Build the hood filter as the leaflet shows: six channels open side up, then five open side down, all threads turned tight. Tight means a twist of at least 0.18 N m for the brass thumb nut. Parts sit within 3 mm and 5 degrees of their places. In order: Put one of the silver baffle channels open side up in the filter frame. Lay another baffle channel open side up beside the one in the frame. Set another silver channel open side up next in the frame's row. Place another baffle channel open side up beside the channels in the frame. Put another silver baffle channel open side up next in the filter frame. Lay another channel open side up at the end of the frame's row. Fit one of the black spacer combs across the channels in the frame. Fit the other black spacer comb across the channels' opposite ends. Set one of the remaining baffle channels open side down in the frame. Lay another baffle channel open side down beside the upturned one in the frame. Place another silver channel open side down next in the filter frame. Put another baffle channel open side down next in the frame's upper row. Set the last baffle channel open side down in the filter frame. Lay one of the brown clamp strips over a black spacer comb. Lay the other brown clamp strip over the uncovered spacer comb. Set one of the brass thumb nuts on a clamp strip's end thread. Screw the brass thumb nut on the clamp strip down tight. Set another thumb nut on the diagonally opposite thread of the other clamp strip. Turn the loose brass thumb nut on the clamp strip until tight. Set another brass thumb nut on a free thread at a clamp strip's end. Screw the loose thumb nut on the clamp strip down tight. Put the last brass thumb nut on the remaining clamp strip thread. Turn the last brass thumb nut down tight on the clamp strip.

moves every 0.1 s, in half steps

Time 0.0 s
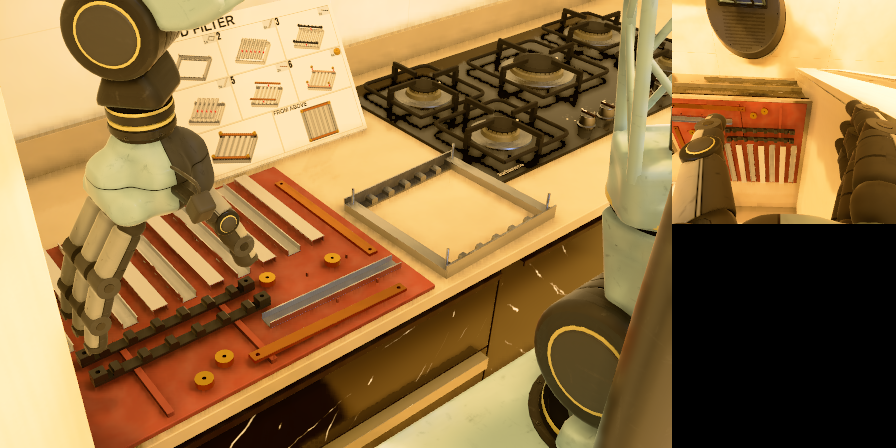C535 R458626405500600501420501440152t500408676i530590678m500590678r470590678e559503388

hold
R503500506
R508500515
R519500530
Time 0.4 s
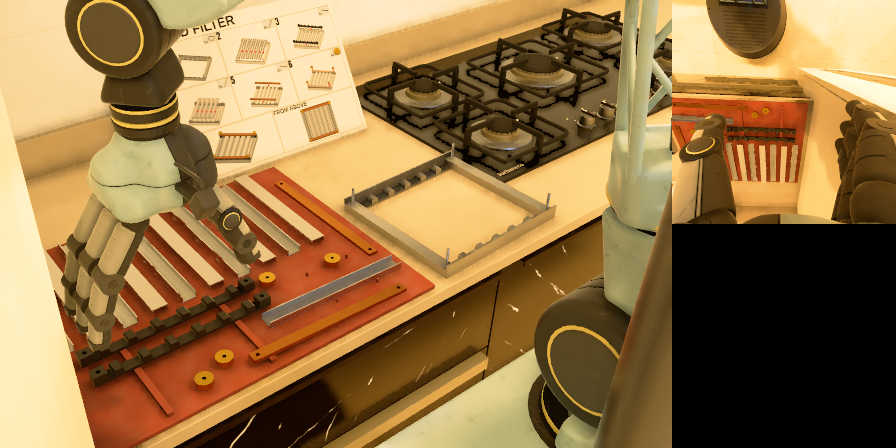C535 R459626407500600501420501440152t500408676i530590678m500590678r470590678e560503387

R527500547
R526500549
R520500539
R512500522
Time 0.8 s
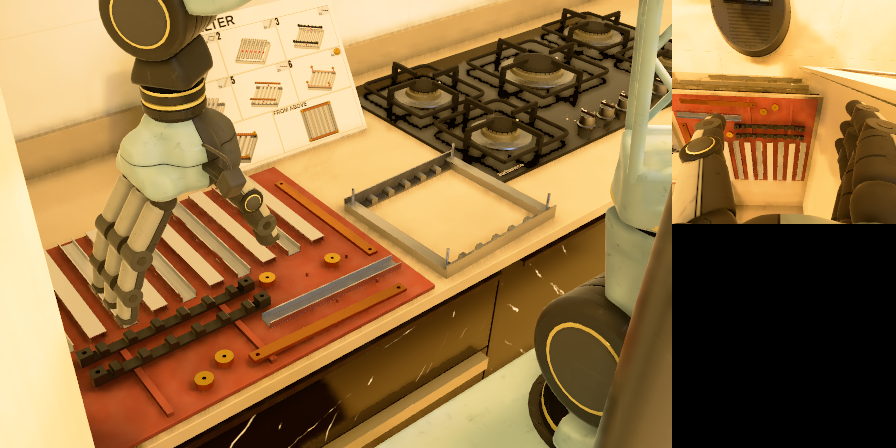C535 R464626415500600500420500440152t500408676i530590678m500590678r470590678e562503386

hold
hold
hold
hold
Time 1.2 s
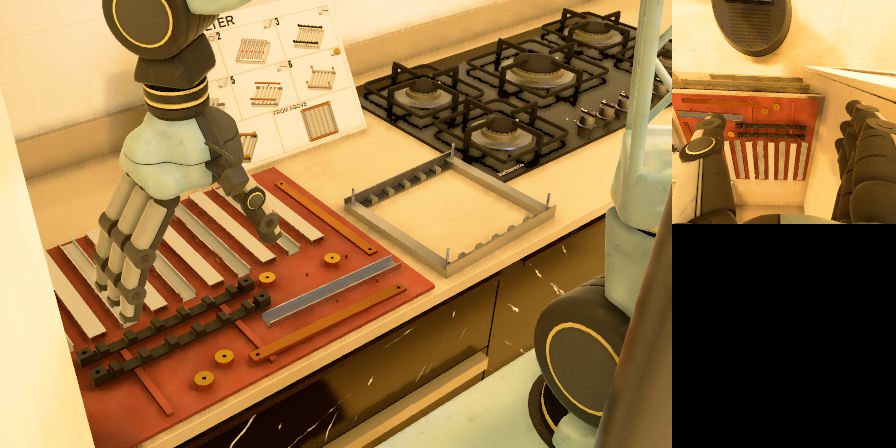C535 R464626416500600501420501440152t500408676i530590678m500590678r470590678e562503386

Ri500507497r500507497
Ri500517491r500517491
Ri500523487r500523487
Ri500522486r500522486
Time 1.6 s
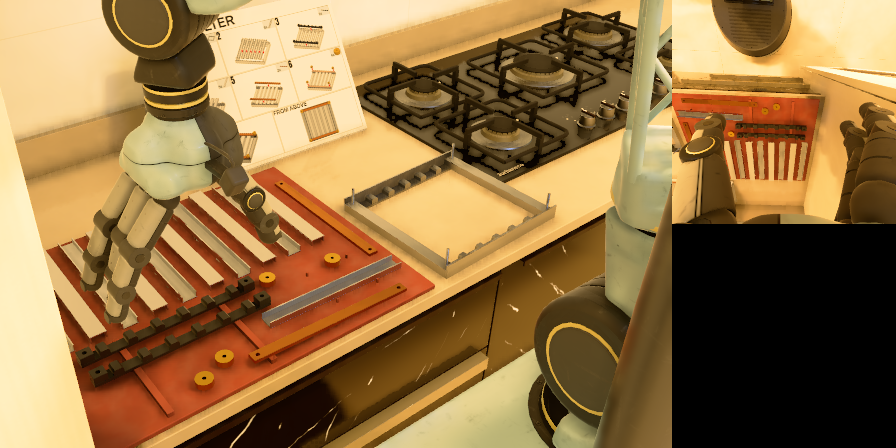C535 R464626416500600501420501440152t500408676i530608669m500590678r470608669e562503386

Ri500516489r500516489
Ri500511492r500511492
Ri500507495r500507495
Ri500505496r500505496
R502500502t500502500m500498500
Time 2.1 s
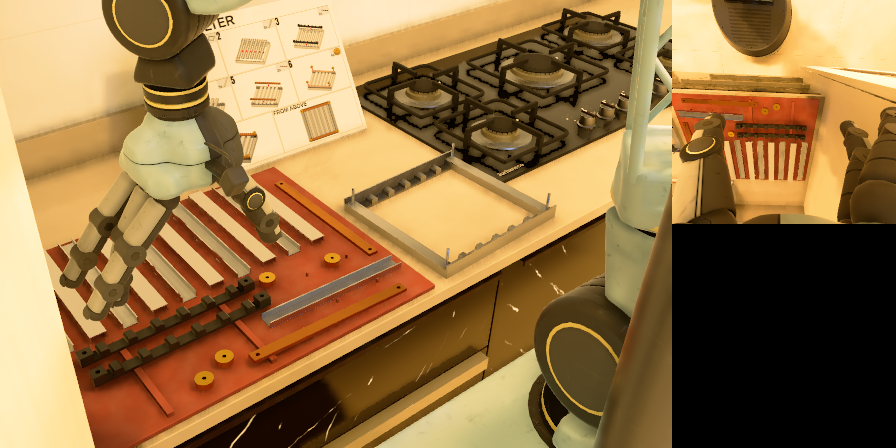C535 R464626416500600501420501440152t500407676i530623659m500590678r470623659e562503386

R507506511t500506500m500495500
R512512522t500509500i500501499m500492500r500501499
R517518530500502500500t500510500m500490500
R520522537500506500500t500510499m500490499
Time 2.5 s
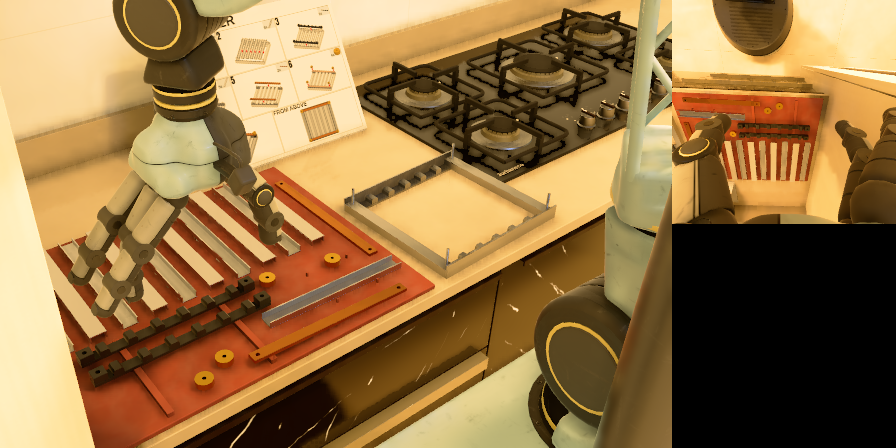C535 R466628418500600501420501440145t500415676i530624657m500583679r470624657e562503386

R522524539500512500500t500509499m500489499
R521524541500520500500t500507500m500489500
R522524539500524500500t500506500m500489500
R524524539500528500500t500506500m500489500
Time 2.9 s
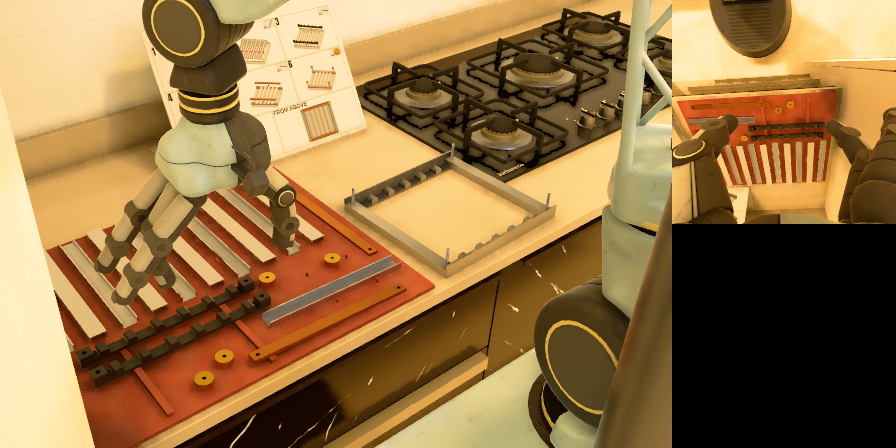C535 R471634427500600500413500450119t500425676i530625657m500568678r470625657e561503389

R522524539500528500500t500507500m500489500
R521524541500528500500t500508500m500489500
R521524541502526500500t500508499m500489500
R524524539502526500500t500509500m500488500
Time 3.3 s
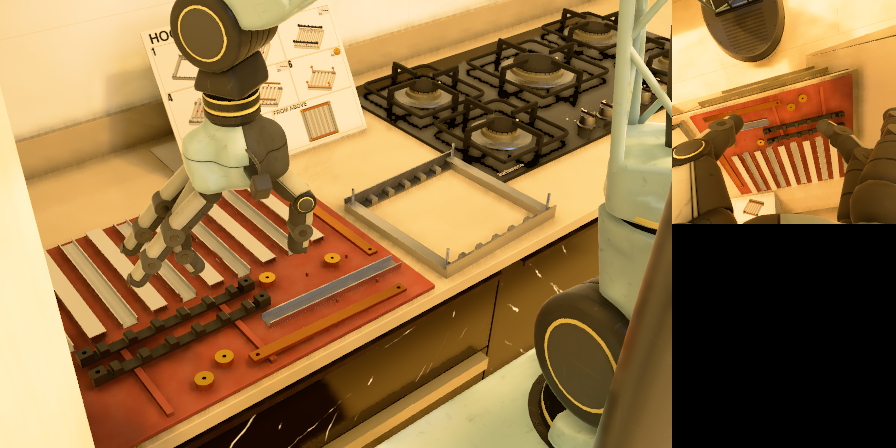C535 R475639435500600500405500468098t500433676i530625657m500555678r470625657e560504393

R524524539500526500500t500509500m500488495
R522524539500528502500t500509500m500488489
R522524539500526500500t500509500m500489485
R522522539502526500500t500509500m500490487
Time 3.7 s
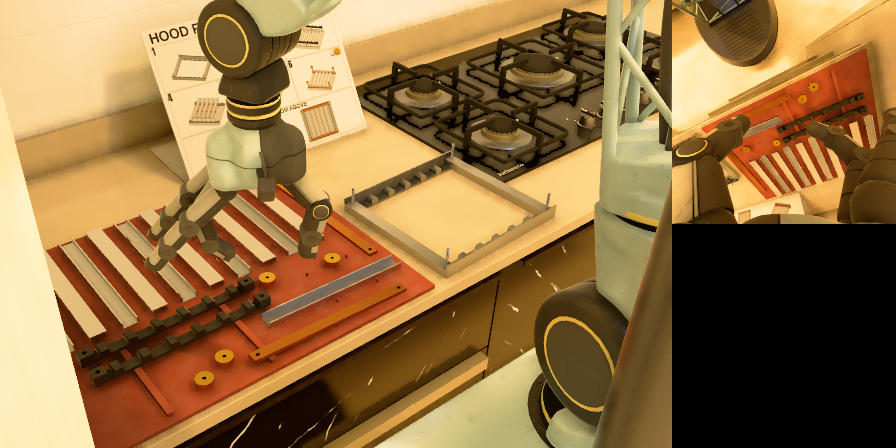C535 R479643442499600500401499485076t500441676i530625657m500540671r470625657e559504396

R522524539502526500500t500509499m500490492
R522524539500528500500t500510494m500490497
R522524539500528500500t500511489m500490499
R521524541500526500500t500511485m500495500
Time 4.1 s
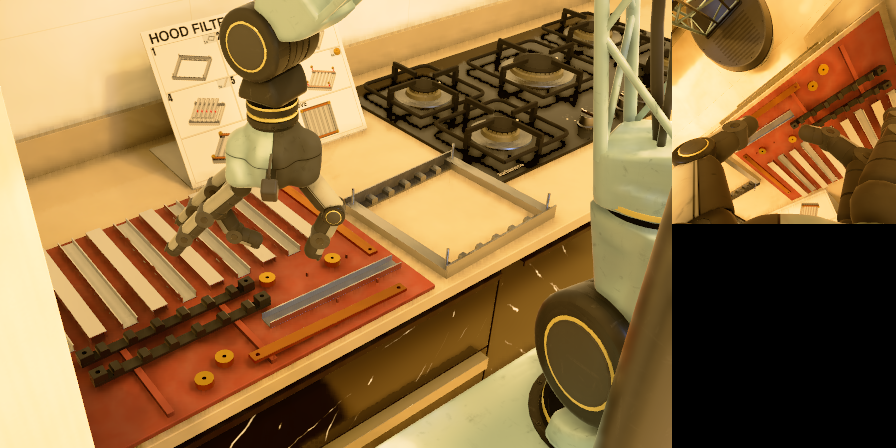C535 R483648450500600500400500504052t500453673i530625657m500528660r470625657e557505401

R521524541502526500500t500511487m500496500
R522524539502526500500t500510491
R522524539502528500500t500508496
R522524539500528502500t500506499
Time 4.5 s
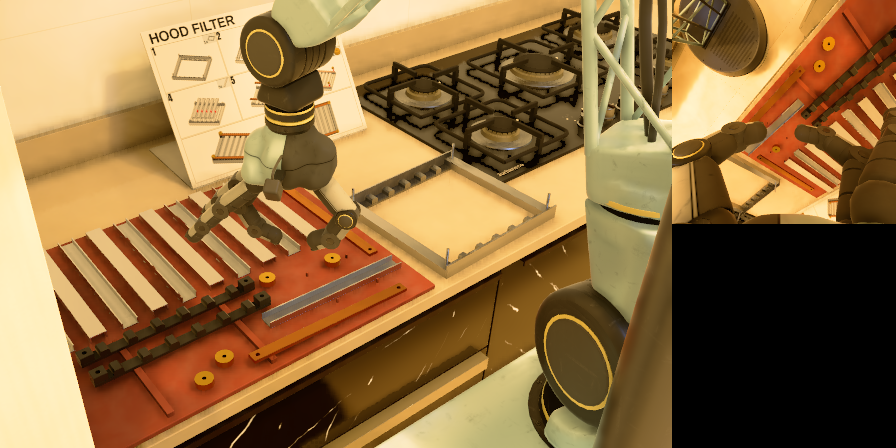C535 R488654459499600500403499525032t500468657i530625657m500523660r470625657e556506407

R522524539500526502500t500505501
R522524539502526500500t500502501
R522524539502526500500t500504499i500498502m500495498r500498502
R522524539500526500500t500501500i500501500m500500499r500501500
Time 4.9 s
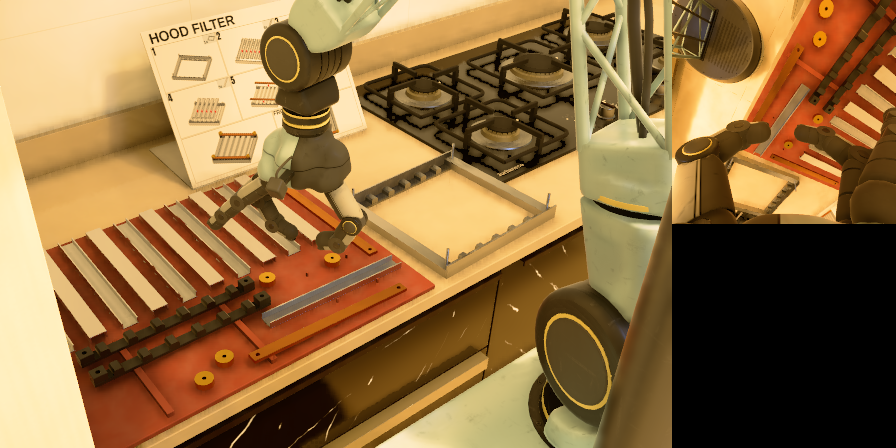C535 R493659467499600501410498543027t500472658i530624657m500522660r470624657e554507413

R521522541500526500500m500499500
R522524539502528500500t500502501m500502501
R520526537502528500500t500502500
R520528535502526500500
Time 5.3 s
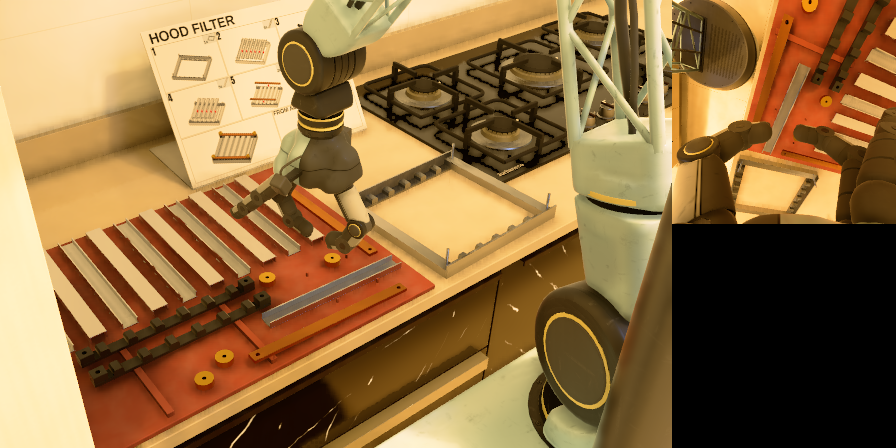C535 R497664475498600501420498559025t500474658i530624658m500522660r470624658e552509419

R518534532500526500500
R517538530500526500500
R513542524500526500500
R512544520502526500500
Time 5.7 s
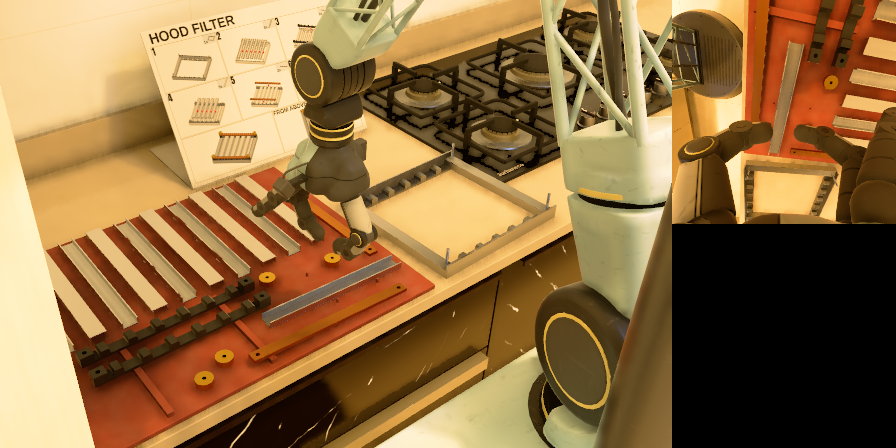C535 R500671482498600501432498573025t500474658i530624658m500522660r470624658e549512426

R509546513502520500500
R507548511502514500500e483520538
R505550507500508500500
R504548504
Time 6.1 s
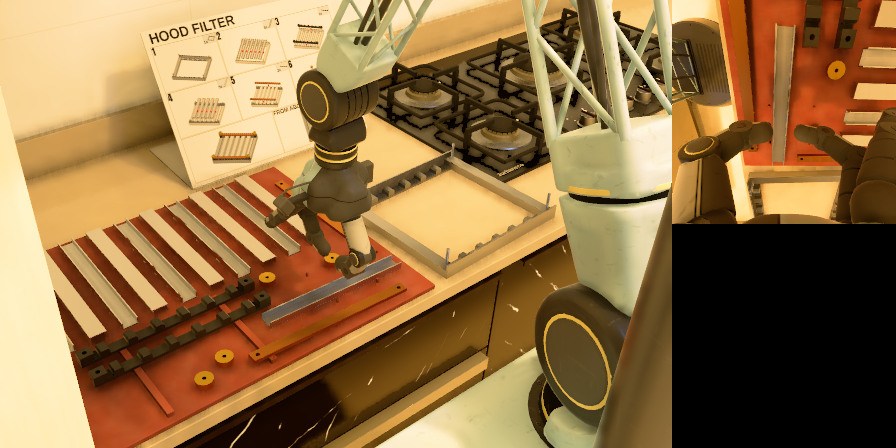C535 R502681484499600501441498581025t500474658i530624658m500522660r470624658e546516434

R502538502
R500526500
R500514500
hold
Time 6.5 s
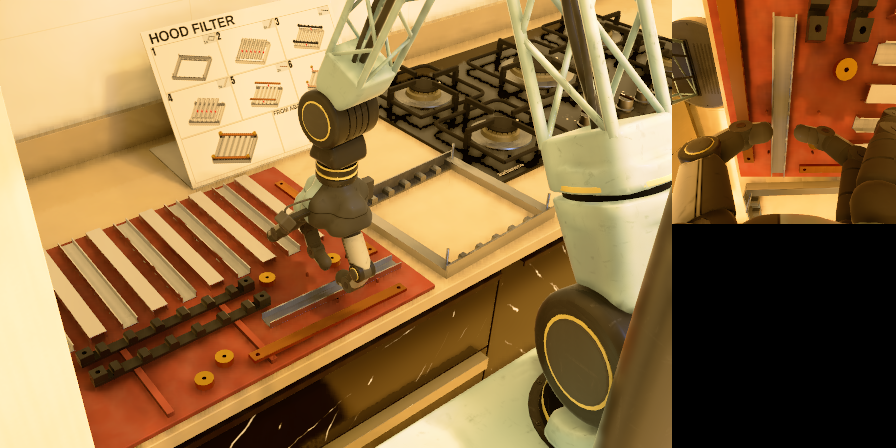C535 R502687484499600501441498581025t500474658i530624658m500522660r470624658e543519439

hold
hold
hold
R502500500
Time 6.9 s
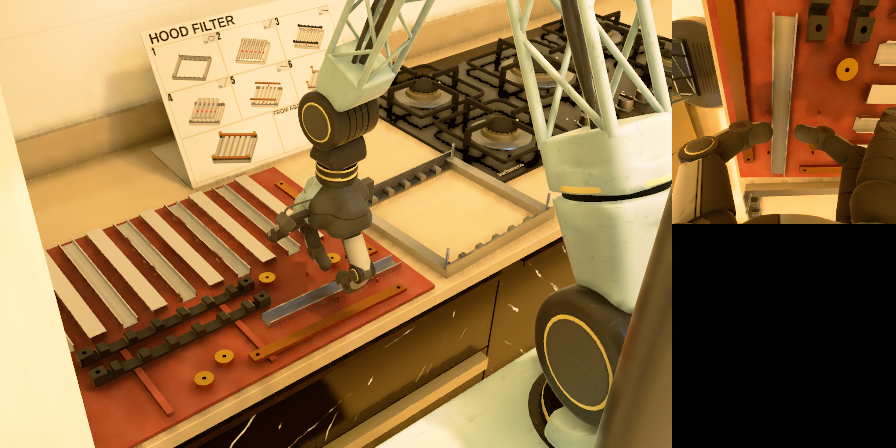C535 R502687484498600502441498581025t500474658i530624658m500522660r470624658e543519439

R504506496502500500500
R507512495
R505518495
R502522498
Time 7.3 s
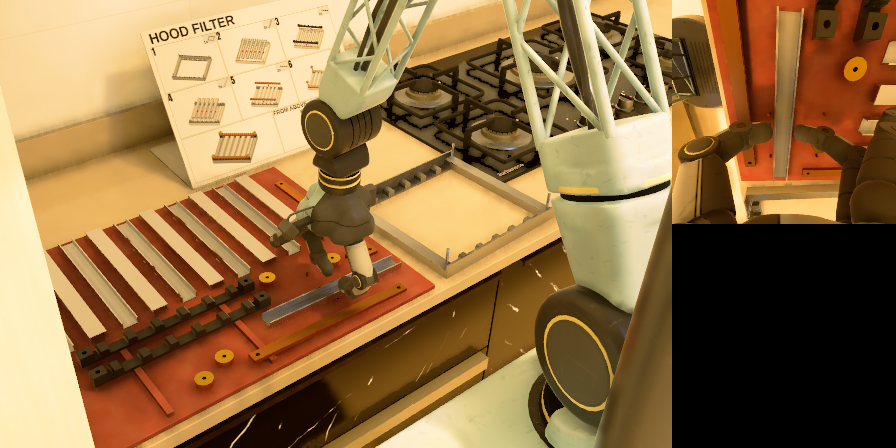C535 R503690483498600502441497581025t500474658i530624658m500522660r470624658e542520439

R500518500
R500510500
hold
hold
hold
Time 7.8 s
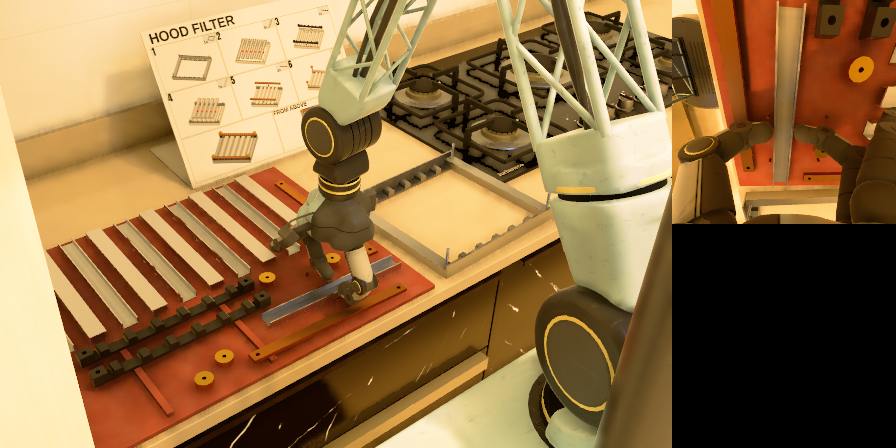C535 R503692484498600502441497581025t500474658i530624658m500522660r470624658e540521441

Rt500502500i500501499m500498500r500501499
Rt500505500m500495500
hold
Rt500504500m500495500
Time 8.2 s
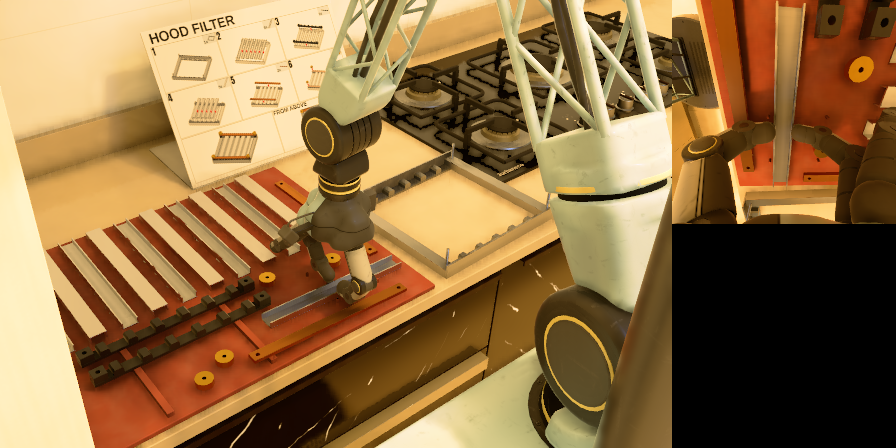C535 R503692484498600502441497581018t500478658i530623658m500519661r470623658e540521441

Rt500499500m500499500
Rt500501499i500500499m500496498r500500499
Rt500502498i500496504m500495497r500496504
Ri500493506r500493506
Rt500503498i500493505m500494497r500493505
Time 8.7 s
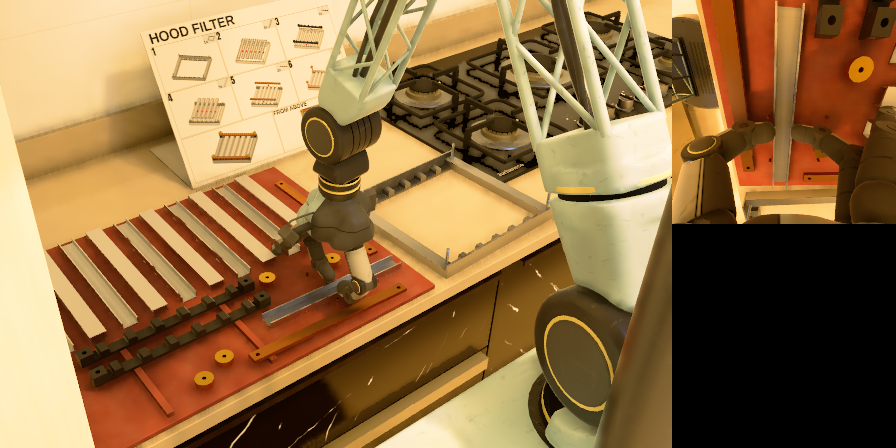C535 R503692483498600502441497581018t500477658i530619662m500519660r470619662e540521441

Ri500494505r500494505
Ri500495503r500495503
R500496500i500493504r500494504
R500492500
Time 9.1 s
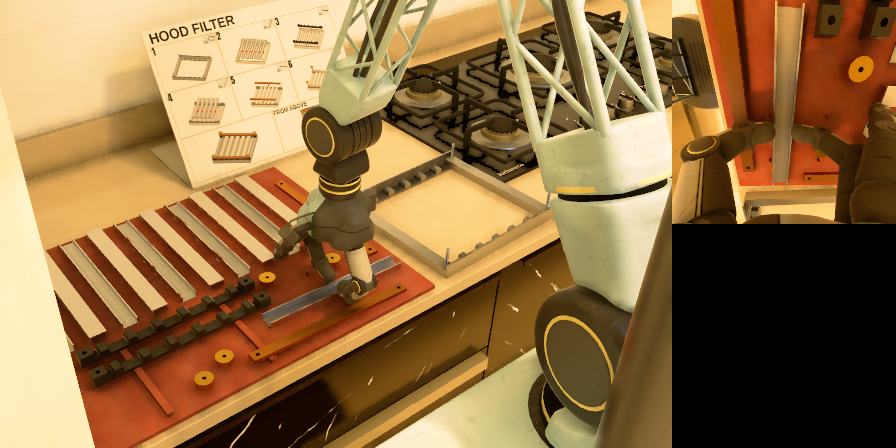C535 R503692484498600503441497581018t500477658i530611667m500519660r470611668e541521441

R500480500500502500500t500503499i500492505r500494504
R502466500500510500500i500492505r500495503
R503448506500536500500
R507438513500560500500
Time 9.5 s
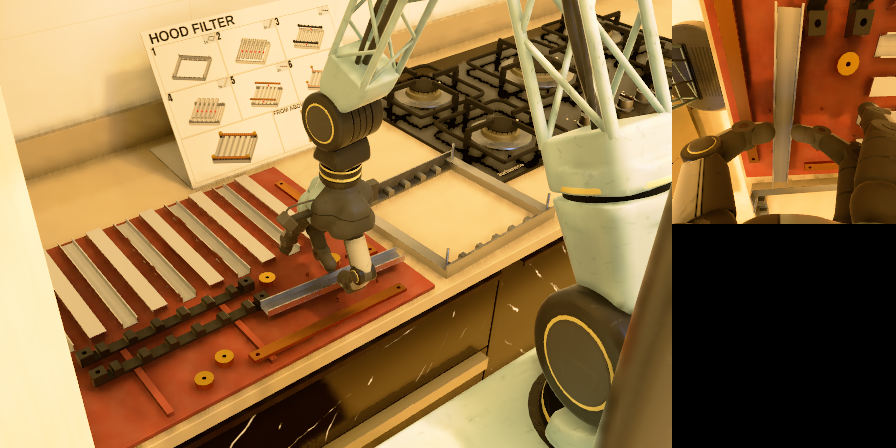C535 R503685484498600503450497586018t500477658i530602673m500518660r470605672e543518436

R515440524500574500500r500498501
R526450535498578500500
R533466548498578500500
R538482555500578498500i500499500r500498501
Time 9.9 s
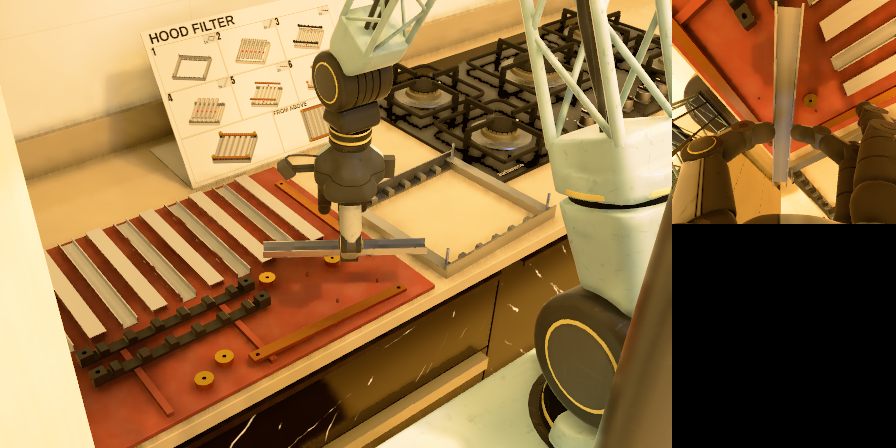C535 R508675490500600503501497600018t500477658i530601674m500518660r470603672e544514428

R540494557500576498500
R540500557500576500500
R541500559500576500500r500498501
R543500559500574498500
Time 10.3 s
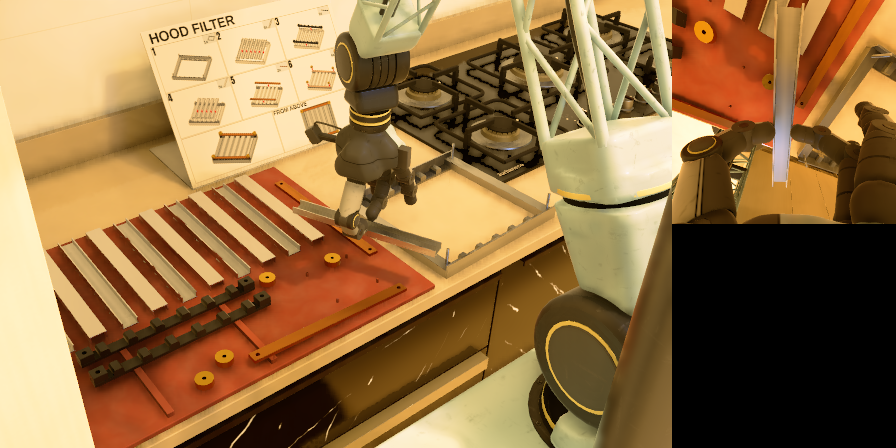C535 R516674502501600502553498585018t500477658i530600674m500518660r470602673e542516432

R548500568502558498500
R555502577502538498500
R562510586502518500500e514524556
R559522583e517530564
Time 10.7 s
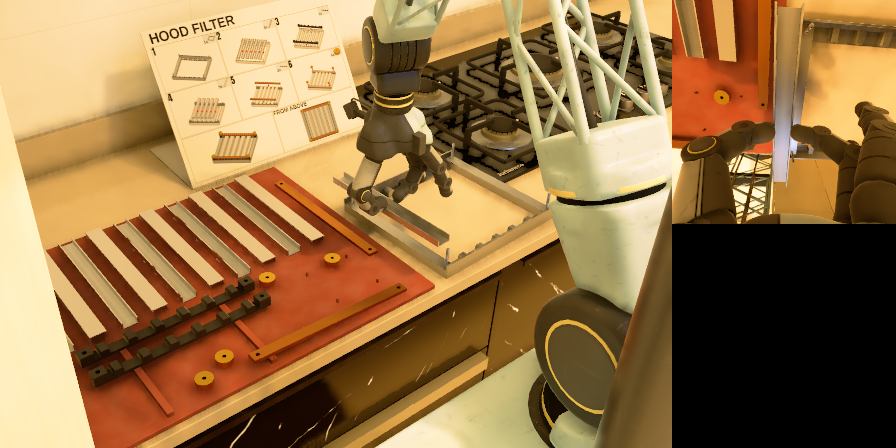C535 R527675517502600502576497564018t500477658i530600674m500518660r470601674e541520440

R545540562e509532561
R526550535e498532552
R511544513e496524536
R504528504
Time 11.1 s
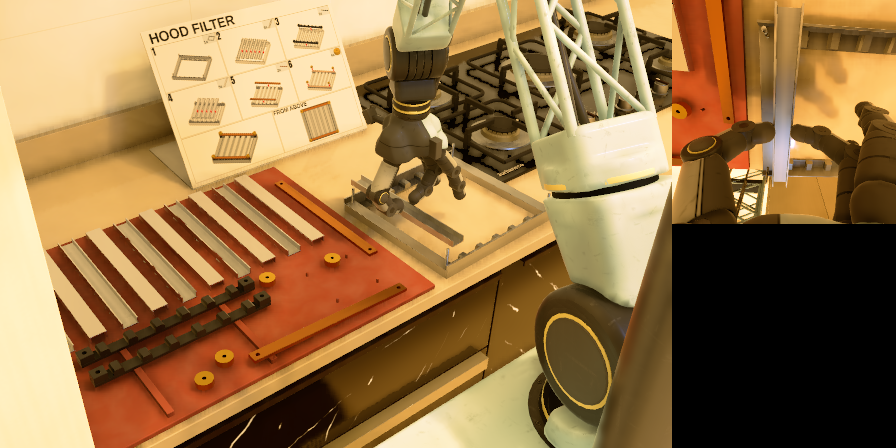C535 R533684526502600502576497564018t500477658i530600674m500518660r470601674e542526451

R500512500
R500504498
hold
hold
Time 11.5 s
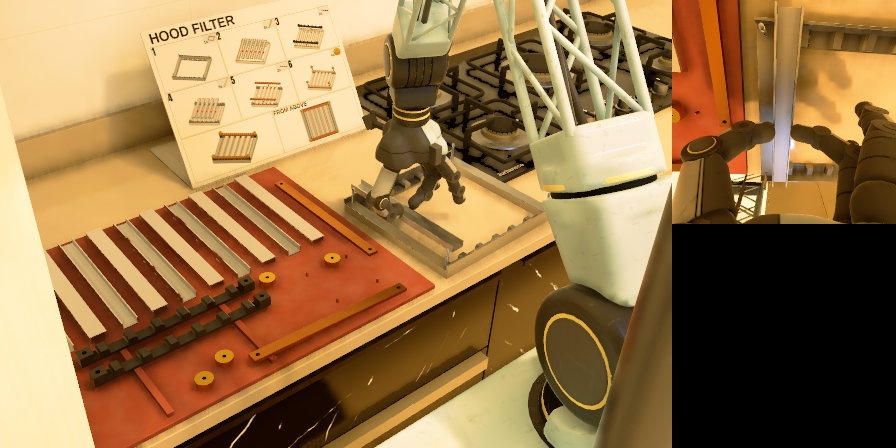C535 R533685526502600502576497565018t500477658i530600674m500518660r470601674e542527452

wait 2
R502498496
R507498491
R509498489
R507498491
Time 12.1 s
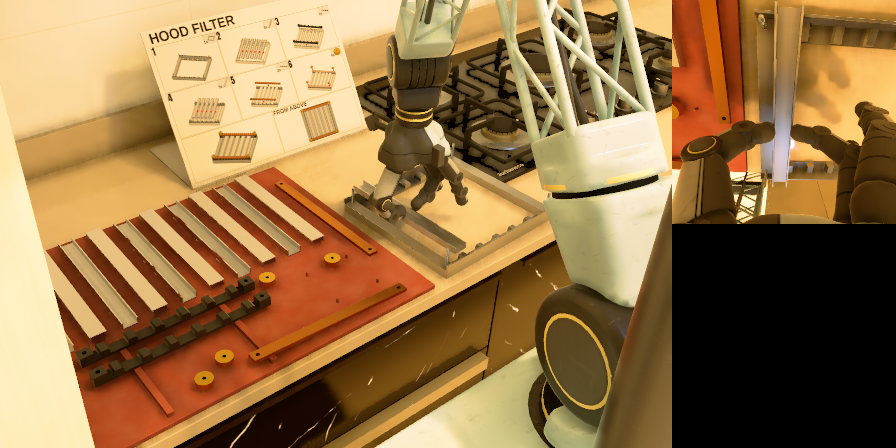C535 R534685525502600502576497565018t500477658i530600674m500518660r470601674e543526451

R504498496
hold
hold
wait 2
R500502500500502500500
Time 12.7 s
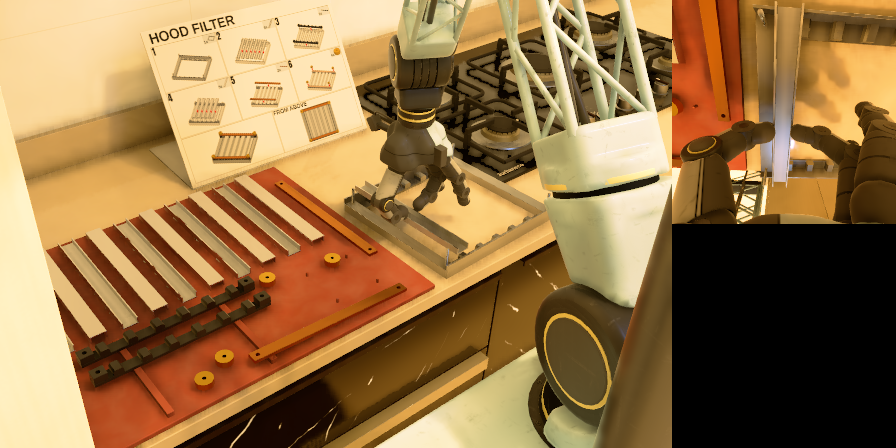C535 R535685525502600502576497565018t500477658i530600674m500518660r470601674e543526451

R500504500
R500512498
R500518498
R500524500
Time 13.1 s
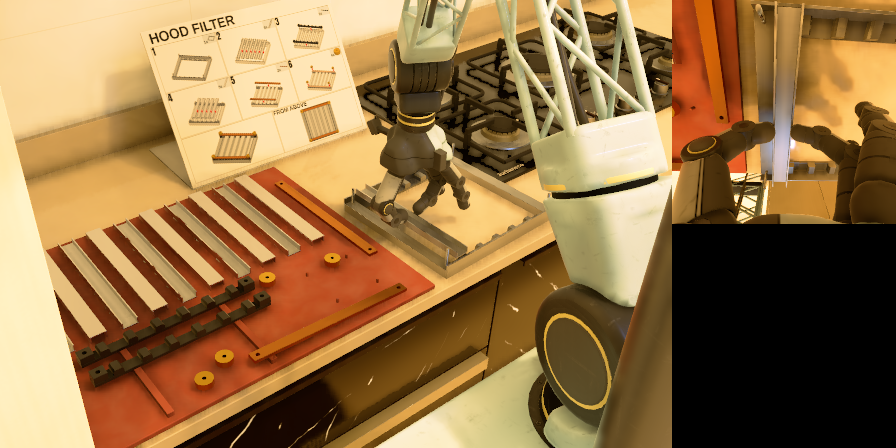C535 R535687524502600502577497564018t500477658i530600674m500518660r470601674e542527452

R500524500
R500520500
R500512500
R500508500
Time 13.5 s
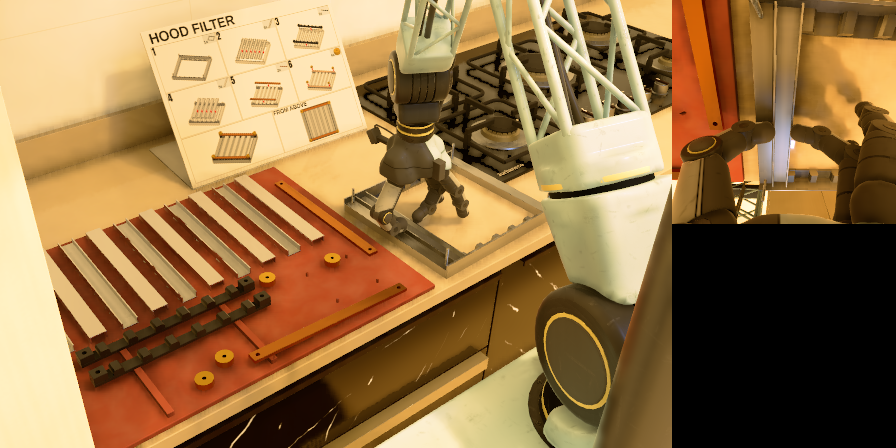C535 R535691524502600502577497564018t500477658i530600674m500518660r470601674e542529455

R500506500t500504498m500496499r500499500
hold
hold
hold
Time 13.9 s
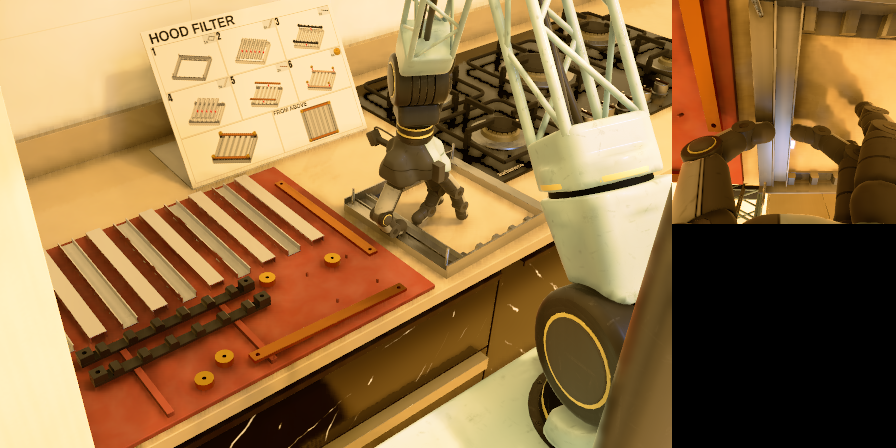C535 R535692524502600502577497564018t500477658i530600674m500518661r470600674e541530455

Rt500503498m500496498
Rt500501499m500499499
Rt500499500m500501500
hold
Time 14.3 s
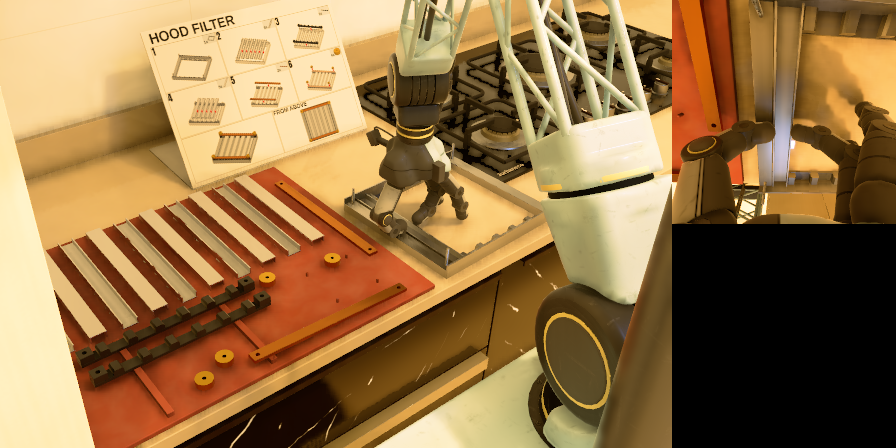C535 R535692524502600502577497564018t500477658i530600674m500519661r470600674e541530455

Rt500498500
Rt500497500i500512493m500505500r500512493
Rt500498500i500518489m500504500r500516490
Ri500518488r500516490
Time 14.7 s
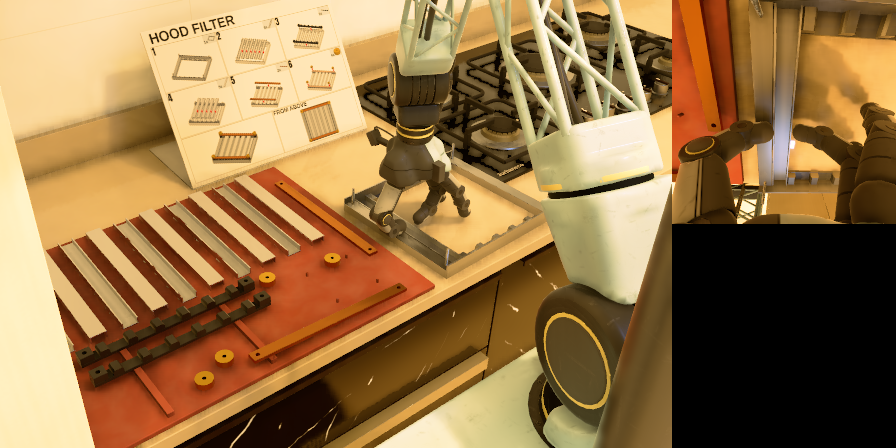C535 R535692524502600502577497564024t500475658i530609669m500522661r470608669e541530455

Ri500513490r500513491
Ri500508493m500500499r500510493
Ri500506495r500507494
R500490500
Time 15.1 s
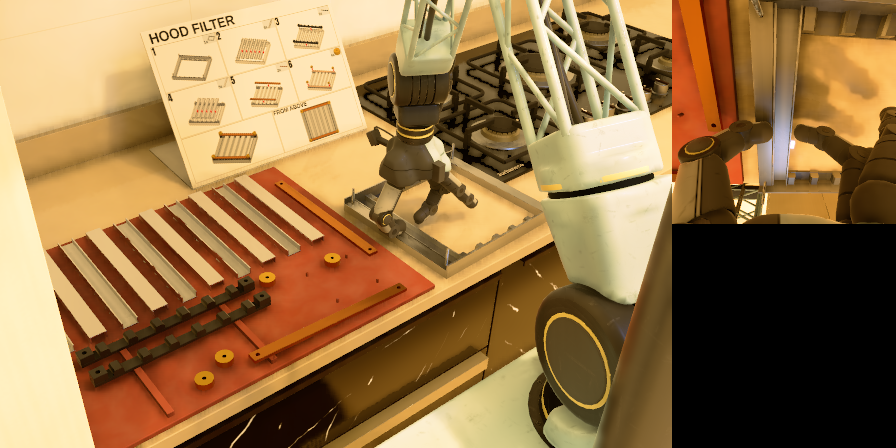C535 R535692524502600502577497564025t500474658i530622659m500523660r470622659e541530455

R498476500r500502498
R490450501r500505496
R477432503
R447434508498502498500r500503497
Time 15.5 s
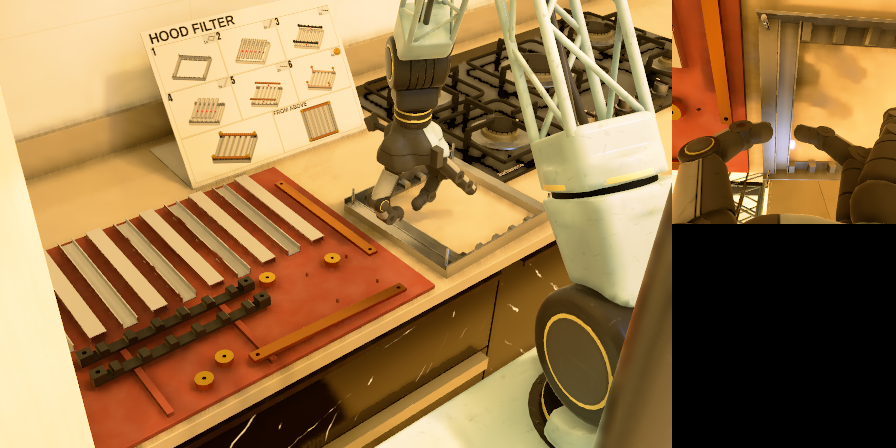C535 R533683525502600503577497564025t500474658i530625657m500523660r470624658e542526450

R414454512
R384480514498502500500
R371494517
R367500517500502500500
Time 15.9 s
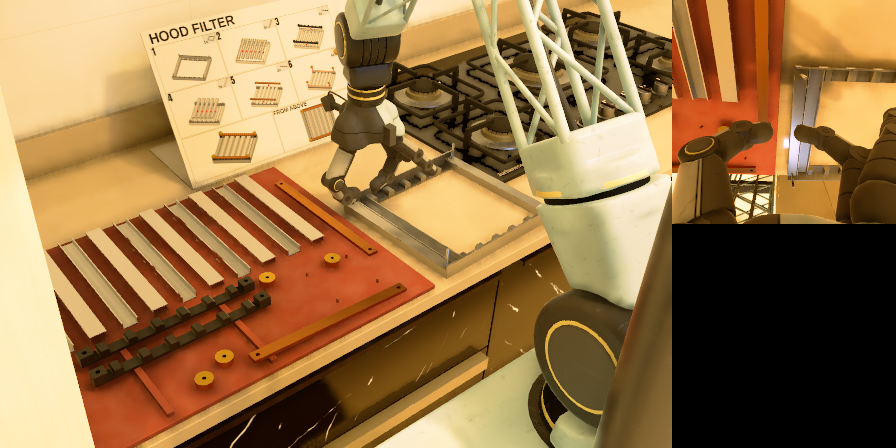C535 R512677527503600502578497563025t500474658i530625657m500523660r470625657e532527447

R365500516500502500500
R365502516
R369502519500502502500
R377510516
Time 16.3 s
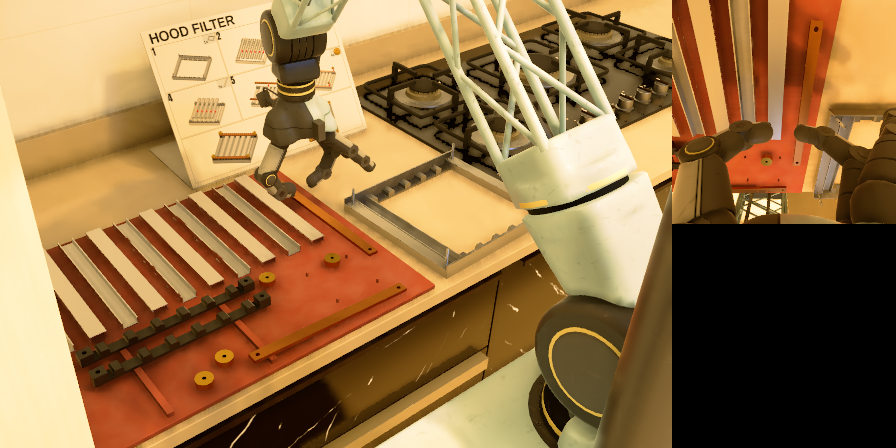C535 R485677531503600501579497561025t500474658i530625657m500523660r470625657e519535448

R388518513e450544518
R420536509
R453546509502502502500
R481544504
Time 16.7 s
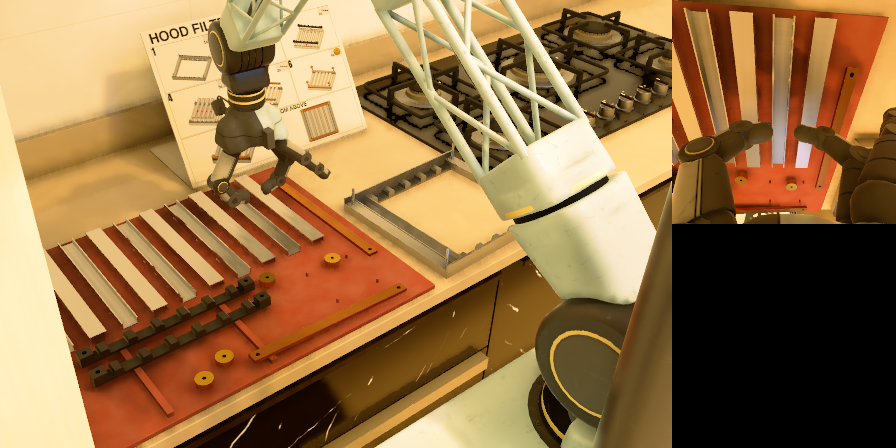C535 R468682533503600501579497561025t500474658i530625657m500523660r470625657e509544452

R494530499
hold
R502504500
hold
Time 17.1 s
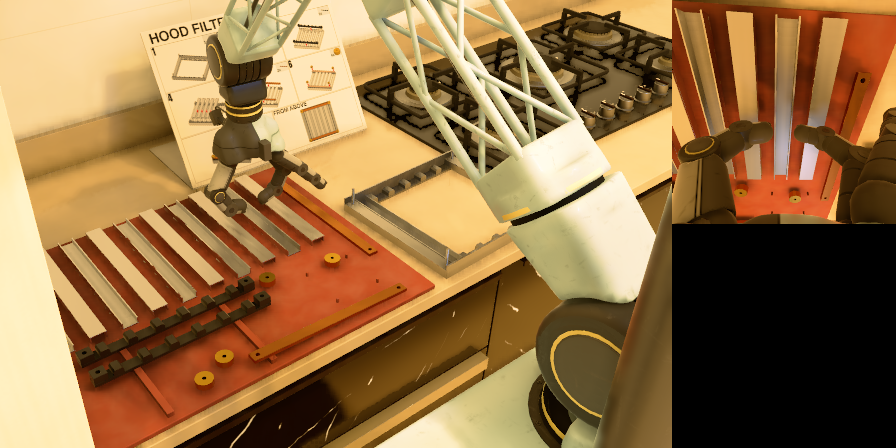C535 R467688533502600502580497560025t500474658i530625657m500523660r470625657e508545453

hold
hold
R502506498500498500500
R502512498
R502520498
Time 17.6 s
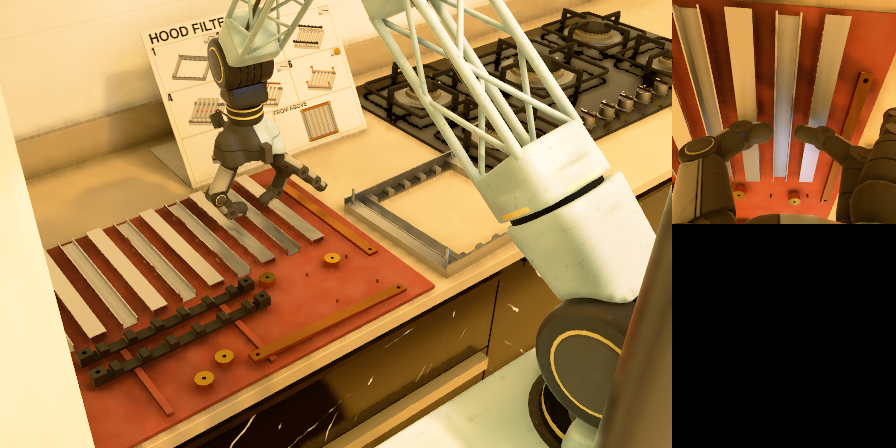C535 R467689533502600502579497561025t500474658i530625657m500523660r470625657e508546454

R502522498
R502518498
R500508500
hold
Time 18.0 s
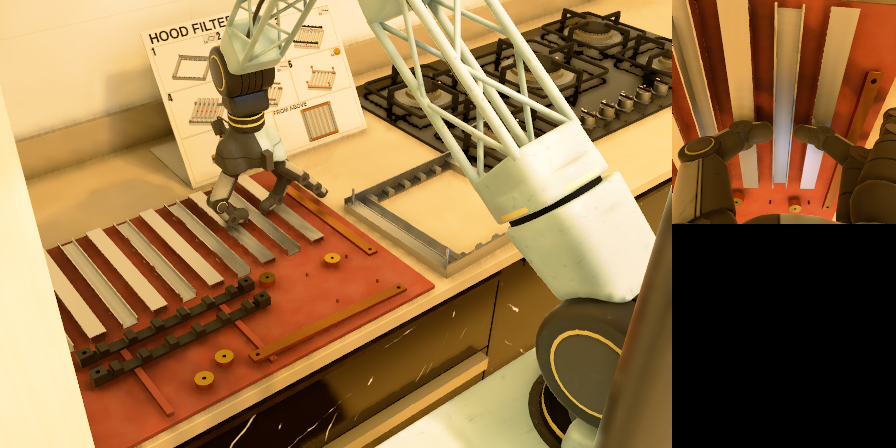C535 R467692533502600501579497561025t500475658i530625657m500523660r470625657e507547455

hold
Rt500504500m500497500
Rt500505500m500495500
hold
Rt500504500m500495500
Rt500499499i500499501m500498499r500499501
Rt500500499i500495504r500495504
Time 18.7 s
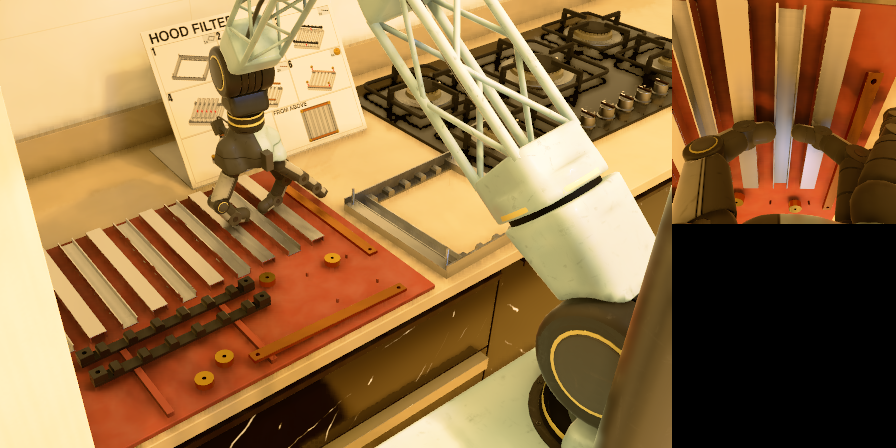C535 R467692533502600502579497561018t500478658i530625657m500519661r470625657e507547455

Ri500493506m500498498r500493506
Rt500502499i500493506m500497499r500492506
R500500500i500493505r500494505
hold
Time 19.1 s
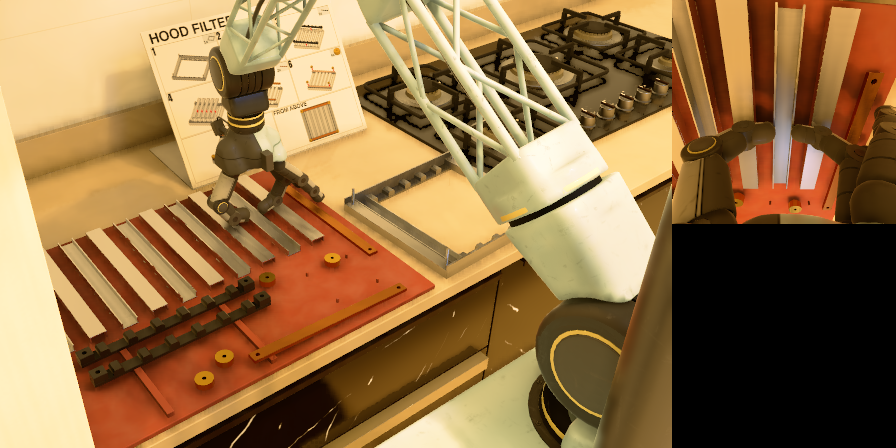C535 R467692533502600502579497561018t500477658i530617663m500519660r470617663e507547455

Ri500497502r500497502
hold
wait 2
R502498502i500499501r500500501
R504494502
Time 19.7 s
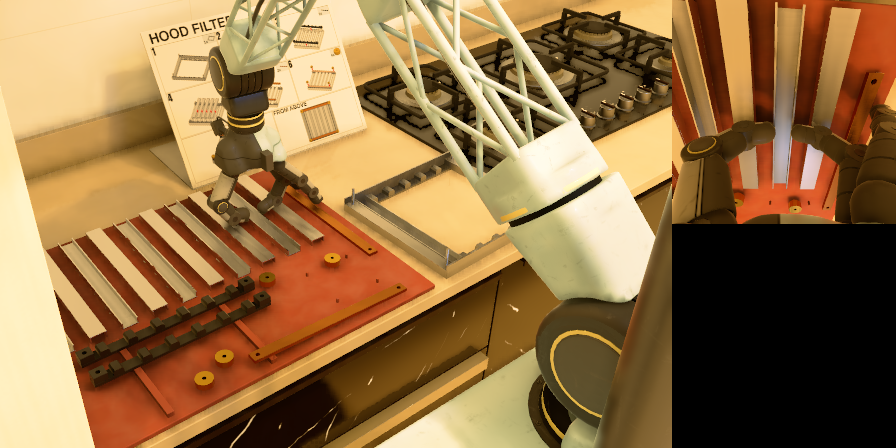C535 R467692533502600502579497561018t500477658i530614665m500519660r470614665e507547455

R509486507
R518476514r500502498
R518476514r500504497
R511486509
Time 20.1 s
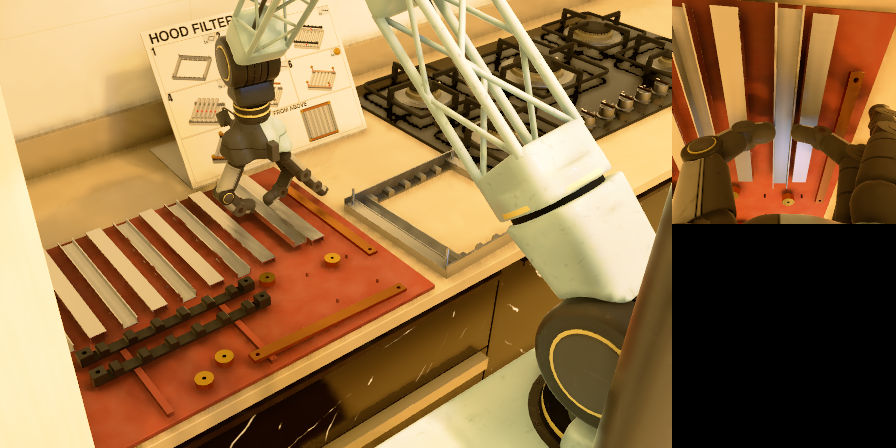C535 R470688535502600502579497561018t500477658i530613666m500519660r470614666e510546455

hold
hold
hold
R502488498i500499500m500496498
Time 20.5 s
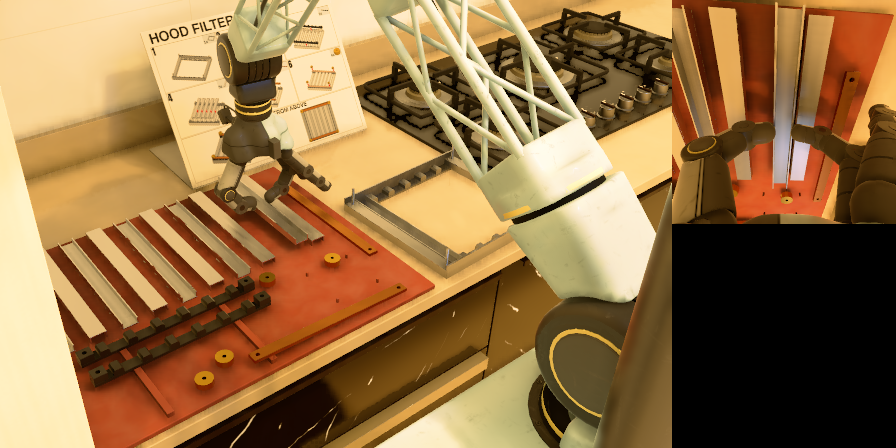C535 R470688535502600502579497561018t500477658i530613666m500519660r470618663e510545455

R502474498t500503499i500496502m500495498r500498502
R512450499i500494504r500496503
R530434500i500493505r500495503
R567442498500498500500t500504498i500493504r500496503
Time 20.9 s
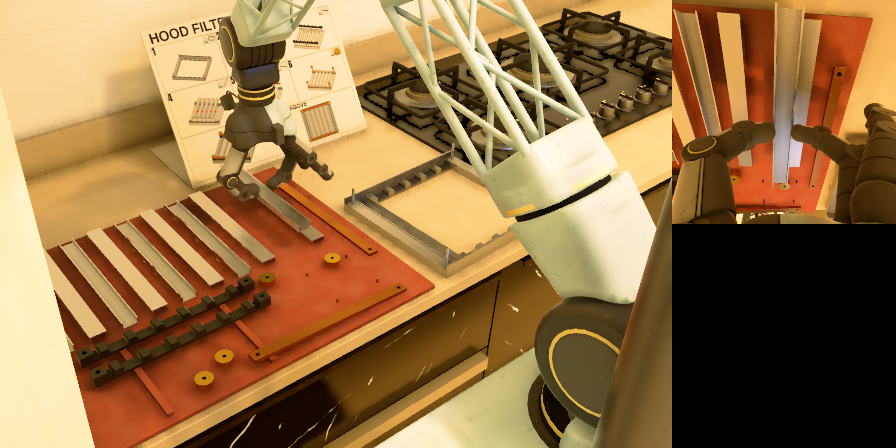C535 R473680535502600502579497561018t500477658i530608669m500519660r470614666e513540452

R601462494i500494503r500495504
R628484493i500496502r500493504
R636494494498498500500i500497502r500497502
R640500492r500501499
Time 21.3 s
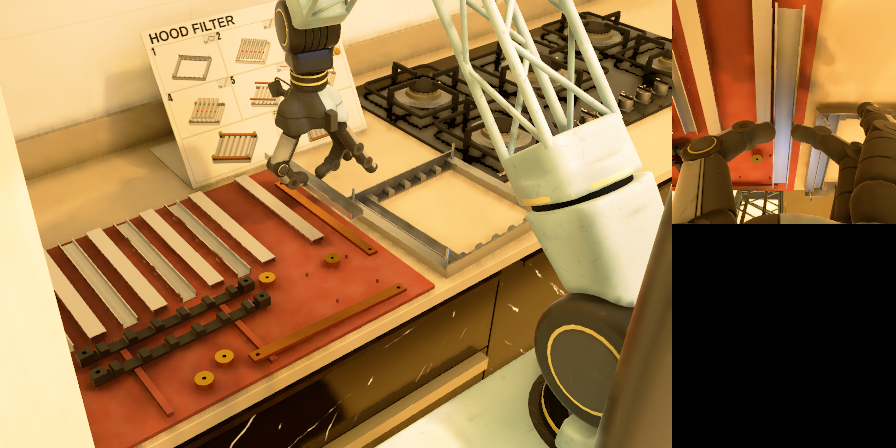C535 R496675534502600502578497562018t500477658i530602673m500519660r470605672e526532449

R640500492500498500500
R640498492500498500500
R636500492500498498500
R628510493
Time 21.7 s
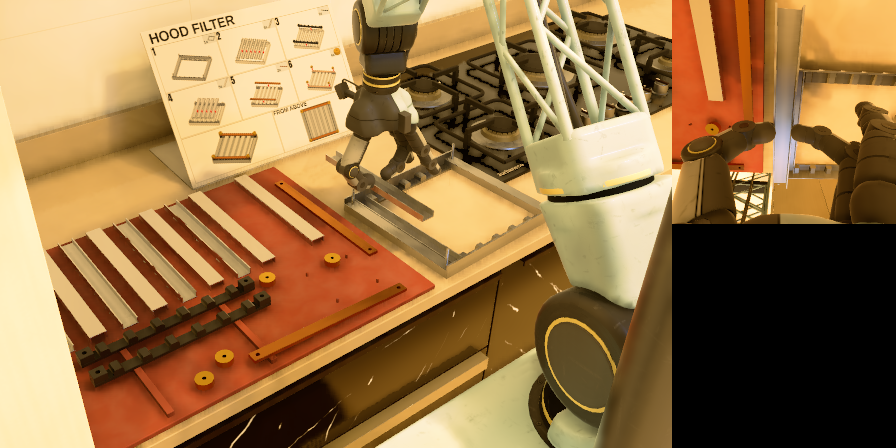C535 R524675532501600502577498564018t500477658i530600674m500519660r470606671e539526449

R613520495500498498500
R583538496
R549550498
R518546498
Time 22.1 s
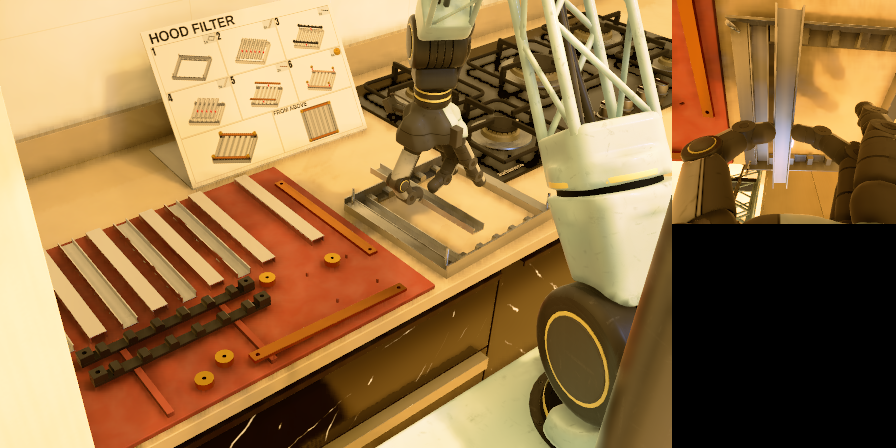C535 R542682531502600502577497564018t500477658i530600674m500519660r470606671e546527453

R506532499
hold
R500504500
R498500500
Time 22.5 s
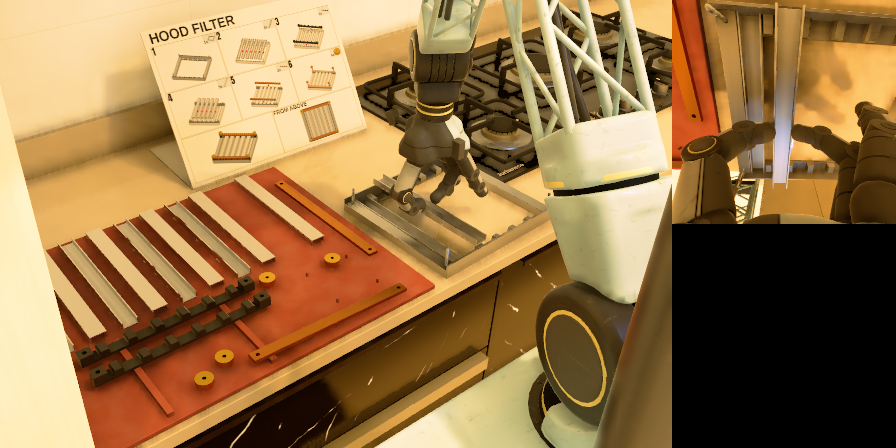C535 R543686531502600502577497564018t500477658i530600674m500519660r470606671e545529455

hold
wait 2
R498498500
R496500500
R496502500
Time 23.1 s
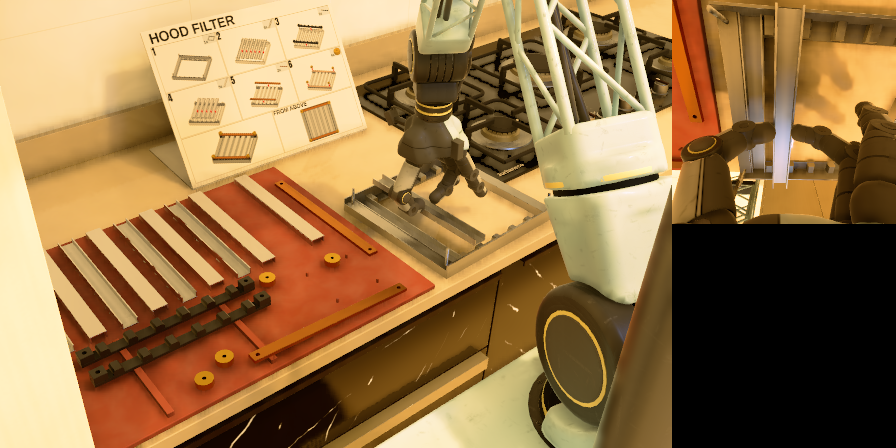C535 R543686531502600502577497564018t500477658i530600674m500519660r470606671e545529455

R498504500
R500512500
R500520500
R500524498
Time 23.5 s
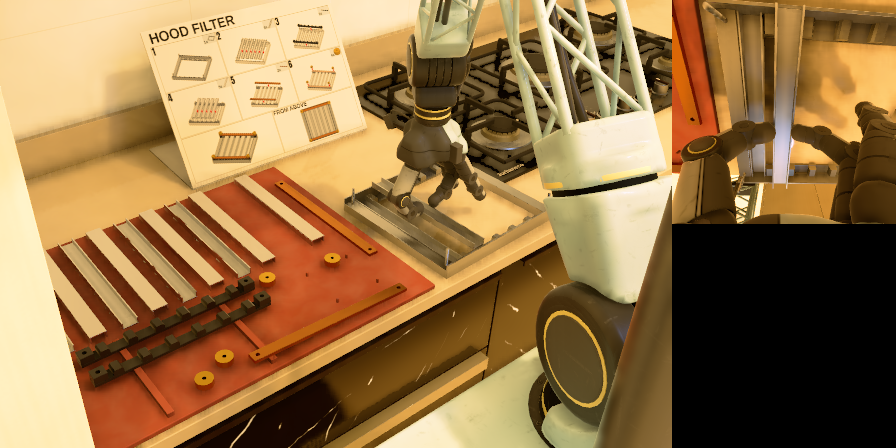C535 R542688531502600502577497564018t500477658i530600674m500519660r470606671e545530457

R500522500
R500518500
R500512500
R500508500
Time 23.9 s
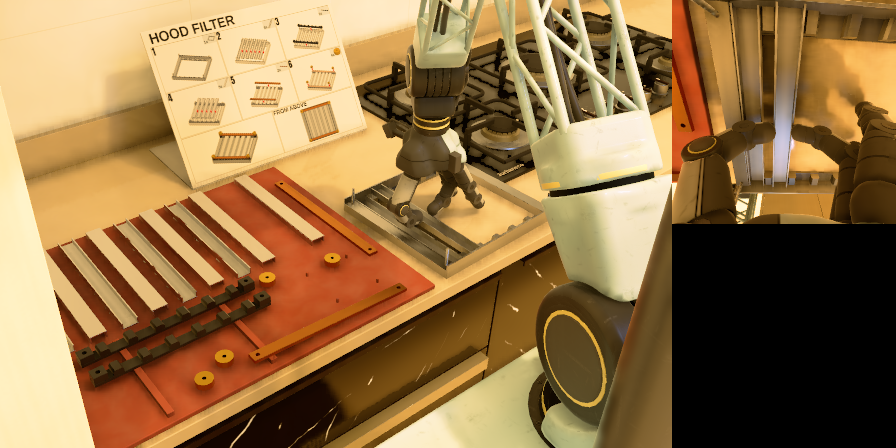C535 R542692531502600502576497564018t500477658i530600674m500519660r470606671e544532459

R500504498t500503499m500494497
R500504500
hold
R500500500
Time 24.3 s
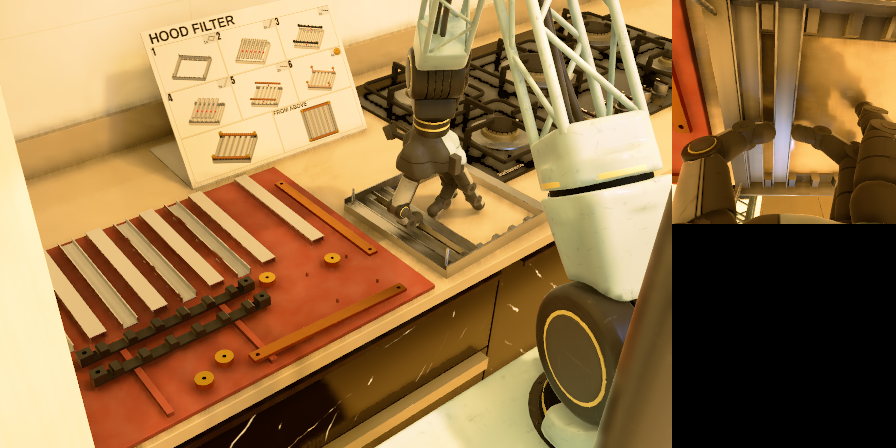C535 R542693531502600502577497564018t500477658i530600674m500519660r470606671e544532460

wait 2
Rt500502499m500497498r500502498
Rt500500499m500499500r500501500
Rt500499500m500501500
Rr500502499
Rt500498500m500502500
Rt500497500m500502500r500499501
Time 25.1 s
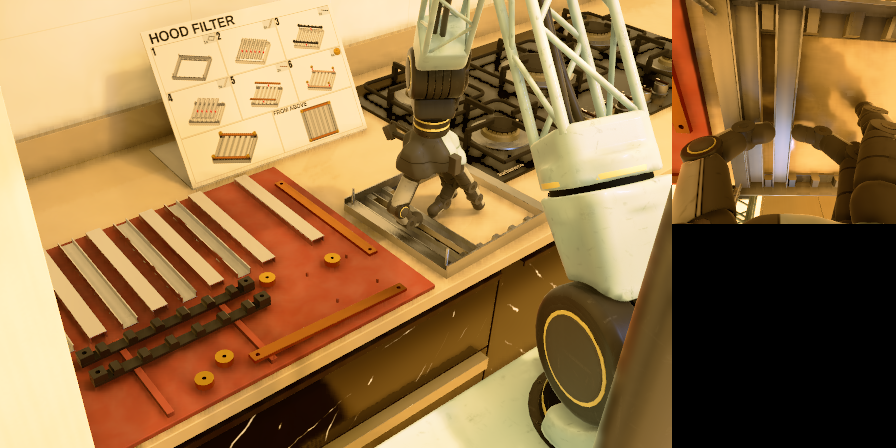C535 R542693531502600502577497564019t500477658i530600674m500520661r470607671e544532460

Rt500496500m500503500r500499500
Rt500496501
Rr500501499
Rt500497501
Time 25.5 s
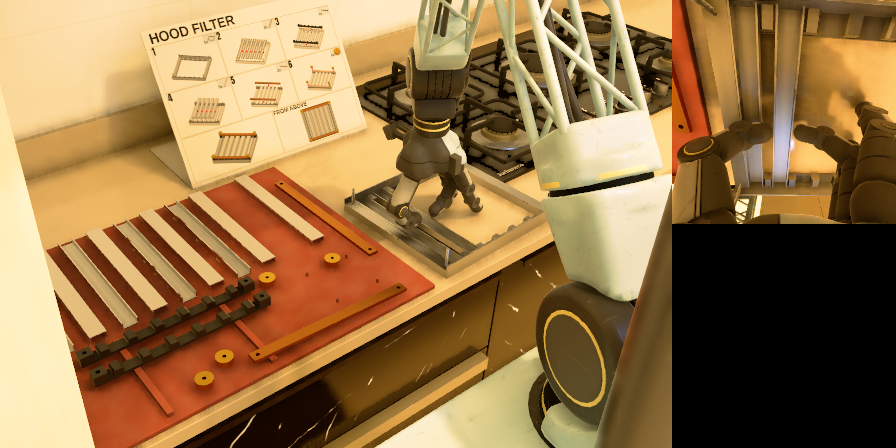C535 R542693531502600502577497564025t500474658i530600674m500523661r470601675e544532460

R500496500
R500484500
R496462500t500499501i500503498m500501500r500508495e507480477
R486436498t500502500i500513492r500515490e507470461
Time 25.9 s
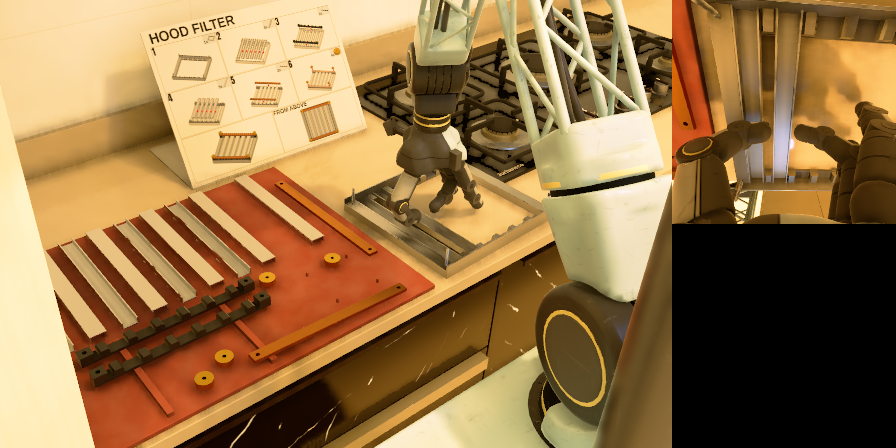C535 R542690531502600502577497564027t500472658i530601674m500523661r470602674e545530458

R464428494500502500500i500516490r500512492e495468453
R433442490i500517488m500500499r500514489e477478457
R401466486i500513490r500507494e459490469
R379484486t500501500r500509493e448502480
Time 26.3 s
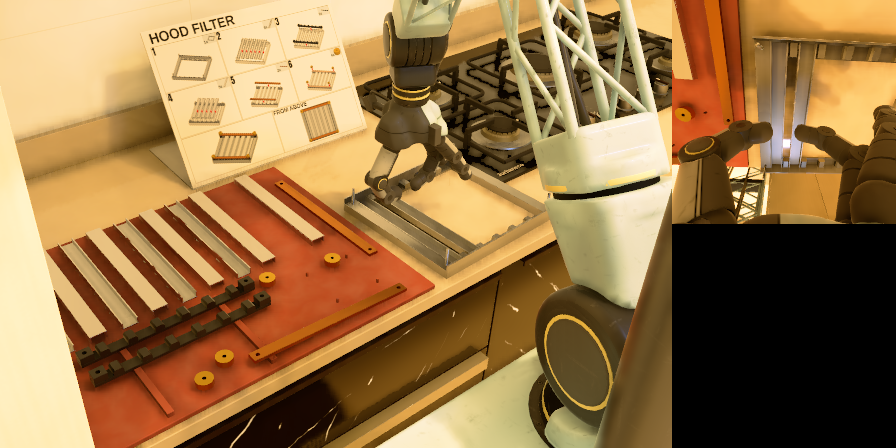C535 R533679530502600502577497563026t500474658i530617663m500523660r470615665e541526449

R369496483498502500500i500505496r500508494
R367502482
R367502482500502500500
R367500482i500501499r500501499
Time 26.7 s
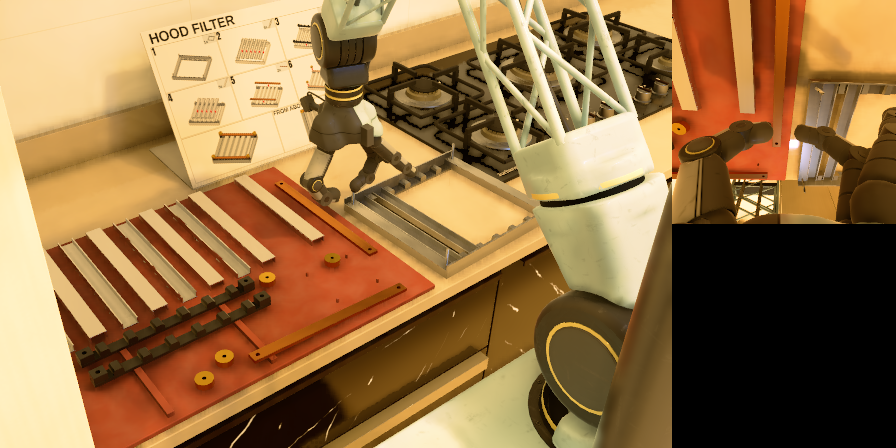C535 R503678526503600501578497562025t500474658i530624657m500523660r470623659e528528446

R367500482500502502500r500502498
R367500482
R367500482
R365500482r500503497
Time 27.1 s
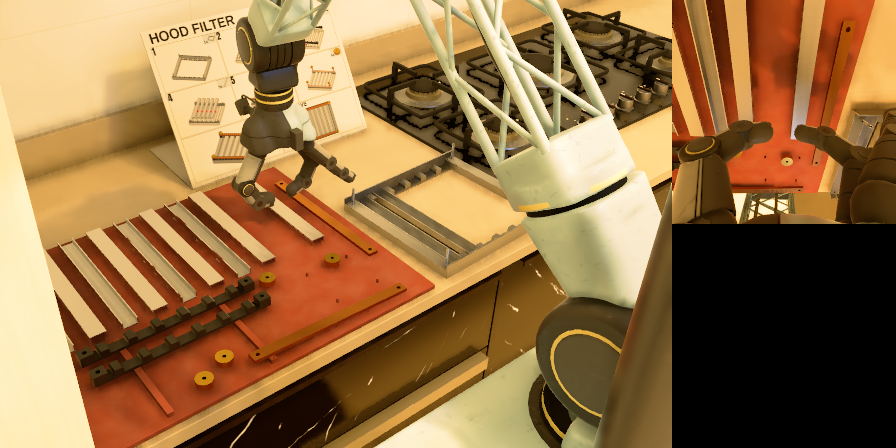C535 R476677522503600501579497562025t500475658i530625657m500523660r470623659e516533444

R371506483502502502500
R383514484
R407526487500502502500
R437542491
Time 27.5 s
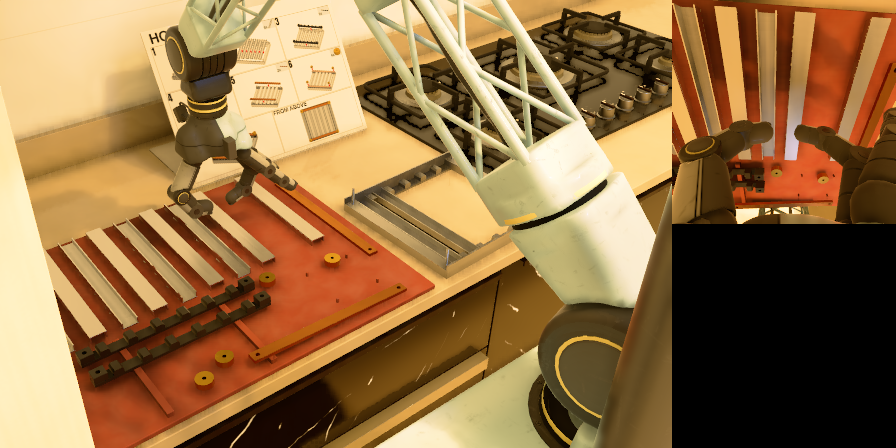C535 R452680519502600501579497561025t500475658i530625657m500523660r470622659e503541443

R468548496
R488538499
R498520500
R502508500
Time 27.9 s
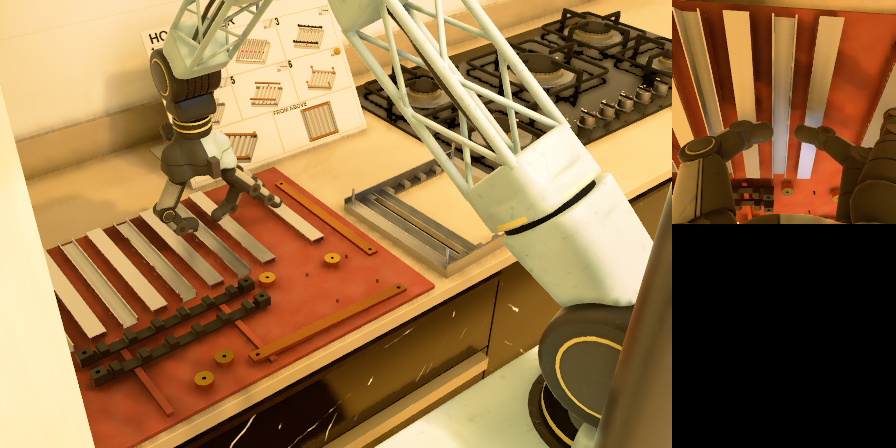C535 R448688519502600501580498560025t500475658i530625657m500523660r470622659e499546445

hold
hold
hold
hold
R498506496
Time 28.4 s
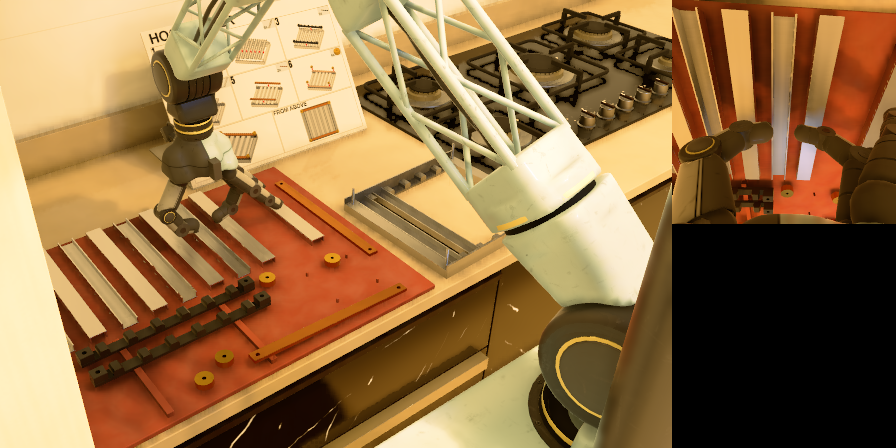C535 R448688519502600501580498560025t500475658i530625657m500523660r470622659e499546445

R497512494500498498500
R496520496
R498520500
R502516500
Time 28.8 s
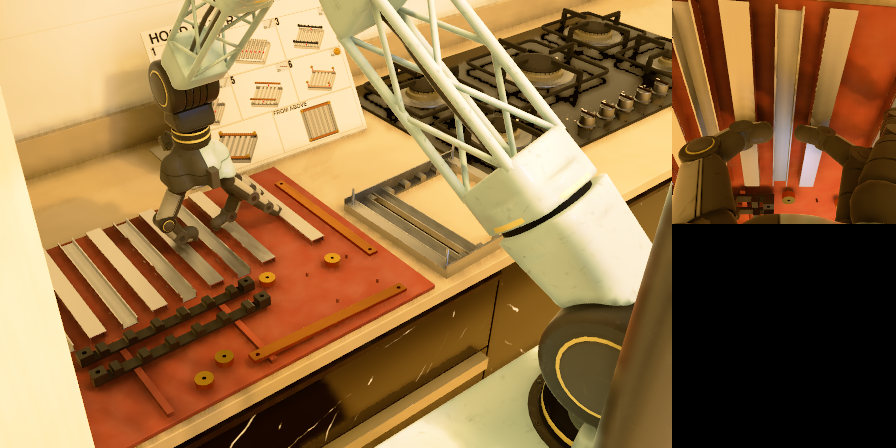C535 R447692518503600501579497561025t500475658i530625657m500523660r470622659e497548445

R502508500
hold
hold
Rt500503500m500497500r500502498
Rt500505500m500495500
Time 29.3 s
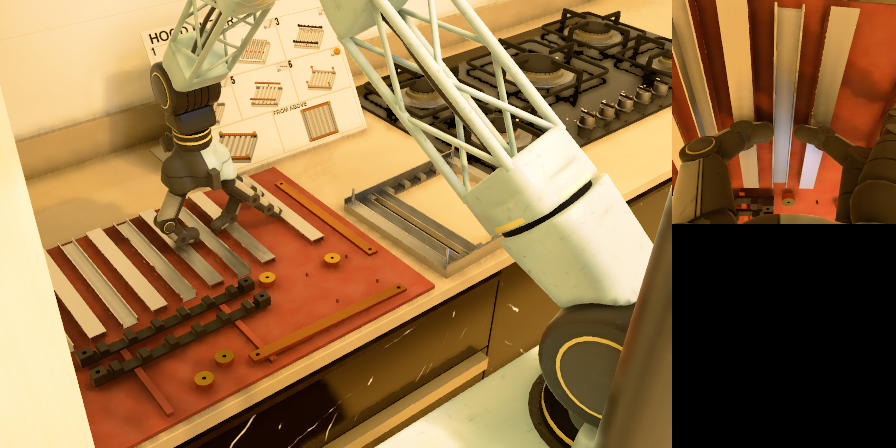C535 R448692518502600501579497561023t500476658i530625657m500522660r470622659e497548446

hold
R500500500t500504500m500495500
Rt500499500m500499500
Rt500501499i500496503m500496498r500501499
Rt500501498i500493506m500495497r500497503
Rt500503498i500493506m500494497r500494505
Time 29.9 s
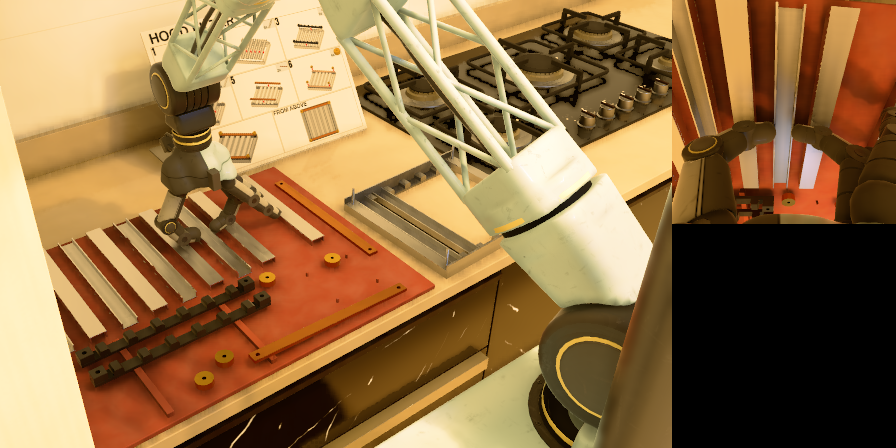C535 R448692518502600501579497561018t500478658i530623658m500519660r470621661e497548446

Ri500492506m500495498r500493505
Ri500492506r500494505
Ri500492506r500496503
Ri500492505r500494504
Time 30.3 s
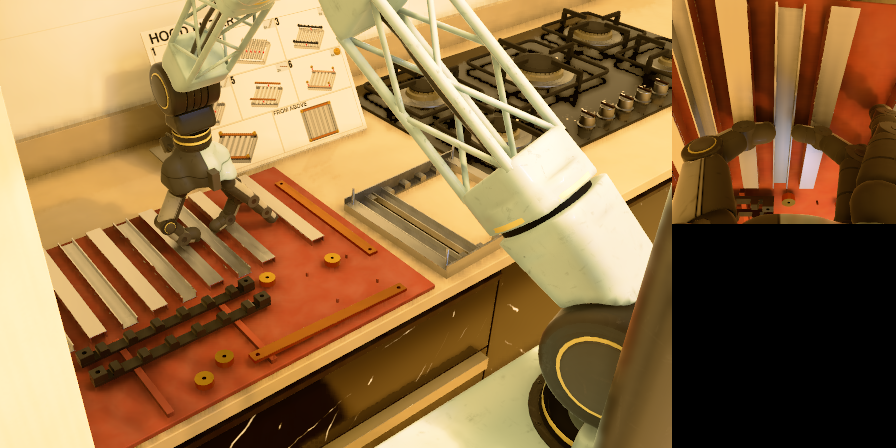C535 R448692518502600501579497561018t500478658i530614666m500519660r470613666e497548446

R502498500i500492505r500496502
R504494502i500493504r500497502
R509486507i500493504r500497502
R518476514r500495503
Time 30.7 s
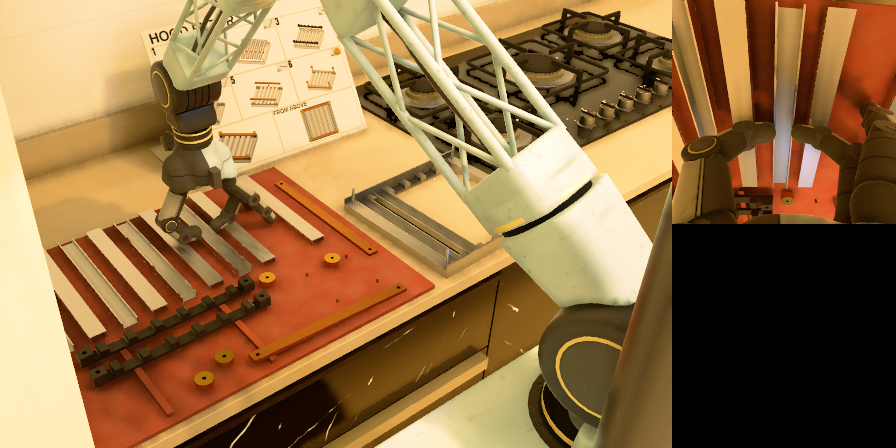C535 R448691518503600501579497561018t500478658i530604672m500519660r470609669e498547445

R518468514r500497502
R511462507
R512452503r500498501e527474493
R526438505r500499500e538462488
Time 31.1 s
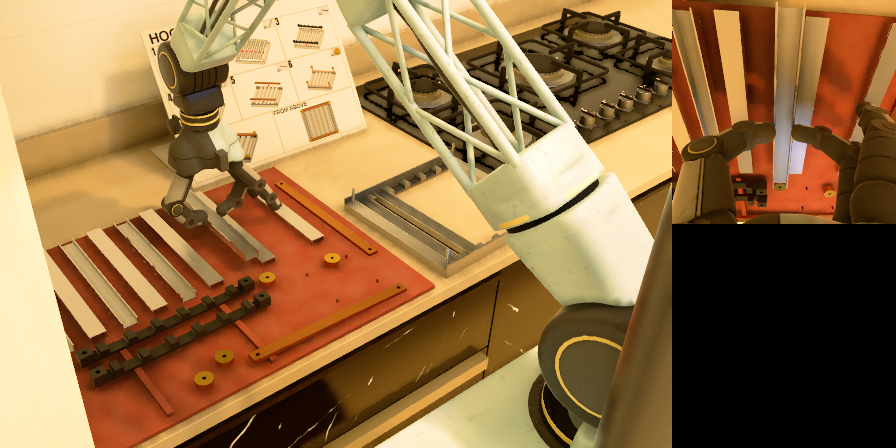C535 R451684520503600502579497561018t500478658i530601674m500519660r470605672e502543445

R559440511
R595460517500498500500r500499500
R620482522r500497502
R632494526
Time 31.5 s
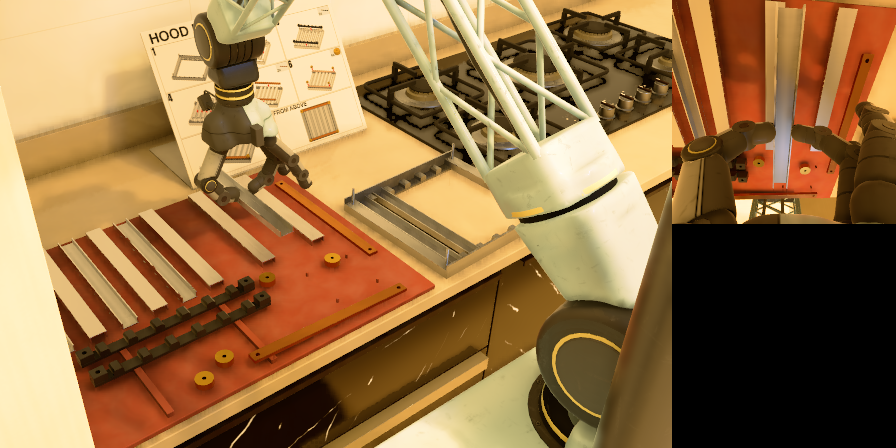C535 R468675523502600502578497562018t500478658i530601674m500519660r470603672e513535444

R634496524
R634500522500498500500
R636500522
R636500524r500501499
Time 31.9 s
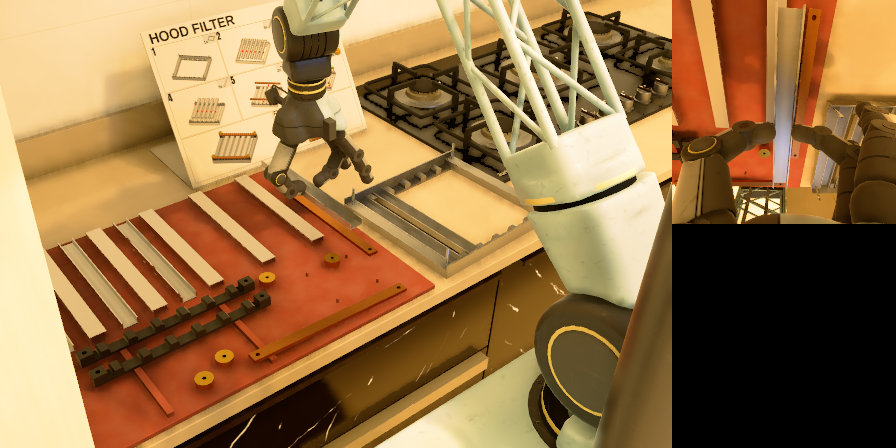C535 R495675528502600502578498563018t500478658i530601674m500519660r470601674e526529446

R634498524
R634498524500498498500
R634498524r500498500
R634500524
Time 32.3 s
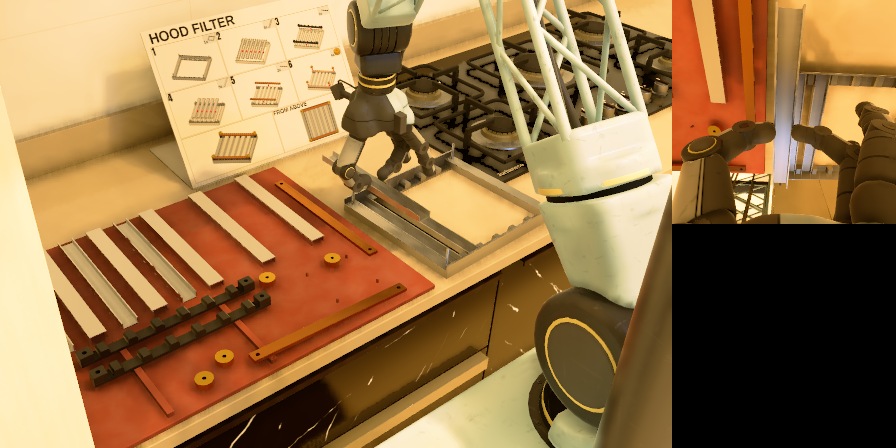C535 R519675532502600502577497563018t500478658i530601674m500519660r470602673e538526449

R628506523
R620514522500498500500
R595530515
R561546509
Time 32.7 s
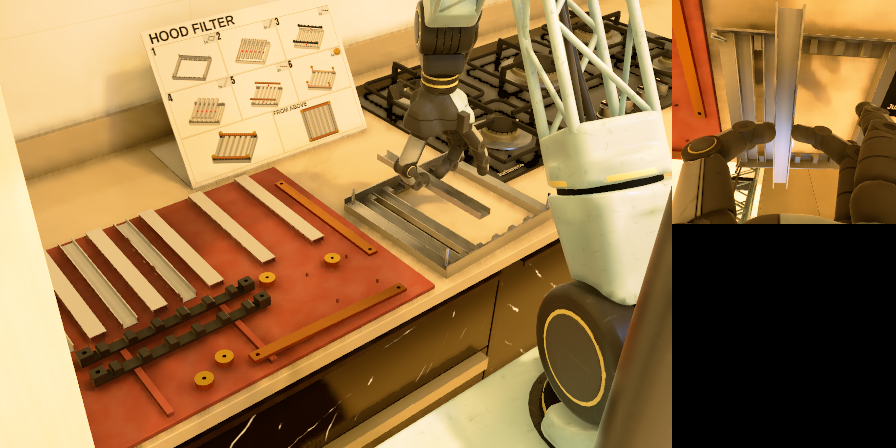C535 R547678537501600502577498564018t500478658i530601674m500519660r470599673e548527454

R530550504
R510538501500500498500
R502522500
hold
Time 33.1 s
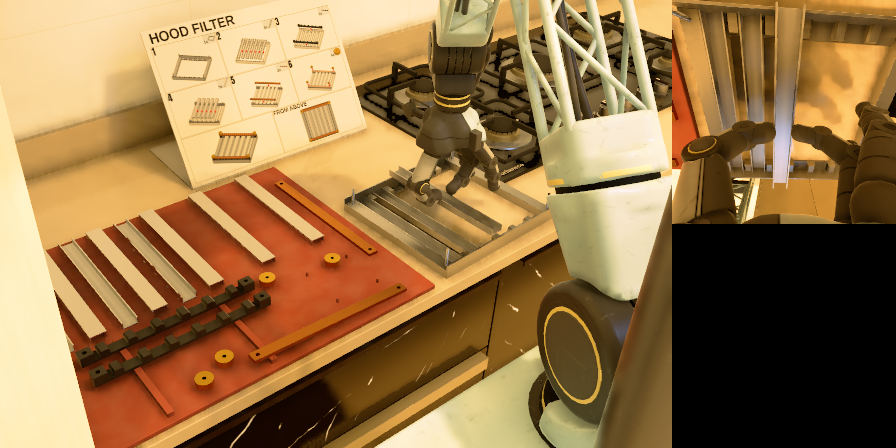C535 R551686538502600501577497564018t500478658i530601674m500519660r470599673e549531460

hold
hold
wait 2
R500502500
R500504500500500498500
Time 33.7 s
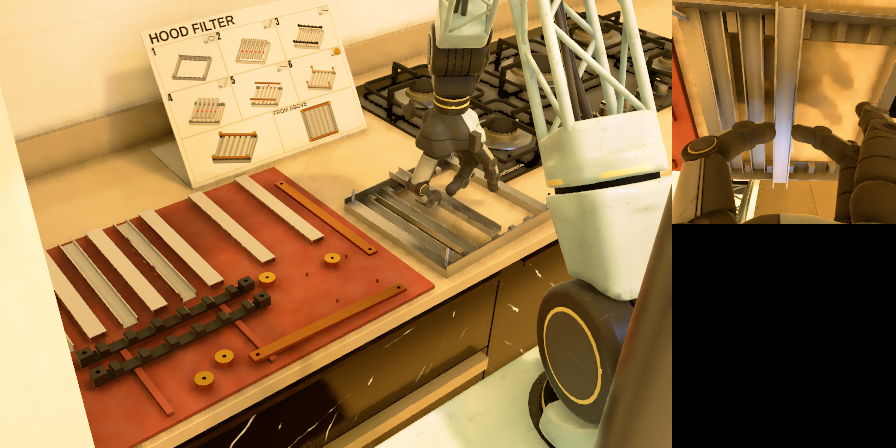C535 R551686538502600502577497564018t500478658i530601674m500519660r470599673e549531460

R500512500
R500520500
R500524500
R500524500
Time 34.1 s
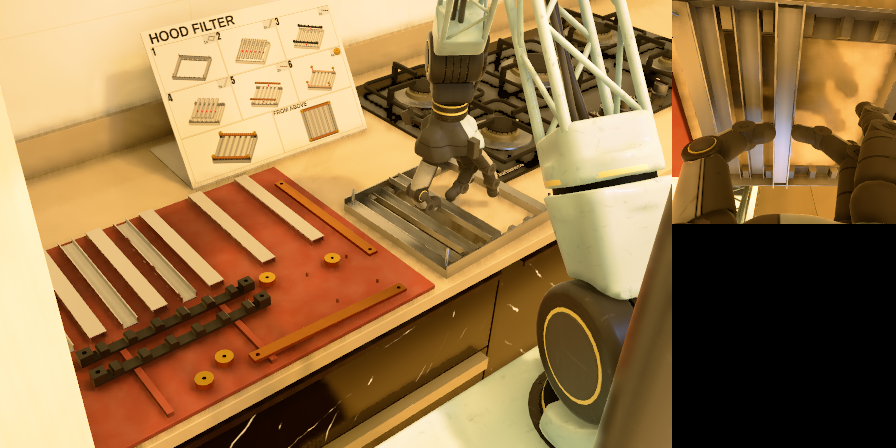C535 R551689538503600502577496564018t500478658i530601674m500519660r470599673e548533462

R500518500
R500512500
R500508500
hold
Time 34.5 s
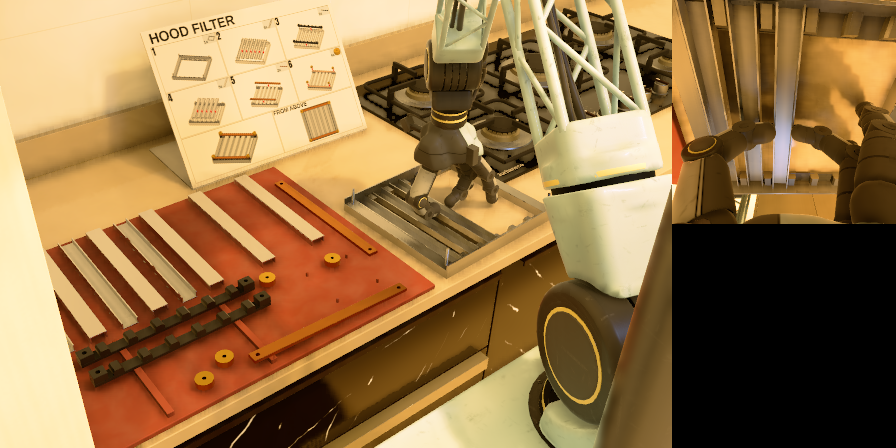C535 R551693538503600502577497564018t500478658i530601674m500519660r470599673e547534463

R500502500
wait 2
Rt500501500m500497499
Rt500500501m500499500
Rt500499500m500501500
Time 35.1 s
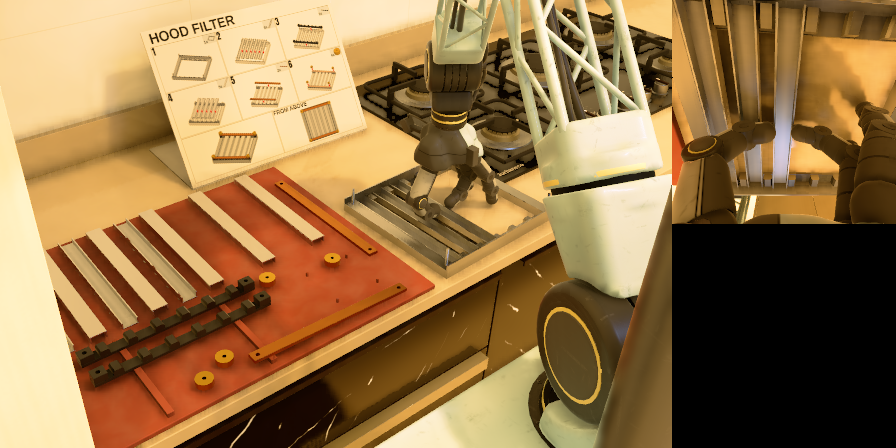C535 R551693538503600502577497564018t500478658i530601674m500519660r470599673e547534464

hold
Rt500498500m500502500
Rt500497500m500502500
Rt500497500m500503500
Rt500497500m500502500
Rt500497500
hold
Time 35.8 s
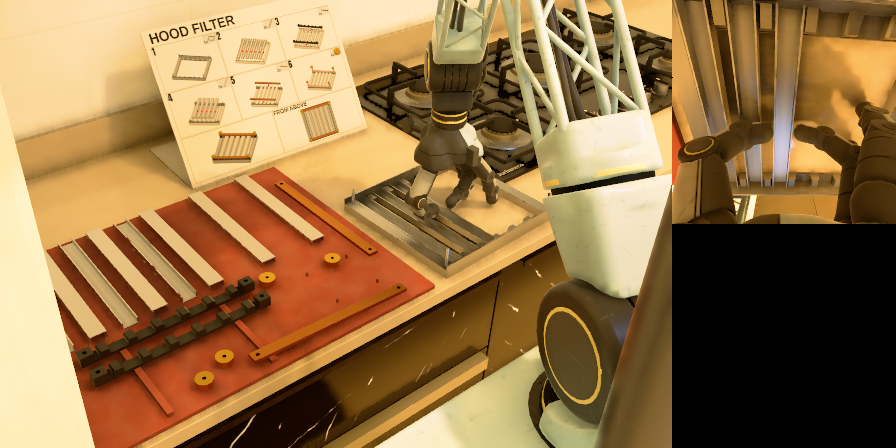C535 R551693538503600502577497564025t500474657i530601674m500523660r470599673e547534464

R500494500
R500482500t500498501
R494460497t500500501i500506497r500506497
R485432494i500514491r500513493
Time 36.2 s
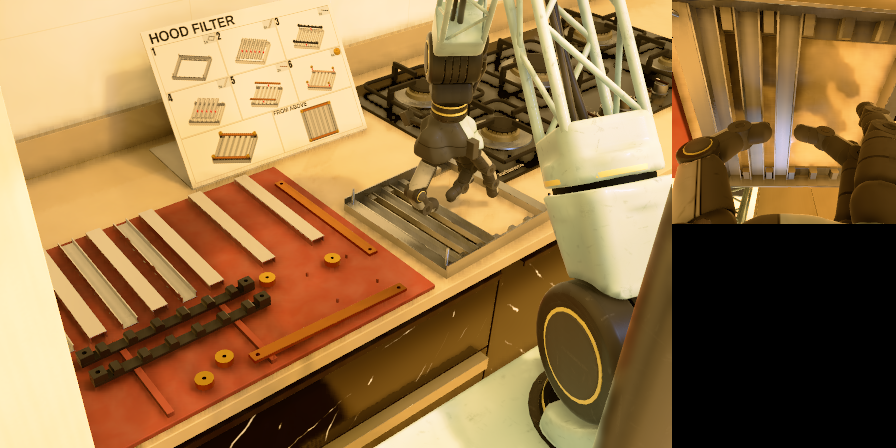C535 R550688538503600502577497564026t500473658i530603672m500523660r470602672e548533461

R459426487t500502500i500516490r500515491e496464449
R428440479500502500500i500516489r500514490
R399468472i500511491r500512491
R377486465i500507494
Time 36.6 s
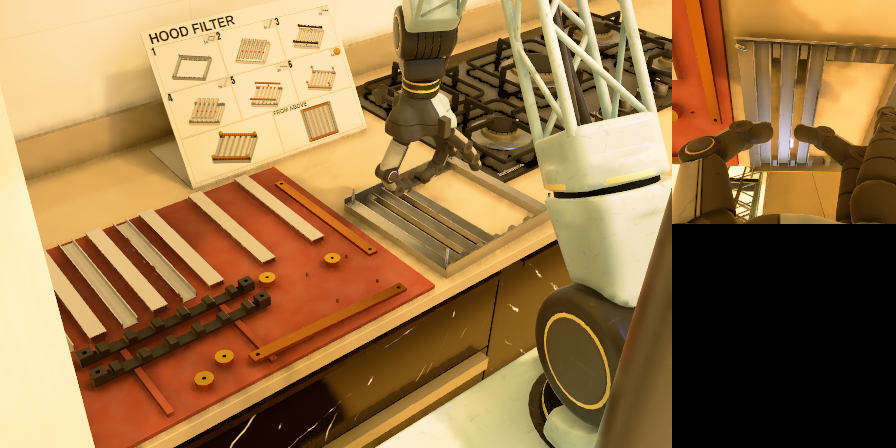C535 R534677533503600502577496563025t500475658i530621660m500523660r470619661e544526451

R370498462r500507495
R368500462i500503498
R368500460500502502500
R368500460
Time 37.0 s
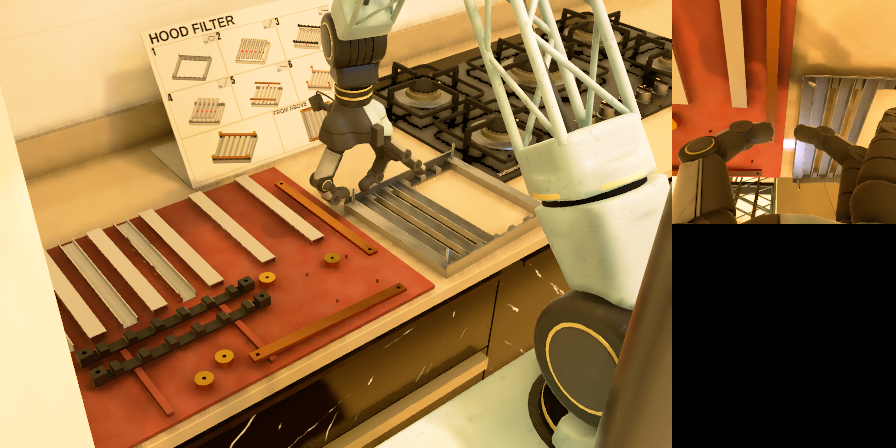C535 R511677526503600502578496563025t500475658i530625657m500523660r470625657e532527446

R368500460498502502500
R368502462i500501499
R368502462
R368500460500502500500i500502498
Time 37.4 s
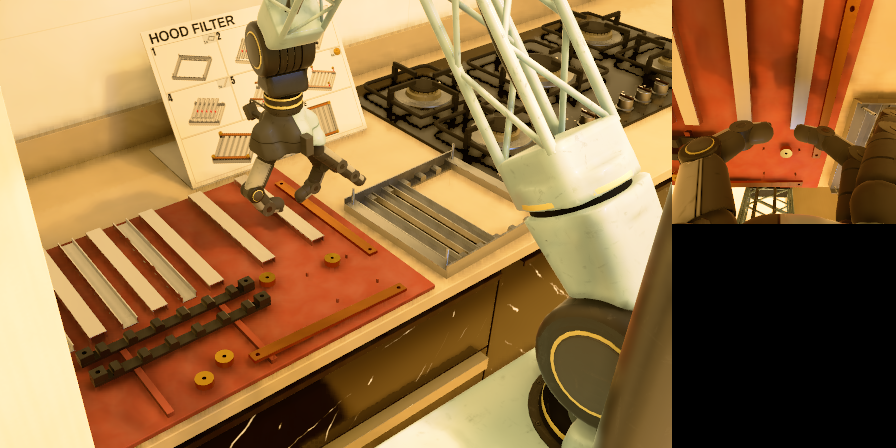C535 R484677519503600501578497562025t500475658i530623659m500523660r470625657e519530441

R368500460
R368500462
R370500462500500502500
R370500462e447528486
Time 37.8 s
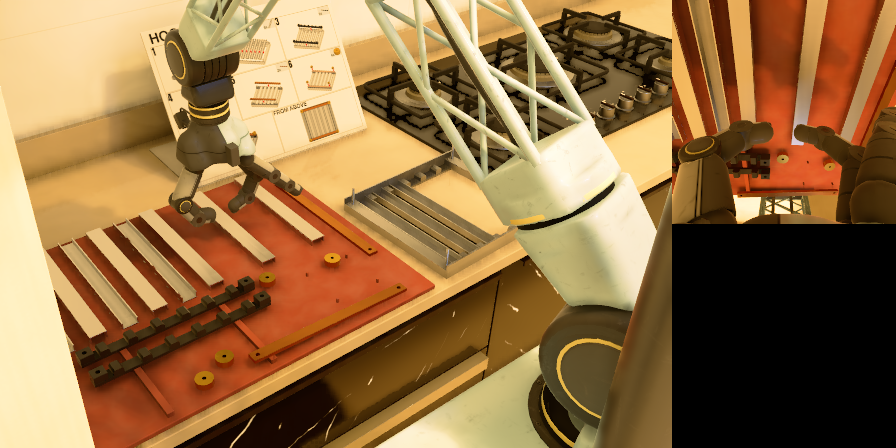C535 R454677510503600501579497561025t500475658i530623659m500523660r470625657e506535437

R371506463
R379512466500502502500
R403528470i500503497
R436544480
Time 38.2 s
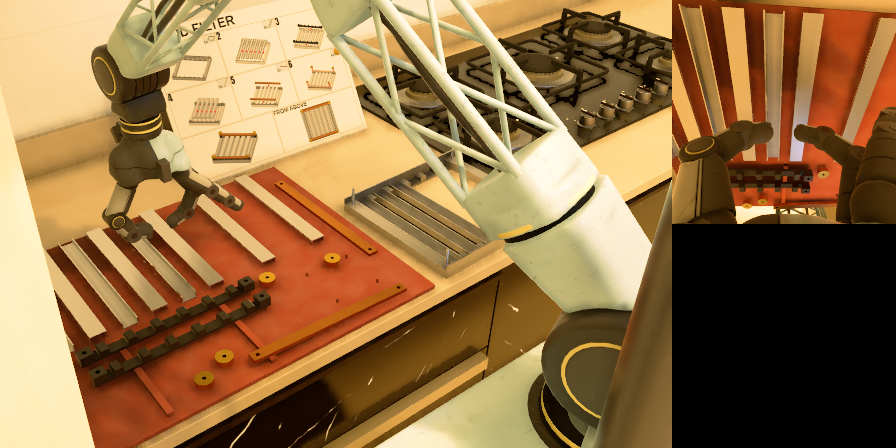C535 R431681503503600501579497561025t500475658i530623659m500523660r470625657e495543434

R469550492
R488538499
R498522500
hold
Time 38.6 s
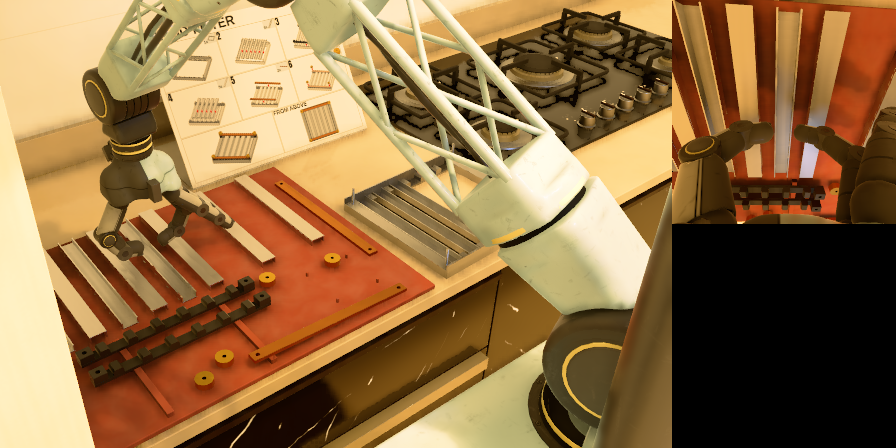C535 R428688502502600501579497561025t500475658i530622659m500523660r470625657e490548436

R502502500
hold
hold
hold
R500506502
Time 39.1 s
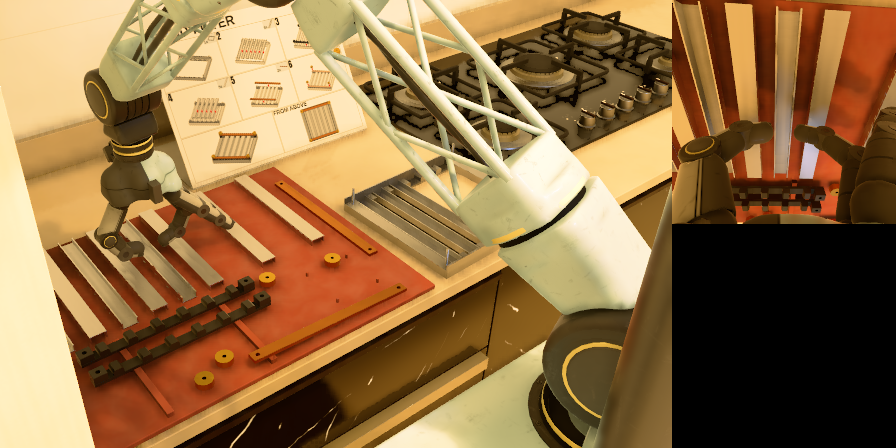C535 R428688502502600501579498561025t500475658i530622659m500523660r470625657e490548436

R500512504500498500500
R500518504
R500520502
R500516500
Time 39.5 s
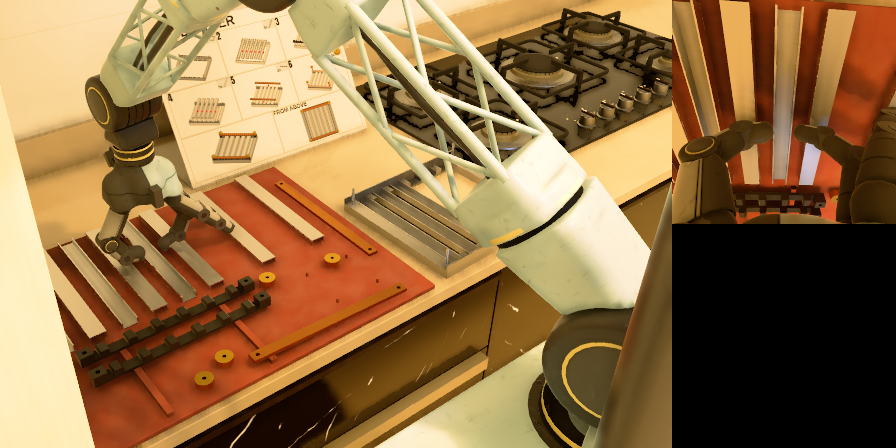C535 R428691503502600501579497561025t500475658i530622659m500523660r470625657e489550437

R500510500
hold
hold
Rt500503500i500502498m500496500
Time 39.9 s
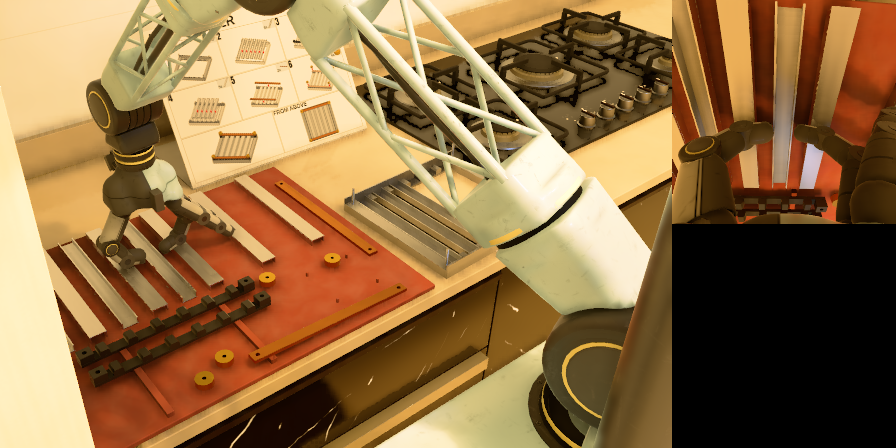C535 R428692503502600501579498561024t500475658i530622659m500523660r470625657e489550437

Rt500505501m500495500
Rm500495500
Rt500504500m500495499
Rt500500499m500497498
Rt500501498i500499500m500494497r500496503
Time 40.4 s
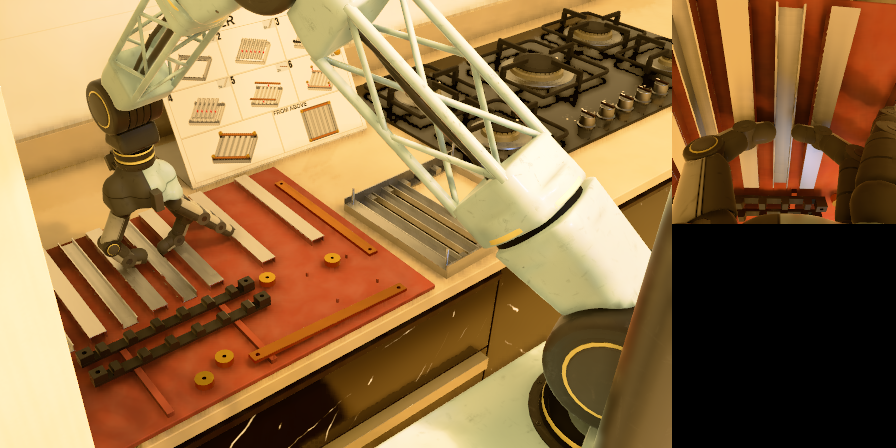C535 R428692503502600501579498561018t500478659i530621660m500519661r470625657e489550437

Ri500495504r500492507
Rt500503498i500494505
Ri500496503r500492506
Ri500498502r500493505
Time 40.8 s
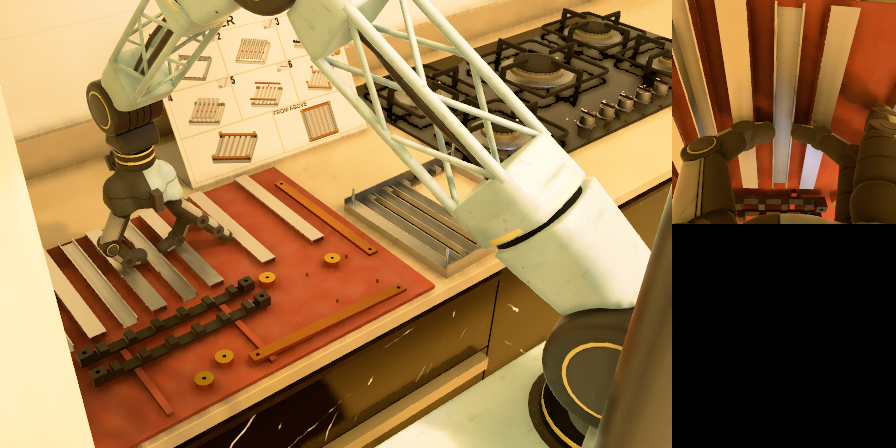C535 R428692503502600501579498561018t500477658i530614666m500519660r470617664e489550437

R502498500
R504494502i500498501r500493505
R509486507r500493505
R518476514
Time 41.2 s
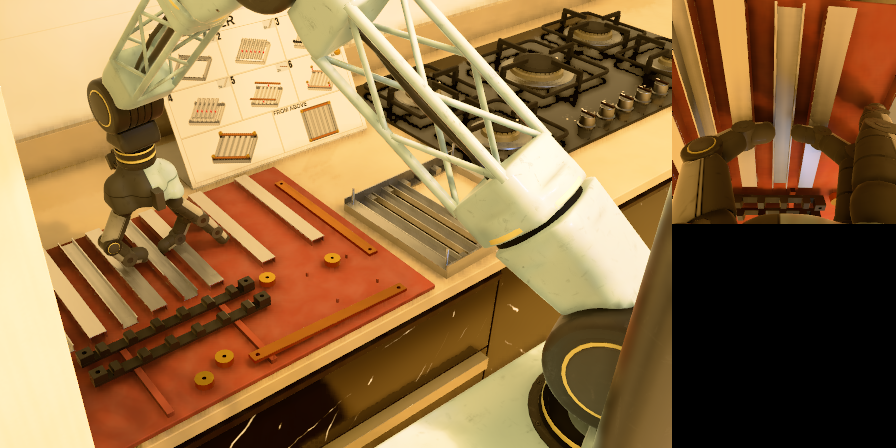C535 R429691503502600501579497561018t500477658i530608670m500519660r470609670e490550437

R518468514i500503498r500498501
R511462509
R513450506
R527434509r500498501
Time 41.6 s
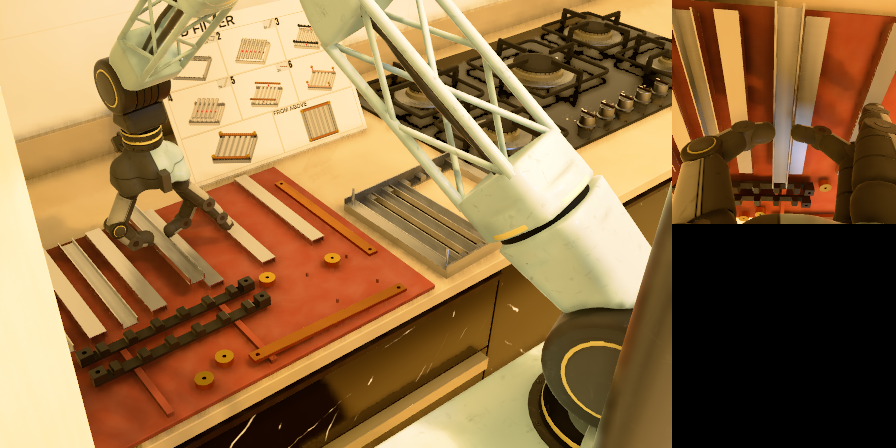C535 R432684506502600501579498561018t500477658i530608670m500519660r470606671e493545436

R560438519
R595458529500500500500
R620484538m500495498r500498501
R632494542500498500500
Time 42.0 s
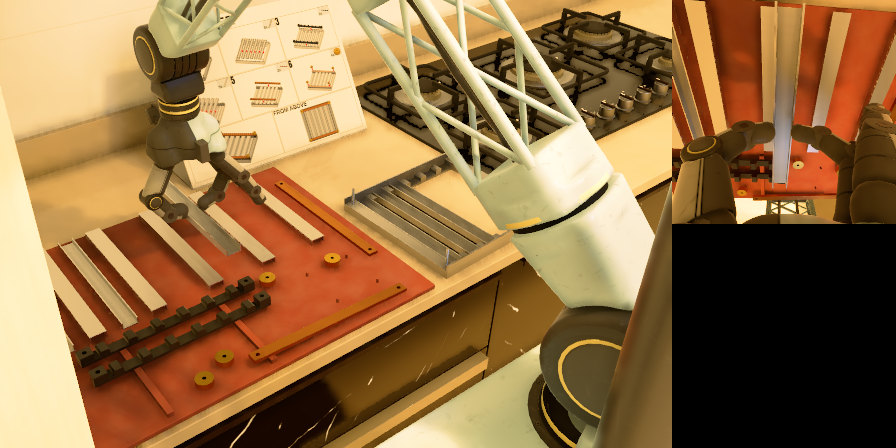C535 R449675511502600502579497561018t500477658i530609670m500519660r470604672e504536436

R634498542
R634498540r500498501
R634500540
R634500540500498498500
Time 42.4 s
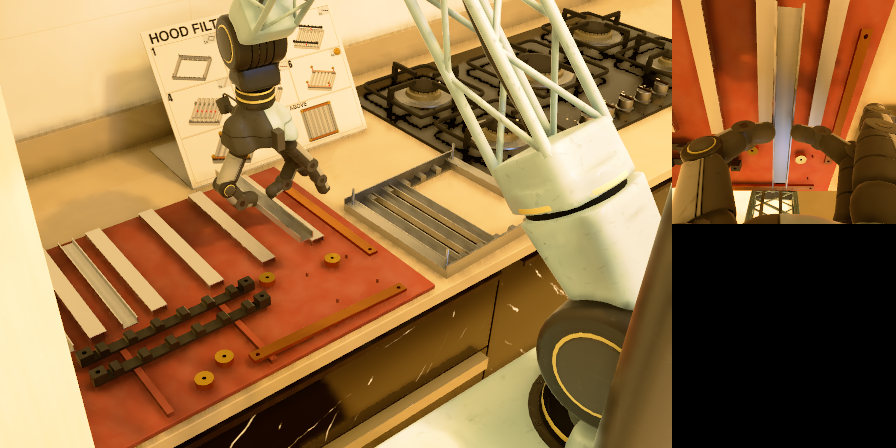C535 R476675519501600502578498562018t500477658i530609670m500519660r470602673e517531441

R634500542e563484526
R634498542r500498501
R636498542
R634498542
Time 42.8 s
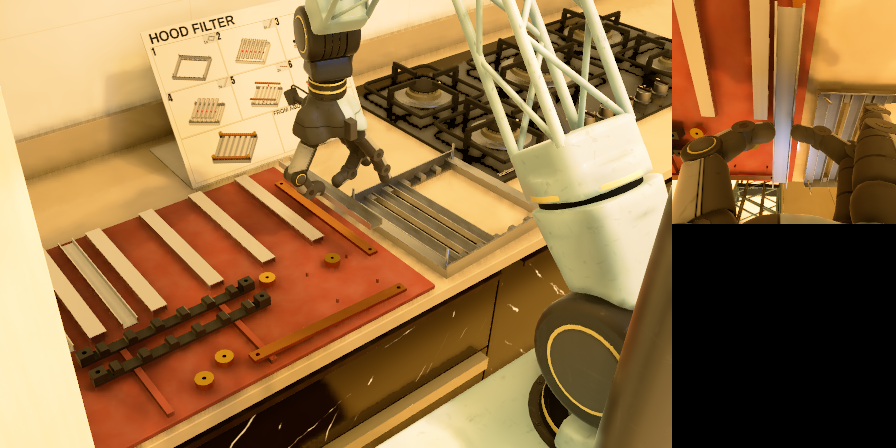C535 R503675528502600502578497563018t500477658i530609670m500519660r470601674e530528446

R632500542498498498500
R634500542
R634500542
R634498540
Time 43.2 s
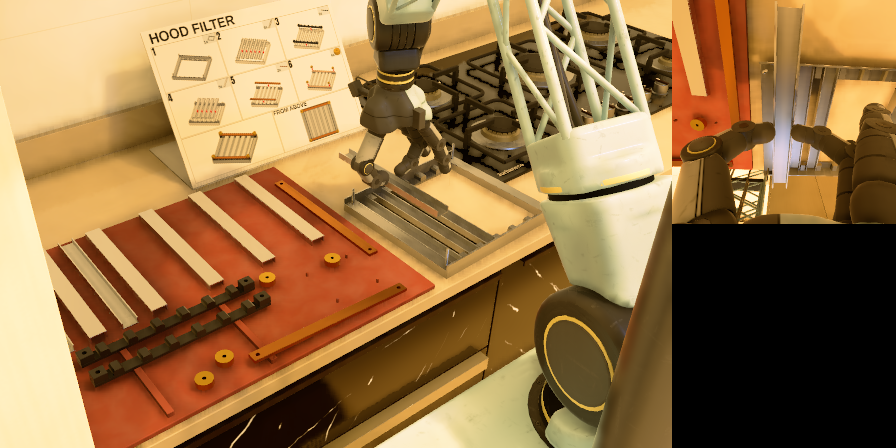C535 R531675536502600501577498564018t500477658i530609670m500519660r470600674e541527451

R628504539502498500500
R621514536
R597530530
R564546520
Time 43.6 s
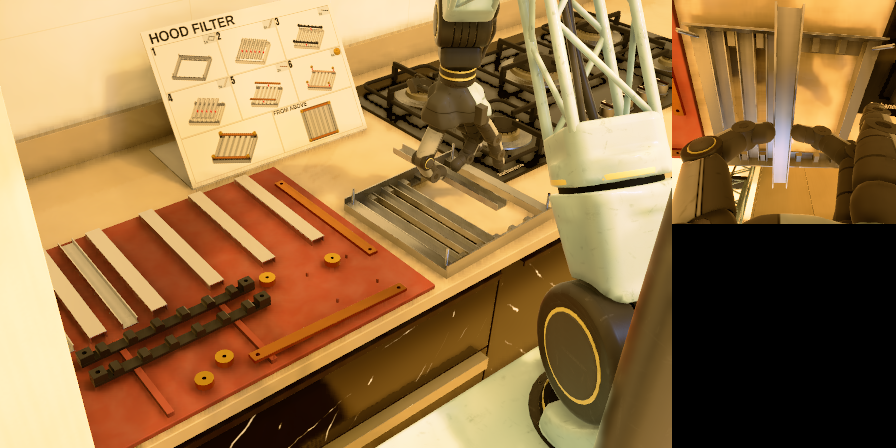C535 R555677543502600501576498564018t500477658i530609670m500519660r470600674e552529458

R531552510500500498500
R512540503
R502522500
hold
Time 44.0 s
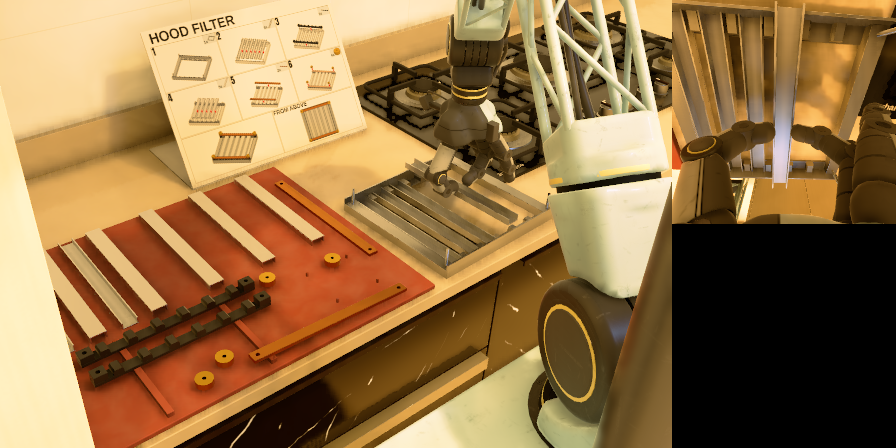C535 R559685545502600501576498565018t500477658i530609670m500519660r470600674e553534464

R498502500
hold
hold
hold
R500504496m500496498
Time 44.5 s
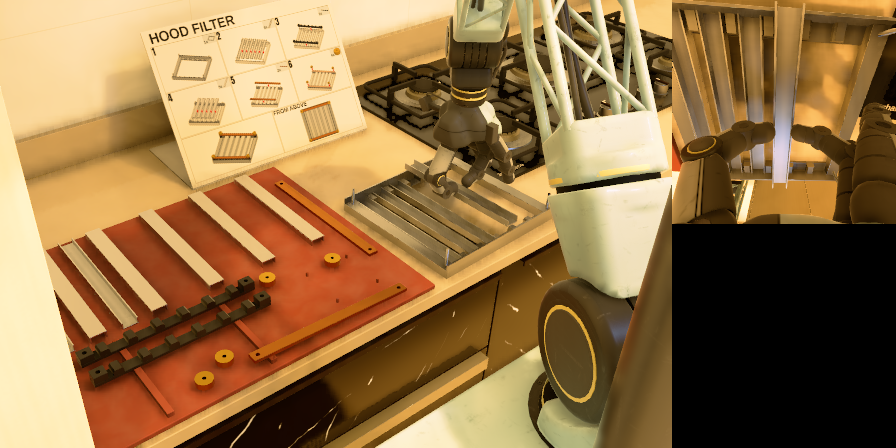C535 R559686545503600501576497564018t500477658i530609670m500519660r470600674e552534464

R500508496i500503498m500497499r500502498
R500508496500502500500t500502499i500505497r500505497
R500506500i500506496m500498500r500508496
R500506500i500506496r500508495
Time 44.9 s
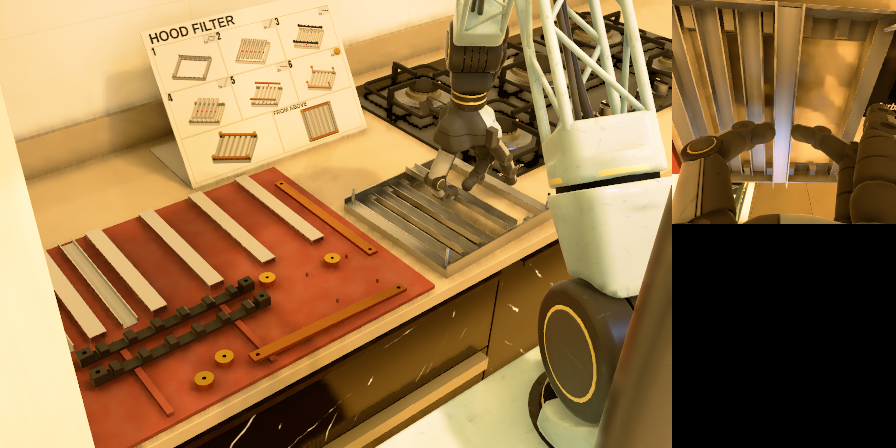C535 R559688544503600501577497564018t500477658i530613667m500519661r470607670e552534464

R500508500i500505496m500498499r500507496
R500510500i500504497r500506496
R500510500i500504497r500505496
R500510500r500504497
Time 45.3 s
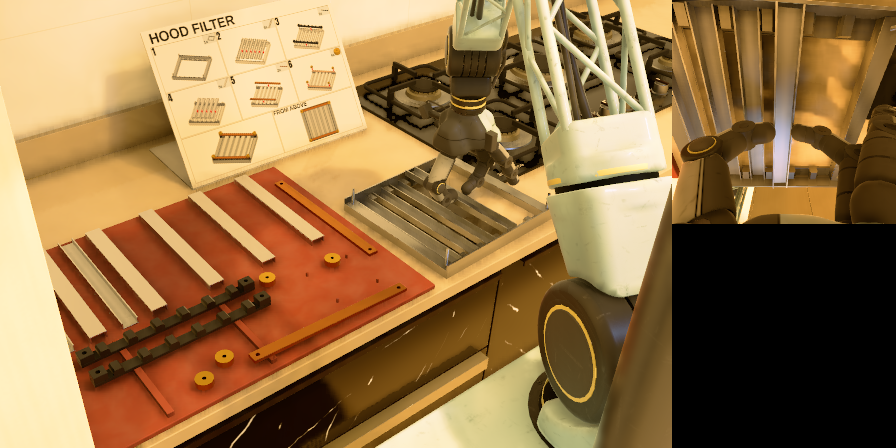C535 R559690544503600501577497564018t500477658i530617663m500519661r470613666e552535466

R500508500i500503497
R500510500t500501499r500503498
R498510500i500502498
R500510500
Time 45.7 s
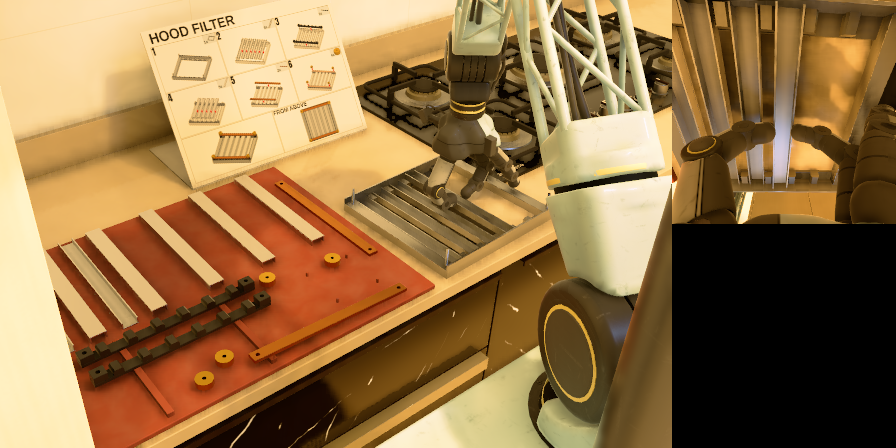C535 R559692545503600501577497564018t500477658i530615665m500519661r470616664e552536467

R500508500r500501499
R500506500
hold
hold
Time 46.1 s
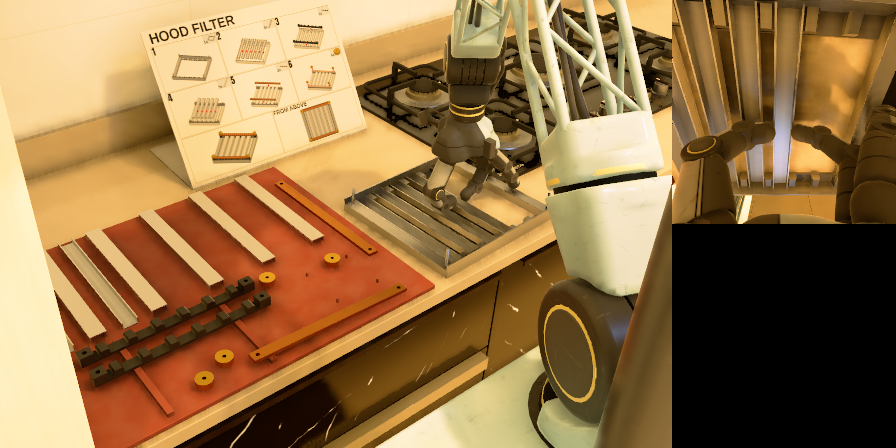C535 R559693545503600502577497564018t500477658i530617664m500519661r470617663e552537467

hold
Rt500501500i500501500m500499500
Rt500500501m500499500
Rt500499500m500501500
Ri500502498
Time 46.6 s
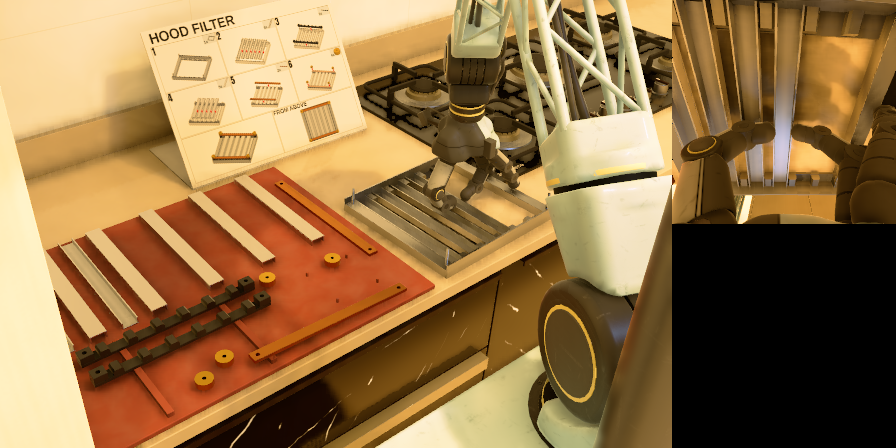C535 R559693545503600502577497564019t500477658i530618663m500519661r470617663e552537467

Rt500498500i500504497m500502500
Rt500497500i500499501m500502500
Rt500496500i500498502m500503500
Rt500496500
hold
Ri500498501
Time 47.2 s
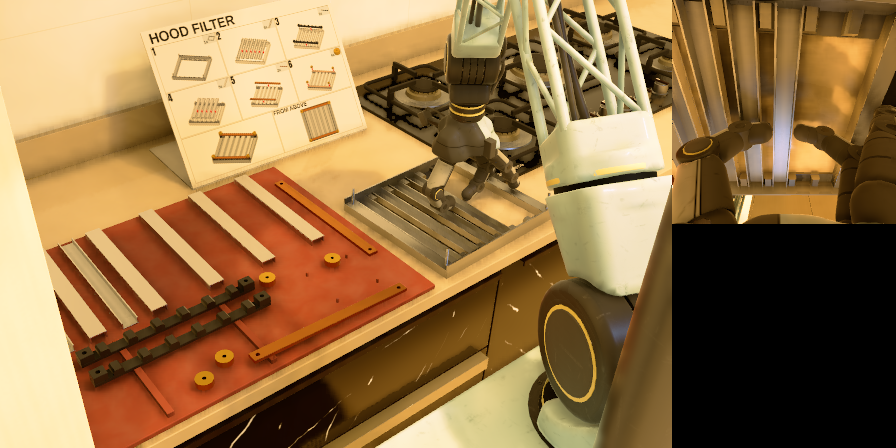C535 R559693545503600502577497564026t500473657i530618663m500522661r470617663e552537467

R500494498i500498502
R500484498i500499500
R494462497t500500501i500499501
R484434496t500502500i500504497m500501499r500504497
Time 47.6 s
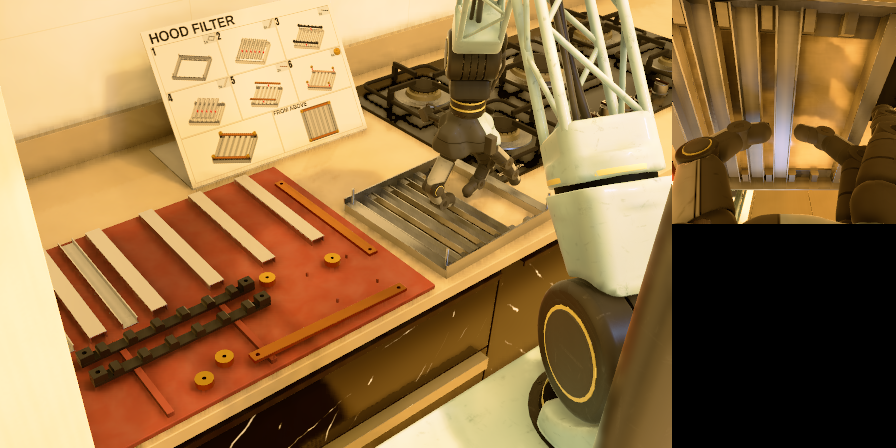C535 R559690544503600502577497564027t500472658i530616664m500523661r470617663e552535465

R461426485i500506495r500506496
R429442473t500502500i500506495r500506495
R398468462500500500500i500504496r500504497
R377486453i500505496r500502498e454484462
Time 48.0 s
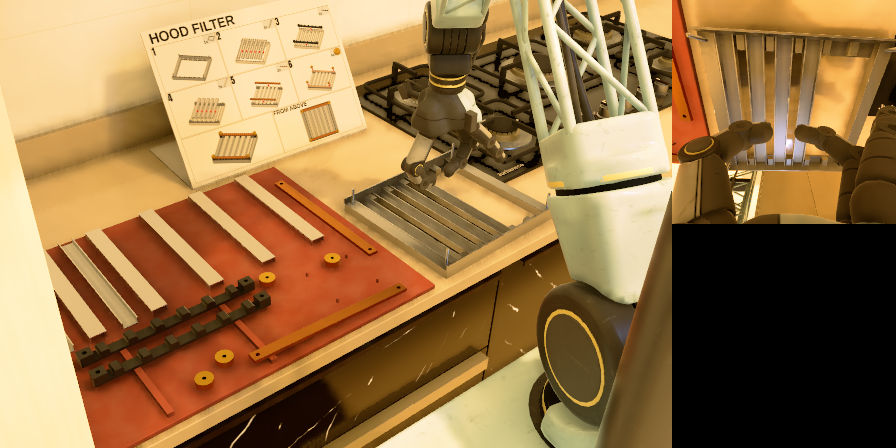C535 R546678540502600502577497564026t500474658i530621660m500523660r470623658e546528455

R369496448
R369500450i500504496
R369502450498502500500i500502498r500503497
R367500450
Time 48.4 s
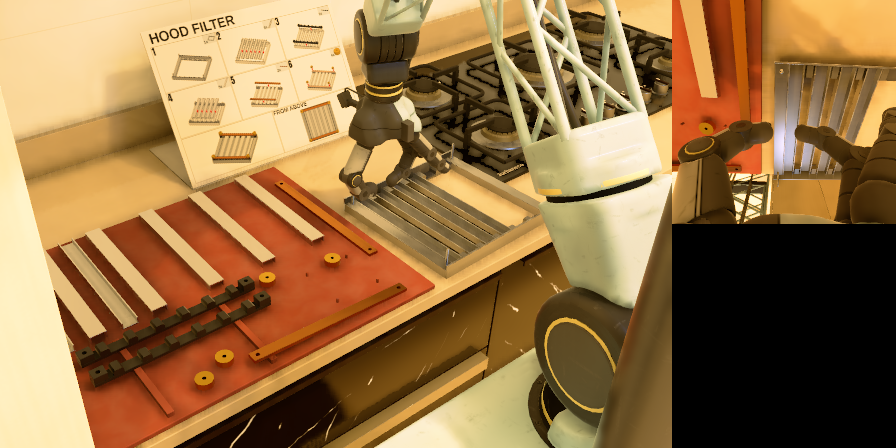C535 R519677529503600502577497563026t500474658i530624657m500523660r470621661e535527448

R367500450
R367502448500500502500m500499500
R369502448
R369500450r500504496
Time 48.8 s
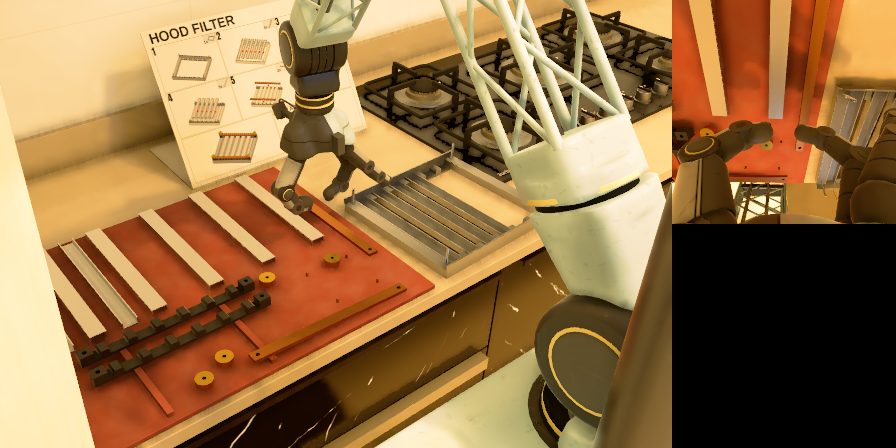C535 R492678519503600502578497563025t500474658i530625657m500523660r470622659e523528442

R367498452500502500500
R367500450r500503497
R367500448
R369500450500500502500
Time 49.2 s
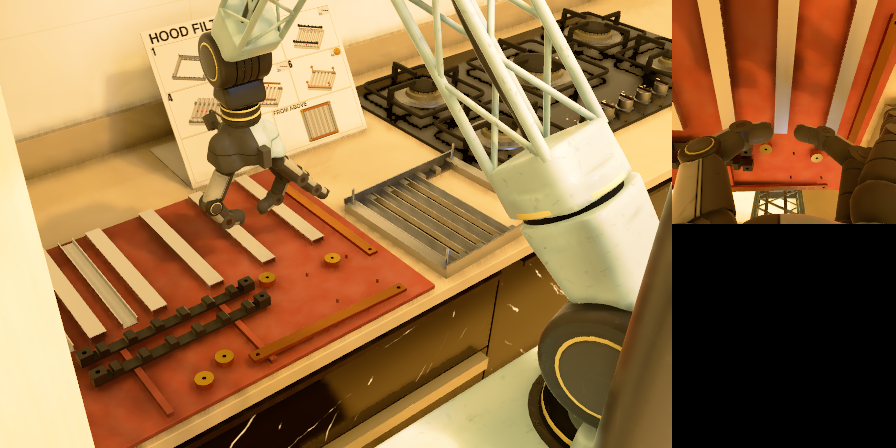C535 R465678509503600502578496562025t500474658i530625657m500523660r470622660e510532435

R369500450r500503497
R369502450
R367500450500502502500e446532482
R367500450
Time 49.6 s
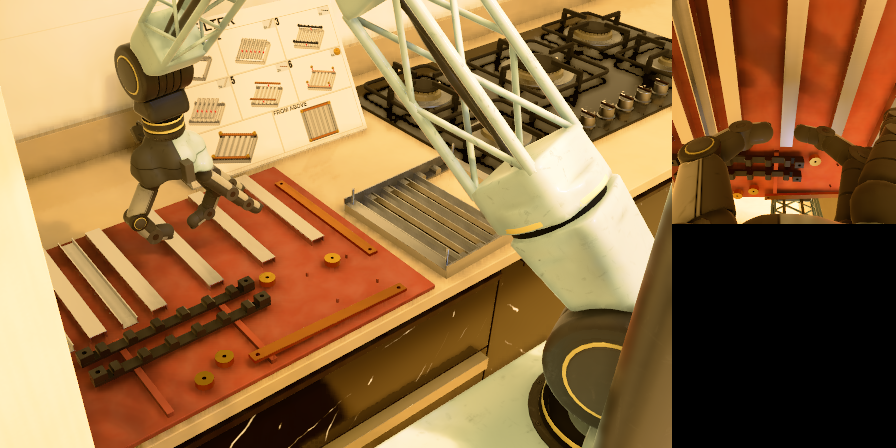C535 R438677499503600502579497561025t500474658i530625657m500523660r470621661e498538430

R373504453r500503497
R379510453
R400524462
R433544474r500503497
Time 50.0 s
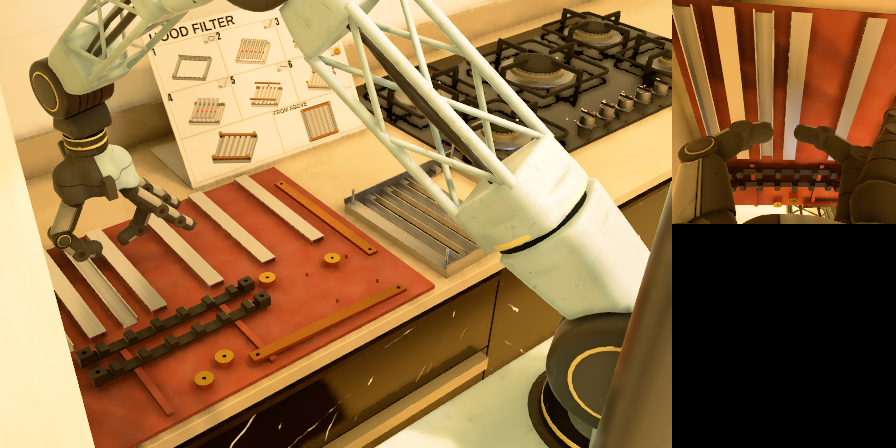C535 R416679490503600502579497561025t500474658i530625657m500523660r470620661e486547427

R463550486
R487540494r500503497
R498520500500500502500r500506495
R504510500
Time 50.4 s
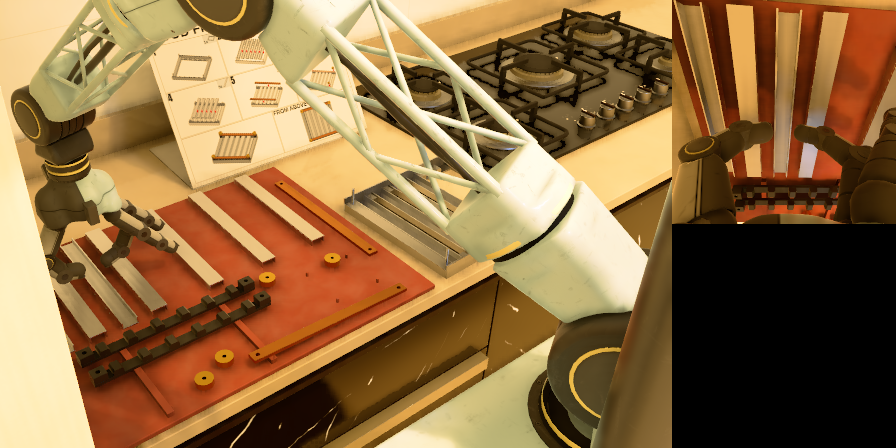C535 R409688488502600502579497561025t500474658i530625657m500523660r470618662e481552427

Rr500508493
R500500500r500503497
hold
hold
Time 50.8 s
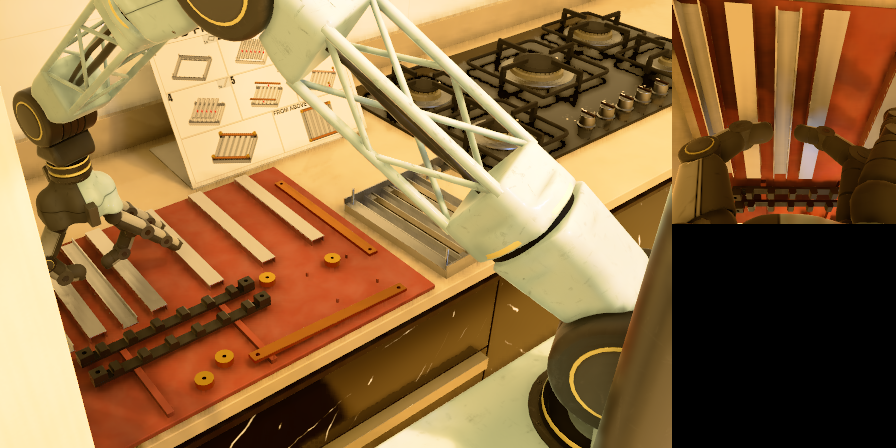C535 R409688488502600502579497561025t500474658i530625657m500523660r470624657e481553427

hold
R498506502
R496512504
R498518504
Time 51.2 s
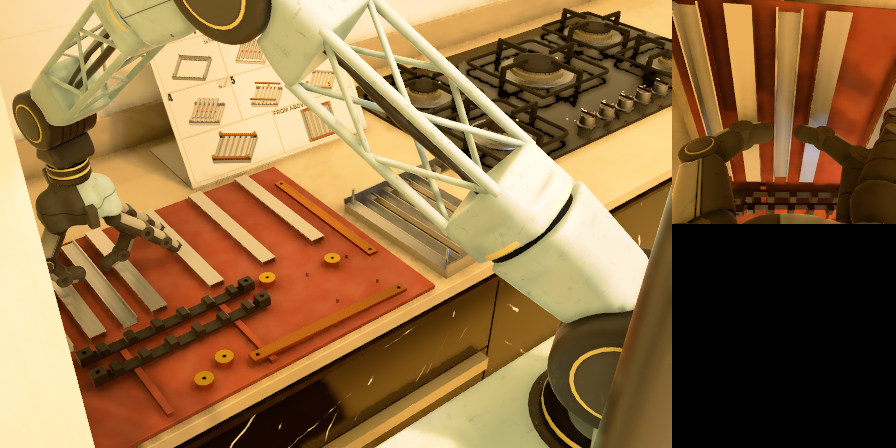C535 R408690488502600502579497561025t500474658i530625657m500523660r470624657e481554428

R500518502
R502514500
R500510500
hold
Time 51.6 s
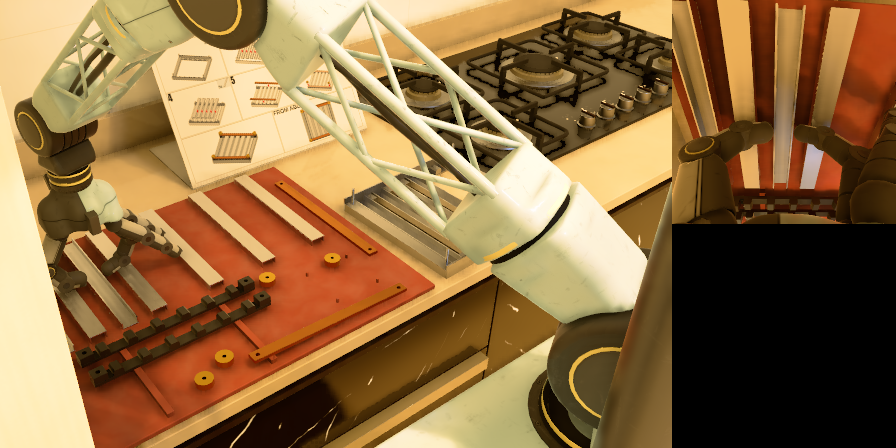C535 R408692488502600502579498561025t500475658i530625657m500523660r470624657e480555428

hold
Rt500502500m500498500
Rt500505500m500495500
hold
Rm500495500
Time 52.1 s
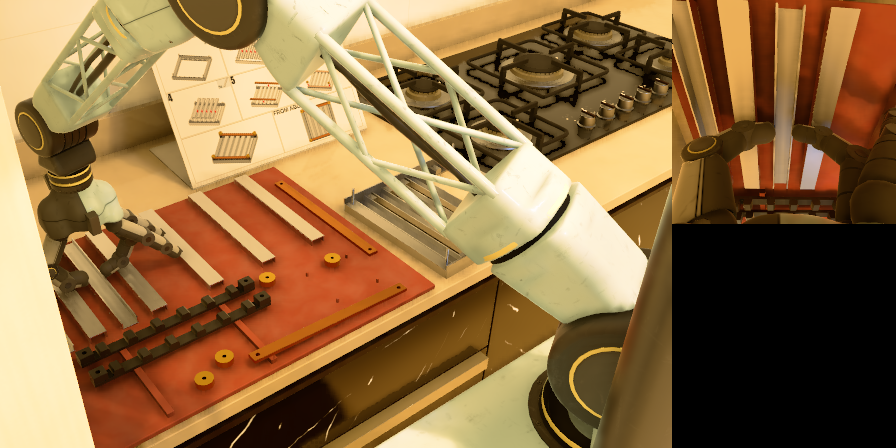C535 R408692488502600502579498561019t500478658i530625657m500520660r470624657e480555429

Rt500499500m500499499
Rt500501499i500496503m500496498r500497503
Ri500493506m500495497r500493506
Rt500503499i500493506m500495498
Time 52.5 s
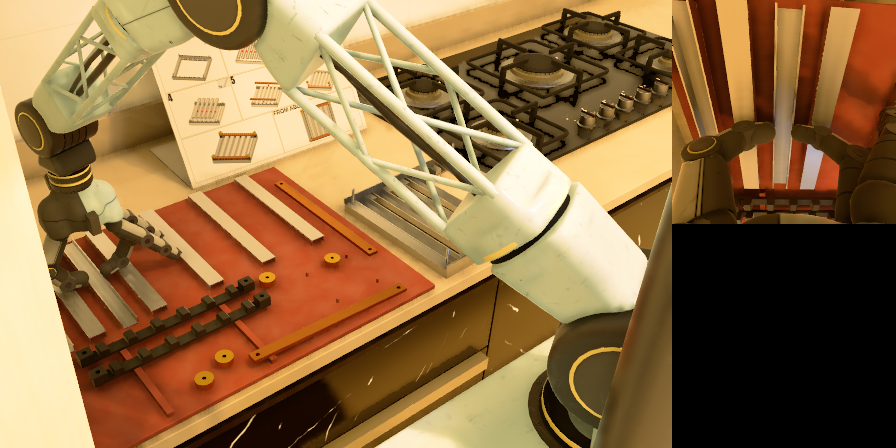C535 R408692488502600502579497561018t500477658i530621660m500519660r470620661e480555429

Ri500492506r500492506
Ri500492506r500492506
Ri500492506r500492506
R504498502i500492505r500492505
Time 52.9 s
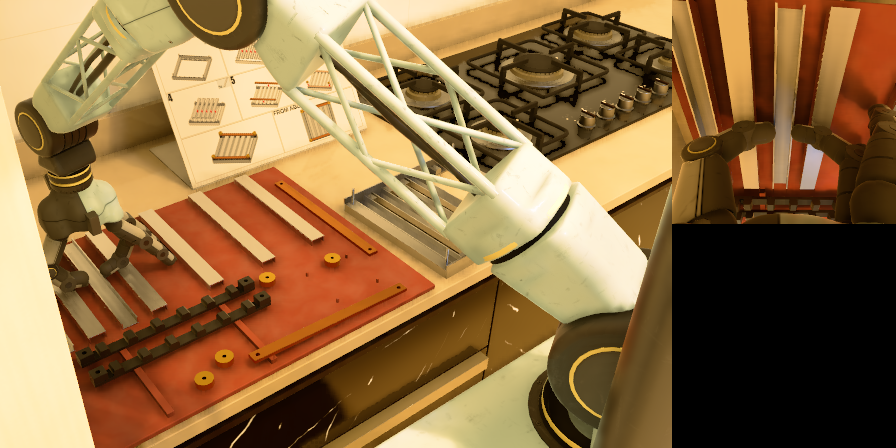C535 R408692488502600502579497561018t500477658i530612667m500519660r470611668e480555429

R507492505i500492505r500493505
R515482512i500493504r500494503
R518470514i500493504r500495503
R515462512
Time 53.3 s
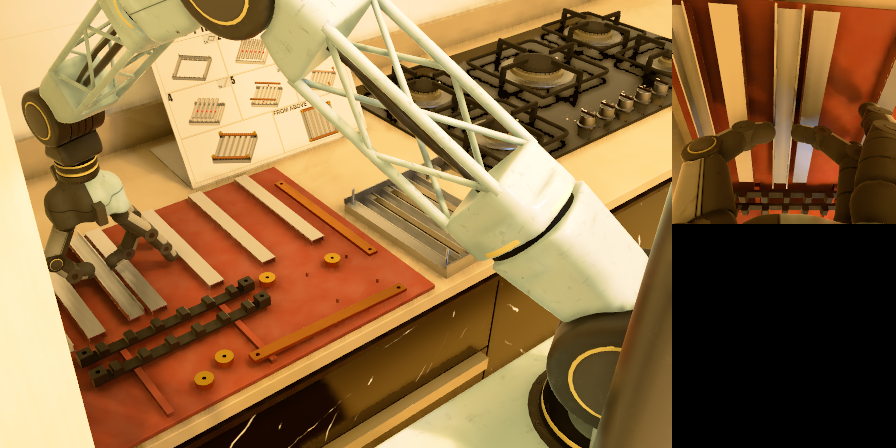C535 R411688490502600502579497561018t500477658i530603672m500519660r470604672e482553429

R509456507t500503498i500496502r500496502
R519446508500498500500
R538436517500490500500
R575446529500468500500
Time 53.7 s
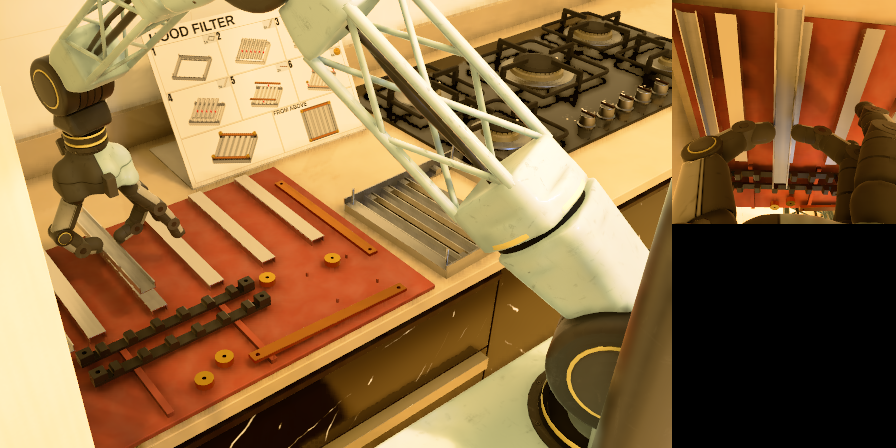C535 R417677493502600502576497565018t500477658i530600674m500519660r470601674e487546428

R602470538500444500500
R619492546498430500500
R621496549498424500500
R621498547500422500500
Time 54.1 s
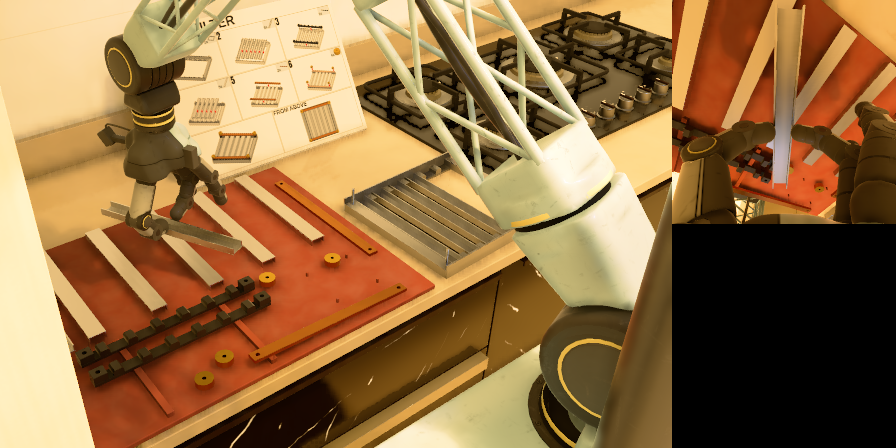C535 R440675502501600502536498593018t500477658i530600674m500519660r470601674e503536435

R618498544500422500500
R618498544500424500500
R615498546500424498500
R615500546500426498500
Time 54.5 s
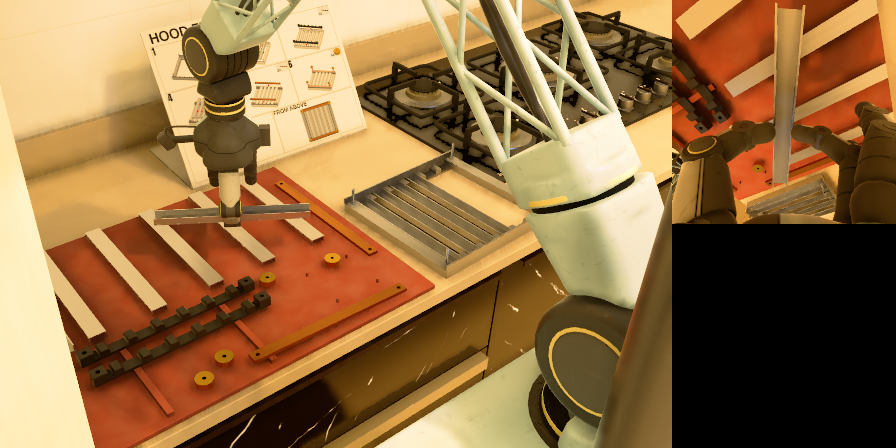C535 R464675511500600503482497598018t500477658i530600674m500519660r470601674e520530443

R611498545500428500500
R610500543498430500500
R610498541498430500500
R606498541500430500500e587494534
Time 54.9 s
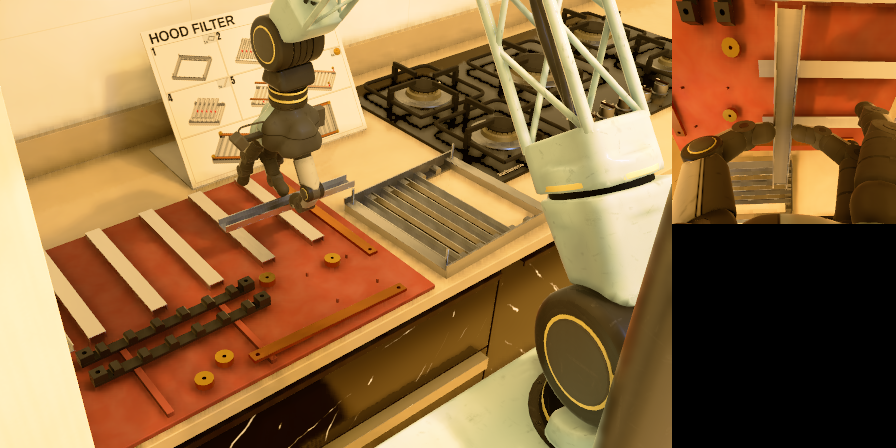C535 R486675520499600502437498578018t500477658i530600674m500519660r470601674e537528450

R606500543500432500500
R606500543500432500500
R606500543500432500500
R606498541500430500500
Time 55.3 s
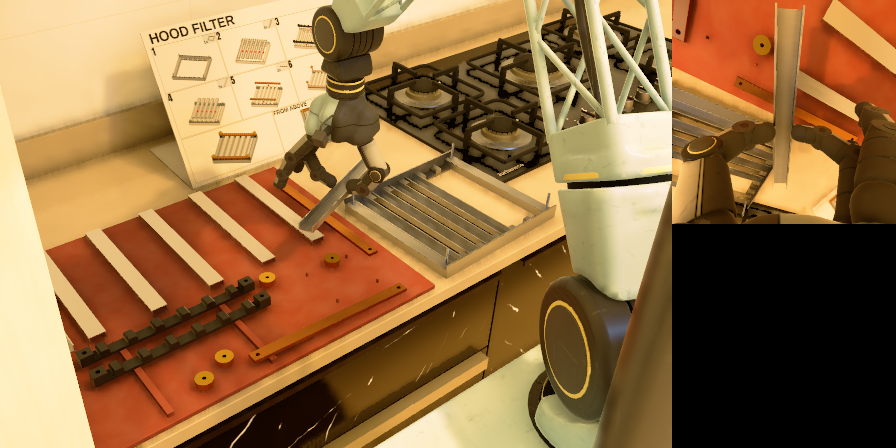C535 R508675528498600501408498539018t500477658i530600674m500519660r470601674e554527456

R608500543500430500500
R610500543500428500500
R612500543500428500500
R613498546502426500500
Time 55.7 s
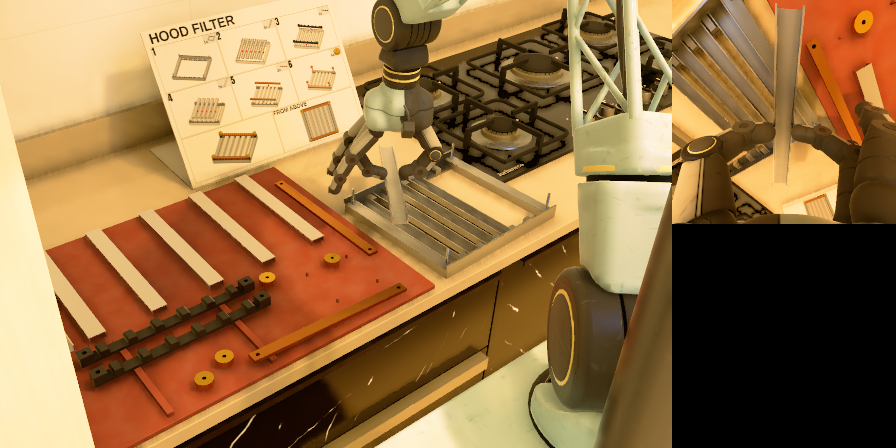C535 R530675537498600499401498490018t500477658i530600674m500519660r470601674e571529461

R615500546500424500500
R615500546500424500500
R613504546500432500500
R611512545502452500500
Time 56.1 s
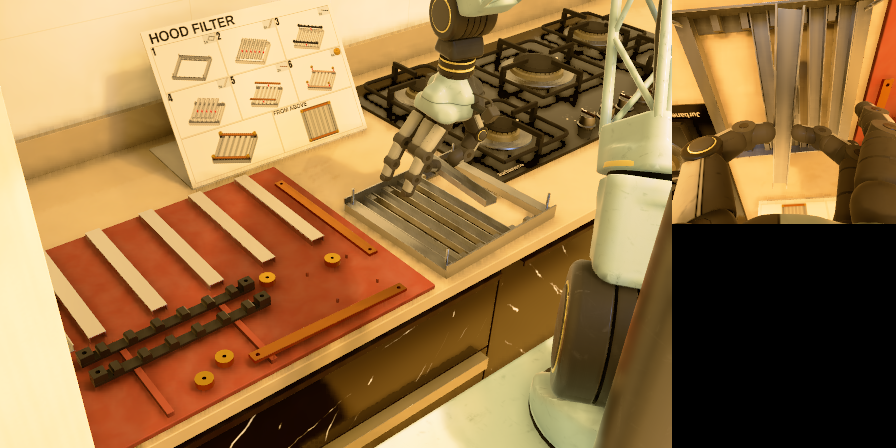C535 R554675546498600498418497443018t500477658i530600674m500519660r470601674e589534464

R596524538502472500500
R567542526
R537550514
R513542506
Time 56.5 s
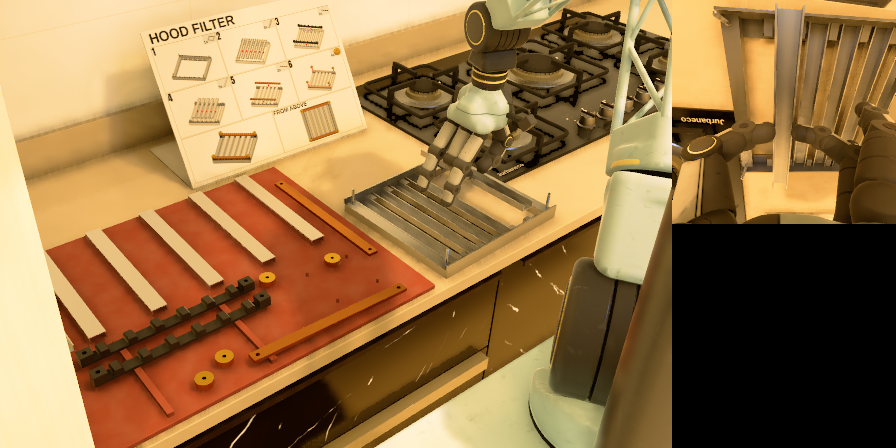C535 R566682551498600498423497437018t500477658i530600674m500519660r470601674e598540469

R502526500
hold
R498504500
hold
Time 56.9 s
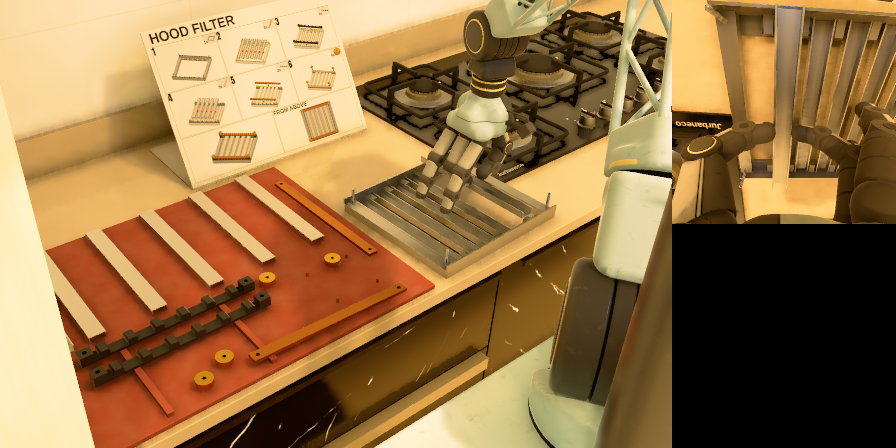C535 R567686551498600499423498437018t500477658i530600674m500519660r470601674e598541470

R500500500500498500500
hold
hold
hold
R500504498m500496499
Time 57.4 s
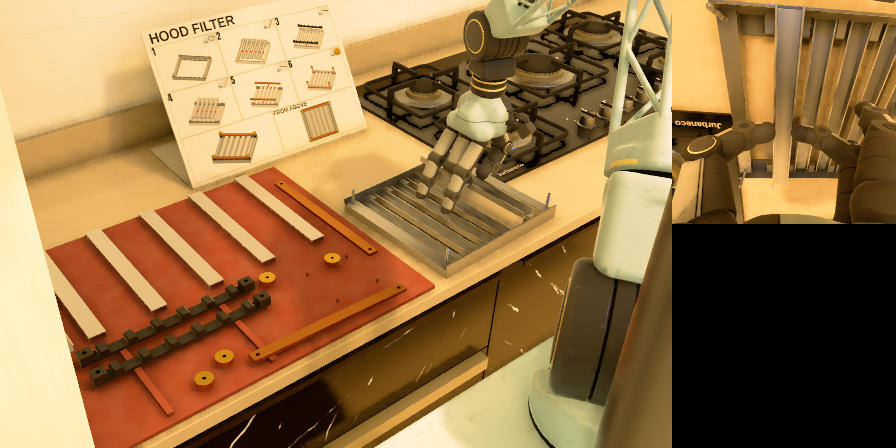C535 R567686552498600499423498436018t500477658i530600674m500519660r470601674e598542470

R502508498500498498500i500503499m500497499r500502499
R502510498t500502498i500505497r500505497
R500506498t500501499i500507496m500498499r500507496
R500506498i500508495r500508495
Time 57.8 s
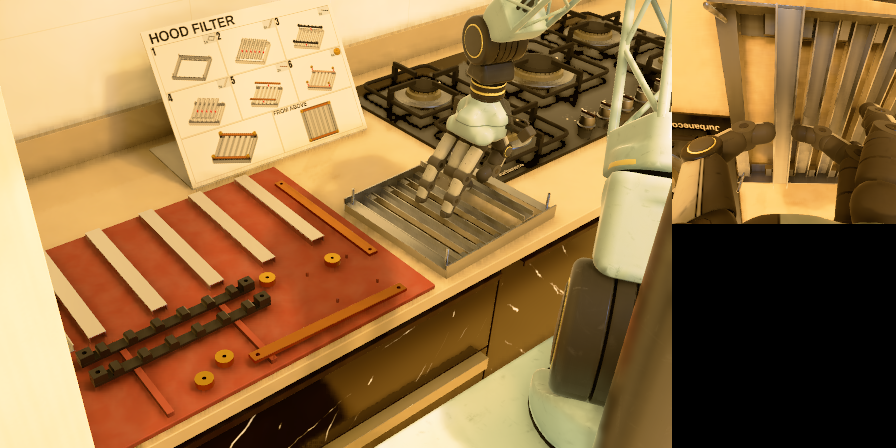C535 R567688551499600499424498435018t500477657i530605671m500519661r470606671e598542471

R500508500i500508495r500508495
R500510500i500507496r500507496
R500510500i500505497r500505496
R500508500i500504497r500504497
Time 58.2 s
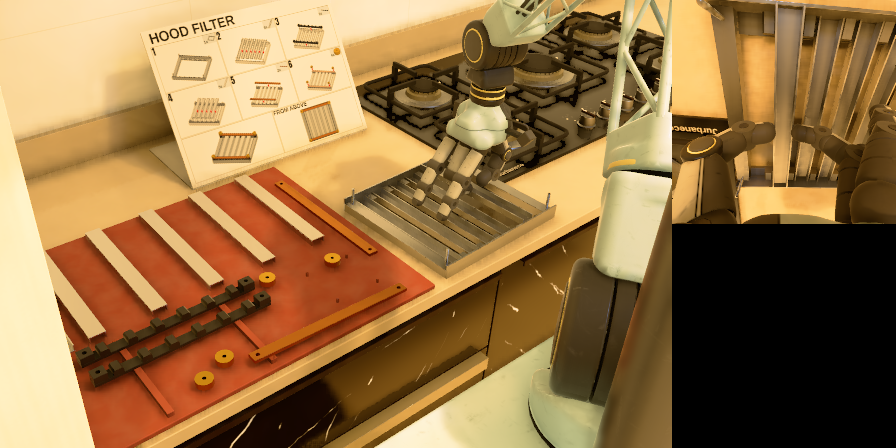C535 R567690551499600499424498435018t500477657i530614666m500519661r470613666e598543472

R500508500
R500508500i500502498r500503498
R500510500t500501500
R500510500i500502499r500502499
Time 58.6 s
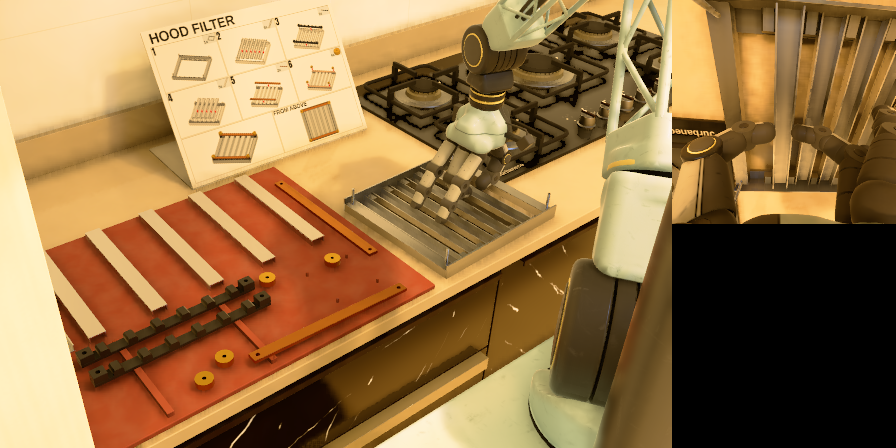C535 R567692551499600499424498435018t500477657i530616664m500519661r470616664e598544473

R500510500
hold
hold
R500500500i500501499
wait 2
Rm500499500
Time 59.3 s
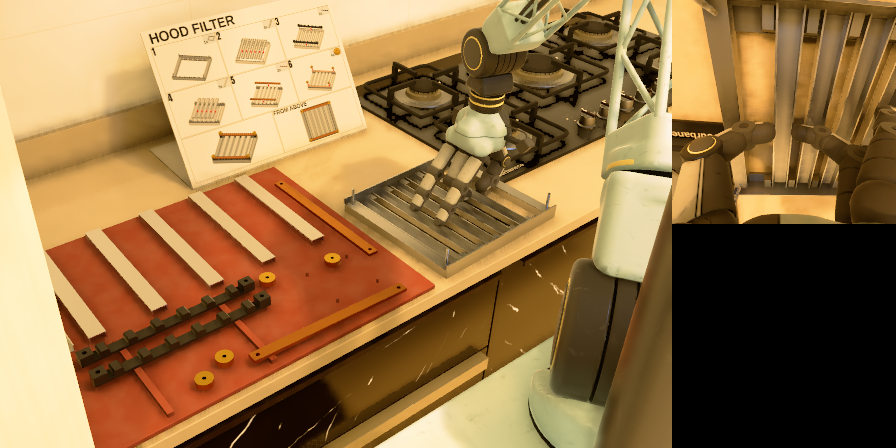C535 R567693551499600499424498435018t500477658i530618662m500519661r470618663e598545474

Rt500500499i500499501m500499500
Rt500499500i500499501m500501500
hold
Rt500498500m500502500
Rt500498500m500502500
Rt500498500m500503500
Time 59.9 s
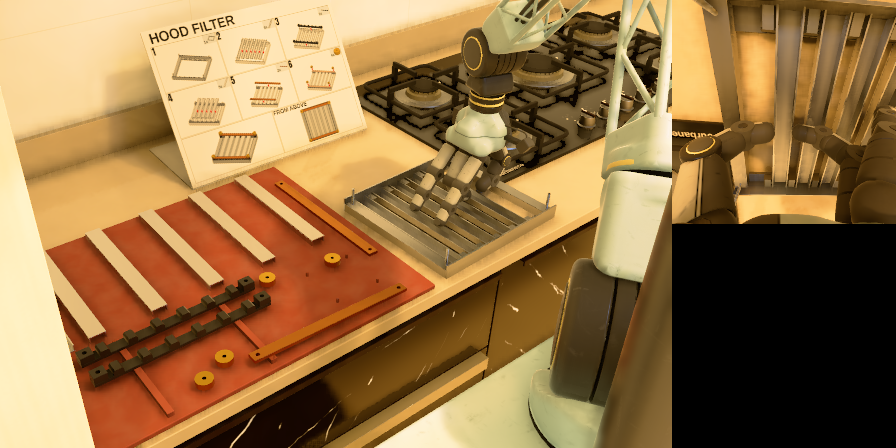C535 R567693551499600499424498435022t500476658i530618663m500521661r470618663e598545474

hold
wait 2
R500496500
R500486500
R498462500i500501499r500502499
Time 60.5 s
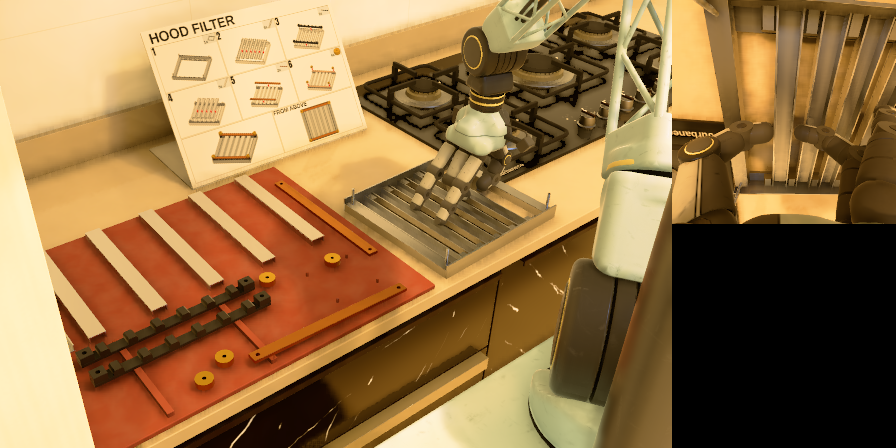C535 R567692551499600499424498435024t500475658i530618663m500523661r470618663e598544473

R492434497i500504496r500504496
R475418489i500506495r500505496
R450422480m500500499r500505496
R419444470500500498500i500504497r500505496
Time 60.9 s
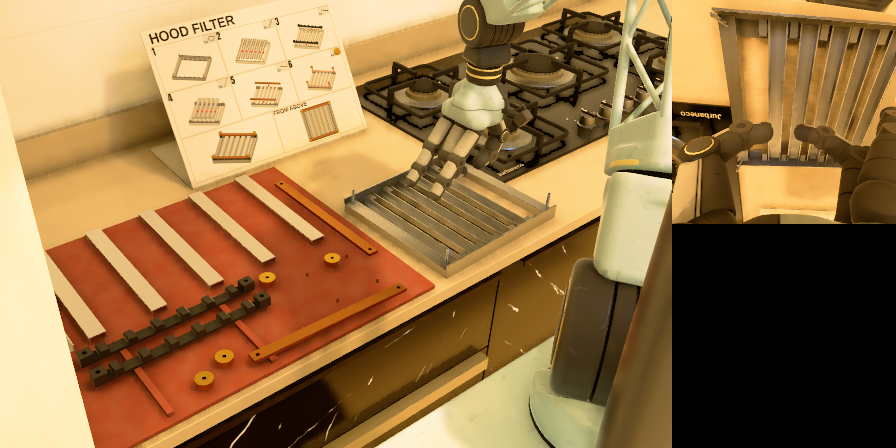C535 R562678549499600499424499435025t500475657i530623658m500523661r470620661e595536466

R392472459502502496500r500504496e444472481
R377494451
R373500449502500496500r500502498
R373500451502500496500r500505496
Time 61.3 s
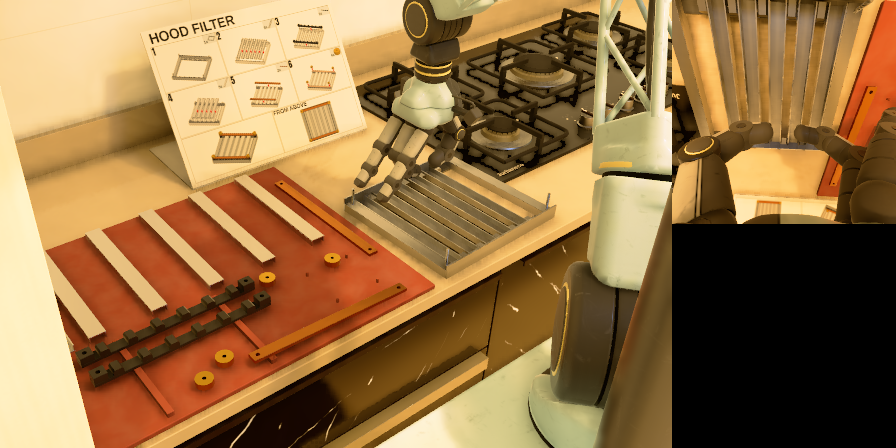C535 R539674541501600501423502436025t500475657i530624658m500523660r470621660e583532463

R371500449502502496500
R371500449502502496500r500503497
R373500449
R371500449502500498500
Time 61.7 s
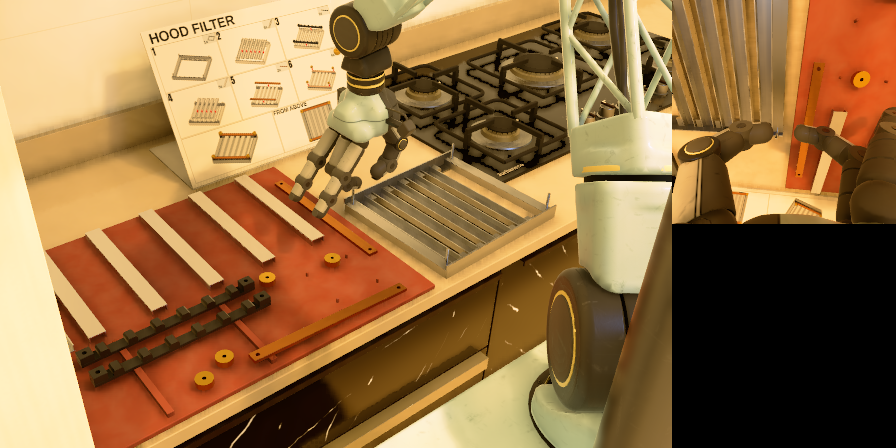C535 R513674530504600503423505437025t500475657i530624658m500523660r470625657e567530461

R373500451502500496500
R373500451502500496500
R373500451502500496500
R373500451502502498500
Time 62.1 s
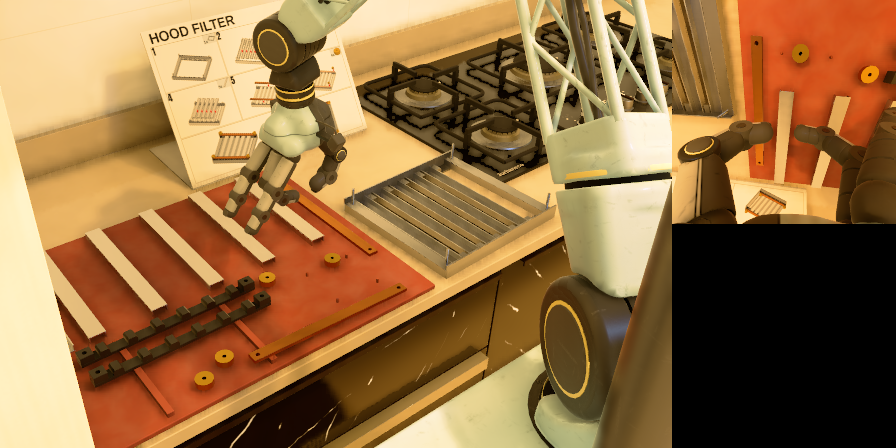C535 R490674522507600505422508437025t500475658i530624658m500523660r470625657e550531460

R371500449502502498500e426520499
R371500451502500498500
R373500451502500496500
R373502451502500496500
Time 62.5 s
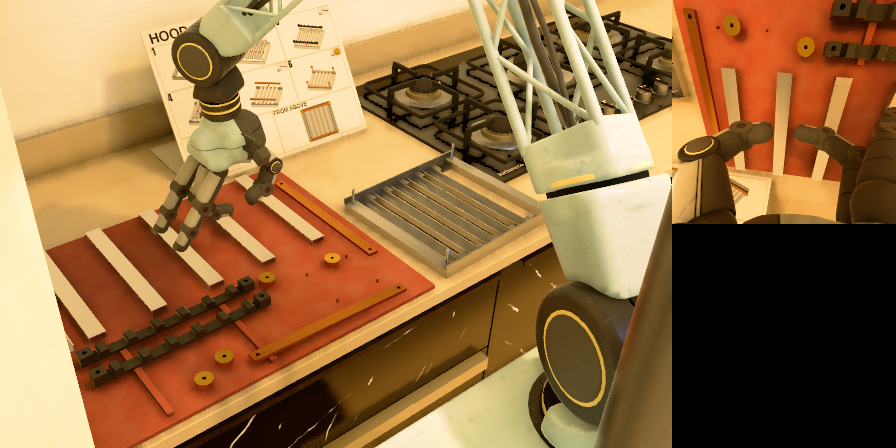C535 R464674512509599506422511438025t500475658i530624658m500523660r470625657e534536460

R371500449504500496500
R373500449
R373500451502502498500
R377506453502502498500
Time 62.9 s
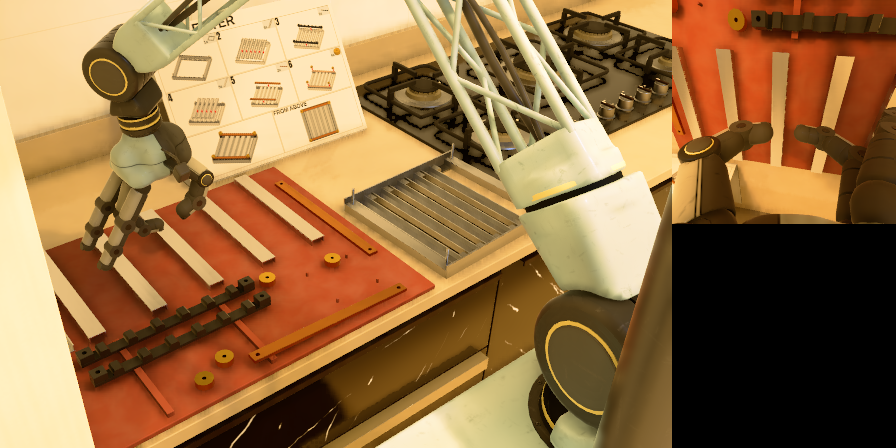C535 R435674500512599508422514439025t500475658i530624658m500523660r470625657e516543457

R384512456
R406524463e434548496
R437540474e451544502
R467546488e467536506
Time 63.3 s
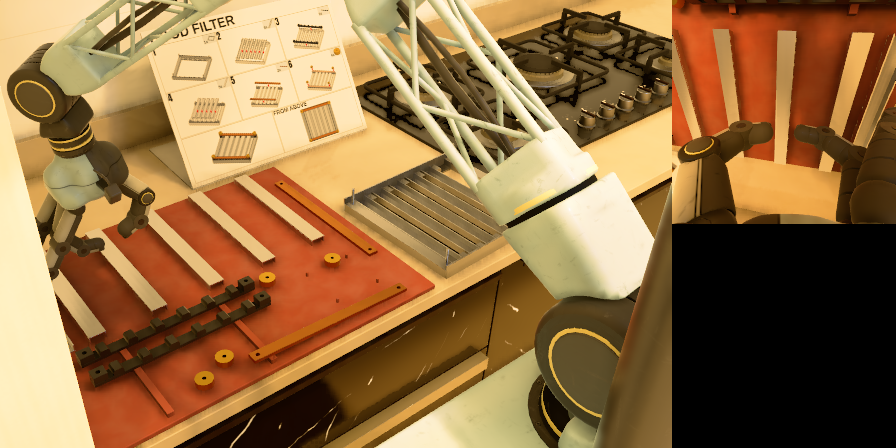C535 R415679493513599509422516440025t500475658i530624658m500523660r470625657e502553456

R489536495e483520504
R498520500e494510503
Re500502502
hold
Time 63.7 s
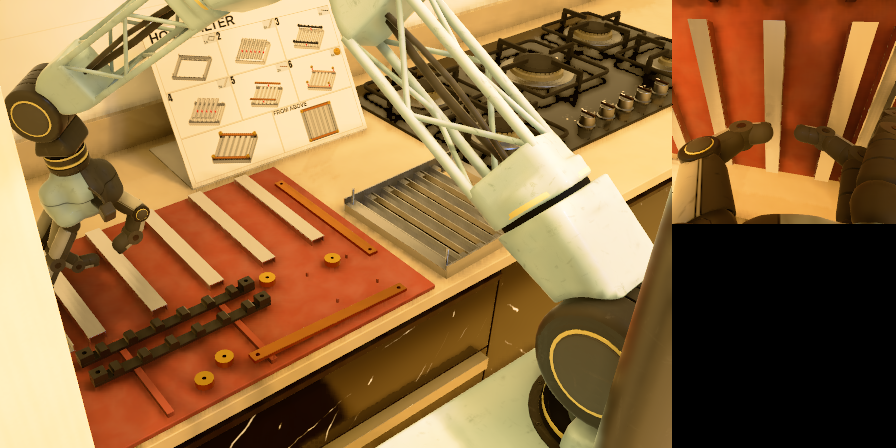C535 R413684492512599509422515440025t500475658i530624658m500523660r470625657e499556457

hold
hold
R500500500
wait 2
R500506504
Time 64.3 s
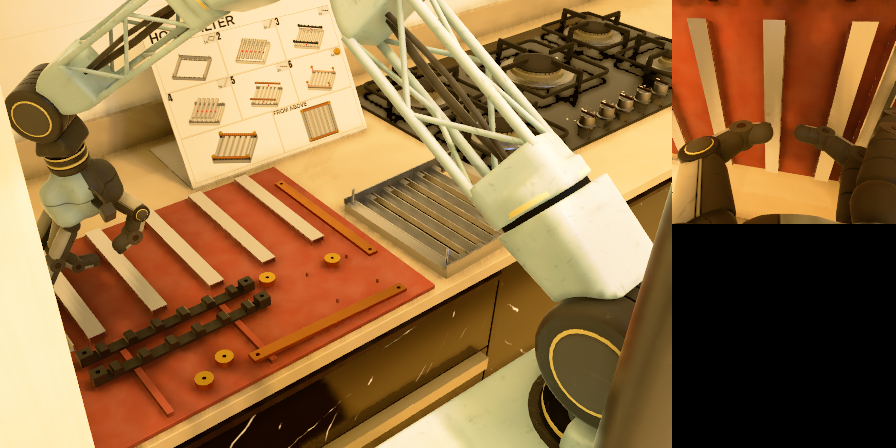C535 R413684492512599509422515440025t500475658i530624658m500523660r470625657e499556457

R499512506500500498500
R499520506
R500522502
R502518500
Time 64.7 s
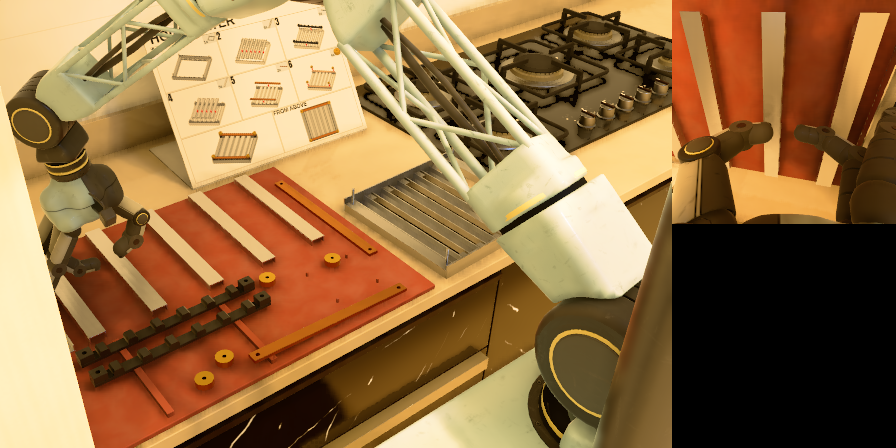C535 R413688493513599509422516440025t500475658i530624658m500523660r470625657e498558457

R502510500
R506504503
R511500507
R520500516i500498501r500499501
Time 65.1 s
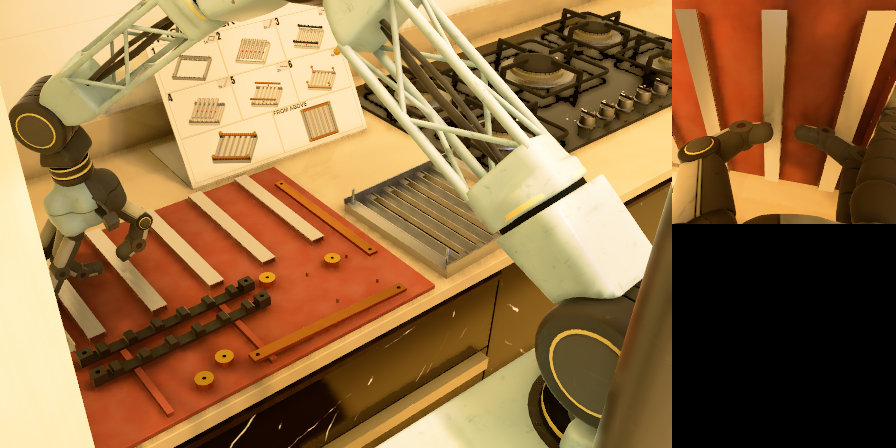C535 R414689494513599509422516440025t500475658i530624658m500523660r470625656e498559458

R527500523
R533500526i500504496
R535500526i500505495
R535502526i500506494
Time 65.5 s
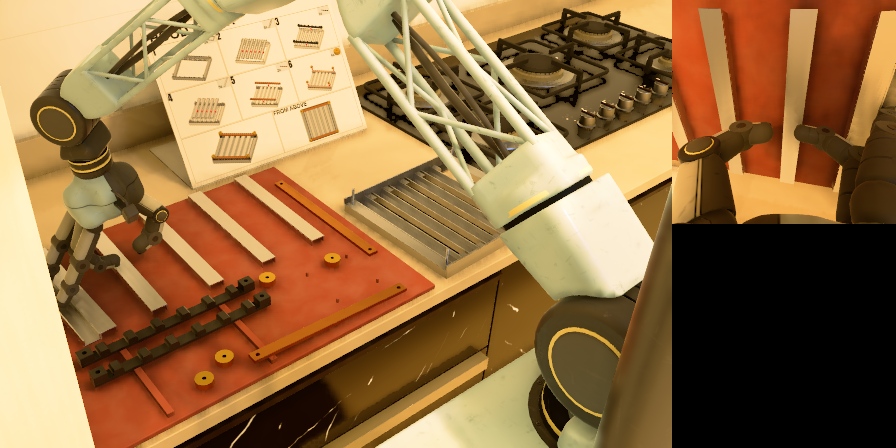C535 R420689498513599509422516440025t500475658i530622659m500523660r470625657e502557460

R531500524502500500500i500503497
R526498519i500503497
R515498512i500503496
R502500502i500504496
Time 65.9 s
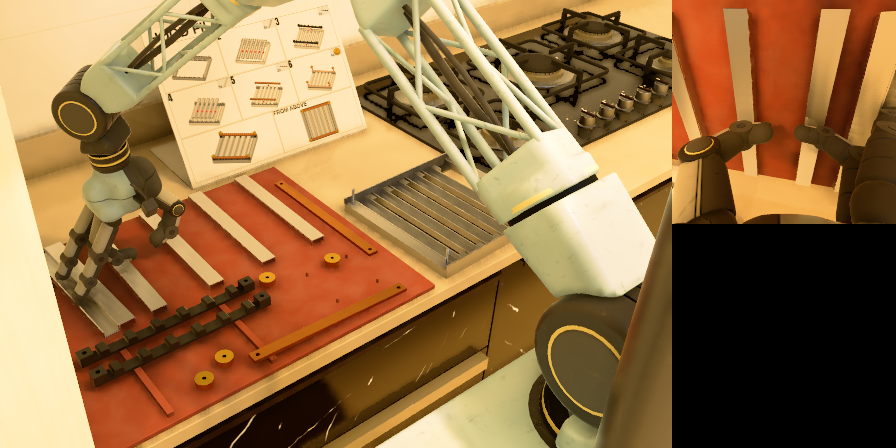C535 R425689502512599510422516440025t500475658i530622659m500523660r470625657e505555461

R495502495i500499501
R487500488i500499500
R484500486i500500499
R480502484i500502498
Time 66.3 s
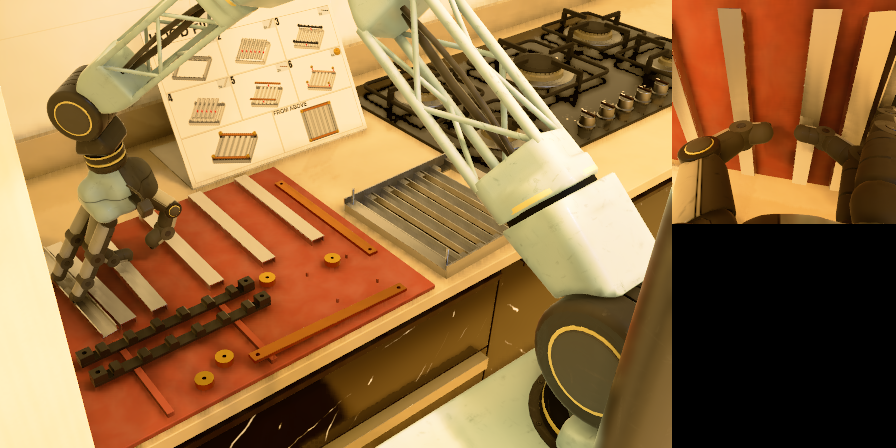C535 R423689501512599509422515440025t500475658i530620661m500523660r470625657e504555461

R482504486i500506494
R484504486i500507493
R487502490i500507493
Ri500507493
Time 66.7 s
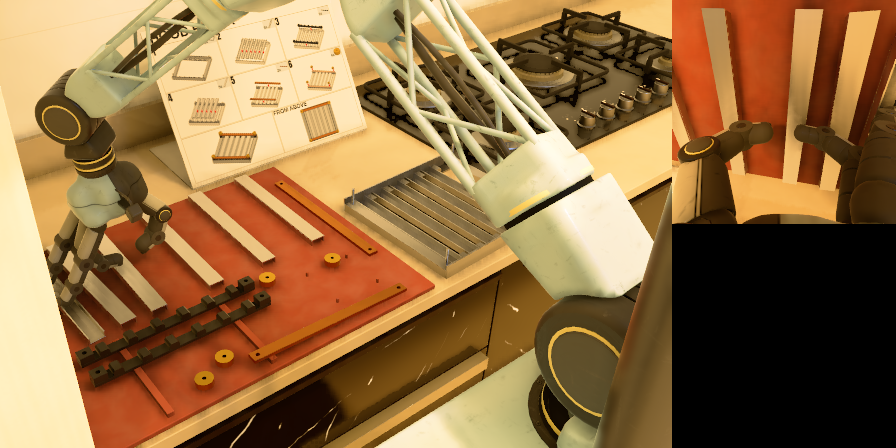C535 R420689498512599509422515440025t500475658i530621660m500523660r470625657e502556460

Ri500507492
Ri500507492
R498500498i500507492
Ri500508491
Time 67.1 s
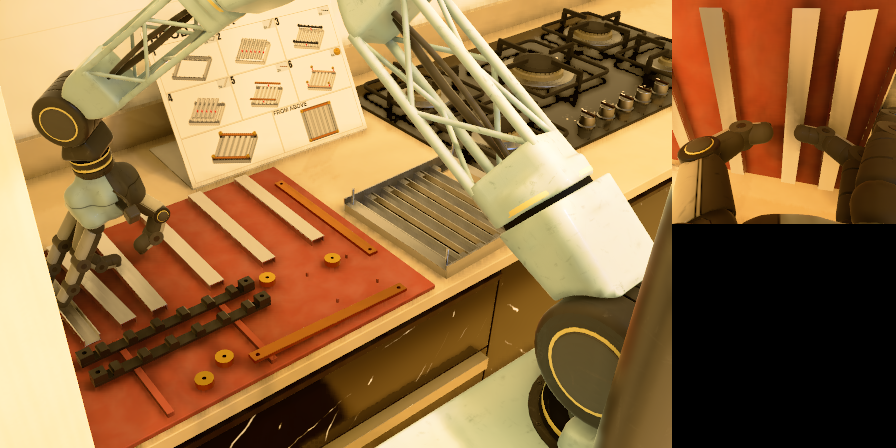C535 R420689498512599510422516440025t500475658i530623658m500523660r470625657e502557459

Ri500510489
Ri500505495
R502498500i500504496
R500490500
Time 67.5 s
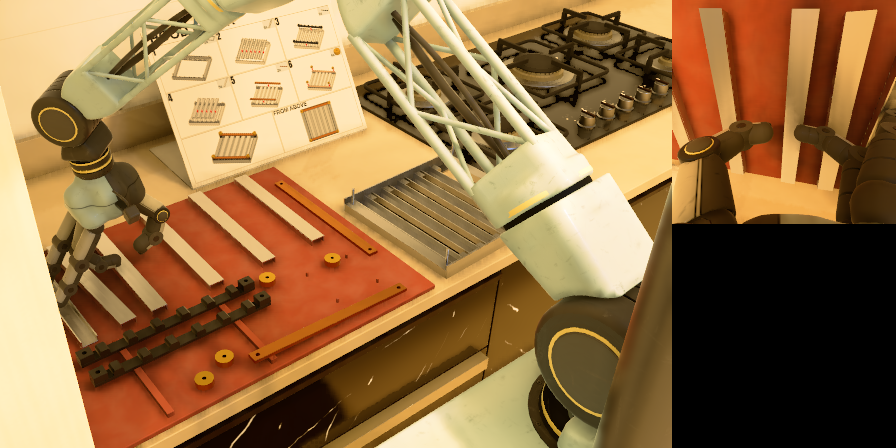C535 R420689498512599510422516440025t500475658i530626656m500523660r470625657e502556459

R500478500500506500500i500501498
R496466500498536502500i500500499e502492496
R492462497498572502500e497494492
R485466490498594504500
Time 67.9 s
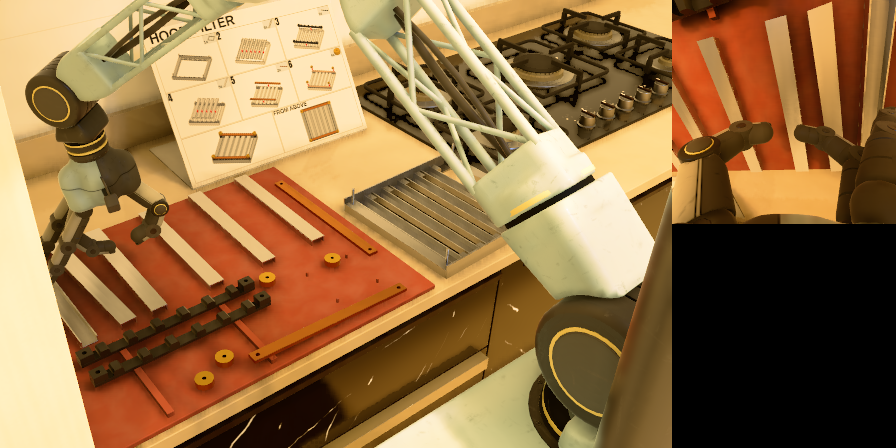C535 R419683498513599506409514460025t500475658i530622659m500523660r470625657e502555458

R478474483498602504500
R472482479499604506500
R470490478502604504500i500505496
R470498478502600504500
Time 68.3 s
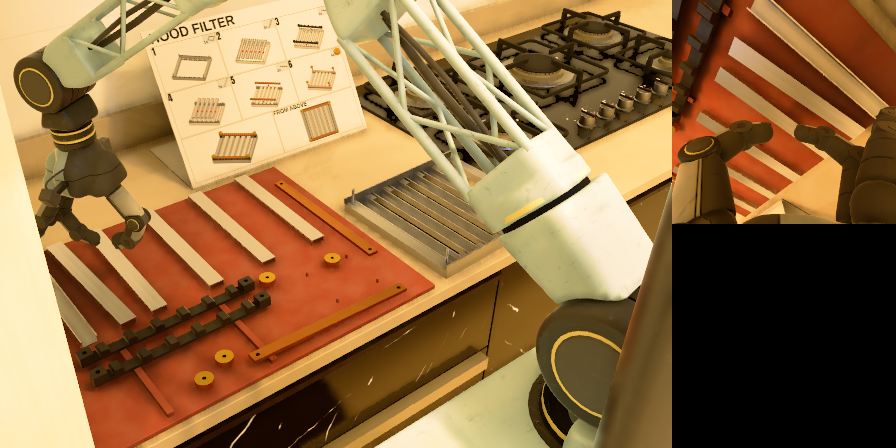C535 R414679494510599497405510531025t500475658i530622660m500523660r470625657e498554453

R471498476502598504500
R472500479504596504500i500500499
R473498477505596505500
R473500477506594503500
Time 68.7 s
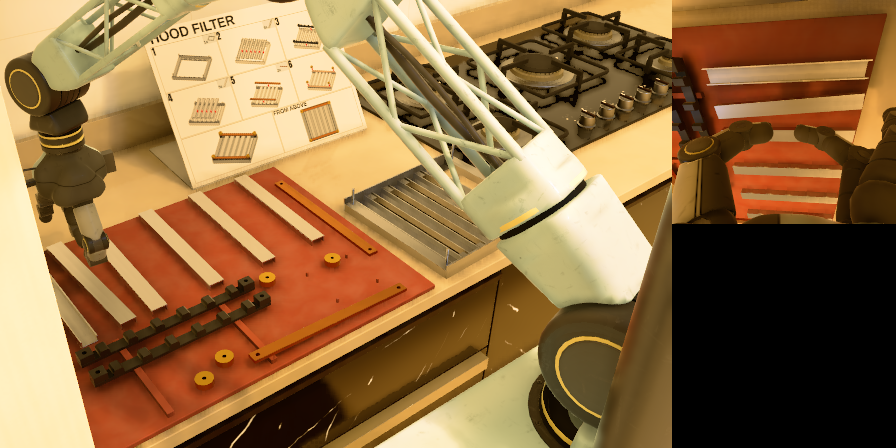C535 R407679488503600495454506588025t500475658i530624657m500523660r470625657e493552446

R473500477506594503500i500501500
R472502479506592501500e475496457
R473502477506592501500
R472504479506590499500
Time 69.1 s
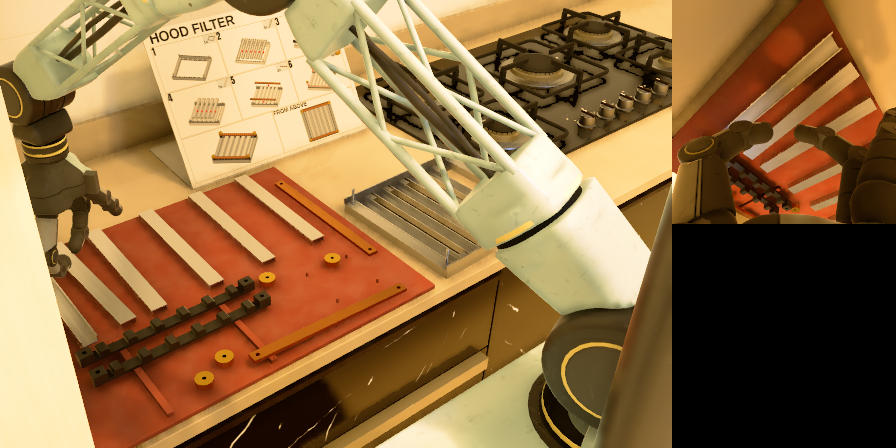C535 R402679484500600498509502600025t500475658i530625656m500523660r470625657e488551436

R474510479504590498500
R476516479504588496500
R480528486504582496500
R483536488504570496500
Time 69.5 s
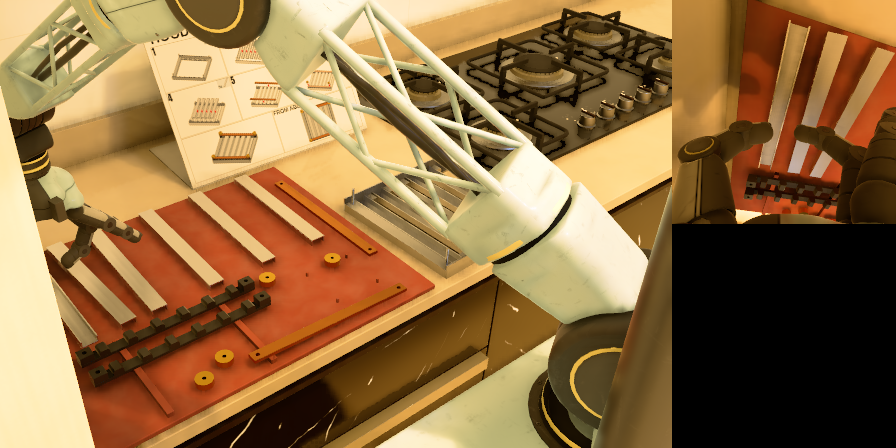C535 R396684480502600501570498571025t500475658i530624658m500523660r470625657e480554427

R491536493504544498500
R498526498502518498500
R502512500
hold
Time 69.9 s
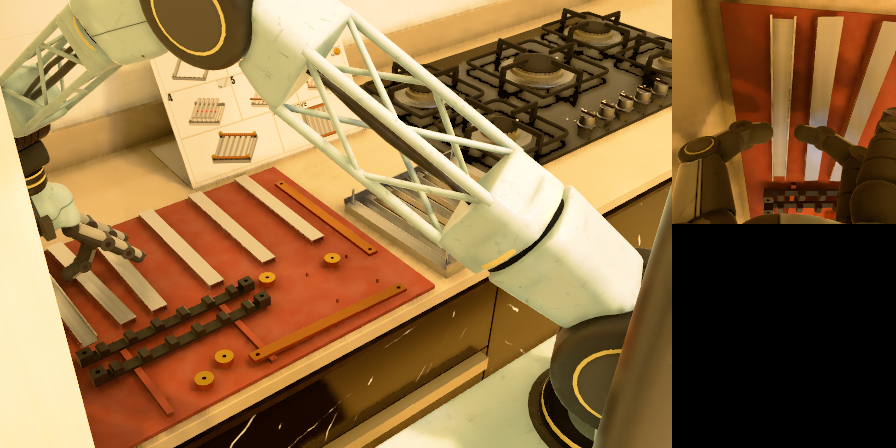C535 R396688479503600502579497561025t500475658i530624658m500523660r470625657e476558424

R500502500
R500500500
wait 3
R500506496500498502500
R501512492
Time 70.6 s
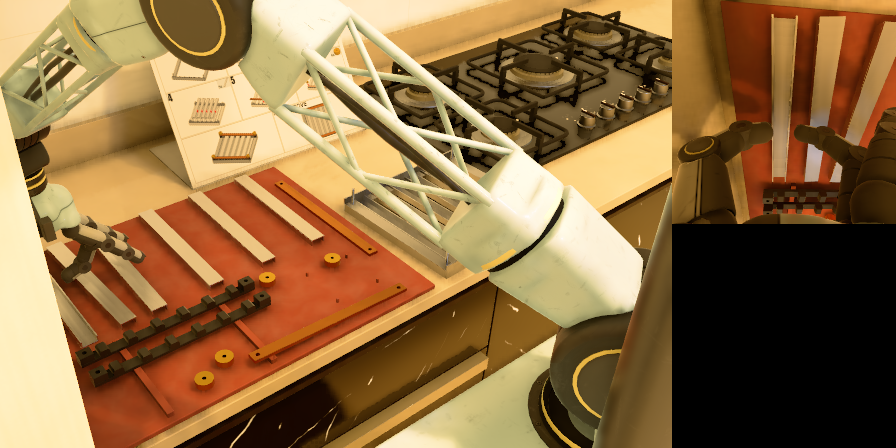C535 R396688479503600502579497561025t500475658i530624658m500523660r470625657e476558424

R501516492
R500518496
R500514500
R500508500
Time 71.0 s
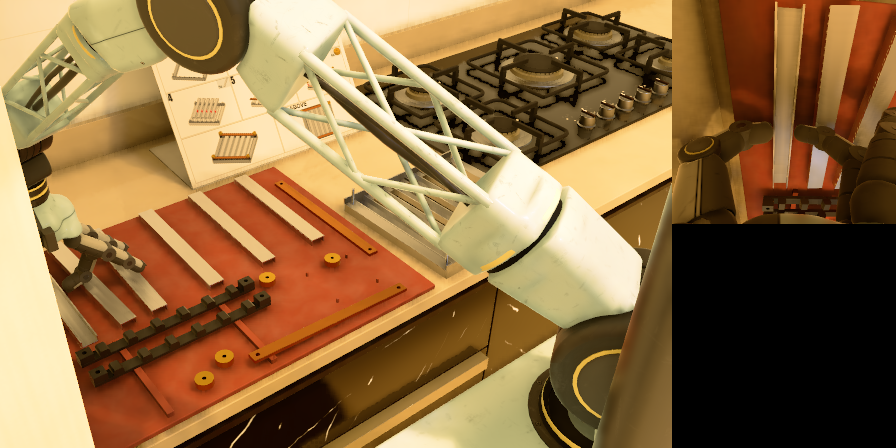C535 R396692478502600502578497562025t500475658i530624658m500523660r470625657e475559424

hold
R500500500
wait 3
Rt500504500m500497500
Rt500505500m500495500
hold
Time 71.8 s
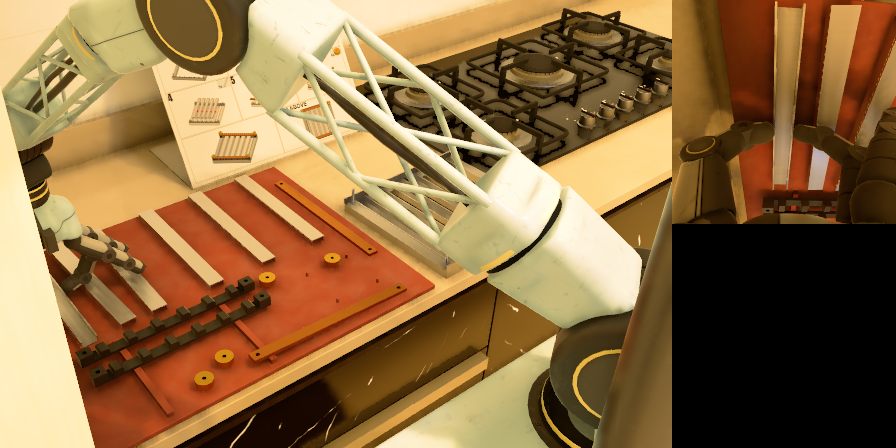C535 R395693478502600502578497562021t500477658i530624658m500521660r470625657e475559424

Rt500499500m500499500
Rt500500499i500499501m500498498r500498502
Ri500497502r500494505
Rt500501500i500496503m500497499r500494505
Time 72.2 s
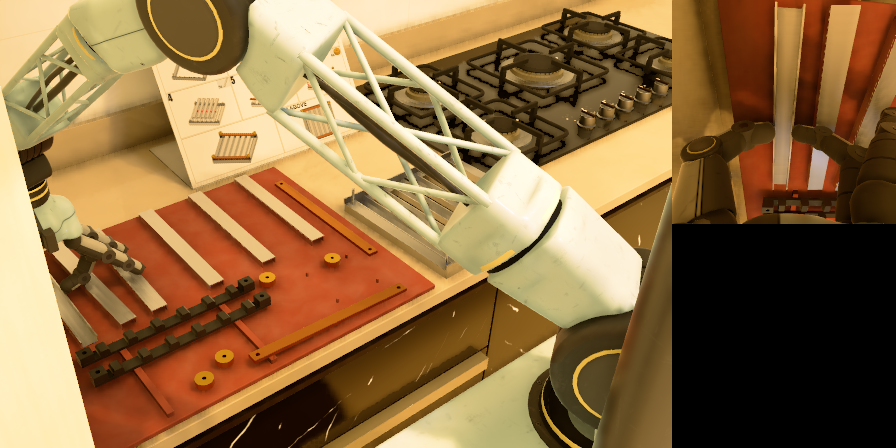C535 R395692478502600502578497562019t500477657i530623659m500520659r470623658e475559424

Ri500496503m500498500r500495504
Ri500493506r500494505
Ri500493505r500493505
Rt500502500i500493505
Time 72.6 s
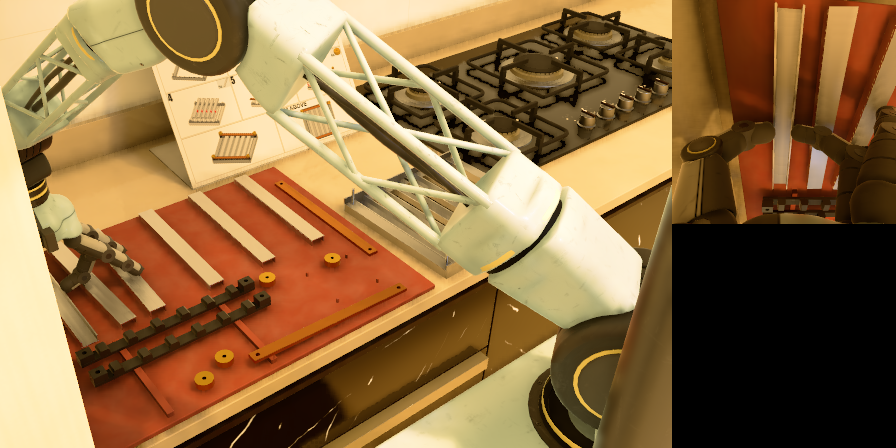C535 R396692478503600502578496562019t500477658i530619662m500519660r470619662e475559424

Rt500502499i500495503r500495504
R498504498498498502500i500495504r500495504
Rm500498499
R502502500
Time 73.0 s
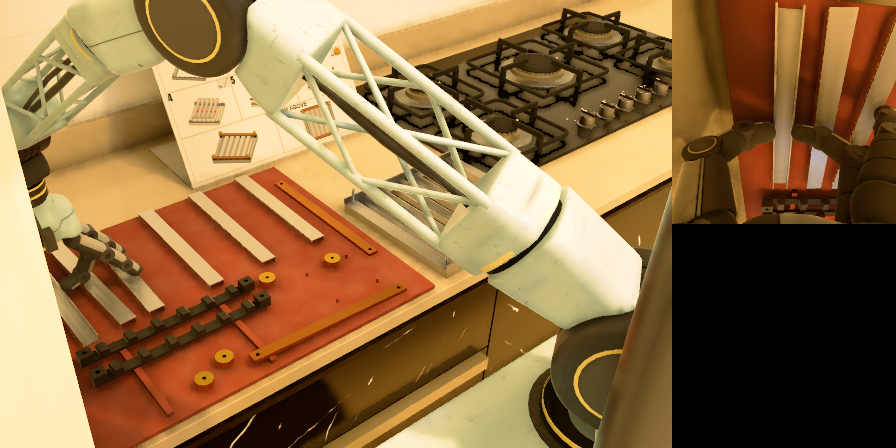C535 R396692478503600503578496562018t500478658i530617663m500519660r470618663e474560424

R504498500r500496503
R509490505
R517480512
R518476514
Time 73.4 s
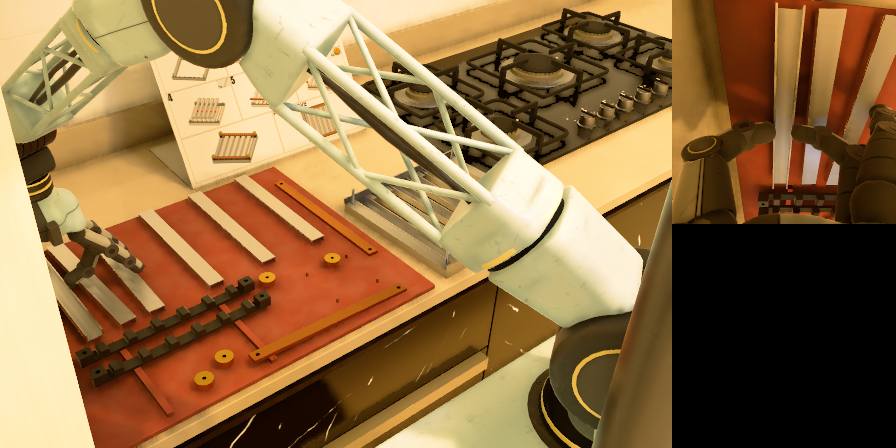C535 R398690480502600502578497563018t500478658i530614666m500519660r470614665e476558424

R511484509
hold
hold
hold
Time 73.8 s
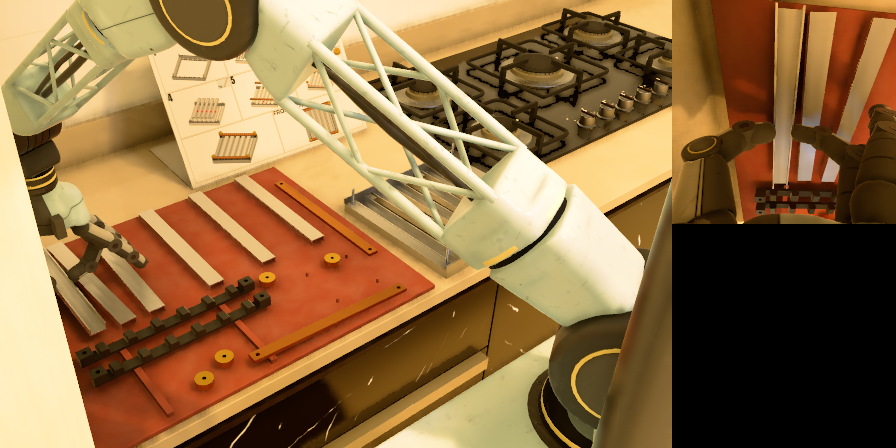C535 R399688480502600502578497563018t500478658i530613666m500519660r470614666e477556425

R502486500t500502499m500496499r500498501
R504470502t500503498i500496502m500495498r500496503
R515446508i500495504r500494504
R534434516500496500500i500493504r500493505
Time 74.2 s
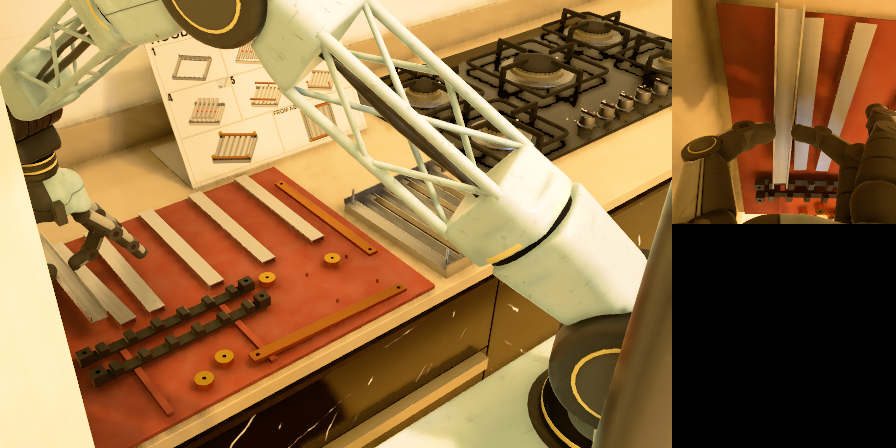C535 R400683481502600502578497563018t500478658i530610668m500519660r470611668e480553424

R569444532500478500500i500493504
R602466544500458500500i500497501r500496502
R624488555500442500500i500496502
R630494558500430500500i500496502r500498501
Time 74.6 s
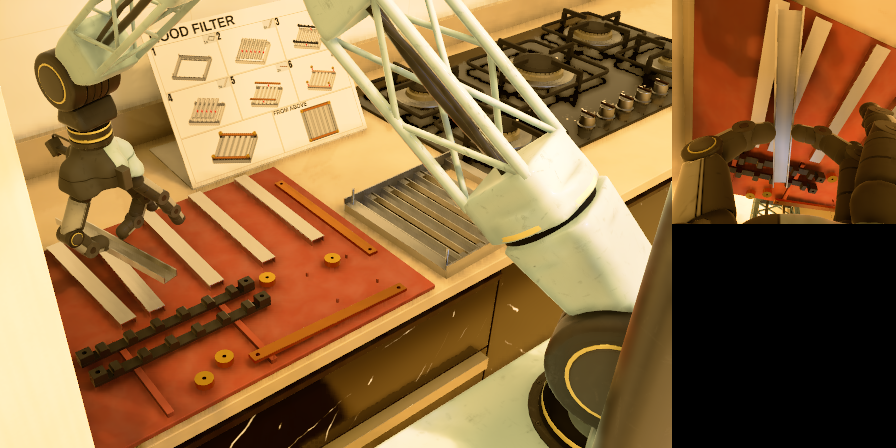C535 R418675489501600503560497580018t500478658i530605671m500519660r470604672e493542428

R630498556498426500500r500496502
R630498556498426498500e590462555
R628498557500426498500
R626498557500428500500
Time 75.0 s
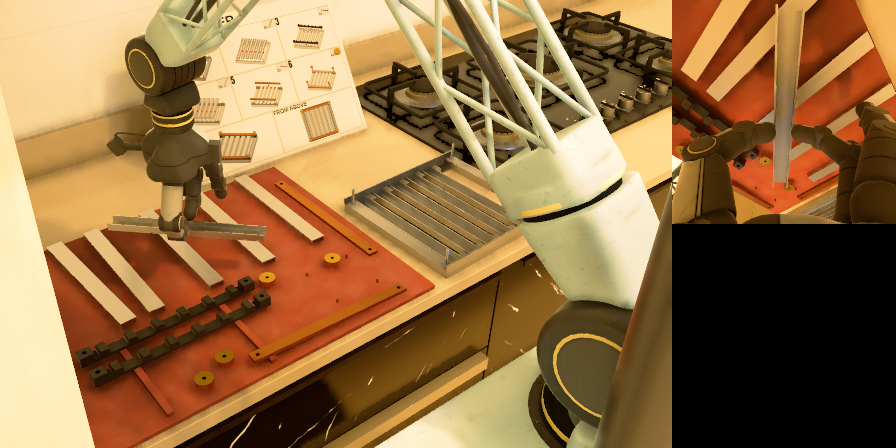C535 R447675502500600503505497600018t500478658i530601673m500519660r470601673e511533439

R623498553500430500500
R621500553500432500500
R617498552500434500500
R615500552498434500500
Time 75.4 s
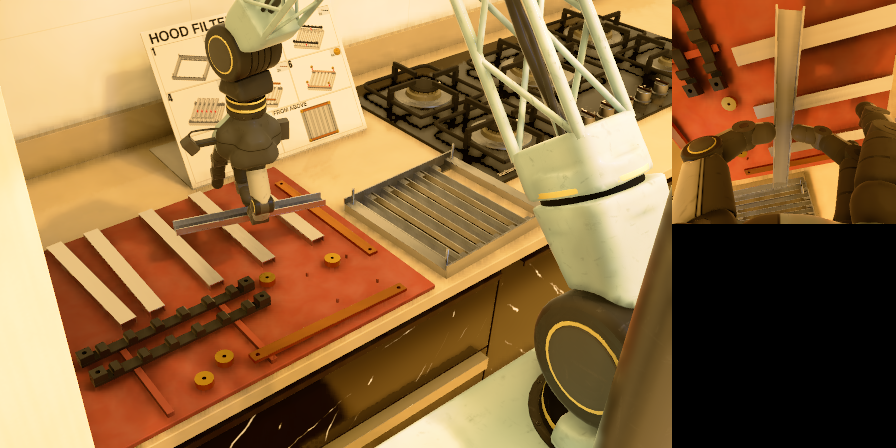C535 R468675512499600503463497593018t500478658i530601673m500519660r470601674e528529447

R613500552498434498500
R613498552500436498500
R613498550500436500500
R613498550500434500500
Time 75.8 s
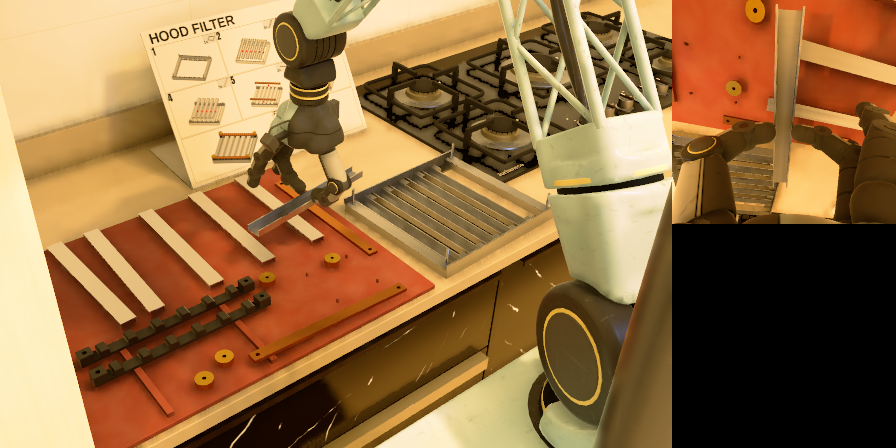C535 R494675523498600501422498562018t500478658i530601673m500519660r470601674e545527454

R613500552500434500500
R611500549500436500500
R611500549500436500500
R615498550500434500500
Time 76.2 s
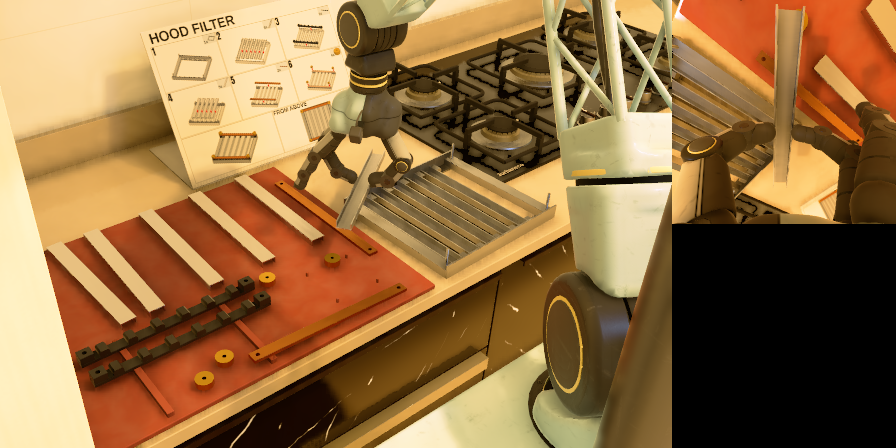C535 R517675533498600500402498521018t500478658i530601673m500519660r470601674e561528459

R615500552500432500500
R618500554502432502500e598520524
R620500554500430502500
R624498555500430500500
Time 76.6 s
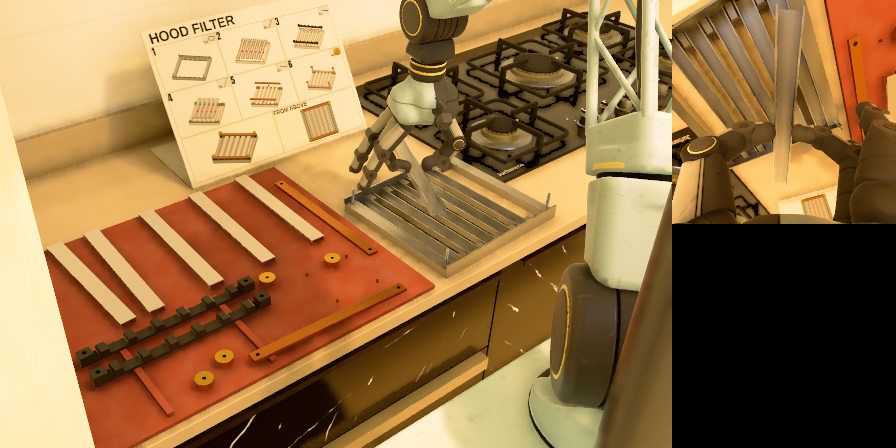C535 R539675543497600499402497478018t500478658i530601673m500519660r470601674e581532464

R624500557502428500500
R624502557502434500500
R622508555502454500500
R607520547500476500500
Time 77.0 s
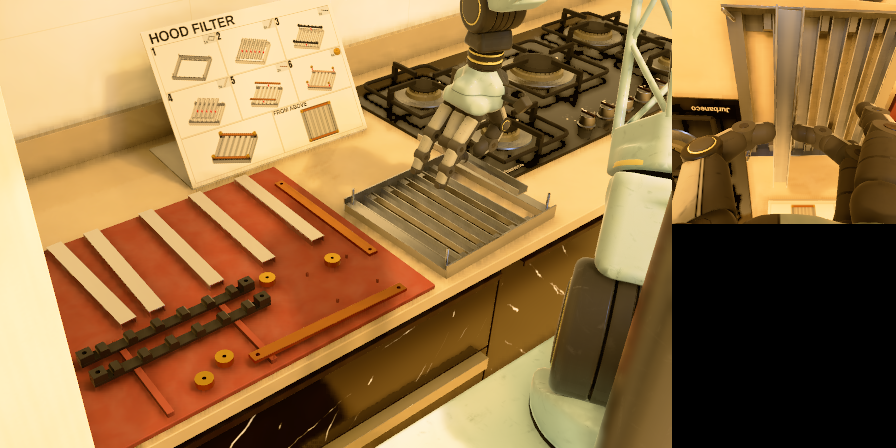C535 R564675554498600498421497439018t500478658i530601673m500519660r470601674e599539467

R573540533
R542552519
R517544508
R504526500
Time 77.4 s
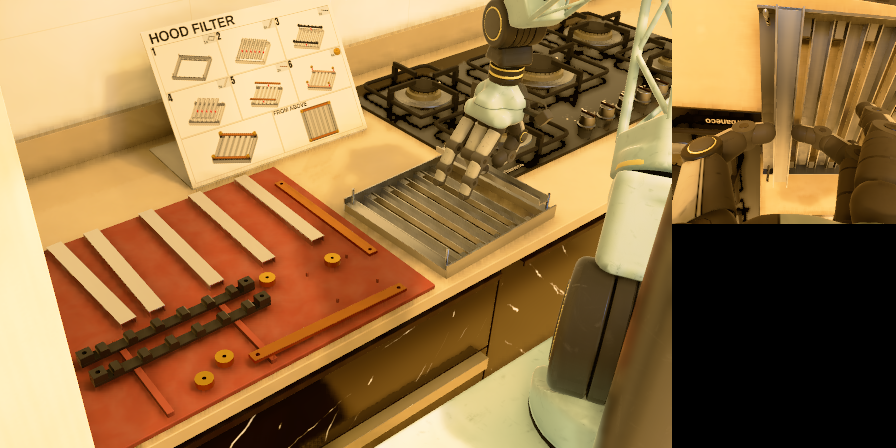C535 R575685559498600497423496436018t500478658i530601673m500519660r470601674e604546472

R500512498
hold
hold
hold
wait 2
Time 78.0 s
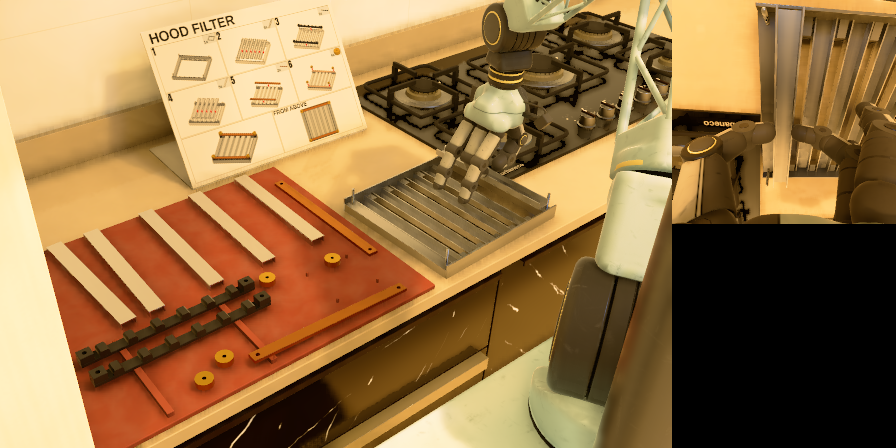C535 R575686559498600498423497436018t500478658i530601673m500519660r470601674e604546473

R498502496502498500500
R499504494t500502499i500502499m500496498r500502499
R501506494i500505498r500505497
R502506498t500502500i500507496m500497499r500507496
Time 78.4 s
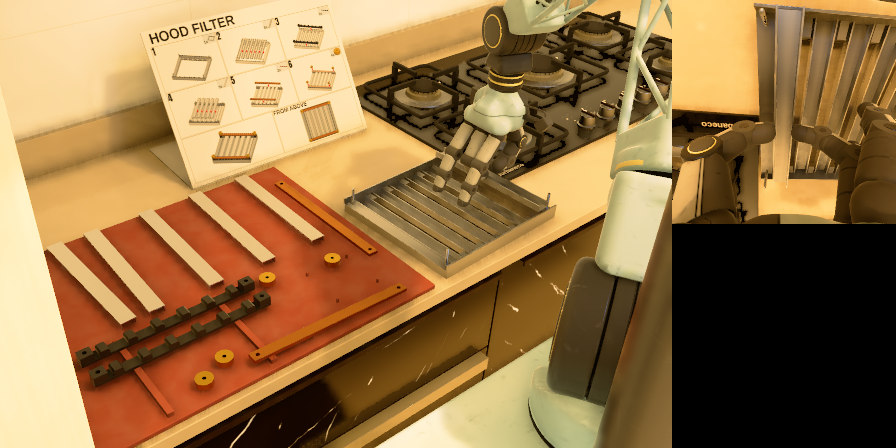C535 R575687558498600499424498435018t500478658i530604672m500519660r470603672e604546472

R500508500i500507496r500508495
R500508500t500501500i500507495r500507495
R498510500i500506496m500498499r500506496
R500510498i500506496r500505497
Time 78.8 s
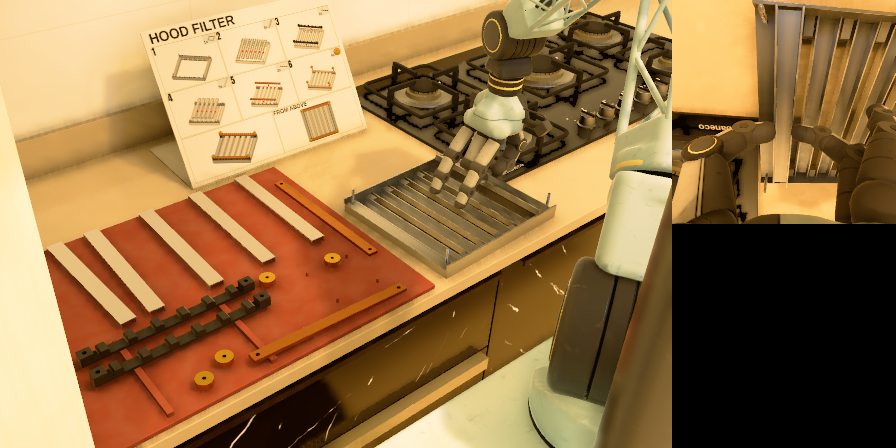C535 R575689558498600499424497435018t500477658i530612667m500519660r470612667e604547473

R500510498r500505497
R500508500i500503498
R498508500i500503498r500502498
R498510500r500502499
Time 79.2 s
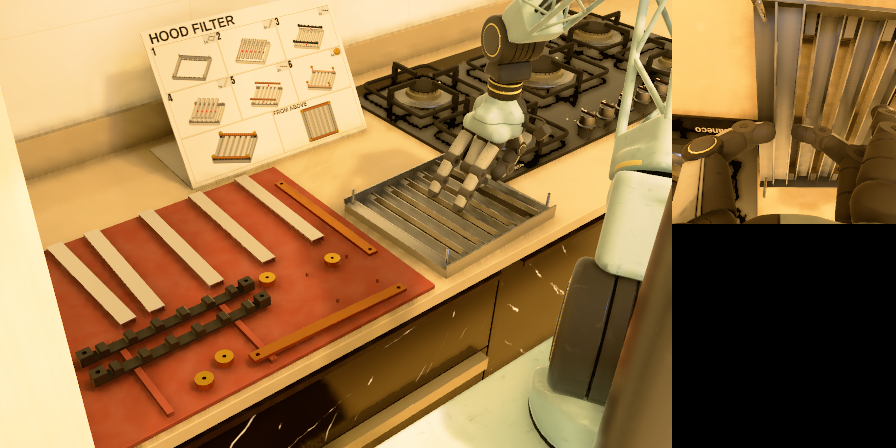C535 R575691558498600499424497435018t500477658i530616664m500519660r470615664e604548474

R500512500
R500510500i500501499r500501499
R500506500t500501499r500501499
Rr500502498
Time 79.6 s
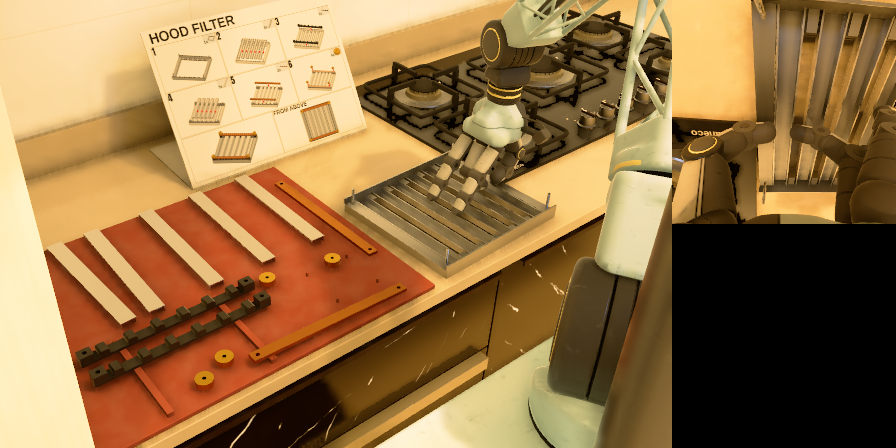C535 R575692558498600499424497435016t500478658i530617663m500517659r470617663e604549475

Rt500503500i500508494m500498501r500508493
Rt500505500m500496500r500507494
Rm500496500
Rt500504500m500495500
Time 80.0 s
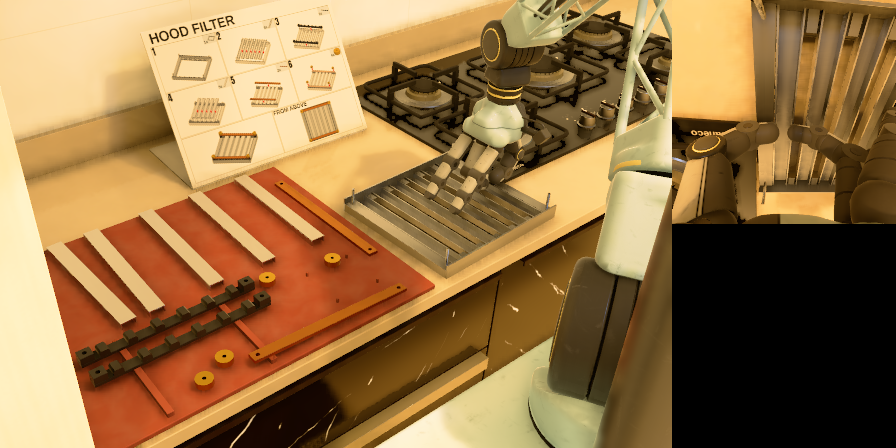C535 R575692558498600499424497435009t500482658i530624658m500514660r470624657e604549475

Rt500504500m500495500
Rt500504500m500495500
Rt500504500m500495500
Rt500497500m500505500
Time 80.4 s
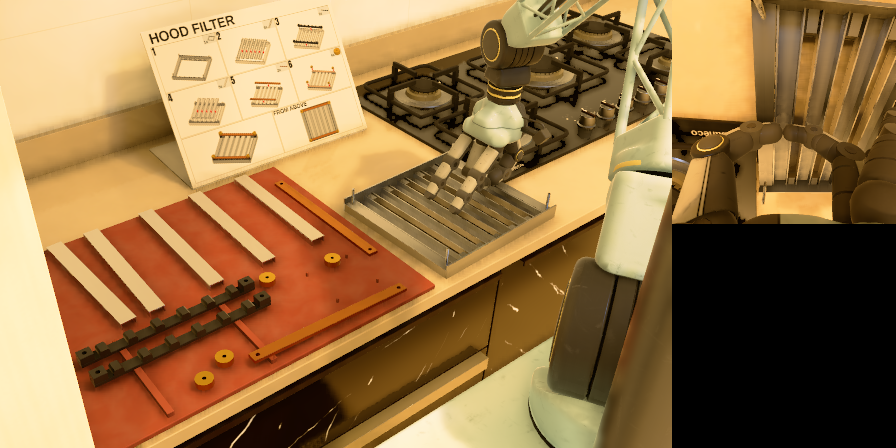C535 R575692558498600499424497435000t500486658i530624657m500508660r470624657e604549475

Rt500493500m500510500
Rt500489500m500513500
Rm500510500
hold
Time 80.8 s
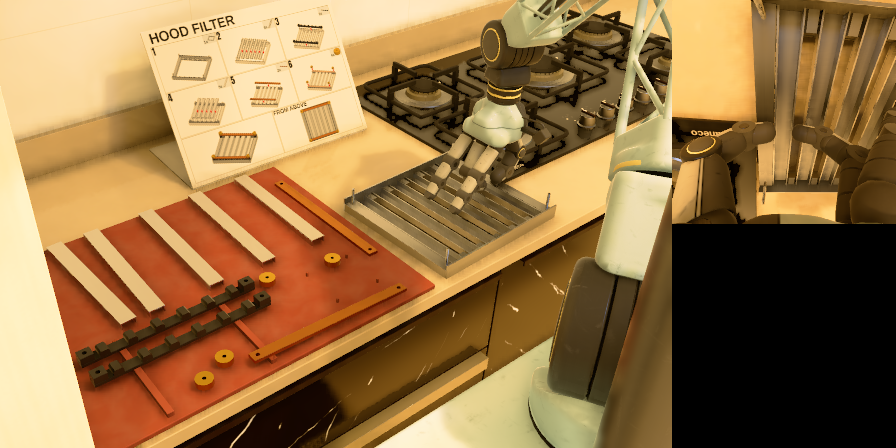C535 R575692558498600499424497435019t500478658i530624657m500520660r470624657e604549475

hold
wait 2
R500496500
R500486500
R496470498
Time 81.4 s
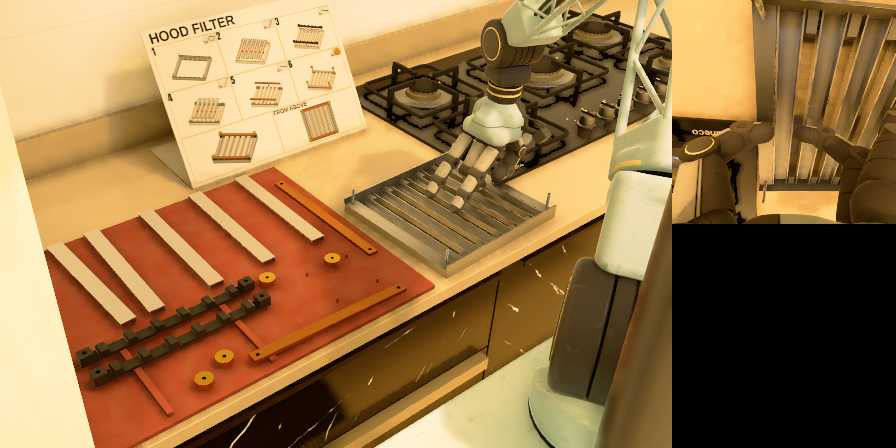C535 R575691558498600499424497435024t500475658i530624657m500523660r470624657e604548474

R489446491500502500500
R474432479500506500500
R449438458500516500500
R423460439498528500500e454448460
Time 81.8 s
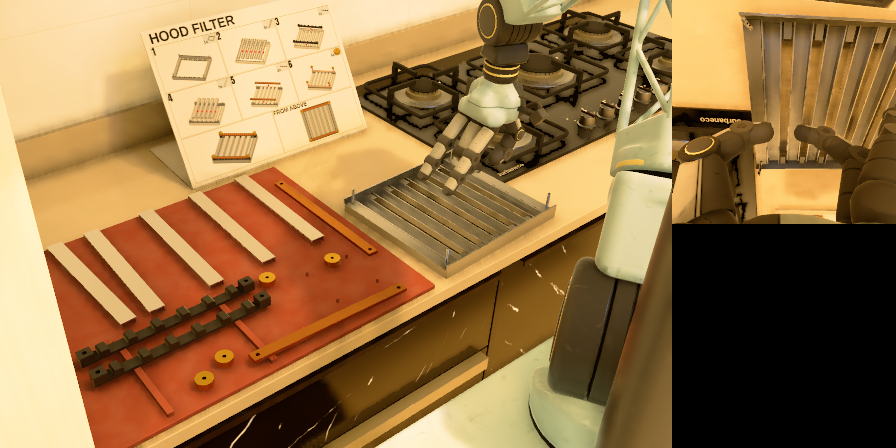C535 R570680554498600499420498439024t500475658i530624657m500523660r470624657e601540468

R404482422498538500500e440452465
R395494415498542500500e431454468
R394500411498544500500e425458467
R392500411498544500500e425462467
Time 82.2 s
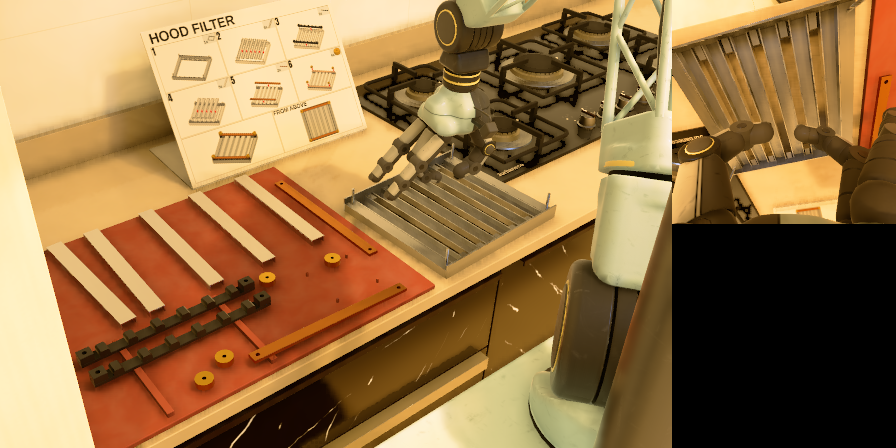C535 R552677539498600500408498461024t500475658i530624657m500523660r470624657e587530461

R394500411498544500500
R391498413498544500500
R391500413498546500500
R391500413498544500500
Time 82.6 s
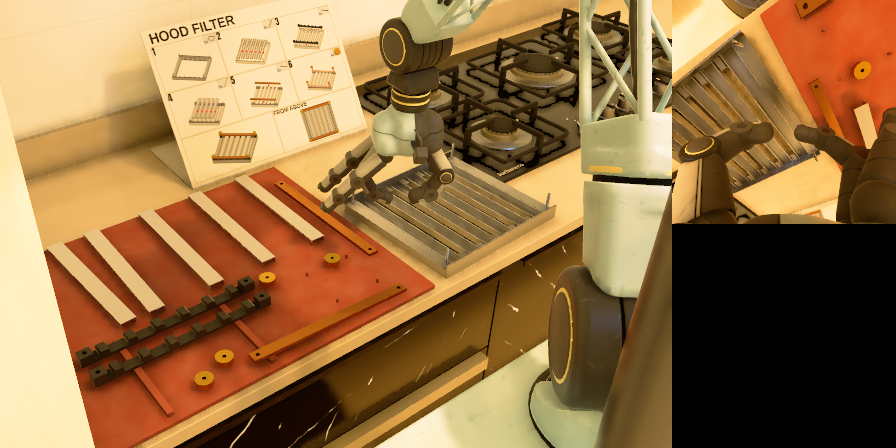C535 R530678522498600500400498491024t500475658i530624657m500523660r470624657e571524453

R395500413500544502500
R399498416500542502500
R401498418500542502500
R403500420498540500500
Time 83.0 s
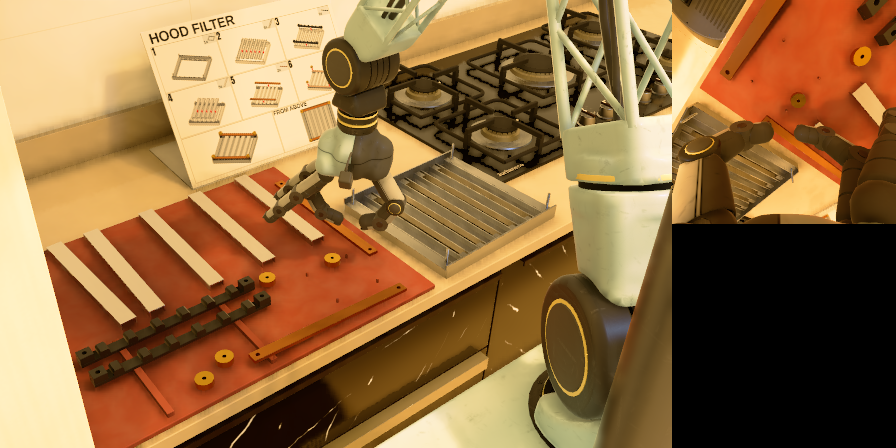C535 R506677502497600501403497526024t500475658i530624657m500523660r470624657e556520445

R402500422498540500500
R404500422498538500500
R406500424500538500500
R406500424500538500500
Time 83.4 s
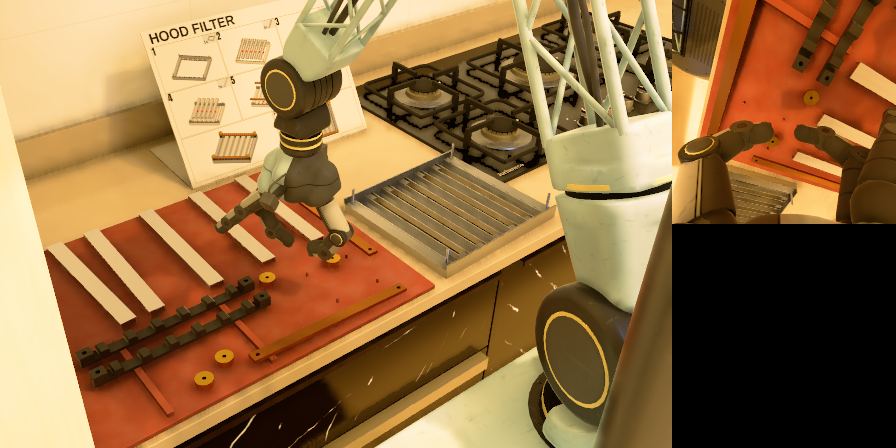C535 R489678488498600501413498549024t500475658i530624657m500523660r470624657e543519438

R406500424500538500500
R408500425500538502500e447504470
R408500423500538502500
R408504425500530500500
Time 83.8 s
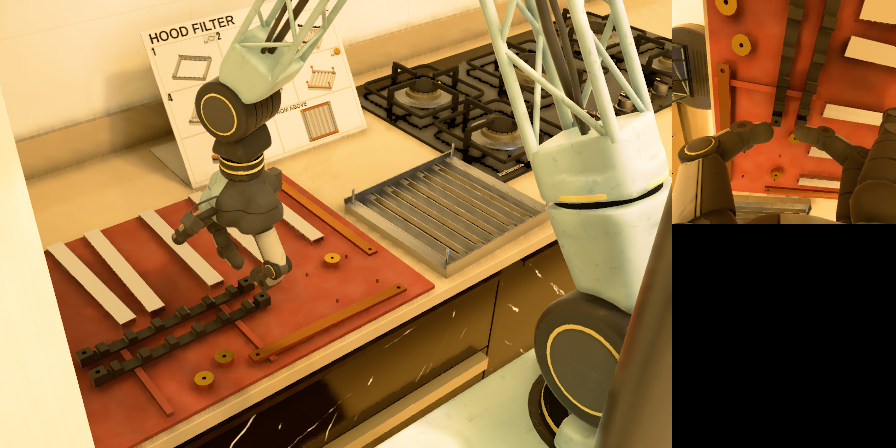C535 R468678471498600503432497573024t500475658i530624657m500523660r470624657e531519430

R410508427498520500500
R426524441
R452536460500504502500
R476538481
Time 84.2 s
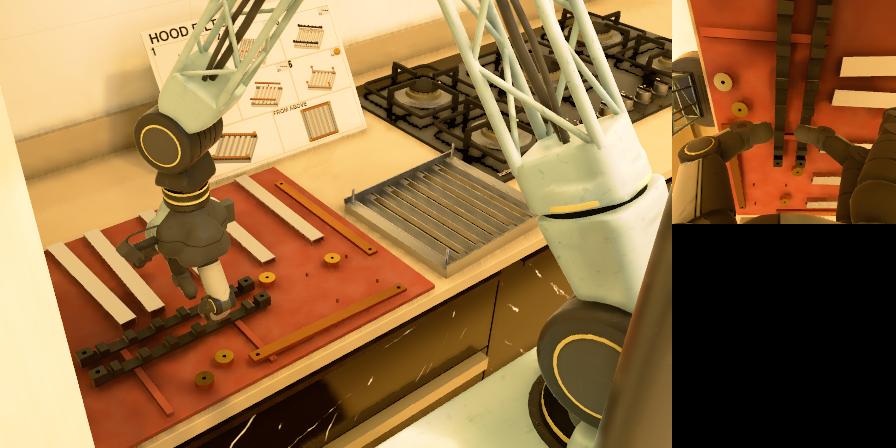C535 R454681460499600502439498579024t500475658i530624657m500523660r470624657e519523427

R491528493
R500514500
R502504500
hold
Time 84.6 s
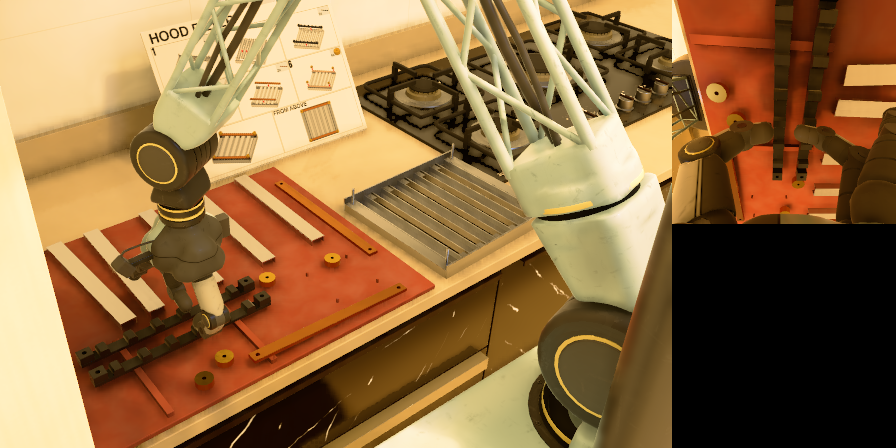C535 R452686458498600502439497579024t500475658i530624657m500523660r470624657e516525428

hold
hold
R508506499t500503500m500499500
R512512497t500502500
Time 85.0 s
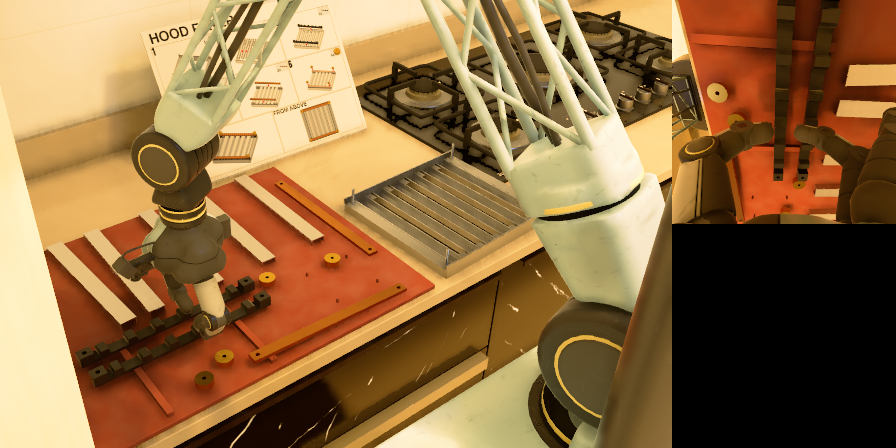C535 R452686458498600502439497579024t500475658i530624657m500523660r470624657e516524428

R510518497i500498502r500498502
R504518498t500501500i500500499m500499500r500501500
R502516498t500499500
R500508500t500500499i500499501m500499500r500498501
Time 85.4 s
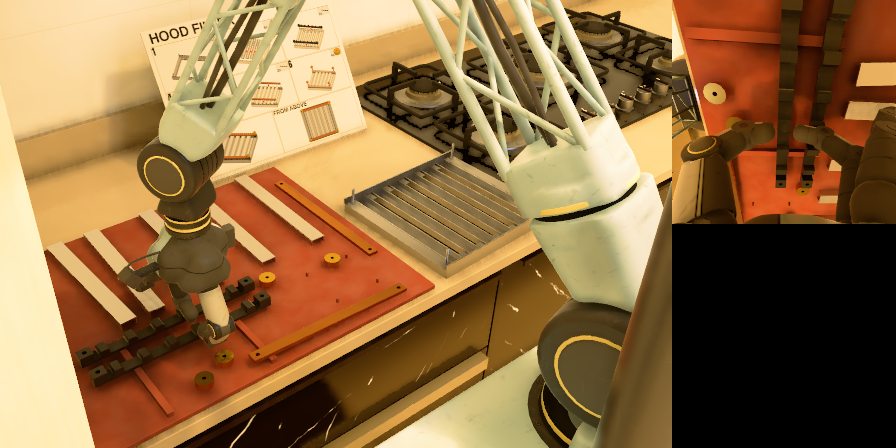C535 R453690457498600502439497579021t500477658i530622660m500522660r470625657e515526429

Ri500501499
R500500502t500501500i500501499r500498502
Rr500501499
Rt500502501i500503497m500498501r500506494
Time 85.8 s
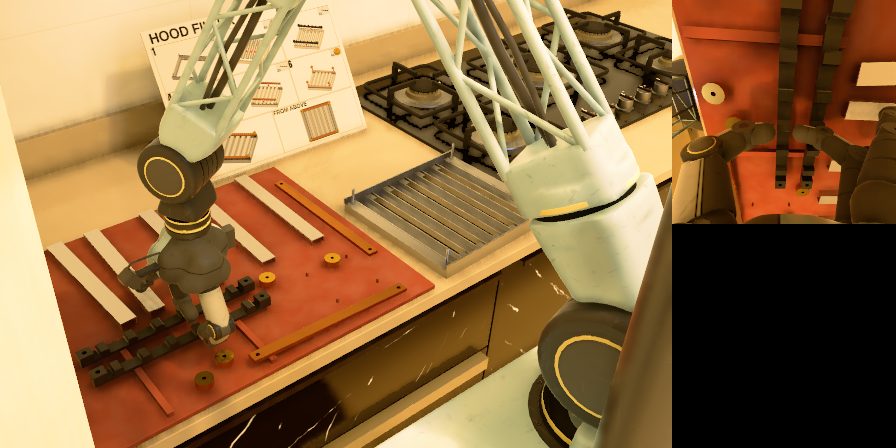C535 R453690458498600502439497579020t500477657i530621660m500521660r470620661e515526429

Rt500501500i500501499m500499500r500504496
Rt500502500i500503497m500498500r500504496
Rt500504500m500495500
hold
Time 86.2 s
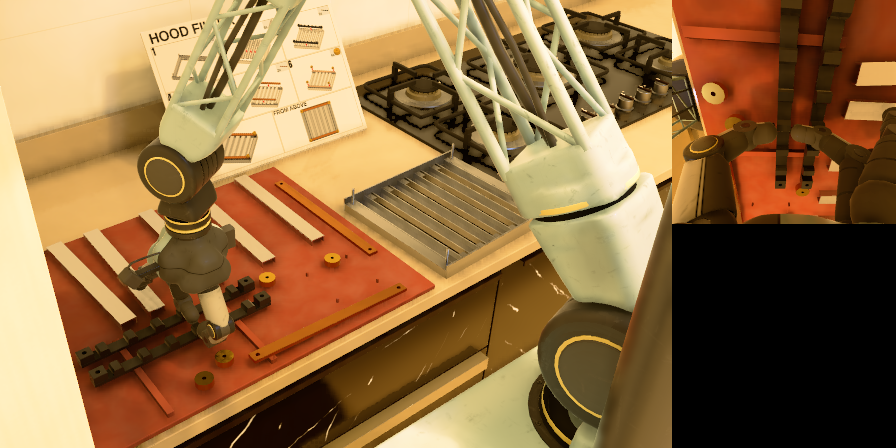C535 R453690458498600502439497579016t500479658i530624657m500519660r470624657e515526429

Rt500504500m500495500
Rt500504500m500495500
Rt500499500m500499500
Rt500501498i500497503m500495497r500498502
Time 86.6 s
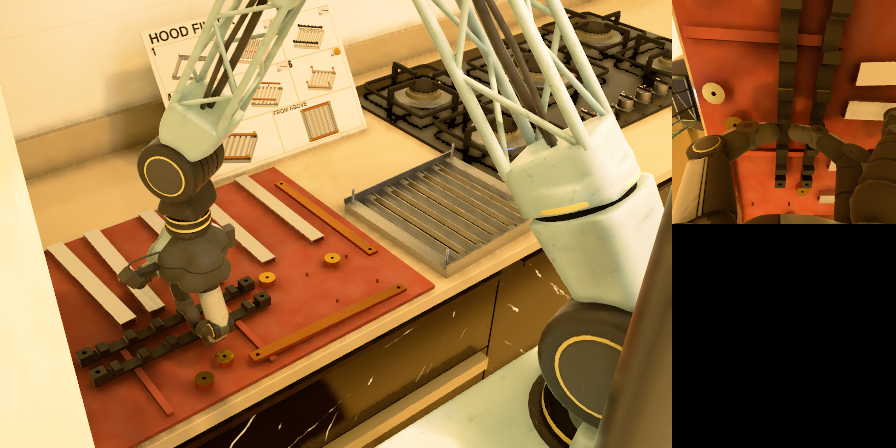C535 R453690458498600502439497579011t500481658i530625657m500515661r470624657e515526429

Rt500504497i500494505m500491495r500495505
Rt500506496i500493506m500490494r500493506
Ri500492506r500492506
Rt500507497i500492506m500489495r500492506
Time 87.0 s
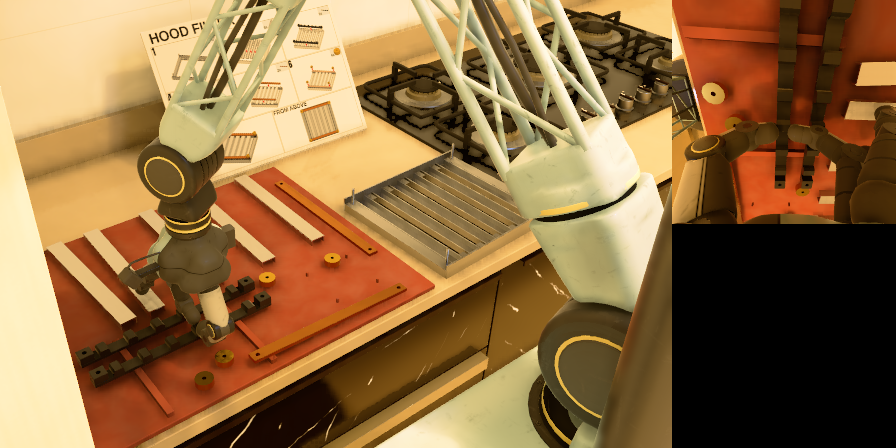C535 R453690458498600502439497579010t500481658i530617663m500515660r470616664e515526429

Ri500492506r500492506
Ri500492505r500492505
Ri500492505r500492505
R500498500i500492505m500489494r500492505
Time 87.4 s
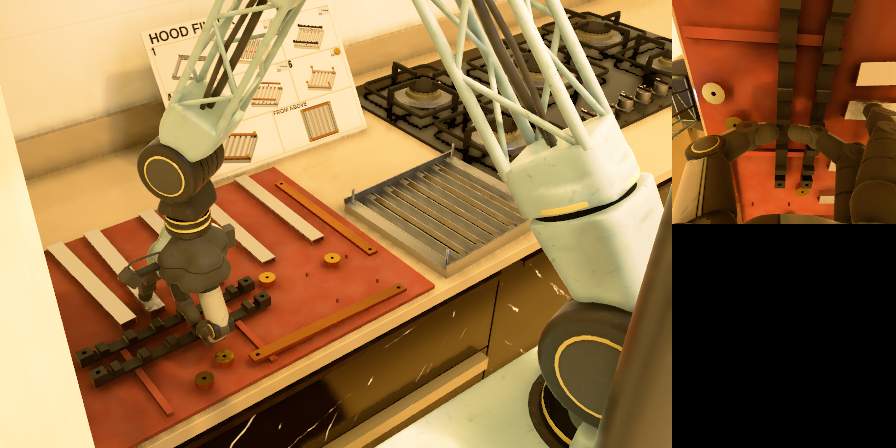C535 R453690458498600502439497579010t500481658i530608669m500515660r470608669e515526429

R500496500i500492505r500492505
R500484500t500507496i500492505r500492505
R502470500i500492504r500493504
R511452505
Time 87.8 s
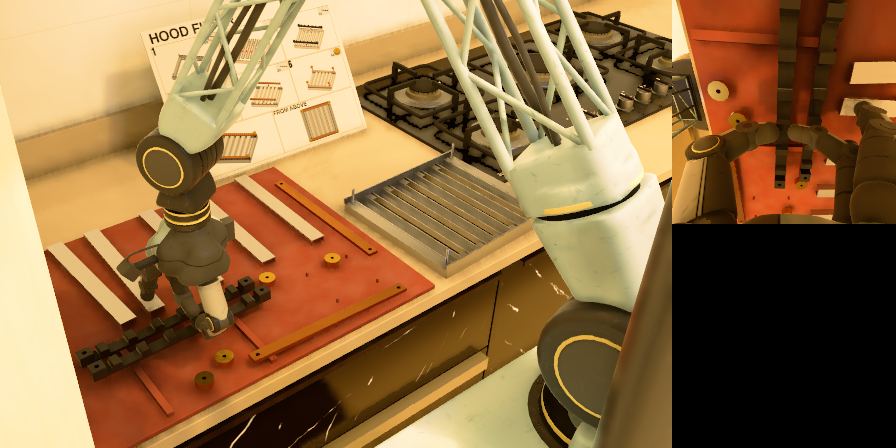C535 R453687458498600502439497579010t500481658i530599675m500515660r470599675e517524428

R527434513
R553436528498498500500i500497501r500499500
R587456547
R612482562
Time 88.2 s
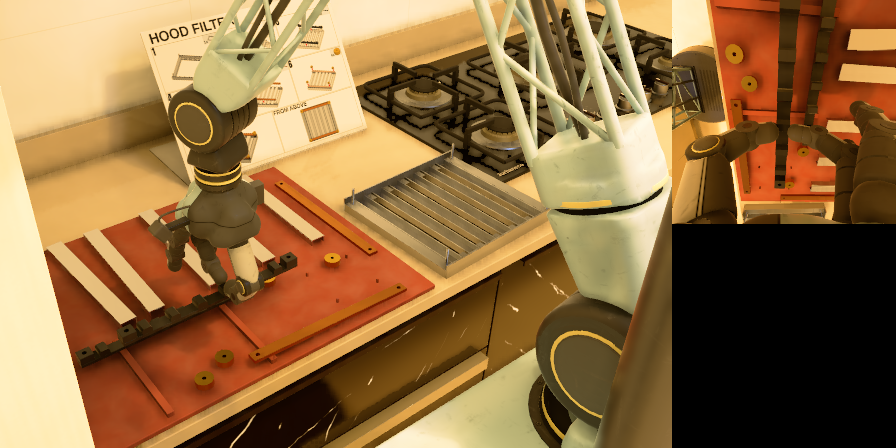C535 R463676463498600502438497579010t500481658i530595676m500515660r470597676e529518425

R623494567500500500500r500498501
R625498567
R625500567
R625500567500498498500
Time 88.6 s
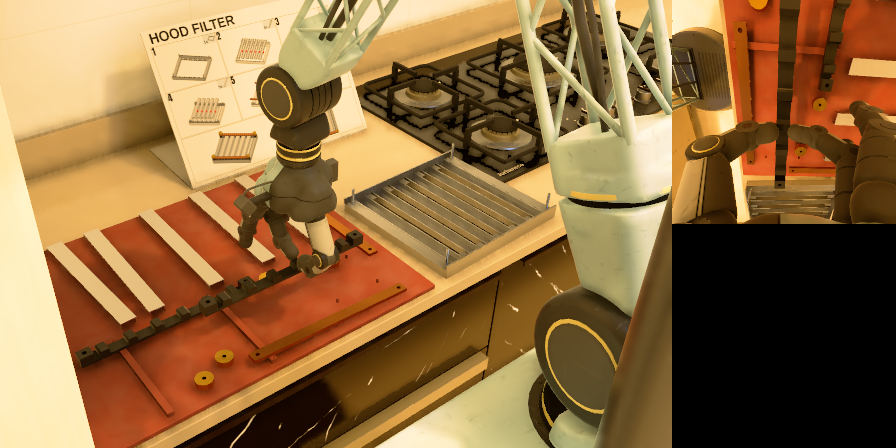C535 R492675478498600502438497578010t500481658i530594676m500515660r470595677e542514428

R627500567
R625498567
R625500567
R625500567
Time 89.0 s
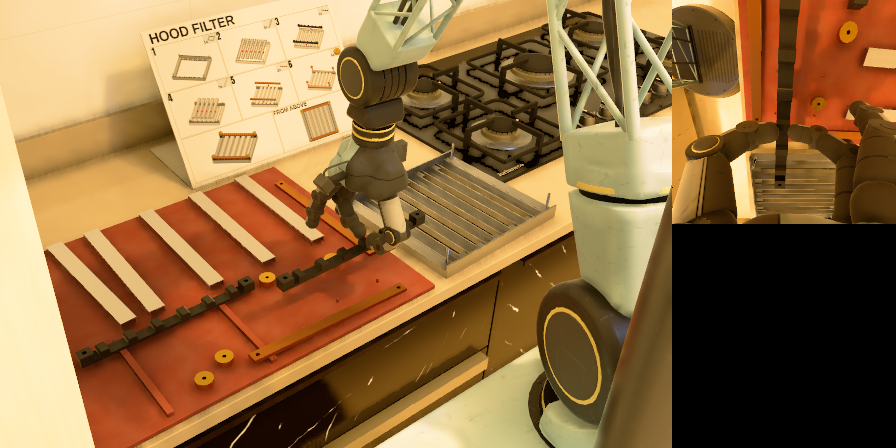C535 R517675492498600502437497578010t500481658i530594676m500515660r470595677e554513431

R625500567502498500500
R625500567e557506525
R625500567e557508527
R625500567500500498500
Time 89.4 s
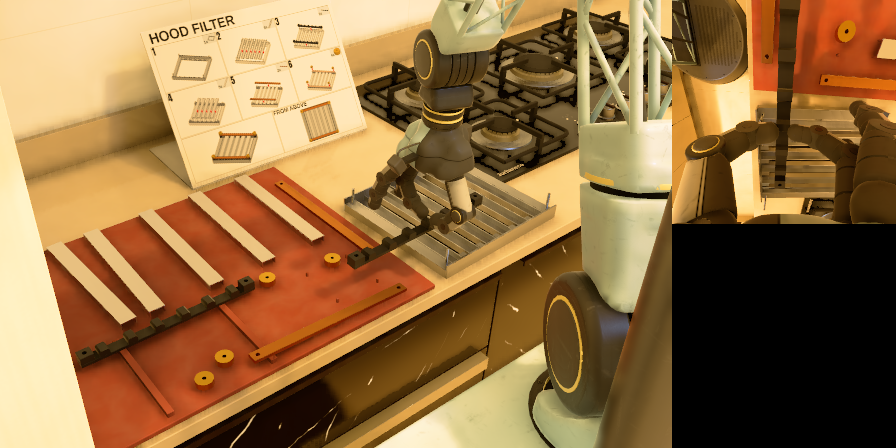C535 R540675504497600502436497577010t500481658i530594676m500515660r470595677e565514436

R625498567
R621500565
R617500564
R602506556
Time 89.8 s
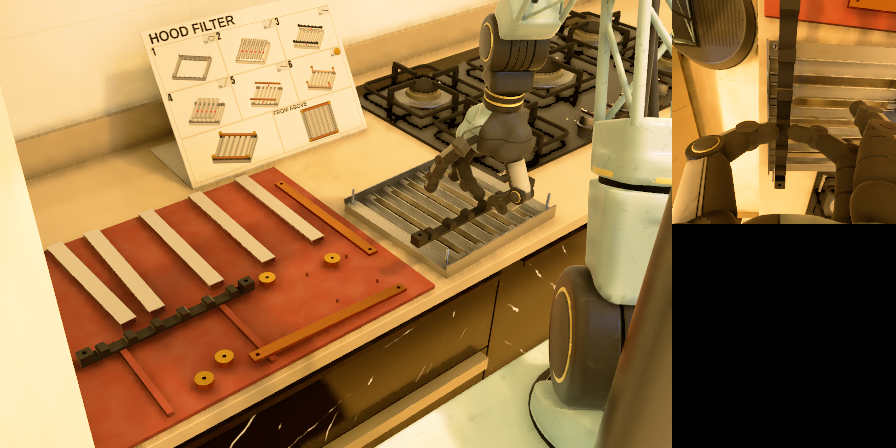C535 R567675519498600502436497577010t500481658i530594676m500515660r470595677e576517442

R581516544
R553522528
R527524513
R507518505
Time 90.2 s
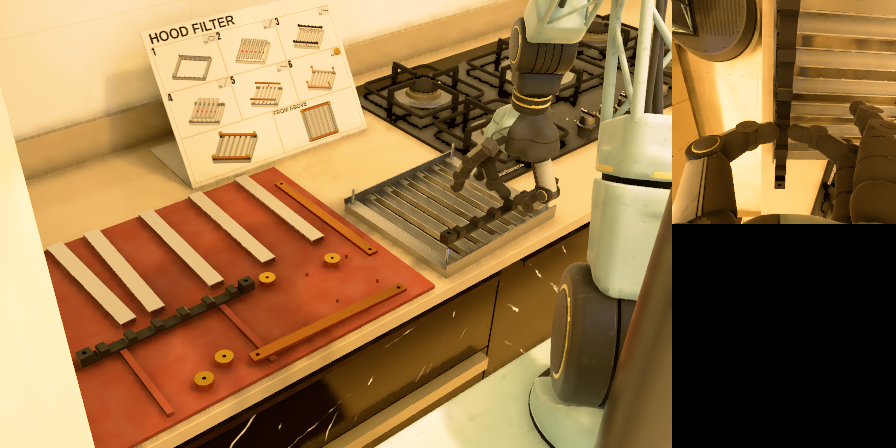C535 R577679524498600502436497577010t500481658i530594676m500515660r470595677e581521448

hold
hold
hold
R500500500500498500500
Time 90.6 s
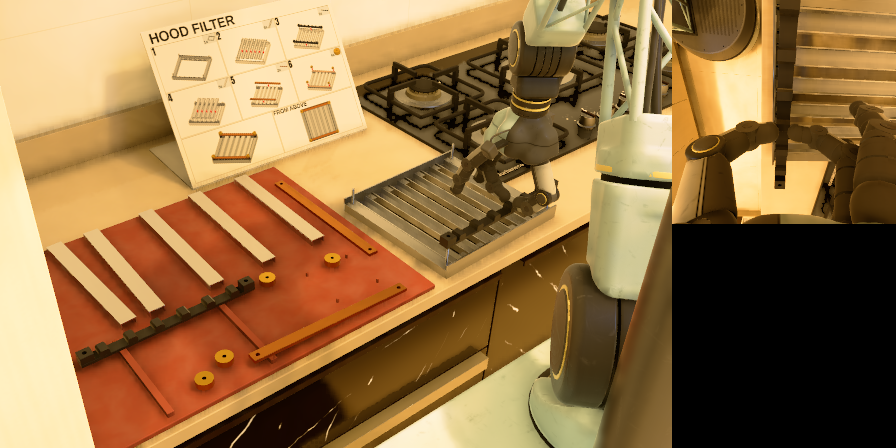C535 R577680524498600502436497577010t500481658i530594676m500515660r470595677e581522449

R500500500
hold
hold
hold
R500500496
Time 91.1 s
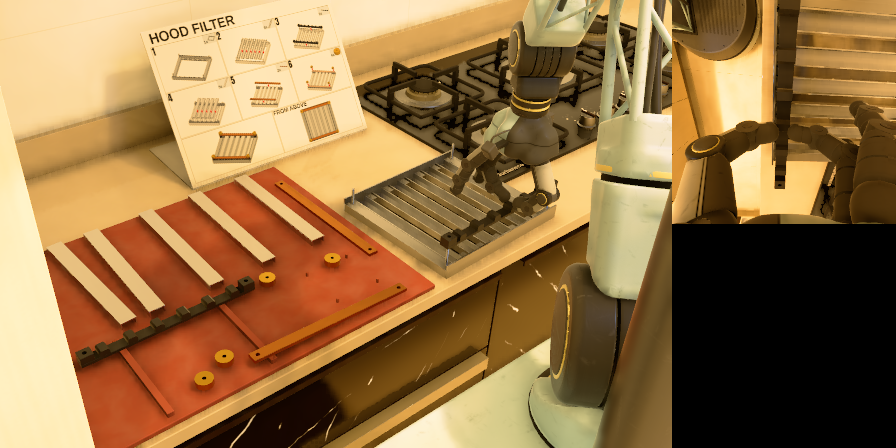C535 R577680524498600502436497576010t500481658i530594676m500515660r470595677e581522449

R501502492
hold
R500504498498500502500
R500506500
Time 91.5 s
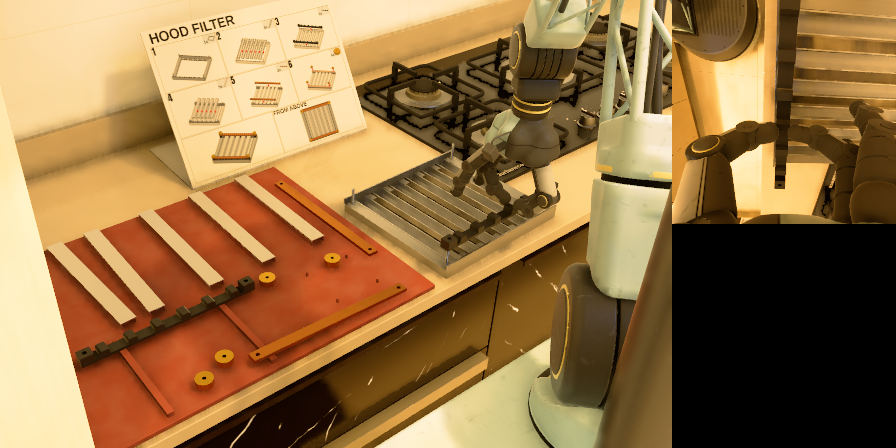C535 R577681523498600501436498576010t500481658i530594676m500515660r470595677e582522449

R500508500
R500508500
R500508498
R500506500
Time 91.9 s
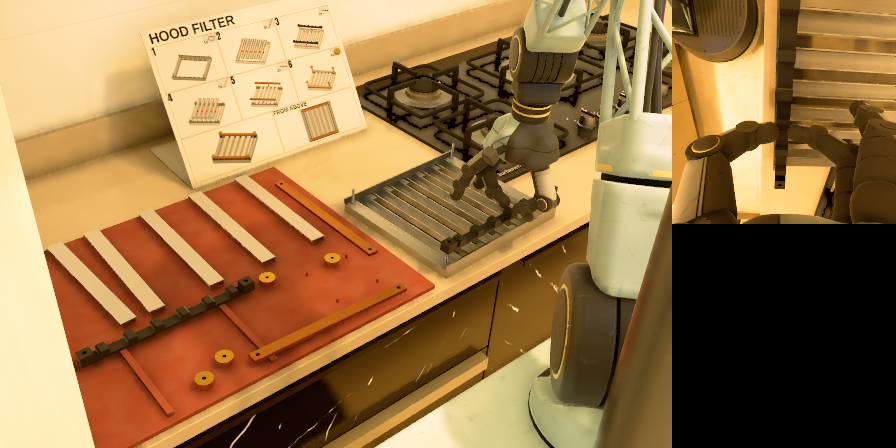C535 R577683523497600501436498576010t500481658i530594676m500515660r470595677e582523450

hold
hold
hold
R500508498t500507495m500490495
R500518498
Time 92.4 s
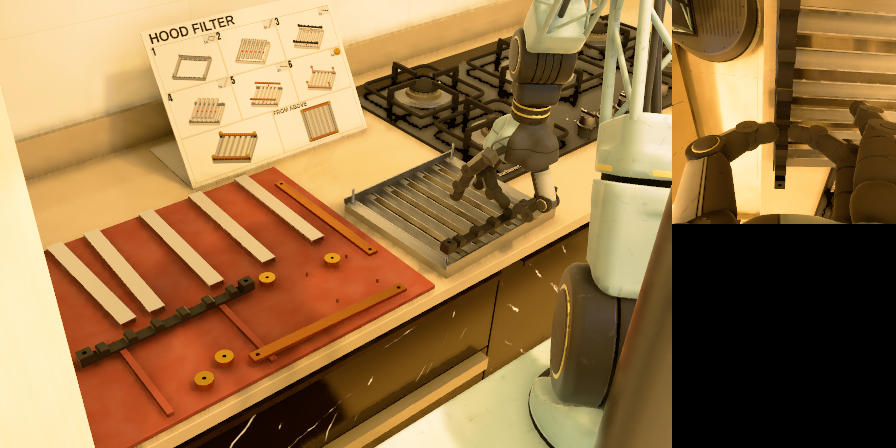C535 R577683523497600501436498576010t500481658i530594676m500515660r470595677e582523451

R500524500
R500524500
R500520500
R500518498
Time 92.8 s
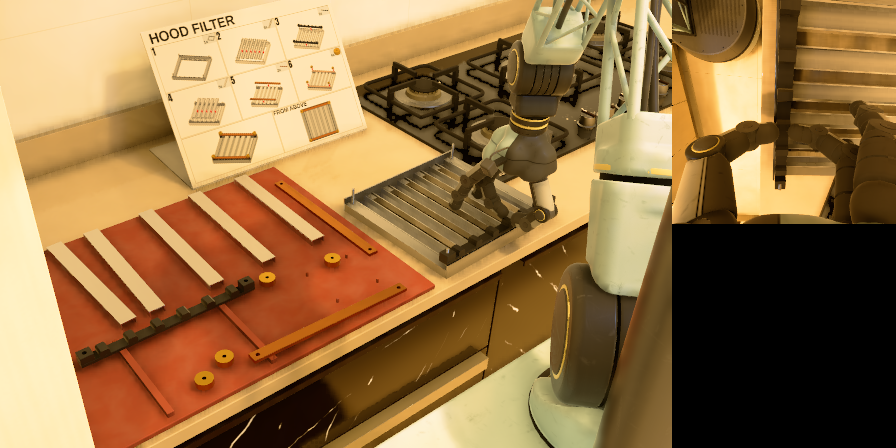C535 R577688523497600501436498576010t500482658i530594676m500515661r470595677e582525454

R500514500
R500508500
hold
hold
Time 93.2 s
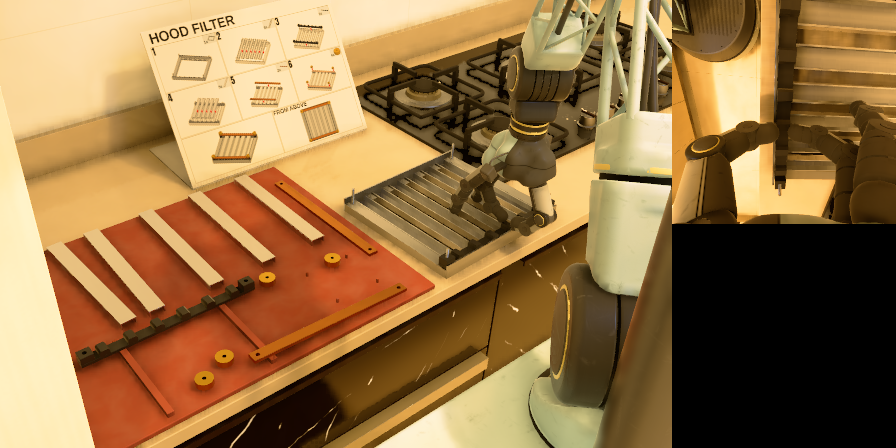C535 R577690523497600501436497576010t500482658i530594676m500515661r470595676e583526456

R500502500t500503498m500494497
Rt500500501m500499500
Rt500499500m500501500
hold
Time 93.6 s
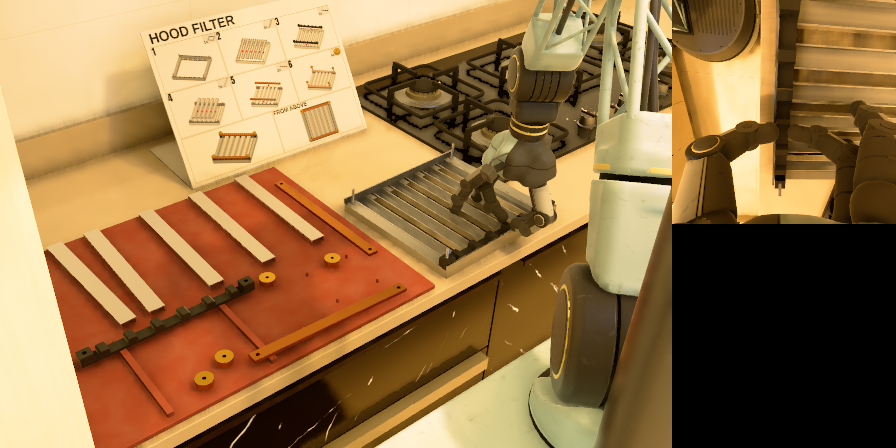C535 R577690523497600502436497576011t500481658i530594676m500516661r470595676e583526456

Rt500498500m500502500
Rt500498500m500502500
Rt500497500m500503500
Rt500498500
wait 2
R500494500
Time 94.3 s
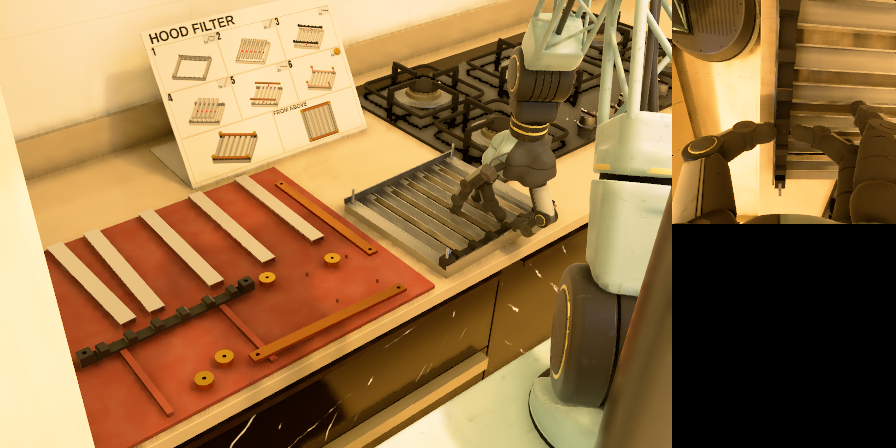C535 R577690523497600502436497576017t500478658i530594676m500519661r470595676e583526456

R500484500
R490464497
R477442489i500514493m500501500r500515492
R448440476t500501500i500520489r500517491
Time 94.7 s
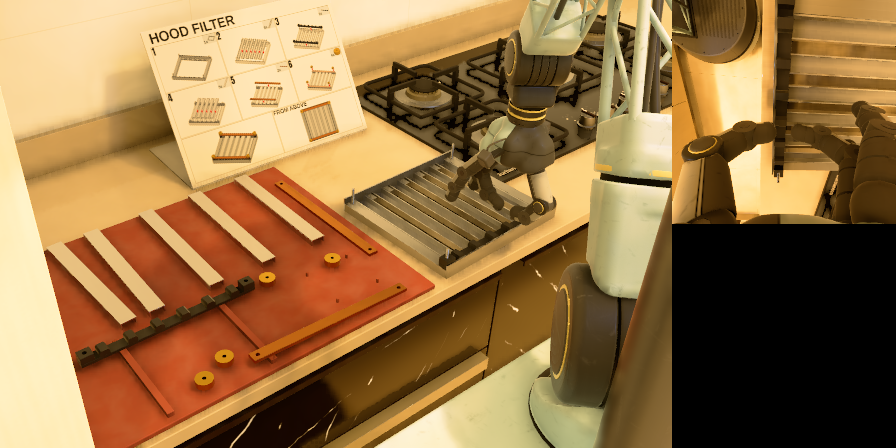C535 R574681521497600501436497577018t500478658i530601674m500519661r470602673e581522451

R414458460i500522486m500500499r500517490
R385482448i500516489r500513491
R372494445500500498500i500512491r500510492
R370498440i500508494r500509492
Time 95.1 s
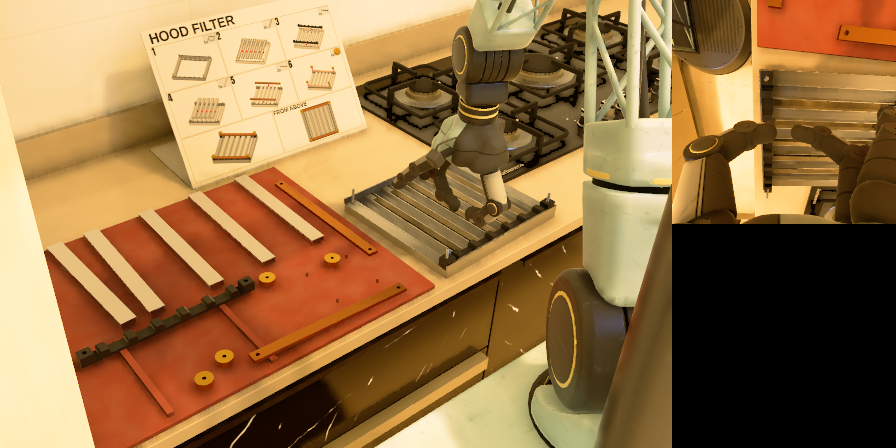C535 R551678511498600502436497577016t500479658i530622660m500519660r470618663e571517442

R370500440500502500500r500507494
R370502440r500505495
R370500442
R370500440r500501499
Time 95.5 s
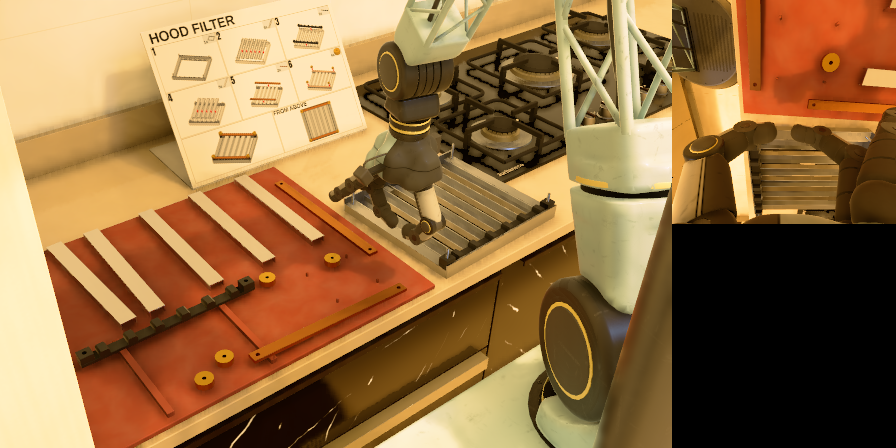C535 R525678499499600502437498577016t500479658i530624657m500519660r470624657e558515437

R370500440e449500486
R370500440500502502500e449504488
R370500442
R370500440
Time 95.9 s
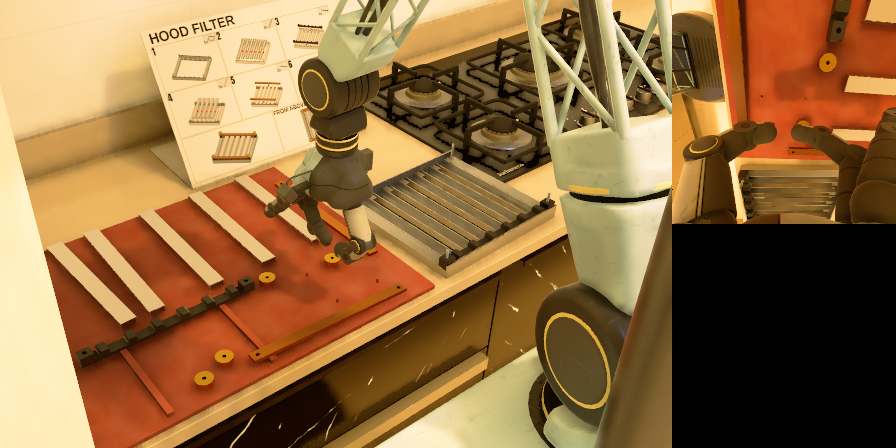C535 R498678487498600502437497578016t500479658i530624657m500519660r470625657e547516434

R370500440
R372500443500502500500
R372500443
R370500442
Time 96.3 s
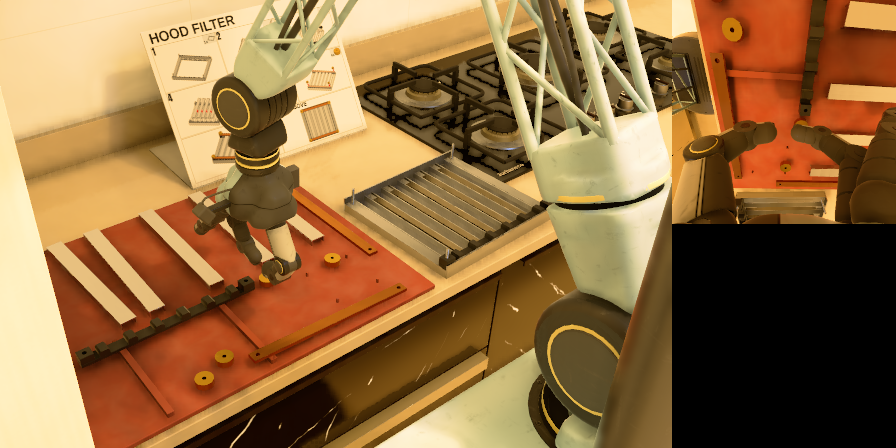C535 R475678477499600502438497579016t500479658i530624657m500519660r470625657e533518430

R370500440
R374502441
R378504443
R397516454500502502500
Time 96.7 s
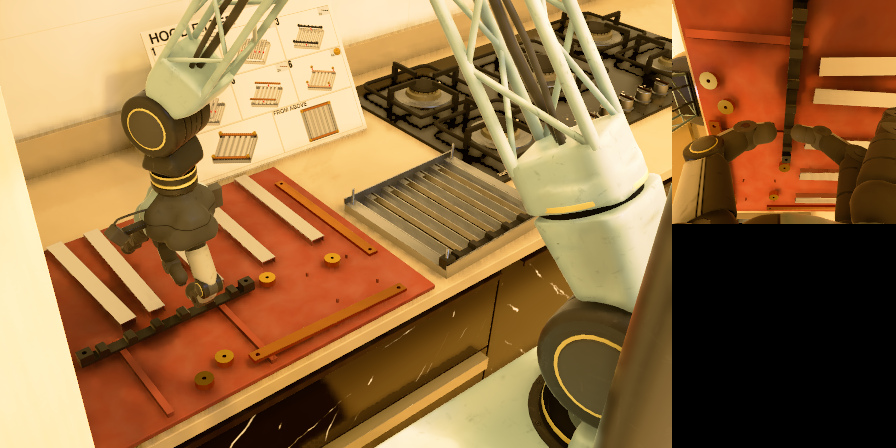C535 R449678465499600503438497579016t500479658i530624657m500519660r470625657e519523427

R423530467
R454538480
R481534490
R496522498
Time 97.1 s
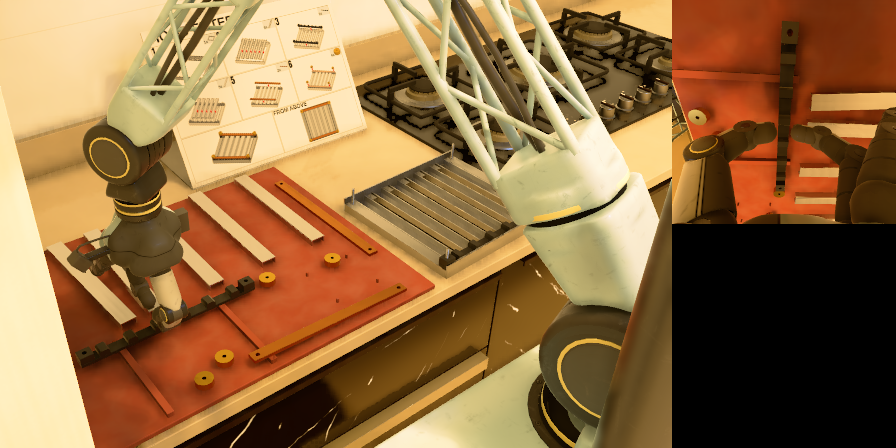C535 R438685459499600502439497579016t500479658i530624657m500519660r470625657e509529428

hold
R502502502
hold
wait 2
R502506502
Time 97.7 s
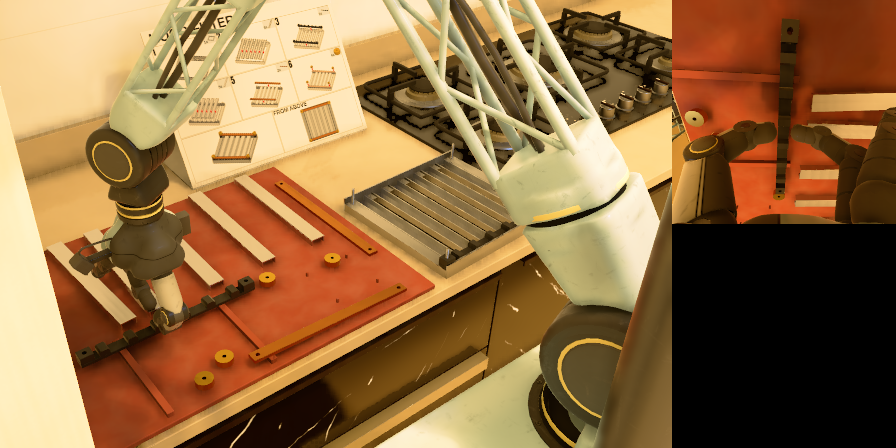C535 R438686460498600502439497579016t500479658i530624657m500519660r470625657e508529428

R502512502
R502518502
R500518502498500500500
R500512500
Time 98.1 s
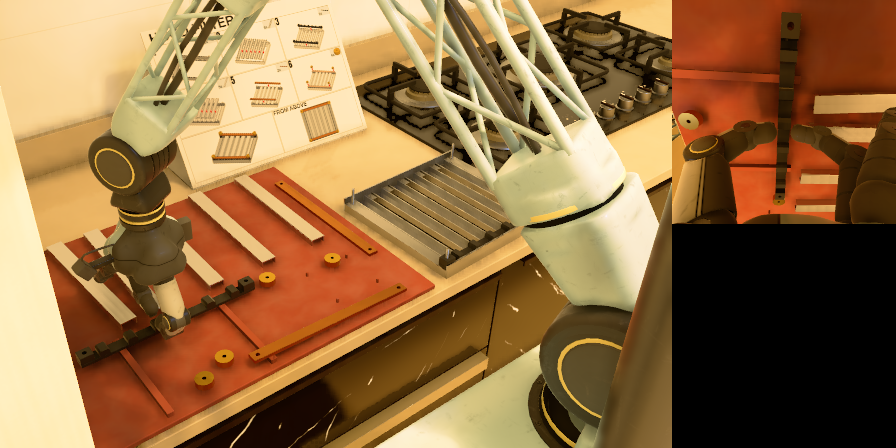C535 R438689460498600502439497579016t500479658i530624657m500519660r470625657e507531430

R500506502500500500500
hold
hold
hold
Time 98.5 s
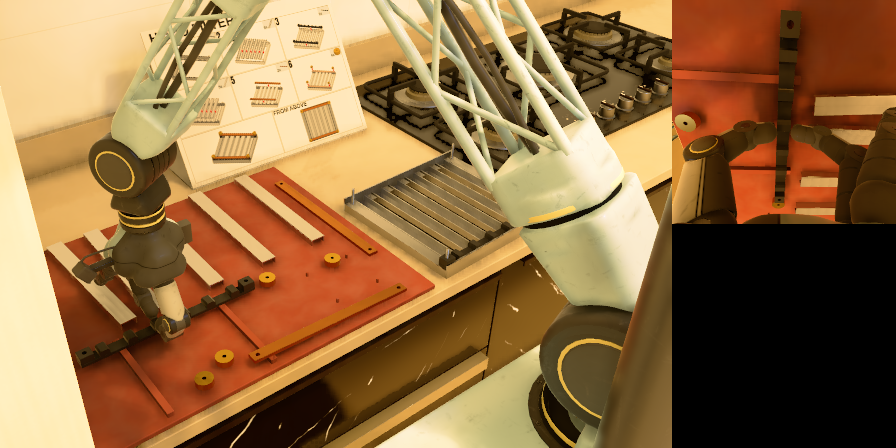C535 R438690460498600502439497579016t500479658i530624657m500519660r470625657e506531430

R502500500t500502500m500498500
Rt500505500m500495500
hold
R500500500t500504500m500495500
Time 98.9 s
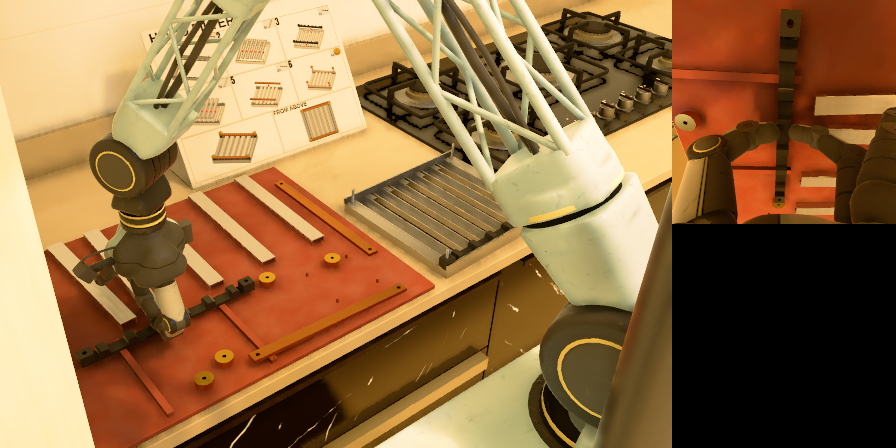C535 R438690460498600502439497579011t500482658i530624657m500516661r470625657e507531430

Rt500500499m500498499
Rt500502498i500498502m500494497r500496503
Rt500505496i500494505m500490494r500493506
Rt500506496i500491508m500490494r500493506
Rt500507496i500491507m500489494r500492506
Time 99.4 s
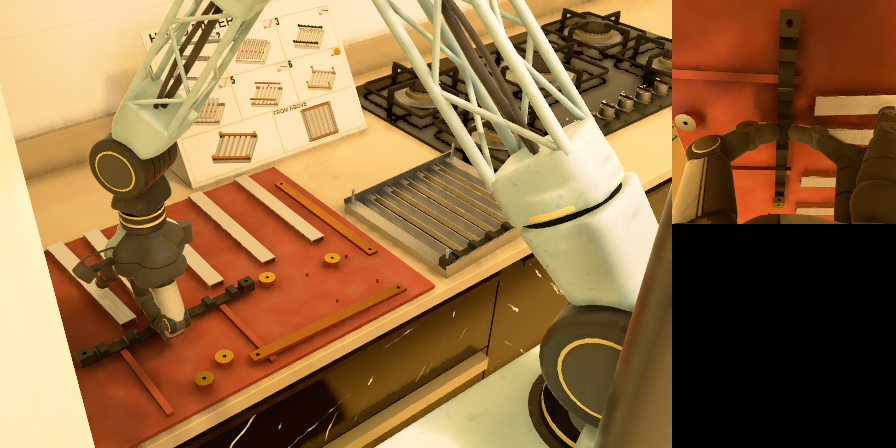C535 R438690460498600502439497579010t500482658i530619662m500515660r470619662e506531430

Ri500492506r500492506
Ri500492506r500492506
Ri500492505r500492505
Ri500493505r500492505
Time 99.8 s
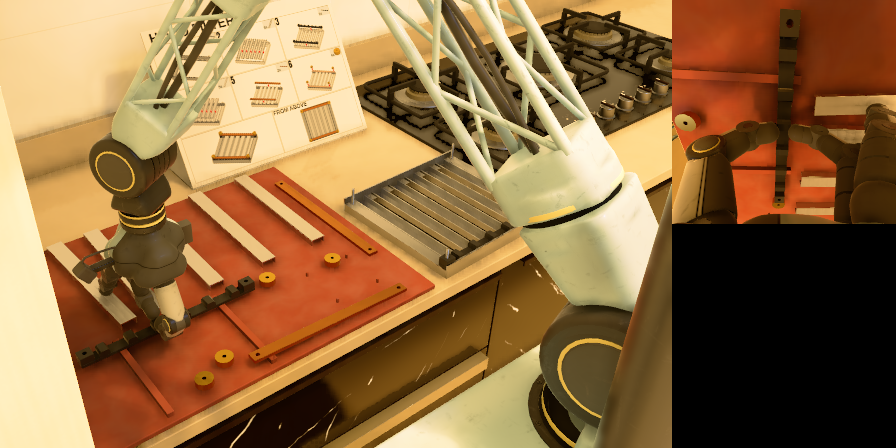C535 R438690460498600502439497579010t500482658i530610669m500515660r470610668e506531430

R498496502i500496502r500492505
R495492505i500496502r500492505
R490482515i500500499r500492505
R486474520
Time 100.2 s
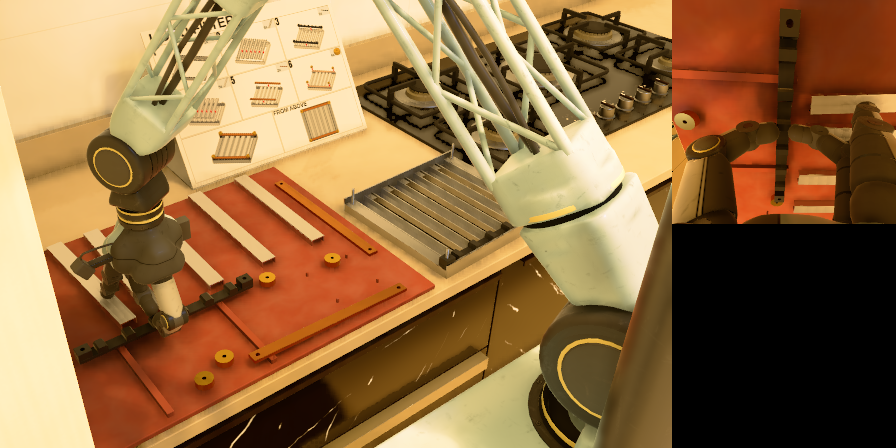C535 R437688461498600502439497579010t500482658i530601675m500515660r470601674e507531430

R488464515
R497460508
R516452516
R536450536
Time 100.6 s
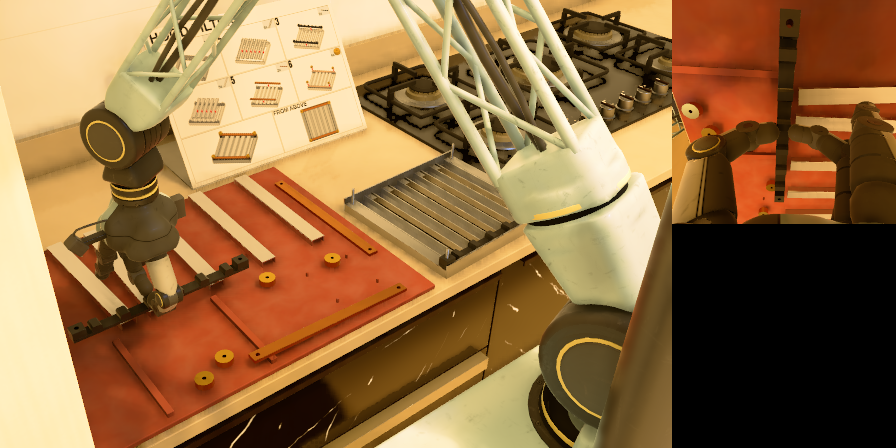C535 R437680464498600502439497579010t500482658i530601674m500515660r470598676e511528429

R563462564e558478521
R585482583500498500500
R595494596
R597498598
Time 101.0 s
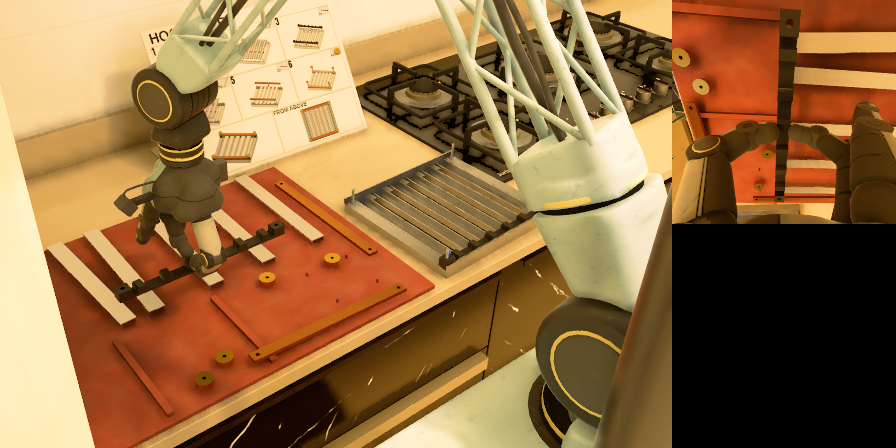C535 R452675480498600502438497579010t500482658i530601674m500515660r470598676e522524434

R597500596
R597500596500498498500
R597500598
R595500598
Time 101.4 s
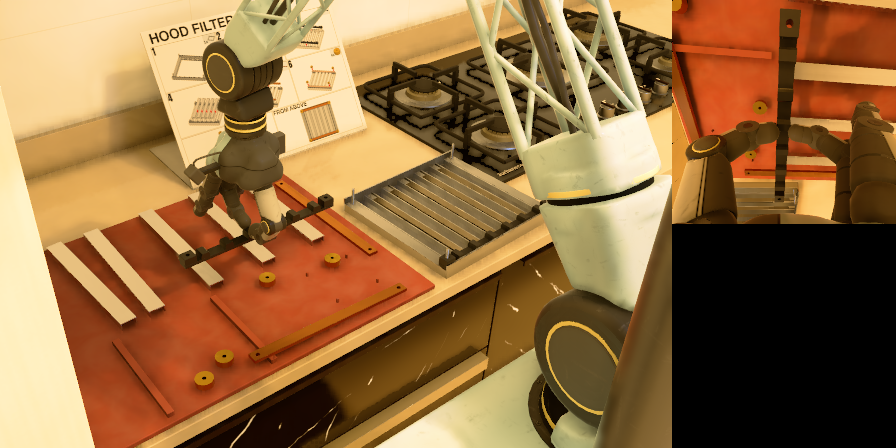C535 R472675499498600502437498578010t500482658i530601674m500515660r470598676e532524442

R597500598500498500500
R597500596
R597500596
R595500596
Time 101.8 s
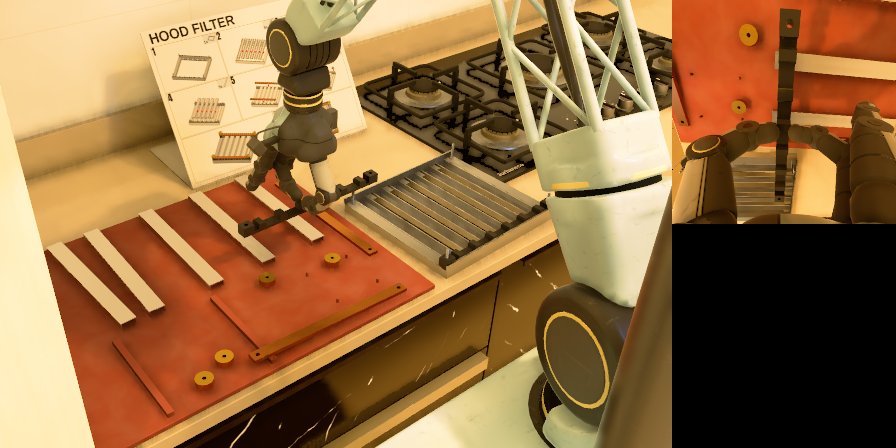C535 R492675519498600501436498577010t500482658i530601674m500515660r470598676e542526451

R595498598
R597500598502498500500
R597500596
R595500596
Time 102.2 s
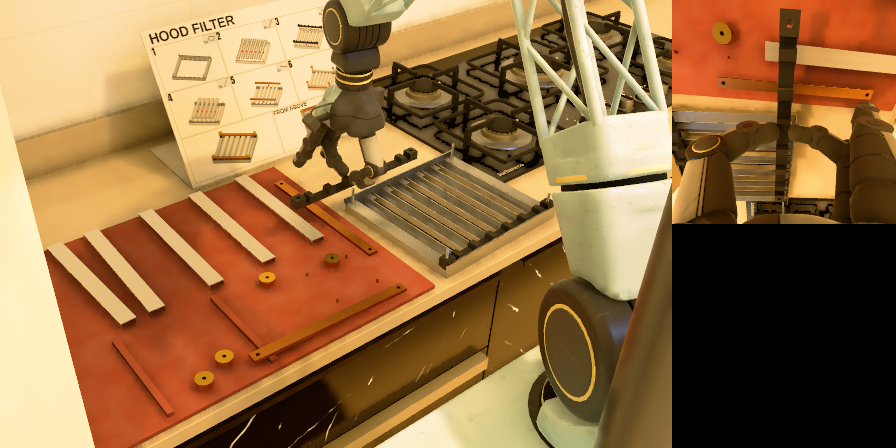C535 R511675539498600501436498577010t500482658i530601674m500515660r470598676e552530460

R592500591
R585504585
R568512568502498498500
R550520550
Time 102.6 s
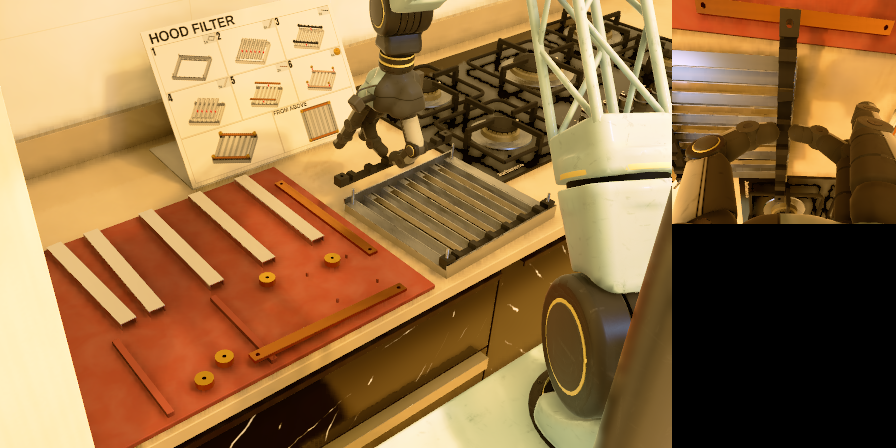C535 R529676556498600501435498576010t500482658i530601674m500515660r470598676e559536468

R527524529
R511522511
hold
R498504498
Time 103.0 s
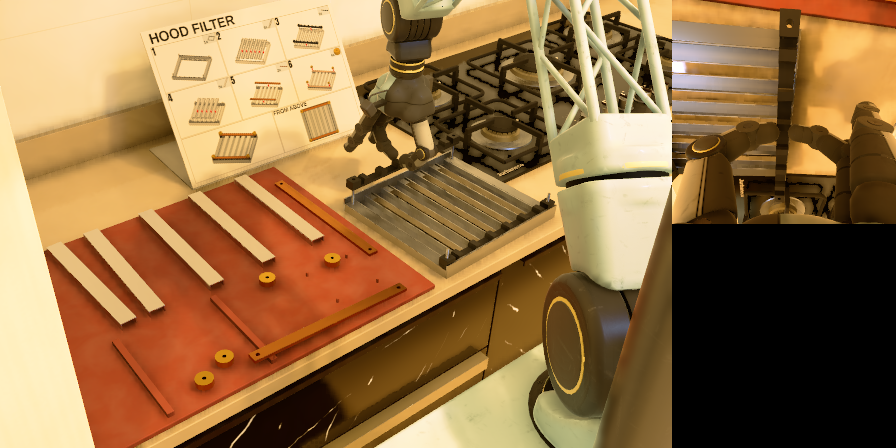C535 R532680560499600502435498576010t500482658i530601674m500515660r470598676e560540472

hold
hold
hold
hold
R504500504500502500500
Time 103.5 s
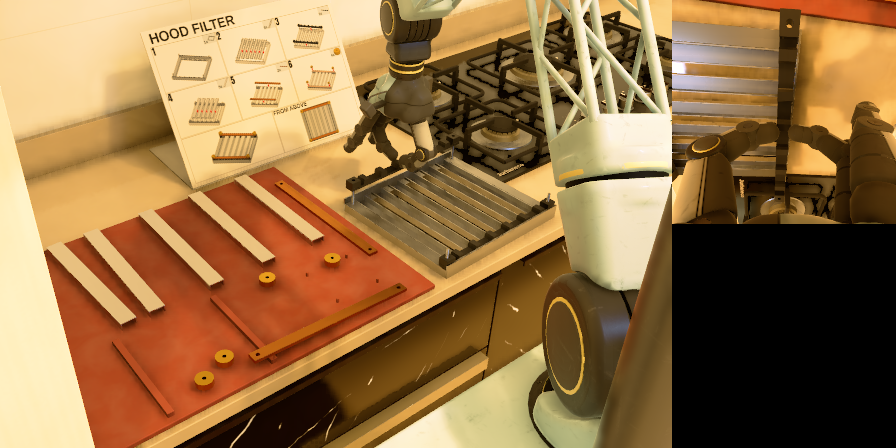C535 R532681559499600502435497576010t500482658i530601674m500515660r470598676e560540472

R505500509
R503502508500502500500
hold
R500506500
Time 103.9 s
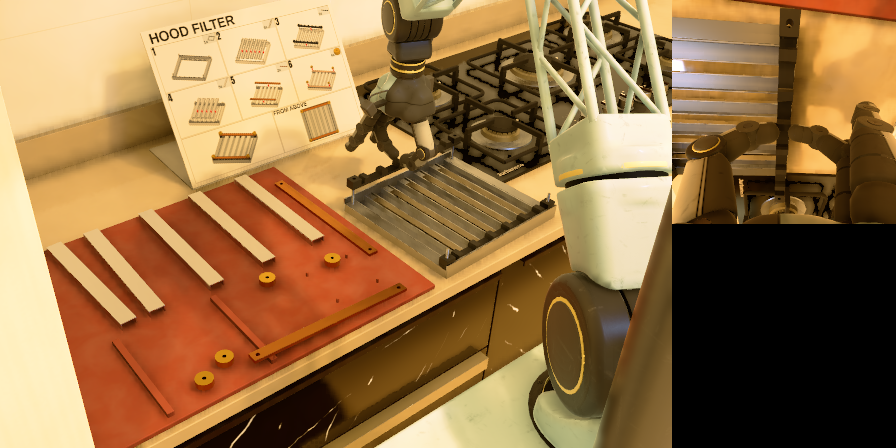C535 R533681561499600502436498577010t500482658i530601674m500515660r470598676e560540473

R500508500
R500510498
R500508500
R500506500
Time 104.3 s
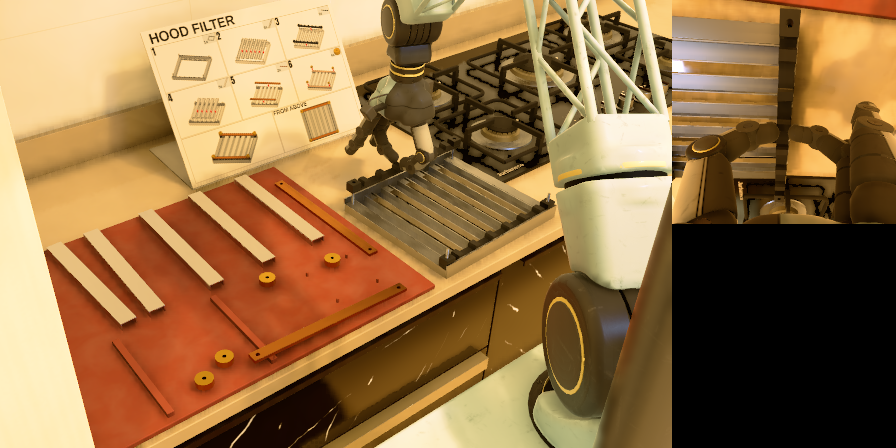C535 R533683561499600502436498577010t500482658i530601674m500515660r470598676e560541473

hold
hold
hold
R500506500
R500516500
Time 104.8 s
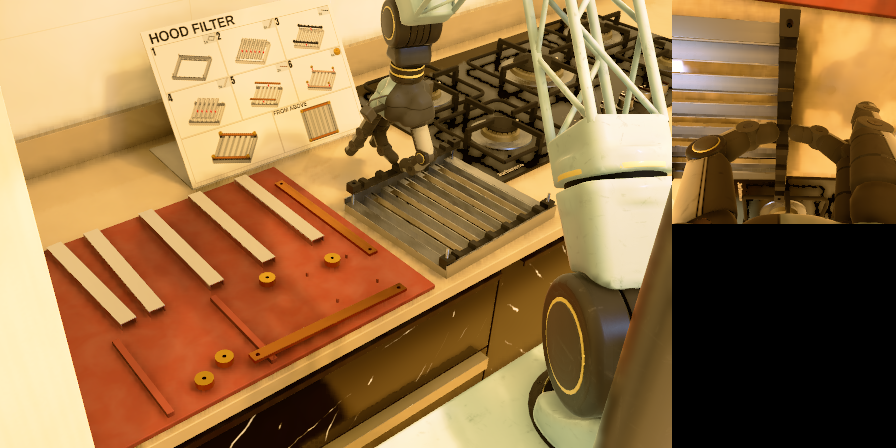C535 R533683561499600502436497577010t500482658i530601674m500515660r470598676e560542474

R500524498e507512513
R500524498e507512513
R502522498e503512510
R500520500
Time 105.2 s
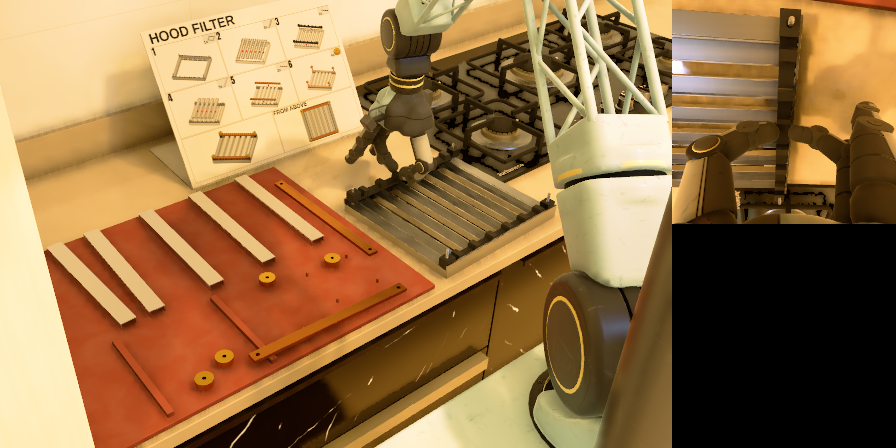C535 R533688561499600502436498577010t500482658i530601674m500515660r470598676e561544476

R500514500
R500506500
hold
R500502500
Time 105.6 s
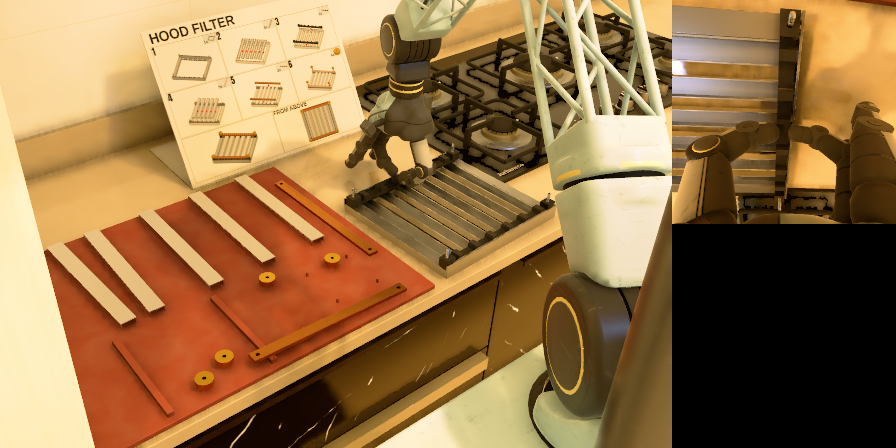C535 R533690561499600502436498577010t500482658i530601674m500515660r470598676e560545477

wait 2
Rt500503498i500503498m500494497
Rt500500501i500501500m500499500
Rt500499500m500501500
hold
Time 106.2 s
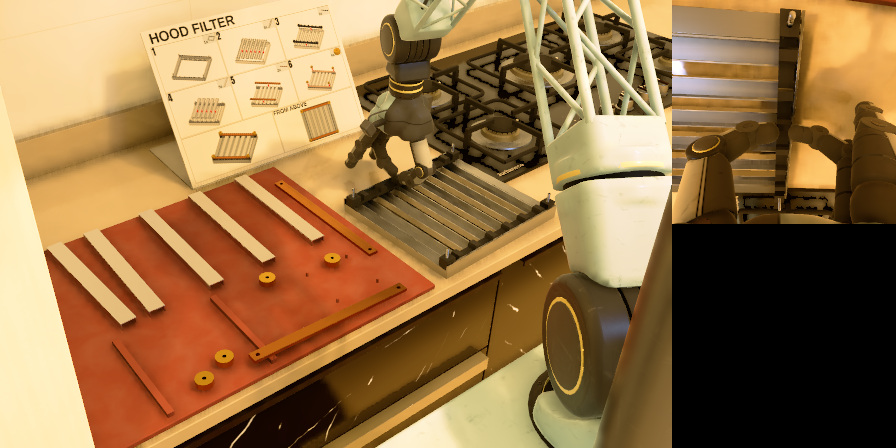C535 R533690561499600502436498577011t500481658i530601674m500516660r470598676e560545477

Rt500498500m500502500
Rt500498500i500501499m500502500r500502499
Rt500494500i500505497m500507501r500506497
Ri500514491m500509501r500514491
Ri500517488m500509501r500514491
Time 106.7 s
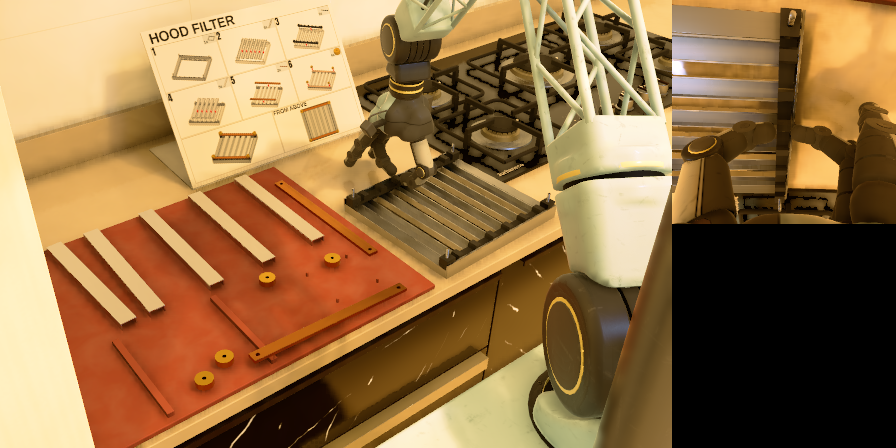C535 R533690561499600502436497577017t500478658i530605672m500519660r470602674e561545477

Rr500513491
Ri500508493m500501500r500514490
Ri500507494m500498500r500511491
R500494500
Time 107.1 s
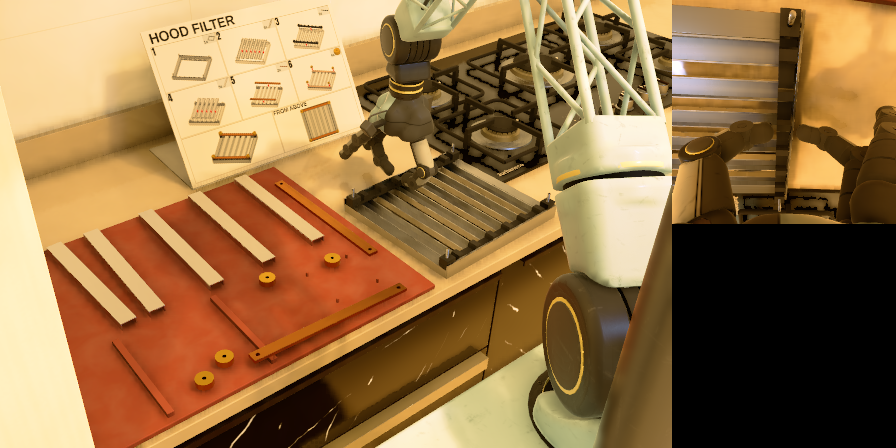C535 R533690561499600502436497577027t500475658i530619662m500525660r470619662e561545477

R500482500i500504496r500504496
R492462497500510500500
R481442494500526500500i500501499
R455440485498546500500
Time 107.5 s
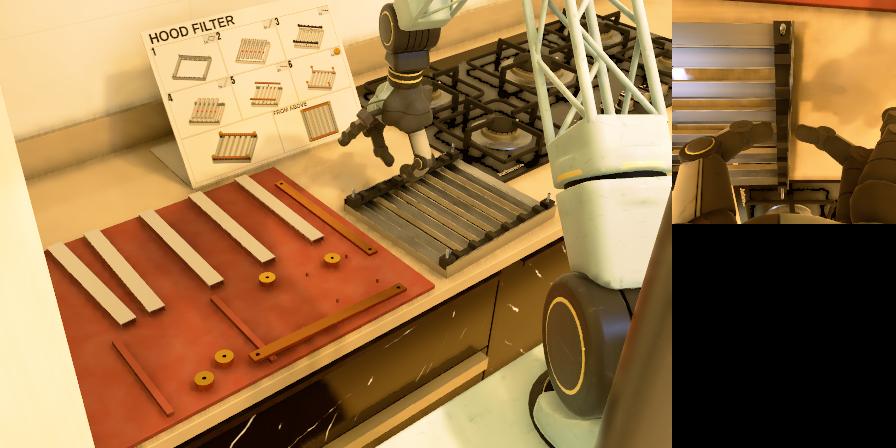C535 R531684560499600502442497582025t500475658i530624657m500523660r470624657e559541473

R426458475498566500500
R405478469498576500500
R397492466500580498500
R397496466500580498500
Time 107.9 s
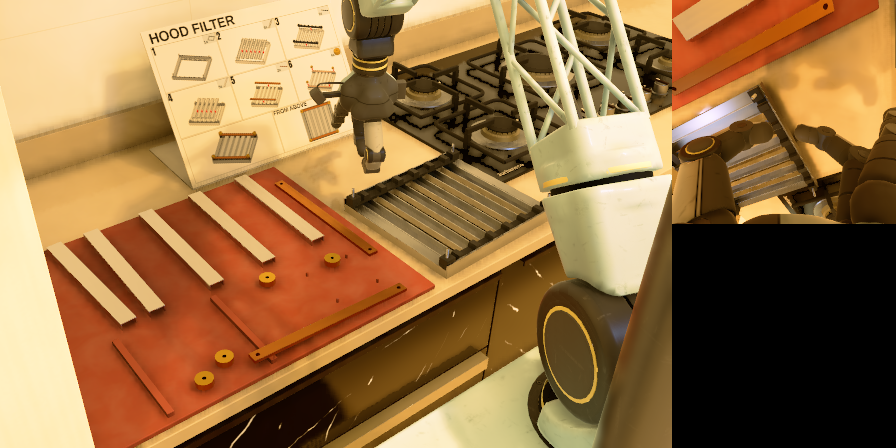C535 R514677555500600502489498599025t500475658i530625657m500523660r470624657e544538466

R397500466500580500500
R397502466500580500500
R399502466498580500500
R397506466500580500500
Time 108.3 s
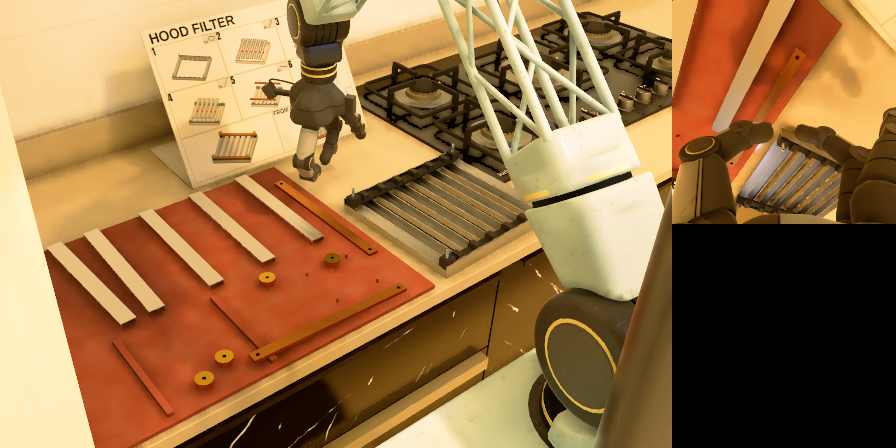C535 R496678549501600502538498593025t500475658i530625657m500523660r470624657e527540460

R399514468500580500500
R419532472500562500500
R446548482500536500500
R477548491500516500500
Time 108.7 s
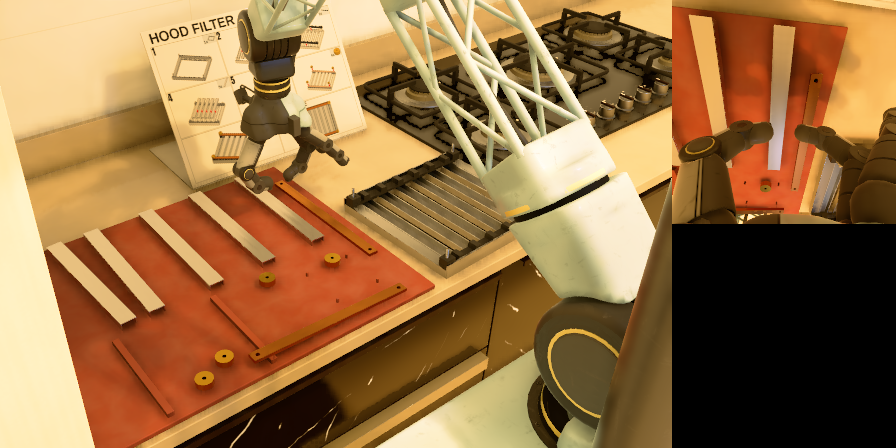C535 R477683542502600501578497563025t500475658i530625657m500523660r470624657e512545456

R490534497
R498516500
R502506500
R502502500
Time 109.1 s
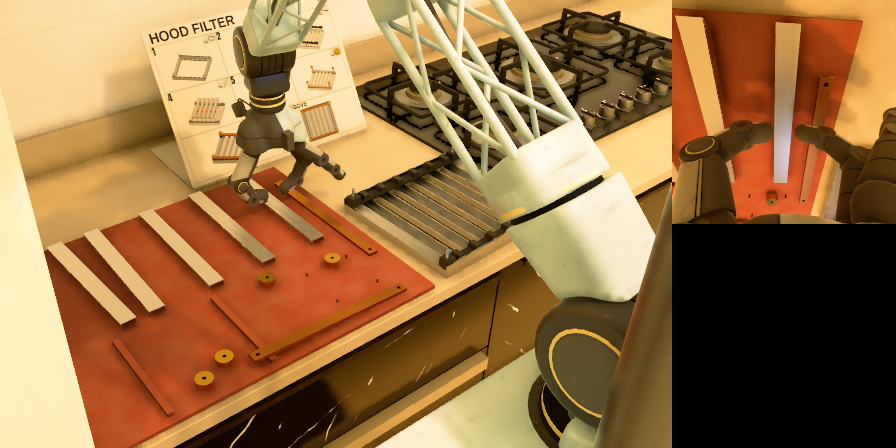C535 R475688542502600501579498561025t500475658i530625657m500523660r470624657e510548458

hold
hold
hold
R507504493
R512510487500498500500
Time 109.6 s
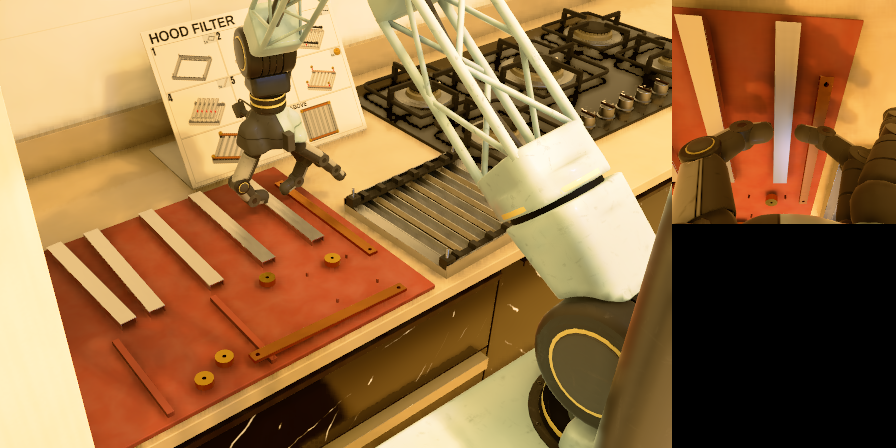C535 R476689541502600501579498561025t500475658i530625657m500523660r470624657e510547457

R509518489
R502520496
R500516498
R500508500
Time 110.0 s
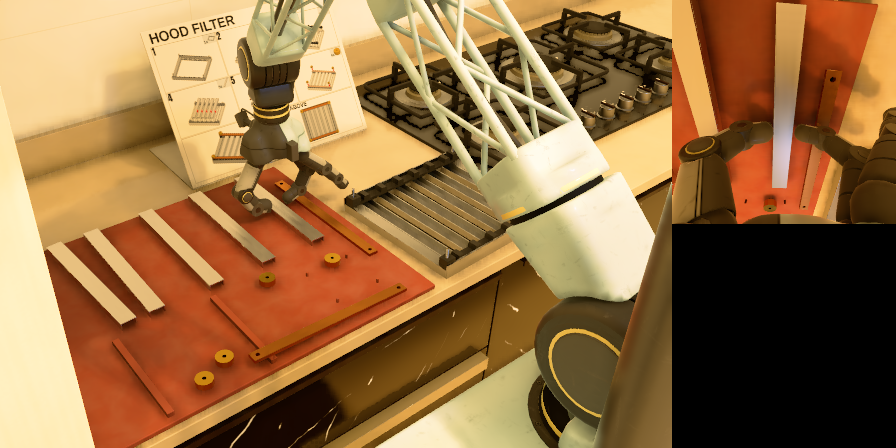C535 R477692540502600501579498562025t500475658i530625657m500523660r470624657e510548458

hold
hold
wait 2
Rt500502500m500498500
Rt500505500m500495500
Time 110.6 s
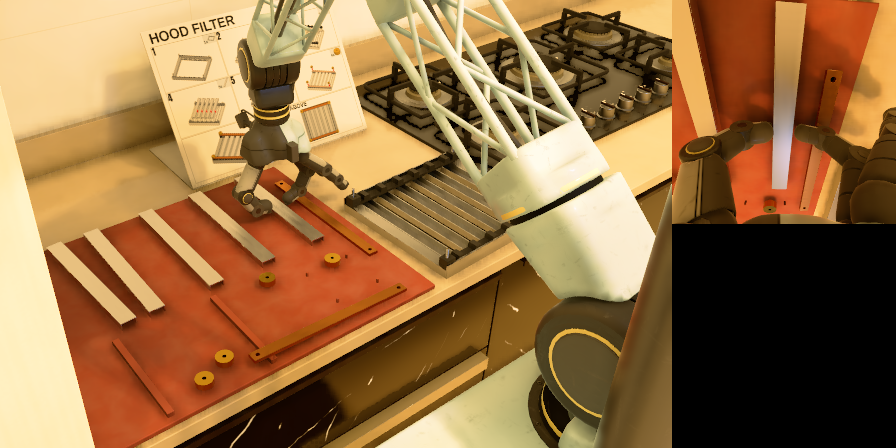C535 R477692540502600501579498562025t500475658i530625657m500523660r470624657e510548458

Rm500495500
Rt500504500m500495500
Rt500499499m500498499
Rt500501498i500496503m500495497r500497503
Ri500493506m500495497r500494505
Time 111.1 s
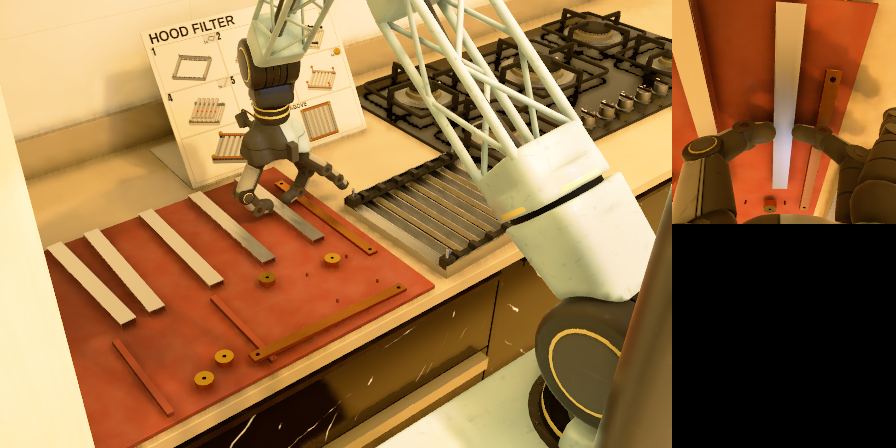C535 R477692540502600501579498562019t500477658i530624658m500519660r470624657e510548458

Rt500503499i500493506m500495498r500493506
Rt500503499i500492506r500492506
Ri500492506r500492506
Ri500492506r500492506
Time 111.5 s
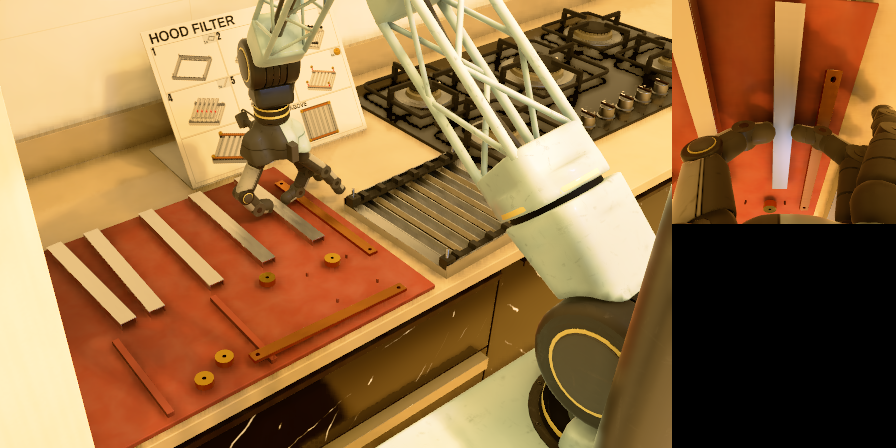C535 R477692540502600501579498562018t500477658i530614665m500519660r470615664e510548458

R500498500i500492505r500492505
R500492500i500492505r500492505
R500478500t500504498r500492505
R504460498i500494503r500493504
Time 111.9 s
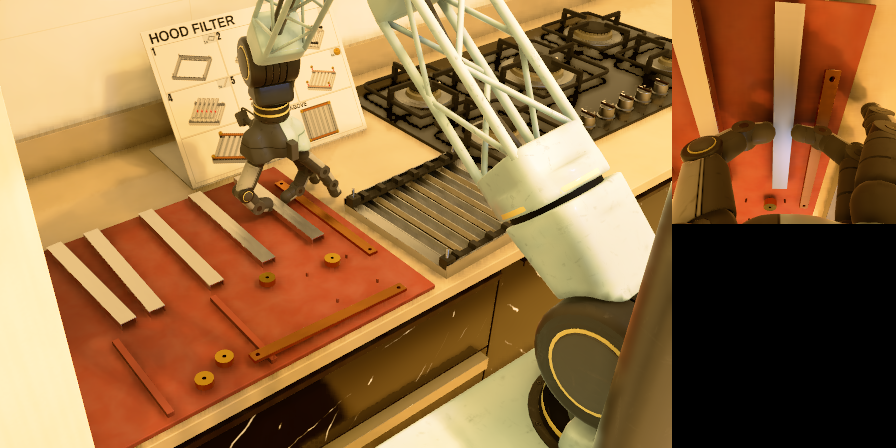C535 R477691540502600501579498562018t500477658i530606671m500519660r470606670e510547458

R516434498
R537418494
R572430488500498500500i500498501r500498501
R605458480
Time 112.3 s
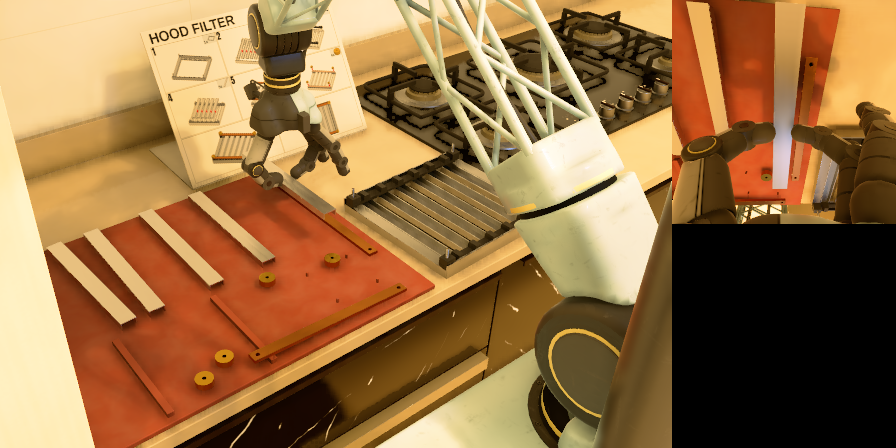C535 R484677539502600502578497562018t500477658i530601673m500519660r470601673e517538452

R630484477500498500500
R638494476498498500500e576456491
R642498474498498500500
R642500474498498500500
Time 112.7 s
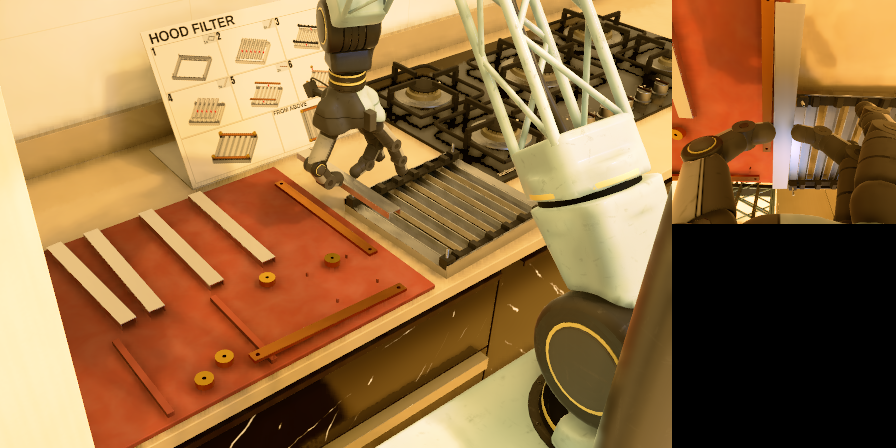C535 R511675534501600502578498563018t500477658i530600674m500519660r470600673e532529449

R636506476
R624512476500498498500
R593532483500498498500
R558548489
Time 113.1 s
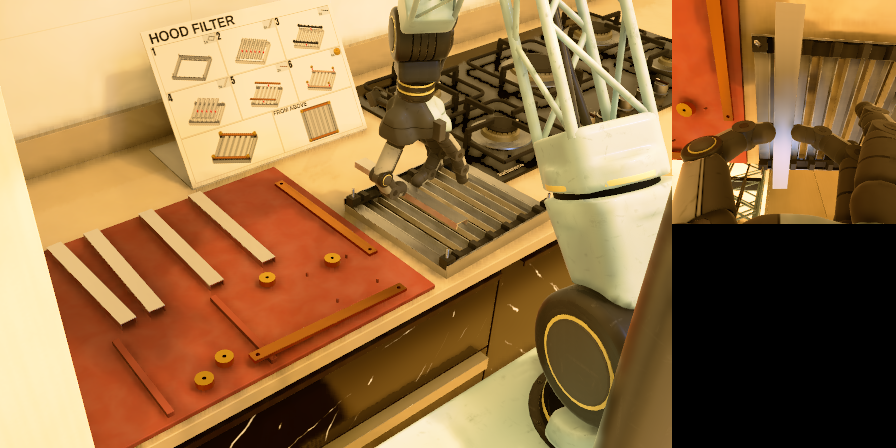C535 R536678529501600502577498564018t500477658i530600674m500519660r470600673e543525449

R527548495
R510532499
R502514500
hold
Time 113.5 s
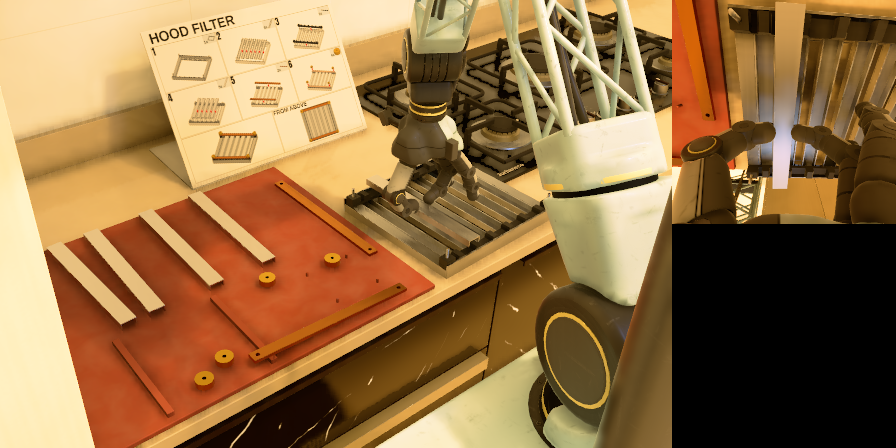C535 R540685529502600501576498564018t500477658i530600674m500519660r470600673e543528453

hold
hold
hold
R495500495
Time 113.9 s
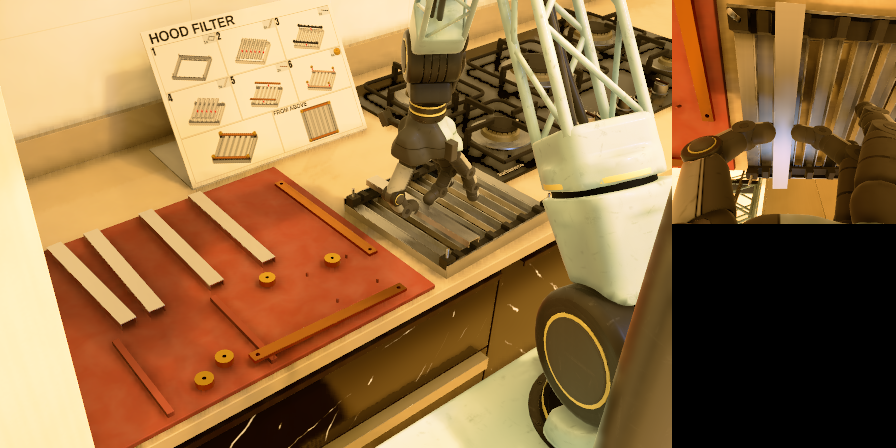C535 R540685529502600501576498564018t500477658i530600674m500519660r470600673e543528453

R491500493
R493500493
R498504498
R502512500
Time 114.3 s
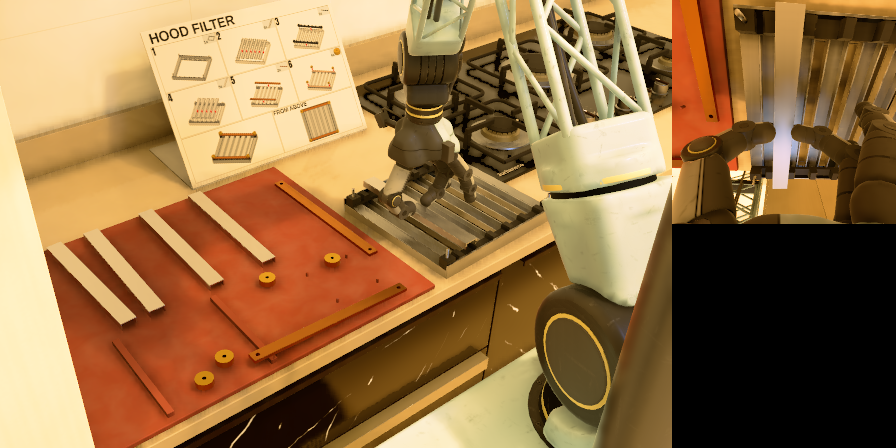C535 R538686528502600501576498564018t500477658i530600674m500519660r470600673e543528453

R500520500
R500516500
R500508500
R500504500
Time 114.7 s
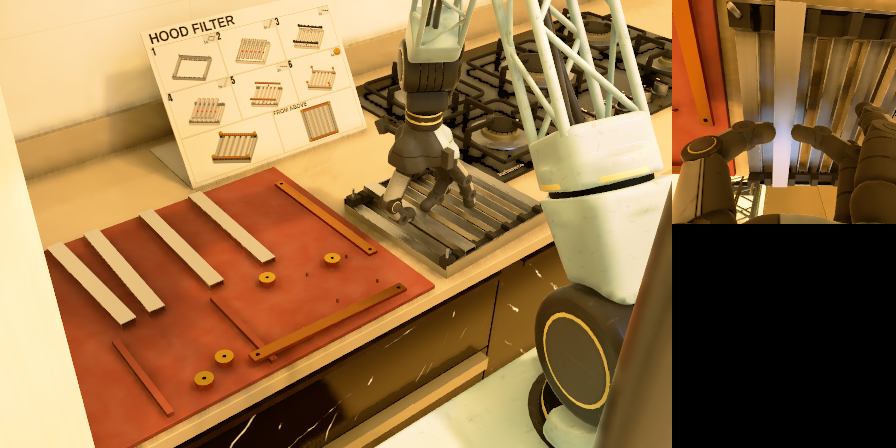C535 R538689528502600501576498564018t500477658i530600674m500519660r470600673e542529455

R500504500
R500504500
hold
hold
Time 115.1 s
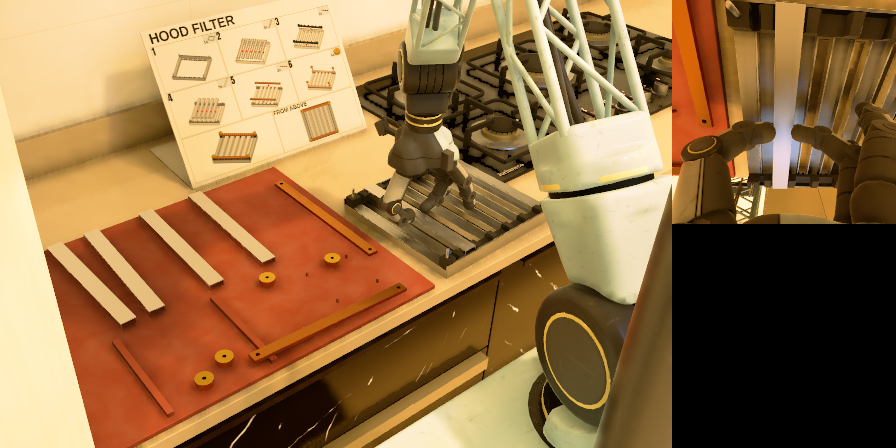C535 R538689528502600501576498564018t500477658i530600674m500519660r470600673e542530455

Rt500503499m500496499
Rt500501500m500499500
Rt500499500m500501500
hold
Rt500498500m500502500
Rt500497500i500507496m500504500r500507496
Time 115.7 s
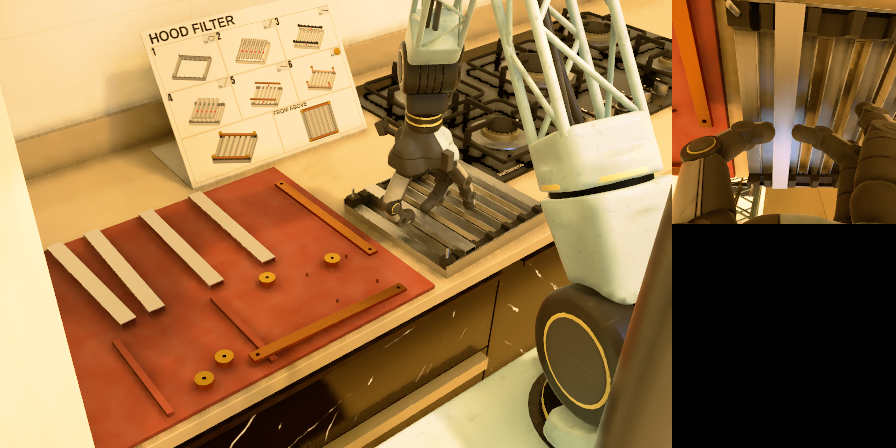C535 R538689528502600501576498564021t500476658i530600674m500520660r470600673e542530455

Rt500498500i500514491m500503500r500514491
Ri500519488r500516490
R500498500i500516489r500514491
R500490500i500510492r500510493
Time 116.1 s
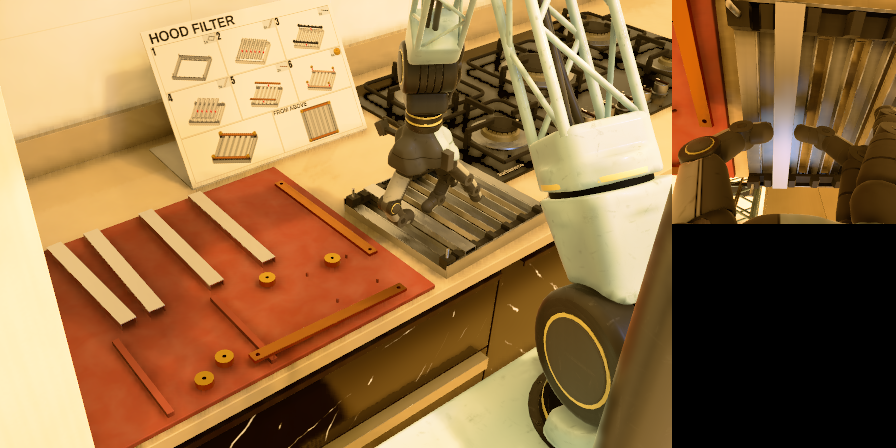C535 R538689528502600501576498564024t500475658i530618662m500523660r470616664e542530455

R498478500i500506495r500508494
R488458499
R472446501r500503497
R436452500500502500500i500501499r500501499
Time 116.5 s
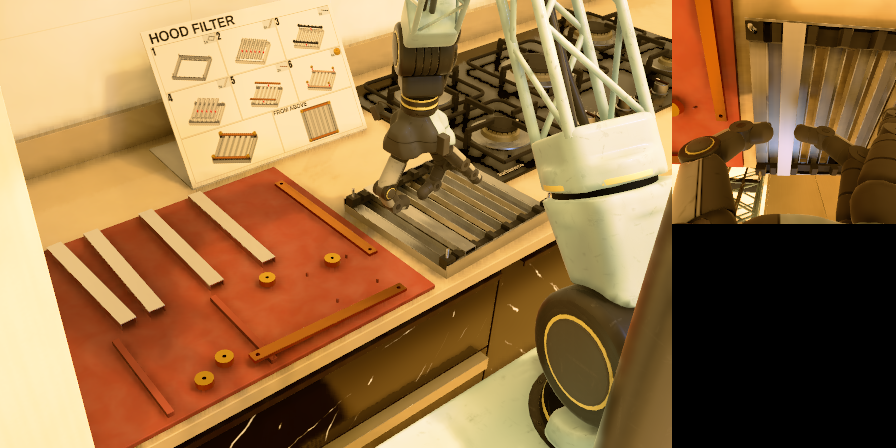C535 R536682528502600501577498564025t500475658i530624657m500523660r470624658e542526451

R403470501r500501499
R379488500
R371496499500502500500
R369500499
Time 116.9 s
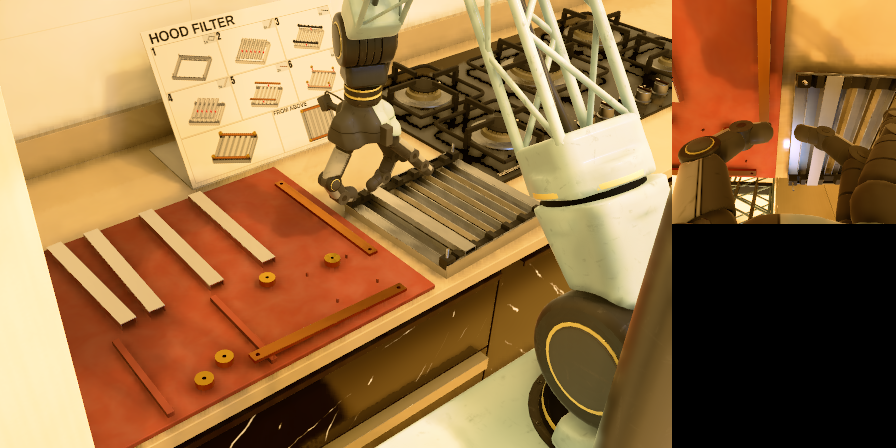C535 R511678528502600502578497563025t500475658i530625657m500523660r470625657e532527447

R367500498
R367500498500502500500
R369500499
R369502501500502502500
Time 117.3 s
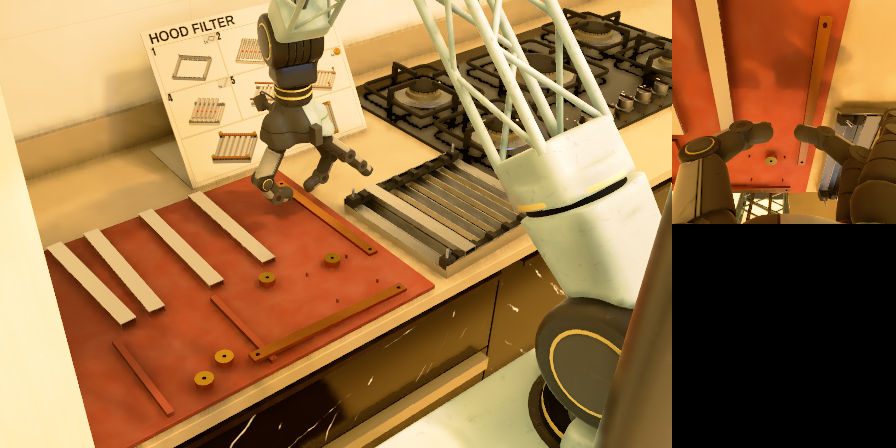C535 R487678528503600501578497562025t500475658i530625657m500523660r470625657e518533446

R371504499
R379510498
R393518499502502500500
R426534499
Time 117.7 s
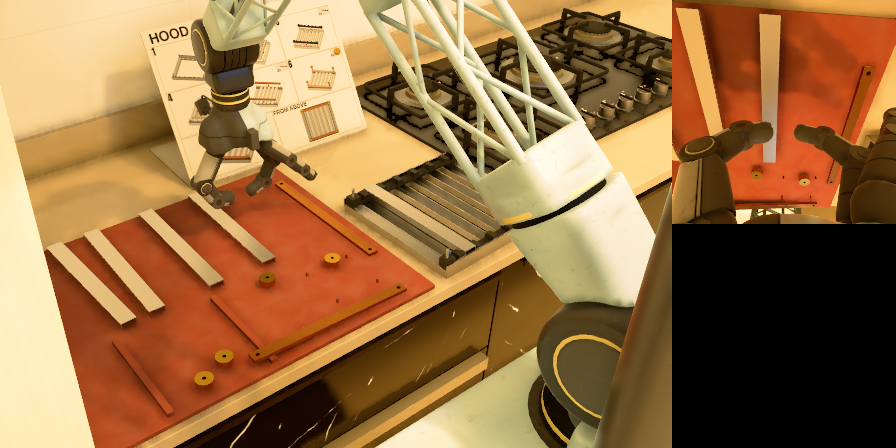C535 R462680527503600501579497561025t500475658i530625657m500523660r470625657e506541446

R456546501
R482542500500500502500
R494526501
R500512498
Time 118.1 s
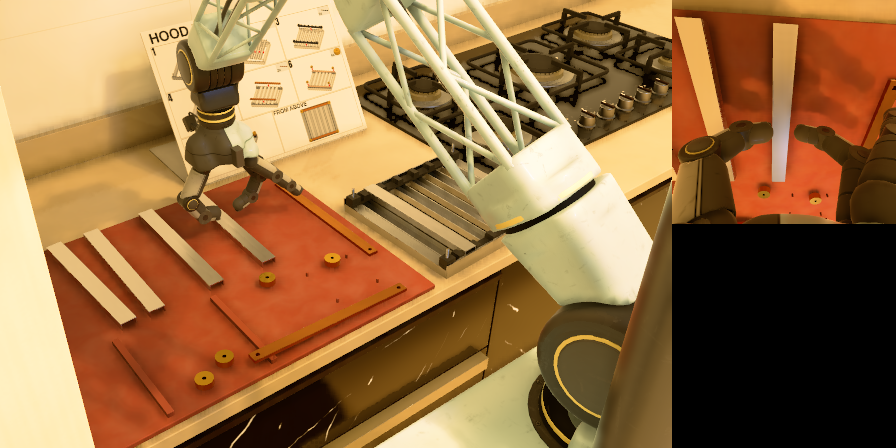C535 R456688527502600501579497561025t500475658i530625657m500523660r470625657e501547448

R502504498
hold
hold
hold
R503506490
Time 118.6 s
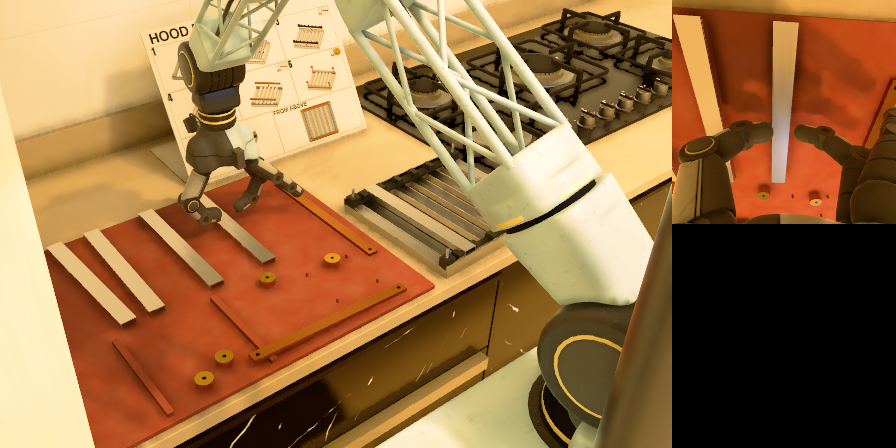C535 R456688527502600501579498561025t500475658i530625657m500523660r470625657e501547448

R506512483
R506518485
R503520494
R502518500
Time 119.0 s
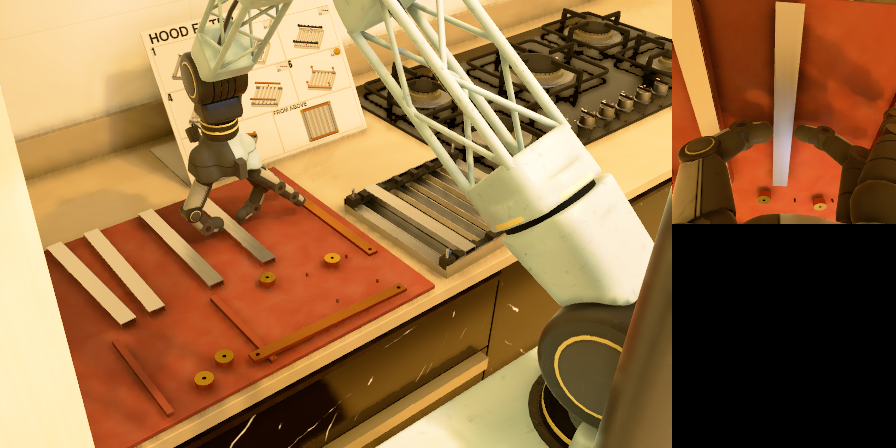C535 R457692525502600501579498561025t500475658i530625657m500523660r470625657e501547448

Re505502509
R500502500
R500500500
hold
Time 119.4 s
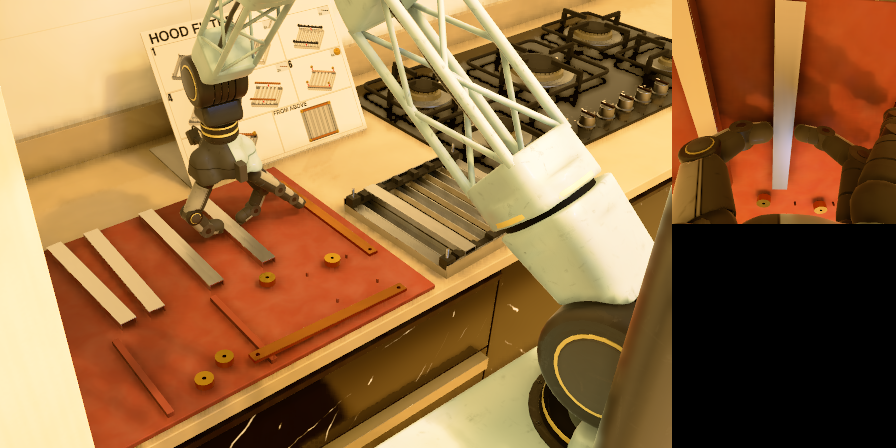C535 R457693525502600501579498561025t500475658i530625657m500523660r470625657e501548449

hold
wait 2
Rt500502500m500498500
Rt500505500m500495500
Rt500505500m500495500
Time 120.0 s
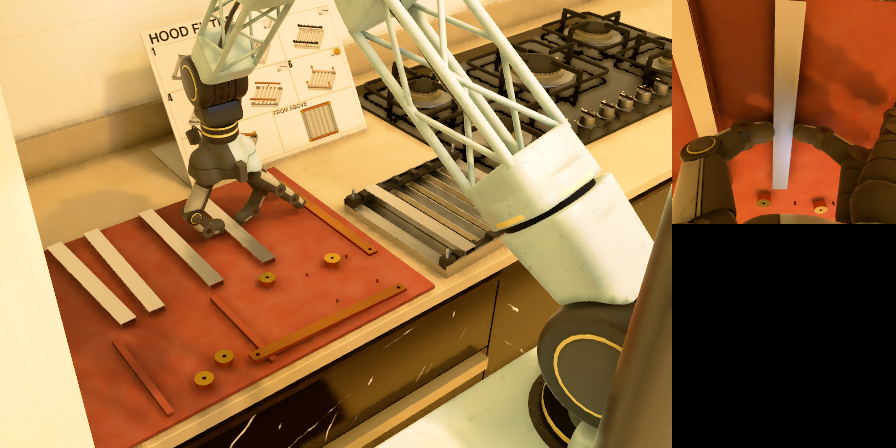C535 R457693525502600501579498561022t500476658i530625657m500521660r470625657e501548449

Rt500504500m500495500
Rt500500499i500499501m500498498r500499501
Rt500501498i500494505m500495497r500495504
Ri500493506m500495497r500493506
Rt500503498i500493506m500495498r500493506
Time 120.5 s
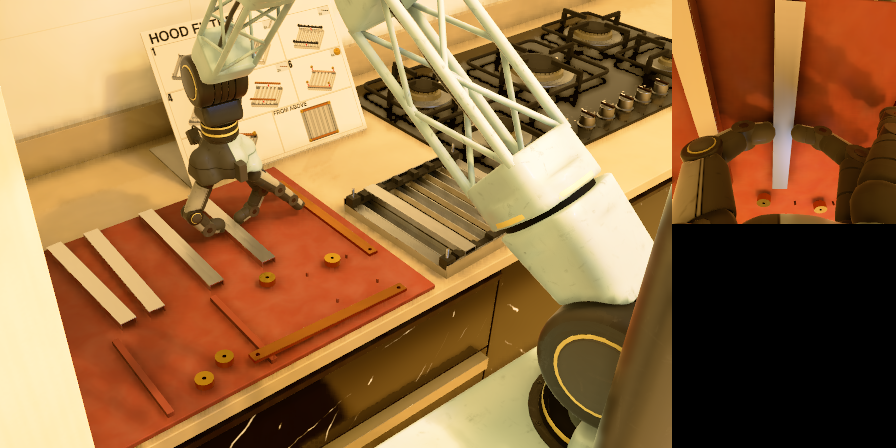C535 R457692525502600501579498561019t500477658i530622659m500519660r470622659e501548449

Rt500503499i500492506r500492506
Ri500492506r500492506
Ri500492506r500492506
R502498502i500492505r500492505
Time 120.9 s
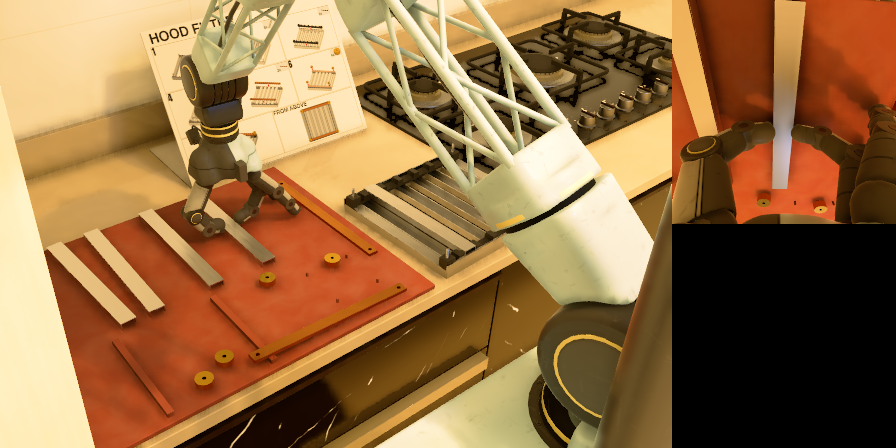C535 R457692525502600501579498561019t500477658i530612667m500519660r470612667e501548449

R505492505
R515482512
R520470514i500495503r500495503
R517464512i500495503r500495503
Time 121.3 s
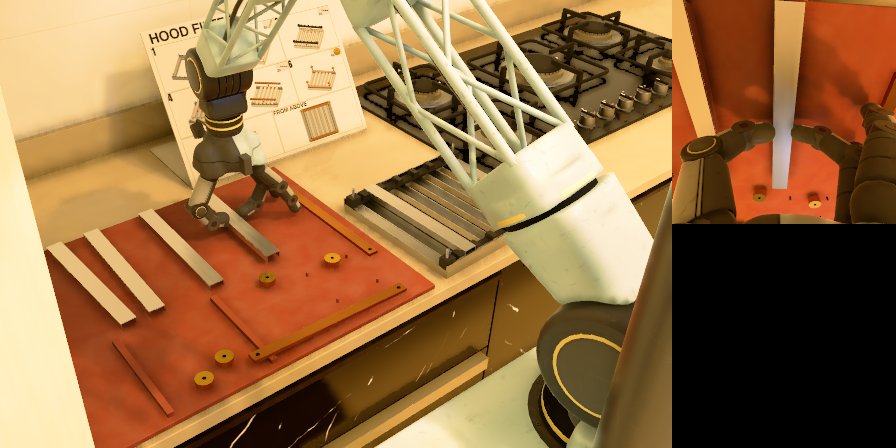C535 R459690526502600501579497561018t500477658i530606671m500519660r470606671e503546449

R509460505
R516448502
R536436504500498500500
R576448507
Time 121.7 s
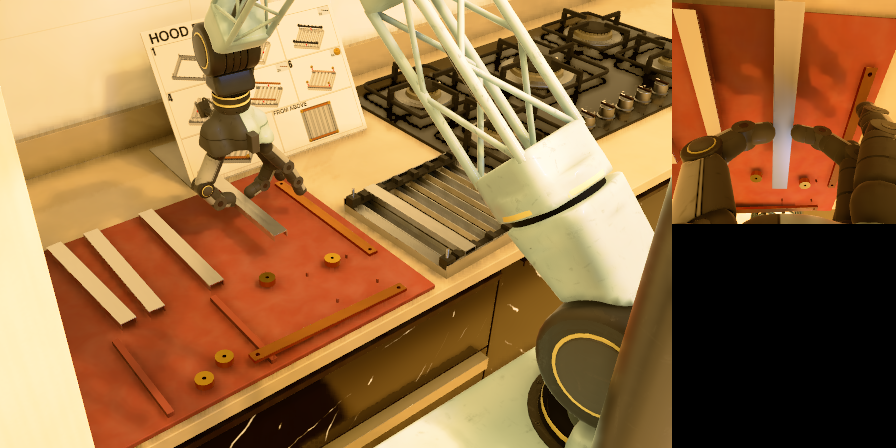C535 R464679528502600502579497561018t500477658i530601673m500519660r470601673e508540446

R608470509
R628490511500498500500
R632496512
R634498512
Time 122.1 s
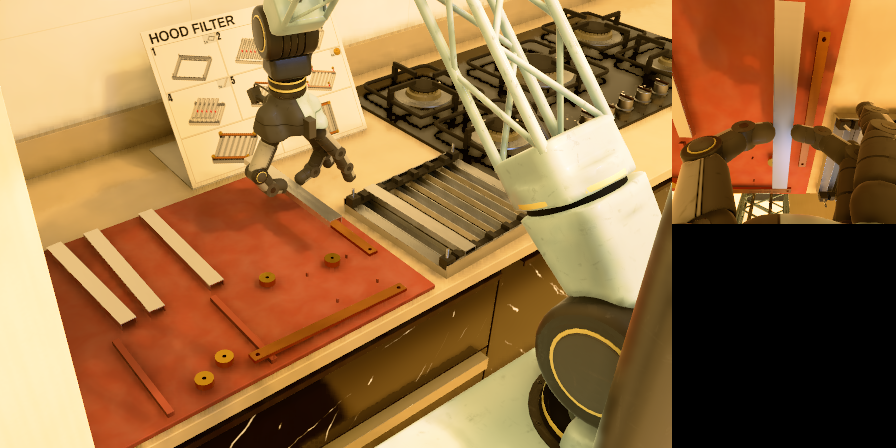C535 R488675530501600502578498562018t500477658i530601673m500519660r470601673e520532446

R634500512
R634500512498498500500
R634498512
R636498512500498498500
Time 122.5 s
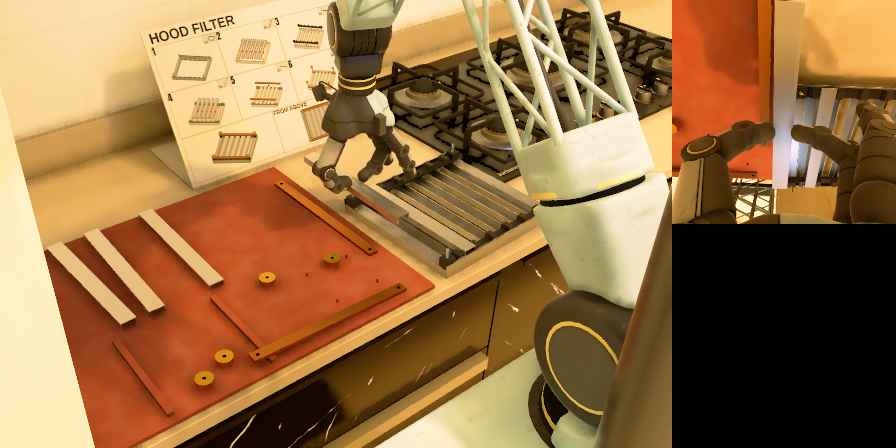C535 R511675532501600501578498563018t500477658i530601674m500519660r470601673e533528449

R634500512500498498500
R624508511
R611516511
R582532506
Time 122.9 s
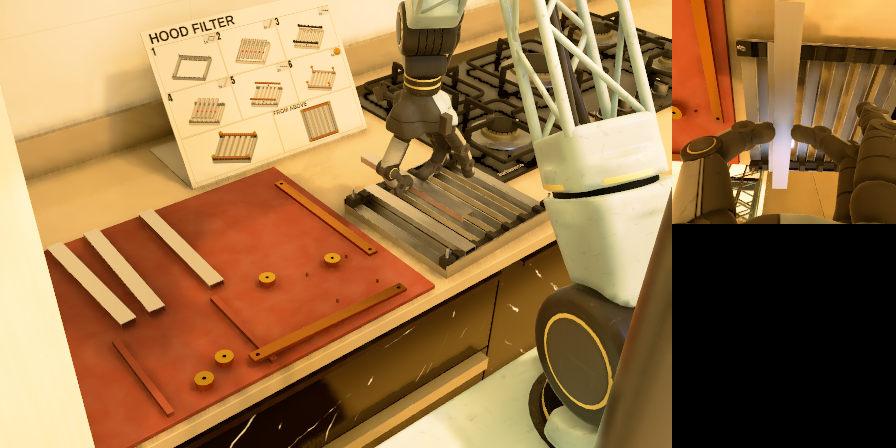C535 R540677535501600501577498564018t500477658i530601674m500519660r470601673e544526452

R550544504
R520542502
R506530501
R500512498
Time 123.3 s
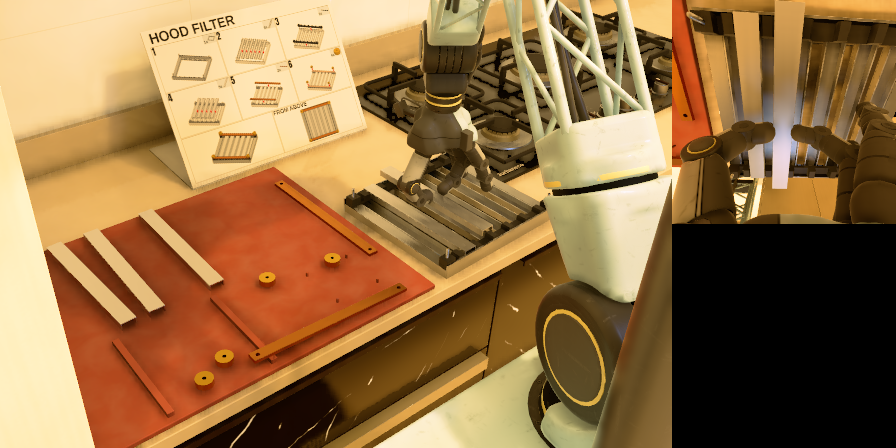C535 R547685535502600501577498564018t500477658i530601674m500519660r470601673e546530457

R500504498
hold
R500500500
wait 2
R500502498500498500500
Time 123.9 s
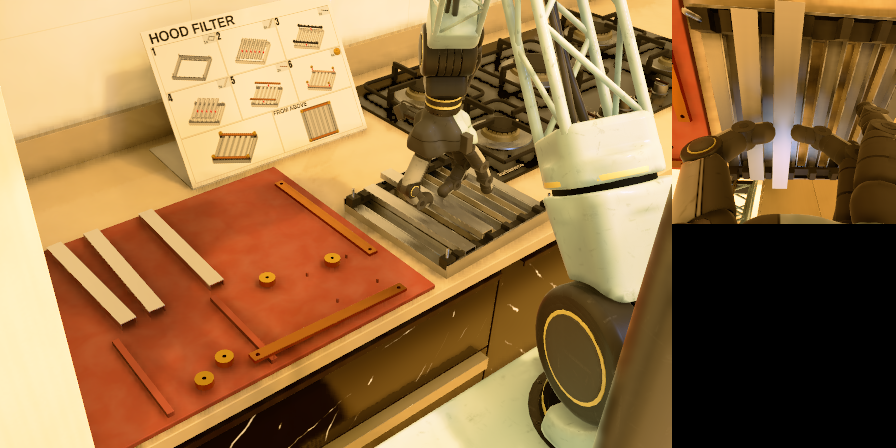C535 R547685535502600501577498564018t500477658i530601674m500519660r470601673e546530457

R502504496
R502512496
R502518498
R500516500
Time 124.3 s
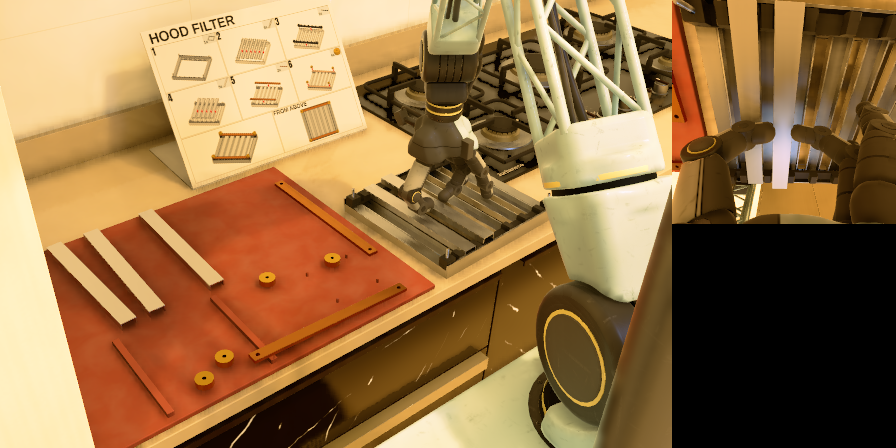C535 R547688534502600501576498565018t500477658i530601674m500519660r470601673e546531458

hold
R500502500
R500504500
hold
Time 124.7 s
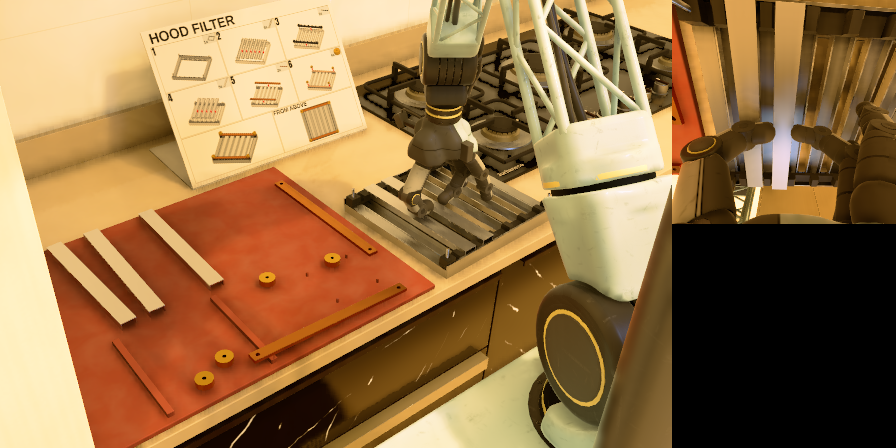C535 R547689535502600501576498565018t500477658i530601674m500519660r470601673e546531459

hold
R500492500
R500484500
R500480500
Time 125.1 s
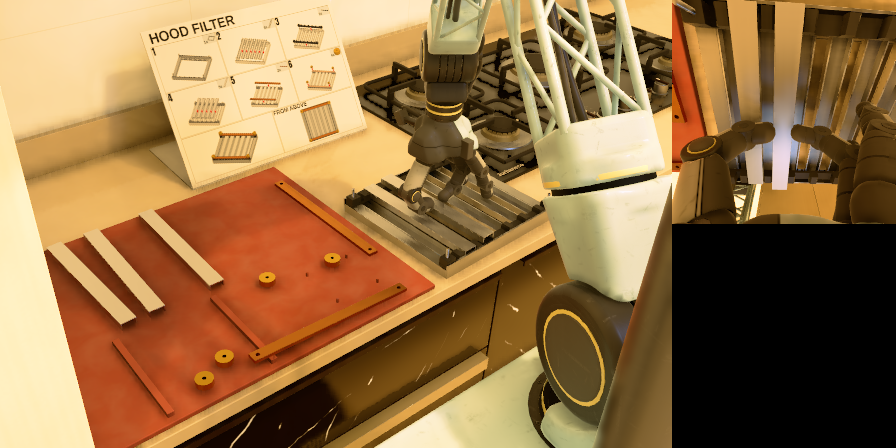C535 R547687534502600501576498565018t500477658i530601674m500519660r470601673e546531458

R500482500t500504498i500499500m500496499r500499500
R500490500
hold
hold
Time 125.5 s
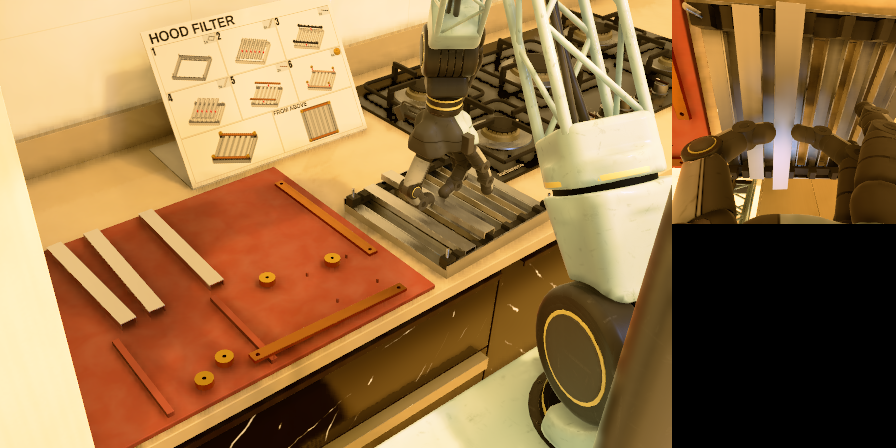C535 R547685534502600501576498565018t500478658i530600674m500519661r470600674e546530457

hold
hold
R500500498502500502500
R498504498504500502500
R500512498
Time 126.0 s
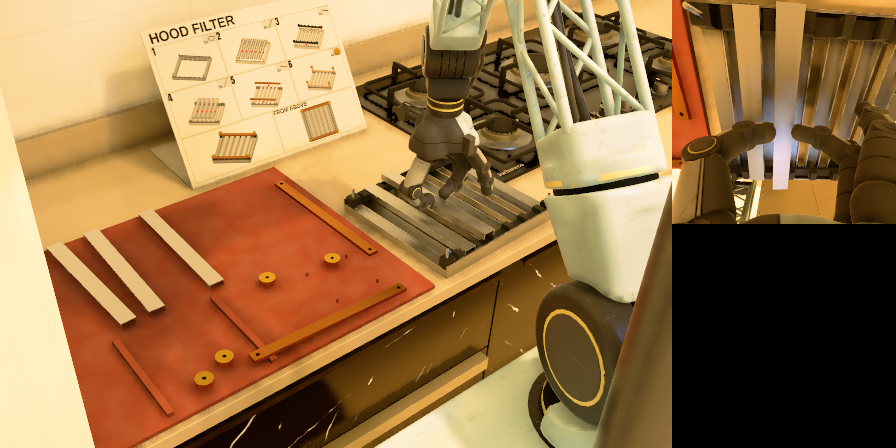C535 R547686534501600502576498564018t500478658i530600674m500519661r470600674e547529457

R498518498
R500518500
hold
R500502500m500494498
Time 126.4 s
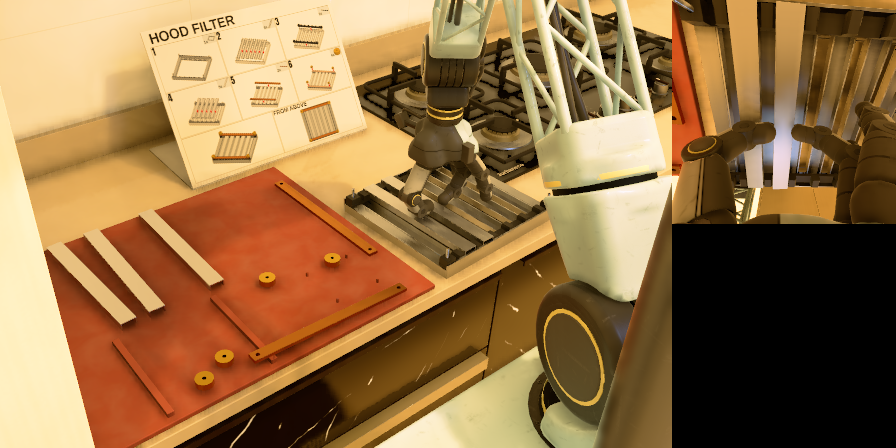C535 R547689534501600503576498565018t500478658i530600674m500519661r470600674e546531459

hold
hold
Rt500502499m500497498
Rt500501500m500500499
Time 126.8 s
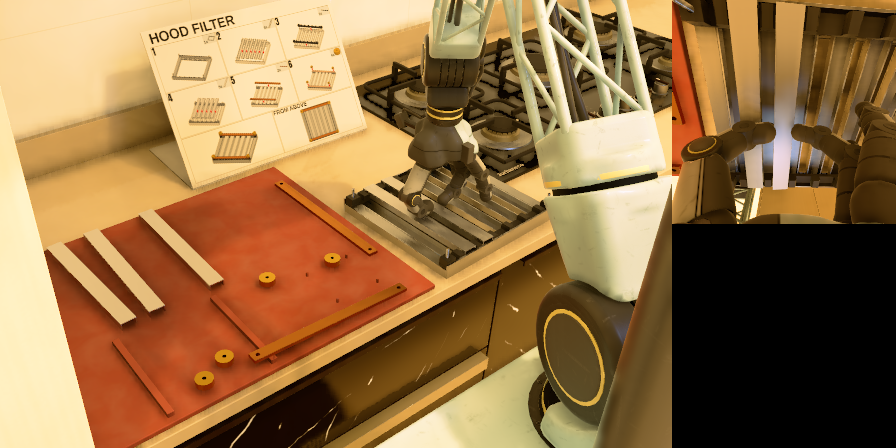C535 R547689534501600503576498565018t500478658i530600674m500519661r470600674e546531459

Rt500499500m500501500
Rm500501500
Rt500498500m500502500
Rt500497500
Rt500497500m500503500
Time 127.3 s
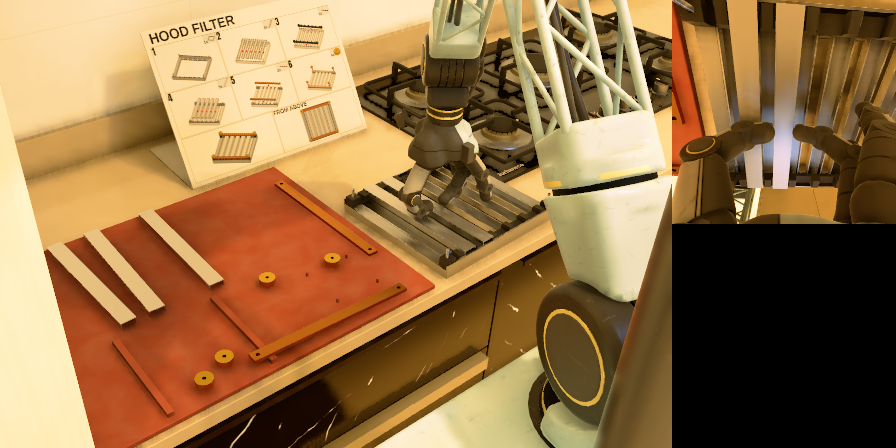C535 R547689534501600503576498565021t500477657i530600674m500521661r470600674e546531459

Rt500497500
Rt500497500
hold
R500494500
R500484500t500498501
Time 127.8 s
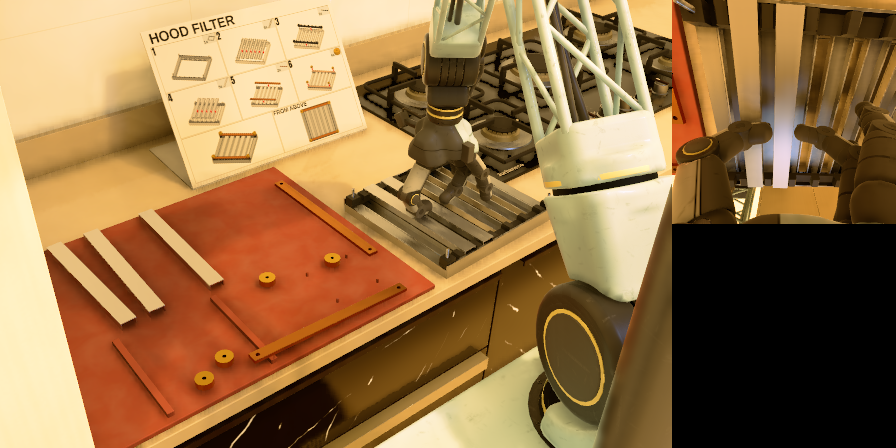C535 R547688534501600503576498565026t500473657i530600674m500523661r470600674e547531458

R492468499t500500501i500506497m500501500r500506497
R480450496t500501500i500514491m500500499r500514491
R451448490t500502500i500516490r500516490
R416462482500502500500i500515489r500515489
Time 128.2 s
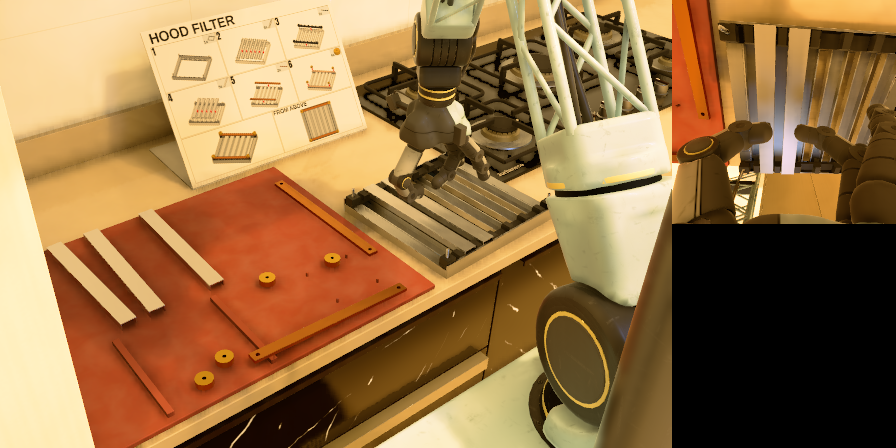C535 R540679533500600503576498564026t500474658i530614665m500523660r470614665e545526452

R386482476i500511492r500511492
R372494475i500508494r500508494
R370498475498500500500i500505496r500505496e446508482
R370500473498502500500e445510485
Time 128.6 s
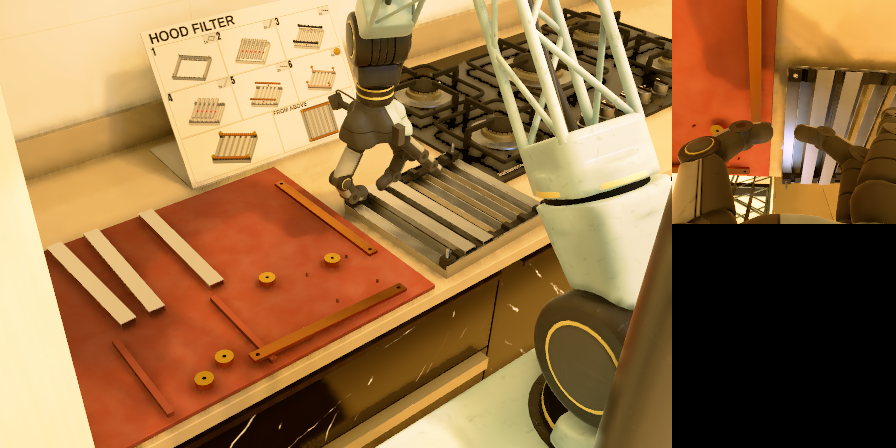C535 R515678528501600503577498564025t500475658i530623658m500523660r470624658e534526447

R370500473i500501499e444512483
R368500472r500503497e440516483
R368502472e440520483
R368500474500502500500e439520485
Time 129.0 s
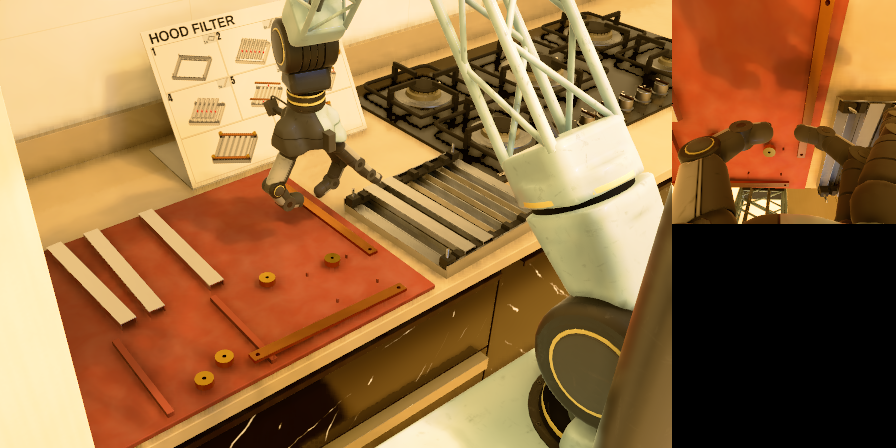C535 R492678523501600502578497563025t500475658i530625657m500523660r470621660e522529443

R368500474
R368500472
R368502472
R370500473498502500500r500504496
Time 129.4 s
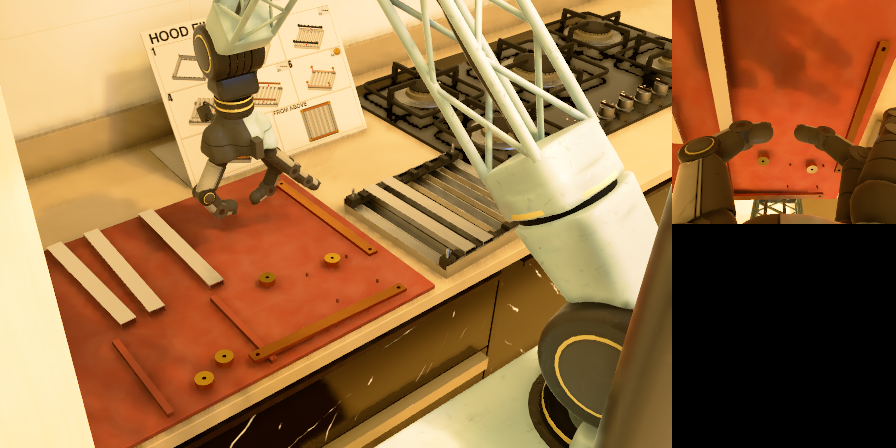C535 R461678517502600502578497562025t500475658i530625657m500523660r470622660e509535440

R374506475
R382514476
R408528481r500503497
R439542487
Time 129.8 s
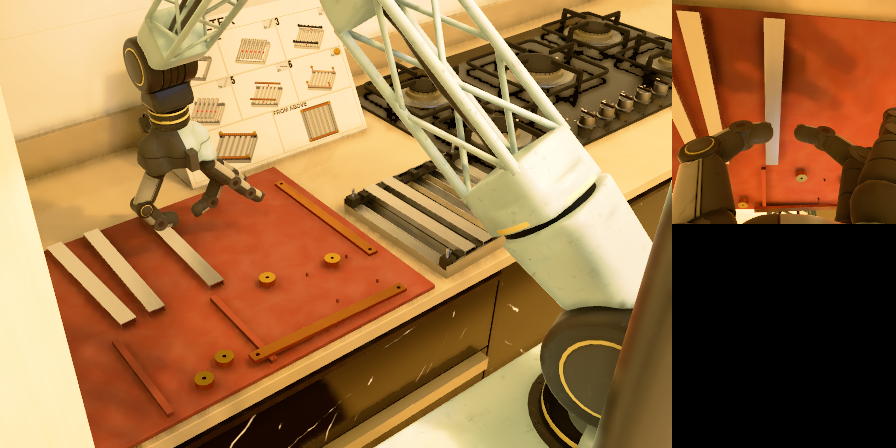C535 R440681512503600502579497561025t500475658i530625657m500523660r470621660e497543438

R470546494
R488536499
R498520500r500503497
hold
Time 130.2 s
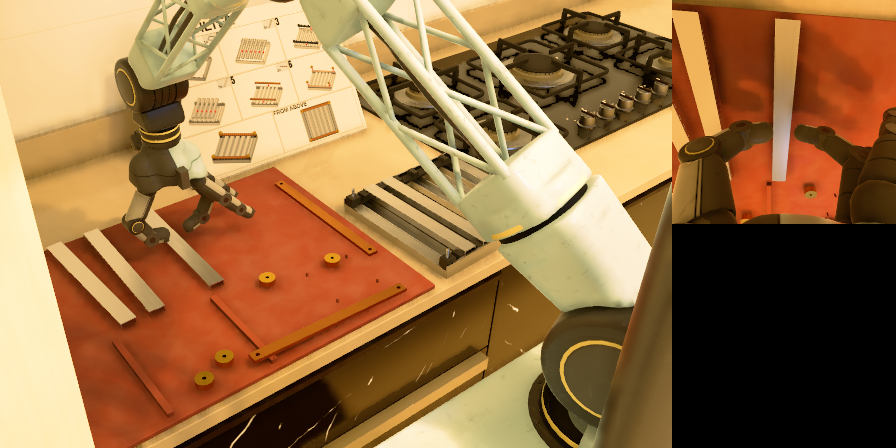C535 R437688512502600501579497561025t500475658i530625657m500523660r470621661e493548440

R502502500
Rr500503497
hold
Rr500503497
Rr500503497
Rr500503497
Rr500503497
R502502498
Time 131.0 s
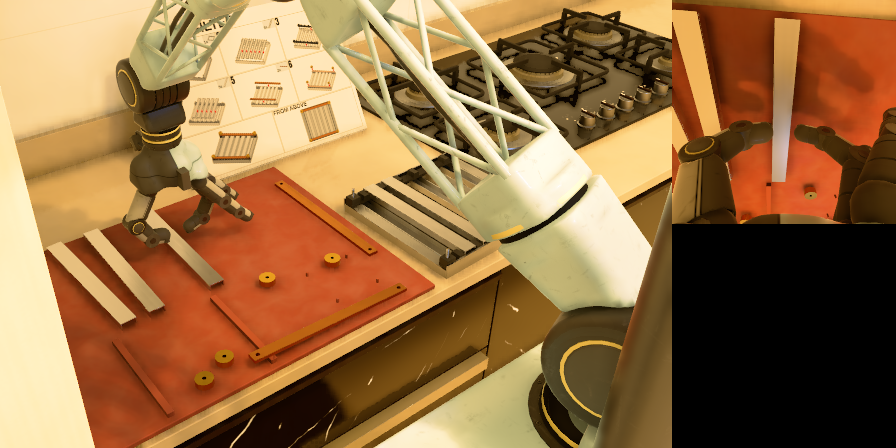C535 R437688512502600502579497561025t500475658i530625657m500523660r470616664e493548440

R503506494
R505512491
R503516490
R502520496r500506495
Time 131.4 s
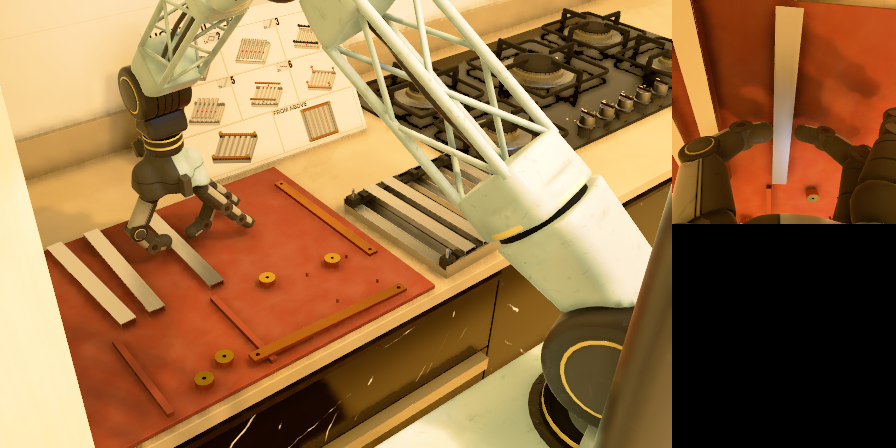C535 R438690510502600502579497561025t500475658i530625657m500523660r470616665e493548439

R500516500
R500510500
Rr500505496
Rr500505496
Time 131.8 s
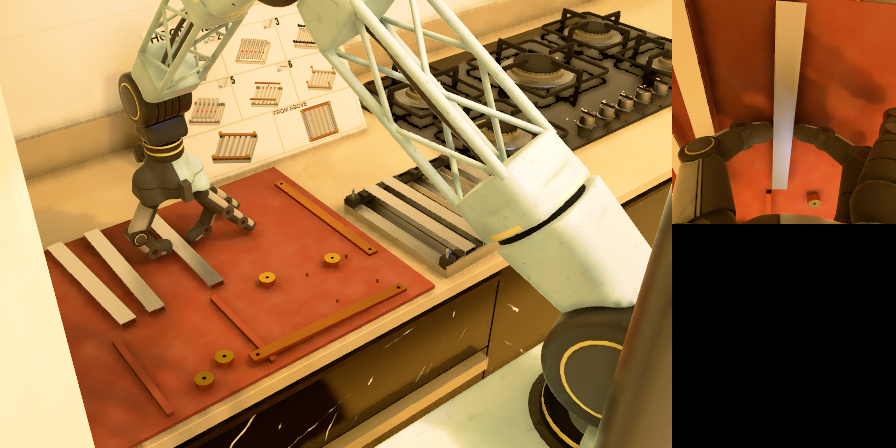C535 R438692510502600502579497561025t500475658i530625657m500523660r470620662e492549440

Rr500505496
Rr500504496
hold
Rt500503500m500496500
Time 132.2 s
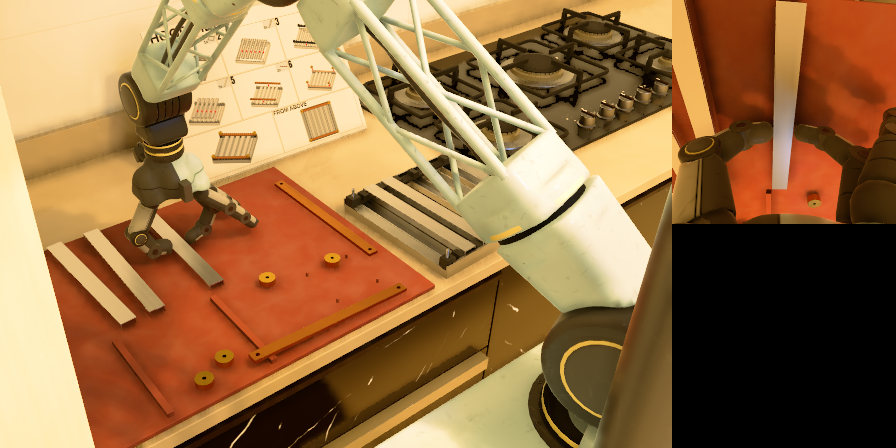C535 R438692510502600502579497561025t500475658i530625657m500523660r470623658e492549440

Rt500505500m500495500
Rm500495500
Rt500504500m500495500
Rt500500499i500499501m500497498r500499501
Rt500501498i500494505m500495497r500494505
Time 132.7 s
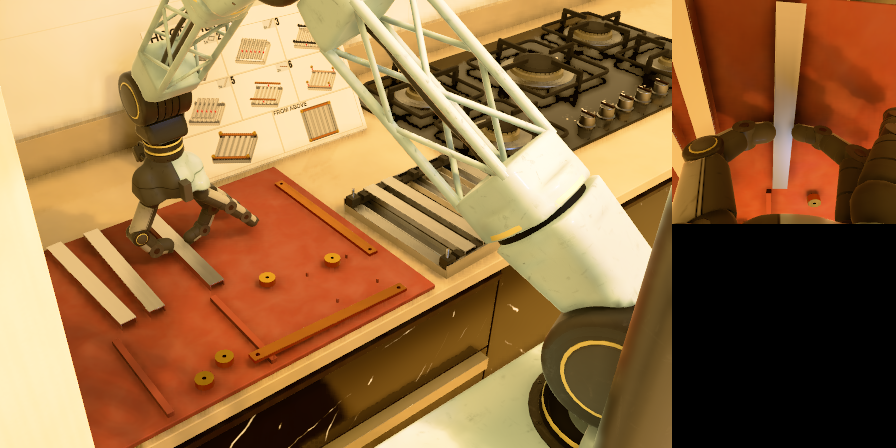C535 R438692510502600502579497561019t500478658i530625657m500520661r470624657e492549440

Ri500493506r500493506
Rt500503498i500493506m500495498r500492506
Ri500492506r500492506
Ri500492506r500492506
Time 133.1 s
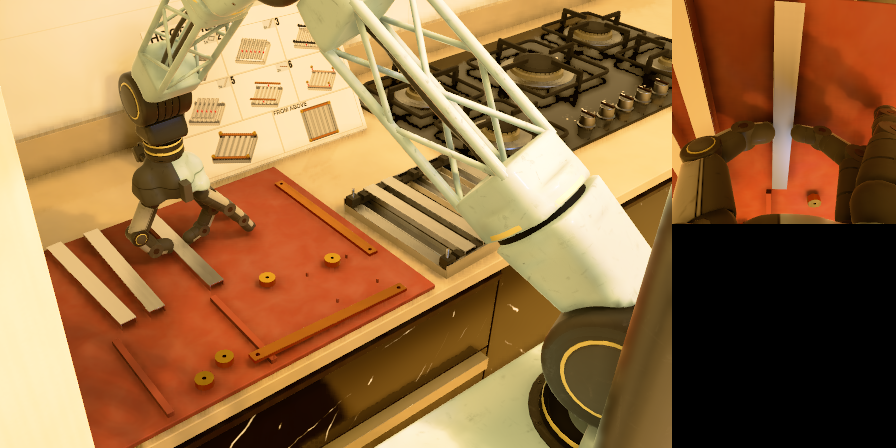C535 R438692510502600502579497561019t500477658i530617664m500519660r470616664e492549440

R502498502i500492506r500492505
R504496502i500492505r500492505
R511488507i500495503r500492505
R518476514r500493504
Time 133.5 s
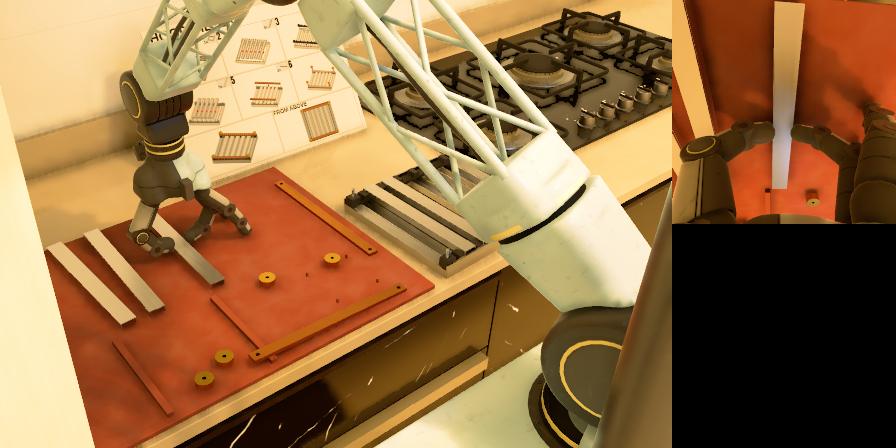C535 R438692511502600502579497561018t500477658i530607671m500518660r470606670e492549440

R518466514i500496502r500494503
R511462509
R511452505
R527438507i500496502r500499501
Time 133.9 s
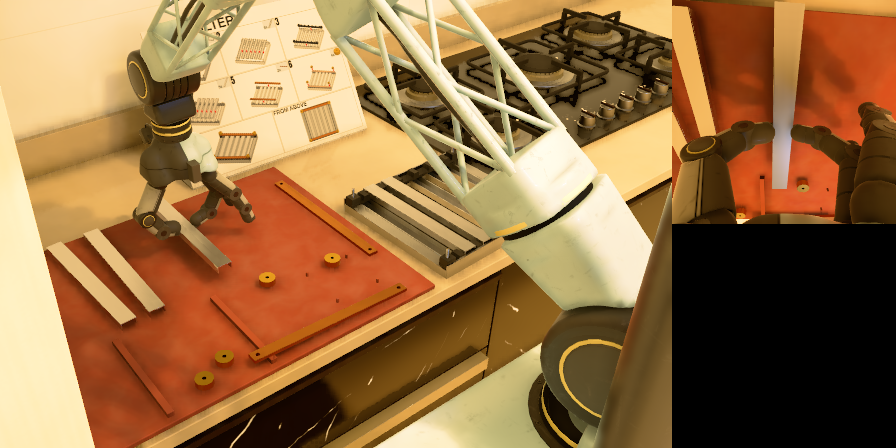C535 R441684513502600502579497561018t500477658i530603672m500518660r470600673e496544439

R559440515
R594458523
R619482530
R631494534500498500500
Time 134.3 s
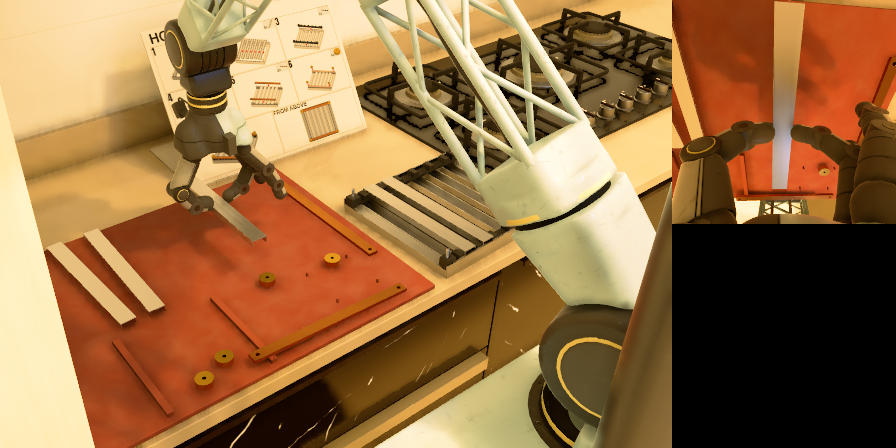C535 R458675517502600502579497561018t500477658i530600674m500518660r470600674e507536439

R633498534
R633498534
R635498534
R635500534500498498500
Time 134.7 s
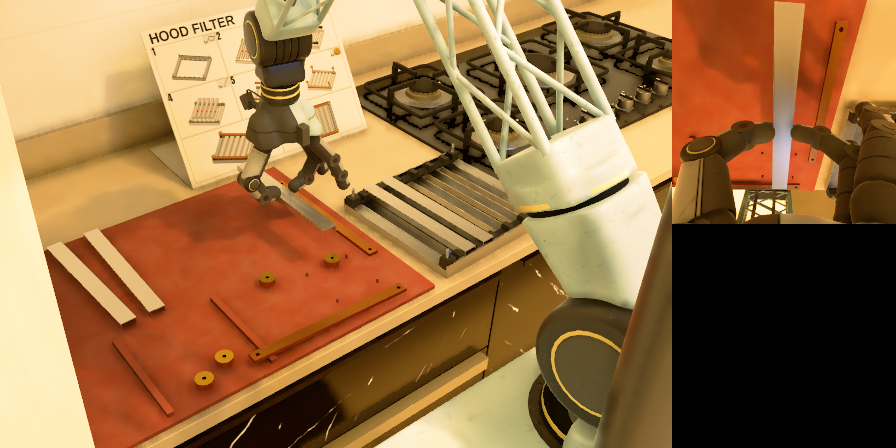C535 R485675524501600502578498562018t500477658i530600674m500518660r470600674e519530442

R633500534
R633500534
R633498534500498500500
R635498534
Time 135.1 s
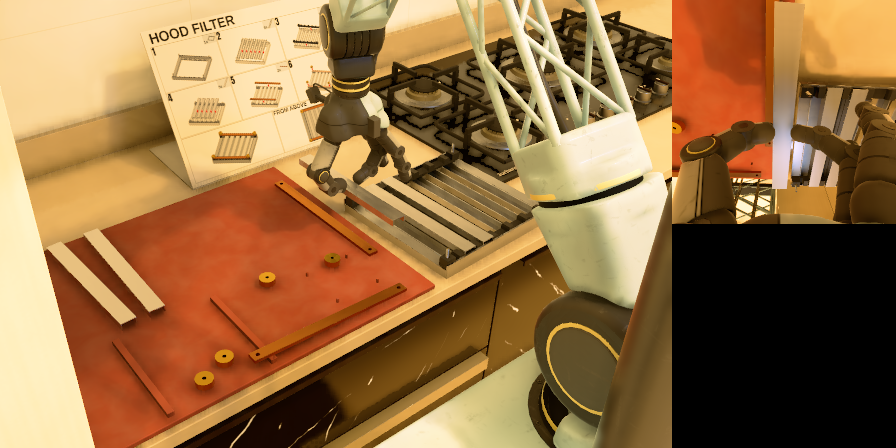C535 R509675530502600502577497563018t500477658i530600674m500518660r470600674e531527447

R633498534
R633500534
R629504531500498498500e561502527
R621510530
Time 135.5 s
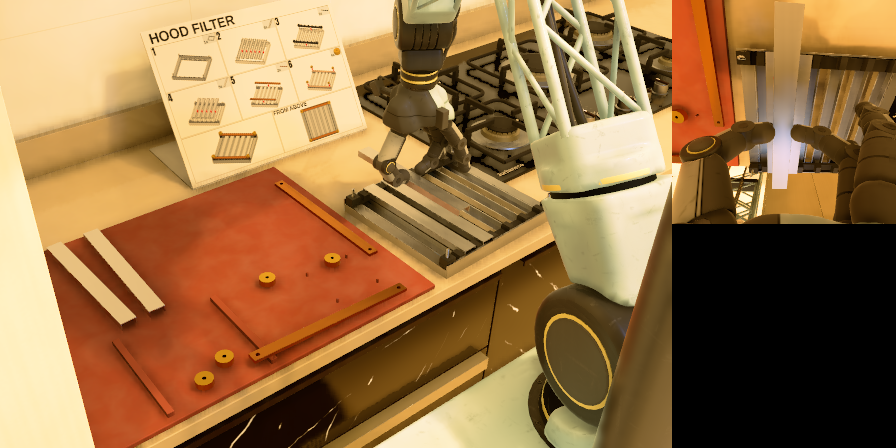C535 R539675538502600502576498564018t500477658i530600674m500518660r470600674e544527452

R598524524
R566542518
R535548508
R514538504
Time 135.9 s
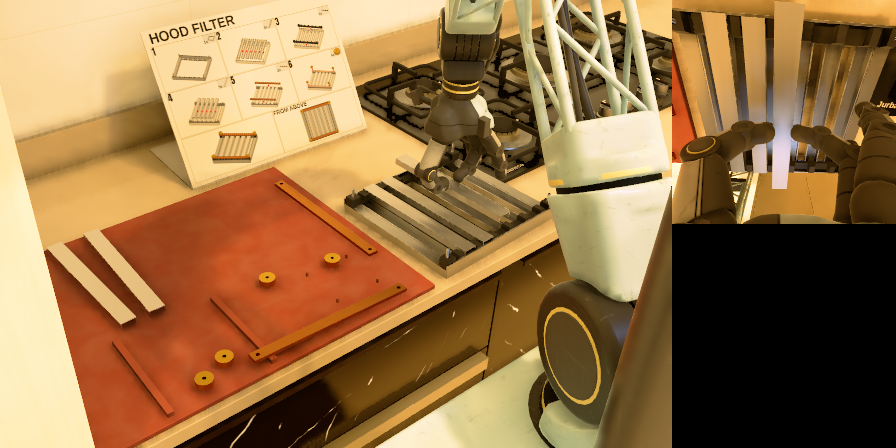C535 R555683541502600502576498565018t500477658i530600674m500518660r470600674e550531460

R502520498
R498508498
hold
hold
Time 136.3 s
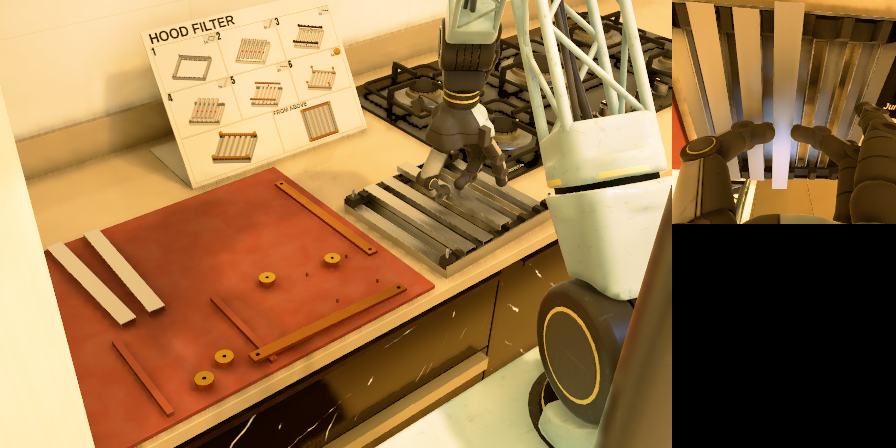C535 R555685541502600502576497565018t500477658i530600674m500518660r470600674e550532461

hold
hold
R500502500
R502506500
R502514498
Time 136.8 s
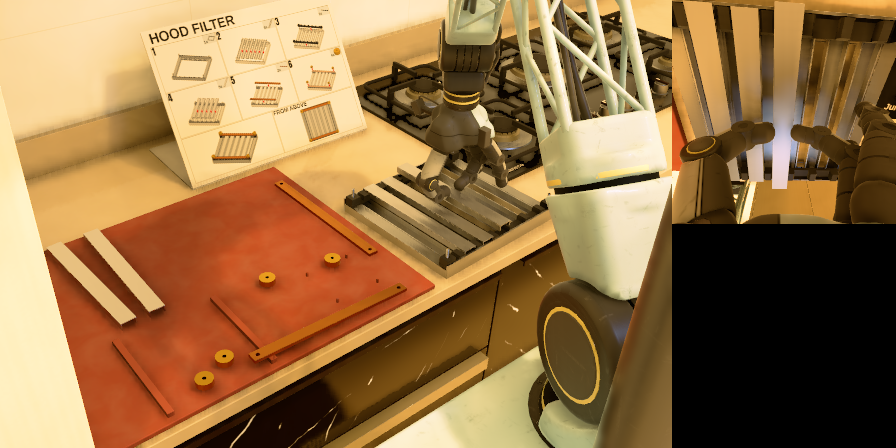C535 R555686541502600502576497565018t500477658i530600674m500518660r470600674e550532461

R500518498
R498516500
R500508500
R500502500
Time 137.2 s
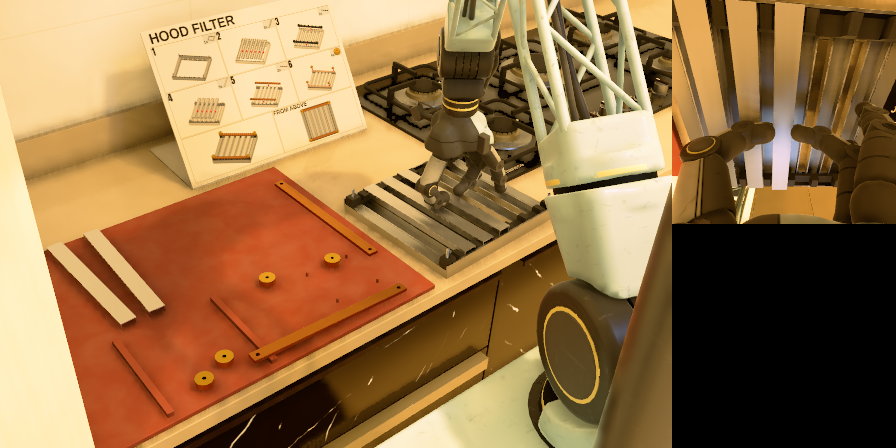C535 R555689541502600502576497565018t500477657i530600674m500519660r470600674e550534463

hold
hold
Rt500502499m500498499
Rt500500501m500499500
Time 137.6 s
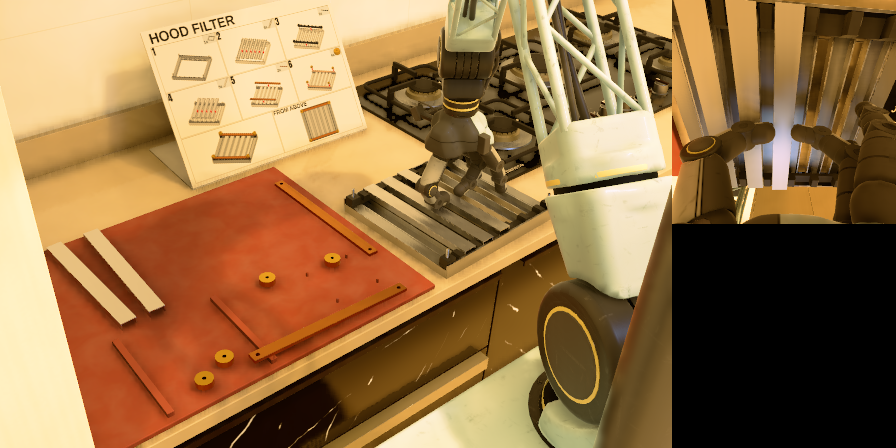C535 R555689541502600502576497565018t500477657i530600674m500519660r470600674e550534463

R500502500500502500500t500499500m500501500
hold
R500502500500500500500t500498500m500502500
Rt500497500m500502500
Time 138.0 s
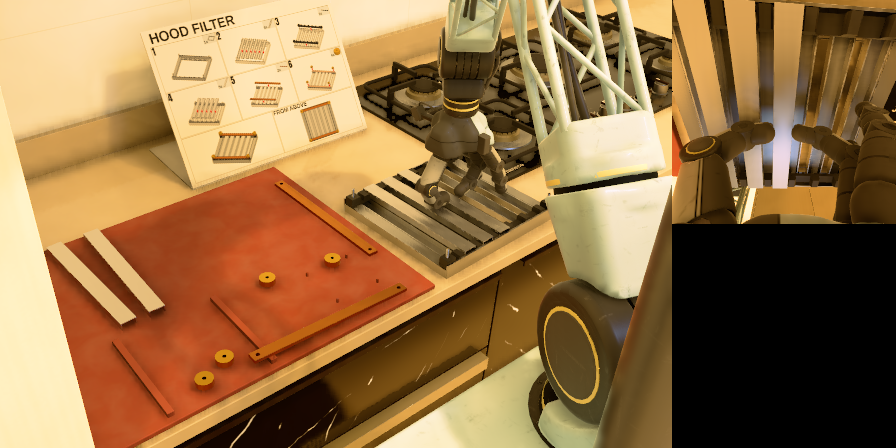C535 R555689541502600502577498564020t500477657i530600674m500520660r470600674e550534463

R500500500t500496501m500502500
Rt500496501
Rt500496501
hold
R500494500
R500484500
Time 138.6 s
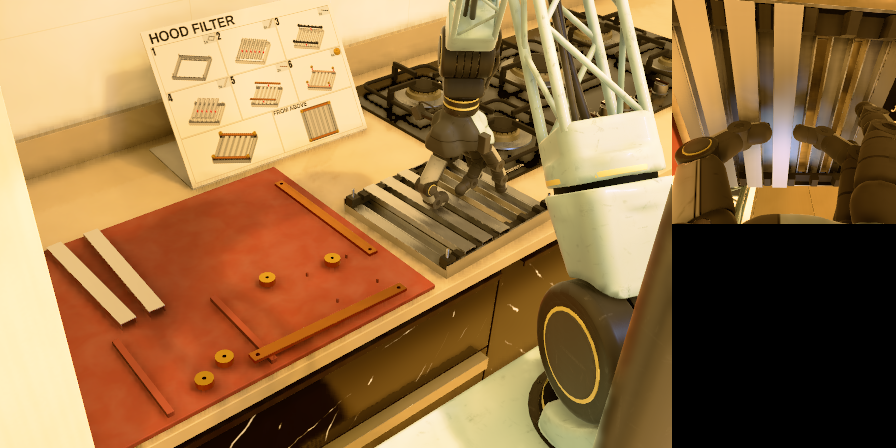C535 R555688541502600502577498564026t500472657i530600674m500521660r470600674e550534463

R490466497t500499501i500504498m500501500r500505498
R475448491t500502501i500514492r500514491
R446446482t500503500i500516490m500501500r500516490
R413462472i500515489r500515490
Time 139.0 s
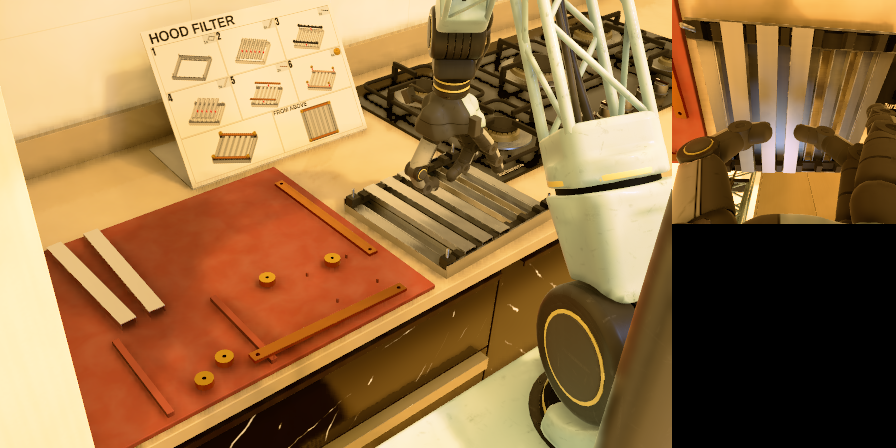C535 R548679539502600502577497564025t500474658i530614666m500522660r470614666e548529457

R386484462i500511491r500512491
R372496459500502500500i500509493r500508493
R368500454
R368500454r500503497
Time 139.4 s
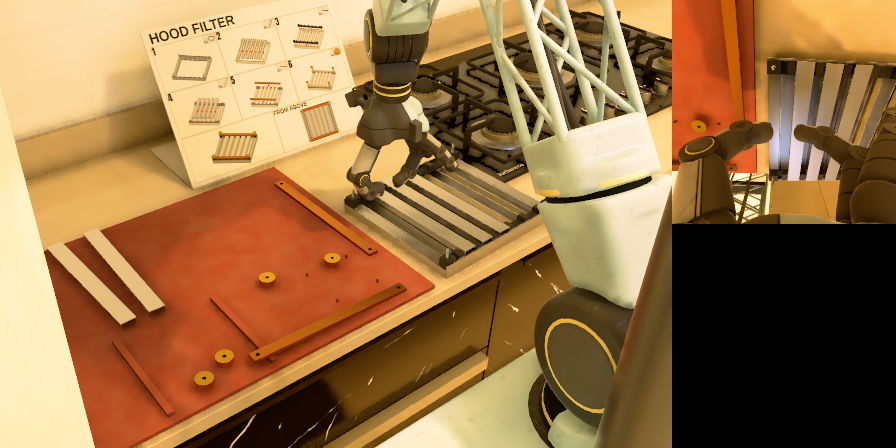C535 R526678532502600502577497563025t500475658i530624658m500522660r470623659e537527449

R368500456i500501499
R368500458498502500500
R370500456
R370500454
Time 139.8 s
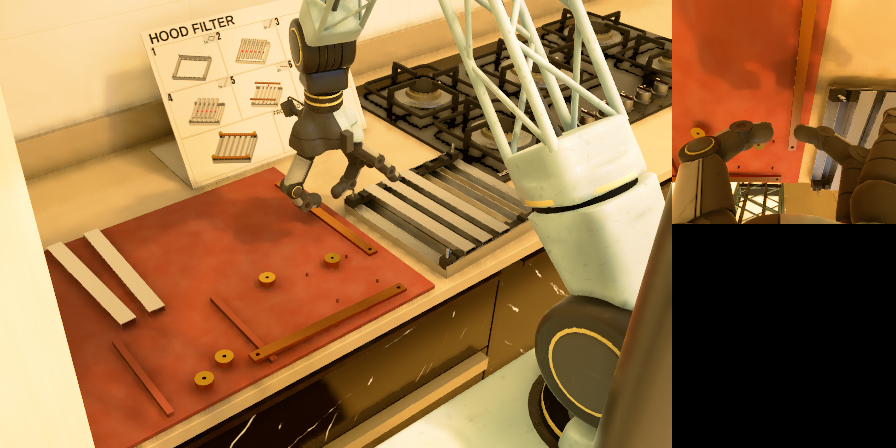C535 R496678521503600502578497563024t500475658i530625657m500522660r470624657e524528443

R370498456500500502500
R368500456500502502500
R368502456
R368502456
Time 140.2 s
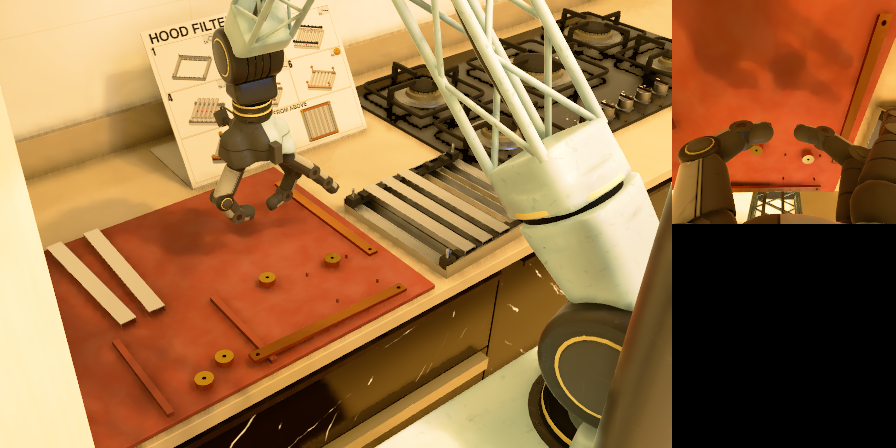C535 R469678513502600502579497562024t500475658i530625657m500522660r470624657e512532437

R370500456e448522480
R370500456
R370498456500502502500
R370500456
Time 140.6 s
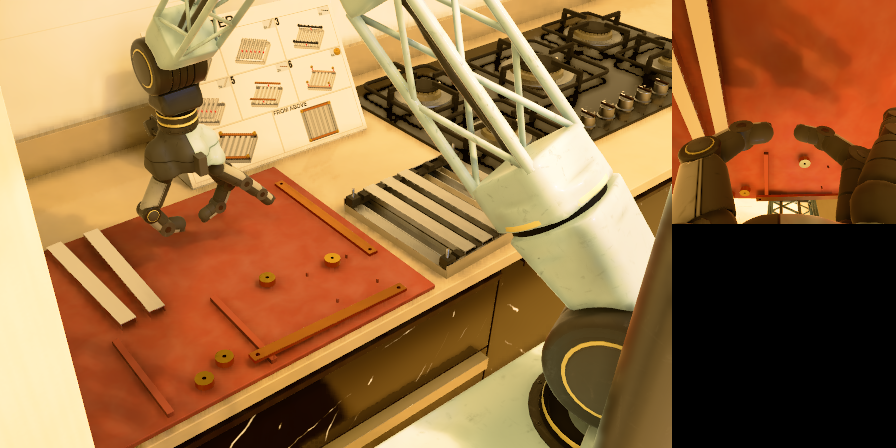C535 R442677504502600502579497561024t500475658i530625657m500522660r470624657e501537433

R374504457
R382512462
R403526466
R434542478
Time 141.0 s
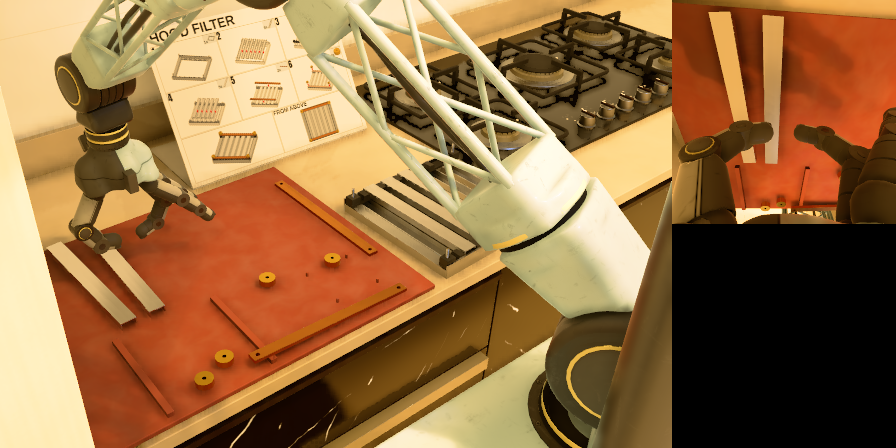C535 R420681496502600502579497561024t500475658i530625657m500522660r470624657e488546429

R467546488
R488538497
R498522500
hold
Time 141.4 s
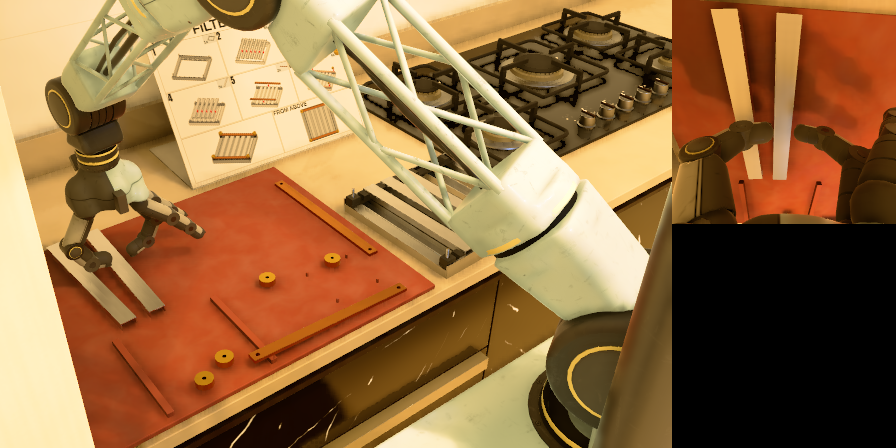C535 R417688495502600502579498561024t500475658i530625657m500522660r470624657e484551430

hold
R502500500500502500500
hold
R500500500
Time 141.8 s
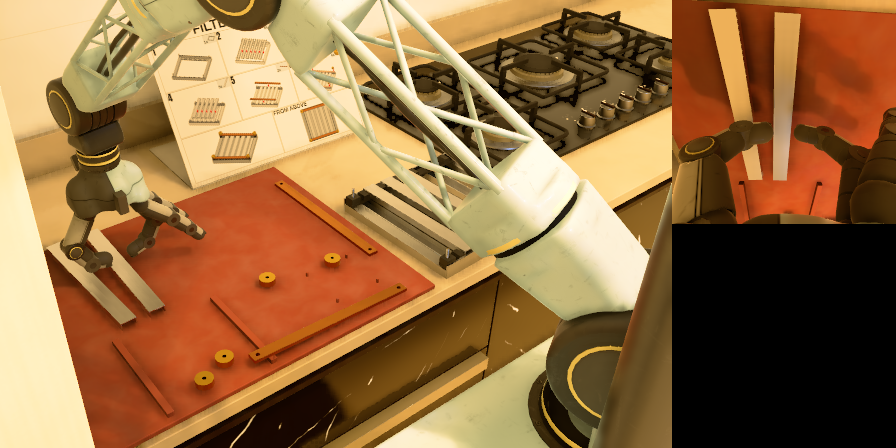C535 R417688495502600502580498560024t500475658i530625657m500522660r470624657e484551430

hold
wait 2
R500506498
R500512496500498500500
R500518496
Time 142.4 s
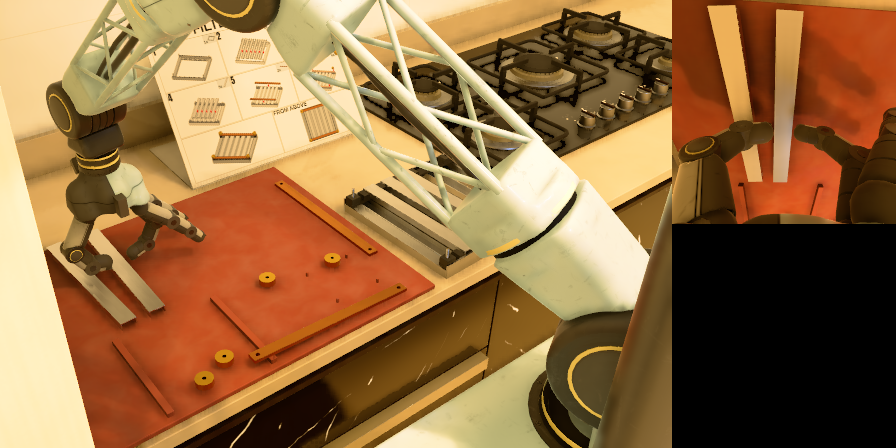C535 R417689495502600502579498561024t500475658i530625657m500522660r470624657e484552430

R500520498
R502516500
R502510500
hold
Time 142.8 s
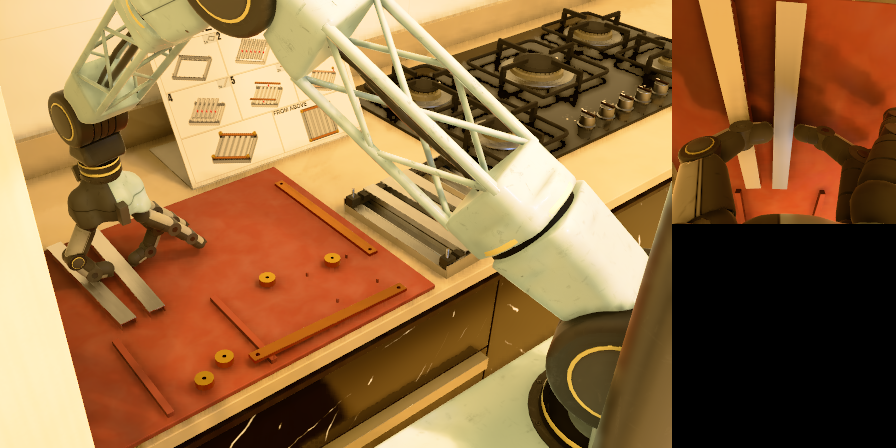C535 R417692495502600502579498561024t500475658i530625657m500522660r470624657e483553431

R500500500
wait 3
Rt500503501m500496500
Rt500505501m500495500
Rt500505500m500495499
Rt500501500m500498500
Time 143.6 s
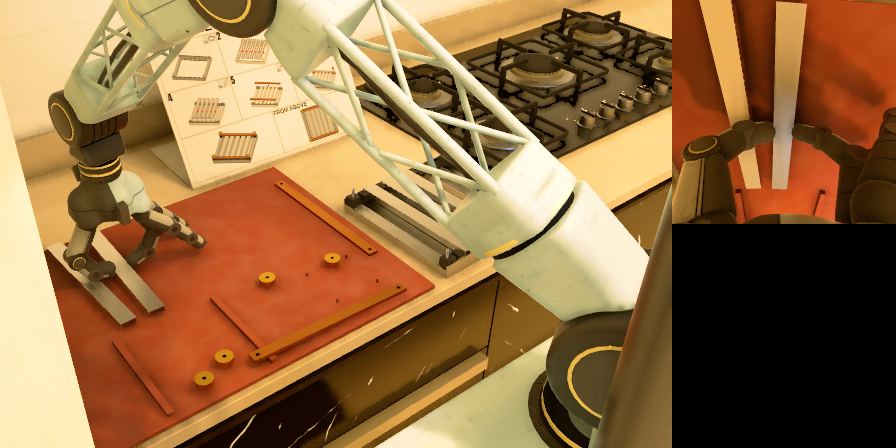C535 R417692495502600502579498561019t500478659i530625657m500520661r470624657e483553431

Rt500500499i500498501m500496498r500499501
Rt500502498i500493506m500494497r500494505
Ri500493506r500493506
Rt500503498i500492506r500492506
Ri500492506m500495498r500492506
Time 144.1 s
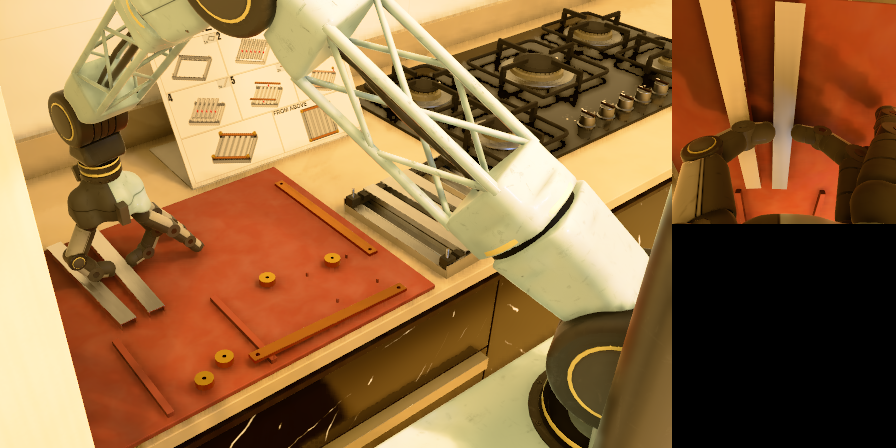C535 R417692495502600502579498561018t500477658i530619662m500519660r470619661e483553431

Ri500492506r500492506
R502498502i500492505r500492505
R504496502i500492505r500492505
R509488507i500493504r500492505
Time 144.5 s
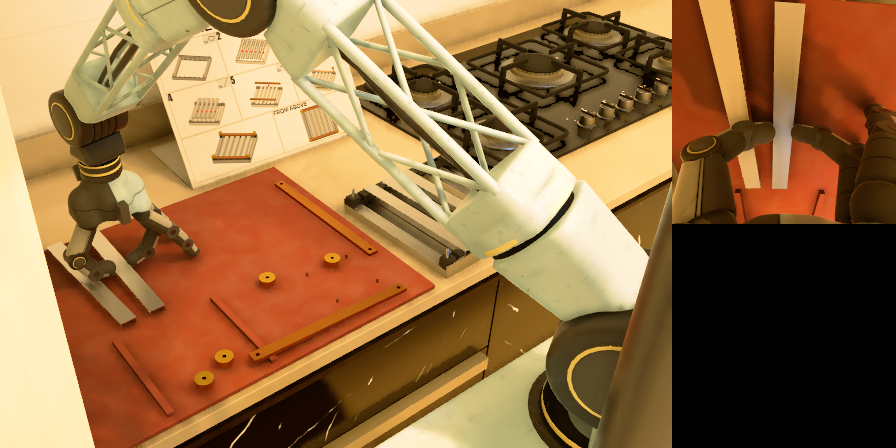C535 R417692495502600502579498561018t500477658i530608669m500519660r470608669e483553431

R516476514i500493504r500493504
R518466514i500494503r500494503
R513460510
R515450506
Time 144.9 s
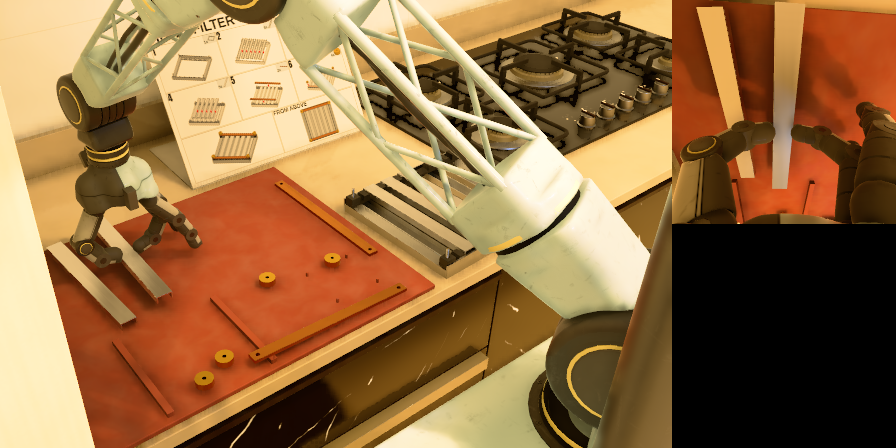C535 R420686497502600502579498561018t500477658i530601673m500519660r470601673e486549431

R531436512
R562440523
R596460536
R622486543
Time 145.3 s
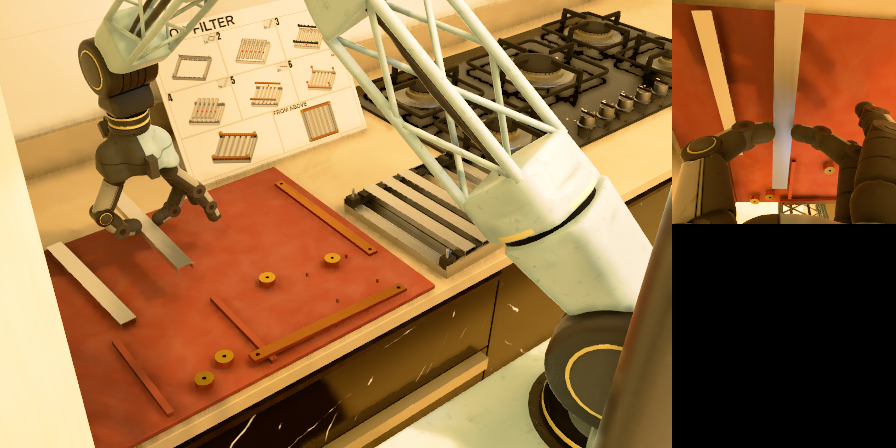C535 R429676500502600502579498561018t500477658i530600673m500519660r470600673e495541430

R633496548500498500500
R635498548
R635498548
R633500548
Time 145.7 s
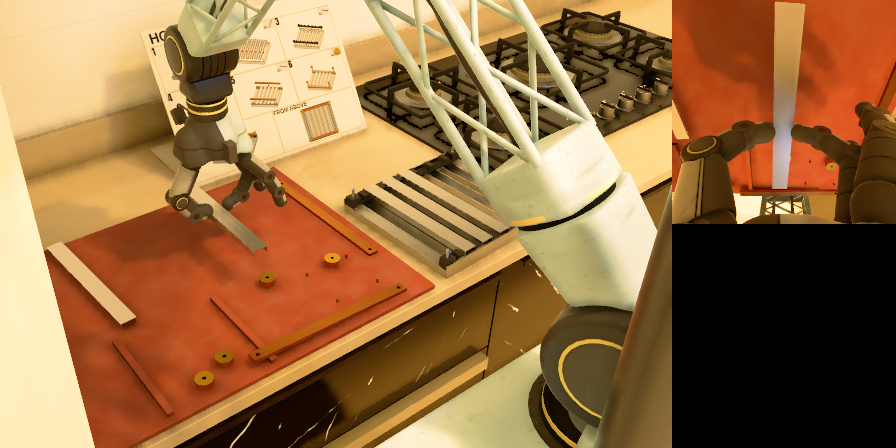C535 R455675510501600502578498562018t500477658i530600673m500519660r470600673e508533435

R633500548500498498500
R633498548
R634498546
R634498546e565486532
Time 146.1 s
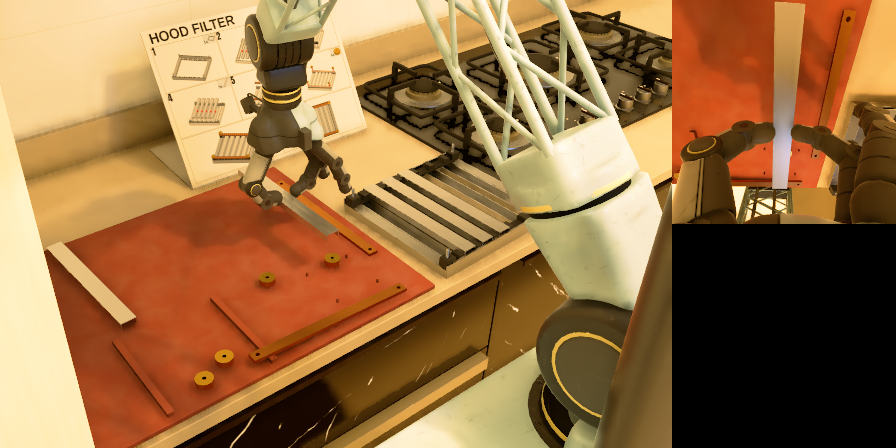C535 R486675521501600502578498563018t500477658i530600673m500519660r470600673e519529440

R633500548500498500500e564490534
R635500548
R633500548
R633500548500500498500
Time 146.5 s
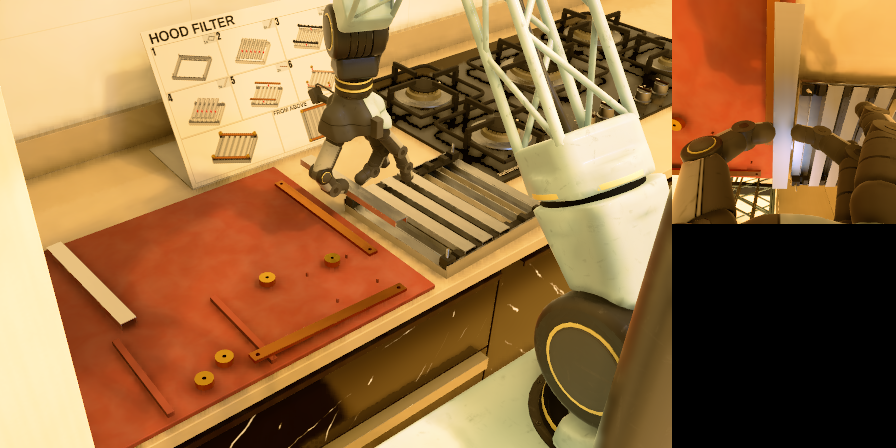C535 R513675530501600502577498564018t500477658i530600673m500519660r470600673e532527447

R633500548
R633500548500498498500
R634500546
R630502546500498500500
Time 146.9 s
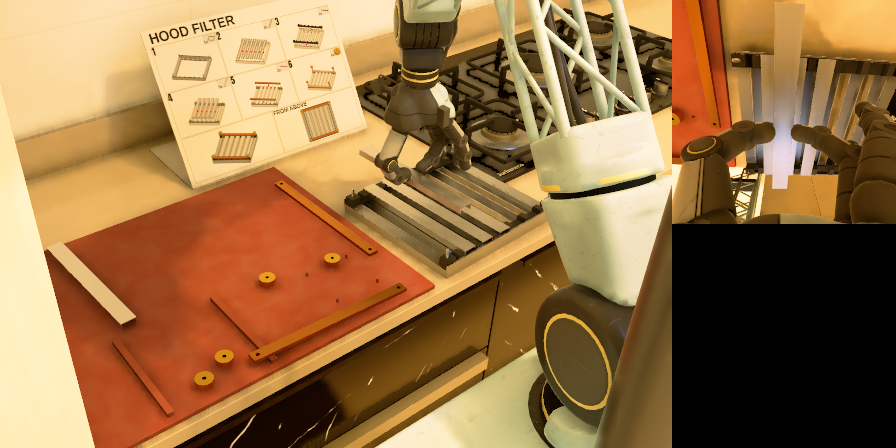C535 R540675540502600502576498565018t500477658i530600673m500519660r470600673e543528454

R624508545
R602522536
R570542524
R537548514
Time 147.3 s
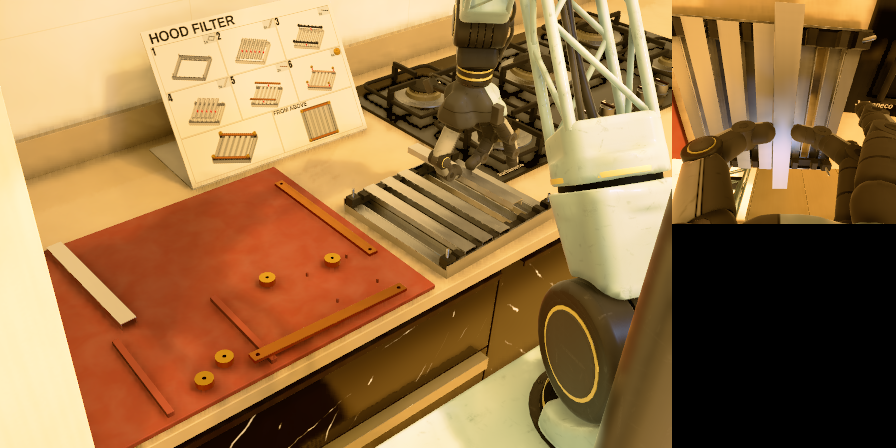C535 R560678547501600501576498565018t500477658i530600673m500519660r470600673e553532462

R514540504
R504522500
R500508498
R500502500
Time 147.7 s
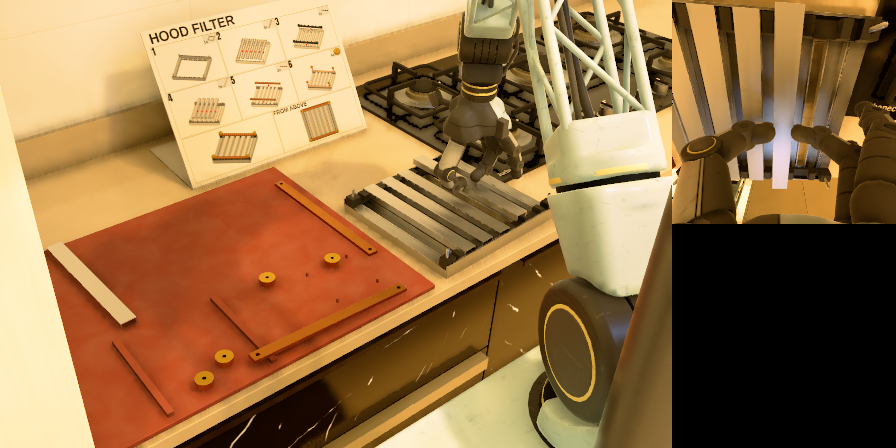C535 R563686548501600501576498565018t500477658i530600673m500519660r470600673e553535466

hold
hold
hold
R498502498
R498504496500502500500
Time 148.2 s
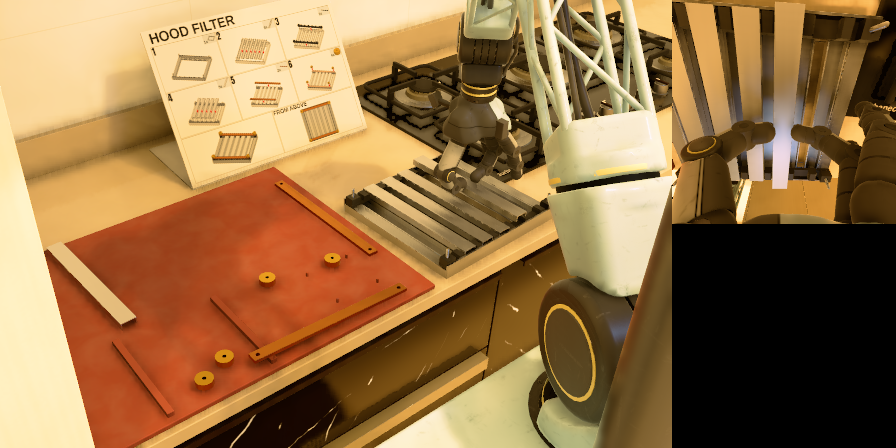C535 R563686548501600502576498565018t500477658i530600673m500519660r470600673e553535466

R498512498
R500518500
R500516500
R500508500
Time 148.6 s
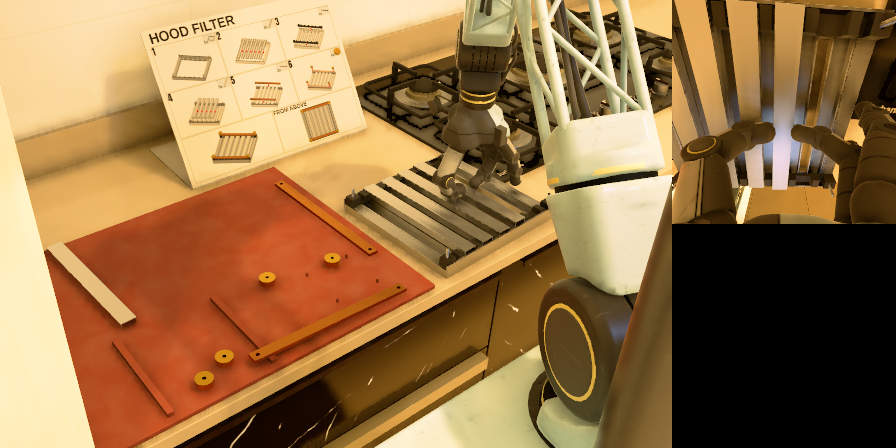C535 R563689548501600501577498564018t500477658i530600673m500519660r470600673e553536467

hold
hold
Rt500502499m500497499
Rt500500501m500499500
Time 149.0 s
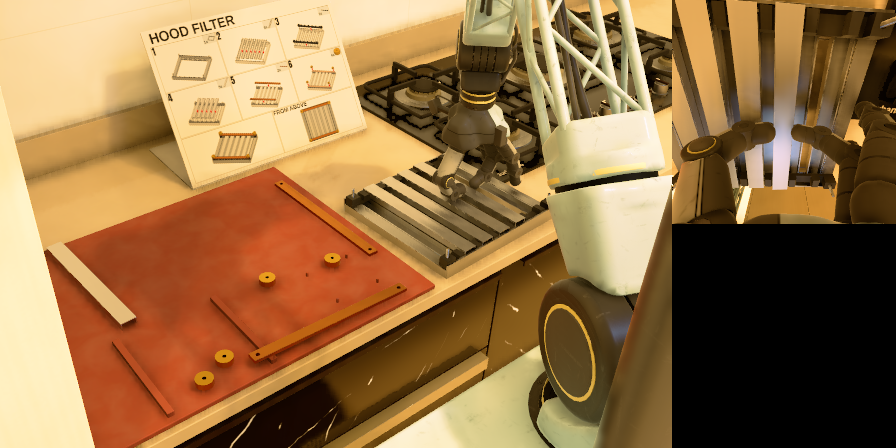C535 R563689548501600501577498564018t500477657i530600673m500519660r470600673e553536467

Rt500499500m500501500
hold
Rt500498500m500502500
Rt500497500m500502500
Rt500496501m500502500
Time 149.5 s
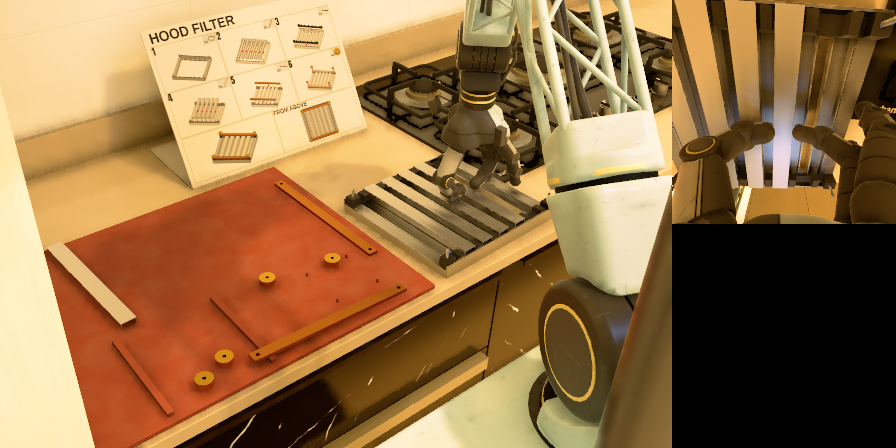C535 R563689548501600501577498564021t500476657i530600673m500521661r470600673e553537467

Rt500496501
Rt500496501
hold
R500496498
R500484498t500497501
R490466497t500498501
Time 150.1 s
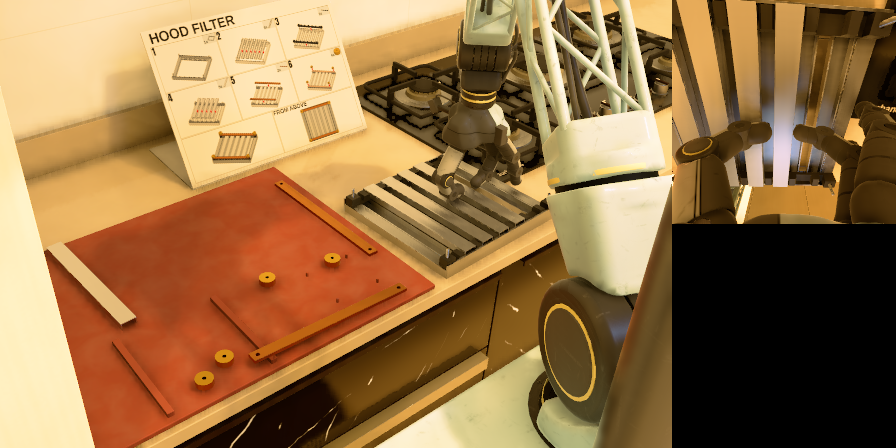C535 R563688548501600501577498564026t500473658i530600673m500522661r470600673e553536466

R475444491t500502500i500511494m500501499r500511494
R442446479i500518489r500517489
R406462463i500519488m500501500r500519488
R379484453i500514490r500514490
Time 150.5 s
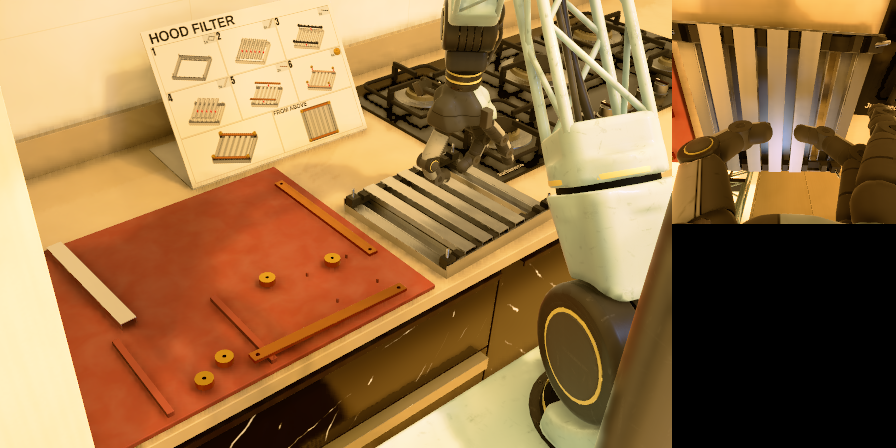C535 R552678544501600502577498564025t500474658i530616664m500522660r470615664e548530458

R367496448t500501500i500508493r500508493
R365500448500498500500r500504496
R365500446i500503497
R365498448e450496466
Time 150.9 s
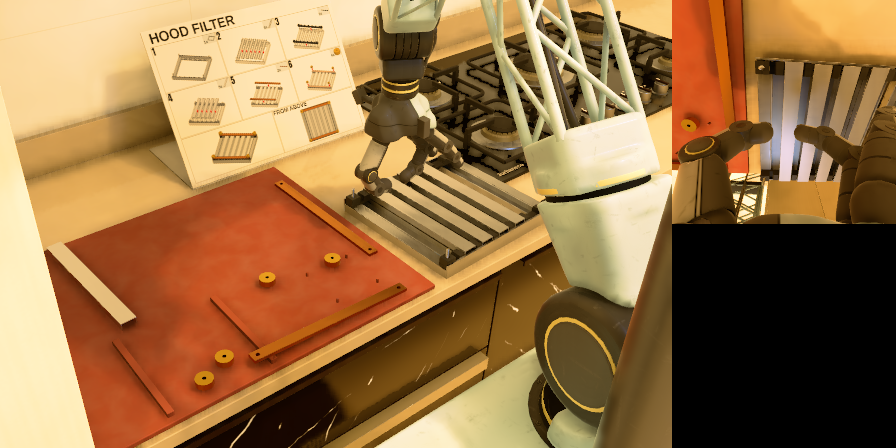C535 R525678533502600502576497565025t500475658i530620661m500523660r470623658e536528450

R365500446r500501499
R367500448498498500500
R367500448i500505496
R365500448
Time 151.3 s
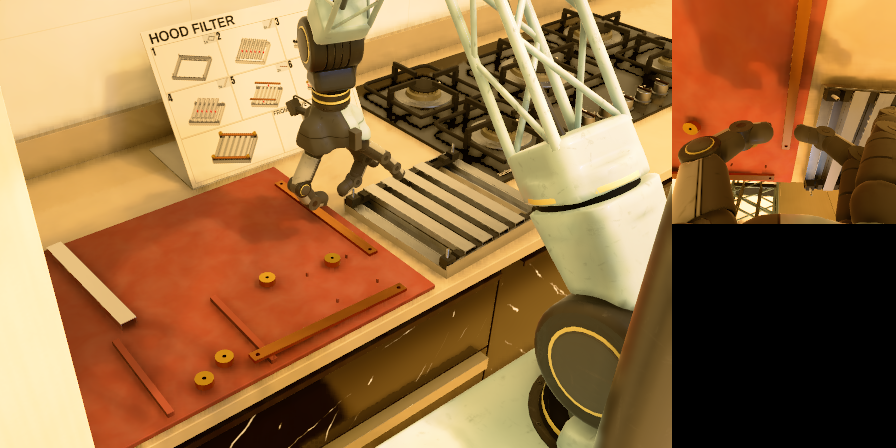C535 R498678522502600502576497565025t500475658i530622659m500523660r470624657e525528443

R365500448i500503497
R365500446
R367500448500498502500
R367500448
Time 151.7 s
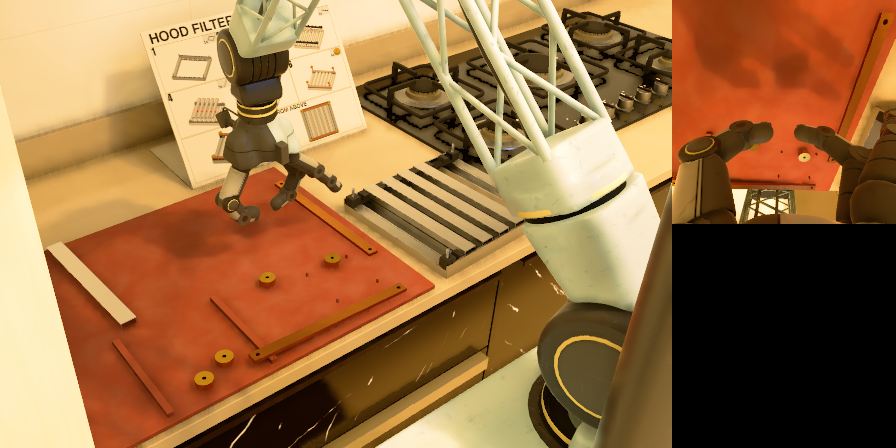C535 R471678512502600502576497565025t500475658i530625656m500523660r470624657e512531436

R367500448
R365502446500498500500
R365500448
R365500448
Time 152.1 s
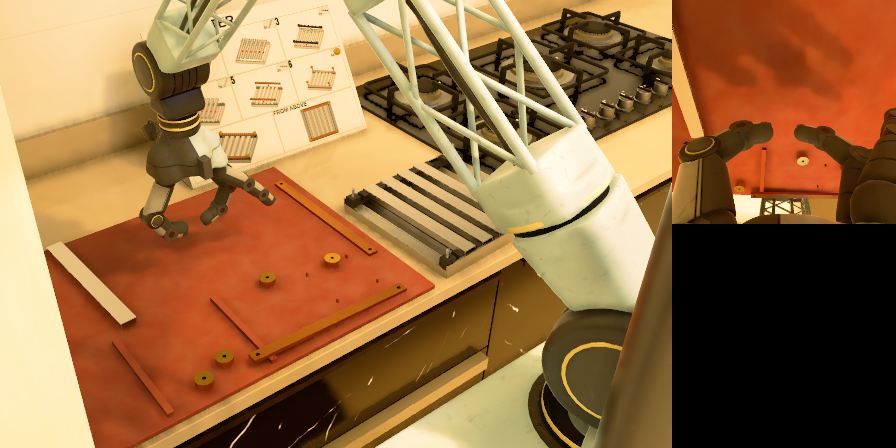C535 R443678501503600502575497566025t500475658i530625656m500523660r470624657e500537430

R367500448
R369504448
R375508451
R396522460500498502500
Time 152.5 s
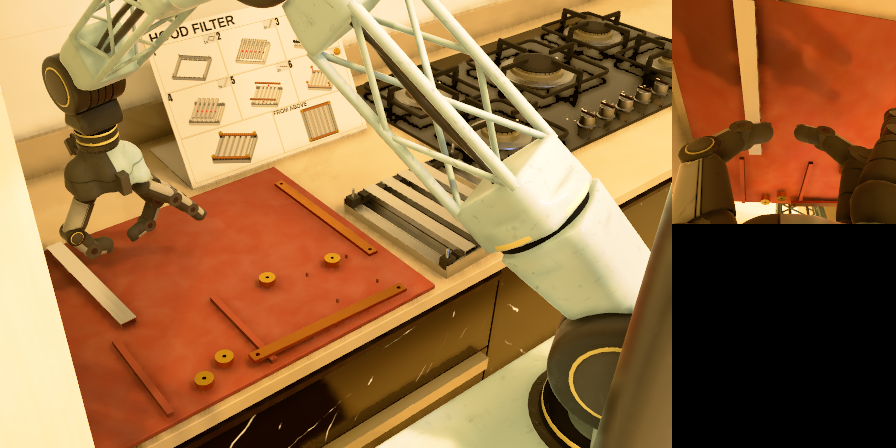C535 R417678491503600502575497566025t500475658i530625656m500523660r470624657e487545425

R427542471
R461548485
R485540494
R498522498
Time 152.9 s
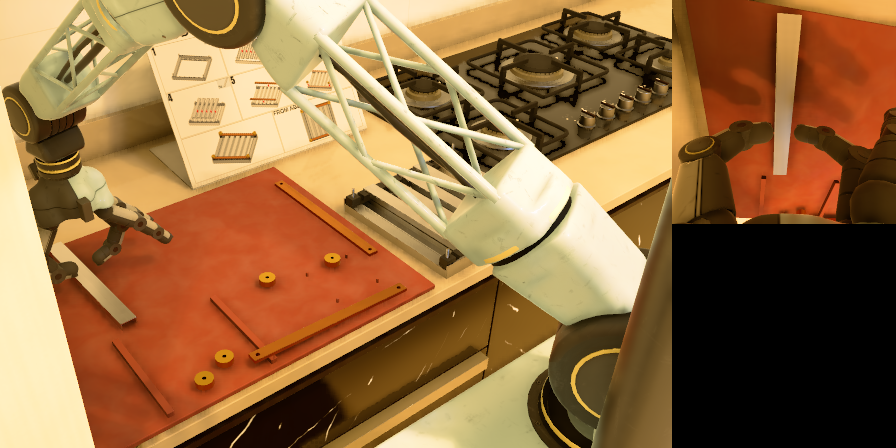C535 R406687486503600502574497567025t500475658i530625656m500523660r470624657e480554425

R502510500
hold
hold
hold
hold
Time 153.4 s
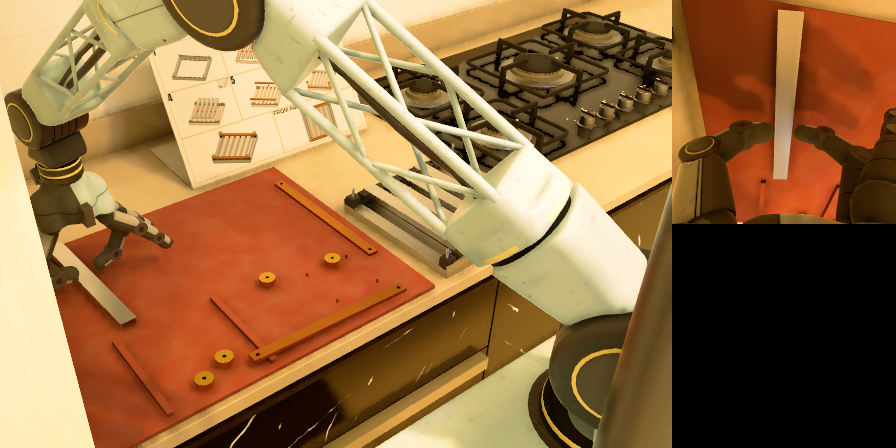C535 R406688486502600502574497567025t500475658i530625656m500523660r470624657e479554425

hold
R500506500
R500512502500502500500
R500518502
R502520502
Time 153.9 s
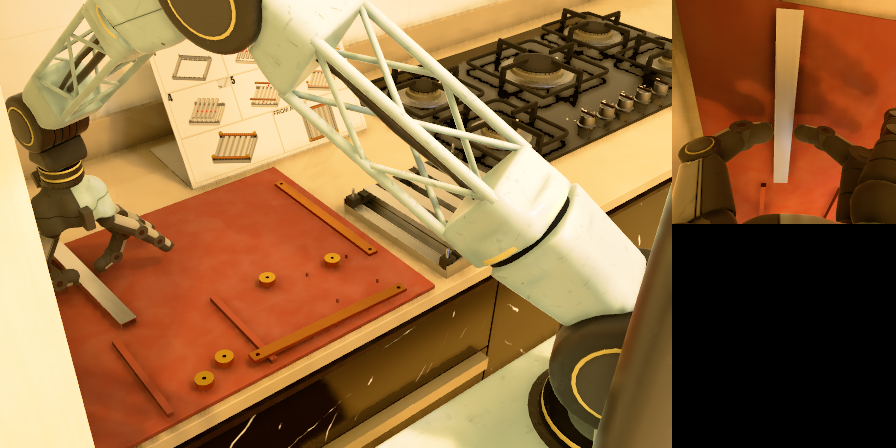C535 R406689487502600502575497566025t500475658i530625656m500523660r470624657e479555425

R502516500
R500510500
hold
hold
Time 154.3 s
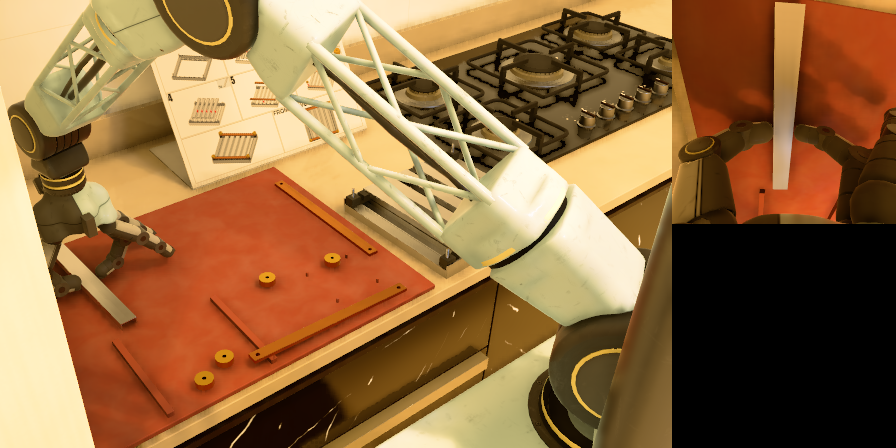C535 R406692487502600502575497566025t500475658i530625656m500523660r470624657e478556426

hold
Rt500503500m500496500
Rt500505500m500495500
Rm500495500
Rt500504500m500495500
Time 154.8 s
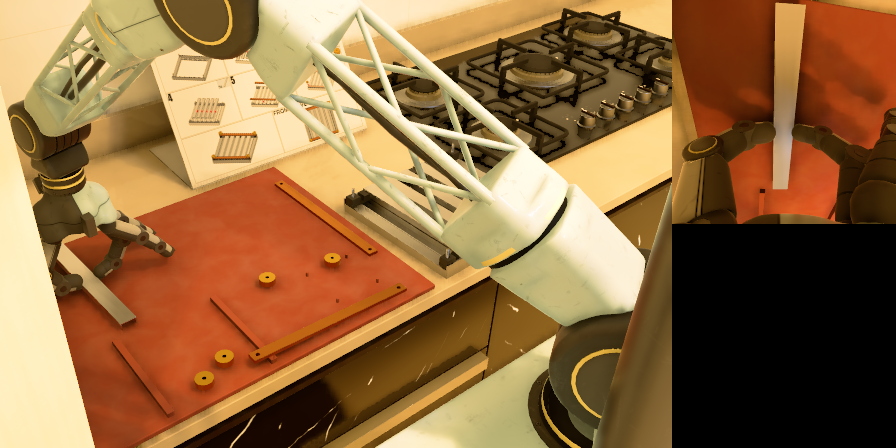C535 R406692487502600502575497566019t500478658i530625656m500520661r470624657e478556426

Rt500500499i500499501m500497498r500500501
Rt500501498i500493506m500494497r500497503
Rm500495497r500493506
Rt500504498i500493506m500495498r500493506
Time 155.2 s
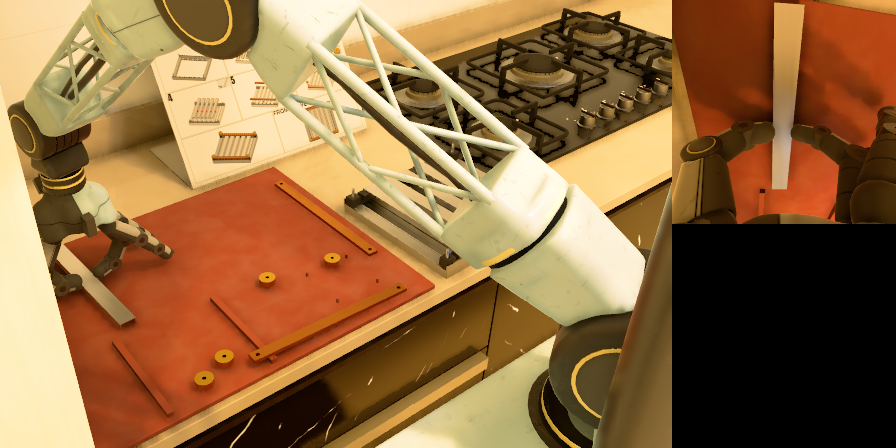C535 R406692487502600502575497566018t500477658i530620661m500518660r470620660e478556426

Ri500492506r500492506
Ri500492506r500492506
R502498500i500492506r500492506
R504496502i500492505r500492505
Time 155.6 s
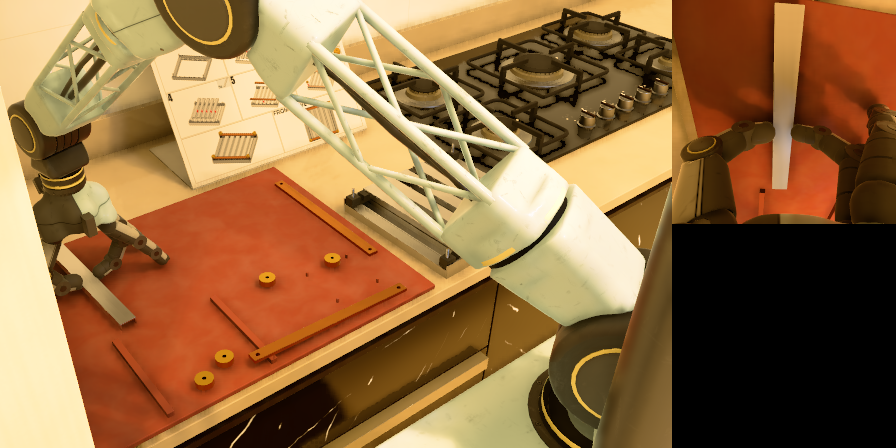C535 R406692487502600502575497566018t500477658i530611668m500519660r470612667e478556426

R509486509i500493504r500492505
R518476516i500495503r500493504
R518466516i500495503r500493504
R511462507i500495503e520478504
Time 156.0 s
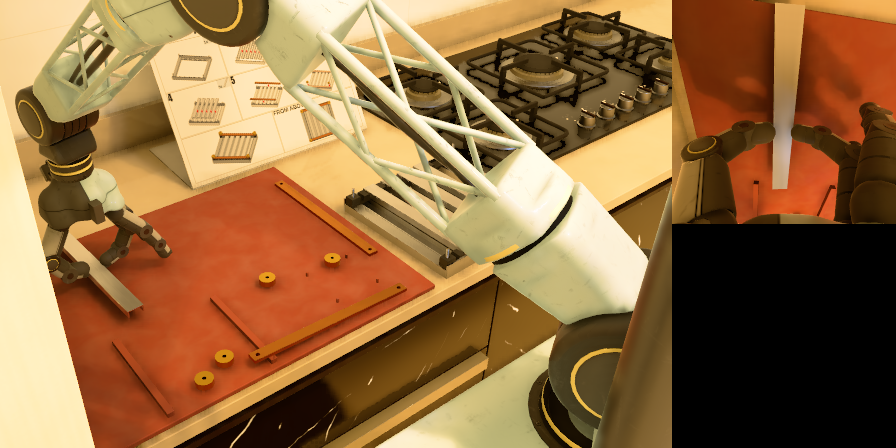C535 R409687489502600502575498566018t500477658i530604672m500519660r470603672e480553426

R513452506500498500500
R529440511
R557440525500484500500
R588458537500460500500
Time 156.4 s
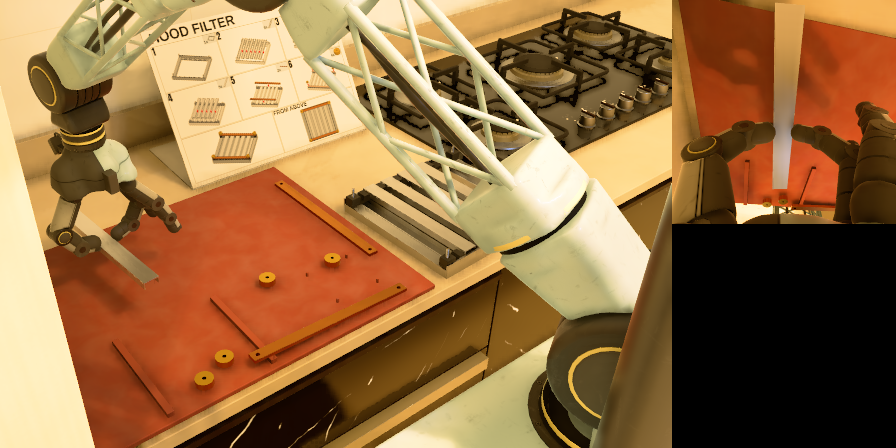C535 R417676492501600503569497572018t500477658i530601674m500519660r470601673e487546426

R615482546500438500500
R627494551498426500500
R627498551498424500500
R625500551500424500500
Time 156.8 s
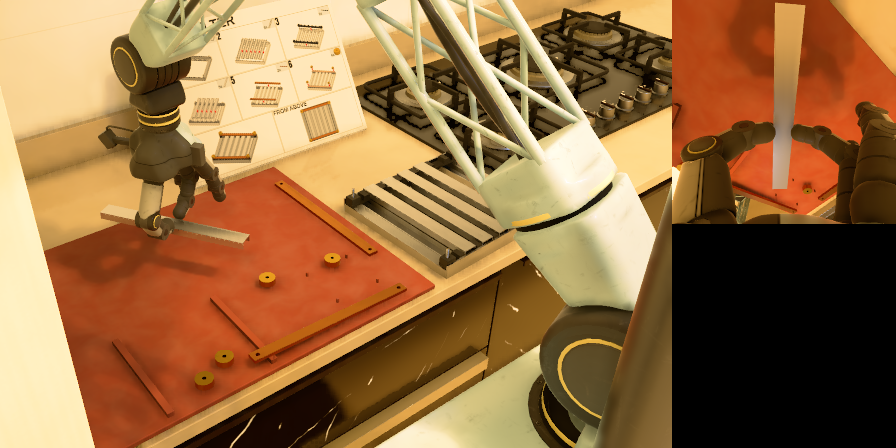C535 R442675503500600502525498597018t500477658i530601674m500519660r470601673e504536435

R623500549500424500500
R619498546500426500500
R615498546500428500500
R613500546500430498500
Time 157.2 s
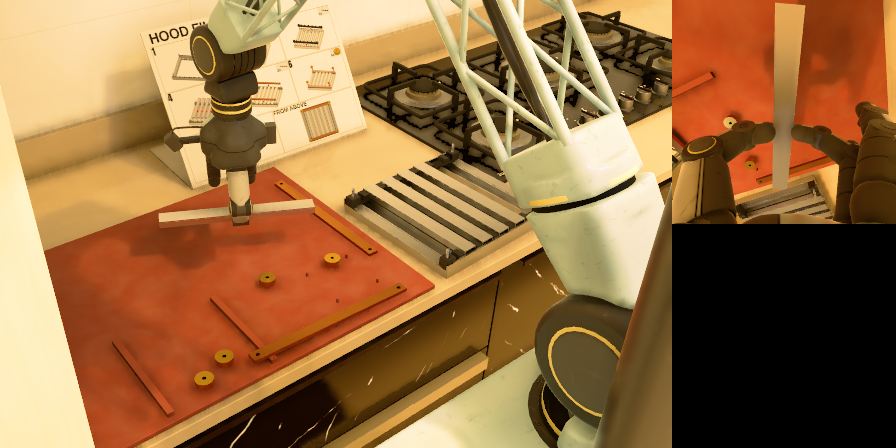C535 R466675512498600502473497596018t500477658i530601674m500519660r470601673e521530444

R613498546500432498500
R611500545500434500500
R611498545500432500500
R611498545500432500500
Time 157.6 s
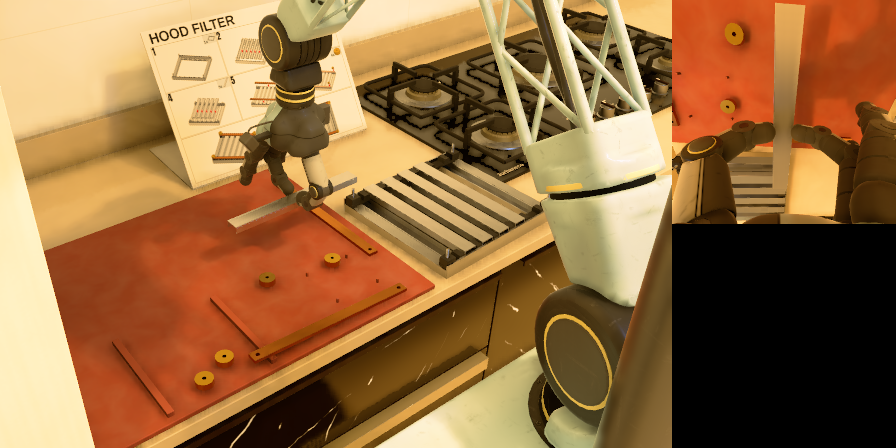C535 R489675521498600502432497573018t500477658i530601674m500519660r470601673e538528451

R611500545500432500500
R611500545500432500500
R611500545500432500500
R609500545500432500500
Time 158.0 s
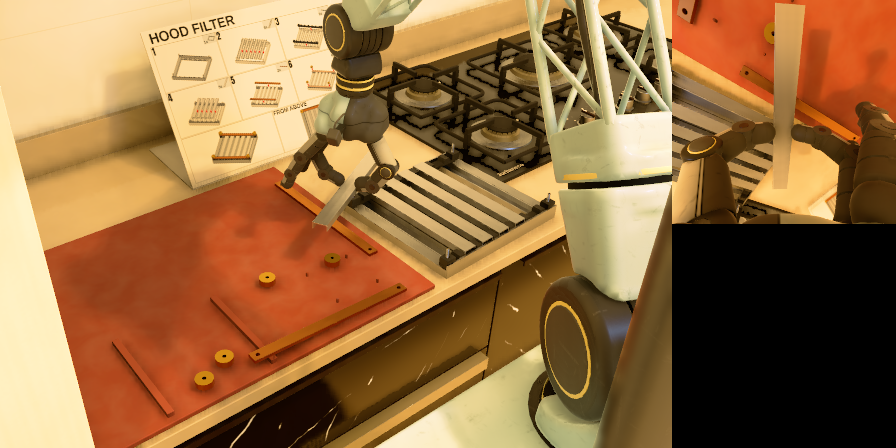C535 R511675531497600501406497533018t500477658i530601674m500519660r470601673e554527456

R611500545500430500500
R615500548500428500500
R619498548502428500500
R619500550502426500500
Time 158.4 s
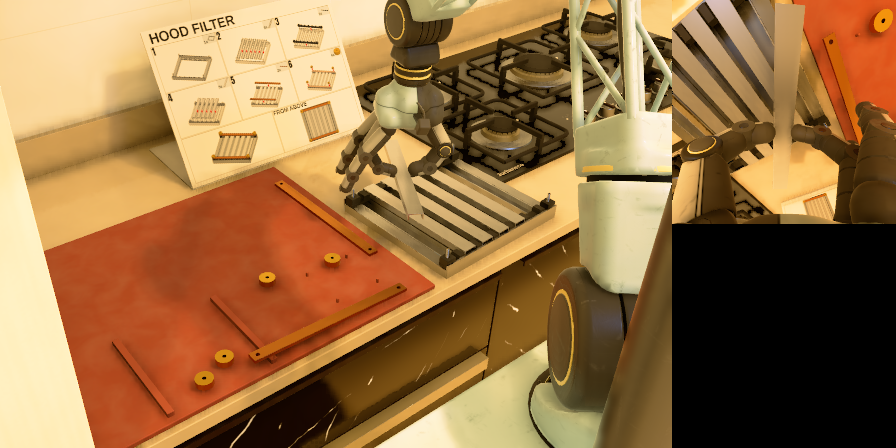C535 R535675540497600499402497483018t500477658i530601674m500519660r470601673e572530461

R619500548500426500500
R621500551500426500500
R619506548502440500500
R613512546502462500500e577530517
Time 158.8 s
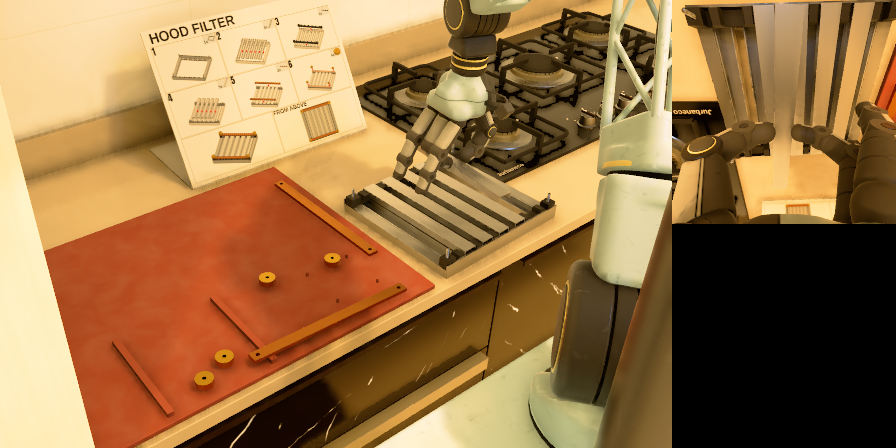C535 R560676550497600498420497440018t500477658i530601674m500519660r470601673e590535465

R588528537500482498500
R559544525500494498500
R529548511
R510536503
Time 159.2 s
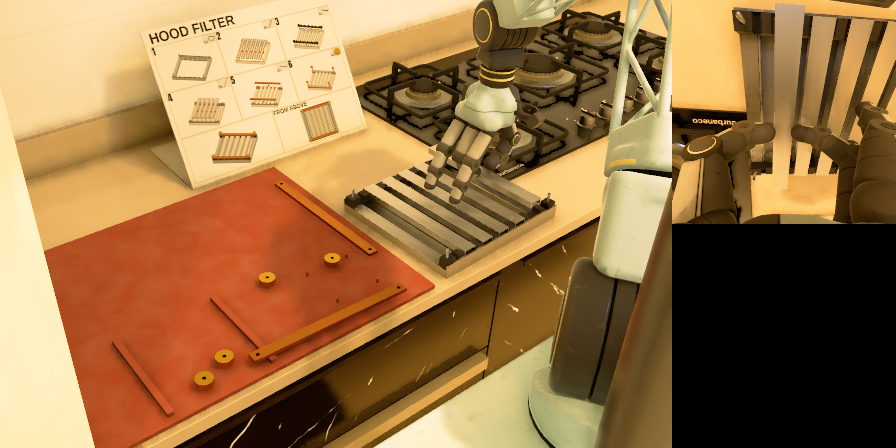C535 R571683555498600497423497436018t500477658i530601674m500519660r470601673e599541470

R500518500
hold
R500502498
hold
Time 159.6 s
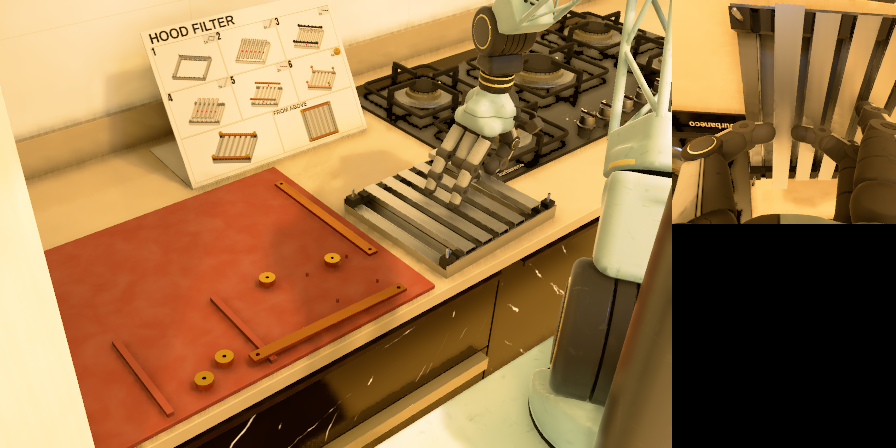C535 R571686555498600498423498437018t500477658i530601674m500519660r470601673e598543471

R500500500
R500500500502498500500
hold
R500498500
hold
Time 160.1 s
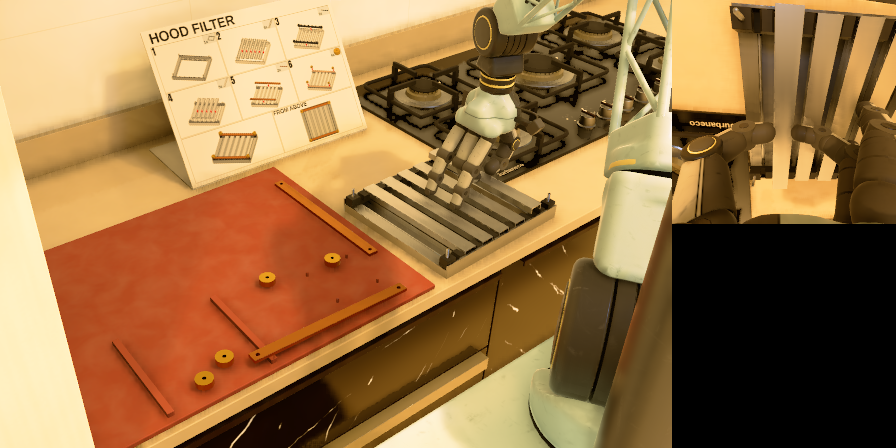C535 R571686555498600499423498436018t500477658i530601674m500519660r470601673e598542471

hold
hold
Rt500503499i500501499m500496498r500501500
R502500498498500500500t500502499i500503498r500503498
Ri500506496m500497499r500506497
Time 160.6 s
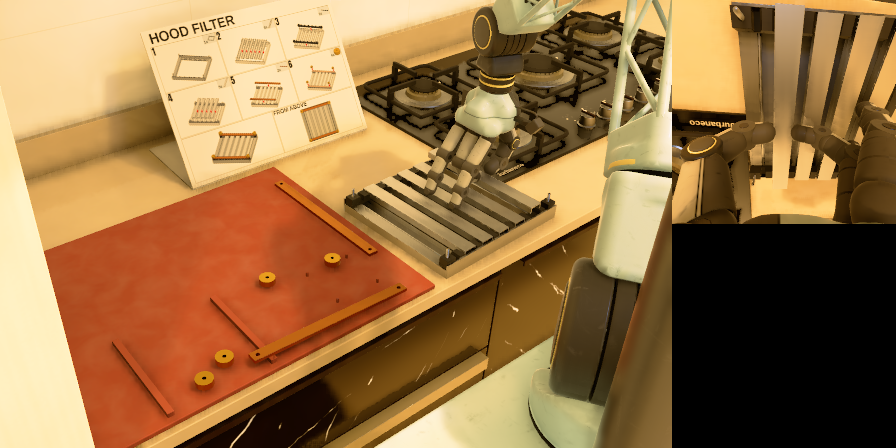C535 R571686555498600498423498436018t500477658i530601673m500519660r470602673e598542471

Ri500508496r500507496
R498500500i500508495r500508495
Rt500501499i500507496m500498499r500506496
R500502500i500505496r500506496
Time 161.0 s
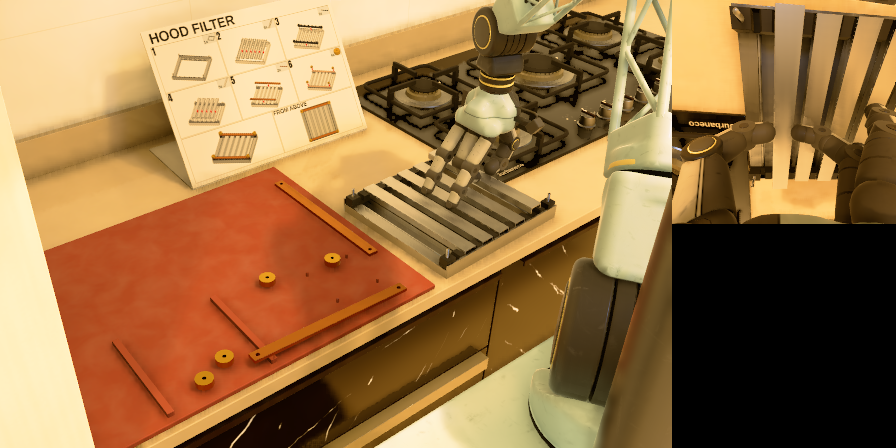C535 R571686555498600498423497436018t500477658i530610669m500519661r470609669e598543471

Ri500504497r500505497
R500504500i500503497r500504497
R500504500i500503498
R500508500r500503498
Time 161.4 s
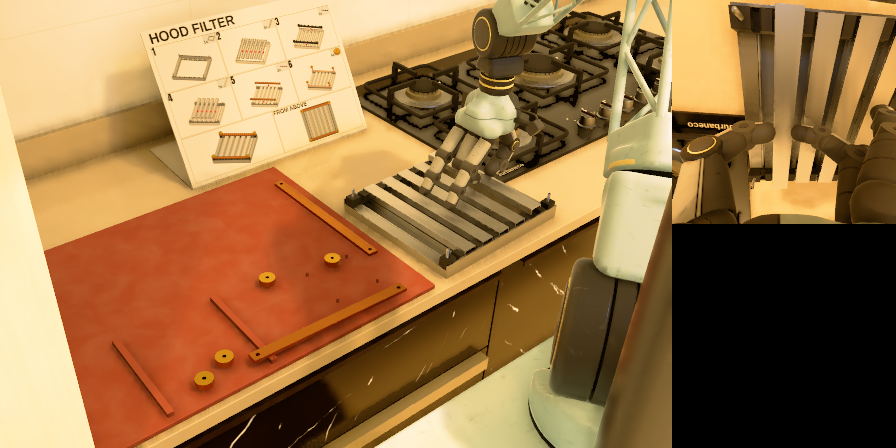C535 R571687555498600498423497436018t500477658i530615665m500519661r470615665e598543472

R500508500i500502499r500502498
R500510500
R500510500i500501499r500501499
Rr500501499
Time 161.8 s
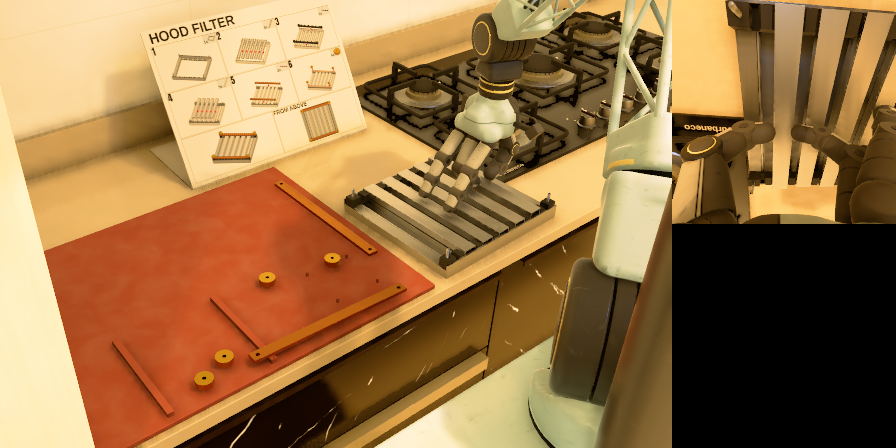C535 R571689555499600498423498436018t500477658i530617663m500519661r470617663e599544473

hold
hold
Rm500499500
Rt500501500m500499500
Rt500499500m500501500
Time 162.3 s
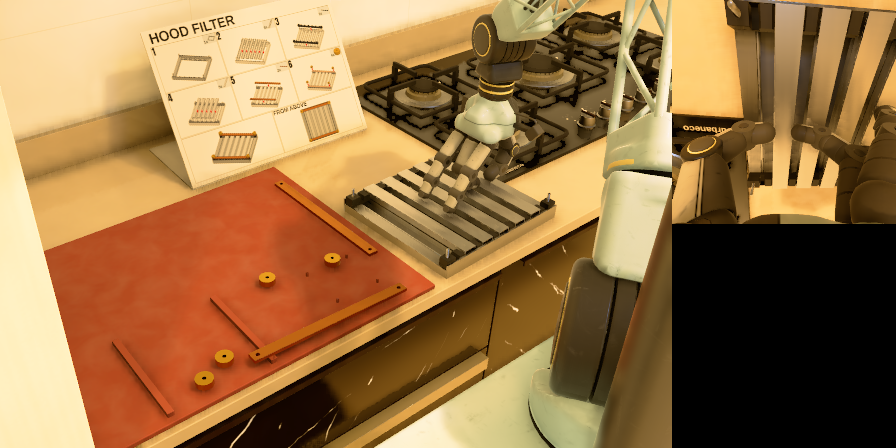C535 R571689555498600498423497436018t500477658i530617663m500519661r470618663e599544473

hold
Rt500498500m500502500
Rt500497500i500502498m500504500r500502498
Rt500498500i500505496r500505496
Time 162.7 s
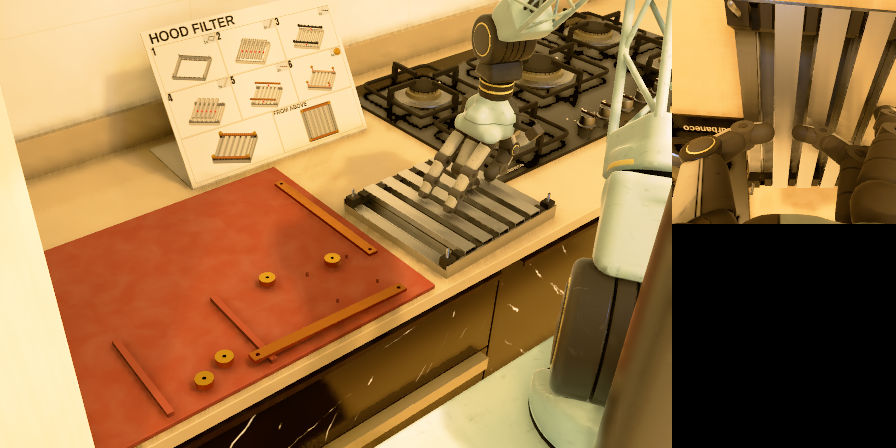C535 R571689555498600498423498436021t500476658i530617663m500520661r470618663e599544473

Rt500499500i500506496r500506496
Ri500505496m500501499r500505496
hold
R500494500i500501499r500501499
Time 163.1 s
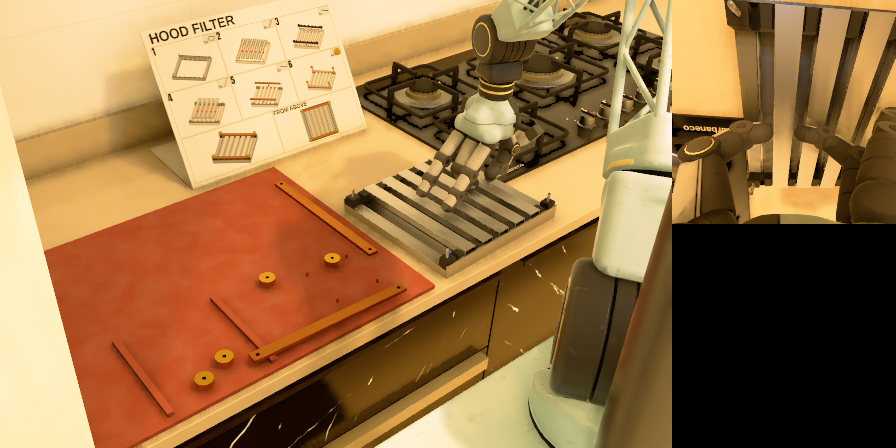C535 R571689555498600498423498436025t500475658i530622660m500523660r470624658e599544473

R500484500i500504496
R495468493
R488450482500498500500
R468448460502486500500i500504496
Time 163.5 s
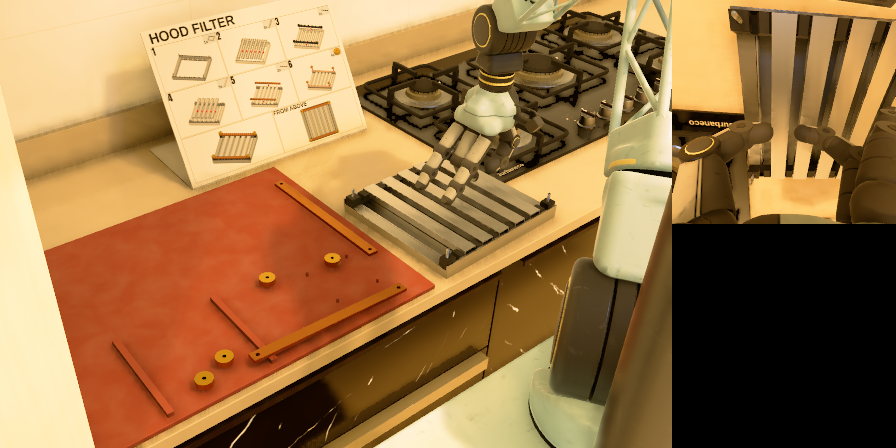C535 R570683553498600498424497436025t500475658i530622660m500523660r470624657e598541470

R448460431502468500500
R428480407500452500500
R419492398500444500500
R418498394500444502500
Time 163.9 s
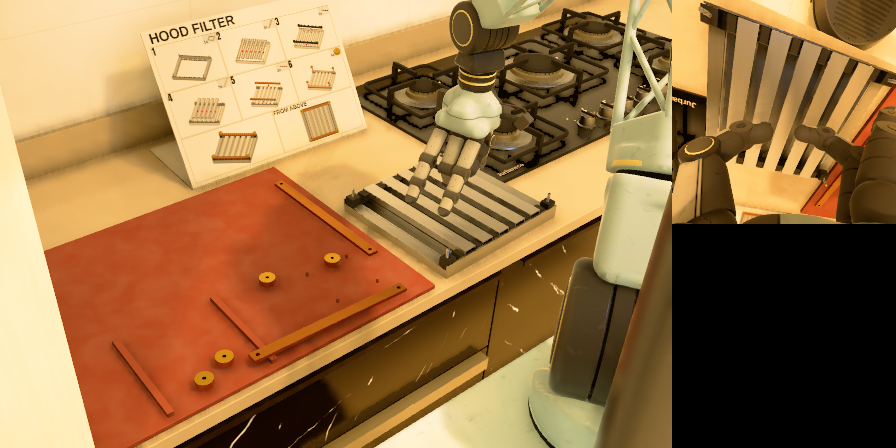C535 R557678537499600499445499416025t500475658i530622660m500523660r470624657e594531460

R418498394500444502500
R418498394498444502500
R416500393498442502500
R416500393498444504500
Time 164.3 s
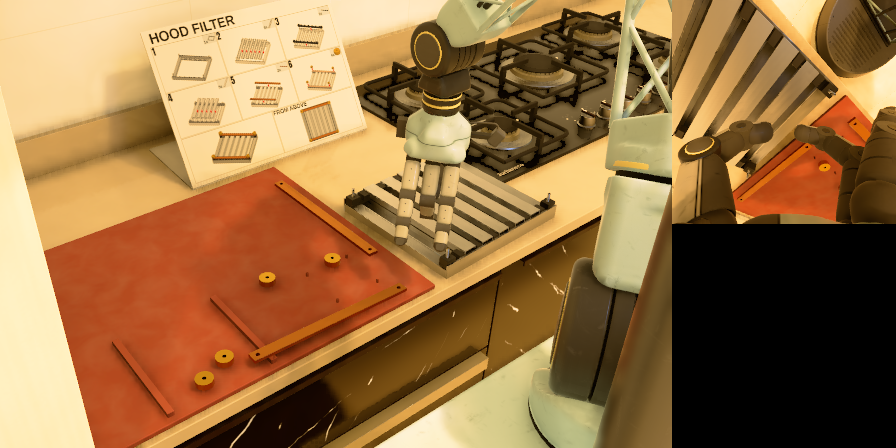C535 R540678515499600499483498402025t500475658i530622660m500523660r470624657e590525453

R418500392498444504500
R420498394498444502500
R418500394498444502500
R418498394498444502500
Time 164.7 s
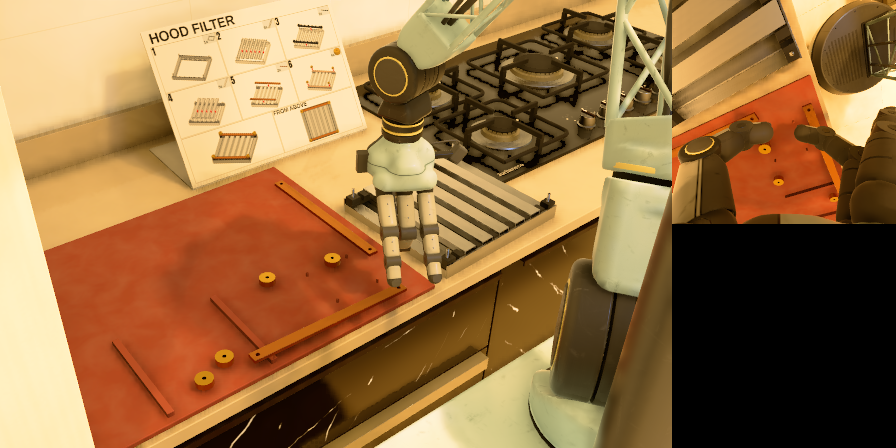C535 R523678493499600497522498403025t500475658i530622660m500523660r470624657e584521449

R418498394498444504500
R421504398498448504500
R426514407498456502500
R442528425498470502500
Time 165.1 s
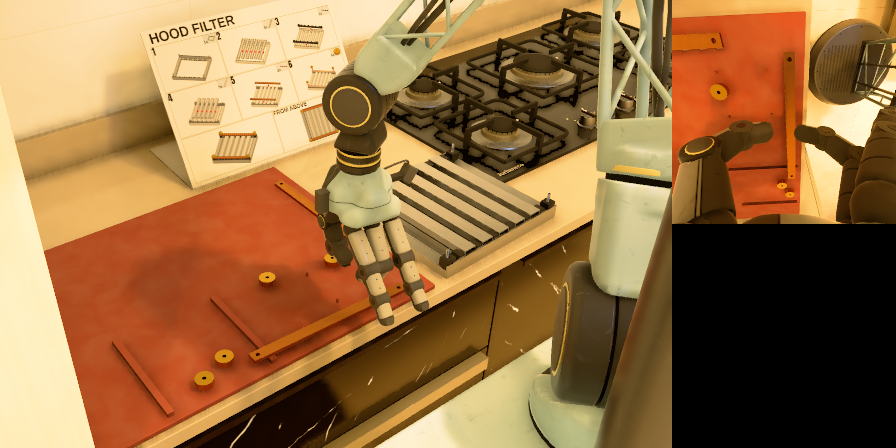C535 R508679473499600497556498417025t500475658i530622660m500523660r470624657e576520448

R460542449
R481546474
R493536491
R498522498
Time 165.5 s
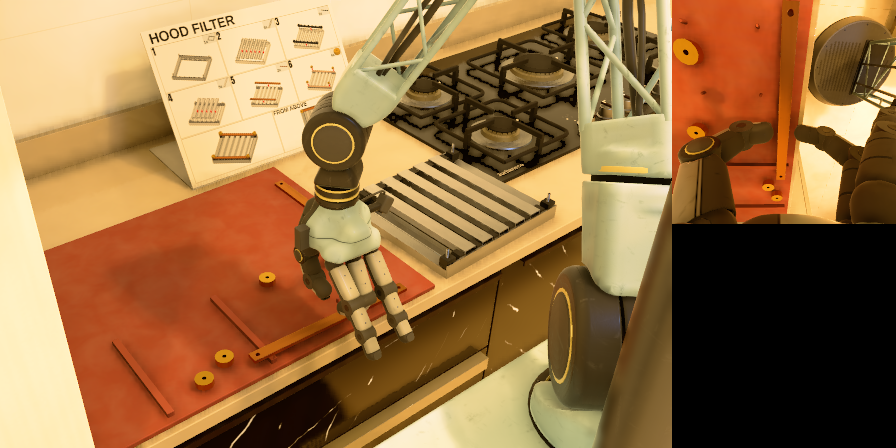C535 R502686466499600496561497421025t500475658i530622660m500523660r470624657e569524454

R500508500500500500500
hold
hold
hold
hold
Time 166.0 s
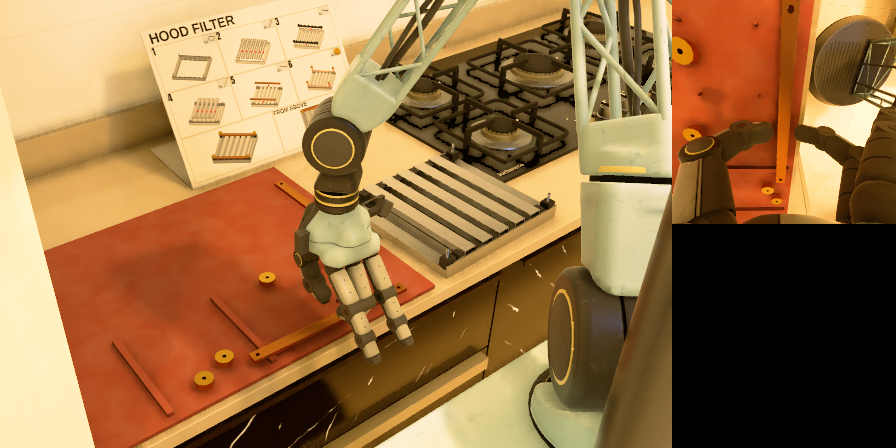C535 R502688466499600496561497421025t500475658i530622660m500523660r470624657e568525454

R500506498t500504500i500503497m500497500
R498512496t500501500i500502498m500499500r500499501
R498520496i500501499m500499500r500497503
R498522498t500502500i500503497m500498500r500501500
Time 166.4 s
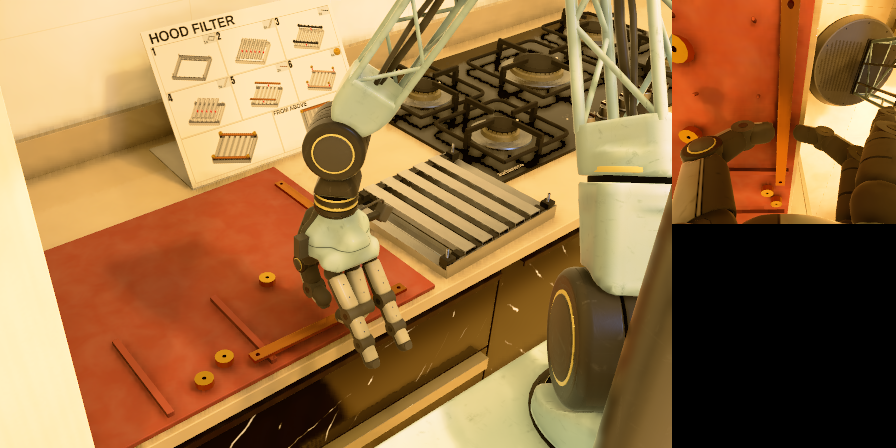C535 R502690465499600496561497421022t500476658i530621660m500522660r470624657e566526456

R500518500t500500499i500503497m500499500r500499500
R500508500i500502498r500499500
R502504500t500502500i500505496m500498500r500501499
R502504500t500501500i500504496m500499500r500503497
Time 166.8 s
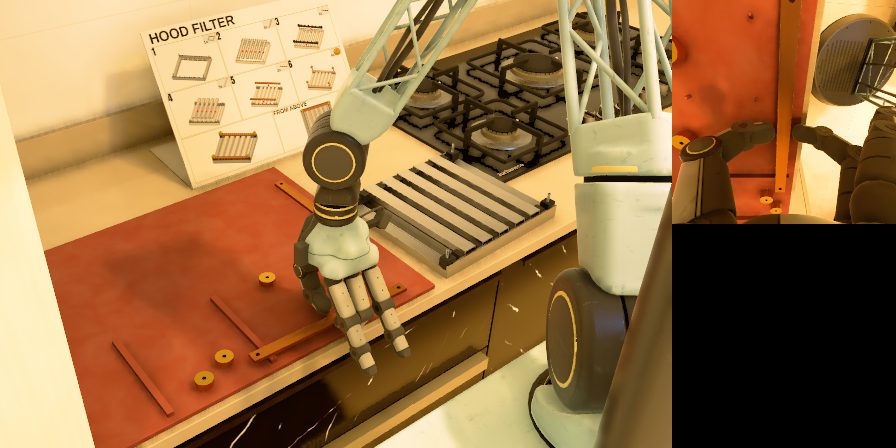C535 R502693465499600496561497421020t500477657i530619662m500520660r470619662e565527457

Ri500503497r500503497
Ri500504496r500505496
Ri500504497m500499500r500504496
Ri500506495r500506495
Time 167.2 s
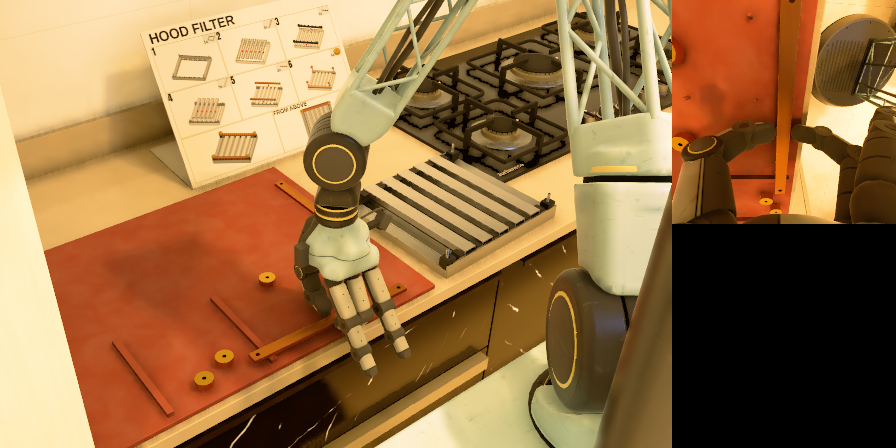C535 R502693465499600496561497421018t500478657i530620661m500519660r470620661e564527458

Ri500504496r500504497
Rt500501500i500502498r500505496
Rt500504500i500501499m500496500
Rt500505500
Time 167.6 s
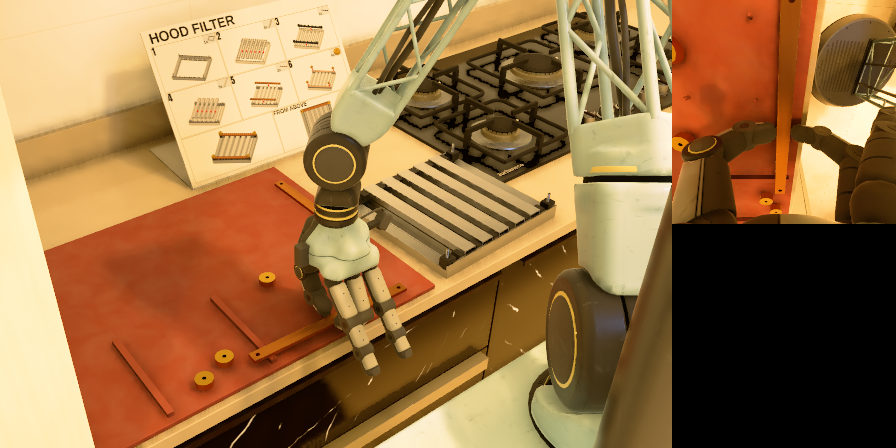C535 R502693465499600496561497421016t500479657i530621660m500518660r470624658e564527458

Rm500496500
Rt500504500m500495500
Rt500499500m500499500
Rt500501499i500501499m500496498r500499500
Rt500502498i500496503m500493496r500495504
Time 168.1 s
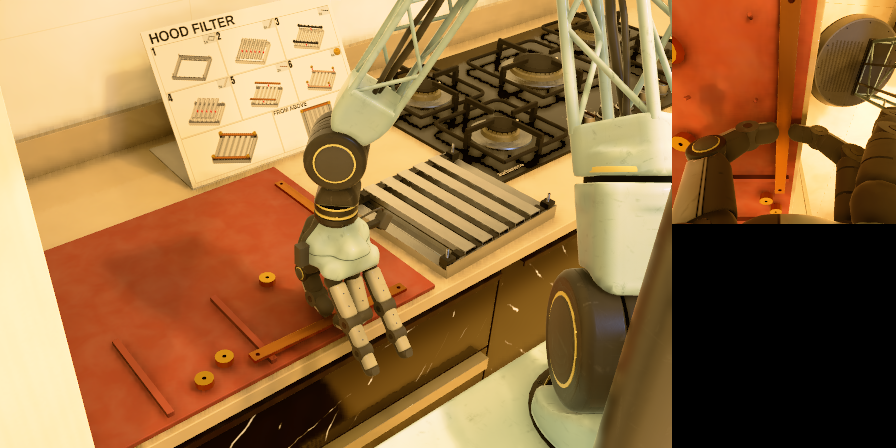C535 R502693465499600496561497421011t500481658i530622659m500515661r470623659e564527458

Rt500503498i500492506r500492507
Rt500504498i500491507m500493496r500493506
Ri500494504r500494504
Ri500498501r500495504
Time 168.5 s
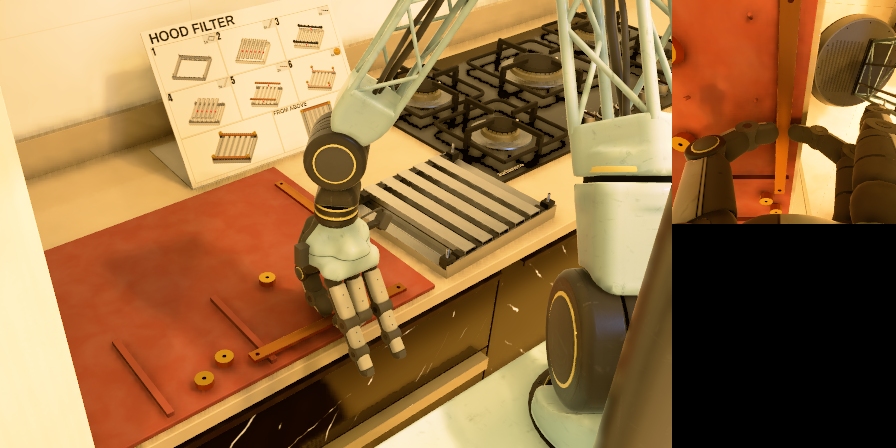C535 R502693465499600496561497421011t500481658i530609670m500515660r470611668e564527458

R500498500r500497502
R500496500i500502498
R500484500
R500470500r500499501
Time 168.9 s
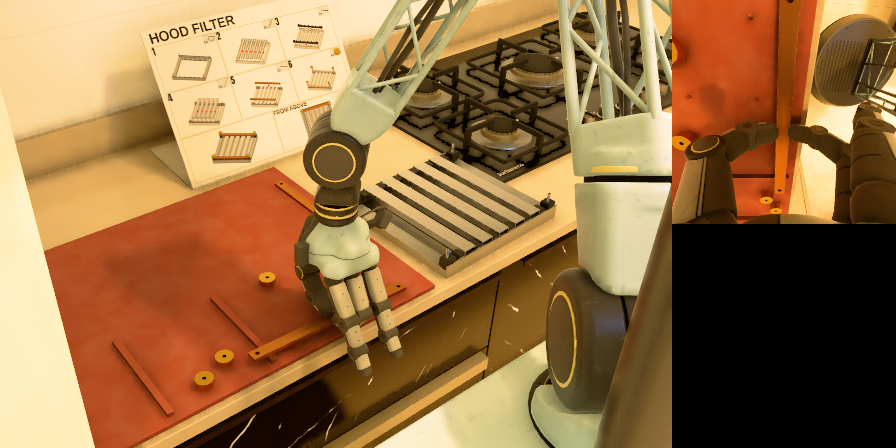C535 R502692465499600496561497421010t500481658i530603674m500515660r470608670e565526457

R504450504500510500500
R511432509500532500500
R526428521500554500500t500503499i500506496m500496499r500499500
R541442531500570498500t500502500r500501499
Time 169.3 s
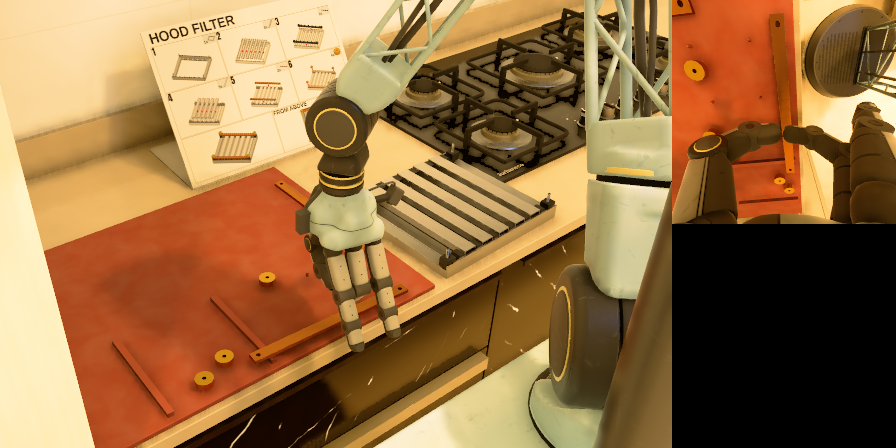C535 R504680467498600497544498410000t500485656i530602674m500508656r470606672e572519446

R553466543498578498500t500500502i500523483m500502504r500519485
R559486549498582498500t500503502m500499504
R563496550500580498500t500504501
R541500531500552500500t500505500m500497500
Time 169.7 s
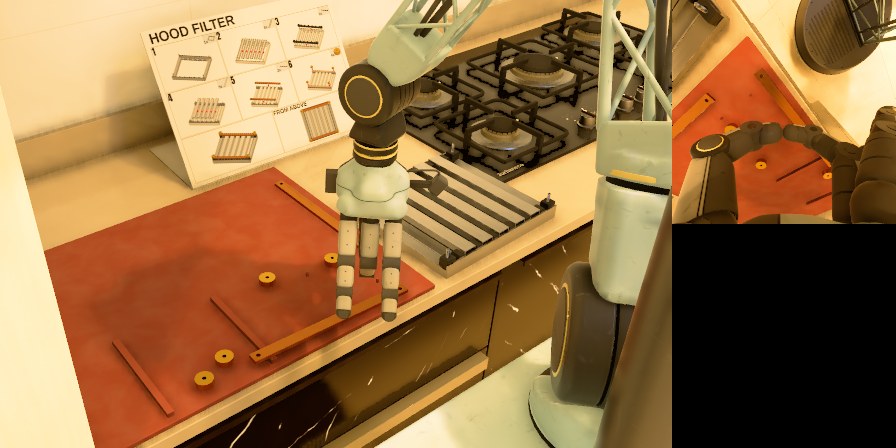C535 R514675475497600497496497400000t500486658i530620661m500509660r470618663e575514437

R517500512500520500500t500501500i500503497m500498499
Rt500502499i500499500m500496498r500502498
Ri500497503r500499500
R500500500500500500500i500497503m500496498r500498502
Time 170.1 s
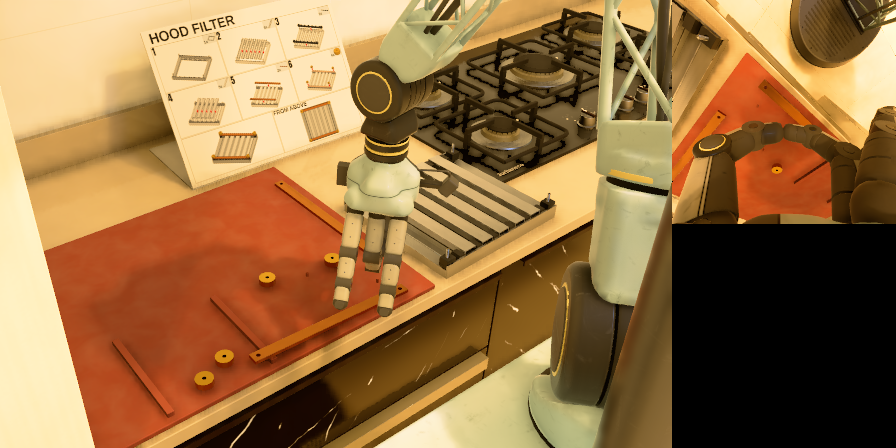C535 R518675478497600497480497402000t500488658i530619662m500508661r470619662e575514436

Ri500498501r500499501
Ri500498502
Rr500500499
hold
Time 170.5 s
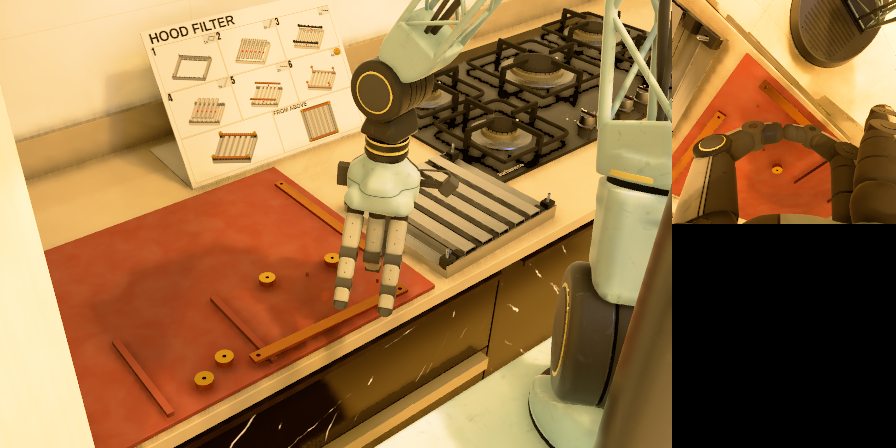C535 R518675478497600497480497402000t500488658i530615666m500507661r470617664e575514436

Ri500502498
Rt500501499i500502498m500497498r500495503
R495500495t500499499i500504497m500499498r500497502
R487502488500496500500t500495499i500509492m500505499r500503498
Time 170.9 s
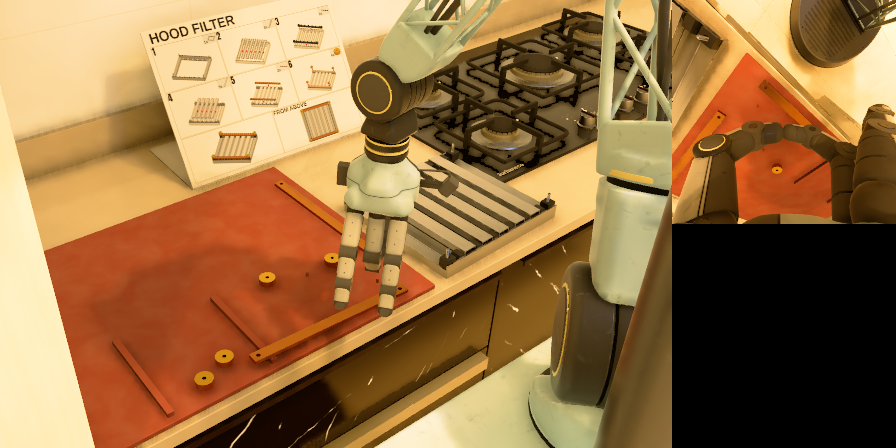C535 R517675478497600497480497402000t500487658i530613667m500507660r470613666e575514436

R469506474500472500500t500491500m500511500r500510492
R450512460500442500500i500505496m500511501r500511492
R441520453502420500500i500503497m500508501
R441526451502412502500i500504497m500503500
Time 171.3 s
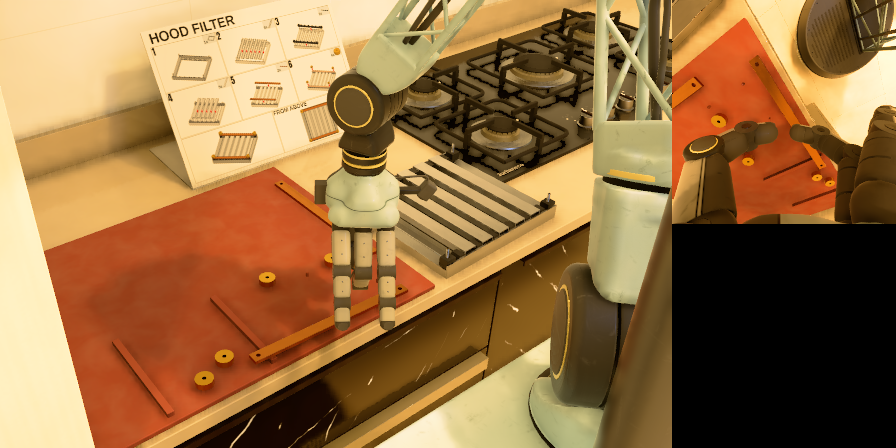C535 R509678471498600497514497401015t500480658i530619662m500518661r470625657e572516441

R454538460500418502500i500506495
R471550476500432502500
R487548490500456502500
R496534496500480500500
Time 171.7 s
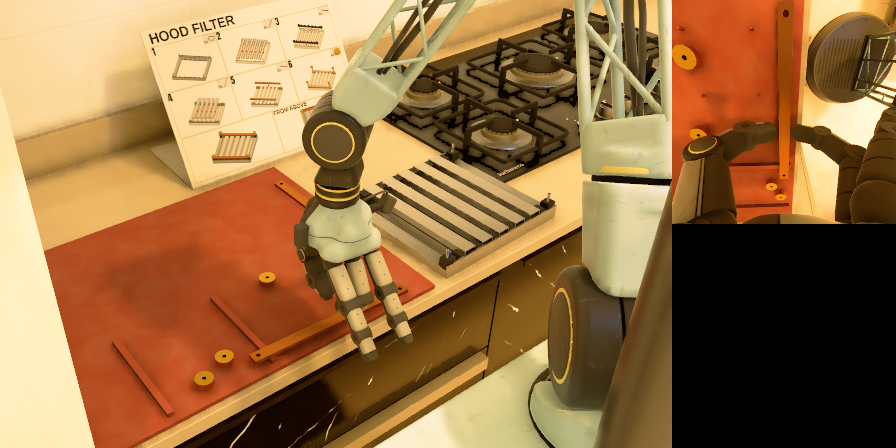C535 R502686465499600496559497419017t500479658i530624658m500519660r470625657e568523453

R500516496
hold
R500500500
hold
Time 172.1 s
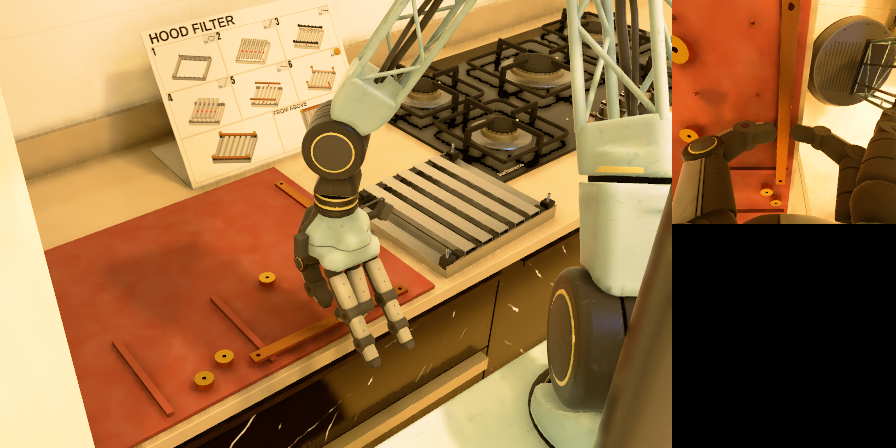C535 R502689465499600496560497420017t500478658i530624658m500519660r470624657e567524454

hold
R500506500
R500512498
R500516498
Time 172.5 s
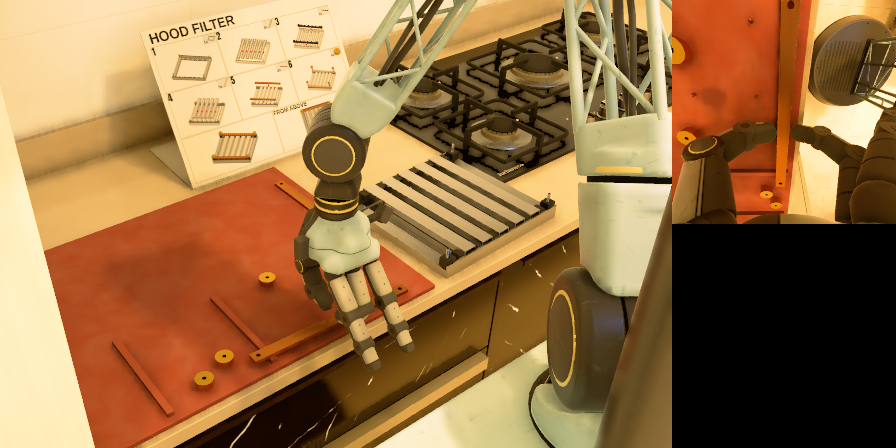C535 R502690465499600496560497420017t500478658i530624658m500519660r470624657e566525455

R500516498
R500514498
R500512500
R500508502
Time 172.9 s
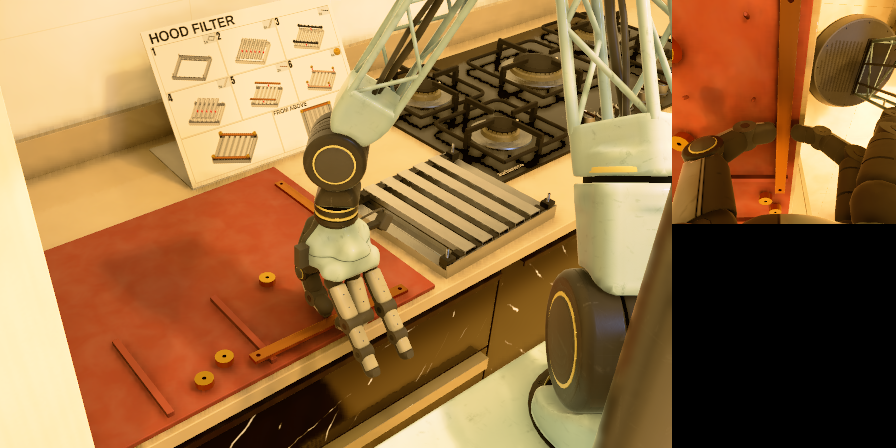C535 R502693465499600496560497420017t500478658i530624658m500519660r470624657e564526457

R500506500
hold
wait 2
Rt500502500m500498500
Rt500506500m500495500
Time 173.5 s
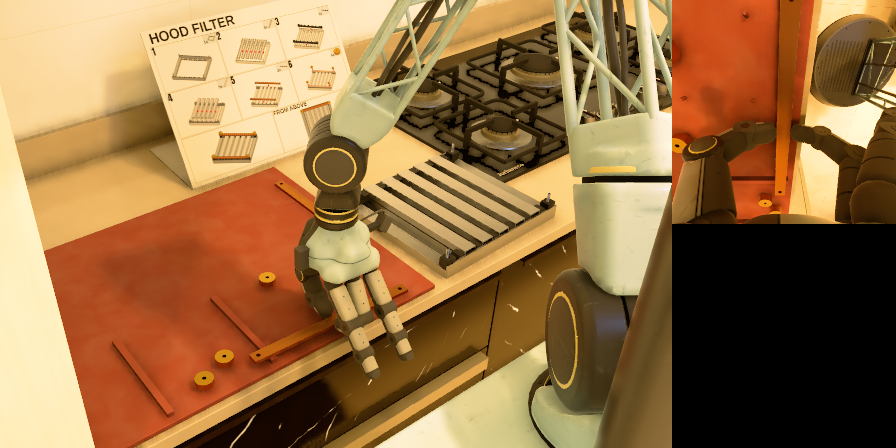C535 R502694465499600496560497420016t500479658i530624658m500518660r470624657e563527457

hold
Rm500495500
Rt500500499m500497498
Rt500501498i500498502m500494496r500497502
Ri500495504r500494505
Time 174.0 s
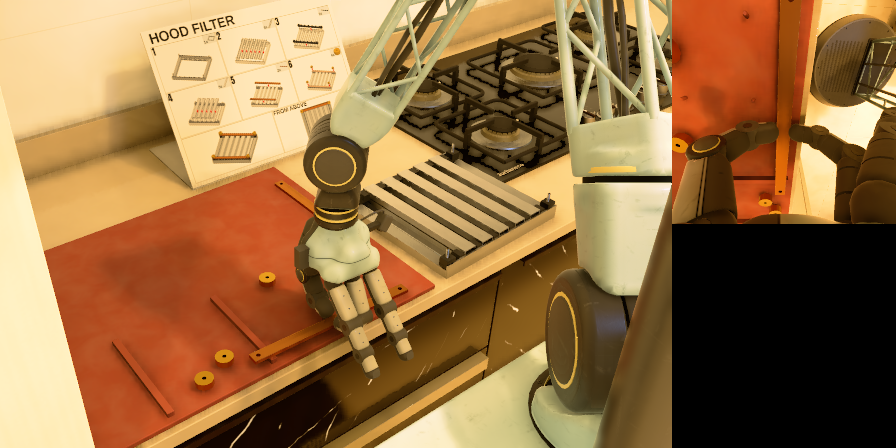C535 R502693465499600496560497420011t500481658i530623658m500516660r470624658e563527457

Rt500503498i500494505m500495498r500493506
Ri500494504r500496503
Ri500498502
hold
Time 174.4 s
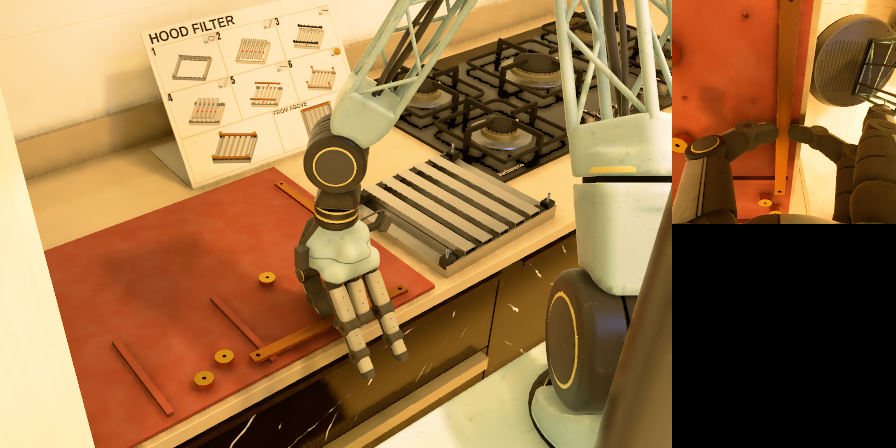C535 R502693465499600496560497420011t500481658i530612667m500515660r470613667e563527457

R500498500
R500492500i500502498r500503498
R500486500
R500480500t500504498i500499500m500494497r500501499
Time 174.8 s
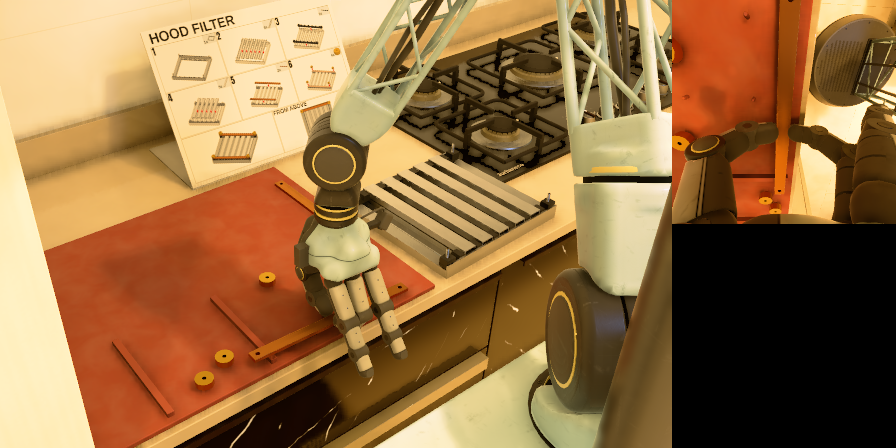C535 R502692465499600496560497420011t500481658i530611668m500515660r470613667e564526456

R502476500t500505498i500501500r500498501
R500472500i500501499r500496502
R500466500i500501499r500494504
R502458504500504502500i500498501m500493497r500492505
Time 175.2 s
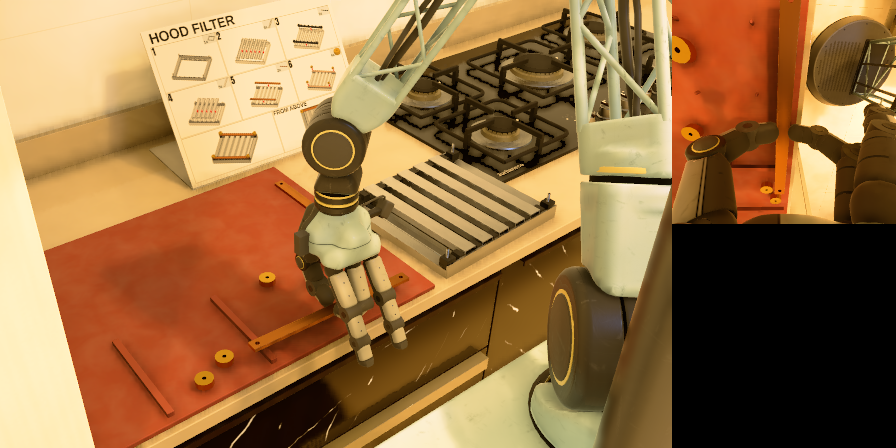C535 R502686465499600496560497420010t500481658i530609669m500515660r470609669e568523452

R515446512500522502500i500494503r500492505
R529438524500544500500
R544452535500564498500i500494503
R553472543498574498500i500493503r500498501
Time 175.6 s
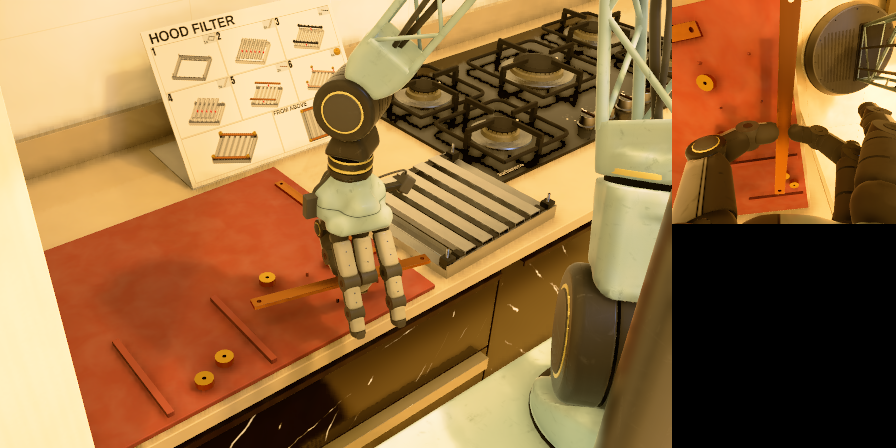C535 R506676468498600497543498410010t500481658i530604672m500515660r470602673e574516441

R561490547498580498500
R563496550500582498500i500494503
R561500549500582498500
R561500549500580498500i500497502r500498501
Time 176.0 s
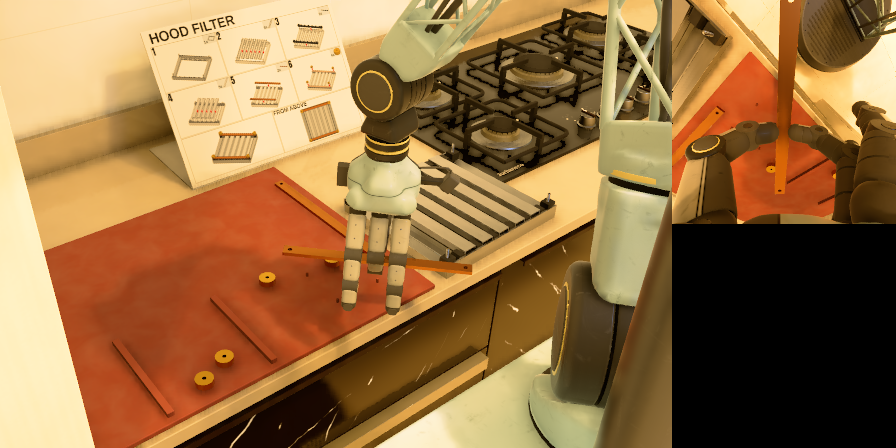C535 R519674478497600498480497402010t500481658i530596676m500515660r470601674e576514435

R563500550500580498500
R563500548500580498500
R561500547500580498500
R561500547500580498500
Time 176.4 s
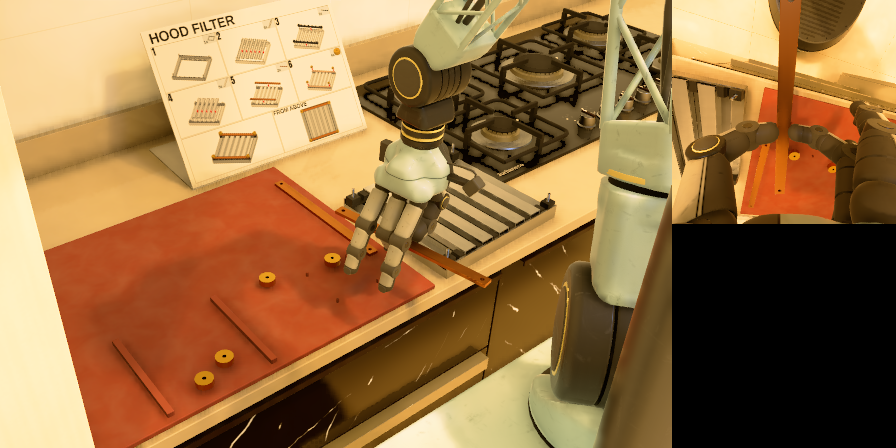C535 R531674487497600499435497424010t500481658i530595677m500515660r470599675e577513434

R561498549500580498500
R561498549498580498500
R561500547498580500500
R563500548500580500500
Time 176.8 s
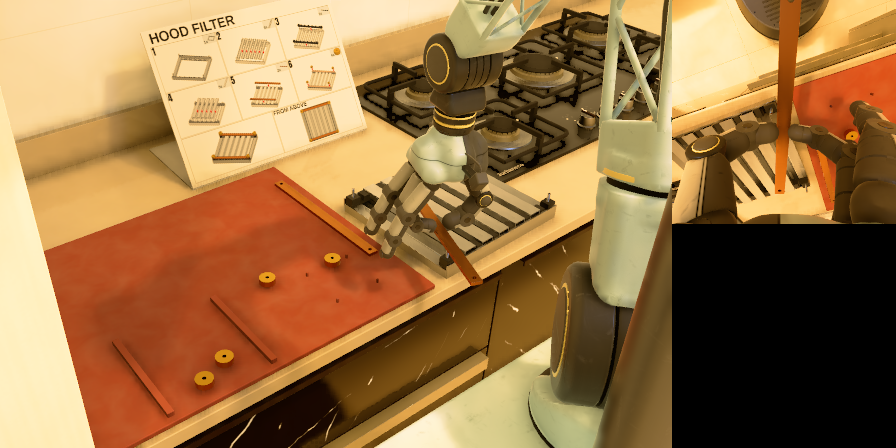C535 R544674498497600500402497478010t500481658i530595677m500515660r470599675e577514435

R563500548500580498500
R561498549500580498500
R561500549498582500500
R563500548498582500500
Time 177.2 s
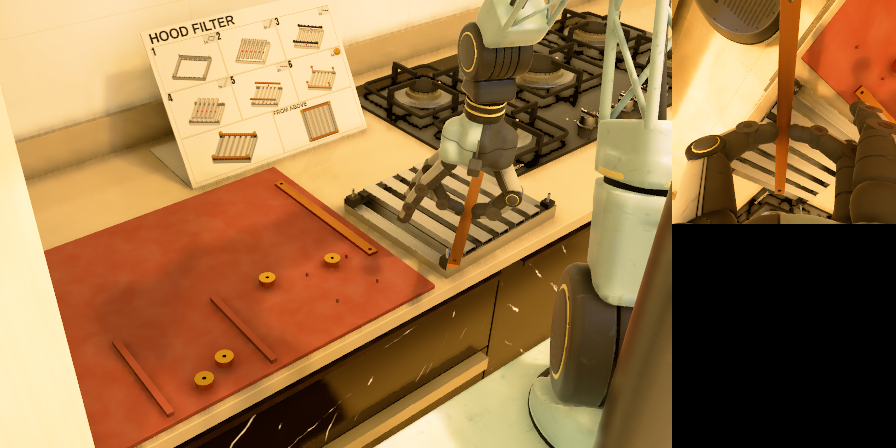C535 R557674508497600501406497535010t500481658i530595677m500515660r470599675e577515437

R563502548498580500500
R561508547500574498500
R555522545500550498500
R544536535500522500500
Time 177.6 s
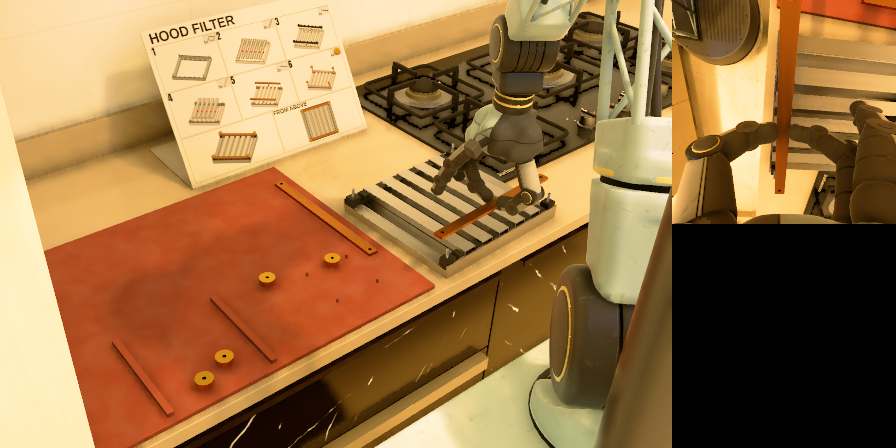C535 R569676518498600501434498575010t500481658i530595677m500515660r470599675e578518443

R528538521
R511530507502500498500
R500514498
R498504500
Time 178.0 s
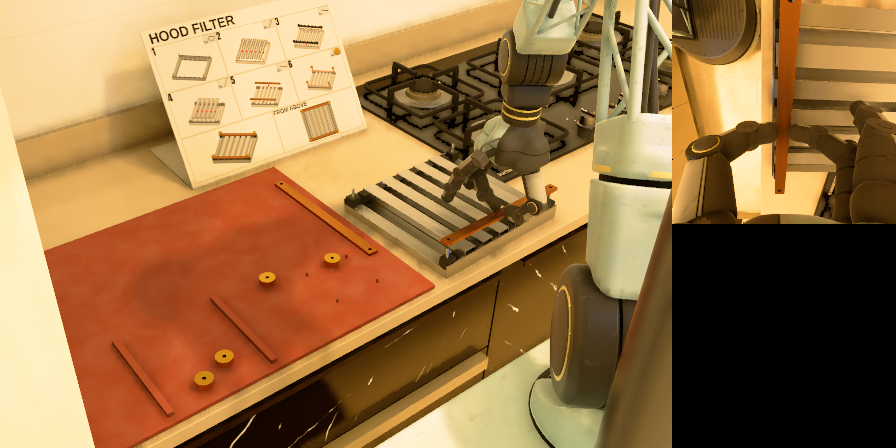C535 R573683520498600502436497577010t500481658i530595677m500515660r470599675e579521449

hold
hold
hold
hold
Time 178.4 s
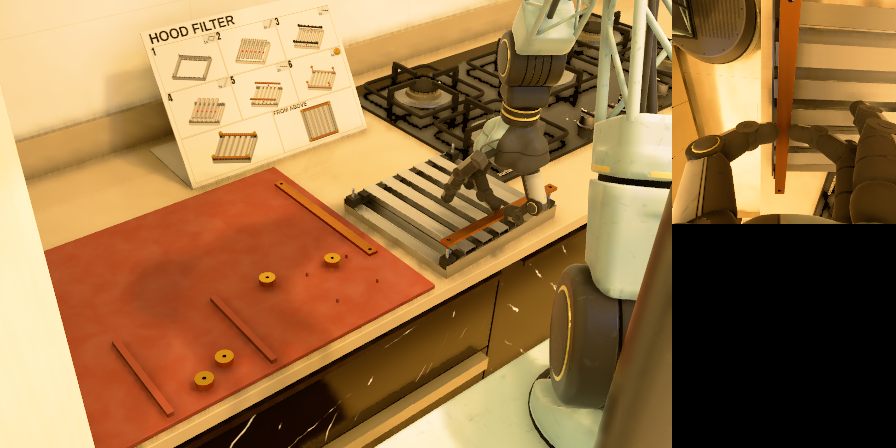C535 R573682520498600502436497577010t500481658i530595677m500515660r470599675e579521449

hold
R499500494
R497500488
hold
R500502496
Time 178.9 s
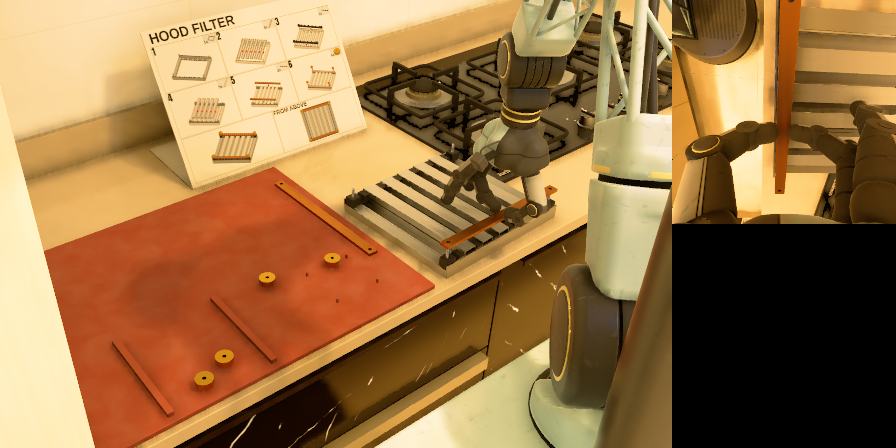C535 R573682519498600502436497577010t500481658i530595677m500515660r470599675e579521448

R500506500
R500508500
R500508498
R500508498
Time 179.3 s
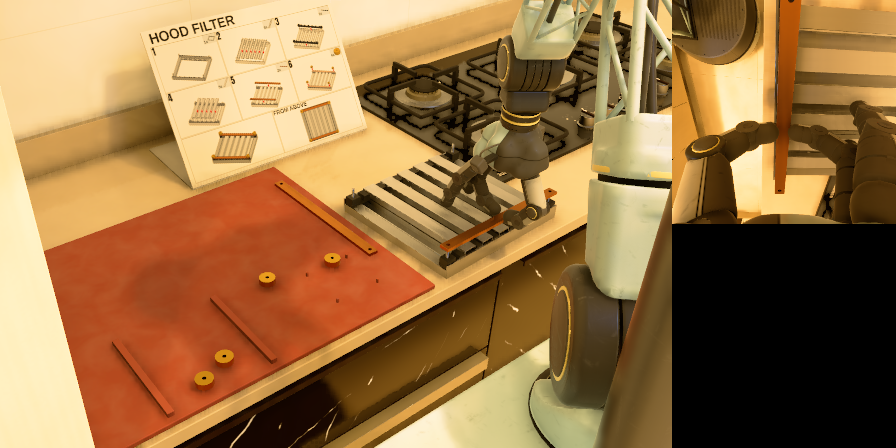C535 R573684519498600502436497577010t500481658i530595677m500515660r470599675e579522450

R500506500
hold
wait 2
R500500500t500504498m500494497
R500502500t500503498i500502498m500495497r500501499
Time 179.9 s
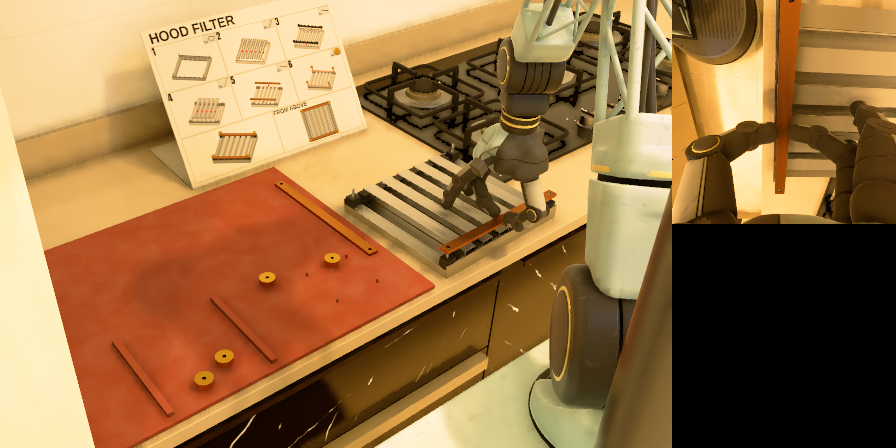C535 R573685519498600502436497577010t500481658i530595677m500515660r470599675e579522450

R500504500i500505497m500496498r500502498
R500504500t500502499i500508496m500497498r500504497
R500504500i500510495r500507496
R500506498i500509495r500508496
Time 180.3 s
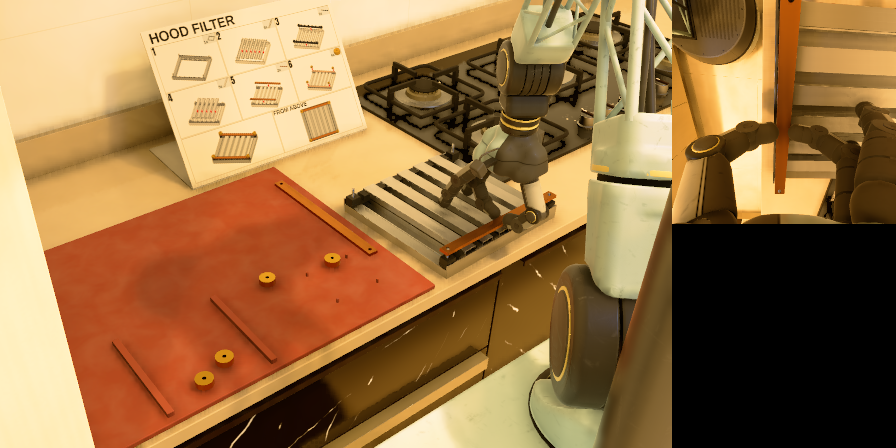C535 R573686519498600502436497577010t500481658i530602673m500515660r470602672e579522451

R500506498i500508495m500498499r500508496
R500506500i500507496r500506496
R500506500i500506497r500504497
R500506500i500504497r500503497
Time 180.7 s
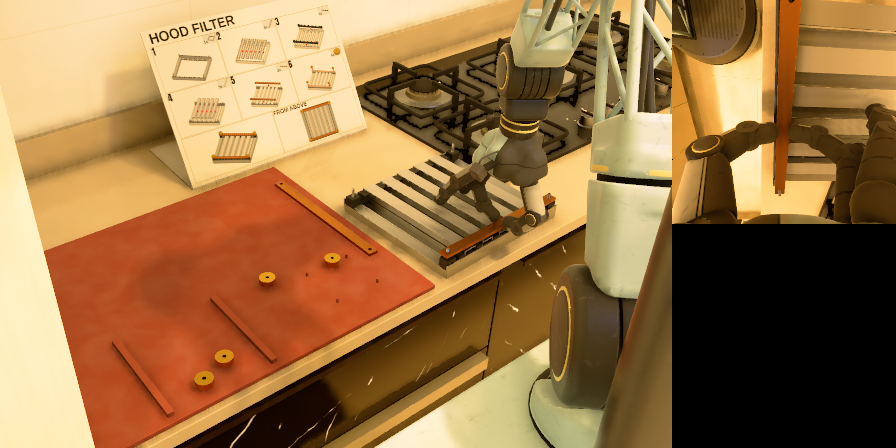C535 R573687519498600502436497577010t500481658i530612667m500515660r470611668e579523452

Ri500502498r500503498
Rr500503498
Ri500502499
Rt500501499i500502499
hold
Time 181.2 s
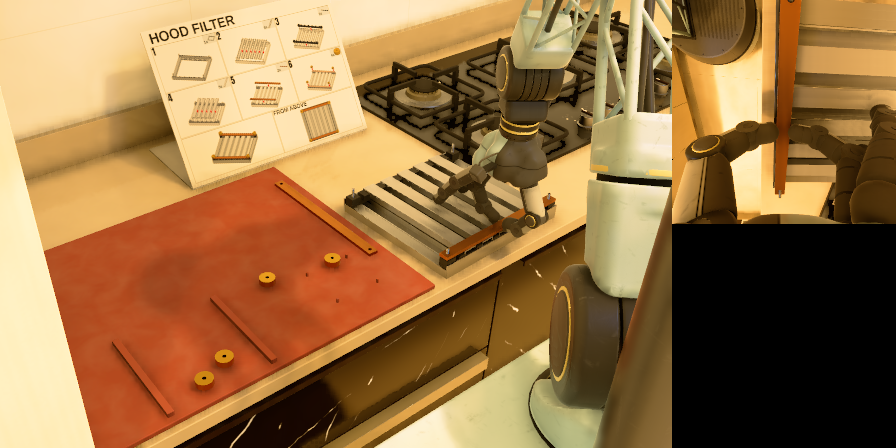C535 R573688519498600502436497577010t500482658i530614665m500515660r470614665e579523452

R500500500m500499500
Rt500501500i500499500m500500501
Rt500499500m500501500
hold
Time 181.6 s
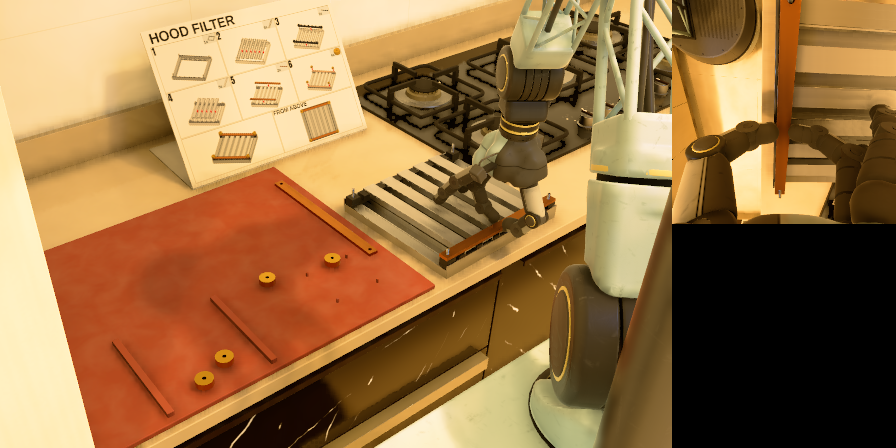C535 R573688519498600502436497577011t500481658i530613665m500516661r470614665e579523452

Rt500498500m500502499
Rt500497500i500505497m500503500r500505497
Rt500498500i500507495m500503500r500507494
Ri500508494m500502500r500508494
R500494500i500506495r500506495
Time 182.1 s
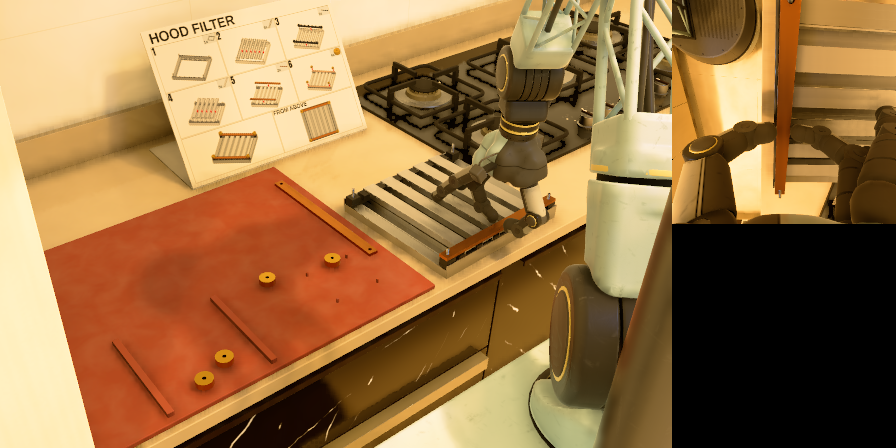C535 R573688519498600502436497577016t500479658i530620661m500519660r470620661e579523452

R500484500
R492470501500496500500i500503498r500501499
R479454504500490500500
R452454512500476500500r500501499
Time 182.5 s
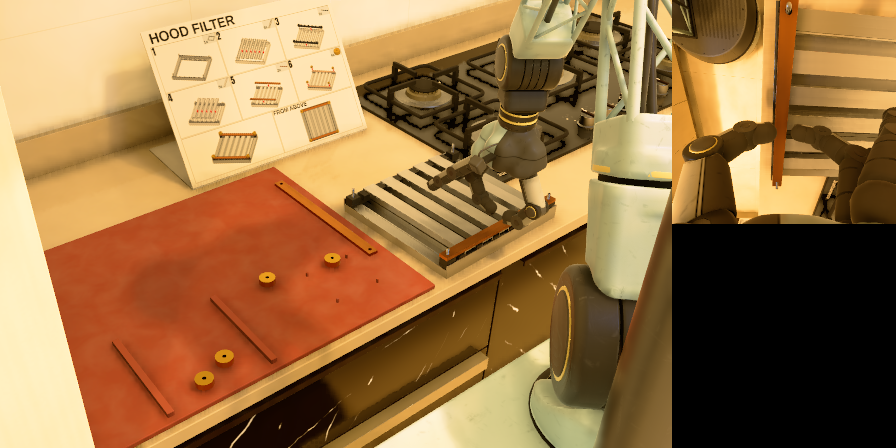C535 R571682519498600502434497575017t500479658i530625657m500519660r470623659e578521448

R419466523500454500500r500502498e488498497
R390486529500438500500e484510518
R377496534500430500500e480520534
R371498533500426500500r500503497
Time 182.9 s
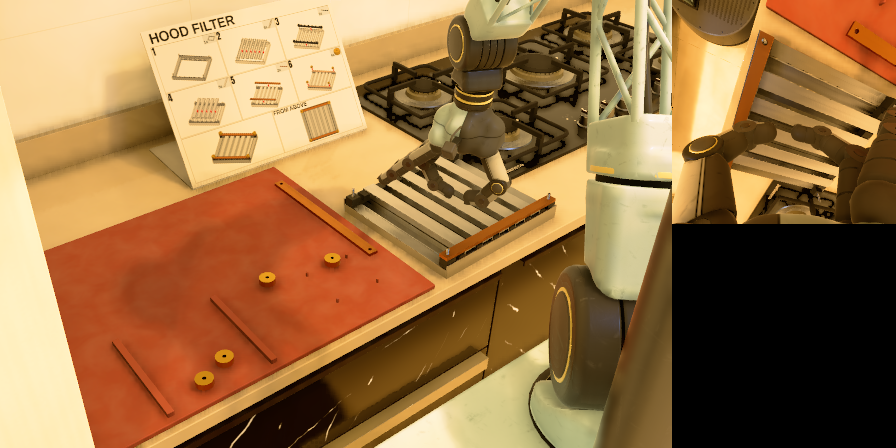C535 R551678525498600501410498544017t500479658i530625657m500519660r470622659e575522450

R371500533500426500500
R371500533500426502500
R373500533502428502500
R373500535502428502500
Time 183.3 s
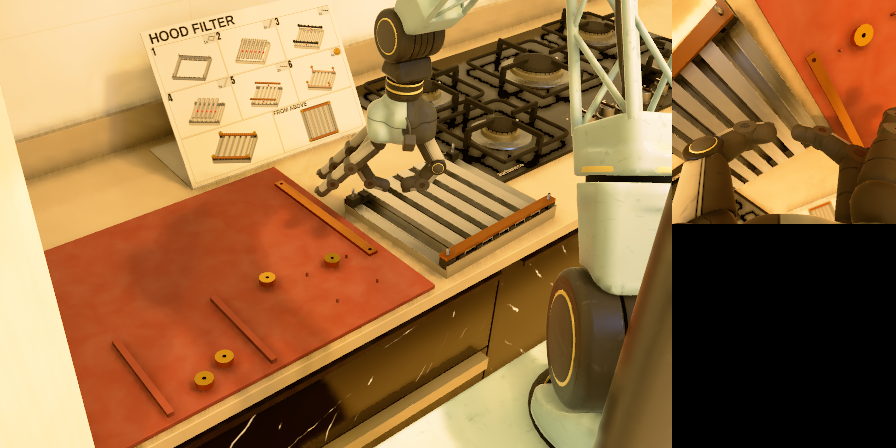C535 R529677531498600500400498499017t500479658i530625657m500519660r470622659e569528460

R373500533502428502500
R379510532500432502500
R394522528500440502500
R421538521502456502500
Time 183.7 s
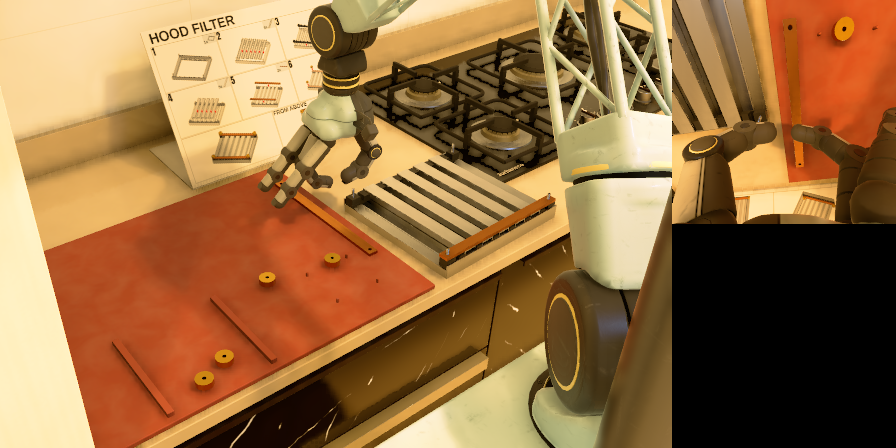C535 R501679538498600498415497448017t500479658i530625657m500519660r470622659e562539471

R450550512502478502500
R479550506502494500500
R494538501
R498520500
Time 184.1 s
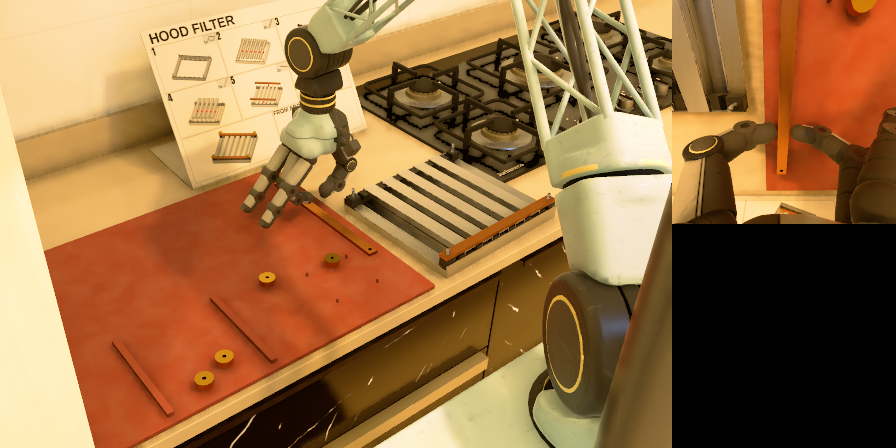C535 R494689540498600498421498439017t500479658i530625657m500519660r470622659e557546477

R502508498
hold
hold
R500498500
hold
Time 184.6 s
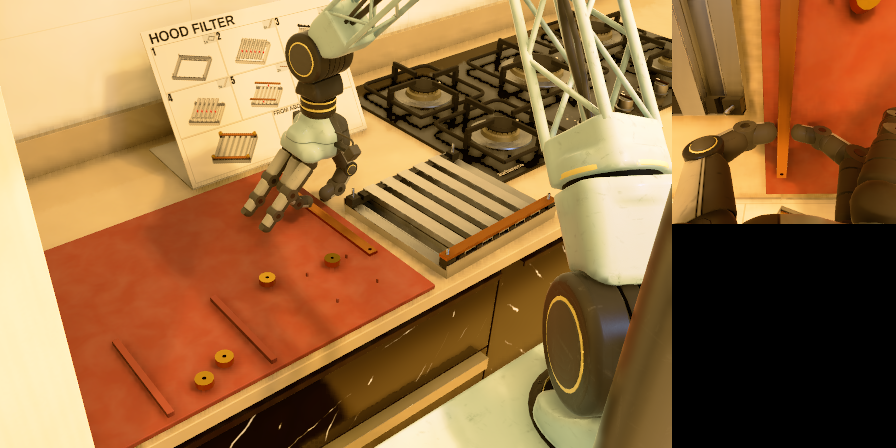C535 R494690540498600499420498439017t500479658i530625657m500519660r470622659e557546478

hold
hold
R500506502500498500500
R498512502
R498520502
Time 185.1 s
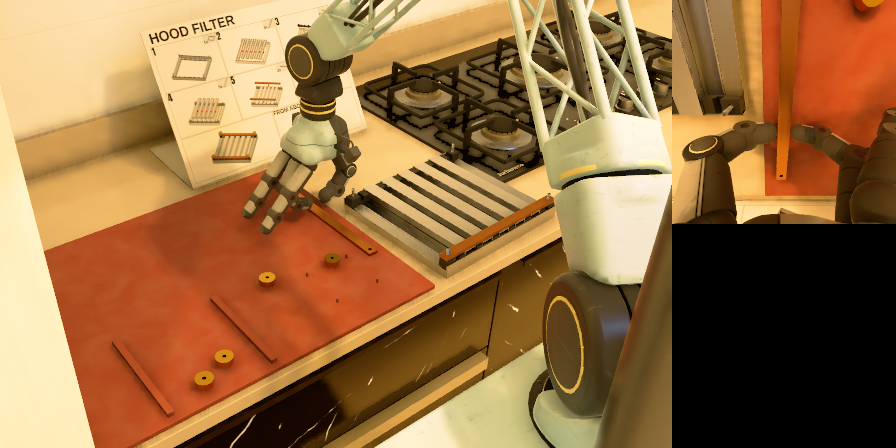C535 R494691540498600499421498439017t500479658i530625657m500519660r470622659e557547478

R500522500
R500518500
R500510500
hold
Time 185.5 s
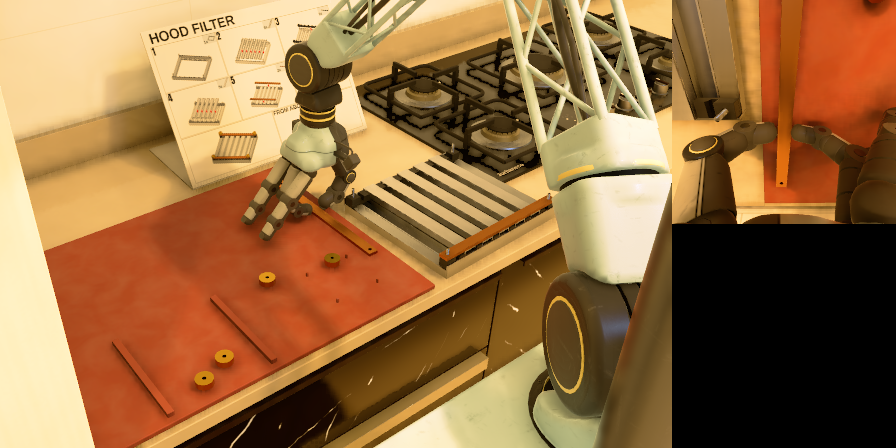C535 R494694540498600499421498439017t500479658i530625657m500519660r470622659e556549480

hold
Rt500502500m500498500r500503498
Rt500505500m500495500
Rm500495500
Rt500504500m500495500
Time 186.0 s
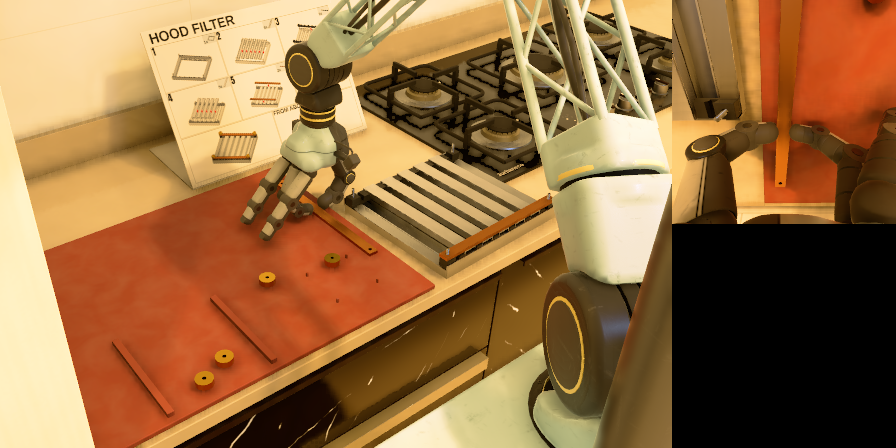C535 R494694540498600499421498439012t500481658i530625657m500517661r470624657e556549480

Rt500500499m500497498
Rt500501498i500497503m500495496r500495504
Ri500494505r500493506
Rt500503499i500493506m500495498r500492506
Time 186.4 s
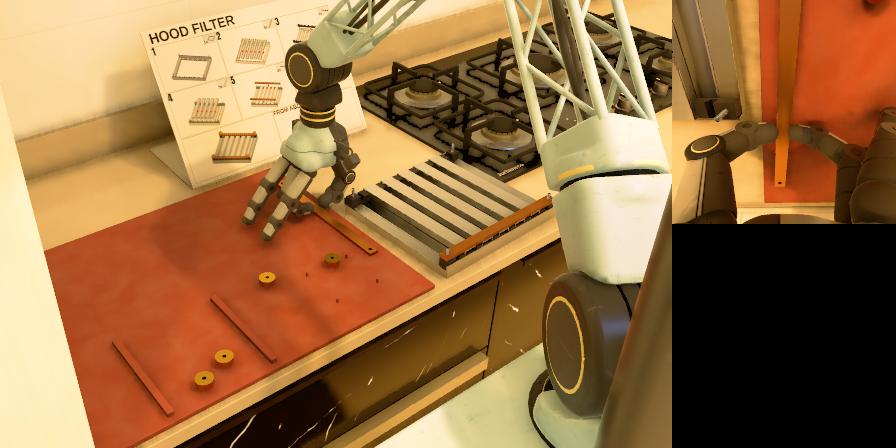C535 R494694540498600499421498439011t500481658i530622659m500515659r470621660e556549480

Ri500493505r500492506
Ri500493505r500492506
Ri500494505
R498498498t500503498i500493505r500494504
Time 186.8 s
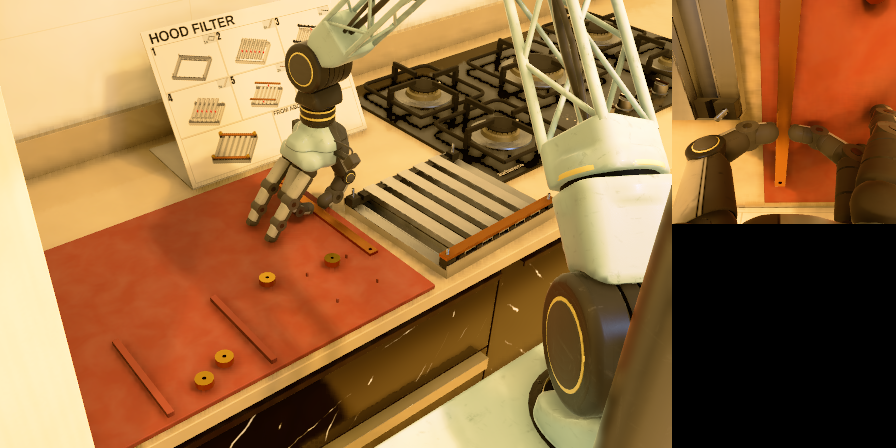C535 R494694540498600499421498439011t500481658i530614666m500515660r470612667e556549480

R495492495i500495503r500494504
R487482488i500501499
R482474486t500504498i500504497m500494497r500495503
R483468488i500505497m500493497r500494503
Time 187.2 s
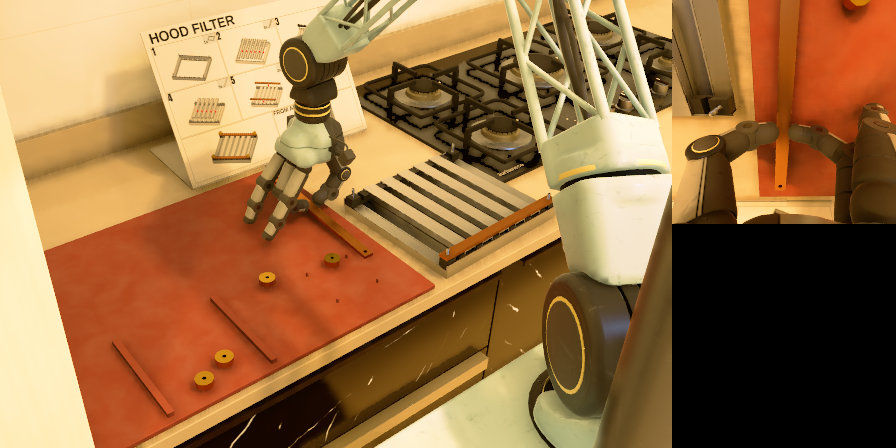C535 R492691538498600498421497439011t500481658i530608670m500515660r470607670e556547478

R494460497500502500500t500505498i500502499r500493504
R511442507500520500500i500500499r500492504
R524430515498542500500
R545438527500560500500i500499501r500495502
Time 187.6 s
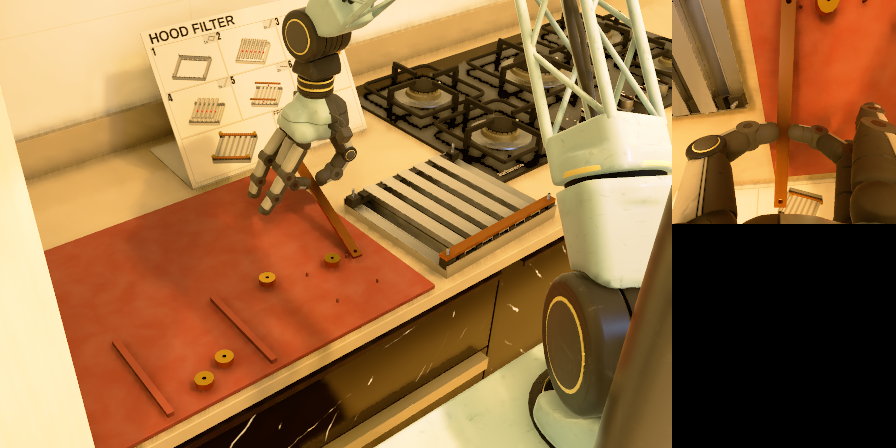C535 R493680539498600499413497450010t500482658i530606672m500515661r470598675e557541473

R566460538498568500500
R581482548498574500500
R587494551498574500500
R587500551500574498500
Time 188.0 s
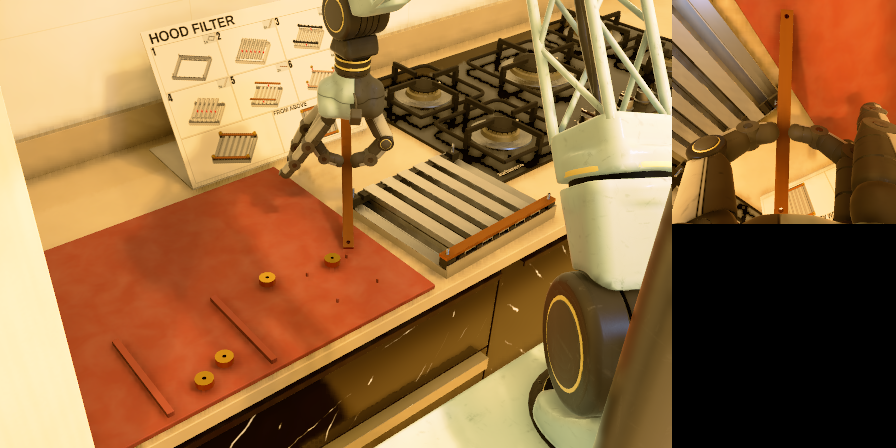C535 R508675548497600500400497498010t500482658i530606672m500515661r470596675e560537469

R587500551500574498500
R587498551500574498500
R587500551500574500500e515508510
R585504550500574500500e514512514
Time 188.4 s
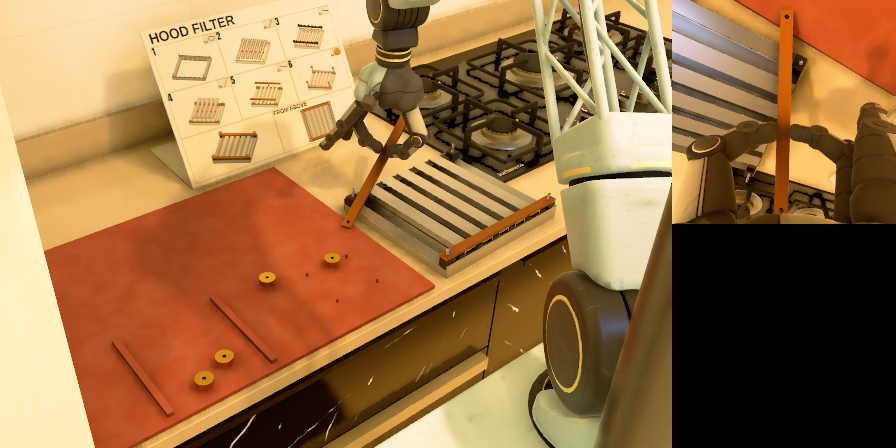C535 R528675559497600501416497555010t500482658i530606671m500515661r470596675e562538470

R581510548500568500500
R564522538500546498500r500499501
R545532525500524498500
R524534515
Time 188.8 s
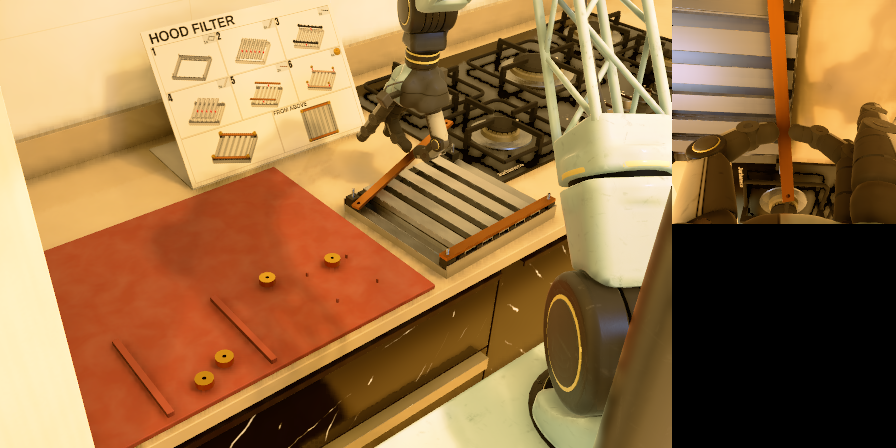C535 R540680566498600501436498577010t500482658i530606671m500515661r470595676e564542475

R509524507502502500500
R500514498t500504498m500494497r500499500
hold
Rt500500502i500518485m500501503r500530481
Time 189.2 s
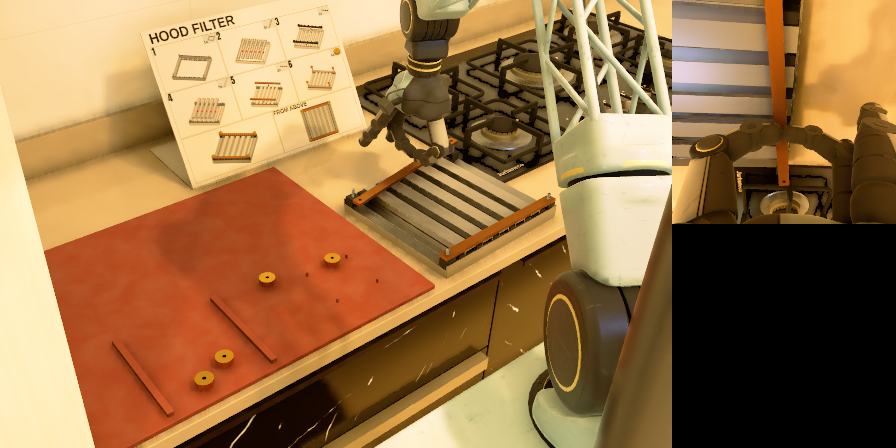C535 R540683566498600502436497577000t500487656i530607671m500508657r470595676e564544476

Rt500502502m500499503
Rt500503502
Rt500504501
Rt500501499i500507494m500498499
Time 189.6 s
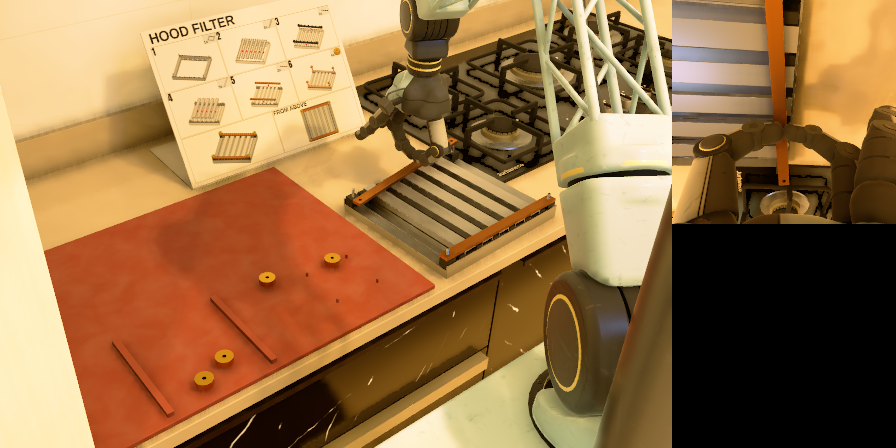C535 R540683566498600502436497577000t500488659i530619662m500508661r470624658e564543476

Rt500502499i500505496m500496498r500499501
R496498496502498498500t500499498i500505496m500499498
R493496491502496496500t500495499m500505499r500499500
R490496485505490495500t500492500i500502498m500510500r500501499
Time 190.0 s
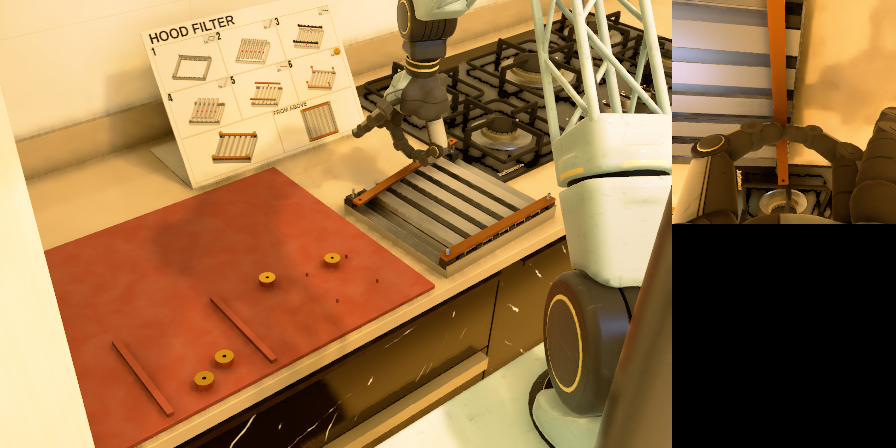C535 R540682565500600503434497575001t500486657i530623659m500510659r470622660e563543475

R488498480507488491500t500492501i500502498m500510501r500502498
R488498480507488493500r500505496
R489496487507492495500t500497500i500503497
R495498493r500502498
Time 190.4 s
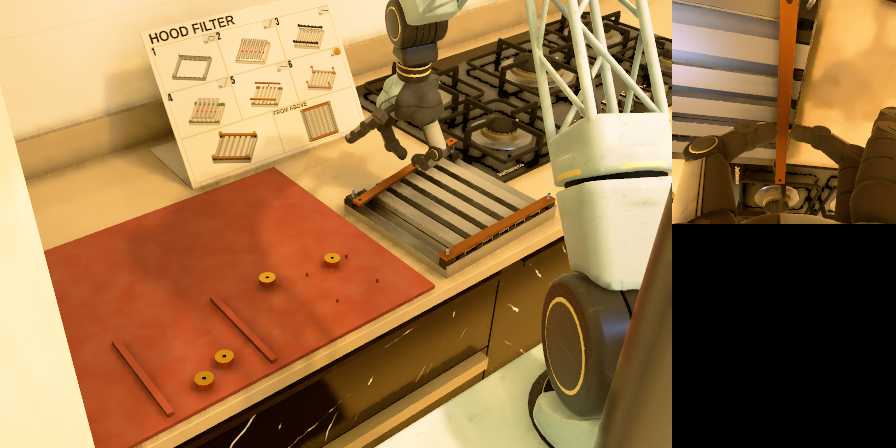C535 R538682562504600508429497570016t500479658i530622659m500518660r470625657e560539472

hold
hold
R500500498i500504496
hold
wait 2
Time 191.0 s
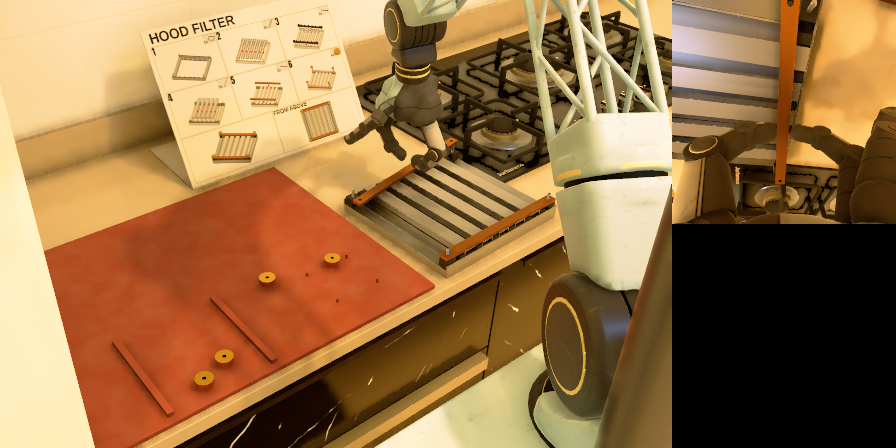C535 R537682562504600508429497570016t500479658i530622659m500519660r470624657e559539471

R500504500500500498500
R498510498
R498514498
R500516500
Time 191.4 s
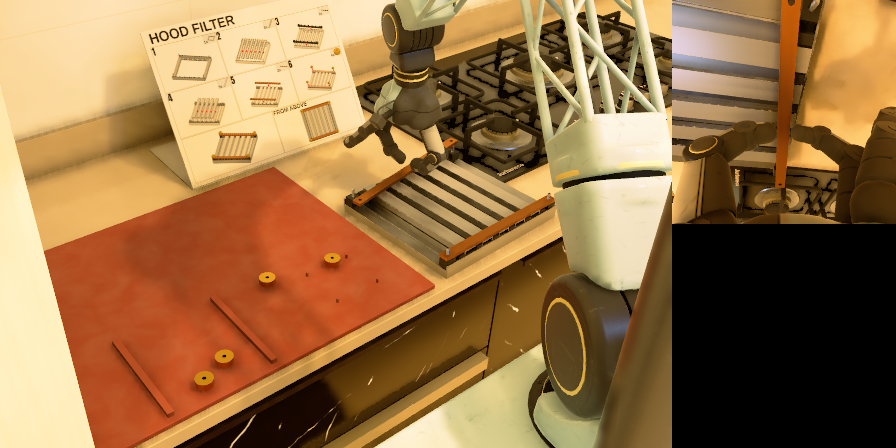C535 R537684562505600508429498570016t500479658i530622659m500519660r470624657e558540472

R502514502
R500512502
R500508500
R500506498
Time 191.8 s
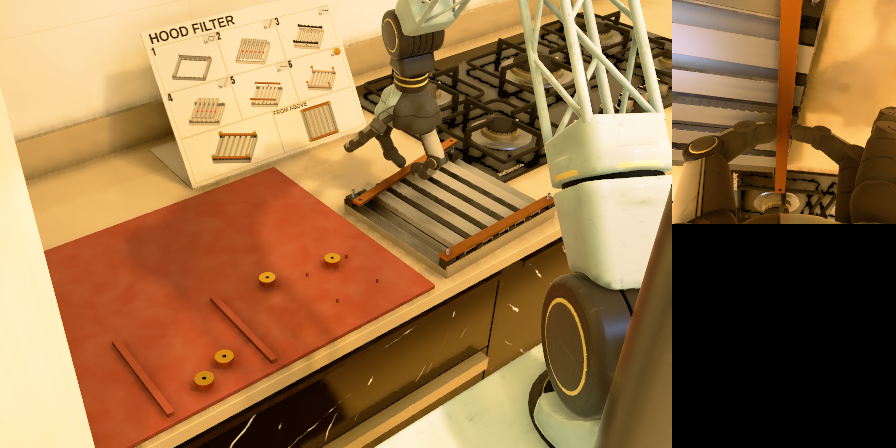C535 R537686562505600508429498570016t500479658i530622659m500519660r470624657e558541473

hold
hold
hold
R500500500t500504500i500503498m500496499
R500502500t500505500m500494499
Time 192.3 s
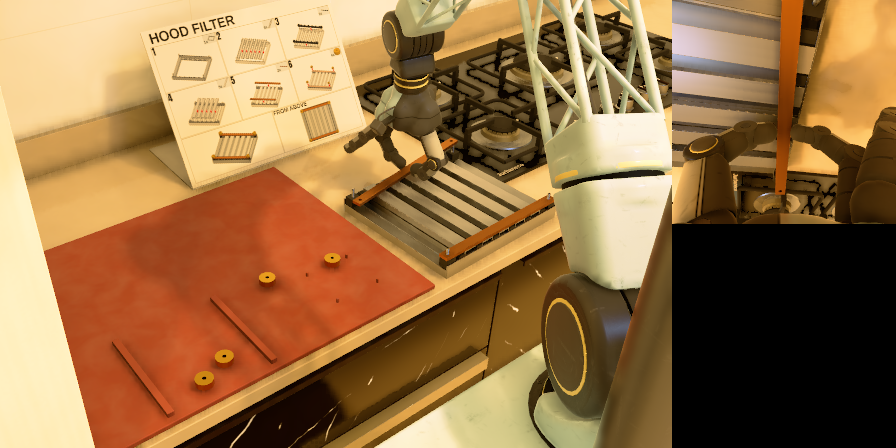C535 R537687562505600508429498570014t500480658i530623658m500517660r470624657e558541473

hold
Rt500499500m500499500
Rt500501499i500498502m500496498r500497502
Rt500502498i500493506m500495497r500493506
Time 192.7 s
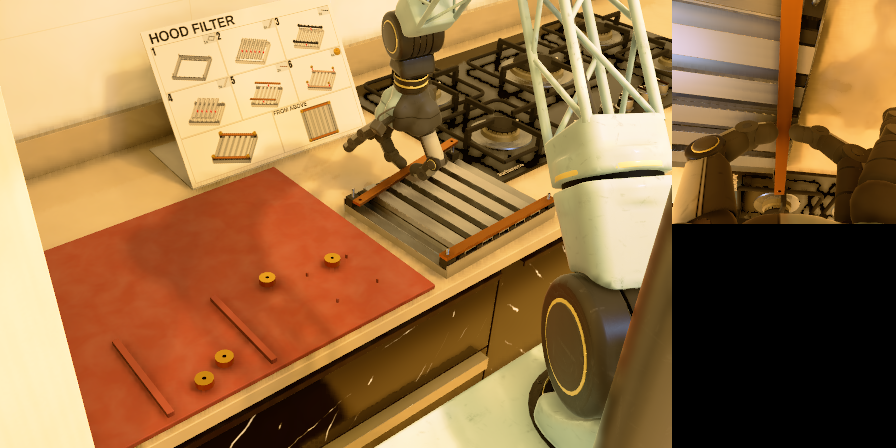C535 R537687562505600508429497570012t500481658i530624658m500516660r470623659e558541473

R500498500t500503498r500493506
R500492500i500492506r500492506
R500486500498500504500i500492506r500492506
R502482502493500507500t500503499i500492506m500495498r500492506
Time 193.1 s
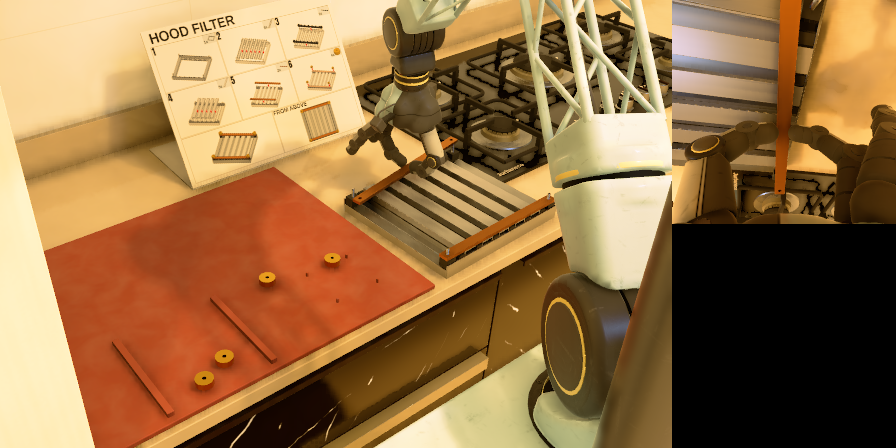C535 R537685562503600507429497570011t500481657i530614666m500515660r470613666e559541473

R504482502491500509500i500492505r500492505
R502484502489502509500t500504498i500492505m500494497r500492505
R495490505493510507500i500492505r500493504
R493496509498518504500t500505498i500492505r500492504
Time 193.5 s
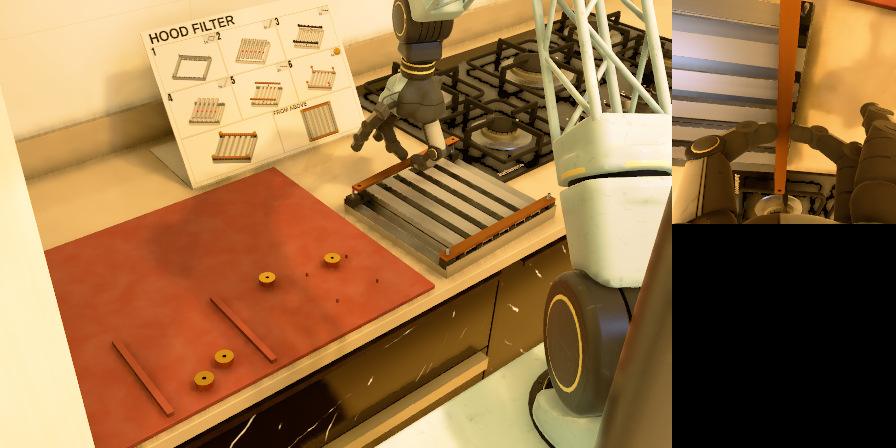C535 R537682562499600502431498572011t500481658i530606671m500515660r470605671e563542474

R493500505500514502500i500492504r500493504
R496498502500506500500i500495502r500493503
Ri500496501r500494503
Ri500496502
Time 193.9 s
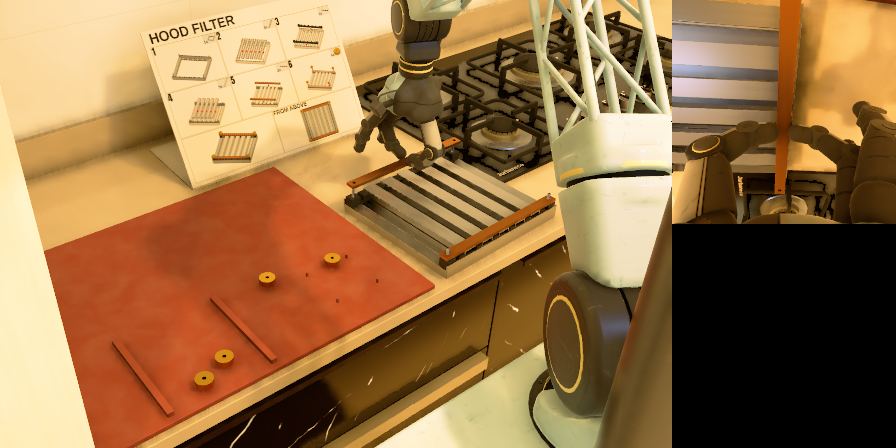C535 R536682563498600502436498576010t500482658i530598675m500515660r470597675e562542474

hold
hold
R502502504
R503502506
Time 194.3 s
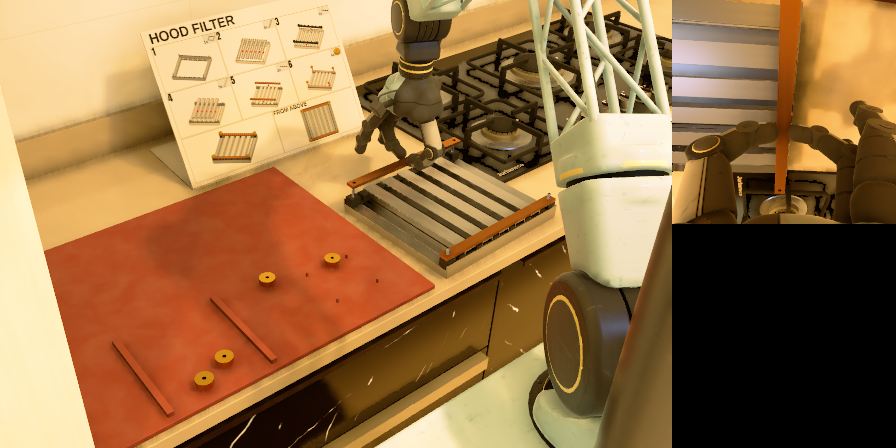C535 R537682564498600502436498576010t500482658i530595677m500515660r470595676e562542475

R504504504
R502504500
R500506500
R500506500
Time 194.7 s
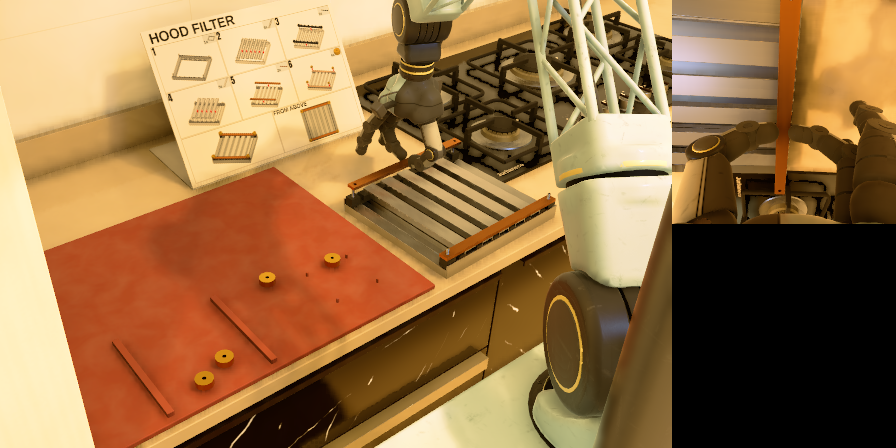C535 R537683564498600502436498576010t500482658i530595677m500515660r470595676e562543475

R500508500
R500508498
R500510498
hold
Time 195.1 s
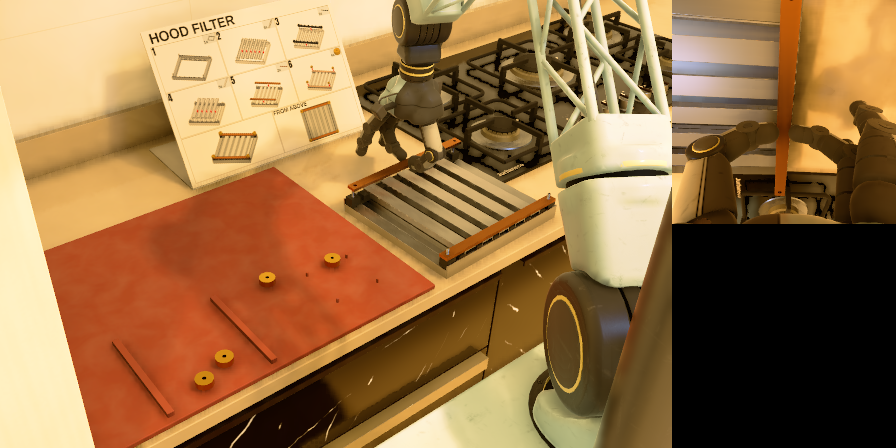C535 R537684564498600502436497576011t500482658i530595677m500516659r470595676e562543476

hold
R498502500
R498496500
R500492500
R500490500
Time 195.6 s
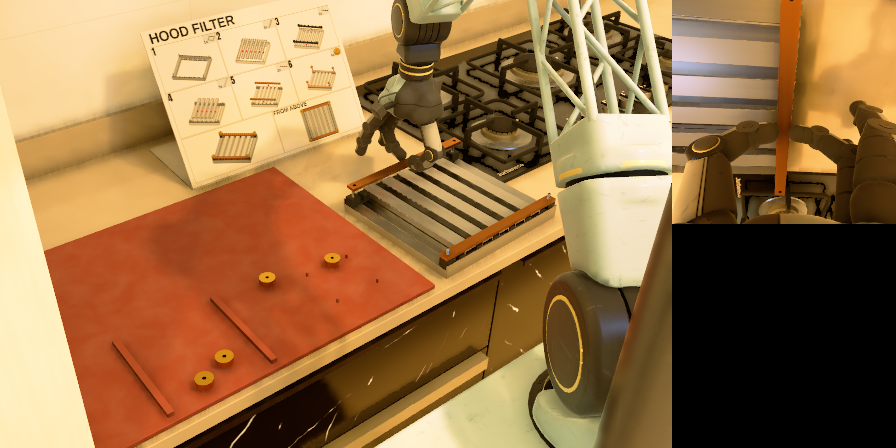C535 R537683564498600502436498576011t500482658i530595677m500516660r470595676e562543475

R500492500
R500496500
hold
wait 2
R498500498
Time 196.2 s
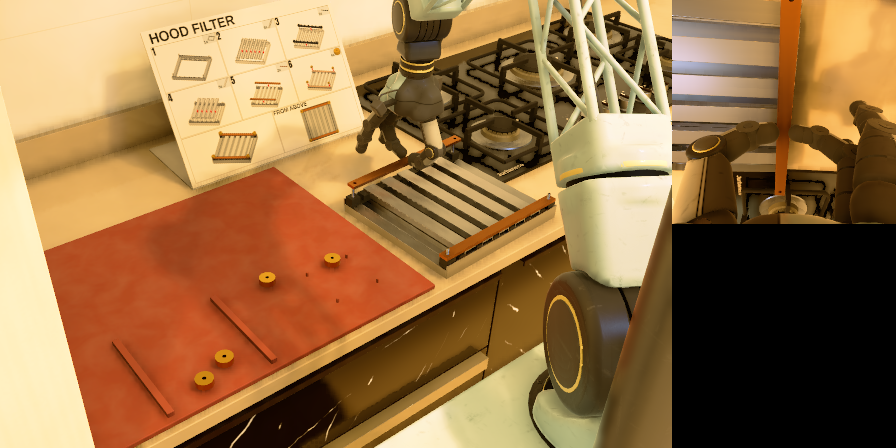C535 R537682564498600502436498576011t500482658i530595677m500516660r470595676e562542475

R496504496
hold
R500504500
R502504500
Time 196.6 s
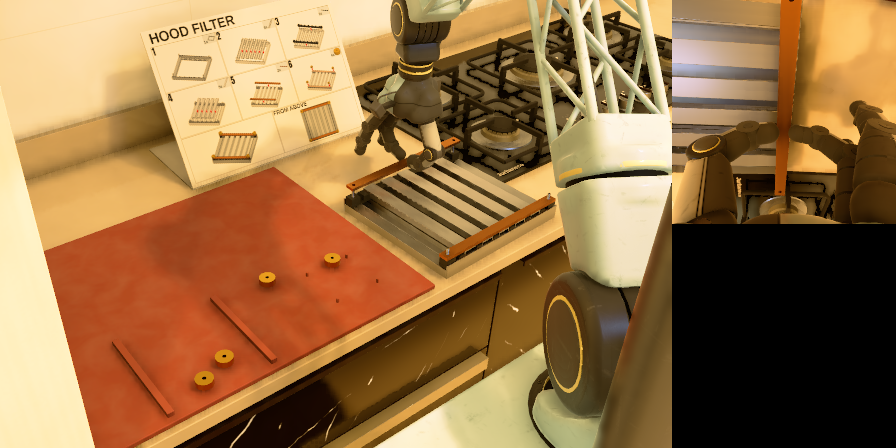C535 R536683564498600502436498576011t500482658i530595677m500516660r470595676e562543475

R500508500t500504497m500494498
R500510498
R500510500
hold
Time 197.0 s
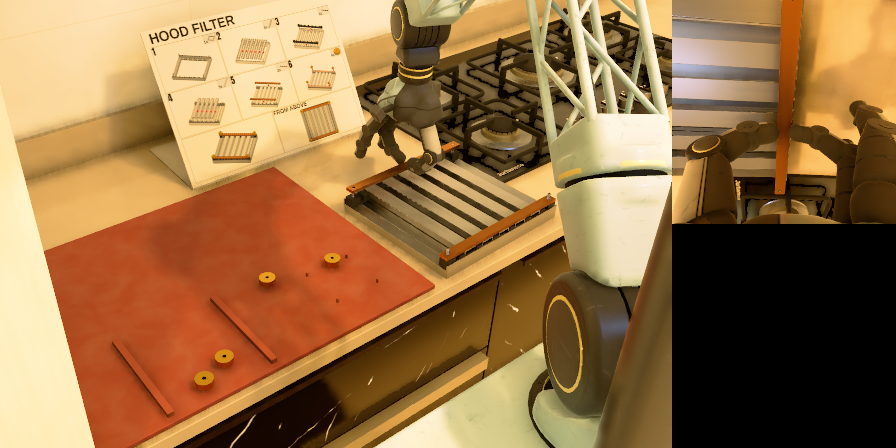C535 R537685564498600502436498576010t500482657i530595677m500516660r470595676e562544476

hold
hold
R500492498
R500486500
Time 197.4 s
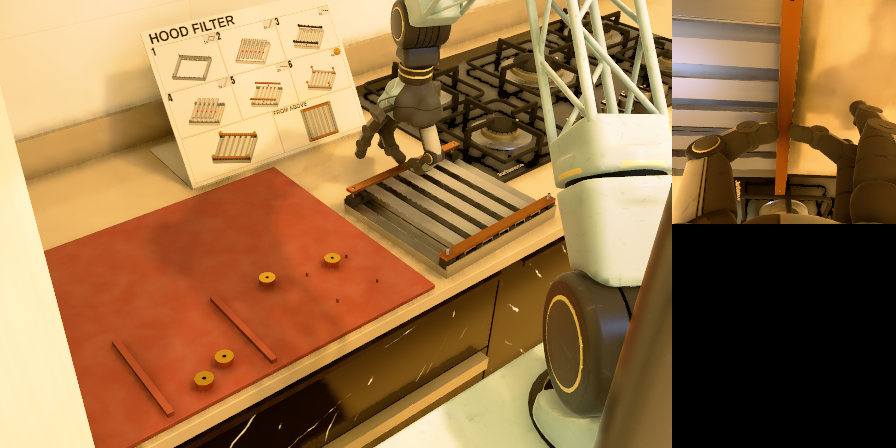C535 R537685564498600502436498576010t500482657i530595677m500516660r470595676e562543476

R500484500
R500488500
R500492500
hold
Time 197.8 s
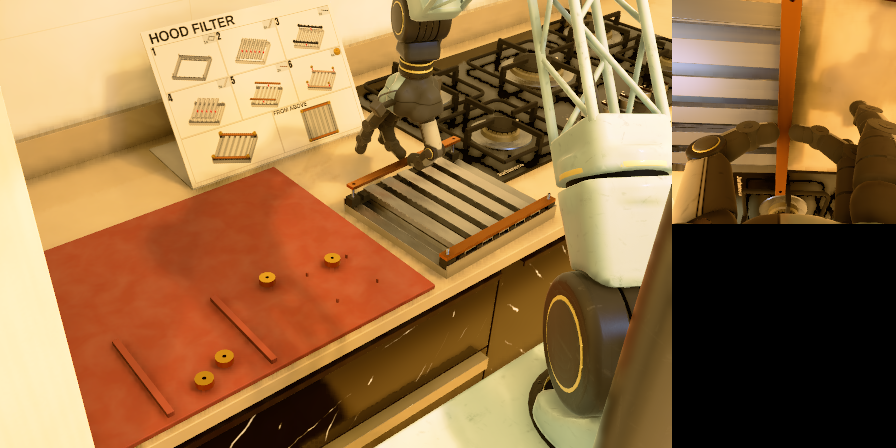C535 R537682564498600502436498576010t500482657i530595677m500516661r470595676e562542475

hold
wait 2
R500502498498502502500
R500506498
R500508500
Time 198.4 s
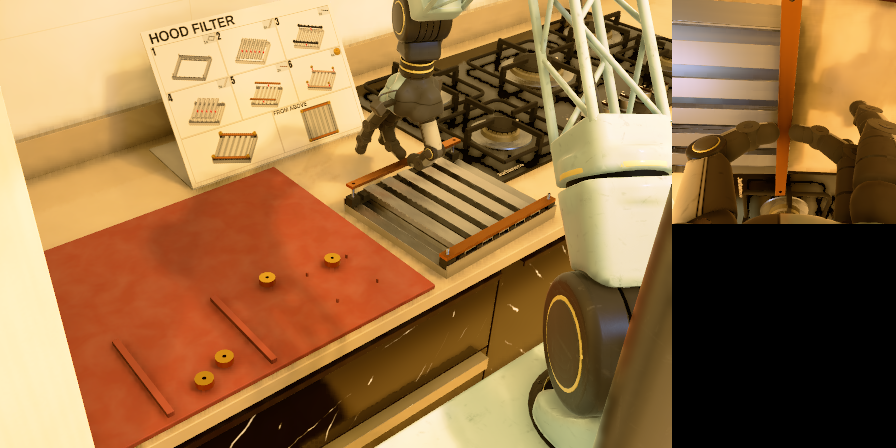C535 R537683564498600501436498577010t500482657i530595677m500516661r470595676e563543475

R500508500
R500508500
R500510500
hold
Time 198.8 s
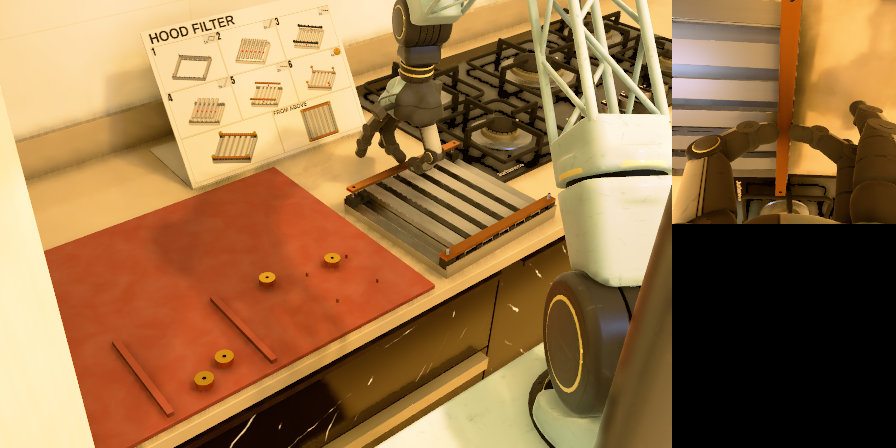C535 R537684564497600501436498577010t500482657i530595677m500516661r470595676e563544476

Rm500492497
hold
hold
hold
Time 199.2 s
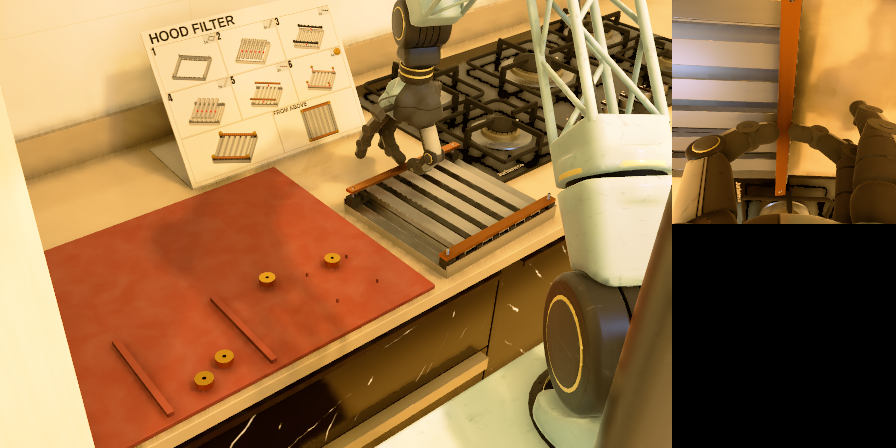C535 R537685564497600501436498577010t500482657i530595677m500516661r470595676e562544476

R500504500
R500510500
R500512500
R500510498
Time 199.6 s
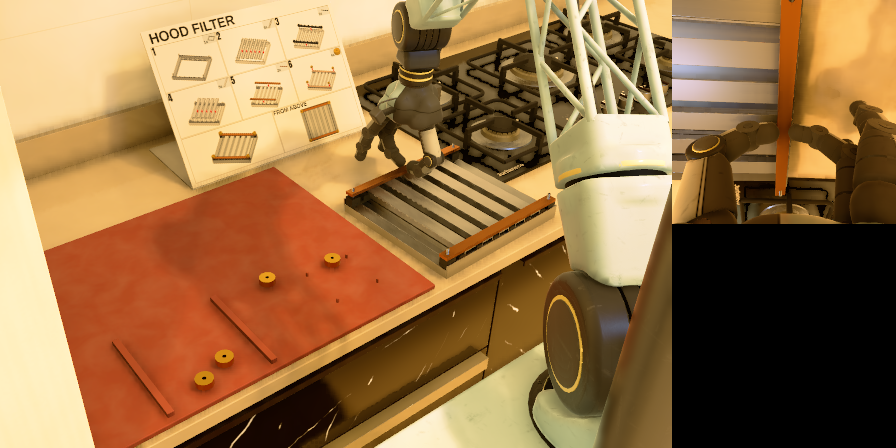C535 R536687564497600501436498577010t500482657i530595677m500516661r470595676e562545477

R500506498
R500506500
hold
hold
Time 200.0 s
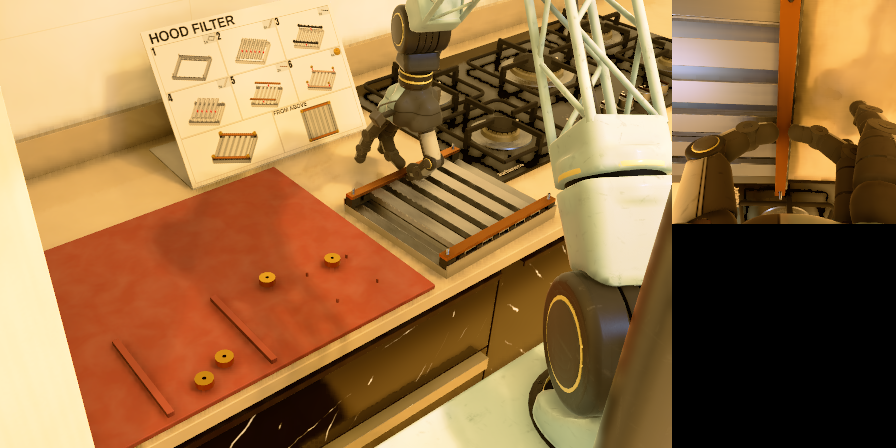C535 R536688564497600501436498577010t500482658i530595677m500515661r470595676e562545477

hold
Rt500502499m500496498
Rt500501500m500499500
Rt500499500m500501500
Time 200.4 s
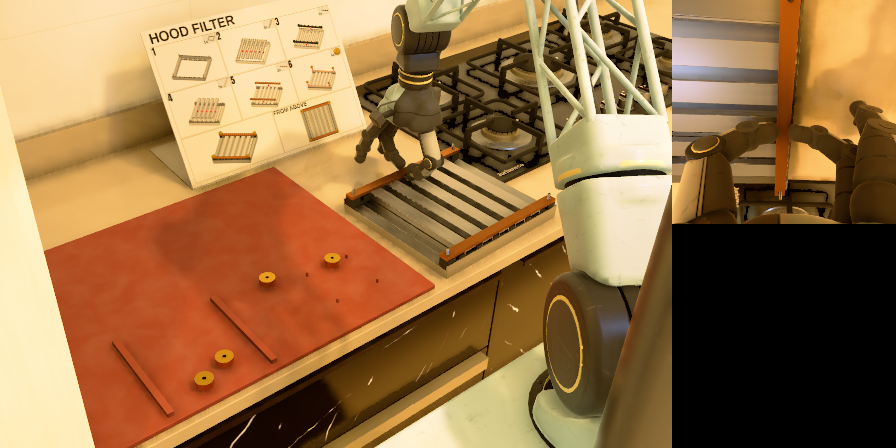C535 R536688564497600501436498577010t500481658i530595677m500515660r470595676e562545477

hold
Rt500498500m500502500
Rt500498500m500502500
Rt500498500m500503500
Ri500507497m500503500r500507497
Ri500517491m500502500r500517491
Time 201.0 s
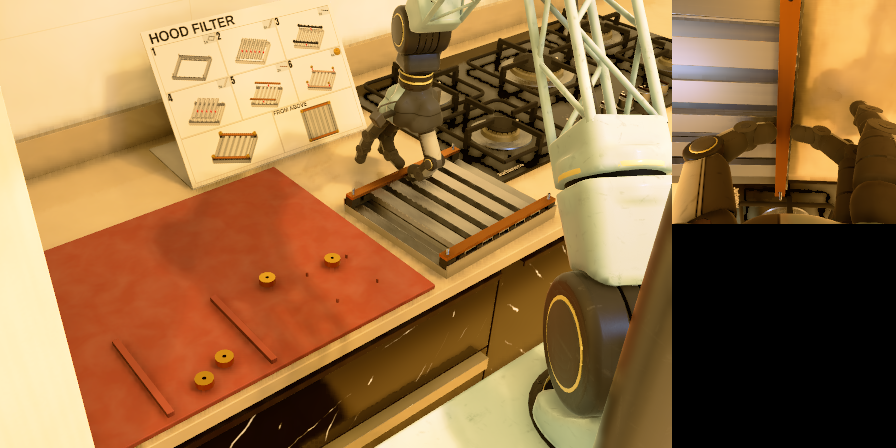C535 R537688564497600501436498577015t500479658i530595677m500518660r470595676e562545477

Ri500523486r500520488
R500494500i500519487r500520486
R500484498i500512491r500513490
R500464498i500508493r500510492
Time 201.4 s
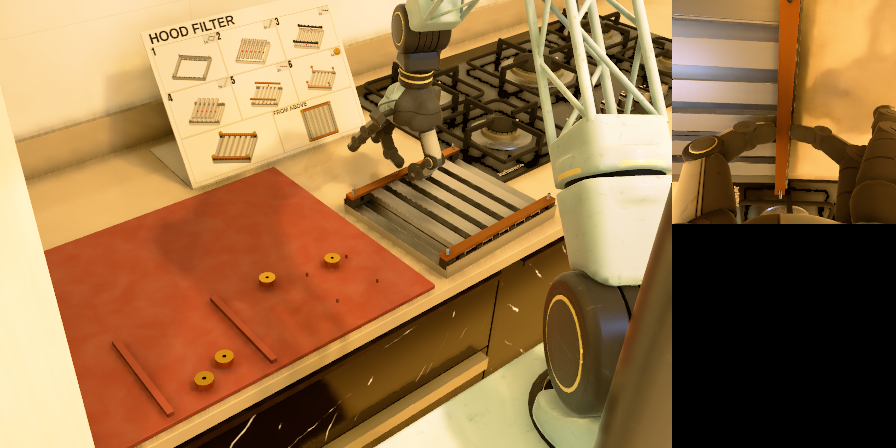C535 R537687564497600501436498577017t500479658i530619662m500519660r470619662e562545477

R500440500i500506495
R500430502
R500442500
R500466500r500501499
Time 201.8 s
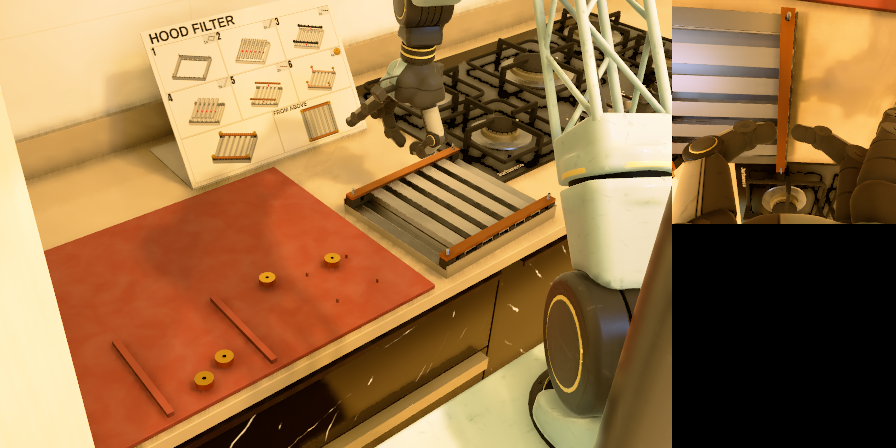C535 R537675564497600501436498577017t500479658i530625657m500519660r470624658e563539472

R500486500
hold
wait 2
Rt500497503m500502502
Rt500483515m500517513
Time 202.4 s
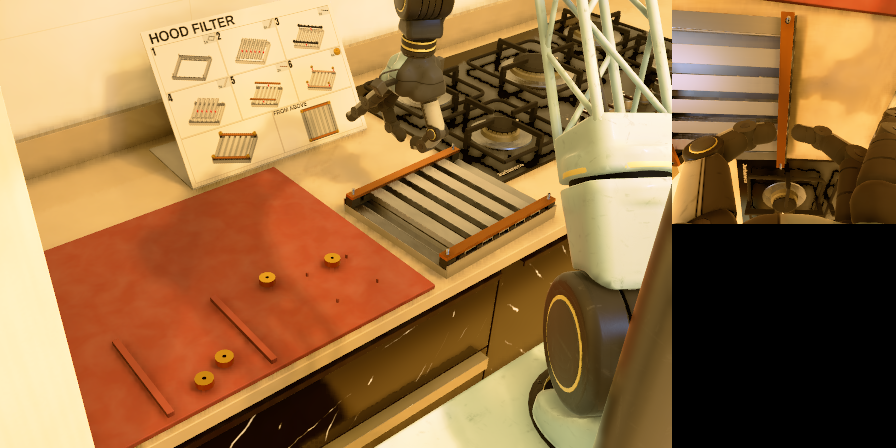C535 R537673564497600501436498577017t500479658i530625657m500519660r470624657e563539471

Rt500459522m500543520
Rt500441517m500559516
Rt500447506m500553505
Rt500463497m500533497
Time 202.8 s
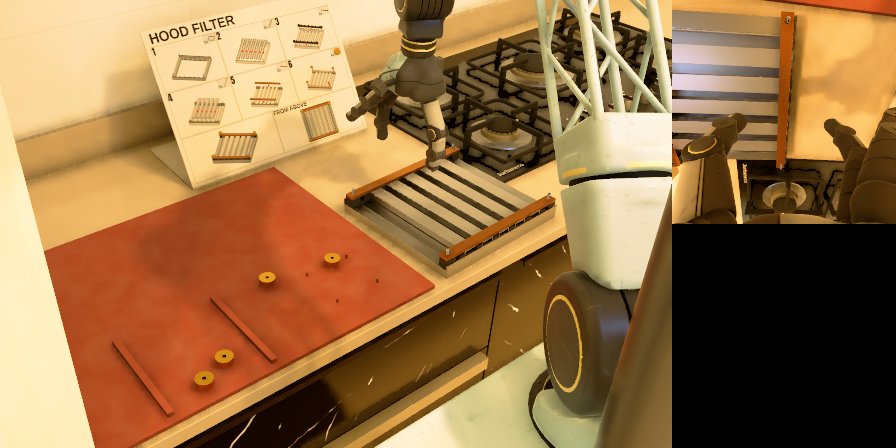C535 R537673564497600501436498577126t500427681i530625657m500576681r470624657e563539471

Rt500480495
Rt500491497
hold
R496498496t500502499m500496500
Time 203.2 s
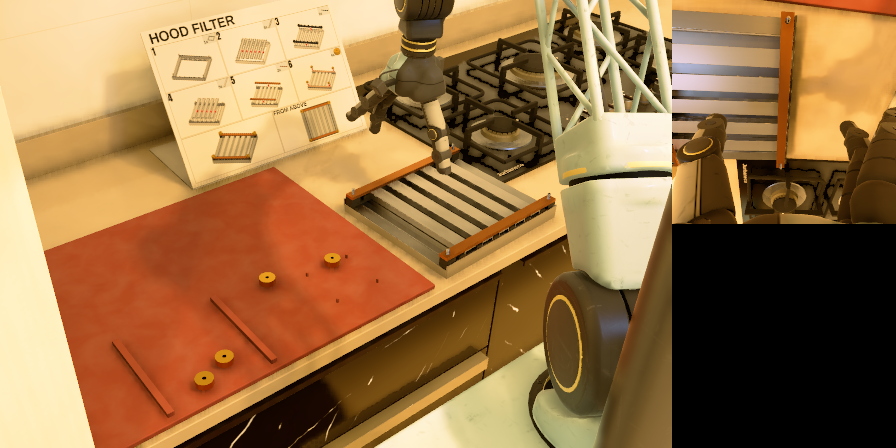C535 R537673564497600501436498577152t500408676i530625657m500590678r470624657e563539471

R491496487t500506500m500493500
R487496476500498502500t500509500m500490500
R483496470500496500500t500510500m500490500
R482498466500486500500t500510500m500489500
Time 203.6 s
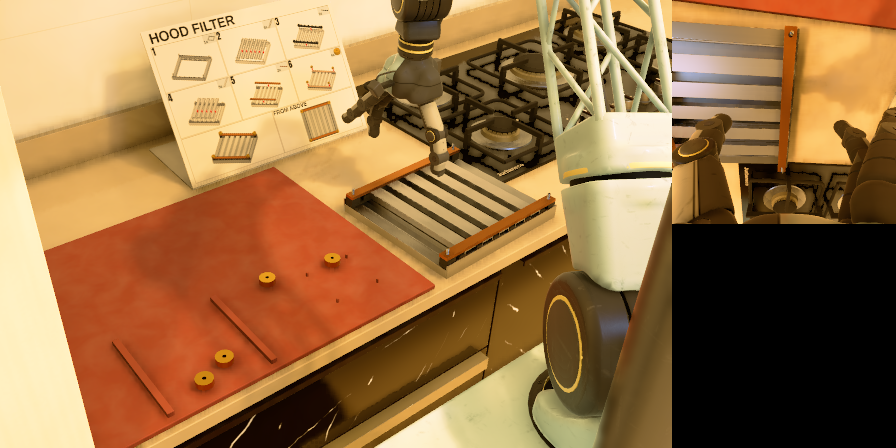C535 R534672560497600501435498576139t500417676i530625657m500579678r470624657e563536469

R480498465500474500500t500508500m500489500
R482500466500466500500t500507500m500489500
R484500466500464500500t500506499m500489500
R480500465498462500500t500506499m500489500
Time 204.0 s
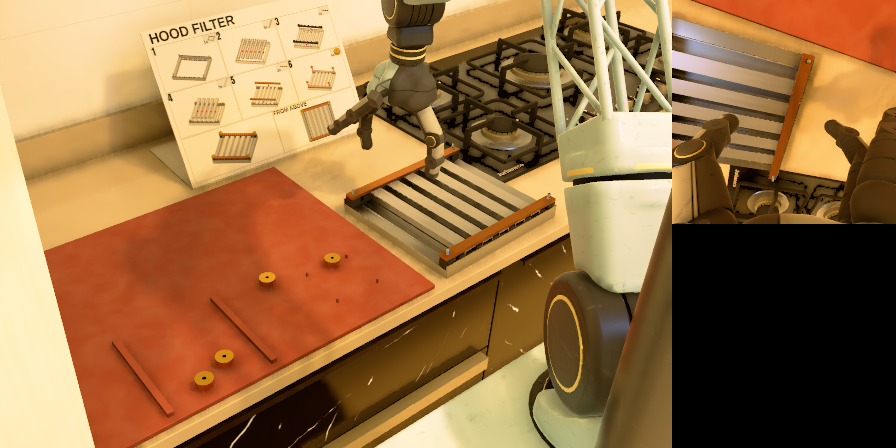C535 R531672554497600501423497563119t500425677i530625657m500568678r470624657e563534466

R480498465498460500500t500507499m500489500
R480498467500460500500t500508500m500488500
R482500466500462500500t500509500m500488500
R482500466500462498500t500509500m500488500
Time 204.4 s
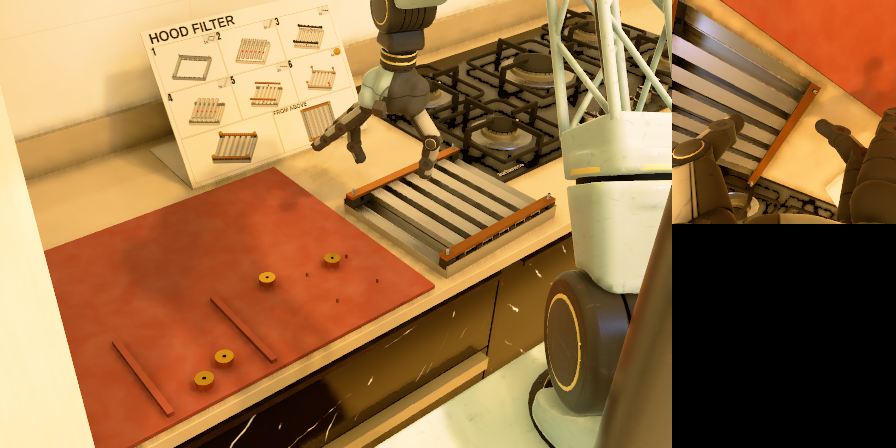C535 R526672546498600499407498536095t500434676i530625657m500552678r470624657e565531463

R480500465500462498500t500509500m500489500
R480500465500462500500t500509500m500488500
R480500465500462500500t500510500m500488500
R482500466500462500500t500510500m500488500
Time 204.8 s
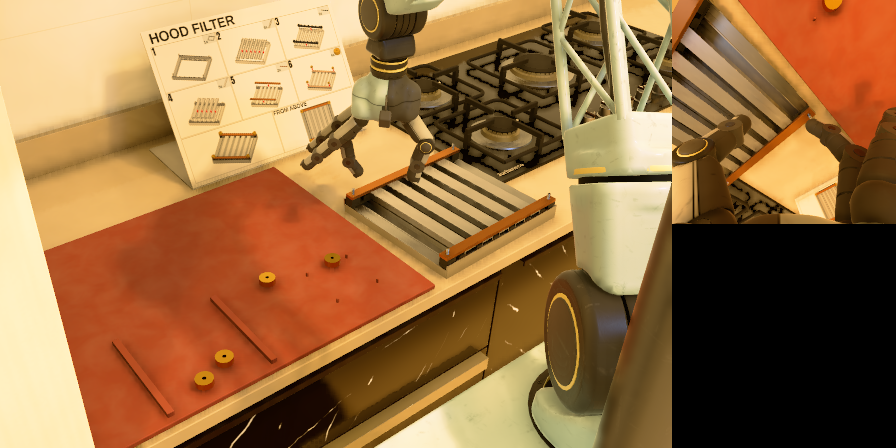C535 R523672540498600499401499513075t500443676i530625657m500541678r470624657e565529461

R480500467500462500500t500510500m500489500
R482500466500462500500t500510500m500495500
R482498466500460500500t500511500m500496500
R482500466500460500500t500512500
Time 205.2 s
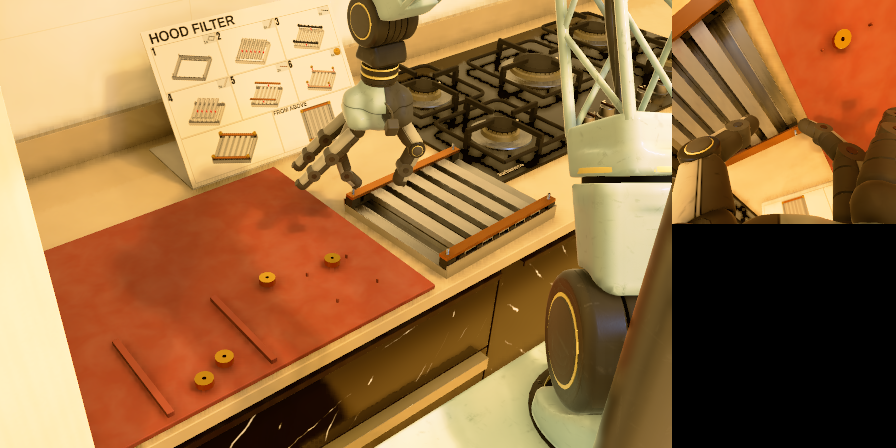C535 R519672532499600499402499482051t500455676i530625657m500530678r470624657e566528459

R480500467500462500500t500512500
R480500465500462500500t500508500
R480498465500462500500t500502499i500499501m500495498r500498501
R482500466500462500500t500502500i500500499m500499500r500501500
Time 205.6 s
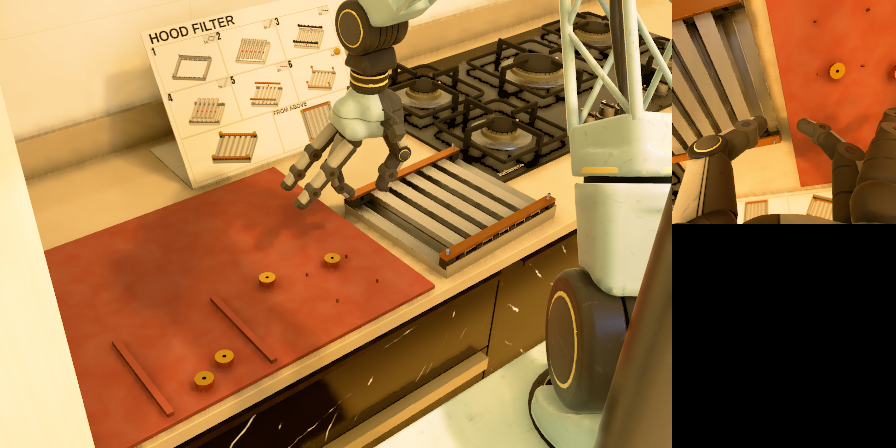C535 R515672525500600499410499456039t500465676i530625657m500527678r470624657e567526457

R482500466500462500500t500504500e511496495
R482500466500462500500t500502500i500500499m500499500r500501500
R482500466500462500500t500505499i500500499m500494498r500496504
R480500467500460500500t500502500i500504496m500501500r500500501
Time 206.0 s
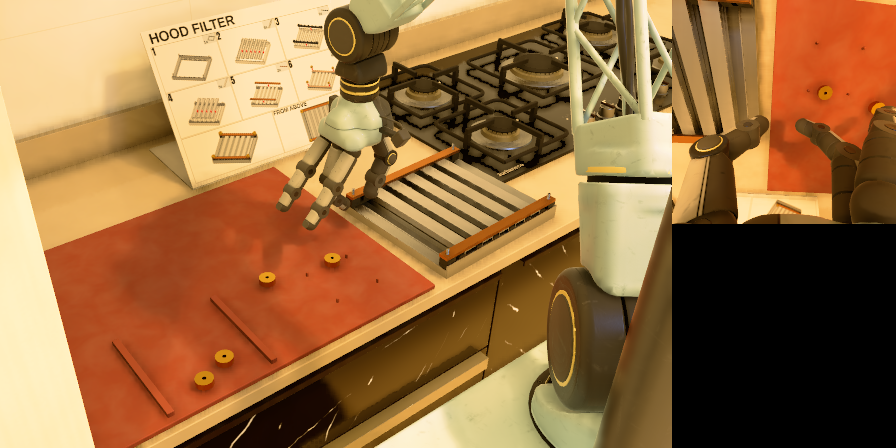C535 R511672518500600500426500433034t500468676i530619662m500525677r470624657e568525456

R480500465500460500500t500502500i500503497
R482500466500462500500i500507494
R480500465500462502500t500501500
R480502465500462502500r500501499
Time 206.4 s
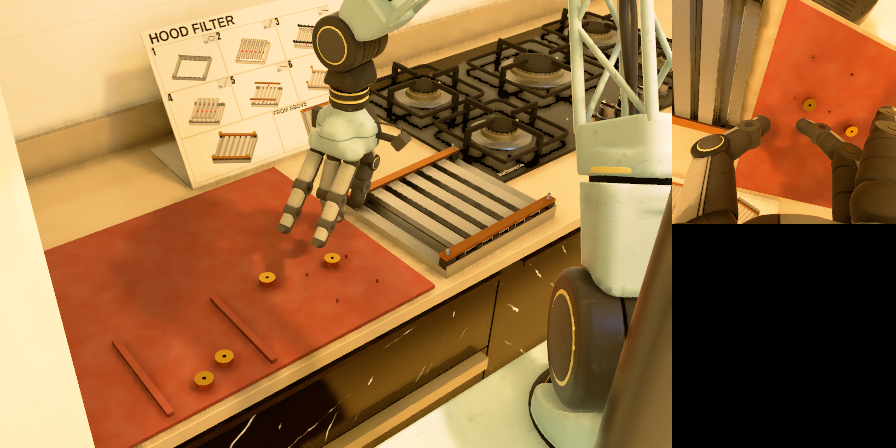C535 R508672512501600500444500417034t500469676i530620661m500527678r470624658e569524454

R482506468500462500500
R482510468500462500500
R483516470500462500500r500502498
R485522474500464502500
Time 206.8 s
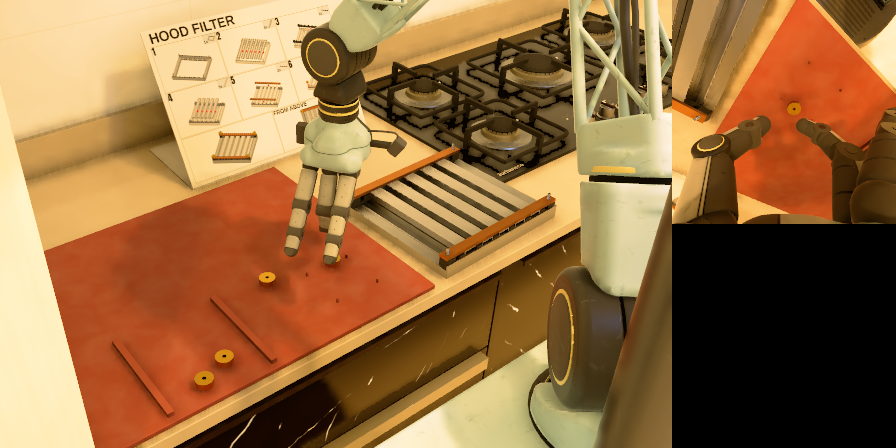C535 R503674506500600500469500405034t500470676i530625657m500527678r470623658e569525455

R488528478500470502500
R492534485500480500500
R493536489
R497534492
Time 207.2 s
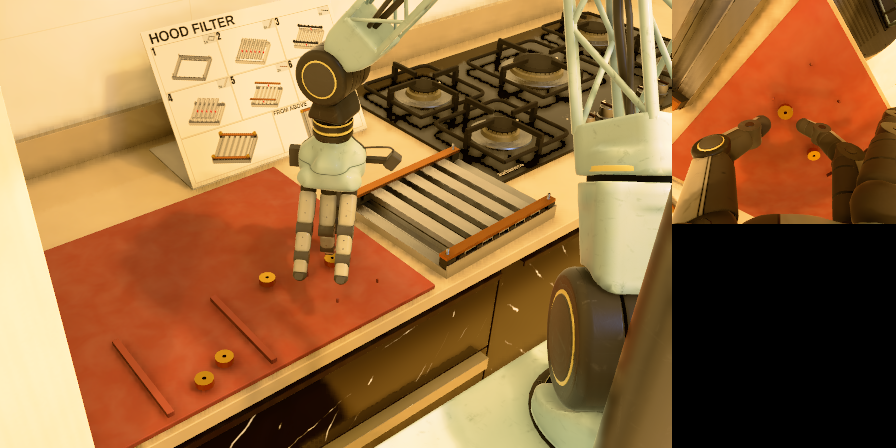C535 R501681502500600500487500401034t500470676i530625657m500527678r470623659e567528459

R498528496
R500520498
R500510500
hold
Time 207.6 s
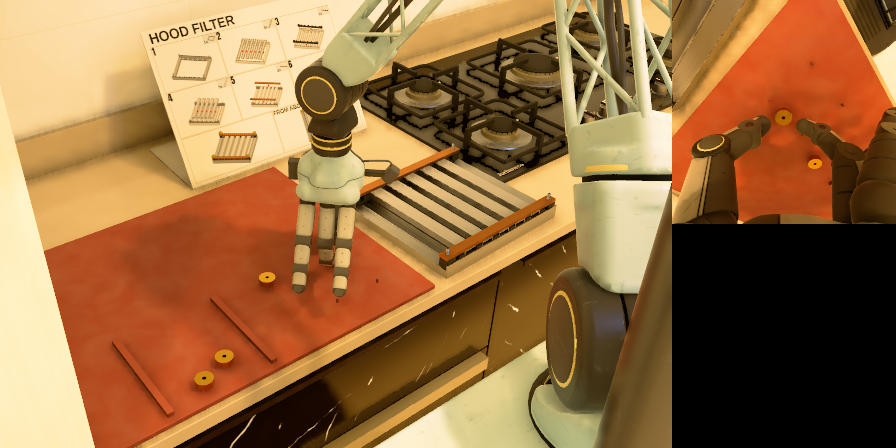C535 R501685501500600500487500401034t500470676i530625657m500527678r470623659e566530461

hold
hold
hold
R504506502500508500500
R506512503500518500500
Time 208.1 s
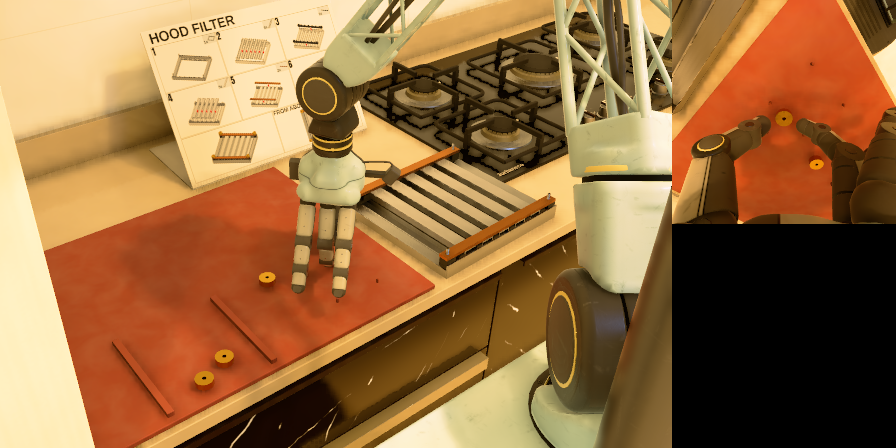C535 R501686501500600500485500401034t500470676i530625657m500527678r470623659e566530461

R504518502500522500500
R502520500500518500500
R502516500500512500500
R500510500
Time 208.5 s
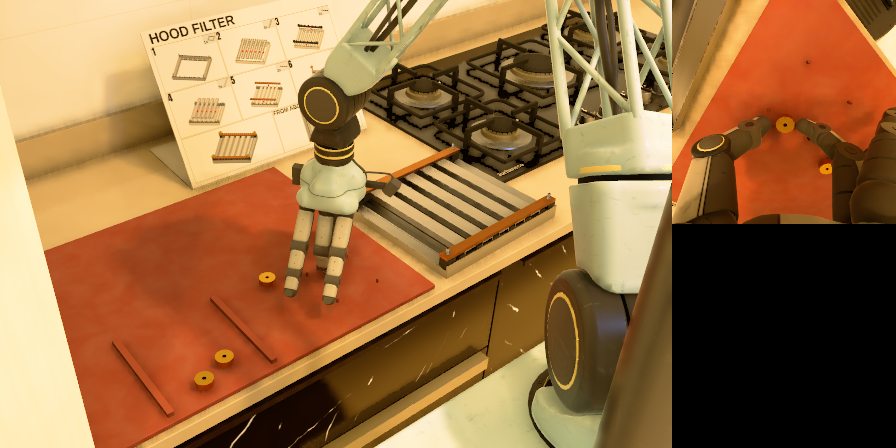C535 R502690502500600500472500404034t500470676i530625657m500527678r470623659e563531462

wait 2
Rt500501500m500499500r500502498
Rt500504500m500496500
hold
Rt500504500m500496500
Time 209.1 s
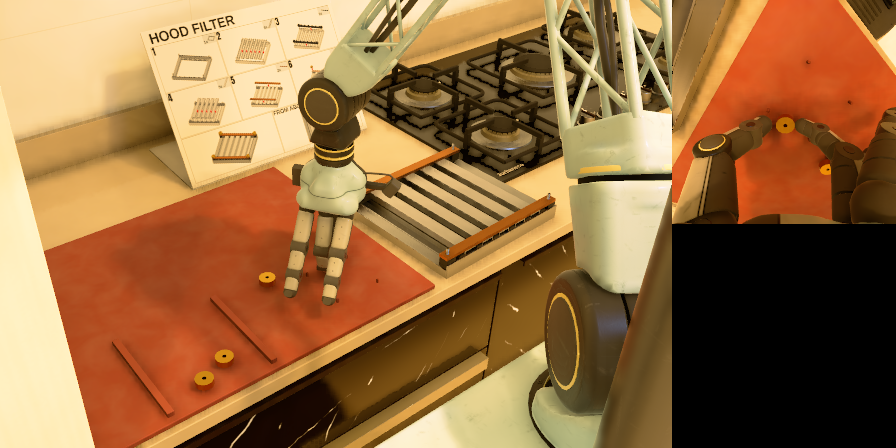C535 R502690502500600500472500404031t500471676i530625657m500525678r470622659e563531462

Rt500504500m500495500
Rt500504500
Rt500504500m500495500
Rt500501500m500498500
Rt500503499i500498501m500494498r500501499
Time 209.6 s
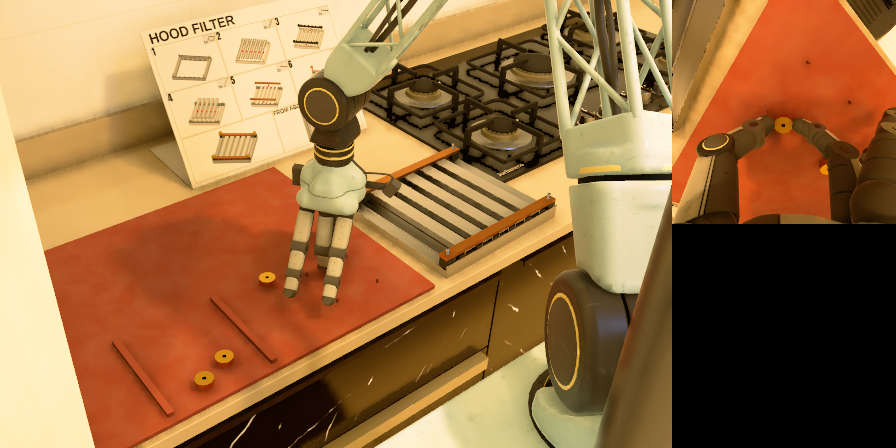C535 R502690502500600500472500404023t500475676i530625657m500521678r470622659e563531462

Rt500506498i500494505m500490496r500496503
Rt500507497i500490508m500489495r500492506
Rt500509497i500492506m500488496r500492506
Ri500494504r500495504
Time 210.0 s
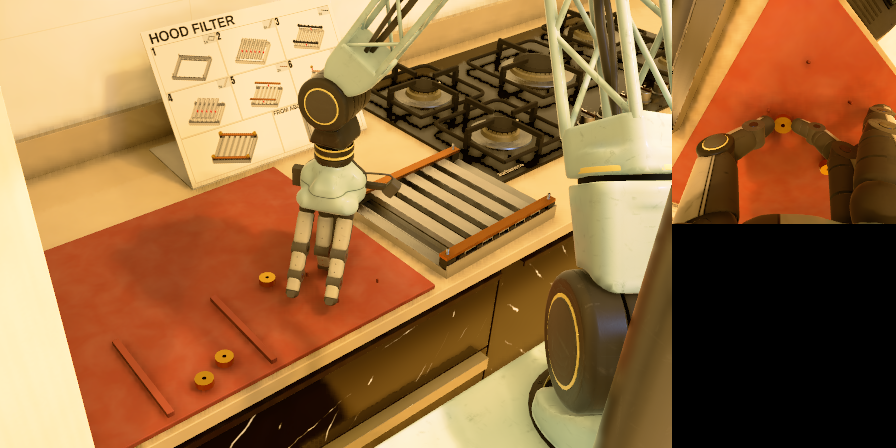C535 R502690502500600500472500404021t500475675i530611668m500520677r470611668e563531462

Rt500508498i500498502m500489497r500498501
hold
hold
R500500500i500500499r500502498
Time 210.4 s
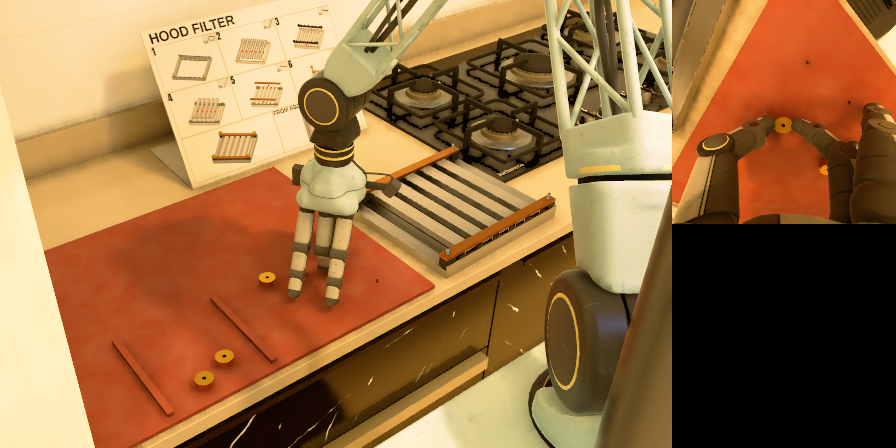C535 R502690502500600500472500404021t500476676i530608670m500520678r470604673e563531462

R500490500i500498501
R500478500500498500500i500496503
R506454501500490500500i500493504m500488496
R512436499500480500500i500496502
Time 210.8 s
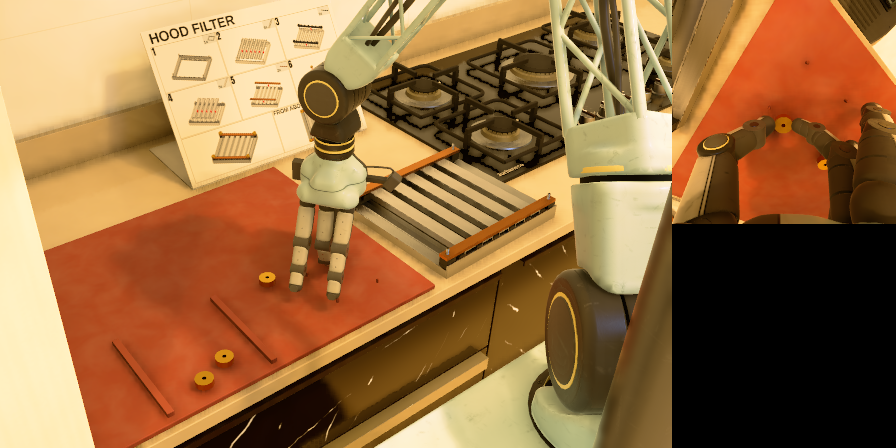C535 R502685502500600500475500403021t500476676i530605672m500520678r470602674e565529460

R530432498500470500500i500500499
R549442496500466502500i500499500
R565464496500464502500i500496502
R577480495500464500500i500494503
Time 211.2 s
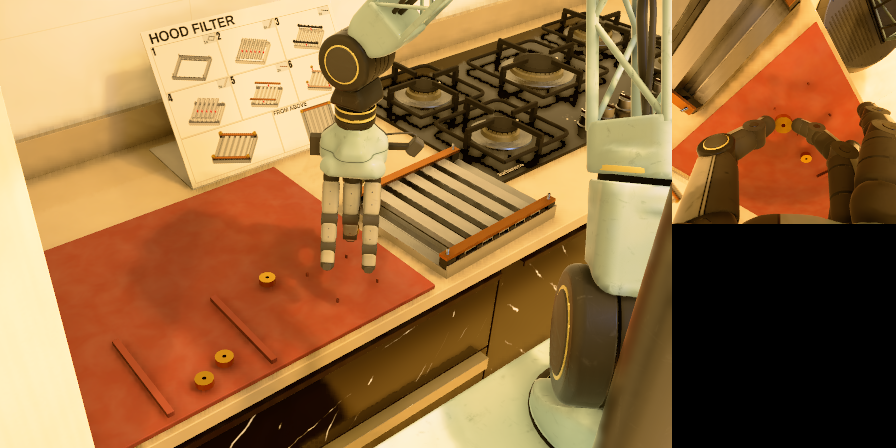C535 R511674501499600500497500400021t500476676i530602673m500520678r470602674e576523451

R581494495500464500500
R581498495500464500500
R581500495500464500500i500497501
R581502495500464500500
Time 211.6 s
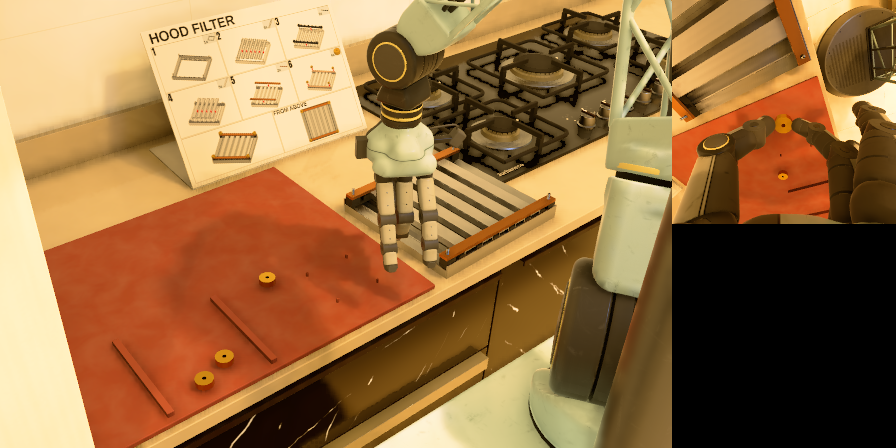C535 R525673500499600500520500402021t500476676i530597675m500520678r470602674e587520446

R581502495500464500500
R579502493500466500500
R573506495500474498500
R563514495500482498500e551510494
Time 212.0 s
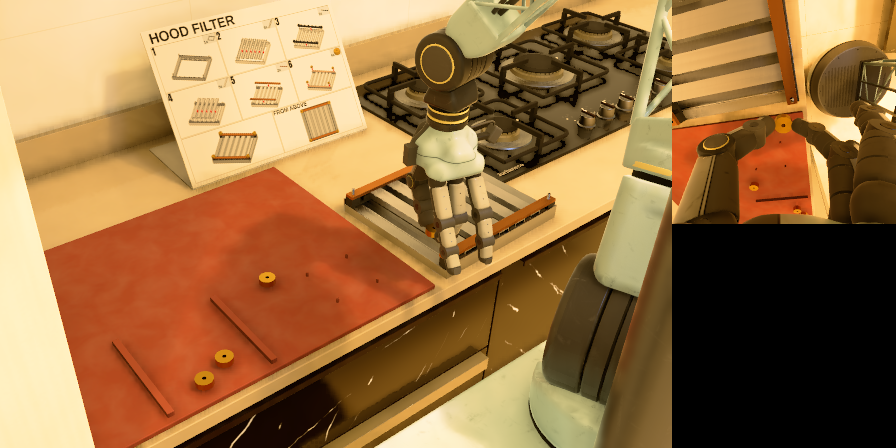C535 R544674499499600500545501411021t500476676i530595676m500520678r470602674e598520441

R538518498e545518507
R520518500e532518516
R504512498
hold
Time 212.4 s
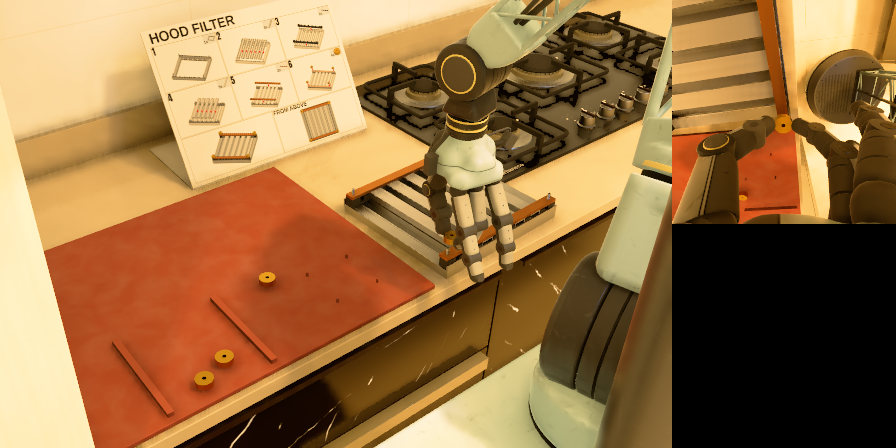C535 R549677499500600500548500412021t500476676i530595676m500520678r470602674e605523443

hold
hold
hold
R498504502
R496508502
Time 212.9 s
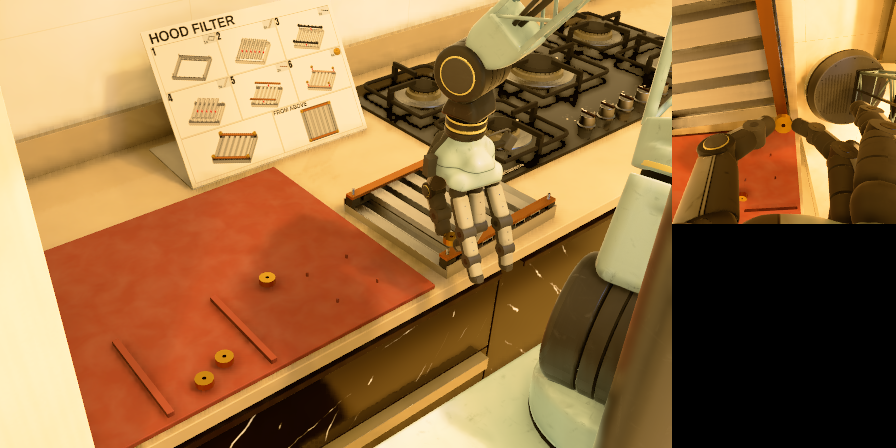C535 R549677498500600500548500412021t500476676i530595676m500520678r470602674e605523444

R496512502
R498510500
R500510498
R500510500
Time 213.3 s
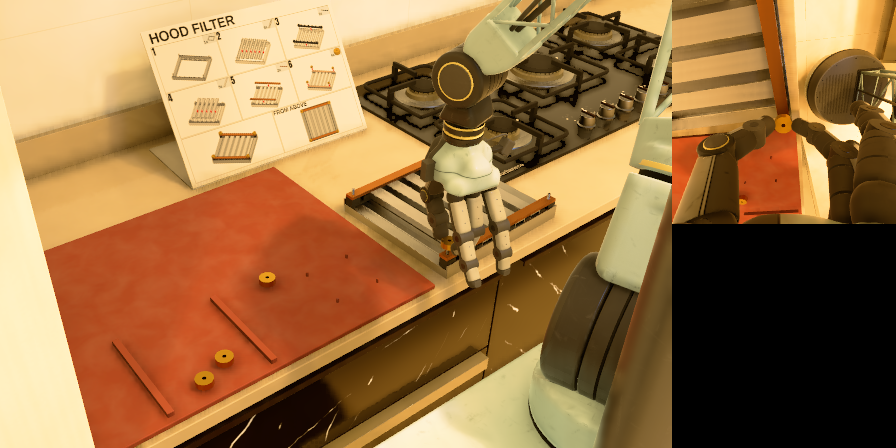C535 R548680499500600500548500412021t500476676i530595676m500520678r470602674e604524446

R500510500
R500508500
R500506500
hold
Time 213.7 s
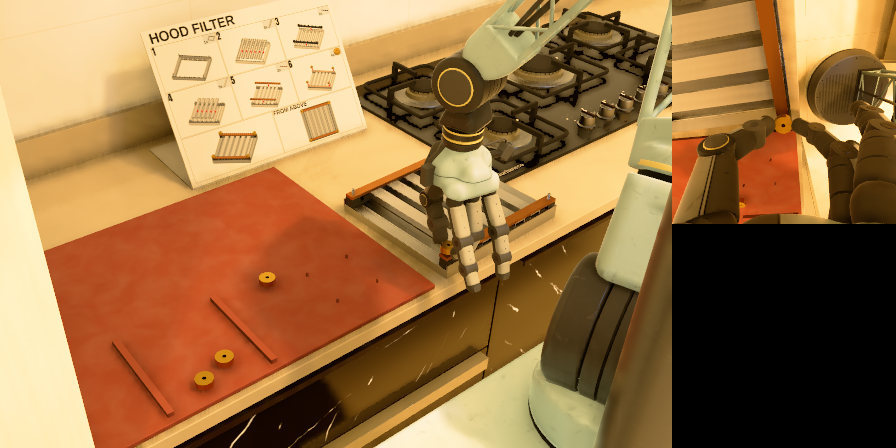C535 R548682498500600500548500412021t500476676i530595676m500520678r470602674e604525447

hold
hold
R502500502500522500500
R502500502500550500500
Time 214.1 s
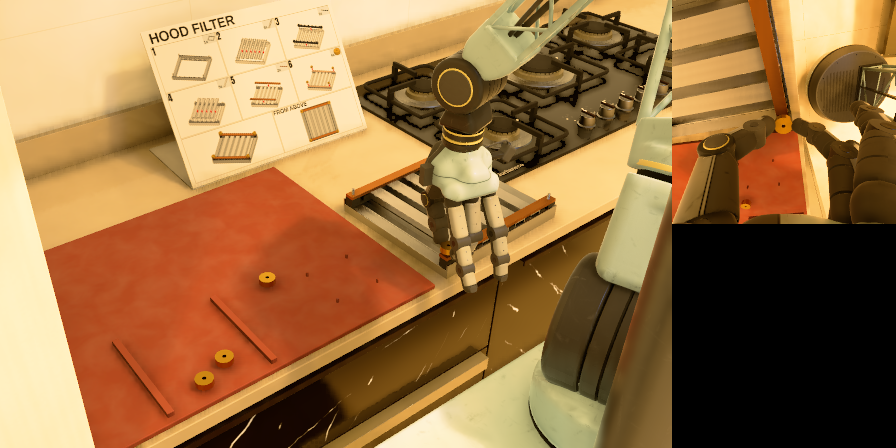C535 R549682499500600500539500408021t500476676i530595676m500520678r470602674e603525447

R500500502500580500500
R500500502498598500500
R498500502498608500500
R498498502500612500500
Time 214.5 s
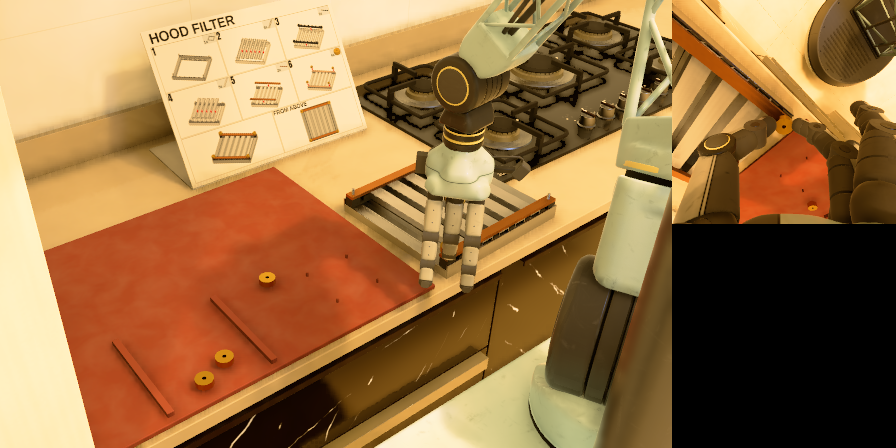C535 R548682498500600500473499404020t500478675i530595676m500521678r470602674e594521445

R498498504500612498500
R498500504500612498500
R497500506500612500500
R500498504500612500500
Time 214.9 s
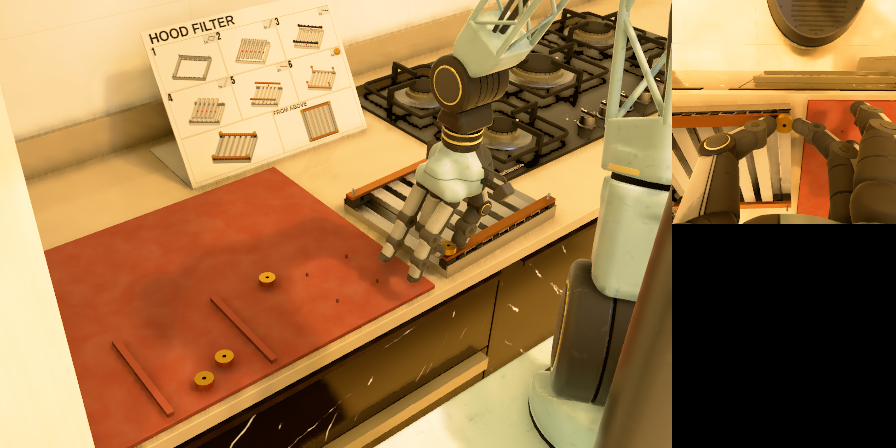C535 R548682498500600500413500451019t500478675i530595676m500521678r470602674e583518442

R500498504500610500500
R499500506498608500500
R501500506498608500500
R501500506500608498500
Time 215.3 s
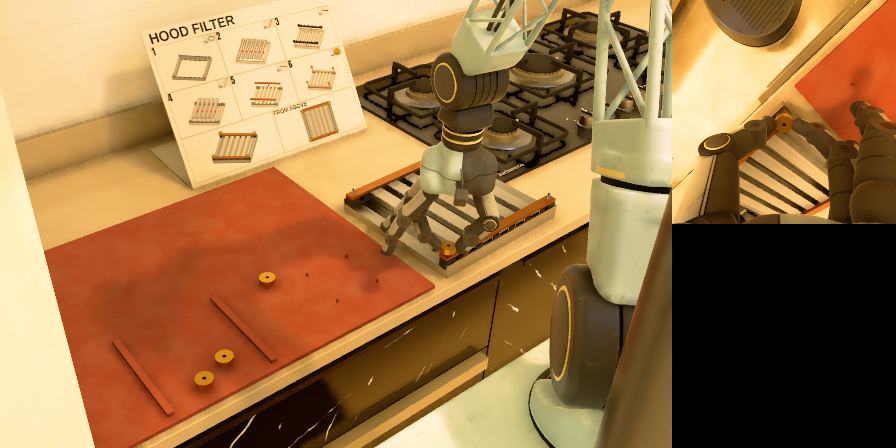C535 R548682499499600500403500524019t500478675i530595676m500520678r470602674e575516441

R502498504500608498500e467496492
R500498502500606500500
R502500504500606500500
R502500504500606500500
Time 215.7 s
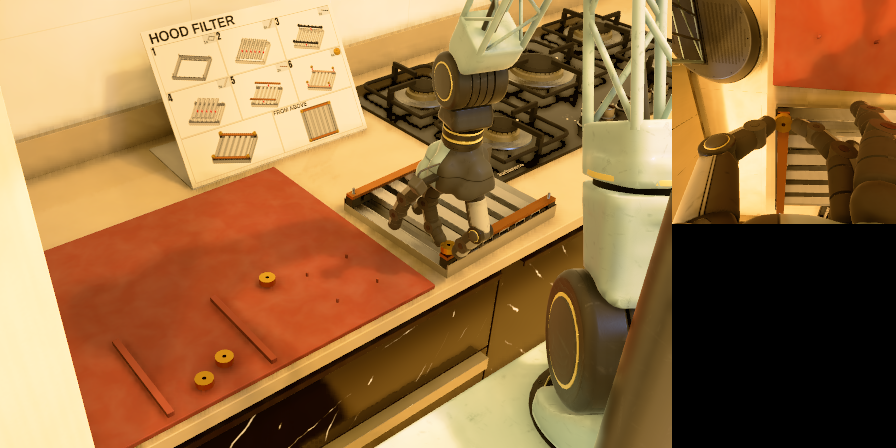C535 R548682499500600500445500583019t500477676i530595676m500519678r470602674e568516439

R502498504500608500500
R504500502500608500500
R504500502500606498500
R502500502500606498500
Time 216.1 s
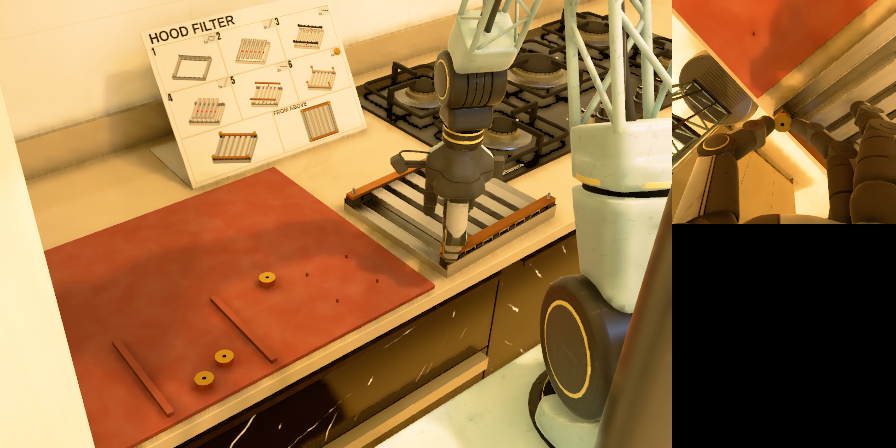C535 R548682499500600500516500599019t500476676i530595676m500518678r470602674e561515438

R502500502500606500500
R502500502500608500500
R502500502500606500500
R502500502500606498500
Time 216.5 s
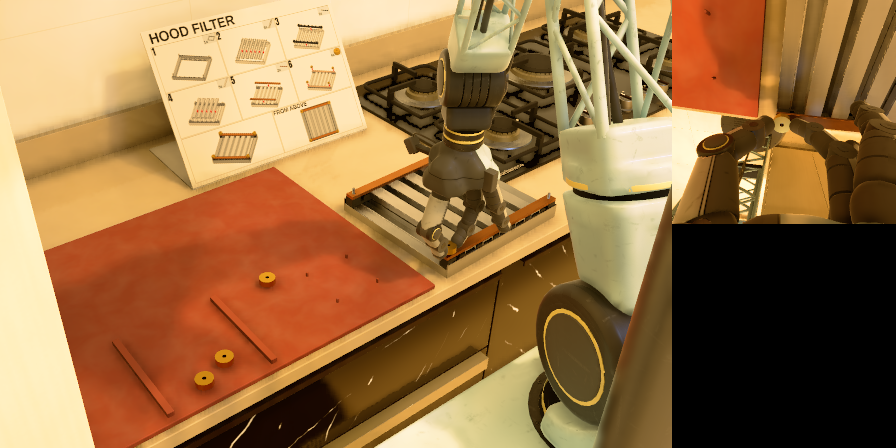C535 R549682499500600500578501562019t500475676i530595676m500517678r470602674e554516436

R504500502500606498500
R502500502500608500500i500499500m500492497r500506496e469504492
R502500502502608500500
R502500502500608498500
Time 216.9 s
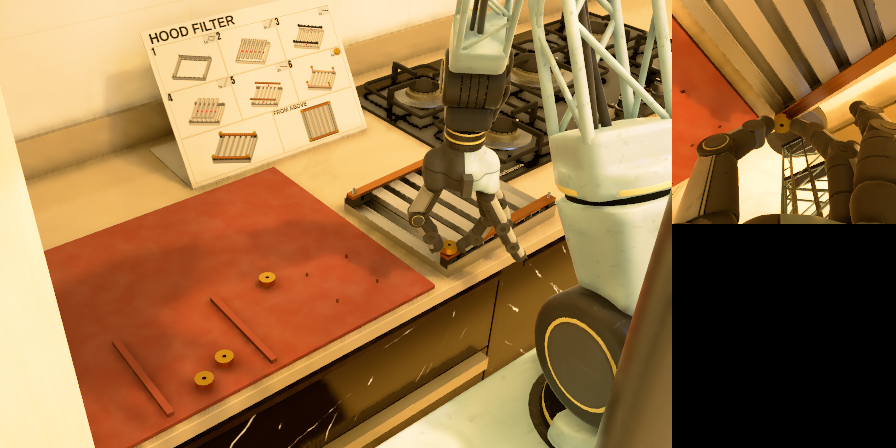C535 R549682499499600500600501492019t500475676i530594676m500518678r470602674e547516435

R500500502500606498500
R500500502500606500500
R502498502500608500500
R502500502500610498500
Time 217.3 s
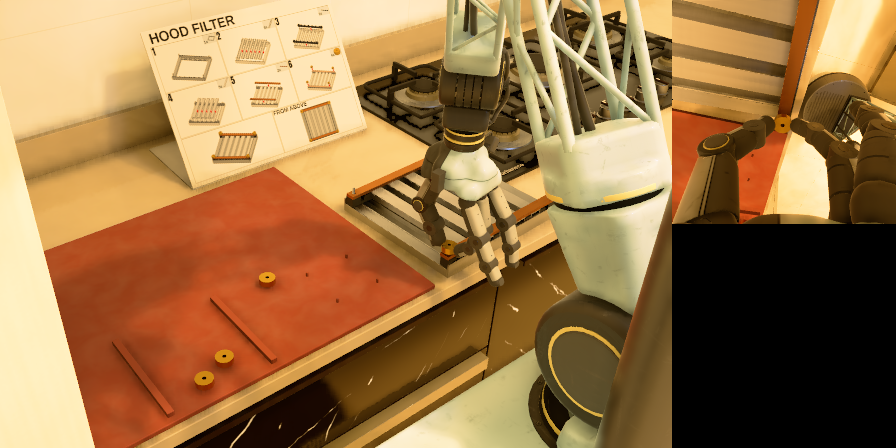C535 R548681498499600500568500427019t500476676i530594676m500519678r470603674e539518433

R502500502500610498500e457510493
R502500502500610498500
R502500502500610500500
R502500502500584500500
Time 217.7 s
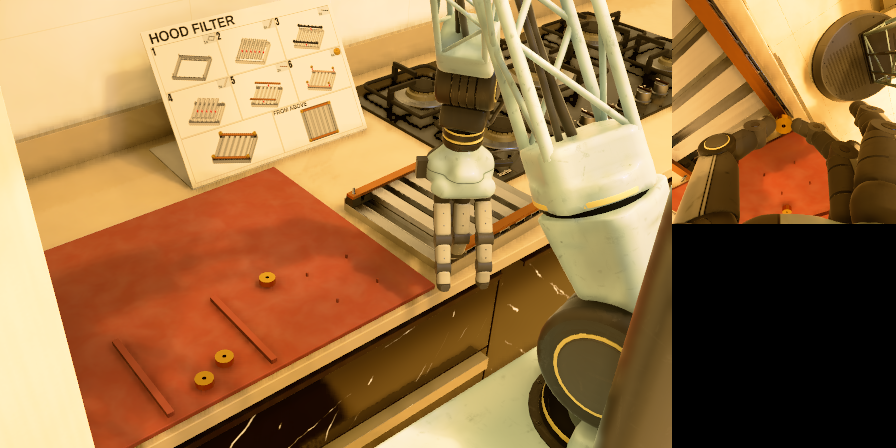C535 R548682499500600500508500400019t500477676i530594676m500520678r470603674e529520432

R502500500500544500500m500488496
hold
hold
Rt500506498m500489496
R500498500t500503499m500495498r500503499
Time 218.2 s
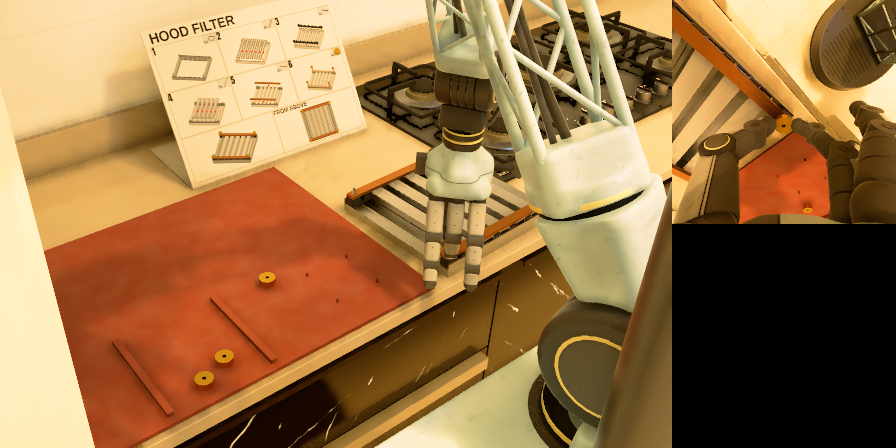C535 R548682499500600500488500401019t500477675i530594676m500520678r470603674e527521431

R500496500t500499500m500500501r500501500e489502493
R500494500500494500500m500501500e491500493
R500494500500484500500t500499500e501496494
R500496500500464500500t500499500m500500499
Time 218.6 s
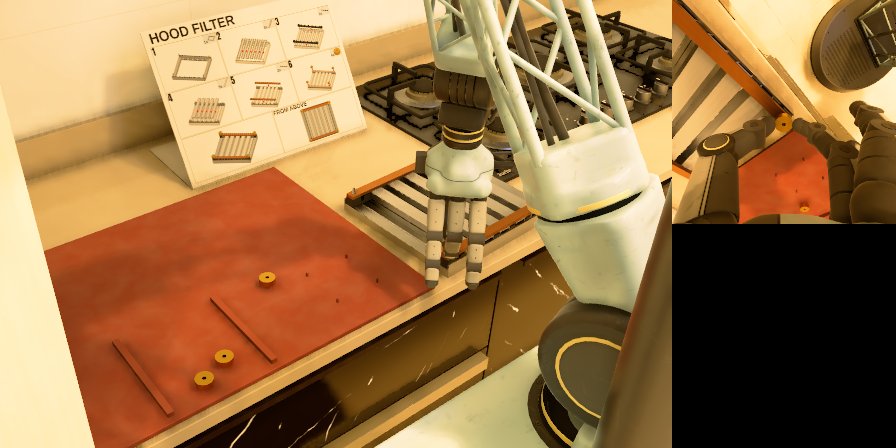C535 R548681499500600500493500400022t500476676i530594676m500522679r470602674e526521430

R500500500500442500500t500498500i500504498m500502499r500503498
R500500500500418500500t500494500i500509496m500507500r500507495
R502500500500400500500i500516492m500506500r500512492
R502498500500392500500t500496500i500517490r500517488
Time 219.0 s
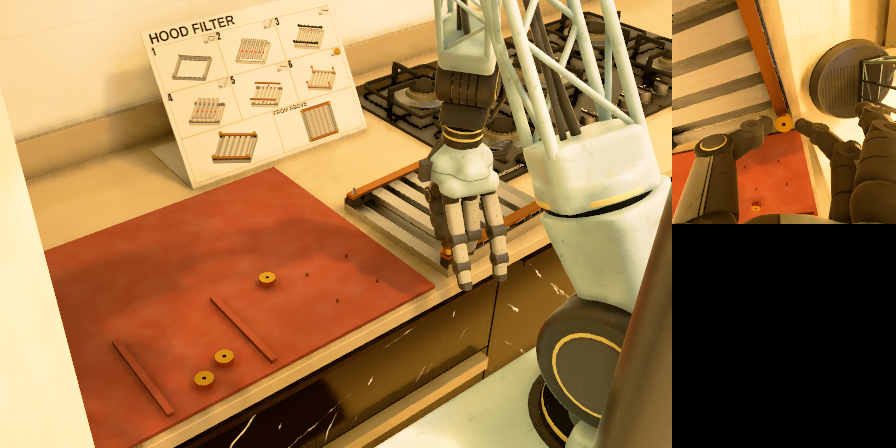C535 R548681499500600500536500407029t500473676i530600674m500525678r470603674e533519431

R500498500500392500500i500516489
R500500500500394500500i500514490r500508494
R500500500500394500500r500505496
R500500502500396502500i500507495r500505495
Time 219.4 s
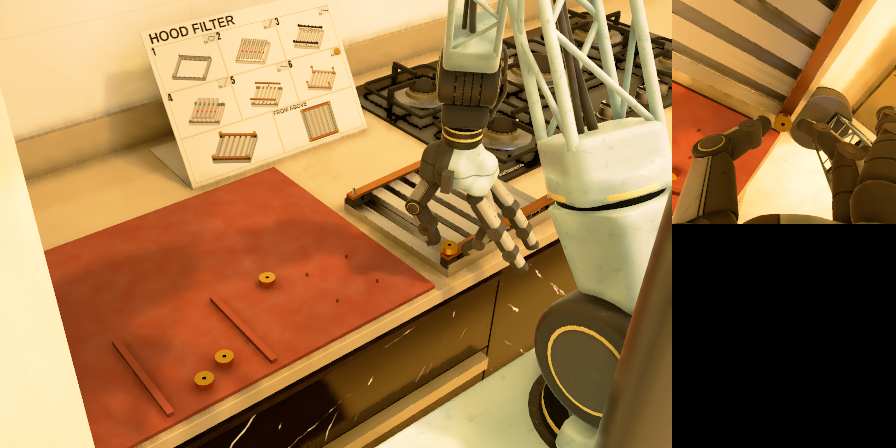C535 R548681499501600500594499466034t500470676i530621660m500528678r470618663e541517433

R500498502500396502500i500503497
R502500500500396502500i500502498r500505496
R500500500500396500500r500508493
R500500500500398500500i500505496
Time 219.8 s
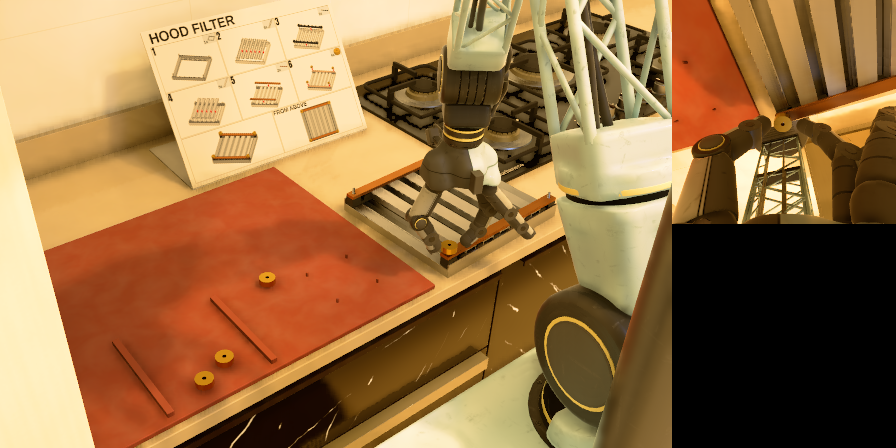C535 R548681499500600500595500530034t500470676i530621660m500528678r470619662e549516434

R498500502500398500500r500504496
R498500502500396502500i500503497
R498500500500396502500
R500500500500396502500
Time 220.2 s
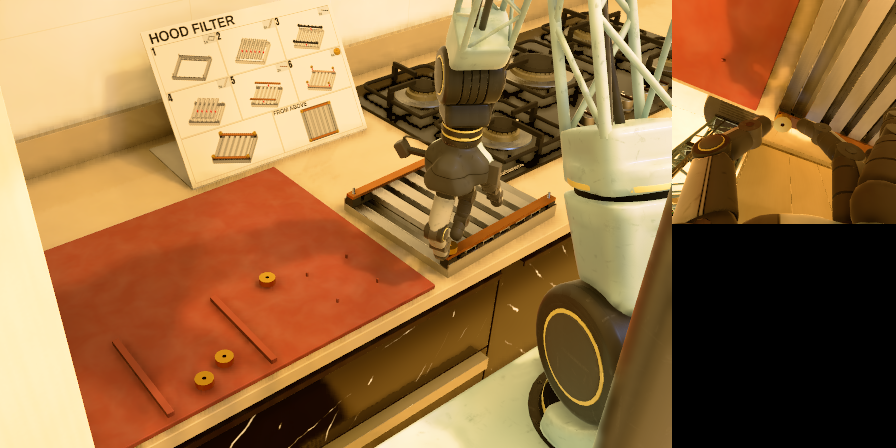C535 R548681499500600500543500590034t500470676i530625657m500528678r470624657e556515436

R500500500500398500500
R498500500500398500500
R498500500500396500500e539500509
R498498500500396502500
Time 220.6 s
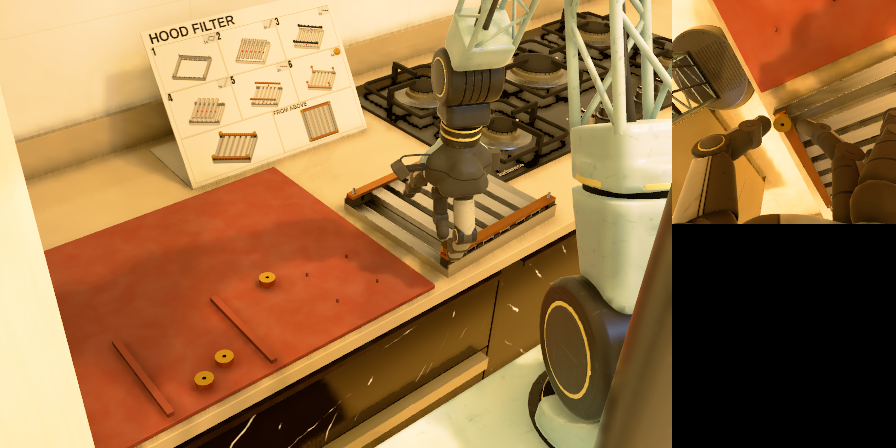C535 R548681499501600500471500596034t500470676i530625657m500528678r470625657e562515437

R500500500500396502500
R498500498500396502500
R498500498502396500500
R500500498502398500500
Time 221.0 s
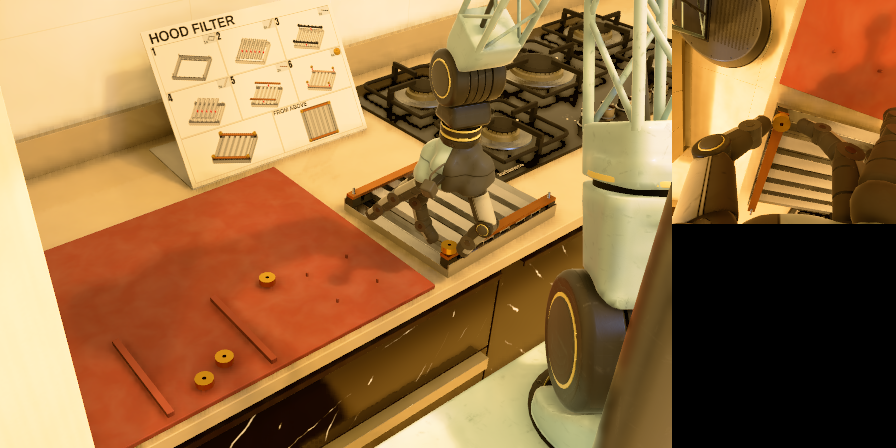C535 R548680499500600500414500551034t500470676i530625657m500528678r470625657e570515439

R500500498500398500500
R500500498500396500500
R500500500500394502500
R500500498500394502500
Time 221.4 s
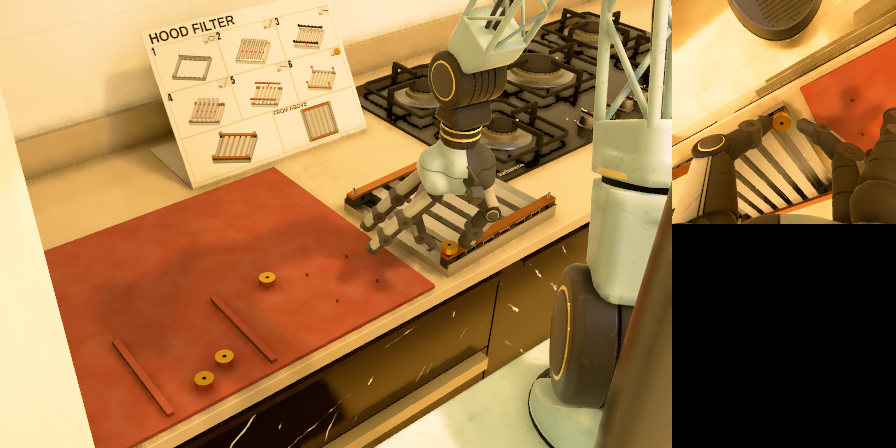C535 R548681499500600500402500480034t500470676i530625657m500528678r470625657e577516440

R500500498500394500500
R500500498502392500500
R500500498502392500500
R502502498500392500500
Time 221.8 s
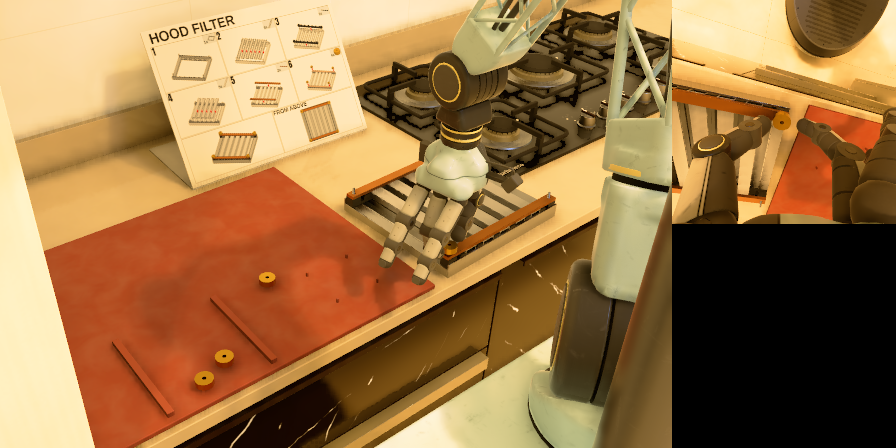C535 R548680499500600501443500418034t500470676i530625657m500528678r470625657e585518442

R500506500500392500500
R500504500500392502500
R500502498500392502500
R502500500502392502500
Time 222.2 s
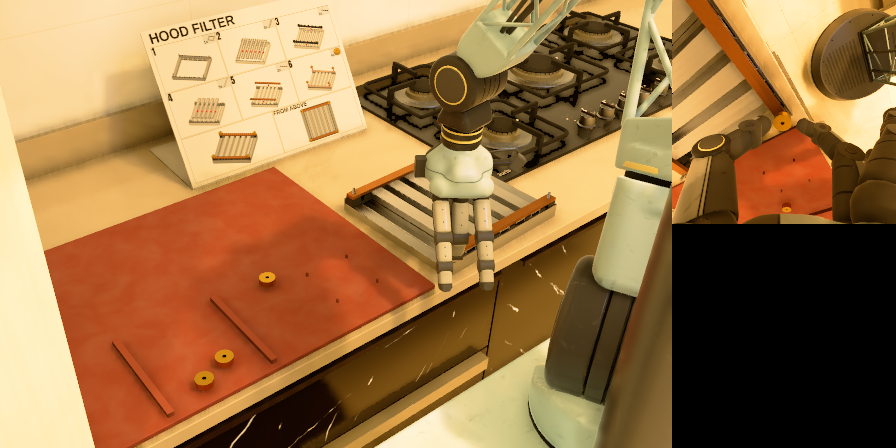C535 R548681498500600500517500401034t500470676i530625657m500528678r470625657e595521445

R500500500502396500500
R502498500500430500500
R500500500500470500500
hold
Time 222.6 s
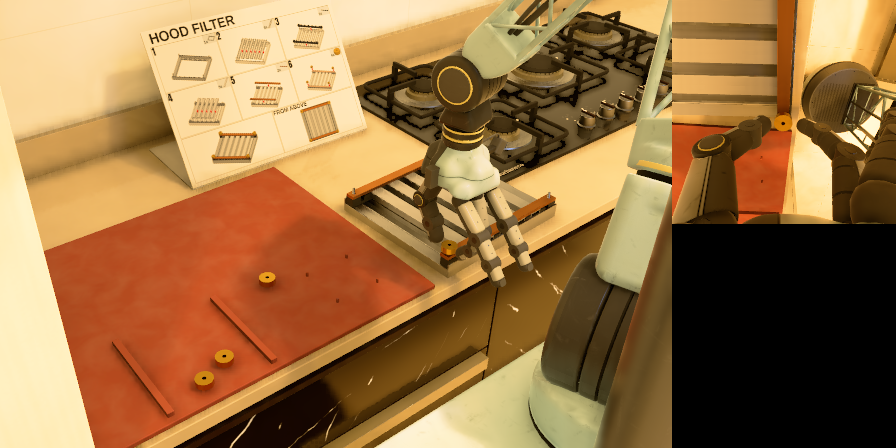C535 R548681499500600500563500422034t500470676i530625657m500528678r470625657e603525447

hold
hold
hold
R500502500t500503500m500497500e511506505
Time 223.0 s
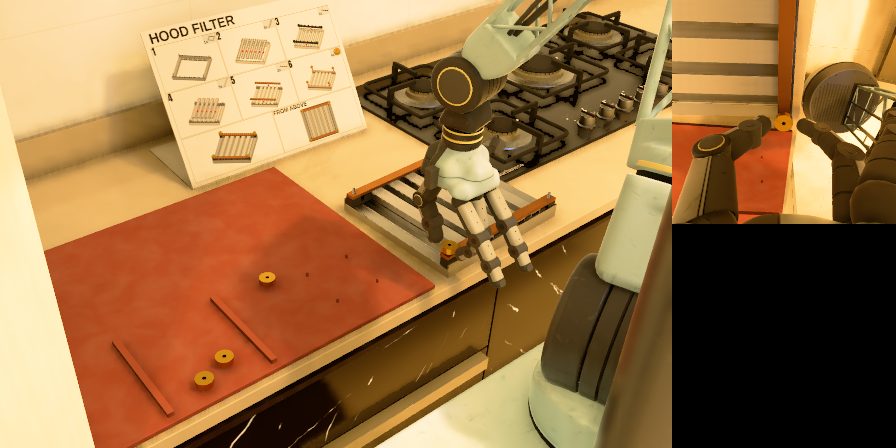C535 R548681499500600500563500422034t500470676i530625657m500528678r470625657e603525447

R502504500t500505500m500495500e519510508
Rm500495500
Rt500505500m500495500
Rt500505500m500495500
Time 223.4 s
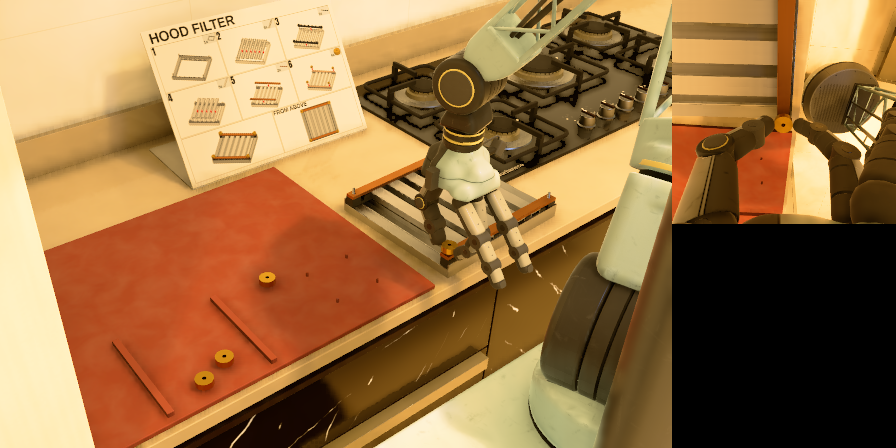C535 R549682499500600500562500422023t500475676i530625657m500522678r470625657e606526448

Rm500495500
Rt500499500m500495500
R500500500500504500500t500502499i500499501m500496498r500499501
R500500500500524500500t500506498i500494505m500492497r500495505
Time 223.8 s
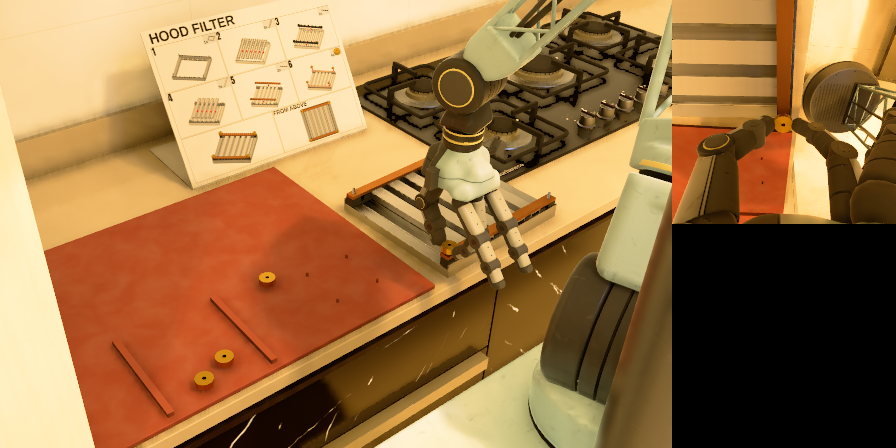C535 R549682499500600500562500421021t500475676i530625657m500520679r470624657e605526448

R500500500500548500500t500509497i500493506m500489495r500493506
R498500500498576500500i500492506r500493506
R498500500498594500500i500492506m500488496r500492506
R498500500498604500500i500492506m500489496r500492506
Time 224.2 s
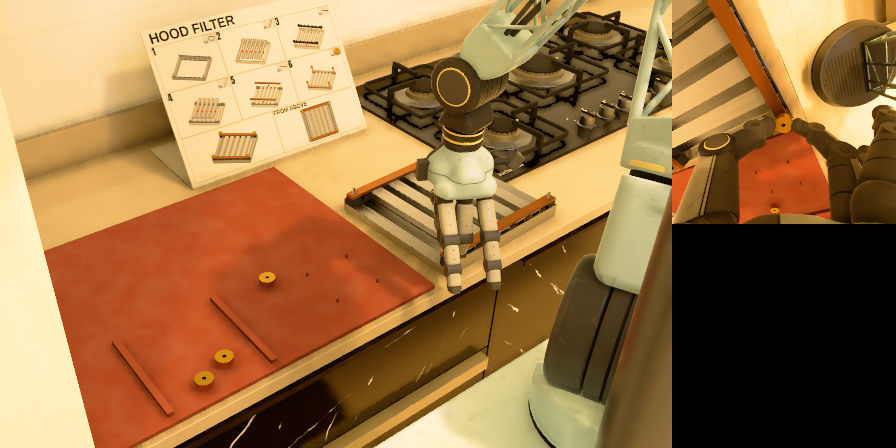C535 R548682499499600500509500400019t500477676i530615665m500520678r470616664e598523446

R498500500500606498500i500492505r500492506
R500500500500606498500i500492505r500492505
R498498500498606500500i500492505r500492505
R498500500498606500500i500492505r500493504
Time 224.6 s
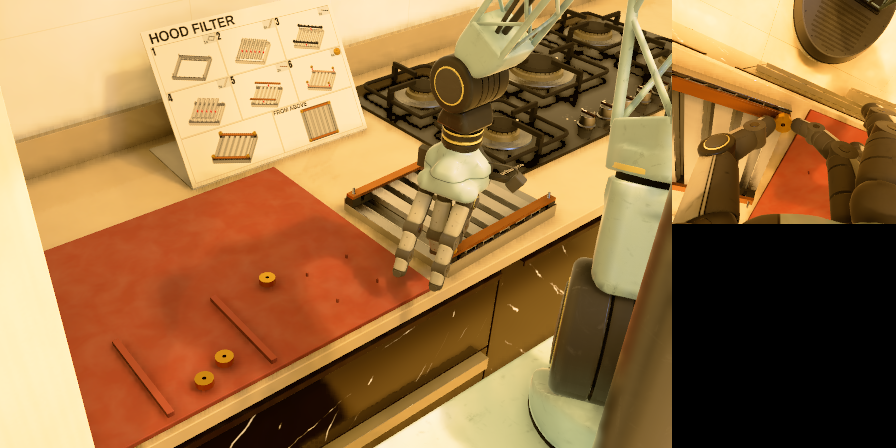C535 R548682499500600500446500416019t500477676i530606670m500519678r470607670e587519444

R500500500498606500500i500492505r500493504
R498500500500606498500i500492504r500494503
R500500500500606498500
R500500502498606500500r500496502
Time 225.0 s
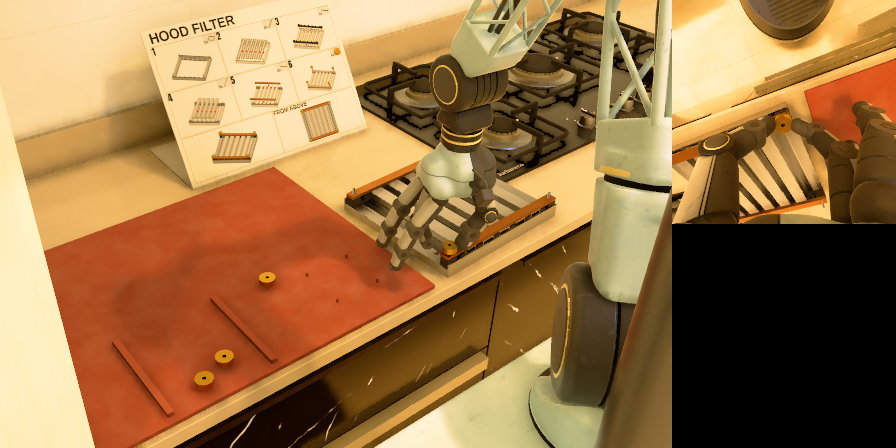C535 R548682499500600500403500475019t500477676i530597675m500519678r470600674e578517442

R500500502498606500500i500497501r500496502
R500500502498606500500
R498500500500606498500
R500500502500606500500e469498492
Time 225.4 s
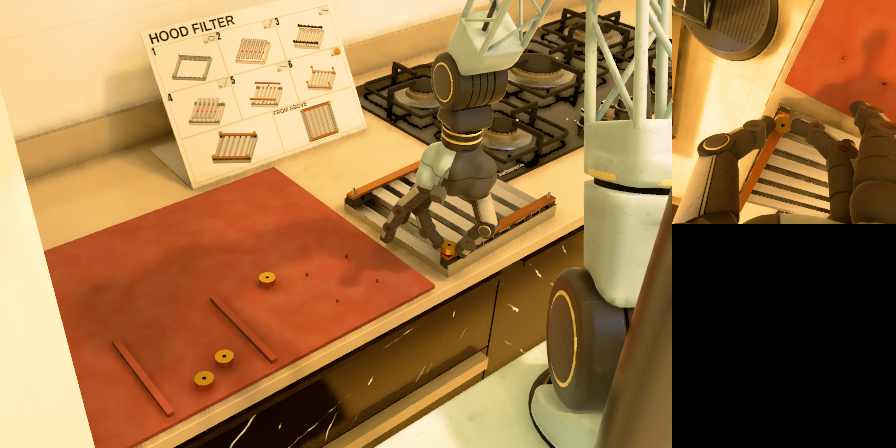C535 R548682499500600500417500556019t500476676i530594676m500519678r470596676e570516440

R500500502500606500500
R500500502500606500500
R500500502500606498500
R500500502500606500500
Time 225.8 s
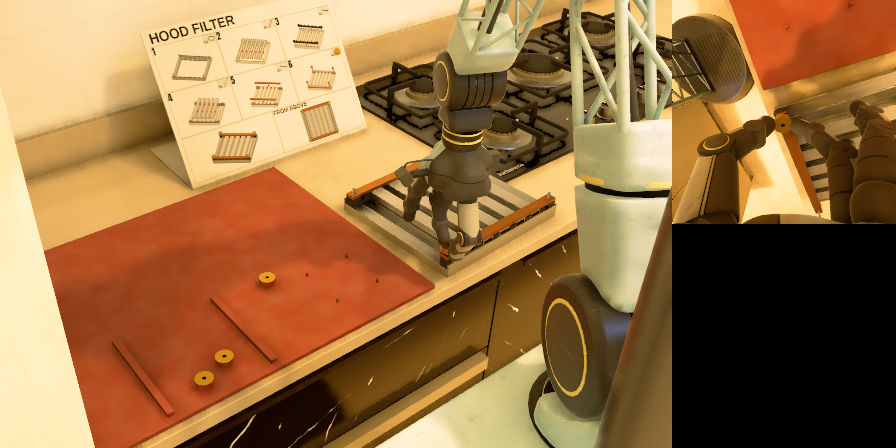C535 R548682499500600500469500595019t500476676i530594676m500519678r470596676e563516438

R500500502500606500500
R500500502500606500500
R500500502498606500500
R502500502498606500500
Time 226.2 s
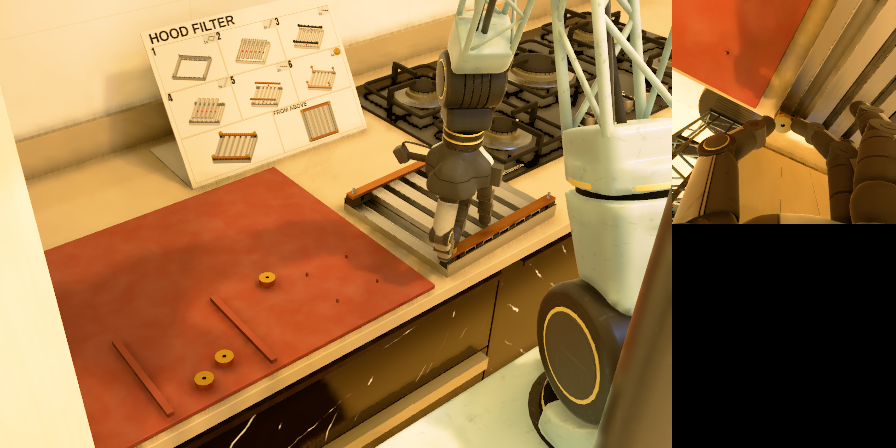C535 R548682499499600499550501586019t500476676i530594676m500519677r470596676e556516437

R502500500500606498500e470502494
R502500500500606498500
R502500500500606498500
R502500502500606500500
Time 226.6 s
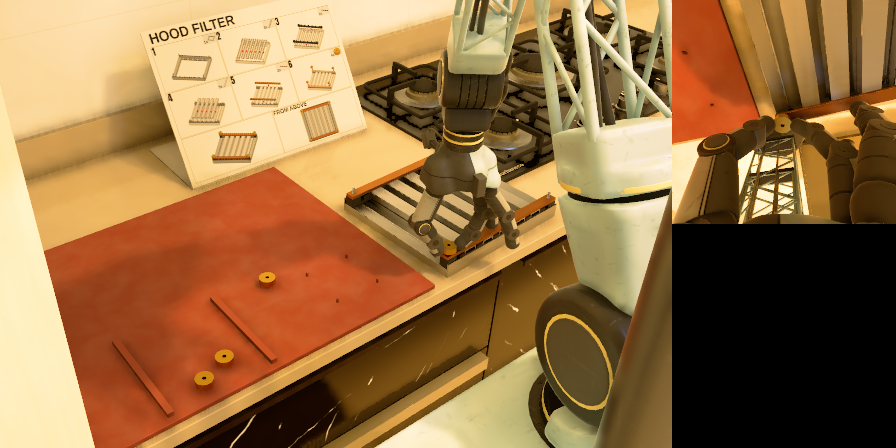C535 R548682499500600500596500529019t500476676i530594676m500519677r470596676e550516436

R502500500500606500500
R502500500500606500500
R502500502500606498500
R502500502500606498500
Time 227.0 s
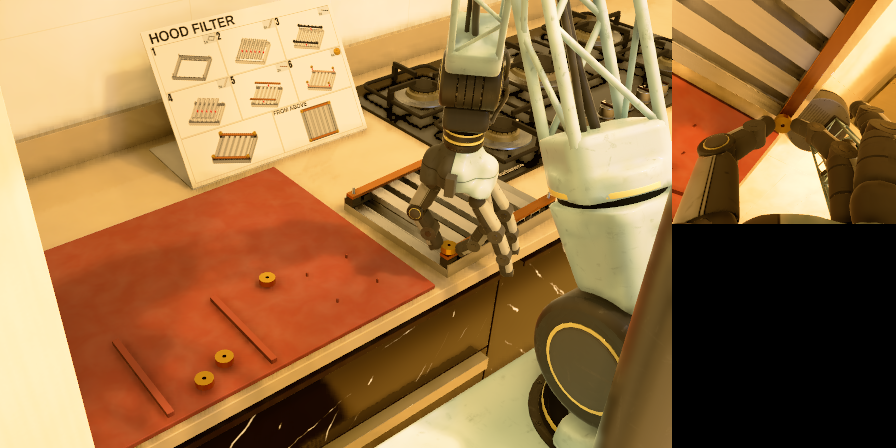C535 R548682499500600500590500456019t500476676i530594676m500519677r470596676e542517434

R502500502500606498500
R502500502500606500500
R502500500500606500500
R502500500498606500500
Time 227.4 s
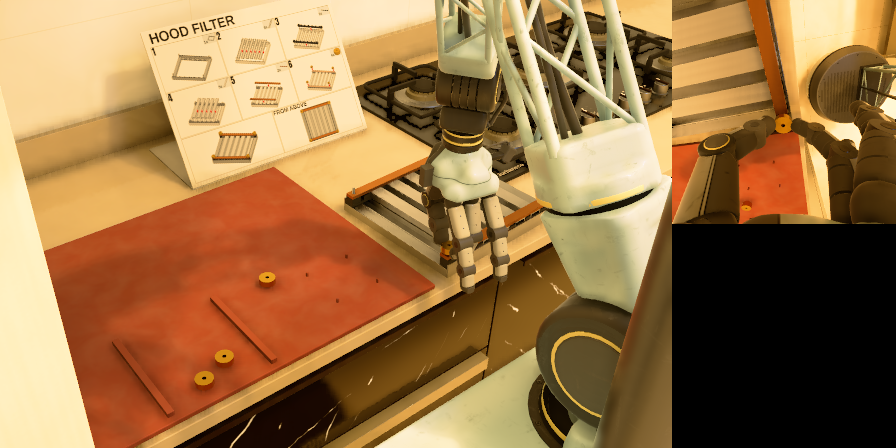C535 R548682498499600500535501406019t500477676i530594676m500519678r470596676e532519432

R502500500498606498500
R502500500500594498500e455516493
R504500500500556498500
R504500500
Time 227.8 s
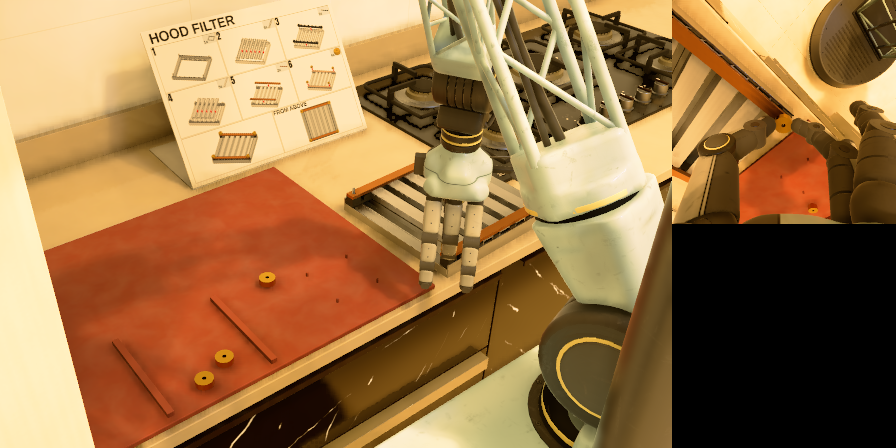C535 R548682499500600500484500401019t500477676i530594676m500519678r470596676e524522431

hold
hold
R502498500m500490497r500499500
Rt500503499m500495499e492502497
R502496500500494500500t500499500m500499500r500501500
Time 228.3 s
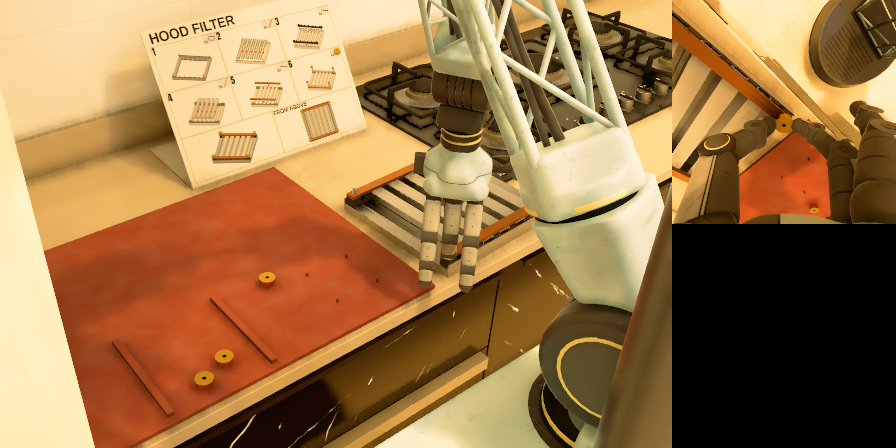C535 R548682499500600500483500401020t500477676i530594676m500520678r470595676e523522431

R500494500500484500500m500500499r500501500
R502496500500462500500t500499500m500500499
R502498500500440500500t500499500m500501499
R502500500500416500500t500497500m500502500
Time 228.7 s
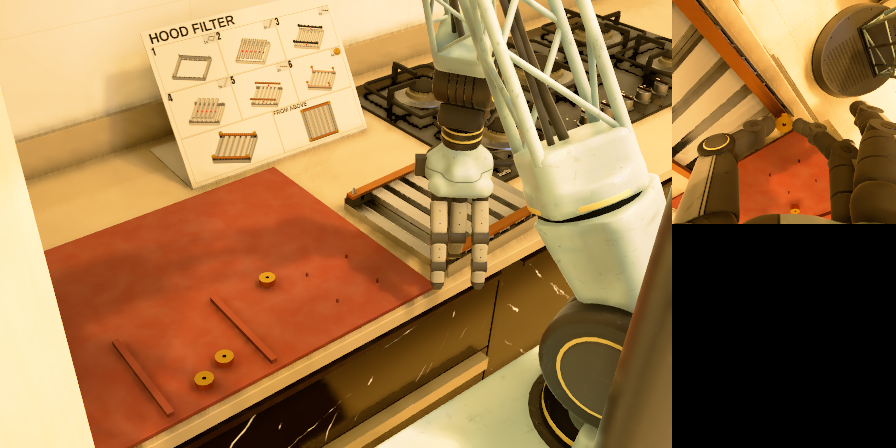C535 R548681499500600500507500400023t500476676i530594676m500522678r470596676e526521431

R502500500500400500500t500494500i500506497m500506500r500505497
R502500500500392500500i500516491m500506500r500515491
R500500500500390500500i500517491r500517490
R500500500500392500500i500516490m500501500r500518488
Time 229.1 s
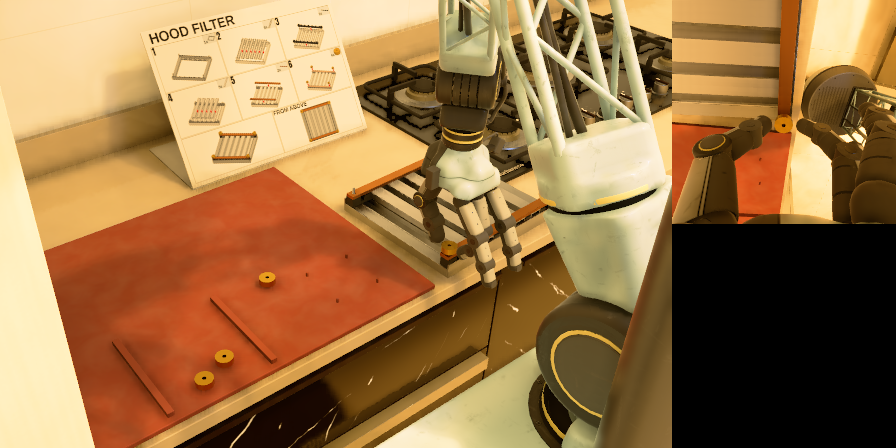C535 R548681499500600500572500431034t500471676i530607670m500528678r470608669e535518432

R500500500500394502500i500513491r500515489
R500500500500396502500i500512491r500511491
R500498502500396500500i500509493
R500498502500396500500i500506495r500503497
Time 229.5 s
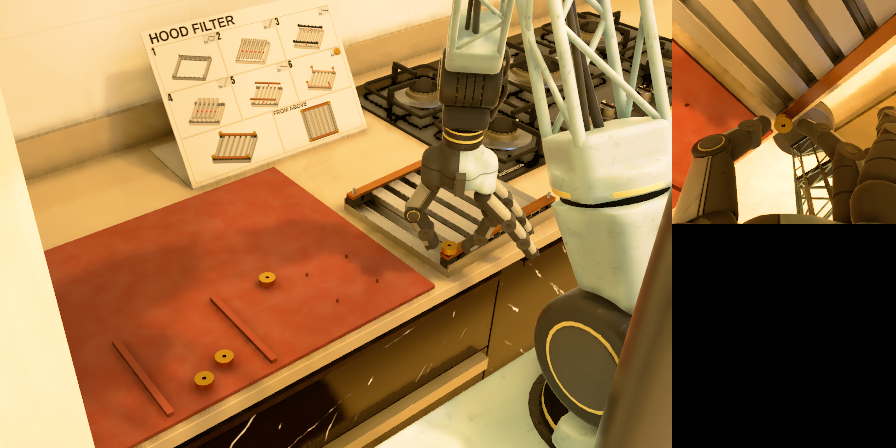C535 R548681499500600500600500498034t500470676i530622659m500528678r470623658e544516434

R500500500500396500500
R500500500500396500500r500501499
R500500500500394500500
R498500502500394502500
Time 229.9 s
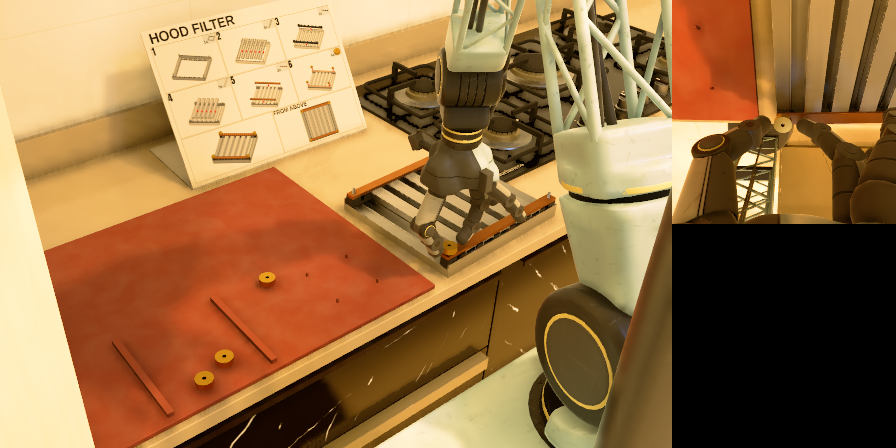C535 R548681499500600500575500566034t500470676i530624657m500528678r470624657e551516435

R500500502500396502500
R500500500500396502500
R498498500500396500500
R498500500500396500500
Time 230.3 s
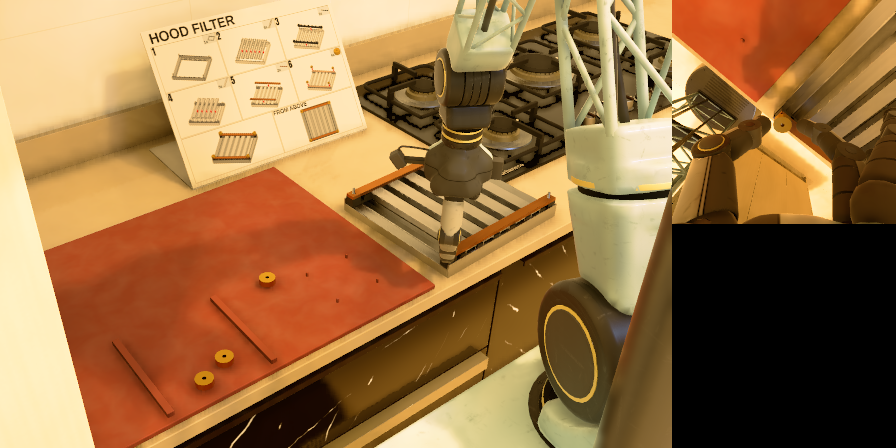C535 R548681499500600500510500600034t500470676i530624657m500528678r470624657e558515437

R498500500500396500500
R500500498500396502500
R498500500500396502500
R500500500500396500500
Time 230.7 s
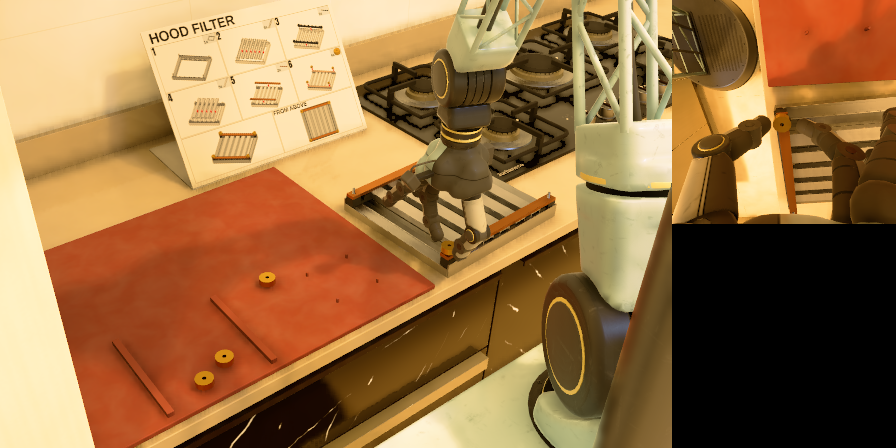C535 R548681499500600500440500580034t500470676i530624657m500528678r470624657e565515438

R498500500502396500500
R498500498502396502500
R500500498500396502500
R502500498500396500500
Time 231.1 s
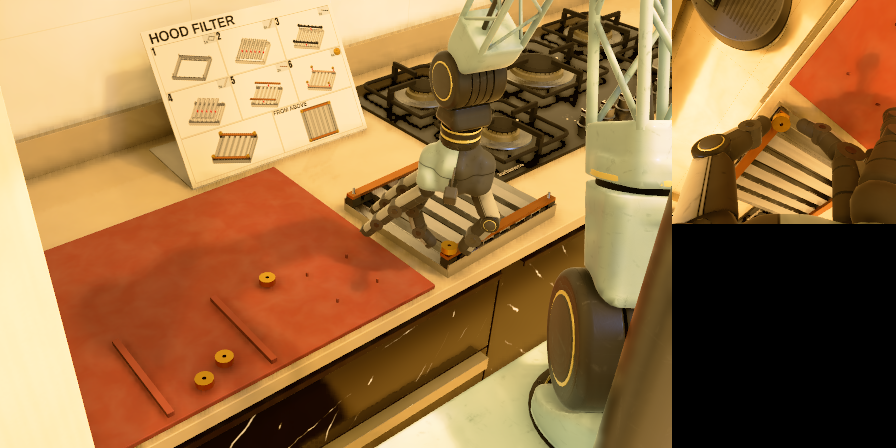C535 R548681499500600500402500519034t500470676i530624657m500528678r470624657e572516440

R500500498500396500500
R500500498500396500500
R500500498500394500500
R500500500500392502500
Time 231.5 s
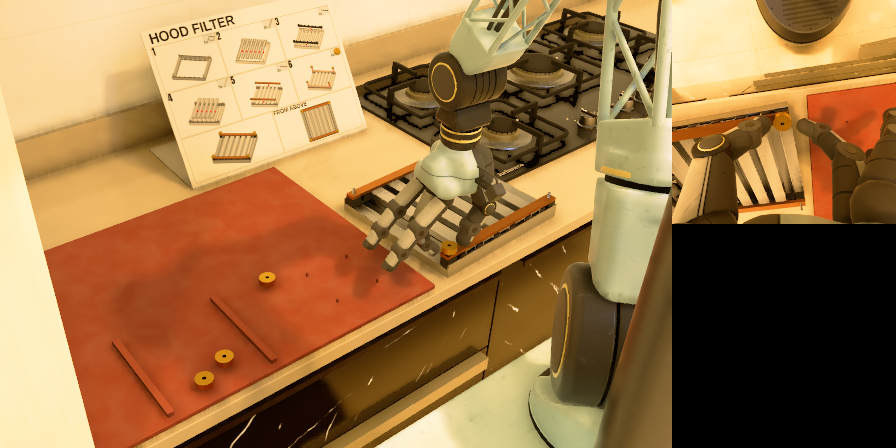C535 R548681499500600500415500447034t500470676i530624657m500528678r470624657e579517441

R500500498502392502500
R502502500502392502500
R500506498500392500500
R500504500500390500500
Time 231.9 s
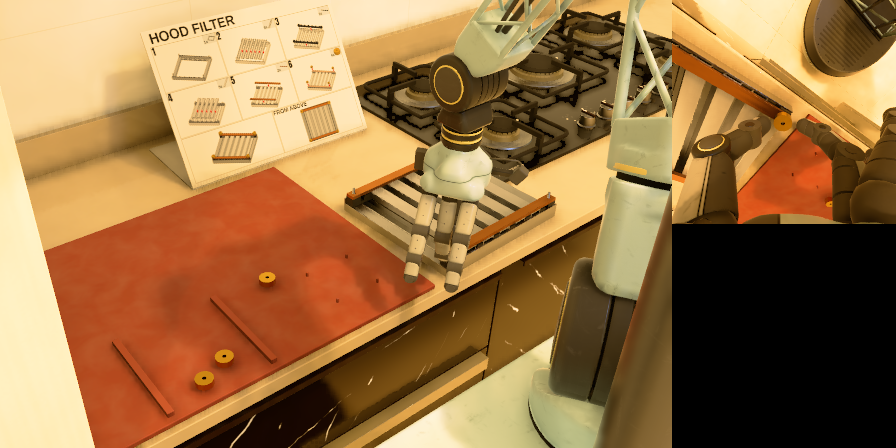C535 R548681499500600500467500406034t500470676i530624657m500528678r470624657e588519444

R502502500502390500500
R502500500502392502500
R500500500500394502500
R500500500500426500500
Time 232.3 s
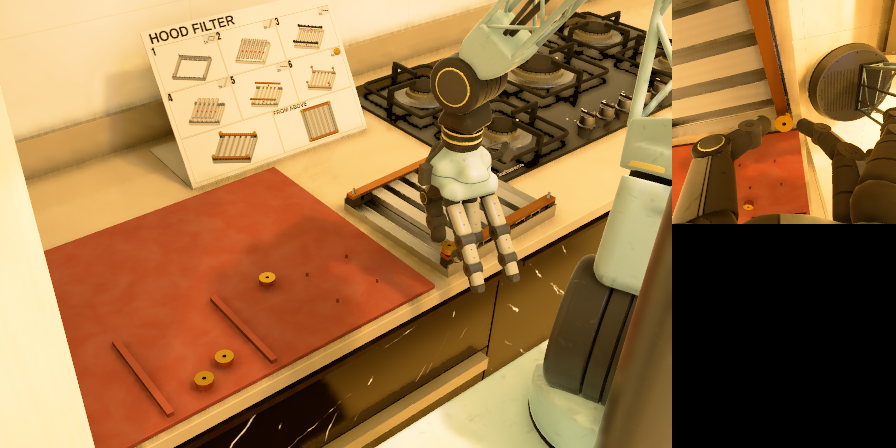C535 R548682499500600500542500409034t500470676i530624657m500528678r470624657e600523447

R500500500500468500500
hold
hold
R502500500
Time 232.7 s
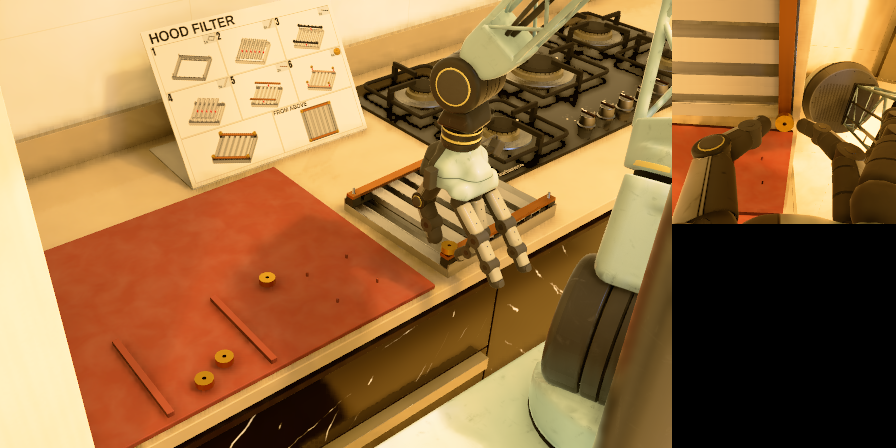C535 R548682499500600500563500422034t500470676i530624657m500528678r470624657e602524447

R502500500500500500500
hold
R500500500
Rt500502500m500498500e510502501
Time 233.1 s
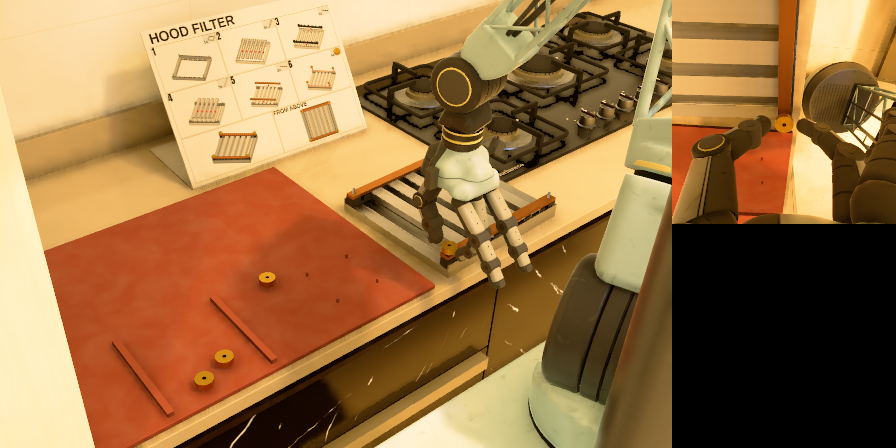C535 R548682499500600500562500422034t500470676i530624657m500528678r470624657e602524447

R502500498t500505500m500495500
R506500499e518506500
Rt500505500m500495500e512504499
Rt500504500m500495500
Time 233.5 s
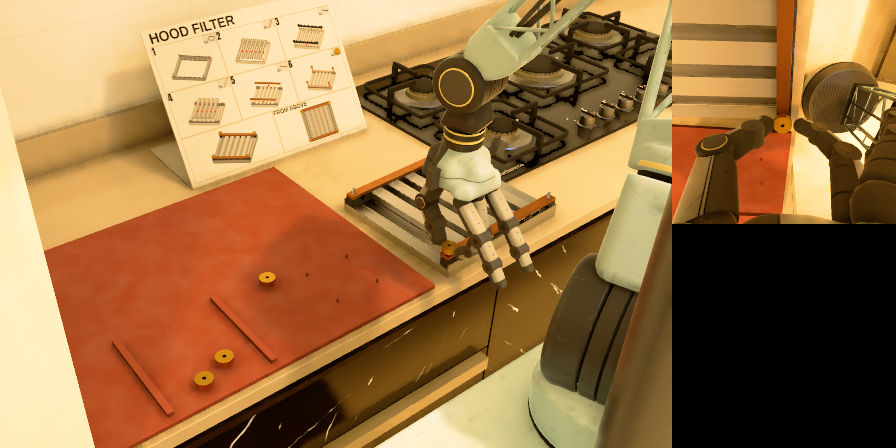C535 R549682499500600500562500422025t500474676i530624657m500523678r470624657e604525448

Rt500499500m500495500
Rt500499500m500495500
Rt500501500m500499500
R500500500502510500500t500505499i500498502m500496498r500498502
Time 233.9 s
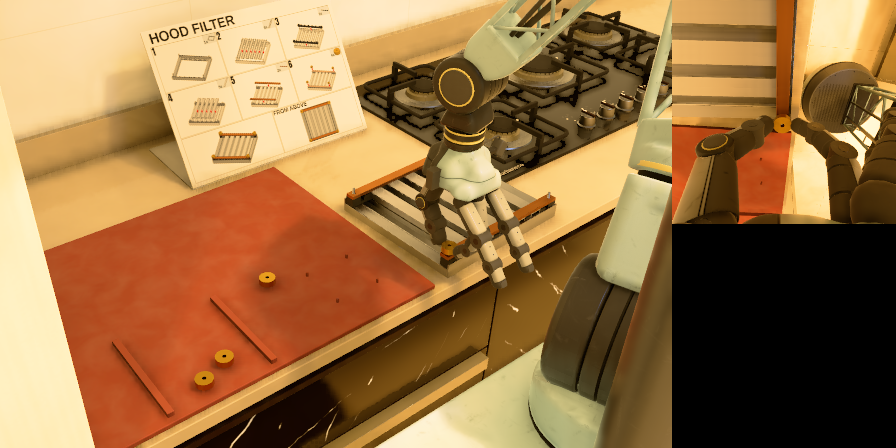C535 R549682499500600500562500422022t500474676i530624657m500519678r470624657e604525447

R500500500500530500500t500509498i500493506m500492497r500494505
R498500500500556500500t500509497m500489496r500493506
R498500500498582500500i500492506r500492506
R498500498500600500500i500492506m500489496r500492506
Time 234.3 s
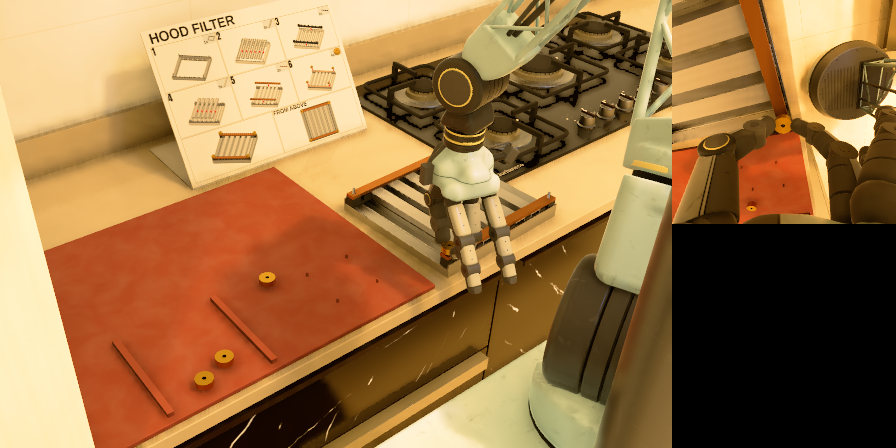C535 R549682499500600500531500405019t500476676i530618663m500519678r470618662e599523446

R498500500500606500500i500492506r500492506
R498500500498606500500i500492505r500492505
R498500500498606500500i500492505r500492505
R498500502498608498500i500492505r500492505
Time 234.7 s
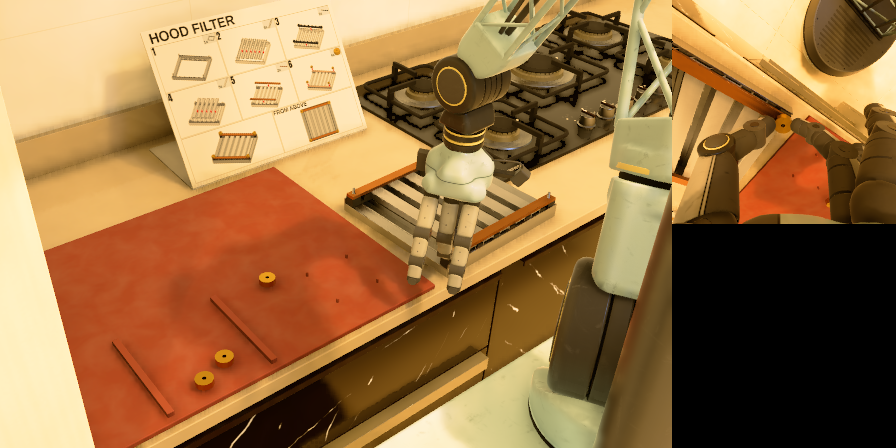C535 R549682499499600500466500406019t500476675i530609669m500519678r470609668e588519443

R498500502498608498500i500492505r500492505
R500500502500606500500i500492505r500492504
R500500502500606500500i500494503r500492504
R500500502500606500500
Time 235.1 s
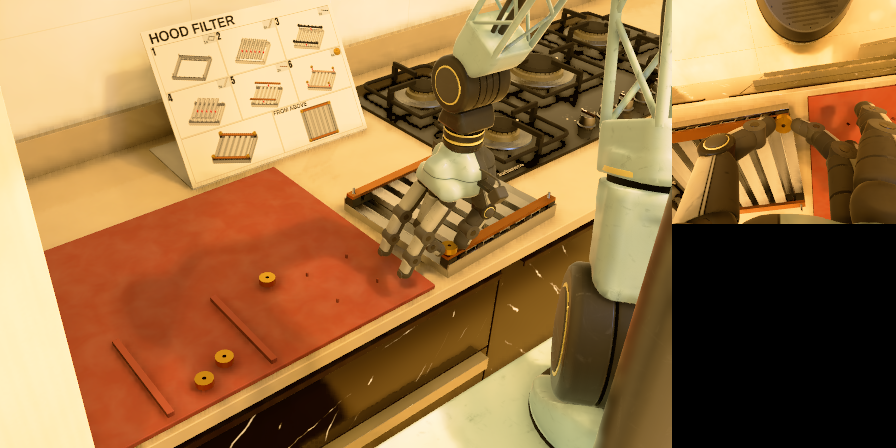C535 R548682499499600500407500464019t500477675i530599675m500519678r470599674e579517441

R500500504498606500500
R500500502498608500500i500498501r500497501
R500500502498608498500
R500500502500606498500e466496494
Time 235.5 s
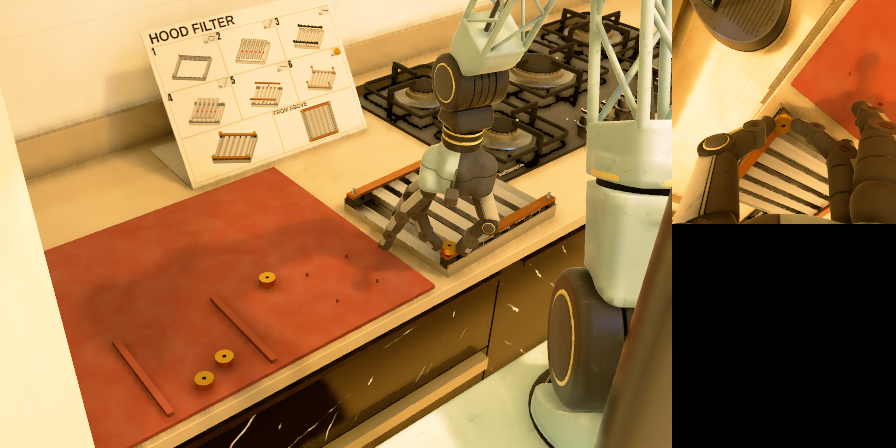C535 R548682499500600500407500538019t500477675i530596676m500519678r470594676e570516440

R502500502500606500500
R502500502500606500500
R502500502498606500500
R502500502500608500500
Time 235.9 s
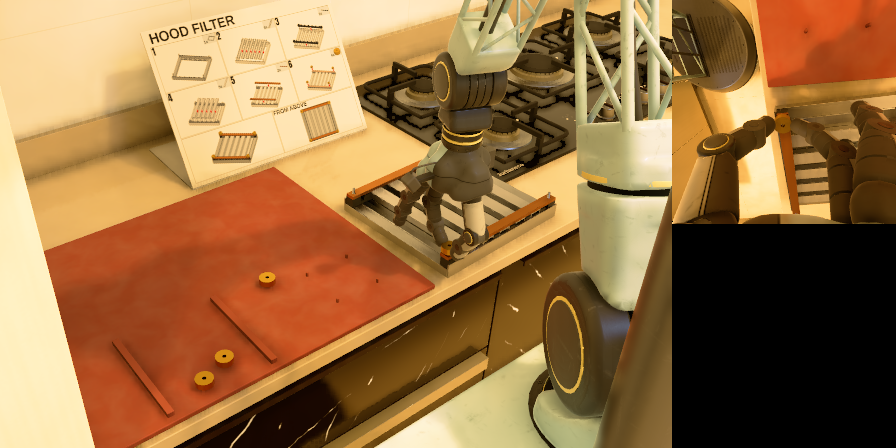C535 R548682499500600500458500591019t500476675i530596676m500519678r470594676e564516439

R502500502500608500500
R502500500500606498500
R502500500498606498500
R502500500498606500500
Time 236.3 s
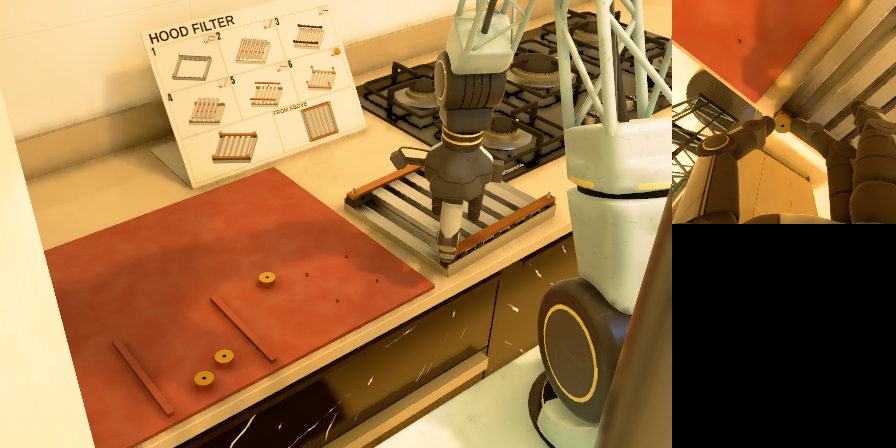C535 R548682499500600500532500595019t500476675i530596676m500518677r470594676e556516437

R502500500500608500500
R502500500500608500500
R502500500500606498500
R502500500500606500500
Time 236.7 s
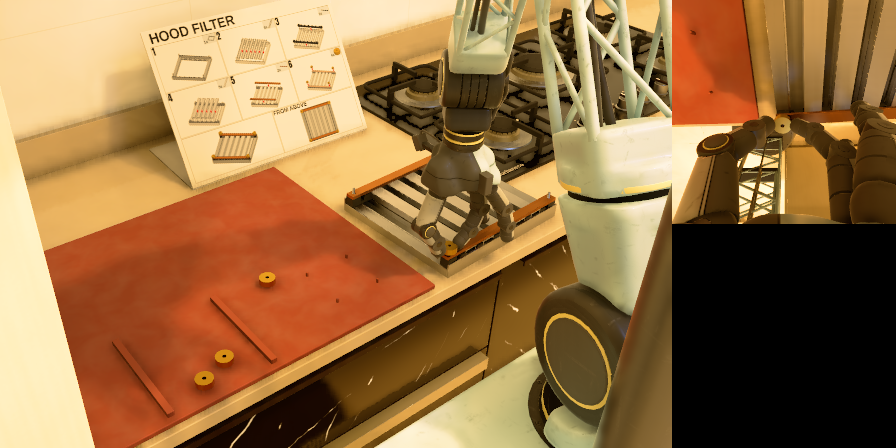C535 R548682499499600500584501554019t500476676i530596676m500518677r470594676e549516436

R502500498500606500500
R500500498500606500500
R500500500498606498500e462506494
R500500500498608498500
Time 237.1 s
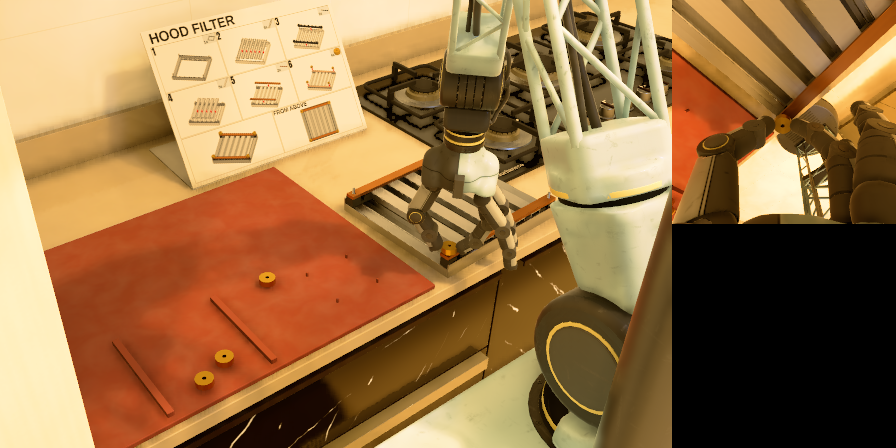C535 R548682499499600500596500473019t500476675i530596676m500518677r470594676e542517434

R500500500500608500500
R500500500500606500500
R500500500500606500500
R500500500500606498500
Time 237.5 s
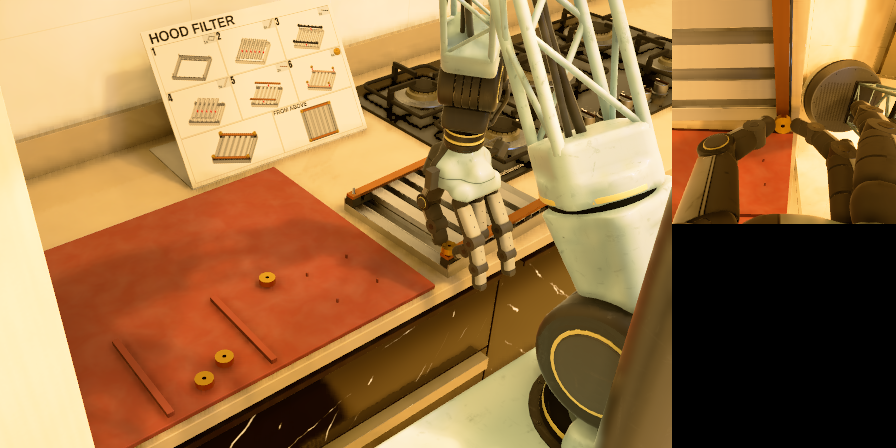C535 R548682499499600500552500414019t500476675i530596676m500519678r470594676e533519433

R498500500500608498500
R498500500500608500500
R500500502500584500500
R500500502500544500500
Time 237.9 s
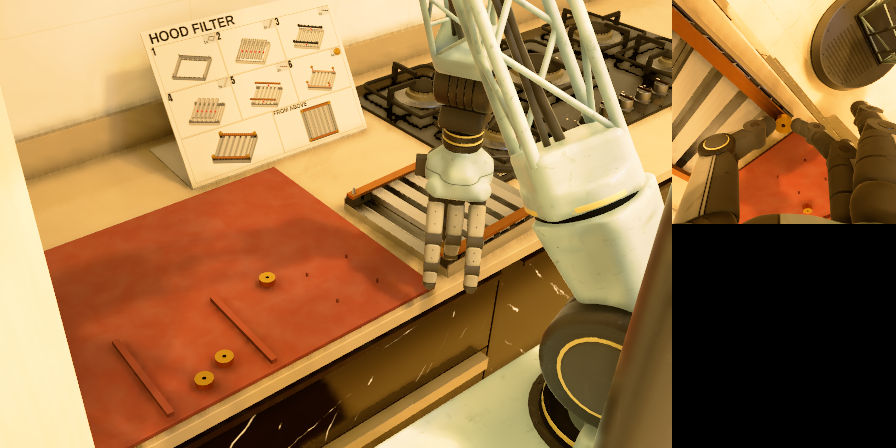C535 R548682498500600500483500401019t500477675i530596676m500519678r470594676e522523431

hold
hold
R500498500t500505499m500491497
R498498500500496500500t500502499m500497499e490504497
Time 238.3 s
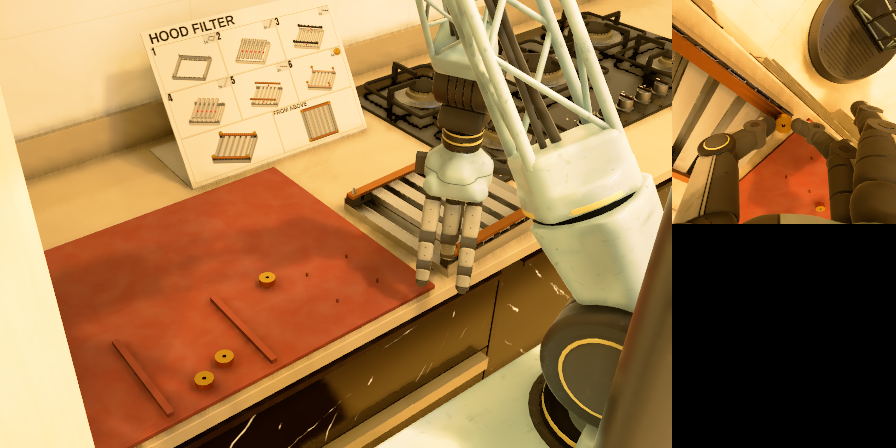C535 R548682499499600500477500403019t500477675i530596676m500520678r470594676e521523430

R500496500500492500500t500499500m500501500e487504494
R498496500500484498500e491502495
R500496500500464500500t500499500
R502498500500444500500t500499500m500501500
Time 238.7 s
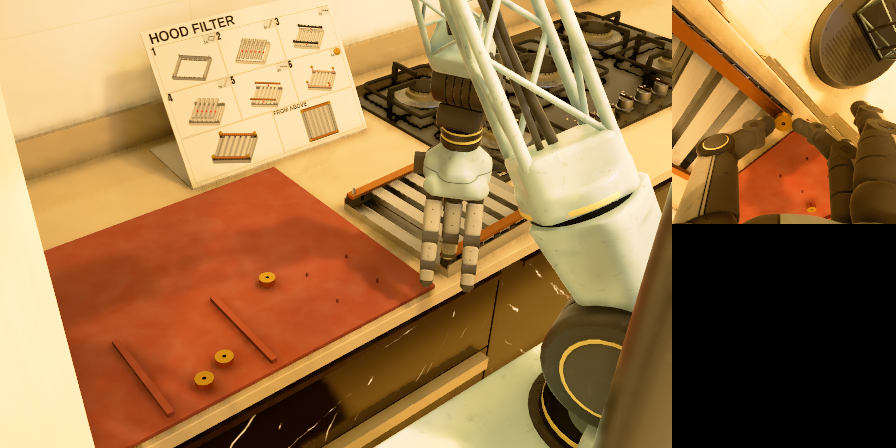C535 R547681498500600500489500401022t500476676i530596676m500521678r470594676e520523430

R504500500500420500500t500496500i500502499m500503500r500502499e551482508
R502500500500402500500t500495500i500511494m500507500r500512494
R500498500500392500500i500517490m500507500r500517491
R502498500500390500500i500516490m500504500r500521488
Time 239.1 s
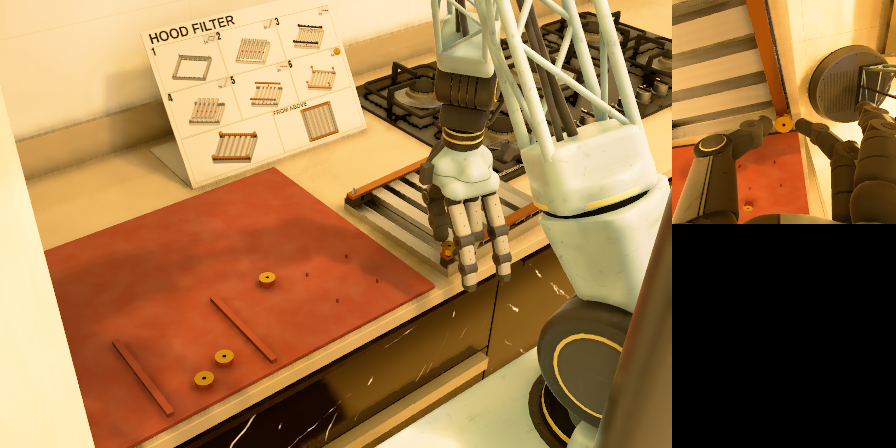C535 R548681499500600500551500414032t500472676i530604672m500527678r470603672e531519431

R500500500500392500500i500516489r500518488
R500500500500394500500i500513490r500513490
R500500502500394500500i500510492r500508493
R500500500500394500500i500506495
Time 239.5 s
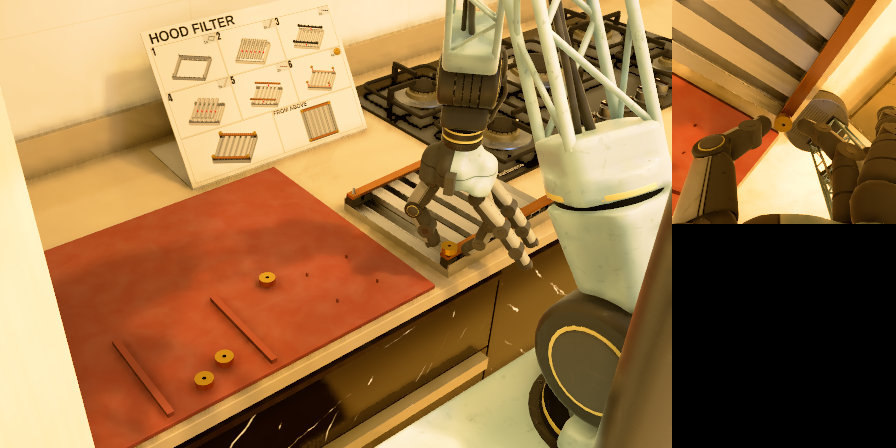C535 R548681499500600500596500473034t500471676i530621660m500528678r470622659e540517433

R502500502500396502500r500503498
R500500500500396502500
R500500500500396500500
R498500500500396500500
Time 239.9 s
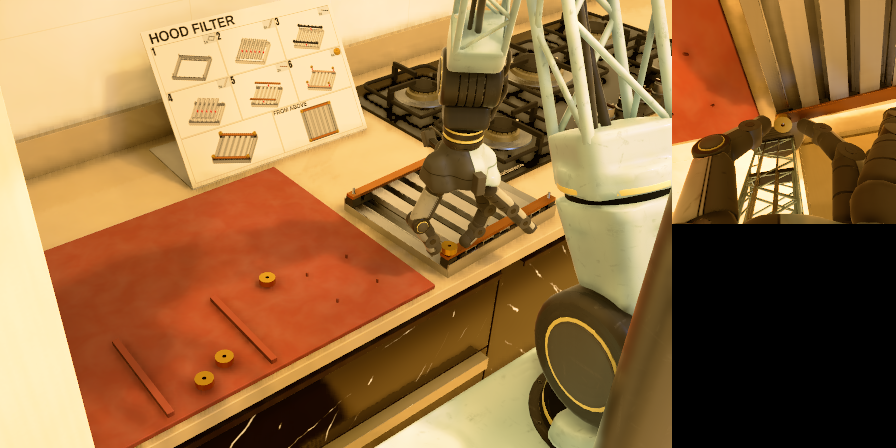C535 R548681499500600500589500546034t500471676i530625657m500528678r470625657e548516435

R500498502500396500500
R500498502500396502500
R500500500500396502500
R498500500500394500500
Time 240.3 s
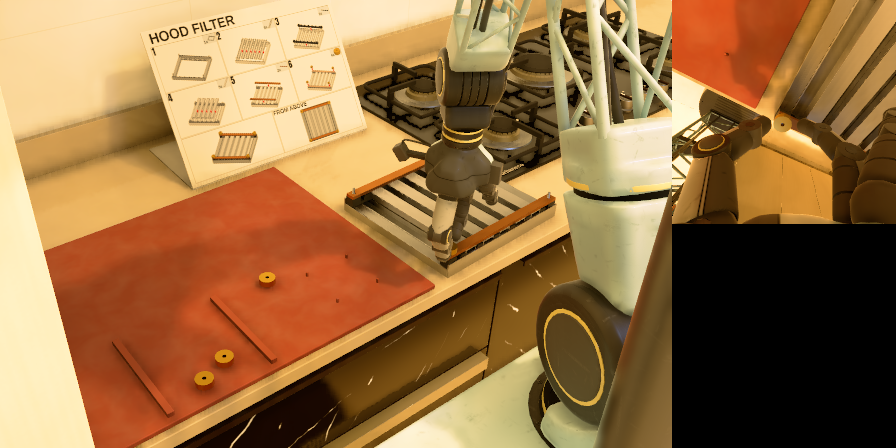C535 R548681499500600500535500594034t500471676i530625657m500528678r470625657e555515436

R498500500502394500500
R498500500500396500500
R500500498500396500500
R500500500500396500500
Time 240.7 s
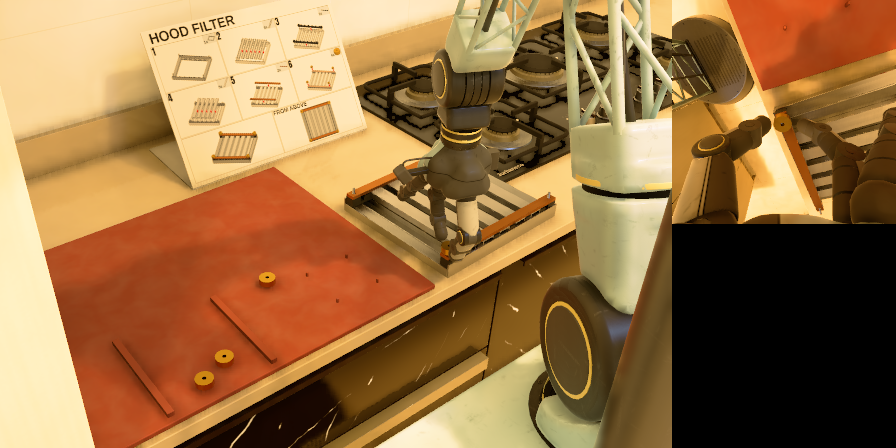C535 R548681499500600500470500595034t500471676i530625657m500528678r470625657e561515438

R500500500500396502500
R500500498500396502500
R500500498500396500500
R498500498500396500500
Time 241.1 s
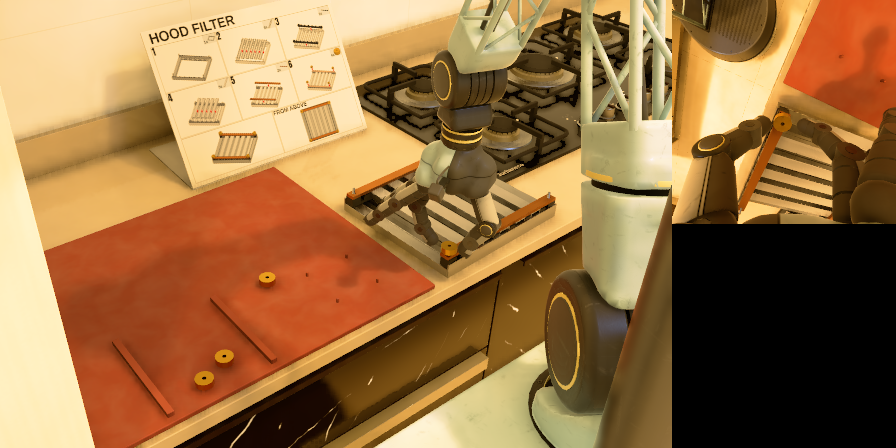C535 R548681499500600500409500542034t500471676i530625657m500528678r470625657e568516439

R498500498500396500500
R500500500500394502500
R502498498502394502500
R502500498502396500500
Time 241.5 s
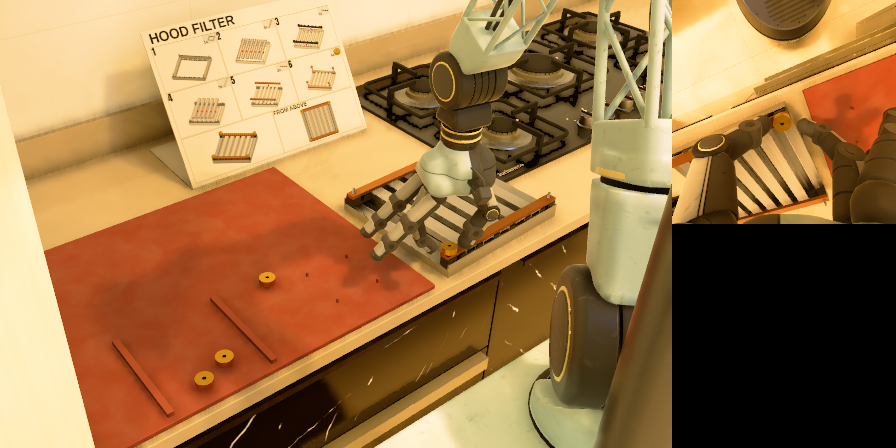C535 R548681499500600500405500469034t500471676i530625657m500528678r470625657e576516440

R500500498500396500500
R500502500500394500500
R502502500500394502500e553512514
R502504498502392500500
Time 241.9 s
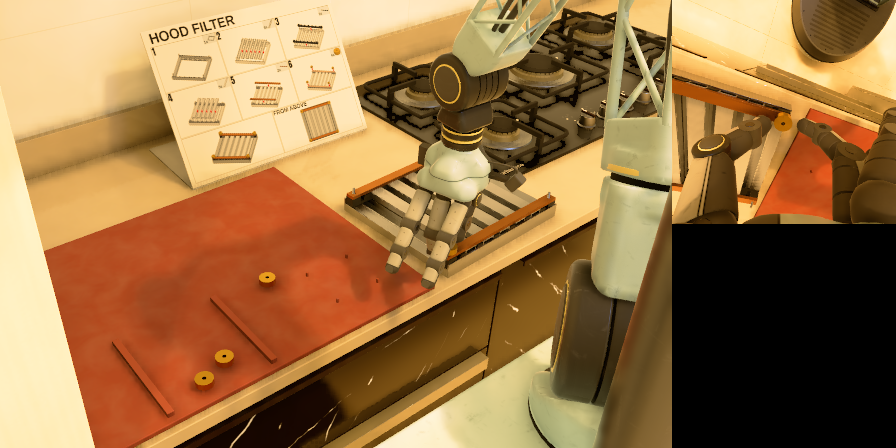C535 R548681499500600500451500413034t500471676i530625657m500528678r470625657e584518442

R500504498502392500500
R500502500500390500500
R502500500500390502500
R502500500500392502500
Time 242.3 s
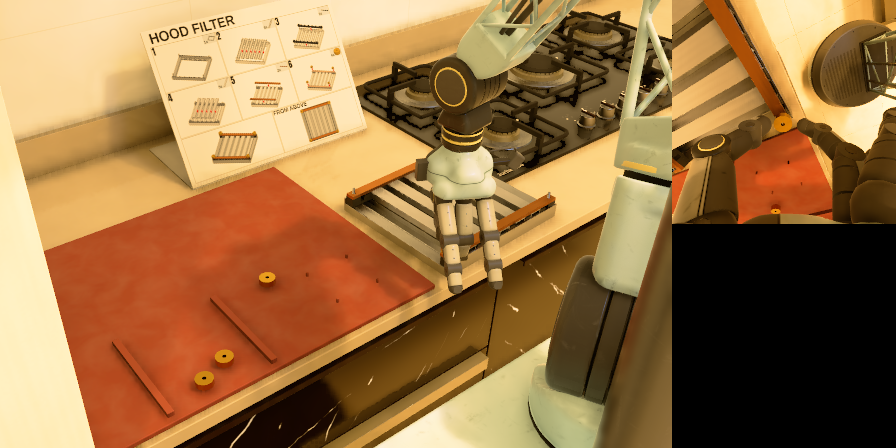C535 R548682499500600500517500402034t500471676i530625657m500528678r470625657e595521445

R502500500502418502500
R500500500502460500500
R500500500500490500500
hold
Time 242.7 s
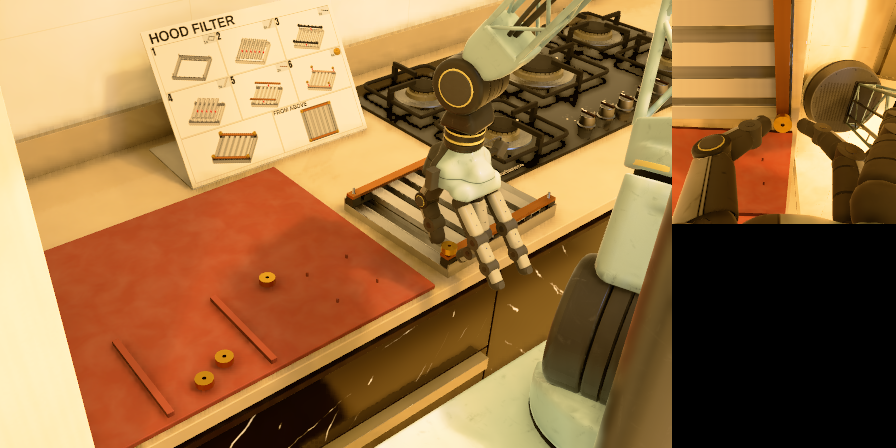C535 R549682499500600500560500420034t500471676i530625657m500528678r470625657e601524447

hold
hold
hold
Rt500501500m500498500e506504501
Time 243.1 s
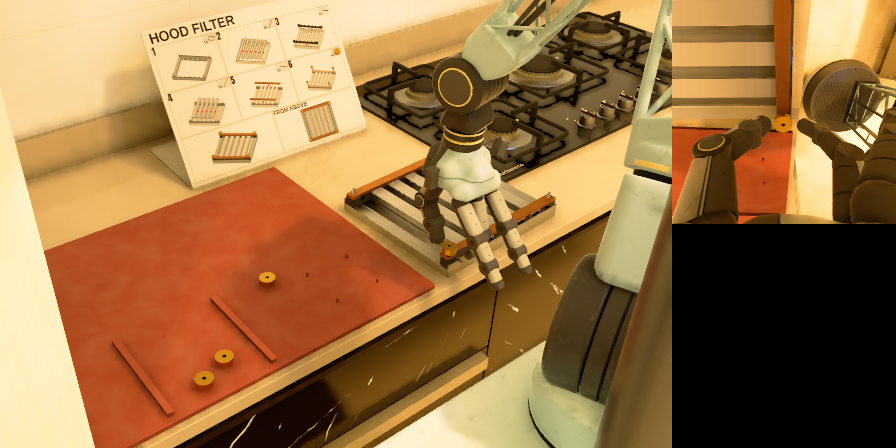C535 R549682499500600500560500420034t500471676i530625657m500528678r470625657e601524447

Rt500504500m500495500e514506504
Rm500495500e517508506
Rt500504500m500495500e517508506
R500502500t500504500m500495500e517510506
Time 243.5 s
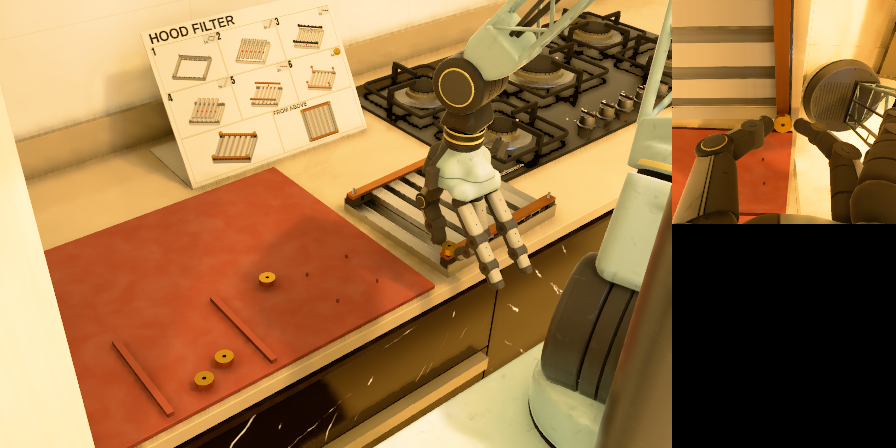C535 R549682499500600500560500420026t500474676i530625657m500523678r470625657e604525448

Rt500504500m500495500e518510504
Rt500501500m500495500e518510504
R500500500500504500500m500499499e516508504
R500500500500524500500t500503499i500498501m500495498r500499501e498500500
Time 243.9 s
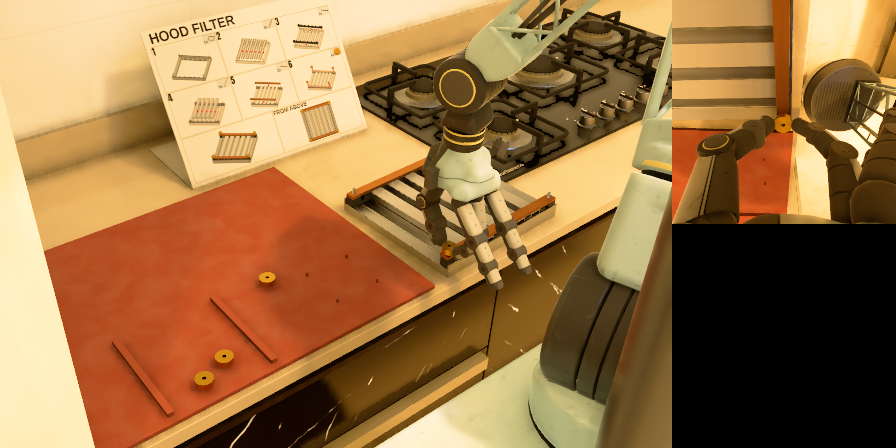C535 R549682499500600500558500419022t500475676i530624657m500520678r470625657e607527448

R500500500500548500500t500506498i500494505m500491496r500495504
R498500500500576498500t500508498i500493506m500488496r500492507
R496500500500596498500i500492506r500492506
R496498500498606500500t500507498i500492506r500492506
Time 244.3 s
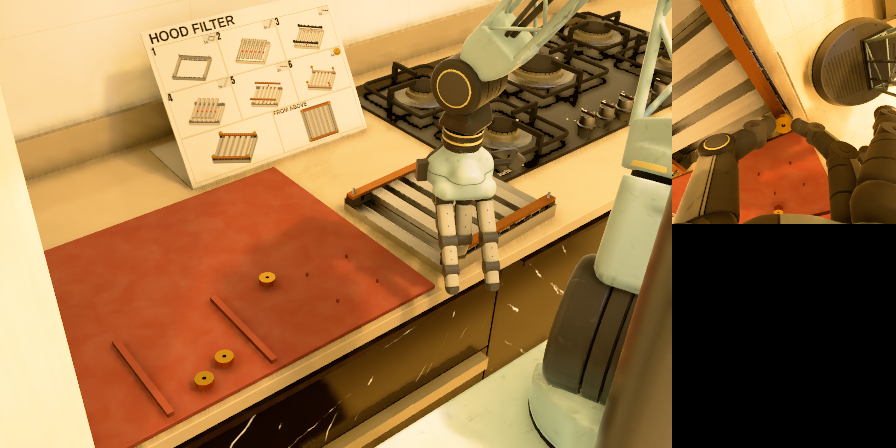C535 R549682499500600500506500400019t500477676i530616664m500519678r470617664e599523447

R498498500500608500500i500492506r500492506
R498500502500608500500i500492505r500492505
R496500502500608500500i500492505r500492505
R498500502498608500500i500492505r500492505
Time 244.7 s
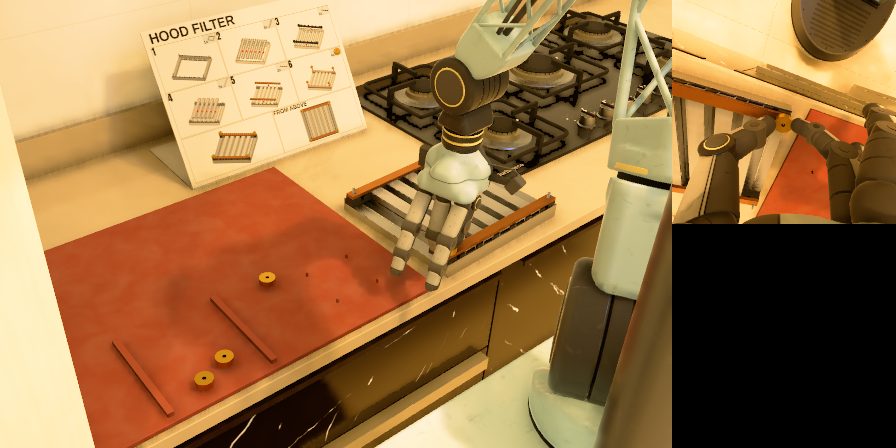C535 R548682499500600501435500424019t500477676i530607670m500519678r470607670e588519444

R498500502498606500500i500492505r500492505e461490493
R498500502498606500500i500492505r500492504
R500500502500608500500
R500500502500608500500
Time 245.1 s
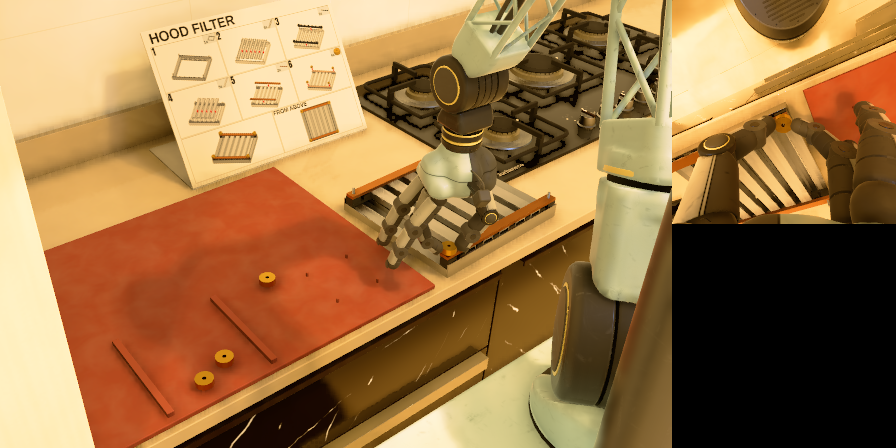C535 R548682499500600500401500490019t500477676i530599675m500519678r470598675e580517442

R500500502500608500500i500499500r500496502
R500500504498608500500
R500500504498608500500
R500500504500606500500i500498501
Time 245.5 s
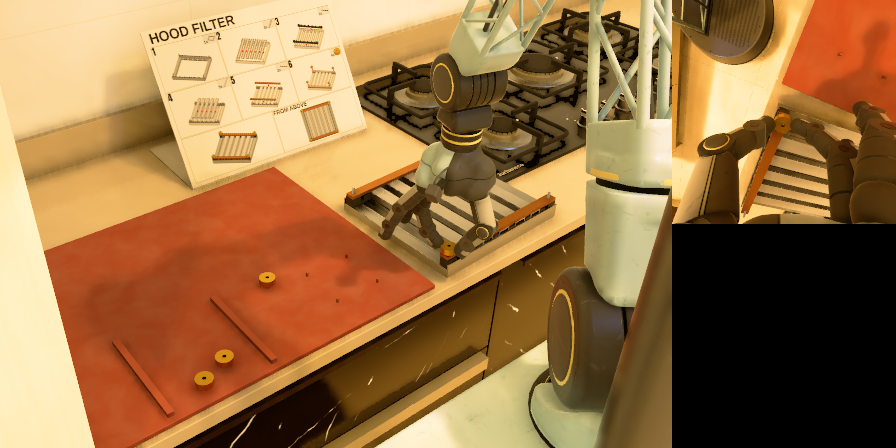C535 R548682499500600500416500554019t500476676i530598675m500519678r470595676e572516440

R500500502500606500500
R502500502500608500500
R502500502500588500500
R500500502500548498500
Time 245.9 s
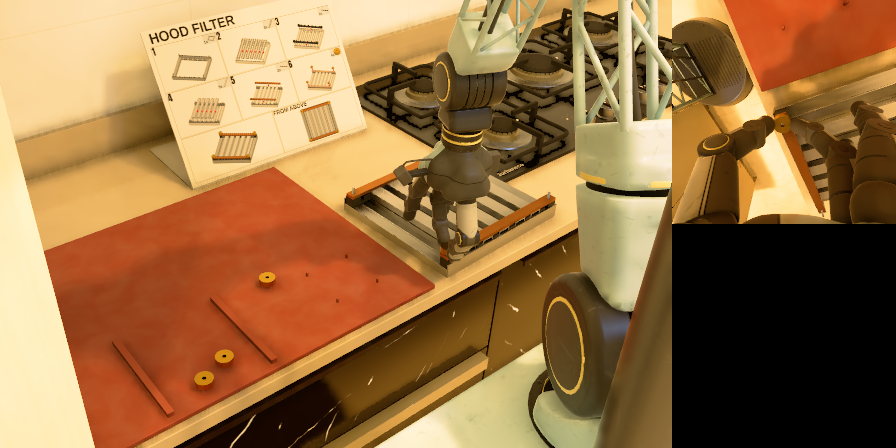C535 R548682499500600500476499597019t500476676i530596676m500518678r470595677e564516439

hold
hold
R500500500500498500500
R500500500500504500500
R502500500500536500500e498500500
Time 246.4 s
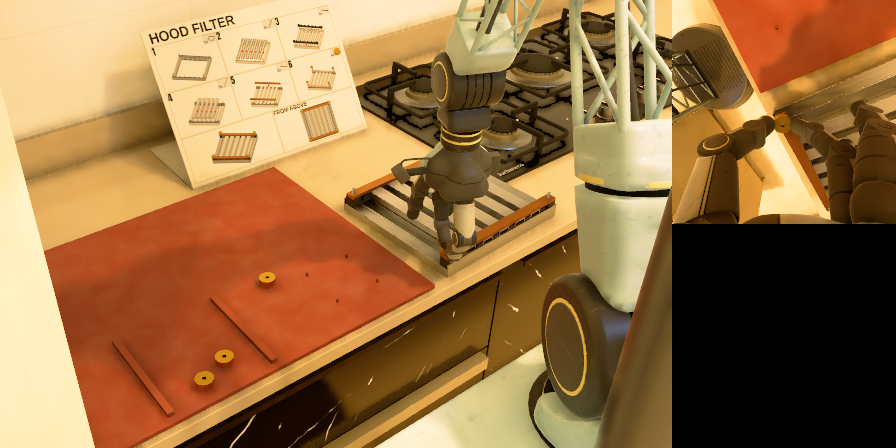C535 R548682499500600500480500598019t500476676i530596676m500518678r470595677e563516439

R500500500500576500500
R502500500500600500500
R500500500500604500500
R500500500500576500500
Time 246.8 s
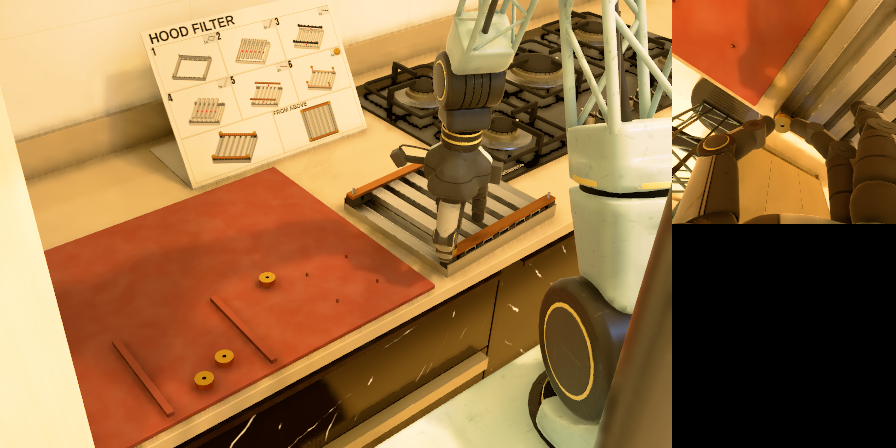C535 R548682499500600500540500592019t500476676i530596676m500518678r470595677e558516438

R500500500500536500500
hold
hold
R500500500500540500500
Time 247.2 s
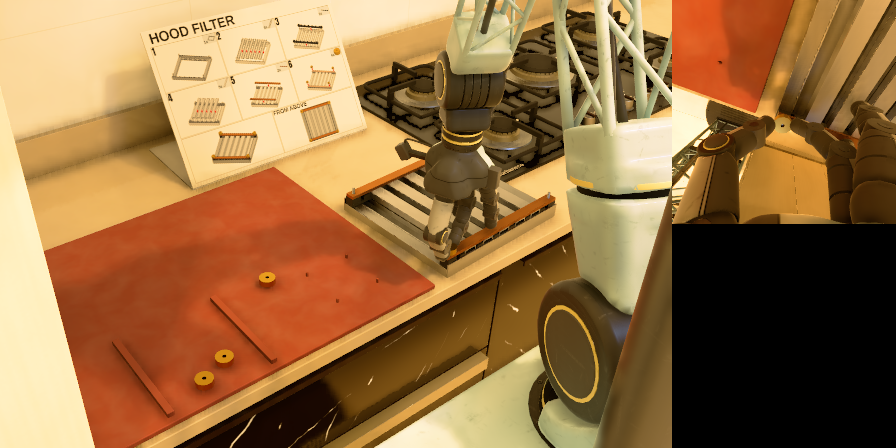C535 R548682499500600500554500584019t500476676i530596676m500518678r470595677e557516437

R500500498500582500500
R500500498500604500500t500508497i500499500m500491497
R500500498500602500500
R500500500500572500500
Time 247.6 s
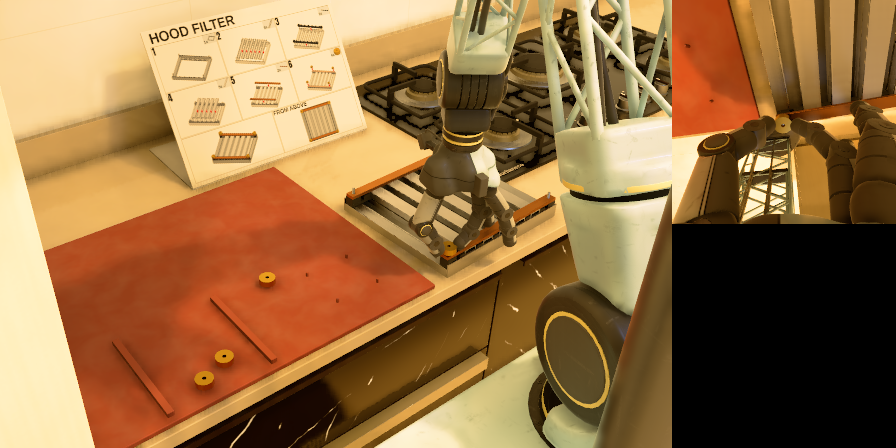C535 R548682499500600500590500544019t500476676i530595676m500519678r470595677e551516436

R500500500500534500500
hold
hold
R500500500500540498500
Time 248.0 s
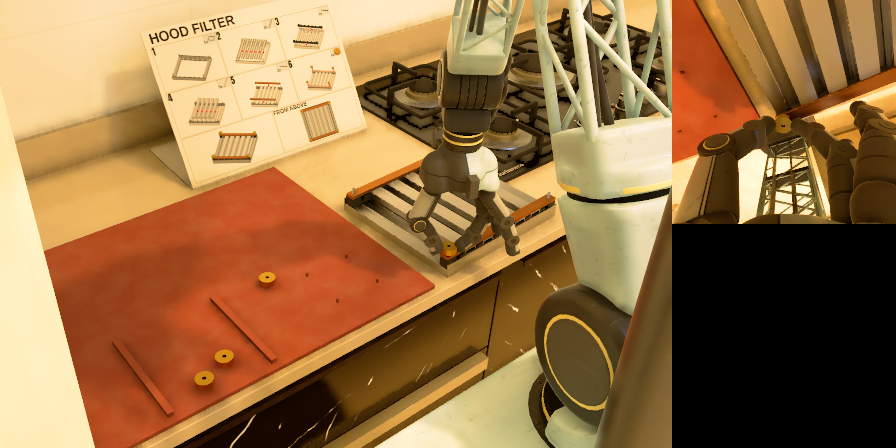C535 R548682499500600500598500521019t500477675i530595676m500519678r470595677e549516436

R500500498500582500500
R500500498500604500500
R500500498500604500500e466506494
R500500500500572500500
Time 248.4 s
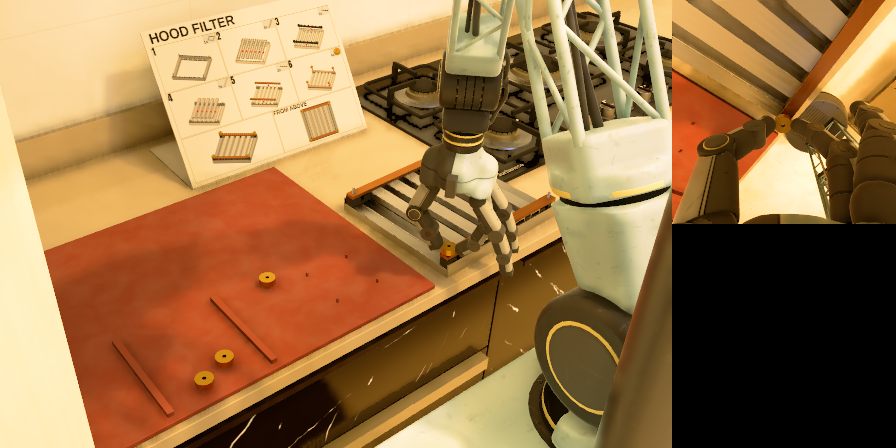C535 R548682499500600500595501467019t500477675i530595676m500519678r470595677e542517434

R500500500500532500500
hold
hold
R500500500500542500500
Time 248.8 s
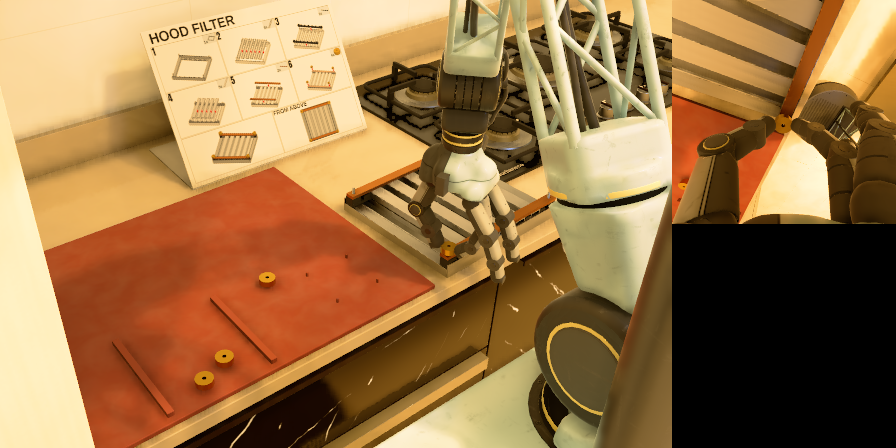C535 R548682499500600500585500447019t500477675i530595676m500519678r470595677e541517434

R500500498500584500500
R498500498500606500500
R498500500500604500500
R498500500500574500500
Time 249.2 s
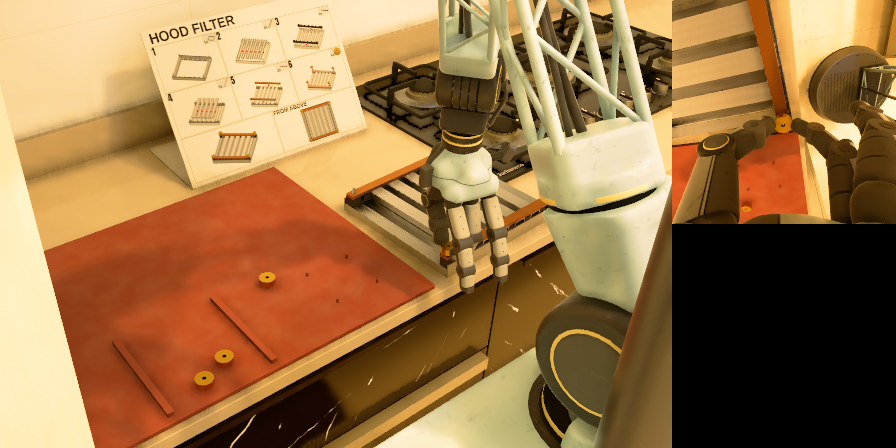C535 R548682498500600500544501410020t500476675i530595676m500519678r470595677e533519432

hold
R500500500
hold
hold
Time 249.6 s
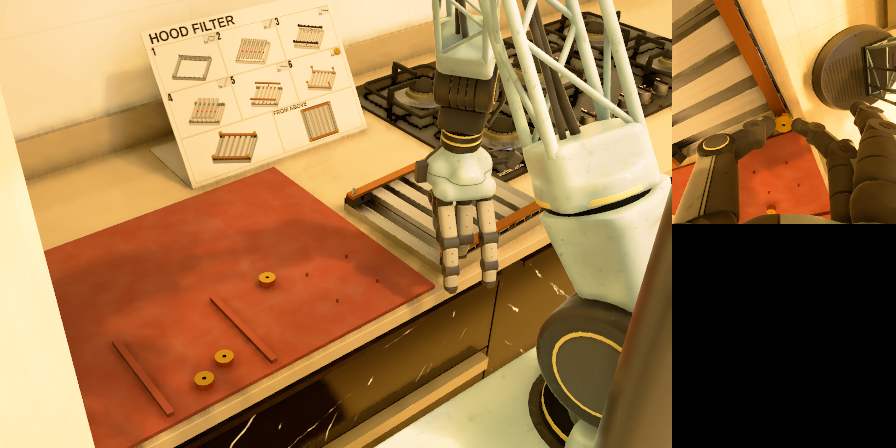C535 R548682498500600500522501403020t500476675i530595676m500520678r470595677e531519432

Rt500504499m500493498
R500498500t500501500m500499500
R500496500500496500500t500499500m500501500
R500496500500486500500
R502496500500464500500t500499500m500501500
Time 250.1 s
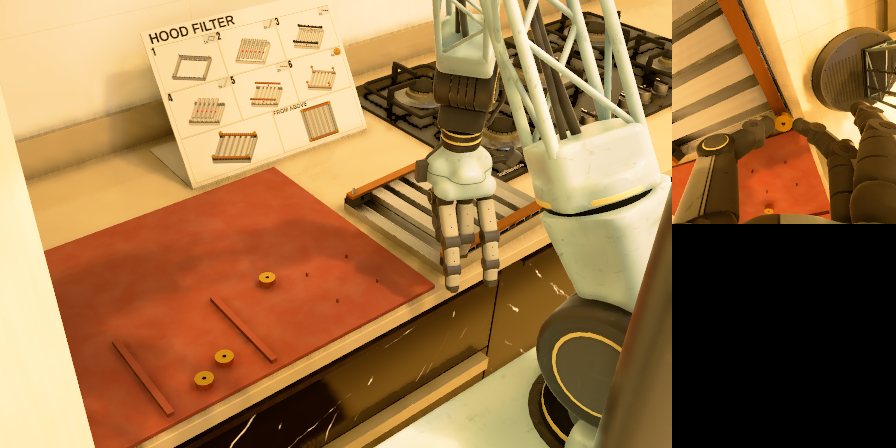C535 R548682498500600500526500404024t500475676i530595676m500522679r470595677e532519432

R502498500500442500500t500499500
R500502500500420500500t500496500m500504500
R500506500500404500500t500495500i500514493m500506499r500513493
R500504502500396500500t500496500i500517491r500517491
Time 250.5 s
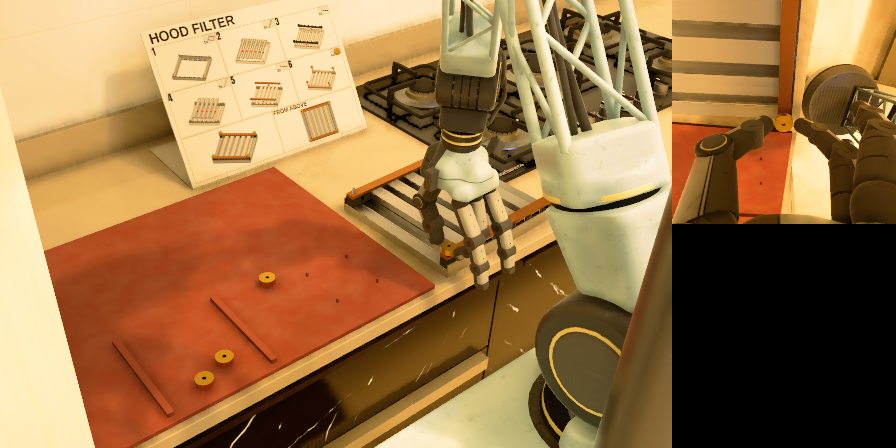C535 R548682499500600500571500430029t500472676i530597675m500525679r470597676e538518433

R502502502500396500500i500520487r500517490
R500500500500428500500i500515489m500501500r500515489
R500502500500468500500i500513490r500512491
R500504500r500511491
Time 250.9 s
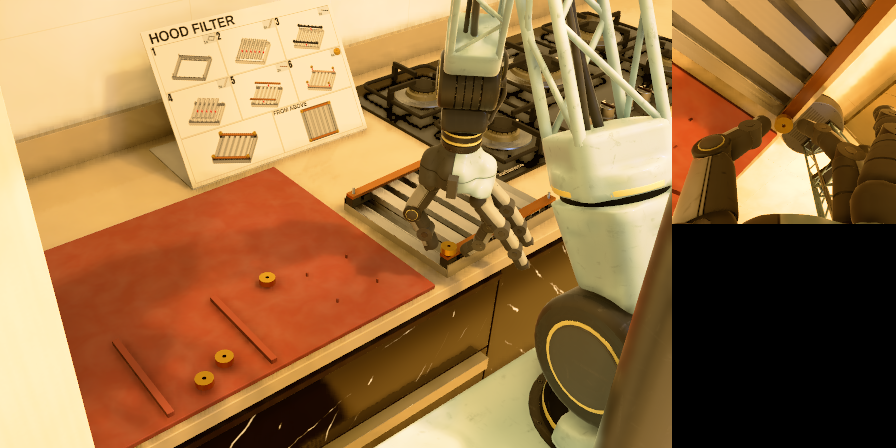C535 R548682499500600500596500474034t500470676i530619662m500528678r470618663e543517435

R500504500i500506496
hold
Rr500504496
Rr500503497
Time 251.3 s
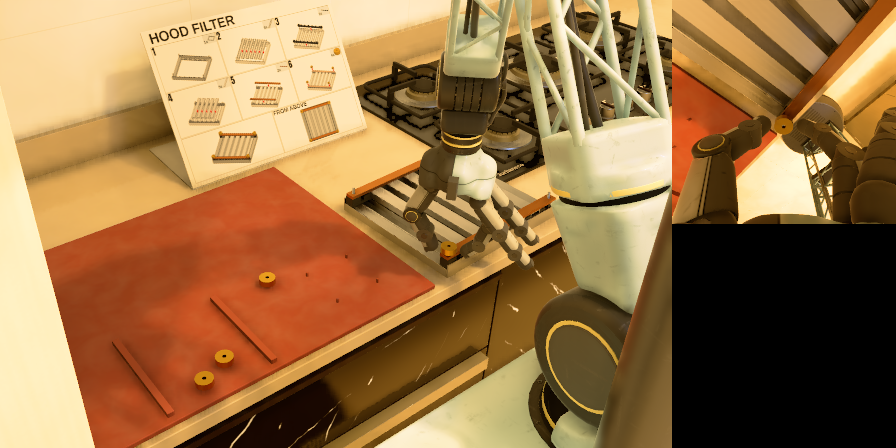C535 R548683499500600500596500474034t500470676i530624657m500528678r470620661e543517435

Ri500501499
hold
Rt500503500m500497500r500505496
Rt500505500m500495500
R502498500
Rt500505500m500495500
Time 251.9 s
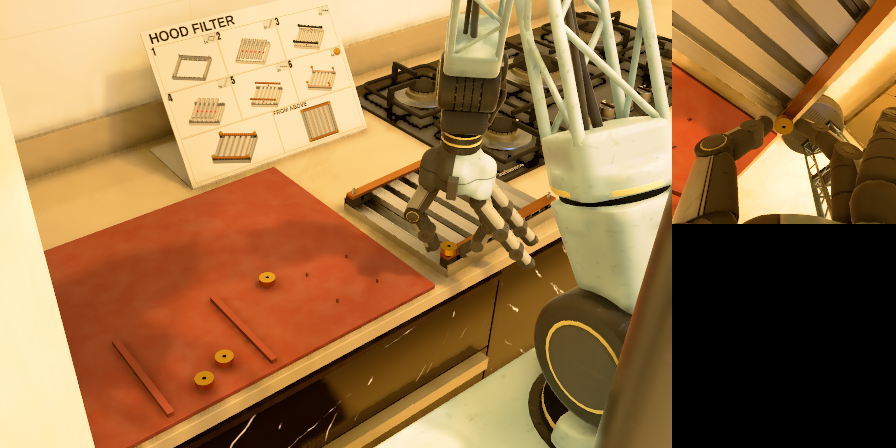C535 R548683499500600500596500473027t500474676i530623658m500524678r470622659e543517435

Rt500505500m500495500
Rt500500501m500495500
Rt500499500m500495500
Rt500509497i500500499m500488496r500501499
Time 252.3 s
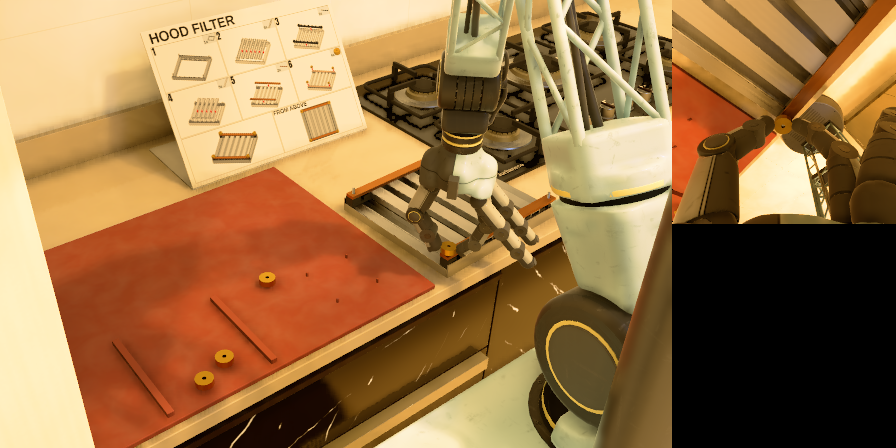C535 R548682499500600500596500473022t500475676i530623658m500520679r470623659e543517435

Rt500521492i500497502m500472487r500497502
Rt500531486i500494505m500459476r500494505
R500500498500506500500t500530486i500493505m500459476r500492507
R500500498500518500500t500530486i500494504m500458476r500494505
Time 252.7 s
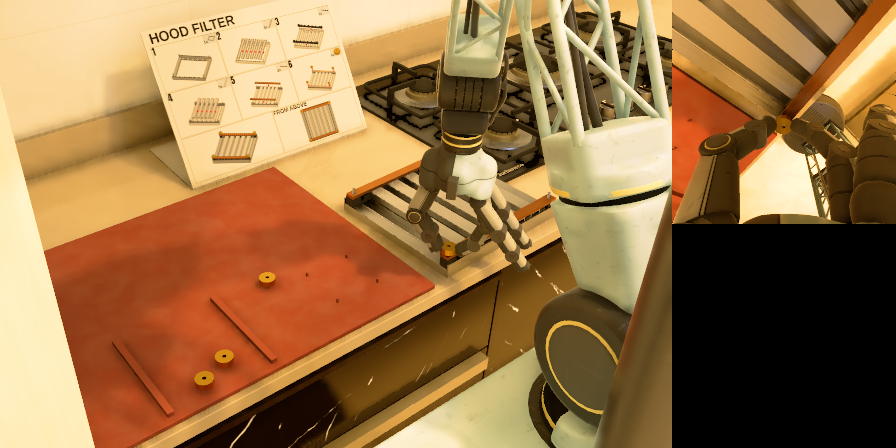C535 R548683499500600500596500472017t500478676i530614666m500518677r470615665e543517435

R500500498500538500500i500496503r500495504e494502499
R500500498500564500500i500499500r500495503
R500500498500572500500i500502499
R500500498500546500500r500498501
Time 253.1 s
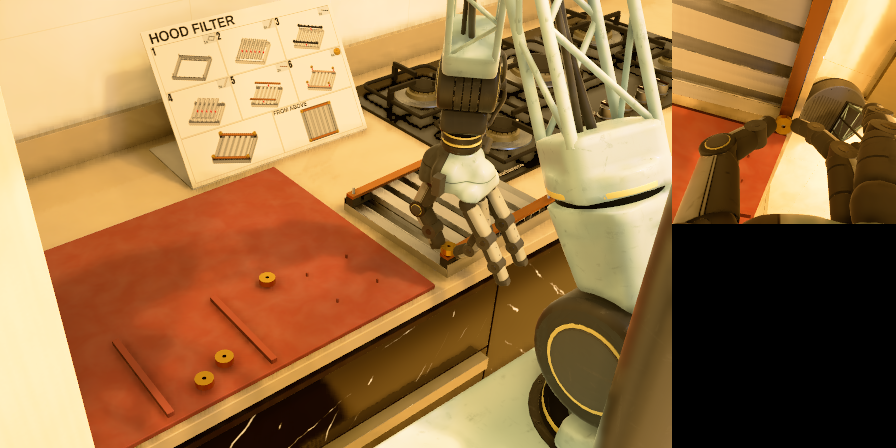C535 R548683499500600500580500440017t500478676i530608670m500518677r470608670e540518434

Ri500496502r500495503
Ri500498501r500494504
R500498498500502500500i500498501r500494503
Ri500496502
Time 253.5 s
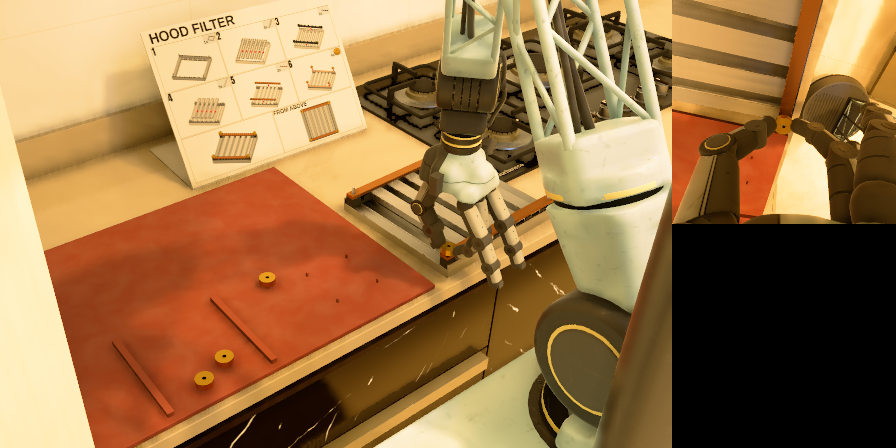C535 R548683499500600500575500434017t500478676i530606671m500518678r470602673e539518434

hold
Rr500496502
R500500500500520502500i500496502r500495502
R500500498500538502500
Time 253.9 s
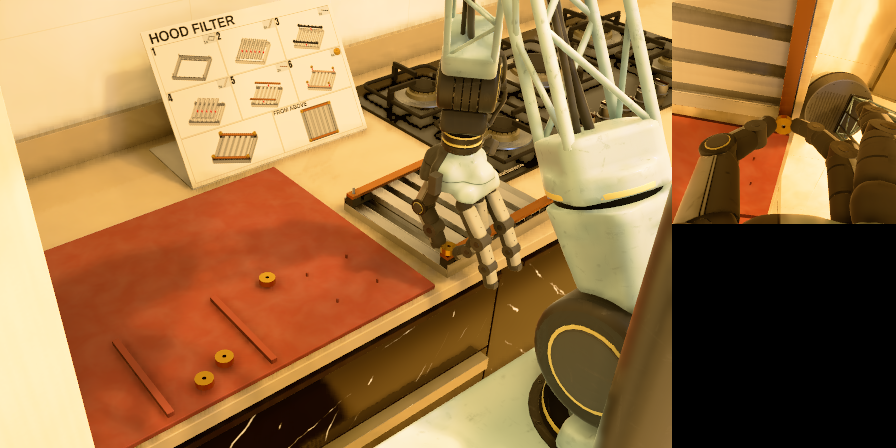C535 R548683499500600500570500429017t500478676i530601674m500518677r470597675e539518434

R500498498500536500500
Ri500497501r500498501
R500500500500506500500
hold
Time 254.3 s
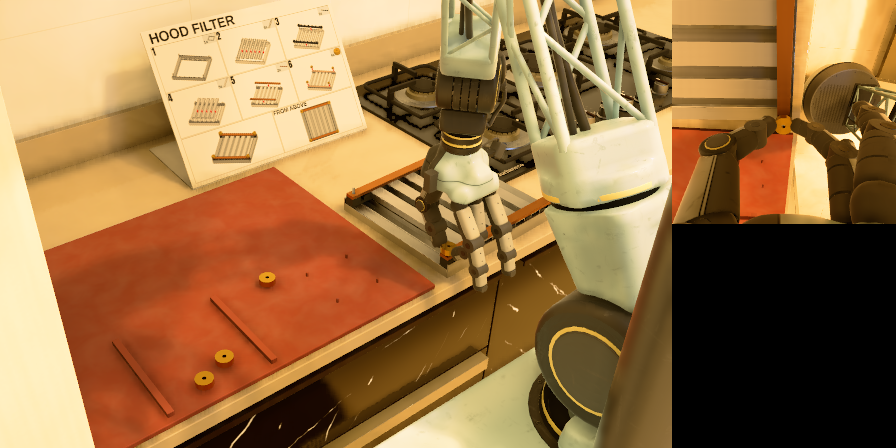C535 R548683499500600500561500421017t500478676i530597675m500518677r470595676e537518434

Ri500497501
R500498498500510500500
R500498498500530500500
R500500498500540500500
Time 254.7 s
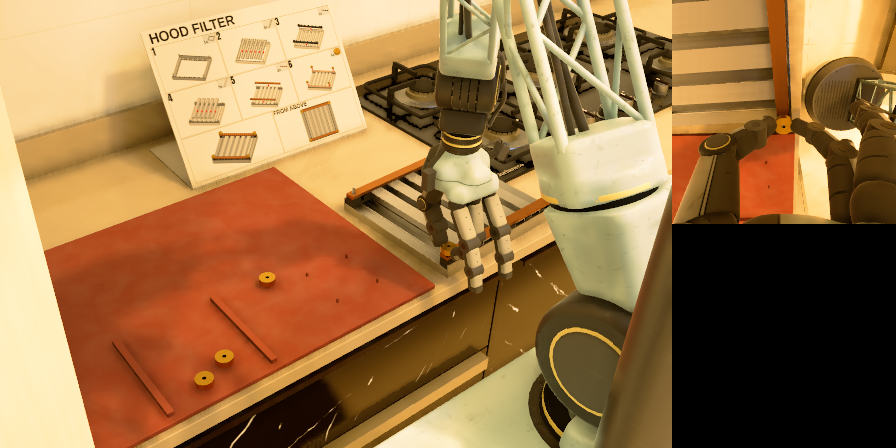C535 R548683499500600500552500415017t500478676i530595676m500518678r470595676e536519433

R500500500500528500500
hold
hold
R500498498500524500500
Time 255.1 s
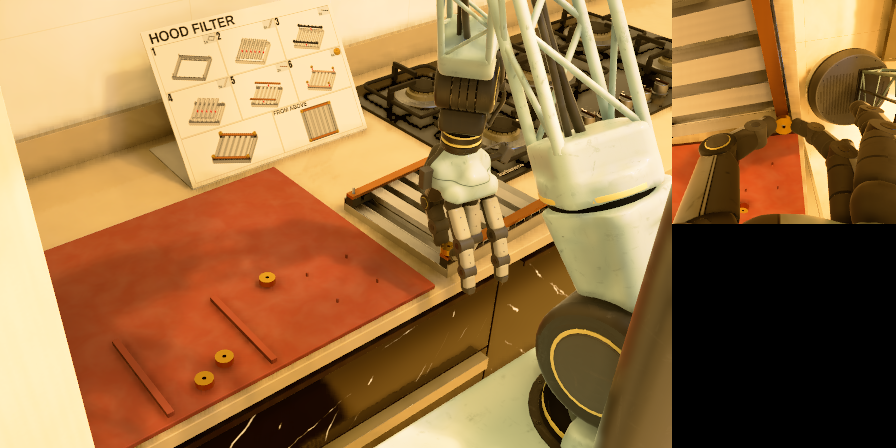C535 R548683499500600500545500411017t500478676i530595676m500519678r470595676e534519433

R500498498500542500500
R500500500500536500500
R500500500
R500498500500506500500
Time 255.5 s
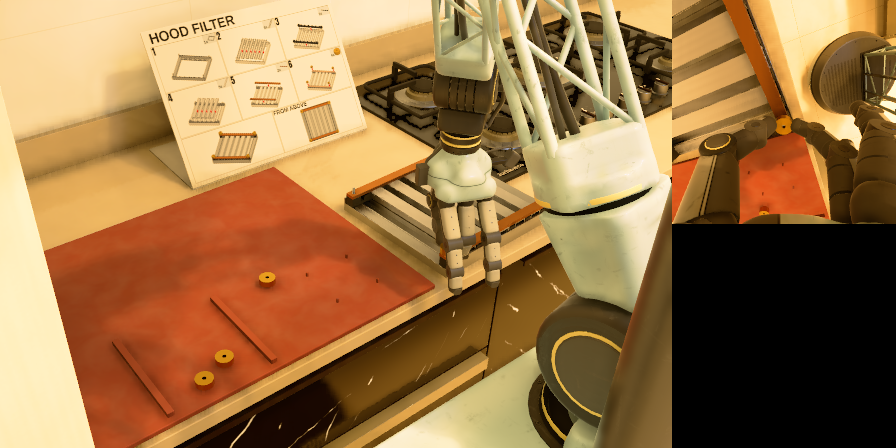C535 R548683499500600500528500404017t500478676i530595676m500519678r470595676e531520433

hold
hold
R500500500500524502500
R500500500500542502500
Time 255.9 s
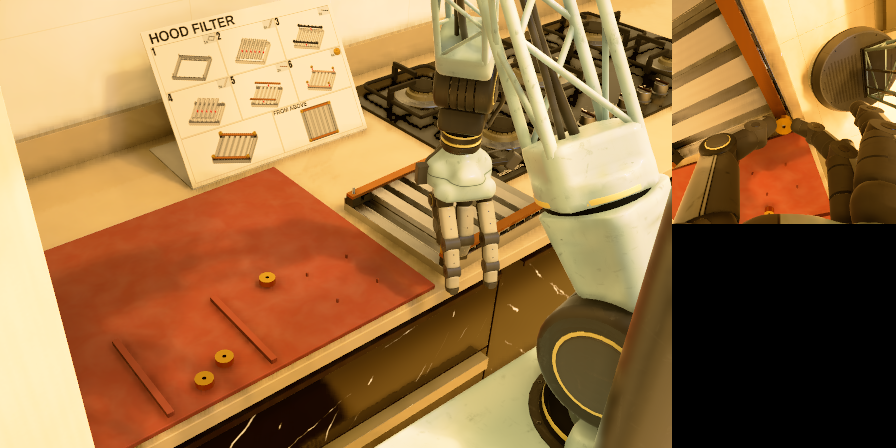C535 R548683499500600500524500403018t500478676i530595676m500519678r470595676e531520433

R500500500500536500500
hold
R500498498502506500500
hold
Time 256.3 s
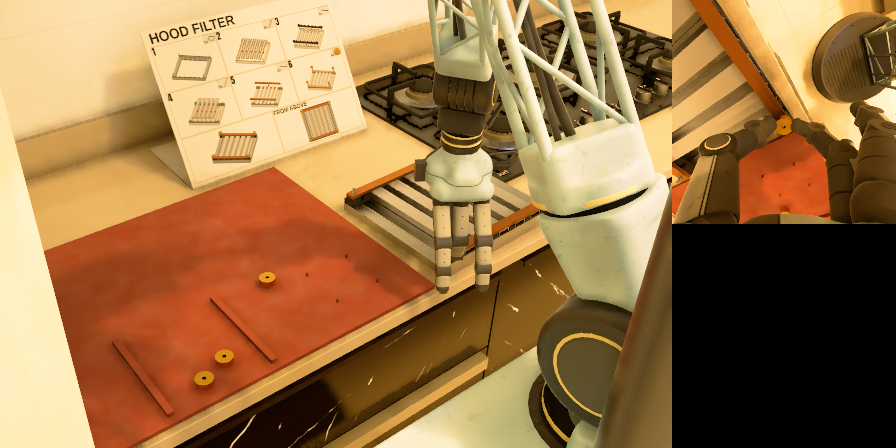C535 R548683498500600500509500400018t500478676i530595676m500519678r470595676e529521432

hold
R500500500
R500498500t500516494m500477490
R498492500t500499500m500499500
R498490498500500500500m500500501
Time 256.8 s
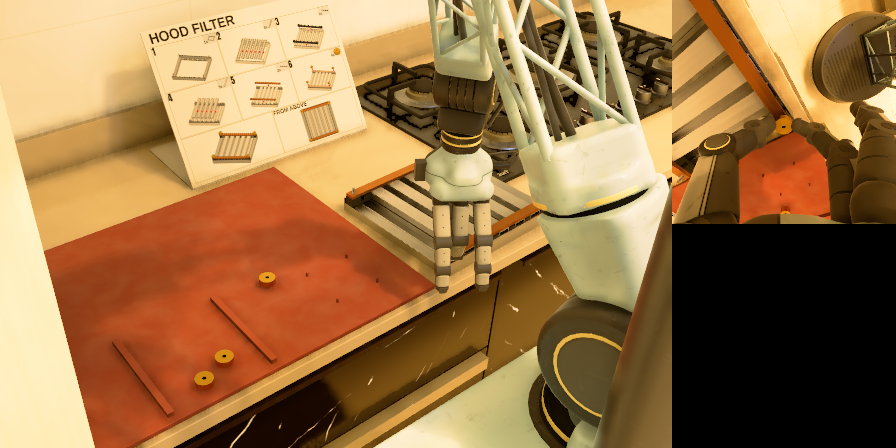C535 R548682499500600500509500400020t500477676i530595676m500520678r470595676e529520432

R498490498500494500500m500500499
R500494500500478500500t500500499m500500499
R502498500500454500500t500500499
R502500500500430500500t500495500i500502499m500505500r500502499
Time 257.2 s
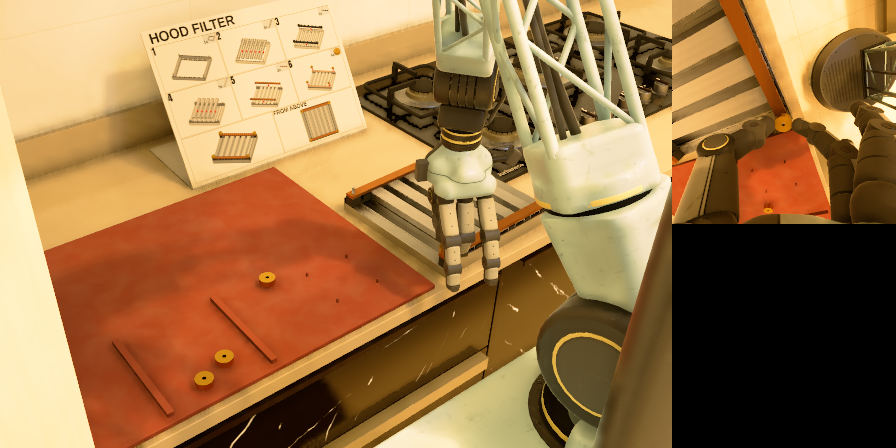C535 R548681498500600500531500405022t500475675i530595676m500521678r470595676e531519431

R502504500500410500500t500494500i500515492m500507500r500515492
R502504502500400500500i500517491r500520489
R502504502500396500500t500498500i500517490r500519488
R500500500500400500500t500499500i500515489r500515489
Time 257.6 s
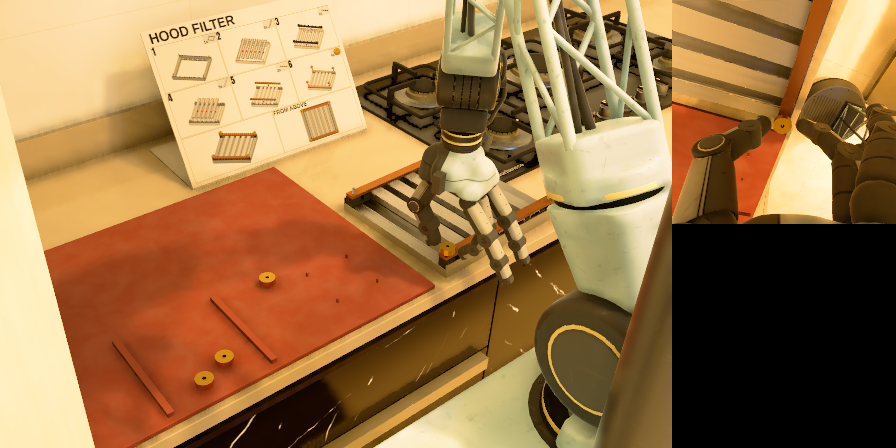C535 R548682499500600500585500448034t500470676i530612667m500527678r470614665e539517433

R500500500500432500500i500513490r500511491
R500502500i500510492r500508493
R500504500500496502500
R500504500
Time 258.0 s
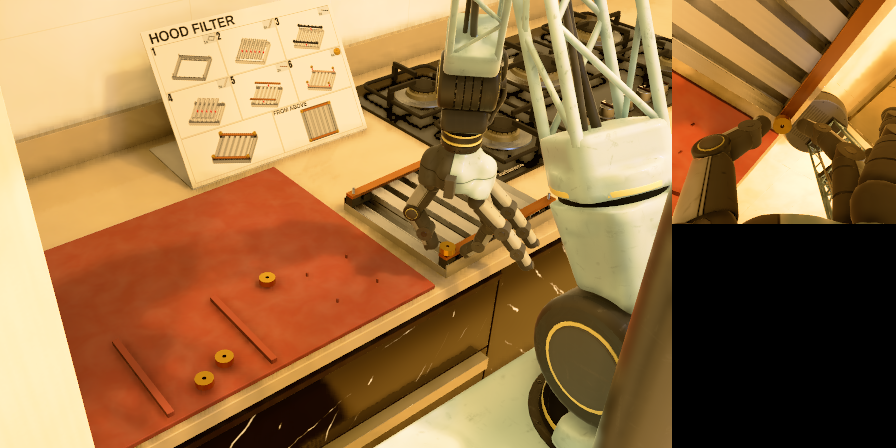C535 R548682499500600500594500467034t500470676i530623658m500528678r470623658e542517434

R500502500
Ri500501499r500501499
hold
Rr500501500
hold
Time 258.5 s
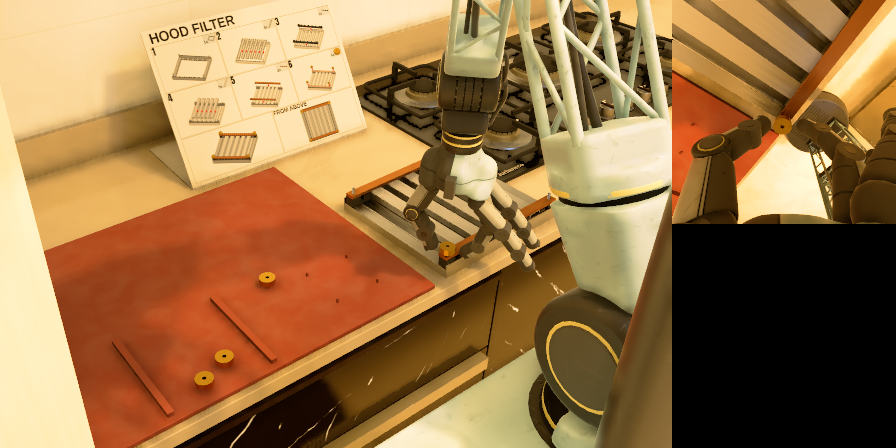C535 R548683499499600500594501466034t500470676i530625657m500528678r470625656e543517435

Rt500503500m500497500
R498500500t500505500m500495500
R498500500500500498500
Rt500504500m500495500
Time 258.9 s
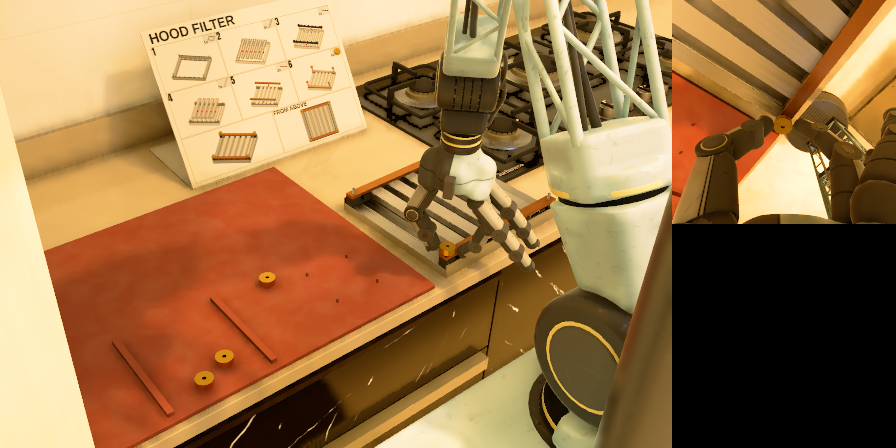C535 R548683499500600500594500466027t500474676i530625657m500524678r470625657e542517435

Rt500504500m500495500
Rt500504500m500495500
Rt500499500m500495500
Rt500504499i500499501m500493498
Rt500516494i500495504m500477490r500496503
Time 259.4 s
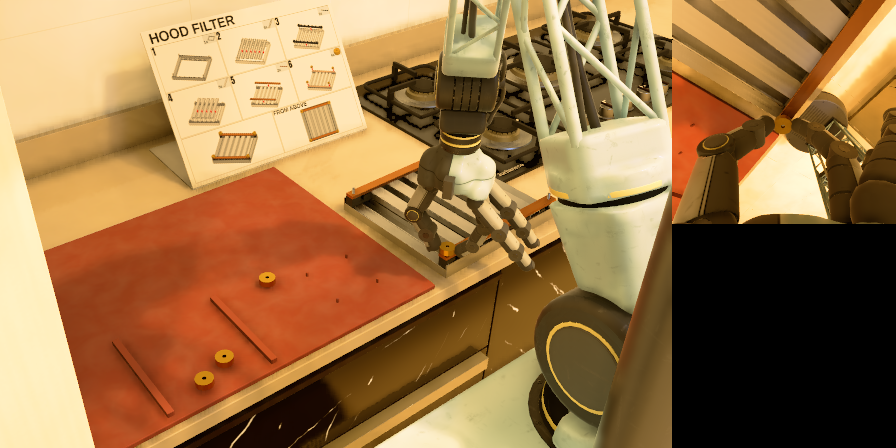C535 R548683499500600500594500466020t500475676i530624657m500519678r470625657e542517435

Rt500527488i500493506m500463479r500493506
R500500500500506500500t500530486i500492506m500459476r500493506
R500498500500518500500i500492506m500458476r500492506
R500498498500530500500i500492506r500492506
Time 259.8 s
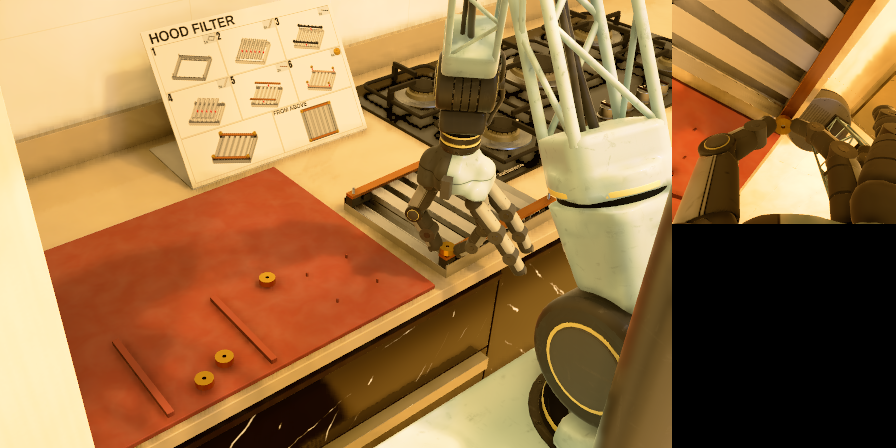C535 R548683499500600500591500459017t500478675i530615664m500518677r470616664e541517435

R500498498500534500500i500492505r500492506e496500498
R500498498500530500500i500492505r500492505
Ri500492505r500492505
Ri500492505r500493505
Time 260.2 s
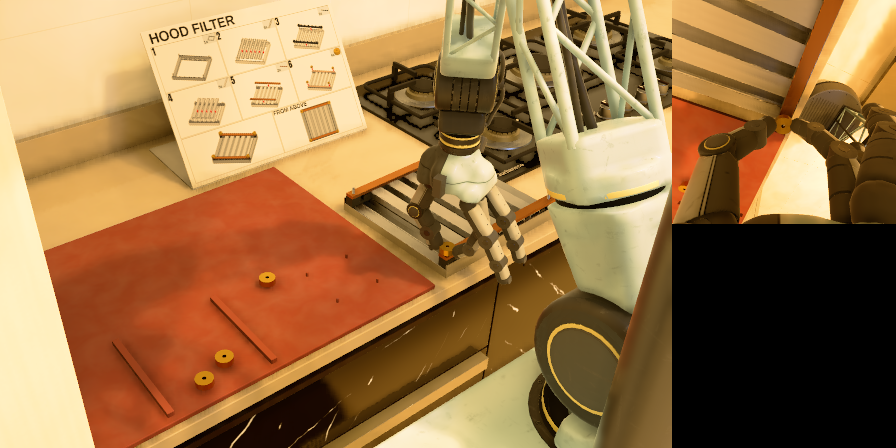C535 R548683498501600500584500445017t500478675i530606670m500518677r470606671e540518434

Ri500492504r500492504
Ri500492504r500495503
R500498500500506502500i500493504r500500499
R500498500500522502500r500498501
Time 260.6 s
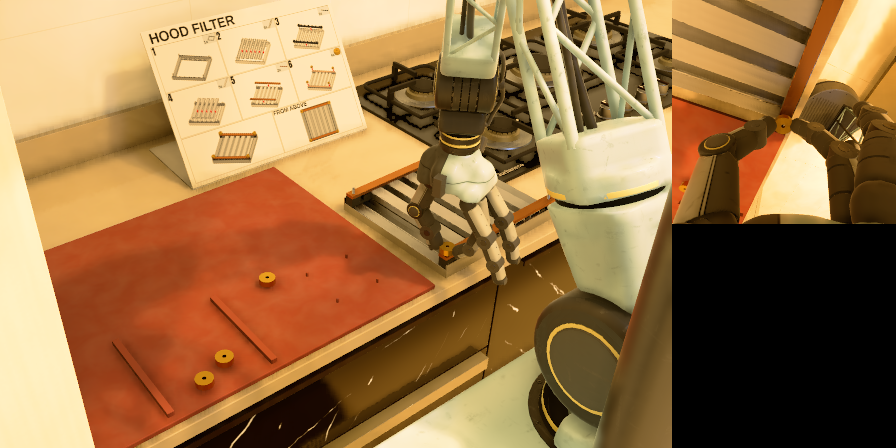C535 R548683499500600500583500444017t500478675i530597675m500518677r470602673e540518434

R500498500500540500500
R500498500500536500500
hold
hold
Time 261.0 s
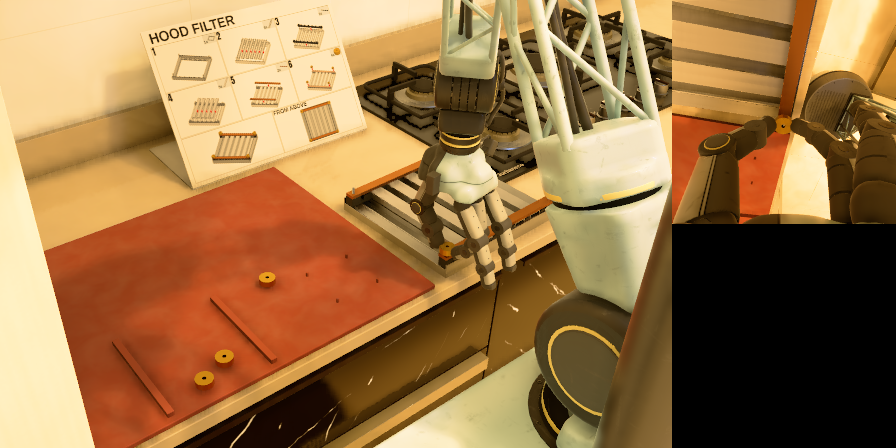C535 R547683499500600500572500431017t500478675i530595676m500518677r470599675e538518434

hold
R500498500500524500500
R500498500500542500500
R500498500500536500500
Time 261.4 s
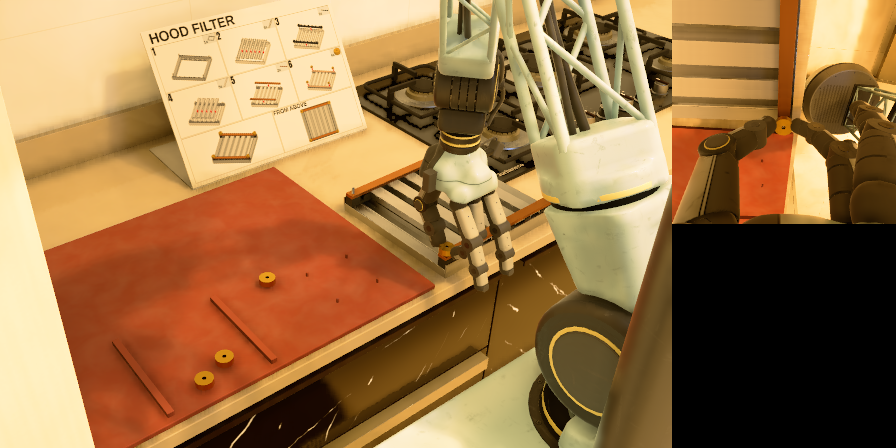C535 R548683499500600500562500422018t500478675i530595676m500519678r470598675e536518434

hold
hold
R498500496t500526488m500465479r500499500
Rt500522490m500473484
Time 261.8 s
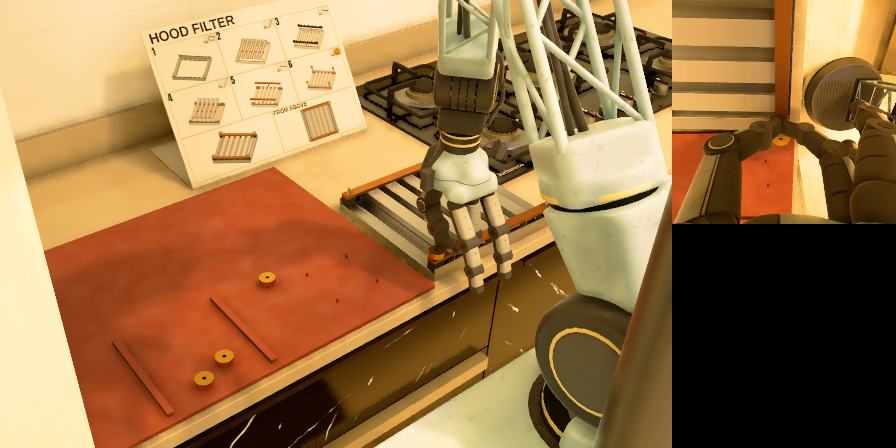C535 R547683498500600500557500418000t500487672i530595676m500503672r470598675e536519433

Rt500493504i500530480m500511507r500526482
Rt500496503m500507506r500527481
Rt500499503m500505505
Rt500502501m500500502r500509493
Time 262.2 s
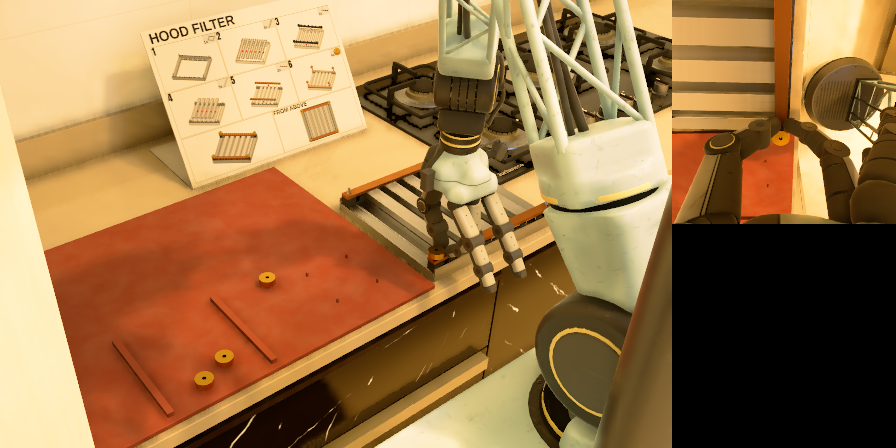C535 R547683498500600500557500418003t500483675i530622659m500510677r470622659e536519433

Rt500499501m500505501
Rt500495500m500509500
Rt500490500m500512500
Rt500489500m500513500
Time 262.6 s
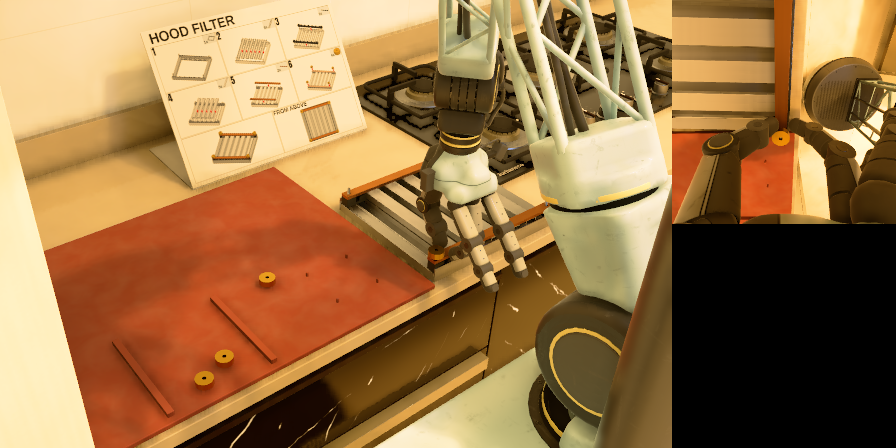C535 R547683498500600500557500418016t500479676i530625657m500518678r470625657e536519433

Rt500489500m500511500
Rt500493500
hold
hold
hold
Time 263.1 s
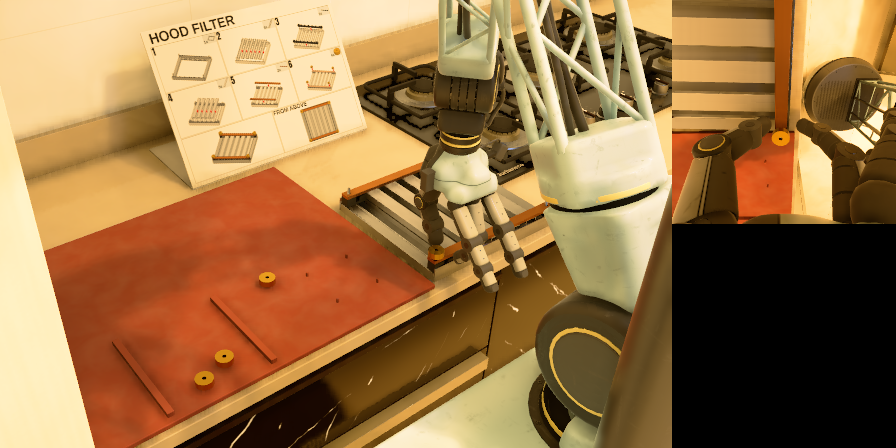C535 R547683498500600500557500418034t500470676i530625657m500527678r470625657e536519433

R500494500
R500486500
R500476500
R500472500
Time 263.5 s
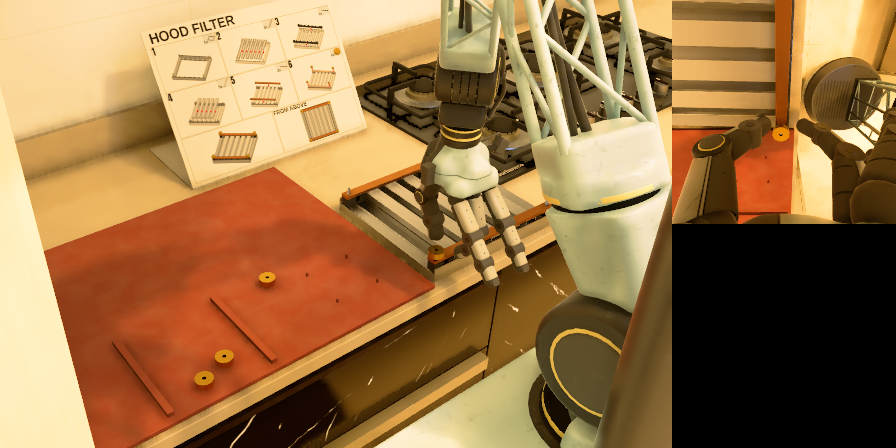C535 R547679498500600500557500418034t500470676i530625657m500528678r470625657e536517431

R500480500
hold
hold
hold
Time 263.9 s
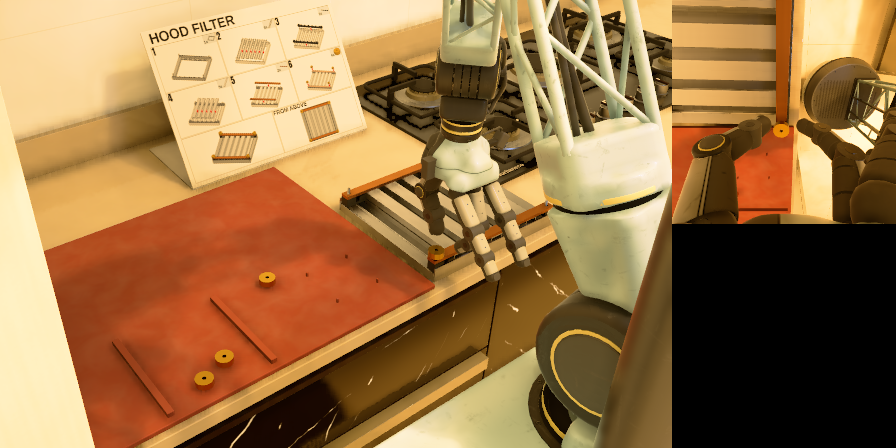C535 R547678498500600500557500418034t500470676i530625657m500528678r470625657e537516429

hold
R491502495
R483506490
R477508487
R479506489
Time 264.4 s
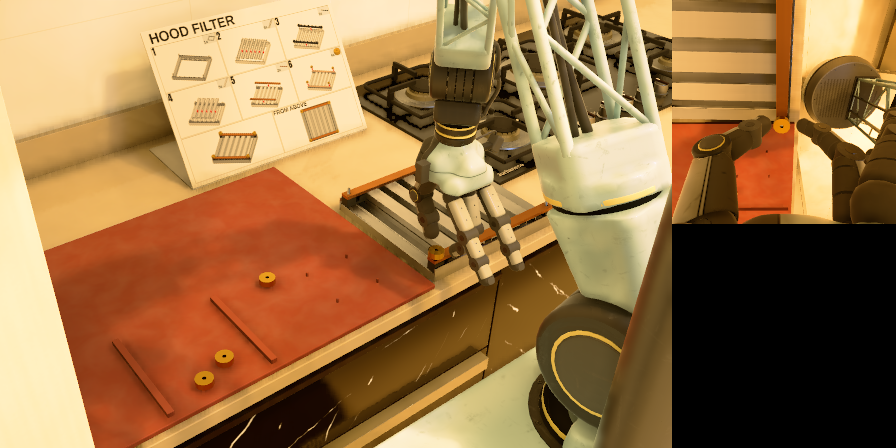C535 R545678497500600500557500418034t500470676i530625657m500528678r470625657e536517429

R487504494
hold
hold
hold
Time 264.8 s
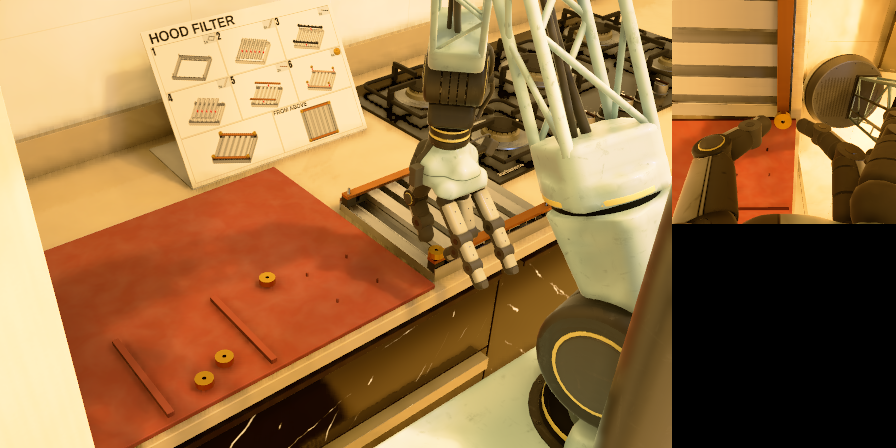C535 R543679496500600500557500418034t500470676i530625657m500528678r470625657e535517428

R500508500
R500516500
R500514500500494500500
R500502500500486500500
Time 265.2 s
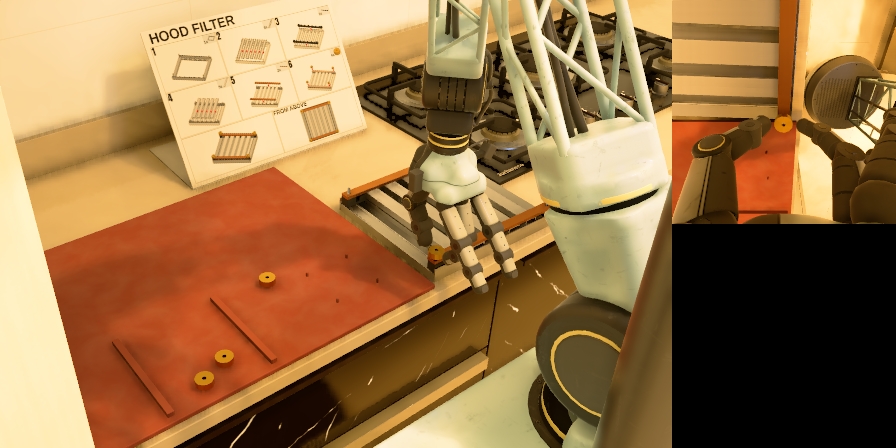C535 R543681496500600500558500418034t500470676i530625657m500528678r470625657e534518430

R502500498500464500500
R502504500500446500500
R500504502500442500500
R500500502500452500500
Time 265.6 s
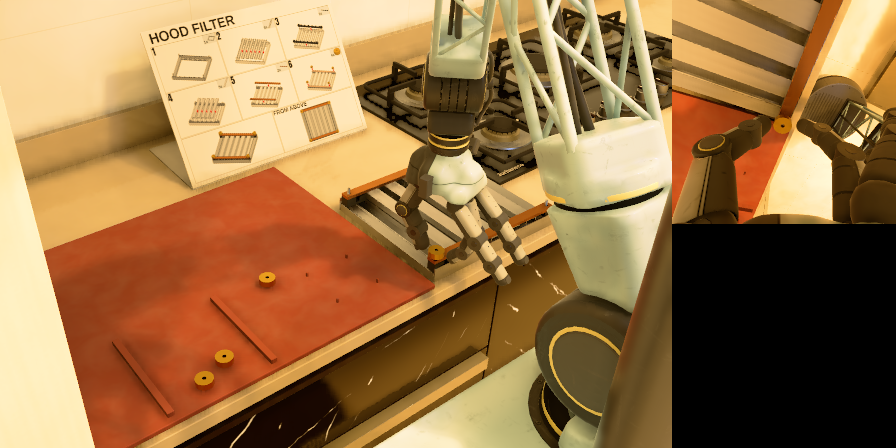C535 R543682496500600500583500444034t500470676i530625657m500528678r470625657e538517431

R500500500500472500500
R500504500
hold
R500504498
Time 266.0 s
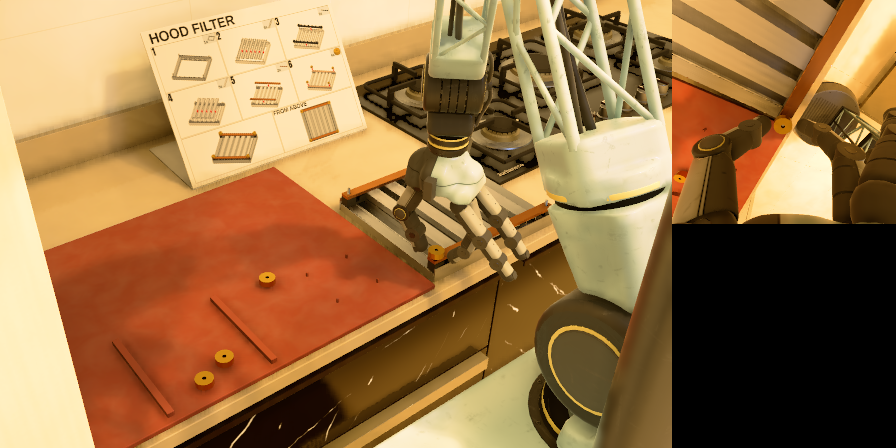C535 R543682496500600500587499451034t500470676i530625657m500528678r470625657e539517432

hold
hold
hold
Rt500502500m500498500
R500500500500500502500t500505500m500495500
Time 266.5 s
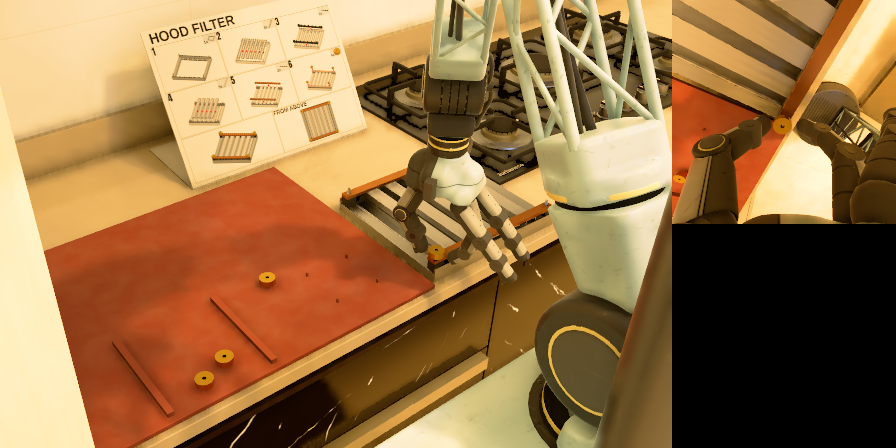C535 R543683496500600500587500451033t500471676i530625657m500527678r470625657e539517432

hold
Rt500505500m500495500
Rt500505500m500495500
Rt500499500m500495500
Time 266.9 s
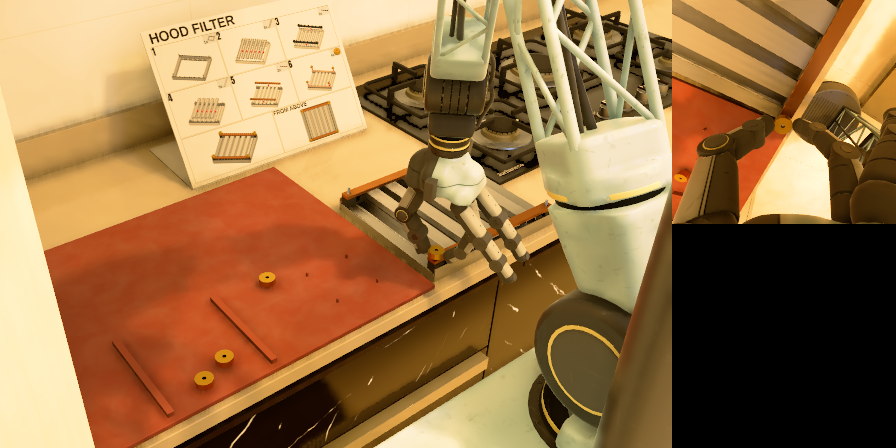C535 R543683496500600500587500451022t500475676i530625657m500521678r470625657e539517433

Rt500499500m500495500
Rt500506498i500499501m500493498
Rt500519493i500494505m500478490r500496503
R500502500500502500500t500529488i500493506m500463480r500493506
R500500500500514500500t500531486i500492506m500459476r500492507
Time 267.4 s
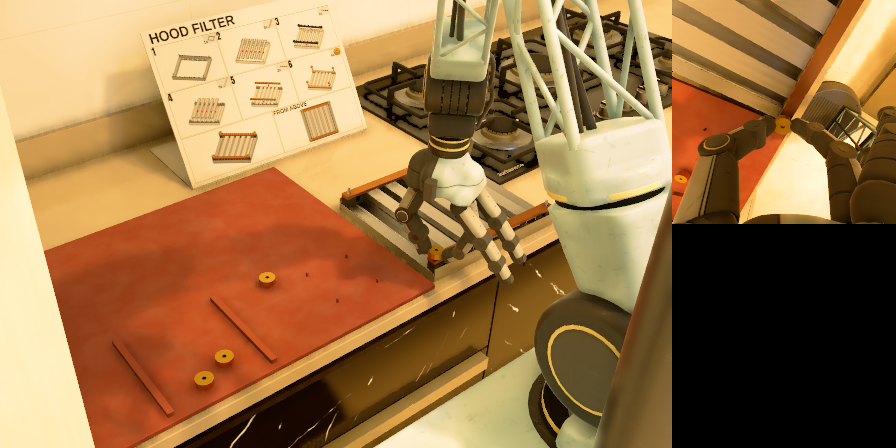C535 R543683496500600500586500450017t500477675i530619661m500518677r470620661e539517433

R500500498500526500500i500492506m500459476r500492506
R500500498500534500500i500492506r500492506
R502498498500532500500i500492505r500492506
R502498498500522500500i500492505r500492505
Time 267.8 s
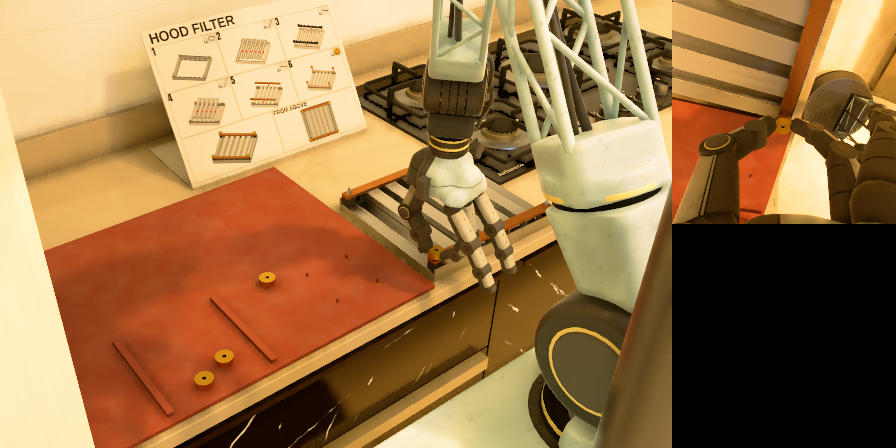C535 R543683496499600500574500433017t500478675i530610668m500518677r470611668e537518432

R502500500i500492505r500492505
Ri500492505r500496502
Ri500492505r500495503
Ri500492504r500495503
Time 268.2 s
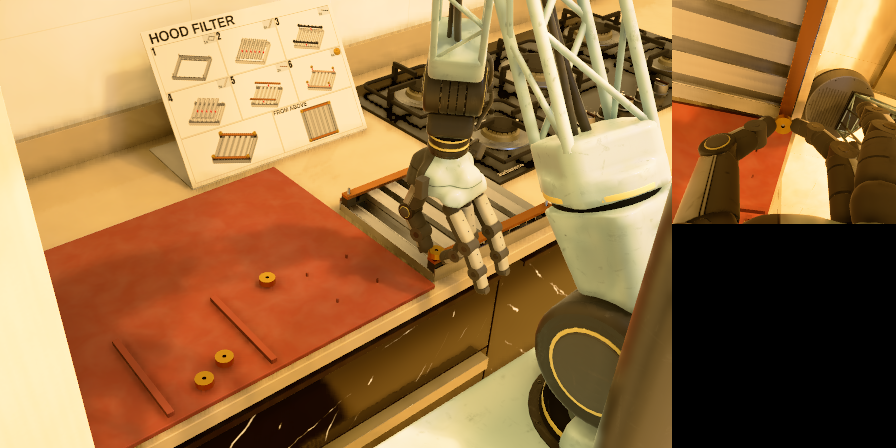C535 R543683496500600500573500432017t500478675i530601674m500518677r470604672e536518432

R502500500500514500500
R502500500500534500500
R502500498500540500500i500497501
R502500498500526500500
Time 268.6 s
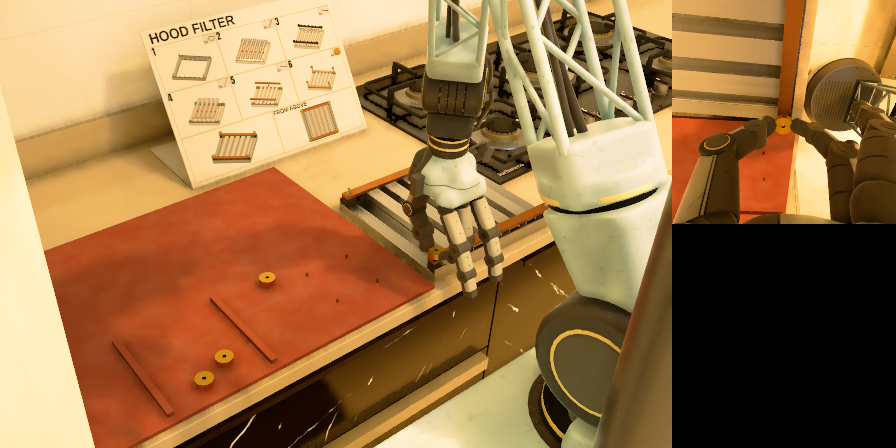C535 R543683496500600500560500420018t500477676i530595676m500518677r470601674e534518431

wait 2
Rt500523491m500467484
Rt500508497m500488496
Rt500499500m500500501
Rm500501500
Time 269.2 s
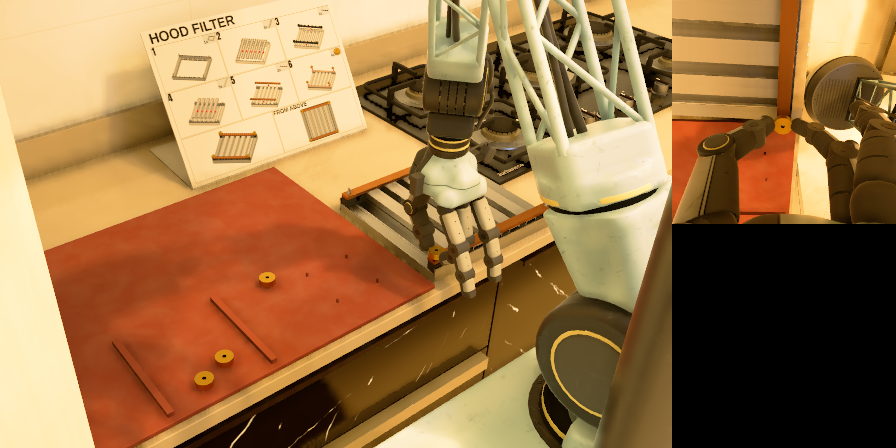C535 R543683496500600500559500419021t500475676i530594676m500519678r470601674e534518431

R500500500
Rt500500499m500501499
Rt500498499m500502499
Rt500495499i500510495m500507499r500508495
Rt500494500i500517491m500508500r500514491
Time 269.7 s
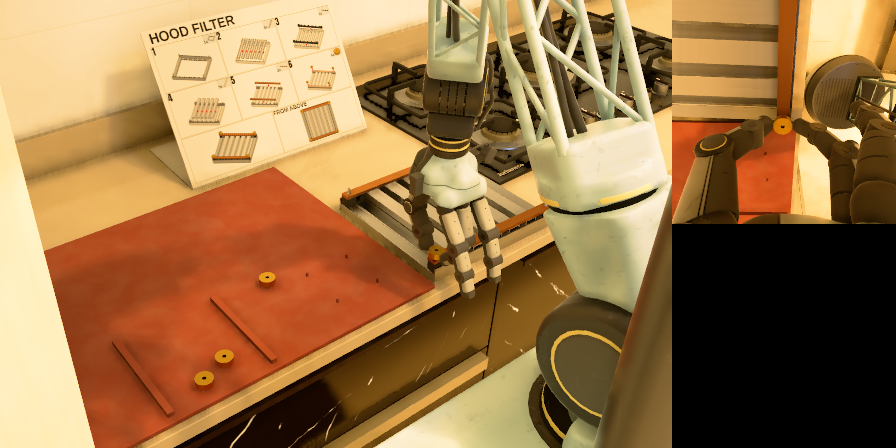C535 R543683496500600500558500419027t500473675i530596675m500522677r470602674e534518431

Rt500496500i500517491m500505500r500515490
R500498500t500499501i500516489m500502501r500514490
R500486500i500514489r500511491
R496474500500496500500t500501500i500511491r500508493
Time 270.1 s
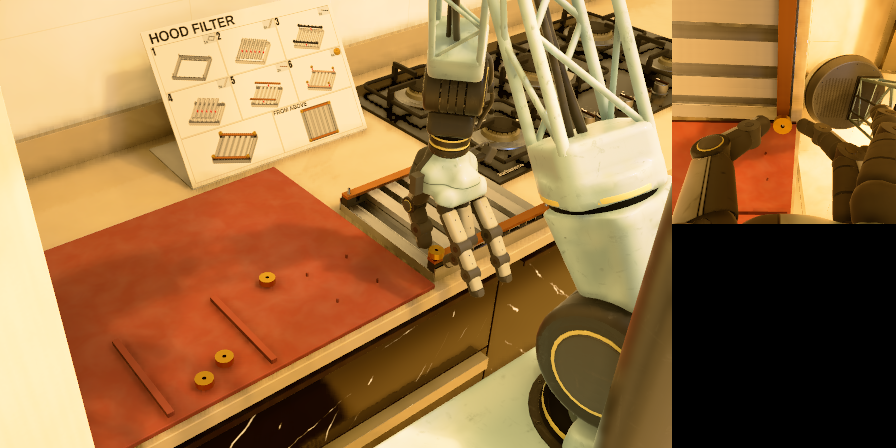C535 R543682496500600500558500419035t500469676i530617663m500528678r470619662e534518430

R484460498500470500500t500501500r500505495
R466458496500438500500i500504497r500503497
R452466496500408500500
R444482493500390500500
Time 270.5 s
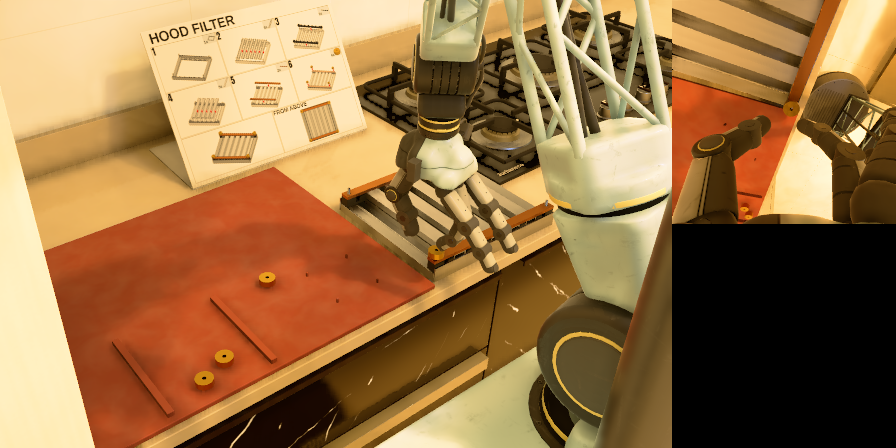C535 R537674495500600500584500446035t500470676i530624657m500528678r470624657e538514424

R442494493500384500500
R440498493500382500500
R440498493500382502500
R440500493500382502500
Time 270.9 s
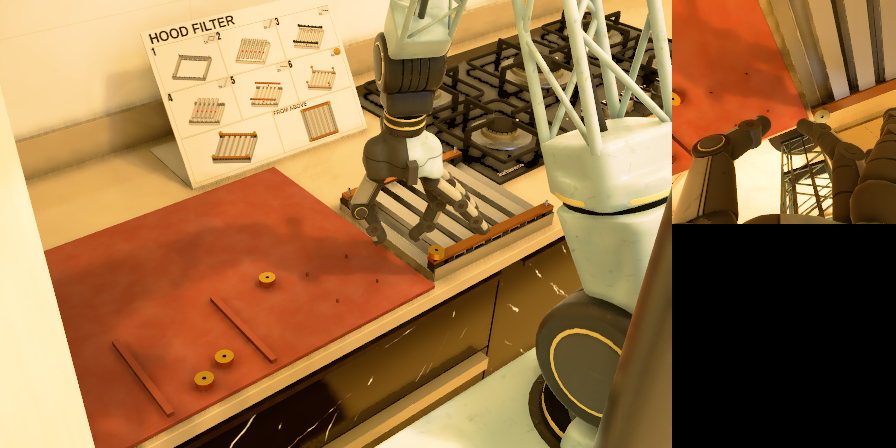C535 R525673494501600500596500526035t500470676i530625657m500528678r470624657e541513424

R440500493500384502500
R440500493500384502500
R440500495500384502500
R442500493500384502500
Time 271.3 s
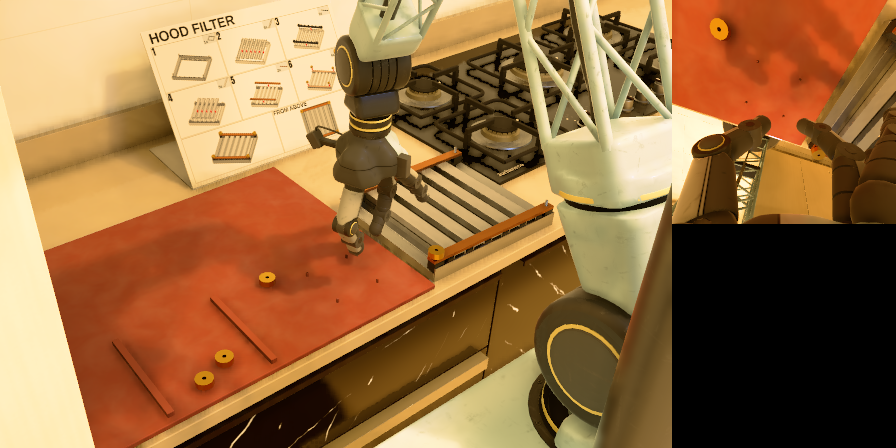C535 R513673493500600500546500589034t500470676i530625657m500528678r470624657e542514427

R440500493500382502500
R440498493500382502500
R440500493500382502500
R442500493500384502500
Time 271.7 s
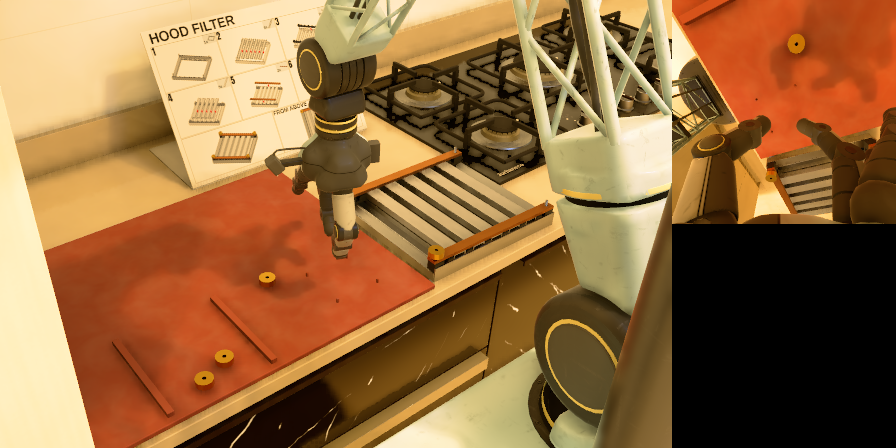C535 R501673491500600500465500594034t500470676i530625657m500528678r470624657e543515430

R442500493500384502500e509510529
R442500493502384502500e510512531
R440500493502382502500
R440504493500382502500
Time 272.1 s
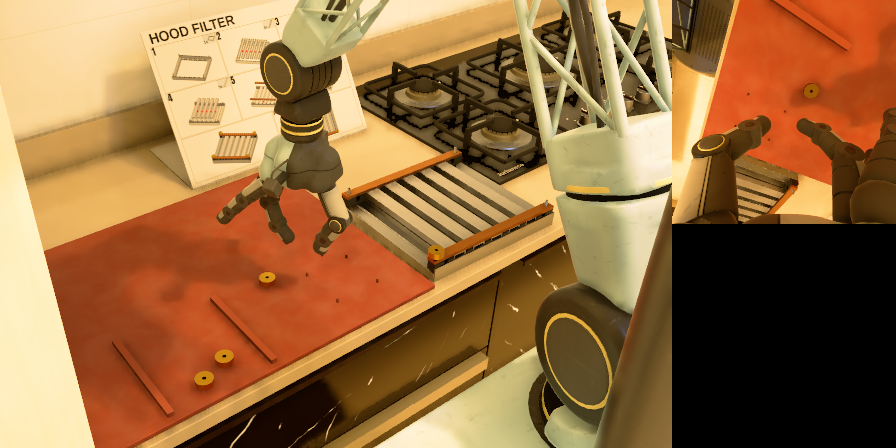C535 R489673490500600500407500537034t500470676i530625657m500528678r470624657e544518436

R442512493500384500500
R448524494500390500500
R456538495500416502500
R466550496500446502500
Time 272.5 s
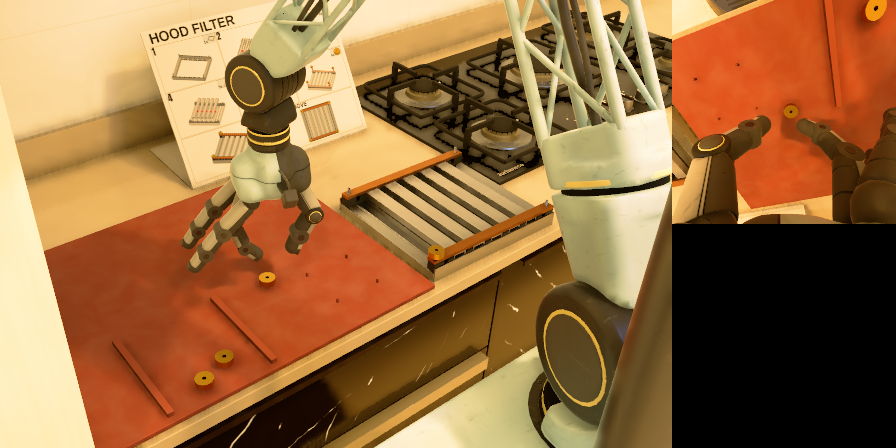C535 R478678489500600500407500464034t500470676i530625657m500528678r470624657e542523446

R482548498500476502500
R492534499500492502500
R500516500
hold
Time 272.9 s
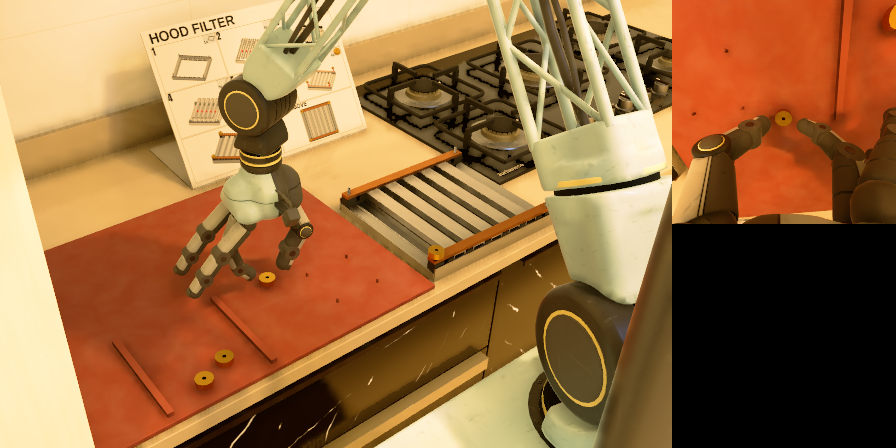C535 R476685488500600500411500454034t500470676i530625657m500528678r470624657e539527451

hold
hold
hold
hold
R500506500500494498500
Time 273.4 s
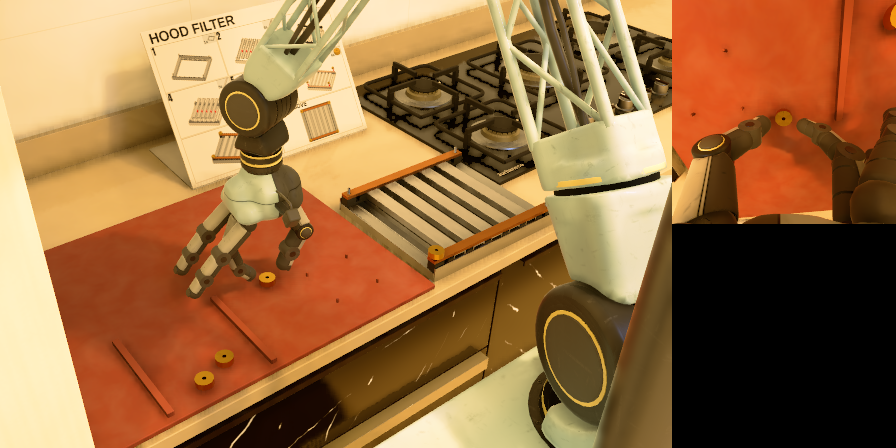C535 R476685489500600500411499454034t500470676i530625657m500528678r470624657e539527451

R500512498500490498500
R500520498500488500500
R500520500500490500500
R502516500500492500500
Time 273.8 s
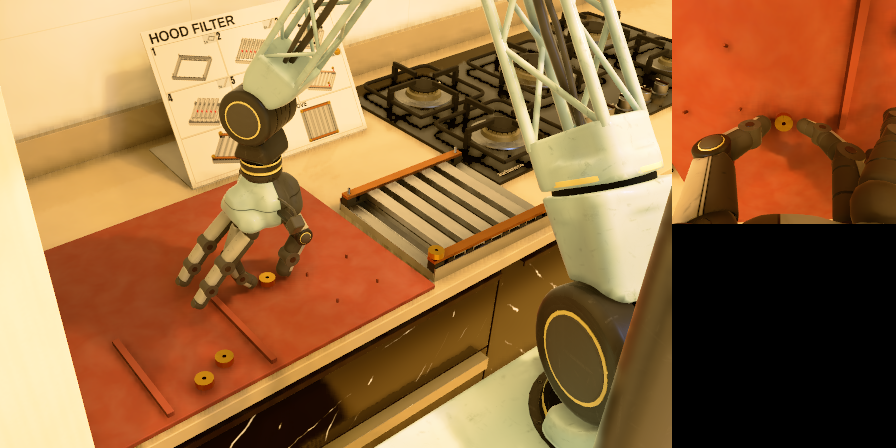C535 R476689488500600500415500447034t500470676i530625657m500528678r470624657e538529453

R500510500
hold
hold
Rt500503500m500496500
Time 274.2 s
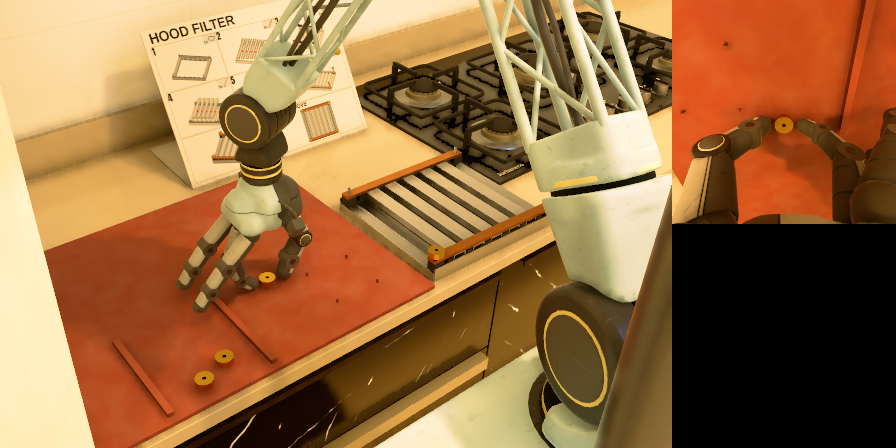C535 R476690488500600500416500446034t500470676i530625657m500528678r470624657e538530454

Rt500505500m500495500
Rm500495500
Rt500505500m500495500
Rt500505500m500495500
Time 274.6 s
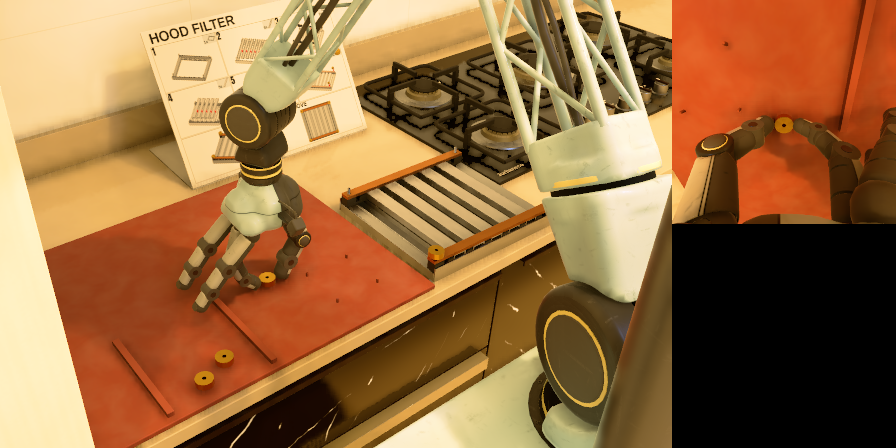C535 R476690488500600500416500446024t500475676i530625657m500522678r470624657e538530454

Rt500505500m500495500
Rt500502500m500499500
Rt500503499i500499501m500495498r500499501
Rt500505498i500494505m500491497r500497503
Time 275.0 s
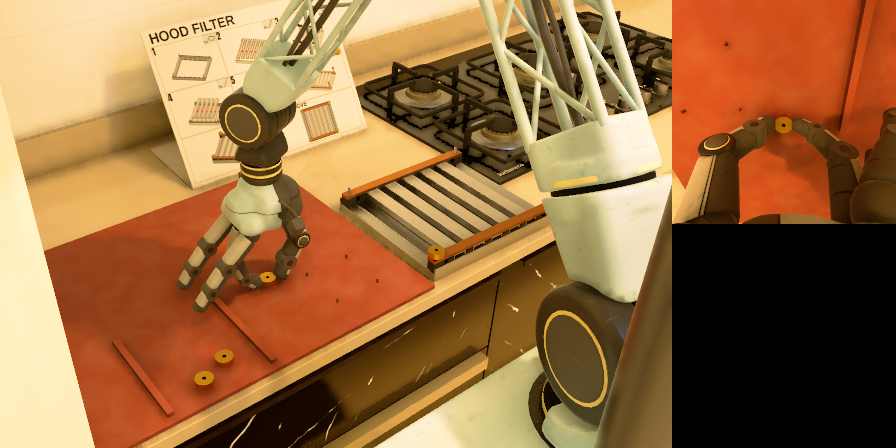C535 R476690488500600500416500446021t500476676i530624657m500520678r470624657e538530454

Rt500508497i500493506m500487495r500493506
Ri500492506m500488496r500492506
Rt500508497i500492506m500488496r500492506
Ri500492506r500492506
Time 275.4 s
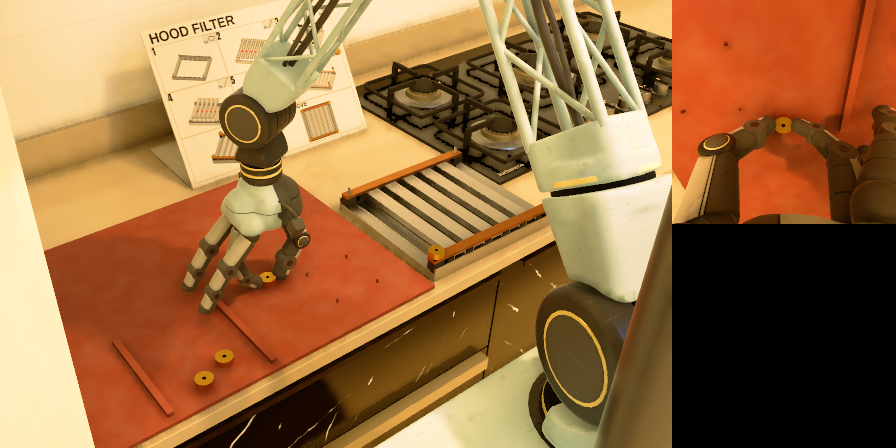C535 R476690488500600500416500446019t500477676i530615665m500519678r470615664e538530454

Ri500492505r500492505
Ri500492505r500492505
Ri500492505r500492505
R500494500i500492505r500492505
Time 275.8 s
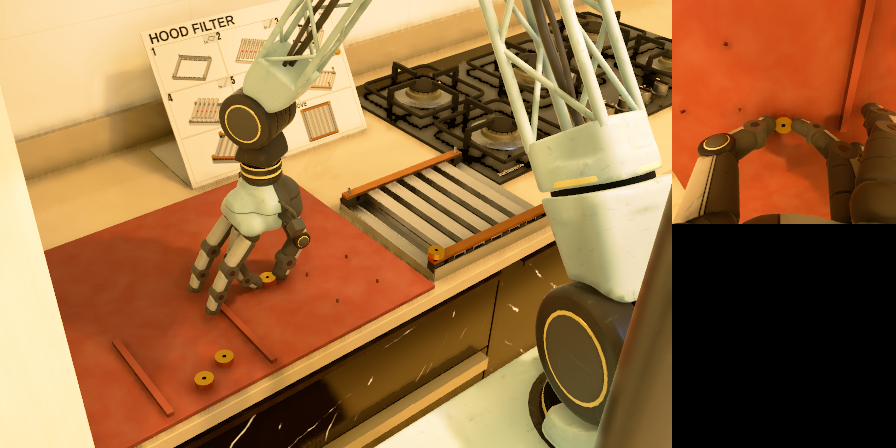C535 R476690488500600500416500446019t500477675i530605671m500520678r470606670e538530454

R500482500i500492505r500492504
R504458504i500492504r500492504
R509432509500498500500r500493504
R523422525500490500500
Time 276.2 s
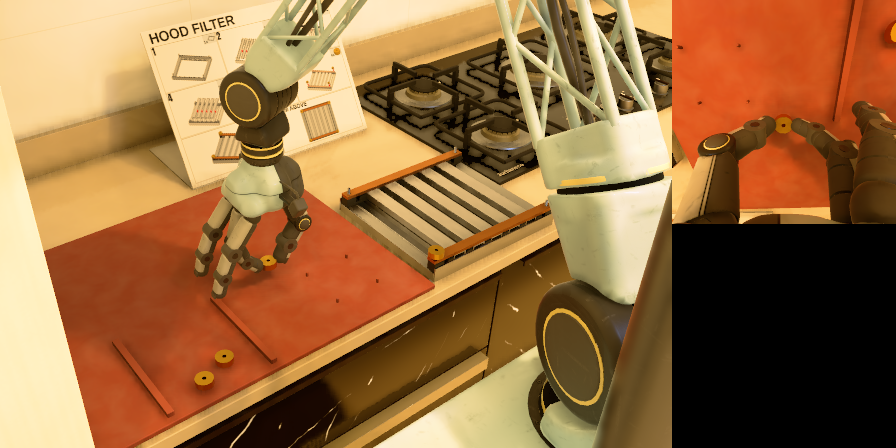C535 R476682489500600500416500446019t500477675i530597675m500520678r470598675e542526450

R543434545500480500500i500497501
R562458570500470500500
R578482588500466500500
R589496599500464500500
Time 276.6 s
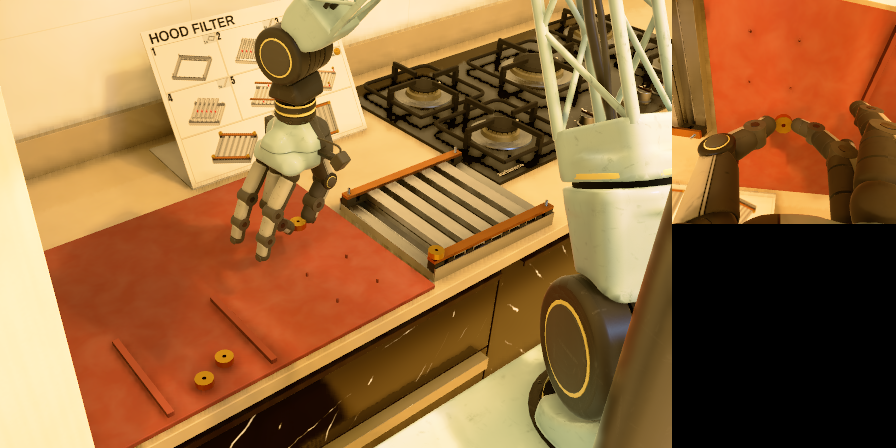C535 R488672502500600500428500431019t500477675i530594676m500520678r470595676e554523450

R591502601500462500500
R591502599500462500500
R589500599500462500500
R591500599502462500500
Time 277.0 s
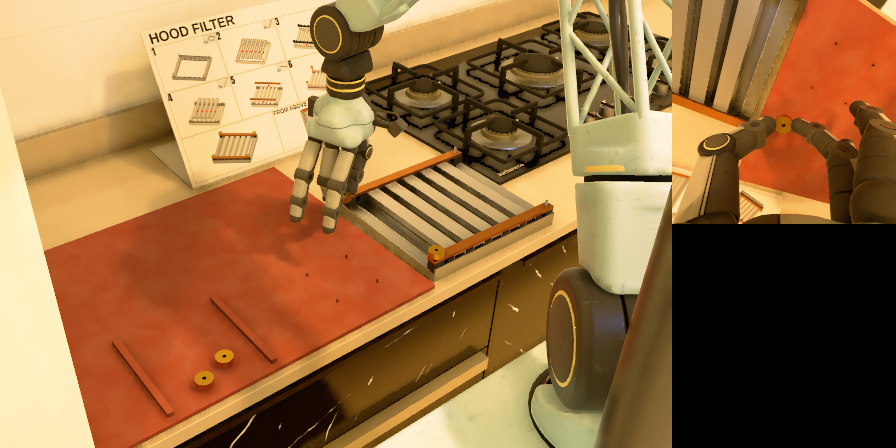C535 R509672525500600500452500413019t500477675i530594676m500520678r470595676e567528459

R591500599502462500500
R591500599502462500500
R589500599502464500500
R589500599502464500500
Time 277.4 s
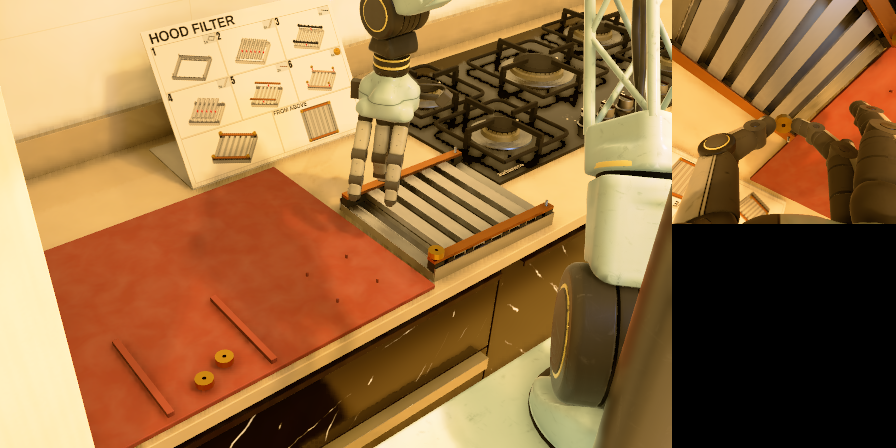C535 R527672545500600500476500403019t500477675i530594676m500520678r470595676e580535467

R589500599502462498500
R591500599502462498500
R591502599502462500500
R587502595502466500500
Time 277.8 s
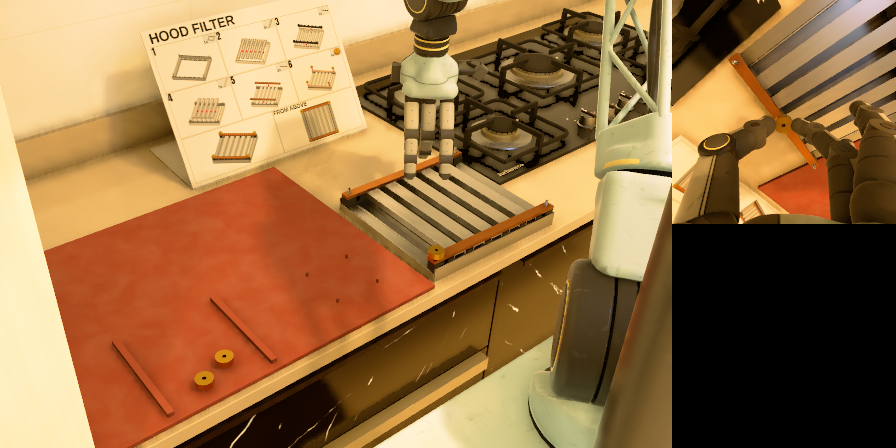C535 R546672565500600500503500400019t500477675i530594676m500520678r470595676e592545476

R582502590502474500500
R568506576502484498500
R555514561
R536520540
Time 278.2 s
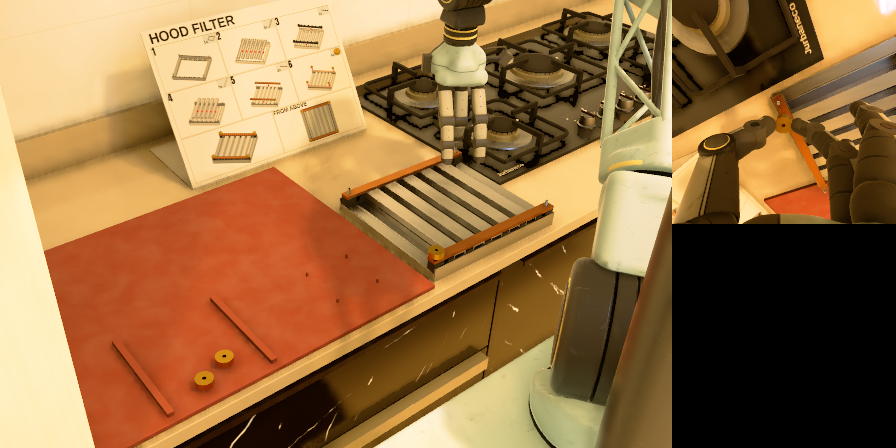C535 R558674578501600500513500401019t500477675i530594676m500520678r470595676e599556482

R516522520502500500500
R504518504
hold
hold
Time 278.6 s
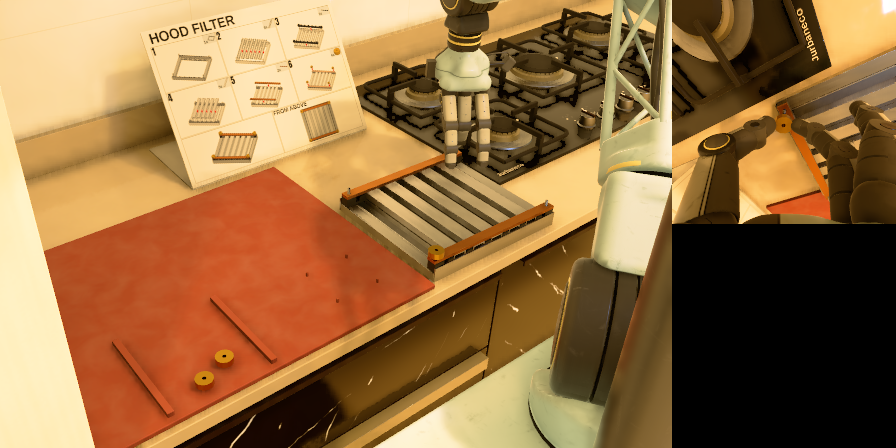C535 R561677581500600500513500401019t500477675i530594676m500520678r470595676e600559484

hold
R500500500
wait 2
R504498500
R508500501
R510500501
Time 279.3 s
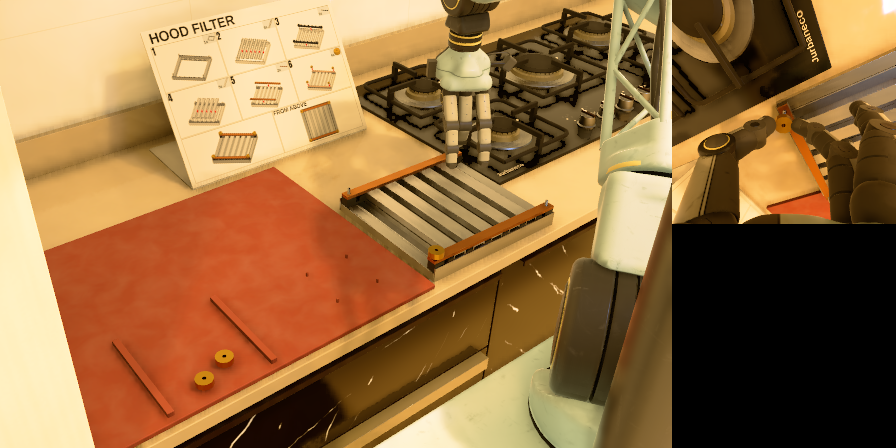C535 R561677581500600500513500401019t500477675i530594676m500520678r470595676e600558484

R510500501
hold
hold
hold
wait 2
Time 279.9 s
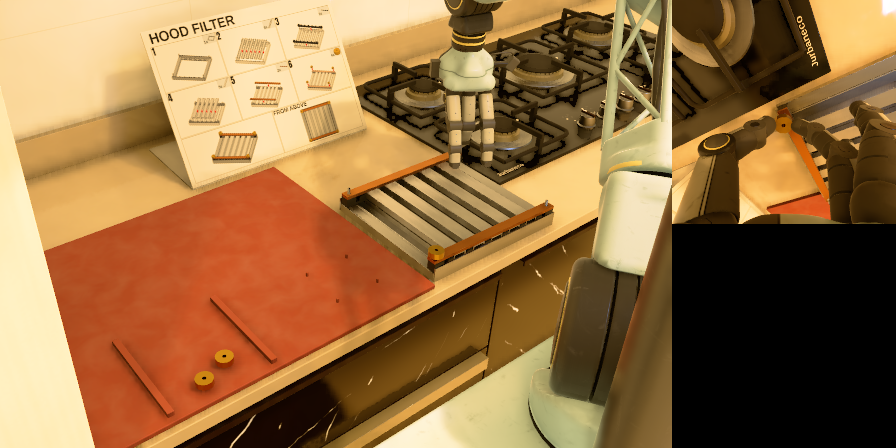C535 R563677581500600500513500401019t500477675i530594676m500520678r470595676e601559484

R500504498e506504501
R500506498e508506503
R500510498
R500510500
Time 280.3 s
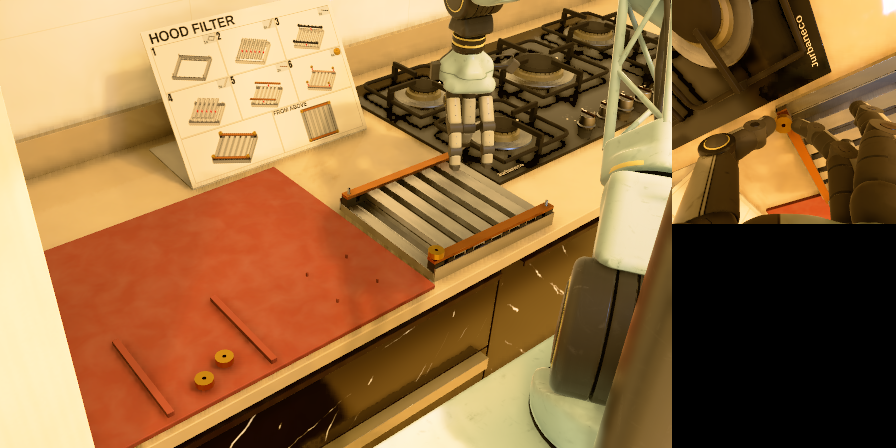C535 R563679581501600500513500401019t500477675i530594676m500520678r470595676e602559484

R498512500
R500510500
R500510500
R500508500
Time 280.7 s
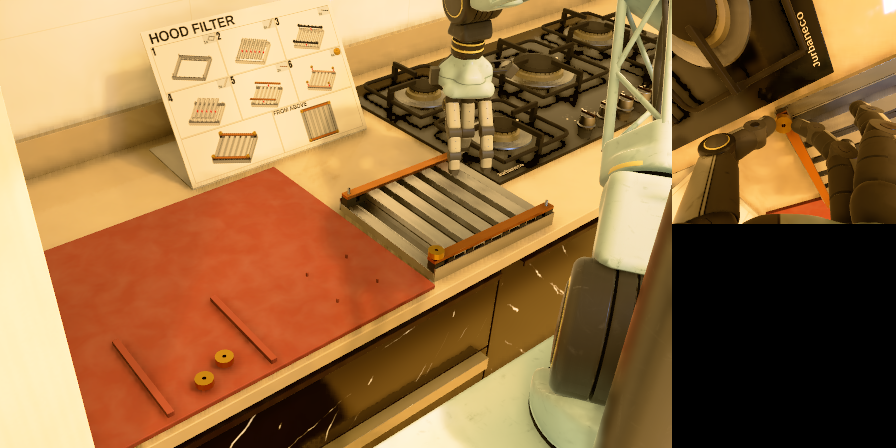C535 R563681581500600500513500401019t500477675i530594676m500520678r470595676e602561485

hold
hold
R500502500
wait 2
R500500500500524500500
R500500500500550500500
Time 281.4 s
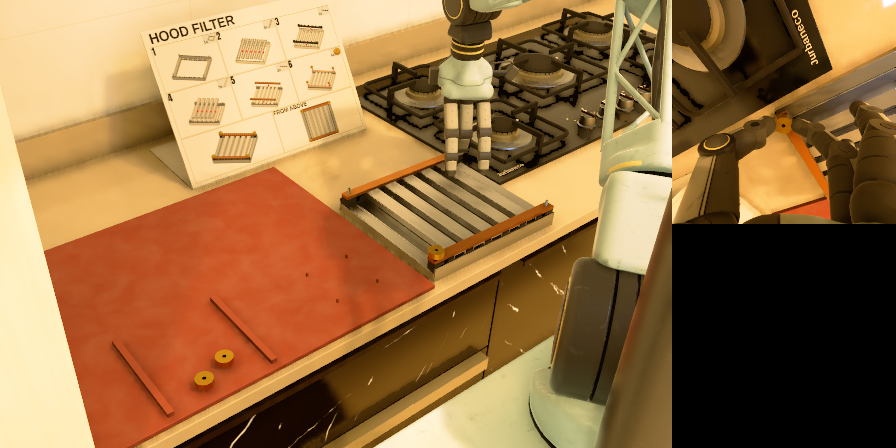C535 R563681581500600500503500400019t500477675i530594676m500520678r470595676e601560485

R498500500498574500500
R498500500498588500500
R498500502500596500500
R498500500500598500500
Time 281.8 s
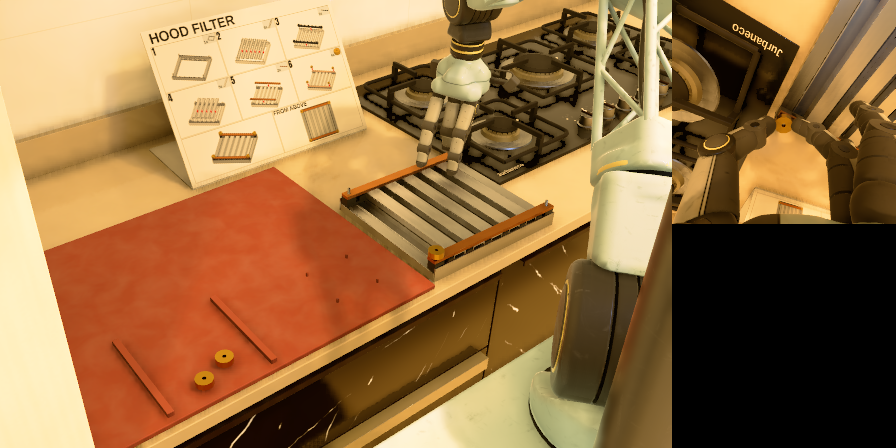C535 R562681581500600500444500417019t500477675i530594676m500520678r470595676e594557485

R498500502500600500500
R498500502498600500500
R498500502500600500500
R498502502500600500500
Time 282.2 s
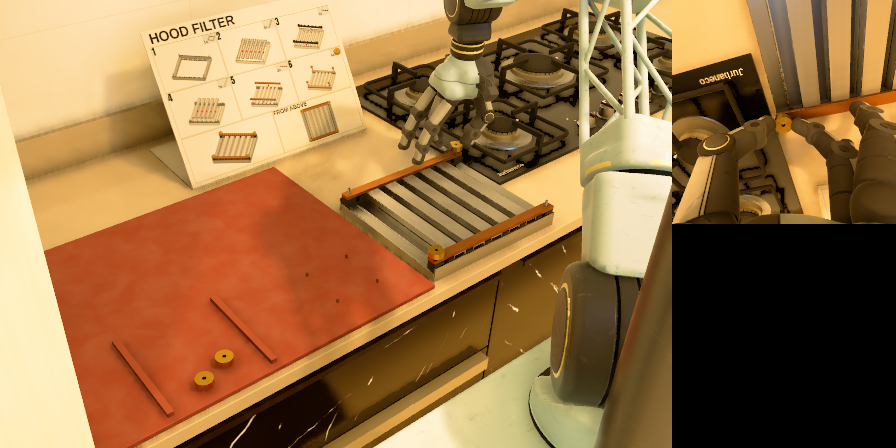C535 R562681581500600500404500473019t500477675i530594676m500519678r470595676e586554484

R500500502500600500500
R500500502498600500500
R500500502498600498500
R500502502498600498500e462498500
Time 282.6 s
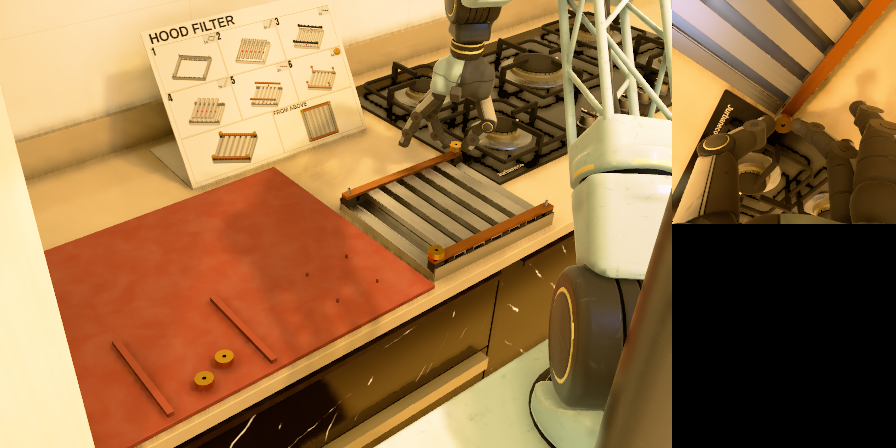C535 R562681581500600500409500542019t500476675i530594676m500519678r470595676e577552484

R500502502500600500500
R500502502500600500500
R500500502500600500500
R500502502498600500500
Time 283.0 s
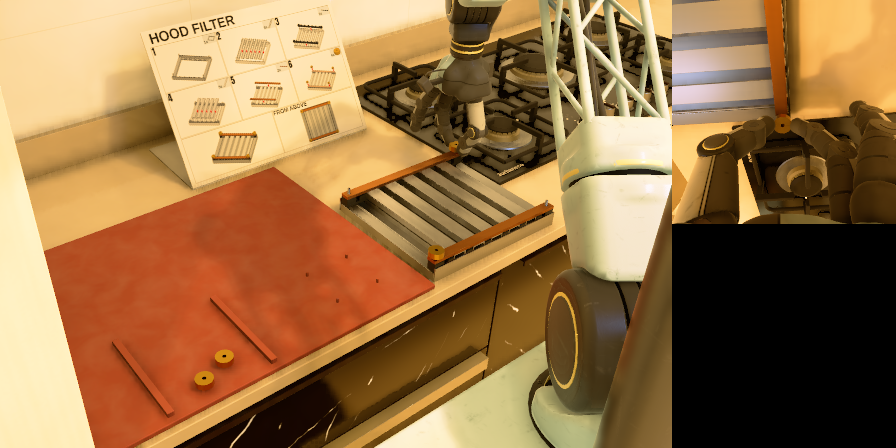C535 R562681582500600500459500591019t500476676i530594676m500518678r470595676e570552483

R500502502498592500500
R500502502500558500500
hold
hold
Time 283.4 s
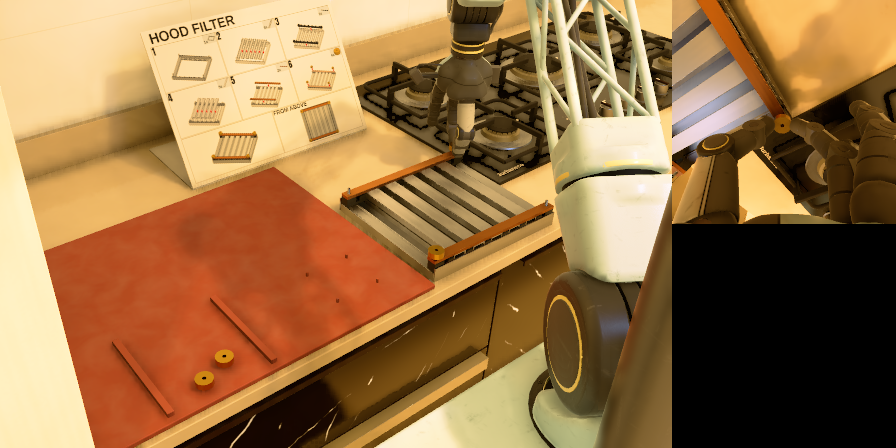C535 R562681582500600500493500600019t500475676i530594676m500518678r470595676e565552483

Rt500508498m500490496
R500502500t500504499m500495498
Rt500500499m500500501
Rt500499500m500501500
Rm500501500
Rt500499500m500501499
Rt500499500m500502500
Rt500495500i500504498m500506500r500504498
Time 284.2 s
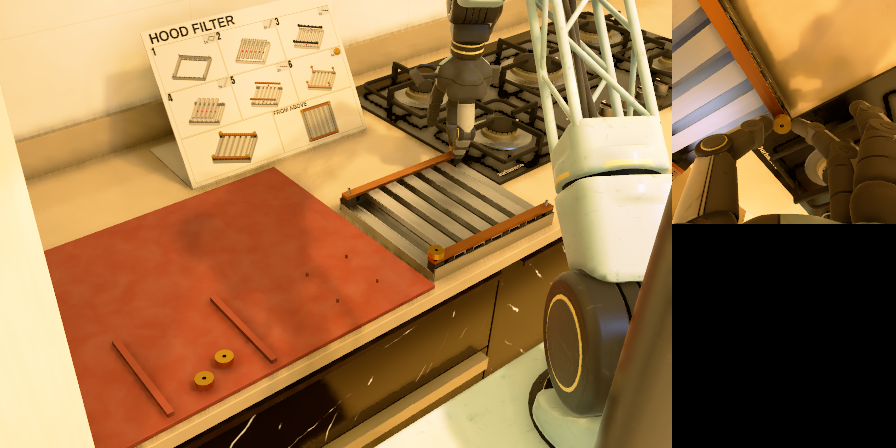C535 R562682582500600500492500600024t500473676i530594676m500520678r470595676e565552483

Rt500493500i500515492m500508500r500516491
Rt500495500i500520489r500517491
Rt500499500i500520488r500516490
R500498500500498500500t500502500i500516488r500514490
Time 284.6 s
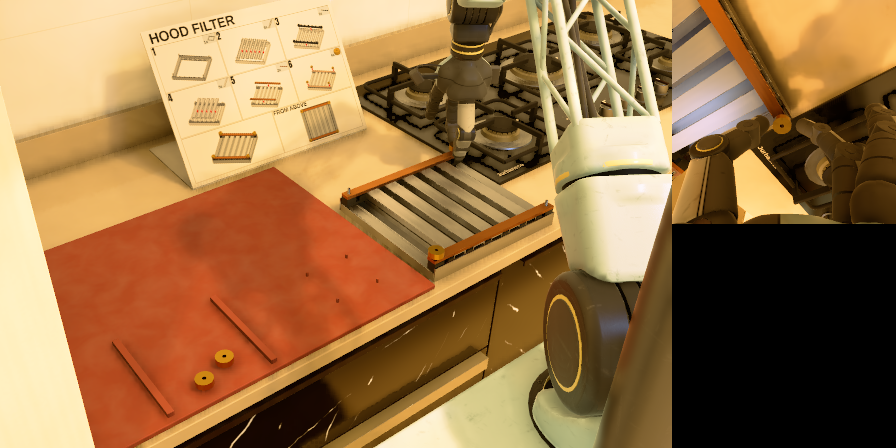C535 R562682582500600500492500600036t500468676i530613666m500527678r470612667e565552483

R500496500500492500500i500511491r500510492
R500496500500474500500i500507494r500509492
R498498500500450500500i500504497
R498500500500428500500r500505496
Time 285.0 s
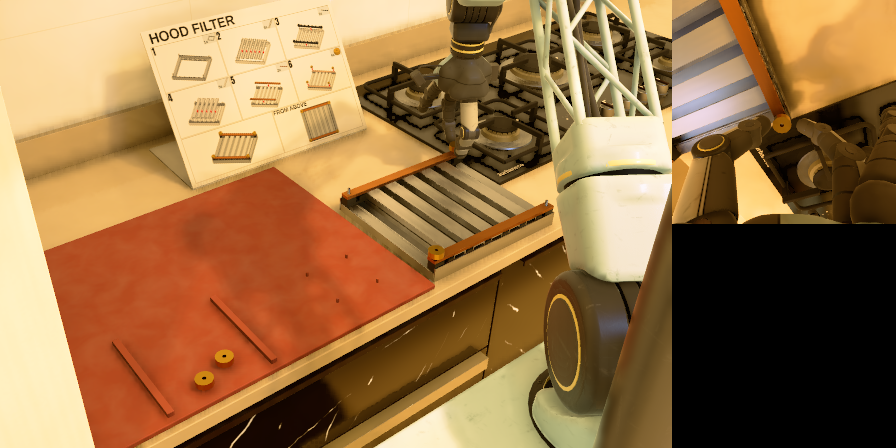C535 R562681582500600500474500597035t500470676i530624657m500528678r470619662e567552483

R500500498500410500500r500505496
R500500498500400500500
R500500498500398500500r500504497
R498500500502400500500
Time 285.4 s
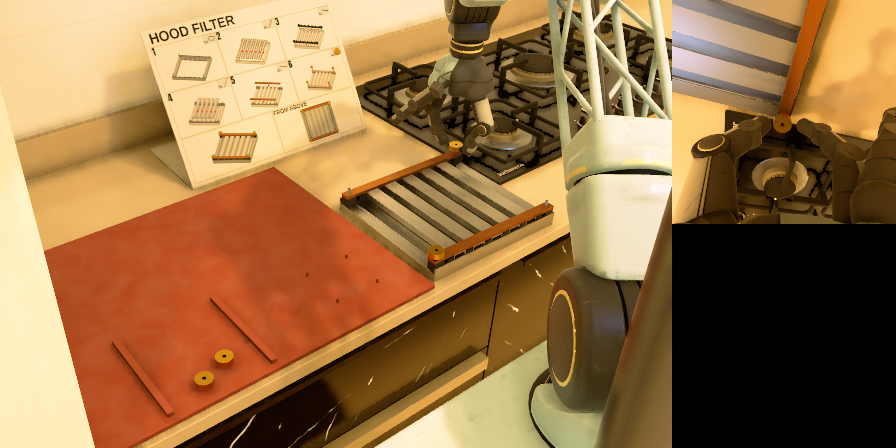C535 R562681581500600500425500566035t500470676i530625657m500528678r470624658e574552484

R500500498502402500500
R500498498500402500500
R500498498500400500500
R500500500500400500500
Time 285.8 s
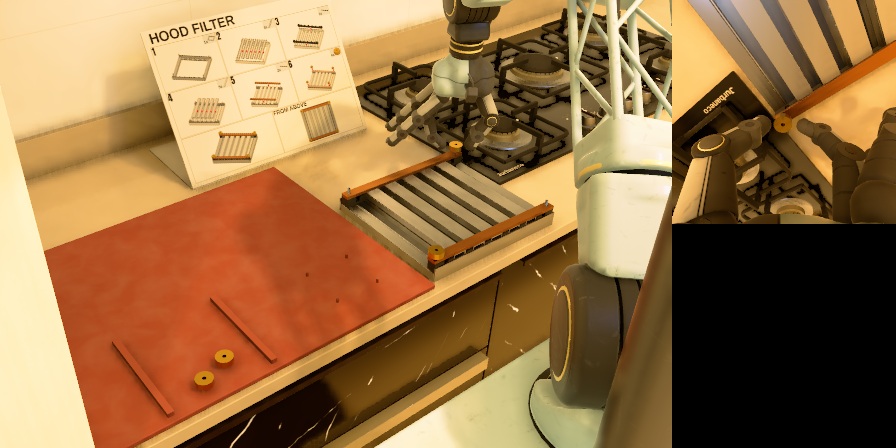C535 R562681581500600500400500493035t500470676i530624657m500528678r470624658e582553484

R500500498500402502500
R500500500500402502500
R500500500502402502500
R500502498502402500500
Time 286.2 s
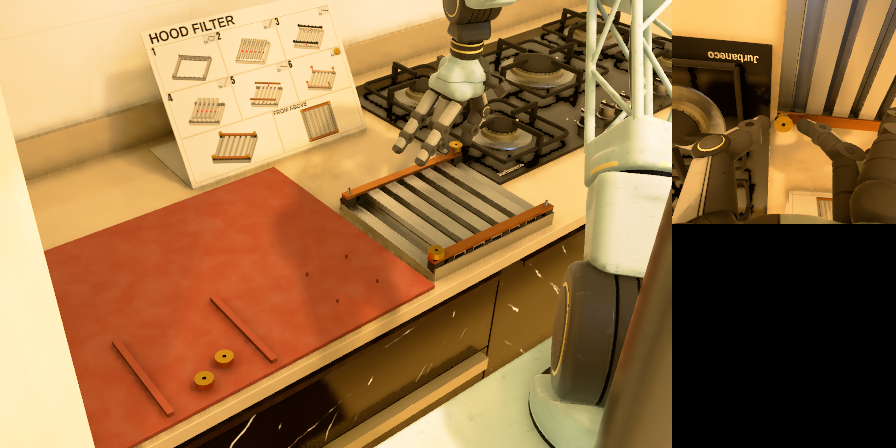C535 R562681581500600500422500437035t500470676i530624657m500528678r470624658e591556485

R502502498502402500500
R500504500500400500500
R502504500500400500500
R502500500502406500500
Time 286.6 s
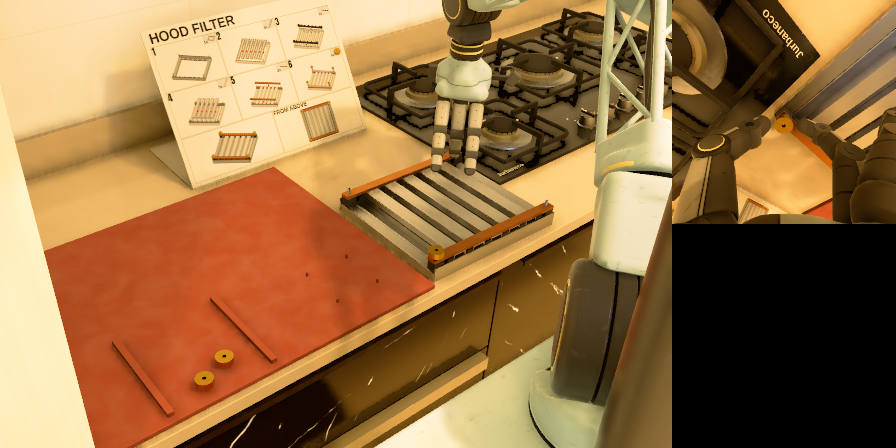C535 R562682581500600500482500402035t500470676i530624657m500528678r470624658e598560485

R500500500502438502500
R498500500500474502500
hold
hold
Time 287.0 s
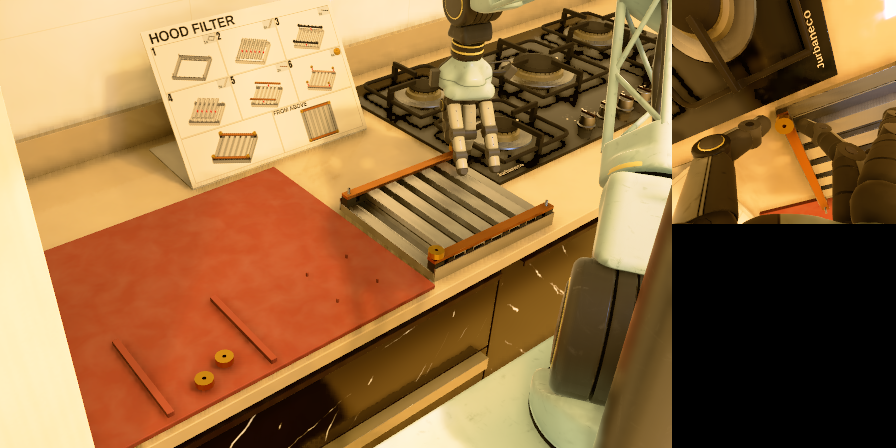C535 R562682581500600500519500402035t500470676i530624657m500528678r470624658e602561486

R502498498
hold
hold
Rt500503500m500498500
R500498498500500498500t500505500m500496500
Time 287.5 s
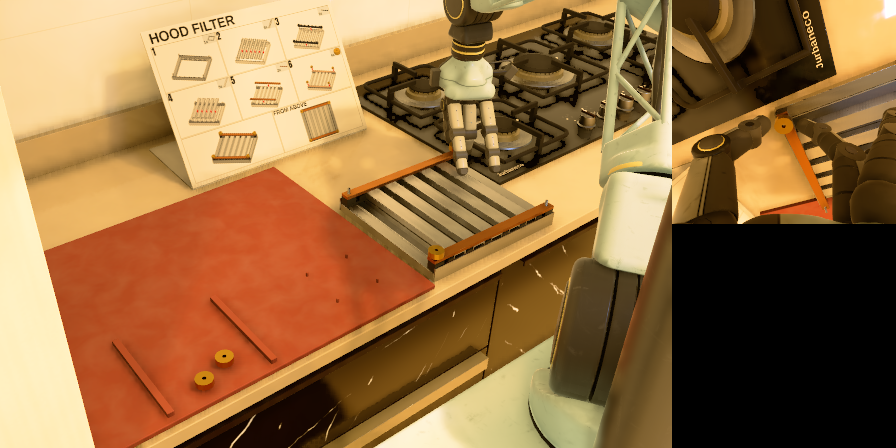C535 R563682581500600500518500402035t500470676i530624657m500528678r470624658e602561485

Rt500505500
Rt500505500m500496500
Rt500505500m500496500
Rt500502500m500496500
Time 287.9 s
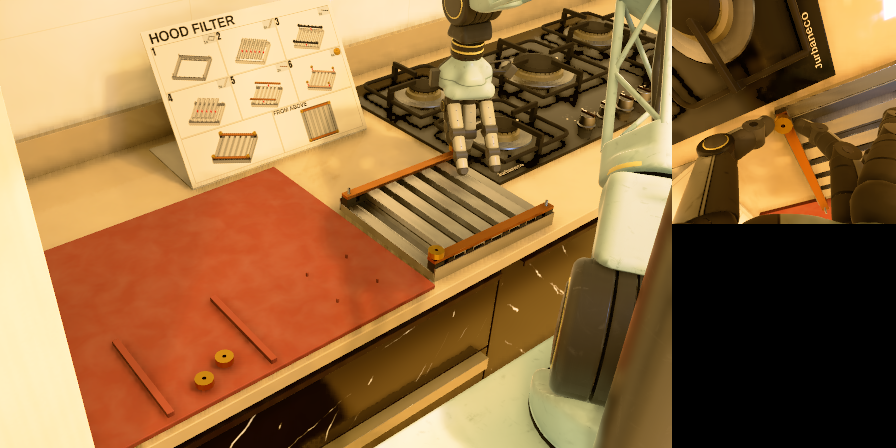C535 R563682581500600500518500402024t500475676i530624657m500523678r470624658e601561485

Rt500499500m500496500
R500500498500504500500t500499500m500496501
R500500500500524500500t500501500m500499500e500500500
R500500500500546500500t500505498i500498501m500496498r500499500
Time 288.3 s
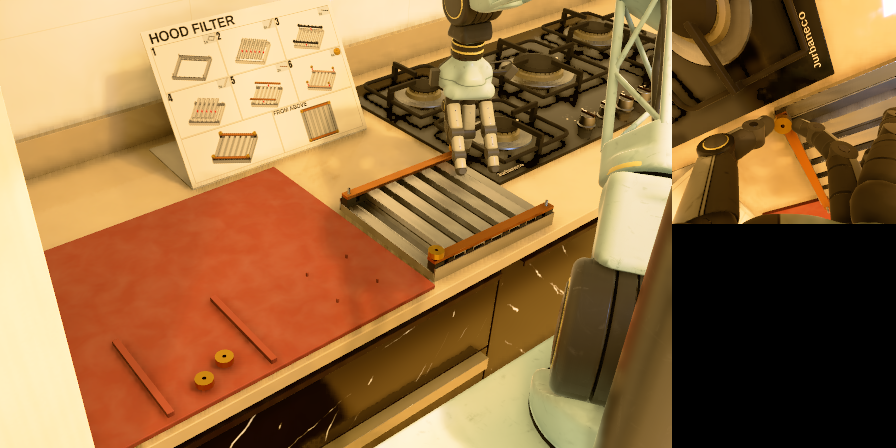C535 R563682581500600500512500401022t500475676i530624657m500520679r470624658e601561485

R500502500500570500500t500509497i500495505m500492496r500496503
R498500500500588500500t500509497i500493506m500489496r500492506
R498500500500596500500i500492506r500493506
R498498500500598500500i500492506r500495504
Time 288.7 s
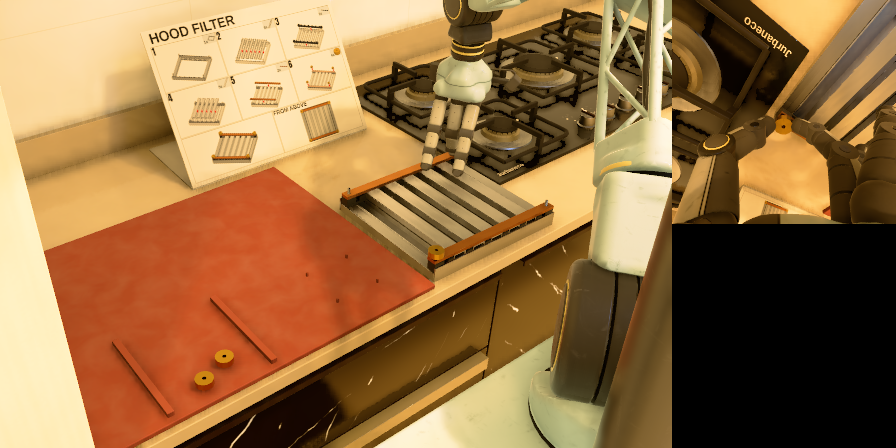C535 R563682581500600500464500407020t500477675i530619662m500520677r470614666e595558485

R498498500500600500500i500492506r500497502
R498500502498602500500i500492505r500497502
R498500502498600500500i500492505r500497502
R498500502500600500500i500492505r500497502
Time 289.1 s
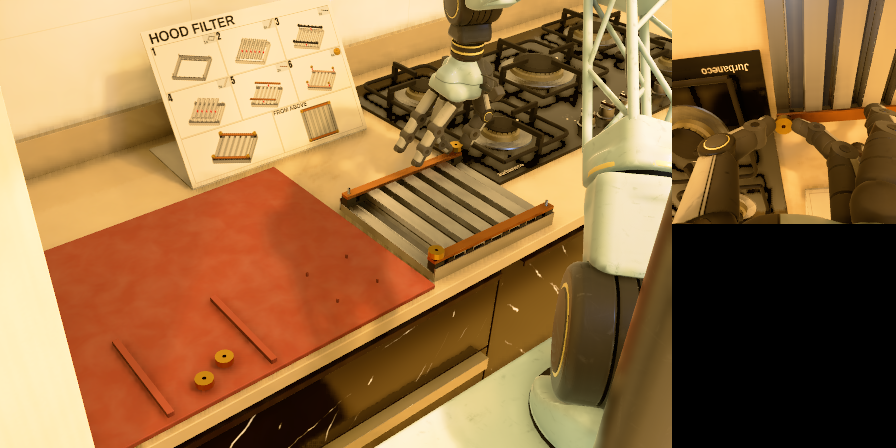C535 R562682581500600500408500460019t500477675i530608670m500520678r470609669e587555484

R500500502500600500500i500492505
R500500502500600500500i500492505
R500500502498600500500
R500500502498600498500
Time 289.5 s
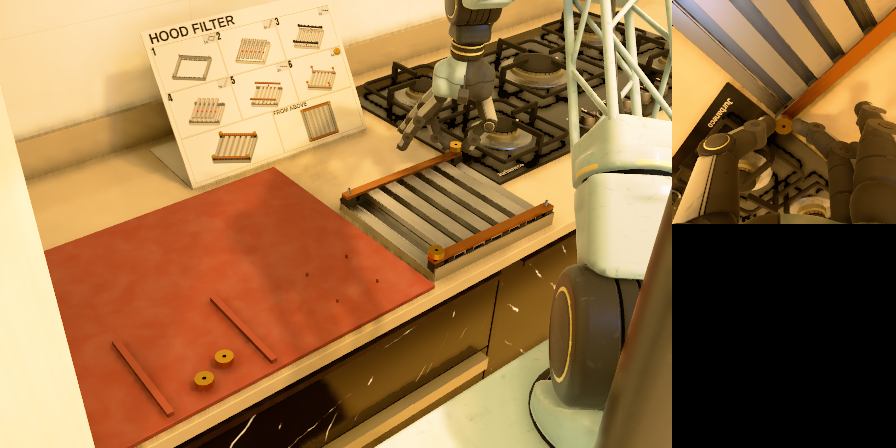C535 R562682581500600500402500521019t500477675i530600674m500520678r470607671e578553484

R500500502498600498500
R500500502500600498500i500500499
R502500502500600500500
R502500502500600500500
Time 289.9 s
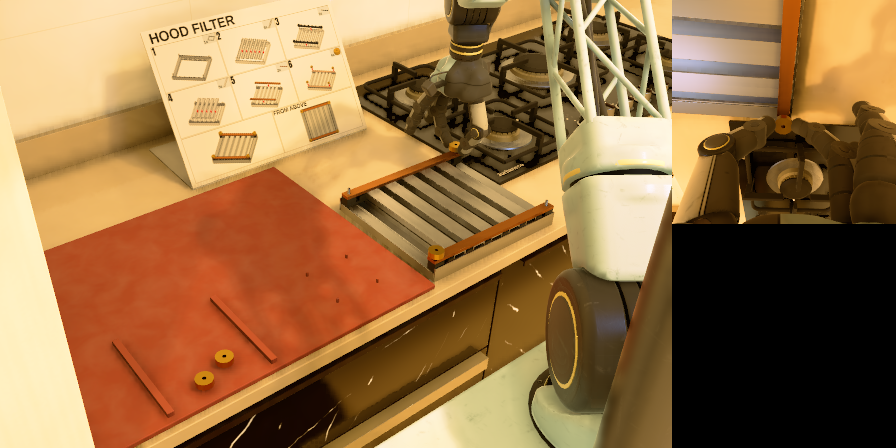C535 R562682581500600500447500585019t500477676i530598675m500519678r470607671e569552483

R502500502500592500500i500497501
R502500502500558500500
hold
hold
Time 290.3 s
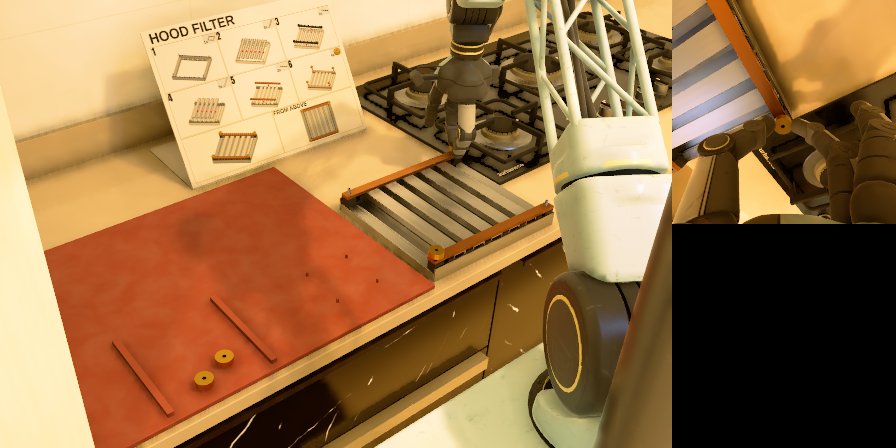C535 R562682581500600500488500599019t500476676i530596676m500519678r470607671e565552483

R502500500500498498500
hold
Rm500491497
Rt500504499m500496499
R502498500t500499500m500500501
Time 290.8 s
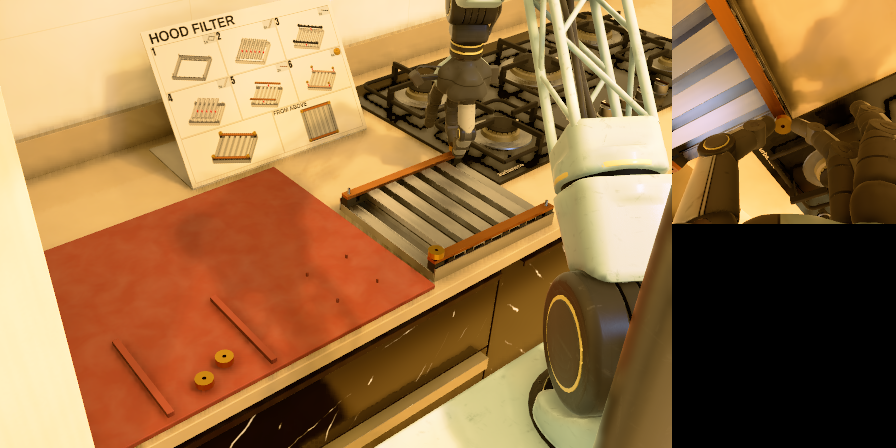C535 R562682581500600500488500599019t500476676i530595676m500519678r470607671e564552483

R502498500500494500500m500501500
R502496500500490500500t500499500
R502496500500472500500m500501499
R500498500500450500500t500499500m500502500
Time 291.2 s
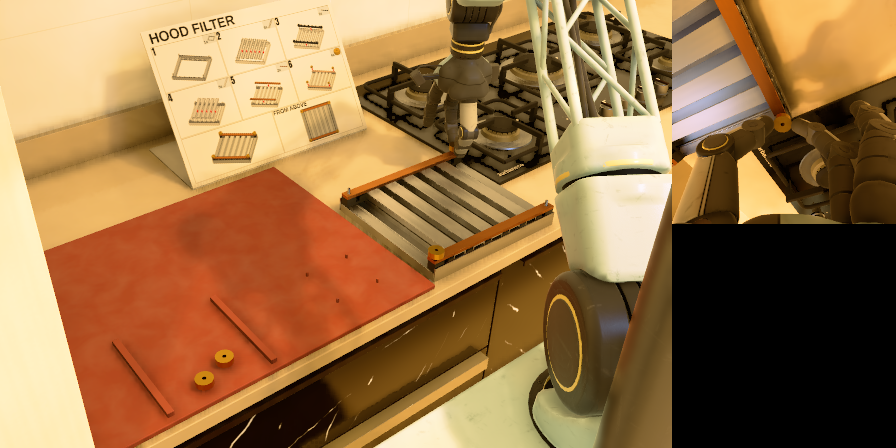C535 R562681582500600500483500599023t500474676i530595676m500520678r470607671e565551483

R498500500500428500500t500495500i500504498m500506500r500502499e538500502
R500500498500410500500t500494499i500515492m500506500r500510493
R500500498500400500500i500520489m500505500r500509494
R498500498500398500500t500499500i500519488m500503500
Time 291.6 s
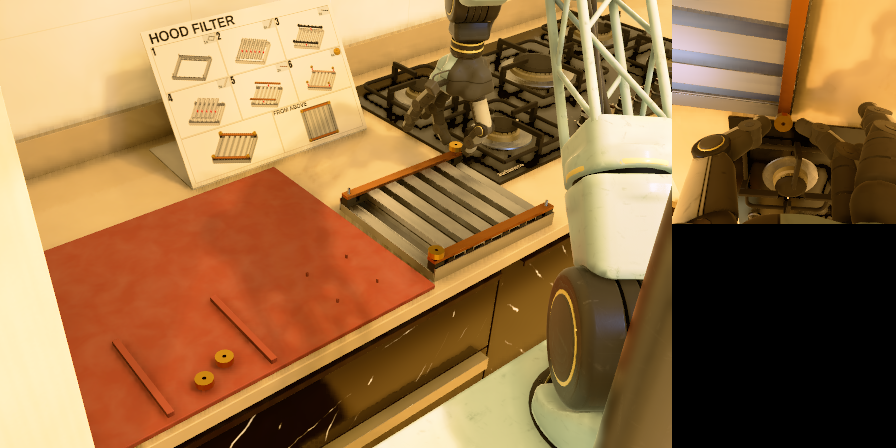C535 R562681581501600500428500570033t500469676i530607670m500526678r470614666e573552483

R498500500500400500500i500515489r500506495
R500500498500400502500i500510492r500508494
R500500498500398502500i500507494r500508493
R500500498500398500500r500506495
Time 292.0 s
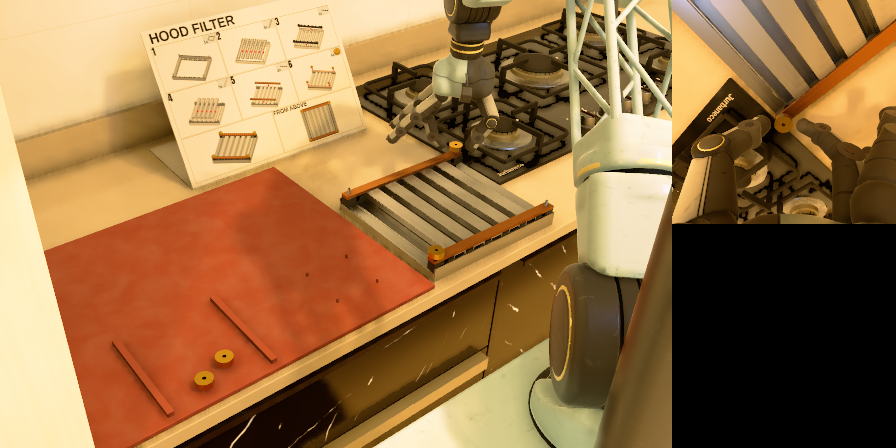C535 R562681581500600500400500505034t500470676i530622659m500527678r470622660e582553484

R498498500502398500500i500502498r500503497
R500498498502400500500
R502500498500402500500
R502502498500404500500r500504497
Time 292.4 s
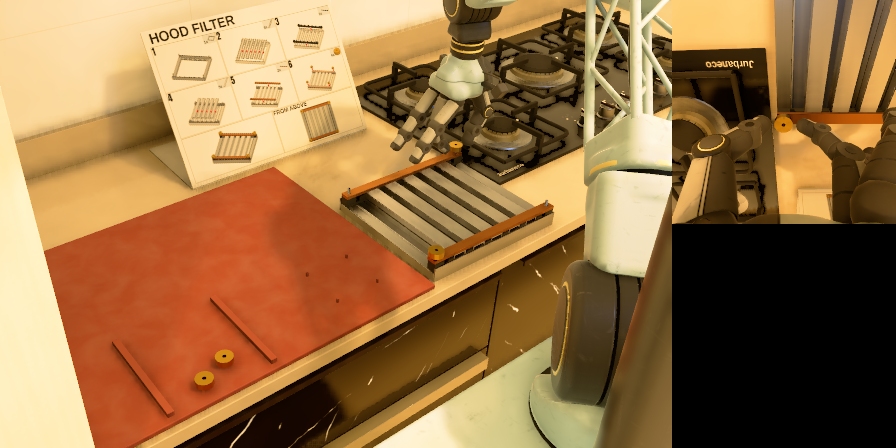C535 R562681581501600500421501439034t500470676i530624657m500527678r470622660e590555484

R500502500500404502500
R500502500500402502500r500502498
R502504500502402500500
R500504500502402500500
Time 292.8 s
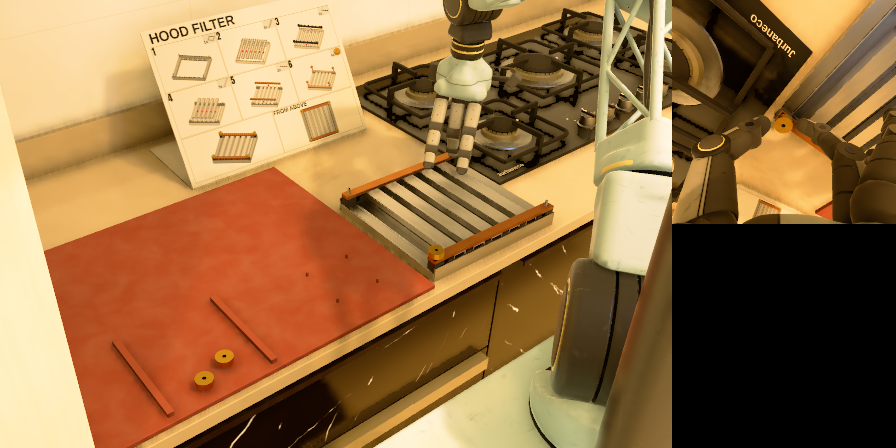C535 R562681581500600500470500405034t500470676i530624657m500527678r470625657e598559485

R500500498500414500500
R502498500500450500500
hold
hold
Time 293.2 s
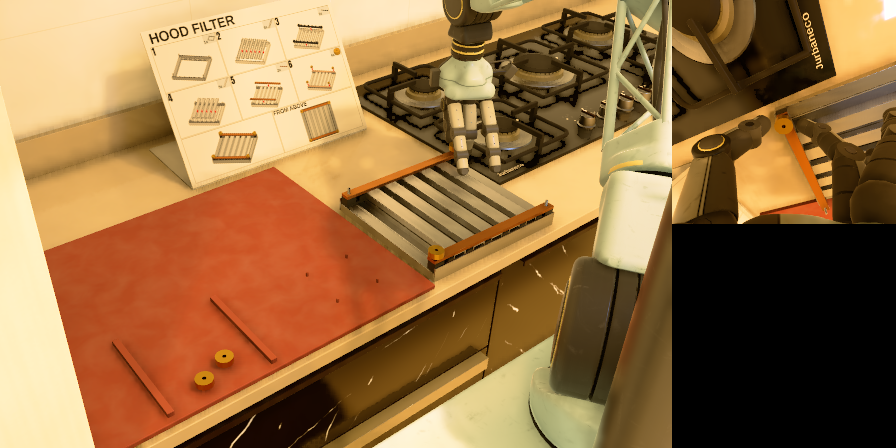C535 R563682581500600500518500402034t500470676i530624657m500527678r470624657e602561485

R500500498
R500500500500500500500
R500500500
Rt500501500
Rt500505500m500496500
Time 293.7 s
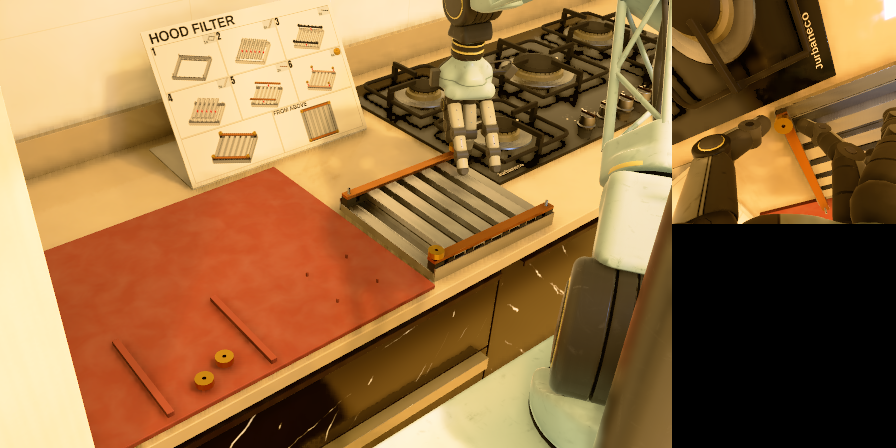C535 R563682581500600500518500402034t500470676i530624657m500527678r470624657e602561485

Rm500495500
R498500500t500505500
Rt500505500m500495500
Rt500505500m500495500
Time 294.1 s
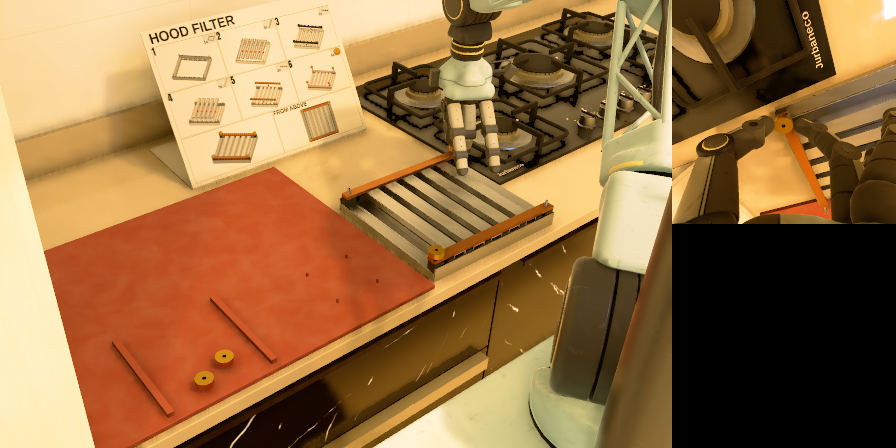C535 R562682581500600500518500402024t500475676i530624657m500523678r470624657e602561485

Rt500505500
R500500498t500501500m500499500
Rt500504498i500498502m500495498r500498502
R500500498500518500500t500507497i500494505m500490496r500493506
R500500500500540500500t500508497i500493506m500489496
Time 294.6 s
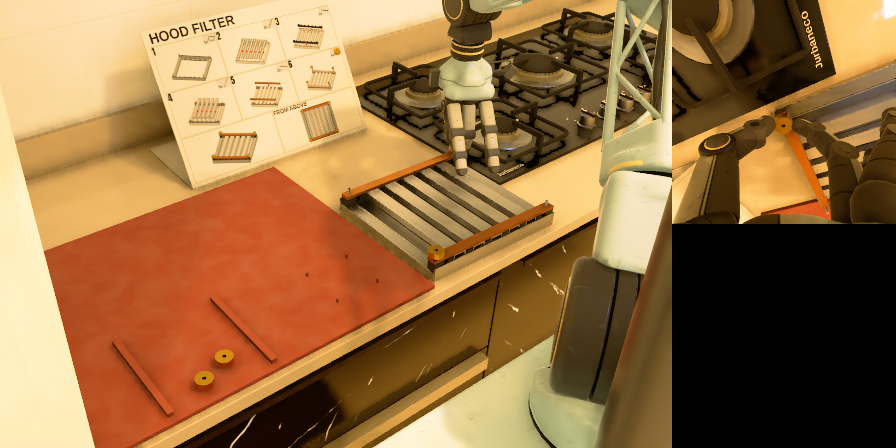C535 R563682581500600500514500401020t500477676i530622659m500520678r470623659e601561485

R500500500500566500500t500508497i500492506r500492506
R498500500500584500500i500492506r500492506
R498500500498594500500i500492506r500492506
R498500500498598500500i500492505r500492505e468488498
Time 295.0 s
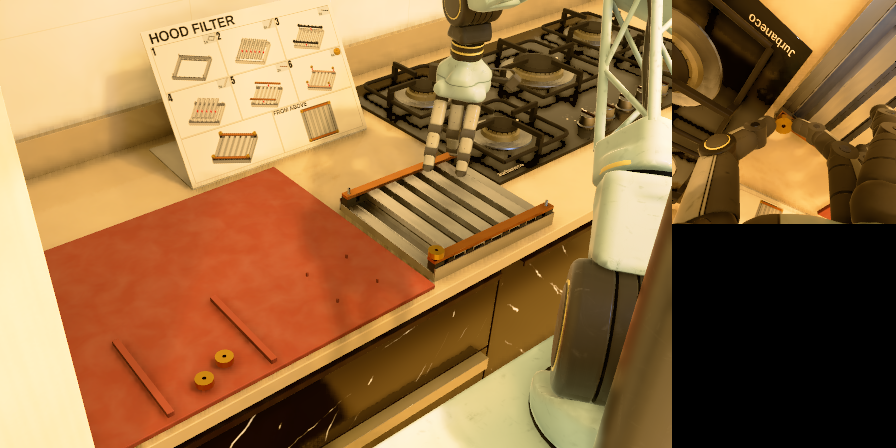C535 R562682581500600500461500408019t500477676i530613666m500520678r470613666e595558485

R498500500500600500500i500492505r500492505
R498500500500600500500i500492505r500492505
R498500500498600500500i500492505r500492505
R498500500498600500500i500492504r500493504
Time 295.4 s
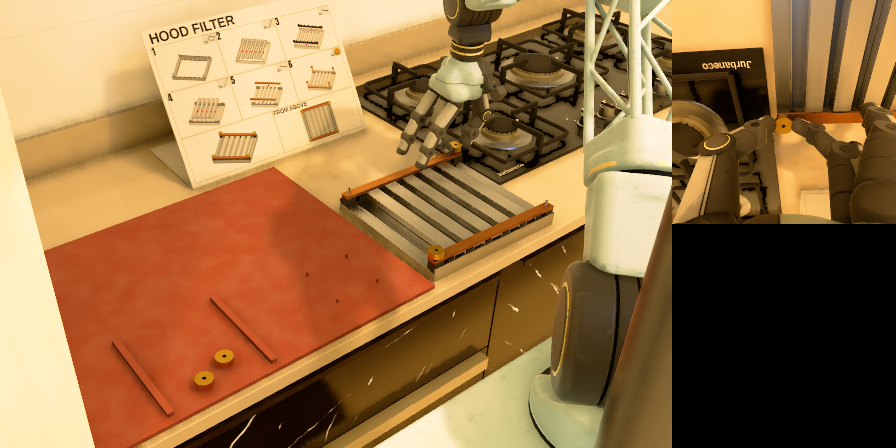C535 R562682581500600500415500448019t500477676i530605671m500520677r470605672e588555484

R498500500500600500500i500492504
R498500500500600500500
R500500502498600500500i500496502r500498501
R500500502498600500500
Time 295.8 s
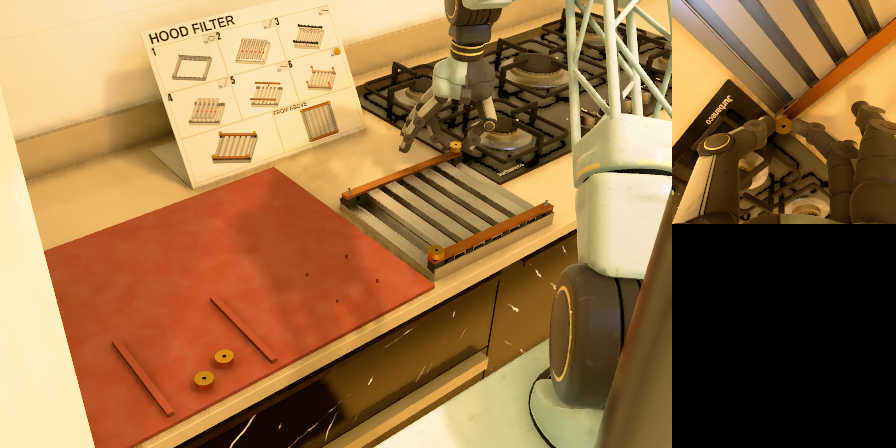C535 R562682581500600500403500525019t500477676i530596676m500520677r470599675e579553484

R500500502498600498500
R500500502500600498500
R500500502500600500500
R500500500500600500500
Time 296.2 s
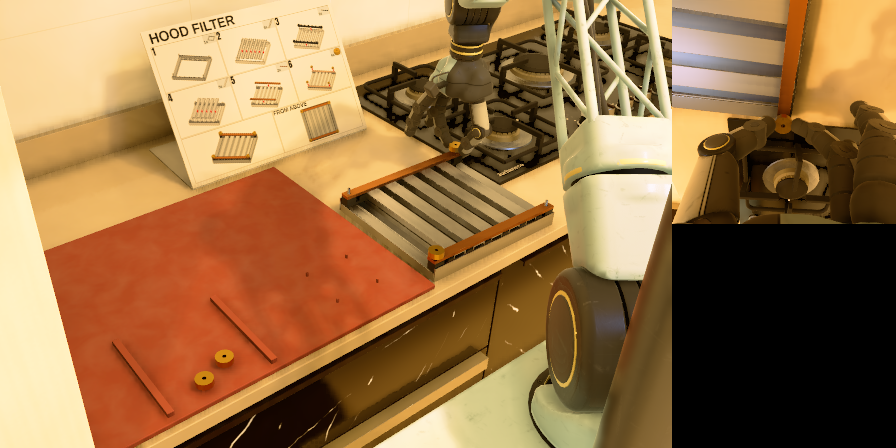C535 R562682581500600500443500582019t500477676i530595676m500519677r470598675e570552483

R500500502500598500500
R500500502500568500500
R500500500500530500500
hold
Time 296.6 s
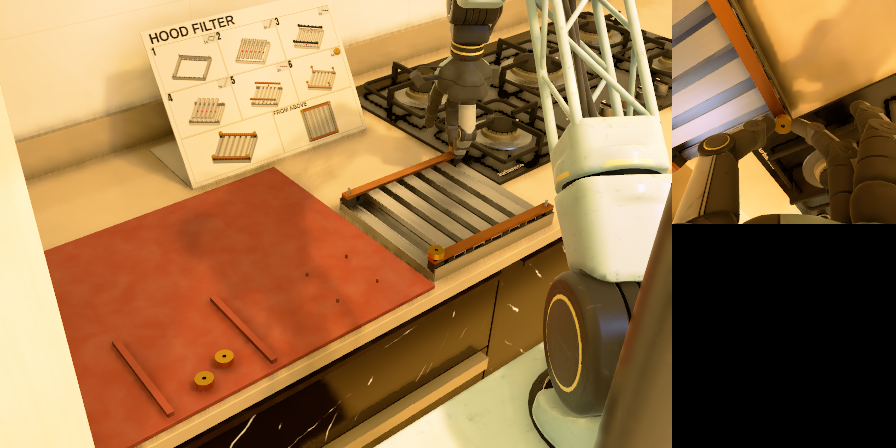C535 R562682581500600500488500599019t500476676i530595676m500519677r470598675e565552483

hold
R500498500t500507498m500492497r500499500
Rt500503499m500497499
R500496500500494500500t500499500m500501500r500501500
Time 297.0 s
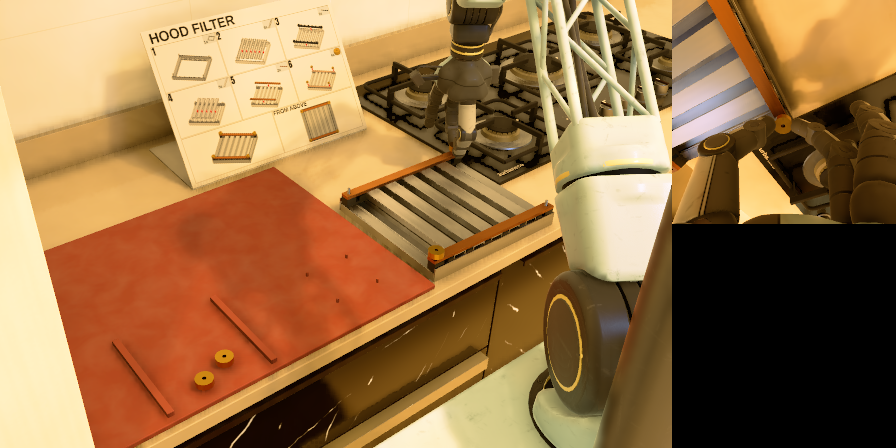C535 R562682581500600500487500599020t500476676i530595676m500519677r470597676e565552483

R500494500500486500500r500501500
R500496500500464500500t500499500
R500498500500442500500t500499500m500501500
R500500500500420500500t500498500m500502500
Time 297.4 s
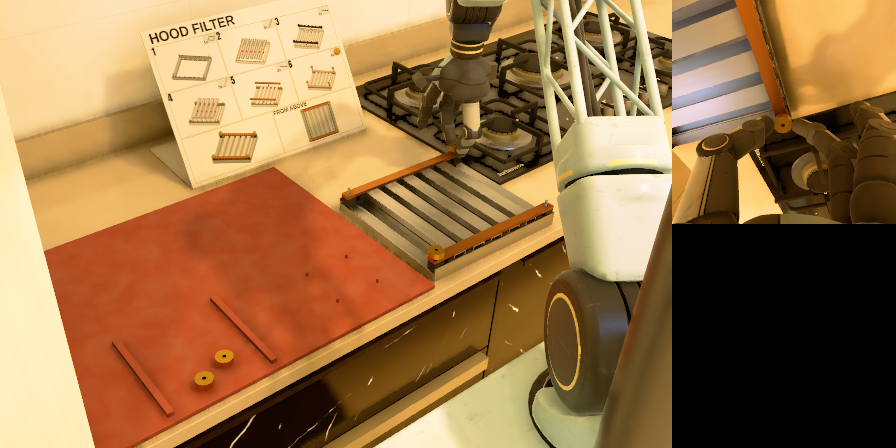C535 R562681581500600500470500596023t500475676i530595676m500521678r470598675e567551483

R498500500500406500500t500494500i500507497m500507500r500506497
R500500498502400500500t500494500i500517491r500514491
R500500498502398500500t500496499i500522486r500519487
R500500498500398500500t500499500i500519487r500517488
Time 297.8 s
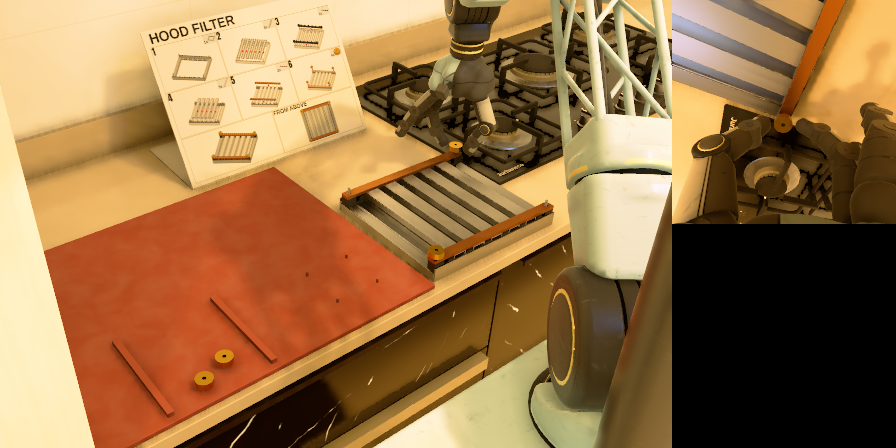C535 R562681581500600500418500558034t500470676i530606671m500527678r470606671e575552483

R498500500500398500500t500501500i500514490r500513490
R500500500500398500500i500509493r500508493
R500498498500398500500r500505496
R500498498500400500500e550512502
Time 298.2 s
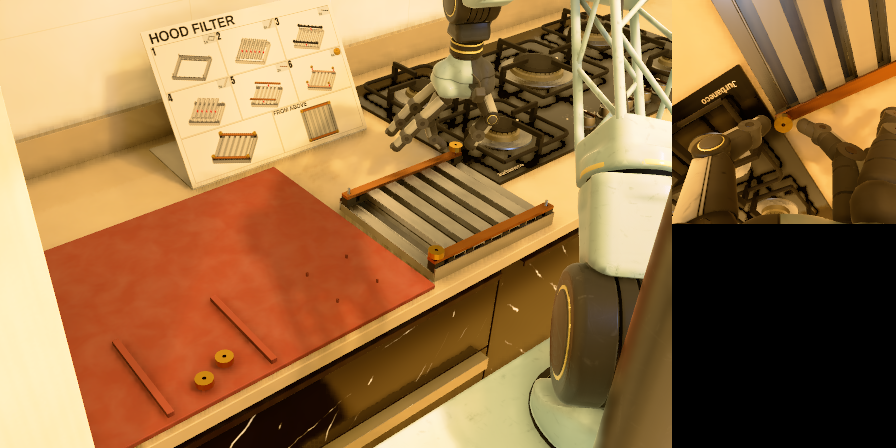C535 R562681581501600500402501480035t500470676i530623658m500528678r470623658e584553484

R500500498500400502500
R502500498502402502500i500501499
R500500500502402502500
R498502500502404500500
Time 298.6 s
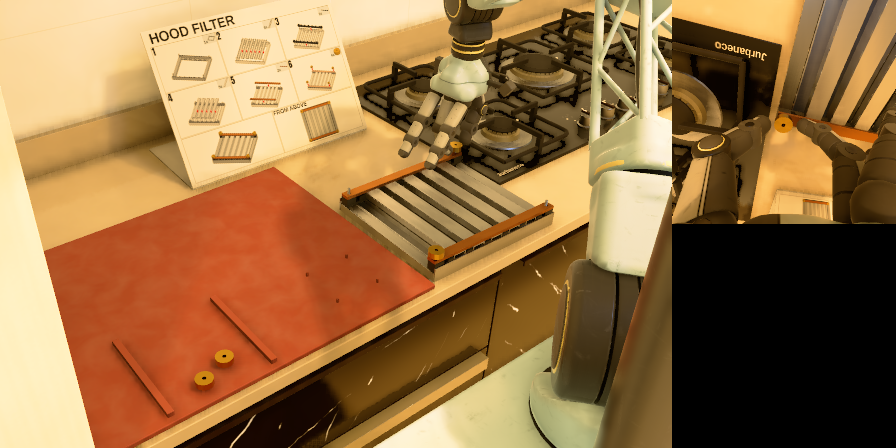C535 R562681581500600500432500427034t500470676i530624657m500528678r470624657e593556484

R502506500500404500500
R502506498500404500500r500500499
R500500500500402500500
R500498498502426500500r500501499
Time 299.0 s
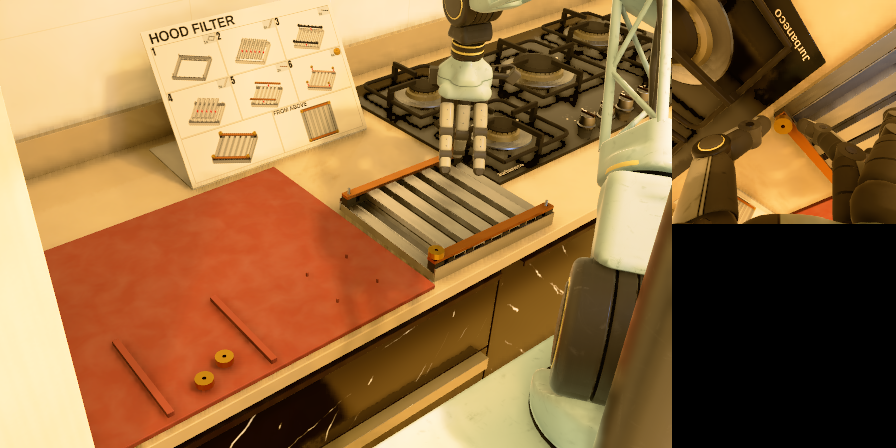C535 R563682581500600500493500400034t500470676i530625657m500528678r470623659e601560485

R500500500502464500500r500505496
R502500500500492500500r500505496
Rr500503497
R498500500
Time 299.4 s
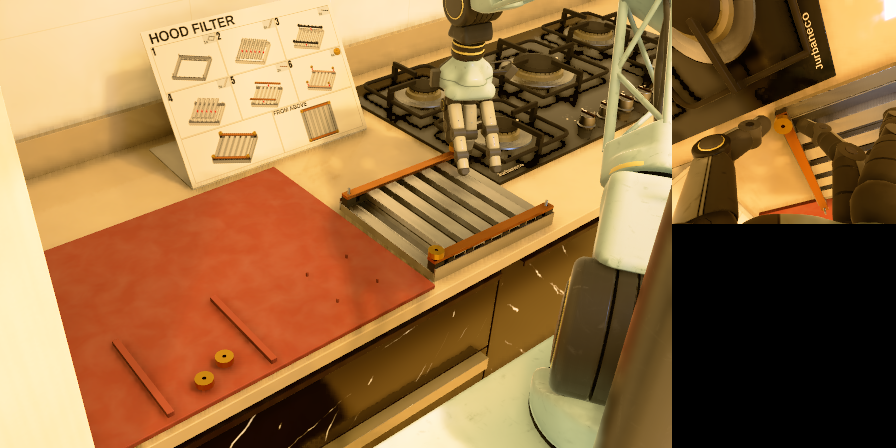C535 R563682581500600500519500402034t500470676i530625657m500528678r470625657e602561485

hold
Rr500503497
Rt500502500m500499500r500502498
Rt500505500m500496500
R498498500
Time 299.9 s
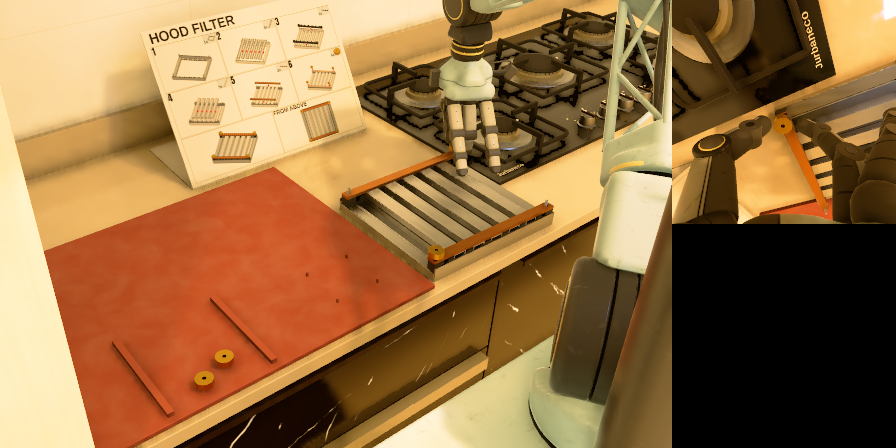C535 R563682581500600500518500402033t500471676i530625657m500527678r470622659e602561485

Rt500505500m500496500r500503497
Rt500505500m500496500
R500500500t500505500m500496500
Rt500499500m500496500
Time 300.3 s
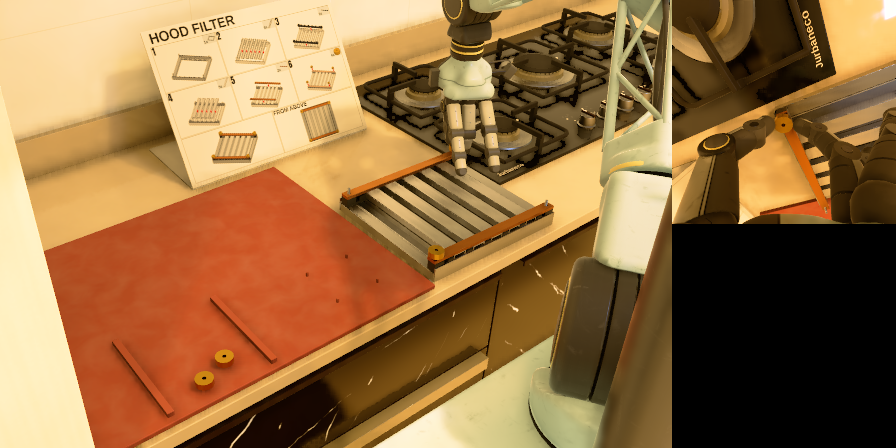C535 R562682581500600500518500402023t500476676i530625657m500522678r470621660e602561485

Rt500499500m500496501
R500500500500506500500t500503499m500499499
R500500500500526500500t500507498i500497503m500495498r500502498
R500500500500550500500t500510497i500493506m500491496r500498502
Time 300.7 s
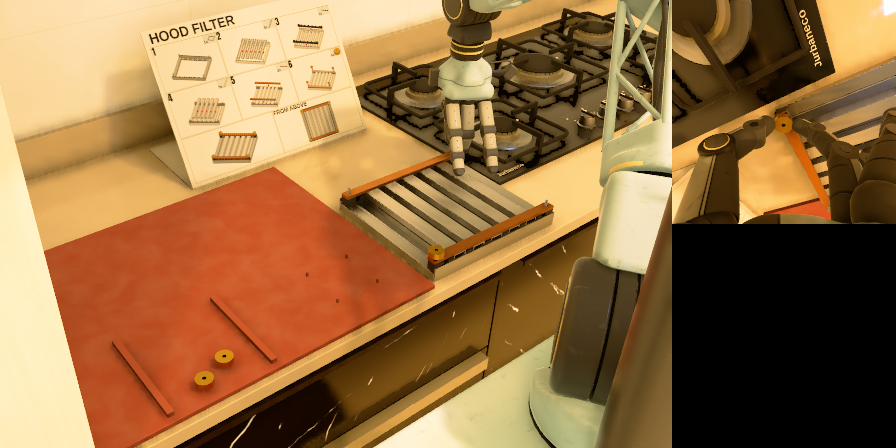C535 R562682581500600500511500401021t500476676i530624657m500521678r470621661e601561485

R498500500500574500500i500493506m500489496r500494505
R498500500500590500500i500492506r500492506
R498500500498598500500i500492506r500492506
R498500500498598500500i500492506r500493505
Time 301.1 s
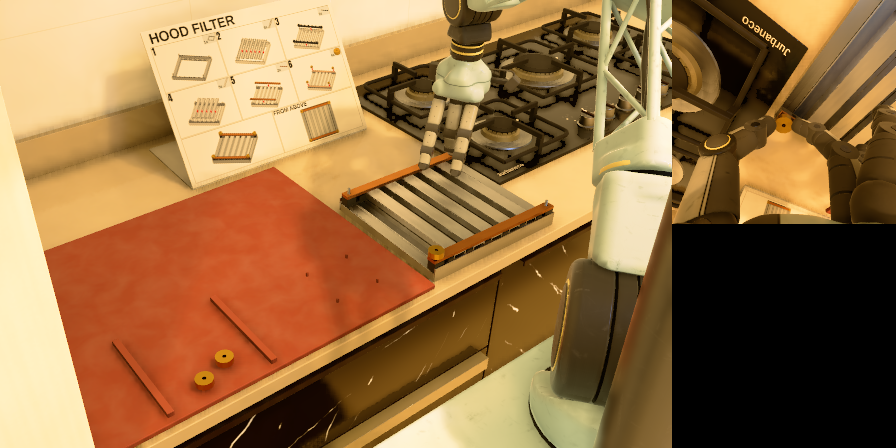C535 R562682581500600500462500408019t500477676i530616664m500520677r470614666e595557485

R498500500498598500500i500492505r500494504
R498500500500598500500i500492505r500495503
R498500500500598500500i500492505
R498500500500598500500i500492505r500496502
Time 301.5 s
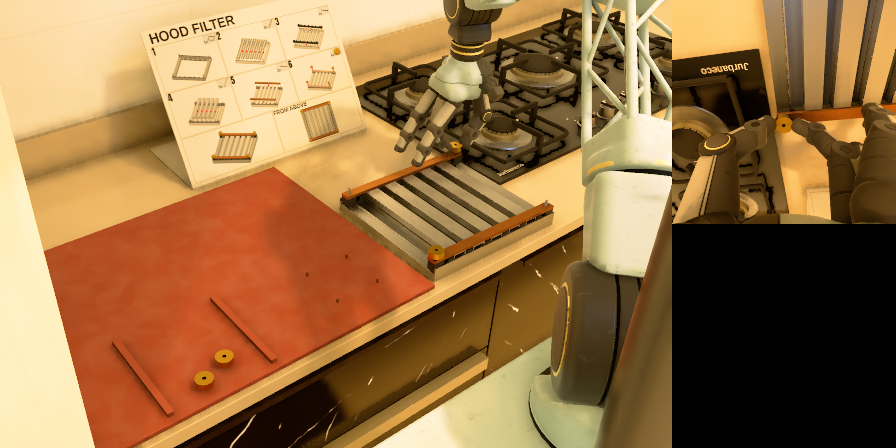C535 R562682581500600500412500453019t500477676i530607670m500520677r470607671e586554484

R498500500498600500500i500493504r500496502
R498500500498602500500i500496502r500495503e464494500
R498500502498602500500r500495502
R498500502500602500500i500498500r500496502
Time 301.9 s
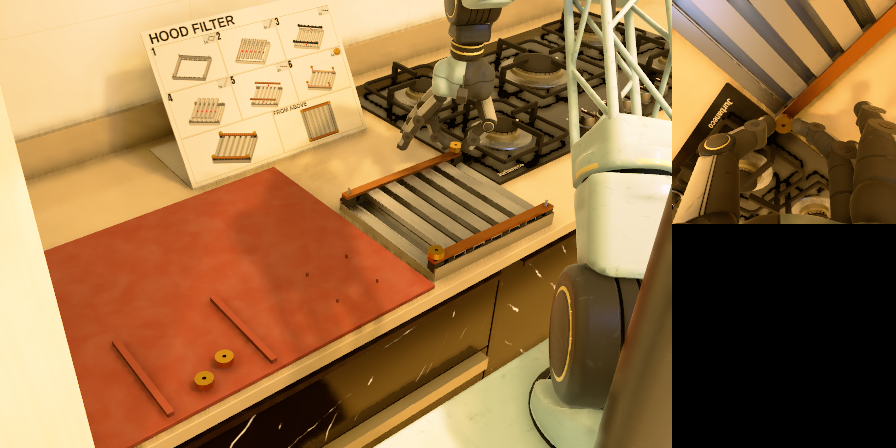C535 R562682581500600500403500523019t500477676i530599675m500520677r470602673e579553484

R498500502500602500500
R498500500500602500500i500497501r500496502
R498500502498602500500
R498500502498602500500
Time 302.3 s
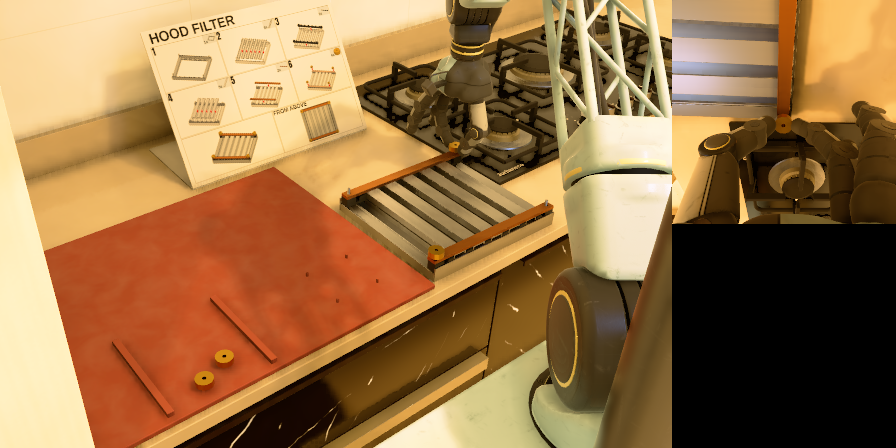C535 R562682581500600500449500586019t500477676i530596675m500519677r470597676e570552483

R498500502500596500500
R500500500500562500500
hold
hold
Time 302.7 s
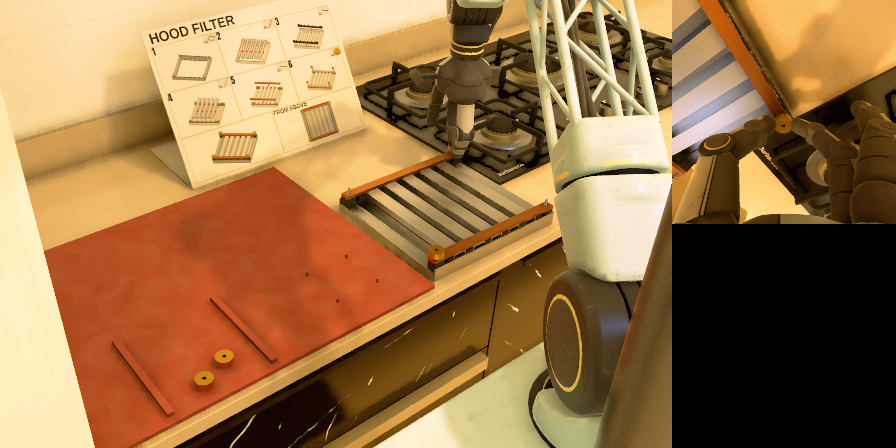C535 R562682581500600500493500600019t500477676i530596676m500519677r470596676e565552483

hold
Rt500506498i500499500m500493498r500499500
R500498502t500502499m500498499
R500496502500494500500t500499500i500501500m500501500r500501500
R500496500500486500500i500501500r500501500
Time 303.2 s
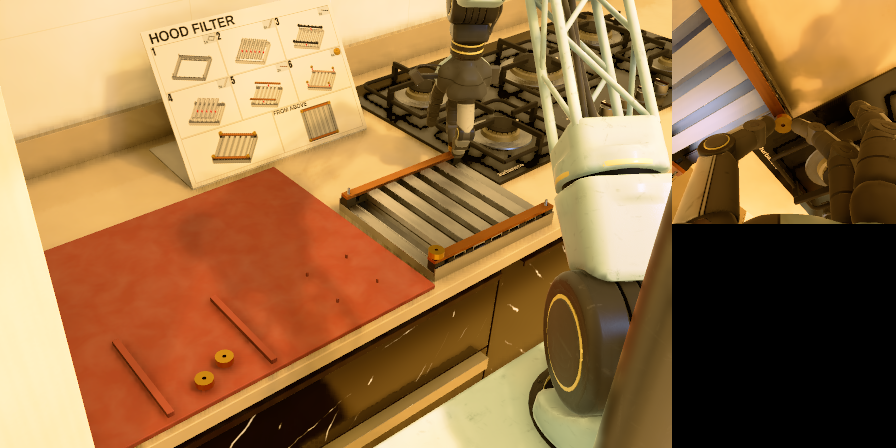C535 R562682582500600500491500600021t500476676i530595676m500520677r470595676e565552483

R500496500500464500500m500501500
R498498500500442500500t500499500m500501500
R500500500502420500500t500497500m500503500
R500500500502408500500t500494499i500509495m500506500r500509495
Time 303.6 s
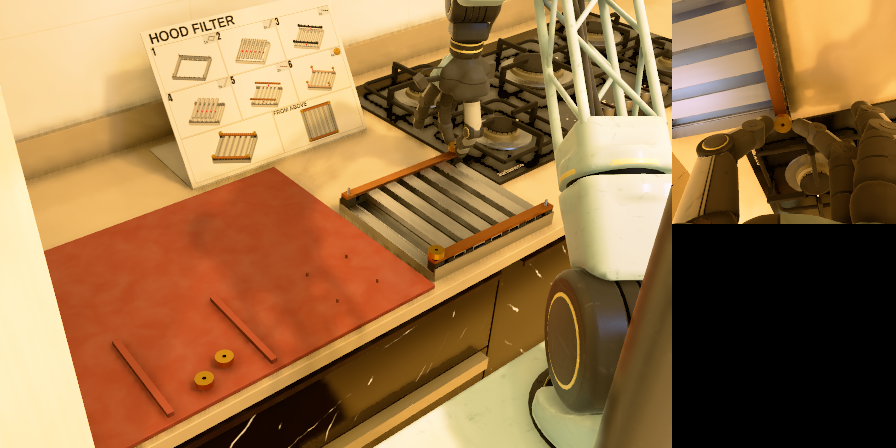C535 R562681582500600500455500590025t500474676i530596676m500522678r470596676e569552483

R500498498500402500500i500517490r500516491
R498500498500400500500t500497500i500519488r500521487
R498500498500400500500t500499500i500516489r500519487
R500500498502402500500i500512491
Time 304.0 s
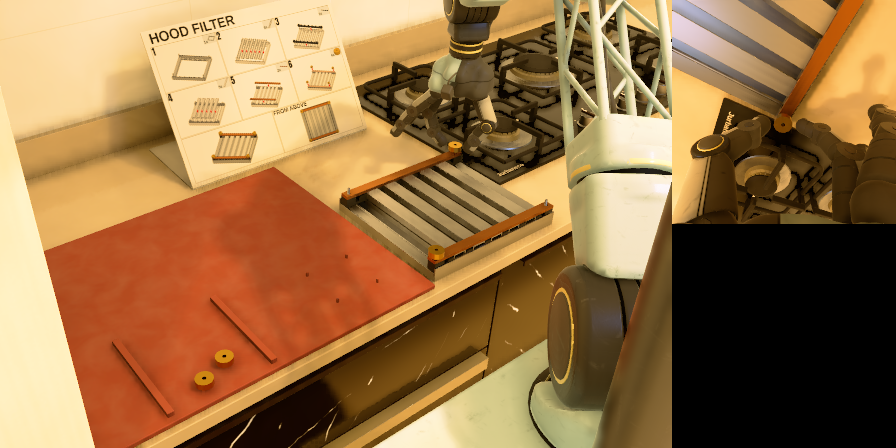C535 R562681581500600500408500540034t500469676i530614665m500527678r470616664e577552484

R500498500502402500500i500508494r500508493
R500500498500400500500i500506496
R500500498500400500500i500504497r500503497
R500500500500402500500r500504496
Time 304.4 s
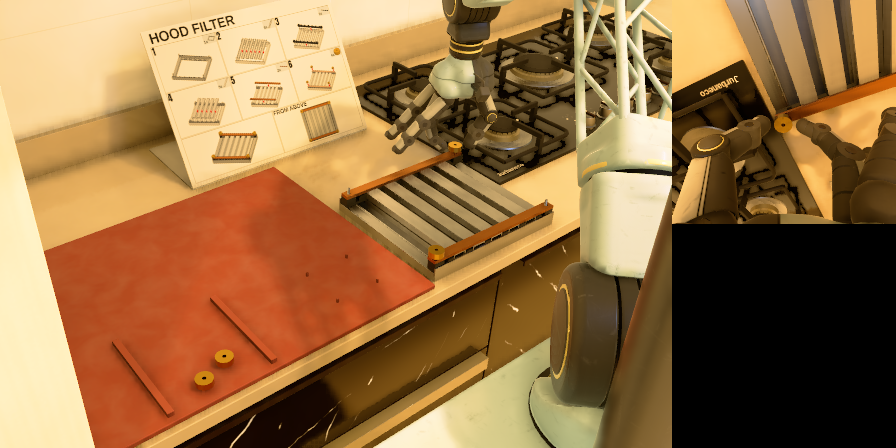C535 R562681581500600500404500471034t500469676i530624658m500527678r470621660e585554484

R500500500502402502500
R500500500500400502500
R502502498500400500500r500505496
R500502498502402500500
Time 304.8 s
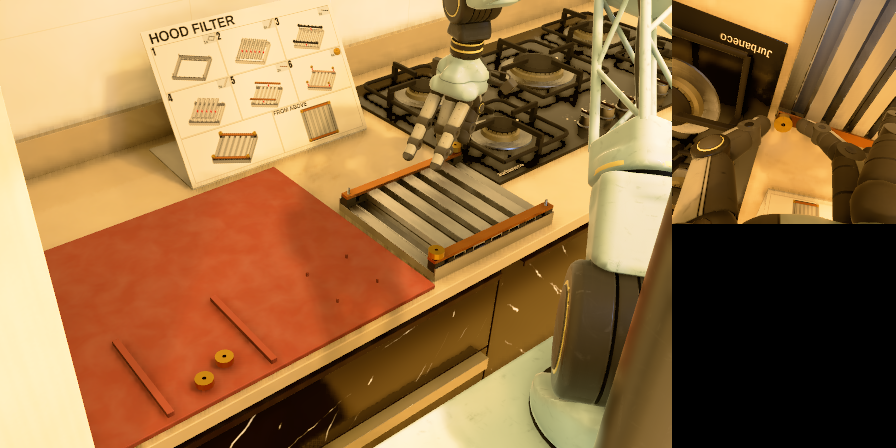C535 R562681581500600500439500421034t500469676i530624657m500527678r470621660e593557485

R500504498502402500500r500503497
R502502500502404500500e544524503
R502500502500412500500
R502500500500446500500
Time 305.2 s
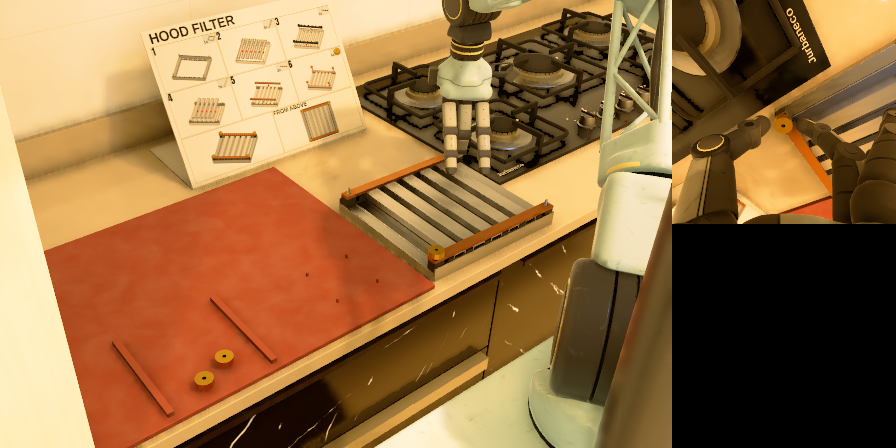C535 R563682581500600500510500401034t500469676i530624657m500527678r470625657e601561485

hold
R498500498
hold
hold
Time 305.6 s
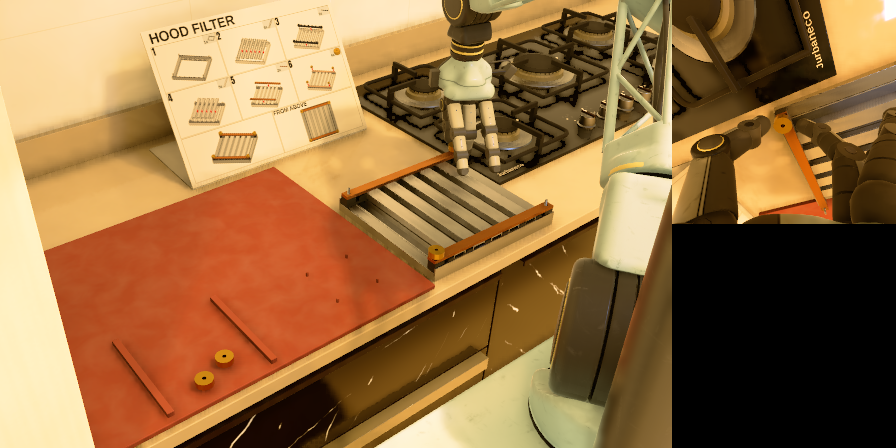C535 R562682581500600500519500402034t500469676i530624657m500527678r470625657e602562485

hold
Rt500502500m500499500
R498500500t500505500m500496500
hold
Rt500505500m500496500
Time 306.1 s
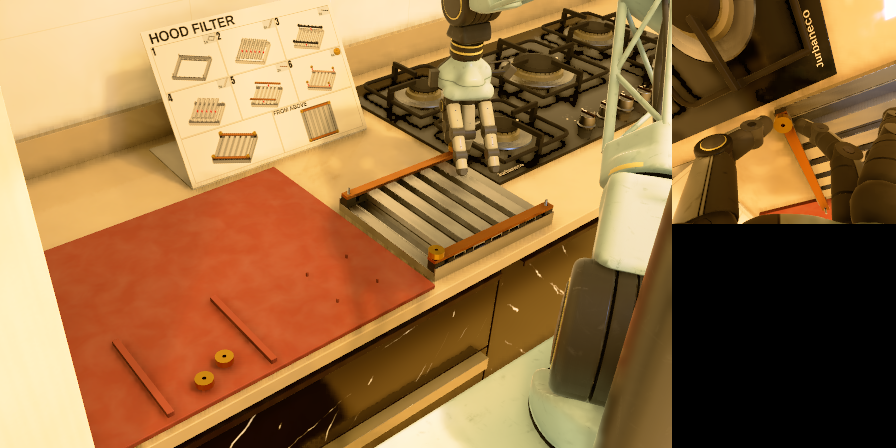C535 R562682581500600500518500402028t500473676i530624657m500524678r470625657e602562485

R500498500t500505500m500496500
Rt500504500m500496500
Rt500499500m500496500
R500500500500504502500t500499500m500496501
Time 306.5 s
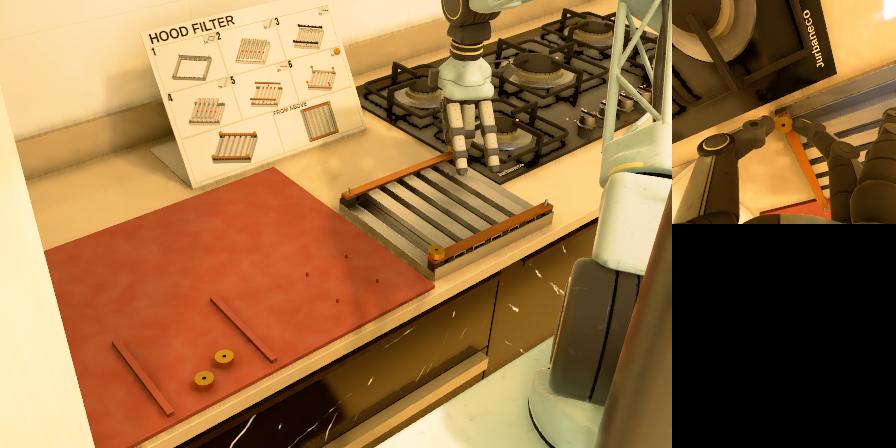C535 R562682581500600500518500402022t500475676i530624657m500521678r470625657e602561485

R500500500500522502500t500503499i500499500m500498499r500499501
R500500500500546500500t500507498i500496503m500494497r500495505
R498500500498572500500t500509497i500493506m500490495r500493506
R498500500498590500500i500492506r500493506
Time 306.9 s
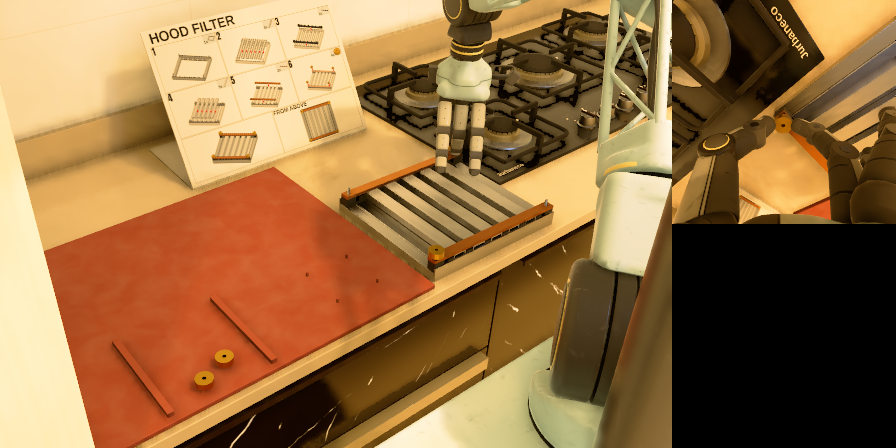C535 R562682581499600500481500402020t500477675i530620661m500519677r470620661e599560485

R498500500498598500500i500492506m500490497r500492506
R498498500498598498500i500492506r500492506
R498498500498598498500t500507498i500492505r500492506
R498500500500598500500i500492505r500492505
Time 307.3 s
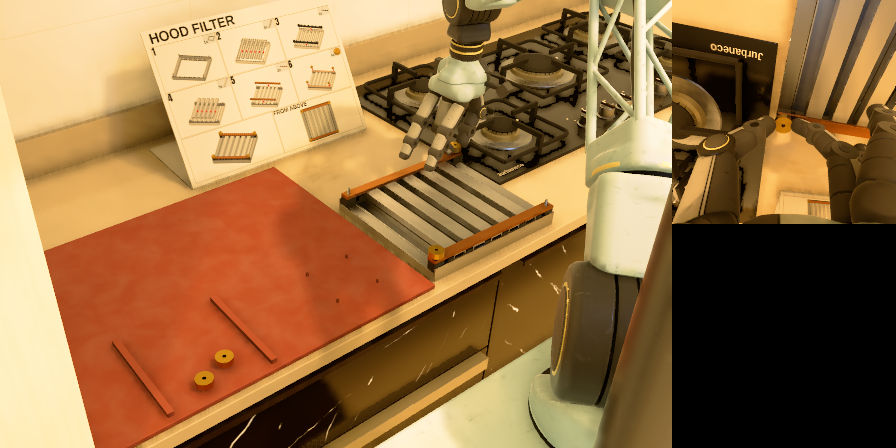C535 R562682581500600500428500430019t500477675i530611667m500519677r470612667e591556485

R498500500500598500500i500492505r500492505
R498500500498598500500i500492505r500493504
R498500502498600500500i500492505r500492504
R498500502498602500500i500491504
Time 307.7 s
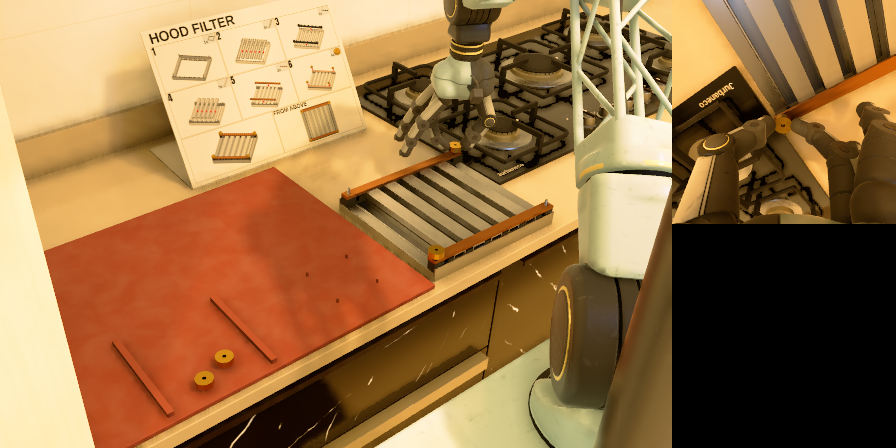C535 R562682581499600500400499493019t500476675i530602673m500519677r470603672e583554484

R498500500500602498500i500494503r500494503
R500500502498602498500i500495502r500494503e464492496
R500500500498602500500
R500500502498602500500
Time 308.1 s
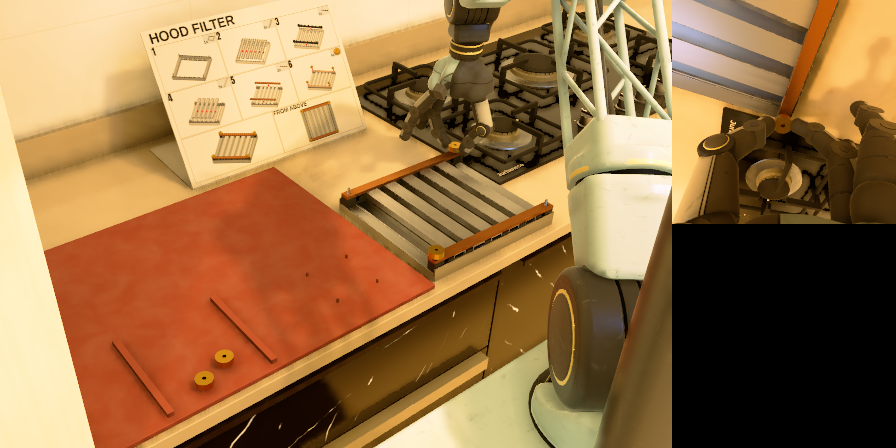C535 R562682581499600500427500568019t500476676i530595676m500519677r470596676e575553484

R500500500500602500500
R500500500500602498500
R500500500500598500500
R500500500500566500500
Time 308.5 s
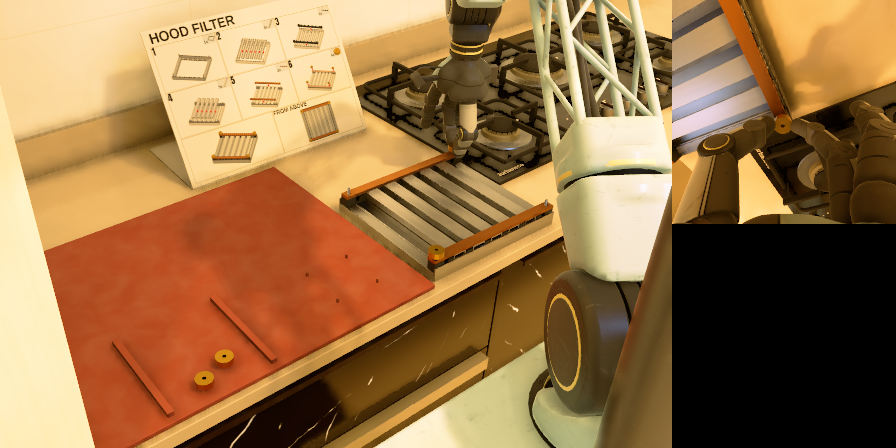C535 R562682582500600500487500599019t500476676i530595676m500519677r470595676e566552483

hold
hold
hold
Rt500505499m500495499
R500498500t500501500m500499500
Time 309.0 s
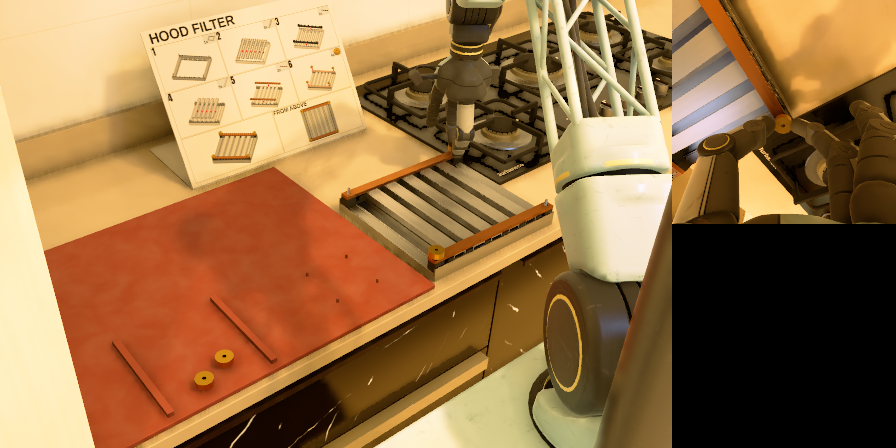C535 R562682581500600500492500600020t500476676i530595676m500519678r470595676e565552483

R500496500500494500500t500499500m500501500
R500496500500486500500
R500496500500464500500t500499499m500501499
R500498500500442500500t500499500
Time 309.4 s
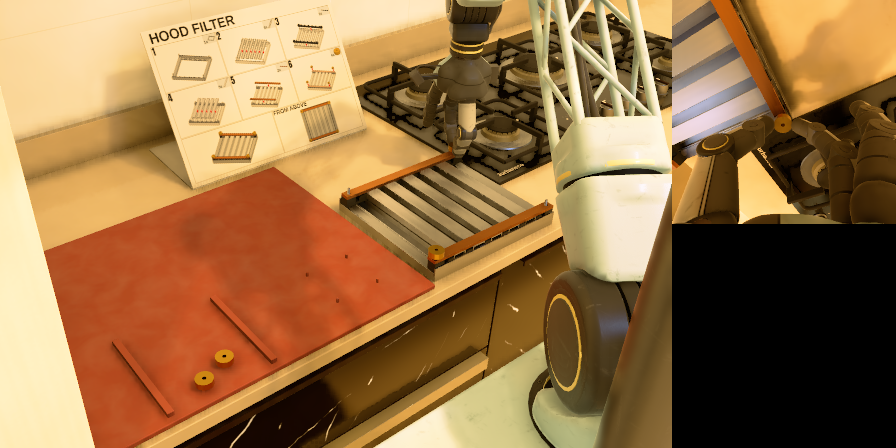C535 R562681582500600500485500599023t500475676i530595676m500520678r470595676e566551483

R500500500500420500500t500495500m500504500
R498500500500404500500t500494500i500514493m500506500r500514492
R500500500500398500500t500493500i500520489r500519489
R500500498502400500500t500498500i500522486r500520488
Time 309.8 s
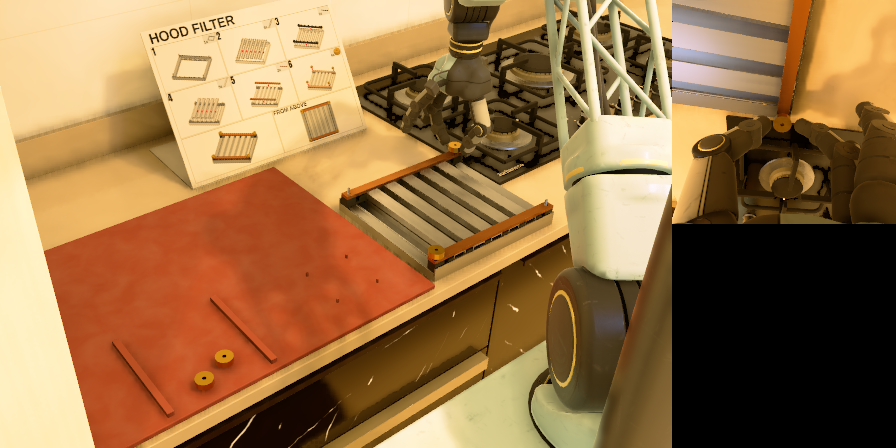C535 R562681582500600500426500567033t500469676i530605671m500525677r470605671e573552484

R500500498502402500500i500516489m500502501r500517488
R498498498500400500500t500502500i500512491r500512491
R500498500500400500500i500507494r500508493
R500500500500402502500i500503497
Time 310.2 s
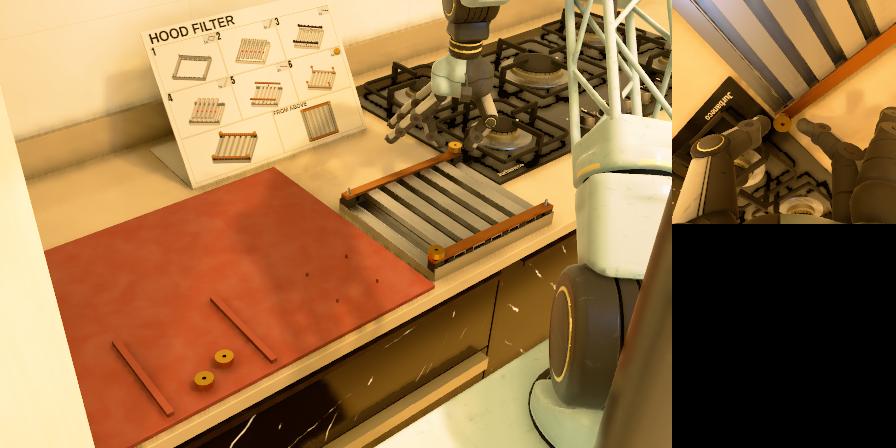C535 R562681581500600500400500503035t500470676i530623658m500528678r470623659e581553484

R500500498502402502500i500501499r500502498
R500500498502402500500i500505496
R500500498502400500500i500505496
R500500498500400500500i500503497
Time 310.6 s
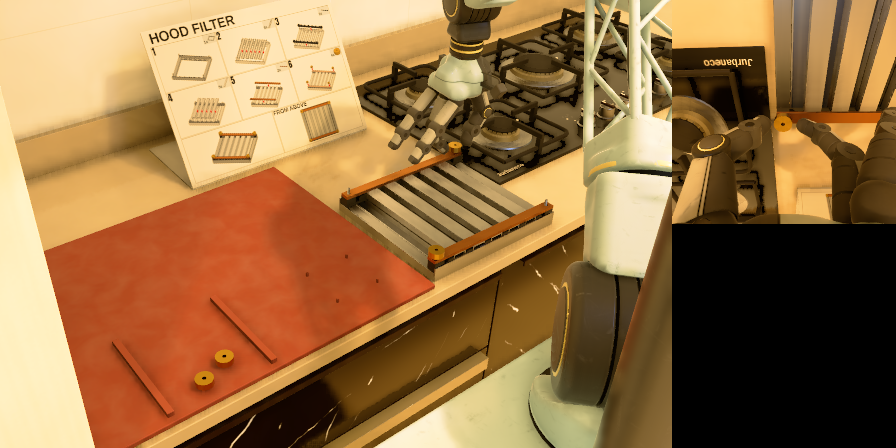C535 R562681581500600500421500438034t500470676i530624657m500528678r470625657e590555484

R502502498500402500500
R500504500502402500500i500501499
R500504500502402502500i500503497
R502502500500402500500
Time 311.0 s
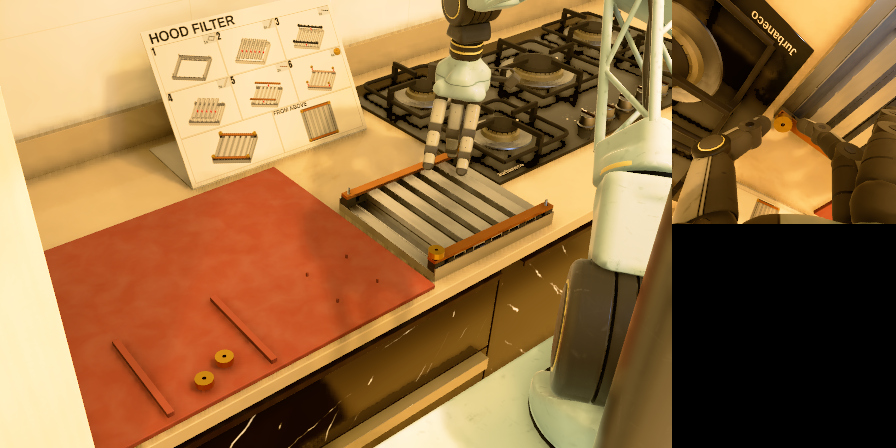C535 R562682581500600500480500402034t500470676i530623659m500528678r470625657e598559485

R502500500500416500500i500503497
R500500500500452500500
R500500500500484500500
hold
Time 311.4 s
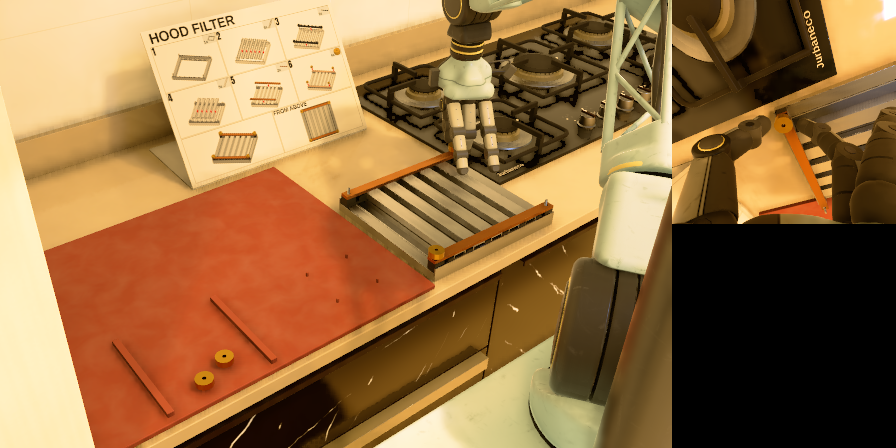C535 R562682581500600500519500402034t500470676i530622659m500528678r470625657e602561486

hold
Rt500503500i500502498m500496500
Rt500505500m500494500
R498500500
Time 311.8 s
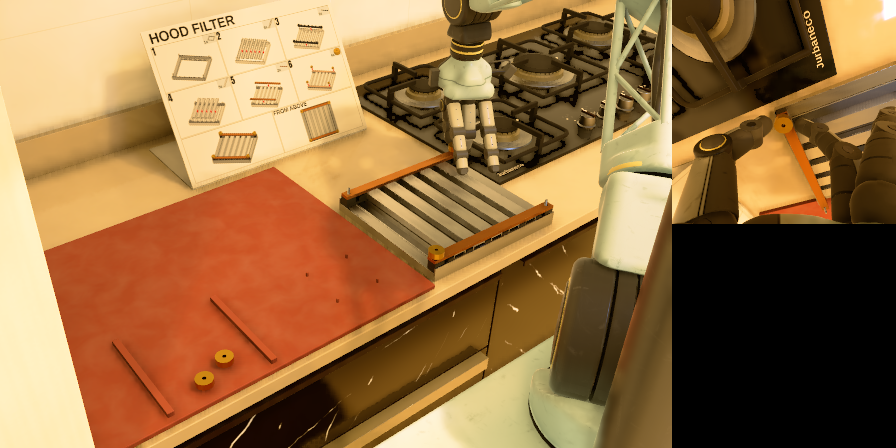C535 R562682581500600500519500402027t500473676i530622660m500524678r470625657e602561486

Rt500505500m500494500
Rt500505500m500494500
Rt500505500m500494500
Rt500501500m500497499
R500500500502504502500t500503499i500502498m500493497r500497503
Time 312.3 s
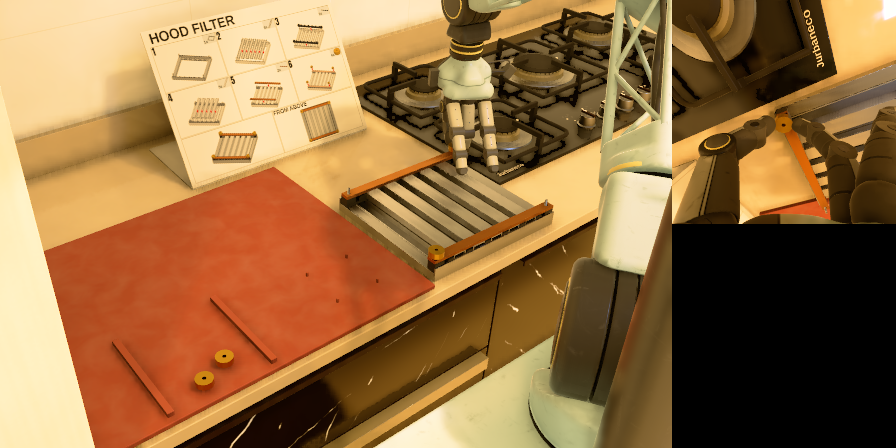C535 R562682581500600500519500402021t500476676i530621660m500520679r470625657e601561486

R500500500500524500500t500506497i500498502m500488495r500493506
R500500500500548500500t500507497i500494505m500487495r500493506
R498500500500572500500t500509497i500492506m500487495r500492506e478488497
R498498500500588500500t500508498i500491506r500492506
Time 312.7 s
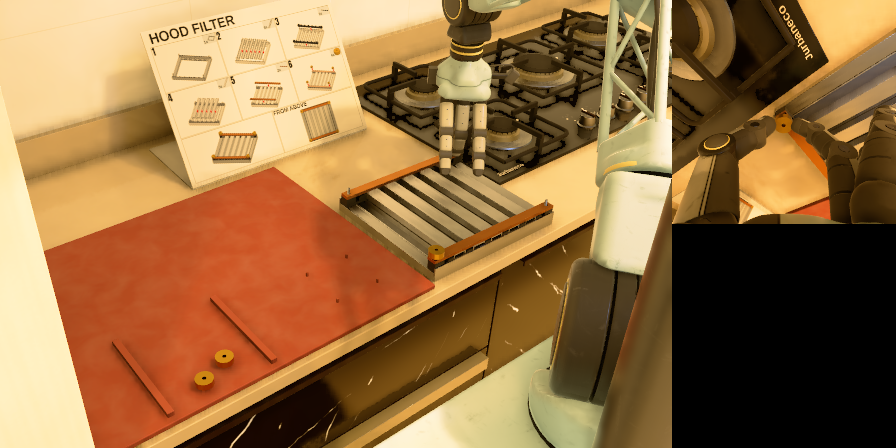C535 R562682581500600500489500401019t500477676i530616664m500519678r470618663e599560485

R498498500498596500500i500493505r500492506
R498498500498598500500i500492505r500492505
R498498500498598500500i500492505r500492505
R498500500498598500500t500508497r500492505
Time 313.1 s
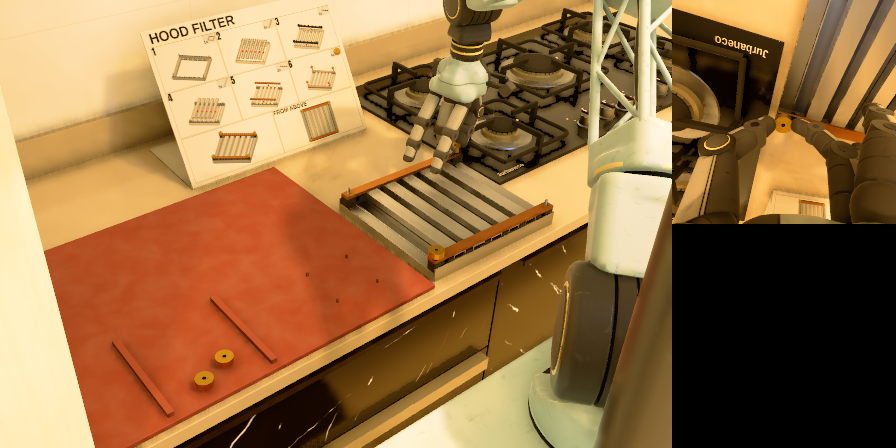C535 R562682581499600500428500430019t500477676i530606671m500519678r470608669e591556485

R498500502498598500500i500495503m500488496r500492505
R498498500500598500500i500496502r500492505
R498500500500600498500
R498500500498602498500
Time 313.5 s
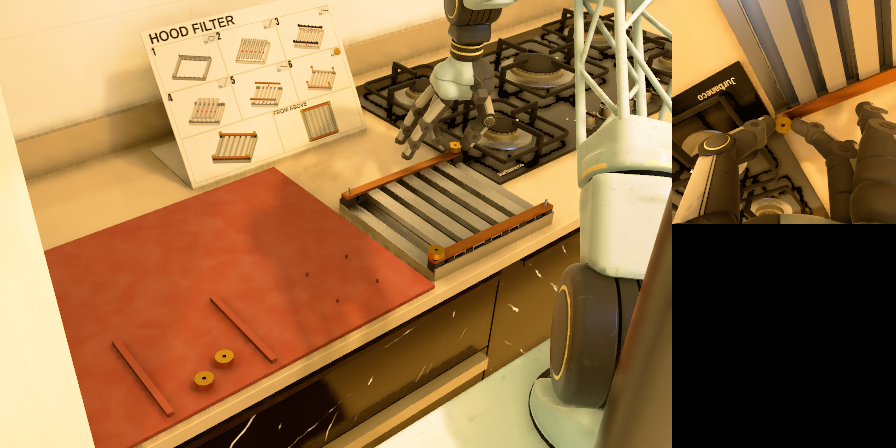C535 R562682581499600500401499484019t500477676i530601674m500519678r470600674e583554484

R498500502498602500500i500497501r500499500
R500500502498602500500
R500500500500602500500i500497501
R500500500500602500500i500496501r500498500
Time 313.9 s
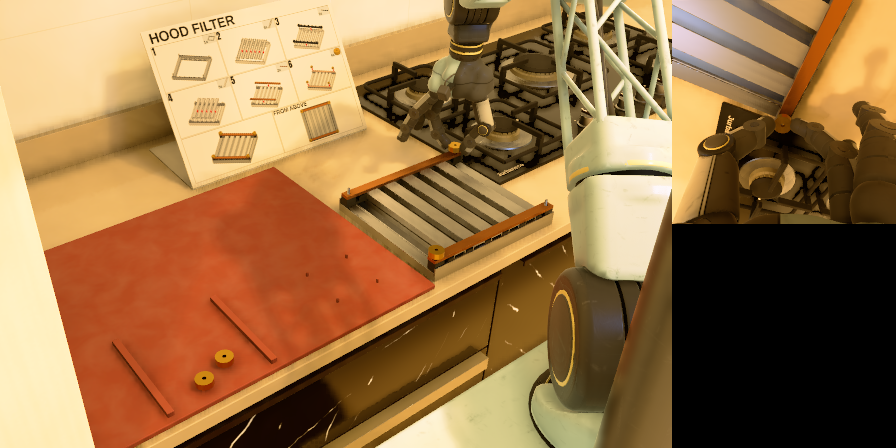C535 R562682582500600500421500561019t500476676i530597675m500518678r470598675e574553484

R500498500500602500500e466496498
R500500502498602500500r500497501
R500500500498598500500
R498500500500566500500
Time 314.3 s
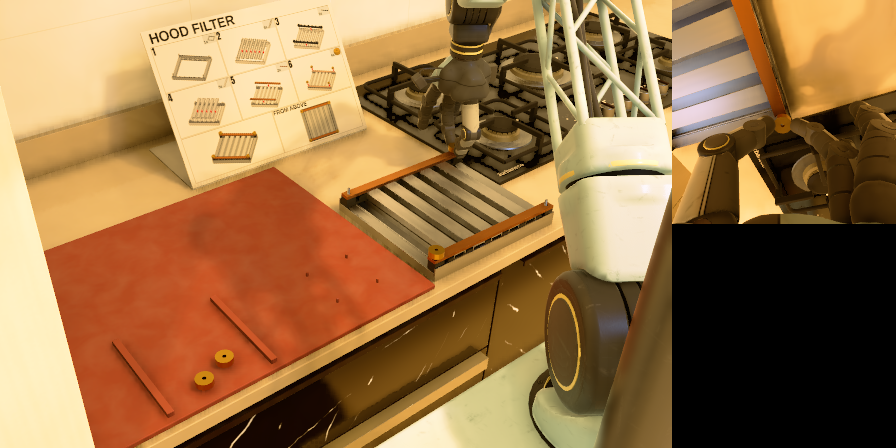C535 R562682582500600500480500598019t500476676i530594676m500518678r470595676e566552483

R498500500500528500500
hold
hold
hold
R500498500t500505499m500494498
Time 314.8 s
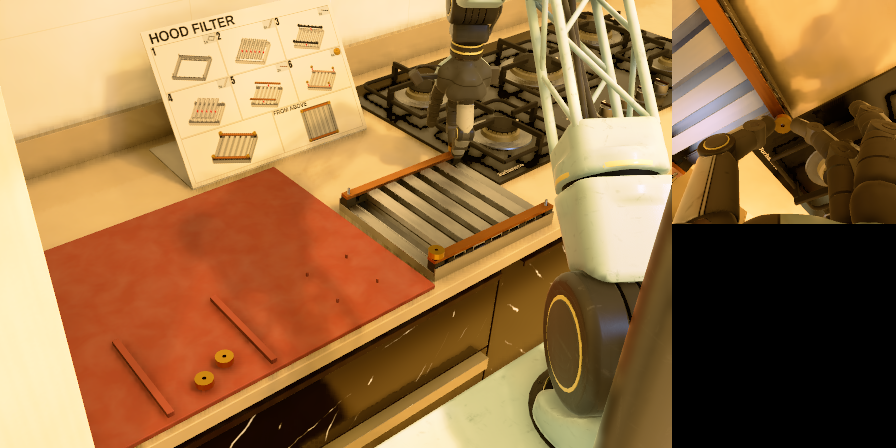C535 R562682582500600500493500600019t500476676i530594676m500518678r470595676e565552483

Rt500501500m500499500
R498496500500492500500t500499500m500501500
R498496500500484500500
R500496500500464500500t500499499m500501499
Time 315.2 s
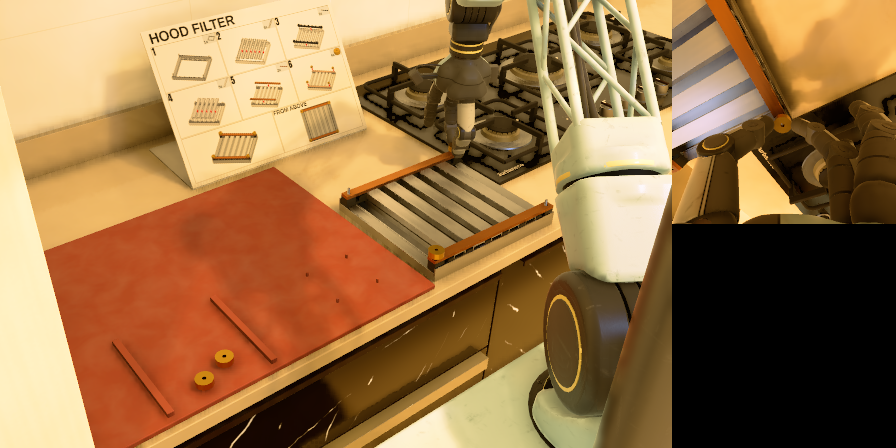C535 R561681582500600500485500599022t500474676i530594676m500520678r470595676e565552483

R500498498500442500500
R502500498502420500500t500495500i500502499m500505500r500502499
R498500498502408500500t500493500i500516492m500508500r500515492
R500500498500402500500i500520489r500517491
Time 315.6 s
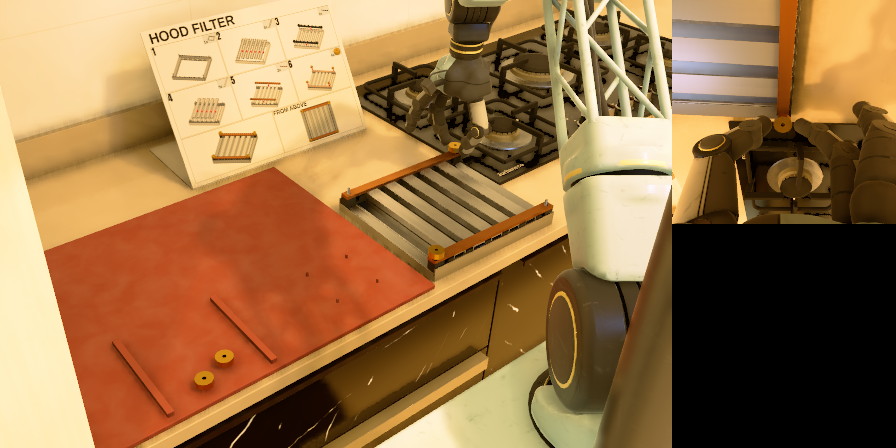C535 R561681581500600500434500575033t500470676i530602672m500526678r470602673e571552483

R500500500500400500500t500498500m500504500r500517490
R500500500500400500500t500501500i500516489r500515490
R500498498502400500500i500511492r500513490
R498498498502402500500i500509493r500510492
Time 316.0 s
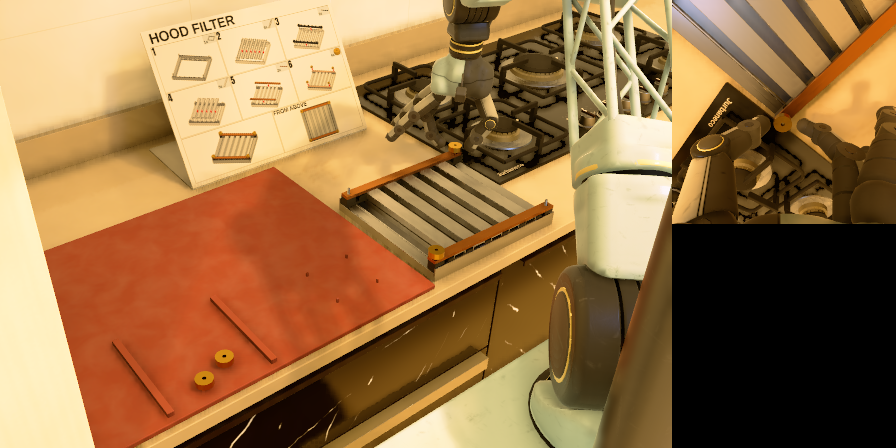C535 R562681581500600500401500514035t500469676i530621660m500528678r470620661e579553484

R500500498500402500500i500505496
R500500500500400500500
R500500500500400502500
R500498498502402502500
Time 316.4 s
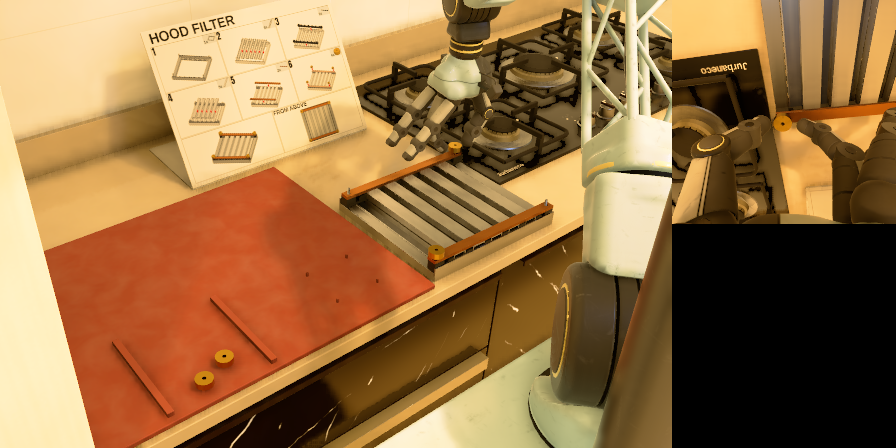C535 R562681581500600500416500446035t500470676i530625657m500528678r470624658e588555484

R502500498502402500500
R500502498502400500500
R500504500500400500500
R502504500500402500500
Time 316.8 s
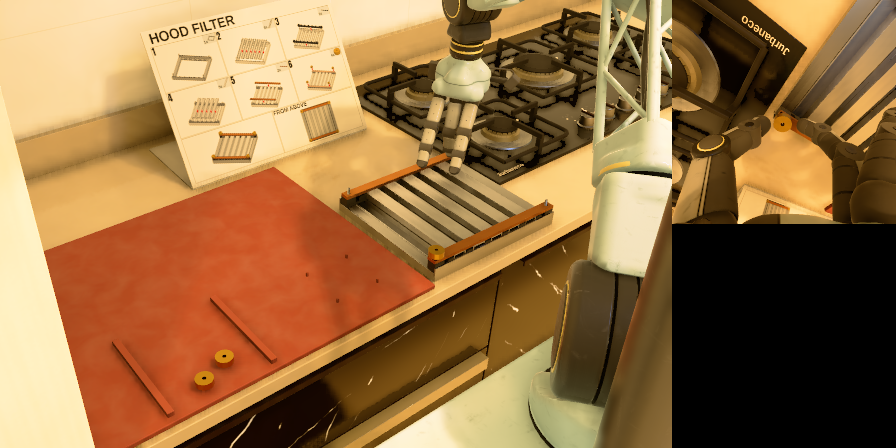C535 R562682581500600500471500404035t500470676i530625657m500528678r470624657e596558485

R502502500502404500500
R500500498502414502500
R500500500502446500500
R500502502500480500500
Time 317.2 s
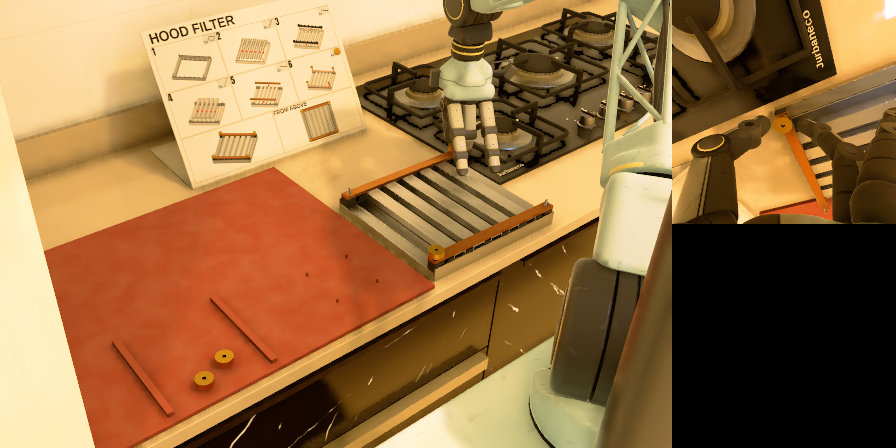C535 R562682581500600500520500402035t500470676i530625657m500528678r470624657e602561485

hold
R500498498
hold
hold
hold
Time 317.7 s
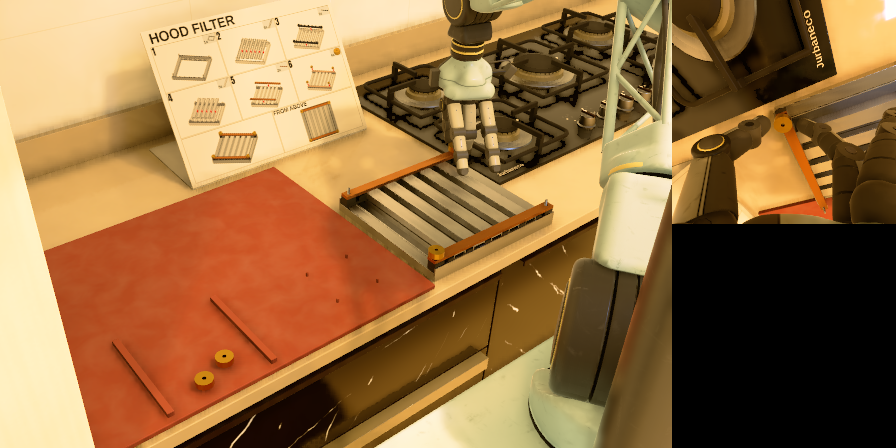C535 R562682581500600500519500402035t500470676i530625657m500528678r470624657e602561485

Rt500504500m500496500
Rt500505500m500495500
Rt500505500m500495500
Rt500505500m500495500
Rt500505500m500495500
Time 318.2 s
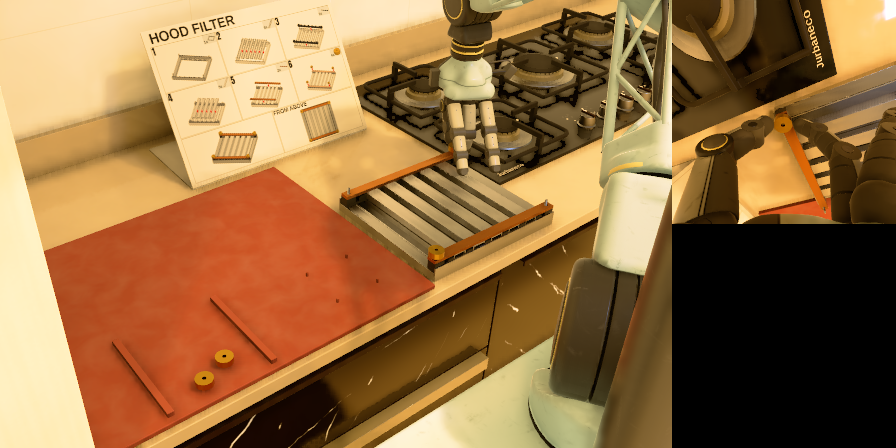C535 R562682581500600500519500402025t500474676i530625657m500523678r470624657e602561485

Rt500501500m500495500
Rt500499500m500495500
R500500500500504500500t500503499m500497499
R500500500500524500500t500507498i500497502m500493497r500496504
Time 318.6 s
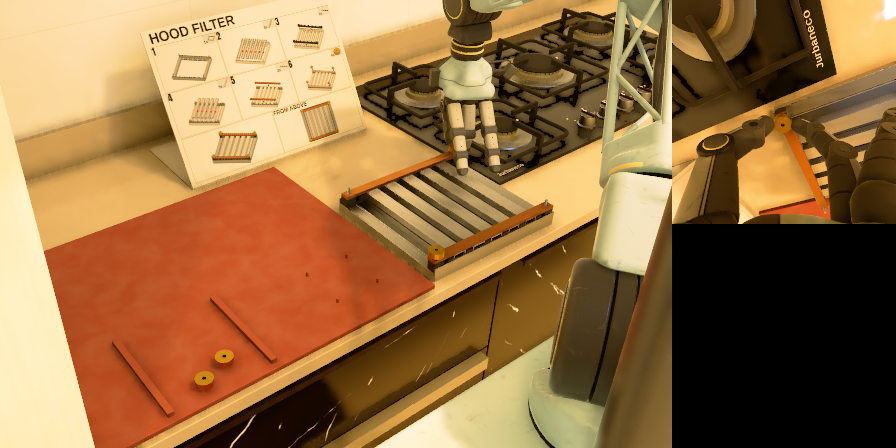C535 R562682581500600500518500402022t500475676i530625657m500520679r470624657e602561485

R500500500500548500500t500510497i500493506m500489495r500493506
R500500500500572500500i500492506r500493506e478488499
R498500500498588500500i500492506m500489496r500492506
R498500500498596500500i500492506r500492506
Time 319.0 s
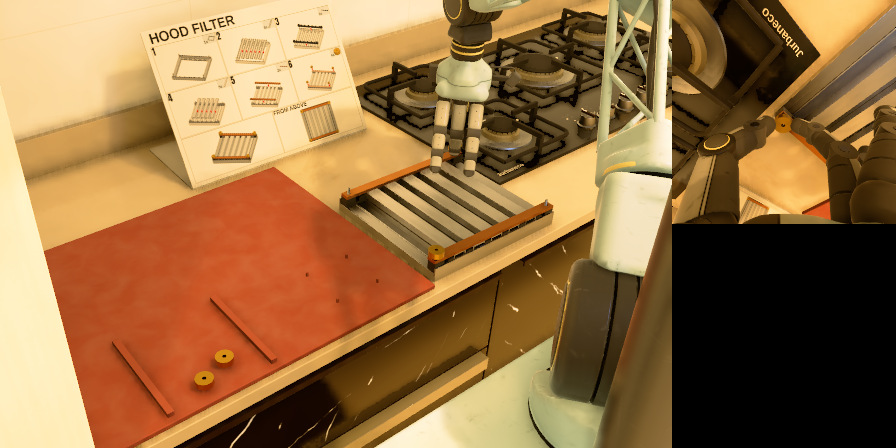C535 R562682581499600500473500404019t500477676i530616664m500519678r470617664e598559485

R498500500498598500500i500492505r500492506
R498498500500598500500i500492505r500492505
R498500500498598500500i500492505r500492505
R500500500498598500500i500492505
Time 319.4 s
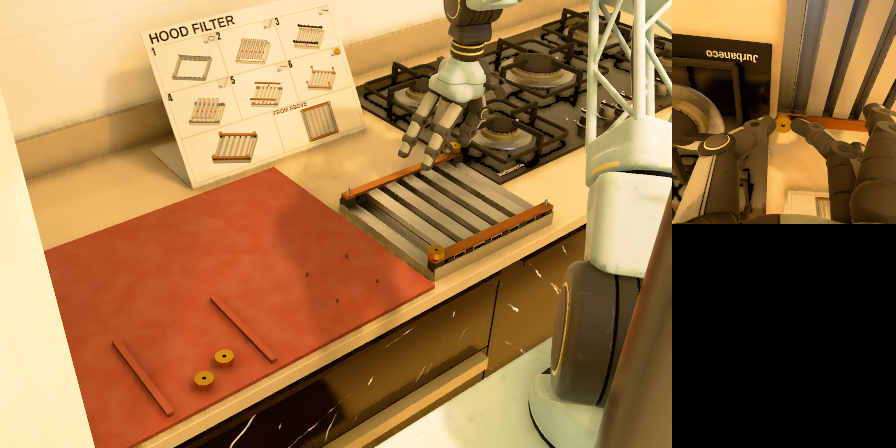C535 R562682581499600500418500443019t500477676i530607670m500519678r470607671e589555484

R500500502498600500500i500492505r500494504
R500500500498600498500i500492504r500495503
R500500502498602498500
R500500502500602500500i500496502r500499500
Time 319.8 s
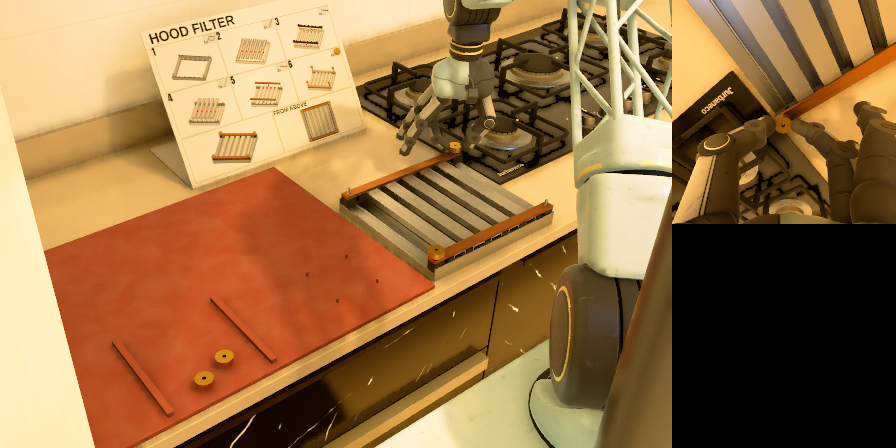C535 R562682581500600500400500501019t500477676i530599675m500519678r470601674e580553484

R500500500500602500500i500497501
R500500500498602500500r500499500
R500500502498602500500r500497501e464498500
R500500502500602500500
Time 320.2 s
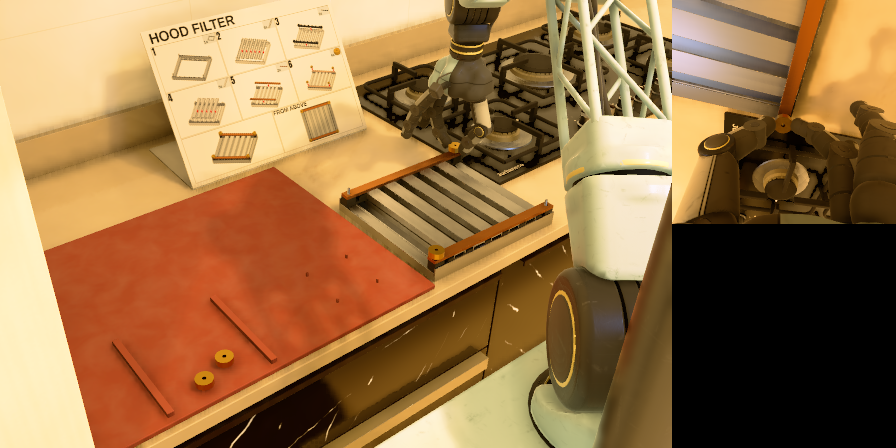C535 R562682581500600500426500567019t500477676i530595676m500519678r470600674e572552484

R500500500500602500500r500496502
R500500500498598500500
R500500502498566500500
hold
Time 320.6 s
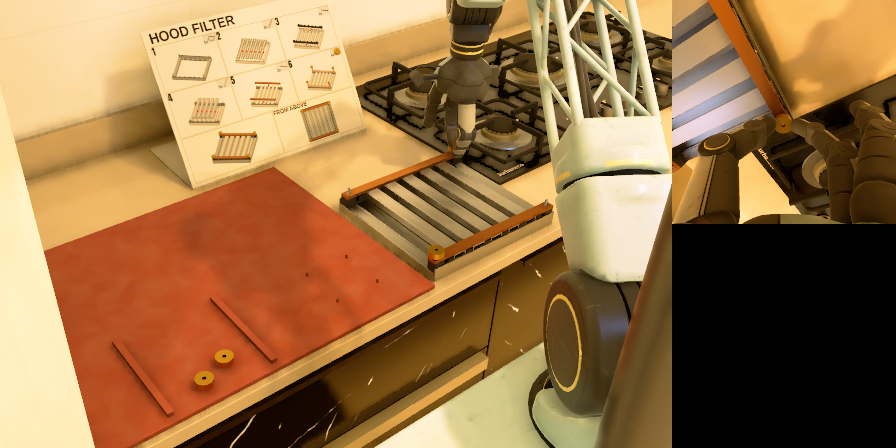C535 R562682581499600500490500599019t500477676i530595676m500519678r470596676e565552483

hold
R500500500
hold
Rt500505499m500494498
R500498500t500501500m500499500
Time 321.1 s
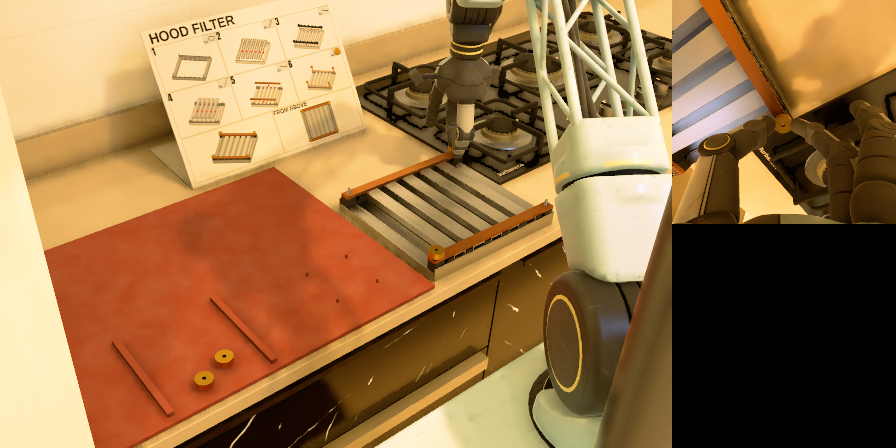C535 R562682581499600500491500600020t500476676i530595676m500519678r470595676e565552483

R500498500500498500500t500499500m500501500
R500496500500492500500
R500496500502478500500t500499500m500501500
R498496500502456500500t500499500
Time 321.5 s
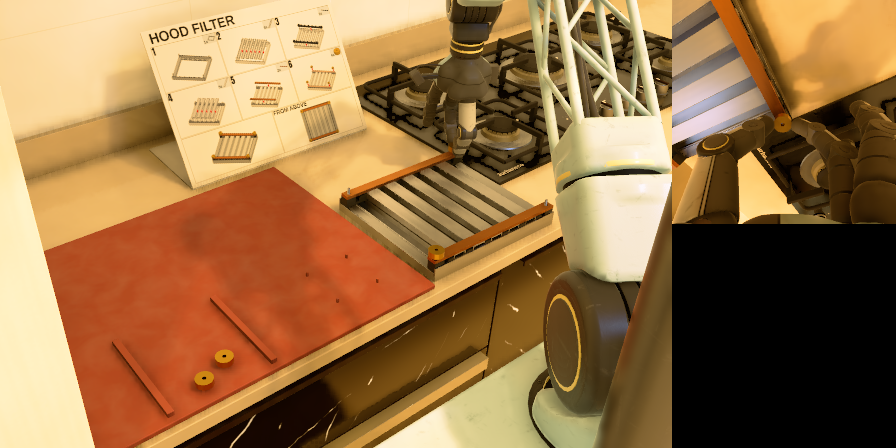C535 R562681582499600500481500598023t500474676i530595676m500521678r470595676e566552483

R498498500500432500500t500496500m500504500
R500500500500412500500t500493499i500514493m500507500r500514492
R500500500502402500500t500495500i500517491r500520488
R500500498502398500500t500498500i500517490r500522486
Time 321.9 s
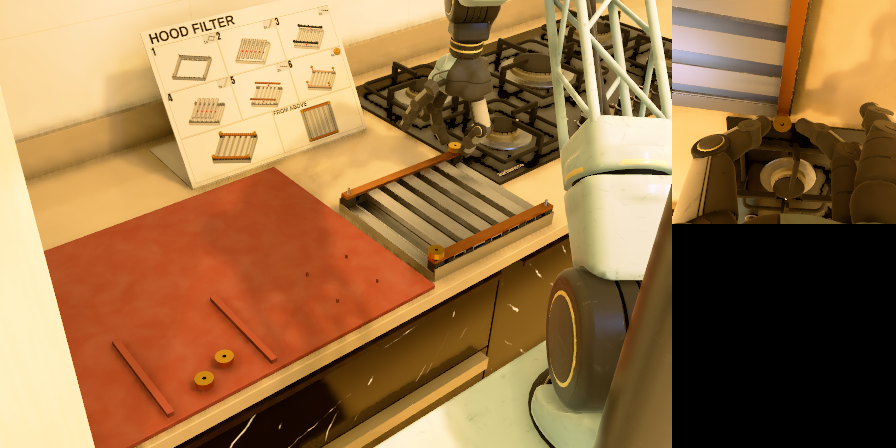C535 R562681582500600500434500575033t500470676i530605671m500526678r470606671e572552483

R500500498502400500500i500516489r500516489
R500500498500400500500t500501500i500514490r500511492
R500500498500402500500i500510492r500506495
R498498500500402500500i500505495r500503497
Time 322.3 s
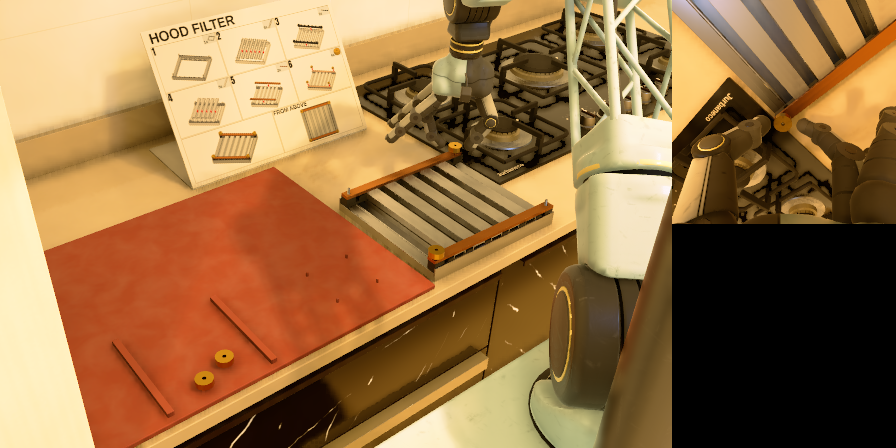C535 R562681581500600500400500505035t500470676i530623659m500528678r470622659e580553484

R498500498502402500500
R500498498502400500500r500503497
R502500498502400500500i500501499r500504496
R500500500500402500500
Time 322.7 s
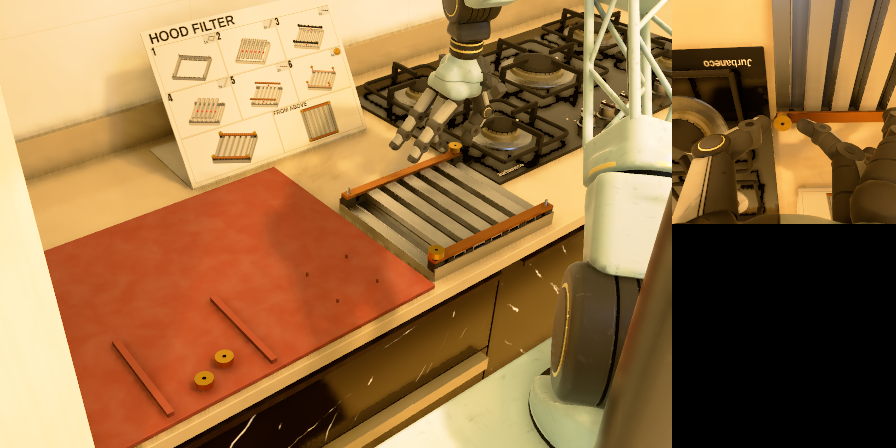C535 R562681581500600500421500439035t500470676i530624657m500528678r470622660e588555484

R500502500500402500500i500501500
R502502500500402500500r500503497
R502504498502402502500
R502504500502402502500
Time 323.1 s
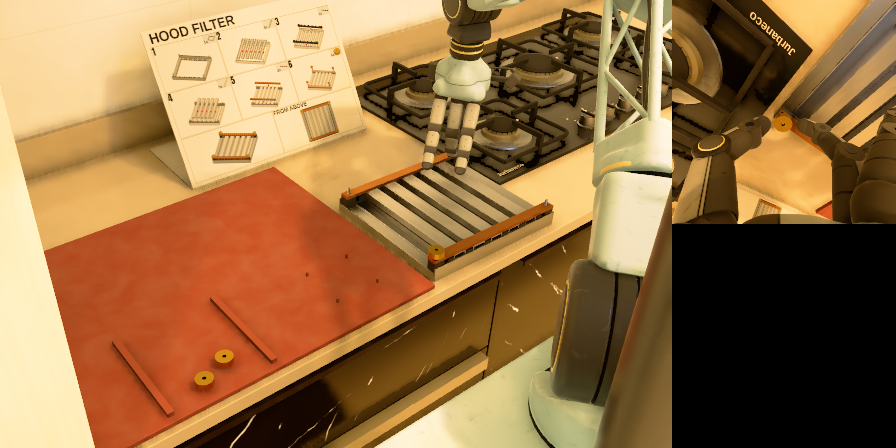C535 R562681581500600500470500405035t500470676i530625656m500528678r470621660e596558485

R502502500502402500500e544524505
R500498500500428500500r500503497
R498500500500466500500
hold
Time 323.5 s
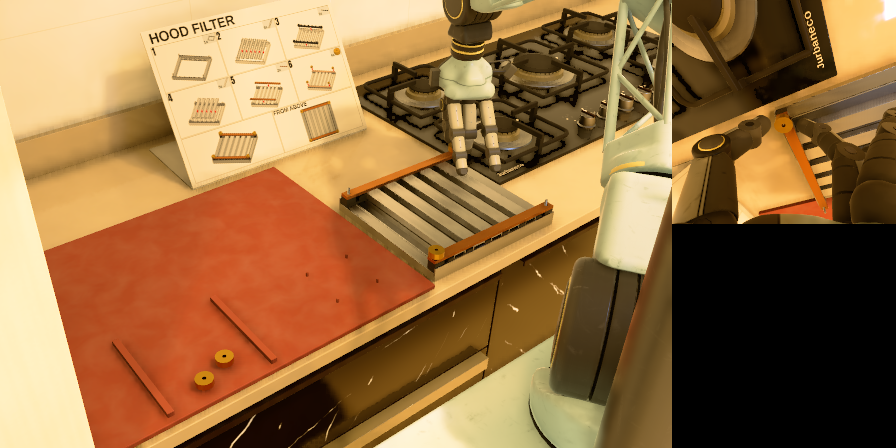C535 R562682581500600500520500402035t500470676i530625657m500528678r470620661e603562486

R498500498r500503497
hold
Rr500503497
Rr500503497
Rt500503500m500497500r500506495
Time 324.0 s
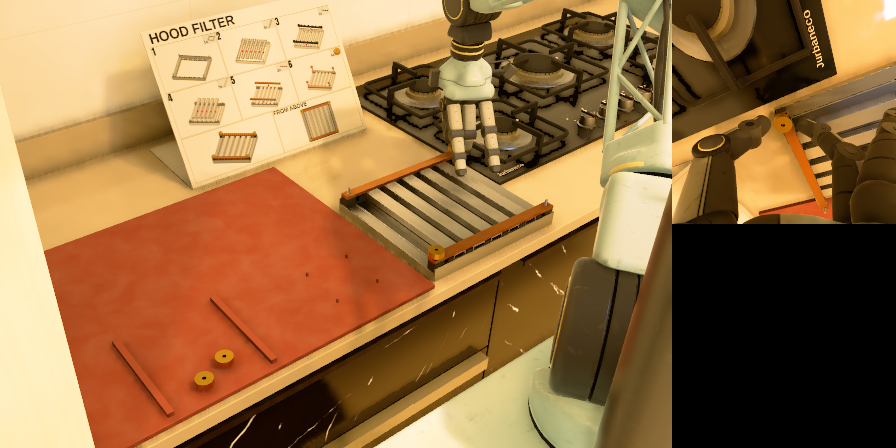C535 R562682581500600500519500402035t500470676i530625657m500528678r470618663e603562485

Rt500506500m500495500
Rm500495500
R500500500t500506500m500495500
Rt500506500m500495500
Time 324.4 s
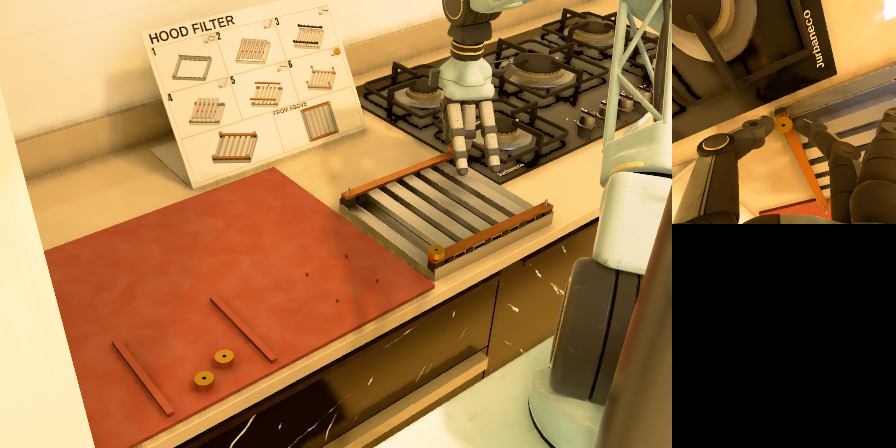C535 R562682581500600500519500402023t500475676i530625657m500522678r470624658e603562485

Rt500501500m500495500
Rm500498500
Rt500504498i500499501m500495498
R500500500500508500500t500508497i500496503m500492496r500497503
R500500500500528500500t500510497i500492507m500488496r500492507
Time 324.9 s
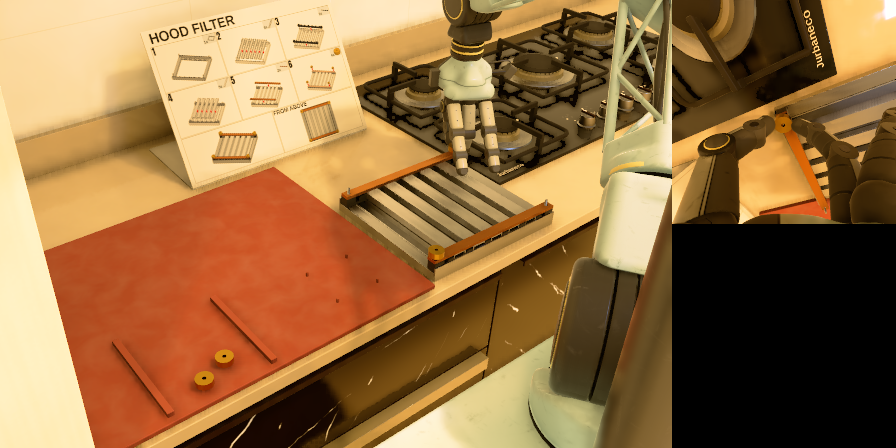C535 R562682581500600500519500402021t500476676i530624657m500520678r470624657e602562485

R500500500500552500500i500492507m500489496r500491508
R500500498500576500500i500492506r500491507
R498500500498590500500i500492506r500491506
R498500500498596500500i500492506r500493505
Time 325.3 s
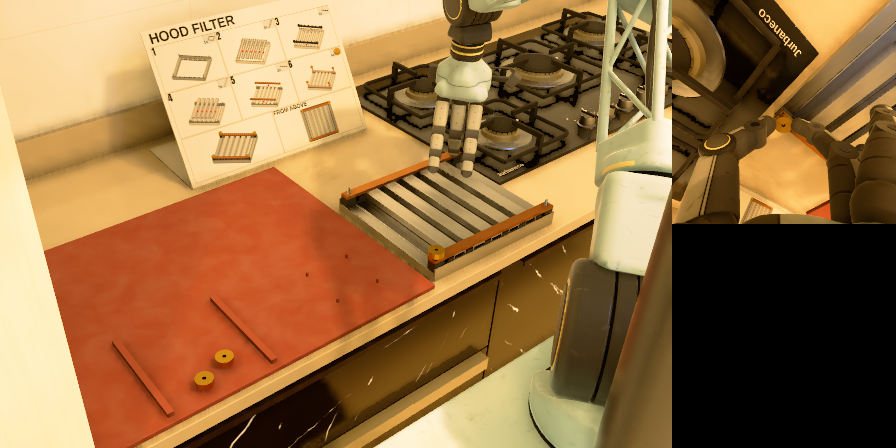C535 R562682581500600500470500405019t500477676i530613666m500520678r470613667e597559485

R498500500498598500500i500492505r500492505
R498498500498598500500r500492505
R498500500498598500500
R498500500498598500500i500495502r500495503
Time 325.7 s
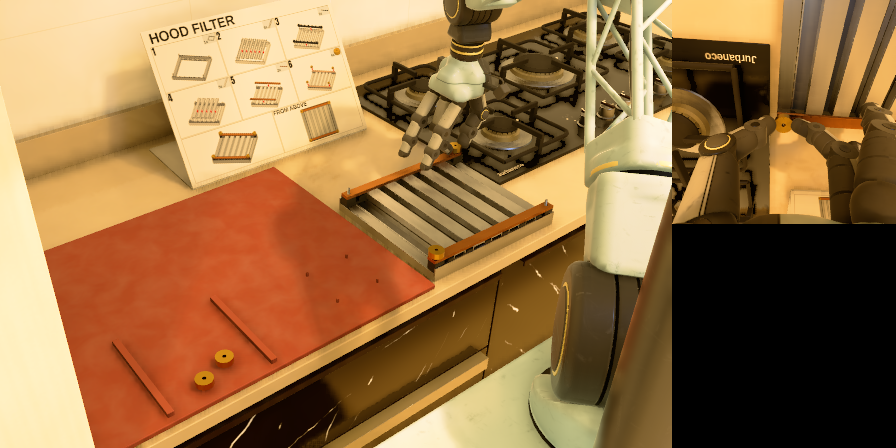C535 R562682581499600500421499439019t500477676i530605671m500520678r470605672e589555485

R498500500500600498500i500494503r500496502
R500500500500602498500i500494503
R498500500498602500500i500494503
R500500502498602500500i500495502r500498501e466496500
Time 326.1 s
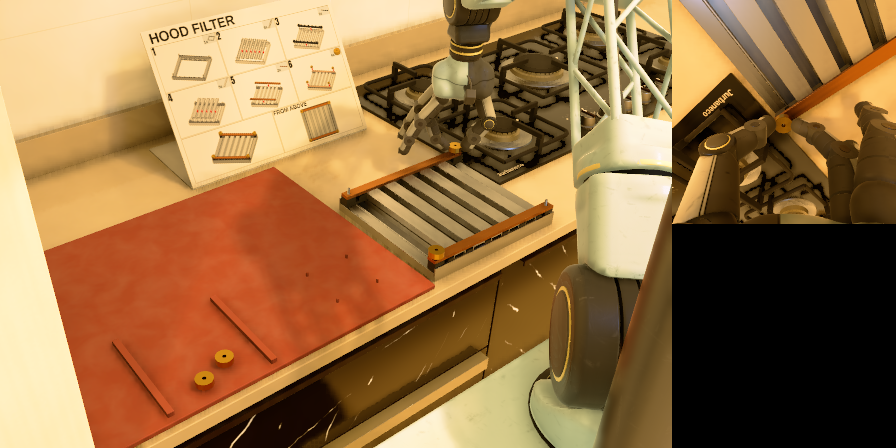C535 R562682581500600500401500514019t500477676i530599675m500520678r470600674e580553484

R500500502498602500500
R500500502500602500500
R500500502500574500500
R500500502500534500500
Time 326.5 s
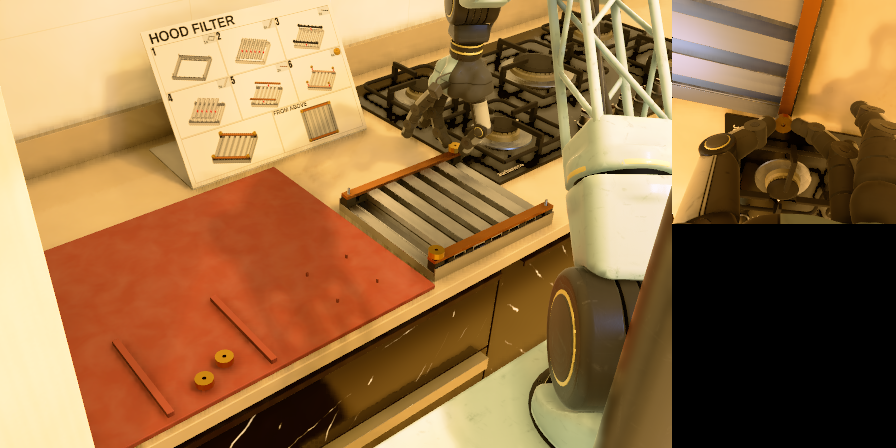C535 R562682581500600500431500572019t500477676i530595676m500519678r470599675e573552484

hold
hold
Rt500507498i500499500m500491497r500499500
R500498502t500503499m500496499
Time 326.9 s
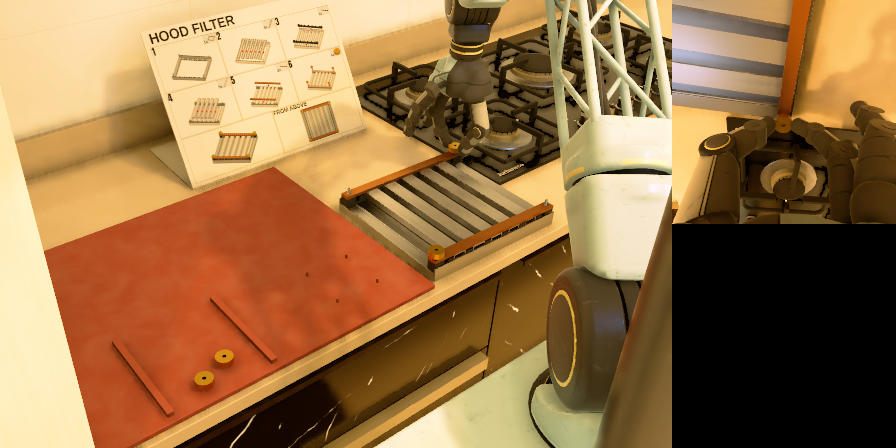C535 R562682581500600500433500575019t500477676i530595676m500520678r470598675e572552484

R500496502500492500500t500499500i500501500m500501500r500501500
R500496502500484500500i500501500r500501500
R500496500502462500500m500501500
R500498498502442500500t500500499m500501500
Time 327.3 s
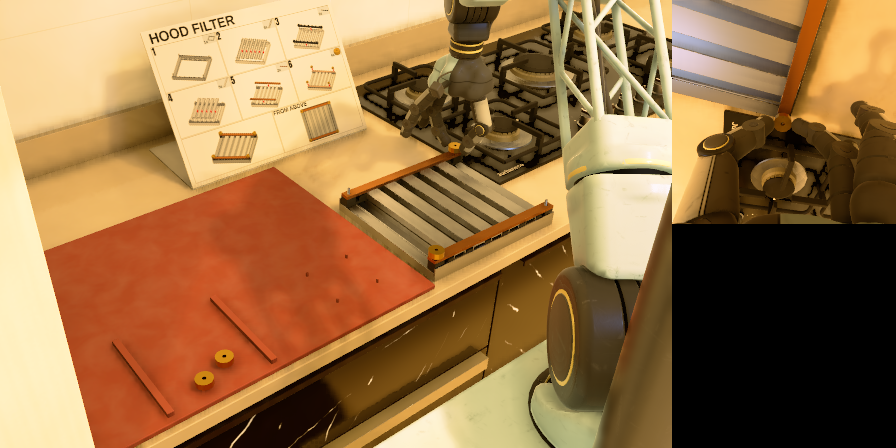C535 R562681582500600500425500566023t500474677i530596676m500521678r470599675e574552484

R500498498502420500500t500499500m500502500
R498500500500408500500t500495500i500505498m500506500r500505497
R500500500500402500500t500494500i500516491m500506500r500514492
R500500498500402500500t500496500i500519489r500515491
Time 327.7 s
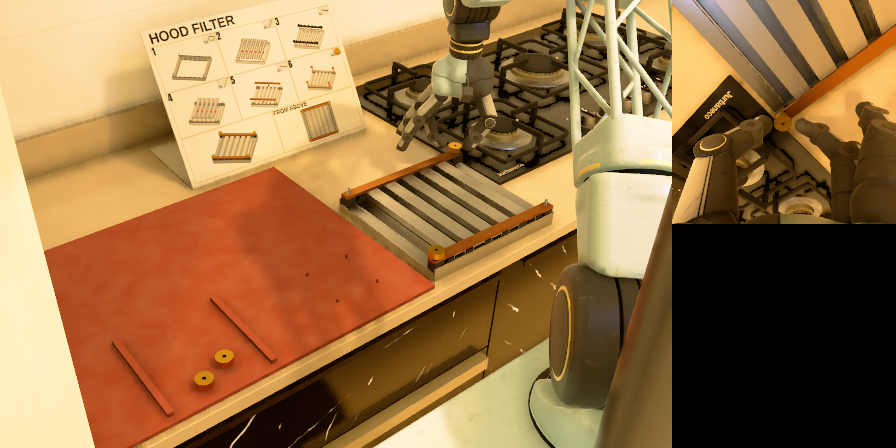C535 R562681582500600500400500502032t500470676i530605671m500526678r470608670e581553484

R500500498502402500500i500518489r500513491
R500500498502402500500i500514489r500507495
R500502500500400500500i500510492r500505496
R500504500500400500500r500506496
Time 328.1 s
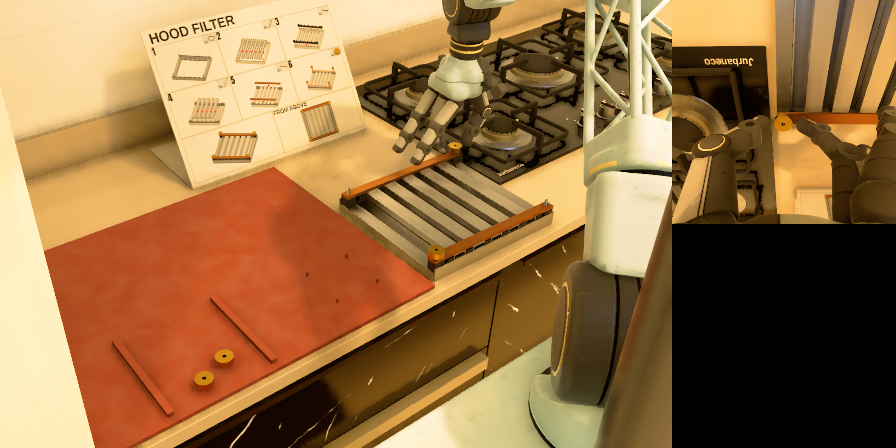C535 R562681581500600500422500437034t500470676i530622659m500527678r470616665e589555484

R500504500500402500500i500504497r500505496
R502502498502402500500r500505495
R502500498502402502500r500506494
R500500498502402502500
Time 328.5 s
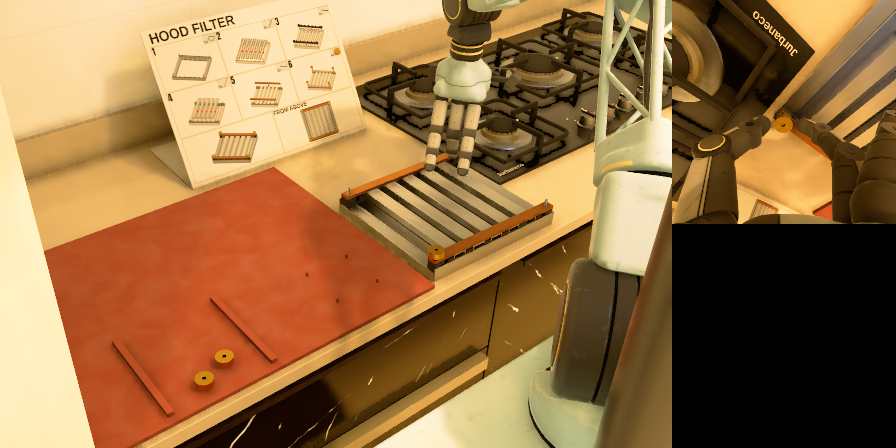C535 R562682581500600500481500402034t500470676i530625657m500528678r470619662e597559485

R502500500500404500500r500505496
R500500500500434500500
R500500500500470500500
Rr500504496
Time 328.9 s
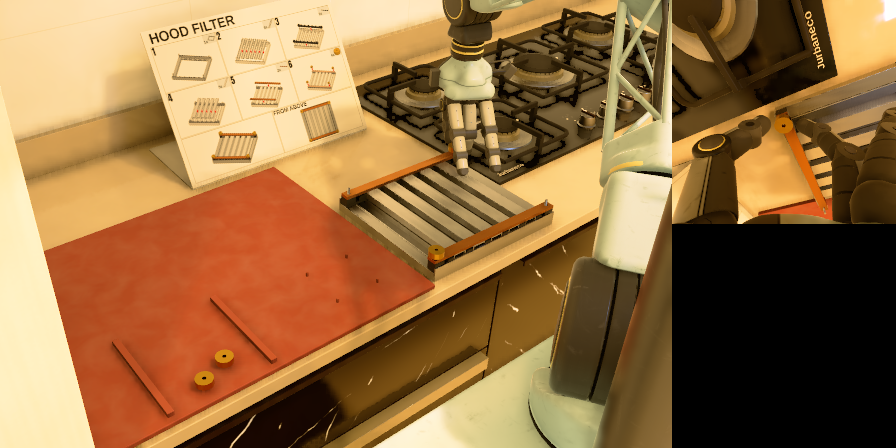C535 R562682581500600500520500402034t500470676i530625657m500528678r470622659e602561486

hold
Rr500503497
Rr500504496
Rr500503497
Rt500504500m500497500r500503497
R498500502t500506500m500495500
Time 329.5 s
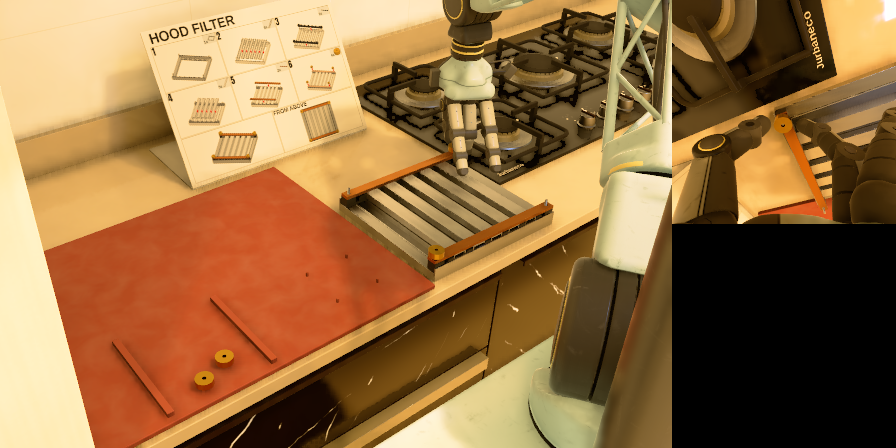C535 R562682581500600500520500402034t500470676i530625657m500527678r470621661e602561485

Rm500495500
Rt500506500m500495500
Rt500506500m500495500
R500500500t500501500m500499500
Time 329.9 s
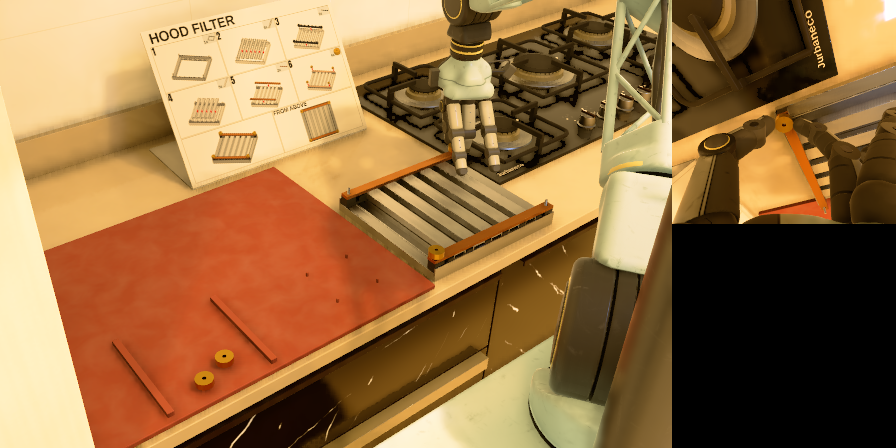C535 R562682581500600500520500402023t500476677i530625657m500522679r470621661e602562486

Rt500503498m500495498r500503497
Rt500506497i500496503m500491496r500500499
R500500500500510500500t500508497i500491507m500488496r500496504
R500500500500530500500r500494505
R500500500500552500500i500492506r500494505
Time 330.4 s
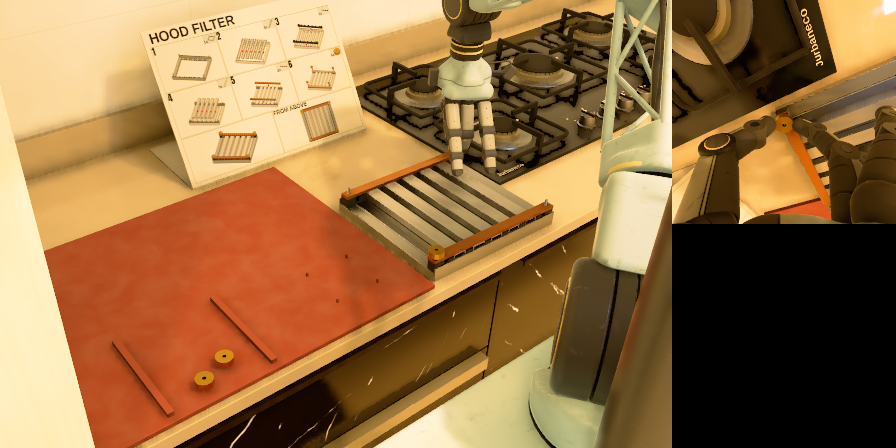C535 R562682581500600500511500401021t500477676i530617663m500521678r470616665e601561486

R498500500500570500500i500492506r500494504
R498500500500578500500i500492505m500489496r500495504e476486497
R498500500498582500500i500492505r500495503
R500500500498570500500i500492505r500494503
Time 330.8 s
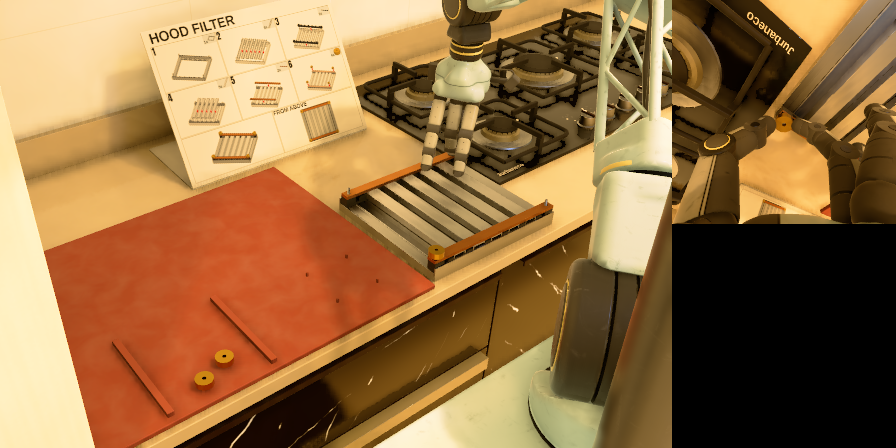C535 R562682581500600500460500409020t500477676i530608669m500520677r470609669e596558485

R500498500500540500500i500492505r500496503
Ri500492505r500495503
hold
Ri500496502r500502499
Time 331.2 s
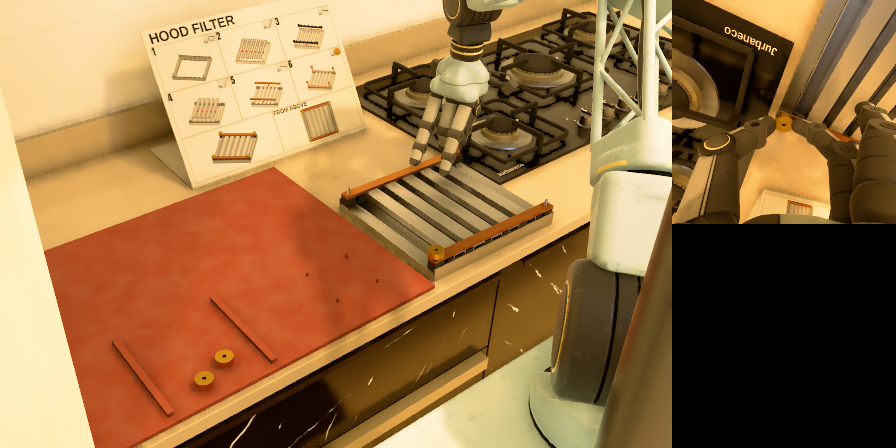C535 R562682581500600500444500417020t500477676i530599675m500520677r470601675e594557485

R500500500500502500500
R498500500500532500500
R498500500498570500500
R498500500498594500500i500498500
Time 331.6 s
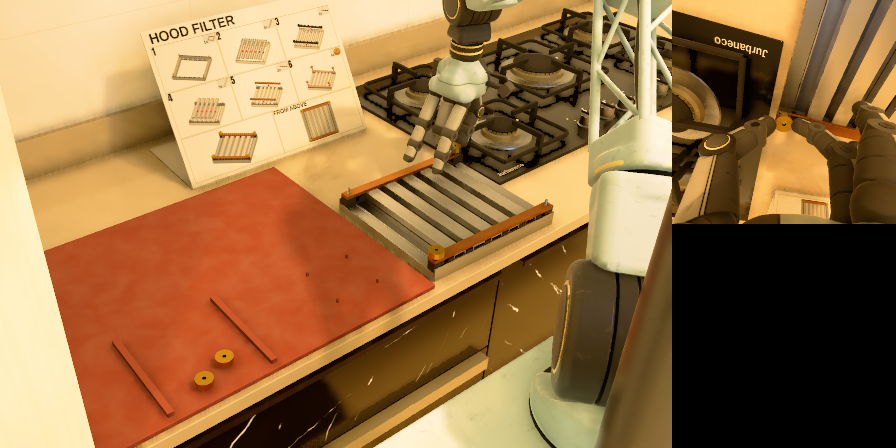C535 R562682582500600501433500426020t500477676i530597676m500520677r470605672e591556485

R498500500498602500500
R498500500500584500500
R498500500500546500500
hold
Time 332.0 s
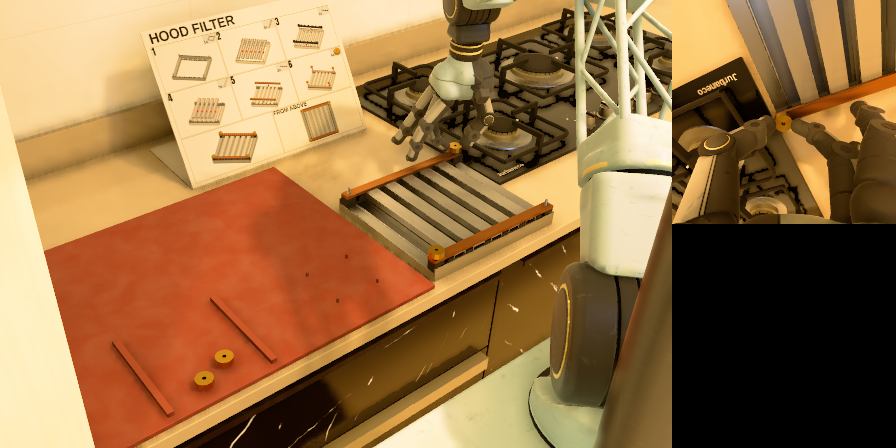C535 R562682582500600501402500481019t500477676i530595676m500519677r470606672e584554484

hold
R500498498t500506498m500493498r500501499
R500498498500500500500t500502499m500497499r500501500
R500496498500506500500t500499500m500501500
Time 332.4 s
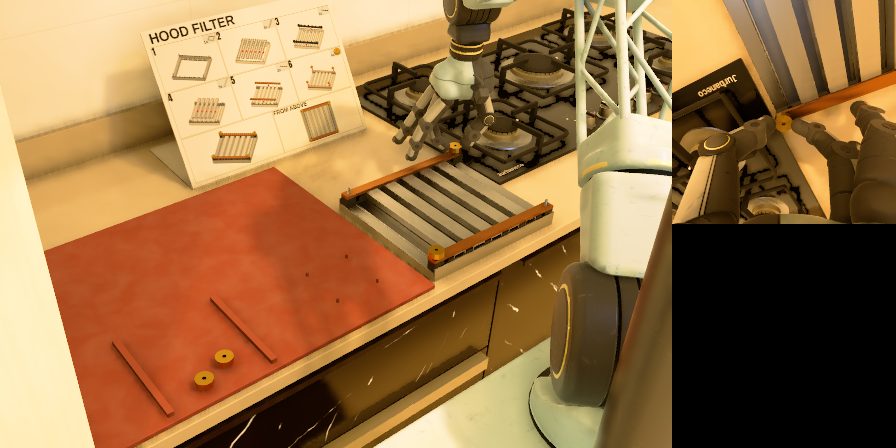C535 R562682582500600501402500481020t500476676i530595676m500520677r470605672e584554484

R500496498500516500500r500501499
R500498500498536500500t500499500m500501500
R500504500498554500500t500499500m500501500r500499501
R500504502500552500500t500497500m500503500r500498502
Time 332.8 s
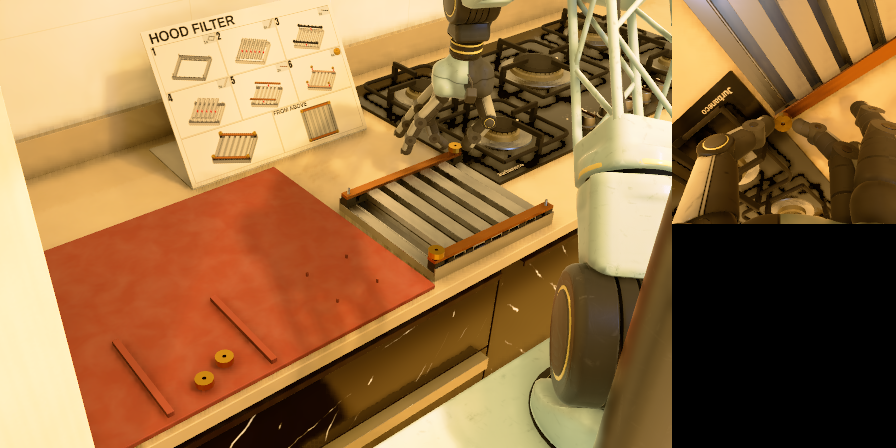C535 R562682582500600500400500504023t500475676i530595676m500521677r470606671e582554484

R500502500500540500500t500495500i500508496m500505500r500506497
R500500500500522500500t500494500i500519490r500510493
R500504500t500496500i500520488m500504501r500513490
Rt500499500i500516489r500507494
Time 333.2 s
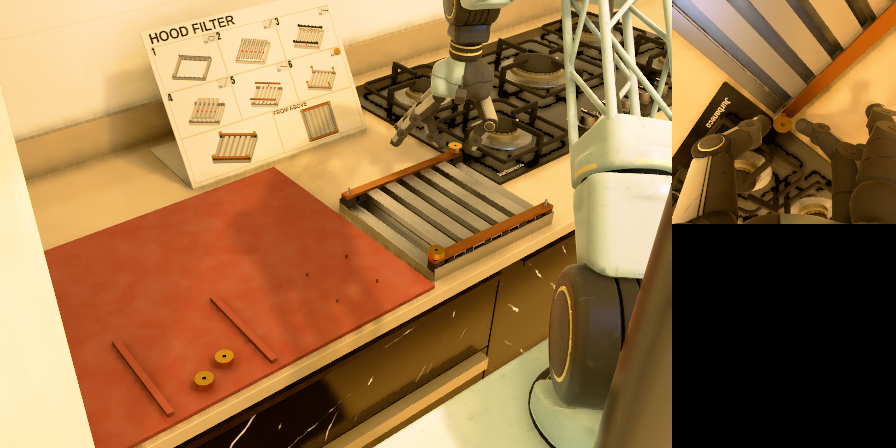C535 R562682582500600500403500522034t500469676i530613666m500526678r470614666e579553484

R500504498i500513490r500505496
Rr500506495
Rr500506495
Ri500503498r500512490
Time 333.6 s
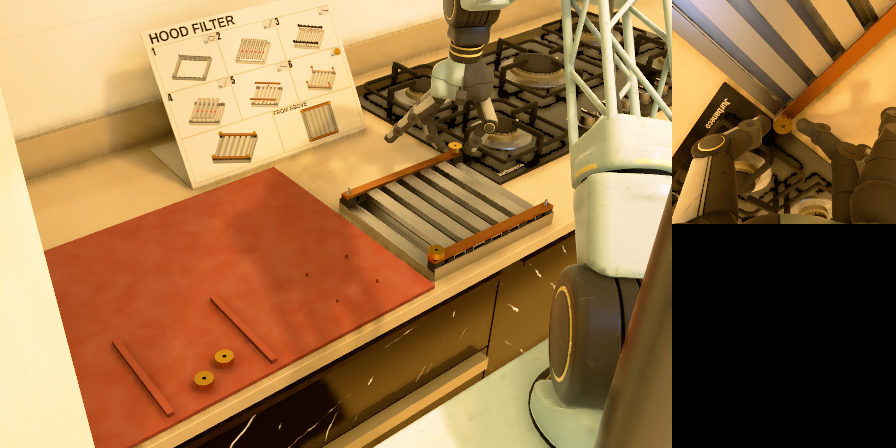C535 R562683582500600500403500522034t500470676i530623658m500527678r470615666e579553484

hold
hold
R500498500t500504500m500496500r500503497
R500496500t500505500m500495500
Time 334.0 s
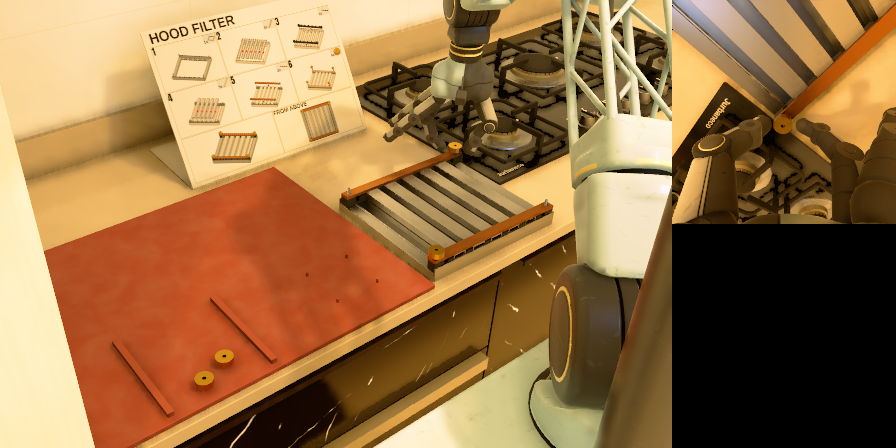C535 R562683582500600500402500522031t500471676i530625657m500526678r470624657e579553484

Rt500505500m500494500
Rt500505500m500494500
Rt500501500m500494500
R500500500m500498500
Rt500511496i500498501m500484493r500497502
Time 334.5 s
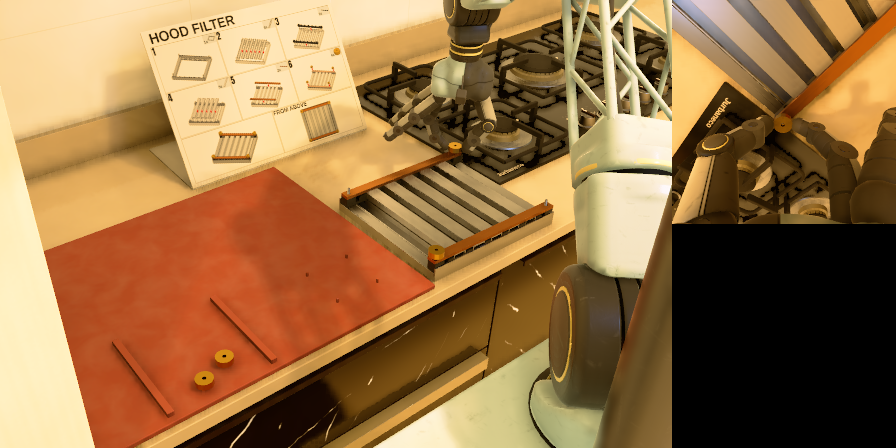C535 R562682582500600500402500522023t500474676i530625657m500521679r470624657e579553484

Rt500523491i500495504m500468484r500493506
Rt500531485i500493506m500457475r500492506
R500498500500504500500t500530486i500492506r500492506
R500498498500514500500i500492506r500492506
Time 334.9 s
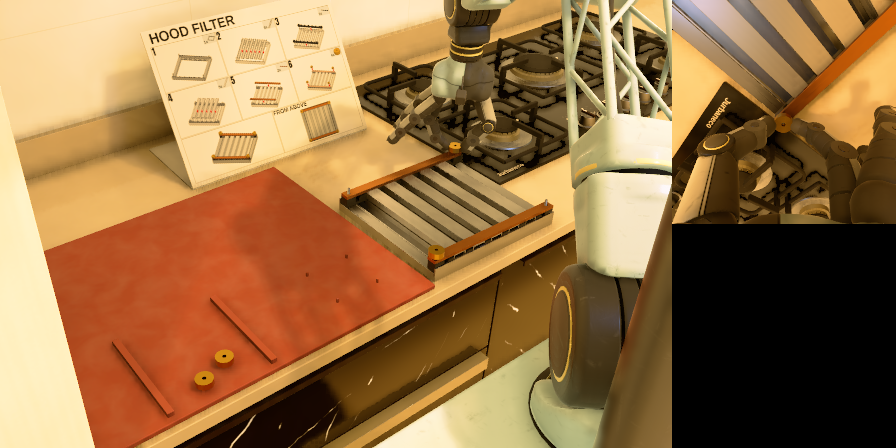C535 R562683582500600500403500523018t500477675i530618663m500519677r470616664e579553484

R498498498500530500500i500492506r500492505
R498498498498556500500i500492505r500492505
R498498498498574500500i500492505r500492505
R498498498500556500500i500492505r500492505
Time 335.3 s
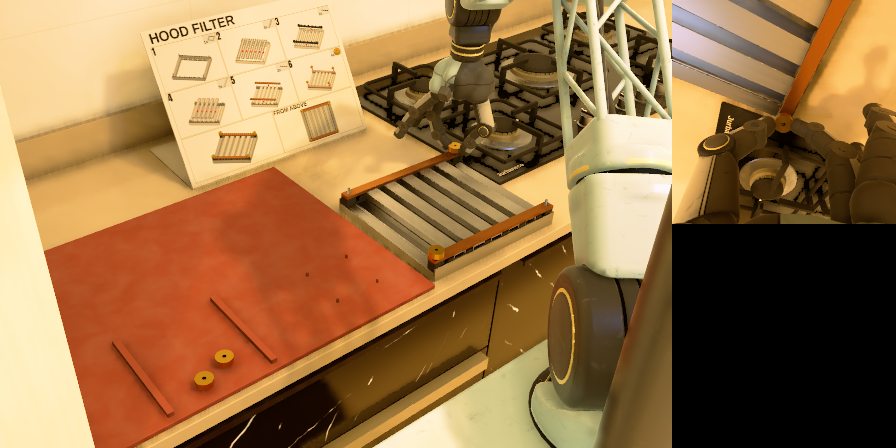C535 R562683582500600500420500559018t500477675i530607670m500518677r470606670e575553484

Ri500492505r500492504
Ri500492505r500491504
Ri500494503r500493504
R496498498498502498500
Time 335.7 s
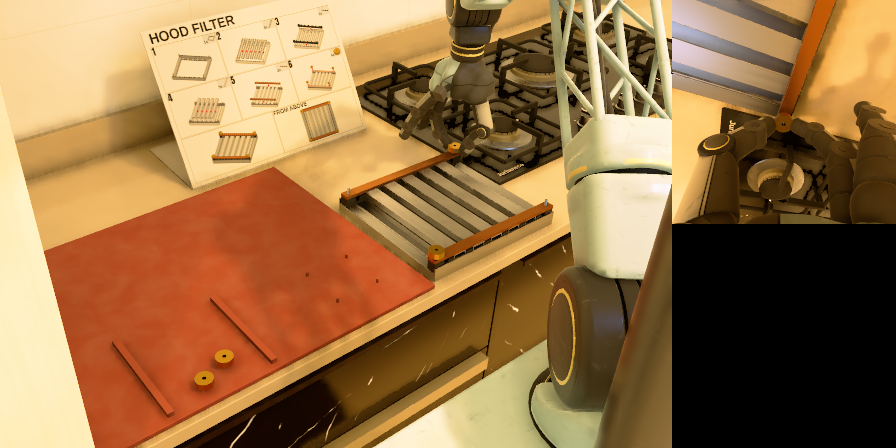C535 R562683582500600501422499563017t500477675i530598675m500518677r470597675e574552484

hold
Ri500497501r500498501
hold
R498498498500514500500
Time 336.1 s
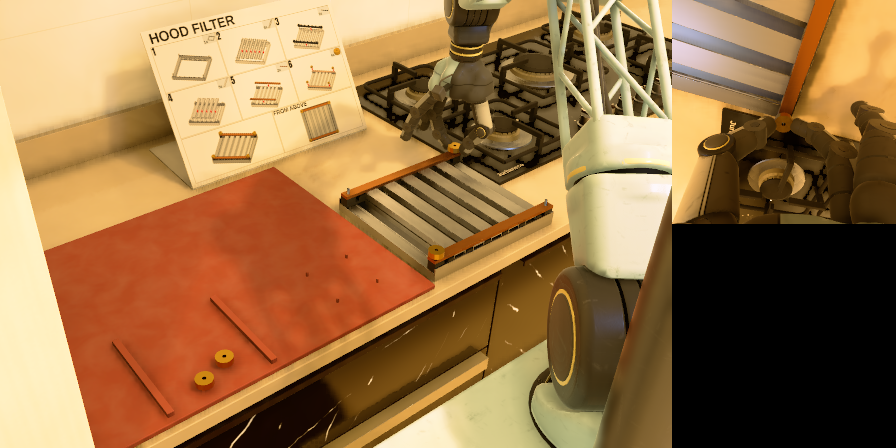C535 R562683582500600500423500564017t500477675i530595676m500518677r470594677e573553484

R498498500500540500500
R498498500500546500500
R496498500500530500500
hold
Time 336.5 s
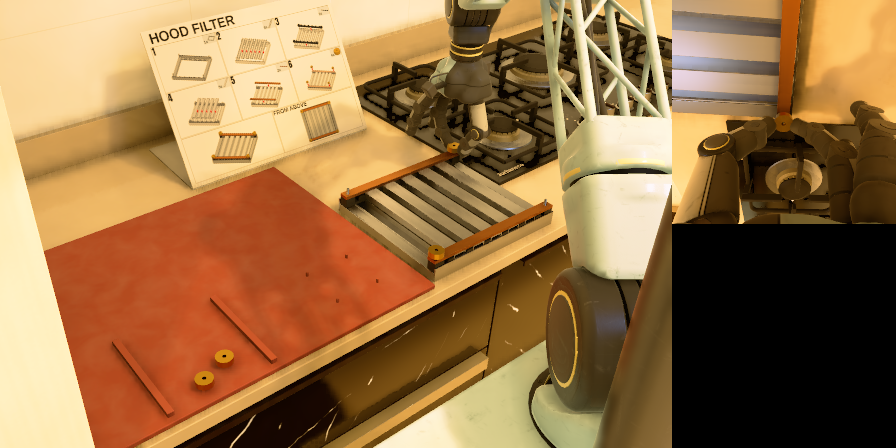C535 R562683582500600501440500580017t500477675i530595676m500518677r470594677e571552484

hold
R498498498498522500500
R498498498498540500500
R498498500500532500500
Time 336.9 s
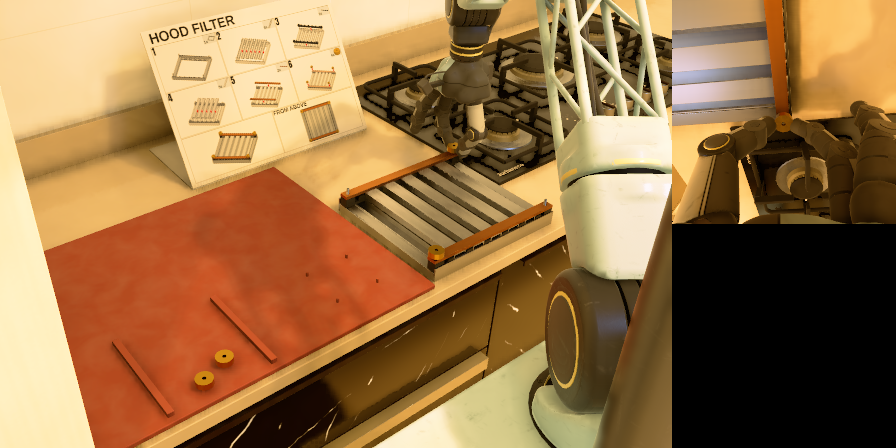C535 R562683582500600500454500589017t500477675i530595676m500518677r470594677e569553484

R498498500500514500500
hold
hold
hold
R498498500500522500500
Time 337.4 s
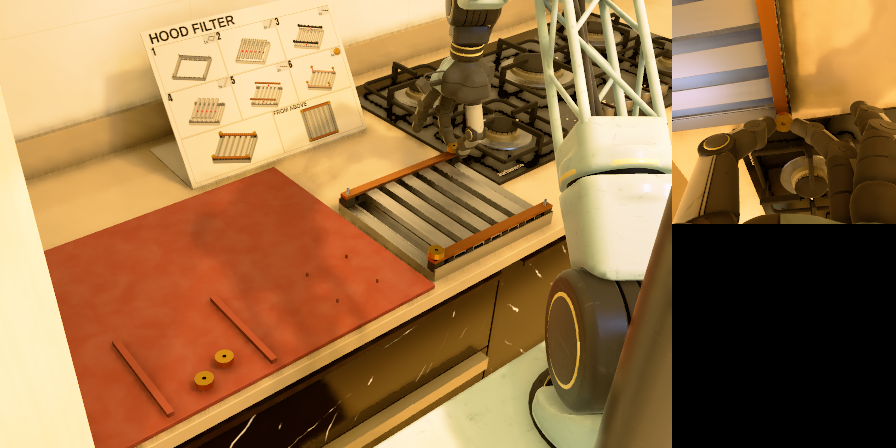C535 R562683582500600500456500590017t500477675i530595676m500518677r470594677e568552484

R498498500500540500500
R498498500500532500500
R496498500500514500500
hold
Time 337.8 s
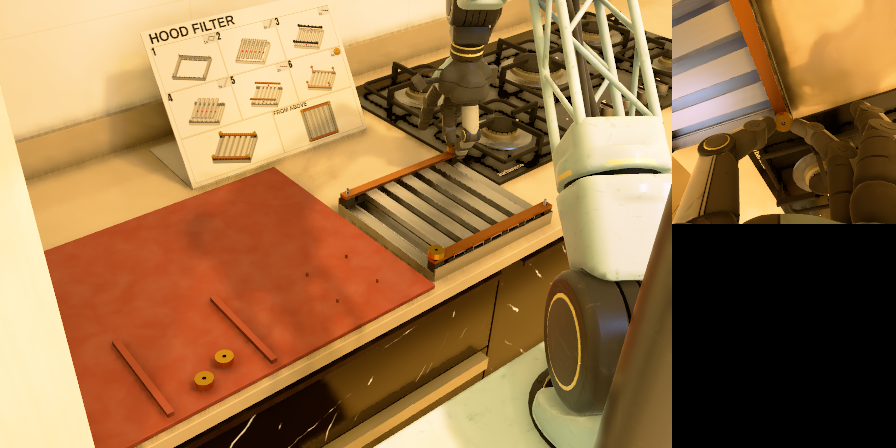C535 R562683582500600500474500597017t500477675i530595676m500518677r470594677e566552484

hold
R496494502t500522491m500468484
R492490501t500508498m500488496
R492488499500494500500t500499500m500500501
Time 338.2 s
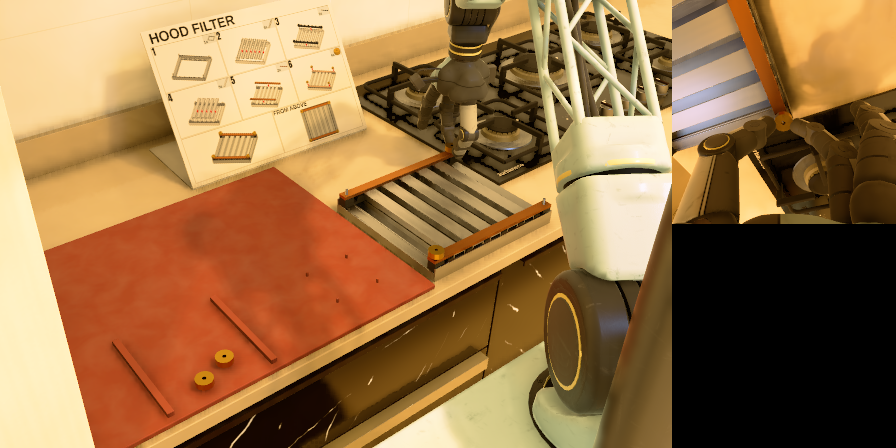C535 R561682582500600500474500597019t500476676i530595676m500518678r470594677e566552484

R498488498500486500500m500501500
R502490498500464500500t500500499
R500498500500444500500t500499499m500499498e532502502
R498504500500426500500t500497500m500501499
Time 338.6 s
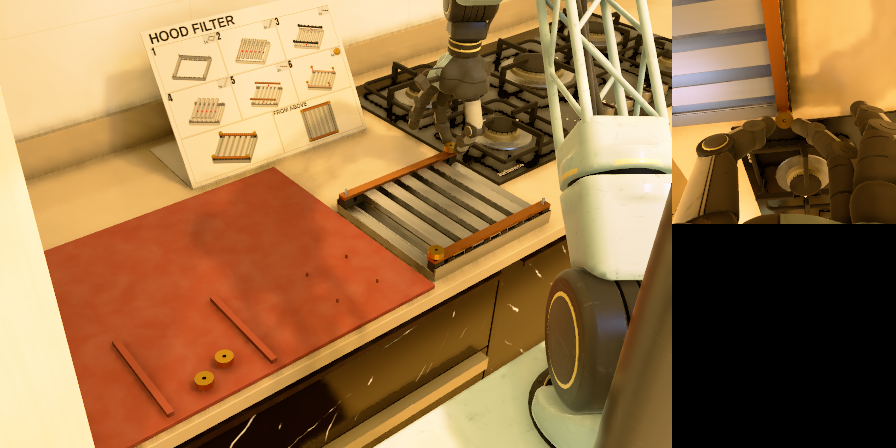C535 R561681582500600500447500585021t500476675i530595676m500520677r470594677e569552483

R500506498500418500500t500494500i500510495m500507499r500510495
R498504496500412500500i500517491m500508500r500517491
R498504496500412500500t500496501i500517490m500507501r500517490
R500500500500414500500i500516489m500504501r500516489
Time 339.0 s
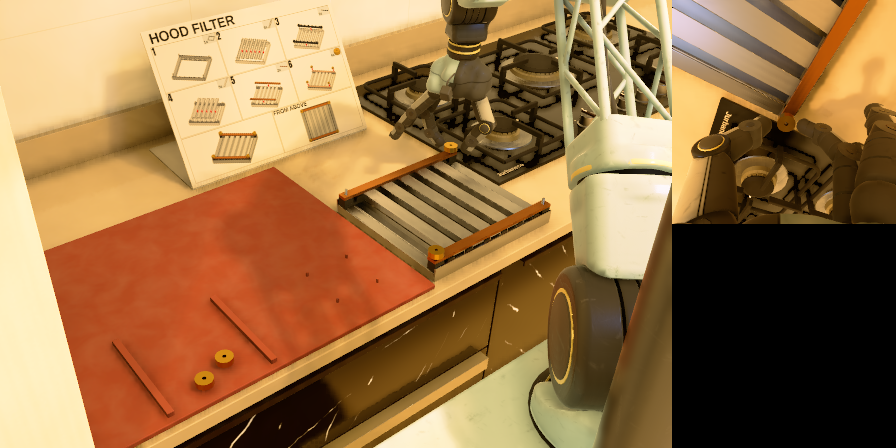C535 R561682582500600500408500539035t500471675i530611668m500529678r470610668e576553484

R500500500500420500500i500514489m500500501r500514489
R498500500500448500500r500512491
R500502498500478500500i500507495r500508494
R500504500
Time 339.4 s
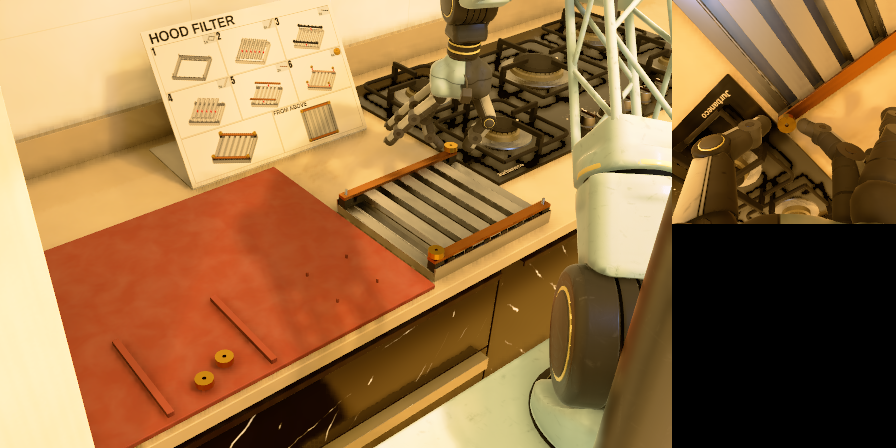C535 R561682582500600500400500509035t500470676i530623658m500528678r470624658e581554484

R500504500i500502499
R500502500
hold
hold
R496500502t500504500m500496500
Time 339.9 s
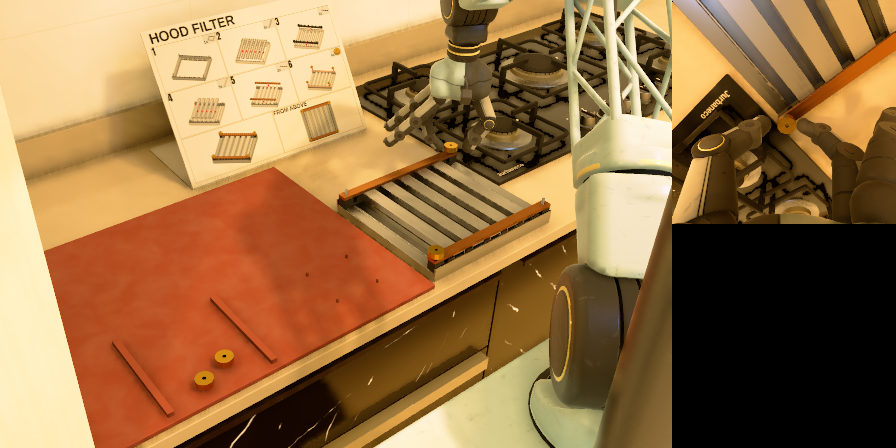C535 R561682582500600500400500509035t500470676i530623658m500528678r470624657e581554485

R492500501t500505500m500495500
R492500501t500505500m500495500
Rt500505500m500494500
Rt500505500m500495500
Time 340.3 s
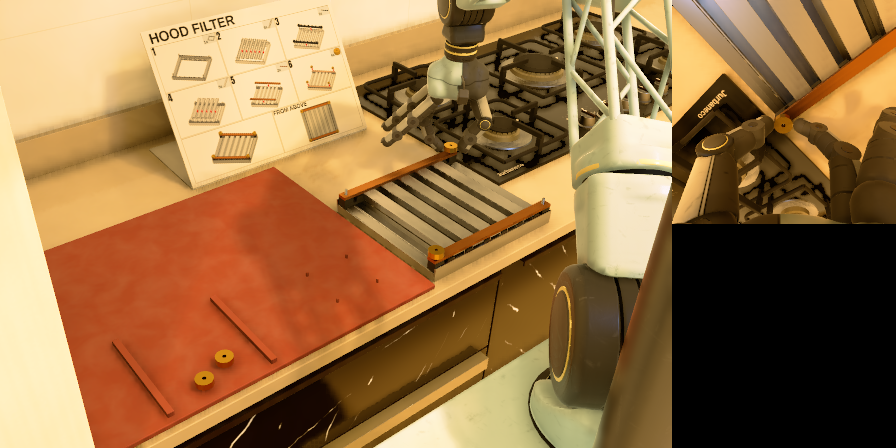C535 R560682582500600500400500509024t500475676i530623659m500522678r470624657e580554485

Rt500501500m500494500
Rt500505498i500501499m500491497
Rt500517493i500498502m500474488r500497503
Rt500527487i500494505m500461478r500493506
R500500500502504500500t500530486i500491507m500458475r500491508
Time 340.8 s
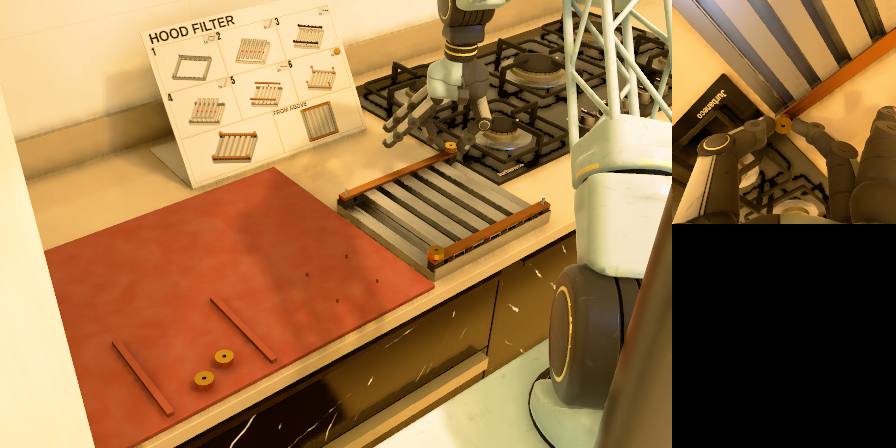C535 R560683582500600500400500509018t500477675i530618663m500519678r470620661e580554485

R500498500500514500500i500491507m500458476r500492506
R500498500500530500500i500494505r500492506
R500498500500558500500i500497502r500493505
R500498498500576500500
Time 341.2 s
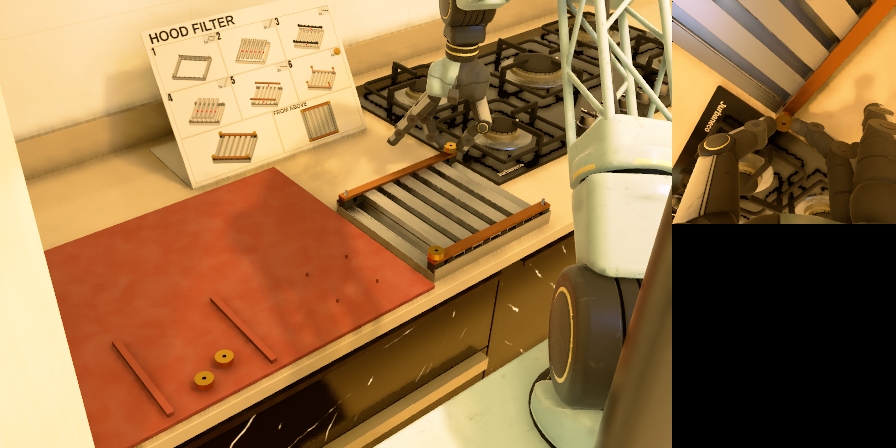C535 R560683582500600500404500529017t500478675i530609669m500518677r470609670e578554485

R498498498500556500500i500498501
R498498500500524500500i500497502r500501499
hold
Ri500496502
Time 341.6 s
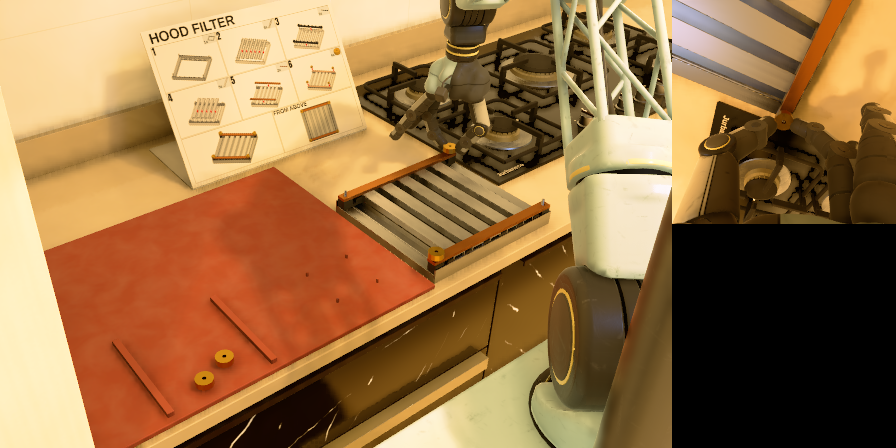C535 R560683582500600500414500551016t500478675i530606672m500518677r470603673e575553484

Ri500498501
R496496498t500515495i500501500m500478491r500503498
R495492493t500500499m500499500r500501499
R493490491500498500500t500499500i500502499m500501500
R495488493500492500500
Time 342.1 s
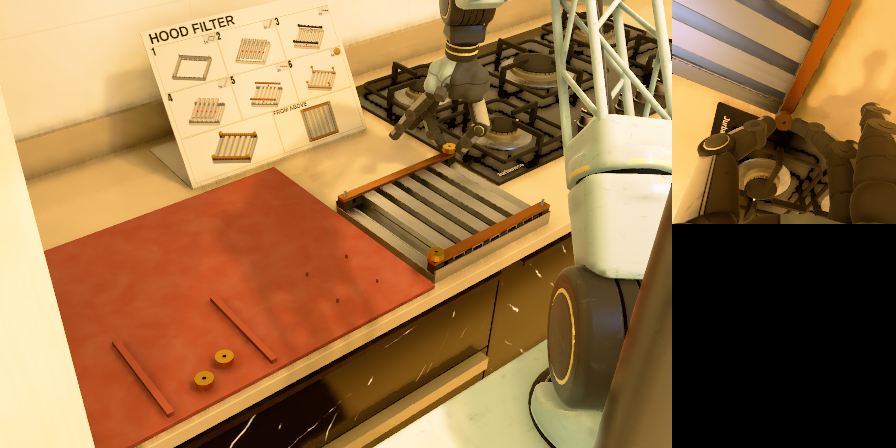C535 R560682582500600500414500551020t500477675i530606671m500520678r470601675e575552484

R496492496500476500500t500500499
R498500500500454500500i500501499m500500499r500507496
R500506500500444500500t500495500i500503498m500506500r500510494
R502504500500446500500t500493500i500510493m500509500r500515490
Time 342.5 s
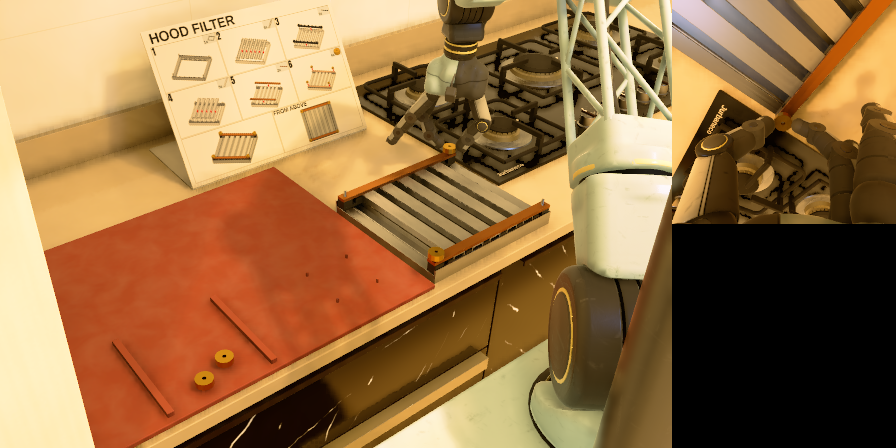C535 R559681581500600500403500526023t500475675i530607670m500521677r470603674e578552484

R500504498500462500500t500492501i500512492m500509501r500518487
R500502500500482500500t500496501i500509493m500504501r500514490
R500502500t500500501i500506495r500509493
R500502500t500501500i500505496m500499500r500505495
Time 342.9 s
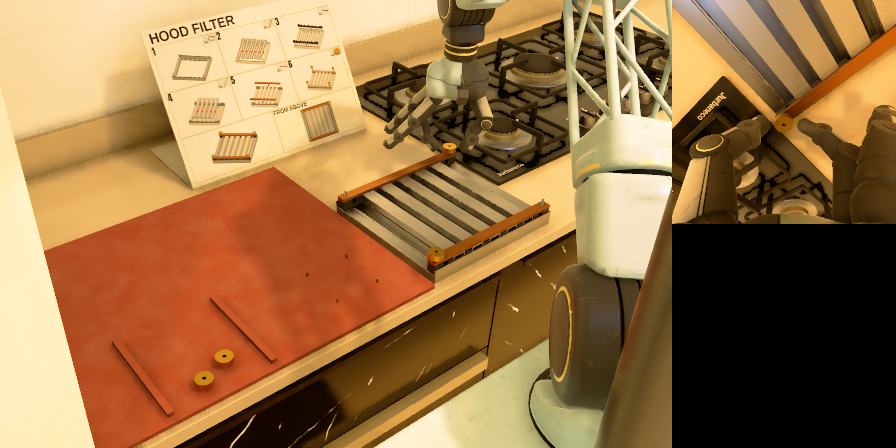C535 R559682581500600500400500509037t500469676i530617664m500529678r470618663e580553484

Rr500507494
Ri500505496
R498500500i500505496
hold
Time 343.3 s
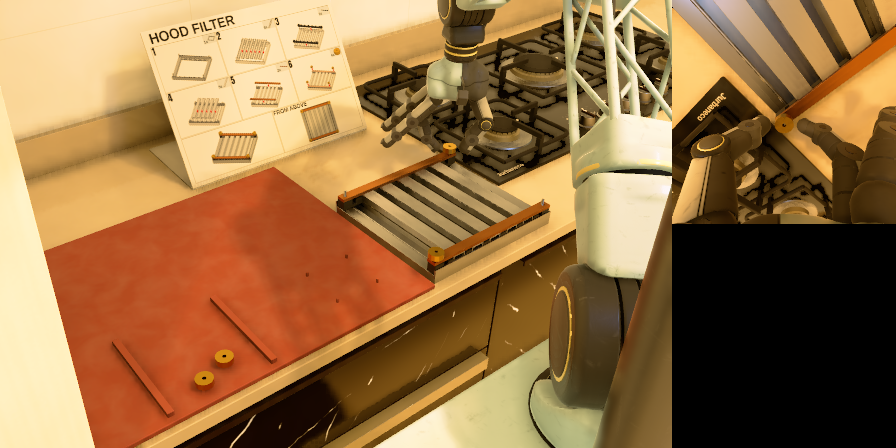C535 R559682581500600500400500509035t500470676i530623659m500528678r470625657e580553484

hold
Rt500501500m500498500
R498500500t500505500m500495500
Rm500495500
Rt500505500m500495500
Rt500505500m500495500
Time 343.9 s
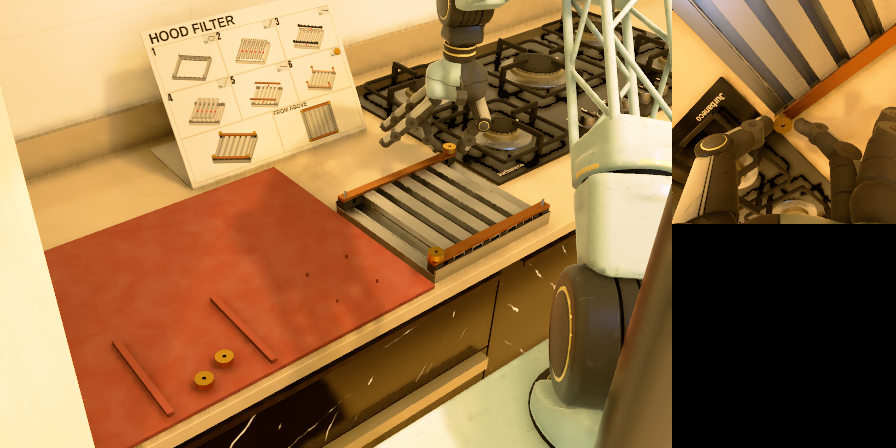C535 R559682581500600500400500509026t500474676i530623659m500523678r470625657e580553484

Rt500500501m500495500
Rt500499500m500495500
Rt500506498m500492497
Rt500518493i500499501m500476489r500496503
R500500500500502500500t500528487i500495504m500462479r500493506
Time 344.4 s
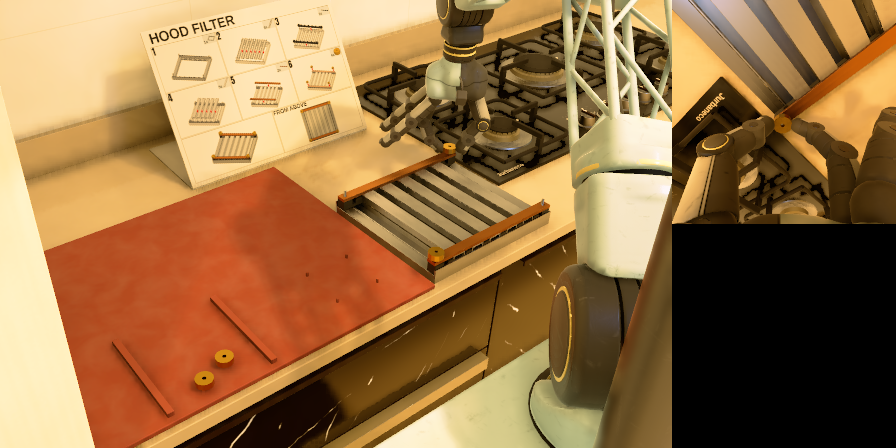C535 R559682581500600500400500509020t500476676i530622659m500519678r470624658e580553484

R500498500500514500500t500530486i500491507m500459476r500492507
R500498500500528500500i500491507m500459476r500492506
R500498500500546500500i500492506r500492506
R500498500500554500500i500492505r500492506
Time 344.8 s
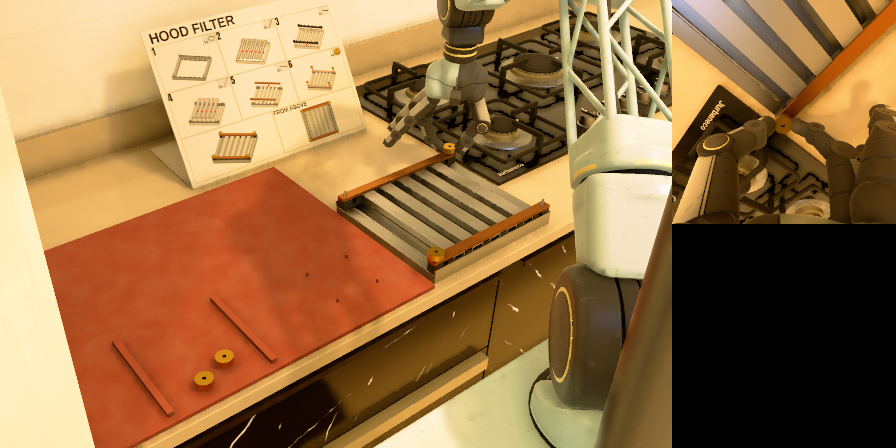C535 R559683581500600500404500527018t500477675i530613667m500519677r470614666e578553484

R498498500500538500500i500492505r500492505
R498496498500516500500i500493504r500492505
Ri500493504m500459477r500496502
Ri500493504r500495503
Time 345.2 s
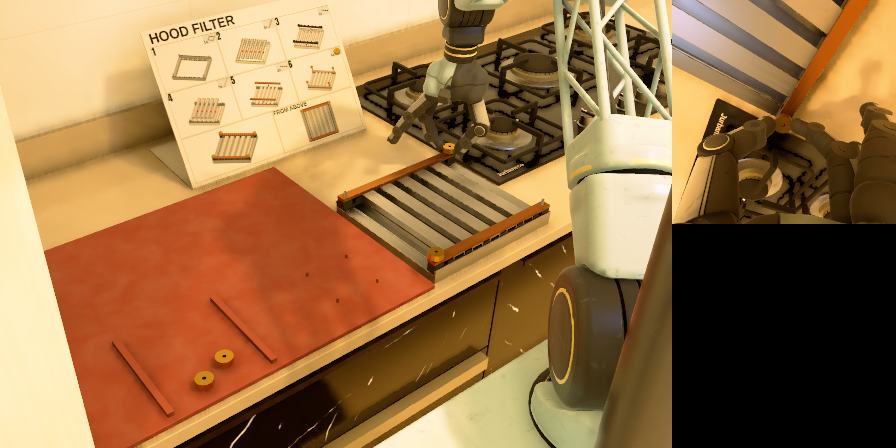C535 R559683581499600500410499543018t500477675i530604672m500519677r470605672e576553484

hold
R498498498500512498500i500496502r500495503
R498498498500532498500
R498498500500538500500
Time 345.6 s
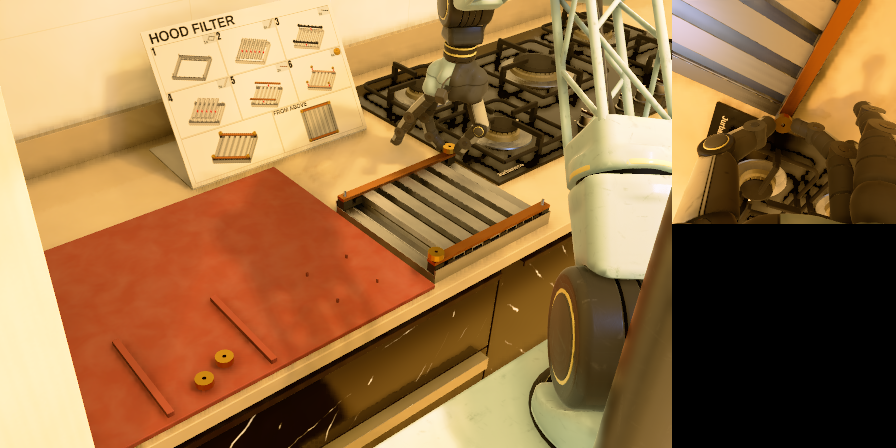C535 R559683581500600501414500551018t500477675i530598675m500519677r470601674e574552484

Ri500498501
R498498498498508500500
R498498496
hold
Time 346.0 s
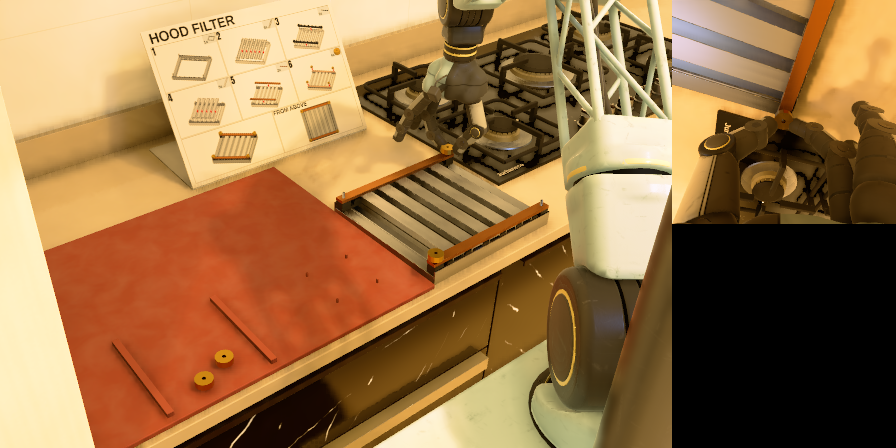C535 R559683581500600500420500560014t500479674i530597676m500516677r470600674e573553484

R498498496500502500500
R498498496500520500500
R498498496500538500500
R498498496498532500500
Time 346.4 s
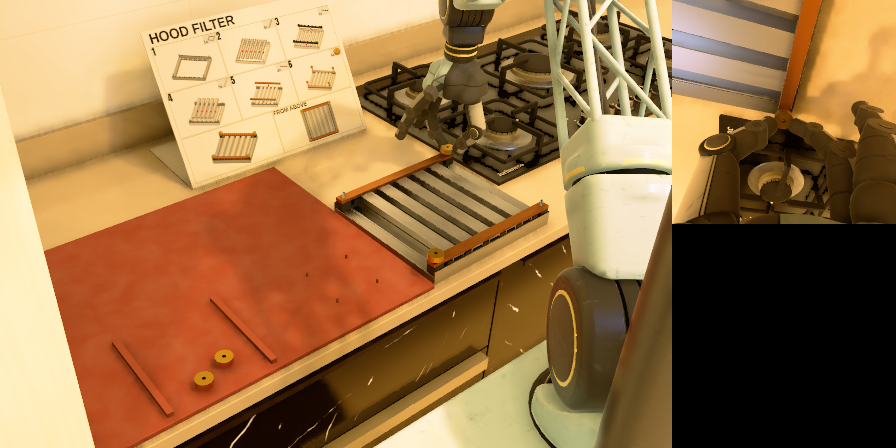C535 R559683582500600501428499569014t500479674i530597676m500516677r470600674e572552484

hold
hold
R493494493500500500500t500520492m500470485
R489490491t500507498m500489496
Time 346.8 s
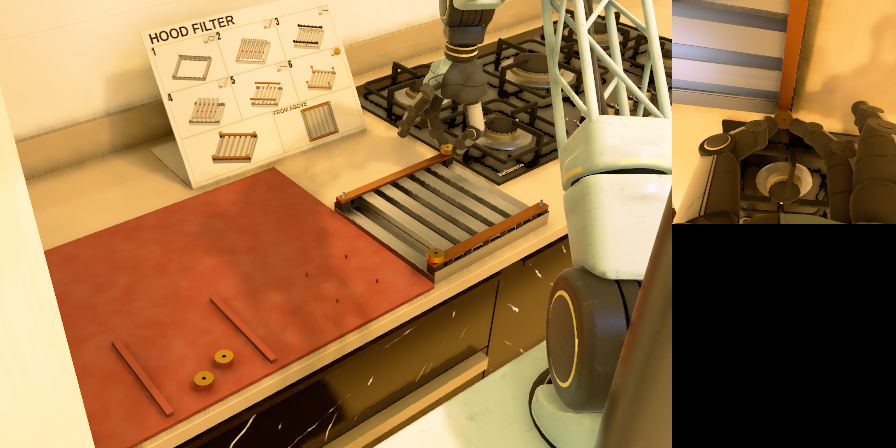C535 R559682581500600500432500573014t500479675i530597676m500516677r470600674e571552484

R489488491500494500500t500499500m500499500
R491490491498486500500m500500499
R495494493500464500500t500500499m500500499
R498502498500446500500t500500499
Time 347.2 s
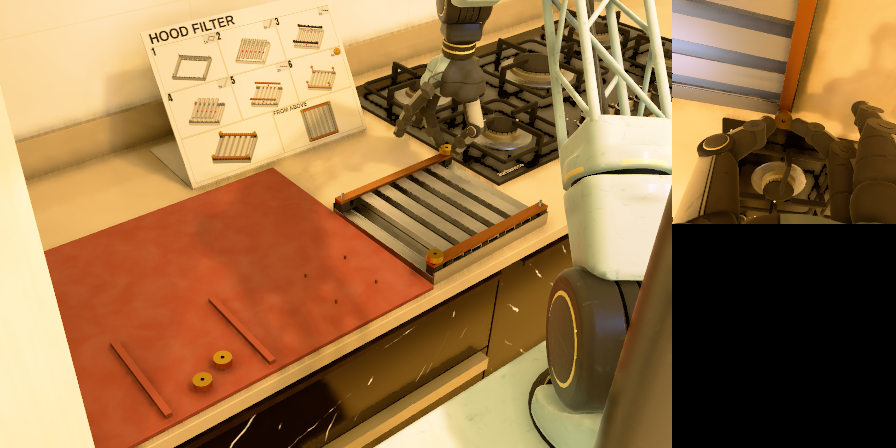C535 R558681580500600500427500569019t500477675i530597676m500519678r470600674e572551483

R500504498500446500500t500498499m500501499
R500504498500460500500t500493500i500509495m500507500r500508495
R500504498500478500500t500492501i500516490m500509501r500514491
R500504498t500495501i500516490m500509501r500515490
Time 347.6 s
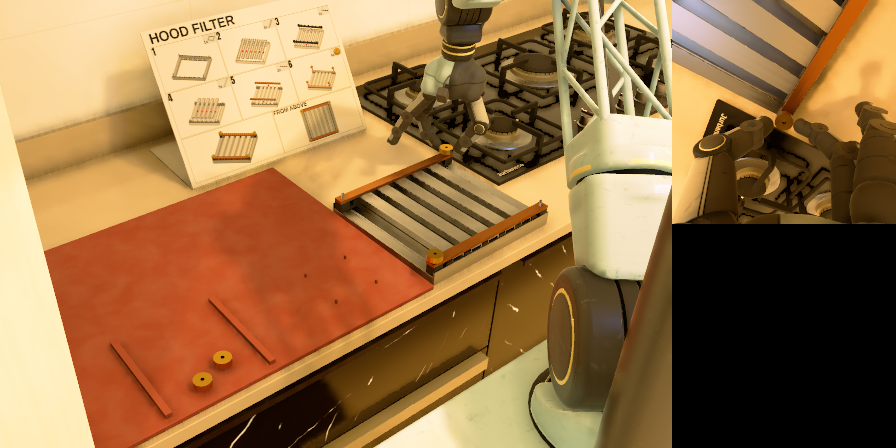C535 R558681580500600501408500540029t500472675i530604672m500525677r470606671e575552483

R500504500t500498501i500516489m500504501r500514490
R500504500i500513491m500501500r500512491
Ri500511492m500499500r500509493
hold
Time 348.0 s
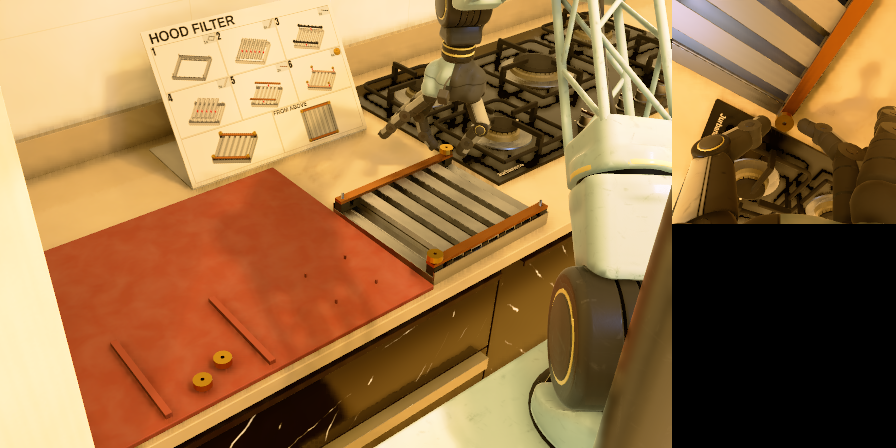C535 R558682580500600500408500540035t500470676i530622659m500529678r470622659e575552483

Rr500502498
Ri500502498r500501499
hold
R498500498t500503500i500502498m500497500
R496500496t500505500m500495500
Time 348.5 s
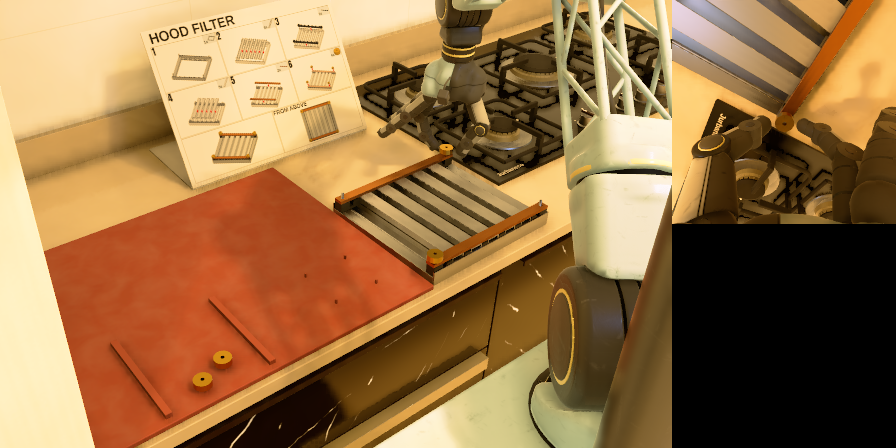C535 R558682580500600500408500540034t500471676i530623659m500528678r470623659e575552483

R494498497
Rt500504500m500495500
R500500500498500500500t500504500m500495500
Rt500499500
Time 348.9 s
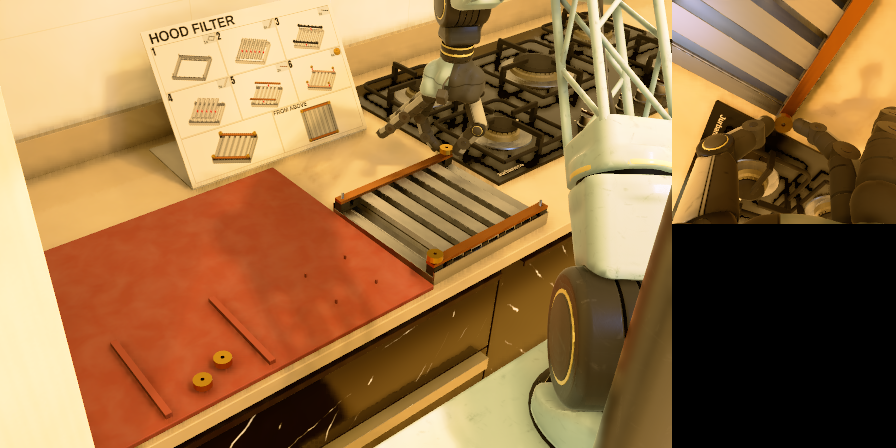C535 R557682580500600500408500540024t500475676i530622659m500522678r470623659e575552483

Rt500499500m500495500
Rt500510496i500501499m500485494r500500499
Rt500522491i500497502m500469485r500497503
Rt500530486i500494505m500458475r500493506
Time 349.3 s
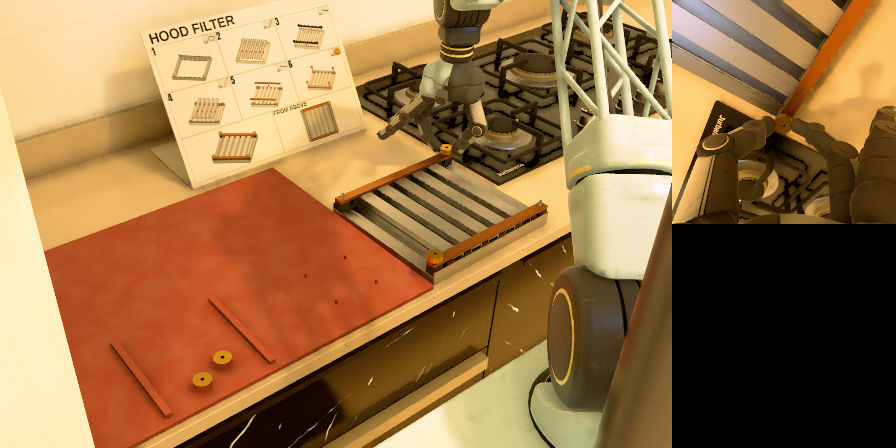C535 R557682580500600500408500540018t500477675i530618663m500519677r470620662e575552484

R500498500500508500500t500528487i500492506m500459477r500492506
R500498500500520500500i500494504m500459477r500492506
R500498500500536500500i500496503r500493505
R500498500500552500500i500499501r500493505
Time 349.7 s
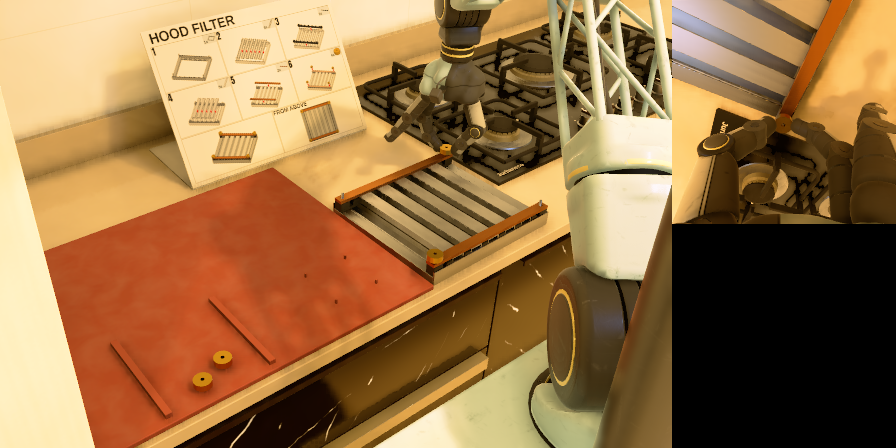C535 R557682580500600500416500555018t500478675i530607671m500519677r470611668e573552483

R500498500500550500500
R500498500500528498500
Rr500499500
hold
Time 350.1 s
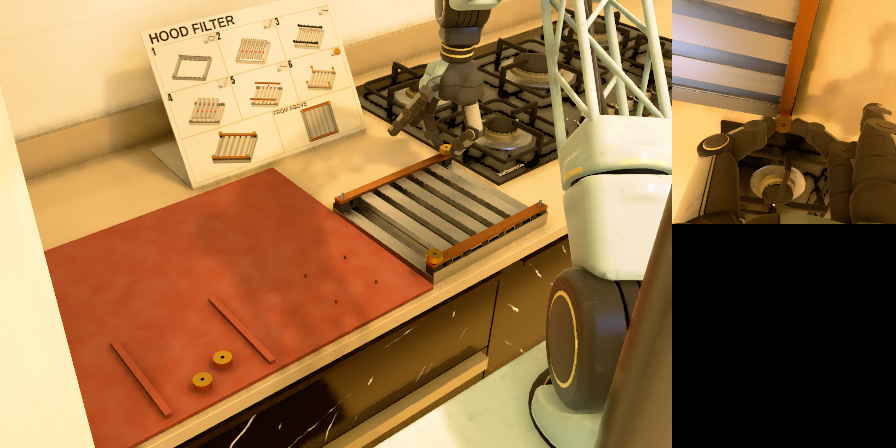C535 R558682580500600500427500568018t500478675i530609670m500519677r470606671e571552483

hold
Ri500499500r500496502
Rr500494503
R498496498
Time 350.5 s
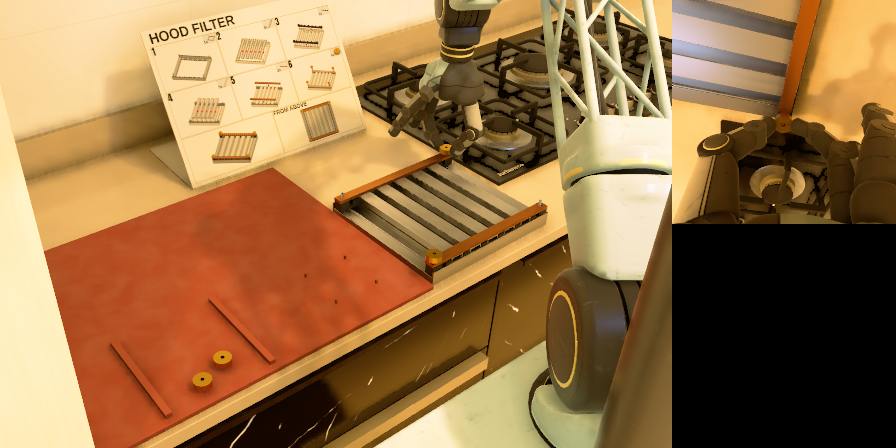C535 R558682580500600500427500568018t500478675i530607670m500519677r470602673e571552483

Ri500495503r500495503
Ri500493504r500495502
hold
hold
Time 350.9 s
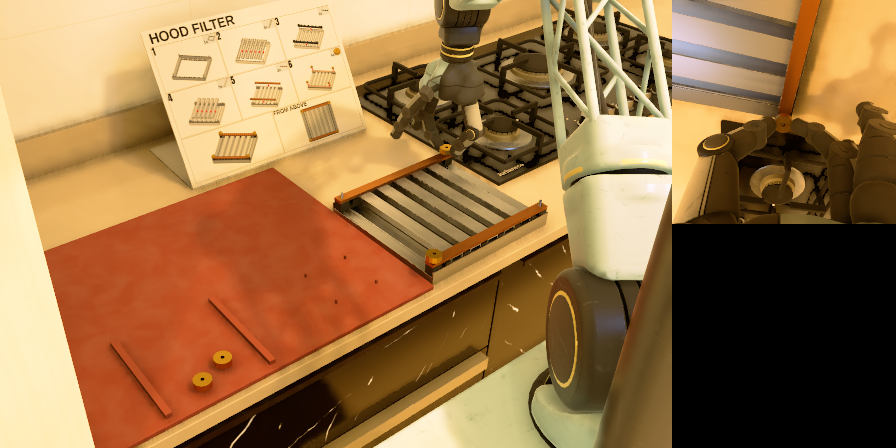C535 R558682580500600500427500568018t500478675i530601674m500519677r470596675e571551483

R498498498500524500500i500497501r500498501
R498498498500542500500
R498496498500536500500i500497501
Ri500496501
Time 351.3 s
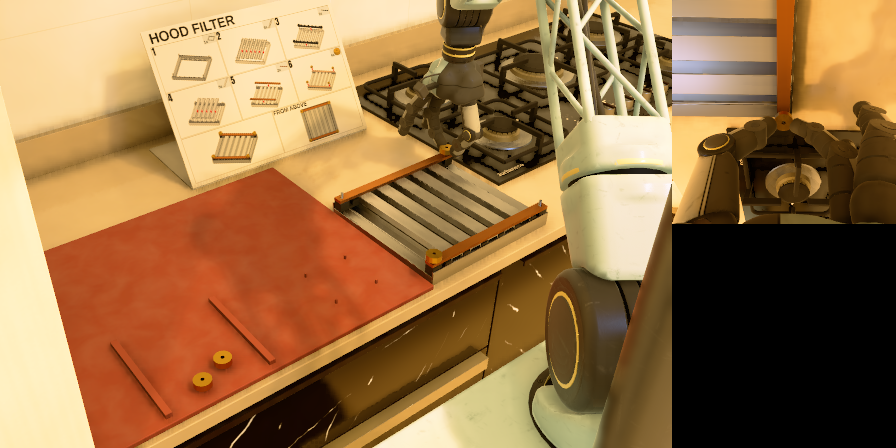C535 R558682580500600501441500581016t500478675i530598675m500518677r470595676e569551483

hold
hold
R493494495t500514495i500501500m500478491
R493490495t500499500m500499500
R493488495498494500500m500501500
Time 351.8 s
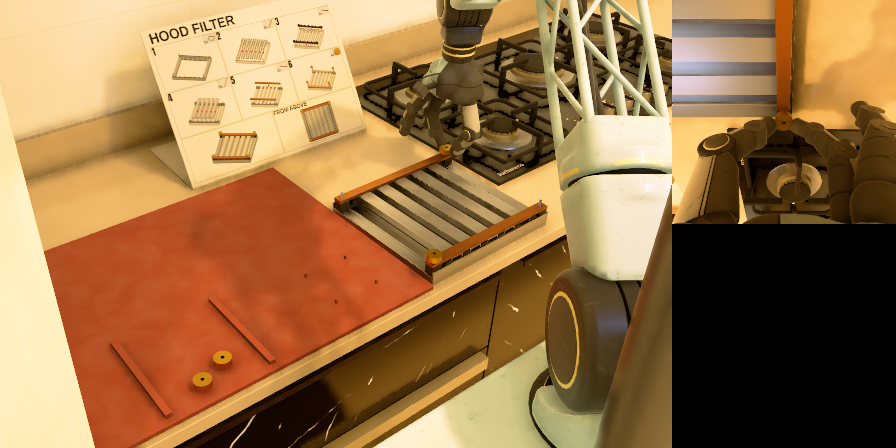C535 R558682580500600501442500581018t500477675i530596676m500519678r470595676e568551483

R494488497498486500500
R496494498500464500500t500500499m500499499
R500502500500444500500m500500499
R500504500500434502500t500495500i500502499m500505500r500502499
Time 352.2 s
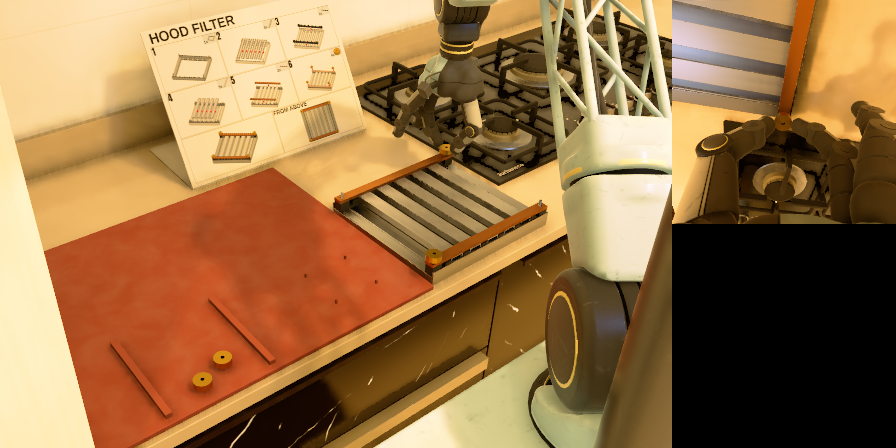C535 R557681580500600500425500566021t500476675i530596676m500520677r470595676e570551482

R500504500500434502500t500492501i500515492m500508500r500515492
R500502498502434500500t500493501i500517490m500508501r500519489
R500500498502438500500t500497501i500516490m500504501r500519488
R498500498500460500500i500515489r500516489
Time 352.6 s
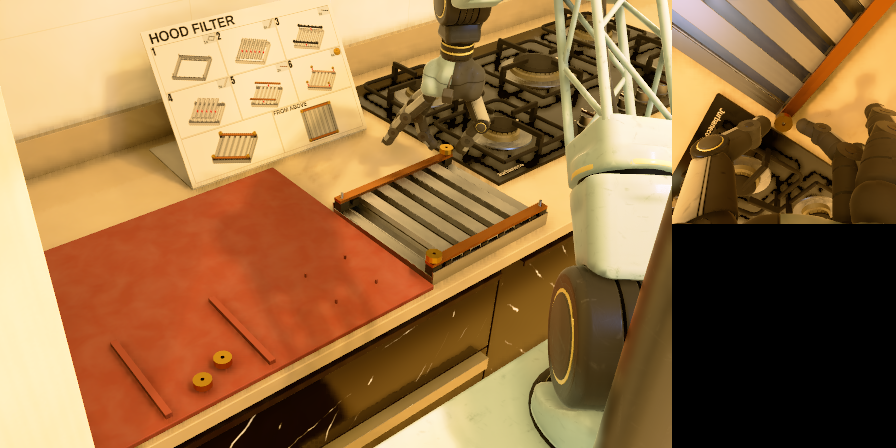C535 R557681580500600500405500530034t500470675i530610668m500527678r470609669e576551483

R500504500i500512491r500512491
R498504500500498500500i500509493r500508494
R498504500
Rr500501499
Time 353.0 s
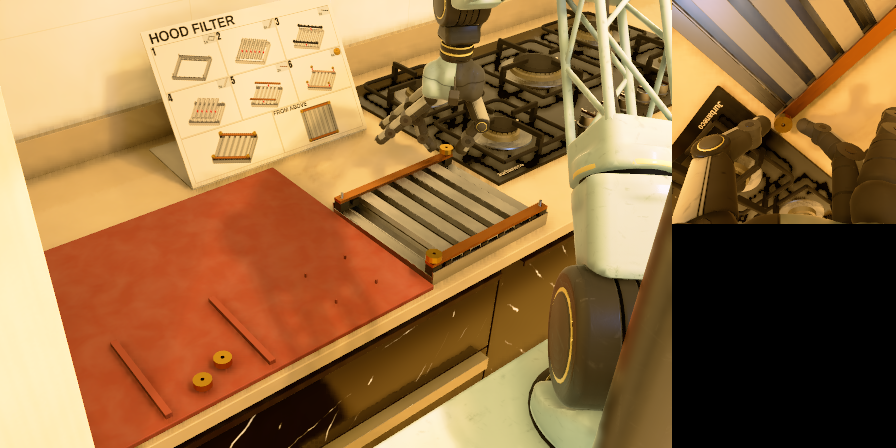C535 R557682580500600500402500518035t500470676i530624657m500528678r470623658e577552483

hold
Rr500502498
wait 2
Rt500503500m500496500
Rt500505500m500495500
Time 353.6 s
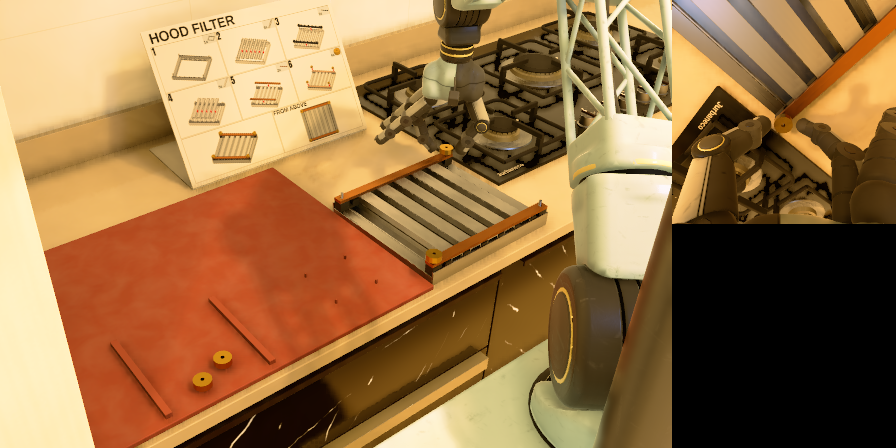C535 R557682580500600500402500518034t500470676i530624657m500527678r470622659e577552483

Rm500495500
Rt500504500m500495500
Rt500504500m500495500
Rt500499500m500495500
Rt500504498m500492497r500502498
Rt500516494i500497503m500476489r500499501
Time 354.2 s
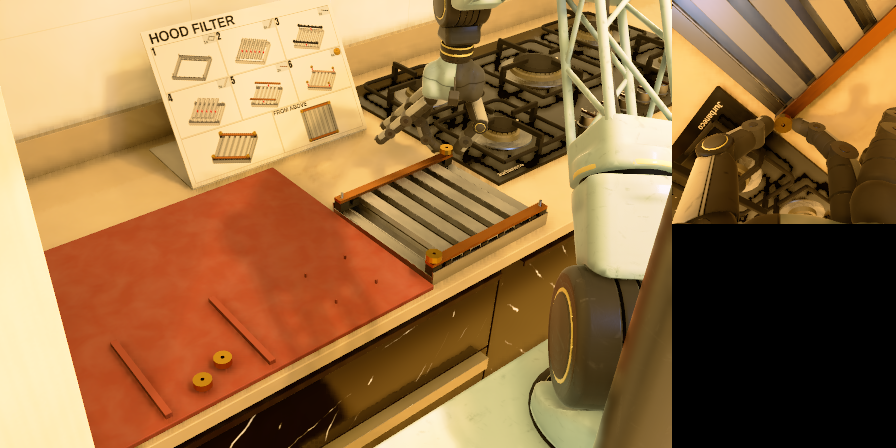C535 R557682580500600500402500518023t500474676i530624657m500520679r470622659e577552483

Rt500527488i500493506m500462479r500495504
R500498500500502500500t500529487i500491508m500459476r500492506
R500498500500514500500i500492506m500459476r500491507
R500498500500528500500i500492506r500492506e496500500
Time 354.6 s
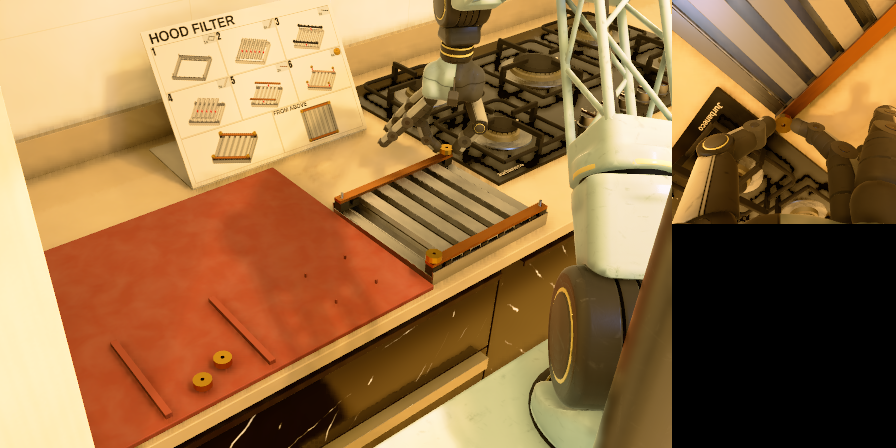C535 R557682580500600500402500522018t500477675i530616665m500519677r470615665e577552483

R500498500500544500500i500493505m500459477r500492505
R500498500500552500500r500493504
R500498500498538500500r500494504
Ri500501499r500493504
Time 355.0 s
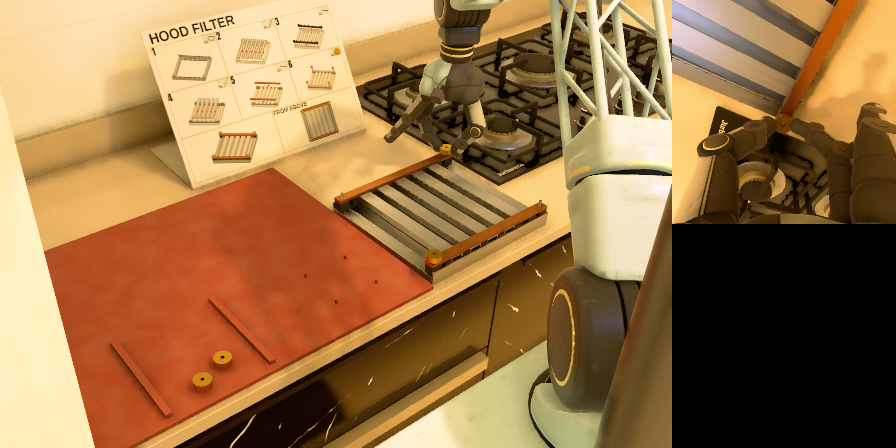C535 R557682580500600500412500548017t500478675i530607671m500518677r470606671e574552483

R500500500500504500500
R500498500r500497502
Rr500497501
R500500500500512500500
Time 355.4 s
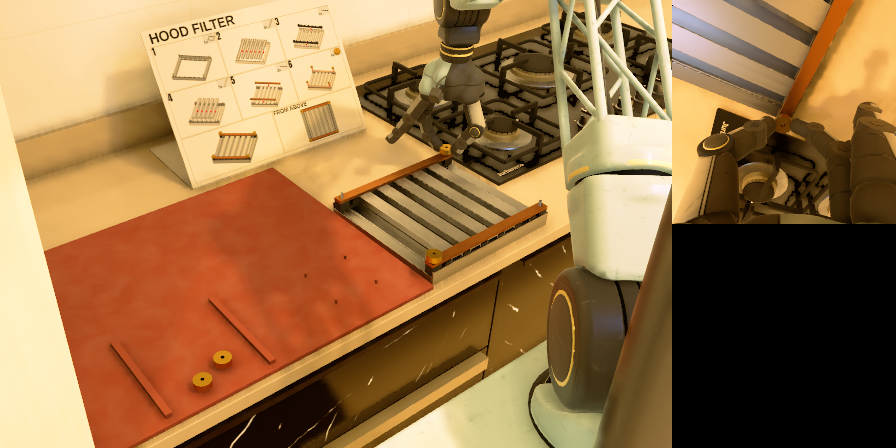C535 R557682580500600500414500551017t500478675i530603673m500518677r470601674e574552483

R500498500500532500500r500499500
R500498500500538500500r500497501
R500500500500524500500
R500500500
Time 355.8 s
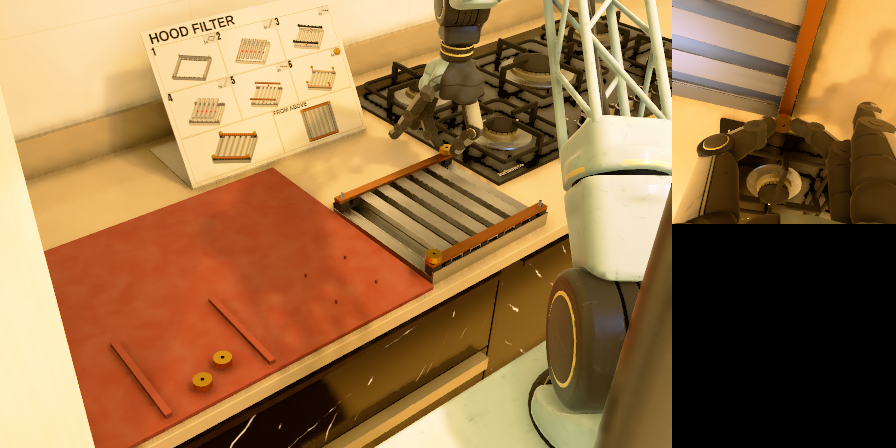C535 R557682580500600500424500565017t500478675i530603673m500518677r470597675e572551483

R500500500500504500500r500497501
hold
Rt500521491i500504498m500468484r500499500
Rt500507498i500501499m500488496r500501500
Rt500499500i500499500m500499500
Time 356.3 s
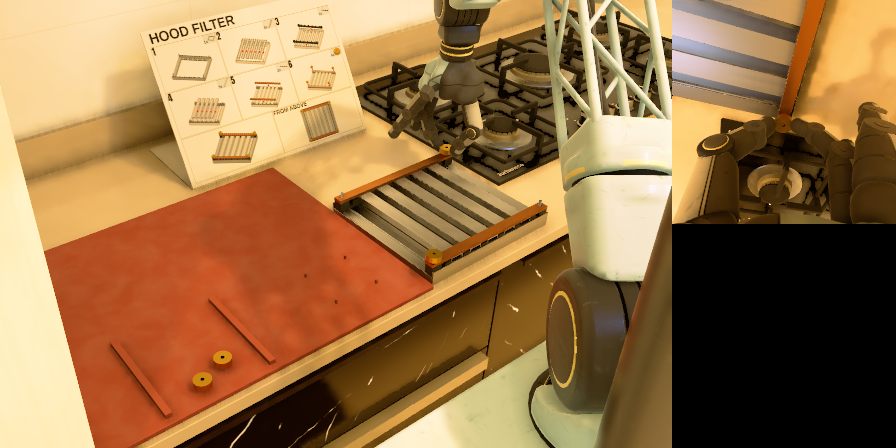C535 R557682580500600500424500565019t500477675i530604673m500519678r470596676e571552483

Ri500499501m500501500
Rt500499500
Rm500500499
Rt500497500i500502499m500503499r500504498
Rt500494500i500508494m500506500r500512493
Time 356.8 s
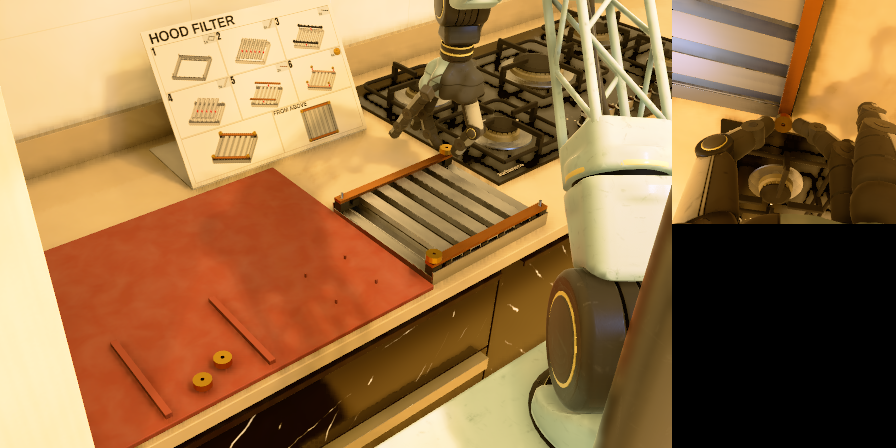C535 R557682580500600500425500566024t500475675i530604673m500522677r470596676e571552483

Rt500492500i500514490m500508500r500517490
R500500500t500495501i500510492m500505501r500516490
R500498500t500499501i500509493r500515490
R500488500i500512490r500512491
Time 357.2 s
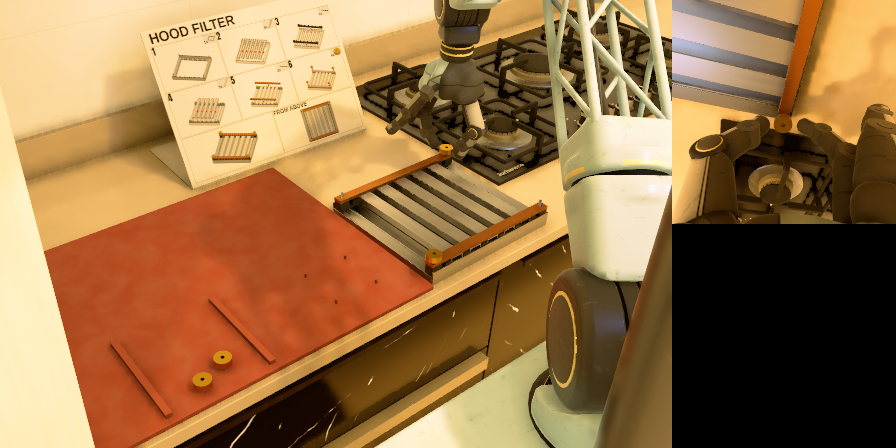C535 R557682580500600500425500566037t500468676i530612668m500528678r470615665e571552483

R498476498m500499500r500509493
R488460482t500501500i500511490
R474452461500498500500
R450460428500492500500i500503497r500501499
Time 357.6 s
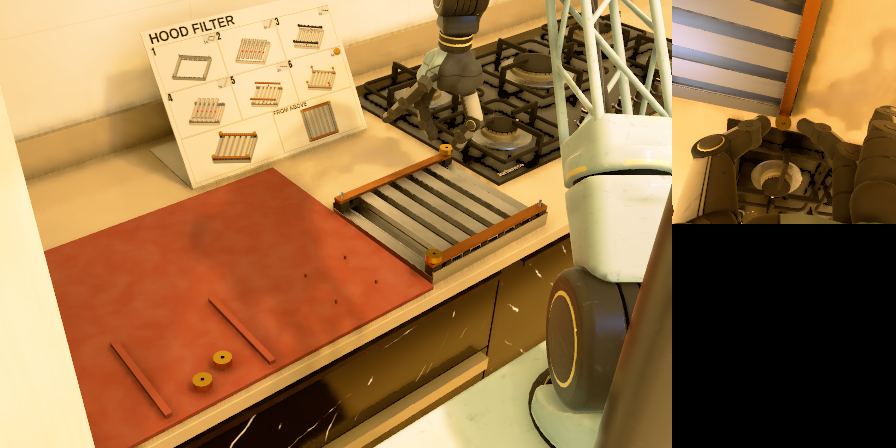C535 R555675576500600500425500566035t500470676i530619662m500528678r470624658e571546479

R433478401500486500500
R421492386500482500500i500506494
R419496384498480500500
R419498382498480500500
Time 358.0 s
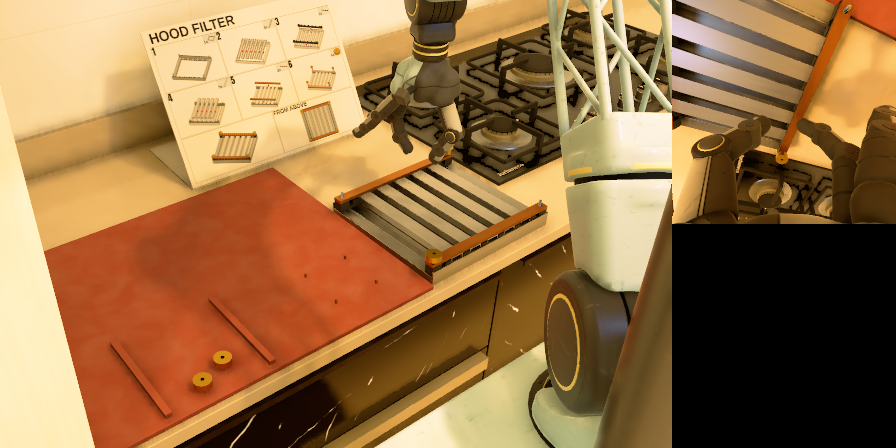C535 R540672555500600501418500557035t500470676i530618663m500528678r470624657e565534466

R421500382498478500500
R419500382498478500500
R419498382498478500500
R419500384498480500500
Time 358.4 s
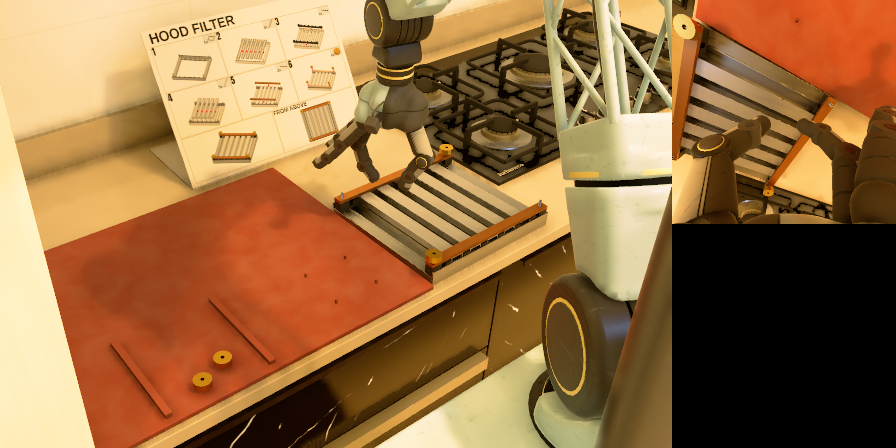C535 R524672531500600500410500544035t500470676i530619662m500528678r470624657e559525454

R421498384498480500500
R421498382498478500500
R421500382498478500500
R419500382498478502500
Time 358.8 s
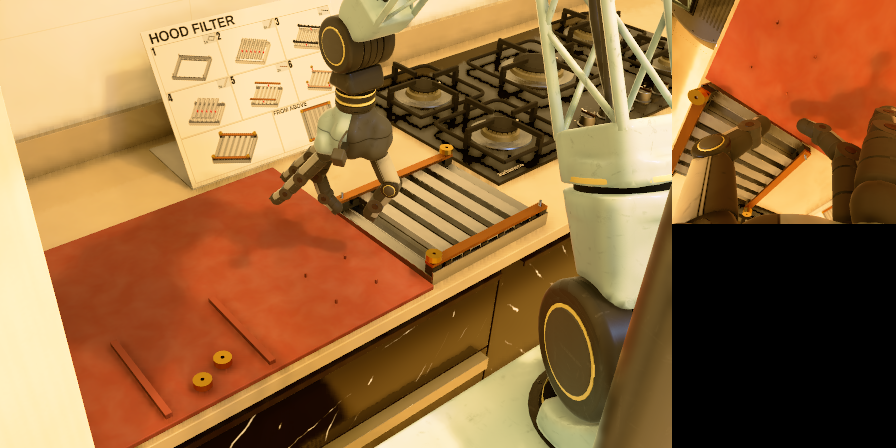C535 R508672507501600500405500530035t500470676i530619662m500528678r470625657e553519443

R419500384498480502500
R421498384500480502500
R419498384500478500500
R419500382498478500500
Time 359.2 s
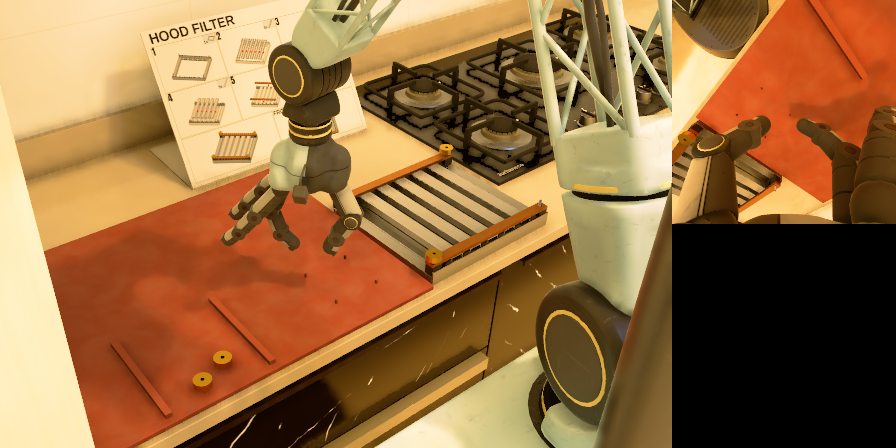C535 R491672483500600501401500515035t500470676i530619662m500528678r470625657e547515433

R419500384498478500500
R421500384498480502500e473496475
R421500384498480502500
R428510393498484500500
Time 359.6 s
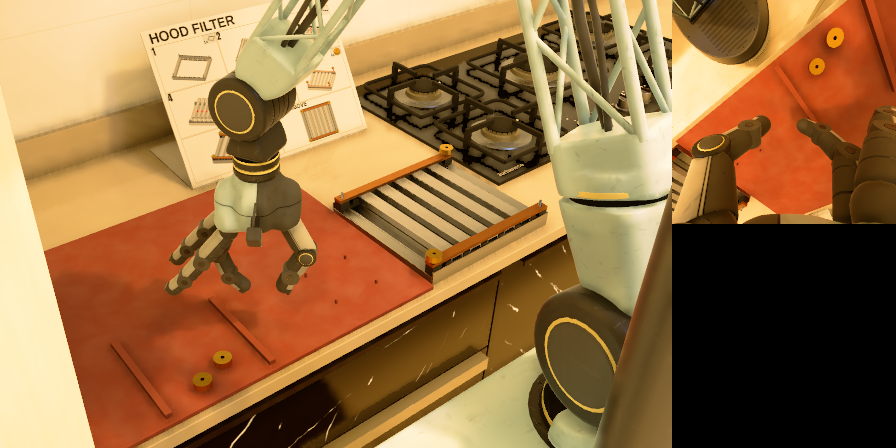C535 R477672463500600500400500502035t500470676i530619662m500528678r470625657e541514426

R437526406498490500500
R456546432i500503497
R474556461
R490548485i500503497
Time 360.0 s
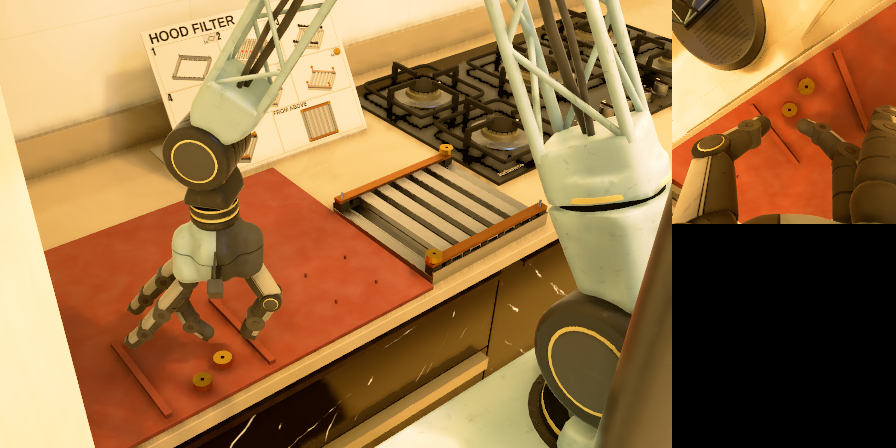C535 R465680445501600500400501496035t500470676i530618663m500528678r470625657e530518426

R496532496i500503497
R502516500
Ri500505496
R500500502
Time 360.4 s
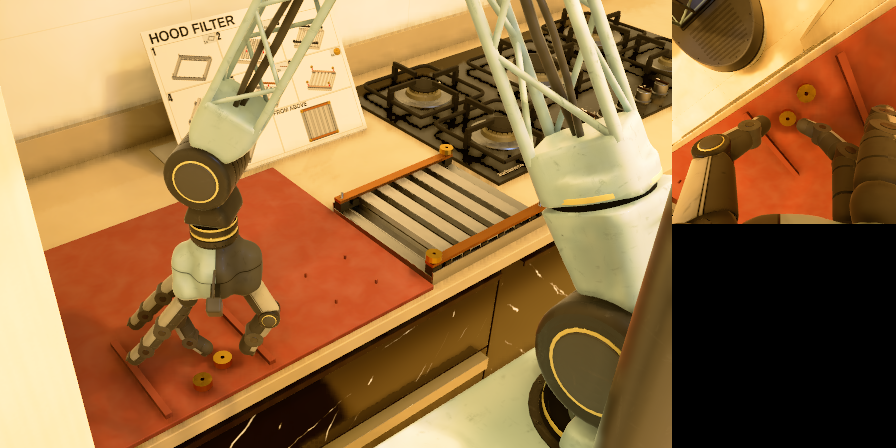C535 R464685444500600500400500496035t500470676i530616664m500528678r470625657e527520428

hold
Ri500505496
R500500500i500504496
hold
Ri500504496
Ri500503497
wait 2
Ri500503497
R502500502
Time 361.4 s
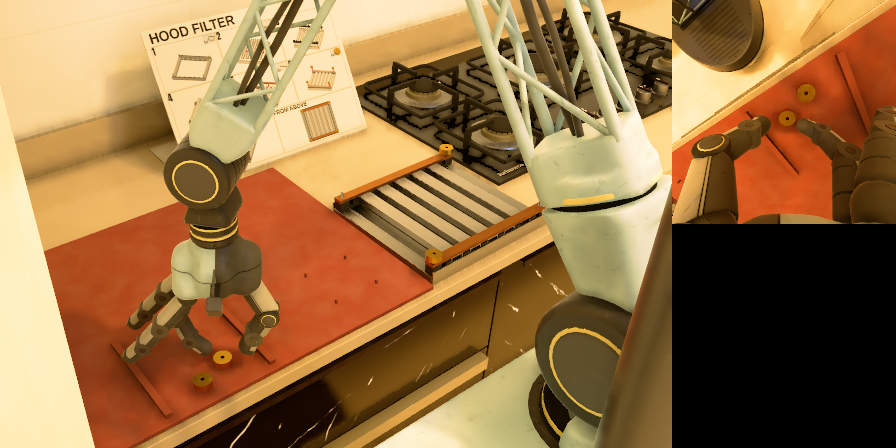C535 R464685444500600500400500496035t500470676i530620661m500528678r470625657e527520428

Ri500503497
Ri500503497
Ri500503497
Ri500507494
R496504500500494500500
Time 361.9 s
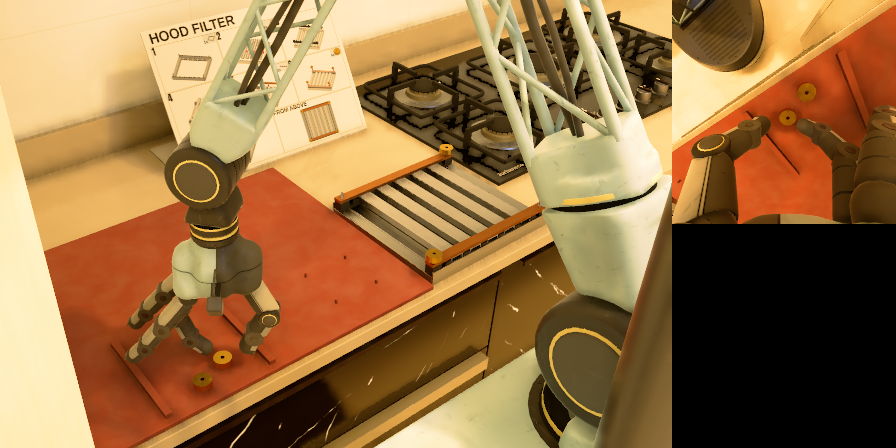C535 R464685445500600500400500496035t500470676i530618663m500528678r470625657e527520429

R492510499502486500500
R490516499502482500500i500503497
R494520499500482500500
R498518500500486500500
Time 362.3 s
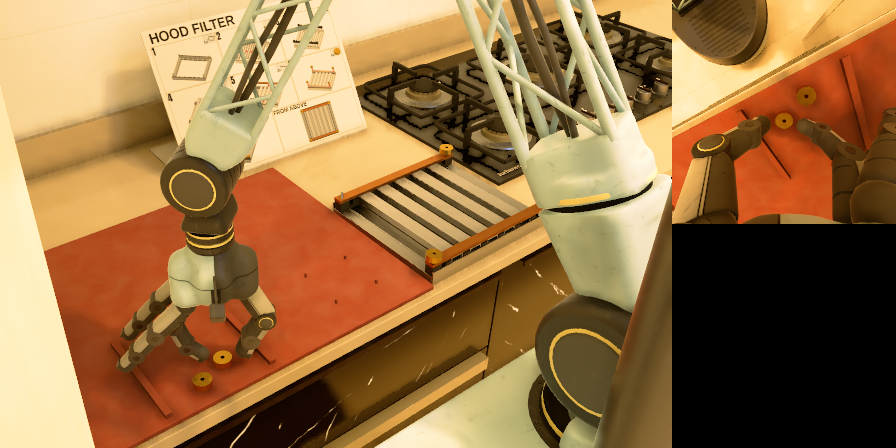C535 R463688445500600500401500485035t500470676i530624657m500528678r470625657e524522431

R500512500
R500506498
R500504500
hold
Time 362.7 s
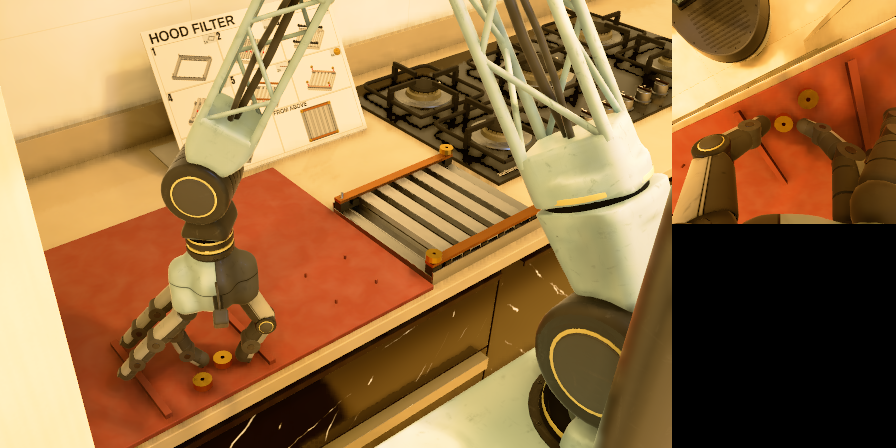C535 R463689445500600500402500482035t500470676i530625657m500528678r470625657e523523431

hold
hold
Rt500504500m500496500
Rt500505500m500495500
Rt500505500m500495500
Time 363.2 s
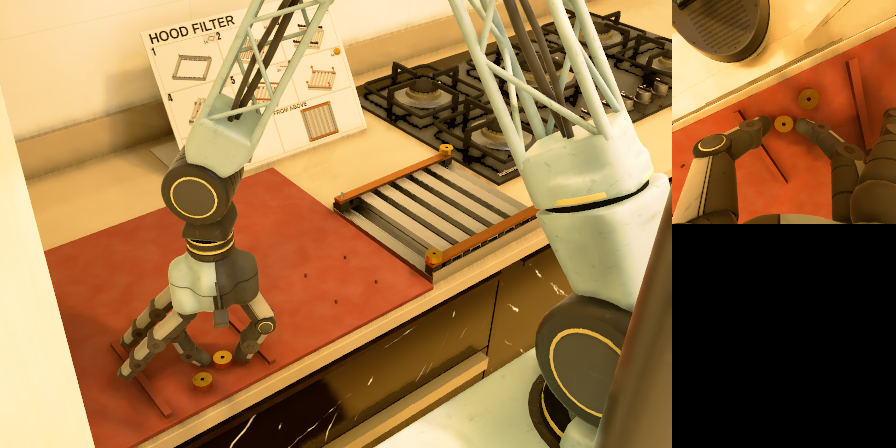C535 R463690445500600500402500482032t500471676i530625657m500526678r470625657e523523432

Rt500505500m500495500
Rt500505500m500495500
Rt500505500m500495500
Rt500502499i500499501m500497498r500499501
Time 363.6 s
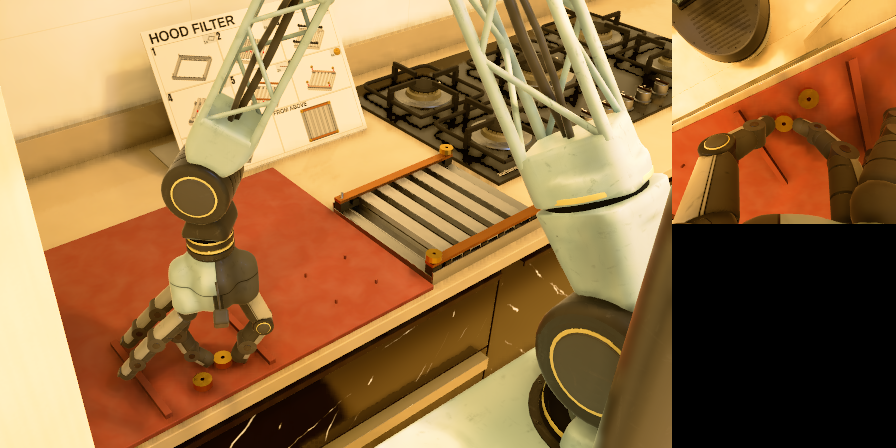C535 R463690445500600500402500482022t500476676i530625657m500522679r470625657e523523432

Rt500504498i500495504m500492497r500496504
Rt500507497i500493506m500488495r500493506
Ri500492506r500492506
Ri500492506r500490508
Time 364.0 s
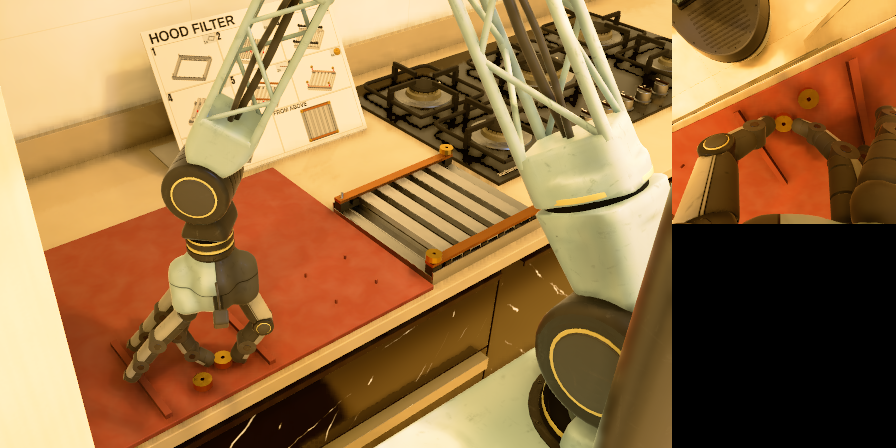C535 R463690445500600500402500482021t500476676i530618662m500520678r470617664e523523432

Rt500505499i500492506m500493498r500493505
Rt500503499i500492505m500496499r500498501
Ri500492505r500502499
Ri500493504r500501499
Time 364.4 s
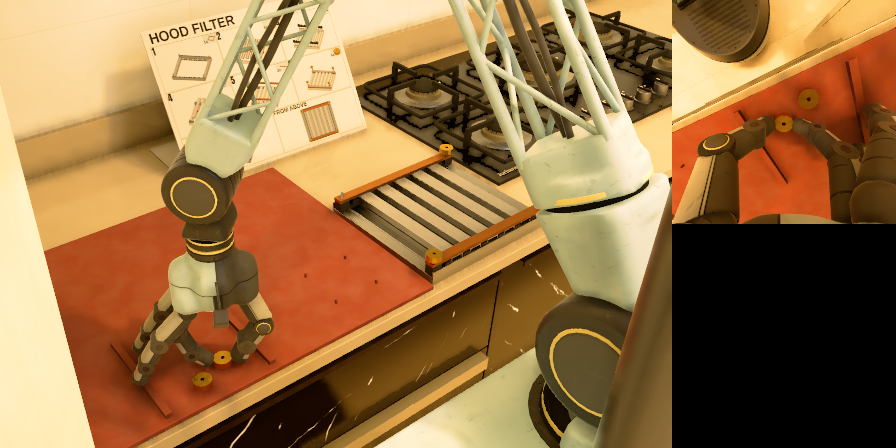C535 R463690445500600500402500482022t500476676i530608669m500521678r470611668e523523432

Ri500497502m500495498r500499500
R502494500i500500501r500499500
R502484498i500501500r500498501
R504460500r500498501
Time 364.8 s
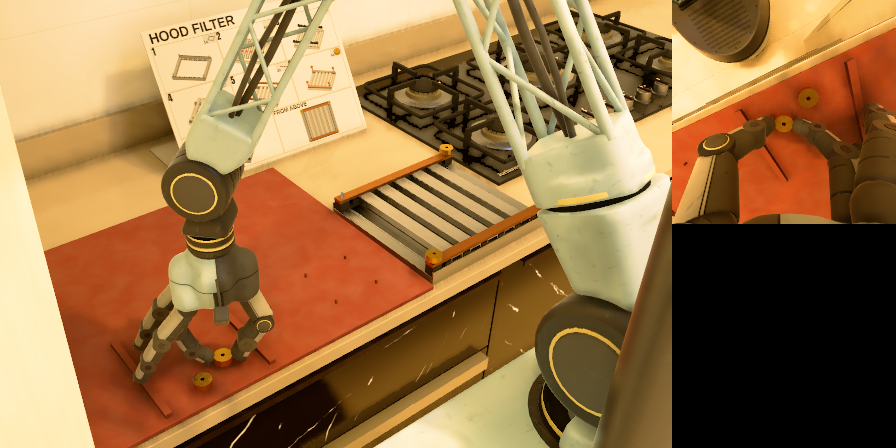C535 R463688445500600500402500482022t500476676i530607670m500521678r470610668e524522431

R509432507
R528420521500494500500
R552430536500482500500m500494498r500499501
R575456551498472500500t500504499i500499501m500493498r500498501
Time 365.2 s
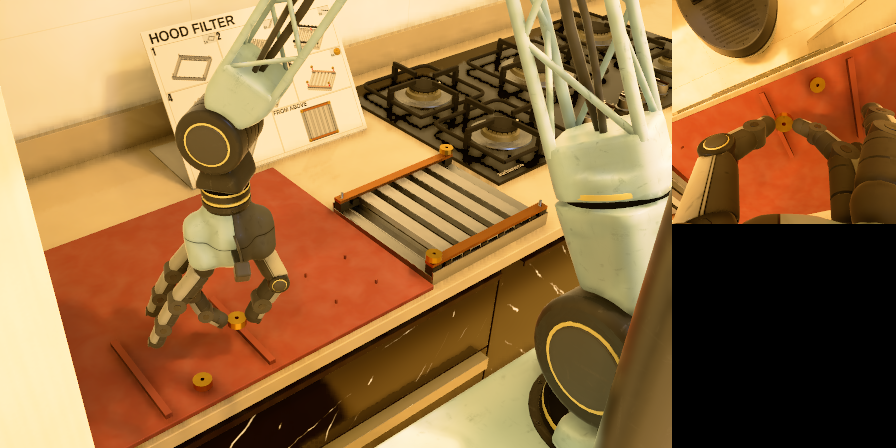C535 R470673450500600501403500475022t500476676i530607670m500521678r470608670e537515426

R589480563498468500500t500505499i500497502m500492498r500495503
R599496568500466500500t500506498i500496502m500490497r500493504
R601500568500464500500t500507498m500489497r500492504
R601500568500464500500t500508497i500496502m500489496r500493503
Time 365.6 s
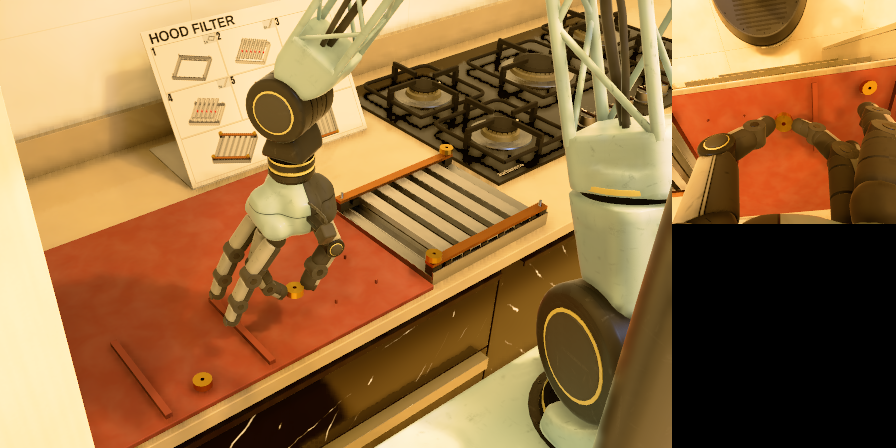C535 R490672463499600500413499452021t500476676i530603673m500520678r470600674e550512427

R599500568500466498500i500495502r500494503
R599500568502466498500i500494503m500489496
R599500566502464498500i500495502
R599500568502464500500i500496502
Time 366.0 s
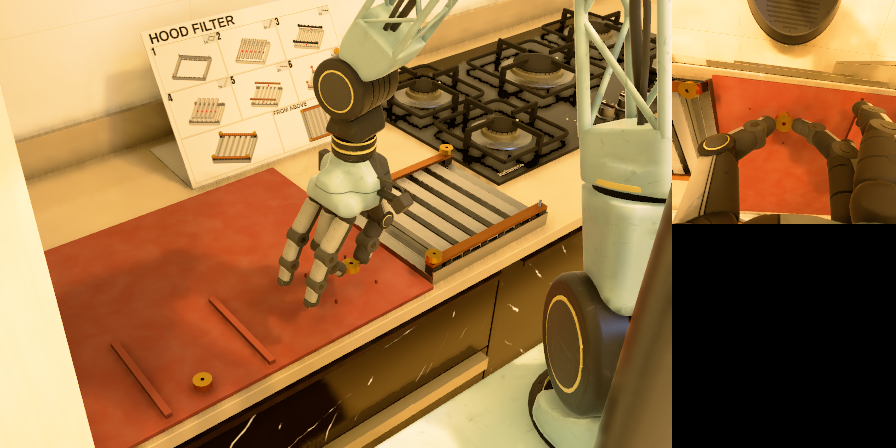C535 R510672477500600500427500431020t500477675i530597675m500520678r470595676e562511429

R601500568500464500500
R600500570500464498500
R604500571502464498500
R606500575502462498500
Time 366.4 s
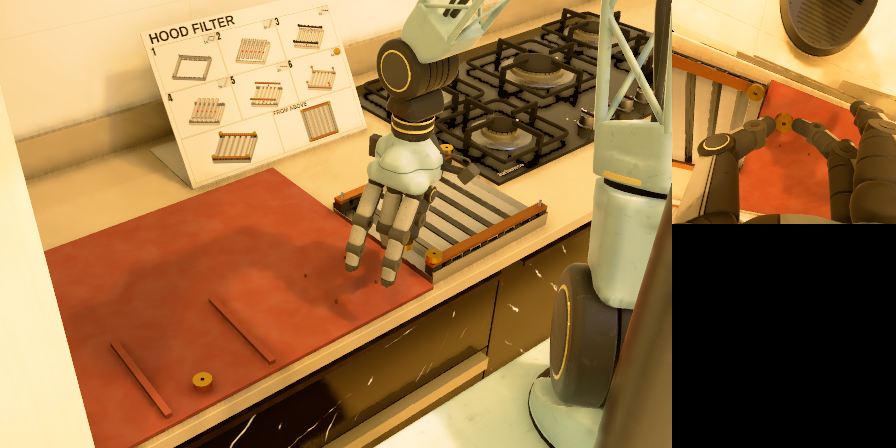C535 R529672489500600500444499417020t500477675i530595676m500520678r470595676e573513433

R612500578502460500500
R613500580502460500500
R616500578502460498500e576520525
R614498578502458498500e578524525
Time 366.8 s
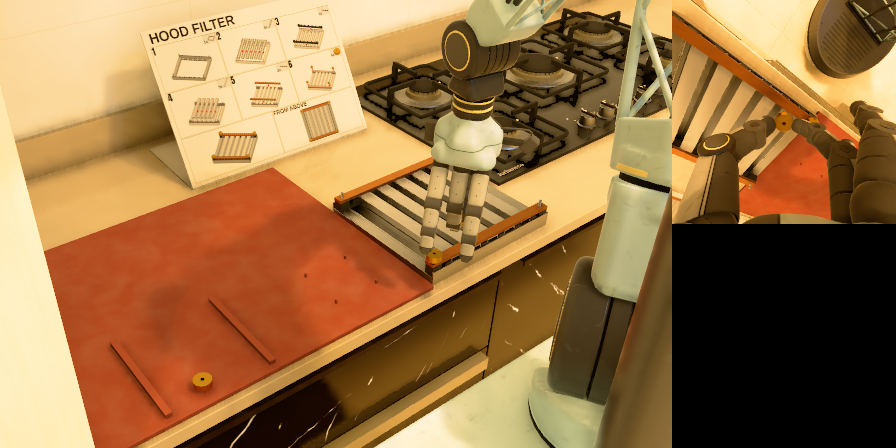C535 R555672507500600500473500404020t500477675i530595676m500520678r470595676e588516438

R614500578502458498500
R611500580502460500500
R612500578502462500500
R608500575502472498500
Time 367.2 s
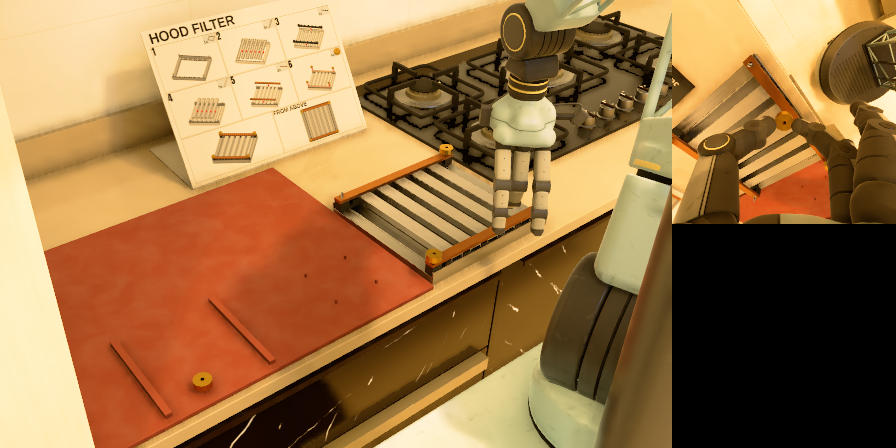C535 R578672523499600500501500400019t500477675i530595676m500520678r470595676e604522443

R597504568502482498500
R578512556e564540524
R558520541e558538521
R534522522
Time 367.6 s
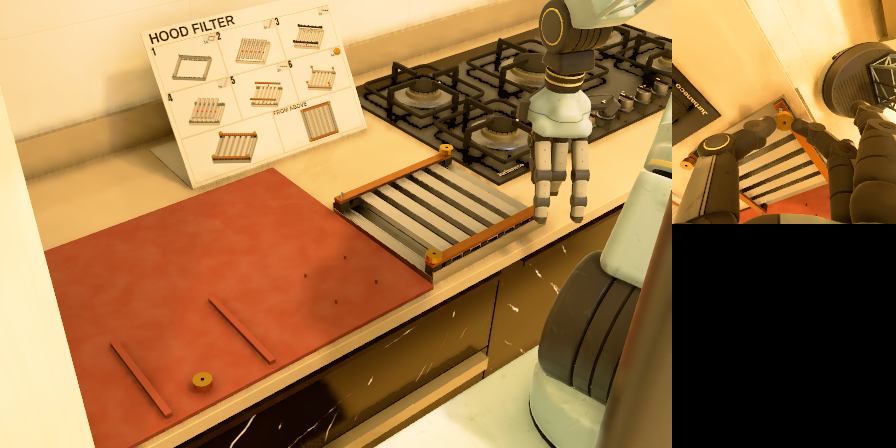C535 R593675533499600500506500400019t500477675i530595676m500520678r470595676e617530448

R509520509t500506499m500490497r500499500
R498512500t500507498m500489496
Rt500504499m500492498
Rt500502499i500504498m500496499r500505498
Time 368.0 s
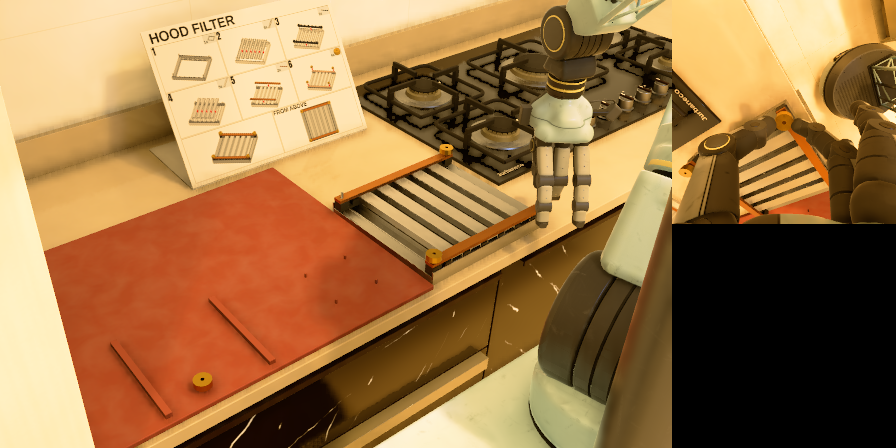C535 R594677533500600500506500400020t500477675i530595676m500520678r470594676e619532450

Ri500507496r500508496
Ri500509495r500509495
Rt500503499i500508496r500507496
hold
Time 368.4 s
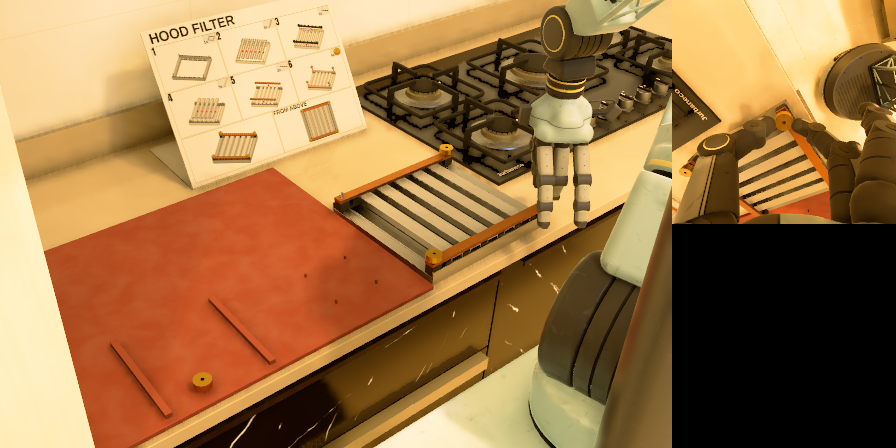C535 R594677533500600500506500400021t500477675i530603672m500520678r470603672e618532450

Ri500504498r500504498
hold
R496504502
R490512503
R490516503
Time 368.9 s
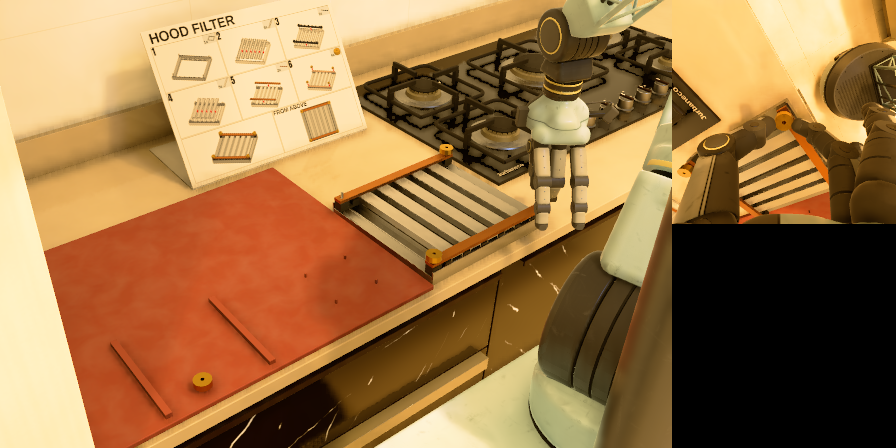C535 R592679534500600501506501400021t500477675i530607670m500520678r470606670e618533451

R494514499
R500510498
R500512498m500495498
R500514500t500504499i500498501m500494498r500499501
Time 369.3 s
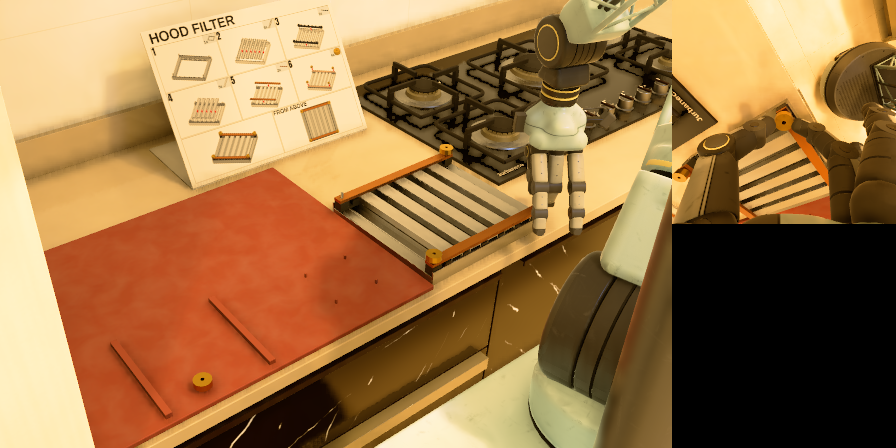C535 R592681534500600500506500400020t500477675i530607670m500520678r470606670e618534452

R500510500t500503500i500499500m500495499
R500504500t500503499m500496499r500499500
R500504500t500503499m500495499r500499500
Rt500504498i500498501m500494498r500498501
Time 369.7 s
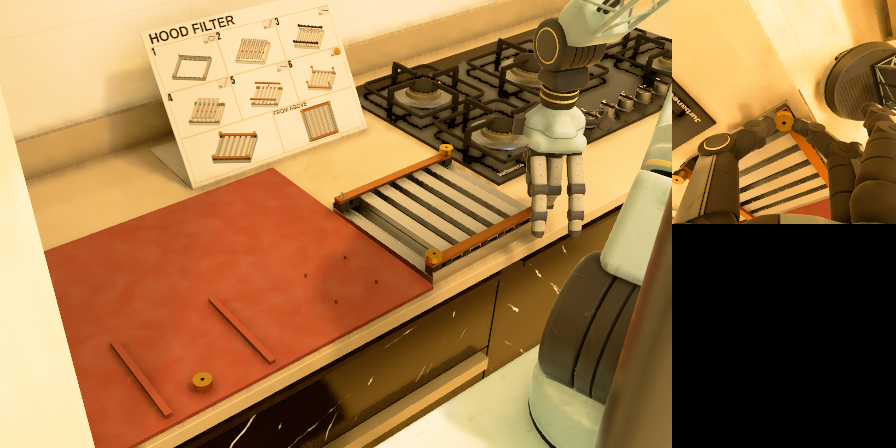C535 R592682534500600500506500400019t500477675i530605670m500520678r470605671e618534453

Rt500505499i500495503m500492498r500495503
Ri500494503m500491497r500494504
Rt500506498i500494504m500490497r500493504
Ri500494503r500494503
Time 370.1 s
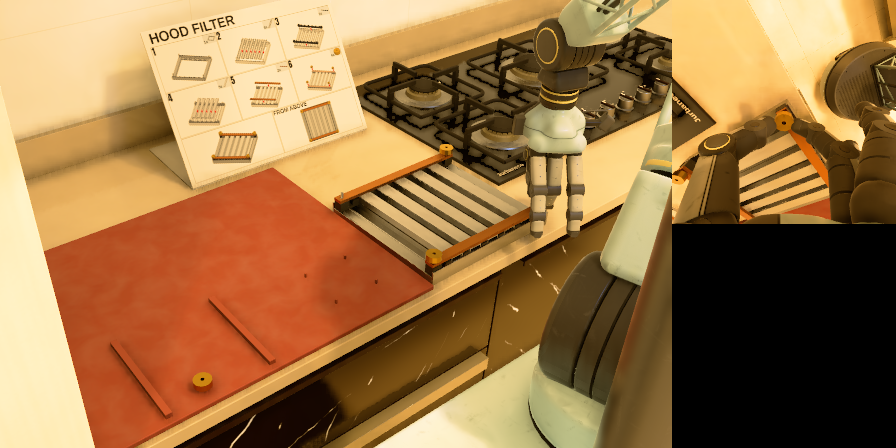C535 R592682534500600501506501400018t500478675i530599674m500519677r470599675e618534453

R502502500500504500500t500506498
R506502501500524500500i500496502m500490497r500497501
R508500501498550500500
R508502501498578500500
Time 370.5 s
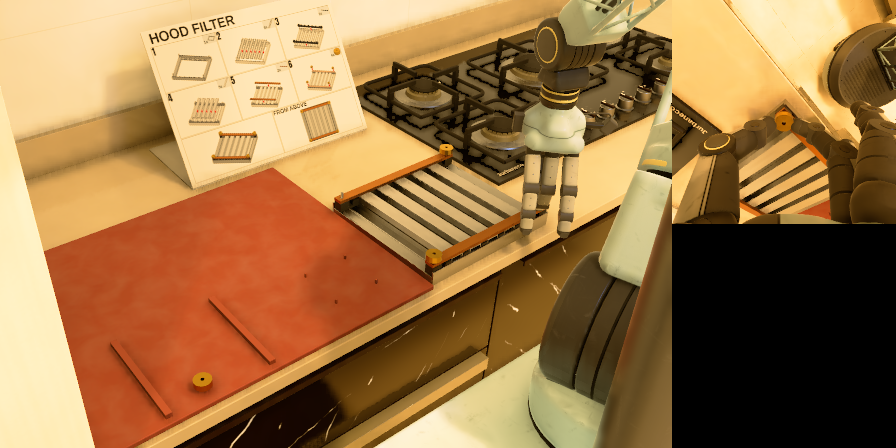C535 R592682534500600500490500401018t500478675i530595676m500519677r470595676e616534453

R506502499498596500500
R506502499498606500500
R504502498498608500500
R502502498498610498500
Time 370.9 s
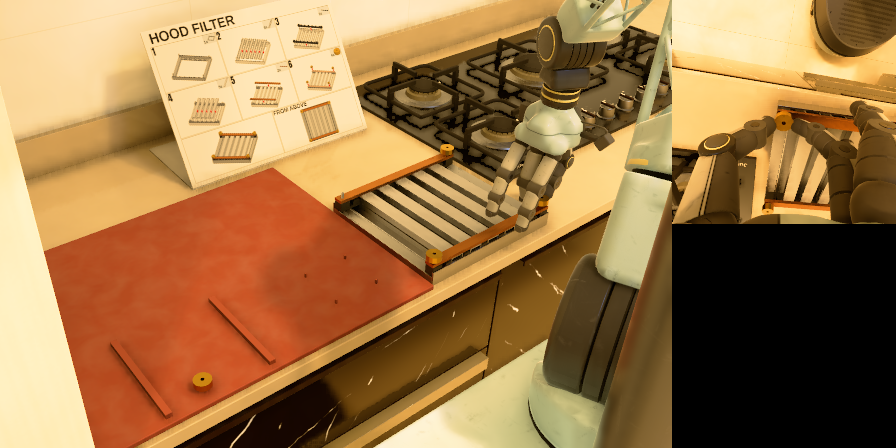C535 R593682534499600500428500430018t500478675i530595676m500519677r470595676e607531454

R502502496498610498500
R500502496498610500500
R500502496498610500500
R500502496498610500500
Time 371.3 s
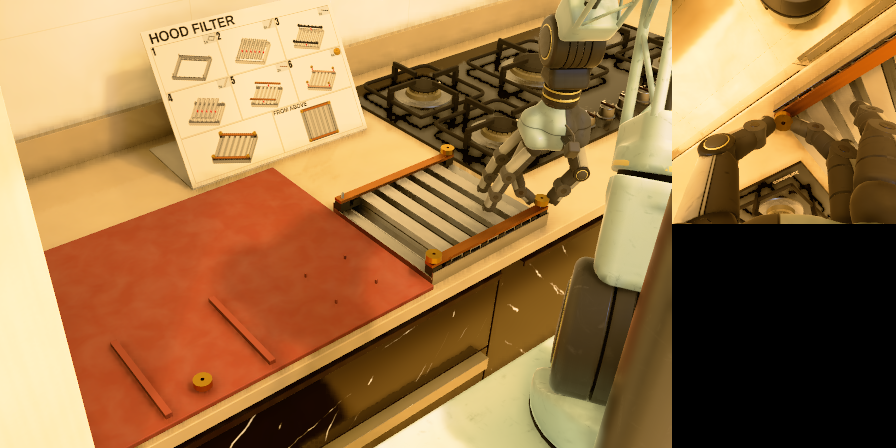C535 R593682535500600500400500509018t500477675i530595676m500518677r470595676e596528456

R498502496498610500500
R498502496500608500500
R496502498500608500500
R496502500498610500500
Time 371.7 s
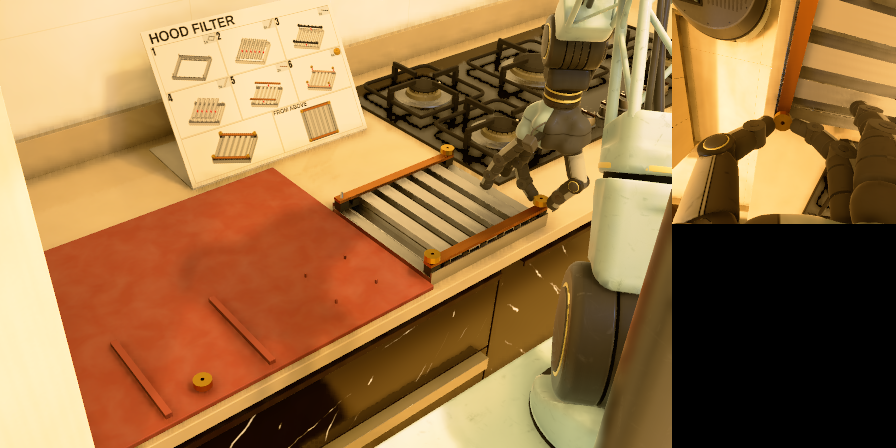C535 R594682534500600500434500575018t500476676i530595676m500517677r470595676e587527457

R496502500498610500500
R496502502500610500500
R494502501500610500500
R494502501500610500500m500494498
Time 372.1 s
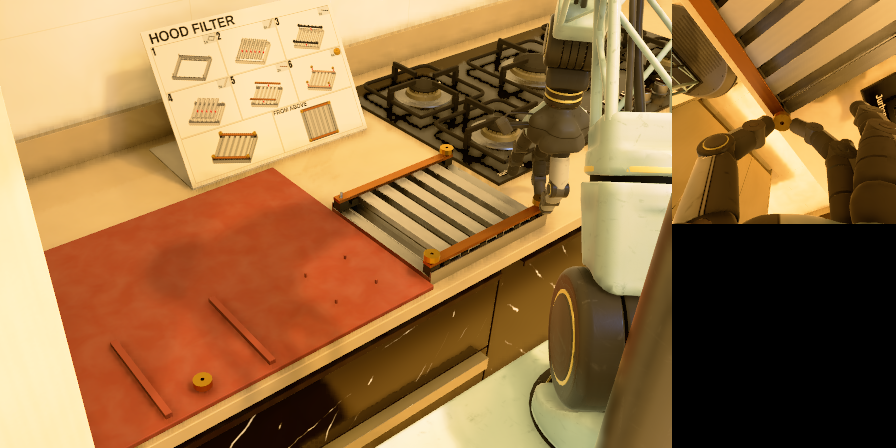C535 R594682534500600500505500600018t500475676i530595676m500517677r470595676e577527458

R494502501500610500500
R496502500500610500500e457506507
R496502502500608500500
R498502504500608500500
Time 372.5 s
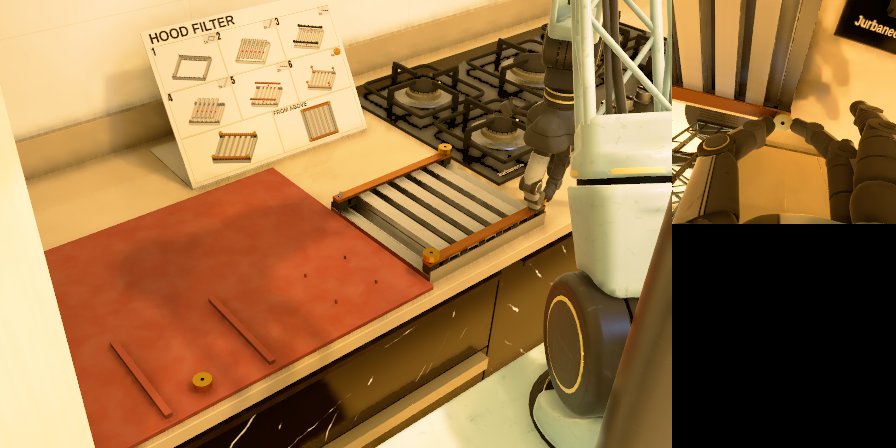C535 R593682534500600500565500576018t500476676i530595676m500518677r470595676e568528459

R498502504500610500500
R498502502500610500500
R500502502500610500500
R500502502500610500500
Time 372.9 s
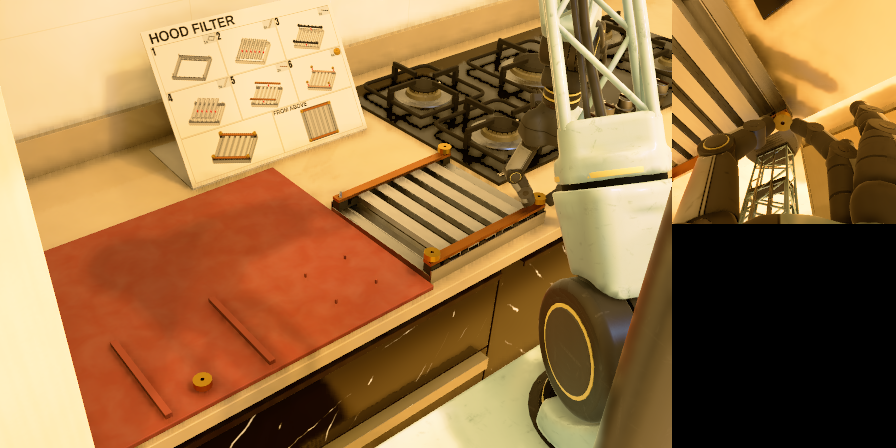C535 R593682533499600500600501510018t500476676i530595676m500518677r470595676e558530461

R502502502500610498500
R502502502498608498500
R504502502500606500500
R502502500500606500500t500509497
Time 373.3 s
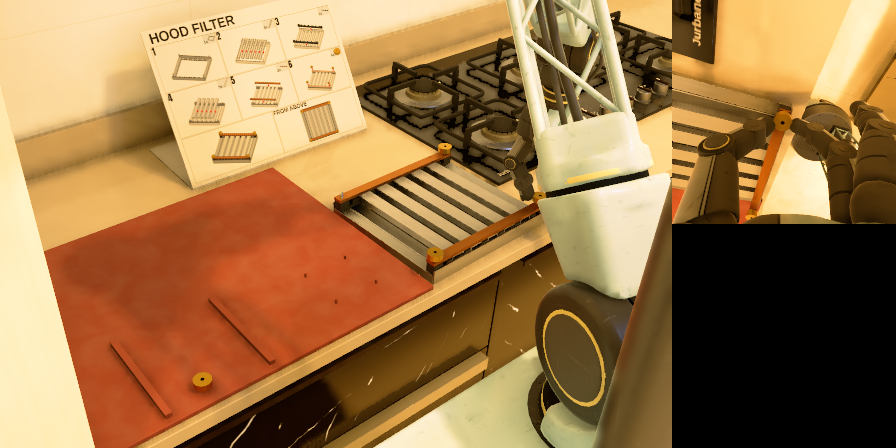C535 R592682534499600500574501432018t500476676i530595676m500517677r470595676e547534463

R504502498500606500500t500508497
R504502498498606500500t500509497
R502502498500606500500t500508498
R502500498500604498500
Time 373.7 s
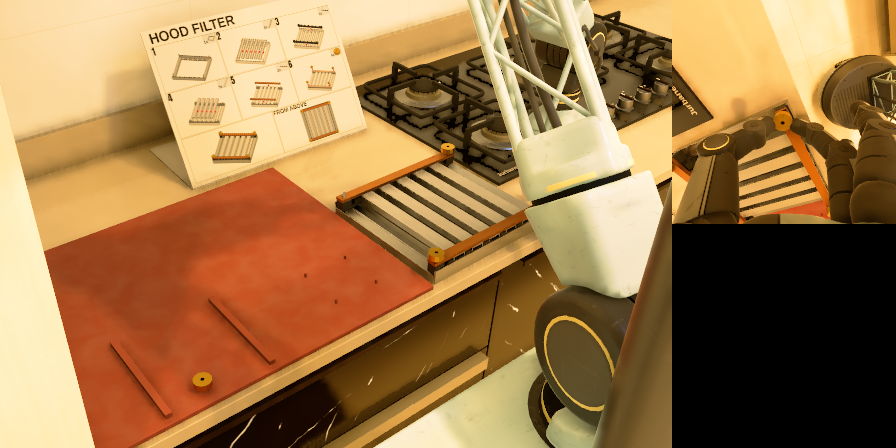C535 R592682534499600501509501400018t500476676i530595676m500517677r470595676e537539464

R502502498500604500500
R502502498498602500500
R500502498498586500500t500509497m500491497
R500502498500550500500
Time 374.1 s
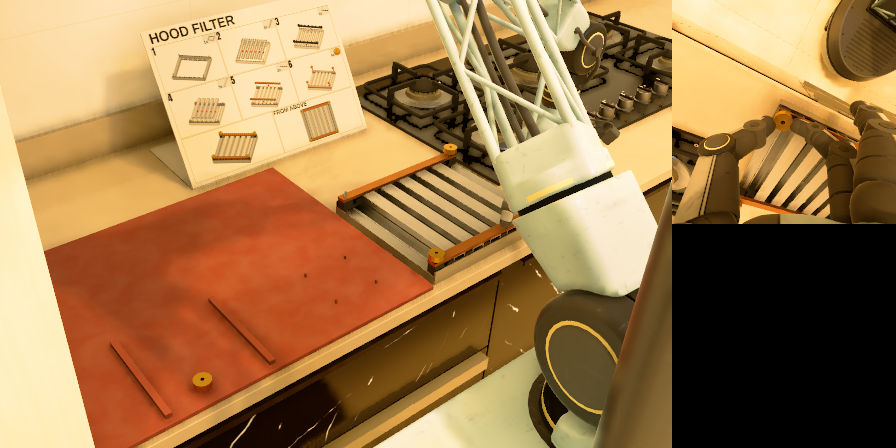C535 R592682534500600500452500412018t500477676i530595676m500518677r470595676e527545467

hold
hold
hold
R506498497t500505498m500495498
R511496495t500501500m500499500
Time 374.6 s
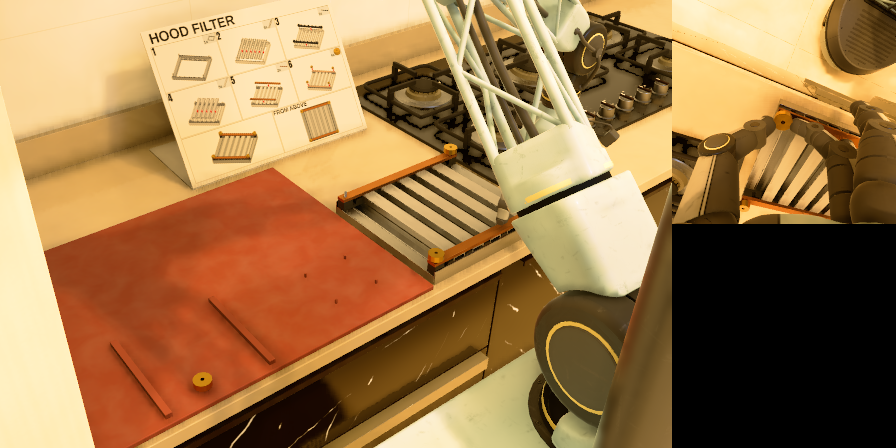C535 R592682534500600501445500416018t500477676i530595676m500518677r470595676e526546467

R511494495498494500500t500499500m500501500
R506494497498486500500
R504496500500464500500t500498500
R502498500500442500500m500499499
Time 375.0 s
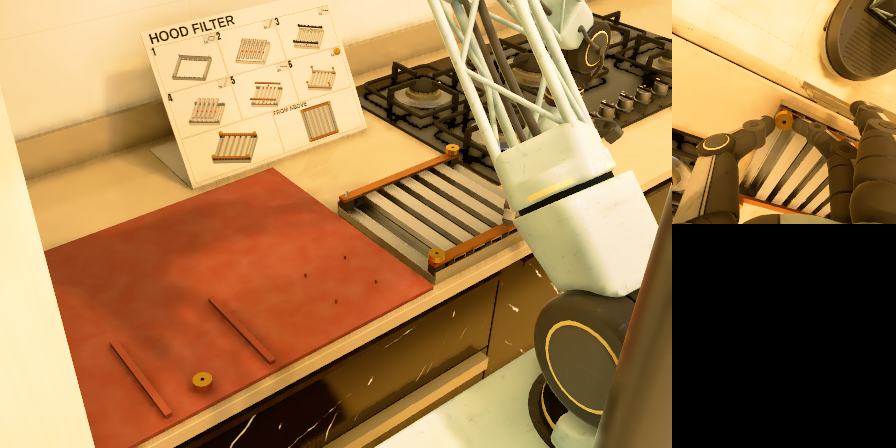C535 R593681533500600500455500411022t500476676i530595676m500521678r470595676e528544466

R502498498500420500500t500496500m500502499
R504498500500406500500t500494500i500514493m500506499r500514493
R504498500502398500500t500496500i500519489m500506499r500517491
R502500502502396500500i500519489m500506500r500517490
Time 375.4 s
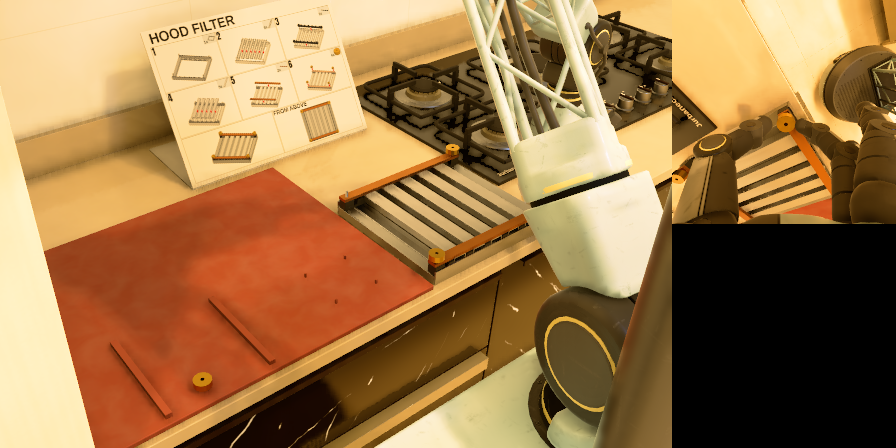C535 R594681533500600500516500401032t500471676i530605671m500526677r470605671e537538465

R500500500500396500500t500499500i500515489m500502500r500516489
R498500500500396500500i500512490m500500501r500514490
R500498500500396500500i500506495r500510492
R500498500500396500500
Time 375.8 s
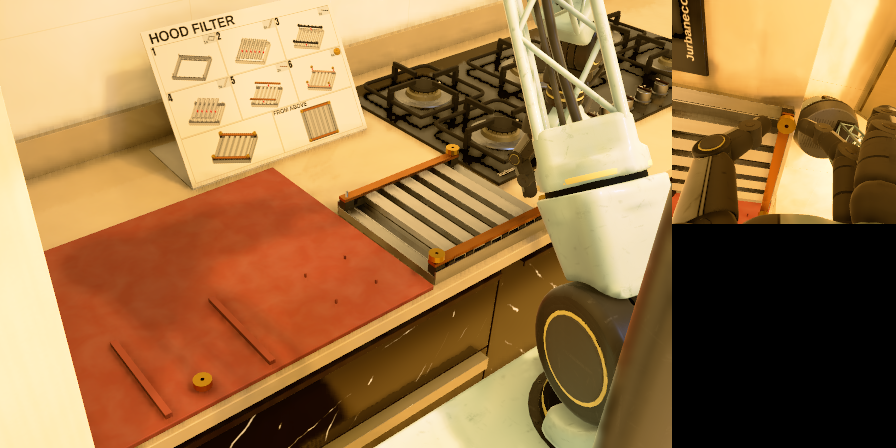C535 R594681533500600500578500438035t500470676i530618663m500529678r470622659e548533463

R500500502500396500500r500503497
R500500502500396500500i500504496
R500500500500396502500i500503497
R500500500500396502500r500505496
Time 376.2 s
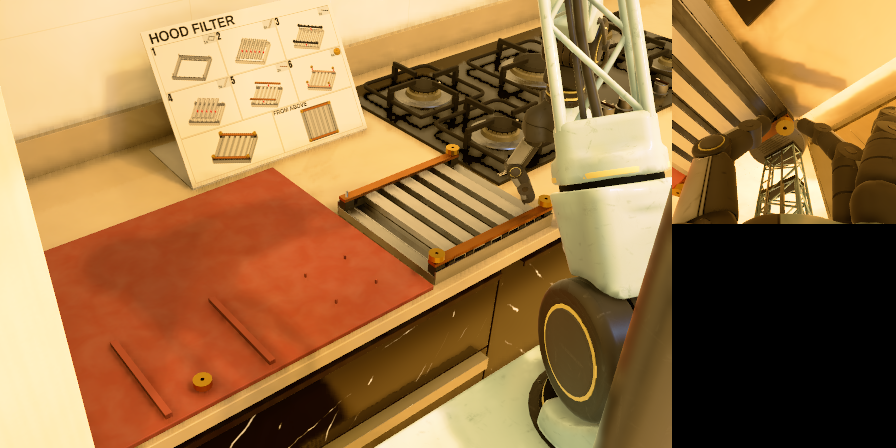C535 R594681534500600500600500498035t500470676i530622660m500528678r470621660e558530461

R500500500500396500500i500505496
R500498502502396500500r500503497
R500498500502396500500i500503497r500500499
R500500500500396502500
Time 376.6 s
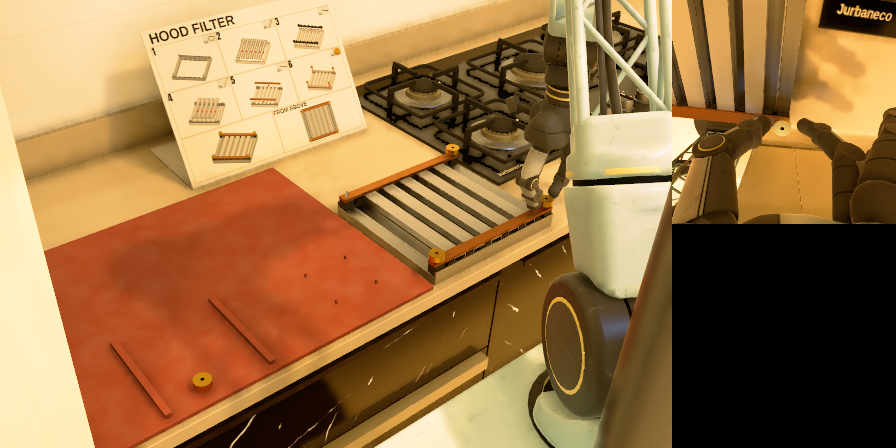C535 R594681534500600500575500566035t500470676i530625657m500528678r470625657e567528459

R498500500500396500500
R498500500500396500500r500501500
R498500500500396500500
R500500500500396502500
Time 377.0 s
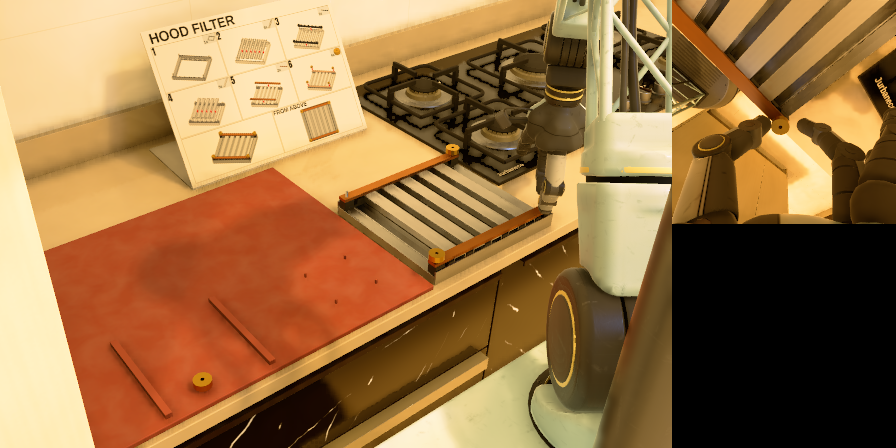C535 R594681534500600500511500599035t500470676i530625657m500528678r470626656e576527458

R500500500500396500500
R500498500500396500500
R498500500500396500500
R500500500500396502500
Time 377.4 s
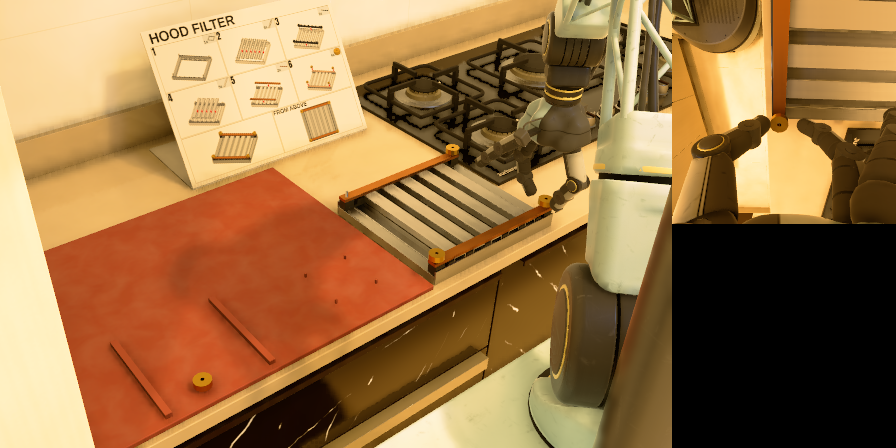C535 R594681534501600500434500575036t500469676i530625657m500528678r470625657e585527457

R500500500500396502500
R500500498502396500500
R498500498502396500500
R500500498500396500500
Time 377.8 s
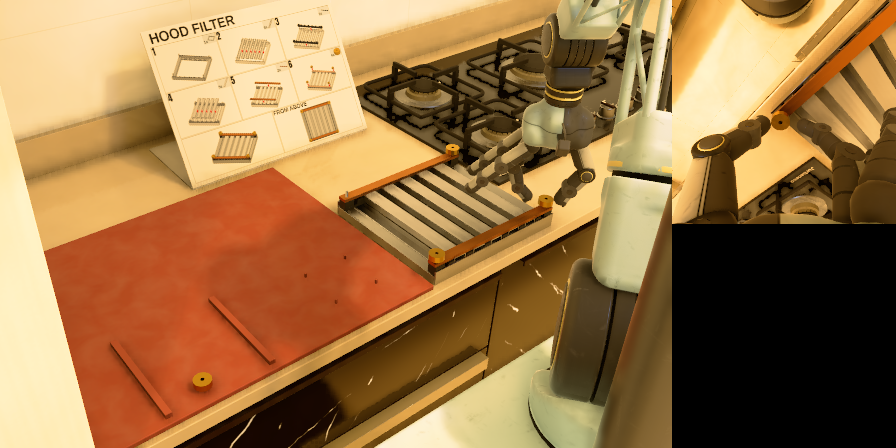C535 R594681534500600500402500520035t500469676i530625657m500528678r470625657e594527455

R500500500500396500500
R500500500500396502500
R500500498502396502500
R502502498502398500500
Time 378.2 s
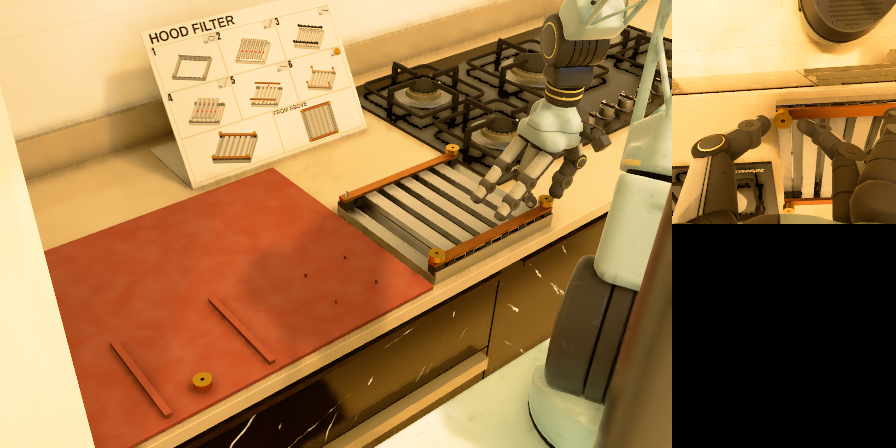C535 R594681534500600500419500441035t500470676i530625657m500528678r470625657e604529454

R500504498502396500500
R500504500500396500500
R502502500500396500500
R502502500500402500500
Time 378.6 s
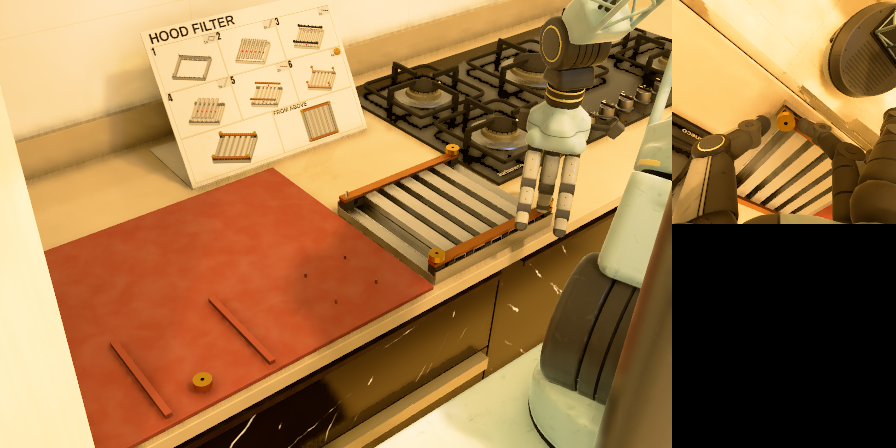C535 R595682534500600500480500402035t500470676i530625657m500528678r470625657e614533453

R500500500502434500500
R498500500502472502500
hold
hold
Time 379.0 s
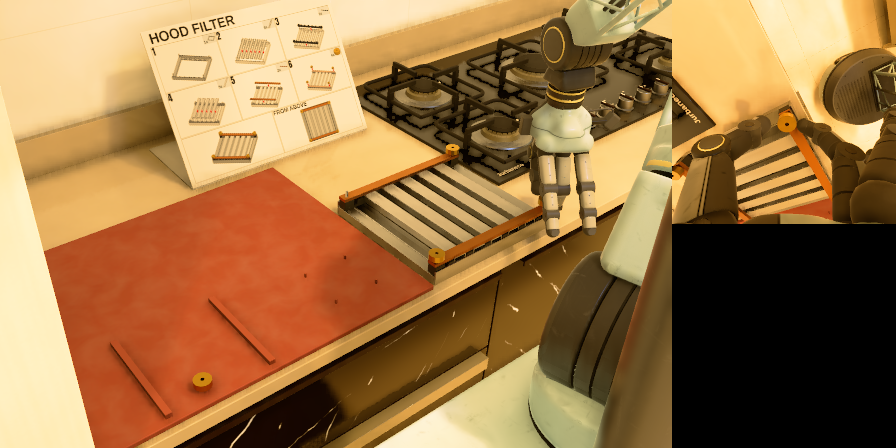C535 R595682534500600500510500401035t500470676i530625657m500528678r470625657e619534452

hold
R502498496t500504500m500496500e510502497
R505498493498500498500t500505500m500494500e517504496
Rt500505500e519506496
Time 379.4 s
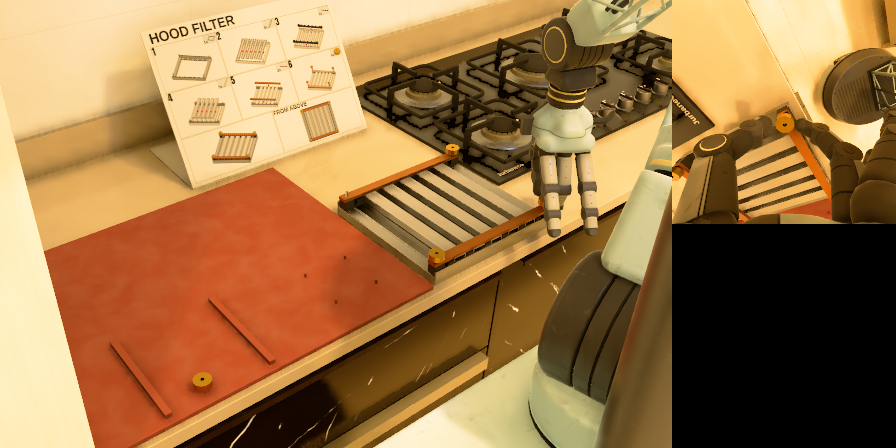C535 R595682533500600500510500400028t500473676i530625657m500524678r470625657e620535452

R500500498500500500500t500505500m500494500
Rt500505500m500494500
Rt500505500m500494500
Rt500502500m500500499
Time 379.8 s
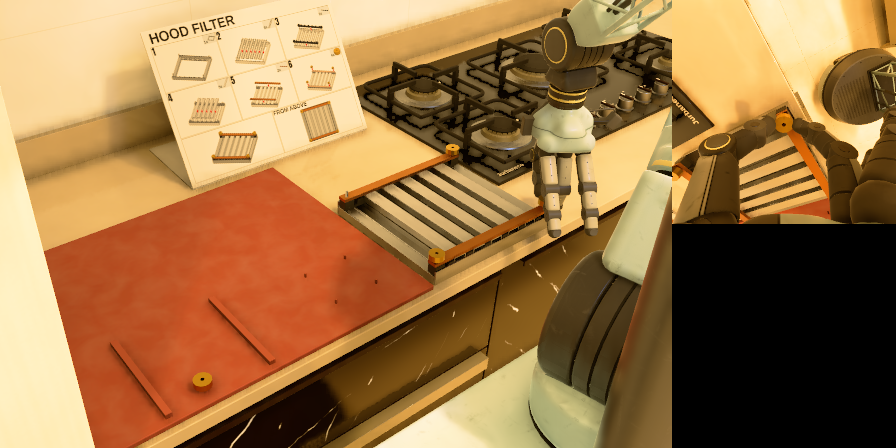C535 R595682533500600500510500400021t500477676i530625657m500521679r470625657e622535451

R500500500500504500500t500503499i500499501m500494498r500499501
R500500500500524500500t500505498i500493506m500489496r500496503
R500500500500548500500t500507497m500486495r500492507e482494502
R500500500498574500500t500507497i500492506r500492507
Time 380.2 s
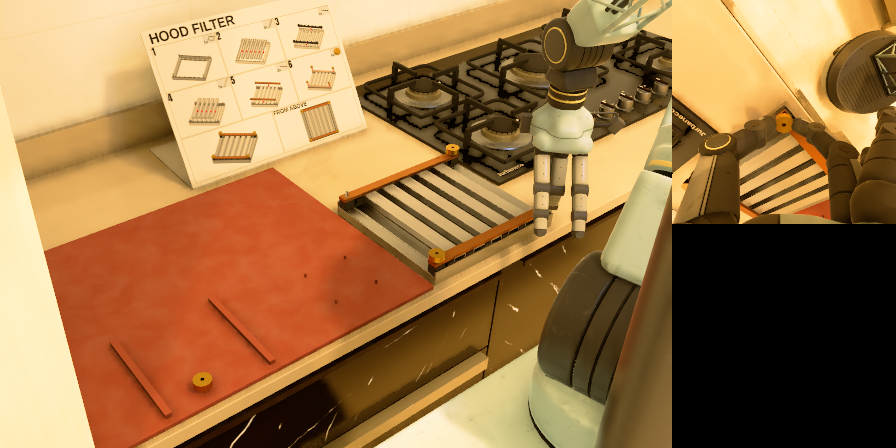C535 R595682533500600500488500401019t500477676i530619662m500520678r470620661e620534452

R500500500498594500500t500508497i500492506m500486495r500492506
R498500502500604500500i500492506m500487496r500492506
R498500500500604498500i500492505r500492506
R498500500498604500500i500492505r500492505
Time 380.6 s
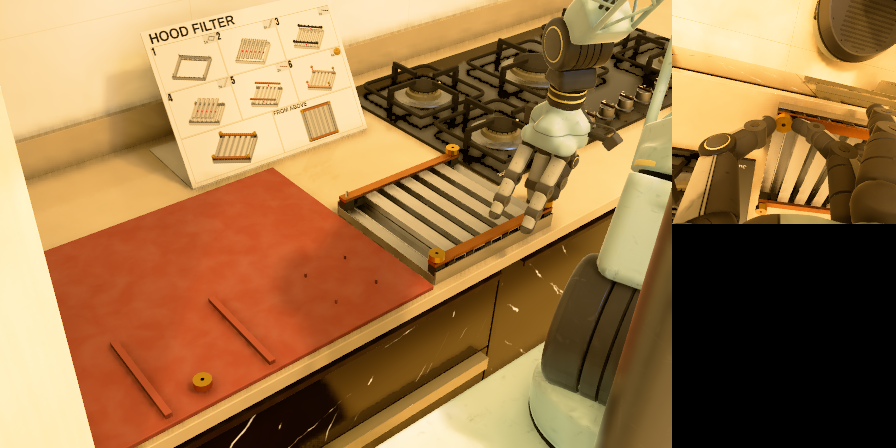C535 R595682533500600500432500427019t500477676i530611667m500520678r470612667e610531453

R498500502498604500500i500492505
R498500502498604500500i500492505r500497502
R498500502500604498500i500492505r500495502
R498500502500604498500i500493504r500495503
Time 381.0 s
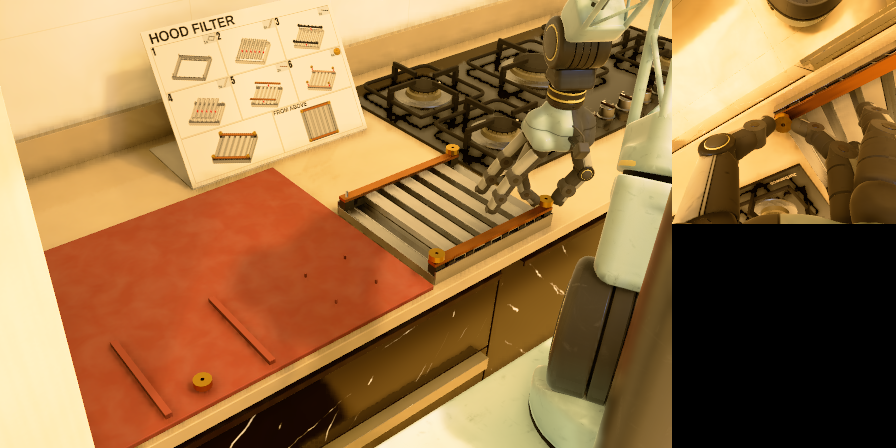C535 R595682533500600500400500492019t500477676i530602673m500519678r470606672e600529454

R498500502500606500500r500497502
R498500502498608500500r500496502
R498500502498608500500m500489496r500498501
R498500502500608500500
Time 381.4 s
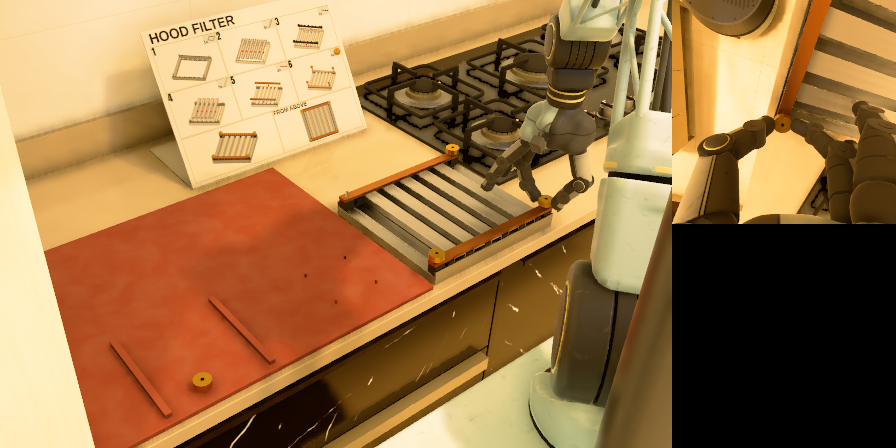C535 R595682533500600500429500570019t500476676i530597676m500518678r470600675e590527456

R498500502500608500500i500499500r500499500
R498500502500608500500e459498507
R498500502498608500500
R498500500498610500500i500498501r500497501
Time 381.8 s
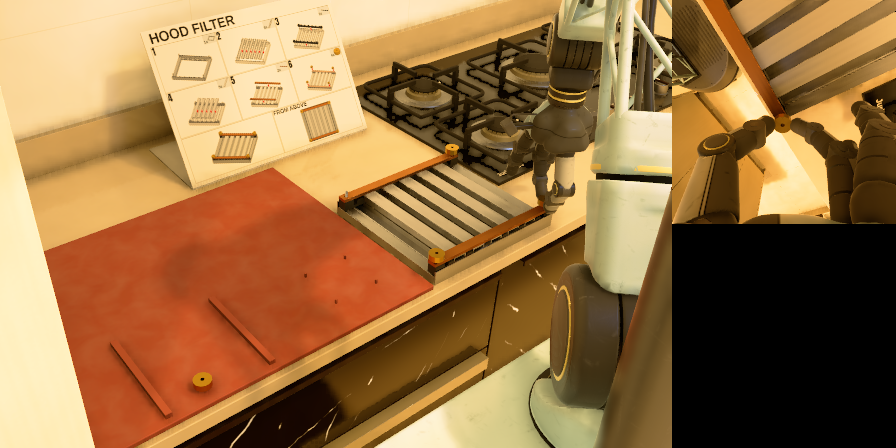C535 R595682534500600500497500600019t500476676i530596676m500518678r470598675e582527457

R498500500500610498500
R498500500500608498500
R498500502500608500500
R498502502500608500500
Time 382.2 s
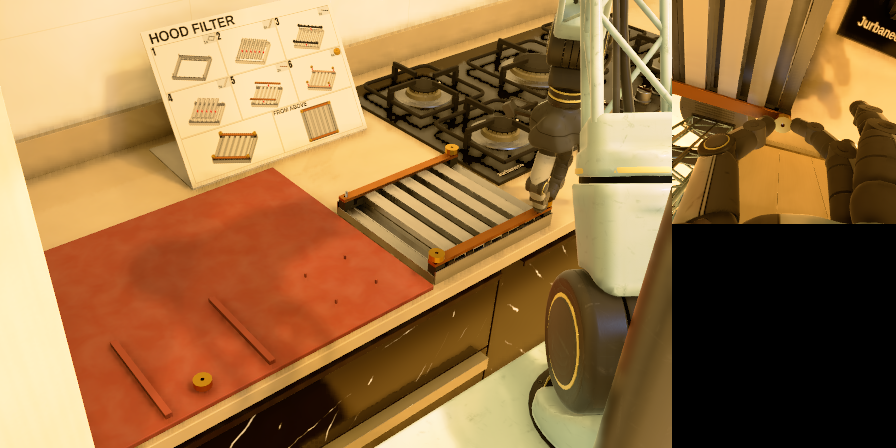C535 R595682533500600500560500580019t500476676i530595677m500518678r470596676e572527459

R498500502500610500500
R498500498498608500500
R500500498498606500500
R500500500500604500500
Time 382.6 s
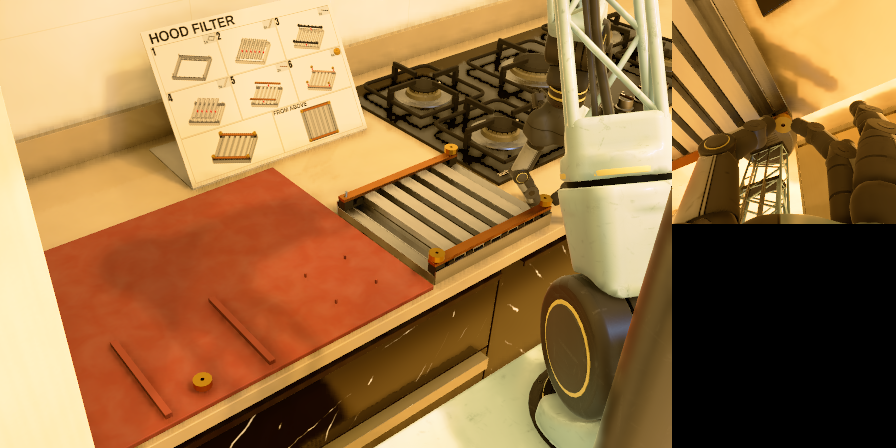C535 R595682533500600500600500507019t500477676i530594677m500519678r470596676e562529460

R500500500500604498500
R500500500500604498500e455512509
R500500500498604500500
R500500498500604500500
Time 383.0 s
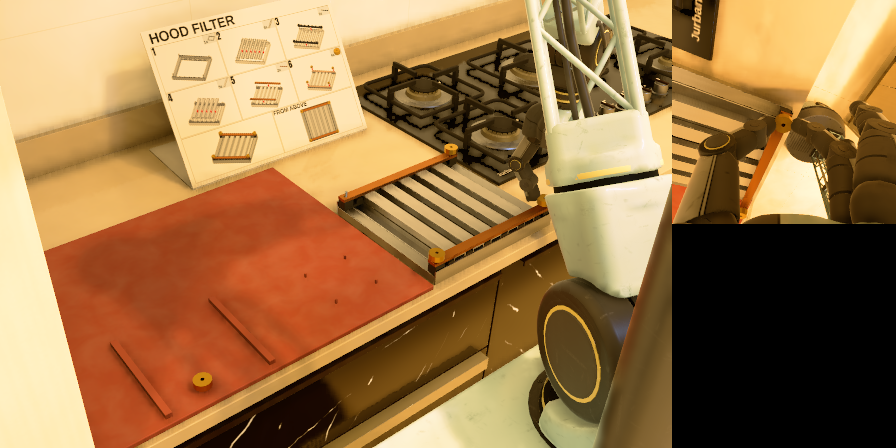C535 R595682533500600500578500438019t500477676i530594677m500519678r470596676e553532462

R500500500500604500500
R500500500500604500500
R500500500500604500500
R500500498500604498500
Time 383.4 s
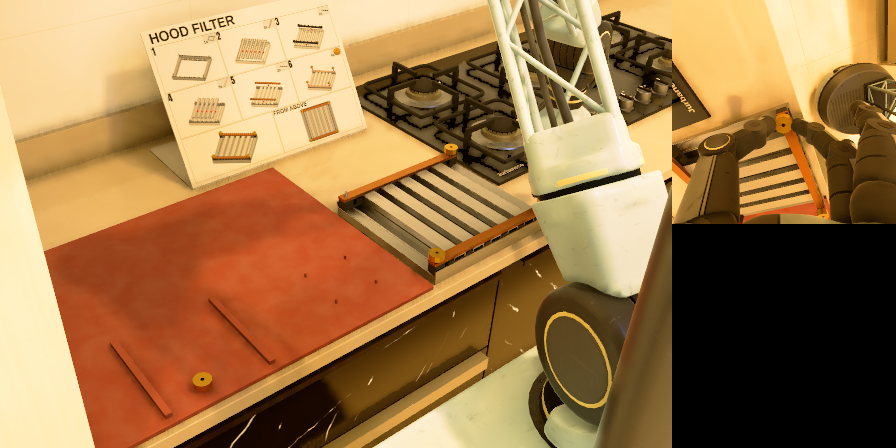C535 R594682533500600500516500401019t500477676i530594677m500519678r470596676e542536464

R500500498498602498500
R500500500500596500500e438538513
R500500500500588500500
R500500498500574500500
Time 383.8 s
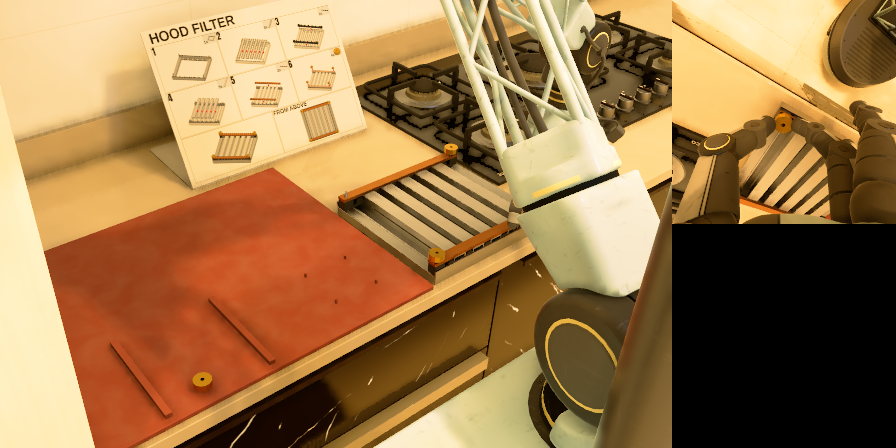C535 R594682533500600500452500412019t500477676i530594677m500519678r470596676e530543466

R500500498500542500500
R502500498500514500500
hold
hold
R502498500t500506498m500492497r500499500
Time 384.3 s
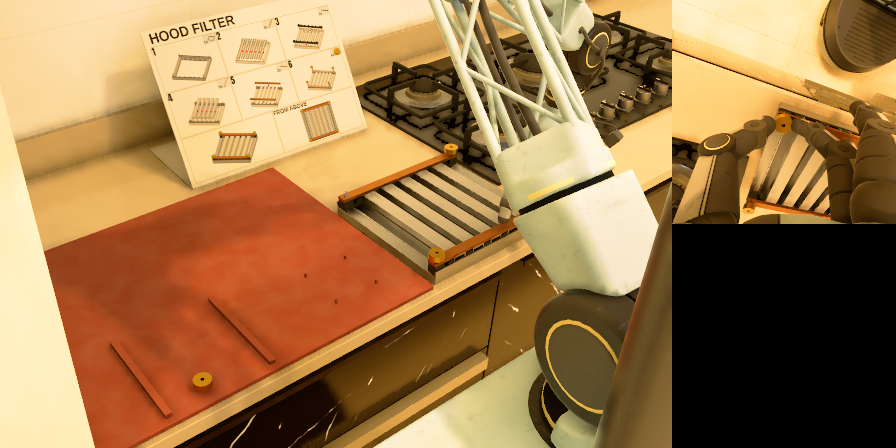C535 R594682533500600500442500419019t500477676i530594677m500519678r470596676e528545467

Rt500501500m500498500r500499500
R502496500500494500500t500499500m500501500r500501500
R502496498500484500500r500501500
R502496498500464500500t500499500
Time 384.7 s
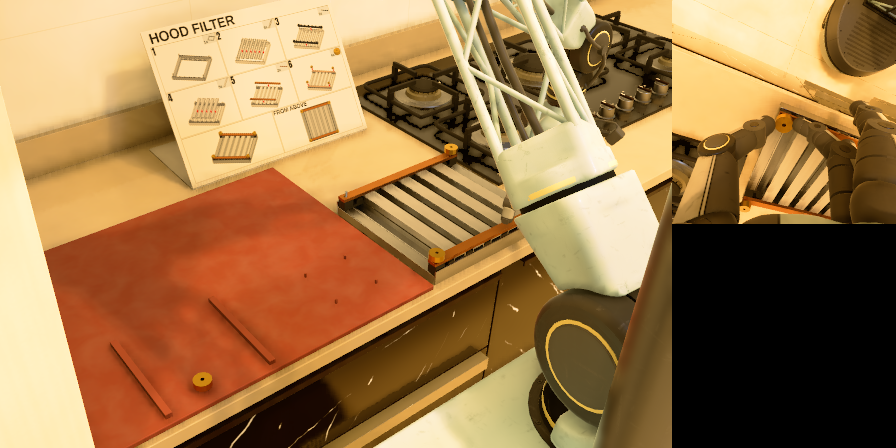C535 R594681533500600500448500415022t500476676i530594677m500522679r470596676e529544467

R500498500500442500500t500498500m500500499
R500498500500420500500t500495500m500503500
R502500498500404500500t500493499i500513493m500508499r500512494
R502500500500398500500t500495500i500517491r500517490
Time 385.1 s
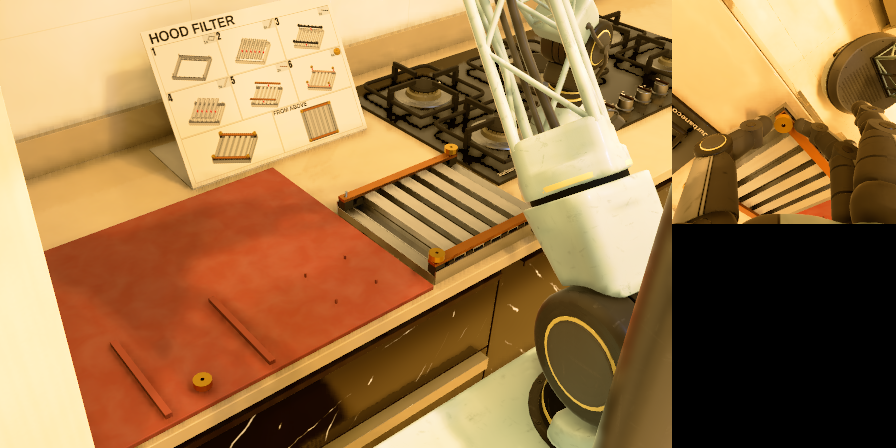C535 R595681533500600500504500400032t500471676i530600674m500526678r470602673e536539465

R502500500500396500500t500498500i500519489m500504500r500516490
R500498500500396500500i500516489r500515489
R500498500500398500500i500512491m500499500r500513490
R500500500500398500500i500510492
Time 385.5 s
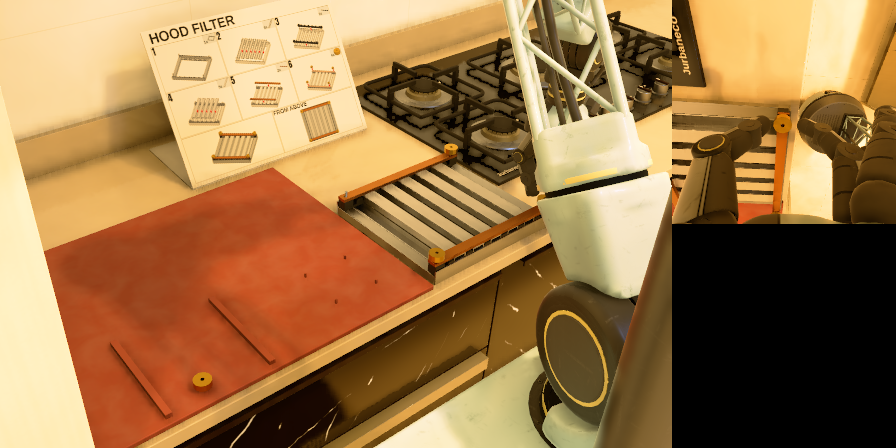C535 R595681533500600500563500422035t500470676i530618663m500528678r470618662e546534463

R500500500500398500500r500506495
R502500500500396500500i500503497
R502498500500396502500
R500498500500394502500i500502498r500501499
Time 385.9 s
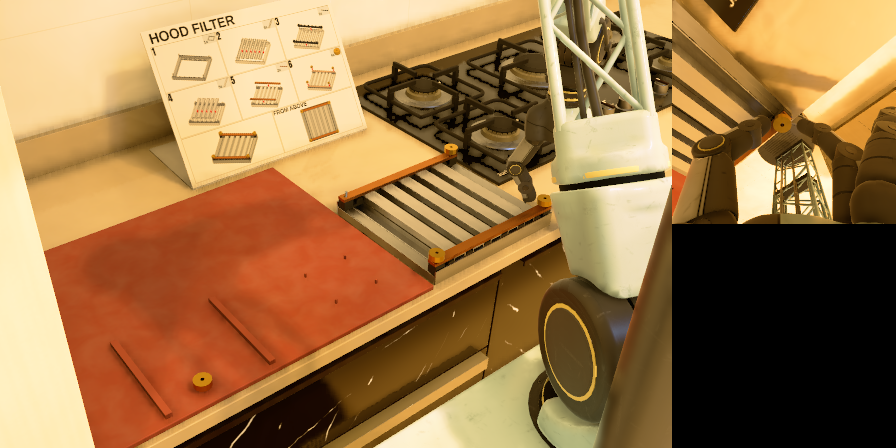C535 R595681534500600500600500493035t500470676i530621660m500528678r470624657e557530461

R500500500500394500500i500504496
R500500500500392500500
R500500500500392500500
R500500500500392502500
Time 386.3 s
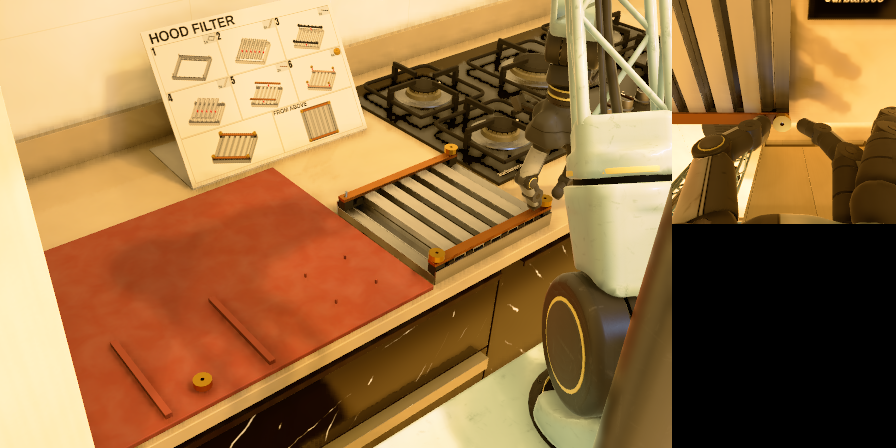C535 R595681534501600500576500565035t500470676i530622659m500528678r470624657e566528460

R498500500500394502500
R498498500500394502500
R500498500500394500500
R500500500500392500500
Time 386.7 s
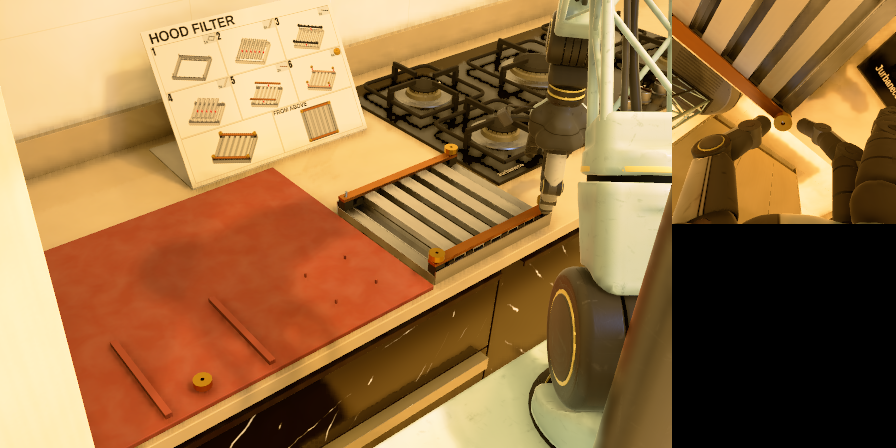C535 R595681534501600500511500599035t500470676i530622659m500528678r470624657e576527458

R498500500500392500500
R498500500500392502500
R500500498500394502500
R500500498502394502500
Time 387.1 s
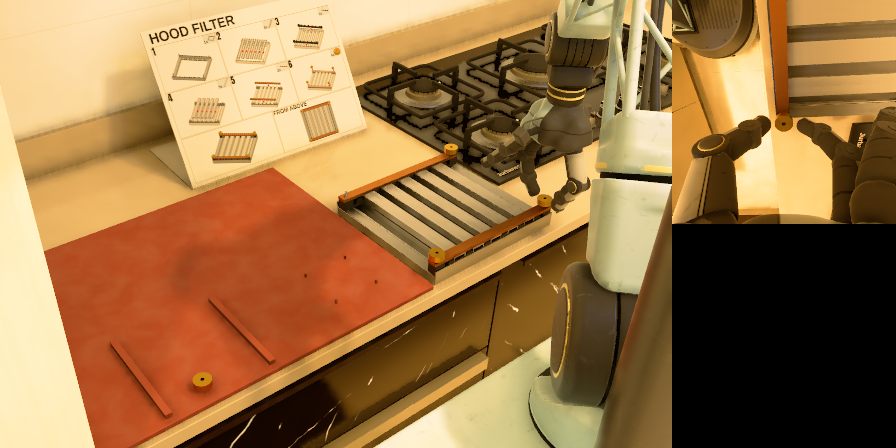C535 R595681534500600500447501585035t500470676i530622659m500528678r470624657e585527457

R498500498502392500500
R500500498500392500500
R500500500500392500500
R500500500500394502500
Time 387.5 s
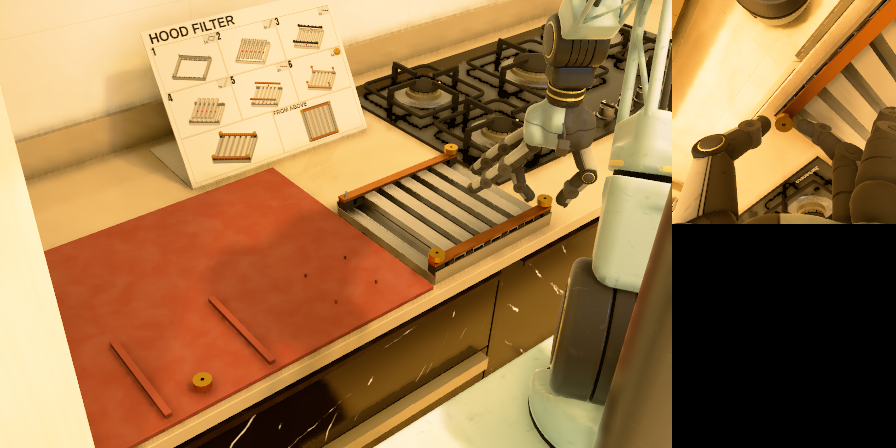C535 R595681534500600500401500515035t500470676i530622659m500528678r470624657e594527455

R500500498500394502500
R500500498500392500500
R500502500502392500500
R500504498502394500500
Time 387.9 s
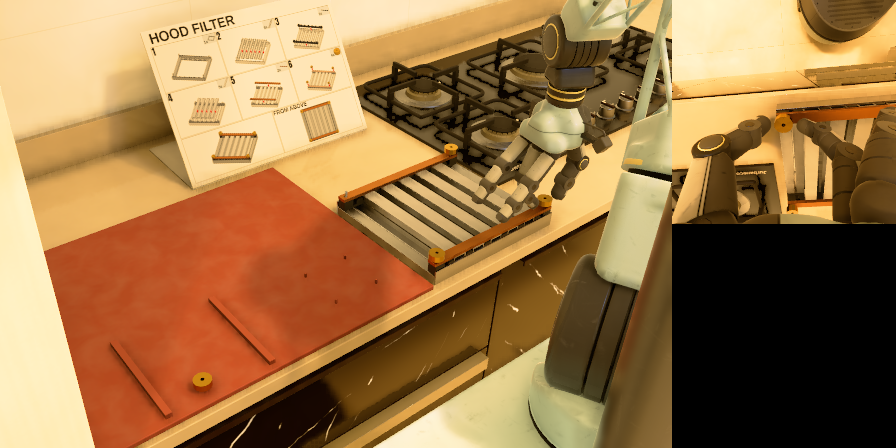C535 R595681533500600500418500442035t500470676i530622659m500528678r470624657e604529454

R502504498500394502500
R502502498500396502500
R502500500500398500500
R500500498502398500500
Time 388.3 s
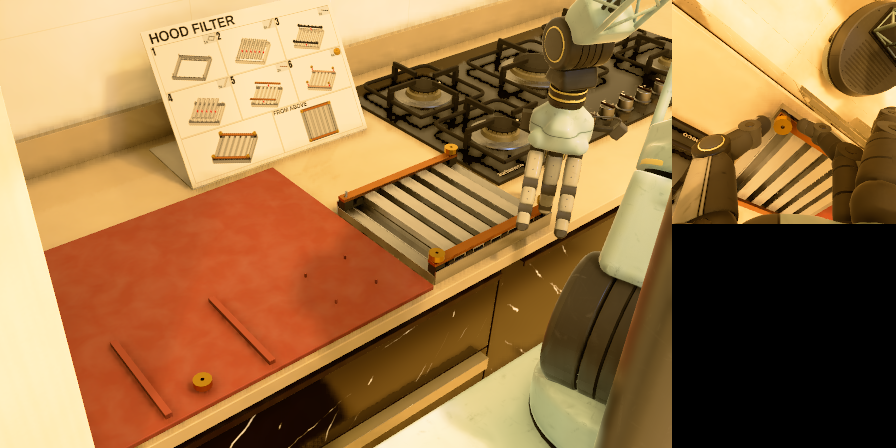C535 R596682533500600500469500405035t500470676i530622659m500528678r470624657e614532453

R500498500502410500500
R500500500500446502500
R500500500500480500500
R498500500500498500500
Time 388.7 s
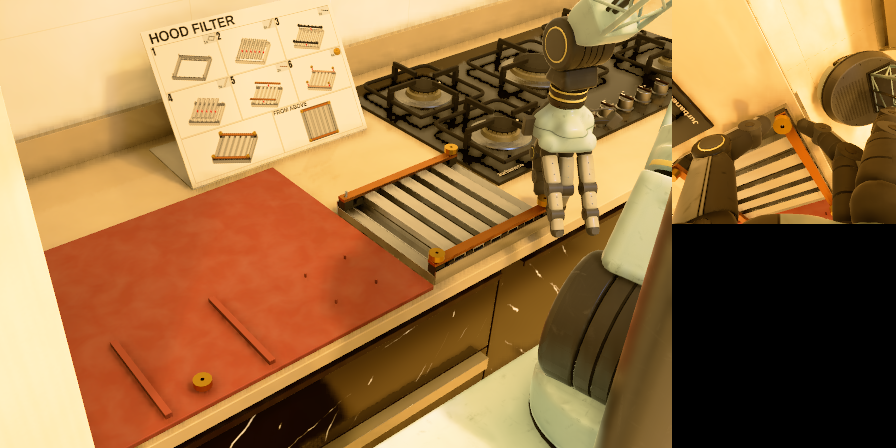C535 R596682533500600500512500401035t500470676i530622659m500528678r470624657e620535452

hold
hold
hold
R498500502t500501500i500503498e510506499
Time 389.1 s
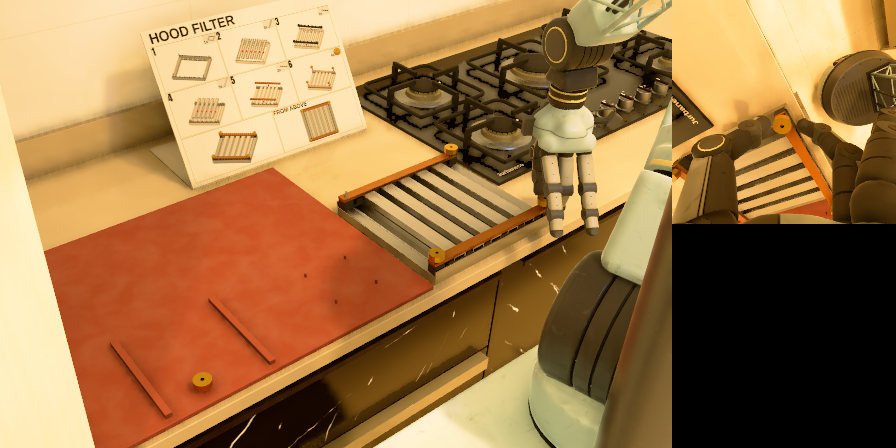C535 R596682533500600500511500401035t500470676i530622659m500528678r470624657e620535452

R496500502t500504500m500496500e516510500
Rt500505500m500495500e518510498
Rt500505500m500495500
R500500500t500505500m500495500e512506499
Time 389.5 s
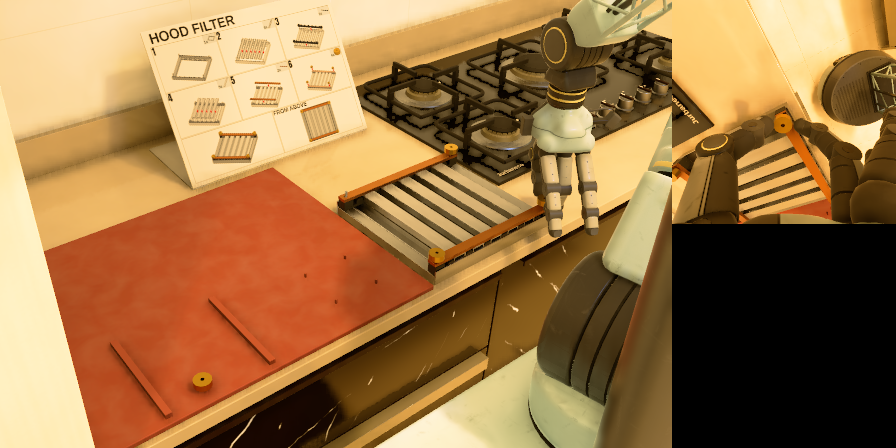C535 R595682533500600500511500401026t500474676i530624657m500523678r470624657e623536452

Rt500505500m500495500
Rt500499500m500495500
R500500500500504500500t500501500m500499500
R500500498500524500500t500504499i500499501m500495498r500499501
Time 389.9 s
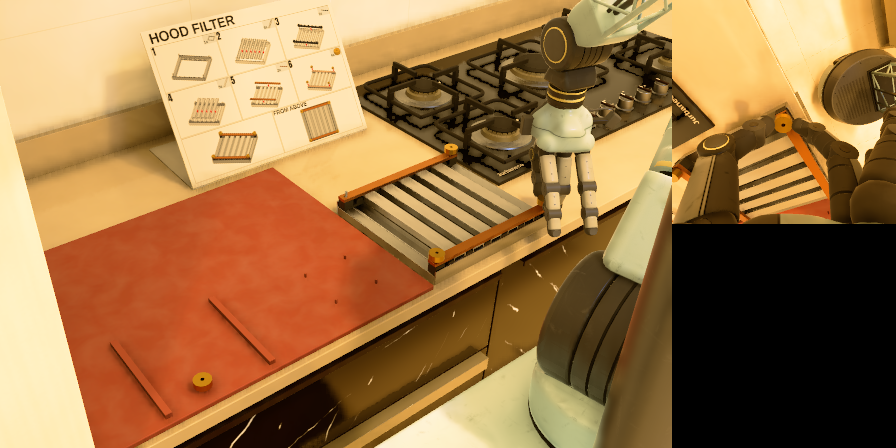C535 R595682533500600500509500400022t500475676i530624657m500521678r470624657e624537452

R500500500500548500500t500508498i500493506m500492497r500495504e465482504
R498500500500574500500t500509497m500489496r500493506
R498500500500594500500i500492506r500492506
R498500500498604500500t500509497i500492506m500489496r500492506
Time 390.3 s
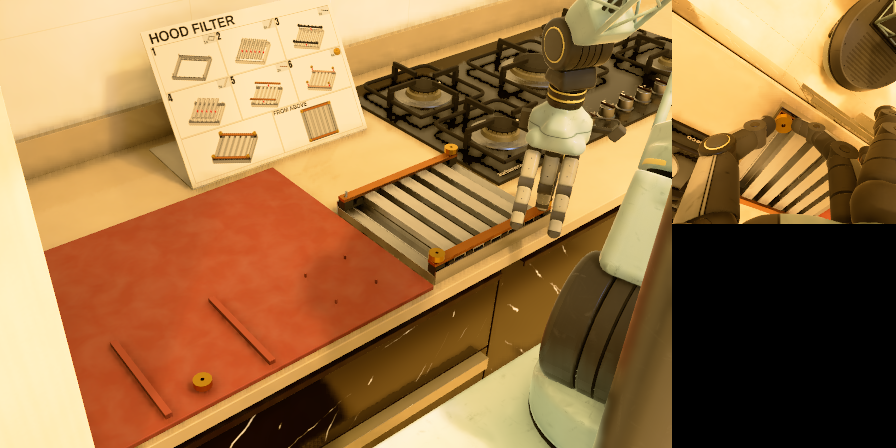C535 R595682533500600500455500411020t500477676i530617663m500520678r470617663e616533452

R498500500498604500500i500492506r500492506
R498500500498604500500i500492505r500492505
R498498500500604500500i500492505r500492505
R498500502498604500500i500492505r500492505
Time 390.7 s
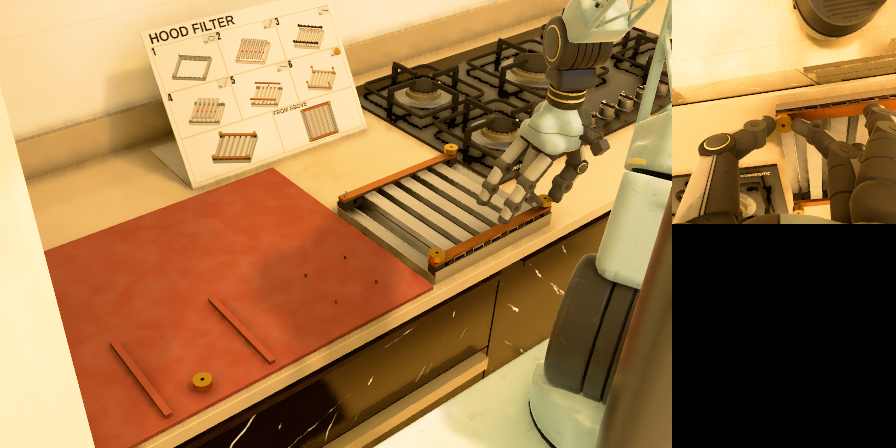C535 R595682534500600500407500464019t500477676i530607670m500520678r470608669e606530454

R498500502498604498500i500492505r500492504
R498500502498604498500i500492505r500492504
R498500502500606500500i500493504r500493504
R500500502500608500500
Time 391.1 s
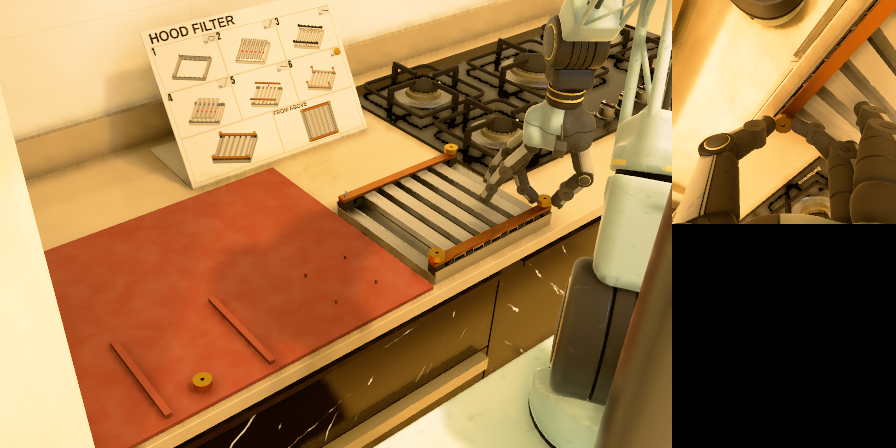C535 R595682534500600500404500528019t500477676i530599675m500519678r470600673e595528456

R500500502500608500500i500498501r500496503
R500500502498608498500
R500500502498608500500
R500500502500610500500
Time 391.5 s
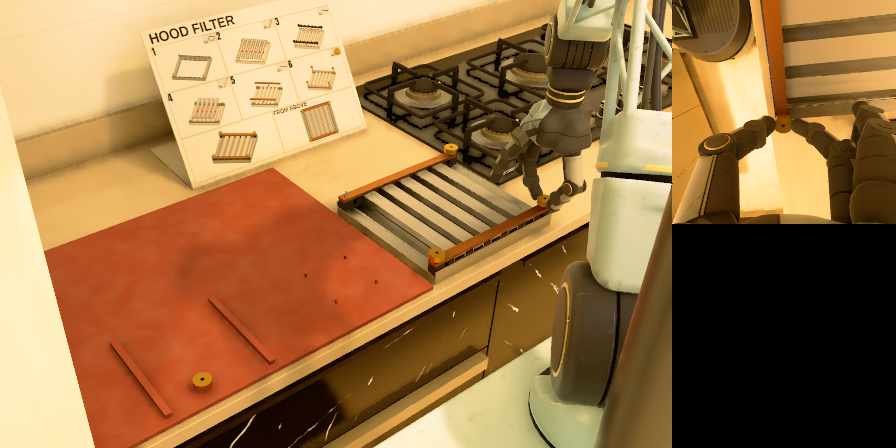C535 R595682534500600500459500591019t500477676i530597676m500519677r470596676e586527457

R500500502500610500500i500499500r500498500
R500500502500608498500
R500500502498608500500
R500500502500608500500i500498500
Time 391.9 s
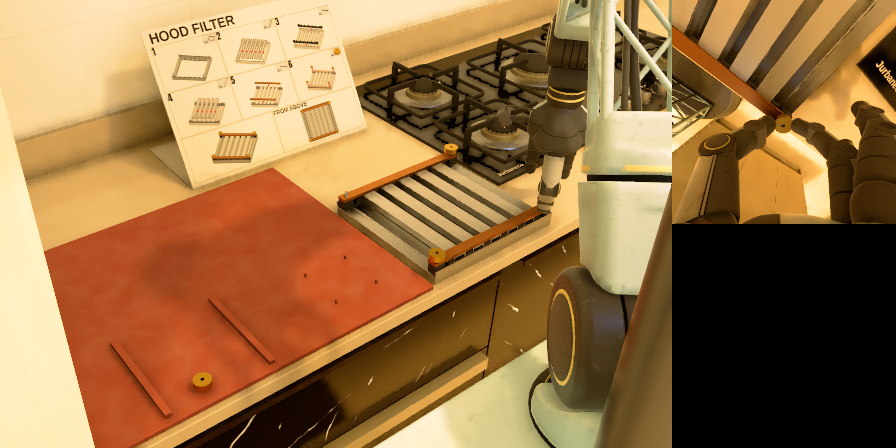C535 R595682534500600500525500597019t500477676i530596676m500519678r470594676e576527458

R500500500500610500500
R500500500500610498500e457506505
R500500500498610498500
R502500500498608500500
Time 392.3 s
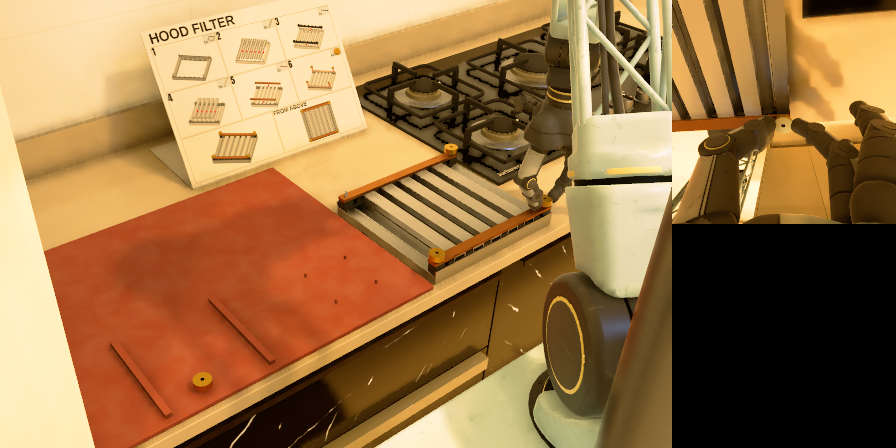C535 R595682534500600500590500543019t500477676i530594676m500519678r470594676e567528460

R500500500500606500500
R500500500500604500500
R500500500500604500500
R500500500500604500500
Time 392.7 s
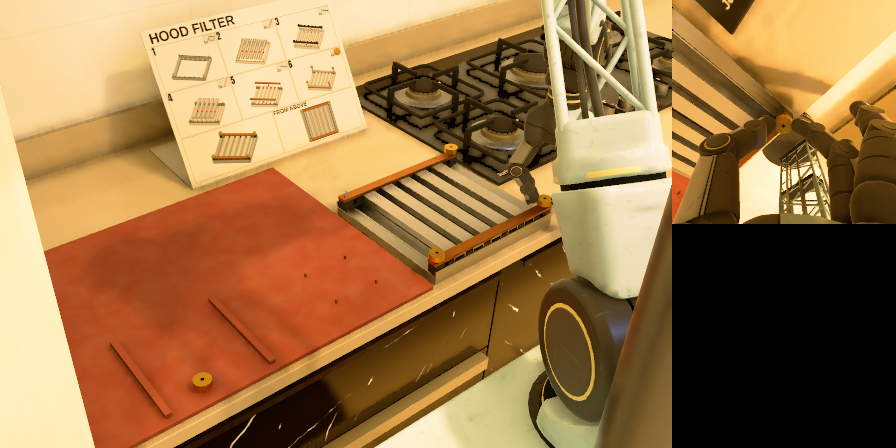C535 R595682534499600500596501471019t500477676i530594676m500520678r470594676e558531461

R500500500500604498500
R500500500498604498500
R500500500498604500500
R500500500500604500500
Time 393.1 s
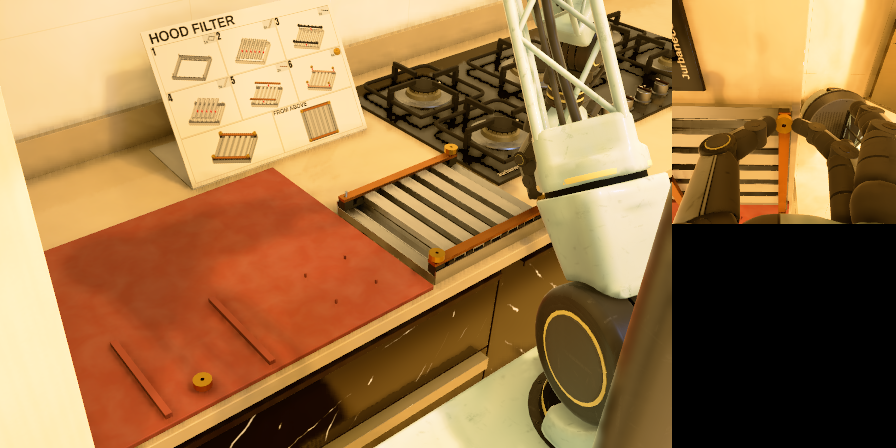C535 R594682534500600500559500419019t500477676i530594676m500520678r470594676e547534463

R500500498500604500500
R500500498500604500500
R500500500500604500500
R500500500500602500500
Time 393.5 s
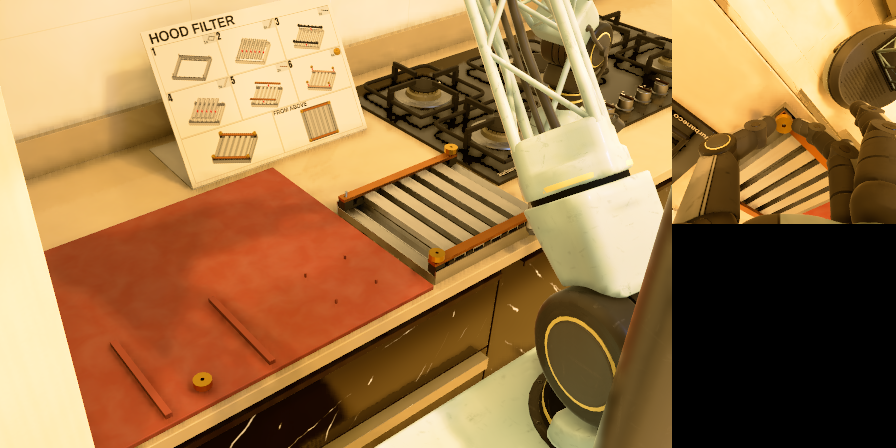C535 R594682533500600500489500401019t500477676i530594676m500520678r470594676e536539465

R498500500498600500500
R500500500498572500500
R500498500500534498500
R500498500
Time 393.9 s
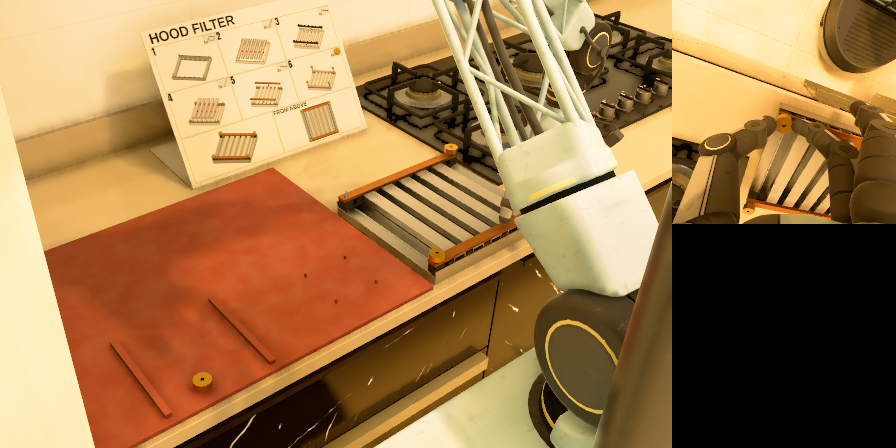C535 R594682533500600500442500419019t500477676i530594676m500520678r470594676e529544467

hold
hold
Rt500505499m500492498
R500498500500498500500t500501500m500498500
R500496500500494500500t500499500m500501500
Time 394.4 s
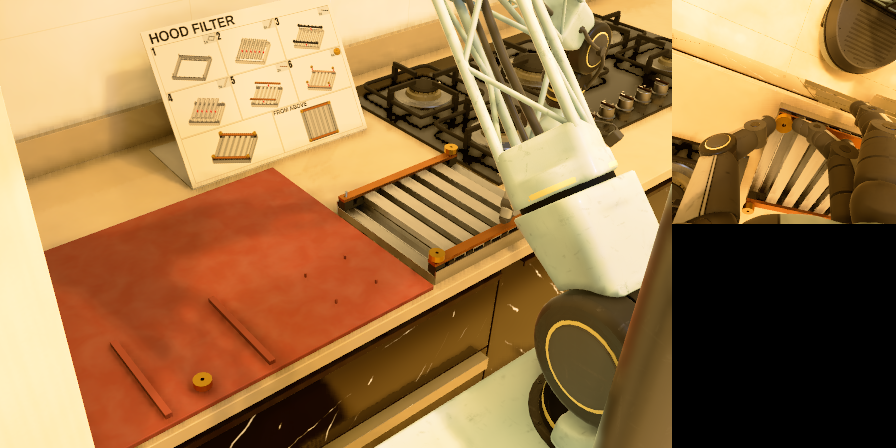C535 R594682534500600500443500418021t500477676i530594676m500521678r470594676e528544467

R500494500500484500500
R500496500500464500500t500499499m500501499
R500498500500442500500t500499500
R502500498500420500500t500496500i500502499m500504500r500502499
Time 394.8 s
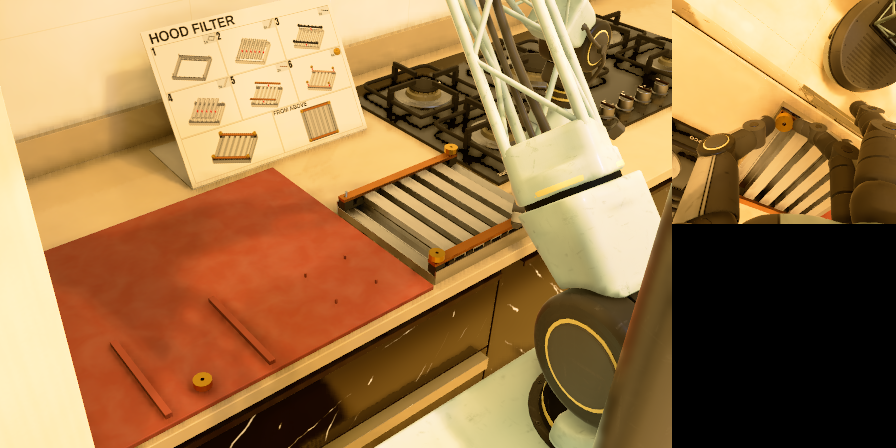C535 R594681534500600500470500405023t500476676i530594676m500522678r470594676e532542466

R502500498500406500500t500494500i500513494m500505500r500513494
R502498498500398500500i500517491m500505500r500520489
R500498500500396500500i500520488m500503500
R500500500500396500500i500518488r500516489
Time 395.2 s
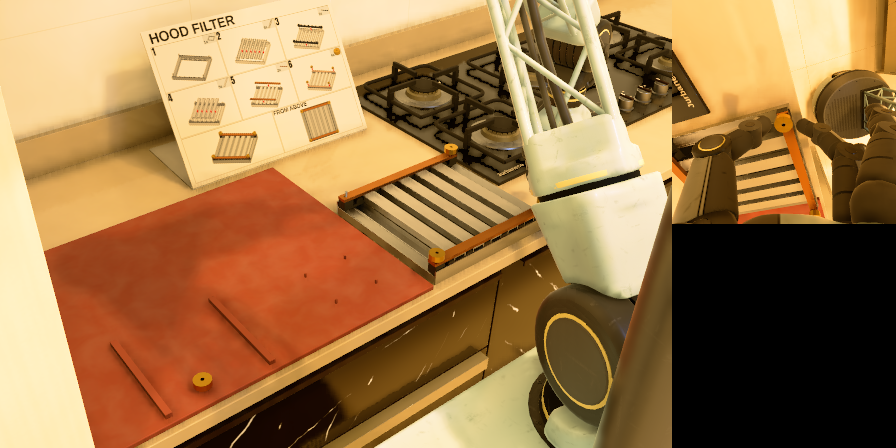C535 R595681533500600500531500405033t500471676i530610668m500527678r470611667e542536463

R500500500500398500500r500512491
R500500500500398502500i500508494r500510493
R500498502500398502500i500503497
R502500502500396500500i500502498r500502498
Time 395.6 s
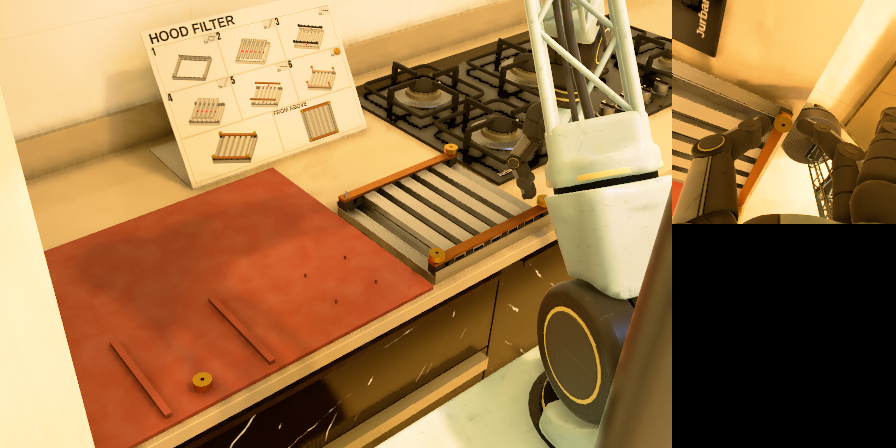C535 R595681534500600500587500450034t500470676i530623659m500528678r470624657e553532462

R500498500500396500500
R500500500500394500500r500502498
R500500500500392500500r500505496
R500500500500392500500
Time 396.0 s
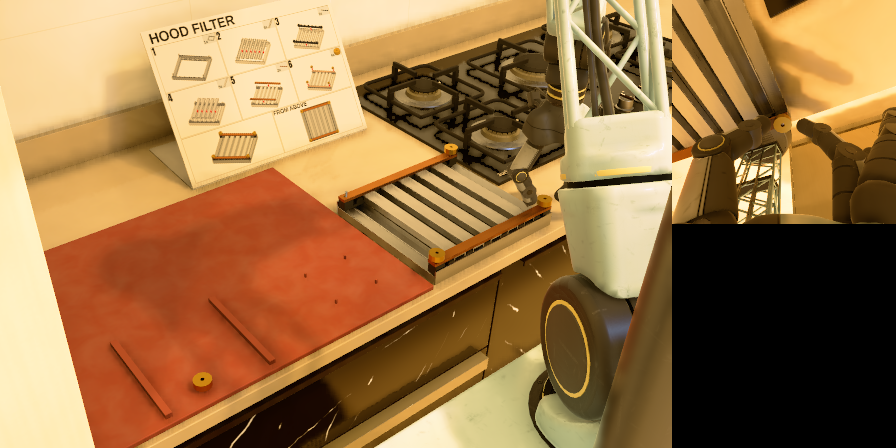C535 R595681534501600500595500532034t500470676i530624657m500528678r470623658e562529460

R498500500500392502500r500503497
R500498500500394502500
R500498500500394500500
R498498500502392500500
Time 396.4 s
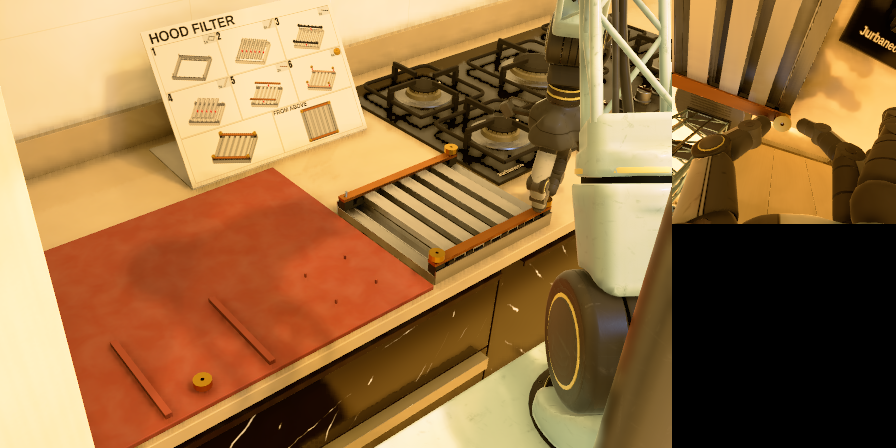C535 R595681534501600500546500589034t500470676i530624657m500528678r470625657e572527459

R498500500500392502500
R500500500500392502500
R500502500500392500500
R498500498502392500500
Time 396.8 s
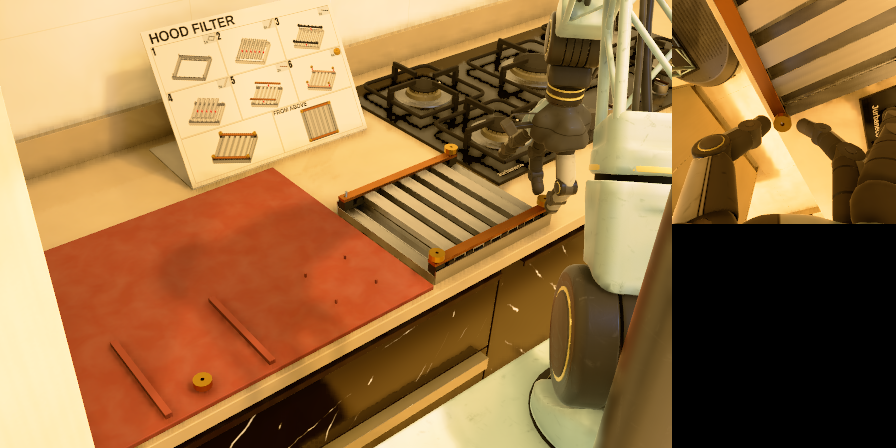C535 R595681534500600500471500596034t500470676i530624657m500528678r470625657e581527457

R498500498500394500500
R500500500500394500500
R500500500500392500500
R500500498500392502500
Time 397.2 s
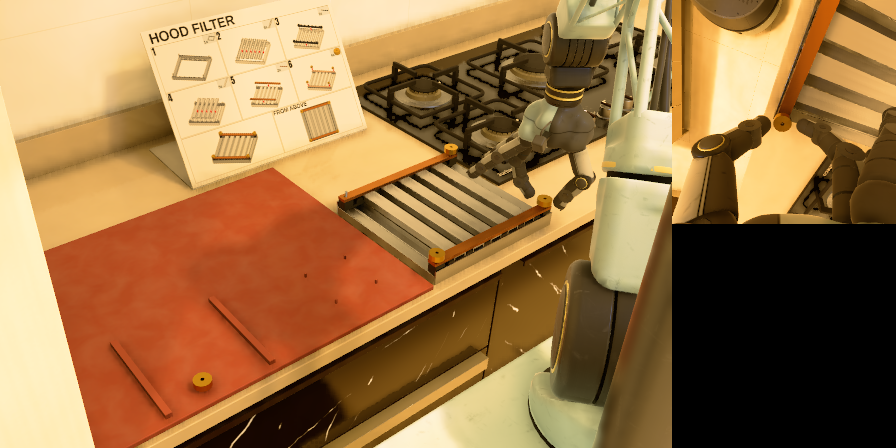C535 R595681534501600500413501549034t500470676i530624657m500528678r470625657e590527456

R500500498500392502500
R500500500500394502500
R500498500502394500500
R500498498502392500500e556510490
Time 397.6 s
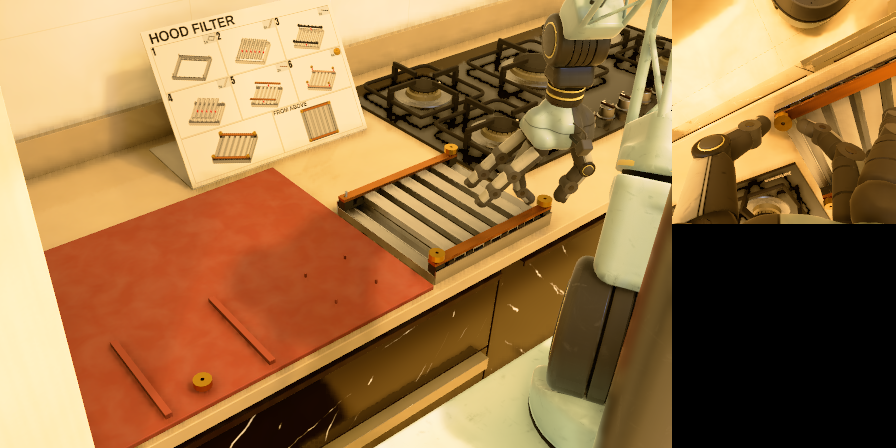C535 R595681534500600500403500476034t500470676i530624657m500528678r470625657e600528454

R500502498502392500500
R500506498500392500500
R500506498500394500500
R500502500500396500500
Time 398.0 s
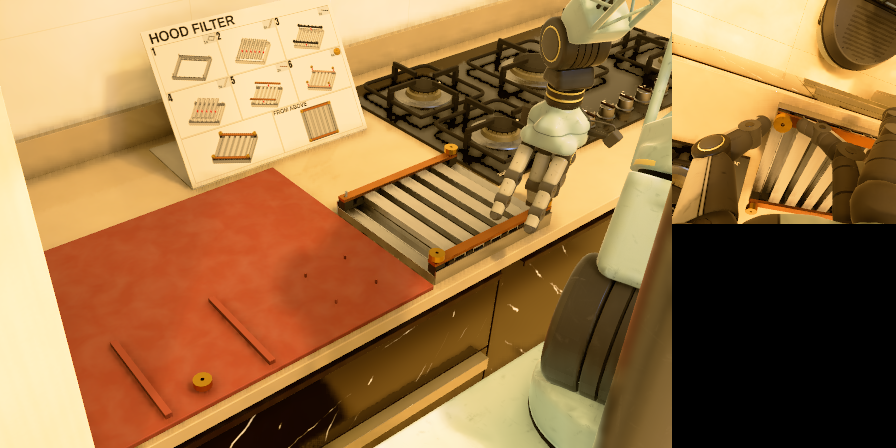C535 R595682533501600500446500416034t500470676i530624657m500528678r470625657e610531453

R502500500500398502500
R502500500500398502500
R502500498502410502500
R500500498502446500500
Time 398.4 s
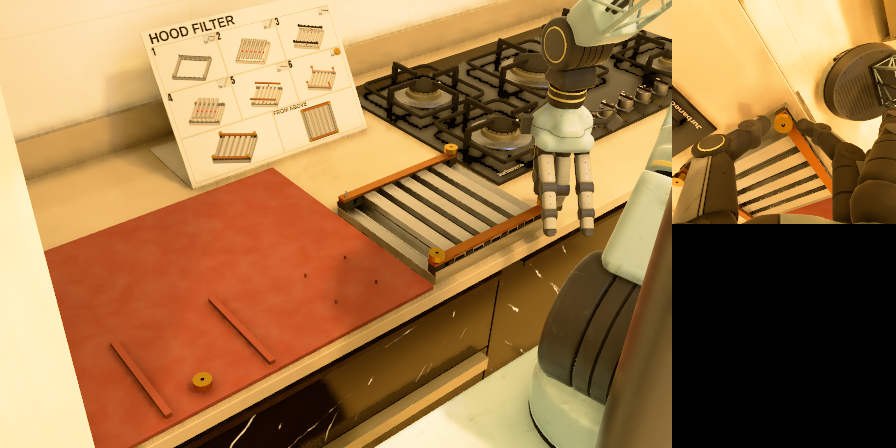C535 R595682533500600500510500401034t500470676i530624657m500528678r470625657e621535452

hold
R498500502500498500500
hold
hold
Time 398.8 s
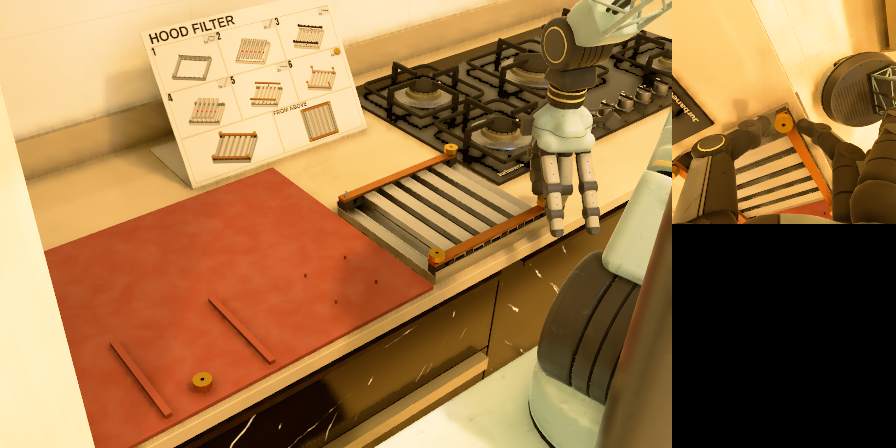C535 R595682534500600500513500401034t500470676i530624657m500528678r470625657e622536452

hold
Rt500501500
Rt500504500m500496500e514506500
Rt500505500e520510498
R502500500t500505500m500496500
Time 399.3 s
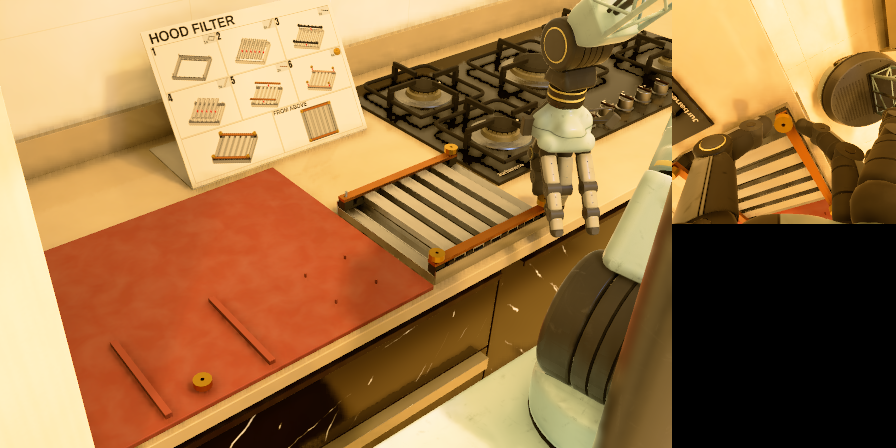C535 R595682533500600500513500401029t500473676i530624657m500525678r470625657e624537452

Rt500505500m500495500e510506499
Rt500505500
R500500500t500505500m500496500
R500500500500504500500t500501500m500499500
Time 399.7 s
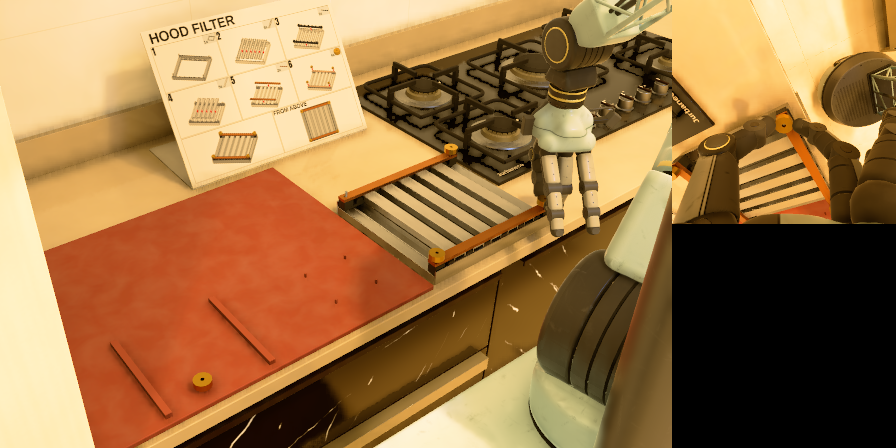C535 R595682534500600500513500401022t500477676i530624657m500522678r470625657e626537451

R498500500500524500500t500503499i500499501m500495499r500498502
R498500498500548500500t500505498i500494505m500490497r500493506
R498500500498574500500t500508497i500493506m500488495
R498500500498592500500i500492506m500489496r500492506
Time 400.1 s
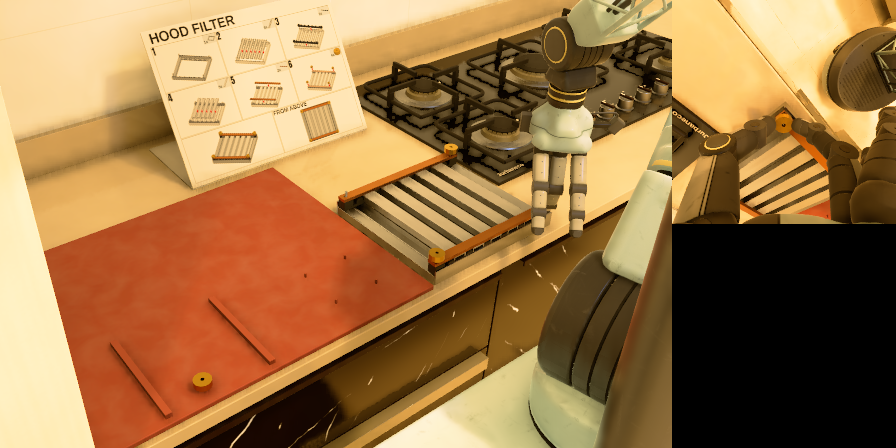C535 R595682534500600500483500401020t500477676i530620661m500520678r470620661e621535452

R498500500498602500500t500509497i500492506m500488496r500492506
R498498500500604500500i500492506r500492506
R498500502500606498500i500492505r500492505
R498500502498606498500i500492505r500492505
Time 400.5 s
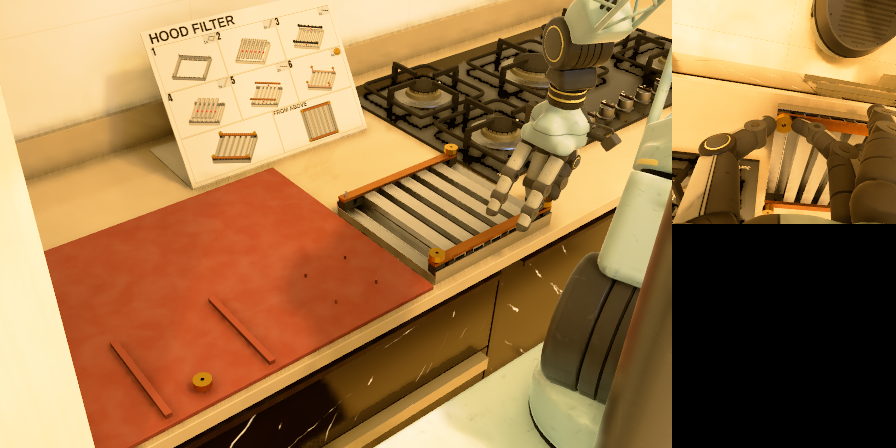C535 R595682534500600500421500438019t500478676i530611668m500520678r470611668e610531453

R498500502498606500500i500492505r500492505
R498500502500606500500i500492505r500492505e459490505
R498500502500606500500i500492505r500492505
R498500502500606500500
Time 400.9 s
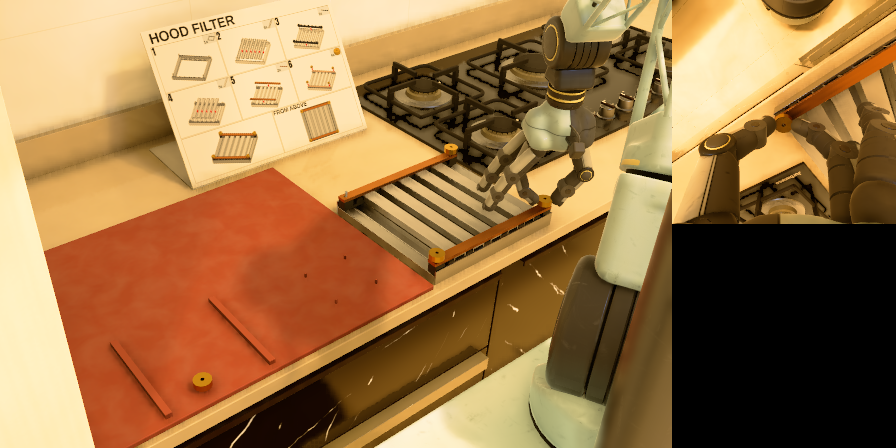C535 R595682534500600500400500509019t500477676i530601674m500520678r470601673e601529455

R500500504498606500500
R500500504498606500500
R500500504500606500500i500500499m500489496
R500500502500606500500
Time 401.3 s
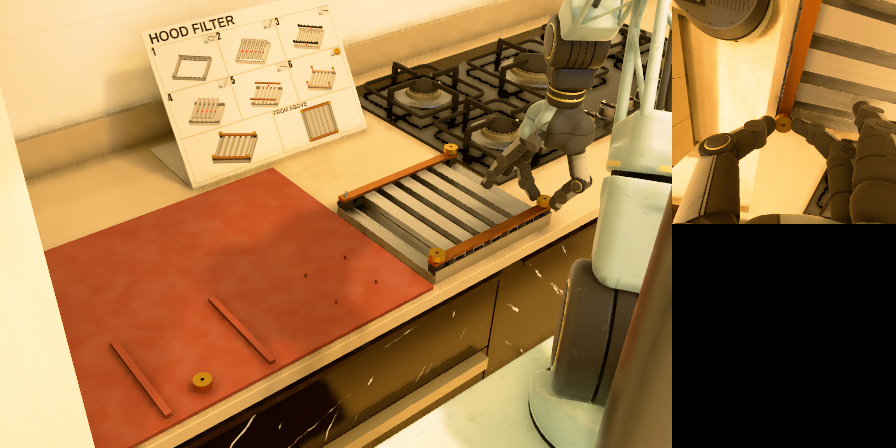C535 R595682534500600500433500574019t500477676i530598676m500520678r470598675e591528456

R500500502500606500500
R500500502498606500500i500497501
R500500502498606498500
R502500502500606498500
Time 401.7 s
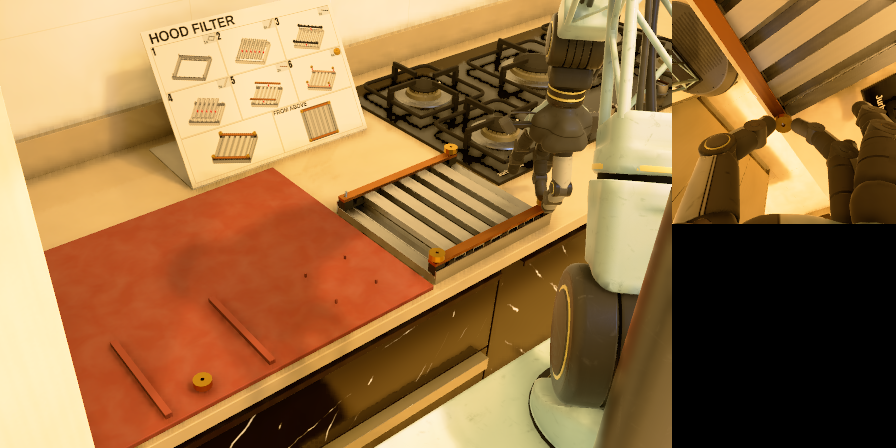C535 R595682534500600500502500600019t500477676i530596675m500520678r470598675e582527458

R502500500500584498500
R502500500500544500500
hold
hold
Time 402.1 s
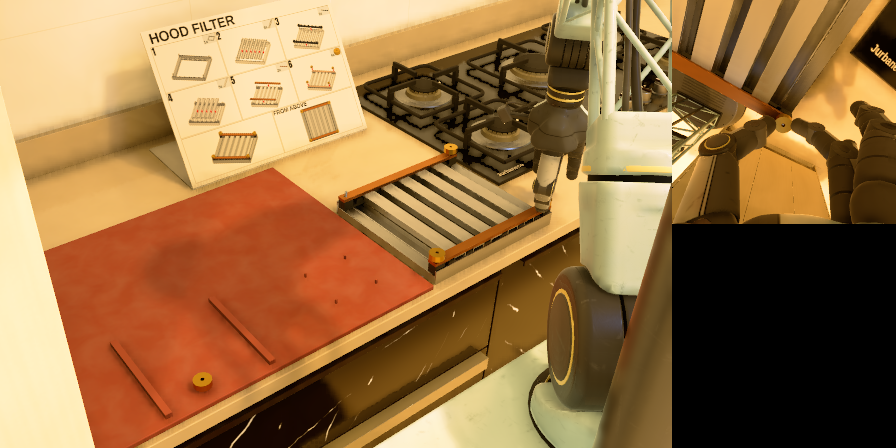C535 R595682534500600500540500592019t500477676i530595676m500519678r470598675e577527458

R500500500500540500500
R502500500500582500500
R502500498500604500500
R502500498500602498500
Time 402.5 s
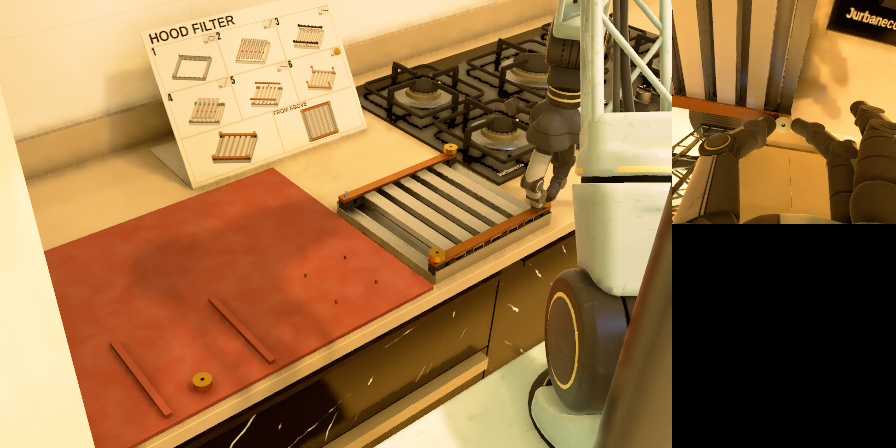C535 R595682534500600500576500565019t500477676i530595676m500520678r470598675e571528459

R502500498500572498500e473504505
R500500500500532500500
hold
R502500500500500500500
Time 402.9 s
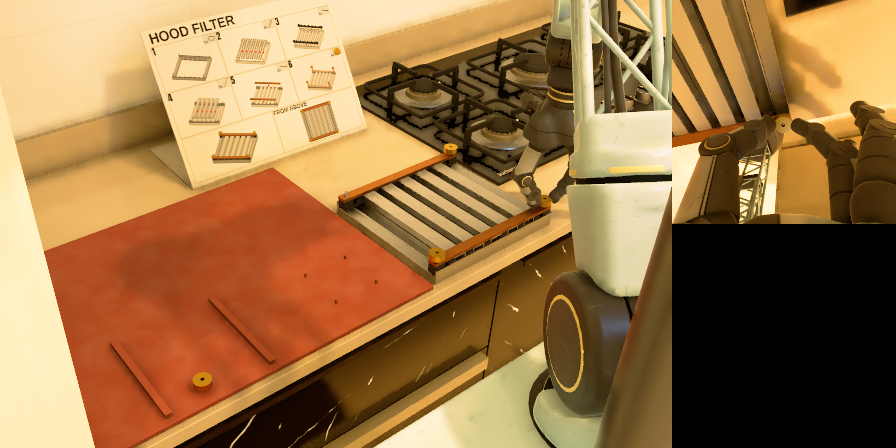C535 R595682534500600500593500537019t500477676i530595676m500520678r470598675e568528460

hold
hold
R502500498500540500500
R502500498498582500500
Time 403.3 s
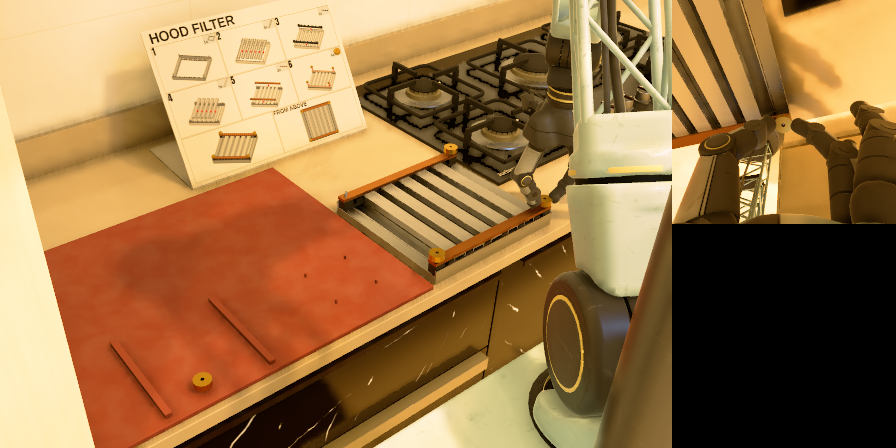C535 R595682534500600500596500529019t500477676i530595676m500519678r470598675e567528460

R500500498498606500500
R500500498500604500500
R500500498500572498500
R502500498500532498500
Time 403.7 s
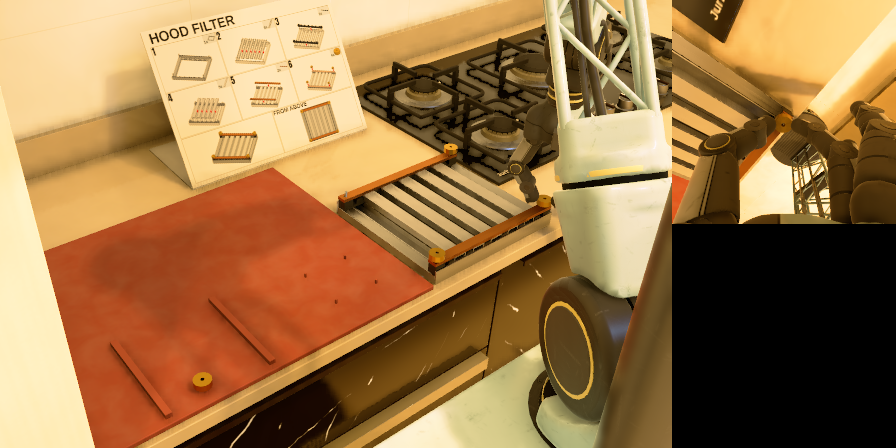C535 R595682534500600500593500464020t500477676i530595676m500520678r470598675e558530461

hold
R502500498
hold
R502500500500516500500
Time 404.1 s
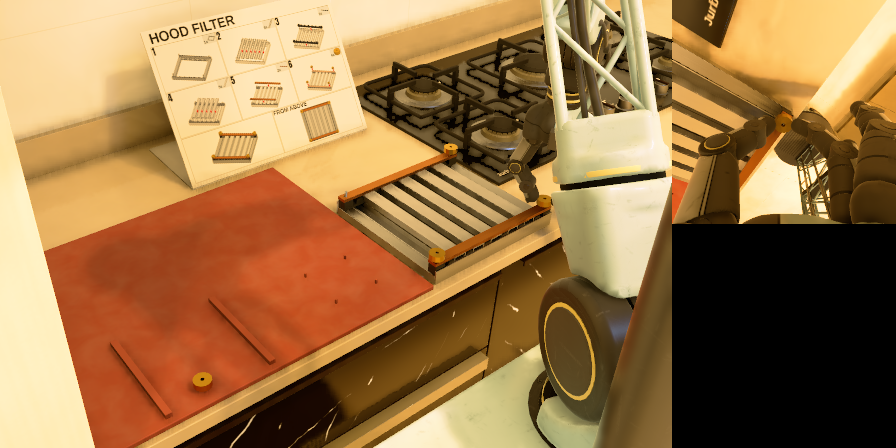C535 R595682534500600500592500461020t500477676i530595676m500520678r470598675e557530461

R502500498500554500500
R500500498498588500500
R500500500498604500500
R502500502500598500500
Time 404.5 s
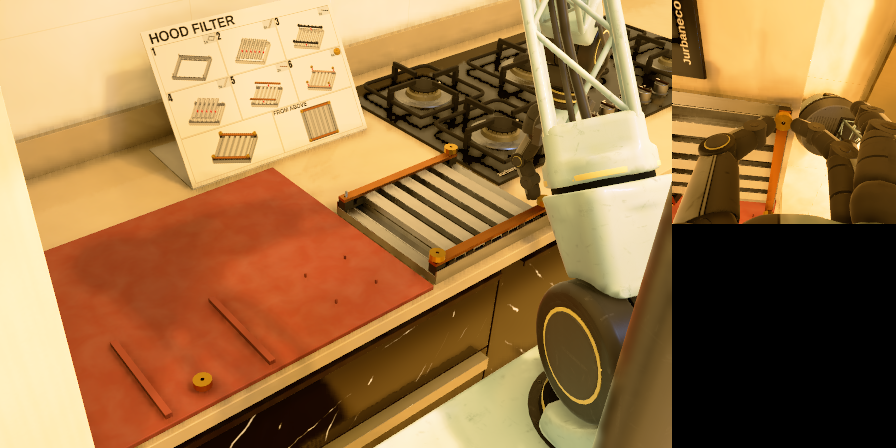C535 R594682533500600500569500427019t500476676i530595676m500519677r470598675e550533463

R502502500500562500500
hold
hold
R502502498500506498500
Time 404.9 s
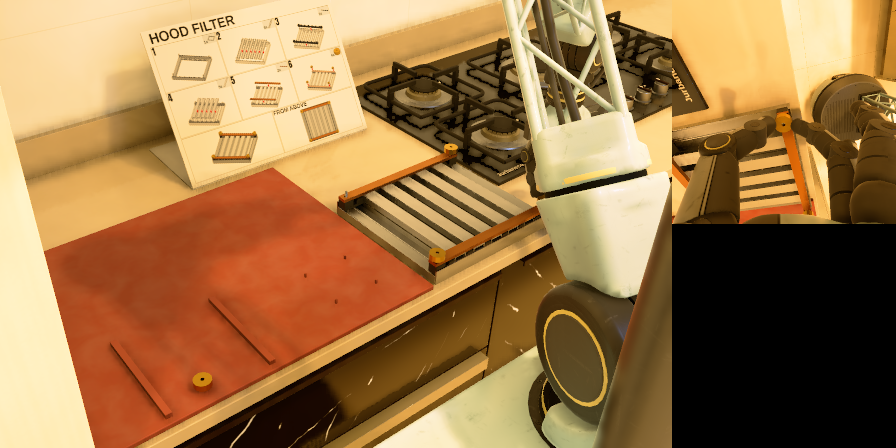C535 R594682534500600500538500407019t500477676i530595676m500519677r470598675e546534463

R500502498500542498500
R500502498500580500500
R500502498498600500500
R502502498498602500500
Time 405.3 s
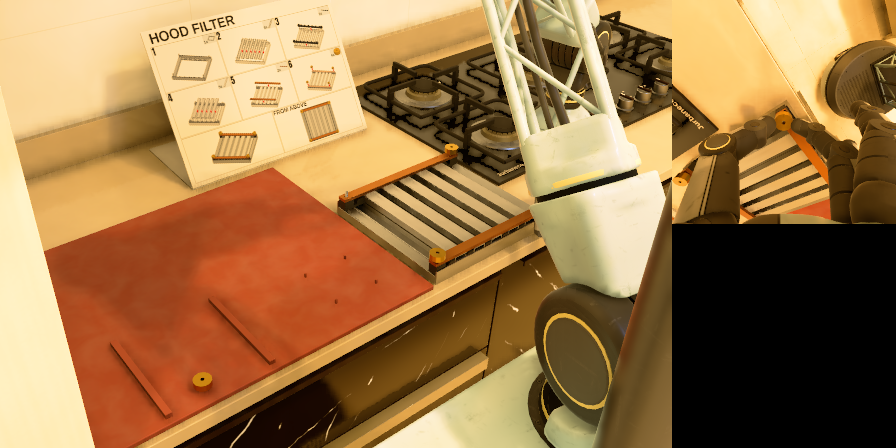C535 R594682533500600500494500400019t500477676i530595676m500519677r470598675e539537464

R502502500500574500500
R502502500500536500500
hold
hold
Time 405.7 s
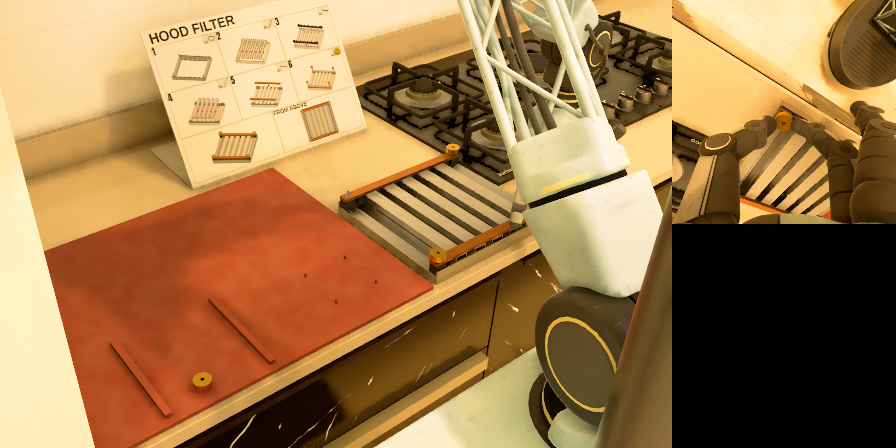C535 R594681533500600500461500408018t500478676i530595676m500520677r470598675e535540465

hold
R502502498t500505498m500493498
R504500496t500501500m500498500
R504498496500494500500t500499500m500501500
R504498498500484500500
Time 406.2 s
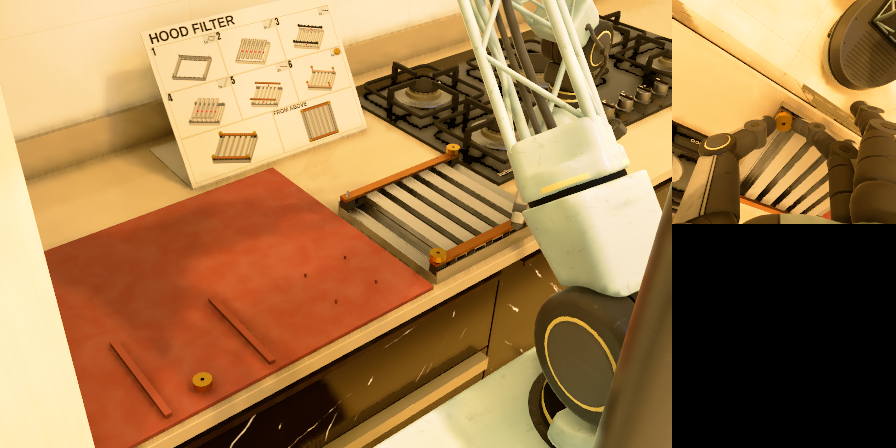C535 R595681533500600500462500408020t500477676i530595676m500521678r470598675e535540465

R502498498500464500500t500499500m500501500
R500500500500442500500t500499500m500501500
R500500498500420500500t500496500m500504500
R500500500500408500500t500493500i500512494m500506500r500511494
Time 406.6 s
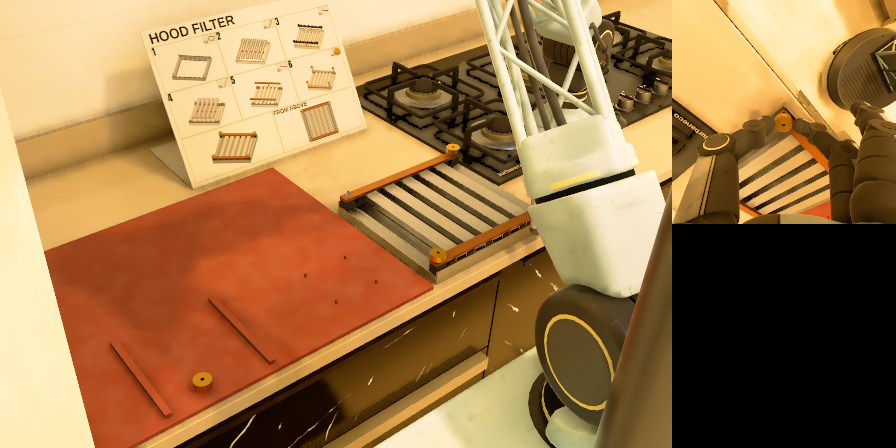C535 R595681533500600500498500400024t500475676i530595676m500522678r470598675e540537464

R500502500500402500500t500493500i500520489r500515491
R500504500500400500500i500520488r500515491
R502504500500400500500t500499500i500516489r500511492e557480491
R502500502500400500500i500512491r500510492
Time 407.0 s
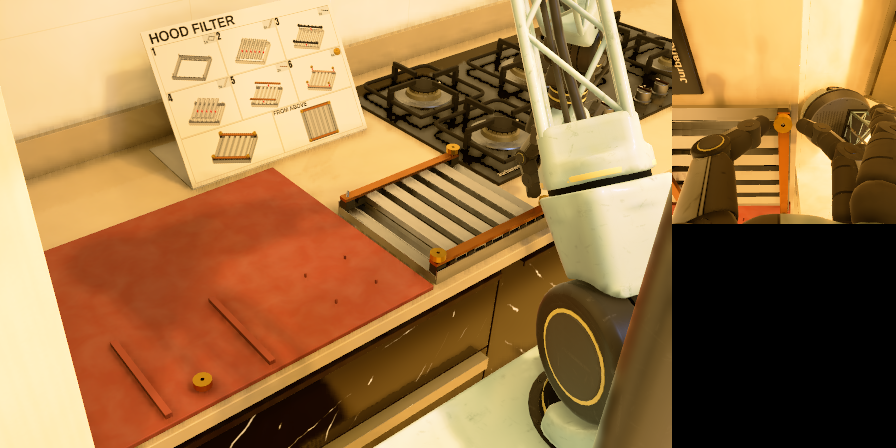C535 R595682533500600500556500417035t500469676i530614666m500527678r470613667e551533463

R502498500500400500500i500508493r500509492
R500498500500406500500i500505496r500508493
R500502500500440502500
R500504500
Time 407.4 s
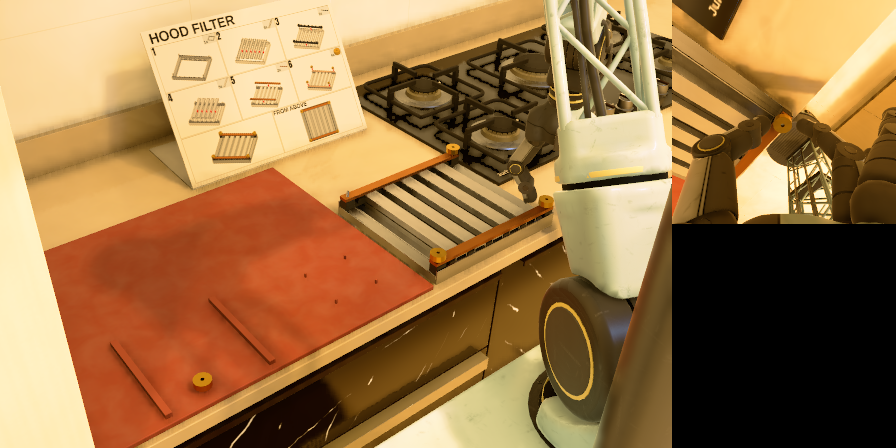C535 R596682533500600500596500473035t500469676i530625657m500527678r470624658e559530461

hold
R498504500
hold
R500502500500500500500
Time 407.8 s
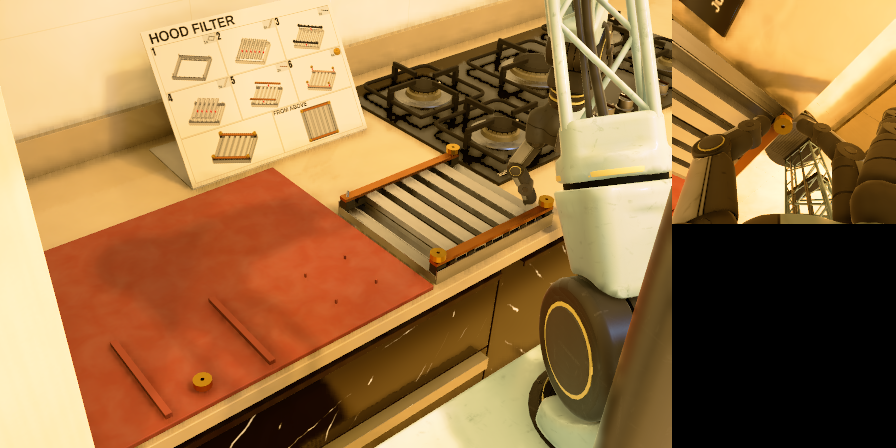C535 R596683533500600500597500474034t500469676i530625657m500527678r470624657e560530462

hold
hold
Rt500504500m500497500
Rt500505500m500495500
Rt500505500
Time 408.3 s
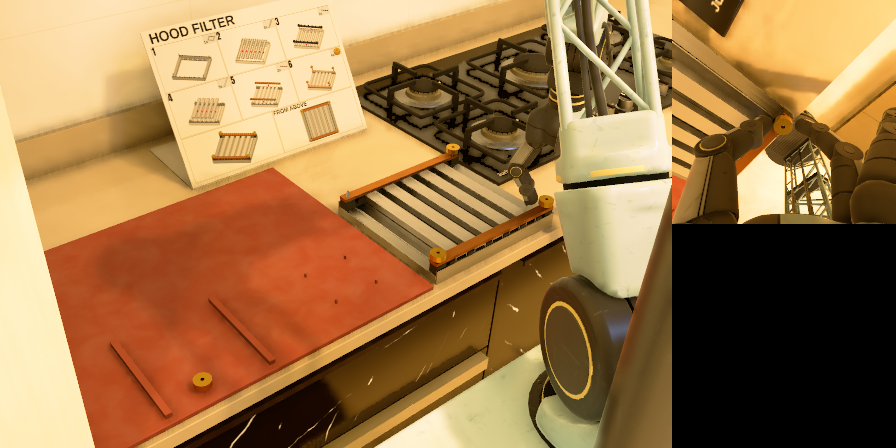C535 R596683533500600500597500474028t500473676i530625657m500524678r470624657e560530462

Rt500505500m500495500
Rt500505500m500495500
Rt500505500m500495500
Rt500500499m500495500
Rt500511496i500498501m500485494r500497502
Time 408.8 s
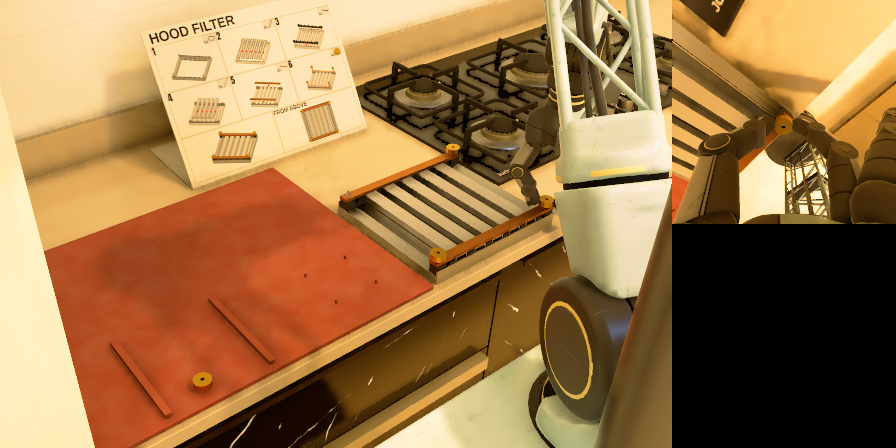C535 R596683533500600500597500474021t500476676i530625657m500520679r470624657e560530462

Rt500522491i500495504m500469485r500493506
R500500500500502500500t500531485i500493506m500458475r500493506
R500498500500514500500t500530486i500492506r500492506
R500498500500530500500t500530486i500492506m500458476r500492506
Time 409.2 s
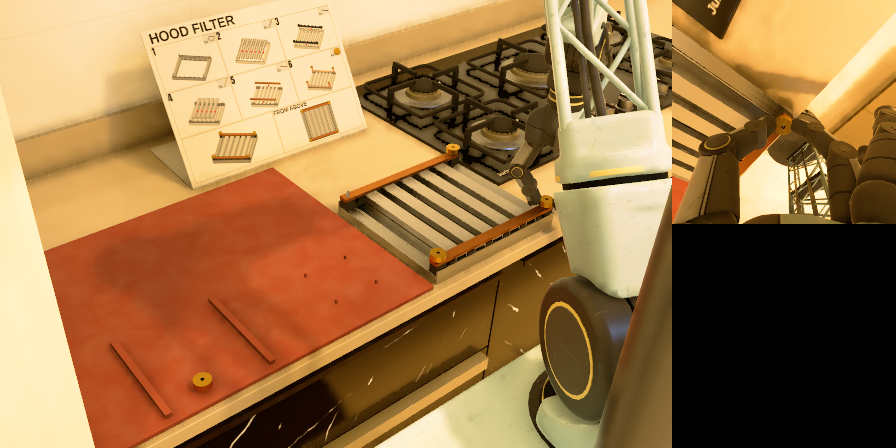C535 R595683533500600500595500468017t500478675i530616664m500518677r470616664e559531462

R500498498500556500500i500492506r500492506
R500498498500574500500i500492505r500492505
R500498498500556500500i500492505r500492505
Ri500492505r500492505
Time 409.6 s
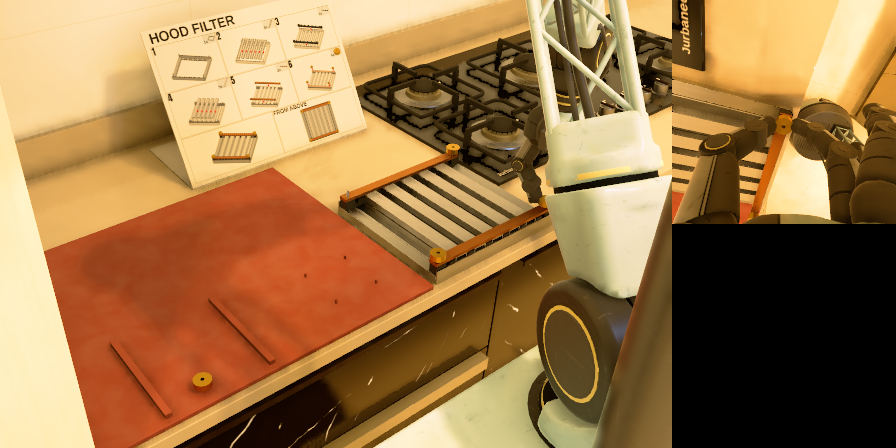C535 R595683533500600500576500435017t500478675i530607670m500518677r470606670e554532463

R502498500500506500500i500492505r500492505
Ri500492505r500492504
hold
R502498500502512500500
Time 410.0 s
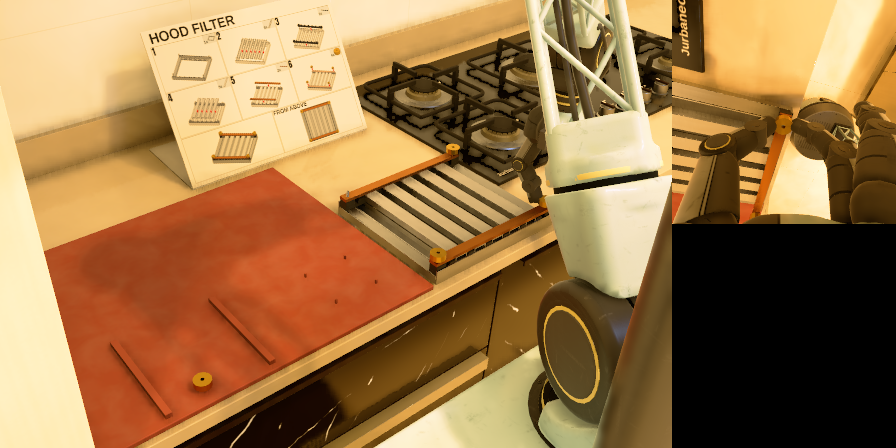C535 R595683533500600500576500435017t500478675i530599675m500518677r470597675e553532463

R502498500502534500500i500499500r500497501
R500498500500540500500
hold
Ri500498501
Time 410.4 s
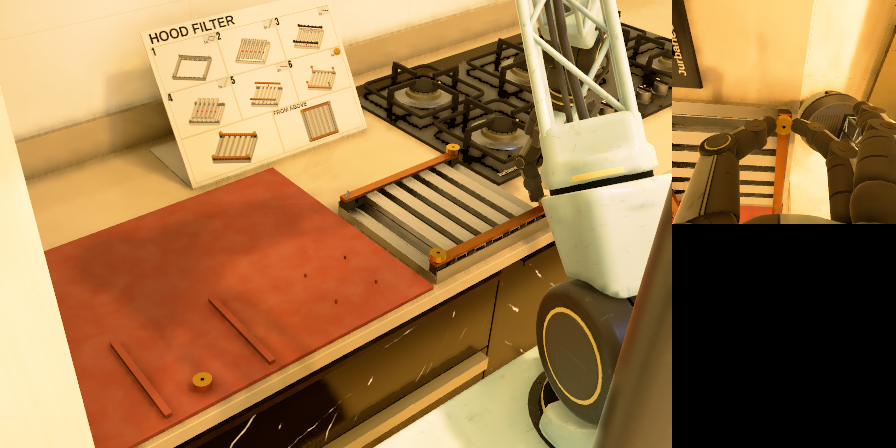C535 R595683533500600500563500422017t500478675i530598675m500519677r470595676e551533463

hold
R502498500500504500500
hold
hold
R500498498500524500500
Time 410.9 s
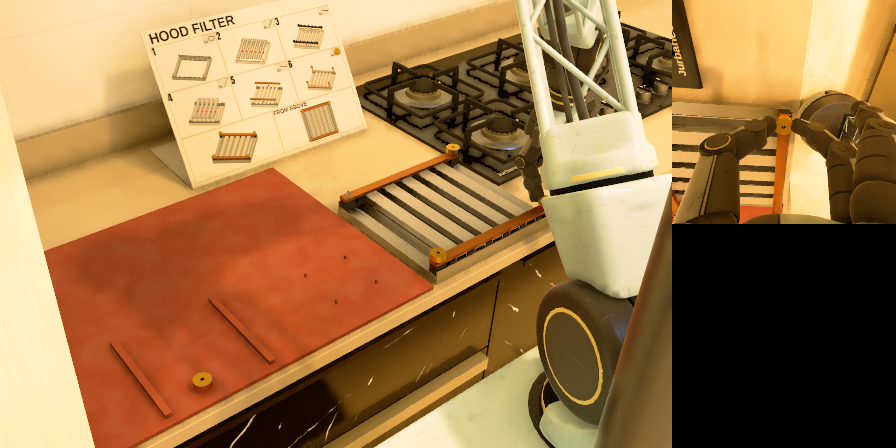C535 R595683533500600500563500422017t500478675i530596676m500519677r470595676e551533463

R500498498500542500500
R500498498500536500500
hold
R502498500502506500500
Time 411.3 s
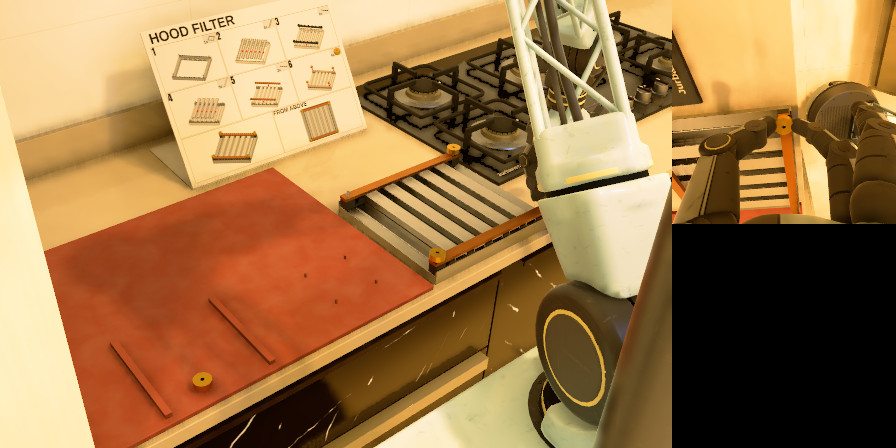C535 R595683533500600500547500412018t500478675i530596676m500519678r470595676e548534464

hold
hold
hold
hold
hold
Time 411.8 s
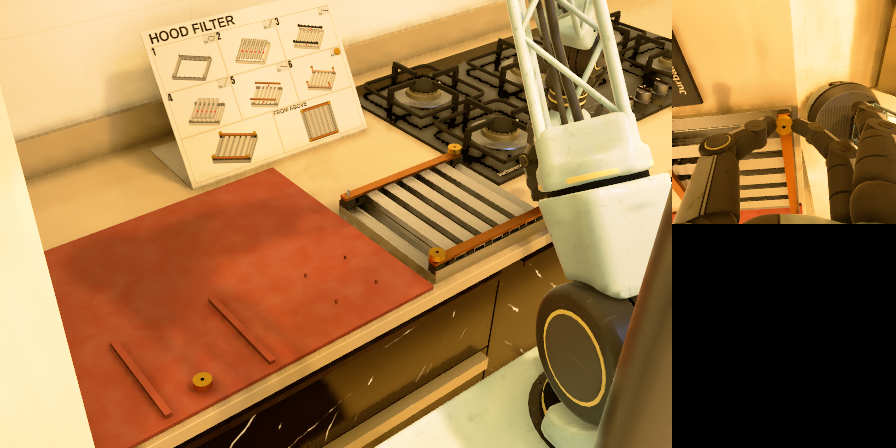C535 R595683533500600500547500412017t500478675i530596676m500519678r470595676e548534463

Rt500525489i500499500m500463480
Rt500511496m500483493
Rt500499500i500501500m500499500
Ri500501500m500500501
Rt500499500m500500499
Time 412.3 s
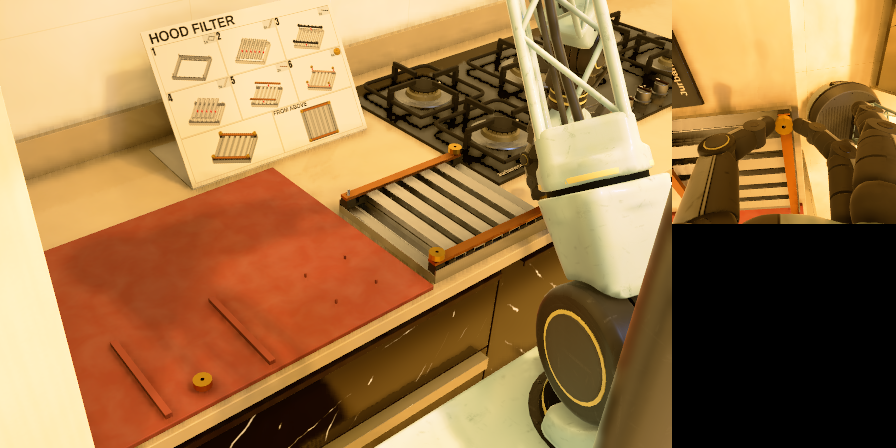C535 R595683533500600500546500411022t500476676i530596676m500521679r470595676e548534463

Rm500500499
Rt500498500m500501499
Rt500494500i500506497m500506500r500507497
Rt500492500i500515491m500507500r500518490
Rt500495500i500521487r500520488
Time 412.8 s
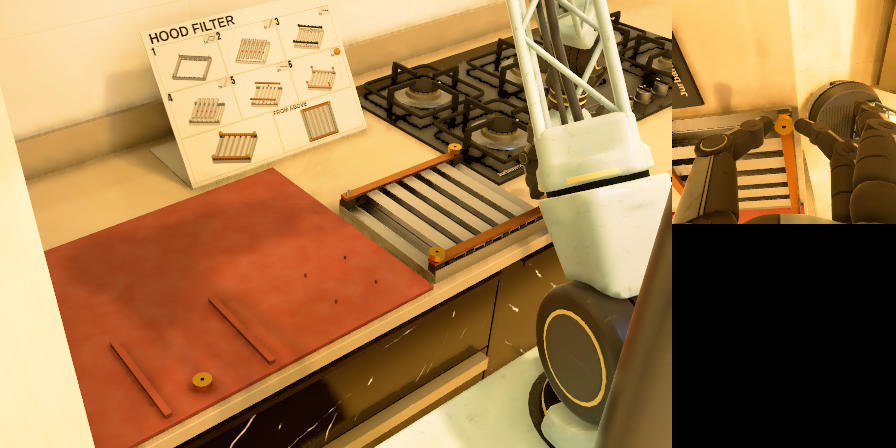C535 R595683533500600500545500411028t500473676i530599675m500525678r470598675e548534463

Rt500498500i500520486m500502500r500518488
Ri500514489r500513490
Rt500501500i500508493r500509493
R500492500i500505496r500506495
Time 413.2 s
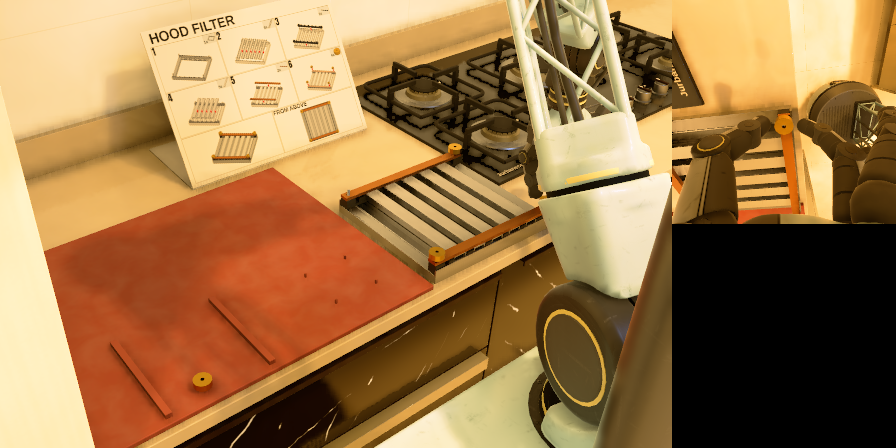C535 R595683533500600500545500411036t500469676i530621659m500528678r470621660e548534463

R498480500
R485466490
R468456478500496500500r500501499
R440462459500470500500
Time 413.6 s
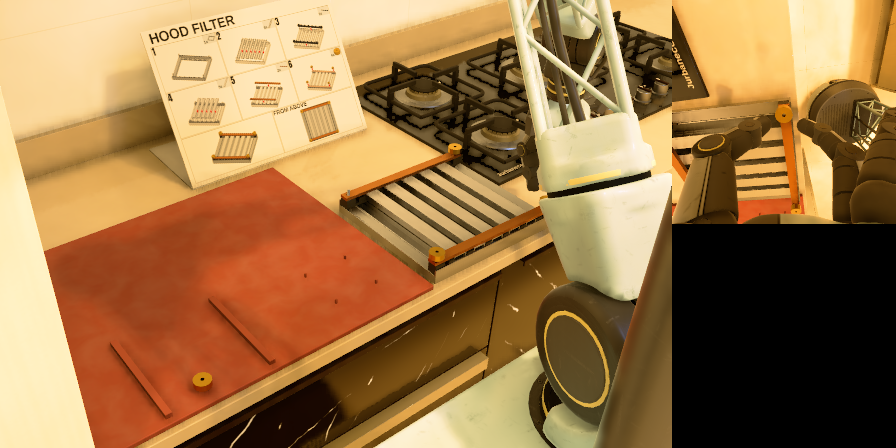C535 R594678532500600501545500411035t500470676i530625657m500528678r470624657e546530458

R420478440498438500500
R407494433498410500500
R405498432500394500500
R409498435500388500500
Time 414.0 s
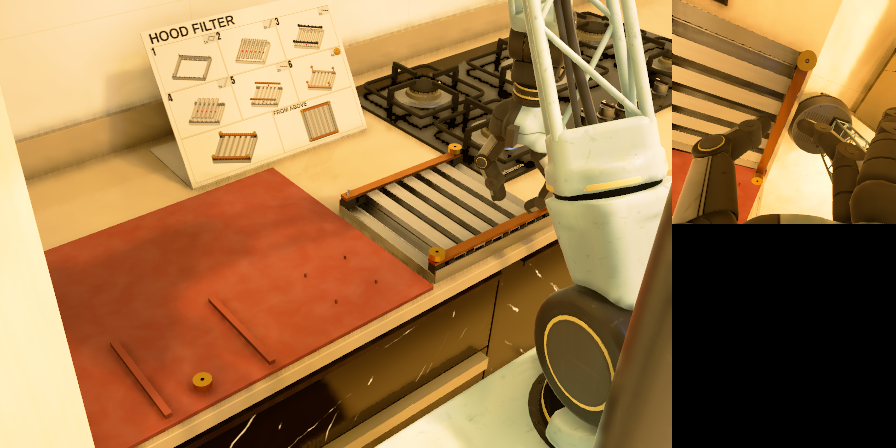C535 R575674519500600501586500450035t500470676i530624657m500528678r470624657e547521444

R409498435498388500500
R409500435498388500500i500500499
R409500435498388502500
R411500433498388502500i500501499
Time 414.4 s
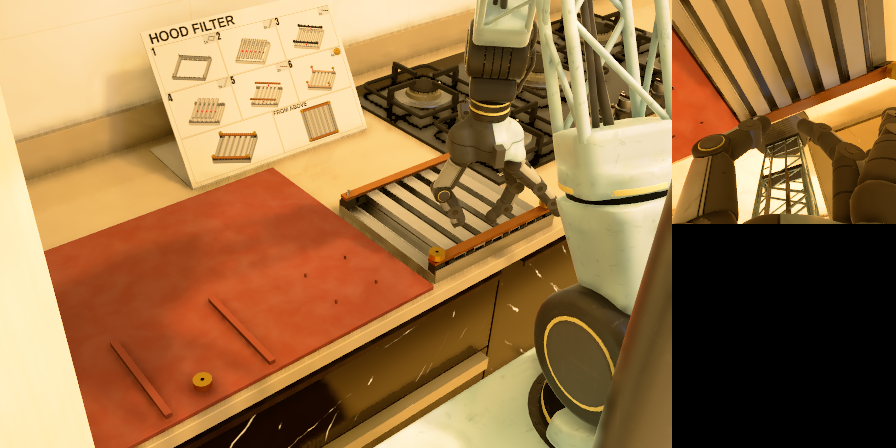C535 R557674506501600500596499527035t500470676i530623658m500528678r470624657e550515433

R411500435500388502500
R409500435500388502500
R409498435498388502500
R411498433498388502500
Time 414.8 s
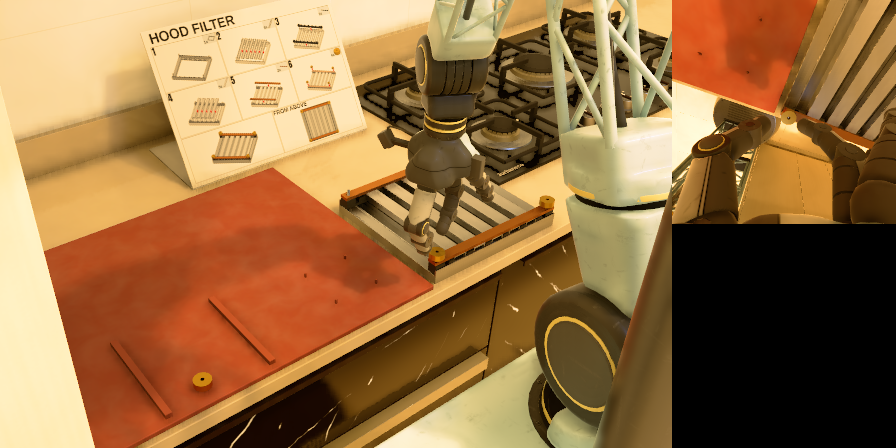C535 R538674492500600501548499588035t500470676i530625657m500528678r470624657e551511425

R409500435498388502500
R409500435500388502500
R409500435500388502500
R411500433498388502500
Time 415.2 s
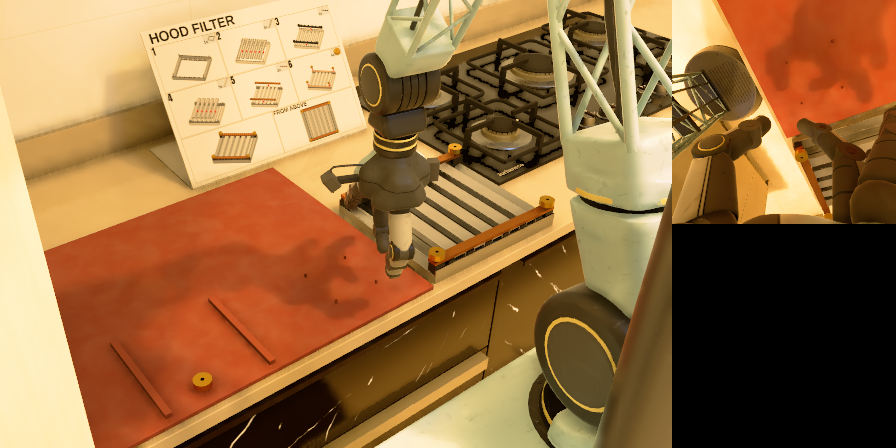C535 R520674479500600500470500595035t500470676i530625657m500528678r470624657e551510420

R411500435498388500500
R409500437498388500500
R409500437500388502500
R409500435498390502500
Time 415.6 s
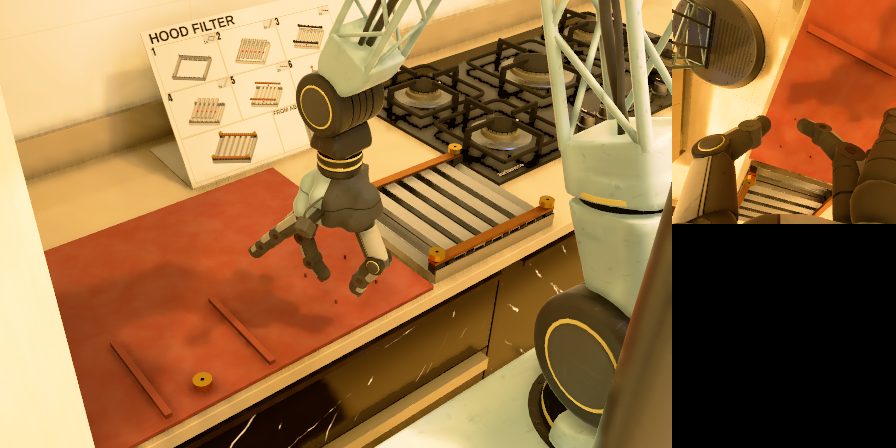C535 R502674466501600500411501545035t500470676i530625657m500528678r470624657e548510419

R411500435498390502500
R409500435498388502500
R411500435498388502500
R409500435498388502500
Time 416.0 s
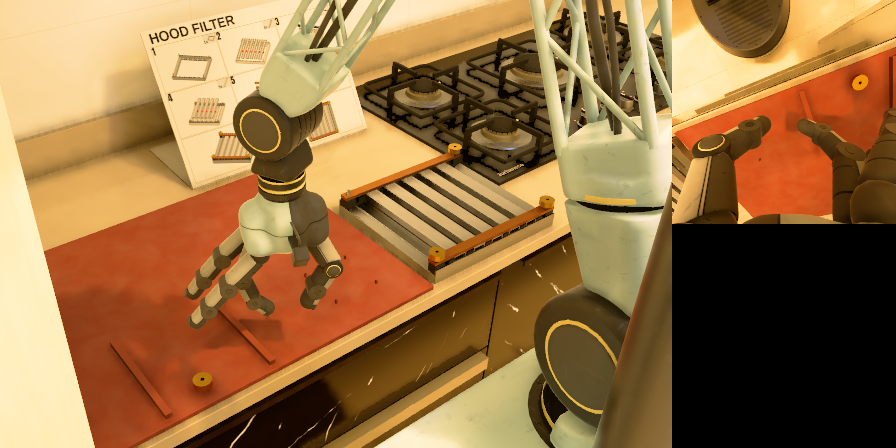C535 R483674452501600500405501467035t500470676i530625657m500528678r470624657e543512420

R407500435498390502500
R409508435500412502500
R411516435500442502500
R429534449498472502500
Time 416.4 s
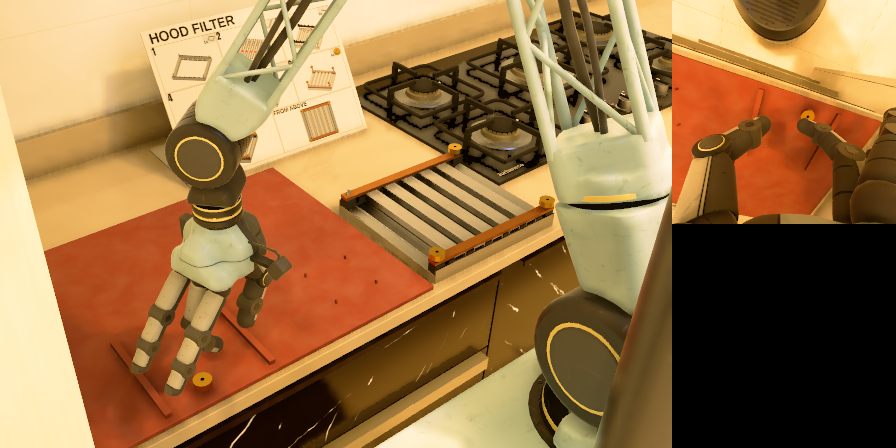C535 R465675439501600501443501418035t500470676i530625657m500528678r470624657e534516425

R456550467498490502500e444532532
R482550486e459526527
R495534495
R500518500
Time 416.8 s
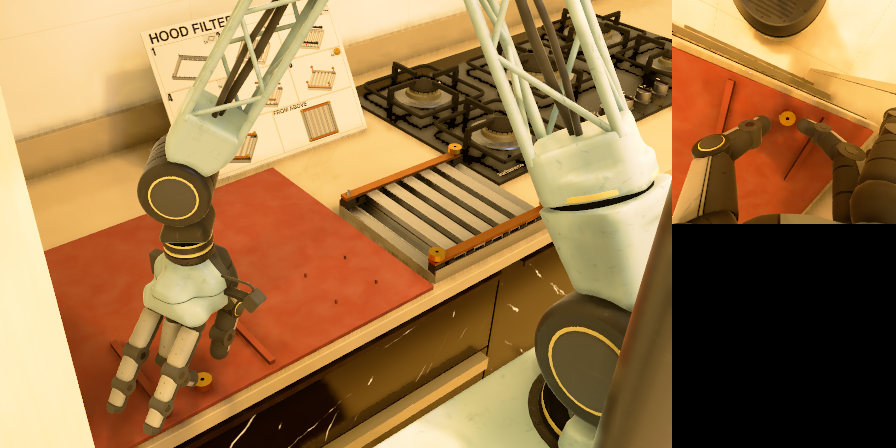C535 R458684435501600500447500415035t500470676i530625657m500528678r470624657e525521430

hold
hold
hold
hold
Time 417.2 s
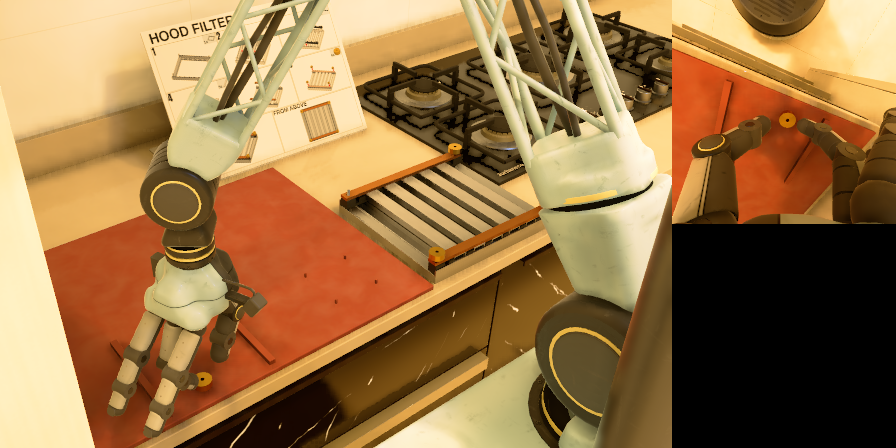C535 R458685435500600500446500416035t500470676i530625657m500528678r470624657e525521430

R496506498500516500500
R493512495500530500500
R493518495500536500500
R496520498500530500500
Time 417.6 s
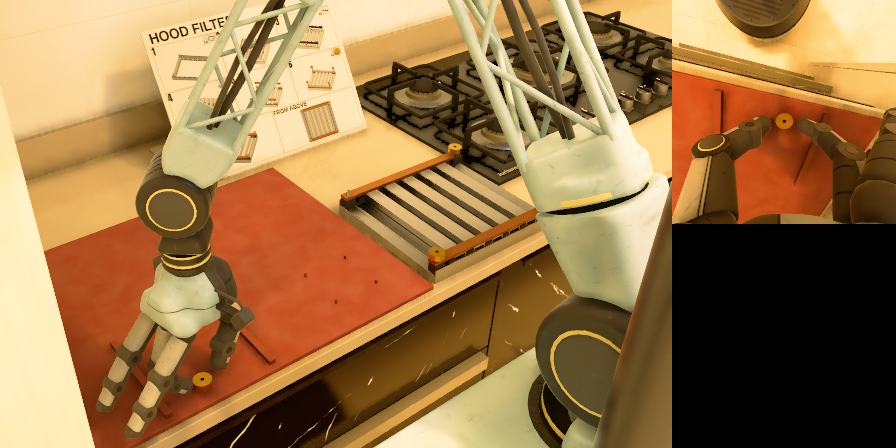C535 R457687434500600500433500425035t500470676i530625657m500528678r470624657e522522429

R502516500500518500500
R502508500
R500504500
R500504500
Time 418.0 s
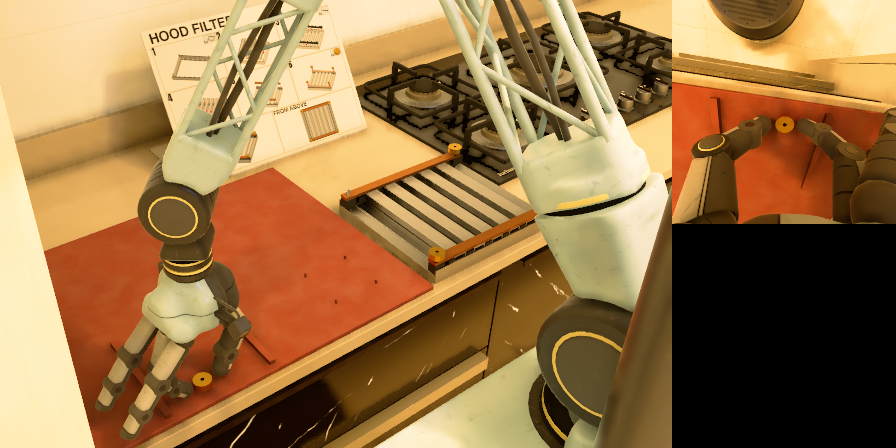C535 R457690434500600500427500431035t500470676i530625657m500528678r470624657e519523428

hold
hold
R500500500500500500500t500502500m500499500
Rt500505500m500495500
hold
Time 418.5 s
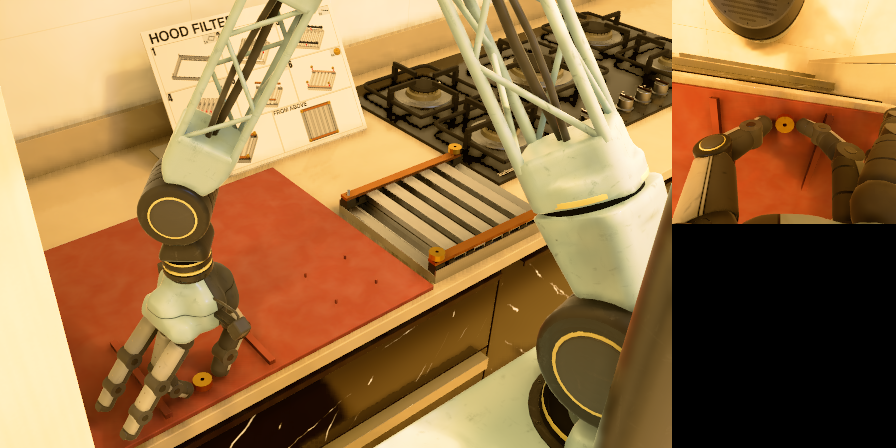C535 R457690434500600500427500431032t500472676i530625657m500527678r470624657e519523428

Rt500505500m500495500
Rt500505500m500495500
Rt500505500m500495500
Rt500505500m500495500
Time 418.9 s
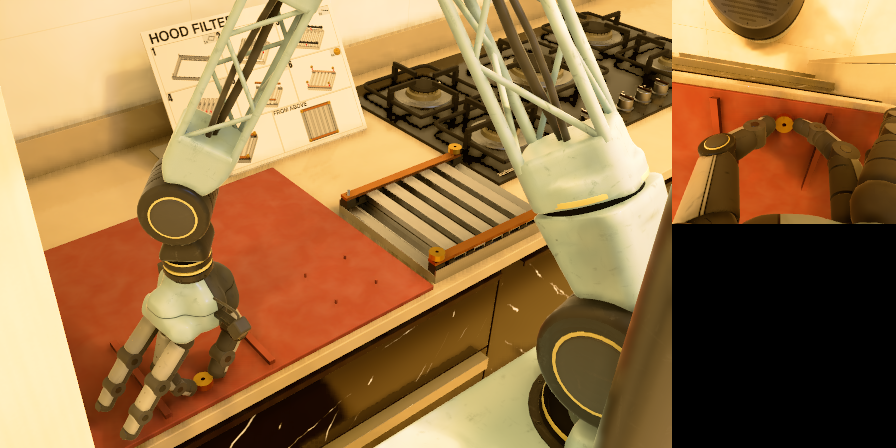C535 R457690434500600500427500431022t500477676i530625657m500522678r470624657e519523428

Rt500502499i500499501m500497499
Rt500504498i500496504m500493497r500496504
Rt500506497i500493506m500488495r500493506
Ri500493506r500493506
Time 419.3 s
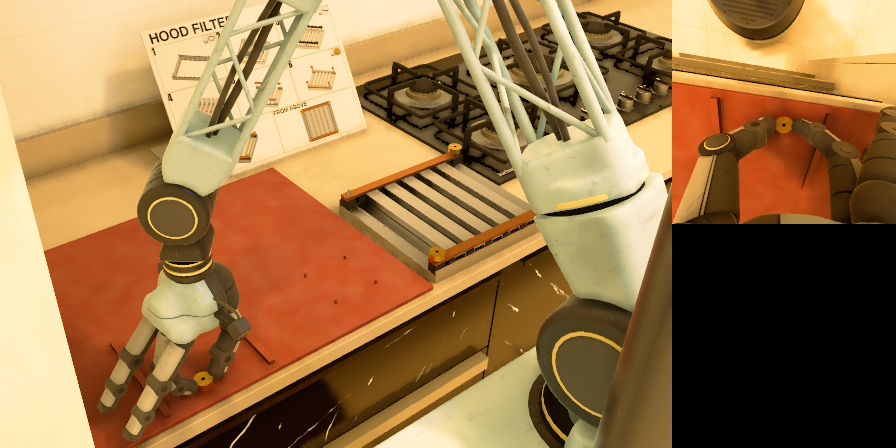C535 R457690434500600500427500431020t500477675i530620661m500520678r470620661e519523428

Rt500508497i500492506r500492506
Rt500508498i500492506r500492506
Ri500492506r500492506
Ri500492505r500492505
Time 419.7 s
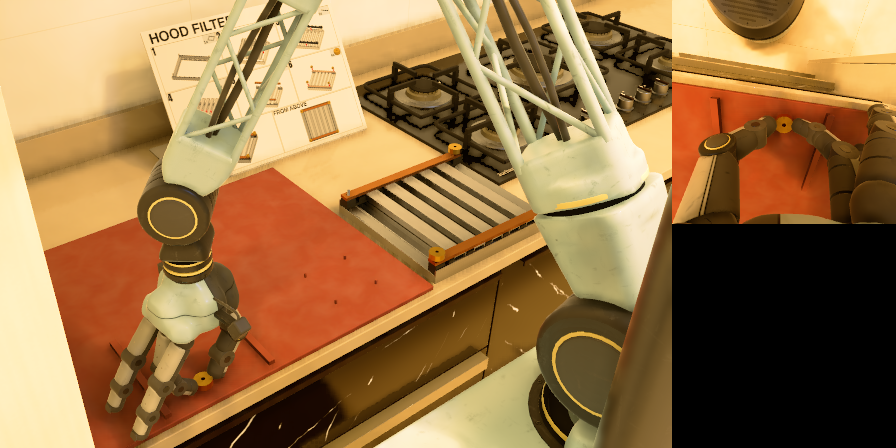C535 R457690434500600500428500431019t500478676i530611668m500520678r470611668e519523428

Ri500492505r500492505
R500498500i500493504r500492505
R500488500i500492504r500492505
R500474500r500492504
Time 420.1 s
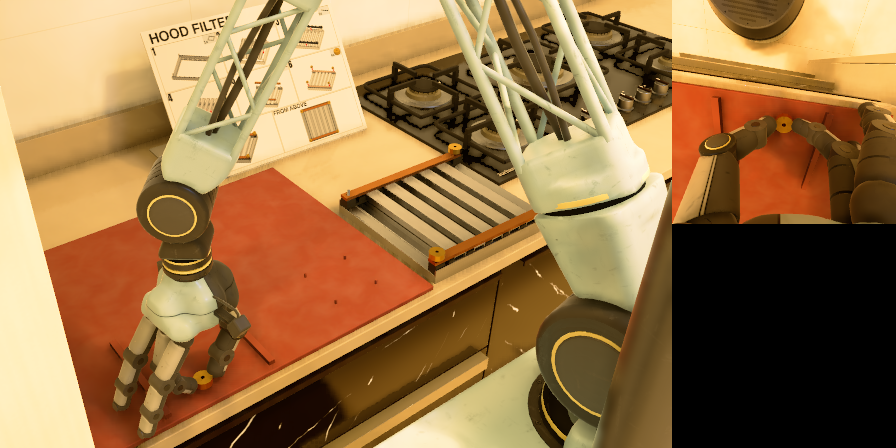C535 R457688434500600500428500431019t500478676i530602673m500520678r470602673e520523428

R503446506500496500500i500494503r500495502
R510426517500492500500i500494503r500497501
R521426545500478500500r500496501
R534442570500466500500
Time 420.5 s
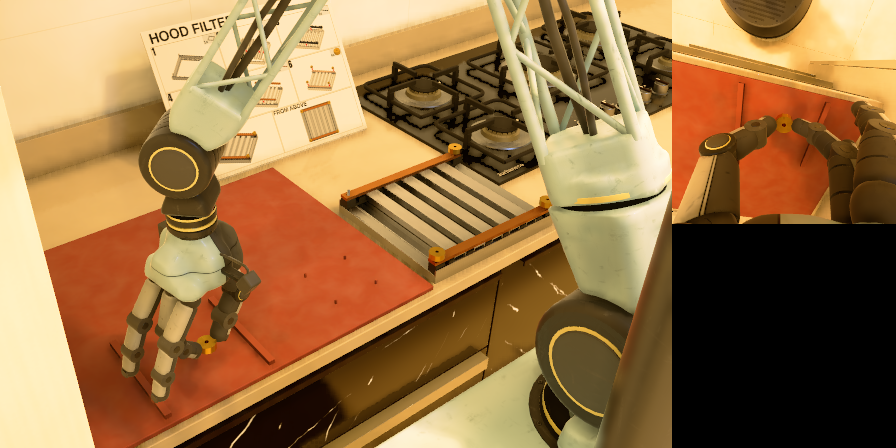C535 R460675440500600500435500424019t500478676i530596676m500520678r470596676e531517425

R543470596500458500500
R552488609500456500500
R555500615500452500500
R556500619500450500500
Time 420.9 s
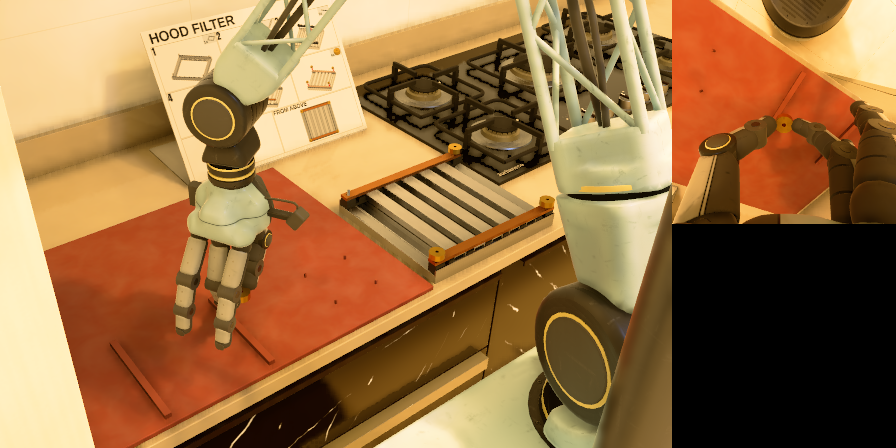C535 R471672462500600500463500407019t500478676i530595676m500520678r470594676e542517434

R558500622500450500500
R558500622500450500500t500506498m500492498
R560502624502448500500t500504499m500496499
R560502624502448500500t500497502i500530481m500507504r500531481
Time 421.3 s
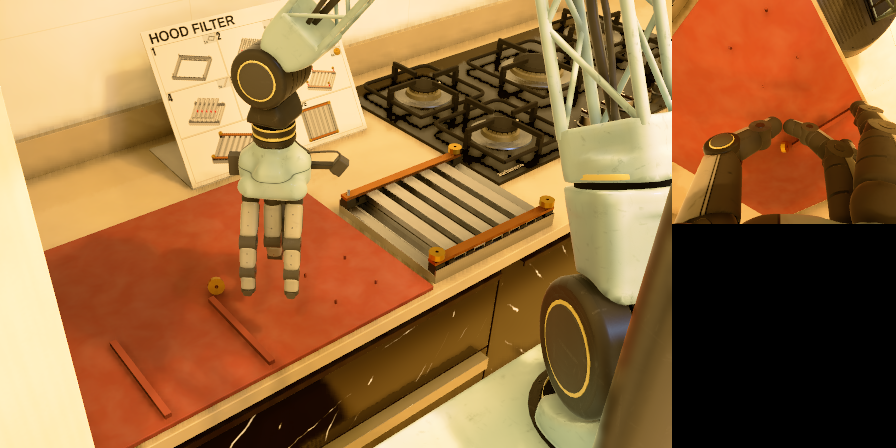C535 R481672483500600499494499400000t500485673i530595676m500509674r470594676e553521446

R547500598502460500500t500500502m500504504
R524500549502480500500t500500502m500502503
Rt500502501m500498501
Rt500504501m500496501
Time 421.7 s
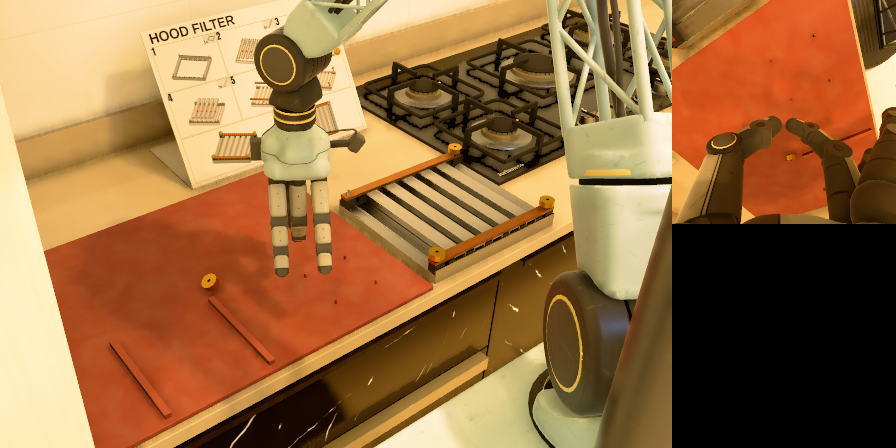C535 R487672496500600500512500401004t500485676i530624657m500512678r470624658e559524453

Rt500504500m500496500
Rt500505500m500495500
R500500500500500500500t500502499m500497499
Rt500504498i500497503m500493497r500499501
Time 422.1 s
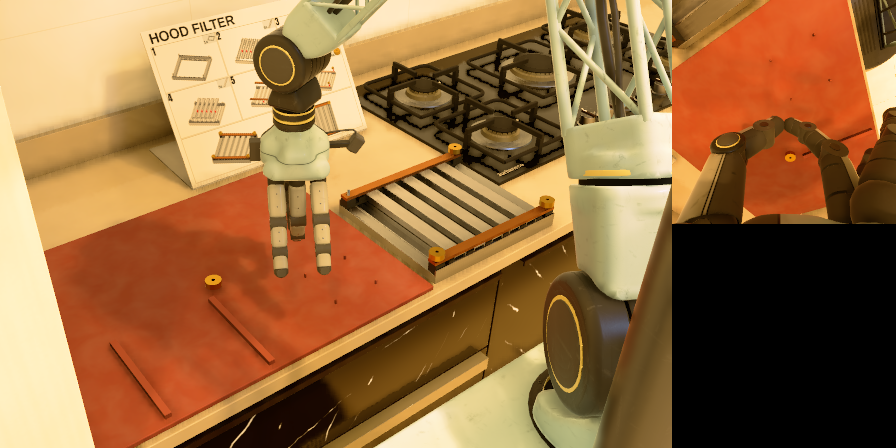C535 R487672496500600500512500401000t500488676i530624657m500509678r470624658e559524452

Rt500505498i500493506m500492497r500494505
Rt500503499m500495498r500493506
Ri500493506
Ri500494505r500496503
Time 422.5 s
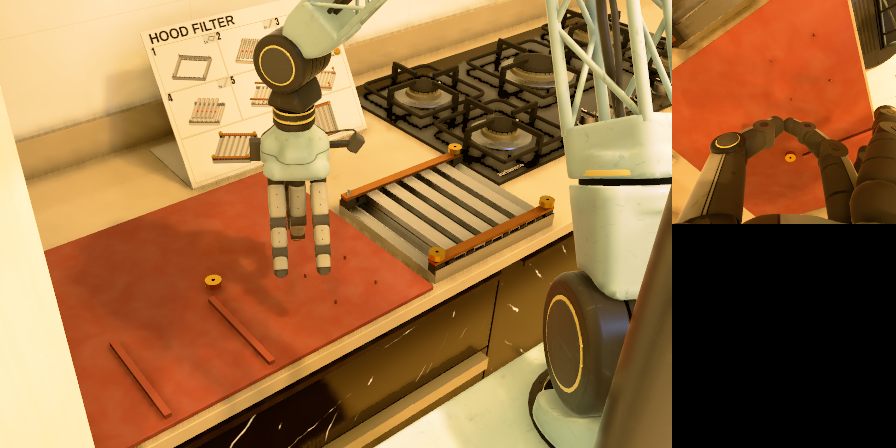C535 R487672496500600500512500401000t500489676i530617663m500508678r470618663e559524452

Ri500495504r500499501
R490500497t500498499i500499500m500501499r500501499
R475502493500502500500t500489500i500506495m500512500r500506495
R449504486500514500500t500482500i500509492m500519500r500505495
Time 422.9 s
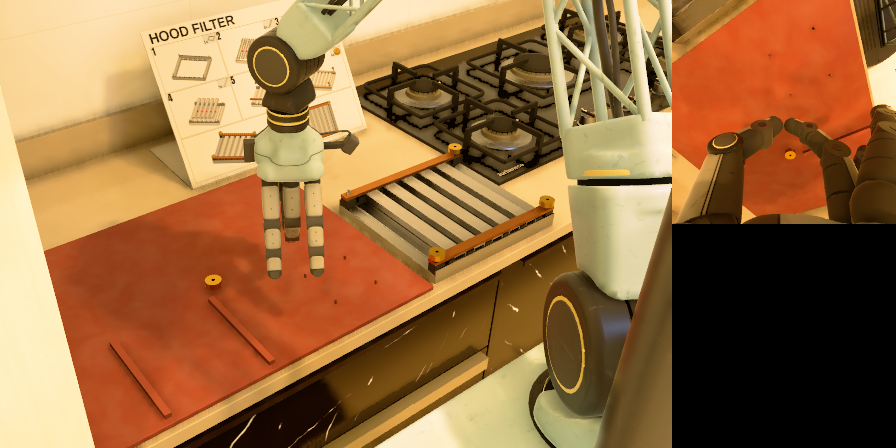C535 R485673496500600500511500401001t500486675i530615665m500510677r470617664e558524453

R430506482500528500500t500483501i500510492m500518501r500505496
R416508476500536500500t500489500m500511500r500505496
R412508476500538500500t500495500m500504500r500508493
R412512476500538500500r500505496
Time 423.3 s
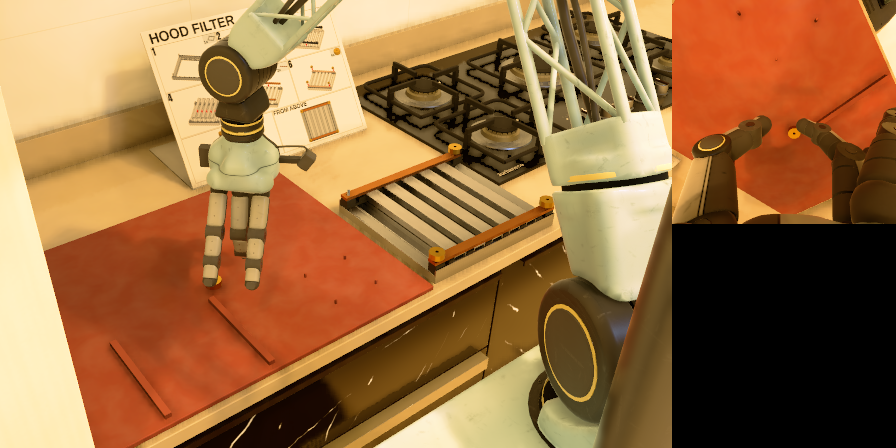C535 R470674491500600500489500401033t500471676i530625657m500527678r470622660e546527453

R416518478500538500500
R432534482500534500500
R451550486500530500500
R475548493500518500500
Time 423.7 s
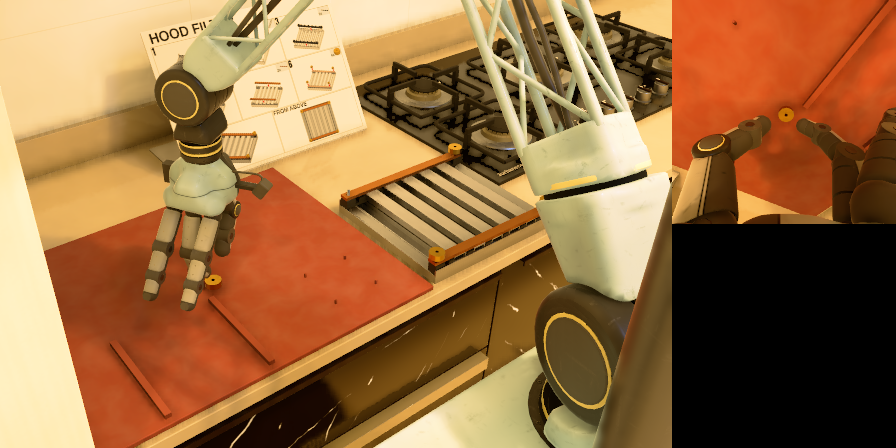C535 R455682487501600500463500407034t500470676i530625657m500527678r470624657e532532455

R490534497
R500516498
hold
hold
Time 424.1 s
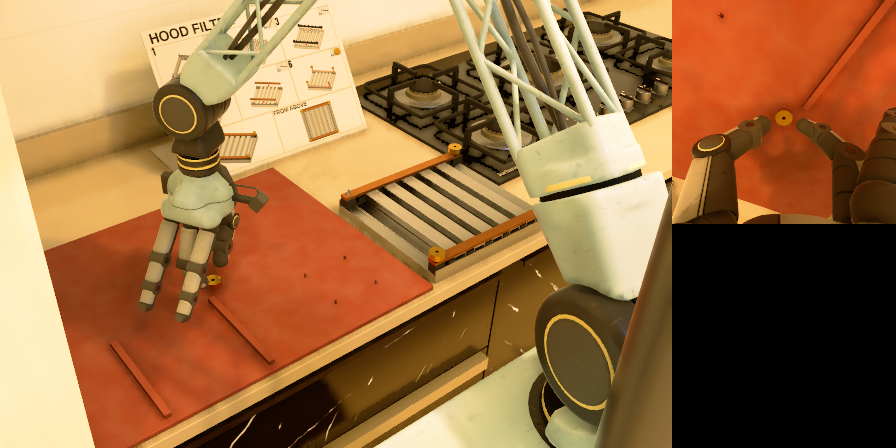C535 R454685487501600500462500408034t500470676i530625657m500527678r470624657e529535456

hold
hold
R504506500500510500500
R504512498500518500500
R504520498502522500500
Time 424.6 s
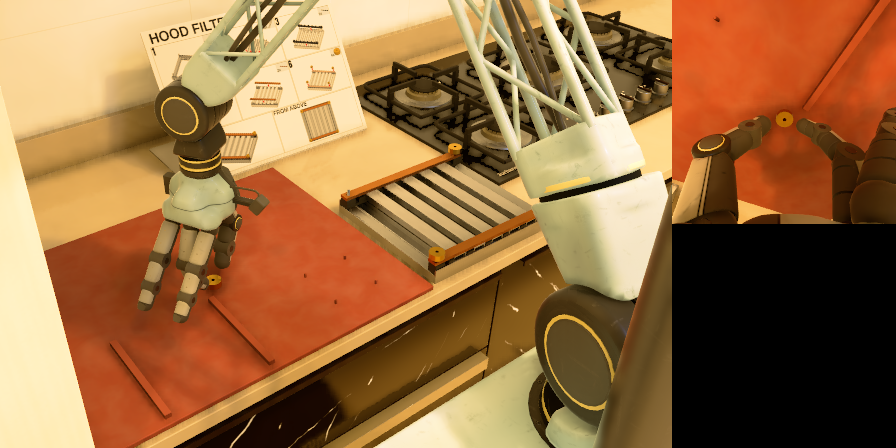C535 R455686487500600500458500409034t500470676i530625657m500527678r470624657e529535456

R502522498502520500500
R500516500500512500500
R500508500
hold
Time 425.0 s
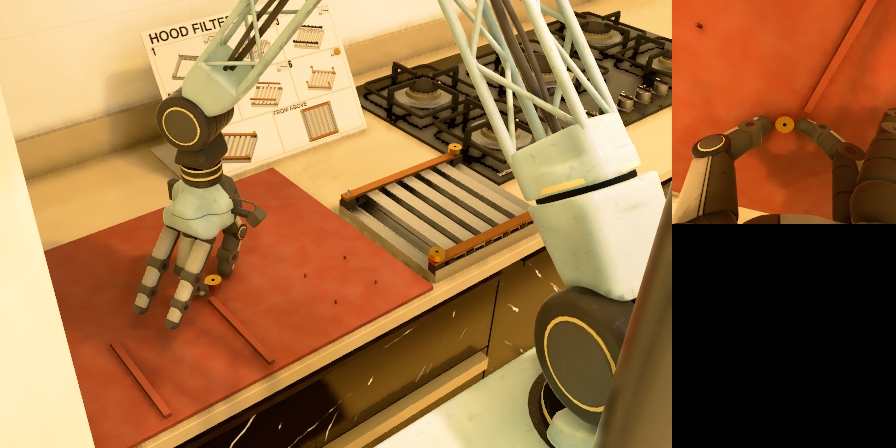C535 R455690487500600500448500414034t500470676i530625657m500527678r470624657e526536456

hold
hold
hold
Rt500503500m500497500
Rt500505500m500495500
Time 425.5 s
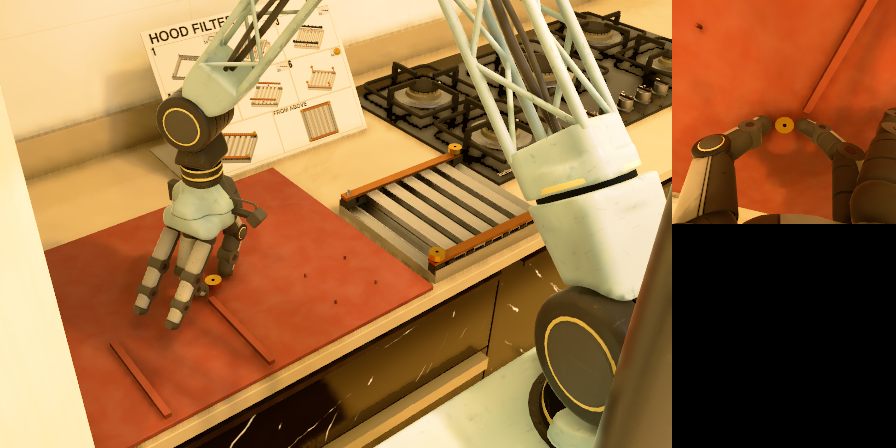C535 R455690487500600500448500414033t500470676i530625657m500527678r470624657e526536455

hold
Rt500505500m500495500
Rt500505500m500495500
Rt500505500
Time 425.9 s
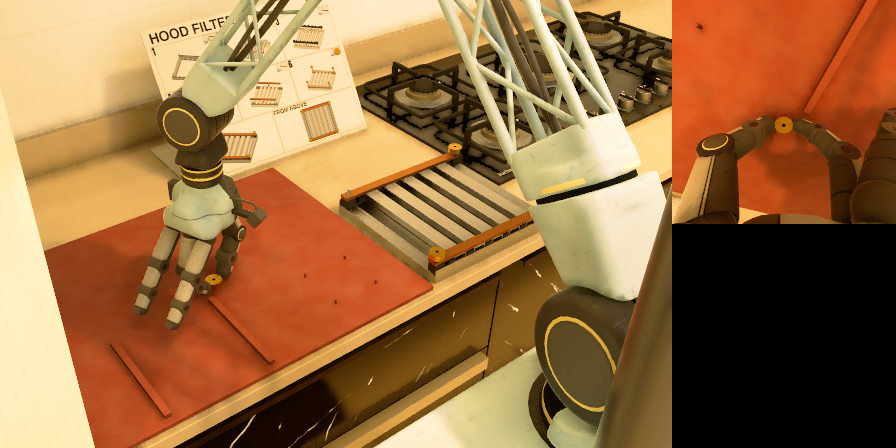C535 R455690487500600500448501414023t500475676i530625657m500522678r470624657e526536455

Rt500501500m500501500
R500502500t500502499i500499501m500496498r500499501
Rt500505498i500496503m500491497r500495504
Rt500507498i500491507m500487496r500493506
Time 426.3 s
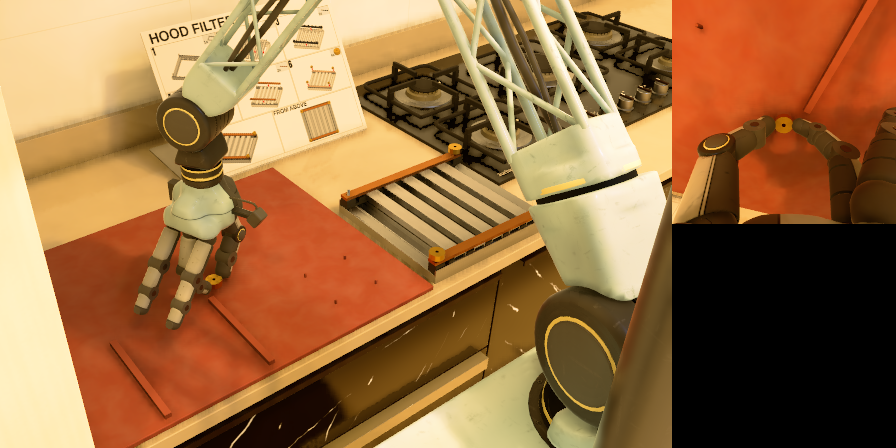C535 R455690487500600500448501414021t500476676i530624658m500521678r470623658e526536455

Ri500492507m500489496r500493506
Rt500508498i500492506r500492506
Ri500492506r500492506
Ri500492506m500490497r500492506
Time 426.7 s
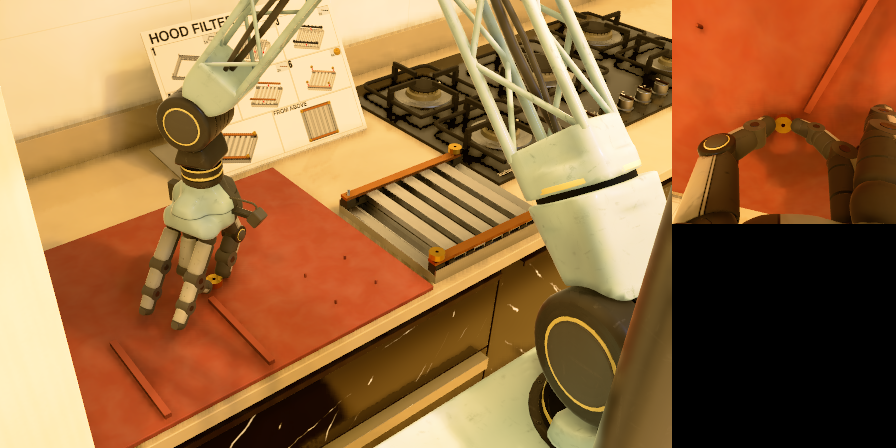C535 R455690487500600501448501414019t500476676i530615666m500519677r470615665e526536455

Ri500497502r500492505
Rr500492505
R500496500
R500484500i500499501r500494503
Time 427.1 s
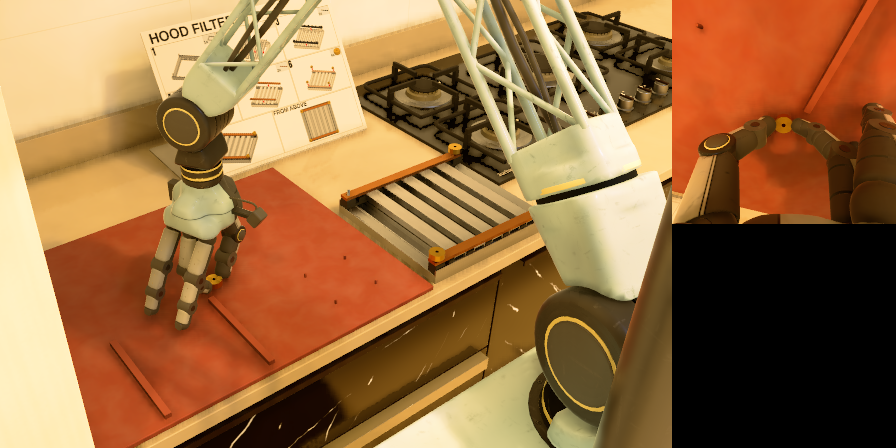C535 R455690487500600500448501414019t500477676i530608670m500520678r470605672e526535455

R504460502500494502500
R509430509500486502500i500498501m500489496r500495502
R525422525500474500500i500499500r500495502
R547432546500462500500
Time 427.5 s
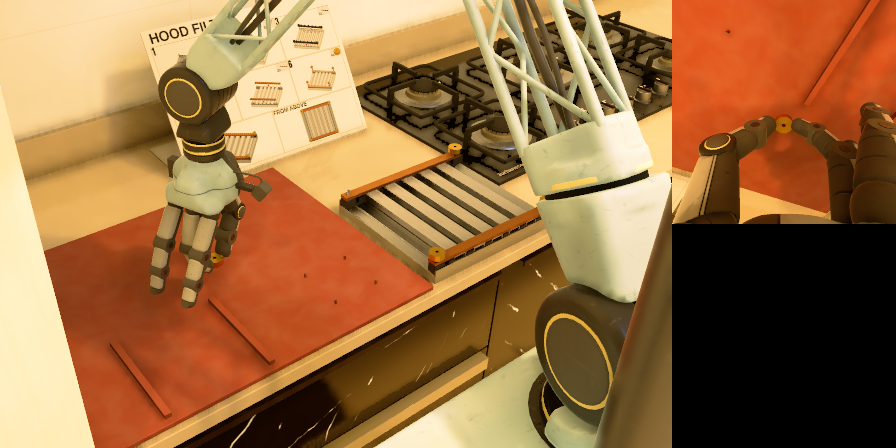C535 R457678489500600501457500410019t500477676i530606672m500520678r470599674e534530453

R570460569500450500500i500497501r500496502
R588480587500444500500i500495503
R596496594500442500500i500494503
R597502598500440500500i500494503
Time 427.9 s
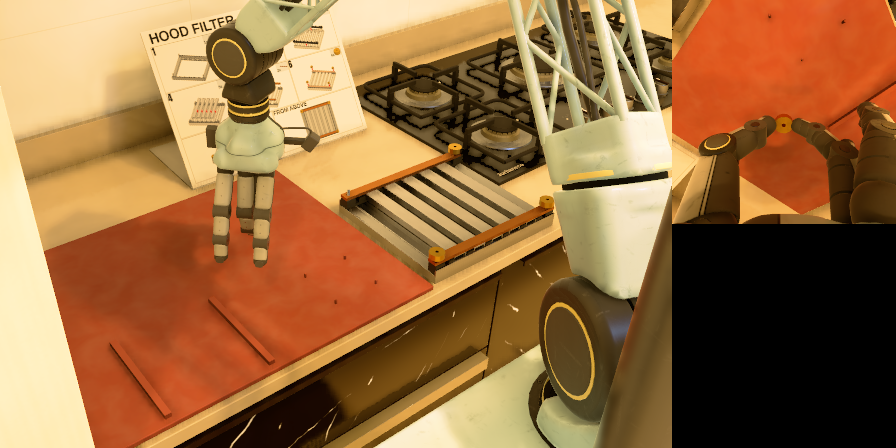C535 R471672502500600501488501401019t500477676i530603673m500520678r470595676e550530458

R599500596500440500500
R599500596502440500500i500496501
R596500594502442500500
R590502589502444500500i500497501
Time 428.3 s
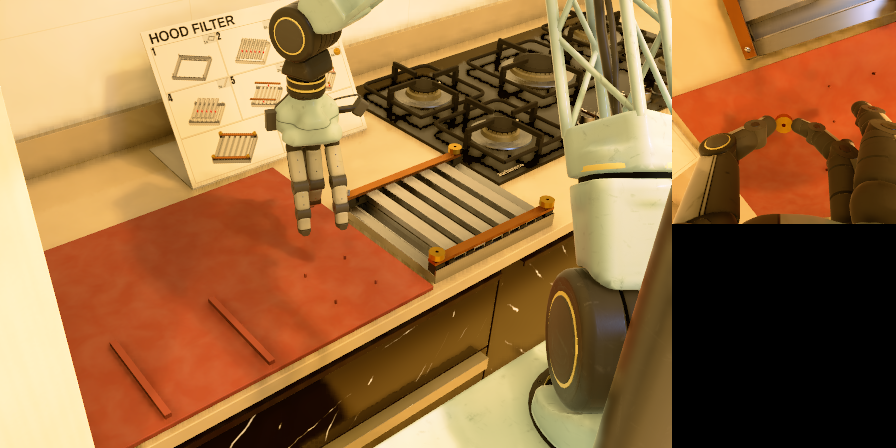C535 R493672524500600500535501406019t500477676i530596676m500520678r470595676e566534467

R579508578502458500500
R563516562502476500500
R541520541
R520522518500498500500
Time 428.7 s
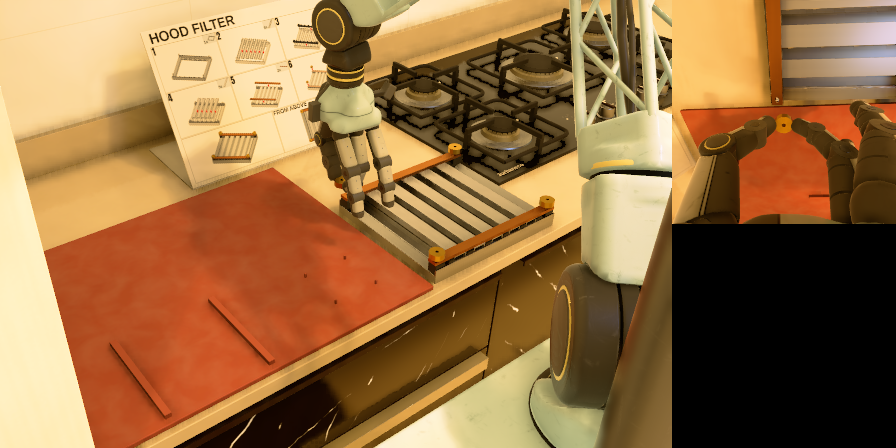C535 R507675537499600500553501415019t500477676i530594676m500520678r470595676e577540473

R505518505
hold
hold
hold
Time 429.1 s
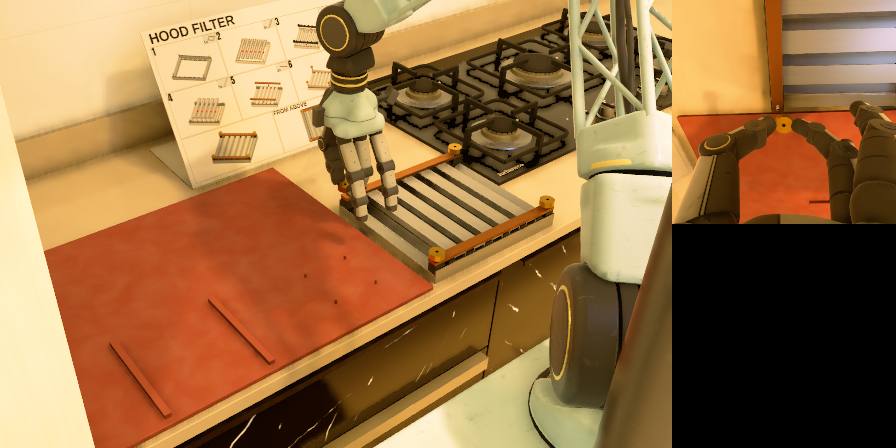C535 R508678538499600500553501415019t500477676i530594676m500520678r470595676e577541474

R500500500
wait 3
R505498509
R508500519
R509500523
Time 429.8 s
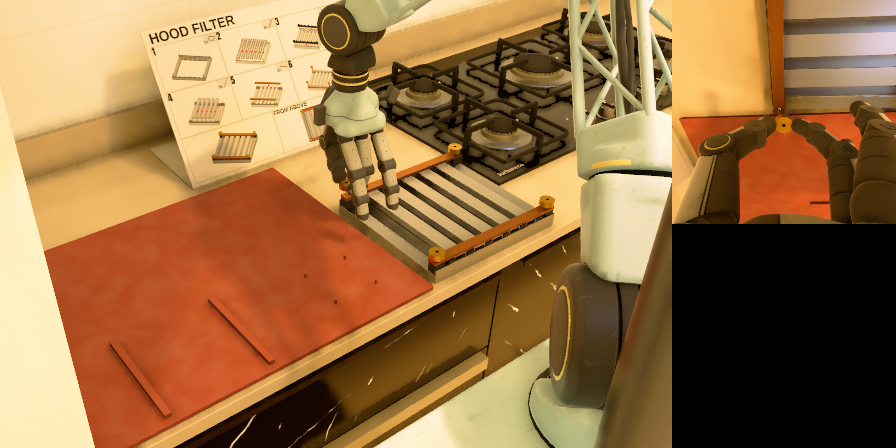C535 R508678540499600501553501415019t500477676i530594676m500520678r470595676e577542475

R508500517
R505498509
hold
hold
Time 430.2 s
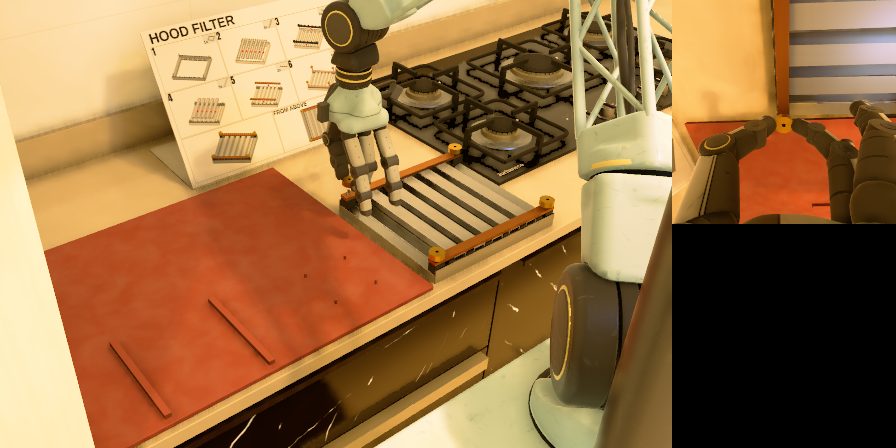C535 R509678542499600500553501415019t500477676i530594676m500520678r470595676e578543476

hold
hold
R500502502
R500506502
R500508500
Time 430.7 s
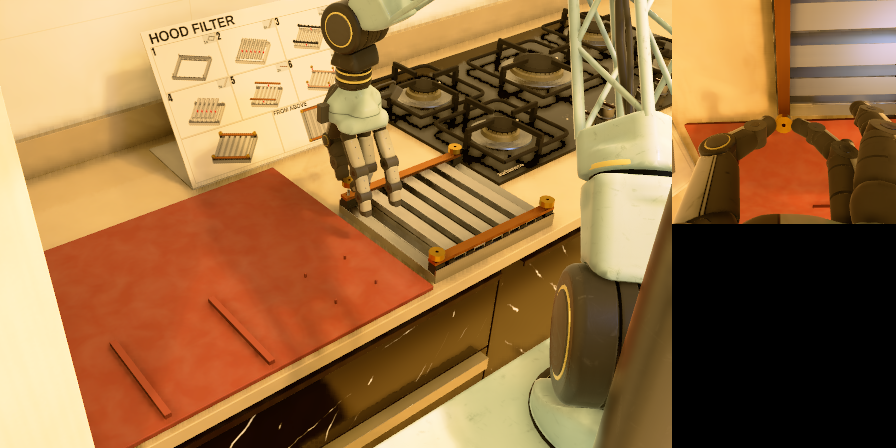C535 R509678543499600500553501415019t500477676i530594676m500520678r470595676e578543476

R500510500
R500510500
R498512500
R500512500
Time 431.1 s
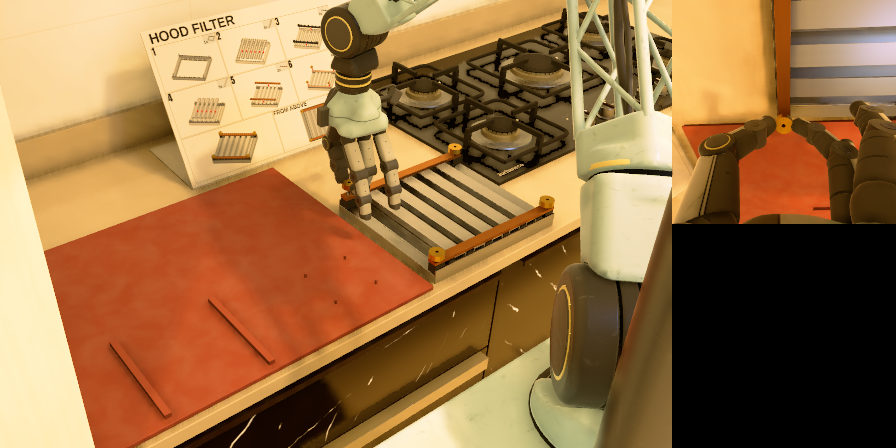C535 R509680543499600501553501415019t500477676i530594676m500520677r470595676e577544477

R500512500
R500512500
hold
hold
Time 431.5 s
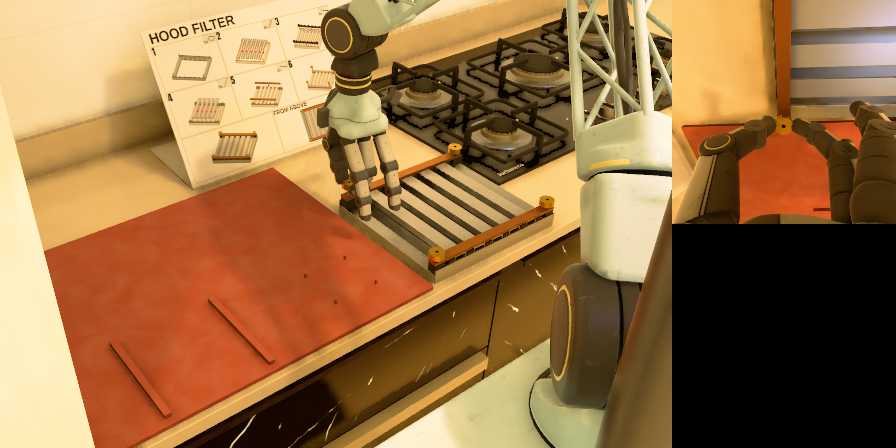C535 R509680543499600501553501415019t500477676i530594676m500520677r470595676e577544477

R500502498
R500492498
R500486500
R500484500
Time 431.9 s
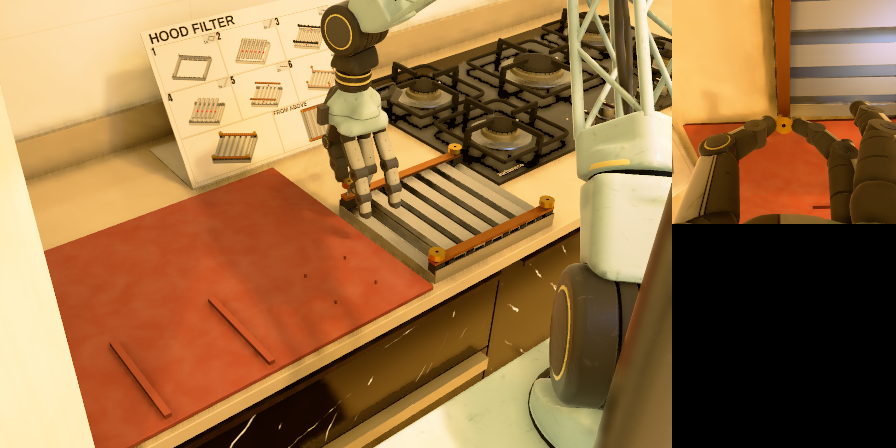C535 R509679543499600501553501415019t500477676i530594676m500520677r470595676e578543476

hold
R500496500
hold
R500498500
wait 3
R498504498
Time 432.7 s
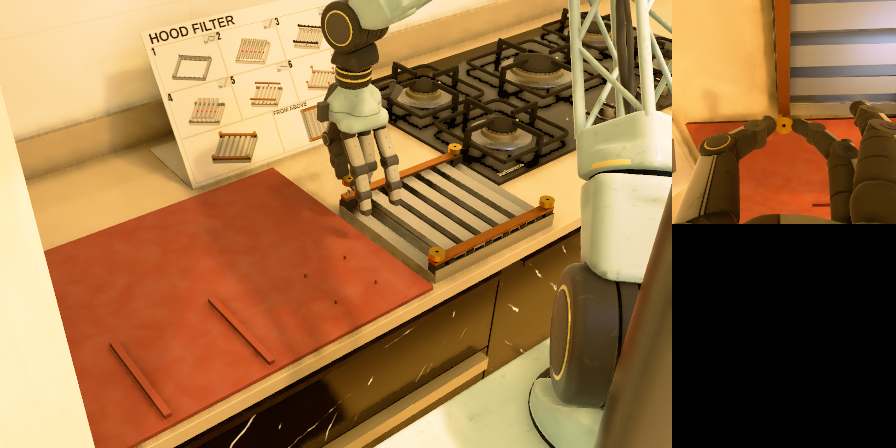C535 R509678543499600501553501415019t500477676i530594676m500520677r470595676e578543476

R498510496
R498512496
R500512498
R500510500
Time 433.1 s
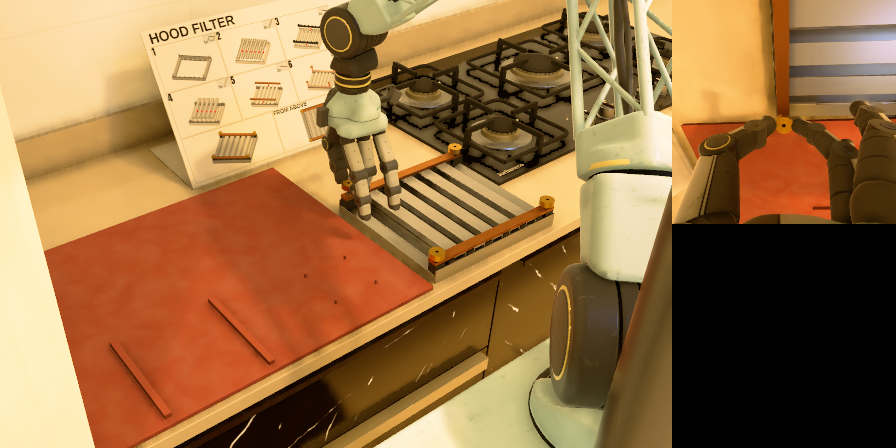C535 R509680542499600501553501415019t500477676i530594676m500520677r470595676e577544476

R500512500
R500510500
R500510500
hold
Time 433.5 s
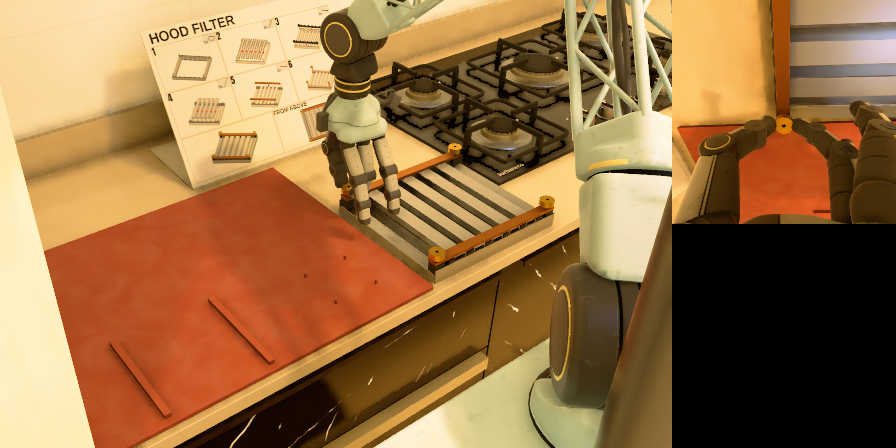C535 R509682542499600501553501415019t500478676i530594676m500520677r470595676e577545477

hold
hold
R500502500500524498500
R500502502498550498500
R500502500498576498500
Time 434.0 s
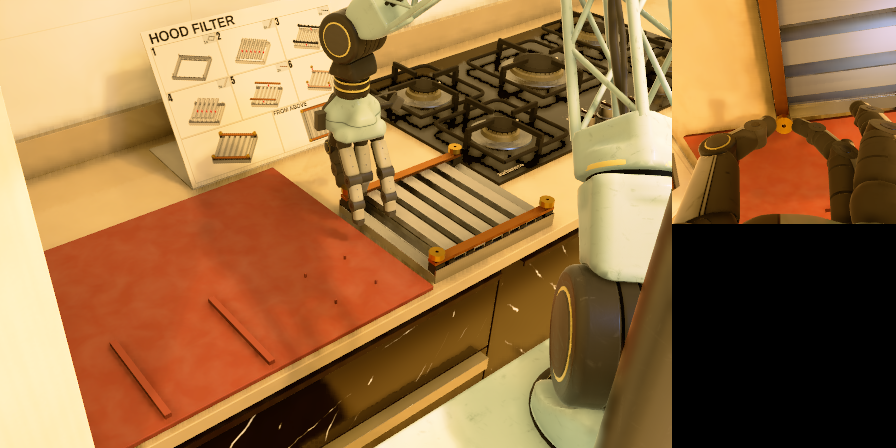C535 R509682542500600500539500408019t500478676i530594676m500520677r470595676e574544476

R500502500500592500500
R500502500500604500500
R500502502500606500500
R500502502498606500500
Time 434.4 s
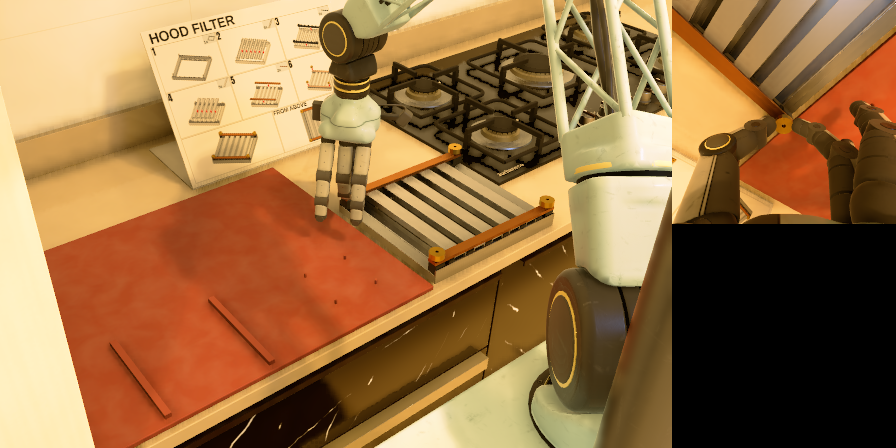C535 R509682542500600500472500404019t500478676i530594676m500520677r470595676e566540473

R500502502498604500500t500507497m500490497
R498502502498604498500
R498502502500604498500
R498502502500606498500
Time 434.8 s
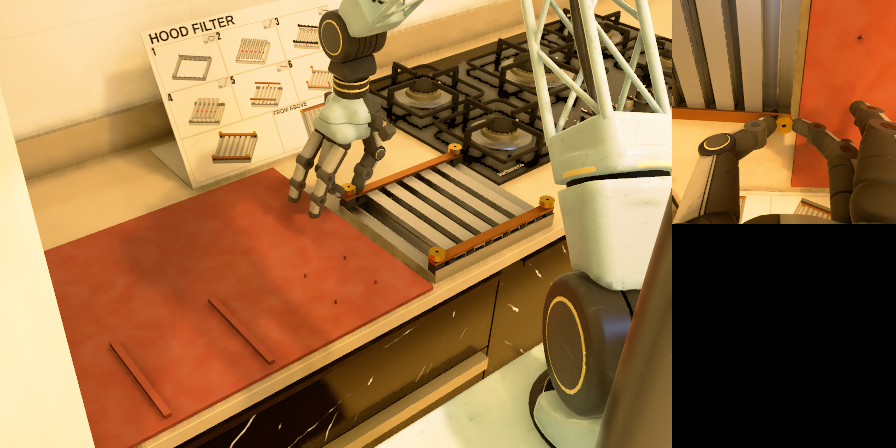C535 R509682542500600500415500447019t500478675i530594676m500520677r470595676e557537469

R498500502500606500500
R498502502500604500500
R498502502500604500500
R500502502500604500500
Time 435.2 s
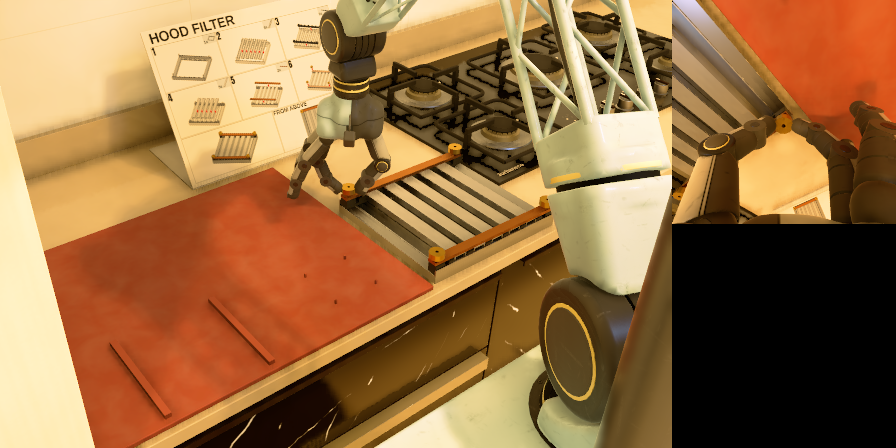C535 R509682542500600500402500518019t500477675i530594676m500520677r470595676e548536465

R500502504500604500500
R500500504500604500500
R498502504500604498500
R498502504500604498500
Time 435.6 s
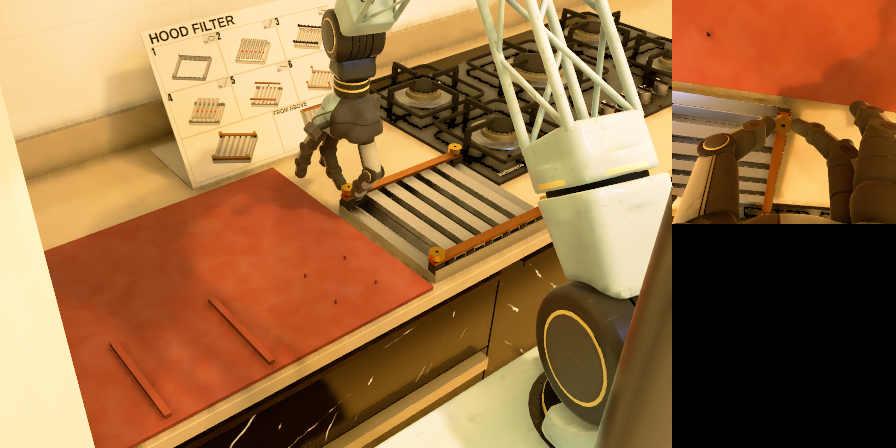C535 R509682542500600500439500579019t500477675i530594676m500519677r470595676e539535462

R498502502500604500500
R500502502500606500500
R500502502500606500500
R498502502500604500500
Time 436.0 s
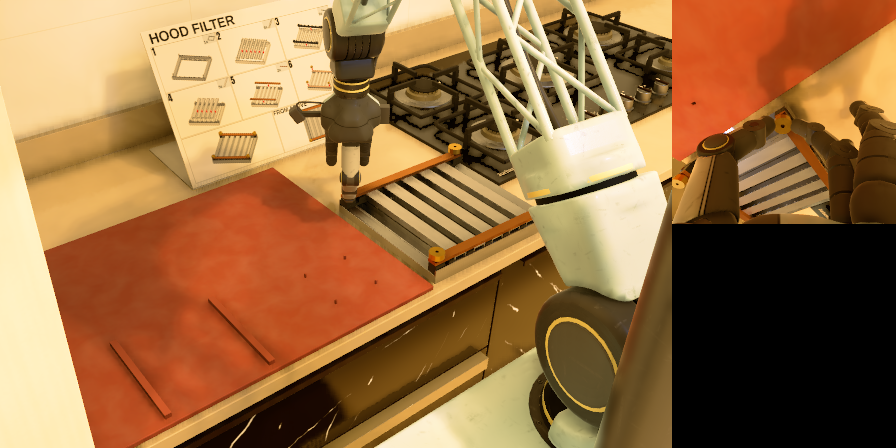C535 R509682542500600500499500600019t500476675i530594676m500519677r470595676e530536458

R500502502500604500500
R500502502500604500500
R500502504500604500500
R500502504500604500500
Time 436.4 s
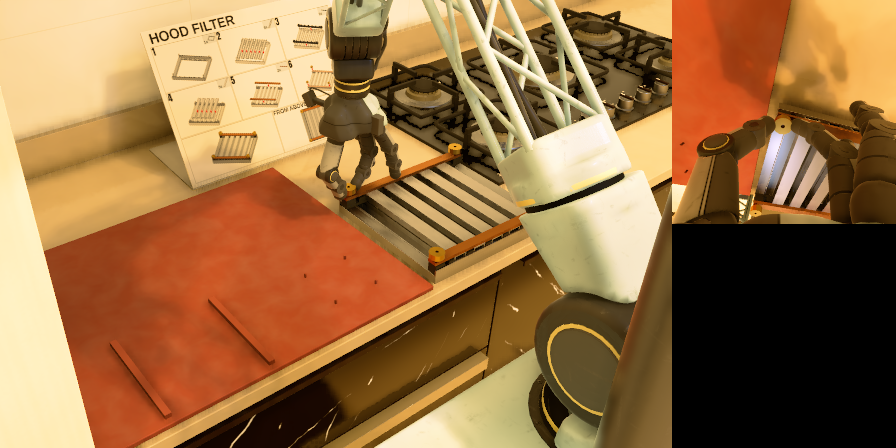C535 R509682542500600500572500569019t500476675i530594676m500519677r470595676e521538455

R498500504500604498500
R498502500500604498500
R498502500500604500500
R500502500500606500500
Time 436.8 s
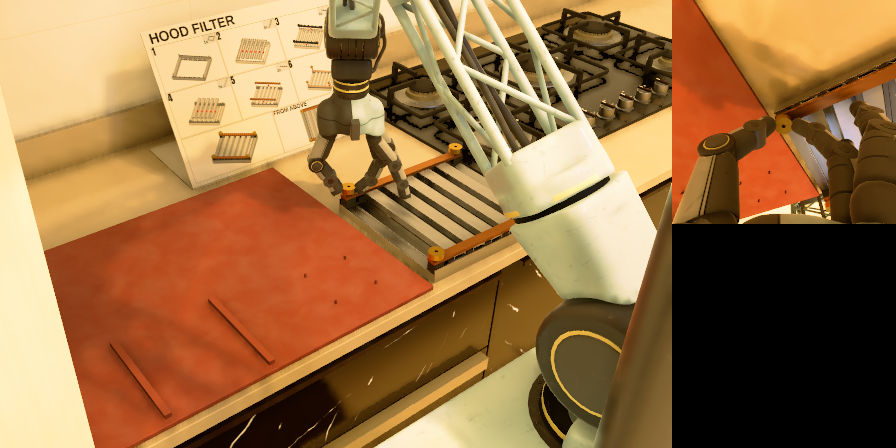C535 R509682542500600500600500503019t500477675i530594676m500520677r470595676e512541452

R500502500500606500500
R500502500500604500500
R500500500500602500500
R500502502500600500500
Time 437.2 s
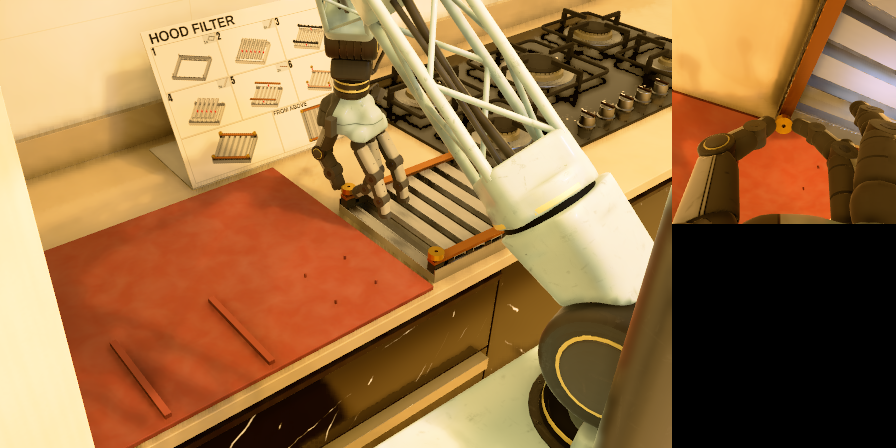C535 R509682542500600500581500442019t500477675i530594676m500520677r470595676e503545448

R498502500500600500500
R500502500500600500500
R500500502500598500500
R498500502500568500500
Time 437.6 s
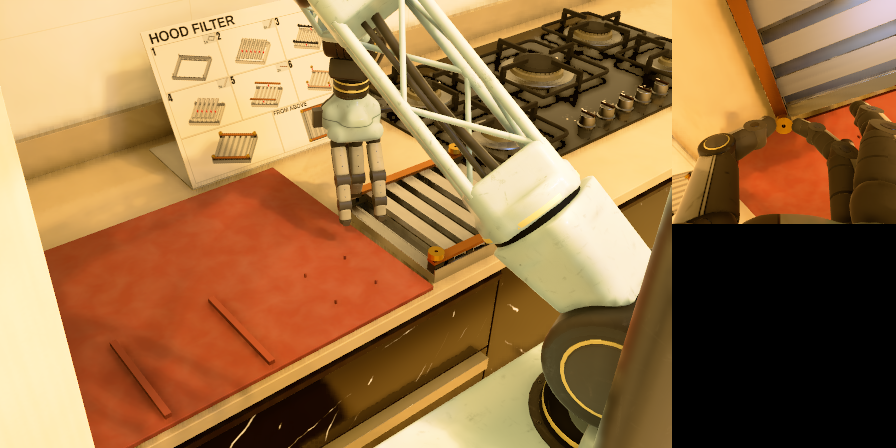C535 R508682542500600500516500401019t500477675i530594676m500520678r470595676e494551445

R498500500500530500500
hold
hold
R500498500t500506498m500491498
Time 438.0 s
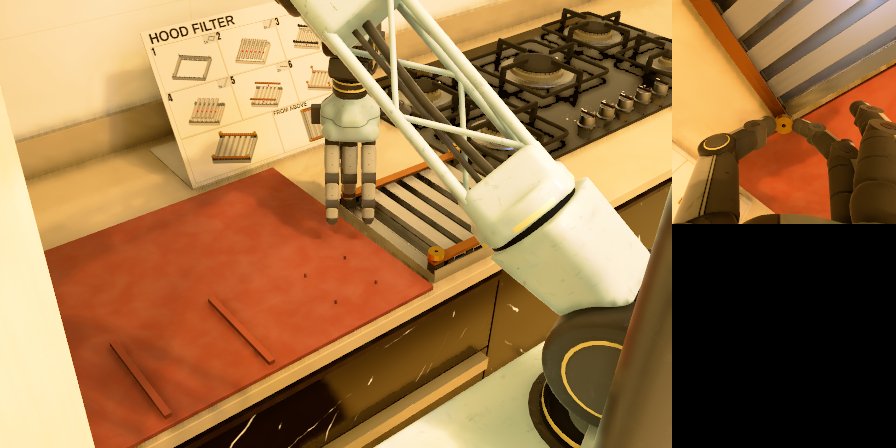C535 R508682542500600500502500400019t500477675i530594676m500520678r470595676e492552445

R502496500500498500500t500503499m500496499
R502494500500494500500t500499500m500500499
R500494500500484500500m500501500
R500496500500464500500t500499500
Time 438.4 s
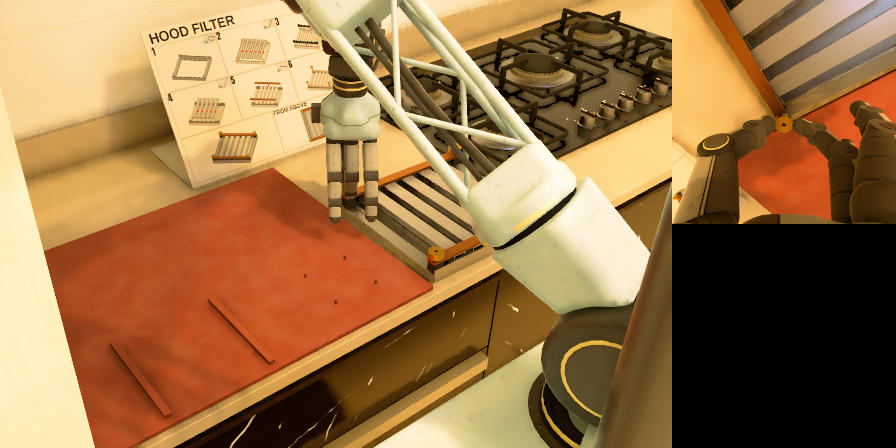C535 R508681542500600500510500401022t500476675i530594676m500522678r470595676e493551445

R502498500500442500500t500499500m500501500
R502498500500422500500t500497500m500502500
R502498500500408500500t500495500i500507497m500506500r500507497
R500500500502402500500t500494500i500516491m500506500r500517491
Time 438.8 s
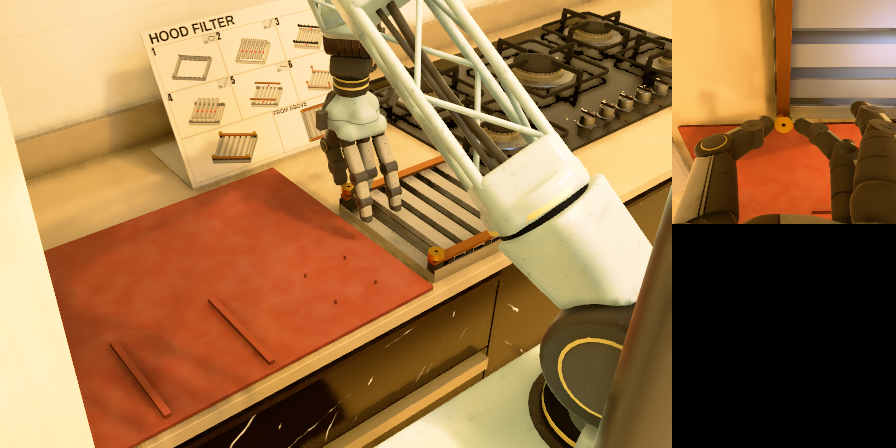C535 R509681542500600500562500422029t500473675i530598675m500525678r470598675e499547447

R500500500500398500500t500496500i500517491m500504500r500520488
R500500500500398500500i500516490r500520486
R500500500500398500500i500514490
R500500500500398500500i500512491r500510492
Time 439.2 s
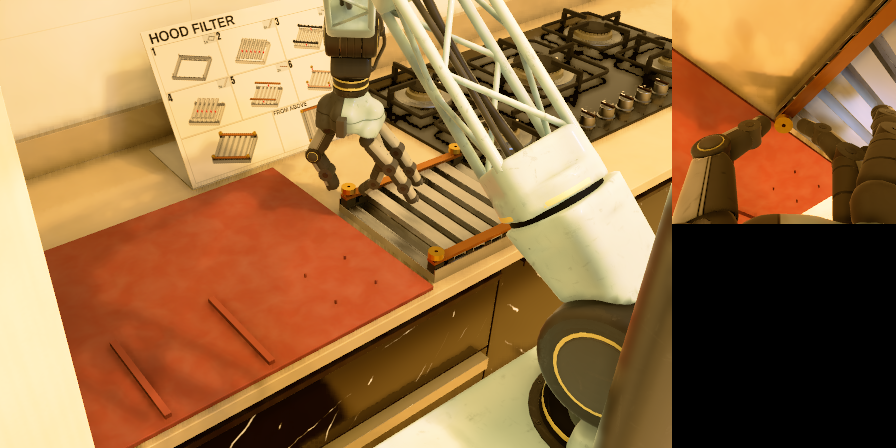C535 R509681542500600500598500482035t500470676i530617663m500528678r470620661e509542450

R500498500500396500500i500509493
R502498500500396500500i500505496
R502500500500398502500
R500500500500398502500r500501499
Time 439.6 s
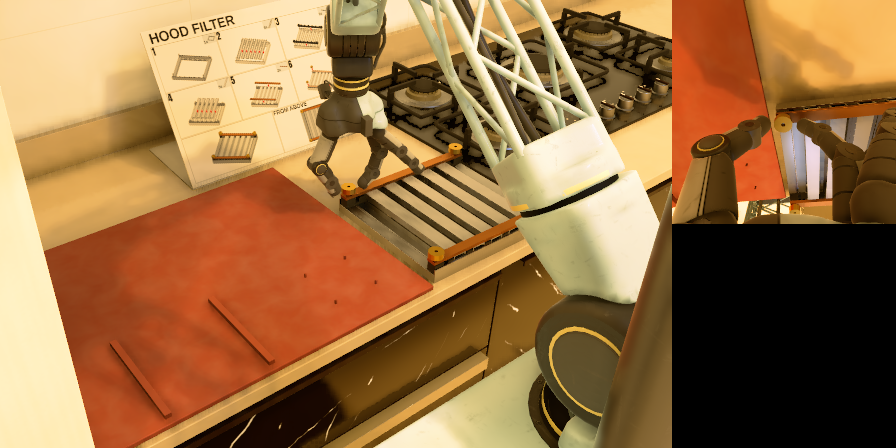C535 R509681542500600500585500553035t500470676i530625657m500528678r470624658e518538453

R500500500500398500500
R500498500500398500500
R500498500500398500500
R500500500500398500500
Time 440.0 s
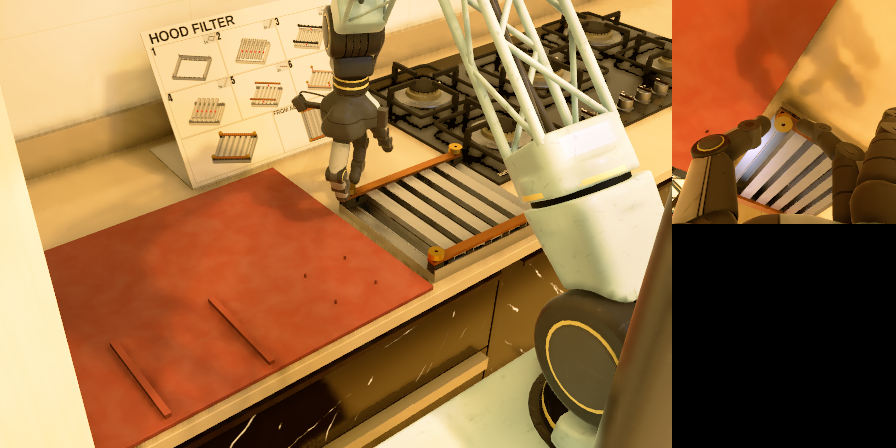C535 R509681543500600500528499596035t500470676i530625657m500528678r470625657e527536457

R500500500500398500500
R500500500500396502500
R500500500500396502500
R500500500500398500500
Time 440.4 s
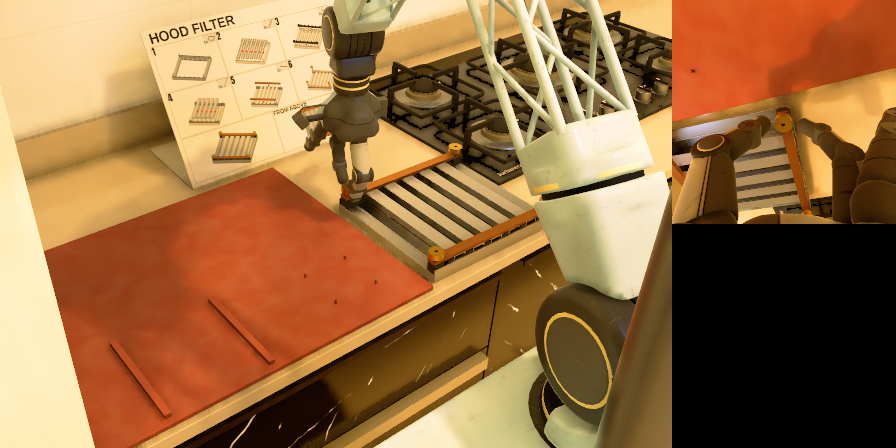C535 R509681543500600500456500590035t500470676i530625657m500528678r470625657e536535460

R498500498500398500500
R498498498500398500500
R502500500500398500500
R500500500500398500500
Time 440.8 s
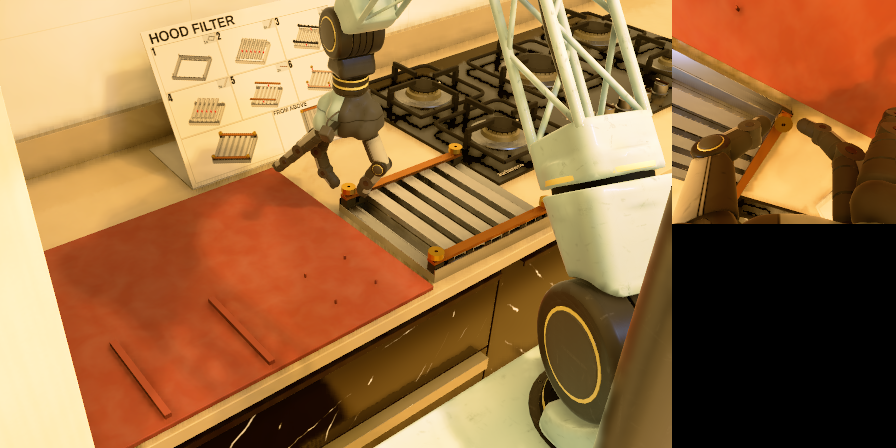C535 R509681543500600501408500538035t500470676i530625657m500528678r470625657e545535464

R500500498500398500500e537504514
R500500498500398502500
R500500498500398502500
R502500500500396500500
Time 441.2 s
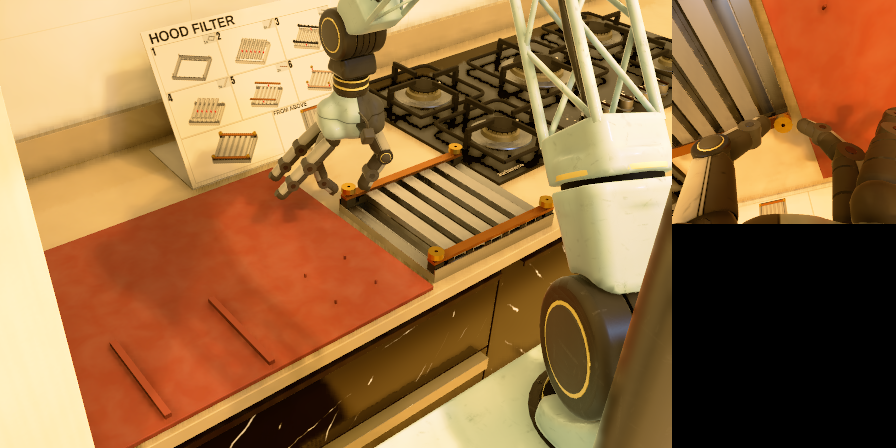C535 R509681542500600500406500467035t500470676i530625657m500528678r470625657e553536467

R500500500500396500500
R500500498500398500500
R500500498500398500500
R502500498500398502500
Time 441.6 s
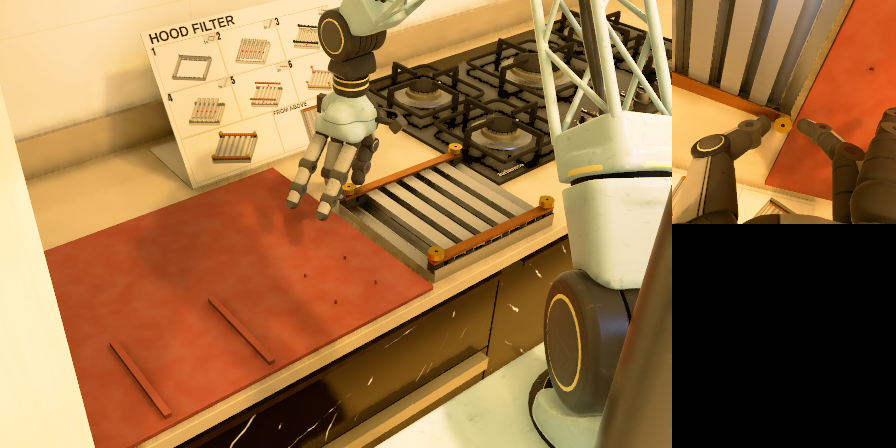C535 R509681542501600500444501417035t500470676i530625657m500528678r470625657e562538471

R500500500500398502500
R502504500500398502500
R500504500502396500500
R500502500502398500500
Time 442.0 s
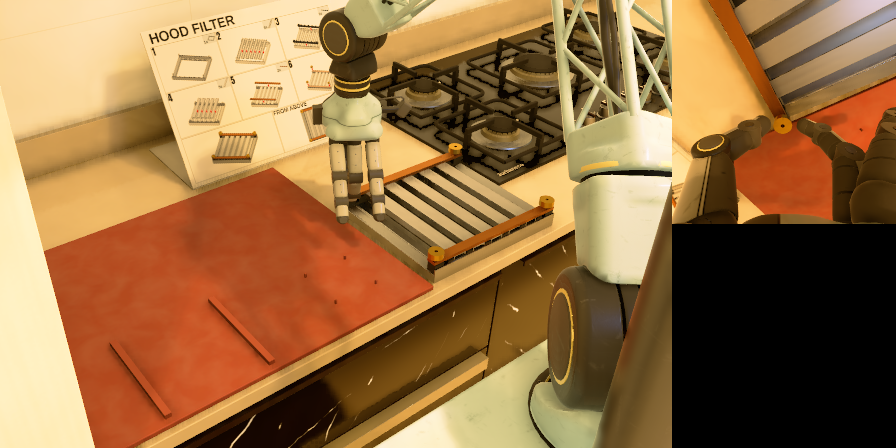C535 R509681542500600501523500403035t500470676i530625657m500528678r470625657e571542475

R500500500500402500500
R502500500500434500500
R500502500500472502500
hold
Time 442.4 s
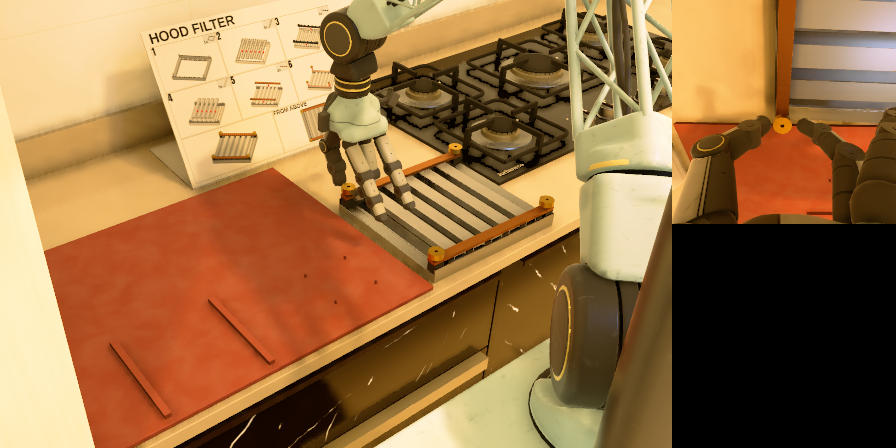C535 R509682542500600500558500419035t500470676i530625657m500528678r470625657e577545478

hold
hold
hold
R500500502t500501500m500498500
R500500504t500504500m500495500
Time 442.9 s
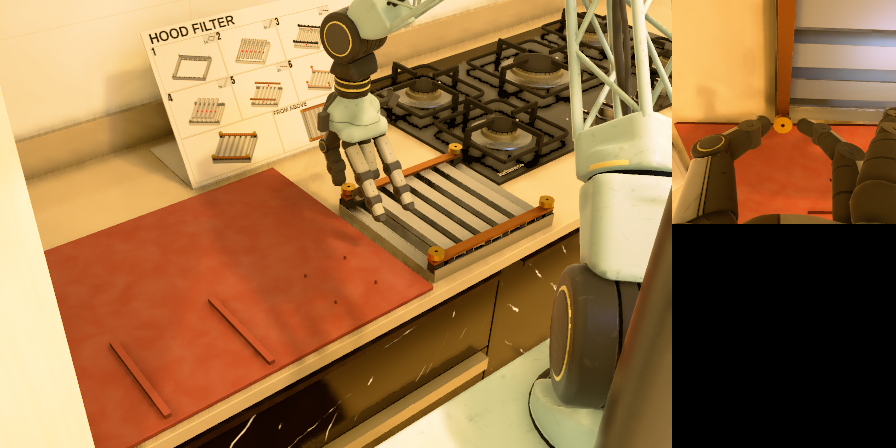C535 R509682543500600500557500418034t500470676i530625657m500527678r470625657e577545478

hold
Rt500504500m500495500
Rt500504500m500495500
Rt500504500m500495500
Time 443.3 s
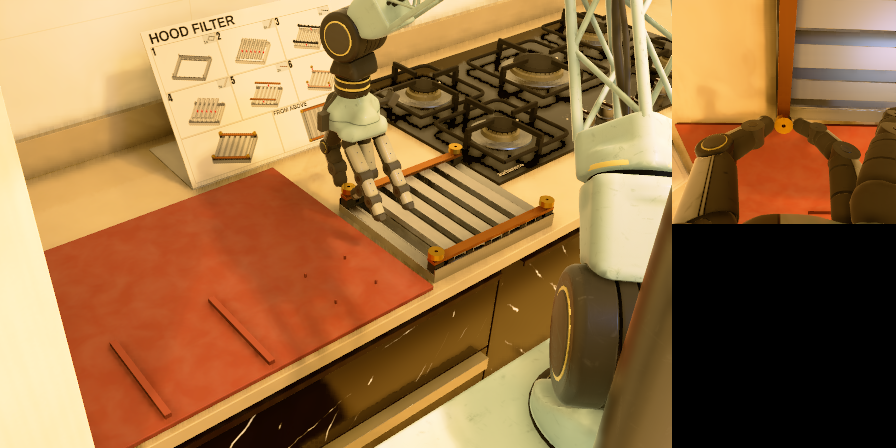C535 R509682543500600500557500418023t500475676i530625657m500522678r470625657e577545478

Rt500504501m500499500
R500500500500504498500t500501500m500497499
R500500500500524498500t500503499i500498501m500493497r500497503
R498500500500548500500t500506497i500494505m500488495r500493506
R500500500500574500500i500492506m500487495
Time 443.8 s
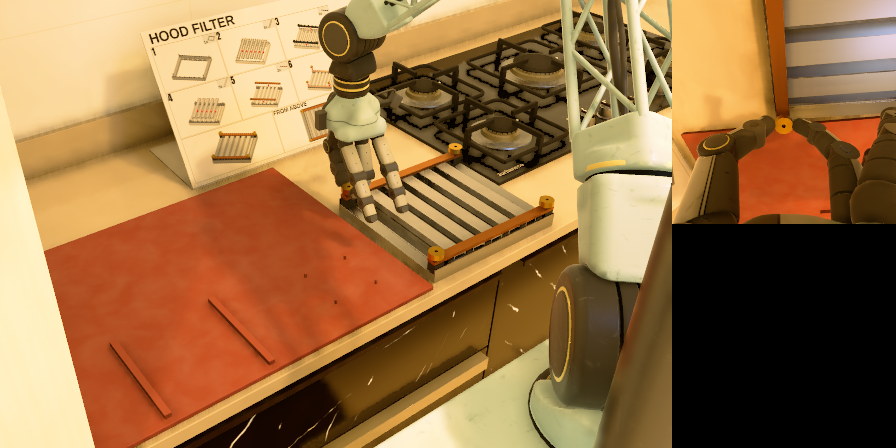C535 R509682543500600500543500410022t500476676i530622659m500521678r470622659e575544477

R498500500500590500500t500507498i500492506m500487496r500492506
R498500500500600500500i500492506r500492506
R498500500500602500500i500492505r500492506
R498500500498604500500i500492505r500492505
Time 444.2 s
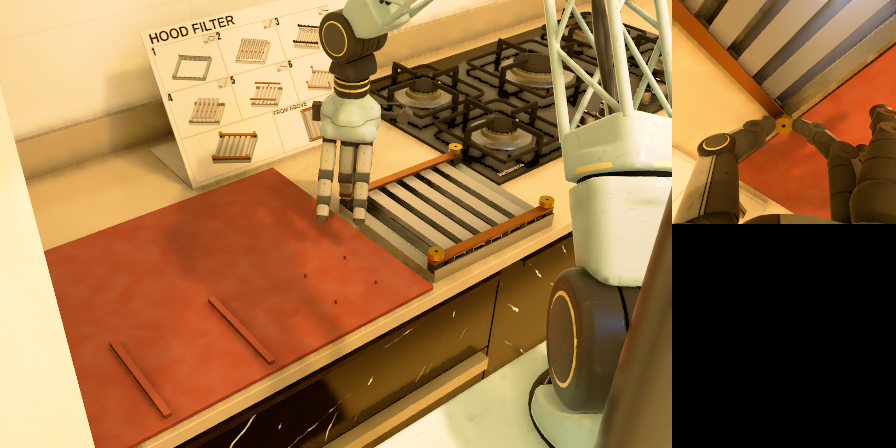C535 R509682543500600501487501401021t500476675i530614665m500520678r470614666e567540473

R498500502498604500500i500492505r500492505
R498500502500604500500i500492505r500492505
R498500502500604498500i500492505r500492505
R498500502500604498500i500492504r500493504
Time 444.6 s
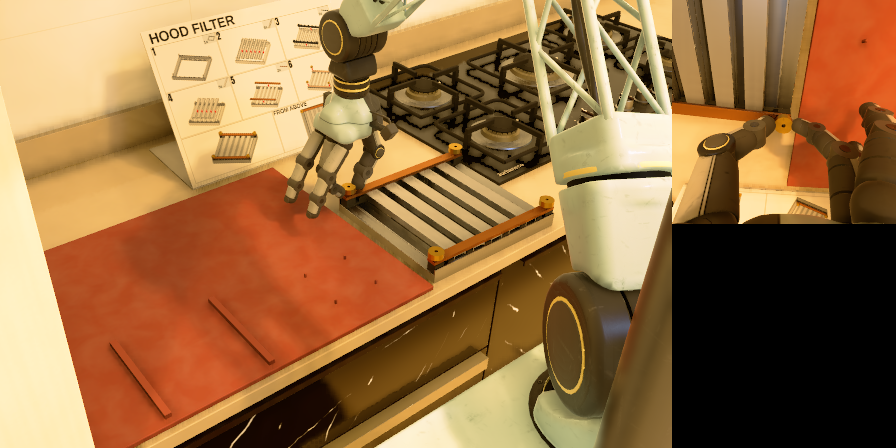C535 R509682543500600500418500443021t500476676i530603672m500520678r470603673e557537469

R498500502500604500500i500492504
R500500502500604500500
R500500502498604500500
R500500502498606500500t500507497i500498501r500498501
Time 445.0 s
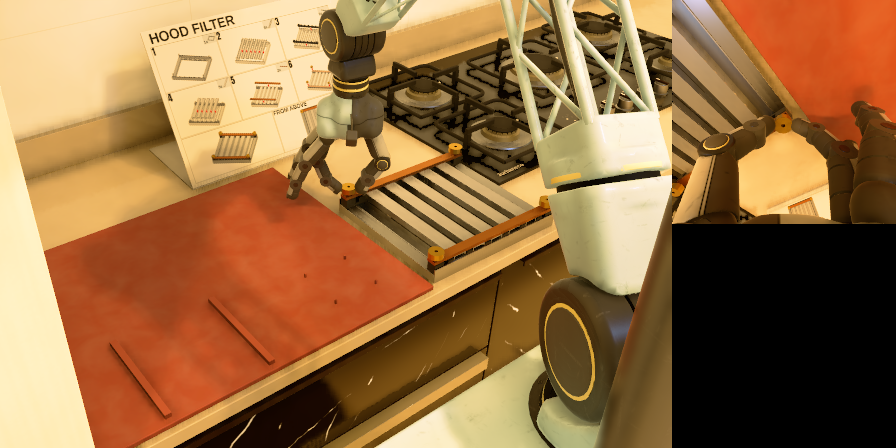C535 R509682543500600500401500513020t500476676i530596676m500520678r470599675e548536466

R500500502500606500500
R500500502500604498500
R500500502500604498500
R502500502500604500500
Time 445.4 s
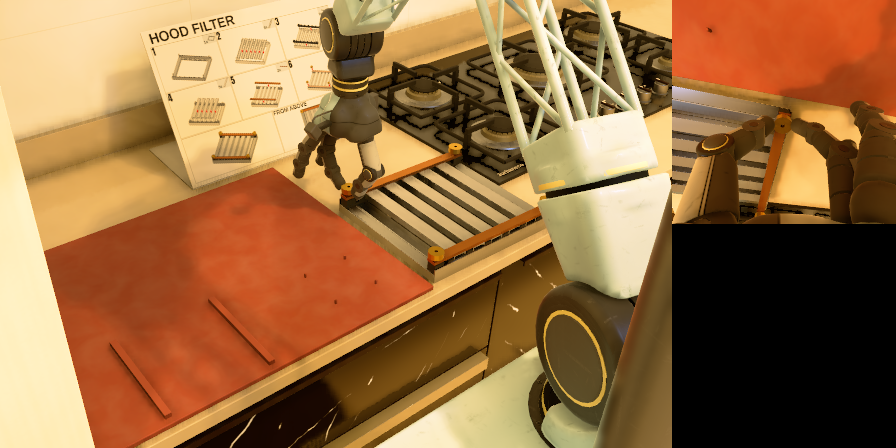C535 R508682543500600500436500577021t500475676i530595676m500519678r470598675e539536462

R502500500500604500500m500491497r500499500
R502500500500604500500
R500500500500604500500
R500500500500604500500r500498501
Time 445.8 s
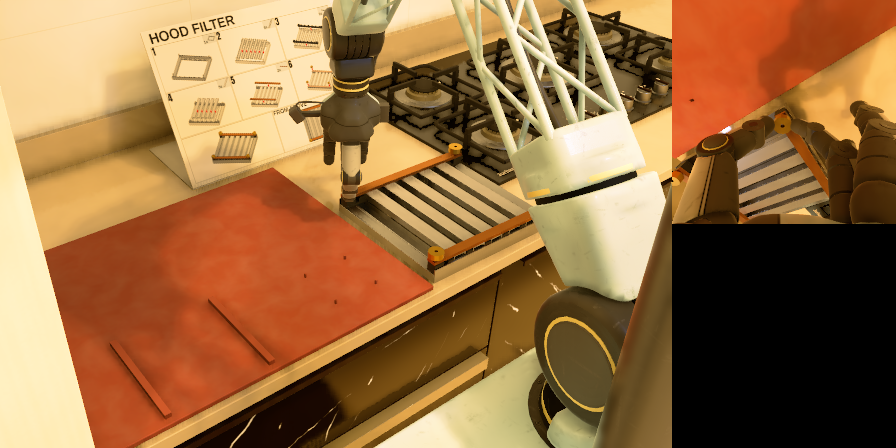C535 R509682543500600500495500600021t500475676i530595676m500519678r470596676e531536459

R500500500500604500500
R500500500500604498500
R500500500500604498500
R500500500500604500500
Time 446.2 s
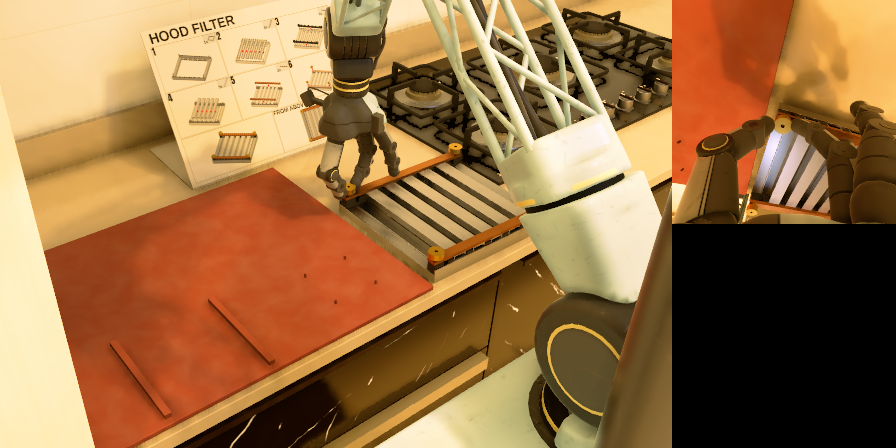C535 R509682543500600500570499571021t500475675i530595676m500519678r470595677e521538455

R500500500500606500500
R500500500500606500500
R500500500500604500500
R500500500500604500500
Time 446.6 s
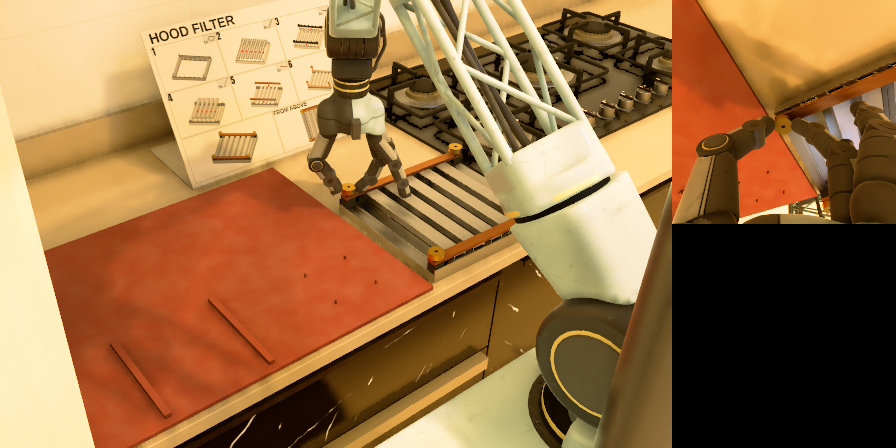C535 R509682542500600500600500505021t500476675i530595676m500520678r470595677e512541452

R500500500500602500500
R498500500500600500500
R498500500500600500500
R500500500500600500500m500488496
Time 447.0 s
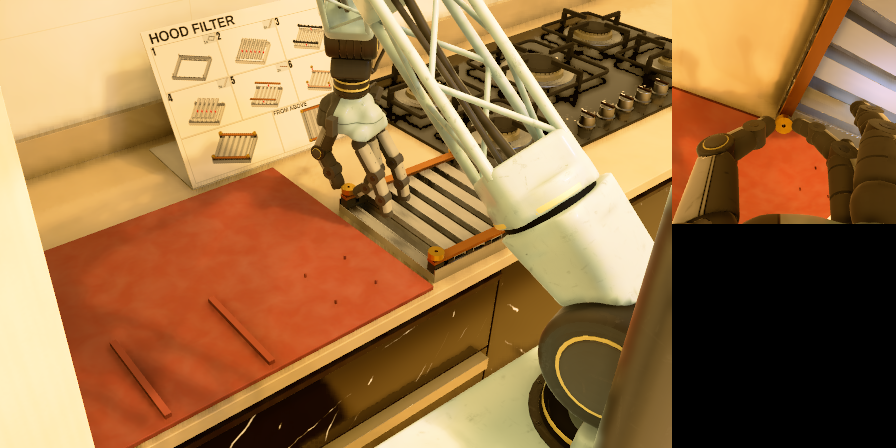C535 R509682542500600500584500445021t500476675i530595676m500520678r470595677e503545448

R498500500500600500500
R498500500500600500500
R500500500500600500500
R498500500500576500500
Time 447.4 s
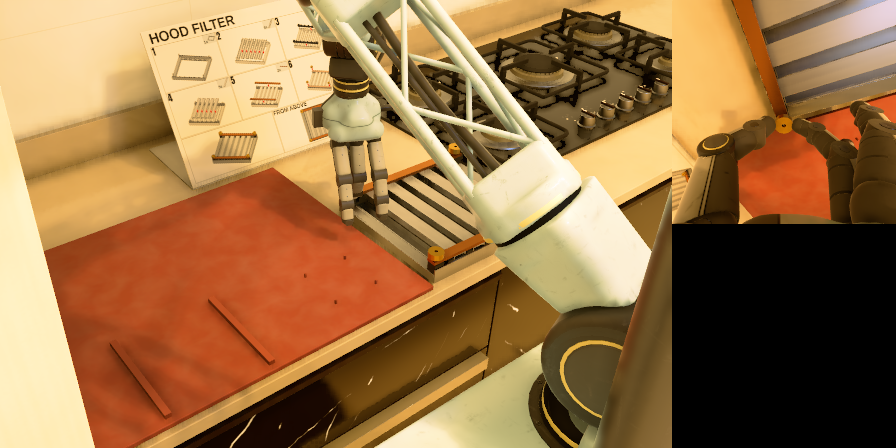C535 R508682542500600500519500402021t500477675i530595676m500520678r470595677e494551445

R500500502500538500500
R500500502
hold
hold
Rt500504499m500491497
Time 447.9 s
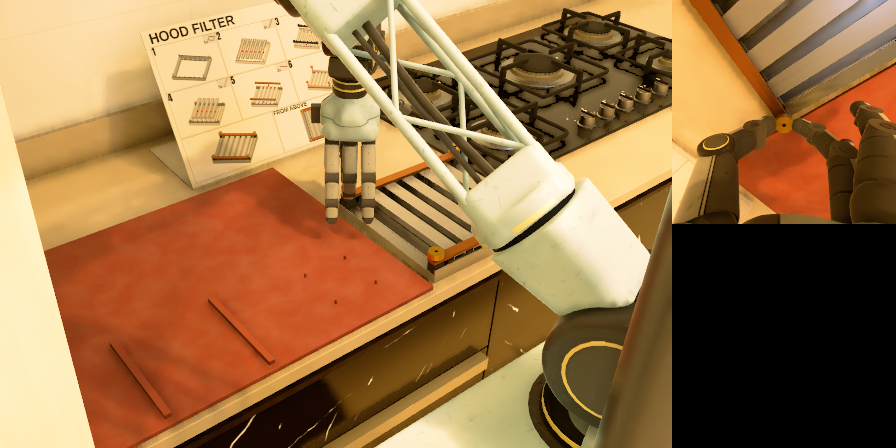C535 R508682542500600500502500400020t500477675i530595676m500521678r470595677e492552444

Rt500501500m500497499
R500498500500492500500t500499500m500501500
R502496500500484500500
R502496500500464500500t500499500
R502498500500442500500t500498500m500501500
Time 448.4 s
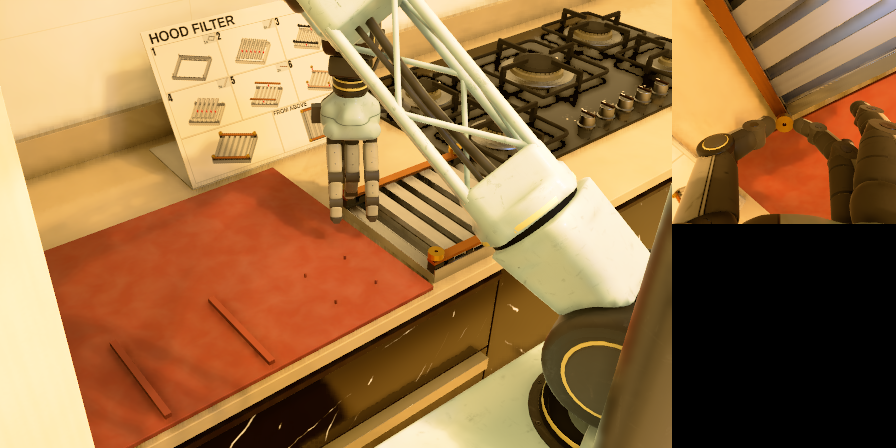C535 R508681542500600500514500401023t500476675i530595676m500523679r470595677e494551445

R502500500500420500500t500496500m500503500
R502500500500408500500t500495500i500511494m500507499r500511494e535478512
R502500500500400500500i500517491m500505499r500517491
R500500500500398500500t500497501i500517490r500517490
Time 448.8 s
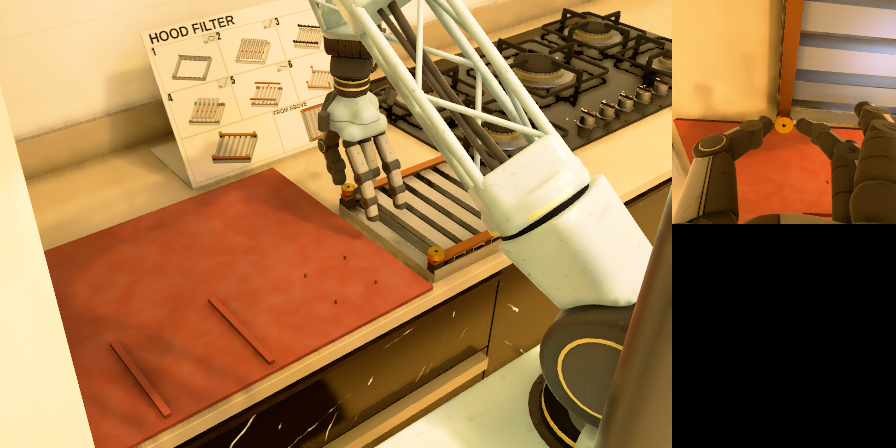C535 R509681542500600500569500427032t500472675i530603672m500528678r470603672e501546447

R500500500500398500500i500516489r500516489
R500498500500398500500i500514489m500499500r500513490
R500498500500396500500m500499500r500511491
R500498500500396500500i500507495r500507494
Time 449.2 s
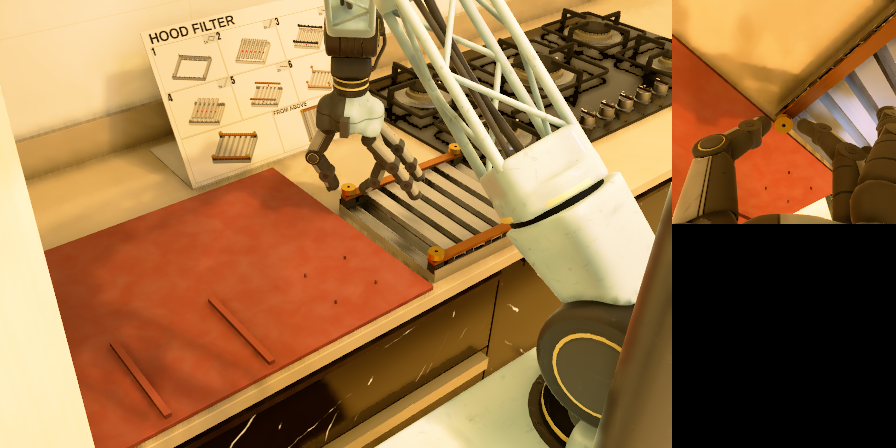C535 R509681542500600500600500492034t500470676i530621660m500528678r470621660e510541451

R502500500500398500500
R500500500500398500500
R498500500500398500500r500501499
R500500502500398500500
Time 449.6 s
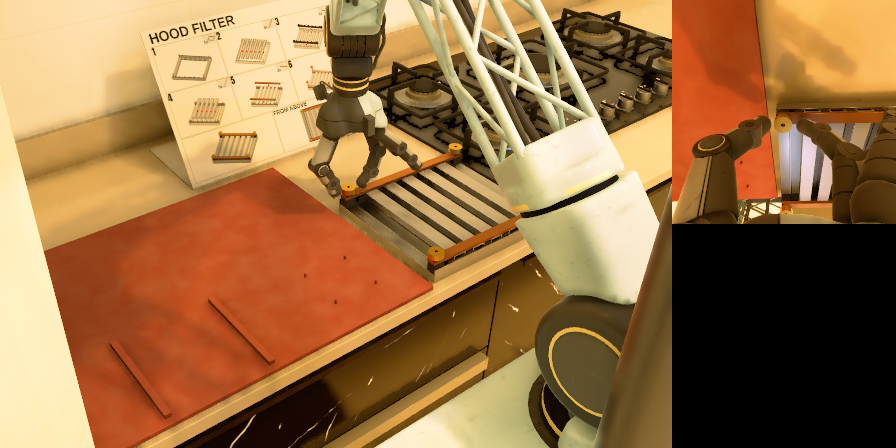C535 R509681543501600500580499560034t500470676i530624657m500528678r470624657e519538454

R500500500500398500500
R500498500500396502500
R500500500500396502500
R500500500500398500500
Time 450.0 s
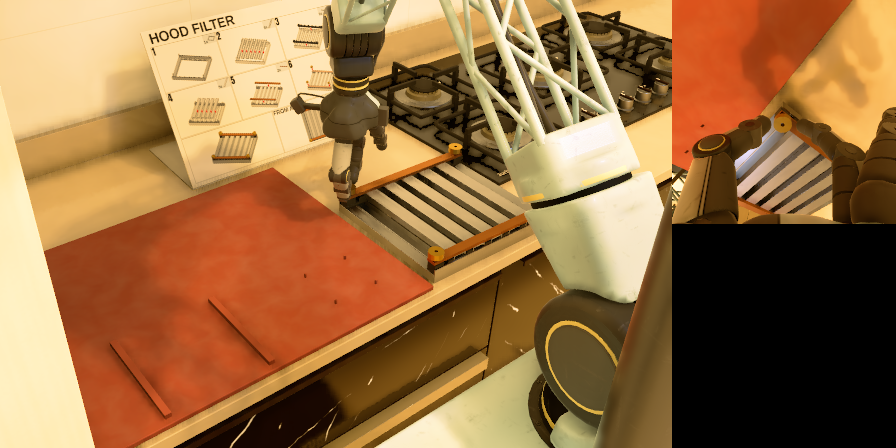C535 R509681543500600500528499596034t500470676i530624657m500528678r470624657e529536458

R500500500500398500500
R498498498500398500500
R500498500500398500500
R500500500500398500500
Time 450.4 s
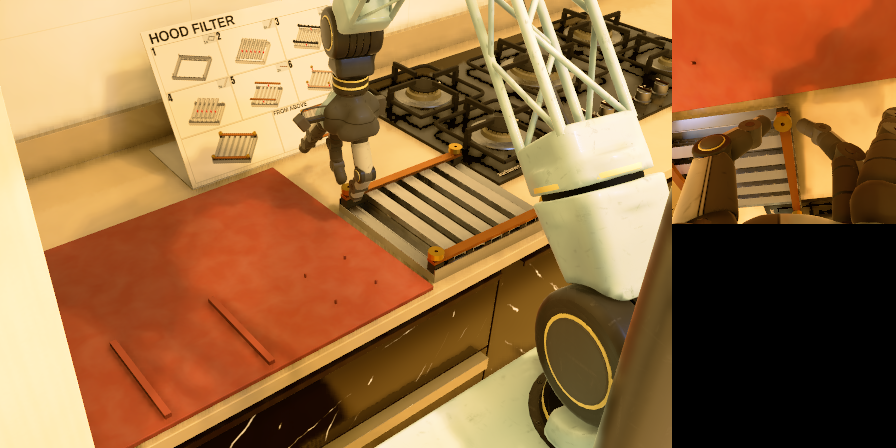C535 R509681543500600501457500590034t500470676i530624657m500528678r470624657e537535461

R500500500500398500500
R500500500500398500500
R500500498500398500500
R500500498500396500500
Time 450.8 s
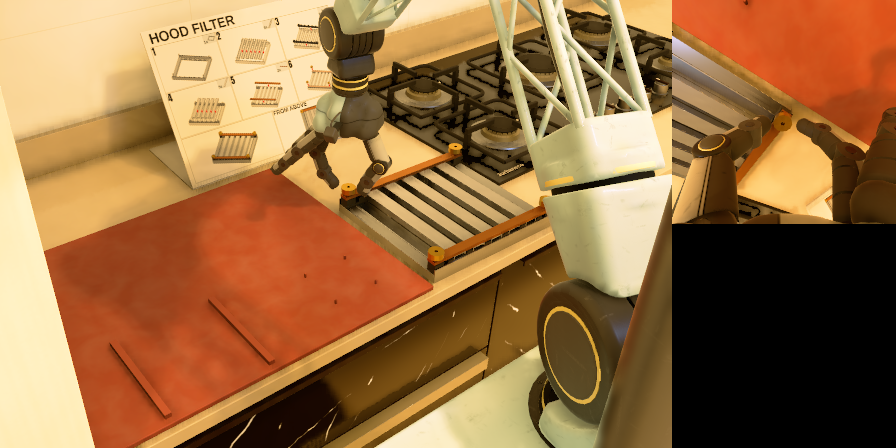C535 R509681543500600501405500530034t500470676i530624657m500528678r470624657e546535464

R500500498498396500500
R500500500498398500500
R500500500500398502500
R500500500500398502500
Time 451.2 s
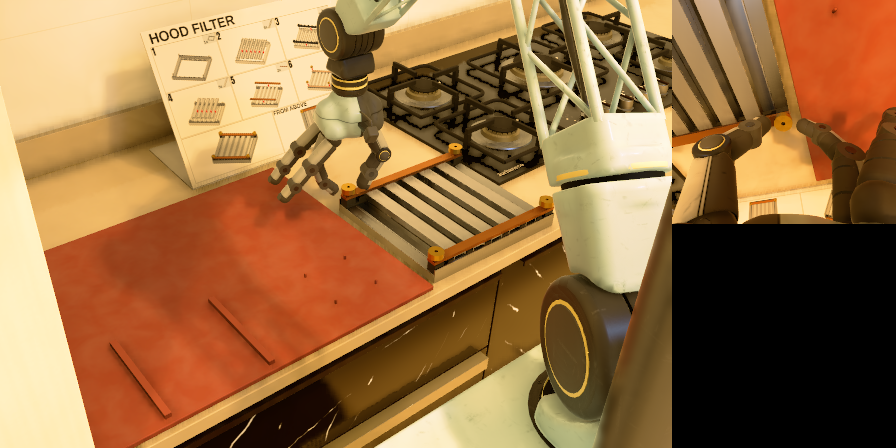C535 R509681543501600500406501467034t500470676i530624657m500528678r470624657e555537468

R502500498500398500500
R500500500500398500500
R500500498500396502500
R502500500500396502500
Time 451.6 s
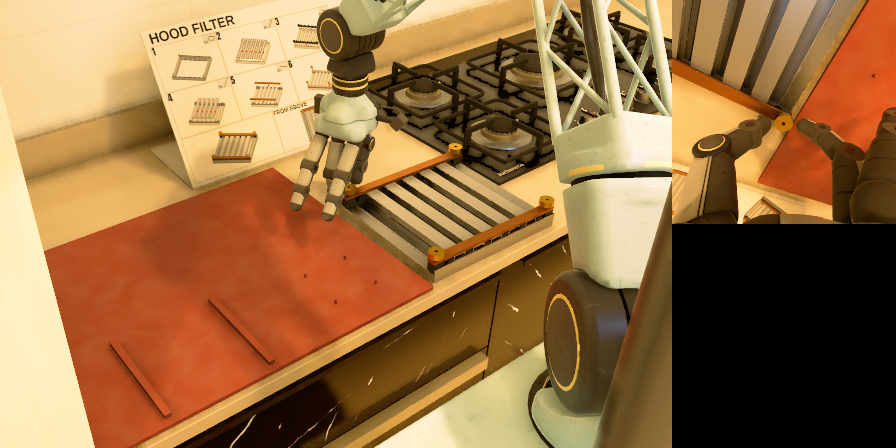C535 R509681543500600500460500408034t500470676i530624657m500527678r470624657e564539472

R502504500500398500500
R500506500502398500500
R500502500502398502500
R502500500500402502500
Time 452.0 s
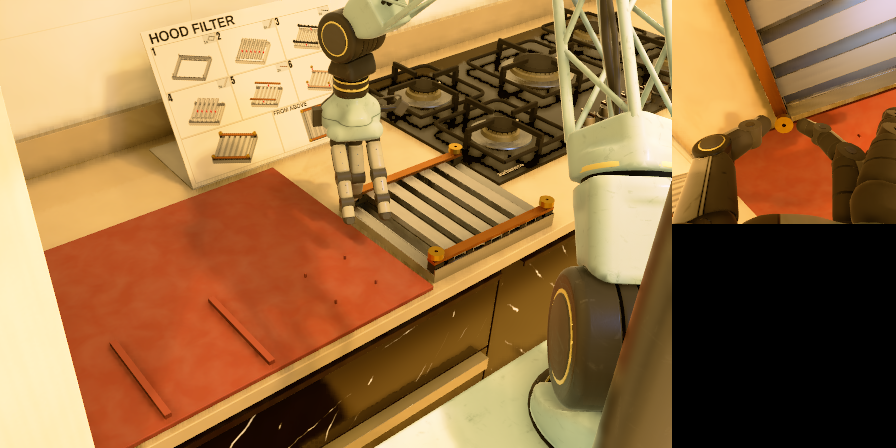C535 R509682543500600501531500405034t500470676i530624657m500527678r470624657e573543476

R502500500500434500500
R498502500500472500500
hold
R500498500
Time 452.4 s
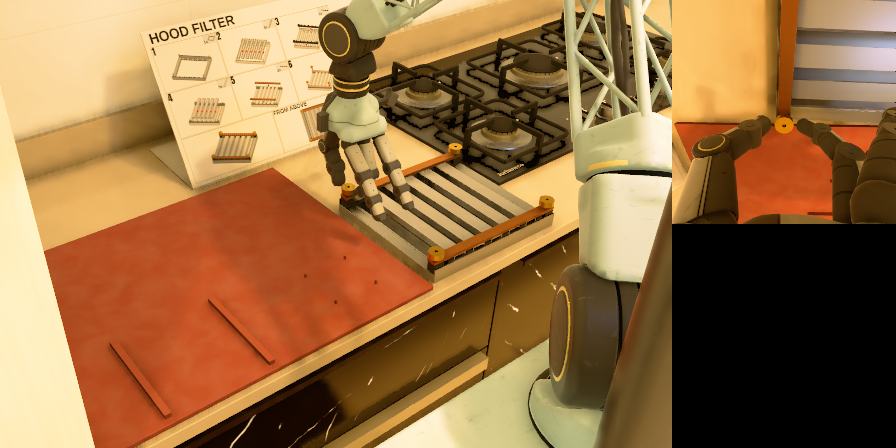C535 R509682543500600500558500419034t500470676i530624657m500527678r470624657e577546478

hold
hold
hold
Rt500503500m500497500
Rt500505500m500496500
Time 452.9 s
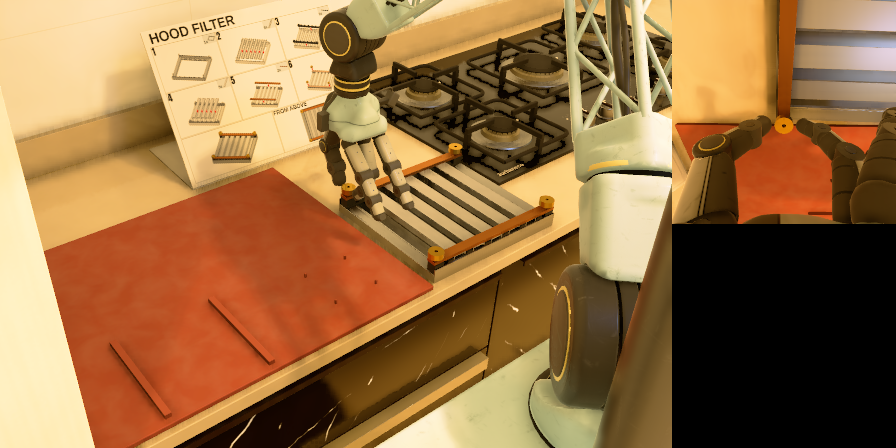C535 R509682543500600500557500418032t500471676i530624657m500526678r470624657e577545478

R502500498t500505500m500495500
Rt500505500m500496500
R500500500t500505500m500496500
Rt500501500m500496500
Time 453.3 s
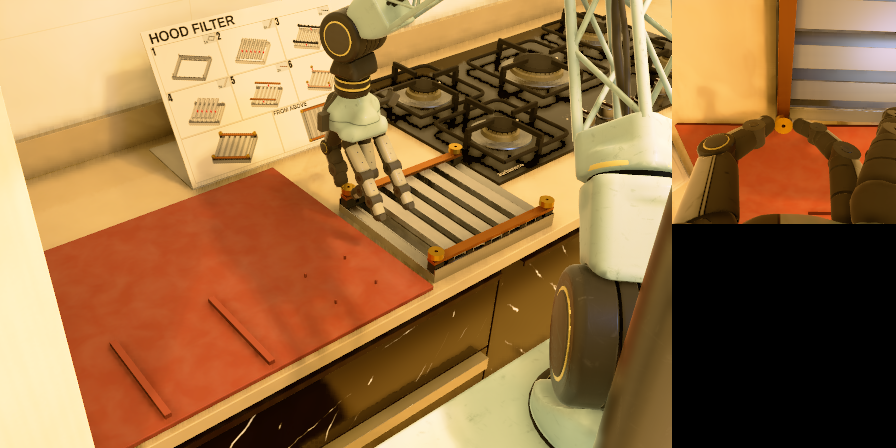C535 R509682543500600500557500418023t500476676i530624657m500522678r470624657e577545478

Rt500501499m500499500
R500500498500504500500t500504498m500495498r500499501
R500500500500524500500t500507498i500496503m500491497r500495504
R500500500500548500500t500509497i500492507m500489496r500493506
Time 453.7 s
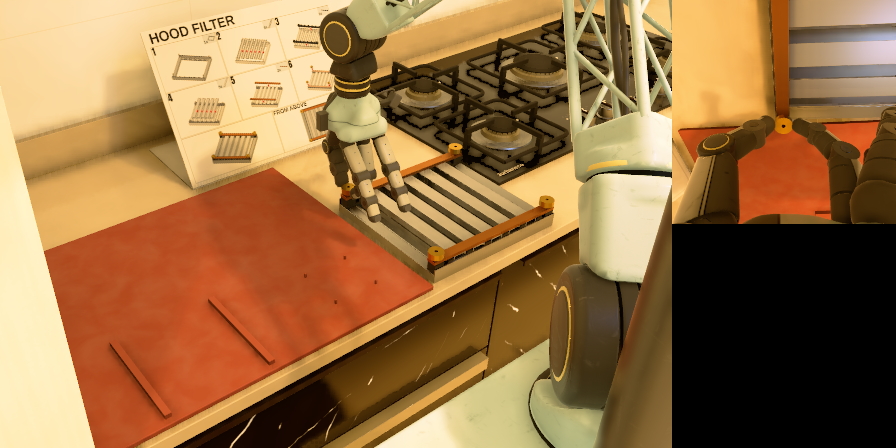C535 R509682543500600500548500412022t500476676i530622659m500521678r470622659e576545477

R500500500500572500500r500492506
R498500498498590500500i500492506m500489496r500492506
R498500500498600500500i500492506r500492506
R498500500500604498500i500492506r500492505
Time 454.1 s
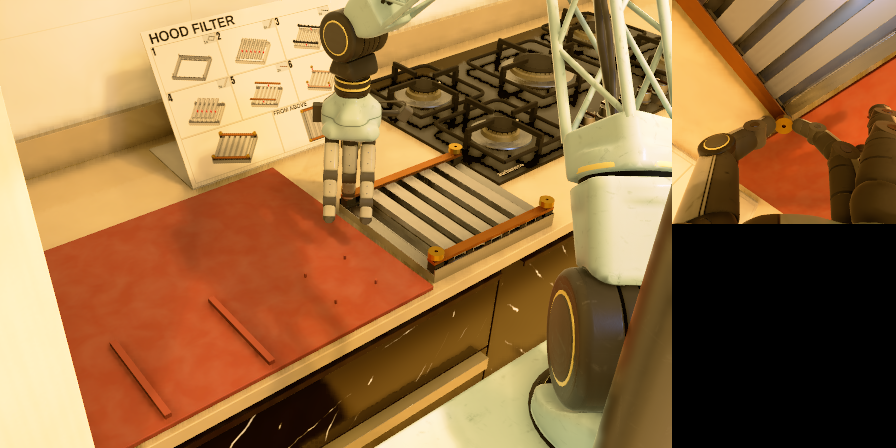C535 R509682543500600500487500401021t500477675i530613667m500521678r470613666e569541474

R498500500500604498500i500492505r500492505
R498500500500604500500i500494504r500492505
R498500500500604500500i500497502r500492505
R498500502500604500500i500496502r500492504
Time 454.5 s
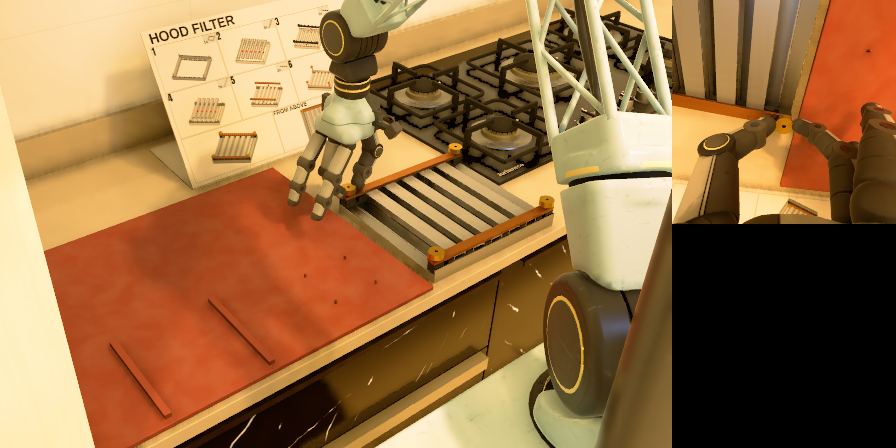C535 R509682542500600500430500429021t500477675i530607671m500521677r470604671e560538470

R498500502498604500500i500497501r500492504
R500500502498604500500i500498501r500493504
R500500500498604498500i500497502
R500500500500604498500t500507498i500495502
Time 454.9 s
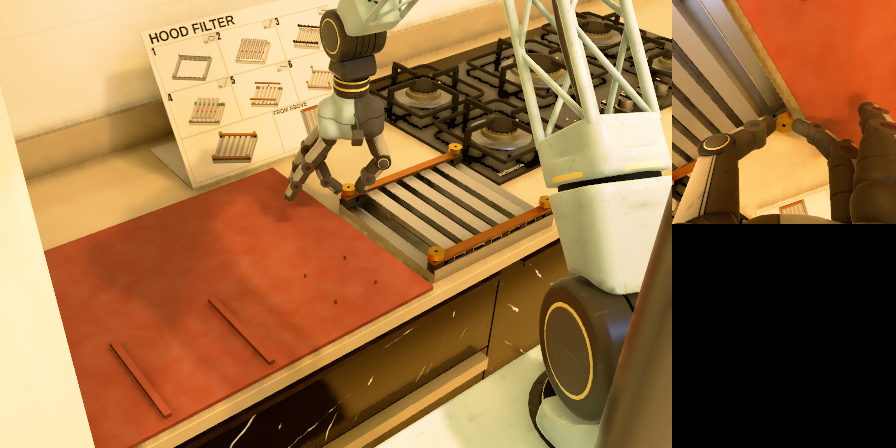C535 R509682543500600500400500504020t500477675i530603673m500520677r470596676e551537467

R500500500500604498500i500497502
R500500500500604500500
R500500502500604500500i500498501
R500500502500604500500i500499500
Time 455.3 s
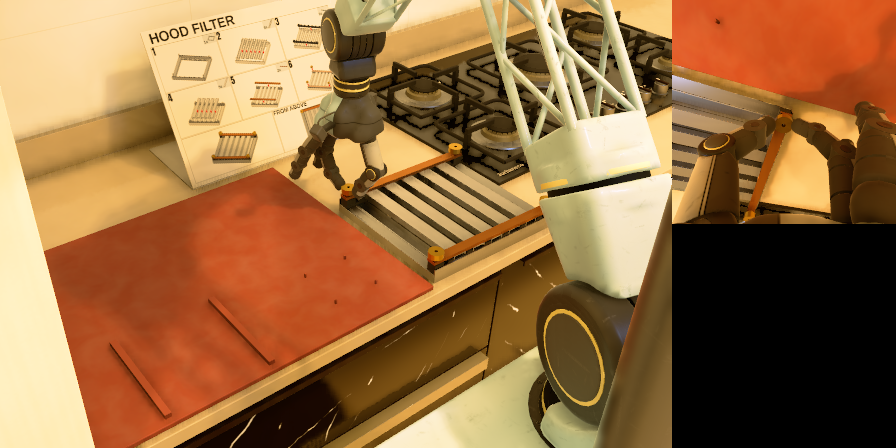C535 R509682543500600500429500570020t500477676i530599675m500520677r470595676e542536463

R500500502500604500500
R500500500500604498500i500499500
R500500500500604498500
R500500502500604500500i500497501
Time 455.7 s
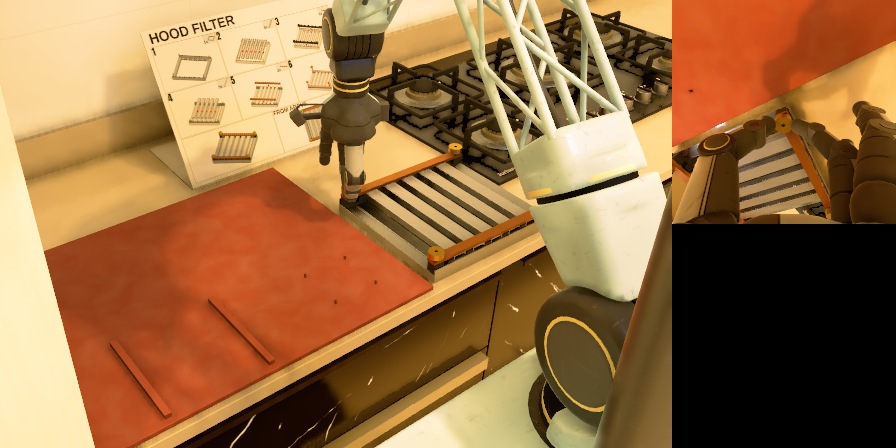C535 R509682543500600500494500600020t500477676i530597675m500519677r470595676e533536459

R500500502500604500500
R500500500500604500500i500497501m500491497
R500500500500604500500
R500500500500604500500
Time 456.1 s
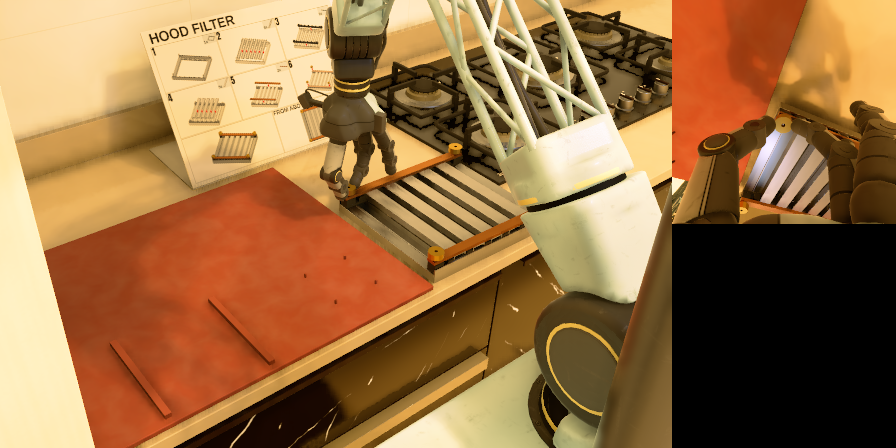C535 R509682542500600500563500578020t500476676i530595676m500519677r470595676e524537456

R500500502500604500500
R500500502500606498500
R502500500500606498500
R500500500500604500500
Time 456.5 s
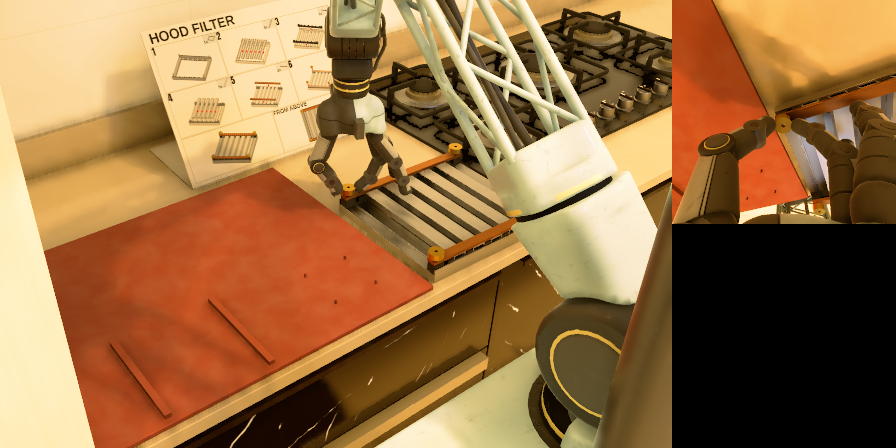C535 R509682542500600500597500523019t500477676i530594676m500520677r470595676e514540452

R500500500500604500500
R500500500500602500500
R500502500500600498500
R500500500500600500500
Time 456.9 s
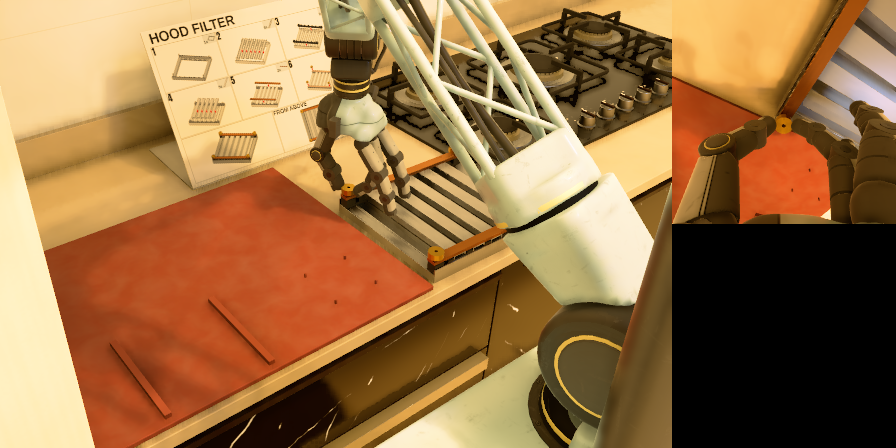C535 R509682542500600500584500446019t500477676i530594676m500520677r470595676e505544449

R500500500500600500500e448530484
R500500500500600500500
R500500500498600500500
R500500500500600500500
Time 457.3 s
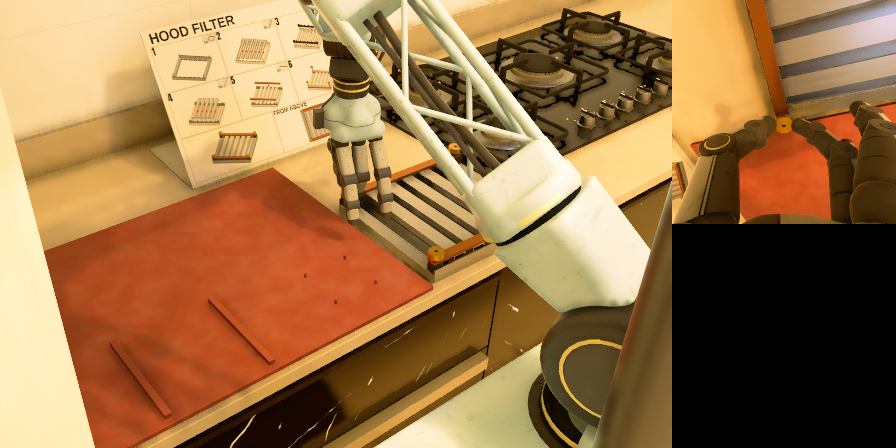C535 R508682542500600500528500404019t500478676i530594676m500520677r470595676e496550446

R500500500500576500500
R500500500500538500500
hold
R500500500
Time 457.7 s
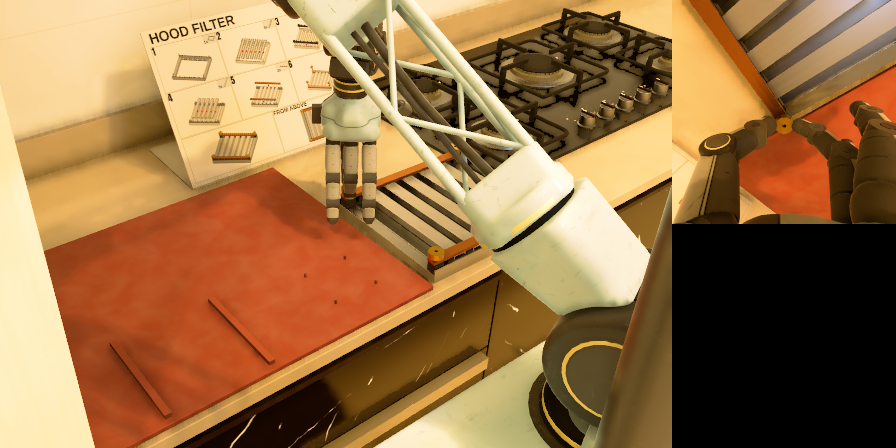C535 R508682542500600500502500400019t500478675i530594676m500520677r470595676e492553445

hold
Rt500504499m500494498
R500498500t500501500m500498500
R500498500500498500500t500499500m500501500
R500496500500492500500
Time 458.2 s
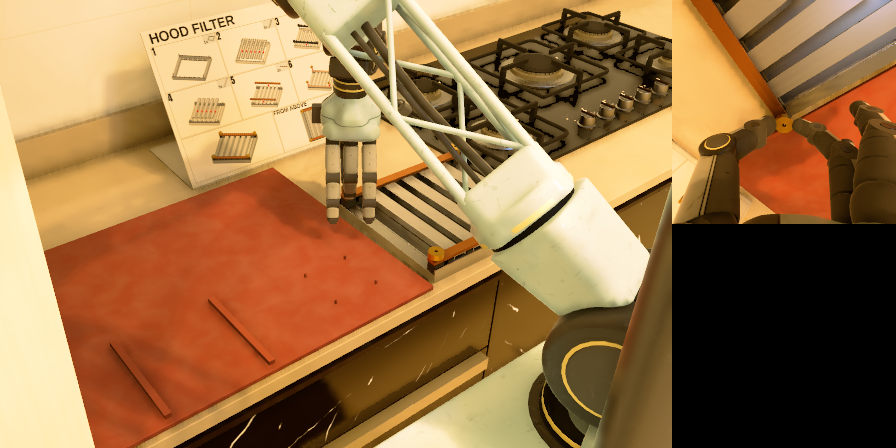C535 R508682542500600500503500400021t500477676i530594676m500522678r470595676e492553444

R500496500500484500500t500499500m500501500
R502496500500462500500t500499500
R502498500500440498500t500497500m500503500
R502500500500420500500t500494500i500511494m500505500r500511494
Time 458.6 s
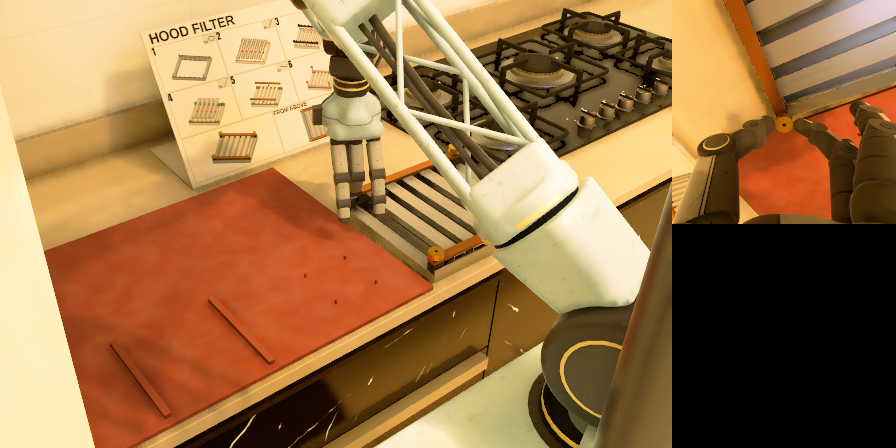C535 R509681542500600500528500404025t500475676i530594676m500523678r470595676e495550445

R500500498500408500500i500517491m500505500r500517491
R502500500500402500500i500517491m500503500r500519489
R500498500500398500500i500516490r500516489
R500500500500398500500i500514489r500511491
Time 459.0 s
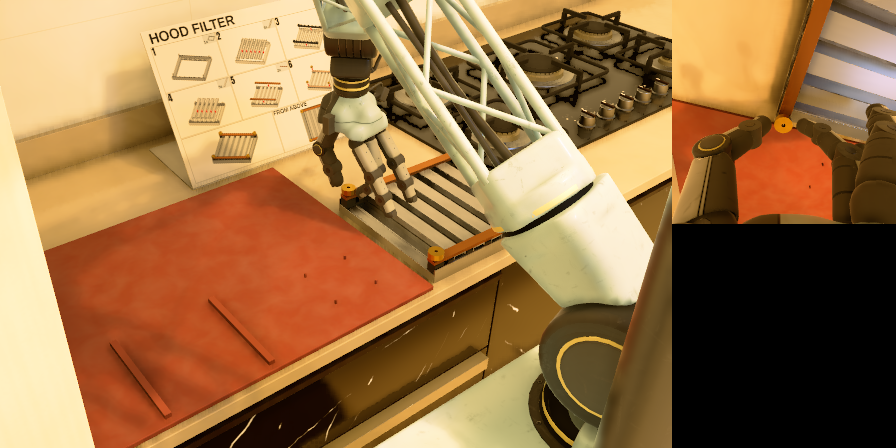C535 R509681542500600500576500435034t500471676i530611668m500528678r470612667e503545448

R502498500500398500500i500511491r500510492
R502500500500398500500i500507494
R500498502500398502500i500504497
R500500502500398502500r500501499
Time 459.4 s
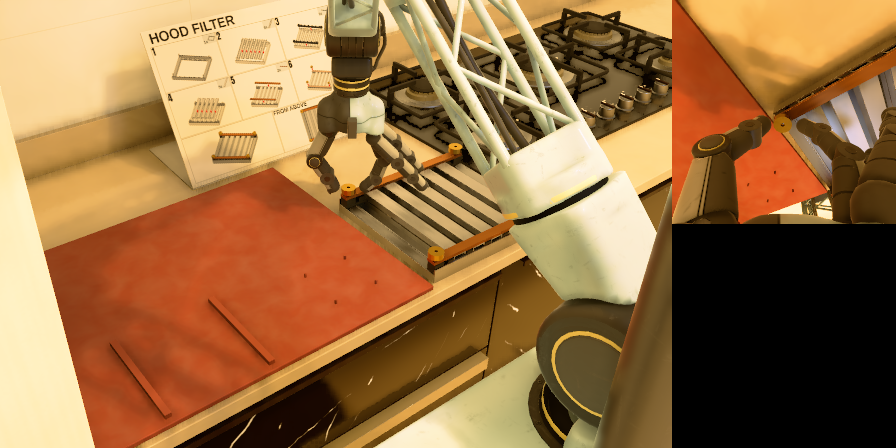C535 R509681543500600500599500512034t500470676i530624657m500528678r470624658e513540452

R500498500500398500500
R500500500500398500500
R500500500500398500500r500502498
R500500500500398502500
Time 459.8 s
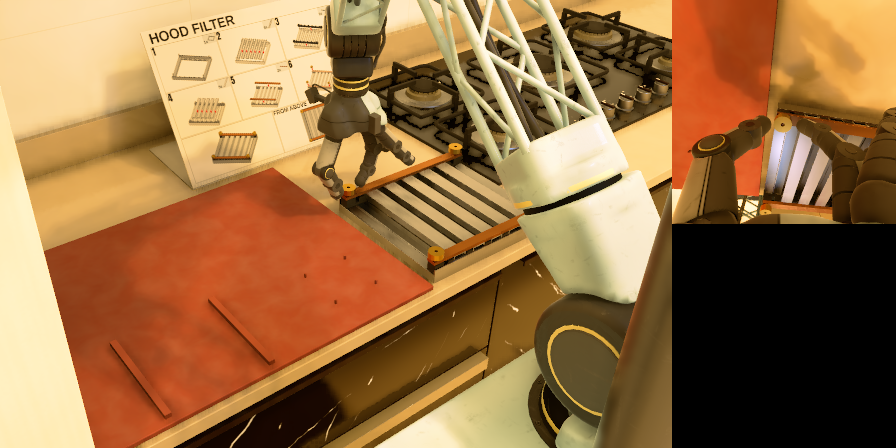C535 R509681543501600500566500575034t500470676i530625657m500528678r470623659e522538455

R500498500500398502500
R500500500500396500500
R500500500500394500500
R500500500500394500500
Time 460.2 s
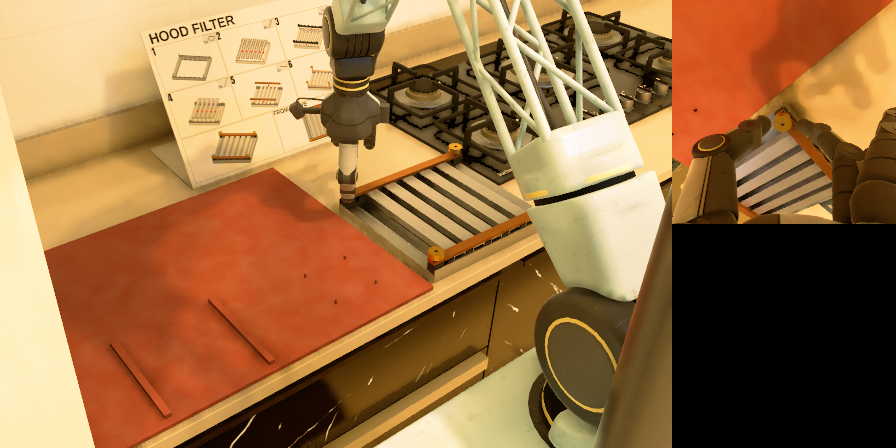C535 R509681543500600500499500600034t500470676i530625657m500528678r470623659e531536459

R500498500500394500500
R500500500500394502500
R500500498500392502500e541498515
R500500498500392500500
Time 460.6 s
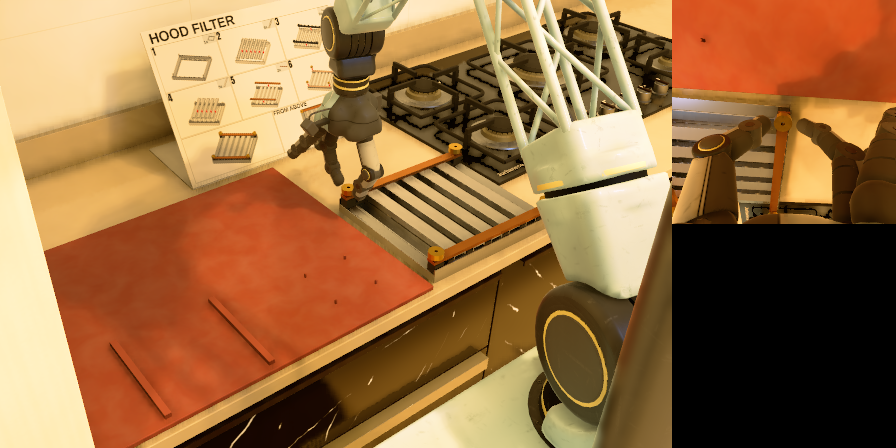C535 R509681543500600500430500572034t500470676i530625657m500528678r470623659e540535462

R498498498500394500500
R500500500500394500500
R502500500500394502500
R500500498500396502500
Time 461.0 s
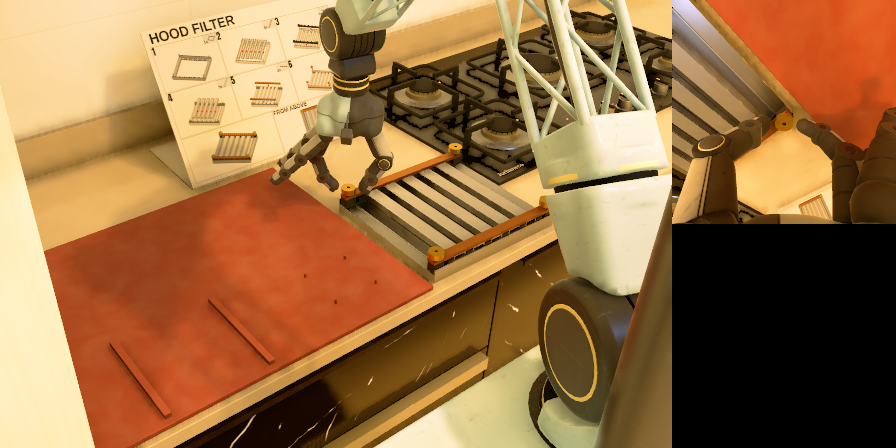C535 R509681543500600500400500504034t500470676i530625657m500528678r470623659e549536466

R500500498500398500500
R500500500500398500500
R500500500500398500500
R502500500500398502500
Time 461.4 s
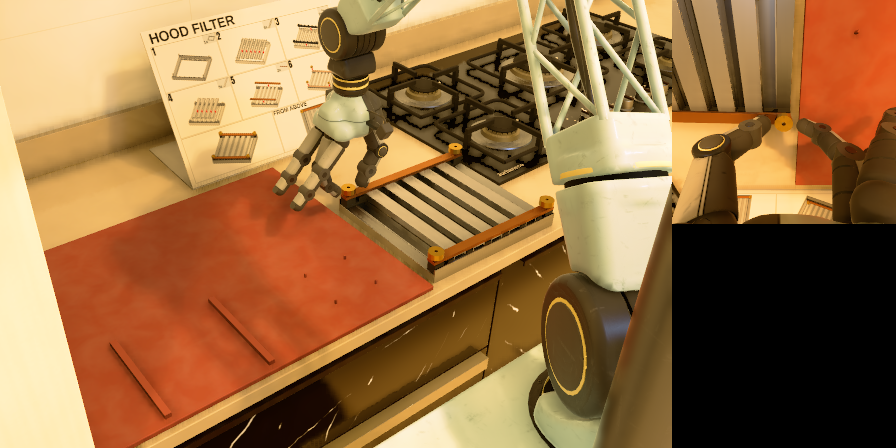C535 R509681543500600500417500444034t500470676i530625657m500528678r470623659e557537469

R502500498500398502500
R502500500500398502500
R500502500502398500500
R500506500502398500500
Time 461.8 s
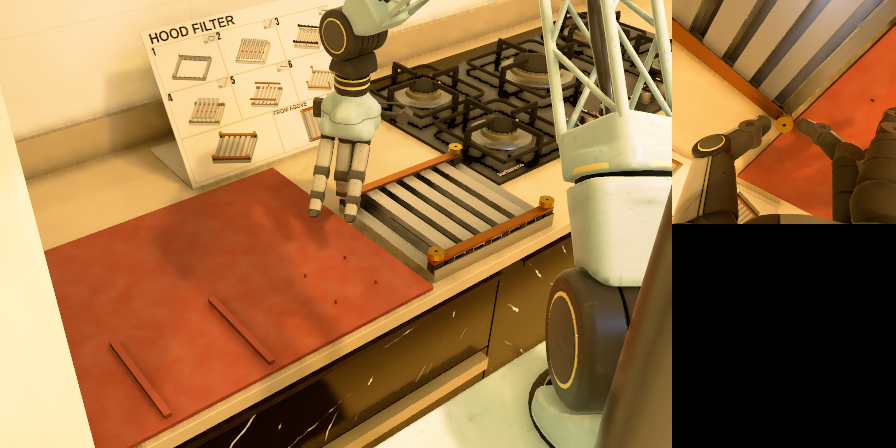C535 R509681543500600500484500401034t500470676i530625657m500528678r470623659e567540473

R500504498500398502500
R502502500500398502500
R502500502500416502500
R500500500500454500500
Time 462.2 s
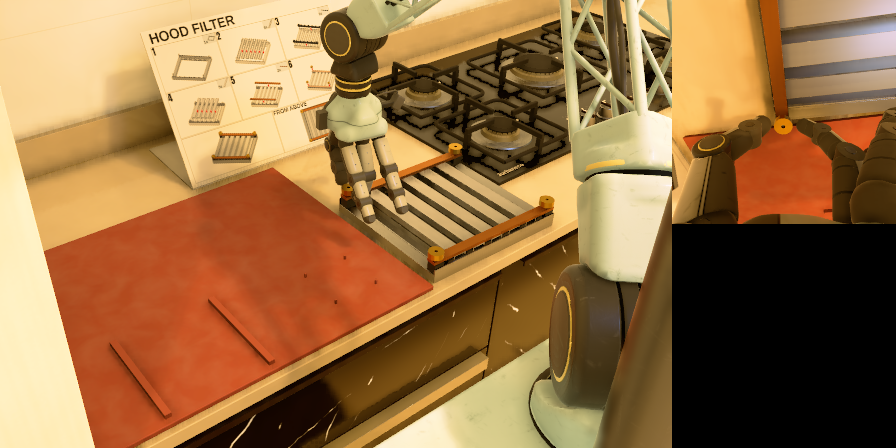C535 R510682543500600500551500414034t500470676i530625657m500528678r470623659e576544477

R498500500500486500500
hold
hold
hold
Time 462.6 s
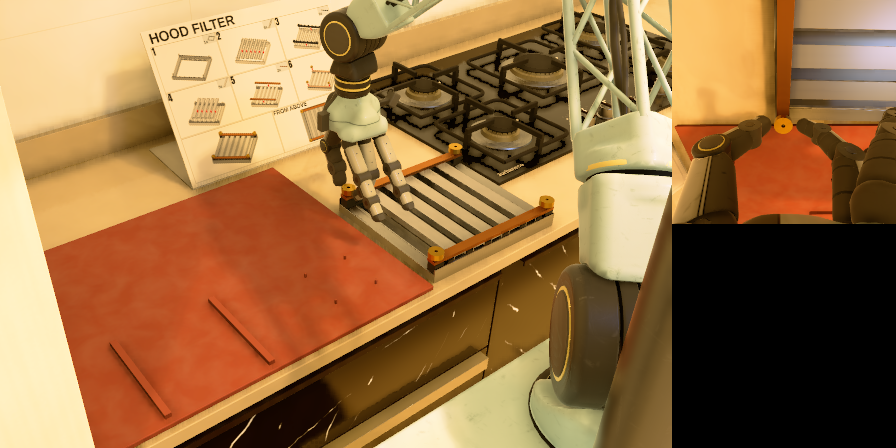C535 R510682543500600500556500417034t500470676i530625657m500528678r470623659e576545478

R498500500t500503500m500497500r500502498
R496500498t500505500m500495500
Rt500505500
Rt500505500m500495500
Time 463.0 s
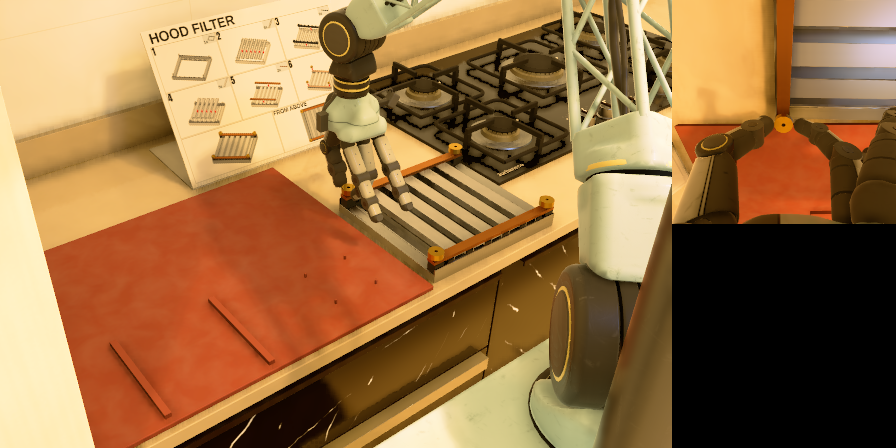C535 R509682543500600500556500417027t500474676i530625657m500524678r470622660e576545477

Rt500505500m500495500
Rt500505500m500495500
Rt500501500m500499500
R500500500500504500500t500503499i500499501m500495498r500502498
R500500500500524500500t500506497i500496504m500491496r500499501
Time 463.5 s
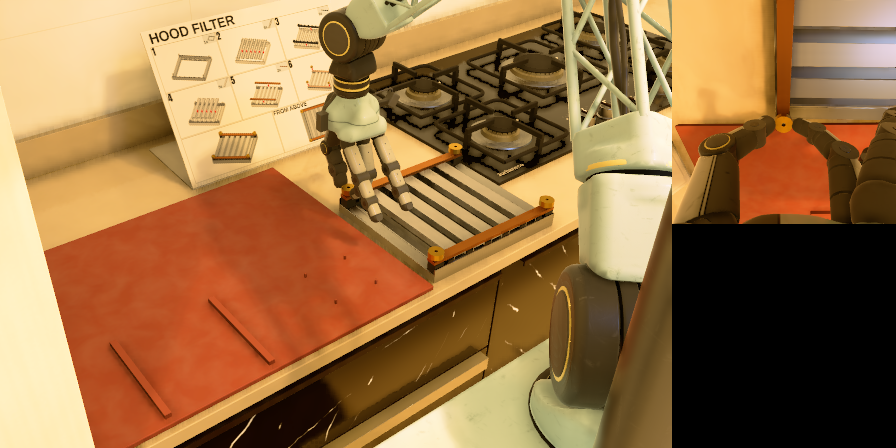C535 R509682543500600500556500417022t500476676i530625657m500521679r470622660e576545477

R500500500500548500500t500508497i500491507m500488496r500494505
R498500500500572500500i500491507m500489496r500492507
R498500500500590498500i500492506m500488496r500491507
R498498500500600498500i500492506r500492506
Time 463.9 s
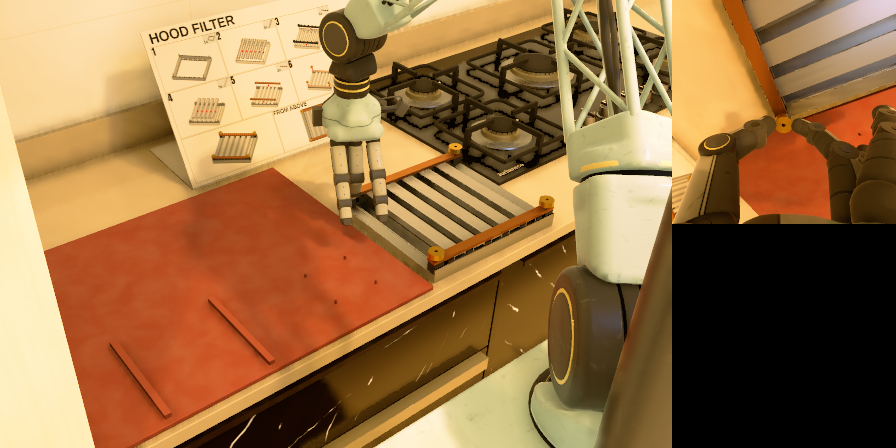C535 R509682543500600500512500401020t500477676i530615665m500520678r470614666e570542475

R498498500500604500500i500492505
R500500500500604500500i500492505r500497502
R500500500498604500500t500508497i500492505r500498501
R498500500498606500500i500492505
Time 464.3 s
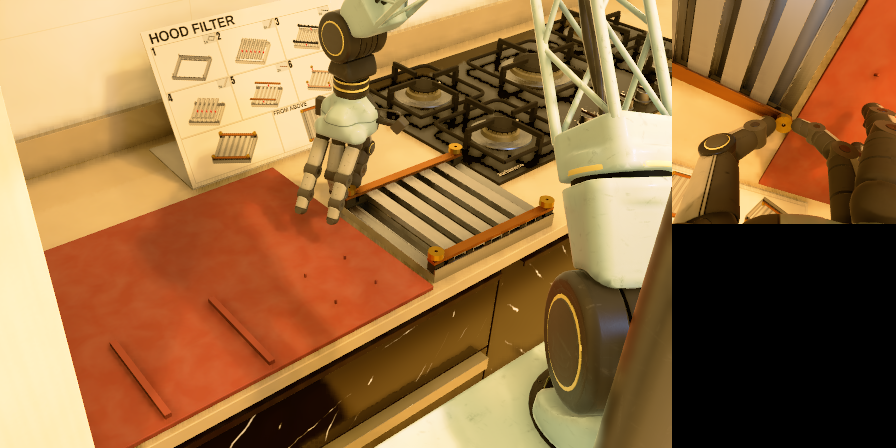C535 R509682543500600500450500413020t500477676i530607670m500520678r470609670e561538471

R498500500498606500500i500492504r500498501
R498500500500604498500i500495502r500496502
R498500500500604498500
R500500500500606500500i500496502r500495503
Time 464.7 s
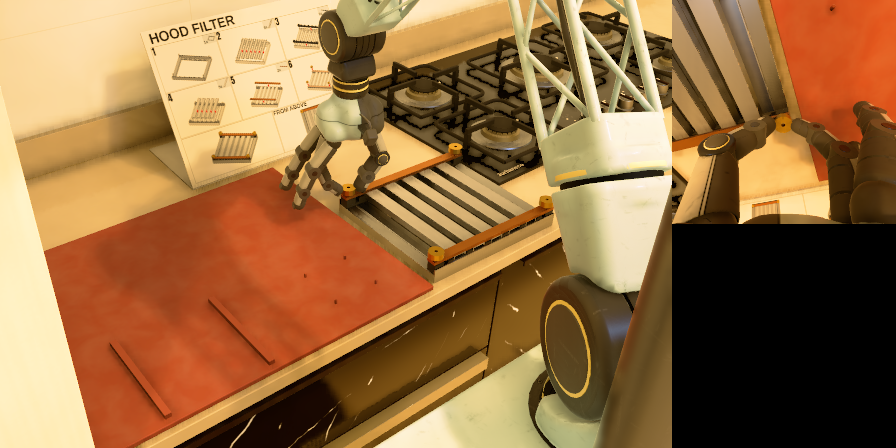C535 R509682543500600500405500470019t500477676i530598675m500519678r470605671e551536467

R500500500500606500500m500490496r500495503
R500500500498604500500
R498500500498604500500
R500500500500604500500
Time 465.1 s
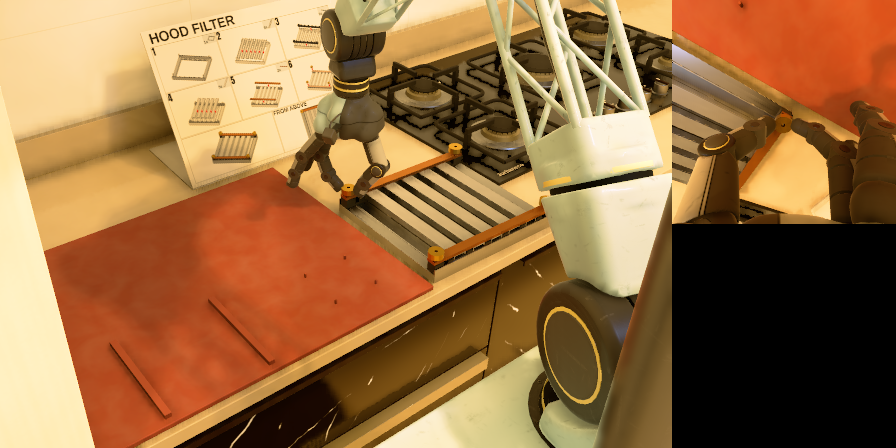C535 R509682543500600500409500542019t500477676i530595676m500519677r470600674e543536464

R500500500500604498500
R498500500500606498500
R500500502500606500500
R500498500500604500500
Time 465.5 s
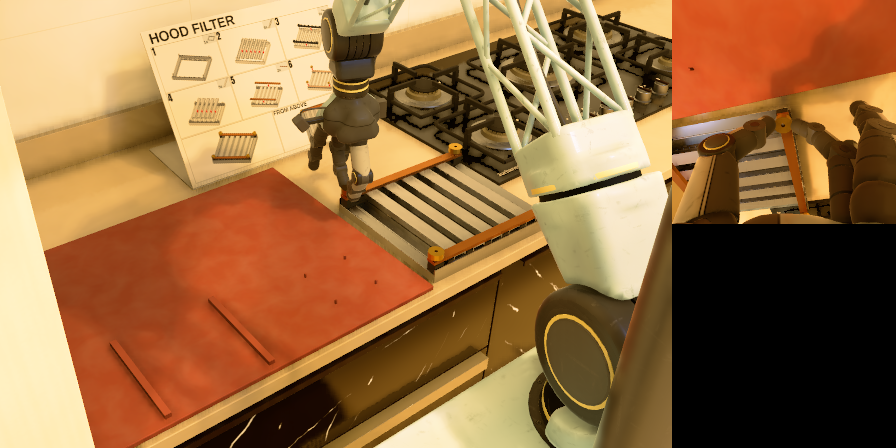C535 R509682543500600500471500596019t500477676i530595677m500519677r470600675e534536460

R500500500500604500500
R500500500500606500500
R500500500500606500500
R500500502500600500500
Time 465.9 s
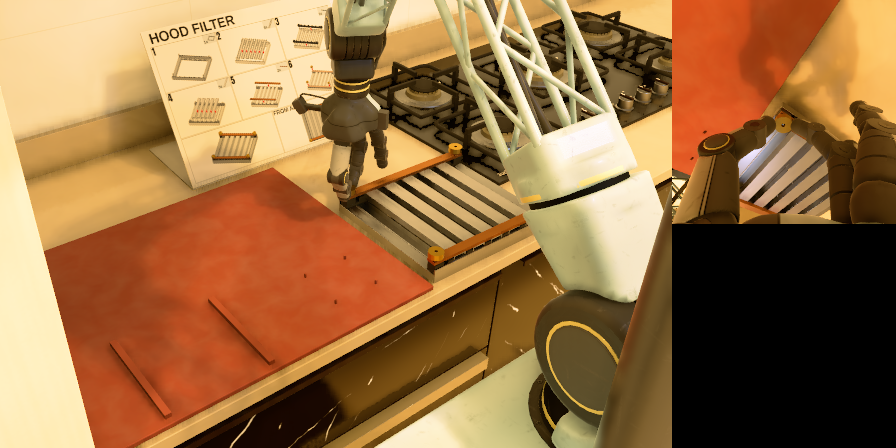C535 R509682543500600500544500590020t500477676i530595677m500520677r470600675e525537456

R500500502500566500500
R500500502500528500500
hold
hold
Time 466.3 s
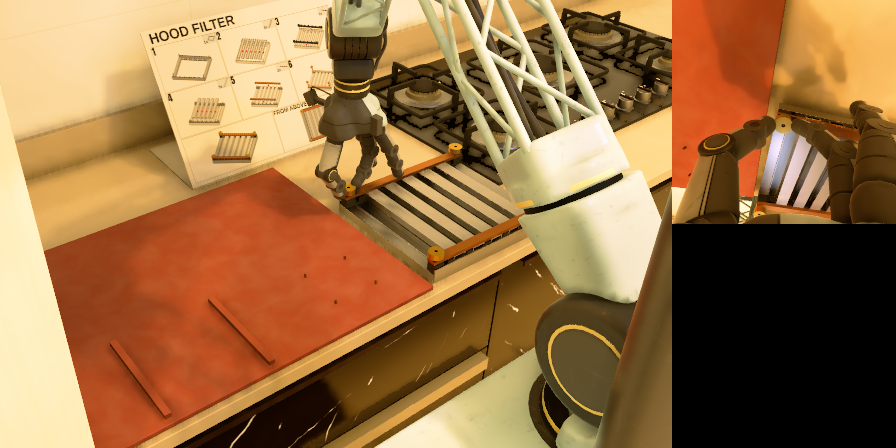C535 R509682543500600500569500573020t500477675i530595677m500520677r470600675e521538455

R500498500500540498500
R502500500500582500500
R500500500500604500500
R502500500500602500500
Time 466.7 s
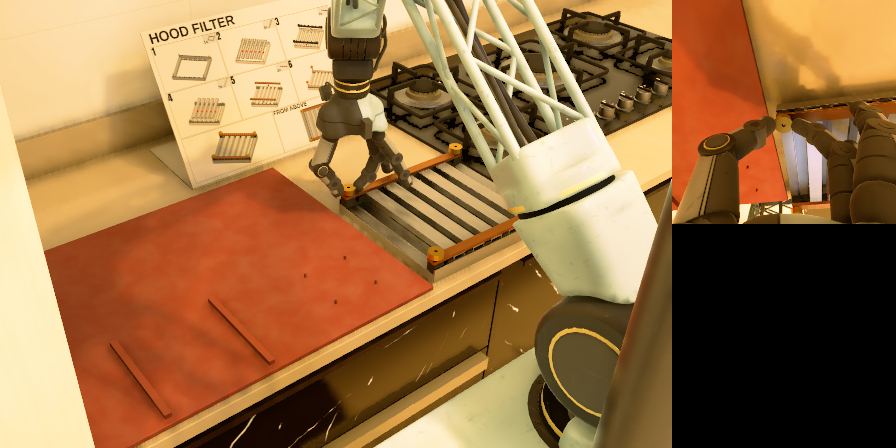C535 R509682542500600500590500543020t500477675i530595677m500520677r470600675e515540453

R502500500498572500500
R500500500500532500500
R502500500
hold
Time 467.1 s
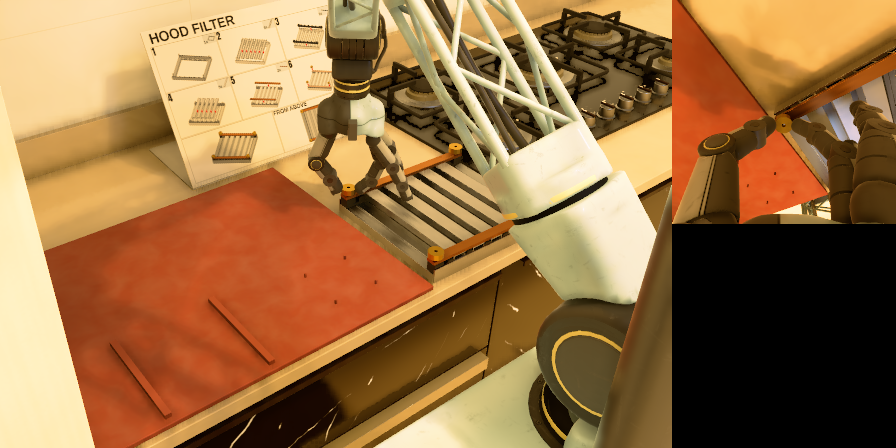C535 R509682542500600500600500503020t500477675i530595677m500520677r470600675e511541451

hold
R502500500498540500500
R502500500498580500500
R500500500500602498500
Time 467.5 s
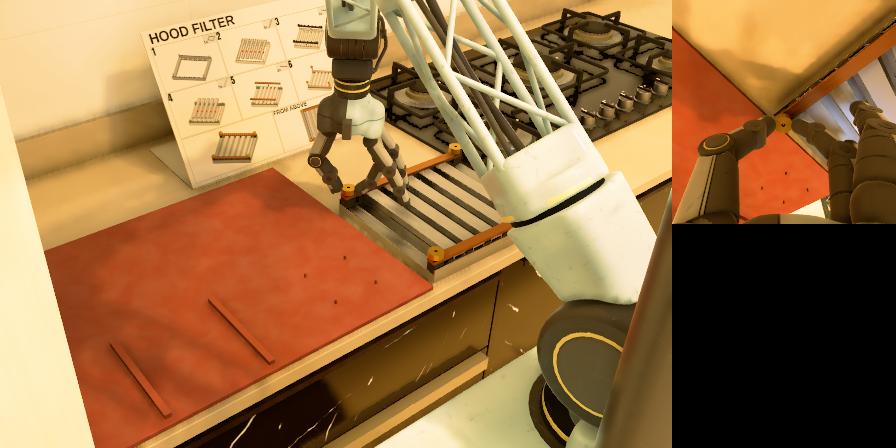C535 R509682542500600500598500478020t500477676i530595677m500520677r470600675e508543450

R500498498500602498500
R502500498500578500500
R502500500500538500500
R502500500500510500500
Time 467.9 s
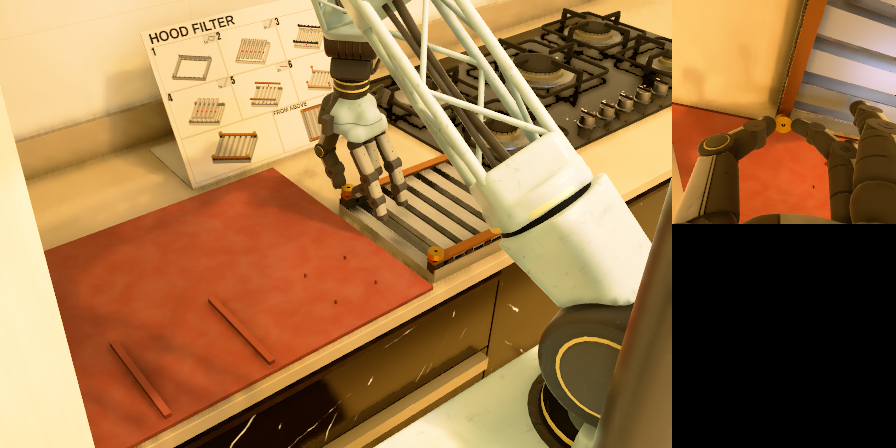C535 R509682542500600500573500432019t500477675i530595677m500519677r470600675e501546448

hold
hold
R502500500500540500500
R502500500500580500500
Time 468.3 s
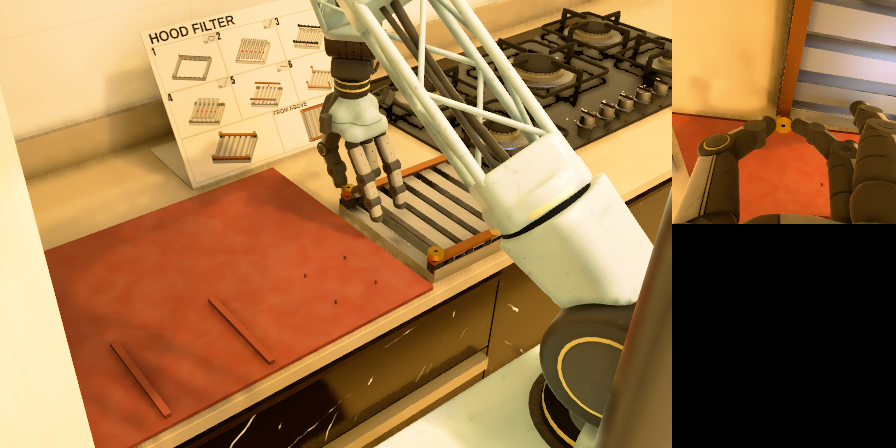C535 R509682542500600500560500420019t500477675i530595677m500519677r470600675e500547447

R500502498500598500500
R500502498500598500500
R500502500500578500500
R502502500498542500500
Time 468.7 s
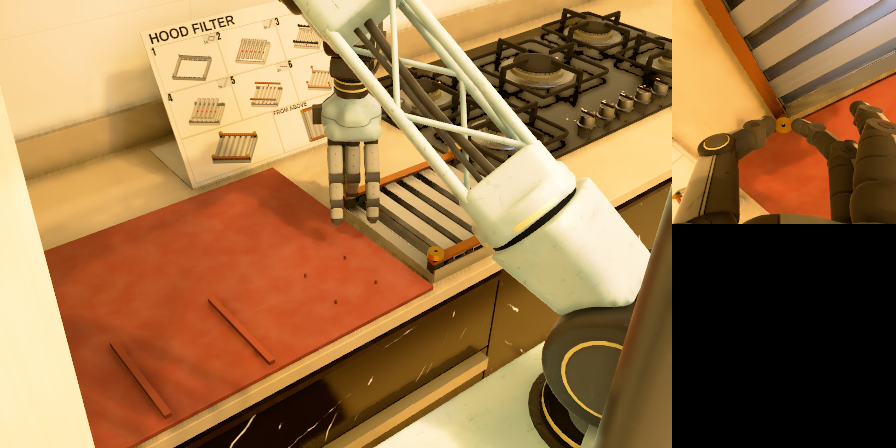C535 R509682542500600501505501400019t500477675i530595677m500520677r470600675e493552444

R500502500
hold
hold
Rt500506499m500492498
R500500500t500502499m500497499
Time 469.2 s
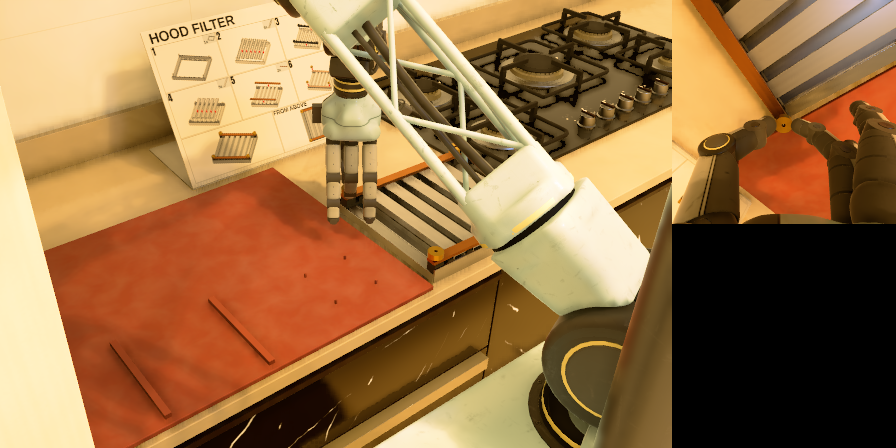C535 R509682542500600500503500400019t500477675i530595677m500520677r470600675e492552445

R500498500500494500500t500499500m500501500
R500498500500484498500
R502498500500464500500t500499500m500501500e508492501
R502498500500442500500t500499500m500501500
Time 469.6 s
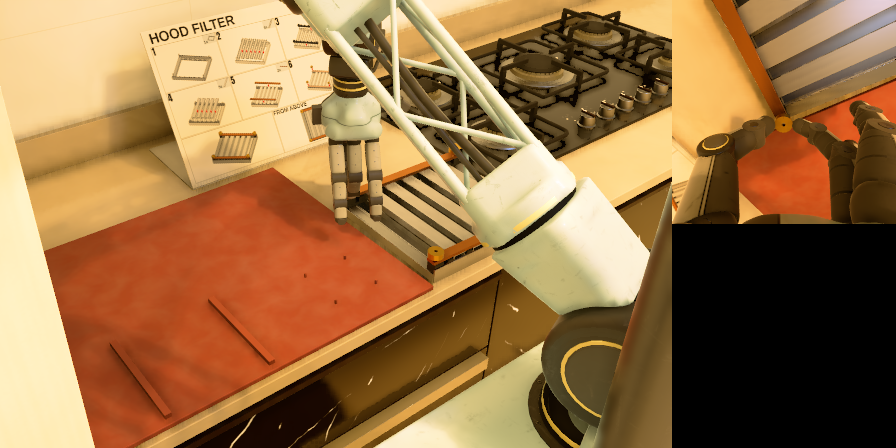C535 R509681542500600500520500402023t500475676i530595677m500522678r470600675e493552445

R502502500500424500500t500497500m500503500
R500504500500414500500t500495500m500504500
R498504500500412500500
R500500500500410500500i500509496r500507496
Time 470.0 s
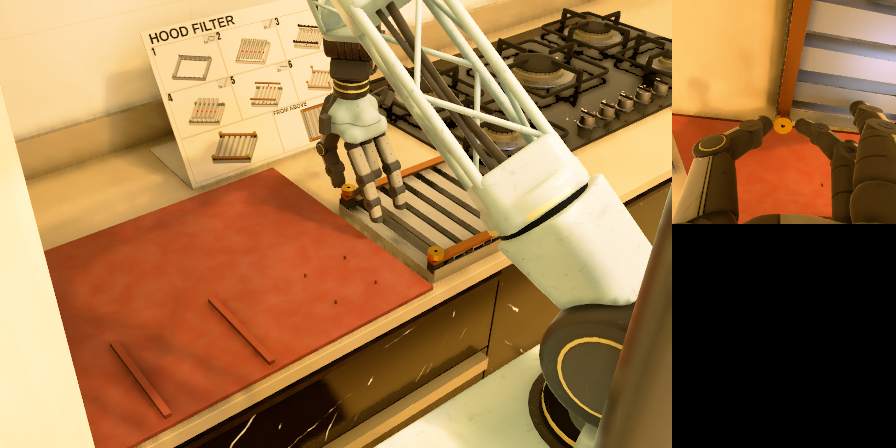C535 R509682542500600500572500431031t500471676i530595677m500525678r470600675e499547447

R500498502502410500500t500499500i500517491m500502500r500514491
R500500500500416500500i500517490r500514491
R500502500500446500500i500514491r500513491
R500504500500478502500i500512491m500501500r500512490
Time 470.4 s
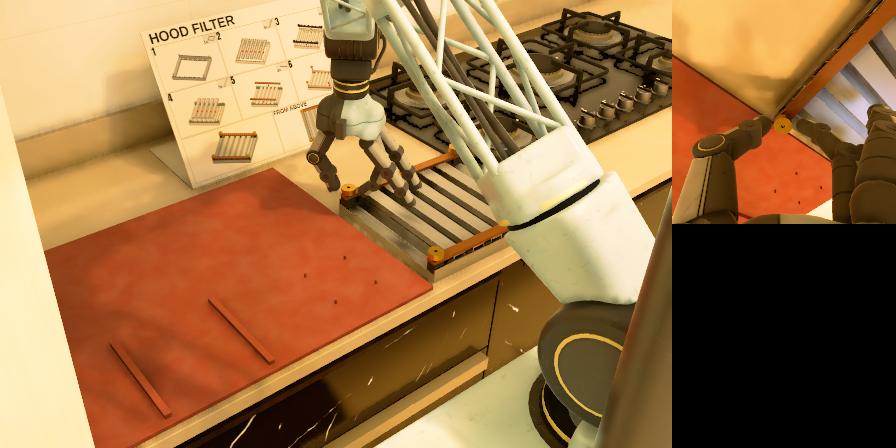C535 R509682543501600500596500472033t500471676i530614666m500527678r470616664e506544450

Rt500499500i500511491r500510492
R500502500i500506495r500507494
Ri500505496
Ri500505496
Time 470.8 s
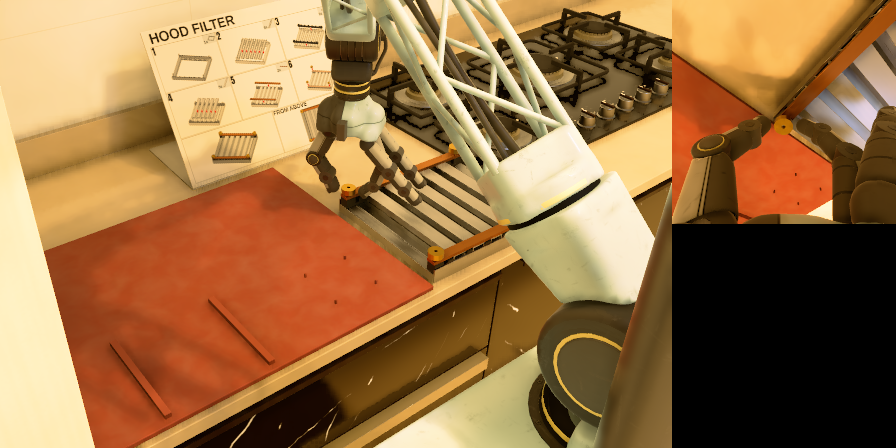C535 R509683542500600500596500473034t500470676i530621661m500527678r470624658e507543450

Ri500504496r500501499
hold
hold
Rt500503500m500497500
R502498500500500498500t500505500m500496500
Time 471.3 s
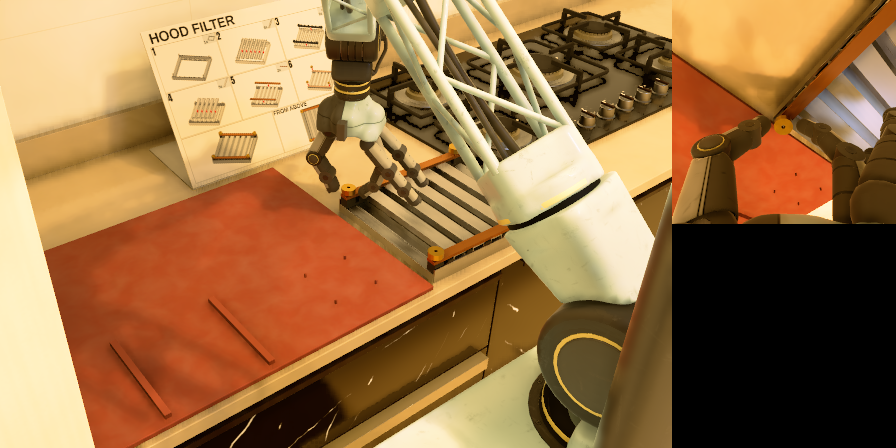C535 R509683542500600500596500472034t500470676i530624657m500527678r470623658e507543450

Rm500496500
Rt500504500m500496500
Rt500504500m500496500
Rt500499500m500496500
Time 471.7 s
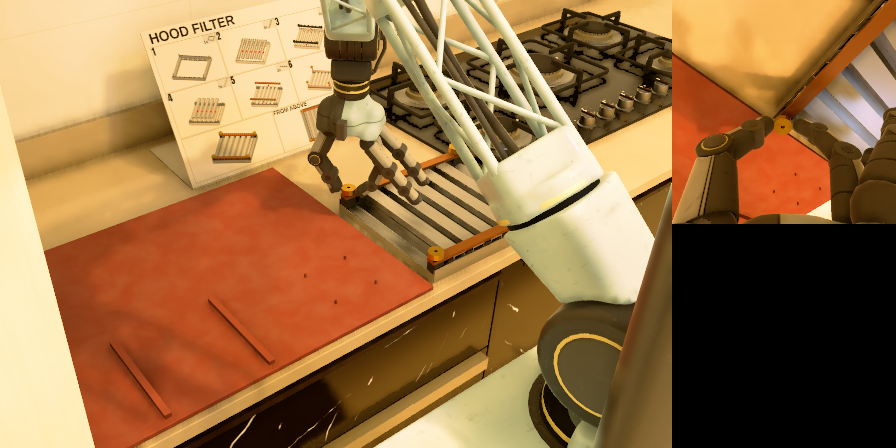C535 R509682543500600500596500472024t500474676i530625657m500522678r470623658e507543450

Rt500499500m500496500
Rm500496500
Rt500506498i500499501m500493497r500501499
R500500500500502500500t500518494i500494505m500477490r500498502
R498500500500514500500t500528488i500493506m500463479r500494505
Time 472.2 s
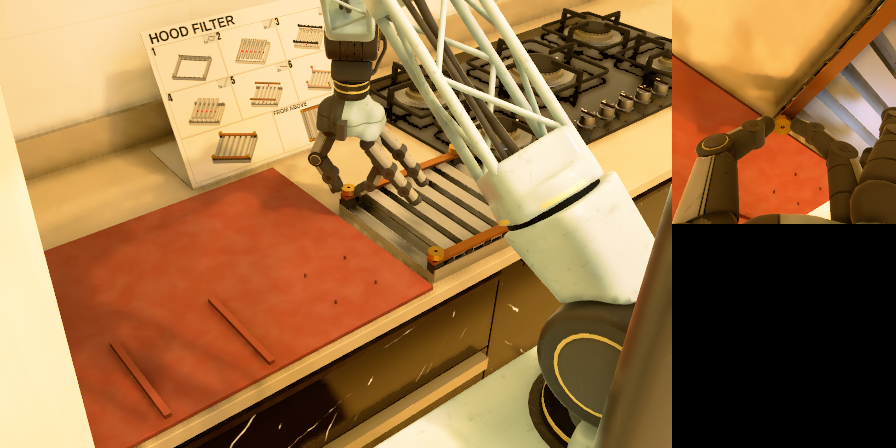C535 R509683543500600500596500471019t500476675i530622659m500518677r470622660e507544450

R498500500500530500500t500529487i500492506m500460477r500491507
R500500498500558500500t500529487i500492506m500459477r500491507
R500498498500574500500i500492506r500494505
R500498498500556500500i500492505r500497502
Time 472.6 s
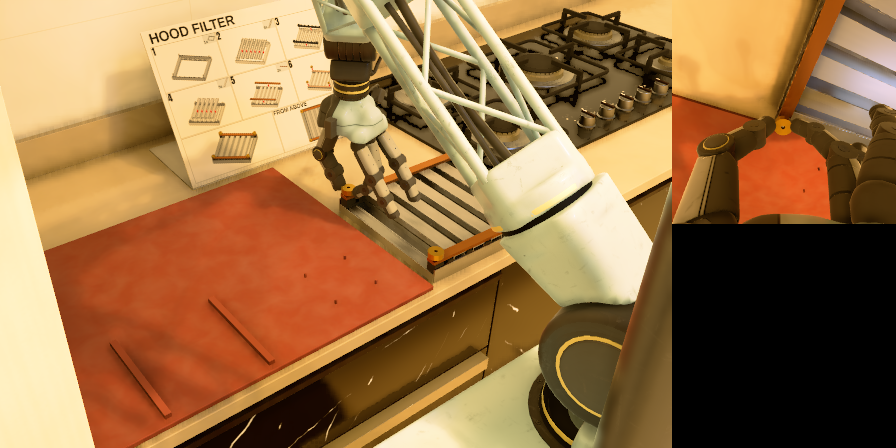C535 R509683543501600500577500437018t500477675i530612666m500518677r470610669e502546448

Ri500492505
Ri500492505r500498501
Ri500492505r500497502
Ri500492505r500497502
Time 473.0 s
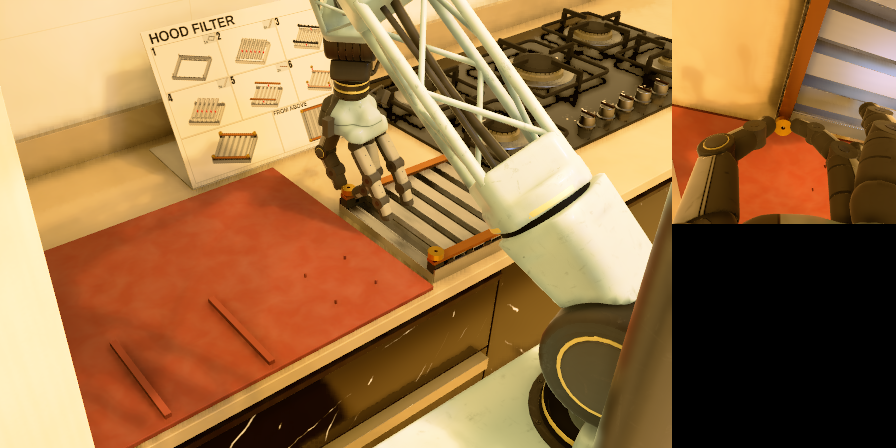C535 R509683543501600500575500433018t500477675i530603672m500518677r470607671e501547448

R498498498500514502500i500491504r500496502
R498498498500534502500i500494503r500498501
R498498498500538500500
R496500498500522500500t500525488i500498501r500497501
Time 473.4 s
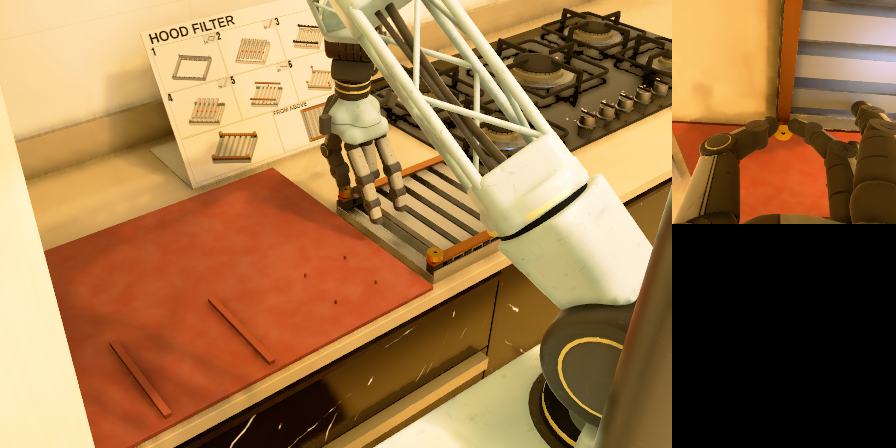C535 R509683542501600500561500420012t500480674i530596676m500515676r470604672e499548447

hold
hold
Rr500495502
R494498497t500518492m500471485r500496502
R491494493t500506498m500489496r500499500
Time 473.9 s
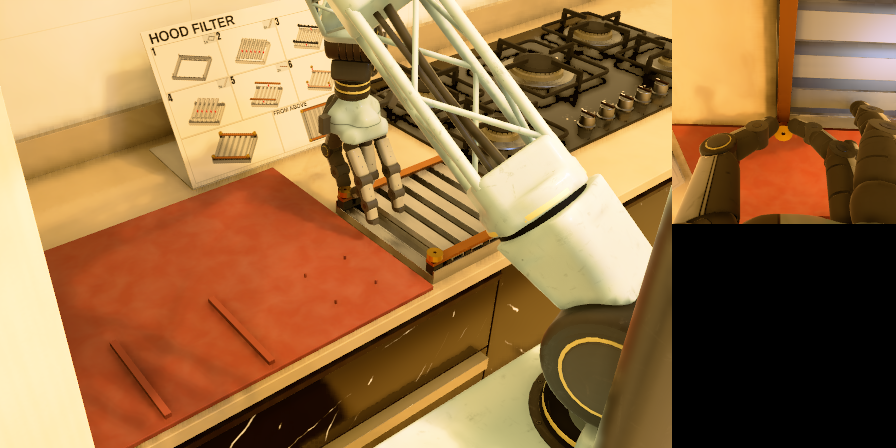C535 R509683542500600500560500420011t500481674i530595676m500515676r470598675e499548447

R487490490500498500500t500499500m500499500r500503499
R489490491500494500500m500500499
R495490495500484500500t500500499m500500499
R498496500500464502500t500499500m500499499
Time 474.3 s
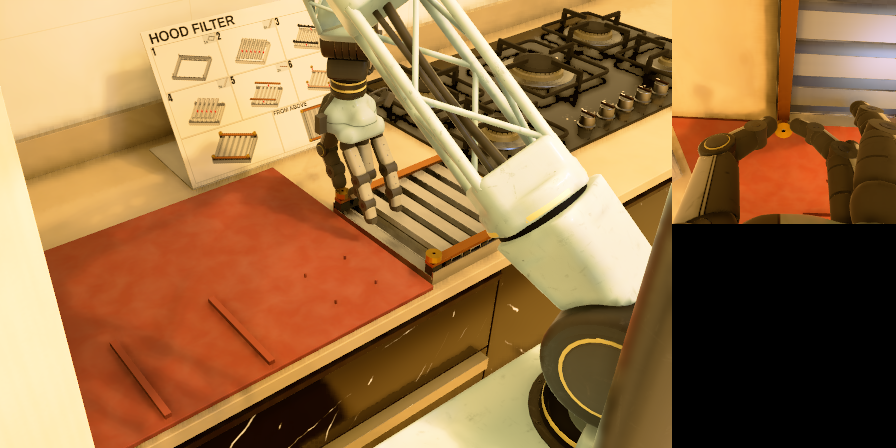C535 R508681541501600500563500423016t500479675i530595676m500518677r470601674e499547446

R500502500500444500500t500497500m500501500
R500504500500434500500t500491501i500510495m500508500r500508495
R500502500500438500500t500489501i500517491m500510500r500514491
R500502500500460500500t500489501i500517490m500508501r500516490
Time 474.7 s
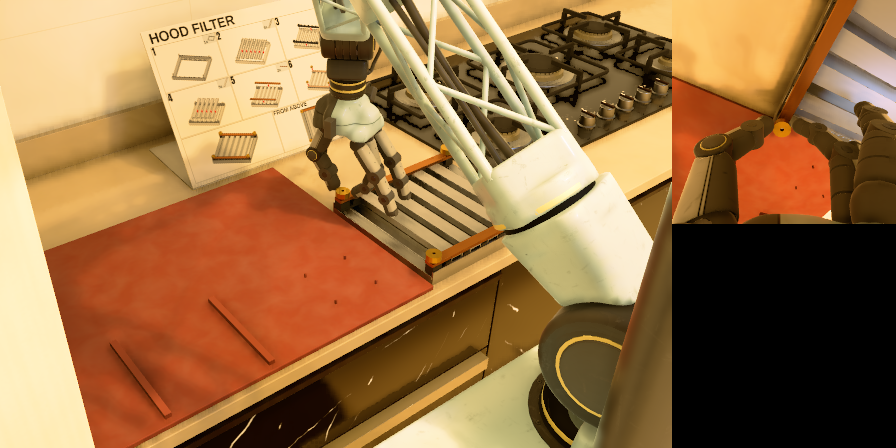C535 R507682541501600500589500455028t500473675i530603672m500524677r470607670e504544448

R500504500t500495501i500516489r500515489
Rt500500501i500514489r500510492
R502504500i500511491r500507494
R502502500t500503500i500507494
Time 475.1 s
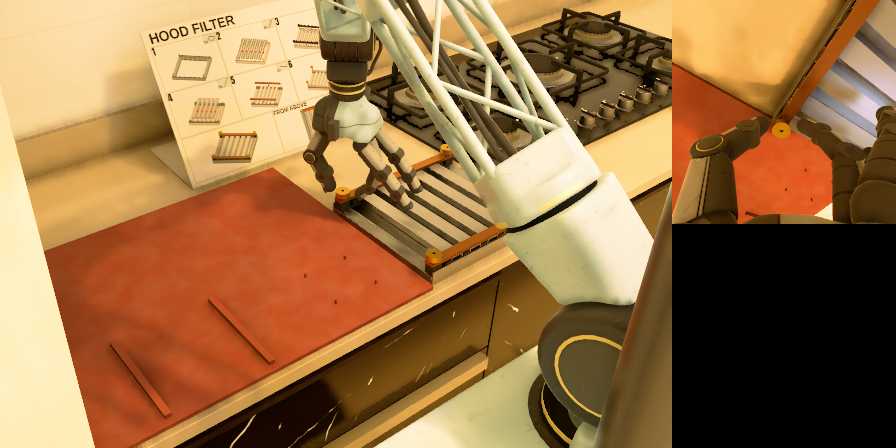C535 R507682541501600500592499461036t500468676i530619661m500528678r470621660e505544448

Ri500504497
Rt500501500r500501499
hold
hold
R495500493t500504500m500497500
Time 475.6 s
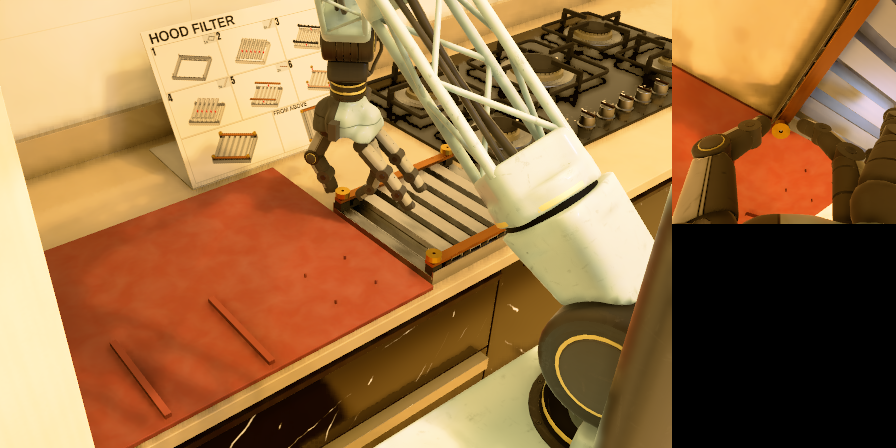C535 R508682541501600500592500461035t500470676i530625657m500528678r470624657e505544449

R489500489500500502500t500505500m500495500
R491498491t500505500
Rt500505500m500495500
R500500500t500505500m500495500
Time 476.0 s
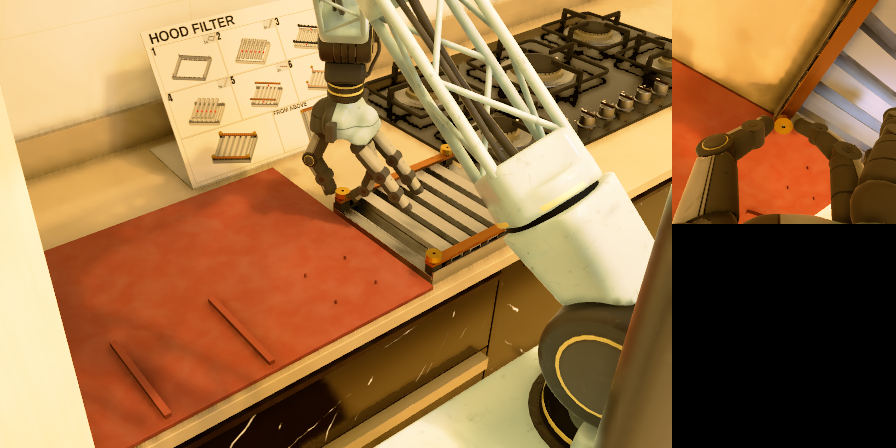C535 R506682540500600500592500461026t500474676i530625657m500524678r470624657e505543448

Rt500505500m500495500
Rt500499500m500495500
Rt500510496i500497503m500484494r500497502
Rt500521491i500493506m500469485r500493506
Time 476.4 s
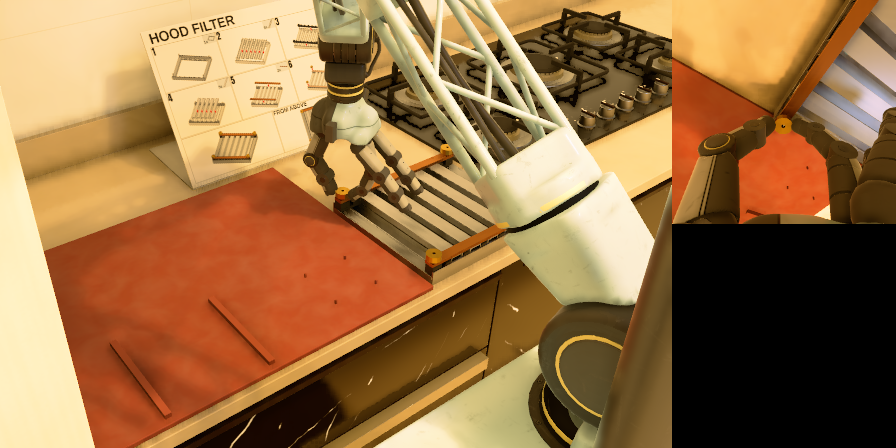C535 R506682540500600500592500461019t500477676i530624658m500519678r470622659e505543448

R500500500500502500500t500531485i500493506m500458475r500493506
R500498500500514500500i500492506m500459476r500492506
R500498500500528500500i500492506m500458476r500492506
R500498500500546500500i500492506r500492506
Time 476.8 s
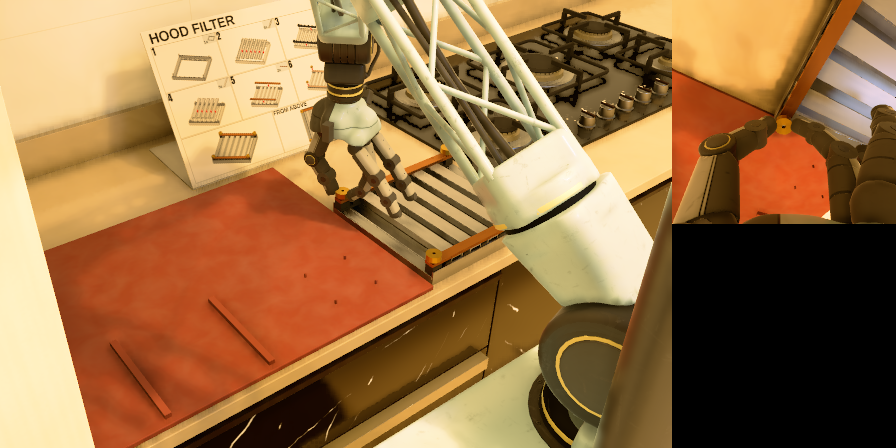C535 R506683540500600500586500449017t500478675i530614666m500519677r470613666e503544447

R500498498500554500500i500492505r500492505
R500498500500540500500i500492505r500492505
Ri500492505r500492505
Ri500492505r500492505
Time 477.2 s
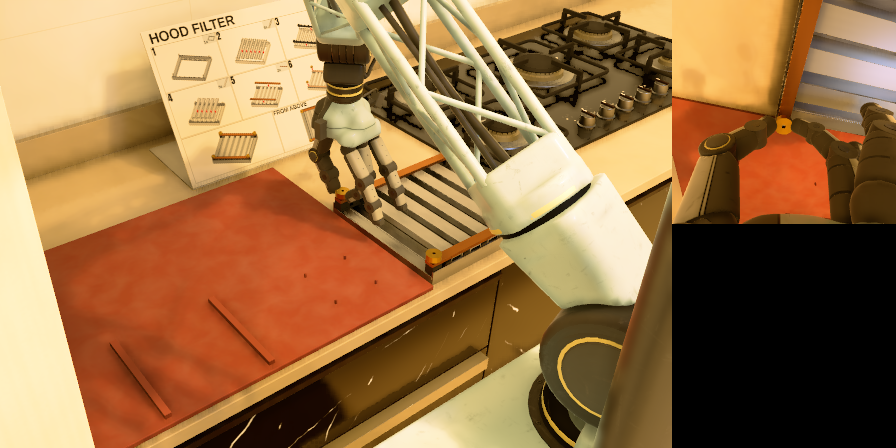C535 R506683540500600500574500432017t500478675i530606671m500519677r470605671e500546446

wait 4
R500496498
hold
hold
Rt500522491m500467484
Rt500508498m500488496
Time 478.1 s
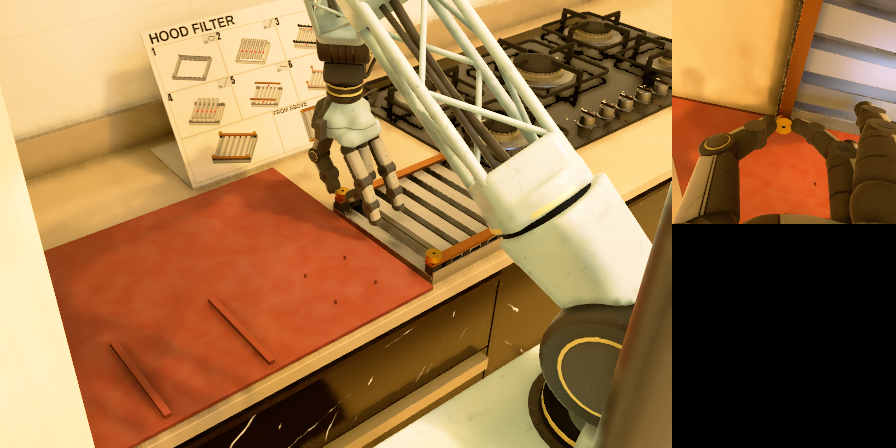C535 R506682540500600500574500433018t500478675i530600675m500519678r470599675e500545446

Rt500499500m500500501
Rm500501500
Rt500500499
R500500500t500500499m500500499
Rt500498499m500502499
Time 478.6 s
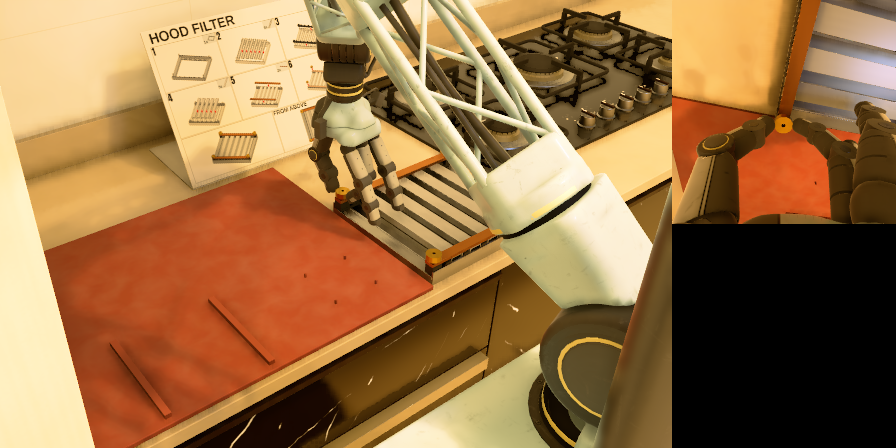C535 R506682539500600500573500432023t500475676i530600675m500521678r470599675e500545446

Rt500493499i500508495m500507499r500508495
Rt500488500i500514491m500512499r500515491
Ri500519487m500512500r500516490
Rt500493501i500515489m500507501r500514490
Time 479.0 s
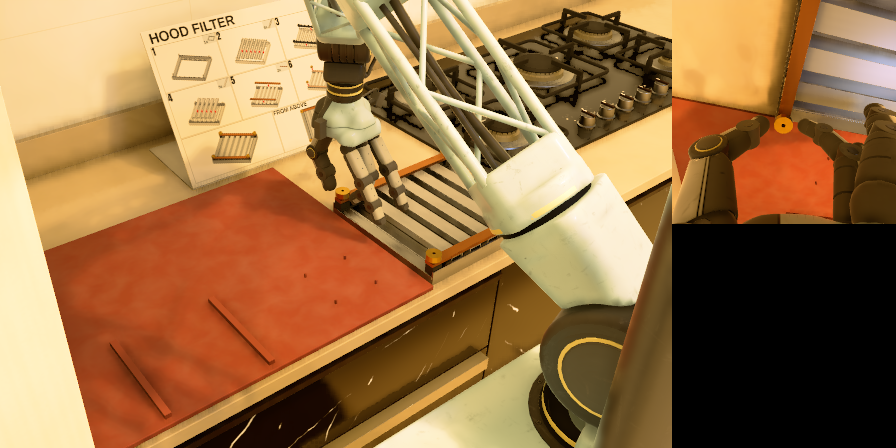C535 R506682539500600500573500432042t500466675i530612667m500531677r470612667e500545446

Ri500511491
R500498500i500507494r500505496
R500488500r500505496
R500474500r500505496
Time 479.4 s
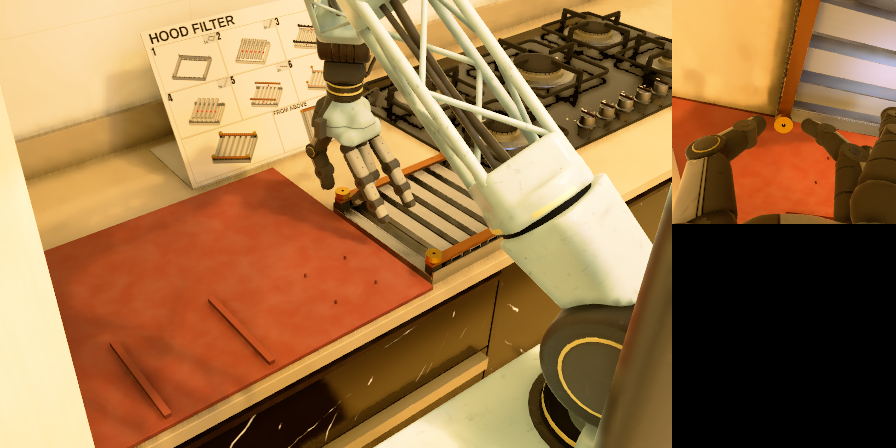C535 R506681539500600500573500432047t500463676i530623658m500534678r470619662e500545445

R502446498r500505496
R505420495r500504496e512466463
R511404477
R515402457
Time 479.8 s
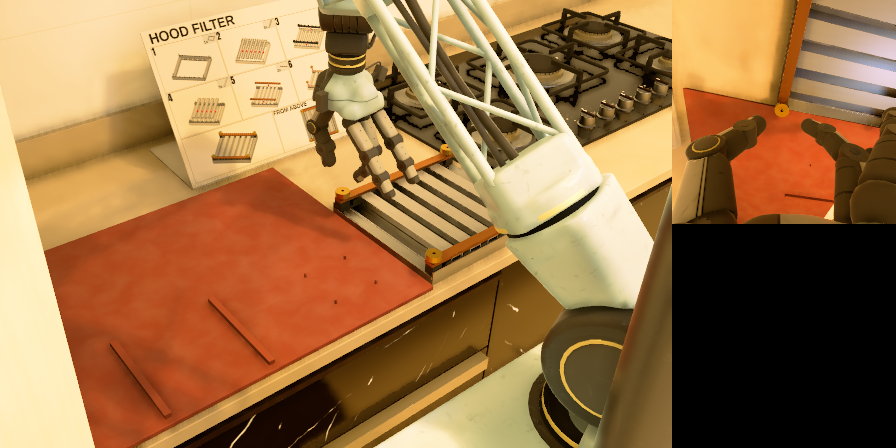C535 R507667538500600500573500432047t500463676i530624657m500534678r470623658e503538438

R525412441
R530424435
R525446445
R517464462
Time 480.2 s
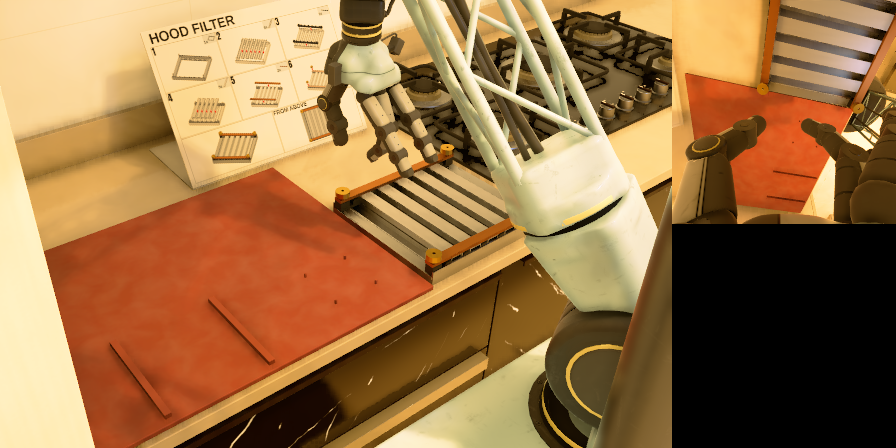C535 R512652526499600501573501431047t500463676i530624657m500534678r470625657e512526425

R508484483
R503496494
hold
hold
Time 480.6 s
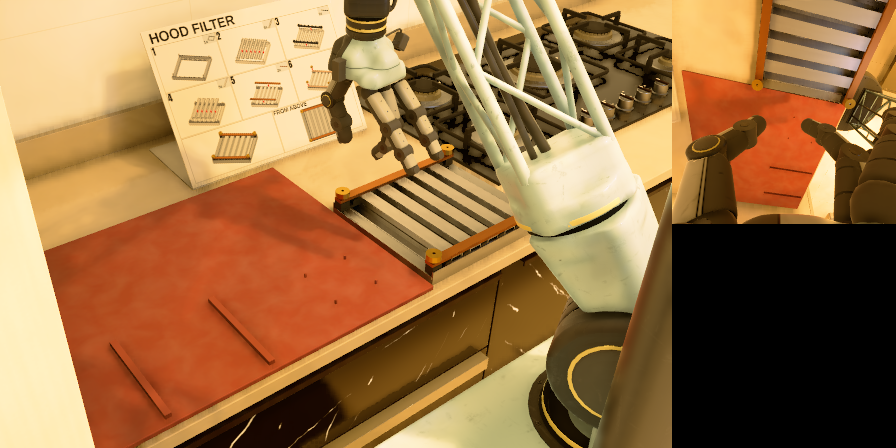C535 R513650523500600500573500431047t500463676i530624657m500534678r470625657e513524422

hold
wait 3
R500502500
hold
hold
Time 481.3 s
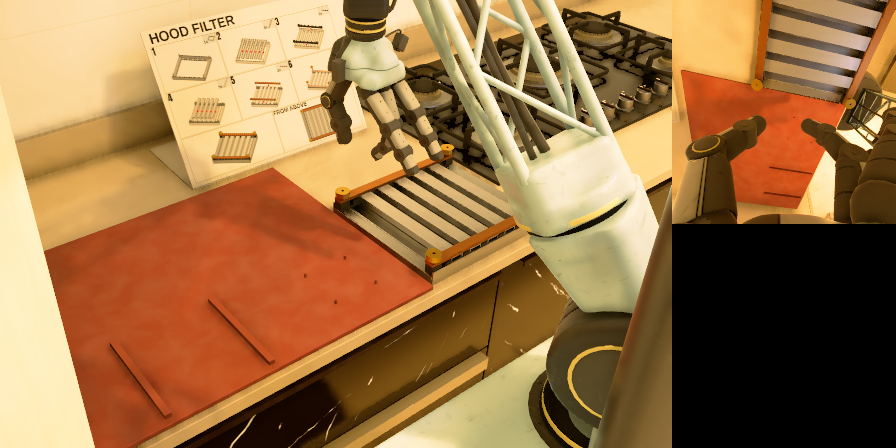C535 R513650523500600500573500432047t500463676i530624657m500534678r470625657e513524422

hold
hold
hold
hold
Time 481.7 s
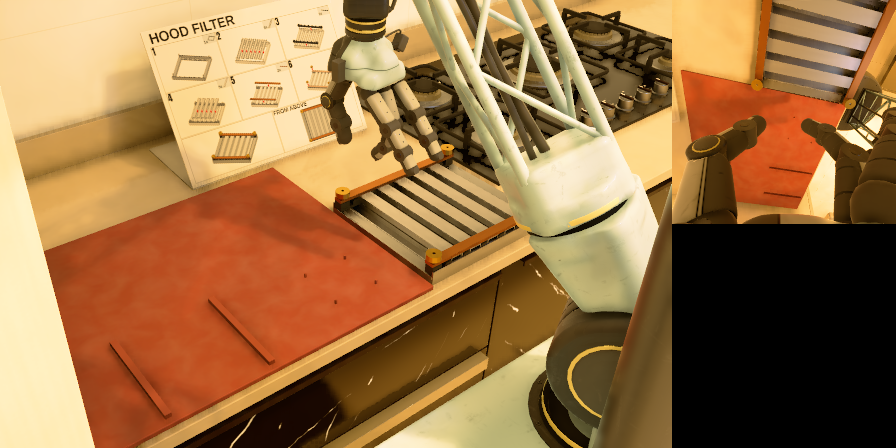C535 R513650523500600500573500432047t500463676i530624657m500534678r470625657e513524423

hold
hold
hold
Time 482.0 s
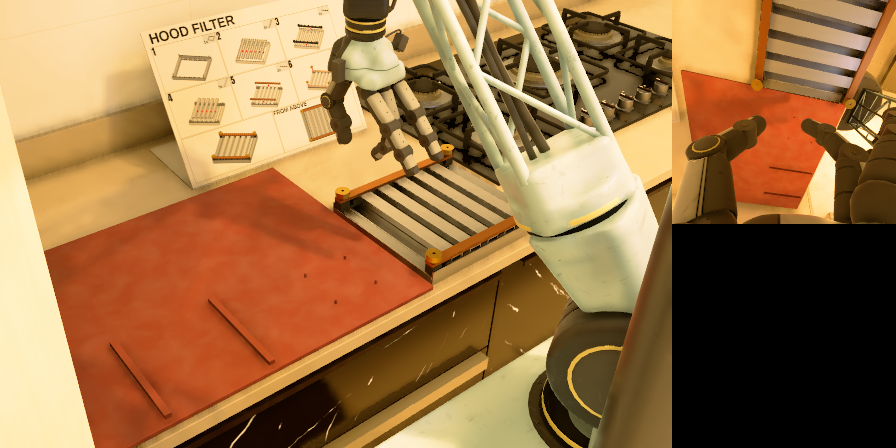C535 R513650523500600500573500432047t500463676i530624657m500534678r470625657e513524423

hold
hold
hold
hold
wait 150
done
